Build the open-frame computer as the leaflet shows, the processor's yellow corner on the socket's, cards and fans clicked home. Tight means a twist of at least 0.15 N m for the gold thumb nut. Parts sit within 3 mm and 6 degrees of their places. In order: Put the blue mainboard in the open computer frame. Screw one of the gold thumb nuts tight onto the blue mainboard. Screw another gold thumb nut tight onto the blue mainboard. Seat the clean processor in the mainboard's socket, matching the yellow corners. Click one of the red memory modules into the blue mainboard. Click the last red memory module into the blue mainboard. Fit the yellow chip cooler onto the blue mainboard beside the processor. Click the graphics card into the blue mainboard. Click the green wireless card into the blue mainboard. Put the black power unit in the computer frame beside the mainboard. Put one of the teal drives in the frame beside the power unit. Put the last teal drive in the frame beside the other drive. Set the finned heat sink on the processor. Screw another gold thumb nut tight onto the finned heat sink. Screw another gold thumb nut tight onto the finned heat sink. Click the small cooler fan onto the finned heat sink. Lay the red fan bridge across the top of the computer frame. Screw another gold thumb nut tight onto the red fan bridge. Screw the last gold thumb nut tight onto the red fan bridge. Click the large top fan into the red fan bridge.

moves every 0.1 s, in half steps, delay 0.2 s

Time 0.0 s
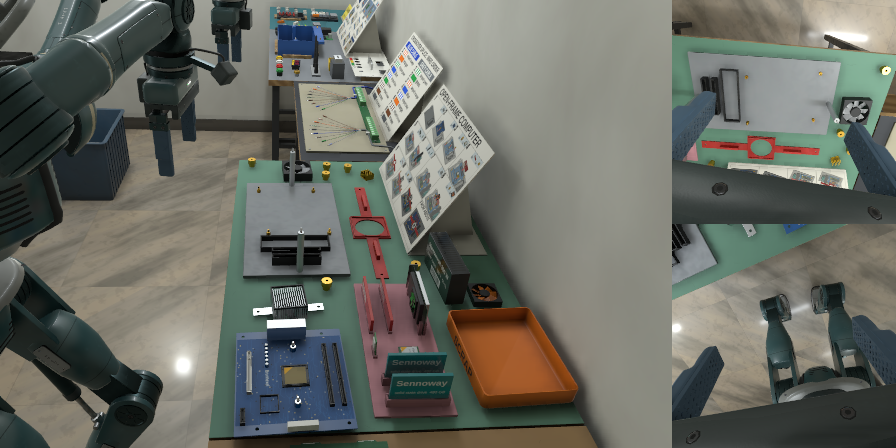C533 R448595444500600500495500400110e430553373 L454593543500600500506500600110e382555558

hold
R500506500 L500506500
R500518500e500518500 L500518500e500518500
R500528500e500530500 L500528500e501530498
R500528500e497530501 L500528500e501530498
R500514500e500516500 L500514500
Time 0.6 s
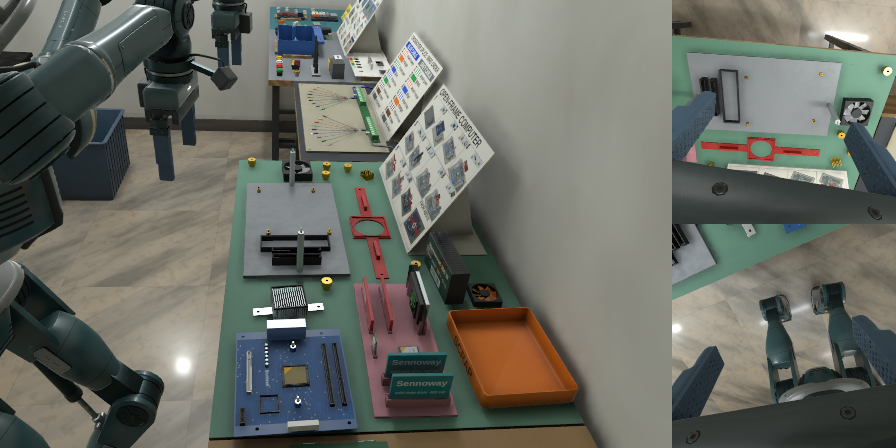C533 R448598444500600500495500400110e430554373 L454596543500600500506500600110e382557558

hold
hold
hold
hold
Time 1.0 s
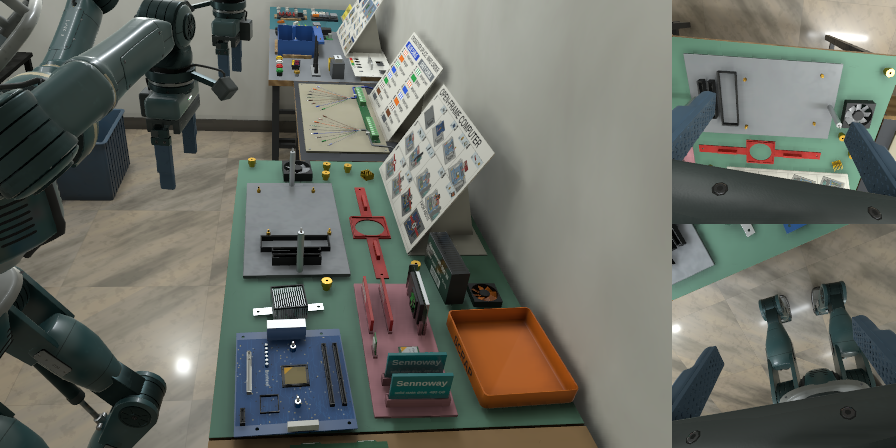C533 R448600444500600500495500400110e430558373 L454599543500600500506500600110e382560558

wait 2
L499500504498498499500
L496500509496496499500
L495502513497496497500
L495504517495494496500
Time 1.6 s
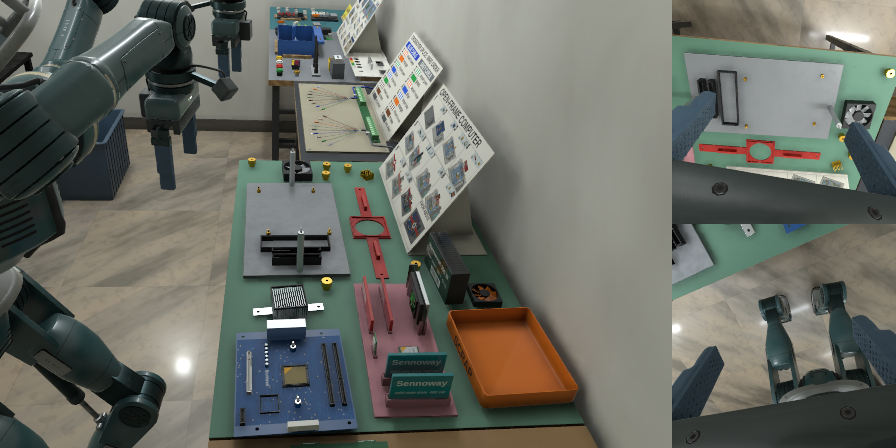C533 R448601444500600500495500400110e430558373 L454599544501600499505501600110e382561558

L494504521493492495500
L492506525491490494500e479522515
L492508527490490494500e477524515
L492510527488488493500e477534519
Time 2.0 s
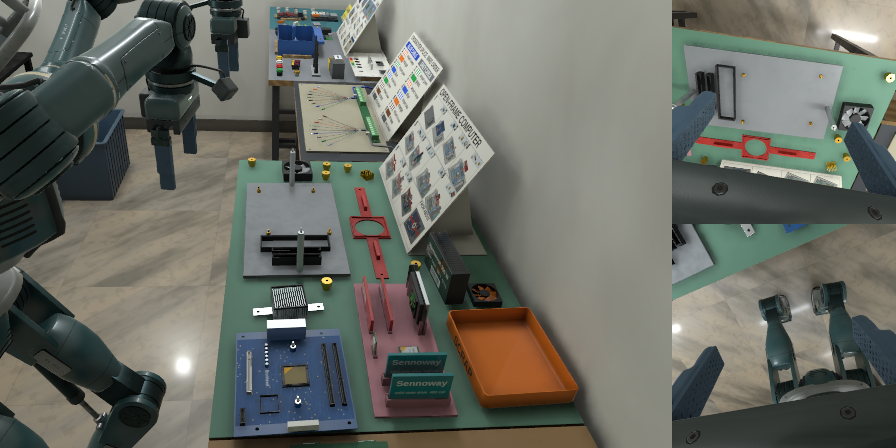C533 R448601444500600500495500400110e430558373 L452600548504600495500505600110e379565561

L492514527486488492500e479540522
L494518526486490492500
L498522523484490492500
L502526518481490493500
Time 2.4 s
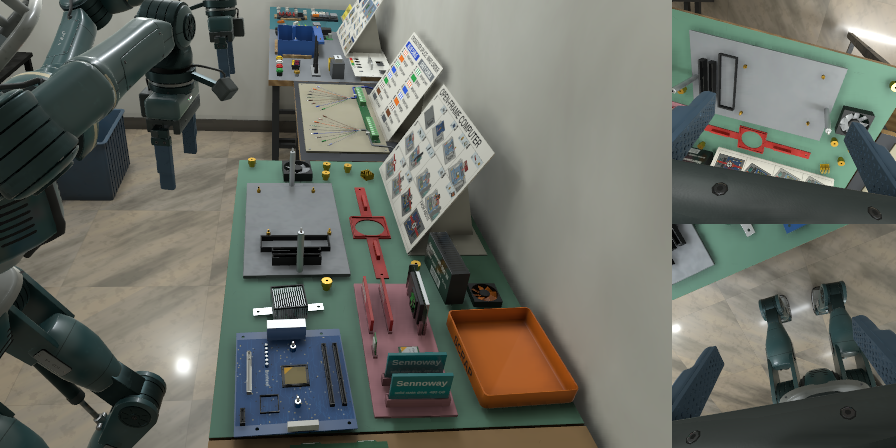C533 R448601444500600500495500400110e430558373 L450602554511598486492515599110e374572565

L506530513481492493500e496556520
L512530507481494493500e505562519
L518530498481496493500e515560517
L524530488483498495500e518562514
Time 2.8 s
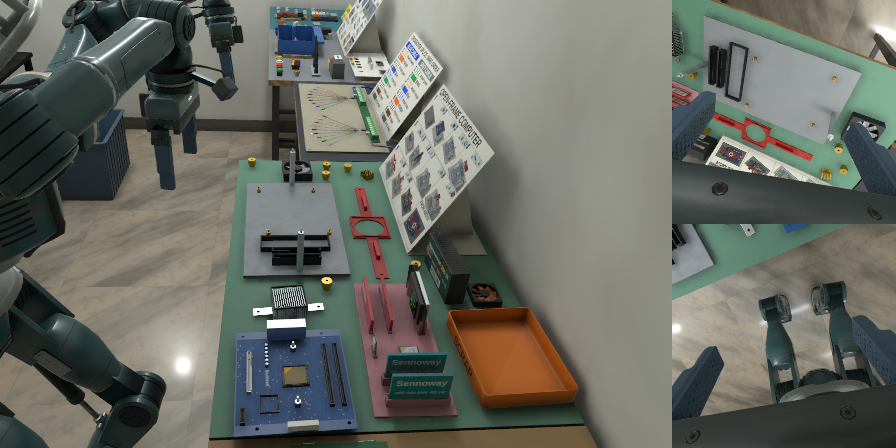C533 R448601444500600500495500400110e430558373 L451608557518595473487529595110e372583570

L531528480483500493500e528556511
L537524471483504493500e536554508
L542518465485508494500e547546506
L545514455489510496500
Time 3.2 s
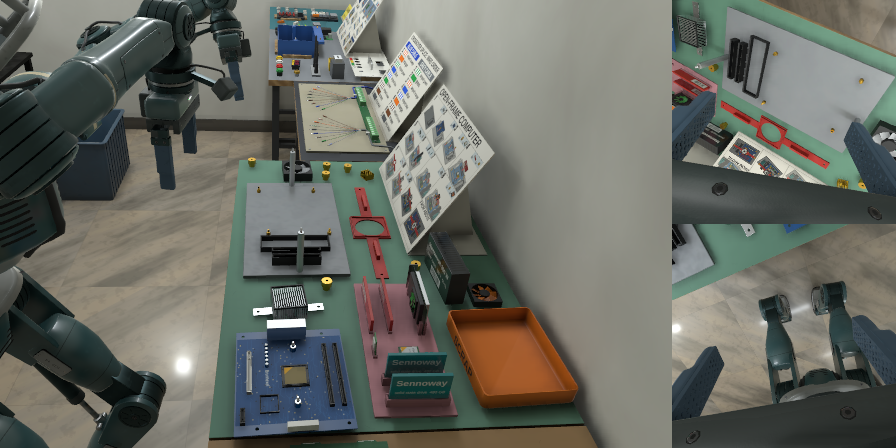C533 R448601444500600500495500400110e430558373 L457614554523589461488542590110e376596573

L546506447493512495500
R500500500e500500500 L545504445495514496500e559522493
L542504443500518496500e557508490
Re500500500 L540502442504524495500e557498486
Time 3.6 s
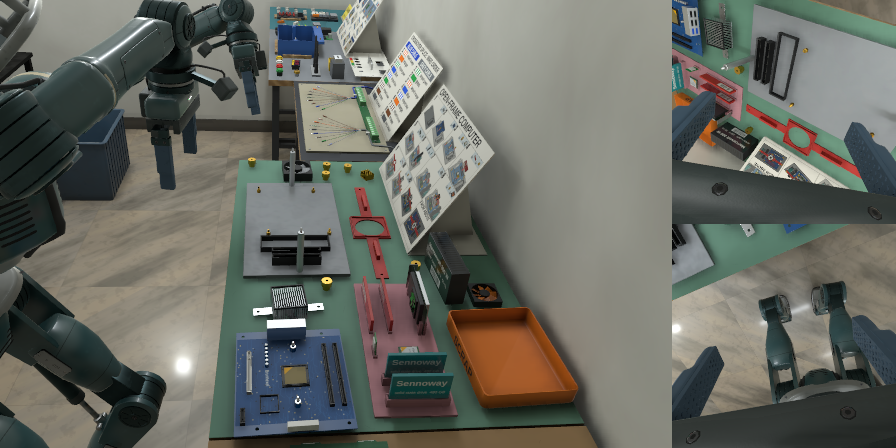C533 R448601444500600500495500400110e430558373 L467617544522585452497549587110e387606573

Re500502500 L533506444510526497500e555490485
L525506452513526499500e548484482
L520508459515528500500e544478481
L517508468517528500500e541472482
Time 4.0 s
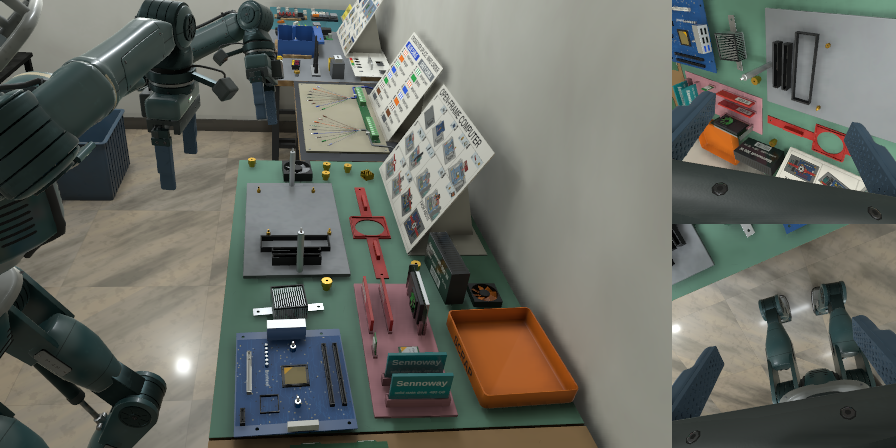C533 R448601444500600500495500400110e430559373 L475618532515587453514545588110e399606570

L514504475520528499500e533466483
L510502480522526500500e528464483
L508498486522522500500e524464483
L507498492522520500500e519462484
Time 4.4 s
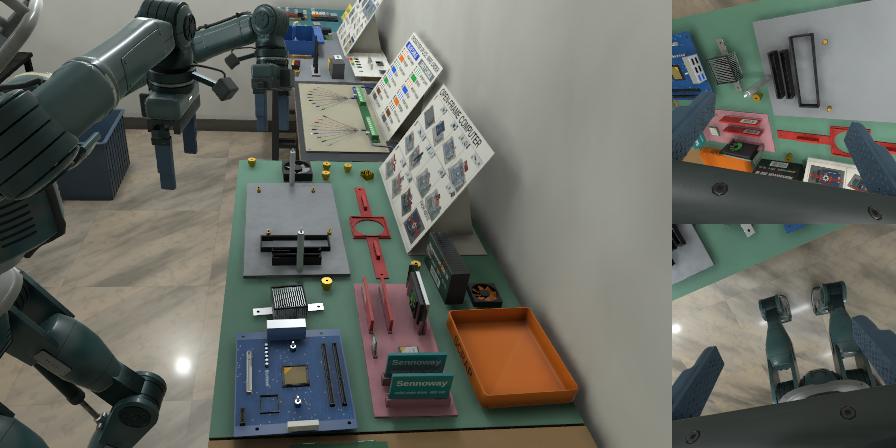C533 R448601444500600500495500400110e430559373 L478619525506593464532532589110e408600566

L505494498522518500500e515462484
L504492501520514499500e512464485
L504490506517512500500e507468488
L503490510517512500500e505466487
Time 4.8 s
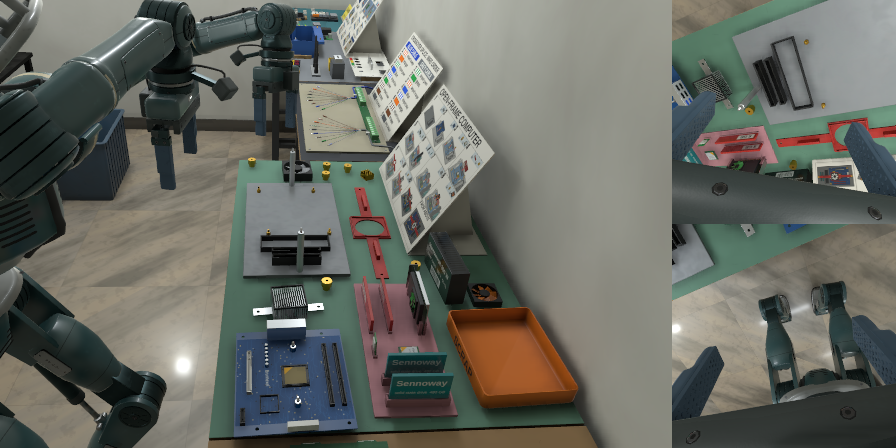C533 R448601444500600500495500400110e430559373 L480617524502598479545518587110e413592563

L500490511517510500500e503468488
L501488509515506500500e502472490
L500490511513504501500e501476492
L500492511510504502500e501480492
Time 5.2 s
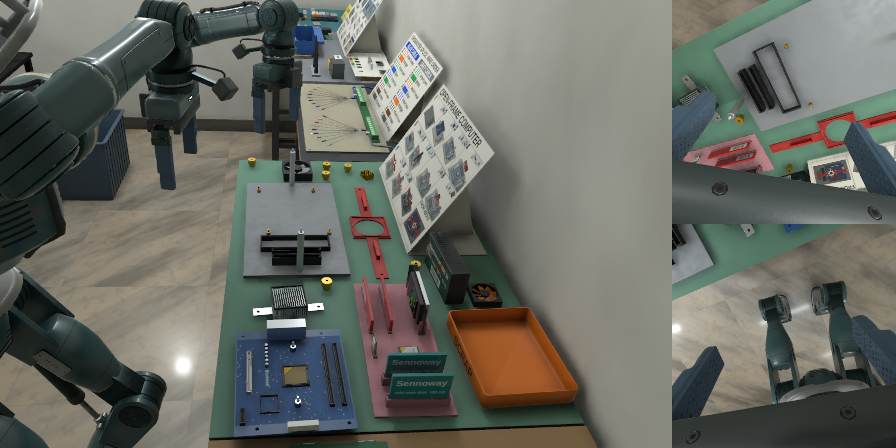C533 R448601444500600500495500400110e430559373 L480615526501600492552507585110e414584560

L499492508508504501500e498484493
L500494504e500490496
L499496502503502499500e499492497
Le500498500
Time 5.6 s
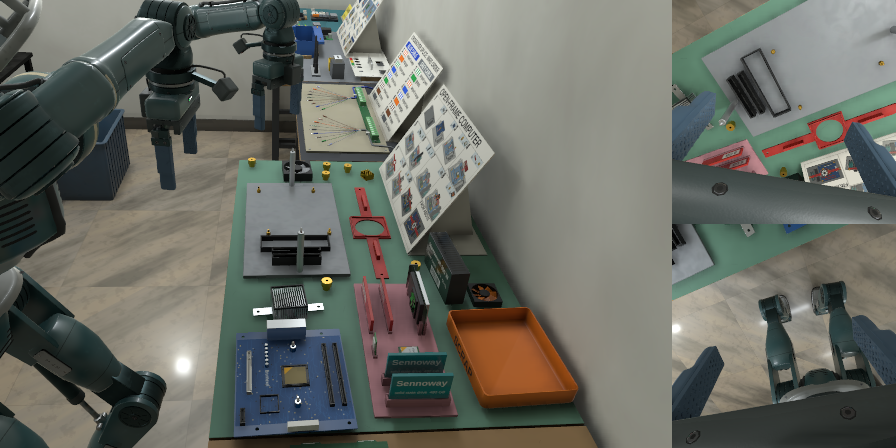C533 R448601444500600500495500400110e430559373 L480613527500600499555501584110e414580558

L500500500
hold
hold
R506500490500502500500
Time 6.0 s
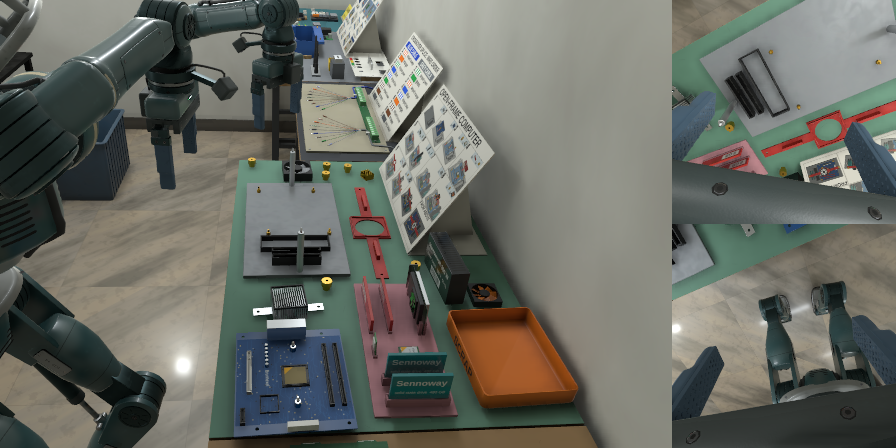C533 R448600444500600500495500400110e430558373 L480613528500600500555500583110e414579558

R516498476500504500500
R531498454500506500500 L500500500
R543496435500508500500
R553496420500512500500
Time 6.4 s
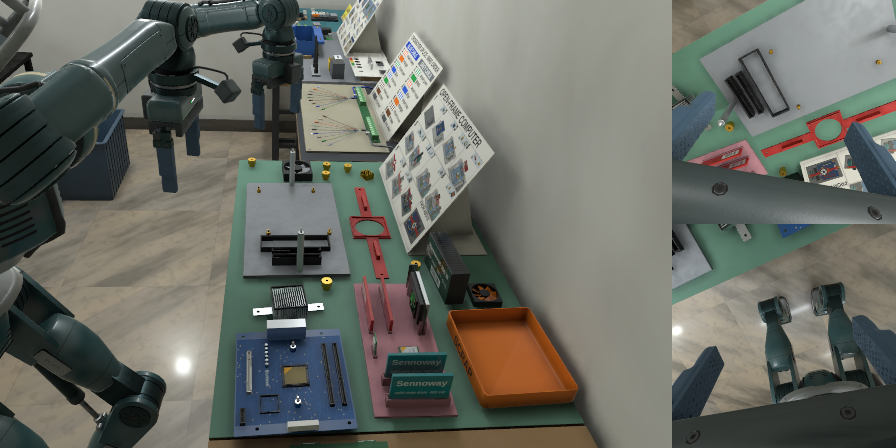C533 R451600441500600500493500400110e430559371 L480613528500600500555500583110e414579558

R558494411500514500500e491512445
R562494408500514500500e487510450
R562494406498514499500
R562496406498514499500
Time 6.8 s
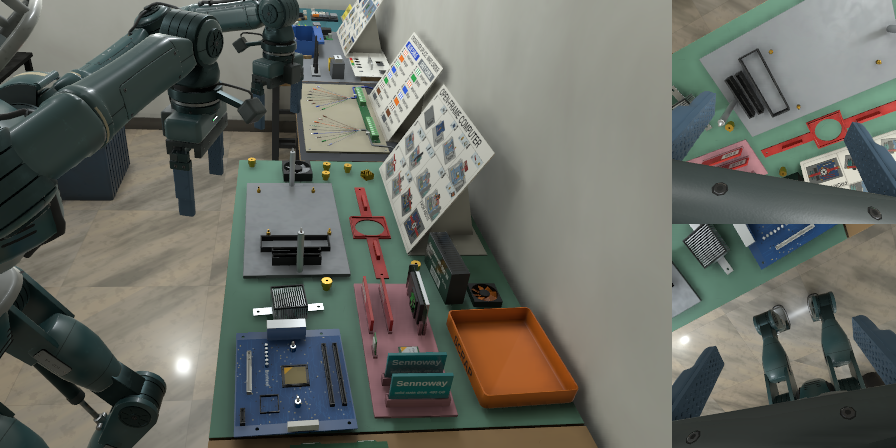C533 R463599423499600501484501401110e429562360 L480613528500600500555500583110e414579558

R562496408498514499500
R554496416498512499500
R547494428498510499500
R535496449501508498500
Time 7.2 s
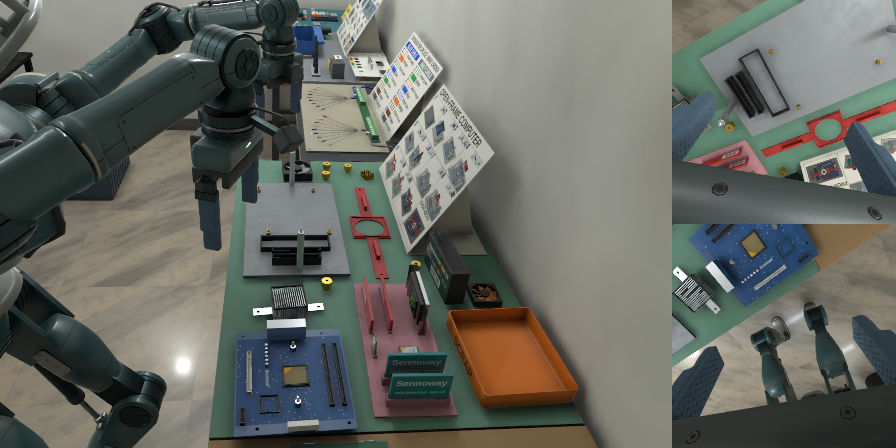C533 R476599403499600500473500404110e428566351 L480613528500600500555500583110e414580558

R521498468
R510500485498502499500
hold
hold
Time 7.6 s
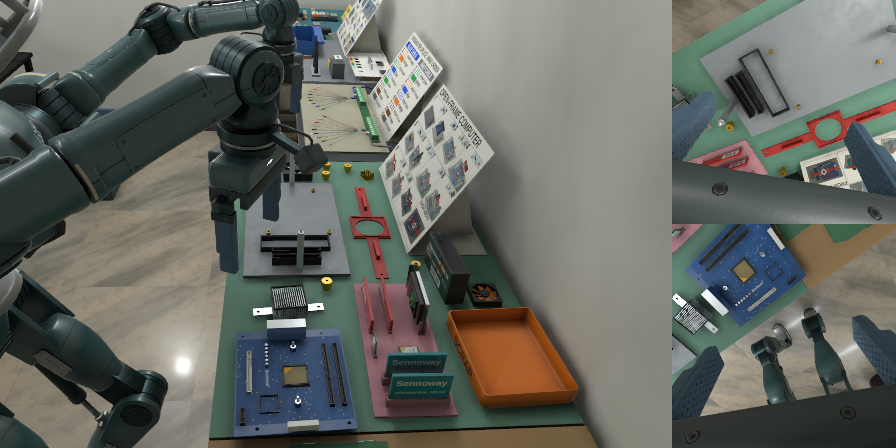C533 R482598393500600501469501405110e427568348 L480613528500600500555500583110e414580558

hold
hold
B501502501
B502505502
B504509503
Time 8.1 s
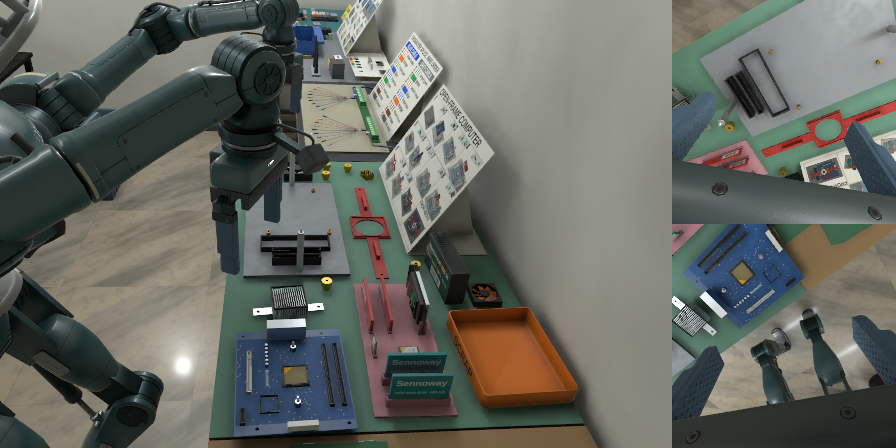C533 R482598393500600500469500405110e428568348 L480613528500600500555500583110e414580558

B506513504
B508517505
B510521506
B511524507
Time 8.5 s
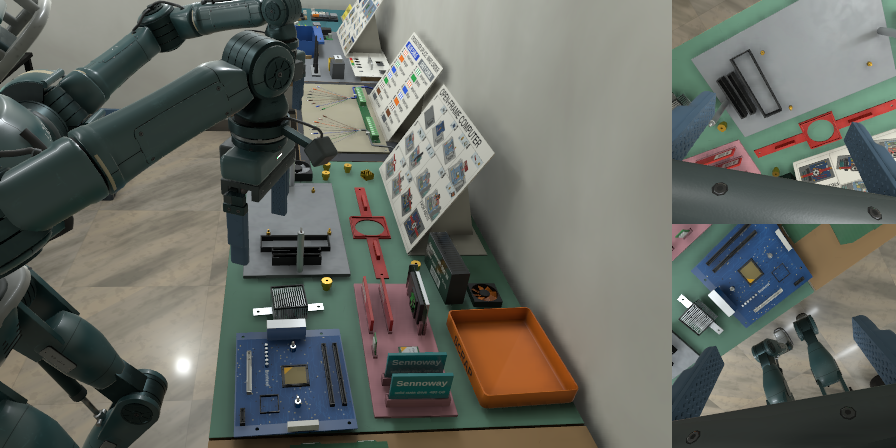C533 R485598398500600500470500405110e430568352 L481613533500600500554500584110e415580562

B512527509
B513529510
B514532510
B515534510
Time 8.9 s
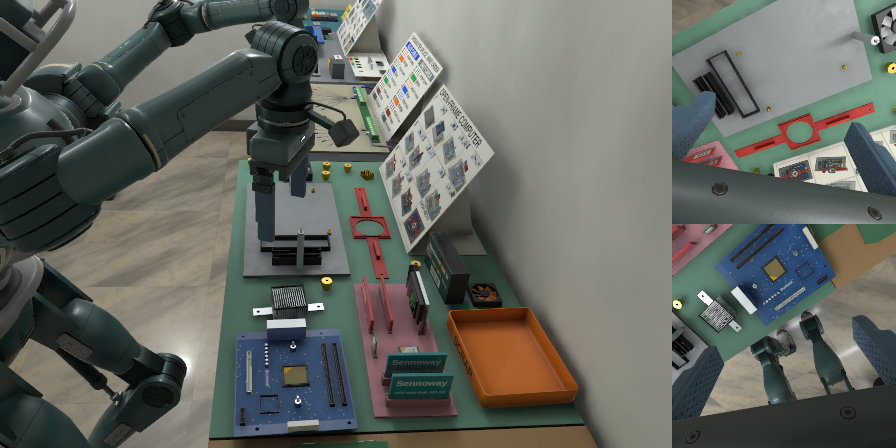C533 R492598412500600500472500404110e437568364 L485613547500600500552500585110e417580573

B516536511
B517537512
B517537512
B517538512
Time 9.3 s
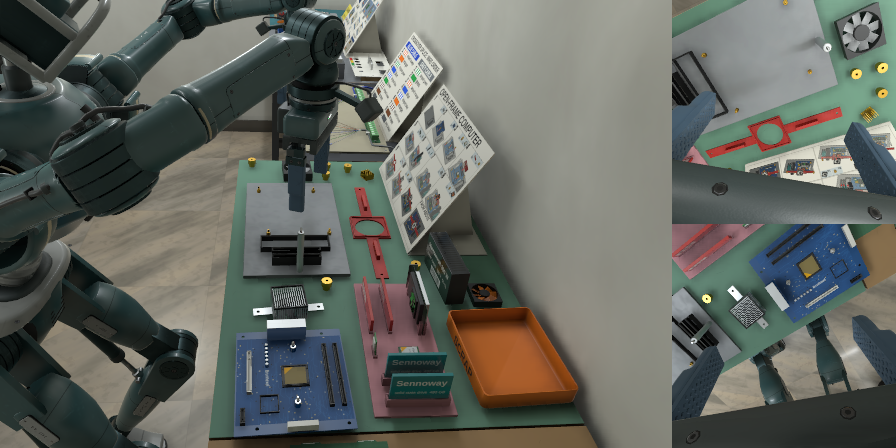C533 R500598431500600500475500403110e447568380 L489613566500600500549500587110e420580589

B517539512
B518539512
B517538512
B516536512
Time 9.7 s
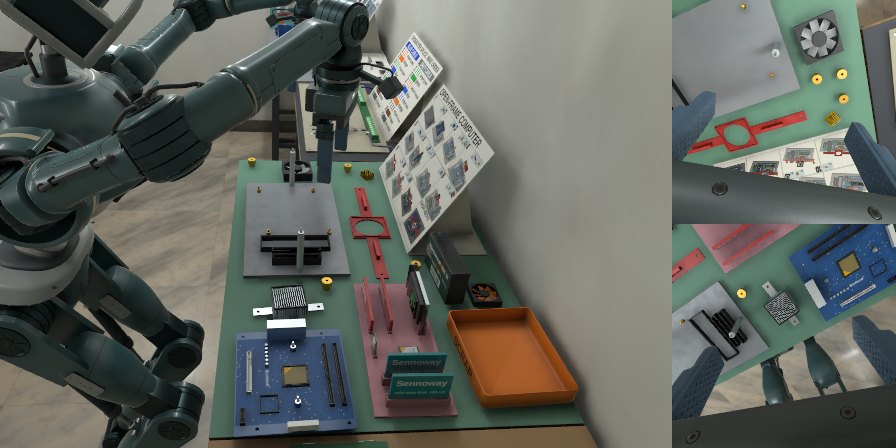C533 R508598452500600500479500402110e457568400 L492613587500600500546500589110e423580608

B516536512
B516534511
B514531510
B513529509
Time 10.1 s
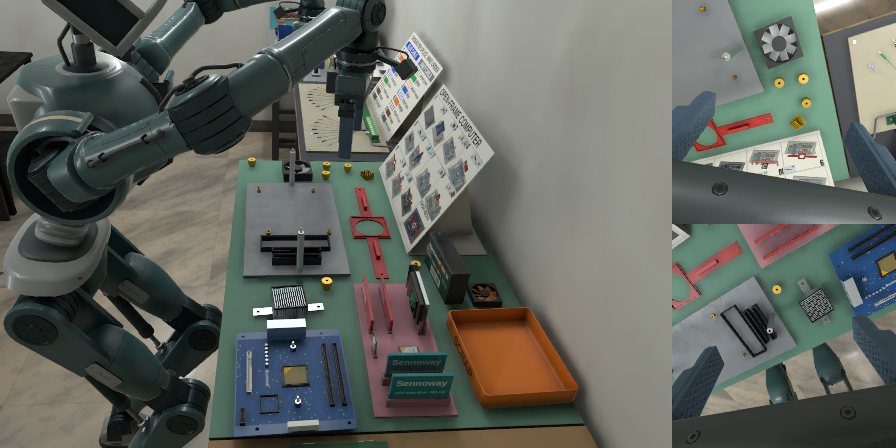C533 R516598473500600500482500402110e467568419 L495613607500600500543500590110e425580626

B512527508
B511524507
B509520507
B507516506
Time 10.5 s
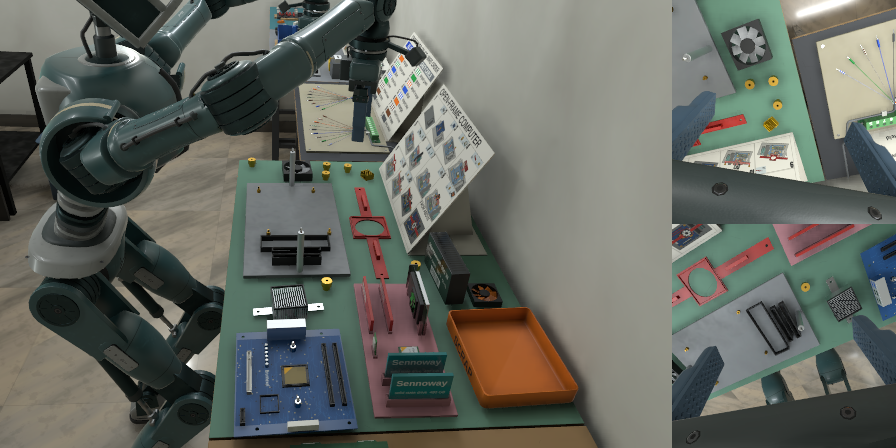C533 R521598490500600500485500401110e474568435 L497613623500600500540500591110e426580640

B506513504
B505509503
B503506502
hold
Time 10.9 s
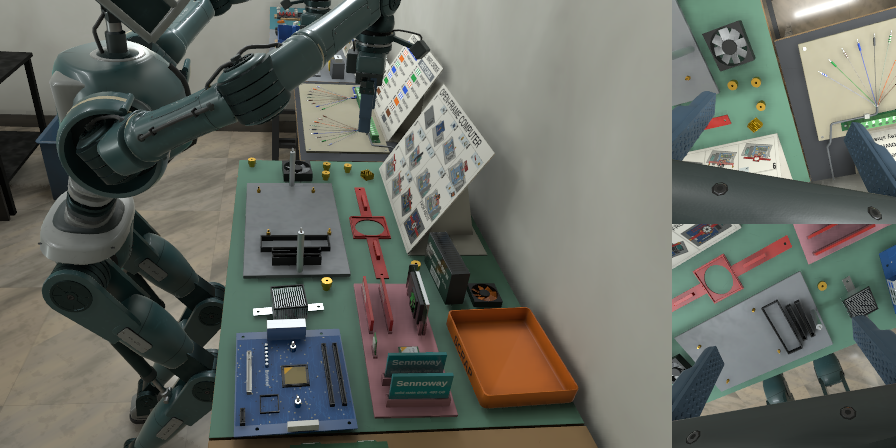C533 R524598499500600500486500401110e478568444 L497613631500600500539500592110e426580648

hold
hold
hold
hold
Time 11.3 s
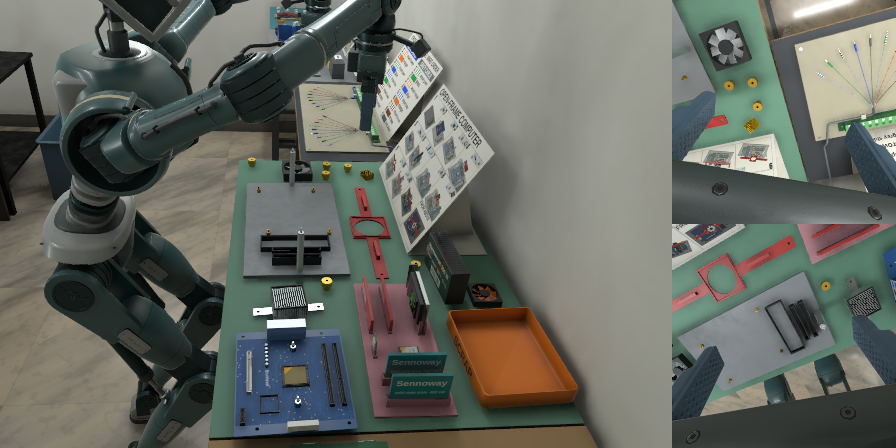C533 R524598500500600500487500401110e479568446 L497613632500600500539500592110e427580650

R495508492500498500460
R488520480500498500460
R478538463500496500460
R468552449500494500460
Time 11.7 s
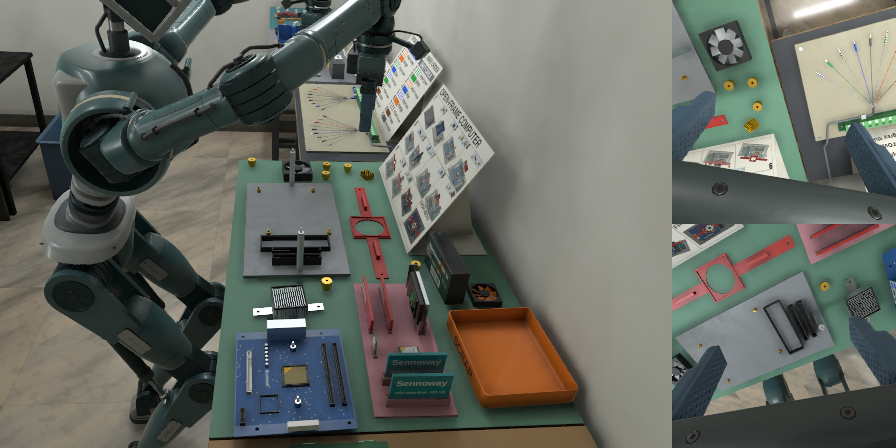C533 R524599499500600500488500401100e478568445 L497613632500600500539500592110e427580650

R462562438501492503500
R458570432501492503500
R457574429500492500500
R456574427500492500500
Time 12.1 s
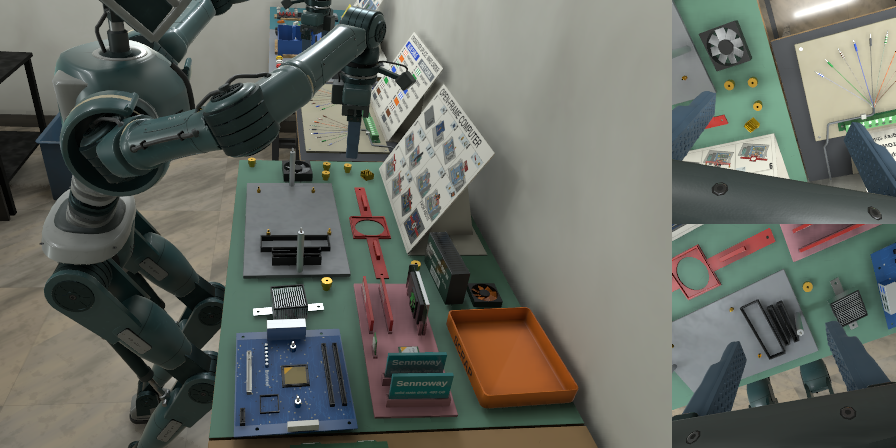C533 R517611487500600500492500400064e475574431 L497613632500600500539500592110e427580650

R455572429501492503500e447542426
R455572429501490503500
R455572429499490502500
R457574429499492502500
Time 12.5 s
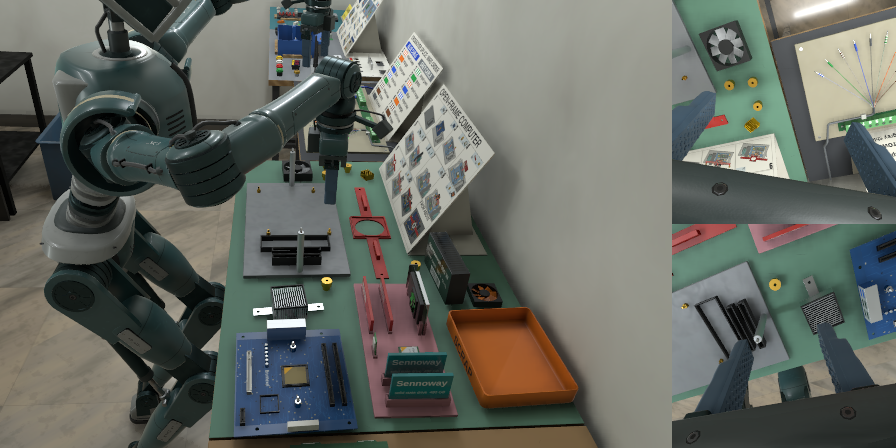C533 R507627471500600500498500400056e465584413 L497613632500600500539500592110e427580650

R457574428500492500500
R457574428500492500500
R457572429500492500500
R456570431500490500500
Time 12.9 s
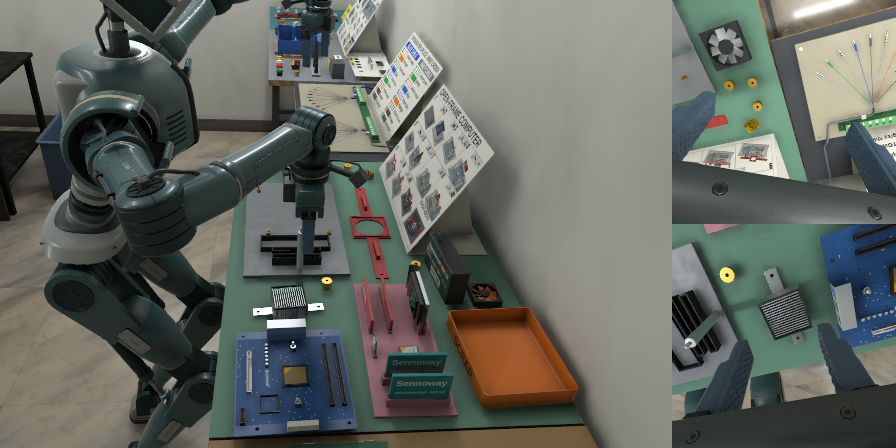C533 R498643455500600500505500400056e451595400 L497613632500600500539500592110e427580650

R461566435500492500500
R468556445500494500500
R477540461499496502500
R485524477500496500500
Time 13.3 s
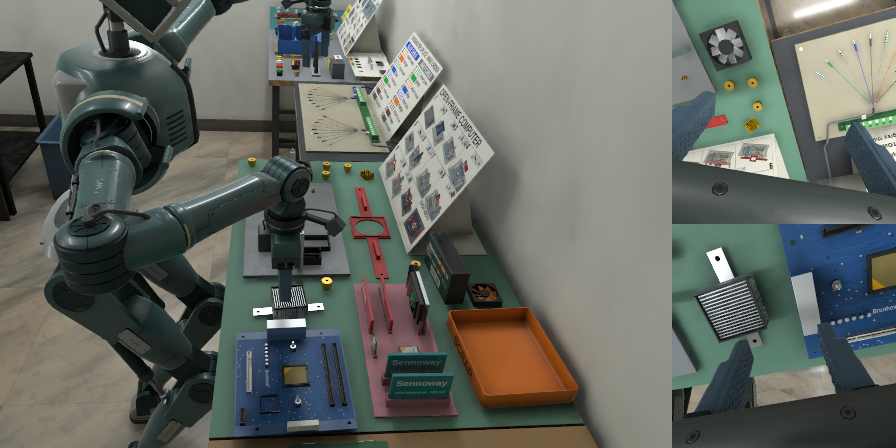C533 R489658441500600500511500401056e434605393 L497613632500600500539500592110e427580650

R492512488
hold
hold
hold
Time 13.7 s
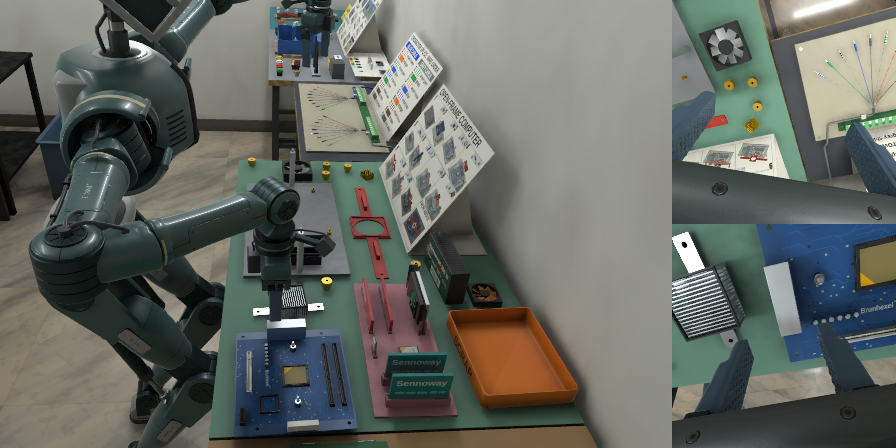C533 R486663436500600500513500401056e426608391 L497613632500600500539500592110e427580650

R503508499499500502480
R503520497497502501500
R506534496
R506540496
R503538497
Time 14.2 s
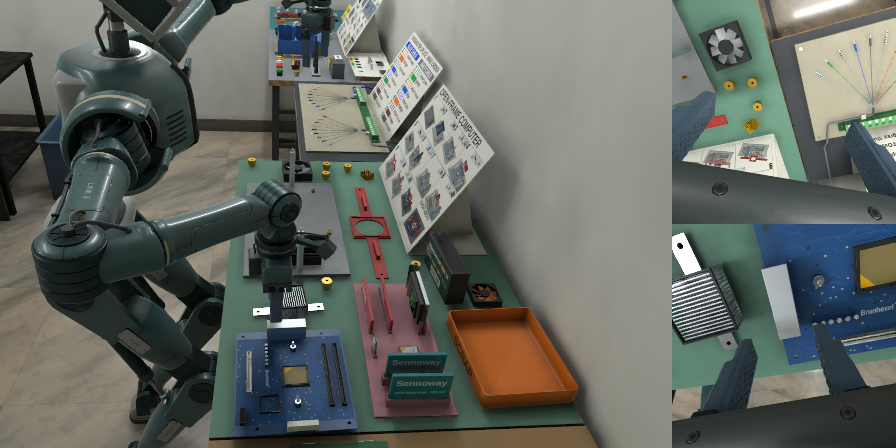C533 R487665436499600499512499401044e427608392 L497613632500600500539500592110e427580650

R501532498
R500522500
R500514500
hold
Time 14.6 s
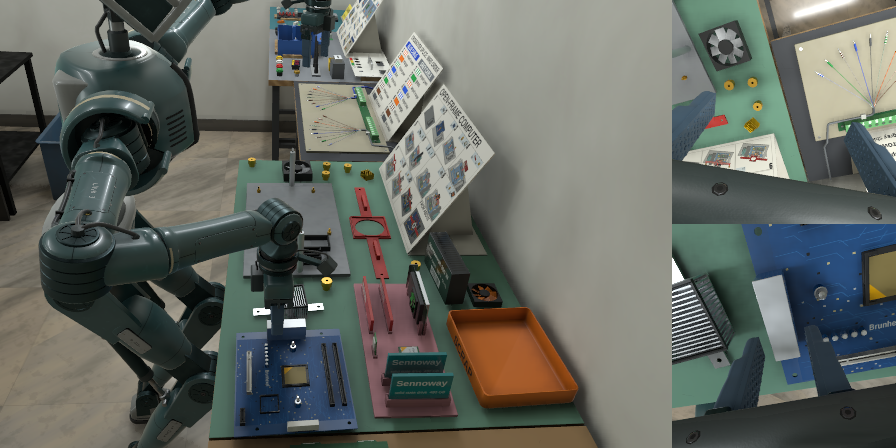C533 R487673435499600499512499401036e428608392 L497613632500600500539500592110e427580650

R500502500
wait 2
R500500500500502500464
hold
R500500500500500500500
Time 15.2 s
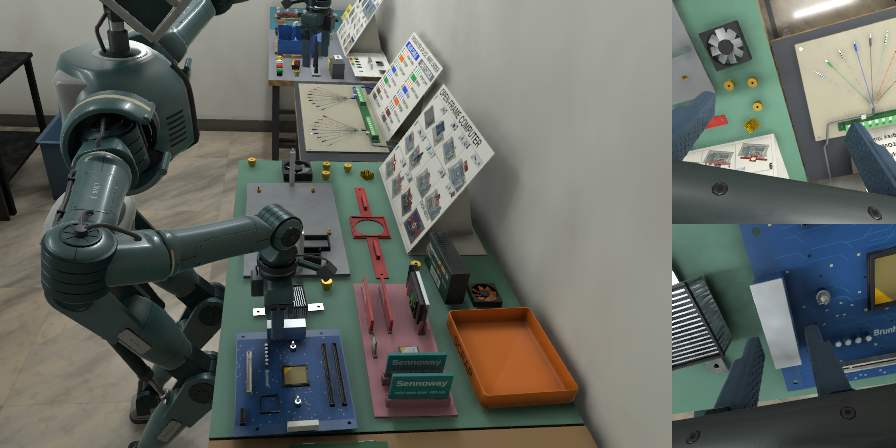C533 R487675435499600499512499401036e428608392 L497613632500600500539500592110e427580650

hold
hold
hold
hold
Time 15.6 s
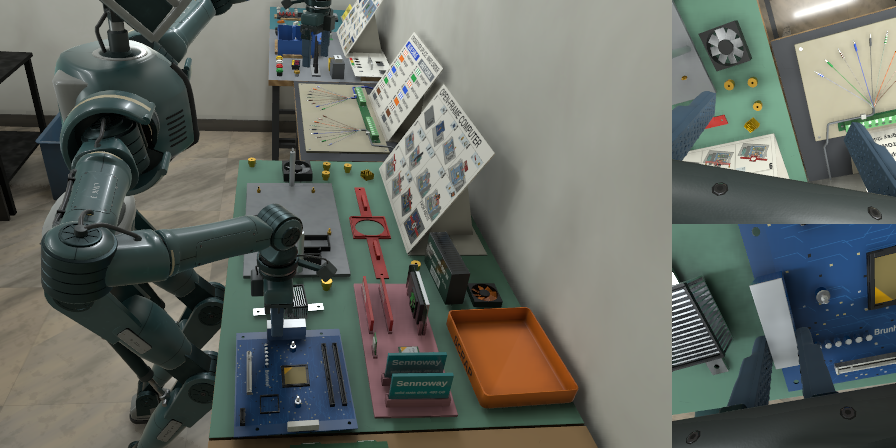C533 R487675435499600499511499401022e428608392 L497613632500600500539500592110e427580650

hold
R500488500 L503502493500510500500
R501472503 L509504482500522500500
R502452511 L515506467500540500500
R499434523 L519510456501556498500
R498430542 L526514444501572498500
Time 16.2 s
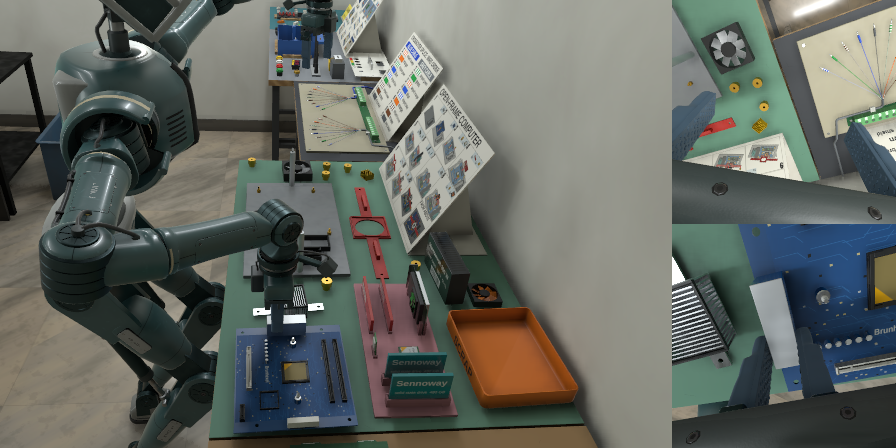C533 R487672435499600500511500401022e428608392 L499613630500600500549500587110e428579650

R496438561 L530514434500582500500e542492476
R495448573 L531514431500586500500e543490472
R495454578e563466520 L531514431501586498500e544492470
R496460582498500499500 L533516431499588497500e547498469
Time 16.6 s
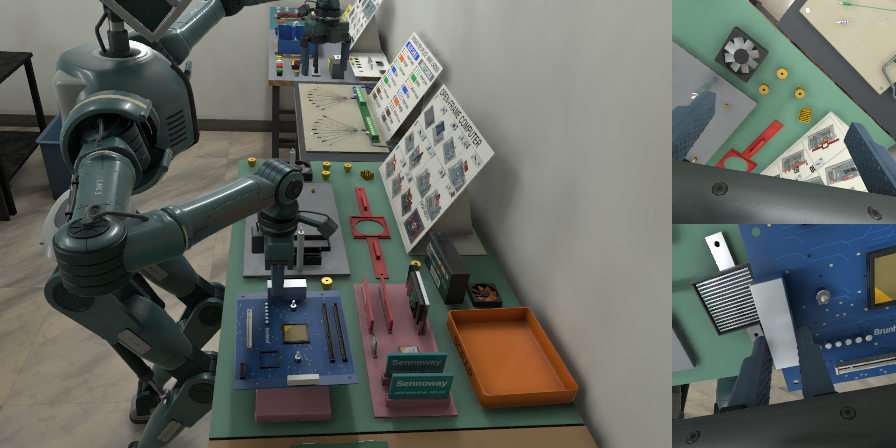C533 R487658446499600500511500401022e433606393 L505616617500600500588500548110e435579646

R495466584 L533516431498588499500e547502467
R493472585 L533514431500588500500e549504463
R494474586 L531514431501586498500e548504461
R494478588 L531514431499586497500e543506461
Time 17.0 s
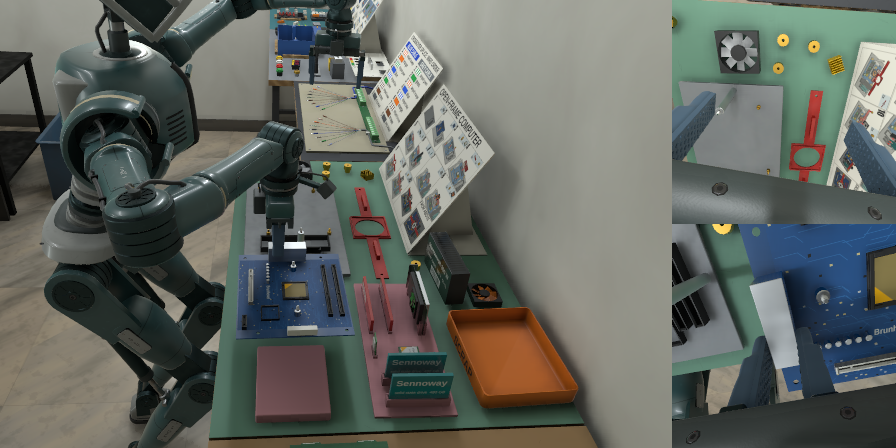C533 R486650464499600499511499401022e448598398 L512620601500600500599500483110e445578639

R496482587498500499500 L533516433499586497500e545506457
R496484588 L533516431501588498500e545508451
R496486588 L533514431501586498500e544510448
R495486590 L528512438500578500500e538512453
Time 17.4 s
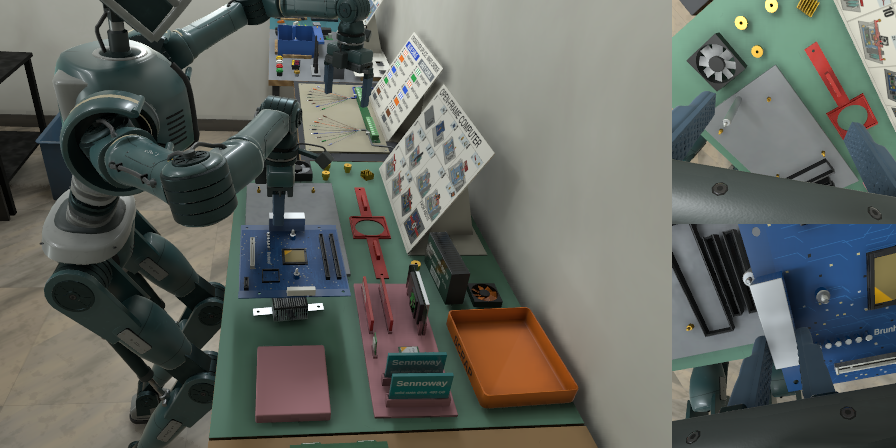C533 R484646484499600499511499401022e464590410 L519623586500600500568500427110e456579630

R495488590 L524510449498566499500e531508459
R495492590 L516508463499546497500
R496494588 L511506478501530498500
R496496588 L504502491500514500500
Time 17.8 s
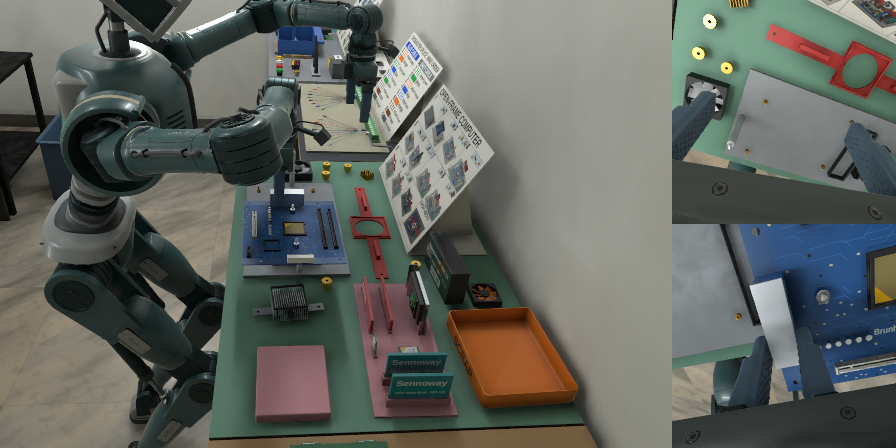C533 R483644504499600499511500401022e477583427 L525626573500600500520500402110e464581619

R497498591e529484595 L501500496
R497502591e524486593
R496504588e519492595
R496506588e514498596
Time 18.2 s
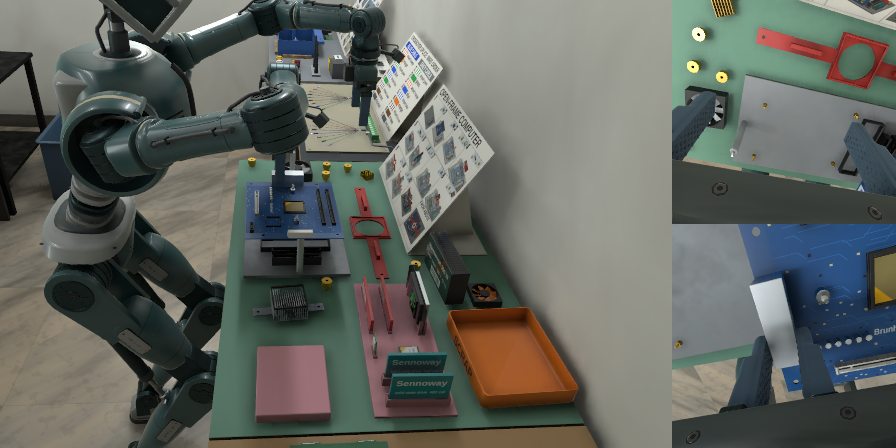C533 R482644523499600500511500401022e485580447 L526626571500600500511500401110e466582616

R496510588e509502594
R496514588e503506591
R496516587
R497522585
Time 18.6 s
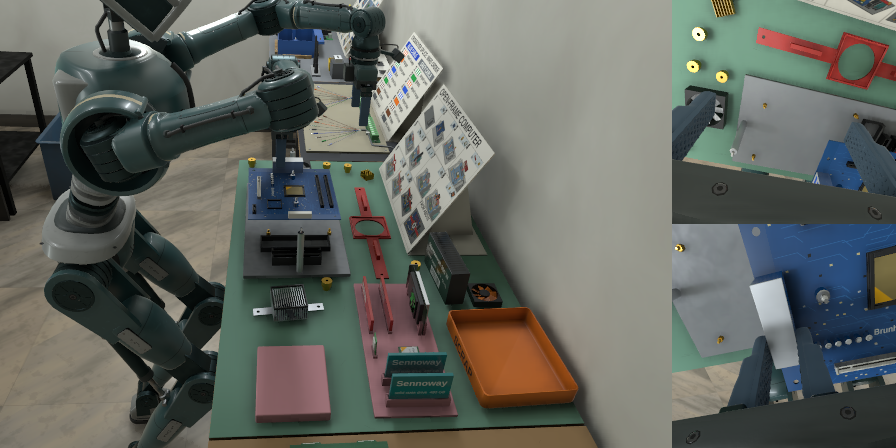C533 R481646543498600500511500401022e488580467 L526626571500600500511500401110e466582617

R496532582
R496544576
R497554568
R500564545
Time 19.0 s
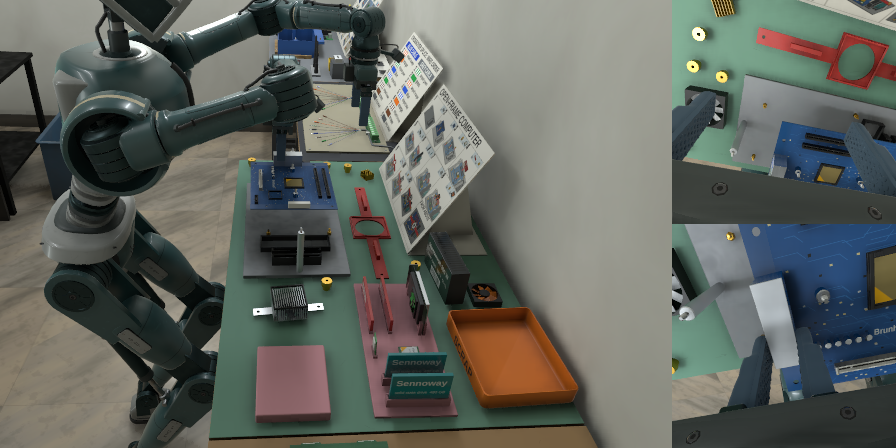C533 R479652562498600500511500401022e488584486 L526626571500600500511500401110e466582616

R502568522499500497500
R502556507
R500536500
R501516498
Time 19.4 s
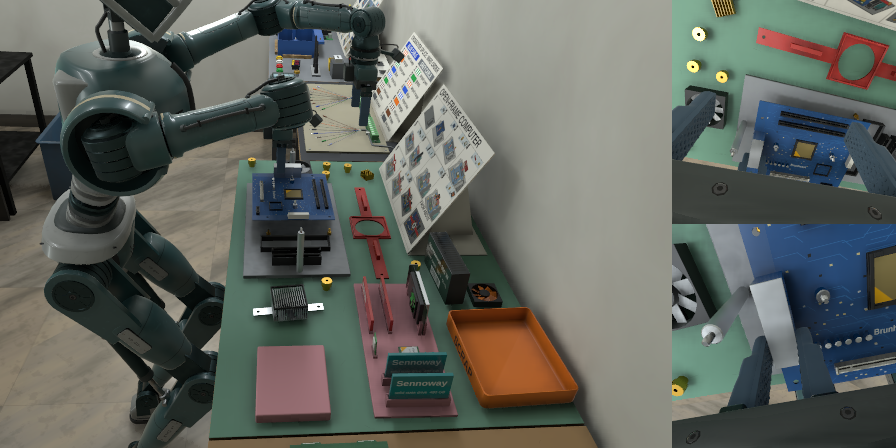C533 R479666571498600500511500401022e486593498 L526626571500600500511500401110e466582617

hold
hold
R501496498496500499500
hold
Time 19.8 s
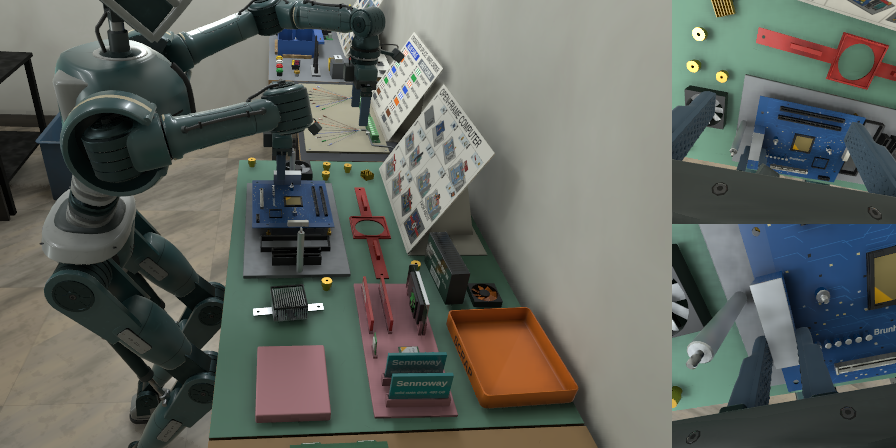C533 R479670571499600500511500401022e486596498 L526626571500600500511500401110e466582617

hold
hold
R503502499
R504506500499502497500
R504508500
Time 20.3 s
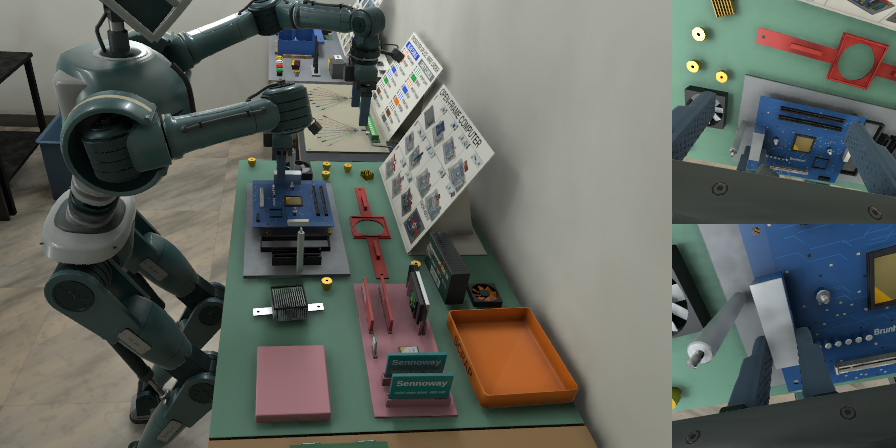C533 R479670571499600499511500401022e486596499 L526626571500600500511500401110e466582617

R503506499
R502506501
R502508501
R500508500
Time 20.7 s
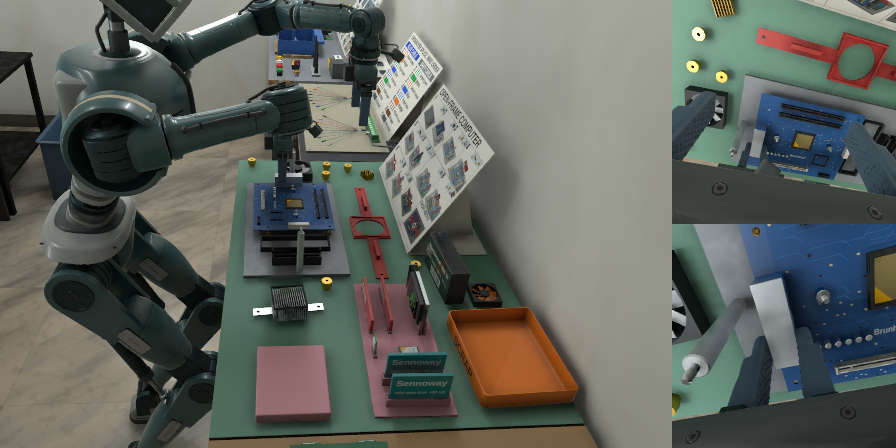C533 R480672571499600500510500401022e486597499 L526626571500600500511500401110e466582617

R501508498
R501506498
R500506500
hold
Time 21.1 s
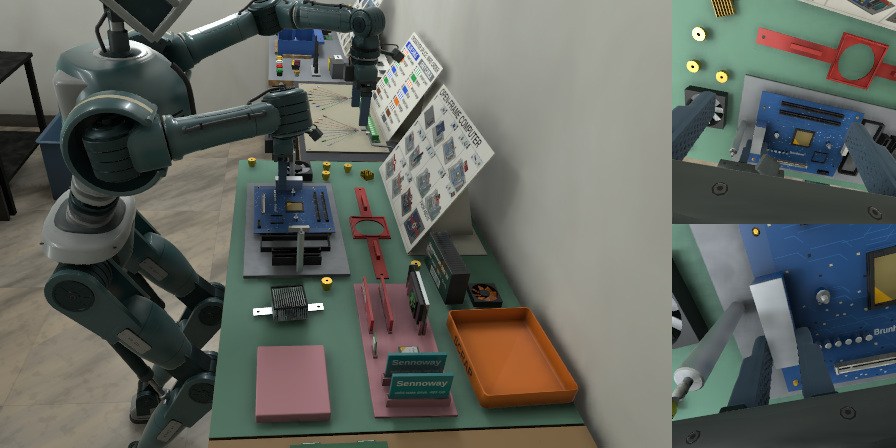C533 R480674571499600500510500401022e486598499 L526626571500600500511500401110e466582617

R498500499
hold
hold
R500498500
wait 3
R500500500500500500510
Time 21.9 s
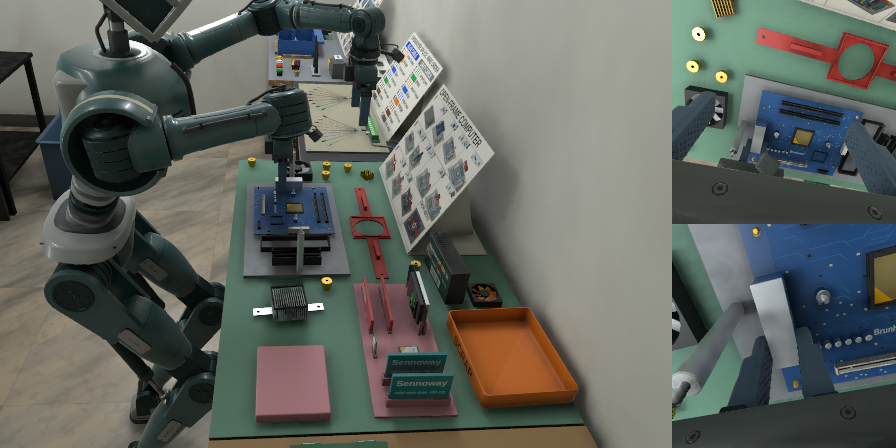C533 R480675571500600500510500401022e486598499 L526626571500600500511500401110e466582617

R500500500500500500508
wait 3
R501498498
R499494497
R498484499
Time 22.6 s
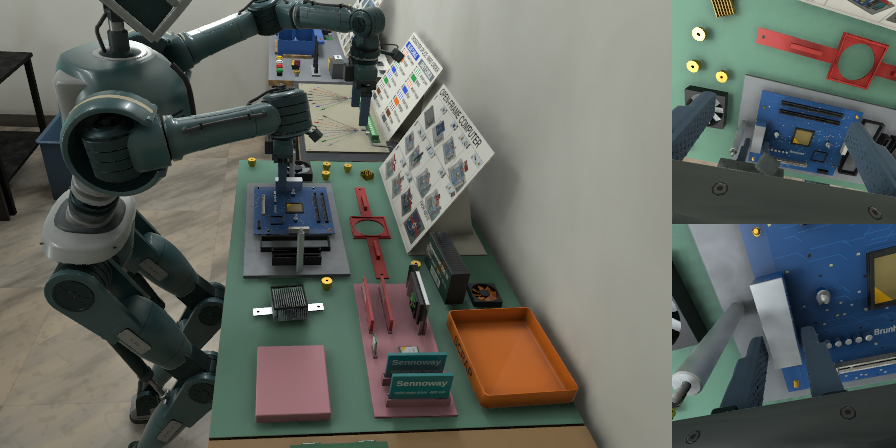C533 R480675571500600500510500401030e486598499 L526626571500600500511500401110e466582617

R500478500
R500480500
R500486500
hold
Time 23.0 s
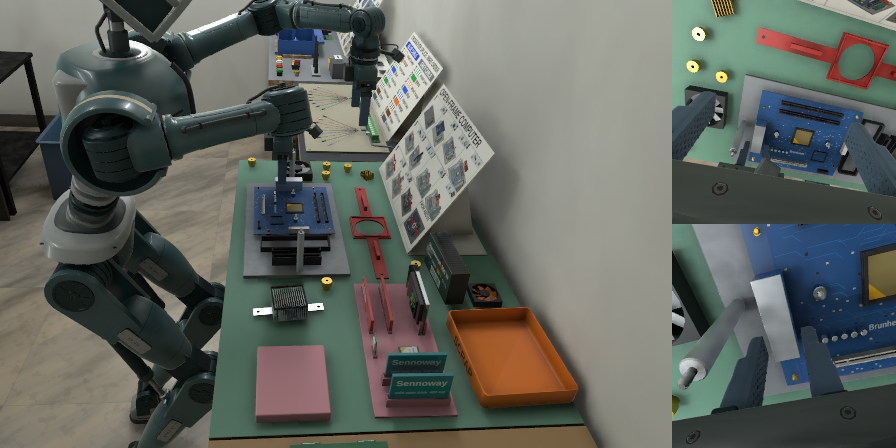C533 R480672571500600500510500401030e486597499 L526626571500600500511500401110e466582617

hold
hold
R500486500 L500500500500500500460
R500468500 L499500502500500500460
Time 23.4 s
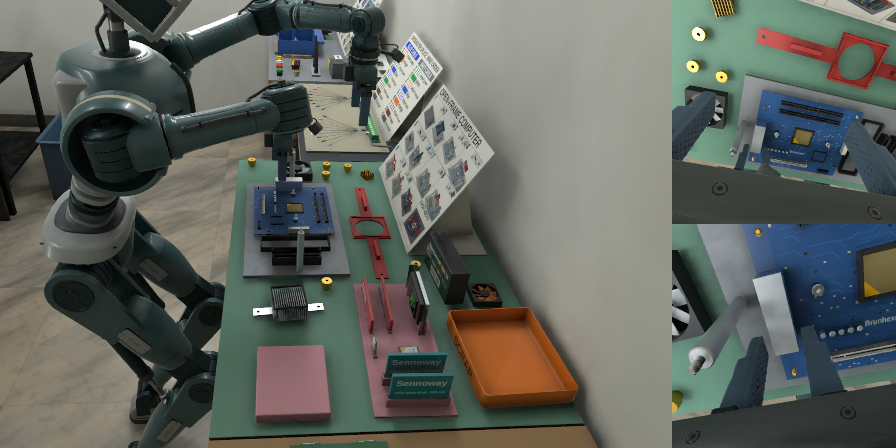C533 R480670571500600500510500401030e486596499 L526626571500600500511500401110e466582617

R500446500 L495508507500492500460
R502432494500504500500 L492518514500482500460
R516442463500514500500 L489534528500464500463
R532466429499524502500 L485548539500448500500
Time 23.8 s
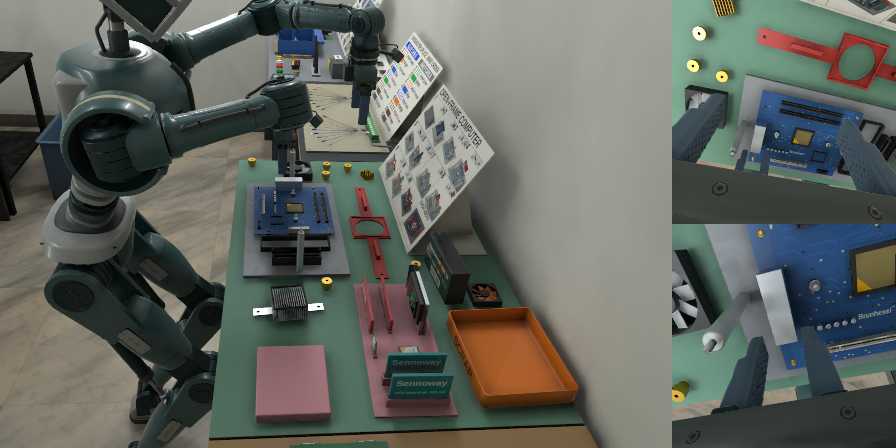C533 R480664570500600500510500401030e486593498 L525627572500600500513500401091e465582617

R542484409499530502500 L478564550500434500500e474520550
R542492403500532500500 L475572559499422502500e469520552
R540494402498532499500 L473574563499418502500
R540496402497532501500 L473574563501418503500
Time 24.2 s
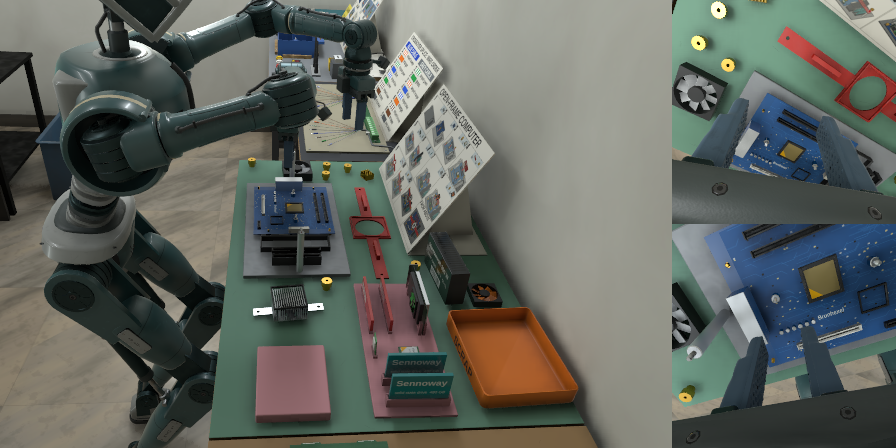C533 R486655557499600500495500400030e489587484 L522637580501600500548500412055e462586626

R542498403499534502500e495488408 L473576563502418501500
R543498401500534500500 L472576562500418500500
R542496403500532500500 L472574560500418500500
R542498403500532500500 L474574561499420502500e465524534
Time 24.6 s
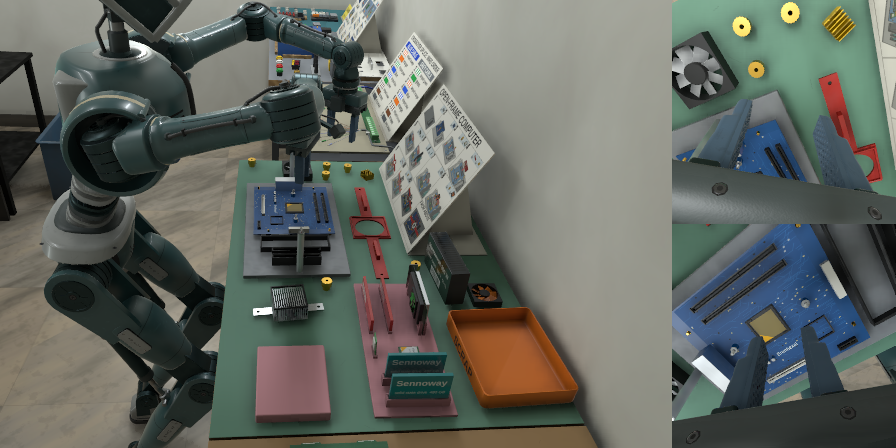C533 R495654536499600500470500405030e490584463 L517653594500600501590500457054e454592636

R543500401498534499500 L479566554499428502500e473516524
R542498403498532499500 L480554546501440503500e477516519
R542498403500532500500 L486536531502458501500
R542500403500532500500 L492522520500474500500
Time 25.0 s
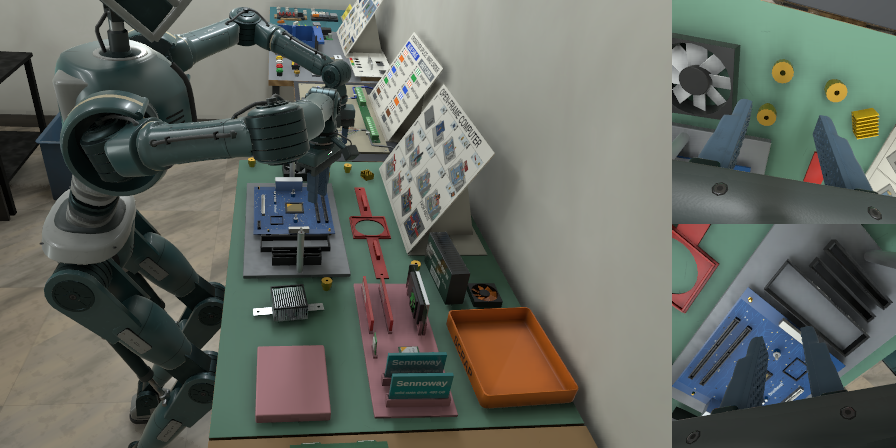C533 R504653514500600500447500415030e485584443 L511669607500600500599500514054e447597644

R542500403498532499500 L497510507500488500500
R544500403498532499500
R544500403500534500500e467504453 L500500500
R545500402500534500500 L500500500500500500500
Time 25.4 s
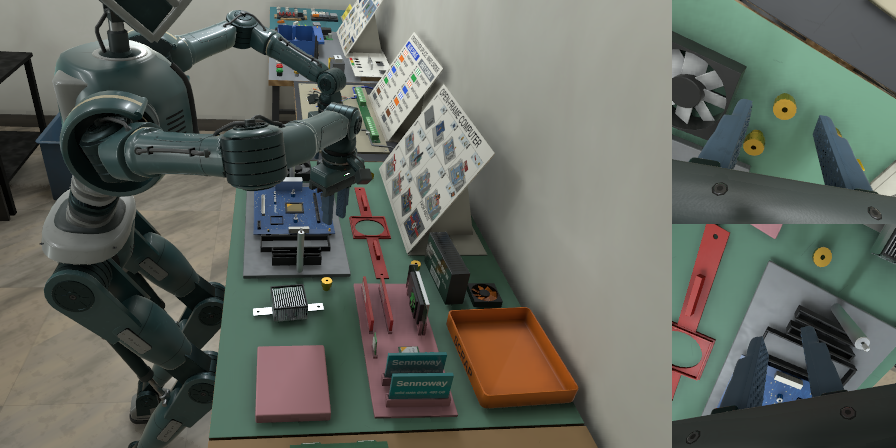C533 R513653493500600500428500430030e479587428 L509675612500600500593500536054e445600646

R545498402498532499500
R542500403498532499500
R542502403500532500500
R544502403500532500500
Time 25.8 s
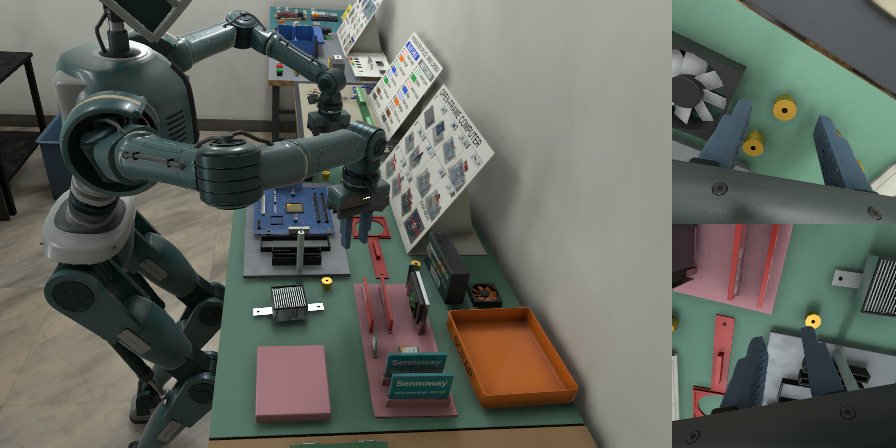C533 R523653472500600500413500450030e472589418 L509675612500600500593500536054e445600646

R545500402498534499500
R542500403498532499500e494500493
R539500412498528499500e495502496
R534500425499524497500e503506499
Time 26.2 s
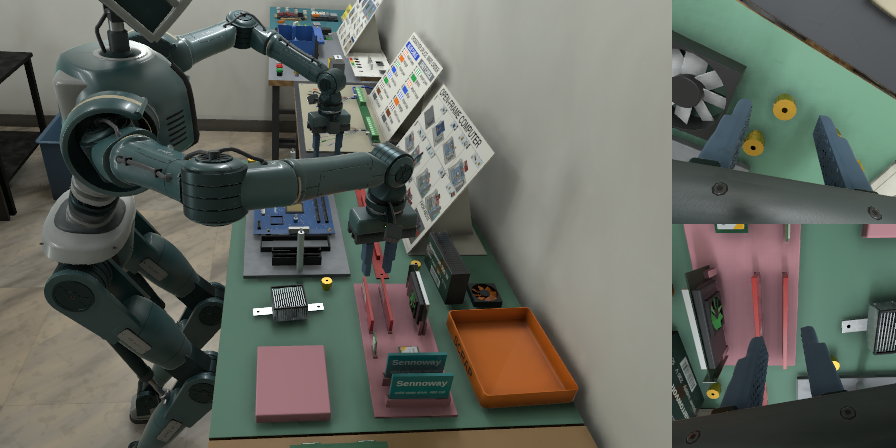C533 R532653450499600501404500474030e468592413 L509675612500600500593500536054e445600646

R524502445498518499500
R515500467500512500500
R508500486
hold
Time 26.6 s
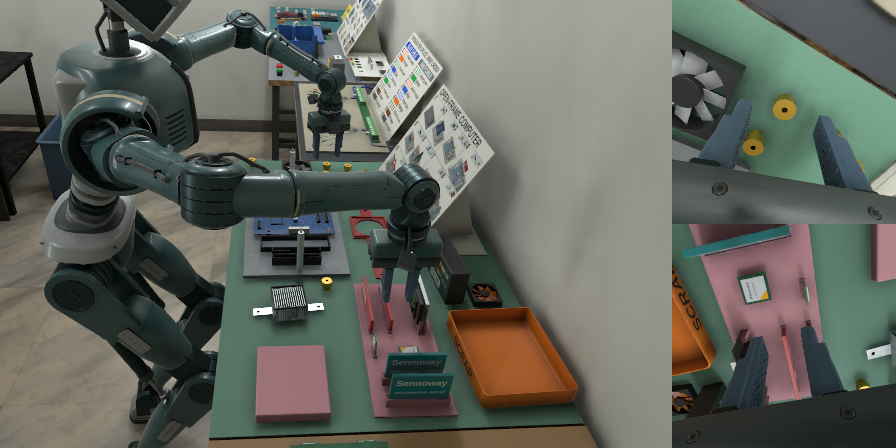C533 R539654435500600501400500490030e468593413 L509675612500600500593500536054e445599646

R500500500498500499500
hold
hold
L503510499500500500480
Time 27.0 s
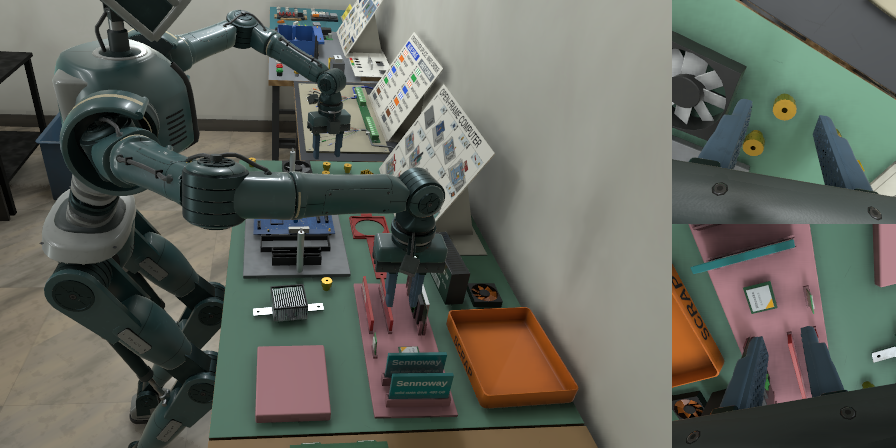C533 R540654432500600500400500494030e468593413 L509675612500600500593500536054e445599646

L503522497
L503532497
L501536498
L500528500
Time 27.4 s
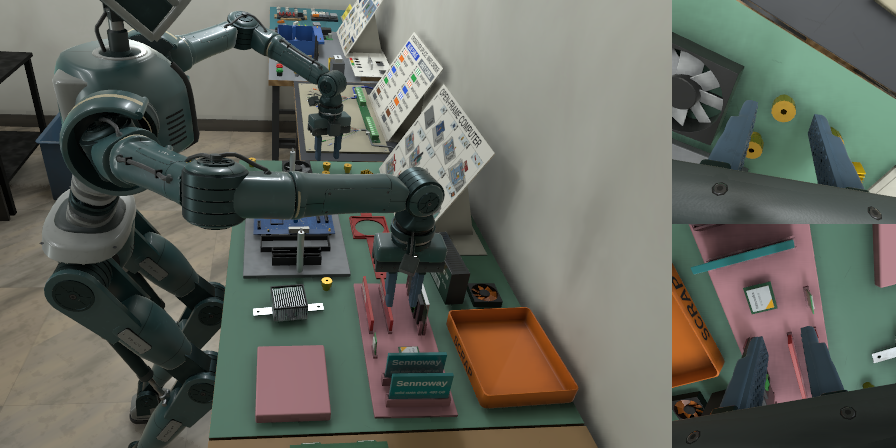C533 R540654432500600500400500494030e468593413 L510677611500600500593500536040e445600645

L500520500
hold
hold
hold
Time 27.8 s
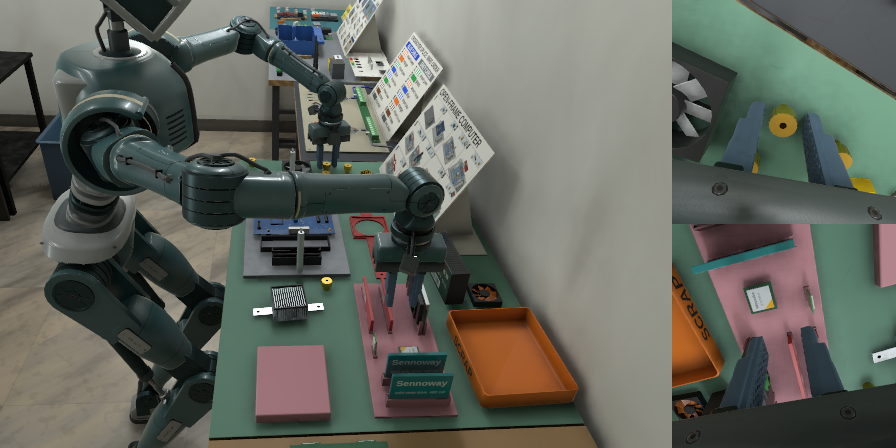C533 R540654432500600500400500494030e468593413 L510683611500600500593500536034e447603645

L500500500500500500467
hold
hold
hold
hold
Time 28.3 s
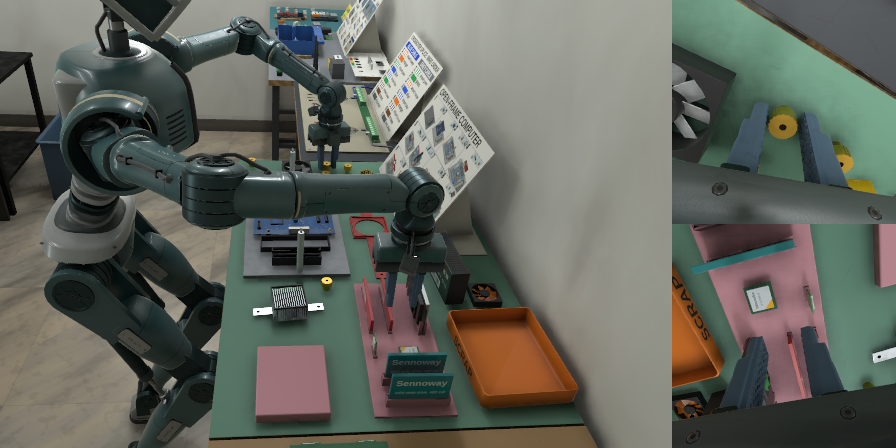C533 R540654432500600500400500494030e468593413 L510684611500600500593500536024e447603645

hold
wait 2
L500488500
L498474499500498500500
L493450495500490500500
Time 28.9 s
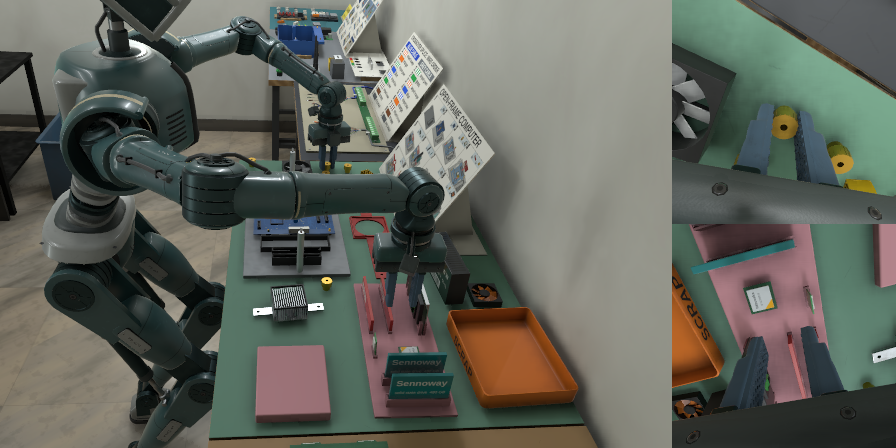C533 R540654432500600500400500494030e468593413 L510684611500600500593500536019e447603645

L488430487500480500500
L475416475500460500500e483458506
L460414465501438503500
R500498500 L451422455501424503500
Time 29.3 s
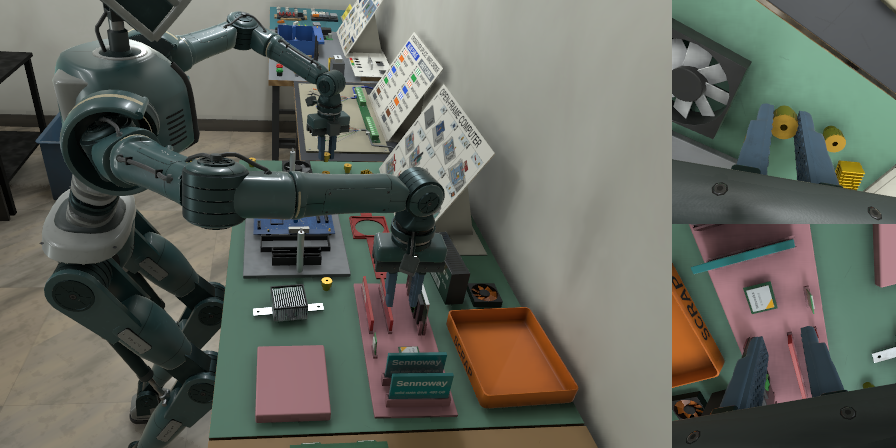C533 R540654432500600500400500494030e468593413 L508673610500600500590500543019e444600646

L446434451499414502500
L442450450499410502500
L443460448500410504500e489472500
L443470448500410504500e495472496
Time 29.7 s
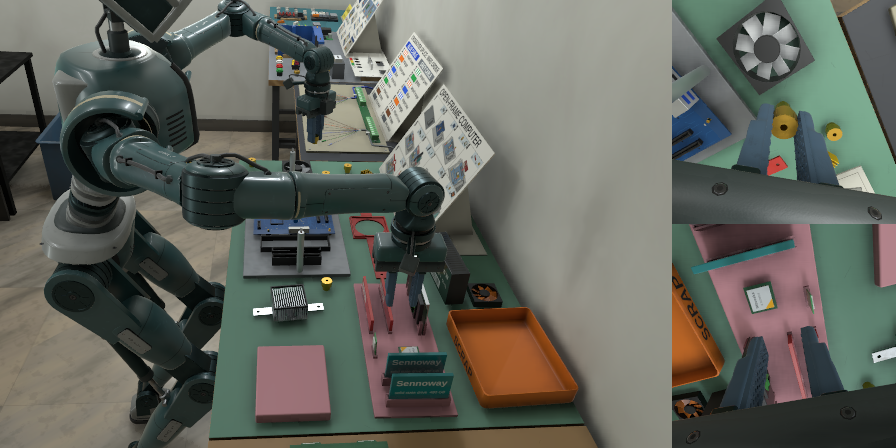C533 R540654432500600500400500494030e468593413 L499657601501600501555499583019e440592648

L445478448501410503500e498476495
L442486450499410502500e498480495
L442496450499410502500e504484491
L442506450501408503500e509482488
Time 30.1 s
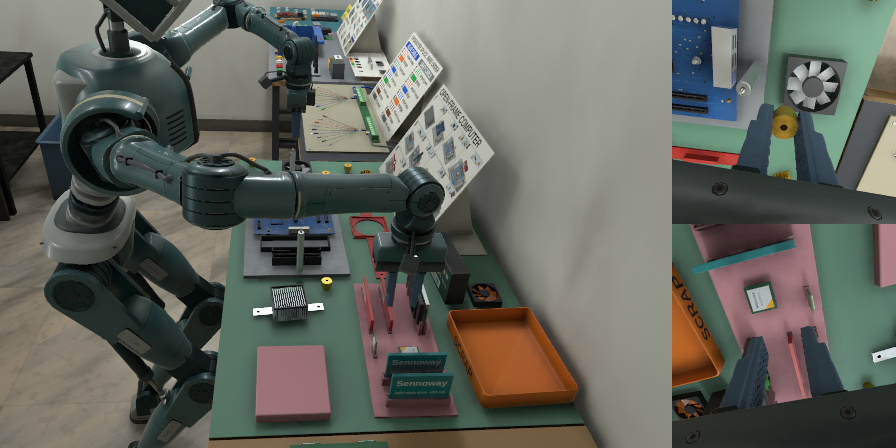C533 R540654432500600500400500494030e468593413 L486650590500600501491499600019e438586647

L444518450501408503500e515484484
L446538451501412503500e524490482
L449556454502416501500
L457572466500436500500
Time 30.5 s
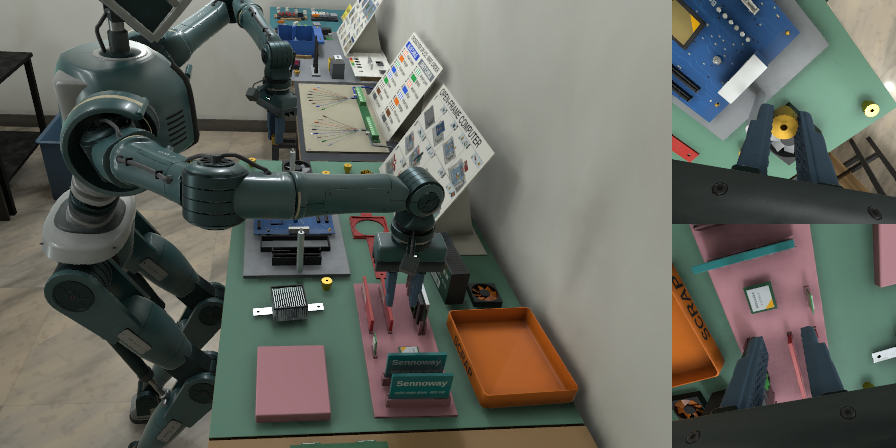C533 R540654432500600500400500494030e468593413 L474651579500600501431499572019e440582645

L472576478500456500500
L485564488499476502500
L493546495
L498524499498498499500
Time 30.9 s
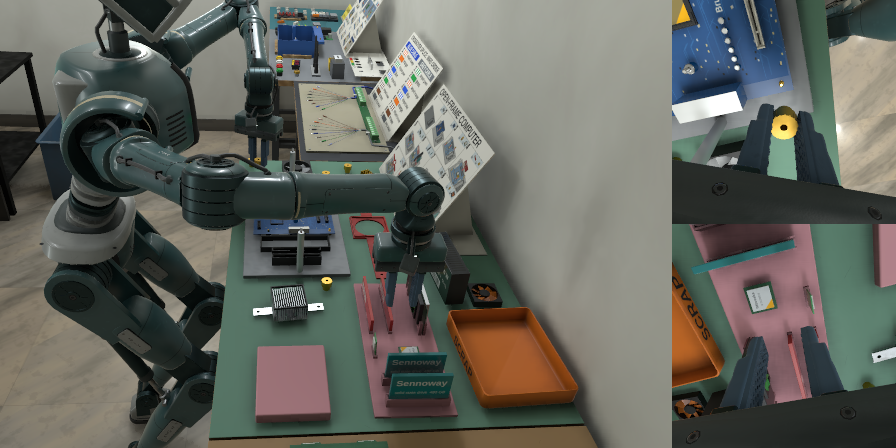C533 R540654432500600500400500494030e468593413 L466665571500600501405500531019e448585640

hold
hold
hold
hold
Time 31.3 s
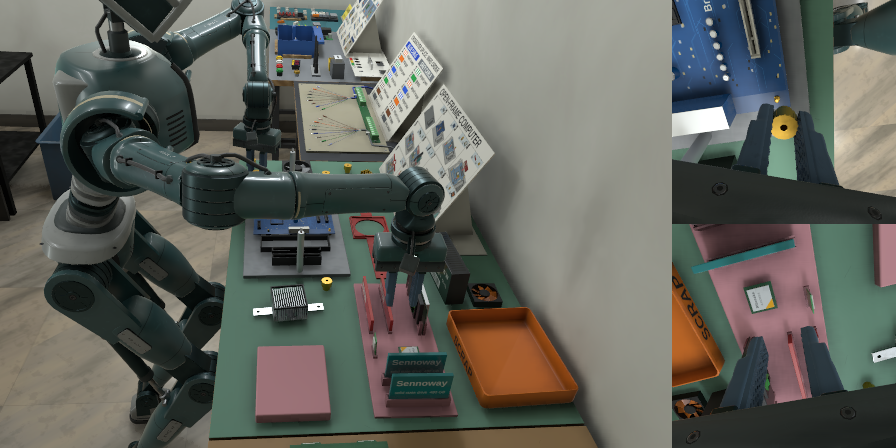C533 R540654432500600500400500494030e468593413 L465672570500600500404500528019e450588639

L503506497501500498500
L507514494
L507518494e514502486
L506518496501502498500
L504514500
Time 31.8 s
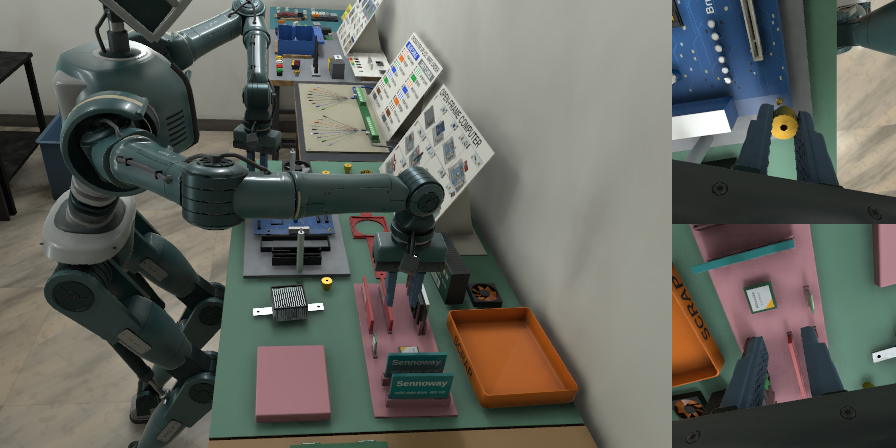C533 R540654432500600500400500494030e468593413 L465673570501600500404501528019e451589638

L501510498500500500500
L500506500
L500506500
L500506500
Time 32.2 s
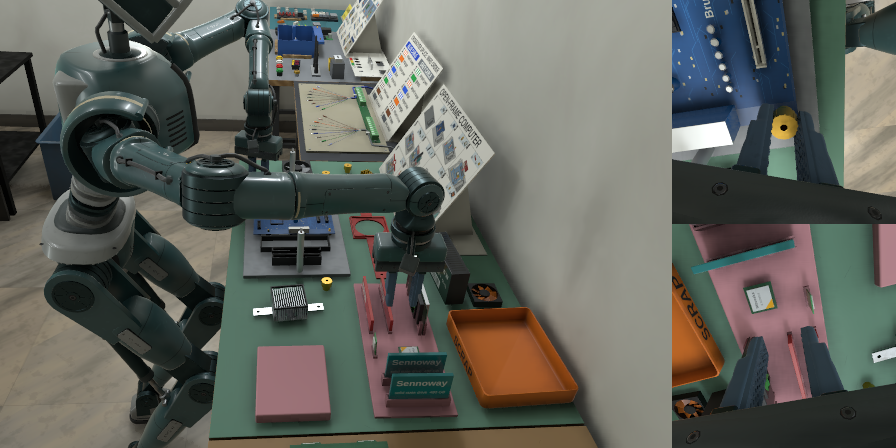C533 R540654432500600500400500494030e468593413 L466676569501600500404501529019e453590636

L500506500
L500504500
hold
hold
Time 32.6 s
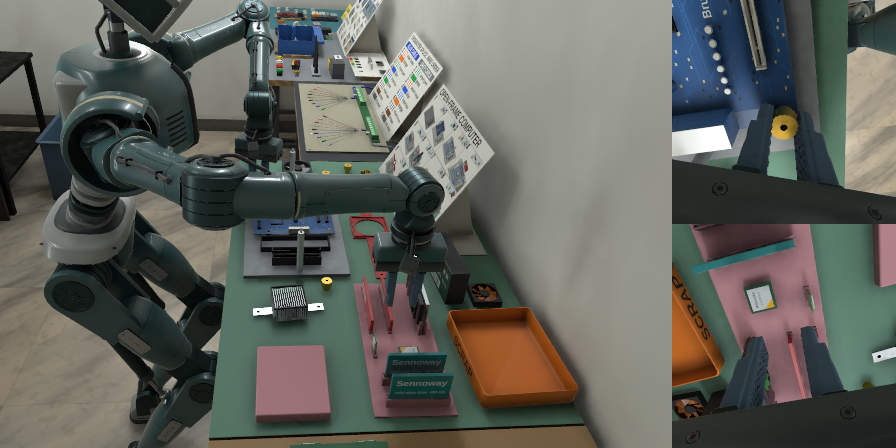C533 R540654432500600500400500494030e468593413 L466678569501600501404501528019e454590636

L500502500500550500500
L500502500500600500500e503492497
L500502500500618500500
L500502500498618499500e501490498
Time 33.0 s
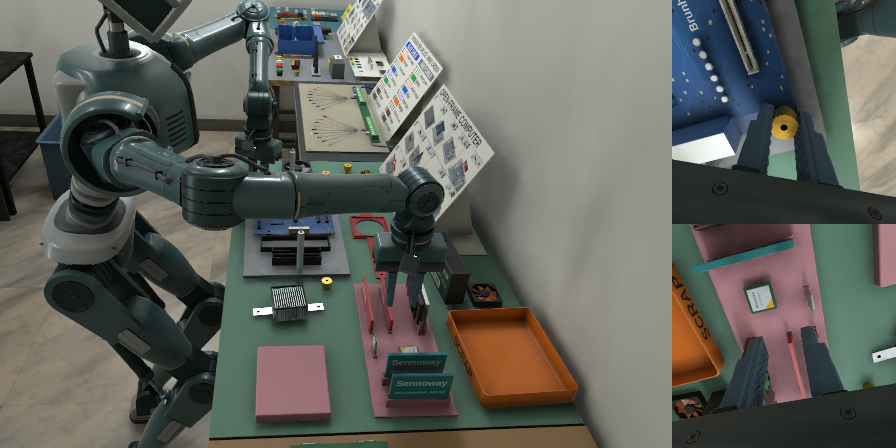C533 R540654432500600500400500494030e468593413 L466678569501600501414501551019e454590636

L500502500498620499500
L500502500498620499500
L500502500498620499500e500490496
L500502500498620499500e499502502
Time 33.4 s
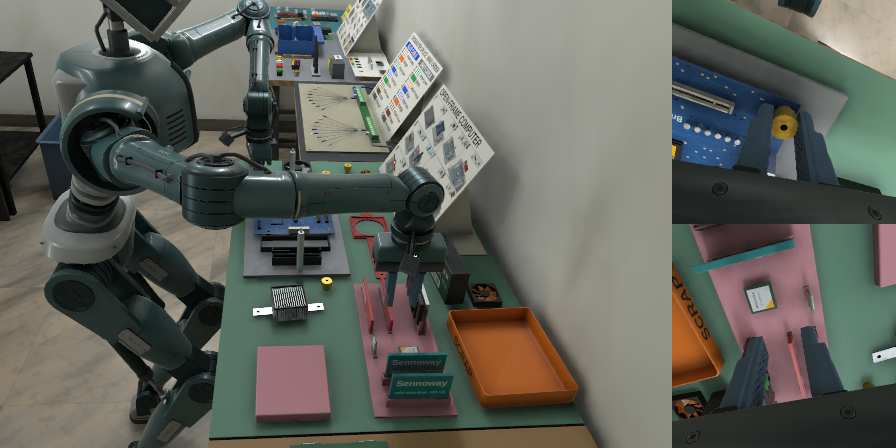C533 R540654432500600500400500494030e468593413 L466678569501600501486500599019e454588635

L500502500498620499500e496516509
L500502500498620499500
L500502500498620499500
L500502500498620499500e499492497
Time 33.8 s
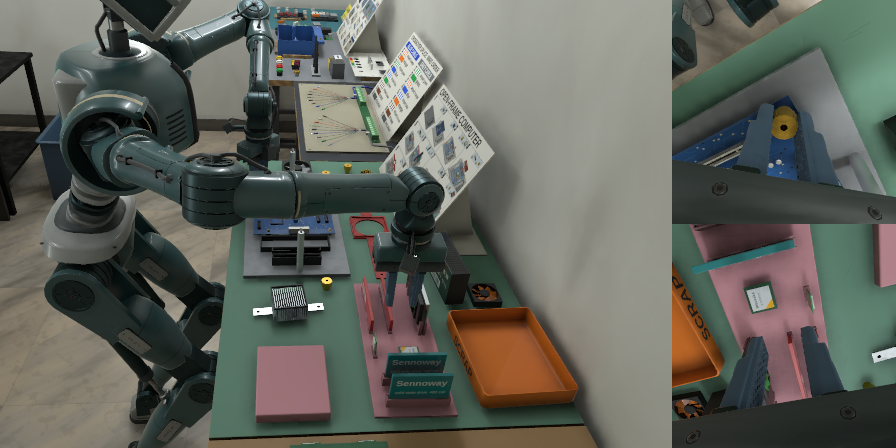C533 R540654432500600500400500494030e468593413 L466678569501600501569499572019e454589636

L500502500498620499500
L500502500498620499500
L500502500498620499500
L500502500498620499500e499512508
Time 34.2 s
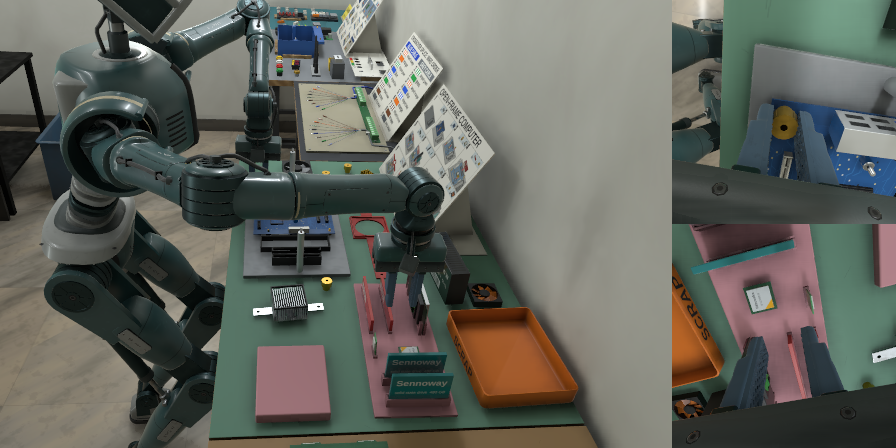C533 R540654432500600500400500494030e468593413 L466678569501600501600499491019e454588635

L500502500498620499500
L500502500498620499500
L500502500498620499500
L500502500498620499500e500490496
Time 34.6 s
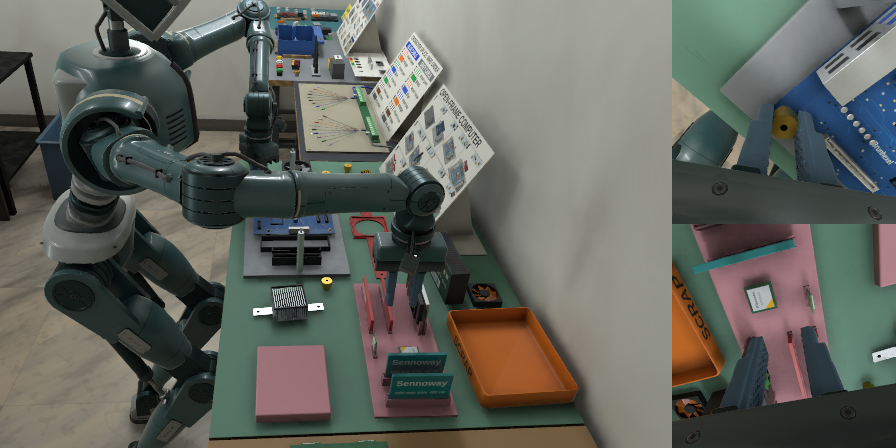C533 R540653432500600500400500494030e468593413 L466678569501600501555500417019e454589636

L500500500498620499500
L500498500498618499500
L500498500498620499500e499490497
L500496500497612501500
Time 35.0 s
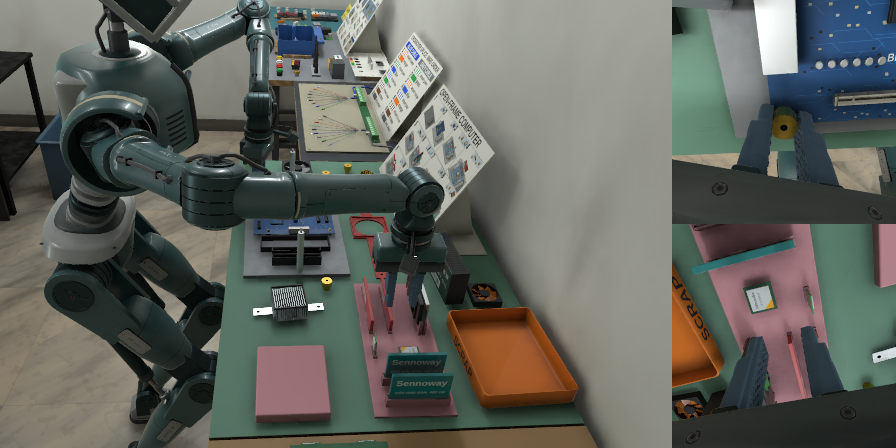C533 R540654432500600500400500494030e468593413 L466678569501600501469501405019e455588635

L500496500497570501500
hold
hold
hold
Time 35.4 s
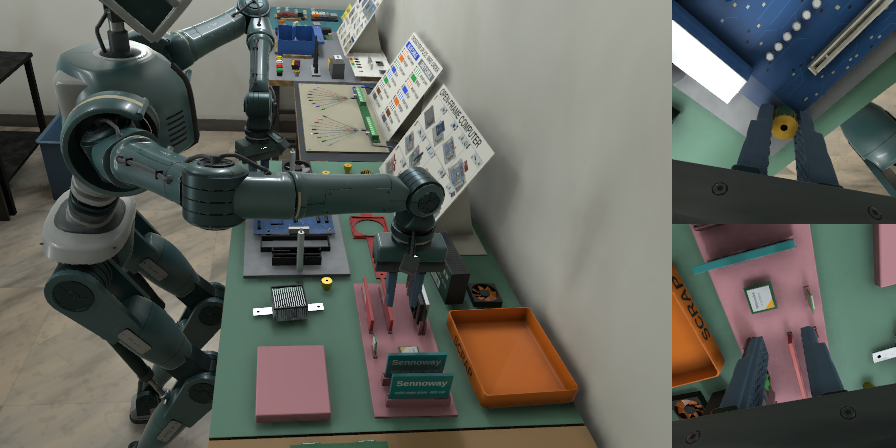C533 R540654432500600500400500494030e468593413 L466678569501600501418501443019e455586634

L500498500500452500510
L500500500500402500507e499502504
L500500500499384502500
L500500500499384502500
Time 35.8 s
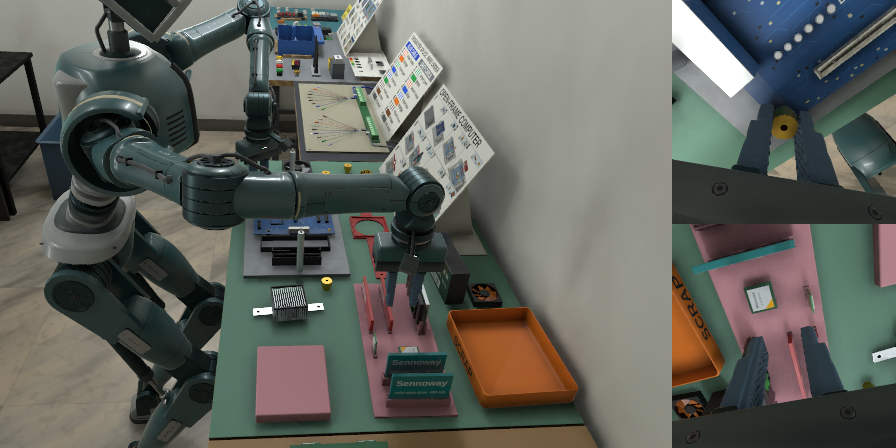C533 R540653432500600500400500494030e468593413 L466678569501600501434501425024e455587634

L500500500502382501500
L498500499502382501500e501504498
L498502499502384501500
L500500500502384501500
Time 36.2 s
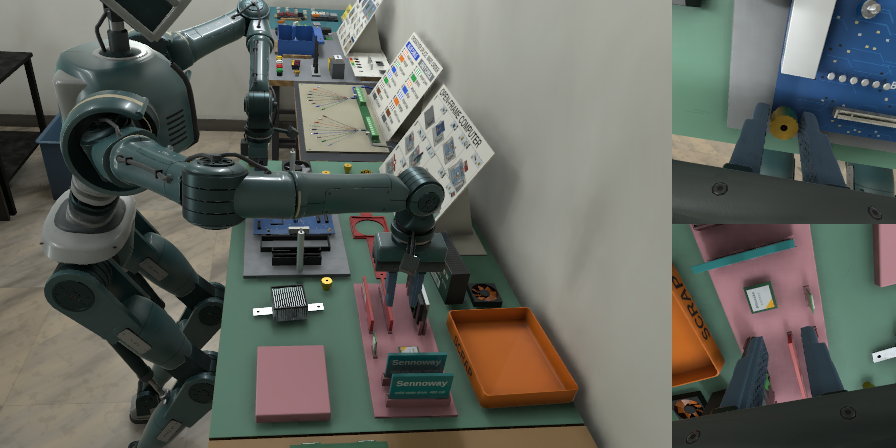C533 R540654432500600500400500494030e468593413 L466678569501600500516500401026e454589636

L500500500499384502500
L500500500500382500500e498506506
L499500502502382501500
L500500500502382501500
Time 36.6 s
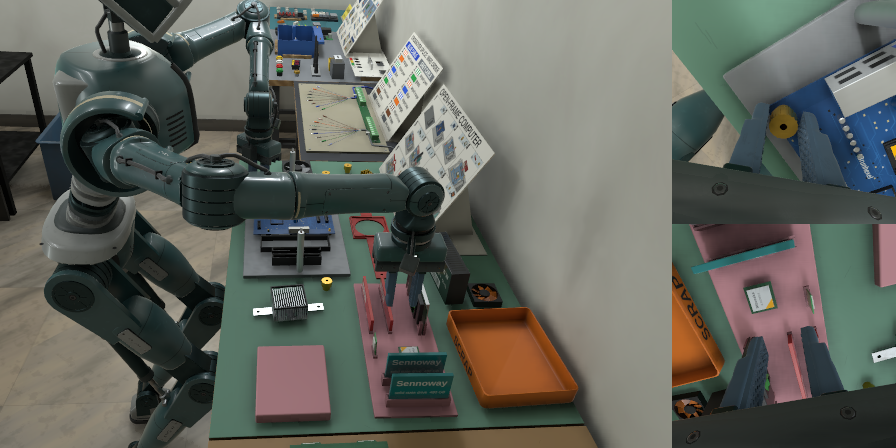C533 R540654432500600500400500494030e468593413 L466678569501600500586499448026e454590636

L500502500500382500500e499508504
L500500500500384500500
L500500500501384503500
L500500500501384503500e499508502
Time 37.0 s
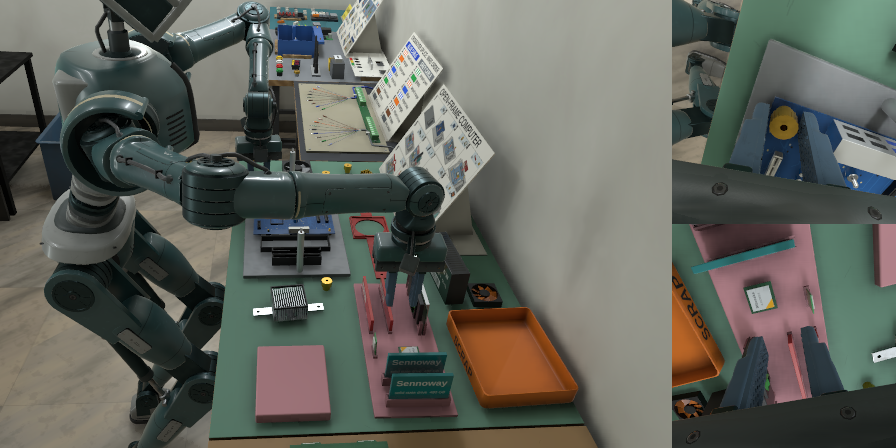C533 R540654432500600500400500494030e468593413 L466678569502600500594498533026e454592637

L500500500500384500500
L500500500500384500500
L500500500502382501500e501508503
L500500500502382501500
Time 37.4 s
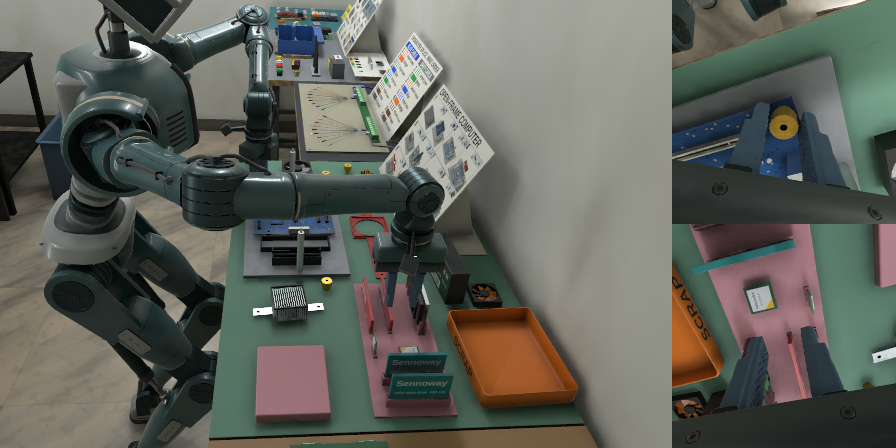C533 R540654432500600500400500494030e468593413 L466678569502600500535499594026e453594638

L501500498500384500500
L500500500500384500500e499508504
L499500502502384501500
L500500500500392500500
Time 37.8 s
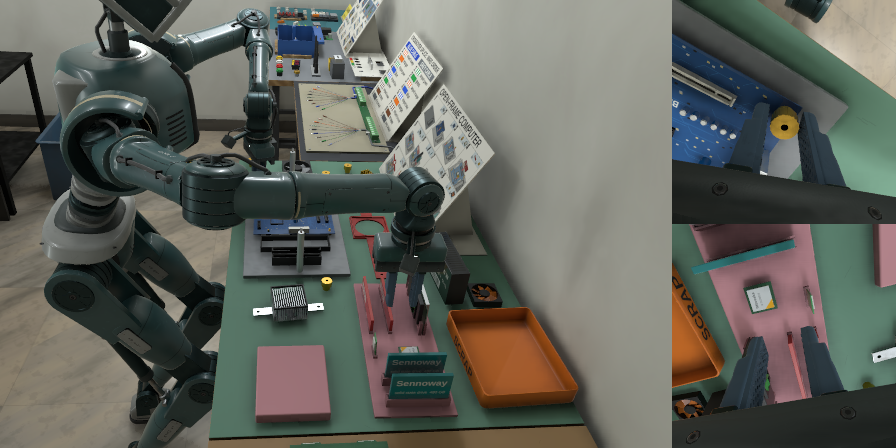C533 R540654432500600500400500494030e468593413 L466678569501600500450500586026e453596639

L500502500500432500500e497504501
L500500500500474500500
hold
hold
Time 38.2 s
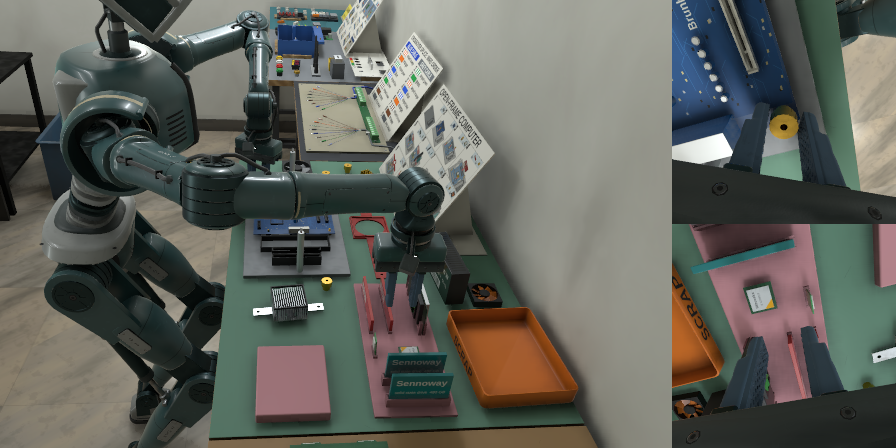C533 R540654432500600500400500494030e468593413 L466678569501600501408501540026e453598639

L500502500500552500474
L500502500500602500500e503492497
L500500500498618499500
L500500500498618499500e501486496
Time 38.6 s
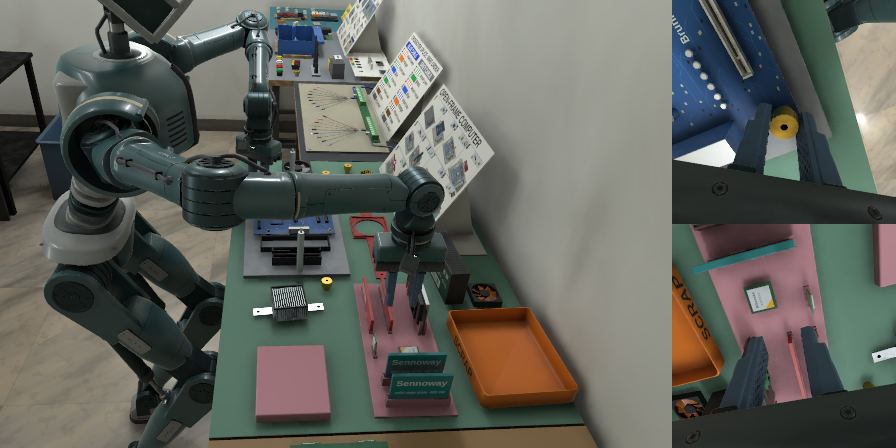C533 R540654432500600500400500494030e468593413 L466678569501600501421501562021e453598639

L500500500500620500500
L500500500500620500500
L500500500498620499500e499490497
L500500500498620499500
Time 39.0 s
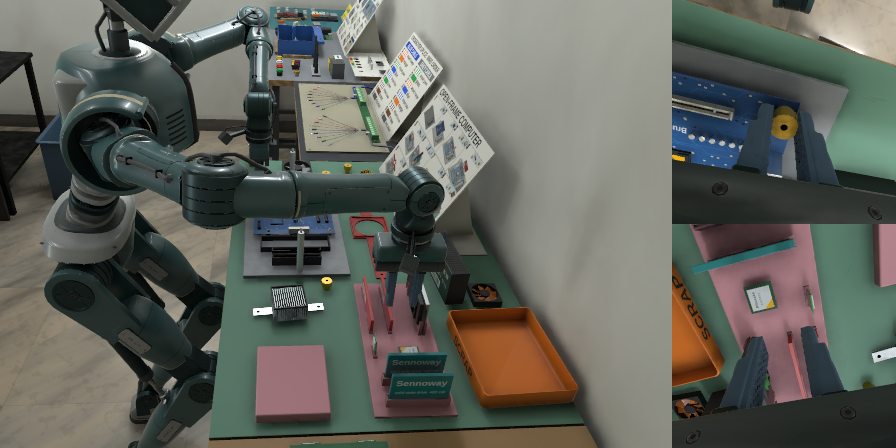C533 R540654432500600500400500494030e468593413 L466678569501600500499500600019e453595638

L500500500498620499500
L500500500498620499500e501490496
L500500500498620499500
L500500500498620499500e501488498
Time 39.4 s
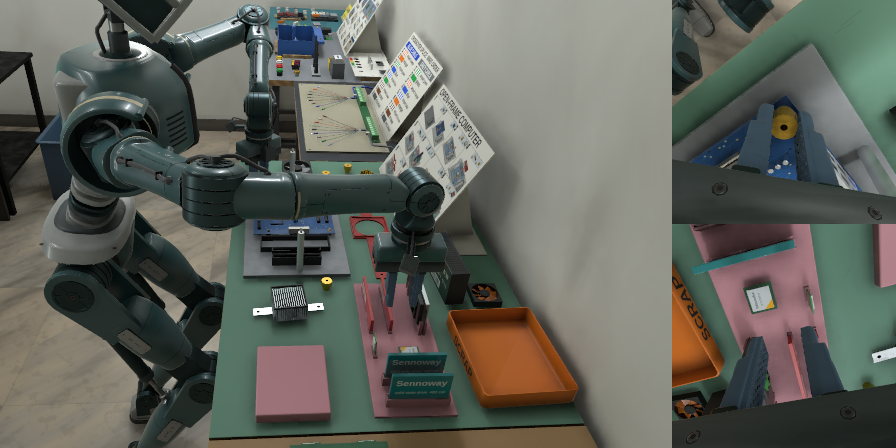C533 R540654432500600500400500494030e468593413 L466678569501600501577499563019e453593638

L500500500498620499500
L500500500498618499500
L500500500498618499500e499490497
L500500500498620499500
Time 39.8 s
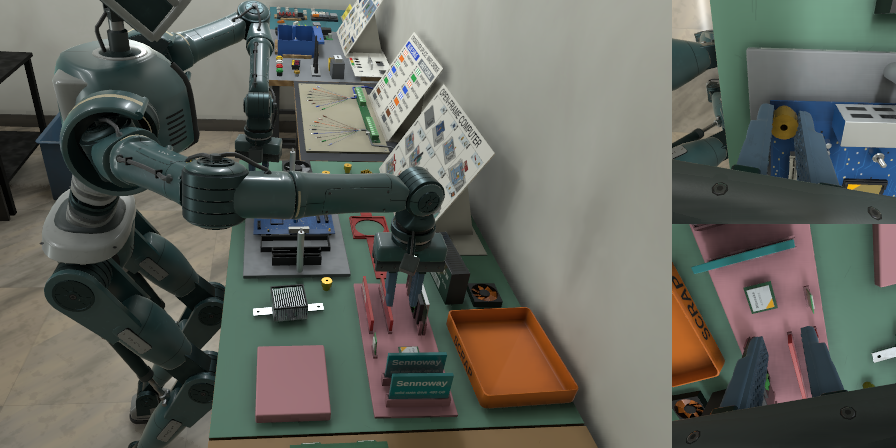C533 R540654432500600500400500494030e468593413 L466678569501600501598499479019e454591636

L500500500498620499500e499490497
L500500500498620499500
L500500500498620499500e501490496
L500500500498620499500
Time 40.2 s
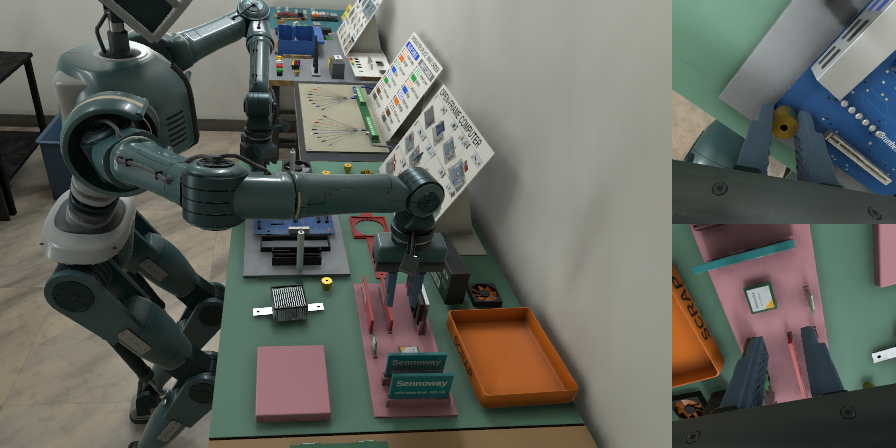C533 R540654432500600500400500494030e468593413 L466678569501600501544500410019e454589636

L500500500498622499500
L500500500498620499500
L500500500498620499500e496512509
L500500500497610501500
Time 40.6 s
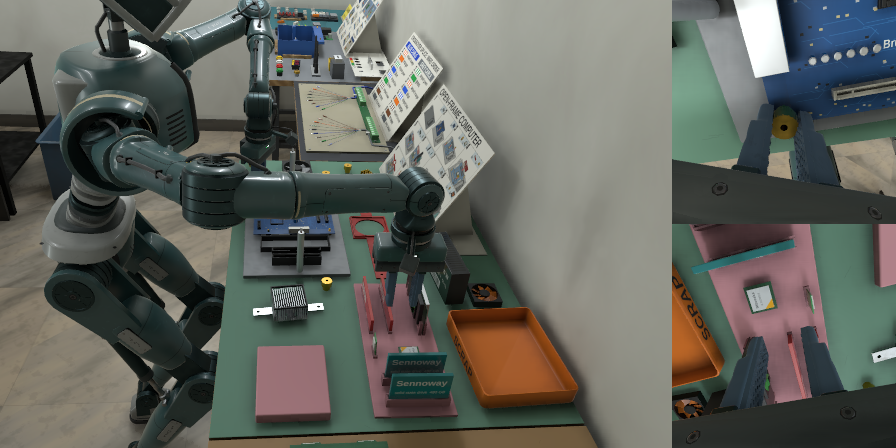C533 R540654432500600500400500494030e468593413 L466678569501600501457502410019e455588635

L500500500497570501500
hold
hold
hold
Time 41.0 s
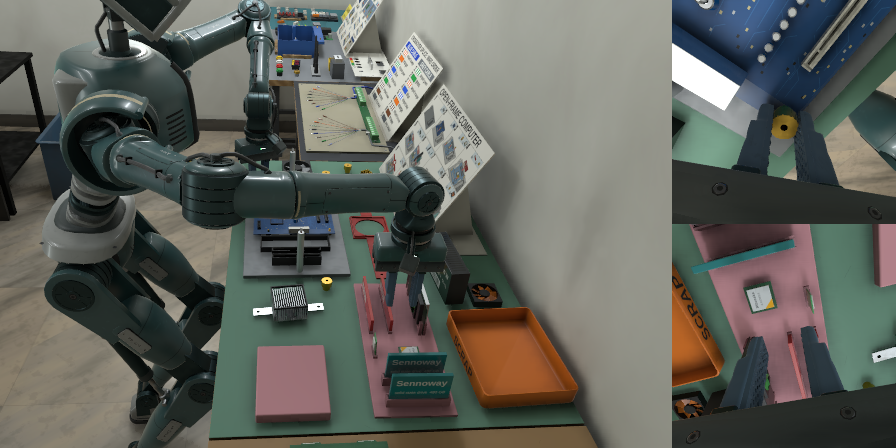C533 R540654432500600500400500494030e468593413 L466678569501600501411502454019e455589635

L500500500497450501510
L500500500500400500507
L500500500500382500500e496506505
L500500500500380500500
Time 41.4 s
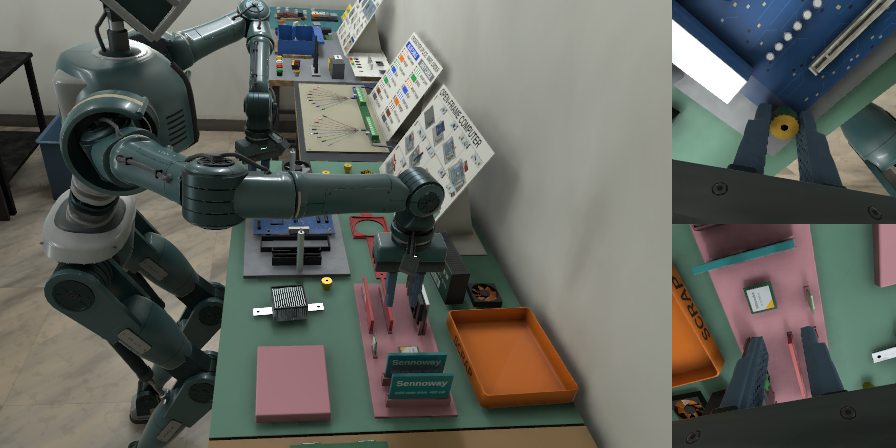C533 R540654432500600500400500494030e468593413 L466678569501600501426501433026e454590636

L500498500499380502500
L498500499501380503500
L500500500502382501500e502506501
L500500500502380501500
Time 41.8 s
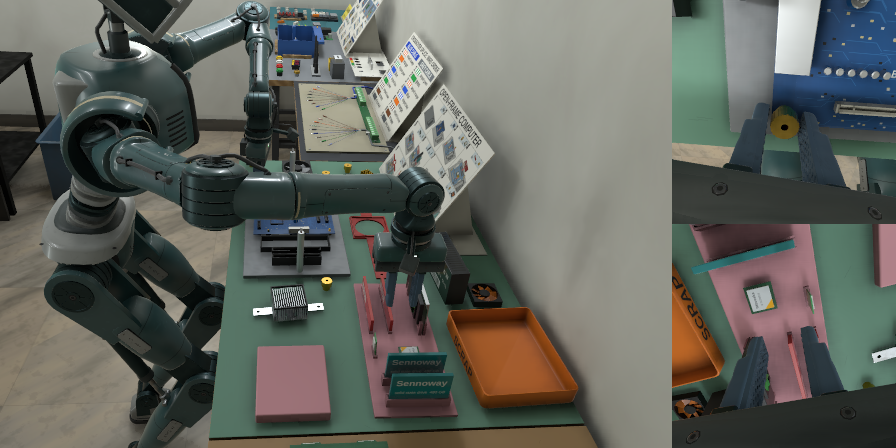C533 R540653432500600500400500494030e468593413 L466678569501600500506500400026e453592637

L500500500500380500500
L500502500500380500500e497508501
L500500500502382501500
L500500500501380503500
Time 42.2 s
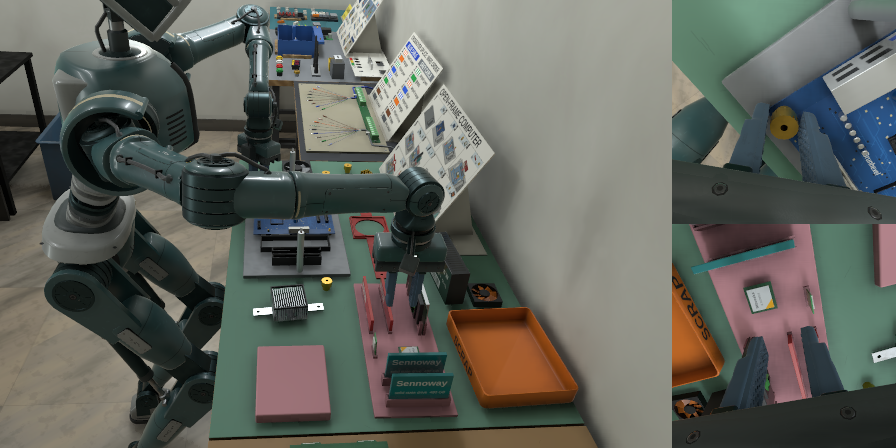C533 R540654432500600500400500494030e468593413 L466678569501600500582499442026e453594638

L500500500499380502500
L500500500500382500500e499508502
L498500499502382501500
L498500499502380501500
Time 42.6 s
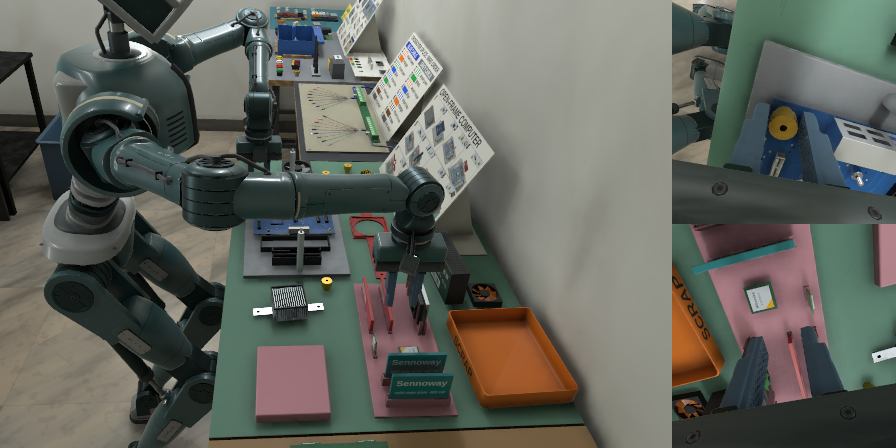C533 R540653432500600500400500494030e468593413 L466678569501600500596499528026e453596639

L500500500502378501500e499510502
L500500500499380502500
L500500500500380500500
L500500500502382501500e502504501
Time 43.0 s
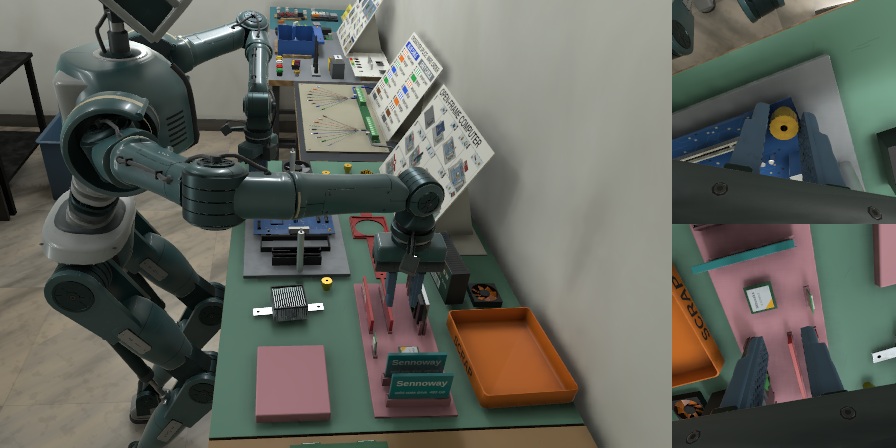C533 R540654432500600500400500494030e468593413 L466678569501600501538499593026e453598639

L500500500502382501500
L500502500500380500500
R500502500 L500502500500378500500
L500500500500388500500e497510501
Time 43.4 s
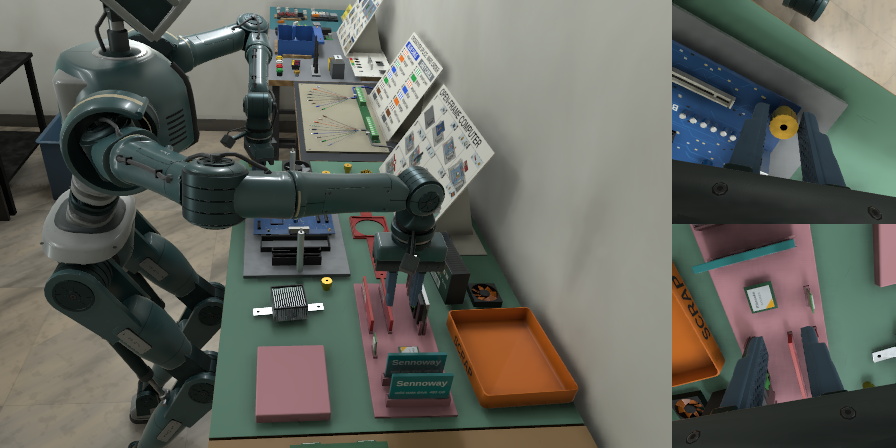C533 R540654432500600500400500494030e468593413 L466678569501600501452500588026e453600640

L501500498500430500500
hold
L500498500
L500500500500500500500
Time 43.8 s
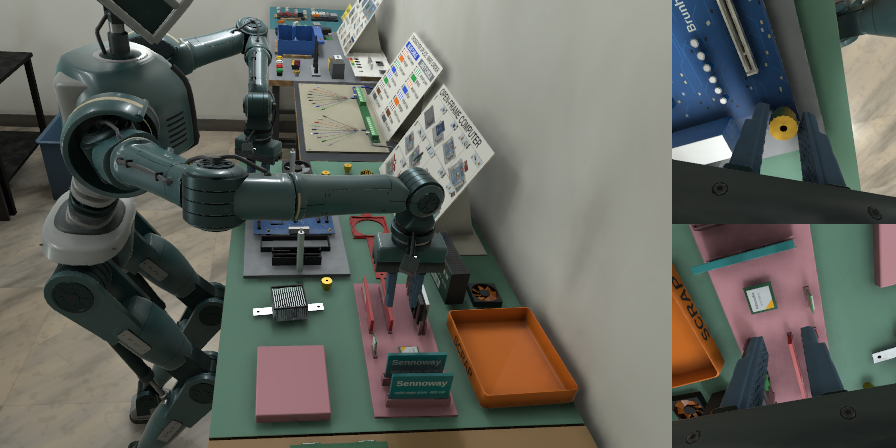C533 R540654432500600500400500494030e468594413 L466678569501600501409501540026e452602640

hold
hold
L500500500500550500474
L500500500500600500500e503490497
L500500500500620500500
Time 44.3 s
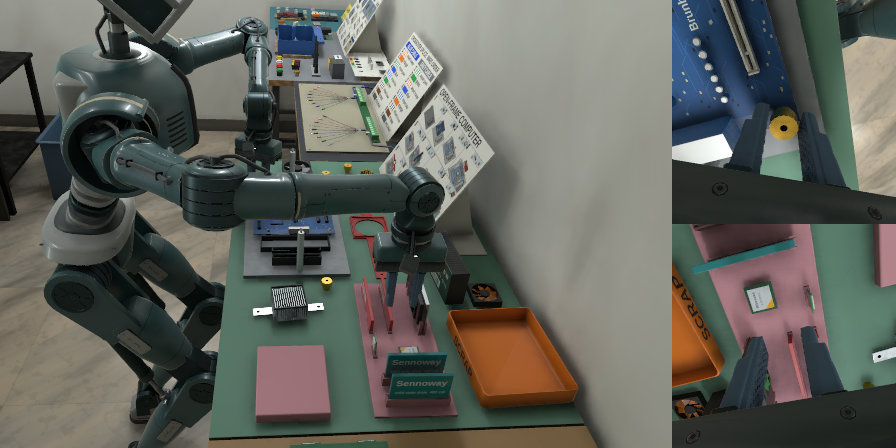C533 R540654432500600500400500494030e468593413 L466678569501600501410501544026e452602640

L500500500498618499500e500486500
L500500500498618499500
L500500500498620499500e501484496
L500500500498622499500
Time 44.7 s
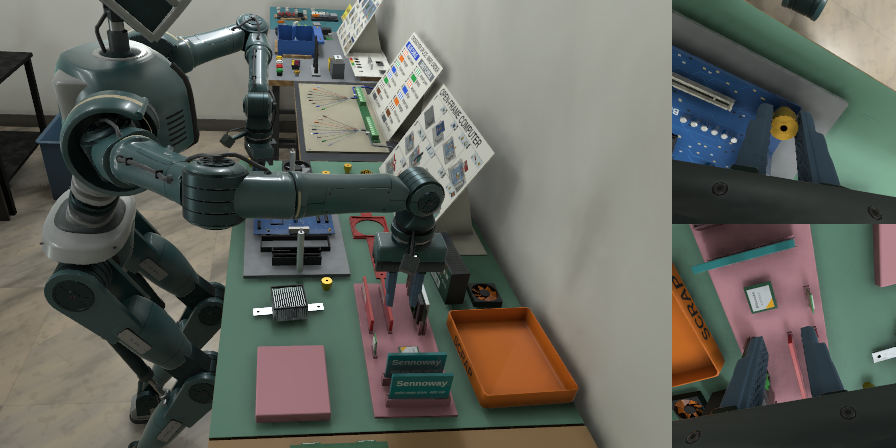C533 R540654432500600500400500494030e468593413 L466678569501600500476500597021e452600640

L500500500498620499500
L500500500498620499500
L501500498498620499500e501490496
L501500498498620499500
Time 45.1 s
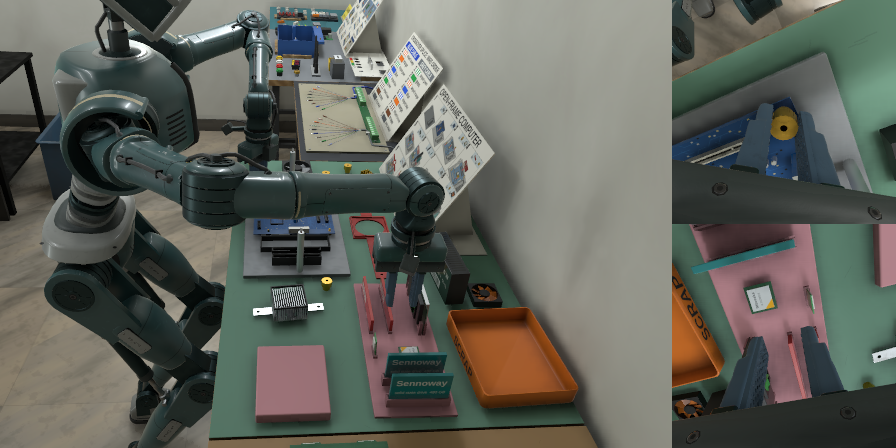C533 R540654432500600500400500494030e468593413 L466678569501600501562499579021e453598639

L501500498498618499500e501486496
L501500498498618499500
L501500498498620499500
L498500499498622499500e501488498
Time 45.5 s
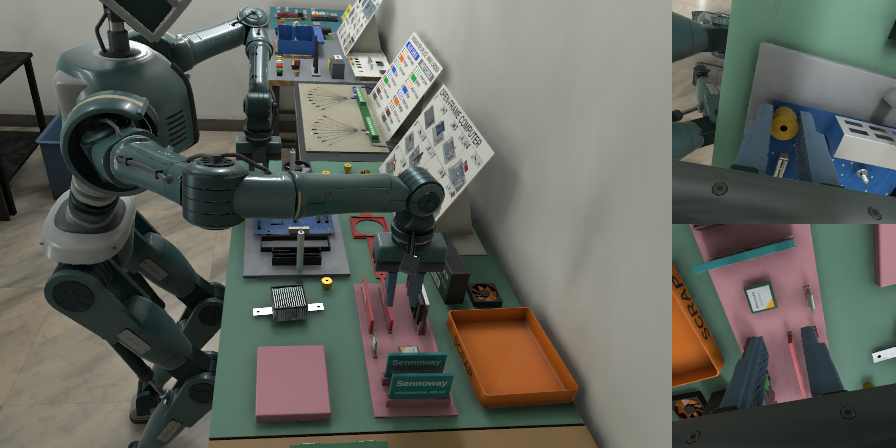C533 R540654432500600500400500494030e468593413 L466678569501600501600499501021e453595638

L498500499498620499500
L498500499498620499500
L498500499497620501500e500490496
L498500499498620499500
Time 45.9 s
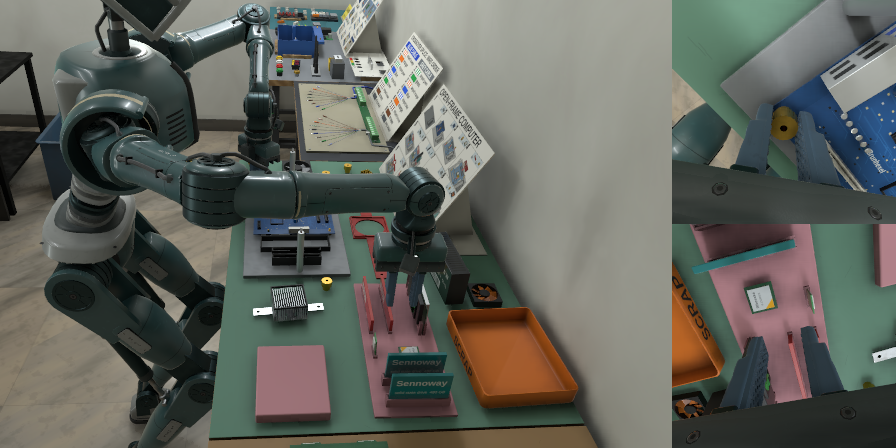C533 R540654432500600500400500494030e468593413 L466678569501600501563500422021e454593637

L498500499498620499500
L498500499498620499500e501490496
L498500499498620499500
L498500499498620499500
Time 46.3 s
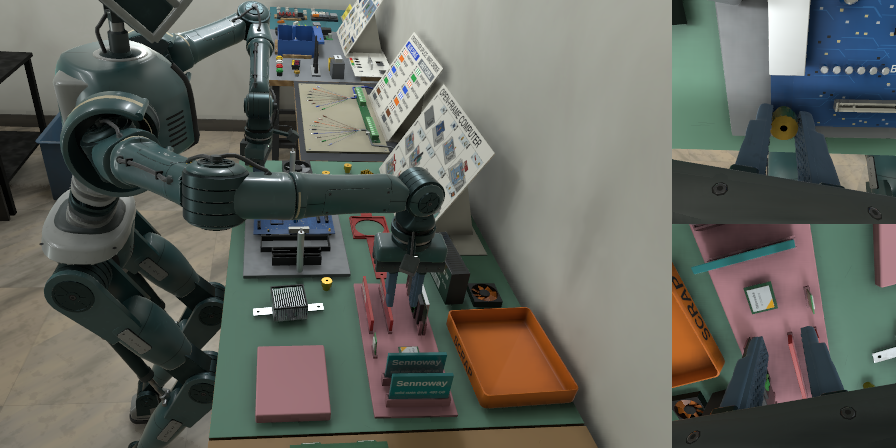C533 R540654432500600500400500494030e468593413 L466678569501600501478501403021e454591637

L499500502497610501500e499492497
L499500502497570501500
L499500502500526500500
hold
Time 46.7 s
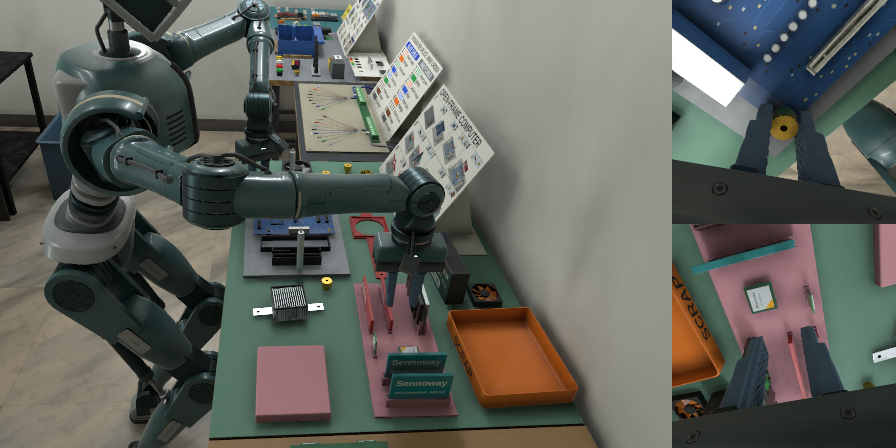C533 R540654432500600500400500494030e468593413 L466678569501600500413501450021e455589635

hold
L499500502500448500510
L499500502501398503506
L500500500501380503500
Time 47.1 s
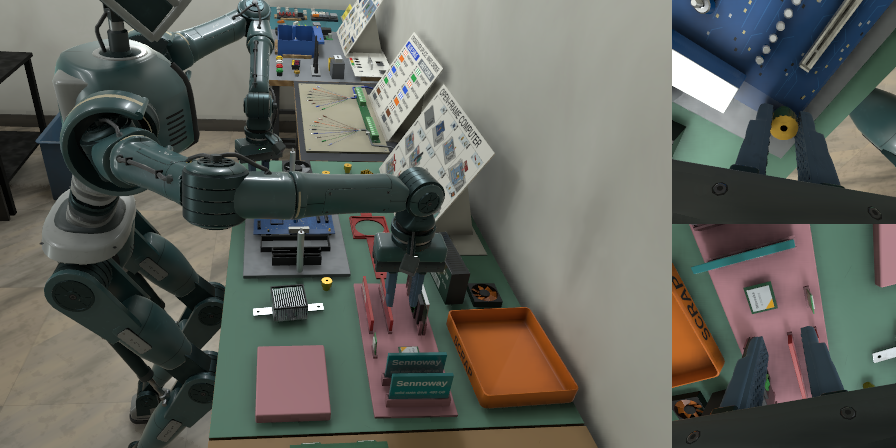C533 R540654432500600500400500494030e468593413 L466678569501600500413501451021e455589635

L501500498502380501500e499506502
L500500500503380499500
L500500500500380500500
L500500500500380500500e498508506
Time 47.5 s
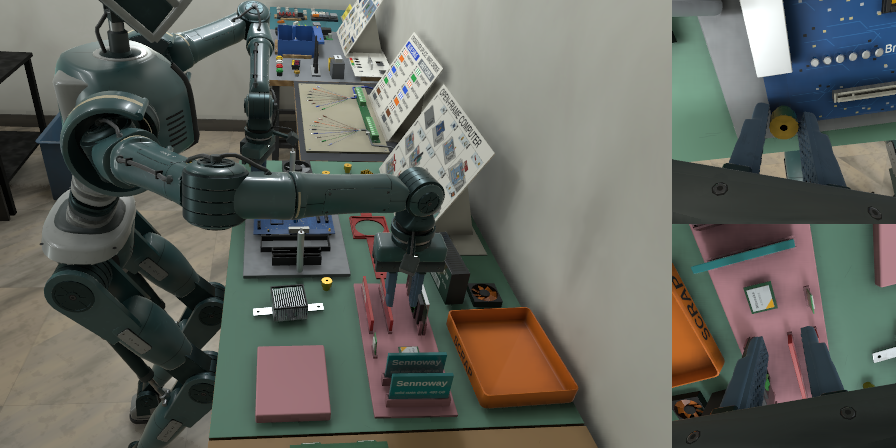C533 R540654432500600500400500494030e468593413 L466678569501600500483501401027e454591636

L500500500502380501500
L500500500502382501500
L500500500502382501500e499508504
L500500500500380500500
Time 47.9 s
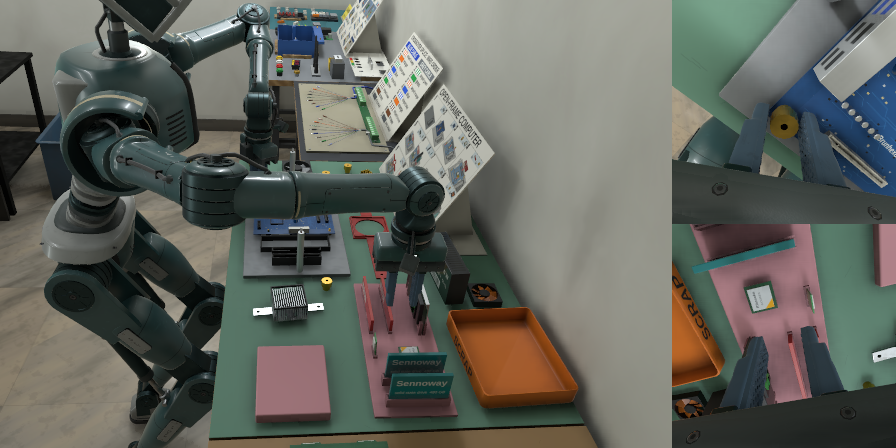C533 R540654432500600500400500494030e468593413 L466678569501600500566499425027e454593637

L500500500500380500500
L500500500501380503500e500506504
L500500500501380503500
L500500500502380501500
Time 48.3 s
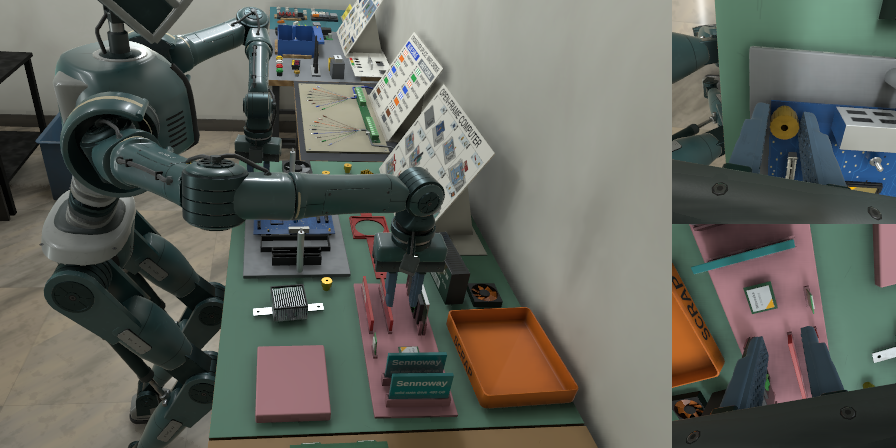C533 R540654432500600500400500494030e468593413 L466678569502600500600498505027e453596639

L500502500500380500500e497510503
L500500500500382500500
L500500500502380501500
L500500500502380501500
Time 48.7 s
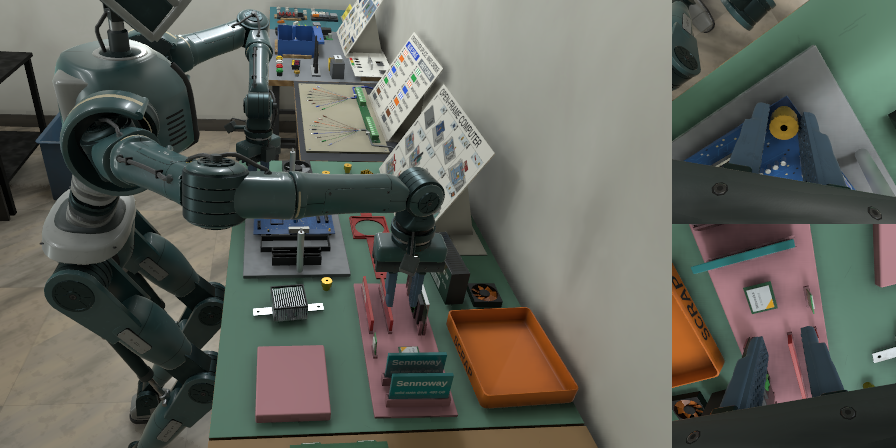C533 R540654432500600500400500494030e468593413 L466678569501600500558499582027e453597639

L500500500500380500500e497510503
L500500500500380500500
L500500500500380500500
L500500500499380502500e497510501
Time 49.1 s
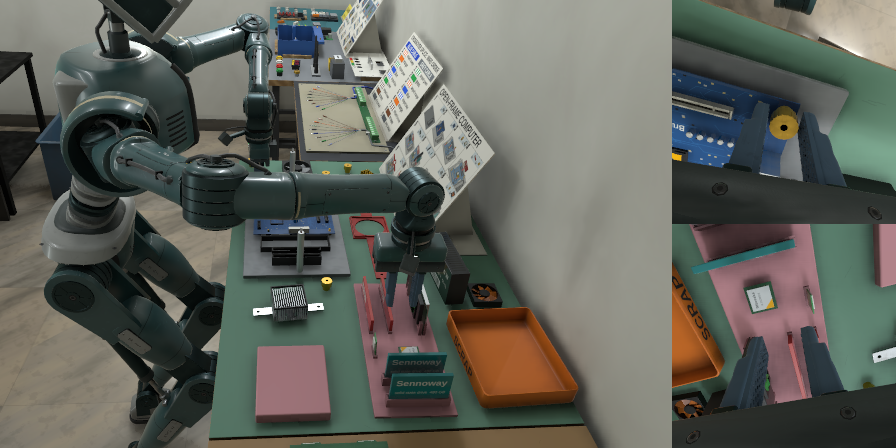C533 R540654432500600500400500494030e468593413 L466678569502600501472500596027e452600640

L500500500501388503500
L500500500502430501500
hold
hold
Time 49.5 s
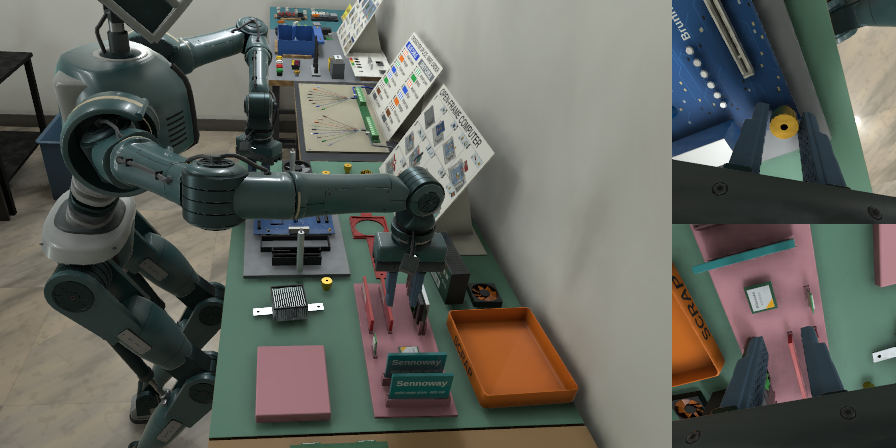C533 R540654432500600500400500494030e468593413 L466678569501600501410500544027e452602640

hold
L500500500498550499474
L500500500498600499500e501488498
L500500500498618499500
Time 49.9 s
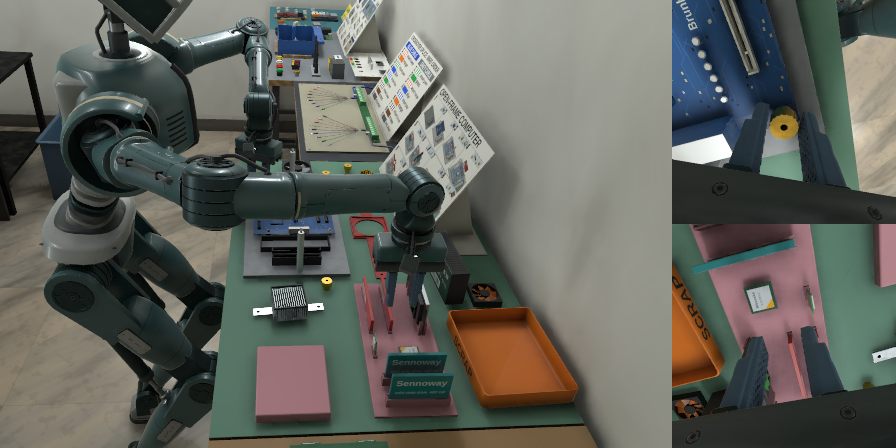C533 R540654432500600500400500494030e468593413 L466678569501600501410501544026e452602640

L500500500500618500500e504488495
L500500500500620500500
L500500500498620499500e501486496
L500500500498620499500
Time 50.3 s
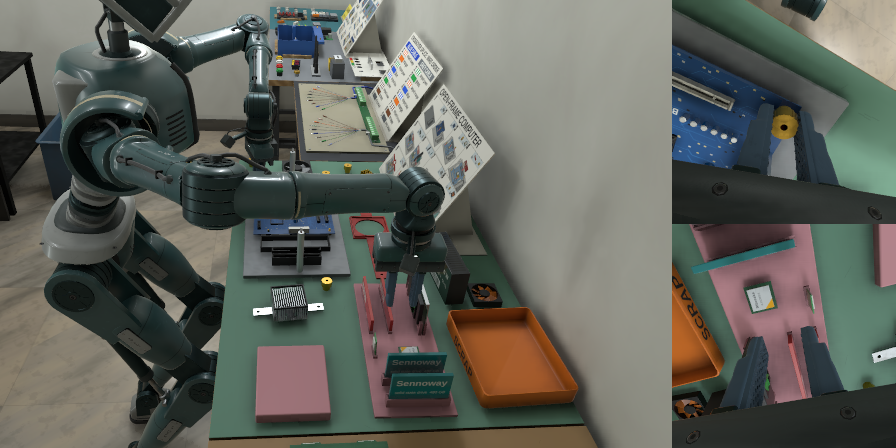C533 R540654432500600500400500494030e468593413 L466678569501600501477499597019e452600640

L500500500498620499500
L500500500498620499500e501488498
L500500500498620499500
L500500500498620499500
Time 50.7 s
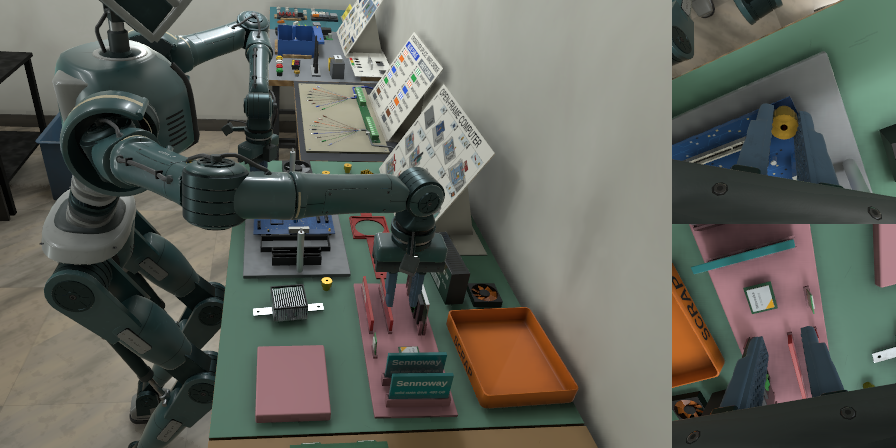C533 R540654432500600500400500494030e468593413 L466678569501600501562499579019e453598639

L500500500498620499500e501486498
L500500500498620499500
L500500500498618499500
L500500500498620499500e499490497
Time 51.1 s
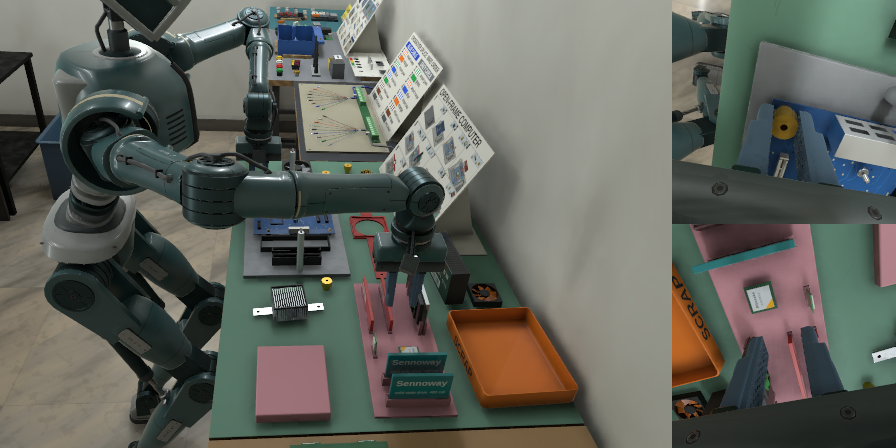C533 R540654432500600500400500494030e468593413 L466678569501600501600499500019e453595638

L500500500498620499500
L500500500498620499500
L500500500498620499500e501488498
L500500500498620499500
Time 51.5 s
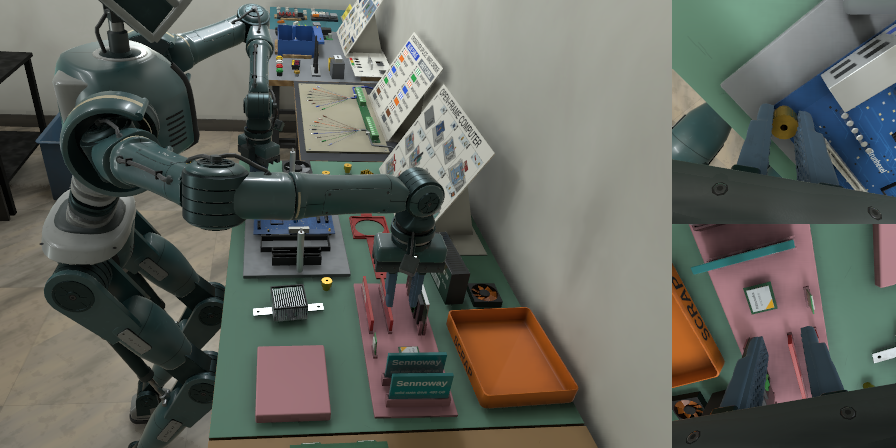C533 R540654432500600500400500494030e468593413 L466678569501600501563500422019e454593637

L500500500498620499500
L500500500498620499500e499490497
L500500500497620501500
L500500500497620501500e499490497
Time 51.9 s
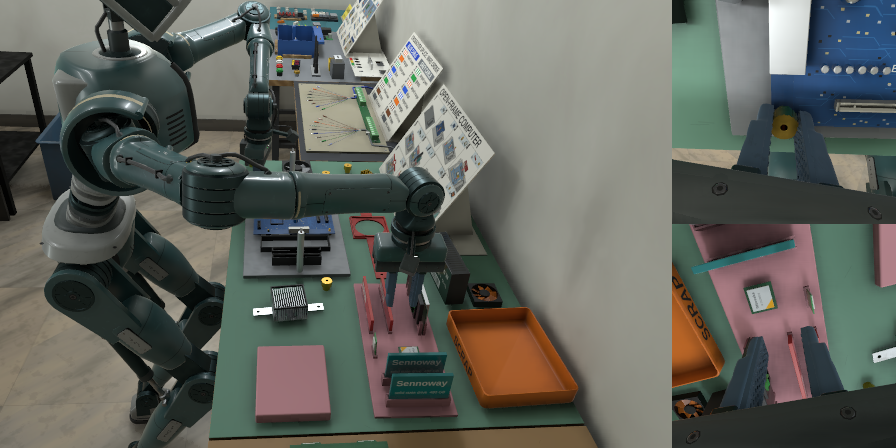C533 R540654432500600500400500494030e468593413 L466678569501600501478501402019e454591636

L500500500498612499500
L500500500498570499500
L500500500497524501500
hold
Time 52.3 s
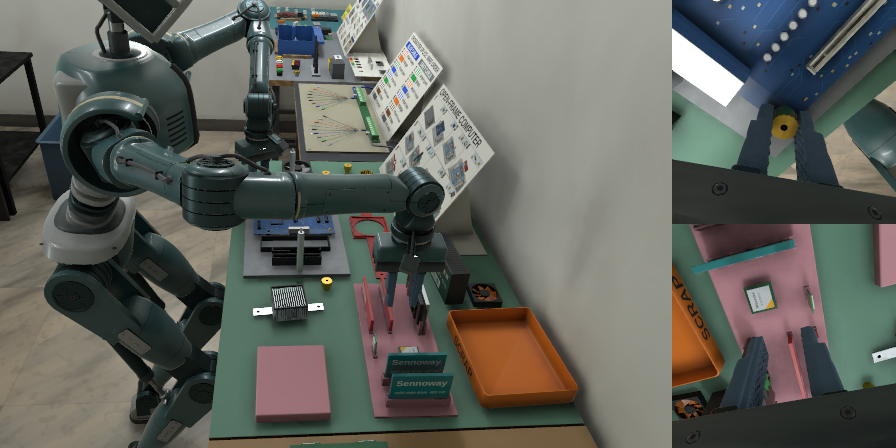C533 R540654432500600500400500494030e468593413 L466678569501600501413502451019e455589635

hold
L500500500500450500510
L500500500500400500507e499504504
L500500500499382502500
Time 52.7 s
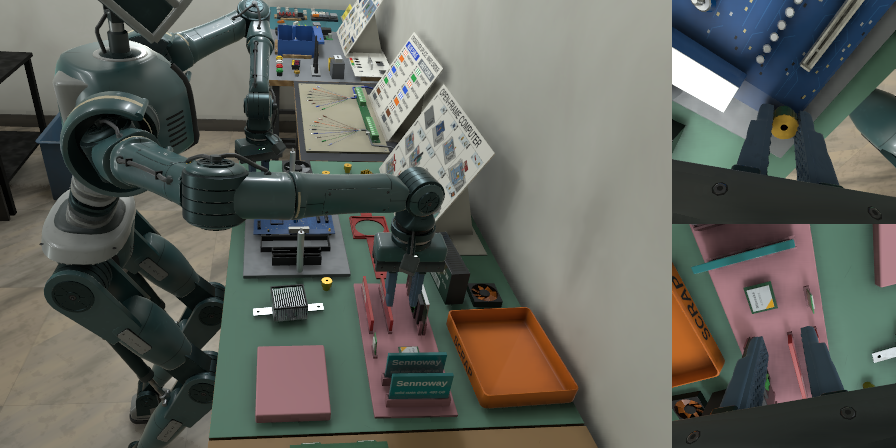C533 R540654432500600500400500494030e468593413 L466678569501600501413501450019e454589635

L500500500499380502500
L500500500502382501500e500508504
L500500500502380501500
L501500498502380501500
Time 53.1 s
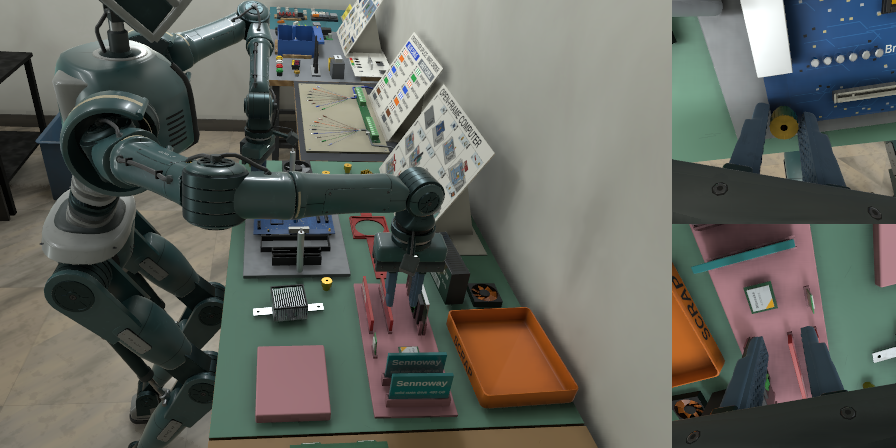C533 R540654432500600500400500494030e468593413 L466678569501600500483500402026e454591637

L500500500500380500500e497508503
L500500500500380500500
L498500499501380503500
L500500500501380503500e499508502
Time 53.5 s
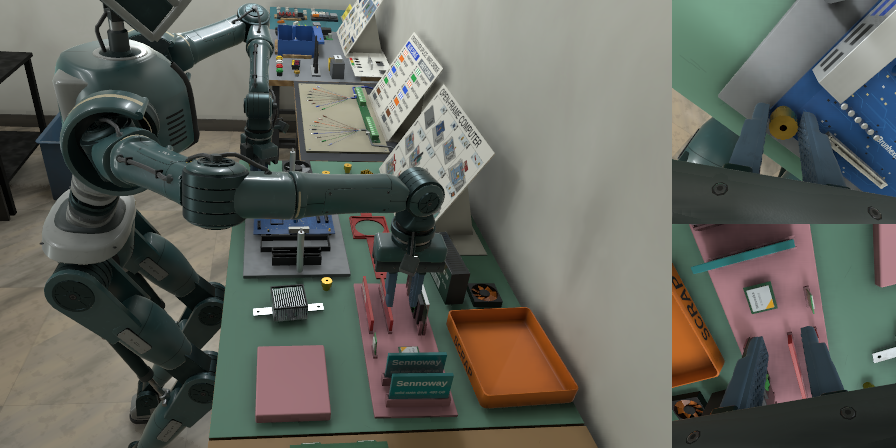C533 R540654432500600500400500494030e468593413 L466678569502600500567499425026e454593637

L500500500502382501500
L500500500502380501500
L500500500500380500500
L500500500500380500500e499506504
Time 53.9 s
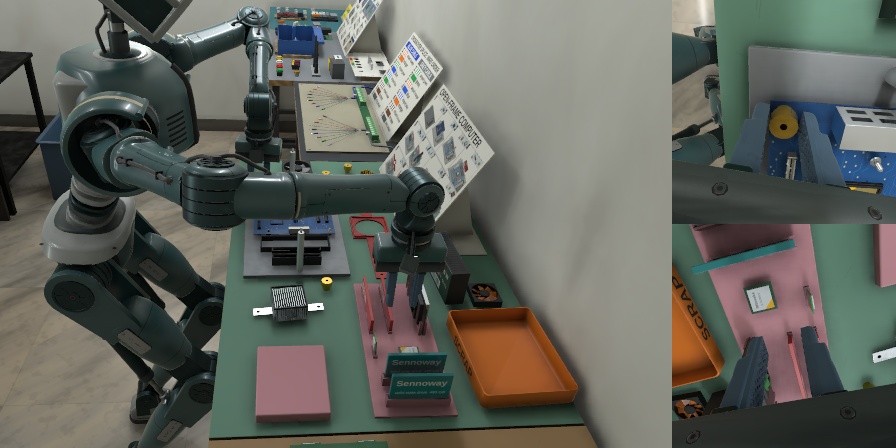C533 R540654432500600500400500494030e468593413 L466678569501600500600499494026e453595638

L499500502502380501500
L500500500502382501500
L500502500500382500500e497514503
L500500500500380500500
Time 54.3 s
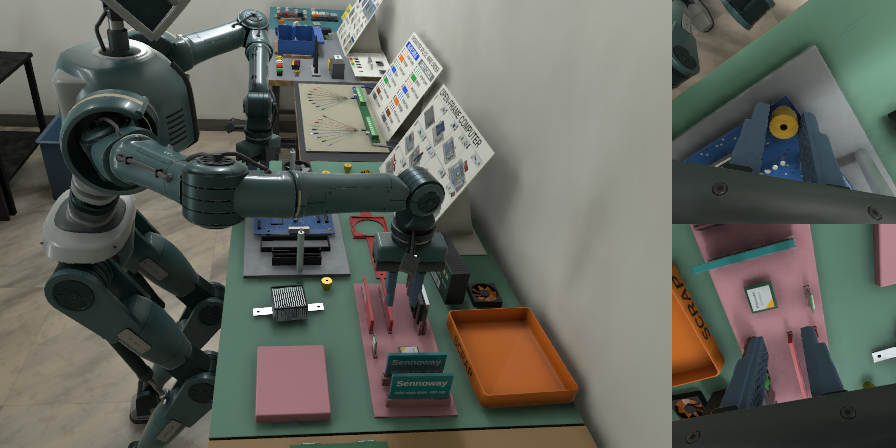C533 R540654432500600500400500494030e468593413 L466678569501600501558499582026e453597639

L500500500499378502500e497510503
L500500500499380502500
L500500500502382501500
L500500500502380501500e500510500
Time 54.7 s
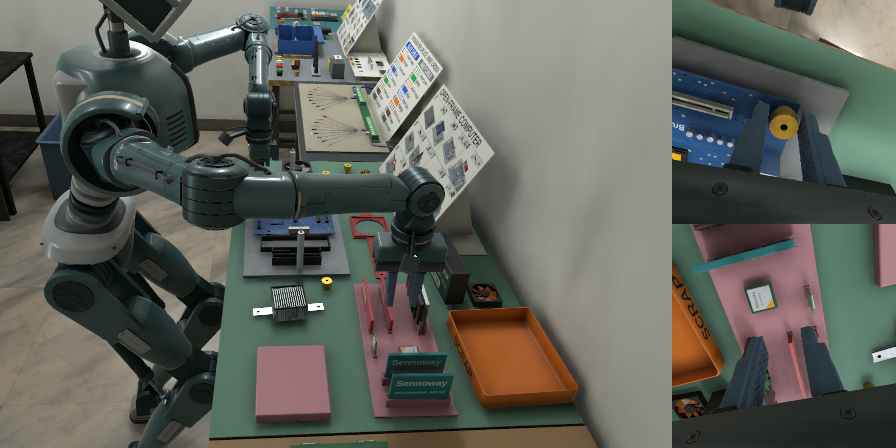C533 R540653432500600500400500494030e468593413 L466678569501600500472500596026e452600640

L500500500502388501500
L500500500500430500500
hold
hold
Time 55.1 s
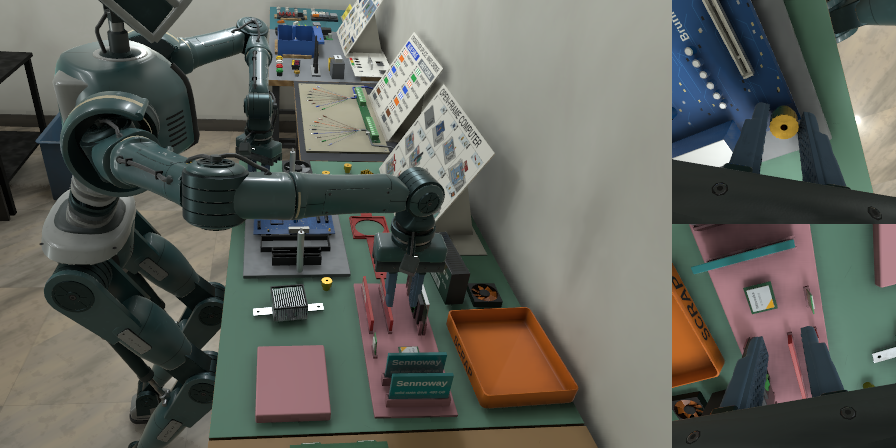C533 R540654432500600500400500494030e468593413 L466678569501600501410500544026e452602640

L500500500500500500500
hold
L500500500500508500474
L500500500500550500500e503490497
L500500500500596500500
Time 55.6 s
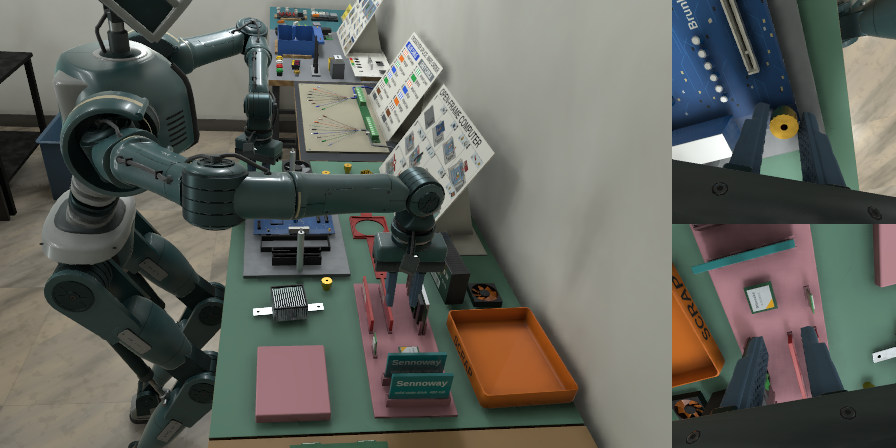C533 R540654432500600500400500494030e468593413 L466678569501600501408501540026e452603641

L500500500498616499500
L500500500498620499500e501486498
L500500500498620499500
L500500500498620499500
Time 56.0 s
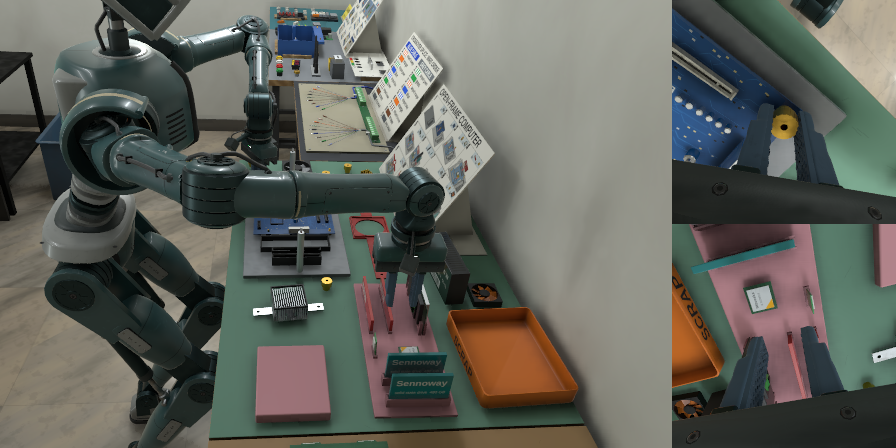C533 R540654432500600500400500494030e468592413 L466678569501600500456500590019e452601640

L500500500498620499500e501488496
L500500500498618499500
L500500500498618499500
L500500500498620499500e501488498
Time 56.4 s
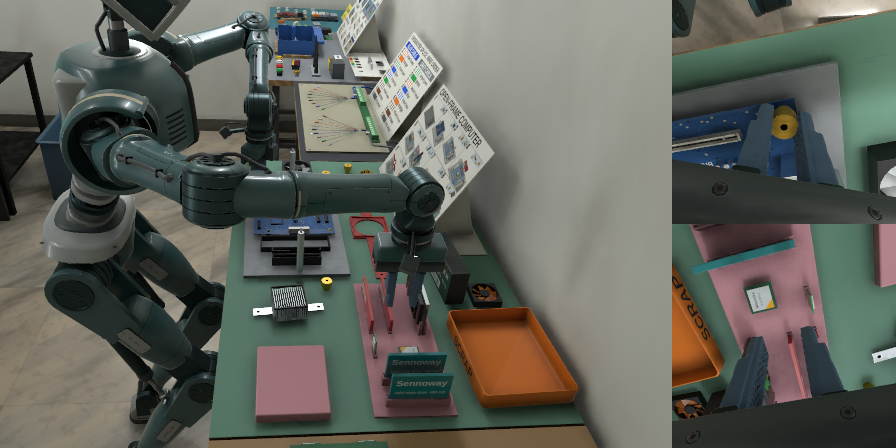C533 R540654432500600500400500494030e468593413 L466678569501600501543499590019e453598639

L500500500498620499500
L500500500498618499500
L500500500498620499500e498488499
L500500500498620499500
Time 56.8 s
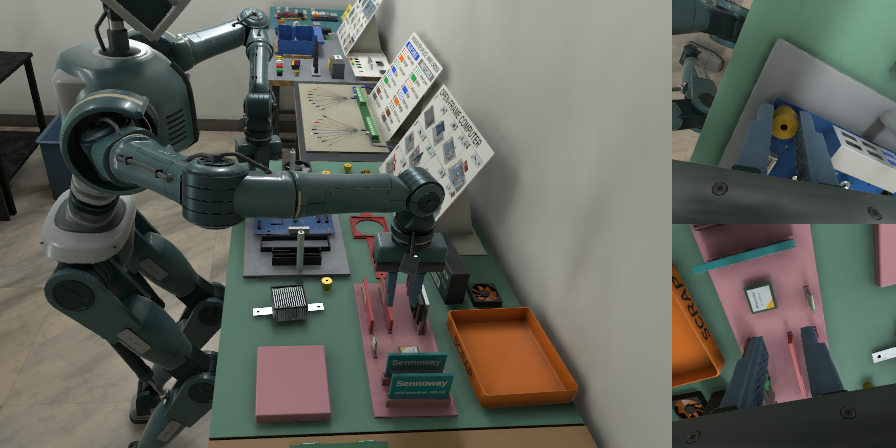C533 R540654432500600500400500494030e468593413 L466678569501600501597499523019e454596638

L500500500498620499500e501488498
L500500500498620499500
L500500500498620499500
L500500500498620499500e499490497
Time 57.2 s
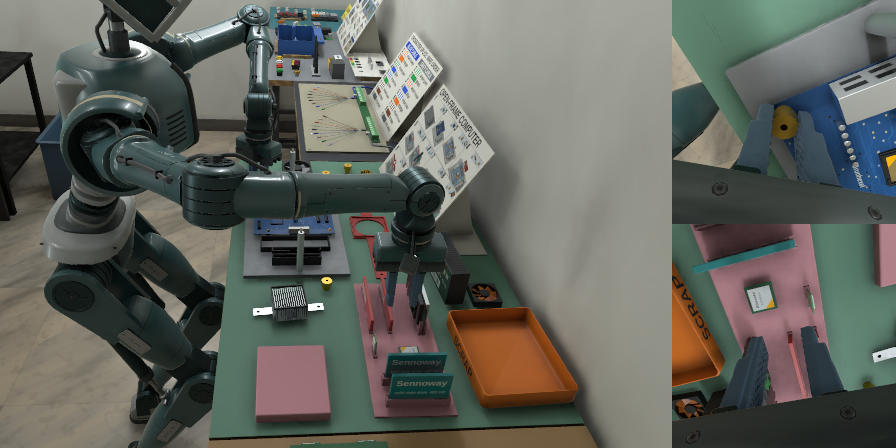C533 R540653432500600500400500494030e468593413 L466678569501600501579499438019e454594637

L500500500498620499500
L500500500498620499500
L500500500498620499500e500488496
L500500500497618501500
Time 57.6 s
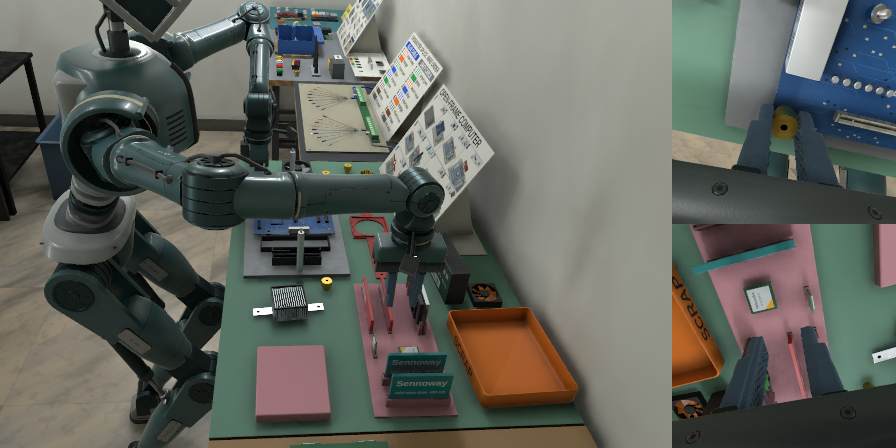C533 R540654432500600500400500494030e468593413 L466678569501600501500501400019e454592636

L500500500497618501500
L500500500498612499500e501490498
L500500500498570499500
L500500500497526501500
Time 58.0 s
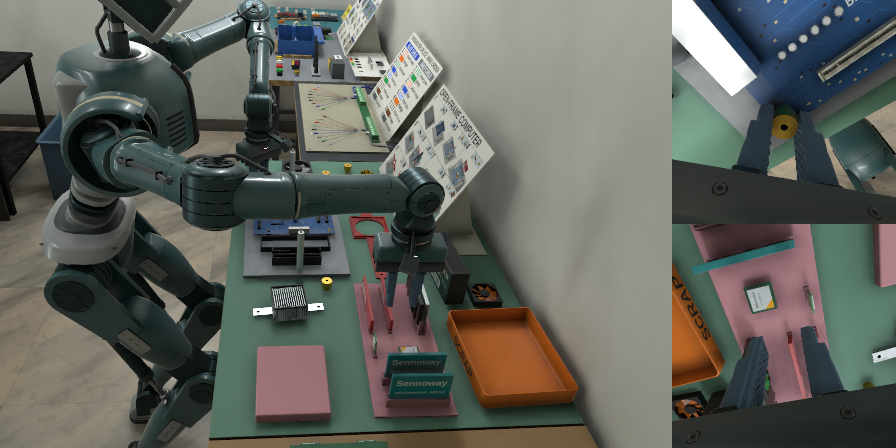C533 R540654432500600500400500494030e468593413 L466678569501600501423502436019e454590636

hold
hold
L500500500500450500510
L500500500500402500507
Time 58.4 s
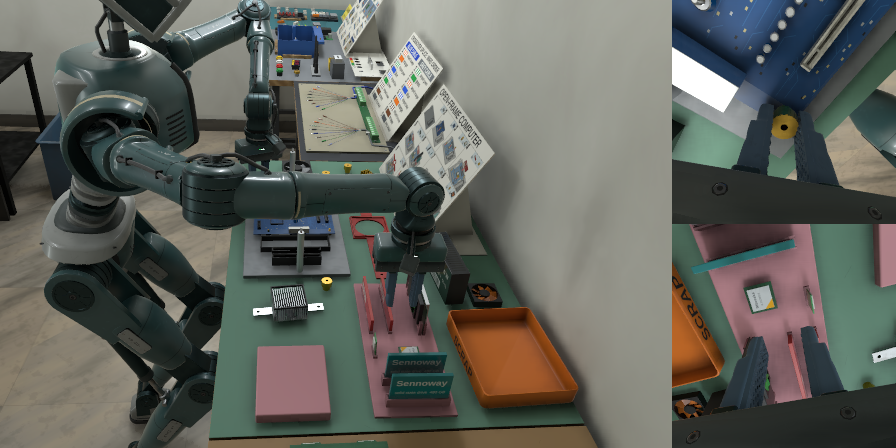C533 R540654432500600500400500494030e468593413 L466678569501600501411501454019e455589635

L500500500499384502500e496508505
L498500499499380502500
L500500500502380501500
L500500500502380501500
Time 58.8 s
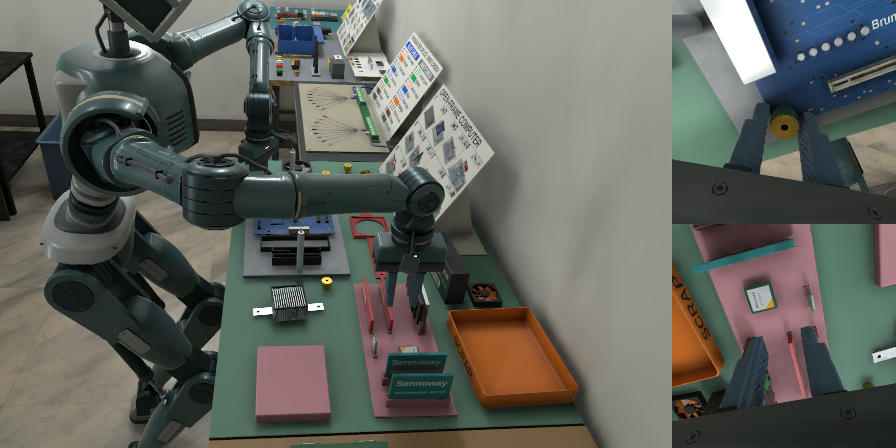C533 R540654432500600500400500494030e468593413 L466678569501600500461500408026e454590636

L500500500502380501500e500508504
L500500500500382500500
L500500500500382500500e497506501
L500502500501382503500
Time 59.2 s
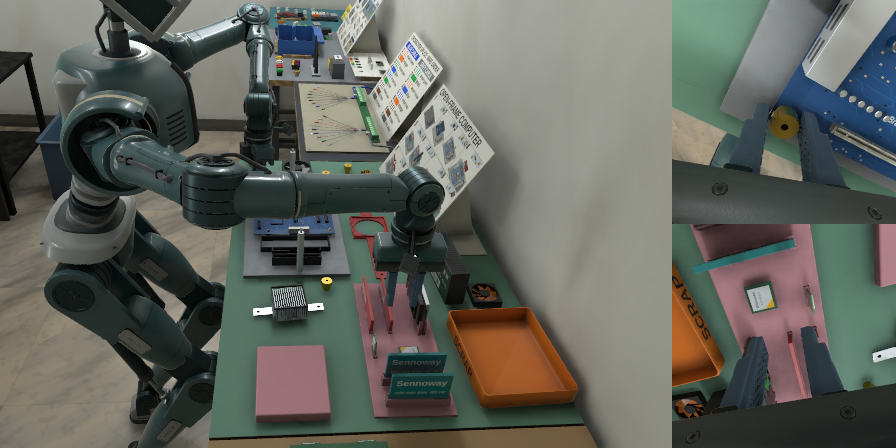C533 R540653432500600500400500494030e468593413 L466678569501600500548500412026e454593637

L500500500501380503500
L500500500502388501500
L500500500500430500500
L500500500500476500500
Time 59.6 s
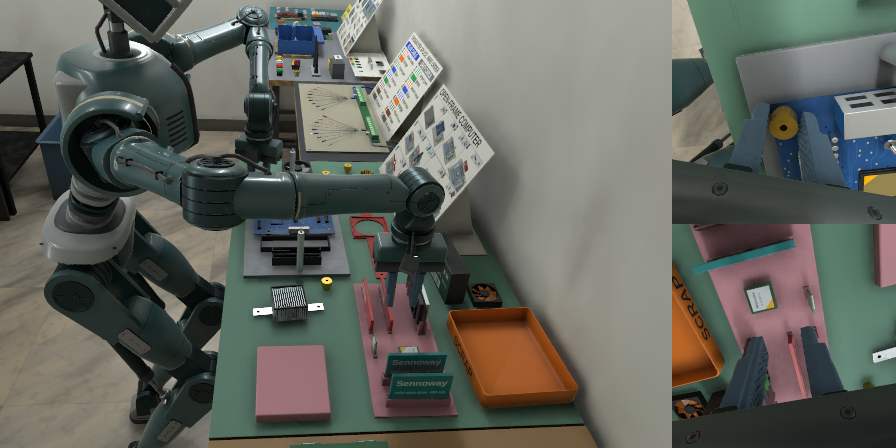C533 R540654432500600500400500494030e468593413 L466678569501600500598499482026e453595638

hold
hold
L500500500500544500474e504490495
L500500500500586500500
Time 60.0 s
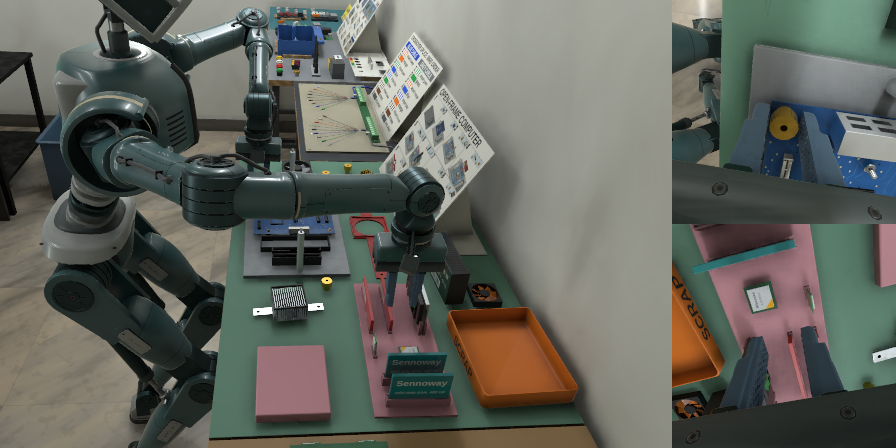C533 R540654432500600500400500494030e468593413 L466678569501600500600499502026e453596639

L500500500498602499500
L500502500498602499500e500490496
L500502500498604499500
L500500500498598499500
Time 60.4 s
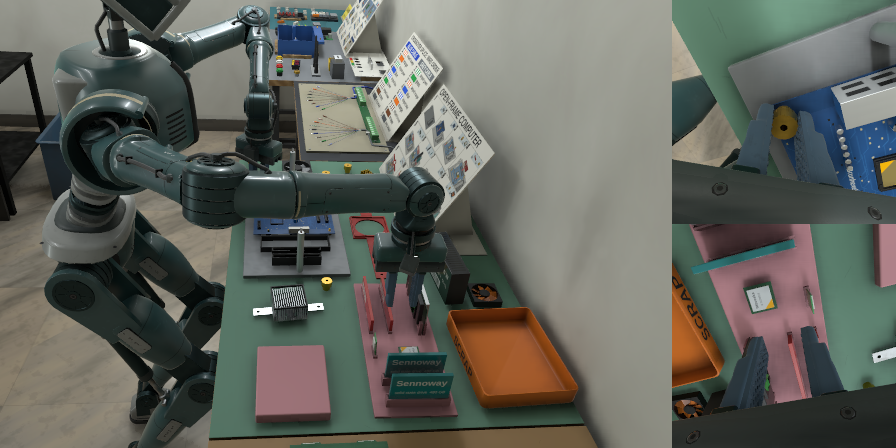C533 R540654432500600500400500494030e468593413 L466678569501600500584499445020e453594638

L500500500498576499500
L500500500500492500500
hold
hold
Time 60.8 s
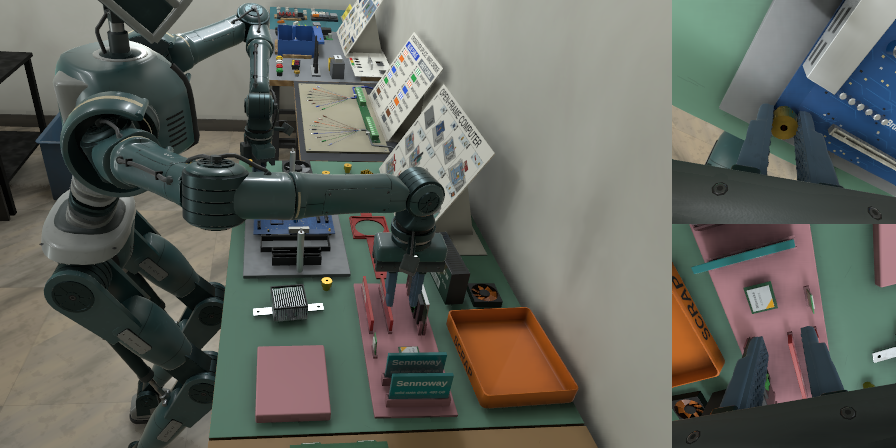C533 R540654432500600500400500494030e468593413 L466678569501600500541500409020e454593637

hold
hold
L500500500500498500510
L500500500500498500508
hold
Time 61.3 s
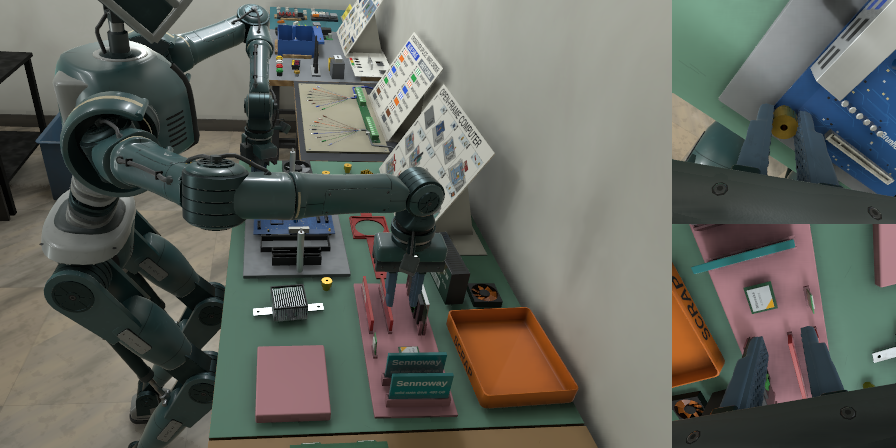C533 R540654432500600500400500494030e468593413 L466678569501600500553500415019e453594638

hold
hold
L500498500
L500494500
L500486500
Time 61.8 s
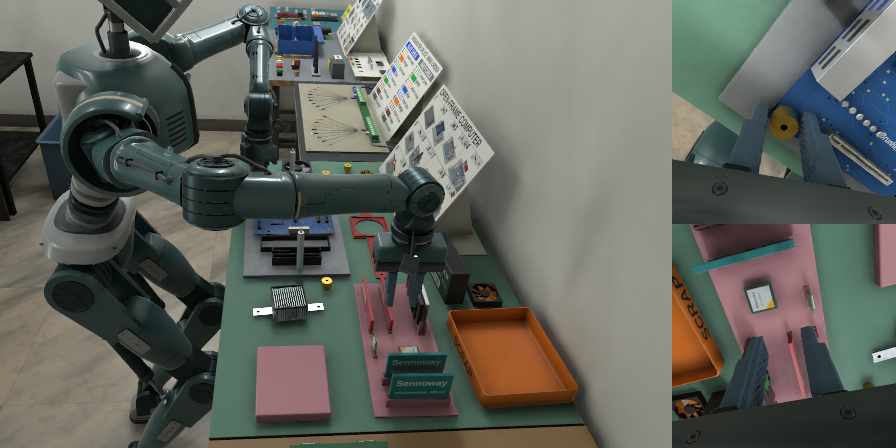C533 R540654432500600500400500494030e468593413 L466678569501600500554500416027e453594638

L500478500
L500478500
L500482500
L500488500
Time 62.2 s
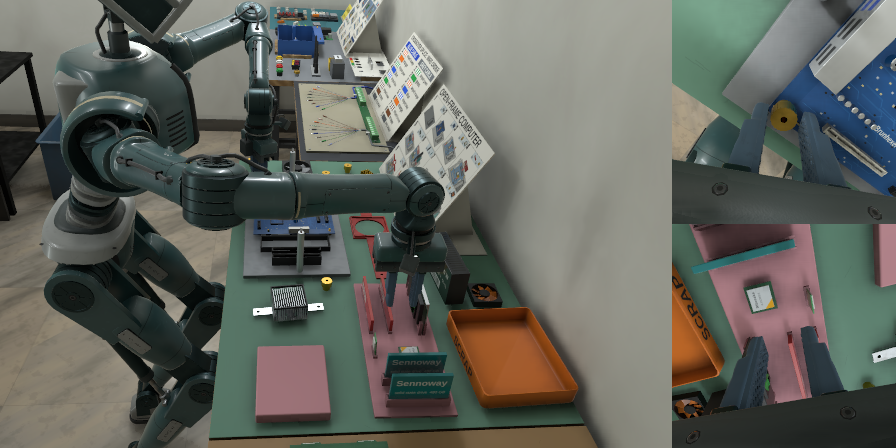C533 R540654432500600500400500494030e468593413 L466675569501600500554500416027e453592638

hold
hold
hold
L500488500500500500526
L502472501e491480501
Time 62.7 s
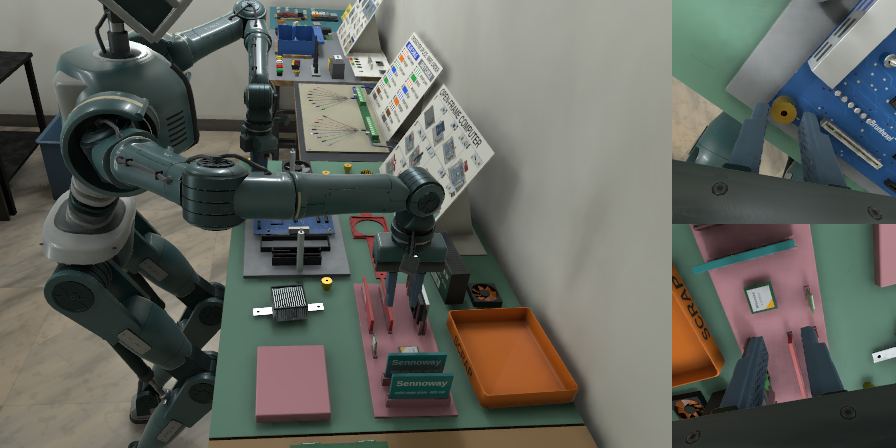C533 R540654432500600500400500494030e468593413 L466673569501600500554500416027e452591638

L507452505500498500500e481468505
L513434510500492500500
L531424519500484500500
L550428532500474500500
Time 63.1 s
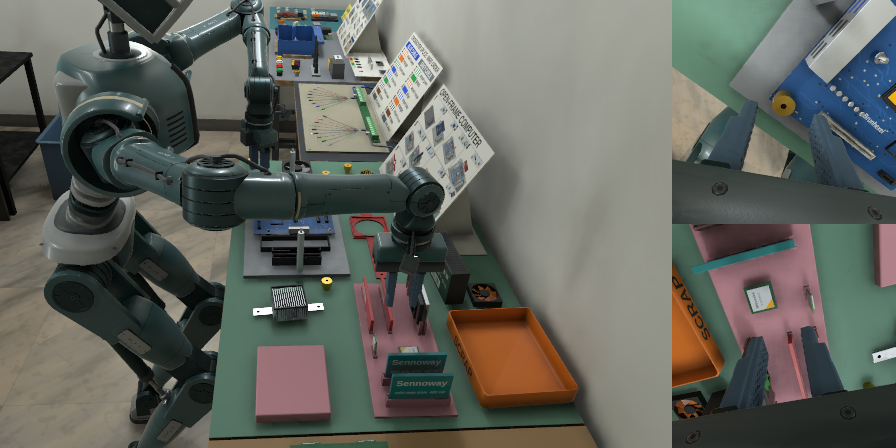C533 R540654432500600500400500494030e468593413 L467667570501600500554500416050e449587639

L568450546500466500500
L581474555500458500500e486500509
L586500559500456500500e496504505
L586516559500454500500e507510498
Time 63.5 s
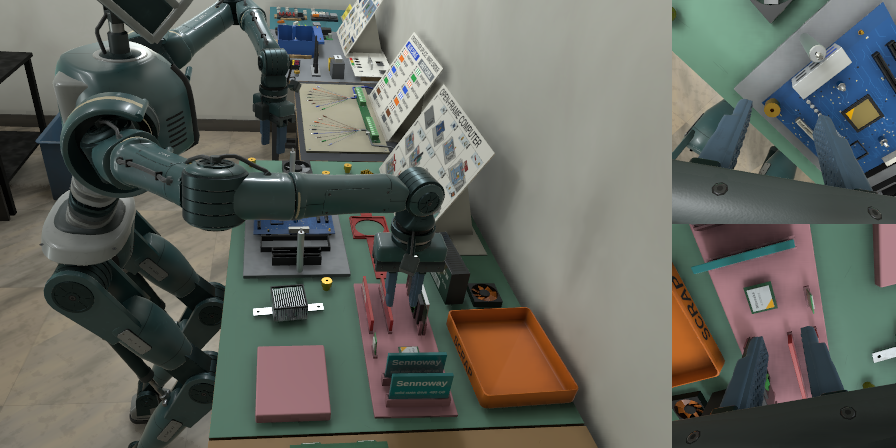C533 R540654432500600500400500494030e468593413 L477652576501600500569499428053e442583643

L584530559502454501500
L583536556503456499500
L581544555501458498500
L579548557501458498500
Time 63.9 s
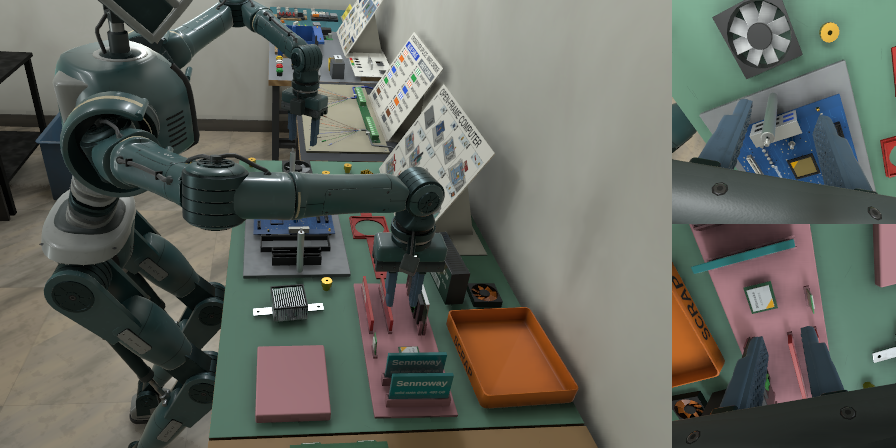C533 R540654432500600500400500494030e468593413 L495654589500600500589500455053e443585643

L579550557501460498500e533524481
L577552551501462498500e535522477
L568550546503464499500e535526475
L556544539503470499500e530526477
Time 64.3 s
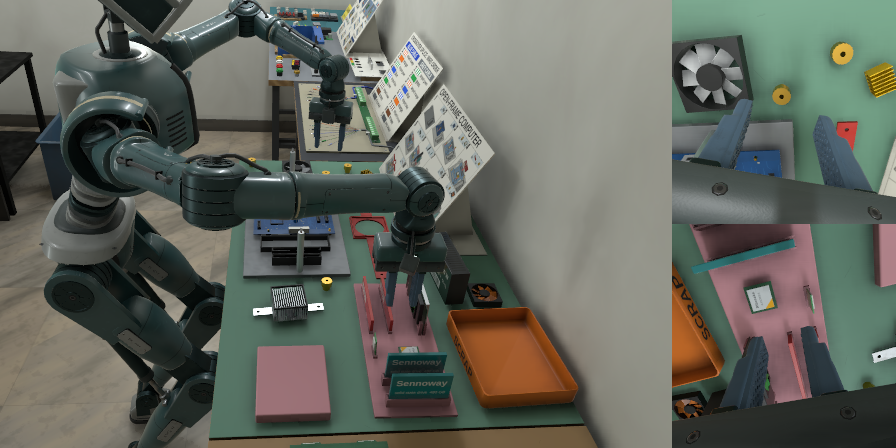C533 R540654432500600500400500494030e468593413 L512664602500600499599500485053e449591640

L541534527501480496500
L526522517501488496500
L512510507501494498500
hold
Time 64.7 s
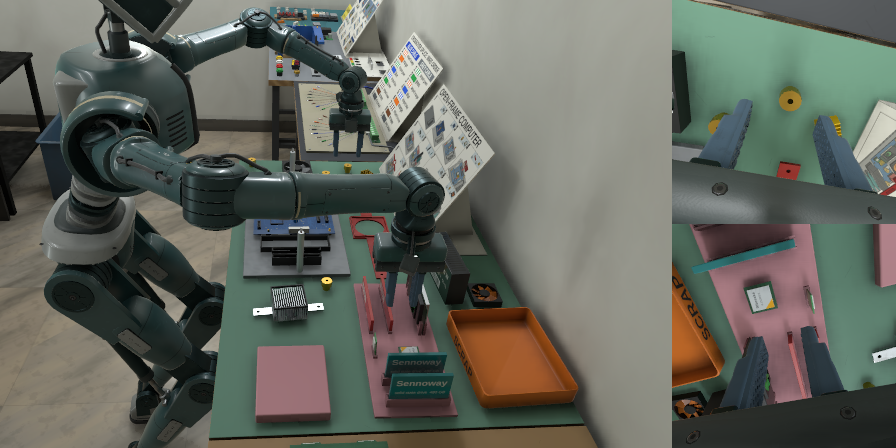C533 R540654432500600500400500494030e468593413 L524673610501600500600499507053e456596636

hold
hold
L499512497500500500480
L495526496
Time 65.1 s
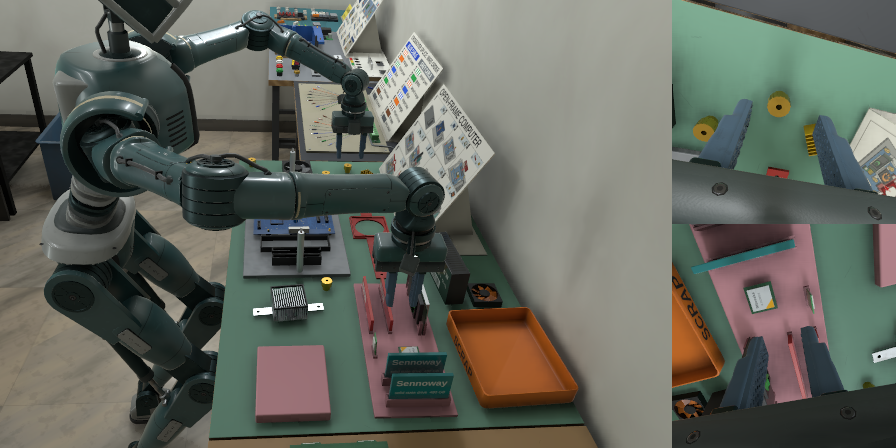C533 R540654432500600500400500494030e468593413 L526674611501600500600499510053e457597635

L495536496
L496538499
L499532497
L498522499
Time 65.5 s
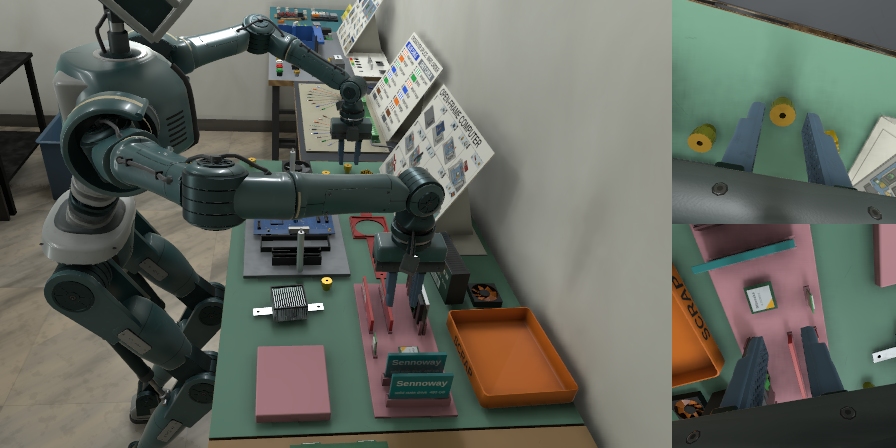C533 R540654432500600500400500494030e468593413 L525680610501600500600499509033e457599635

L500510500
hold
hold
hold
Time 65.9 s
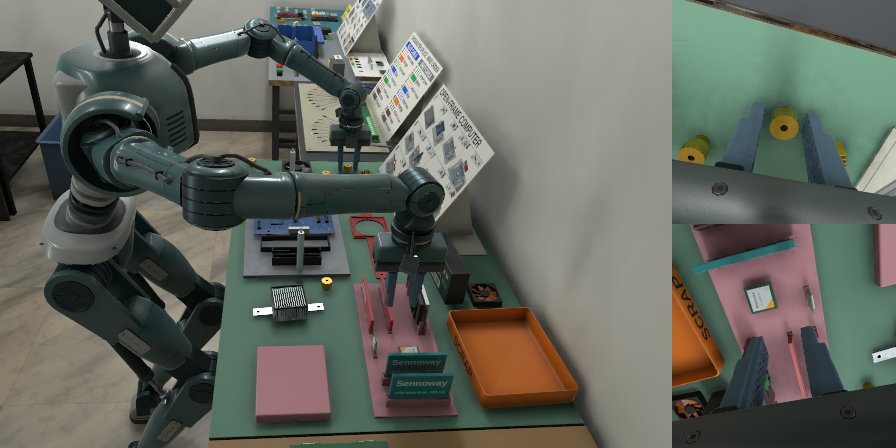C533 R540654432500600500400500494030e468593413 L525684610501600500600499510033e458602635

L500498500502500501467
hold
L500500500500500500500
hold
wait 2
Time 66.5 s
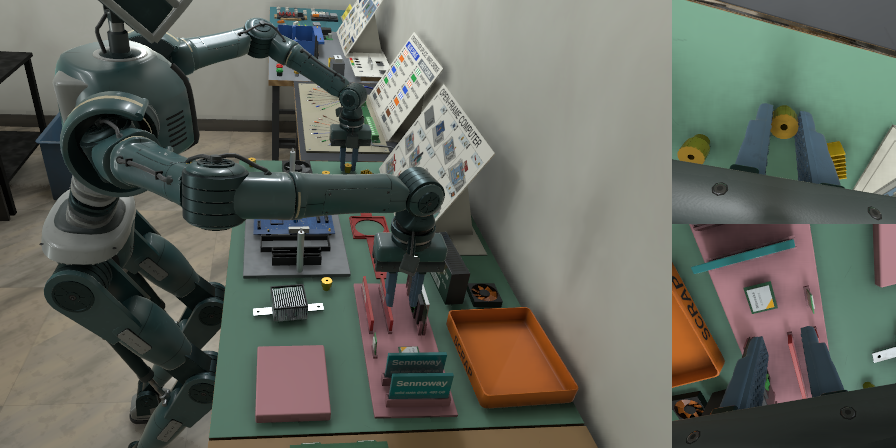C533 R540654432500600500400500494030e468593413 L525684610501600501600499510020e458601635

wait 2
L500490500
L500476494500494500500e496482500
L498462473500472500500e503470493
L492458450499450502500
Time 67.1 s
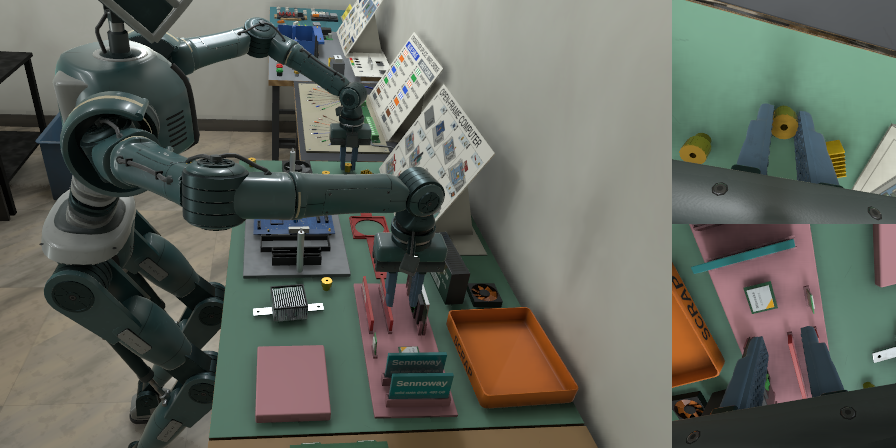C533 R540654432500600500400500494030e468593413 L525682610501600500599499510019e458601635

L490464427499430502500
L488474416499416502500e518470471
L487482411499410502500e523470462
L488486409497408501500
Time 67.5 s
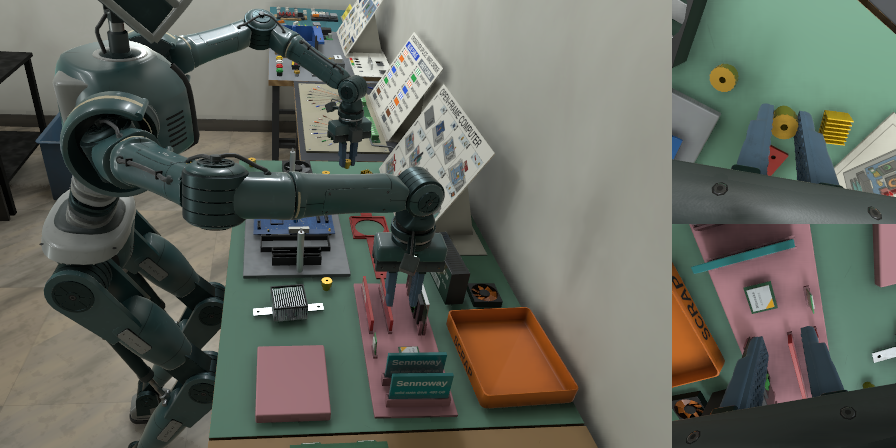C533 R540654432500600500400500494030e468593413 L523674598501600501587499550019e459595632

L487490411498408499500
L487492411500408500500
L488494409499408502500e526478444
L488496409497408501500e526478439
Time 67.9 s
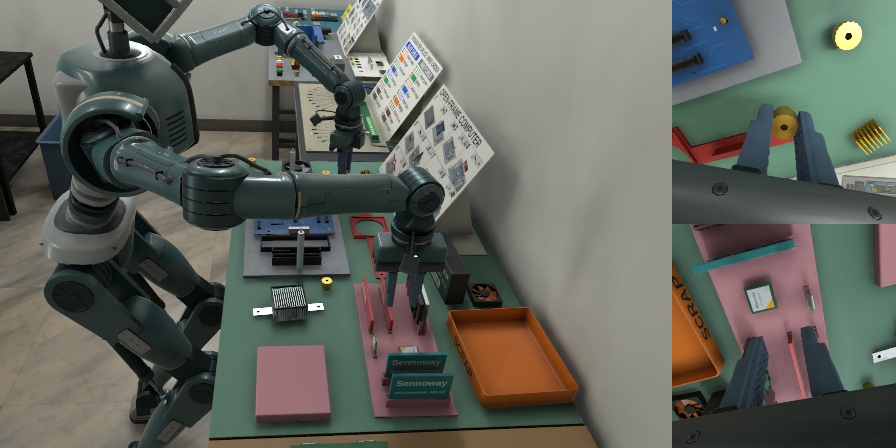C533 R540654432500600500400500494030e468593413 L520672578502600500536499593019e464590624

L489498414498408499500e521478440
L489498414500408500500e521482435
L489498412500410500500e519484430
L488500409498408499500e516486427
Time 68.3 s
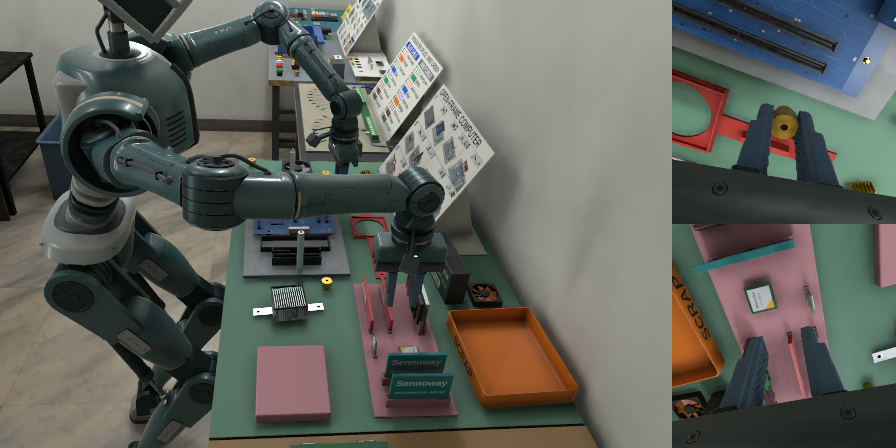C533 R540654432500600500400500494030e468593413 L518671558502600500469500595019e470585611

L489502414498408499500e512486425
L490500415498410499500
L490500421500418500500
L492502432500430500500
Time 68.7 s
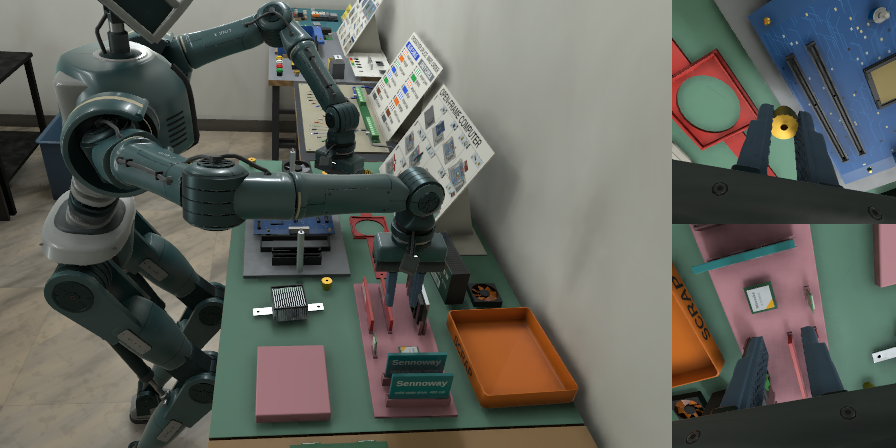C533 R540653432500600500400500494030e468593413 L515671539502600500416501554019e473582595

L494502450498450499500
L497502469498468499500
L499500487498484499500
hold
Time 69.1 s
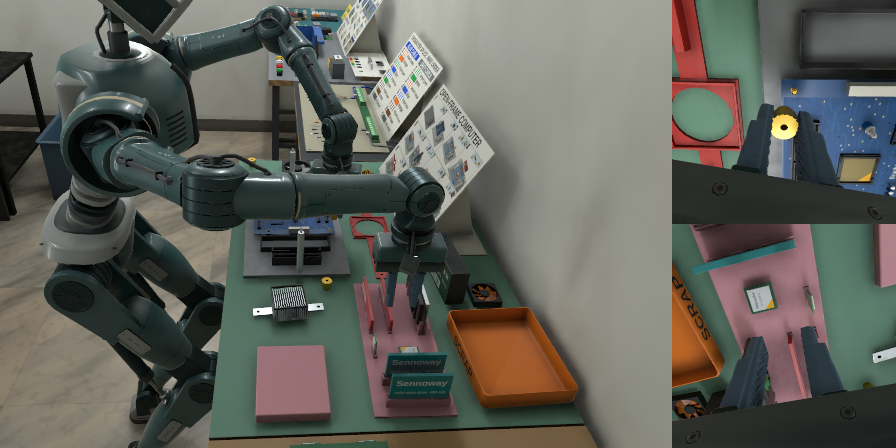C533 R540654432500600500400500494030e468593413 L513671525502600500401502511019e474581582

L500500500
hold
L498502499
L495508496
L493514495
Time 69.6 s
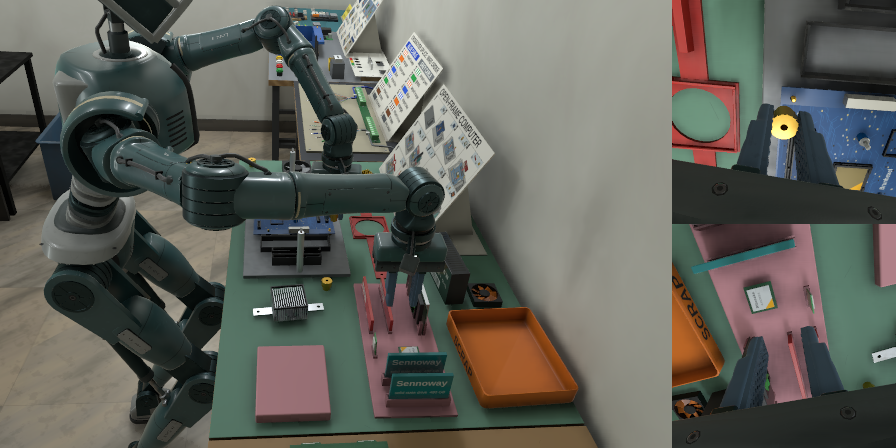C533 R540654432500600500400500494030e468593413 L513671525502600500400502506019e474581580

L491518494501502503500e501504487
L493518495
L497512497
L498508499
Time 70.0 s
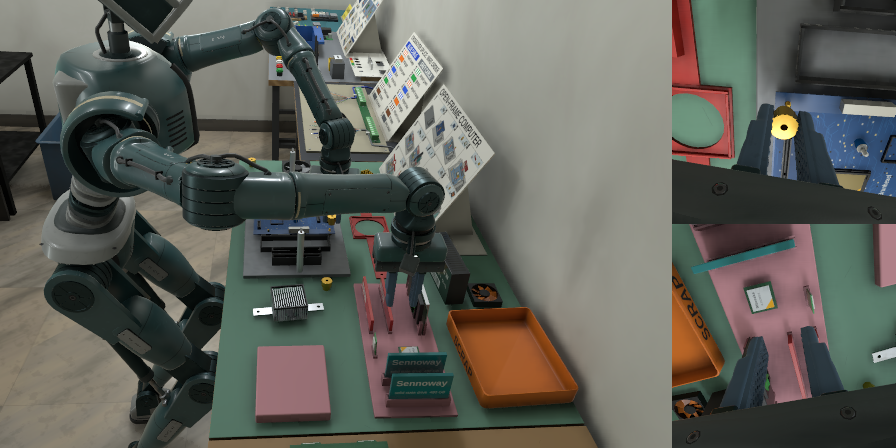C533 R540654432500600500400500494030e468593413 L512674524501600500400501507019e474582579

L498508499
L500508500
L500508500
L500506500
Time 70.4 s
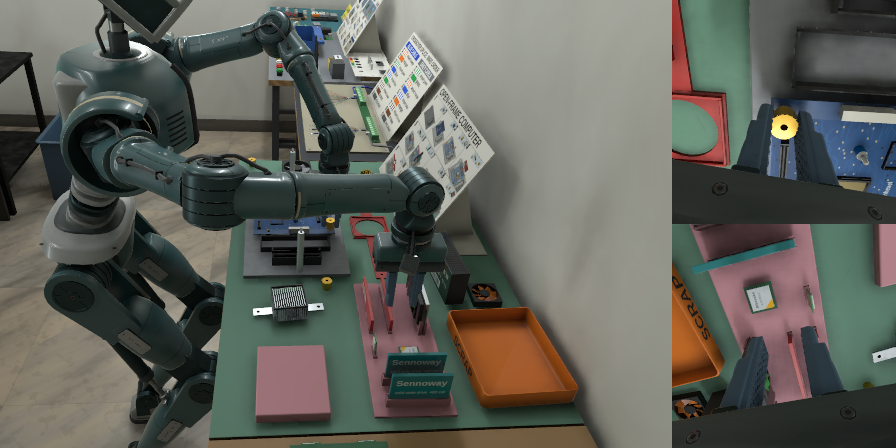C533 R540654432500600500400500494030e468593413 L511676523501600500400501507019e475583578

hold
hold
L501502498500550500500e507524520
L501504498500600500500
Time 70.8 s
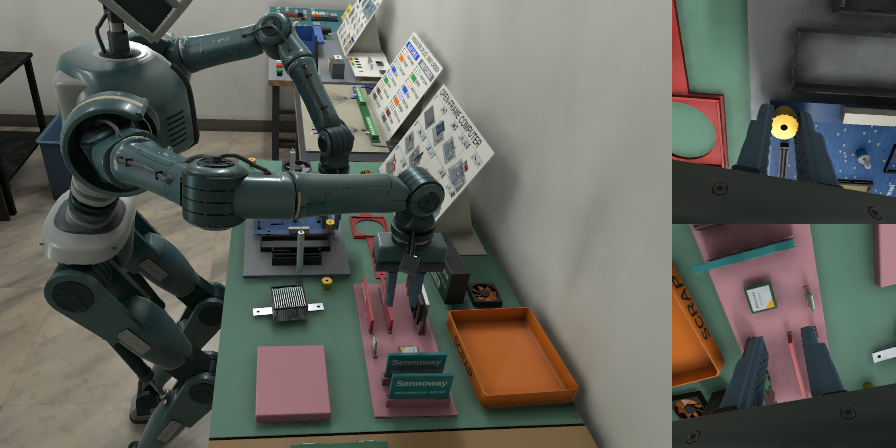C533 R540654432500600500400500494030e468593413 L511677523501600500400501507019e475584578

L498504499500616500500
L498504499500618500500e505520515
L498504499500620500500
L498504499500620500500e505520510
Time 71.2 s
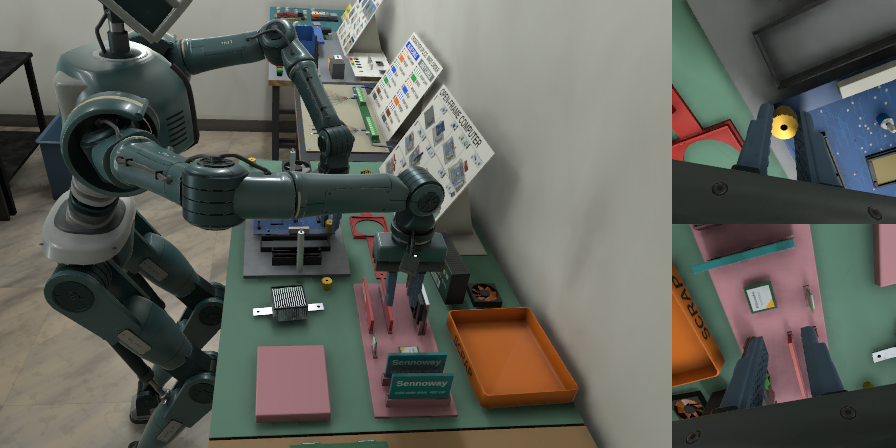C533 R540654432500600500400500494030e468593413 L511677523501600501420501560019e477589582

L498504499500620500500
L498504499500620500500e503518508
L498504499502620501500
L498504499502620501500e502516505
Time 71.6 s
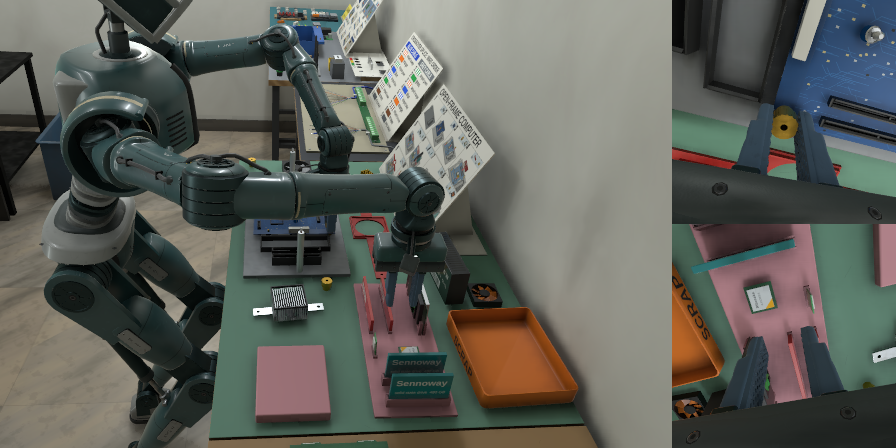C533 R540654432500600500400500494030e468593413 L511677523501600500496500600019e477593585

L498504499500622500500
L498504499500620500500e502514505
L498504499500620500500
L499504497500620500500e501512503
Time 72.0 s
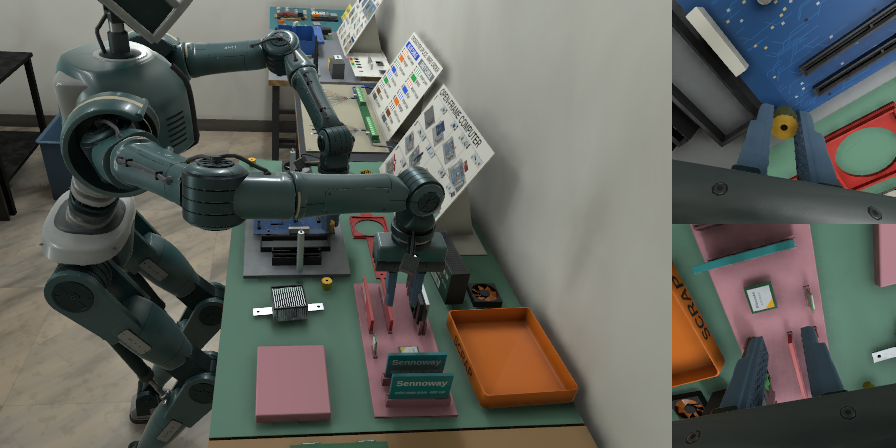C533 R540653432500600500400500494030e468593413 L511677523501600500576499566019e478597587

L499504497501620498500
L499504497501620498500
L499504497500620500500e501512503
L499504497500620500500
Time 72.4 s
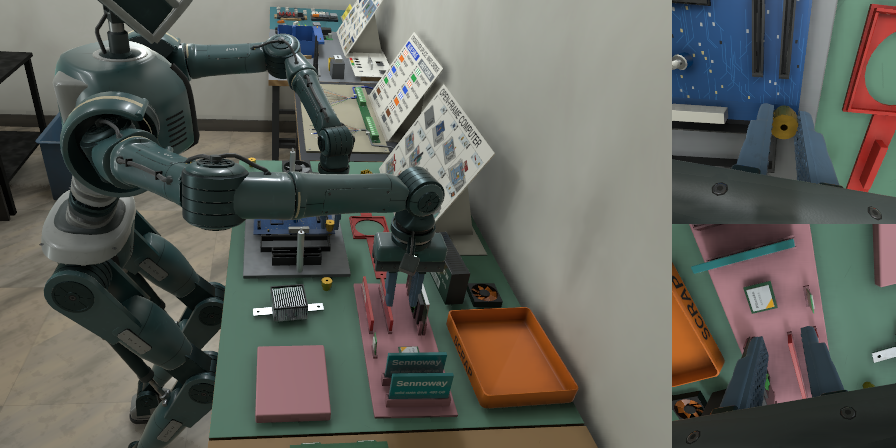C533 R540654432500600500400500494030e468593413 L511677523501600500599499483019e478599588

L497504497500620500500e501512503
L497504497500620500500
L497504497500620500500e500506500
L497502497500620500500
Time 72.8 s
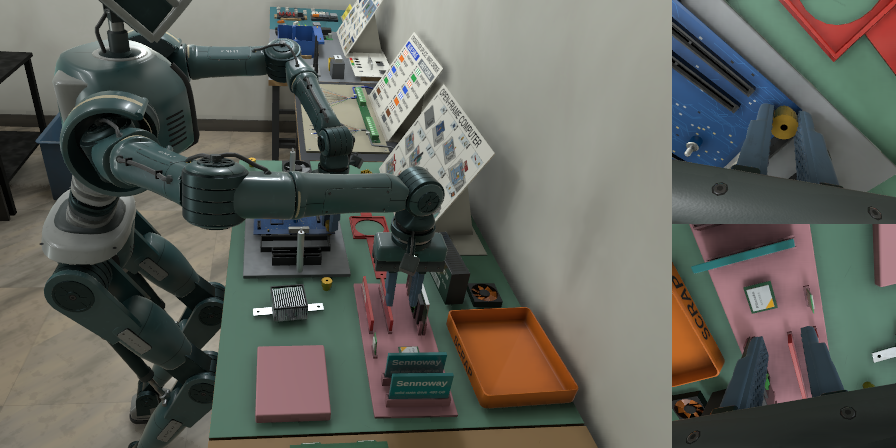C533 R540654432500600500400500494030e468593413 L511677523501600500549500413019e478601589

L497500497500620500500
L497498497500612500500e500502500
L497498497500572500500
hold
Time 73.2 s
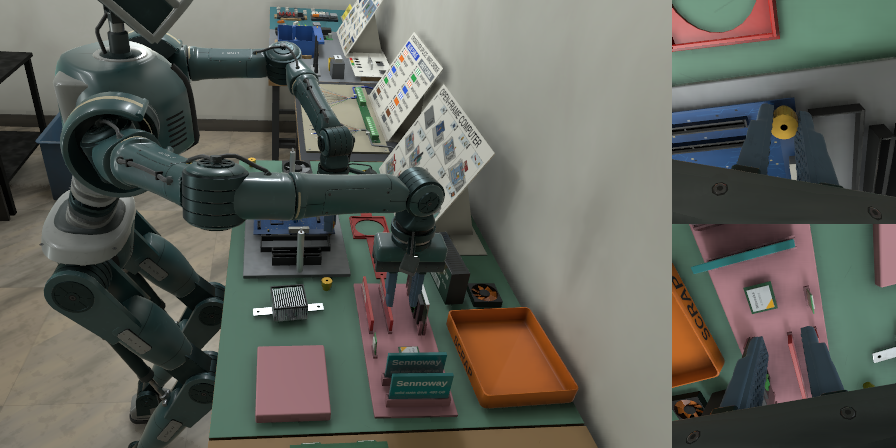C533 R540654432500600500400500494030e468593413 L511677524501600500464501407019e478604589

hold
hold
L497490497
L497480497
L497470497
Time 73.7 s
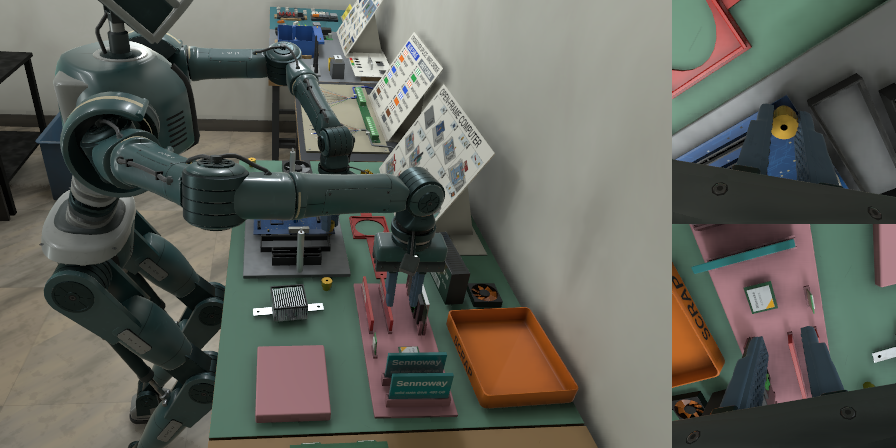C533 R540654432500600500400500494030e468593413 L511677524501600500437501423019e478603589

L497462497
hold
hold
hold
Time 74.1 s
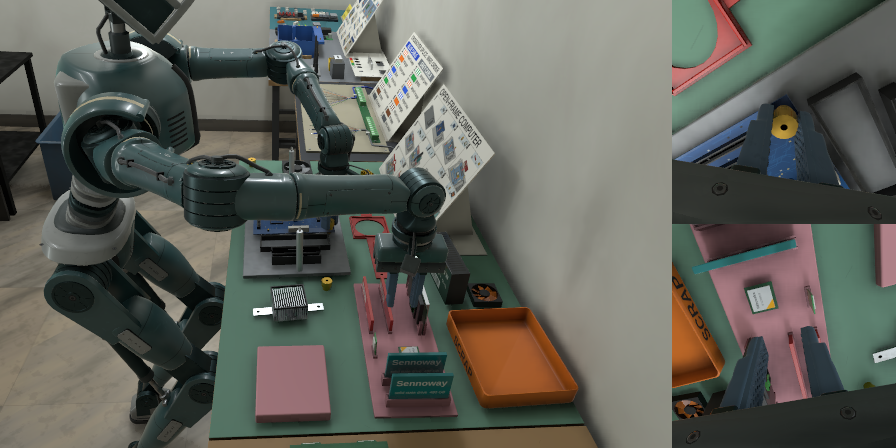C533 R540654432500600500400500494030e468593413 L511676524501600501437501423019e478602589

L501482496497514501500
L501482496498526499500
L501482498498532499500
L501482498497536501500
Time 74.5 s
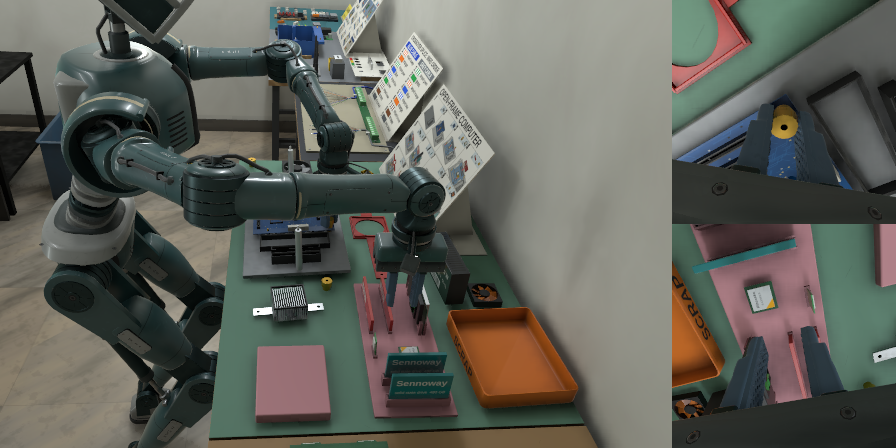C533 R540654432500600500400500494030e468593413 L511675524501600501434501425019e478602589

L501484498497536501500
L501484496496530500500e500520511
Re500500500 L501482498496518500500e499548514
Le500538511
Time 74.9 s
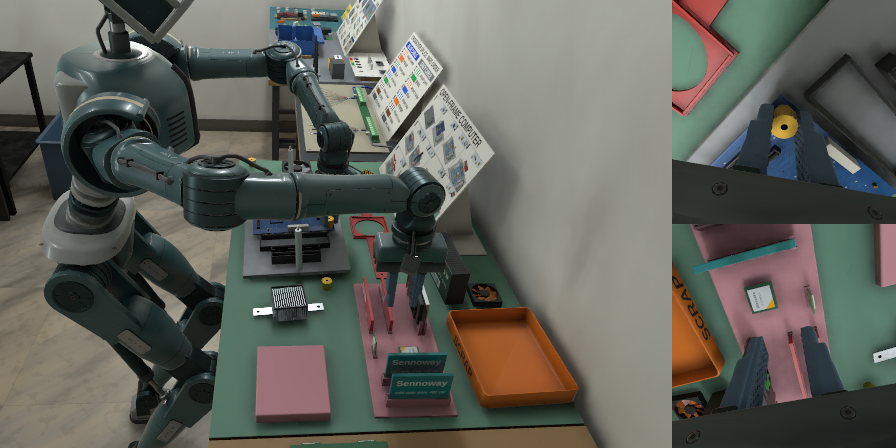C533 R540654432500600500400500494030e468593413 L511675524501600502417502444019e478603590

Re500500500 L501484498497502501500
Le499500502
L501482498498500499500
hold
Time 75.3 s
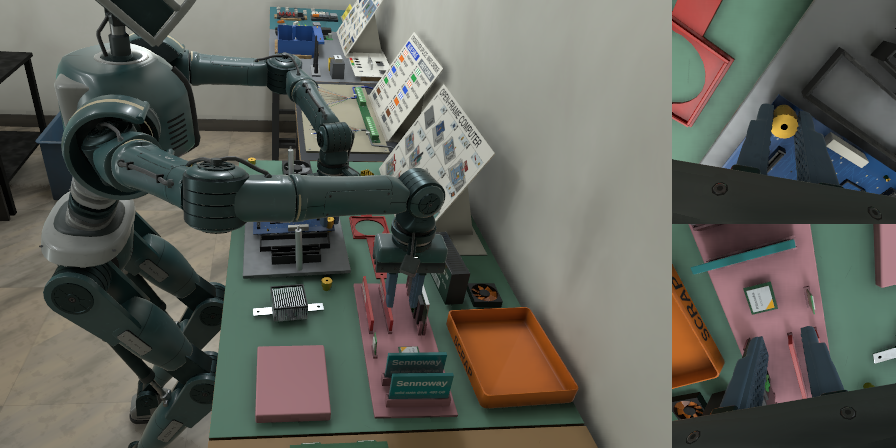C533 R540654432499600500400499494030e468594413 L511675524501600501413501451020e478610591

hold
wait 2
L501486498
L501490498
L501492498e500490500
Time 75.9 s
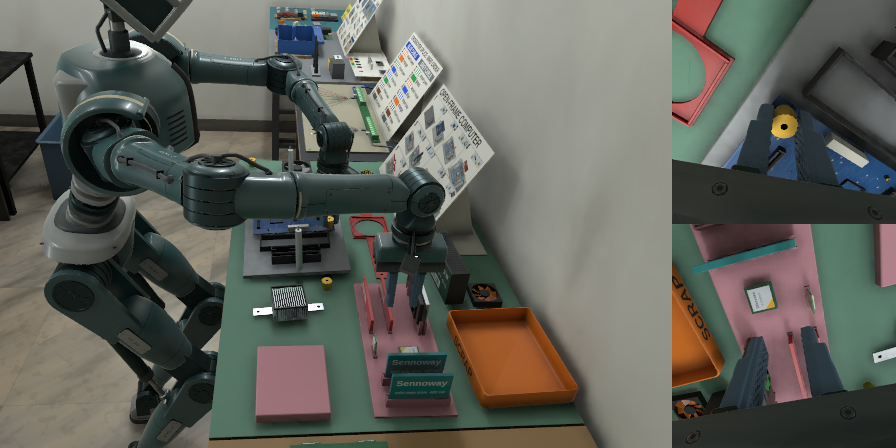C533 R540654432500600500400500494030e468593413 L511675524501600501413502451019e478611591

Re500502500 L501492498e501486498
L499492497
L499480497
L499478497
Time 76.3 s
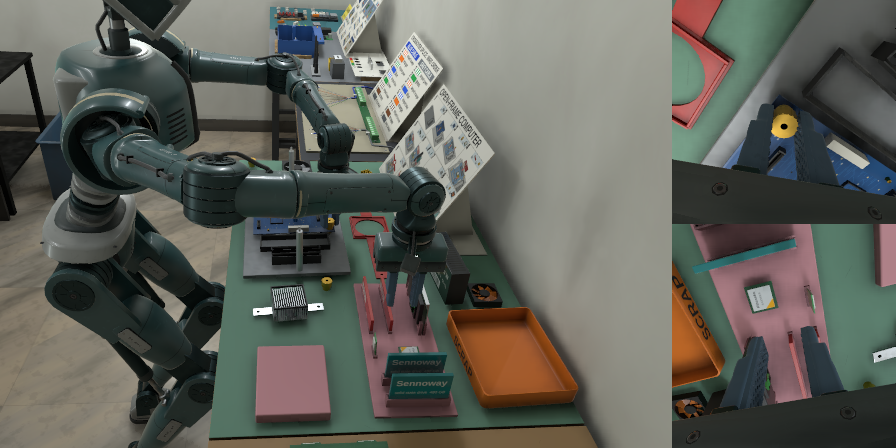C533 R540654432500600500400500494030e468593413 L511676524501600501413501451019e478610591

L499486497
L503492499e500516500
L503494499498498499500e499522502
Le499510502
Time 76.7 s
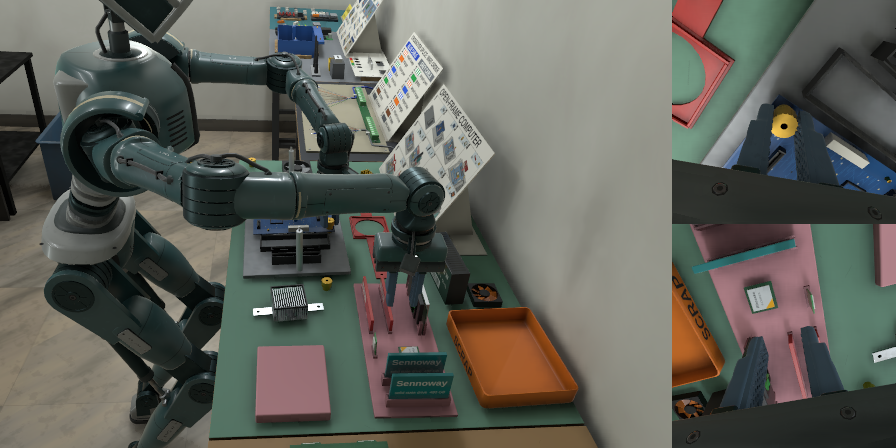C533 R540654432500600500400500494030e468593413 L511676524501600501413502451019e478610591

Le502496501
hold
L500486500500500500500
Le501492498
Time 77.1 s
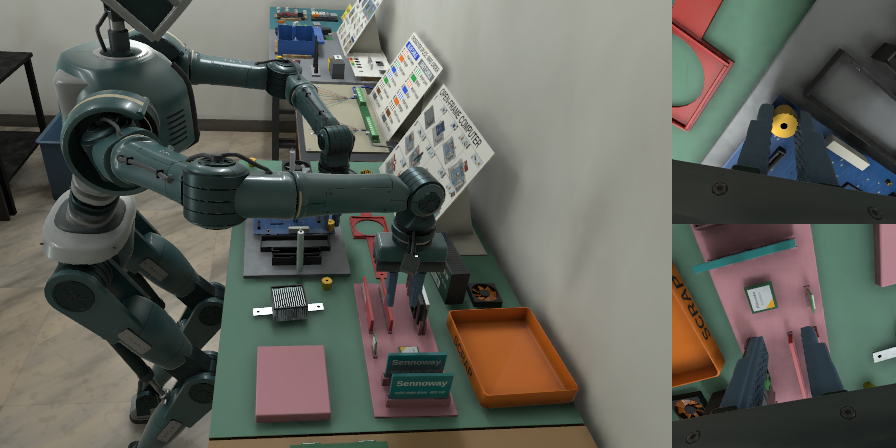C533 R540654432500600500400500494030e468593413 L511677524501600500413501450019e478613591

hold
hold
L502486501501498498500
L500486500501488498500
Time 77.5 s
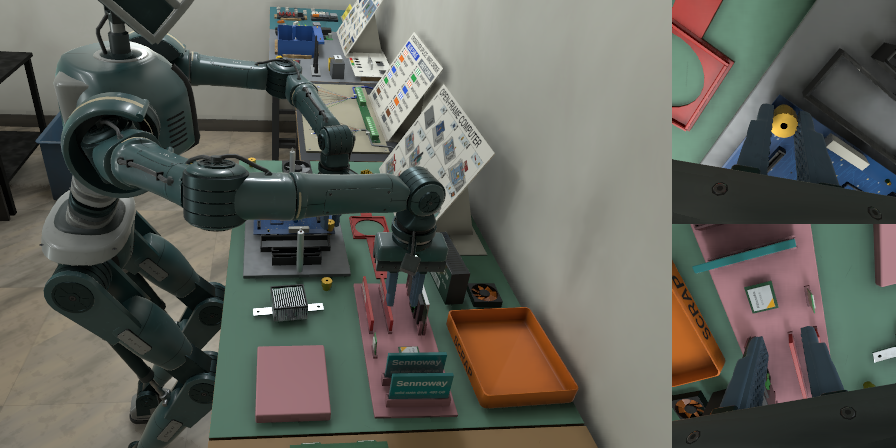C533 R540654432500600500400500494030e468593413 L511677524501600500413501450019e478613591

L500488500499478497500e501498498
L500492500498476499500e503496499
L500494500500480500500e501498498
L500498500500486500500e501502498
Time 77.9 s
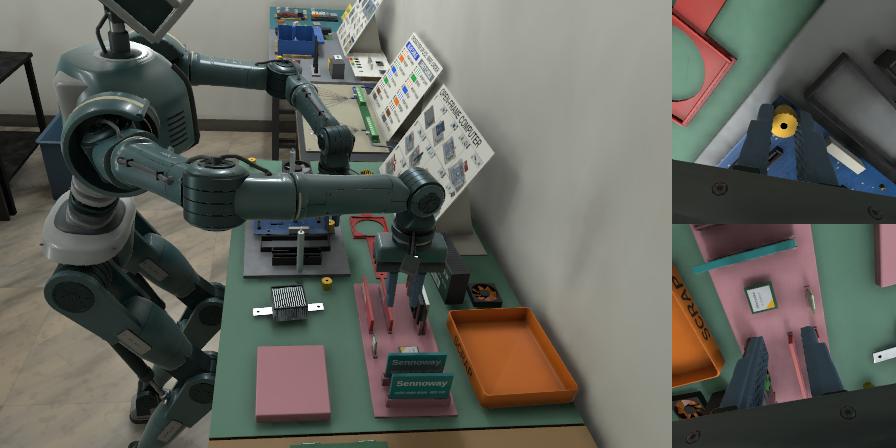C533 R540654432500600500400500494030e468593413 L511677524501600500418501443019e478614591

L500500500500490500500
L500504500501494498500e501502498
L500506500e500504500
R500500500 L500486500500500500500
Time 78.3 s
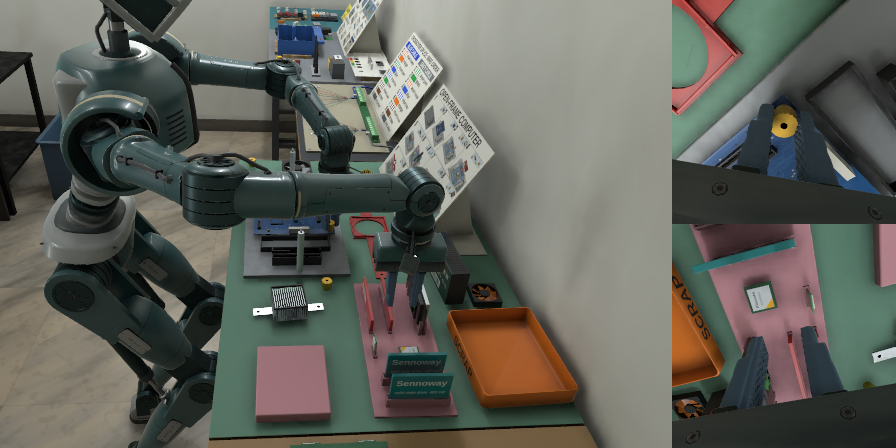C533 R540654432500600500400500494030e468593413 L511677524501600500425501434019e478614591

hold
hold
hold
hold
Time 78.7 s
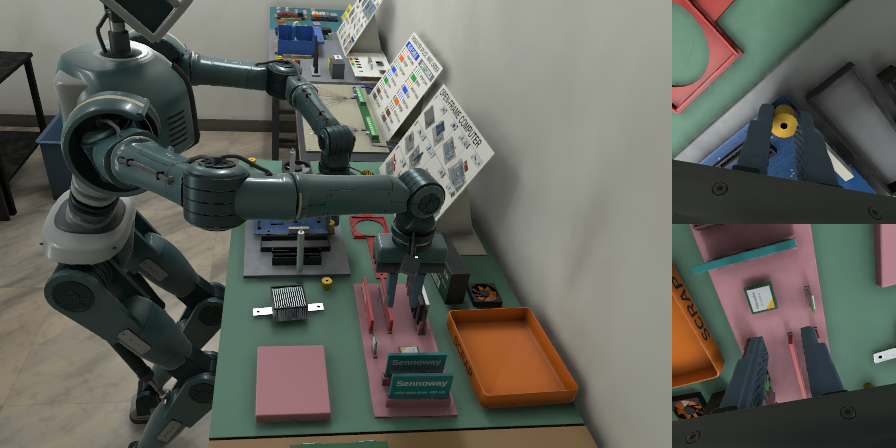C533 R540654432499600500400500494030e468593413 L511677524500600501425501434019e478614591

hold
L501490498
L501492498
L500496500
L500498500
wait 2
L500516500501450498510
L500520500501400498507
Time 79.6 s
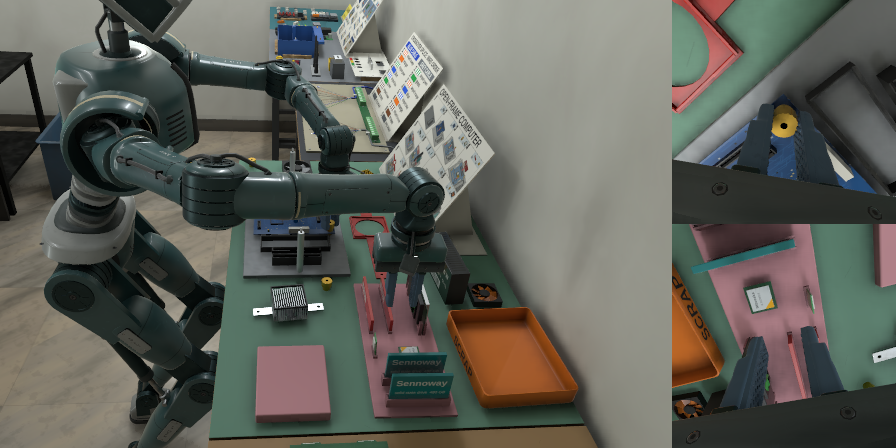C533 R540654432500600500400500494030e468593413 L511677524501600500425501434019e478614591

L497518501500382500500e498512499
L497506501500380500500e499502502
L497504501500380500500
L500504500500380500500
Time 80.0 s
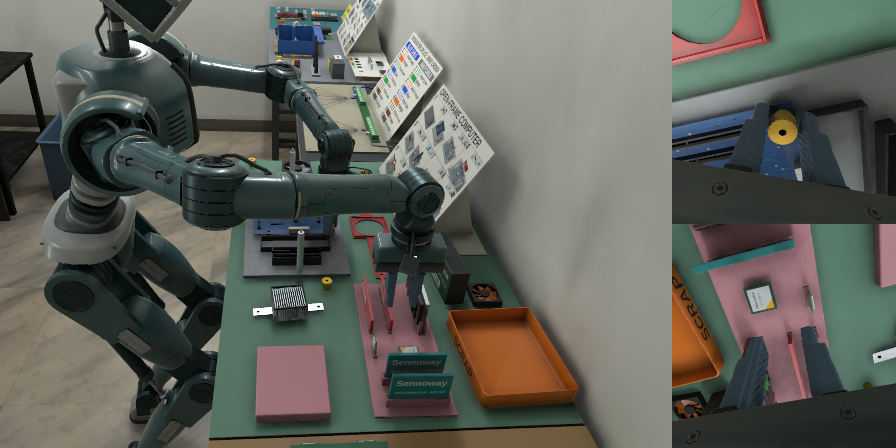C533 R540654432500600500400500494030e468593413 L512679523501600501475501403026e478616591

L502504501500380500500
L499502502500380500500e500502500
L497500501500380500500
L498500499500380500500
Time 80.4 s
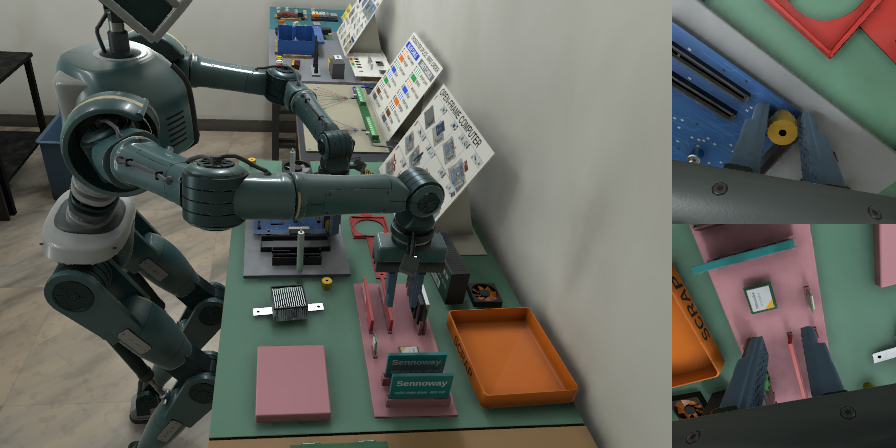C533 R540654432500600500400500494030e468593413 L512679524501600501560500420026e477618591

L498500499500380500500
L500498500500382500500
L500500500500380500500e498506499
L500500500500380500500
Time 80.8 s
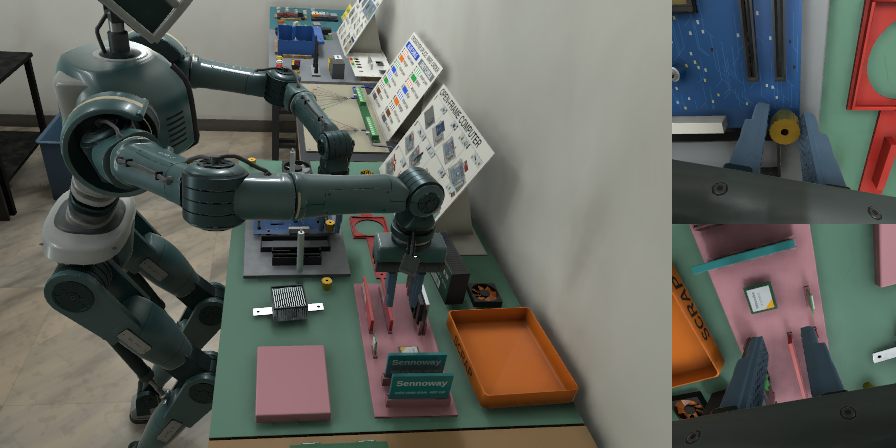C533 R540654432500600500400500494030e468593413 L511679524501600501600499497026e477619591

L500500500500382500500
L500502500498380499500e499508502
L503500497499378497500
L507498494499378497500
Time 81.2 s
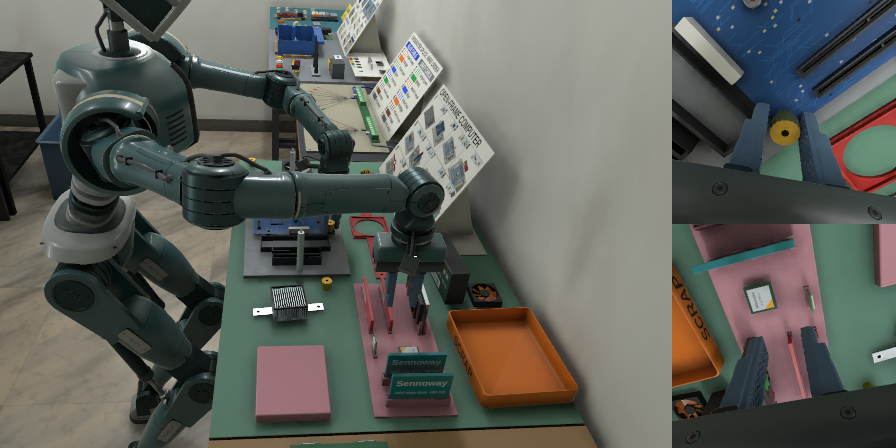C533 R540654432500600500400500494030e468593413 L511679524500600501565499576026e477621591

L505500493498380499500
L504500495496380499500e498512499
L507500494497380497500
L507500494497376497500
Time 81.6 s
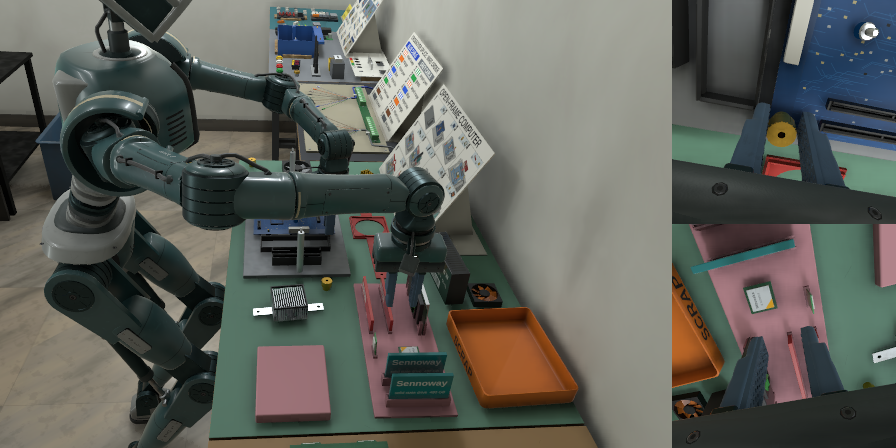C533 R540654432500600500400500494030e468593413 L511679524499600501481499598025e476624591

L501500498499378497500e497512501
L500500500500386500500
L500498500500430500500
L500500500500474500500
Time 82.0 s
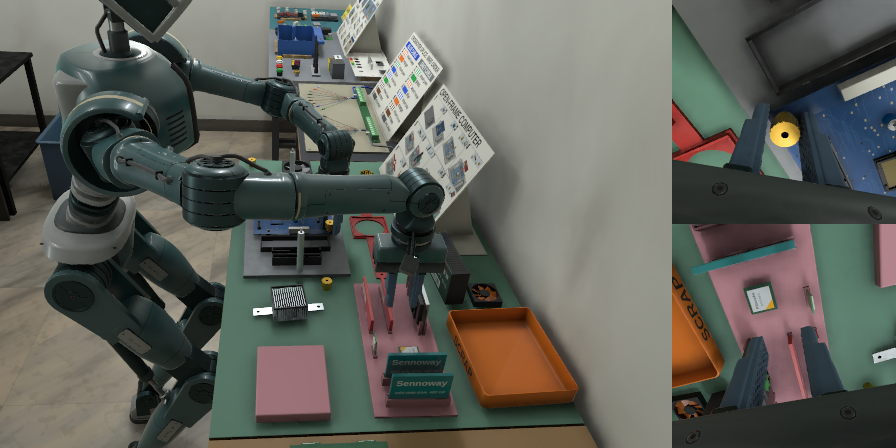C533 R540654432500600500400500494030e468593413 L511679524501600500411500546026e476626591

hold
hold
L500496500
L500492500
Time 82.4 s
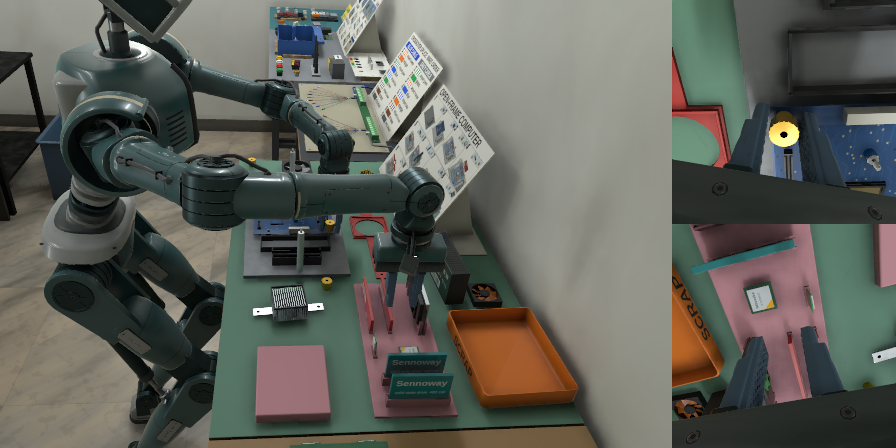C533 R540654432500600500400500494030e468593413 L511679524501600500401501515026e475627590

L500488500
L500490500
L500494500
hold
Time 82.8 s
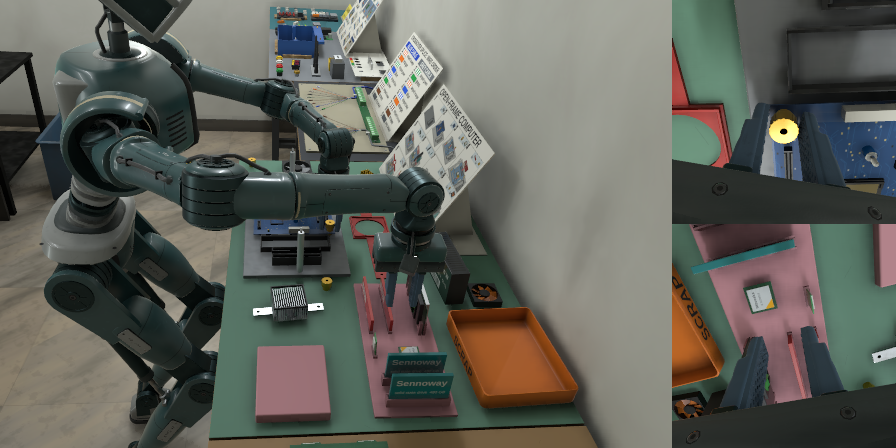C533 R540654432500600500400500494030e468593413 L511678524501600500401501516026e476627590

hold
L500500500500550500474
L500500500500598500500e502484505
L500500500500616500500
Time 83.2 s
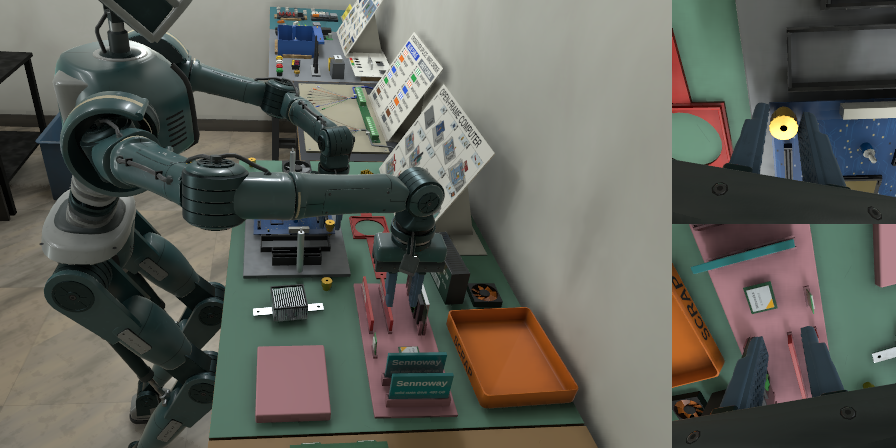C533 R540654432500600500400500494030e468593413 L511677524501600500401501516026e476626591

L502500501500618500500
L502500501500620500500
L502500501501620498500e503484503
L503500499501618498500
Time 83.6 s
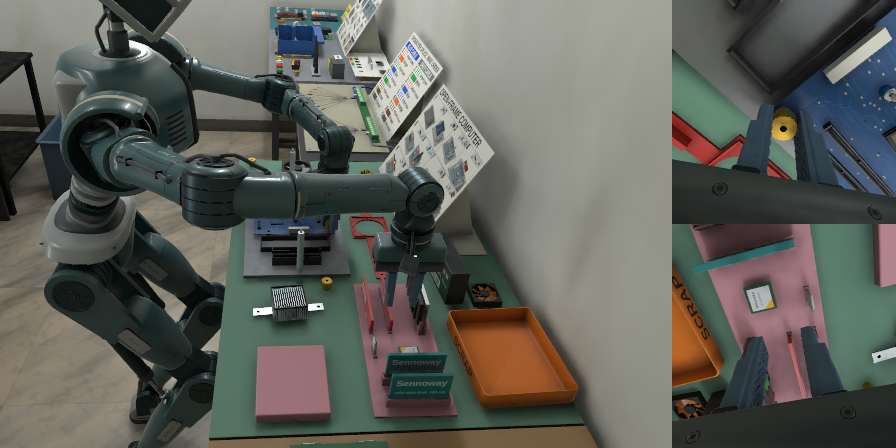C533 R540654432500600500400500494030e468593413 L511677524500600500442500582019e476624591

L503500499500618500500
L503500497498620499500e503486499
L503500497498620499500
L503500497501618498500
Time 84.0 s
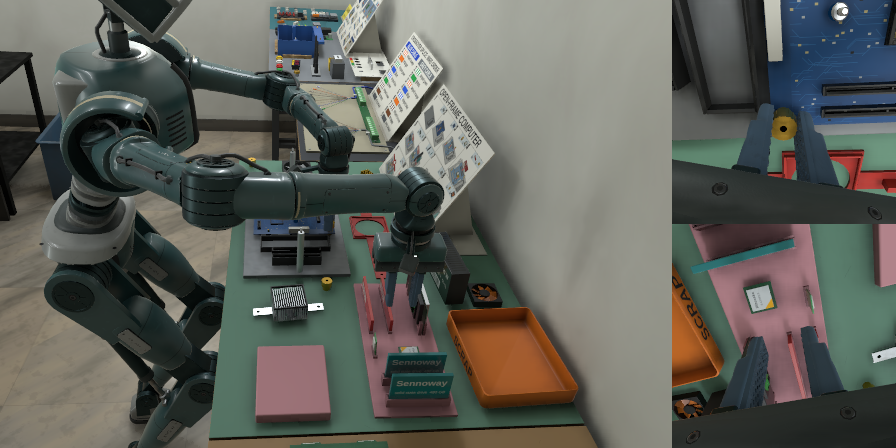C533 R540654432500600500400500494030e468593413 L511677524500600500527500596019e477622591

L501500496498618499500
L501500496498618499500e503488499
L502500494500620500500
L500500496500618500500
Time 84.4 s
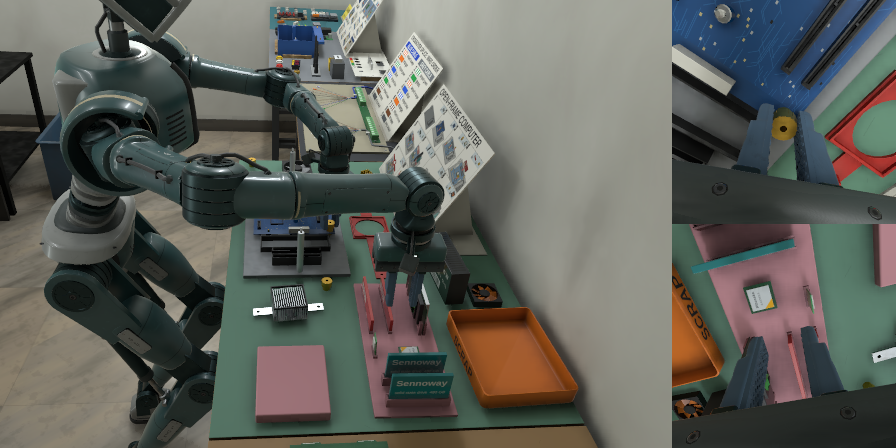C533 R540654432500600500400500494030e468593413 L511677524500600501592500540019e477619592

L500500496498618499500
L498500495498620499500e503488499
L498500495500620500500
L497500497500620500500
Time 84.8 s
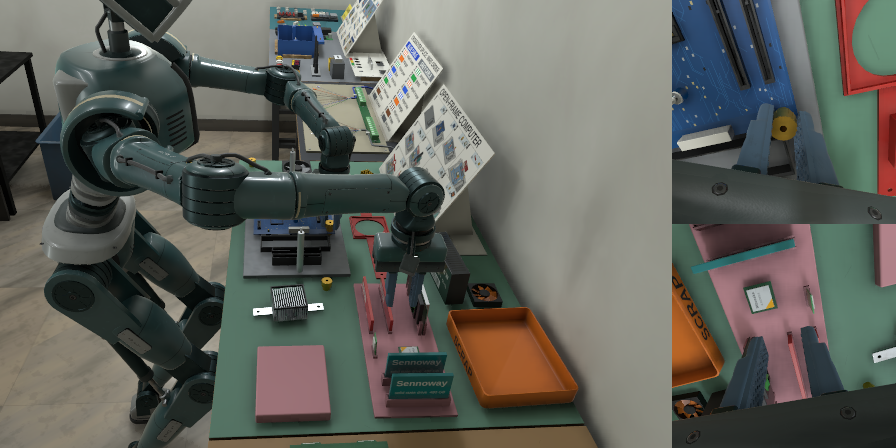C533 R540654432500600500400500494030e468593413 L512677524501600501589500454019e477618591

L497500497500618500500
L497500497500618500500e500494500
L496500499500620500500
L496500499500620500500
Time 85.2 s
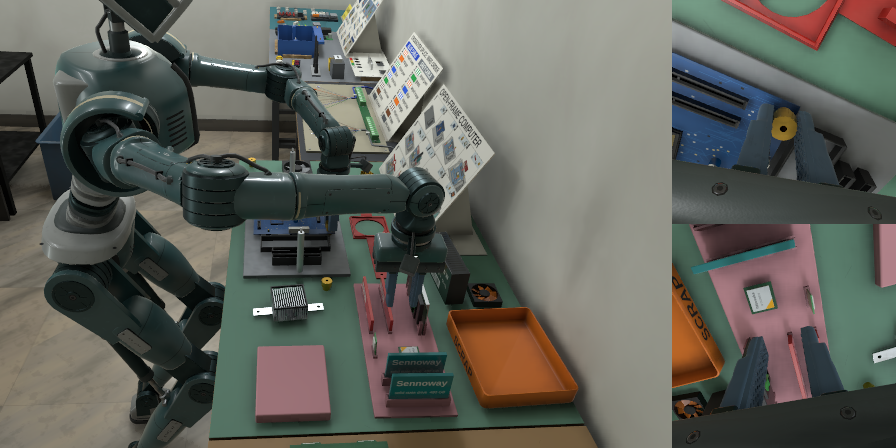C533 R540654432500600500400500494030e468593413 L512677524501600501520501402019e478616591

L496500500500610500500e502492501
L496500500500570500500
hold
hold
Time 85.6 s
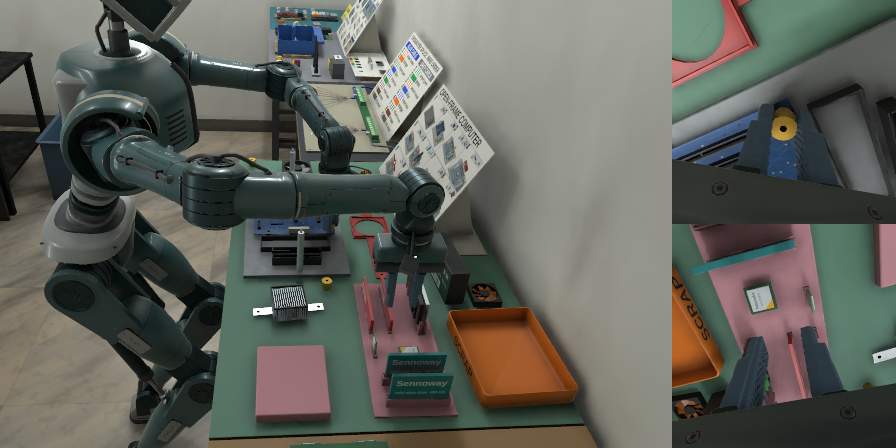C533 R540654432500600500400500494030e468593413 L512677523501600500438501421019e478615591

hold
L500500500500500500500
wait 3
L497500501500450500510
L497500503500400500507
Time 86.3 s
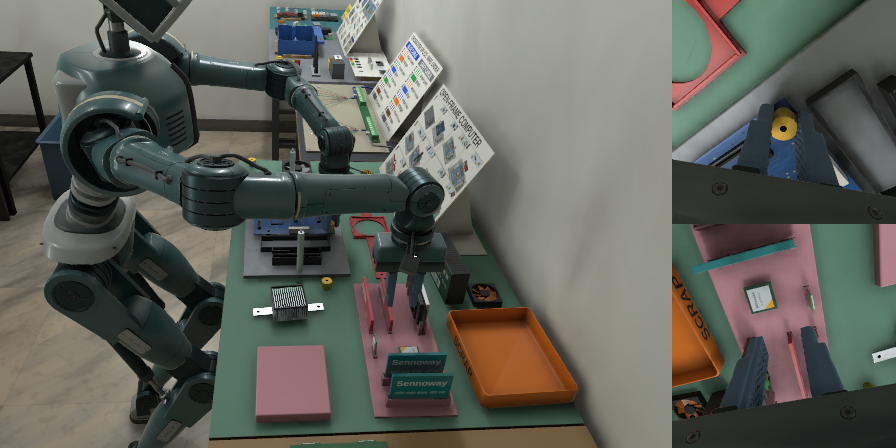C533 R540654432500600500400500494030e468593413 L512677523501600500430501429019e478614591

L497500503499380502500
L500500500499380502500e500500500
L501500498500380500500
L499500497500382500500
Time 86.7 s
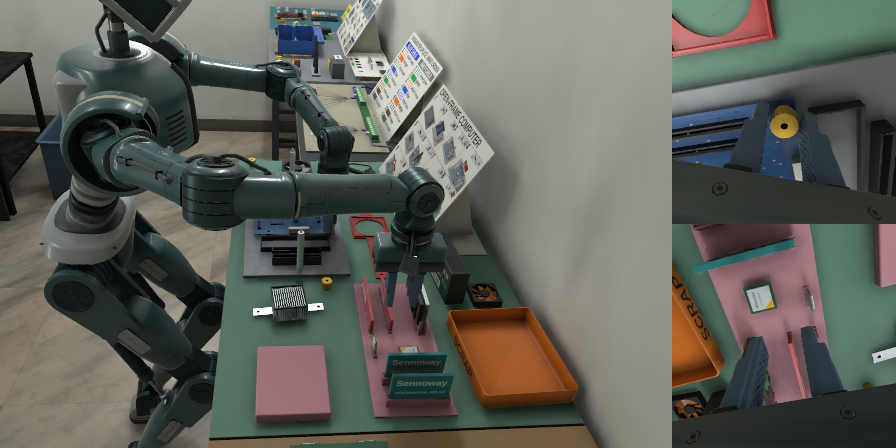C533 R540654432500600500400500494030e468593413 L511677524501600500481500402026e478616592

L498500499500380500500
L499500502500380500500
L500500500500380500500e500500500
L500500500499380502500
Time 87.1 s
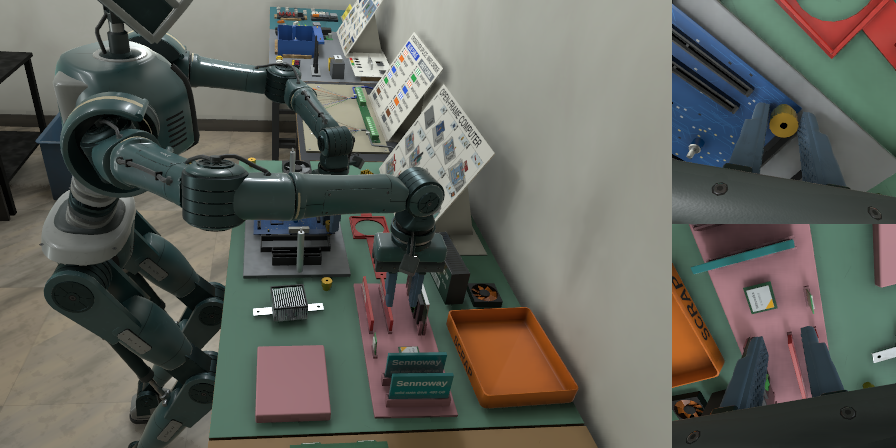C533 R540654432500600500400500494030e468593413 L511677524501600500565500424026e478617591

L500500500500380500500
L500500500500380500500
L500500500500380500500
L500500500500380500500e498506499
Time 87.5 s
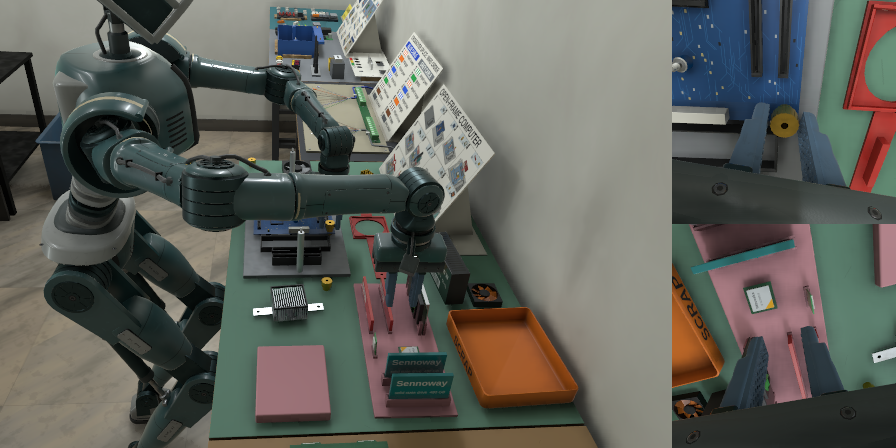C533 R540654432500600500400500494030e468594413 L511677524501600500600499504026e477618592

L500500500499382502500
L501500498497380501500
L501502498500380500500e498510499
L500500500500380500500
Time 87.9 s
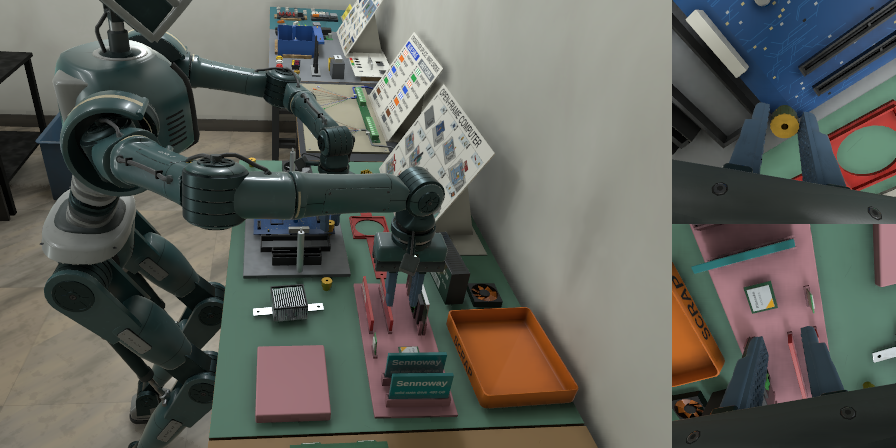C533 R540654432500600500400500494030e468593413 L511677524500600500560500580026e477620591

L500498500500380500500
L500500500500380500500e497508501
L500500500500382500500
L500500500500380500500
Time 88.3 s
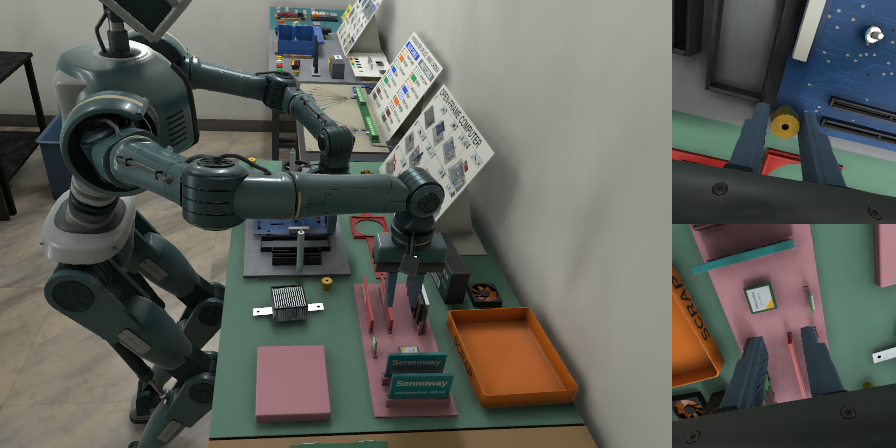C533 R540654432500600500400500494030e468593413 L511677524501600500474500597026e476622591

L500500500500380500500
L500500500498388499500e498512499
L500500500498430499500
L500500500500476500500
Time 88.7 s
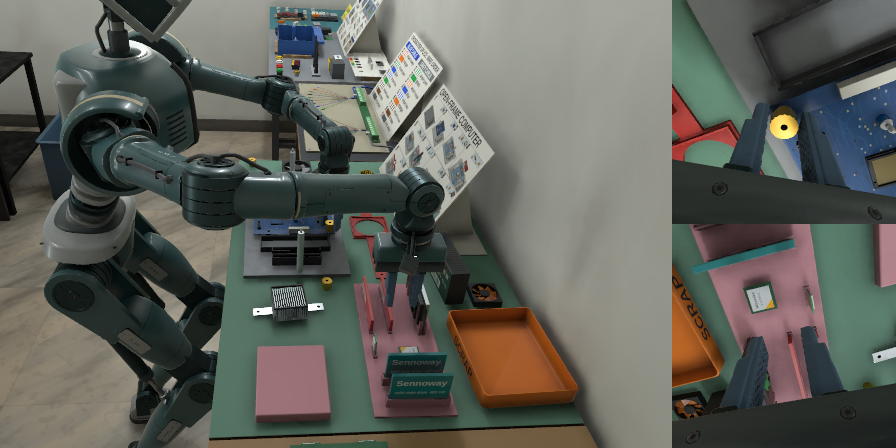C533 R540654432500600500400500494030e468593413 L511677524501600500408501540026e476625591

hold
hold
L500500500500550500474
L500500500500600500500e503486503
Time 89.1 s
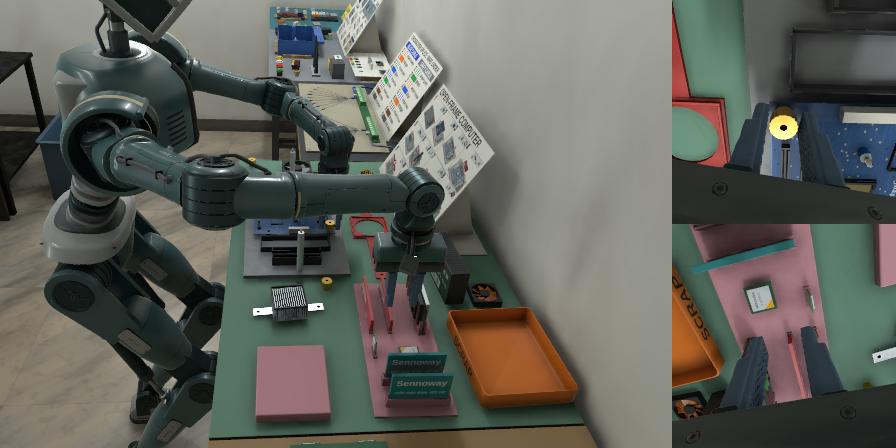C533 R540654432500600500400500494030e468593413 L511677524501600500400501510026e476626591

L499500502500618500500
L502500501500618500500
L502500501501618498500e504484501
L502500501501620498500
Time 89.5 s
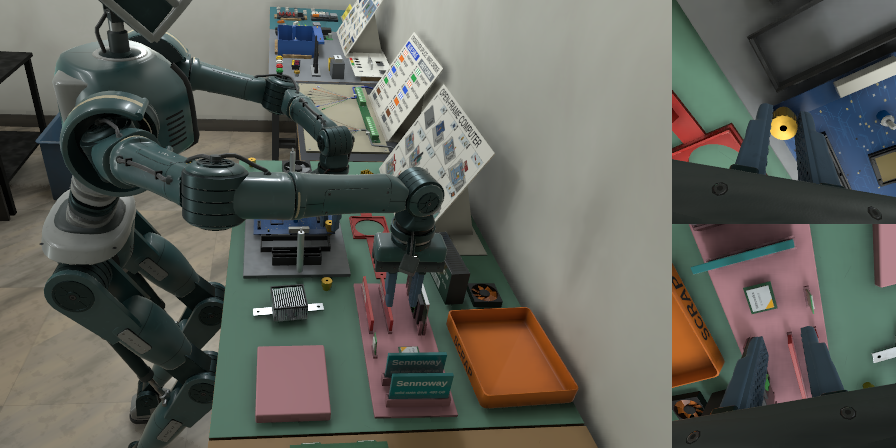C533 R540654432500600500400500494030e468593413 L511677524501600500423501564021e476624591

L502500501500620500500
L503500499500620500500
L503500499501620498500e503484497
L503500499501620498500
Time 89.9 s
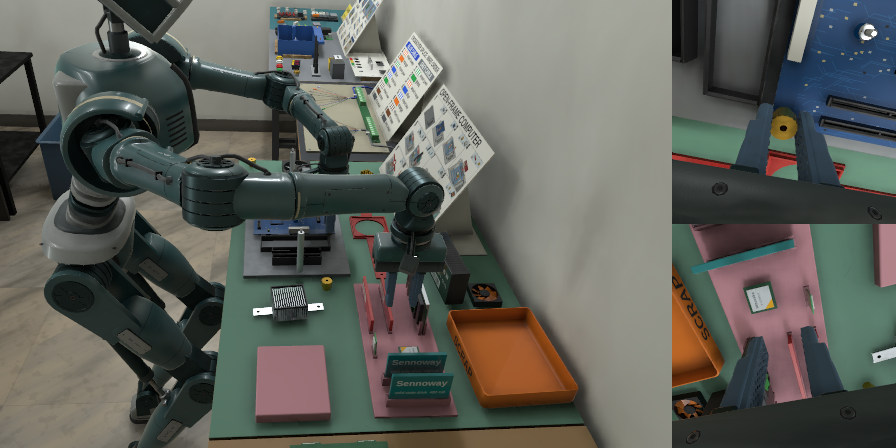C533 R540654432500600500400500494030e468593413 L511677524500600500501500600021e477622592

L503500497500620500500
L501500496500620500500
L501500496498620499500e503486499
L501500496498620499500
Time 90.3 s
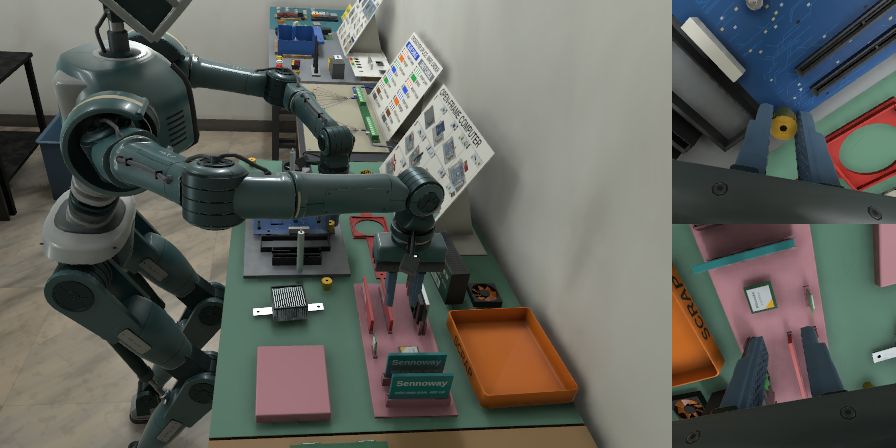C533 R540654432500600500400500494030e468593413 L511677524500600500579500561021e477619592

L500502496500620500500
L500502496500622500500
L500502496498620499500e500494500
L497502497498620499500
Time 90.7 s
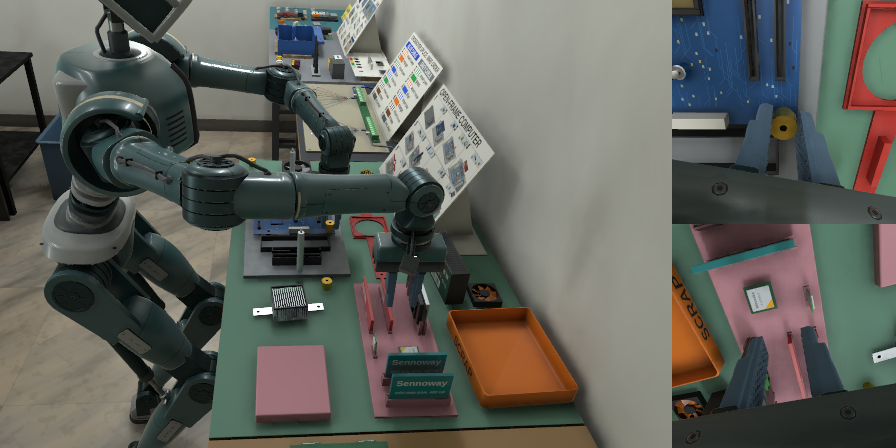C533 R540654432500600500400500494030e468593413 L512677524500600501597500477021e477617591

L497502497500620500500
L497502497500620500500e503490499
L496502499500620500500
L496502499500622500500
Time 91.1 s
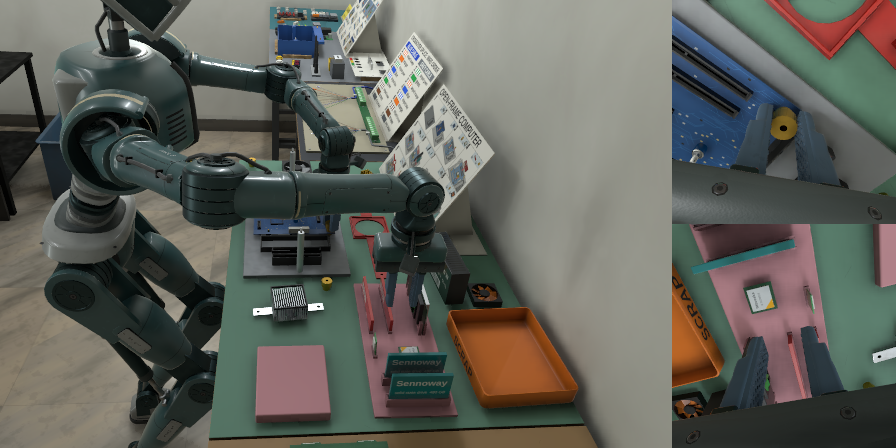C533 R540654432500600500400500494030e468593413 L512677524501600501542500409021e477616591

L496502499500620500500
L496502500500610500500e499496502
L496502500502570501500
hold
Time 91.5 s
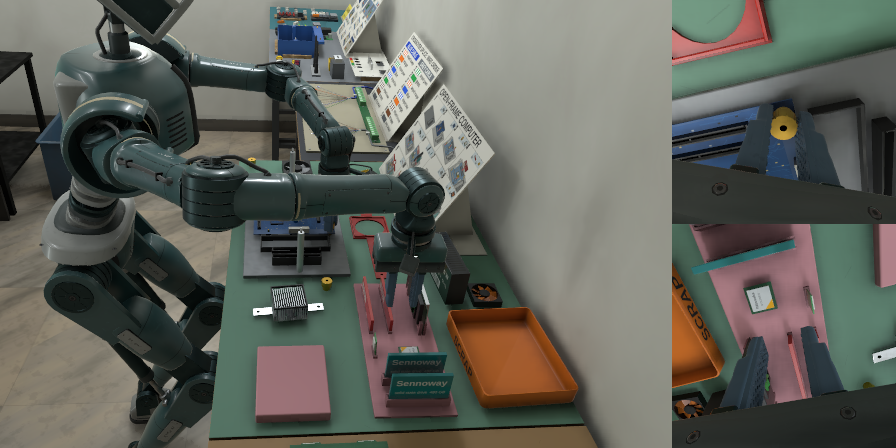C533 R540654432500600500400500494030e468594413 L512677524502600500455501411021e478615591

hold
hold
L500500500500500500500
hold
hold
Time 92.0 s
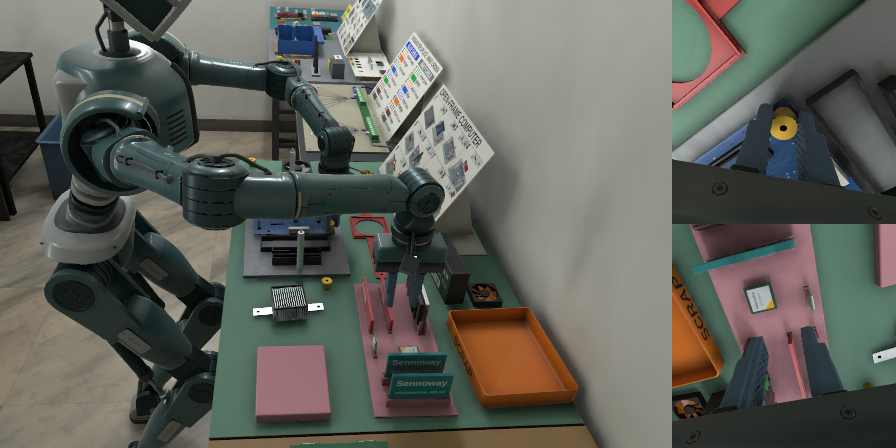C533 R540654432500600500400500494030e468593413 L512677523502600500430501429021e478614591

hold
L497500501500450500510
L497500501499400502506
L497500501499382502500
L499500502502380501500e499504497
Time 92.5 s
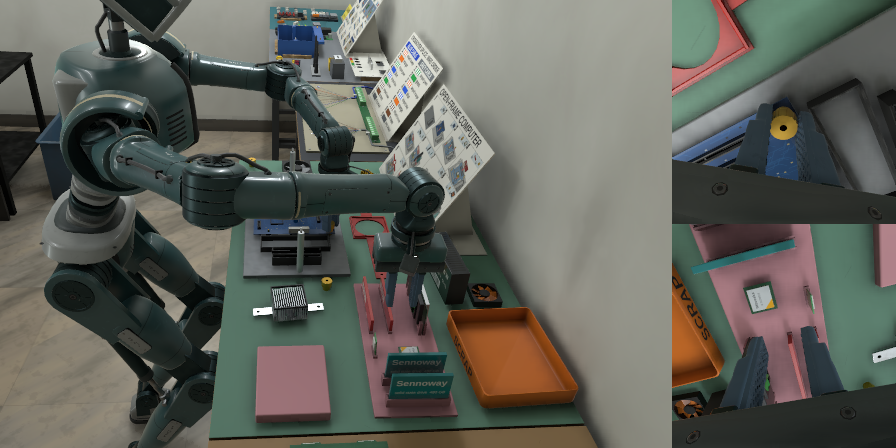C533 R540654432500600500400500494030e468593413 L512677524501600500449501414026e478615591

L500502500500380500500
L501502498500380500500e501500498
L500500500500380500500
L500498500500380500500
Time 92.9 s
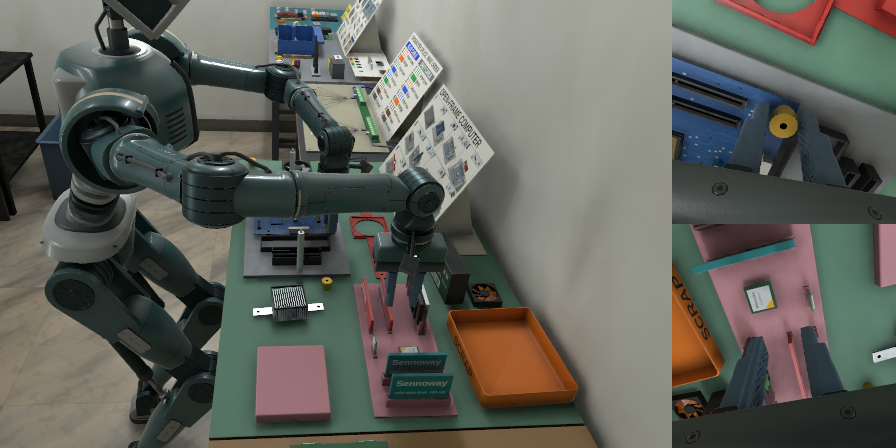C533 R540654432500600500400500494030e468592413 L511678524501600500536500407027e477616591

L498500499500380500500
L500500500500380500500
L500500500500380500500e498506499
L500500500499380502500
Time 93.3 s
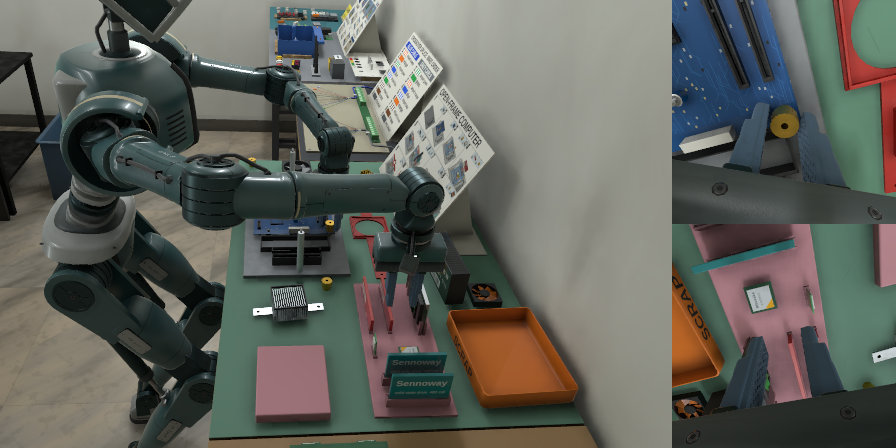C533 R540654432500600500400500494030e468593413 L511678524501600501595499470027e477618591

L500500500499382502500
L500502500500382500500e499506502
L500500500500380500500
L500500500500380500500
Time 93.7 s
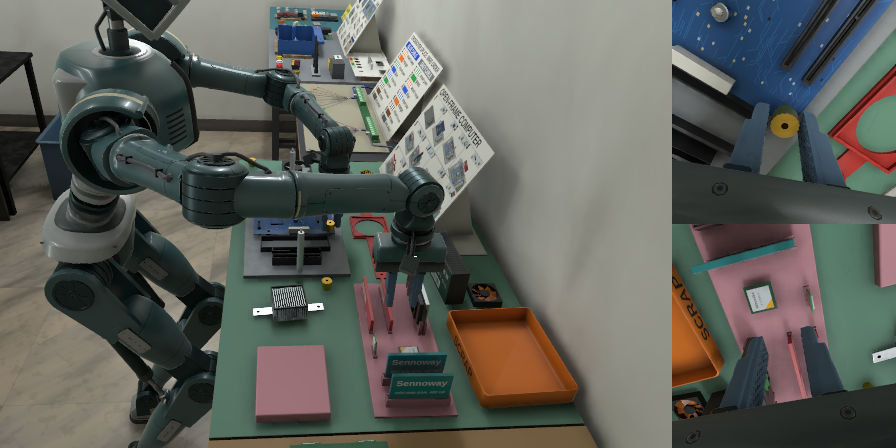C533 R540654432500600500400500494030e468593413 L511677524500600500583500556027e477620591

L500500500500380500500
L500500500500380500500e498508499
L501500498500380500500
L499500497500382500500
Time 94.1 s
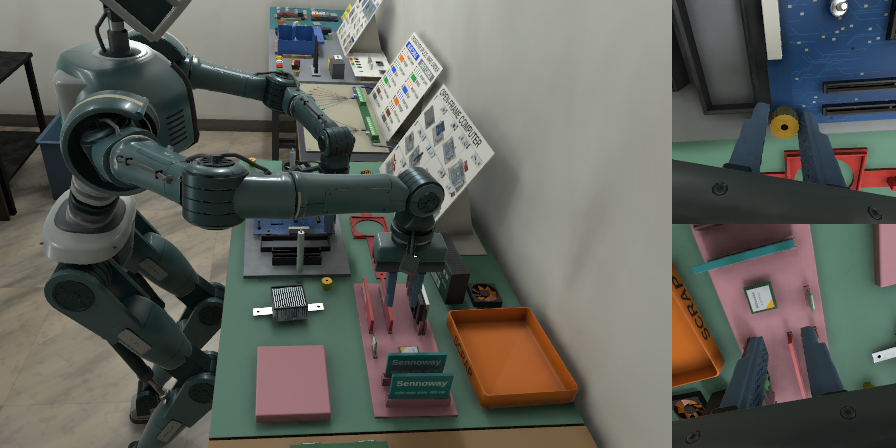C533 R540654432500600500400500494030e468593413 L511677524500600500508500600027e477622591

L500500500498380499500
L500500500498380499500e497512501
L500500500500380500500
L500500500500390500500
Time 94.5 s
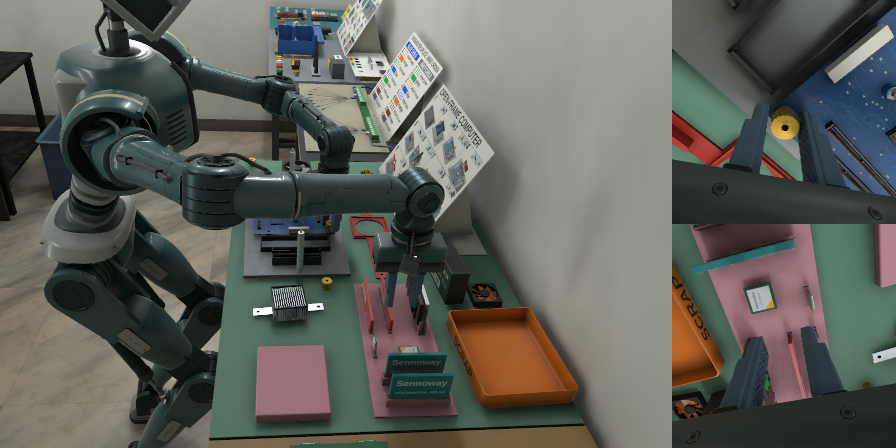C533 R540654432500600500400500494030e468593413 L511677524501600500427501568027e476625591

L500500500500430500500
L500500500500474500500
hold
hold
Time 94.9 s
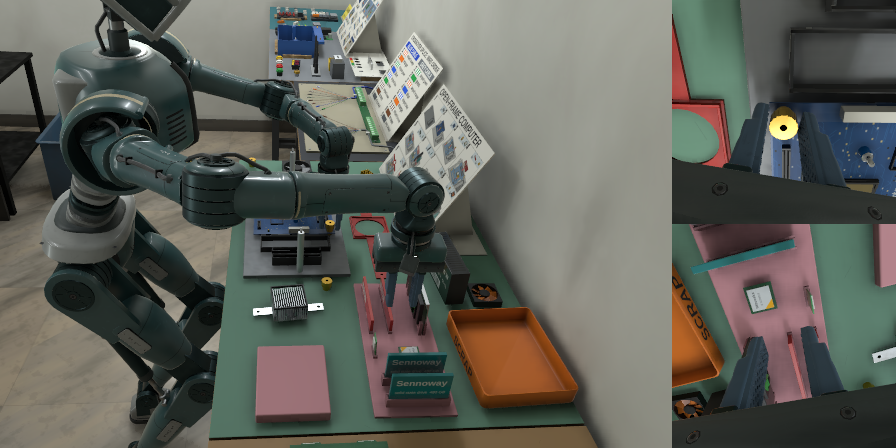C533 R540654432500600500400500494030e468593413 L511677524501600500401501510027e475628591

L500500500500550500474e503488503
L500500500500600500500
L499500502500618500500
L499500502500618500500e503486503
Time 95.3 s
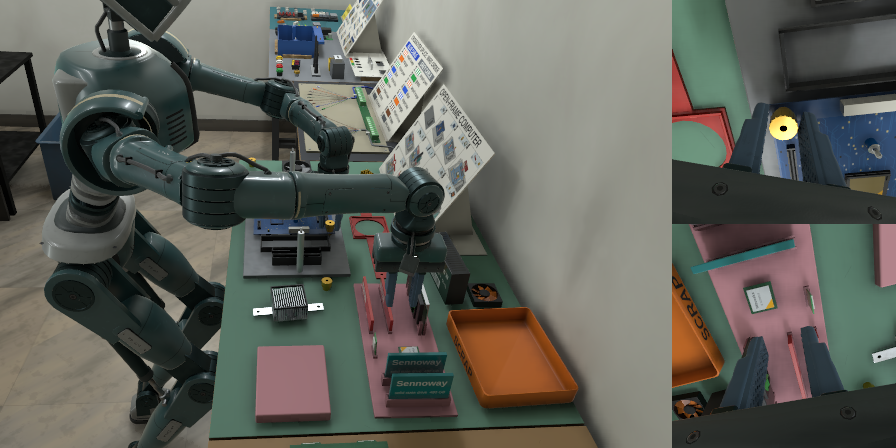C533 R540654432500600500400500494030e468593413 L511677524501600500406501534027e476627591

L500500500500620500500
L500500500500620500500
L501500498500620500500e504482500
L501500498500620500500
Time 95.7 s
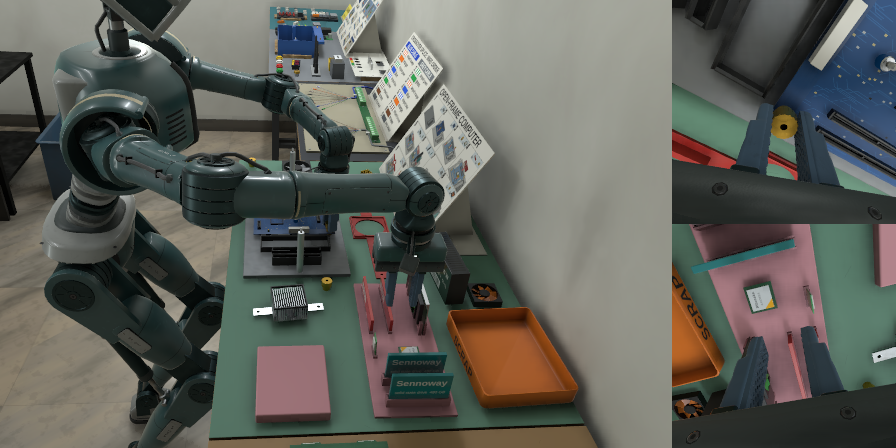C533 R540654432500600500400500494030e468593413 L511677524500600500468500595020e476624591

L501502498500620500500
L501502498501620498500
L501502498501618498500e503486499
L501502498500620500500
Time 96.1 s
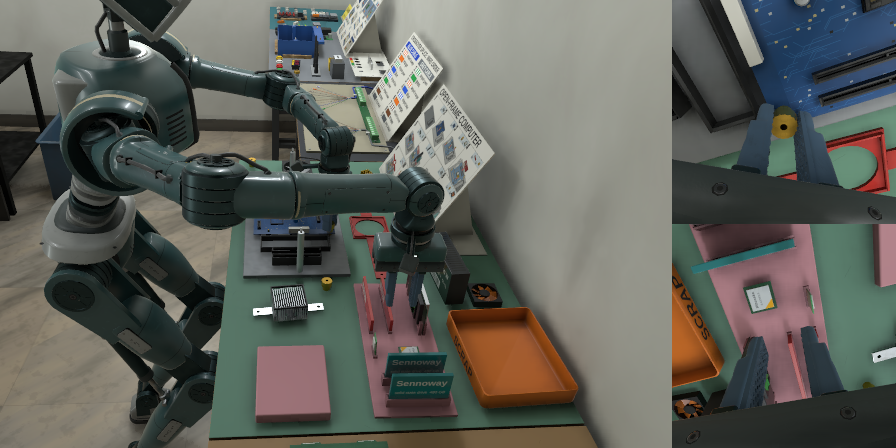C533 R540654432500600500400500494030e468593413 L511677524500600500555500584019e477621591

L501502498500620500500
L501502498500620500500
L499502497500620500500e503486499
L499502497500618500500
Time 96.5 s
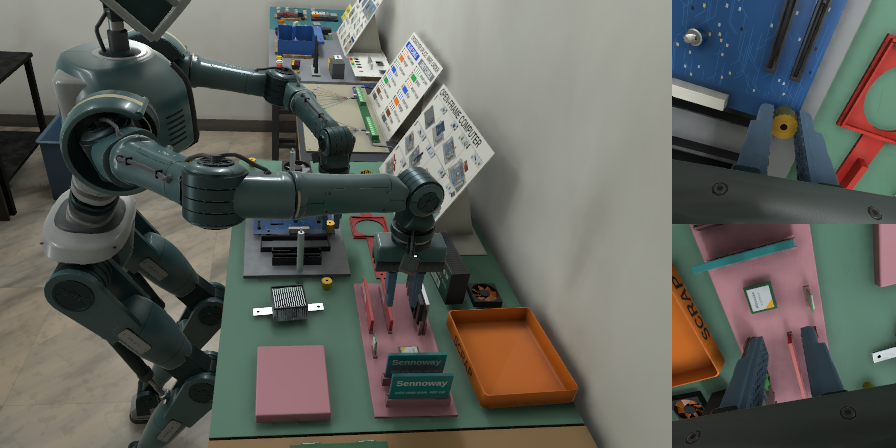C533 R540654432500600500400500494030e468593413 L511677524500600500600500510019e477619591

L499502497500618500500
L499502497500622500500
L499502497500620500500e500492500
L498502499500620500500
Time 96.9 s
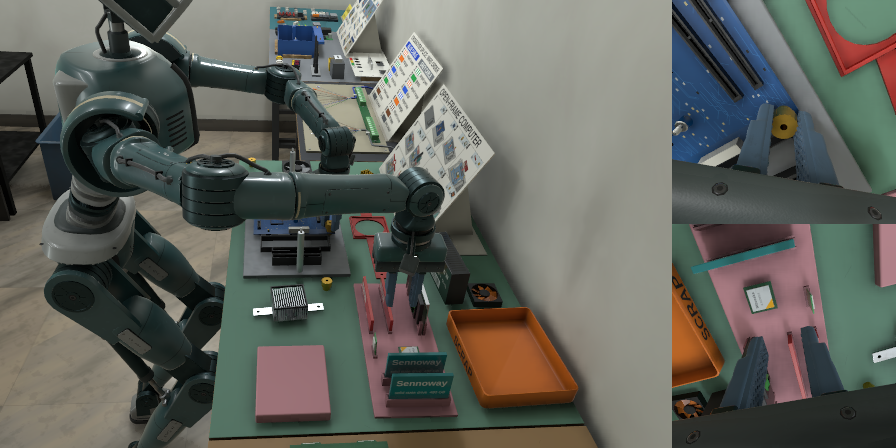C533 R540654432500600500400500494030e468593413 L512677524500600501570500428019e477617591

L498502499500620500500
L498502499500620500500
L498502499500620500500e499494502
L498502499500612500500
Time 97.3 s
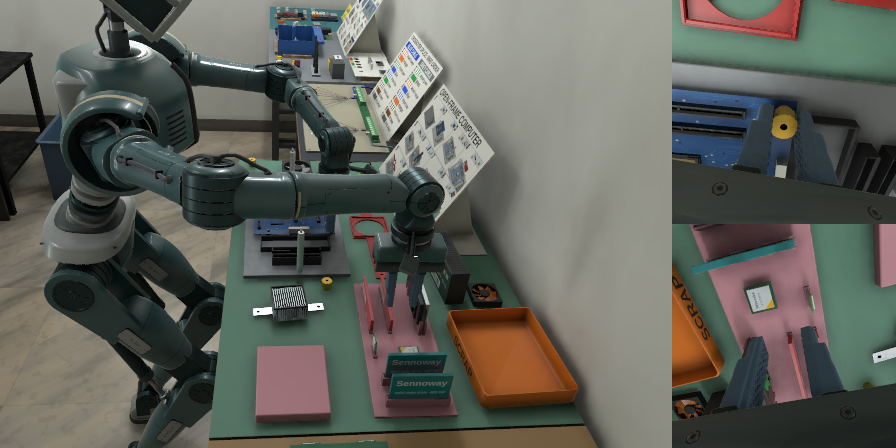C533 R540654432500600500400500494030e468593413 L512677524501600501487501401019e478616591

L498502499500570500500
hold
L498502499500504500500
hold
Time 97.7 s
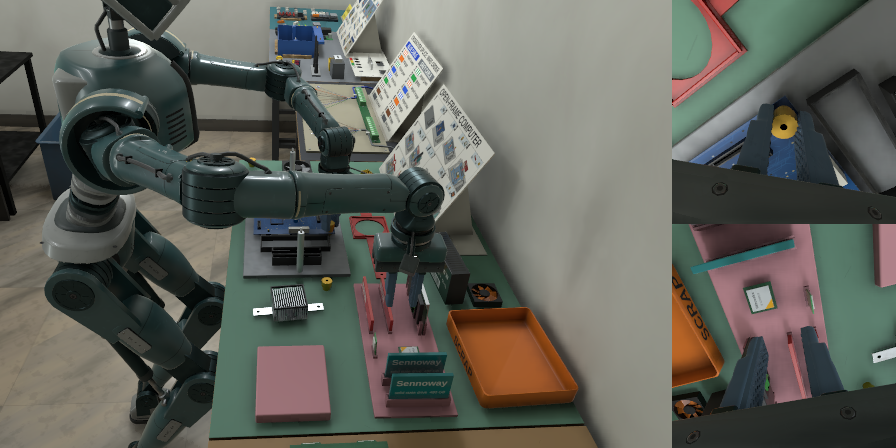C533 R540654432500600500400500494030e468593413 L512678524501600501430501428019e478615591

hold
L498502499500450500510
L498502499500398500507e499502502
L498502499500378500500
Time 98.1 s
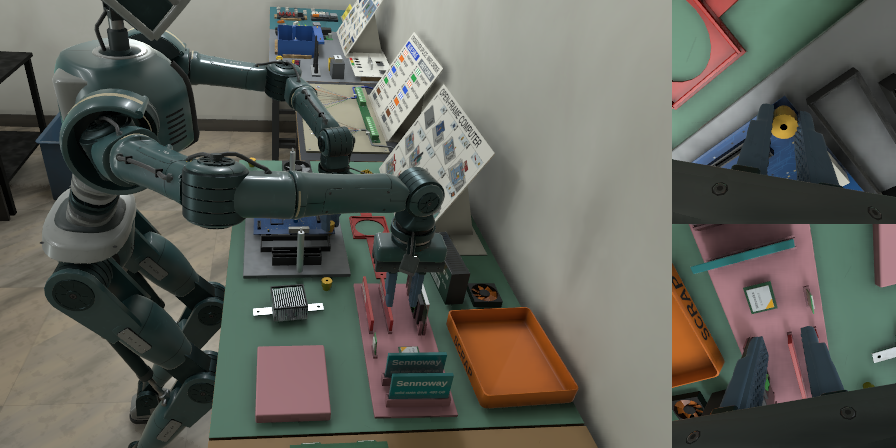C533 R540654432500600500400500494030e468593413 L512678524501600501432501426019e478615591

L502498501500380500500
L502498501500382500500e500504500
L499500502500380500500
L500500500500380500500
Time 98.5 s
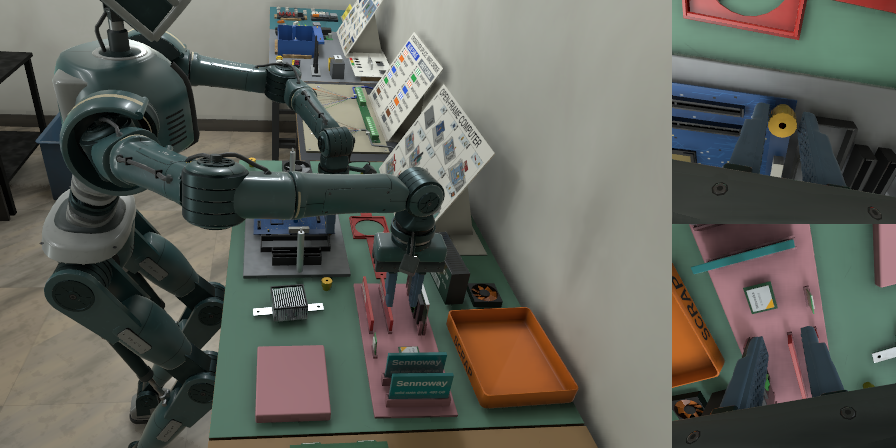C533 R540654432500600500400500494030e468593413 L511678523501600501503500400026e478616591

L500500500500380500500e500502500
L500500500500380500500
L500500500500380500500
L500500500500380500500
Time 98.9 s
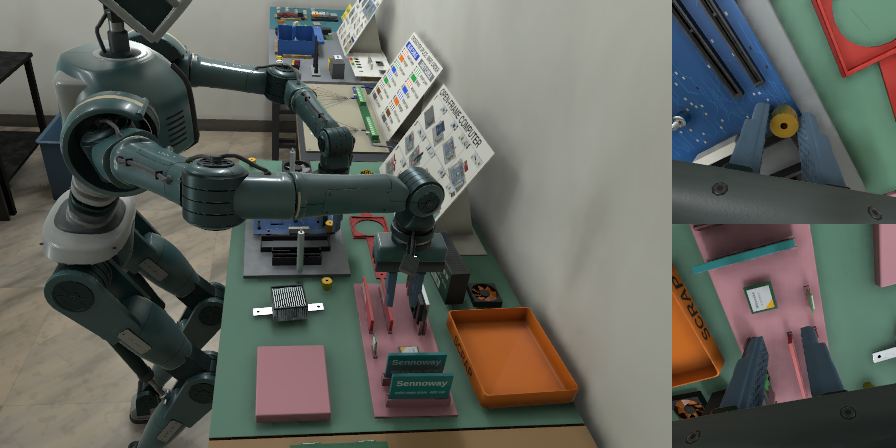C533 R540654432500600500400500494030e468593413 L511678524501600500587500450026e477617591

L500500500500380500500
L500500500500380500500e498508499
L500502500500382500500
L500500500500380500500
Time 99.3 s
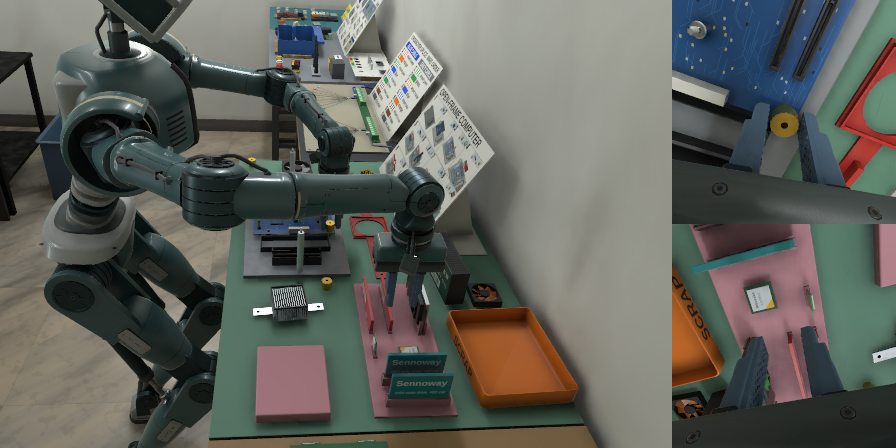C533 R540654432500600500400500494030e468593413 L511678524501600500593499537026e477619591

L500500500500380500500e498510499
L500500500500380500500
L501500498498380499500e497510501
L501500498498380499500
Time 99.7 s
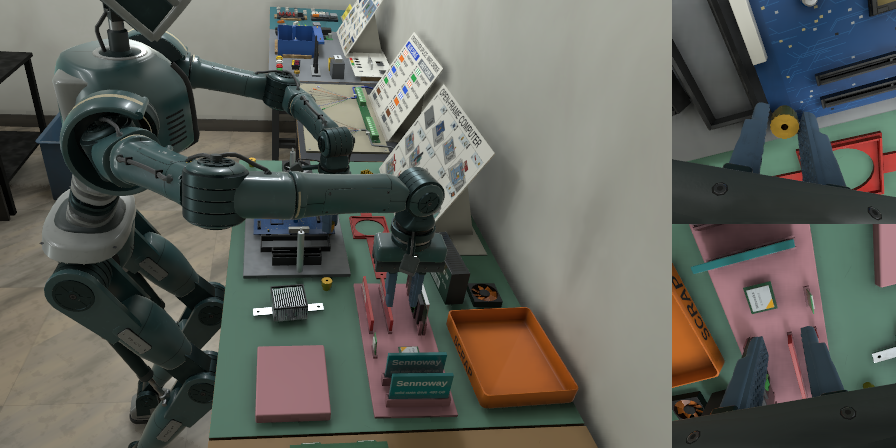C533 R540654432500600500400500494030e468593413 L511678524501600501530499595026e477621591

L500500500500380500500e497510501
L500500500500380500500
L500500500500380500500
L498500499498380499500e497510501
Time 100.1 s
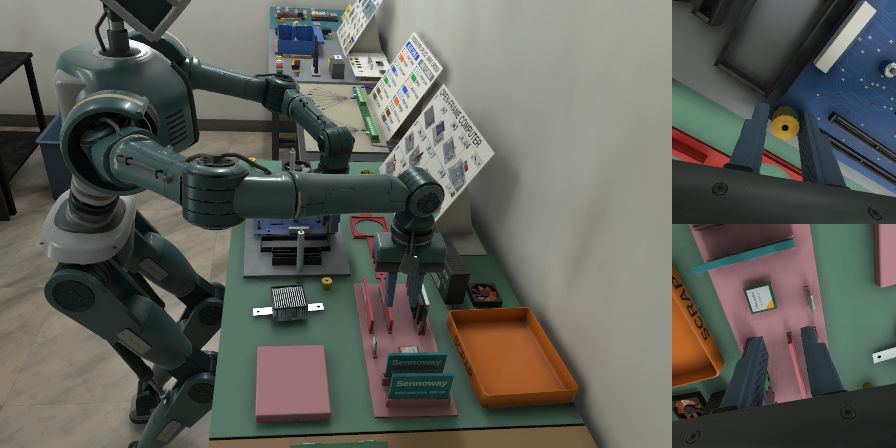C533 R540654432500600500400500494030e468593413 L511678524501600500443500582026e476624591

L500500500498390499500
L500500500500430500500
hold
L500500500
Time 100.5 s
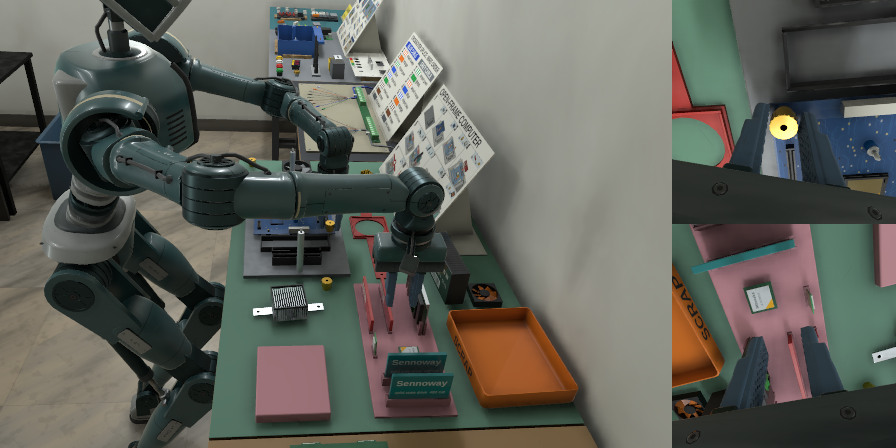C533 R540654432500600500400500494030e468593413 L511678524501600500401501514026e476626591

hold
L500500500500508500474
L500500500500546500500
L500500500500588500500
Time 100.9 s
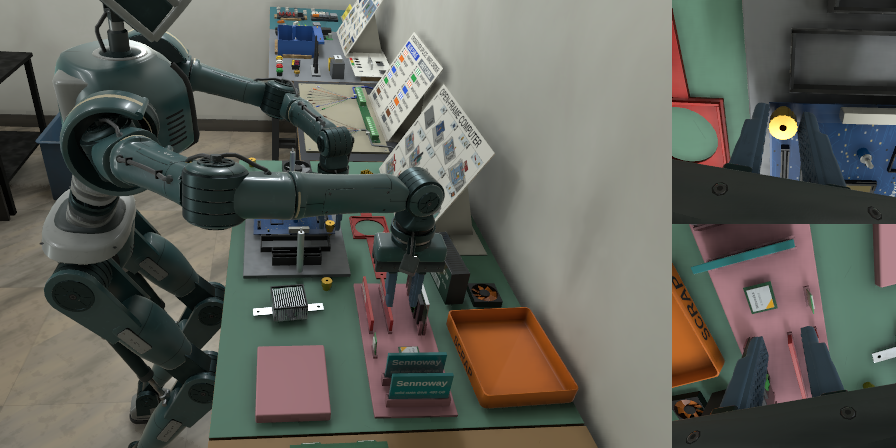C533 R540654432500600500400500494030e468593413 L511678524501600500401501510026e476627591

L500500500500608500500e503484503
L500500500500610500500
L500500500500610500500
L502500501500610500500
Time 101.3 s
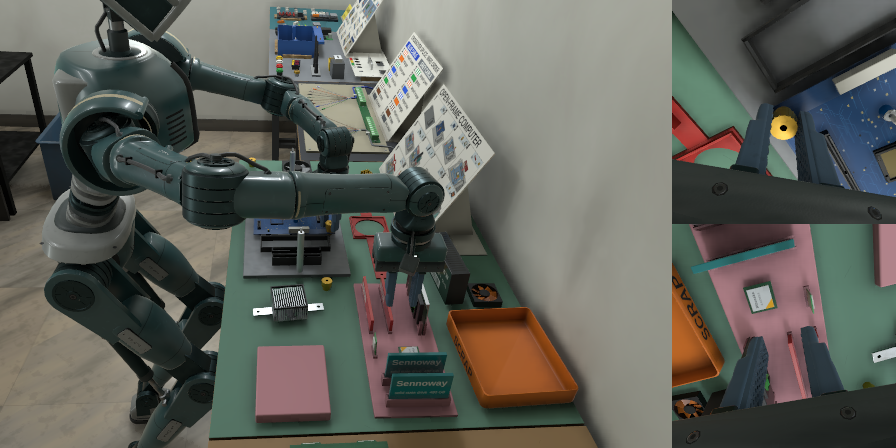C533 R540654432500600500400500494030e468593413 L511678524501600500427501568021e476625591

L502500501500610500500e504484500
L503500499500610500500
L503500499500610500500
L503500499501612498500
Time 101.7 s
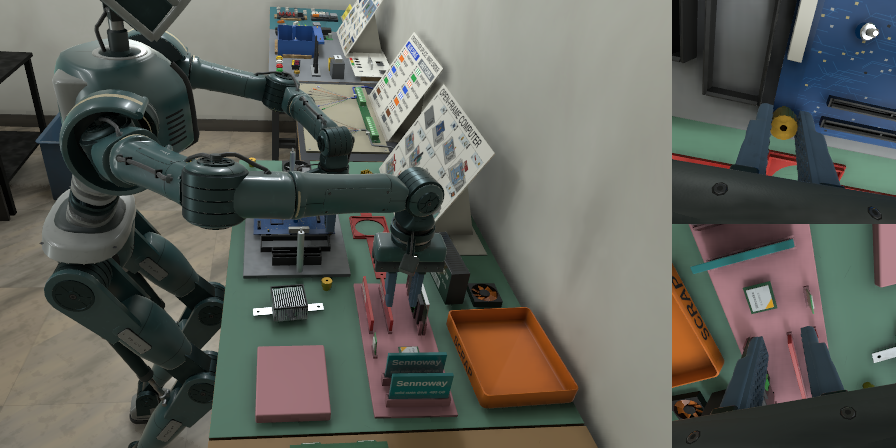C533 R540654432500600500400500494030e468593413 L511678524500600500490500599021e476622592

L501500498501612498500e503486499
L501500498500610500500
L501500496500610500500
L501500496501610498500
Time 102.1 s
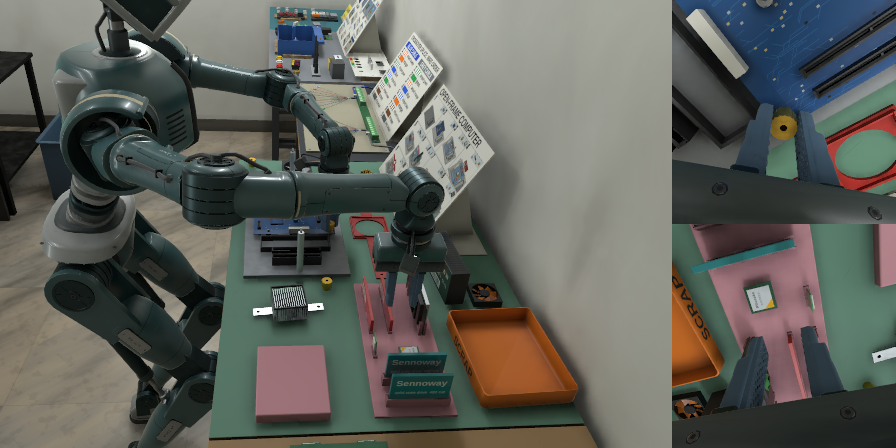C533 R540654432500600500400500494030e468593413 L511678524500600500574500567021e477620592

L501500496500610500500e501490498
L500500496500612500500
L499500497500612500500
L499500497500610500500e503490499
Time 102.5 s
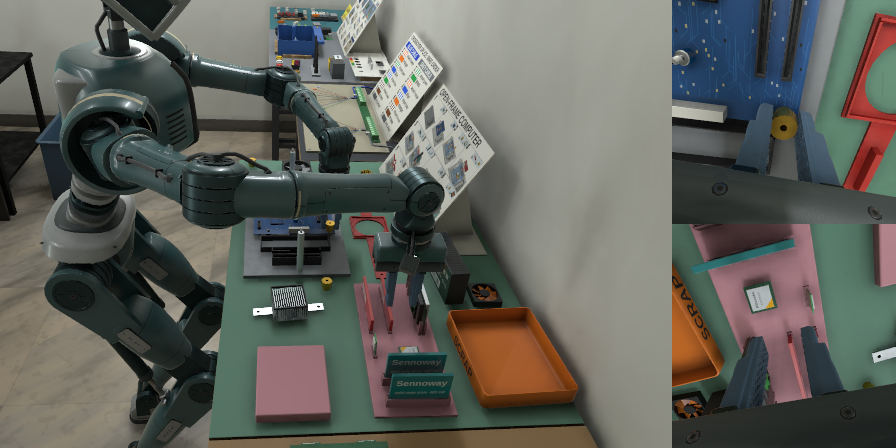C533 R540654432500600500400500494030e468593413 L511678524500600501600500491021e477619591

L499500497500610500500
L499500497500612500500
L497500497500612500500e500494500
L497500497500610500500
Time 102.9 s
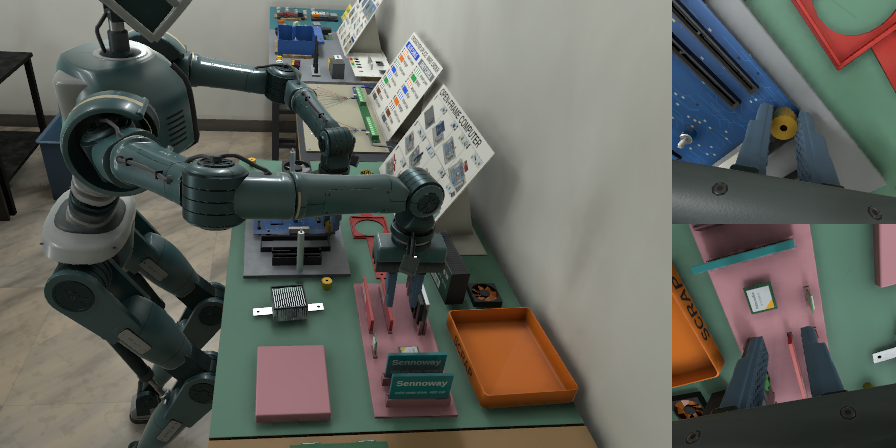C533 R540654432500600500400500494030e468593413 L512678524501600501561500420021e477617591

L496500499500610500500
L496500499500612500500e502490501
L496500499500612500500
L497500501500602500500
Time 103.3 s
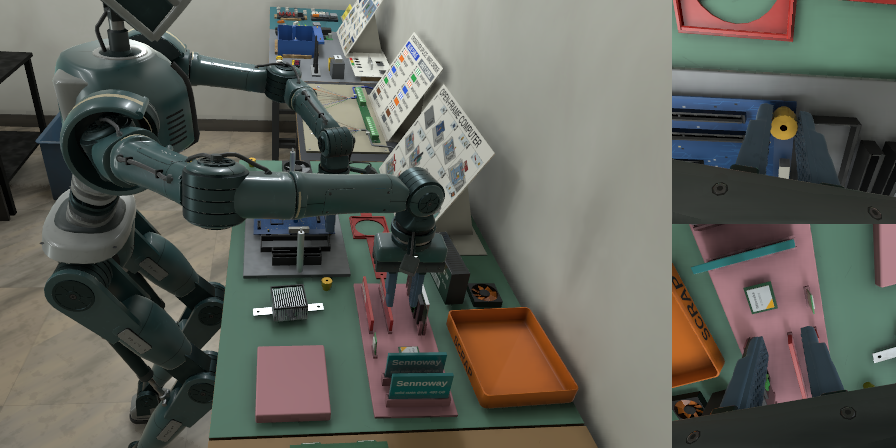C533 R540654432500600500400500494030e468593413 L512678524501600500482501402021e478616591

L497500501500564500500
L497500501500524500500
hold
hold
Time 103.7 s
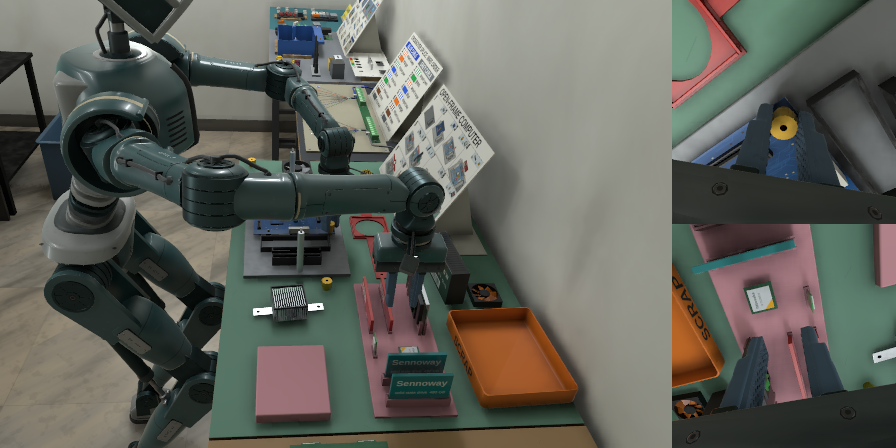C533 R540654432500600500400500494030e468593413 L512678524501600500430501429021e478615591

L497500501502450501510
L497500501500400500506e501498498
L500500500500380500500
L500500500500380500500
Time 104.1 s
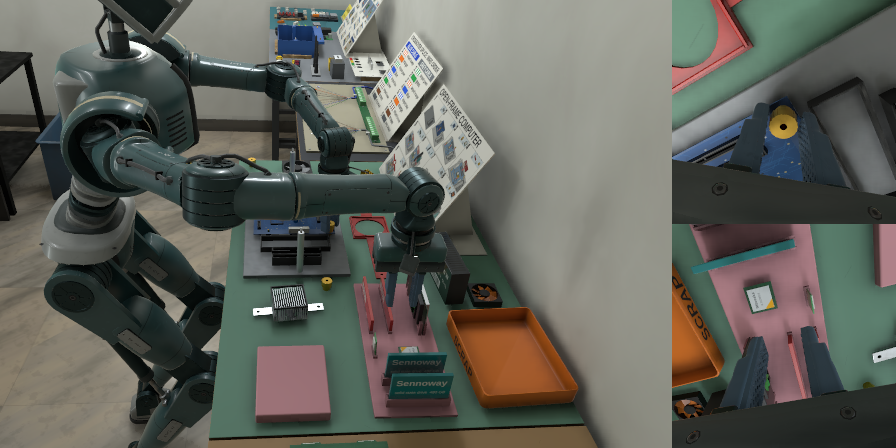C533 R540654432500600500400500494030e468593413 L511678524501600501449501414030e478615591

L500502500500380500500
L500500500500382500500
L500500500500382500500e498506499
L500500500500380500500
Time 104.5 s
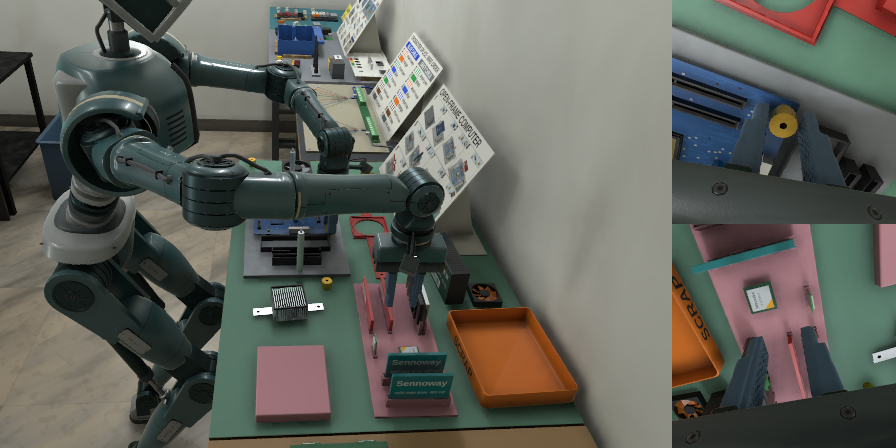C533 R540654432500600500400500494030e468593413 L511678524501600501536500407027e478616591

L500500500500380500500e499500502
L500502500500380500500
L500500500500380500500
L500498500498388499500
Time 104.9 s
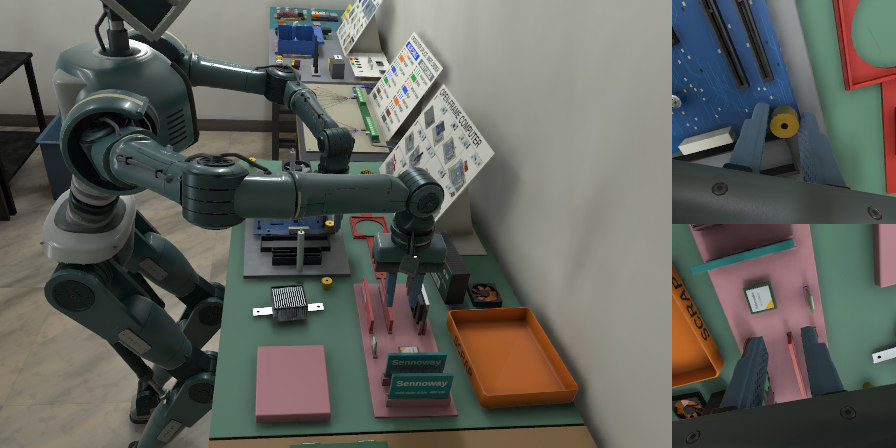C533 R540654432500600500400500494030e468593413 L511678524501600501595499469027e477617591

L500500500500430500500
L500500500499476502500
hold
hold
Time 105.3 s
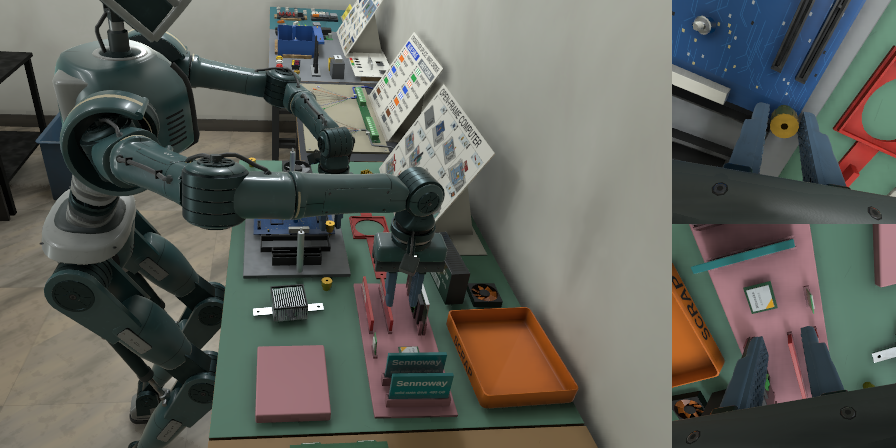C533 R540654432500600500400500494030e468593413 L511678524500600501594499533027e477619591

L500500500500544500474
L500500500501586498500e502488501
L500500500501602498500
L500500500500602500500
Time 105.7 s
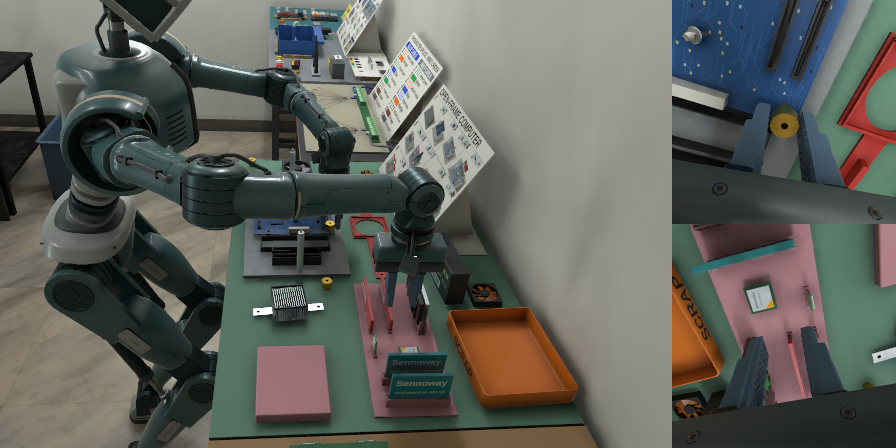C533 R540654432500600500400500494030e468593413 L511678524500600500599500512021e477619591

L500500500500602500500
L500500500500600500500e500492500
L500500500500576500500
R500500500 L500500500500500500500
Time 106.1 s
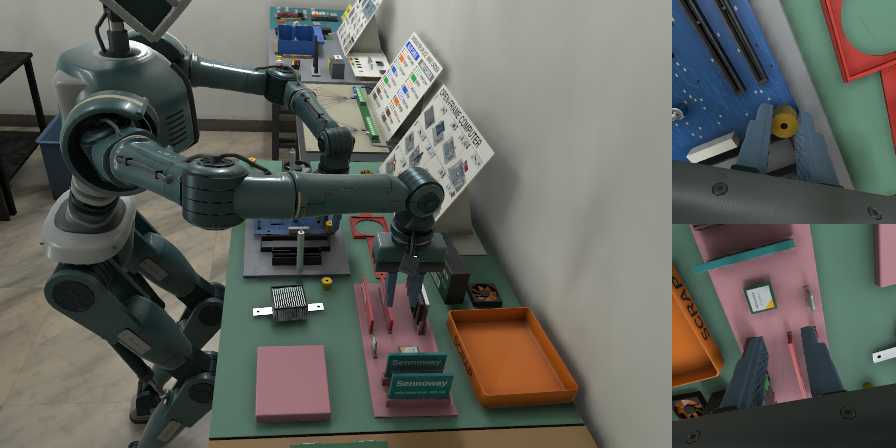C533 R540654432500600500400500494030e468593413 L511678524501600500580500441020e477618591

hold
hold
hold
hold
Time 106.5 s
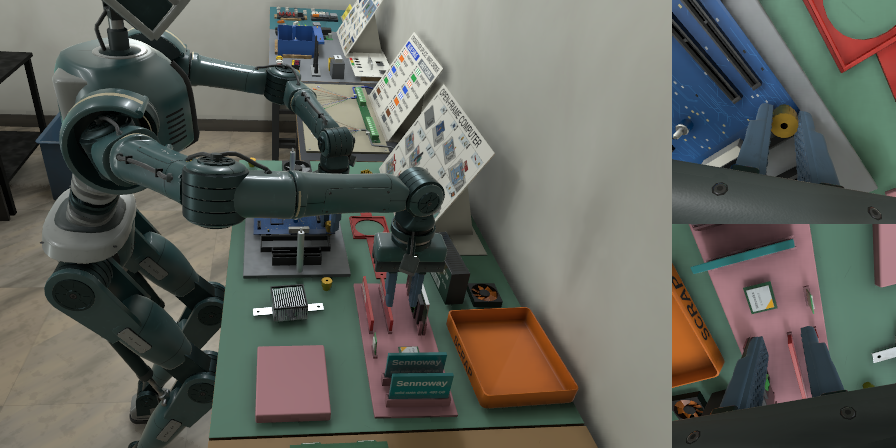C533 R540654432500600500400500494030e468592413 L511678524500600500575500434020e477617591

L500500500500500500510
L500500500500500500507
hold
L500498500
L500494500
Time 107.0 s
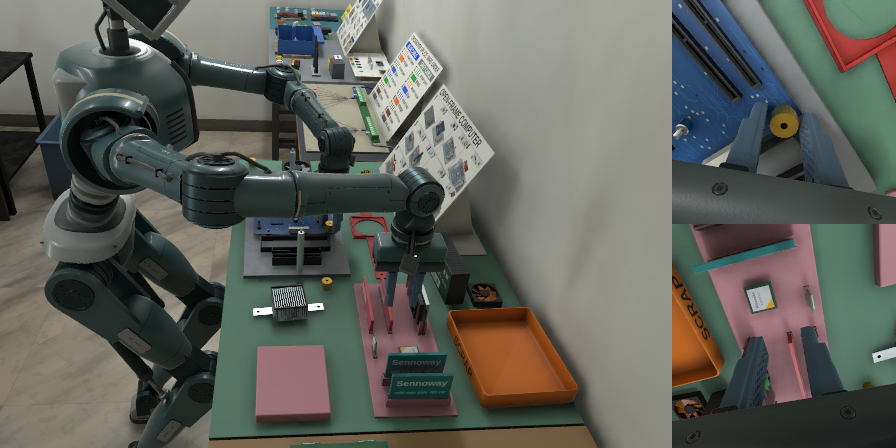C533 R540654432500600500400500494030e468592413 L511678524500600500575500434029e477617591

L500488500
L500480500
L500478500
L500480500
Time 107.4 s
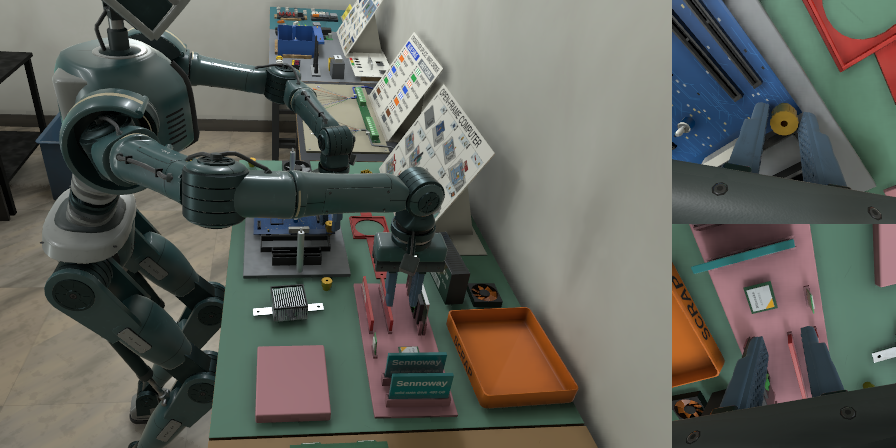C533 R540654432500600500400500494030e468592413 L511677524500600500575500434027e477617591

L500486500
hold
hold
R500502500500500500540 L499500502
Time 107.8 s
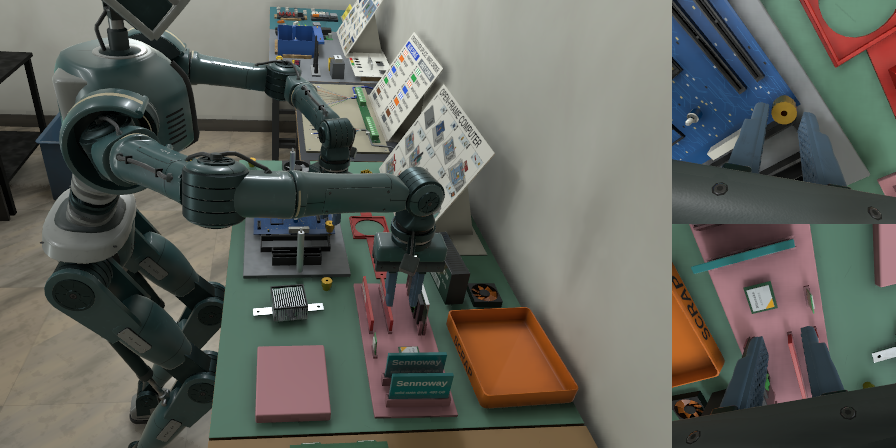C533 R540654432500600500400500494030e468592413 L511672524500600500575500434027e478615592

R503510499 L498498510
R508522497 L499496523500502500500
R515542495 L498492544500504500500
R520560493 L496486565500506500500
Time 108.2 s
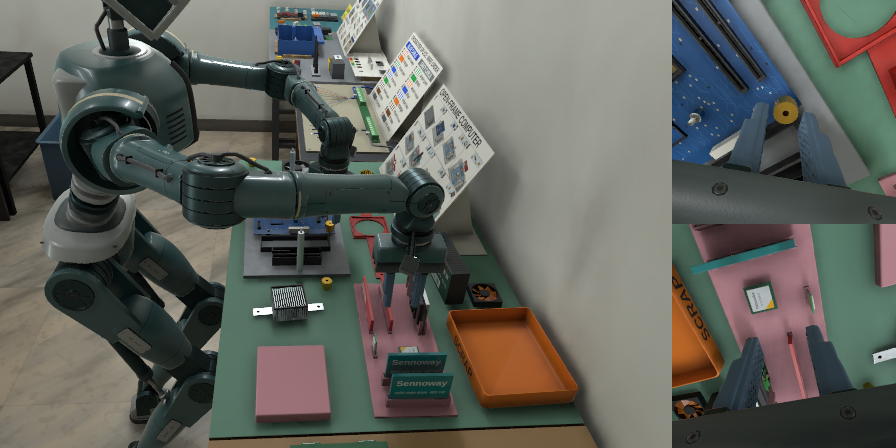C533 R540655432500600500400500494042e468593413 L511672525500600500575500434027e477615593

R525568491 L493482583500508500500
R525564491498498499500 L493480594499510502500e473484586
R517548494 L494478598499510502500e470480583
R510530497 L493478600499510502500
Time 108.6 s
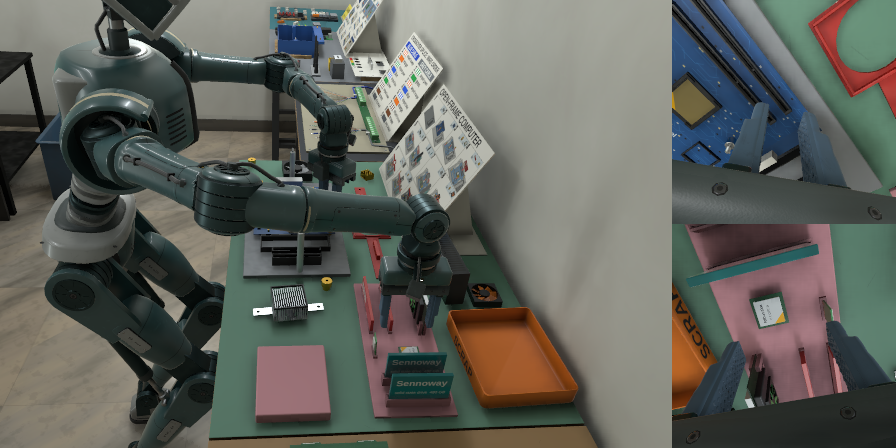C533 R545666430499600500400499494070e473598416 L510669538501600500572499431027e475614605

R505514498 L491480600502510501500
R503502499 L493476600502510501500
L494478598500510500500
L493480600500510500500
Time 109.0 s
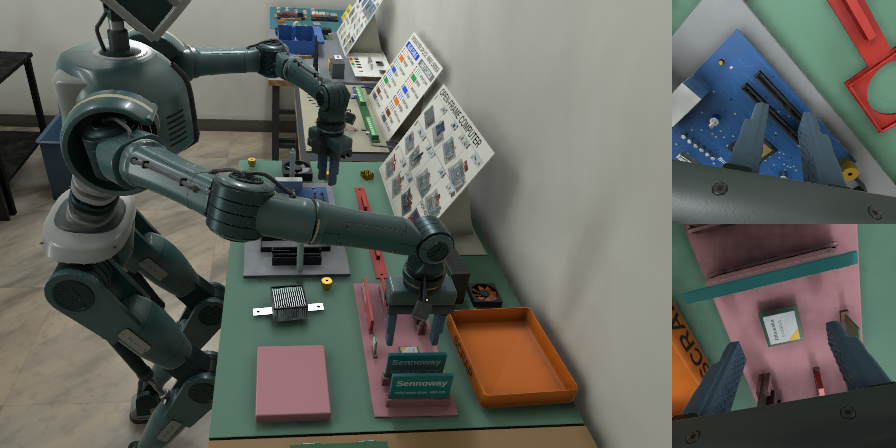C533 R547674429499600499400499493070e475602419 L509665560501600500566500425027e467610623

L493480600499510502500
L494478598499510502500e447486552
L494478598500510500500e447484548
L494480597500510500500e449488542
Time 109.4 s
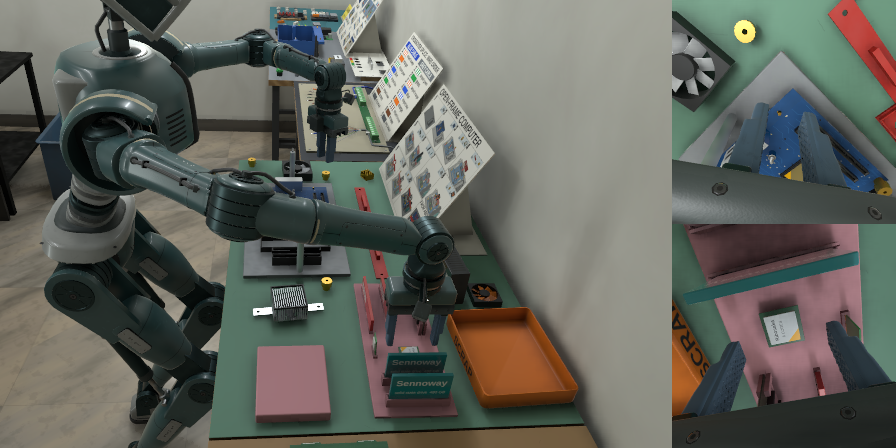C533 R547674429500600499400500493070e475602419 L507660582500600500560500420027e455609637

L494482588502508501500
L497484574502506501500
L497488551500504500500
L498492532500502500500
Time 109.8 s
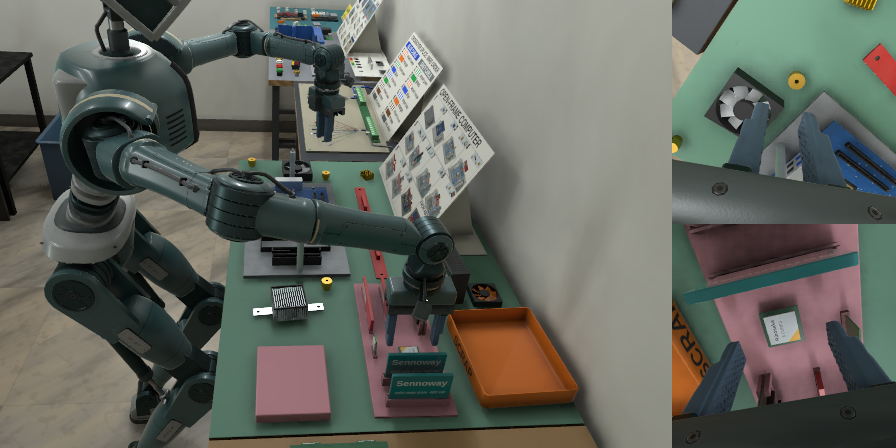C533 R547674429500600499400500493070e475602419 L506655603500600500554500416027e444606646

L499498514
L500500506
hold
hold
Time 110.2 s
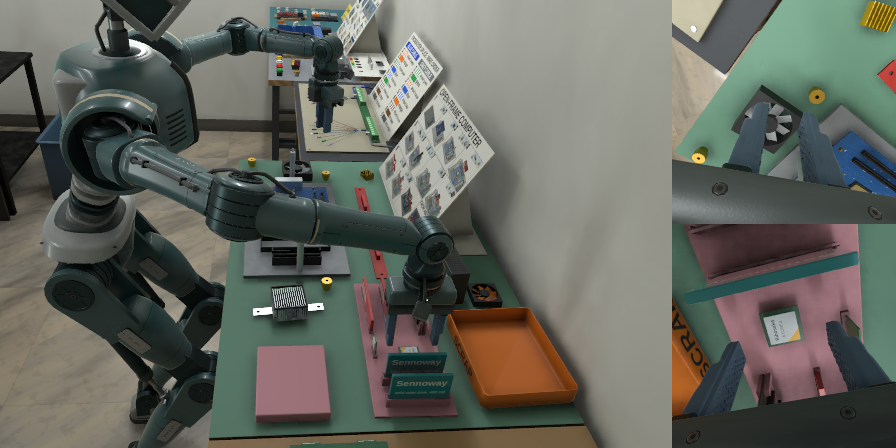C533 R547674429500600499400500493070e475602419 L505654611500600500553500415027e440606649

R500510500500500500480 L501500498
R502520501
R502528501
R502530501
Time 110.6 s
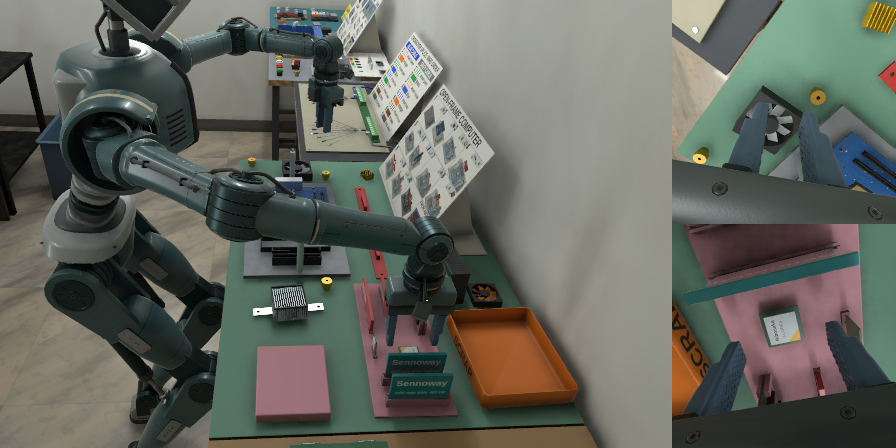C533 R547674429500600499400500493065e475602419 L505654611500600500553500415027e440606649

R500526500
R500518500
hold
R500502500
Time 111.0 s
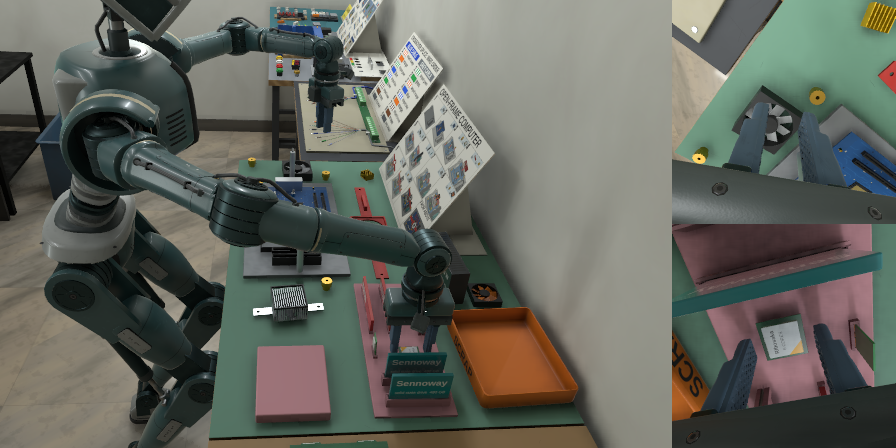C533 R547680429499600499400499493050e476605420 L506654611500600500553500415027e441606649

hold
hold
R500500500500500500460
R500500500500500500460
R500500500500500500460
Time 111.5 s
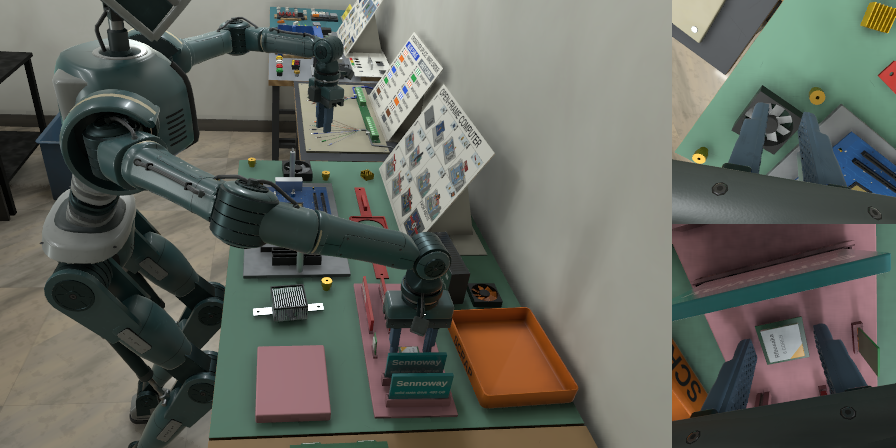C533 R548682429500600499400500493050e476605420 L506654611500600500553500415027e441606649

R500500500500500500462
hold
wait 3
R500488500
R499476504
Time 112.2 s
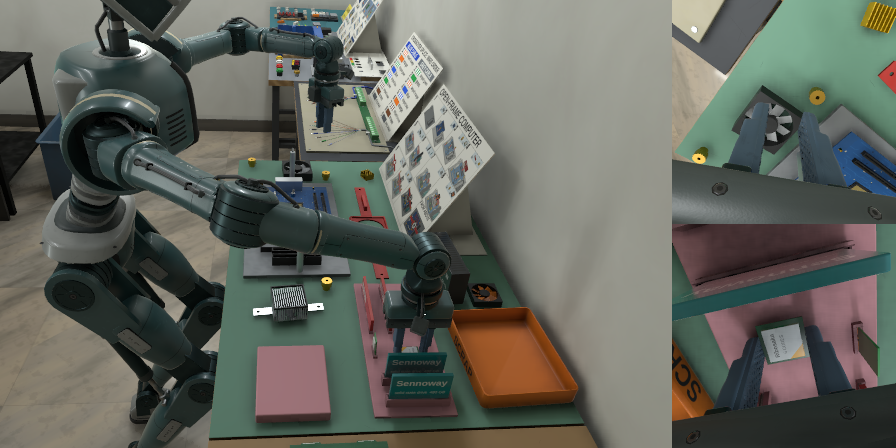C533 R548682429500600499400500493036e476605420 L506654611500600500553500415027e441606649

R492462516
R482456534
R470458559
R460464581502500501500e488466491
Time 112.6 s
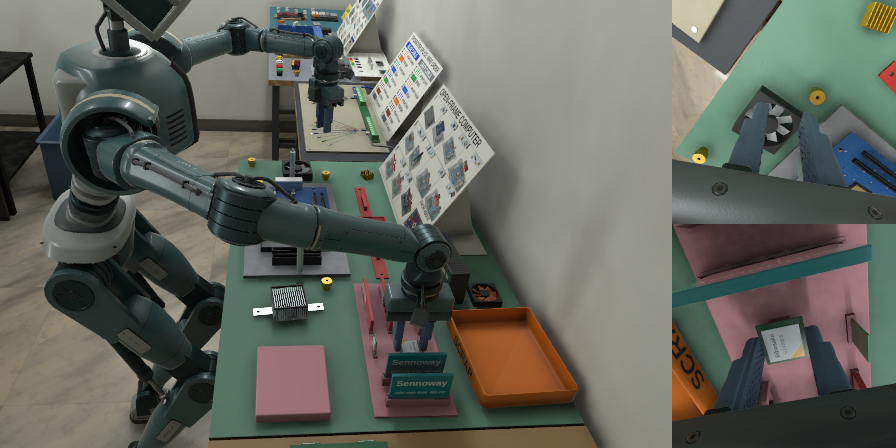C533 R547677431500600499400500493036e475603419 L506654611500600500553500415027e441606649

R454472591e491472494
R450478594e499480502
R452484595502498501500
R451488597
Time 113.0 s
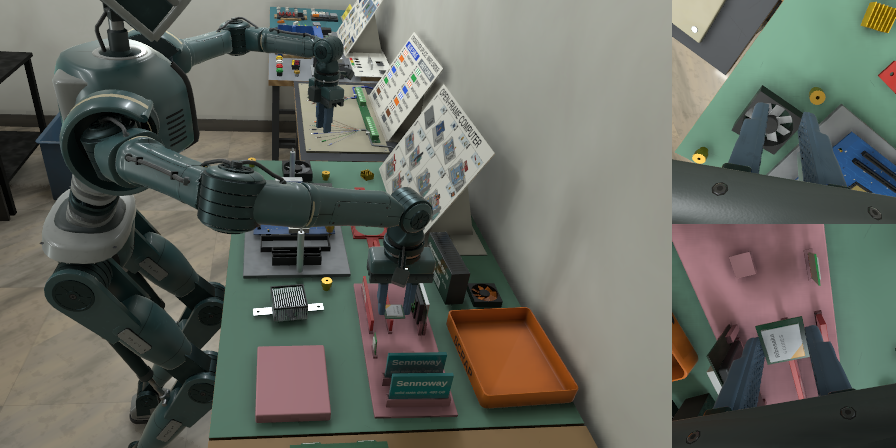C533 R539669447500600499400500493036e473597417 L505654611500600500553500415027e441606649

R451492597
R451494597
R451496597499498502500e525484535
R451498597e528482543
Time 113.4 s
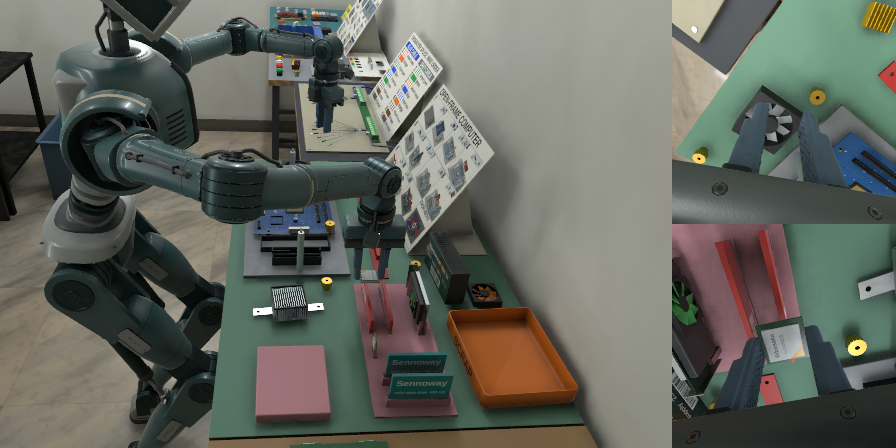C533 R529666467501600500400501492036e474594419 L506654611500600500553500415027e441606649

R452500595e527486545
R452500595e528490550
R452500595502498501500e529492557
R452502595e529490563
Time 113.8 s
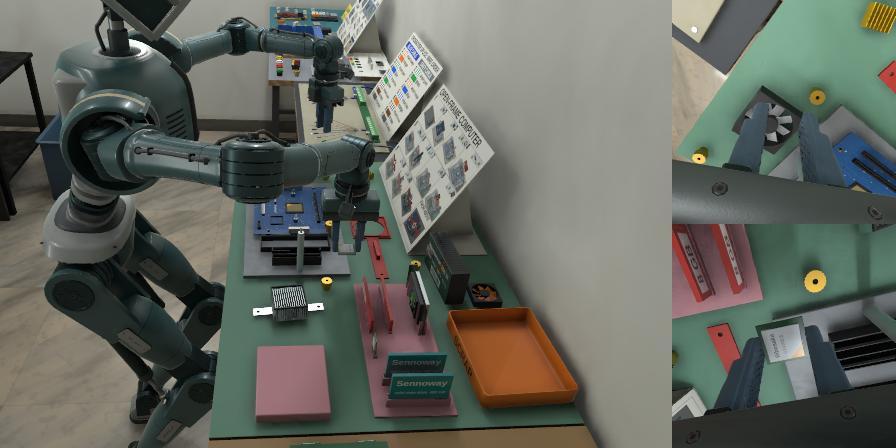C533 R518665489500600499400500492036e480590428 L506654611500600500553500415027e441606649

R452506595
R452508595
R452508595
R454510596500498500500
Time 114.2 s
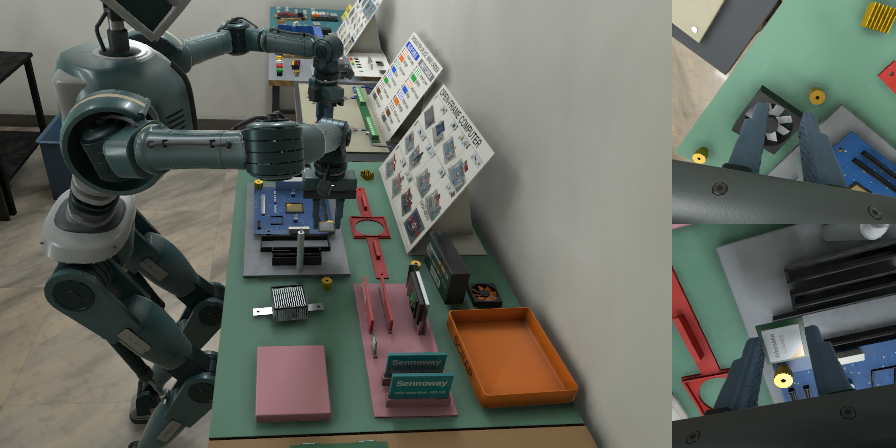C533 R508666510500600499400500491036e486588442 L506654611500600500553500415027e441606649

R455514594
R455518594
R458520585e506510584
R466522570e501510574
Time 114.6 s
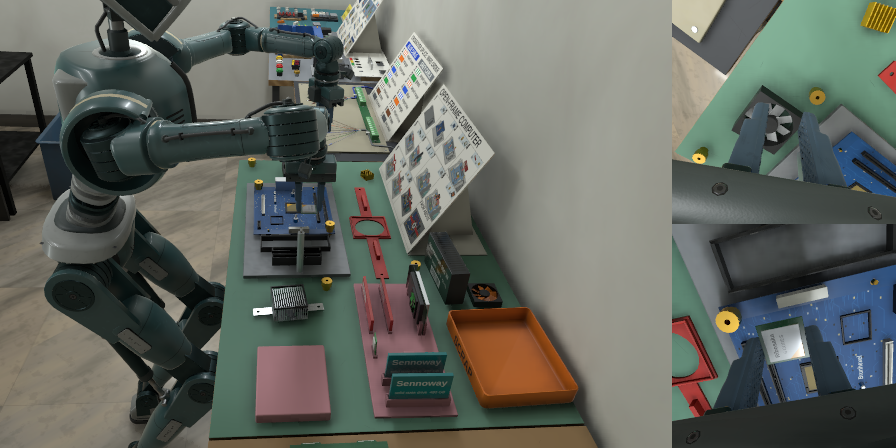C533 R499668528500600499401500490036e491590460 L506654611500600500553500415027e441606649

R477524549502498501500
R487522527
R494512510
hold
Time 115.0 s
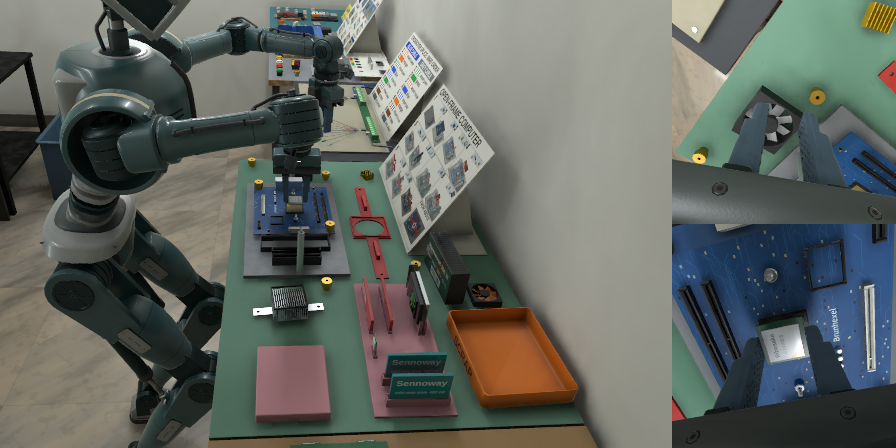C533 R490673546500600499401500489036e492592476 L506654611500600500553500415027e441606649

R500500500
hold
R500502500498500499500
R503506499496500494500
R505512498495500492500
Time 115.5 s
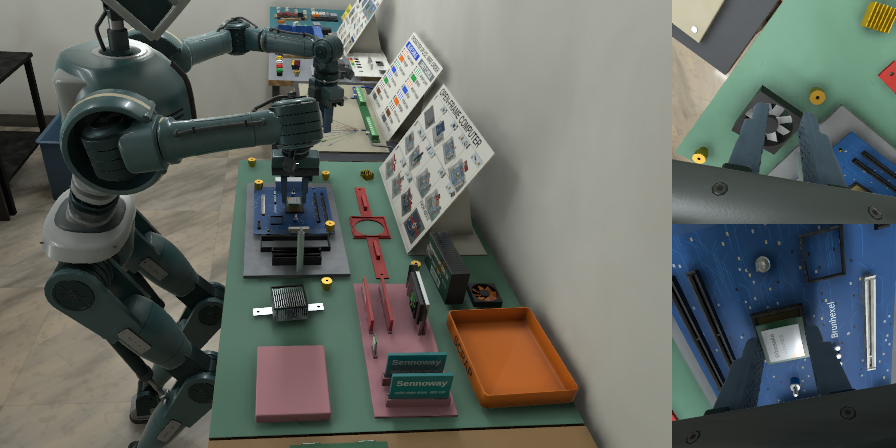C533 R489675547500600500401500489036e492594477 L506654611500600500553500415027e441606649

R504514500495500492500
R504512500496500494500
R502510501
R500508500
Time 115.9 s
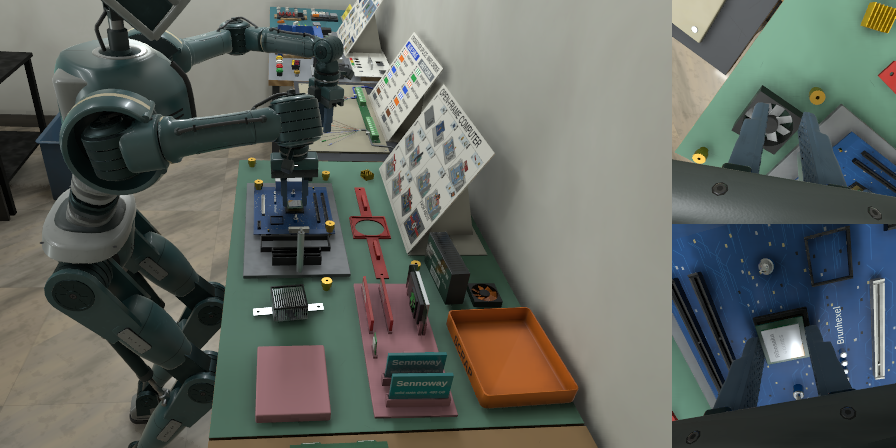C533 R490677547504600496401504489036e491593480 L506654611500600500553500415027e441606649

R497504501
R495502502
R494502504
R496500505
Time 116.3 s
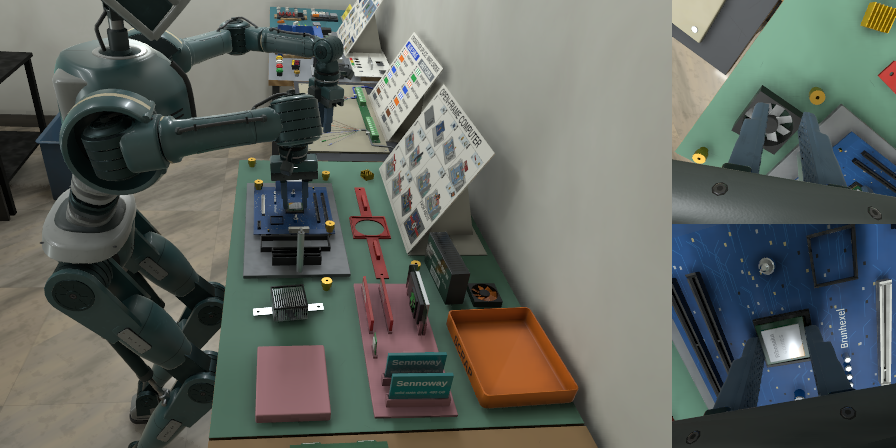C533 R490678547506600495401505489036e491594481 L506654611500600500553500415027e441606649

R497502503503500503500
R497502503504500506500
R497504503506500507500
R497504503506500507500
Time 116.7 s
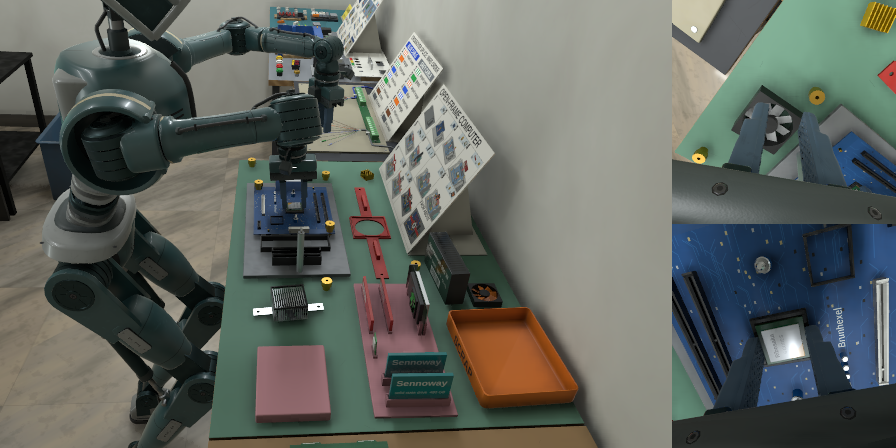C533 R489679548505600496401505489036e491594481 L506654611500600500553500415027e441606649

R499504502
R500502500503500503500
hold
hold
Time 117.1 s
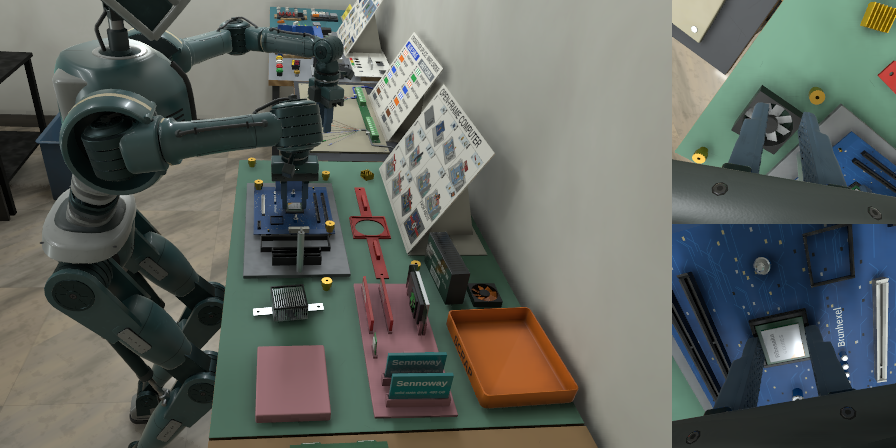C533 R489679548501600499401501489036e492596479 L506654611500600500553500415027e441606649

R500502500500500500510
R500502500500500500507
hold
hold
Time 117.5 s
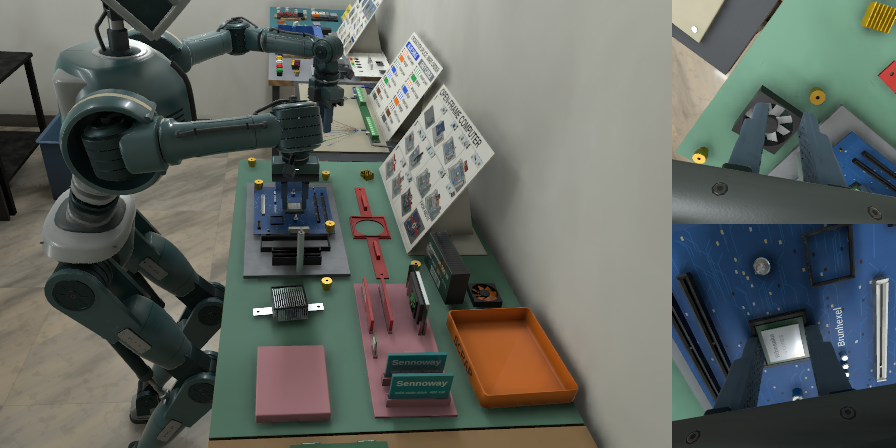C533 R489679547500600500401500489036e492596478 L505654611500600500553500415027e440606649

hold
R500498500
R500494500
R500482500
R500474500
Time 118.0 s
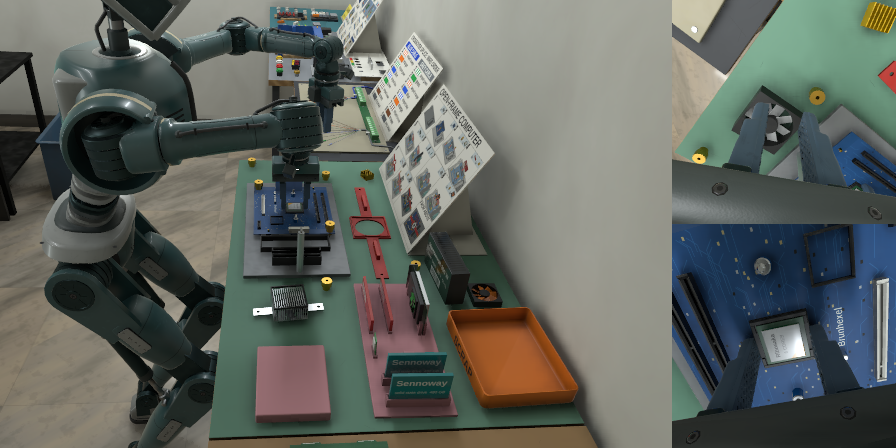C533 R490679547500600500401500489043e492596478 L506654611500600500553500415027e441606649

R500474500
R500480500
R500488500
hold
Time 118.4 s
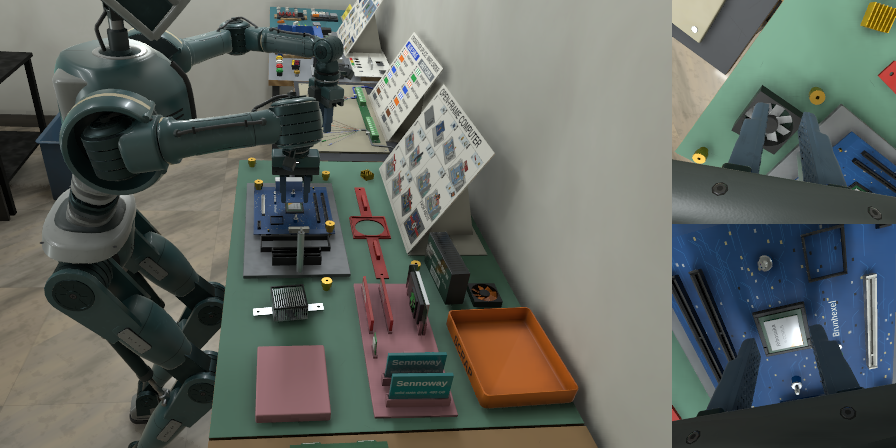C533 R490674547500600500401500489043e492593477 L506654611500600500553500415027e441606649

hold
hold
R506496491500500500495
R512490479
R523488462
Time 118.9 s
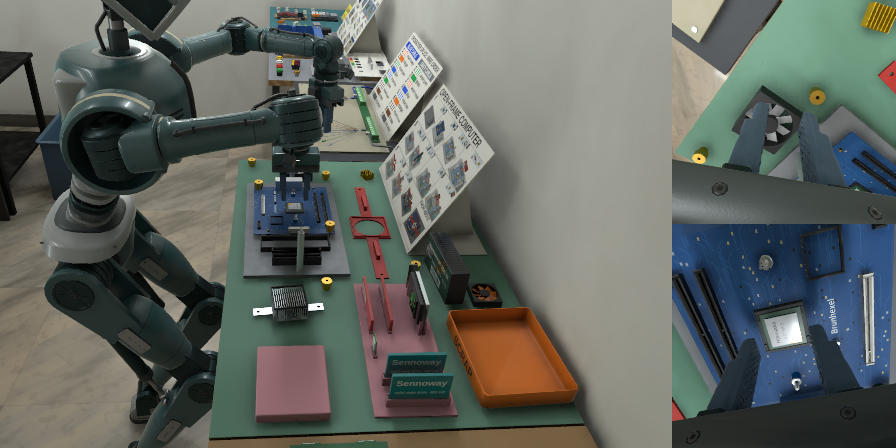C533 R490673547500600500401500489043e491593477 L506654611500600500553500415027e441606649

R533490444
R542492426500502500500
R547494418
R551496413e489490425
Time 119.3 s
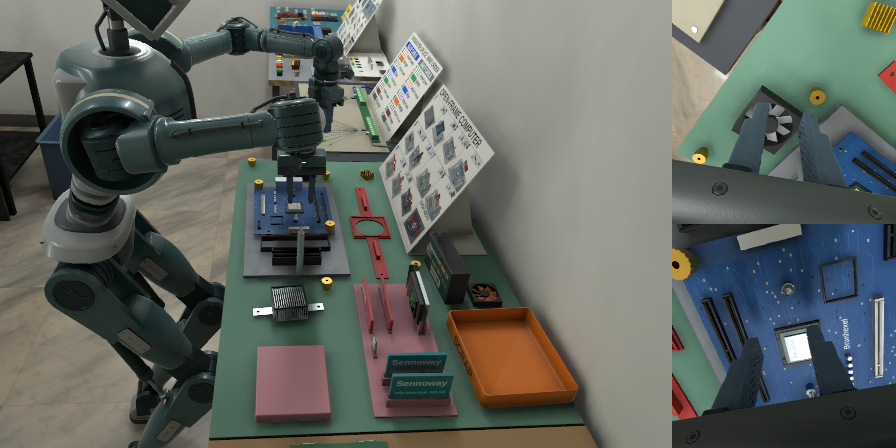C533 R494671539500600500401500489038e492591469 L506654611500600500553500415027e440606649

R551496413e485494428
R551496413498502499500
R552498411
R552500411500502500500
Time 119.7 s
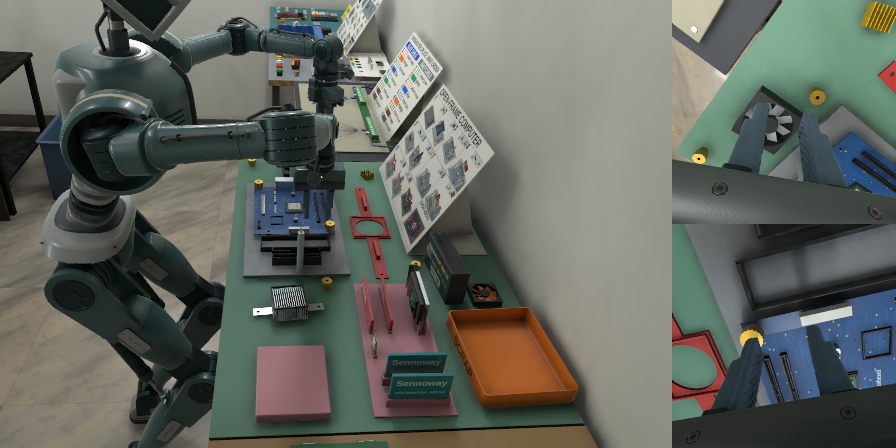C533 R505669521500600500400500490038e490590452 L506654611500600500553500415027e440606649

R551500413
R551500413
R551500413
R551500413e480504462
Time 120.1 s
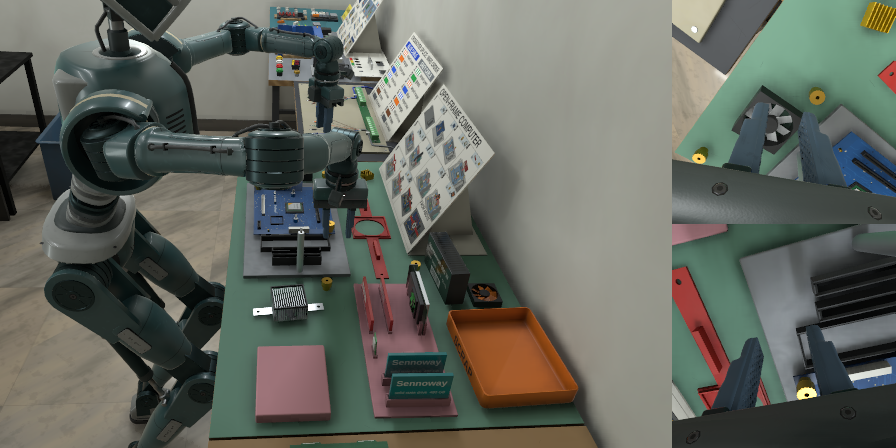C533 R516669501500600500400500491038e485592437 L506654611500600500553500415027e440606649

R552500411498502499500e481502467
R553498413e483506472
R551500413e486512475
R545502423500502500500e491510484
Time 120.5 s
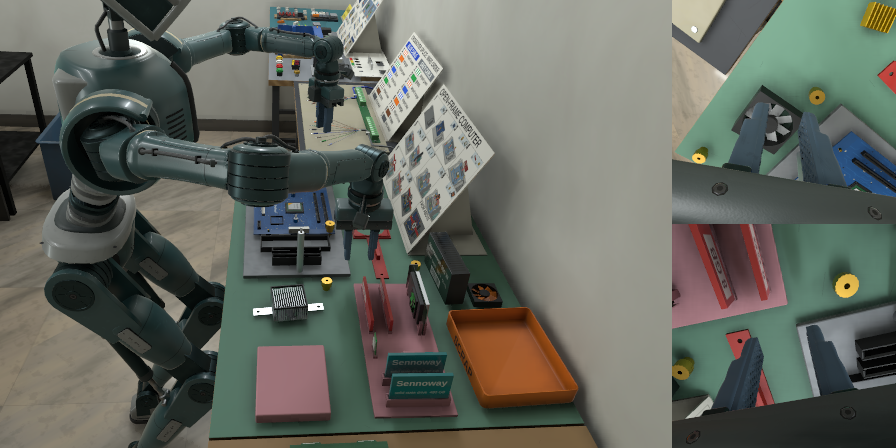C533 R528669482500600500400500492038e480593428 L506654611500600500553500415027e440606649

R538502435
R528500455
R517500472
R508500486
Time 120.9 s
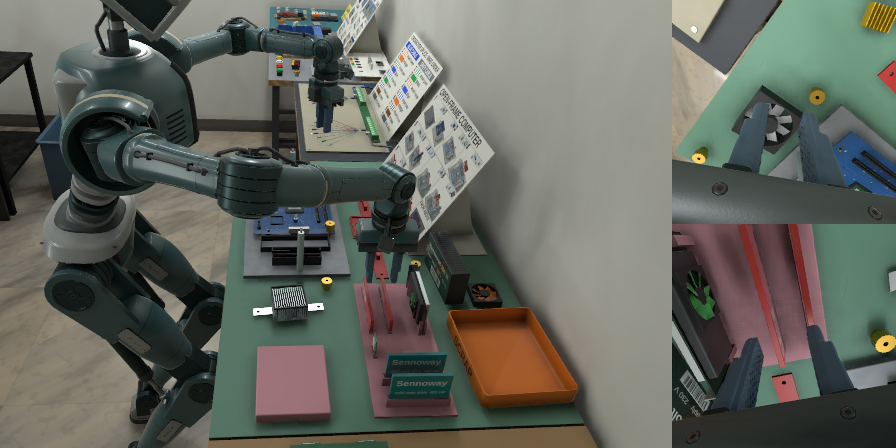C533 R537669465500600500400500493038e478595424 L506654611500600500553500415027e441606649

hold
hold
hold
R500514500500500500480
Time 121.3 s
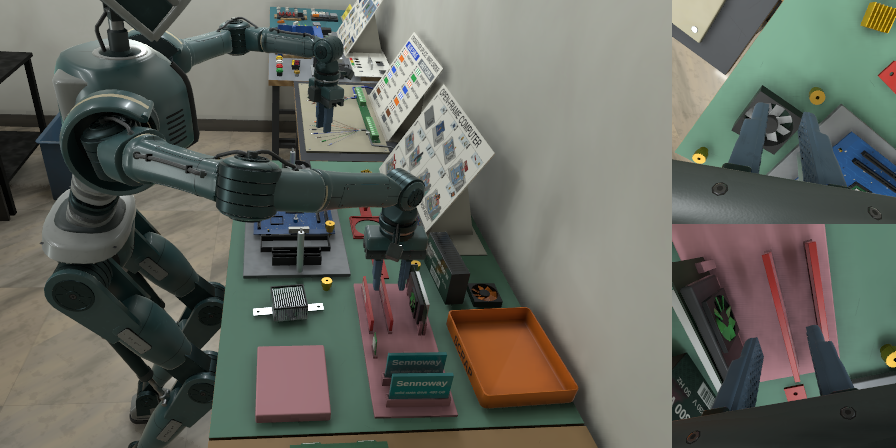C533 R540669461500600500400500493038e478596423 L506654611500600500553500415027e441606649

R500528500
R498542499
R498546499
R500536500
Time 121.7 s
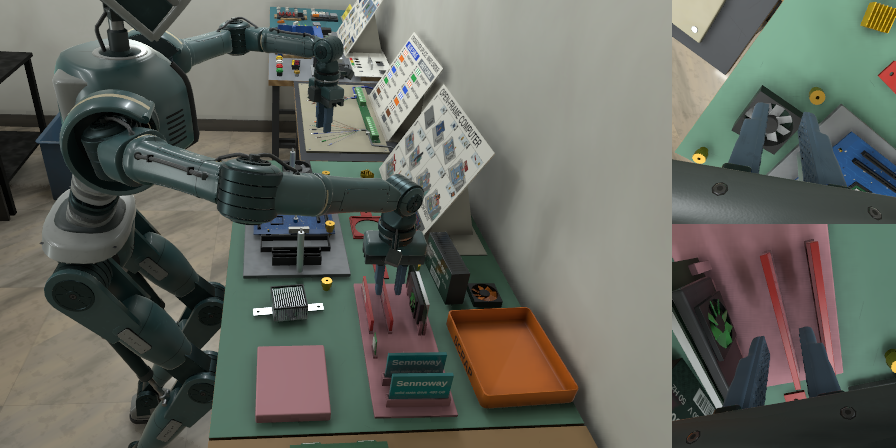C533 R540673461500600500400500493022e478597423 L506654611500600500553500415027e441606649

R500522500
R500510500
hold
hold
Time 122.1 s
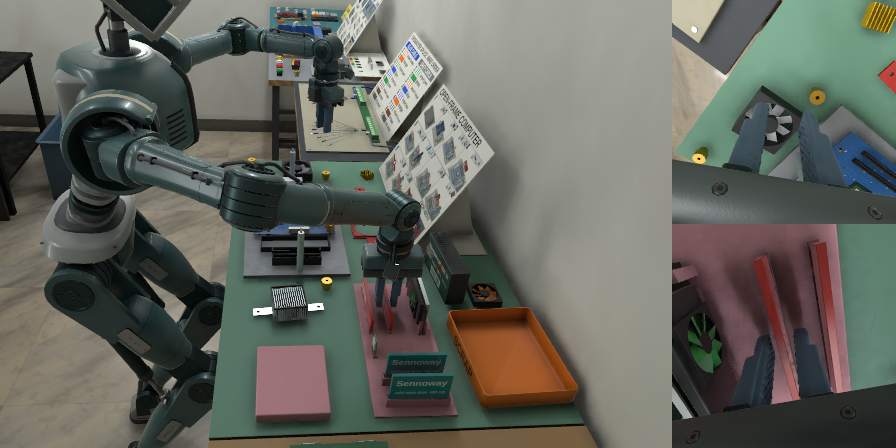C533 R539680461500600500400500493018e479601424 L506654611500600500553500415027e441606649

R500500500500500500482
hold
hold
hold
hold
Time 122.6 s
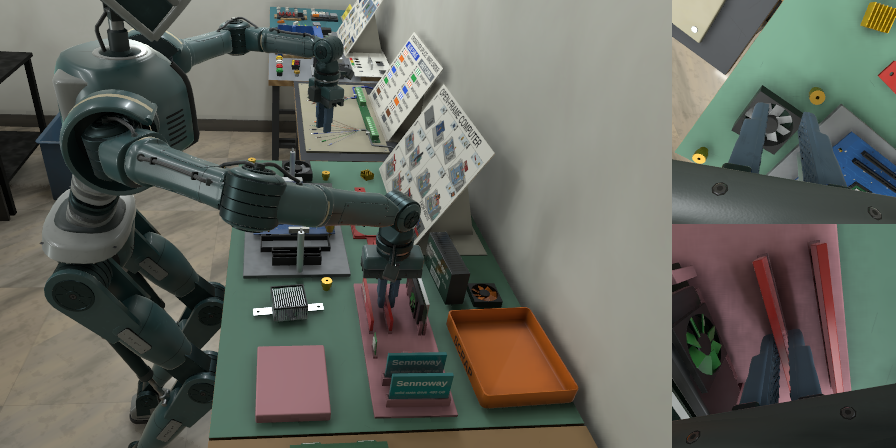C533 R539680461500600500400500493006e479601424 L506654611500600500553500415027e441606649

hold
R500488500
R499476504
R494462515
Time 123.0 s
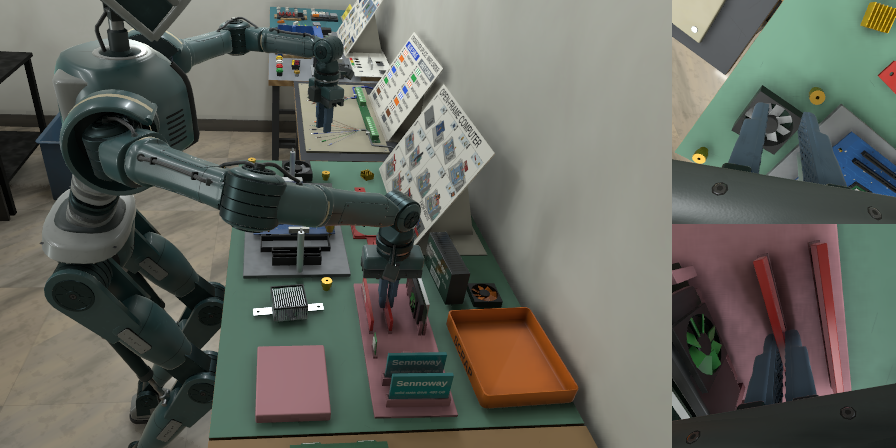C533 R539680461500600500400500493005e479601424 L506654611500600500553500415027e441606649

R489454532
R479458558
R472466583e513472527
R465474594500498500500
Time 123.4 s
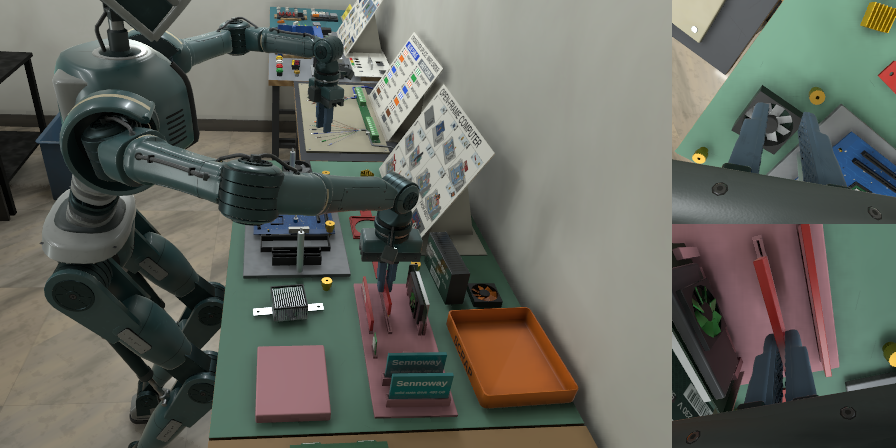C533 R538672466500600500400500493005e479598424 L506654611500600500553500415027e441606649

R465480596
R465488596
R465490600500498500500
R465494600
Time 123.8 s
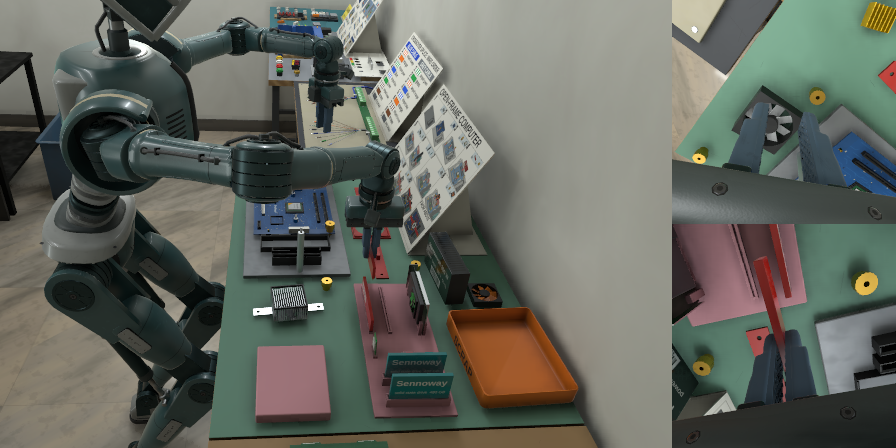C533 R530667486500600499400500492005e482593431 L506654611500600500553500415027e441606649

R464496598e523488563
R464498598e521488568
R466498598500498500500e519494572
R466502598e518500576
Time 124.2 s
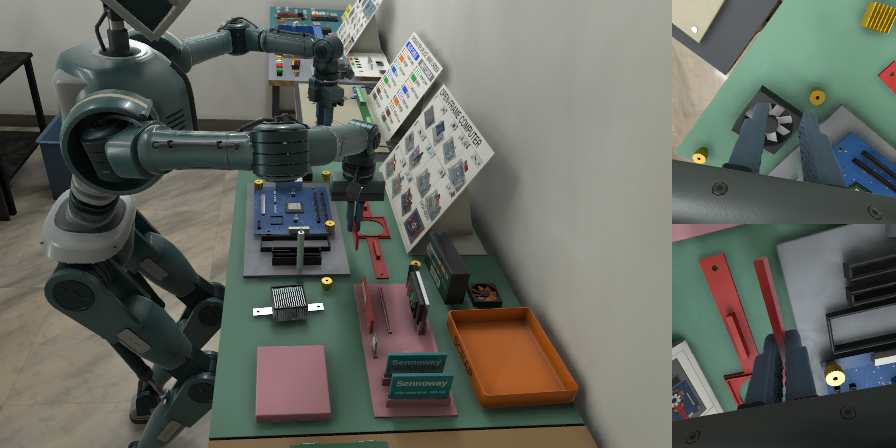C533 R523665508501600499400501491005e487591443 L506654611500600500553500415027e441606649

R466504598e514500580
R465508600502498501500
R467510596
R469512585
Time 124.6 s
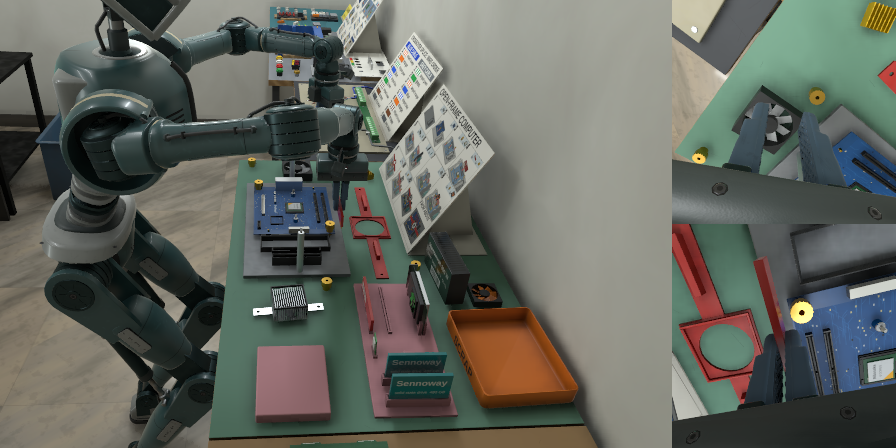C533 R515666530500600499400500490005e491590460 L506654611500600500553500415027e441606649

R475514570
R484516547501498498500
R492516527
R496510511
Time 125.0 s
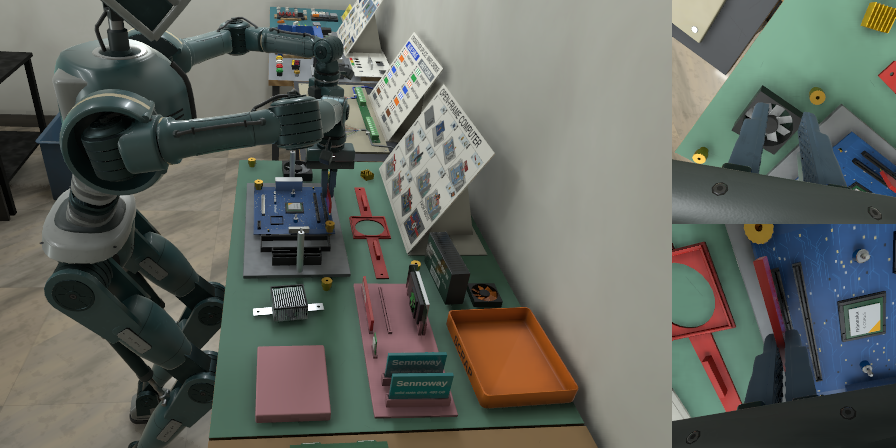C533 R509669547500600499401500490005e492593476 L506654611500600500553500415027e441606649

hold
hold
R501508498
R501514498500502500500
R501516498
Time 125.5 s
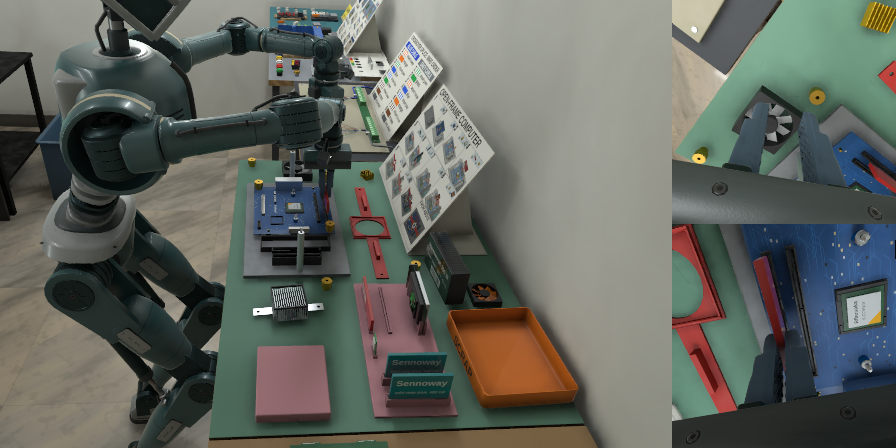C533 R508671549500600499401500489005e491594480 L506654611500600500553500415027e441606649

R500514500
R498510499
R498508499
R500508500
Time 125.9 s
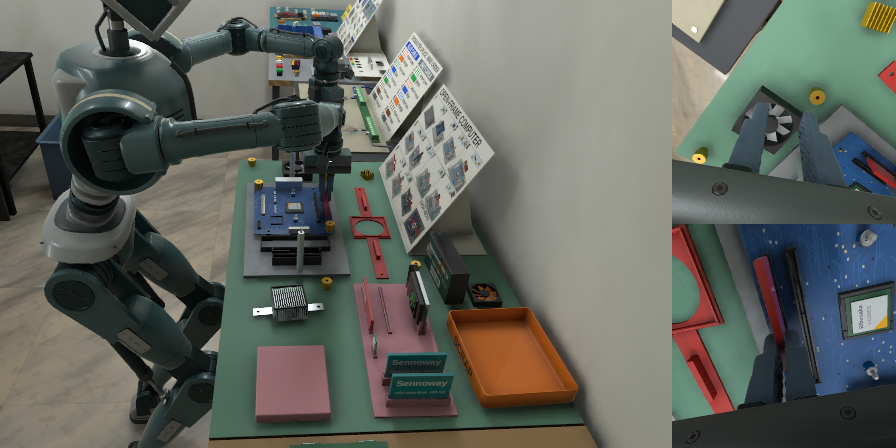C533 R508674549500600499401500490005e492596480 L506654611500600500553500415027e441606649

R500506500
R500504500
hold
hold
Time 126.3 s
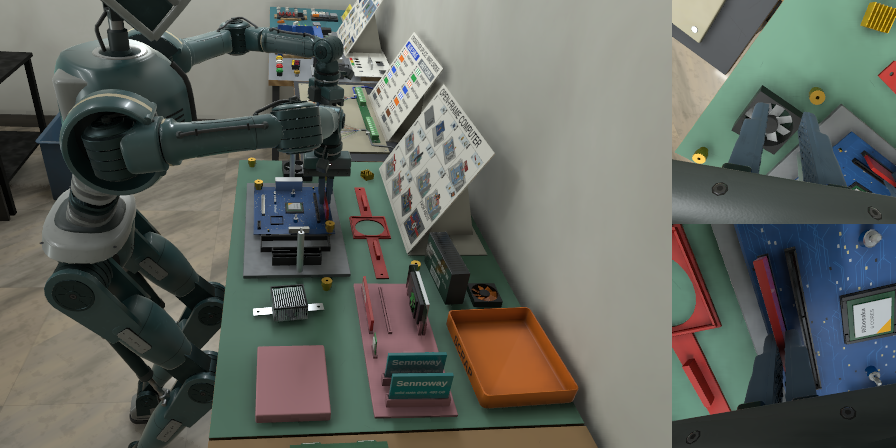C533 R508675549500600499401500490005e492597480 L506654611500600500553500415027e441606649

R500506500
R500512500
R500516500
R500520500
R500522500 L502502501500502500500
hold
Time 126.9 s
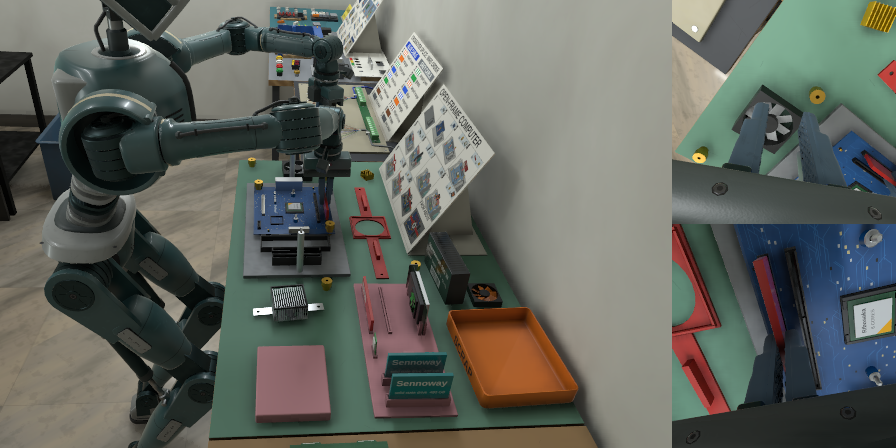C533 R508676549500600499401500490005e492597480 L505653610500600500553500415027e441606649

R500514500 L502502501500500500500
R500508500
R500500500
R500494500500500500500
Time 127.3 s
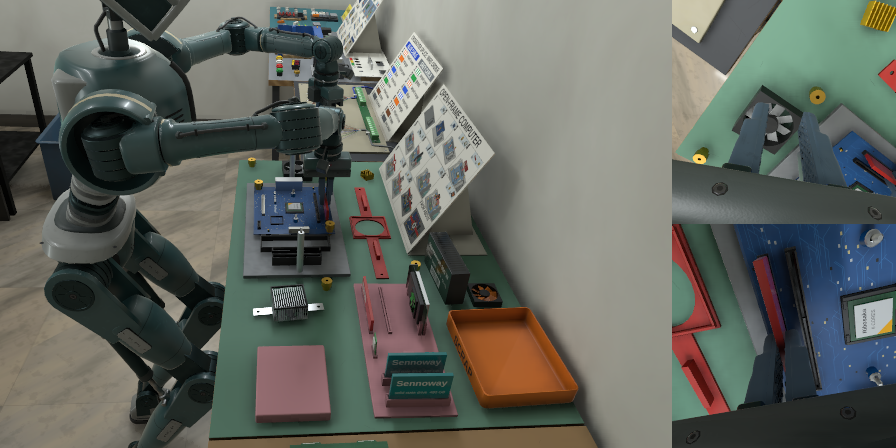C533 R508676549500600499401500490005e492597480 L505654610500600500552500415027e440606649

hold
hold
R500500500
hold
hold
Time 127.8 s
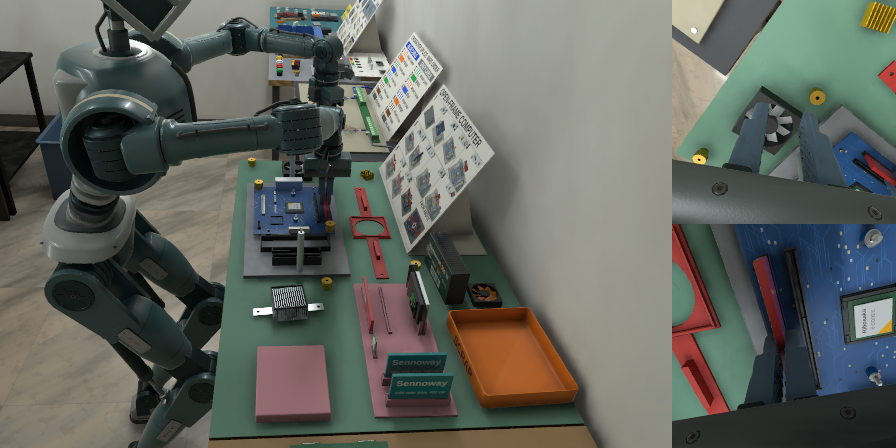C533 R508676549500600500401500490005e492597480 L506654611500600500552500415027e440606649

hold
R498500499500500500510
R500500500500500500507
R500500500
R500500500
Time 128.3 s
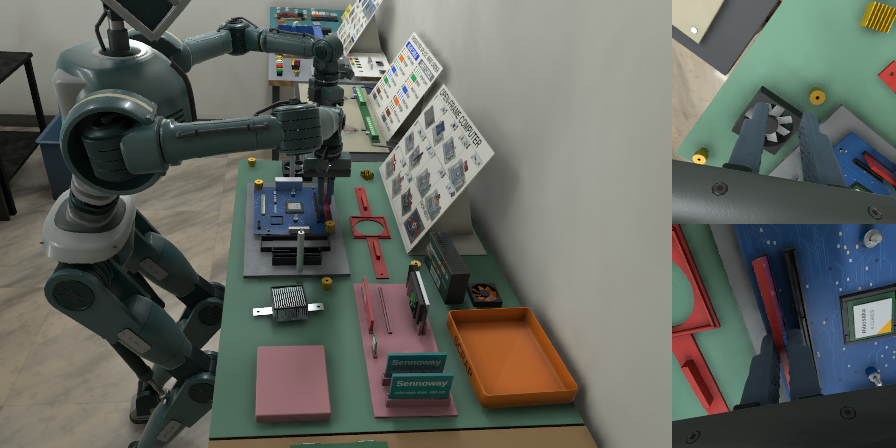C533 R508676549500600500401500490014e492597480 L506654611500600500552500415027e440606649

hold
R500494500
R500488500
R500478500
R500472500
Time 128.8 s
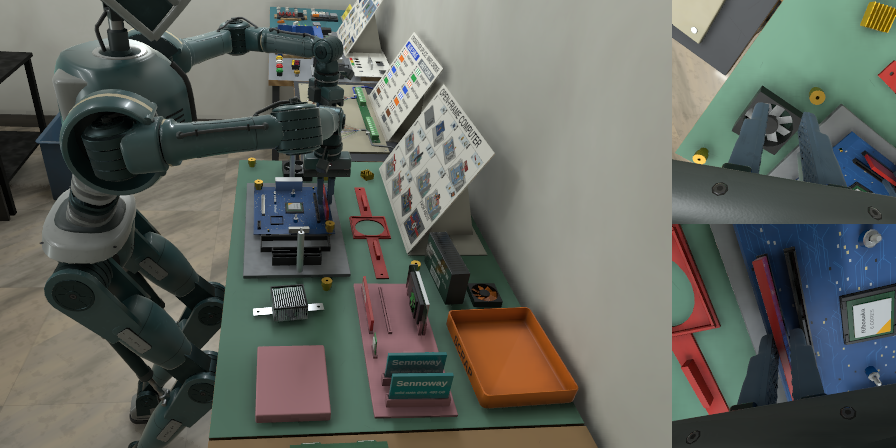C533 R508675549500600499401500490012e492597480 L506654611500600500552500415027e440606649

R500472500
R500476500
R500484500
hold
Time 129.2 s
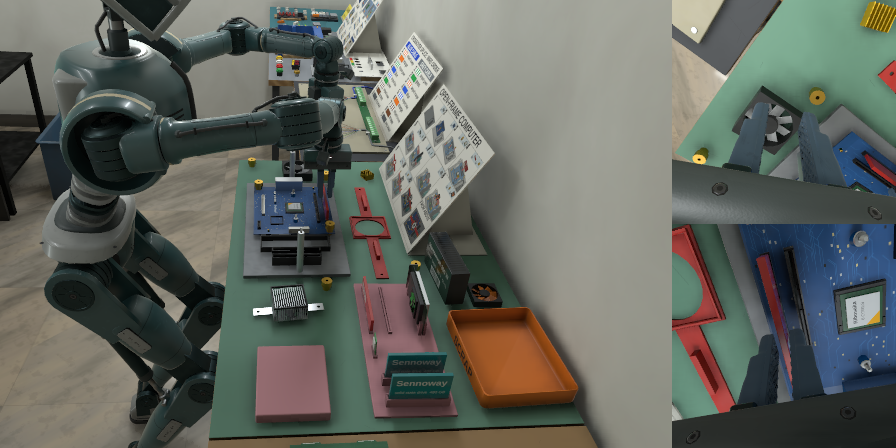C533 R508670549500600500401500490012e491594479 L506654611500600500552500415027e440606649

hold
R504500489500500500526
R508496475
R512496453500502500500
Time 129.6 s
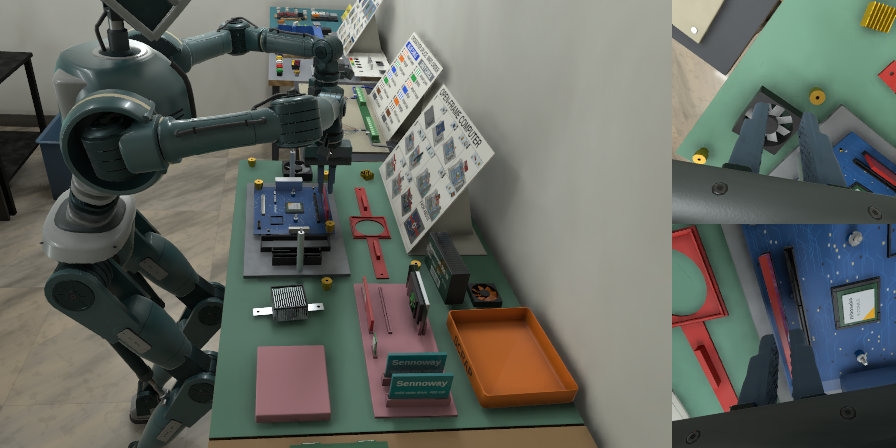C533 R508668549500600500401500490012e491593479 L506654611500600500552500415027e440606649

R515498433
R521500414
R525500402
R524500400499502502500
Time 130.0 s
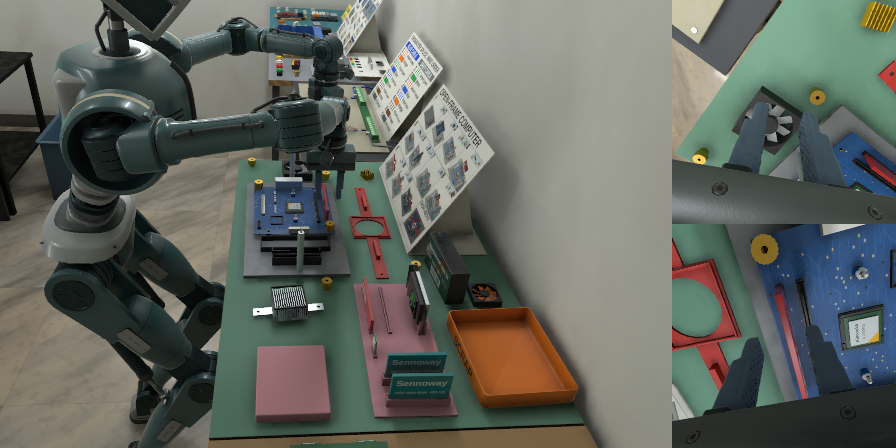C533 R510667540500600500400500491038e492592470 L506654611500600500552500415027e440606649

R524502400
R525504398e479496421
R525504398
R524502400500502500500
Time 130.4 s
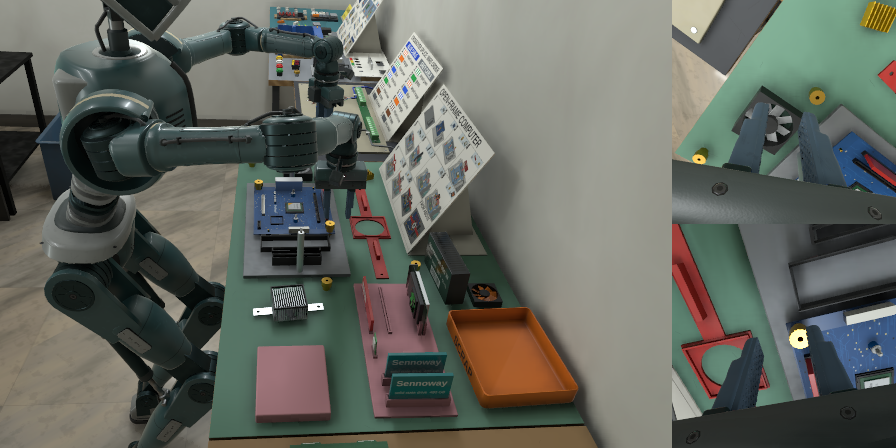C533 R516667518500600500400500491038e490592451 L506654611500600500552500415027e440606649

R527502399
R527502399
R527504399
R524504400e465502446
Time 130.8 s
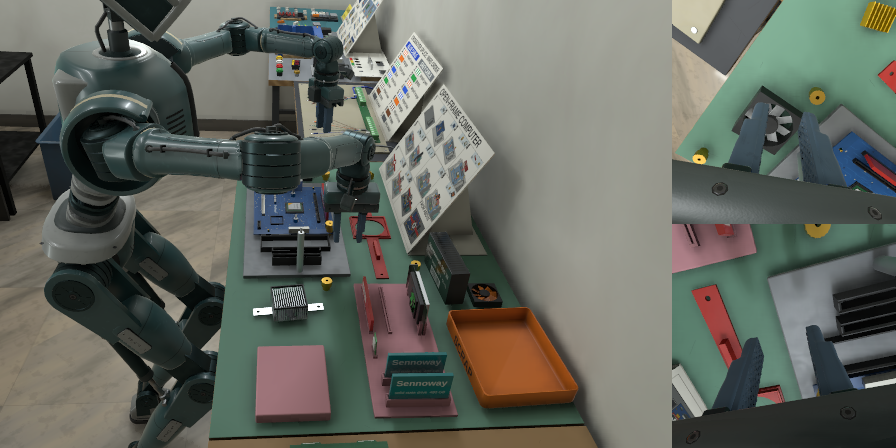C533 R521668495500600500400500492038e484592434 L506654611500600500552500415027e440606649

R524506400498502499500
R523504413
R521504424
R515500446
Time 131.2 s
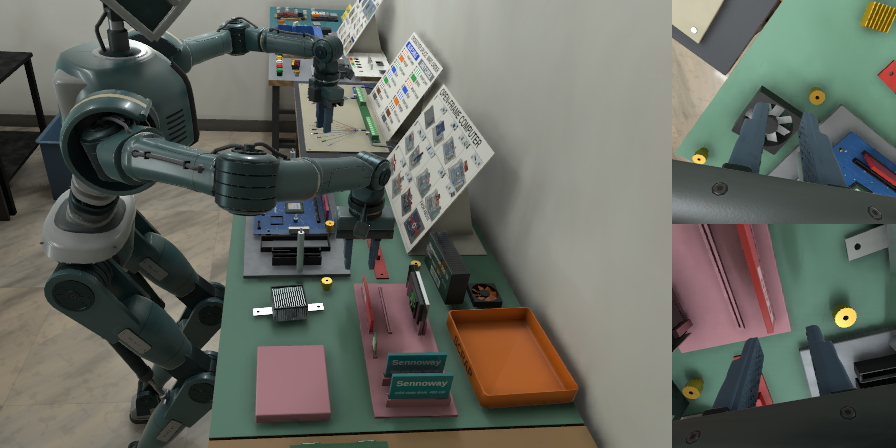C533 R527669473500600500400500493038e476594422 L506654611500600500552500415027e440606649

R509500467
R504500484
hold
hold
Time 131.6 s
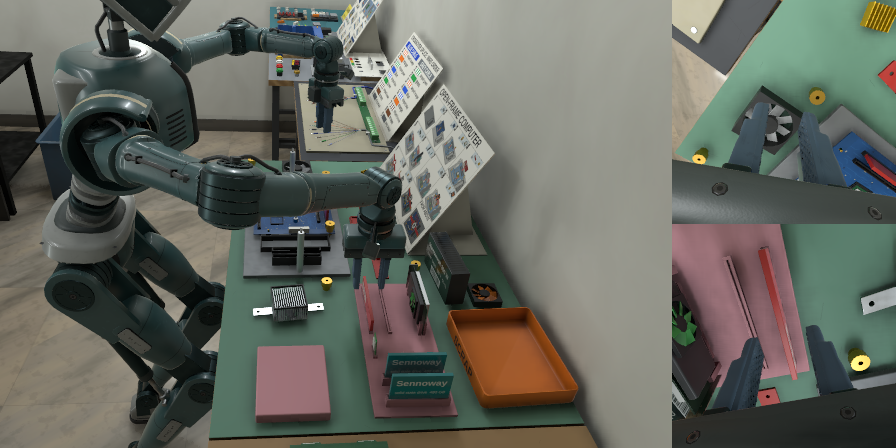C533 R530669461500600499400500493038e473595417 L506654611500600500552500415027e440606649

hold
hold
hold
R501500503
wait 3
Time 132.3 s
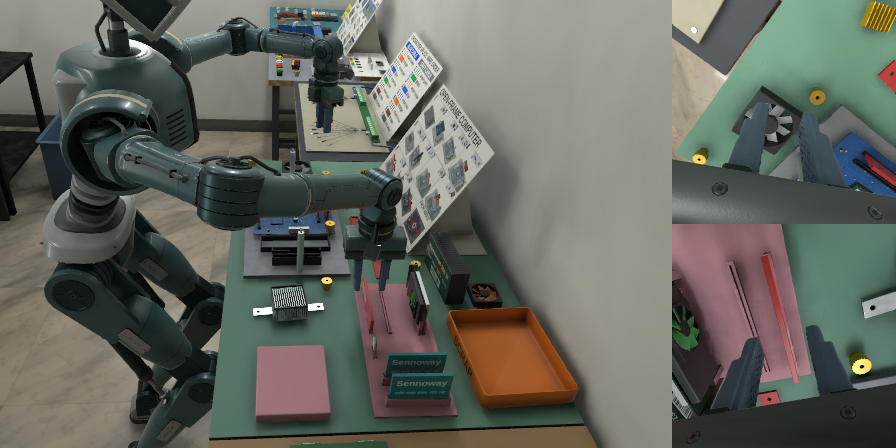C533 R530669460500600499400500493038e473595417 L506654611500600500552500415027e440606649

R500514500502502501480
R500528500
R501542498
R503544499
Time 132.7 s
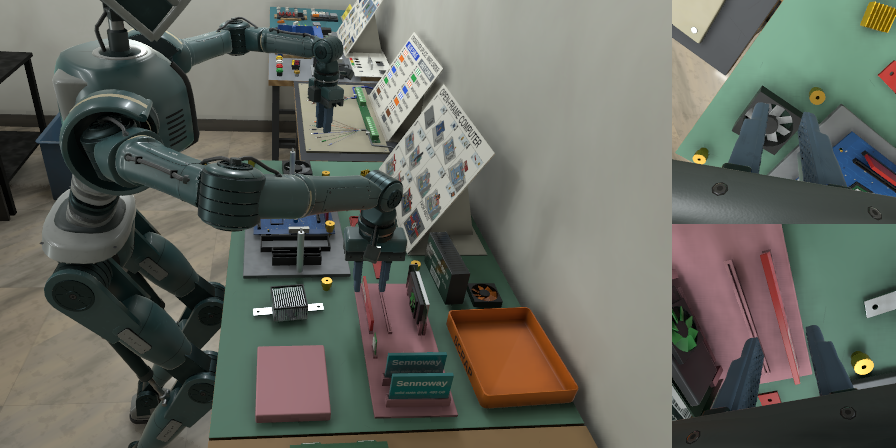C533 R530671461500600500400500494034e473596417 L506654611500600500552500415027e440606649

R500536500
R500522500
R500510500
hold
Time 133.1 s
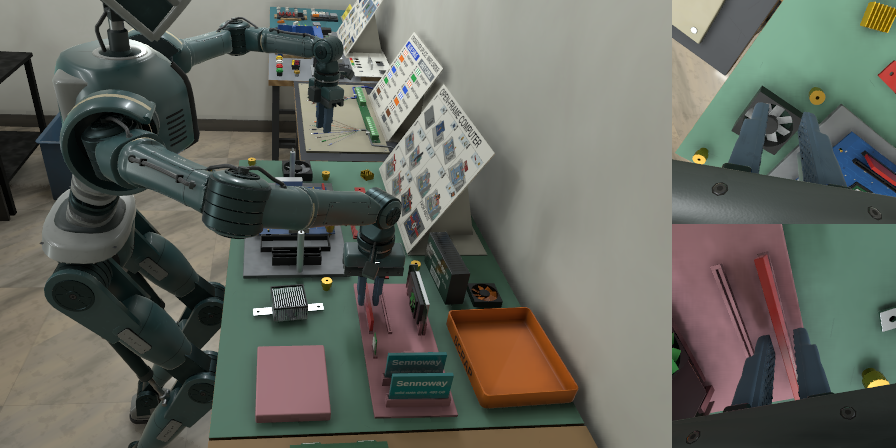C533 R530680461500600500400500494018e474600418 L506654611500600500552500415027e440606649

hold
R500500500500500500482
hold
hold
hold
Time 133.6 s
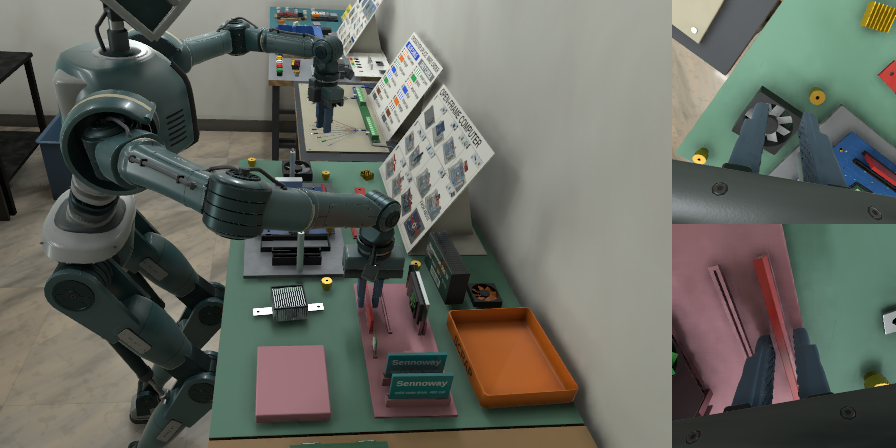C533 R531680461500600500400500494014e474600418 L506654611500600500552500415027e440606649

hold
hold
R500488500
R499478504
R493470523e505480508
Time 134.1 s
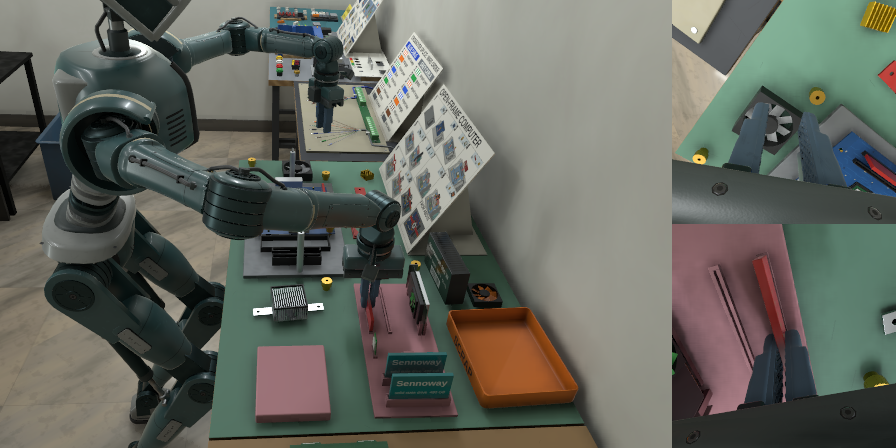C533 R531680461500600500400500494005e474600418 L506654611500600500552500415027e440606649

R486468548
R478466573499498502500
R472470588
R469474595500498500500
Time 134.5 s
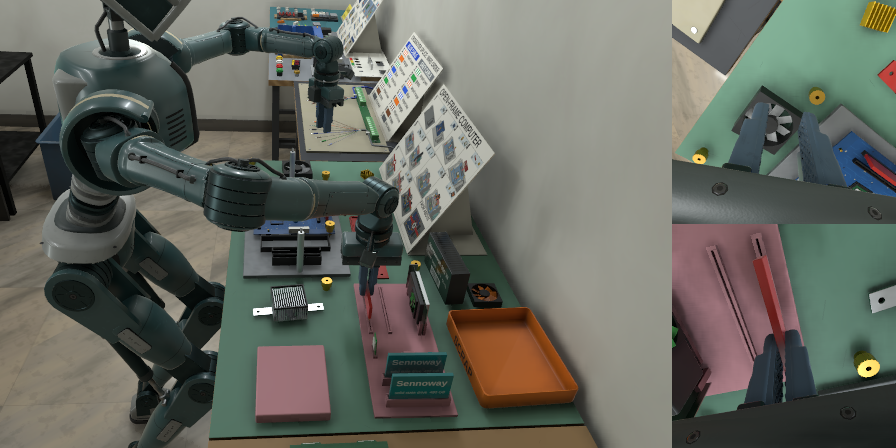C533 R529674466500600500400500494005e475597419 L506654611500600500552500415027e440606649

R468476599
R468478599e528478554
R470480600
R470484600500498500500
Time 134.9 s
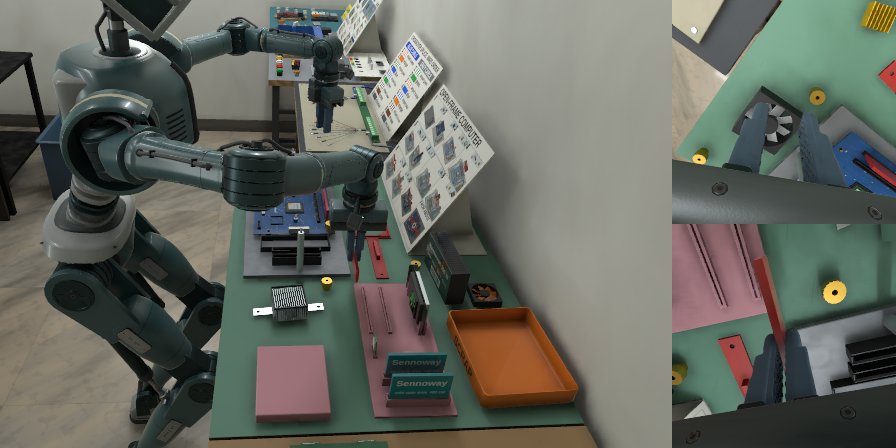C533 R523668486500600499400500493005e480593428 L506654611500600500552500415027e440606649

R469484602
R470486600
R470488600502498501500
R470492600e517492582
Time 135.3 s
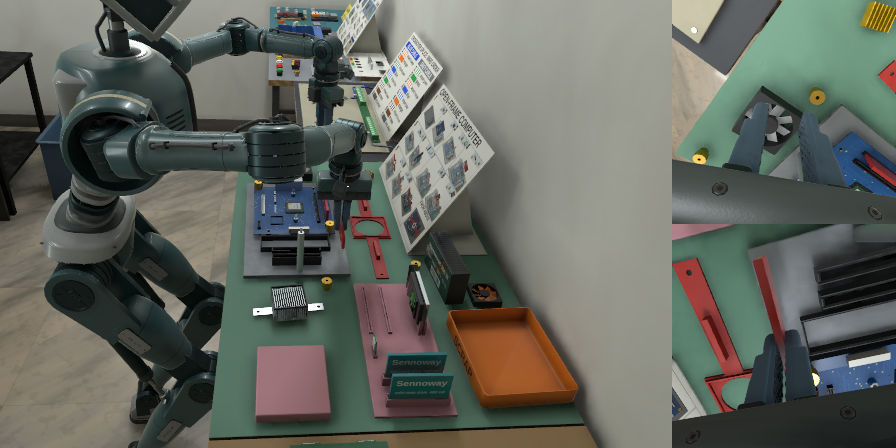C533 R516665508500600499400500492005e487590442 L506654611500600500552500415027e440606649

R470494600500498500500
R469498602
R470506598
R475522580
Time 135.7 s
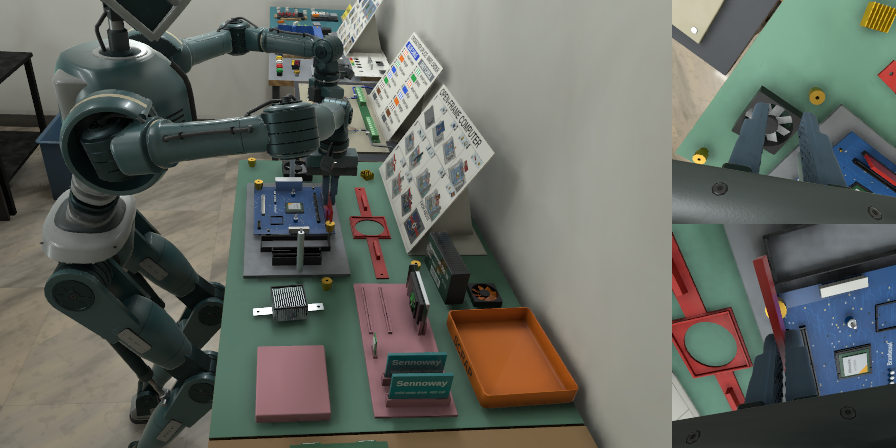C533 R509662530499600499400499490005e491588461 L506654611500600500552500415027e440606649

R482534557503498499500
R491536529
R499530508
R500516500
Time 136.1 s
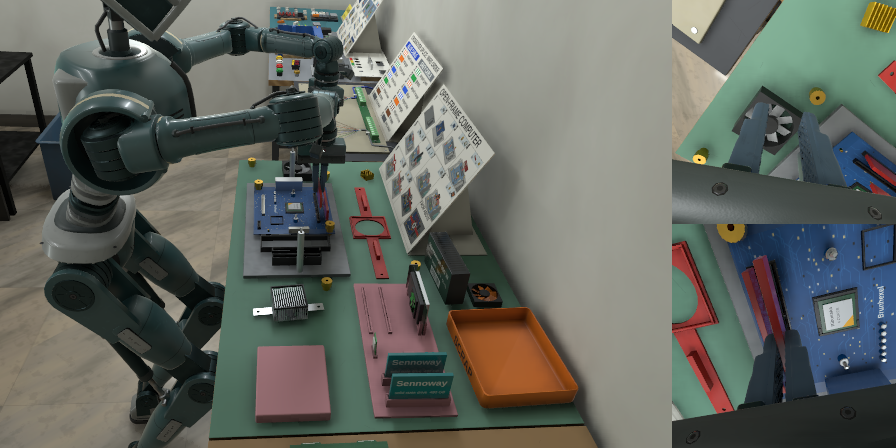C533 R503667548499600500401499490005e491592477 L506654611500600500552500415027e440606649

hold
R500500500
hold
hold
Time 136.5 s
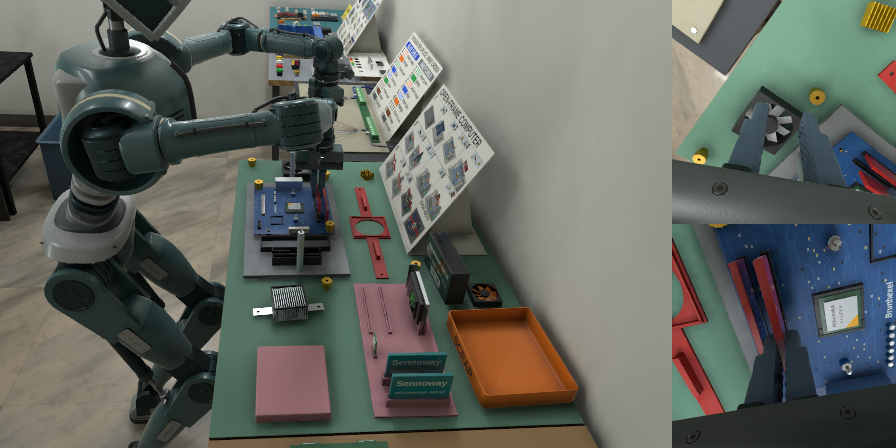C533 R503671549499600500401499489005e492594478 L506654611500600500552500415027e440606649

R501508498
R501514498
R500516500
R500512500
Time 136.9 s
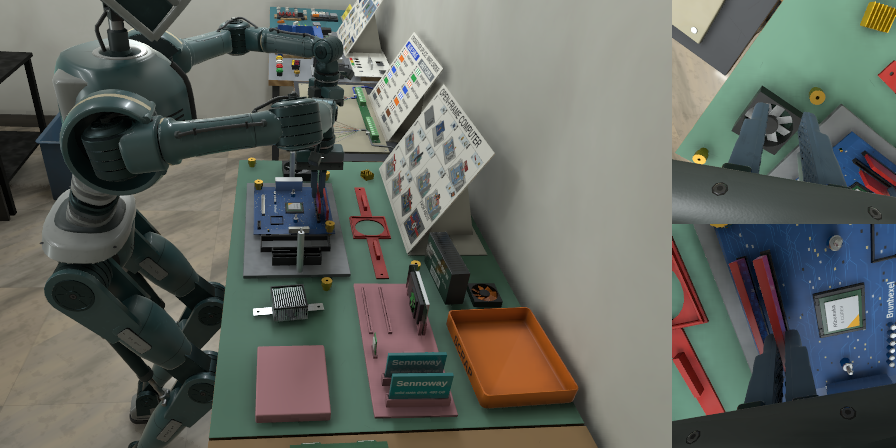C533 R503671549499600500401500489005e492595478 L506654611500600500552500415027e440606649

R500510500
R500508500500502500500
R500506500
R500506500
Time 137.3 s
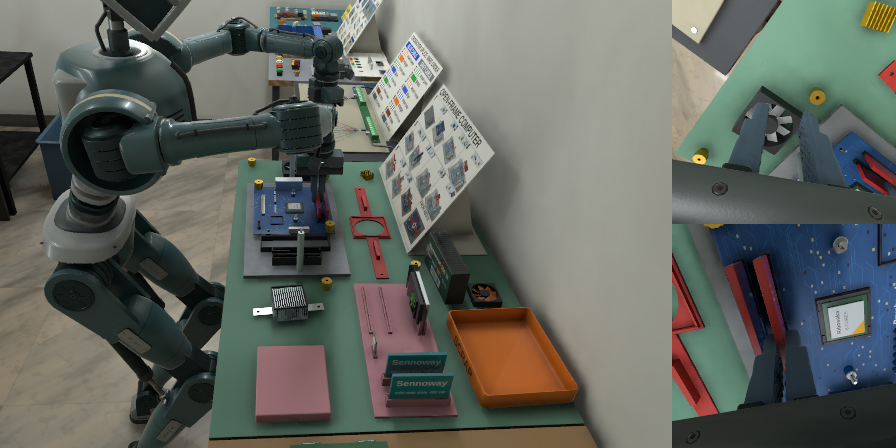C533 R503674549499600500401499489005e492596478 L506654611500600500552500415027e440606649

hold
hold
hold
R502506501
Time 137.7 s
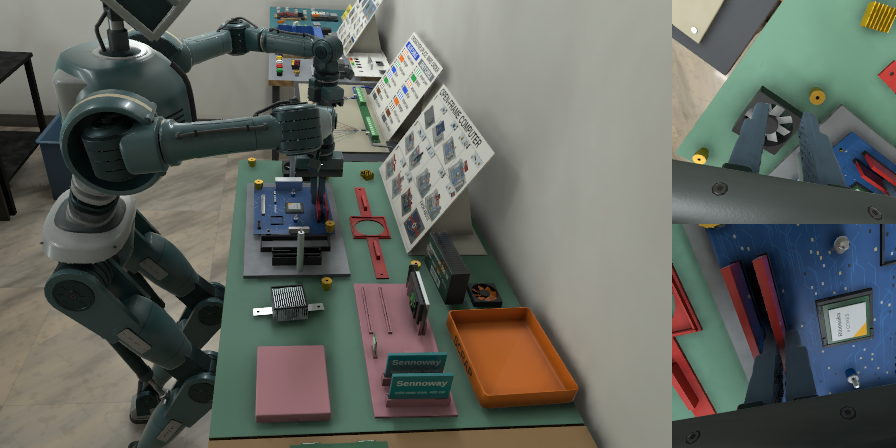C533 R503675549500600500401500490005e492597479 L506654611500600500552500415027e440606649

R500512500
R500516500
R500520500
R500522500
hold
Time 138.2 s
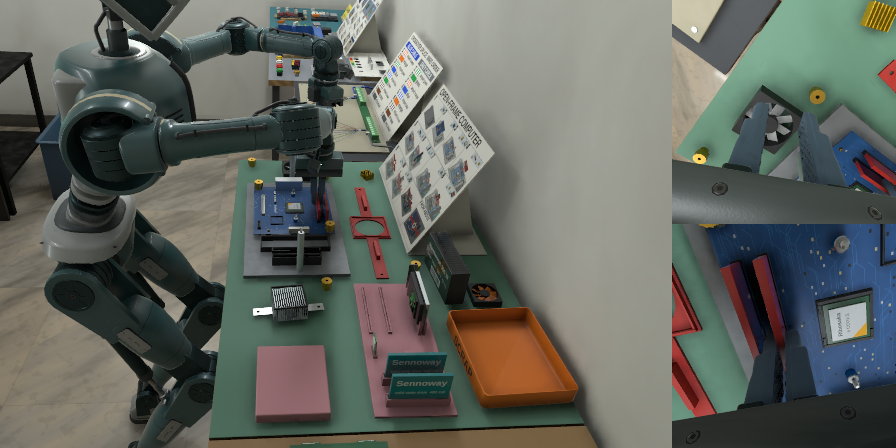C533 R503676549500600500401500490005e492597479 L505654610500600500552500415027e440606649

R500514500
R500508500
R500502500
R500496500
R502494501
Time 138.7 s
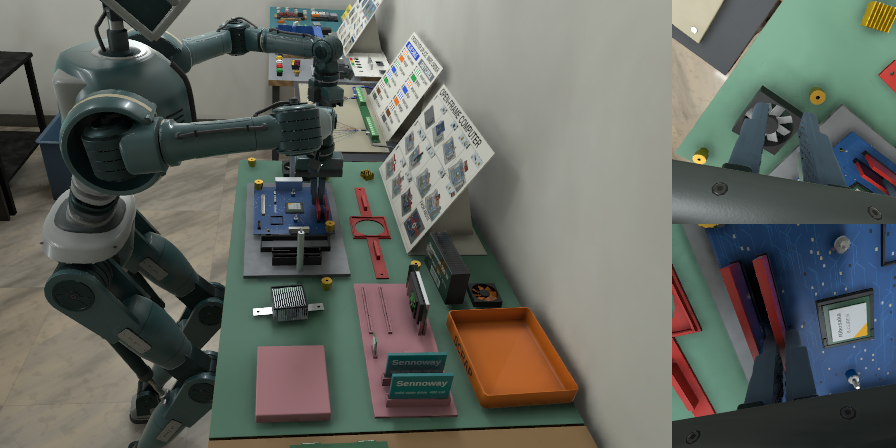C533 R503676549500600500400500490005e492597479 L505654611500600500552500415027e440606649

hold
hold
R500500500
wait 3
R500500500500500500510
R500500500500500500507
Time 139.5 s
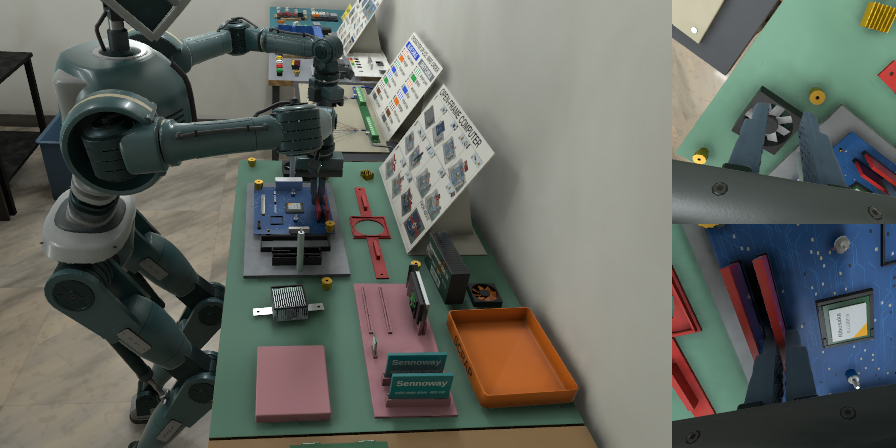C533 R503676549499600500401499490005e492597479 L506654611500600500552500415027e440606649

hold
hold
R500498500
R500492500
R500484500
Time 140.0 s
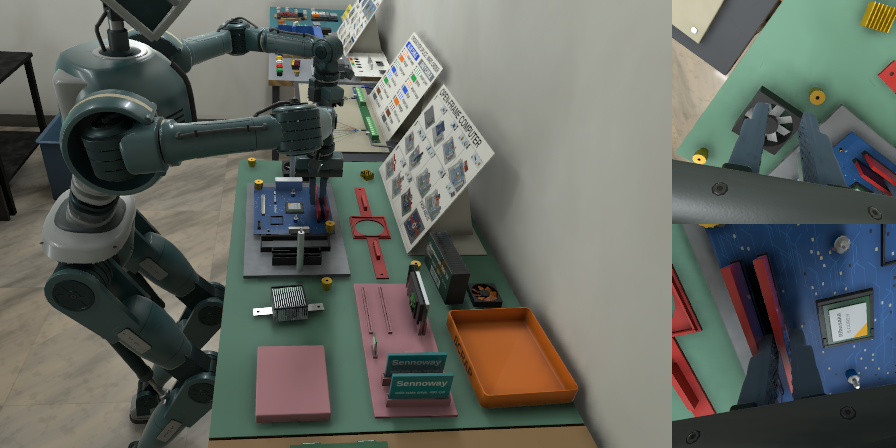C533 R503676549500600500401500490012e492597479 L506654611500600500552500415027e440606649

R500474500
R500470500
R500474500
R500482500
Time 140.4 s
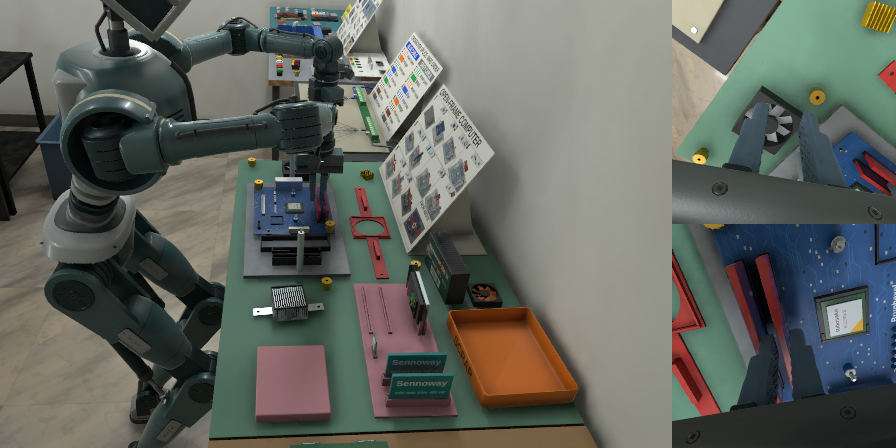C533 R503672549500600500400500490012e492595478 L506654611500600500552500415027e440606649

R500490500
hold
hold
hold
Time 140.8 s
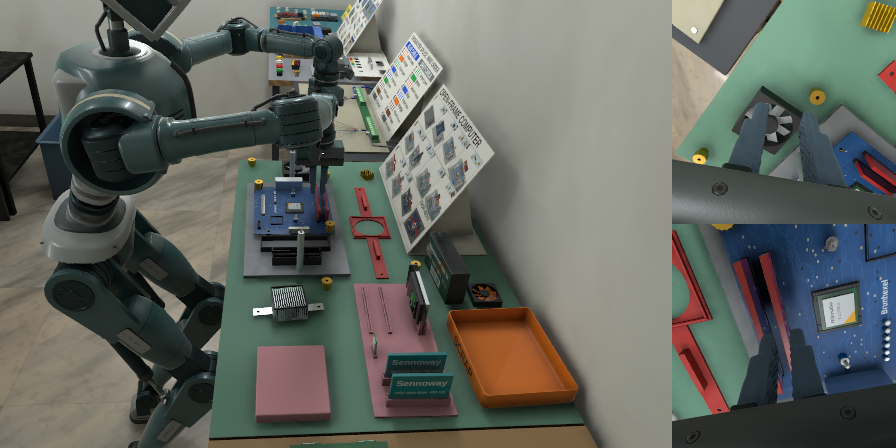C533 R503668549500600500401500490012e491593477 L506654611500600500552500415027e440606649

R506500491 L509504499500500500536
R511498478 L519512497
R520494459 L535522492
R527490442 L550530487
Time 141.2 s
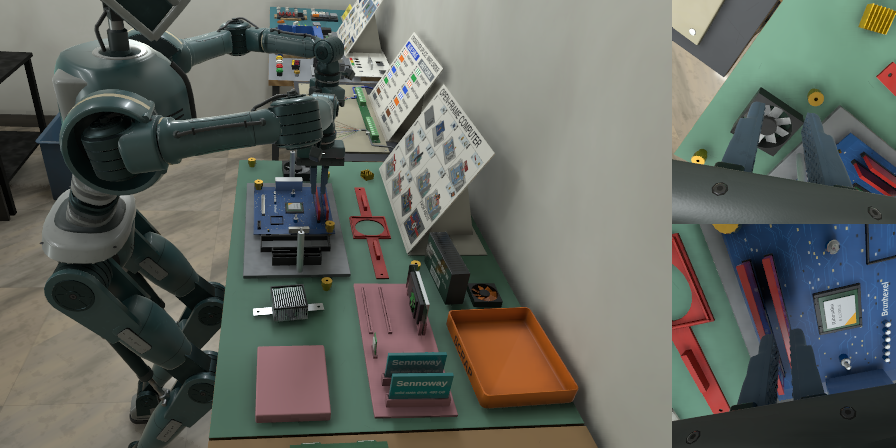C533 R504668547499600500401499490012e492593477 L507654610500600500552500415038e441606649

R535488426 L566540485501500498500
R541486413500502500500 L577548483
R542486409 L582550483501502498500
R542486409 L580550482
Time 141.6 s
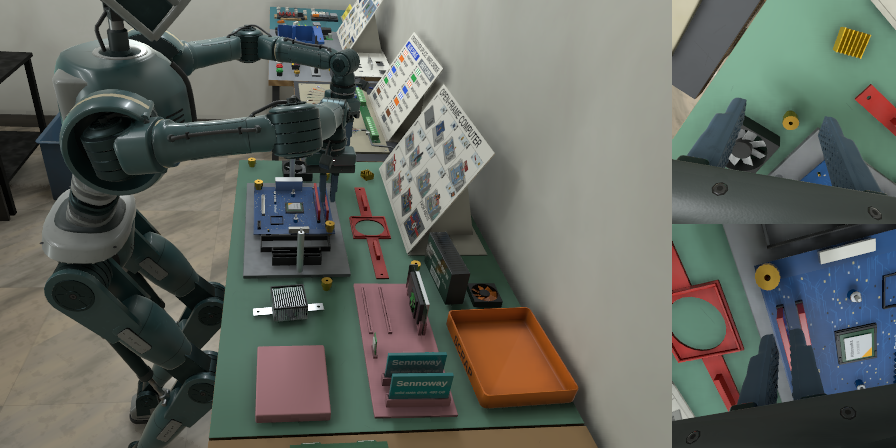C533 R510665534500600500400500490012e492592466 L519662608500600500552500415063e449609643

R544486410 L573544483501500496500
R544486410498502499500e482490441 L559536487
R544484410 L542524493
R543484412 L526514495
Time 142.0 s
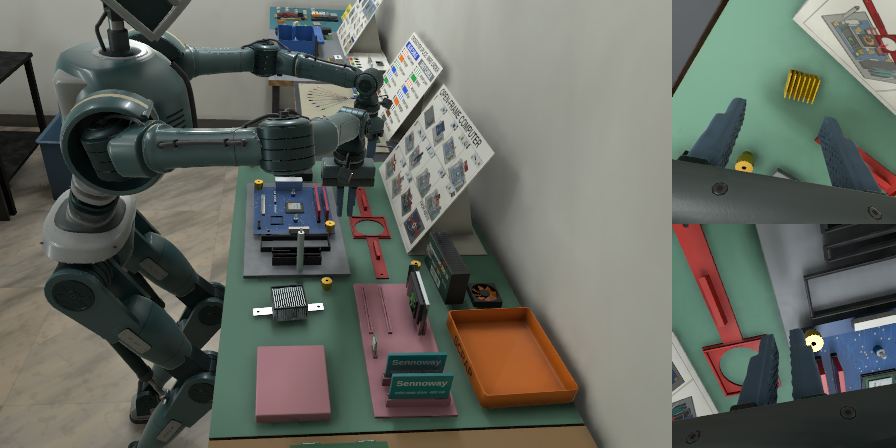C533 R520662514500600500400500491012e489591449 L535672604500600500552500414063e462613630

R545486408 L513506499
R545486408500502500500 L504502500
R545484408
R544484410
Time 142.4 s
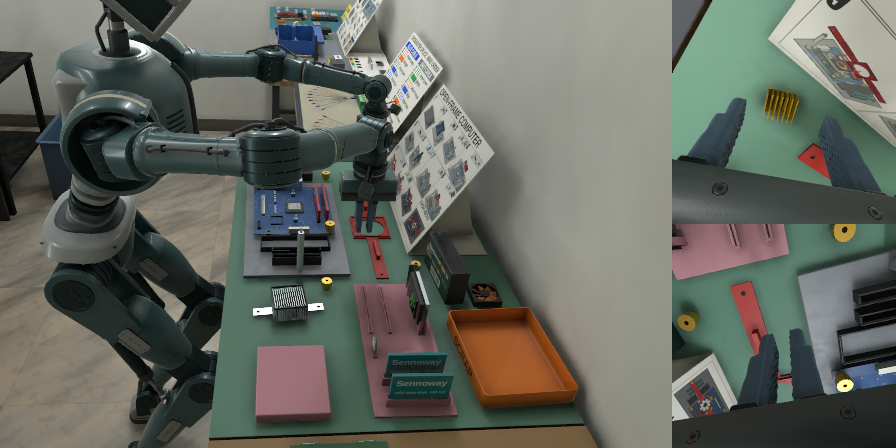C533 R529659494500600500400500492012e485590437 L539675603500600500552500414063e466615623

R544486410
R543486412498502499500
R538488420e491498486
R532488435
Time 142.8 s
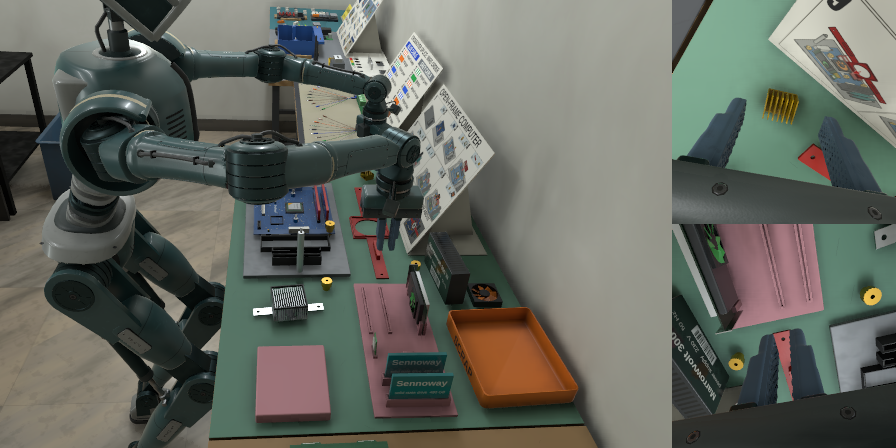C533 R539656474500600500400500493012e481592429 L539675603501600500552500414063e466615623

R523492453
R514496471
R508498486
hold
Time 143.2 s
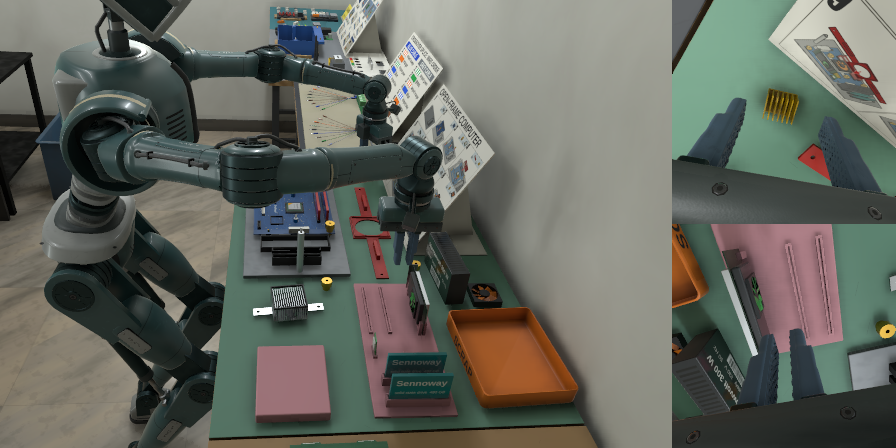C533 R545654461500600500400500493012e479592426 L539675603501600500552500414063e466615623

hold
hold
L496512499500502500480e499500502
L493524497e496502505
L492534499
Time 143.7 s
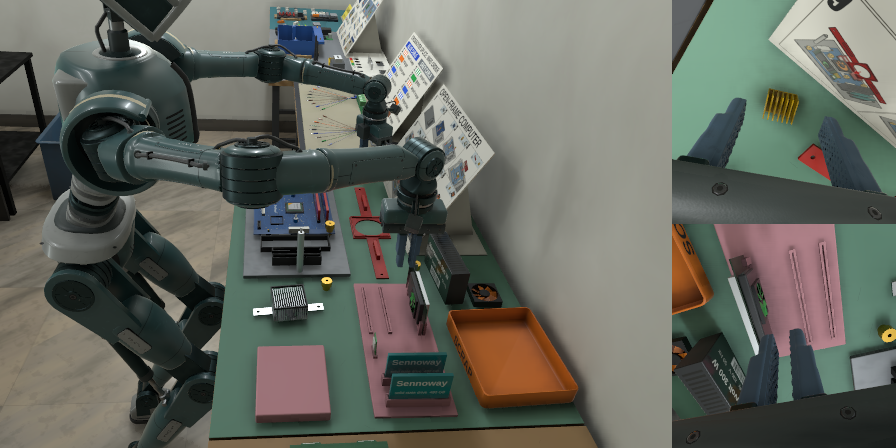C533 R545654460500600500400500493012e479592426 L539675603501600500552500414063e466615623

L496536500
L498530499
L498520499
L500508500
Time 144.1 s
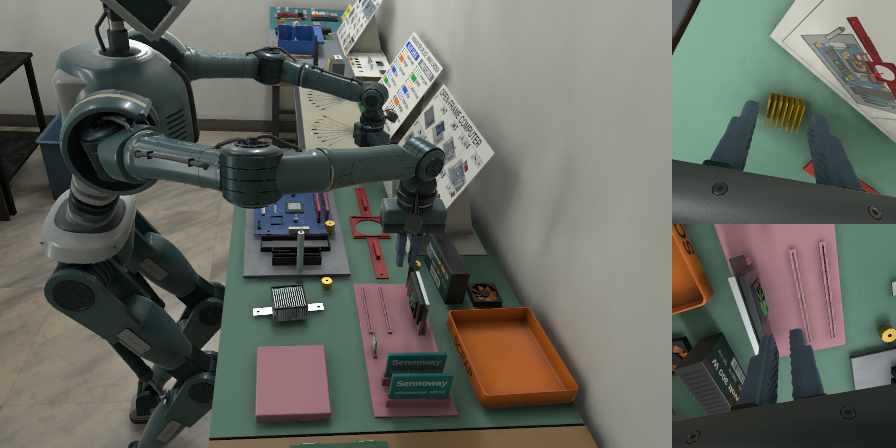C533 R545654460500600500400500493012e479592426 L538682603501600500551500414043e466617624

hold
hold
hold
L500500500500502500460
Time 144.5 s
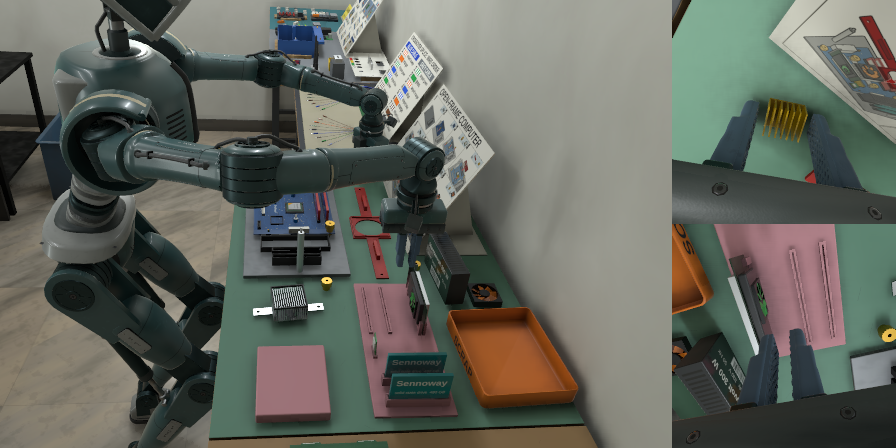C533 R545654460500600500400500493012e479592426 L538684603501600500551500414043e466619623

L500500500500502500460
L500500500500500500461
hold
hold
hold
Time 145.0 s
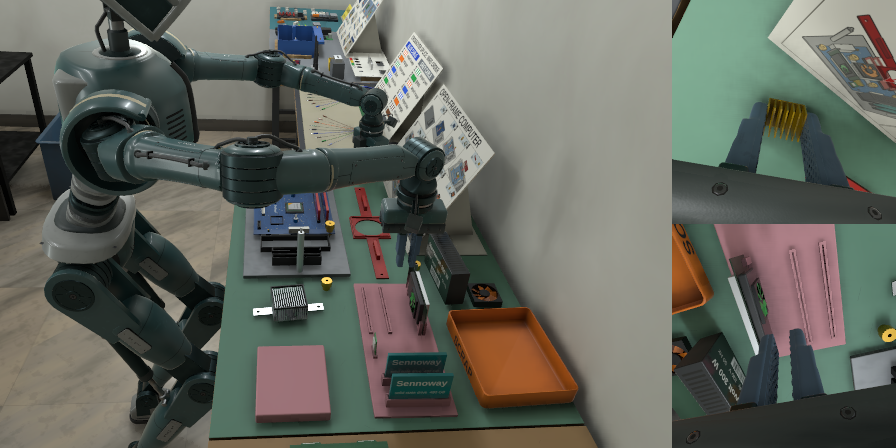C533 R545654460500600500400500493012e479592426 L538684603501600500550500414030e466619623

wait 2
L500490500
L499476497
L490456487500502500500
L478444474500504500500
L461448452500508500500
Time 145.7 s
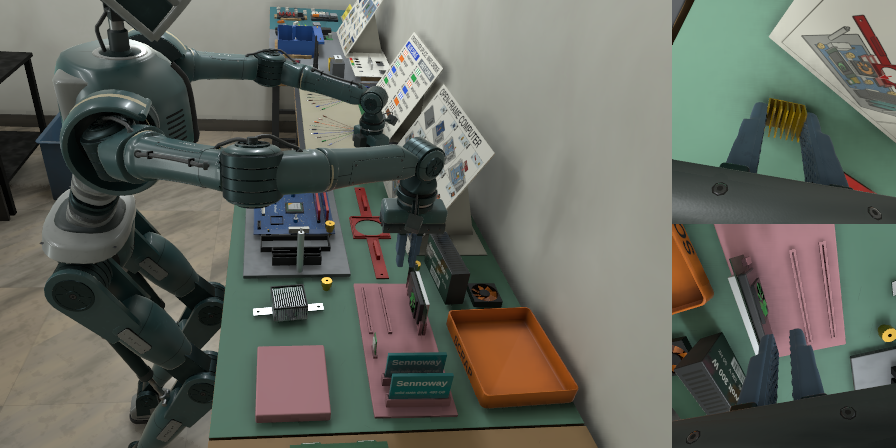C533 R545654460500600500400500493012e479592426 L538682602501600500551500414029e465618624

L444456433499512502500
L435468425499514502500e489484517
L434476421499514502500e494488509
L433484418499514502500e499490502
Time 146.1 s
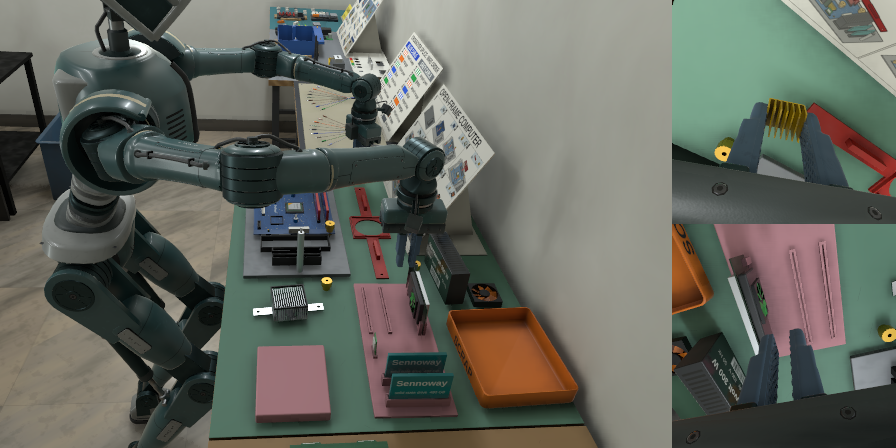C533 R545654460500600500400500493012e479592426 L530671593502600501545500411029e463613629

L431488417499514502500e504498495
L432492420501514503500e509500488
L433494418501514503500e514502482
L433498418499514502500e519500473
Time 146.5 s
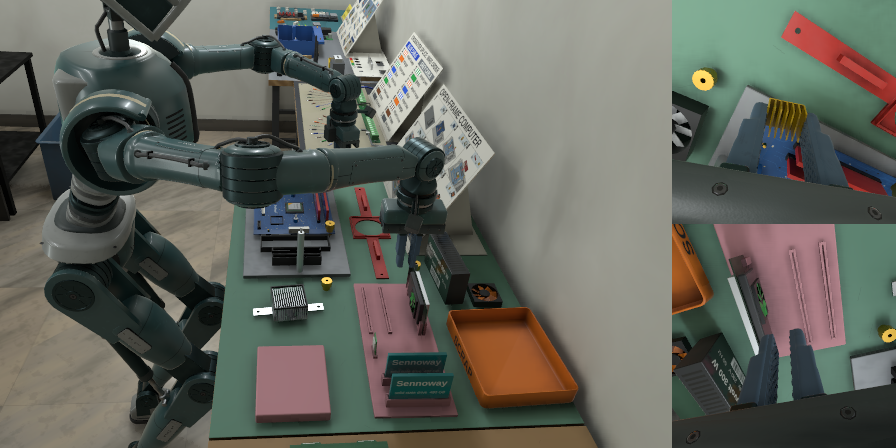C533 R545654460500600500400500493012e479592426 L516666575502600501536500407029e462611630

L433502418499514502500
L432504420499516502500
L432508420499516502500
L434512421500514500500
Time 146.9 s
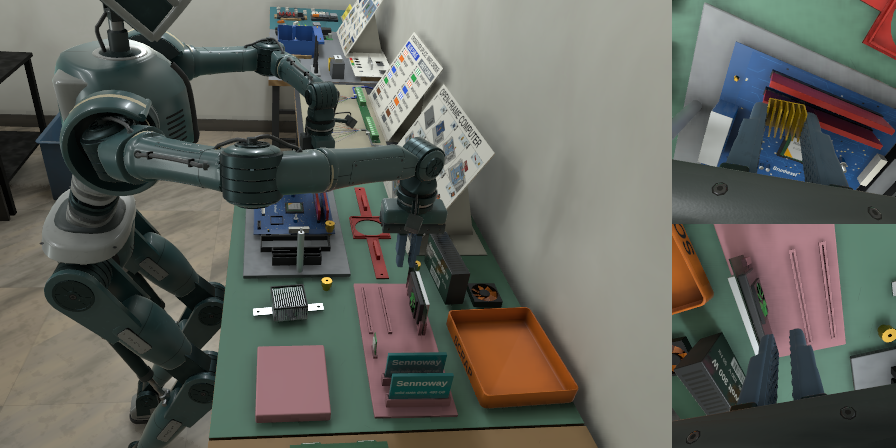C533 R545654460500600500400500493012e479592426 L502666558501600501526500403029e466611624

L437516424500512500500
L443522432499512502500
L455526446499510502500
L473526466500506500500
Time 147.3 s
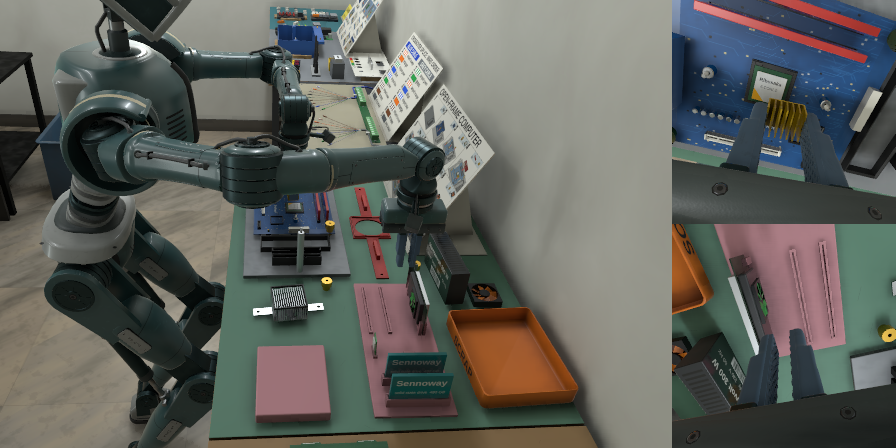C533 R545654460500600500400500493012e479592426 L487668540502600501515501401029e471614614

L487522484
L496512494
hold
hold
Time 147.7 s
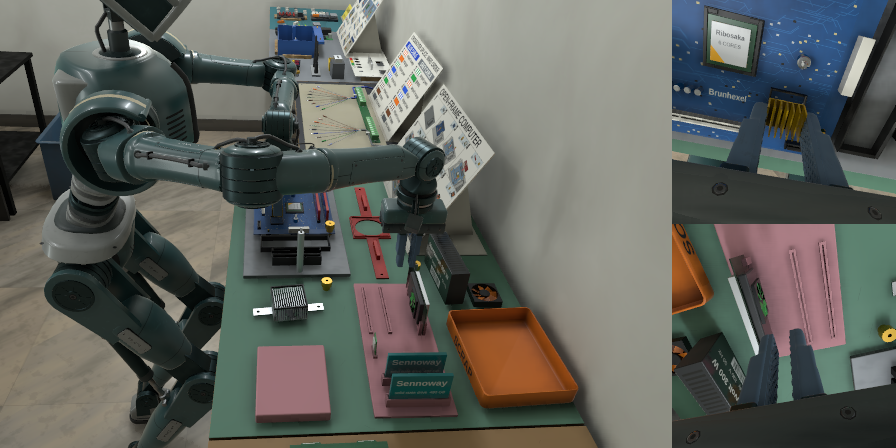C533 R545654460500600500400500493012e479592426 L481673532501600501510501401029e474617607

L500510500
L500518500
L500518500498500499500
L500514500
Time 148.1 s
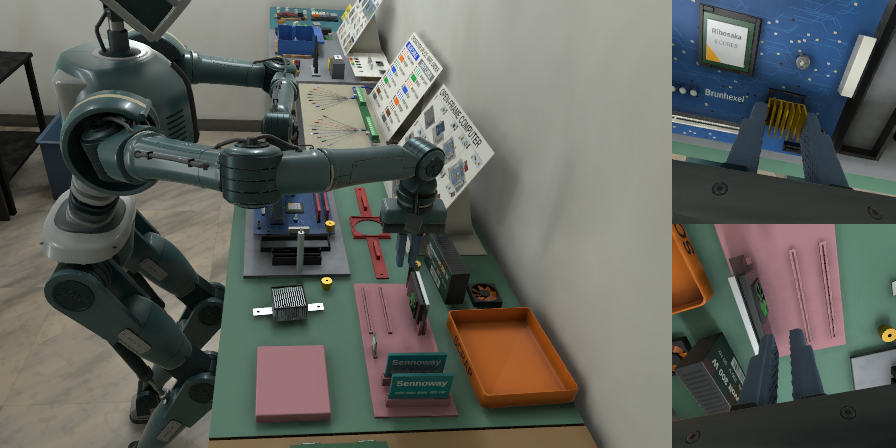C533 R545654460500600500400500493012e479592426 L480675531501600501510500401029e474618607

L500510500
L500508500
hold
hold
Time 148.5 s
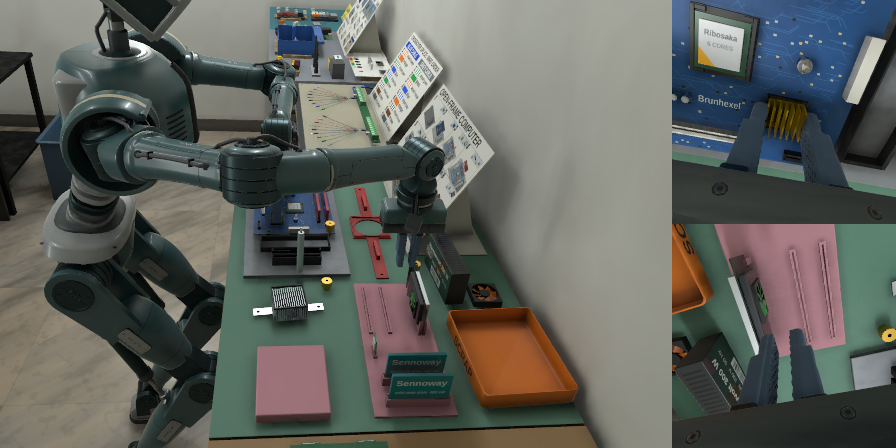C533 R545654460500600500400500493012e479592426 L480678531502600500510500401029e473620607

L500508500
L500514500
L500518500
L500522500
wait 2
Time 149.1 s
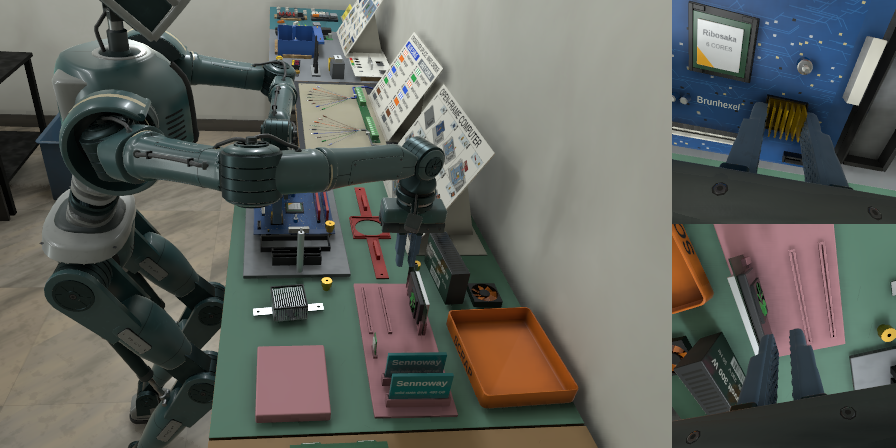C533 R545654460500600500400500493012e479592426 L481678531502600500510500401029e473620607

L500516500
L500508500
L500502500
L500496500
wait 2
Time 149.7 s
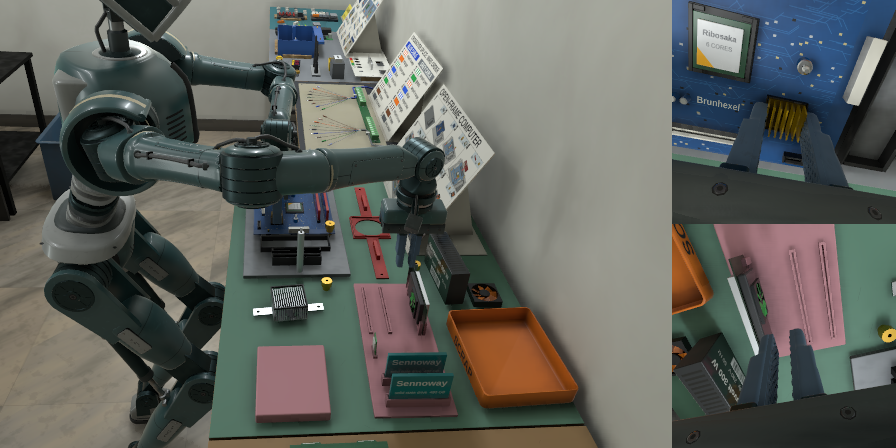C533 R545654460500600500400500493012e479592426 L481678531502600500510500401029e473620607

L500500500500500500500
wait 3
L500500500500500500510
L500500500500500500509
hold
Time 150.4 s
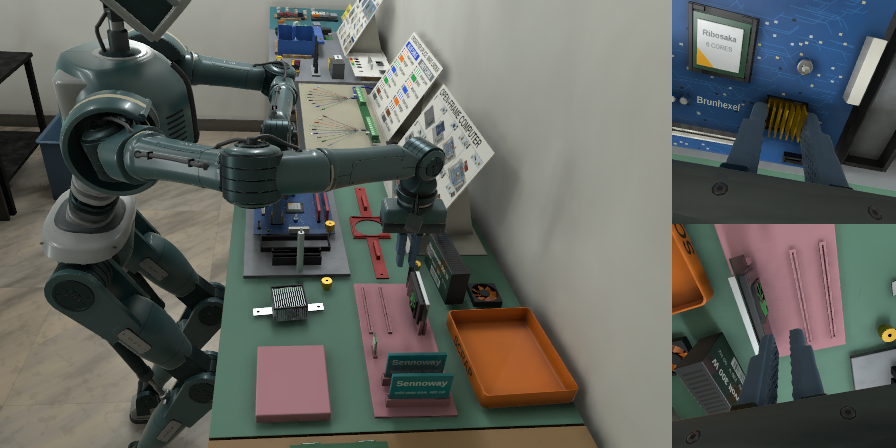C533 R545654460500600500400500493012e479592426 L481678531502600500510500401029e473620607

hold
L500498500
L500494500
L500486500
L500480500
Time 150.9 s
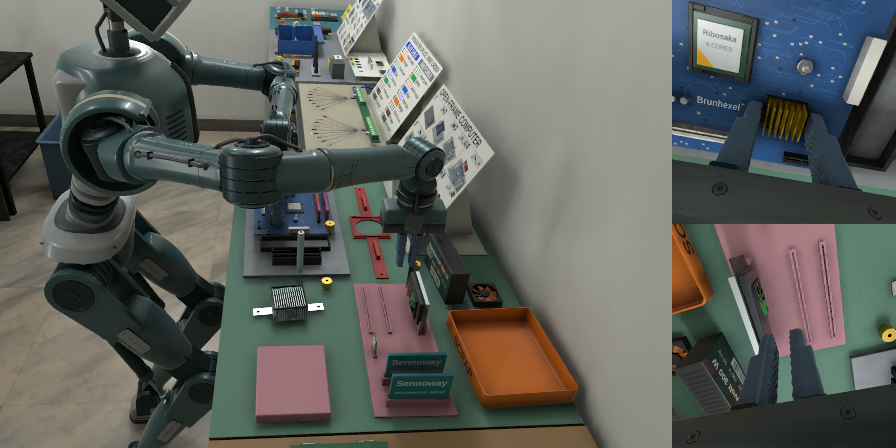C533 R545654460500600500400500493012e479592426 L481678531502600500510500401038e473620607

L500478500
L500480500
L500486500502500501500
hold
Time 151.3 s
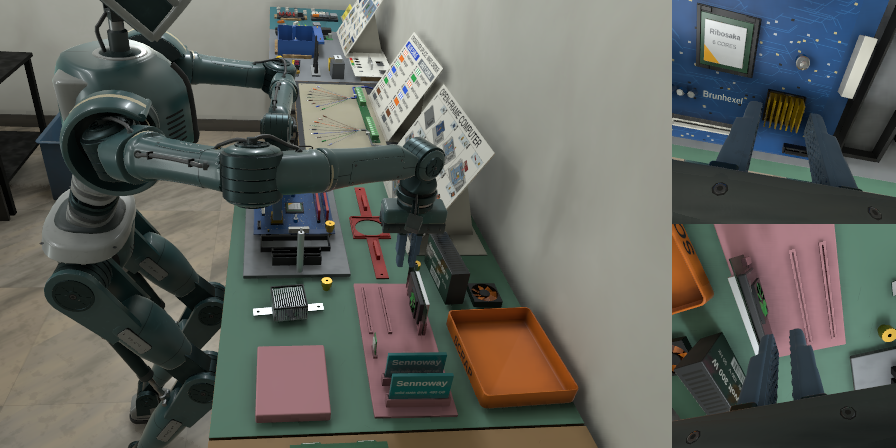C533 R545654460500600500400500493012e479592426 L481674531502600500510499401038e473618607

hold
hold
R507506498500500500540 L500488506499496502500
R518512498500500500540 L499474514499490502500
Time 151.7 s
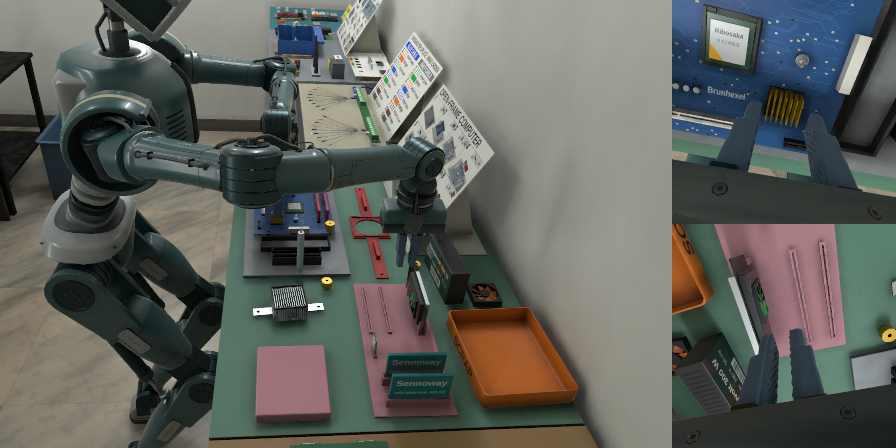C533 R545654460500600500400500493012e479592426 L480672531502600501510500401038e474617607

R530520499500500500540 L499464536500476500500
R538524496 L496460559500462500500
R534522496498500499500 L495456580500450500500
R522516498 L494458592499442502500
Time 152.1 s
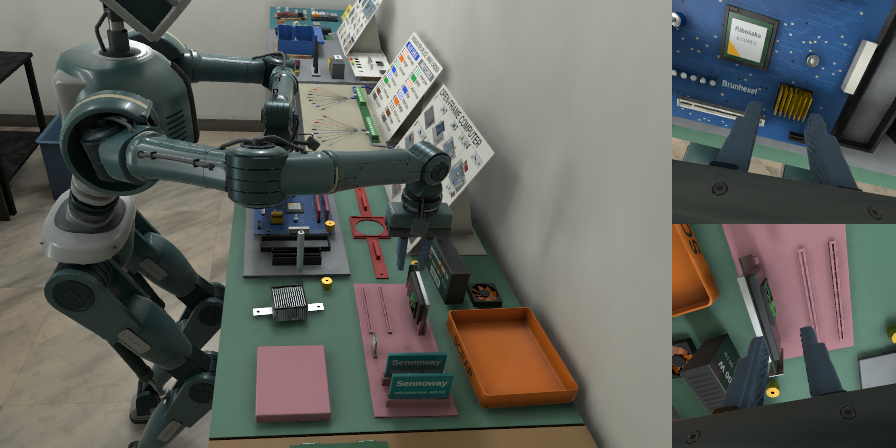C533 R549656460500600500400500493033e481594429 L480668535501600500519500402038e473615611

R511508498 L494462598499438502500
R503502499 L493466600500438500500
L493468600502436501500
L493472600501436503500
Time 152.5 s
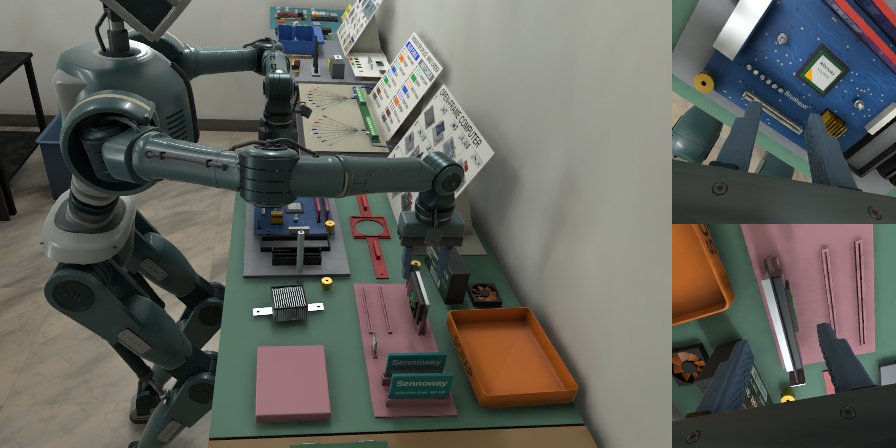C533 R554660459500600499400500493055e484597434 L479659555501600499558499418038e463611629

L495474601499434502500
L495476601499434502500
L494480603501434503500
L495484601501436503500e413488546
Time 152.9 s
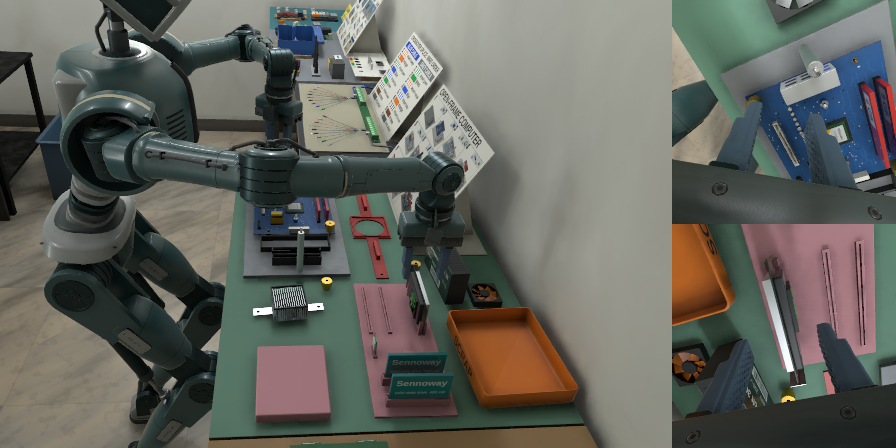C533 R554660459500600499400500494055e484596434 L478652577501600499589499455038e446608646

L495490590502442501500e420490533
L496496576502452501500e436494522
L499506553502468501500
L499510530500480500500
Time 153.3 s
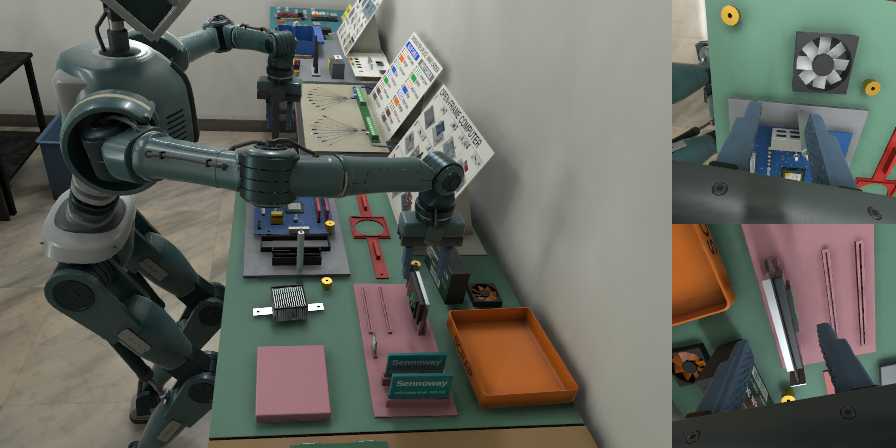C533 R554660459500600499400500494055e484596434 L476648599501600499600499502038e427606655

L499508513
hold
hold
hold
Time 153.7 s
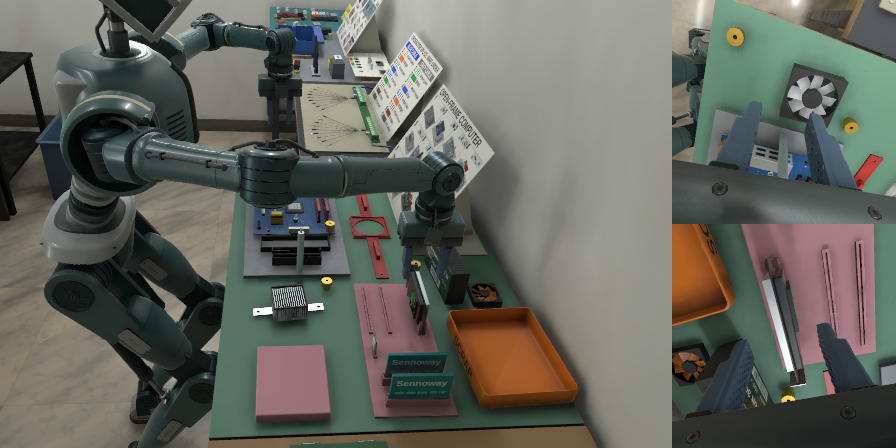C533 R554660459500600499400500494055e484597434 L476650607501600499598500519038e420607657

hold
hold
R501500498
hold
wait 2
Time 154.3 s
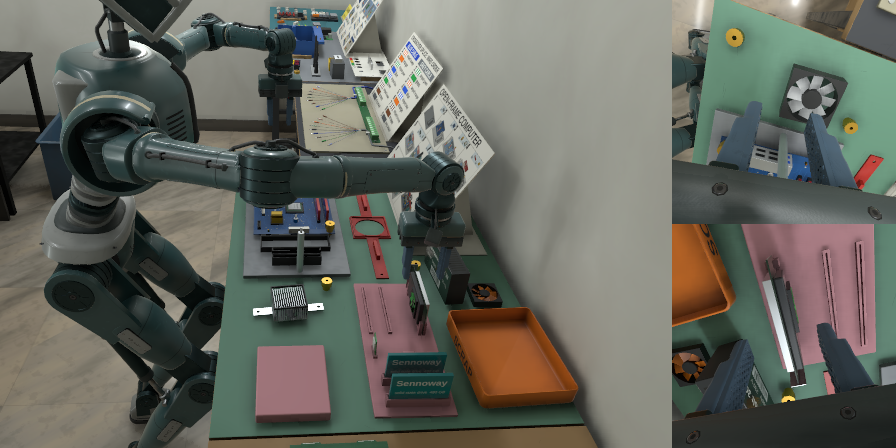C533 R554660459500600499400500494055e484597434 L476650607500600500598500518038e420607657

R497510501500500500480
R497522503
R497536503
R497542501
R497542501
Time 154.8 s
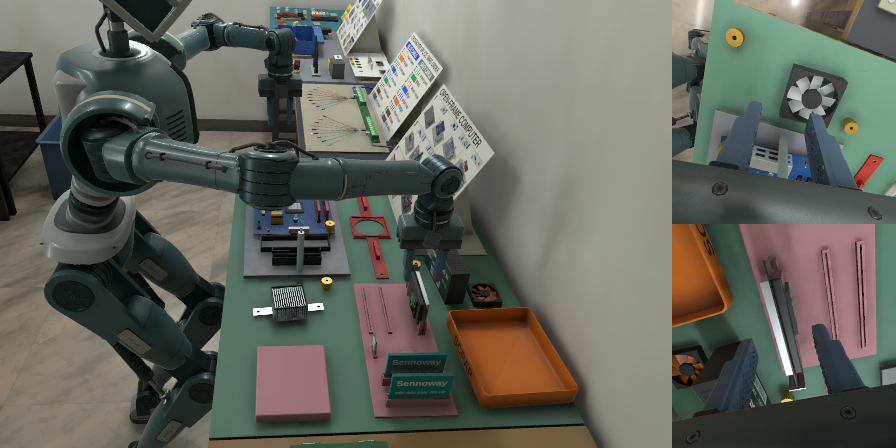C533 R554662459500600499400500494043e484598433 L476650607501600500598500518038e420607657

R500534500
R500524500
R500514500500498500500
R500506500
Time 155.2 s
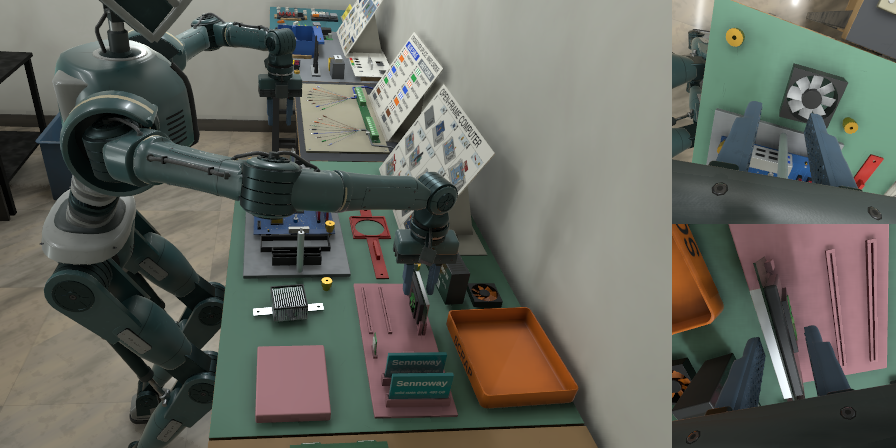C533 R553671459500600499400500494035e485601434 L476650607501600500598500518038e420607657

hold
hold
R500500500500500500465
hold
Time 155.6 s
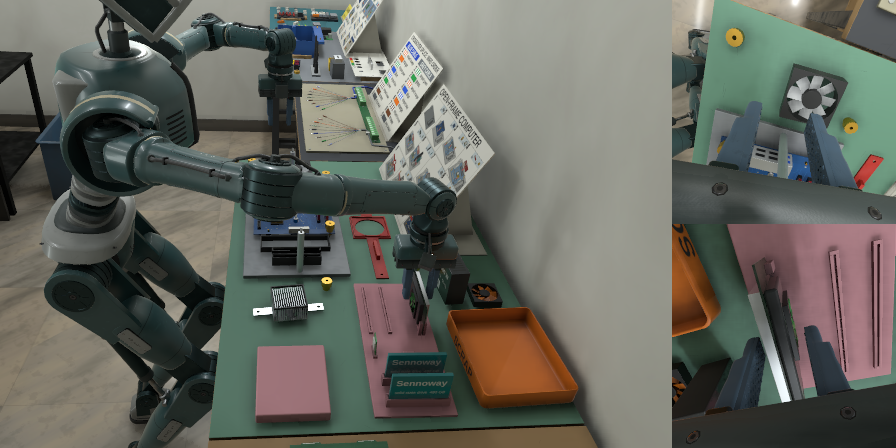C533 R553672459500600499400500493035e485602434 L476650607501600500598500518038e420607657

hold
hold
hold
hold
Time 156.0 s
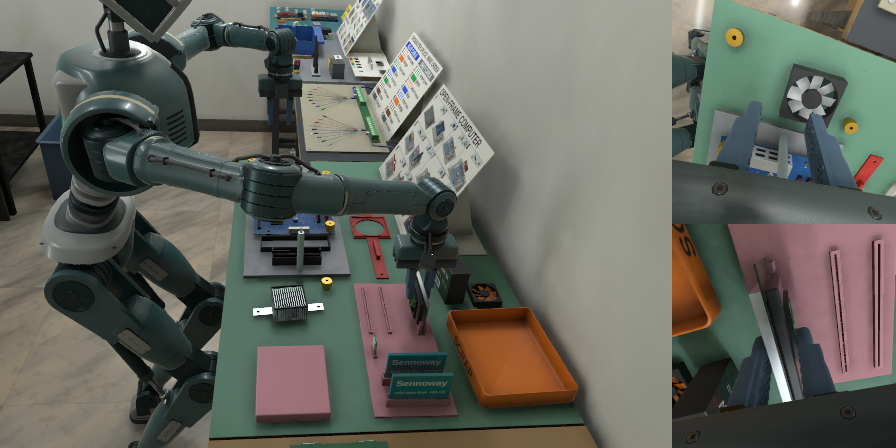C533 R554672459500600499400500493022e485602434 L476650607500600500598500518038e420607657

R498488499
R498476499
R500464500
R499460504
R489462513
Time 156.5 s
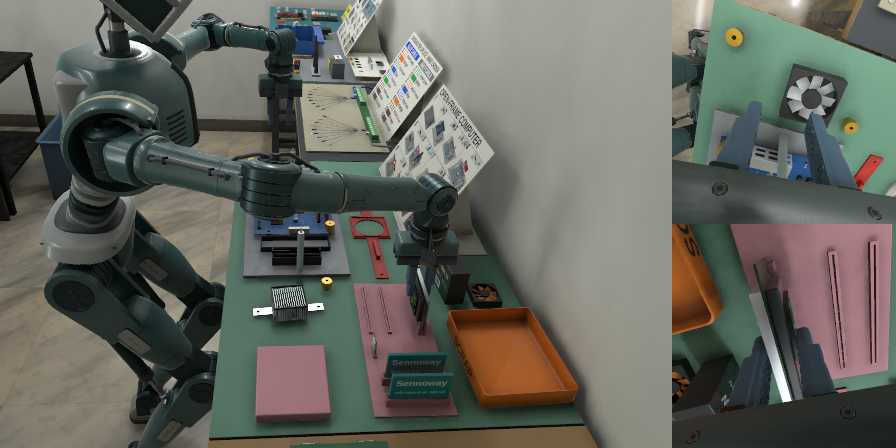C533 R554670459500600499400500493022e485601433 L476650607500600500598500518038e420607657

R475466525
R457474543
R441480563e487474484
R428486575501500503500e489474489
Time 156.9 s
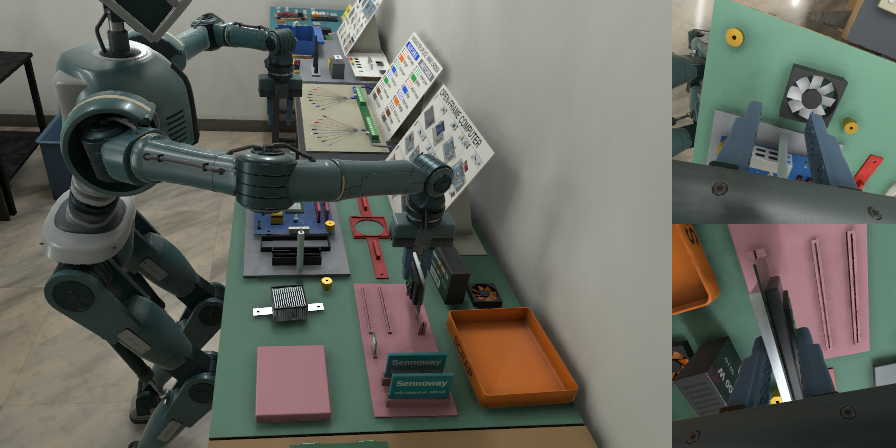C533 R550662463500600499400500493022e483597432 L476650607500600500598500518038e420607657

R424488578e491478494
R424492578e494484498
R424492580502498501500e500482506
R424494580
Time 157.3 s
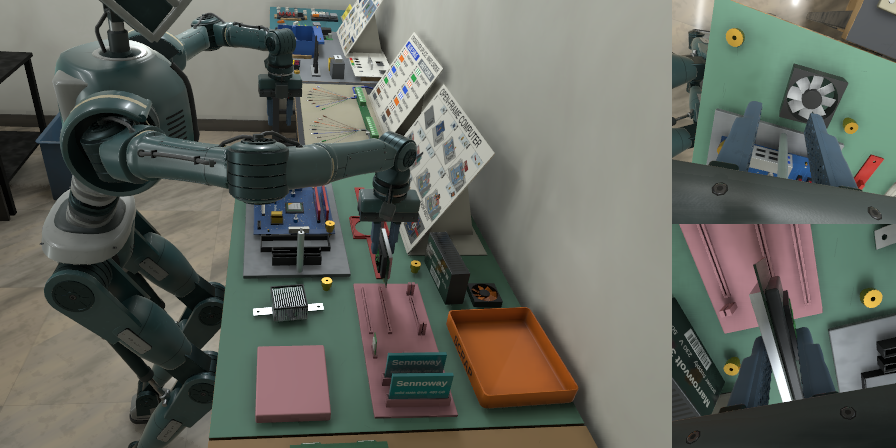C533 R535659479500600499400500493022e481592429 L476650607500600500598500518038e420607657

R424496580
R424496580
R424498580
R424498580499498502500
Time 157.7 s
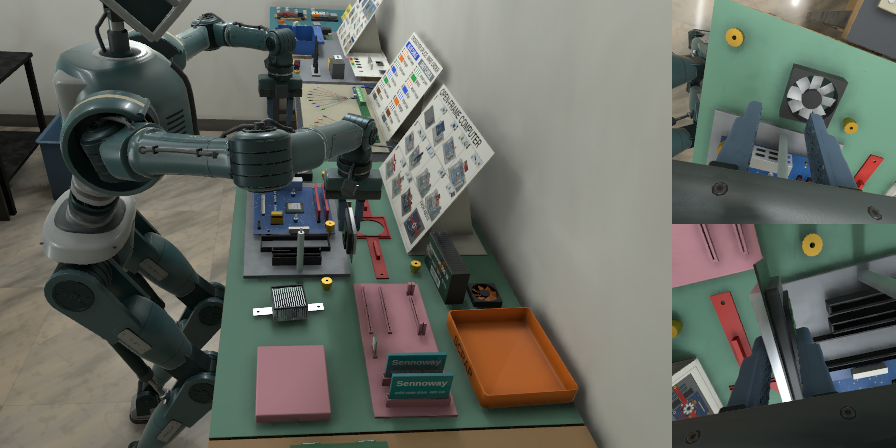C533 R518658496500600499400500492022e482589432 L476650607500600500598500518038e420606657

R424498578
R424500578e518484559
R424502578e517484567
R424502578e515488570
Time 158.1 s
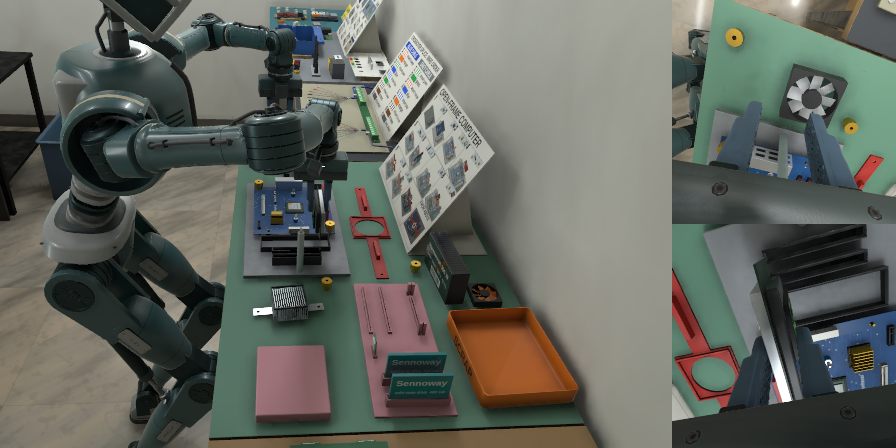C533 R502658513500600499400500491022e485586441 L476650607500600500598500518038e420606657

R424504578502498501500e513490578
R426506579
R427508577500498500500
R432510570
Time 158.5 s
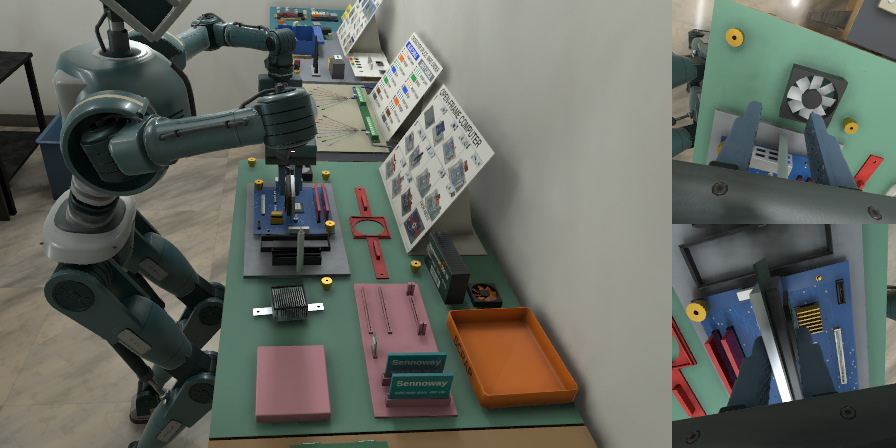C533 R485658531500600499400500490022e489583457 L476650607500600500598500518038e420606657

R442512561
R462514543
R478514524
R490508509
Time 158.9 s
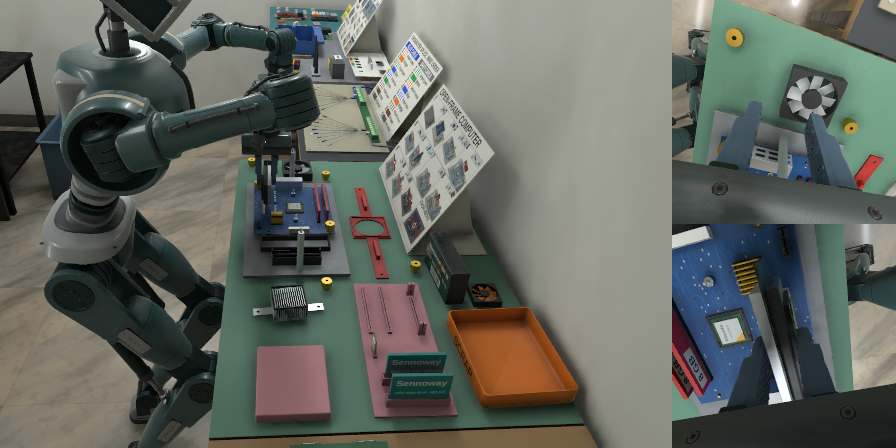C533 R471661545500600499401500490022e489583475 L476650607500600500598500518038e420606657

R497502503
hold
hold
R500506500
R502514501500498500500
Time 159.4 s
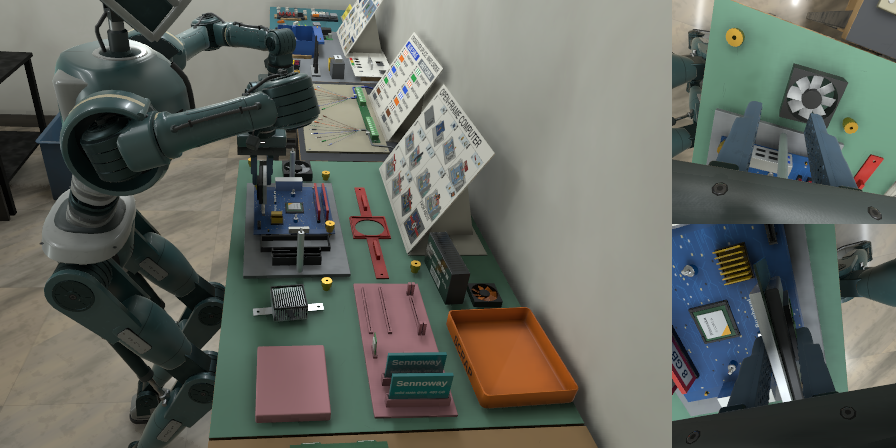C533 R470663547500600499401500490022e489585479 L476650607500600500598500518038e420606657

R502514501
R502512501
R500510500
R500506500
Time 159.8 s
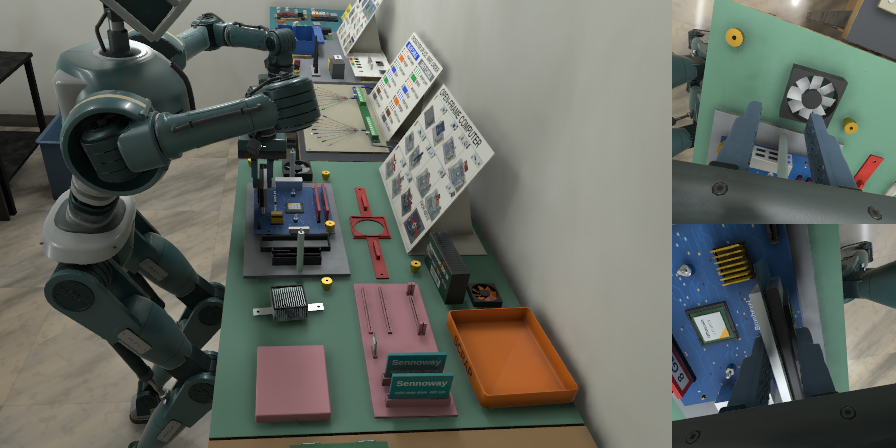C533 R470665548500600499401500489022e489586480 L476650607500600500598500518038e420606657

R500504500
R500506500
hold
R501506498
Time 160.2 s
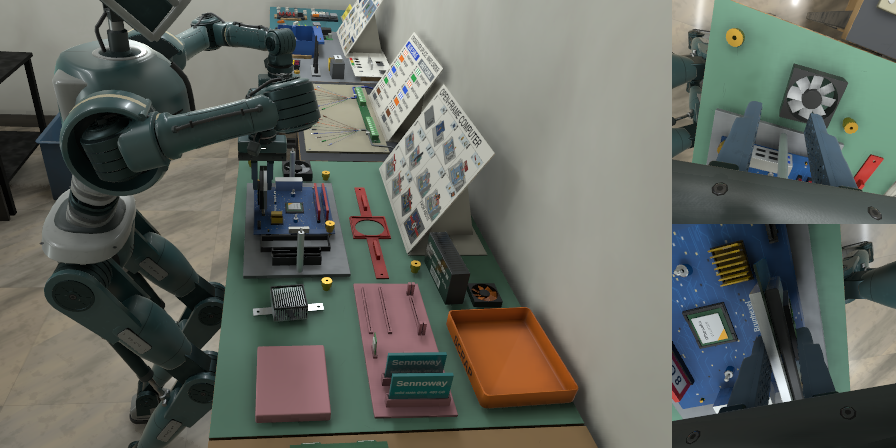C533 R470666548500600499401500489022e490587480 L476650607501600500598500518038e420606657

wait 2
R501506498
R501512498
R501516498
R501520498
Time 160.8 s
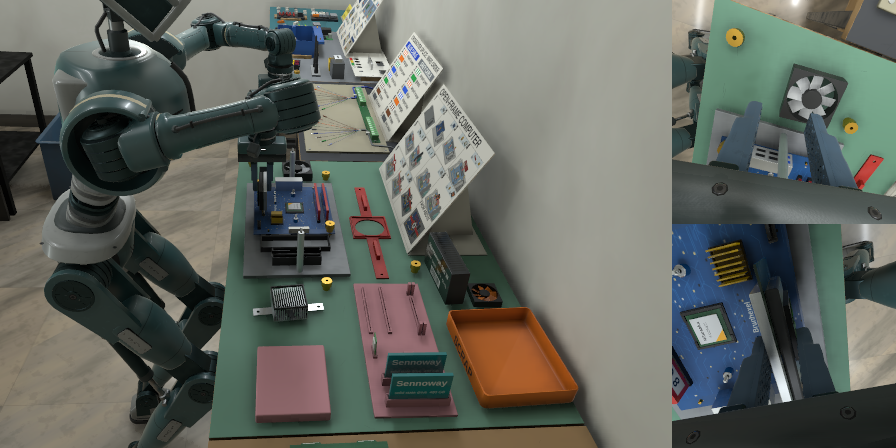C533 R470667548500600499401500489022e490587480 L476650607501600500598500518038e420606657

R501520498
hold
R501514498
R501508498
R501500498
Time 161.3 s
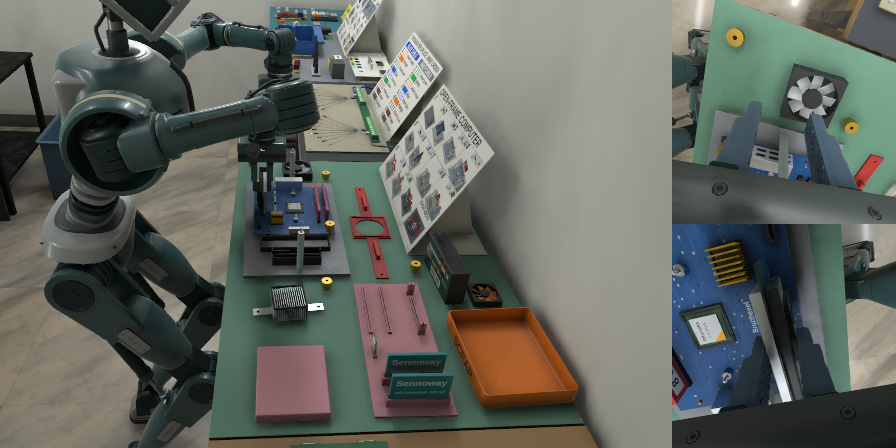C533 R470667548500600499401500489022e490587481 L476650607501600500598499518038e420606657

R501494498
hold
hold
R500498500
hold
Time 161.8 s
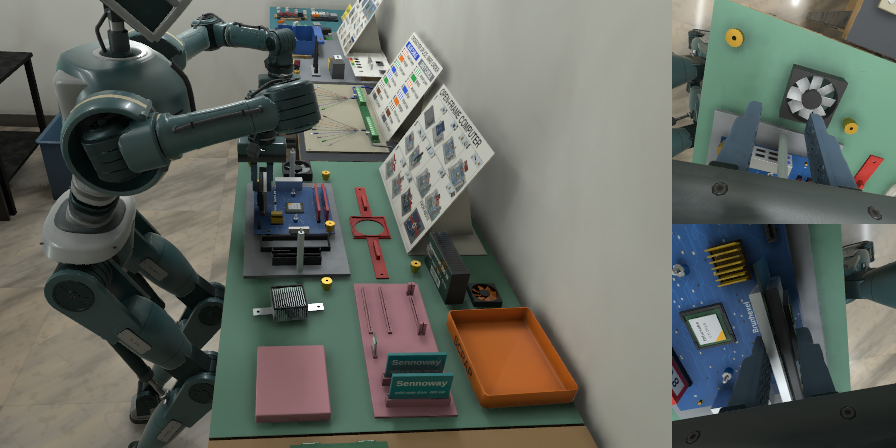C533 R470667548500600499401500489022e490587481 L476650607500600499598500518038e420606657

hold
hold
R500500500500500500510
hold
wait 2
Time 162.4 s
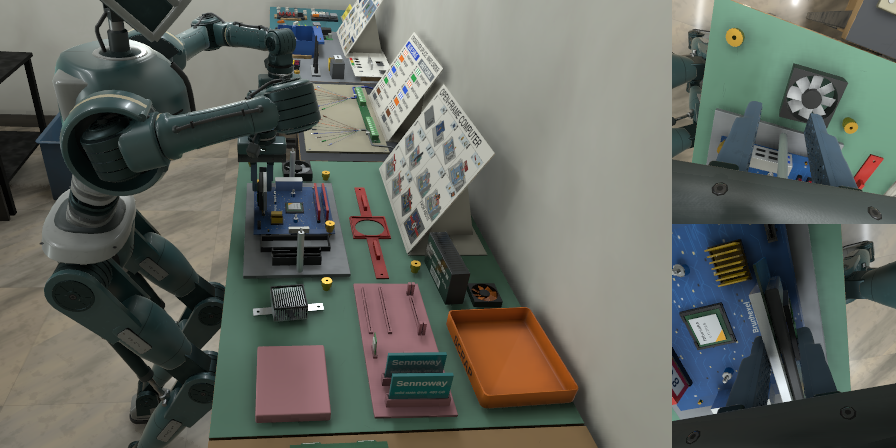C533 R470667548500600499401500489028e490587481 L476650607501600500598500518038e420606657

R500498500
R501490498
R501480498
R501470498
R500464500
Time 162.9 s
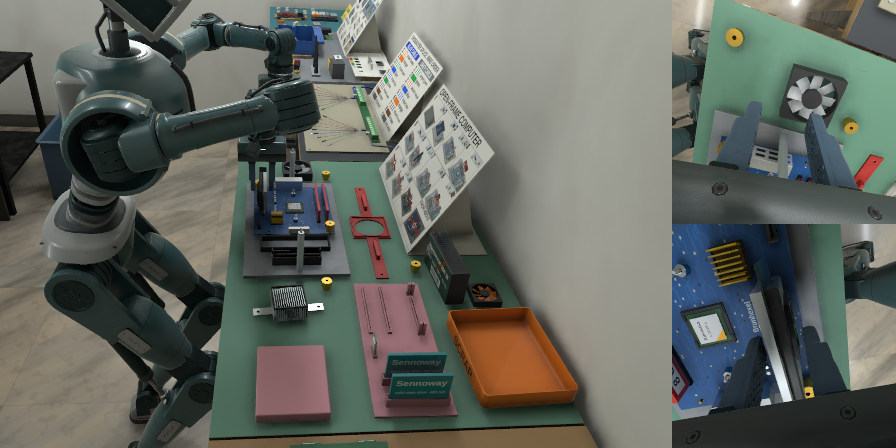C533 R470666548500600499401500489032e490587480 L476650607500600500598500518038e420606657

R500466500
R500476500
R500490500
hold
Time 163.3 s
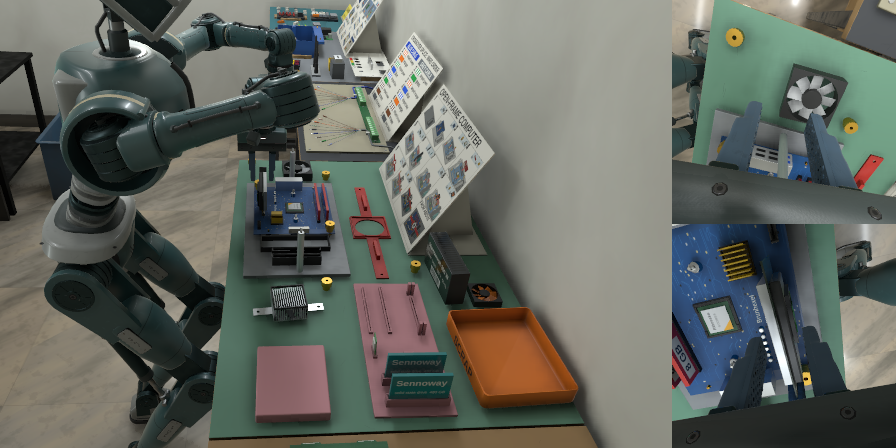C533 R470659548500600499401500489032e489583479 L476650607500600500598500518038e420606657

R500500500
hold
R501496498500500500504
R506488491
R513480477
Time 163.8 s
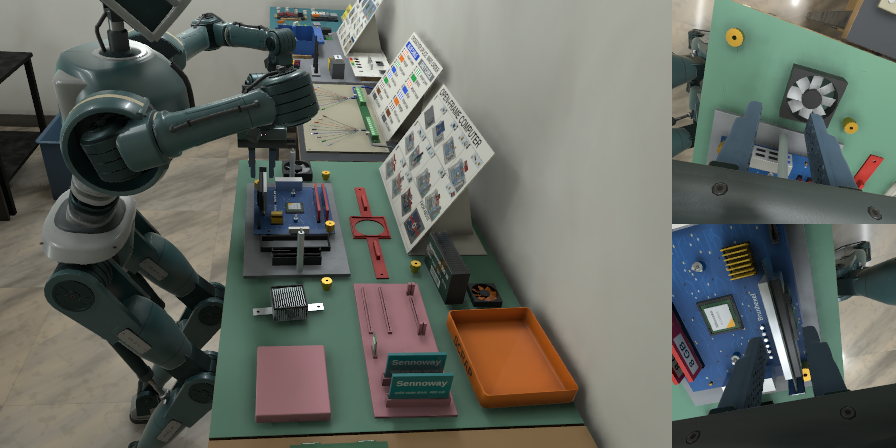C533 R470658547500600499401500489032e489583478 L476650607501600500598500518038e420606657

R525478454
R534480434
R542484420500502500500
R548486411
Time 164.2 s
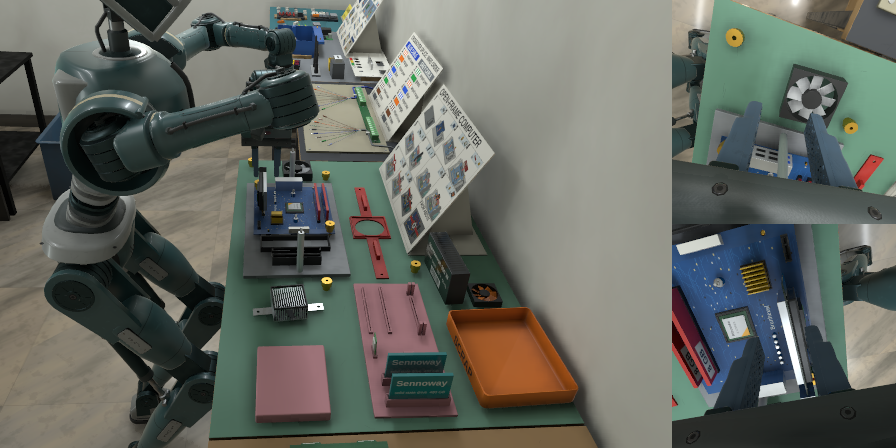C533 R474654540500600499401500489036e489581472 L476650607501600499598500518038e420606657

R548490409
R548494409e476504403
R548496409e471508409
R549496407e466512412
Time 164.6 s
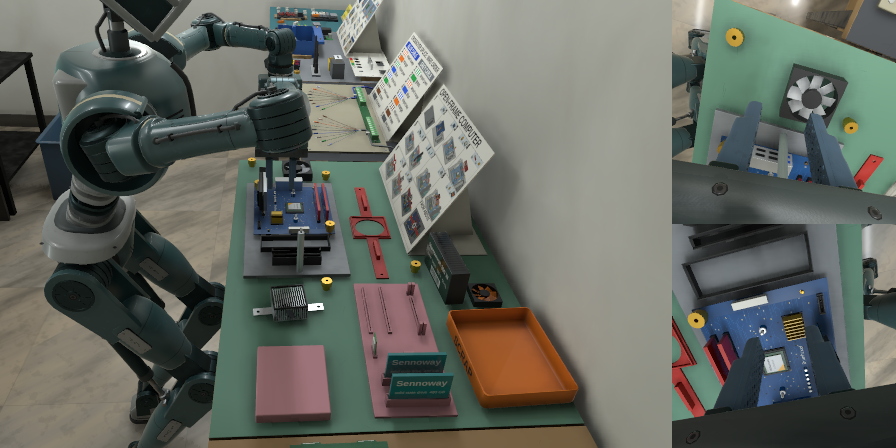C533 R484651521500600500401500490036e487582450 L476650607501600499598500518038e420606657

R549498407500502500500e464518417
R548500409e461518425
R550502410e460518433
R551504408e459518439
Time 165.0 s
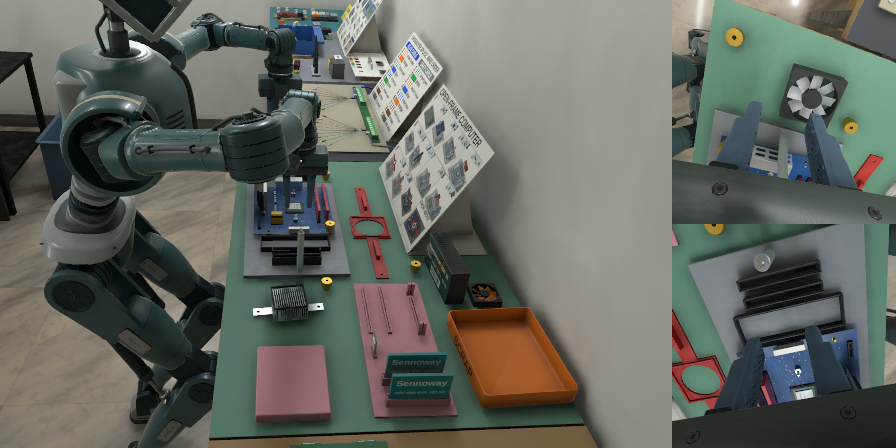C533 R495651501500600500400500490036e479584431 L476650607501600499598500518038e420607657

R551504408
R548506409500502500500
R548508409
R550510410
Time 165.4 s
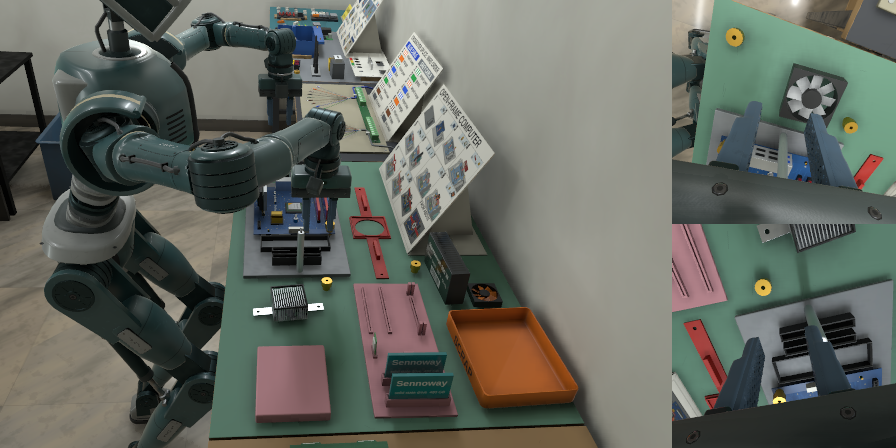C533 R506651480500600500400500491036e471589417 L476650607501600500598500518038e420606657

R551512408
R551516408498502499500
R548518409e482510485
R548522411e490506492
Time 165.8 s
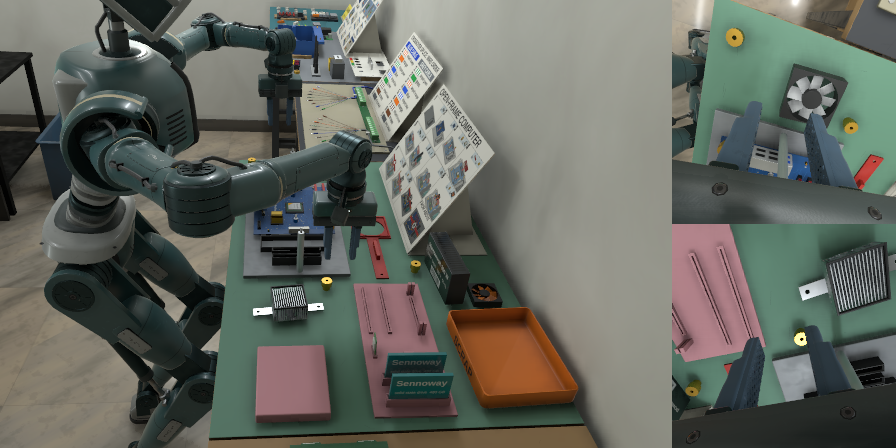C533 R516654460499600500400499492036e464593409 L476650607501600500598500518038e420606657

R549526412
R545532417
R537538433
R525540452499502497500
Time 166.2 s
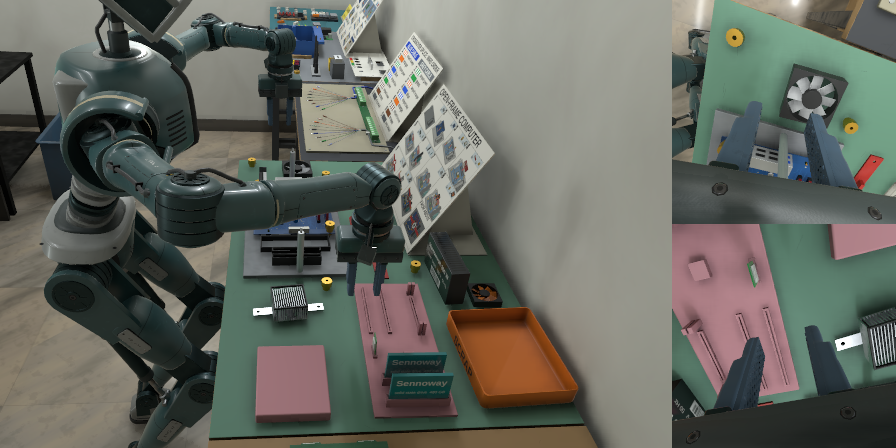C533 R526659441499600500400499492036e461596406 L476650607501600500598500518038e420607657

R514534475
R506524490498500499500
hold
hold
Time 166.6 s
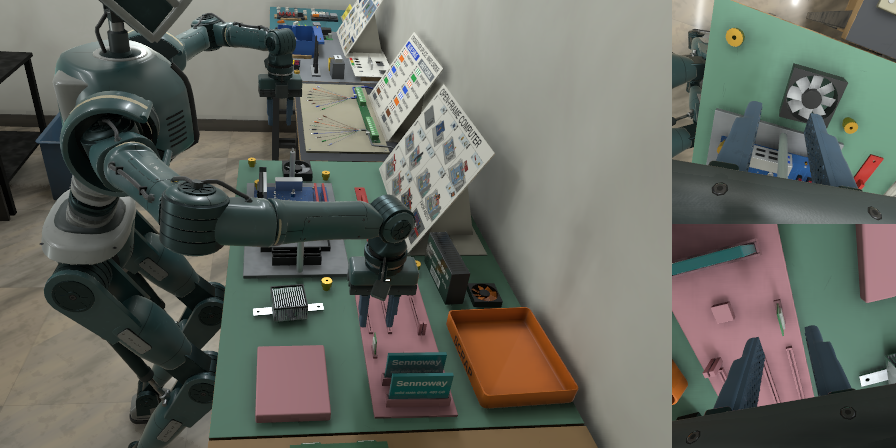C533 R531667432500600500400500493036e462599407 L476650607501600500598500518038e420607657

hold
hold
R500514500500502500480
R499530497
R499544497
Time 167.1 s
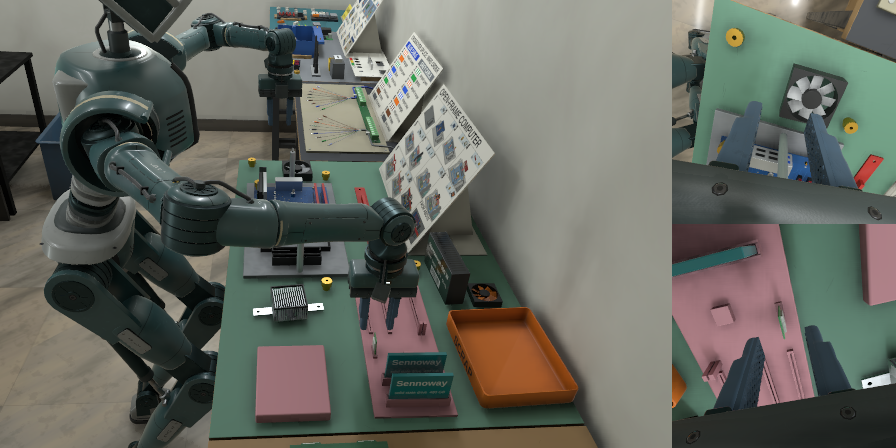C533 R531668432500600499400500493036e462600407 L476650607501600500598500518038e420607657

R501548498
R500538500
R500524500
hold
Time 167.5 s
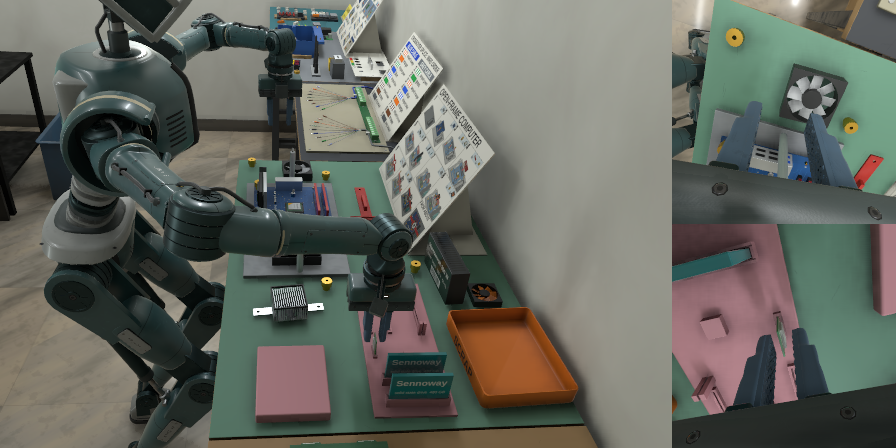C533 R531676432499600499400499494016e463602407 L476650607501600500598500518038e420607657

hold
R500500500
hold
R500500500501500498484
hold
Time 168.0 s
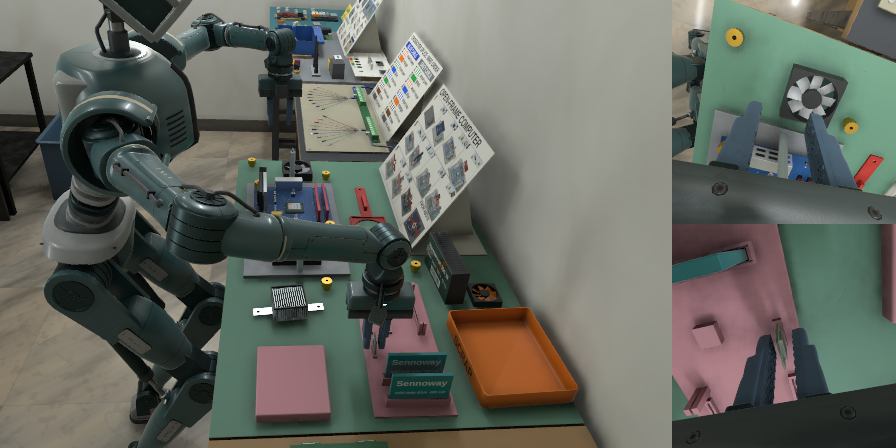C533 R531679432500600499400500494016e464603408 L476650607501600500598500518038e420607657

hold
R500500500
hold
hold
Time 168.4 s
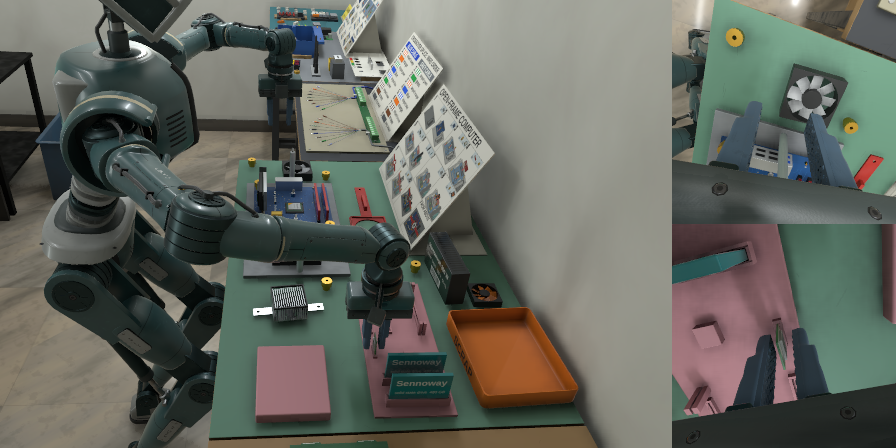C533 R531679432500600500400500494016e463603407 L476650607500600500598500518038e420607657

hold
hold
hold
hold
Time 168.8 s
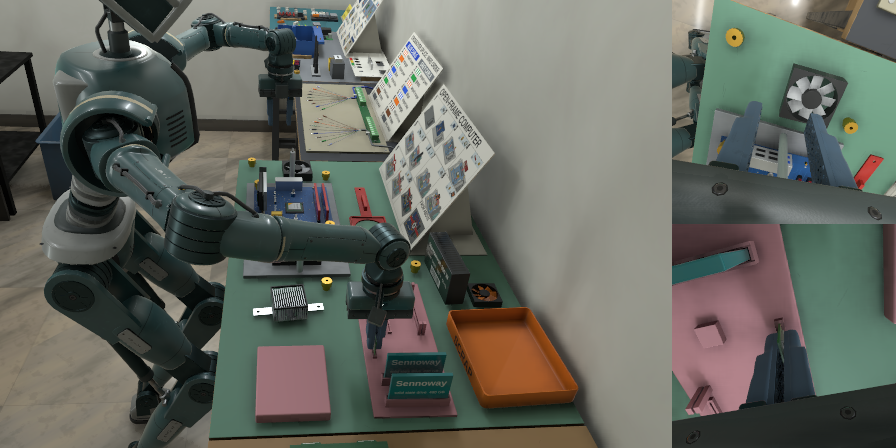C533 R532679432501600500400501494003e463603407 L476650607500600500598500518038e420607657

R498488499
R497474501
R494456510e496478499
R486444525e491478494
R472436545e488478493
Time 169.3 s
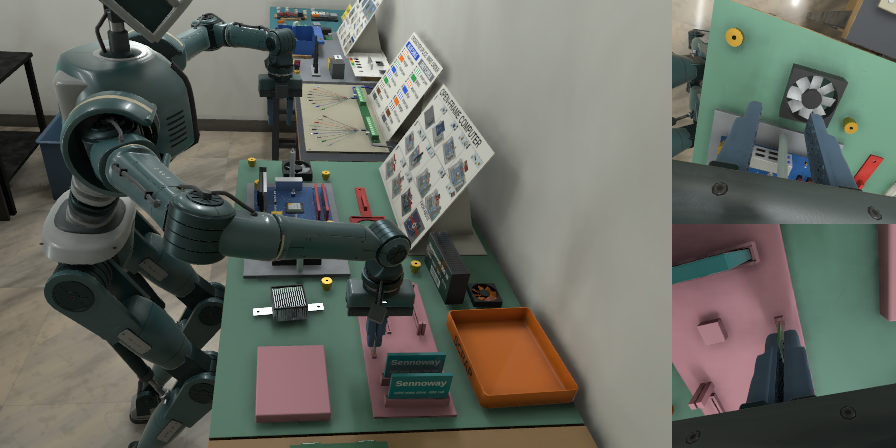C533 R531677432500600500400500494003e463603407 L476650607500600500598500518038e420607657

R459436561
R452440574501500503500
R447448580501498503500
R444456583
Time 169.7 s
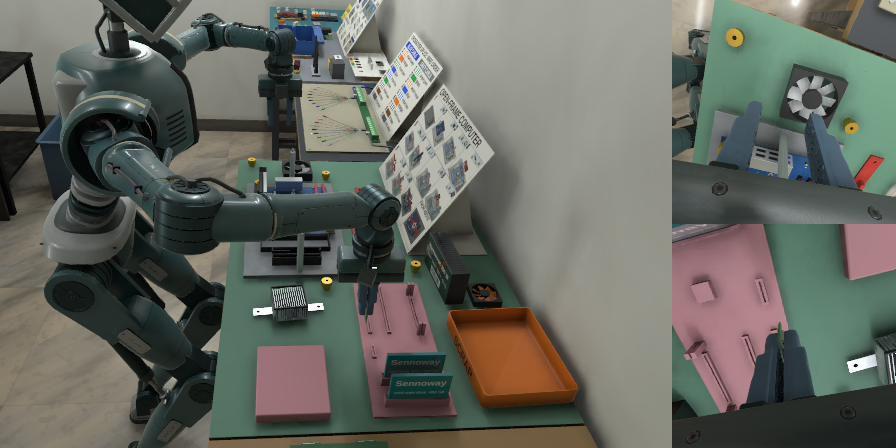C533 R525664440501600499400501494003e460598405 L476650607500600500598500518038e420607657

R443462585
R444466588
R442470589e520472521
R442474589501498503500
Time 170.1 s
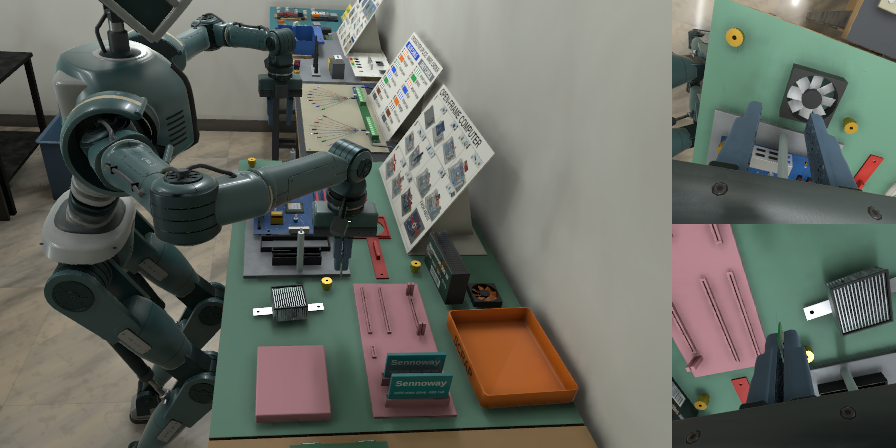C533 R514653458501600499400501493003e460594406 L476650607500600500598500518038e420607657

R442478589
R442482589
R439484590
R439488590500498500500e540466556
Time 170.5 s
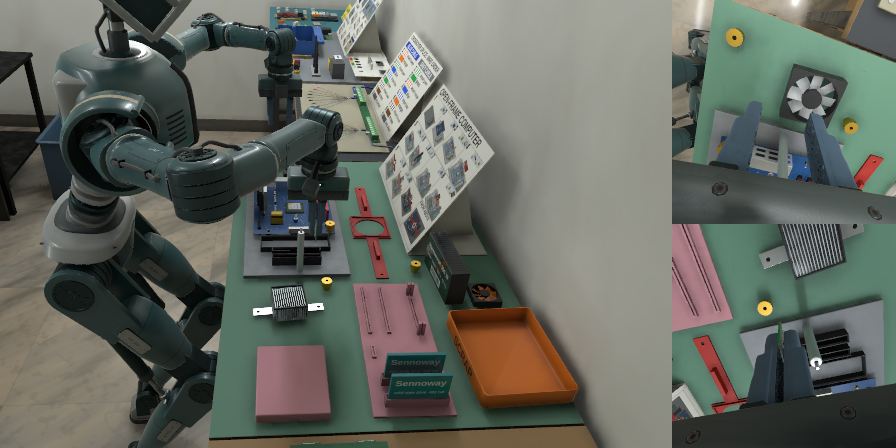C533 R501648477500600499400500492003e466589412 L476650607500600500598500518038e420606657

R442494589e541464565
R442502589e542472574
R441506591502498501500e542478581
R442514589e539480588
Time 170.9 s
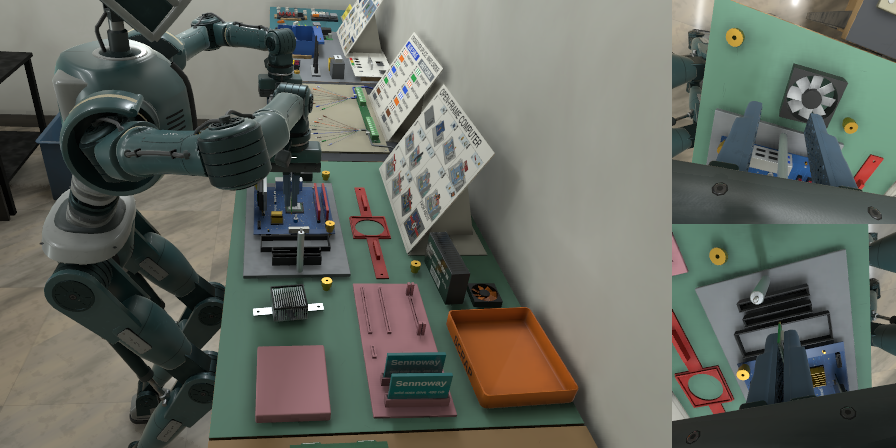C533 R488645497501600499400500491003e475582425 L476650607501600500598500518038e420606657

R444528583
R451550575
R459568561
R475576535500498500500
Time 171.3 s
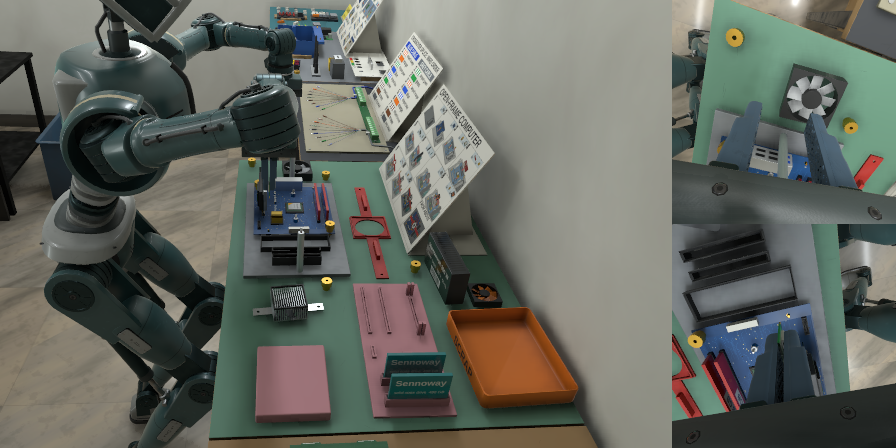C533 R476648517501600499401501490003e483578444 L476650607501600500598500518038e420606657

R490576513
R499562504
R500540500502500501500
R501518498
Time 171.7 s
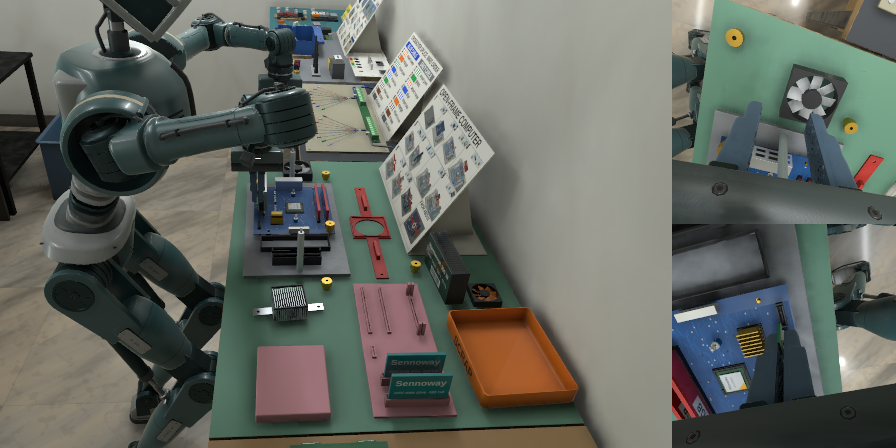C533 R470664526500600499401500489003e489584458 L476650607501600500598500518038e420606657

hold
R502500501
hold
R500502500
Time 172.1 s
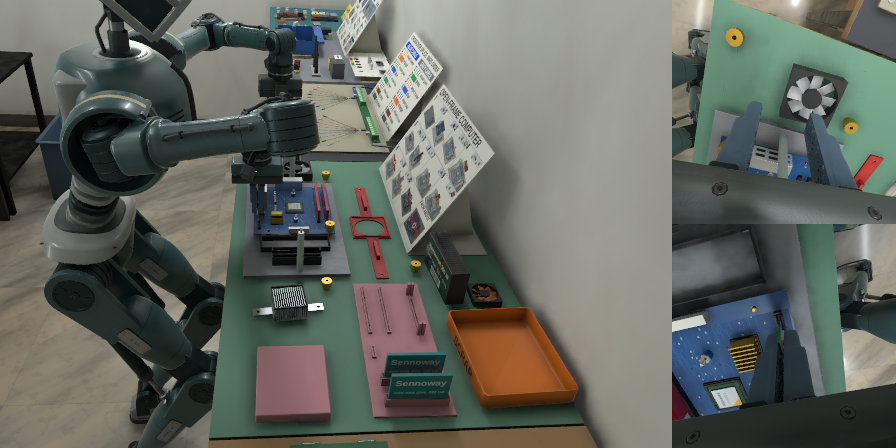C533 R470669526500600500401500489003e490588459 L476650607501600500598500518038e420606657

R500508500e500498506
R502514501
R504514500
R503514499
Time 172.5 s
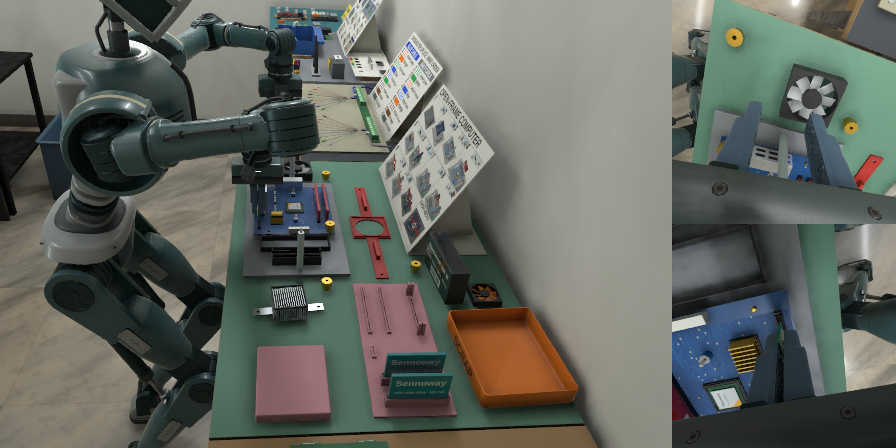C533 R470670526500600500401500489003e490588459 L476650607501600500598500518038e420606657

R500510500
R500508500
R500508500
R500506500
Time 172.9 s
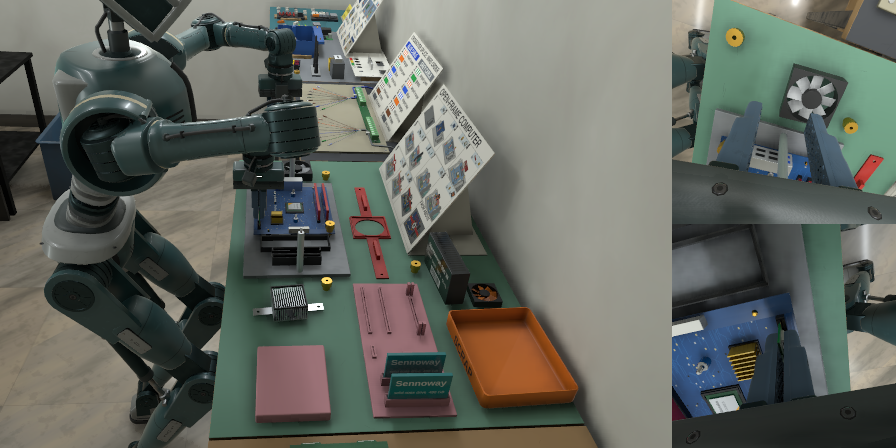C533 R470673526500600500401500489003e491589460 L476650607500600500598500518038e420606657

R500506500
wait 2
R500510500
R500514500
R500518500
R500522500500500500500
R500524500
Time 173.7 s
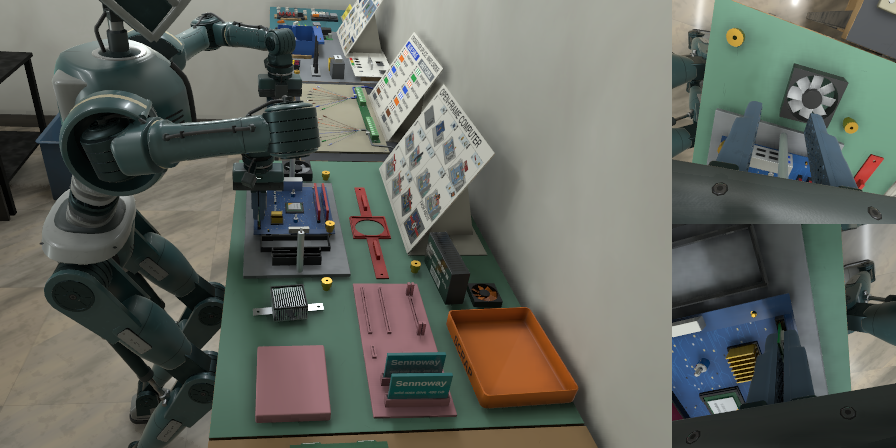C533 R470674526501600500401500489003e491589460 L476650607501600500598499518038e420606657

hold
R500518500
R500512500
R500504500
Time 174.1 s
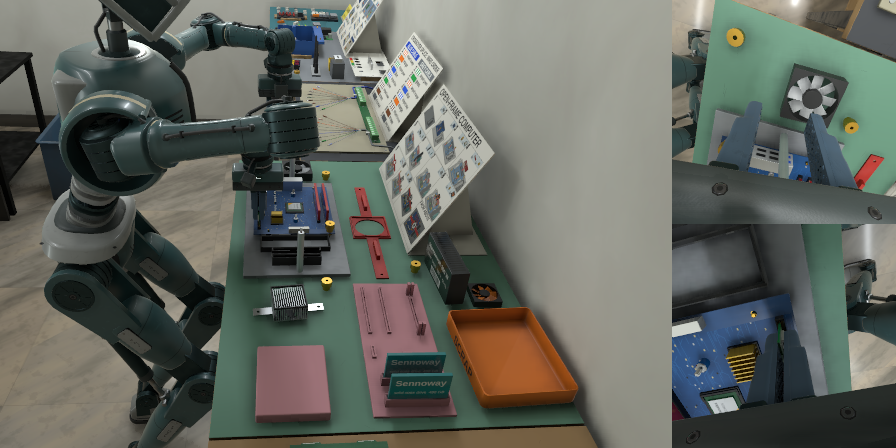C533 R470674526501600500401501490003e491589460 L476650607501600500598499518038e420606657

R500498500
hold
R500498500
hold
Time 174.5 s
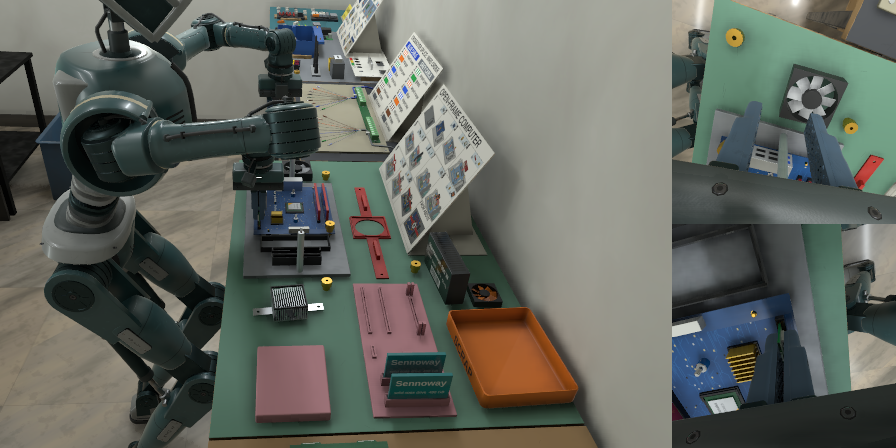C533 R470674526501600500401500489003e491590460 L476650607500600500598500518038e420607657

hold
R500490500
R500482500
R500480500
R502482501
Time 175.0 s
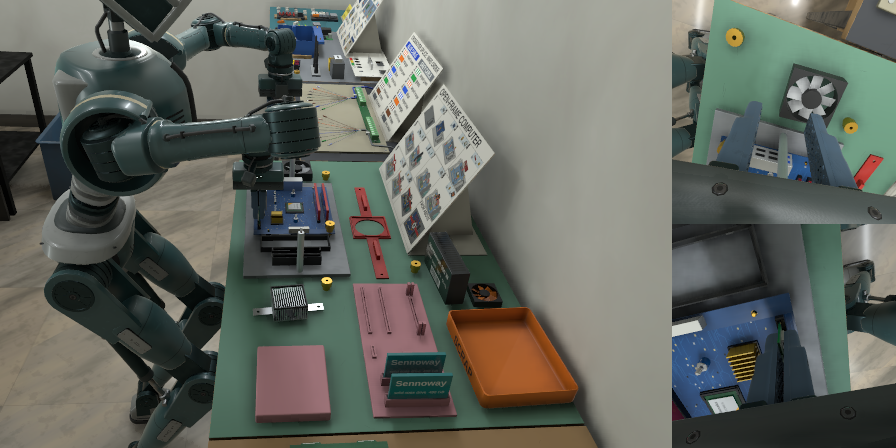C533 R470673526500600500401500489003e491589460 L476650607501600500598500518038e420606657

hold
R500496500
hold
R500500500
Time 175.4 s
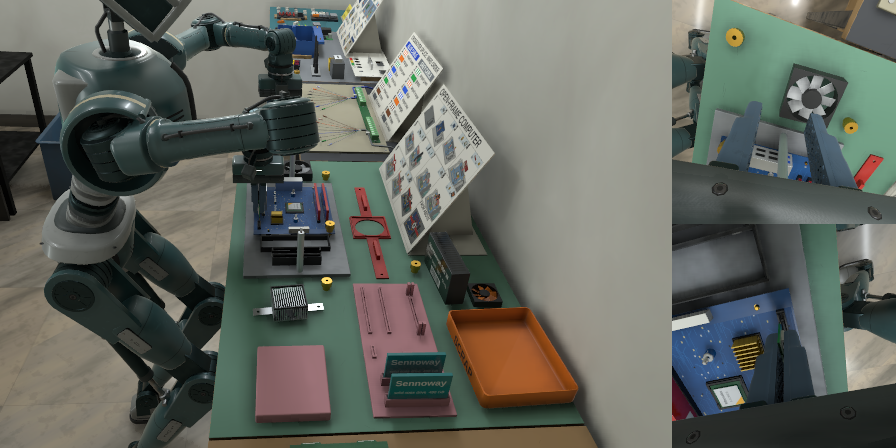C533 R470669526500600500401500489003e490587459 L476650607501600500598500518038e420606657

R500502500
R500510500
R499518497
R499520497
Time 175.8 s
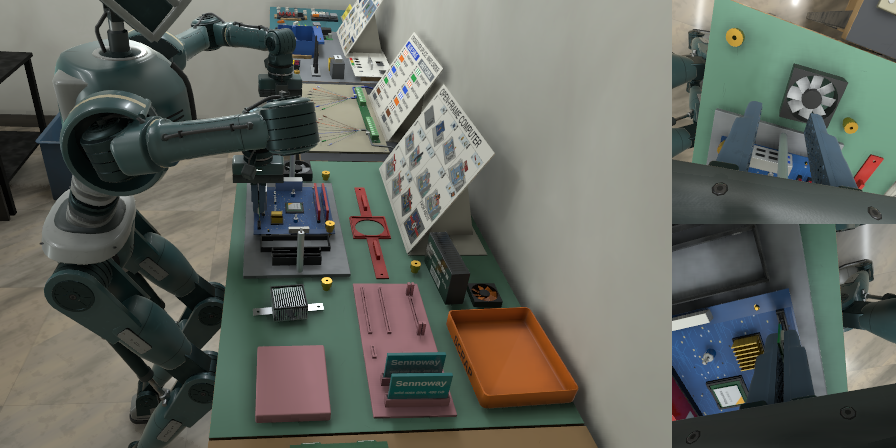C533 R470669526501600500401500489003e490587459 L476650607500600500598500518038e420606657

R499520497
R500514500
R500510500
R500508500
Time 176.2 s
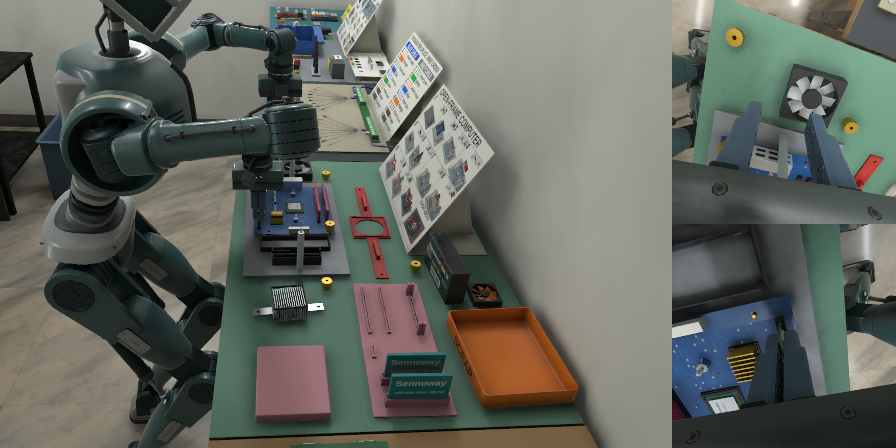C533 R470673525500600499401500489003e491589460 L476650607501600500598500518038e420606657

R500510500
hold
R501506498
hold
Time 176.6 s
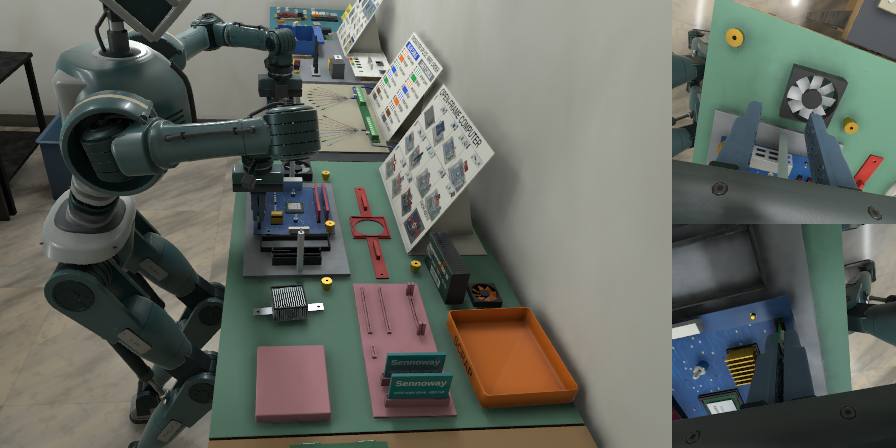C533 R470674526501600500401501489003e491590460 L476650607501600500598500518038e420606657

hold
R501510498
R501516498
R501520498
R501524498
R501526498e502510511
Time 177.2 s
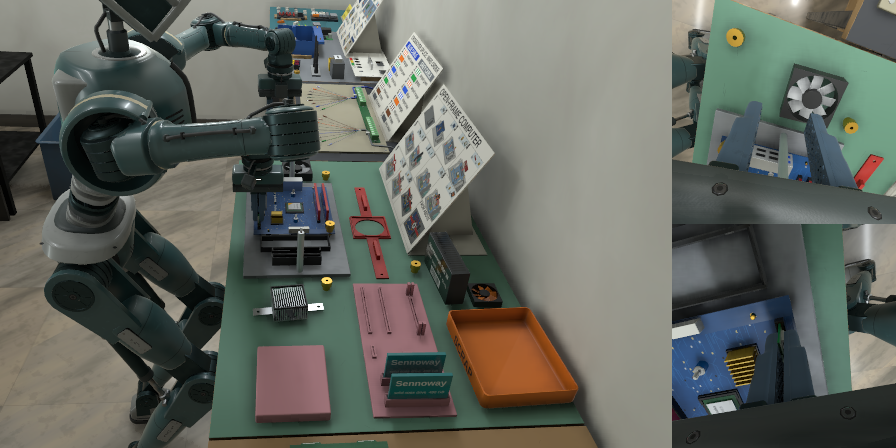C533 R470675526501600500401501489003e491591460 L476650607501600500598499518038e420606657

hold
R501518498
R499510497
R499504497
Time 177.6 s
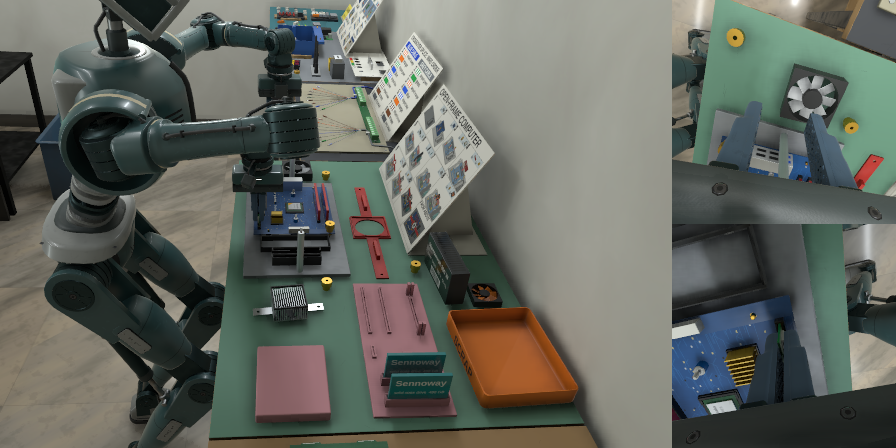C533 R470675526501600500401501489003e491590461 L476650607501600500598499518038e420606657

R501496498
hold
hold
R500500500
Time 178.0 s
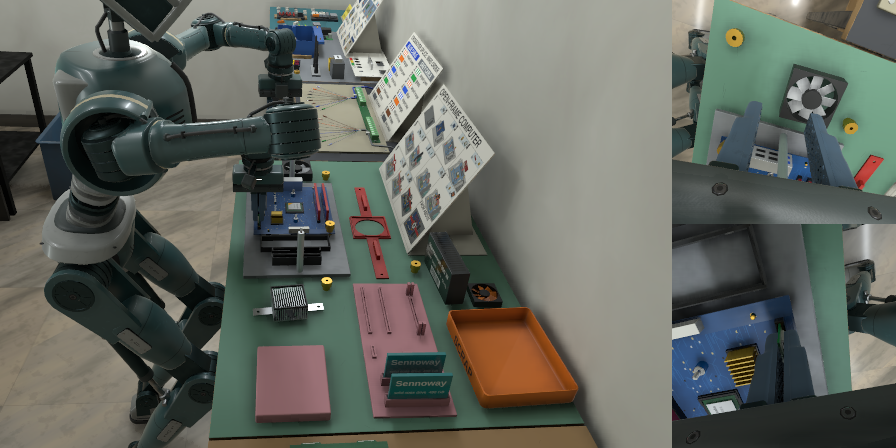C533 R470675526500600500401500489003e491590460 L476650607500600500598500518038e420606657

hold
hold
hold
R500500500500500500510
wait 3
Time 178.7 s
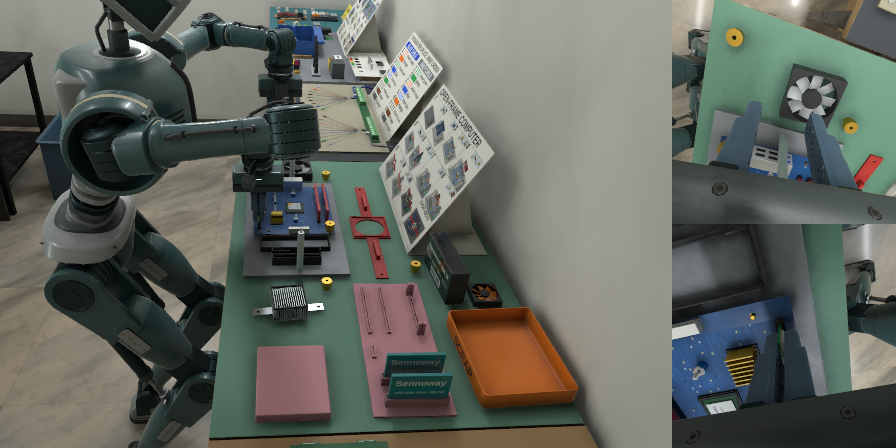C533 R470675526500600500401500489008e491590460 L476650607501600500598500518038e420606657

hold
R501496498
R501488498
R500478500
R500470500
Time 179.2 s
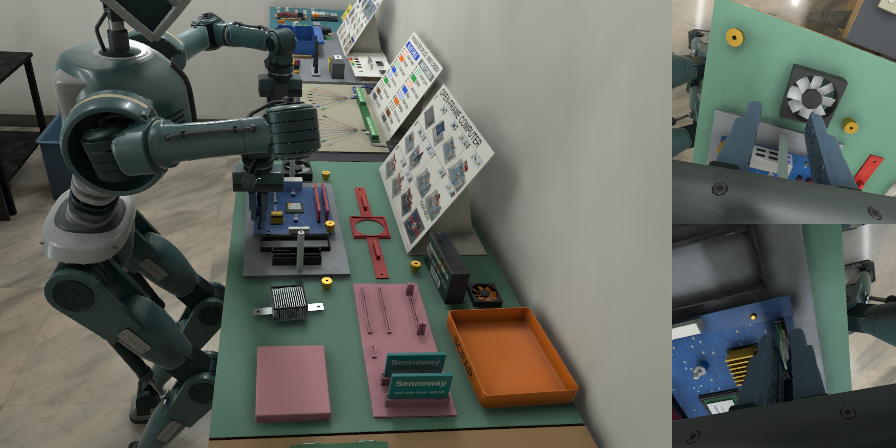C533 R470674525500600500401500489013e491590460 L476650607500600500598500518038e420606657

R500470500
R500474500
R500486500
R500494500
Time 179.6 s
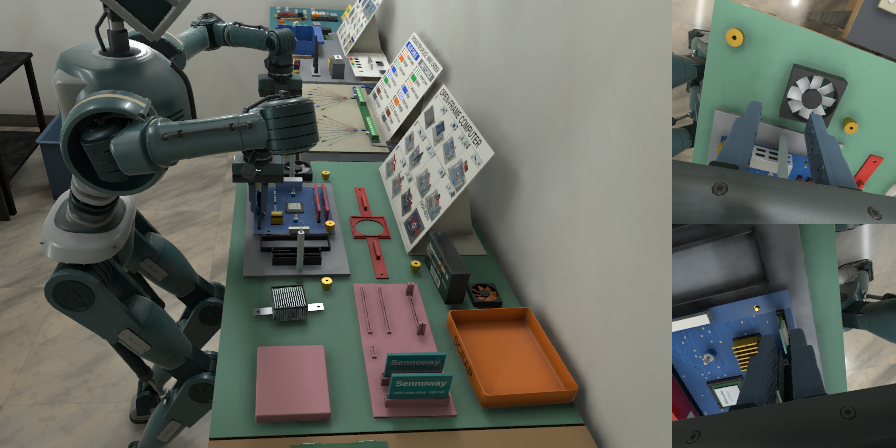C533 R470668525500600500401500489013e490587459 L476650607501600500598500518038e420606657

hold
hold
R500488500500500500540
R504474500500500500540
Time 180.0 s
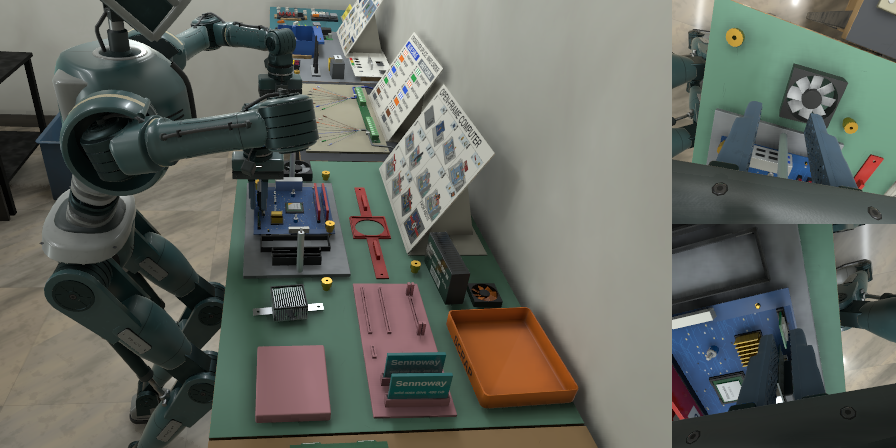C533 R470666525500600500401500489013e490586458 L476650607500600500598500518038e420606657

R526466499501500498540
R555468498500500500540
R583482496500498500540
R601498494500498500532
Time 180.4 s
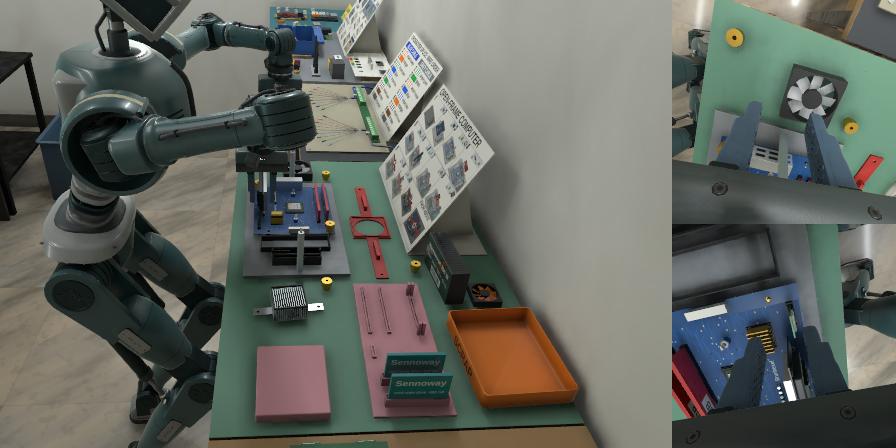C533 R474661525501600500401501489038e489583456 L476650607501600500598500518038e420606657

R599508494e502514490
R586510493
R562508496499498497500
R537506497
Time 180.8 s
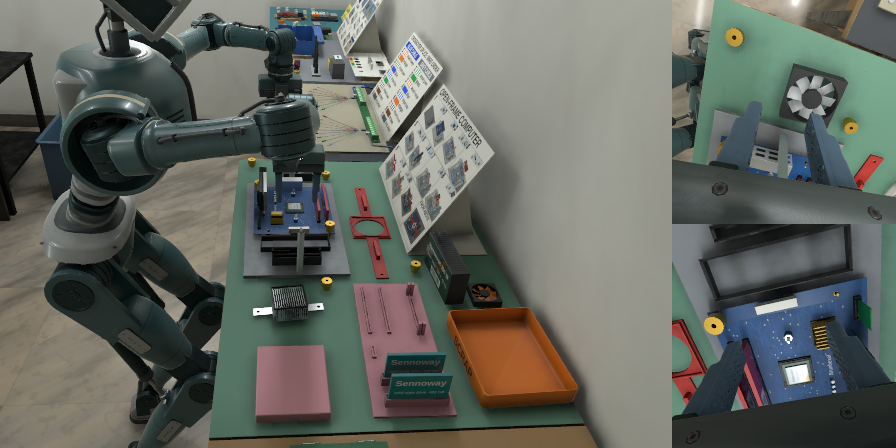C533 R494660524500600500401500488074e488586452 L476650607500600500598500518038e420606657

R518502498
hold
R500500500
hold
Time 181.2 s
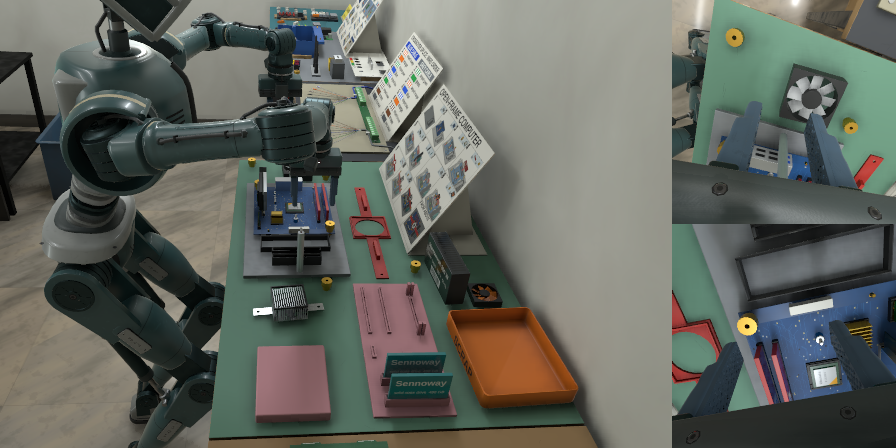C533 R501661523500600499401500488074e489588452 L476650607501600500598500518038e420606657

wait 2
B501499500
B504494500
B508487500
B512480500
B516474501
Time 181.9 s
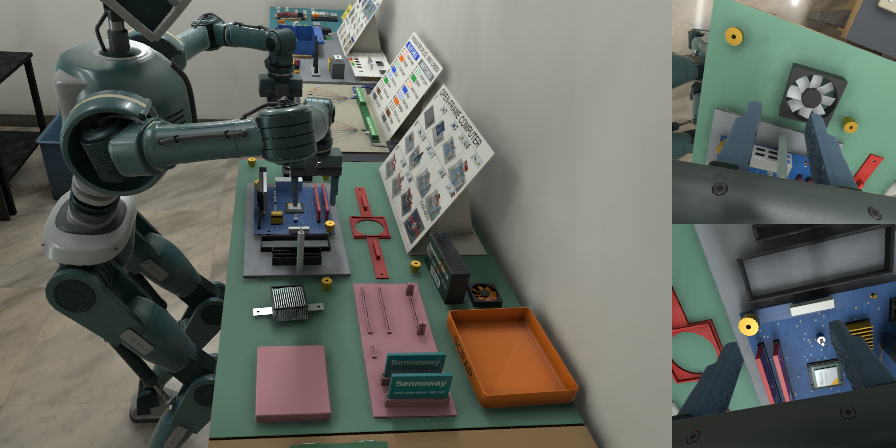C533 R502661523501600499401501488074e490587451 L476650606501600499598499518038e421606657

B518470501
B520467500
B520466500
B520466500
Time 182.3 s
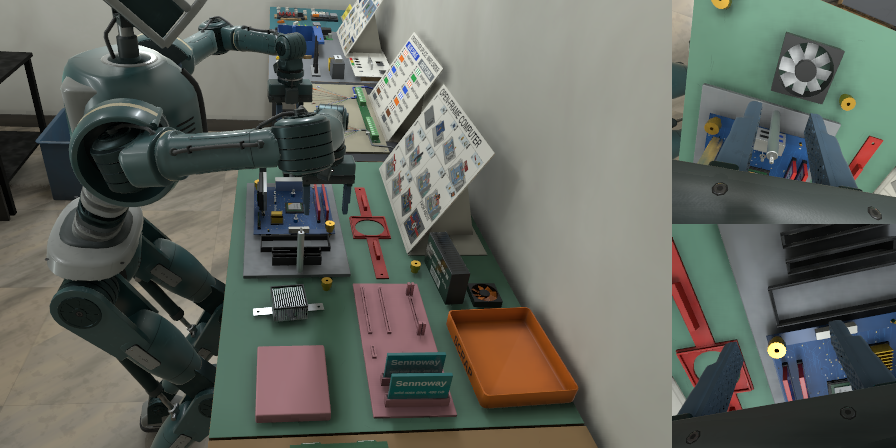C533 R510661513501600499401501487074e498587442 L484650597501600499598500519038e428606647

B519468501
B518471501
B515476500
B511482500
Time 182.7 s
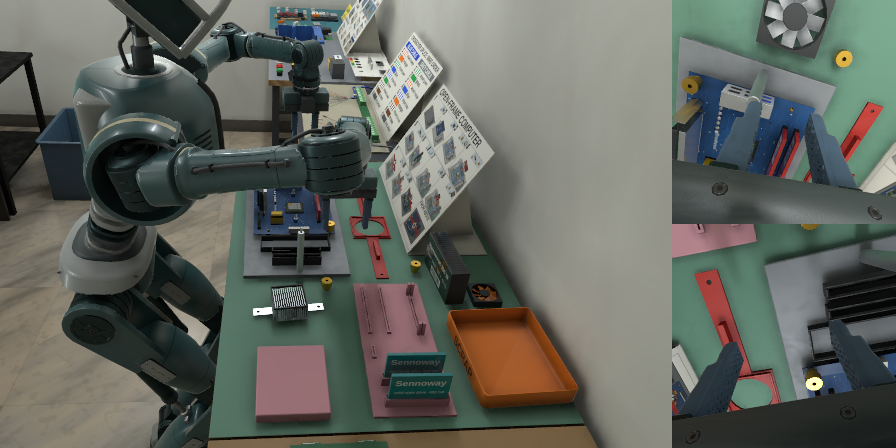C533 R520661499501600499401501487074e508587428 L495650583500600500598500519038e438606633

B507489500
hold
R499500502
hold
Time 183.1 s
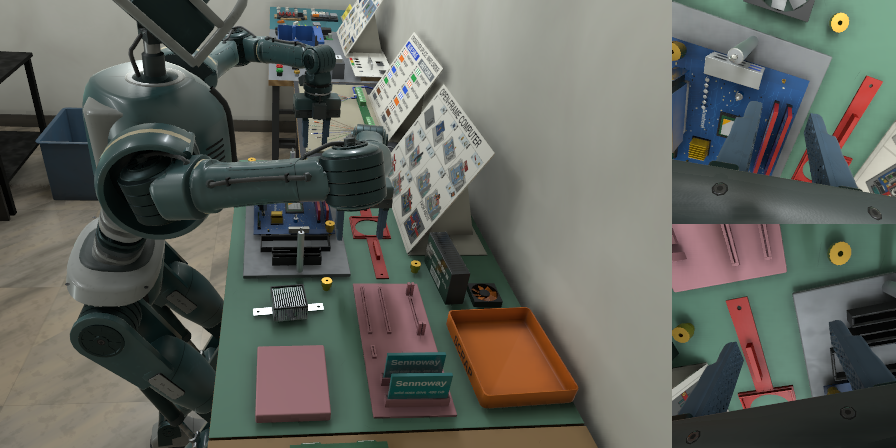C533 R527661492501600499401501487074e514587421 L501650575500600500598500519038e445606626

hold
hold
R511498498
R527494498
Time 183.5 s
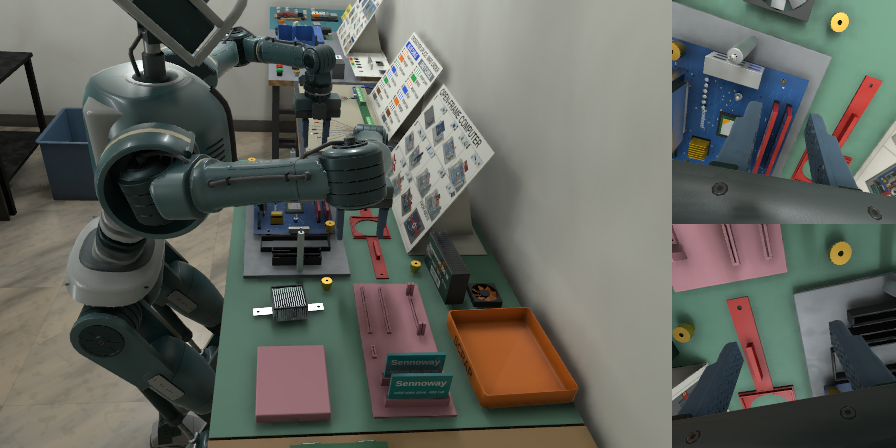C533 R526661492501600499401501487074e514587421 L501650576501600500598500519038e445606626

R551492496
R572488496500498500500
R593484493
R604482493
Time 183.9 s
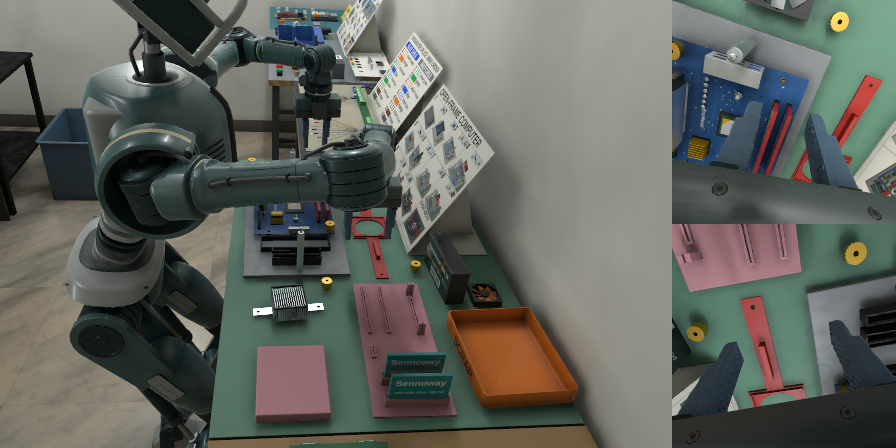C533 R532660491501600499401500487074e515588421 L501650576501600500598500519038e445606626

R608482493
R608480493501498498500
R597482493
R584486494
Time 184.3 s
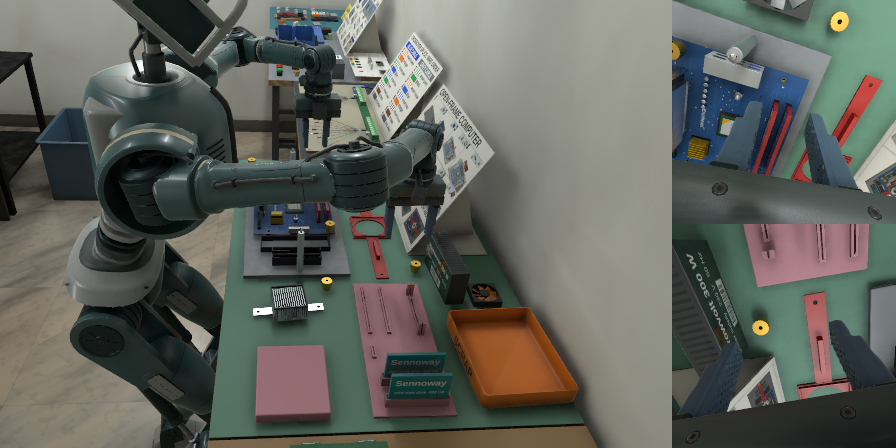C533 R551657490500600499401499487074e516591426 L501650576501600500598500519038e445606626

R560488495
R537492497
R517496500
R506500502498498499500
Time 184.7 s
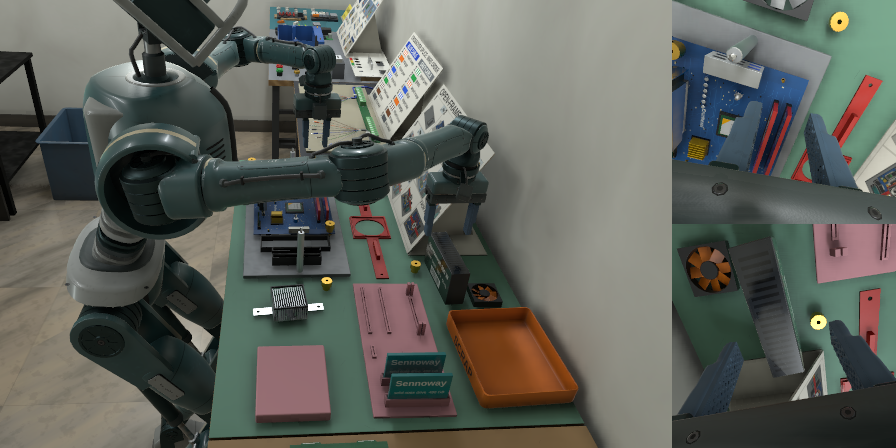C533 R571654488499600500401499486074e518594436 L501650576501600500598500519038e445606626

hold
R501500498
R501502498500500500480
R500514500
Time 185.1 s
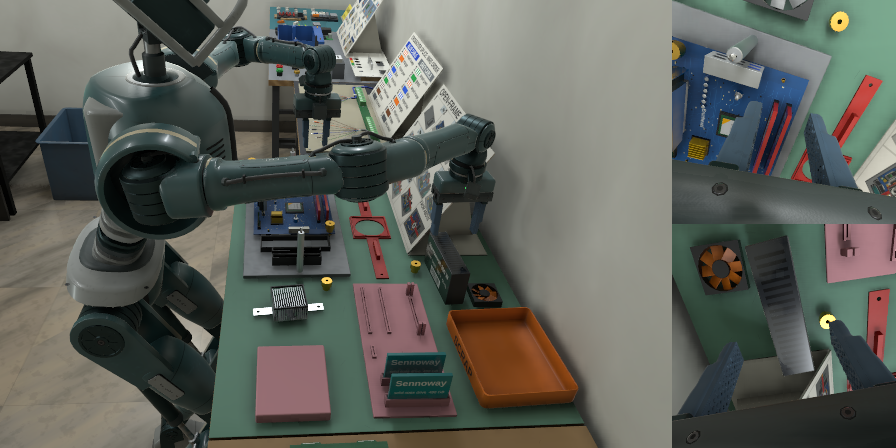C533 R573653488499600500401499485074e518595439 L501650576501600500598500519038e445606626

R497530501
R497548501501500498500
R498560499
R498560499
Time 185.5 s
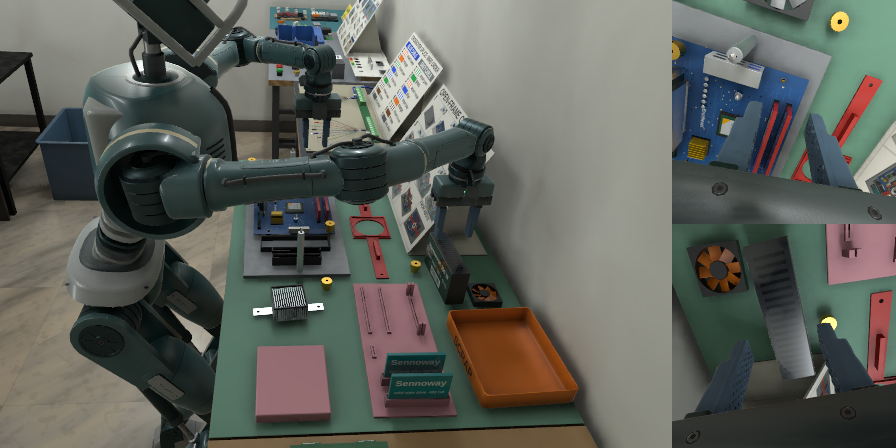C533 R573656488499600499401499485054e518596439 L501650576501600500598500519038e445606626

R500552500
R500538500
R500524500
hold
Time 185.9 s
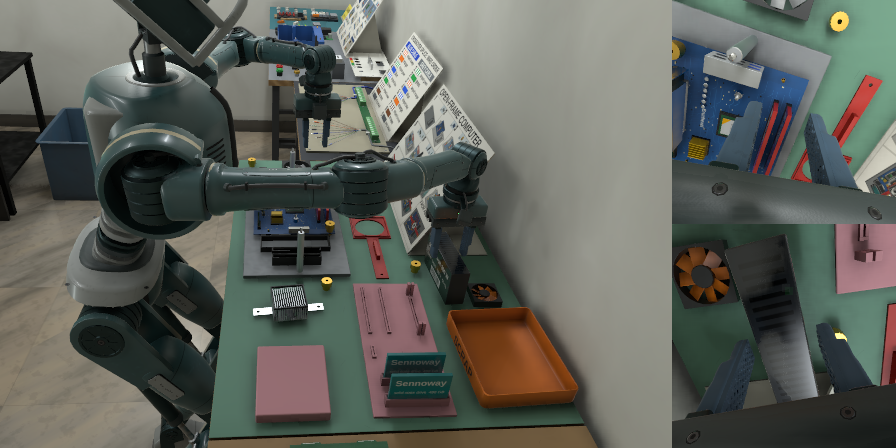C533 R573669488500600500401500485054e518602438 L501650576501600500598500519038e445606626

R500502500
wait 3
R500500500500500500460
R500500500500500500460
R500500500500500500460
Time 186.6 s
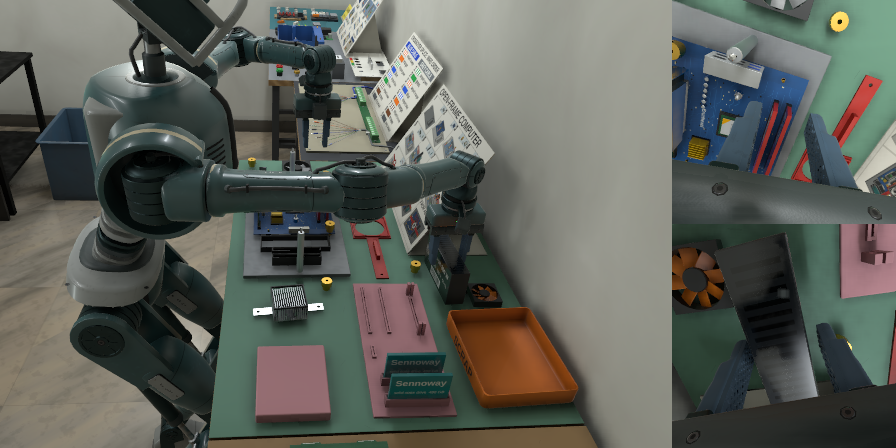C533 R573672488500600500401500485054e519604438 L501650576501600500598500519038e445606626

R500500500500500500460
R500500500500500500490
R500500500500500500490
R500500500500500500490
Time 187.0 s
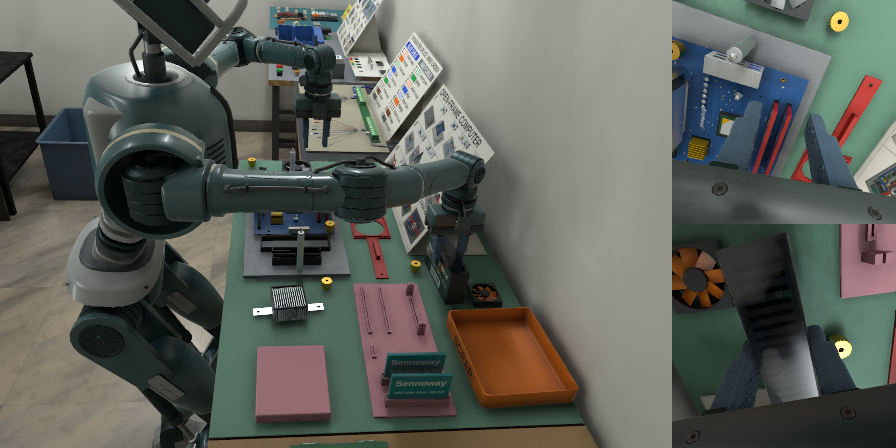C533 R573672488500600500401500485040e519604438 L501650576500600500598500519038e445606626

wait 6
R499500502
hold
hold
R499488502
R497474501e499478497
R497446501
R493426502501496498500
R476412508500486500500
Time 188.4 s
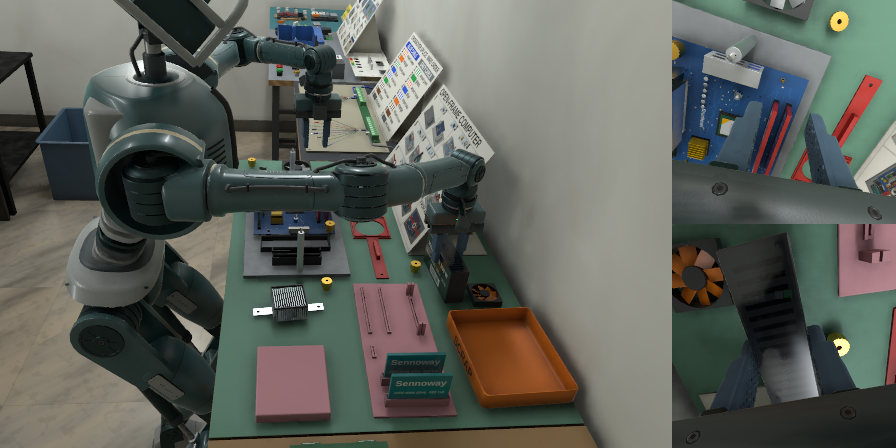C533 R573670489500600500401500485040e518602439 L501650576500600500598500519038e445606626

R452412513500474500500
R427430521500462500500
R411454525500454500500
R403474529499448502500
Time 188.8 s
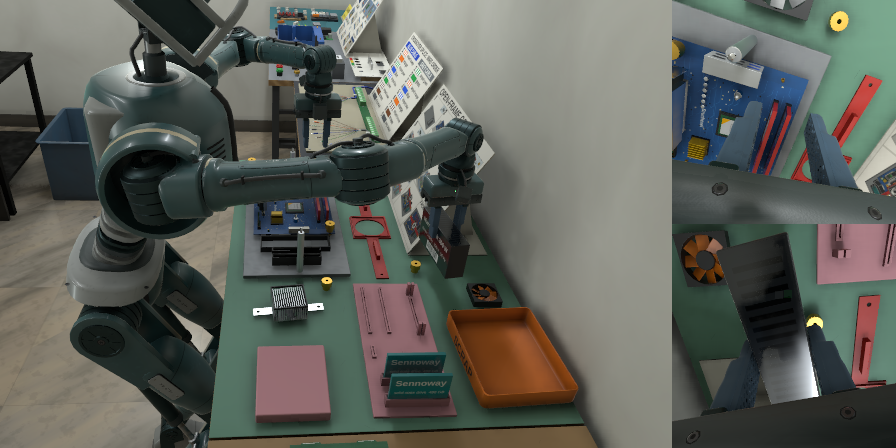C533 R567653490500600500403500474040e517593434 L501650576500600500598500519038e445606626

R398488529499446502500
R397500528499446502500e494488487
R397506528499446502500e497490497
R398514529499446502500e500496506
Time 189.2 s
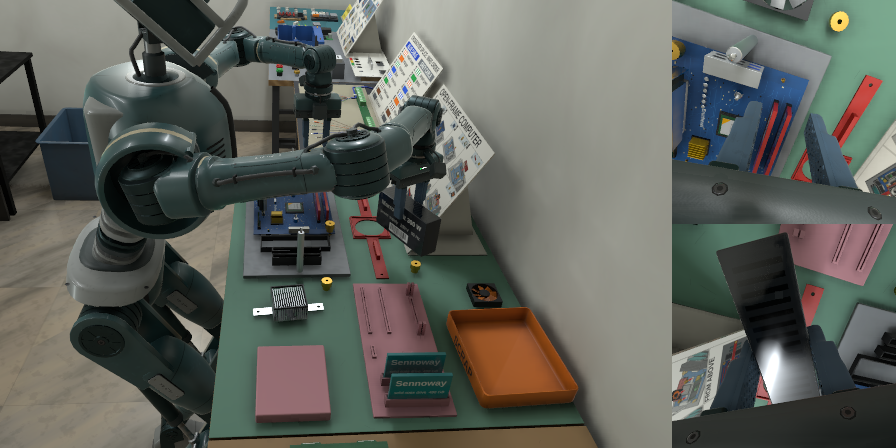C533 R547647496501600500420500441040e516587428 L501650576500600499598500519038e445606626

R398518531501446503500e502502511
R399522527501446503500e503504520
R401524528500446500500
R401526528500448500500
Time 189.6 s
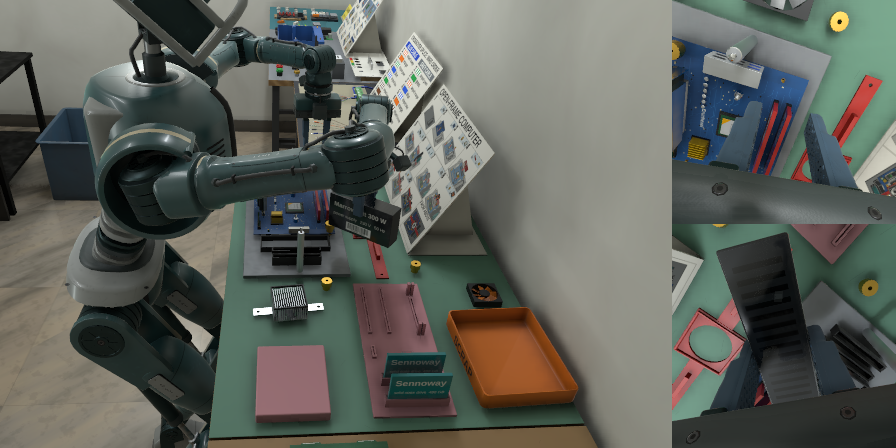C533 R525651502501600500450500413040e515586429 L501650576500600500598500519038e445606626

R404528527499450502500
R414526522499454502500
R428522519499462502500
R449514515500474500500
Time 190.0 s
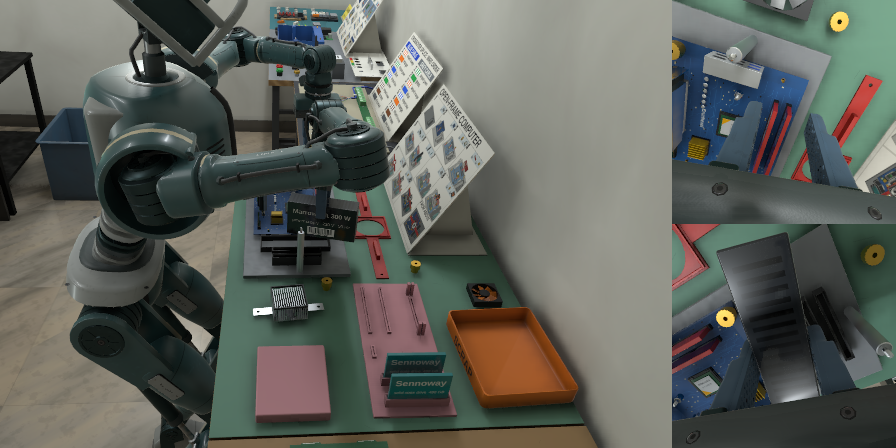C533 R504657508501600500487500401040e516588436 L501650576500600500598500519038e445606626

R469508509500484500500
R486502503500492500500
hold
hold
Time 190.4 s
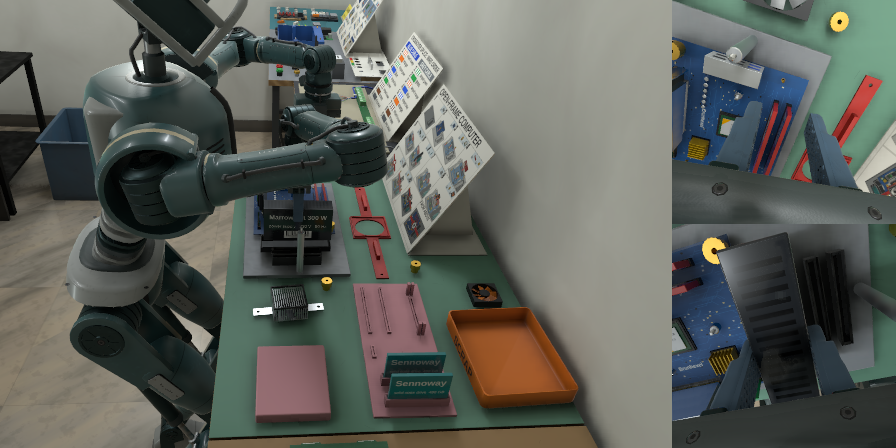C533 R493661512501600500509500400040e517590443 L501650576500600500598500519038e445606626

R500496500
R500500500
R500506500
R500508500500502500500
R500506500
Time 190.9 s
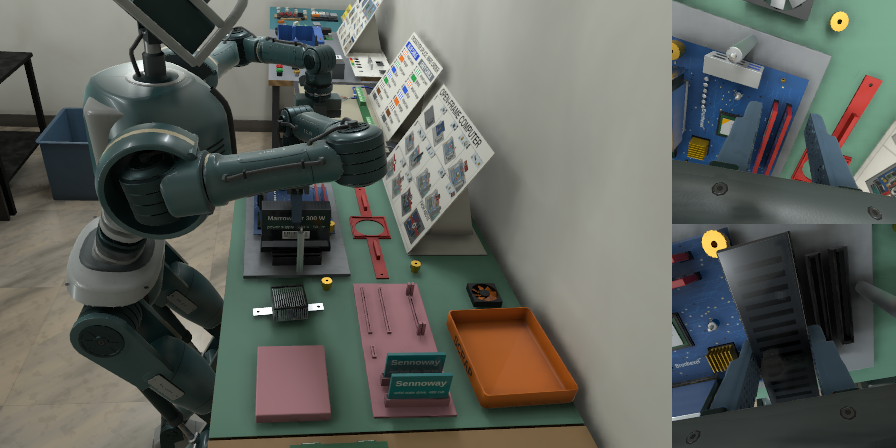C533 R492662512501600500510500401040e517591443 L501650576500600500598500519038e445606626

R500506500
R500506500
R500506500
R499506497
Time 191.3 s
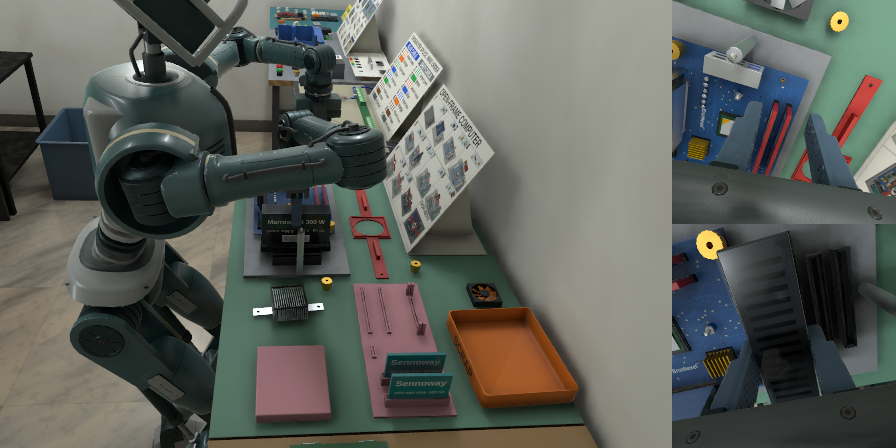C533 R492664512501600500509500400040e517592443 L501650576500600500598500519038e445606626

R498508499
R500508500502502501500
R500506500
R500506500
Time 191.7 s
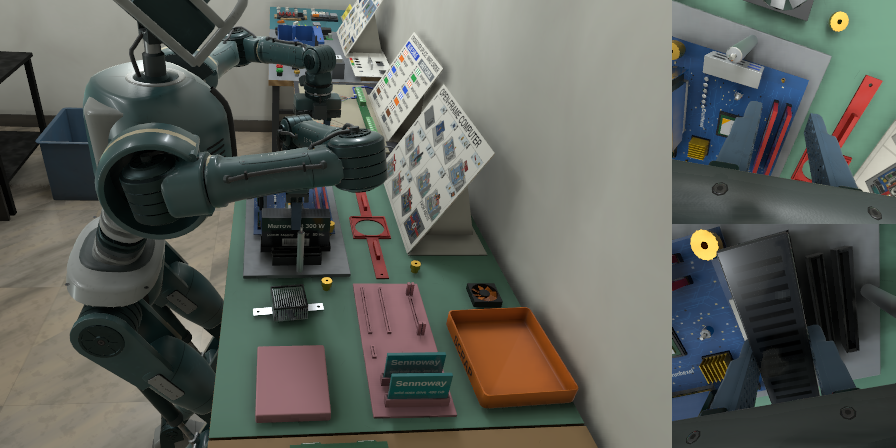C533 R492667511501600500509500400040e517593444 L501650576500600500598500519038e445606626

Re499496504
hold
hold
R500496500500500500500
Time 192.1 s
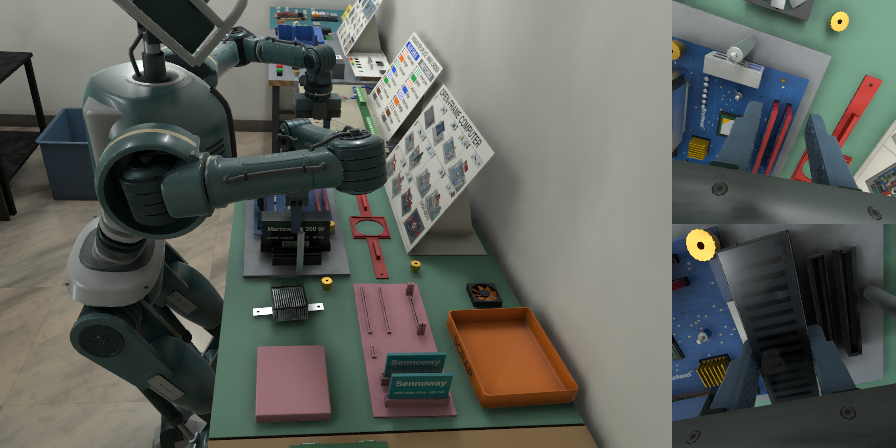C533 R492668511501600500509500400040e517594444 L501650576501600500598500519038e445606626

hold
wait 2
R500500500500500500510
R500500500500500500509
hold
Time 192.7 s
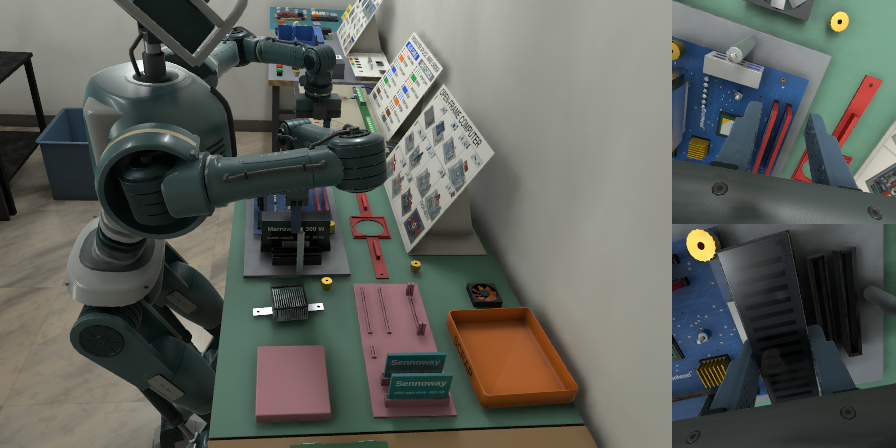C533 R492668511501600500509500400040e517593444 L501650576500600500598500519038e445606626

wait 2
R500498500
R499494502
R499480502499502502500
R500466500
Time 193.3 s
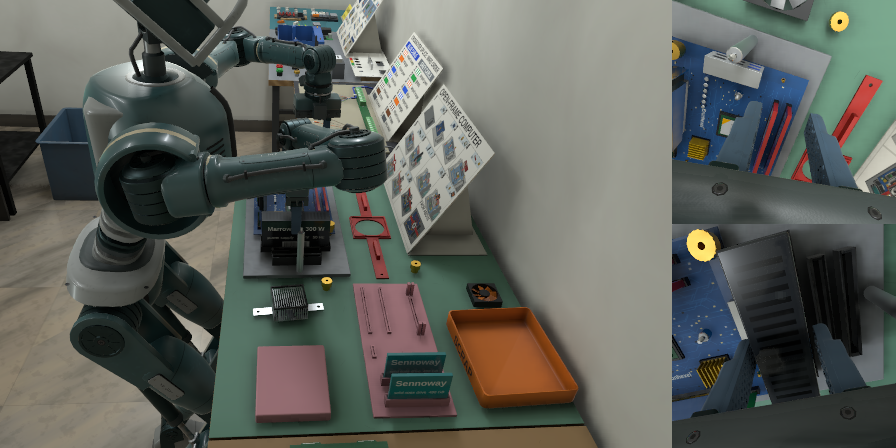C533 R492668511501600500509500400049e517593444 L501650576501600500598500519038e445606626

R500462500500500500500
R500470500
R500482500
hold
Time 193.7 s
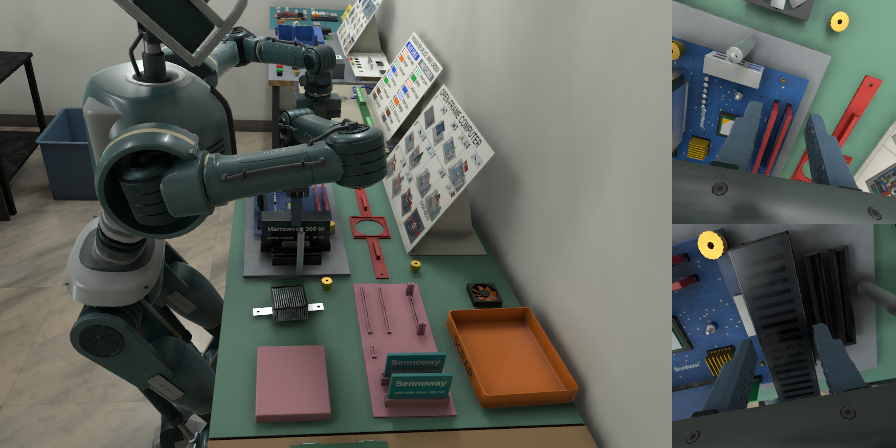C533 R492662512501600500509500400049e517590443 L501650576500600500598500519038e445606626

hold
hold
R501488498500502500489
R505476493500508500500
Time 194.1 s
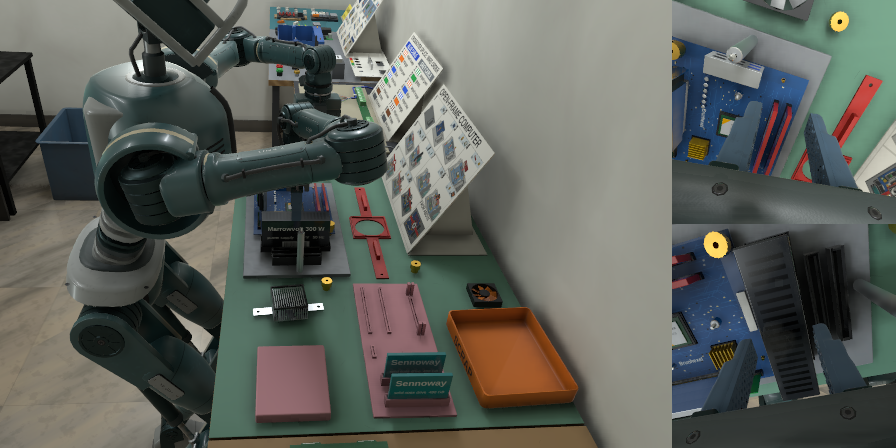C533 R492660512501600500509500400049e516589442 L501650576500600500598500519038e445606626

R517468472500526500500
R532466452500546500500
R546470432500566500500
R554478416500580500500
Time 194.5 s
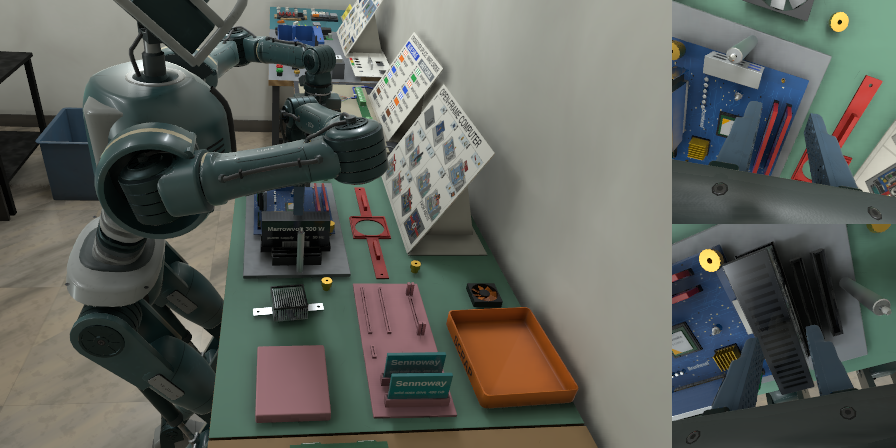C533 R495655507501600500495500400038e516587439 L501650576501600499598500519038e445606626

R556488410500584500500e476486396
R559494409500586500500e470490400
R558498411500586500500e467500408
R559502409500586500500e463506413
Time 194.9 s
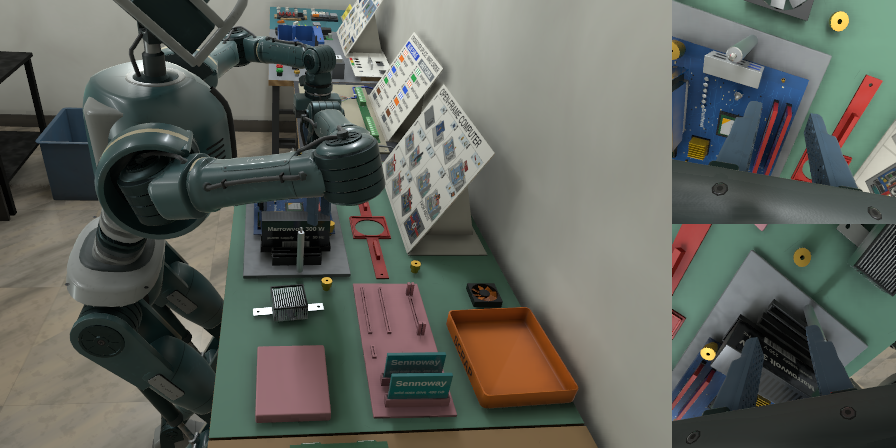C533 R506650489501600501440501420038e513583418 L501650576501600499598500519038e445606626

R559504409500586500500e460510420
R559506409500588500500e459512428
R559508409498586499500e462516438
R561510410498586499500e462514444
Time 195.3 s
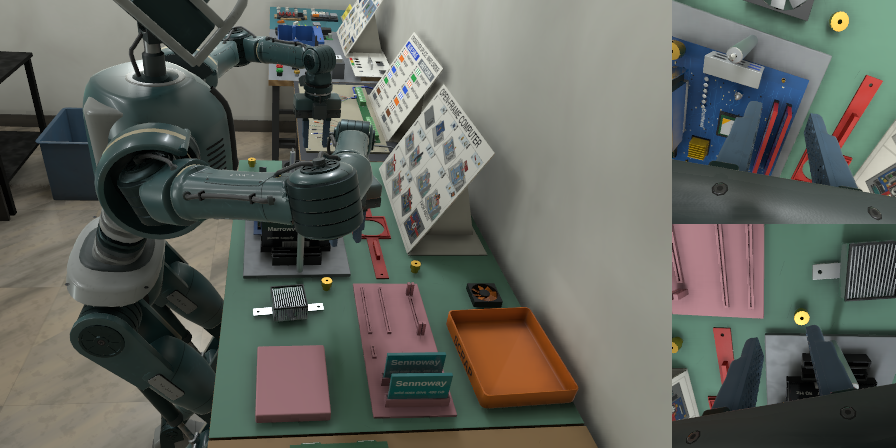C533 R519651469501600501404501473038e505585398 L501650576500600499598500519038e445606626

R558512411500586500500e463514451
R559512409500586500500e467514459
R559512409498586499500
R559514409498586499500
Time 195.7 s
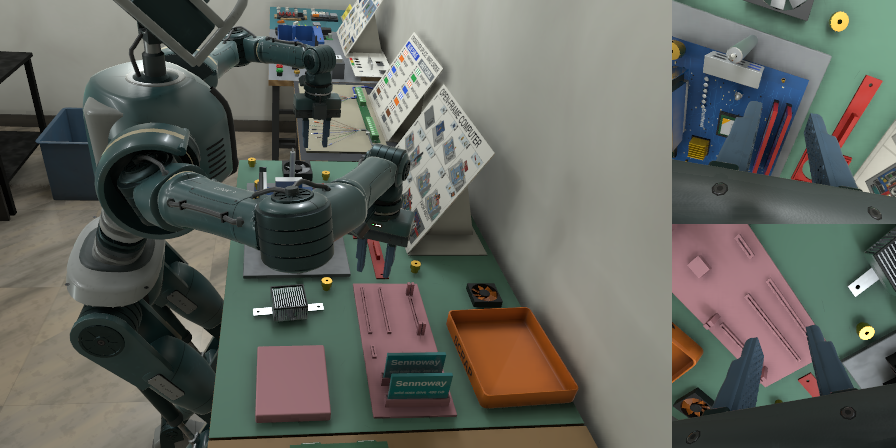C533 R532653450501600501407500538038e496588386 L501650576501600499598500519038e445606626

R558516411500584500500
R558518411500582500500
R553518420498576499500
R544516431498566499500e495502496
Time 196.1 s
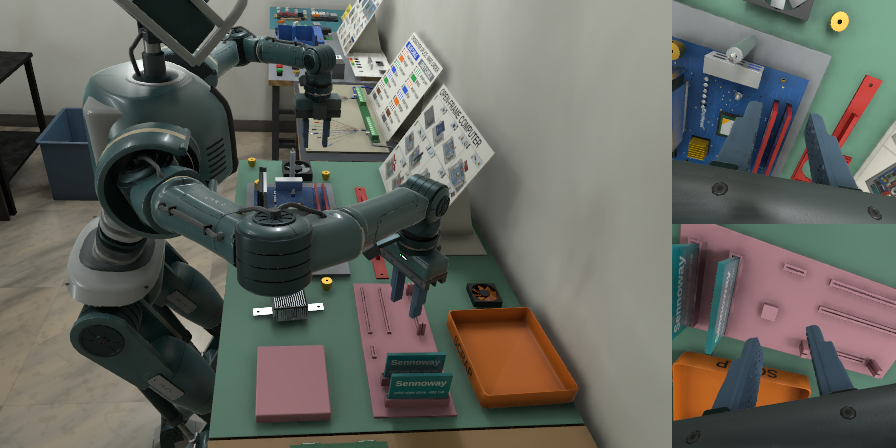C533 R543656432500600500443500582038e491592379 L501650576501600500598500519038e445606626

R532512452498546499500
R520508471499528497500
R510506487
hold
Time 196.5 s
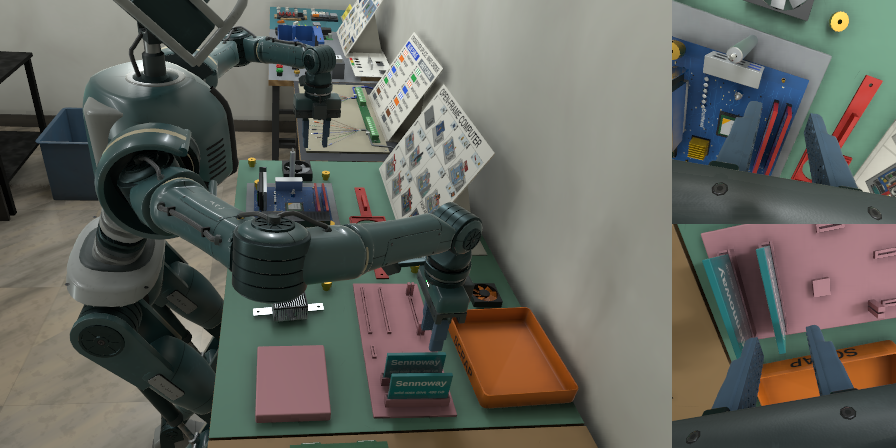C533 R553660417500600500490500600038e490593378 L501650576501600500598500519038e445606626

R502500501500500500500
hold
hold
R497512501500500500480
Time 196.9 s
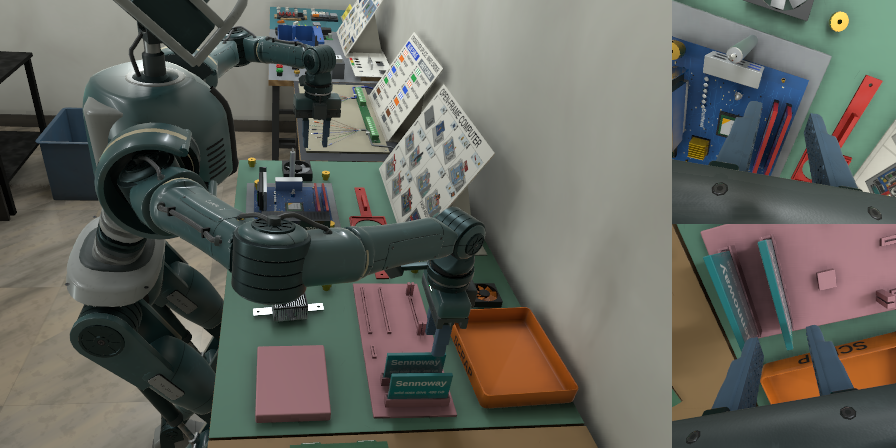C533 R554660416500600500494500600038e490594378 L501650576501600500598500519038e445606626

R496526500
R496538500
R496542500
R498532499
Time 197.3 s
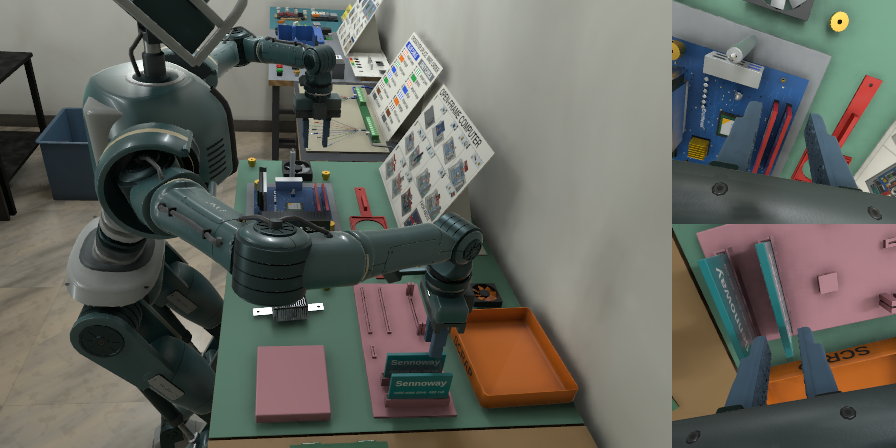C533 R553664416500600500494500600020e490594378 L501650576501600500598500519038e445606626

R500520500
R500510500
hold
hold
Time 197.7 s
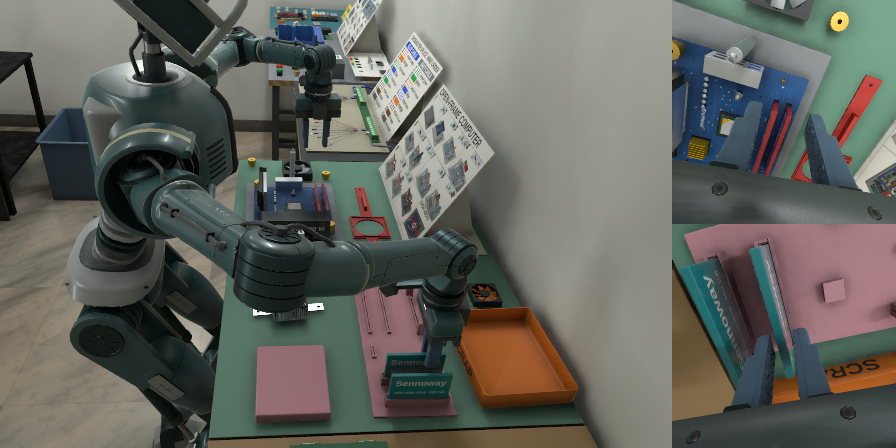C533 R553670416500600500494500600018e491597378 L501650576501600500598500519038e445606626

hold
R500500500500500500482
hold
hold
hold
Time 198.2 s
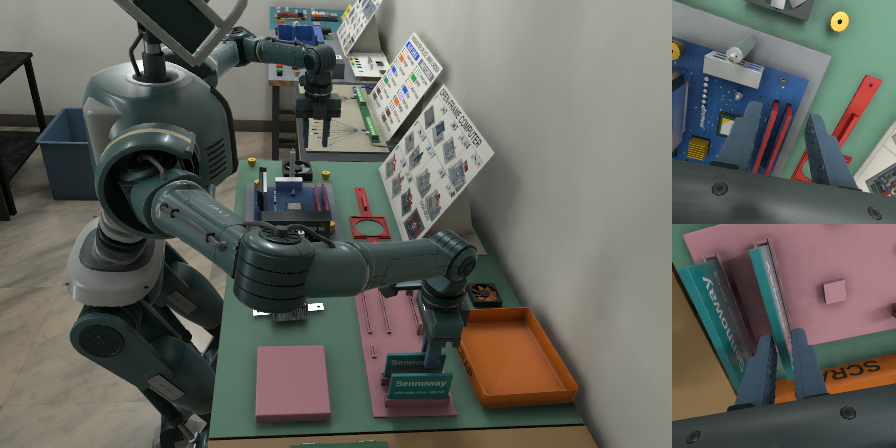C533 R553670416500600500494500600010e491597378 L501650576501600500598500519038e445606626

hold
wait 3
R500488500
R500476500
R499466502
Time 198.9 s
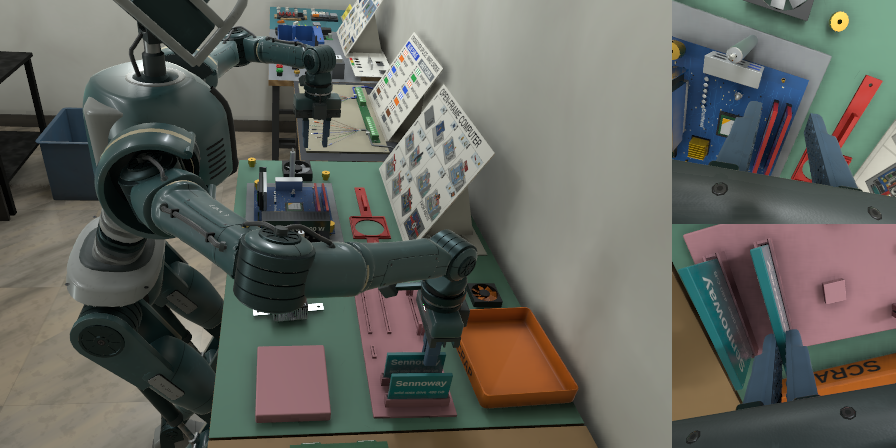C533 R553670416500600500494500600006e491597378 L501650576500600500598500519038e445606626

R498462506
R487458523
R472456543
R461454562499498502500e502474507
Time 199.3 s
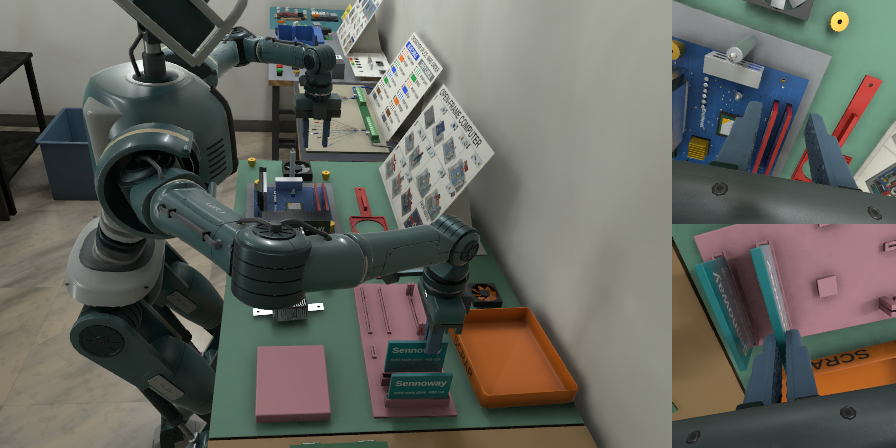C533 R553663417501600500494500600006e490595378 L501650576500600500598500519038e445606626

R454452574e508470514
R450452579e508472514
R449454581e511474517
R448456583e515472523
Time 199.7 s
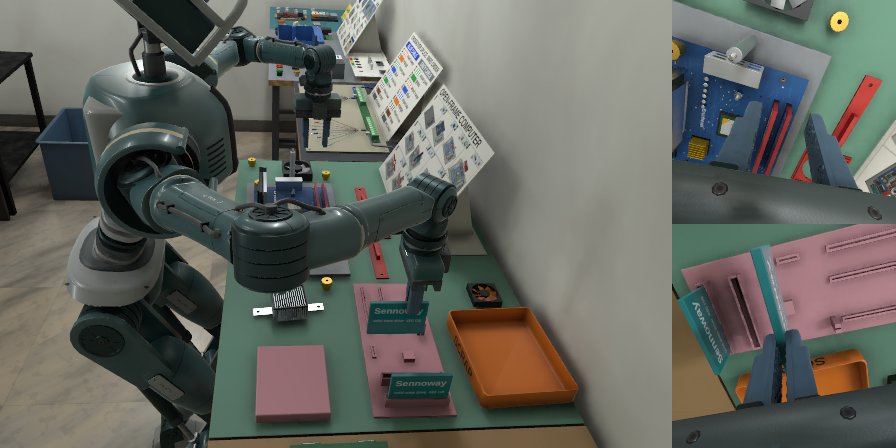C533 R544652431500600499493501600006e490590379 L501650576500600500598500519038e445606626

R448458585502498501500e518466531
R448462583
R446464582
R446468584
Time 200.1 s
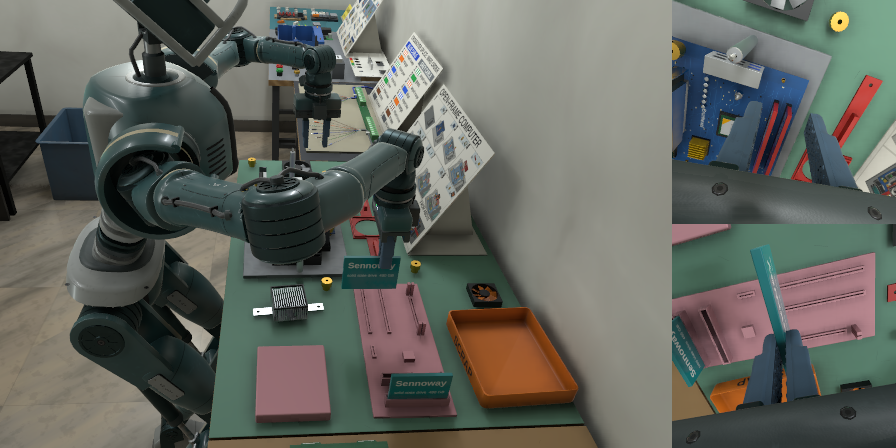C533 R533643449501600500492500600006e493584384 L501650576500600500598500519038e445606626

R445472586500498500500
R446478588
R446482588e525462572
R444490590
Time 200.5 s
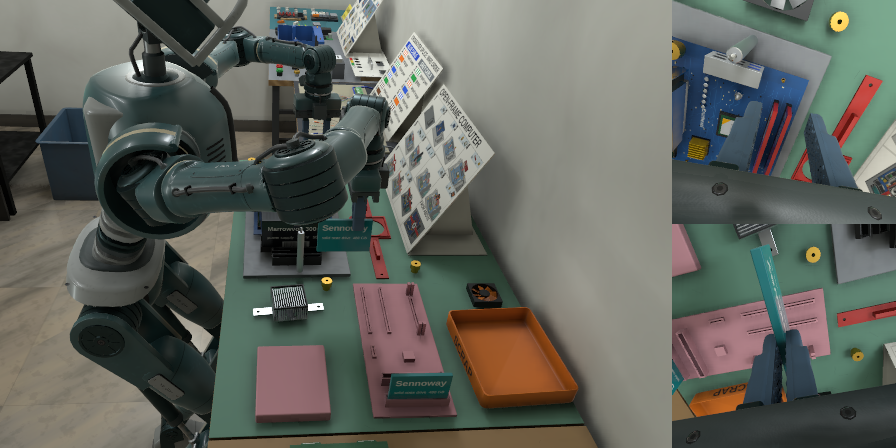C533 R521636467501600499491501600006e498577394 L501650576500600500598500519038e445606626

R444498588
R445514586
R448532583500498500500
R456558569
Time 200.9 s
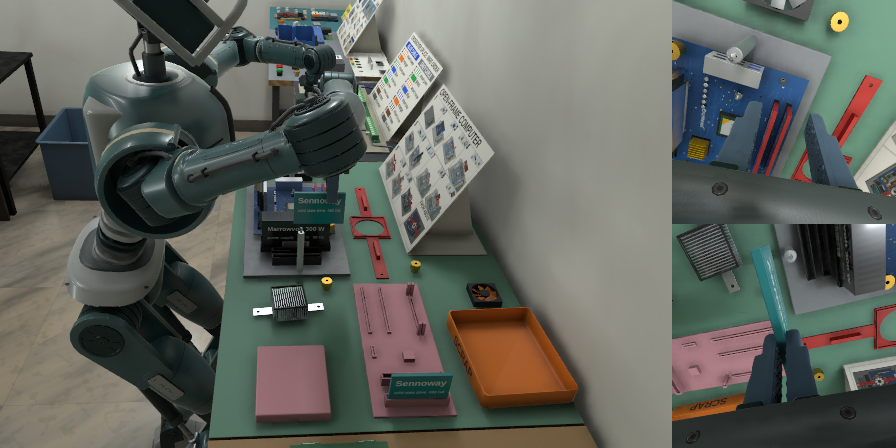C533 R508635487501600499491501600006e504569411 L501650576500600500598500519038e445606626

R467576552502498501500
R479582531e519526550
R492576514
R499556504
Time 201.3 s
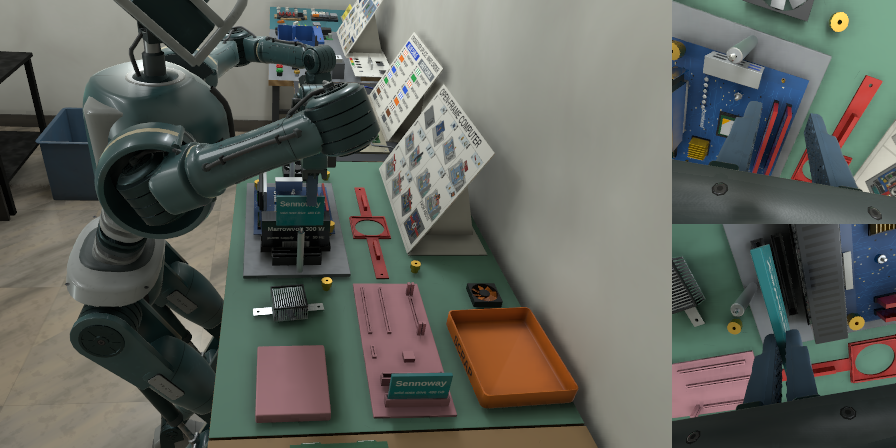C533 R500648501501600499489501599006e509571429 L501650576500600500598500519038e445606626

R500534500
R501516498
hold
R500500500
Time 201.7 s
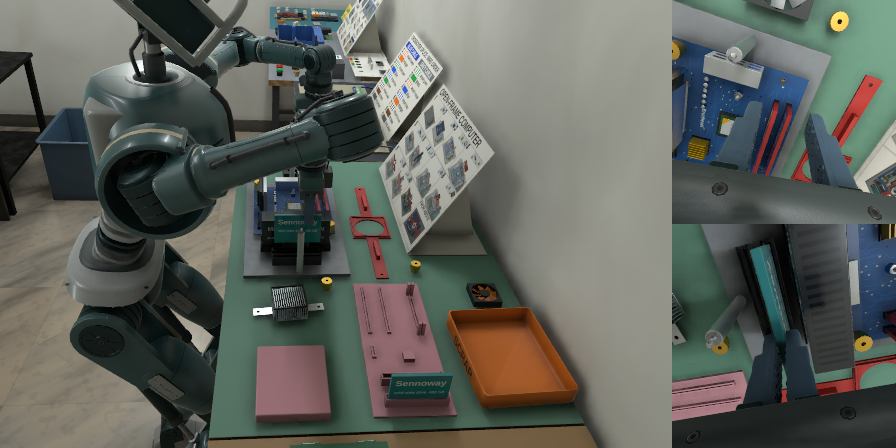C533 R499659502501600500490500599006e512575434 L501650576501600500598500519038e445606626

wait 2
R500504500
R498508499
R498510499
R498510499
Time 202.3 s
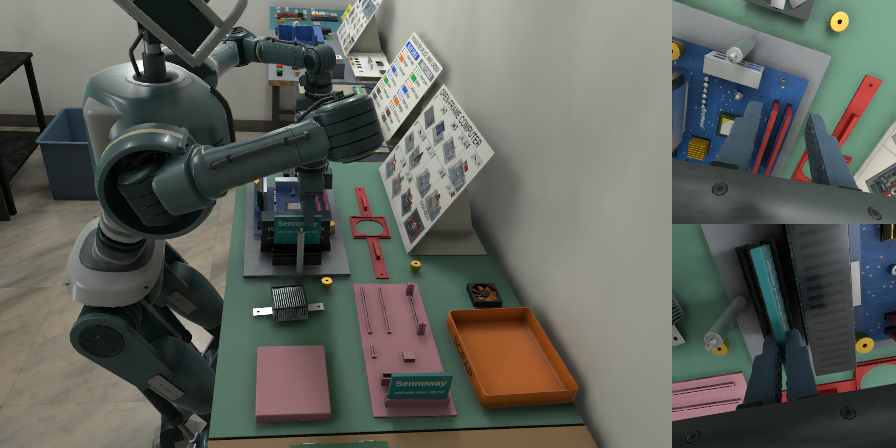C533 R499660502501600500489500599006e512576434 L501650576501600500598500519038e445606626

R500510500
R500510500
R500510500
R500512500
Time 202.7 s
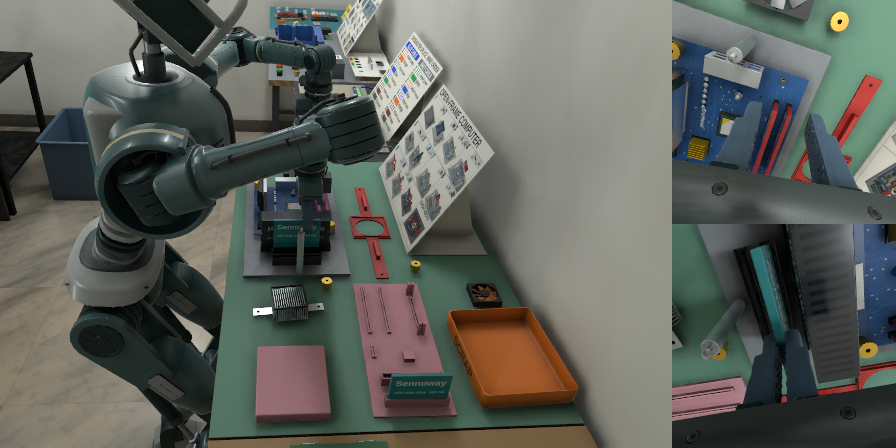C533 R499662502501600500489500599006e513577435 L501650576501600500598500519038e445606626

R500512500
R500510500
R500510500
R500510500
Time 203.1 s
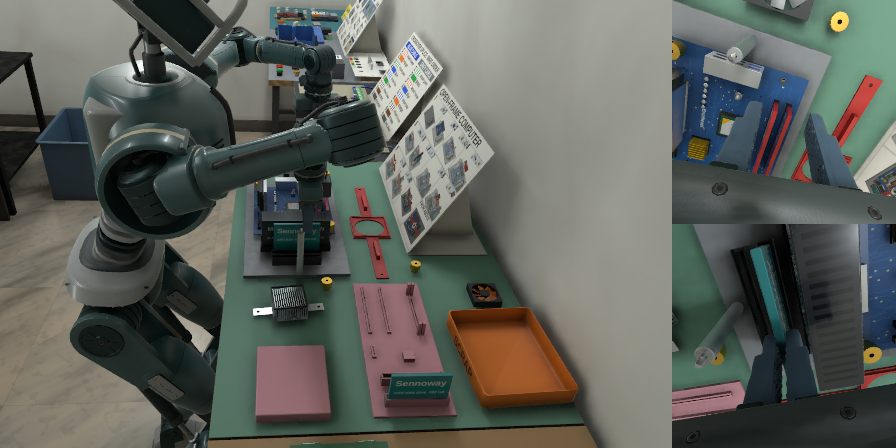C533 R499665502501600500489500599006e513578436 L501650576500600500598500519038e445606626

R500510500
R500510500
R500510500
R500510500
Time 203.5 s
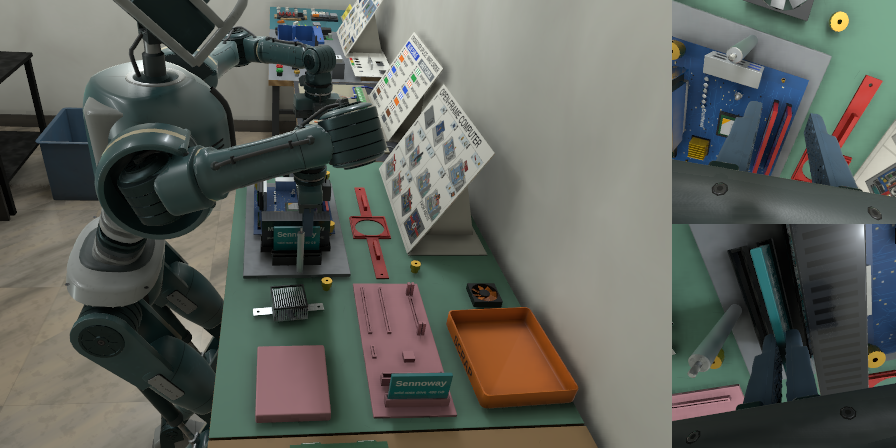C533 R499667502501600500489500599006e514580436 L501650576501600500598500519038e445606626

hold
hold
hold
hold
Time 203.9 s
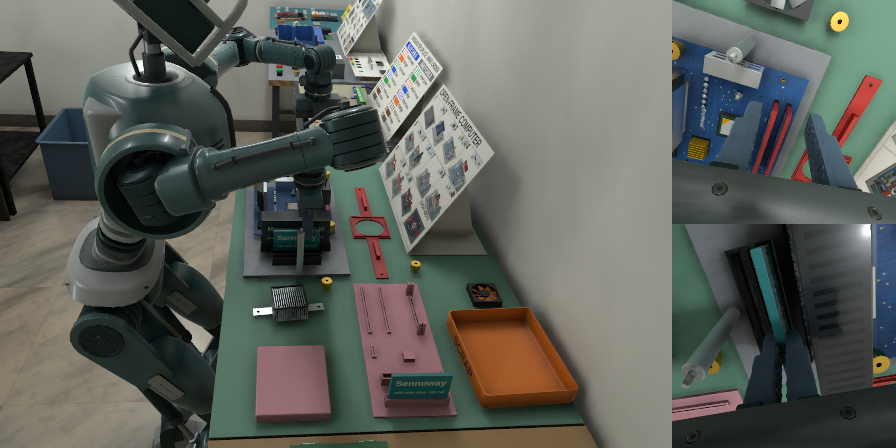C533 R499669502501600500490500599006e514581437 L501650576501600500598500519038e445606626

hold
R501500498
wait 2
R500500500500500500510
R500500500500500500506
hold
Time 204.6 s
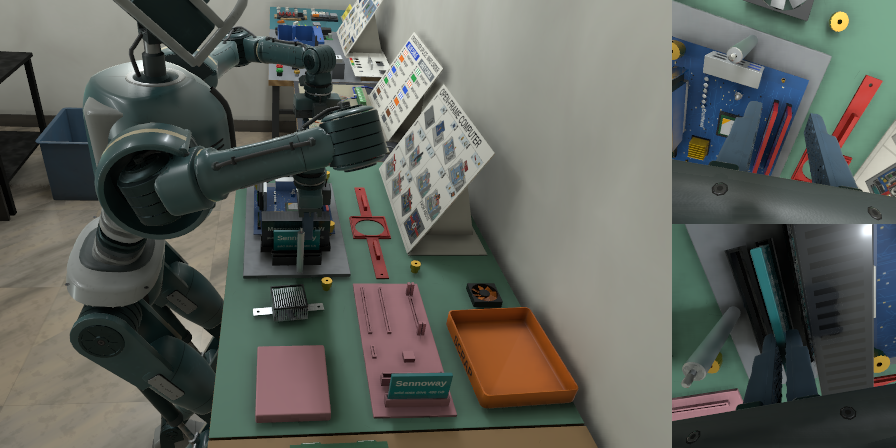C533 R499669502501600500489500599006e514581436 L501650576501600500598500519038e445606626

hold
hold
R500496500
R500492500
R500484500
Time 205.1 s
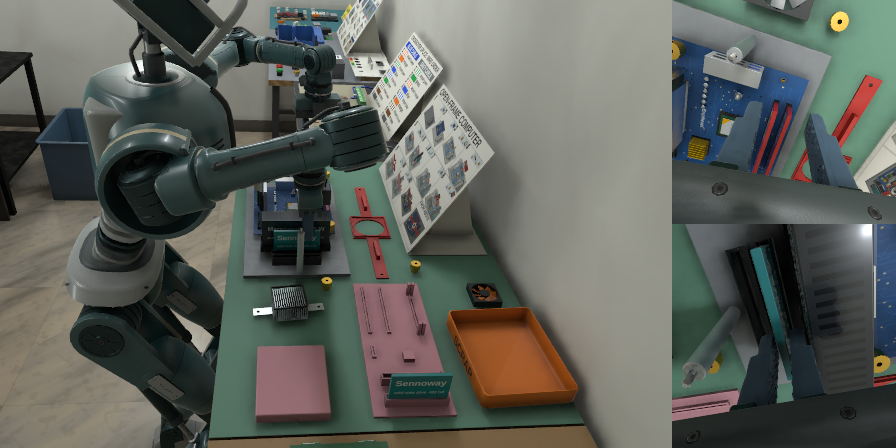C533 R499669502501600500489500599012e514581436 L501650576501600500598500519038e445606626

R500478500
R500476500
R500480500
R500488500
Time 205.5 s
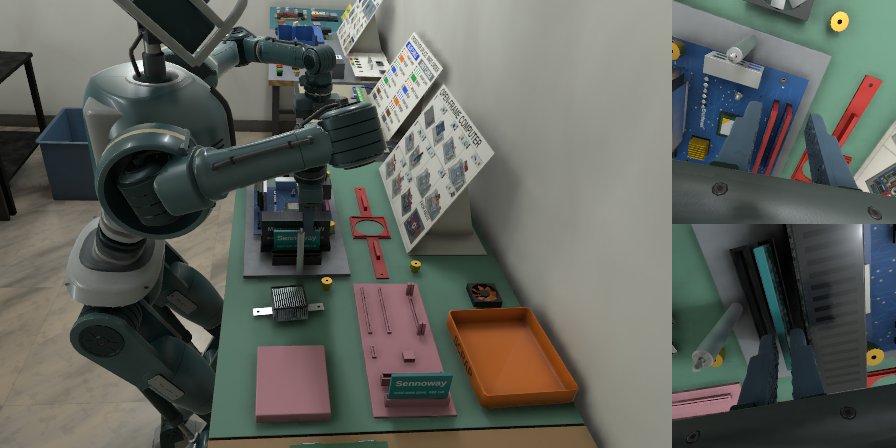C533 R499665502501600500489500599012e514579435 L501650576501600500598500519038e445606626

hold
hold
hold
R500488500500500500526
R503476497
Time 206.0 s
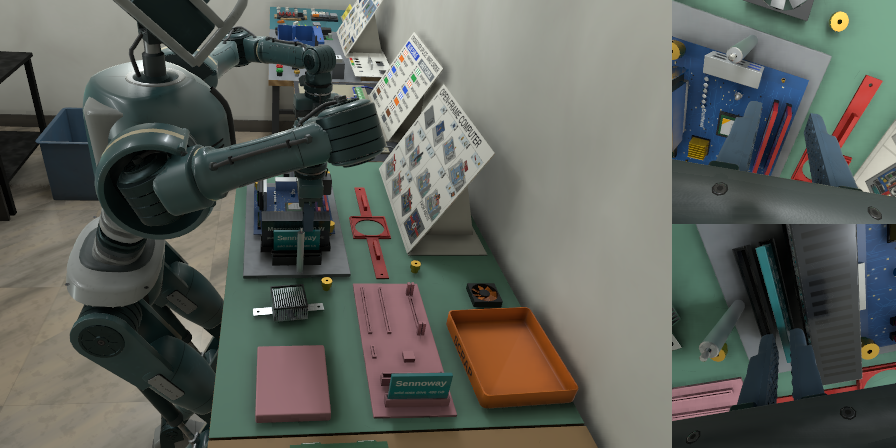C533 R499663502501600500489500599012e513578434 L501650576500600500598500519038e445606626

R512464479
R523458457
R536466435500502500500
R547482418e478498408
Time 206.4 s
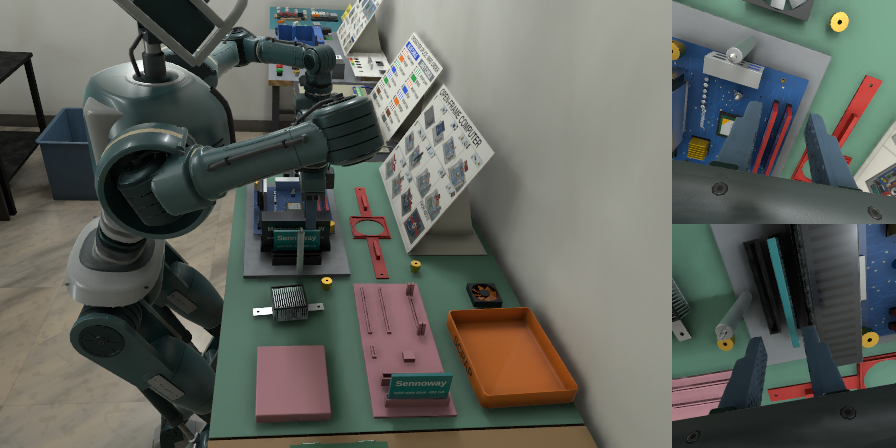C533 R501657499501600500489500599036e512576431 L501650576501600499598500519038e445606626

R553492409e472506401
R553496407e469514404
R552500406499502502500e467520410
R552504406
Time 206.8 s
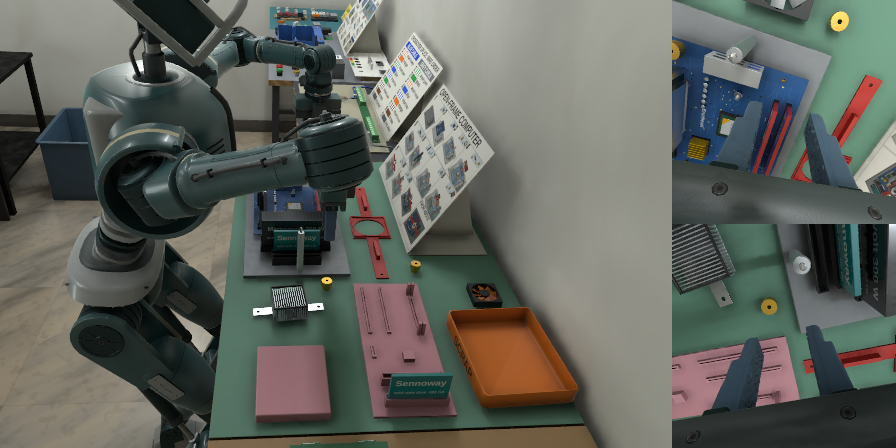C533 R511653480501600501490500600038e507575411 L501650576500600499598500519038e445606626

R553506407
R555506408
R553508409
R553508407
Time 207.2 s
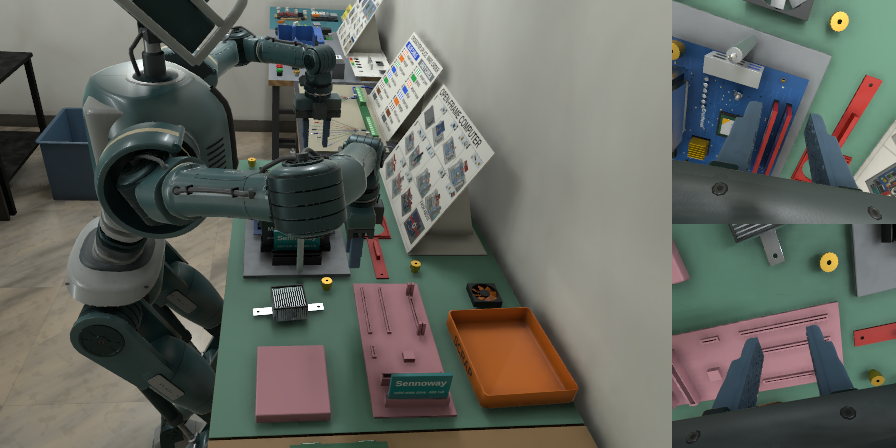C533 R523654460500600500491500600038e499580393 L501650576501600500598500519038e445606626

R553510407e465520458
R553510407498502499500e468516466
R553510409e472516472
R553510407
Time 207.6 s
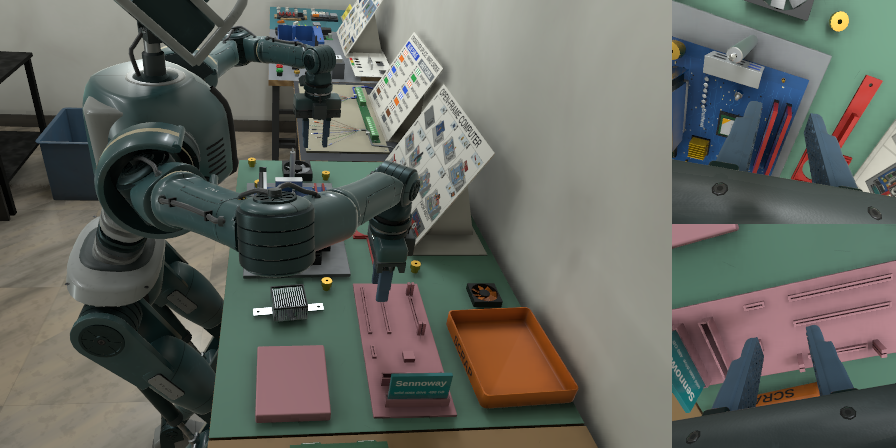C533 R534656439500600500492500600038e491586381 L501650576501600500598500519038e445606626

R554512405
R553512409498502499500
R549512418
R542510431
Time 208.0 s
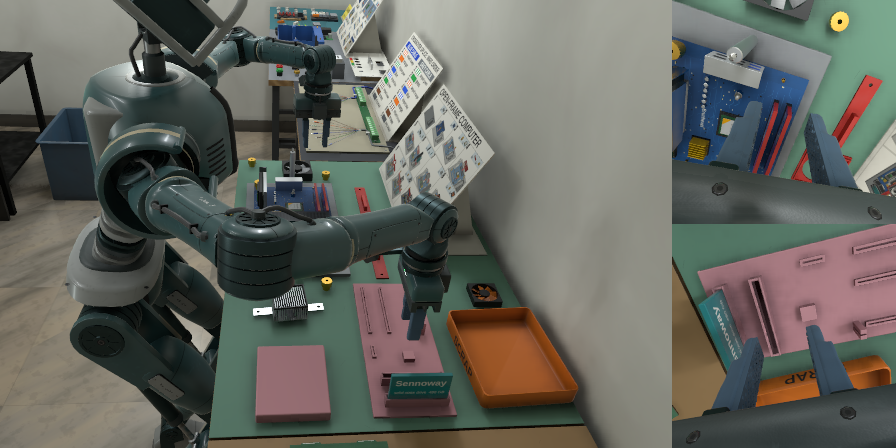C533 R546658419499600500492500600038e486590376 L501650576501600500598500519038e445606626

R530508451
R519504469
R510502487
hold
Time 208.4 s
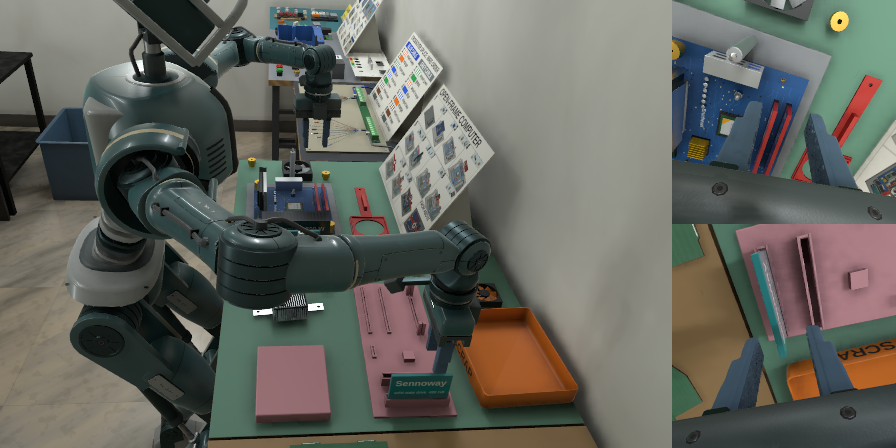C533 R553660406499600500493500600038e486593375 L501650576501600500598500519038e445606626

R500500500
hold
R500502500500500500480
R500512500
R500526500
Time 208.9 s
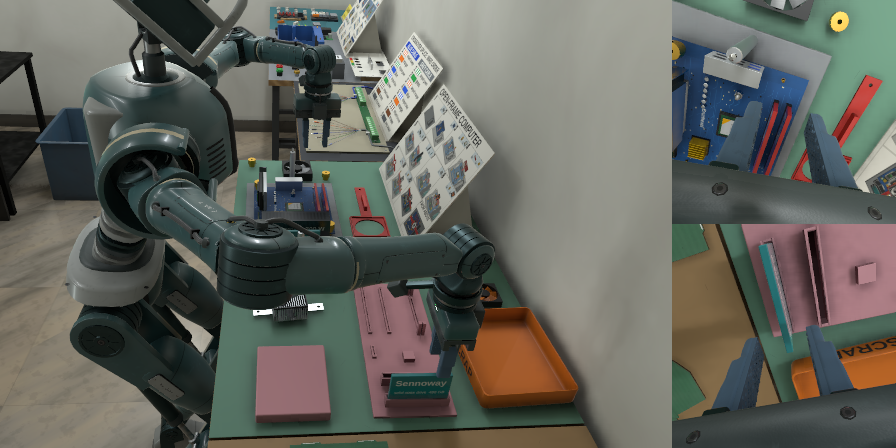C533 R554660404500600500493500600038e486593375 L501650576501600500598500519038e445606626

R500536500
R500540500
R500532500
R500520500501500498500
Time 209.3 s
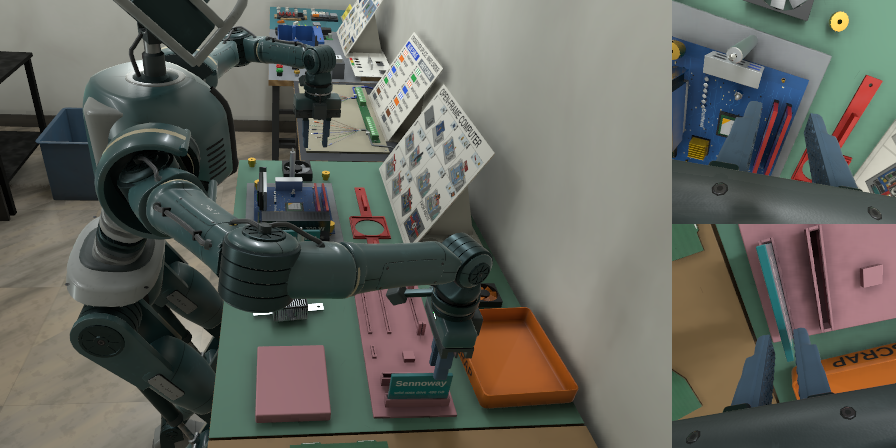C533 R554665404500600500493500600018e487595376 L501650576501600500598500519038e445606626

R500510500
hold
hold
hold
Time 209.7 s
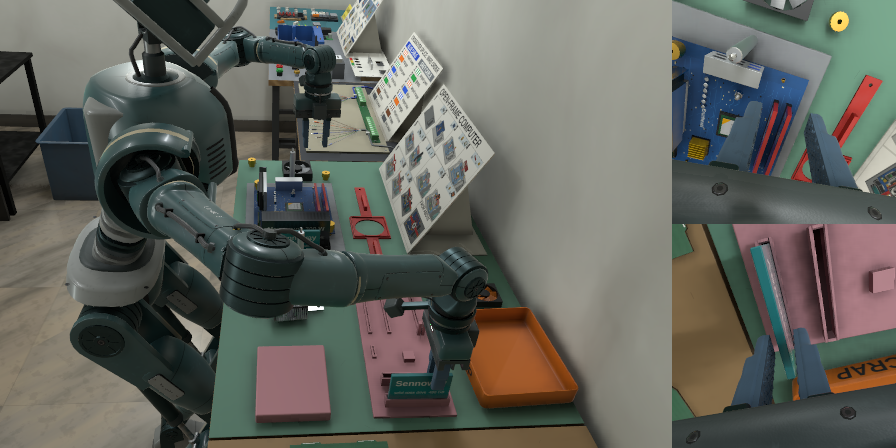C533 R554670404500600500493500600018e487596376 L501650576501600500598500519038e445606626

R500500500500500500482
hold
hold
hold
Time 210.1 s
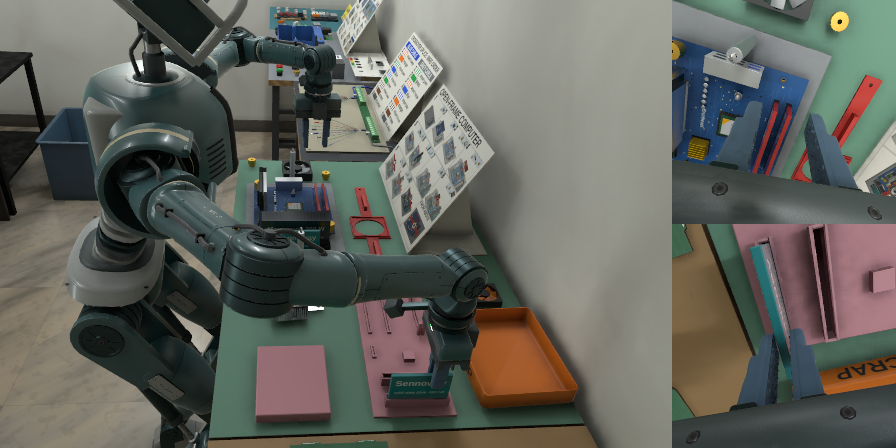C533 R554670404500600500493500600008e487597376 L501650576501600500598500519038e445606626

hold
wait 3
R500488500
R499474502
R499464504
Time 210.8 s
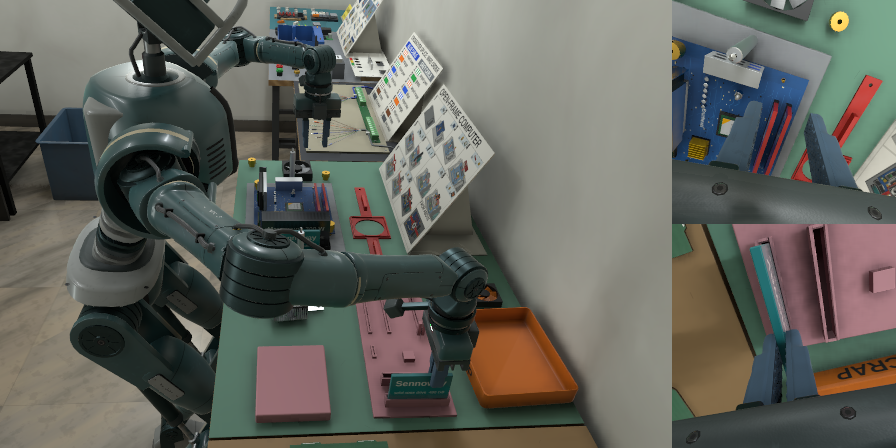C533 R554670404500600500493500600006e487597376 L501650576500600500598500519038e445606626

R495462507
R485462528
R470462550
R458462569
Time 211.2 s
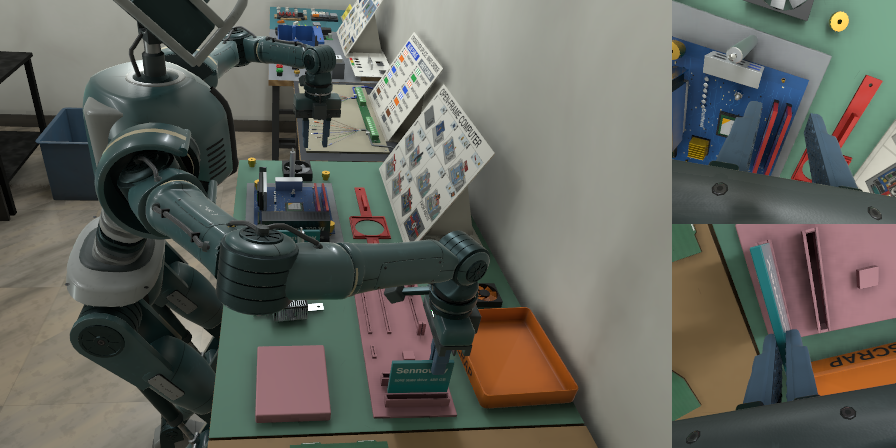C533 R553663406500600500493500600006e486595375 L501650576500600500598500519038e445606626

R451462582
R449462587
R446464588501498503500
R445466590
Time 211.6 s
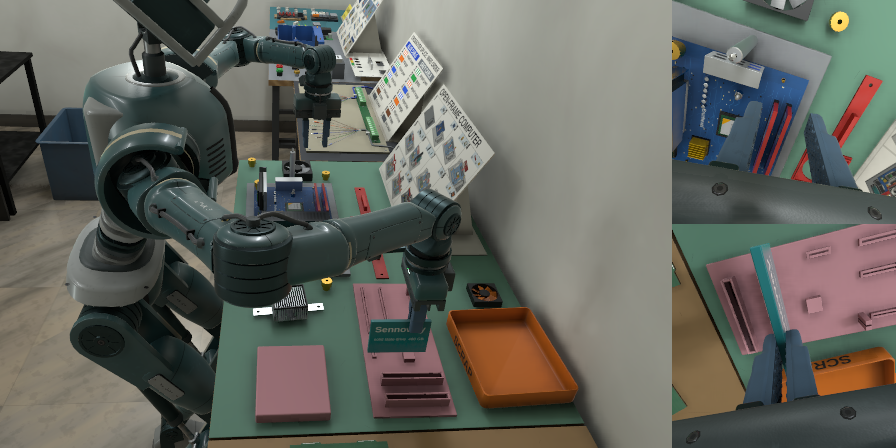C533 R544654421501600499493501600006e485592375 L501650576500600500598500519038e445606626

R445468590e522472526
R447468591e526464534
R445470590
R445472590502498501500
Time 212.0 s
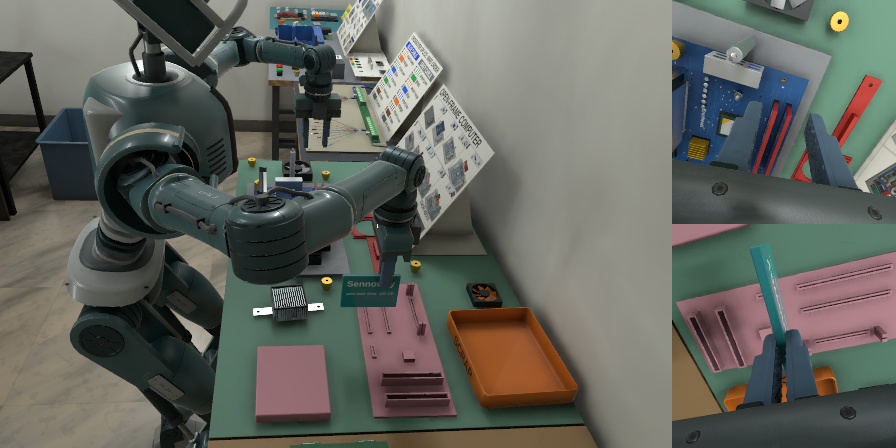C533 R532647441500600500492501600006e489587379 L501650576500600500598500519038e445606626

R447474591
R447478591
R445480592e533458569
R445482592500498500500
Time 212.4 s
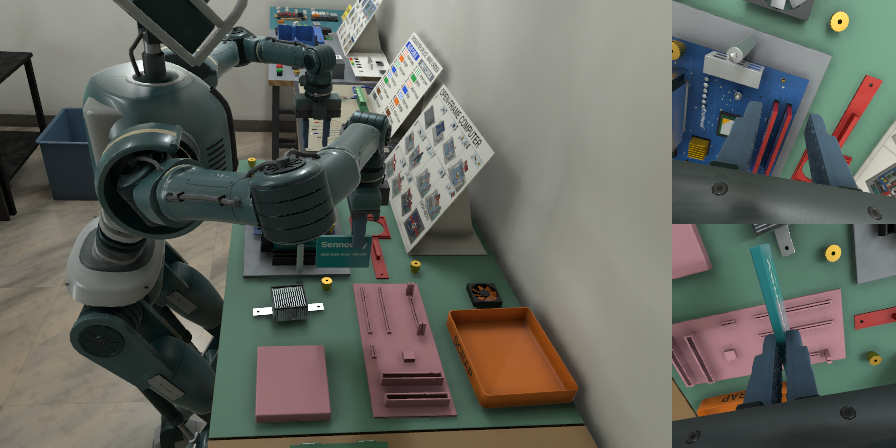C533 R521641461501600500491500600006e495580389 L501650576500600500598500519038e445606626

R447484593
R447494593
R448506589
R456536573e522492582
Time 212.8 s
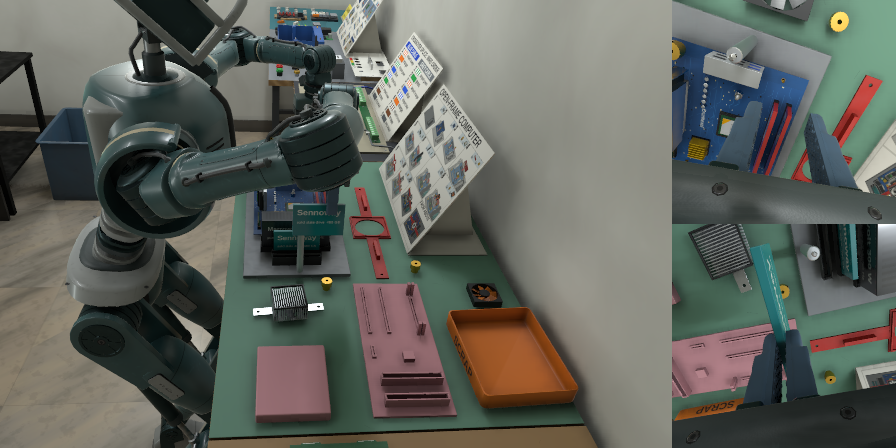C533 R509637481501600500490500600006e503571405 L501650576500600500598500519038e445606626

R470564550
R484580524
R495580507
R500564500
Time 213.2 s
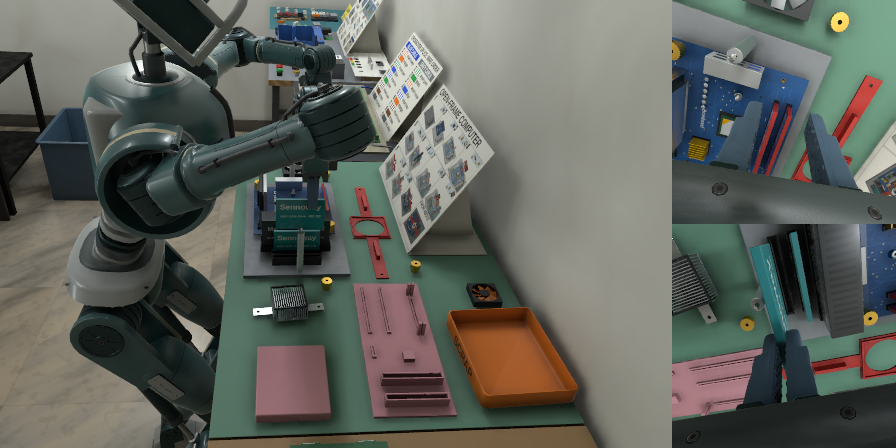C533 R500647495501600500490500600006e508570423 L501650576500600500598500519038e445606626

R501542498500498500500
R501518498
hold
R500500500
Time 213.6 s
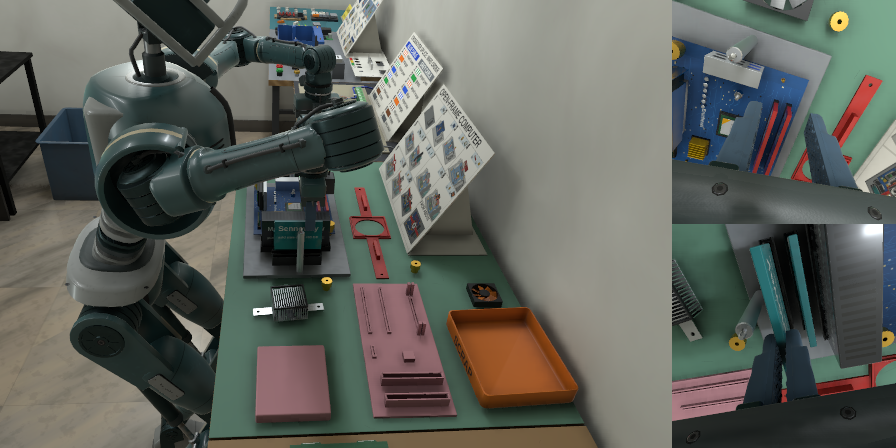C533 R500659496501600500490500599006e512576427 L501650576501600500598500519038e445606626

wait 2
R498504499
R498508499
R498510499
R500510500
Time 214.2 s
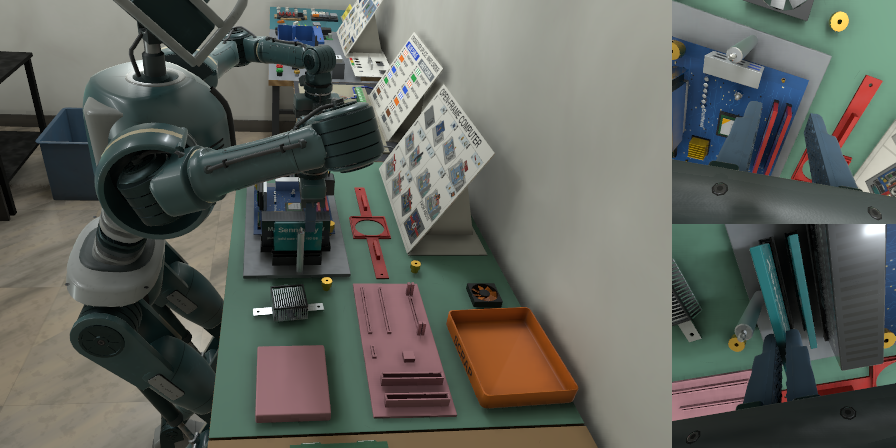C533 R500660496501600500490500599006e512576427 L501650576501600500598500519038e445606626

R500510500502500501500
R500510500
R500510500
R500512500
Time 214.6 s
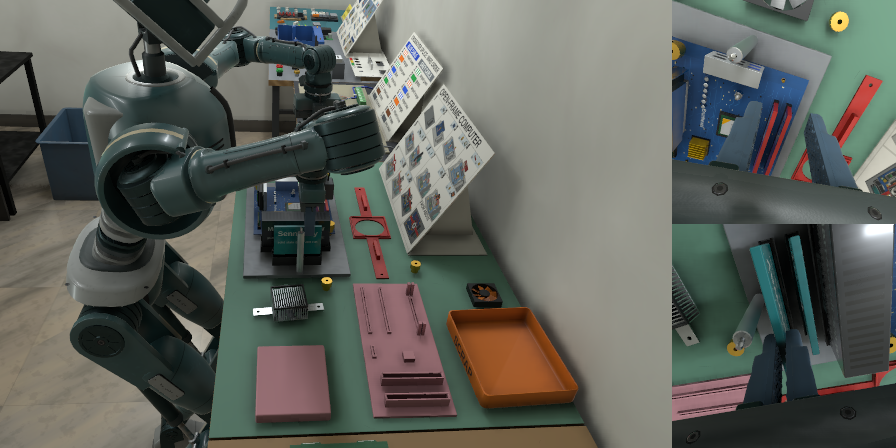C533 R500662496501600500490500599006e512578428 L501650576500600500598500519038e445606626

R500512500
R500510500
R500510500
R500510500
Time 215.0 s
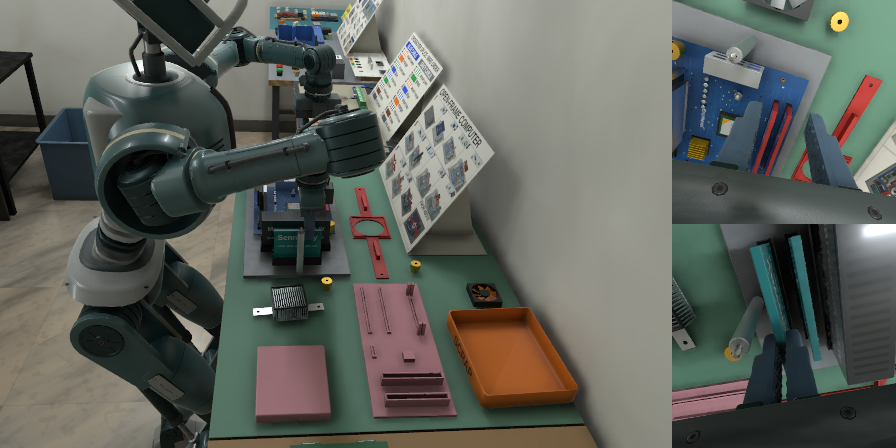C533 R500665496501600501490499599006e513579428 L501650576501600500598500519038e445606626

R500510500
R500510500
R498510499
R498510499
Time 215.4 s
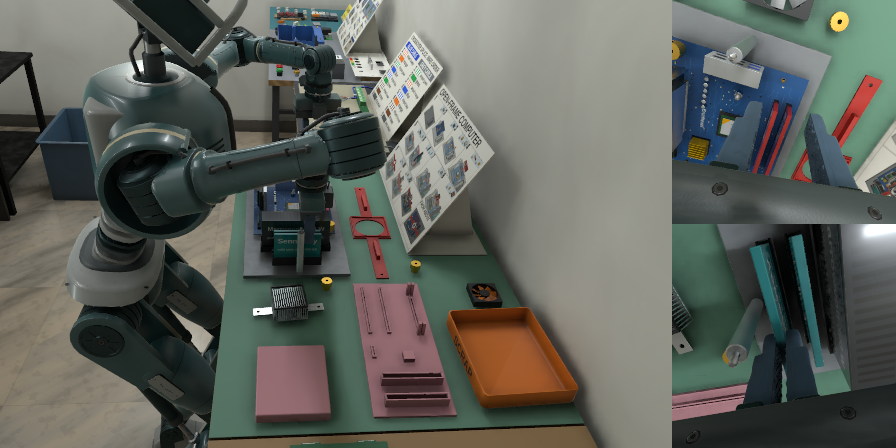C533 R500667496501600501490499599006e514580429 L501650576501600500598500519038e445606626

hold
hold
R500500500
hold
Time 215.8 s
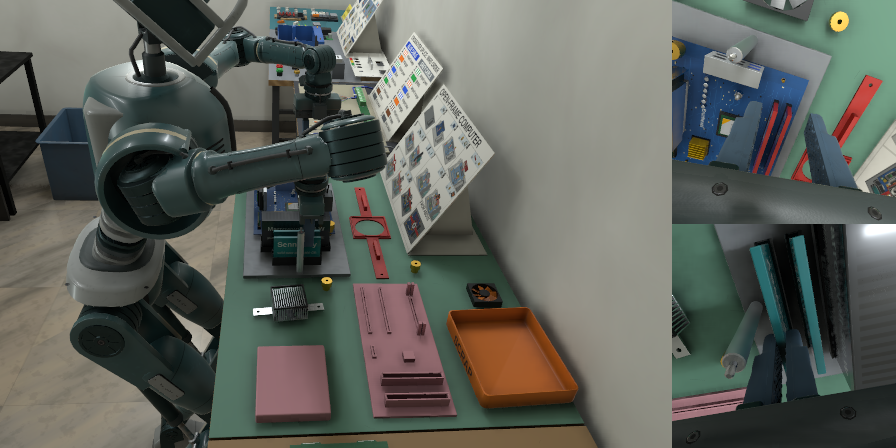C533 R500669496501600501490499599006e514581429 L501650576501600500598500519038e445606626

R500500500500500500510
R500500500500500500506
hold
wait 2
R500496500
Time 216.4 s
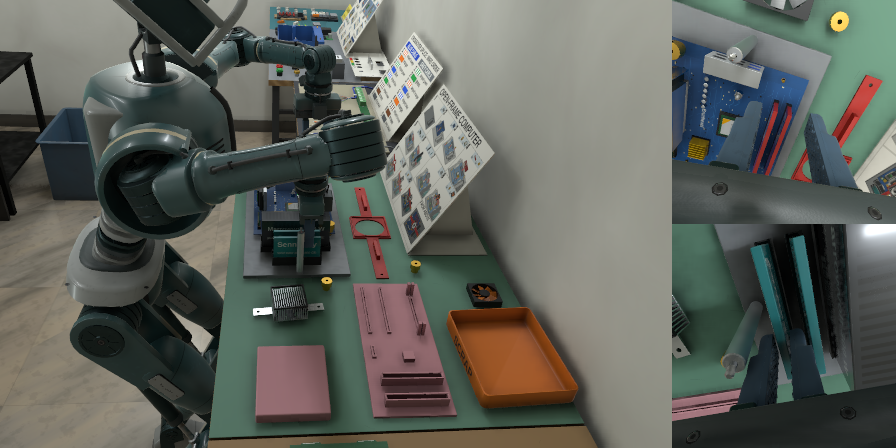C533 R500669496501600501490499599012e514581429 L501650576501600500598500519038e445606626

R500492500
R500484500
R500478500
R500476500
R500480500
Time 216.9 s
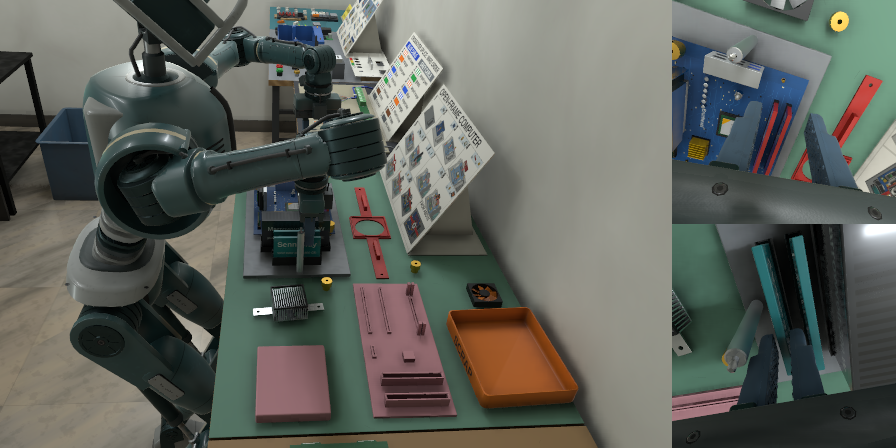C533 R500667496501600501490499599012e514580429 L501650576500600500598500519038e445606626

R500488500
hold
hold
hold
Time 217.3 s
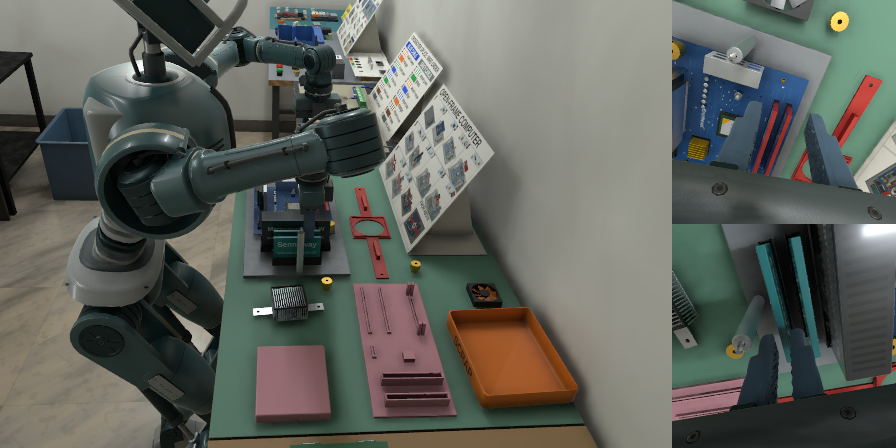C533 R500663495501600501490499599012e513578428 L501650576501600500598500519038e445606626

R500488500e496488500 L499494491500500500540
R501474498 L498486478500500500540
R499454491500496500500 L496484455500500500540
R498444478500490500500 L493486435500500500540
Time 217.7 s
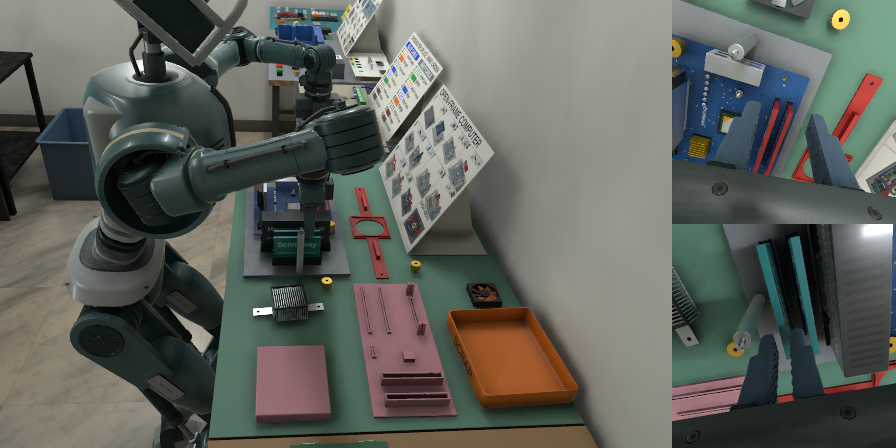C533 R500661496501600501490499599012e512577428 L501649574500600499598500519045e445606626

R495458447500474500500 L492488415502500501540
R490478415500460500500 L491492402502500501533
R489490397499452502500 L491496396
R489494395499450502500 L491498398e588490444
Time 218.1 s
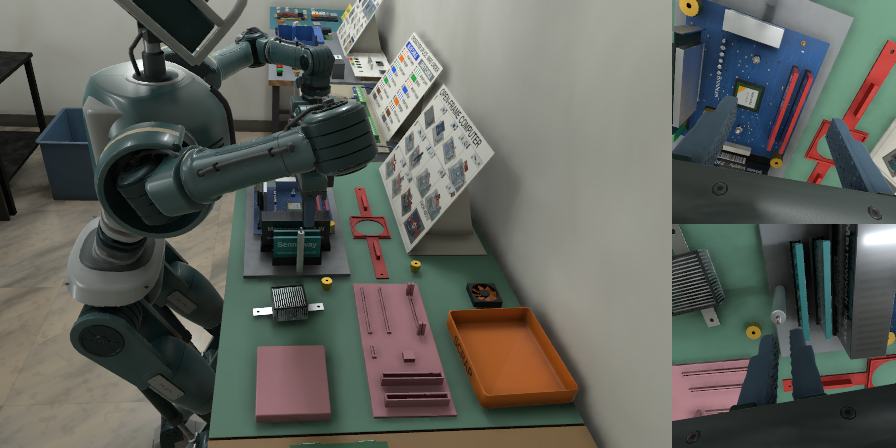C533 R499651487501600501476499597012e509573419 L499646559501600500598499519081e456605622

R501498399500448500500 L490500399e586486435
R513500400498448499500 L492502400e581490431
R522502399498450499500 L492504400500500500500e579494419
R526502401500452500500 L492504398e574488411
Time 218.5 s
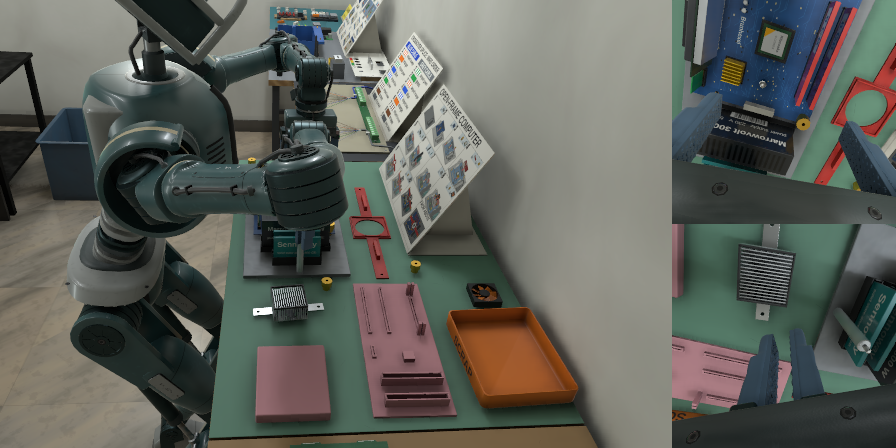C533 R498651464501600501441500581012e499578394 L498646536501600500598499519100e476603610

R520504398500454500500 L492508398500500500500
R513502396498454499500 L492510398
R502502396498456499500 L492512398
R495502397498458499500 L494512399
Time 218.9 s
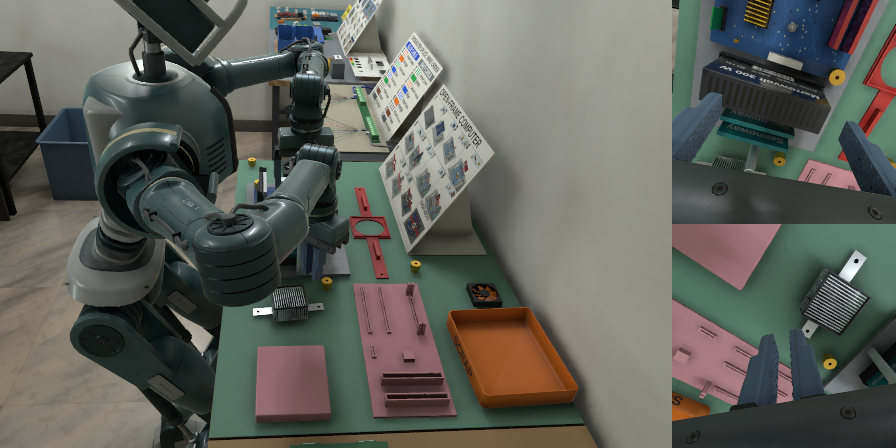C533 R503651442500600501417500556012e481590373 L496647513501600500598499519100e492601591

R486504398498458499500 L494516399
R477504399498456499500 L492518398
R466504401498454499500e383580486 L492522398501500498500
R460504405499452497500e386576501 L494526401e511504399
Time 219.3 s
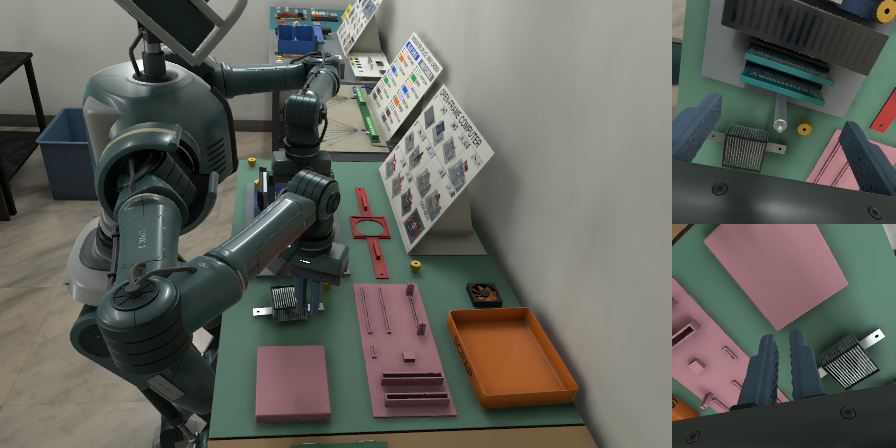C533 R500652419500600501404500527012e458604361 L494650491500600500598500519100e501601569

R459506407498450499500e391552511 L495534403e498508407
R464506406498450499500e397520516 L494540410
R475506411498454499500e419496516 L495548425
R488504420497462501500e445482509 L497552443
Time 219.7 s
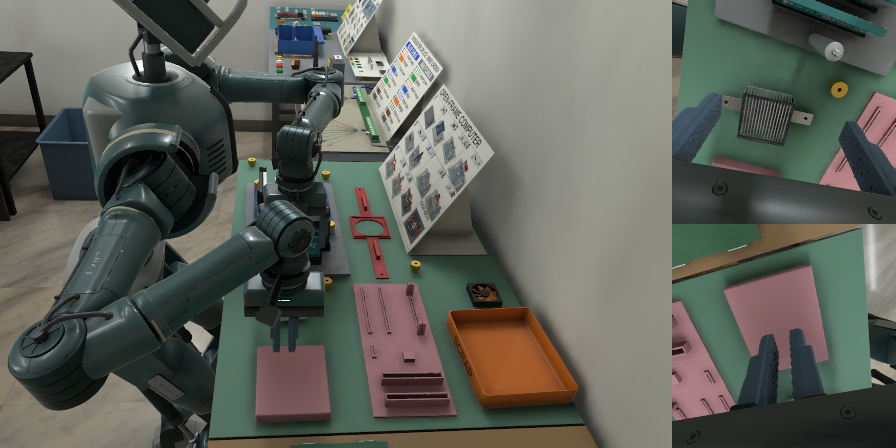C533 R491653399500600501400500491012e433619361 L492657469501600501598499519100e504603546

R497502443497472501500e468482505 L500544468
R499502465498482499500e481486503 L501532487
R498500482498492499500 L501518496
hold
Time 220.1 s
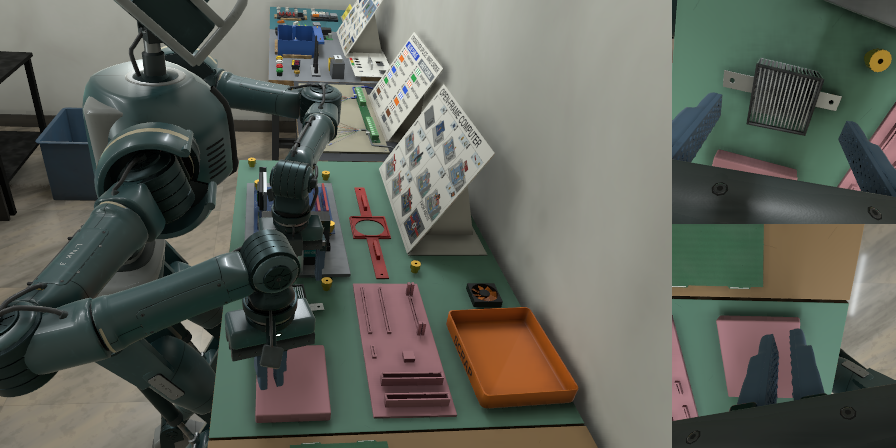C533 R488654384500600501406500466012e419618363 L492667459501600501598499519100e502608534

L500500500
hold
L500502500498502499480
L500514500
L500530500
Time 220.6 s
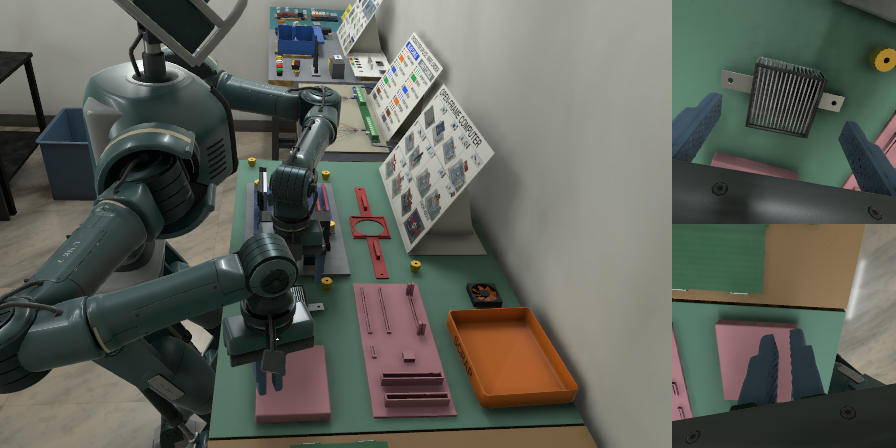C533 R488654383500600500407500464012e418617363 L491668458501600500598499519100e502609533

L501544498
L500550500
L500538500
L500524500
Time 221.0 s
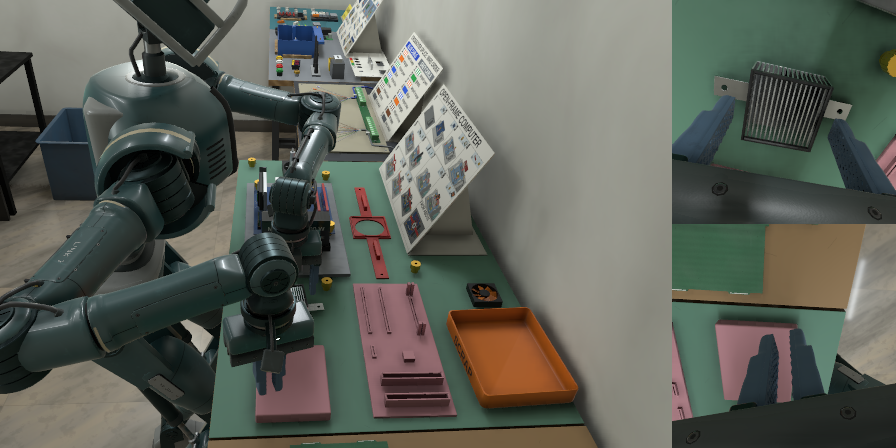C533 R488654383500600500407500464012e418617363 L492675458501600500598499518080e502612533

hold
L500504500
hold
hold
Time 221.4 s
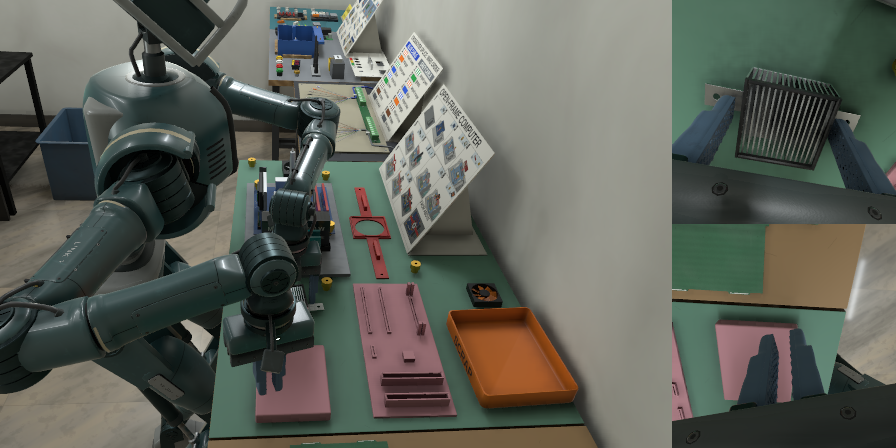C533 R488654383500600500407500464012e418617363 L492680458501600500598499518080e501616533

L500500500500500500460
L500500500500500500460
L500500500500500500460
L500500500500500500460
L500500500500500500490
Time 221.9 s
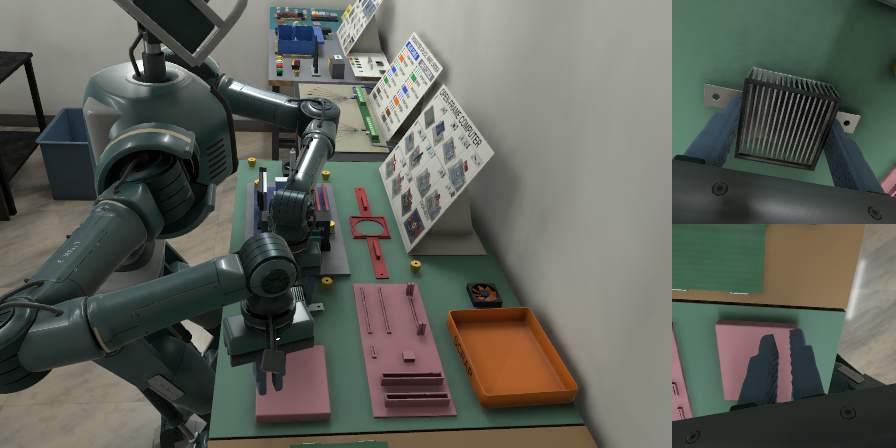C533 R488654383500600500407500464012e418617363 L492680458501600500598499518066e501616533

L500500500500500500490
L500500500500500500490
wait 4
L500486500
L500468500
L500444504501498498500
L501422509501494498500
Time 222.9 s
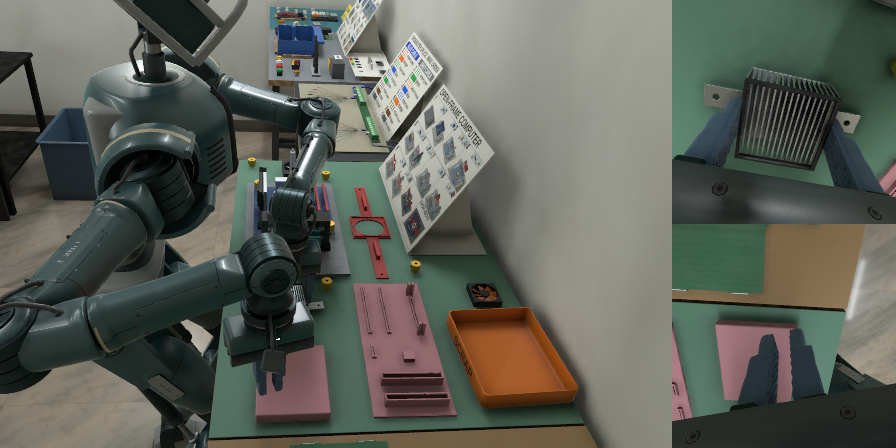C533 R488654383500600500407500464012e418617363 L492679458501600500598499518066e501615533

Re500498500 L500406522500488500500e506448522
L500400534500484500500e507444537
L499404553500474500500e507450554
L498418570500466500500
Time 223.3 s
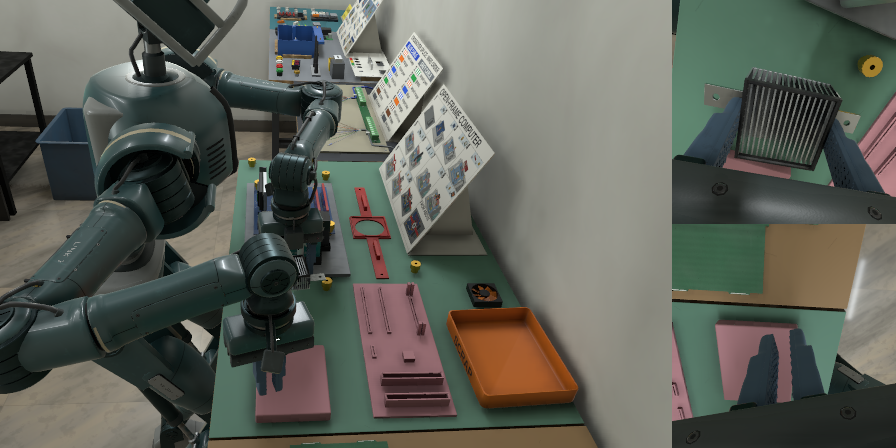C533 R488654383500600500407500464012e418616363 L492661462502600500597498524066e502607536

R500500500 L498436587500458500500
L497452600502452501500
L497470606501448503500
L498486611499446502500
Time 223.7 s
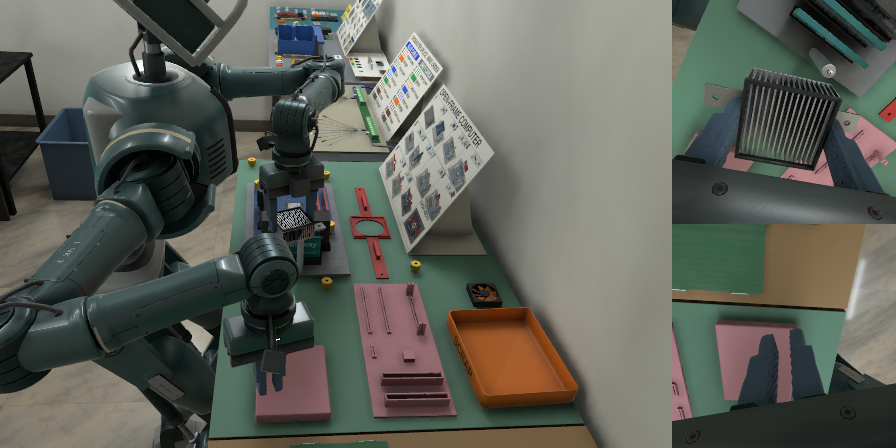C533 R488654383500600500407500464012e418616363 L491644478503600499587498549066e503598550

L499500613500446500500
L498510611502446501500
L496520610501446503500
L496528608499448502500
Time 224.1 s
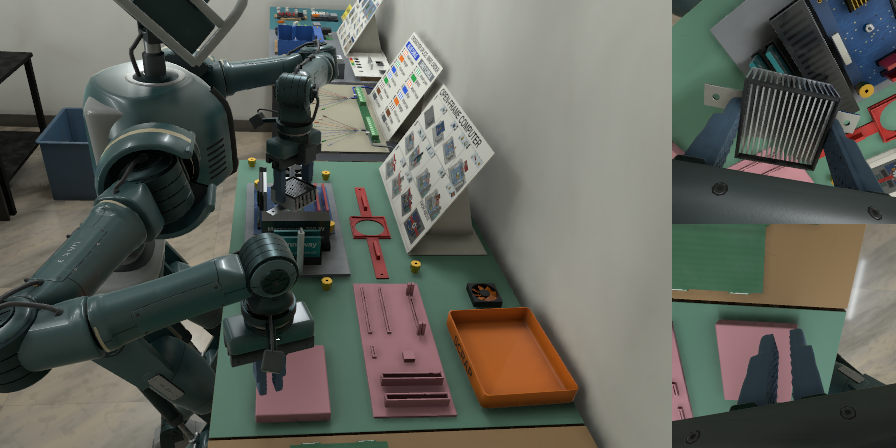C533 R488654383500600500407500464012e418616363 L491642502503600499561499579066e500597574

L497536606500450500500
L496542604502450501500
L496548599499450502500
L497552591500454500500e412524582
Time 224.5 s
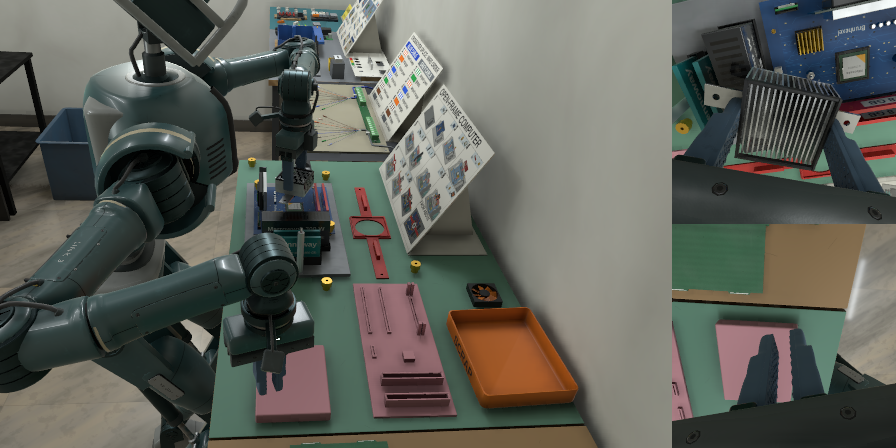C533 R488654383500600500407500464012e418616363 L491649526503600500527499596066e487602598

L498558577500462500500
L499556558500472500500
L500546534500484500500
L499532513
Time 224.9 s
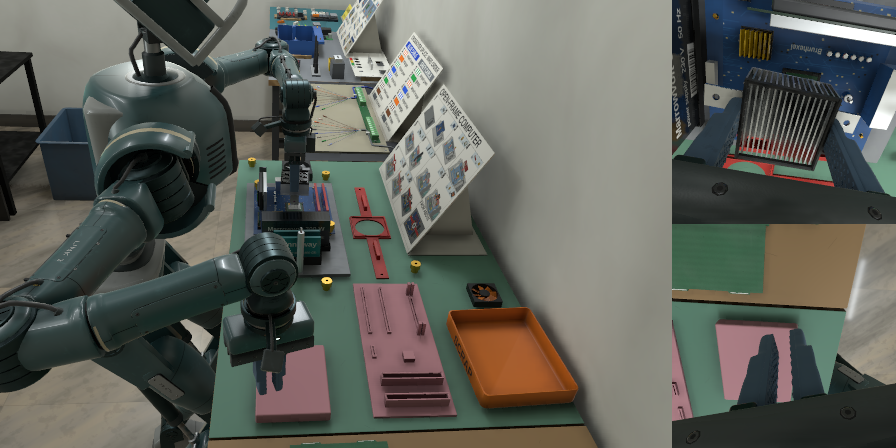C533 R488654383500600500407500464012e418616363 L490661544502600500495500600066e469608615

L499516502
hold
hold
hold
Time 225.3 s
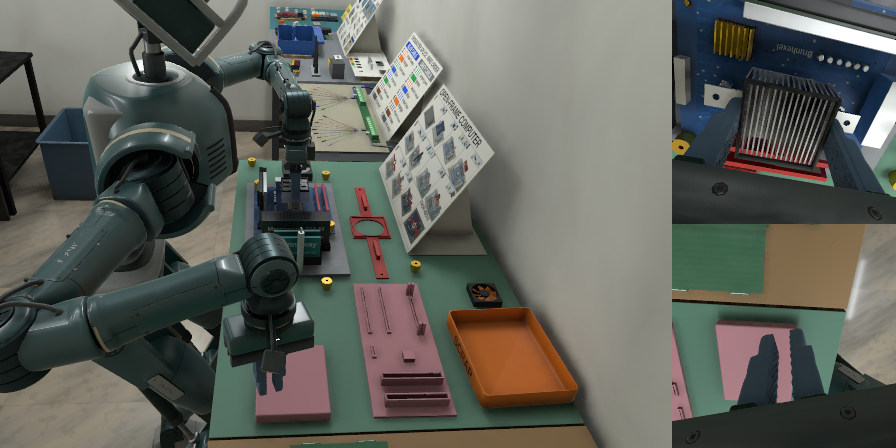C533 R488654383500600500407500464012e418616363 L490667547502600500490500600066e463611618

L500502500
L500506500
L500508500502500501500
L500508500
L500508500
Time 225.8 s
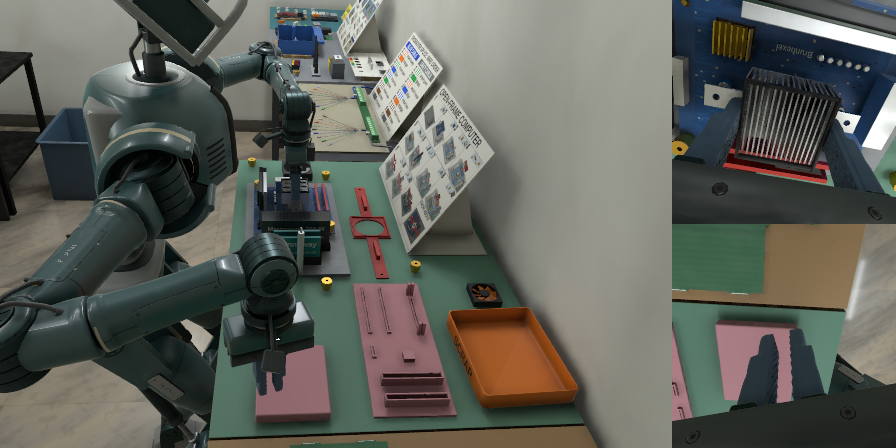C533 R488654383500600500407500464012e418616363 L490668547503600500491500600066e463612618

L500508500
L502508501
L500508500
L500508500
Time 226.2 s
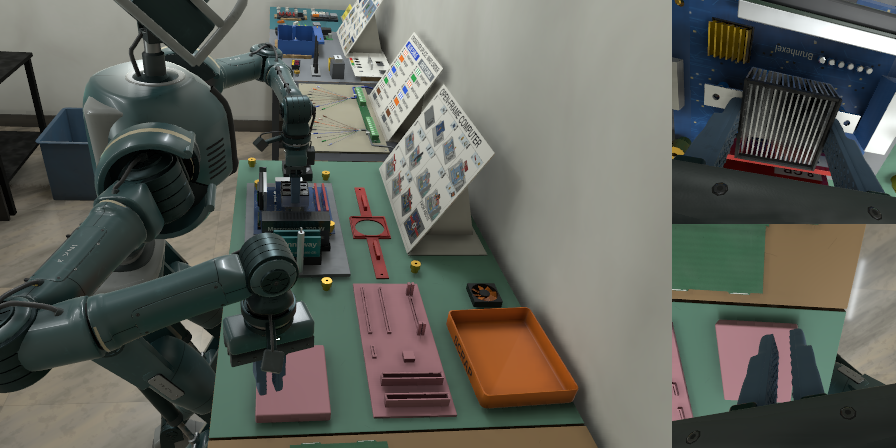C533 R488654383500600500407500464012e418616363 L490670547502600501491499600066e464613618

L500510500
L500508500
L500508500
hold
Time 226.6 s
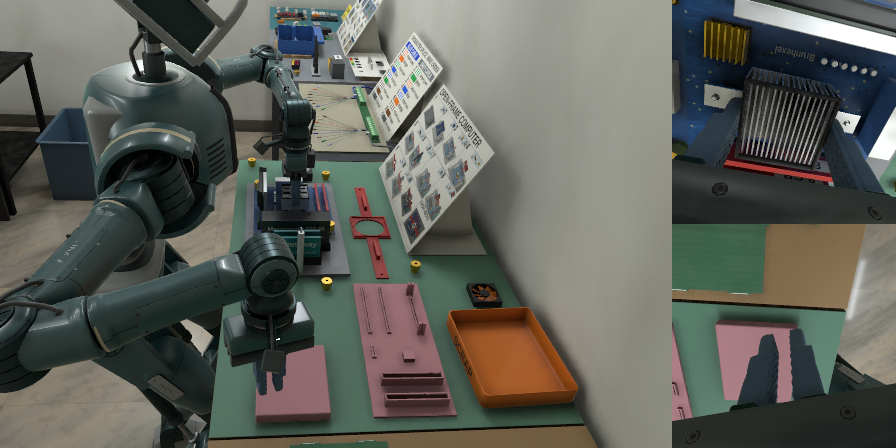C533 R488654383500600500407500464012e418616363 L491672547502600501491499600066e464614618

hold
L500502500500500500510
L500502500500500500508
hold
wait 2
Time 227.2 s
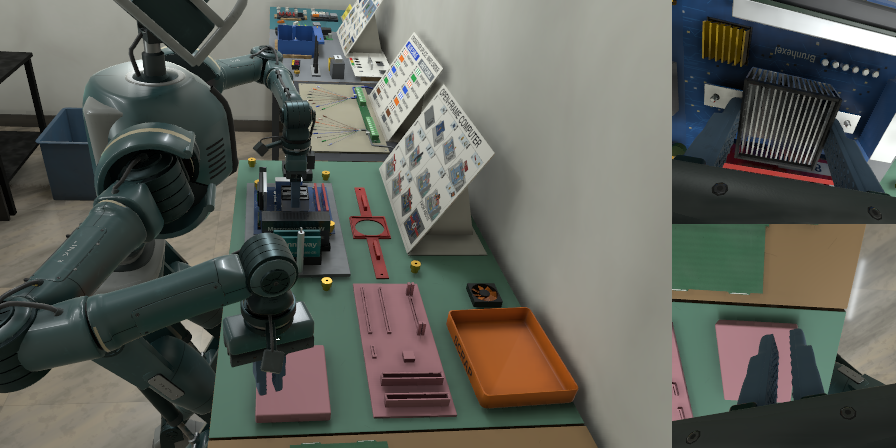C533 R488654383500600500407500464012e418616363 L491673547502600501491499600067e464614618

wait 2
L500496500
L500490500
L500480500
L500472500
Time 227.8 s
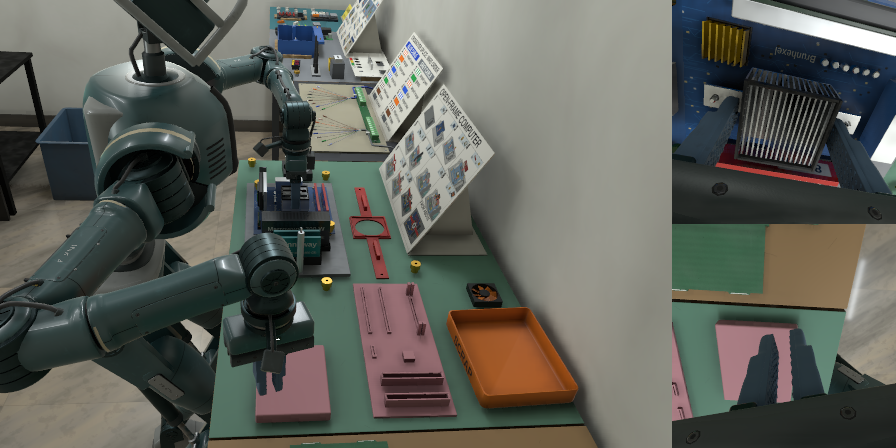C533 R488654383500600500407500464012e418616363 L491673547502600501491499600074e464614618

L500472500
L500478500
L500488500
hold
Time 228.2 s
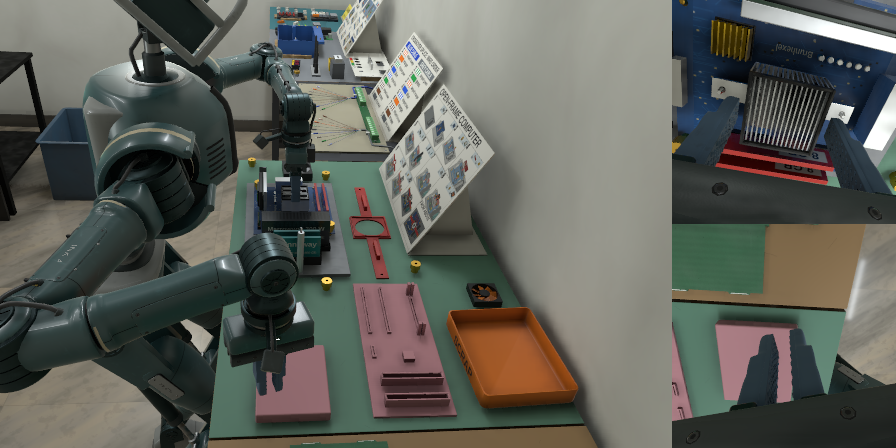C533 R488654383500600500407500464012e418616363 L491668547502600501491499600074e464612618

hold
L503492508500498500479
L508486518500494500500
L516488541498486499500
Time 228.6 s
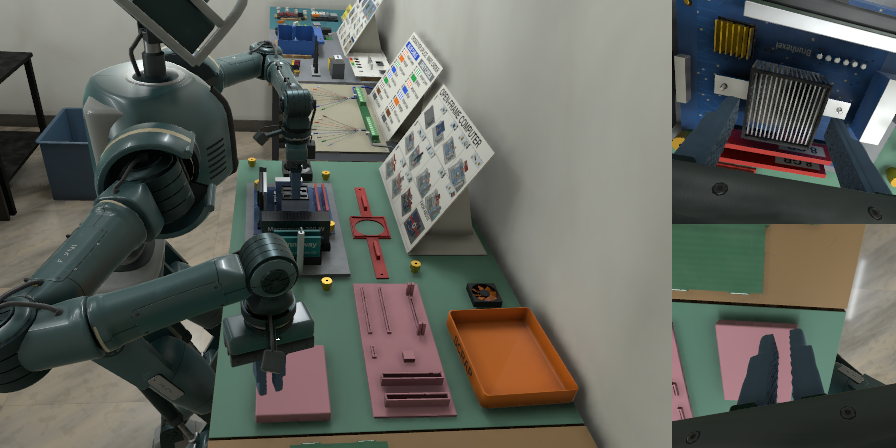C533 R488654383500600500407500464012e418616363 L491666547502600501491499600074e464611618

L525494561498480499500
L533500580499476502500
L536508589499474502500
L538514594500472500500
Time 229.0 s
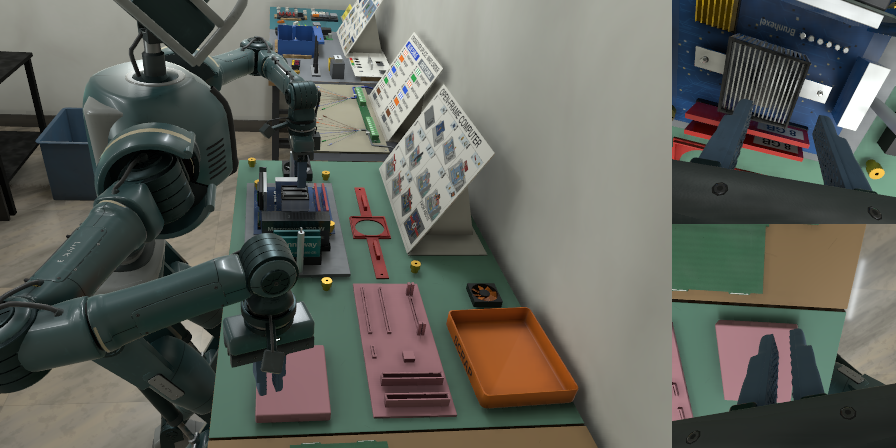C533 R488654383500600500407500464012e418616363 L494664556502600501481500598053e456610622

L538516596501470498500
L538520594501470498500
L537524592500472500500
L532526583500476500500e486496503
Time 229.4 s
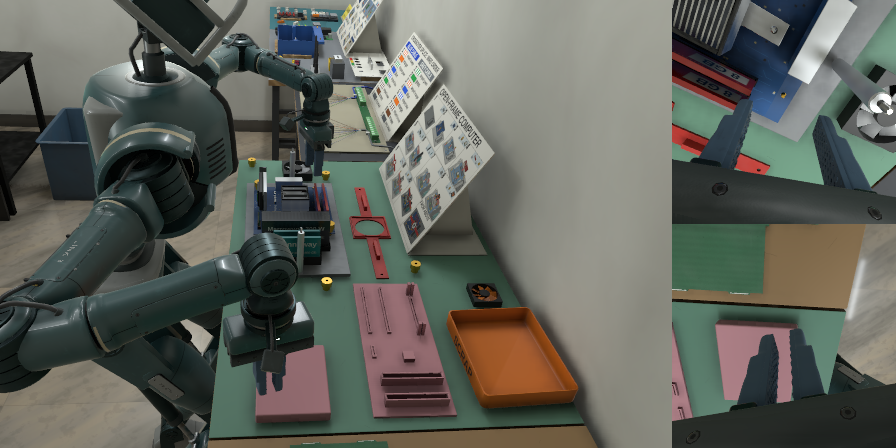C533 R488654383500600500407500464012e418616363 L502666576501600500461500592053e444610626

L526524570501480498500
L519520546501486498500
L511518526500492500500
L506512511
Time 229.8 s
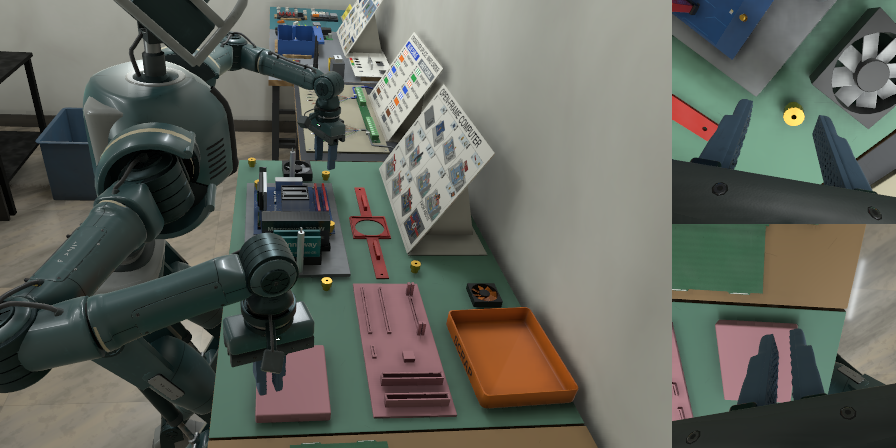C533 R488654383500600500407500464012e418616363 L508672594501600500445501583053e440610627

L501504503
hold
hold
L498512499502498501480
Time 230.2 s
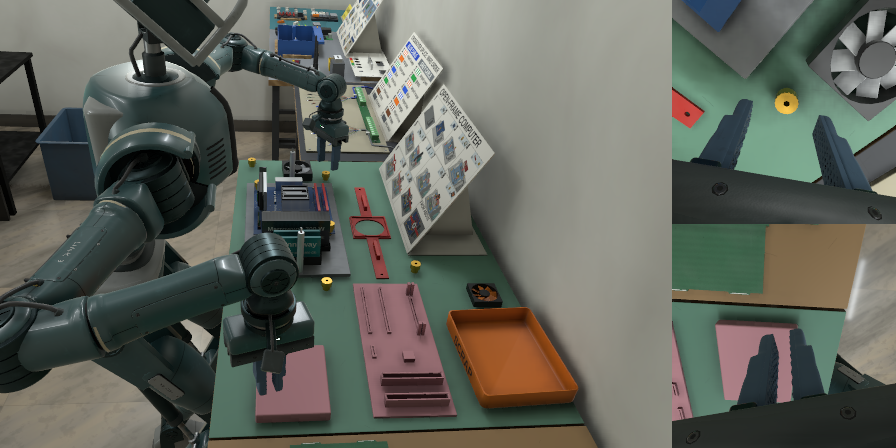C533 R488654383500600500407500464012e418616363 L510674598501600500442501581053e440610627

L496524500
L496534500
L497538501
L500530500
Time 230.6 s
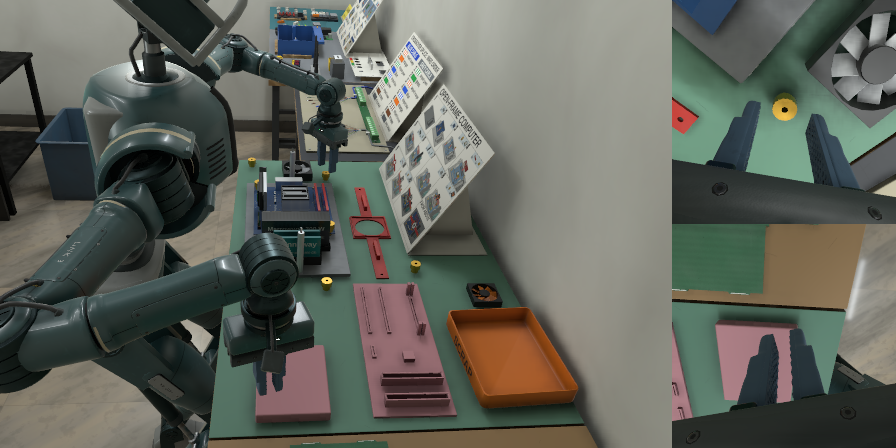C533 R488654383500600500407500464012e418616363 L509678598501600501441500581036e440611627

L501518498
L500510500
hold
L500500500
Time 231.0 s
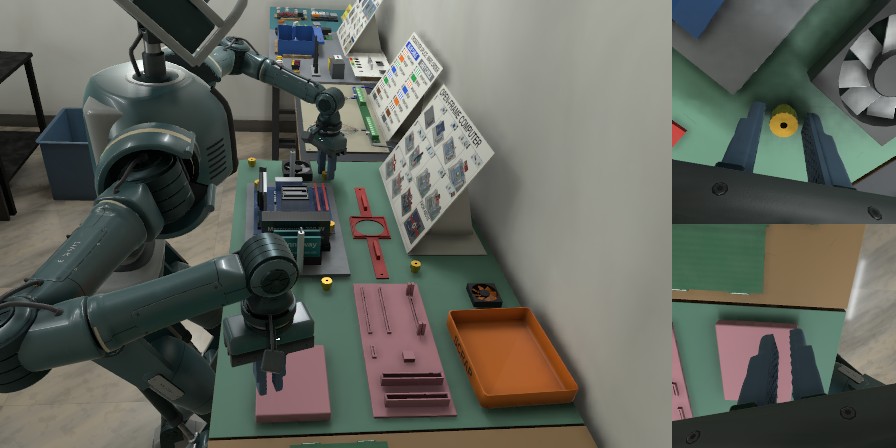C533 R488654383500600500407500464012e418616363 L509683598501600501441500581033e441612627

hold
L500498500500500500467
hold
L500500500
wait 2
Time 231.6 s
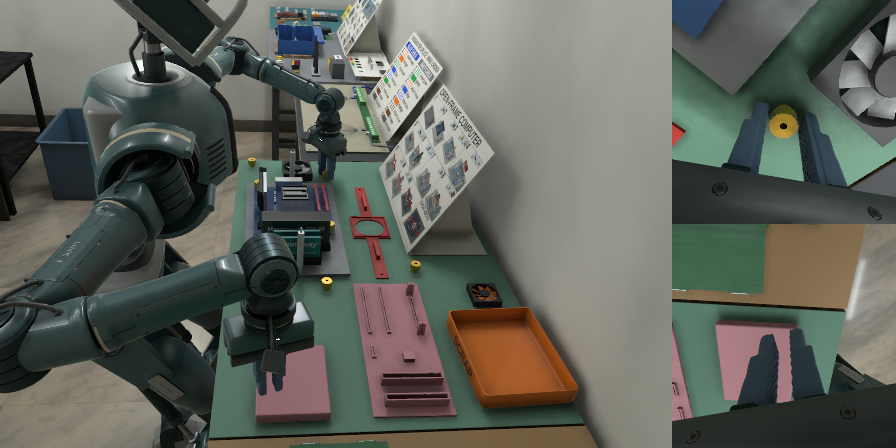C533 R488654383500600500407500464012e418616363 L509684598501600501441500581023e441612627

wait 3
L500490500
L499476497
L495456490500492500500
L489440479500482500500
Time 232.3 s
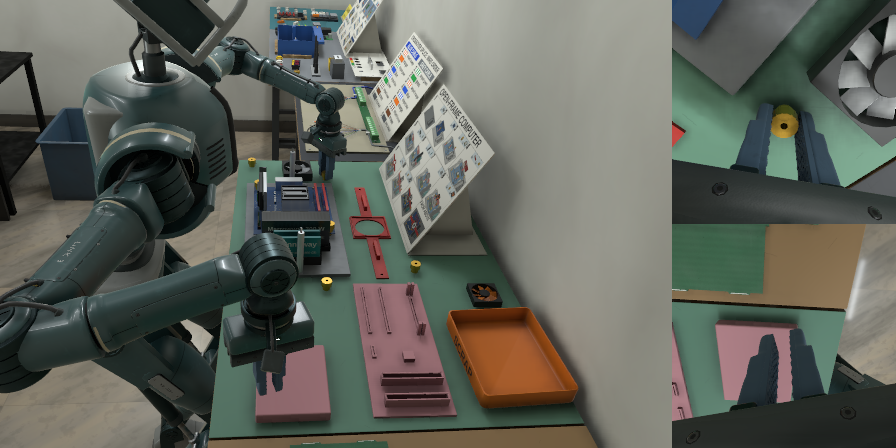C533 R488654383500600500407500464012e418616363 L509683598501600501441500581021e440612627

L477432459500466500500
L465434441499452502500
L457444428499440502500
L452458419499434502500
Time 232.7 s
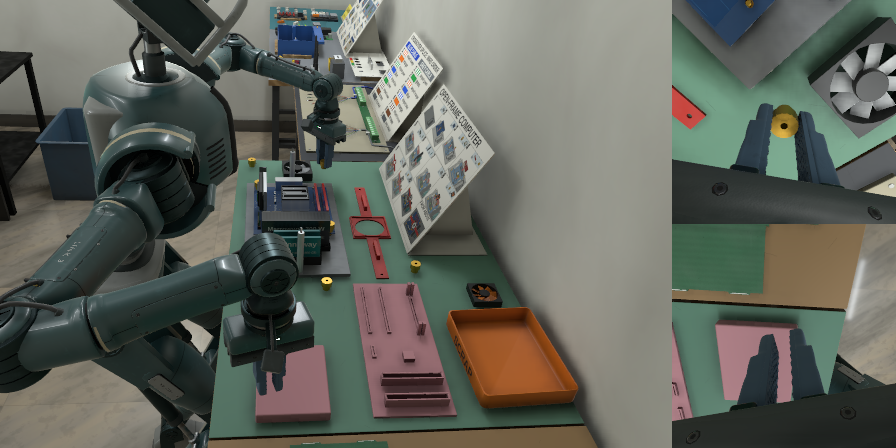C533 R488654383500600500407500464012e418616363 L507671593502600501430501572021e439610627

Re500502500 L452474415499430502500e519490497
L450488414497428501500
L454510424497436501500
L464528439499448502500
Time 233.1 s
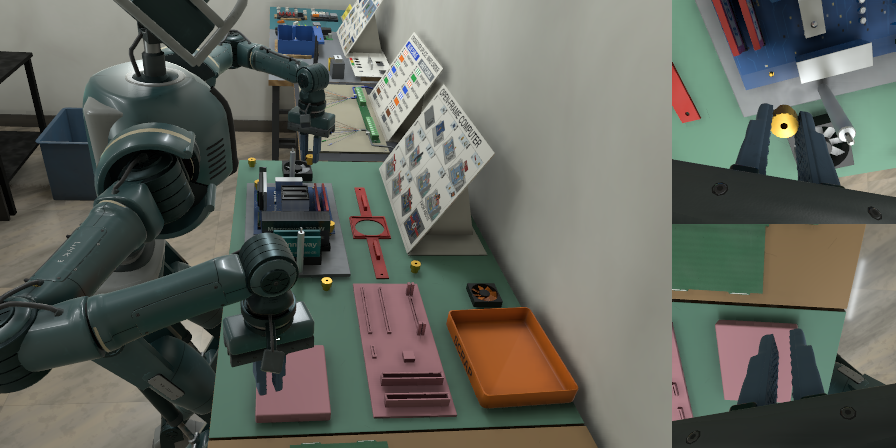C533 R488654383500600500407500464012e418616363 L497661576502600501405501531021e440608627

L478534463499468502500
L491530484497486501500
L498516495498494499500
L498506499500498500500
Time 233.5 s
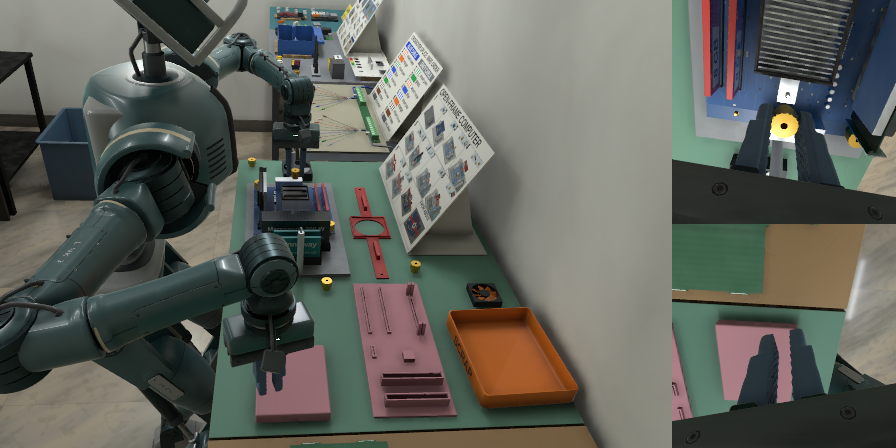C533 R488654383500600500407500464012e418617363 L489666563501600501400501494021e446610625

L500500500
hold
L500500500
L499508502
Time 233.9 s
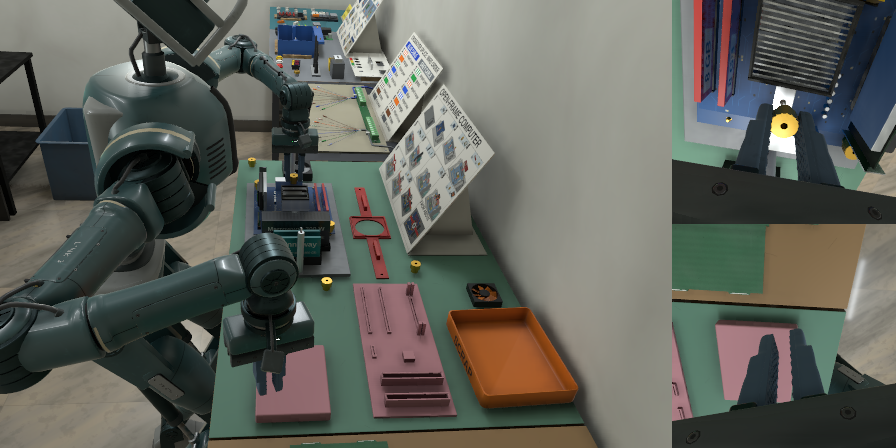C533 R488654383500600500407500464012e418617363 L489668562501600500400501492021e447610625

L499516502
L501518503
L499518502
L500514500
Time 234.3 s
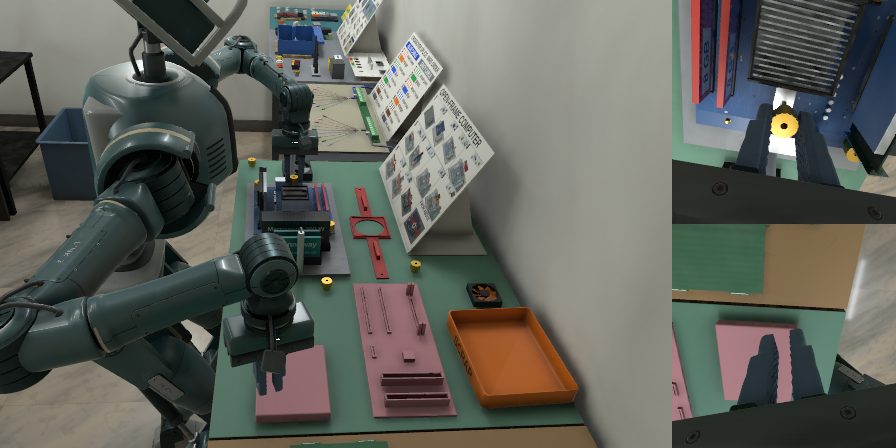C533 R488654383500600500407500464012e418617363 L489670563501600500400501492021e446611625

L500510500
L500506500
L500506500
L500506500
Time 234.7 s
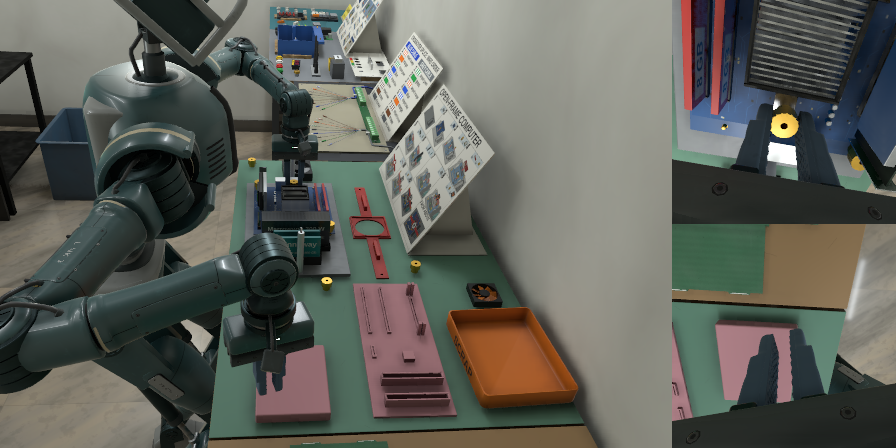C533 R488654383500600500407500464012e418617363 L489673563501600500400501492021e446612625

L500506500
L500504500
hold
hold
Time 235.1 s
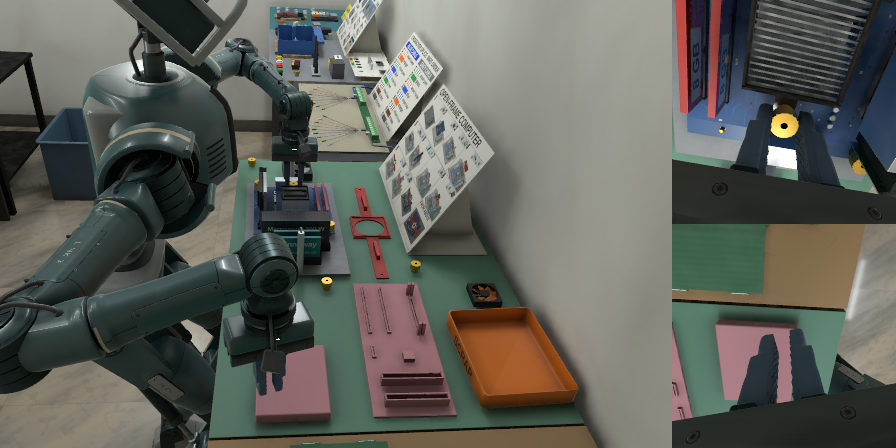C533 R488654383500600500407500464012e418617363 L489674563501600500400501492021e446612625

L500502500500548500500
L500502500500600500500
L500502500500620500500e504492500
L500502500501620498500
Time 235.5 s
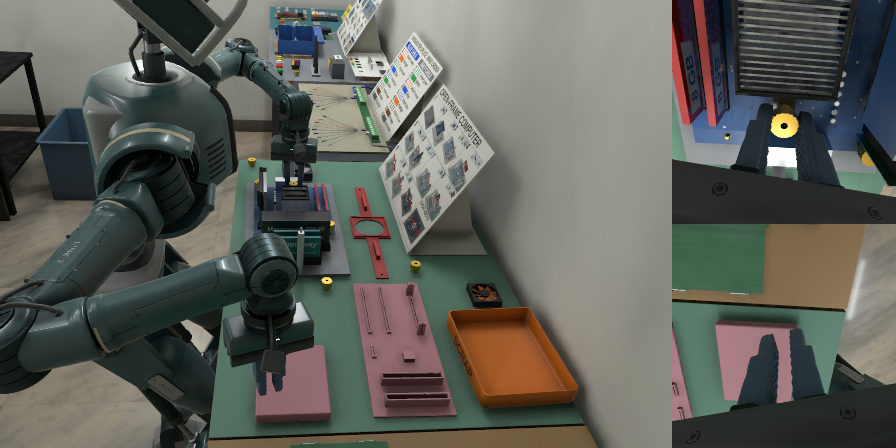C533 R488654383500600500407500464012e418617363 L489674563501600500401501516021e446612625

L500502500501620498500
L500502500500622500500
L499502502500620500500
L499502502499620497500e498490499
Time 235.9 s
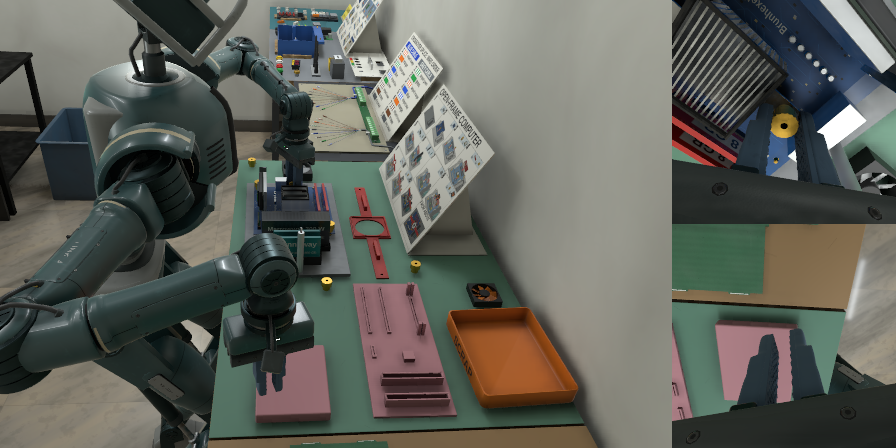C533 R488654383500600500407500464012e418617363 L489674563501600501451500587021e447611625

L499502502499620497500
L499502502500622500500
L499502502500622500500
L499502502501620498500
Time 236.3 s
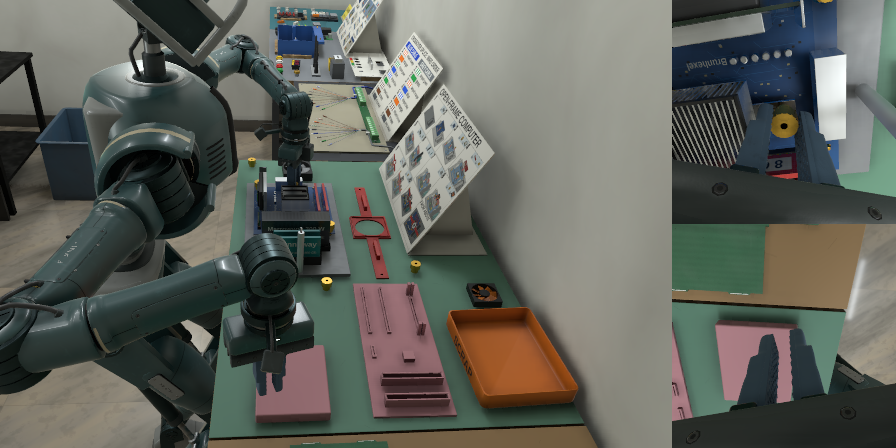C533 R488654383500600500407500464012e418617363 L489674562502600501538499593021e447610625

L499502502501620498500
L499502502501620498500
L499502502501620498500e499490502
L499502502501620498500
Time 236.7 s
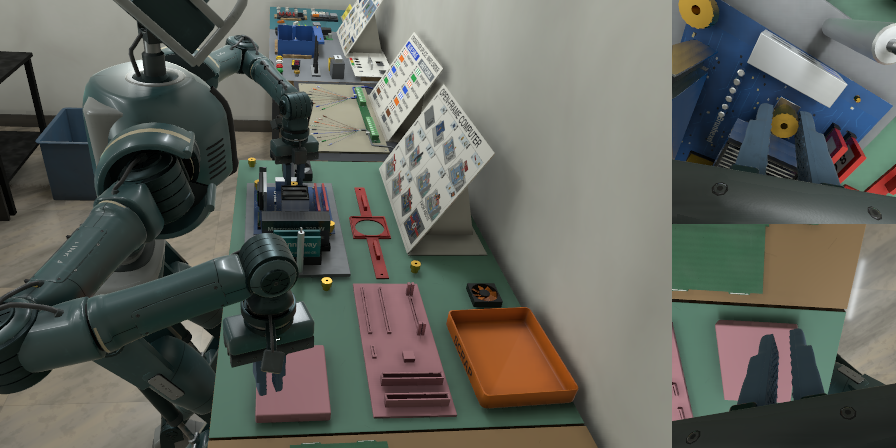C533 R488654383500600500407500464012e418617363 L489674562501600500596498528021e447611625

L499502502501620498500
L499502502501620498500
L501502503499618497500
L501502503499620497500
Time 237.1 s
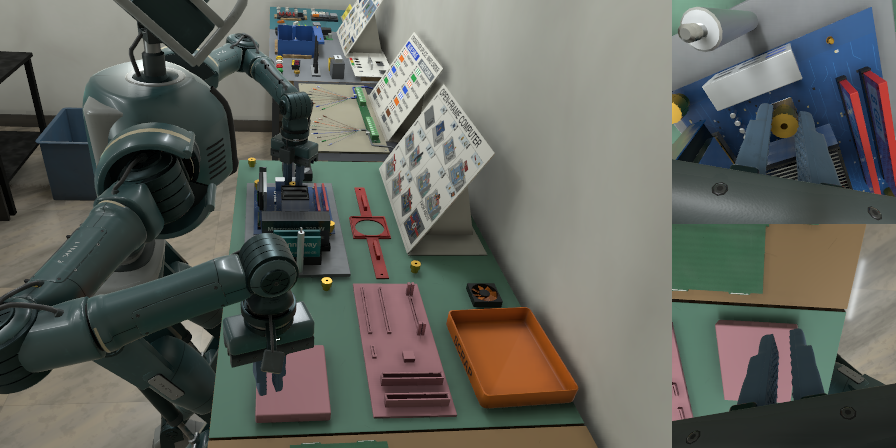C533 R488654383500600500407500464012e418617363 L489674562501600500582499442021e447609625

L501500503499620497500e500490500
L501498503499620497500
L502496501499620497500
L500494500499612497500
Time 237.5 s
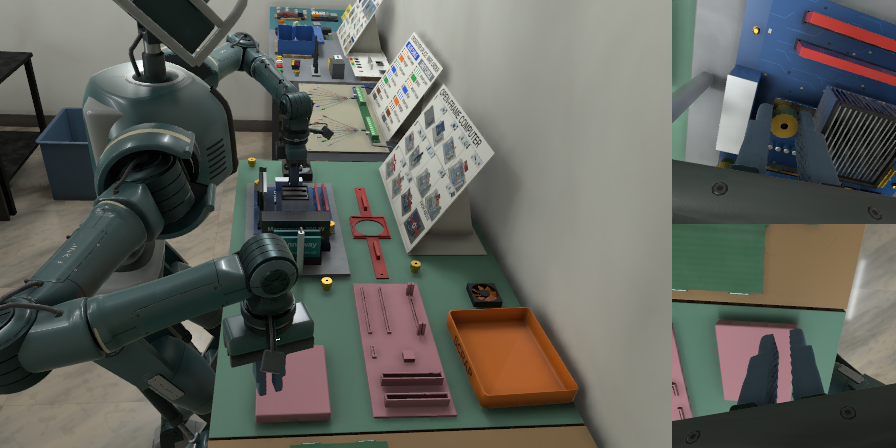C533 R488654383500600500407500464012e418617363 L489674563501600500506500400021e447609625

L500494500499570497500
hold
hold
hold
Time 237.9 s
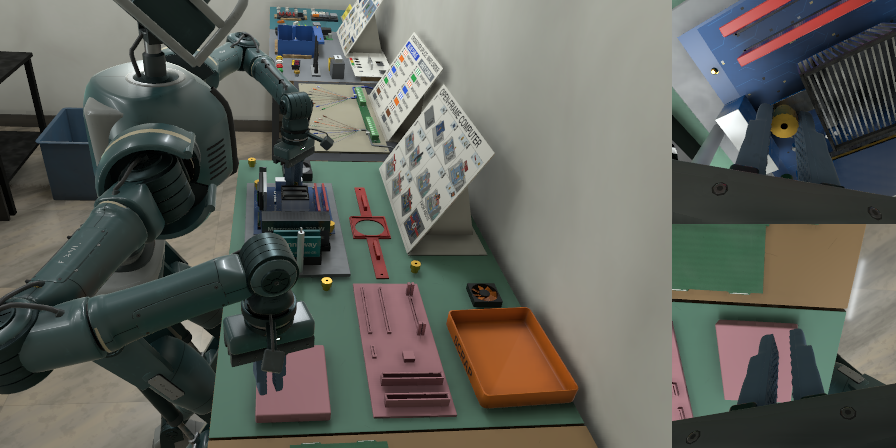C533 R488654383500600500407500464012e418617363 L489674563501600500444501417021e447609625

L500496500500452500510
L500498500500402500506
L500500500499382502500
L500504500499382502500e499498502
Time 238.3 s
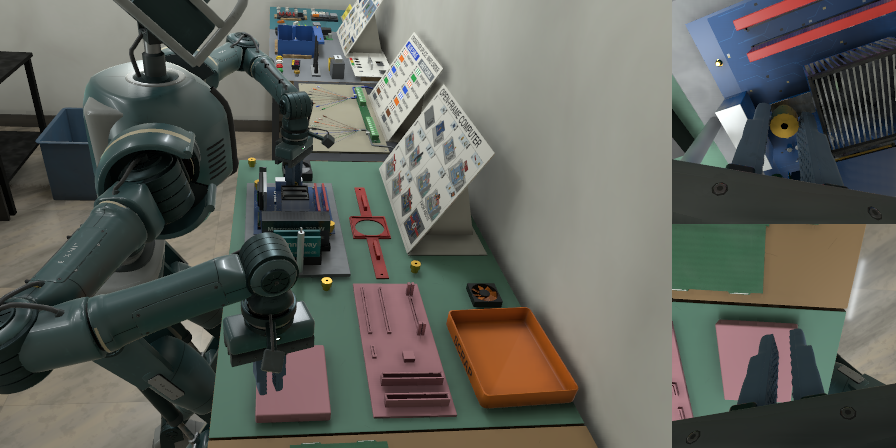C533 R488654383500600500407500464012e418617363 L489674563502600501466501406028e447609625

L500502500499382502500
L500500500499382502500
L500500500501382503500
L500500500501382503500
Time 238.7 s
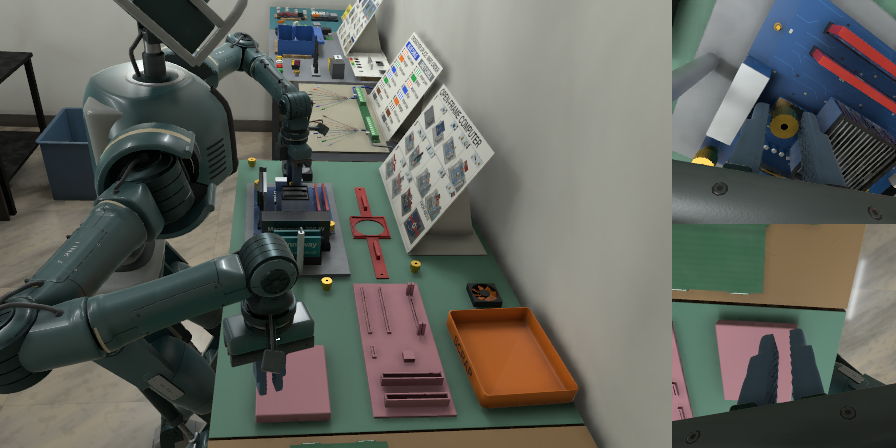C533 R488654383500600500407500464012e418617363 L489674563502600500551499414027e447609625

L500500500500382500500
L500500500500382500500e500496500
L500500500499382502500
L500500500499382502500
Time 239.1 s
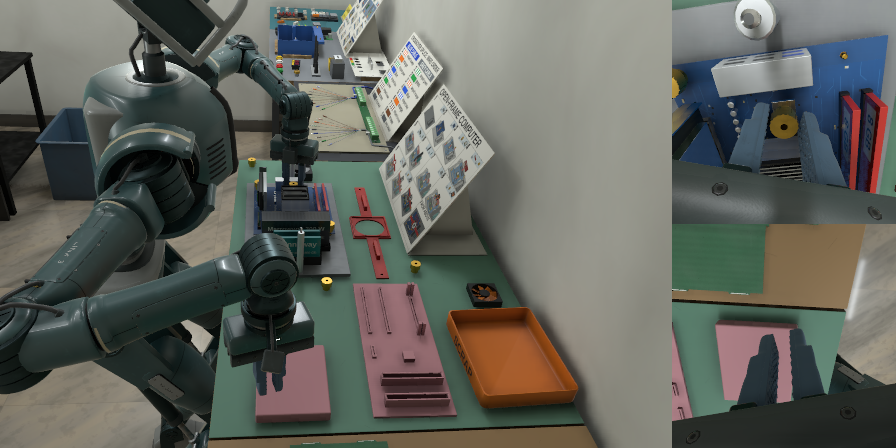C533 R488654383500600500407500464012e418617363 L489674563502600500599498485027e447610625

L499502502501382503500
L500500500501380503500
L500500500500382500500
L500500500500382500500e500496500
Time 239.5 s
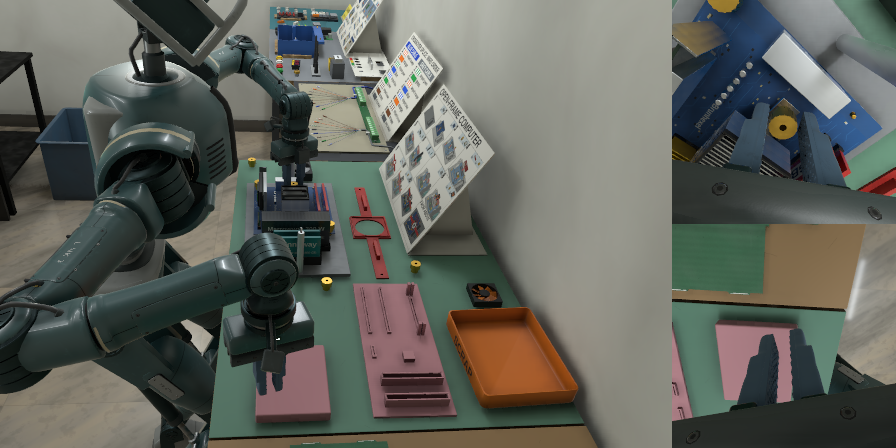C533 R488654383500600500407500464012e418617363 L489674563501600501574499567027e447610625

L500500500499380502500
L500500500499382502500
L498500499499382502500
L500498500500382500500
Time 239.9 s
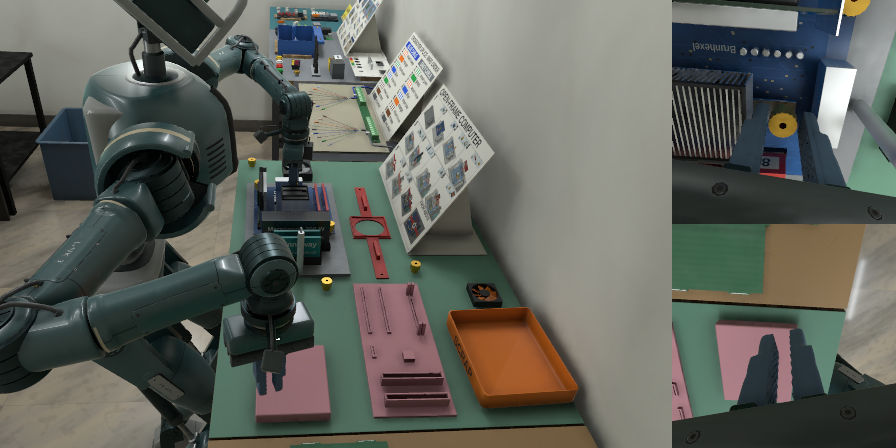C533 R488654383500600500407500464012e418616363 L489674563501600501494499600027e447610625

L500500500499382502500
L500500500499382502500
L500500500501382503500e501496503
L500500500502390501500
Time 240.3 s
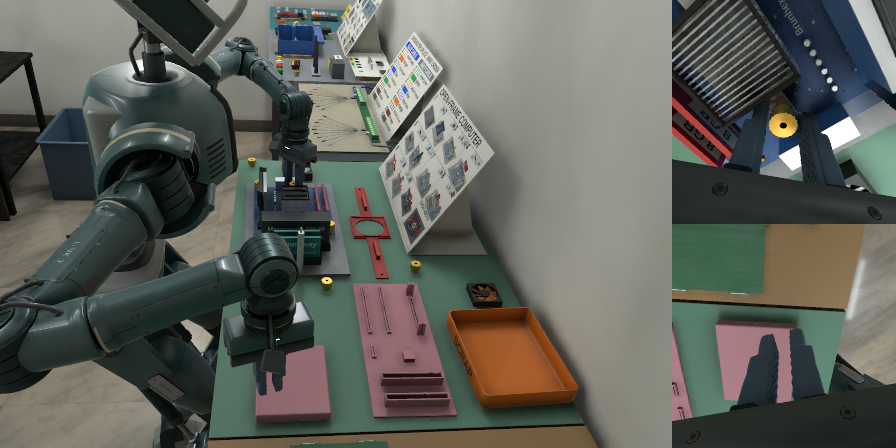C533 R488654383500600500407500464012e418617363 L489674563501600500419501559027e446612625

L501500498500430500500
L500500500
hold
L500500500500500500500
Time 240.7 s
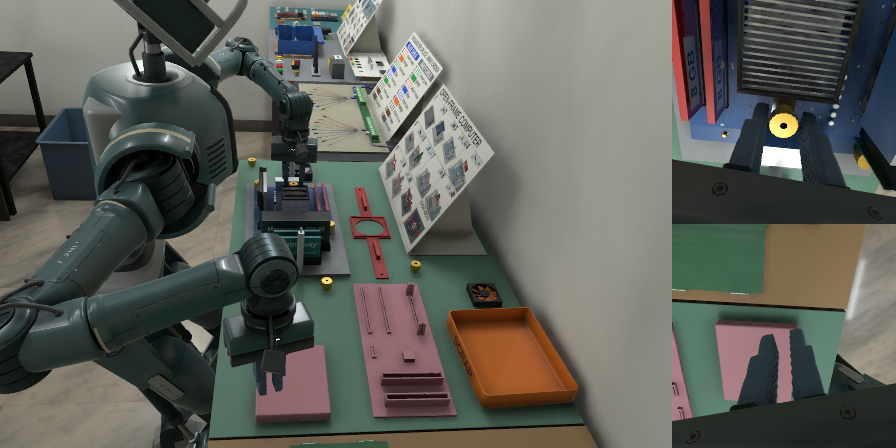C533 R488654383500600500407500464012e418617363 L489674563501600500400501499027e447612625

hold
hold
L500500500500550500474
L500500500501600498500
L500500500501618498500
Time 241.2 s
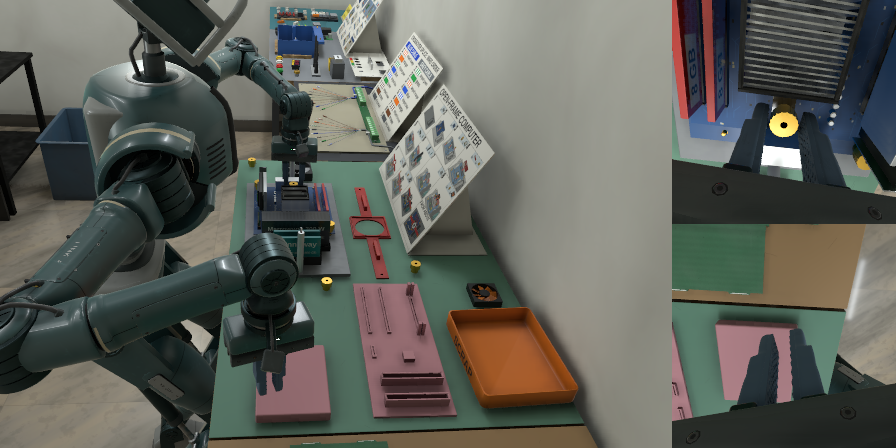C533 R488654383500600500407500464012e418617363 L489674563501600500400501503027e446612625

L500502500500620500500
L498502499500620500500e502492501
L498502499500620500500
L498502499500620500500
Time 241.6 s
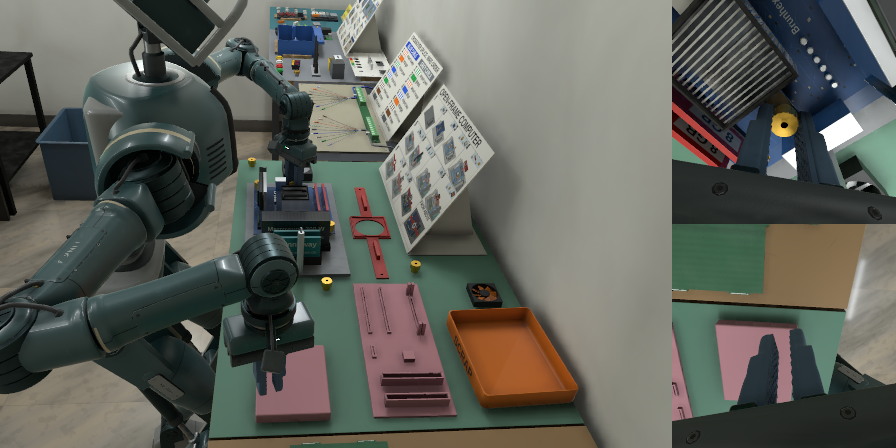C533 R488654383500600500407500464012e418617363 L489674563501600501438500579020e447612625

L497500501500620500500
L497500501500620500500
L499502502498622499500e497492501
L499500502498620499500
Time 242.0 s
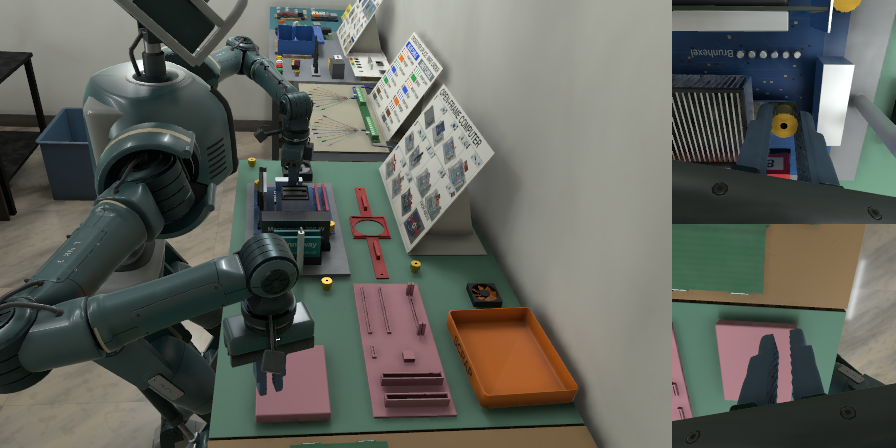C533 R488654383500600500407500464012e418617363 L489674563501600501523499597020e447611625

L499500502501618498500
L499500502501620498500
L499502502501620498500
L499502502501620498500e500496500
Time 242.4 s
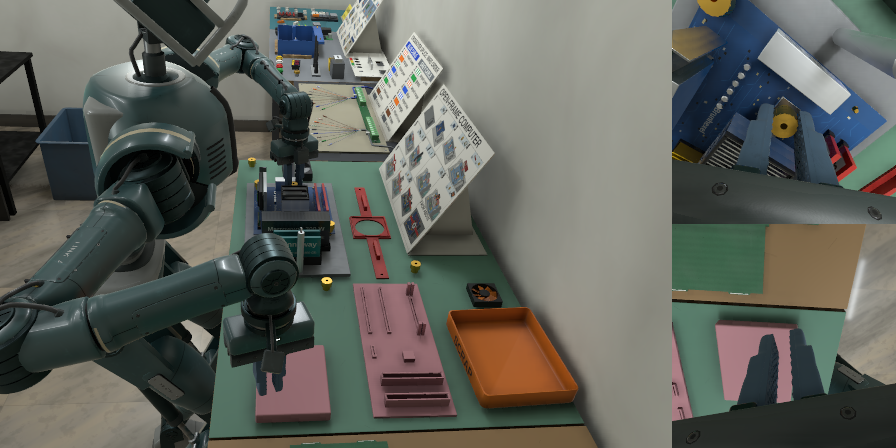C533 R488654383500600500407500464012e418617363 L489674563501600500591499542019e447610625

L499502502501620498500
L499502502501620498500
L499500502499620497500
L499500502499620497500e498492499
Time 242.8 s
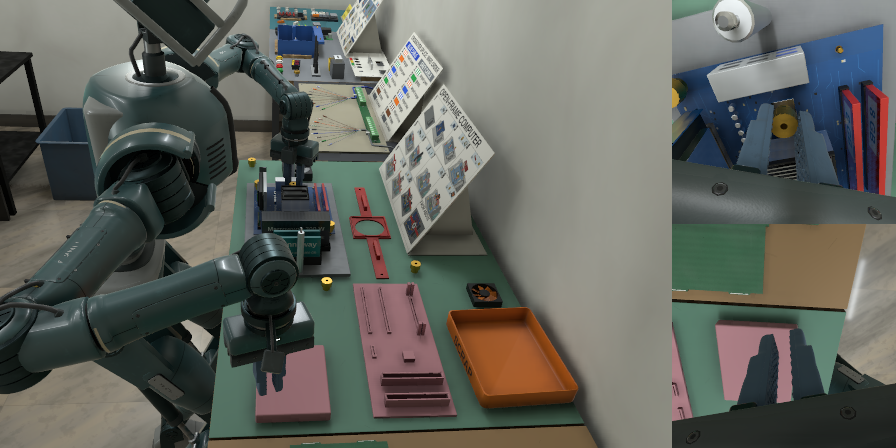C533 R488654383500600500407500464012e418617363 L489674563501600501590499455019e447610625

L500500500499620497500
L500500500501620498500
L499500502499618497500
L499500502498620499500
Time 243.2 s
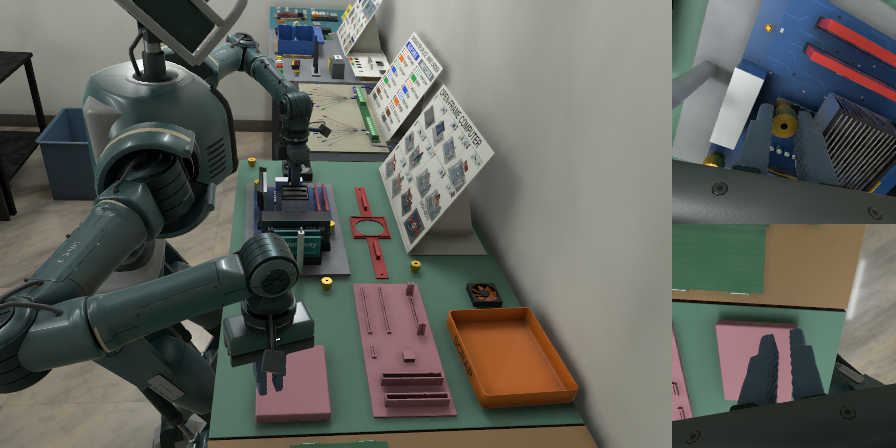C533 R488654383500600500407500464012e418616363 L489674563501600500520500402019e447609625

L499500502501612498500e503492499
L499500502500570500500
L500500500500526500500
hold
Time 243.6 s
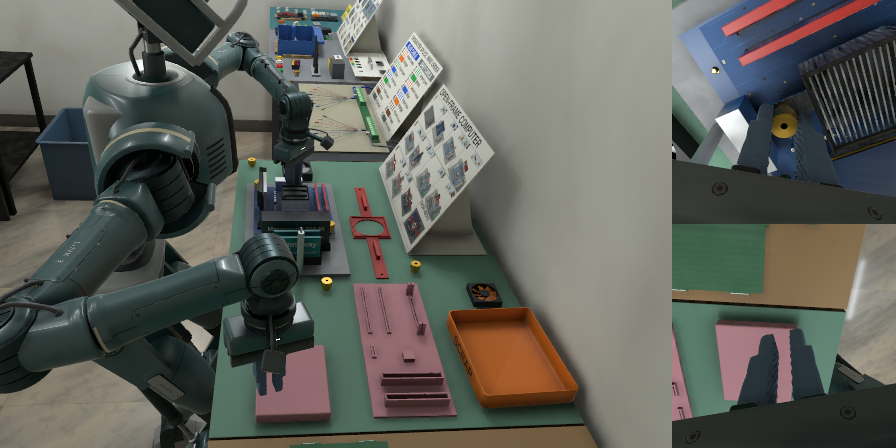C533 R488654383500600500407500464012e418616363 L489674563501600501447501415019e447608625

hold
L499500502500450500510
L499500502499400502507
L500500500499380502500
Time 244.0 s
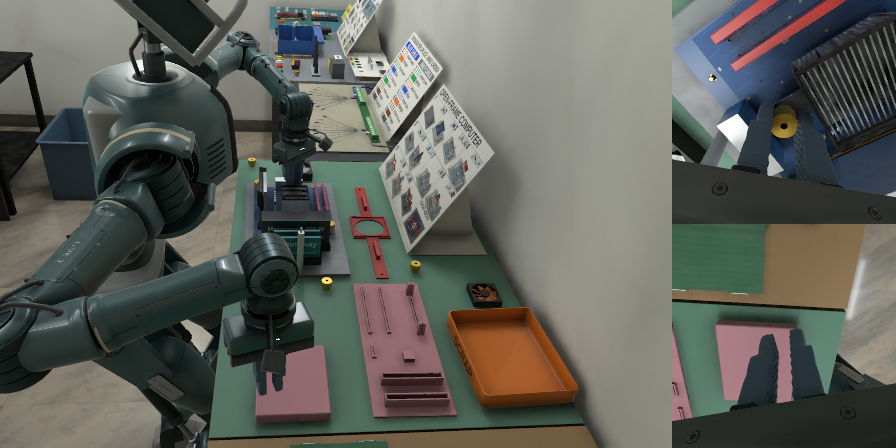C533 R488654383500600500407500464012e418617363 L489674563501600501441501419021e447608625

L503500499500380500500
L500500500502380501500
L500500500499380502500e500498500
L500500500499380502500
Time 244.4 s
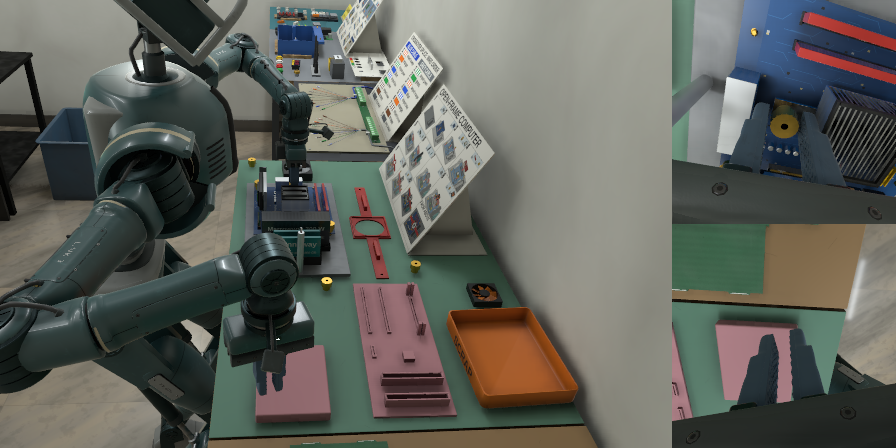C533 R488654383500600500407500464012e418617363 L489674563502600500525500403026e447609625

L500500500502380501500
L500500500501380503500
L500500500499380502500
L500502500500382500500e500500500
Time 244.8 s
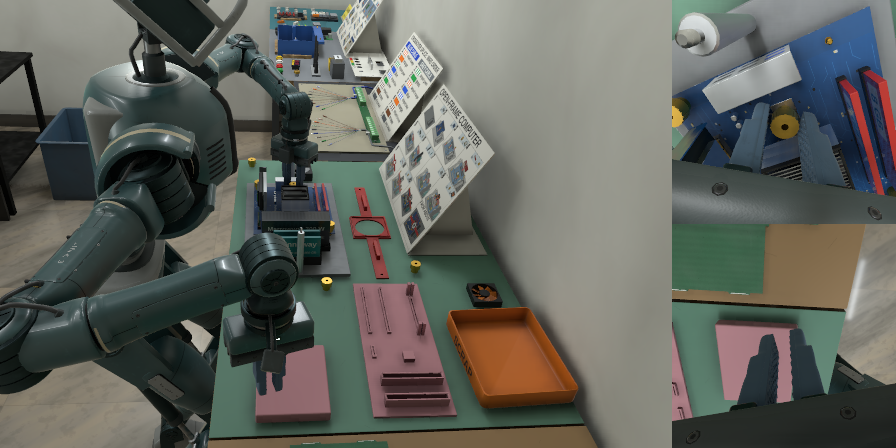C533 R488654383500600500407500464012e418617363 L489674563502600501591499460026e447610625

L500500500500380500500
L500498500499380502500
L500500500499380502500
L500502500499380502500e503498497
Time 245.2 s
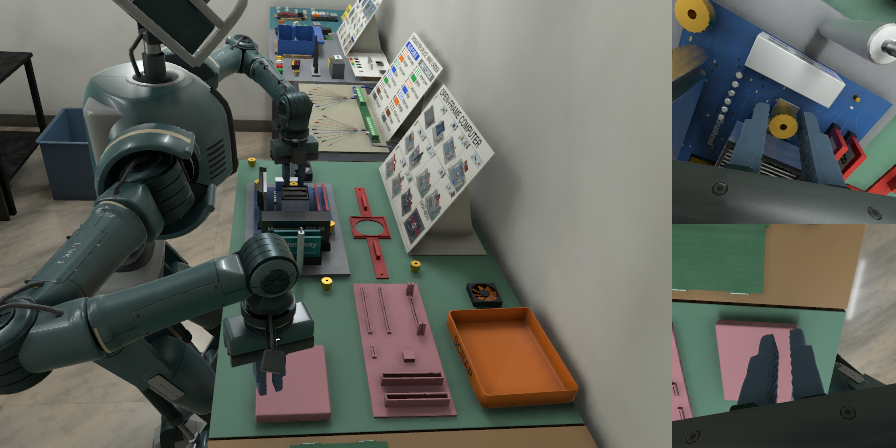C533 R488654383500600500407500464012e418617363 L489674563502600500589498546026e447610625

L500500500499382502500
L500500500502382501500
L500500500501380503500
L500500500499380502500
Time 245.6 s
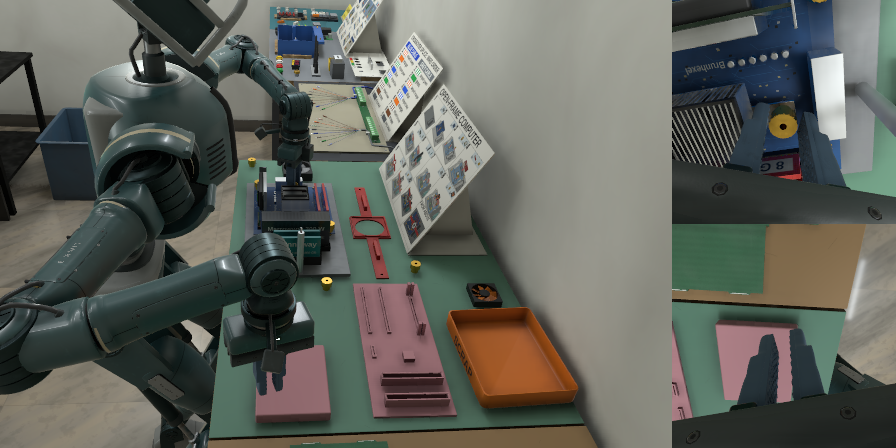C533 R488654383500600500407500464012e418617363 L489674563501600500519499598026e447610625

L500500500500380500500
L500500500500380500500e497500501
L500500500500380500500
L500500500499380502500
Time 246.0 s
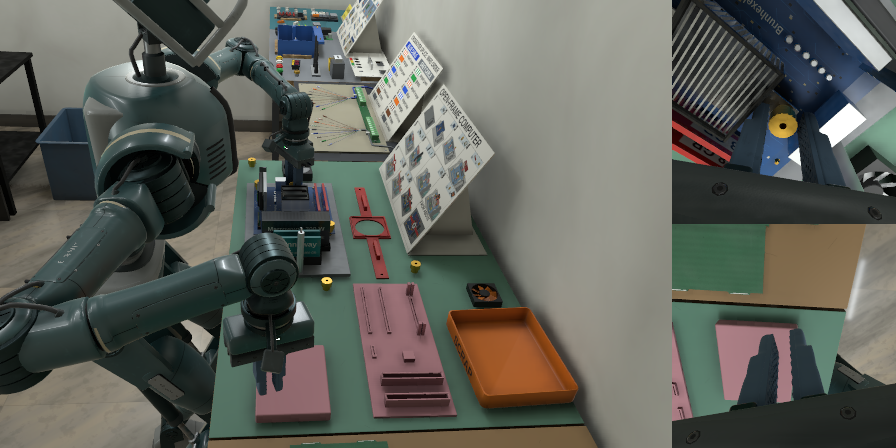C533 R488654383500600500407500464012e418617363 L489674563501600501435500576026e447612625

L500500500499388502500
L500500500500430500500
L500500500500474500500
hold
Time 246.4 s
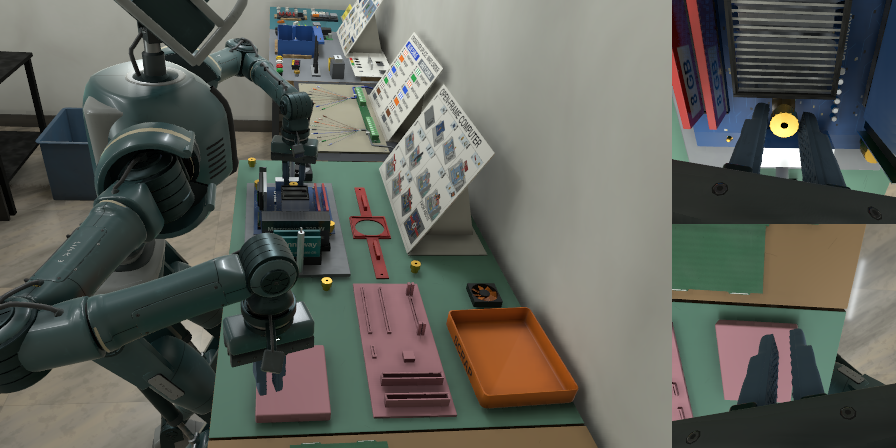C533 R488654383500600500407500464012e418616363 L489674563501600500400501503026e446613625

hold
L500500500500552500474e502494501
L500500500501602498500
L500500500501618498500
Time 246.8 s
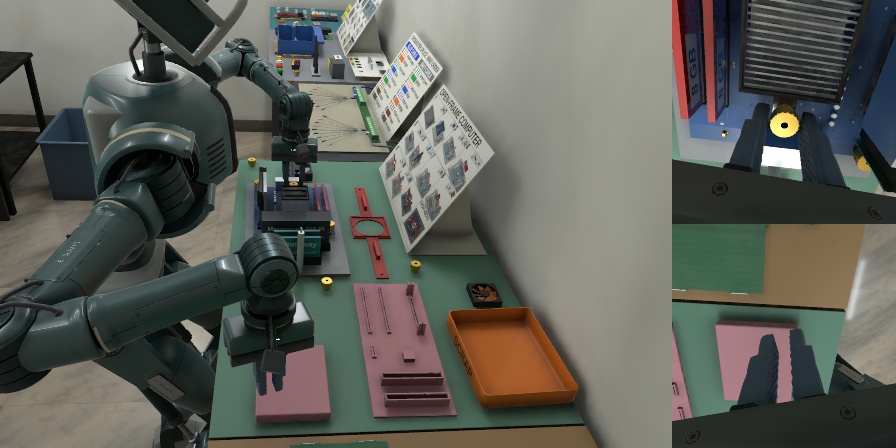C533 R488654383500600500407500464012e418616363 L489674563501600500400501503025e446613625

L500500500500620500500
L498500499500620500500e502492501
L498500499499620497500
L498500499498620499500
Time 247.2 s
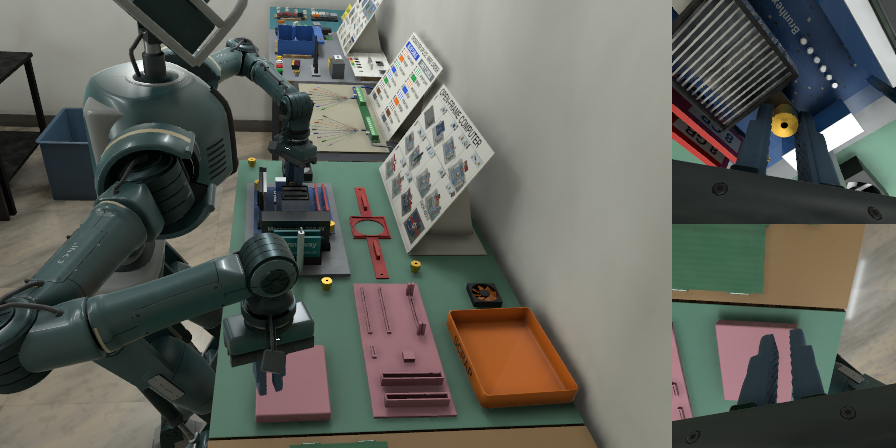C533 R488654383500600500407500464012e418617363 L489674563501600501439500579020e447612625

L497500501500620500500
L497500501500620500500
L497500501500620500500e499492502
L497500501501620498500
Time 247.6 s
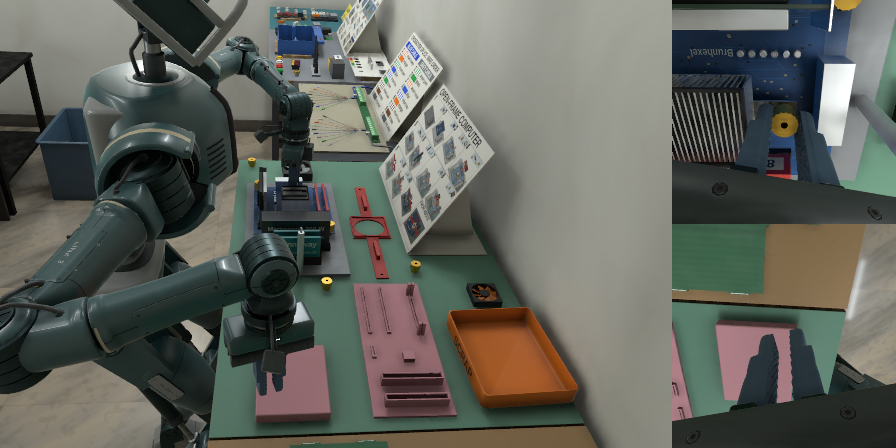C533 R488654383500600500407500464012e418617363 L489674562502600501523499597020e447611625

L499500502501620498500
L499500504500620500500
L499500504501620498500
L499500504501620498500e501494498
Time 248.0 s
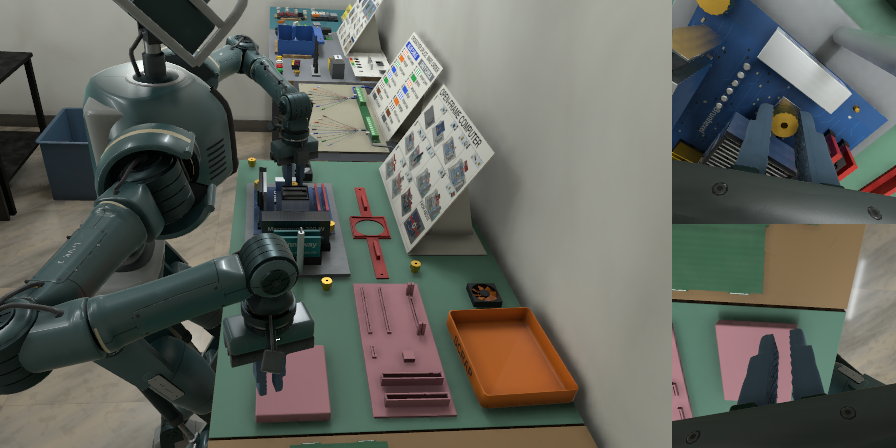C533 R488654383500600500407500464012e418617363 L489674562502600500591498542020e447610625

L499500504501620498500
L501500503501618498500
L501500503501620498500
L501500503501620498500e502490501
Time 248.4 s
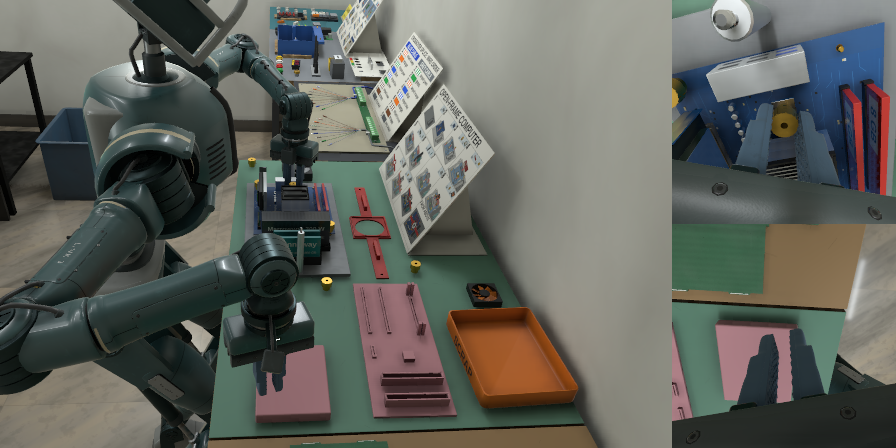C533 R488654383500600500407500464012e418617363 L489674562501600500589499455020e447610625

L501500503499620497500
L501500503499618497500
L501500503499618497500
L502500501499620497500
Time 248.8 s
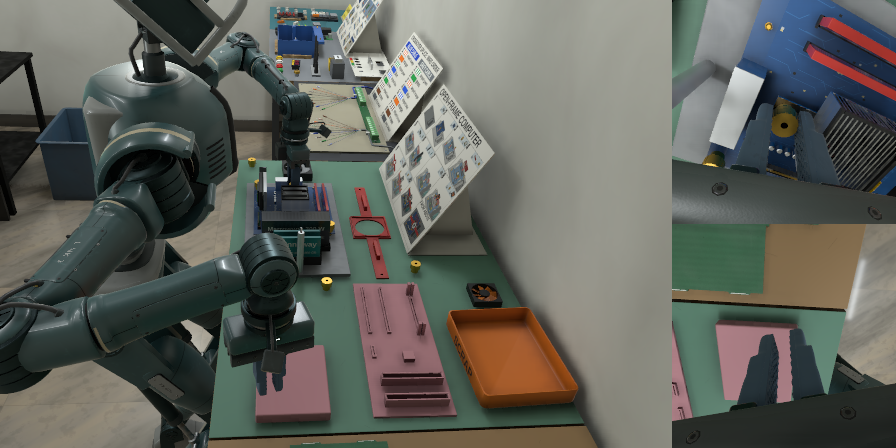C533 R488654383500600500407500464012e418616363 L489674563501600500520500402020e447609625

L502500501499612497500
L502500501499570497500
hold
L500500500500504500500
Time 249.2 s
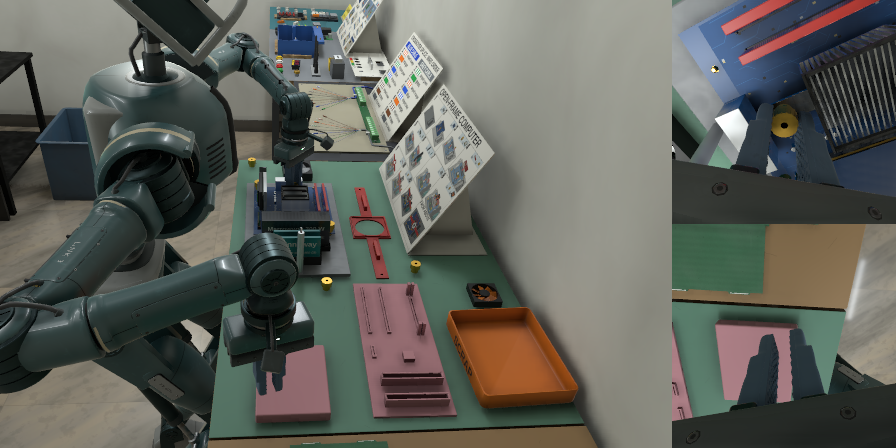C533 R488654383500600500407500464012e418617363 L489674563501600500442501419020e447609625

hold
L500500500500492500510
L500500500500450500506e503494499
L500500500499406502500
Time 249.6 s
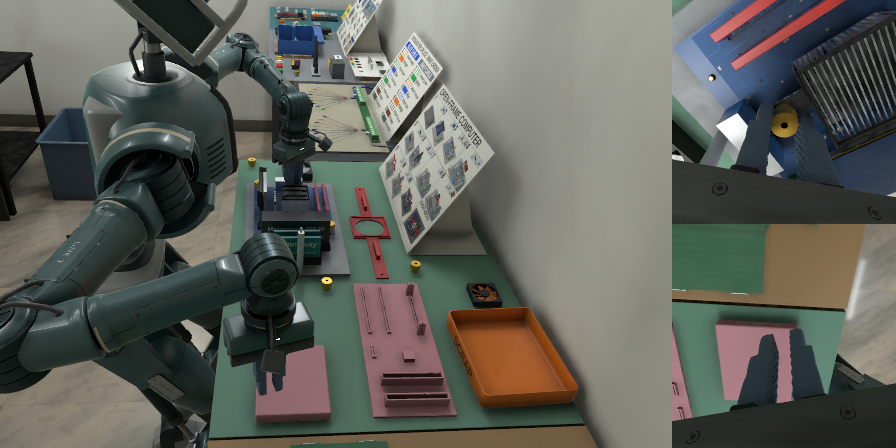C533 R488654383500600500407500464012e418617363 L489674563501600500439501421021e447609625

L500500500499384502500
L500500500499380502500
L500500500501380503500
L500500500501380503500e502500501
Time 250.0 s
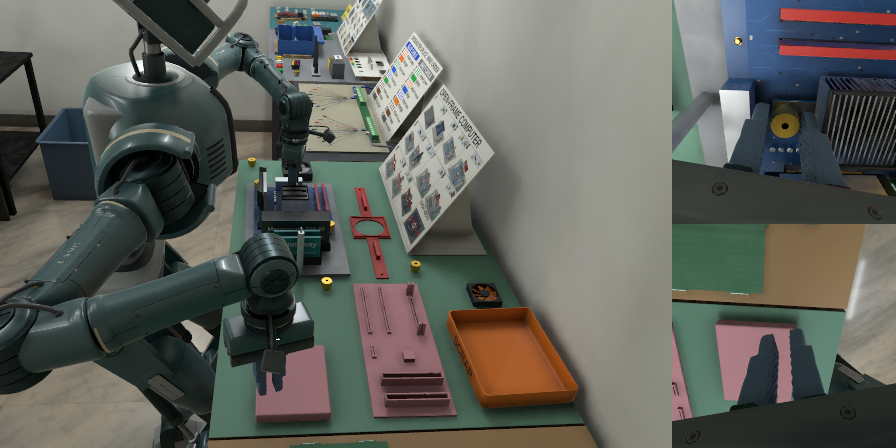C533 R488654383500600500407500464012e418617363 L489674563501600500503500400026e447609625

L500500500500380500500
L500500500500380500500
L500500500499380502500
L500500500499380502500e503498497
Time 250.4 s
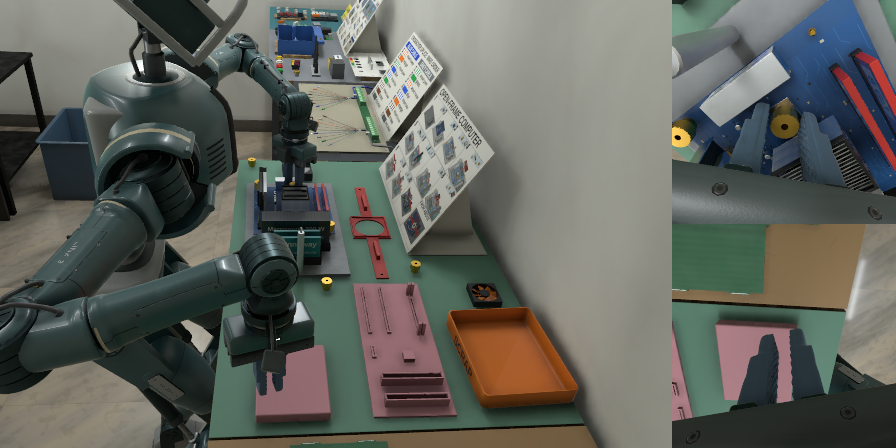C533 R488654383500600500407500464012e418617363 L489674563502600500580499440026e447609625

L500500500501380503500
L500500500501382503500
L500502500499380502500
L500500500500380500500
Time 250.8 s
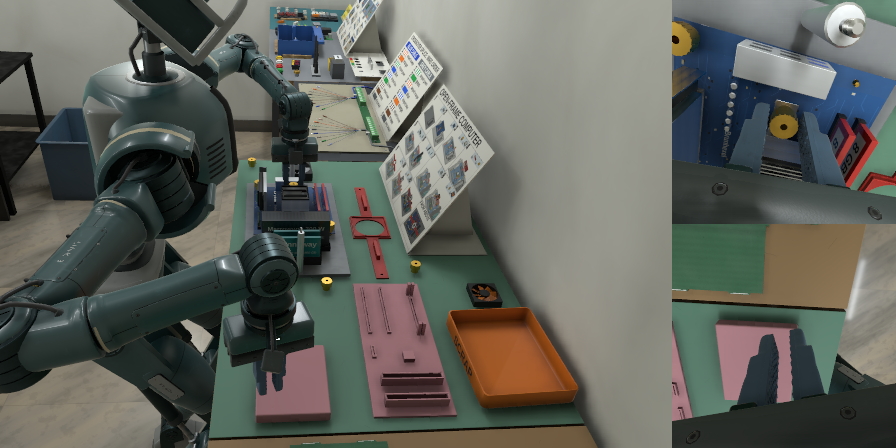C533 R488654383500600500407500464012e418616363 L489674563501600501597498525026e447610625

L500500500500380500500
L500500500499380502500e500498500
L500500500499380502500
L500500500499380502500
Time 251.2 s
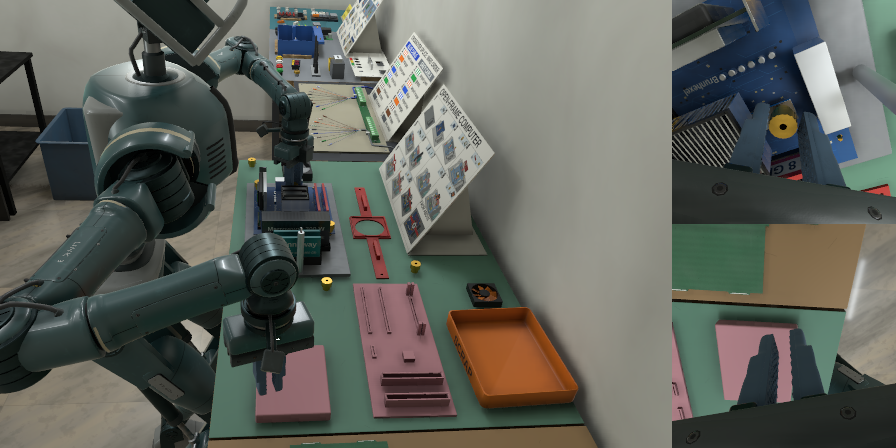C533 R488654383500600500407500464012e418616363 L489674563502600501551498586026e446611625

L500500500499380502500
L500500500501380503500
L500500500502380501500e502500501
L500500500500380500500
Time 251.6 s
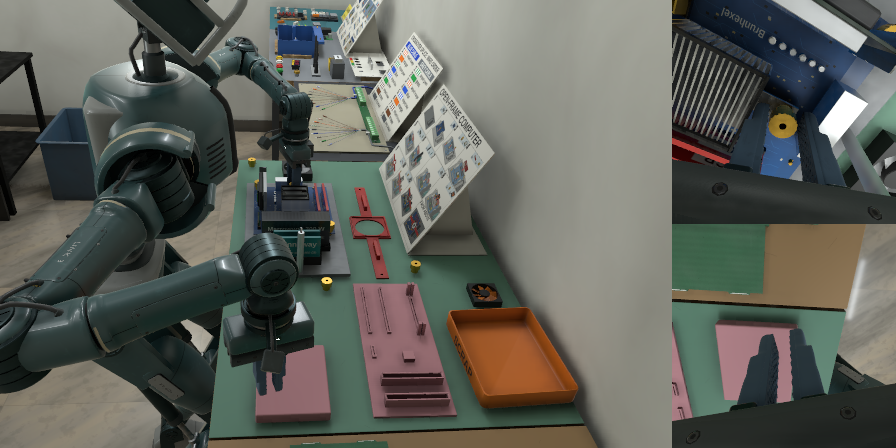C533 R488654383500600500407500464012e418616363 L489674563501600500453500588026e446612625

L500500500500380500500
L500500500499390502500
L500500500499430502500
L500500500500474500500
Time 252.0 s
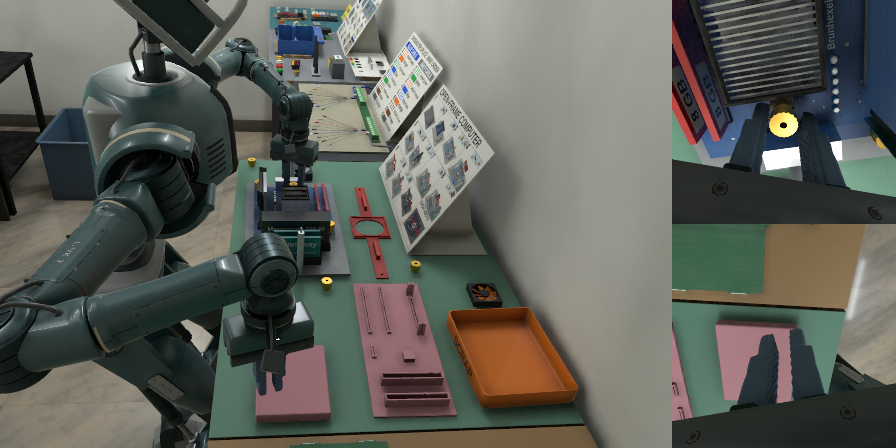C533 R488654383500600500407500464012e418617363 L489674563501600501402501519026e447612625

hold
hold
L500500500500552500474e502492501
L500500500500600500500
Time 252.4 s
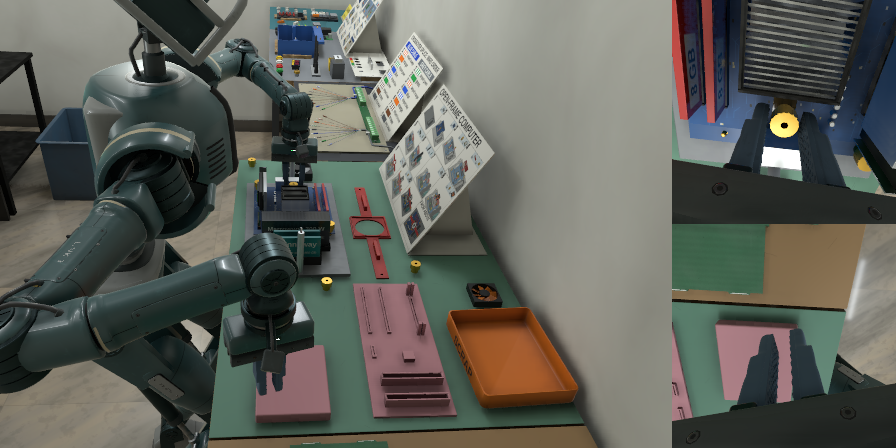C533 R488654383500600500407500464012e418617363 L489674563501600501400501498026e446613625

L500500500500618500500
L498500499499620497500
L498500499499620497500
L498500499500620500500e501490503
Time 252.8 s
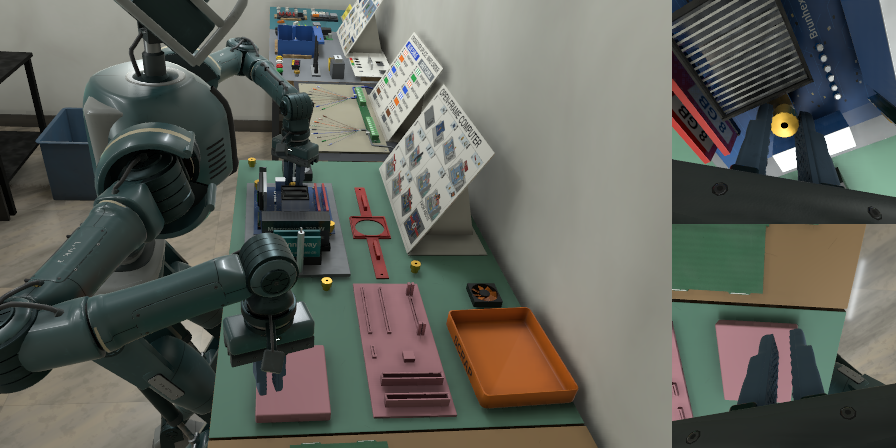C533 R488654383500600500407500464012e418617363 L489674563501600501423500563021e447612625

L498500499500620500500
L497500501500620500500
L497500501501620498500
L497500501501620498500
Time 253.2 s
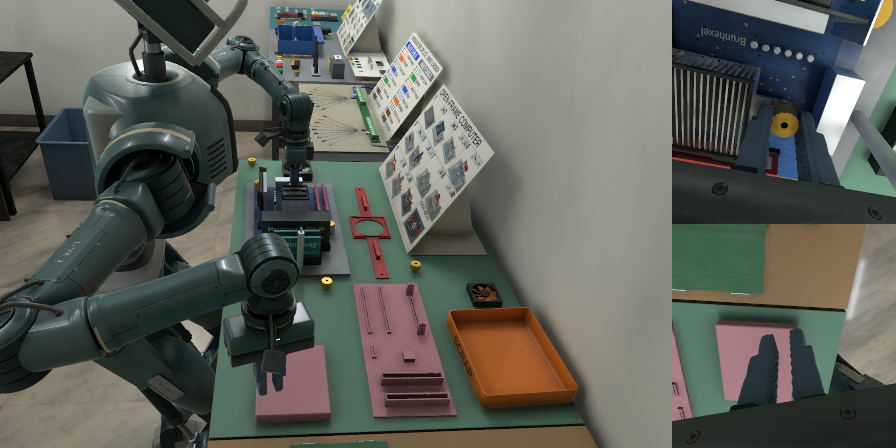C533 R488654383500600500407500464012e418616363 L489674563501600501501499600021e447611625

L497500501500620500500
L497500503500620500500e500490500
L499500504501618498500
L499500504501618498500
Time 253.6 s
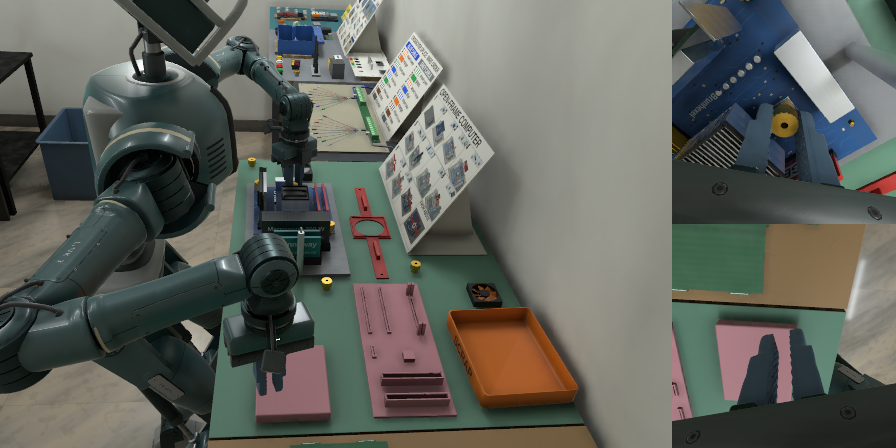C533 R488654383500600500407500464012e418616363 L489674562502600500579498561021e447611625

L499500504501620498500
L499500504501620498500
L500500504501620498500
L501500503501620498500e502490501
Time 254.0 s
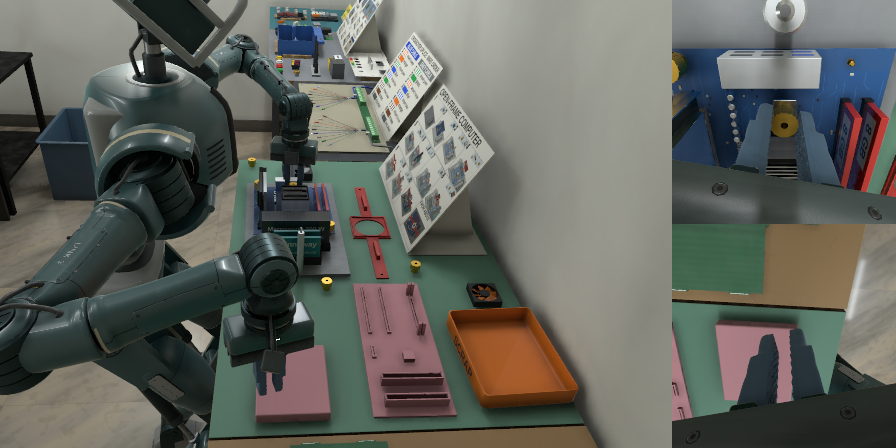C533 R488654383500600500407500464012e418617363 L489674562501600500597499476021e447610625

L501500503501620496500
L501500503500620496500
L501500503499620497500
L501500503499620497500
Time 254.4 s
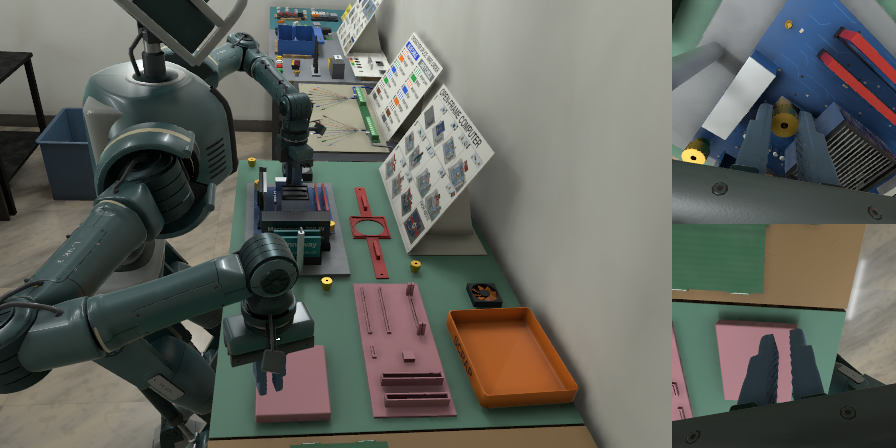C533 R488654383500600500407500464012e418616363 L489675562501600500542500409021e447609625

L502500501499620497500
L502500501499612497500e499490502
L502500501498568499500
L502500501500526500500
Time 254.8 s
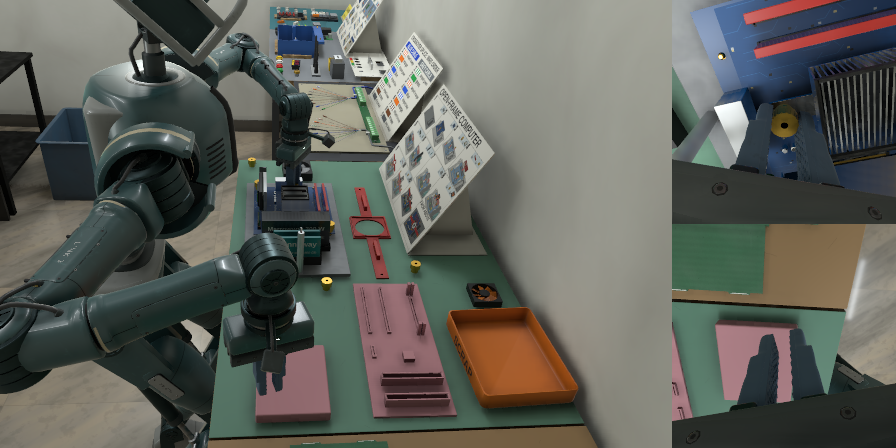C533 R488654383500600500407500464012e418617363 L489675563501600501455501411021e447609625

hold
hold
L502500501500448500510
L502500501500398500506
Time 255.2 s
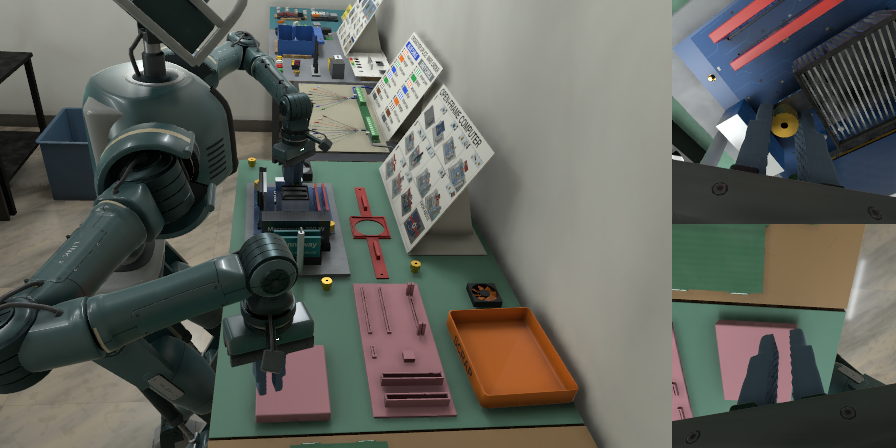C533 R488654383500600500407500464012e418617363 L489675563501600501437501422021e448608625

L500500500499380502500
L496500499499380502500
L498500499500382500500
L500500500499380502500
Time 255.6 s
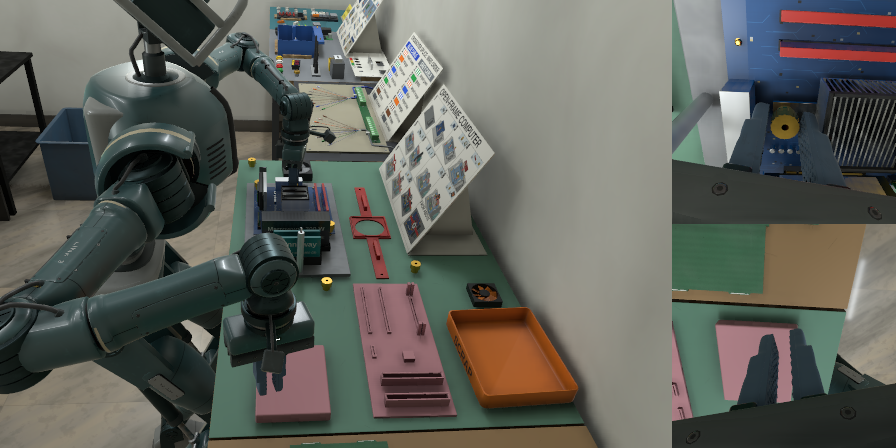C533 R488654383500600500407500464012e418617363 L489674563501600500503500400027e447609625

L500500500499380502500e500500500
L500500500501380503500
L500500500501380503500
L500500500499380502500
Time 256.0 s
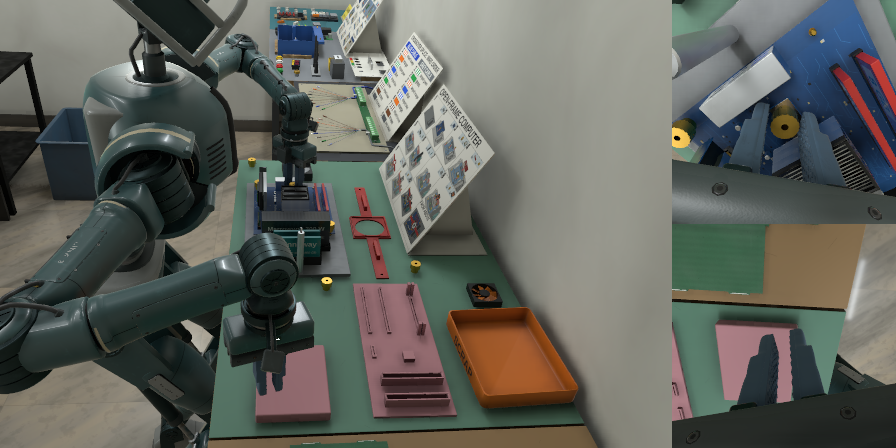C533 R488654383500600500407500464012e418617363 L489675563502600500580499440027e447610625

L500500500500380500500e500498500
L500500500500380500500
L500500500499380502500
L500500500499380502500
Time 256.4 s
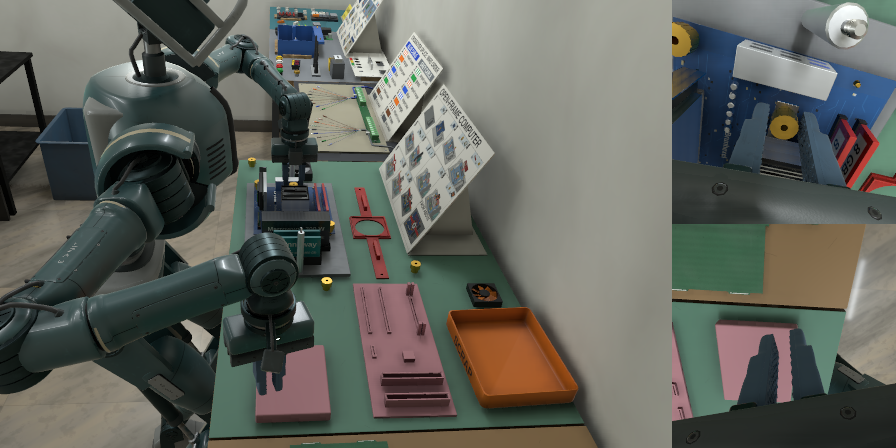C533 R488654383500600500407500464012e418617363 L489674563502600501597498525027e447610625

L500500500501380503500
L500500500501380503500e504498500
L500500500499380502500
L500500500500382500500
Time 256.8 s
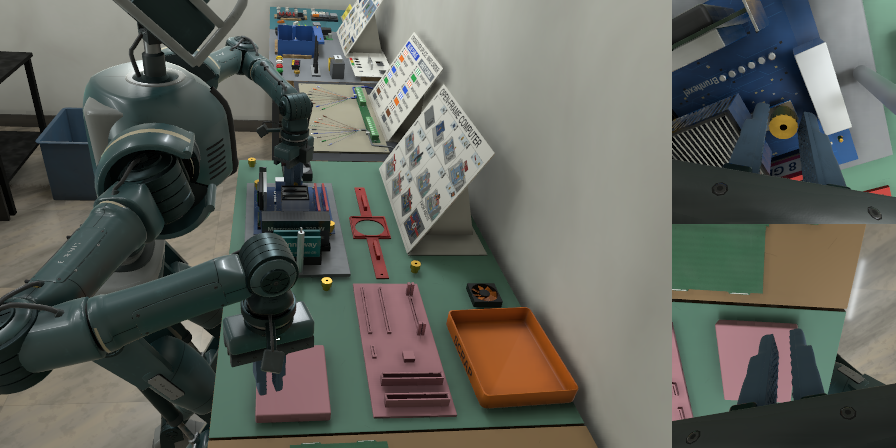C533 R488654383500600500407500464012e418617363 L489675563501600501540499592027e447611625

L500500500500380500500
L500500500500380500500
L500500500499380502500
L500500500499380502500e500500500
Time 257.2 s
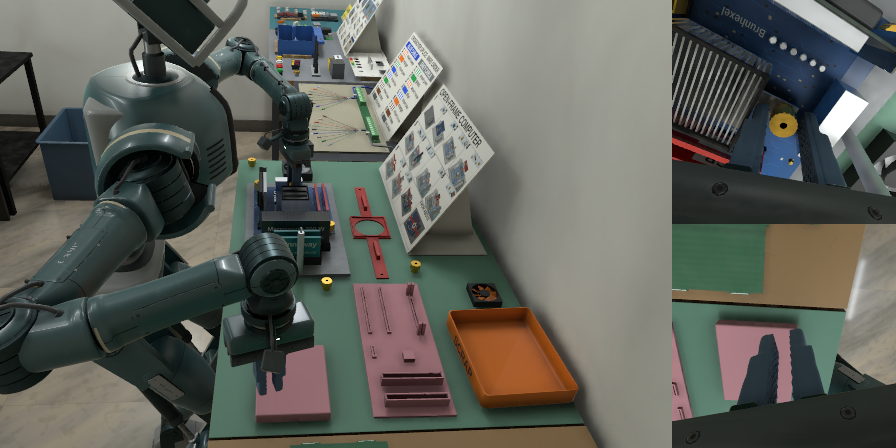C533 R488654383500600500407500464012e418617363 L489674563502600501453500588027e447612625

L500500500499382502500
L500500500500390500500
L500500500500430500500
L500500500500474500500
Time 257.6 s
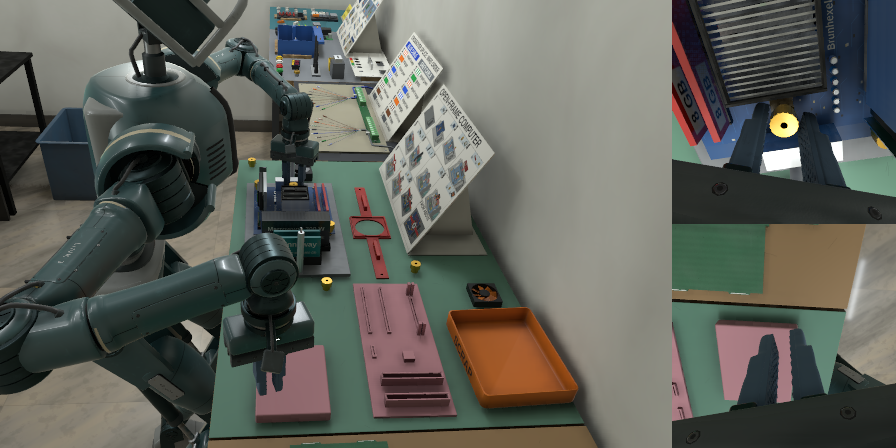C533 R488654383500600500407500464012e418617363 L489674563501600500402501520027e447612625

hold
hold
L500500500500548500474
L500500500500594500500e505492498
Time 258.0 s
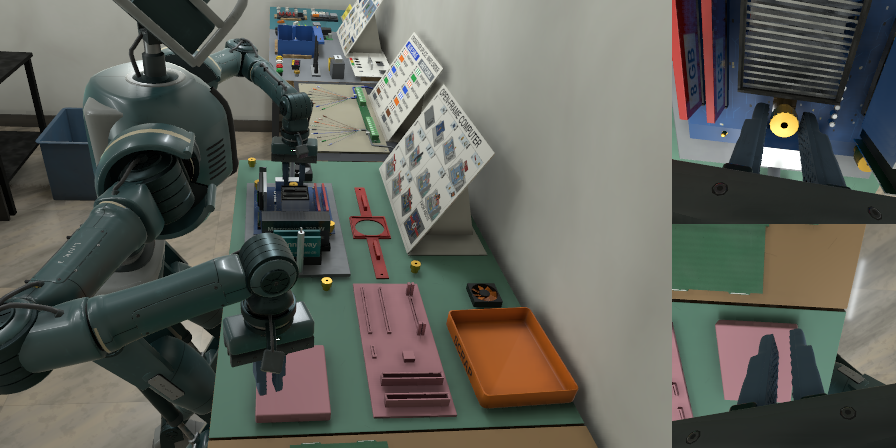C533 R488654383500600500407500464012e418617363 L489674563501600500400501498027e446613625

L500500500500610500500
L498500499501610498500
L498500499501612498500
L498500499500612500500
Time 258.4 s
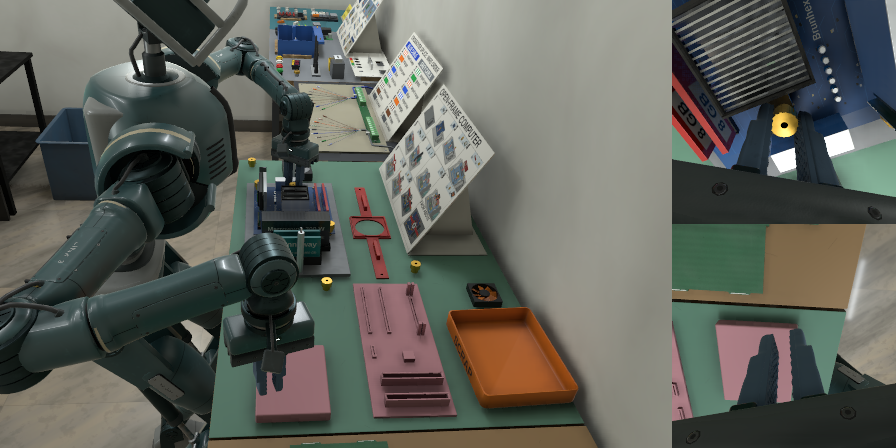C533 R488654383500600500407500464012e418617363 L489674563501600501419500559019e447612625

L498500499500610500500e502490501
L497500501498612499500
L497500501500612500500
L497500501501610498500
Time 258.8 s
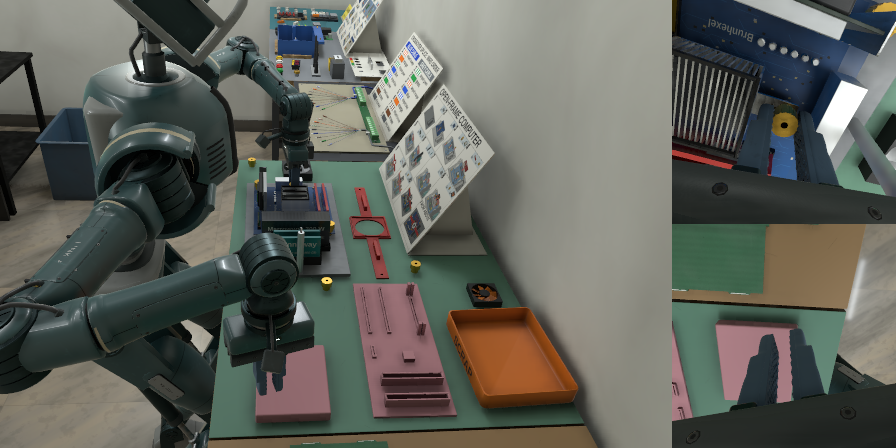C533 R488654383500600500407500464012e418617363 L489674563501600501490499599019e447611625

L497500501500610500500
L497500501500610500500
L499500502501612498500
L499500504501612498500e497492501
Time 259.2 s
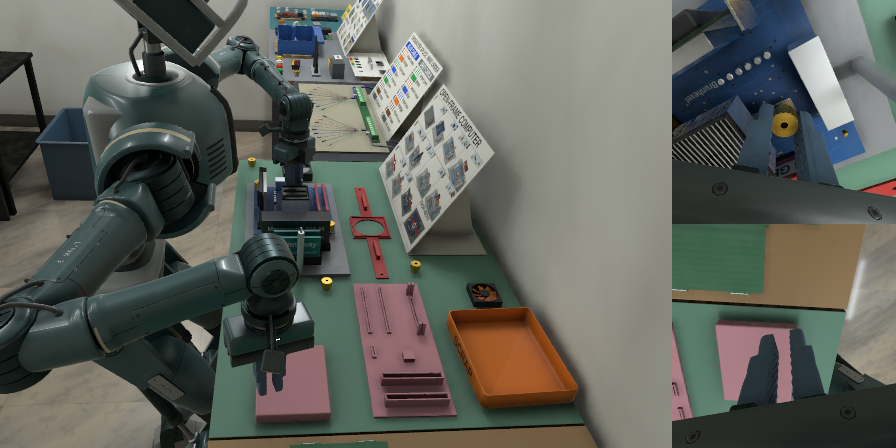C533 R488654383500600500407500464012e418617363 L489674562501600501567499575019e447611625

L499500504501610498500
L499500504501610498500
L499500504501612498500
L501500503501612498500
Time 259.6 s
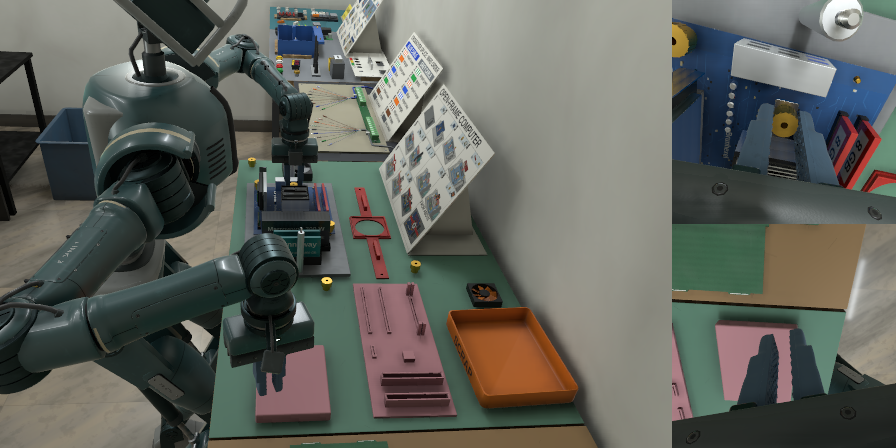C533 R488654382500600500407500464012e418617363 L489675562501600500600499501019e447610625

L501500503501610498500e499494502
L501500503499610497500
L501500503499612497500
L501500503499612497500
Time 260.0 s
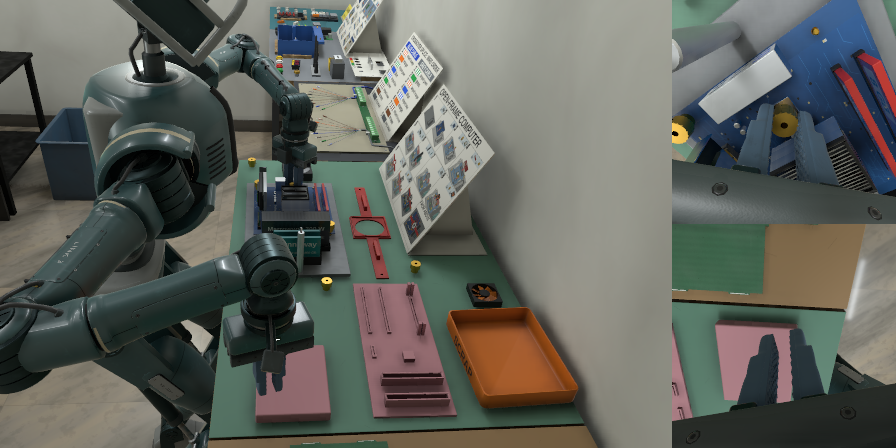C533 R488654383500600500407500464012e418617363 L489675562501600501568500427019e447610625

L501500503499610497500e497492501
L502500501499606497500
L502500501499582497500
L500500500500496500500
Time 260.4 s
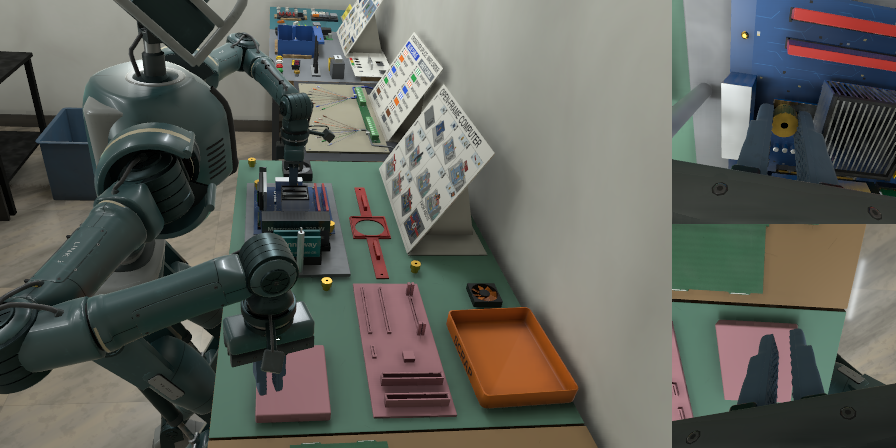C533 R488654383500600500407500464012e418617363 L489675563501600501493501400019e447609625

hold
hold
hold
hold
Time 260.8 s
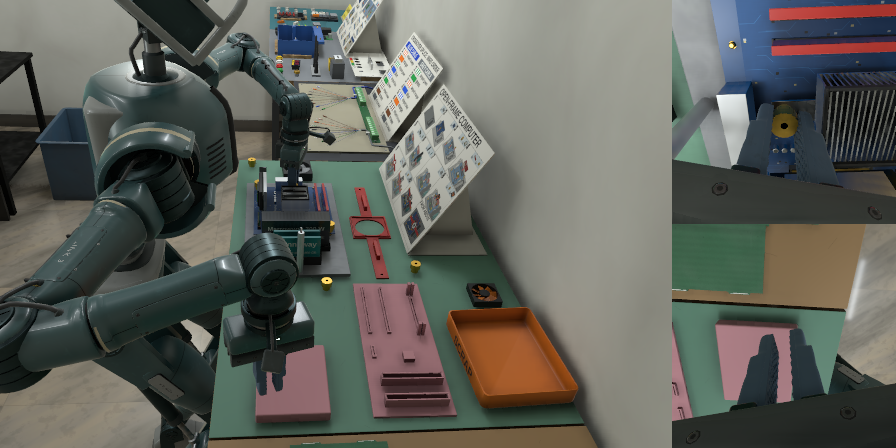C533 R488654383500600500407500464012e418616363 L489675563501600501484501401019e447609625

L500500500500498500510
L500500500500498500508
hold
hold
hold
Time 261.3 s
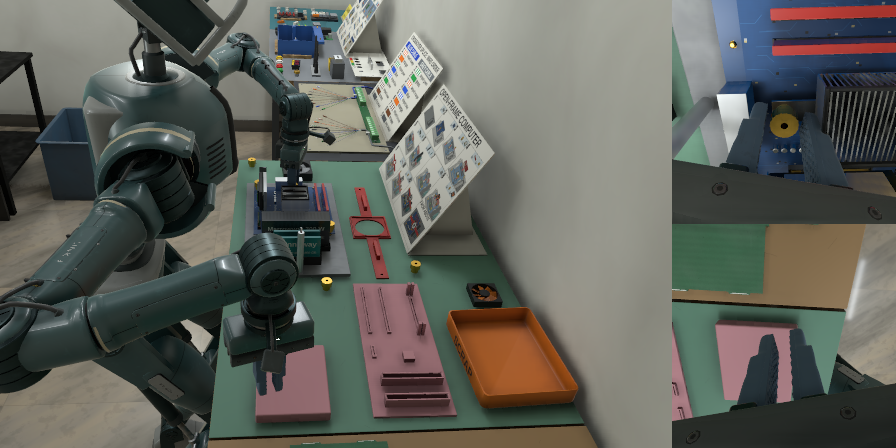C533 R488654383500600500407500464012e418616363 L489675563501600501485501401029e447609625

L500498500
L500494500
L500488500
L500480500
L500478500
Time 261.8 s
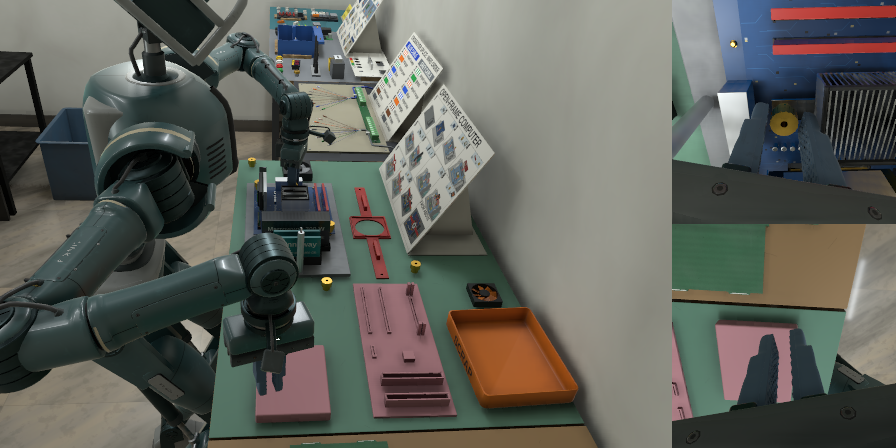C533 R488654383500600500407500464012e418616363 L489674563501600501485501401027e447609625

L500480500
L500488500
hold
hold
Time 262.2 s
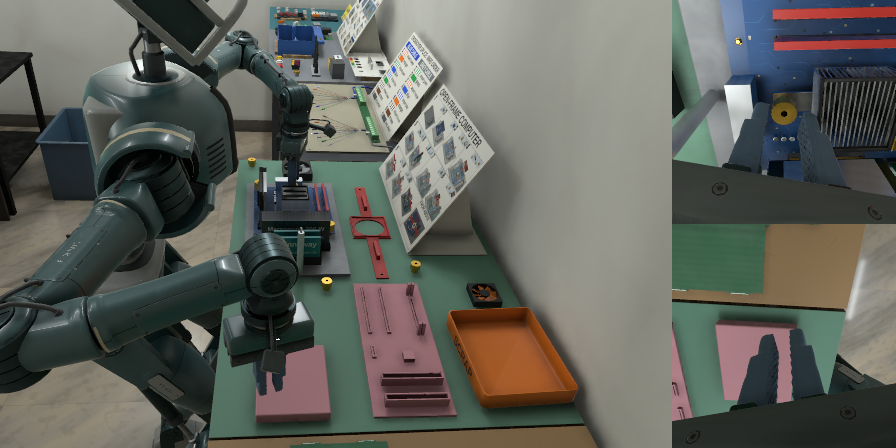C533 R488654383500600500407500464012e418616363 L489669563501600501485501401027e447608625

R506502511500500500540e506486496 L500488500
R516504525500500500540e521476491 L499474502500496500500
R529508548500500500537 L501452509500484500500
R538510567 L503438520499470502500
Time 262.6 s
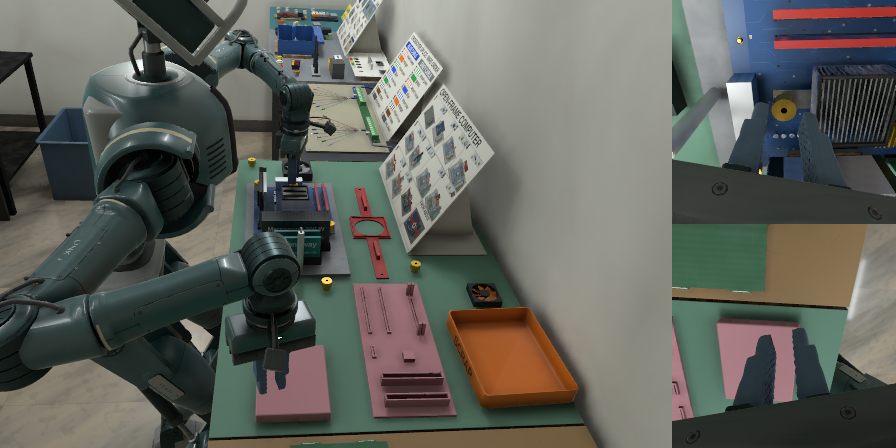C533 R489654384500600500407500464021e419615363 L489667563501600501486501401027e447607625

R548514581 L504438538499446502500
R553516589502500501500 L504448551499422502500
R556516593 L503464557499412502500
R558516593 L505480558499412502500
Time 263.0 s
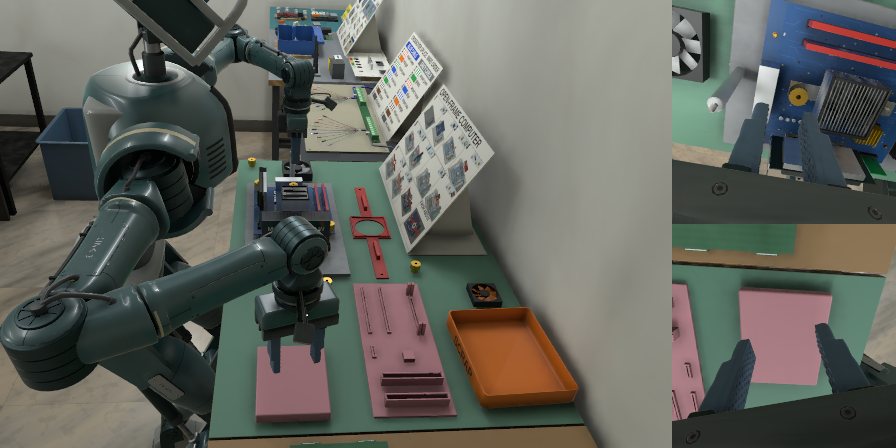C533 R499657399500600499407500464053e433610360 L489655569501600500517500401027e442604627

R556516593500500500500 L505490558501412503500
R556516593 L503496557501412503500
R559516592e618484544 L503502557502412501500
R559516592e614482555 L503506557502414501500
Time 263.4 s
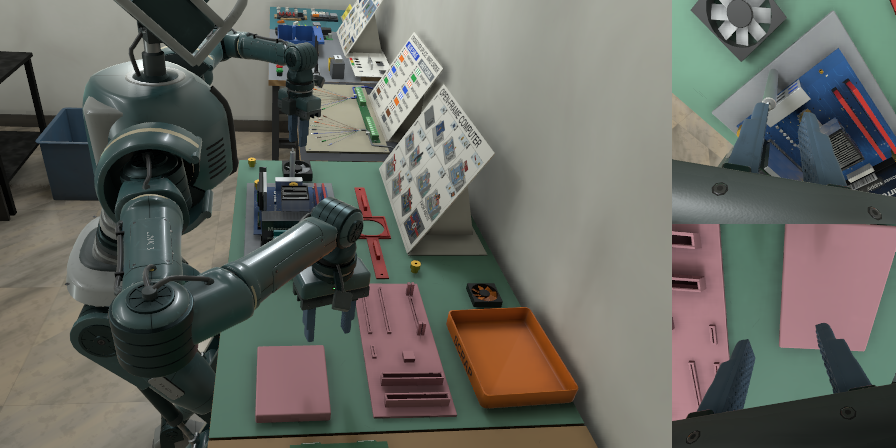C533 R511660420500600500407499464053e460606362 L490650582500600499575500434027e431604628

R561514592 L503510553499422502500
R561516592 L504512545499432502500
R561516592 L503512531500452500500
R561516592 L502510518502470501500
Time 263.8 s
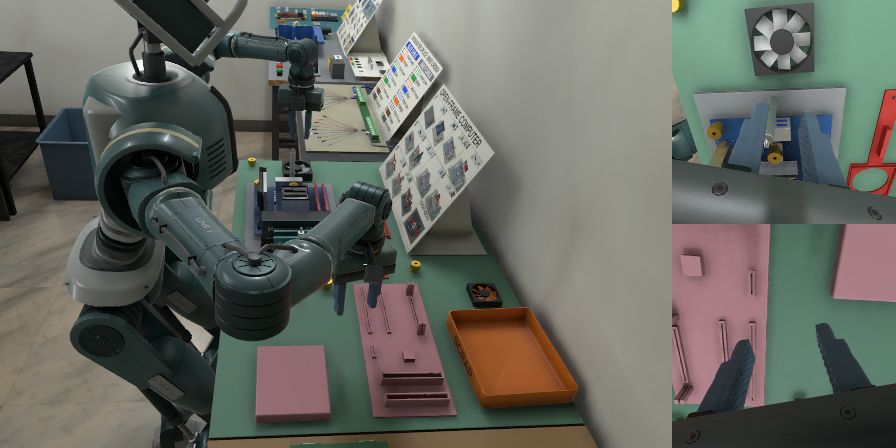C533 R524664440500600500407500464053e485603373 L490652593500600499599500489027e424605628

R559516592 L501506509502486501500
R561516592
R562516593499500497500
R561514590
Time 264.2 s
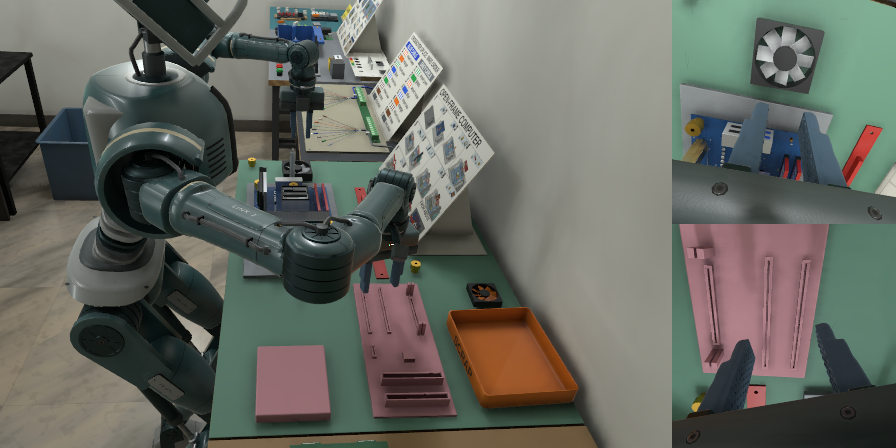C533 R537667461499600500407499464053e504603391 L491654597500600500600500509027e422606628

R561514590e541504600
R561514590
R558512583
R550512571
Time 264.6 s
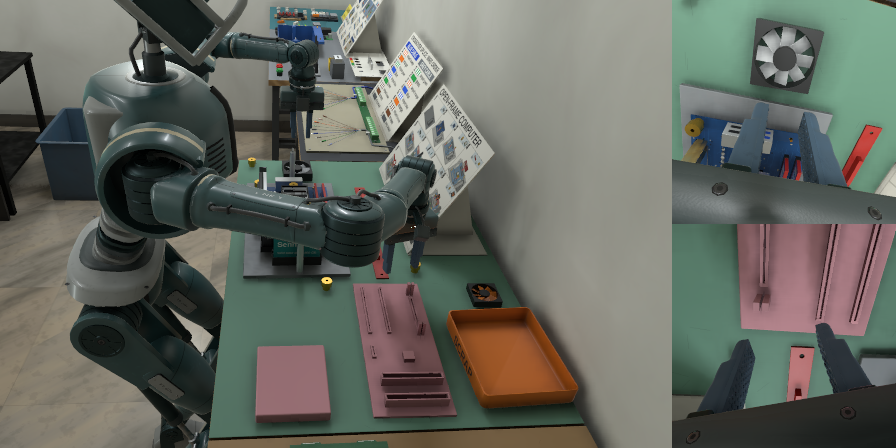C533 R550671481499600500407499464053e515605413 L491653597500600500600500509027e422606628

R538508551
R524504531
R515500512
R506500502
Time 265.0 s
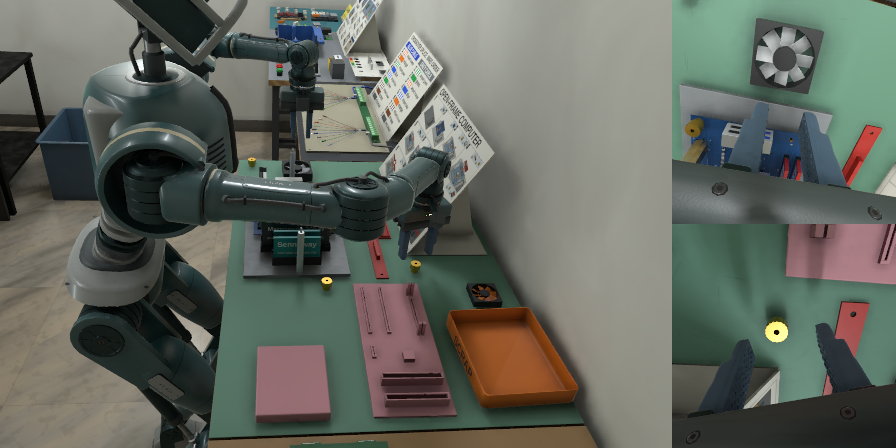C533 R558673496499600500407499464053e518608432 L491654597500600500600500509027e422606628

R501500498501500498500
R501500498
R501502498500500500480
R501512498500500500500
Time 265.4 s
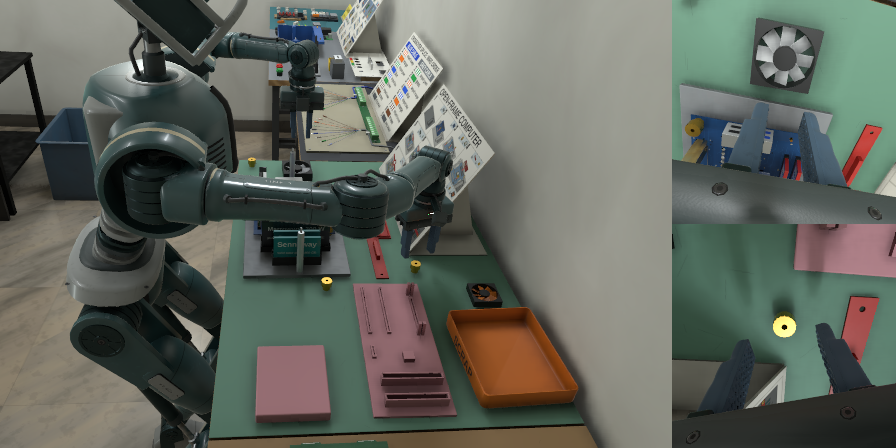C533 R559674496500600500407500464053e519608435 L491654597500600500600500509027e422606628

R499524497
R499534497
R499538497
R500530500
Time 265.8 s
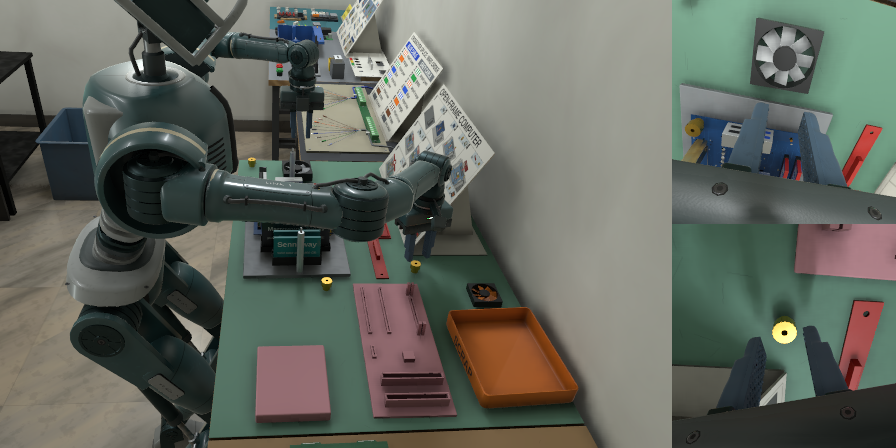C533 R559677496500600500407500464033e518610434 L491654597500600500600500509027e422606628

R500520500
R500510500
hold
hold
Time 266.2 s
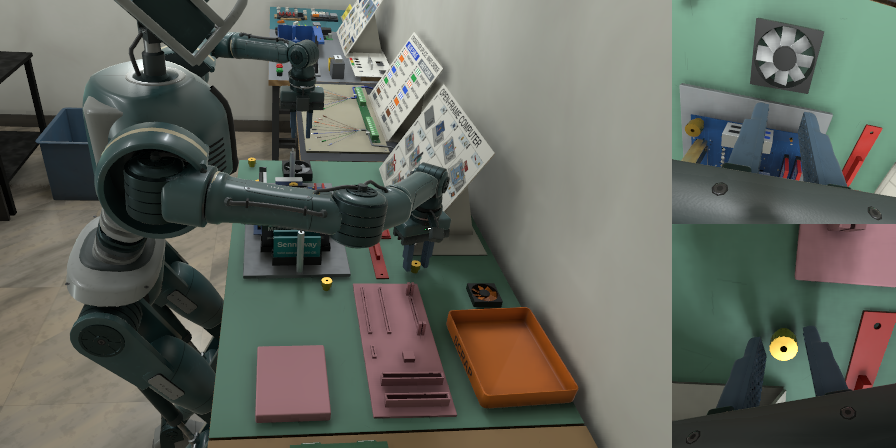C533 R559683496500600500407500464033e518613435 L491654597500600500600500509027e422606628

R500500500501500498467
hold
R500498500500500500500
hold
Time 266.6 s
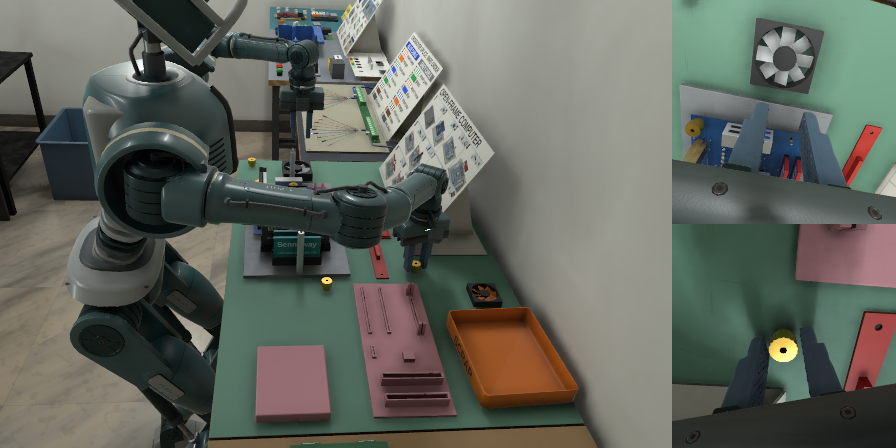C533 R559683496501600500407501464024e518613435 L491654597500600500600500509027e422606628

hold
hold
R499490502500498500500
R494478504500492500500
R476464512500474500500
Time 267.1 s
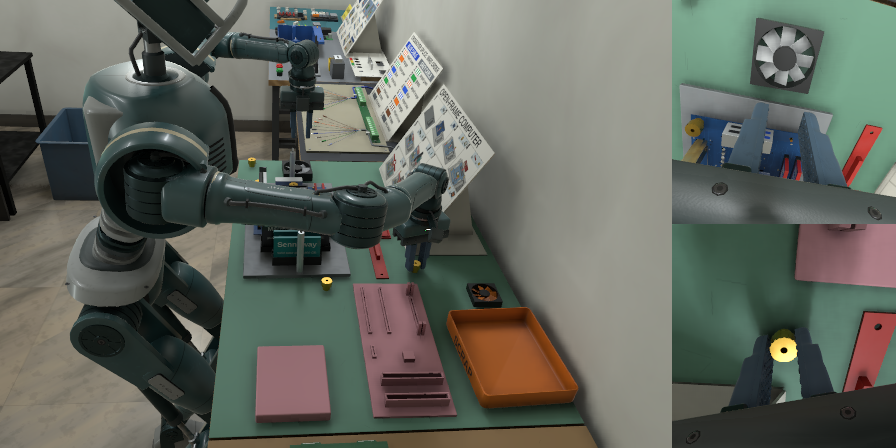C533 R559683496500600500407500464021e518613435 L491654597500600500600500509027e422606628

R457456522500454500500
R441452531499436502500
R430450537499422502500
R422452540498416499500
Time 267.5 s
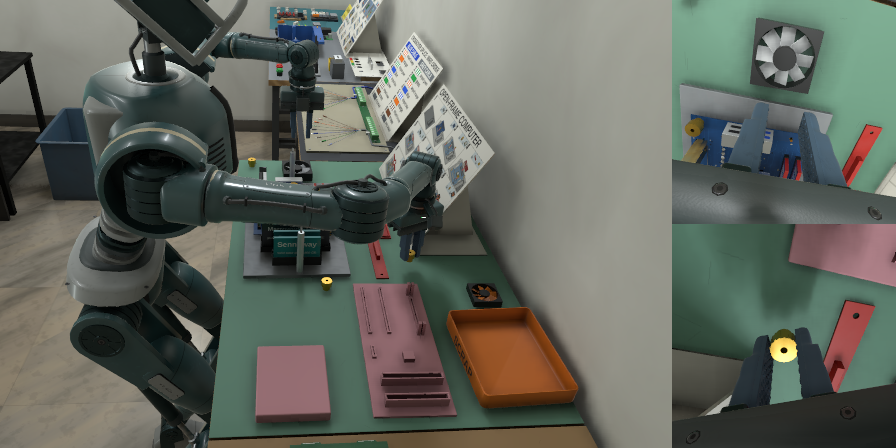C533 R554676499501600500415501447021e518609433 L491654597500600500600500509027e422606628

R422456540498414499500
R422460540499414502500
R423464543499414502500
R424466541499414502500
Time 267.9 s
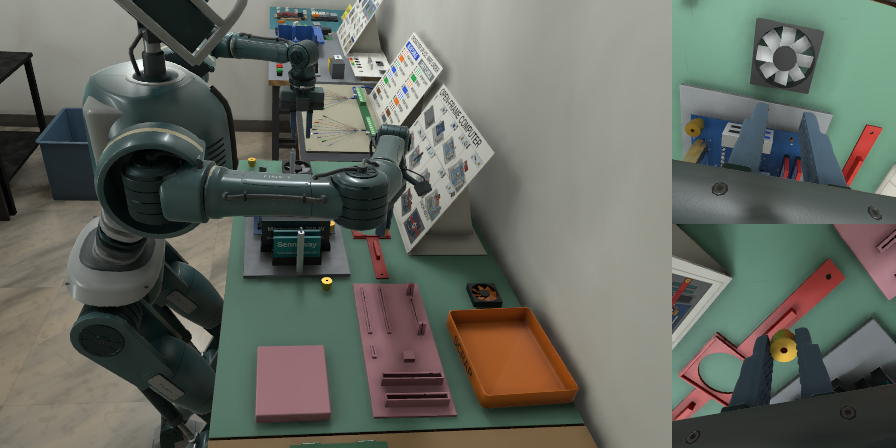C533 R538665507501600500462501408021e519604435 L491654597500600500600500509027e422606628

R422470540499416502500
R422476540500416500500
R424480541500414500500
R424484541500414500500e493484545
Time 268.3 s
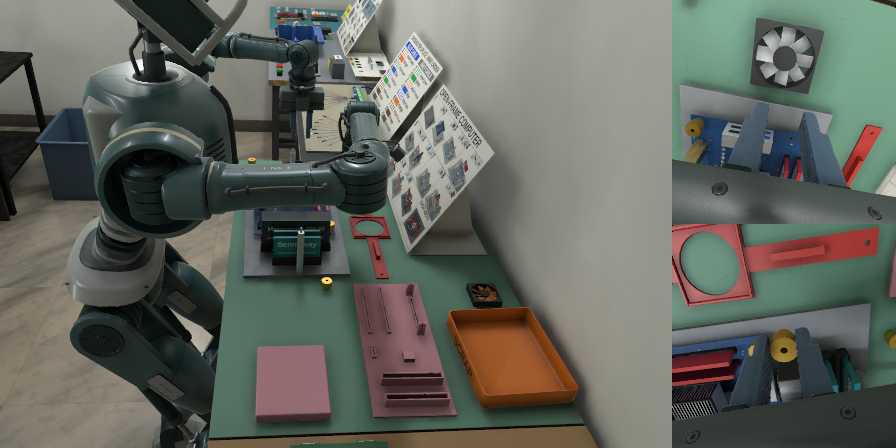C533 R521658516500600500525500403021e518600441 L491654597500600500600500509027e422606628

R424494541500416500500e491488550
R424508541498416499500e490504552
R427524538500418500500
R443542529499436502500
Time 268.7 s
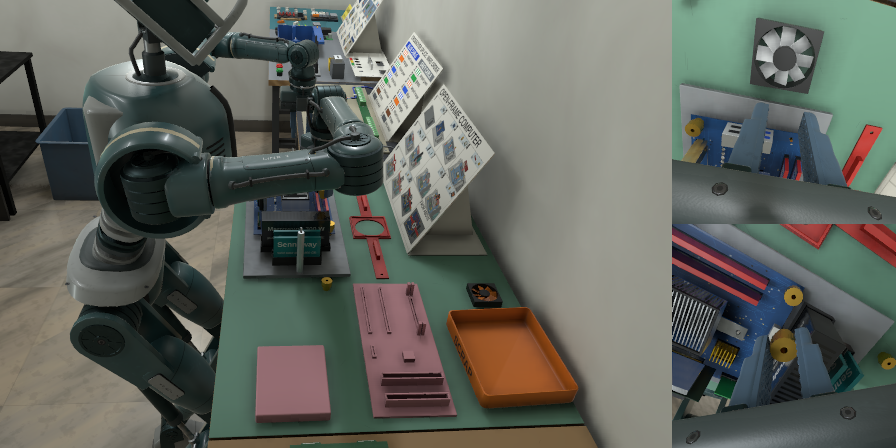C533 R505654525501600501579500438021e517598451 L491654597500600500600500509027e422606628

R462554520500458500500 L500500500
R481548510500478500500
R492532503
R499516502
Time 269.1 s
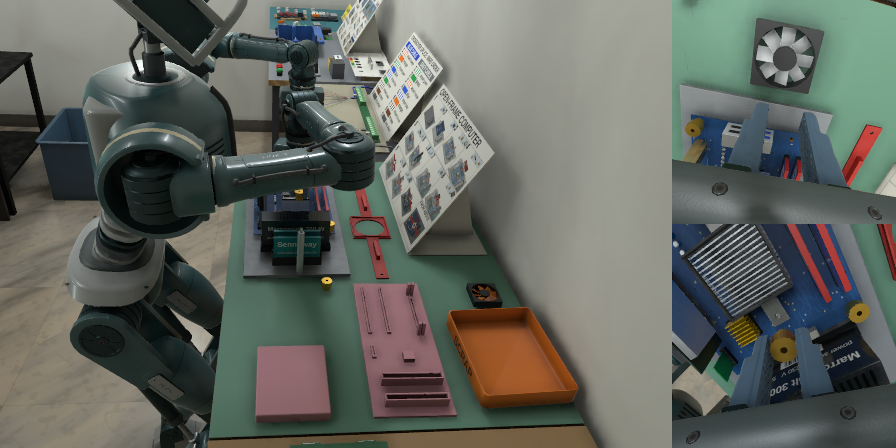C533 R492663532500600500598500482021e515603461 L491654597500600500600500509027e422606628

hold
hold
hold
R501506498
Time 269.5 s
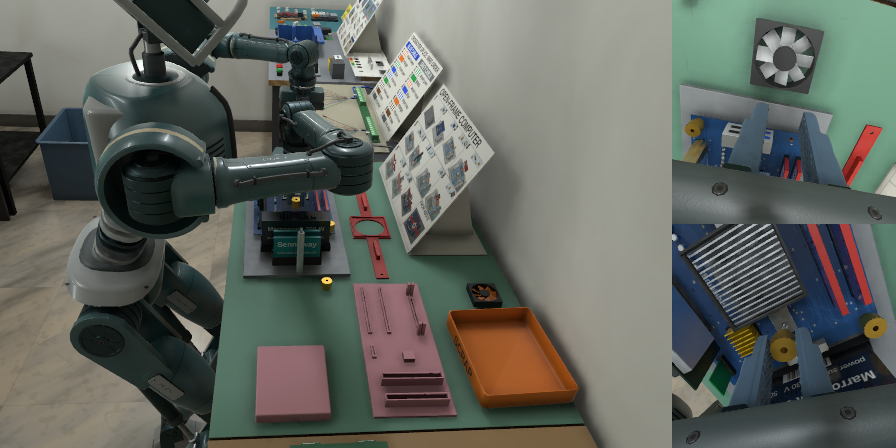C533 R491667533500600500599500485021e515605462 L491654597500600500600500509027e422606628

R501514496
R501520496
R501520498
R500514500
R500508500
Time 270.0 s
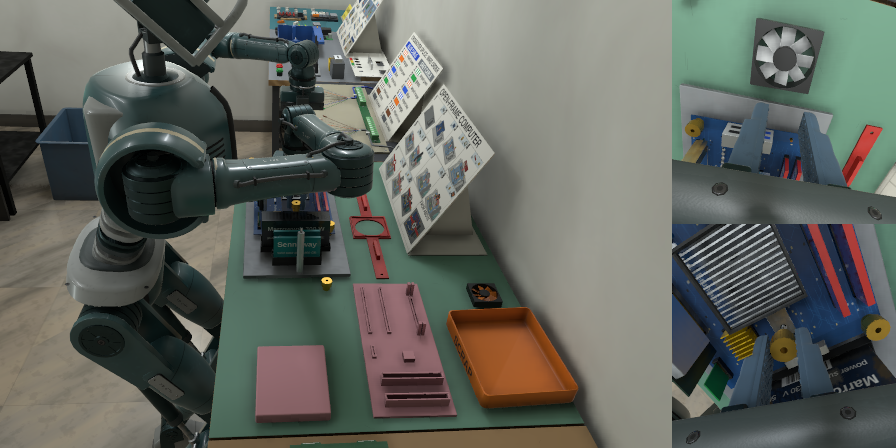C533 R492670532500600500599500485021e515606461 L491654597500600500600500509027e422606628

R500506500
R500508500
R500508500
R500508500
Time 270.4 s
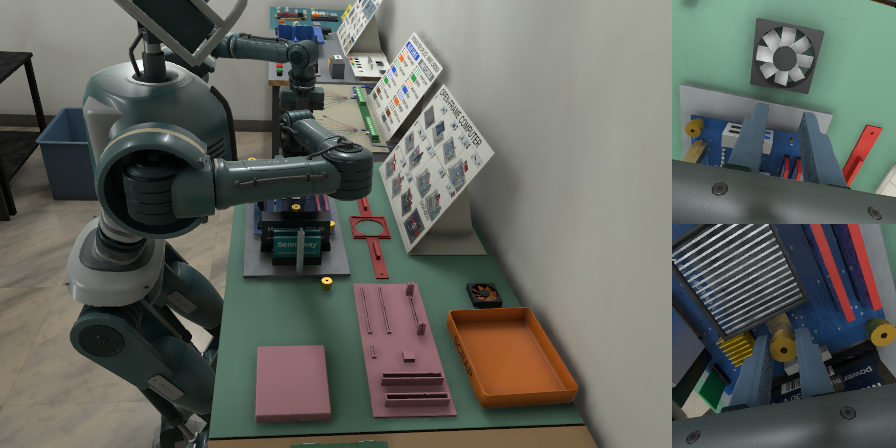C533 R492672532500600500599500485021e515608461 L491654597500600500600500509027e422606628

hold
hold
R501502498500550500500
R501502498502600501500
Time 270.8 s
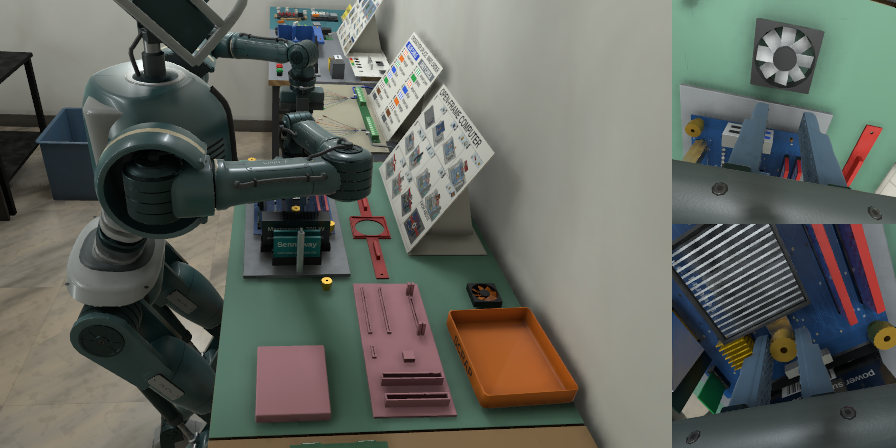C533 R492673532500600500599500485021e515608462 L491654597500600500600500509027e422606628

R500502500502620501500
R500502500500620500500
R500502500500622500500
R500502500502622501500
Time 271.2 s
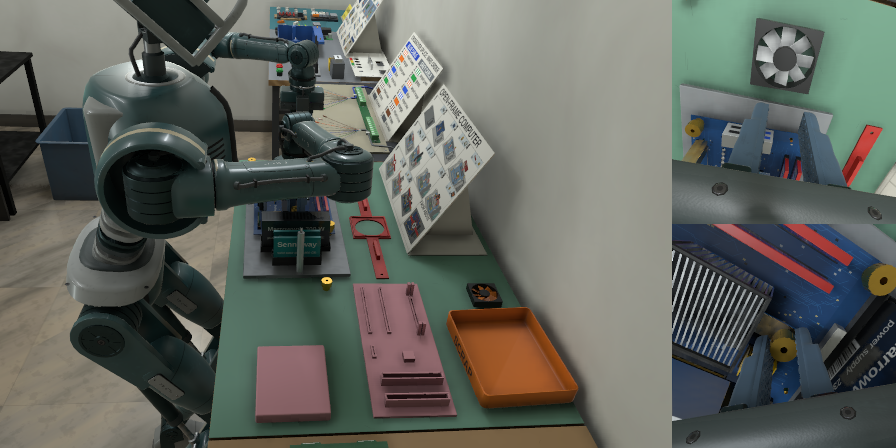C533 R492673532500600500567500425021e515609461 L491654597500600500600500509027e422606628

R500502500502622501500
R500502500502620501500
R500502500502622501500
R500500500502622501500
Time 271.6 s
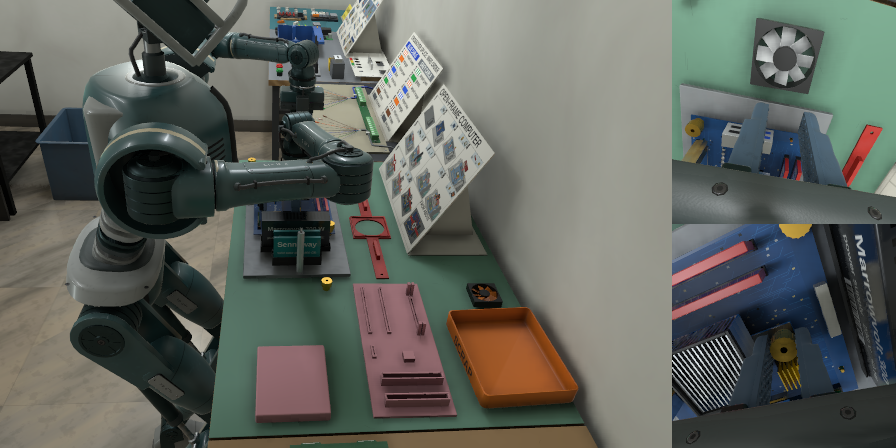C533 R492673532501600500483500401021e515610461 L491654597500600500600500509027e422606628

R500500500502622501500
R500500500502620501500
R500500500500618500500
R500500500500618500500
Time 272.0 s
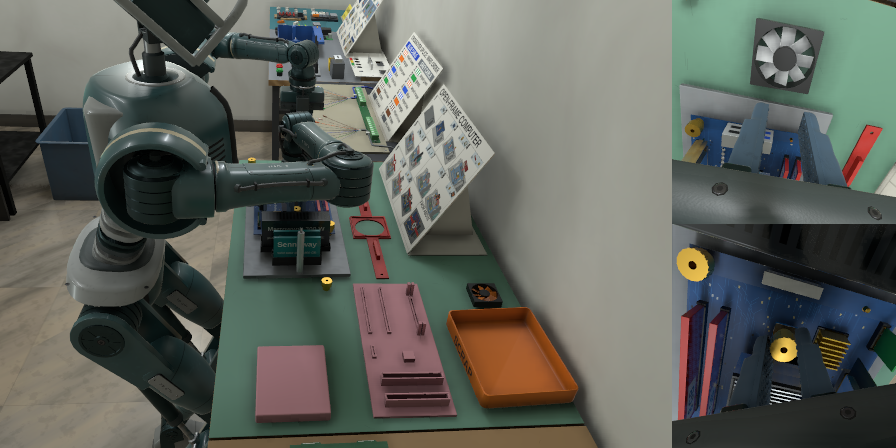C533 R492673532501600500418500443021e515611461 L491654597500600500600500509027e422606628

R500500500502620501500
R500500500502620501500
R500500500500618500500
R500500500500620500500
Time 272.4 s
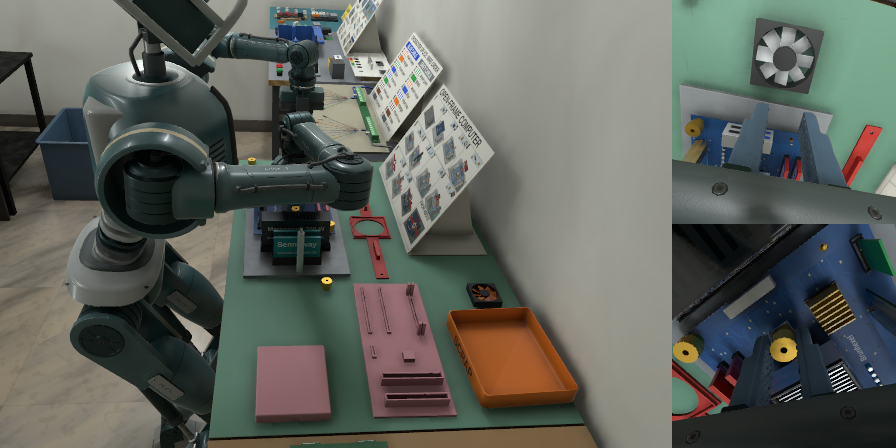C533 R492673532500600500408500539021e514612461 L491654597500600500600500509027e422606628

R500500500500620500500
R500500500500620500500e498518499
R500500500500620500500
R500498500502620501500
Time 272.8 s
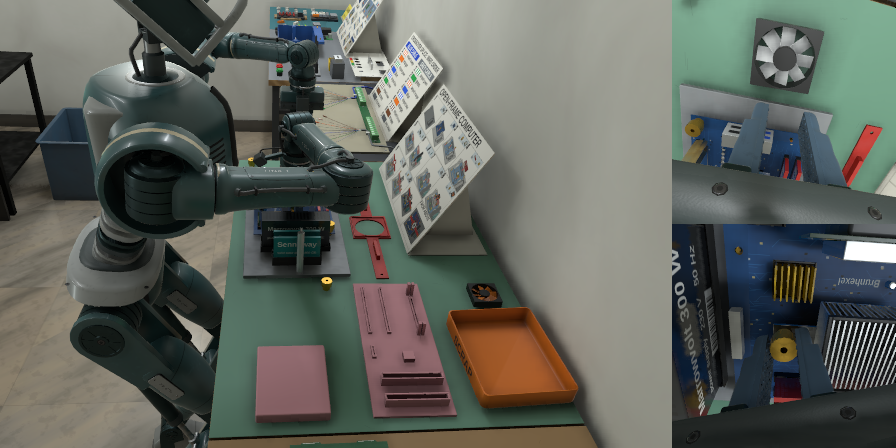C533 R492673532500600500472500596020e514614461 L491654597500600500600500509027e422606628

R499496502502620501500
R499494502500612500500
R499492502502570501500
hold
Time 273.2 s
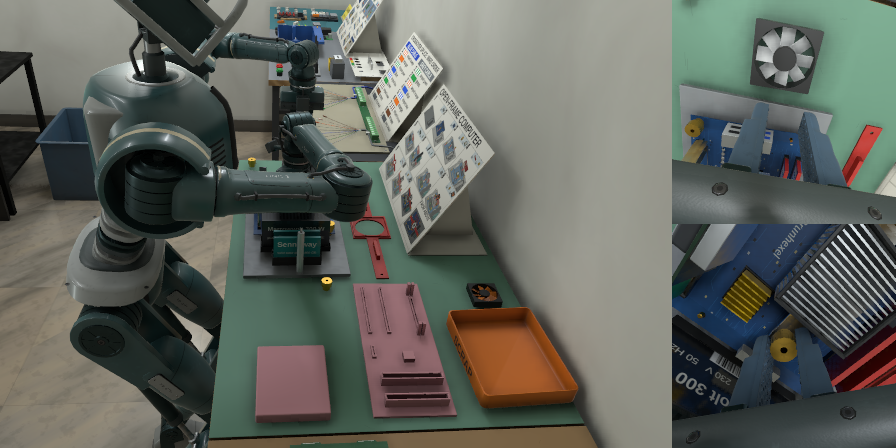C533 R492673532500600500558500582020e514618461 L491654597500600500600500509027e422606628

R499492502500504500500
hold
hold
R500496500500450500510
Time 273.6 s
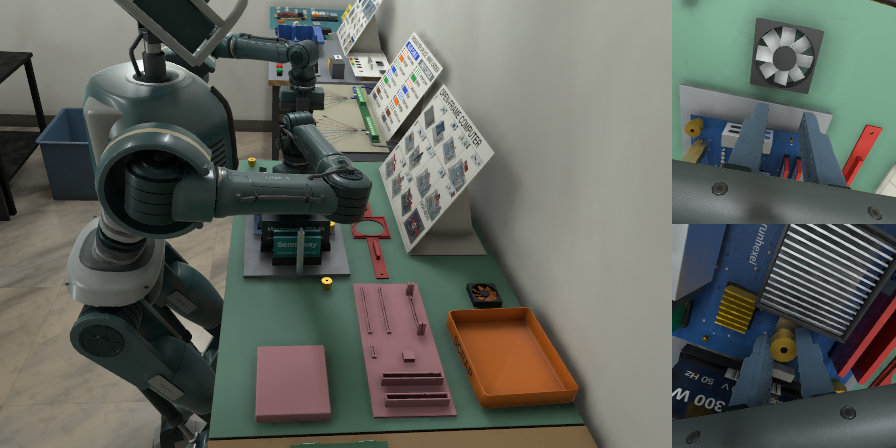C533 R492673532500600499574500568021e514619461 L491654597500600500600500509027e422606628

R500498500500400500506
R498502499500380500500
R500504500500380500500
R501502498500380500500
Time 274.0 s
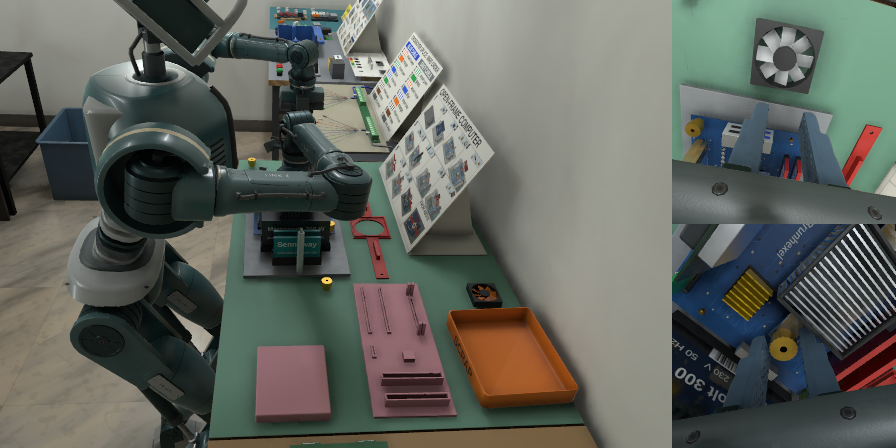C533 R492673532500600500535500594026e514617461 L491654597500600500600500509027e422606628

R501502498500380500500
R501502498500380500500
R500500500501380498500
R500500500501380498500
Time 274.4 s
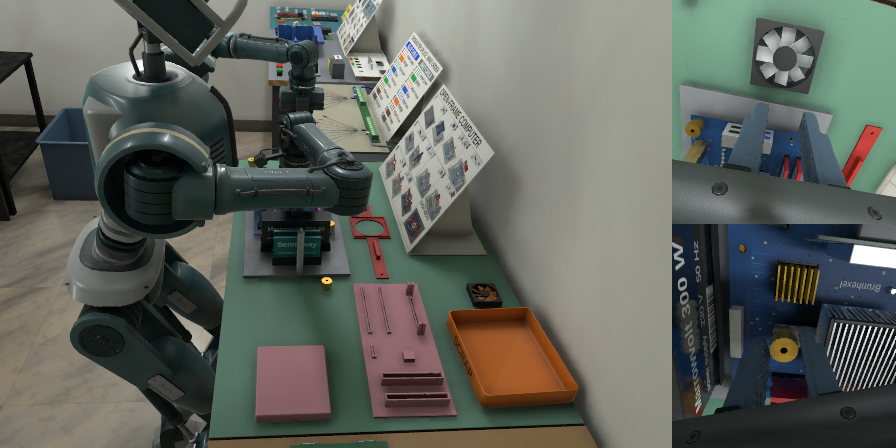C533 R492673532500600500448500585027e514615461 L491654597500600500600500509027e422606628

R500500500498382499500
R500500500498380499500
R500500500500380500500
R500500500500380500500
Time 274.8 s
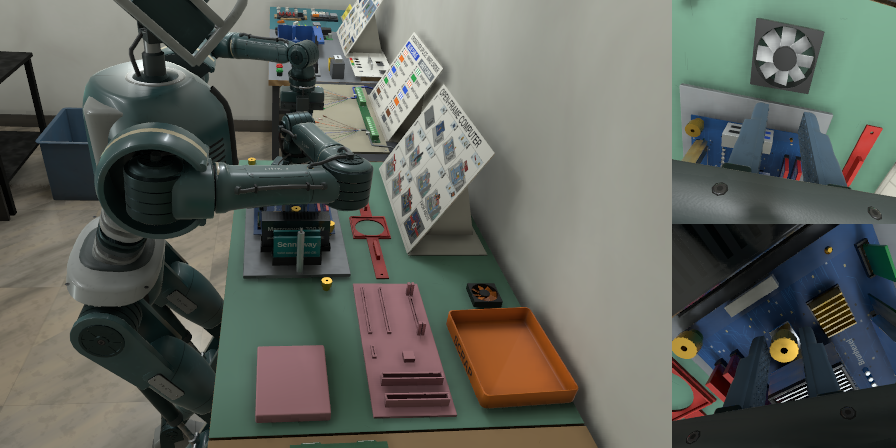C533 R492673532501600500401501512027e514612461 L491654597500600500600500509027e422606628

R500500500500382500500
R500500500500380500500
R500500500500380500500
R500500500498380499500
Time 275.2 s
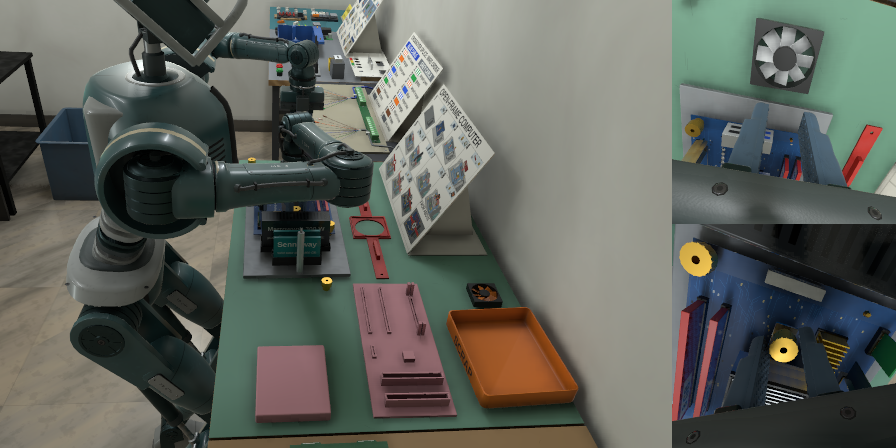C533 R491673532501600500428501430027e515611461 L491654597500600500600500509027e422606628

R500500500498382499500
R500500500500380500500
R501500498500380500500
R501500498500380500500
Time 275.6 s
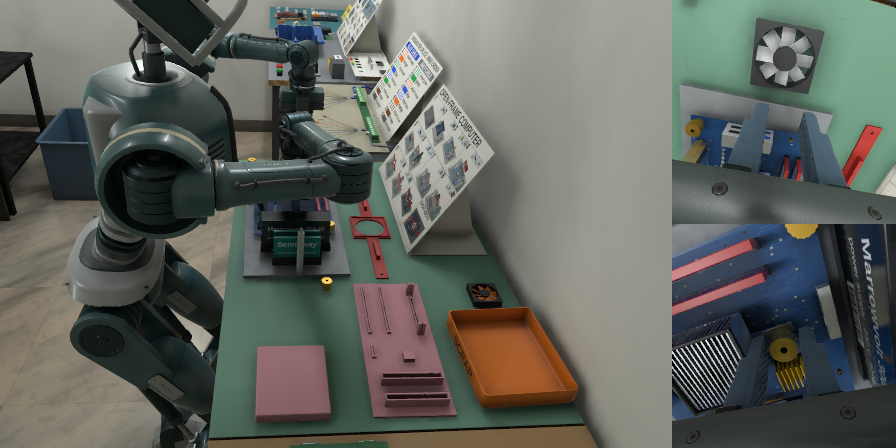C533 R491673532501600500510500400026e515609462 L491654597500600500600500509027e422606628

R500500500500380500500
R499500502498380499500
R500500500498390499500
R500500500500430500500
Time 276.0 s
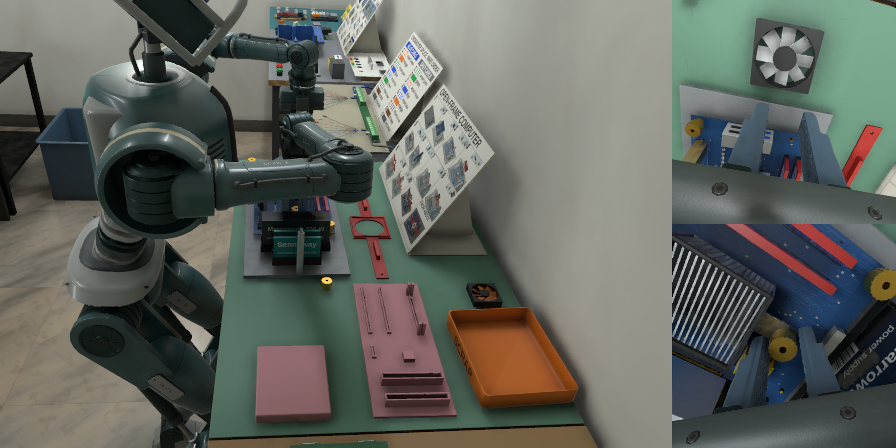C533 R492673532500600501584500446027e515609461 L491654597500600500600500509027e422606628

hold
R500500500500496500500
hold
hold
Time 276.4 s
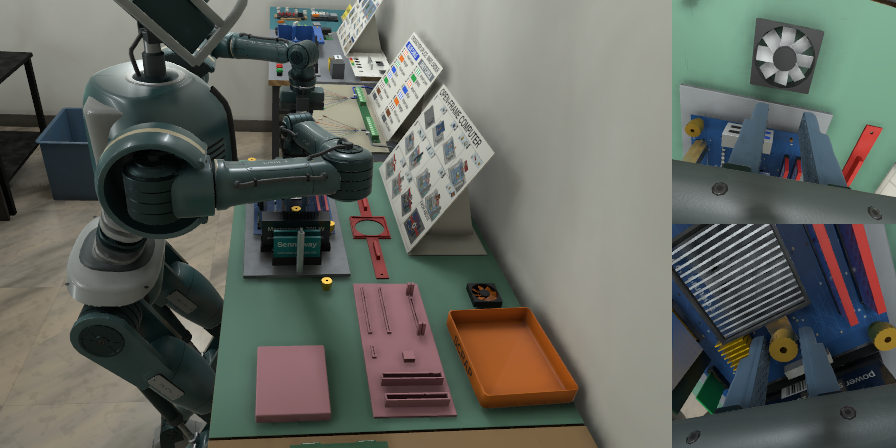C533 R492673532500600500599500486026e515608461 L491654597500600500600500509027e422606628

R500500500500550500474
R500500500500600500500
R500500500500618500500
R502498501500620500500
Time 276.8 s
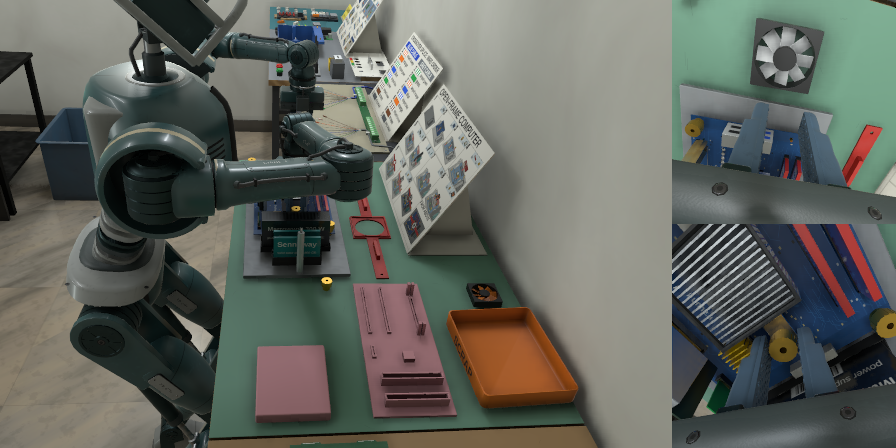C533 R491674532500600500592500462020e515608461 L491654597500600500600500509027e422606628

R502498501500620500500
R502498501500620500500
R502498501500622500500
R502498501500620500500
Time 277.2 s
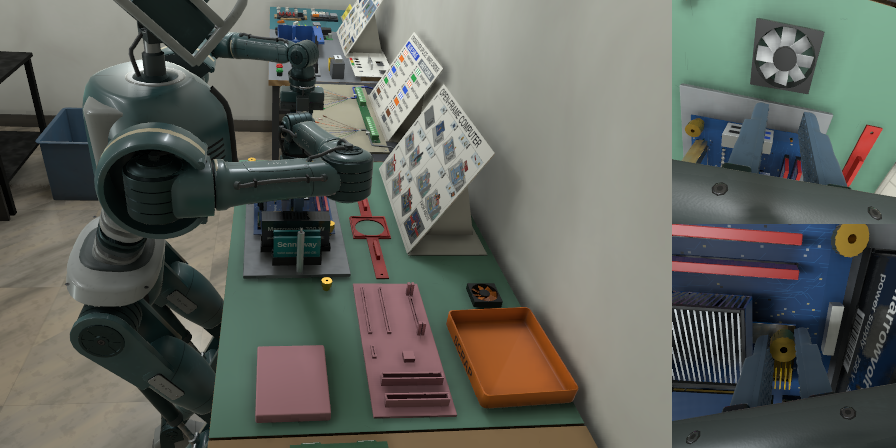C533 R491674532500600500528500404019e515609462 L491654597500600500600500509027e422606628

R503498499500620500500e501510498
R503498499501620498500 Le498498499
R501498498501620498500e500512496
R501498498500620500500 Le498494499
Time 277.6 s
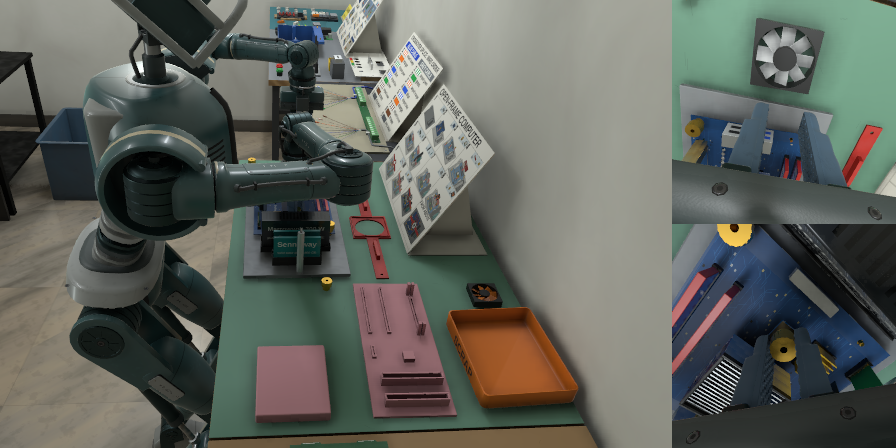C533 R491674532500600500442500419019e515610462 L491654597500600500600500509027e422607628

R501498498500620500500e500506500
R501498498500620500500
R501498498500620500500
R501498498500620500500
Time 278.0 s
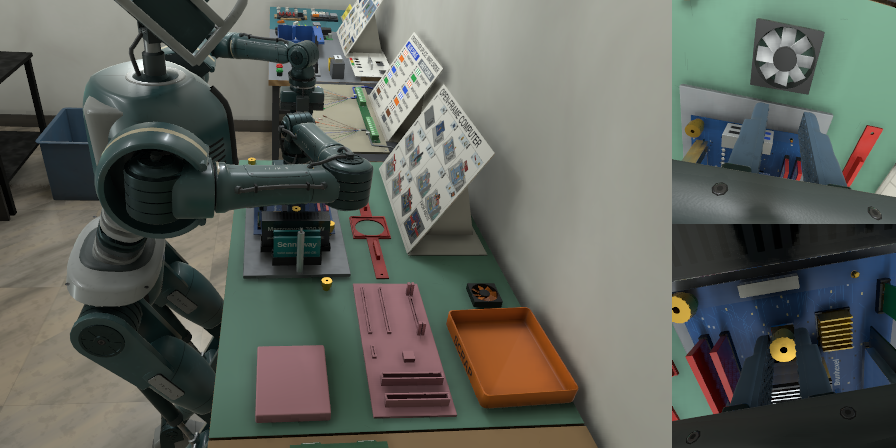C533 R492674532500600500400500495019e514612461 L491654597500600500600500509027e422606628

R500498500500618500500
R498498499500620500500
R498498499501620498500
R498498499500618500500
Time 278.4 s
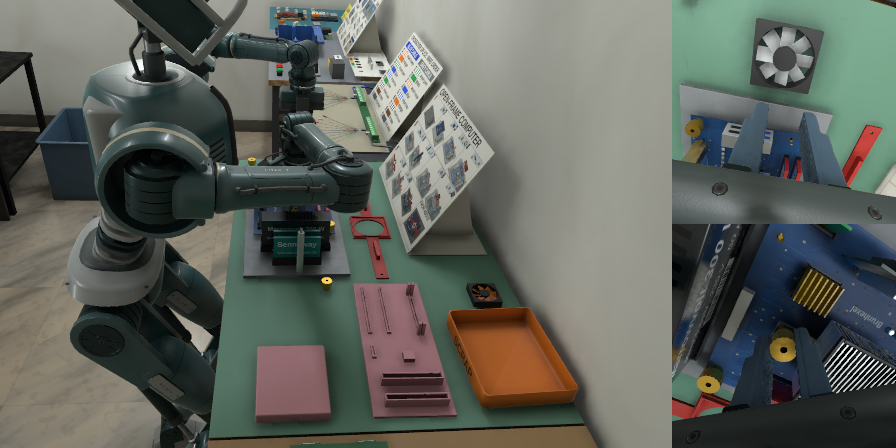C533 R492674532500600499434500575019e514614461 L491654597500600500600500509027e422606628

R498498499502618501500
R498498499502620501500
R497498501500620500500
R497498501500612500500
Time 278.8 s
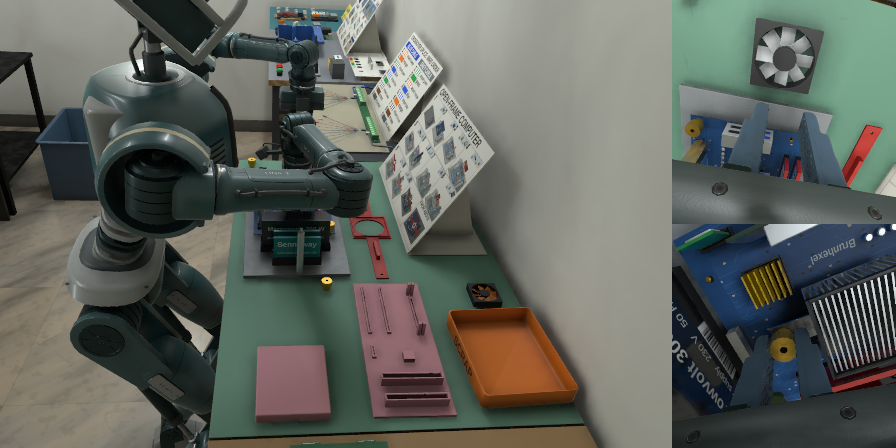C533 R492674532500600500517500599019e514616461 L491654597500600500600500509027e422606628

R497498501502570501500
hold
hold
hold
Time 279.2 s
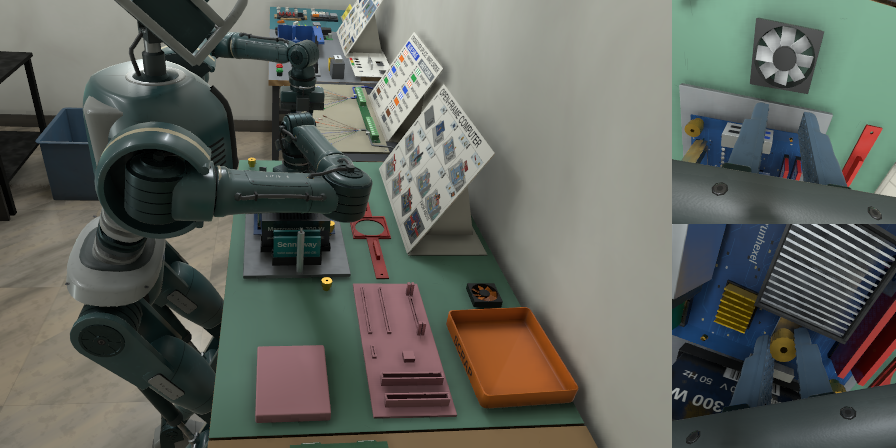C533 R492674532500600500573500568019e514618461 L491654597500600500600500509027e422606628

R499498502500450500510
R499498502500400500507
R500500500500382500500
R500500500500380500500
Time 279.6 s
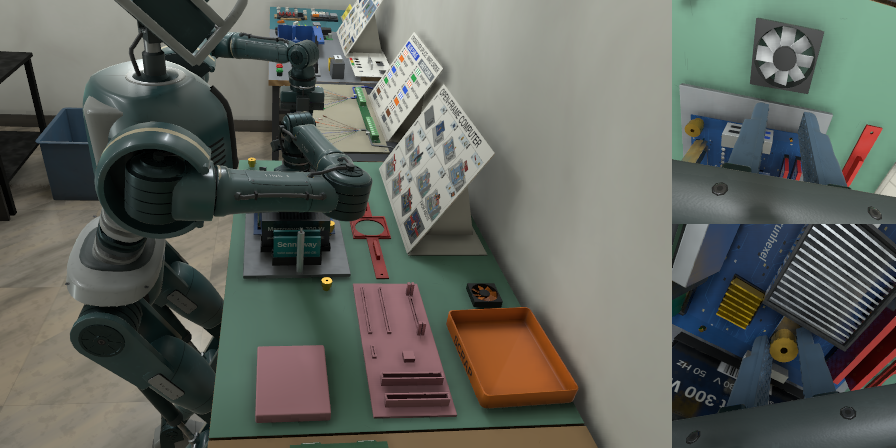C533 R492674532500600499554500584027e514617461 L491654597500600500600500509027e422606628

R501500498500380500500
R500500500500380500500
R500500500500382500500
R500500500500380500500
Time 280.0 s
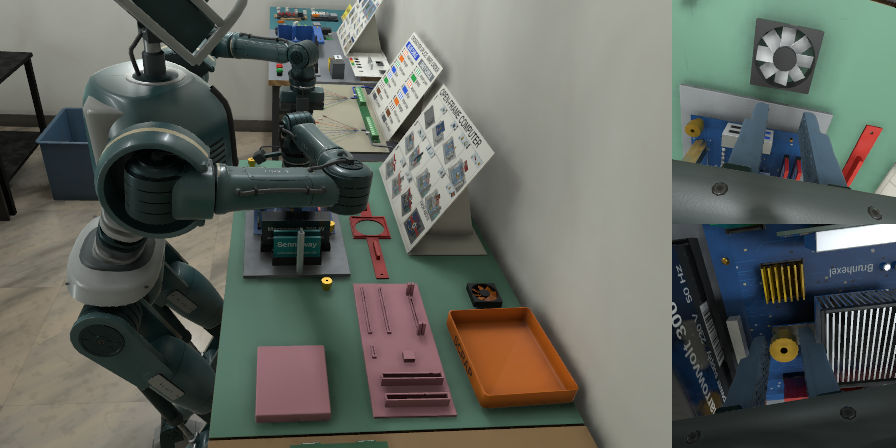C533 R492674532500600500468500595026e514615461 L491654597500600500600500509027e422606628

R500500500500380500500
R500500500500380500500
R500500500500380500500
R500500500500380500500
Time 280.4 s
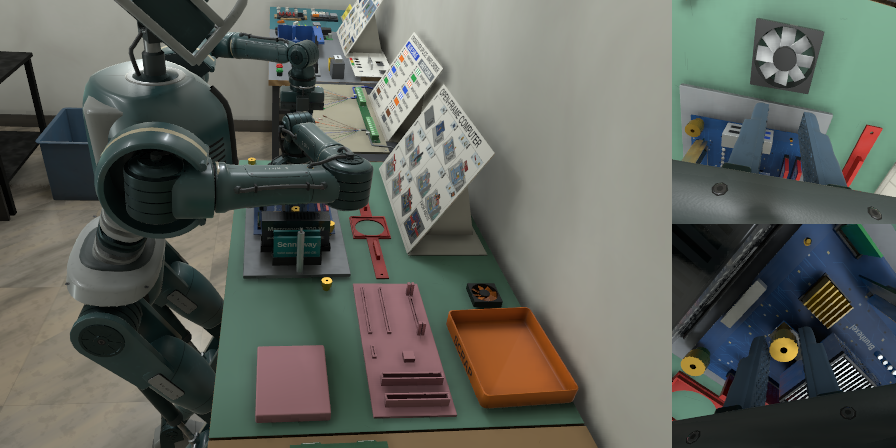C533 R492674532500600500406500534026e514612461 L491654597500600500600500509027e422606628

R500500500500380500500
R500500500500380500500
R500500500500380500500
R500500500500380500500
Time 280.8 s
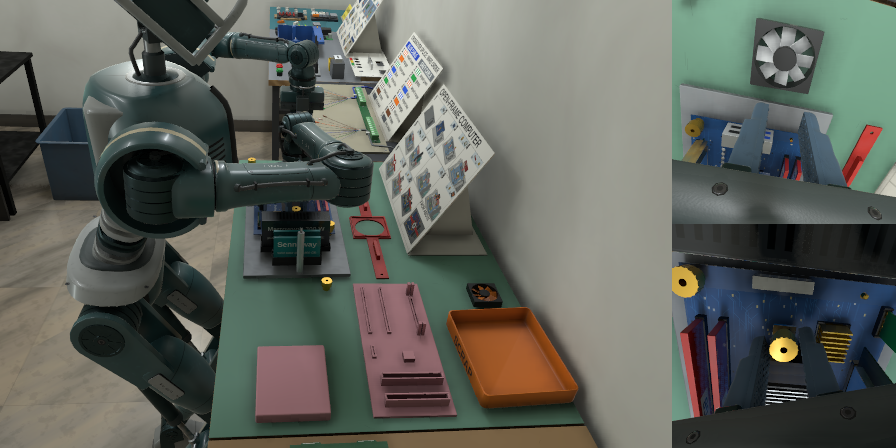C533 R492674532500600500415500448026e515611461 L491654597500600500600500509027e422606628

R501500498500380500500
R501500498500380500500
R500500500500380500500
R500500500500380500500
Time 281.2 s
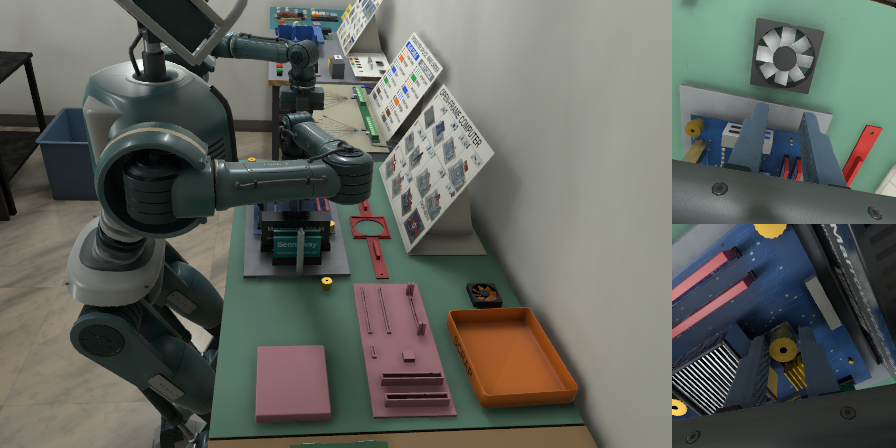C533 R492674532500600500488500401026e515609461 L491654597500600500600500509027e422606628

R500500500501380498500
R502500501501380498500
R502500501498382499500
R500500500498388499500
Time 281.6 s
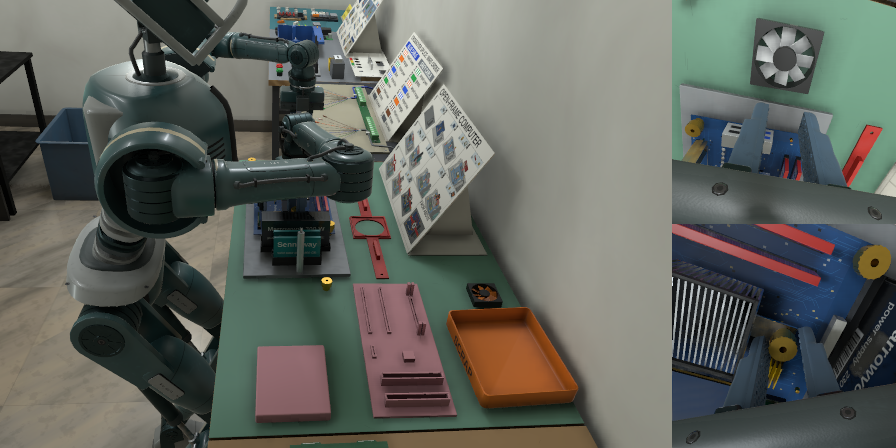C533 R491674532500600501570501429026e515608461 L491654597500600500600500509027e422606628

R498500499500430500500
R500500500500476500500
R500500500500496500500
hold
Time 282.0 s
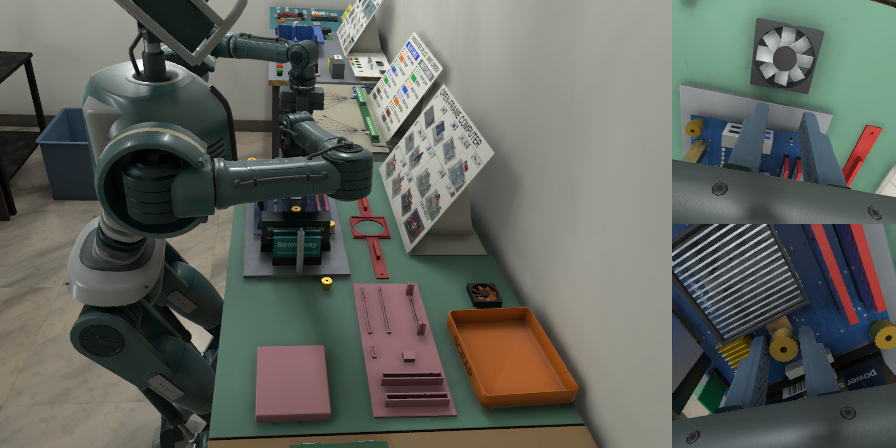C533 R492674532500600501599500485026e515608461 L491654597500600500600500509027e422606628

R500500500500508500474
R500500500500550500500
R500500500500596500500
R500500500500616500500
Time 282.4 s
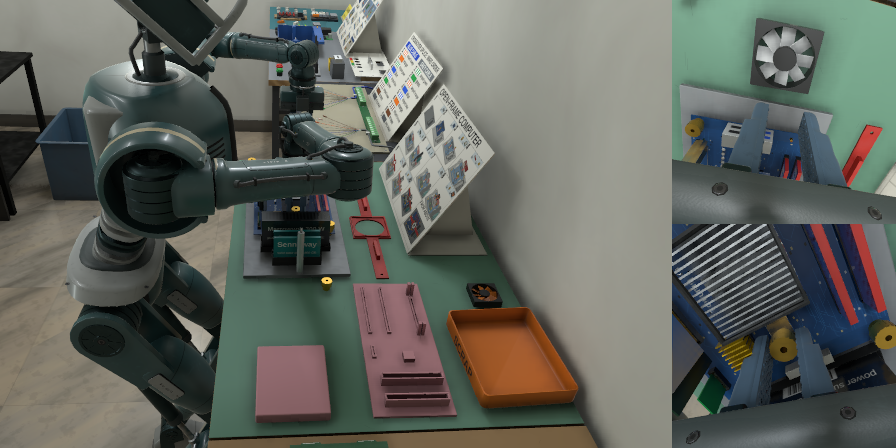C533 R491674532500600500598500479021e515608461 L491654597500600500600500509027e422606628

R500500500500618500500
R502500501500620500500
R502500501500620500500
R502500501502620501500
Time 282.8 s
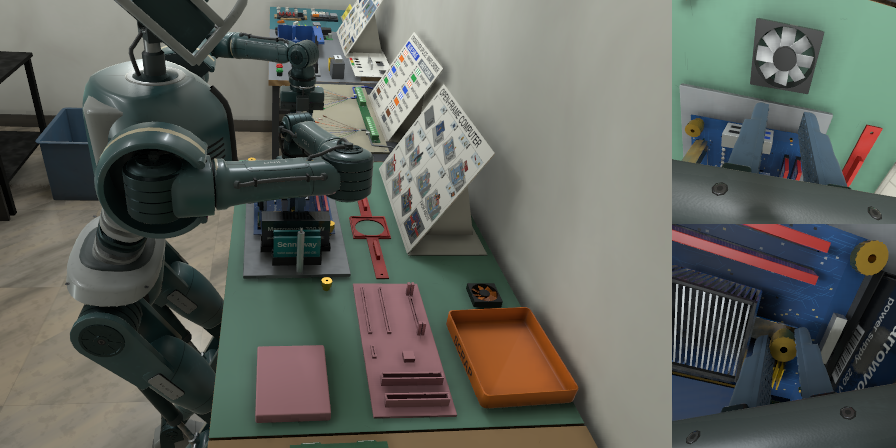C533 R491674532500600500549500413020e515608462 L491654597500600500600500509027e422606628

R502500501502620501500
R500500500500620500500
R501500498500620500500e500510500
R501500498500620500500 Le498500499
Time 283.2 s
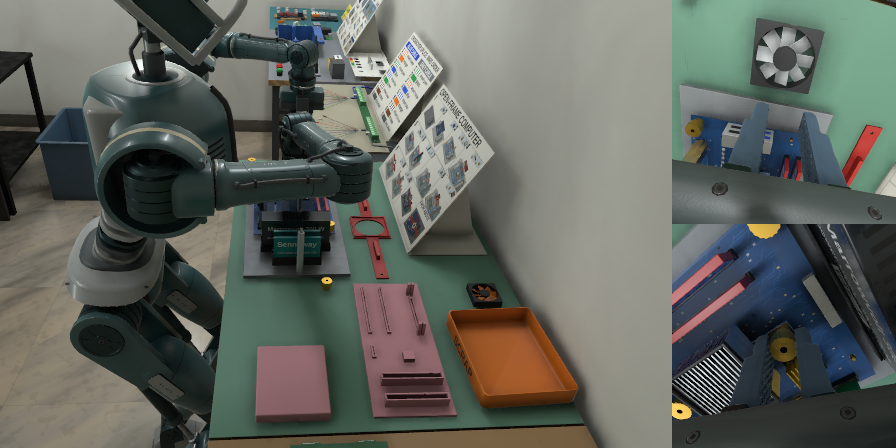C533 R491674532500600500462500408020e515609461 L491654597500600500600500509027e422606628

R501500498500620500500e499512497
R501500498500620500500 Le498496499
R501500498500620500500
R501500498500620500500
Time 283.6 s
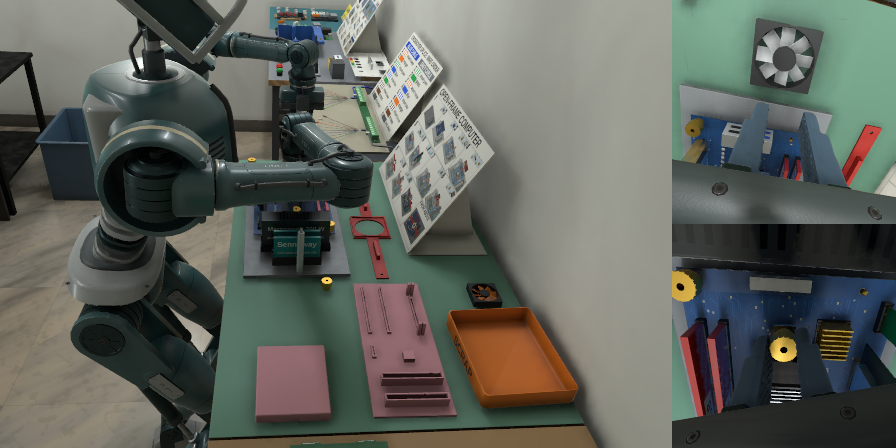C533 R492674532500600500404500472020e514611461 L491653597500600500600500509027e422605628

R501500498500620500500
R500500500500620500500
R500500500500620500500
R498500499500618500500
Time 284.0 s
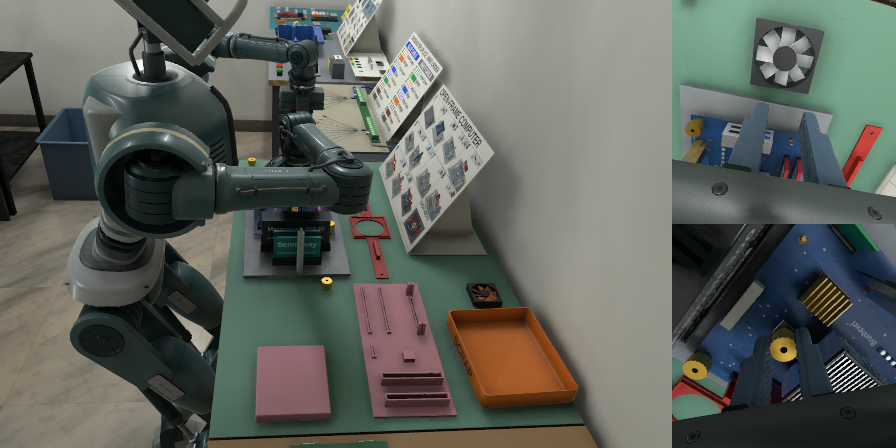C533 R492674532500600500419500559020e514614461 L491654597500600500600500509027e422606628

R498500499500620500500
R498500499502620501500
R498500499502620501500
R497500501500618500500
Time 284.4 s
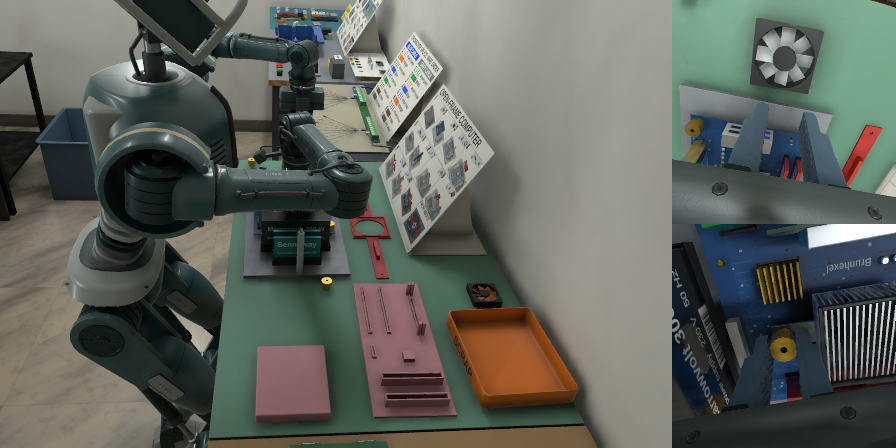C533 R492674532500600500495500600020e514616461 L491654597500600500600500509027e422606628

R499500502501612503500e499504502
R499500502502570501500
R499500502500526500500
hold
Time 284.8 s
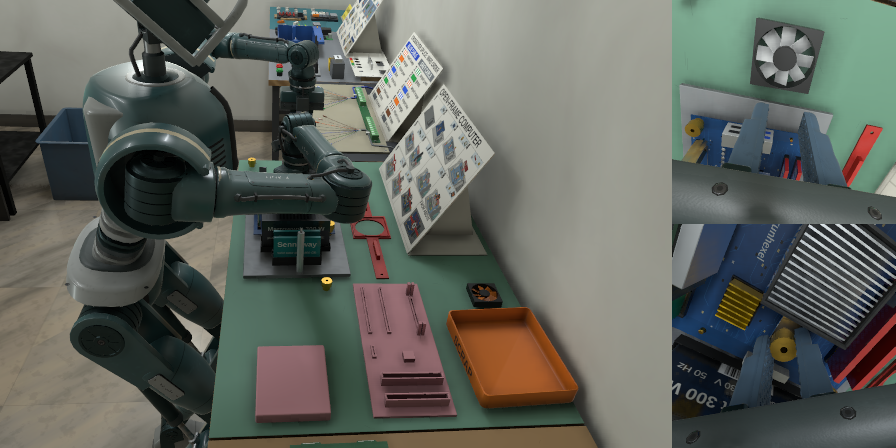C533 R492674532500600500570500571020e514618461 L491654597500600500600500509027e422606628

hold
R499500502502450501510
R499500502500400500506
R500500500500380500500
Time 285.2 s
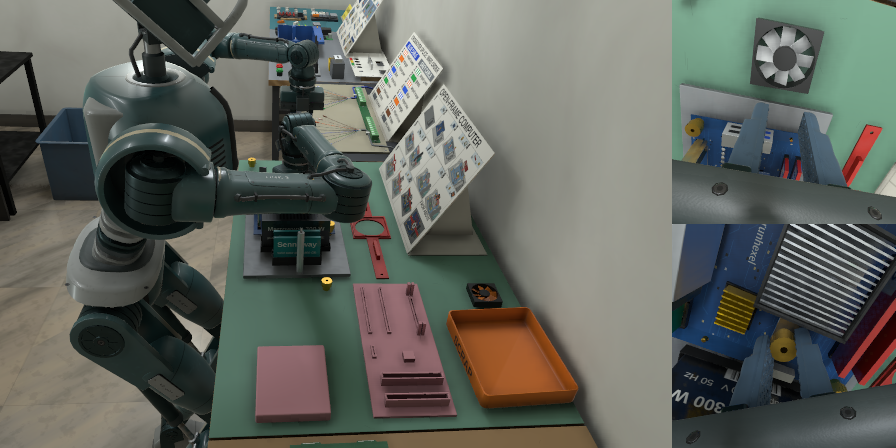C533 R492674532500600500571500571020e514618461 L491654597500600500600500509027e422606628

R500500500500380500500
R500500500500380500500
R500500500500380500500
R500500500500380500500
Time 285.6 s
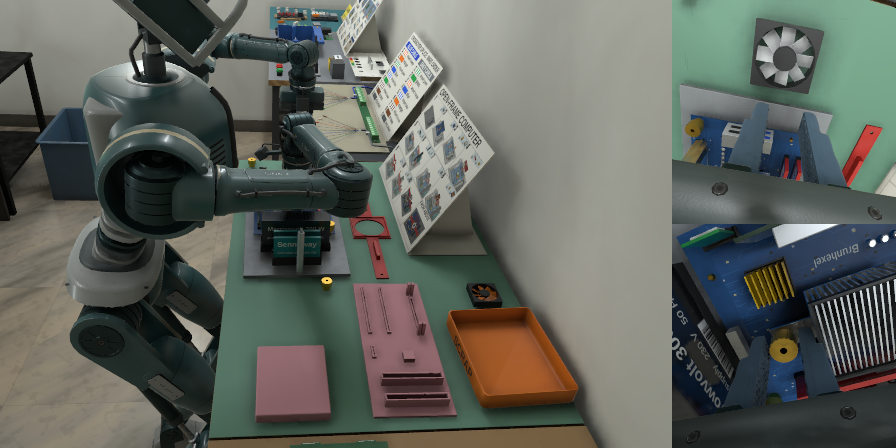C533 R491674532500600500490500600026e514616461 L491654597500600500600500509027e422606628

R500500500501380498500
R501500498500380500500
R501500498500380500500
R502500501500380500500
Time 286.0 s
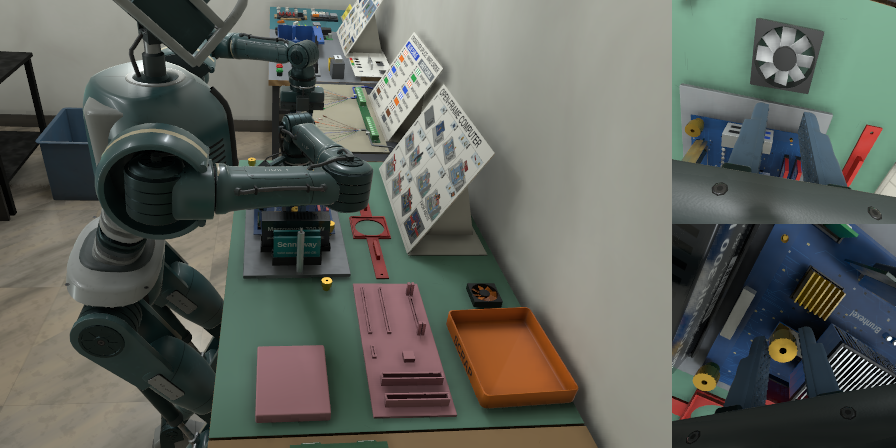C533 R491674532501600500416500554026e514613461 L491654597500600500600500509027e422606628

R500500500500382500500
R500500500500380500500
R500500500500380500500
R500500500500380500500
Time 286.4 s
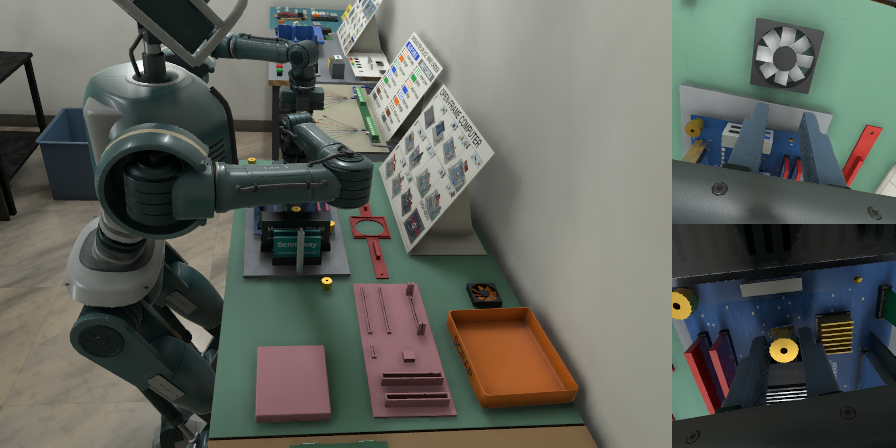C533 R492674532500600500405500468026e515612461 L491654597500600500600500509027e422606628

R500500500500380500500
R500500500500382500500
R500500500500382500500
R500500500500380500500
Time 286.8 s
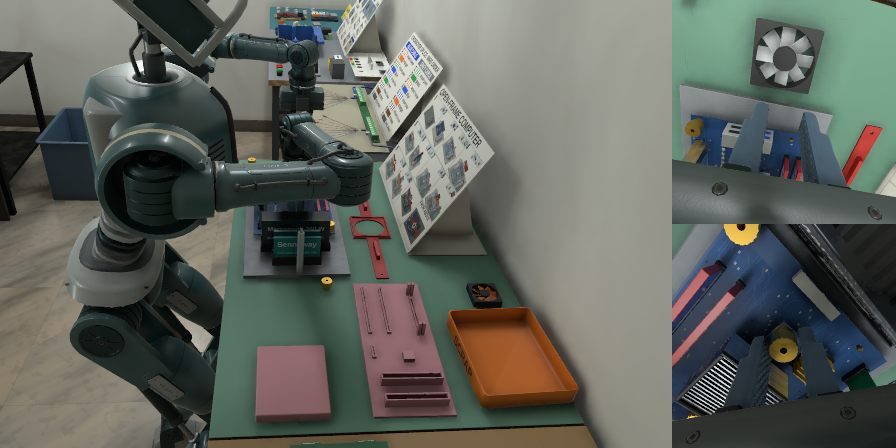C533 R492674532500600500466500406026e515610461 L491654597500600500600500509027e422606628

R500500500501380498500
R500500500501380498500
R500500500498380499500
R500500500498380499500
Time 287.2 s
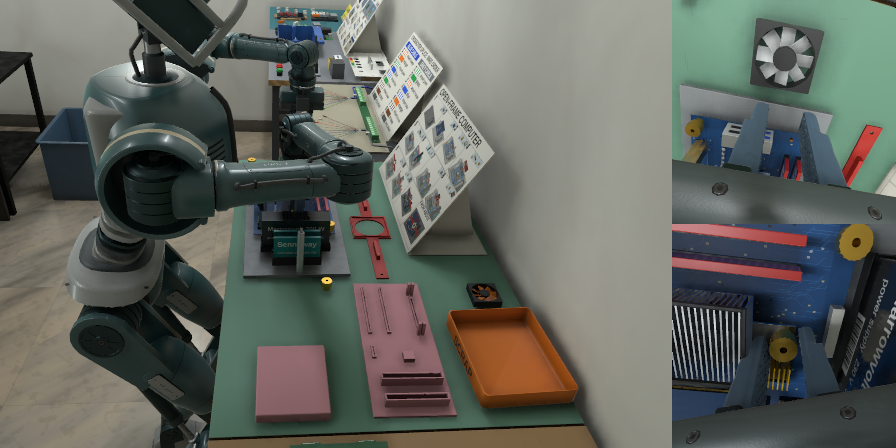C533 R491674532500600501553501415026e515609461 L491654597500600500600500509027e422606628

R500500500500388500500
R500500500500430500500
R500500500500476500500
R500500500
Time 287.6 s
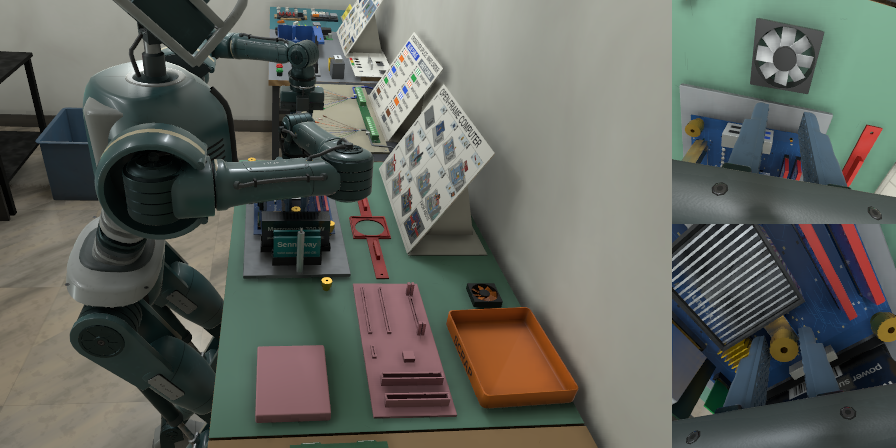C533 R491674532500600501598500481026e515608461 L491654597500600500600500509027e422606628

R500500500500500500500
hold
R500500500500508500474
R500500500500550500500
R500500500500596500500
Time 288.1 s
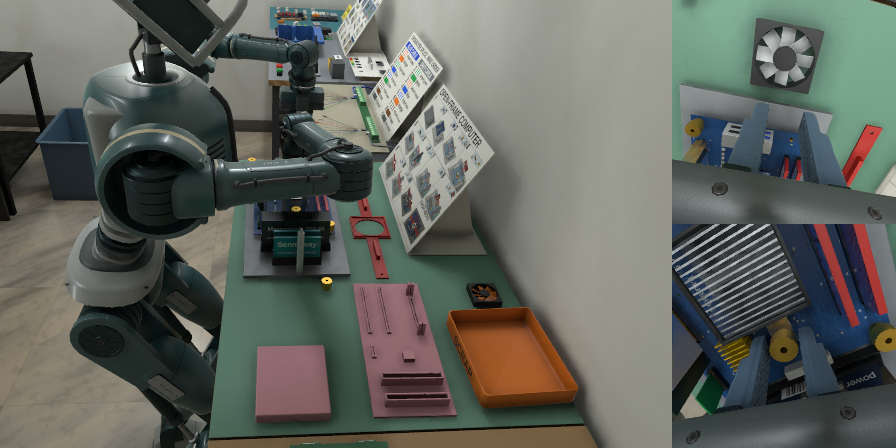C533 R491674532500600500599500485026e515608461 L491654597500600500600500509027e422606628

R500500500500616500500
R500500500500620500500
R500500500500620500500
R500500500502620501500
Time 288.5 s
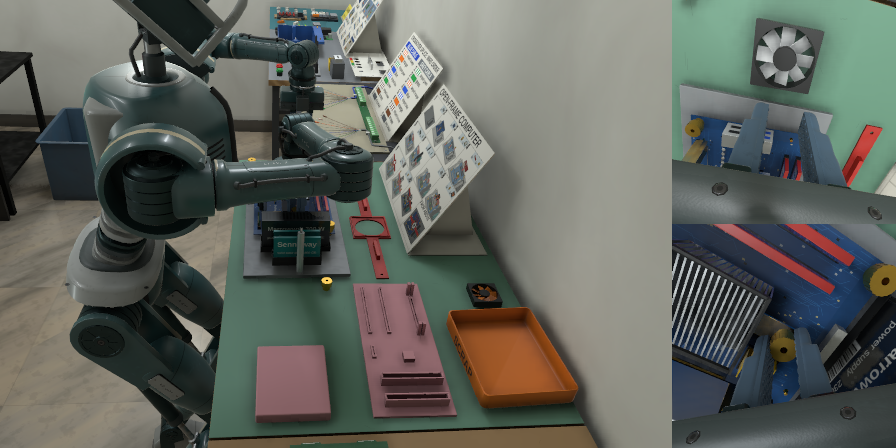C533 R491674532500600500567500426019e515609462 L491654597500600500600500509027e422606628

R500500500502618501500
R500500500500618500500
R500500500502620501500
R500500500502620501500
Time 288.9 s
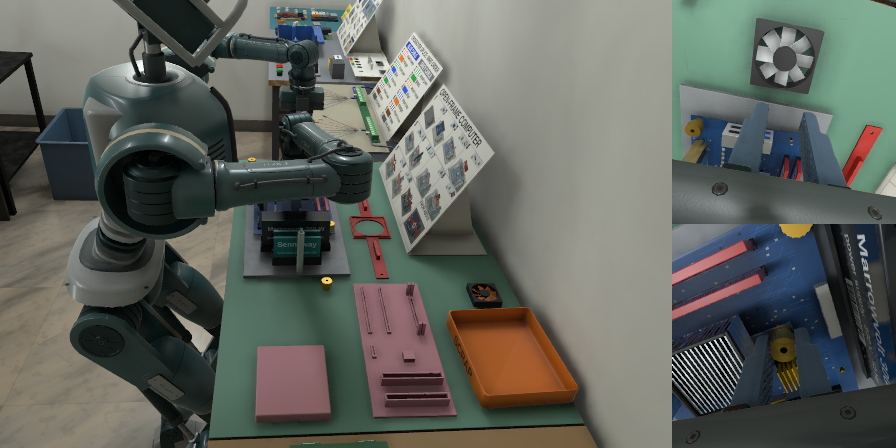C533 R491674532501600500484500401019e515609462 L491654597500600500600500509027e422606628

R501500498500620500500
R501500498500620500500
R501500498500620500500
R500500500500620500500
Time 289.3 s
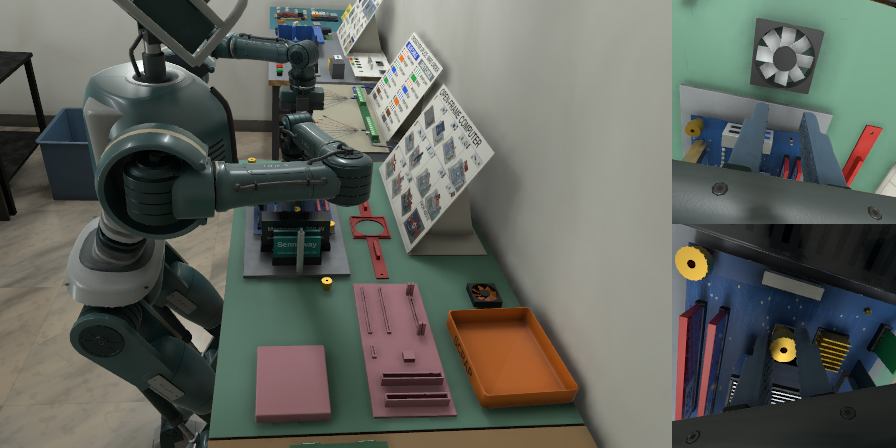C533 R492674532500600500413500451019e514610462 L491654597500600500600500509027e422606628

R500500500500620500500e500516496
R500500500502620501500
R500500500500620500500
R500500500500620500500
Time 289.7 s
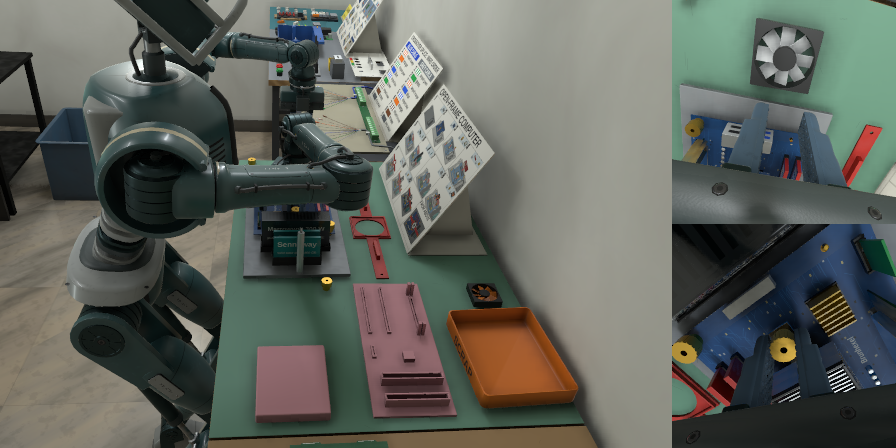C533 R492674532500600500408500538019e514613461 L491653597500600500600500509027e422606628

R500498500500620500500
R500498500500618500500
R498498499500620500500
R498498499500620500500
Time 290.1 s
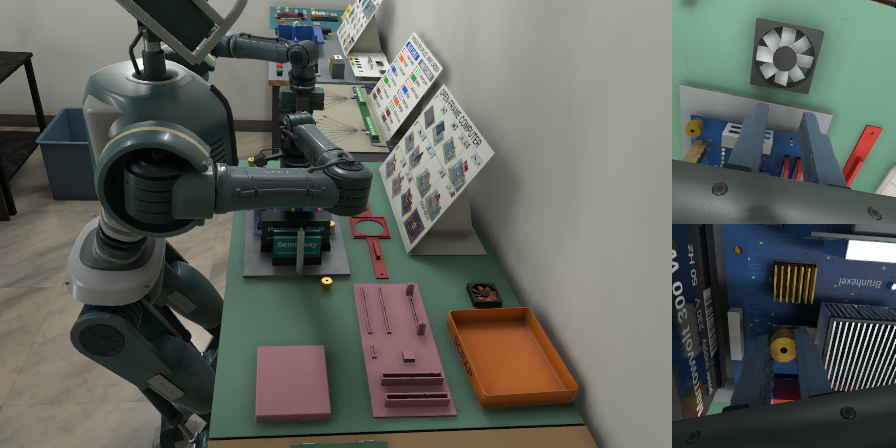C533 R492674532500600500472500596019e514615461 L491654597500600500600500509027e422605628

R499498502500620500500
R499498502500612500500
R499498502502570501500
R499498502500526500500
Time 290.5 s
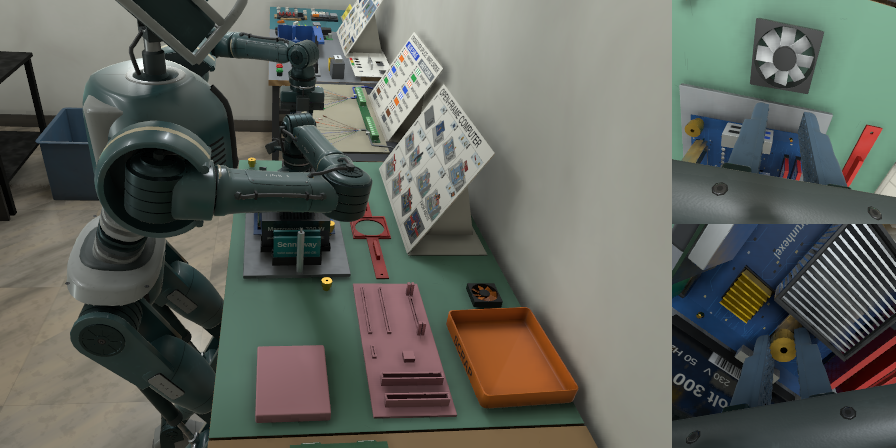C533 R492674532500600499557501582019e514618461 L491654597500600500600500509027e422605628

hold
hold
R499498502500450500510
R499498502500400500507
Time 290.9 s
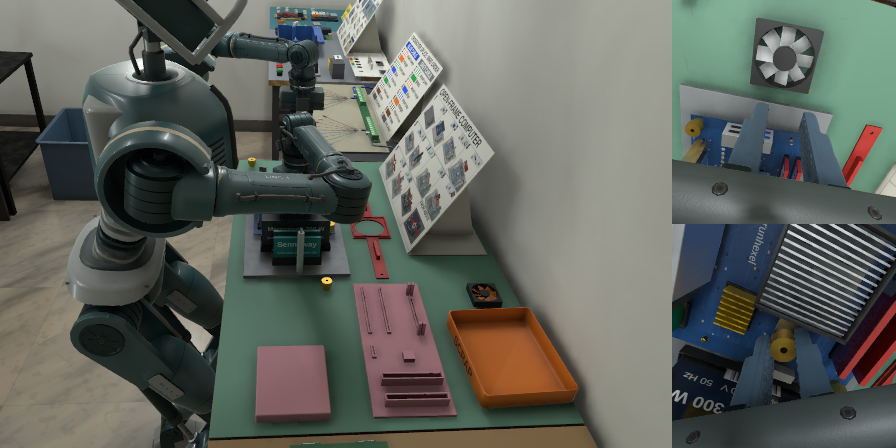C533 R492674532500600499573501568019e514619461 L491654597500600500600500509027e422605628

R500498500500380500500
R500498500500380500500
R500500500500380500500
R500500500500378500500
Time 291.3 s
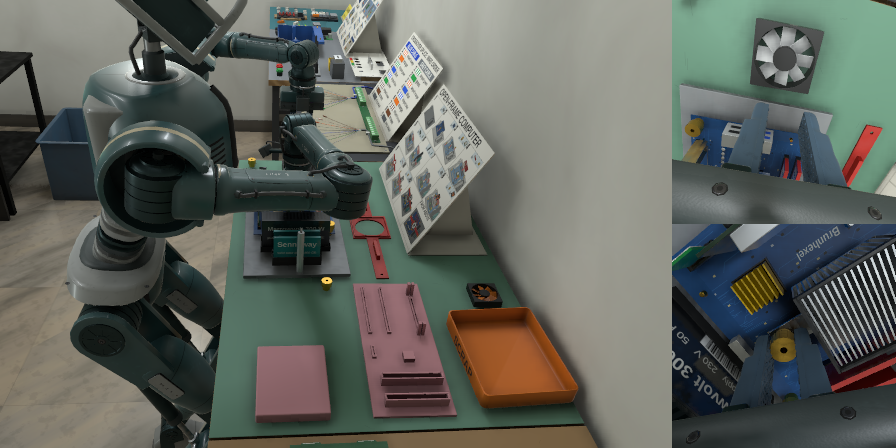C533 R492674532500600500513500599020e514617461 L491654597500600500600500509027e422605628

R500500500500380500500
R500500500500382500500
R500500500500380500500
R500500500500378500500
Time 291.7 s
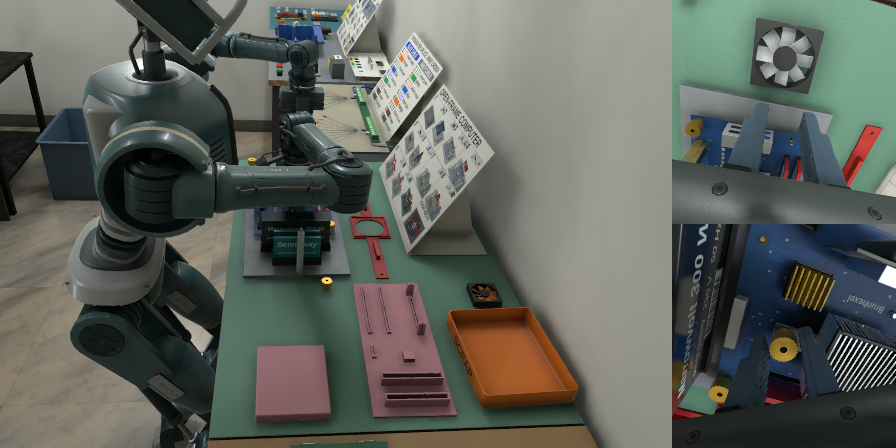C533 R492674532500600500430500572026e514614461 L491654597500600500600500509027e422605628

R500500500500380500500
R500500500500380500500
R501500498500380500500
R501500498500380500500
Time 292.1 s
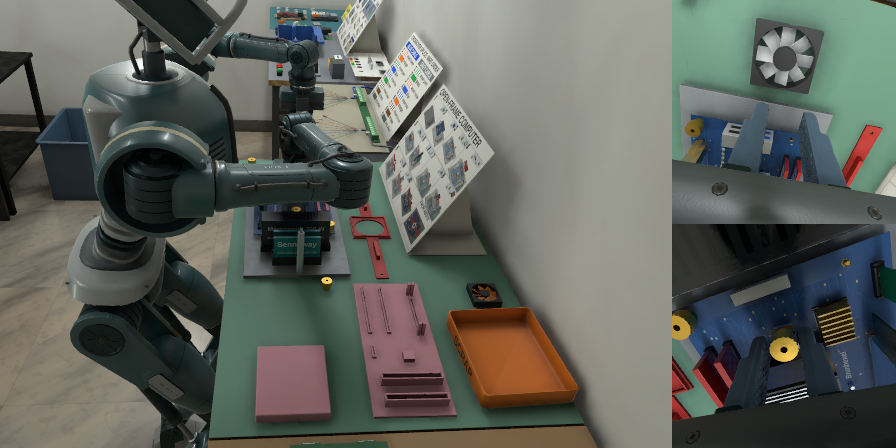C533 R492674532500600500401500490026e514612461 L491654597500600500600500509027e422605628

R500500500500380500500
R500500500500380500500
R500500500500380500500
R500500500500380500500
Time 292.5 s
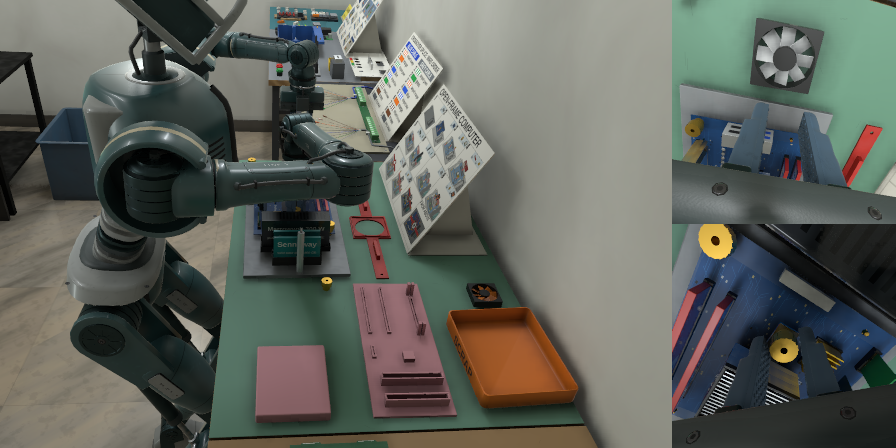C533 R492674532500600500446500416026e515610461 L491654597500600500600500509027e422605628

R500500500500380500500
R500500500500380500500
R500500500500380500500
R500500500500380500500
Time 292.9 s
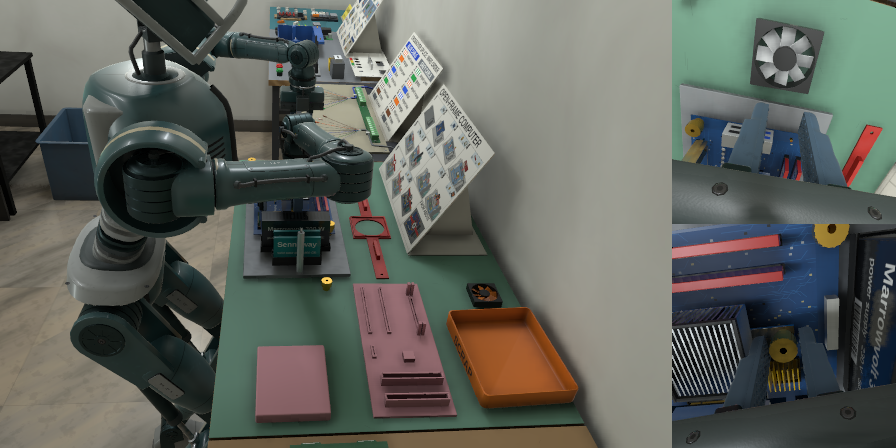C533 R492674532500600500533500405026e515609461 L491654597500600500600500509027e422605628

R500500500500380500500
R500500500501388498500
R500500500499430497500
R500500500498476499500
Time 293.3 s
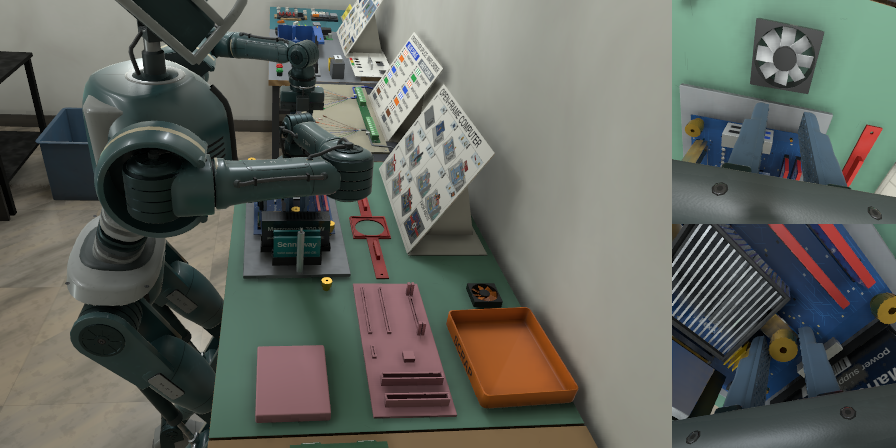C533 R492674532500600501594501466026e515608461 L491654597500600500600500509027e422605628

hold
hold
R500500500500546500474
R500500500500592500500
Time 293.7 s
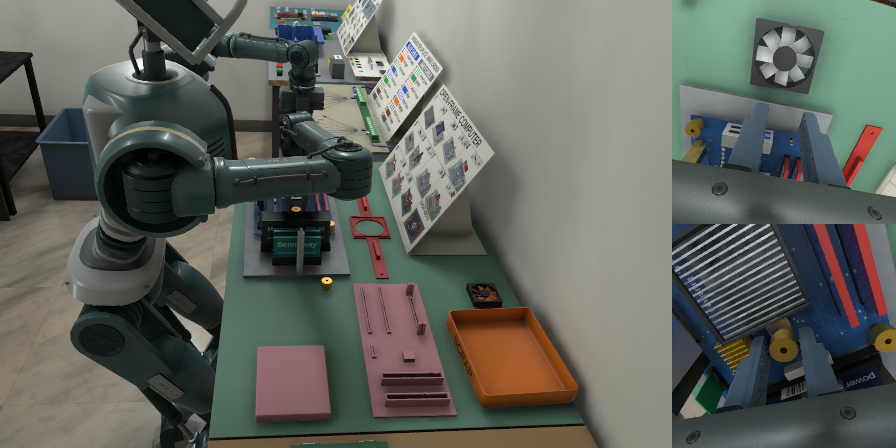C533 R492674532500600500599500486026e514608462 L491654597500600500600500509027e422605628

R500500500502610501500
R500500500502610501500
R500500500500610500500
R500500500500612500500
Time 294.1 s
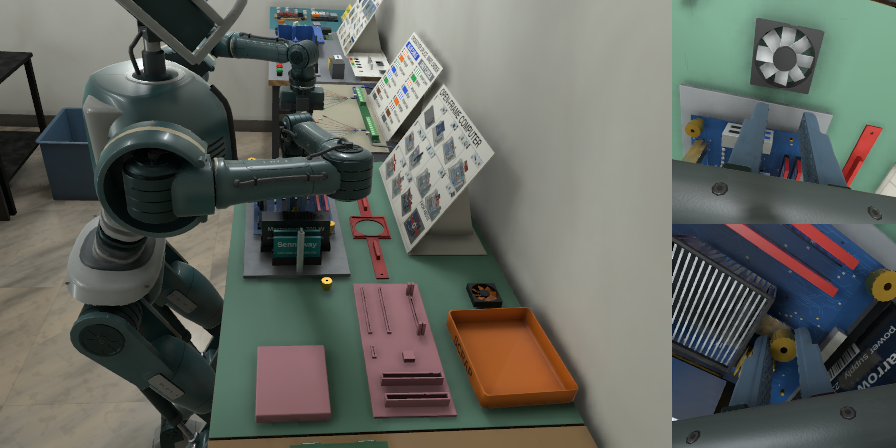C533 R492674532500600501571500430020e515608462 L491654597500600500600500509027e422605628

R500500500500610500500
R500500500500610500500
R500500500502612501500
R500500500502612501500
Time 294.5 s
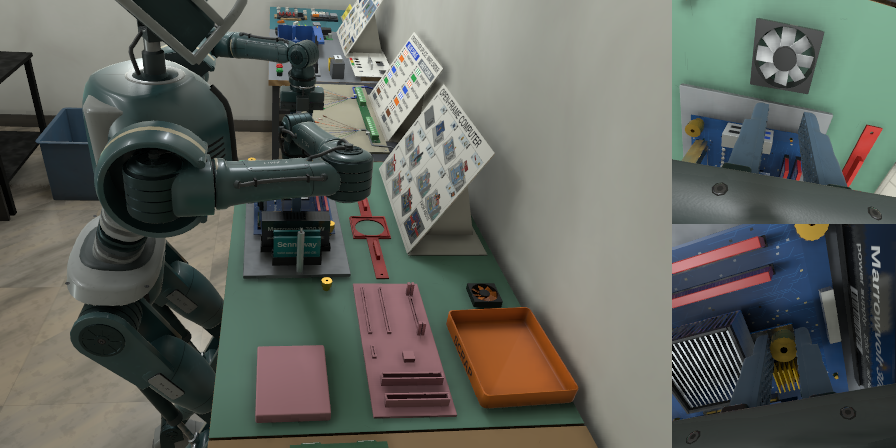C533 R492674532500600500496500400020e514609462 L491654597500600500600500509027e422605628

R500500500500610500500
R500500500500610500500
R500500500500610500500
R500500500500610500500
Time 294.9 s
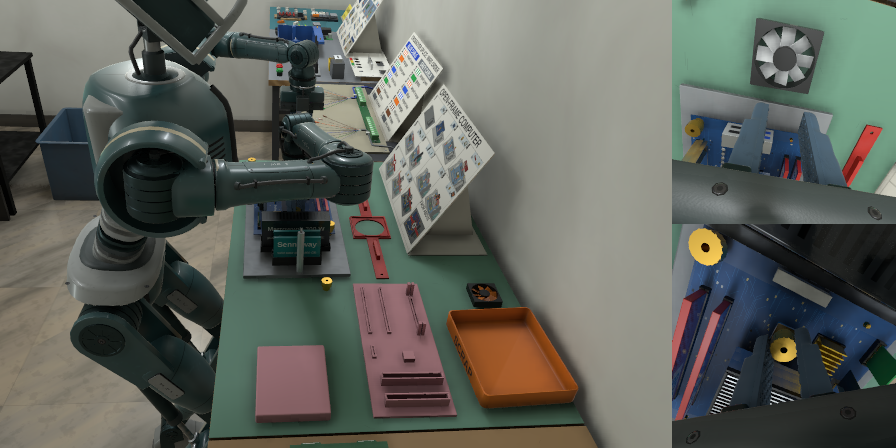C533 R492674532500600500423500436020e514610462 L491654597500600500600500509027e422605628

R500500500500610500500e500512500
R500500500500610500500
R500500500500612500500
R500500500500610500500
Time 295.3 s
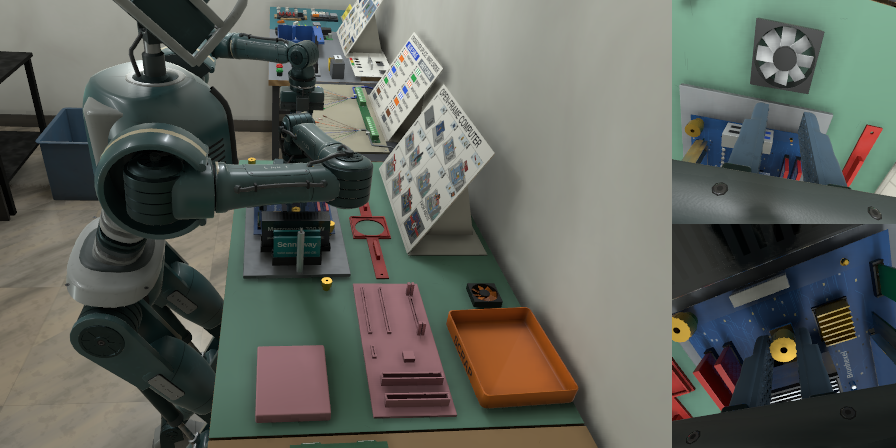C533 R492674532500600500401500513020e514612461 L491654597500600500600500509027e422606628

R500500500500610500500
R500500500500610500500
R500500500500612500500
R500500500500610500500e498514499
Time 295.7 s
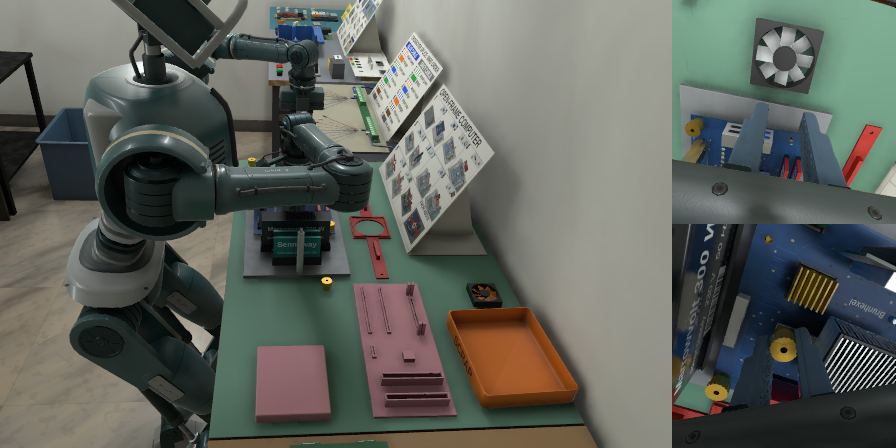C533 R492674532500600500443500582020e514613461 L491654597500600500600500509027e422607628

R500500500500610500500
R500500500502612501500
R500500500500610500500
R499500502500602500500
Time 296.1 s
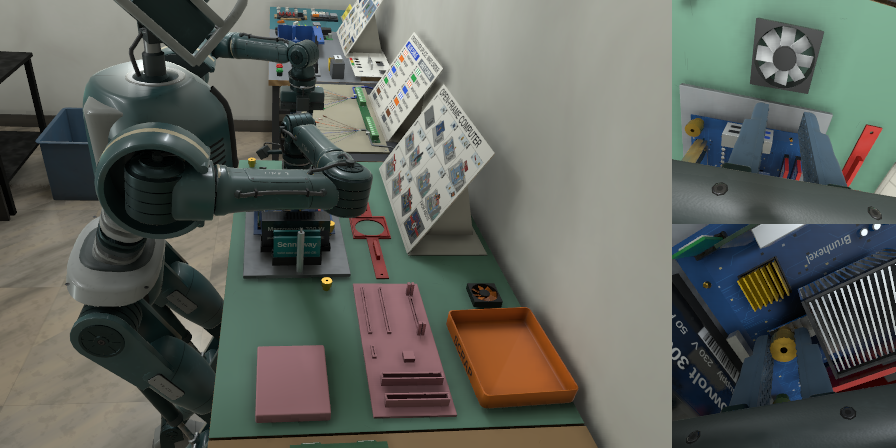C533 R492674532500600500522500597020e514616461 L491654597500600500600500509027e422606628

R499500502500564500500
R499500502500524500500
hold
hold
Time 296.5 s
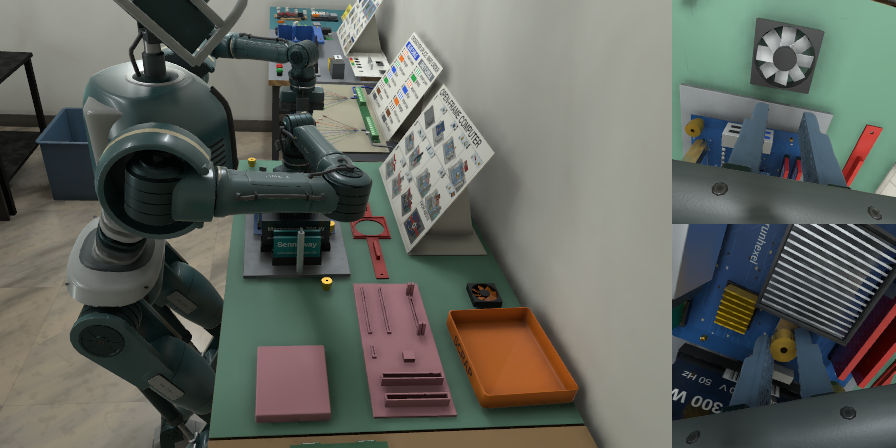C533 R492674532500600500573500569020e514618461 L491654597500600500600500509027e422606628

R500500500500450500510
R500500500500400500506
R500500500500382500500
R500500500500382500500
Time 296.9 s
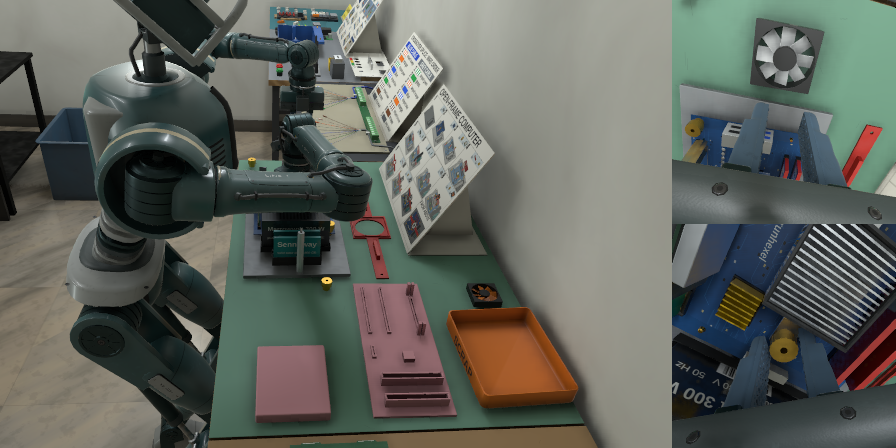C533 R492674532500600500554500584027e514617461 L491654597500600500600500509027e422606628

R500500500500380500500
R500500500501382498500
R500500500501382498500
R500500500500380500500
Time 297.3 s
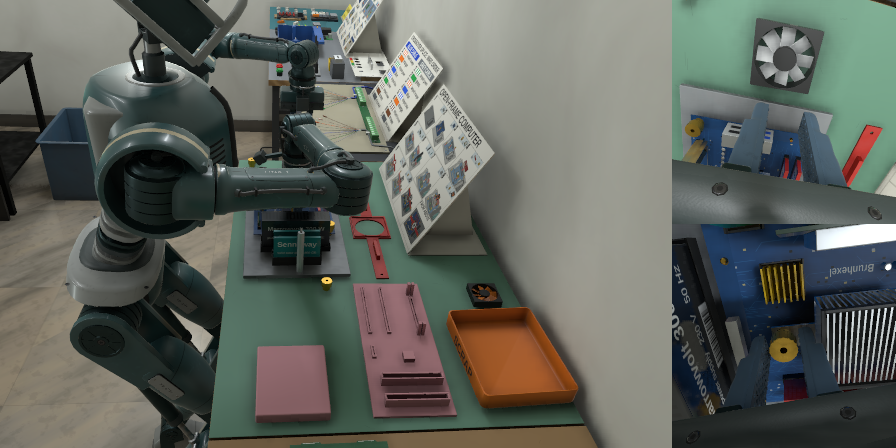C533 R492674532500600500469500595026e514615461 L491654597500600500600500509027e422606628

R500500500500380500500
R500500500500380500500
R501500498498380499500
R500500500498390499500
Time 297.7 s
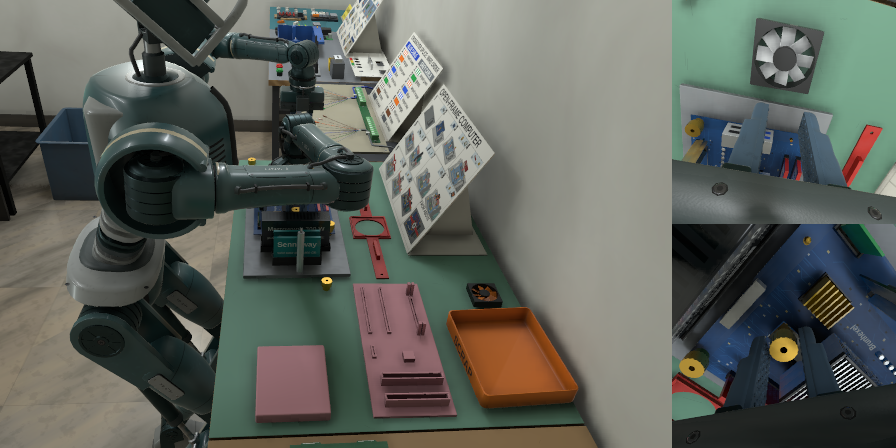C533 R492674532500600500406500535026e514613461 L491654597500600500600500509027e422606628

R500500500500430500500
hold
hold
hold
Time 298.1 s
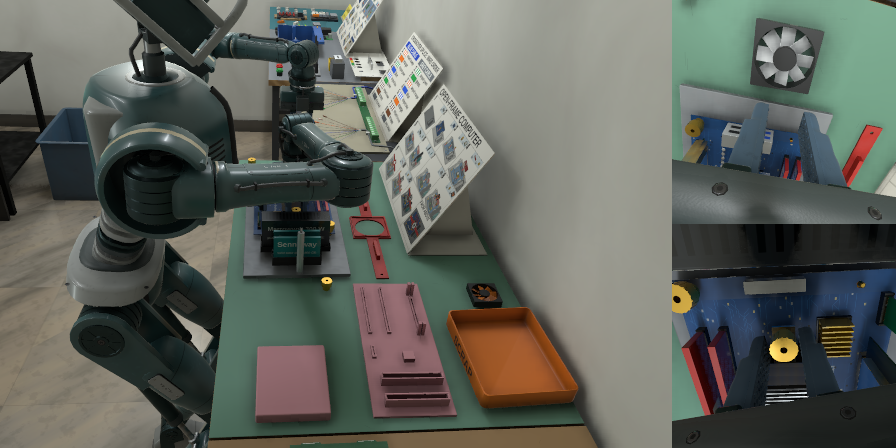C533 R492674532501600500404501471026e514611462 L491654597500600500600500509027e422606628

R500500500500550500474
R500500500500600500500
R500500500500618500500
R500500500500618500500
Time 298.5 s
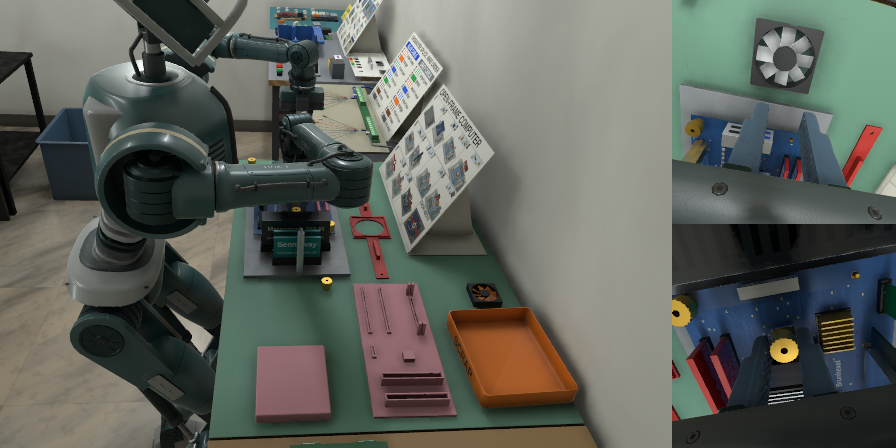C533 R492674532500600500400500496020e515611461 L491654597500600500600500509027e422606628

R500500500502620501500
R500500500500480500500
hold
hold
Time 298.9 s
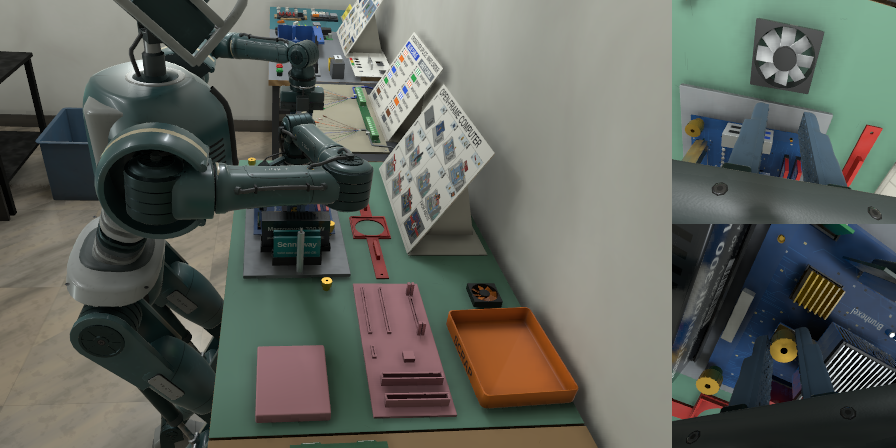C533 R492674532500600500425500567021e514613461 L491654597500600500600500509027e422606628

hold
hold
R500500500500500500510
R500500500500500500508
hold
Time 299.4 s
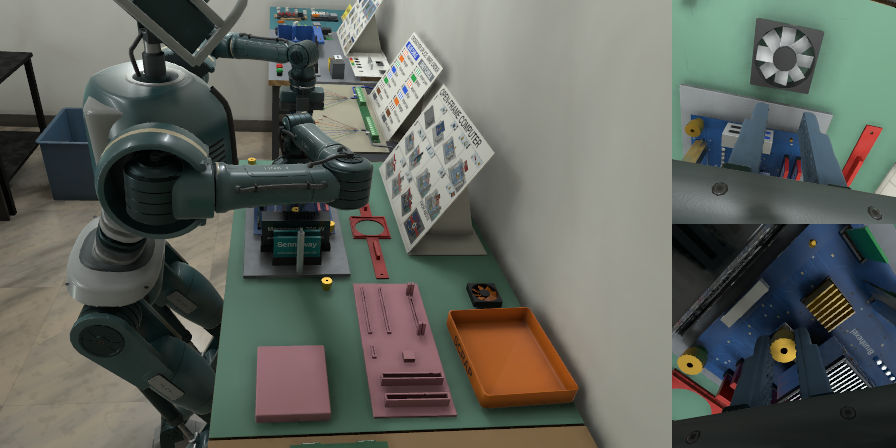C533 R492674532500600500409500540019e514612461 L491654597500600500600500509027e422606628

hold
hold
R500496500
R500492500
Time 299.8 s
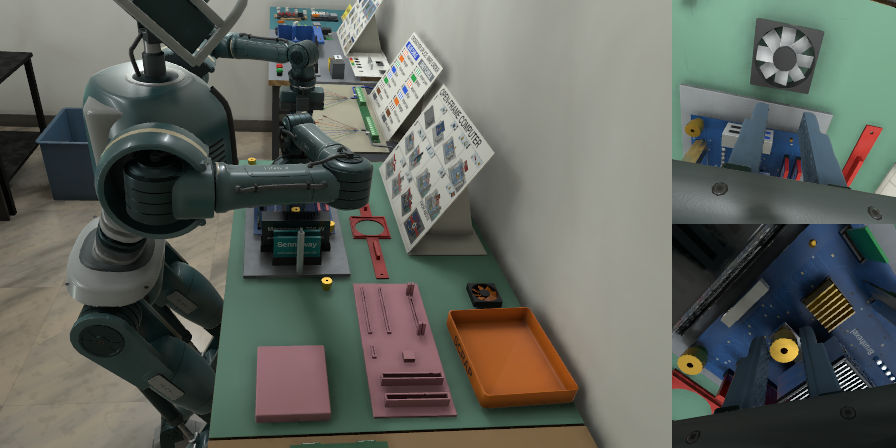C533 R492674532500600500409500540027e514612461 L491654597500600500600500509027e422606628

R500486500
R500480500
R500478500
R500482500
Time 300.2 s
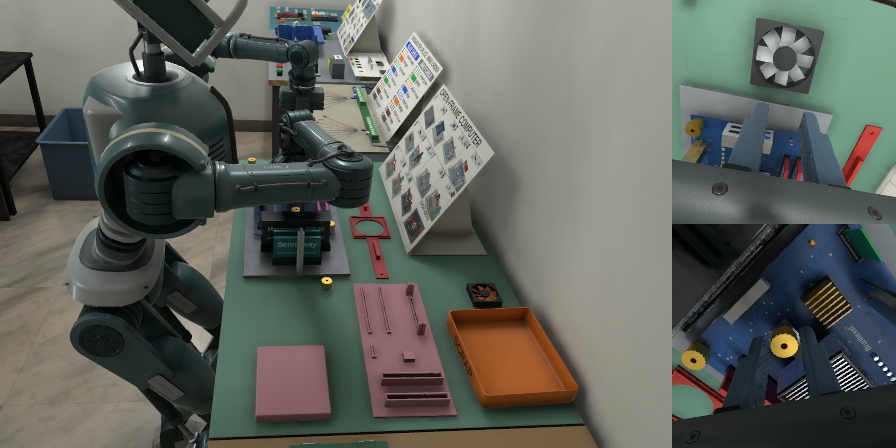C533 R492672532500600500408500540027e515611461 L491654597500600500600500509027e422606628

R500490500
hold
hold
R502488501500500500540 L492500503
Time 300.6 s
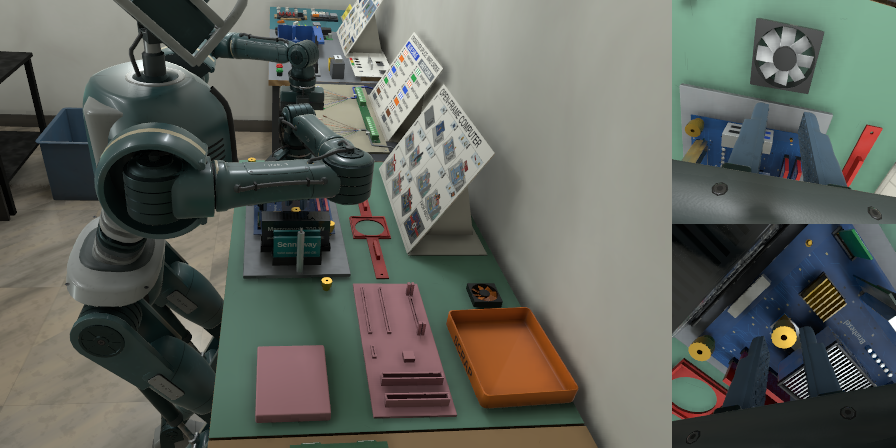C533 R491669532500600500408500540027e515609461 L491654597500600500600500509027e422606628

R505474498500502500540 L482500508
R522460487501508498540 L466500517
R546452475499514497540 L452500524
R571462461500522496540 L437500529
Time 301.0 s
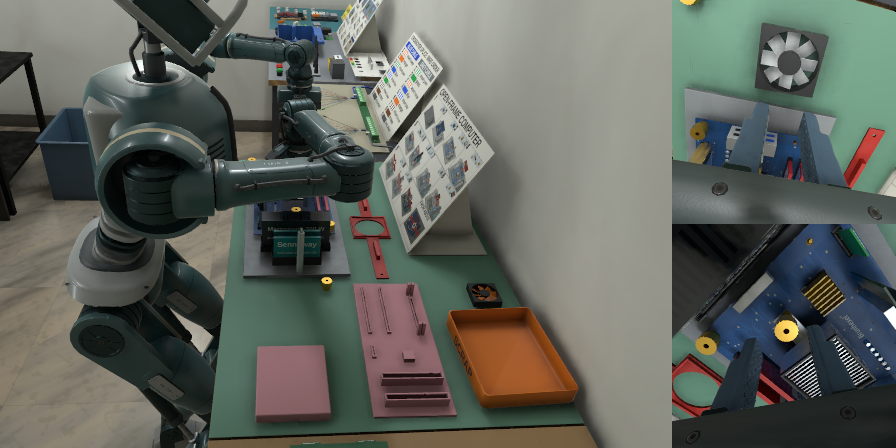C533 R492665532500600500409500541044e515608461 L488654598500600500600500509027e419606628

R590478451502528494537 L429500534
R598492446502530494500 L434500532
R598500446502530494500 L447500526
R600508447500530494500 L462500520
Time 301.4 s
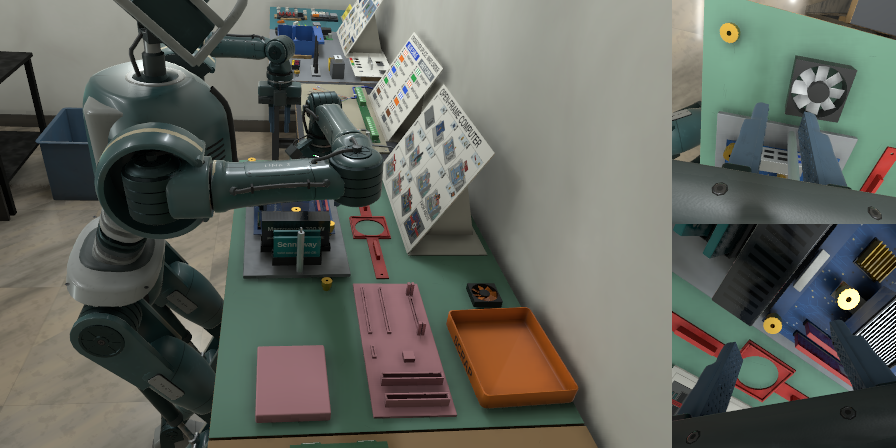C533 R509658522504600500418503557080e517603450 L474654605500600500600500509027e403607625

R599512449502530494500 L477500510e473508487
R598514448502530494500 L490500505
R598516446502530494500
R598520446503530493500
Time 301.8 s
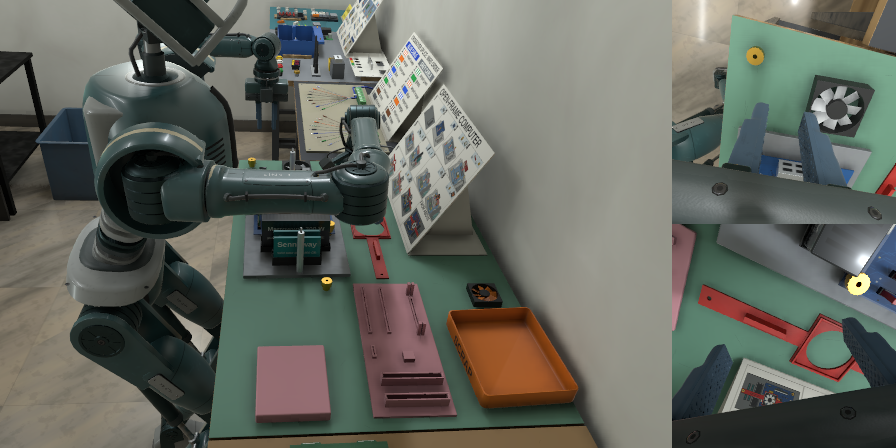C533 R530659511508600501433505574095e519604437 L466654609500600500600500509027e392608620

R598520446505530493500
R598520448505530493500
R598522448505530493500
R598524448505530493500
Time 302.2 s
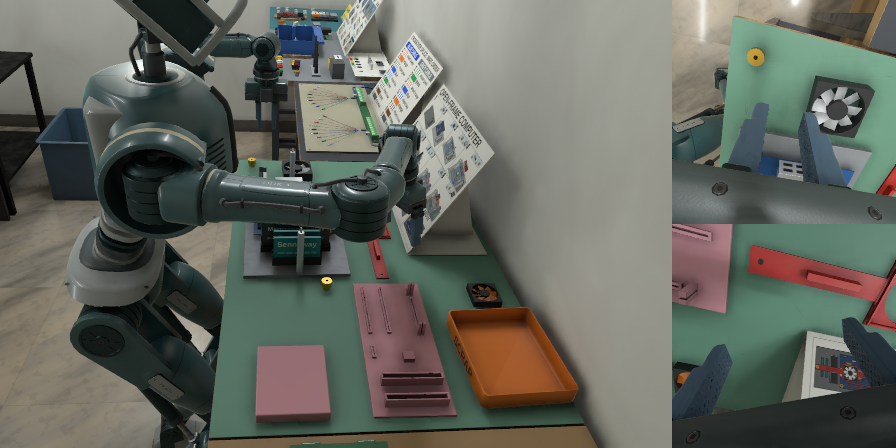C533 R552664499512599501452505588095e518606429 L466654609500600500600500509027e392608620

R599524449505530493500
R597524450505528493500
R595524449505528493500
R588522455505526493500
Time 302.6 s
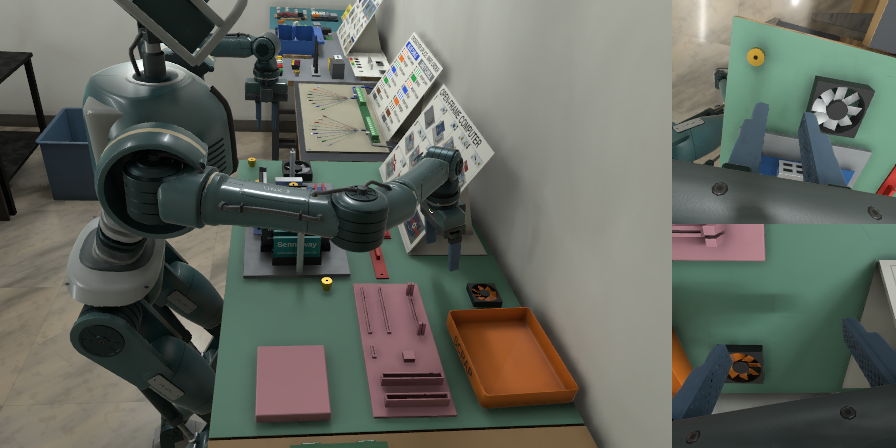C533 R573669487516599501473503596095e518609428 L466653609500600500600500509027e392608620

R577520461505522493500
R556514472504516495500
R534508483501510496500
R517504496
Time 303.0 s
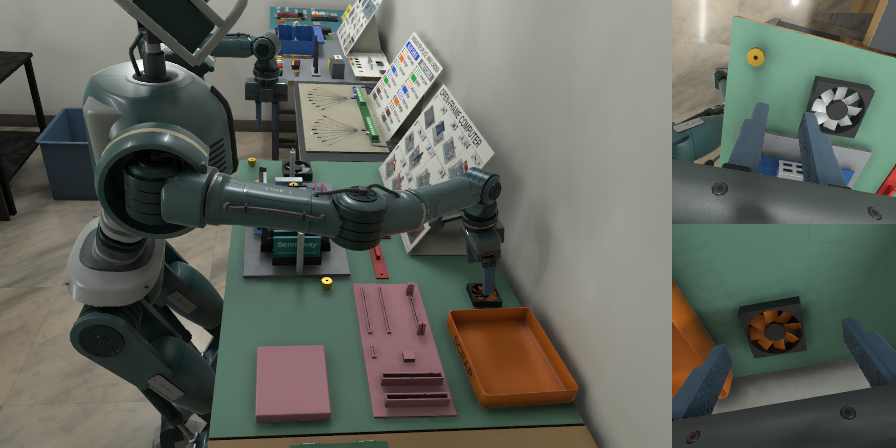C533 R590674477519598501491500600095e518613434 L466654609500600500600500509027e392608620

R504502500501502498500
hold
hold
hold
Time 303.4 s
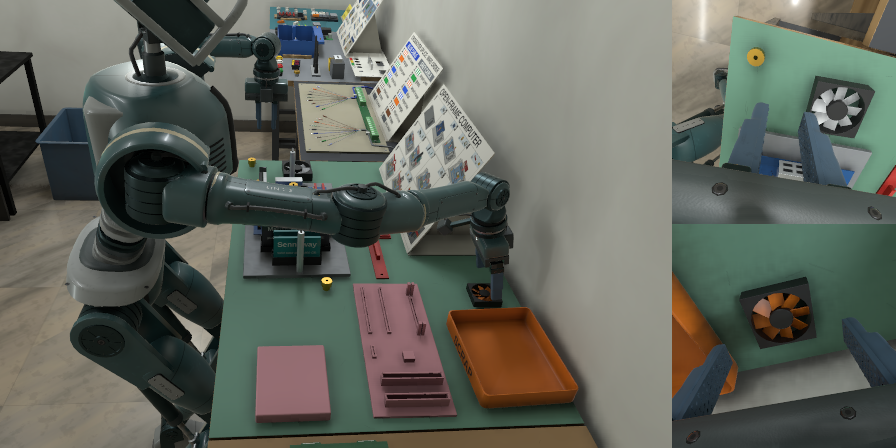C533 R593675476520598501495500600095e518614437 L466654609500600500600500509027e392608620

hold
R500510500500500500480
R500522500
R497532501
R497534501
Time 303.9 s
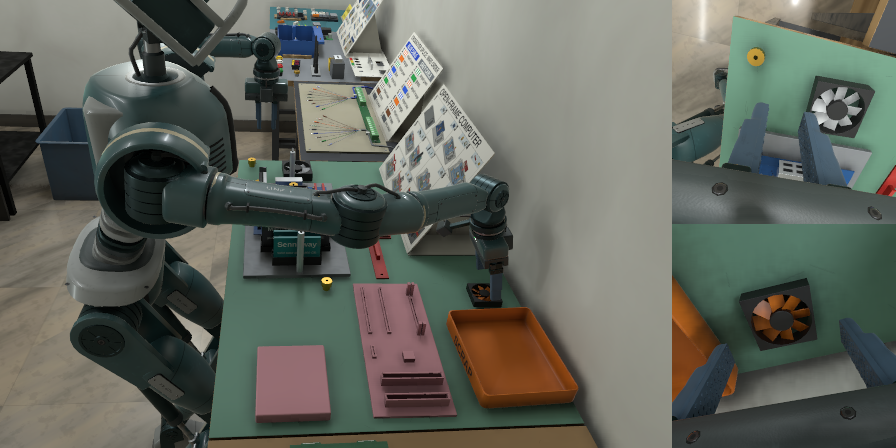C533 R593677476520598501495500600086e518614437 L466654609500600500600500509027e392608620

R500528500
R500518500
R500508500
hold
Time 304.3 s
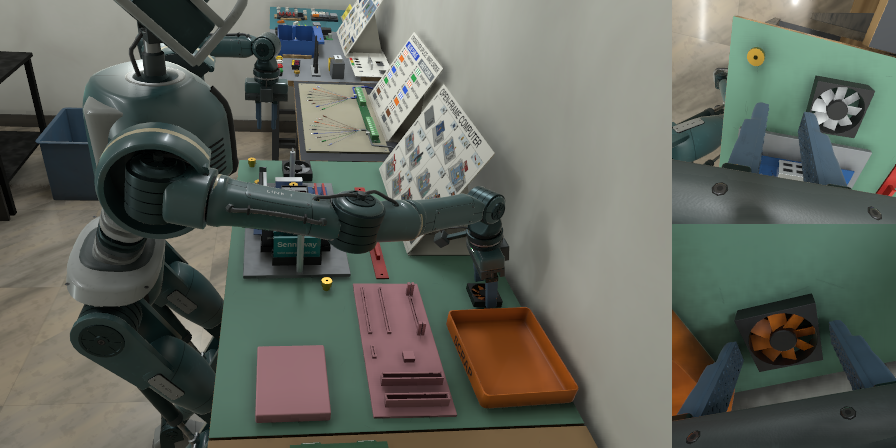C533 R593683476520598501495500600075e518618438 L466654609500600500600500509027e392608620

hold
hold
R500500500498500499460
R500500500498500499460
R500500500500498500460
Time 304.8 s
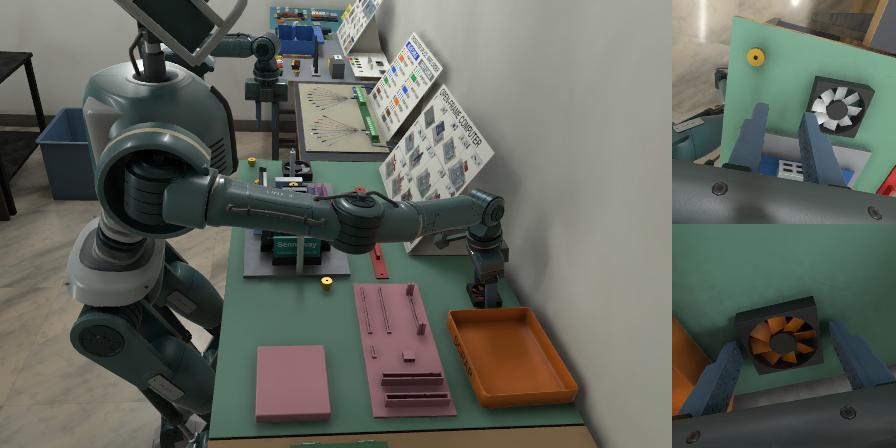C533 R593684476520598501495500600075e518618438 L466654609500600500600500509027e392608620

R500500500500500500460
R500500500500500500490
R500500500500500500490
R500500500500500500490
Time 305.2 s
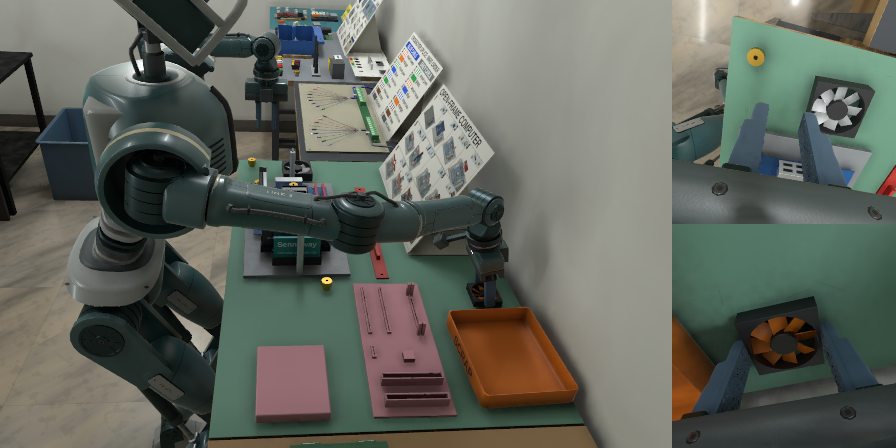C533 R593684476521598501495500600059e518618439 L466654609500600500600500509027e392608620

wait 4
R499488502
R494474504500498500500
R478460513499490502500
R459454527499482504500
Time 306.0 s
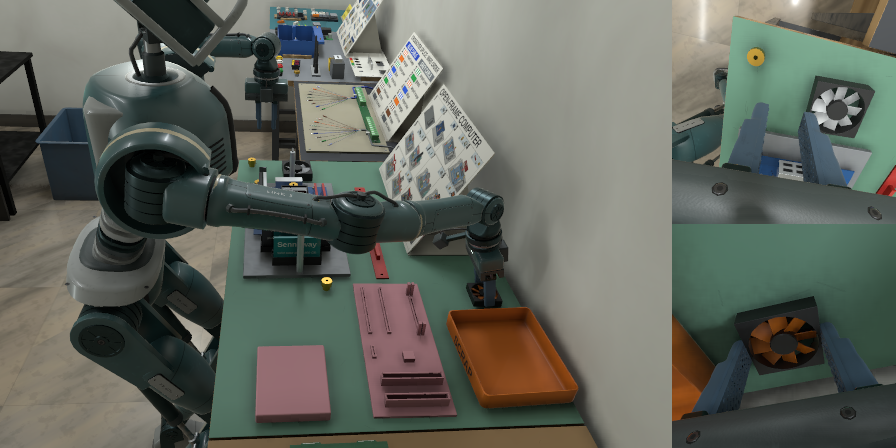C533 R593683476520598501494501600059e518618438 L466654609500600500600500509027e392608620

R436456544499472504500
R419462554498466506500
R411470558498462506500
R411474562500460506500
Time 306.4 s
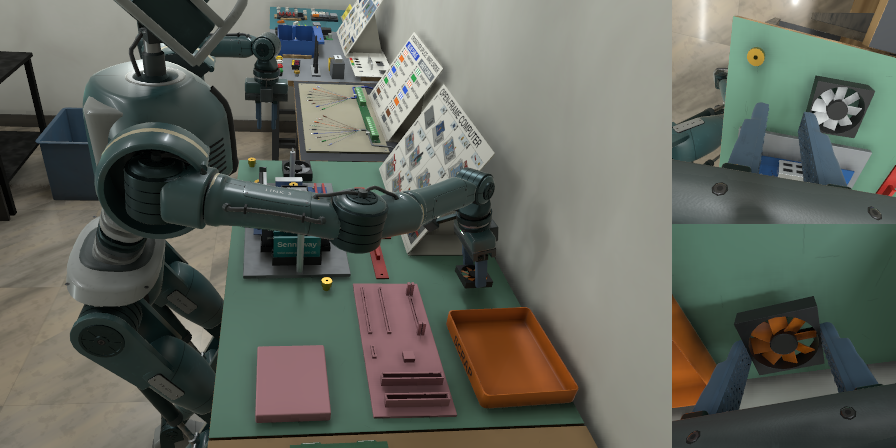C533 R585674482519598502481501598059e518613431 L466654609500600500600500509027e392608620

R410480561500460506500
R409482563498460506500
R409484563499460504500
R408486565501458503500
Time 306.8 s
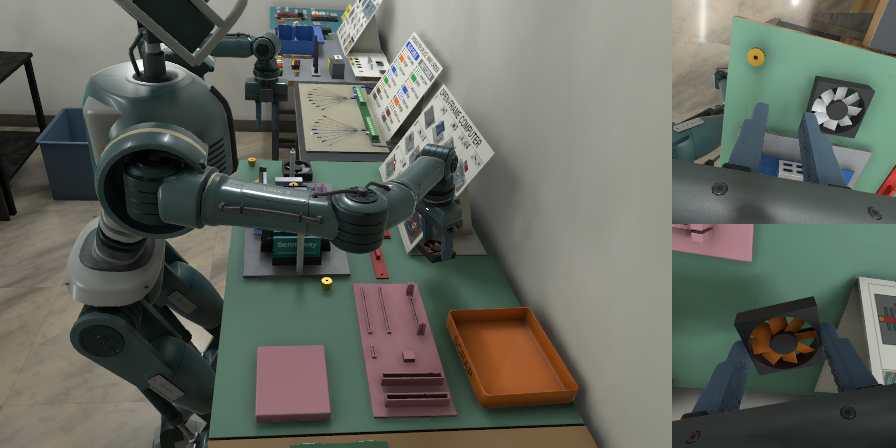C533 R566668495515599506454501589059e518610428 L466654609500600500600500509027e392608620

R409490563501458503500
R410490561500460504500
R410490561501460503500
R407492562502458501500
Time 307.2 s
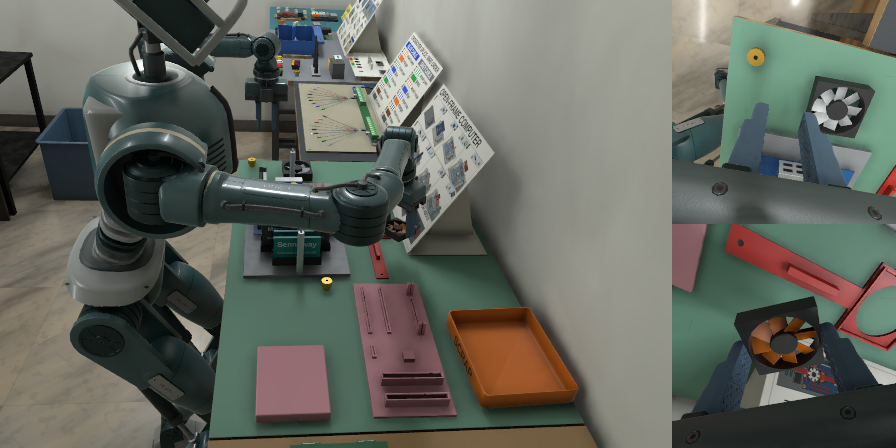C533 R546665508511599510429501570059e518608431 L466654609500600500600500509027e392608620

R407492562502460501500
R409494563502460501500
R409496563504458501500
R410496561504458501500
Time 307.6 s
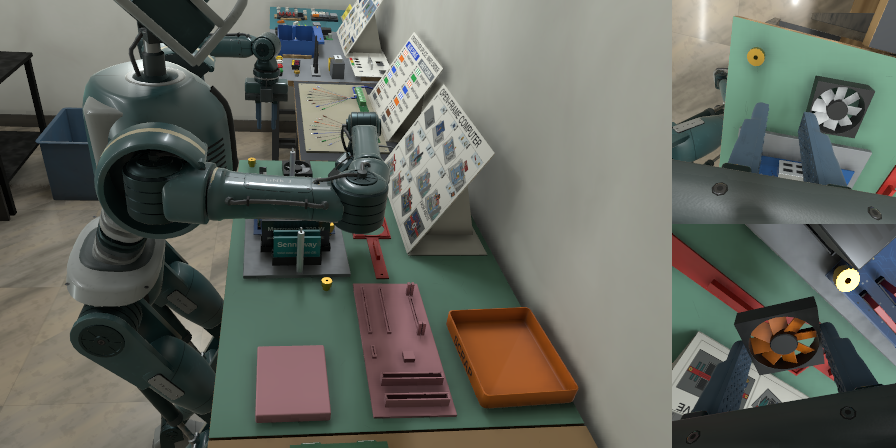C533 R526662522507599514411500545059e519608440 L466654609500600500600500509027e392608620

R410496561504460500500
R412498560505462498500
R421500555505464498500
R432502547504470500500
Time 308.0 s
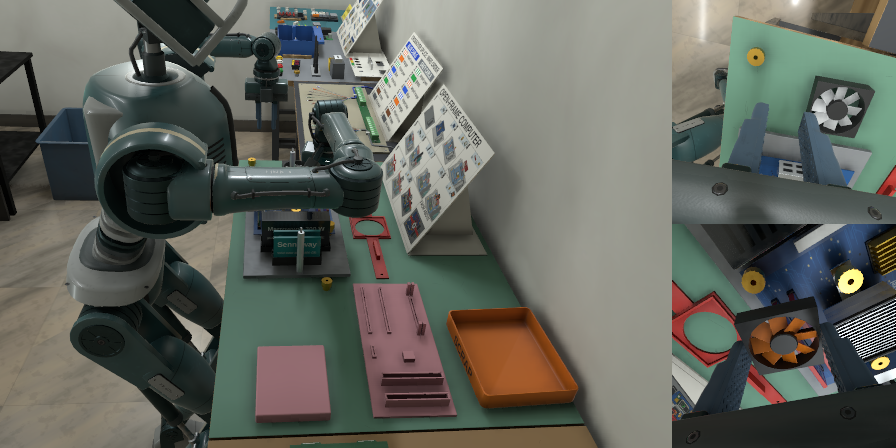C533 R507662536502598517401499516059e517608452 L466654609500600500600500509027e392608620

R450502534503478499500
R468504522503486499500
R486502509
hold
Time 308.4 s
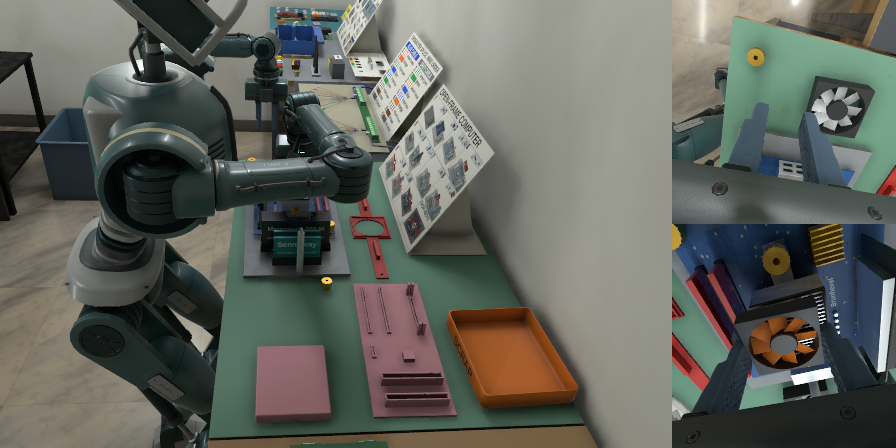C533 R492662546499598520400500493059e514609463 L466654609500600500600500509027e392608620

hold
R504508500
R507516498499500502500
R507518498
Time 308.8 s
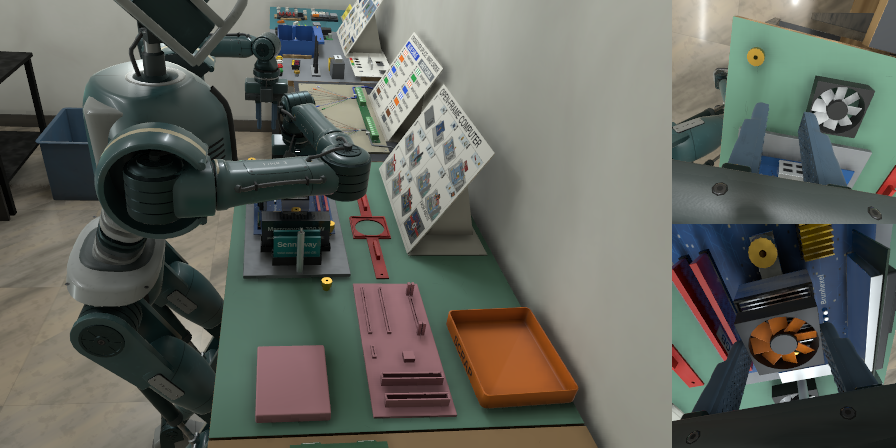C533 R490662547499598521400501490059e513609465 L466654609500600500600500509027e392608620

R504514500
R500510500
R500508500
R498508499
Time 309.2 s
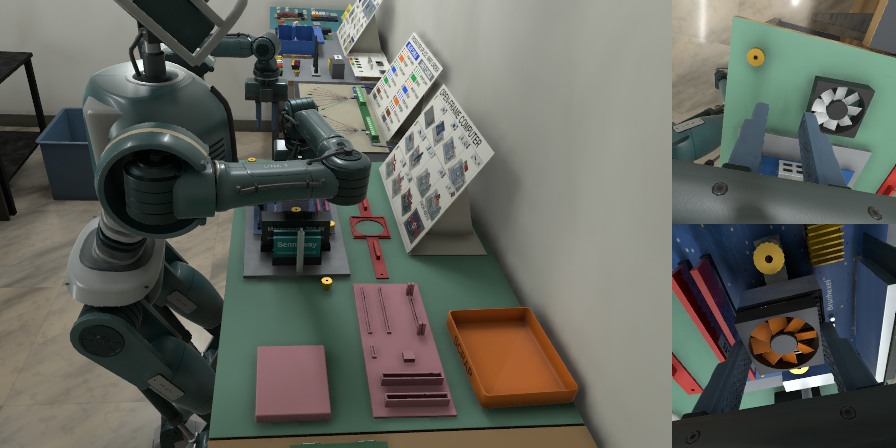C533 R491665547498598521400500490059e514611464 L466653609500600500600500509027e392608620

hold
hold
R496502500
R496498500
R496500500
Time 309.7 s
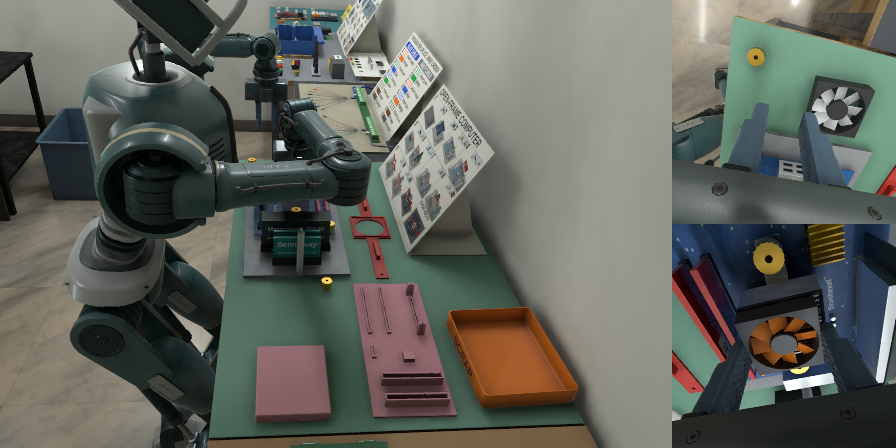C533 R491666547499598522400501491059e514611464 L466654609500600500600500509027e392608620

R497502501
R498506499 L500500500
R498508499
hold
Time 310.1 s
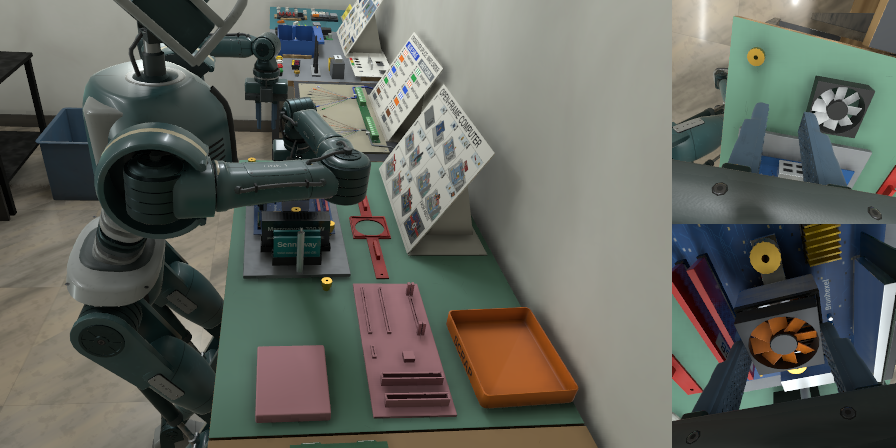C533 R490665547498598521400500491059e513611464 L466653609500600500600500509027e392608620

hold
R500508500
R500512500
R501516498
R501520498
R501522498
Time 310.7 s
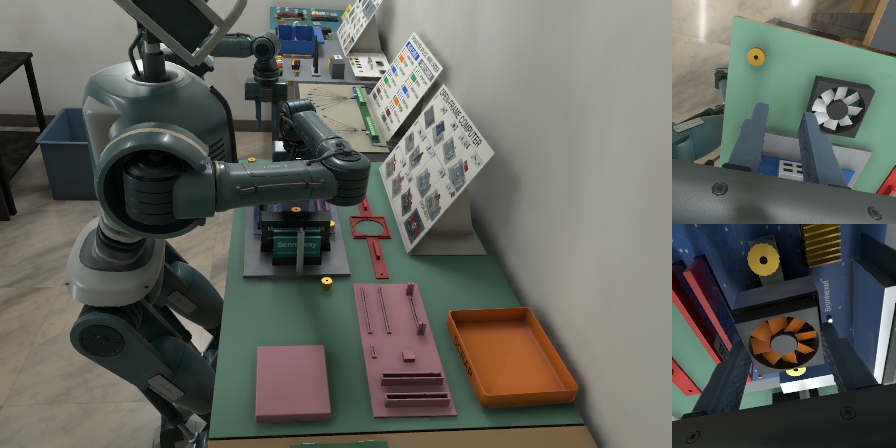C533 R490666547498598521400500490059e513612464 L466653609500600500600500509027e392608620

hold
R501514498
R501508498
R501500498
R501494498
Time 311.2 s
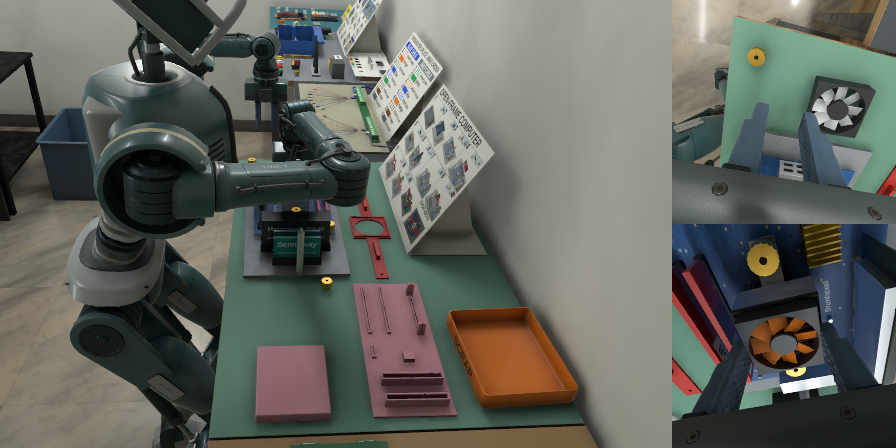C533 R490667547498598522400501490059e513612464 L466654609500600500600500509027e392608620

hold
hold
R500500500500500500500
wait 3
R500500500500500500510
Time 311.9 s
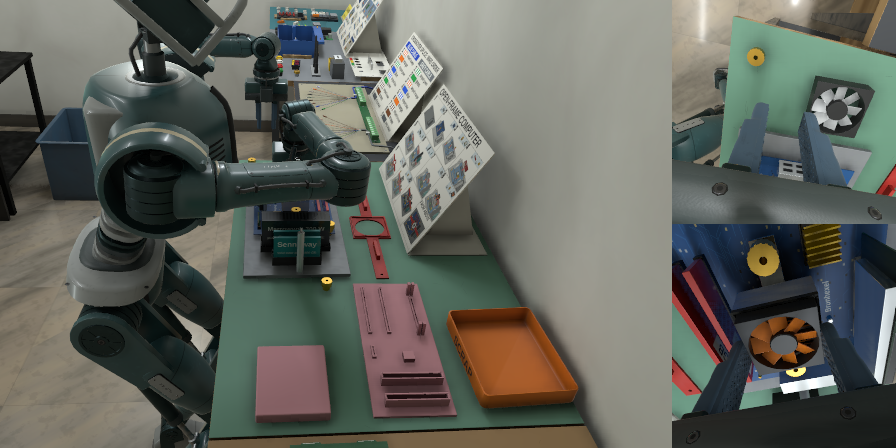C533 R490667547498598522400501490059e513612464 L466653609500600500600500509027e392608620

R500500500500500500509
hold
hold
R500496500
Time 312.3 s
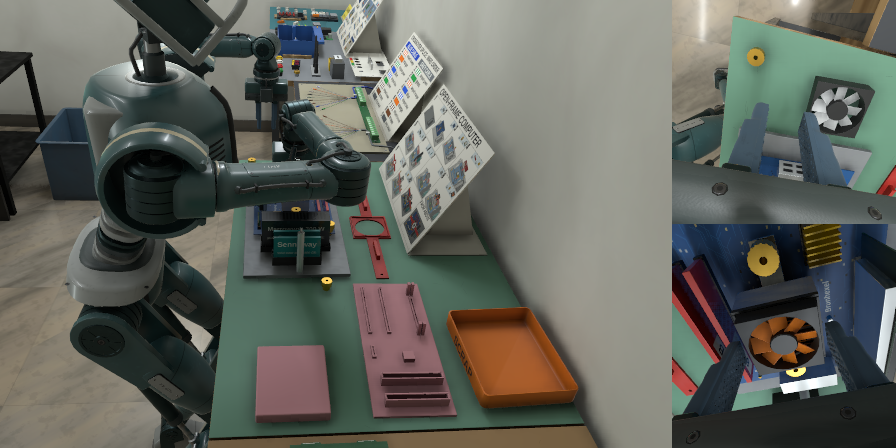C533 R490667547499598522400501490068e514612464 L466654609500600500600500509027e392608620

R500488500497500501500
R501480498
R500476500
R500478500
R500488500
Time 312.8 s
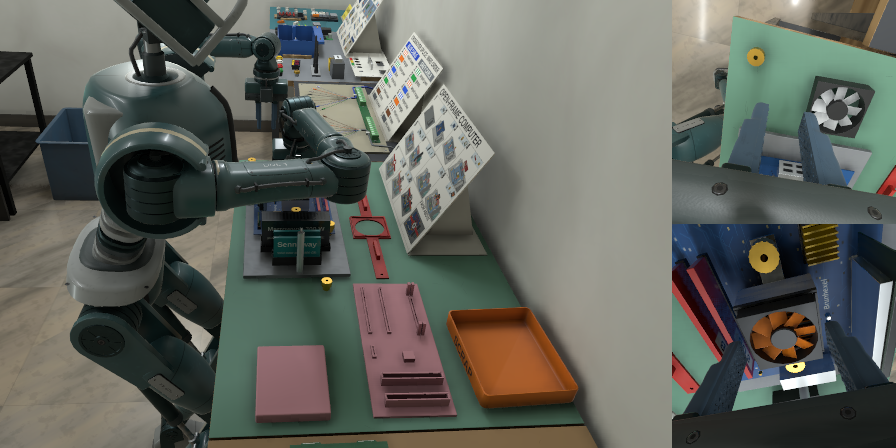C533 R490664547498598520400500490068e513611464 L466654609500600500600500509027e392608620

hold
hold
R501490496500498500500 L503486497500500500540
R503478488500494500500 L511474489500500500540
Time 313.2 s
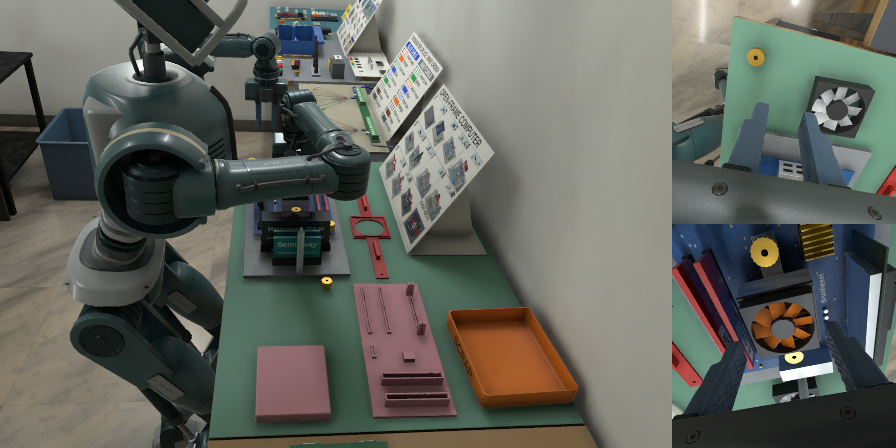C533 R490661547498598521400500490068e514609464 L466654609500600500600500509027e392608620

R508470464499484497500 L531472469500500500540
R513468440497470492500 L549476451500500500540
R518472417495458492500 L564488435500500500540
R518476404495450492500 L571500427500500500540
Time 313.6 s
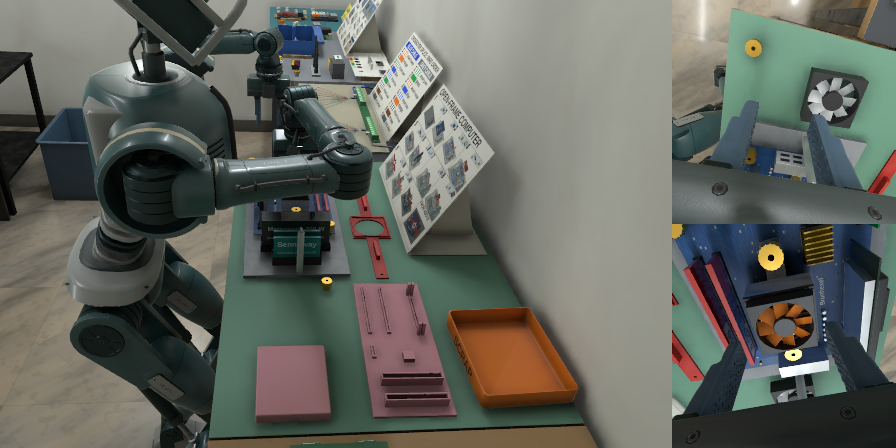C533 R491657544498598520401501484068e515607461 L469649606500600500600500509048e397607622

R521482397495446492500 L575510424500500500540
R522486395493444491500 L575516424500500500535
R521490392493444491500 L574520426
R521494392494444493500 L574524426
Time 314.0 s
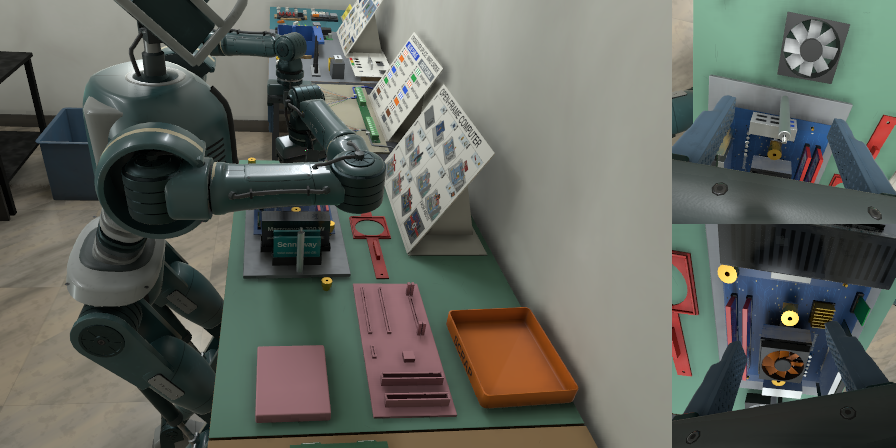C533 R495652524498599517413507451068e518603444 L485649590500600500600500509084e420605628

R521496392494444493500 L576526427
R521498392493444495500 L574528426
R521498392491444494500 L573530428501500498500e607498462
R522500395493444495500 L573534428e600498453
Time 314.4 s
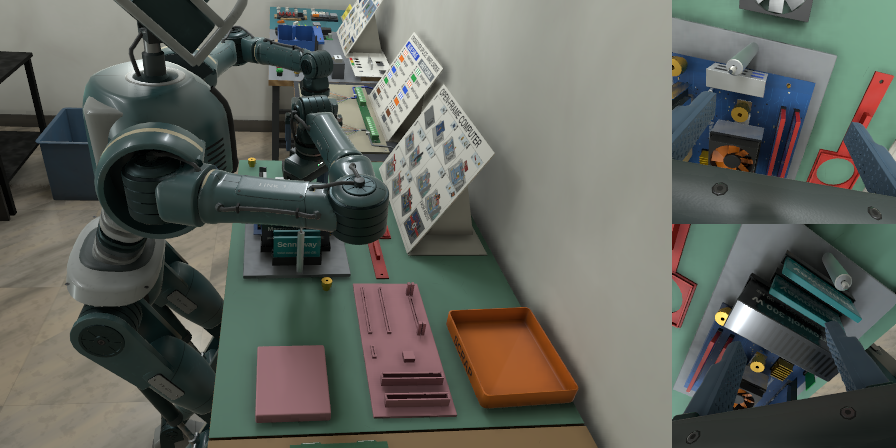C533 R500650500499599512441509420068e517603421 L501654574500600500600500509110e446606626

R522502395493444495500 L573534430
R523504393493442495500 L574536430
R522504395493442497500 L574538430501500498500
R521508397493444497500 L572542431
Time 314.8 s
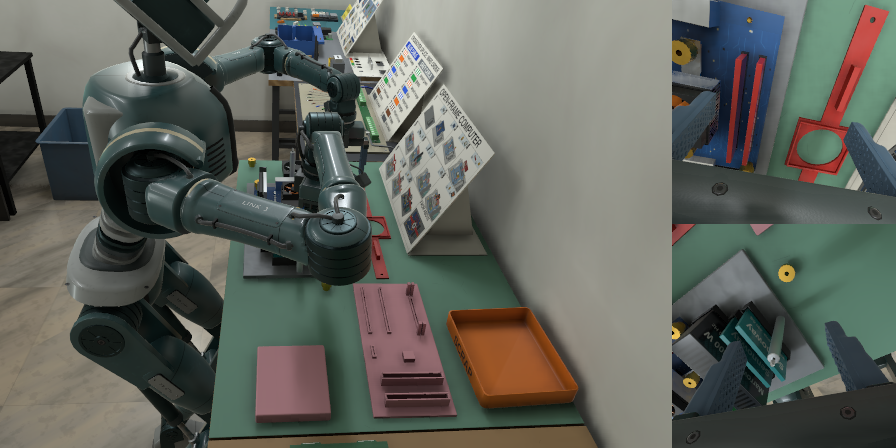C533 R504650480499600507475507404068e509605399 L515660559500600500600500509110e468607616

R519510407494450498500 L563542439
R517510419494458498500 L554538450
R512512442496468499500 L536532469
R506512468498480499500 L518524486
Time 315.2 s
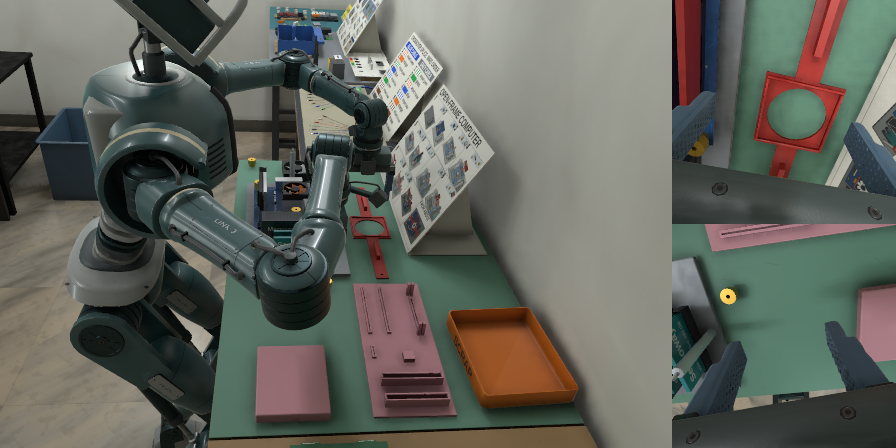C533 R508651457500600502516502401068e495607381 L531669544500600500600500509110e484612601

R503508486 L508512495e504496495
Le503492497
hold
hold
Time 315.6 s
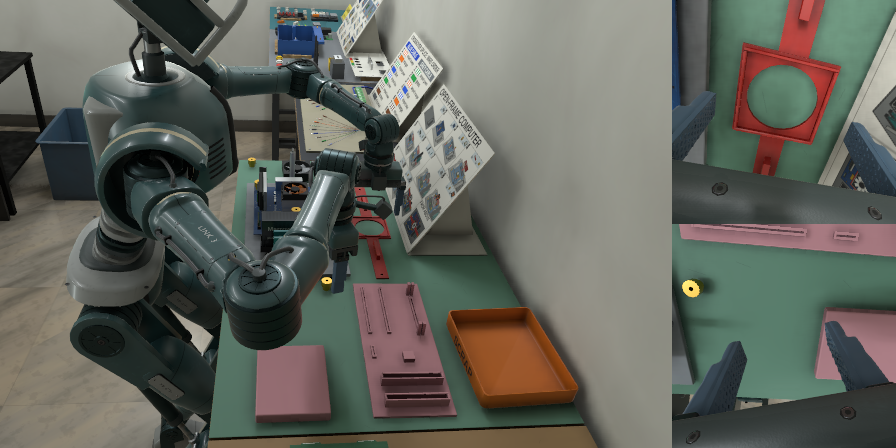C533 R510654446500600500536500407068e488608375 L537675538501600500600499509110e489614596

R500500500
hold
L500508500501502498496
L498520499
L496534499
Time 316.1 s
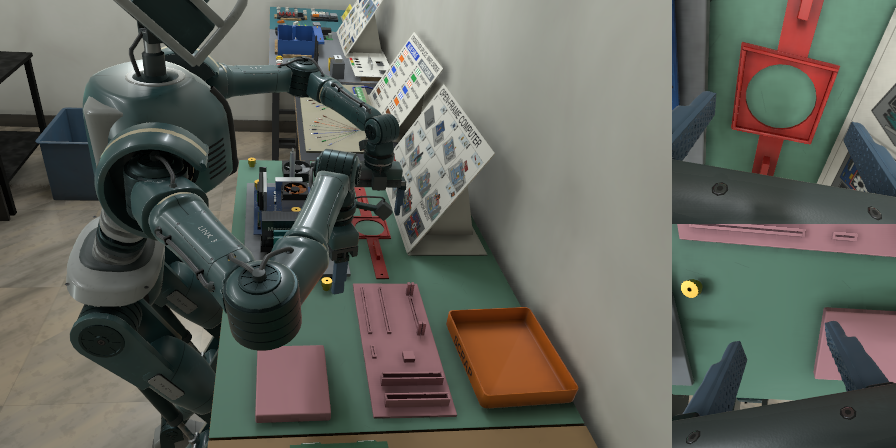C533 R510654446500600500536500407068e488608375 L538675538501600500600499509110e489613596

L496544499
L498542499
L500530500
L500516500
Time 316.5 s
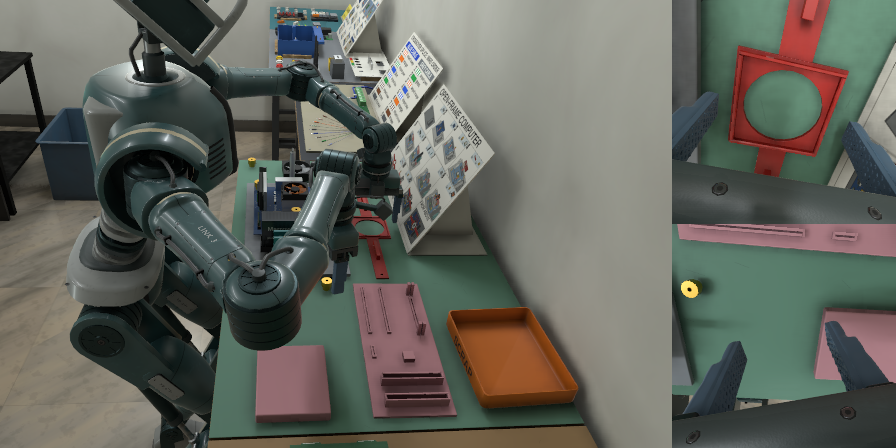C533 R510654446500600500536500407068e488608375 L537681537502600500600498508106e489617595

hold
hold
L500502500500500500460
L500502500500500500460
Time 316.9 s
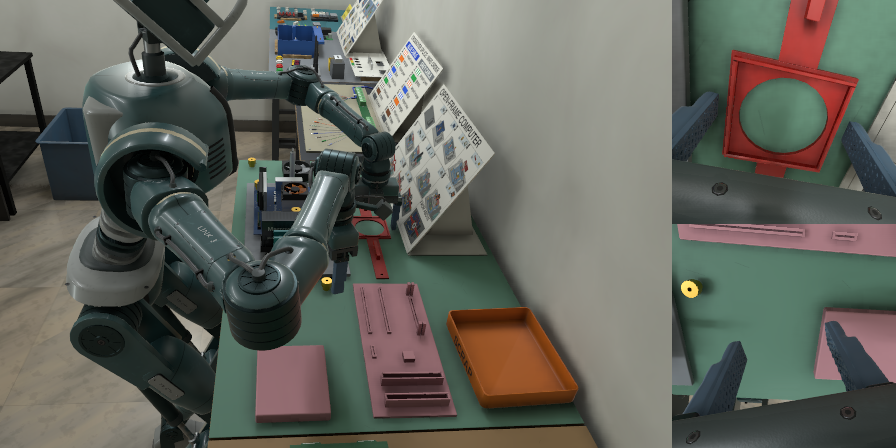C533 R510654446500600500536500407068e488608375 L537685537501600501600499508106e489619595

L500502500500500500460
L503502499501500498460
L500502500501500498490
L500502500500500500490
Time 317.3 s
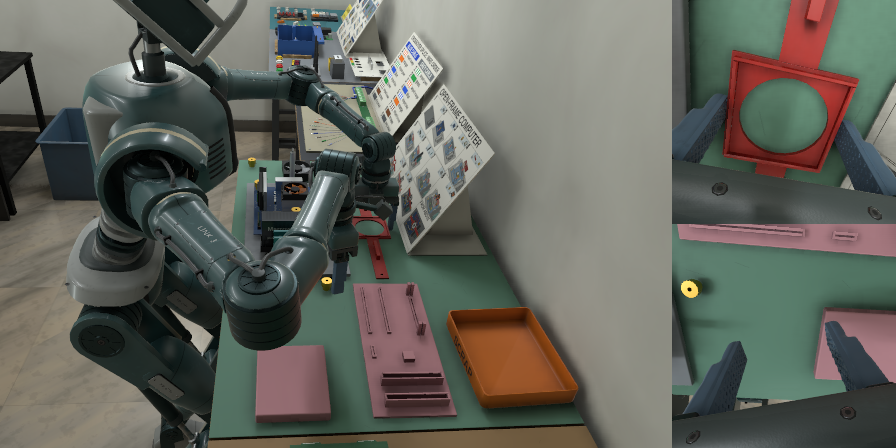C533 R510654446500600500536500407068e488608375 L537685537501600501600499508092e489619595

L500502500500500500490
hold
hold
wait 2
L500490500
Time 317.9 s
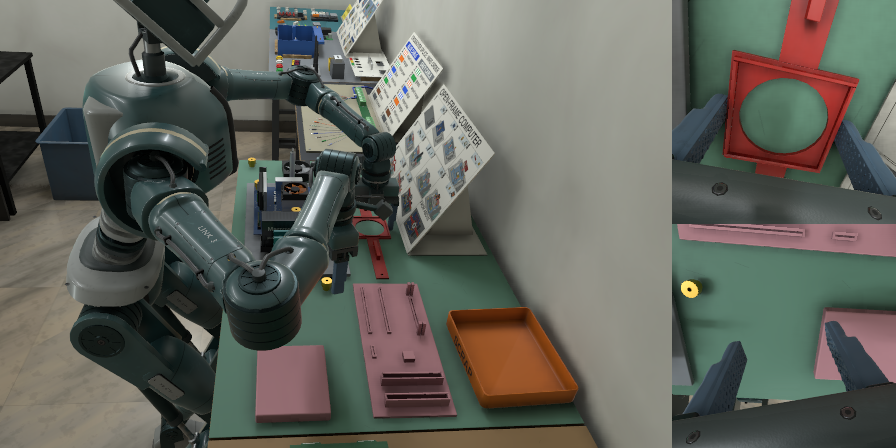C533 R510654446500600500536500407068e488608375 L537685537501600501600499508091e489619595

L500476500
L494452500
L483434500
L467428498
L449430497
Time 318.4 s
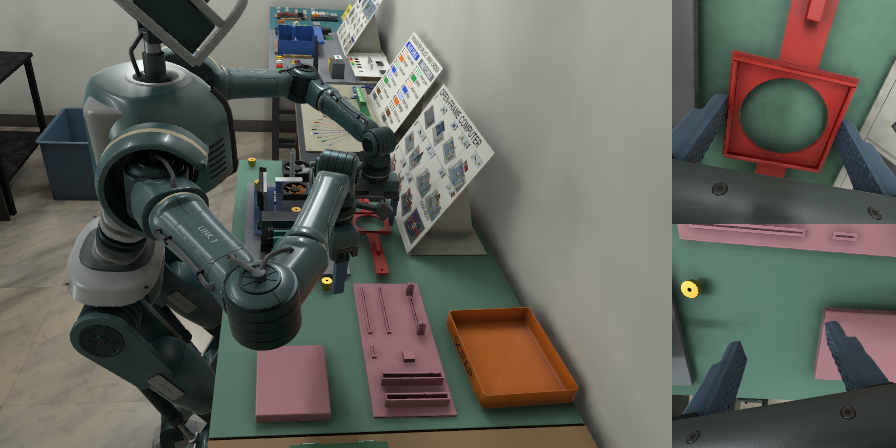C533 R511654446500600500536500407068e488608375 L536680537501600501600499508091e488616596

L437436497500498500500e481466527
L429442496e478470528
L424450496e480476524
L422454497e479478522
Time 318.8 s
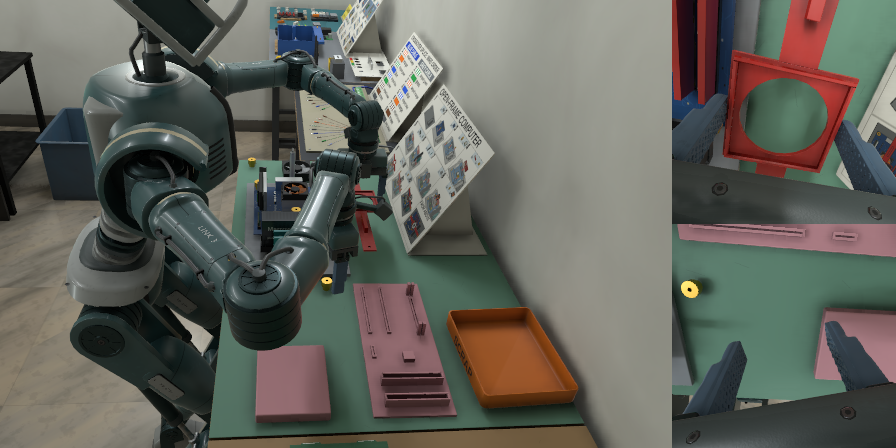C533 R511654446500600500536500407068e488608375 L526665537502600501600498508091e485610601

L417458498501498503500e479478522
Re500494500 L415462497
L416470495
L422478495
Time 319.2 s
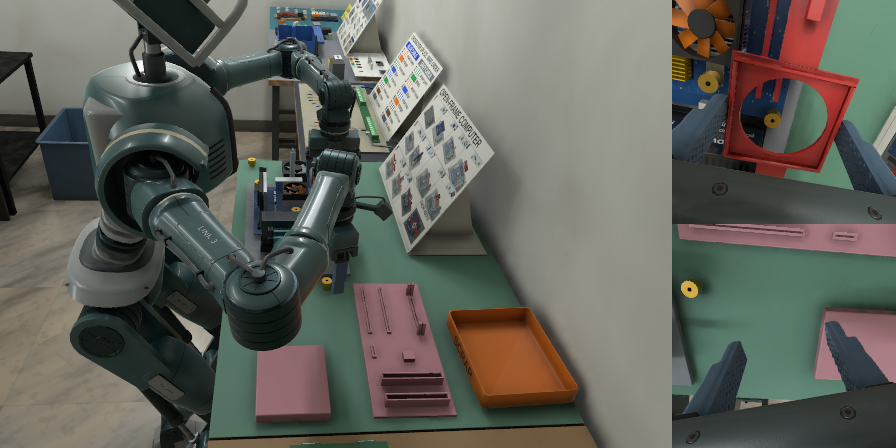C533 R510654446500600500536500407068e488608375 L510655536503600501600497509091e480605606

L441494496
L464502499
L483504500
hold
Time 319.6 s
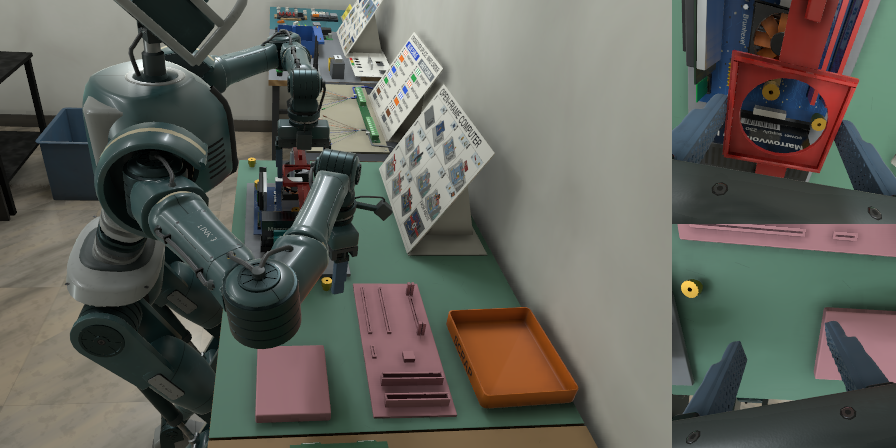C533 R510654446500600500536500407068e488607375 L494651535503600501600497510091e477601609

hold
hold
L499502497
L499506497
L501510498
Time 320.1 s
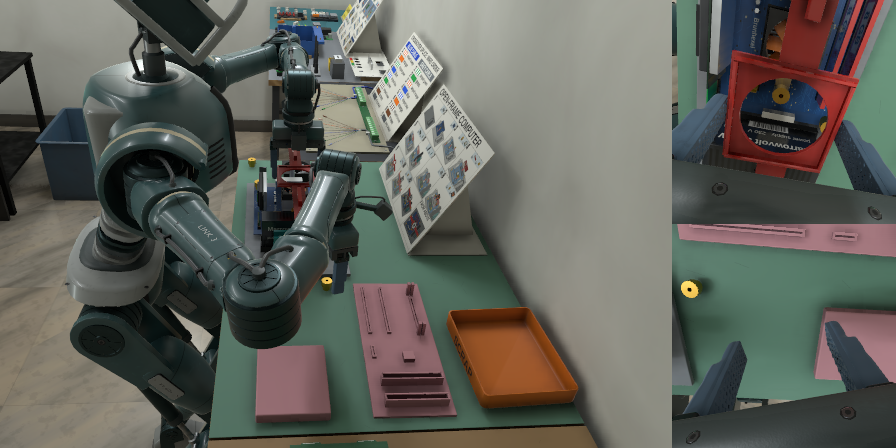C533 R511654446500600500536500407068e488607375 L492651535502600501600498510091e477602609

L501510498
L501510498
L500510500
L500508500
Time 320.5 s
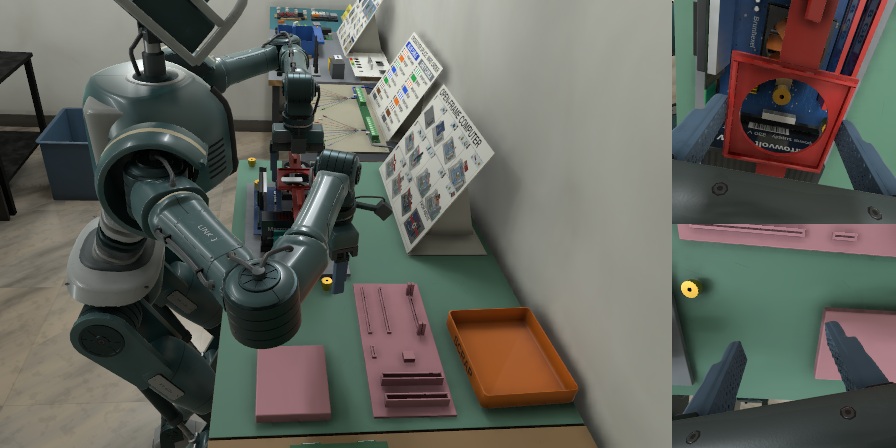C533 R511654446500600500536500407068e488607375 L492653535502600501600498510091e477603609

L500508500
L500510500
L500510500
L500510500
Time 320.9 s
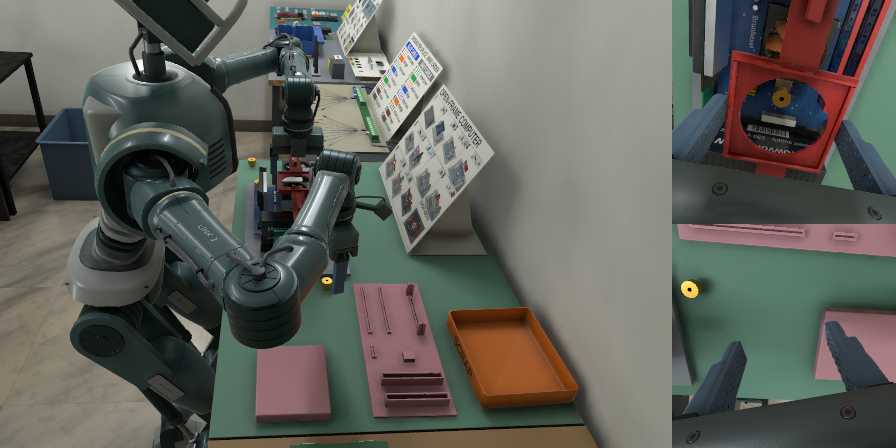C533 R511654446500600500536500407068e488607375 L492655535502600501600498510091e478604609

L500508500
L500504500
hold
hold
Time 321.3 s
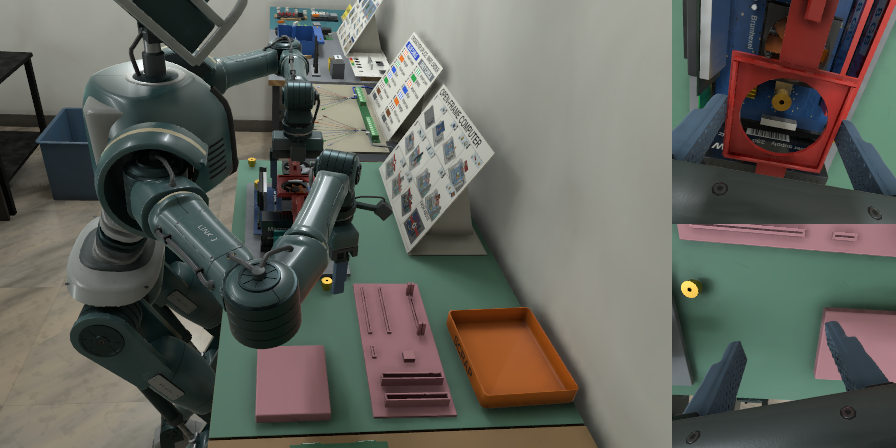C533 R511654446500600500536500407068e488607375 L492657535502600501600498510091e477605609

L500500500
hold
hold
hold
L500500500500500500510
L500500500500500500509
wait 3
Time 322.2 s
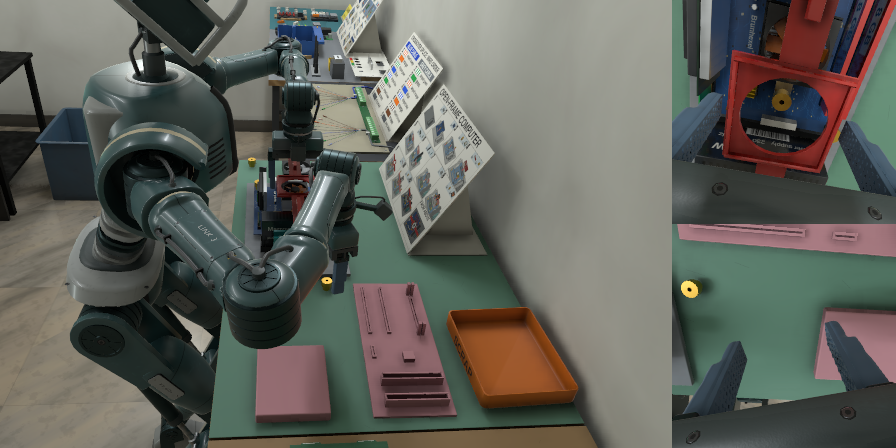C533 R510654446500600500536500407068e488607375 L492657535502600501600498510100e477605609

L500496500
L500490500
L500480500
L502474501
L500474500
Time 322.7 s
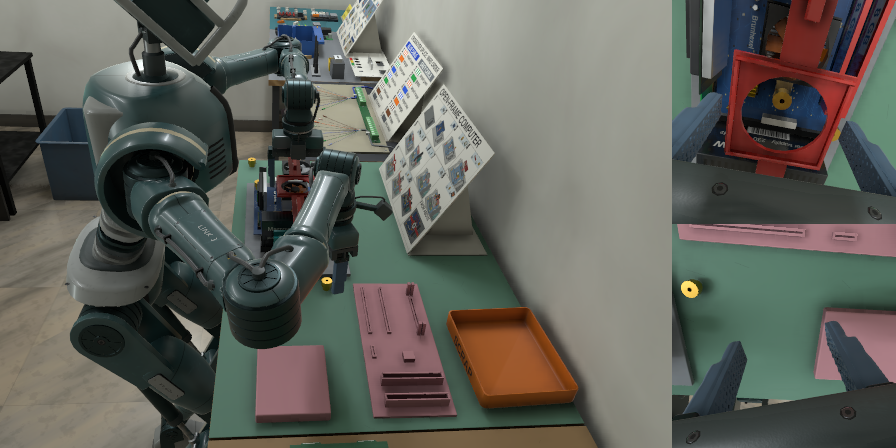C533 R511654446500600500536500407068e488607375 L492656535502600501600498510100e477605609

L500482500
L500490500
hold
hold
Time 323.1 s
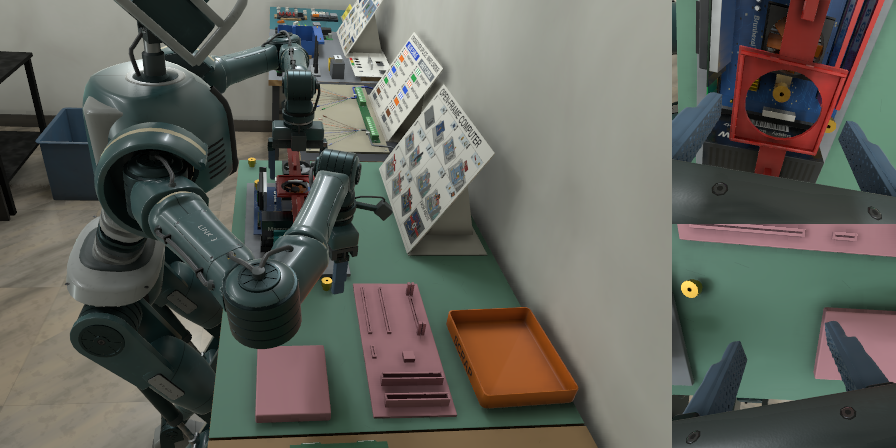C533 R510654446500600500536500407068e488607375 L492651535502600501600498510100e477602609

R502500490500502500500 L496496509501494503460
R502500477500506500500 L489492522501484503460
R505500459500510500500 L484490545500468500460
R507500443500514500500 L482492568498454499462
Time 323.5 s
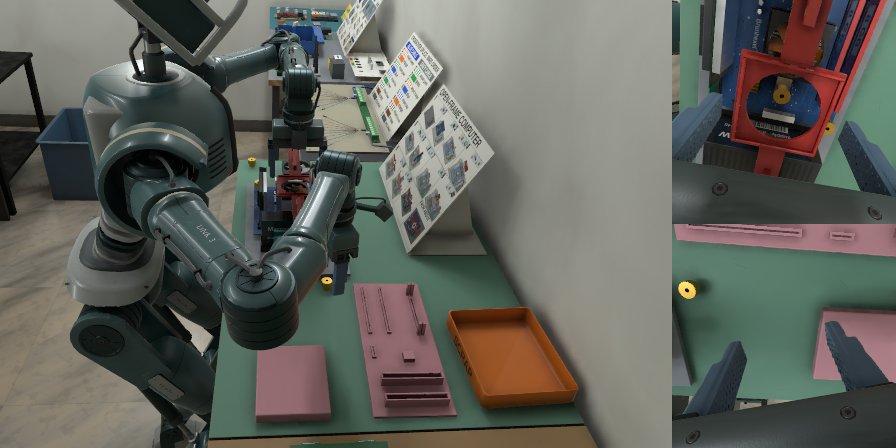C533 R511654444500600500535500406068e487607375 L491650536501600501599499513095e477602609

R510498425500520500500 L487498587498440499500
R512500414500522500500 L493502600500434500500
R513502417498522499500 L489506605500434500500
R510500431498518499500 L481508604500438500500
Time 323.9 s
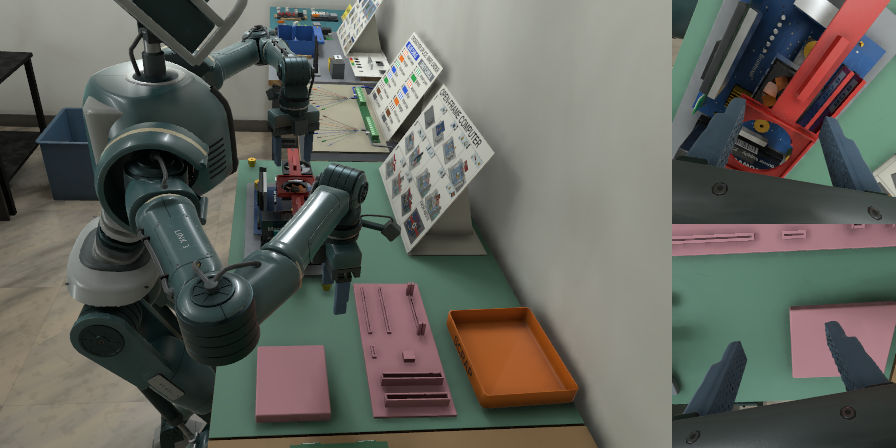C533 R512653431500600500523500403068e476607368 L488649552502600500587498549059e461602620

R508498452500512500500 L471512602499440502500
R505500472500508500500 L462514597500442500500
R501500486 L453516593500442500500
R500500496 L446518588500442500500
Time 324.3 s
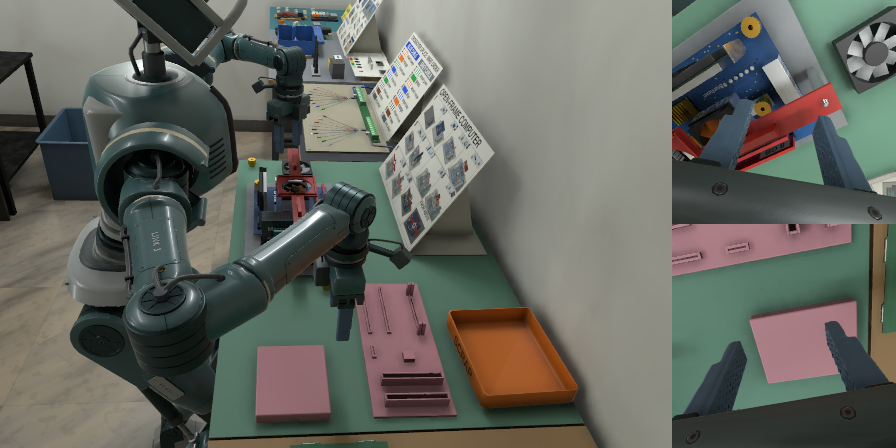C533 R514653417500600500511500401068e464606363 L483651575501600500556500583053e432605628

L438524583500438500500e369506472
L432530574500438500500e378508461
Re502500501 L434538571499438502500e390504453
L439548568499438502500e409496454
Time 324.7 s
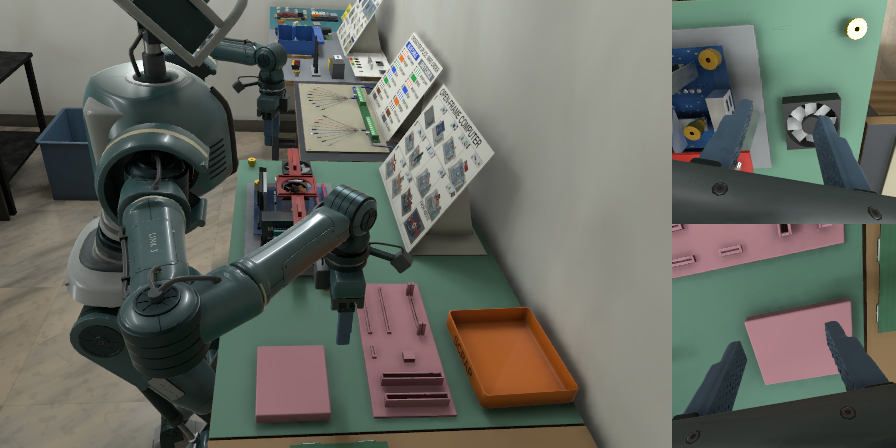C533 R514654416500600500510500401068e463607362 L470656595501600500513500599053e403606625

L454558562500446500500e437496464
L471560551500460500500e468496479
L485552533500478500500e490496492
L494540515500490500500e500500500
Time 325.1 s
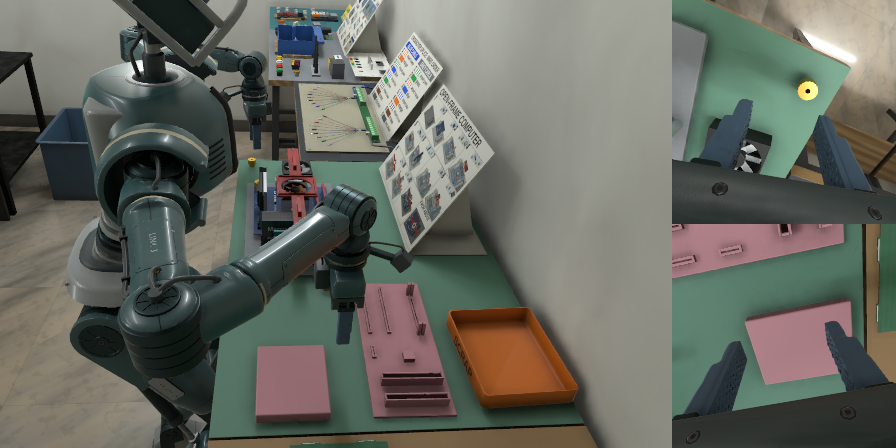C533 R514653416500600500510500401068e463607362 L458667609501600500471501596053e383606615

L498520506
hold
L500500500
hold
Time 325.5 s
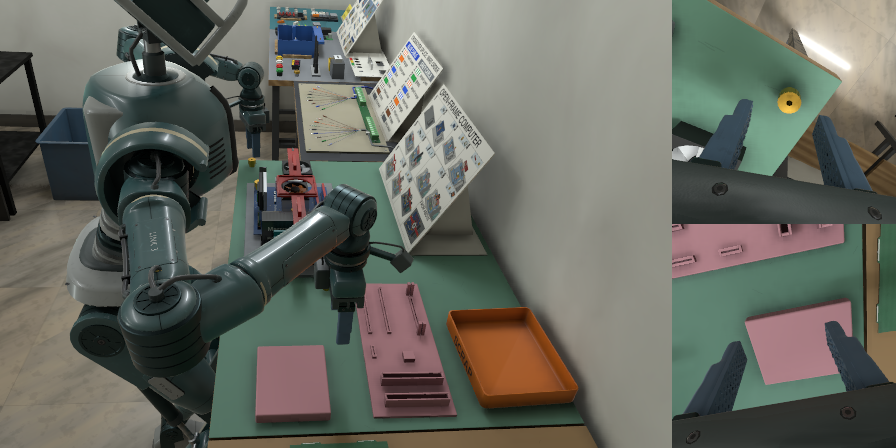C533 R514654416500600500510500401068e463606362 L457674612501600499464501593053e381606614

L500502500500500500480
L497512501502500501500
L495522502
L495532502
L495538502
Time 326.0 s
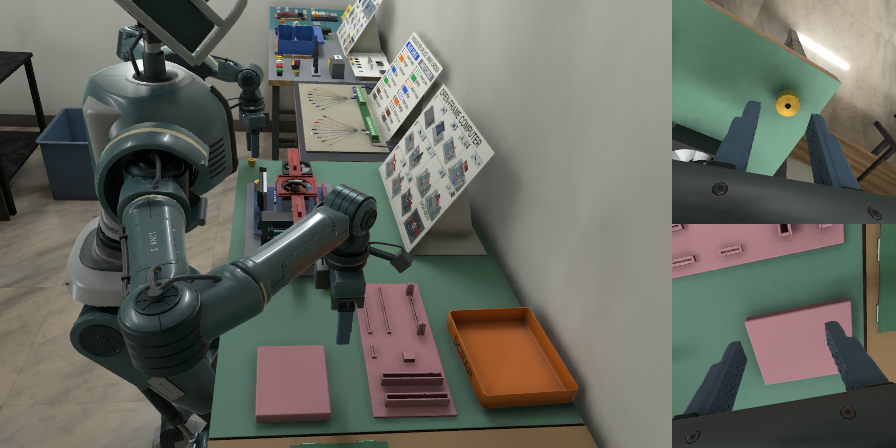C533 R514654416500600500510500401068e463606362 L456676612501600500464500593036e381606614

L499530502
L500520500
hold
hold
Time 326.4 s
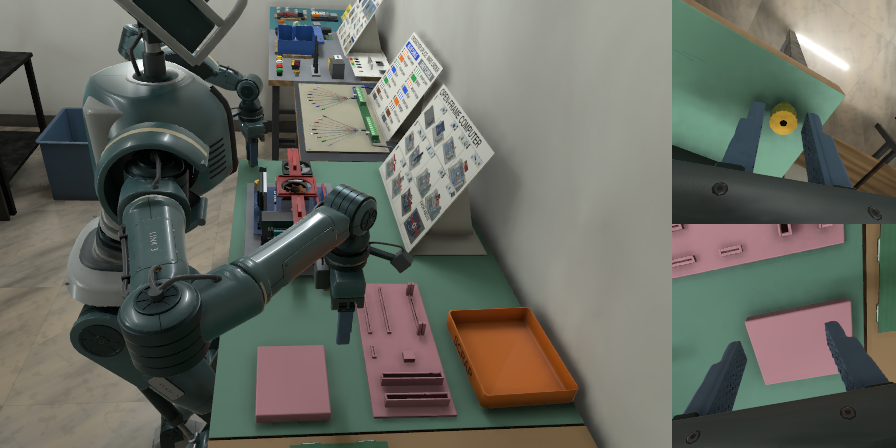C533 R514654416500600500510500401068e463606362 L456683613501600500464500593033e383605615

L500500500
hold
L500500500500500500467
hold
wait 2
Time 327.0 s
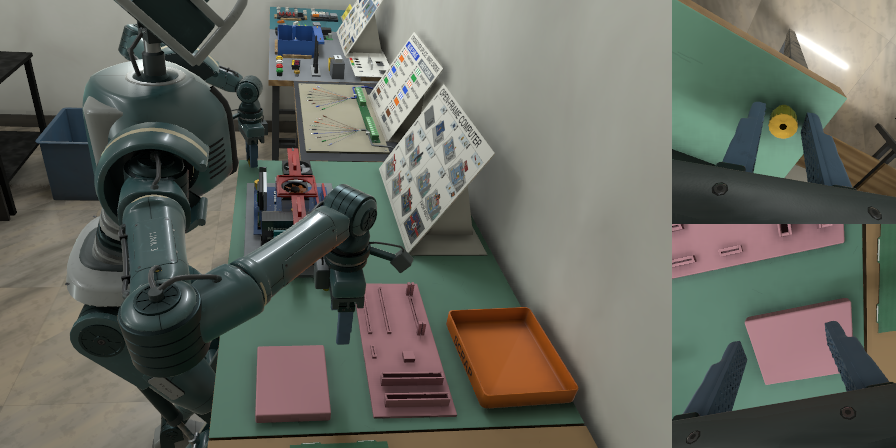C533 R514654416500600500510500401068e463606362 L456684613501600500464500593032e383605615

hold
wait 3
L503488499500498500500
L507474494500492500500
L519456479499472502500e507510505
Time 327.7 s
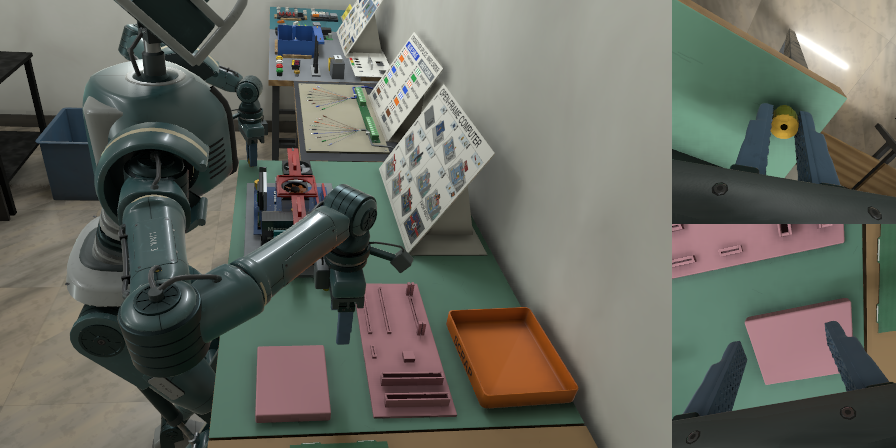C533 R514654416500600500510500401068e463606362 L456684613501600500464500593021e383605615

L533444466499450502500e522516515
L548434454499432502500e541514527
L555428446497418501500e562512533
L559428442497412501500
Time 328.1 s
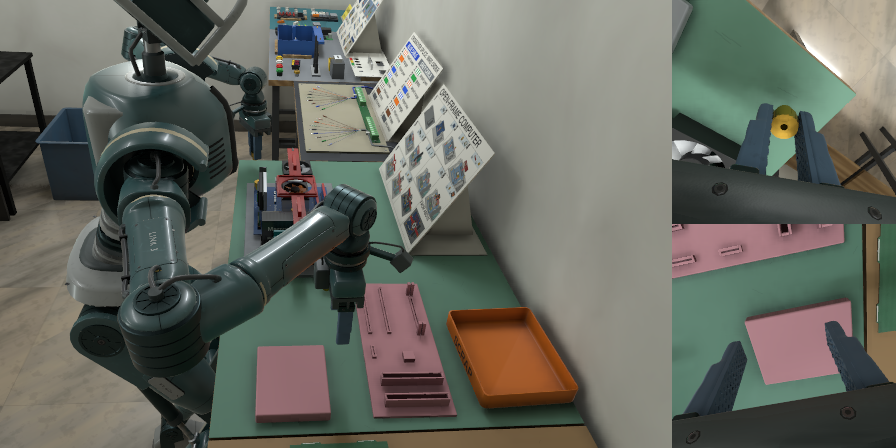C533 R514654416500600500510500401068e463606362 L460675609501600501446500584021e385607616

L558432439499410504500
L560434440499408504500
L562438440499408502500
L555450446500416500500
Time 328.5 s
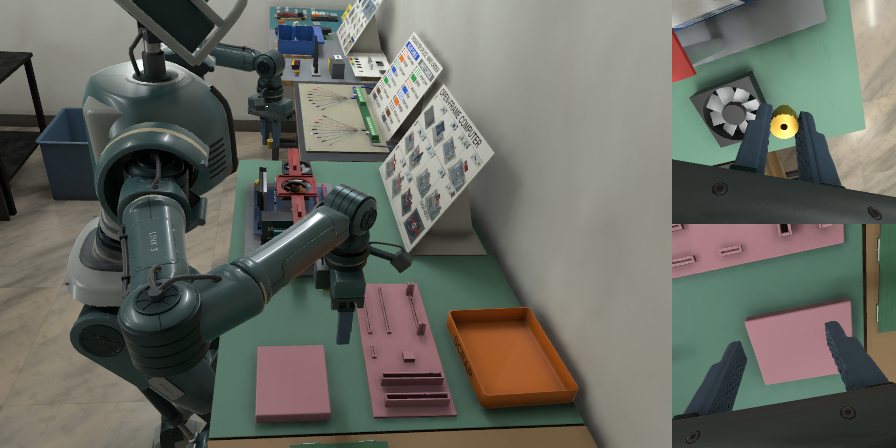C533 R514654416500600500510500401068e463606362 L472659596501600501406501535022e402607624

L546464454500430500500
L532484467498450499500
L518502481498470499500
L507506492
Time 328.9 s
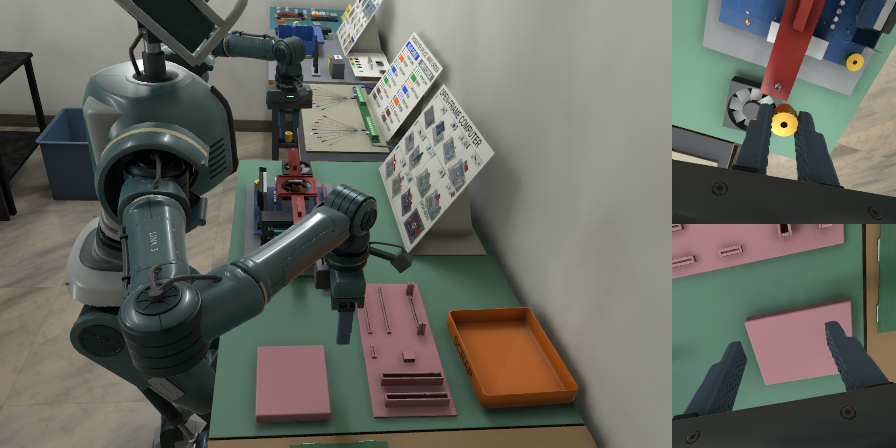C533 R514654416500600500510500401068e463606362 L484648584501600501403502474020e424605628

L503502499500496500500
hold
L500500500
L500502500
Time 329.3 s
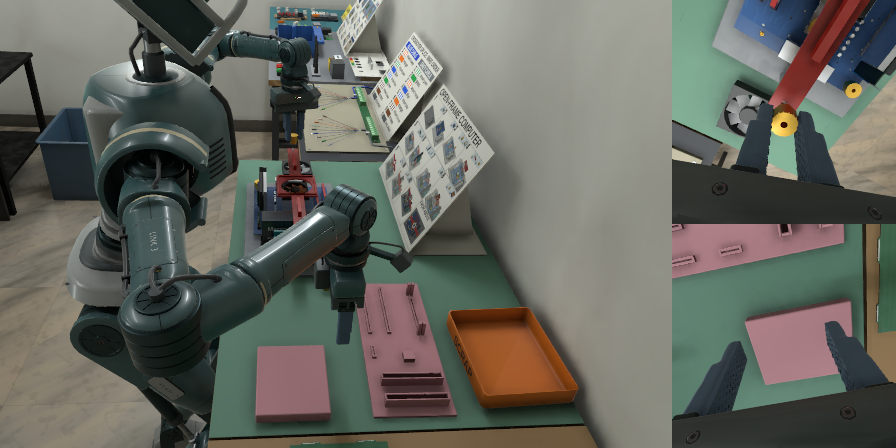C533 R514654416500600500510500401068e463606362 L487648581502600500408502461020e428605628

L499510502
L497516503499500502500
L497518501
L500516500
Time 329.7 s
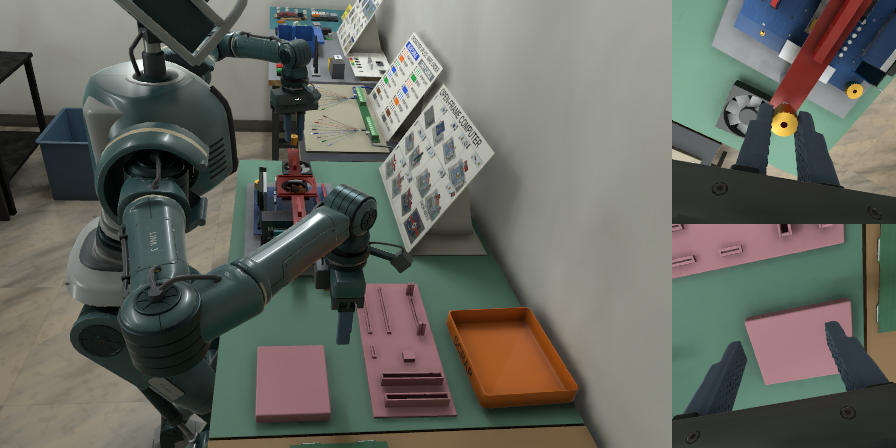C533 R514654416500600500510500401068e463606362 L487650582502600500408502461020e427605628

L500512500
L499508502
L500510500
L500508500
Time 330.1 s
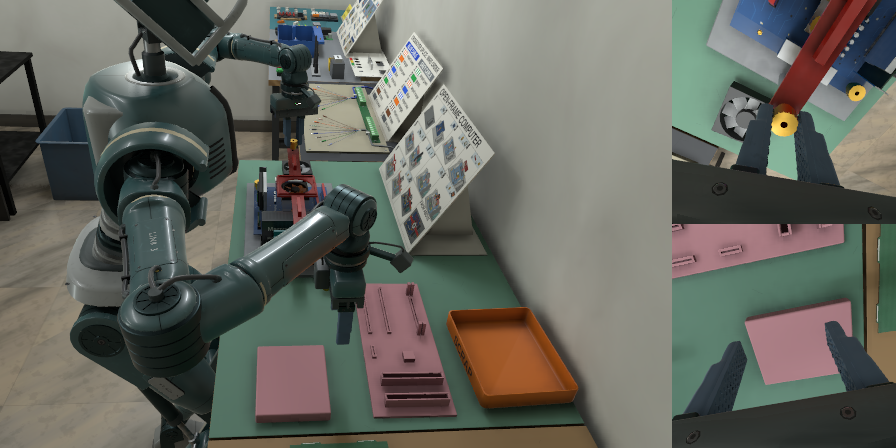C533 R514654416500600500510500401068e463606362 L487652582501600500408501461020e427605628

hold
hold
L502506501501550498500
L500504500501600498500
L500504500501618498500
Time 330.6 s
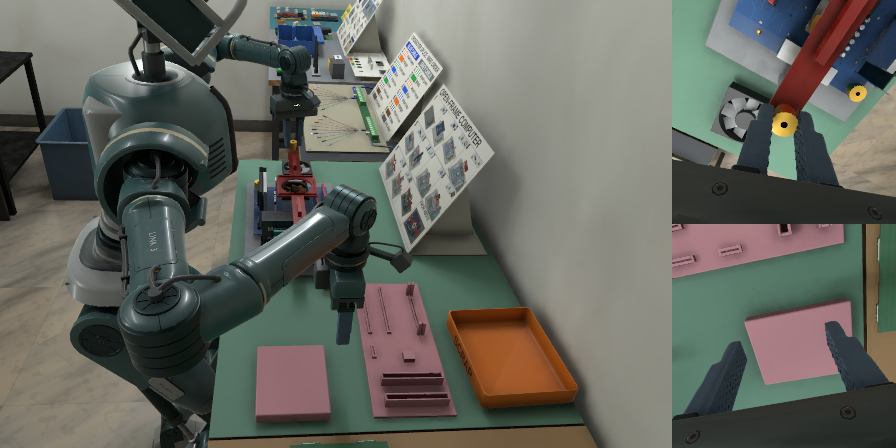C533 R514654416500600500510500401068e463606362 L486653582501600500408501461019e427605628

L500502500501620498500
L500502500501620498500
L500502500501622498500
L500502500501622498500
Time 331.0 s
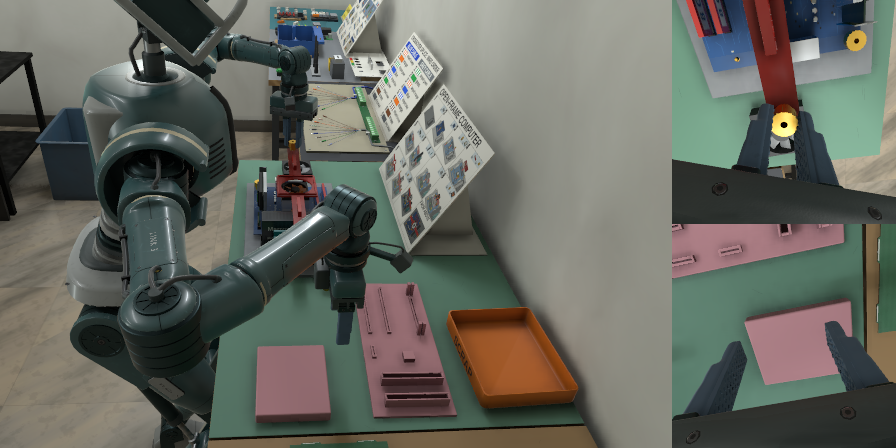C533 R514654416500600500510500401068e463606362 L487653582501600500408501539019e427606628

L500502500501622498500
L500502500501620498500
L500502500501620498500
L500502500499622497500e496494500
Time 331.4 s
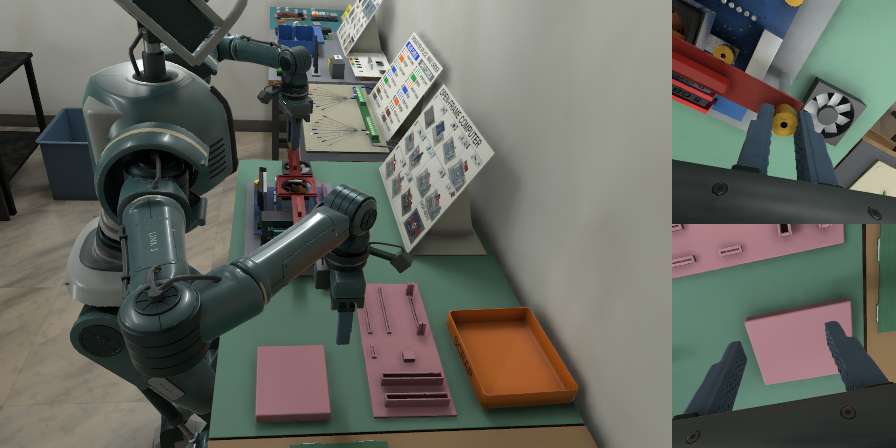C533 R514654416500600500510500401068e463606362 L487653582501600501474500597019e427606628

L500502500499622497500
L500502500501620498500
L499502502501620498500
L499502502501622498500
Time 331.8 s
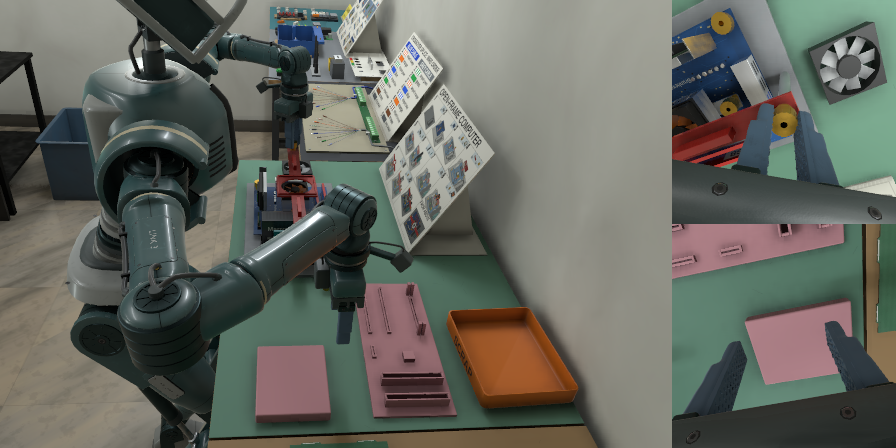C533 R514653416500600500510500401068e463605362 L487653582501600500559499580019e427605628

L499502502501620498500
L500502500501620498500
L500502500501620498500
L500502500501620498500
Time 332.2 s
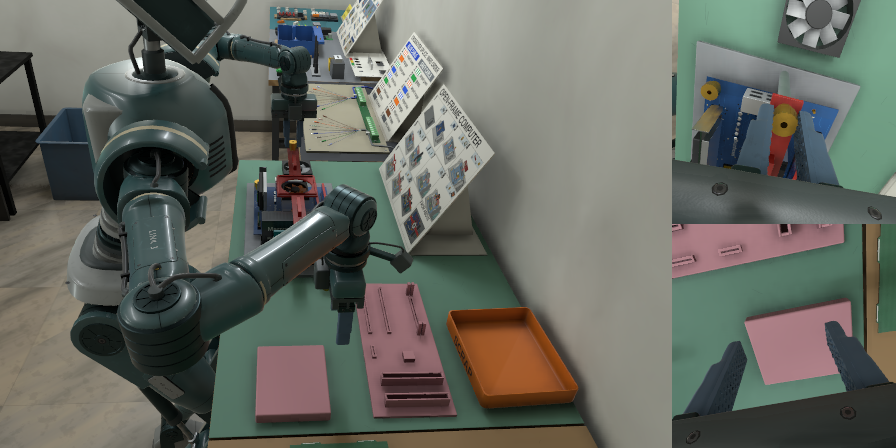C533 R514654416500600500510500401068e463605362 L487653582501600500600499503019e427605628

L500502500499620497500
L500502500499620497500
L500500500499618497500
L500498500499620497500
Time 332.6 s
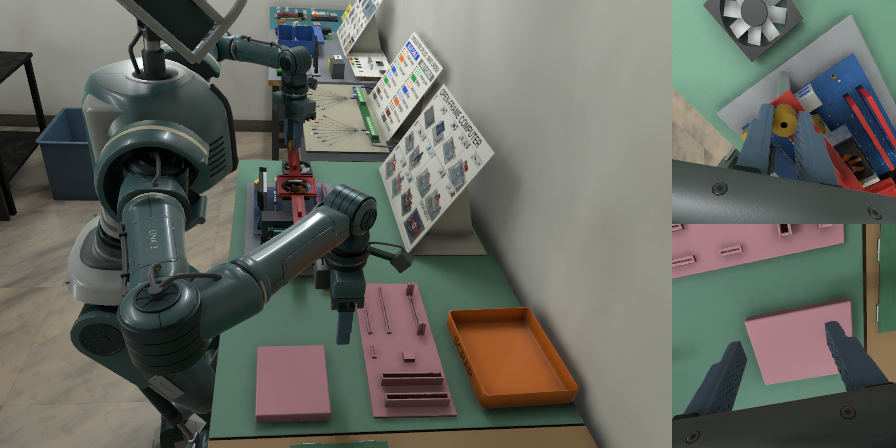C533 R514654416500600500510500401068e463605362 L486653582500600500565500424019e427606628

L500496500499612497500
L500494500499570497500
L500494500499526497500
hold
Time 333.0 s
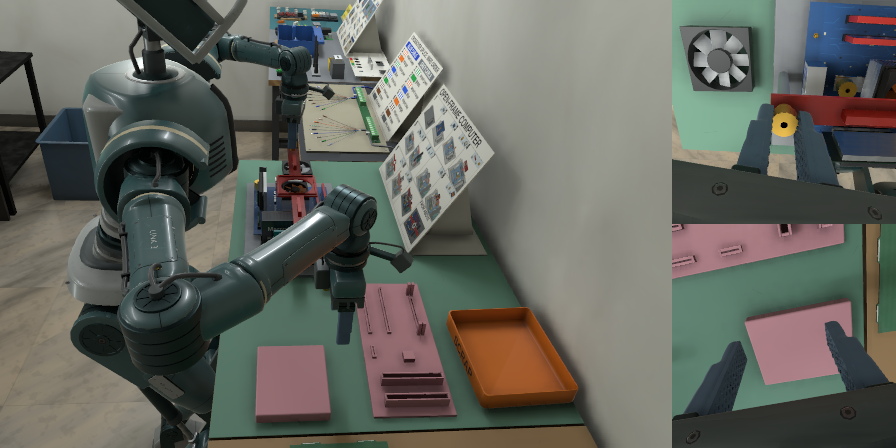C533 R514654416500600500510500401068e463605362 L486653582500600501483501401019e427606628

hold
L500498500500450500510
L500500500500400500507
L500502500499384502500
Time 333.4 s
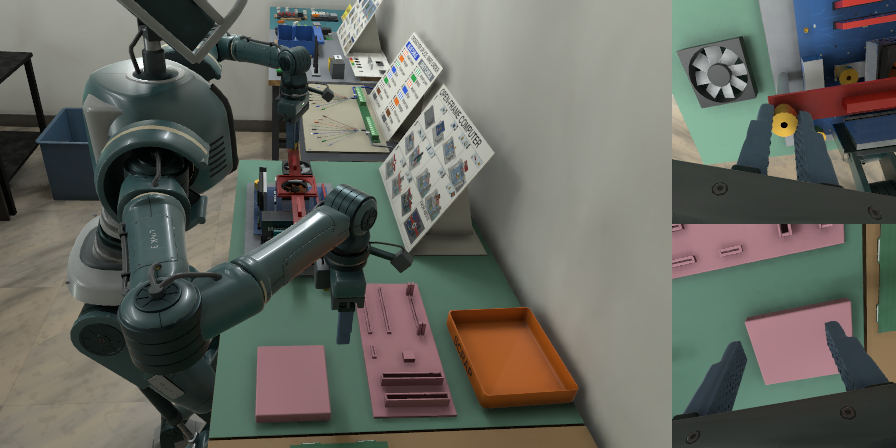C533 R514653416500600500510500401068e463605362 L486653582501600500472501404019e427606628

L500502500499382502500
L500502500500382500500
L500502500500382500500
L500500500499380502500
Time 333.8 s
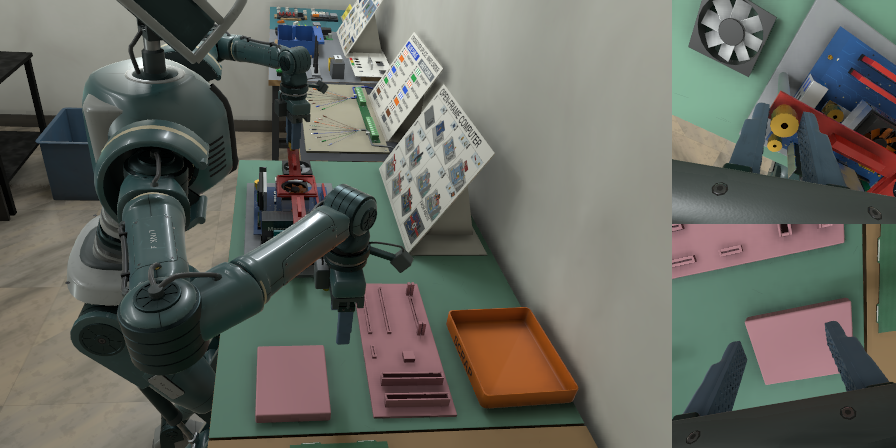C533 R514654416500600500510500401068e463605362 L487653582501600500550500413026e427606628

L500500500499382502500
L500500500499382502500
L500500500500382500500
L500500500500382500500
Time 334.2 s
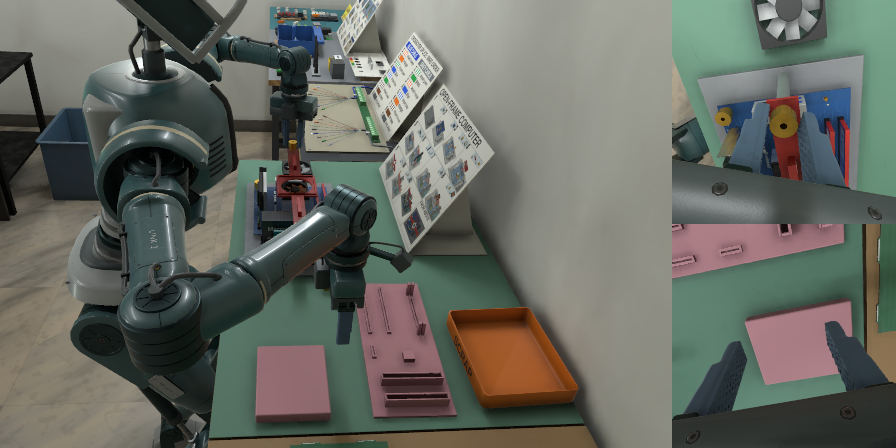C533 R514654416500600500510500401068e463605362 L487653582501600501599499484026e427606628

L498500499499382502500
L500500500499380502500
L500500500499382502500
L500500500500382500500
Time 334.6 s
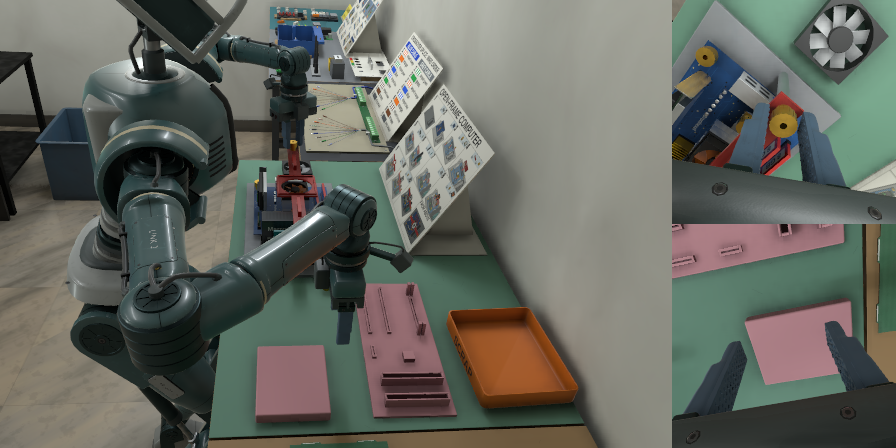C533 R514654416500600500510500401068e463605362 L486653582501600501575498567026e427607628

L500500500500380500500
L500500500499382502500
L500500500499382502500
Re500502500 L500500500499380502500e500492500
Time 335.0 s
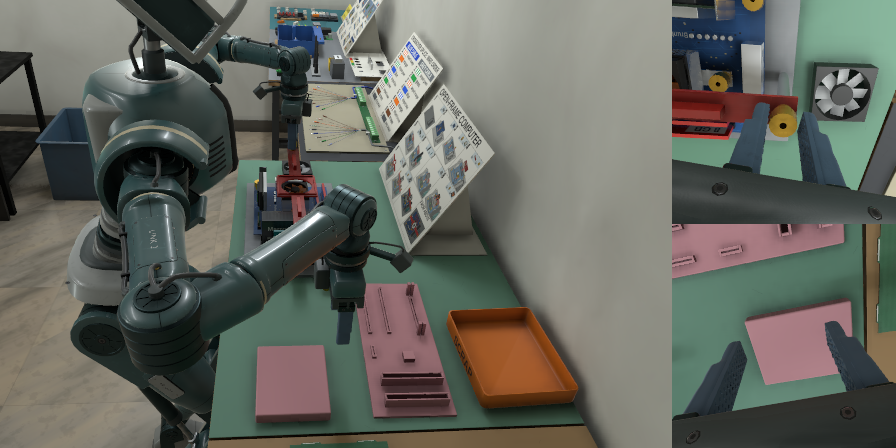C533 R514654416500600500510500401068e463605362 L486653582501600501495499600026e427607628

L500500500500382500500
L500500500500382500500
L498502499499382502500
L500500500500380500500
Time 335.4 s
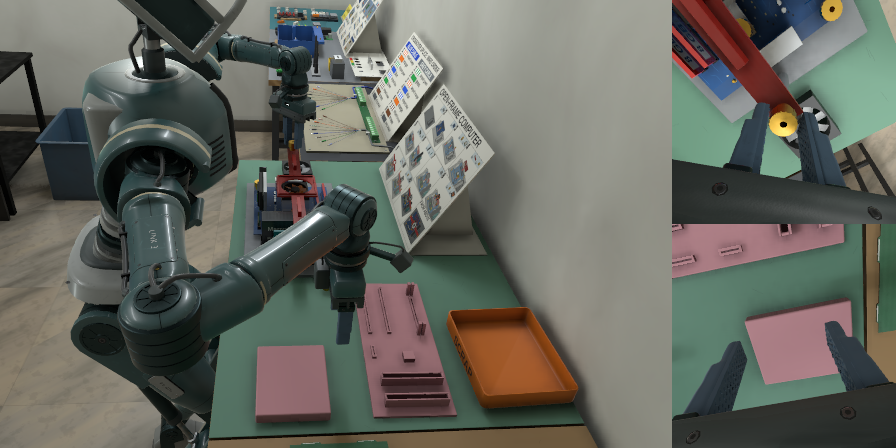C533 R514654416500600500510500401068e463606362 L487653582501600501419500559026e427606628

L500500500500390500500
L500500500500430500500
hold
hold
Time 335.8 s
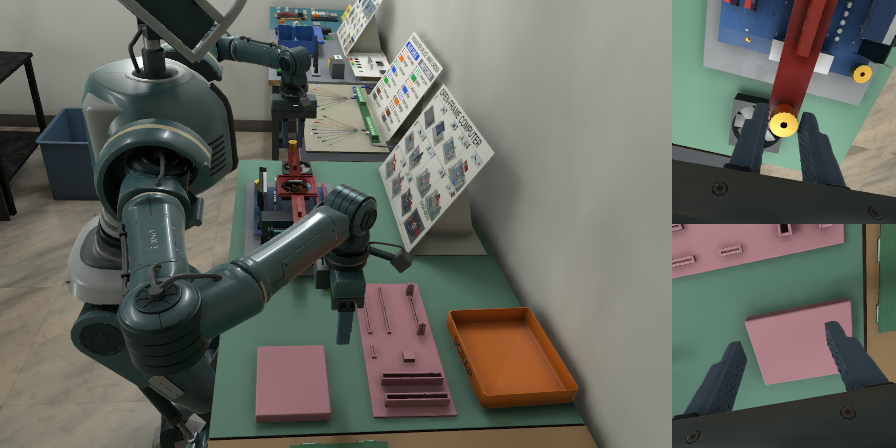C533 R514654416500600500510500401068e463606362 L486654582501600501401501486026e427606628

hold
L500500500500550500474
L500500500500600500500
L500500500500618500500
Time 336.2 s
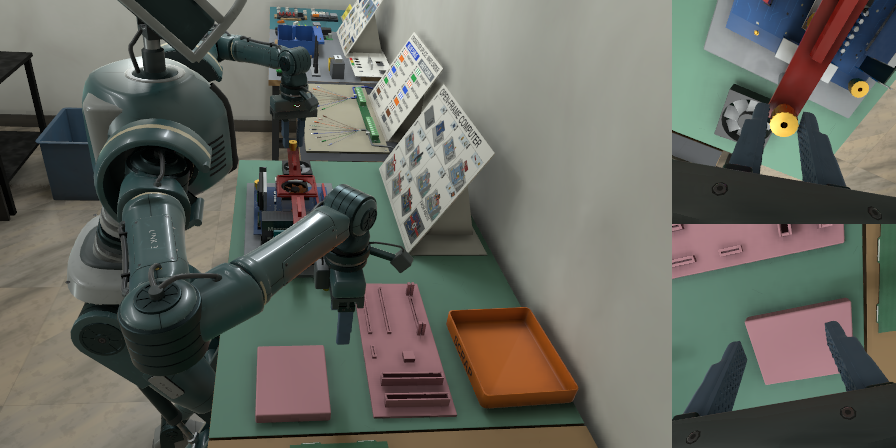C533 R514654416500600500510500401068e463606362 L486654582501600500406501467026e427606628

L500500500500620500500
L498500499500620500500
L498500499501620498500
L498500499501620498500
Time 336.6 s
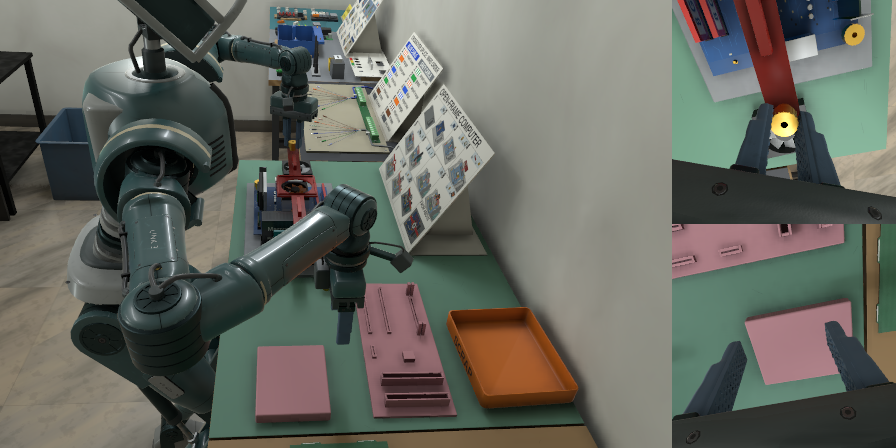C533 R514654416500600500510500401068e463606362 L487654582500600501411500545021e427606628

L498500499500620500500
L498500499500620500500
L498500499500620500500
L497500501500618500500
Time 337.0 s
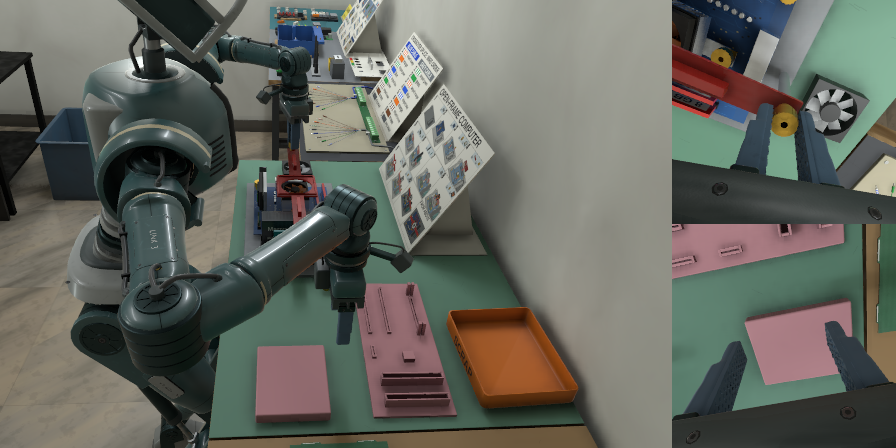C533 R514654416500600500510500401068e463606362 L487654582501600501480499598021e427607628

L497500501500620500500
L499500502501620498500
L499500502501620498500
L499500502501620498500
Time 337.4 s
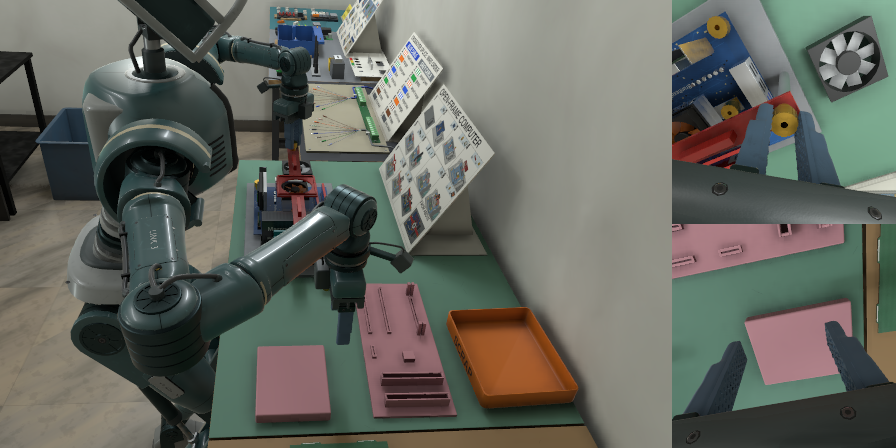C533 R514654416500600500510500401068e463606362 L487654581501600501564499577021e427607628

L499500502501620498500
L499500502501620498500
Re500502500 L499500502501620498500e497492501
L501500503501620498500
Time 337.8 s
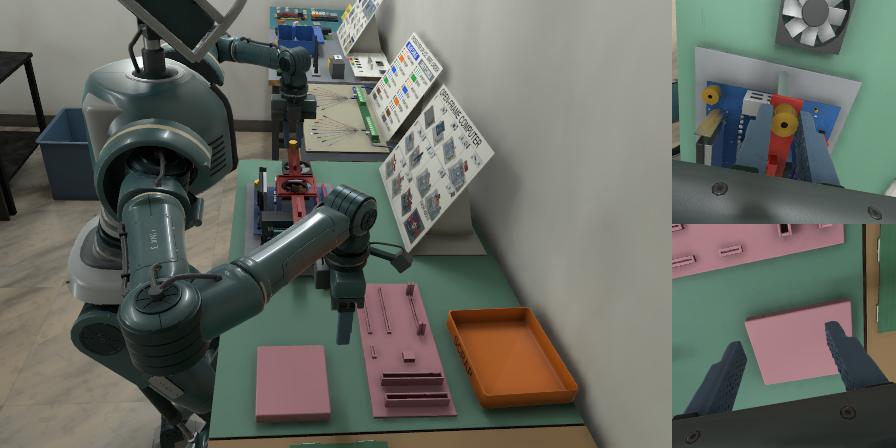C533 R514654416500600500510500401068e463606362 L487654581501600500600499498021e427607628

L501500503501618498500
L501500503499618497500
L502500501499620497500
L502500501499620497500
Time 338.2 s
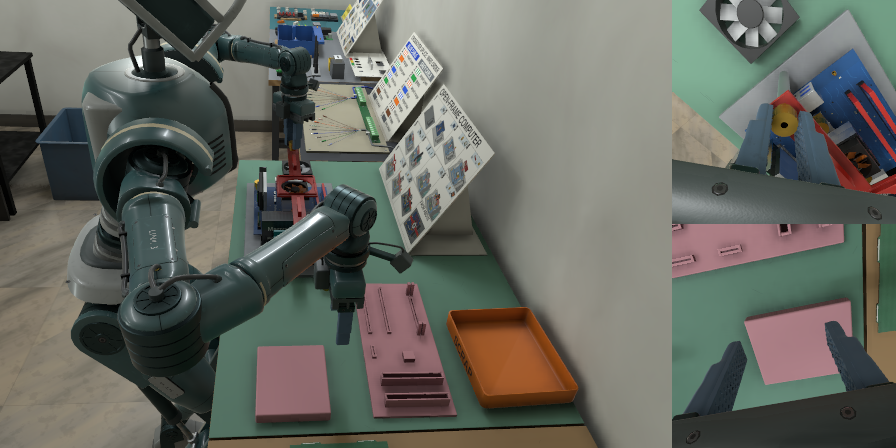C533 R514654416500600500510500401068e463606362 L486654581500600500560500420021e427606628

L502500501499612497500
L502500501499570497500
L502500501499526497500
hold
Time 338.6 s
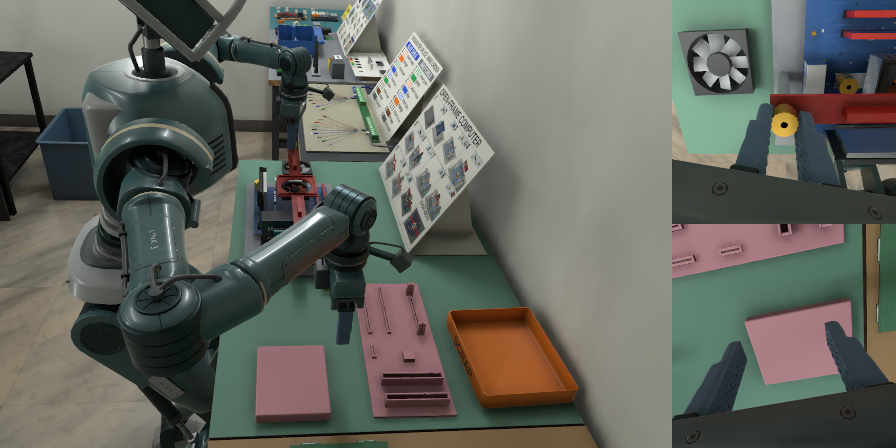C533 R514654416500600500510500401068e463606362 L486654582500600500478501402021e427607628

hold
L502500501500450500510
L502500501500400500506
L500500500498380499500
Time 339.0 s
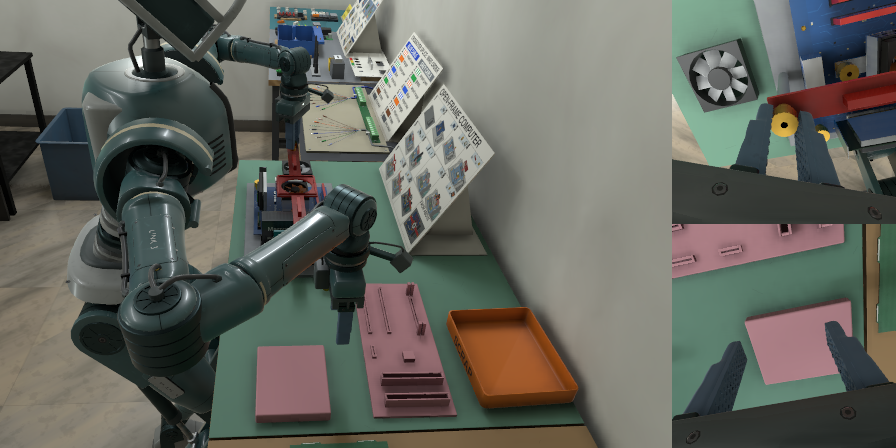C533 R514654416500600500510500401068e463606362 L486654582501600500466501406021e427606628

L498500499498380499500
L498500499499380502500
L500500500499380502500
L502500501499380502500
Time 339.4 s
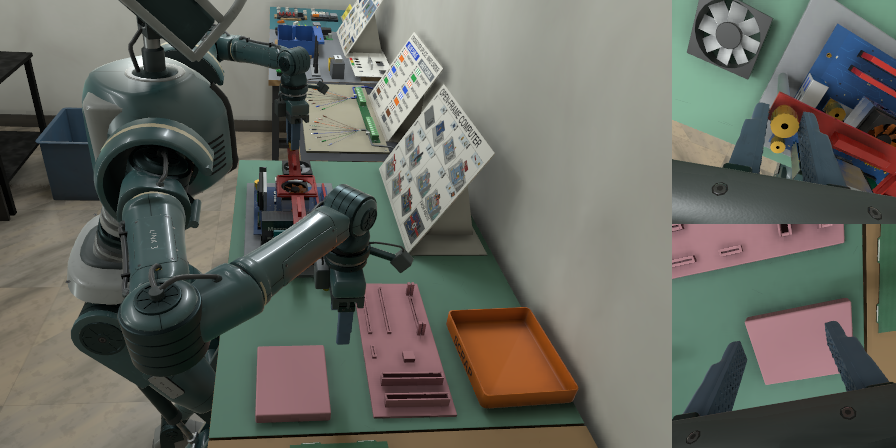C533 R514654416500600500510500401068e463606362 L486654582502600500545499411027e426606628

L500500500500380500500
L500500500500380500500
L500500500499380502500
L500500500499380502500
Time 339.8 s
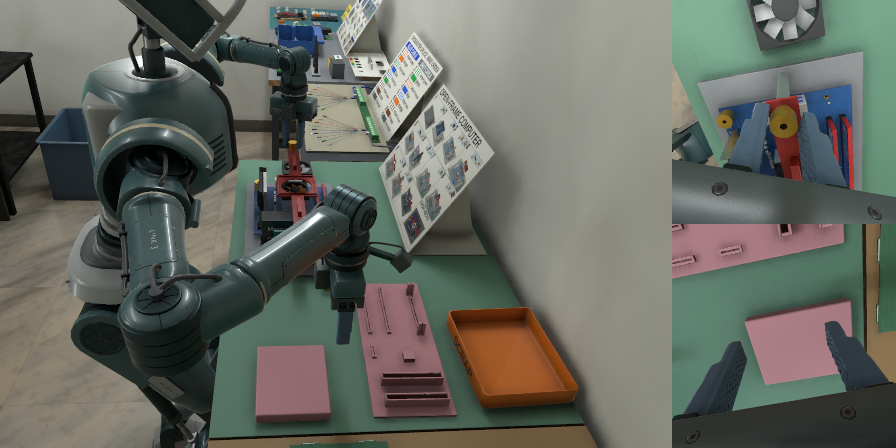C533 R514654416500600500510500401068e463606362 L487654582502600500598498480027e426607628

L500500500499380502500
L500500500499380502500
L500500500499380502500
L500500500500380500500
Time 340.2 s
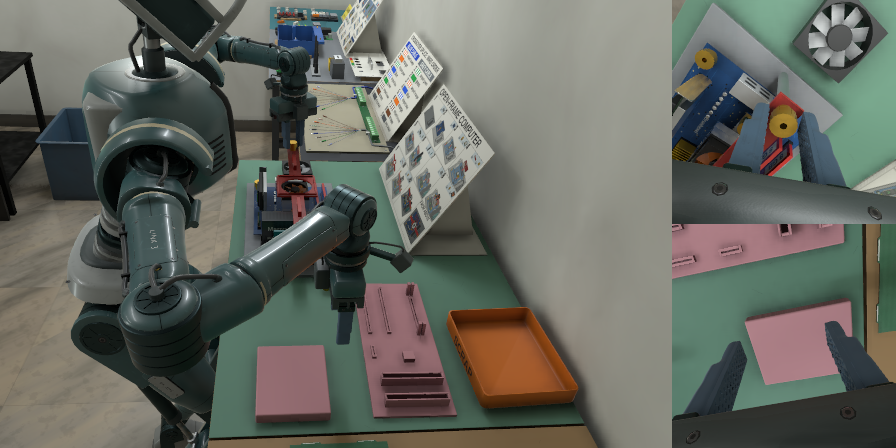C533 R514654416500600500510500401068e463606362 L487654582502600501577498564027e427607628

L500500500500380500500
L500500500499380502500
L500500500499382502500
L500500500500380500500
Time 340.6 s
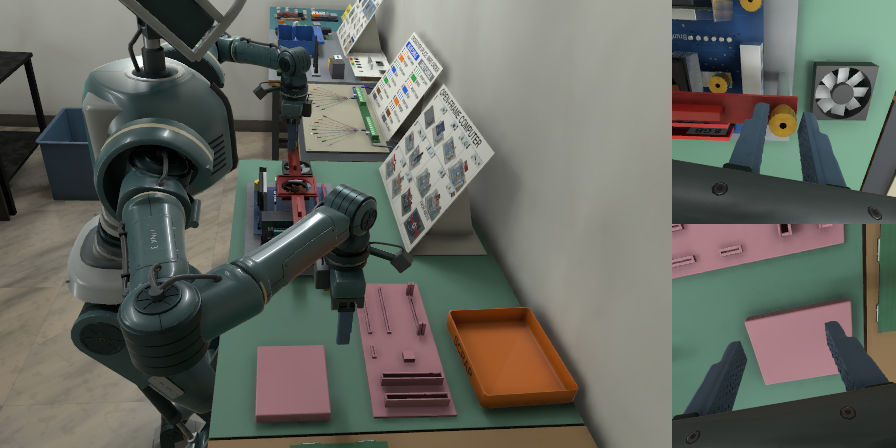C533 R514654416500600500510500401068e463606362 L486654582501600501497499600027e427607628

L498500499500380500500e500494500
L498500499499380502500
L500500500499380502500
L502500501500380500500
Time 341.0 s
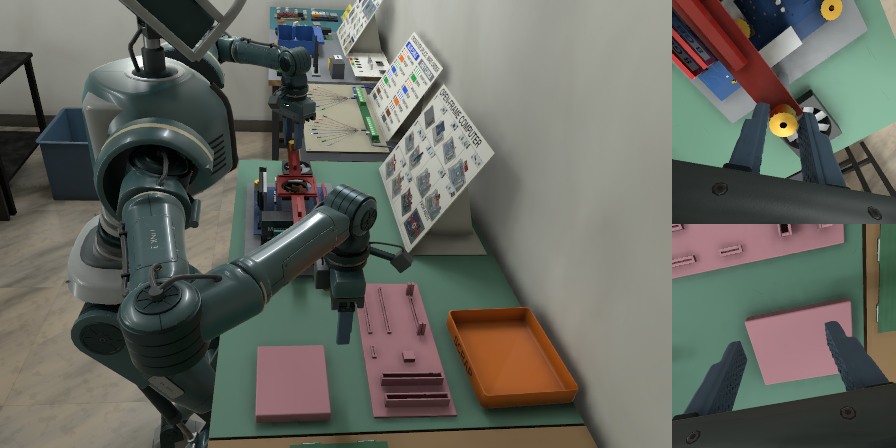C533 R514653416500600500510500401068e463606362 L486654582501600501420500560027e427607628

L501500498500388500500
L500500500500430500500
L500500500500474500500
hold
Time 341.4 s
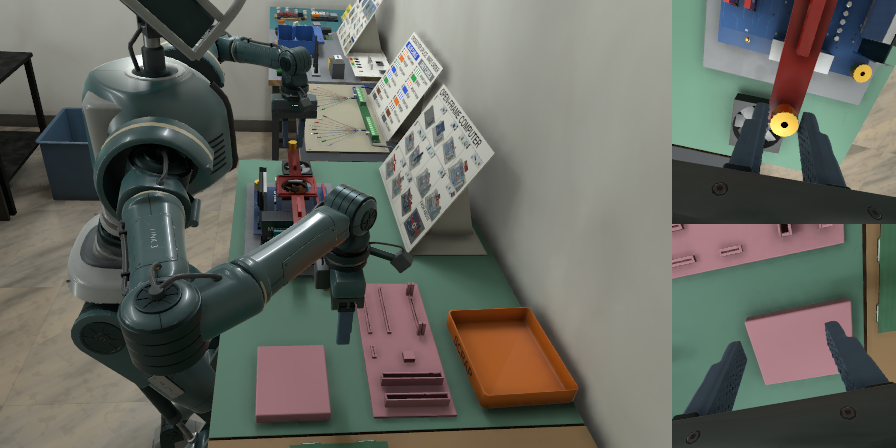C533 R514654416500600500510500401068e463606362 L486654582500600500403501477027e427607628

hold
L500500500500552500474
L500500500500602500500
L500500500500618500500
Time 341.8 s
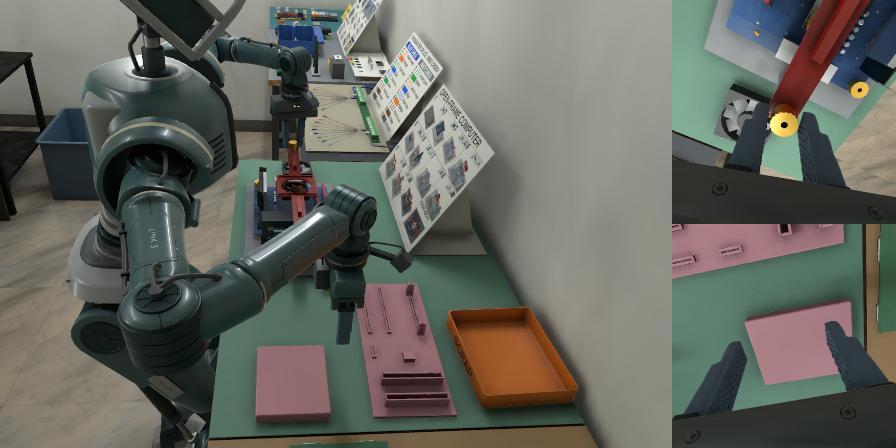C533 R514654416500600500510500401068e463606362 L486654582501600500406501466027e427607628

L500500500501618498500
L500500500501620498500
L500500500500620500500
L500500500500620500500
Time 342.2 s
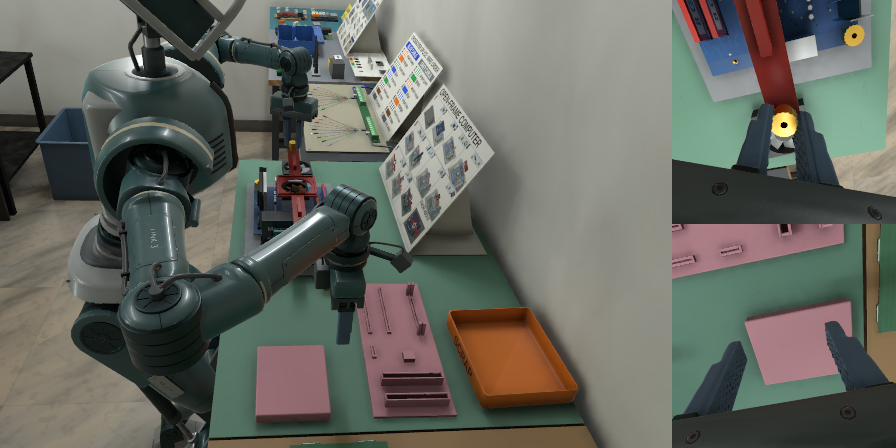C533 R514654416500600500510500401068e463606362 L487654582501600501411500545019e427607628

L500500500500620500500
L500500500500620500500
L499500502501620498500e495492502
L499500502501618498500
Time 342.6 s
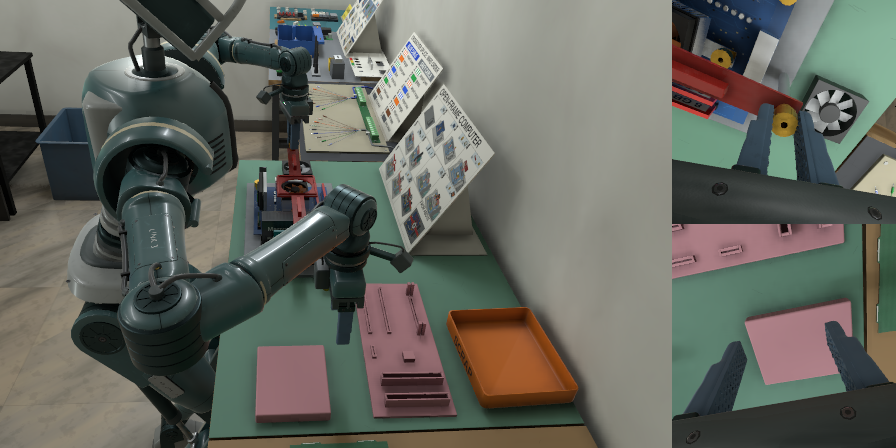C533 R514654416500600500510500401068e463606362 L487654582500600501480499598019e428608628

L499500502501620498500
L499500502500620500500
L499500502501620498500
L499500502501620498500
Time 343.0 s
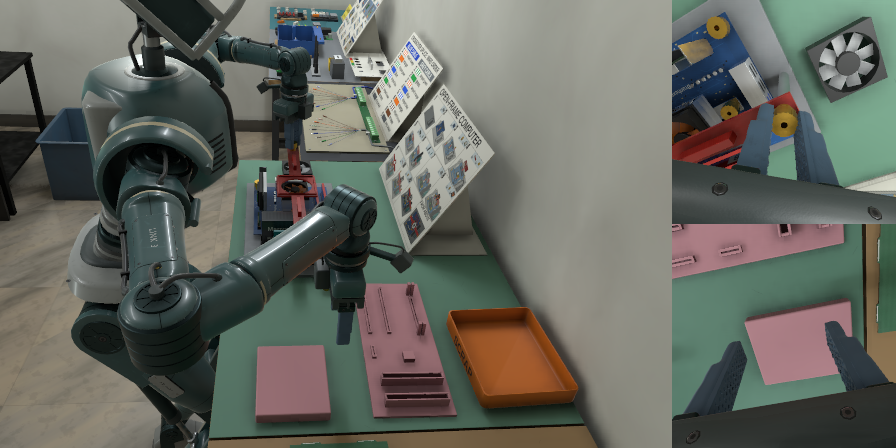C533 R514654416500600500510500401068e463605362 L487654582501600501564498577019e427607628

L499500502501620498500
L499500502501620498500
L499500502501620498500
L500500500501620498500
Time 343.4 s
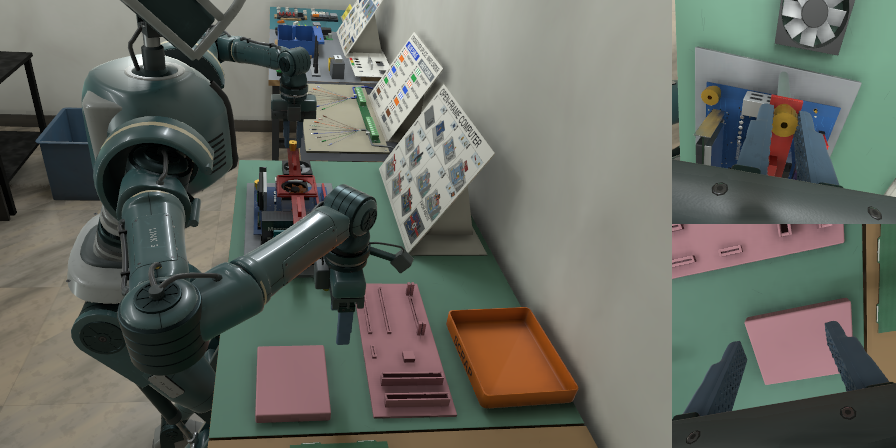C533 R514654416500600500510500401068e463605362 L487654581501600501600499498019e427607628

L500500500501620498500
L500500500499620497500
L500500500499620497500
L500500500499618497500
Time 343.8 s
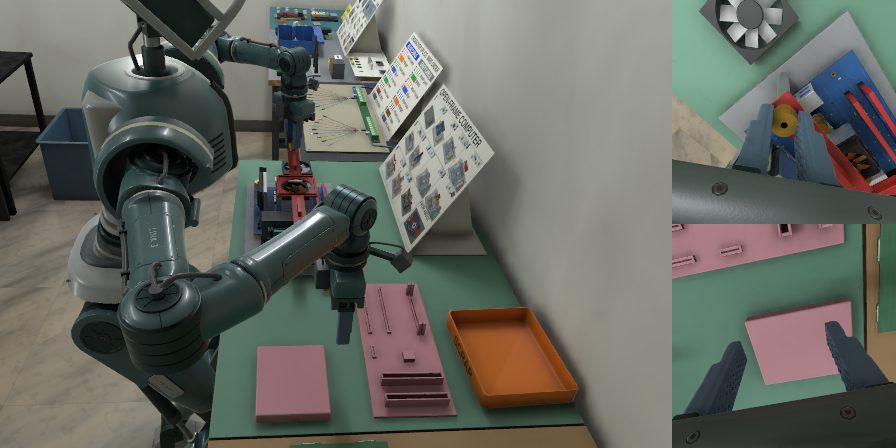C533 R514654416500600500510500401068e463605362 L486654582501600500560500420019e427607628

L500500500498610499500
L500500500500570500500
L500500500500526500500
hold
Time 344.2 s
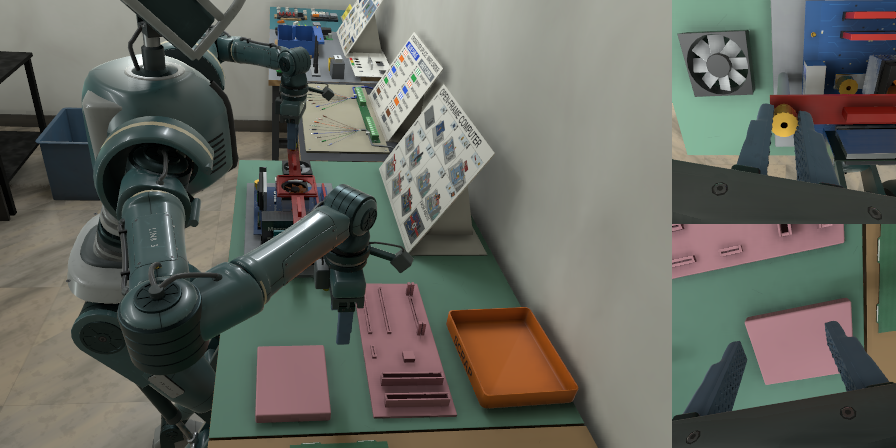C533 R514654416500600500510500401068e463605362 L486654582501600500478500402019e427607628

hold
L500500500498450499510
L500500500500400500507
L500500500500382500500
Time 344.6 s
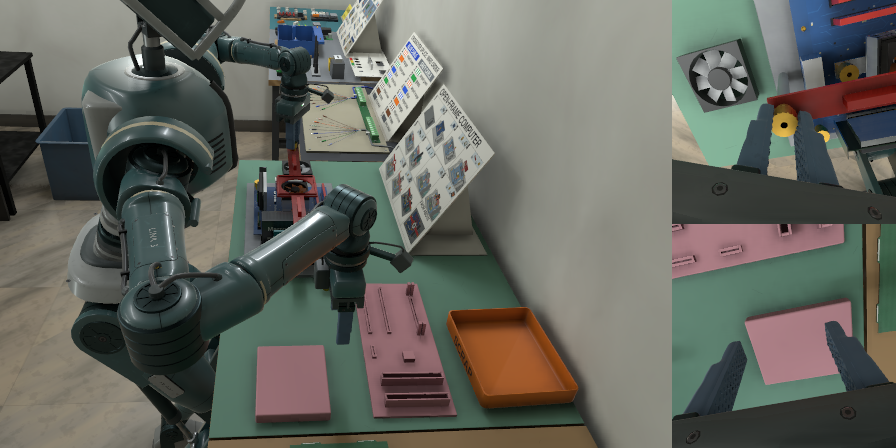C533 R514654416500600500510500401068e463605362 L486654582501600500467500406019e427607628

L502500501500380500500
L500500500500380500500
L500500500499380502500
L500500500499380502500
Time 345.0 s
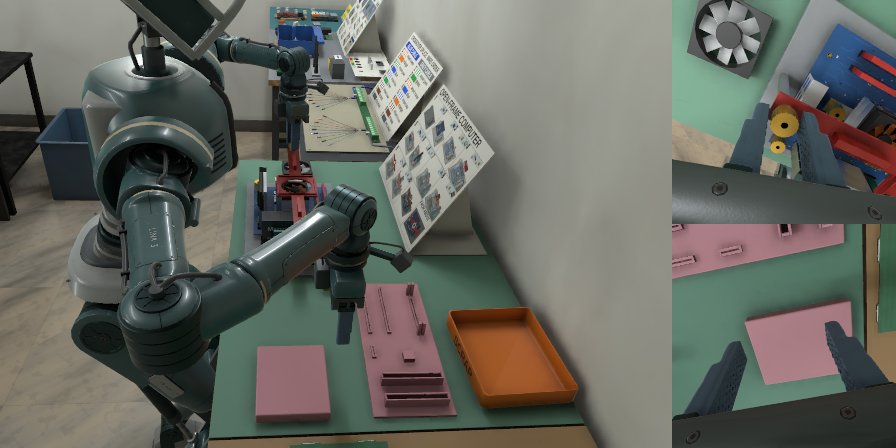C533 R514654416500600500510500401068e463605362 L486654582502600500545499411026e427607628

L500500500500380500500
L500500500500380500500
L500500500500380500500
L500500500500380500500
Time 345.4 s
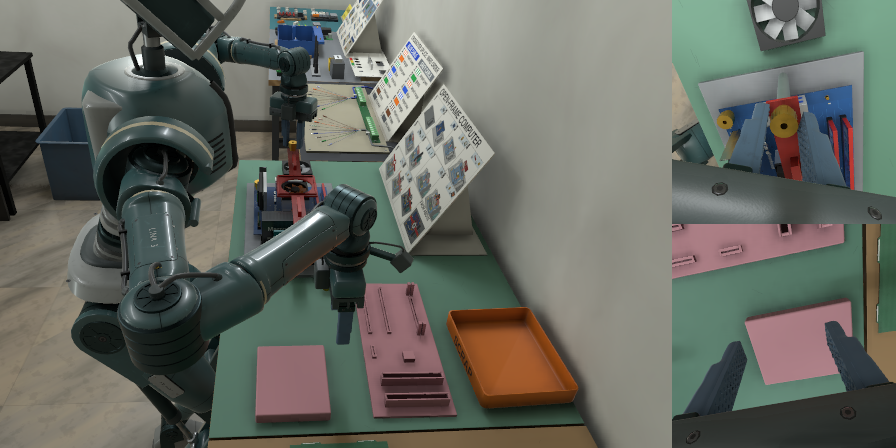C533 R514654416500600500510500401068e463605362 L486654582502600501598498480026e427608628

L500500500500380500500
L500500500499380502500
L500500500499380502500
L500500500500380500500
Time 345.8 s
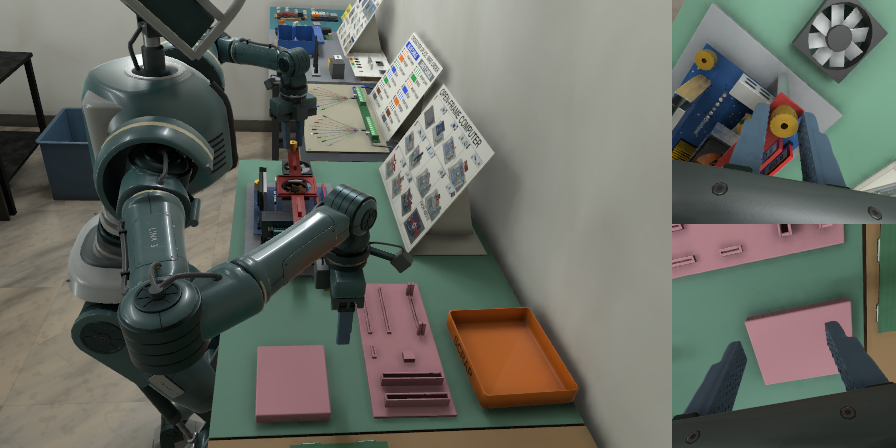C533 R514654416500600500510500401068e463605362 L486654582502600502577498564026e427608628

L500500500500380500500
L500500500500380500500
L500500500500380500500
L500500500498380499500
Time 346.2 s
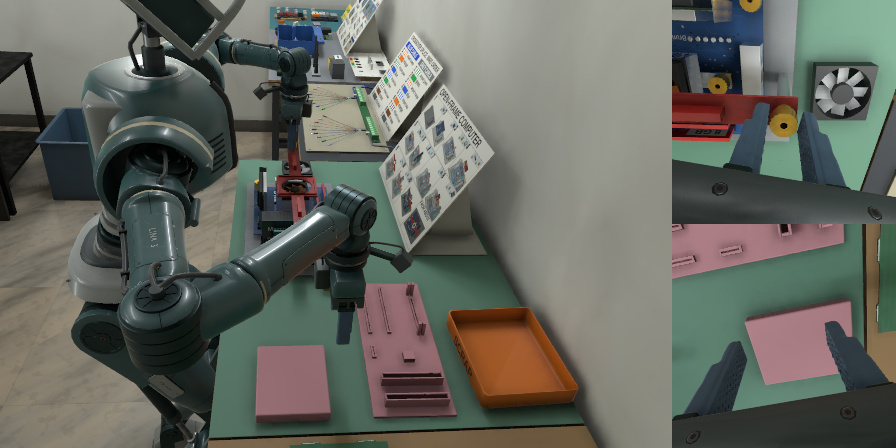C533 R514654416500600500510500401068e463605362 L486654582501600502497498600026e428609628

L500500500498380499500
L500500500499380502500
L500500500499382502500e501492503
L500500500500380500500
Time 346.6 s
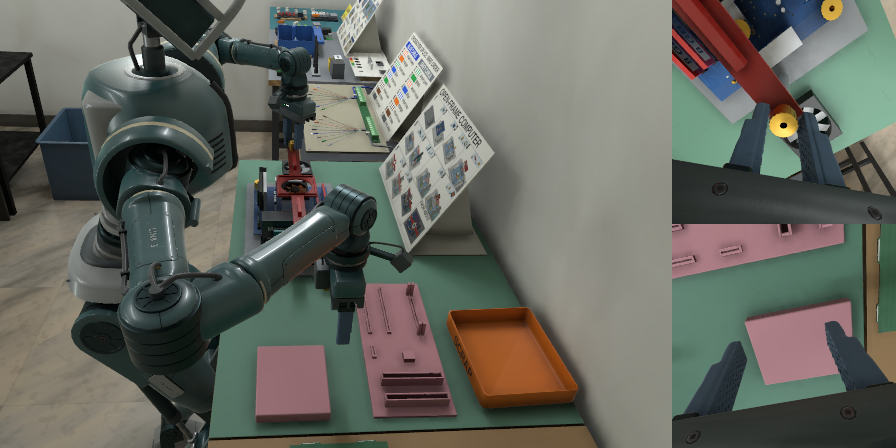C533 R514654416500600500510500401068e463605362 L486654582501600501420500560026e427608628

L500500500500388500500
L498502499500430500500
L500500500500474500500
hold
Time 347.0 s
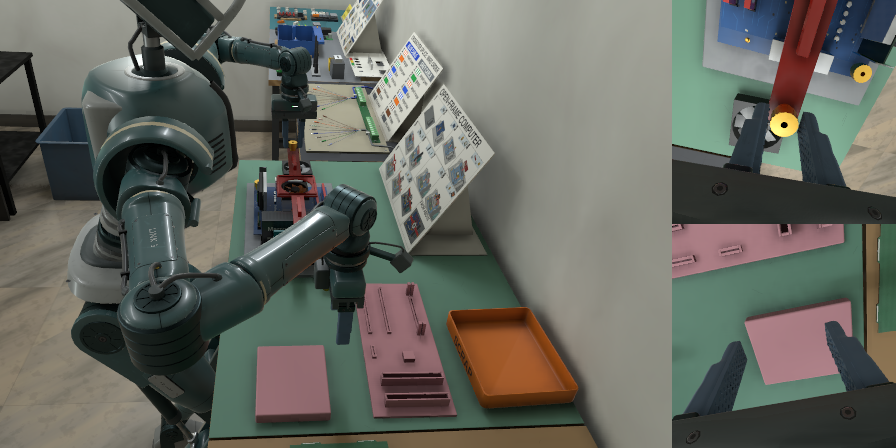C533 R514654416500600500510500401068e463605362 L486654582500600500403500477026e427607628

hold
L500500500500550500474
L500500500500600500500
L500500500500620500500
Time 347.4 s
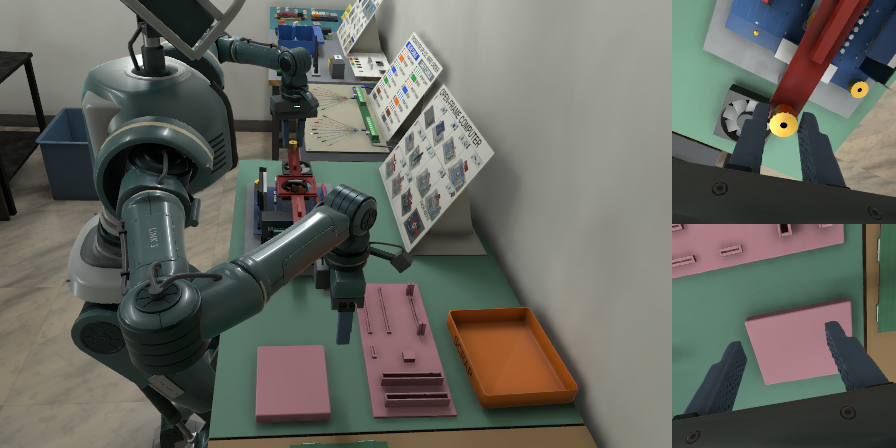C533 R514654416500600500510500401068e463605362 L486654582500600500406500466026e427607628

L500500500500620500500
L500500500500620500500
L500500500500620500500
L498500499501622498500
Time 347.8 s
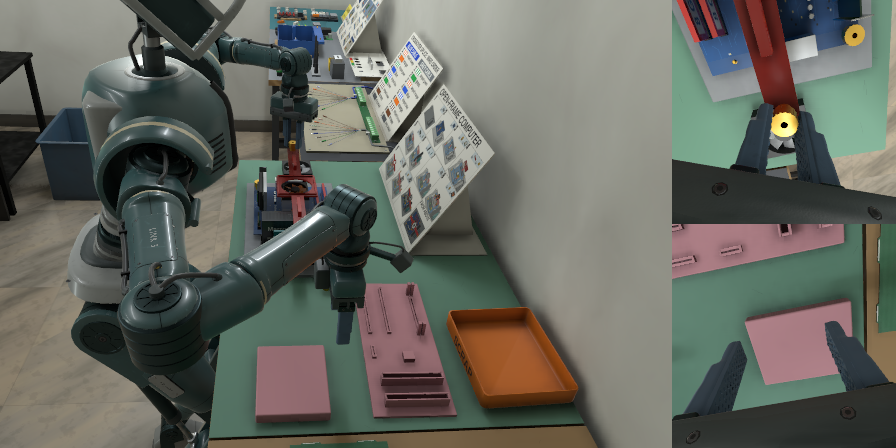C533 R514654416500600500510500401068e463605362 L487654582500600501410500545021e428608628

L498500499501620498500
L497500501500620500500
L499500502500620500500
L499500502500620500500
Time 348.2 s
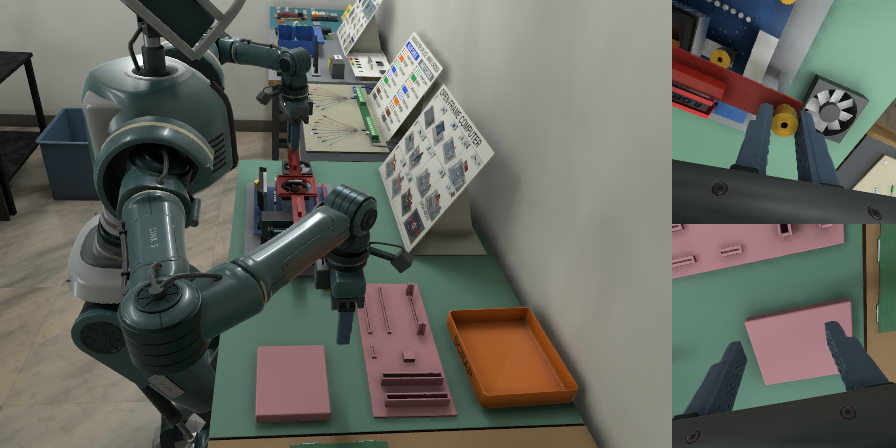C533 R514654416500600500510500401068e463605362 L487654582501600501479499598021e428608628

L499500502500620500500
L499500502500620500500
L499500502501620498500
L499500502501620498500
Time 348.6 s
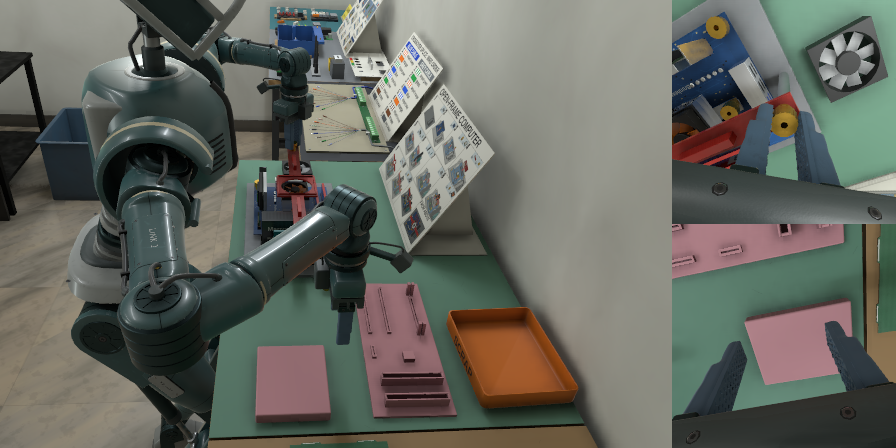C533 R514654416500600500510500401068e463605362 L487654581501600501564498577021e427608628

L499500502501618498500
L499500502501620498500
L499500502501620498500
L501500503501620498500
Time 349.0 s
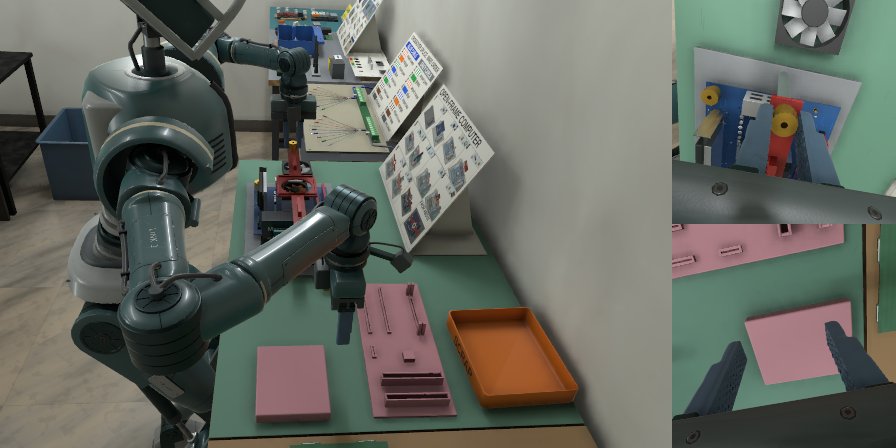C533 R514654416500600500510500401068e463605362 L486654581502600500600498498021e427608628

L501500503501618498500
L502500501501620498500
L502500501499620497500
L500500500499620497500e495488502
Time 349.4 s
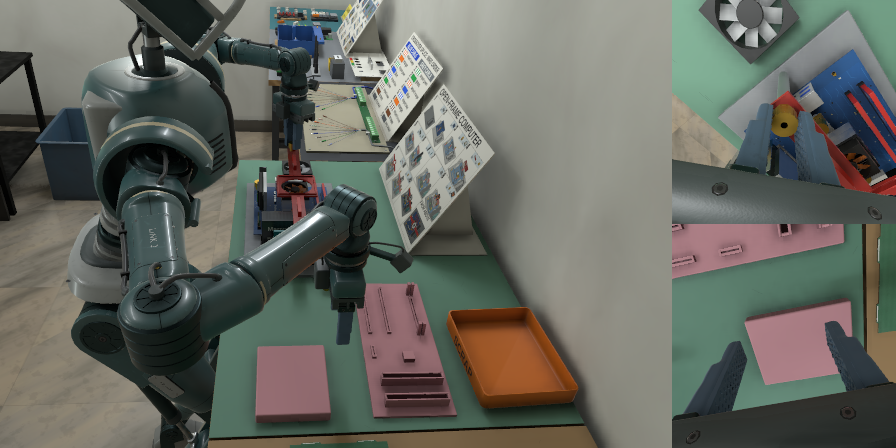C533 R514654416500600500510500401068e463605362 L486654581501600500561500421021e427608628

L500500500499612497500
L500500500499570497500
hold
L500500500500504500500
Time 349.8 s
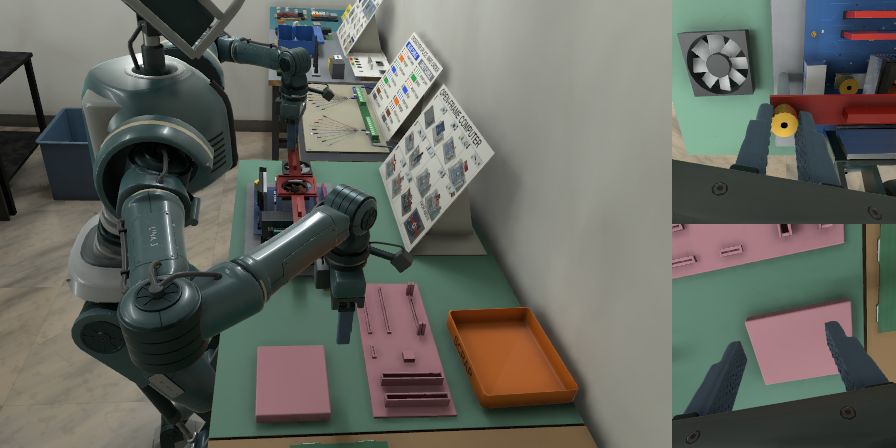C533 R514653416500600500510500401068e463605362 L486654582501600500478500402021e427607628

hold
hold
L500500500500450500510
L500500500500400500506
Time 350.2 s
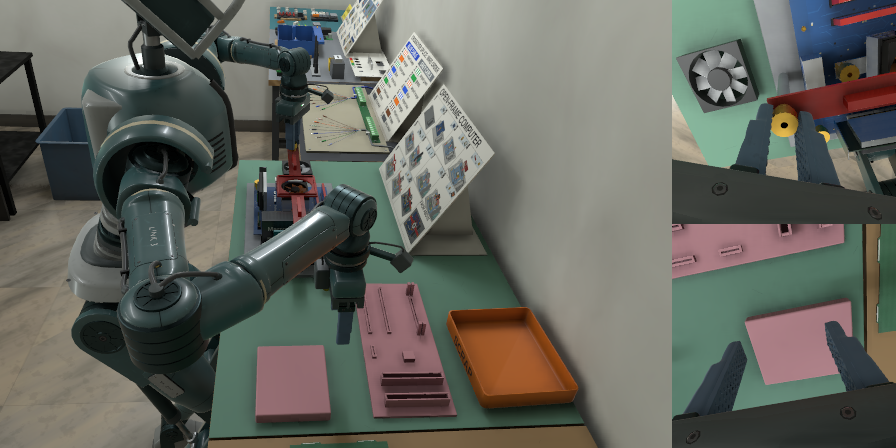C533 R514654416500600500510500401068e463605362 L486654582501600500467500406021e427607628

L500500500500382500500
L502500501498380499500
L502500501497380501500
L500500500499380502500
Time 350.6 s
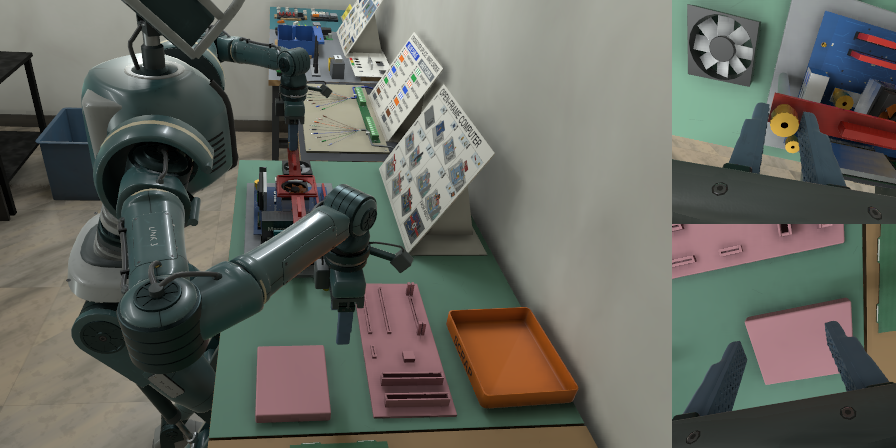C533 R514654416500600500510500401068e463605362 L486654582502600500524500403027e427607628

L500500500501380503500
L500500500500380500500
L500500500500380500500
L500500500500380500500
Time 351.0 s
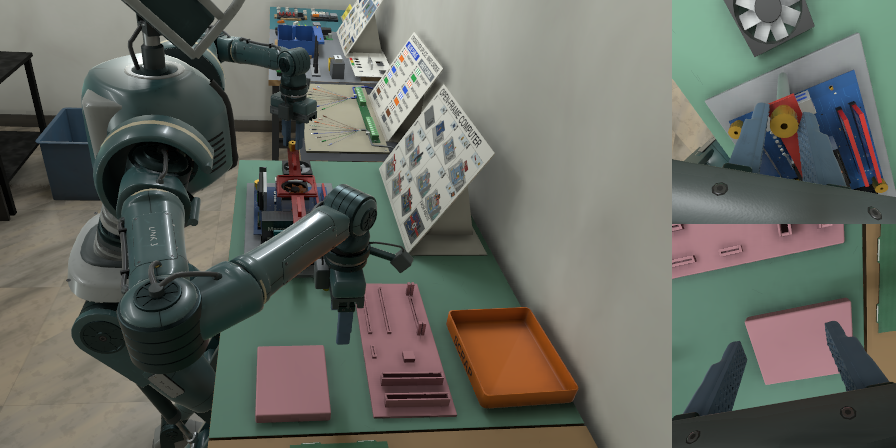C533 R514654416500600500510500401068e462605362 L487654582502600501591499459027e427607628

L500500500499380502500
L500500500499380502500
L500500500500380500500
L500500500500380500500
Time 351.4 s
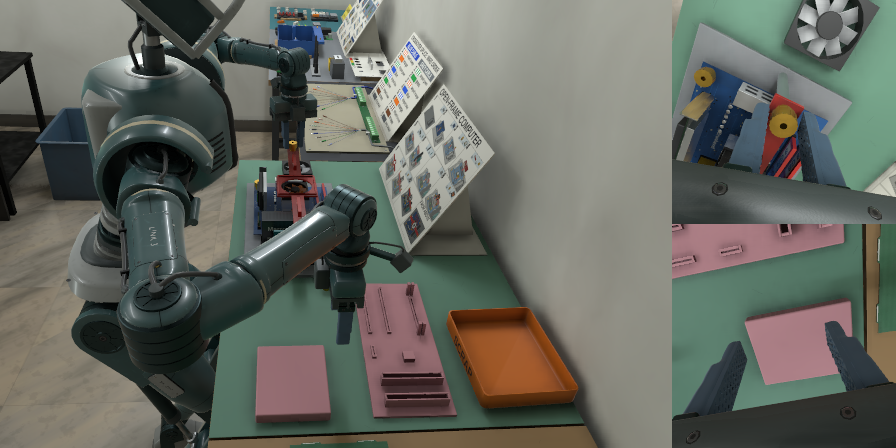C533 R514654416500600500510500401068e463605362 L487654582502600501589498546027e427608628

L499500502499380502500
L499500502499380502500
L498500499500380500500
L499500497500380500500
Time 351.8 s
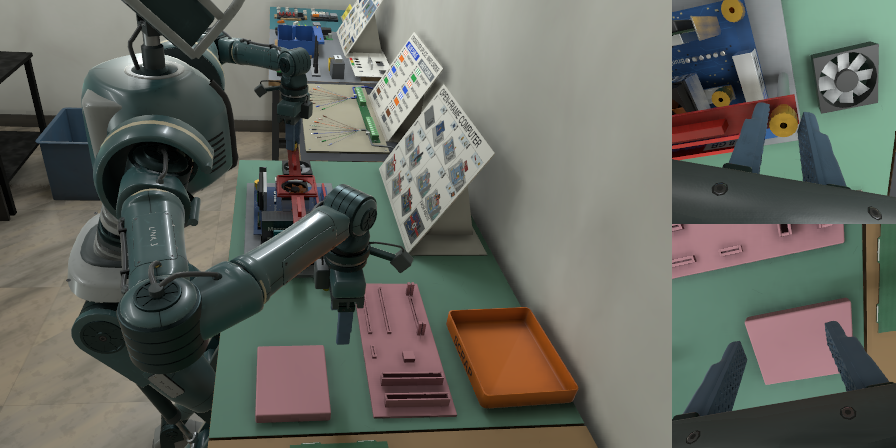C533 R514654416500600500510500401068e463605362 L487654582501600501519499598027e428608628

L500500500500382500500
L502500501500382500500
L500500500500380500500
L500500500500380500500
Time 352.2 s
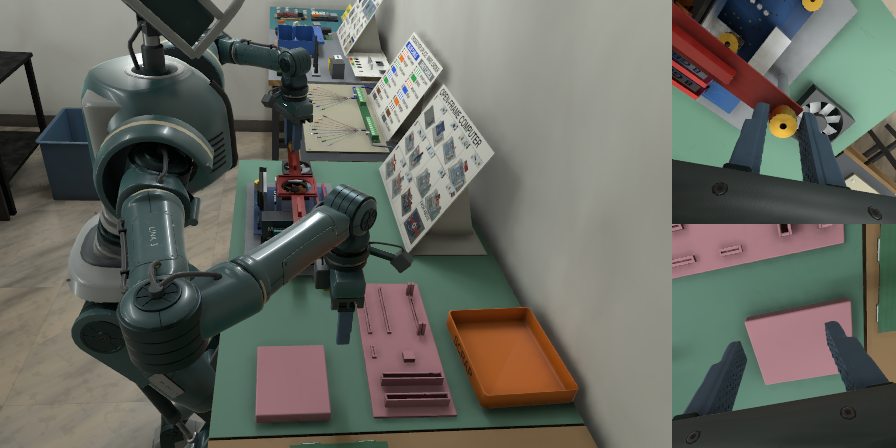C533 R514654416500600500510500401068e463605362 L486654582500600501435499576027e428609628

L500500500498380499500
L500500500498388499500
L500500500499430502500
L501500498499474502500
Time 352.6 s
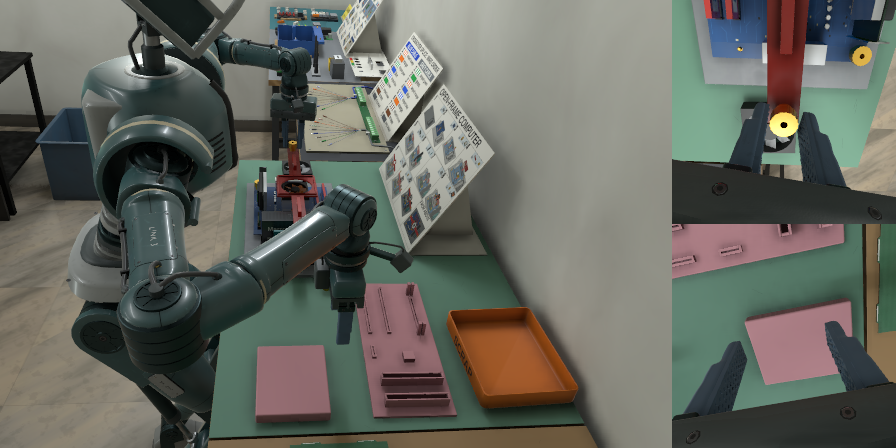C533 R514654416500600500510500401068e463605362 L486654582501600500400501497027e427608628

L500500500500496500500
hold
L500500500500508500474
L500500500500546500500
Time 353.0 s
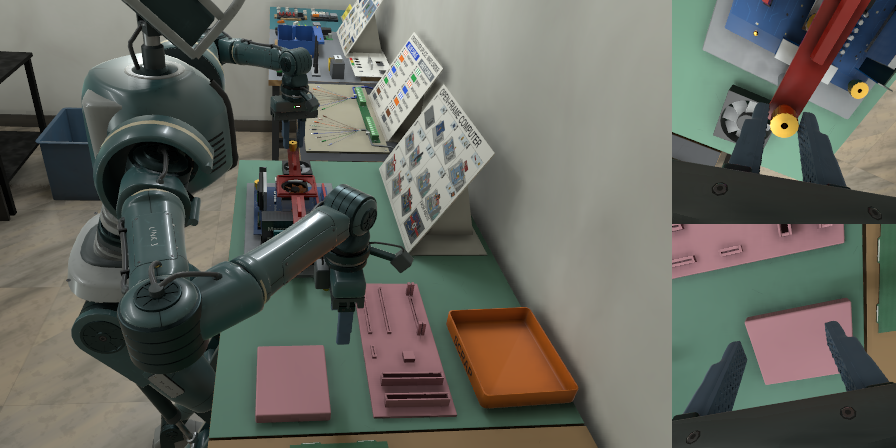C533 R514654416500600500510500401068e463605362 L486654582500600500406500466027e427608628

L500500500500588500500
L500500500501608498500
L500500500500612500500
L500500500500612500500
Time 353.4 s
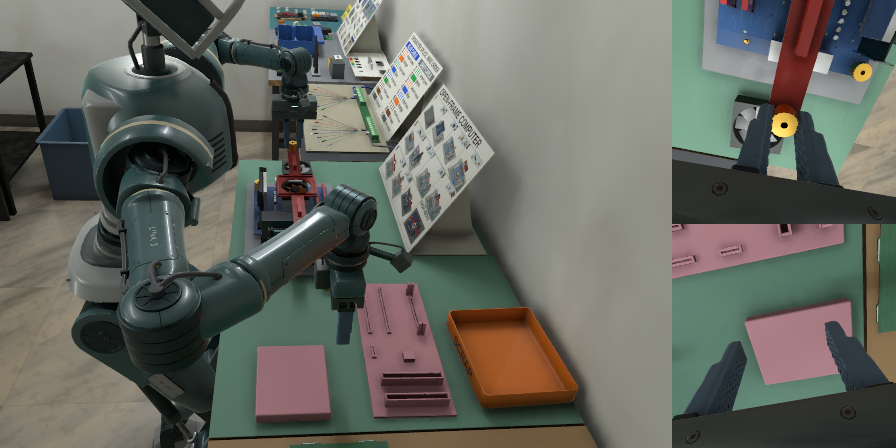C533 R514654416500600500510500401068e463605362 L486654582500600500400500499019e427609628

L500500500500612500500
L500500500500612500500
L500500500501610498500
L499500502501610498500
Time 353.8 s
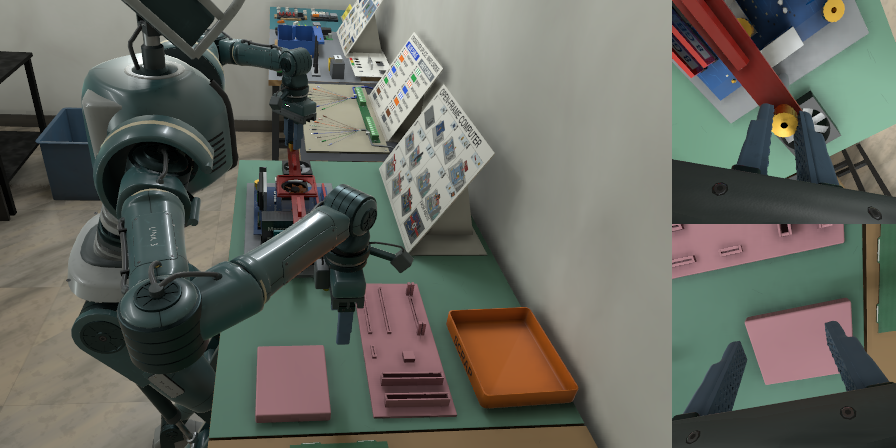C533 R514654416500600500510500401068e463605362 L487654582500600501433499574019e428609628

L499500502500612500500
L499500502500612500500
L499500502501612498500
L499500502501610498500
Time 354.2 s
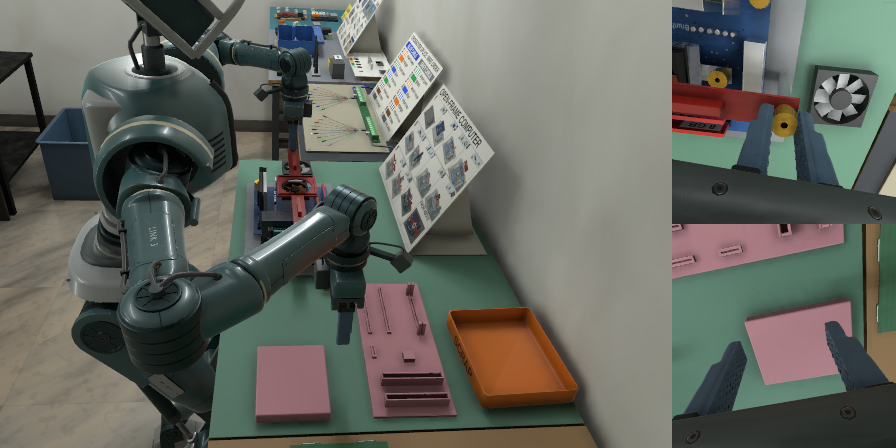C533 R514654416500600500510500401068e462605362 L487654582501600501509499600019e428609628

L499500502501610498500
L499500502501610498500
L499500502501612498500
L499500502503612499500
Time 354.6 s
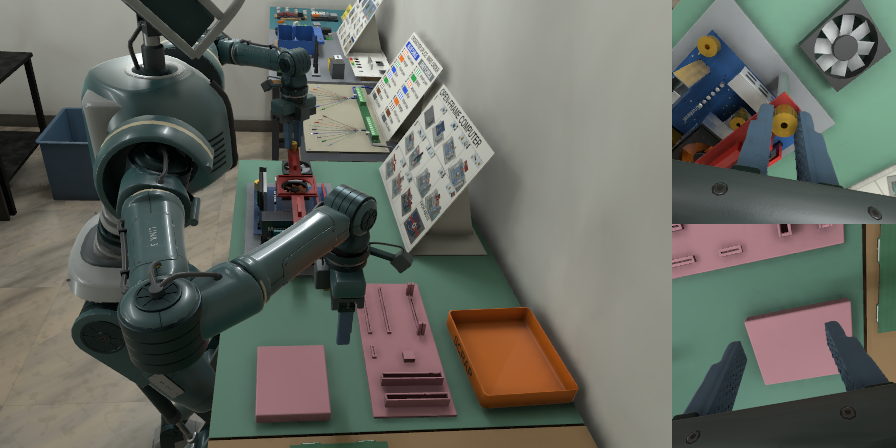C533 R514654416500600500510500401068e463605362 L487654581501600501580498560019e427609628

L499500502501612498500
L499500502501610498500
L499500502501612498500
L499500502501612498500
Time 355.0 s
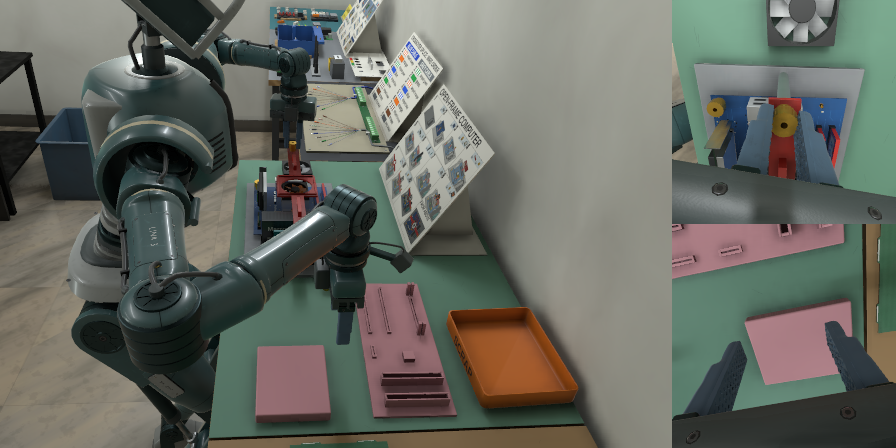C533 R514654416500600500510500401068e463605362 L486654581502600500598499481019e427609628

L500500500501612498500
L500500500501612498500
L500500500499612497500
L500500500499612497500
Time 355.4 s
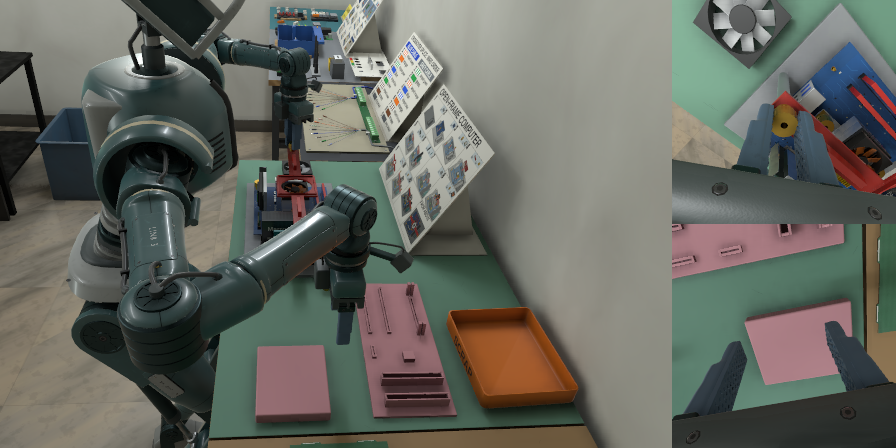C533 R514654416500600500510500401068e463605362 L486654582501600500552500414019e427609628

L500500500500606500500
L500500500500496500500
hold
hold
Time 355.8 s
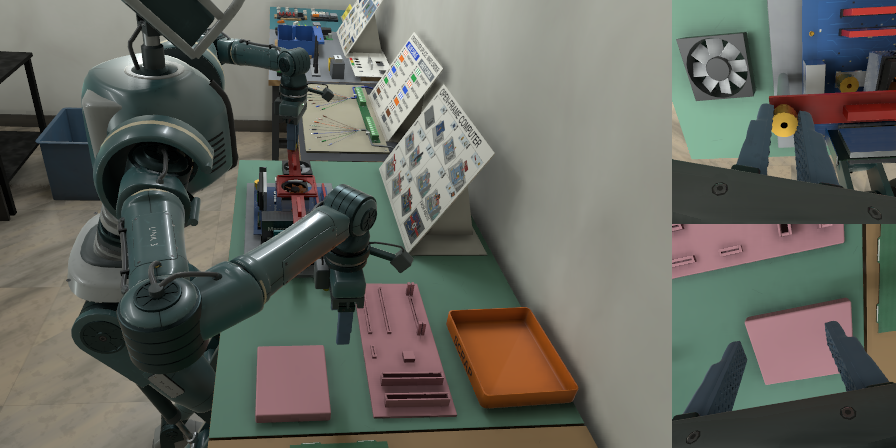C533 R514654416500600500510500401068e463605362 L486654582501600500475500403020e427609628

hold
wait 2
L500500500500498500510
L500500500500498500508
hold
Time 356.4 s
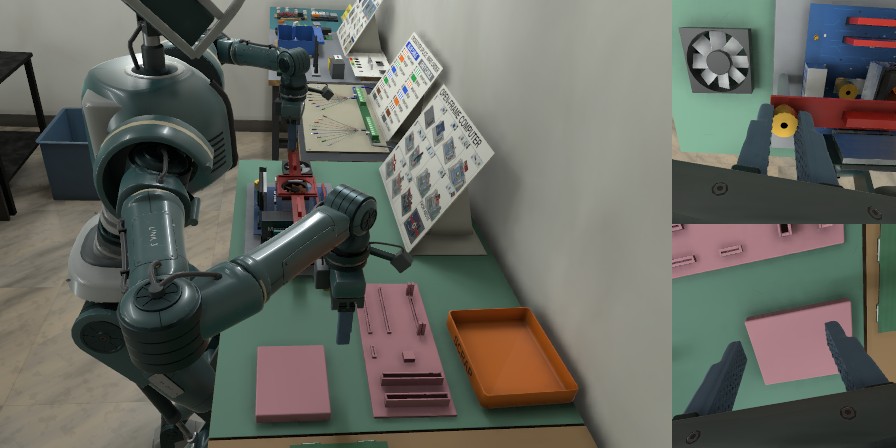C533 R514654416500600500510500401068e463605362 L486654582502600500494500400019e427609628

hold
hold
L500498500
L500494500
L500488500
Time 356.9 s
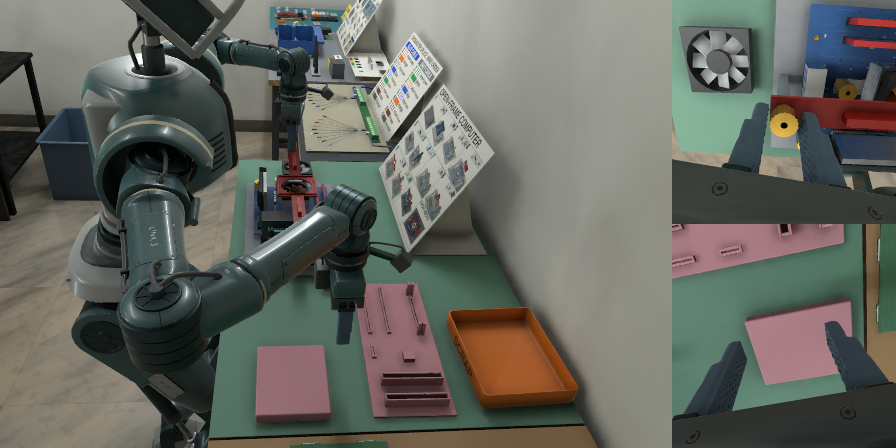C533 R514654416500600500510500401068e463605362 L486654582502600500494500400027e427609628

L500480500
L500478500
L500480500
L500488500
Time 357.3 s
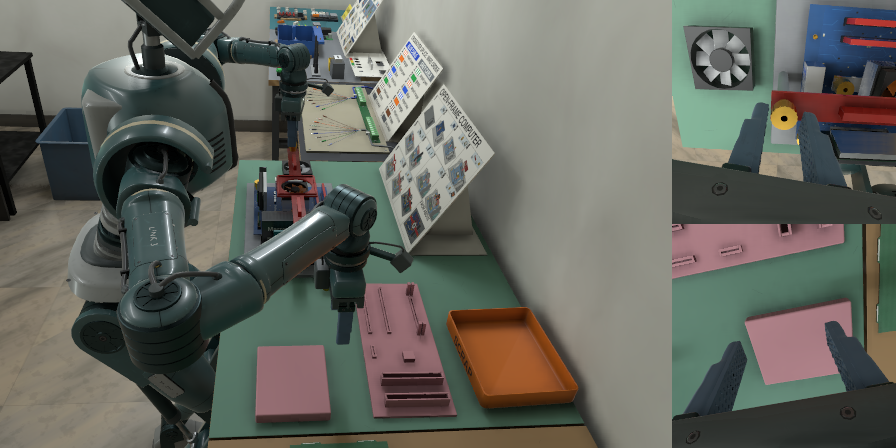C533 R514654416500600500510500401068e463605362 L486651582502600500495500400027e427609628

hold
hold
L504496489500494500526
L506494474500484500500
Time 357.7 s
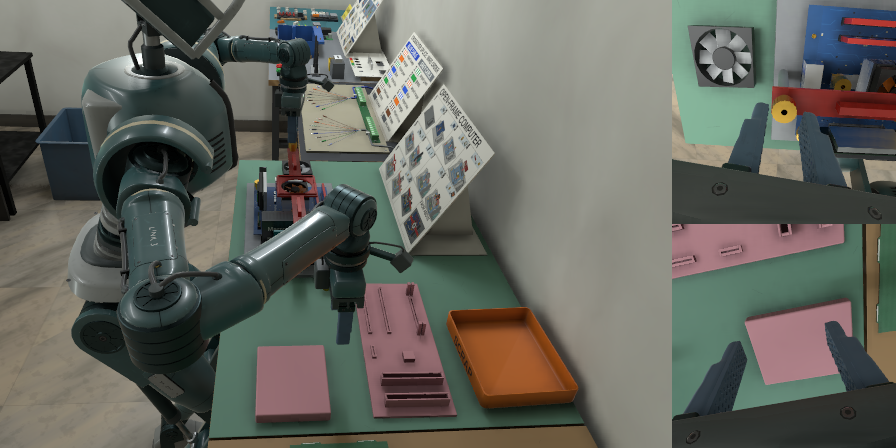C533 R514654416500600500510500401068e463605362 L486649582502600500495500400027e428609628

L511490455500472500500
L514488437499460502500e586542482
L519486419499450502500e605526474
L522484405499440502500e617504464
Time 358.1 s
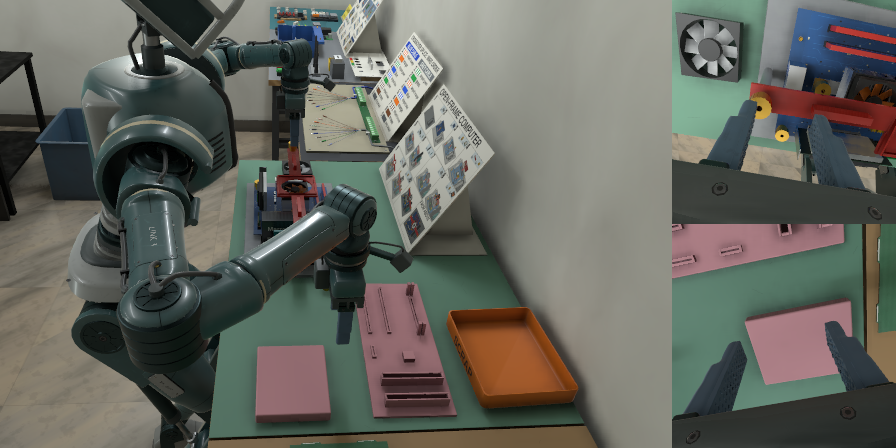C533 R514653416500600500510500401068e463605362 L488647574502600500510499401051e435614627

L523484402499438502500e616484457
L521486401500436500500e610466450
L522488399500434500500e604452444
L522490399499434502500e592440441
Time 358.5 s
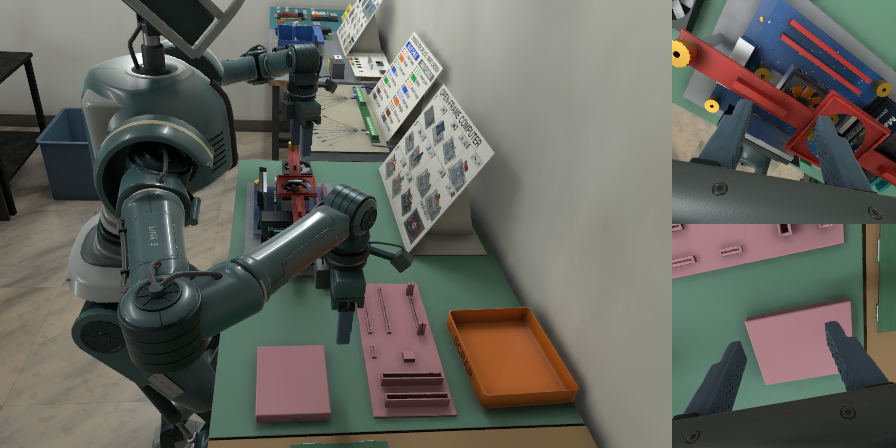C533 R514653416500600500510500401068e463605362 L493644554501600500551499414053e459616619

L523494402497436501500e582444433
L523496402498436499500e573448428
L524500400498436499500e569460417
L527502399498436499500
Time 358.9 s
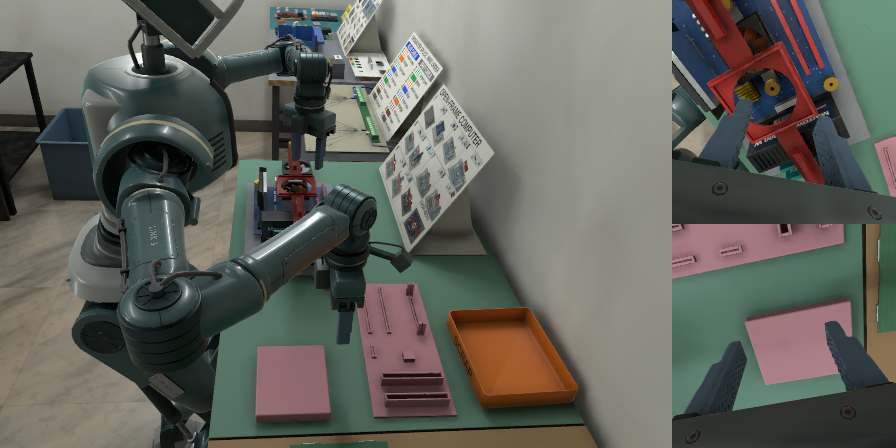C533 R514654416500600500510500401068e463605362 L498642532502600500585499447053e480604606

L525510398498436499500
L527514399498436499500
L525522402498438499500
L523530404498438499500
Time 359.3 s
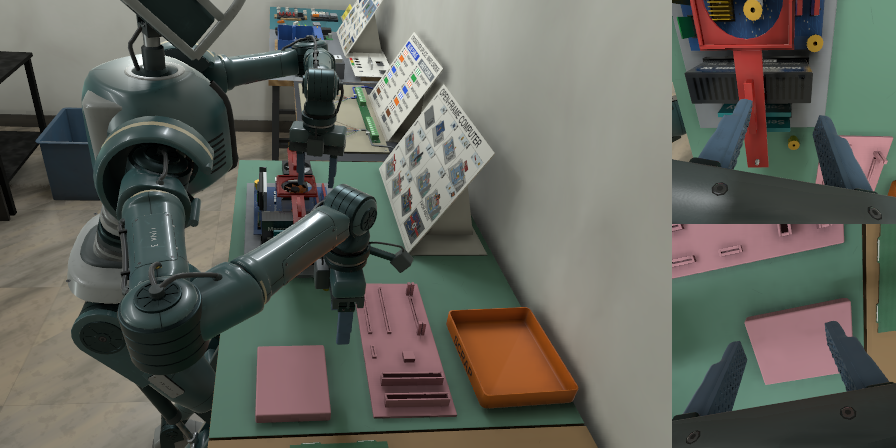C533 R514654416500600500510500401068e463605362 L503643509502600501600498492053e495598587

L521542407498442499500
L523552414498446499500
L520568426498454499500
L514580441498464499500
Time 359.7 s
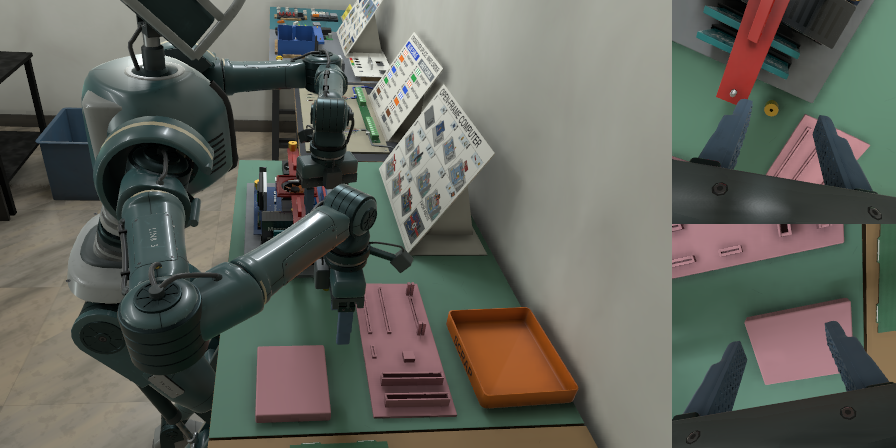C533 R514654416500600500510500401068e463605362 L508650489502600501593498536053e502600566

L508582462496476499500
L504574480496486499500
L501556492497494501500
L501534498
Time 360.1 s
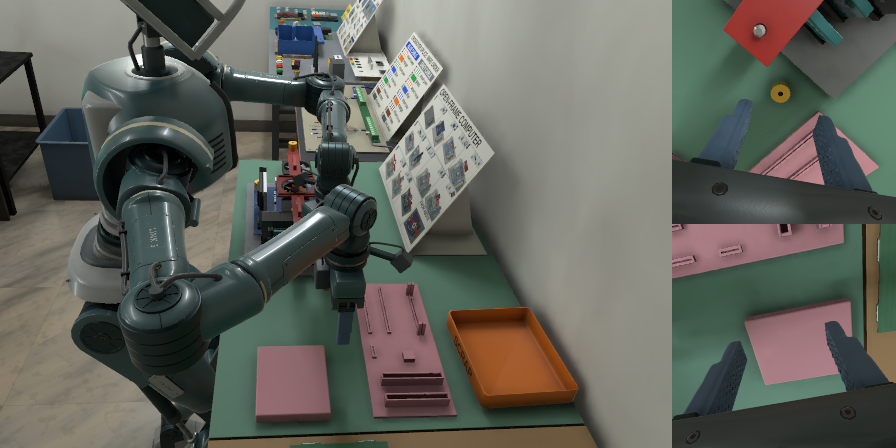C533 R514654416500600500510500401068e463605362 L511667478502600501582498557053e504608554

L502516501
L500506500
hold
L500500500
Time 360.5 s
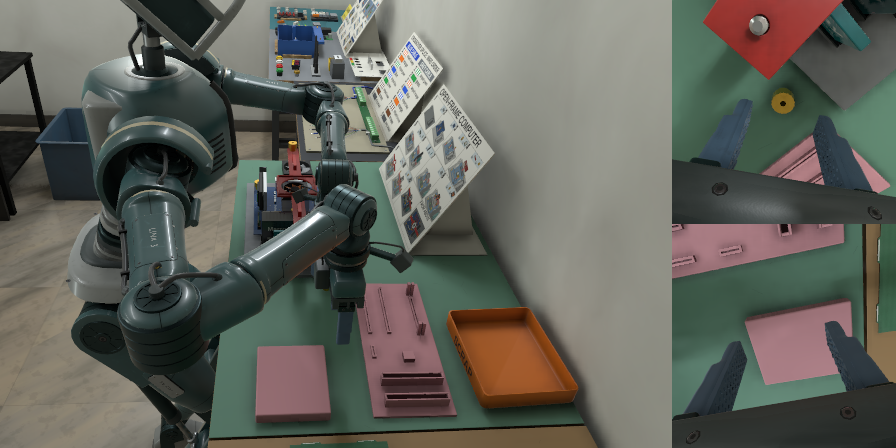C533 R514654416500600500510500401068e463605362 L511673477502600500581499559053e503613553

L500502500500500500480
L500512500
L500524500
L499534502
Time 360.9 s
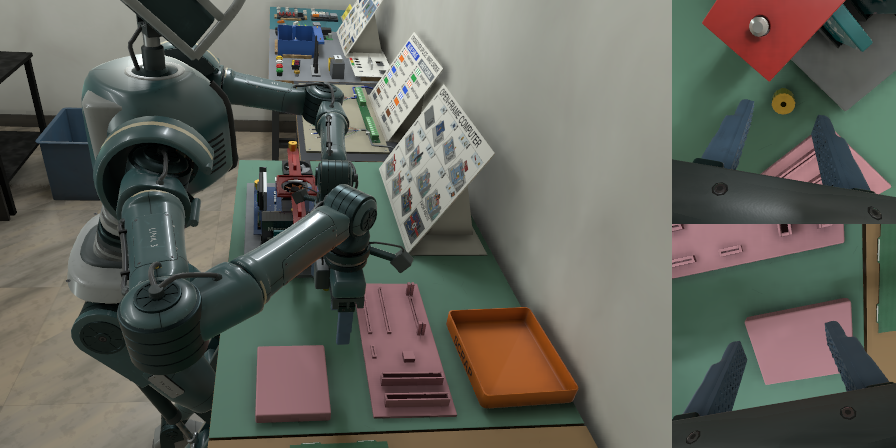C533 R514654416500600500510500401068e463605362 L511674477502600500581499559046e503614553

L499538502
L500532500
L500520500
hold
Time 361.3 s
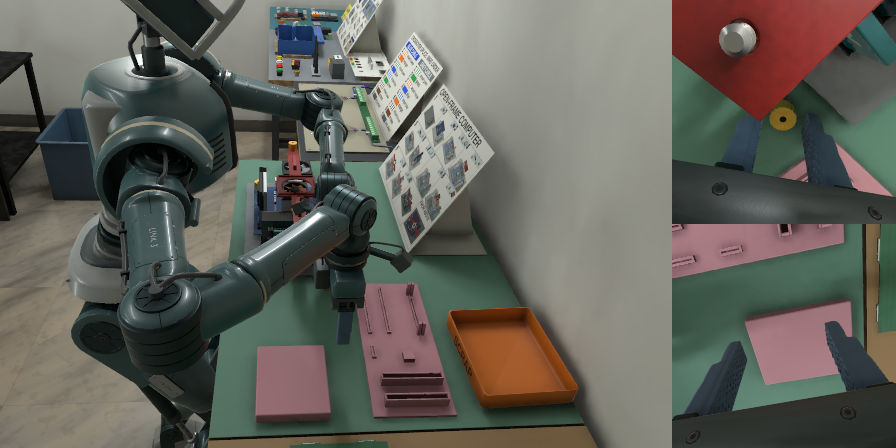C533 R514654416500600500510500401068e463605362 L511681477502600500581499559033e502617552

L500502500
hold
hold
L500500500500500500467
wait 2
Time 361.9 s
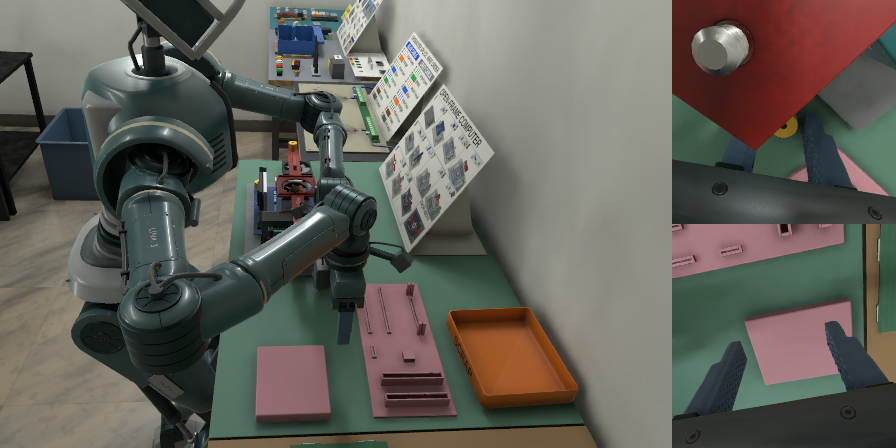C533 R514654416500600500510500401068e463605362 L511683477502600500581499559033e502619552

hold
hold
hold
hold
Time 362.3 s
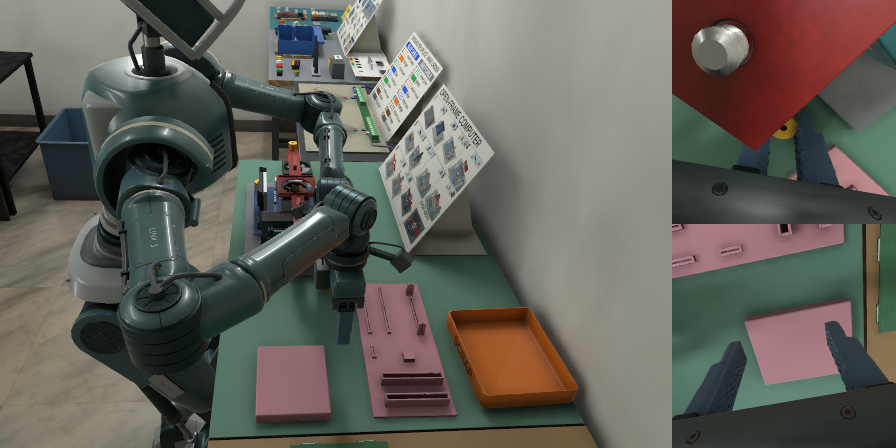C533 R514654416500600500510500401068e463605362 L511683477502600500581499559019e502619552

hold
L500488500
L500472500500498500500
L499450502500494500500
L497432503500488500500
L493412506500472500500
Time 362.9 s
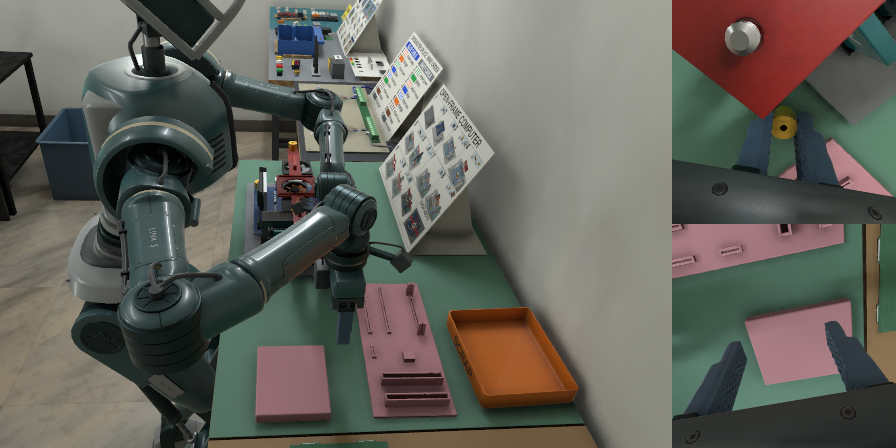C533 R514654416500600500510500401068e463605362 L511680477502600500581499559019e502618552

L486404508500452500500
L482414512502432501500
L479430515502420501500e501462513
L478448517500414500500
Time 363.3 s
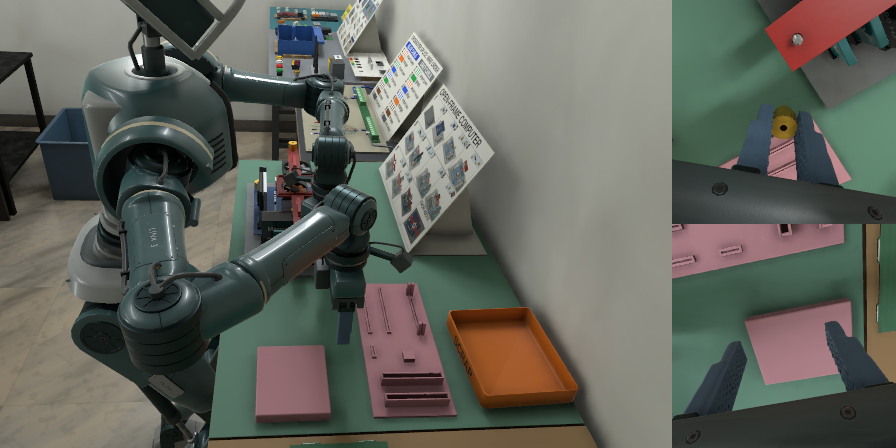C533 R514654416500600500510500401068e463605362 L508660479502600500561499579019e503610554

L476462517500412500500
L476474517500412500500
L478482517500412500500
L478490517500412500500
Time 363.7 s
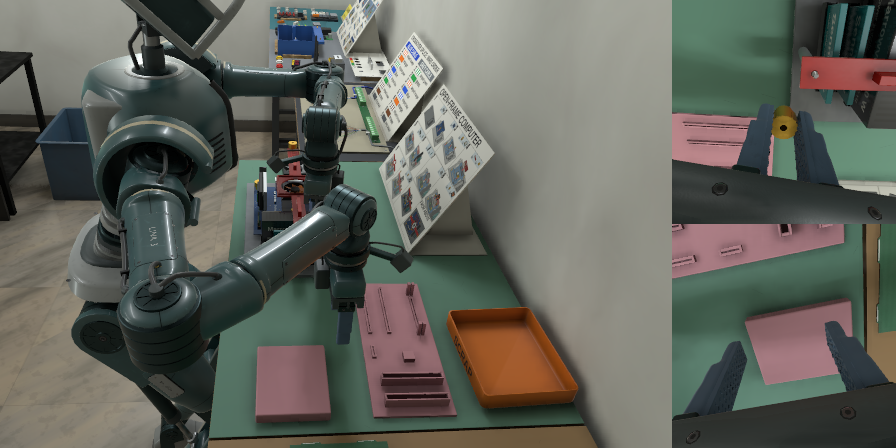C533 R514654416500600500510500401068e463605362 L504649482502600500501500600019e503604557

L477494515500414500500
L480498514500422500500
L482500512500434500500
L487502510500452500500
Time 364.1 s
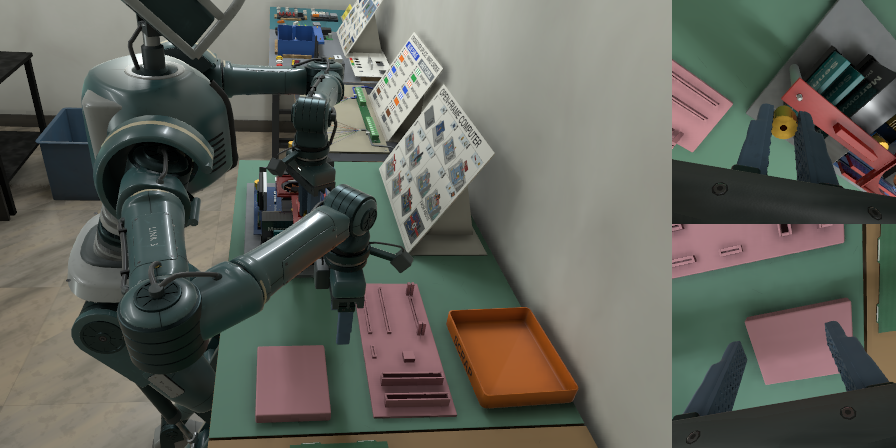C533 R514654416500600500510500401068e463605362 L499647486502600501441500581019e503602560

L492502505500472500500
L497502503500486500500
hold
hold
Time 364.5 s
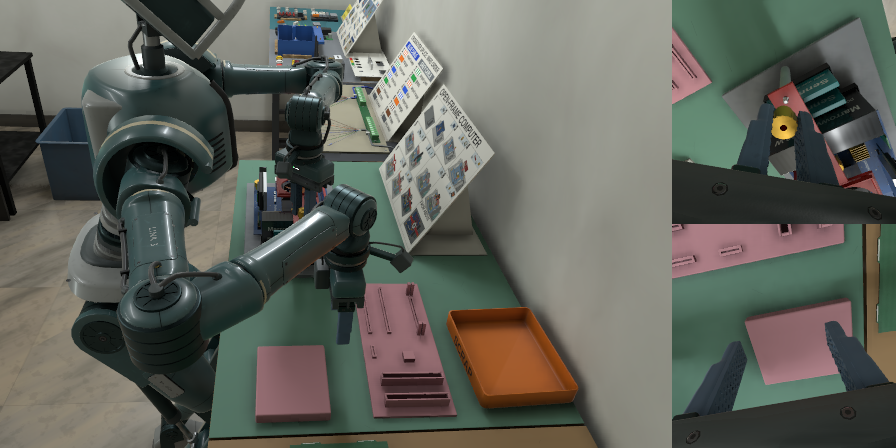C533 R514654416500600500510500401068e463605362 L496647488502600501419501559019e503603562

hold
L499508497
L497516497
L497518497
L498518499
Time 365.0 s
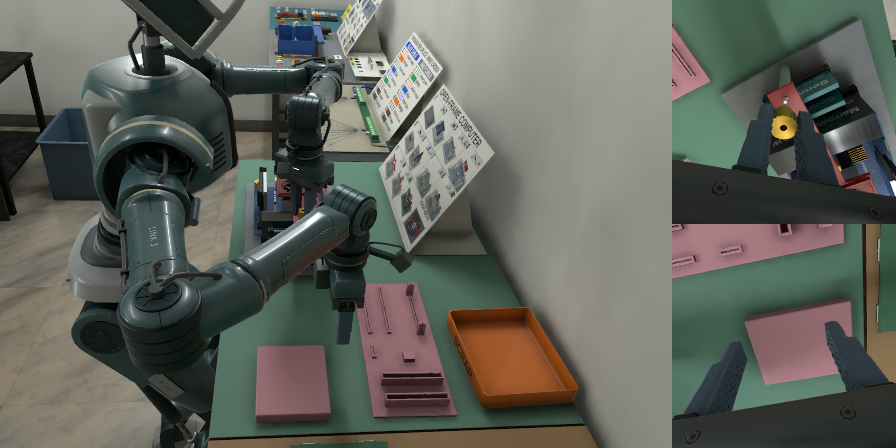C533 R514654416500600500510500401068e463605362 L496648488502600501418501558019e503603562

L498514499
L500510500498500499500
L500508500
L500506500
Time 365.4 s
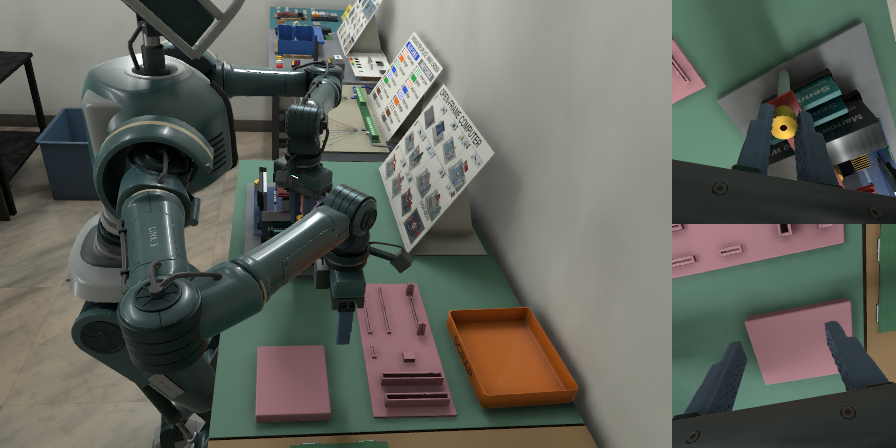C533 R514654416500600500510500401068e463605362 L496652487502600501418501558019e503605562

L500508500
L500506500
L500504500
hold
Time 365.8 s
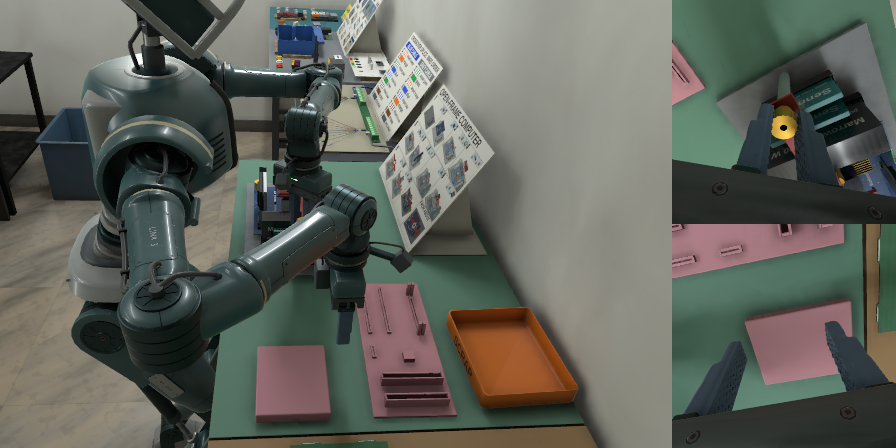C533 R514654416500600500510500401068e463605362 L496653487502600500418501558019e503606562

hold
L500504500499550502500e499498502
L500504500499600502500
L500502500502618501500
L500502500502620501500
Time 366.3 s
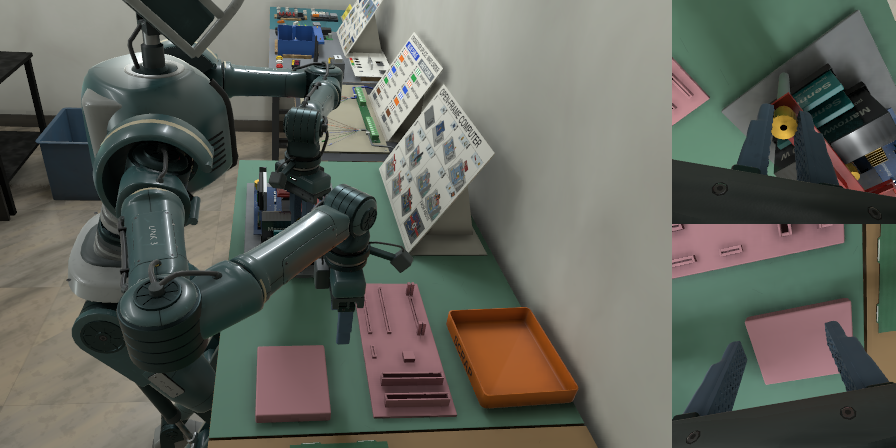C533 R514653416500600500510500401068e463605362 L496653487502600500435501576019e503606562

L500502500501622503500
L501502498501622503500
L501502498502622501500e501496498
L501502498502622501500
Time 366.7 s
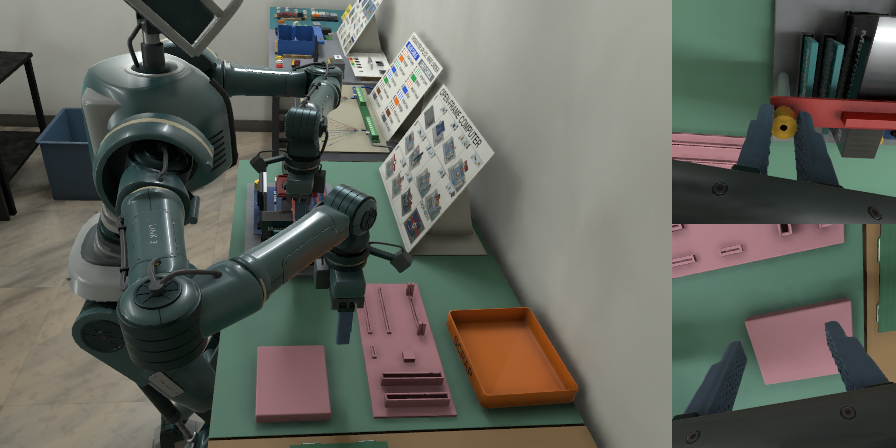C533 R514654416500600500510500401068e462604362 L496653488502600500519499598019e503606562

L501502498502620501500
L501502498502622501500
L501502496500622500500e501492498
L500502496500622500500
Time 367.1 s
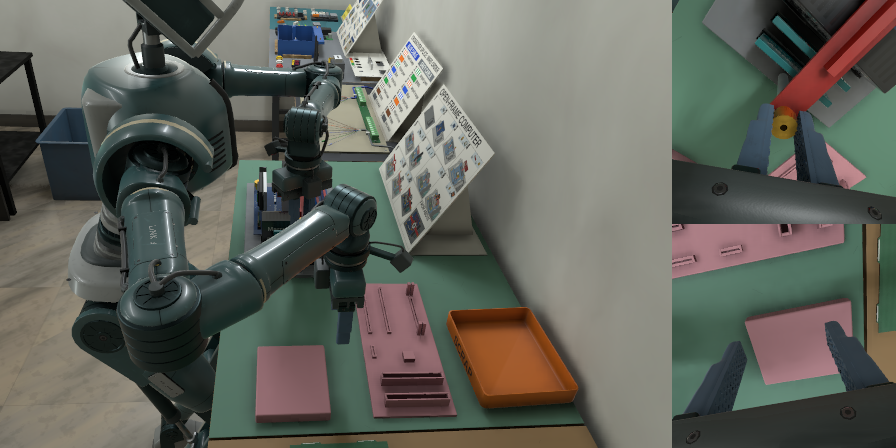C533 R514653416500600500510500401068e462604362 L496653488502600500588498547019e503605563

L500502496502620501500
L499502497502622501500
L499502497500622500500
L497502497499622502500
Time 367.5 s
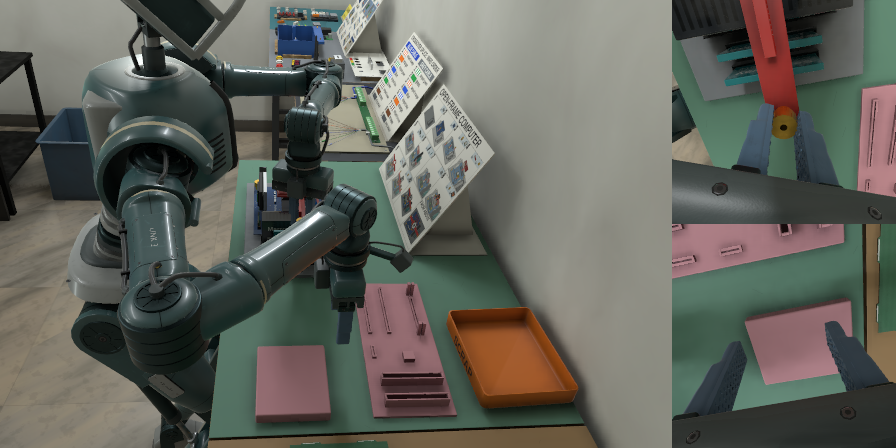C533 R514653416500600500510500401068e463605362 L496653488502600501591498460019e503604563

L497502497501622503500e501494498
L497502497502622501500
L497502497502620501500
L496502499501620503500
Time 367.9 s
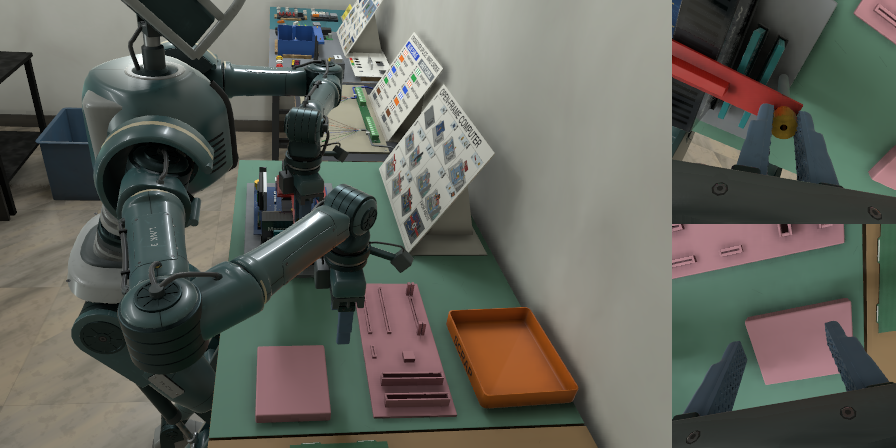C533 R514653416500600500510500401068e463605362 L496653488502600500525500403019e503604563

L496500499501622503500
L496500499501624503500
L496498499502622501500e501494498
L498494499502612501500
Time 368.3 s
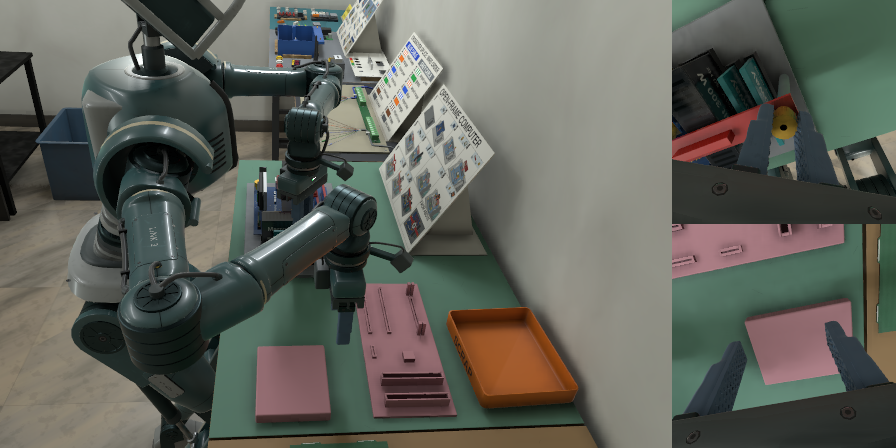C533 R514654416500600500510500401068e463605362 L496653487502600500440501420019e503605563

L498494499502570501500
L497494501502528501500
hold
hold
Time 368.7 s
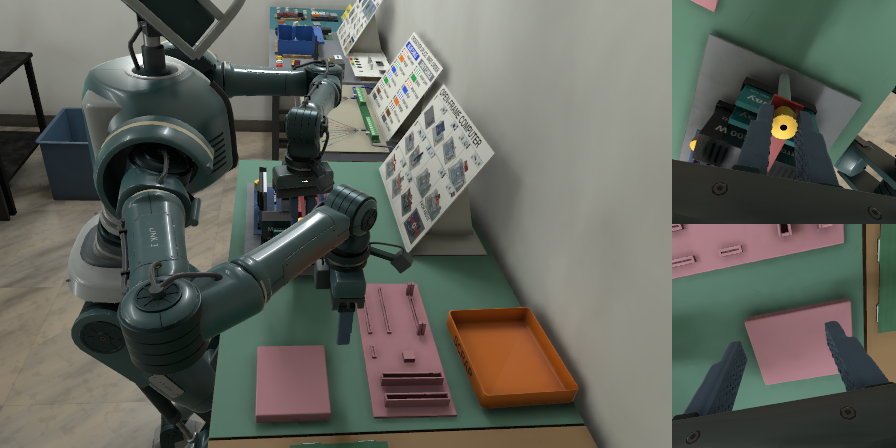C533 R514654416500600500510500401068e463605362 L496653487502600500404502473019e503604563

L498498499500450500510
L498500499500400500507
L497500501500380500500
L500500500500380500500
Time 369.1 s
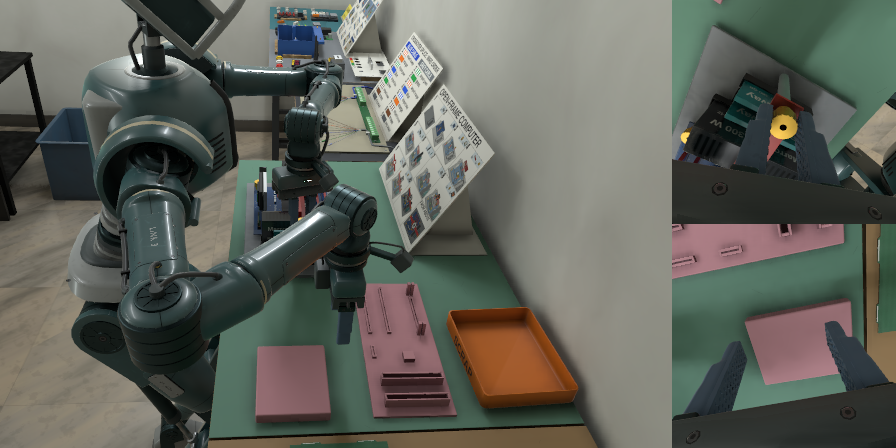C533 R514653416500600500510500401068e463605362 L496653487502600500413501451025e503605563

L502500501500380500500e500496500
L500500500500380500500
L500502500500382500500
L500502500500382500500
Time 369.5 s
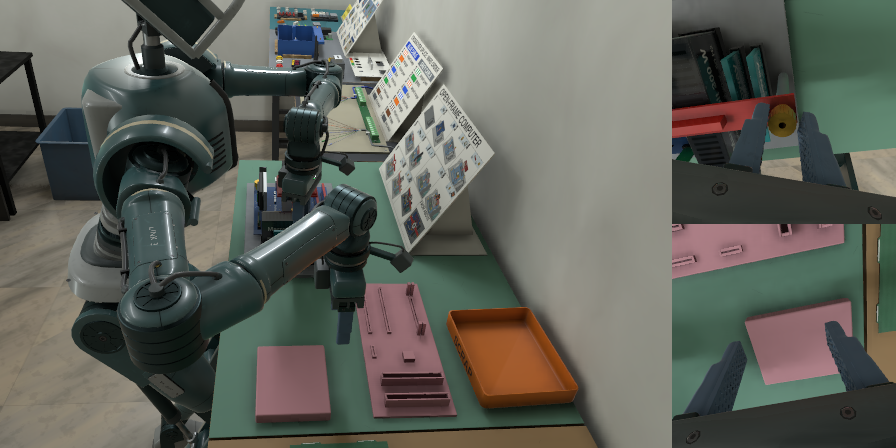C533 R514653416500600500510500401068e463605362 L496653487502600500484500401026e503605562

L500500500500380500500
L500500500500380500500
L500500500501380498500
L500500500501382498500e501492498
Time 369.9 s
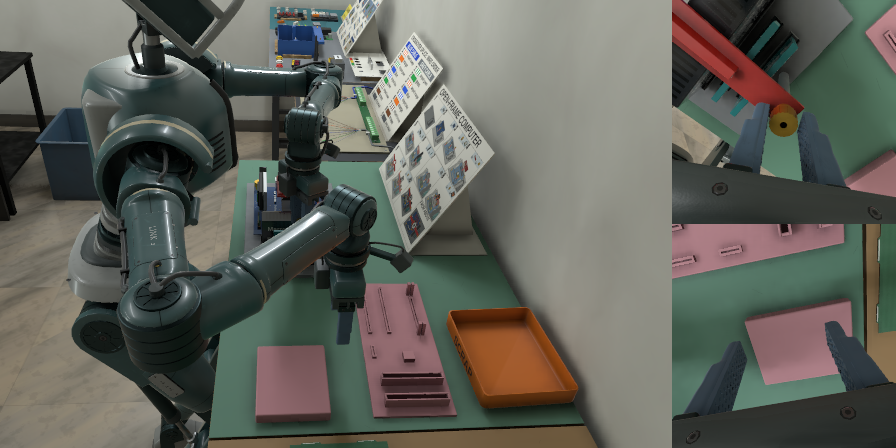C533 R514654416500600500510500401068e462605362 L496653487501600500567499426026e503605562

L500500500498382499500
L499500502498382499500
L499500502500380500500
L500500500500382500500
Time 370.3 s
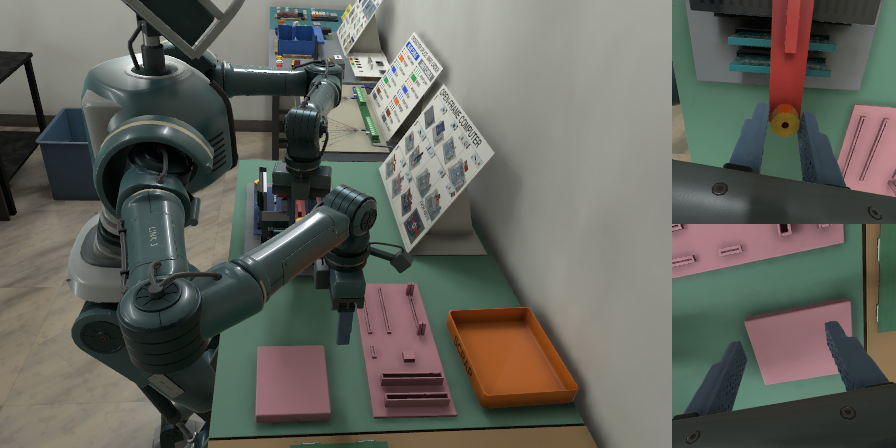C533 R514654416500600500510500401068e462605362 L496654487502600500600498505026e503604562

L501500498500382500500
L500500500498380499500
L500500500498380499500
L500500500500382500500
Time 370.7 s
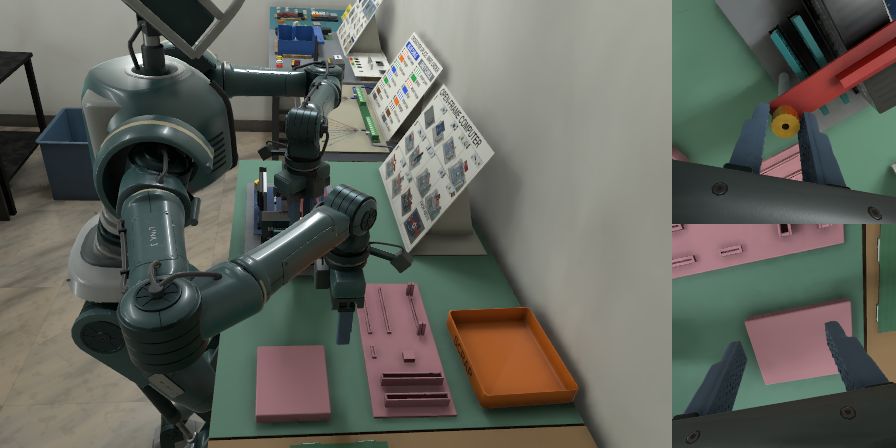C533 R514654416500600500510500401068e462605362 L496654487502600501559499581026e503605562

L500500500500382500500e500492500
L500500500498380499500
L500500500499382497500
L500500500500390500500
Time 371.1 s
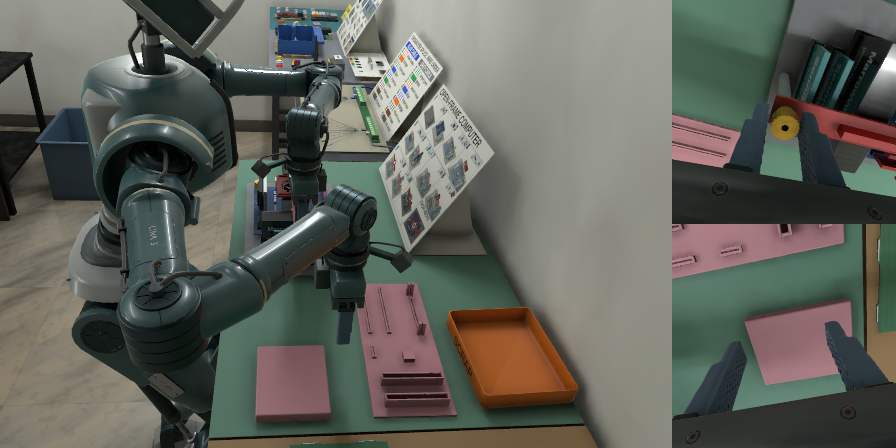C533 R514653416500600500510500401068e462605362 L496653487502600500473500596026e503605562

L500500500500430500500
L500500500500474500500
hold
hold
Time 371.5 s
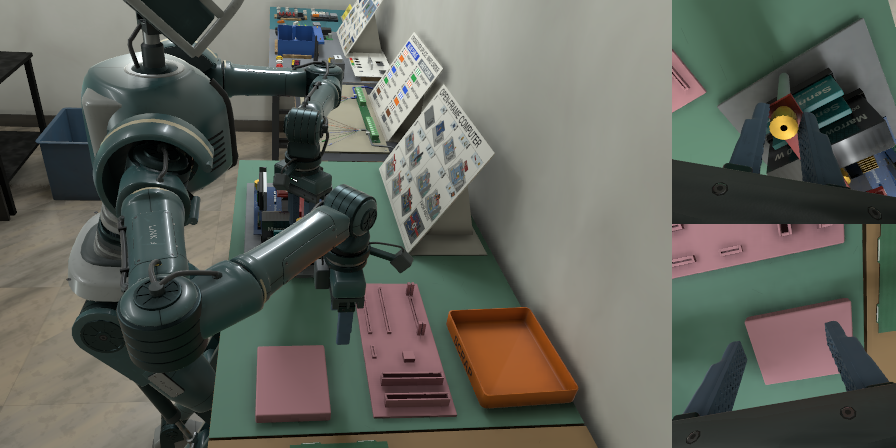C533 R514654416500600500510500401068e462604362 L496654487502600500421501561026e503605562

L500500500500550500474
L500500500500600500500
L500500500500620500500
L502500501502620501500
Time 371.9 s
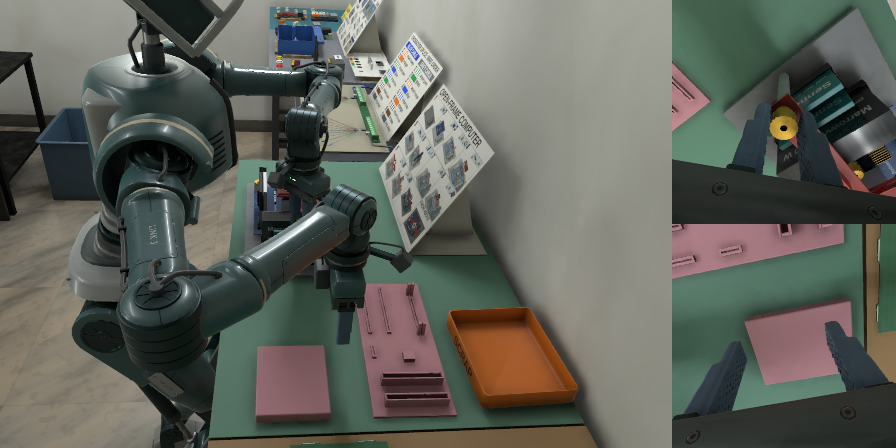C533 R514654416500600500510500401068e462604362 L496654487502600500438501579022e503605562

L503500499502618501500
L503500499500618500500
L503500499500620500500e500494500
L501500498502622501500
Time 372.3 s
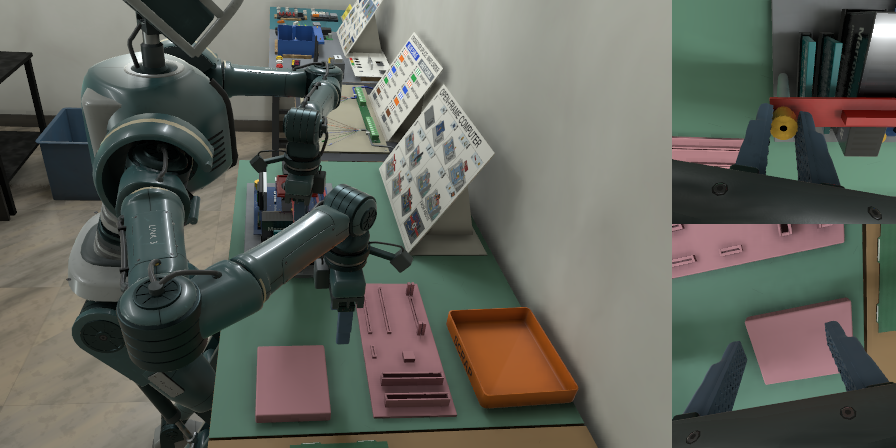C533 R514653416500600500510500401068e462604362 L496654488502600500522499597021e503605562

L501500496502620501500
L501500496502618501500
L501500496500620500500
L500500496500622500500e501492498
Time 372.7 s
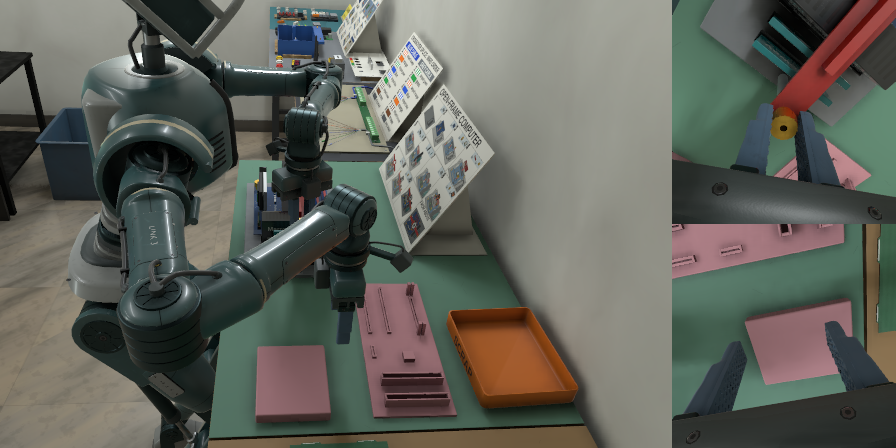C533 R514653416500600500510500401068e462605362 L496654488502600501590498543021e503605563

L500500496499620502500
L500500496499620502500
L498500495500622500500
L497500497500622500500
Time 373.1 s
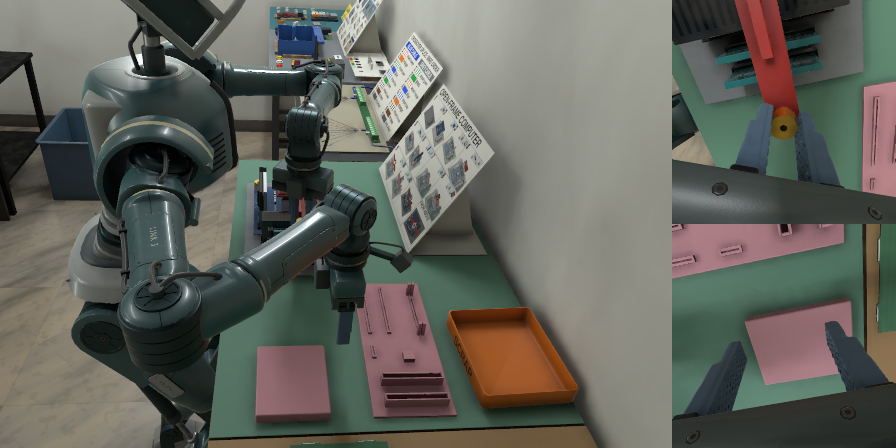C533 R514654416500600500510500401068e463605362 L496654488502600501590499456021e503604563

L497500497499620502500e500496496
L497500497501620503500
L497500497501620503500
L496500499501622503500
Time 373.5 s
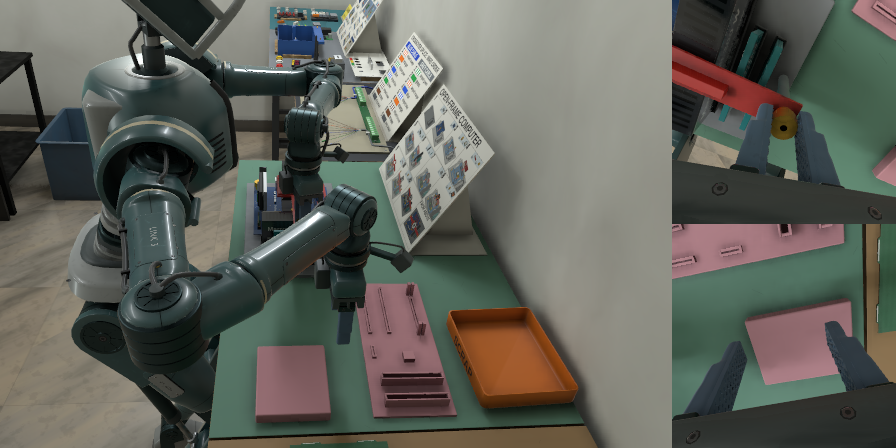C533 R514653416500600500510500401068e463605362 L496654488502600500522500402021e503604563

L496500499501622503500
L496500499502620501500e501494498
L496500500502620501500
L497500501502612501500
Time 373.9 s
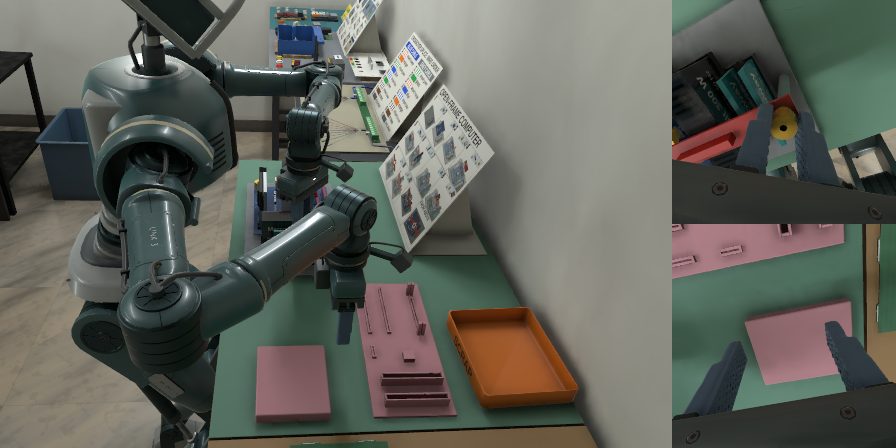C533 R514654416500600500510500401068e463605362 L496654487502600500437501423021e503605563

L497500501502570501500
L497500501502526501500
hold
hold
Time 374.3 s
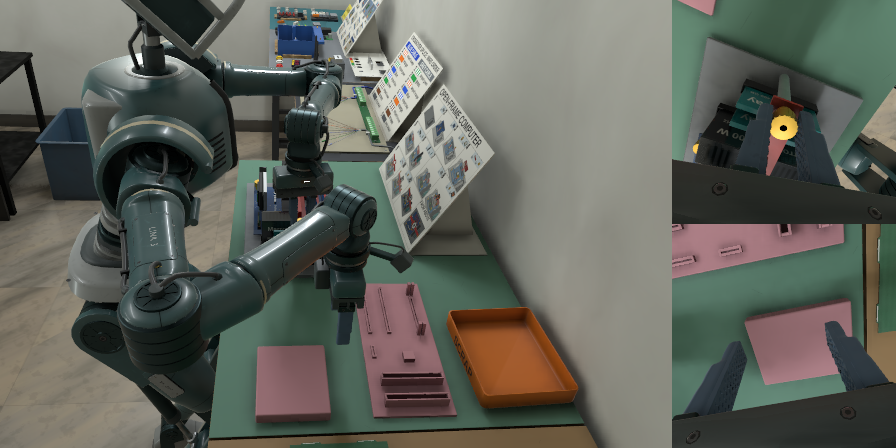C533 R514654416500600500510500401068e462605362 L496654487502600500403502476021e503605563

L497500501500448500510
L497500501500398500506
L499500502500380500500
L500500500500380500500e501492498
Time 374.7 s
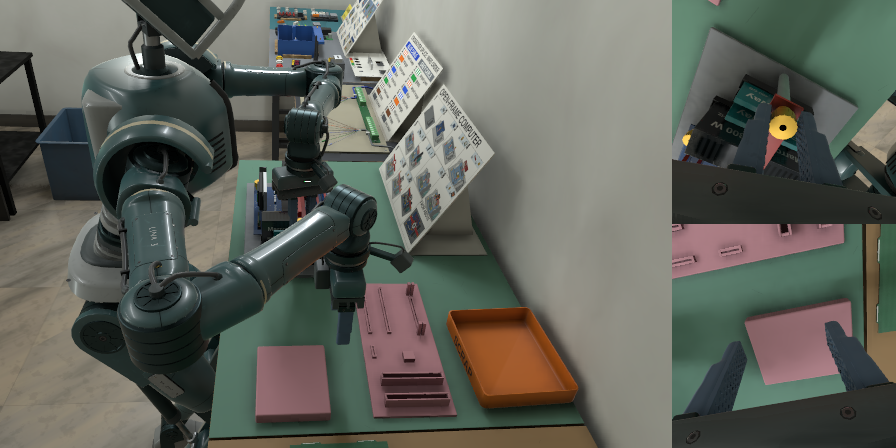C533 R514654416500600500510500401068e463605362 L496654487502600500411501454028e503605563

L500500500500380500500
L500500500500380500500
L500500500500380500500
L500500500501380498500
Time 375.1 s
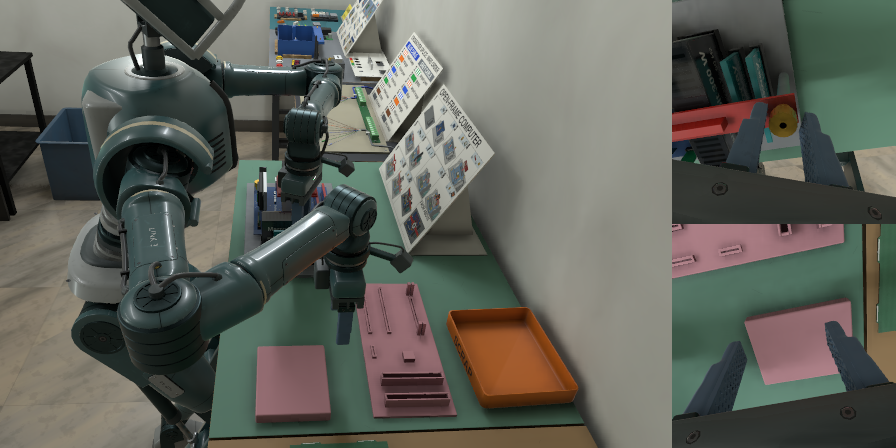C533 R514654416500600500510500401068e463605362 L496654487502600500481500402027e503604563

L501500498501380498500
L500500500498380499500
L500500500498380499500
L500500500500382500500
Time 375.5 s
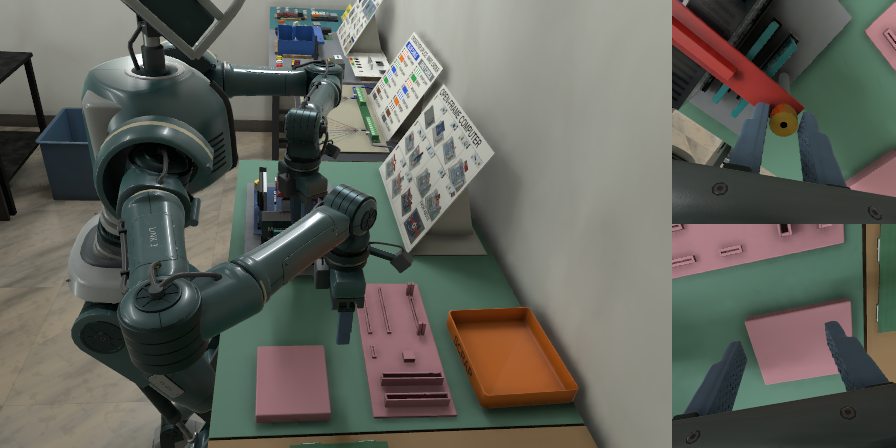C533 R514654416500600500510500401068e463605362 L496654487502600500566499424027e503604562

L500500500500382500500
L500500500500380500500
L500500500500380500500
L500500500498380499500
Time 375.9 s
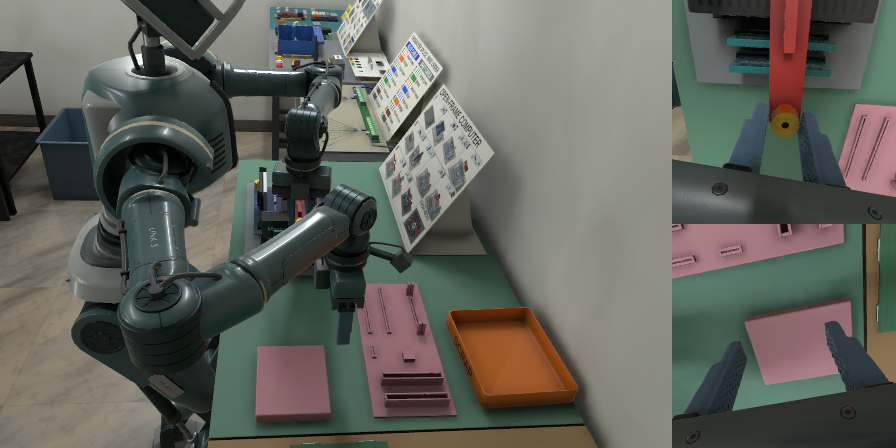C533 R514654416500600500510500401068e463605362 L496654487502600500600498504027e503605562

L500500500498380499500
L500500500500380500500e500496500
L500500500500382500500
L500500500500380500500
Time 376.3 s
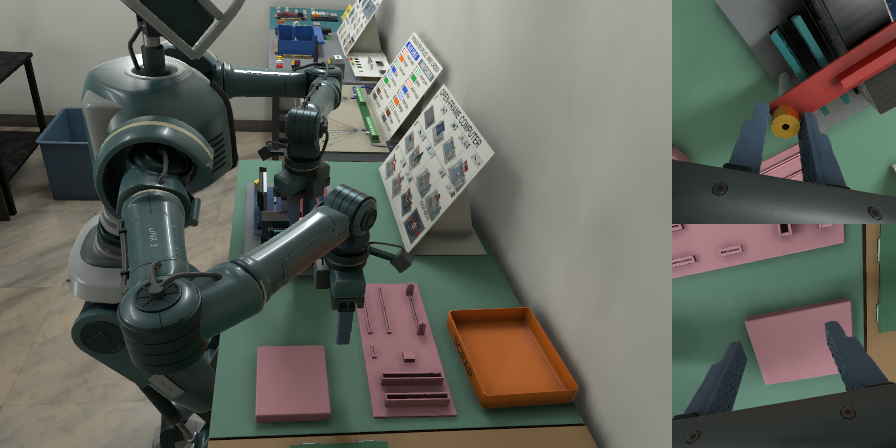C533 R514654416500600500510500401068e463605362 L496654487502600500559499581027e503606562

L500500500500380500500
L500500500499380497500
L500500500499380497500e500498500
L500500500500388500500
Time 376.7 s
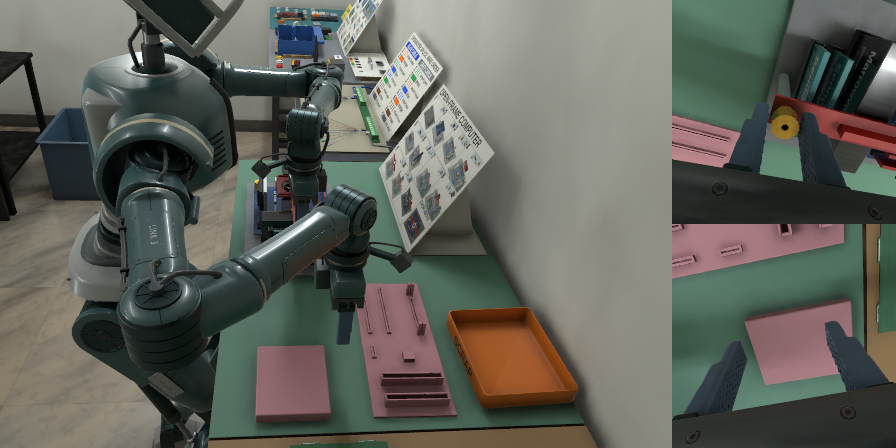C533 R514654416500600500510500401068e462604362 L496654487501600501474500596027e503605562

L502500501500430500500
L500500500
hold
hold
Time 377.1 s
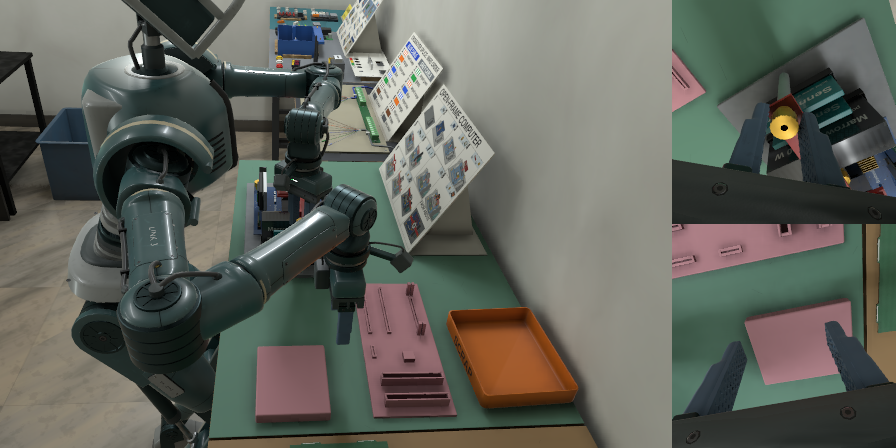C533 R514654416500600500510500401068e462605362 L496654487502600501421501561027e503605562

L500500500500550500474
L500500500500600500500
L500500500500618500500
L500500500501620503500e501492498
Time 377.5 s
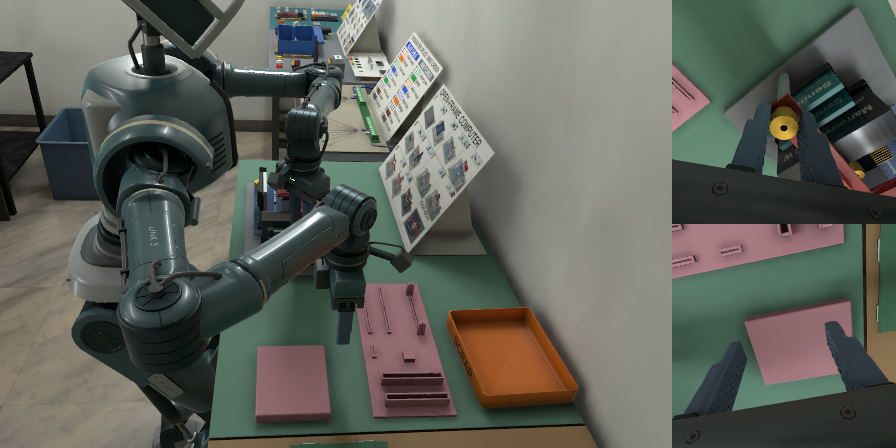C533 R514654416500600500510500401068e462605362 L496654487502600500439501579021e503606562

L501500498502620501500
L501500498500620500500
L501500498500618500500
L501500498502618501500
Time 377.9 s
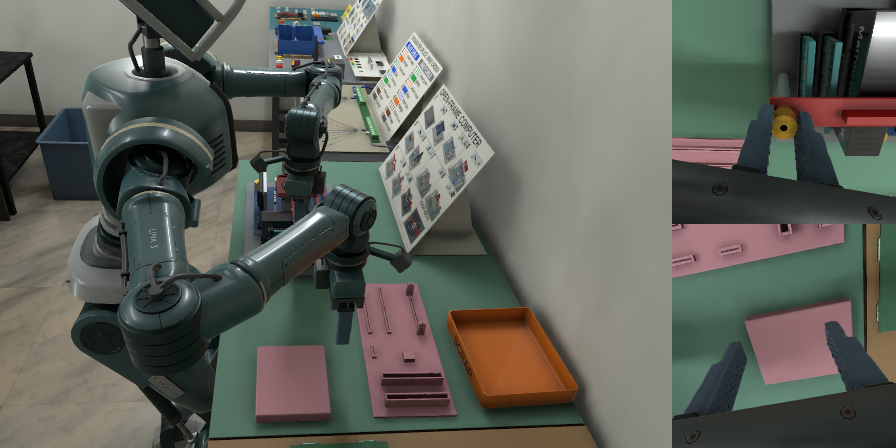C533 R514654416500600500510500401068e463606362 L496654488502600500523499597019e503605562

L501500498502620501500e500492500
L501500498502620501500
L500500496502620501500
L500500496502620501500
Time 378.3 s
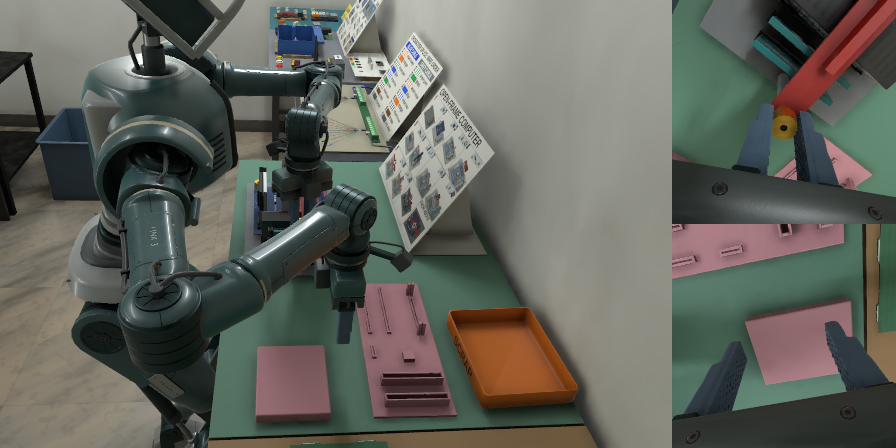C533 R514653416500600500510500401068e463605362 L496654488502600500591498542019e503605563

L500500496500620500500
L499500497500620500500
L499500497500620500500
L497500497501620503500e501496498
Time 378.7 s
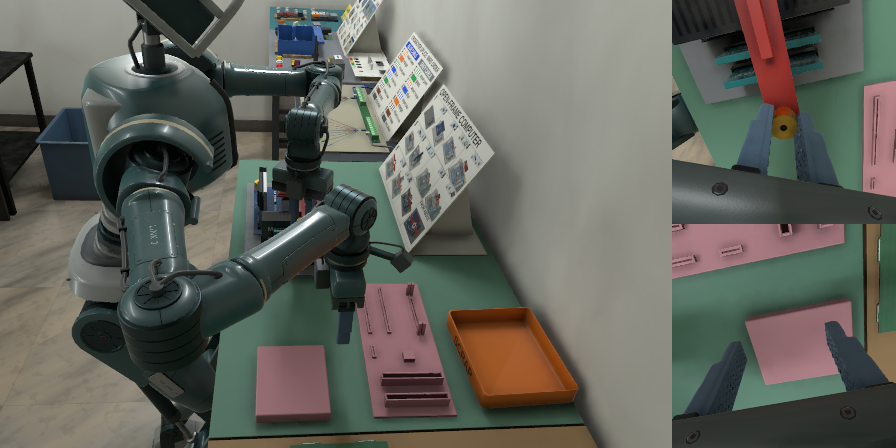C533 R514654416500600500510500401068e463605362 L496654488502600500590498456019e503605563

L497500497502620501500
L497500497502620501500
L497500497501620503500
L496500499501620503500
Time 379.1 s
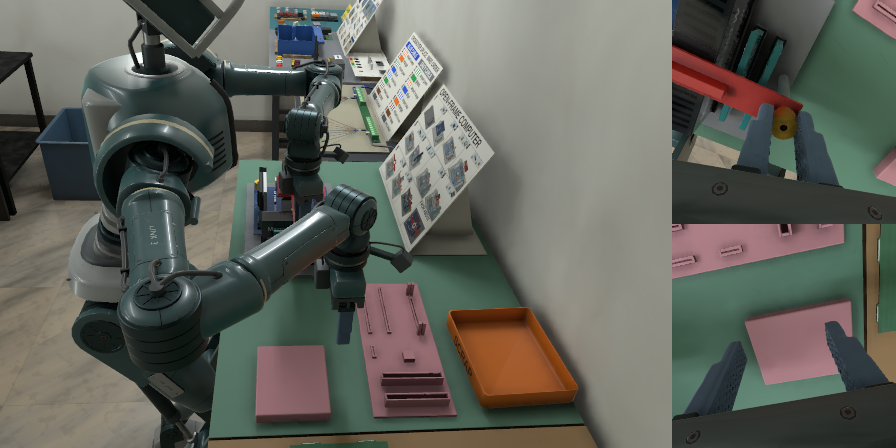C533 R514654416500600500510500401068e462605362 L496654488502600500521500402019e503604563

L496500499502620501500e501494498
L496500499502620501500
L498500499501620503500
L498500499502614501500
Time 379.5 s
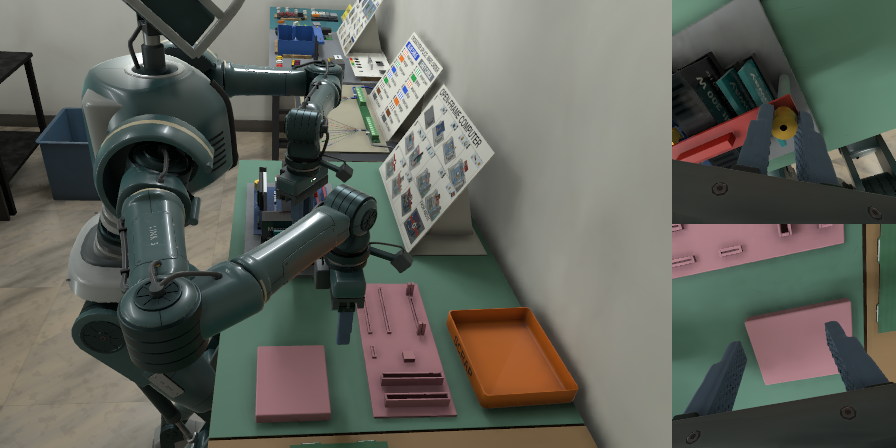C533 R514654416500600500510500401068e462605362 L496654487502600500437501422019e503604563

L497500501502570501500
hold
L497500501502504501500
hold
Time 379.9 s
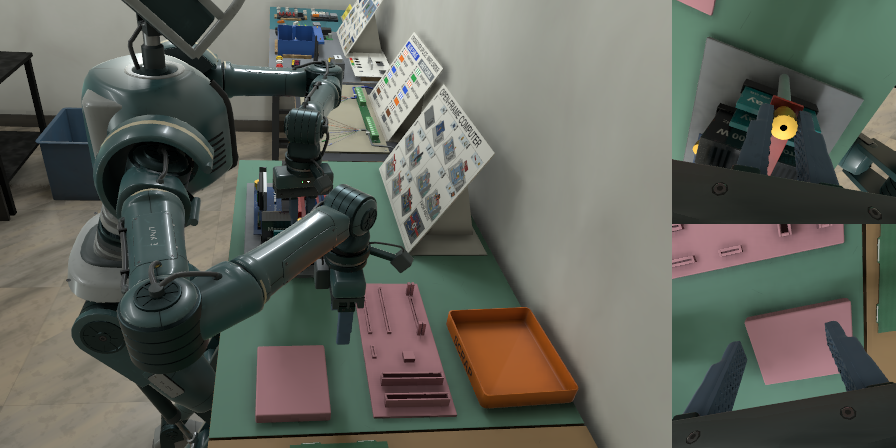C533 R514654416500600500510500401068e462605362 L496654487502600500403502476019e503605563

hold
L498500499500450500510
L498500499500400500507e501492498
L497500501500380500500
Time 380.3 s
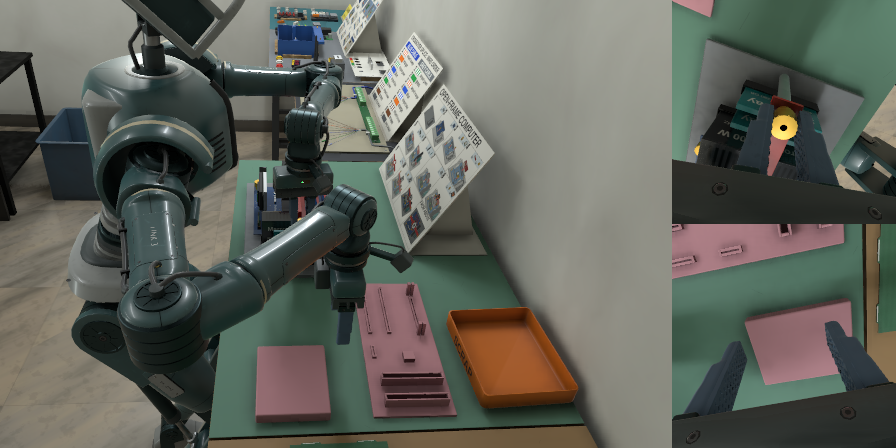C533 R514654416500600500510500401068e463605362 L496654487502600500404502473019e503605563

L500500500500378500500
L502500501500380500500
L502500501500380500500
L500500500500380500500
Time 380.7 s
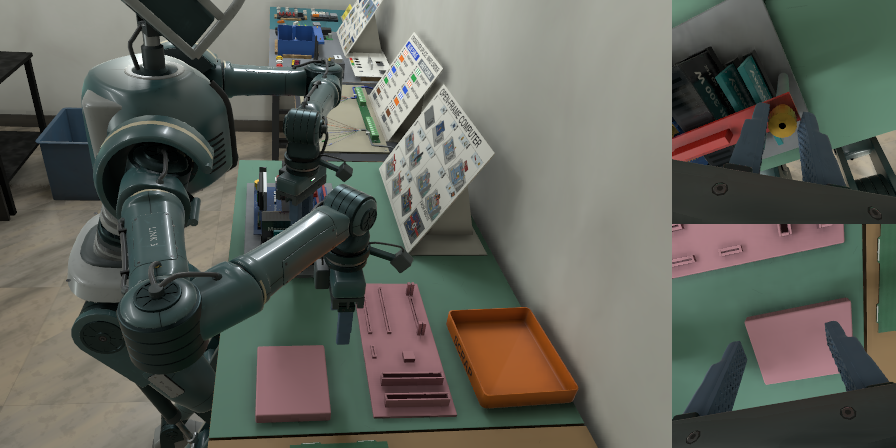C533 R514654416500600500510500401068e462605362 L496654487502600500460501408026e503604563

L500500500500380500500
L500500500500382500500
L500500500500380500500
L500500500501378498500
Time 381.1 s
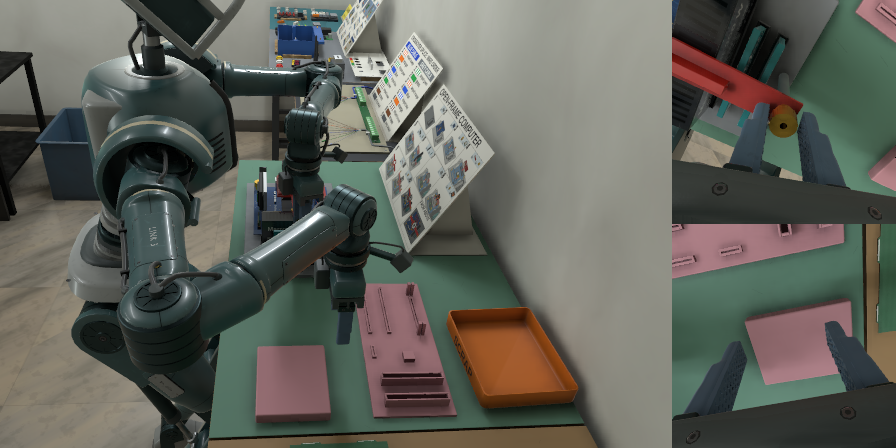C533 R514654416500600500510500401068e463605362 L496654487502600500546499411026e503605563

L500500500501380498500
L500500500498380499500e500494500
L500500500498380499500
L499498502500380500500
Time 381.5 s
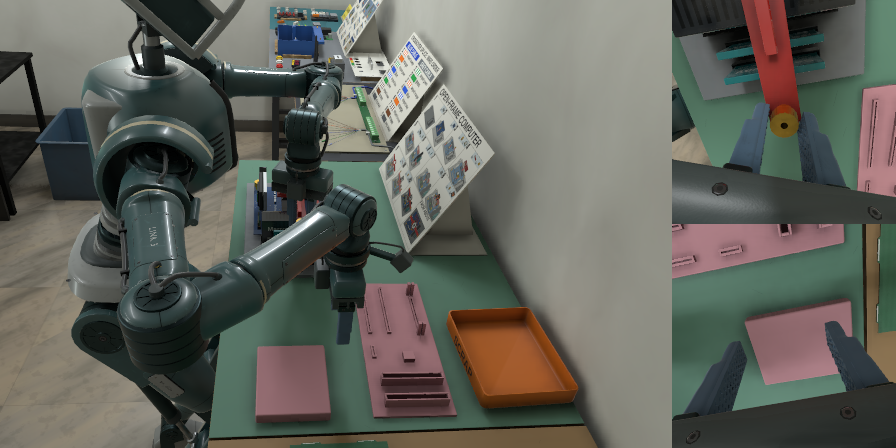C533 R514654416500600500510500401068e463605362 L496654487502600501598498481026e503605562

L500498500500380500500
L500500500498380499500
L500500500498380499500
L500500500500382500500
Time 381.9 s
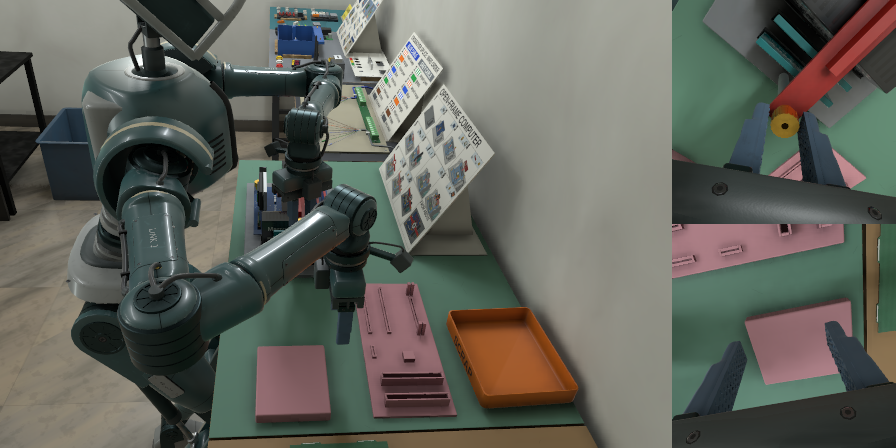C533 R514653416500600500510500401068e463605362 L496654487502600501575498566026e503605562

L500500500500382500500
L500500500500380500500
L500500500498380499500
L500500500498380499500
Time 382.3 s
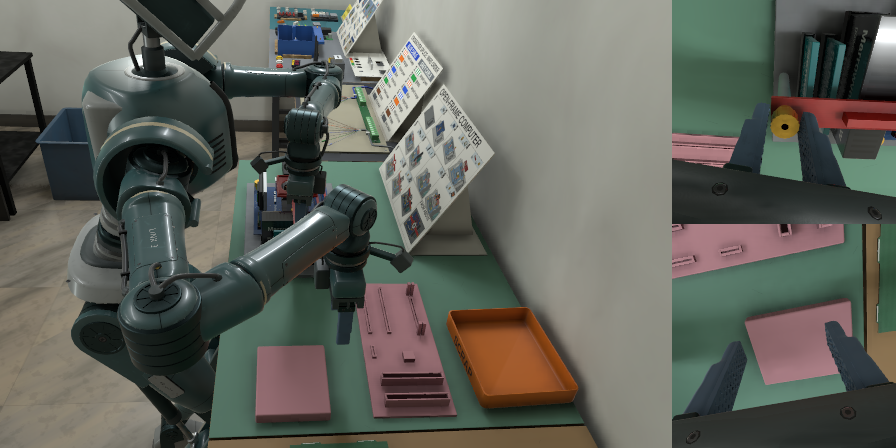C533 R514654416500600500510500401068e463605362 L496654487502600500496500600026e503605562

L500500500500388500500
L500500500500428500500
hold
hold
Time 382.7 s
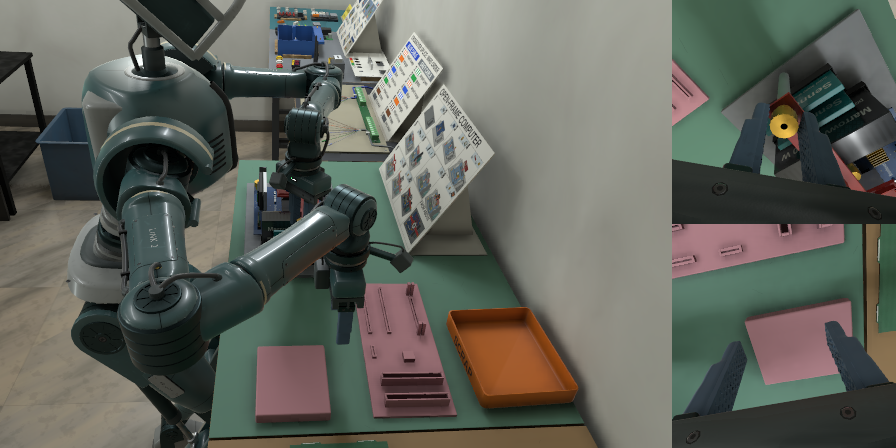C533 R514654416500600500510500401068e463605362 L496654487501600500423501564026e503606562

hold
L500500500500550500474
L500500500502600501500
L500500500502618501500e501492498
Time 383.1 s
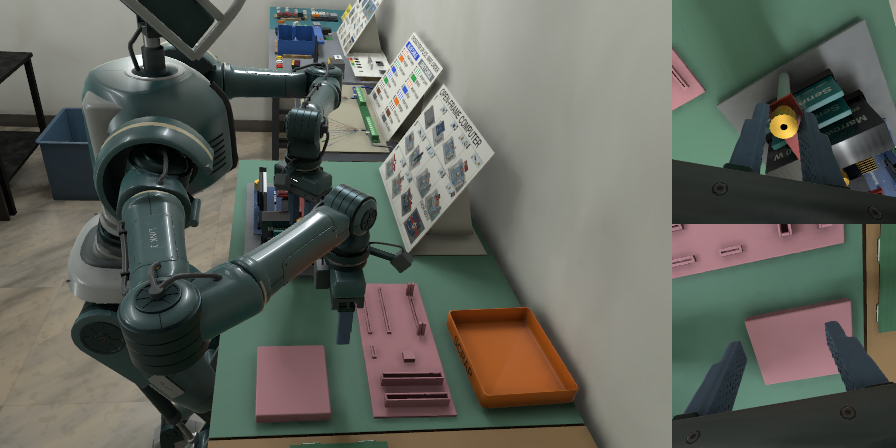C533 R514654416500600500510500401068e463605362 L496654487502600500423501564026e503606563

L500500500500620500500
L501500498500620500500
L501500498502620501500
L501500498502620501500e501494498
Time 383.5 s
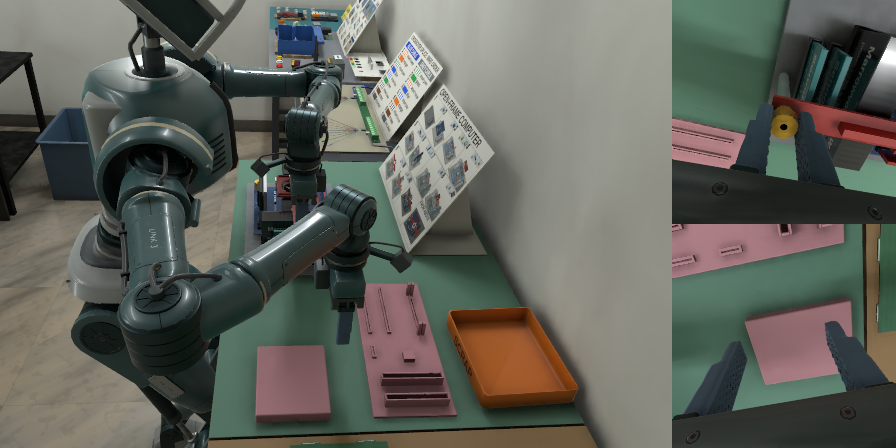C533 R514654416500600500510500401068e463606362 L496654487502600500501500600021e503605563

L501500498502620501500
L501500498502620501500
L501500498500618500500
L499500497500620500500e500496500
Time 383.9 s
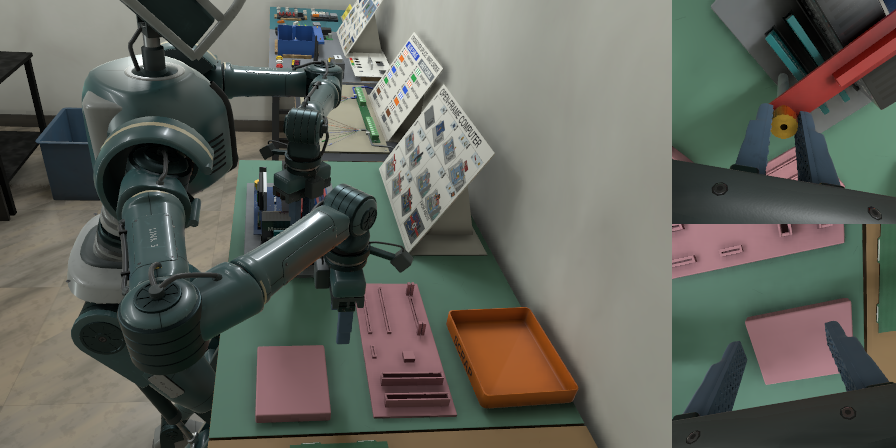C533 R514653416500600500510500401068e463605362 L496654488502600500579498562021e503605563

L499500497500620500500
L499500497502622501500
L499500497502620501500
L499500497499620502500
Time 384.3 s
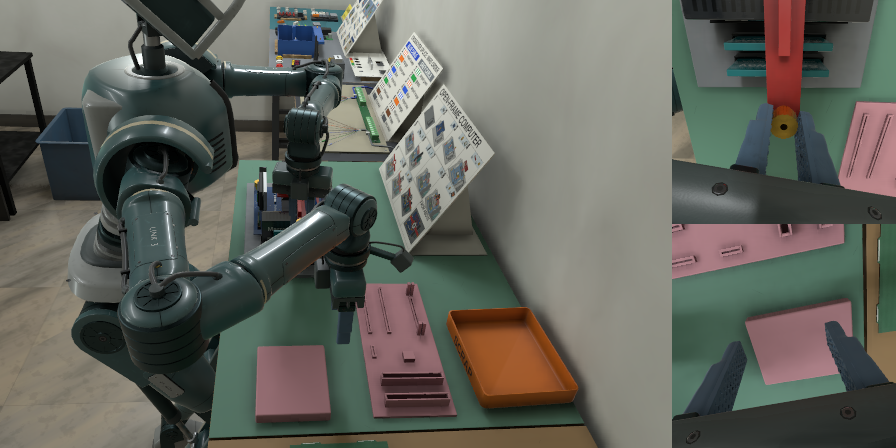C533 R514653416500600500510500401068e463605362 L496654488502600500597498477021e503605563

L499500497499620502500e500494500
L499500497502622501500
L497500497502620501500
L496500499501620503500
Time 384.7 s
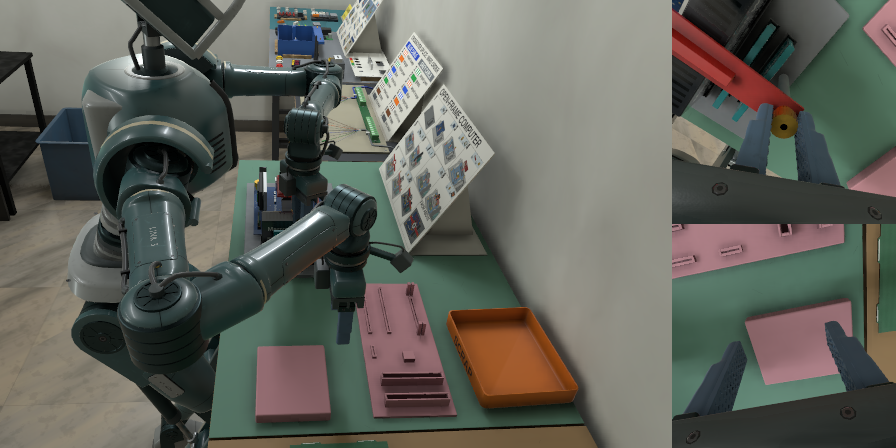C533 R514654416500600500510500401068e463605362 L496654488502600500552499415021e503604563

L496500499501620503500
L498500499501620503500e500496500
L498500499501622503500
L498500499500620500500
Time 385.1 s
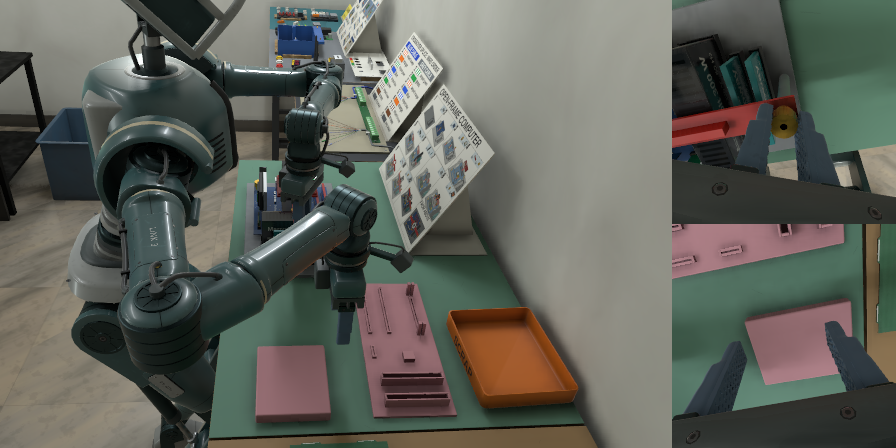C533 R514654416500600500510500401068e463605362 L496654487502600500456501410021e503605563

L498500499500612500500
L498500499502570501500
L498500499500524500500
L498500499500504500500
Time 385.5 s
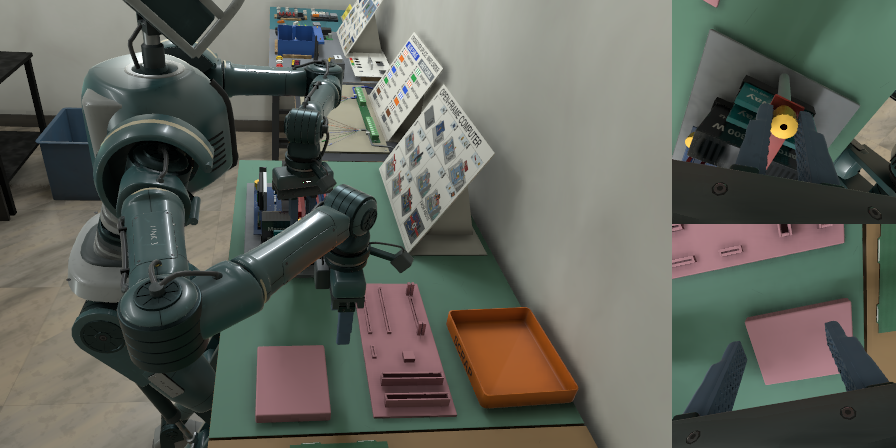C533 R514654416500600500510500401068e462605362 L496654487502600500404502472021e503605563

hold
L498500499500492500510
L498500499500450500506
L500500500500404500500
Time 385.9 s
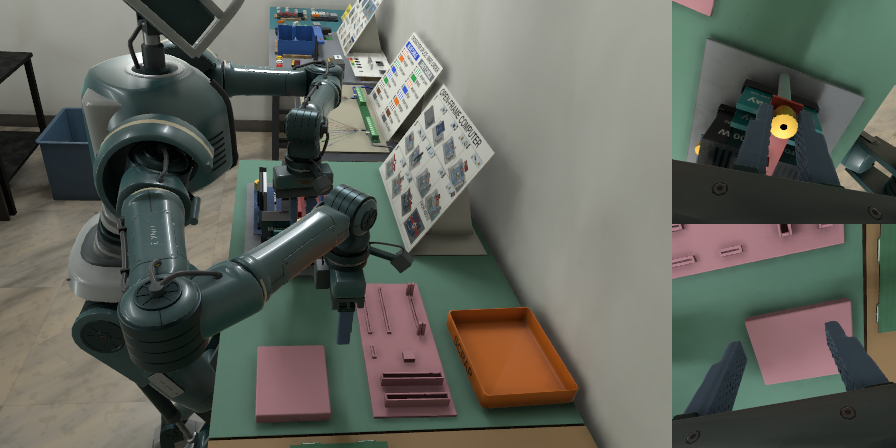C533 R514654416500600500510500401068e462605362 L496654487502600500403502477021e503605562

L502500501500382500500e500496504
L502500501500380500500
L500500500501380498500
L500500500499380497500
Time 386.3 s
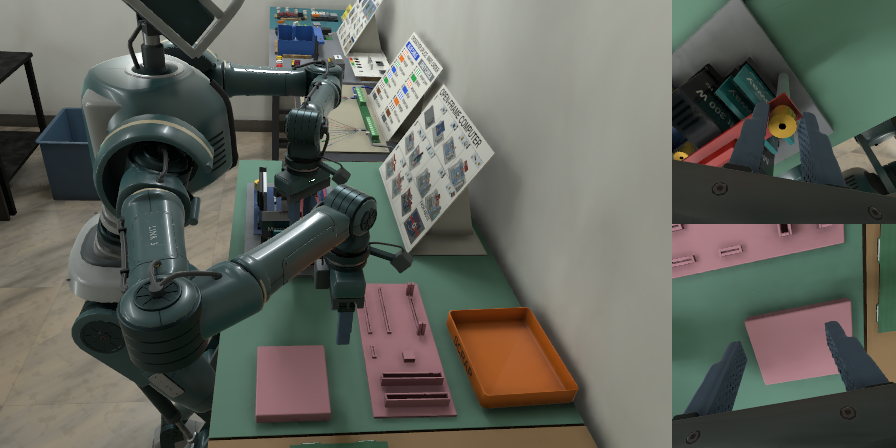C533 R514654416500600500510500401068e462605362 L496654487501600500440501420027e503605562

L500500500498382499500
L500500500500380500500
L500500500500380500500
L500500500500380500500e500498500
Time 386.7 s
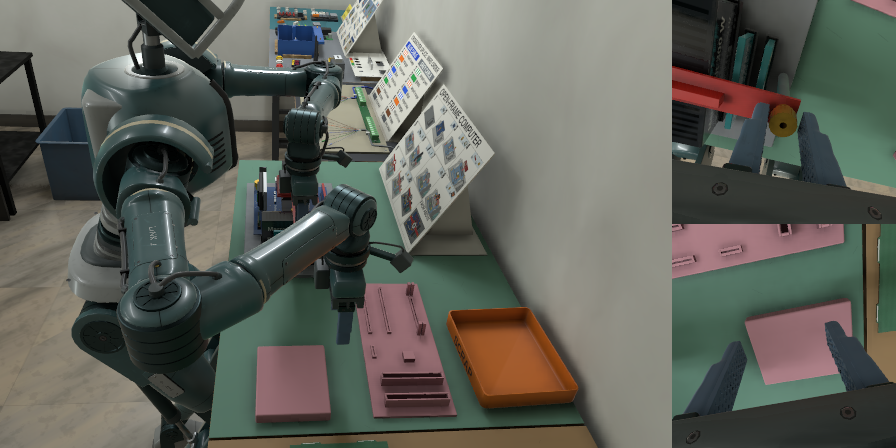C533 R514653416500600500510500401068e462605362 L496654487502600500526499403027e503605563

L499500502500380500500
L500500500500382500500
L500502500499382497500
L500500500499380497500
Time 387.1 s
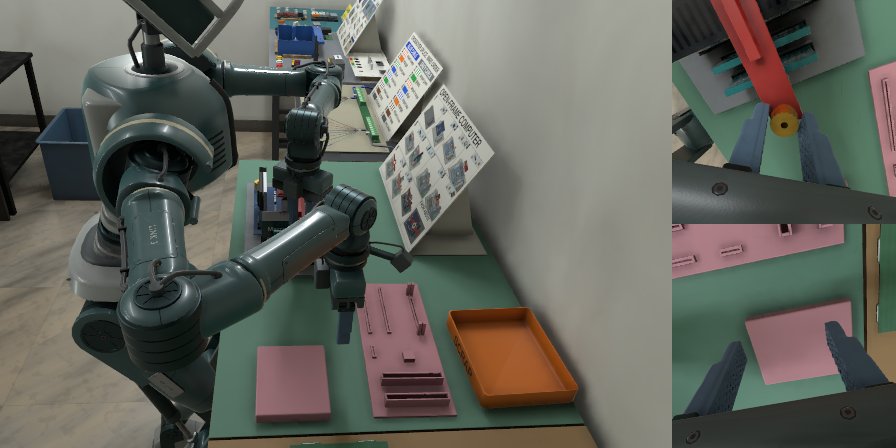C533 R514653416500600500510500401068e462604362 L496654487501600500592499460027e503605562

L500500500500380500500e501494498
L500500500500380500500
L500500500500380500500
L500498500498380499500
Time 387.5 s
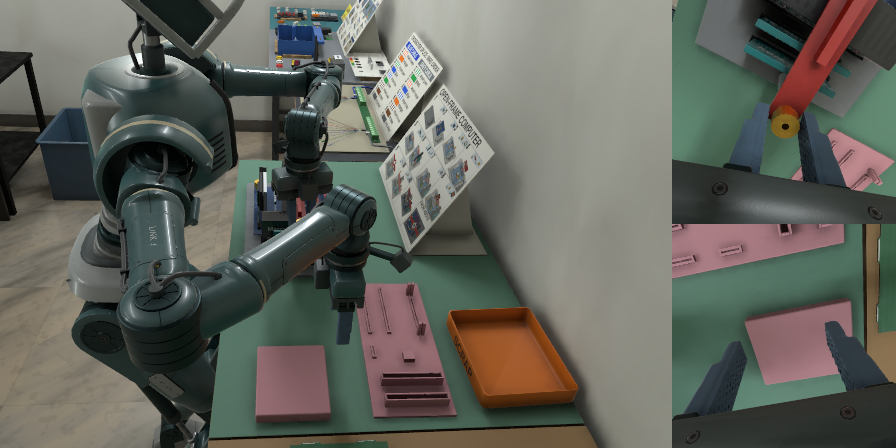C533 R514654416500600500510500401068e462605362 L496654487502600501589498546027e503605562

L500500500498380499500
L500500500498380499500
L500500500500380500500
L500500500500380500500
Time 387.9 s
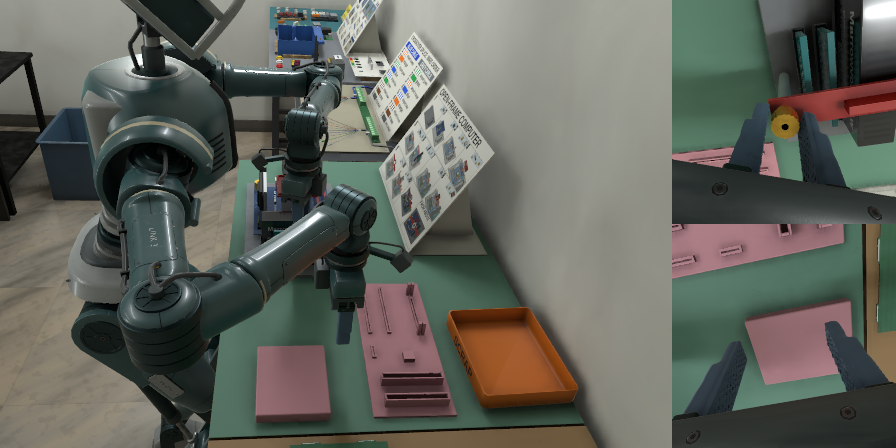C533 R514653416500600500510500401068e463605362 L496654487502600500519499598027e503605562

L500500500498382499500
L500500500498388499500
L500500500500430500500
L500500500500474500500
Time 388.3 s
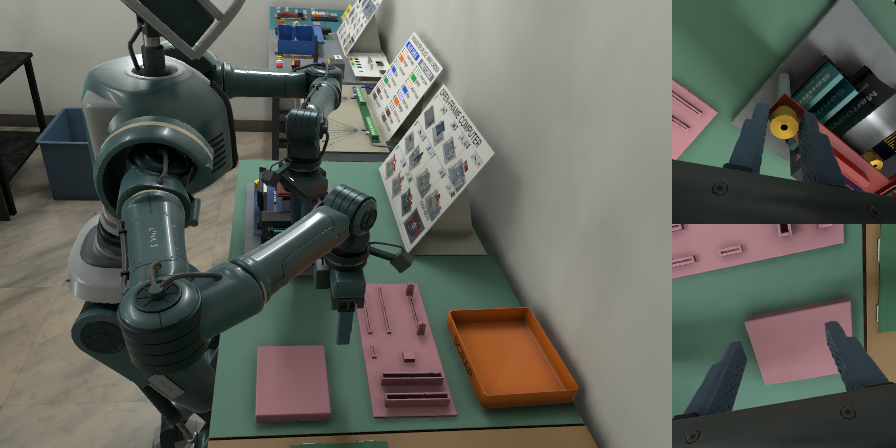C533 R514654416500600500510500401068e463605362 L496654487502600500436501576027e503606562

hold
hold
L500500500500548500474
L500500500500594500500e500494496
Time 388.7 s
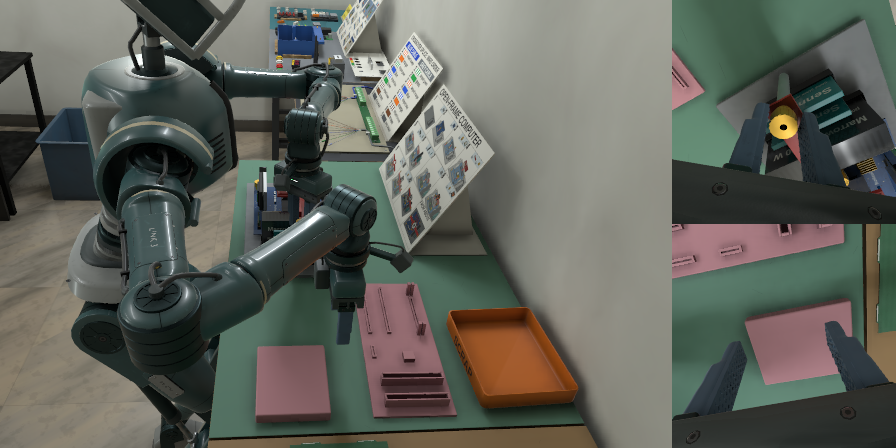C533 R514654416500600500510500401068e463605362 L496654487502600500421501561027e503606562

L500500500500610500500
L500500500502610501500
L500500500502610501500
L501500498500612500500
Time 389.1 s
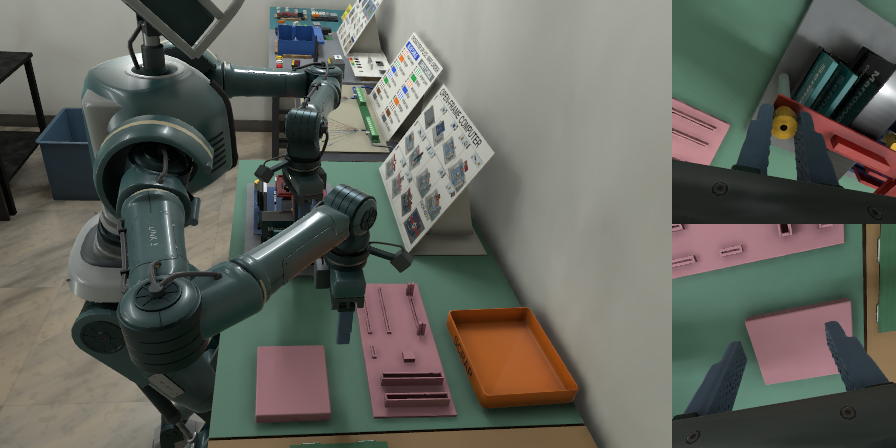C533 R514653416500600500510500401068e463605362 L496654487502600500474500597019e503606563

L501500498500612500500e500496500
L501500498502612501500
L501500498502612501500
L501500498502610501500
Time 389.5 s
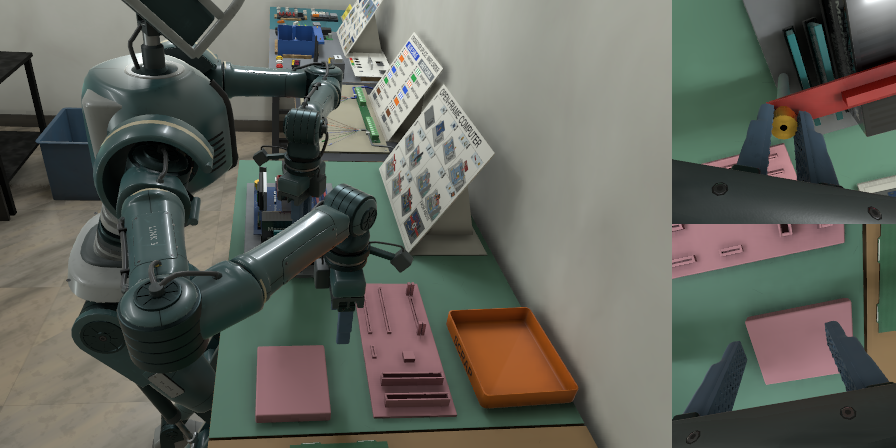C533 R514653416500600500510500401068e463605362 L496654488502600500554499584019e503606563

L501500498500610500500e500496500
L499500497500612500500
L500500496502612501500
L499500497502612501500
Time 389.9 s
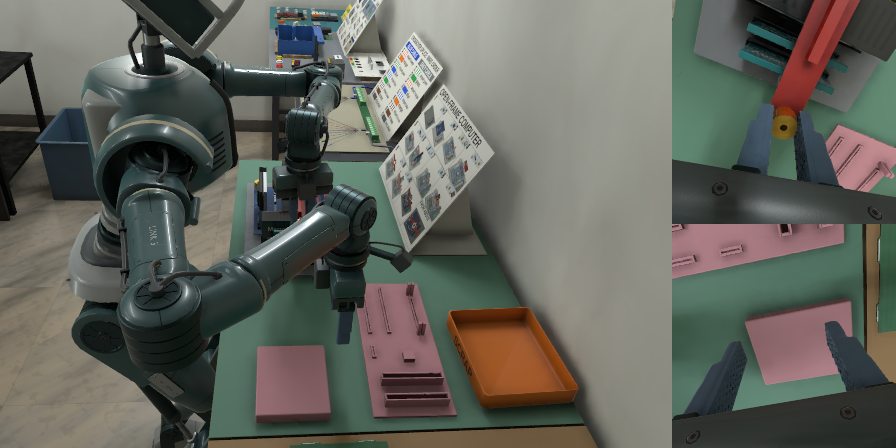C533 R514654416500600500510500401068e463605362 L496654488502600500599498516019e503605563

L499500497500612500500
L499500497500612500500e500496500
L497500497500612500500
L497500497502612501500
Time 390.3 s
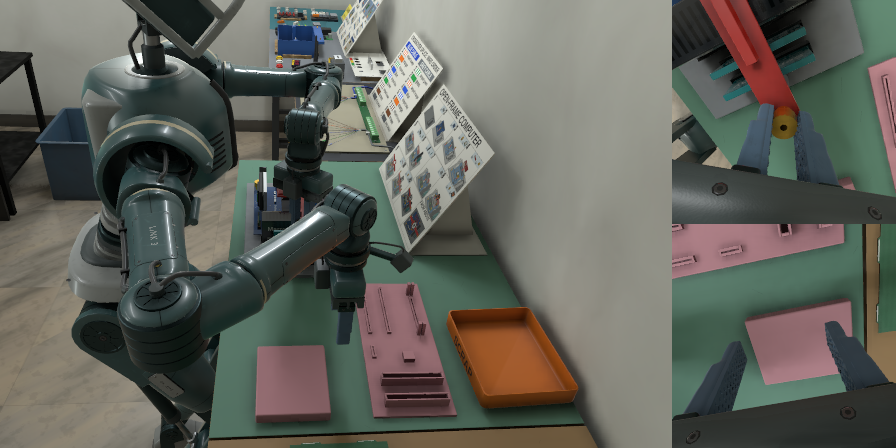C533 R514654416500600500510500401068e462605362 L496654488502600500578498438019e503605563

L497500497502612501500
L497500497501612503500
L496500499501610503500e501492498
L496500499502612501500
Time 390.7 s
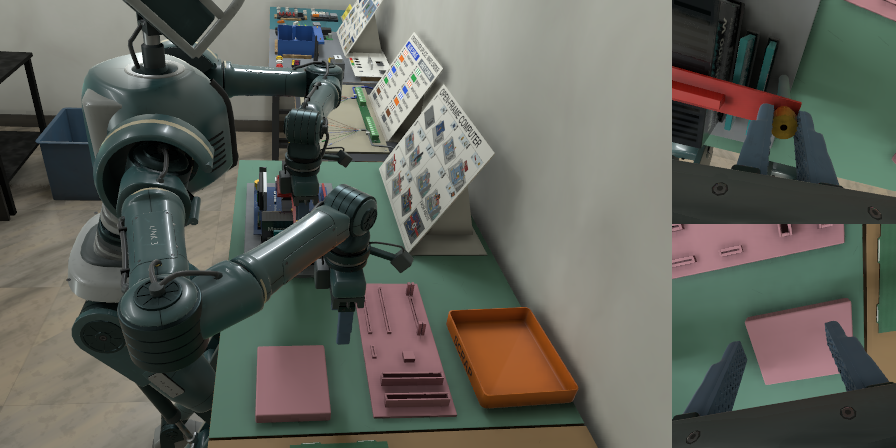C533 R514654416500600500510500401068e462605362 L496654487502600500506500400019e503605563

L496500499502612501500
L498500499502612501500
L498500499502612501500
L498500499502604501500
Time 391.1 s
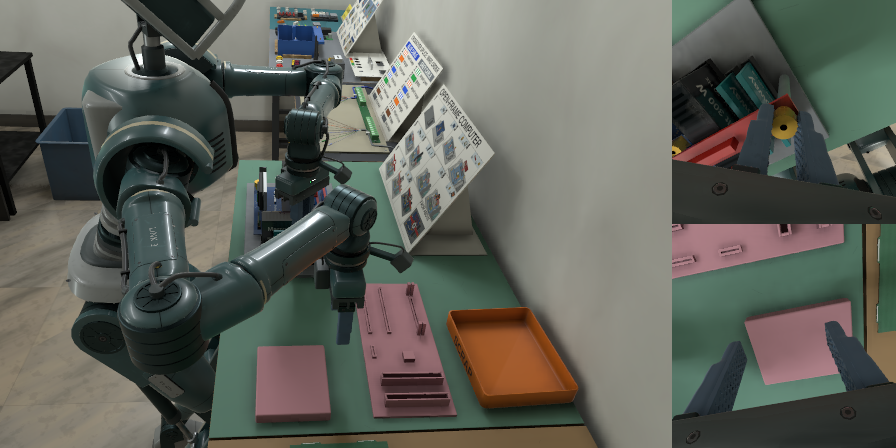C533 R514654416500600500510500401068e462605362 L496654487502600500430501428019e503604563

L498500499502568501500
L500500500500492500500
hold
hold
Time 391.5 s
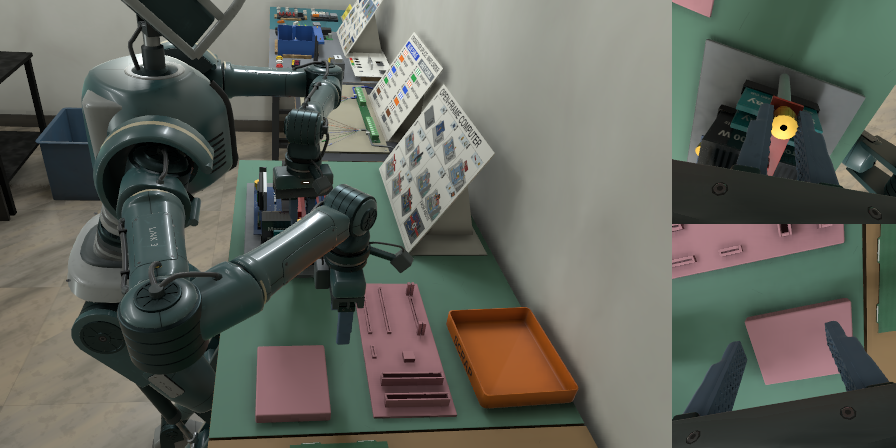C533 R514654416500600500510500401068e463605362 L496654487502600500403502477019e503605562

hold
hold
L500500500500498500510
L500500500500498500508
hold
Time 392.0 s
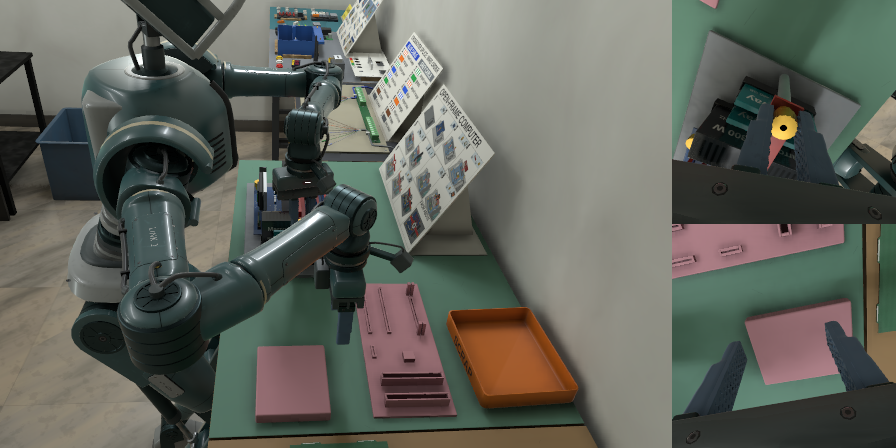C533 R514654416500600500510500401068e463605362 L496654487502600500406502467019e503605562

hold
hold
L500498500
L500494500
L500486500
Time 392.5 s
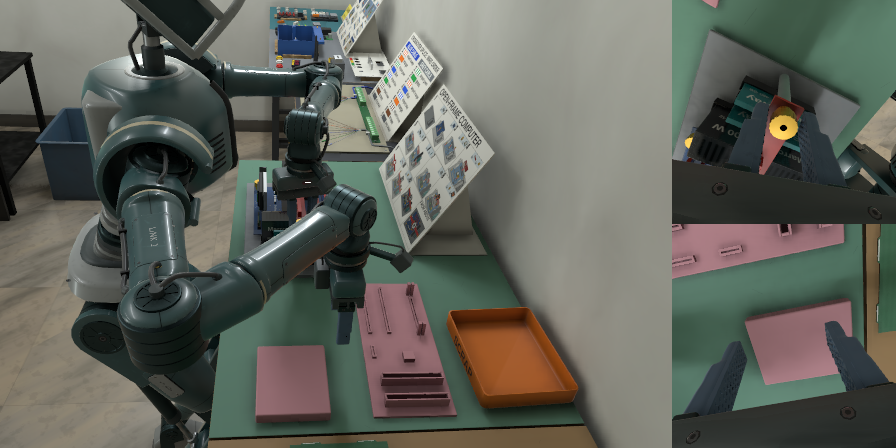C533 R514654416500600500510500401068e463605362 L496654487502600500406502466027e503605562

L500478500
L500478500
L500480500
L500488500
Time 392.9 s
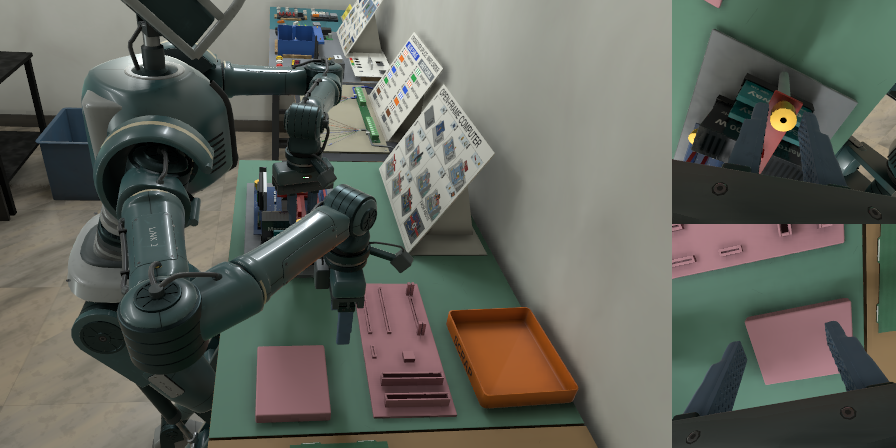C533 R514654416500600500510500401068e463605362 L496651487502600500406502466027e503604562

hold
hold
L499498513500490500540
L498494527500480500540
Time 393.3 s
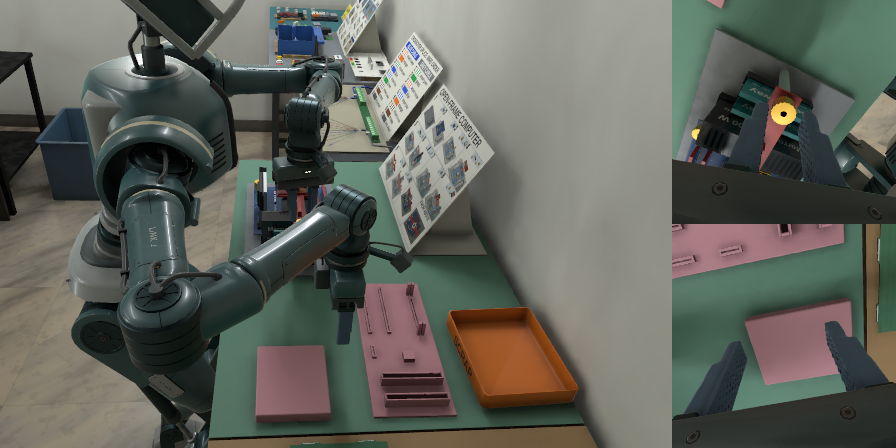C533 R514654416500600500510500401068e463605362 L496649487502600500406502466027e503602562

L498490549500464500540
L496486569500450500540
L494484588500436500540
L493482600500428500540
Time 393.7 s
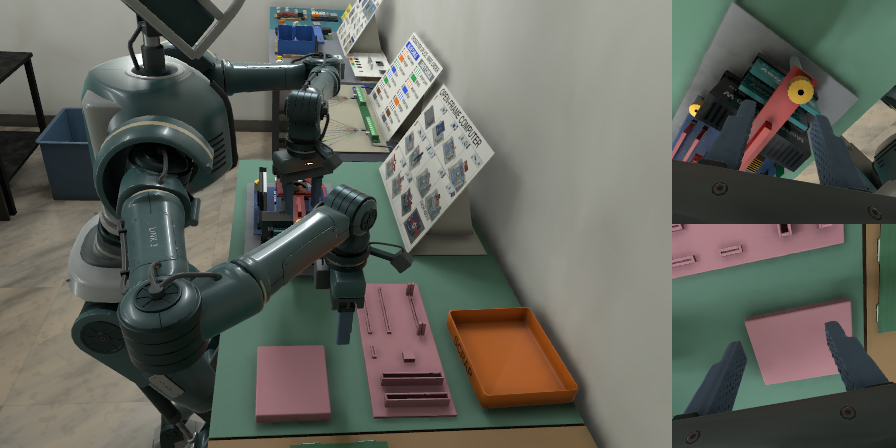C533 R514654416500600500510500401068e463605362 L496647495502600500415502448052e502602568

L493484605500424500540
L493486605499422502535e438488603
L493486607499422502500
L493488607502422501500
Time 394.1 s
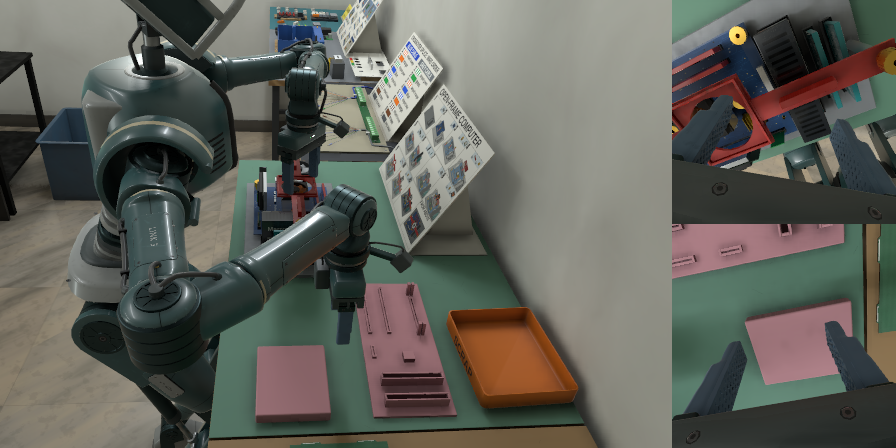C533 R514654416500600500510500401068e462605362 L495644517502600500454501411088e493601589

L493492607502422501500
L493494605499422502500
L493498605499422502500
L493502605502422501500
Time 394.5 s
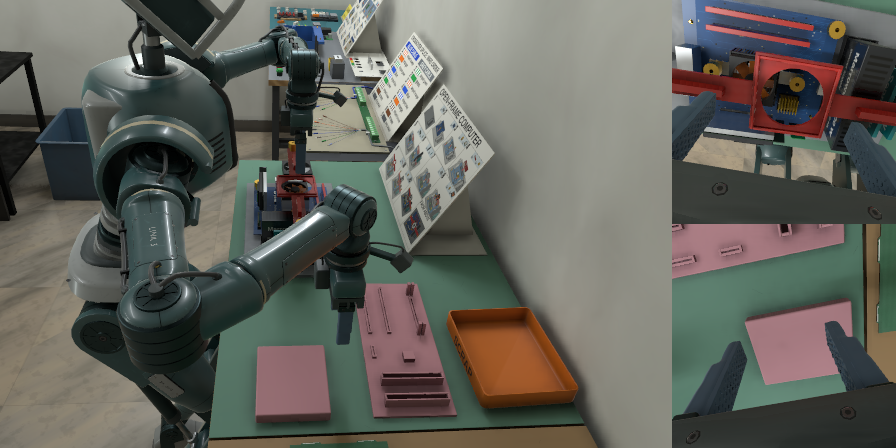C533 R514654416500600500510500401068e462605362 L493641540502600500511500401110e476600610

L495506606502422501500
L495508606500422500500
L496514604500424500500
L494522603500424500500
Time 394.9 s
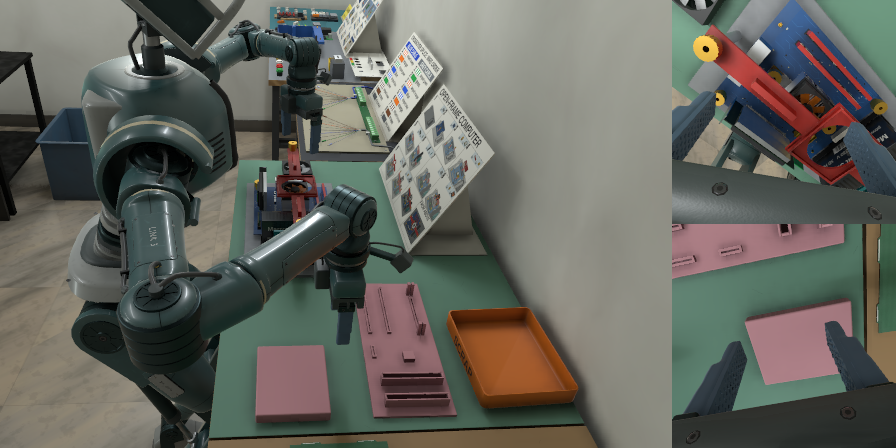C533 R514654416500600500510500401068e462605362 L492642564501600500565499424110e452601624

L495532601500426500500
L496540597502430501500
L496554587502436501500
L496568576500444500500
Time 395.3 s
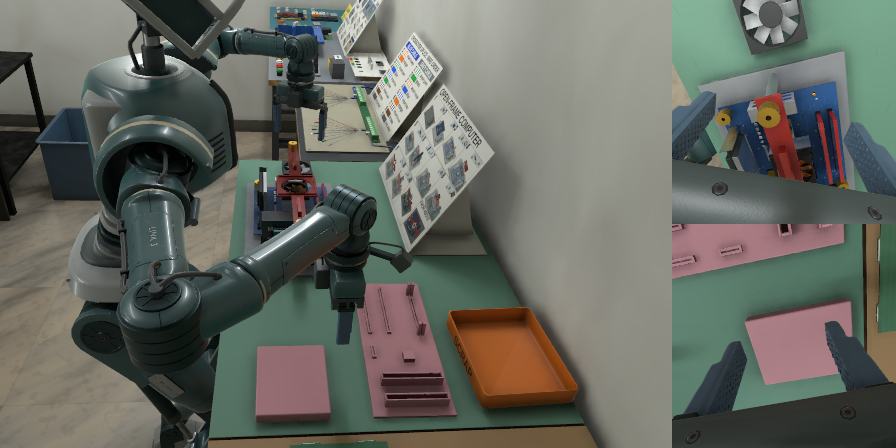C533 R514654416500600500510500401068e462605362 L490648586502600500596498471110e429603628

L497576557500458500500
L498578538500472500500
L499564519500486500500
L499544508
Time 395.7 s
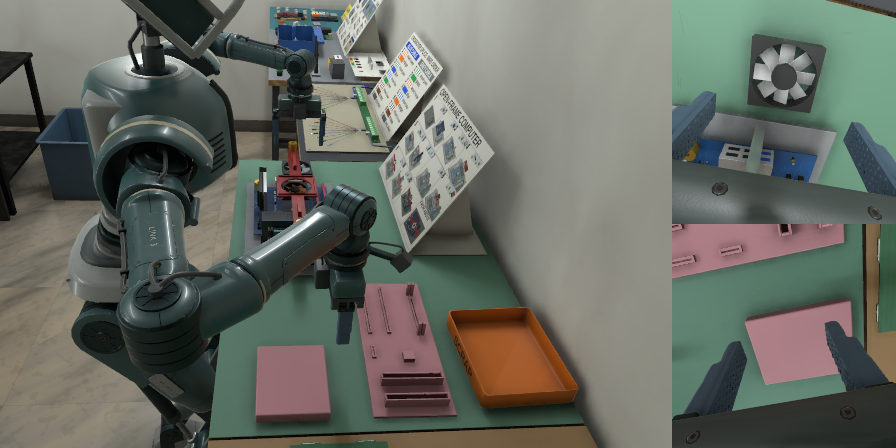C533 R514653416500600500510500401068e462605362 L489663601501600500600499509110e418603628

L500522500
L501508498
hold
hold
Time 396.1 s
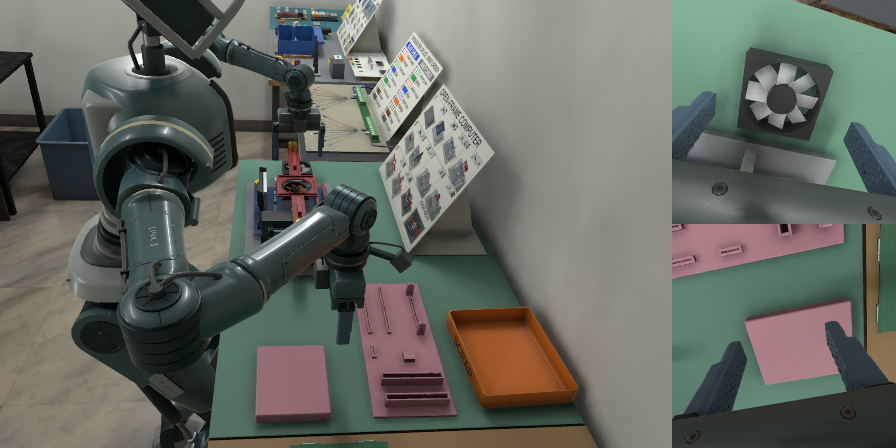C533 R514654416500600500510500401068e462605362 L489671603501600500599499513110e418604628

L500508500500498500484
L498520499
L498534499
L498542499
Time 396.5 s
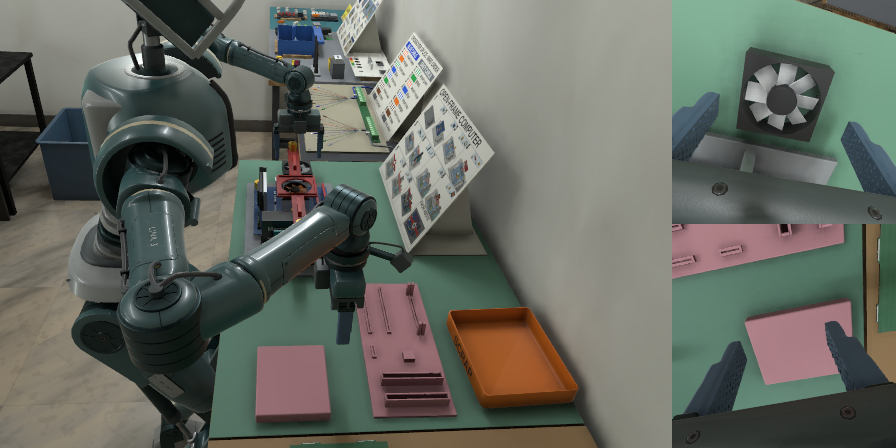C533 R514654416500600500510500401068e463605362 L489673603501600500599499513100e418604628

L498540499
L499532502
L500524500
L500516500
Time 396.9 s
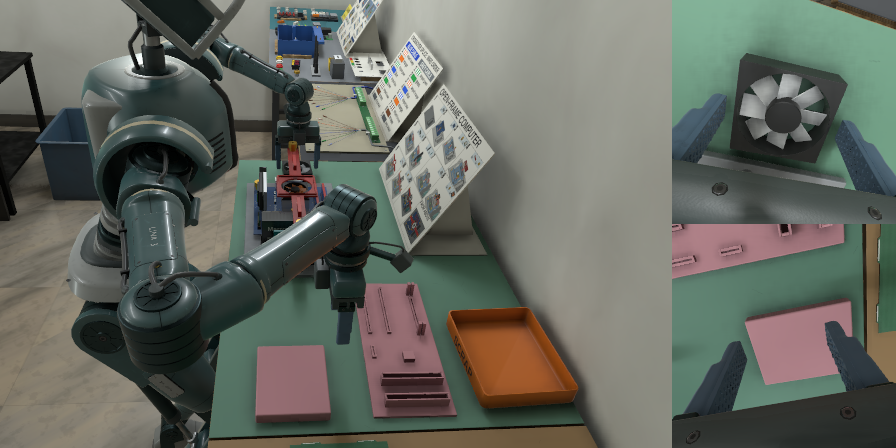C533 R514654416500600500510500401068e463605362 L489681603501600500599499513094e420605628

hold
L500502500
hold
hold
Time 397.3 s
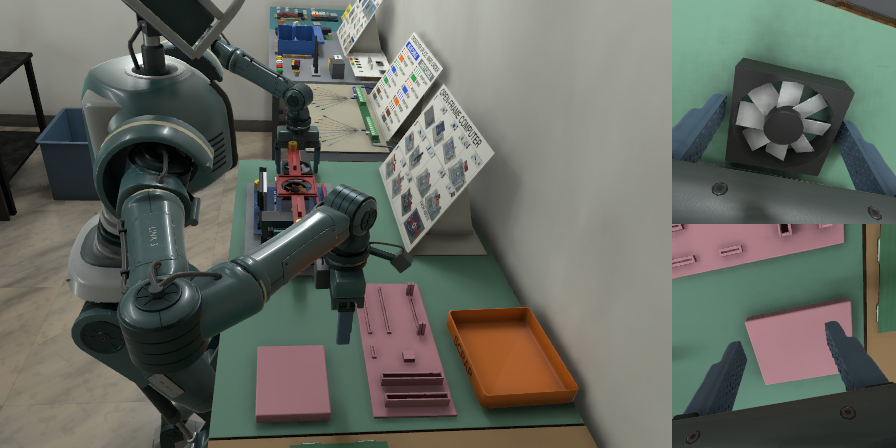C533 R514654416500600500510500401068e463605362 L489684603501600500599499513094e421605628

L500500500500498500460
L500500500500498500460
L500500500500500500460
L500500500500500500460
L500500500500500500490
L500500500500500500490
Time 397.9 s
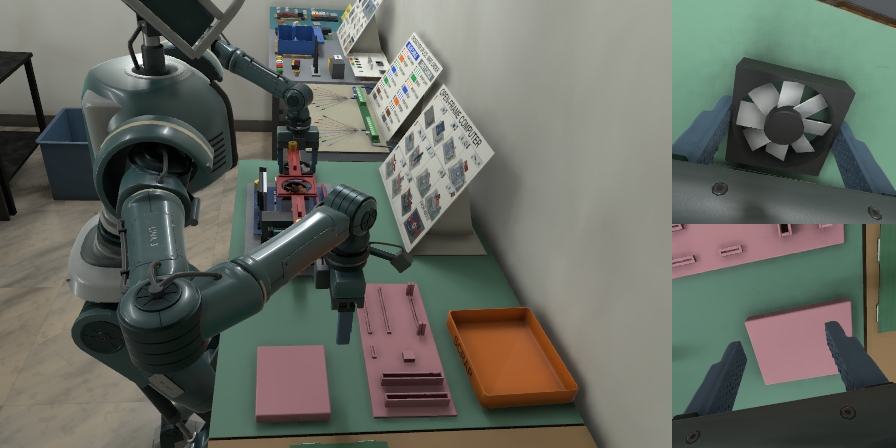C533 R514654416500600500510500401068e463605362 L489684603501600500599499514080e421605628

L500500500500500500490
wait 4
L500486500
L500468500
L500444500
L500424500
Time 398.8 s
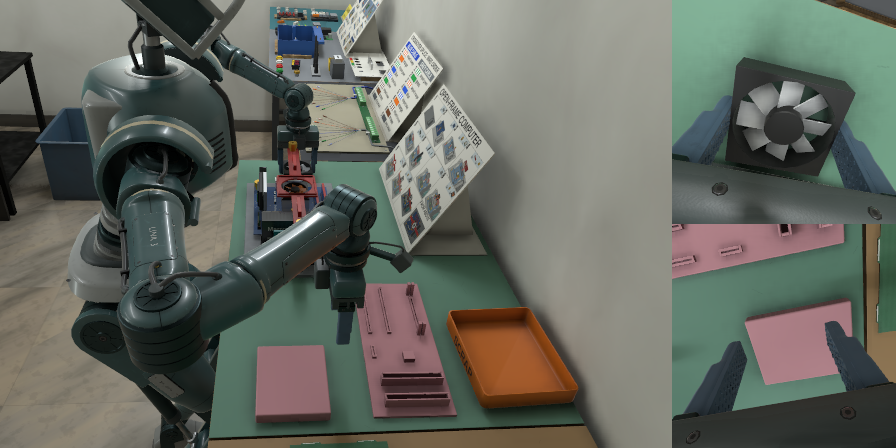C533 R514654416500600500510500401068e463605362 L489683603501600500599499514079e421605628

L500408500
L501400496500502500500
L503398488
L502402473
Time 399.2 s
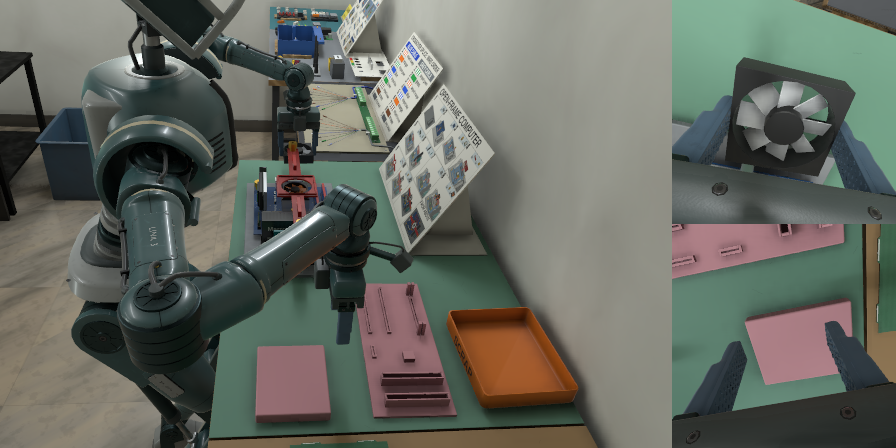C533 R514654416500600500510500401068e463605362 L489667603501600500599499514079e417603628

L503416448
L503434426
Re501500498 L503458409501502503500e570496502
L503478398e579492495
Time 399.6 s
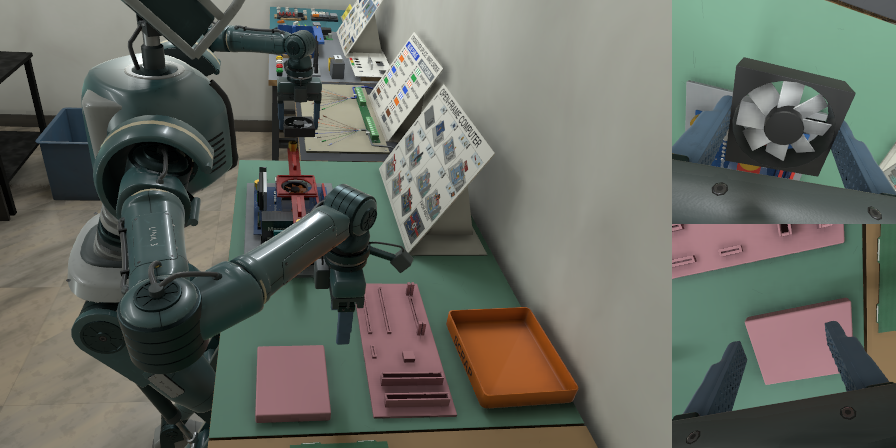C533 R514653416500600500510500401068e463605362 L489646597502600500599498514079e420602628

L504492396e587492491
L502502396e592492484
L502512396497502501500
L504518396
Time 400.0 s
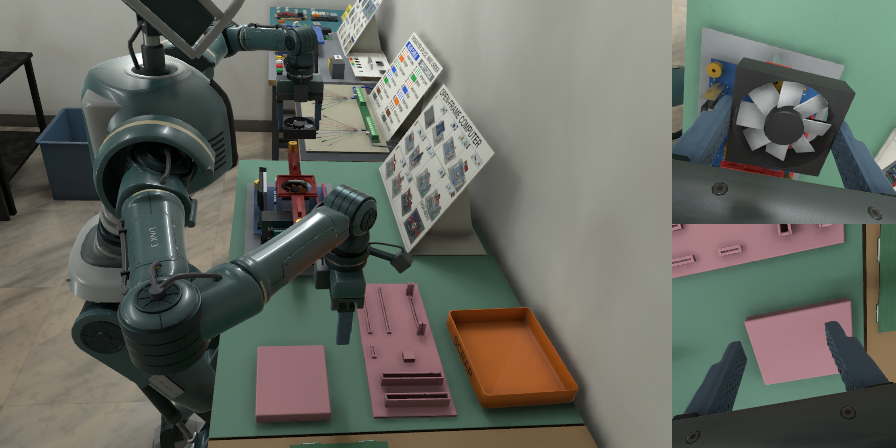C533 R514654416500600500510500401068e463606362 L490640575501600502599498513079e437601627

L504526396500502500500
L504528401
L502526413
L502524428
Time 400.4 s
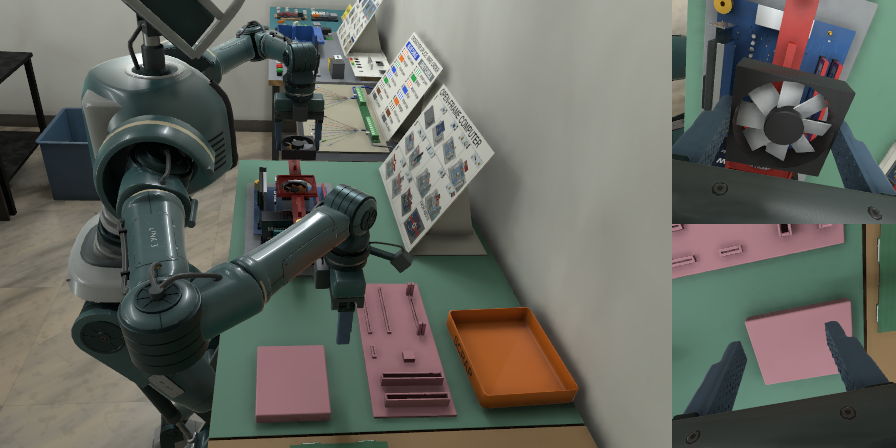C533 R514653416500600500510500401068e463605362 L491644552501600501599498512079e460601620

L503518448e549504463
L502512468e528500477
L500506485e511498489
Re501506498 L500502496500502500500
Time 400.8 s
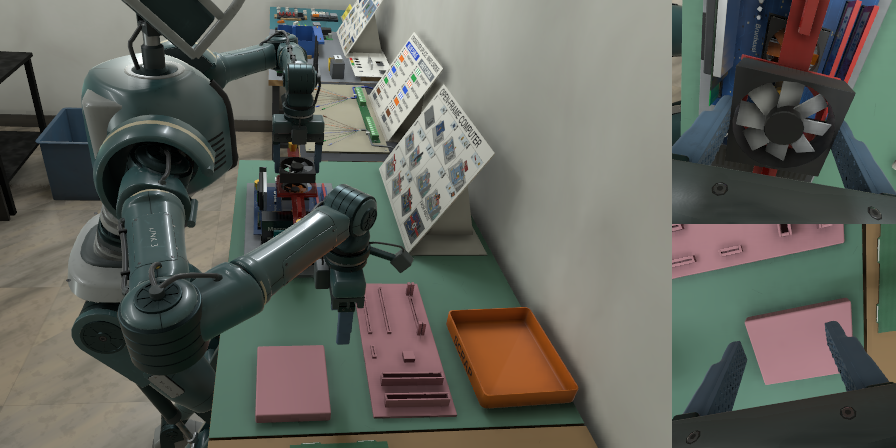C533 R514653416500600500510500401068e463605362 L492649536502600501599498512079e476602610

hold
hold
hold
hold
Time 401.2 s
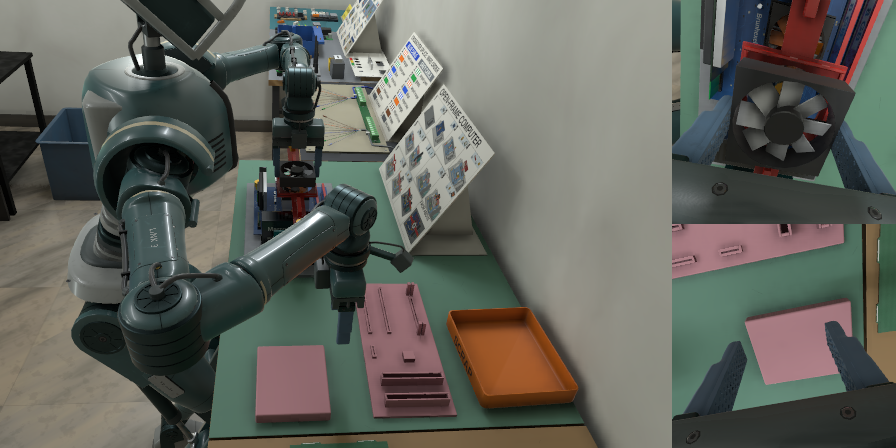C533 R514653416500600500510500401068e463605362 L492650534502600501599498511079e478602608

L500506500498500499500
L501514503
L501516503
L500514500500498500500
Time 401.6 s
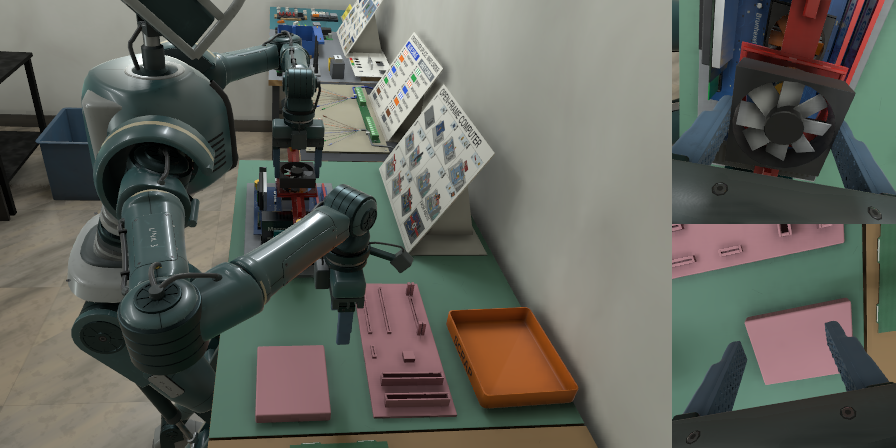C533 R514654416500600500510500401068e463605362 L492651534502600500599498511079e478602608

L500510500
L500506500
L500506500
L500508500
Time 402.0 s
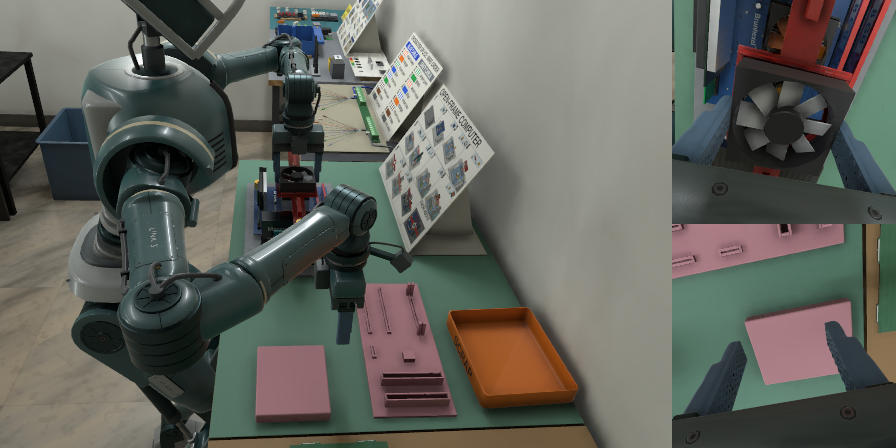C533 R514654416500600500510500401068e463605362 L492653535502600500599498512079e477604609

hold
hold
L500506500
L500512500
L500516500499500502500
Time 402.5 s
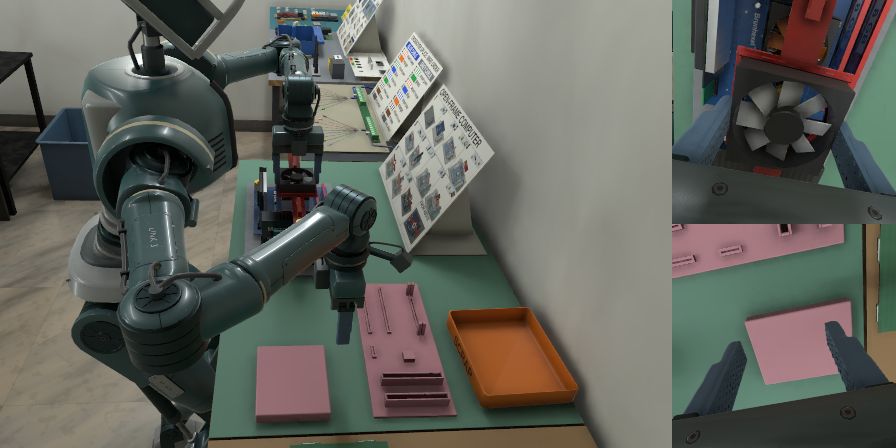C533 R514654416500600500510500401068e463605362 L492654534502600500599498512079e477604609

L500520500
hold
hold
L500514500
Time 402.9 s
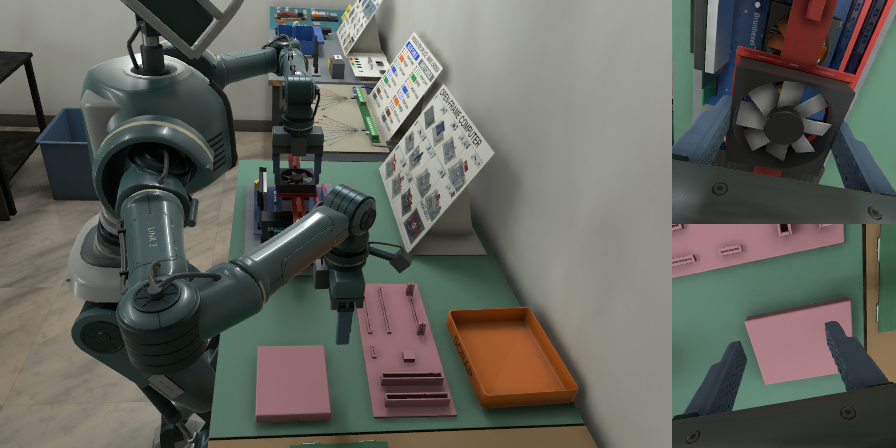C533 R514654416500600500510500401068e463605362 L492655534502600499599498512079e477605609

L500506500
L500500500
L500494500
hold
L500492500
hold
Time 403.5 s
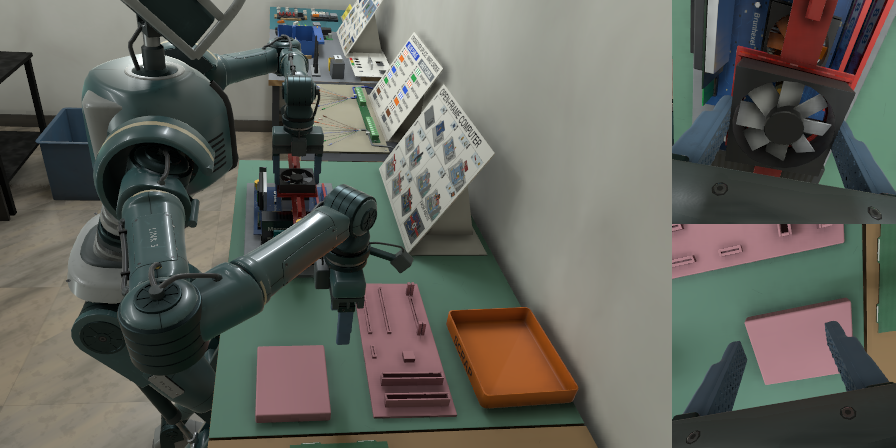C533 R514653416500600500510500401068e463605362 L492655534502600499599498512079e477605609

hold
L500500500500500500500
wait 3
L500500500500500500510
L500500500500500500509
hold
hold
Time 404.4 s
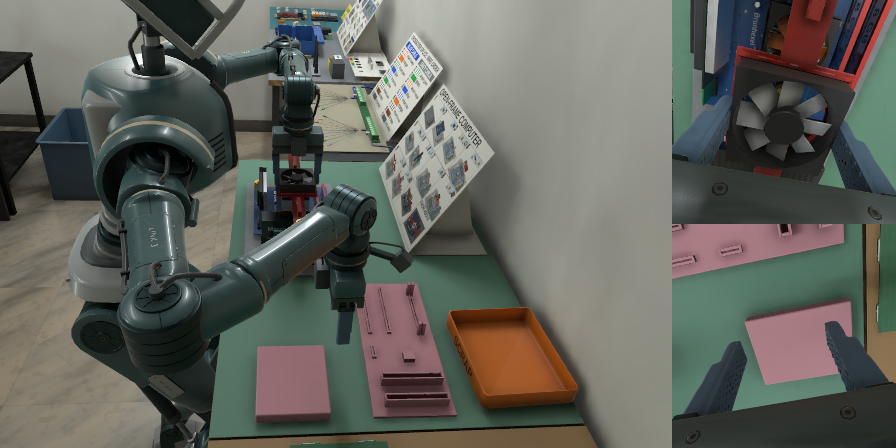C533 R514653416500600500510500401068e463605362 L492655534502600499599498512084e477605609

L500498500
L500492500
L500484500
L500476500
L502472501
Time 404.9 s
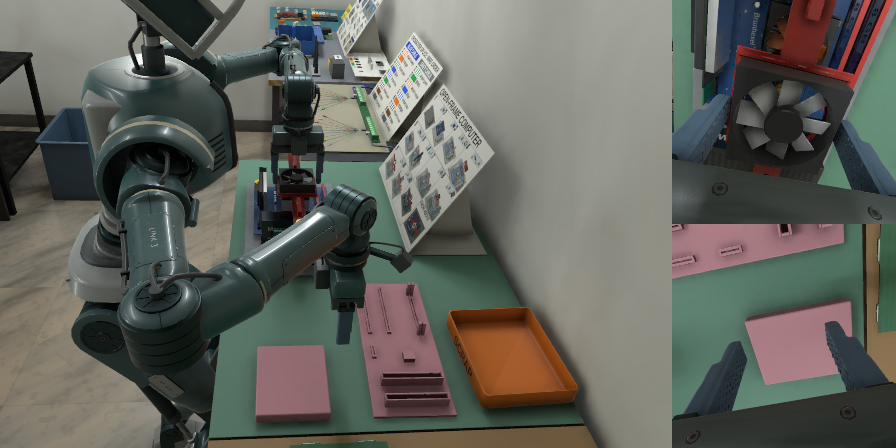C533 R514654416500600500510500401068e463605362 L492654534502600499599498512088e477604609

L500476500
L500482500
hold
L500498500
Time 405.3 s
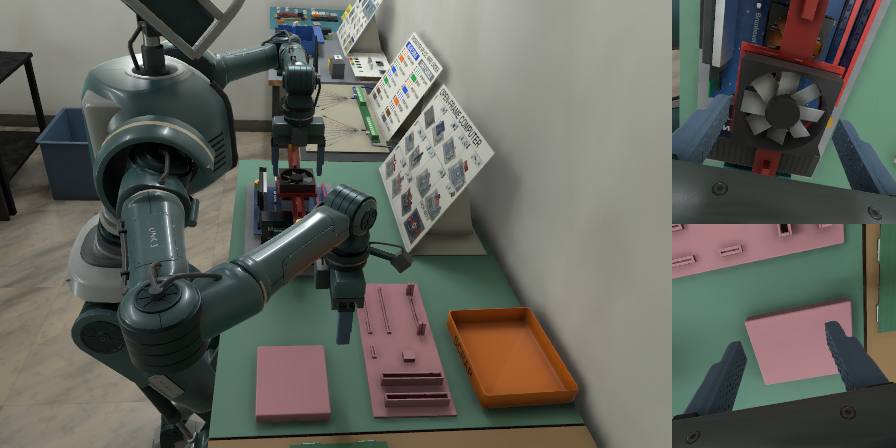C533 R514654416500600500510500401068e463605362 L492648535502600499599498512088e477602609

hold
hold
L493496506
L486488514
L476478529
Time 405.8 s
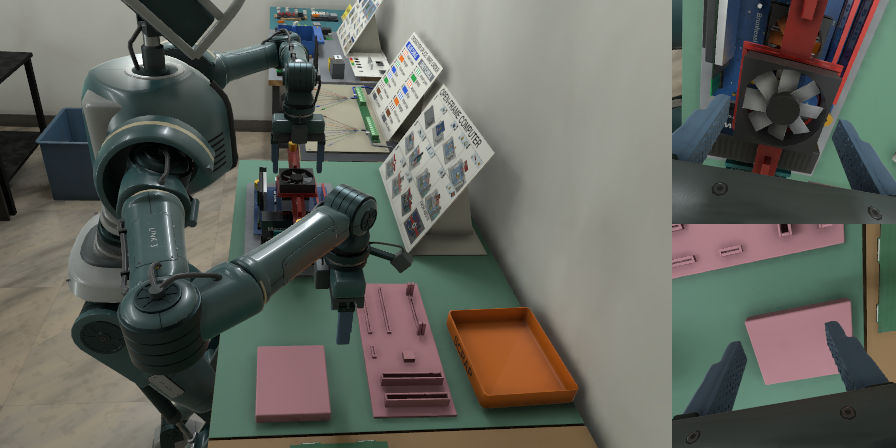C533 R514654416500600500510500401068e463605362 L492647535502600499599498512088e477601609

L465470540
L454462553
L449456559501500503500
L460464547
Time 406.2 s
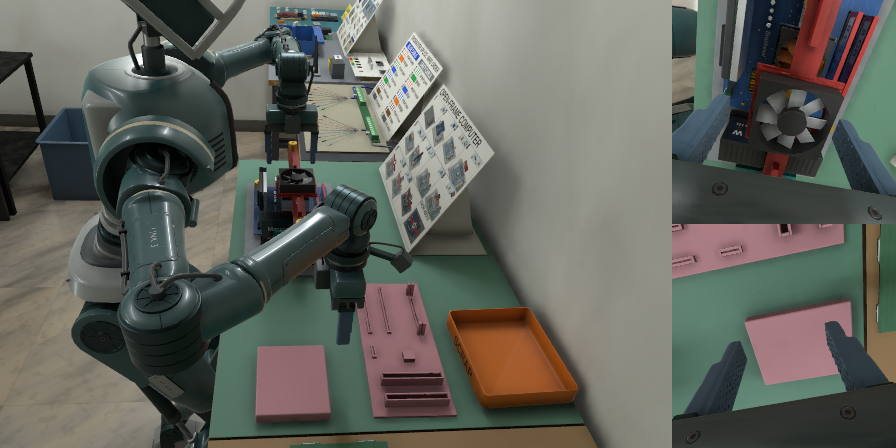C533 R514654416500600500510500401068e463605362 L487643540502600499599498512088e470599614

L482482523
hold
hold
hold
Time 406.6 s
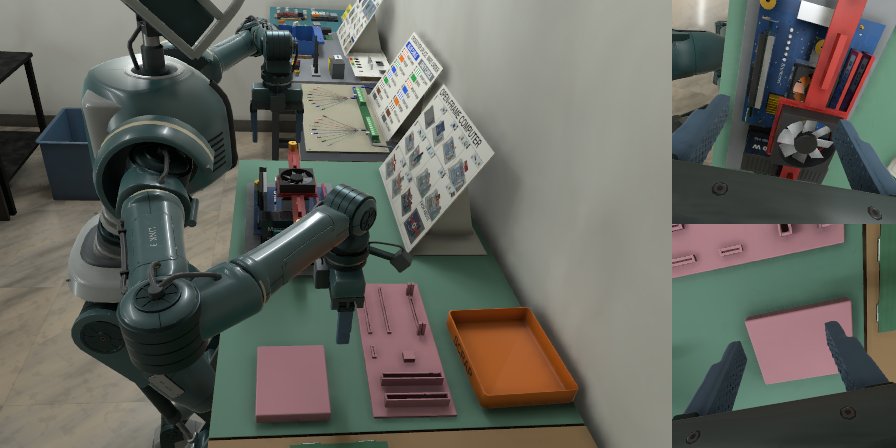C533 R514653416500600500510500401068e463605362 L479636550502600499599498512088e458597621

hold
hold
hold
hold
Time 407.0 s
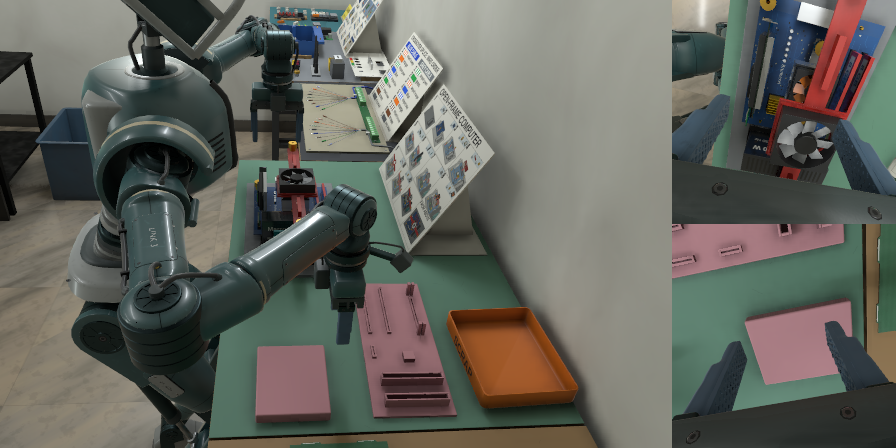C533 R514654416500600500510500401068e463605362 L479636550501600500599499511088e458597621

hold
hold
hold
hold
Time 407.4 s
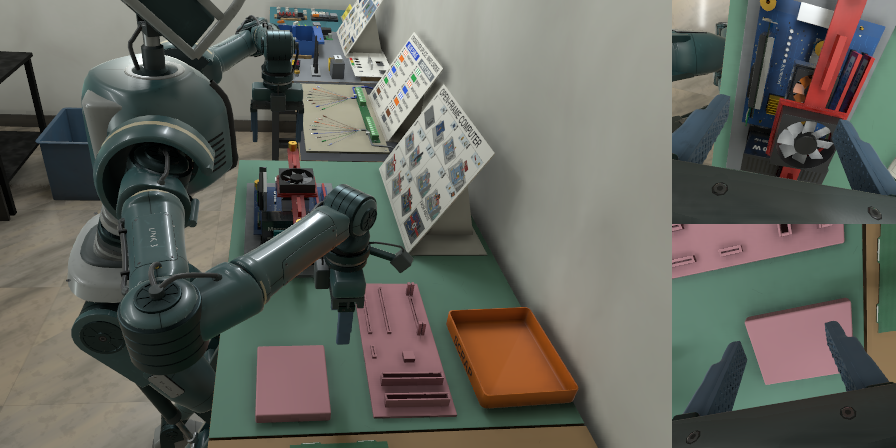C533 R514654416500600500510500401068e463605362 L479636550501600500599499512088e458597621

done
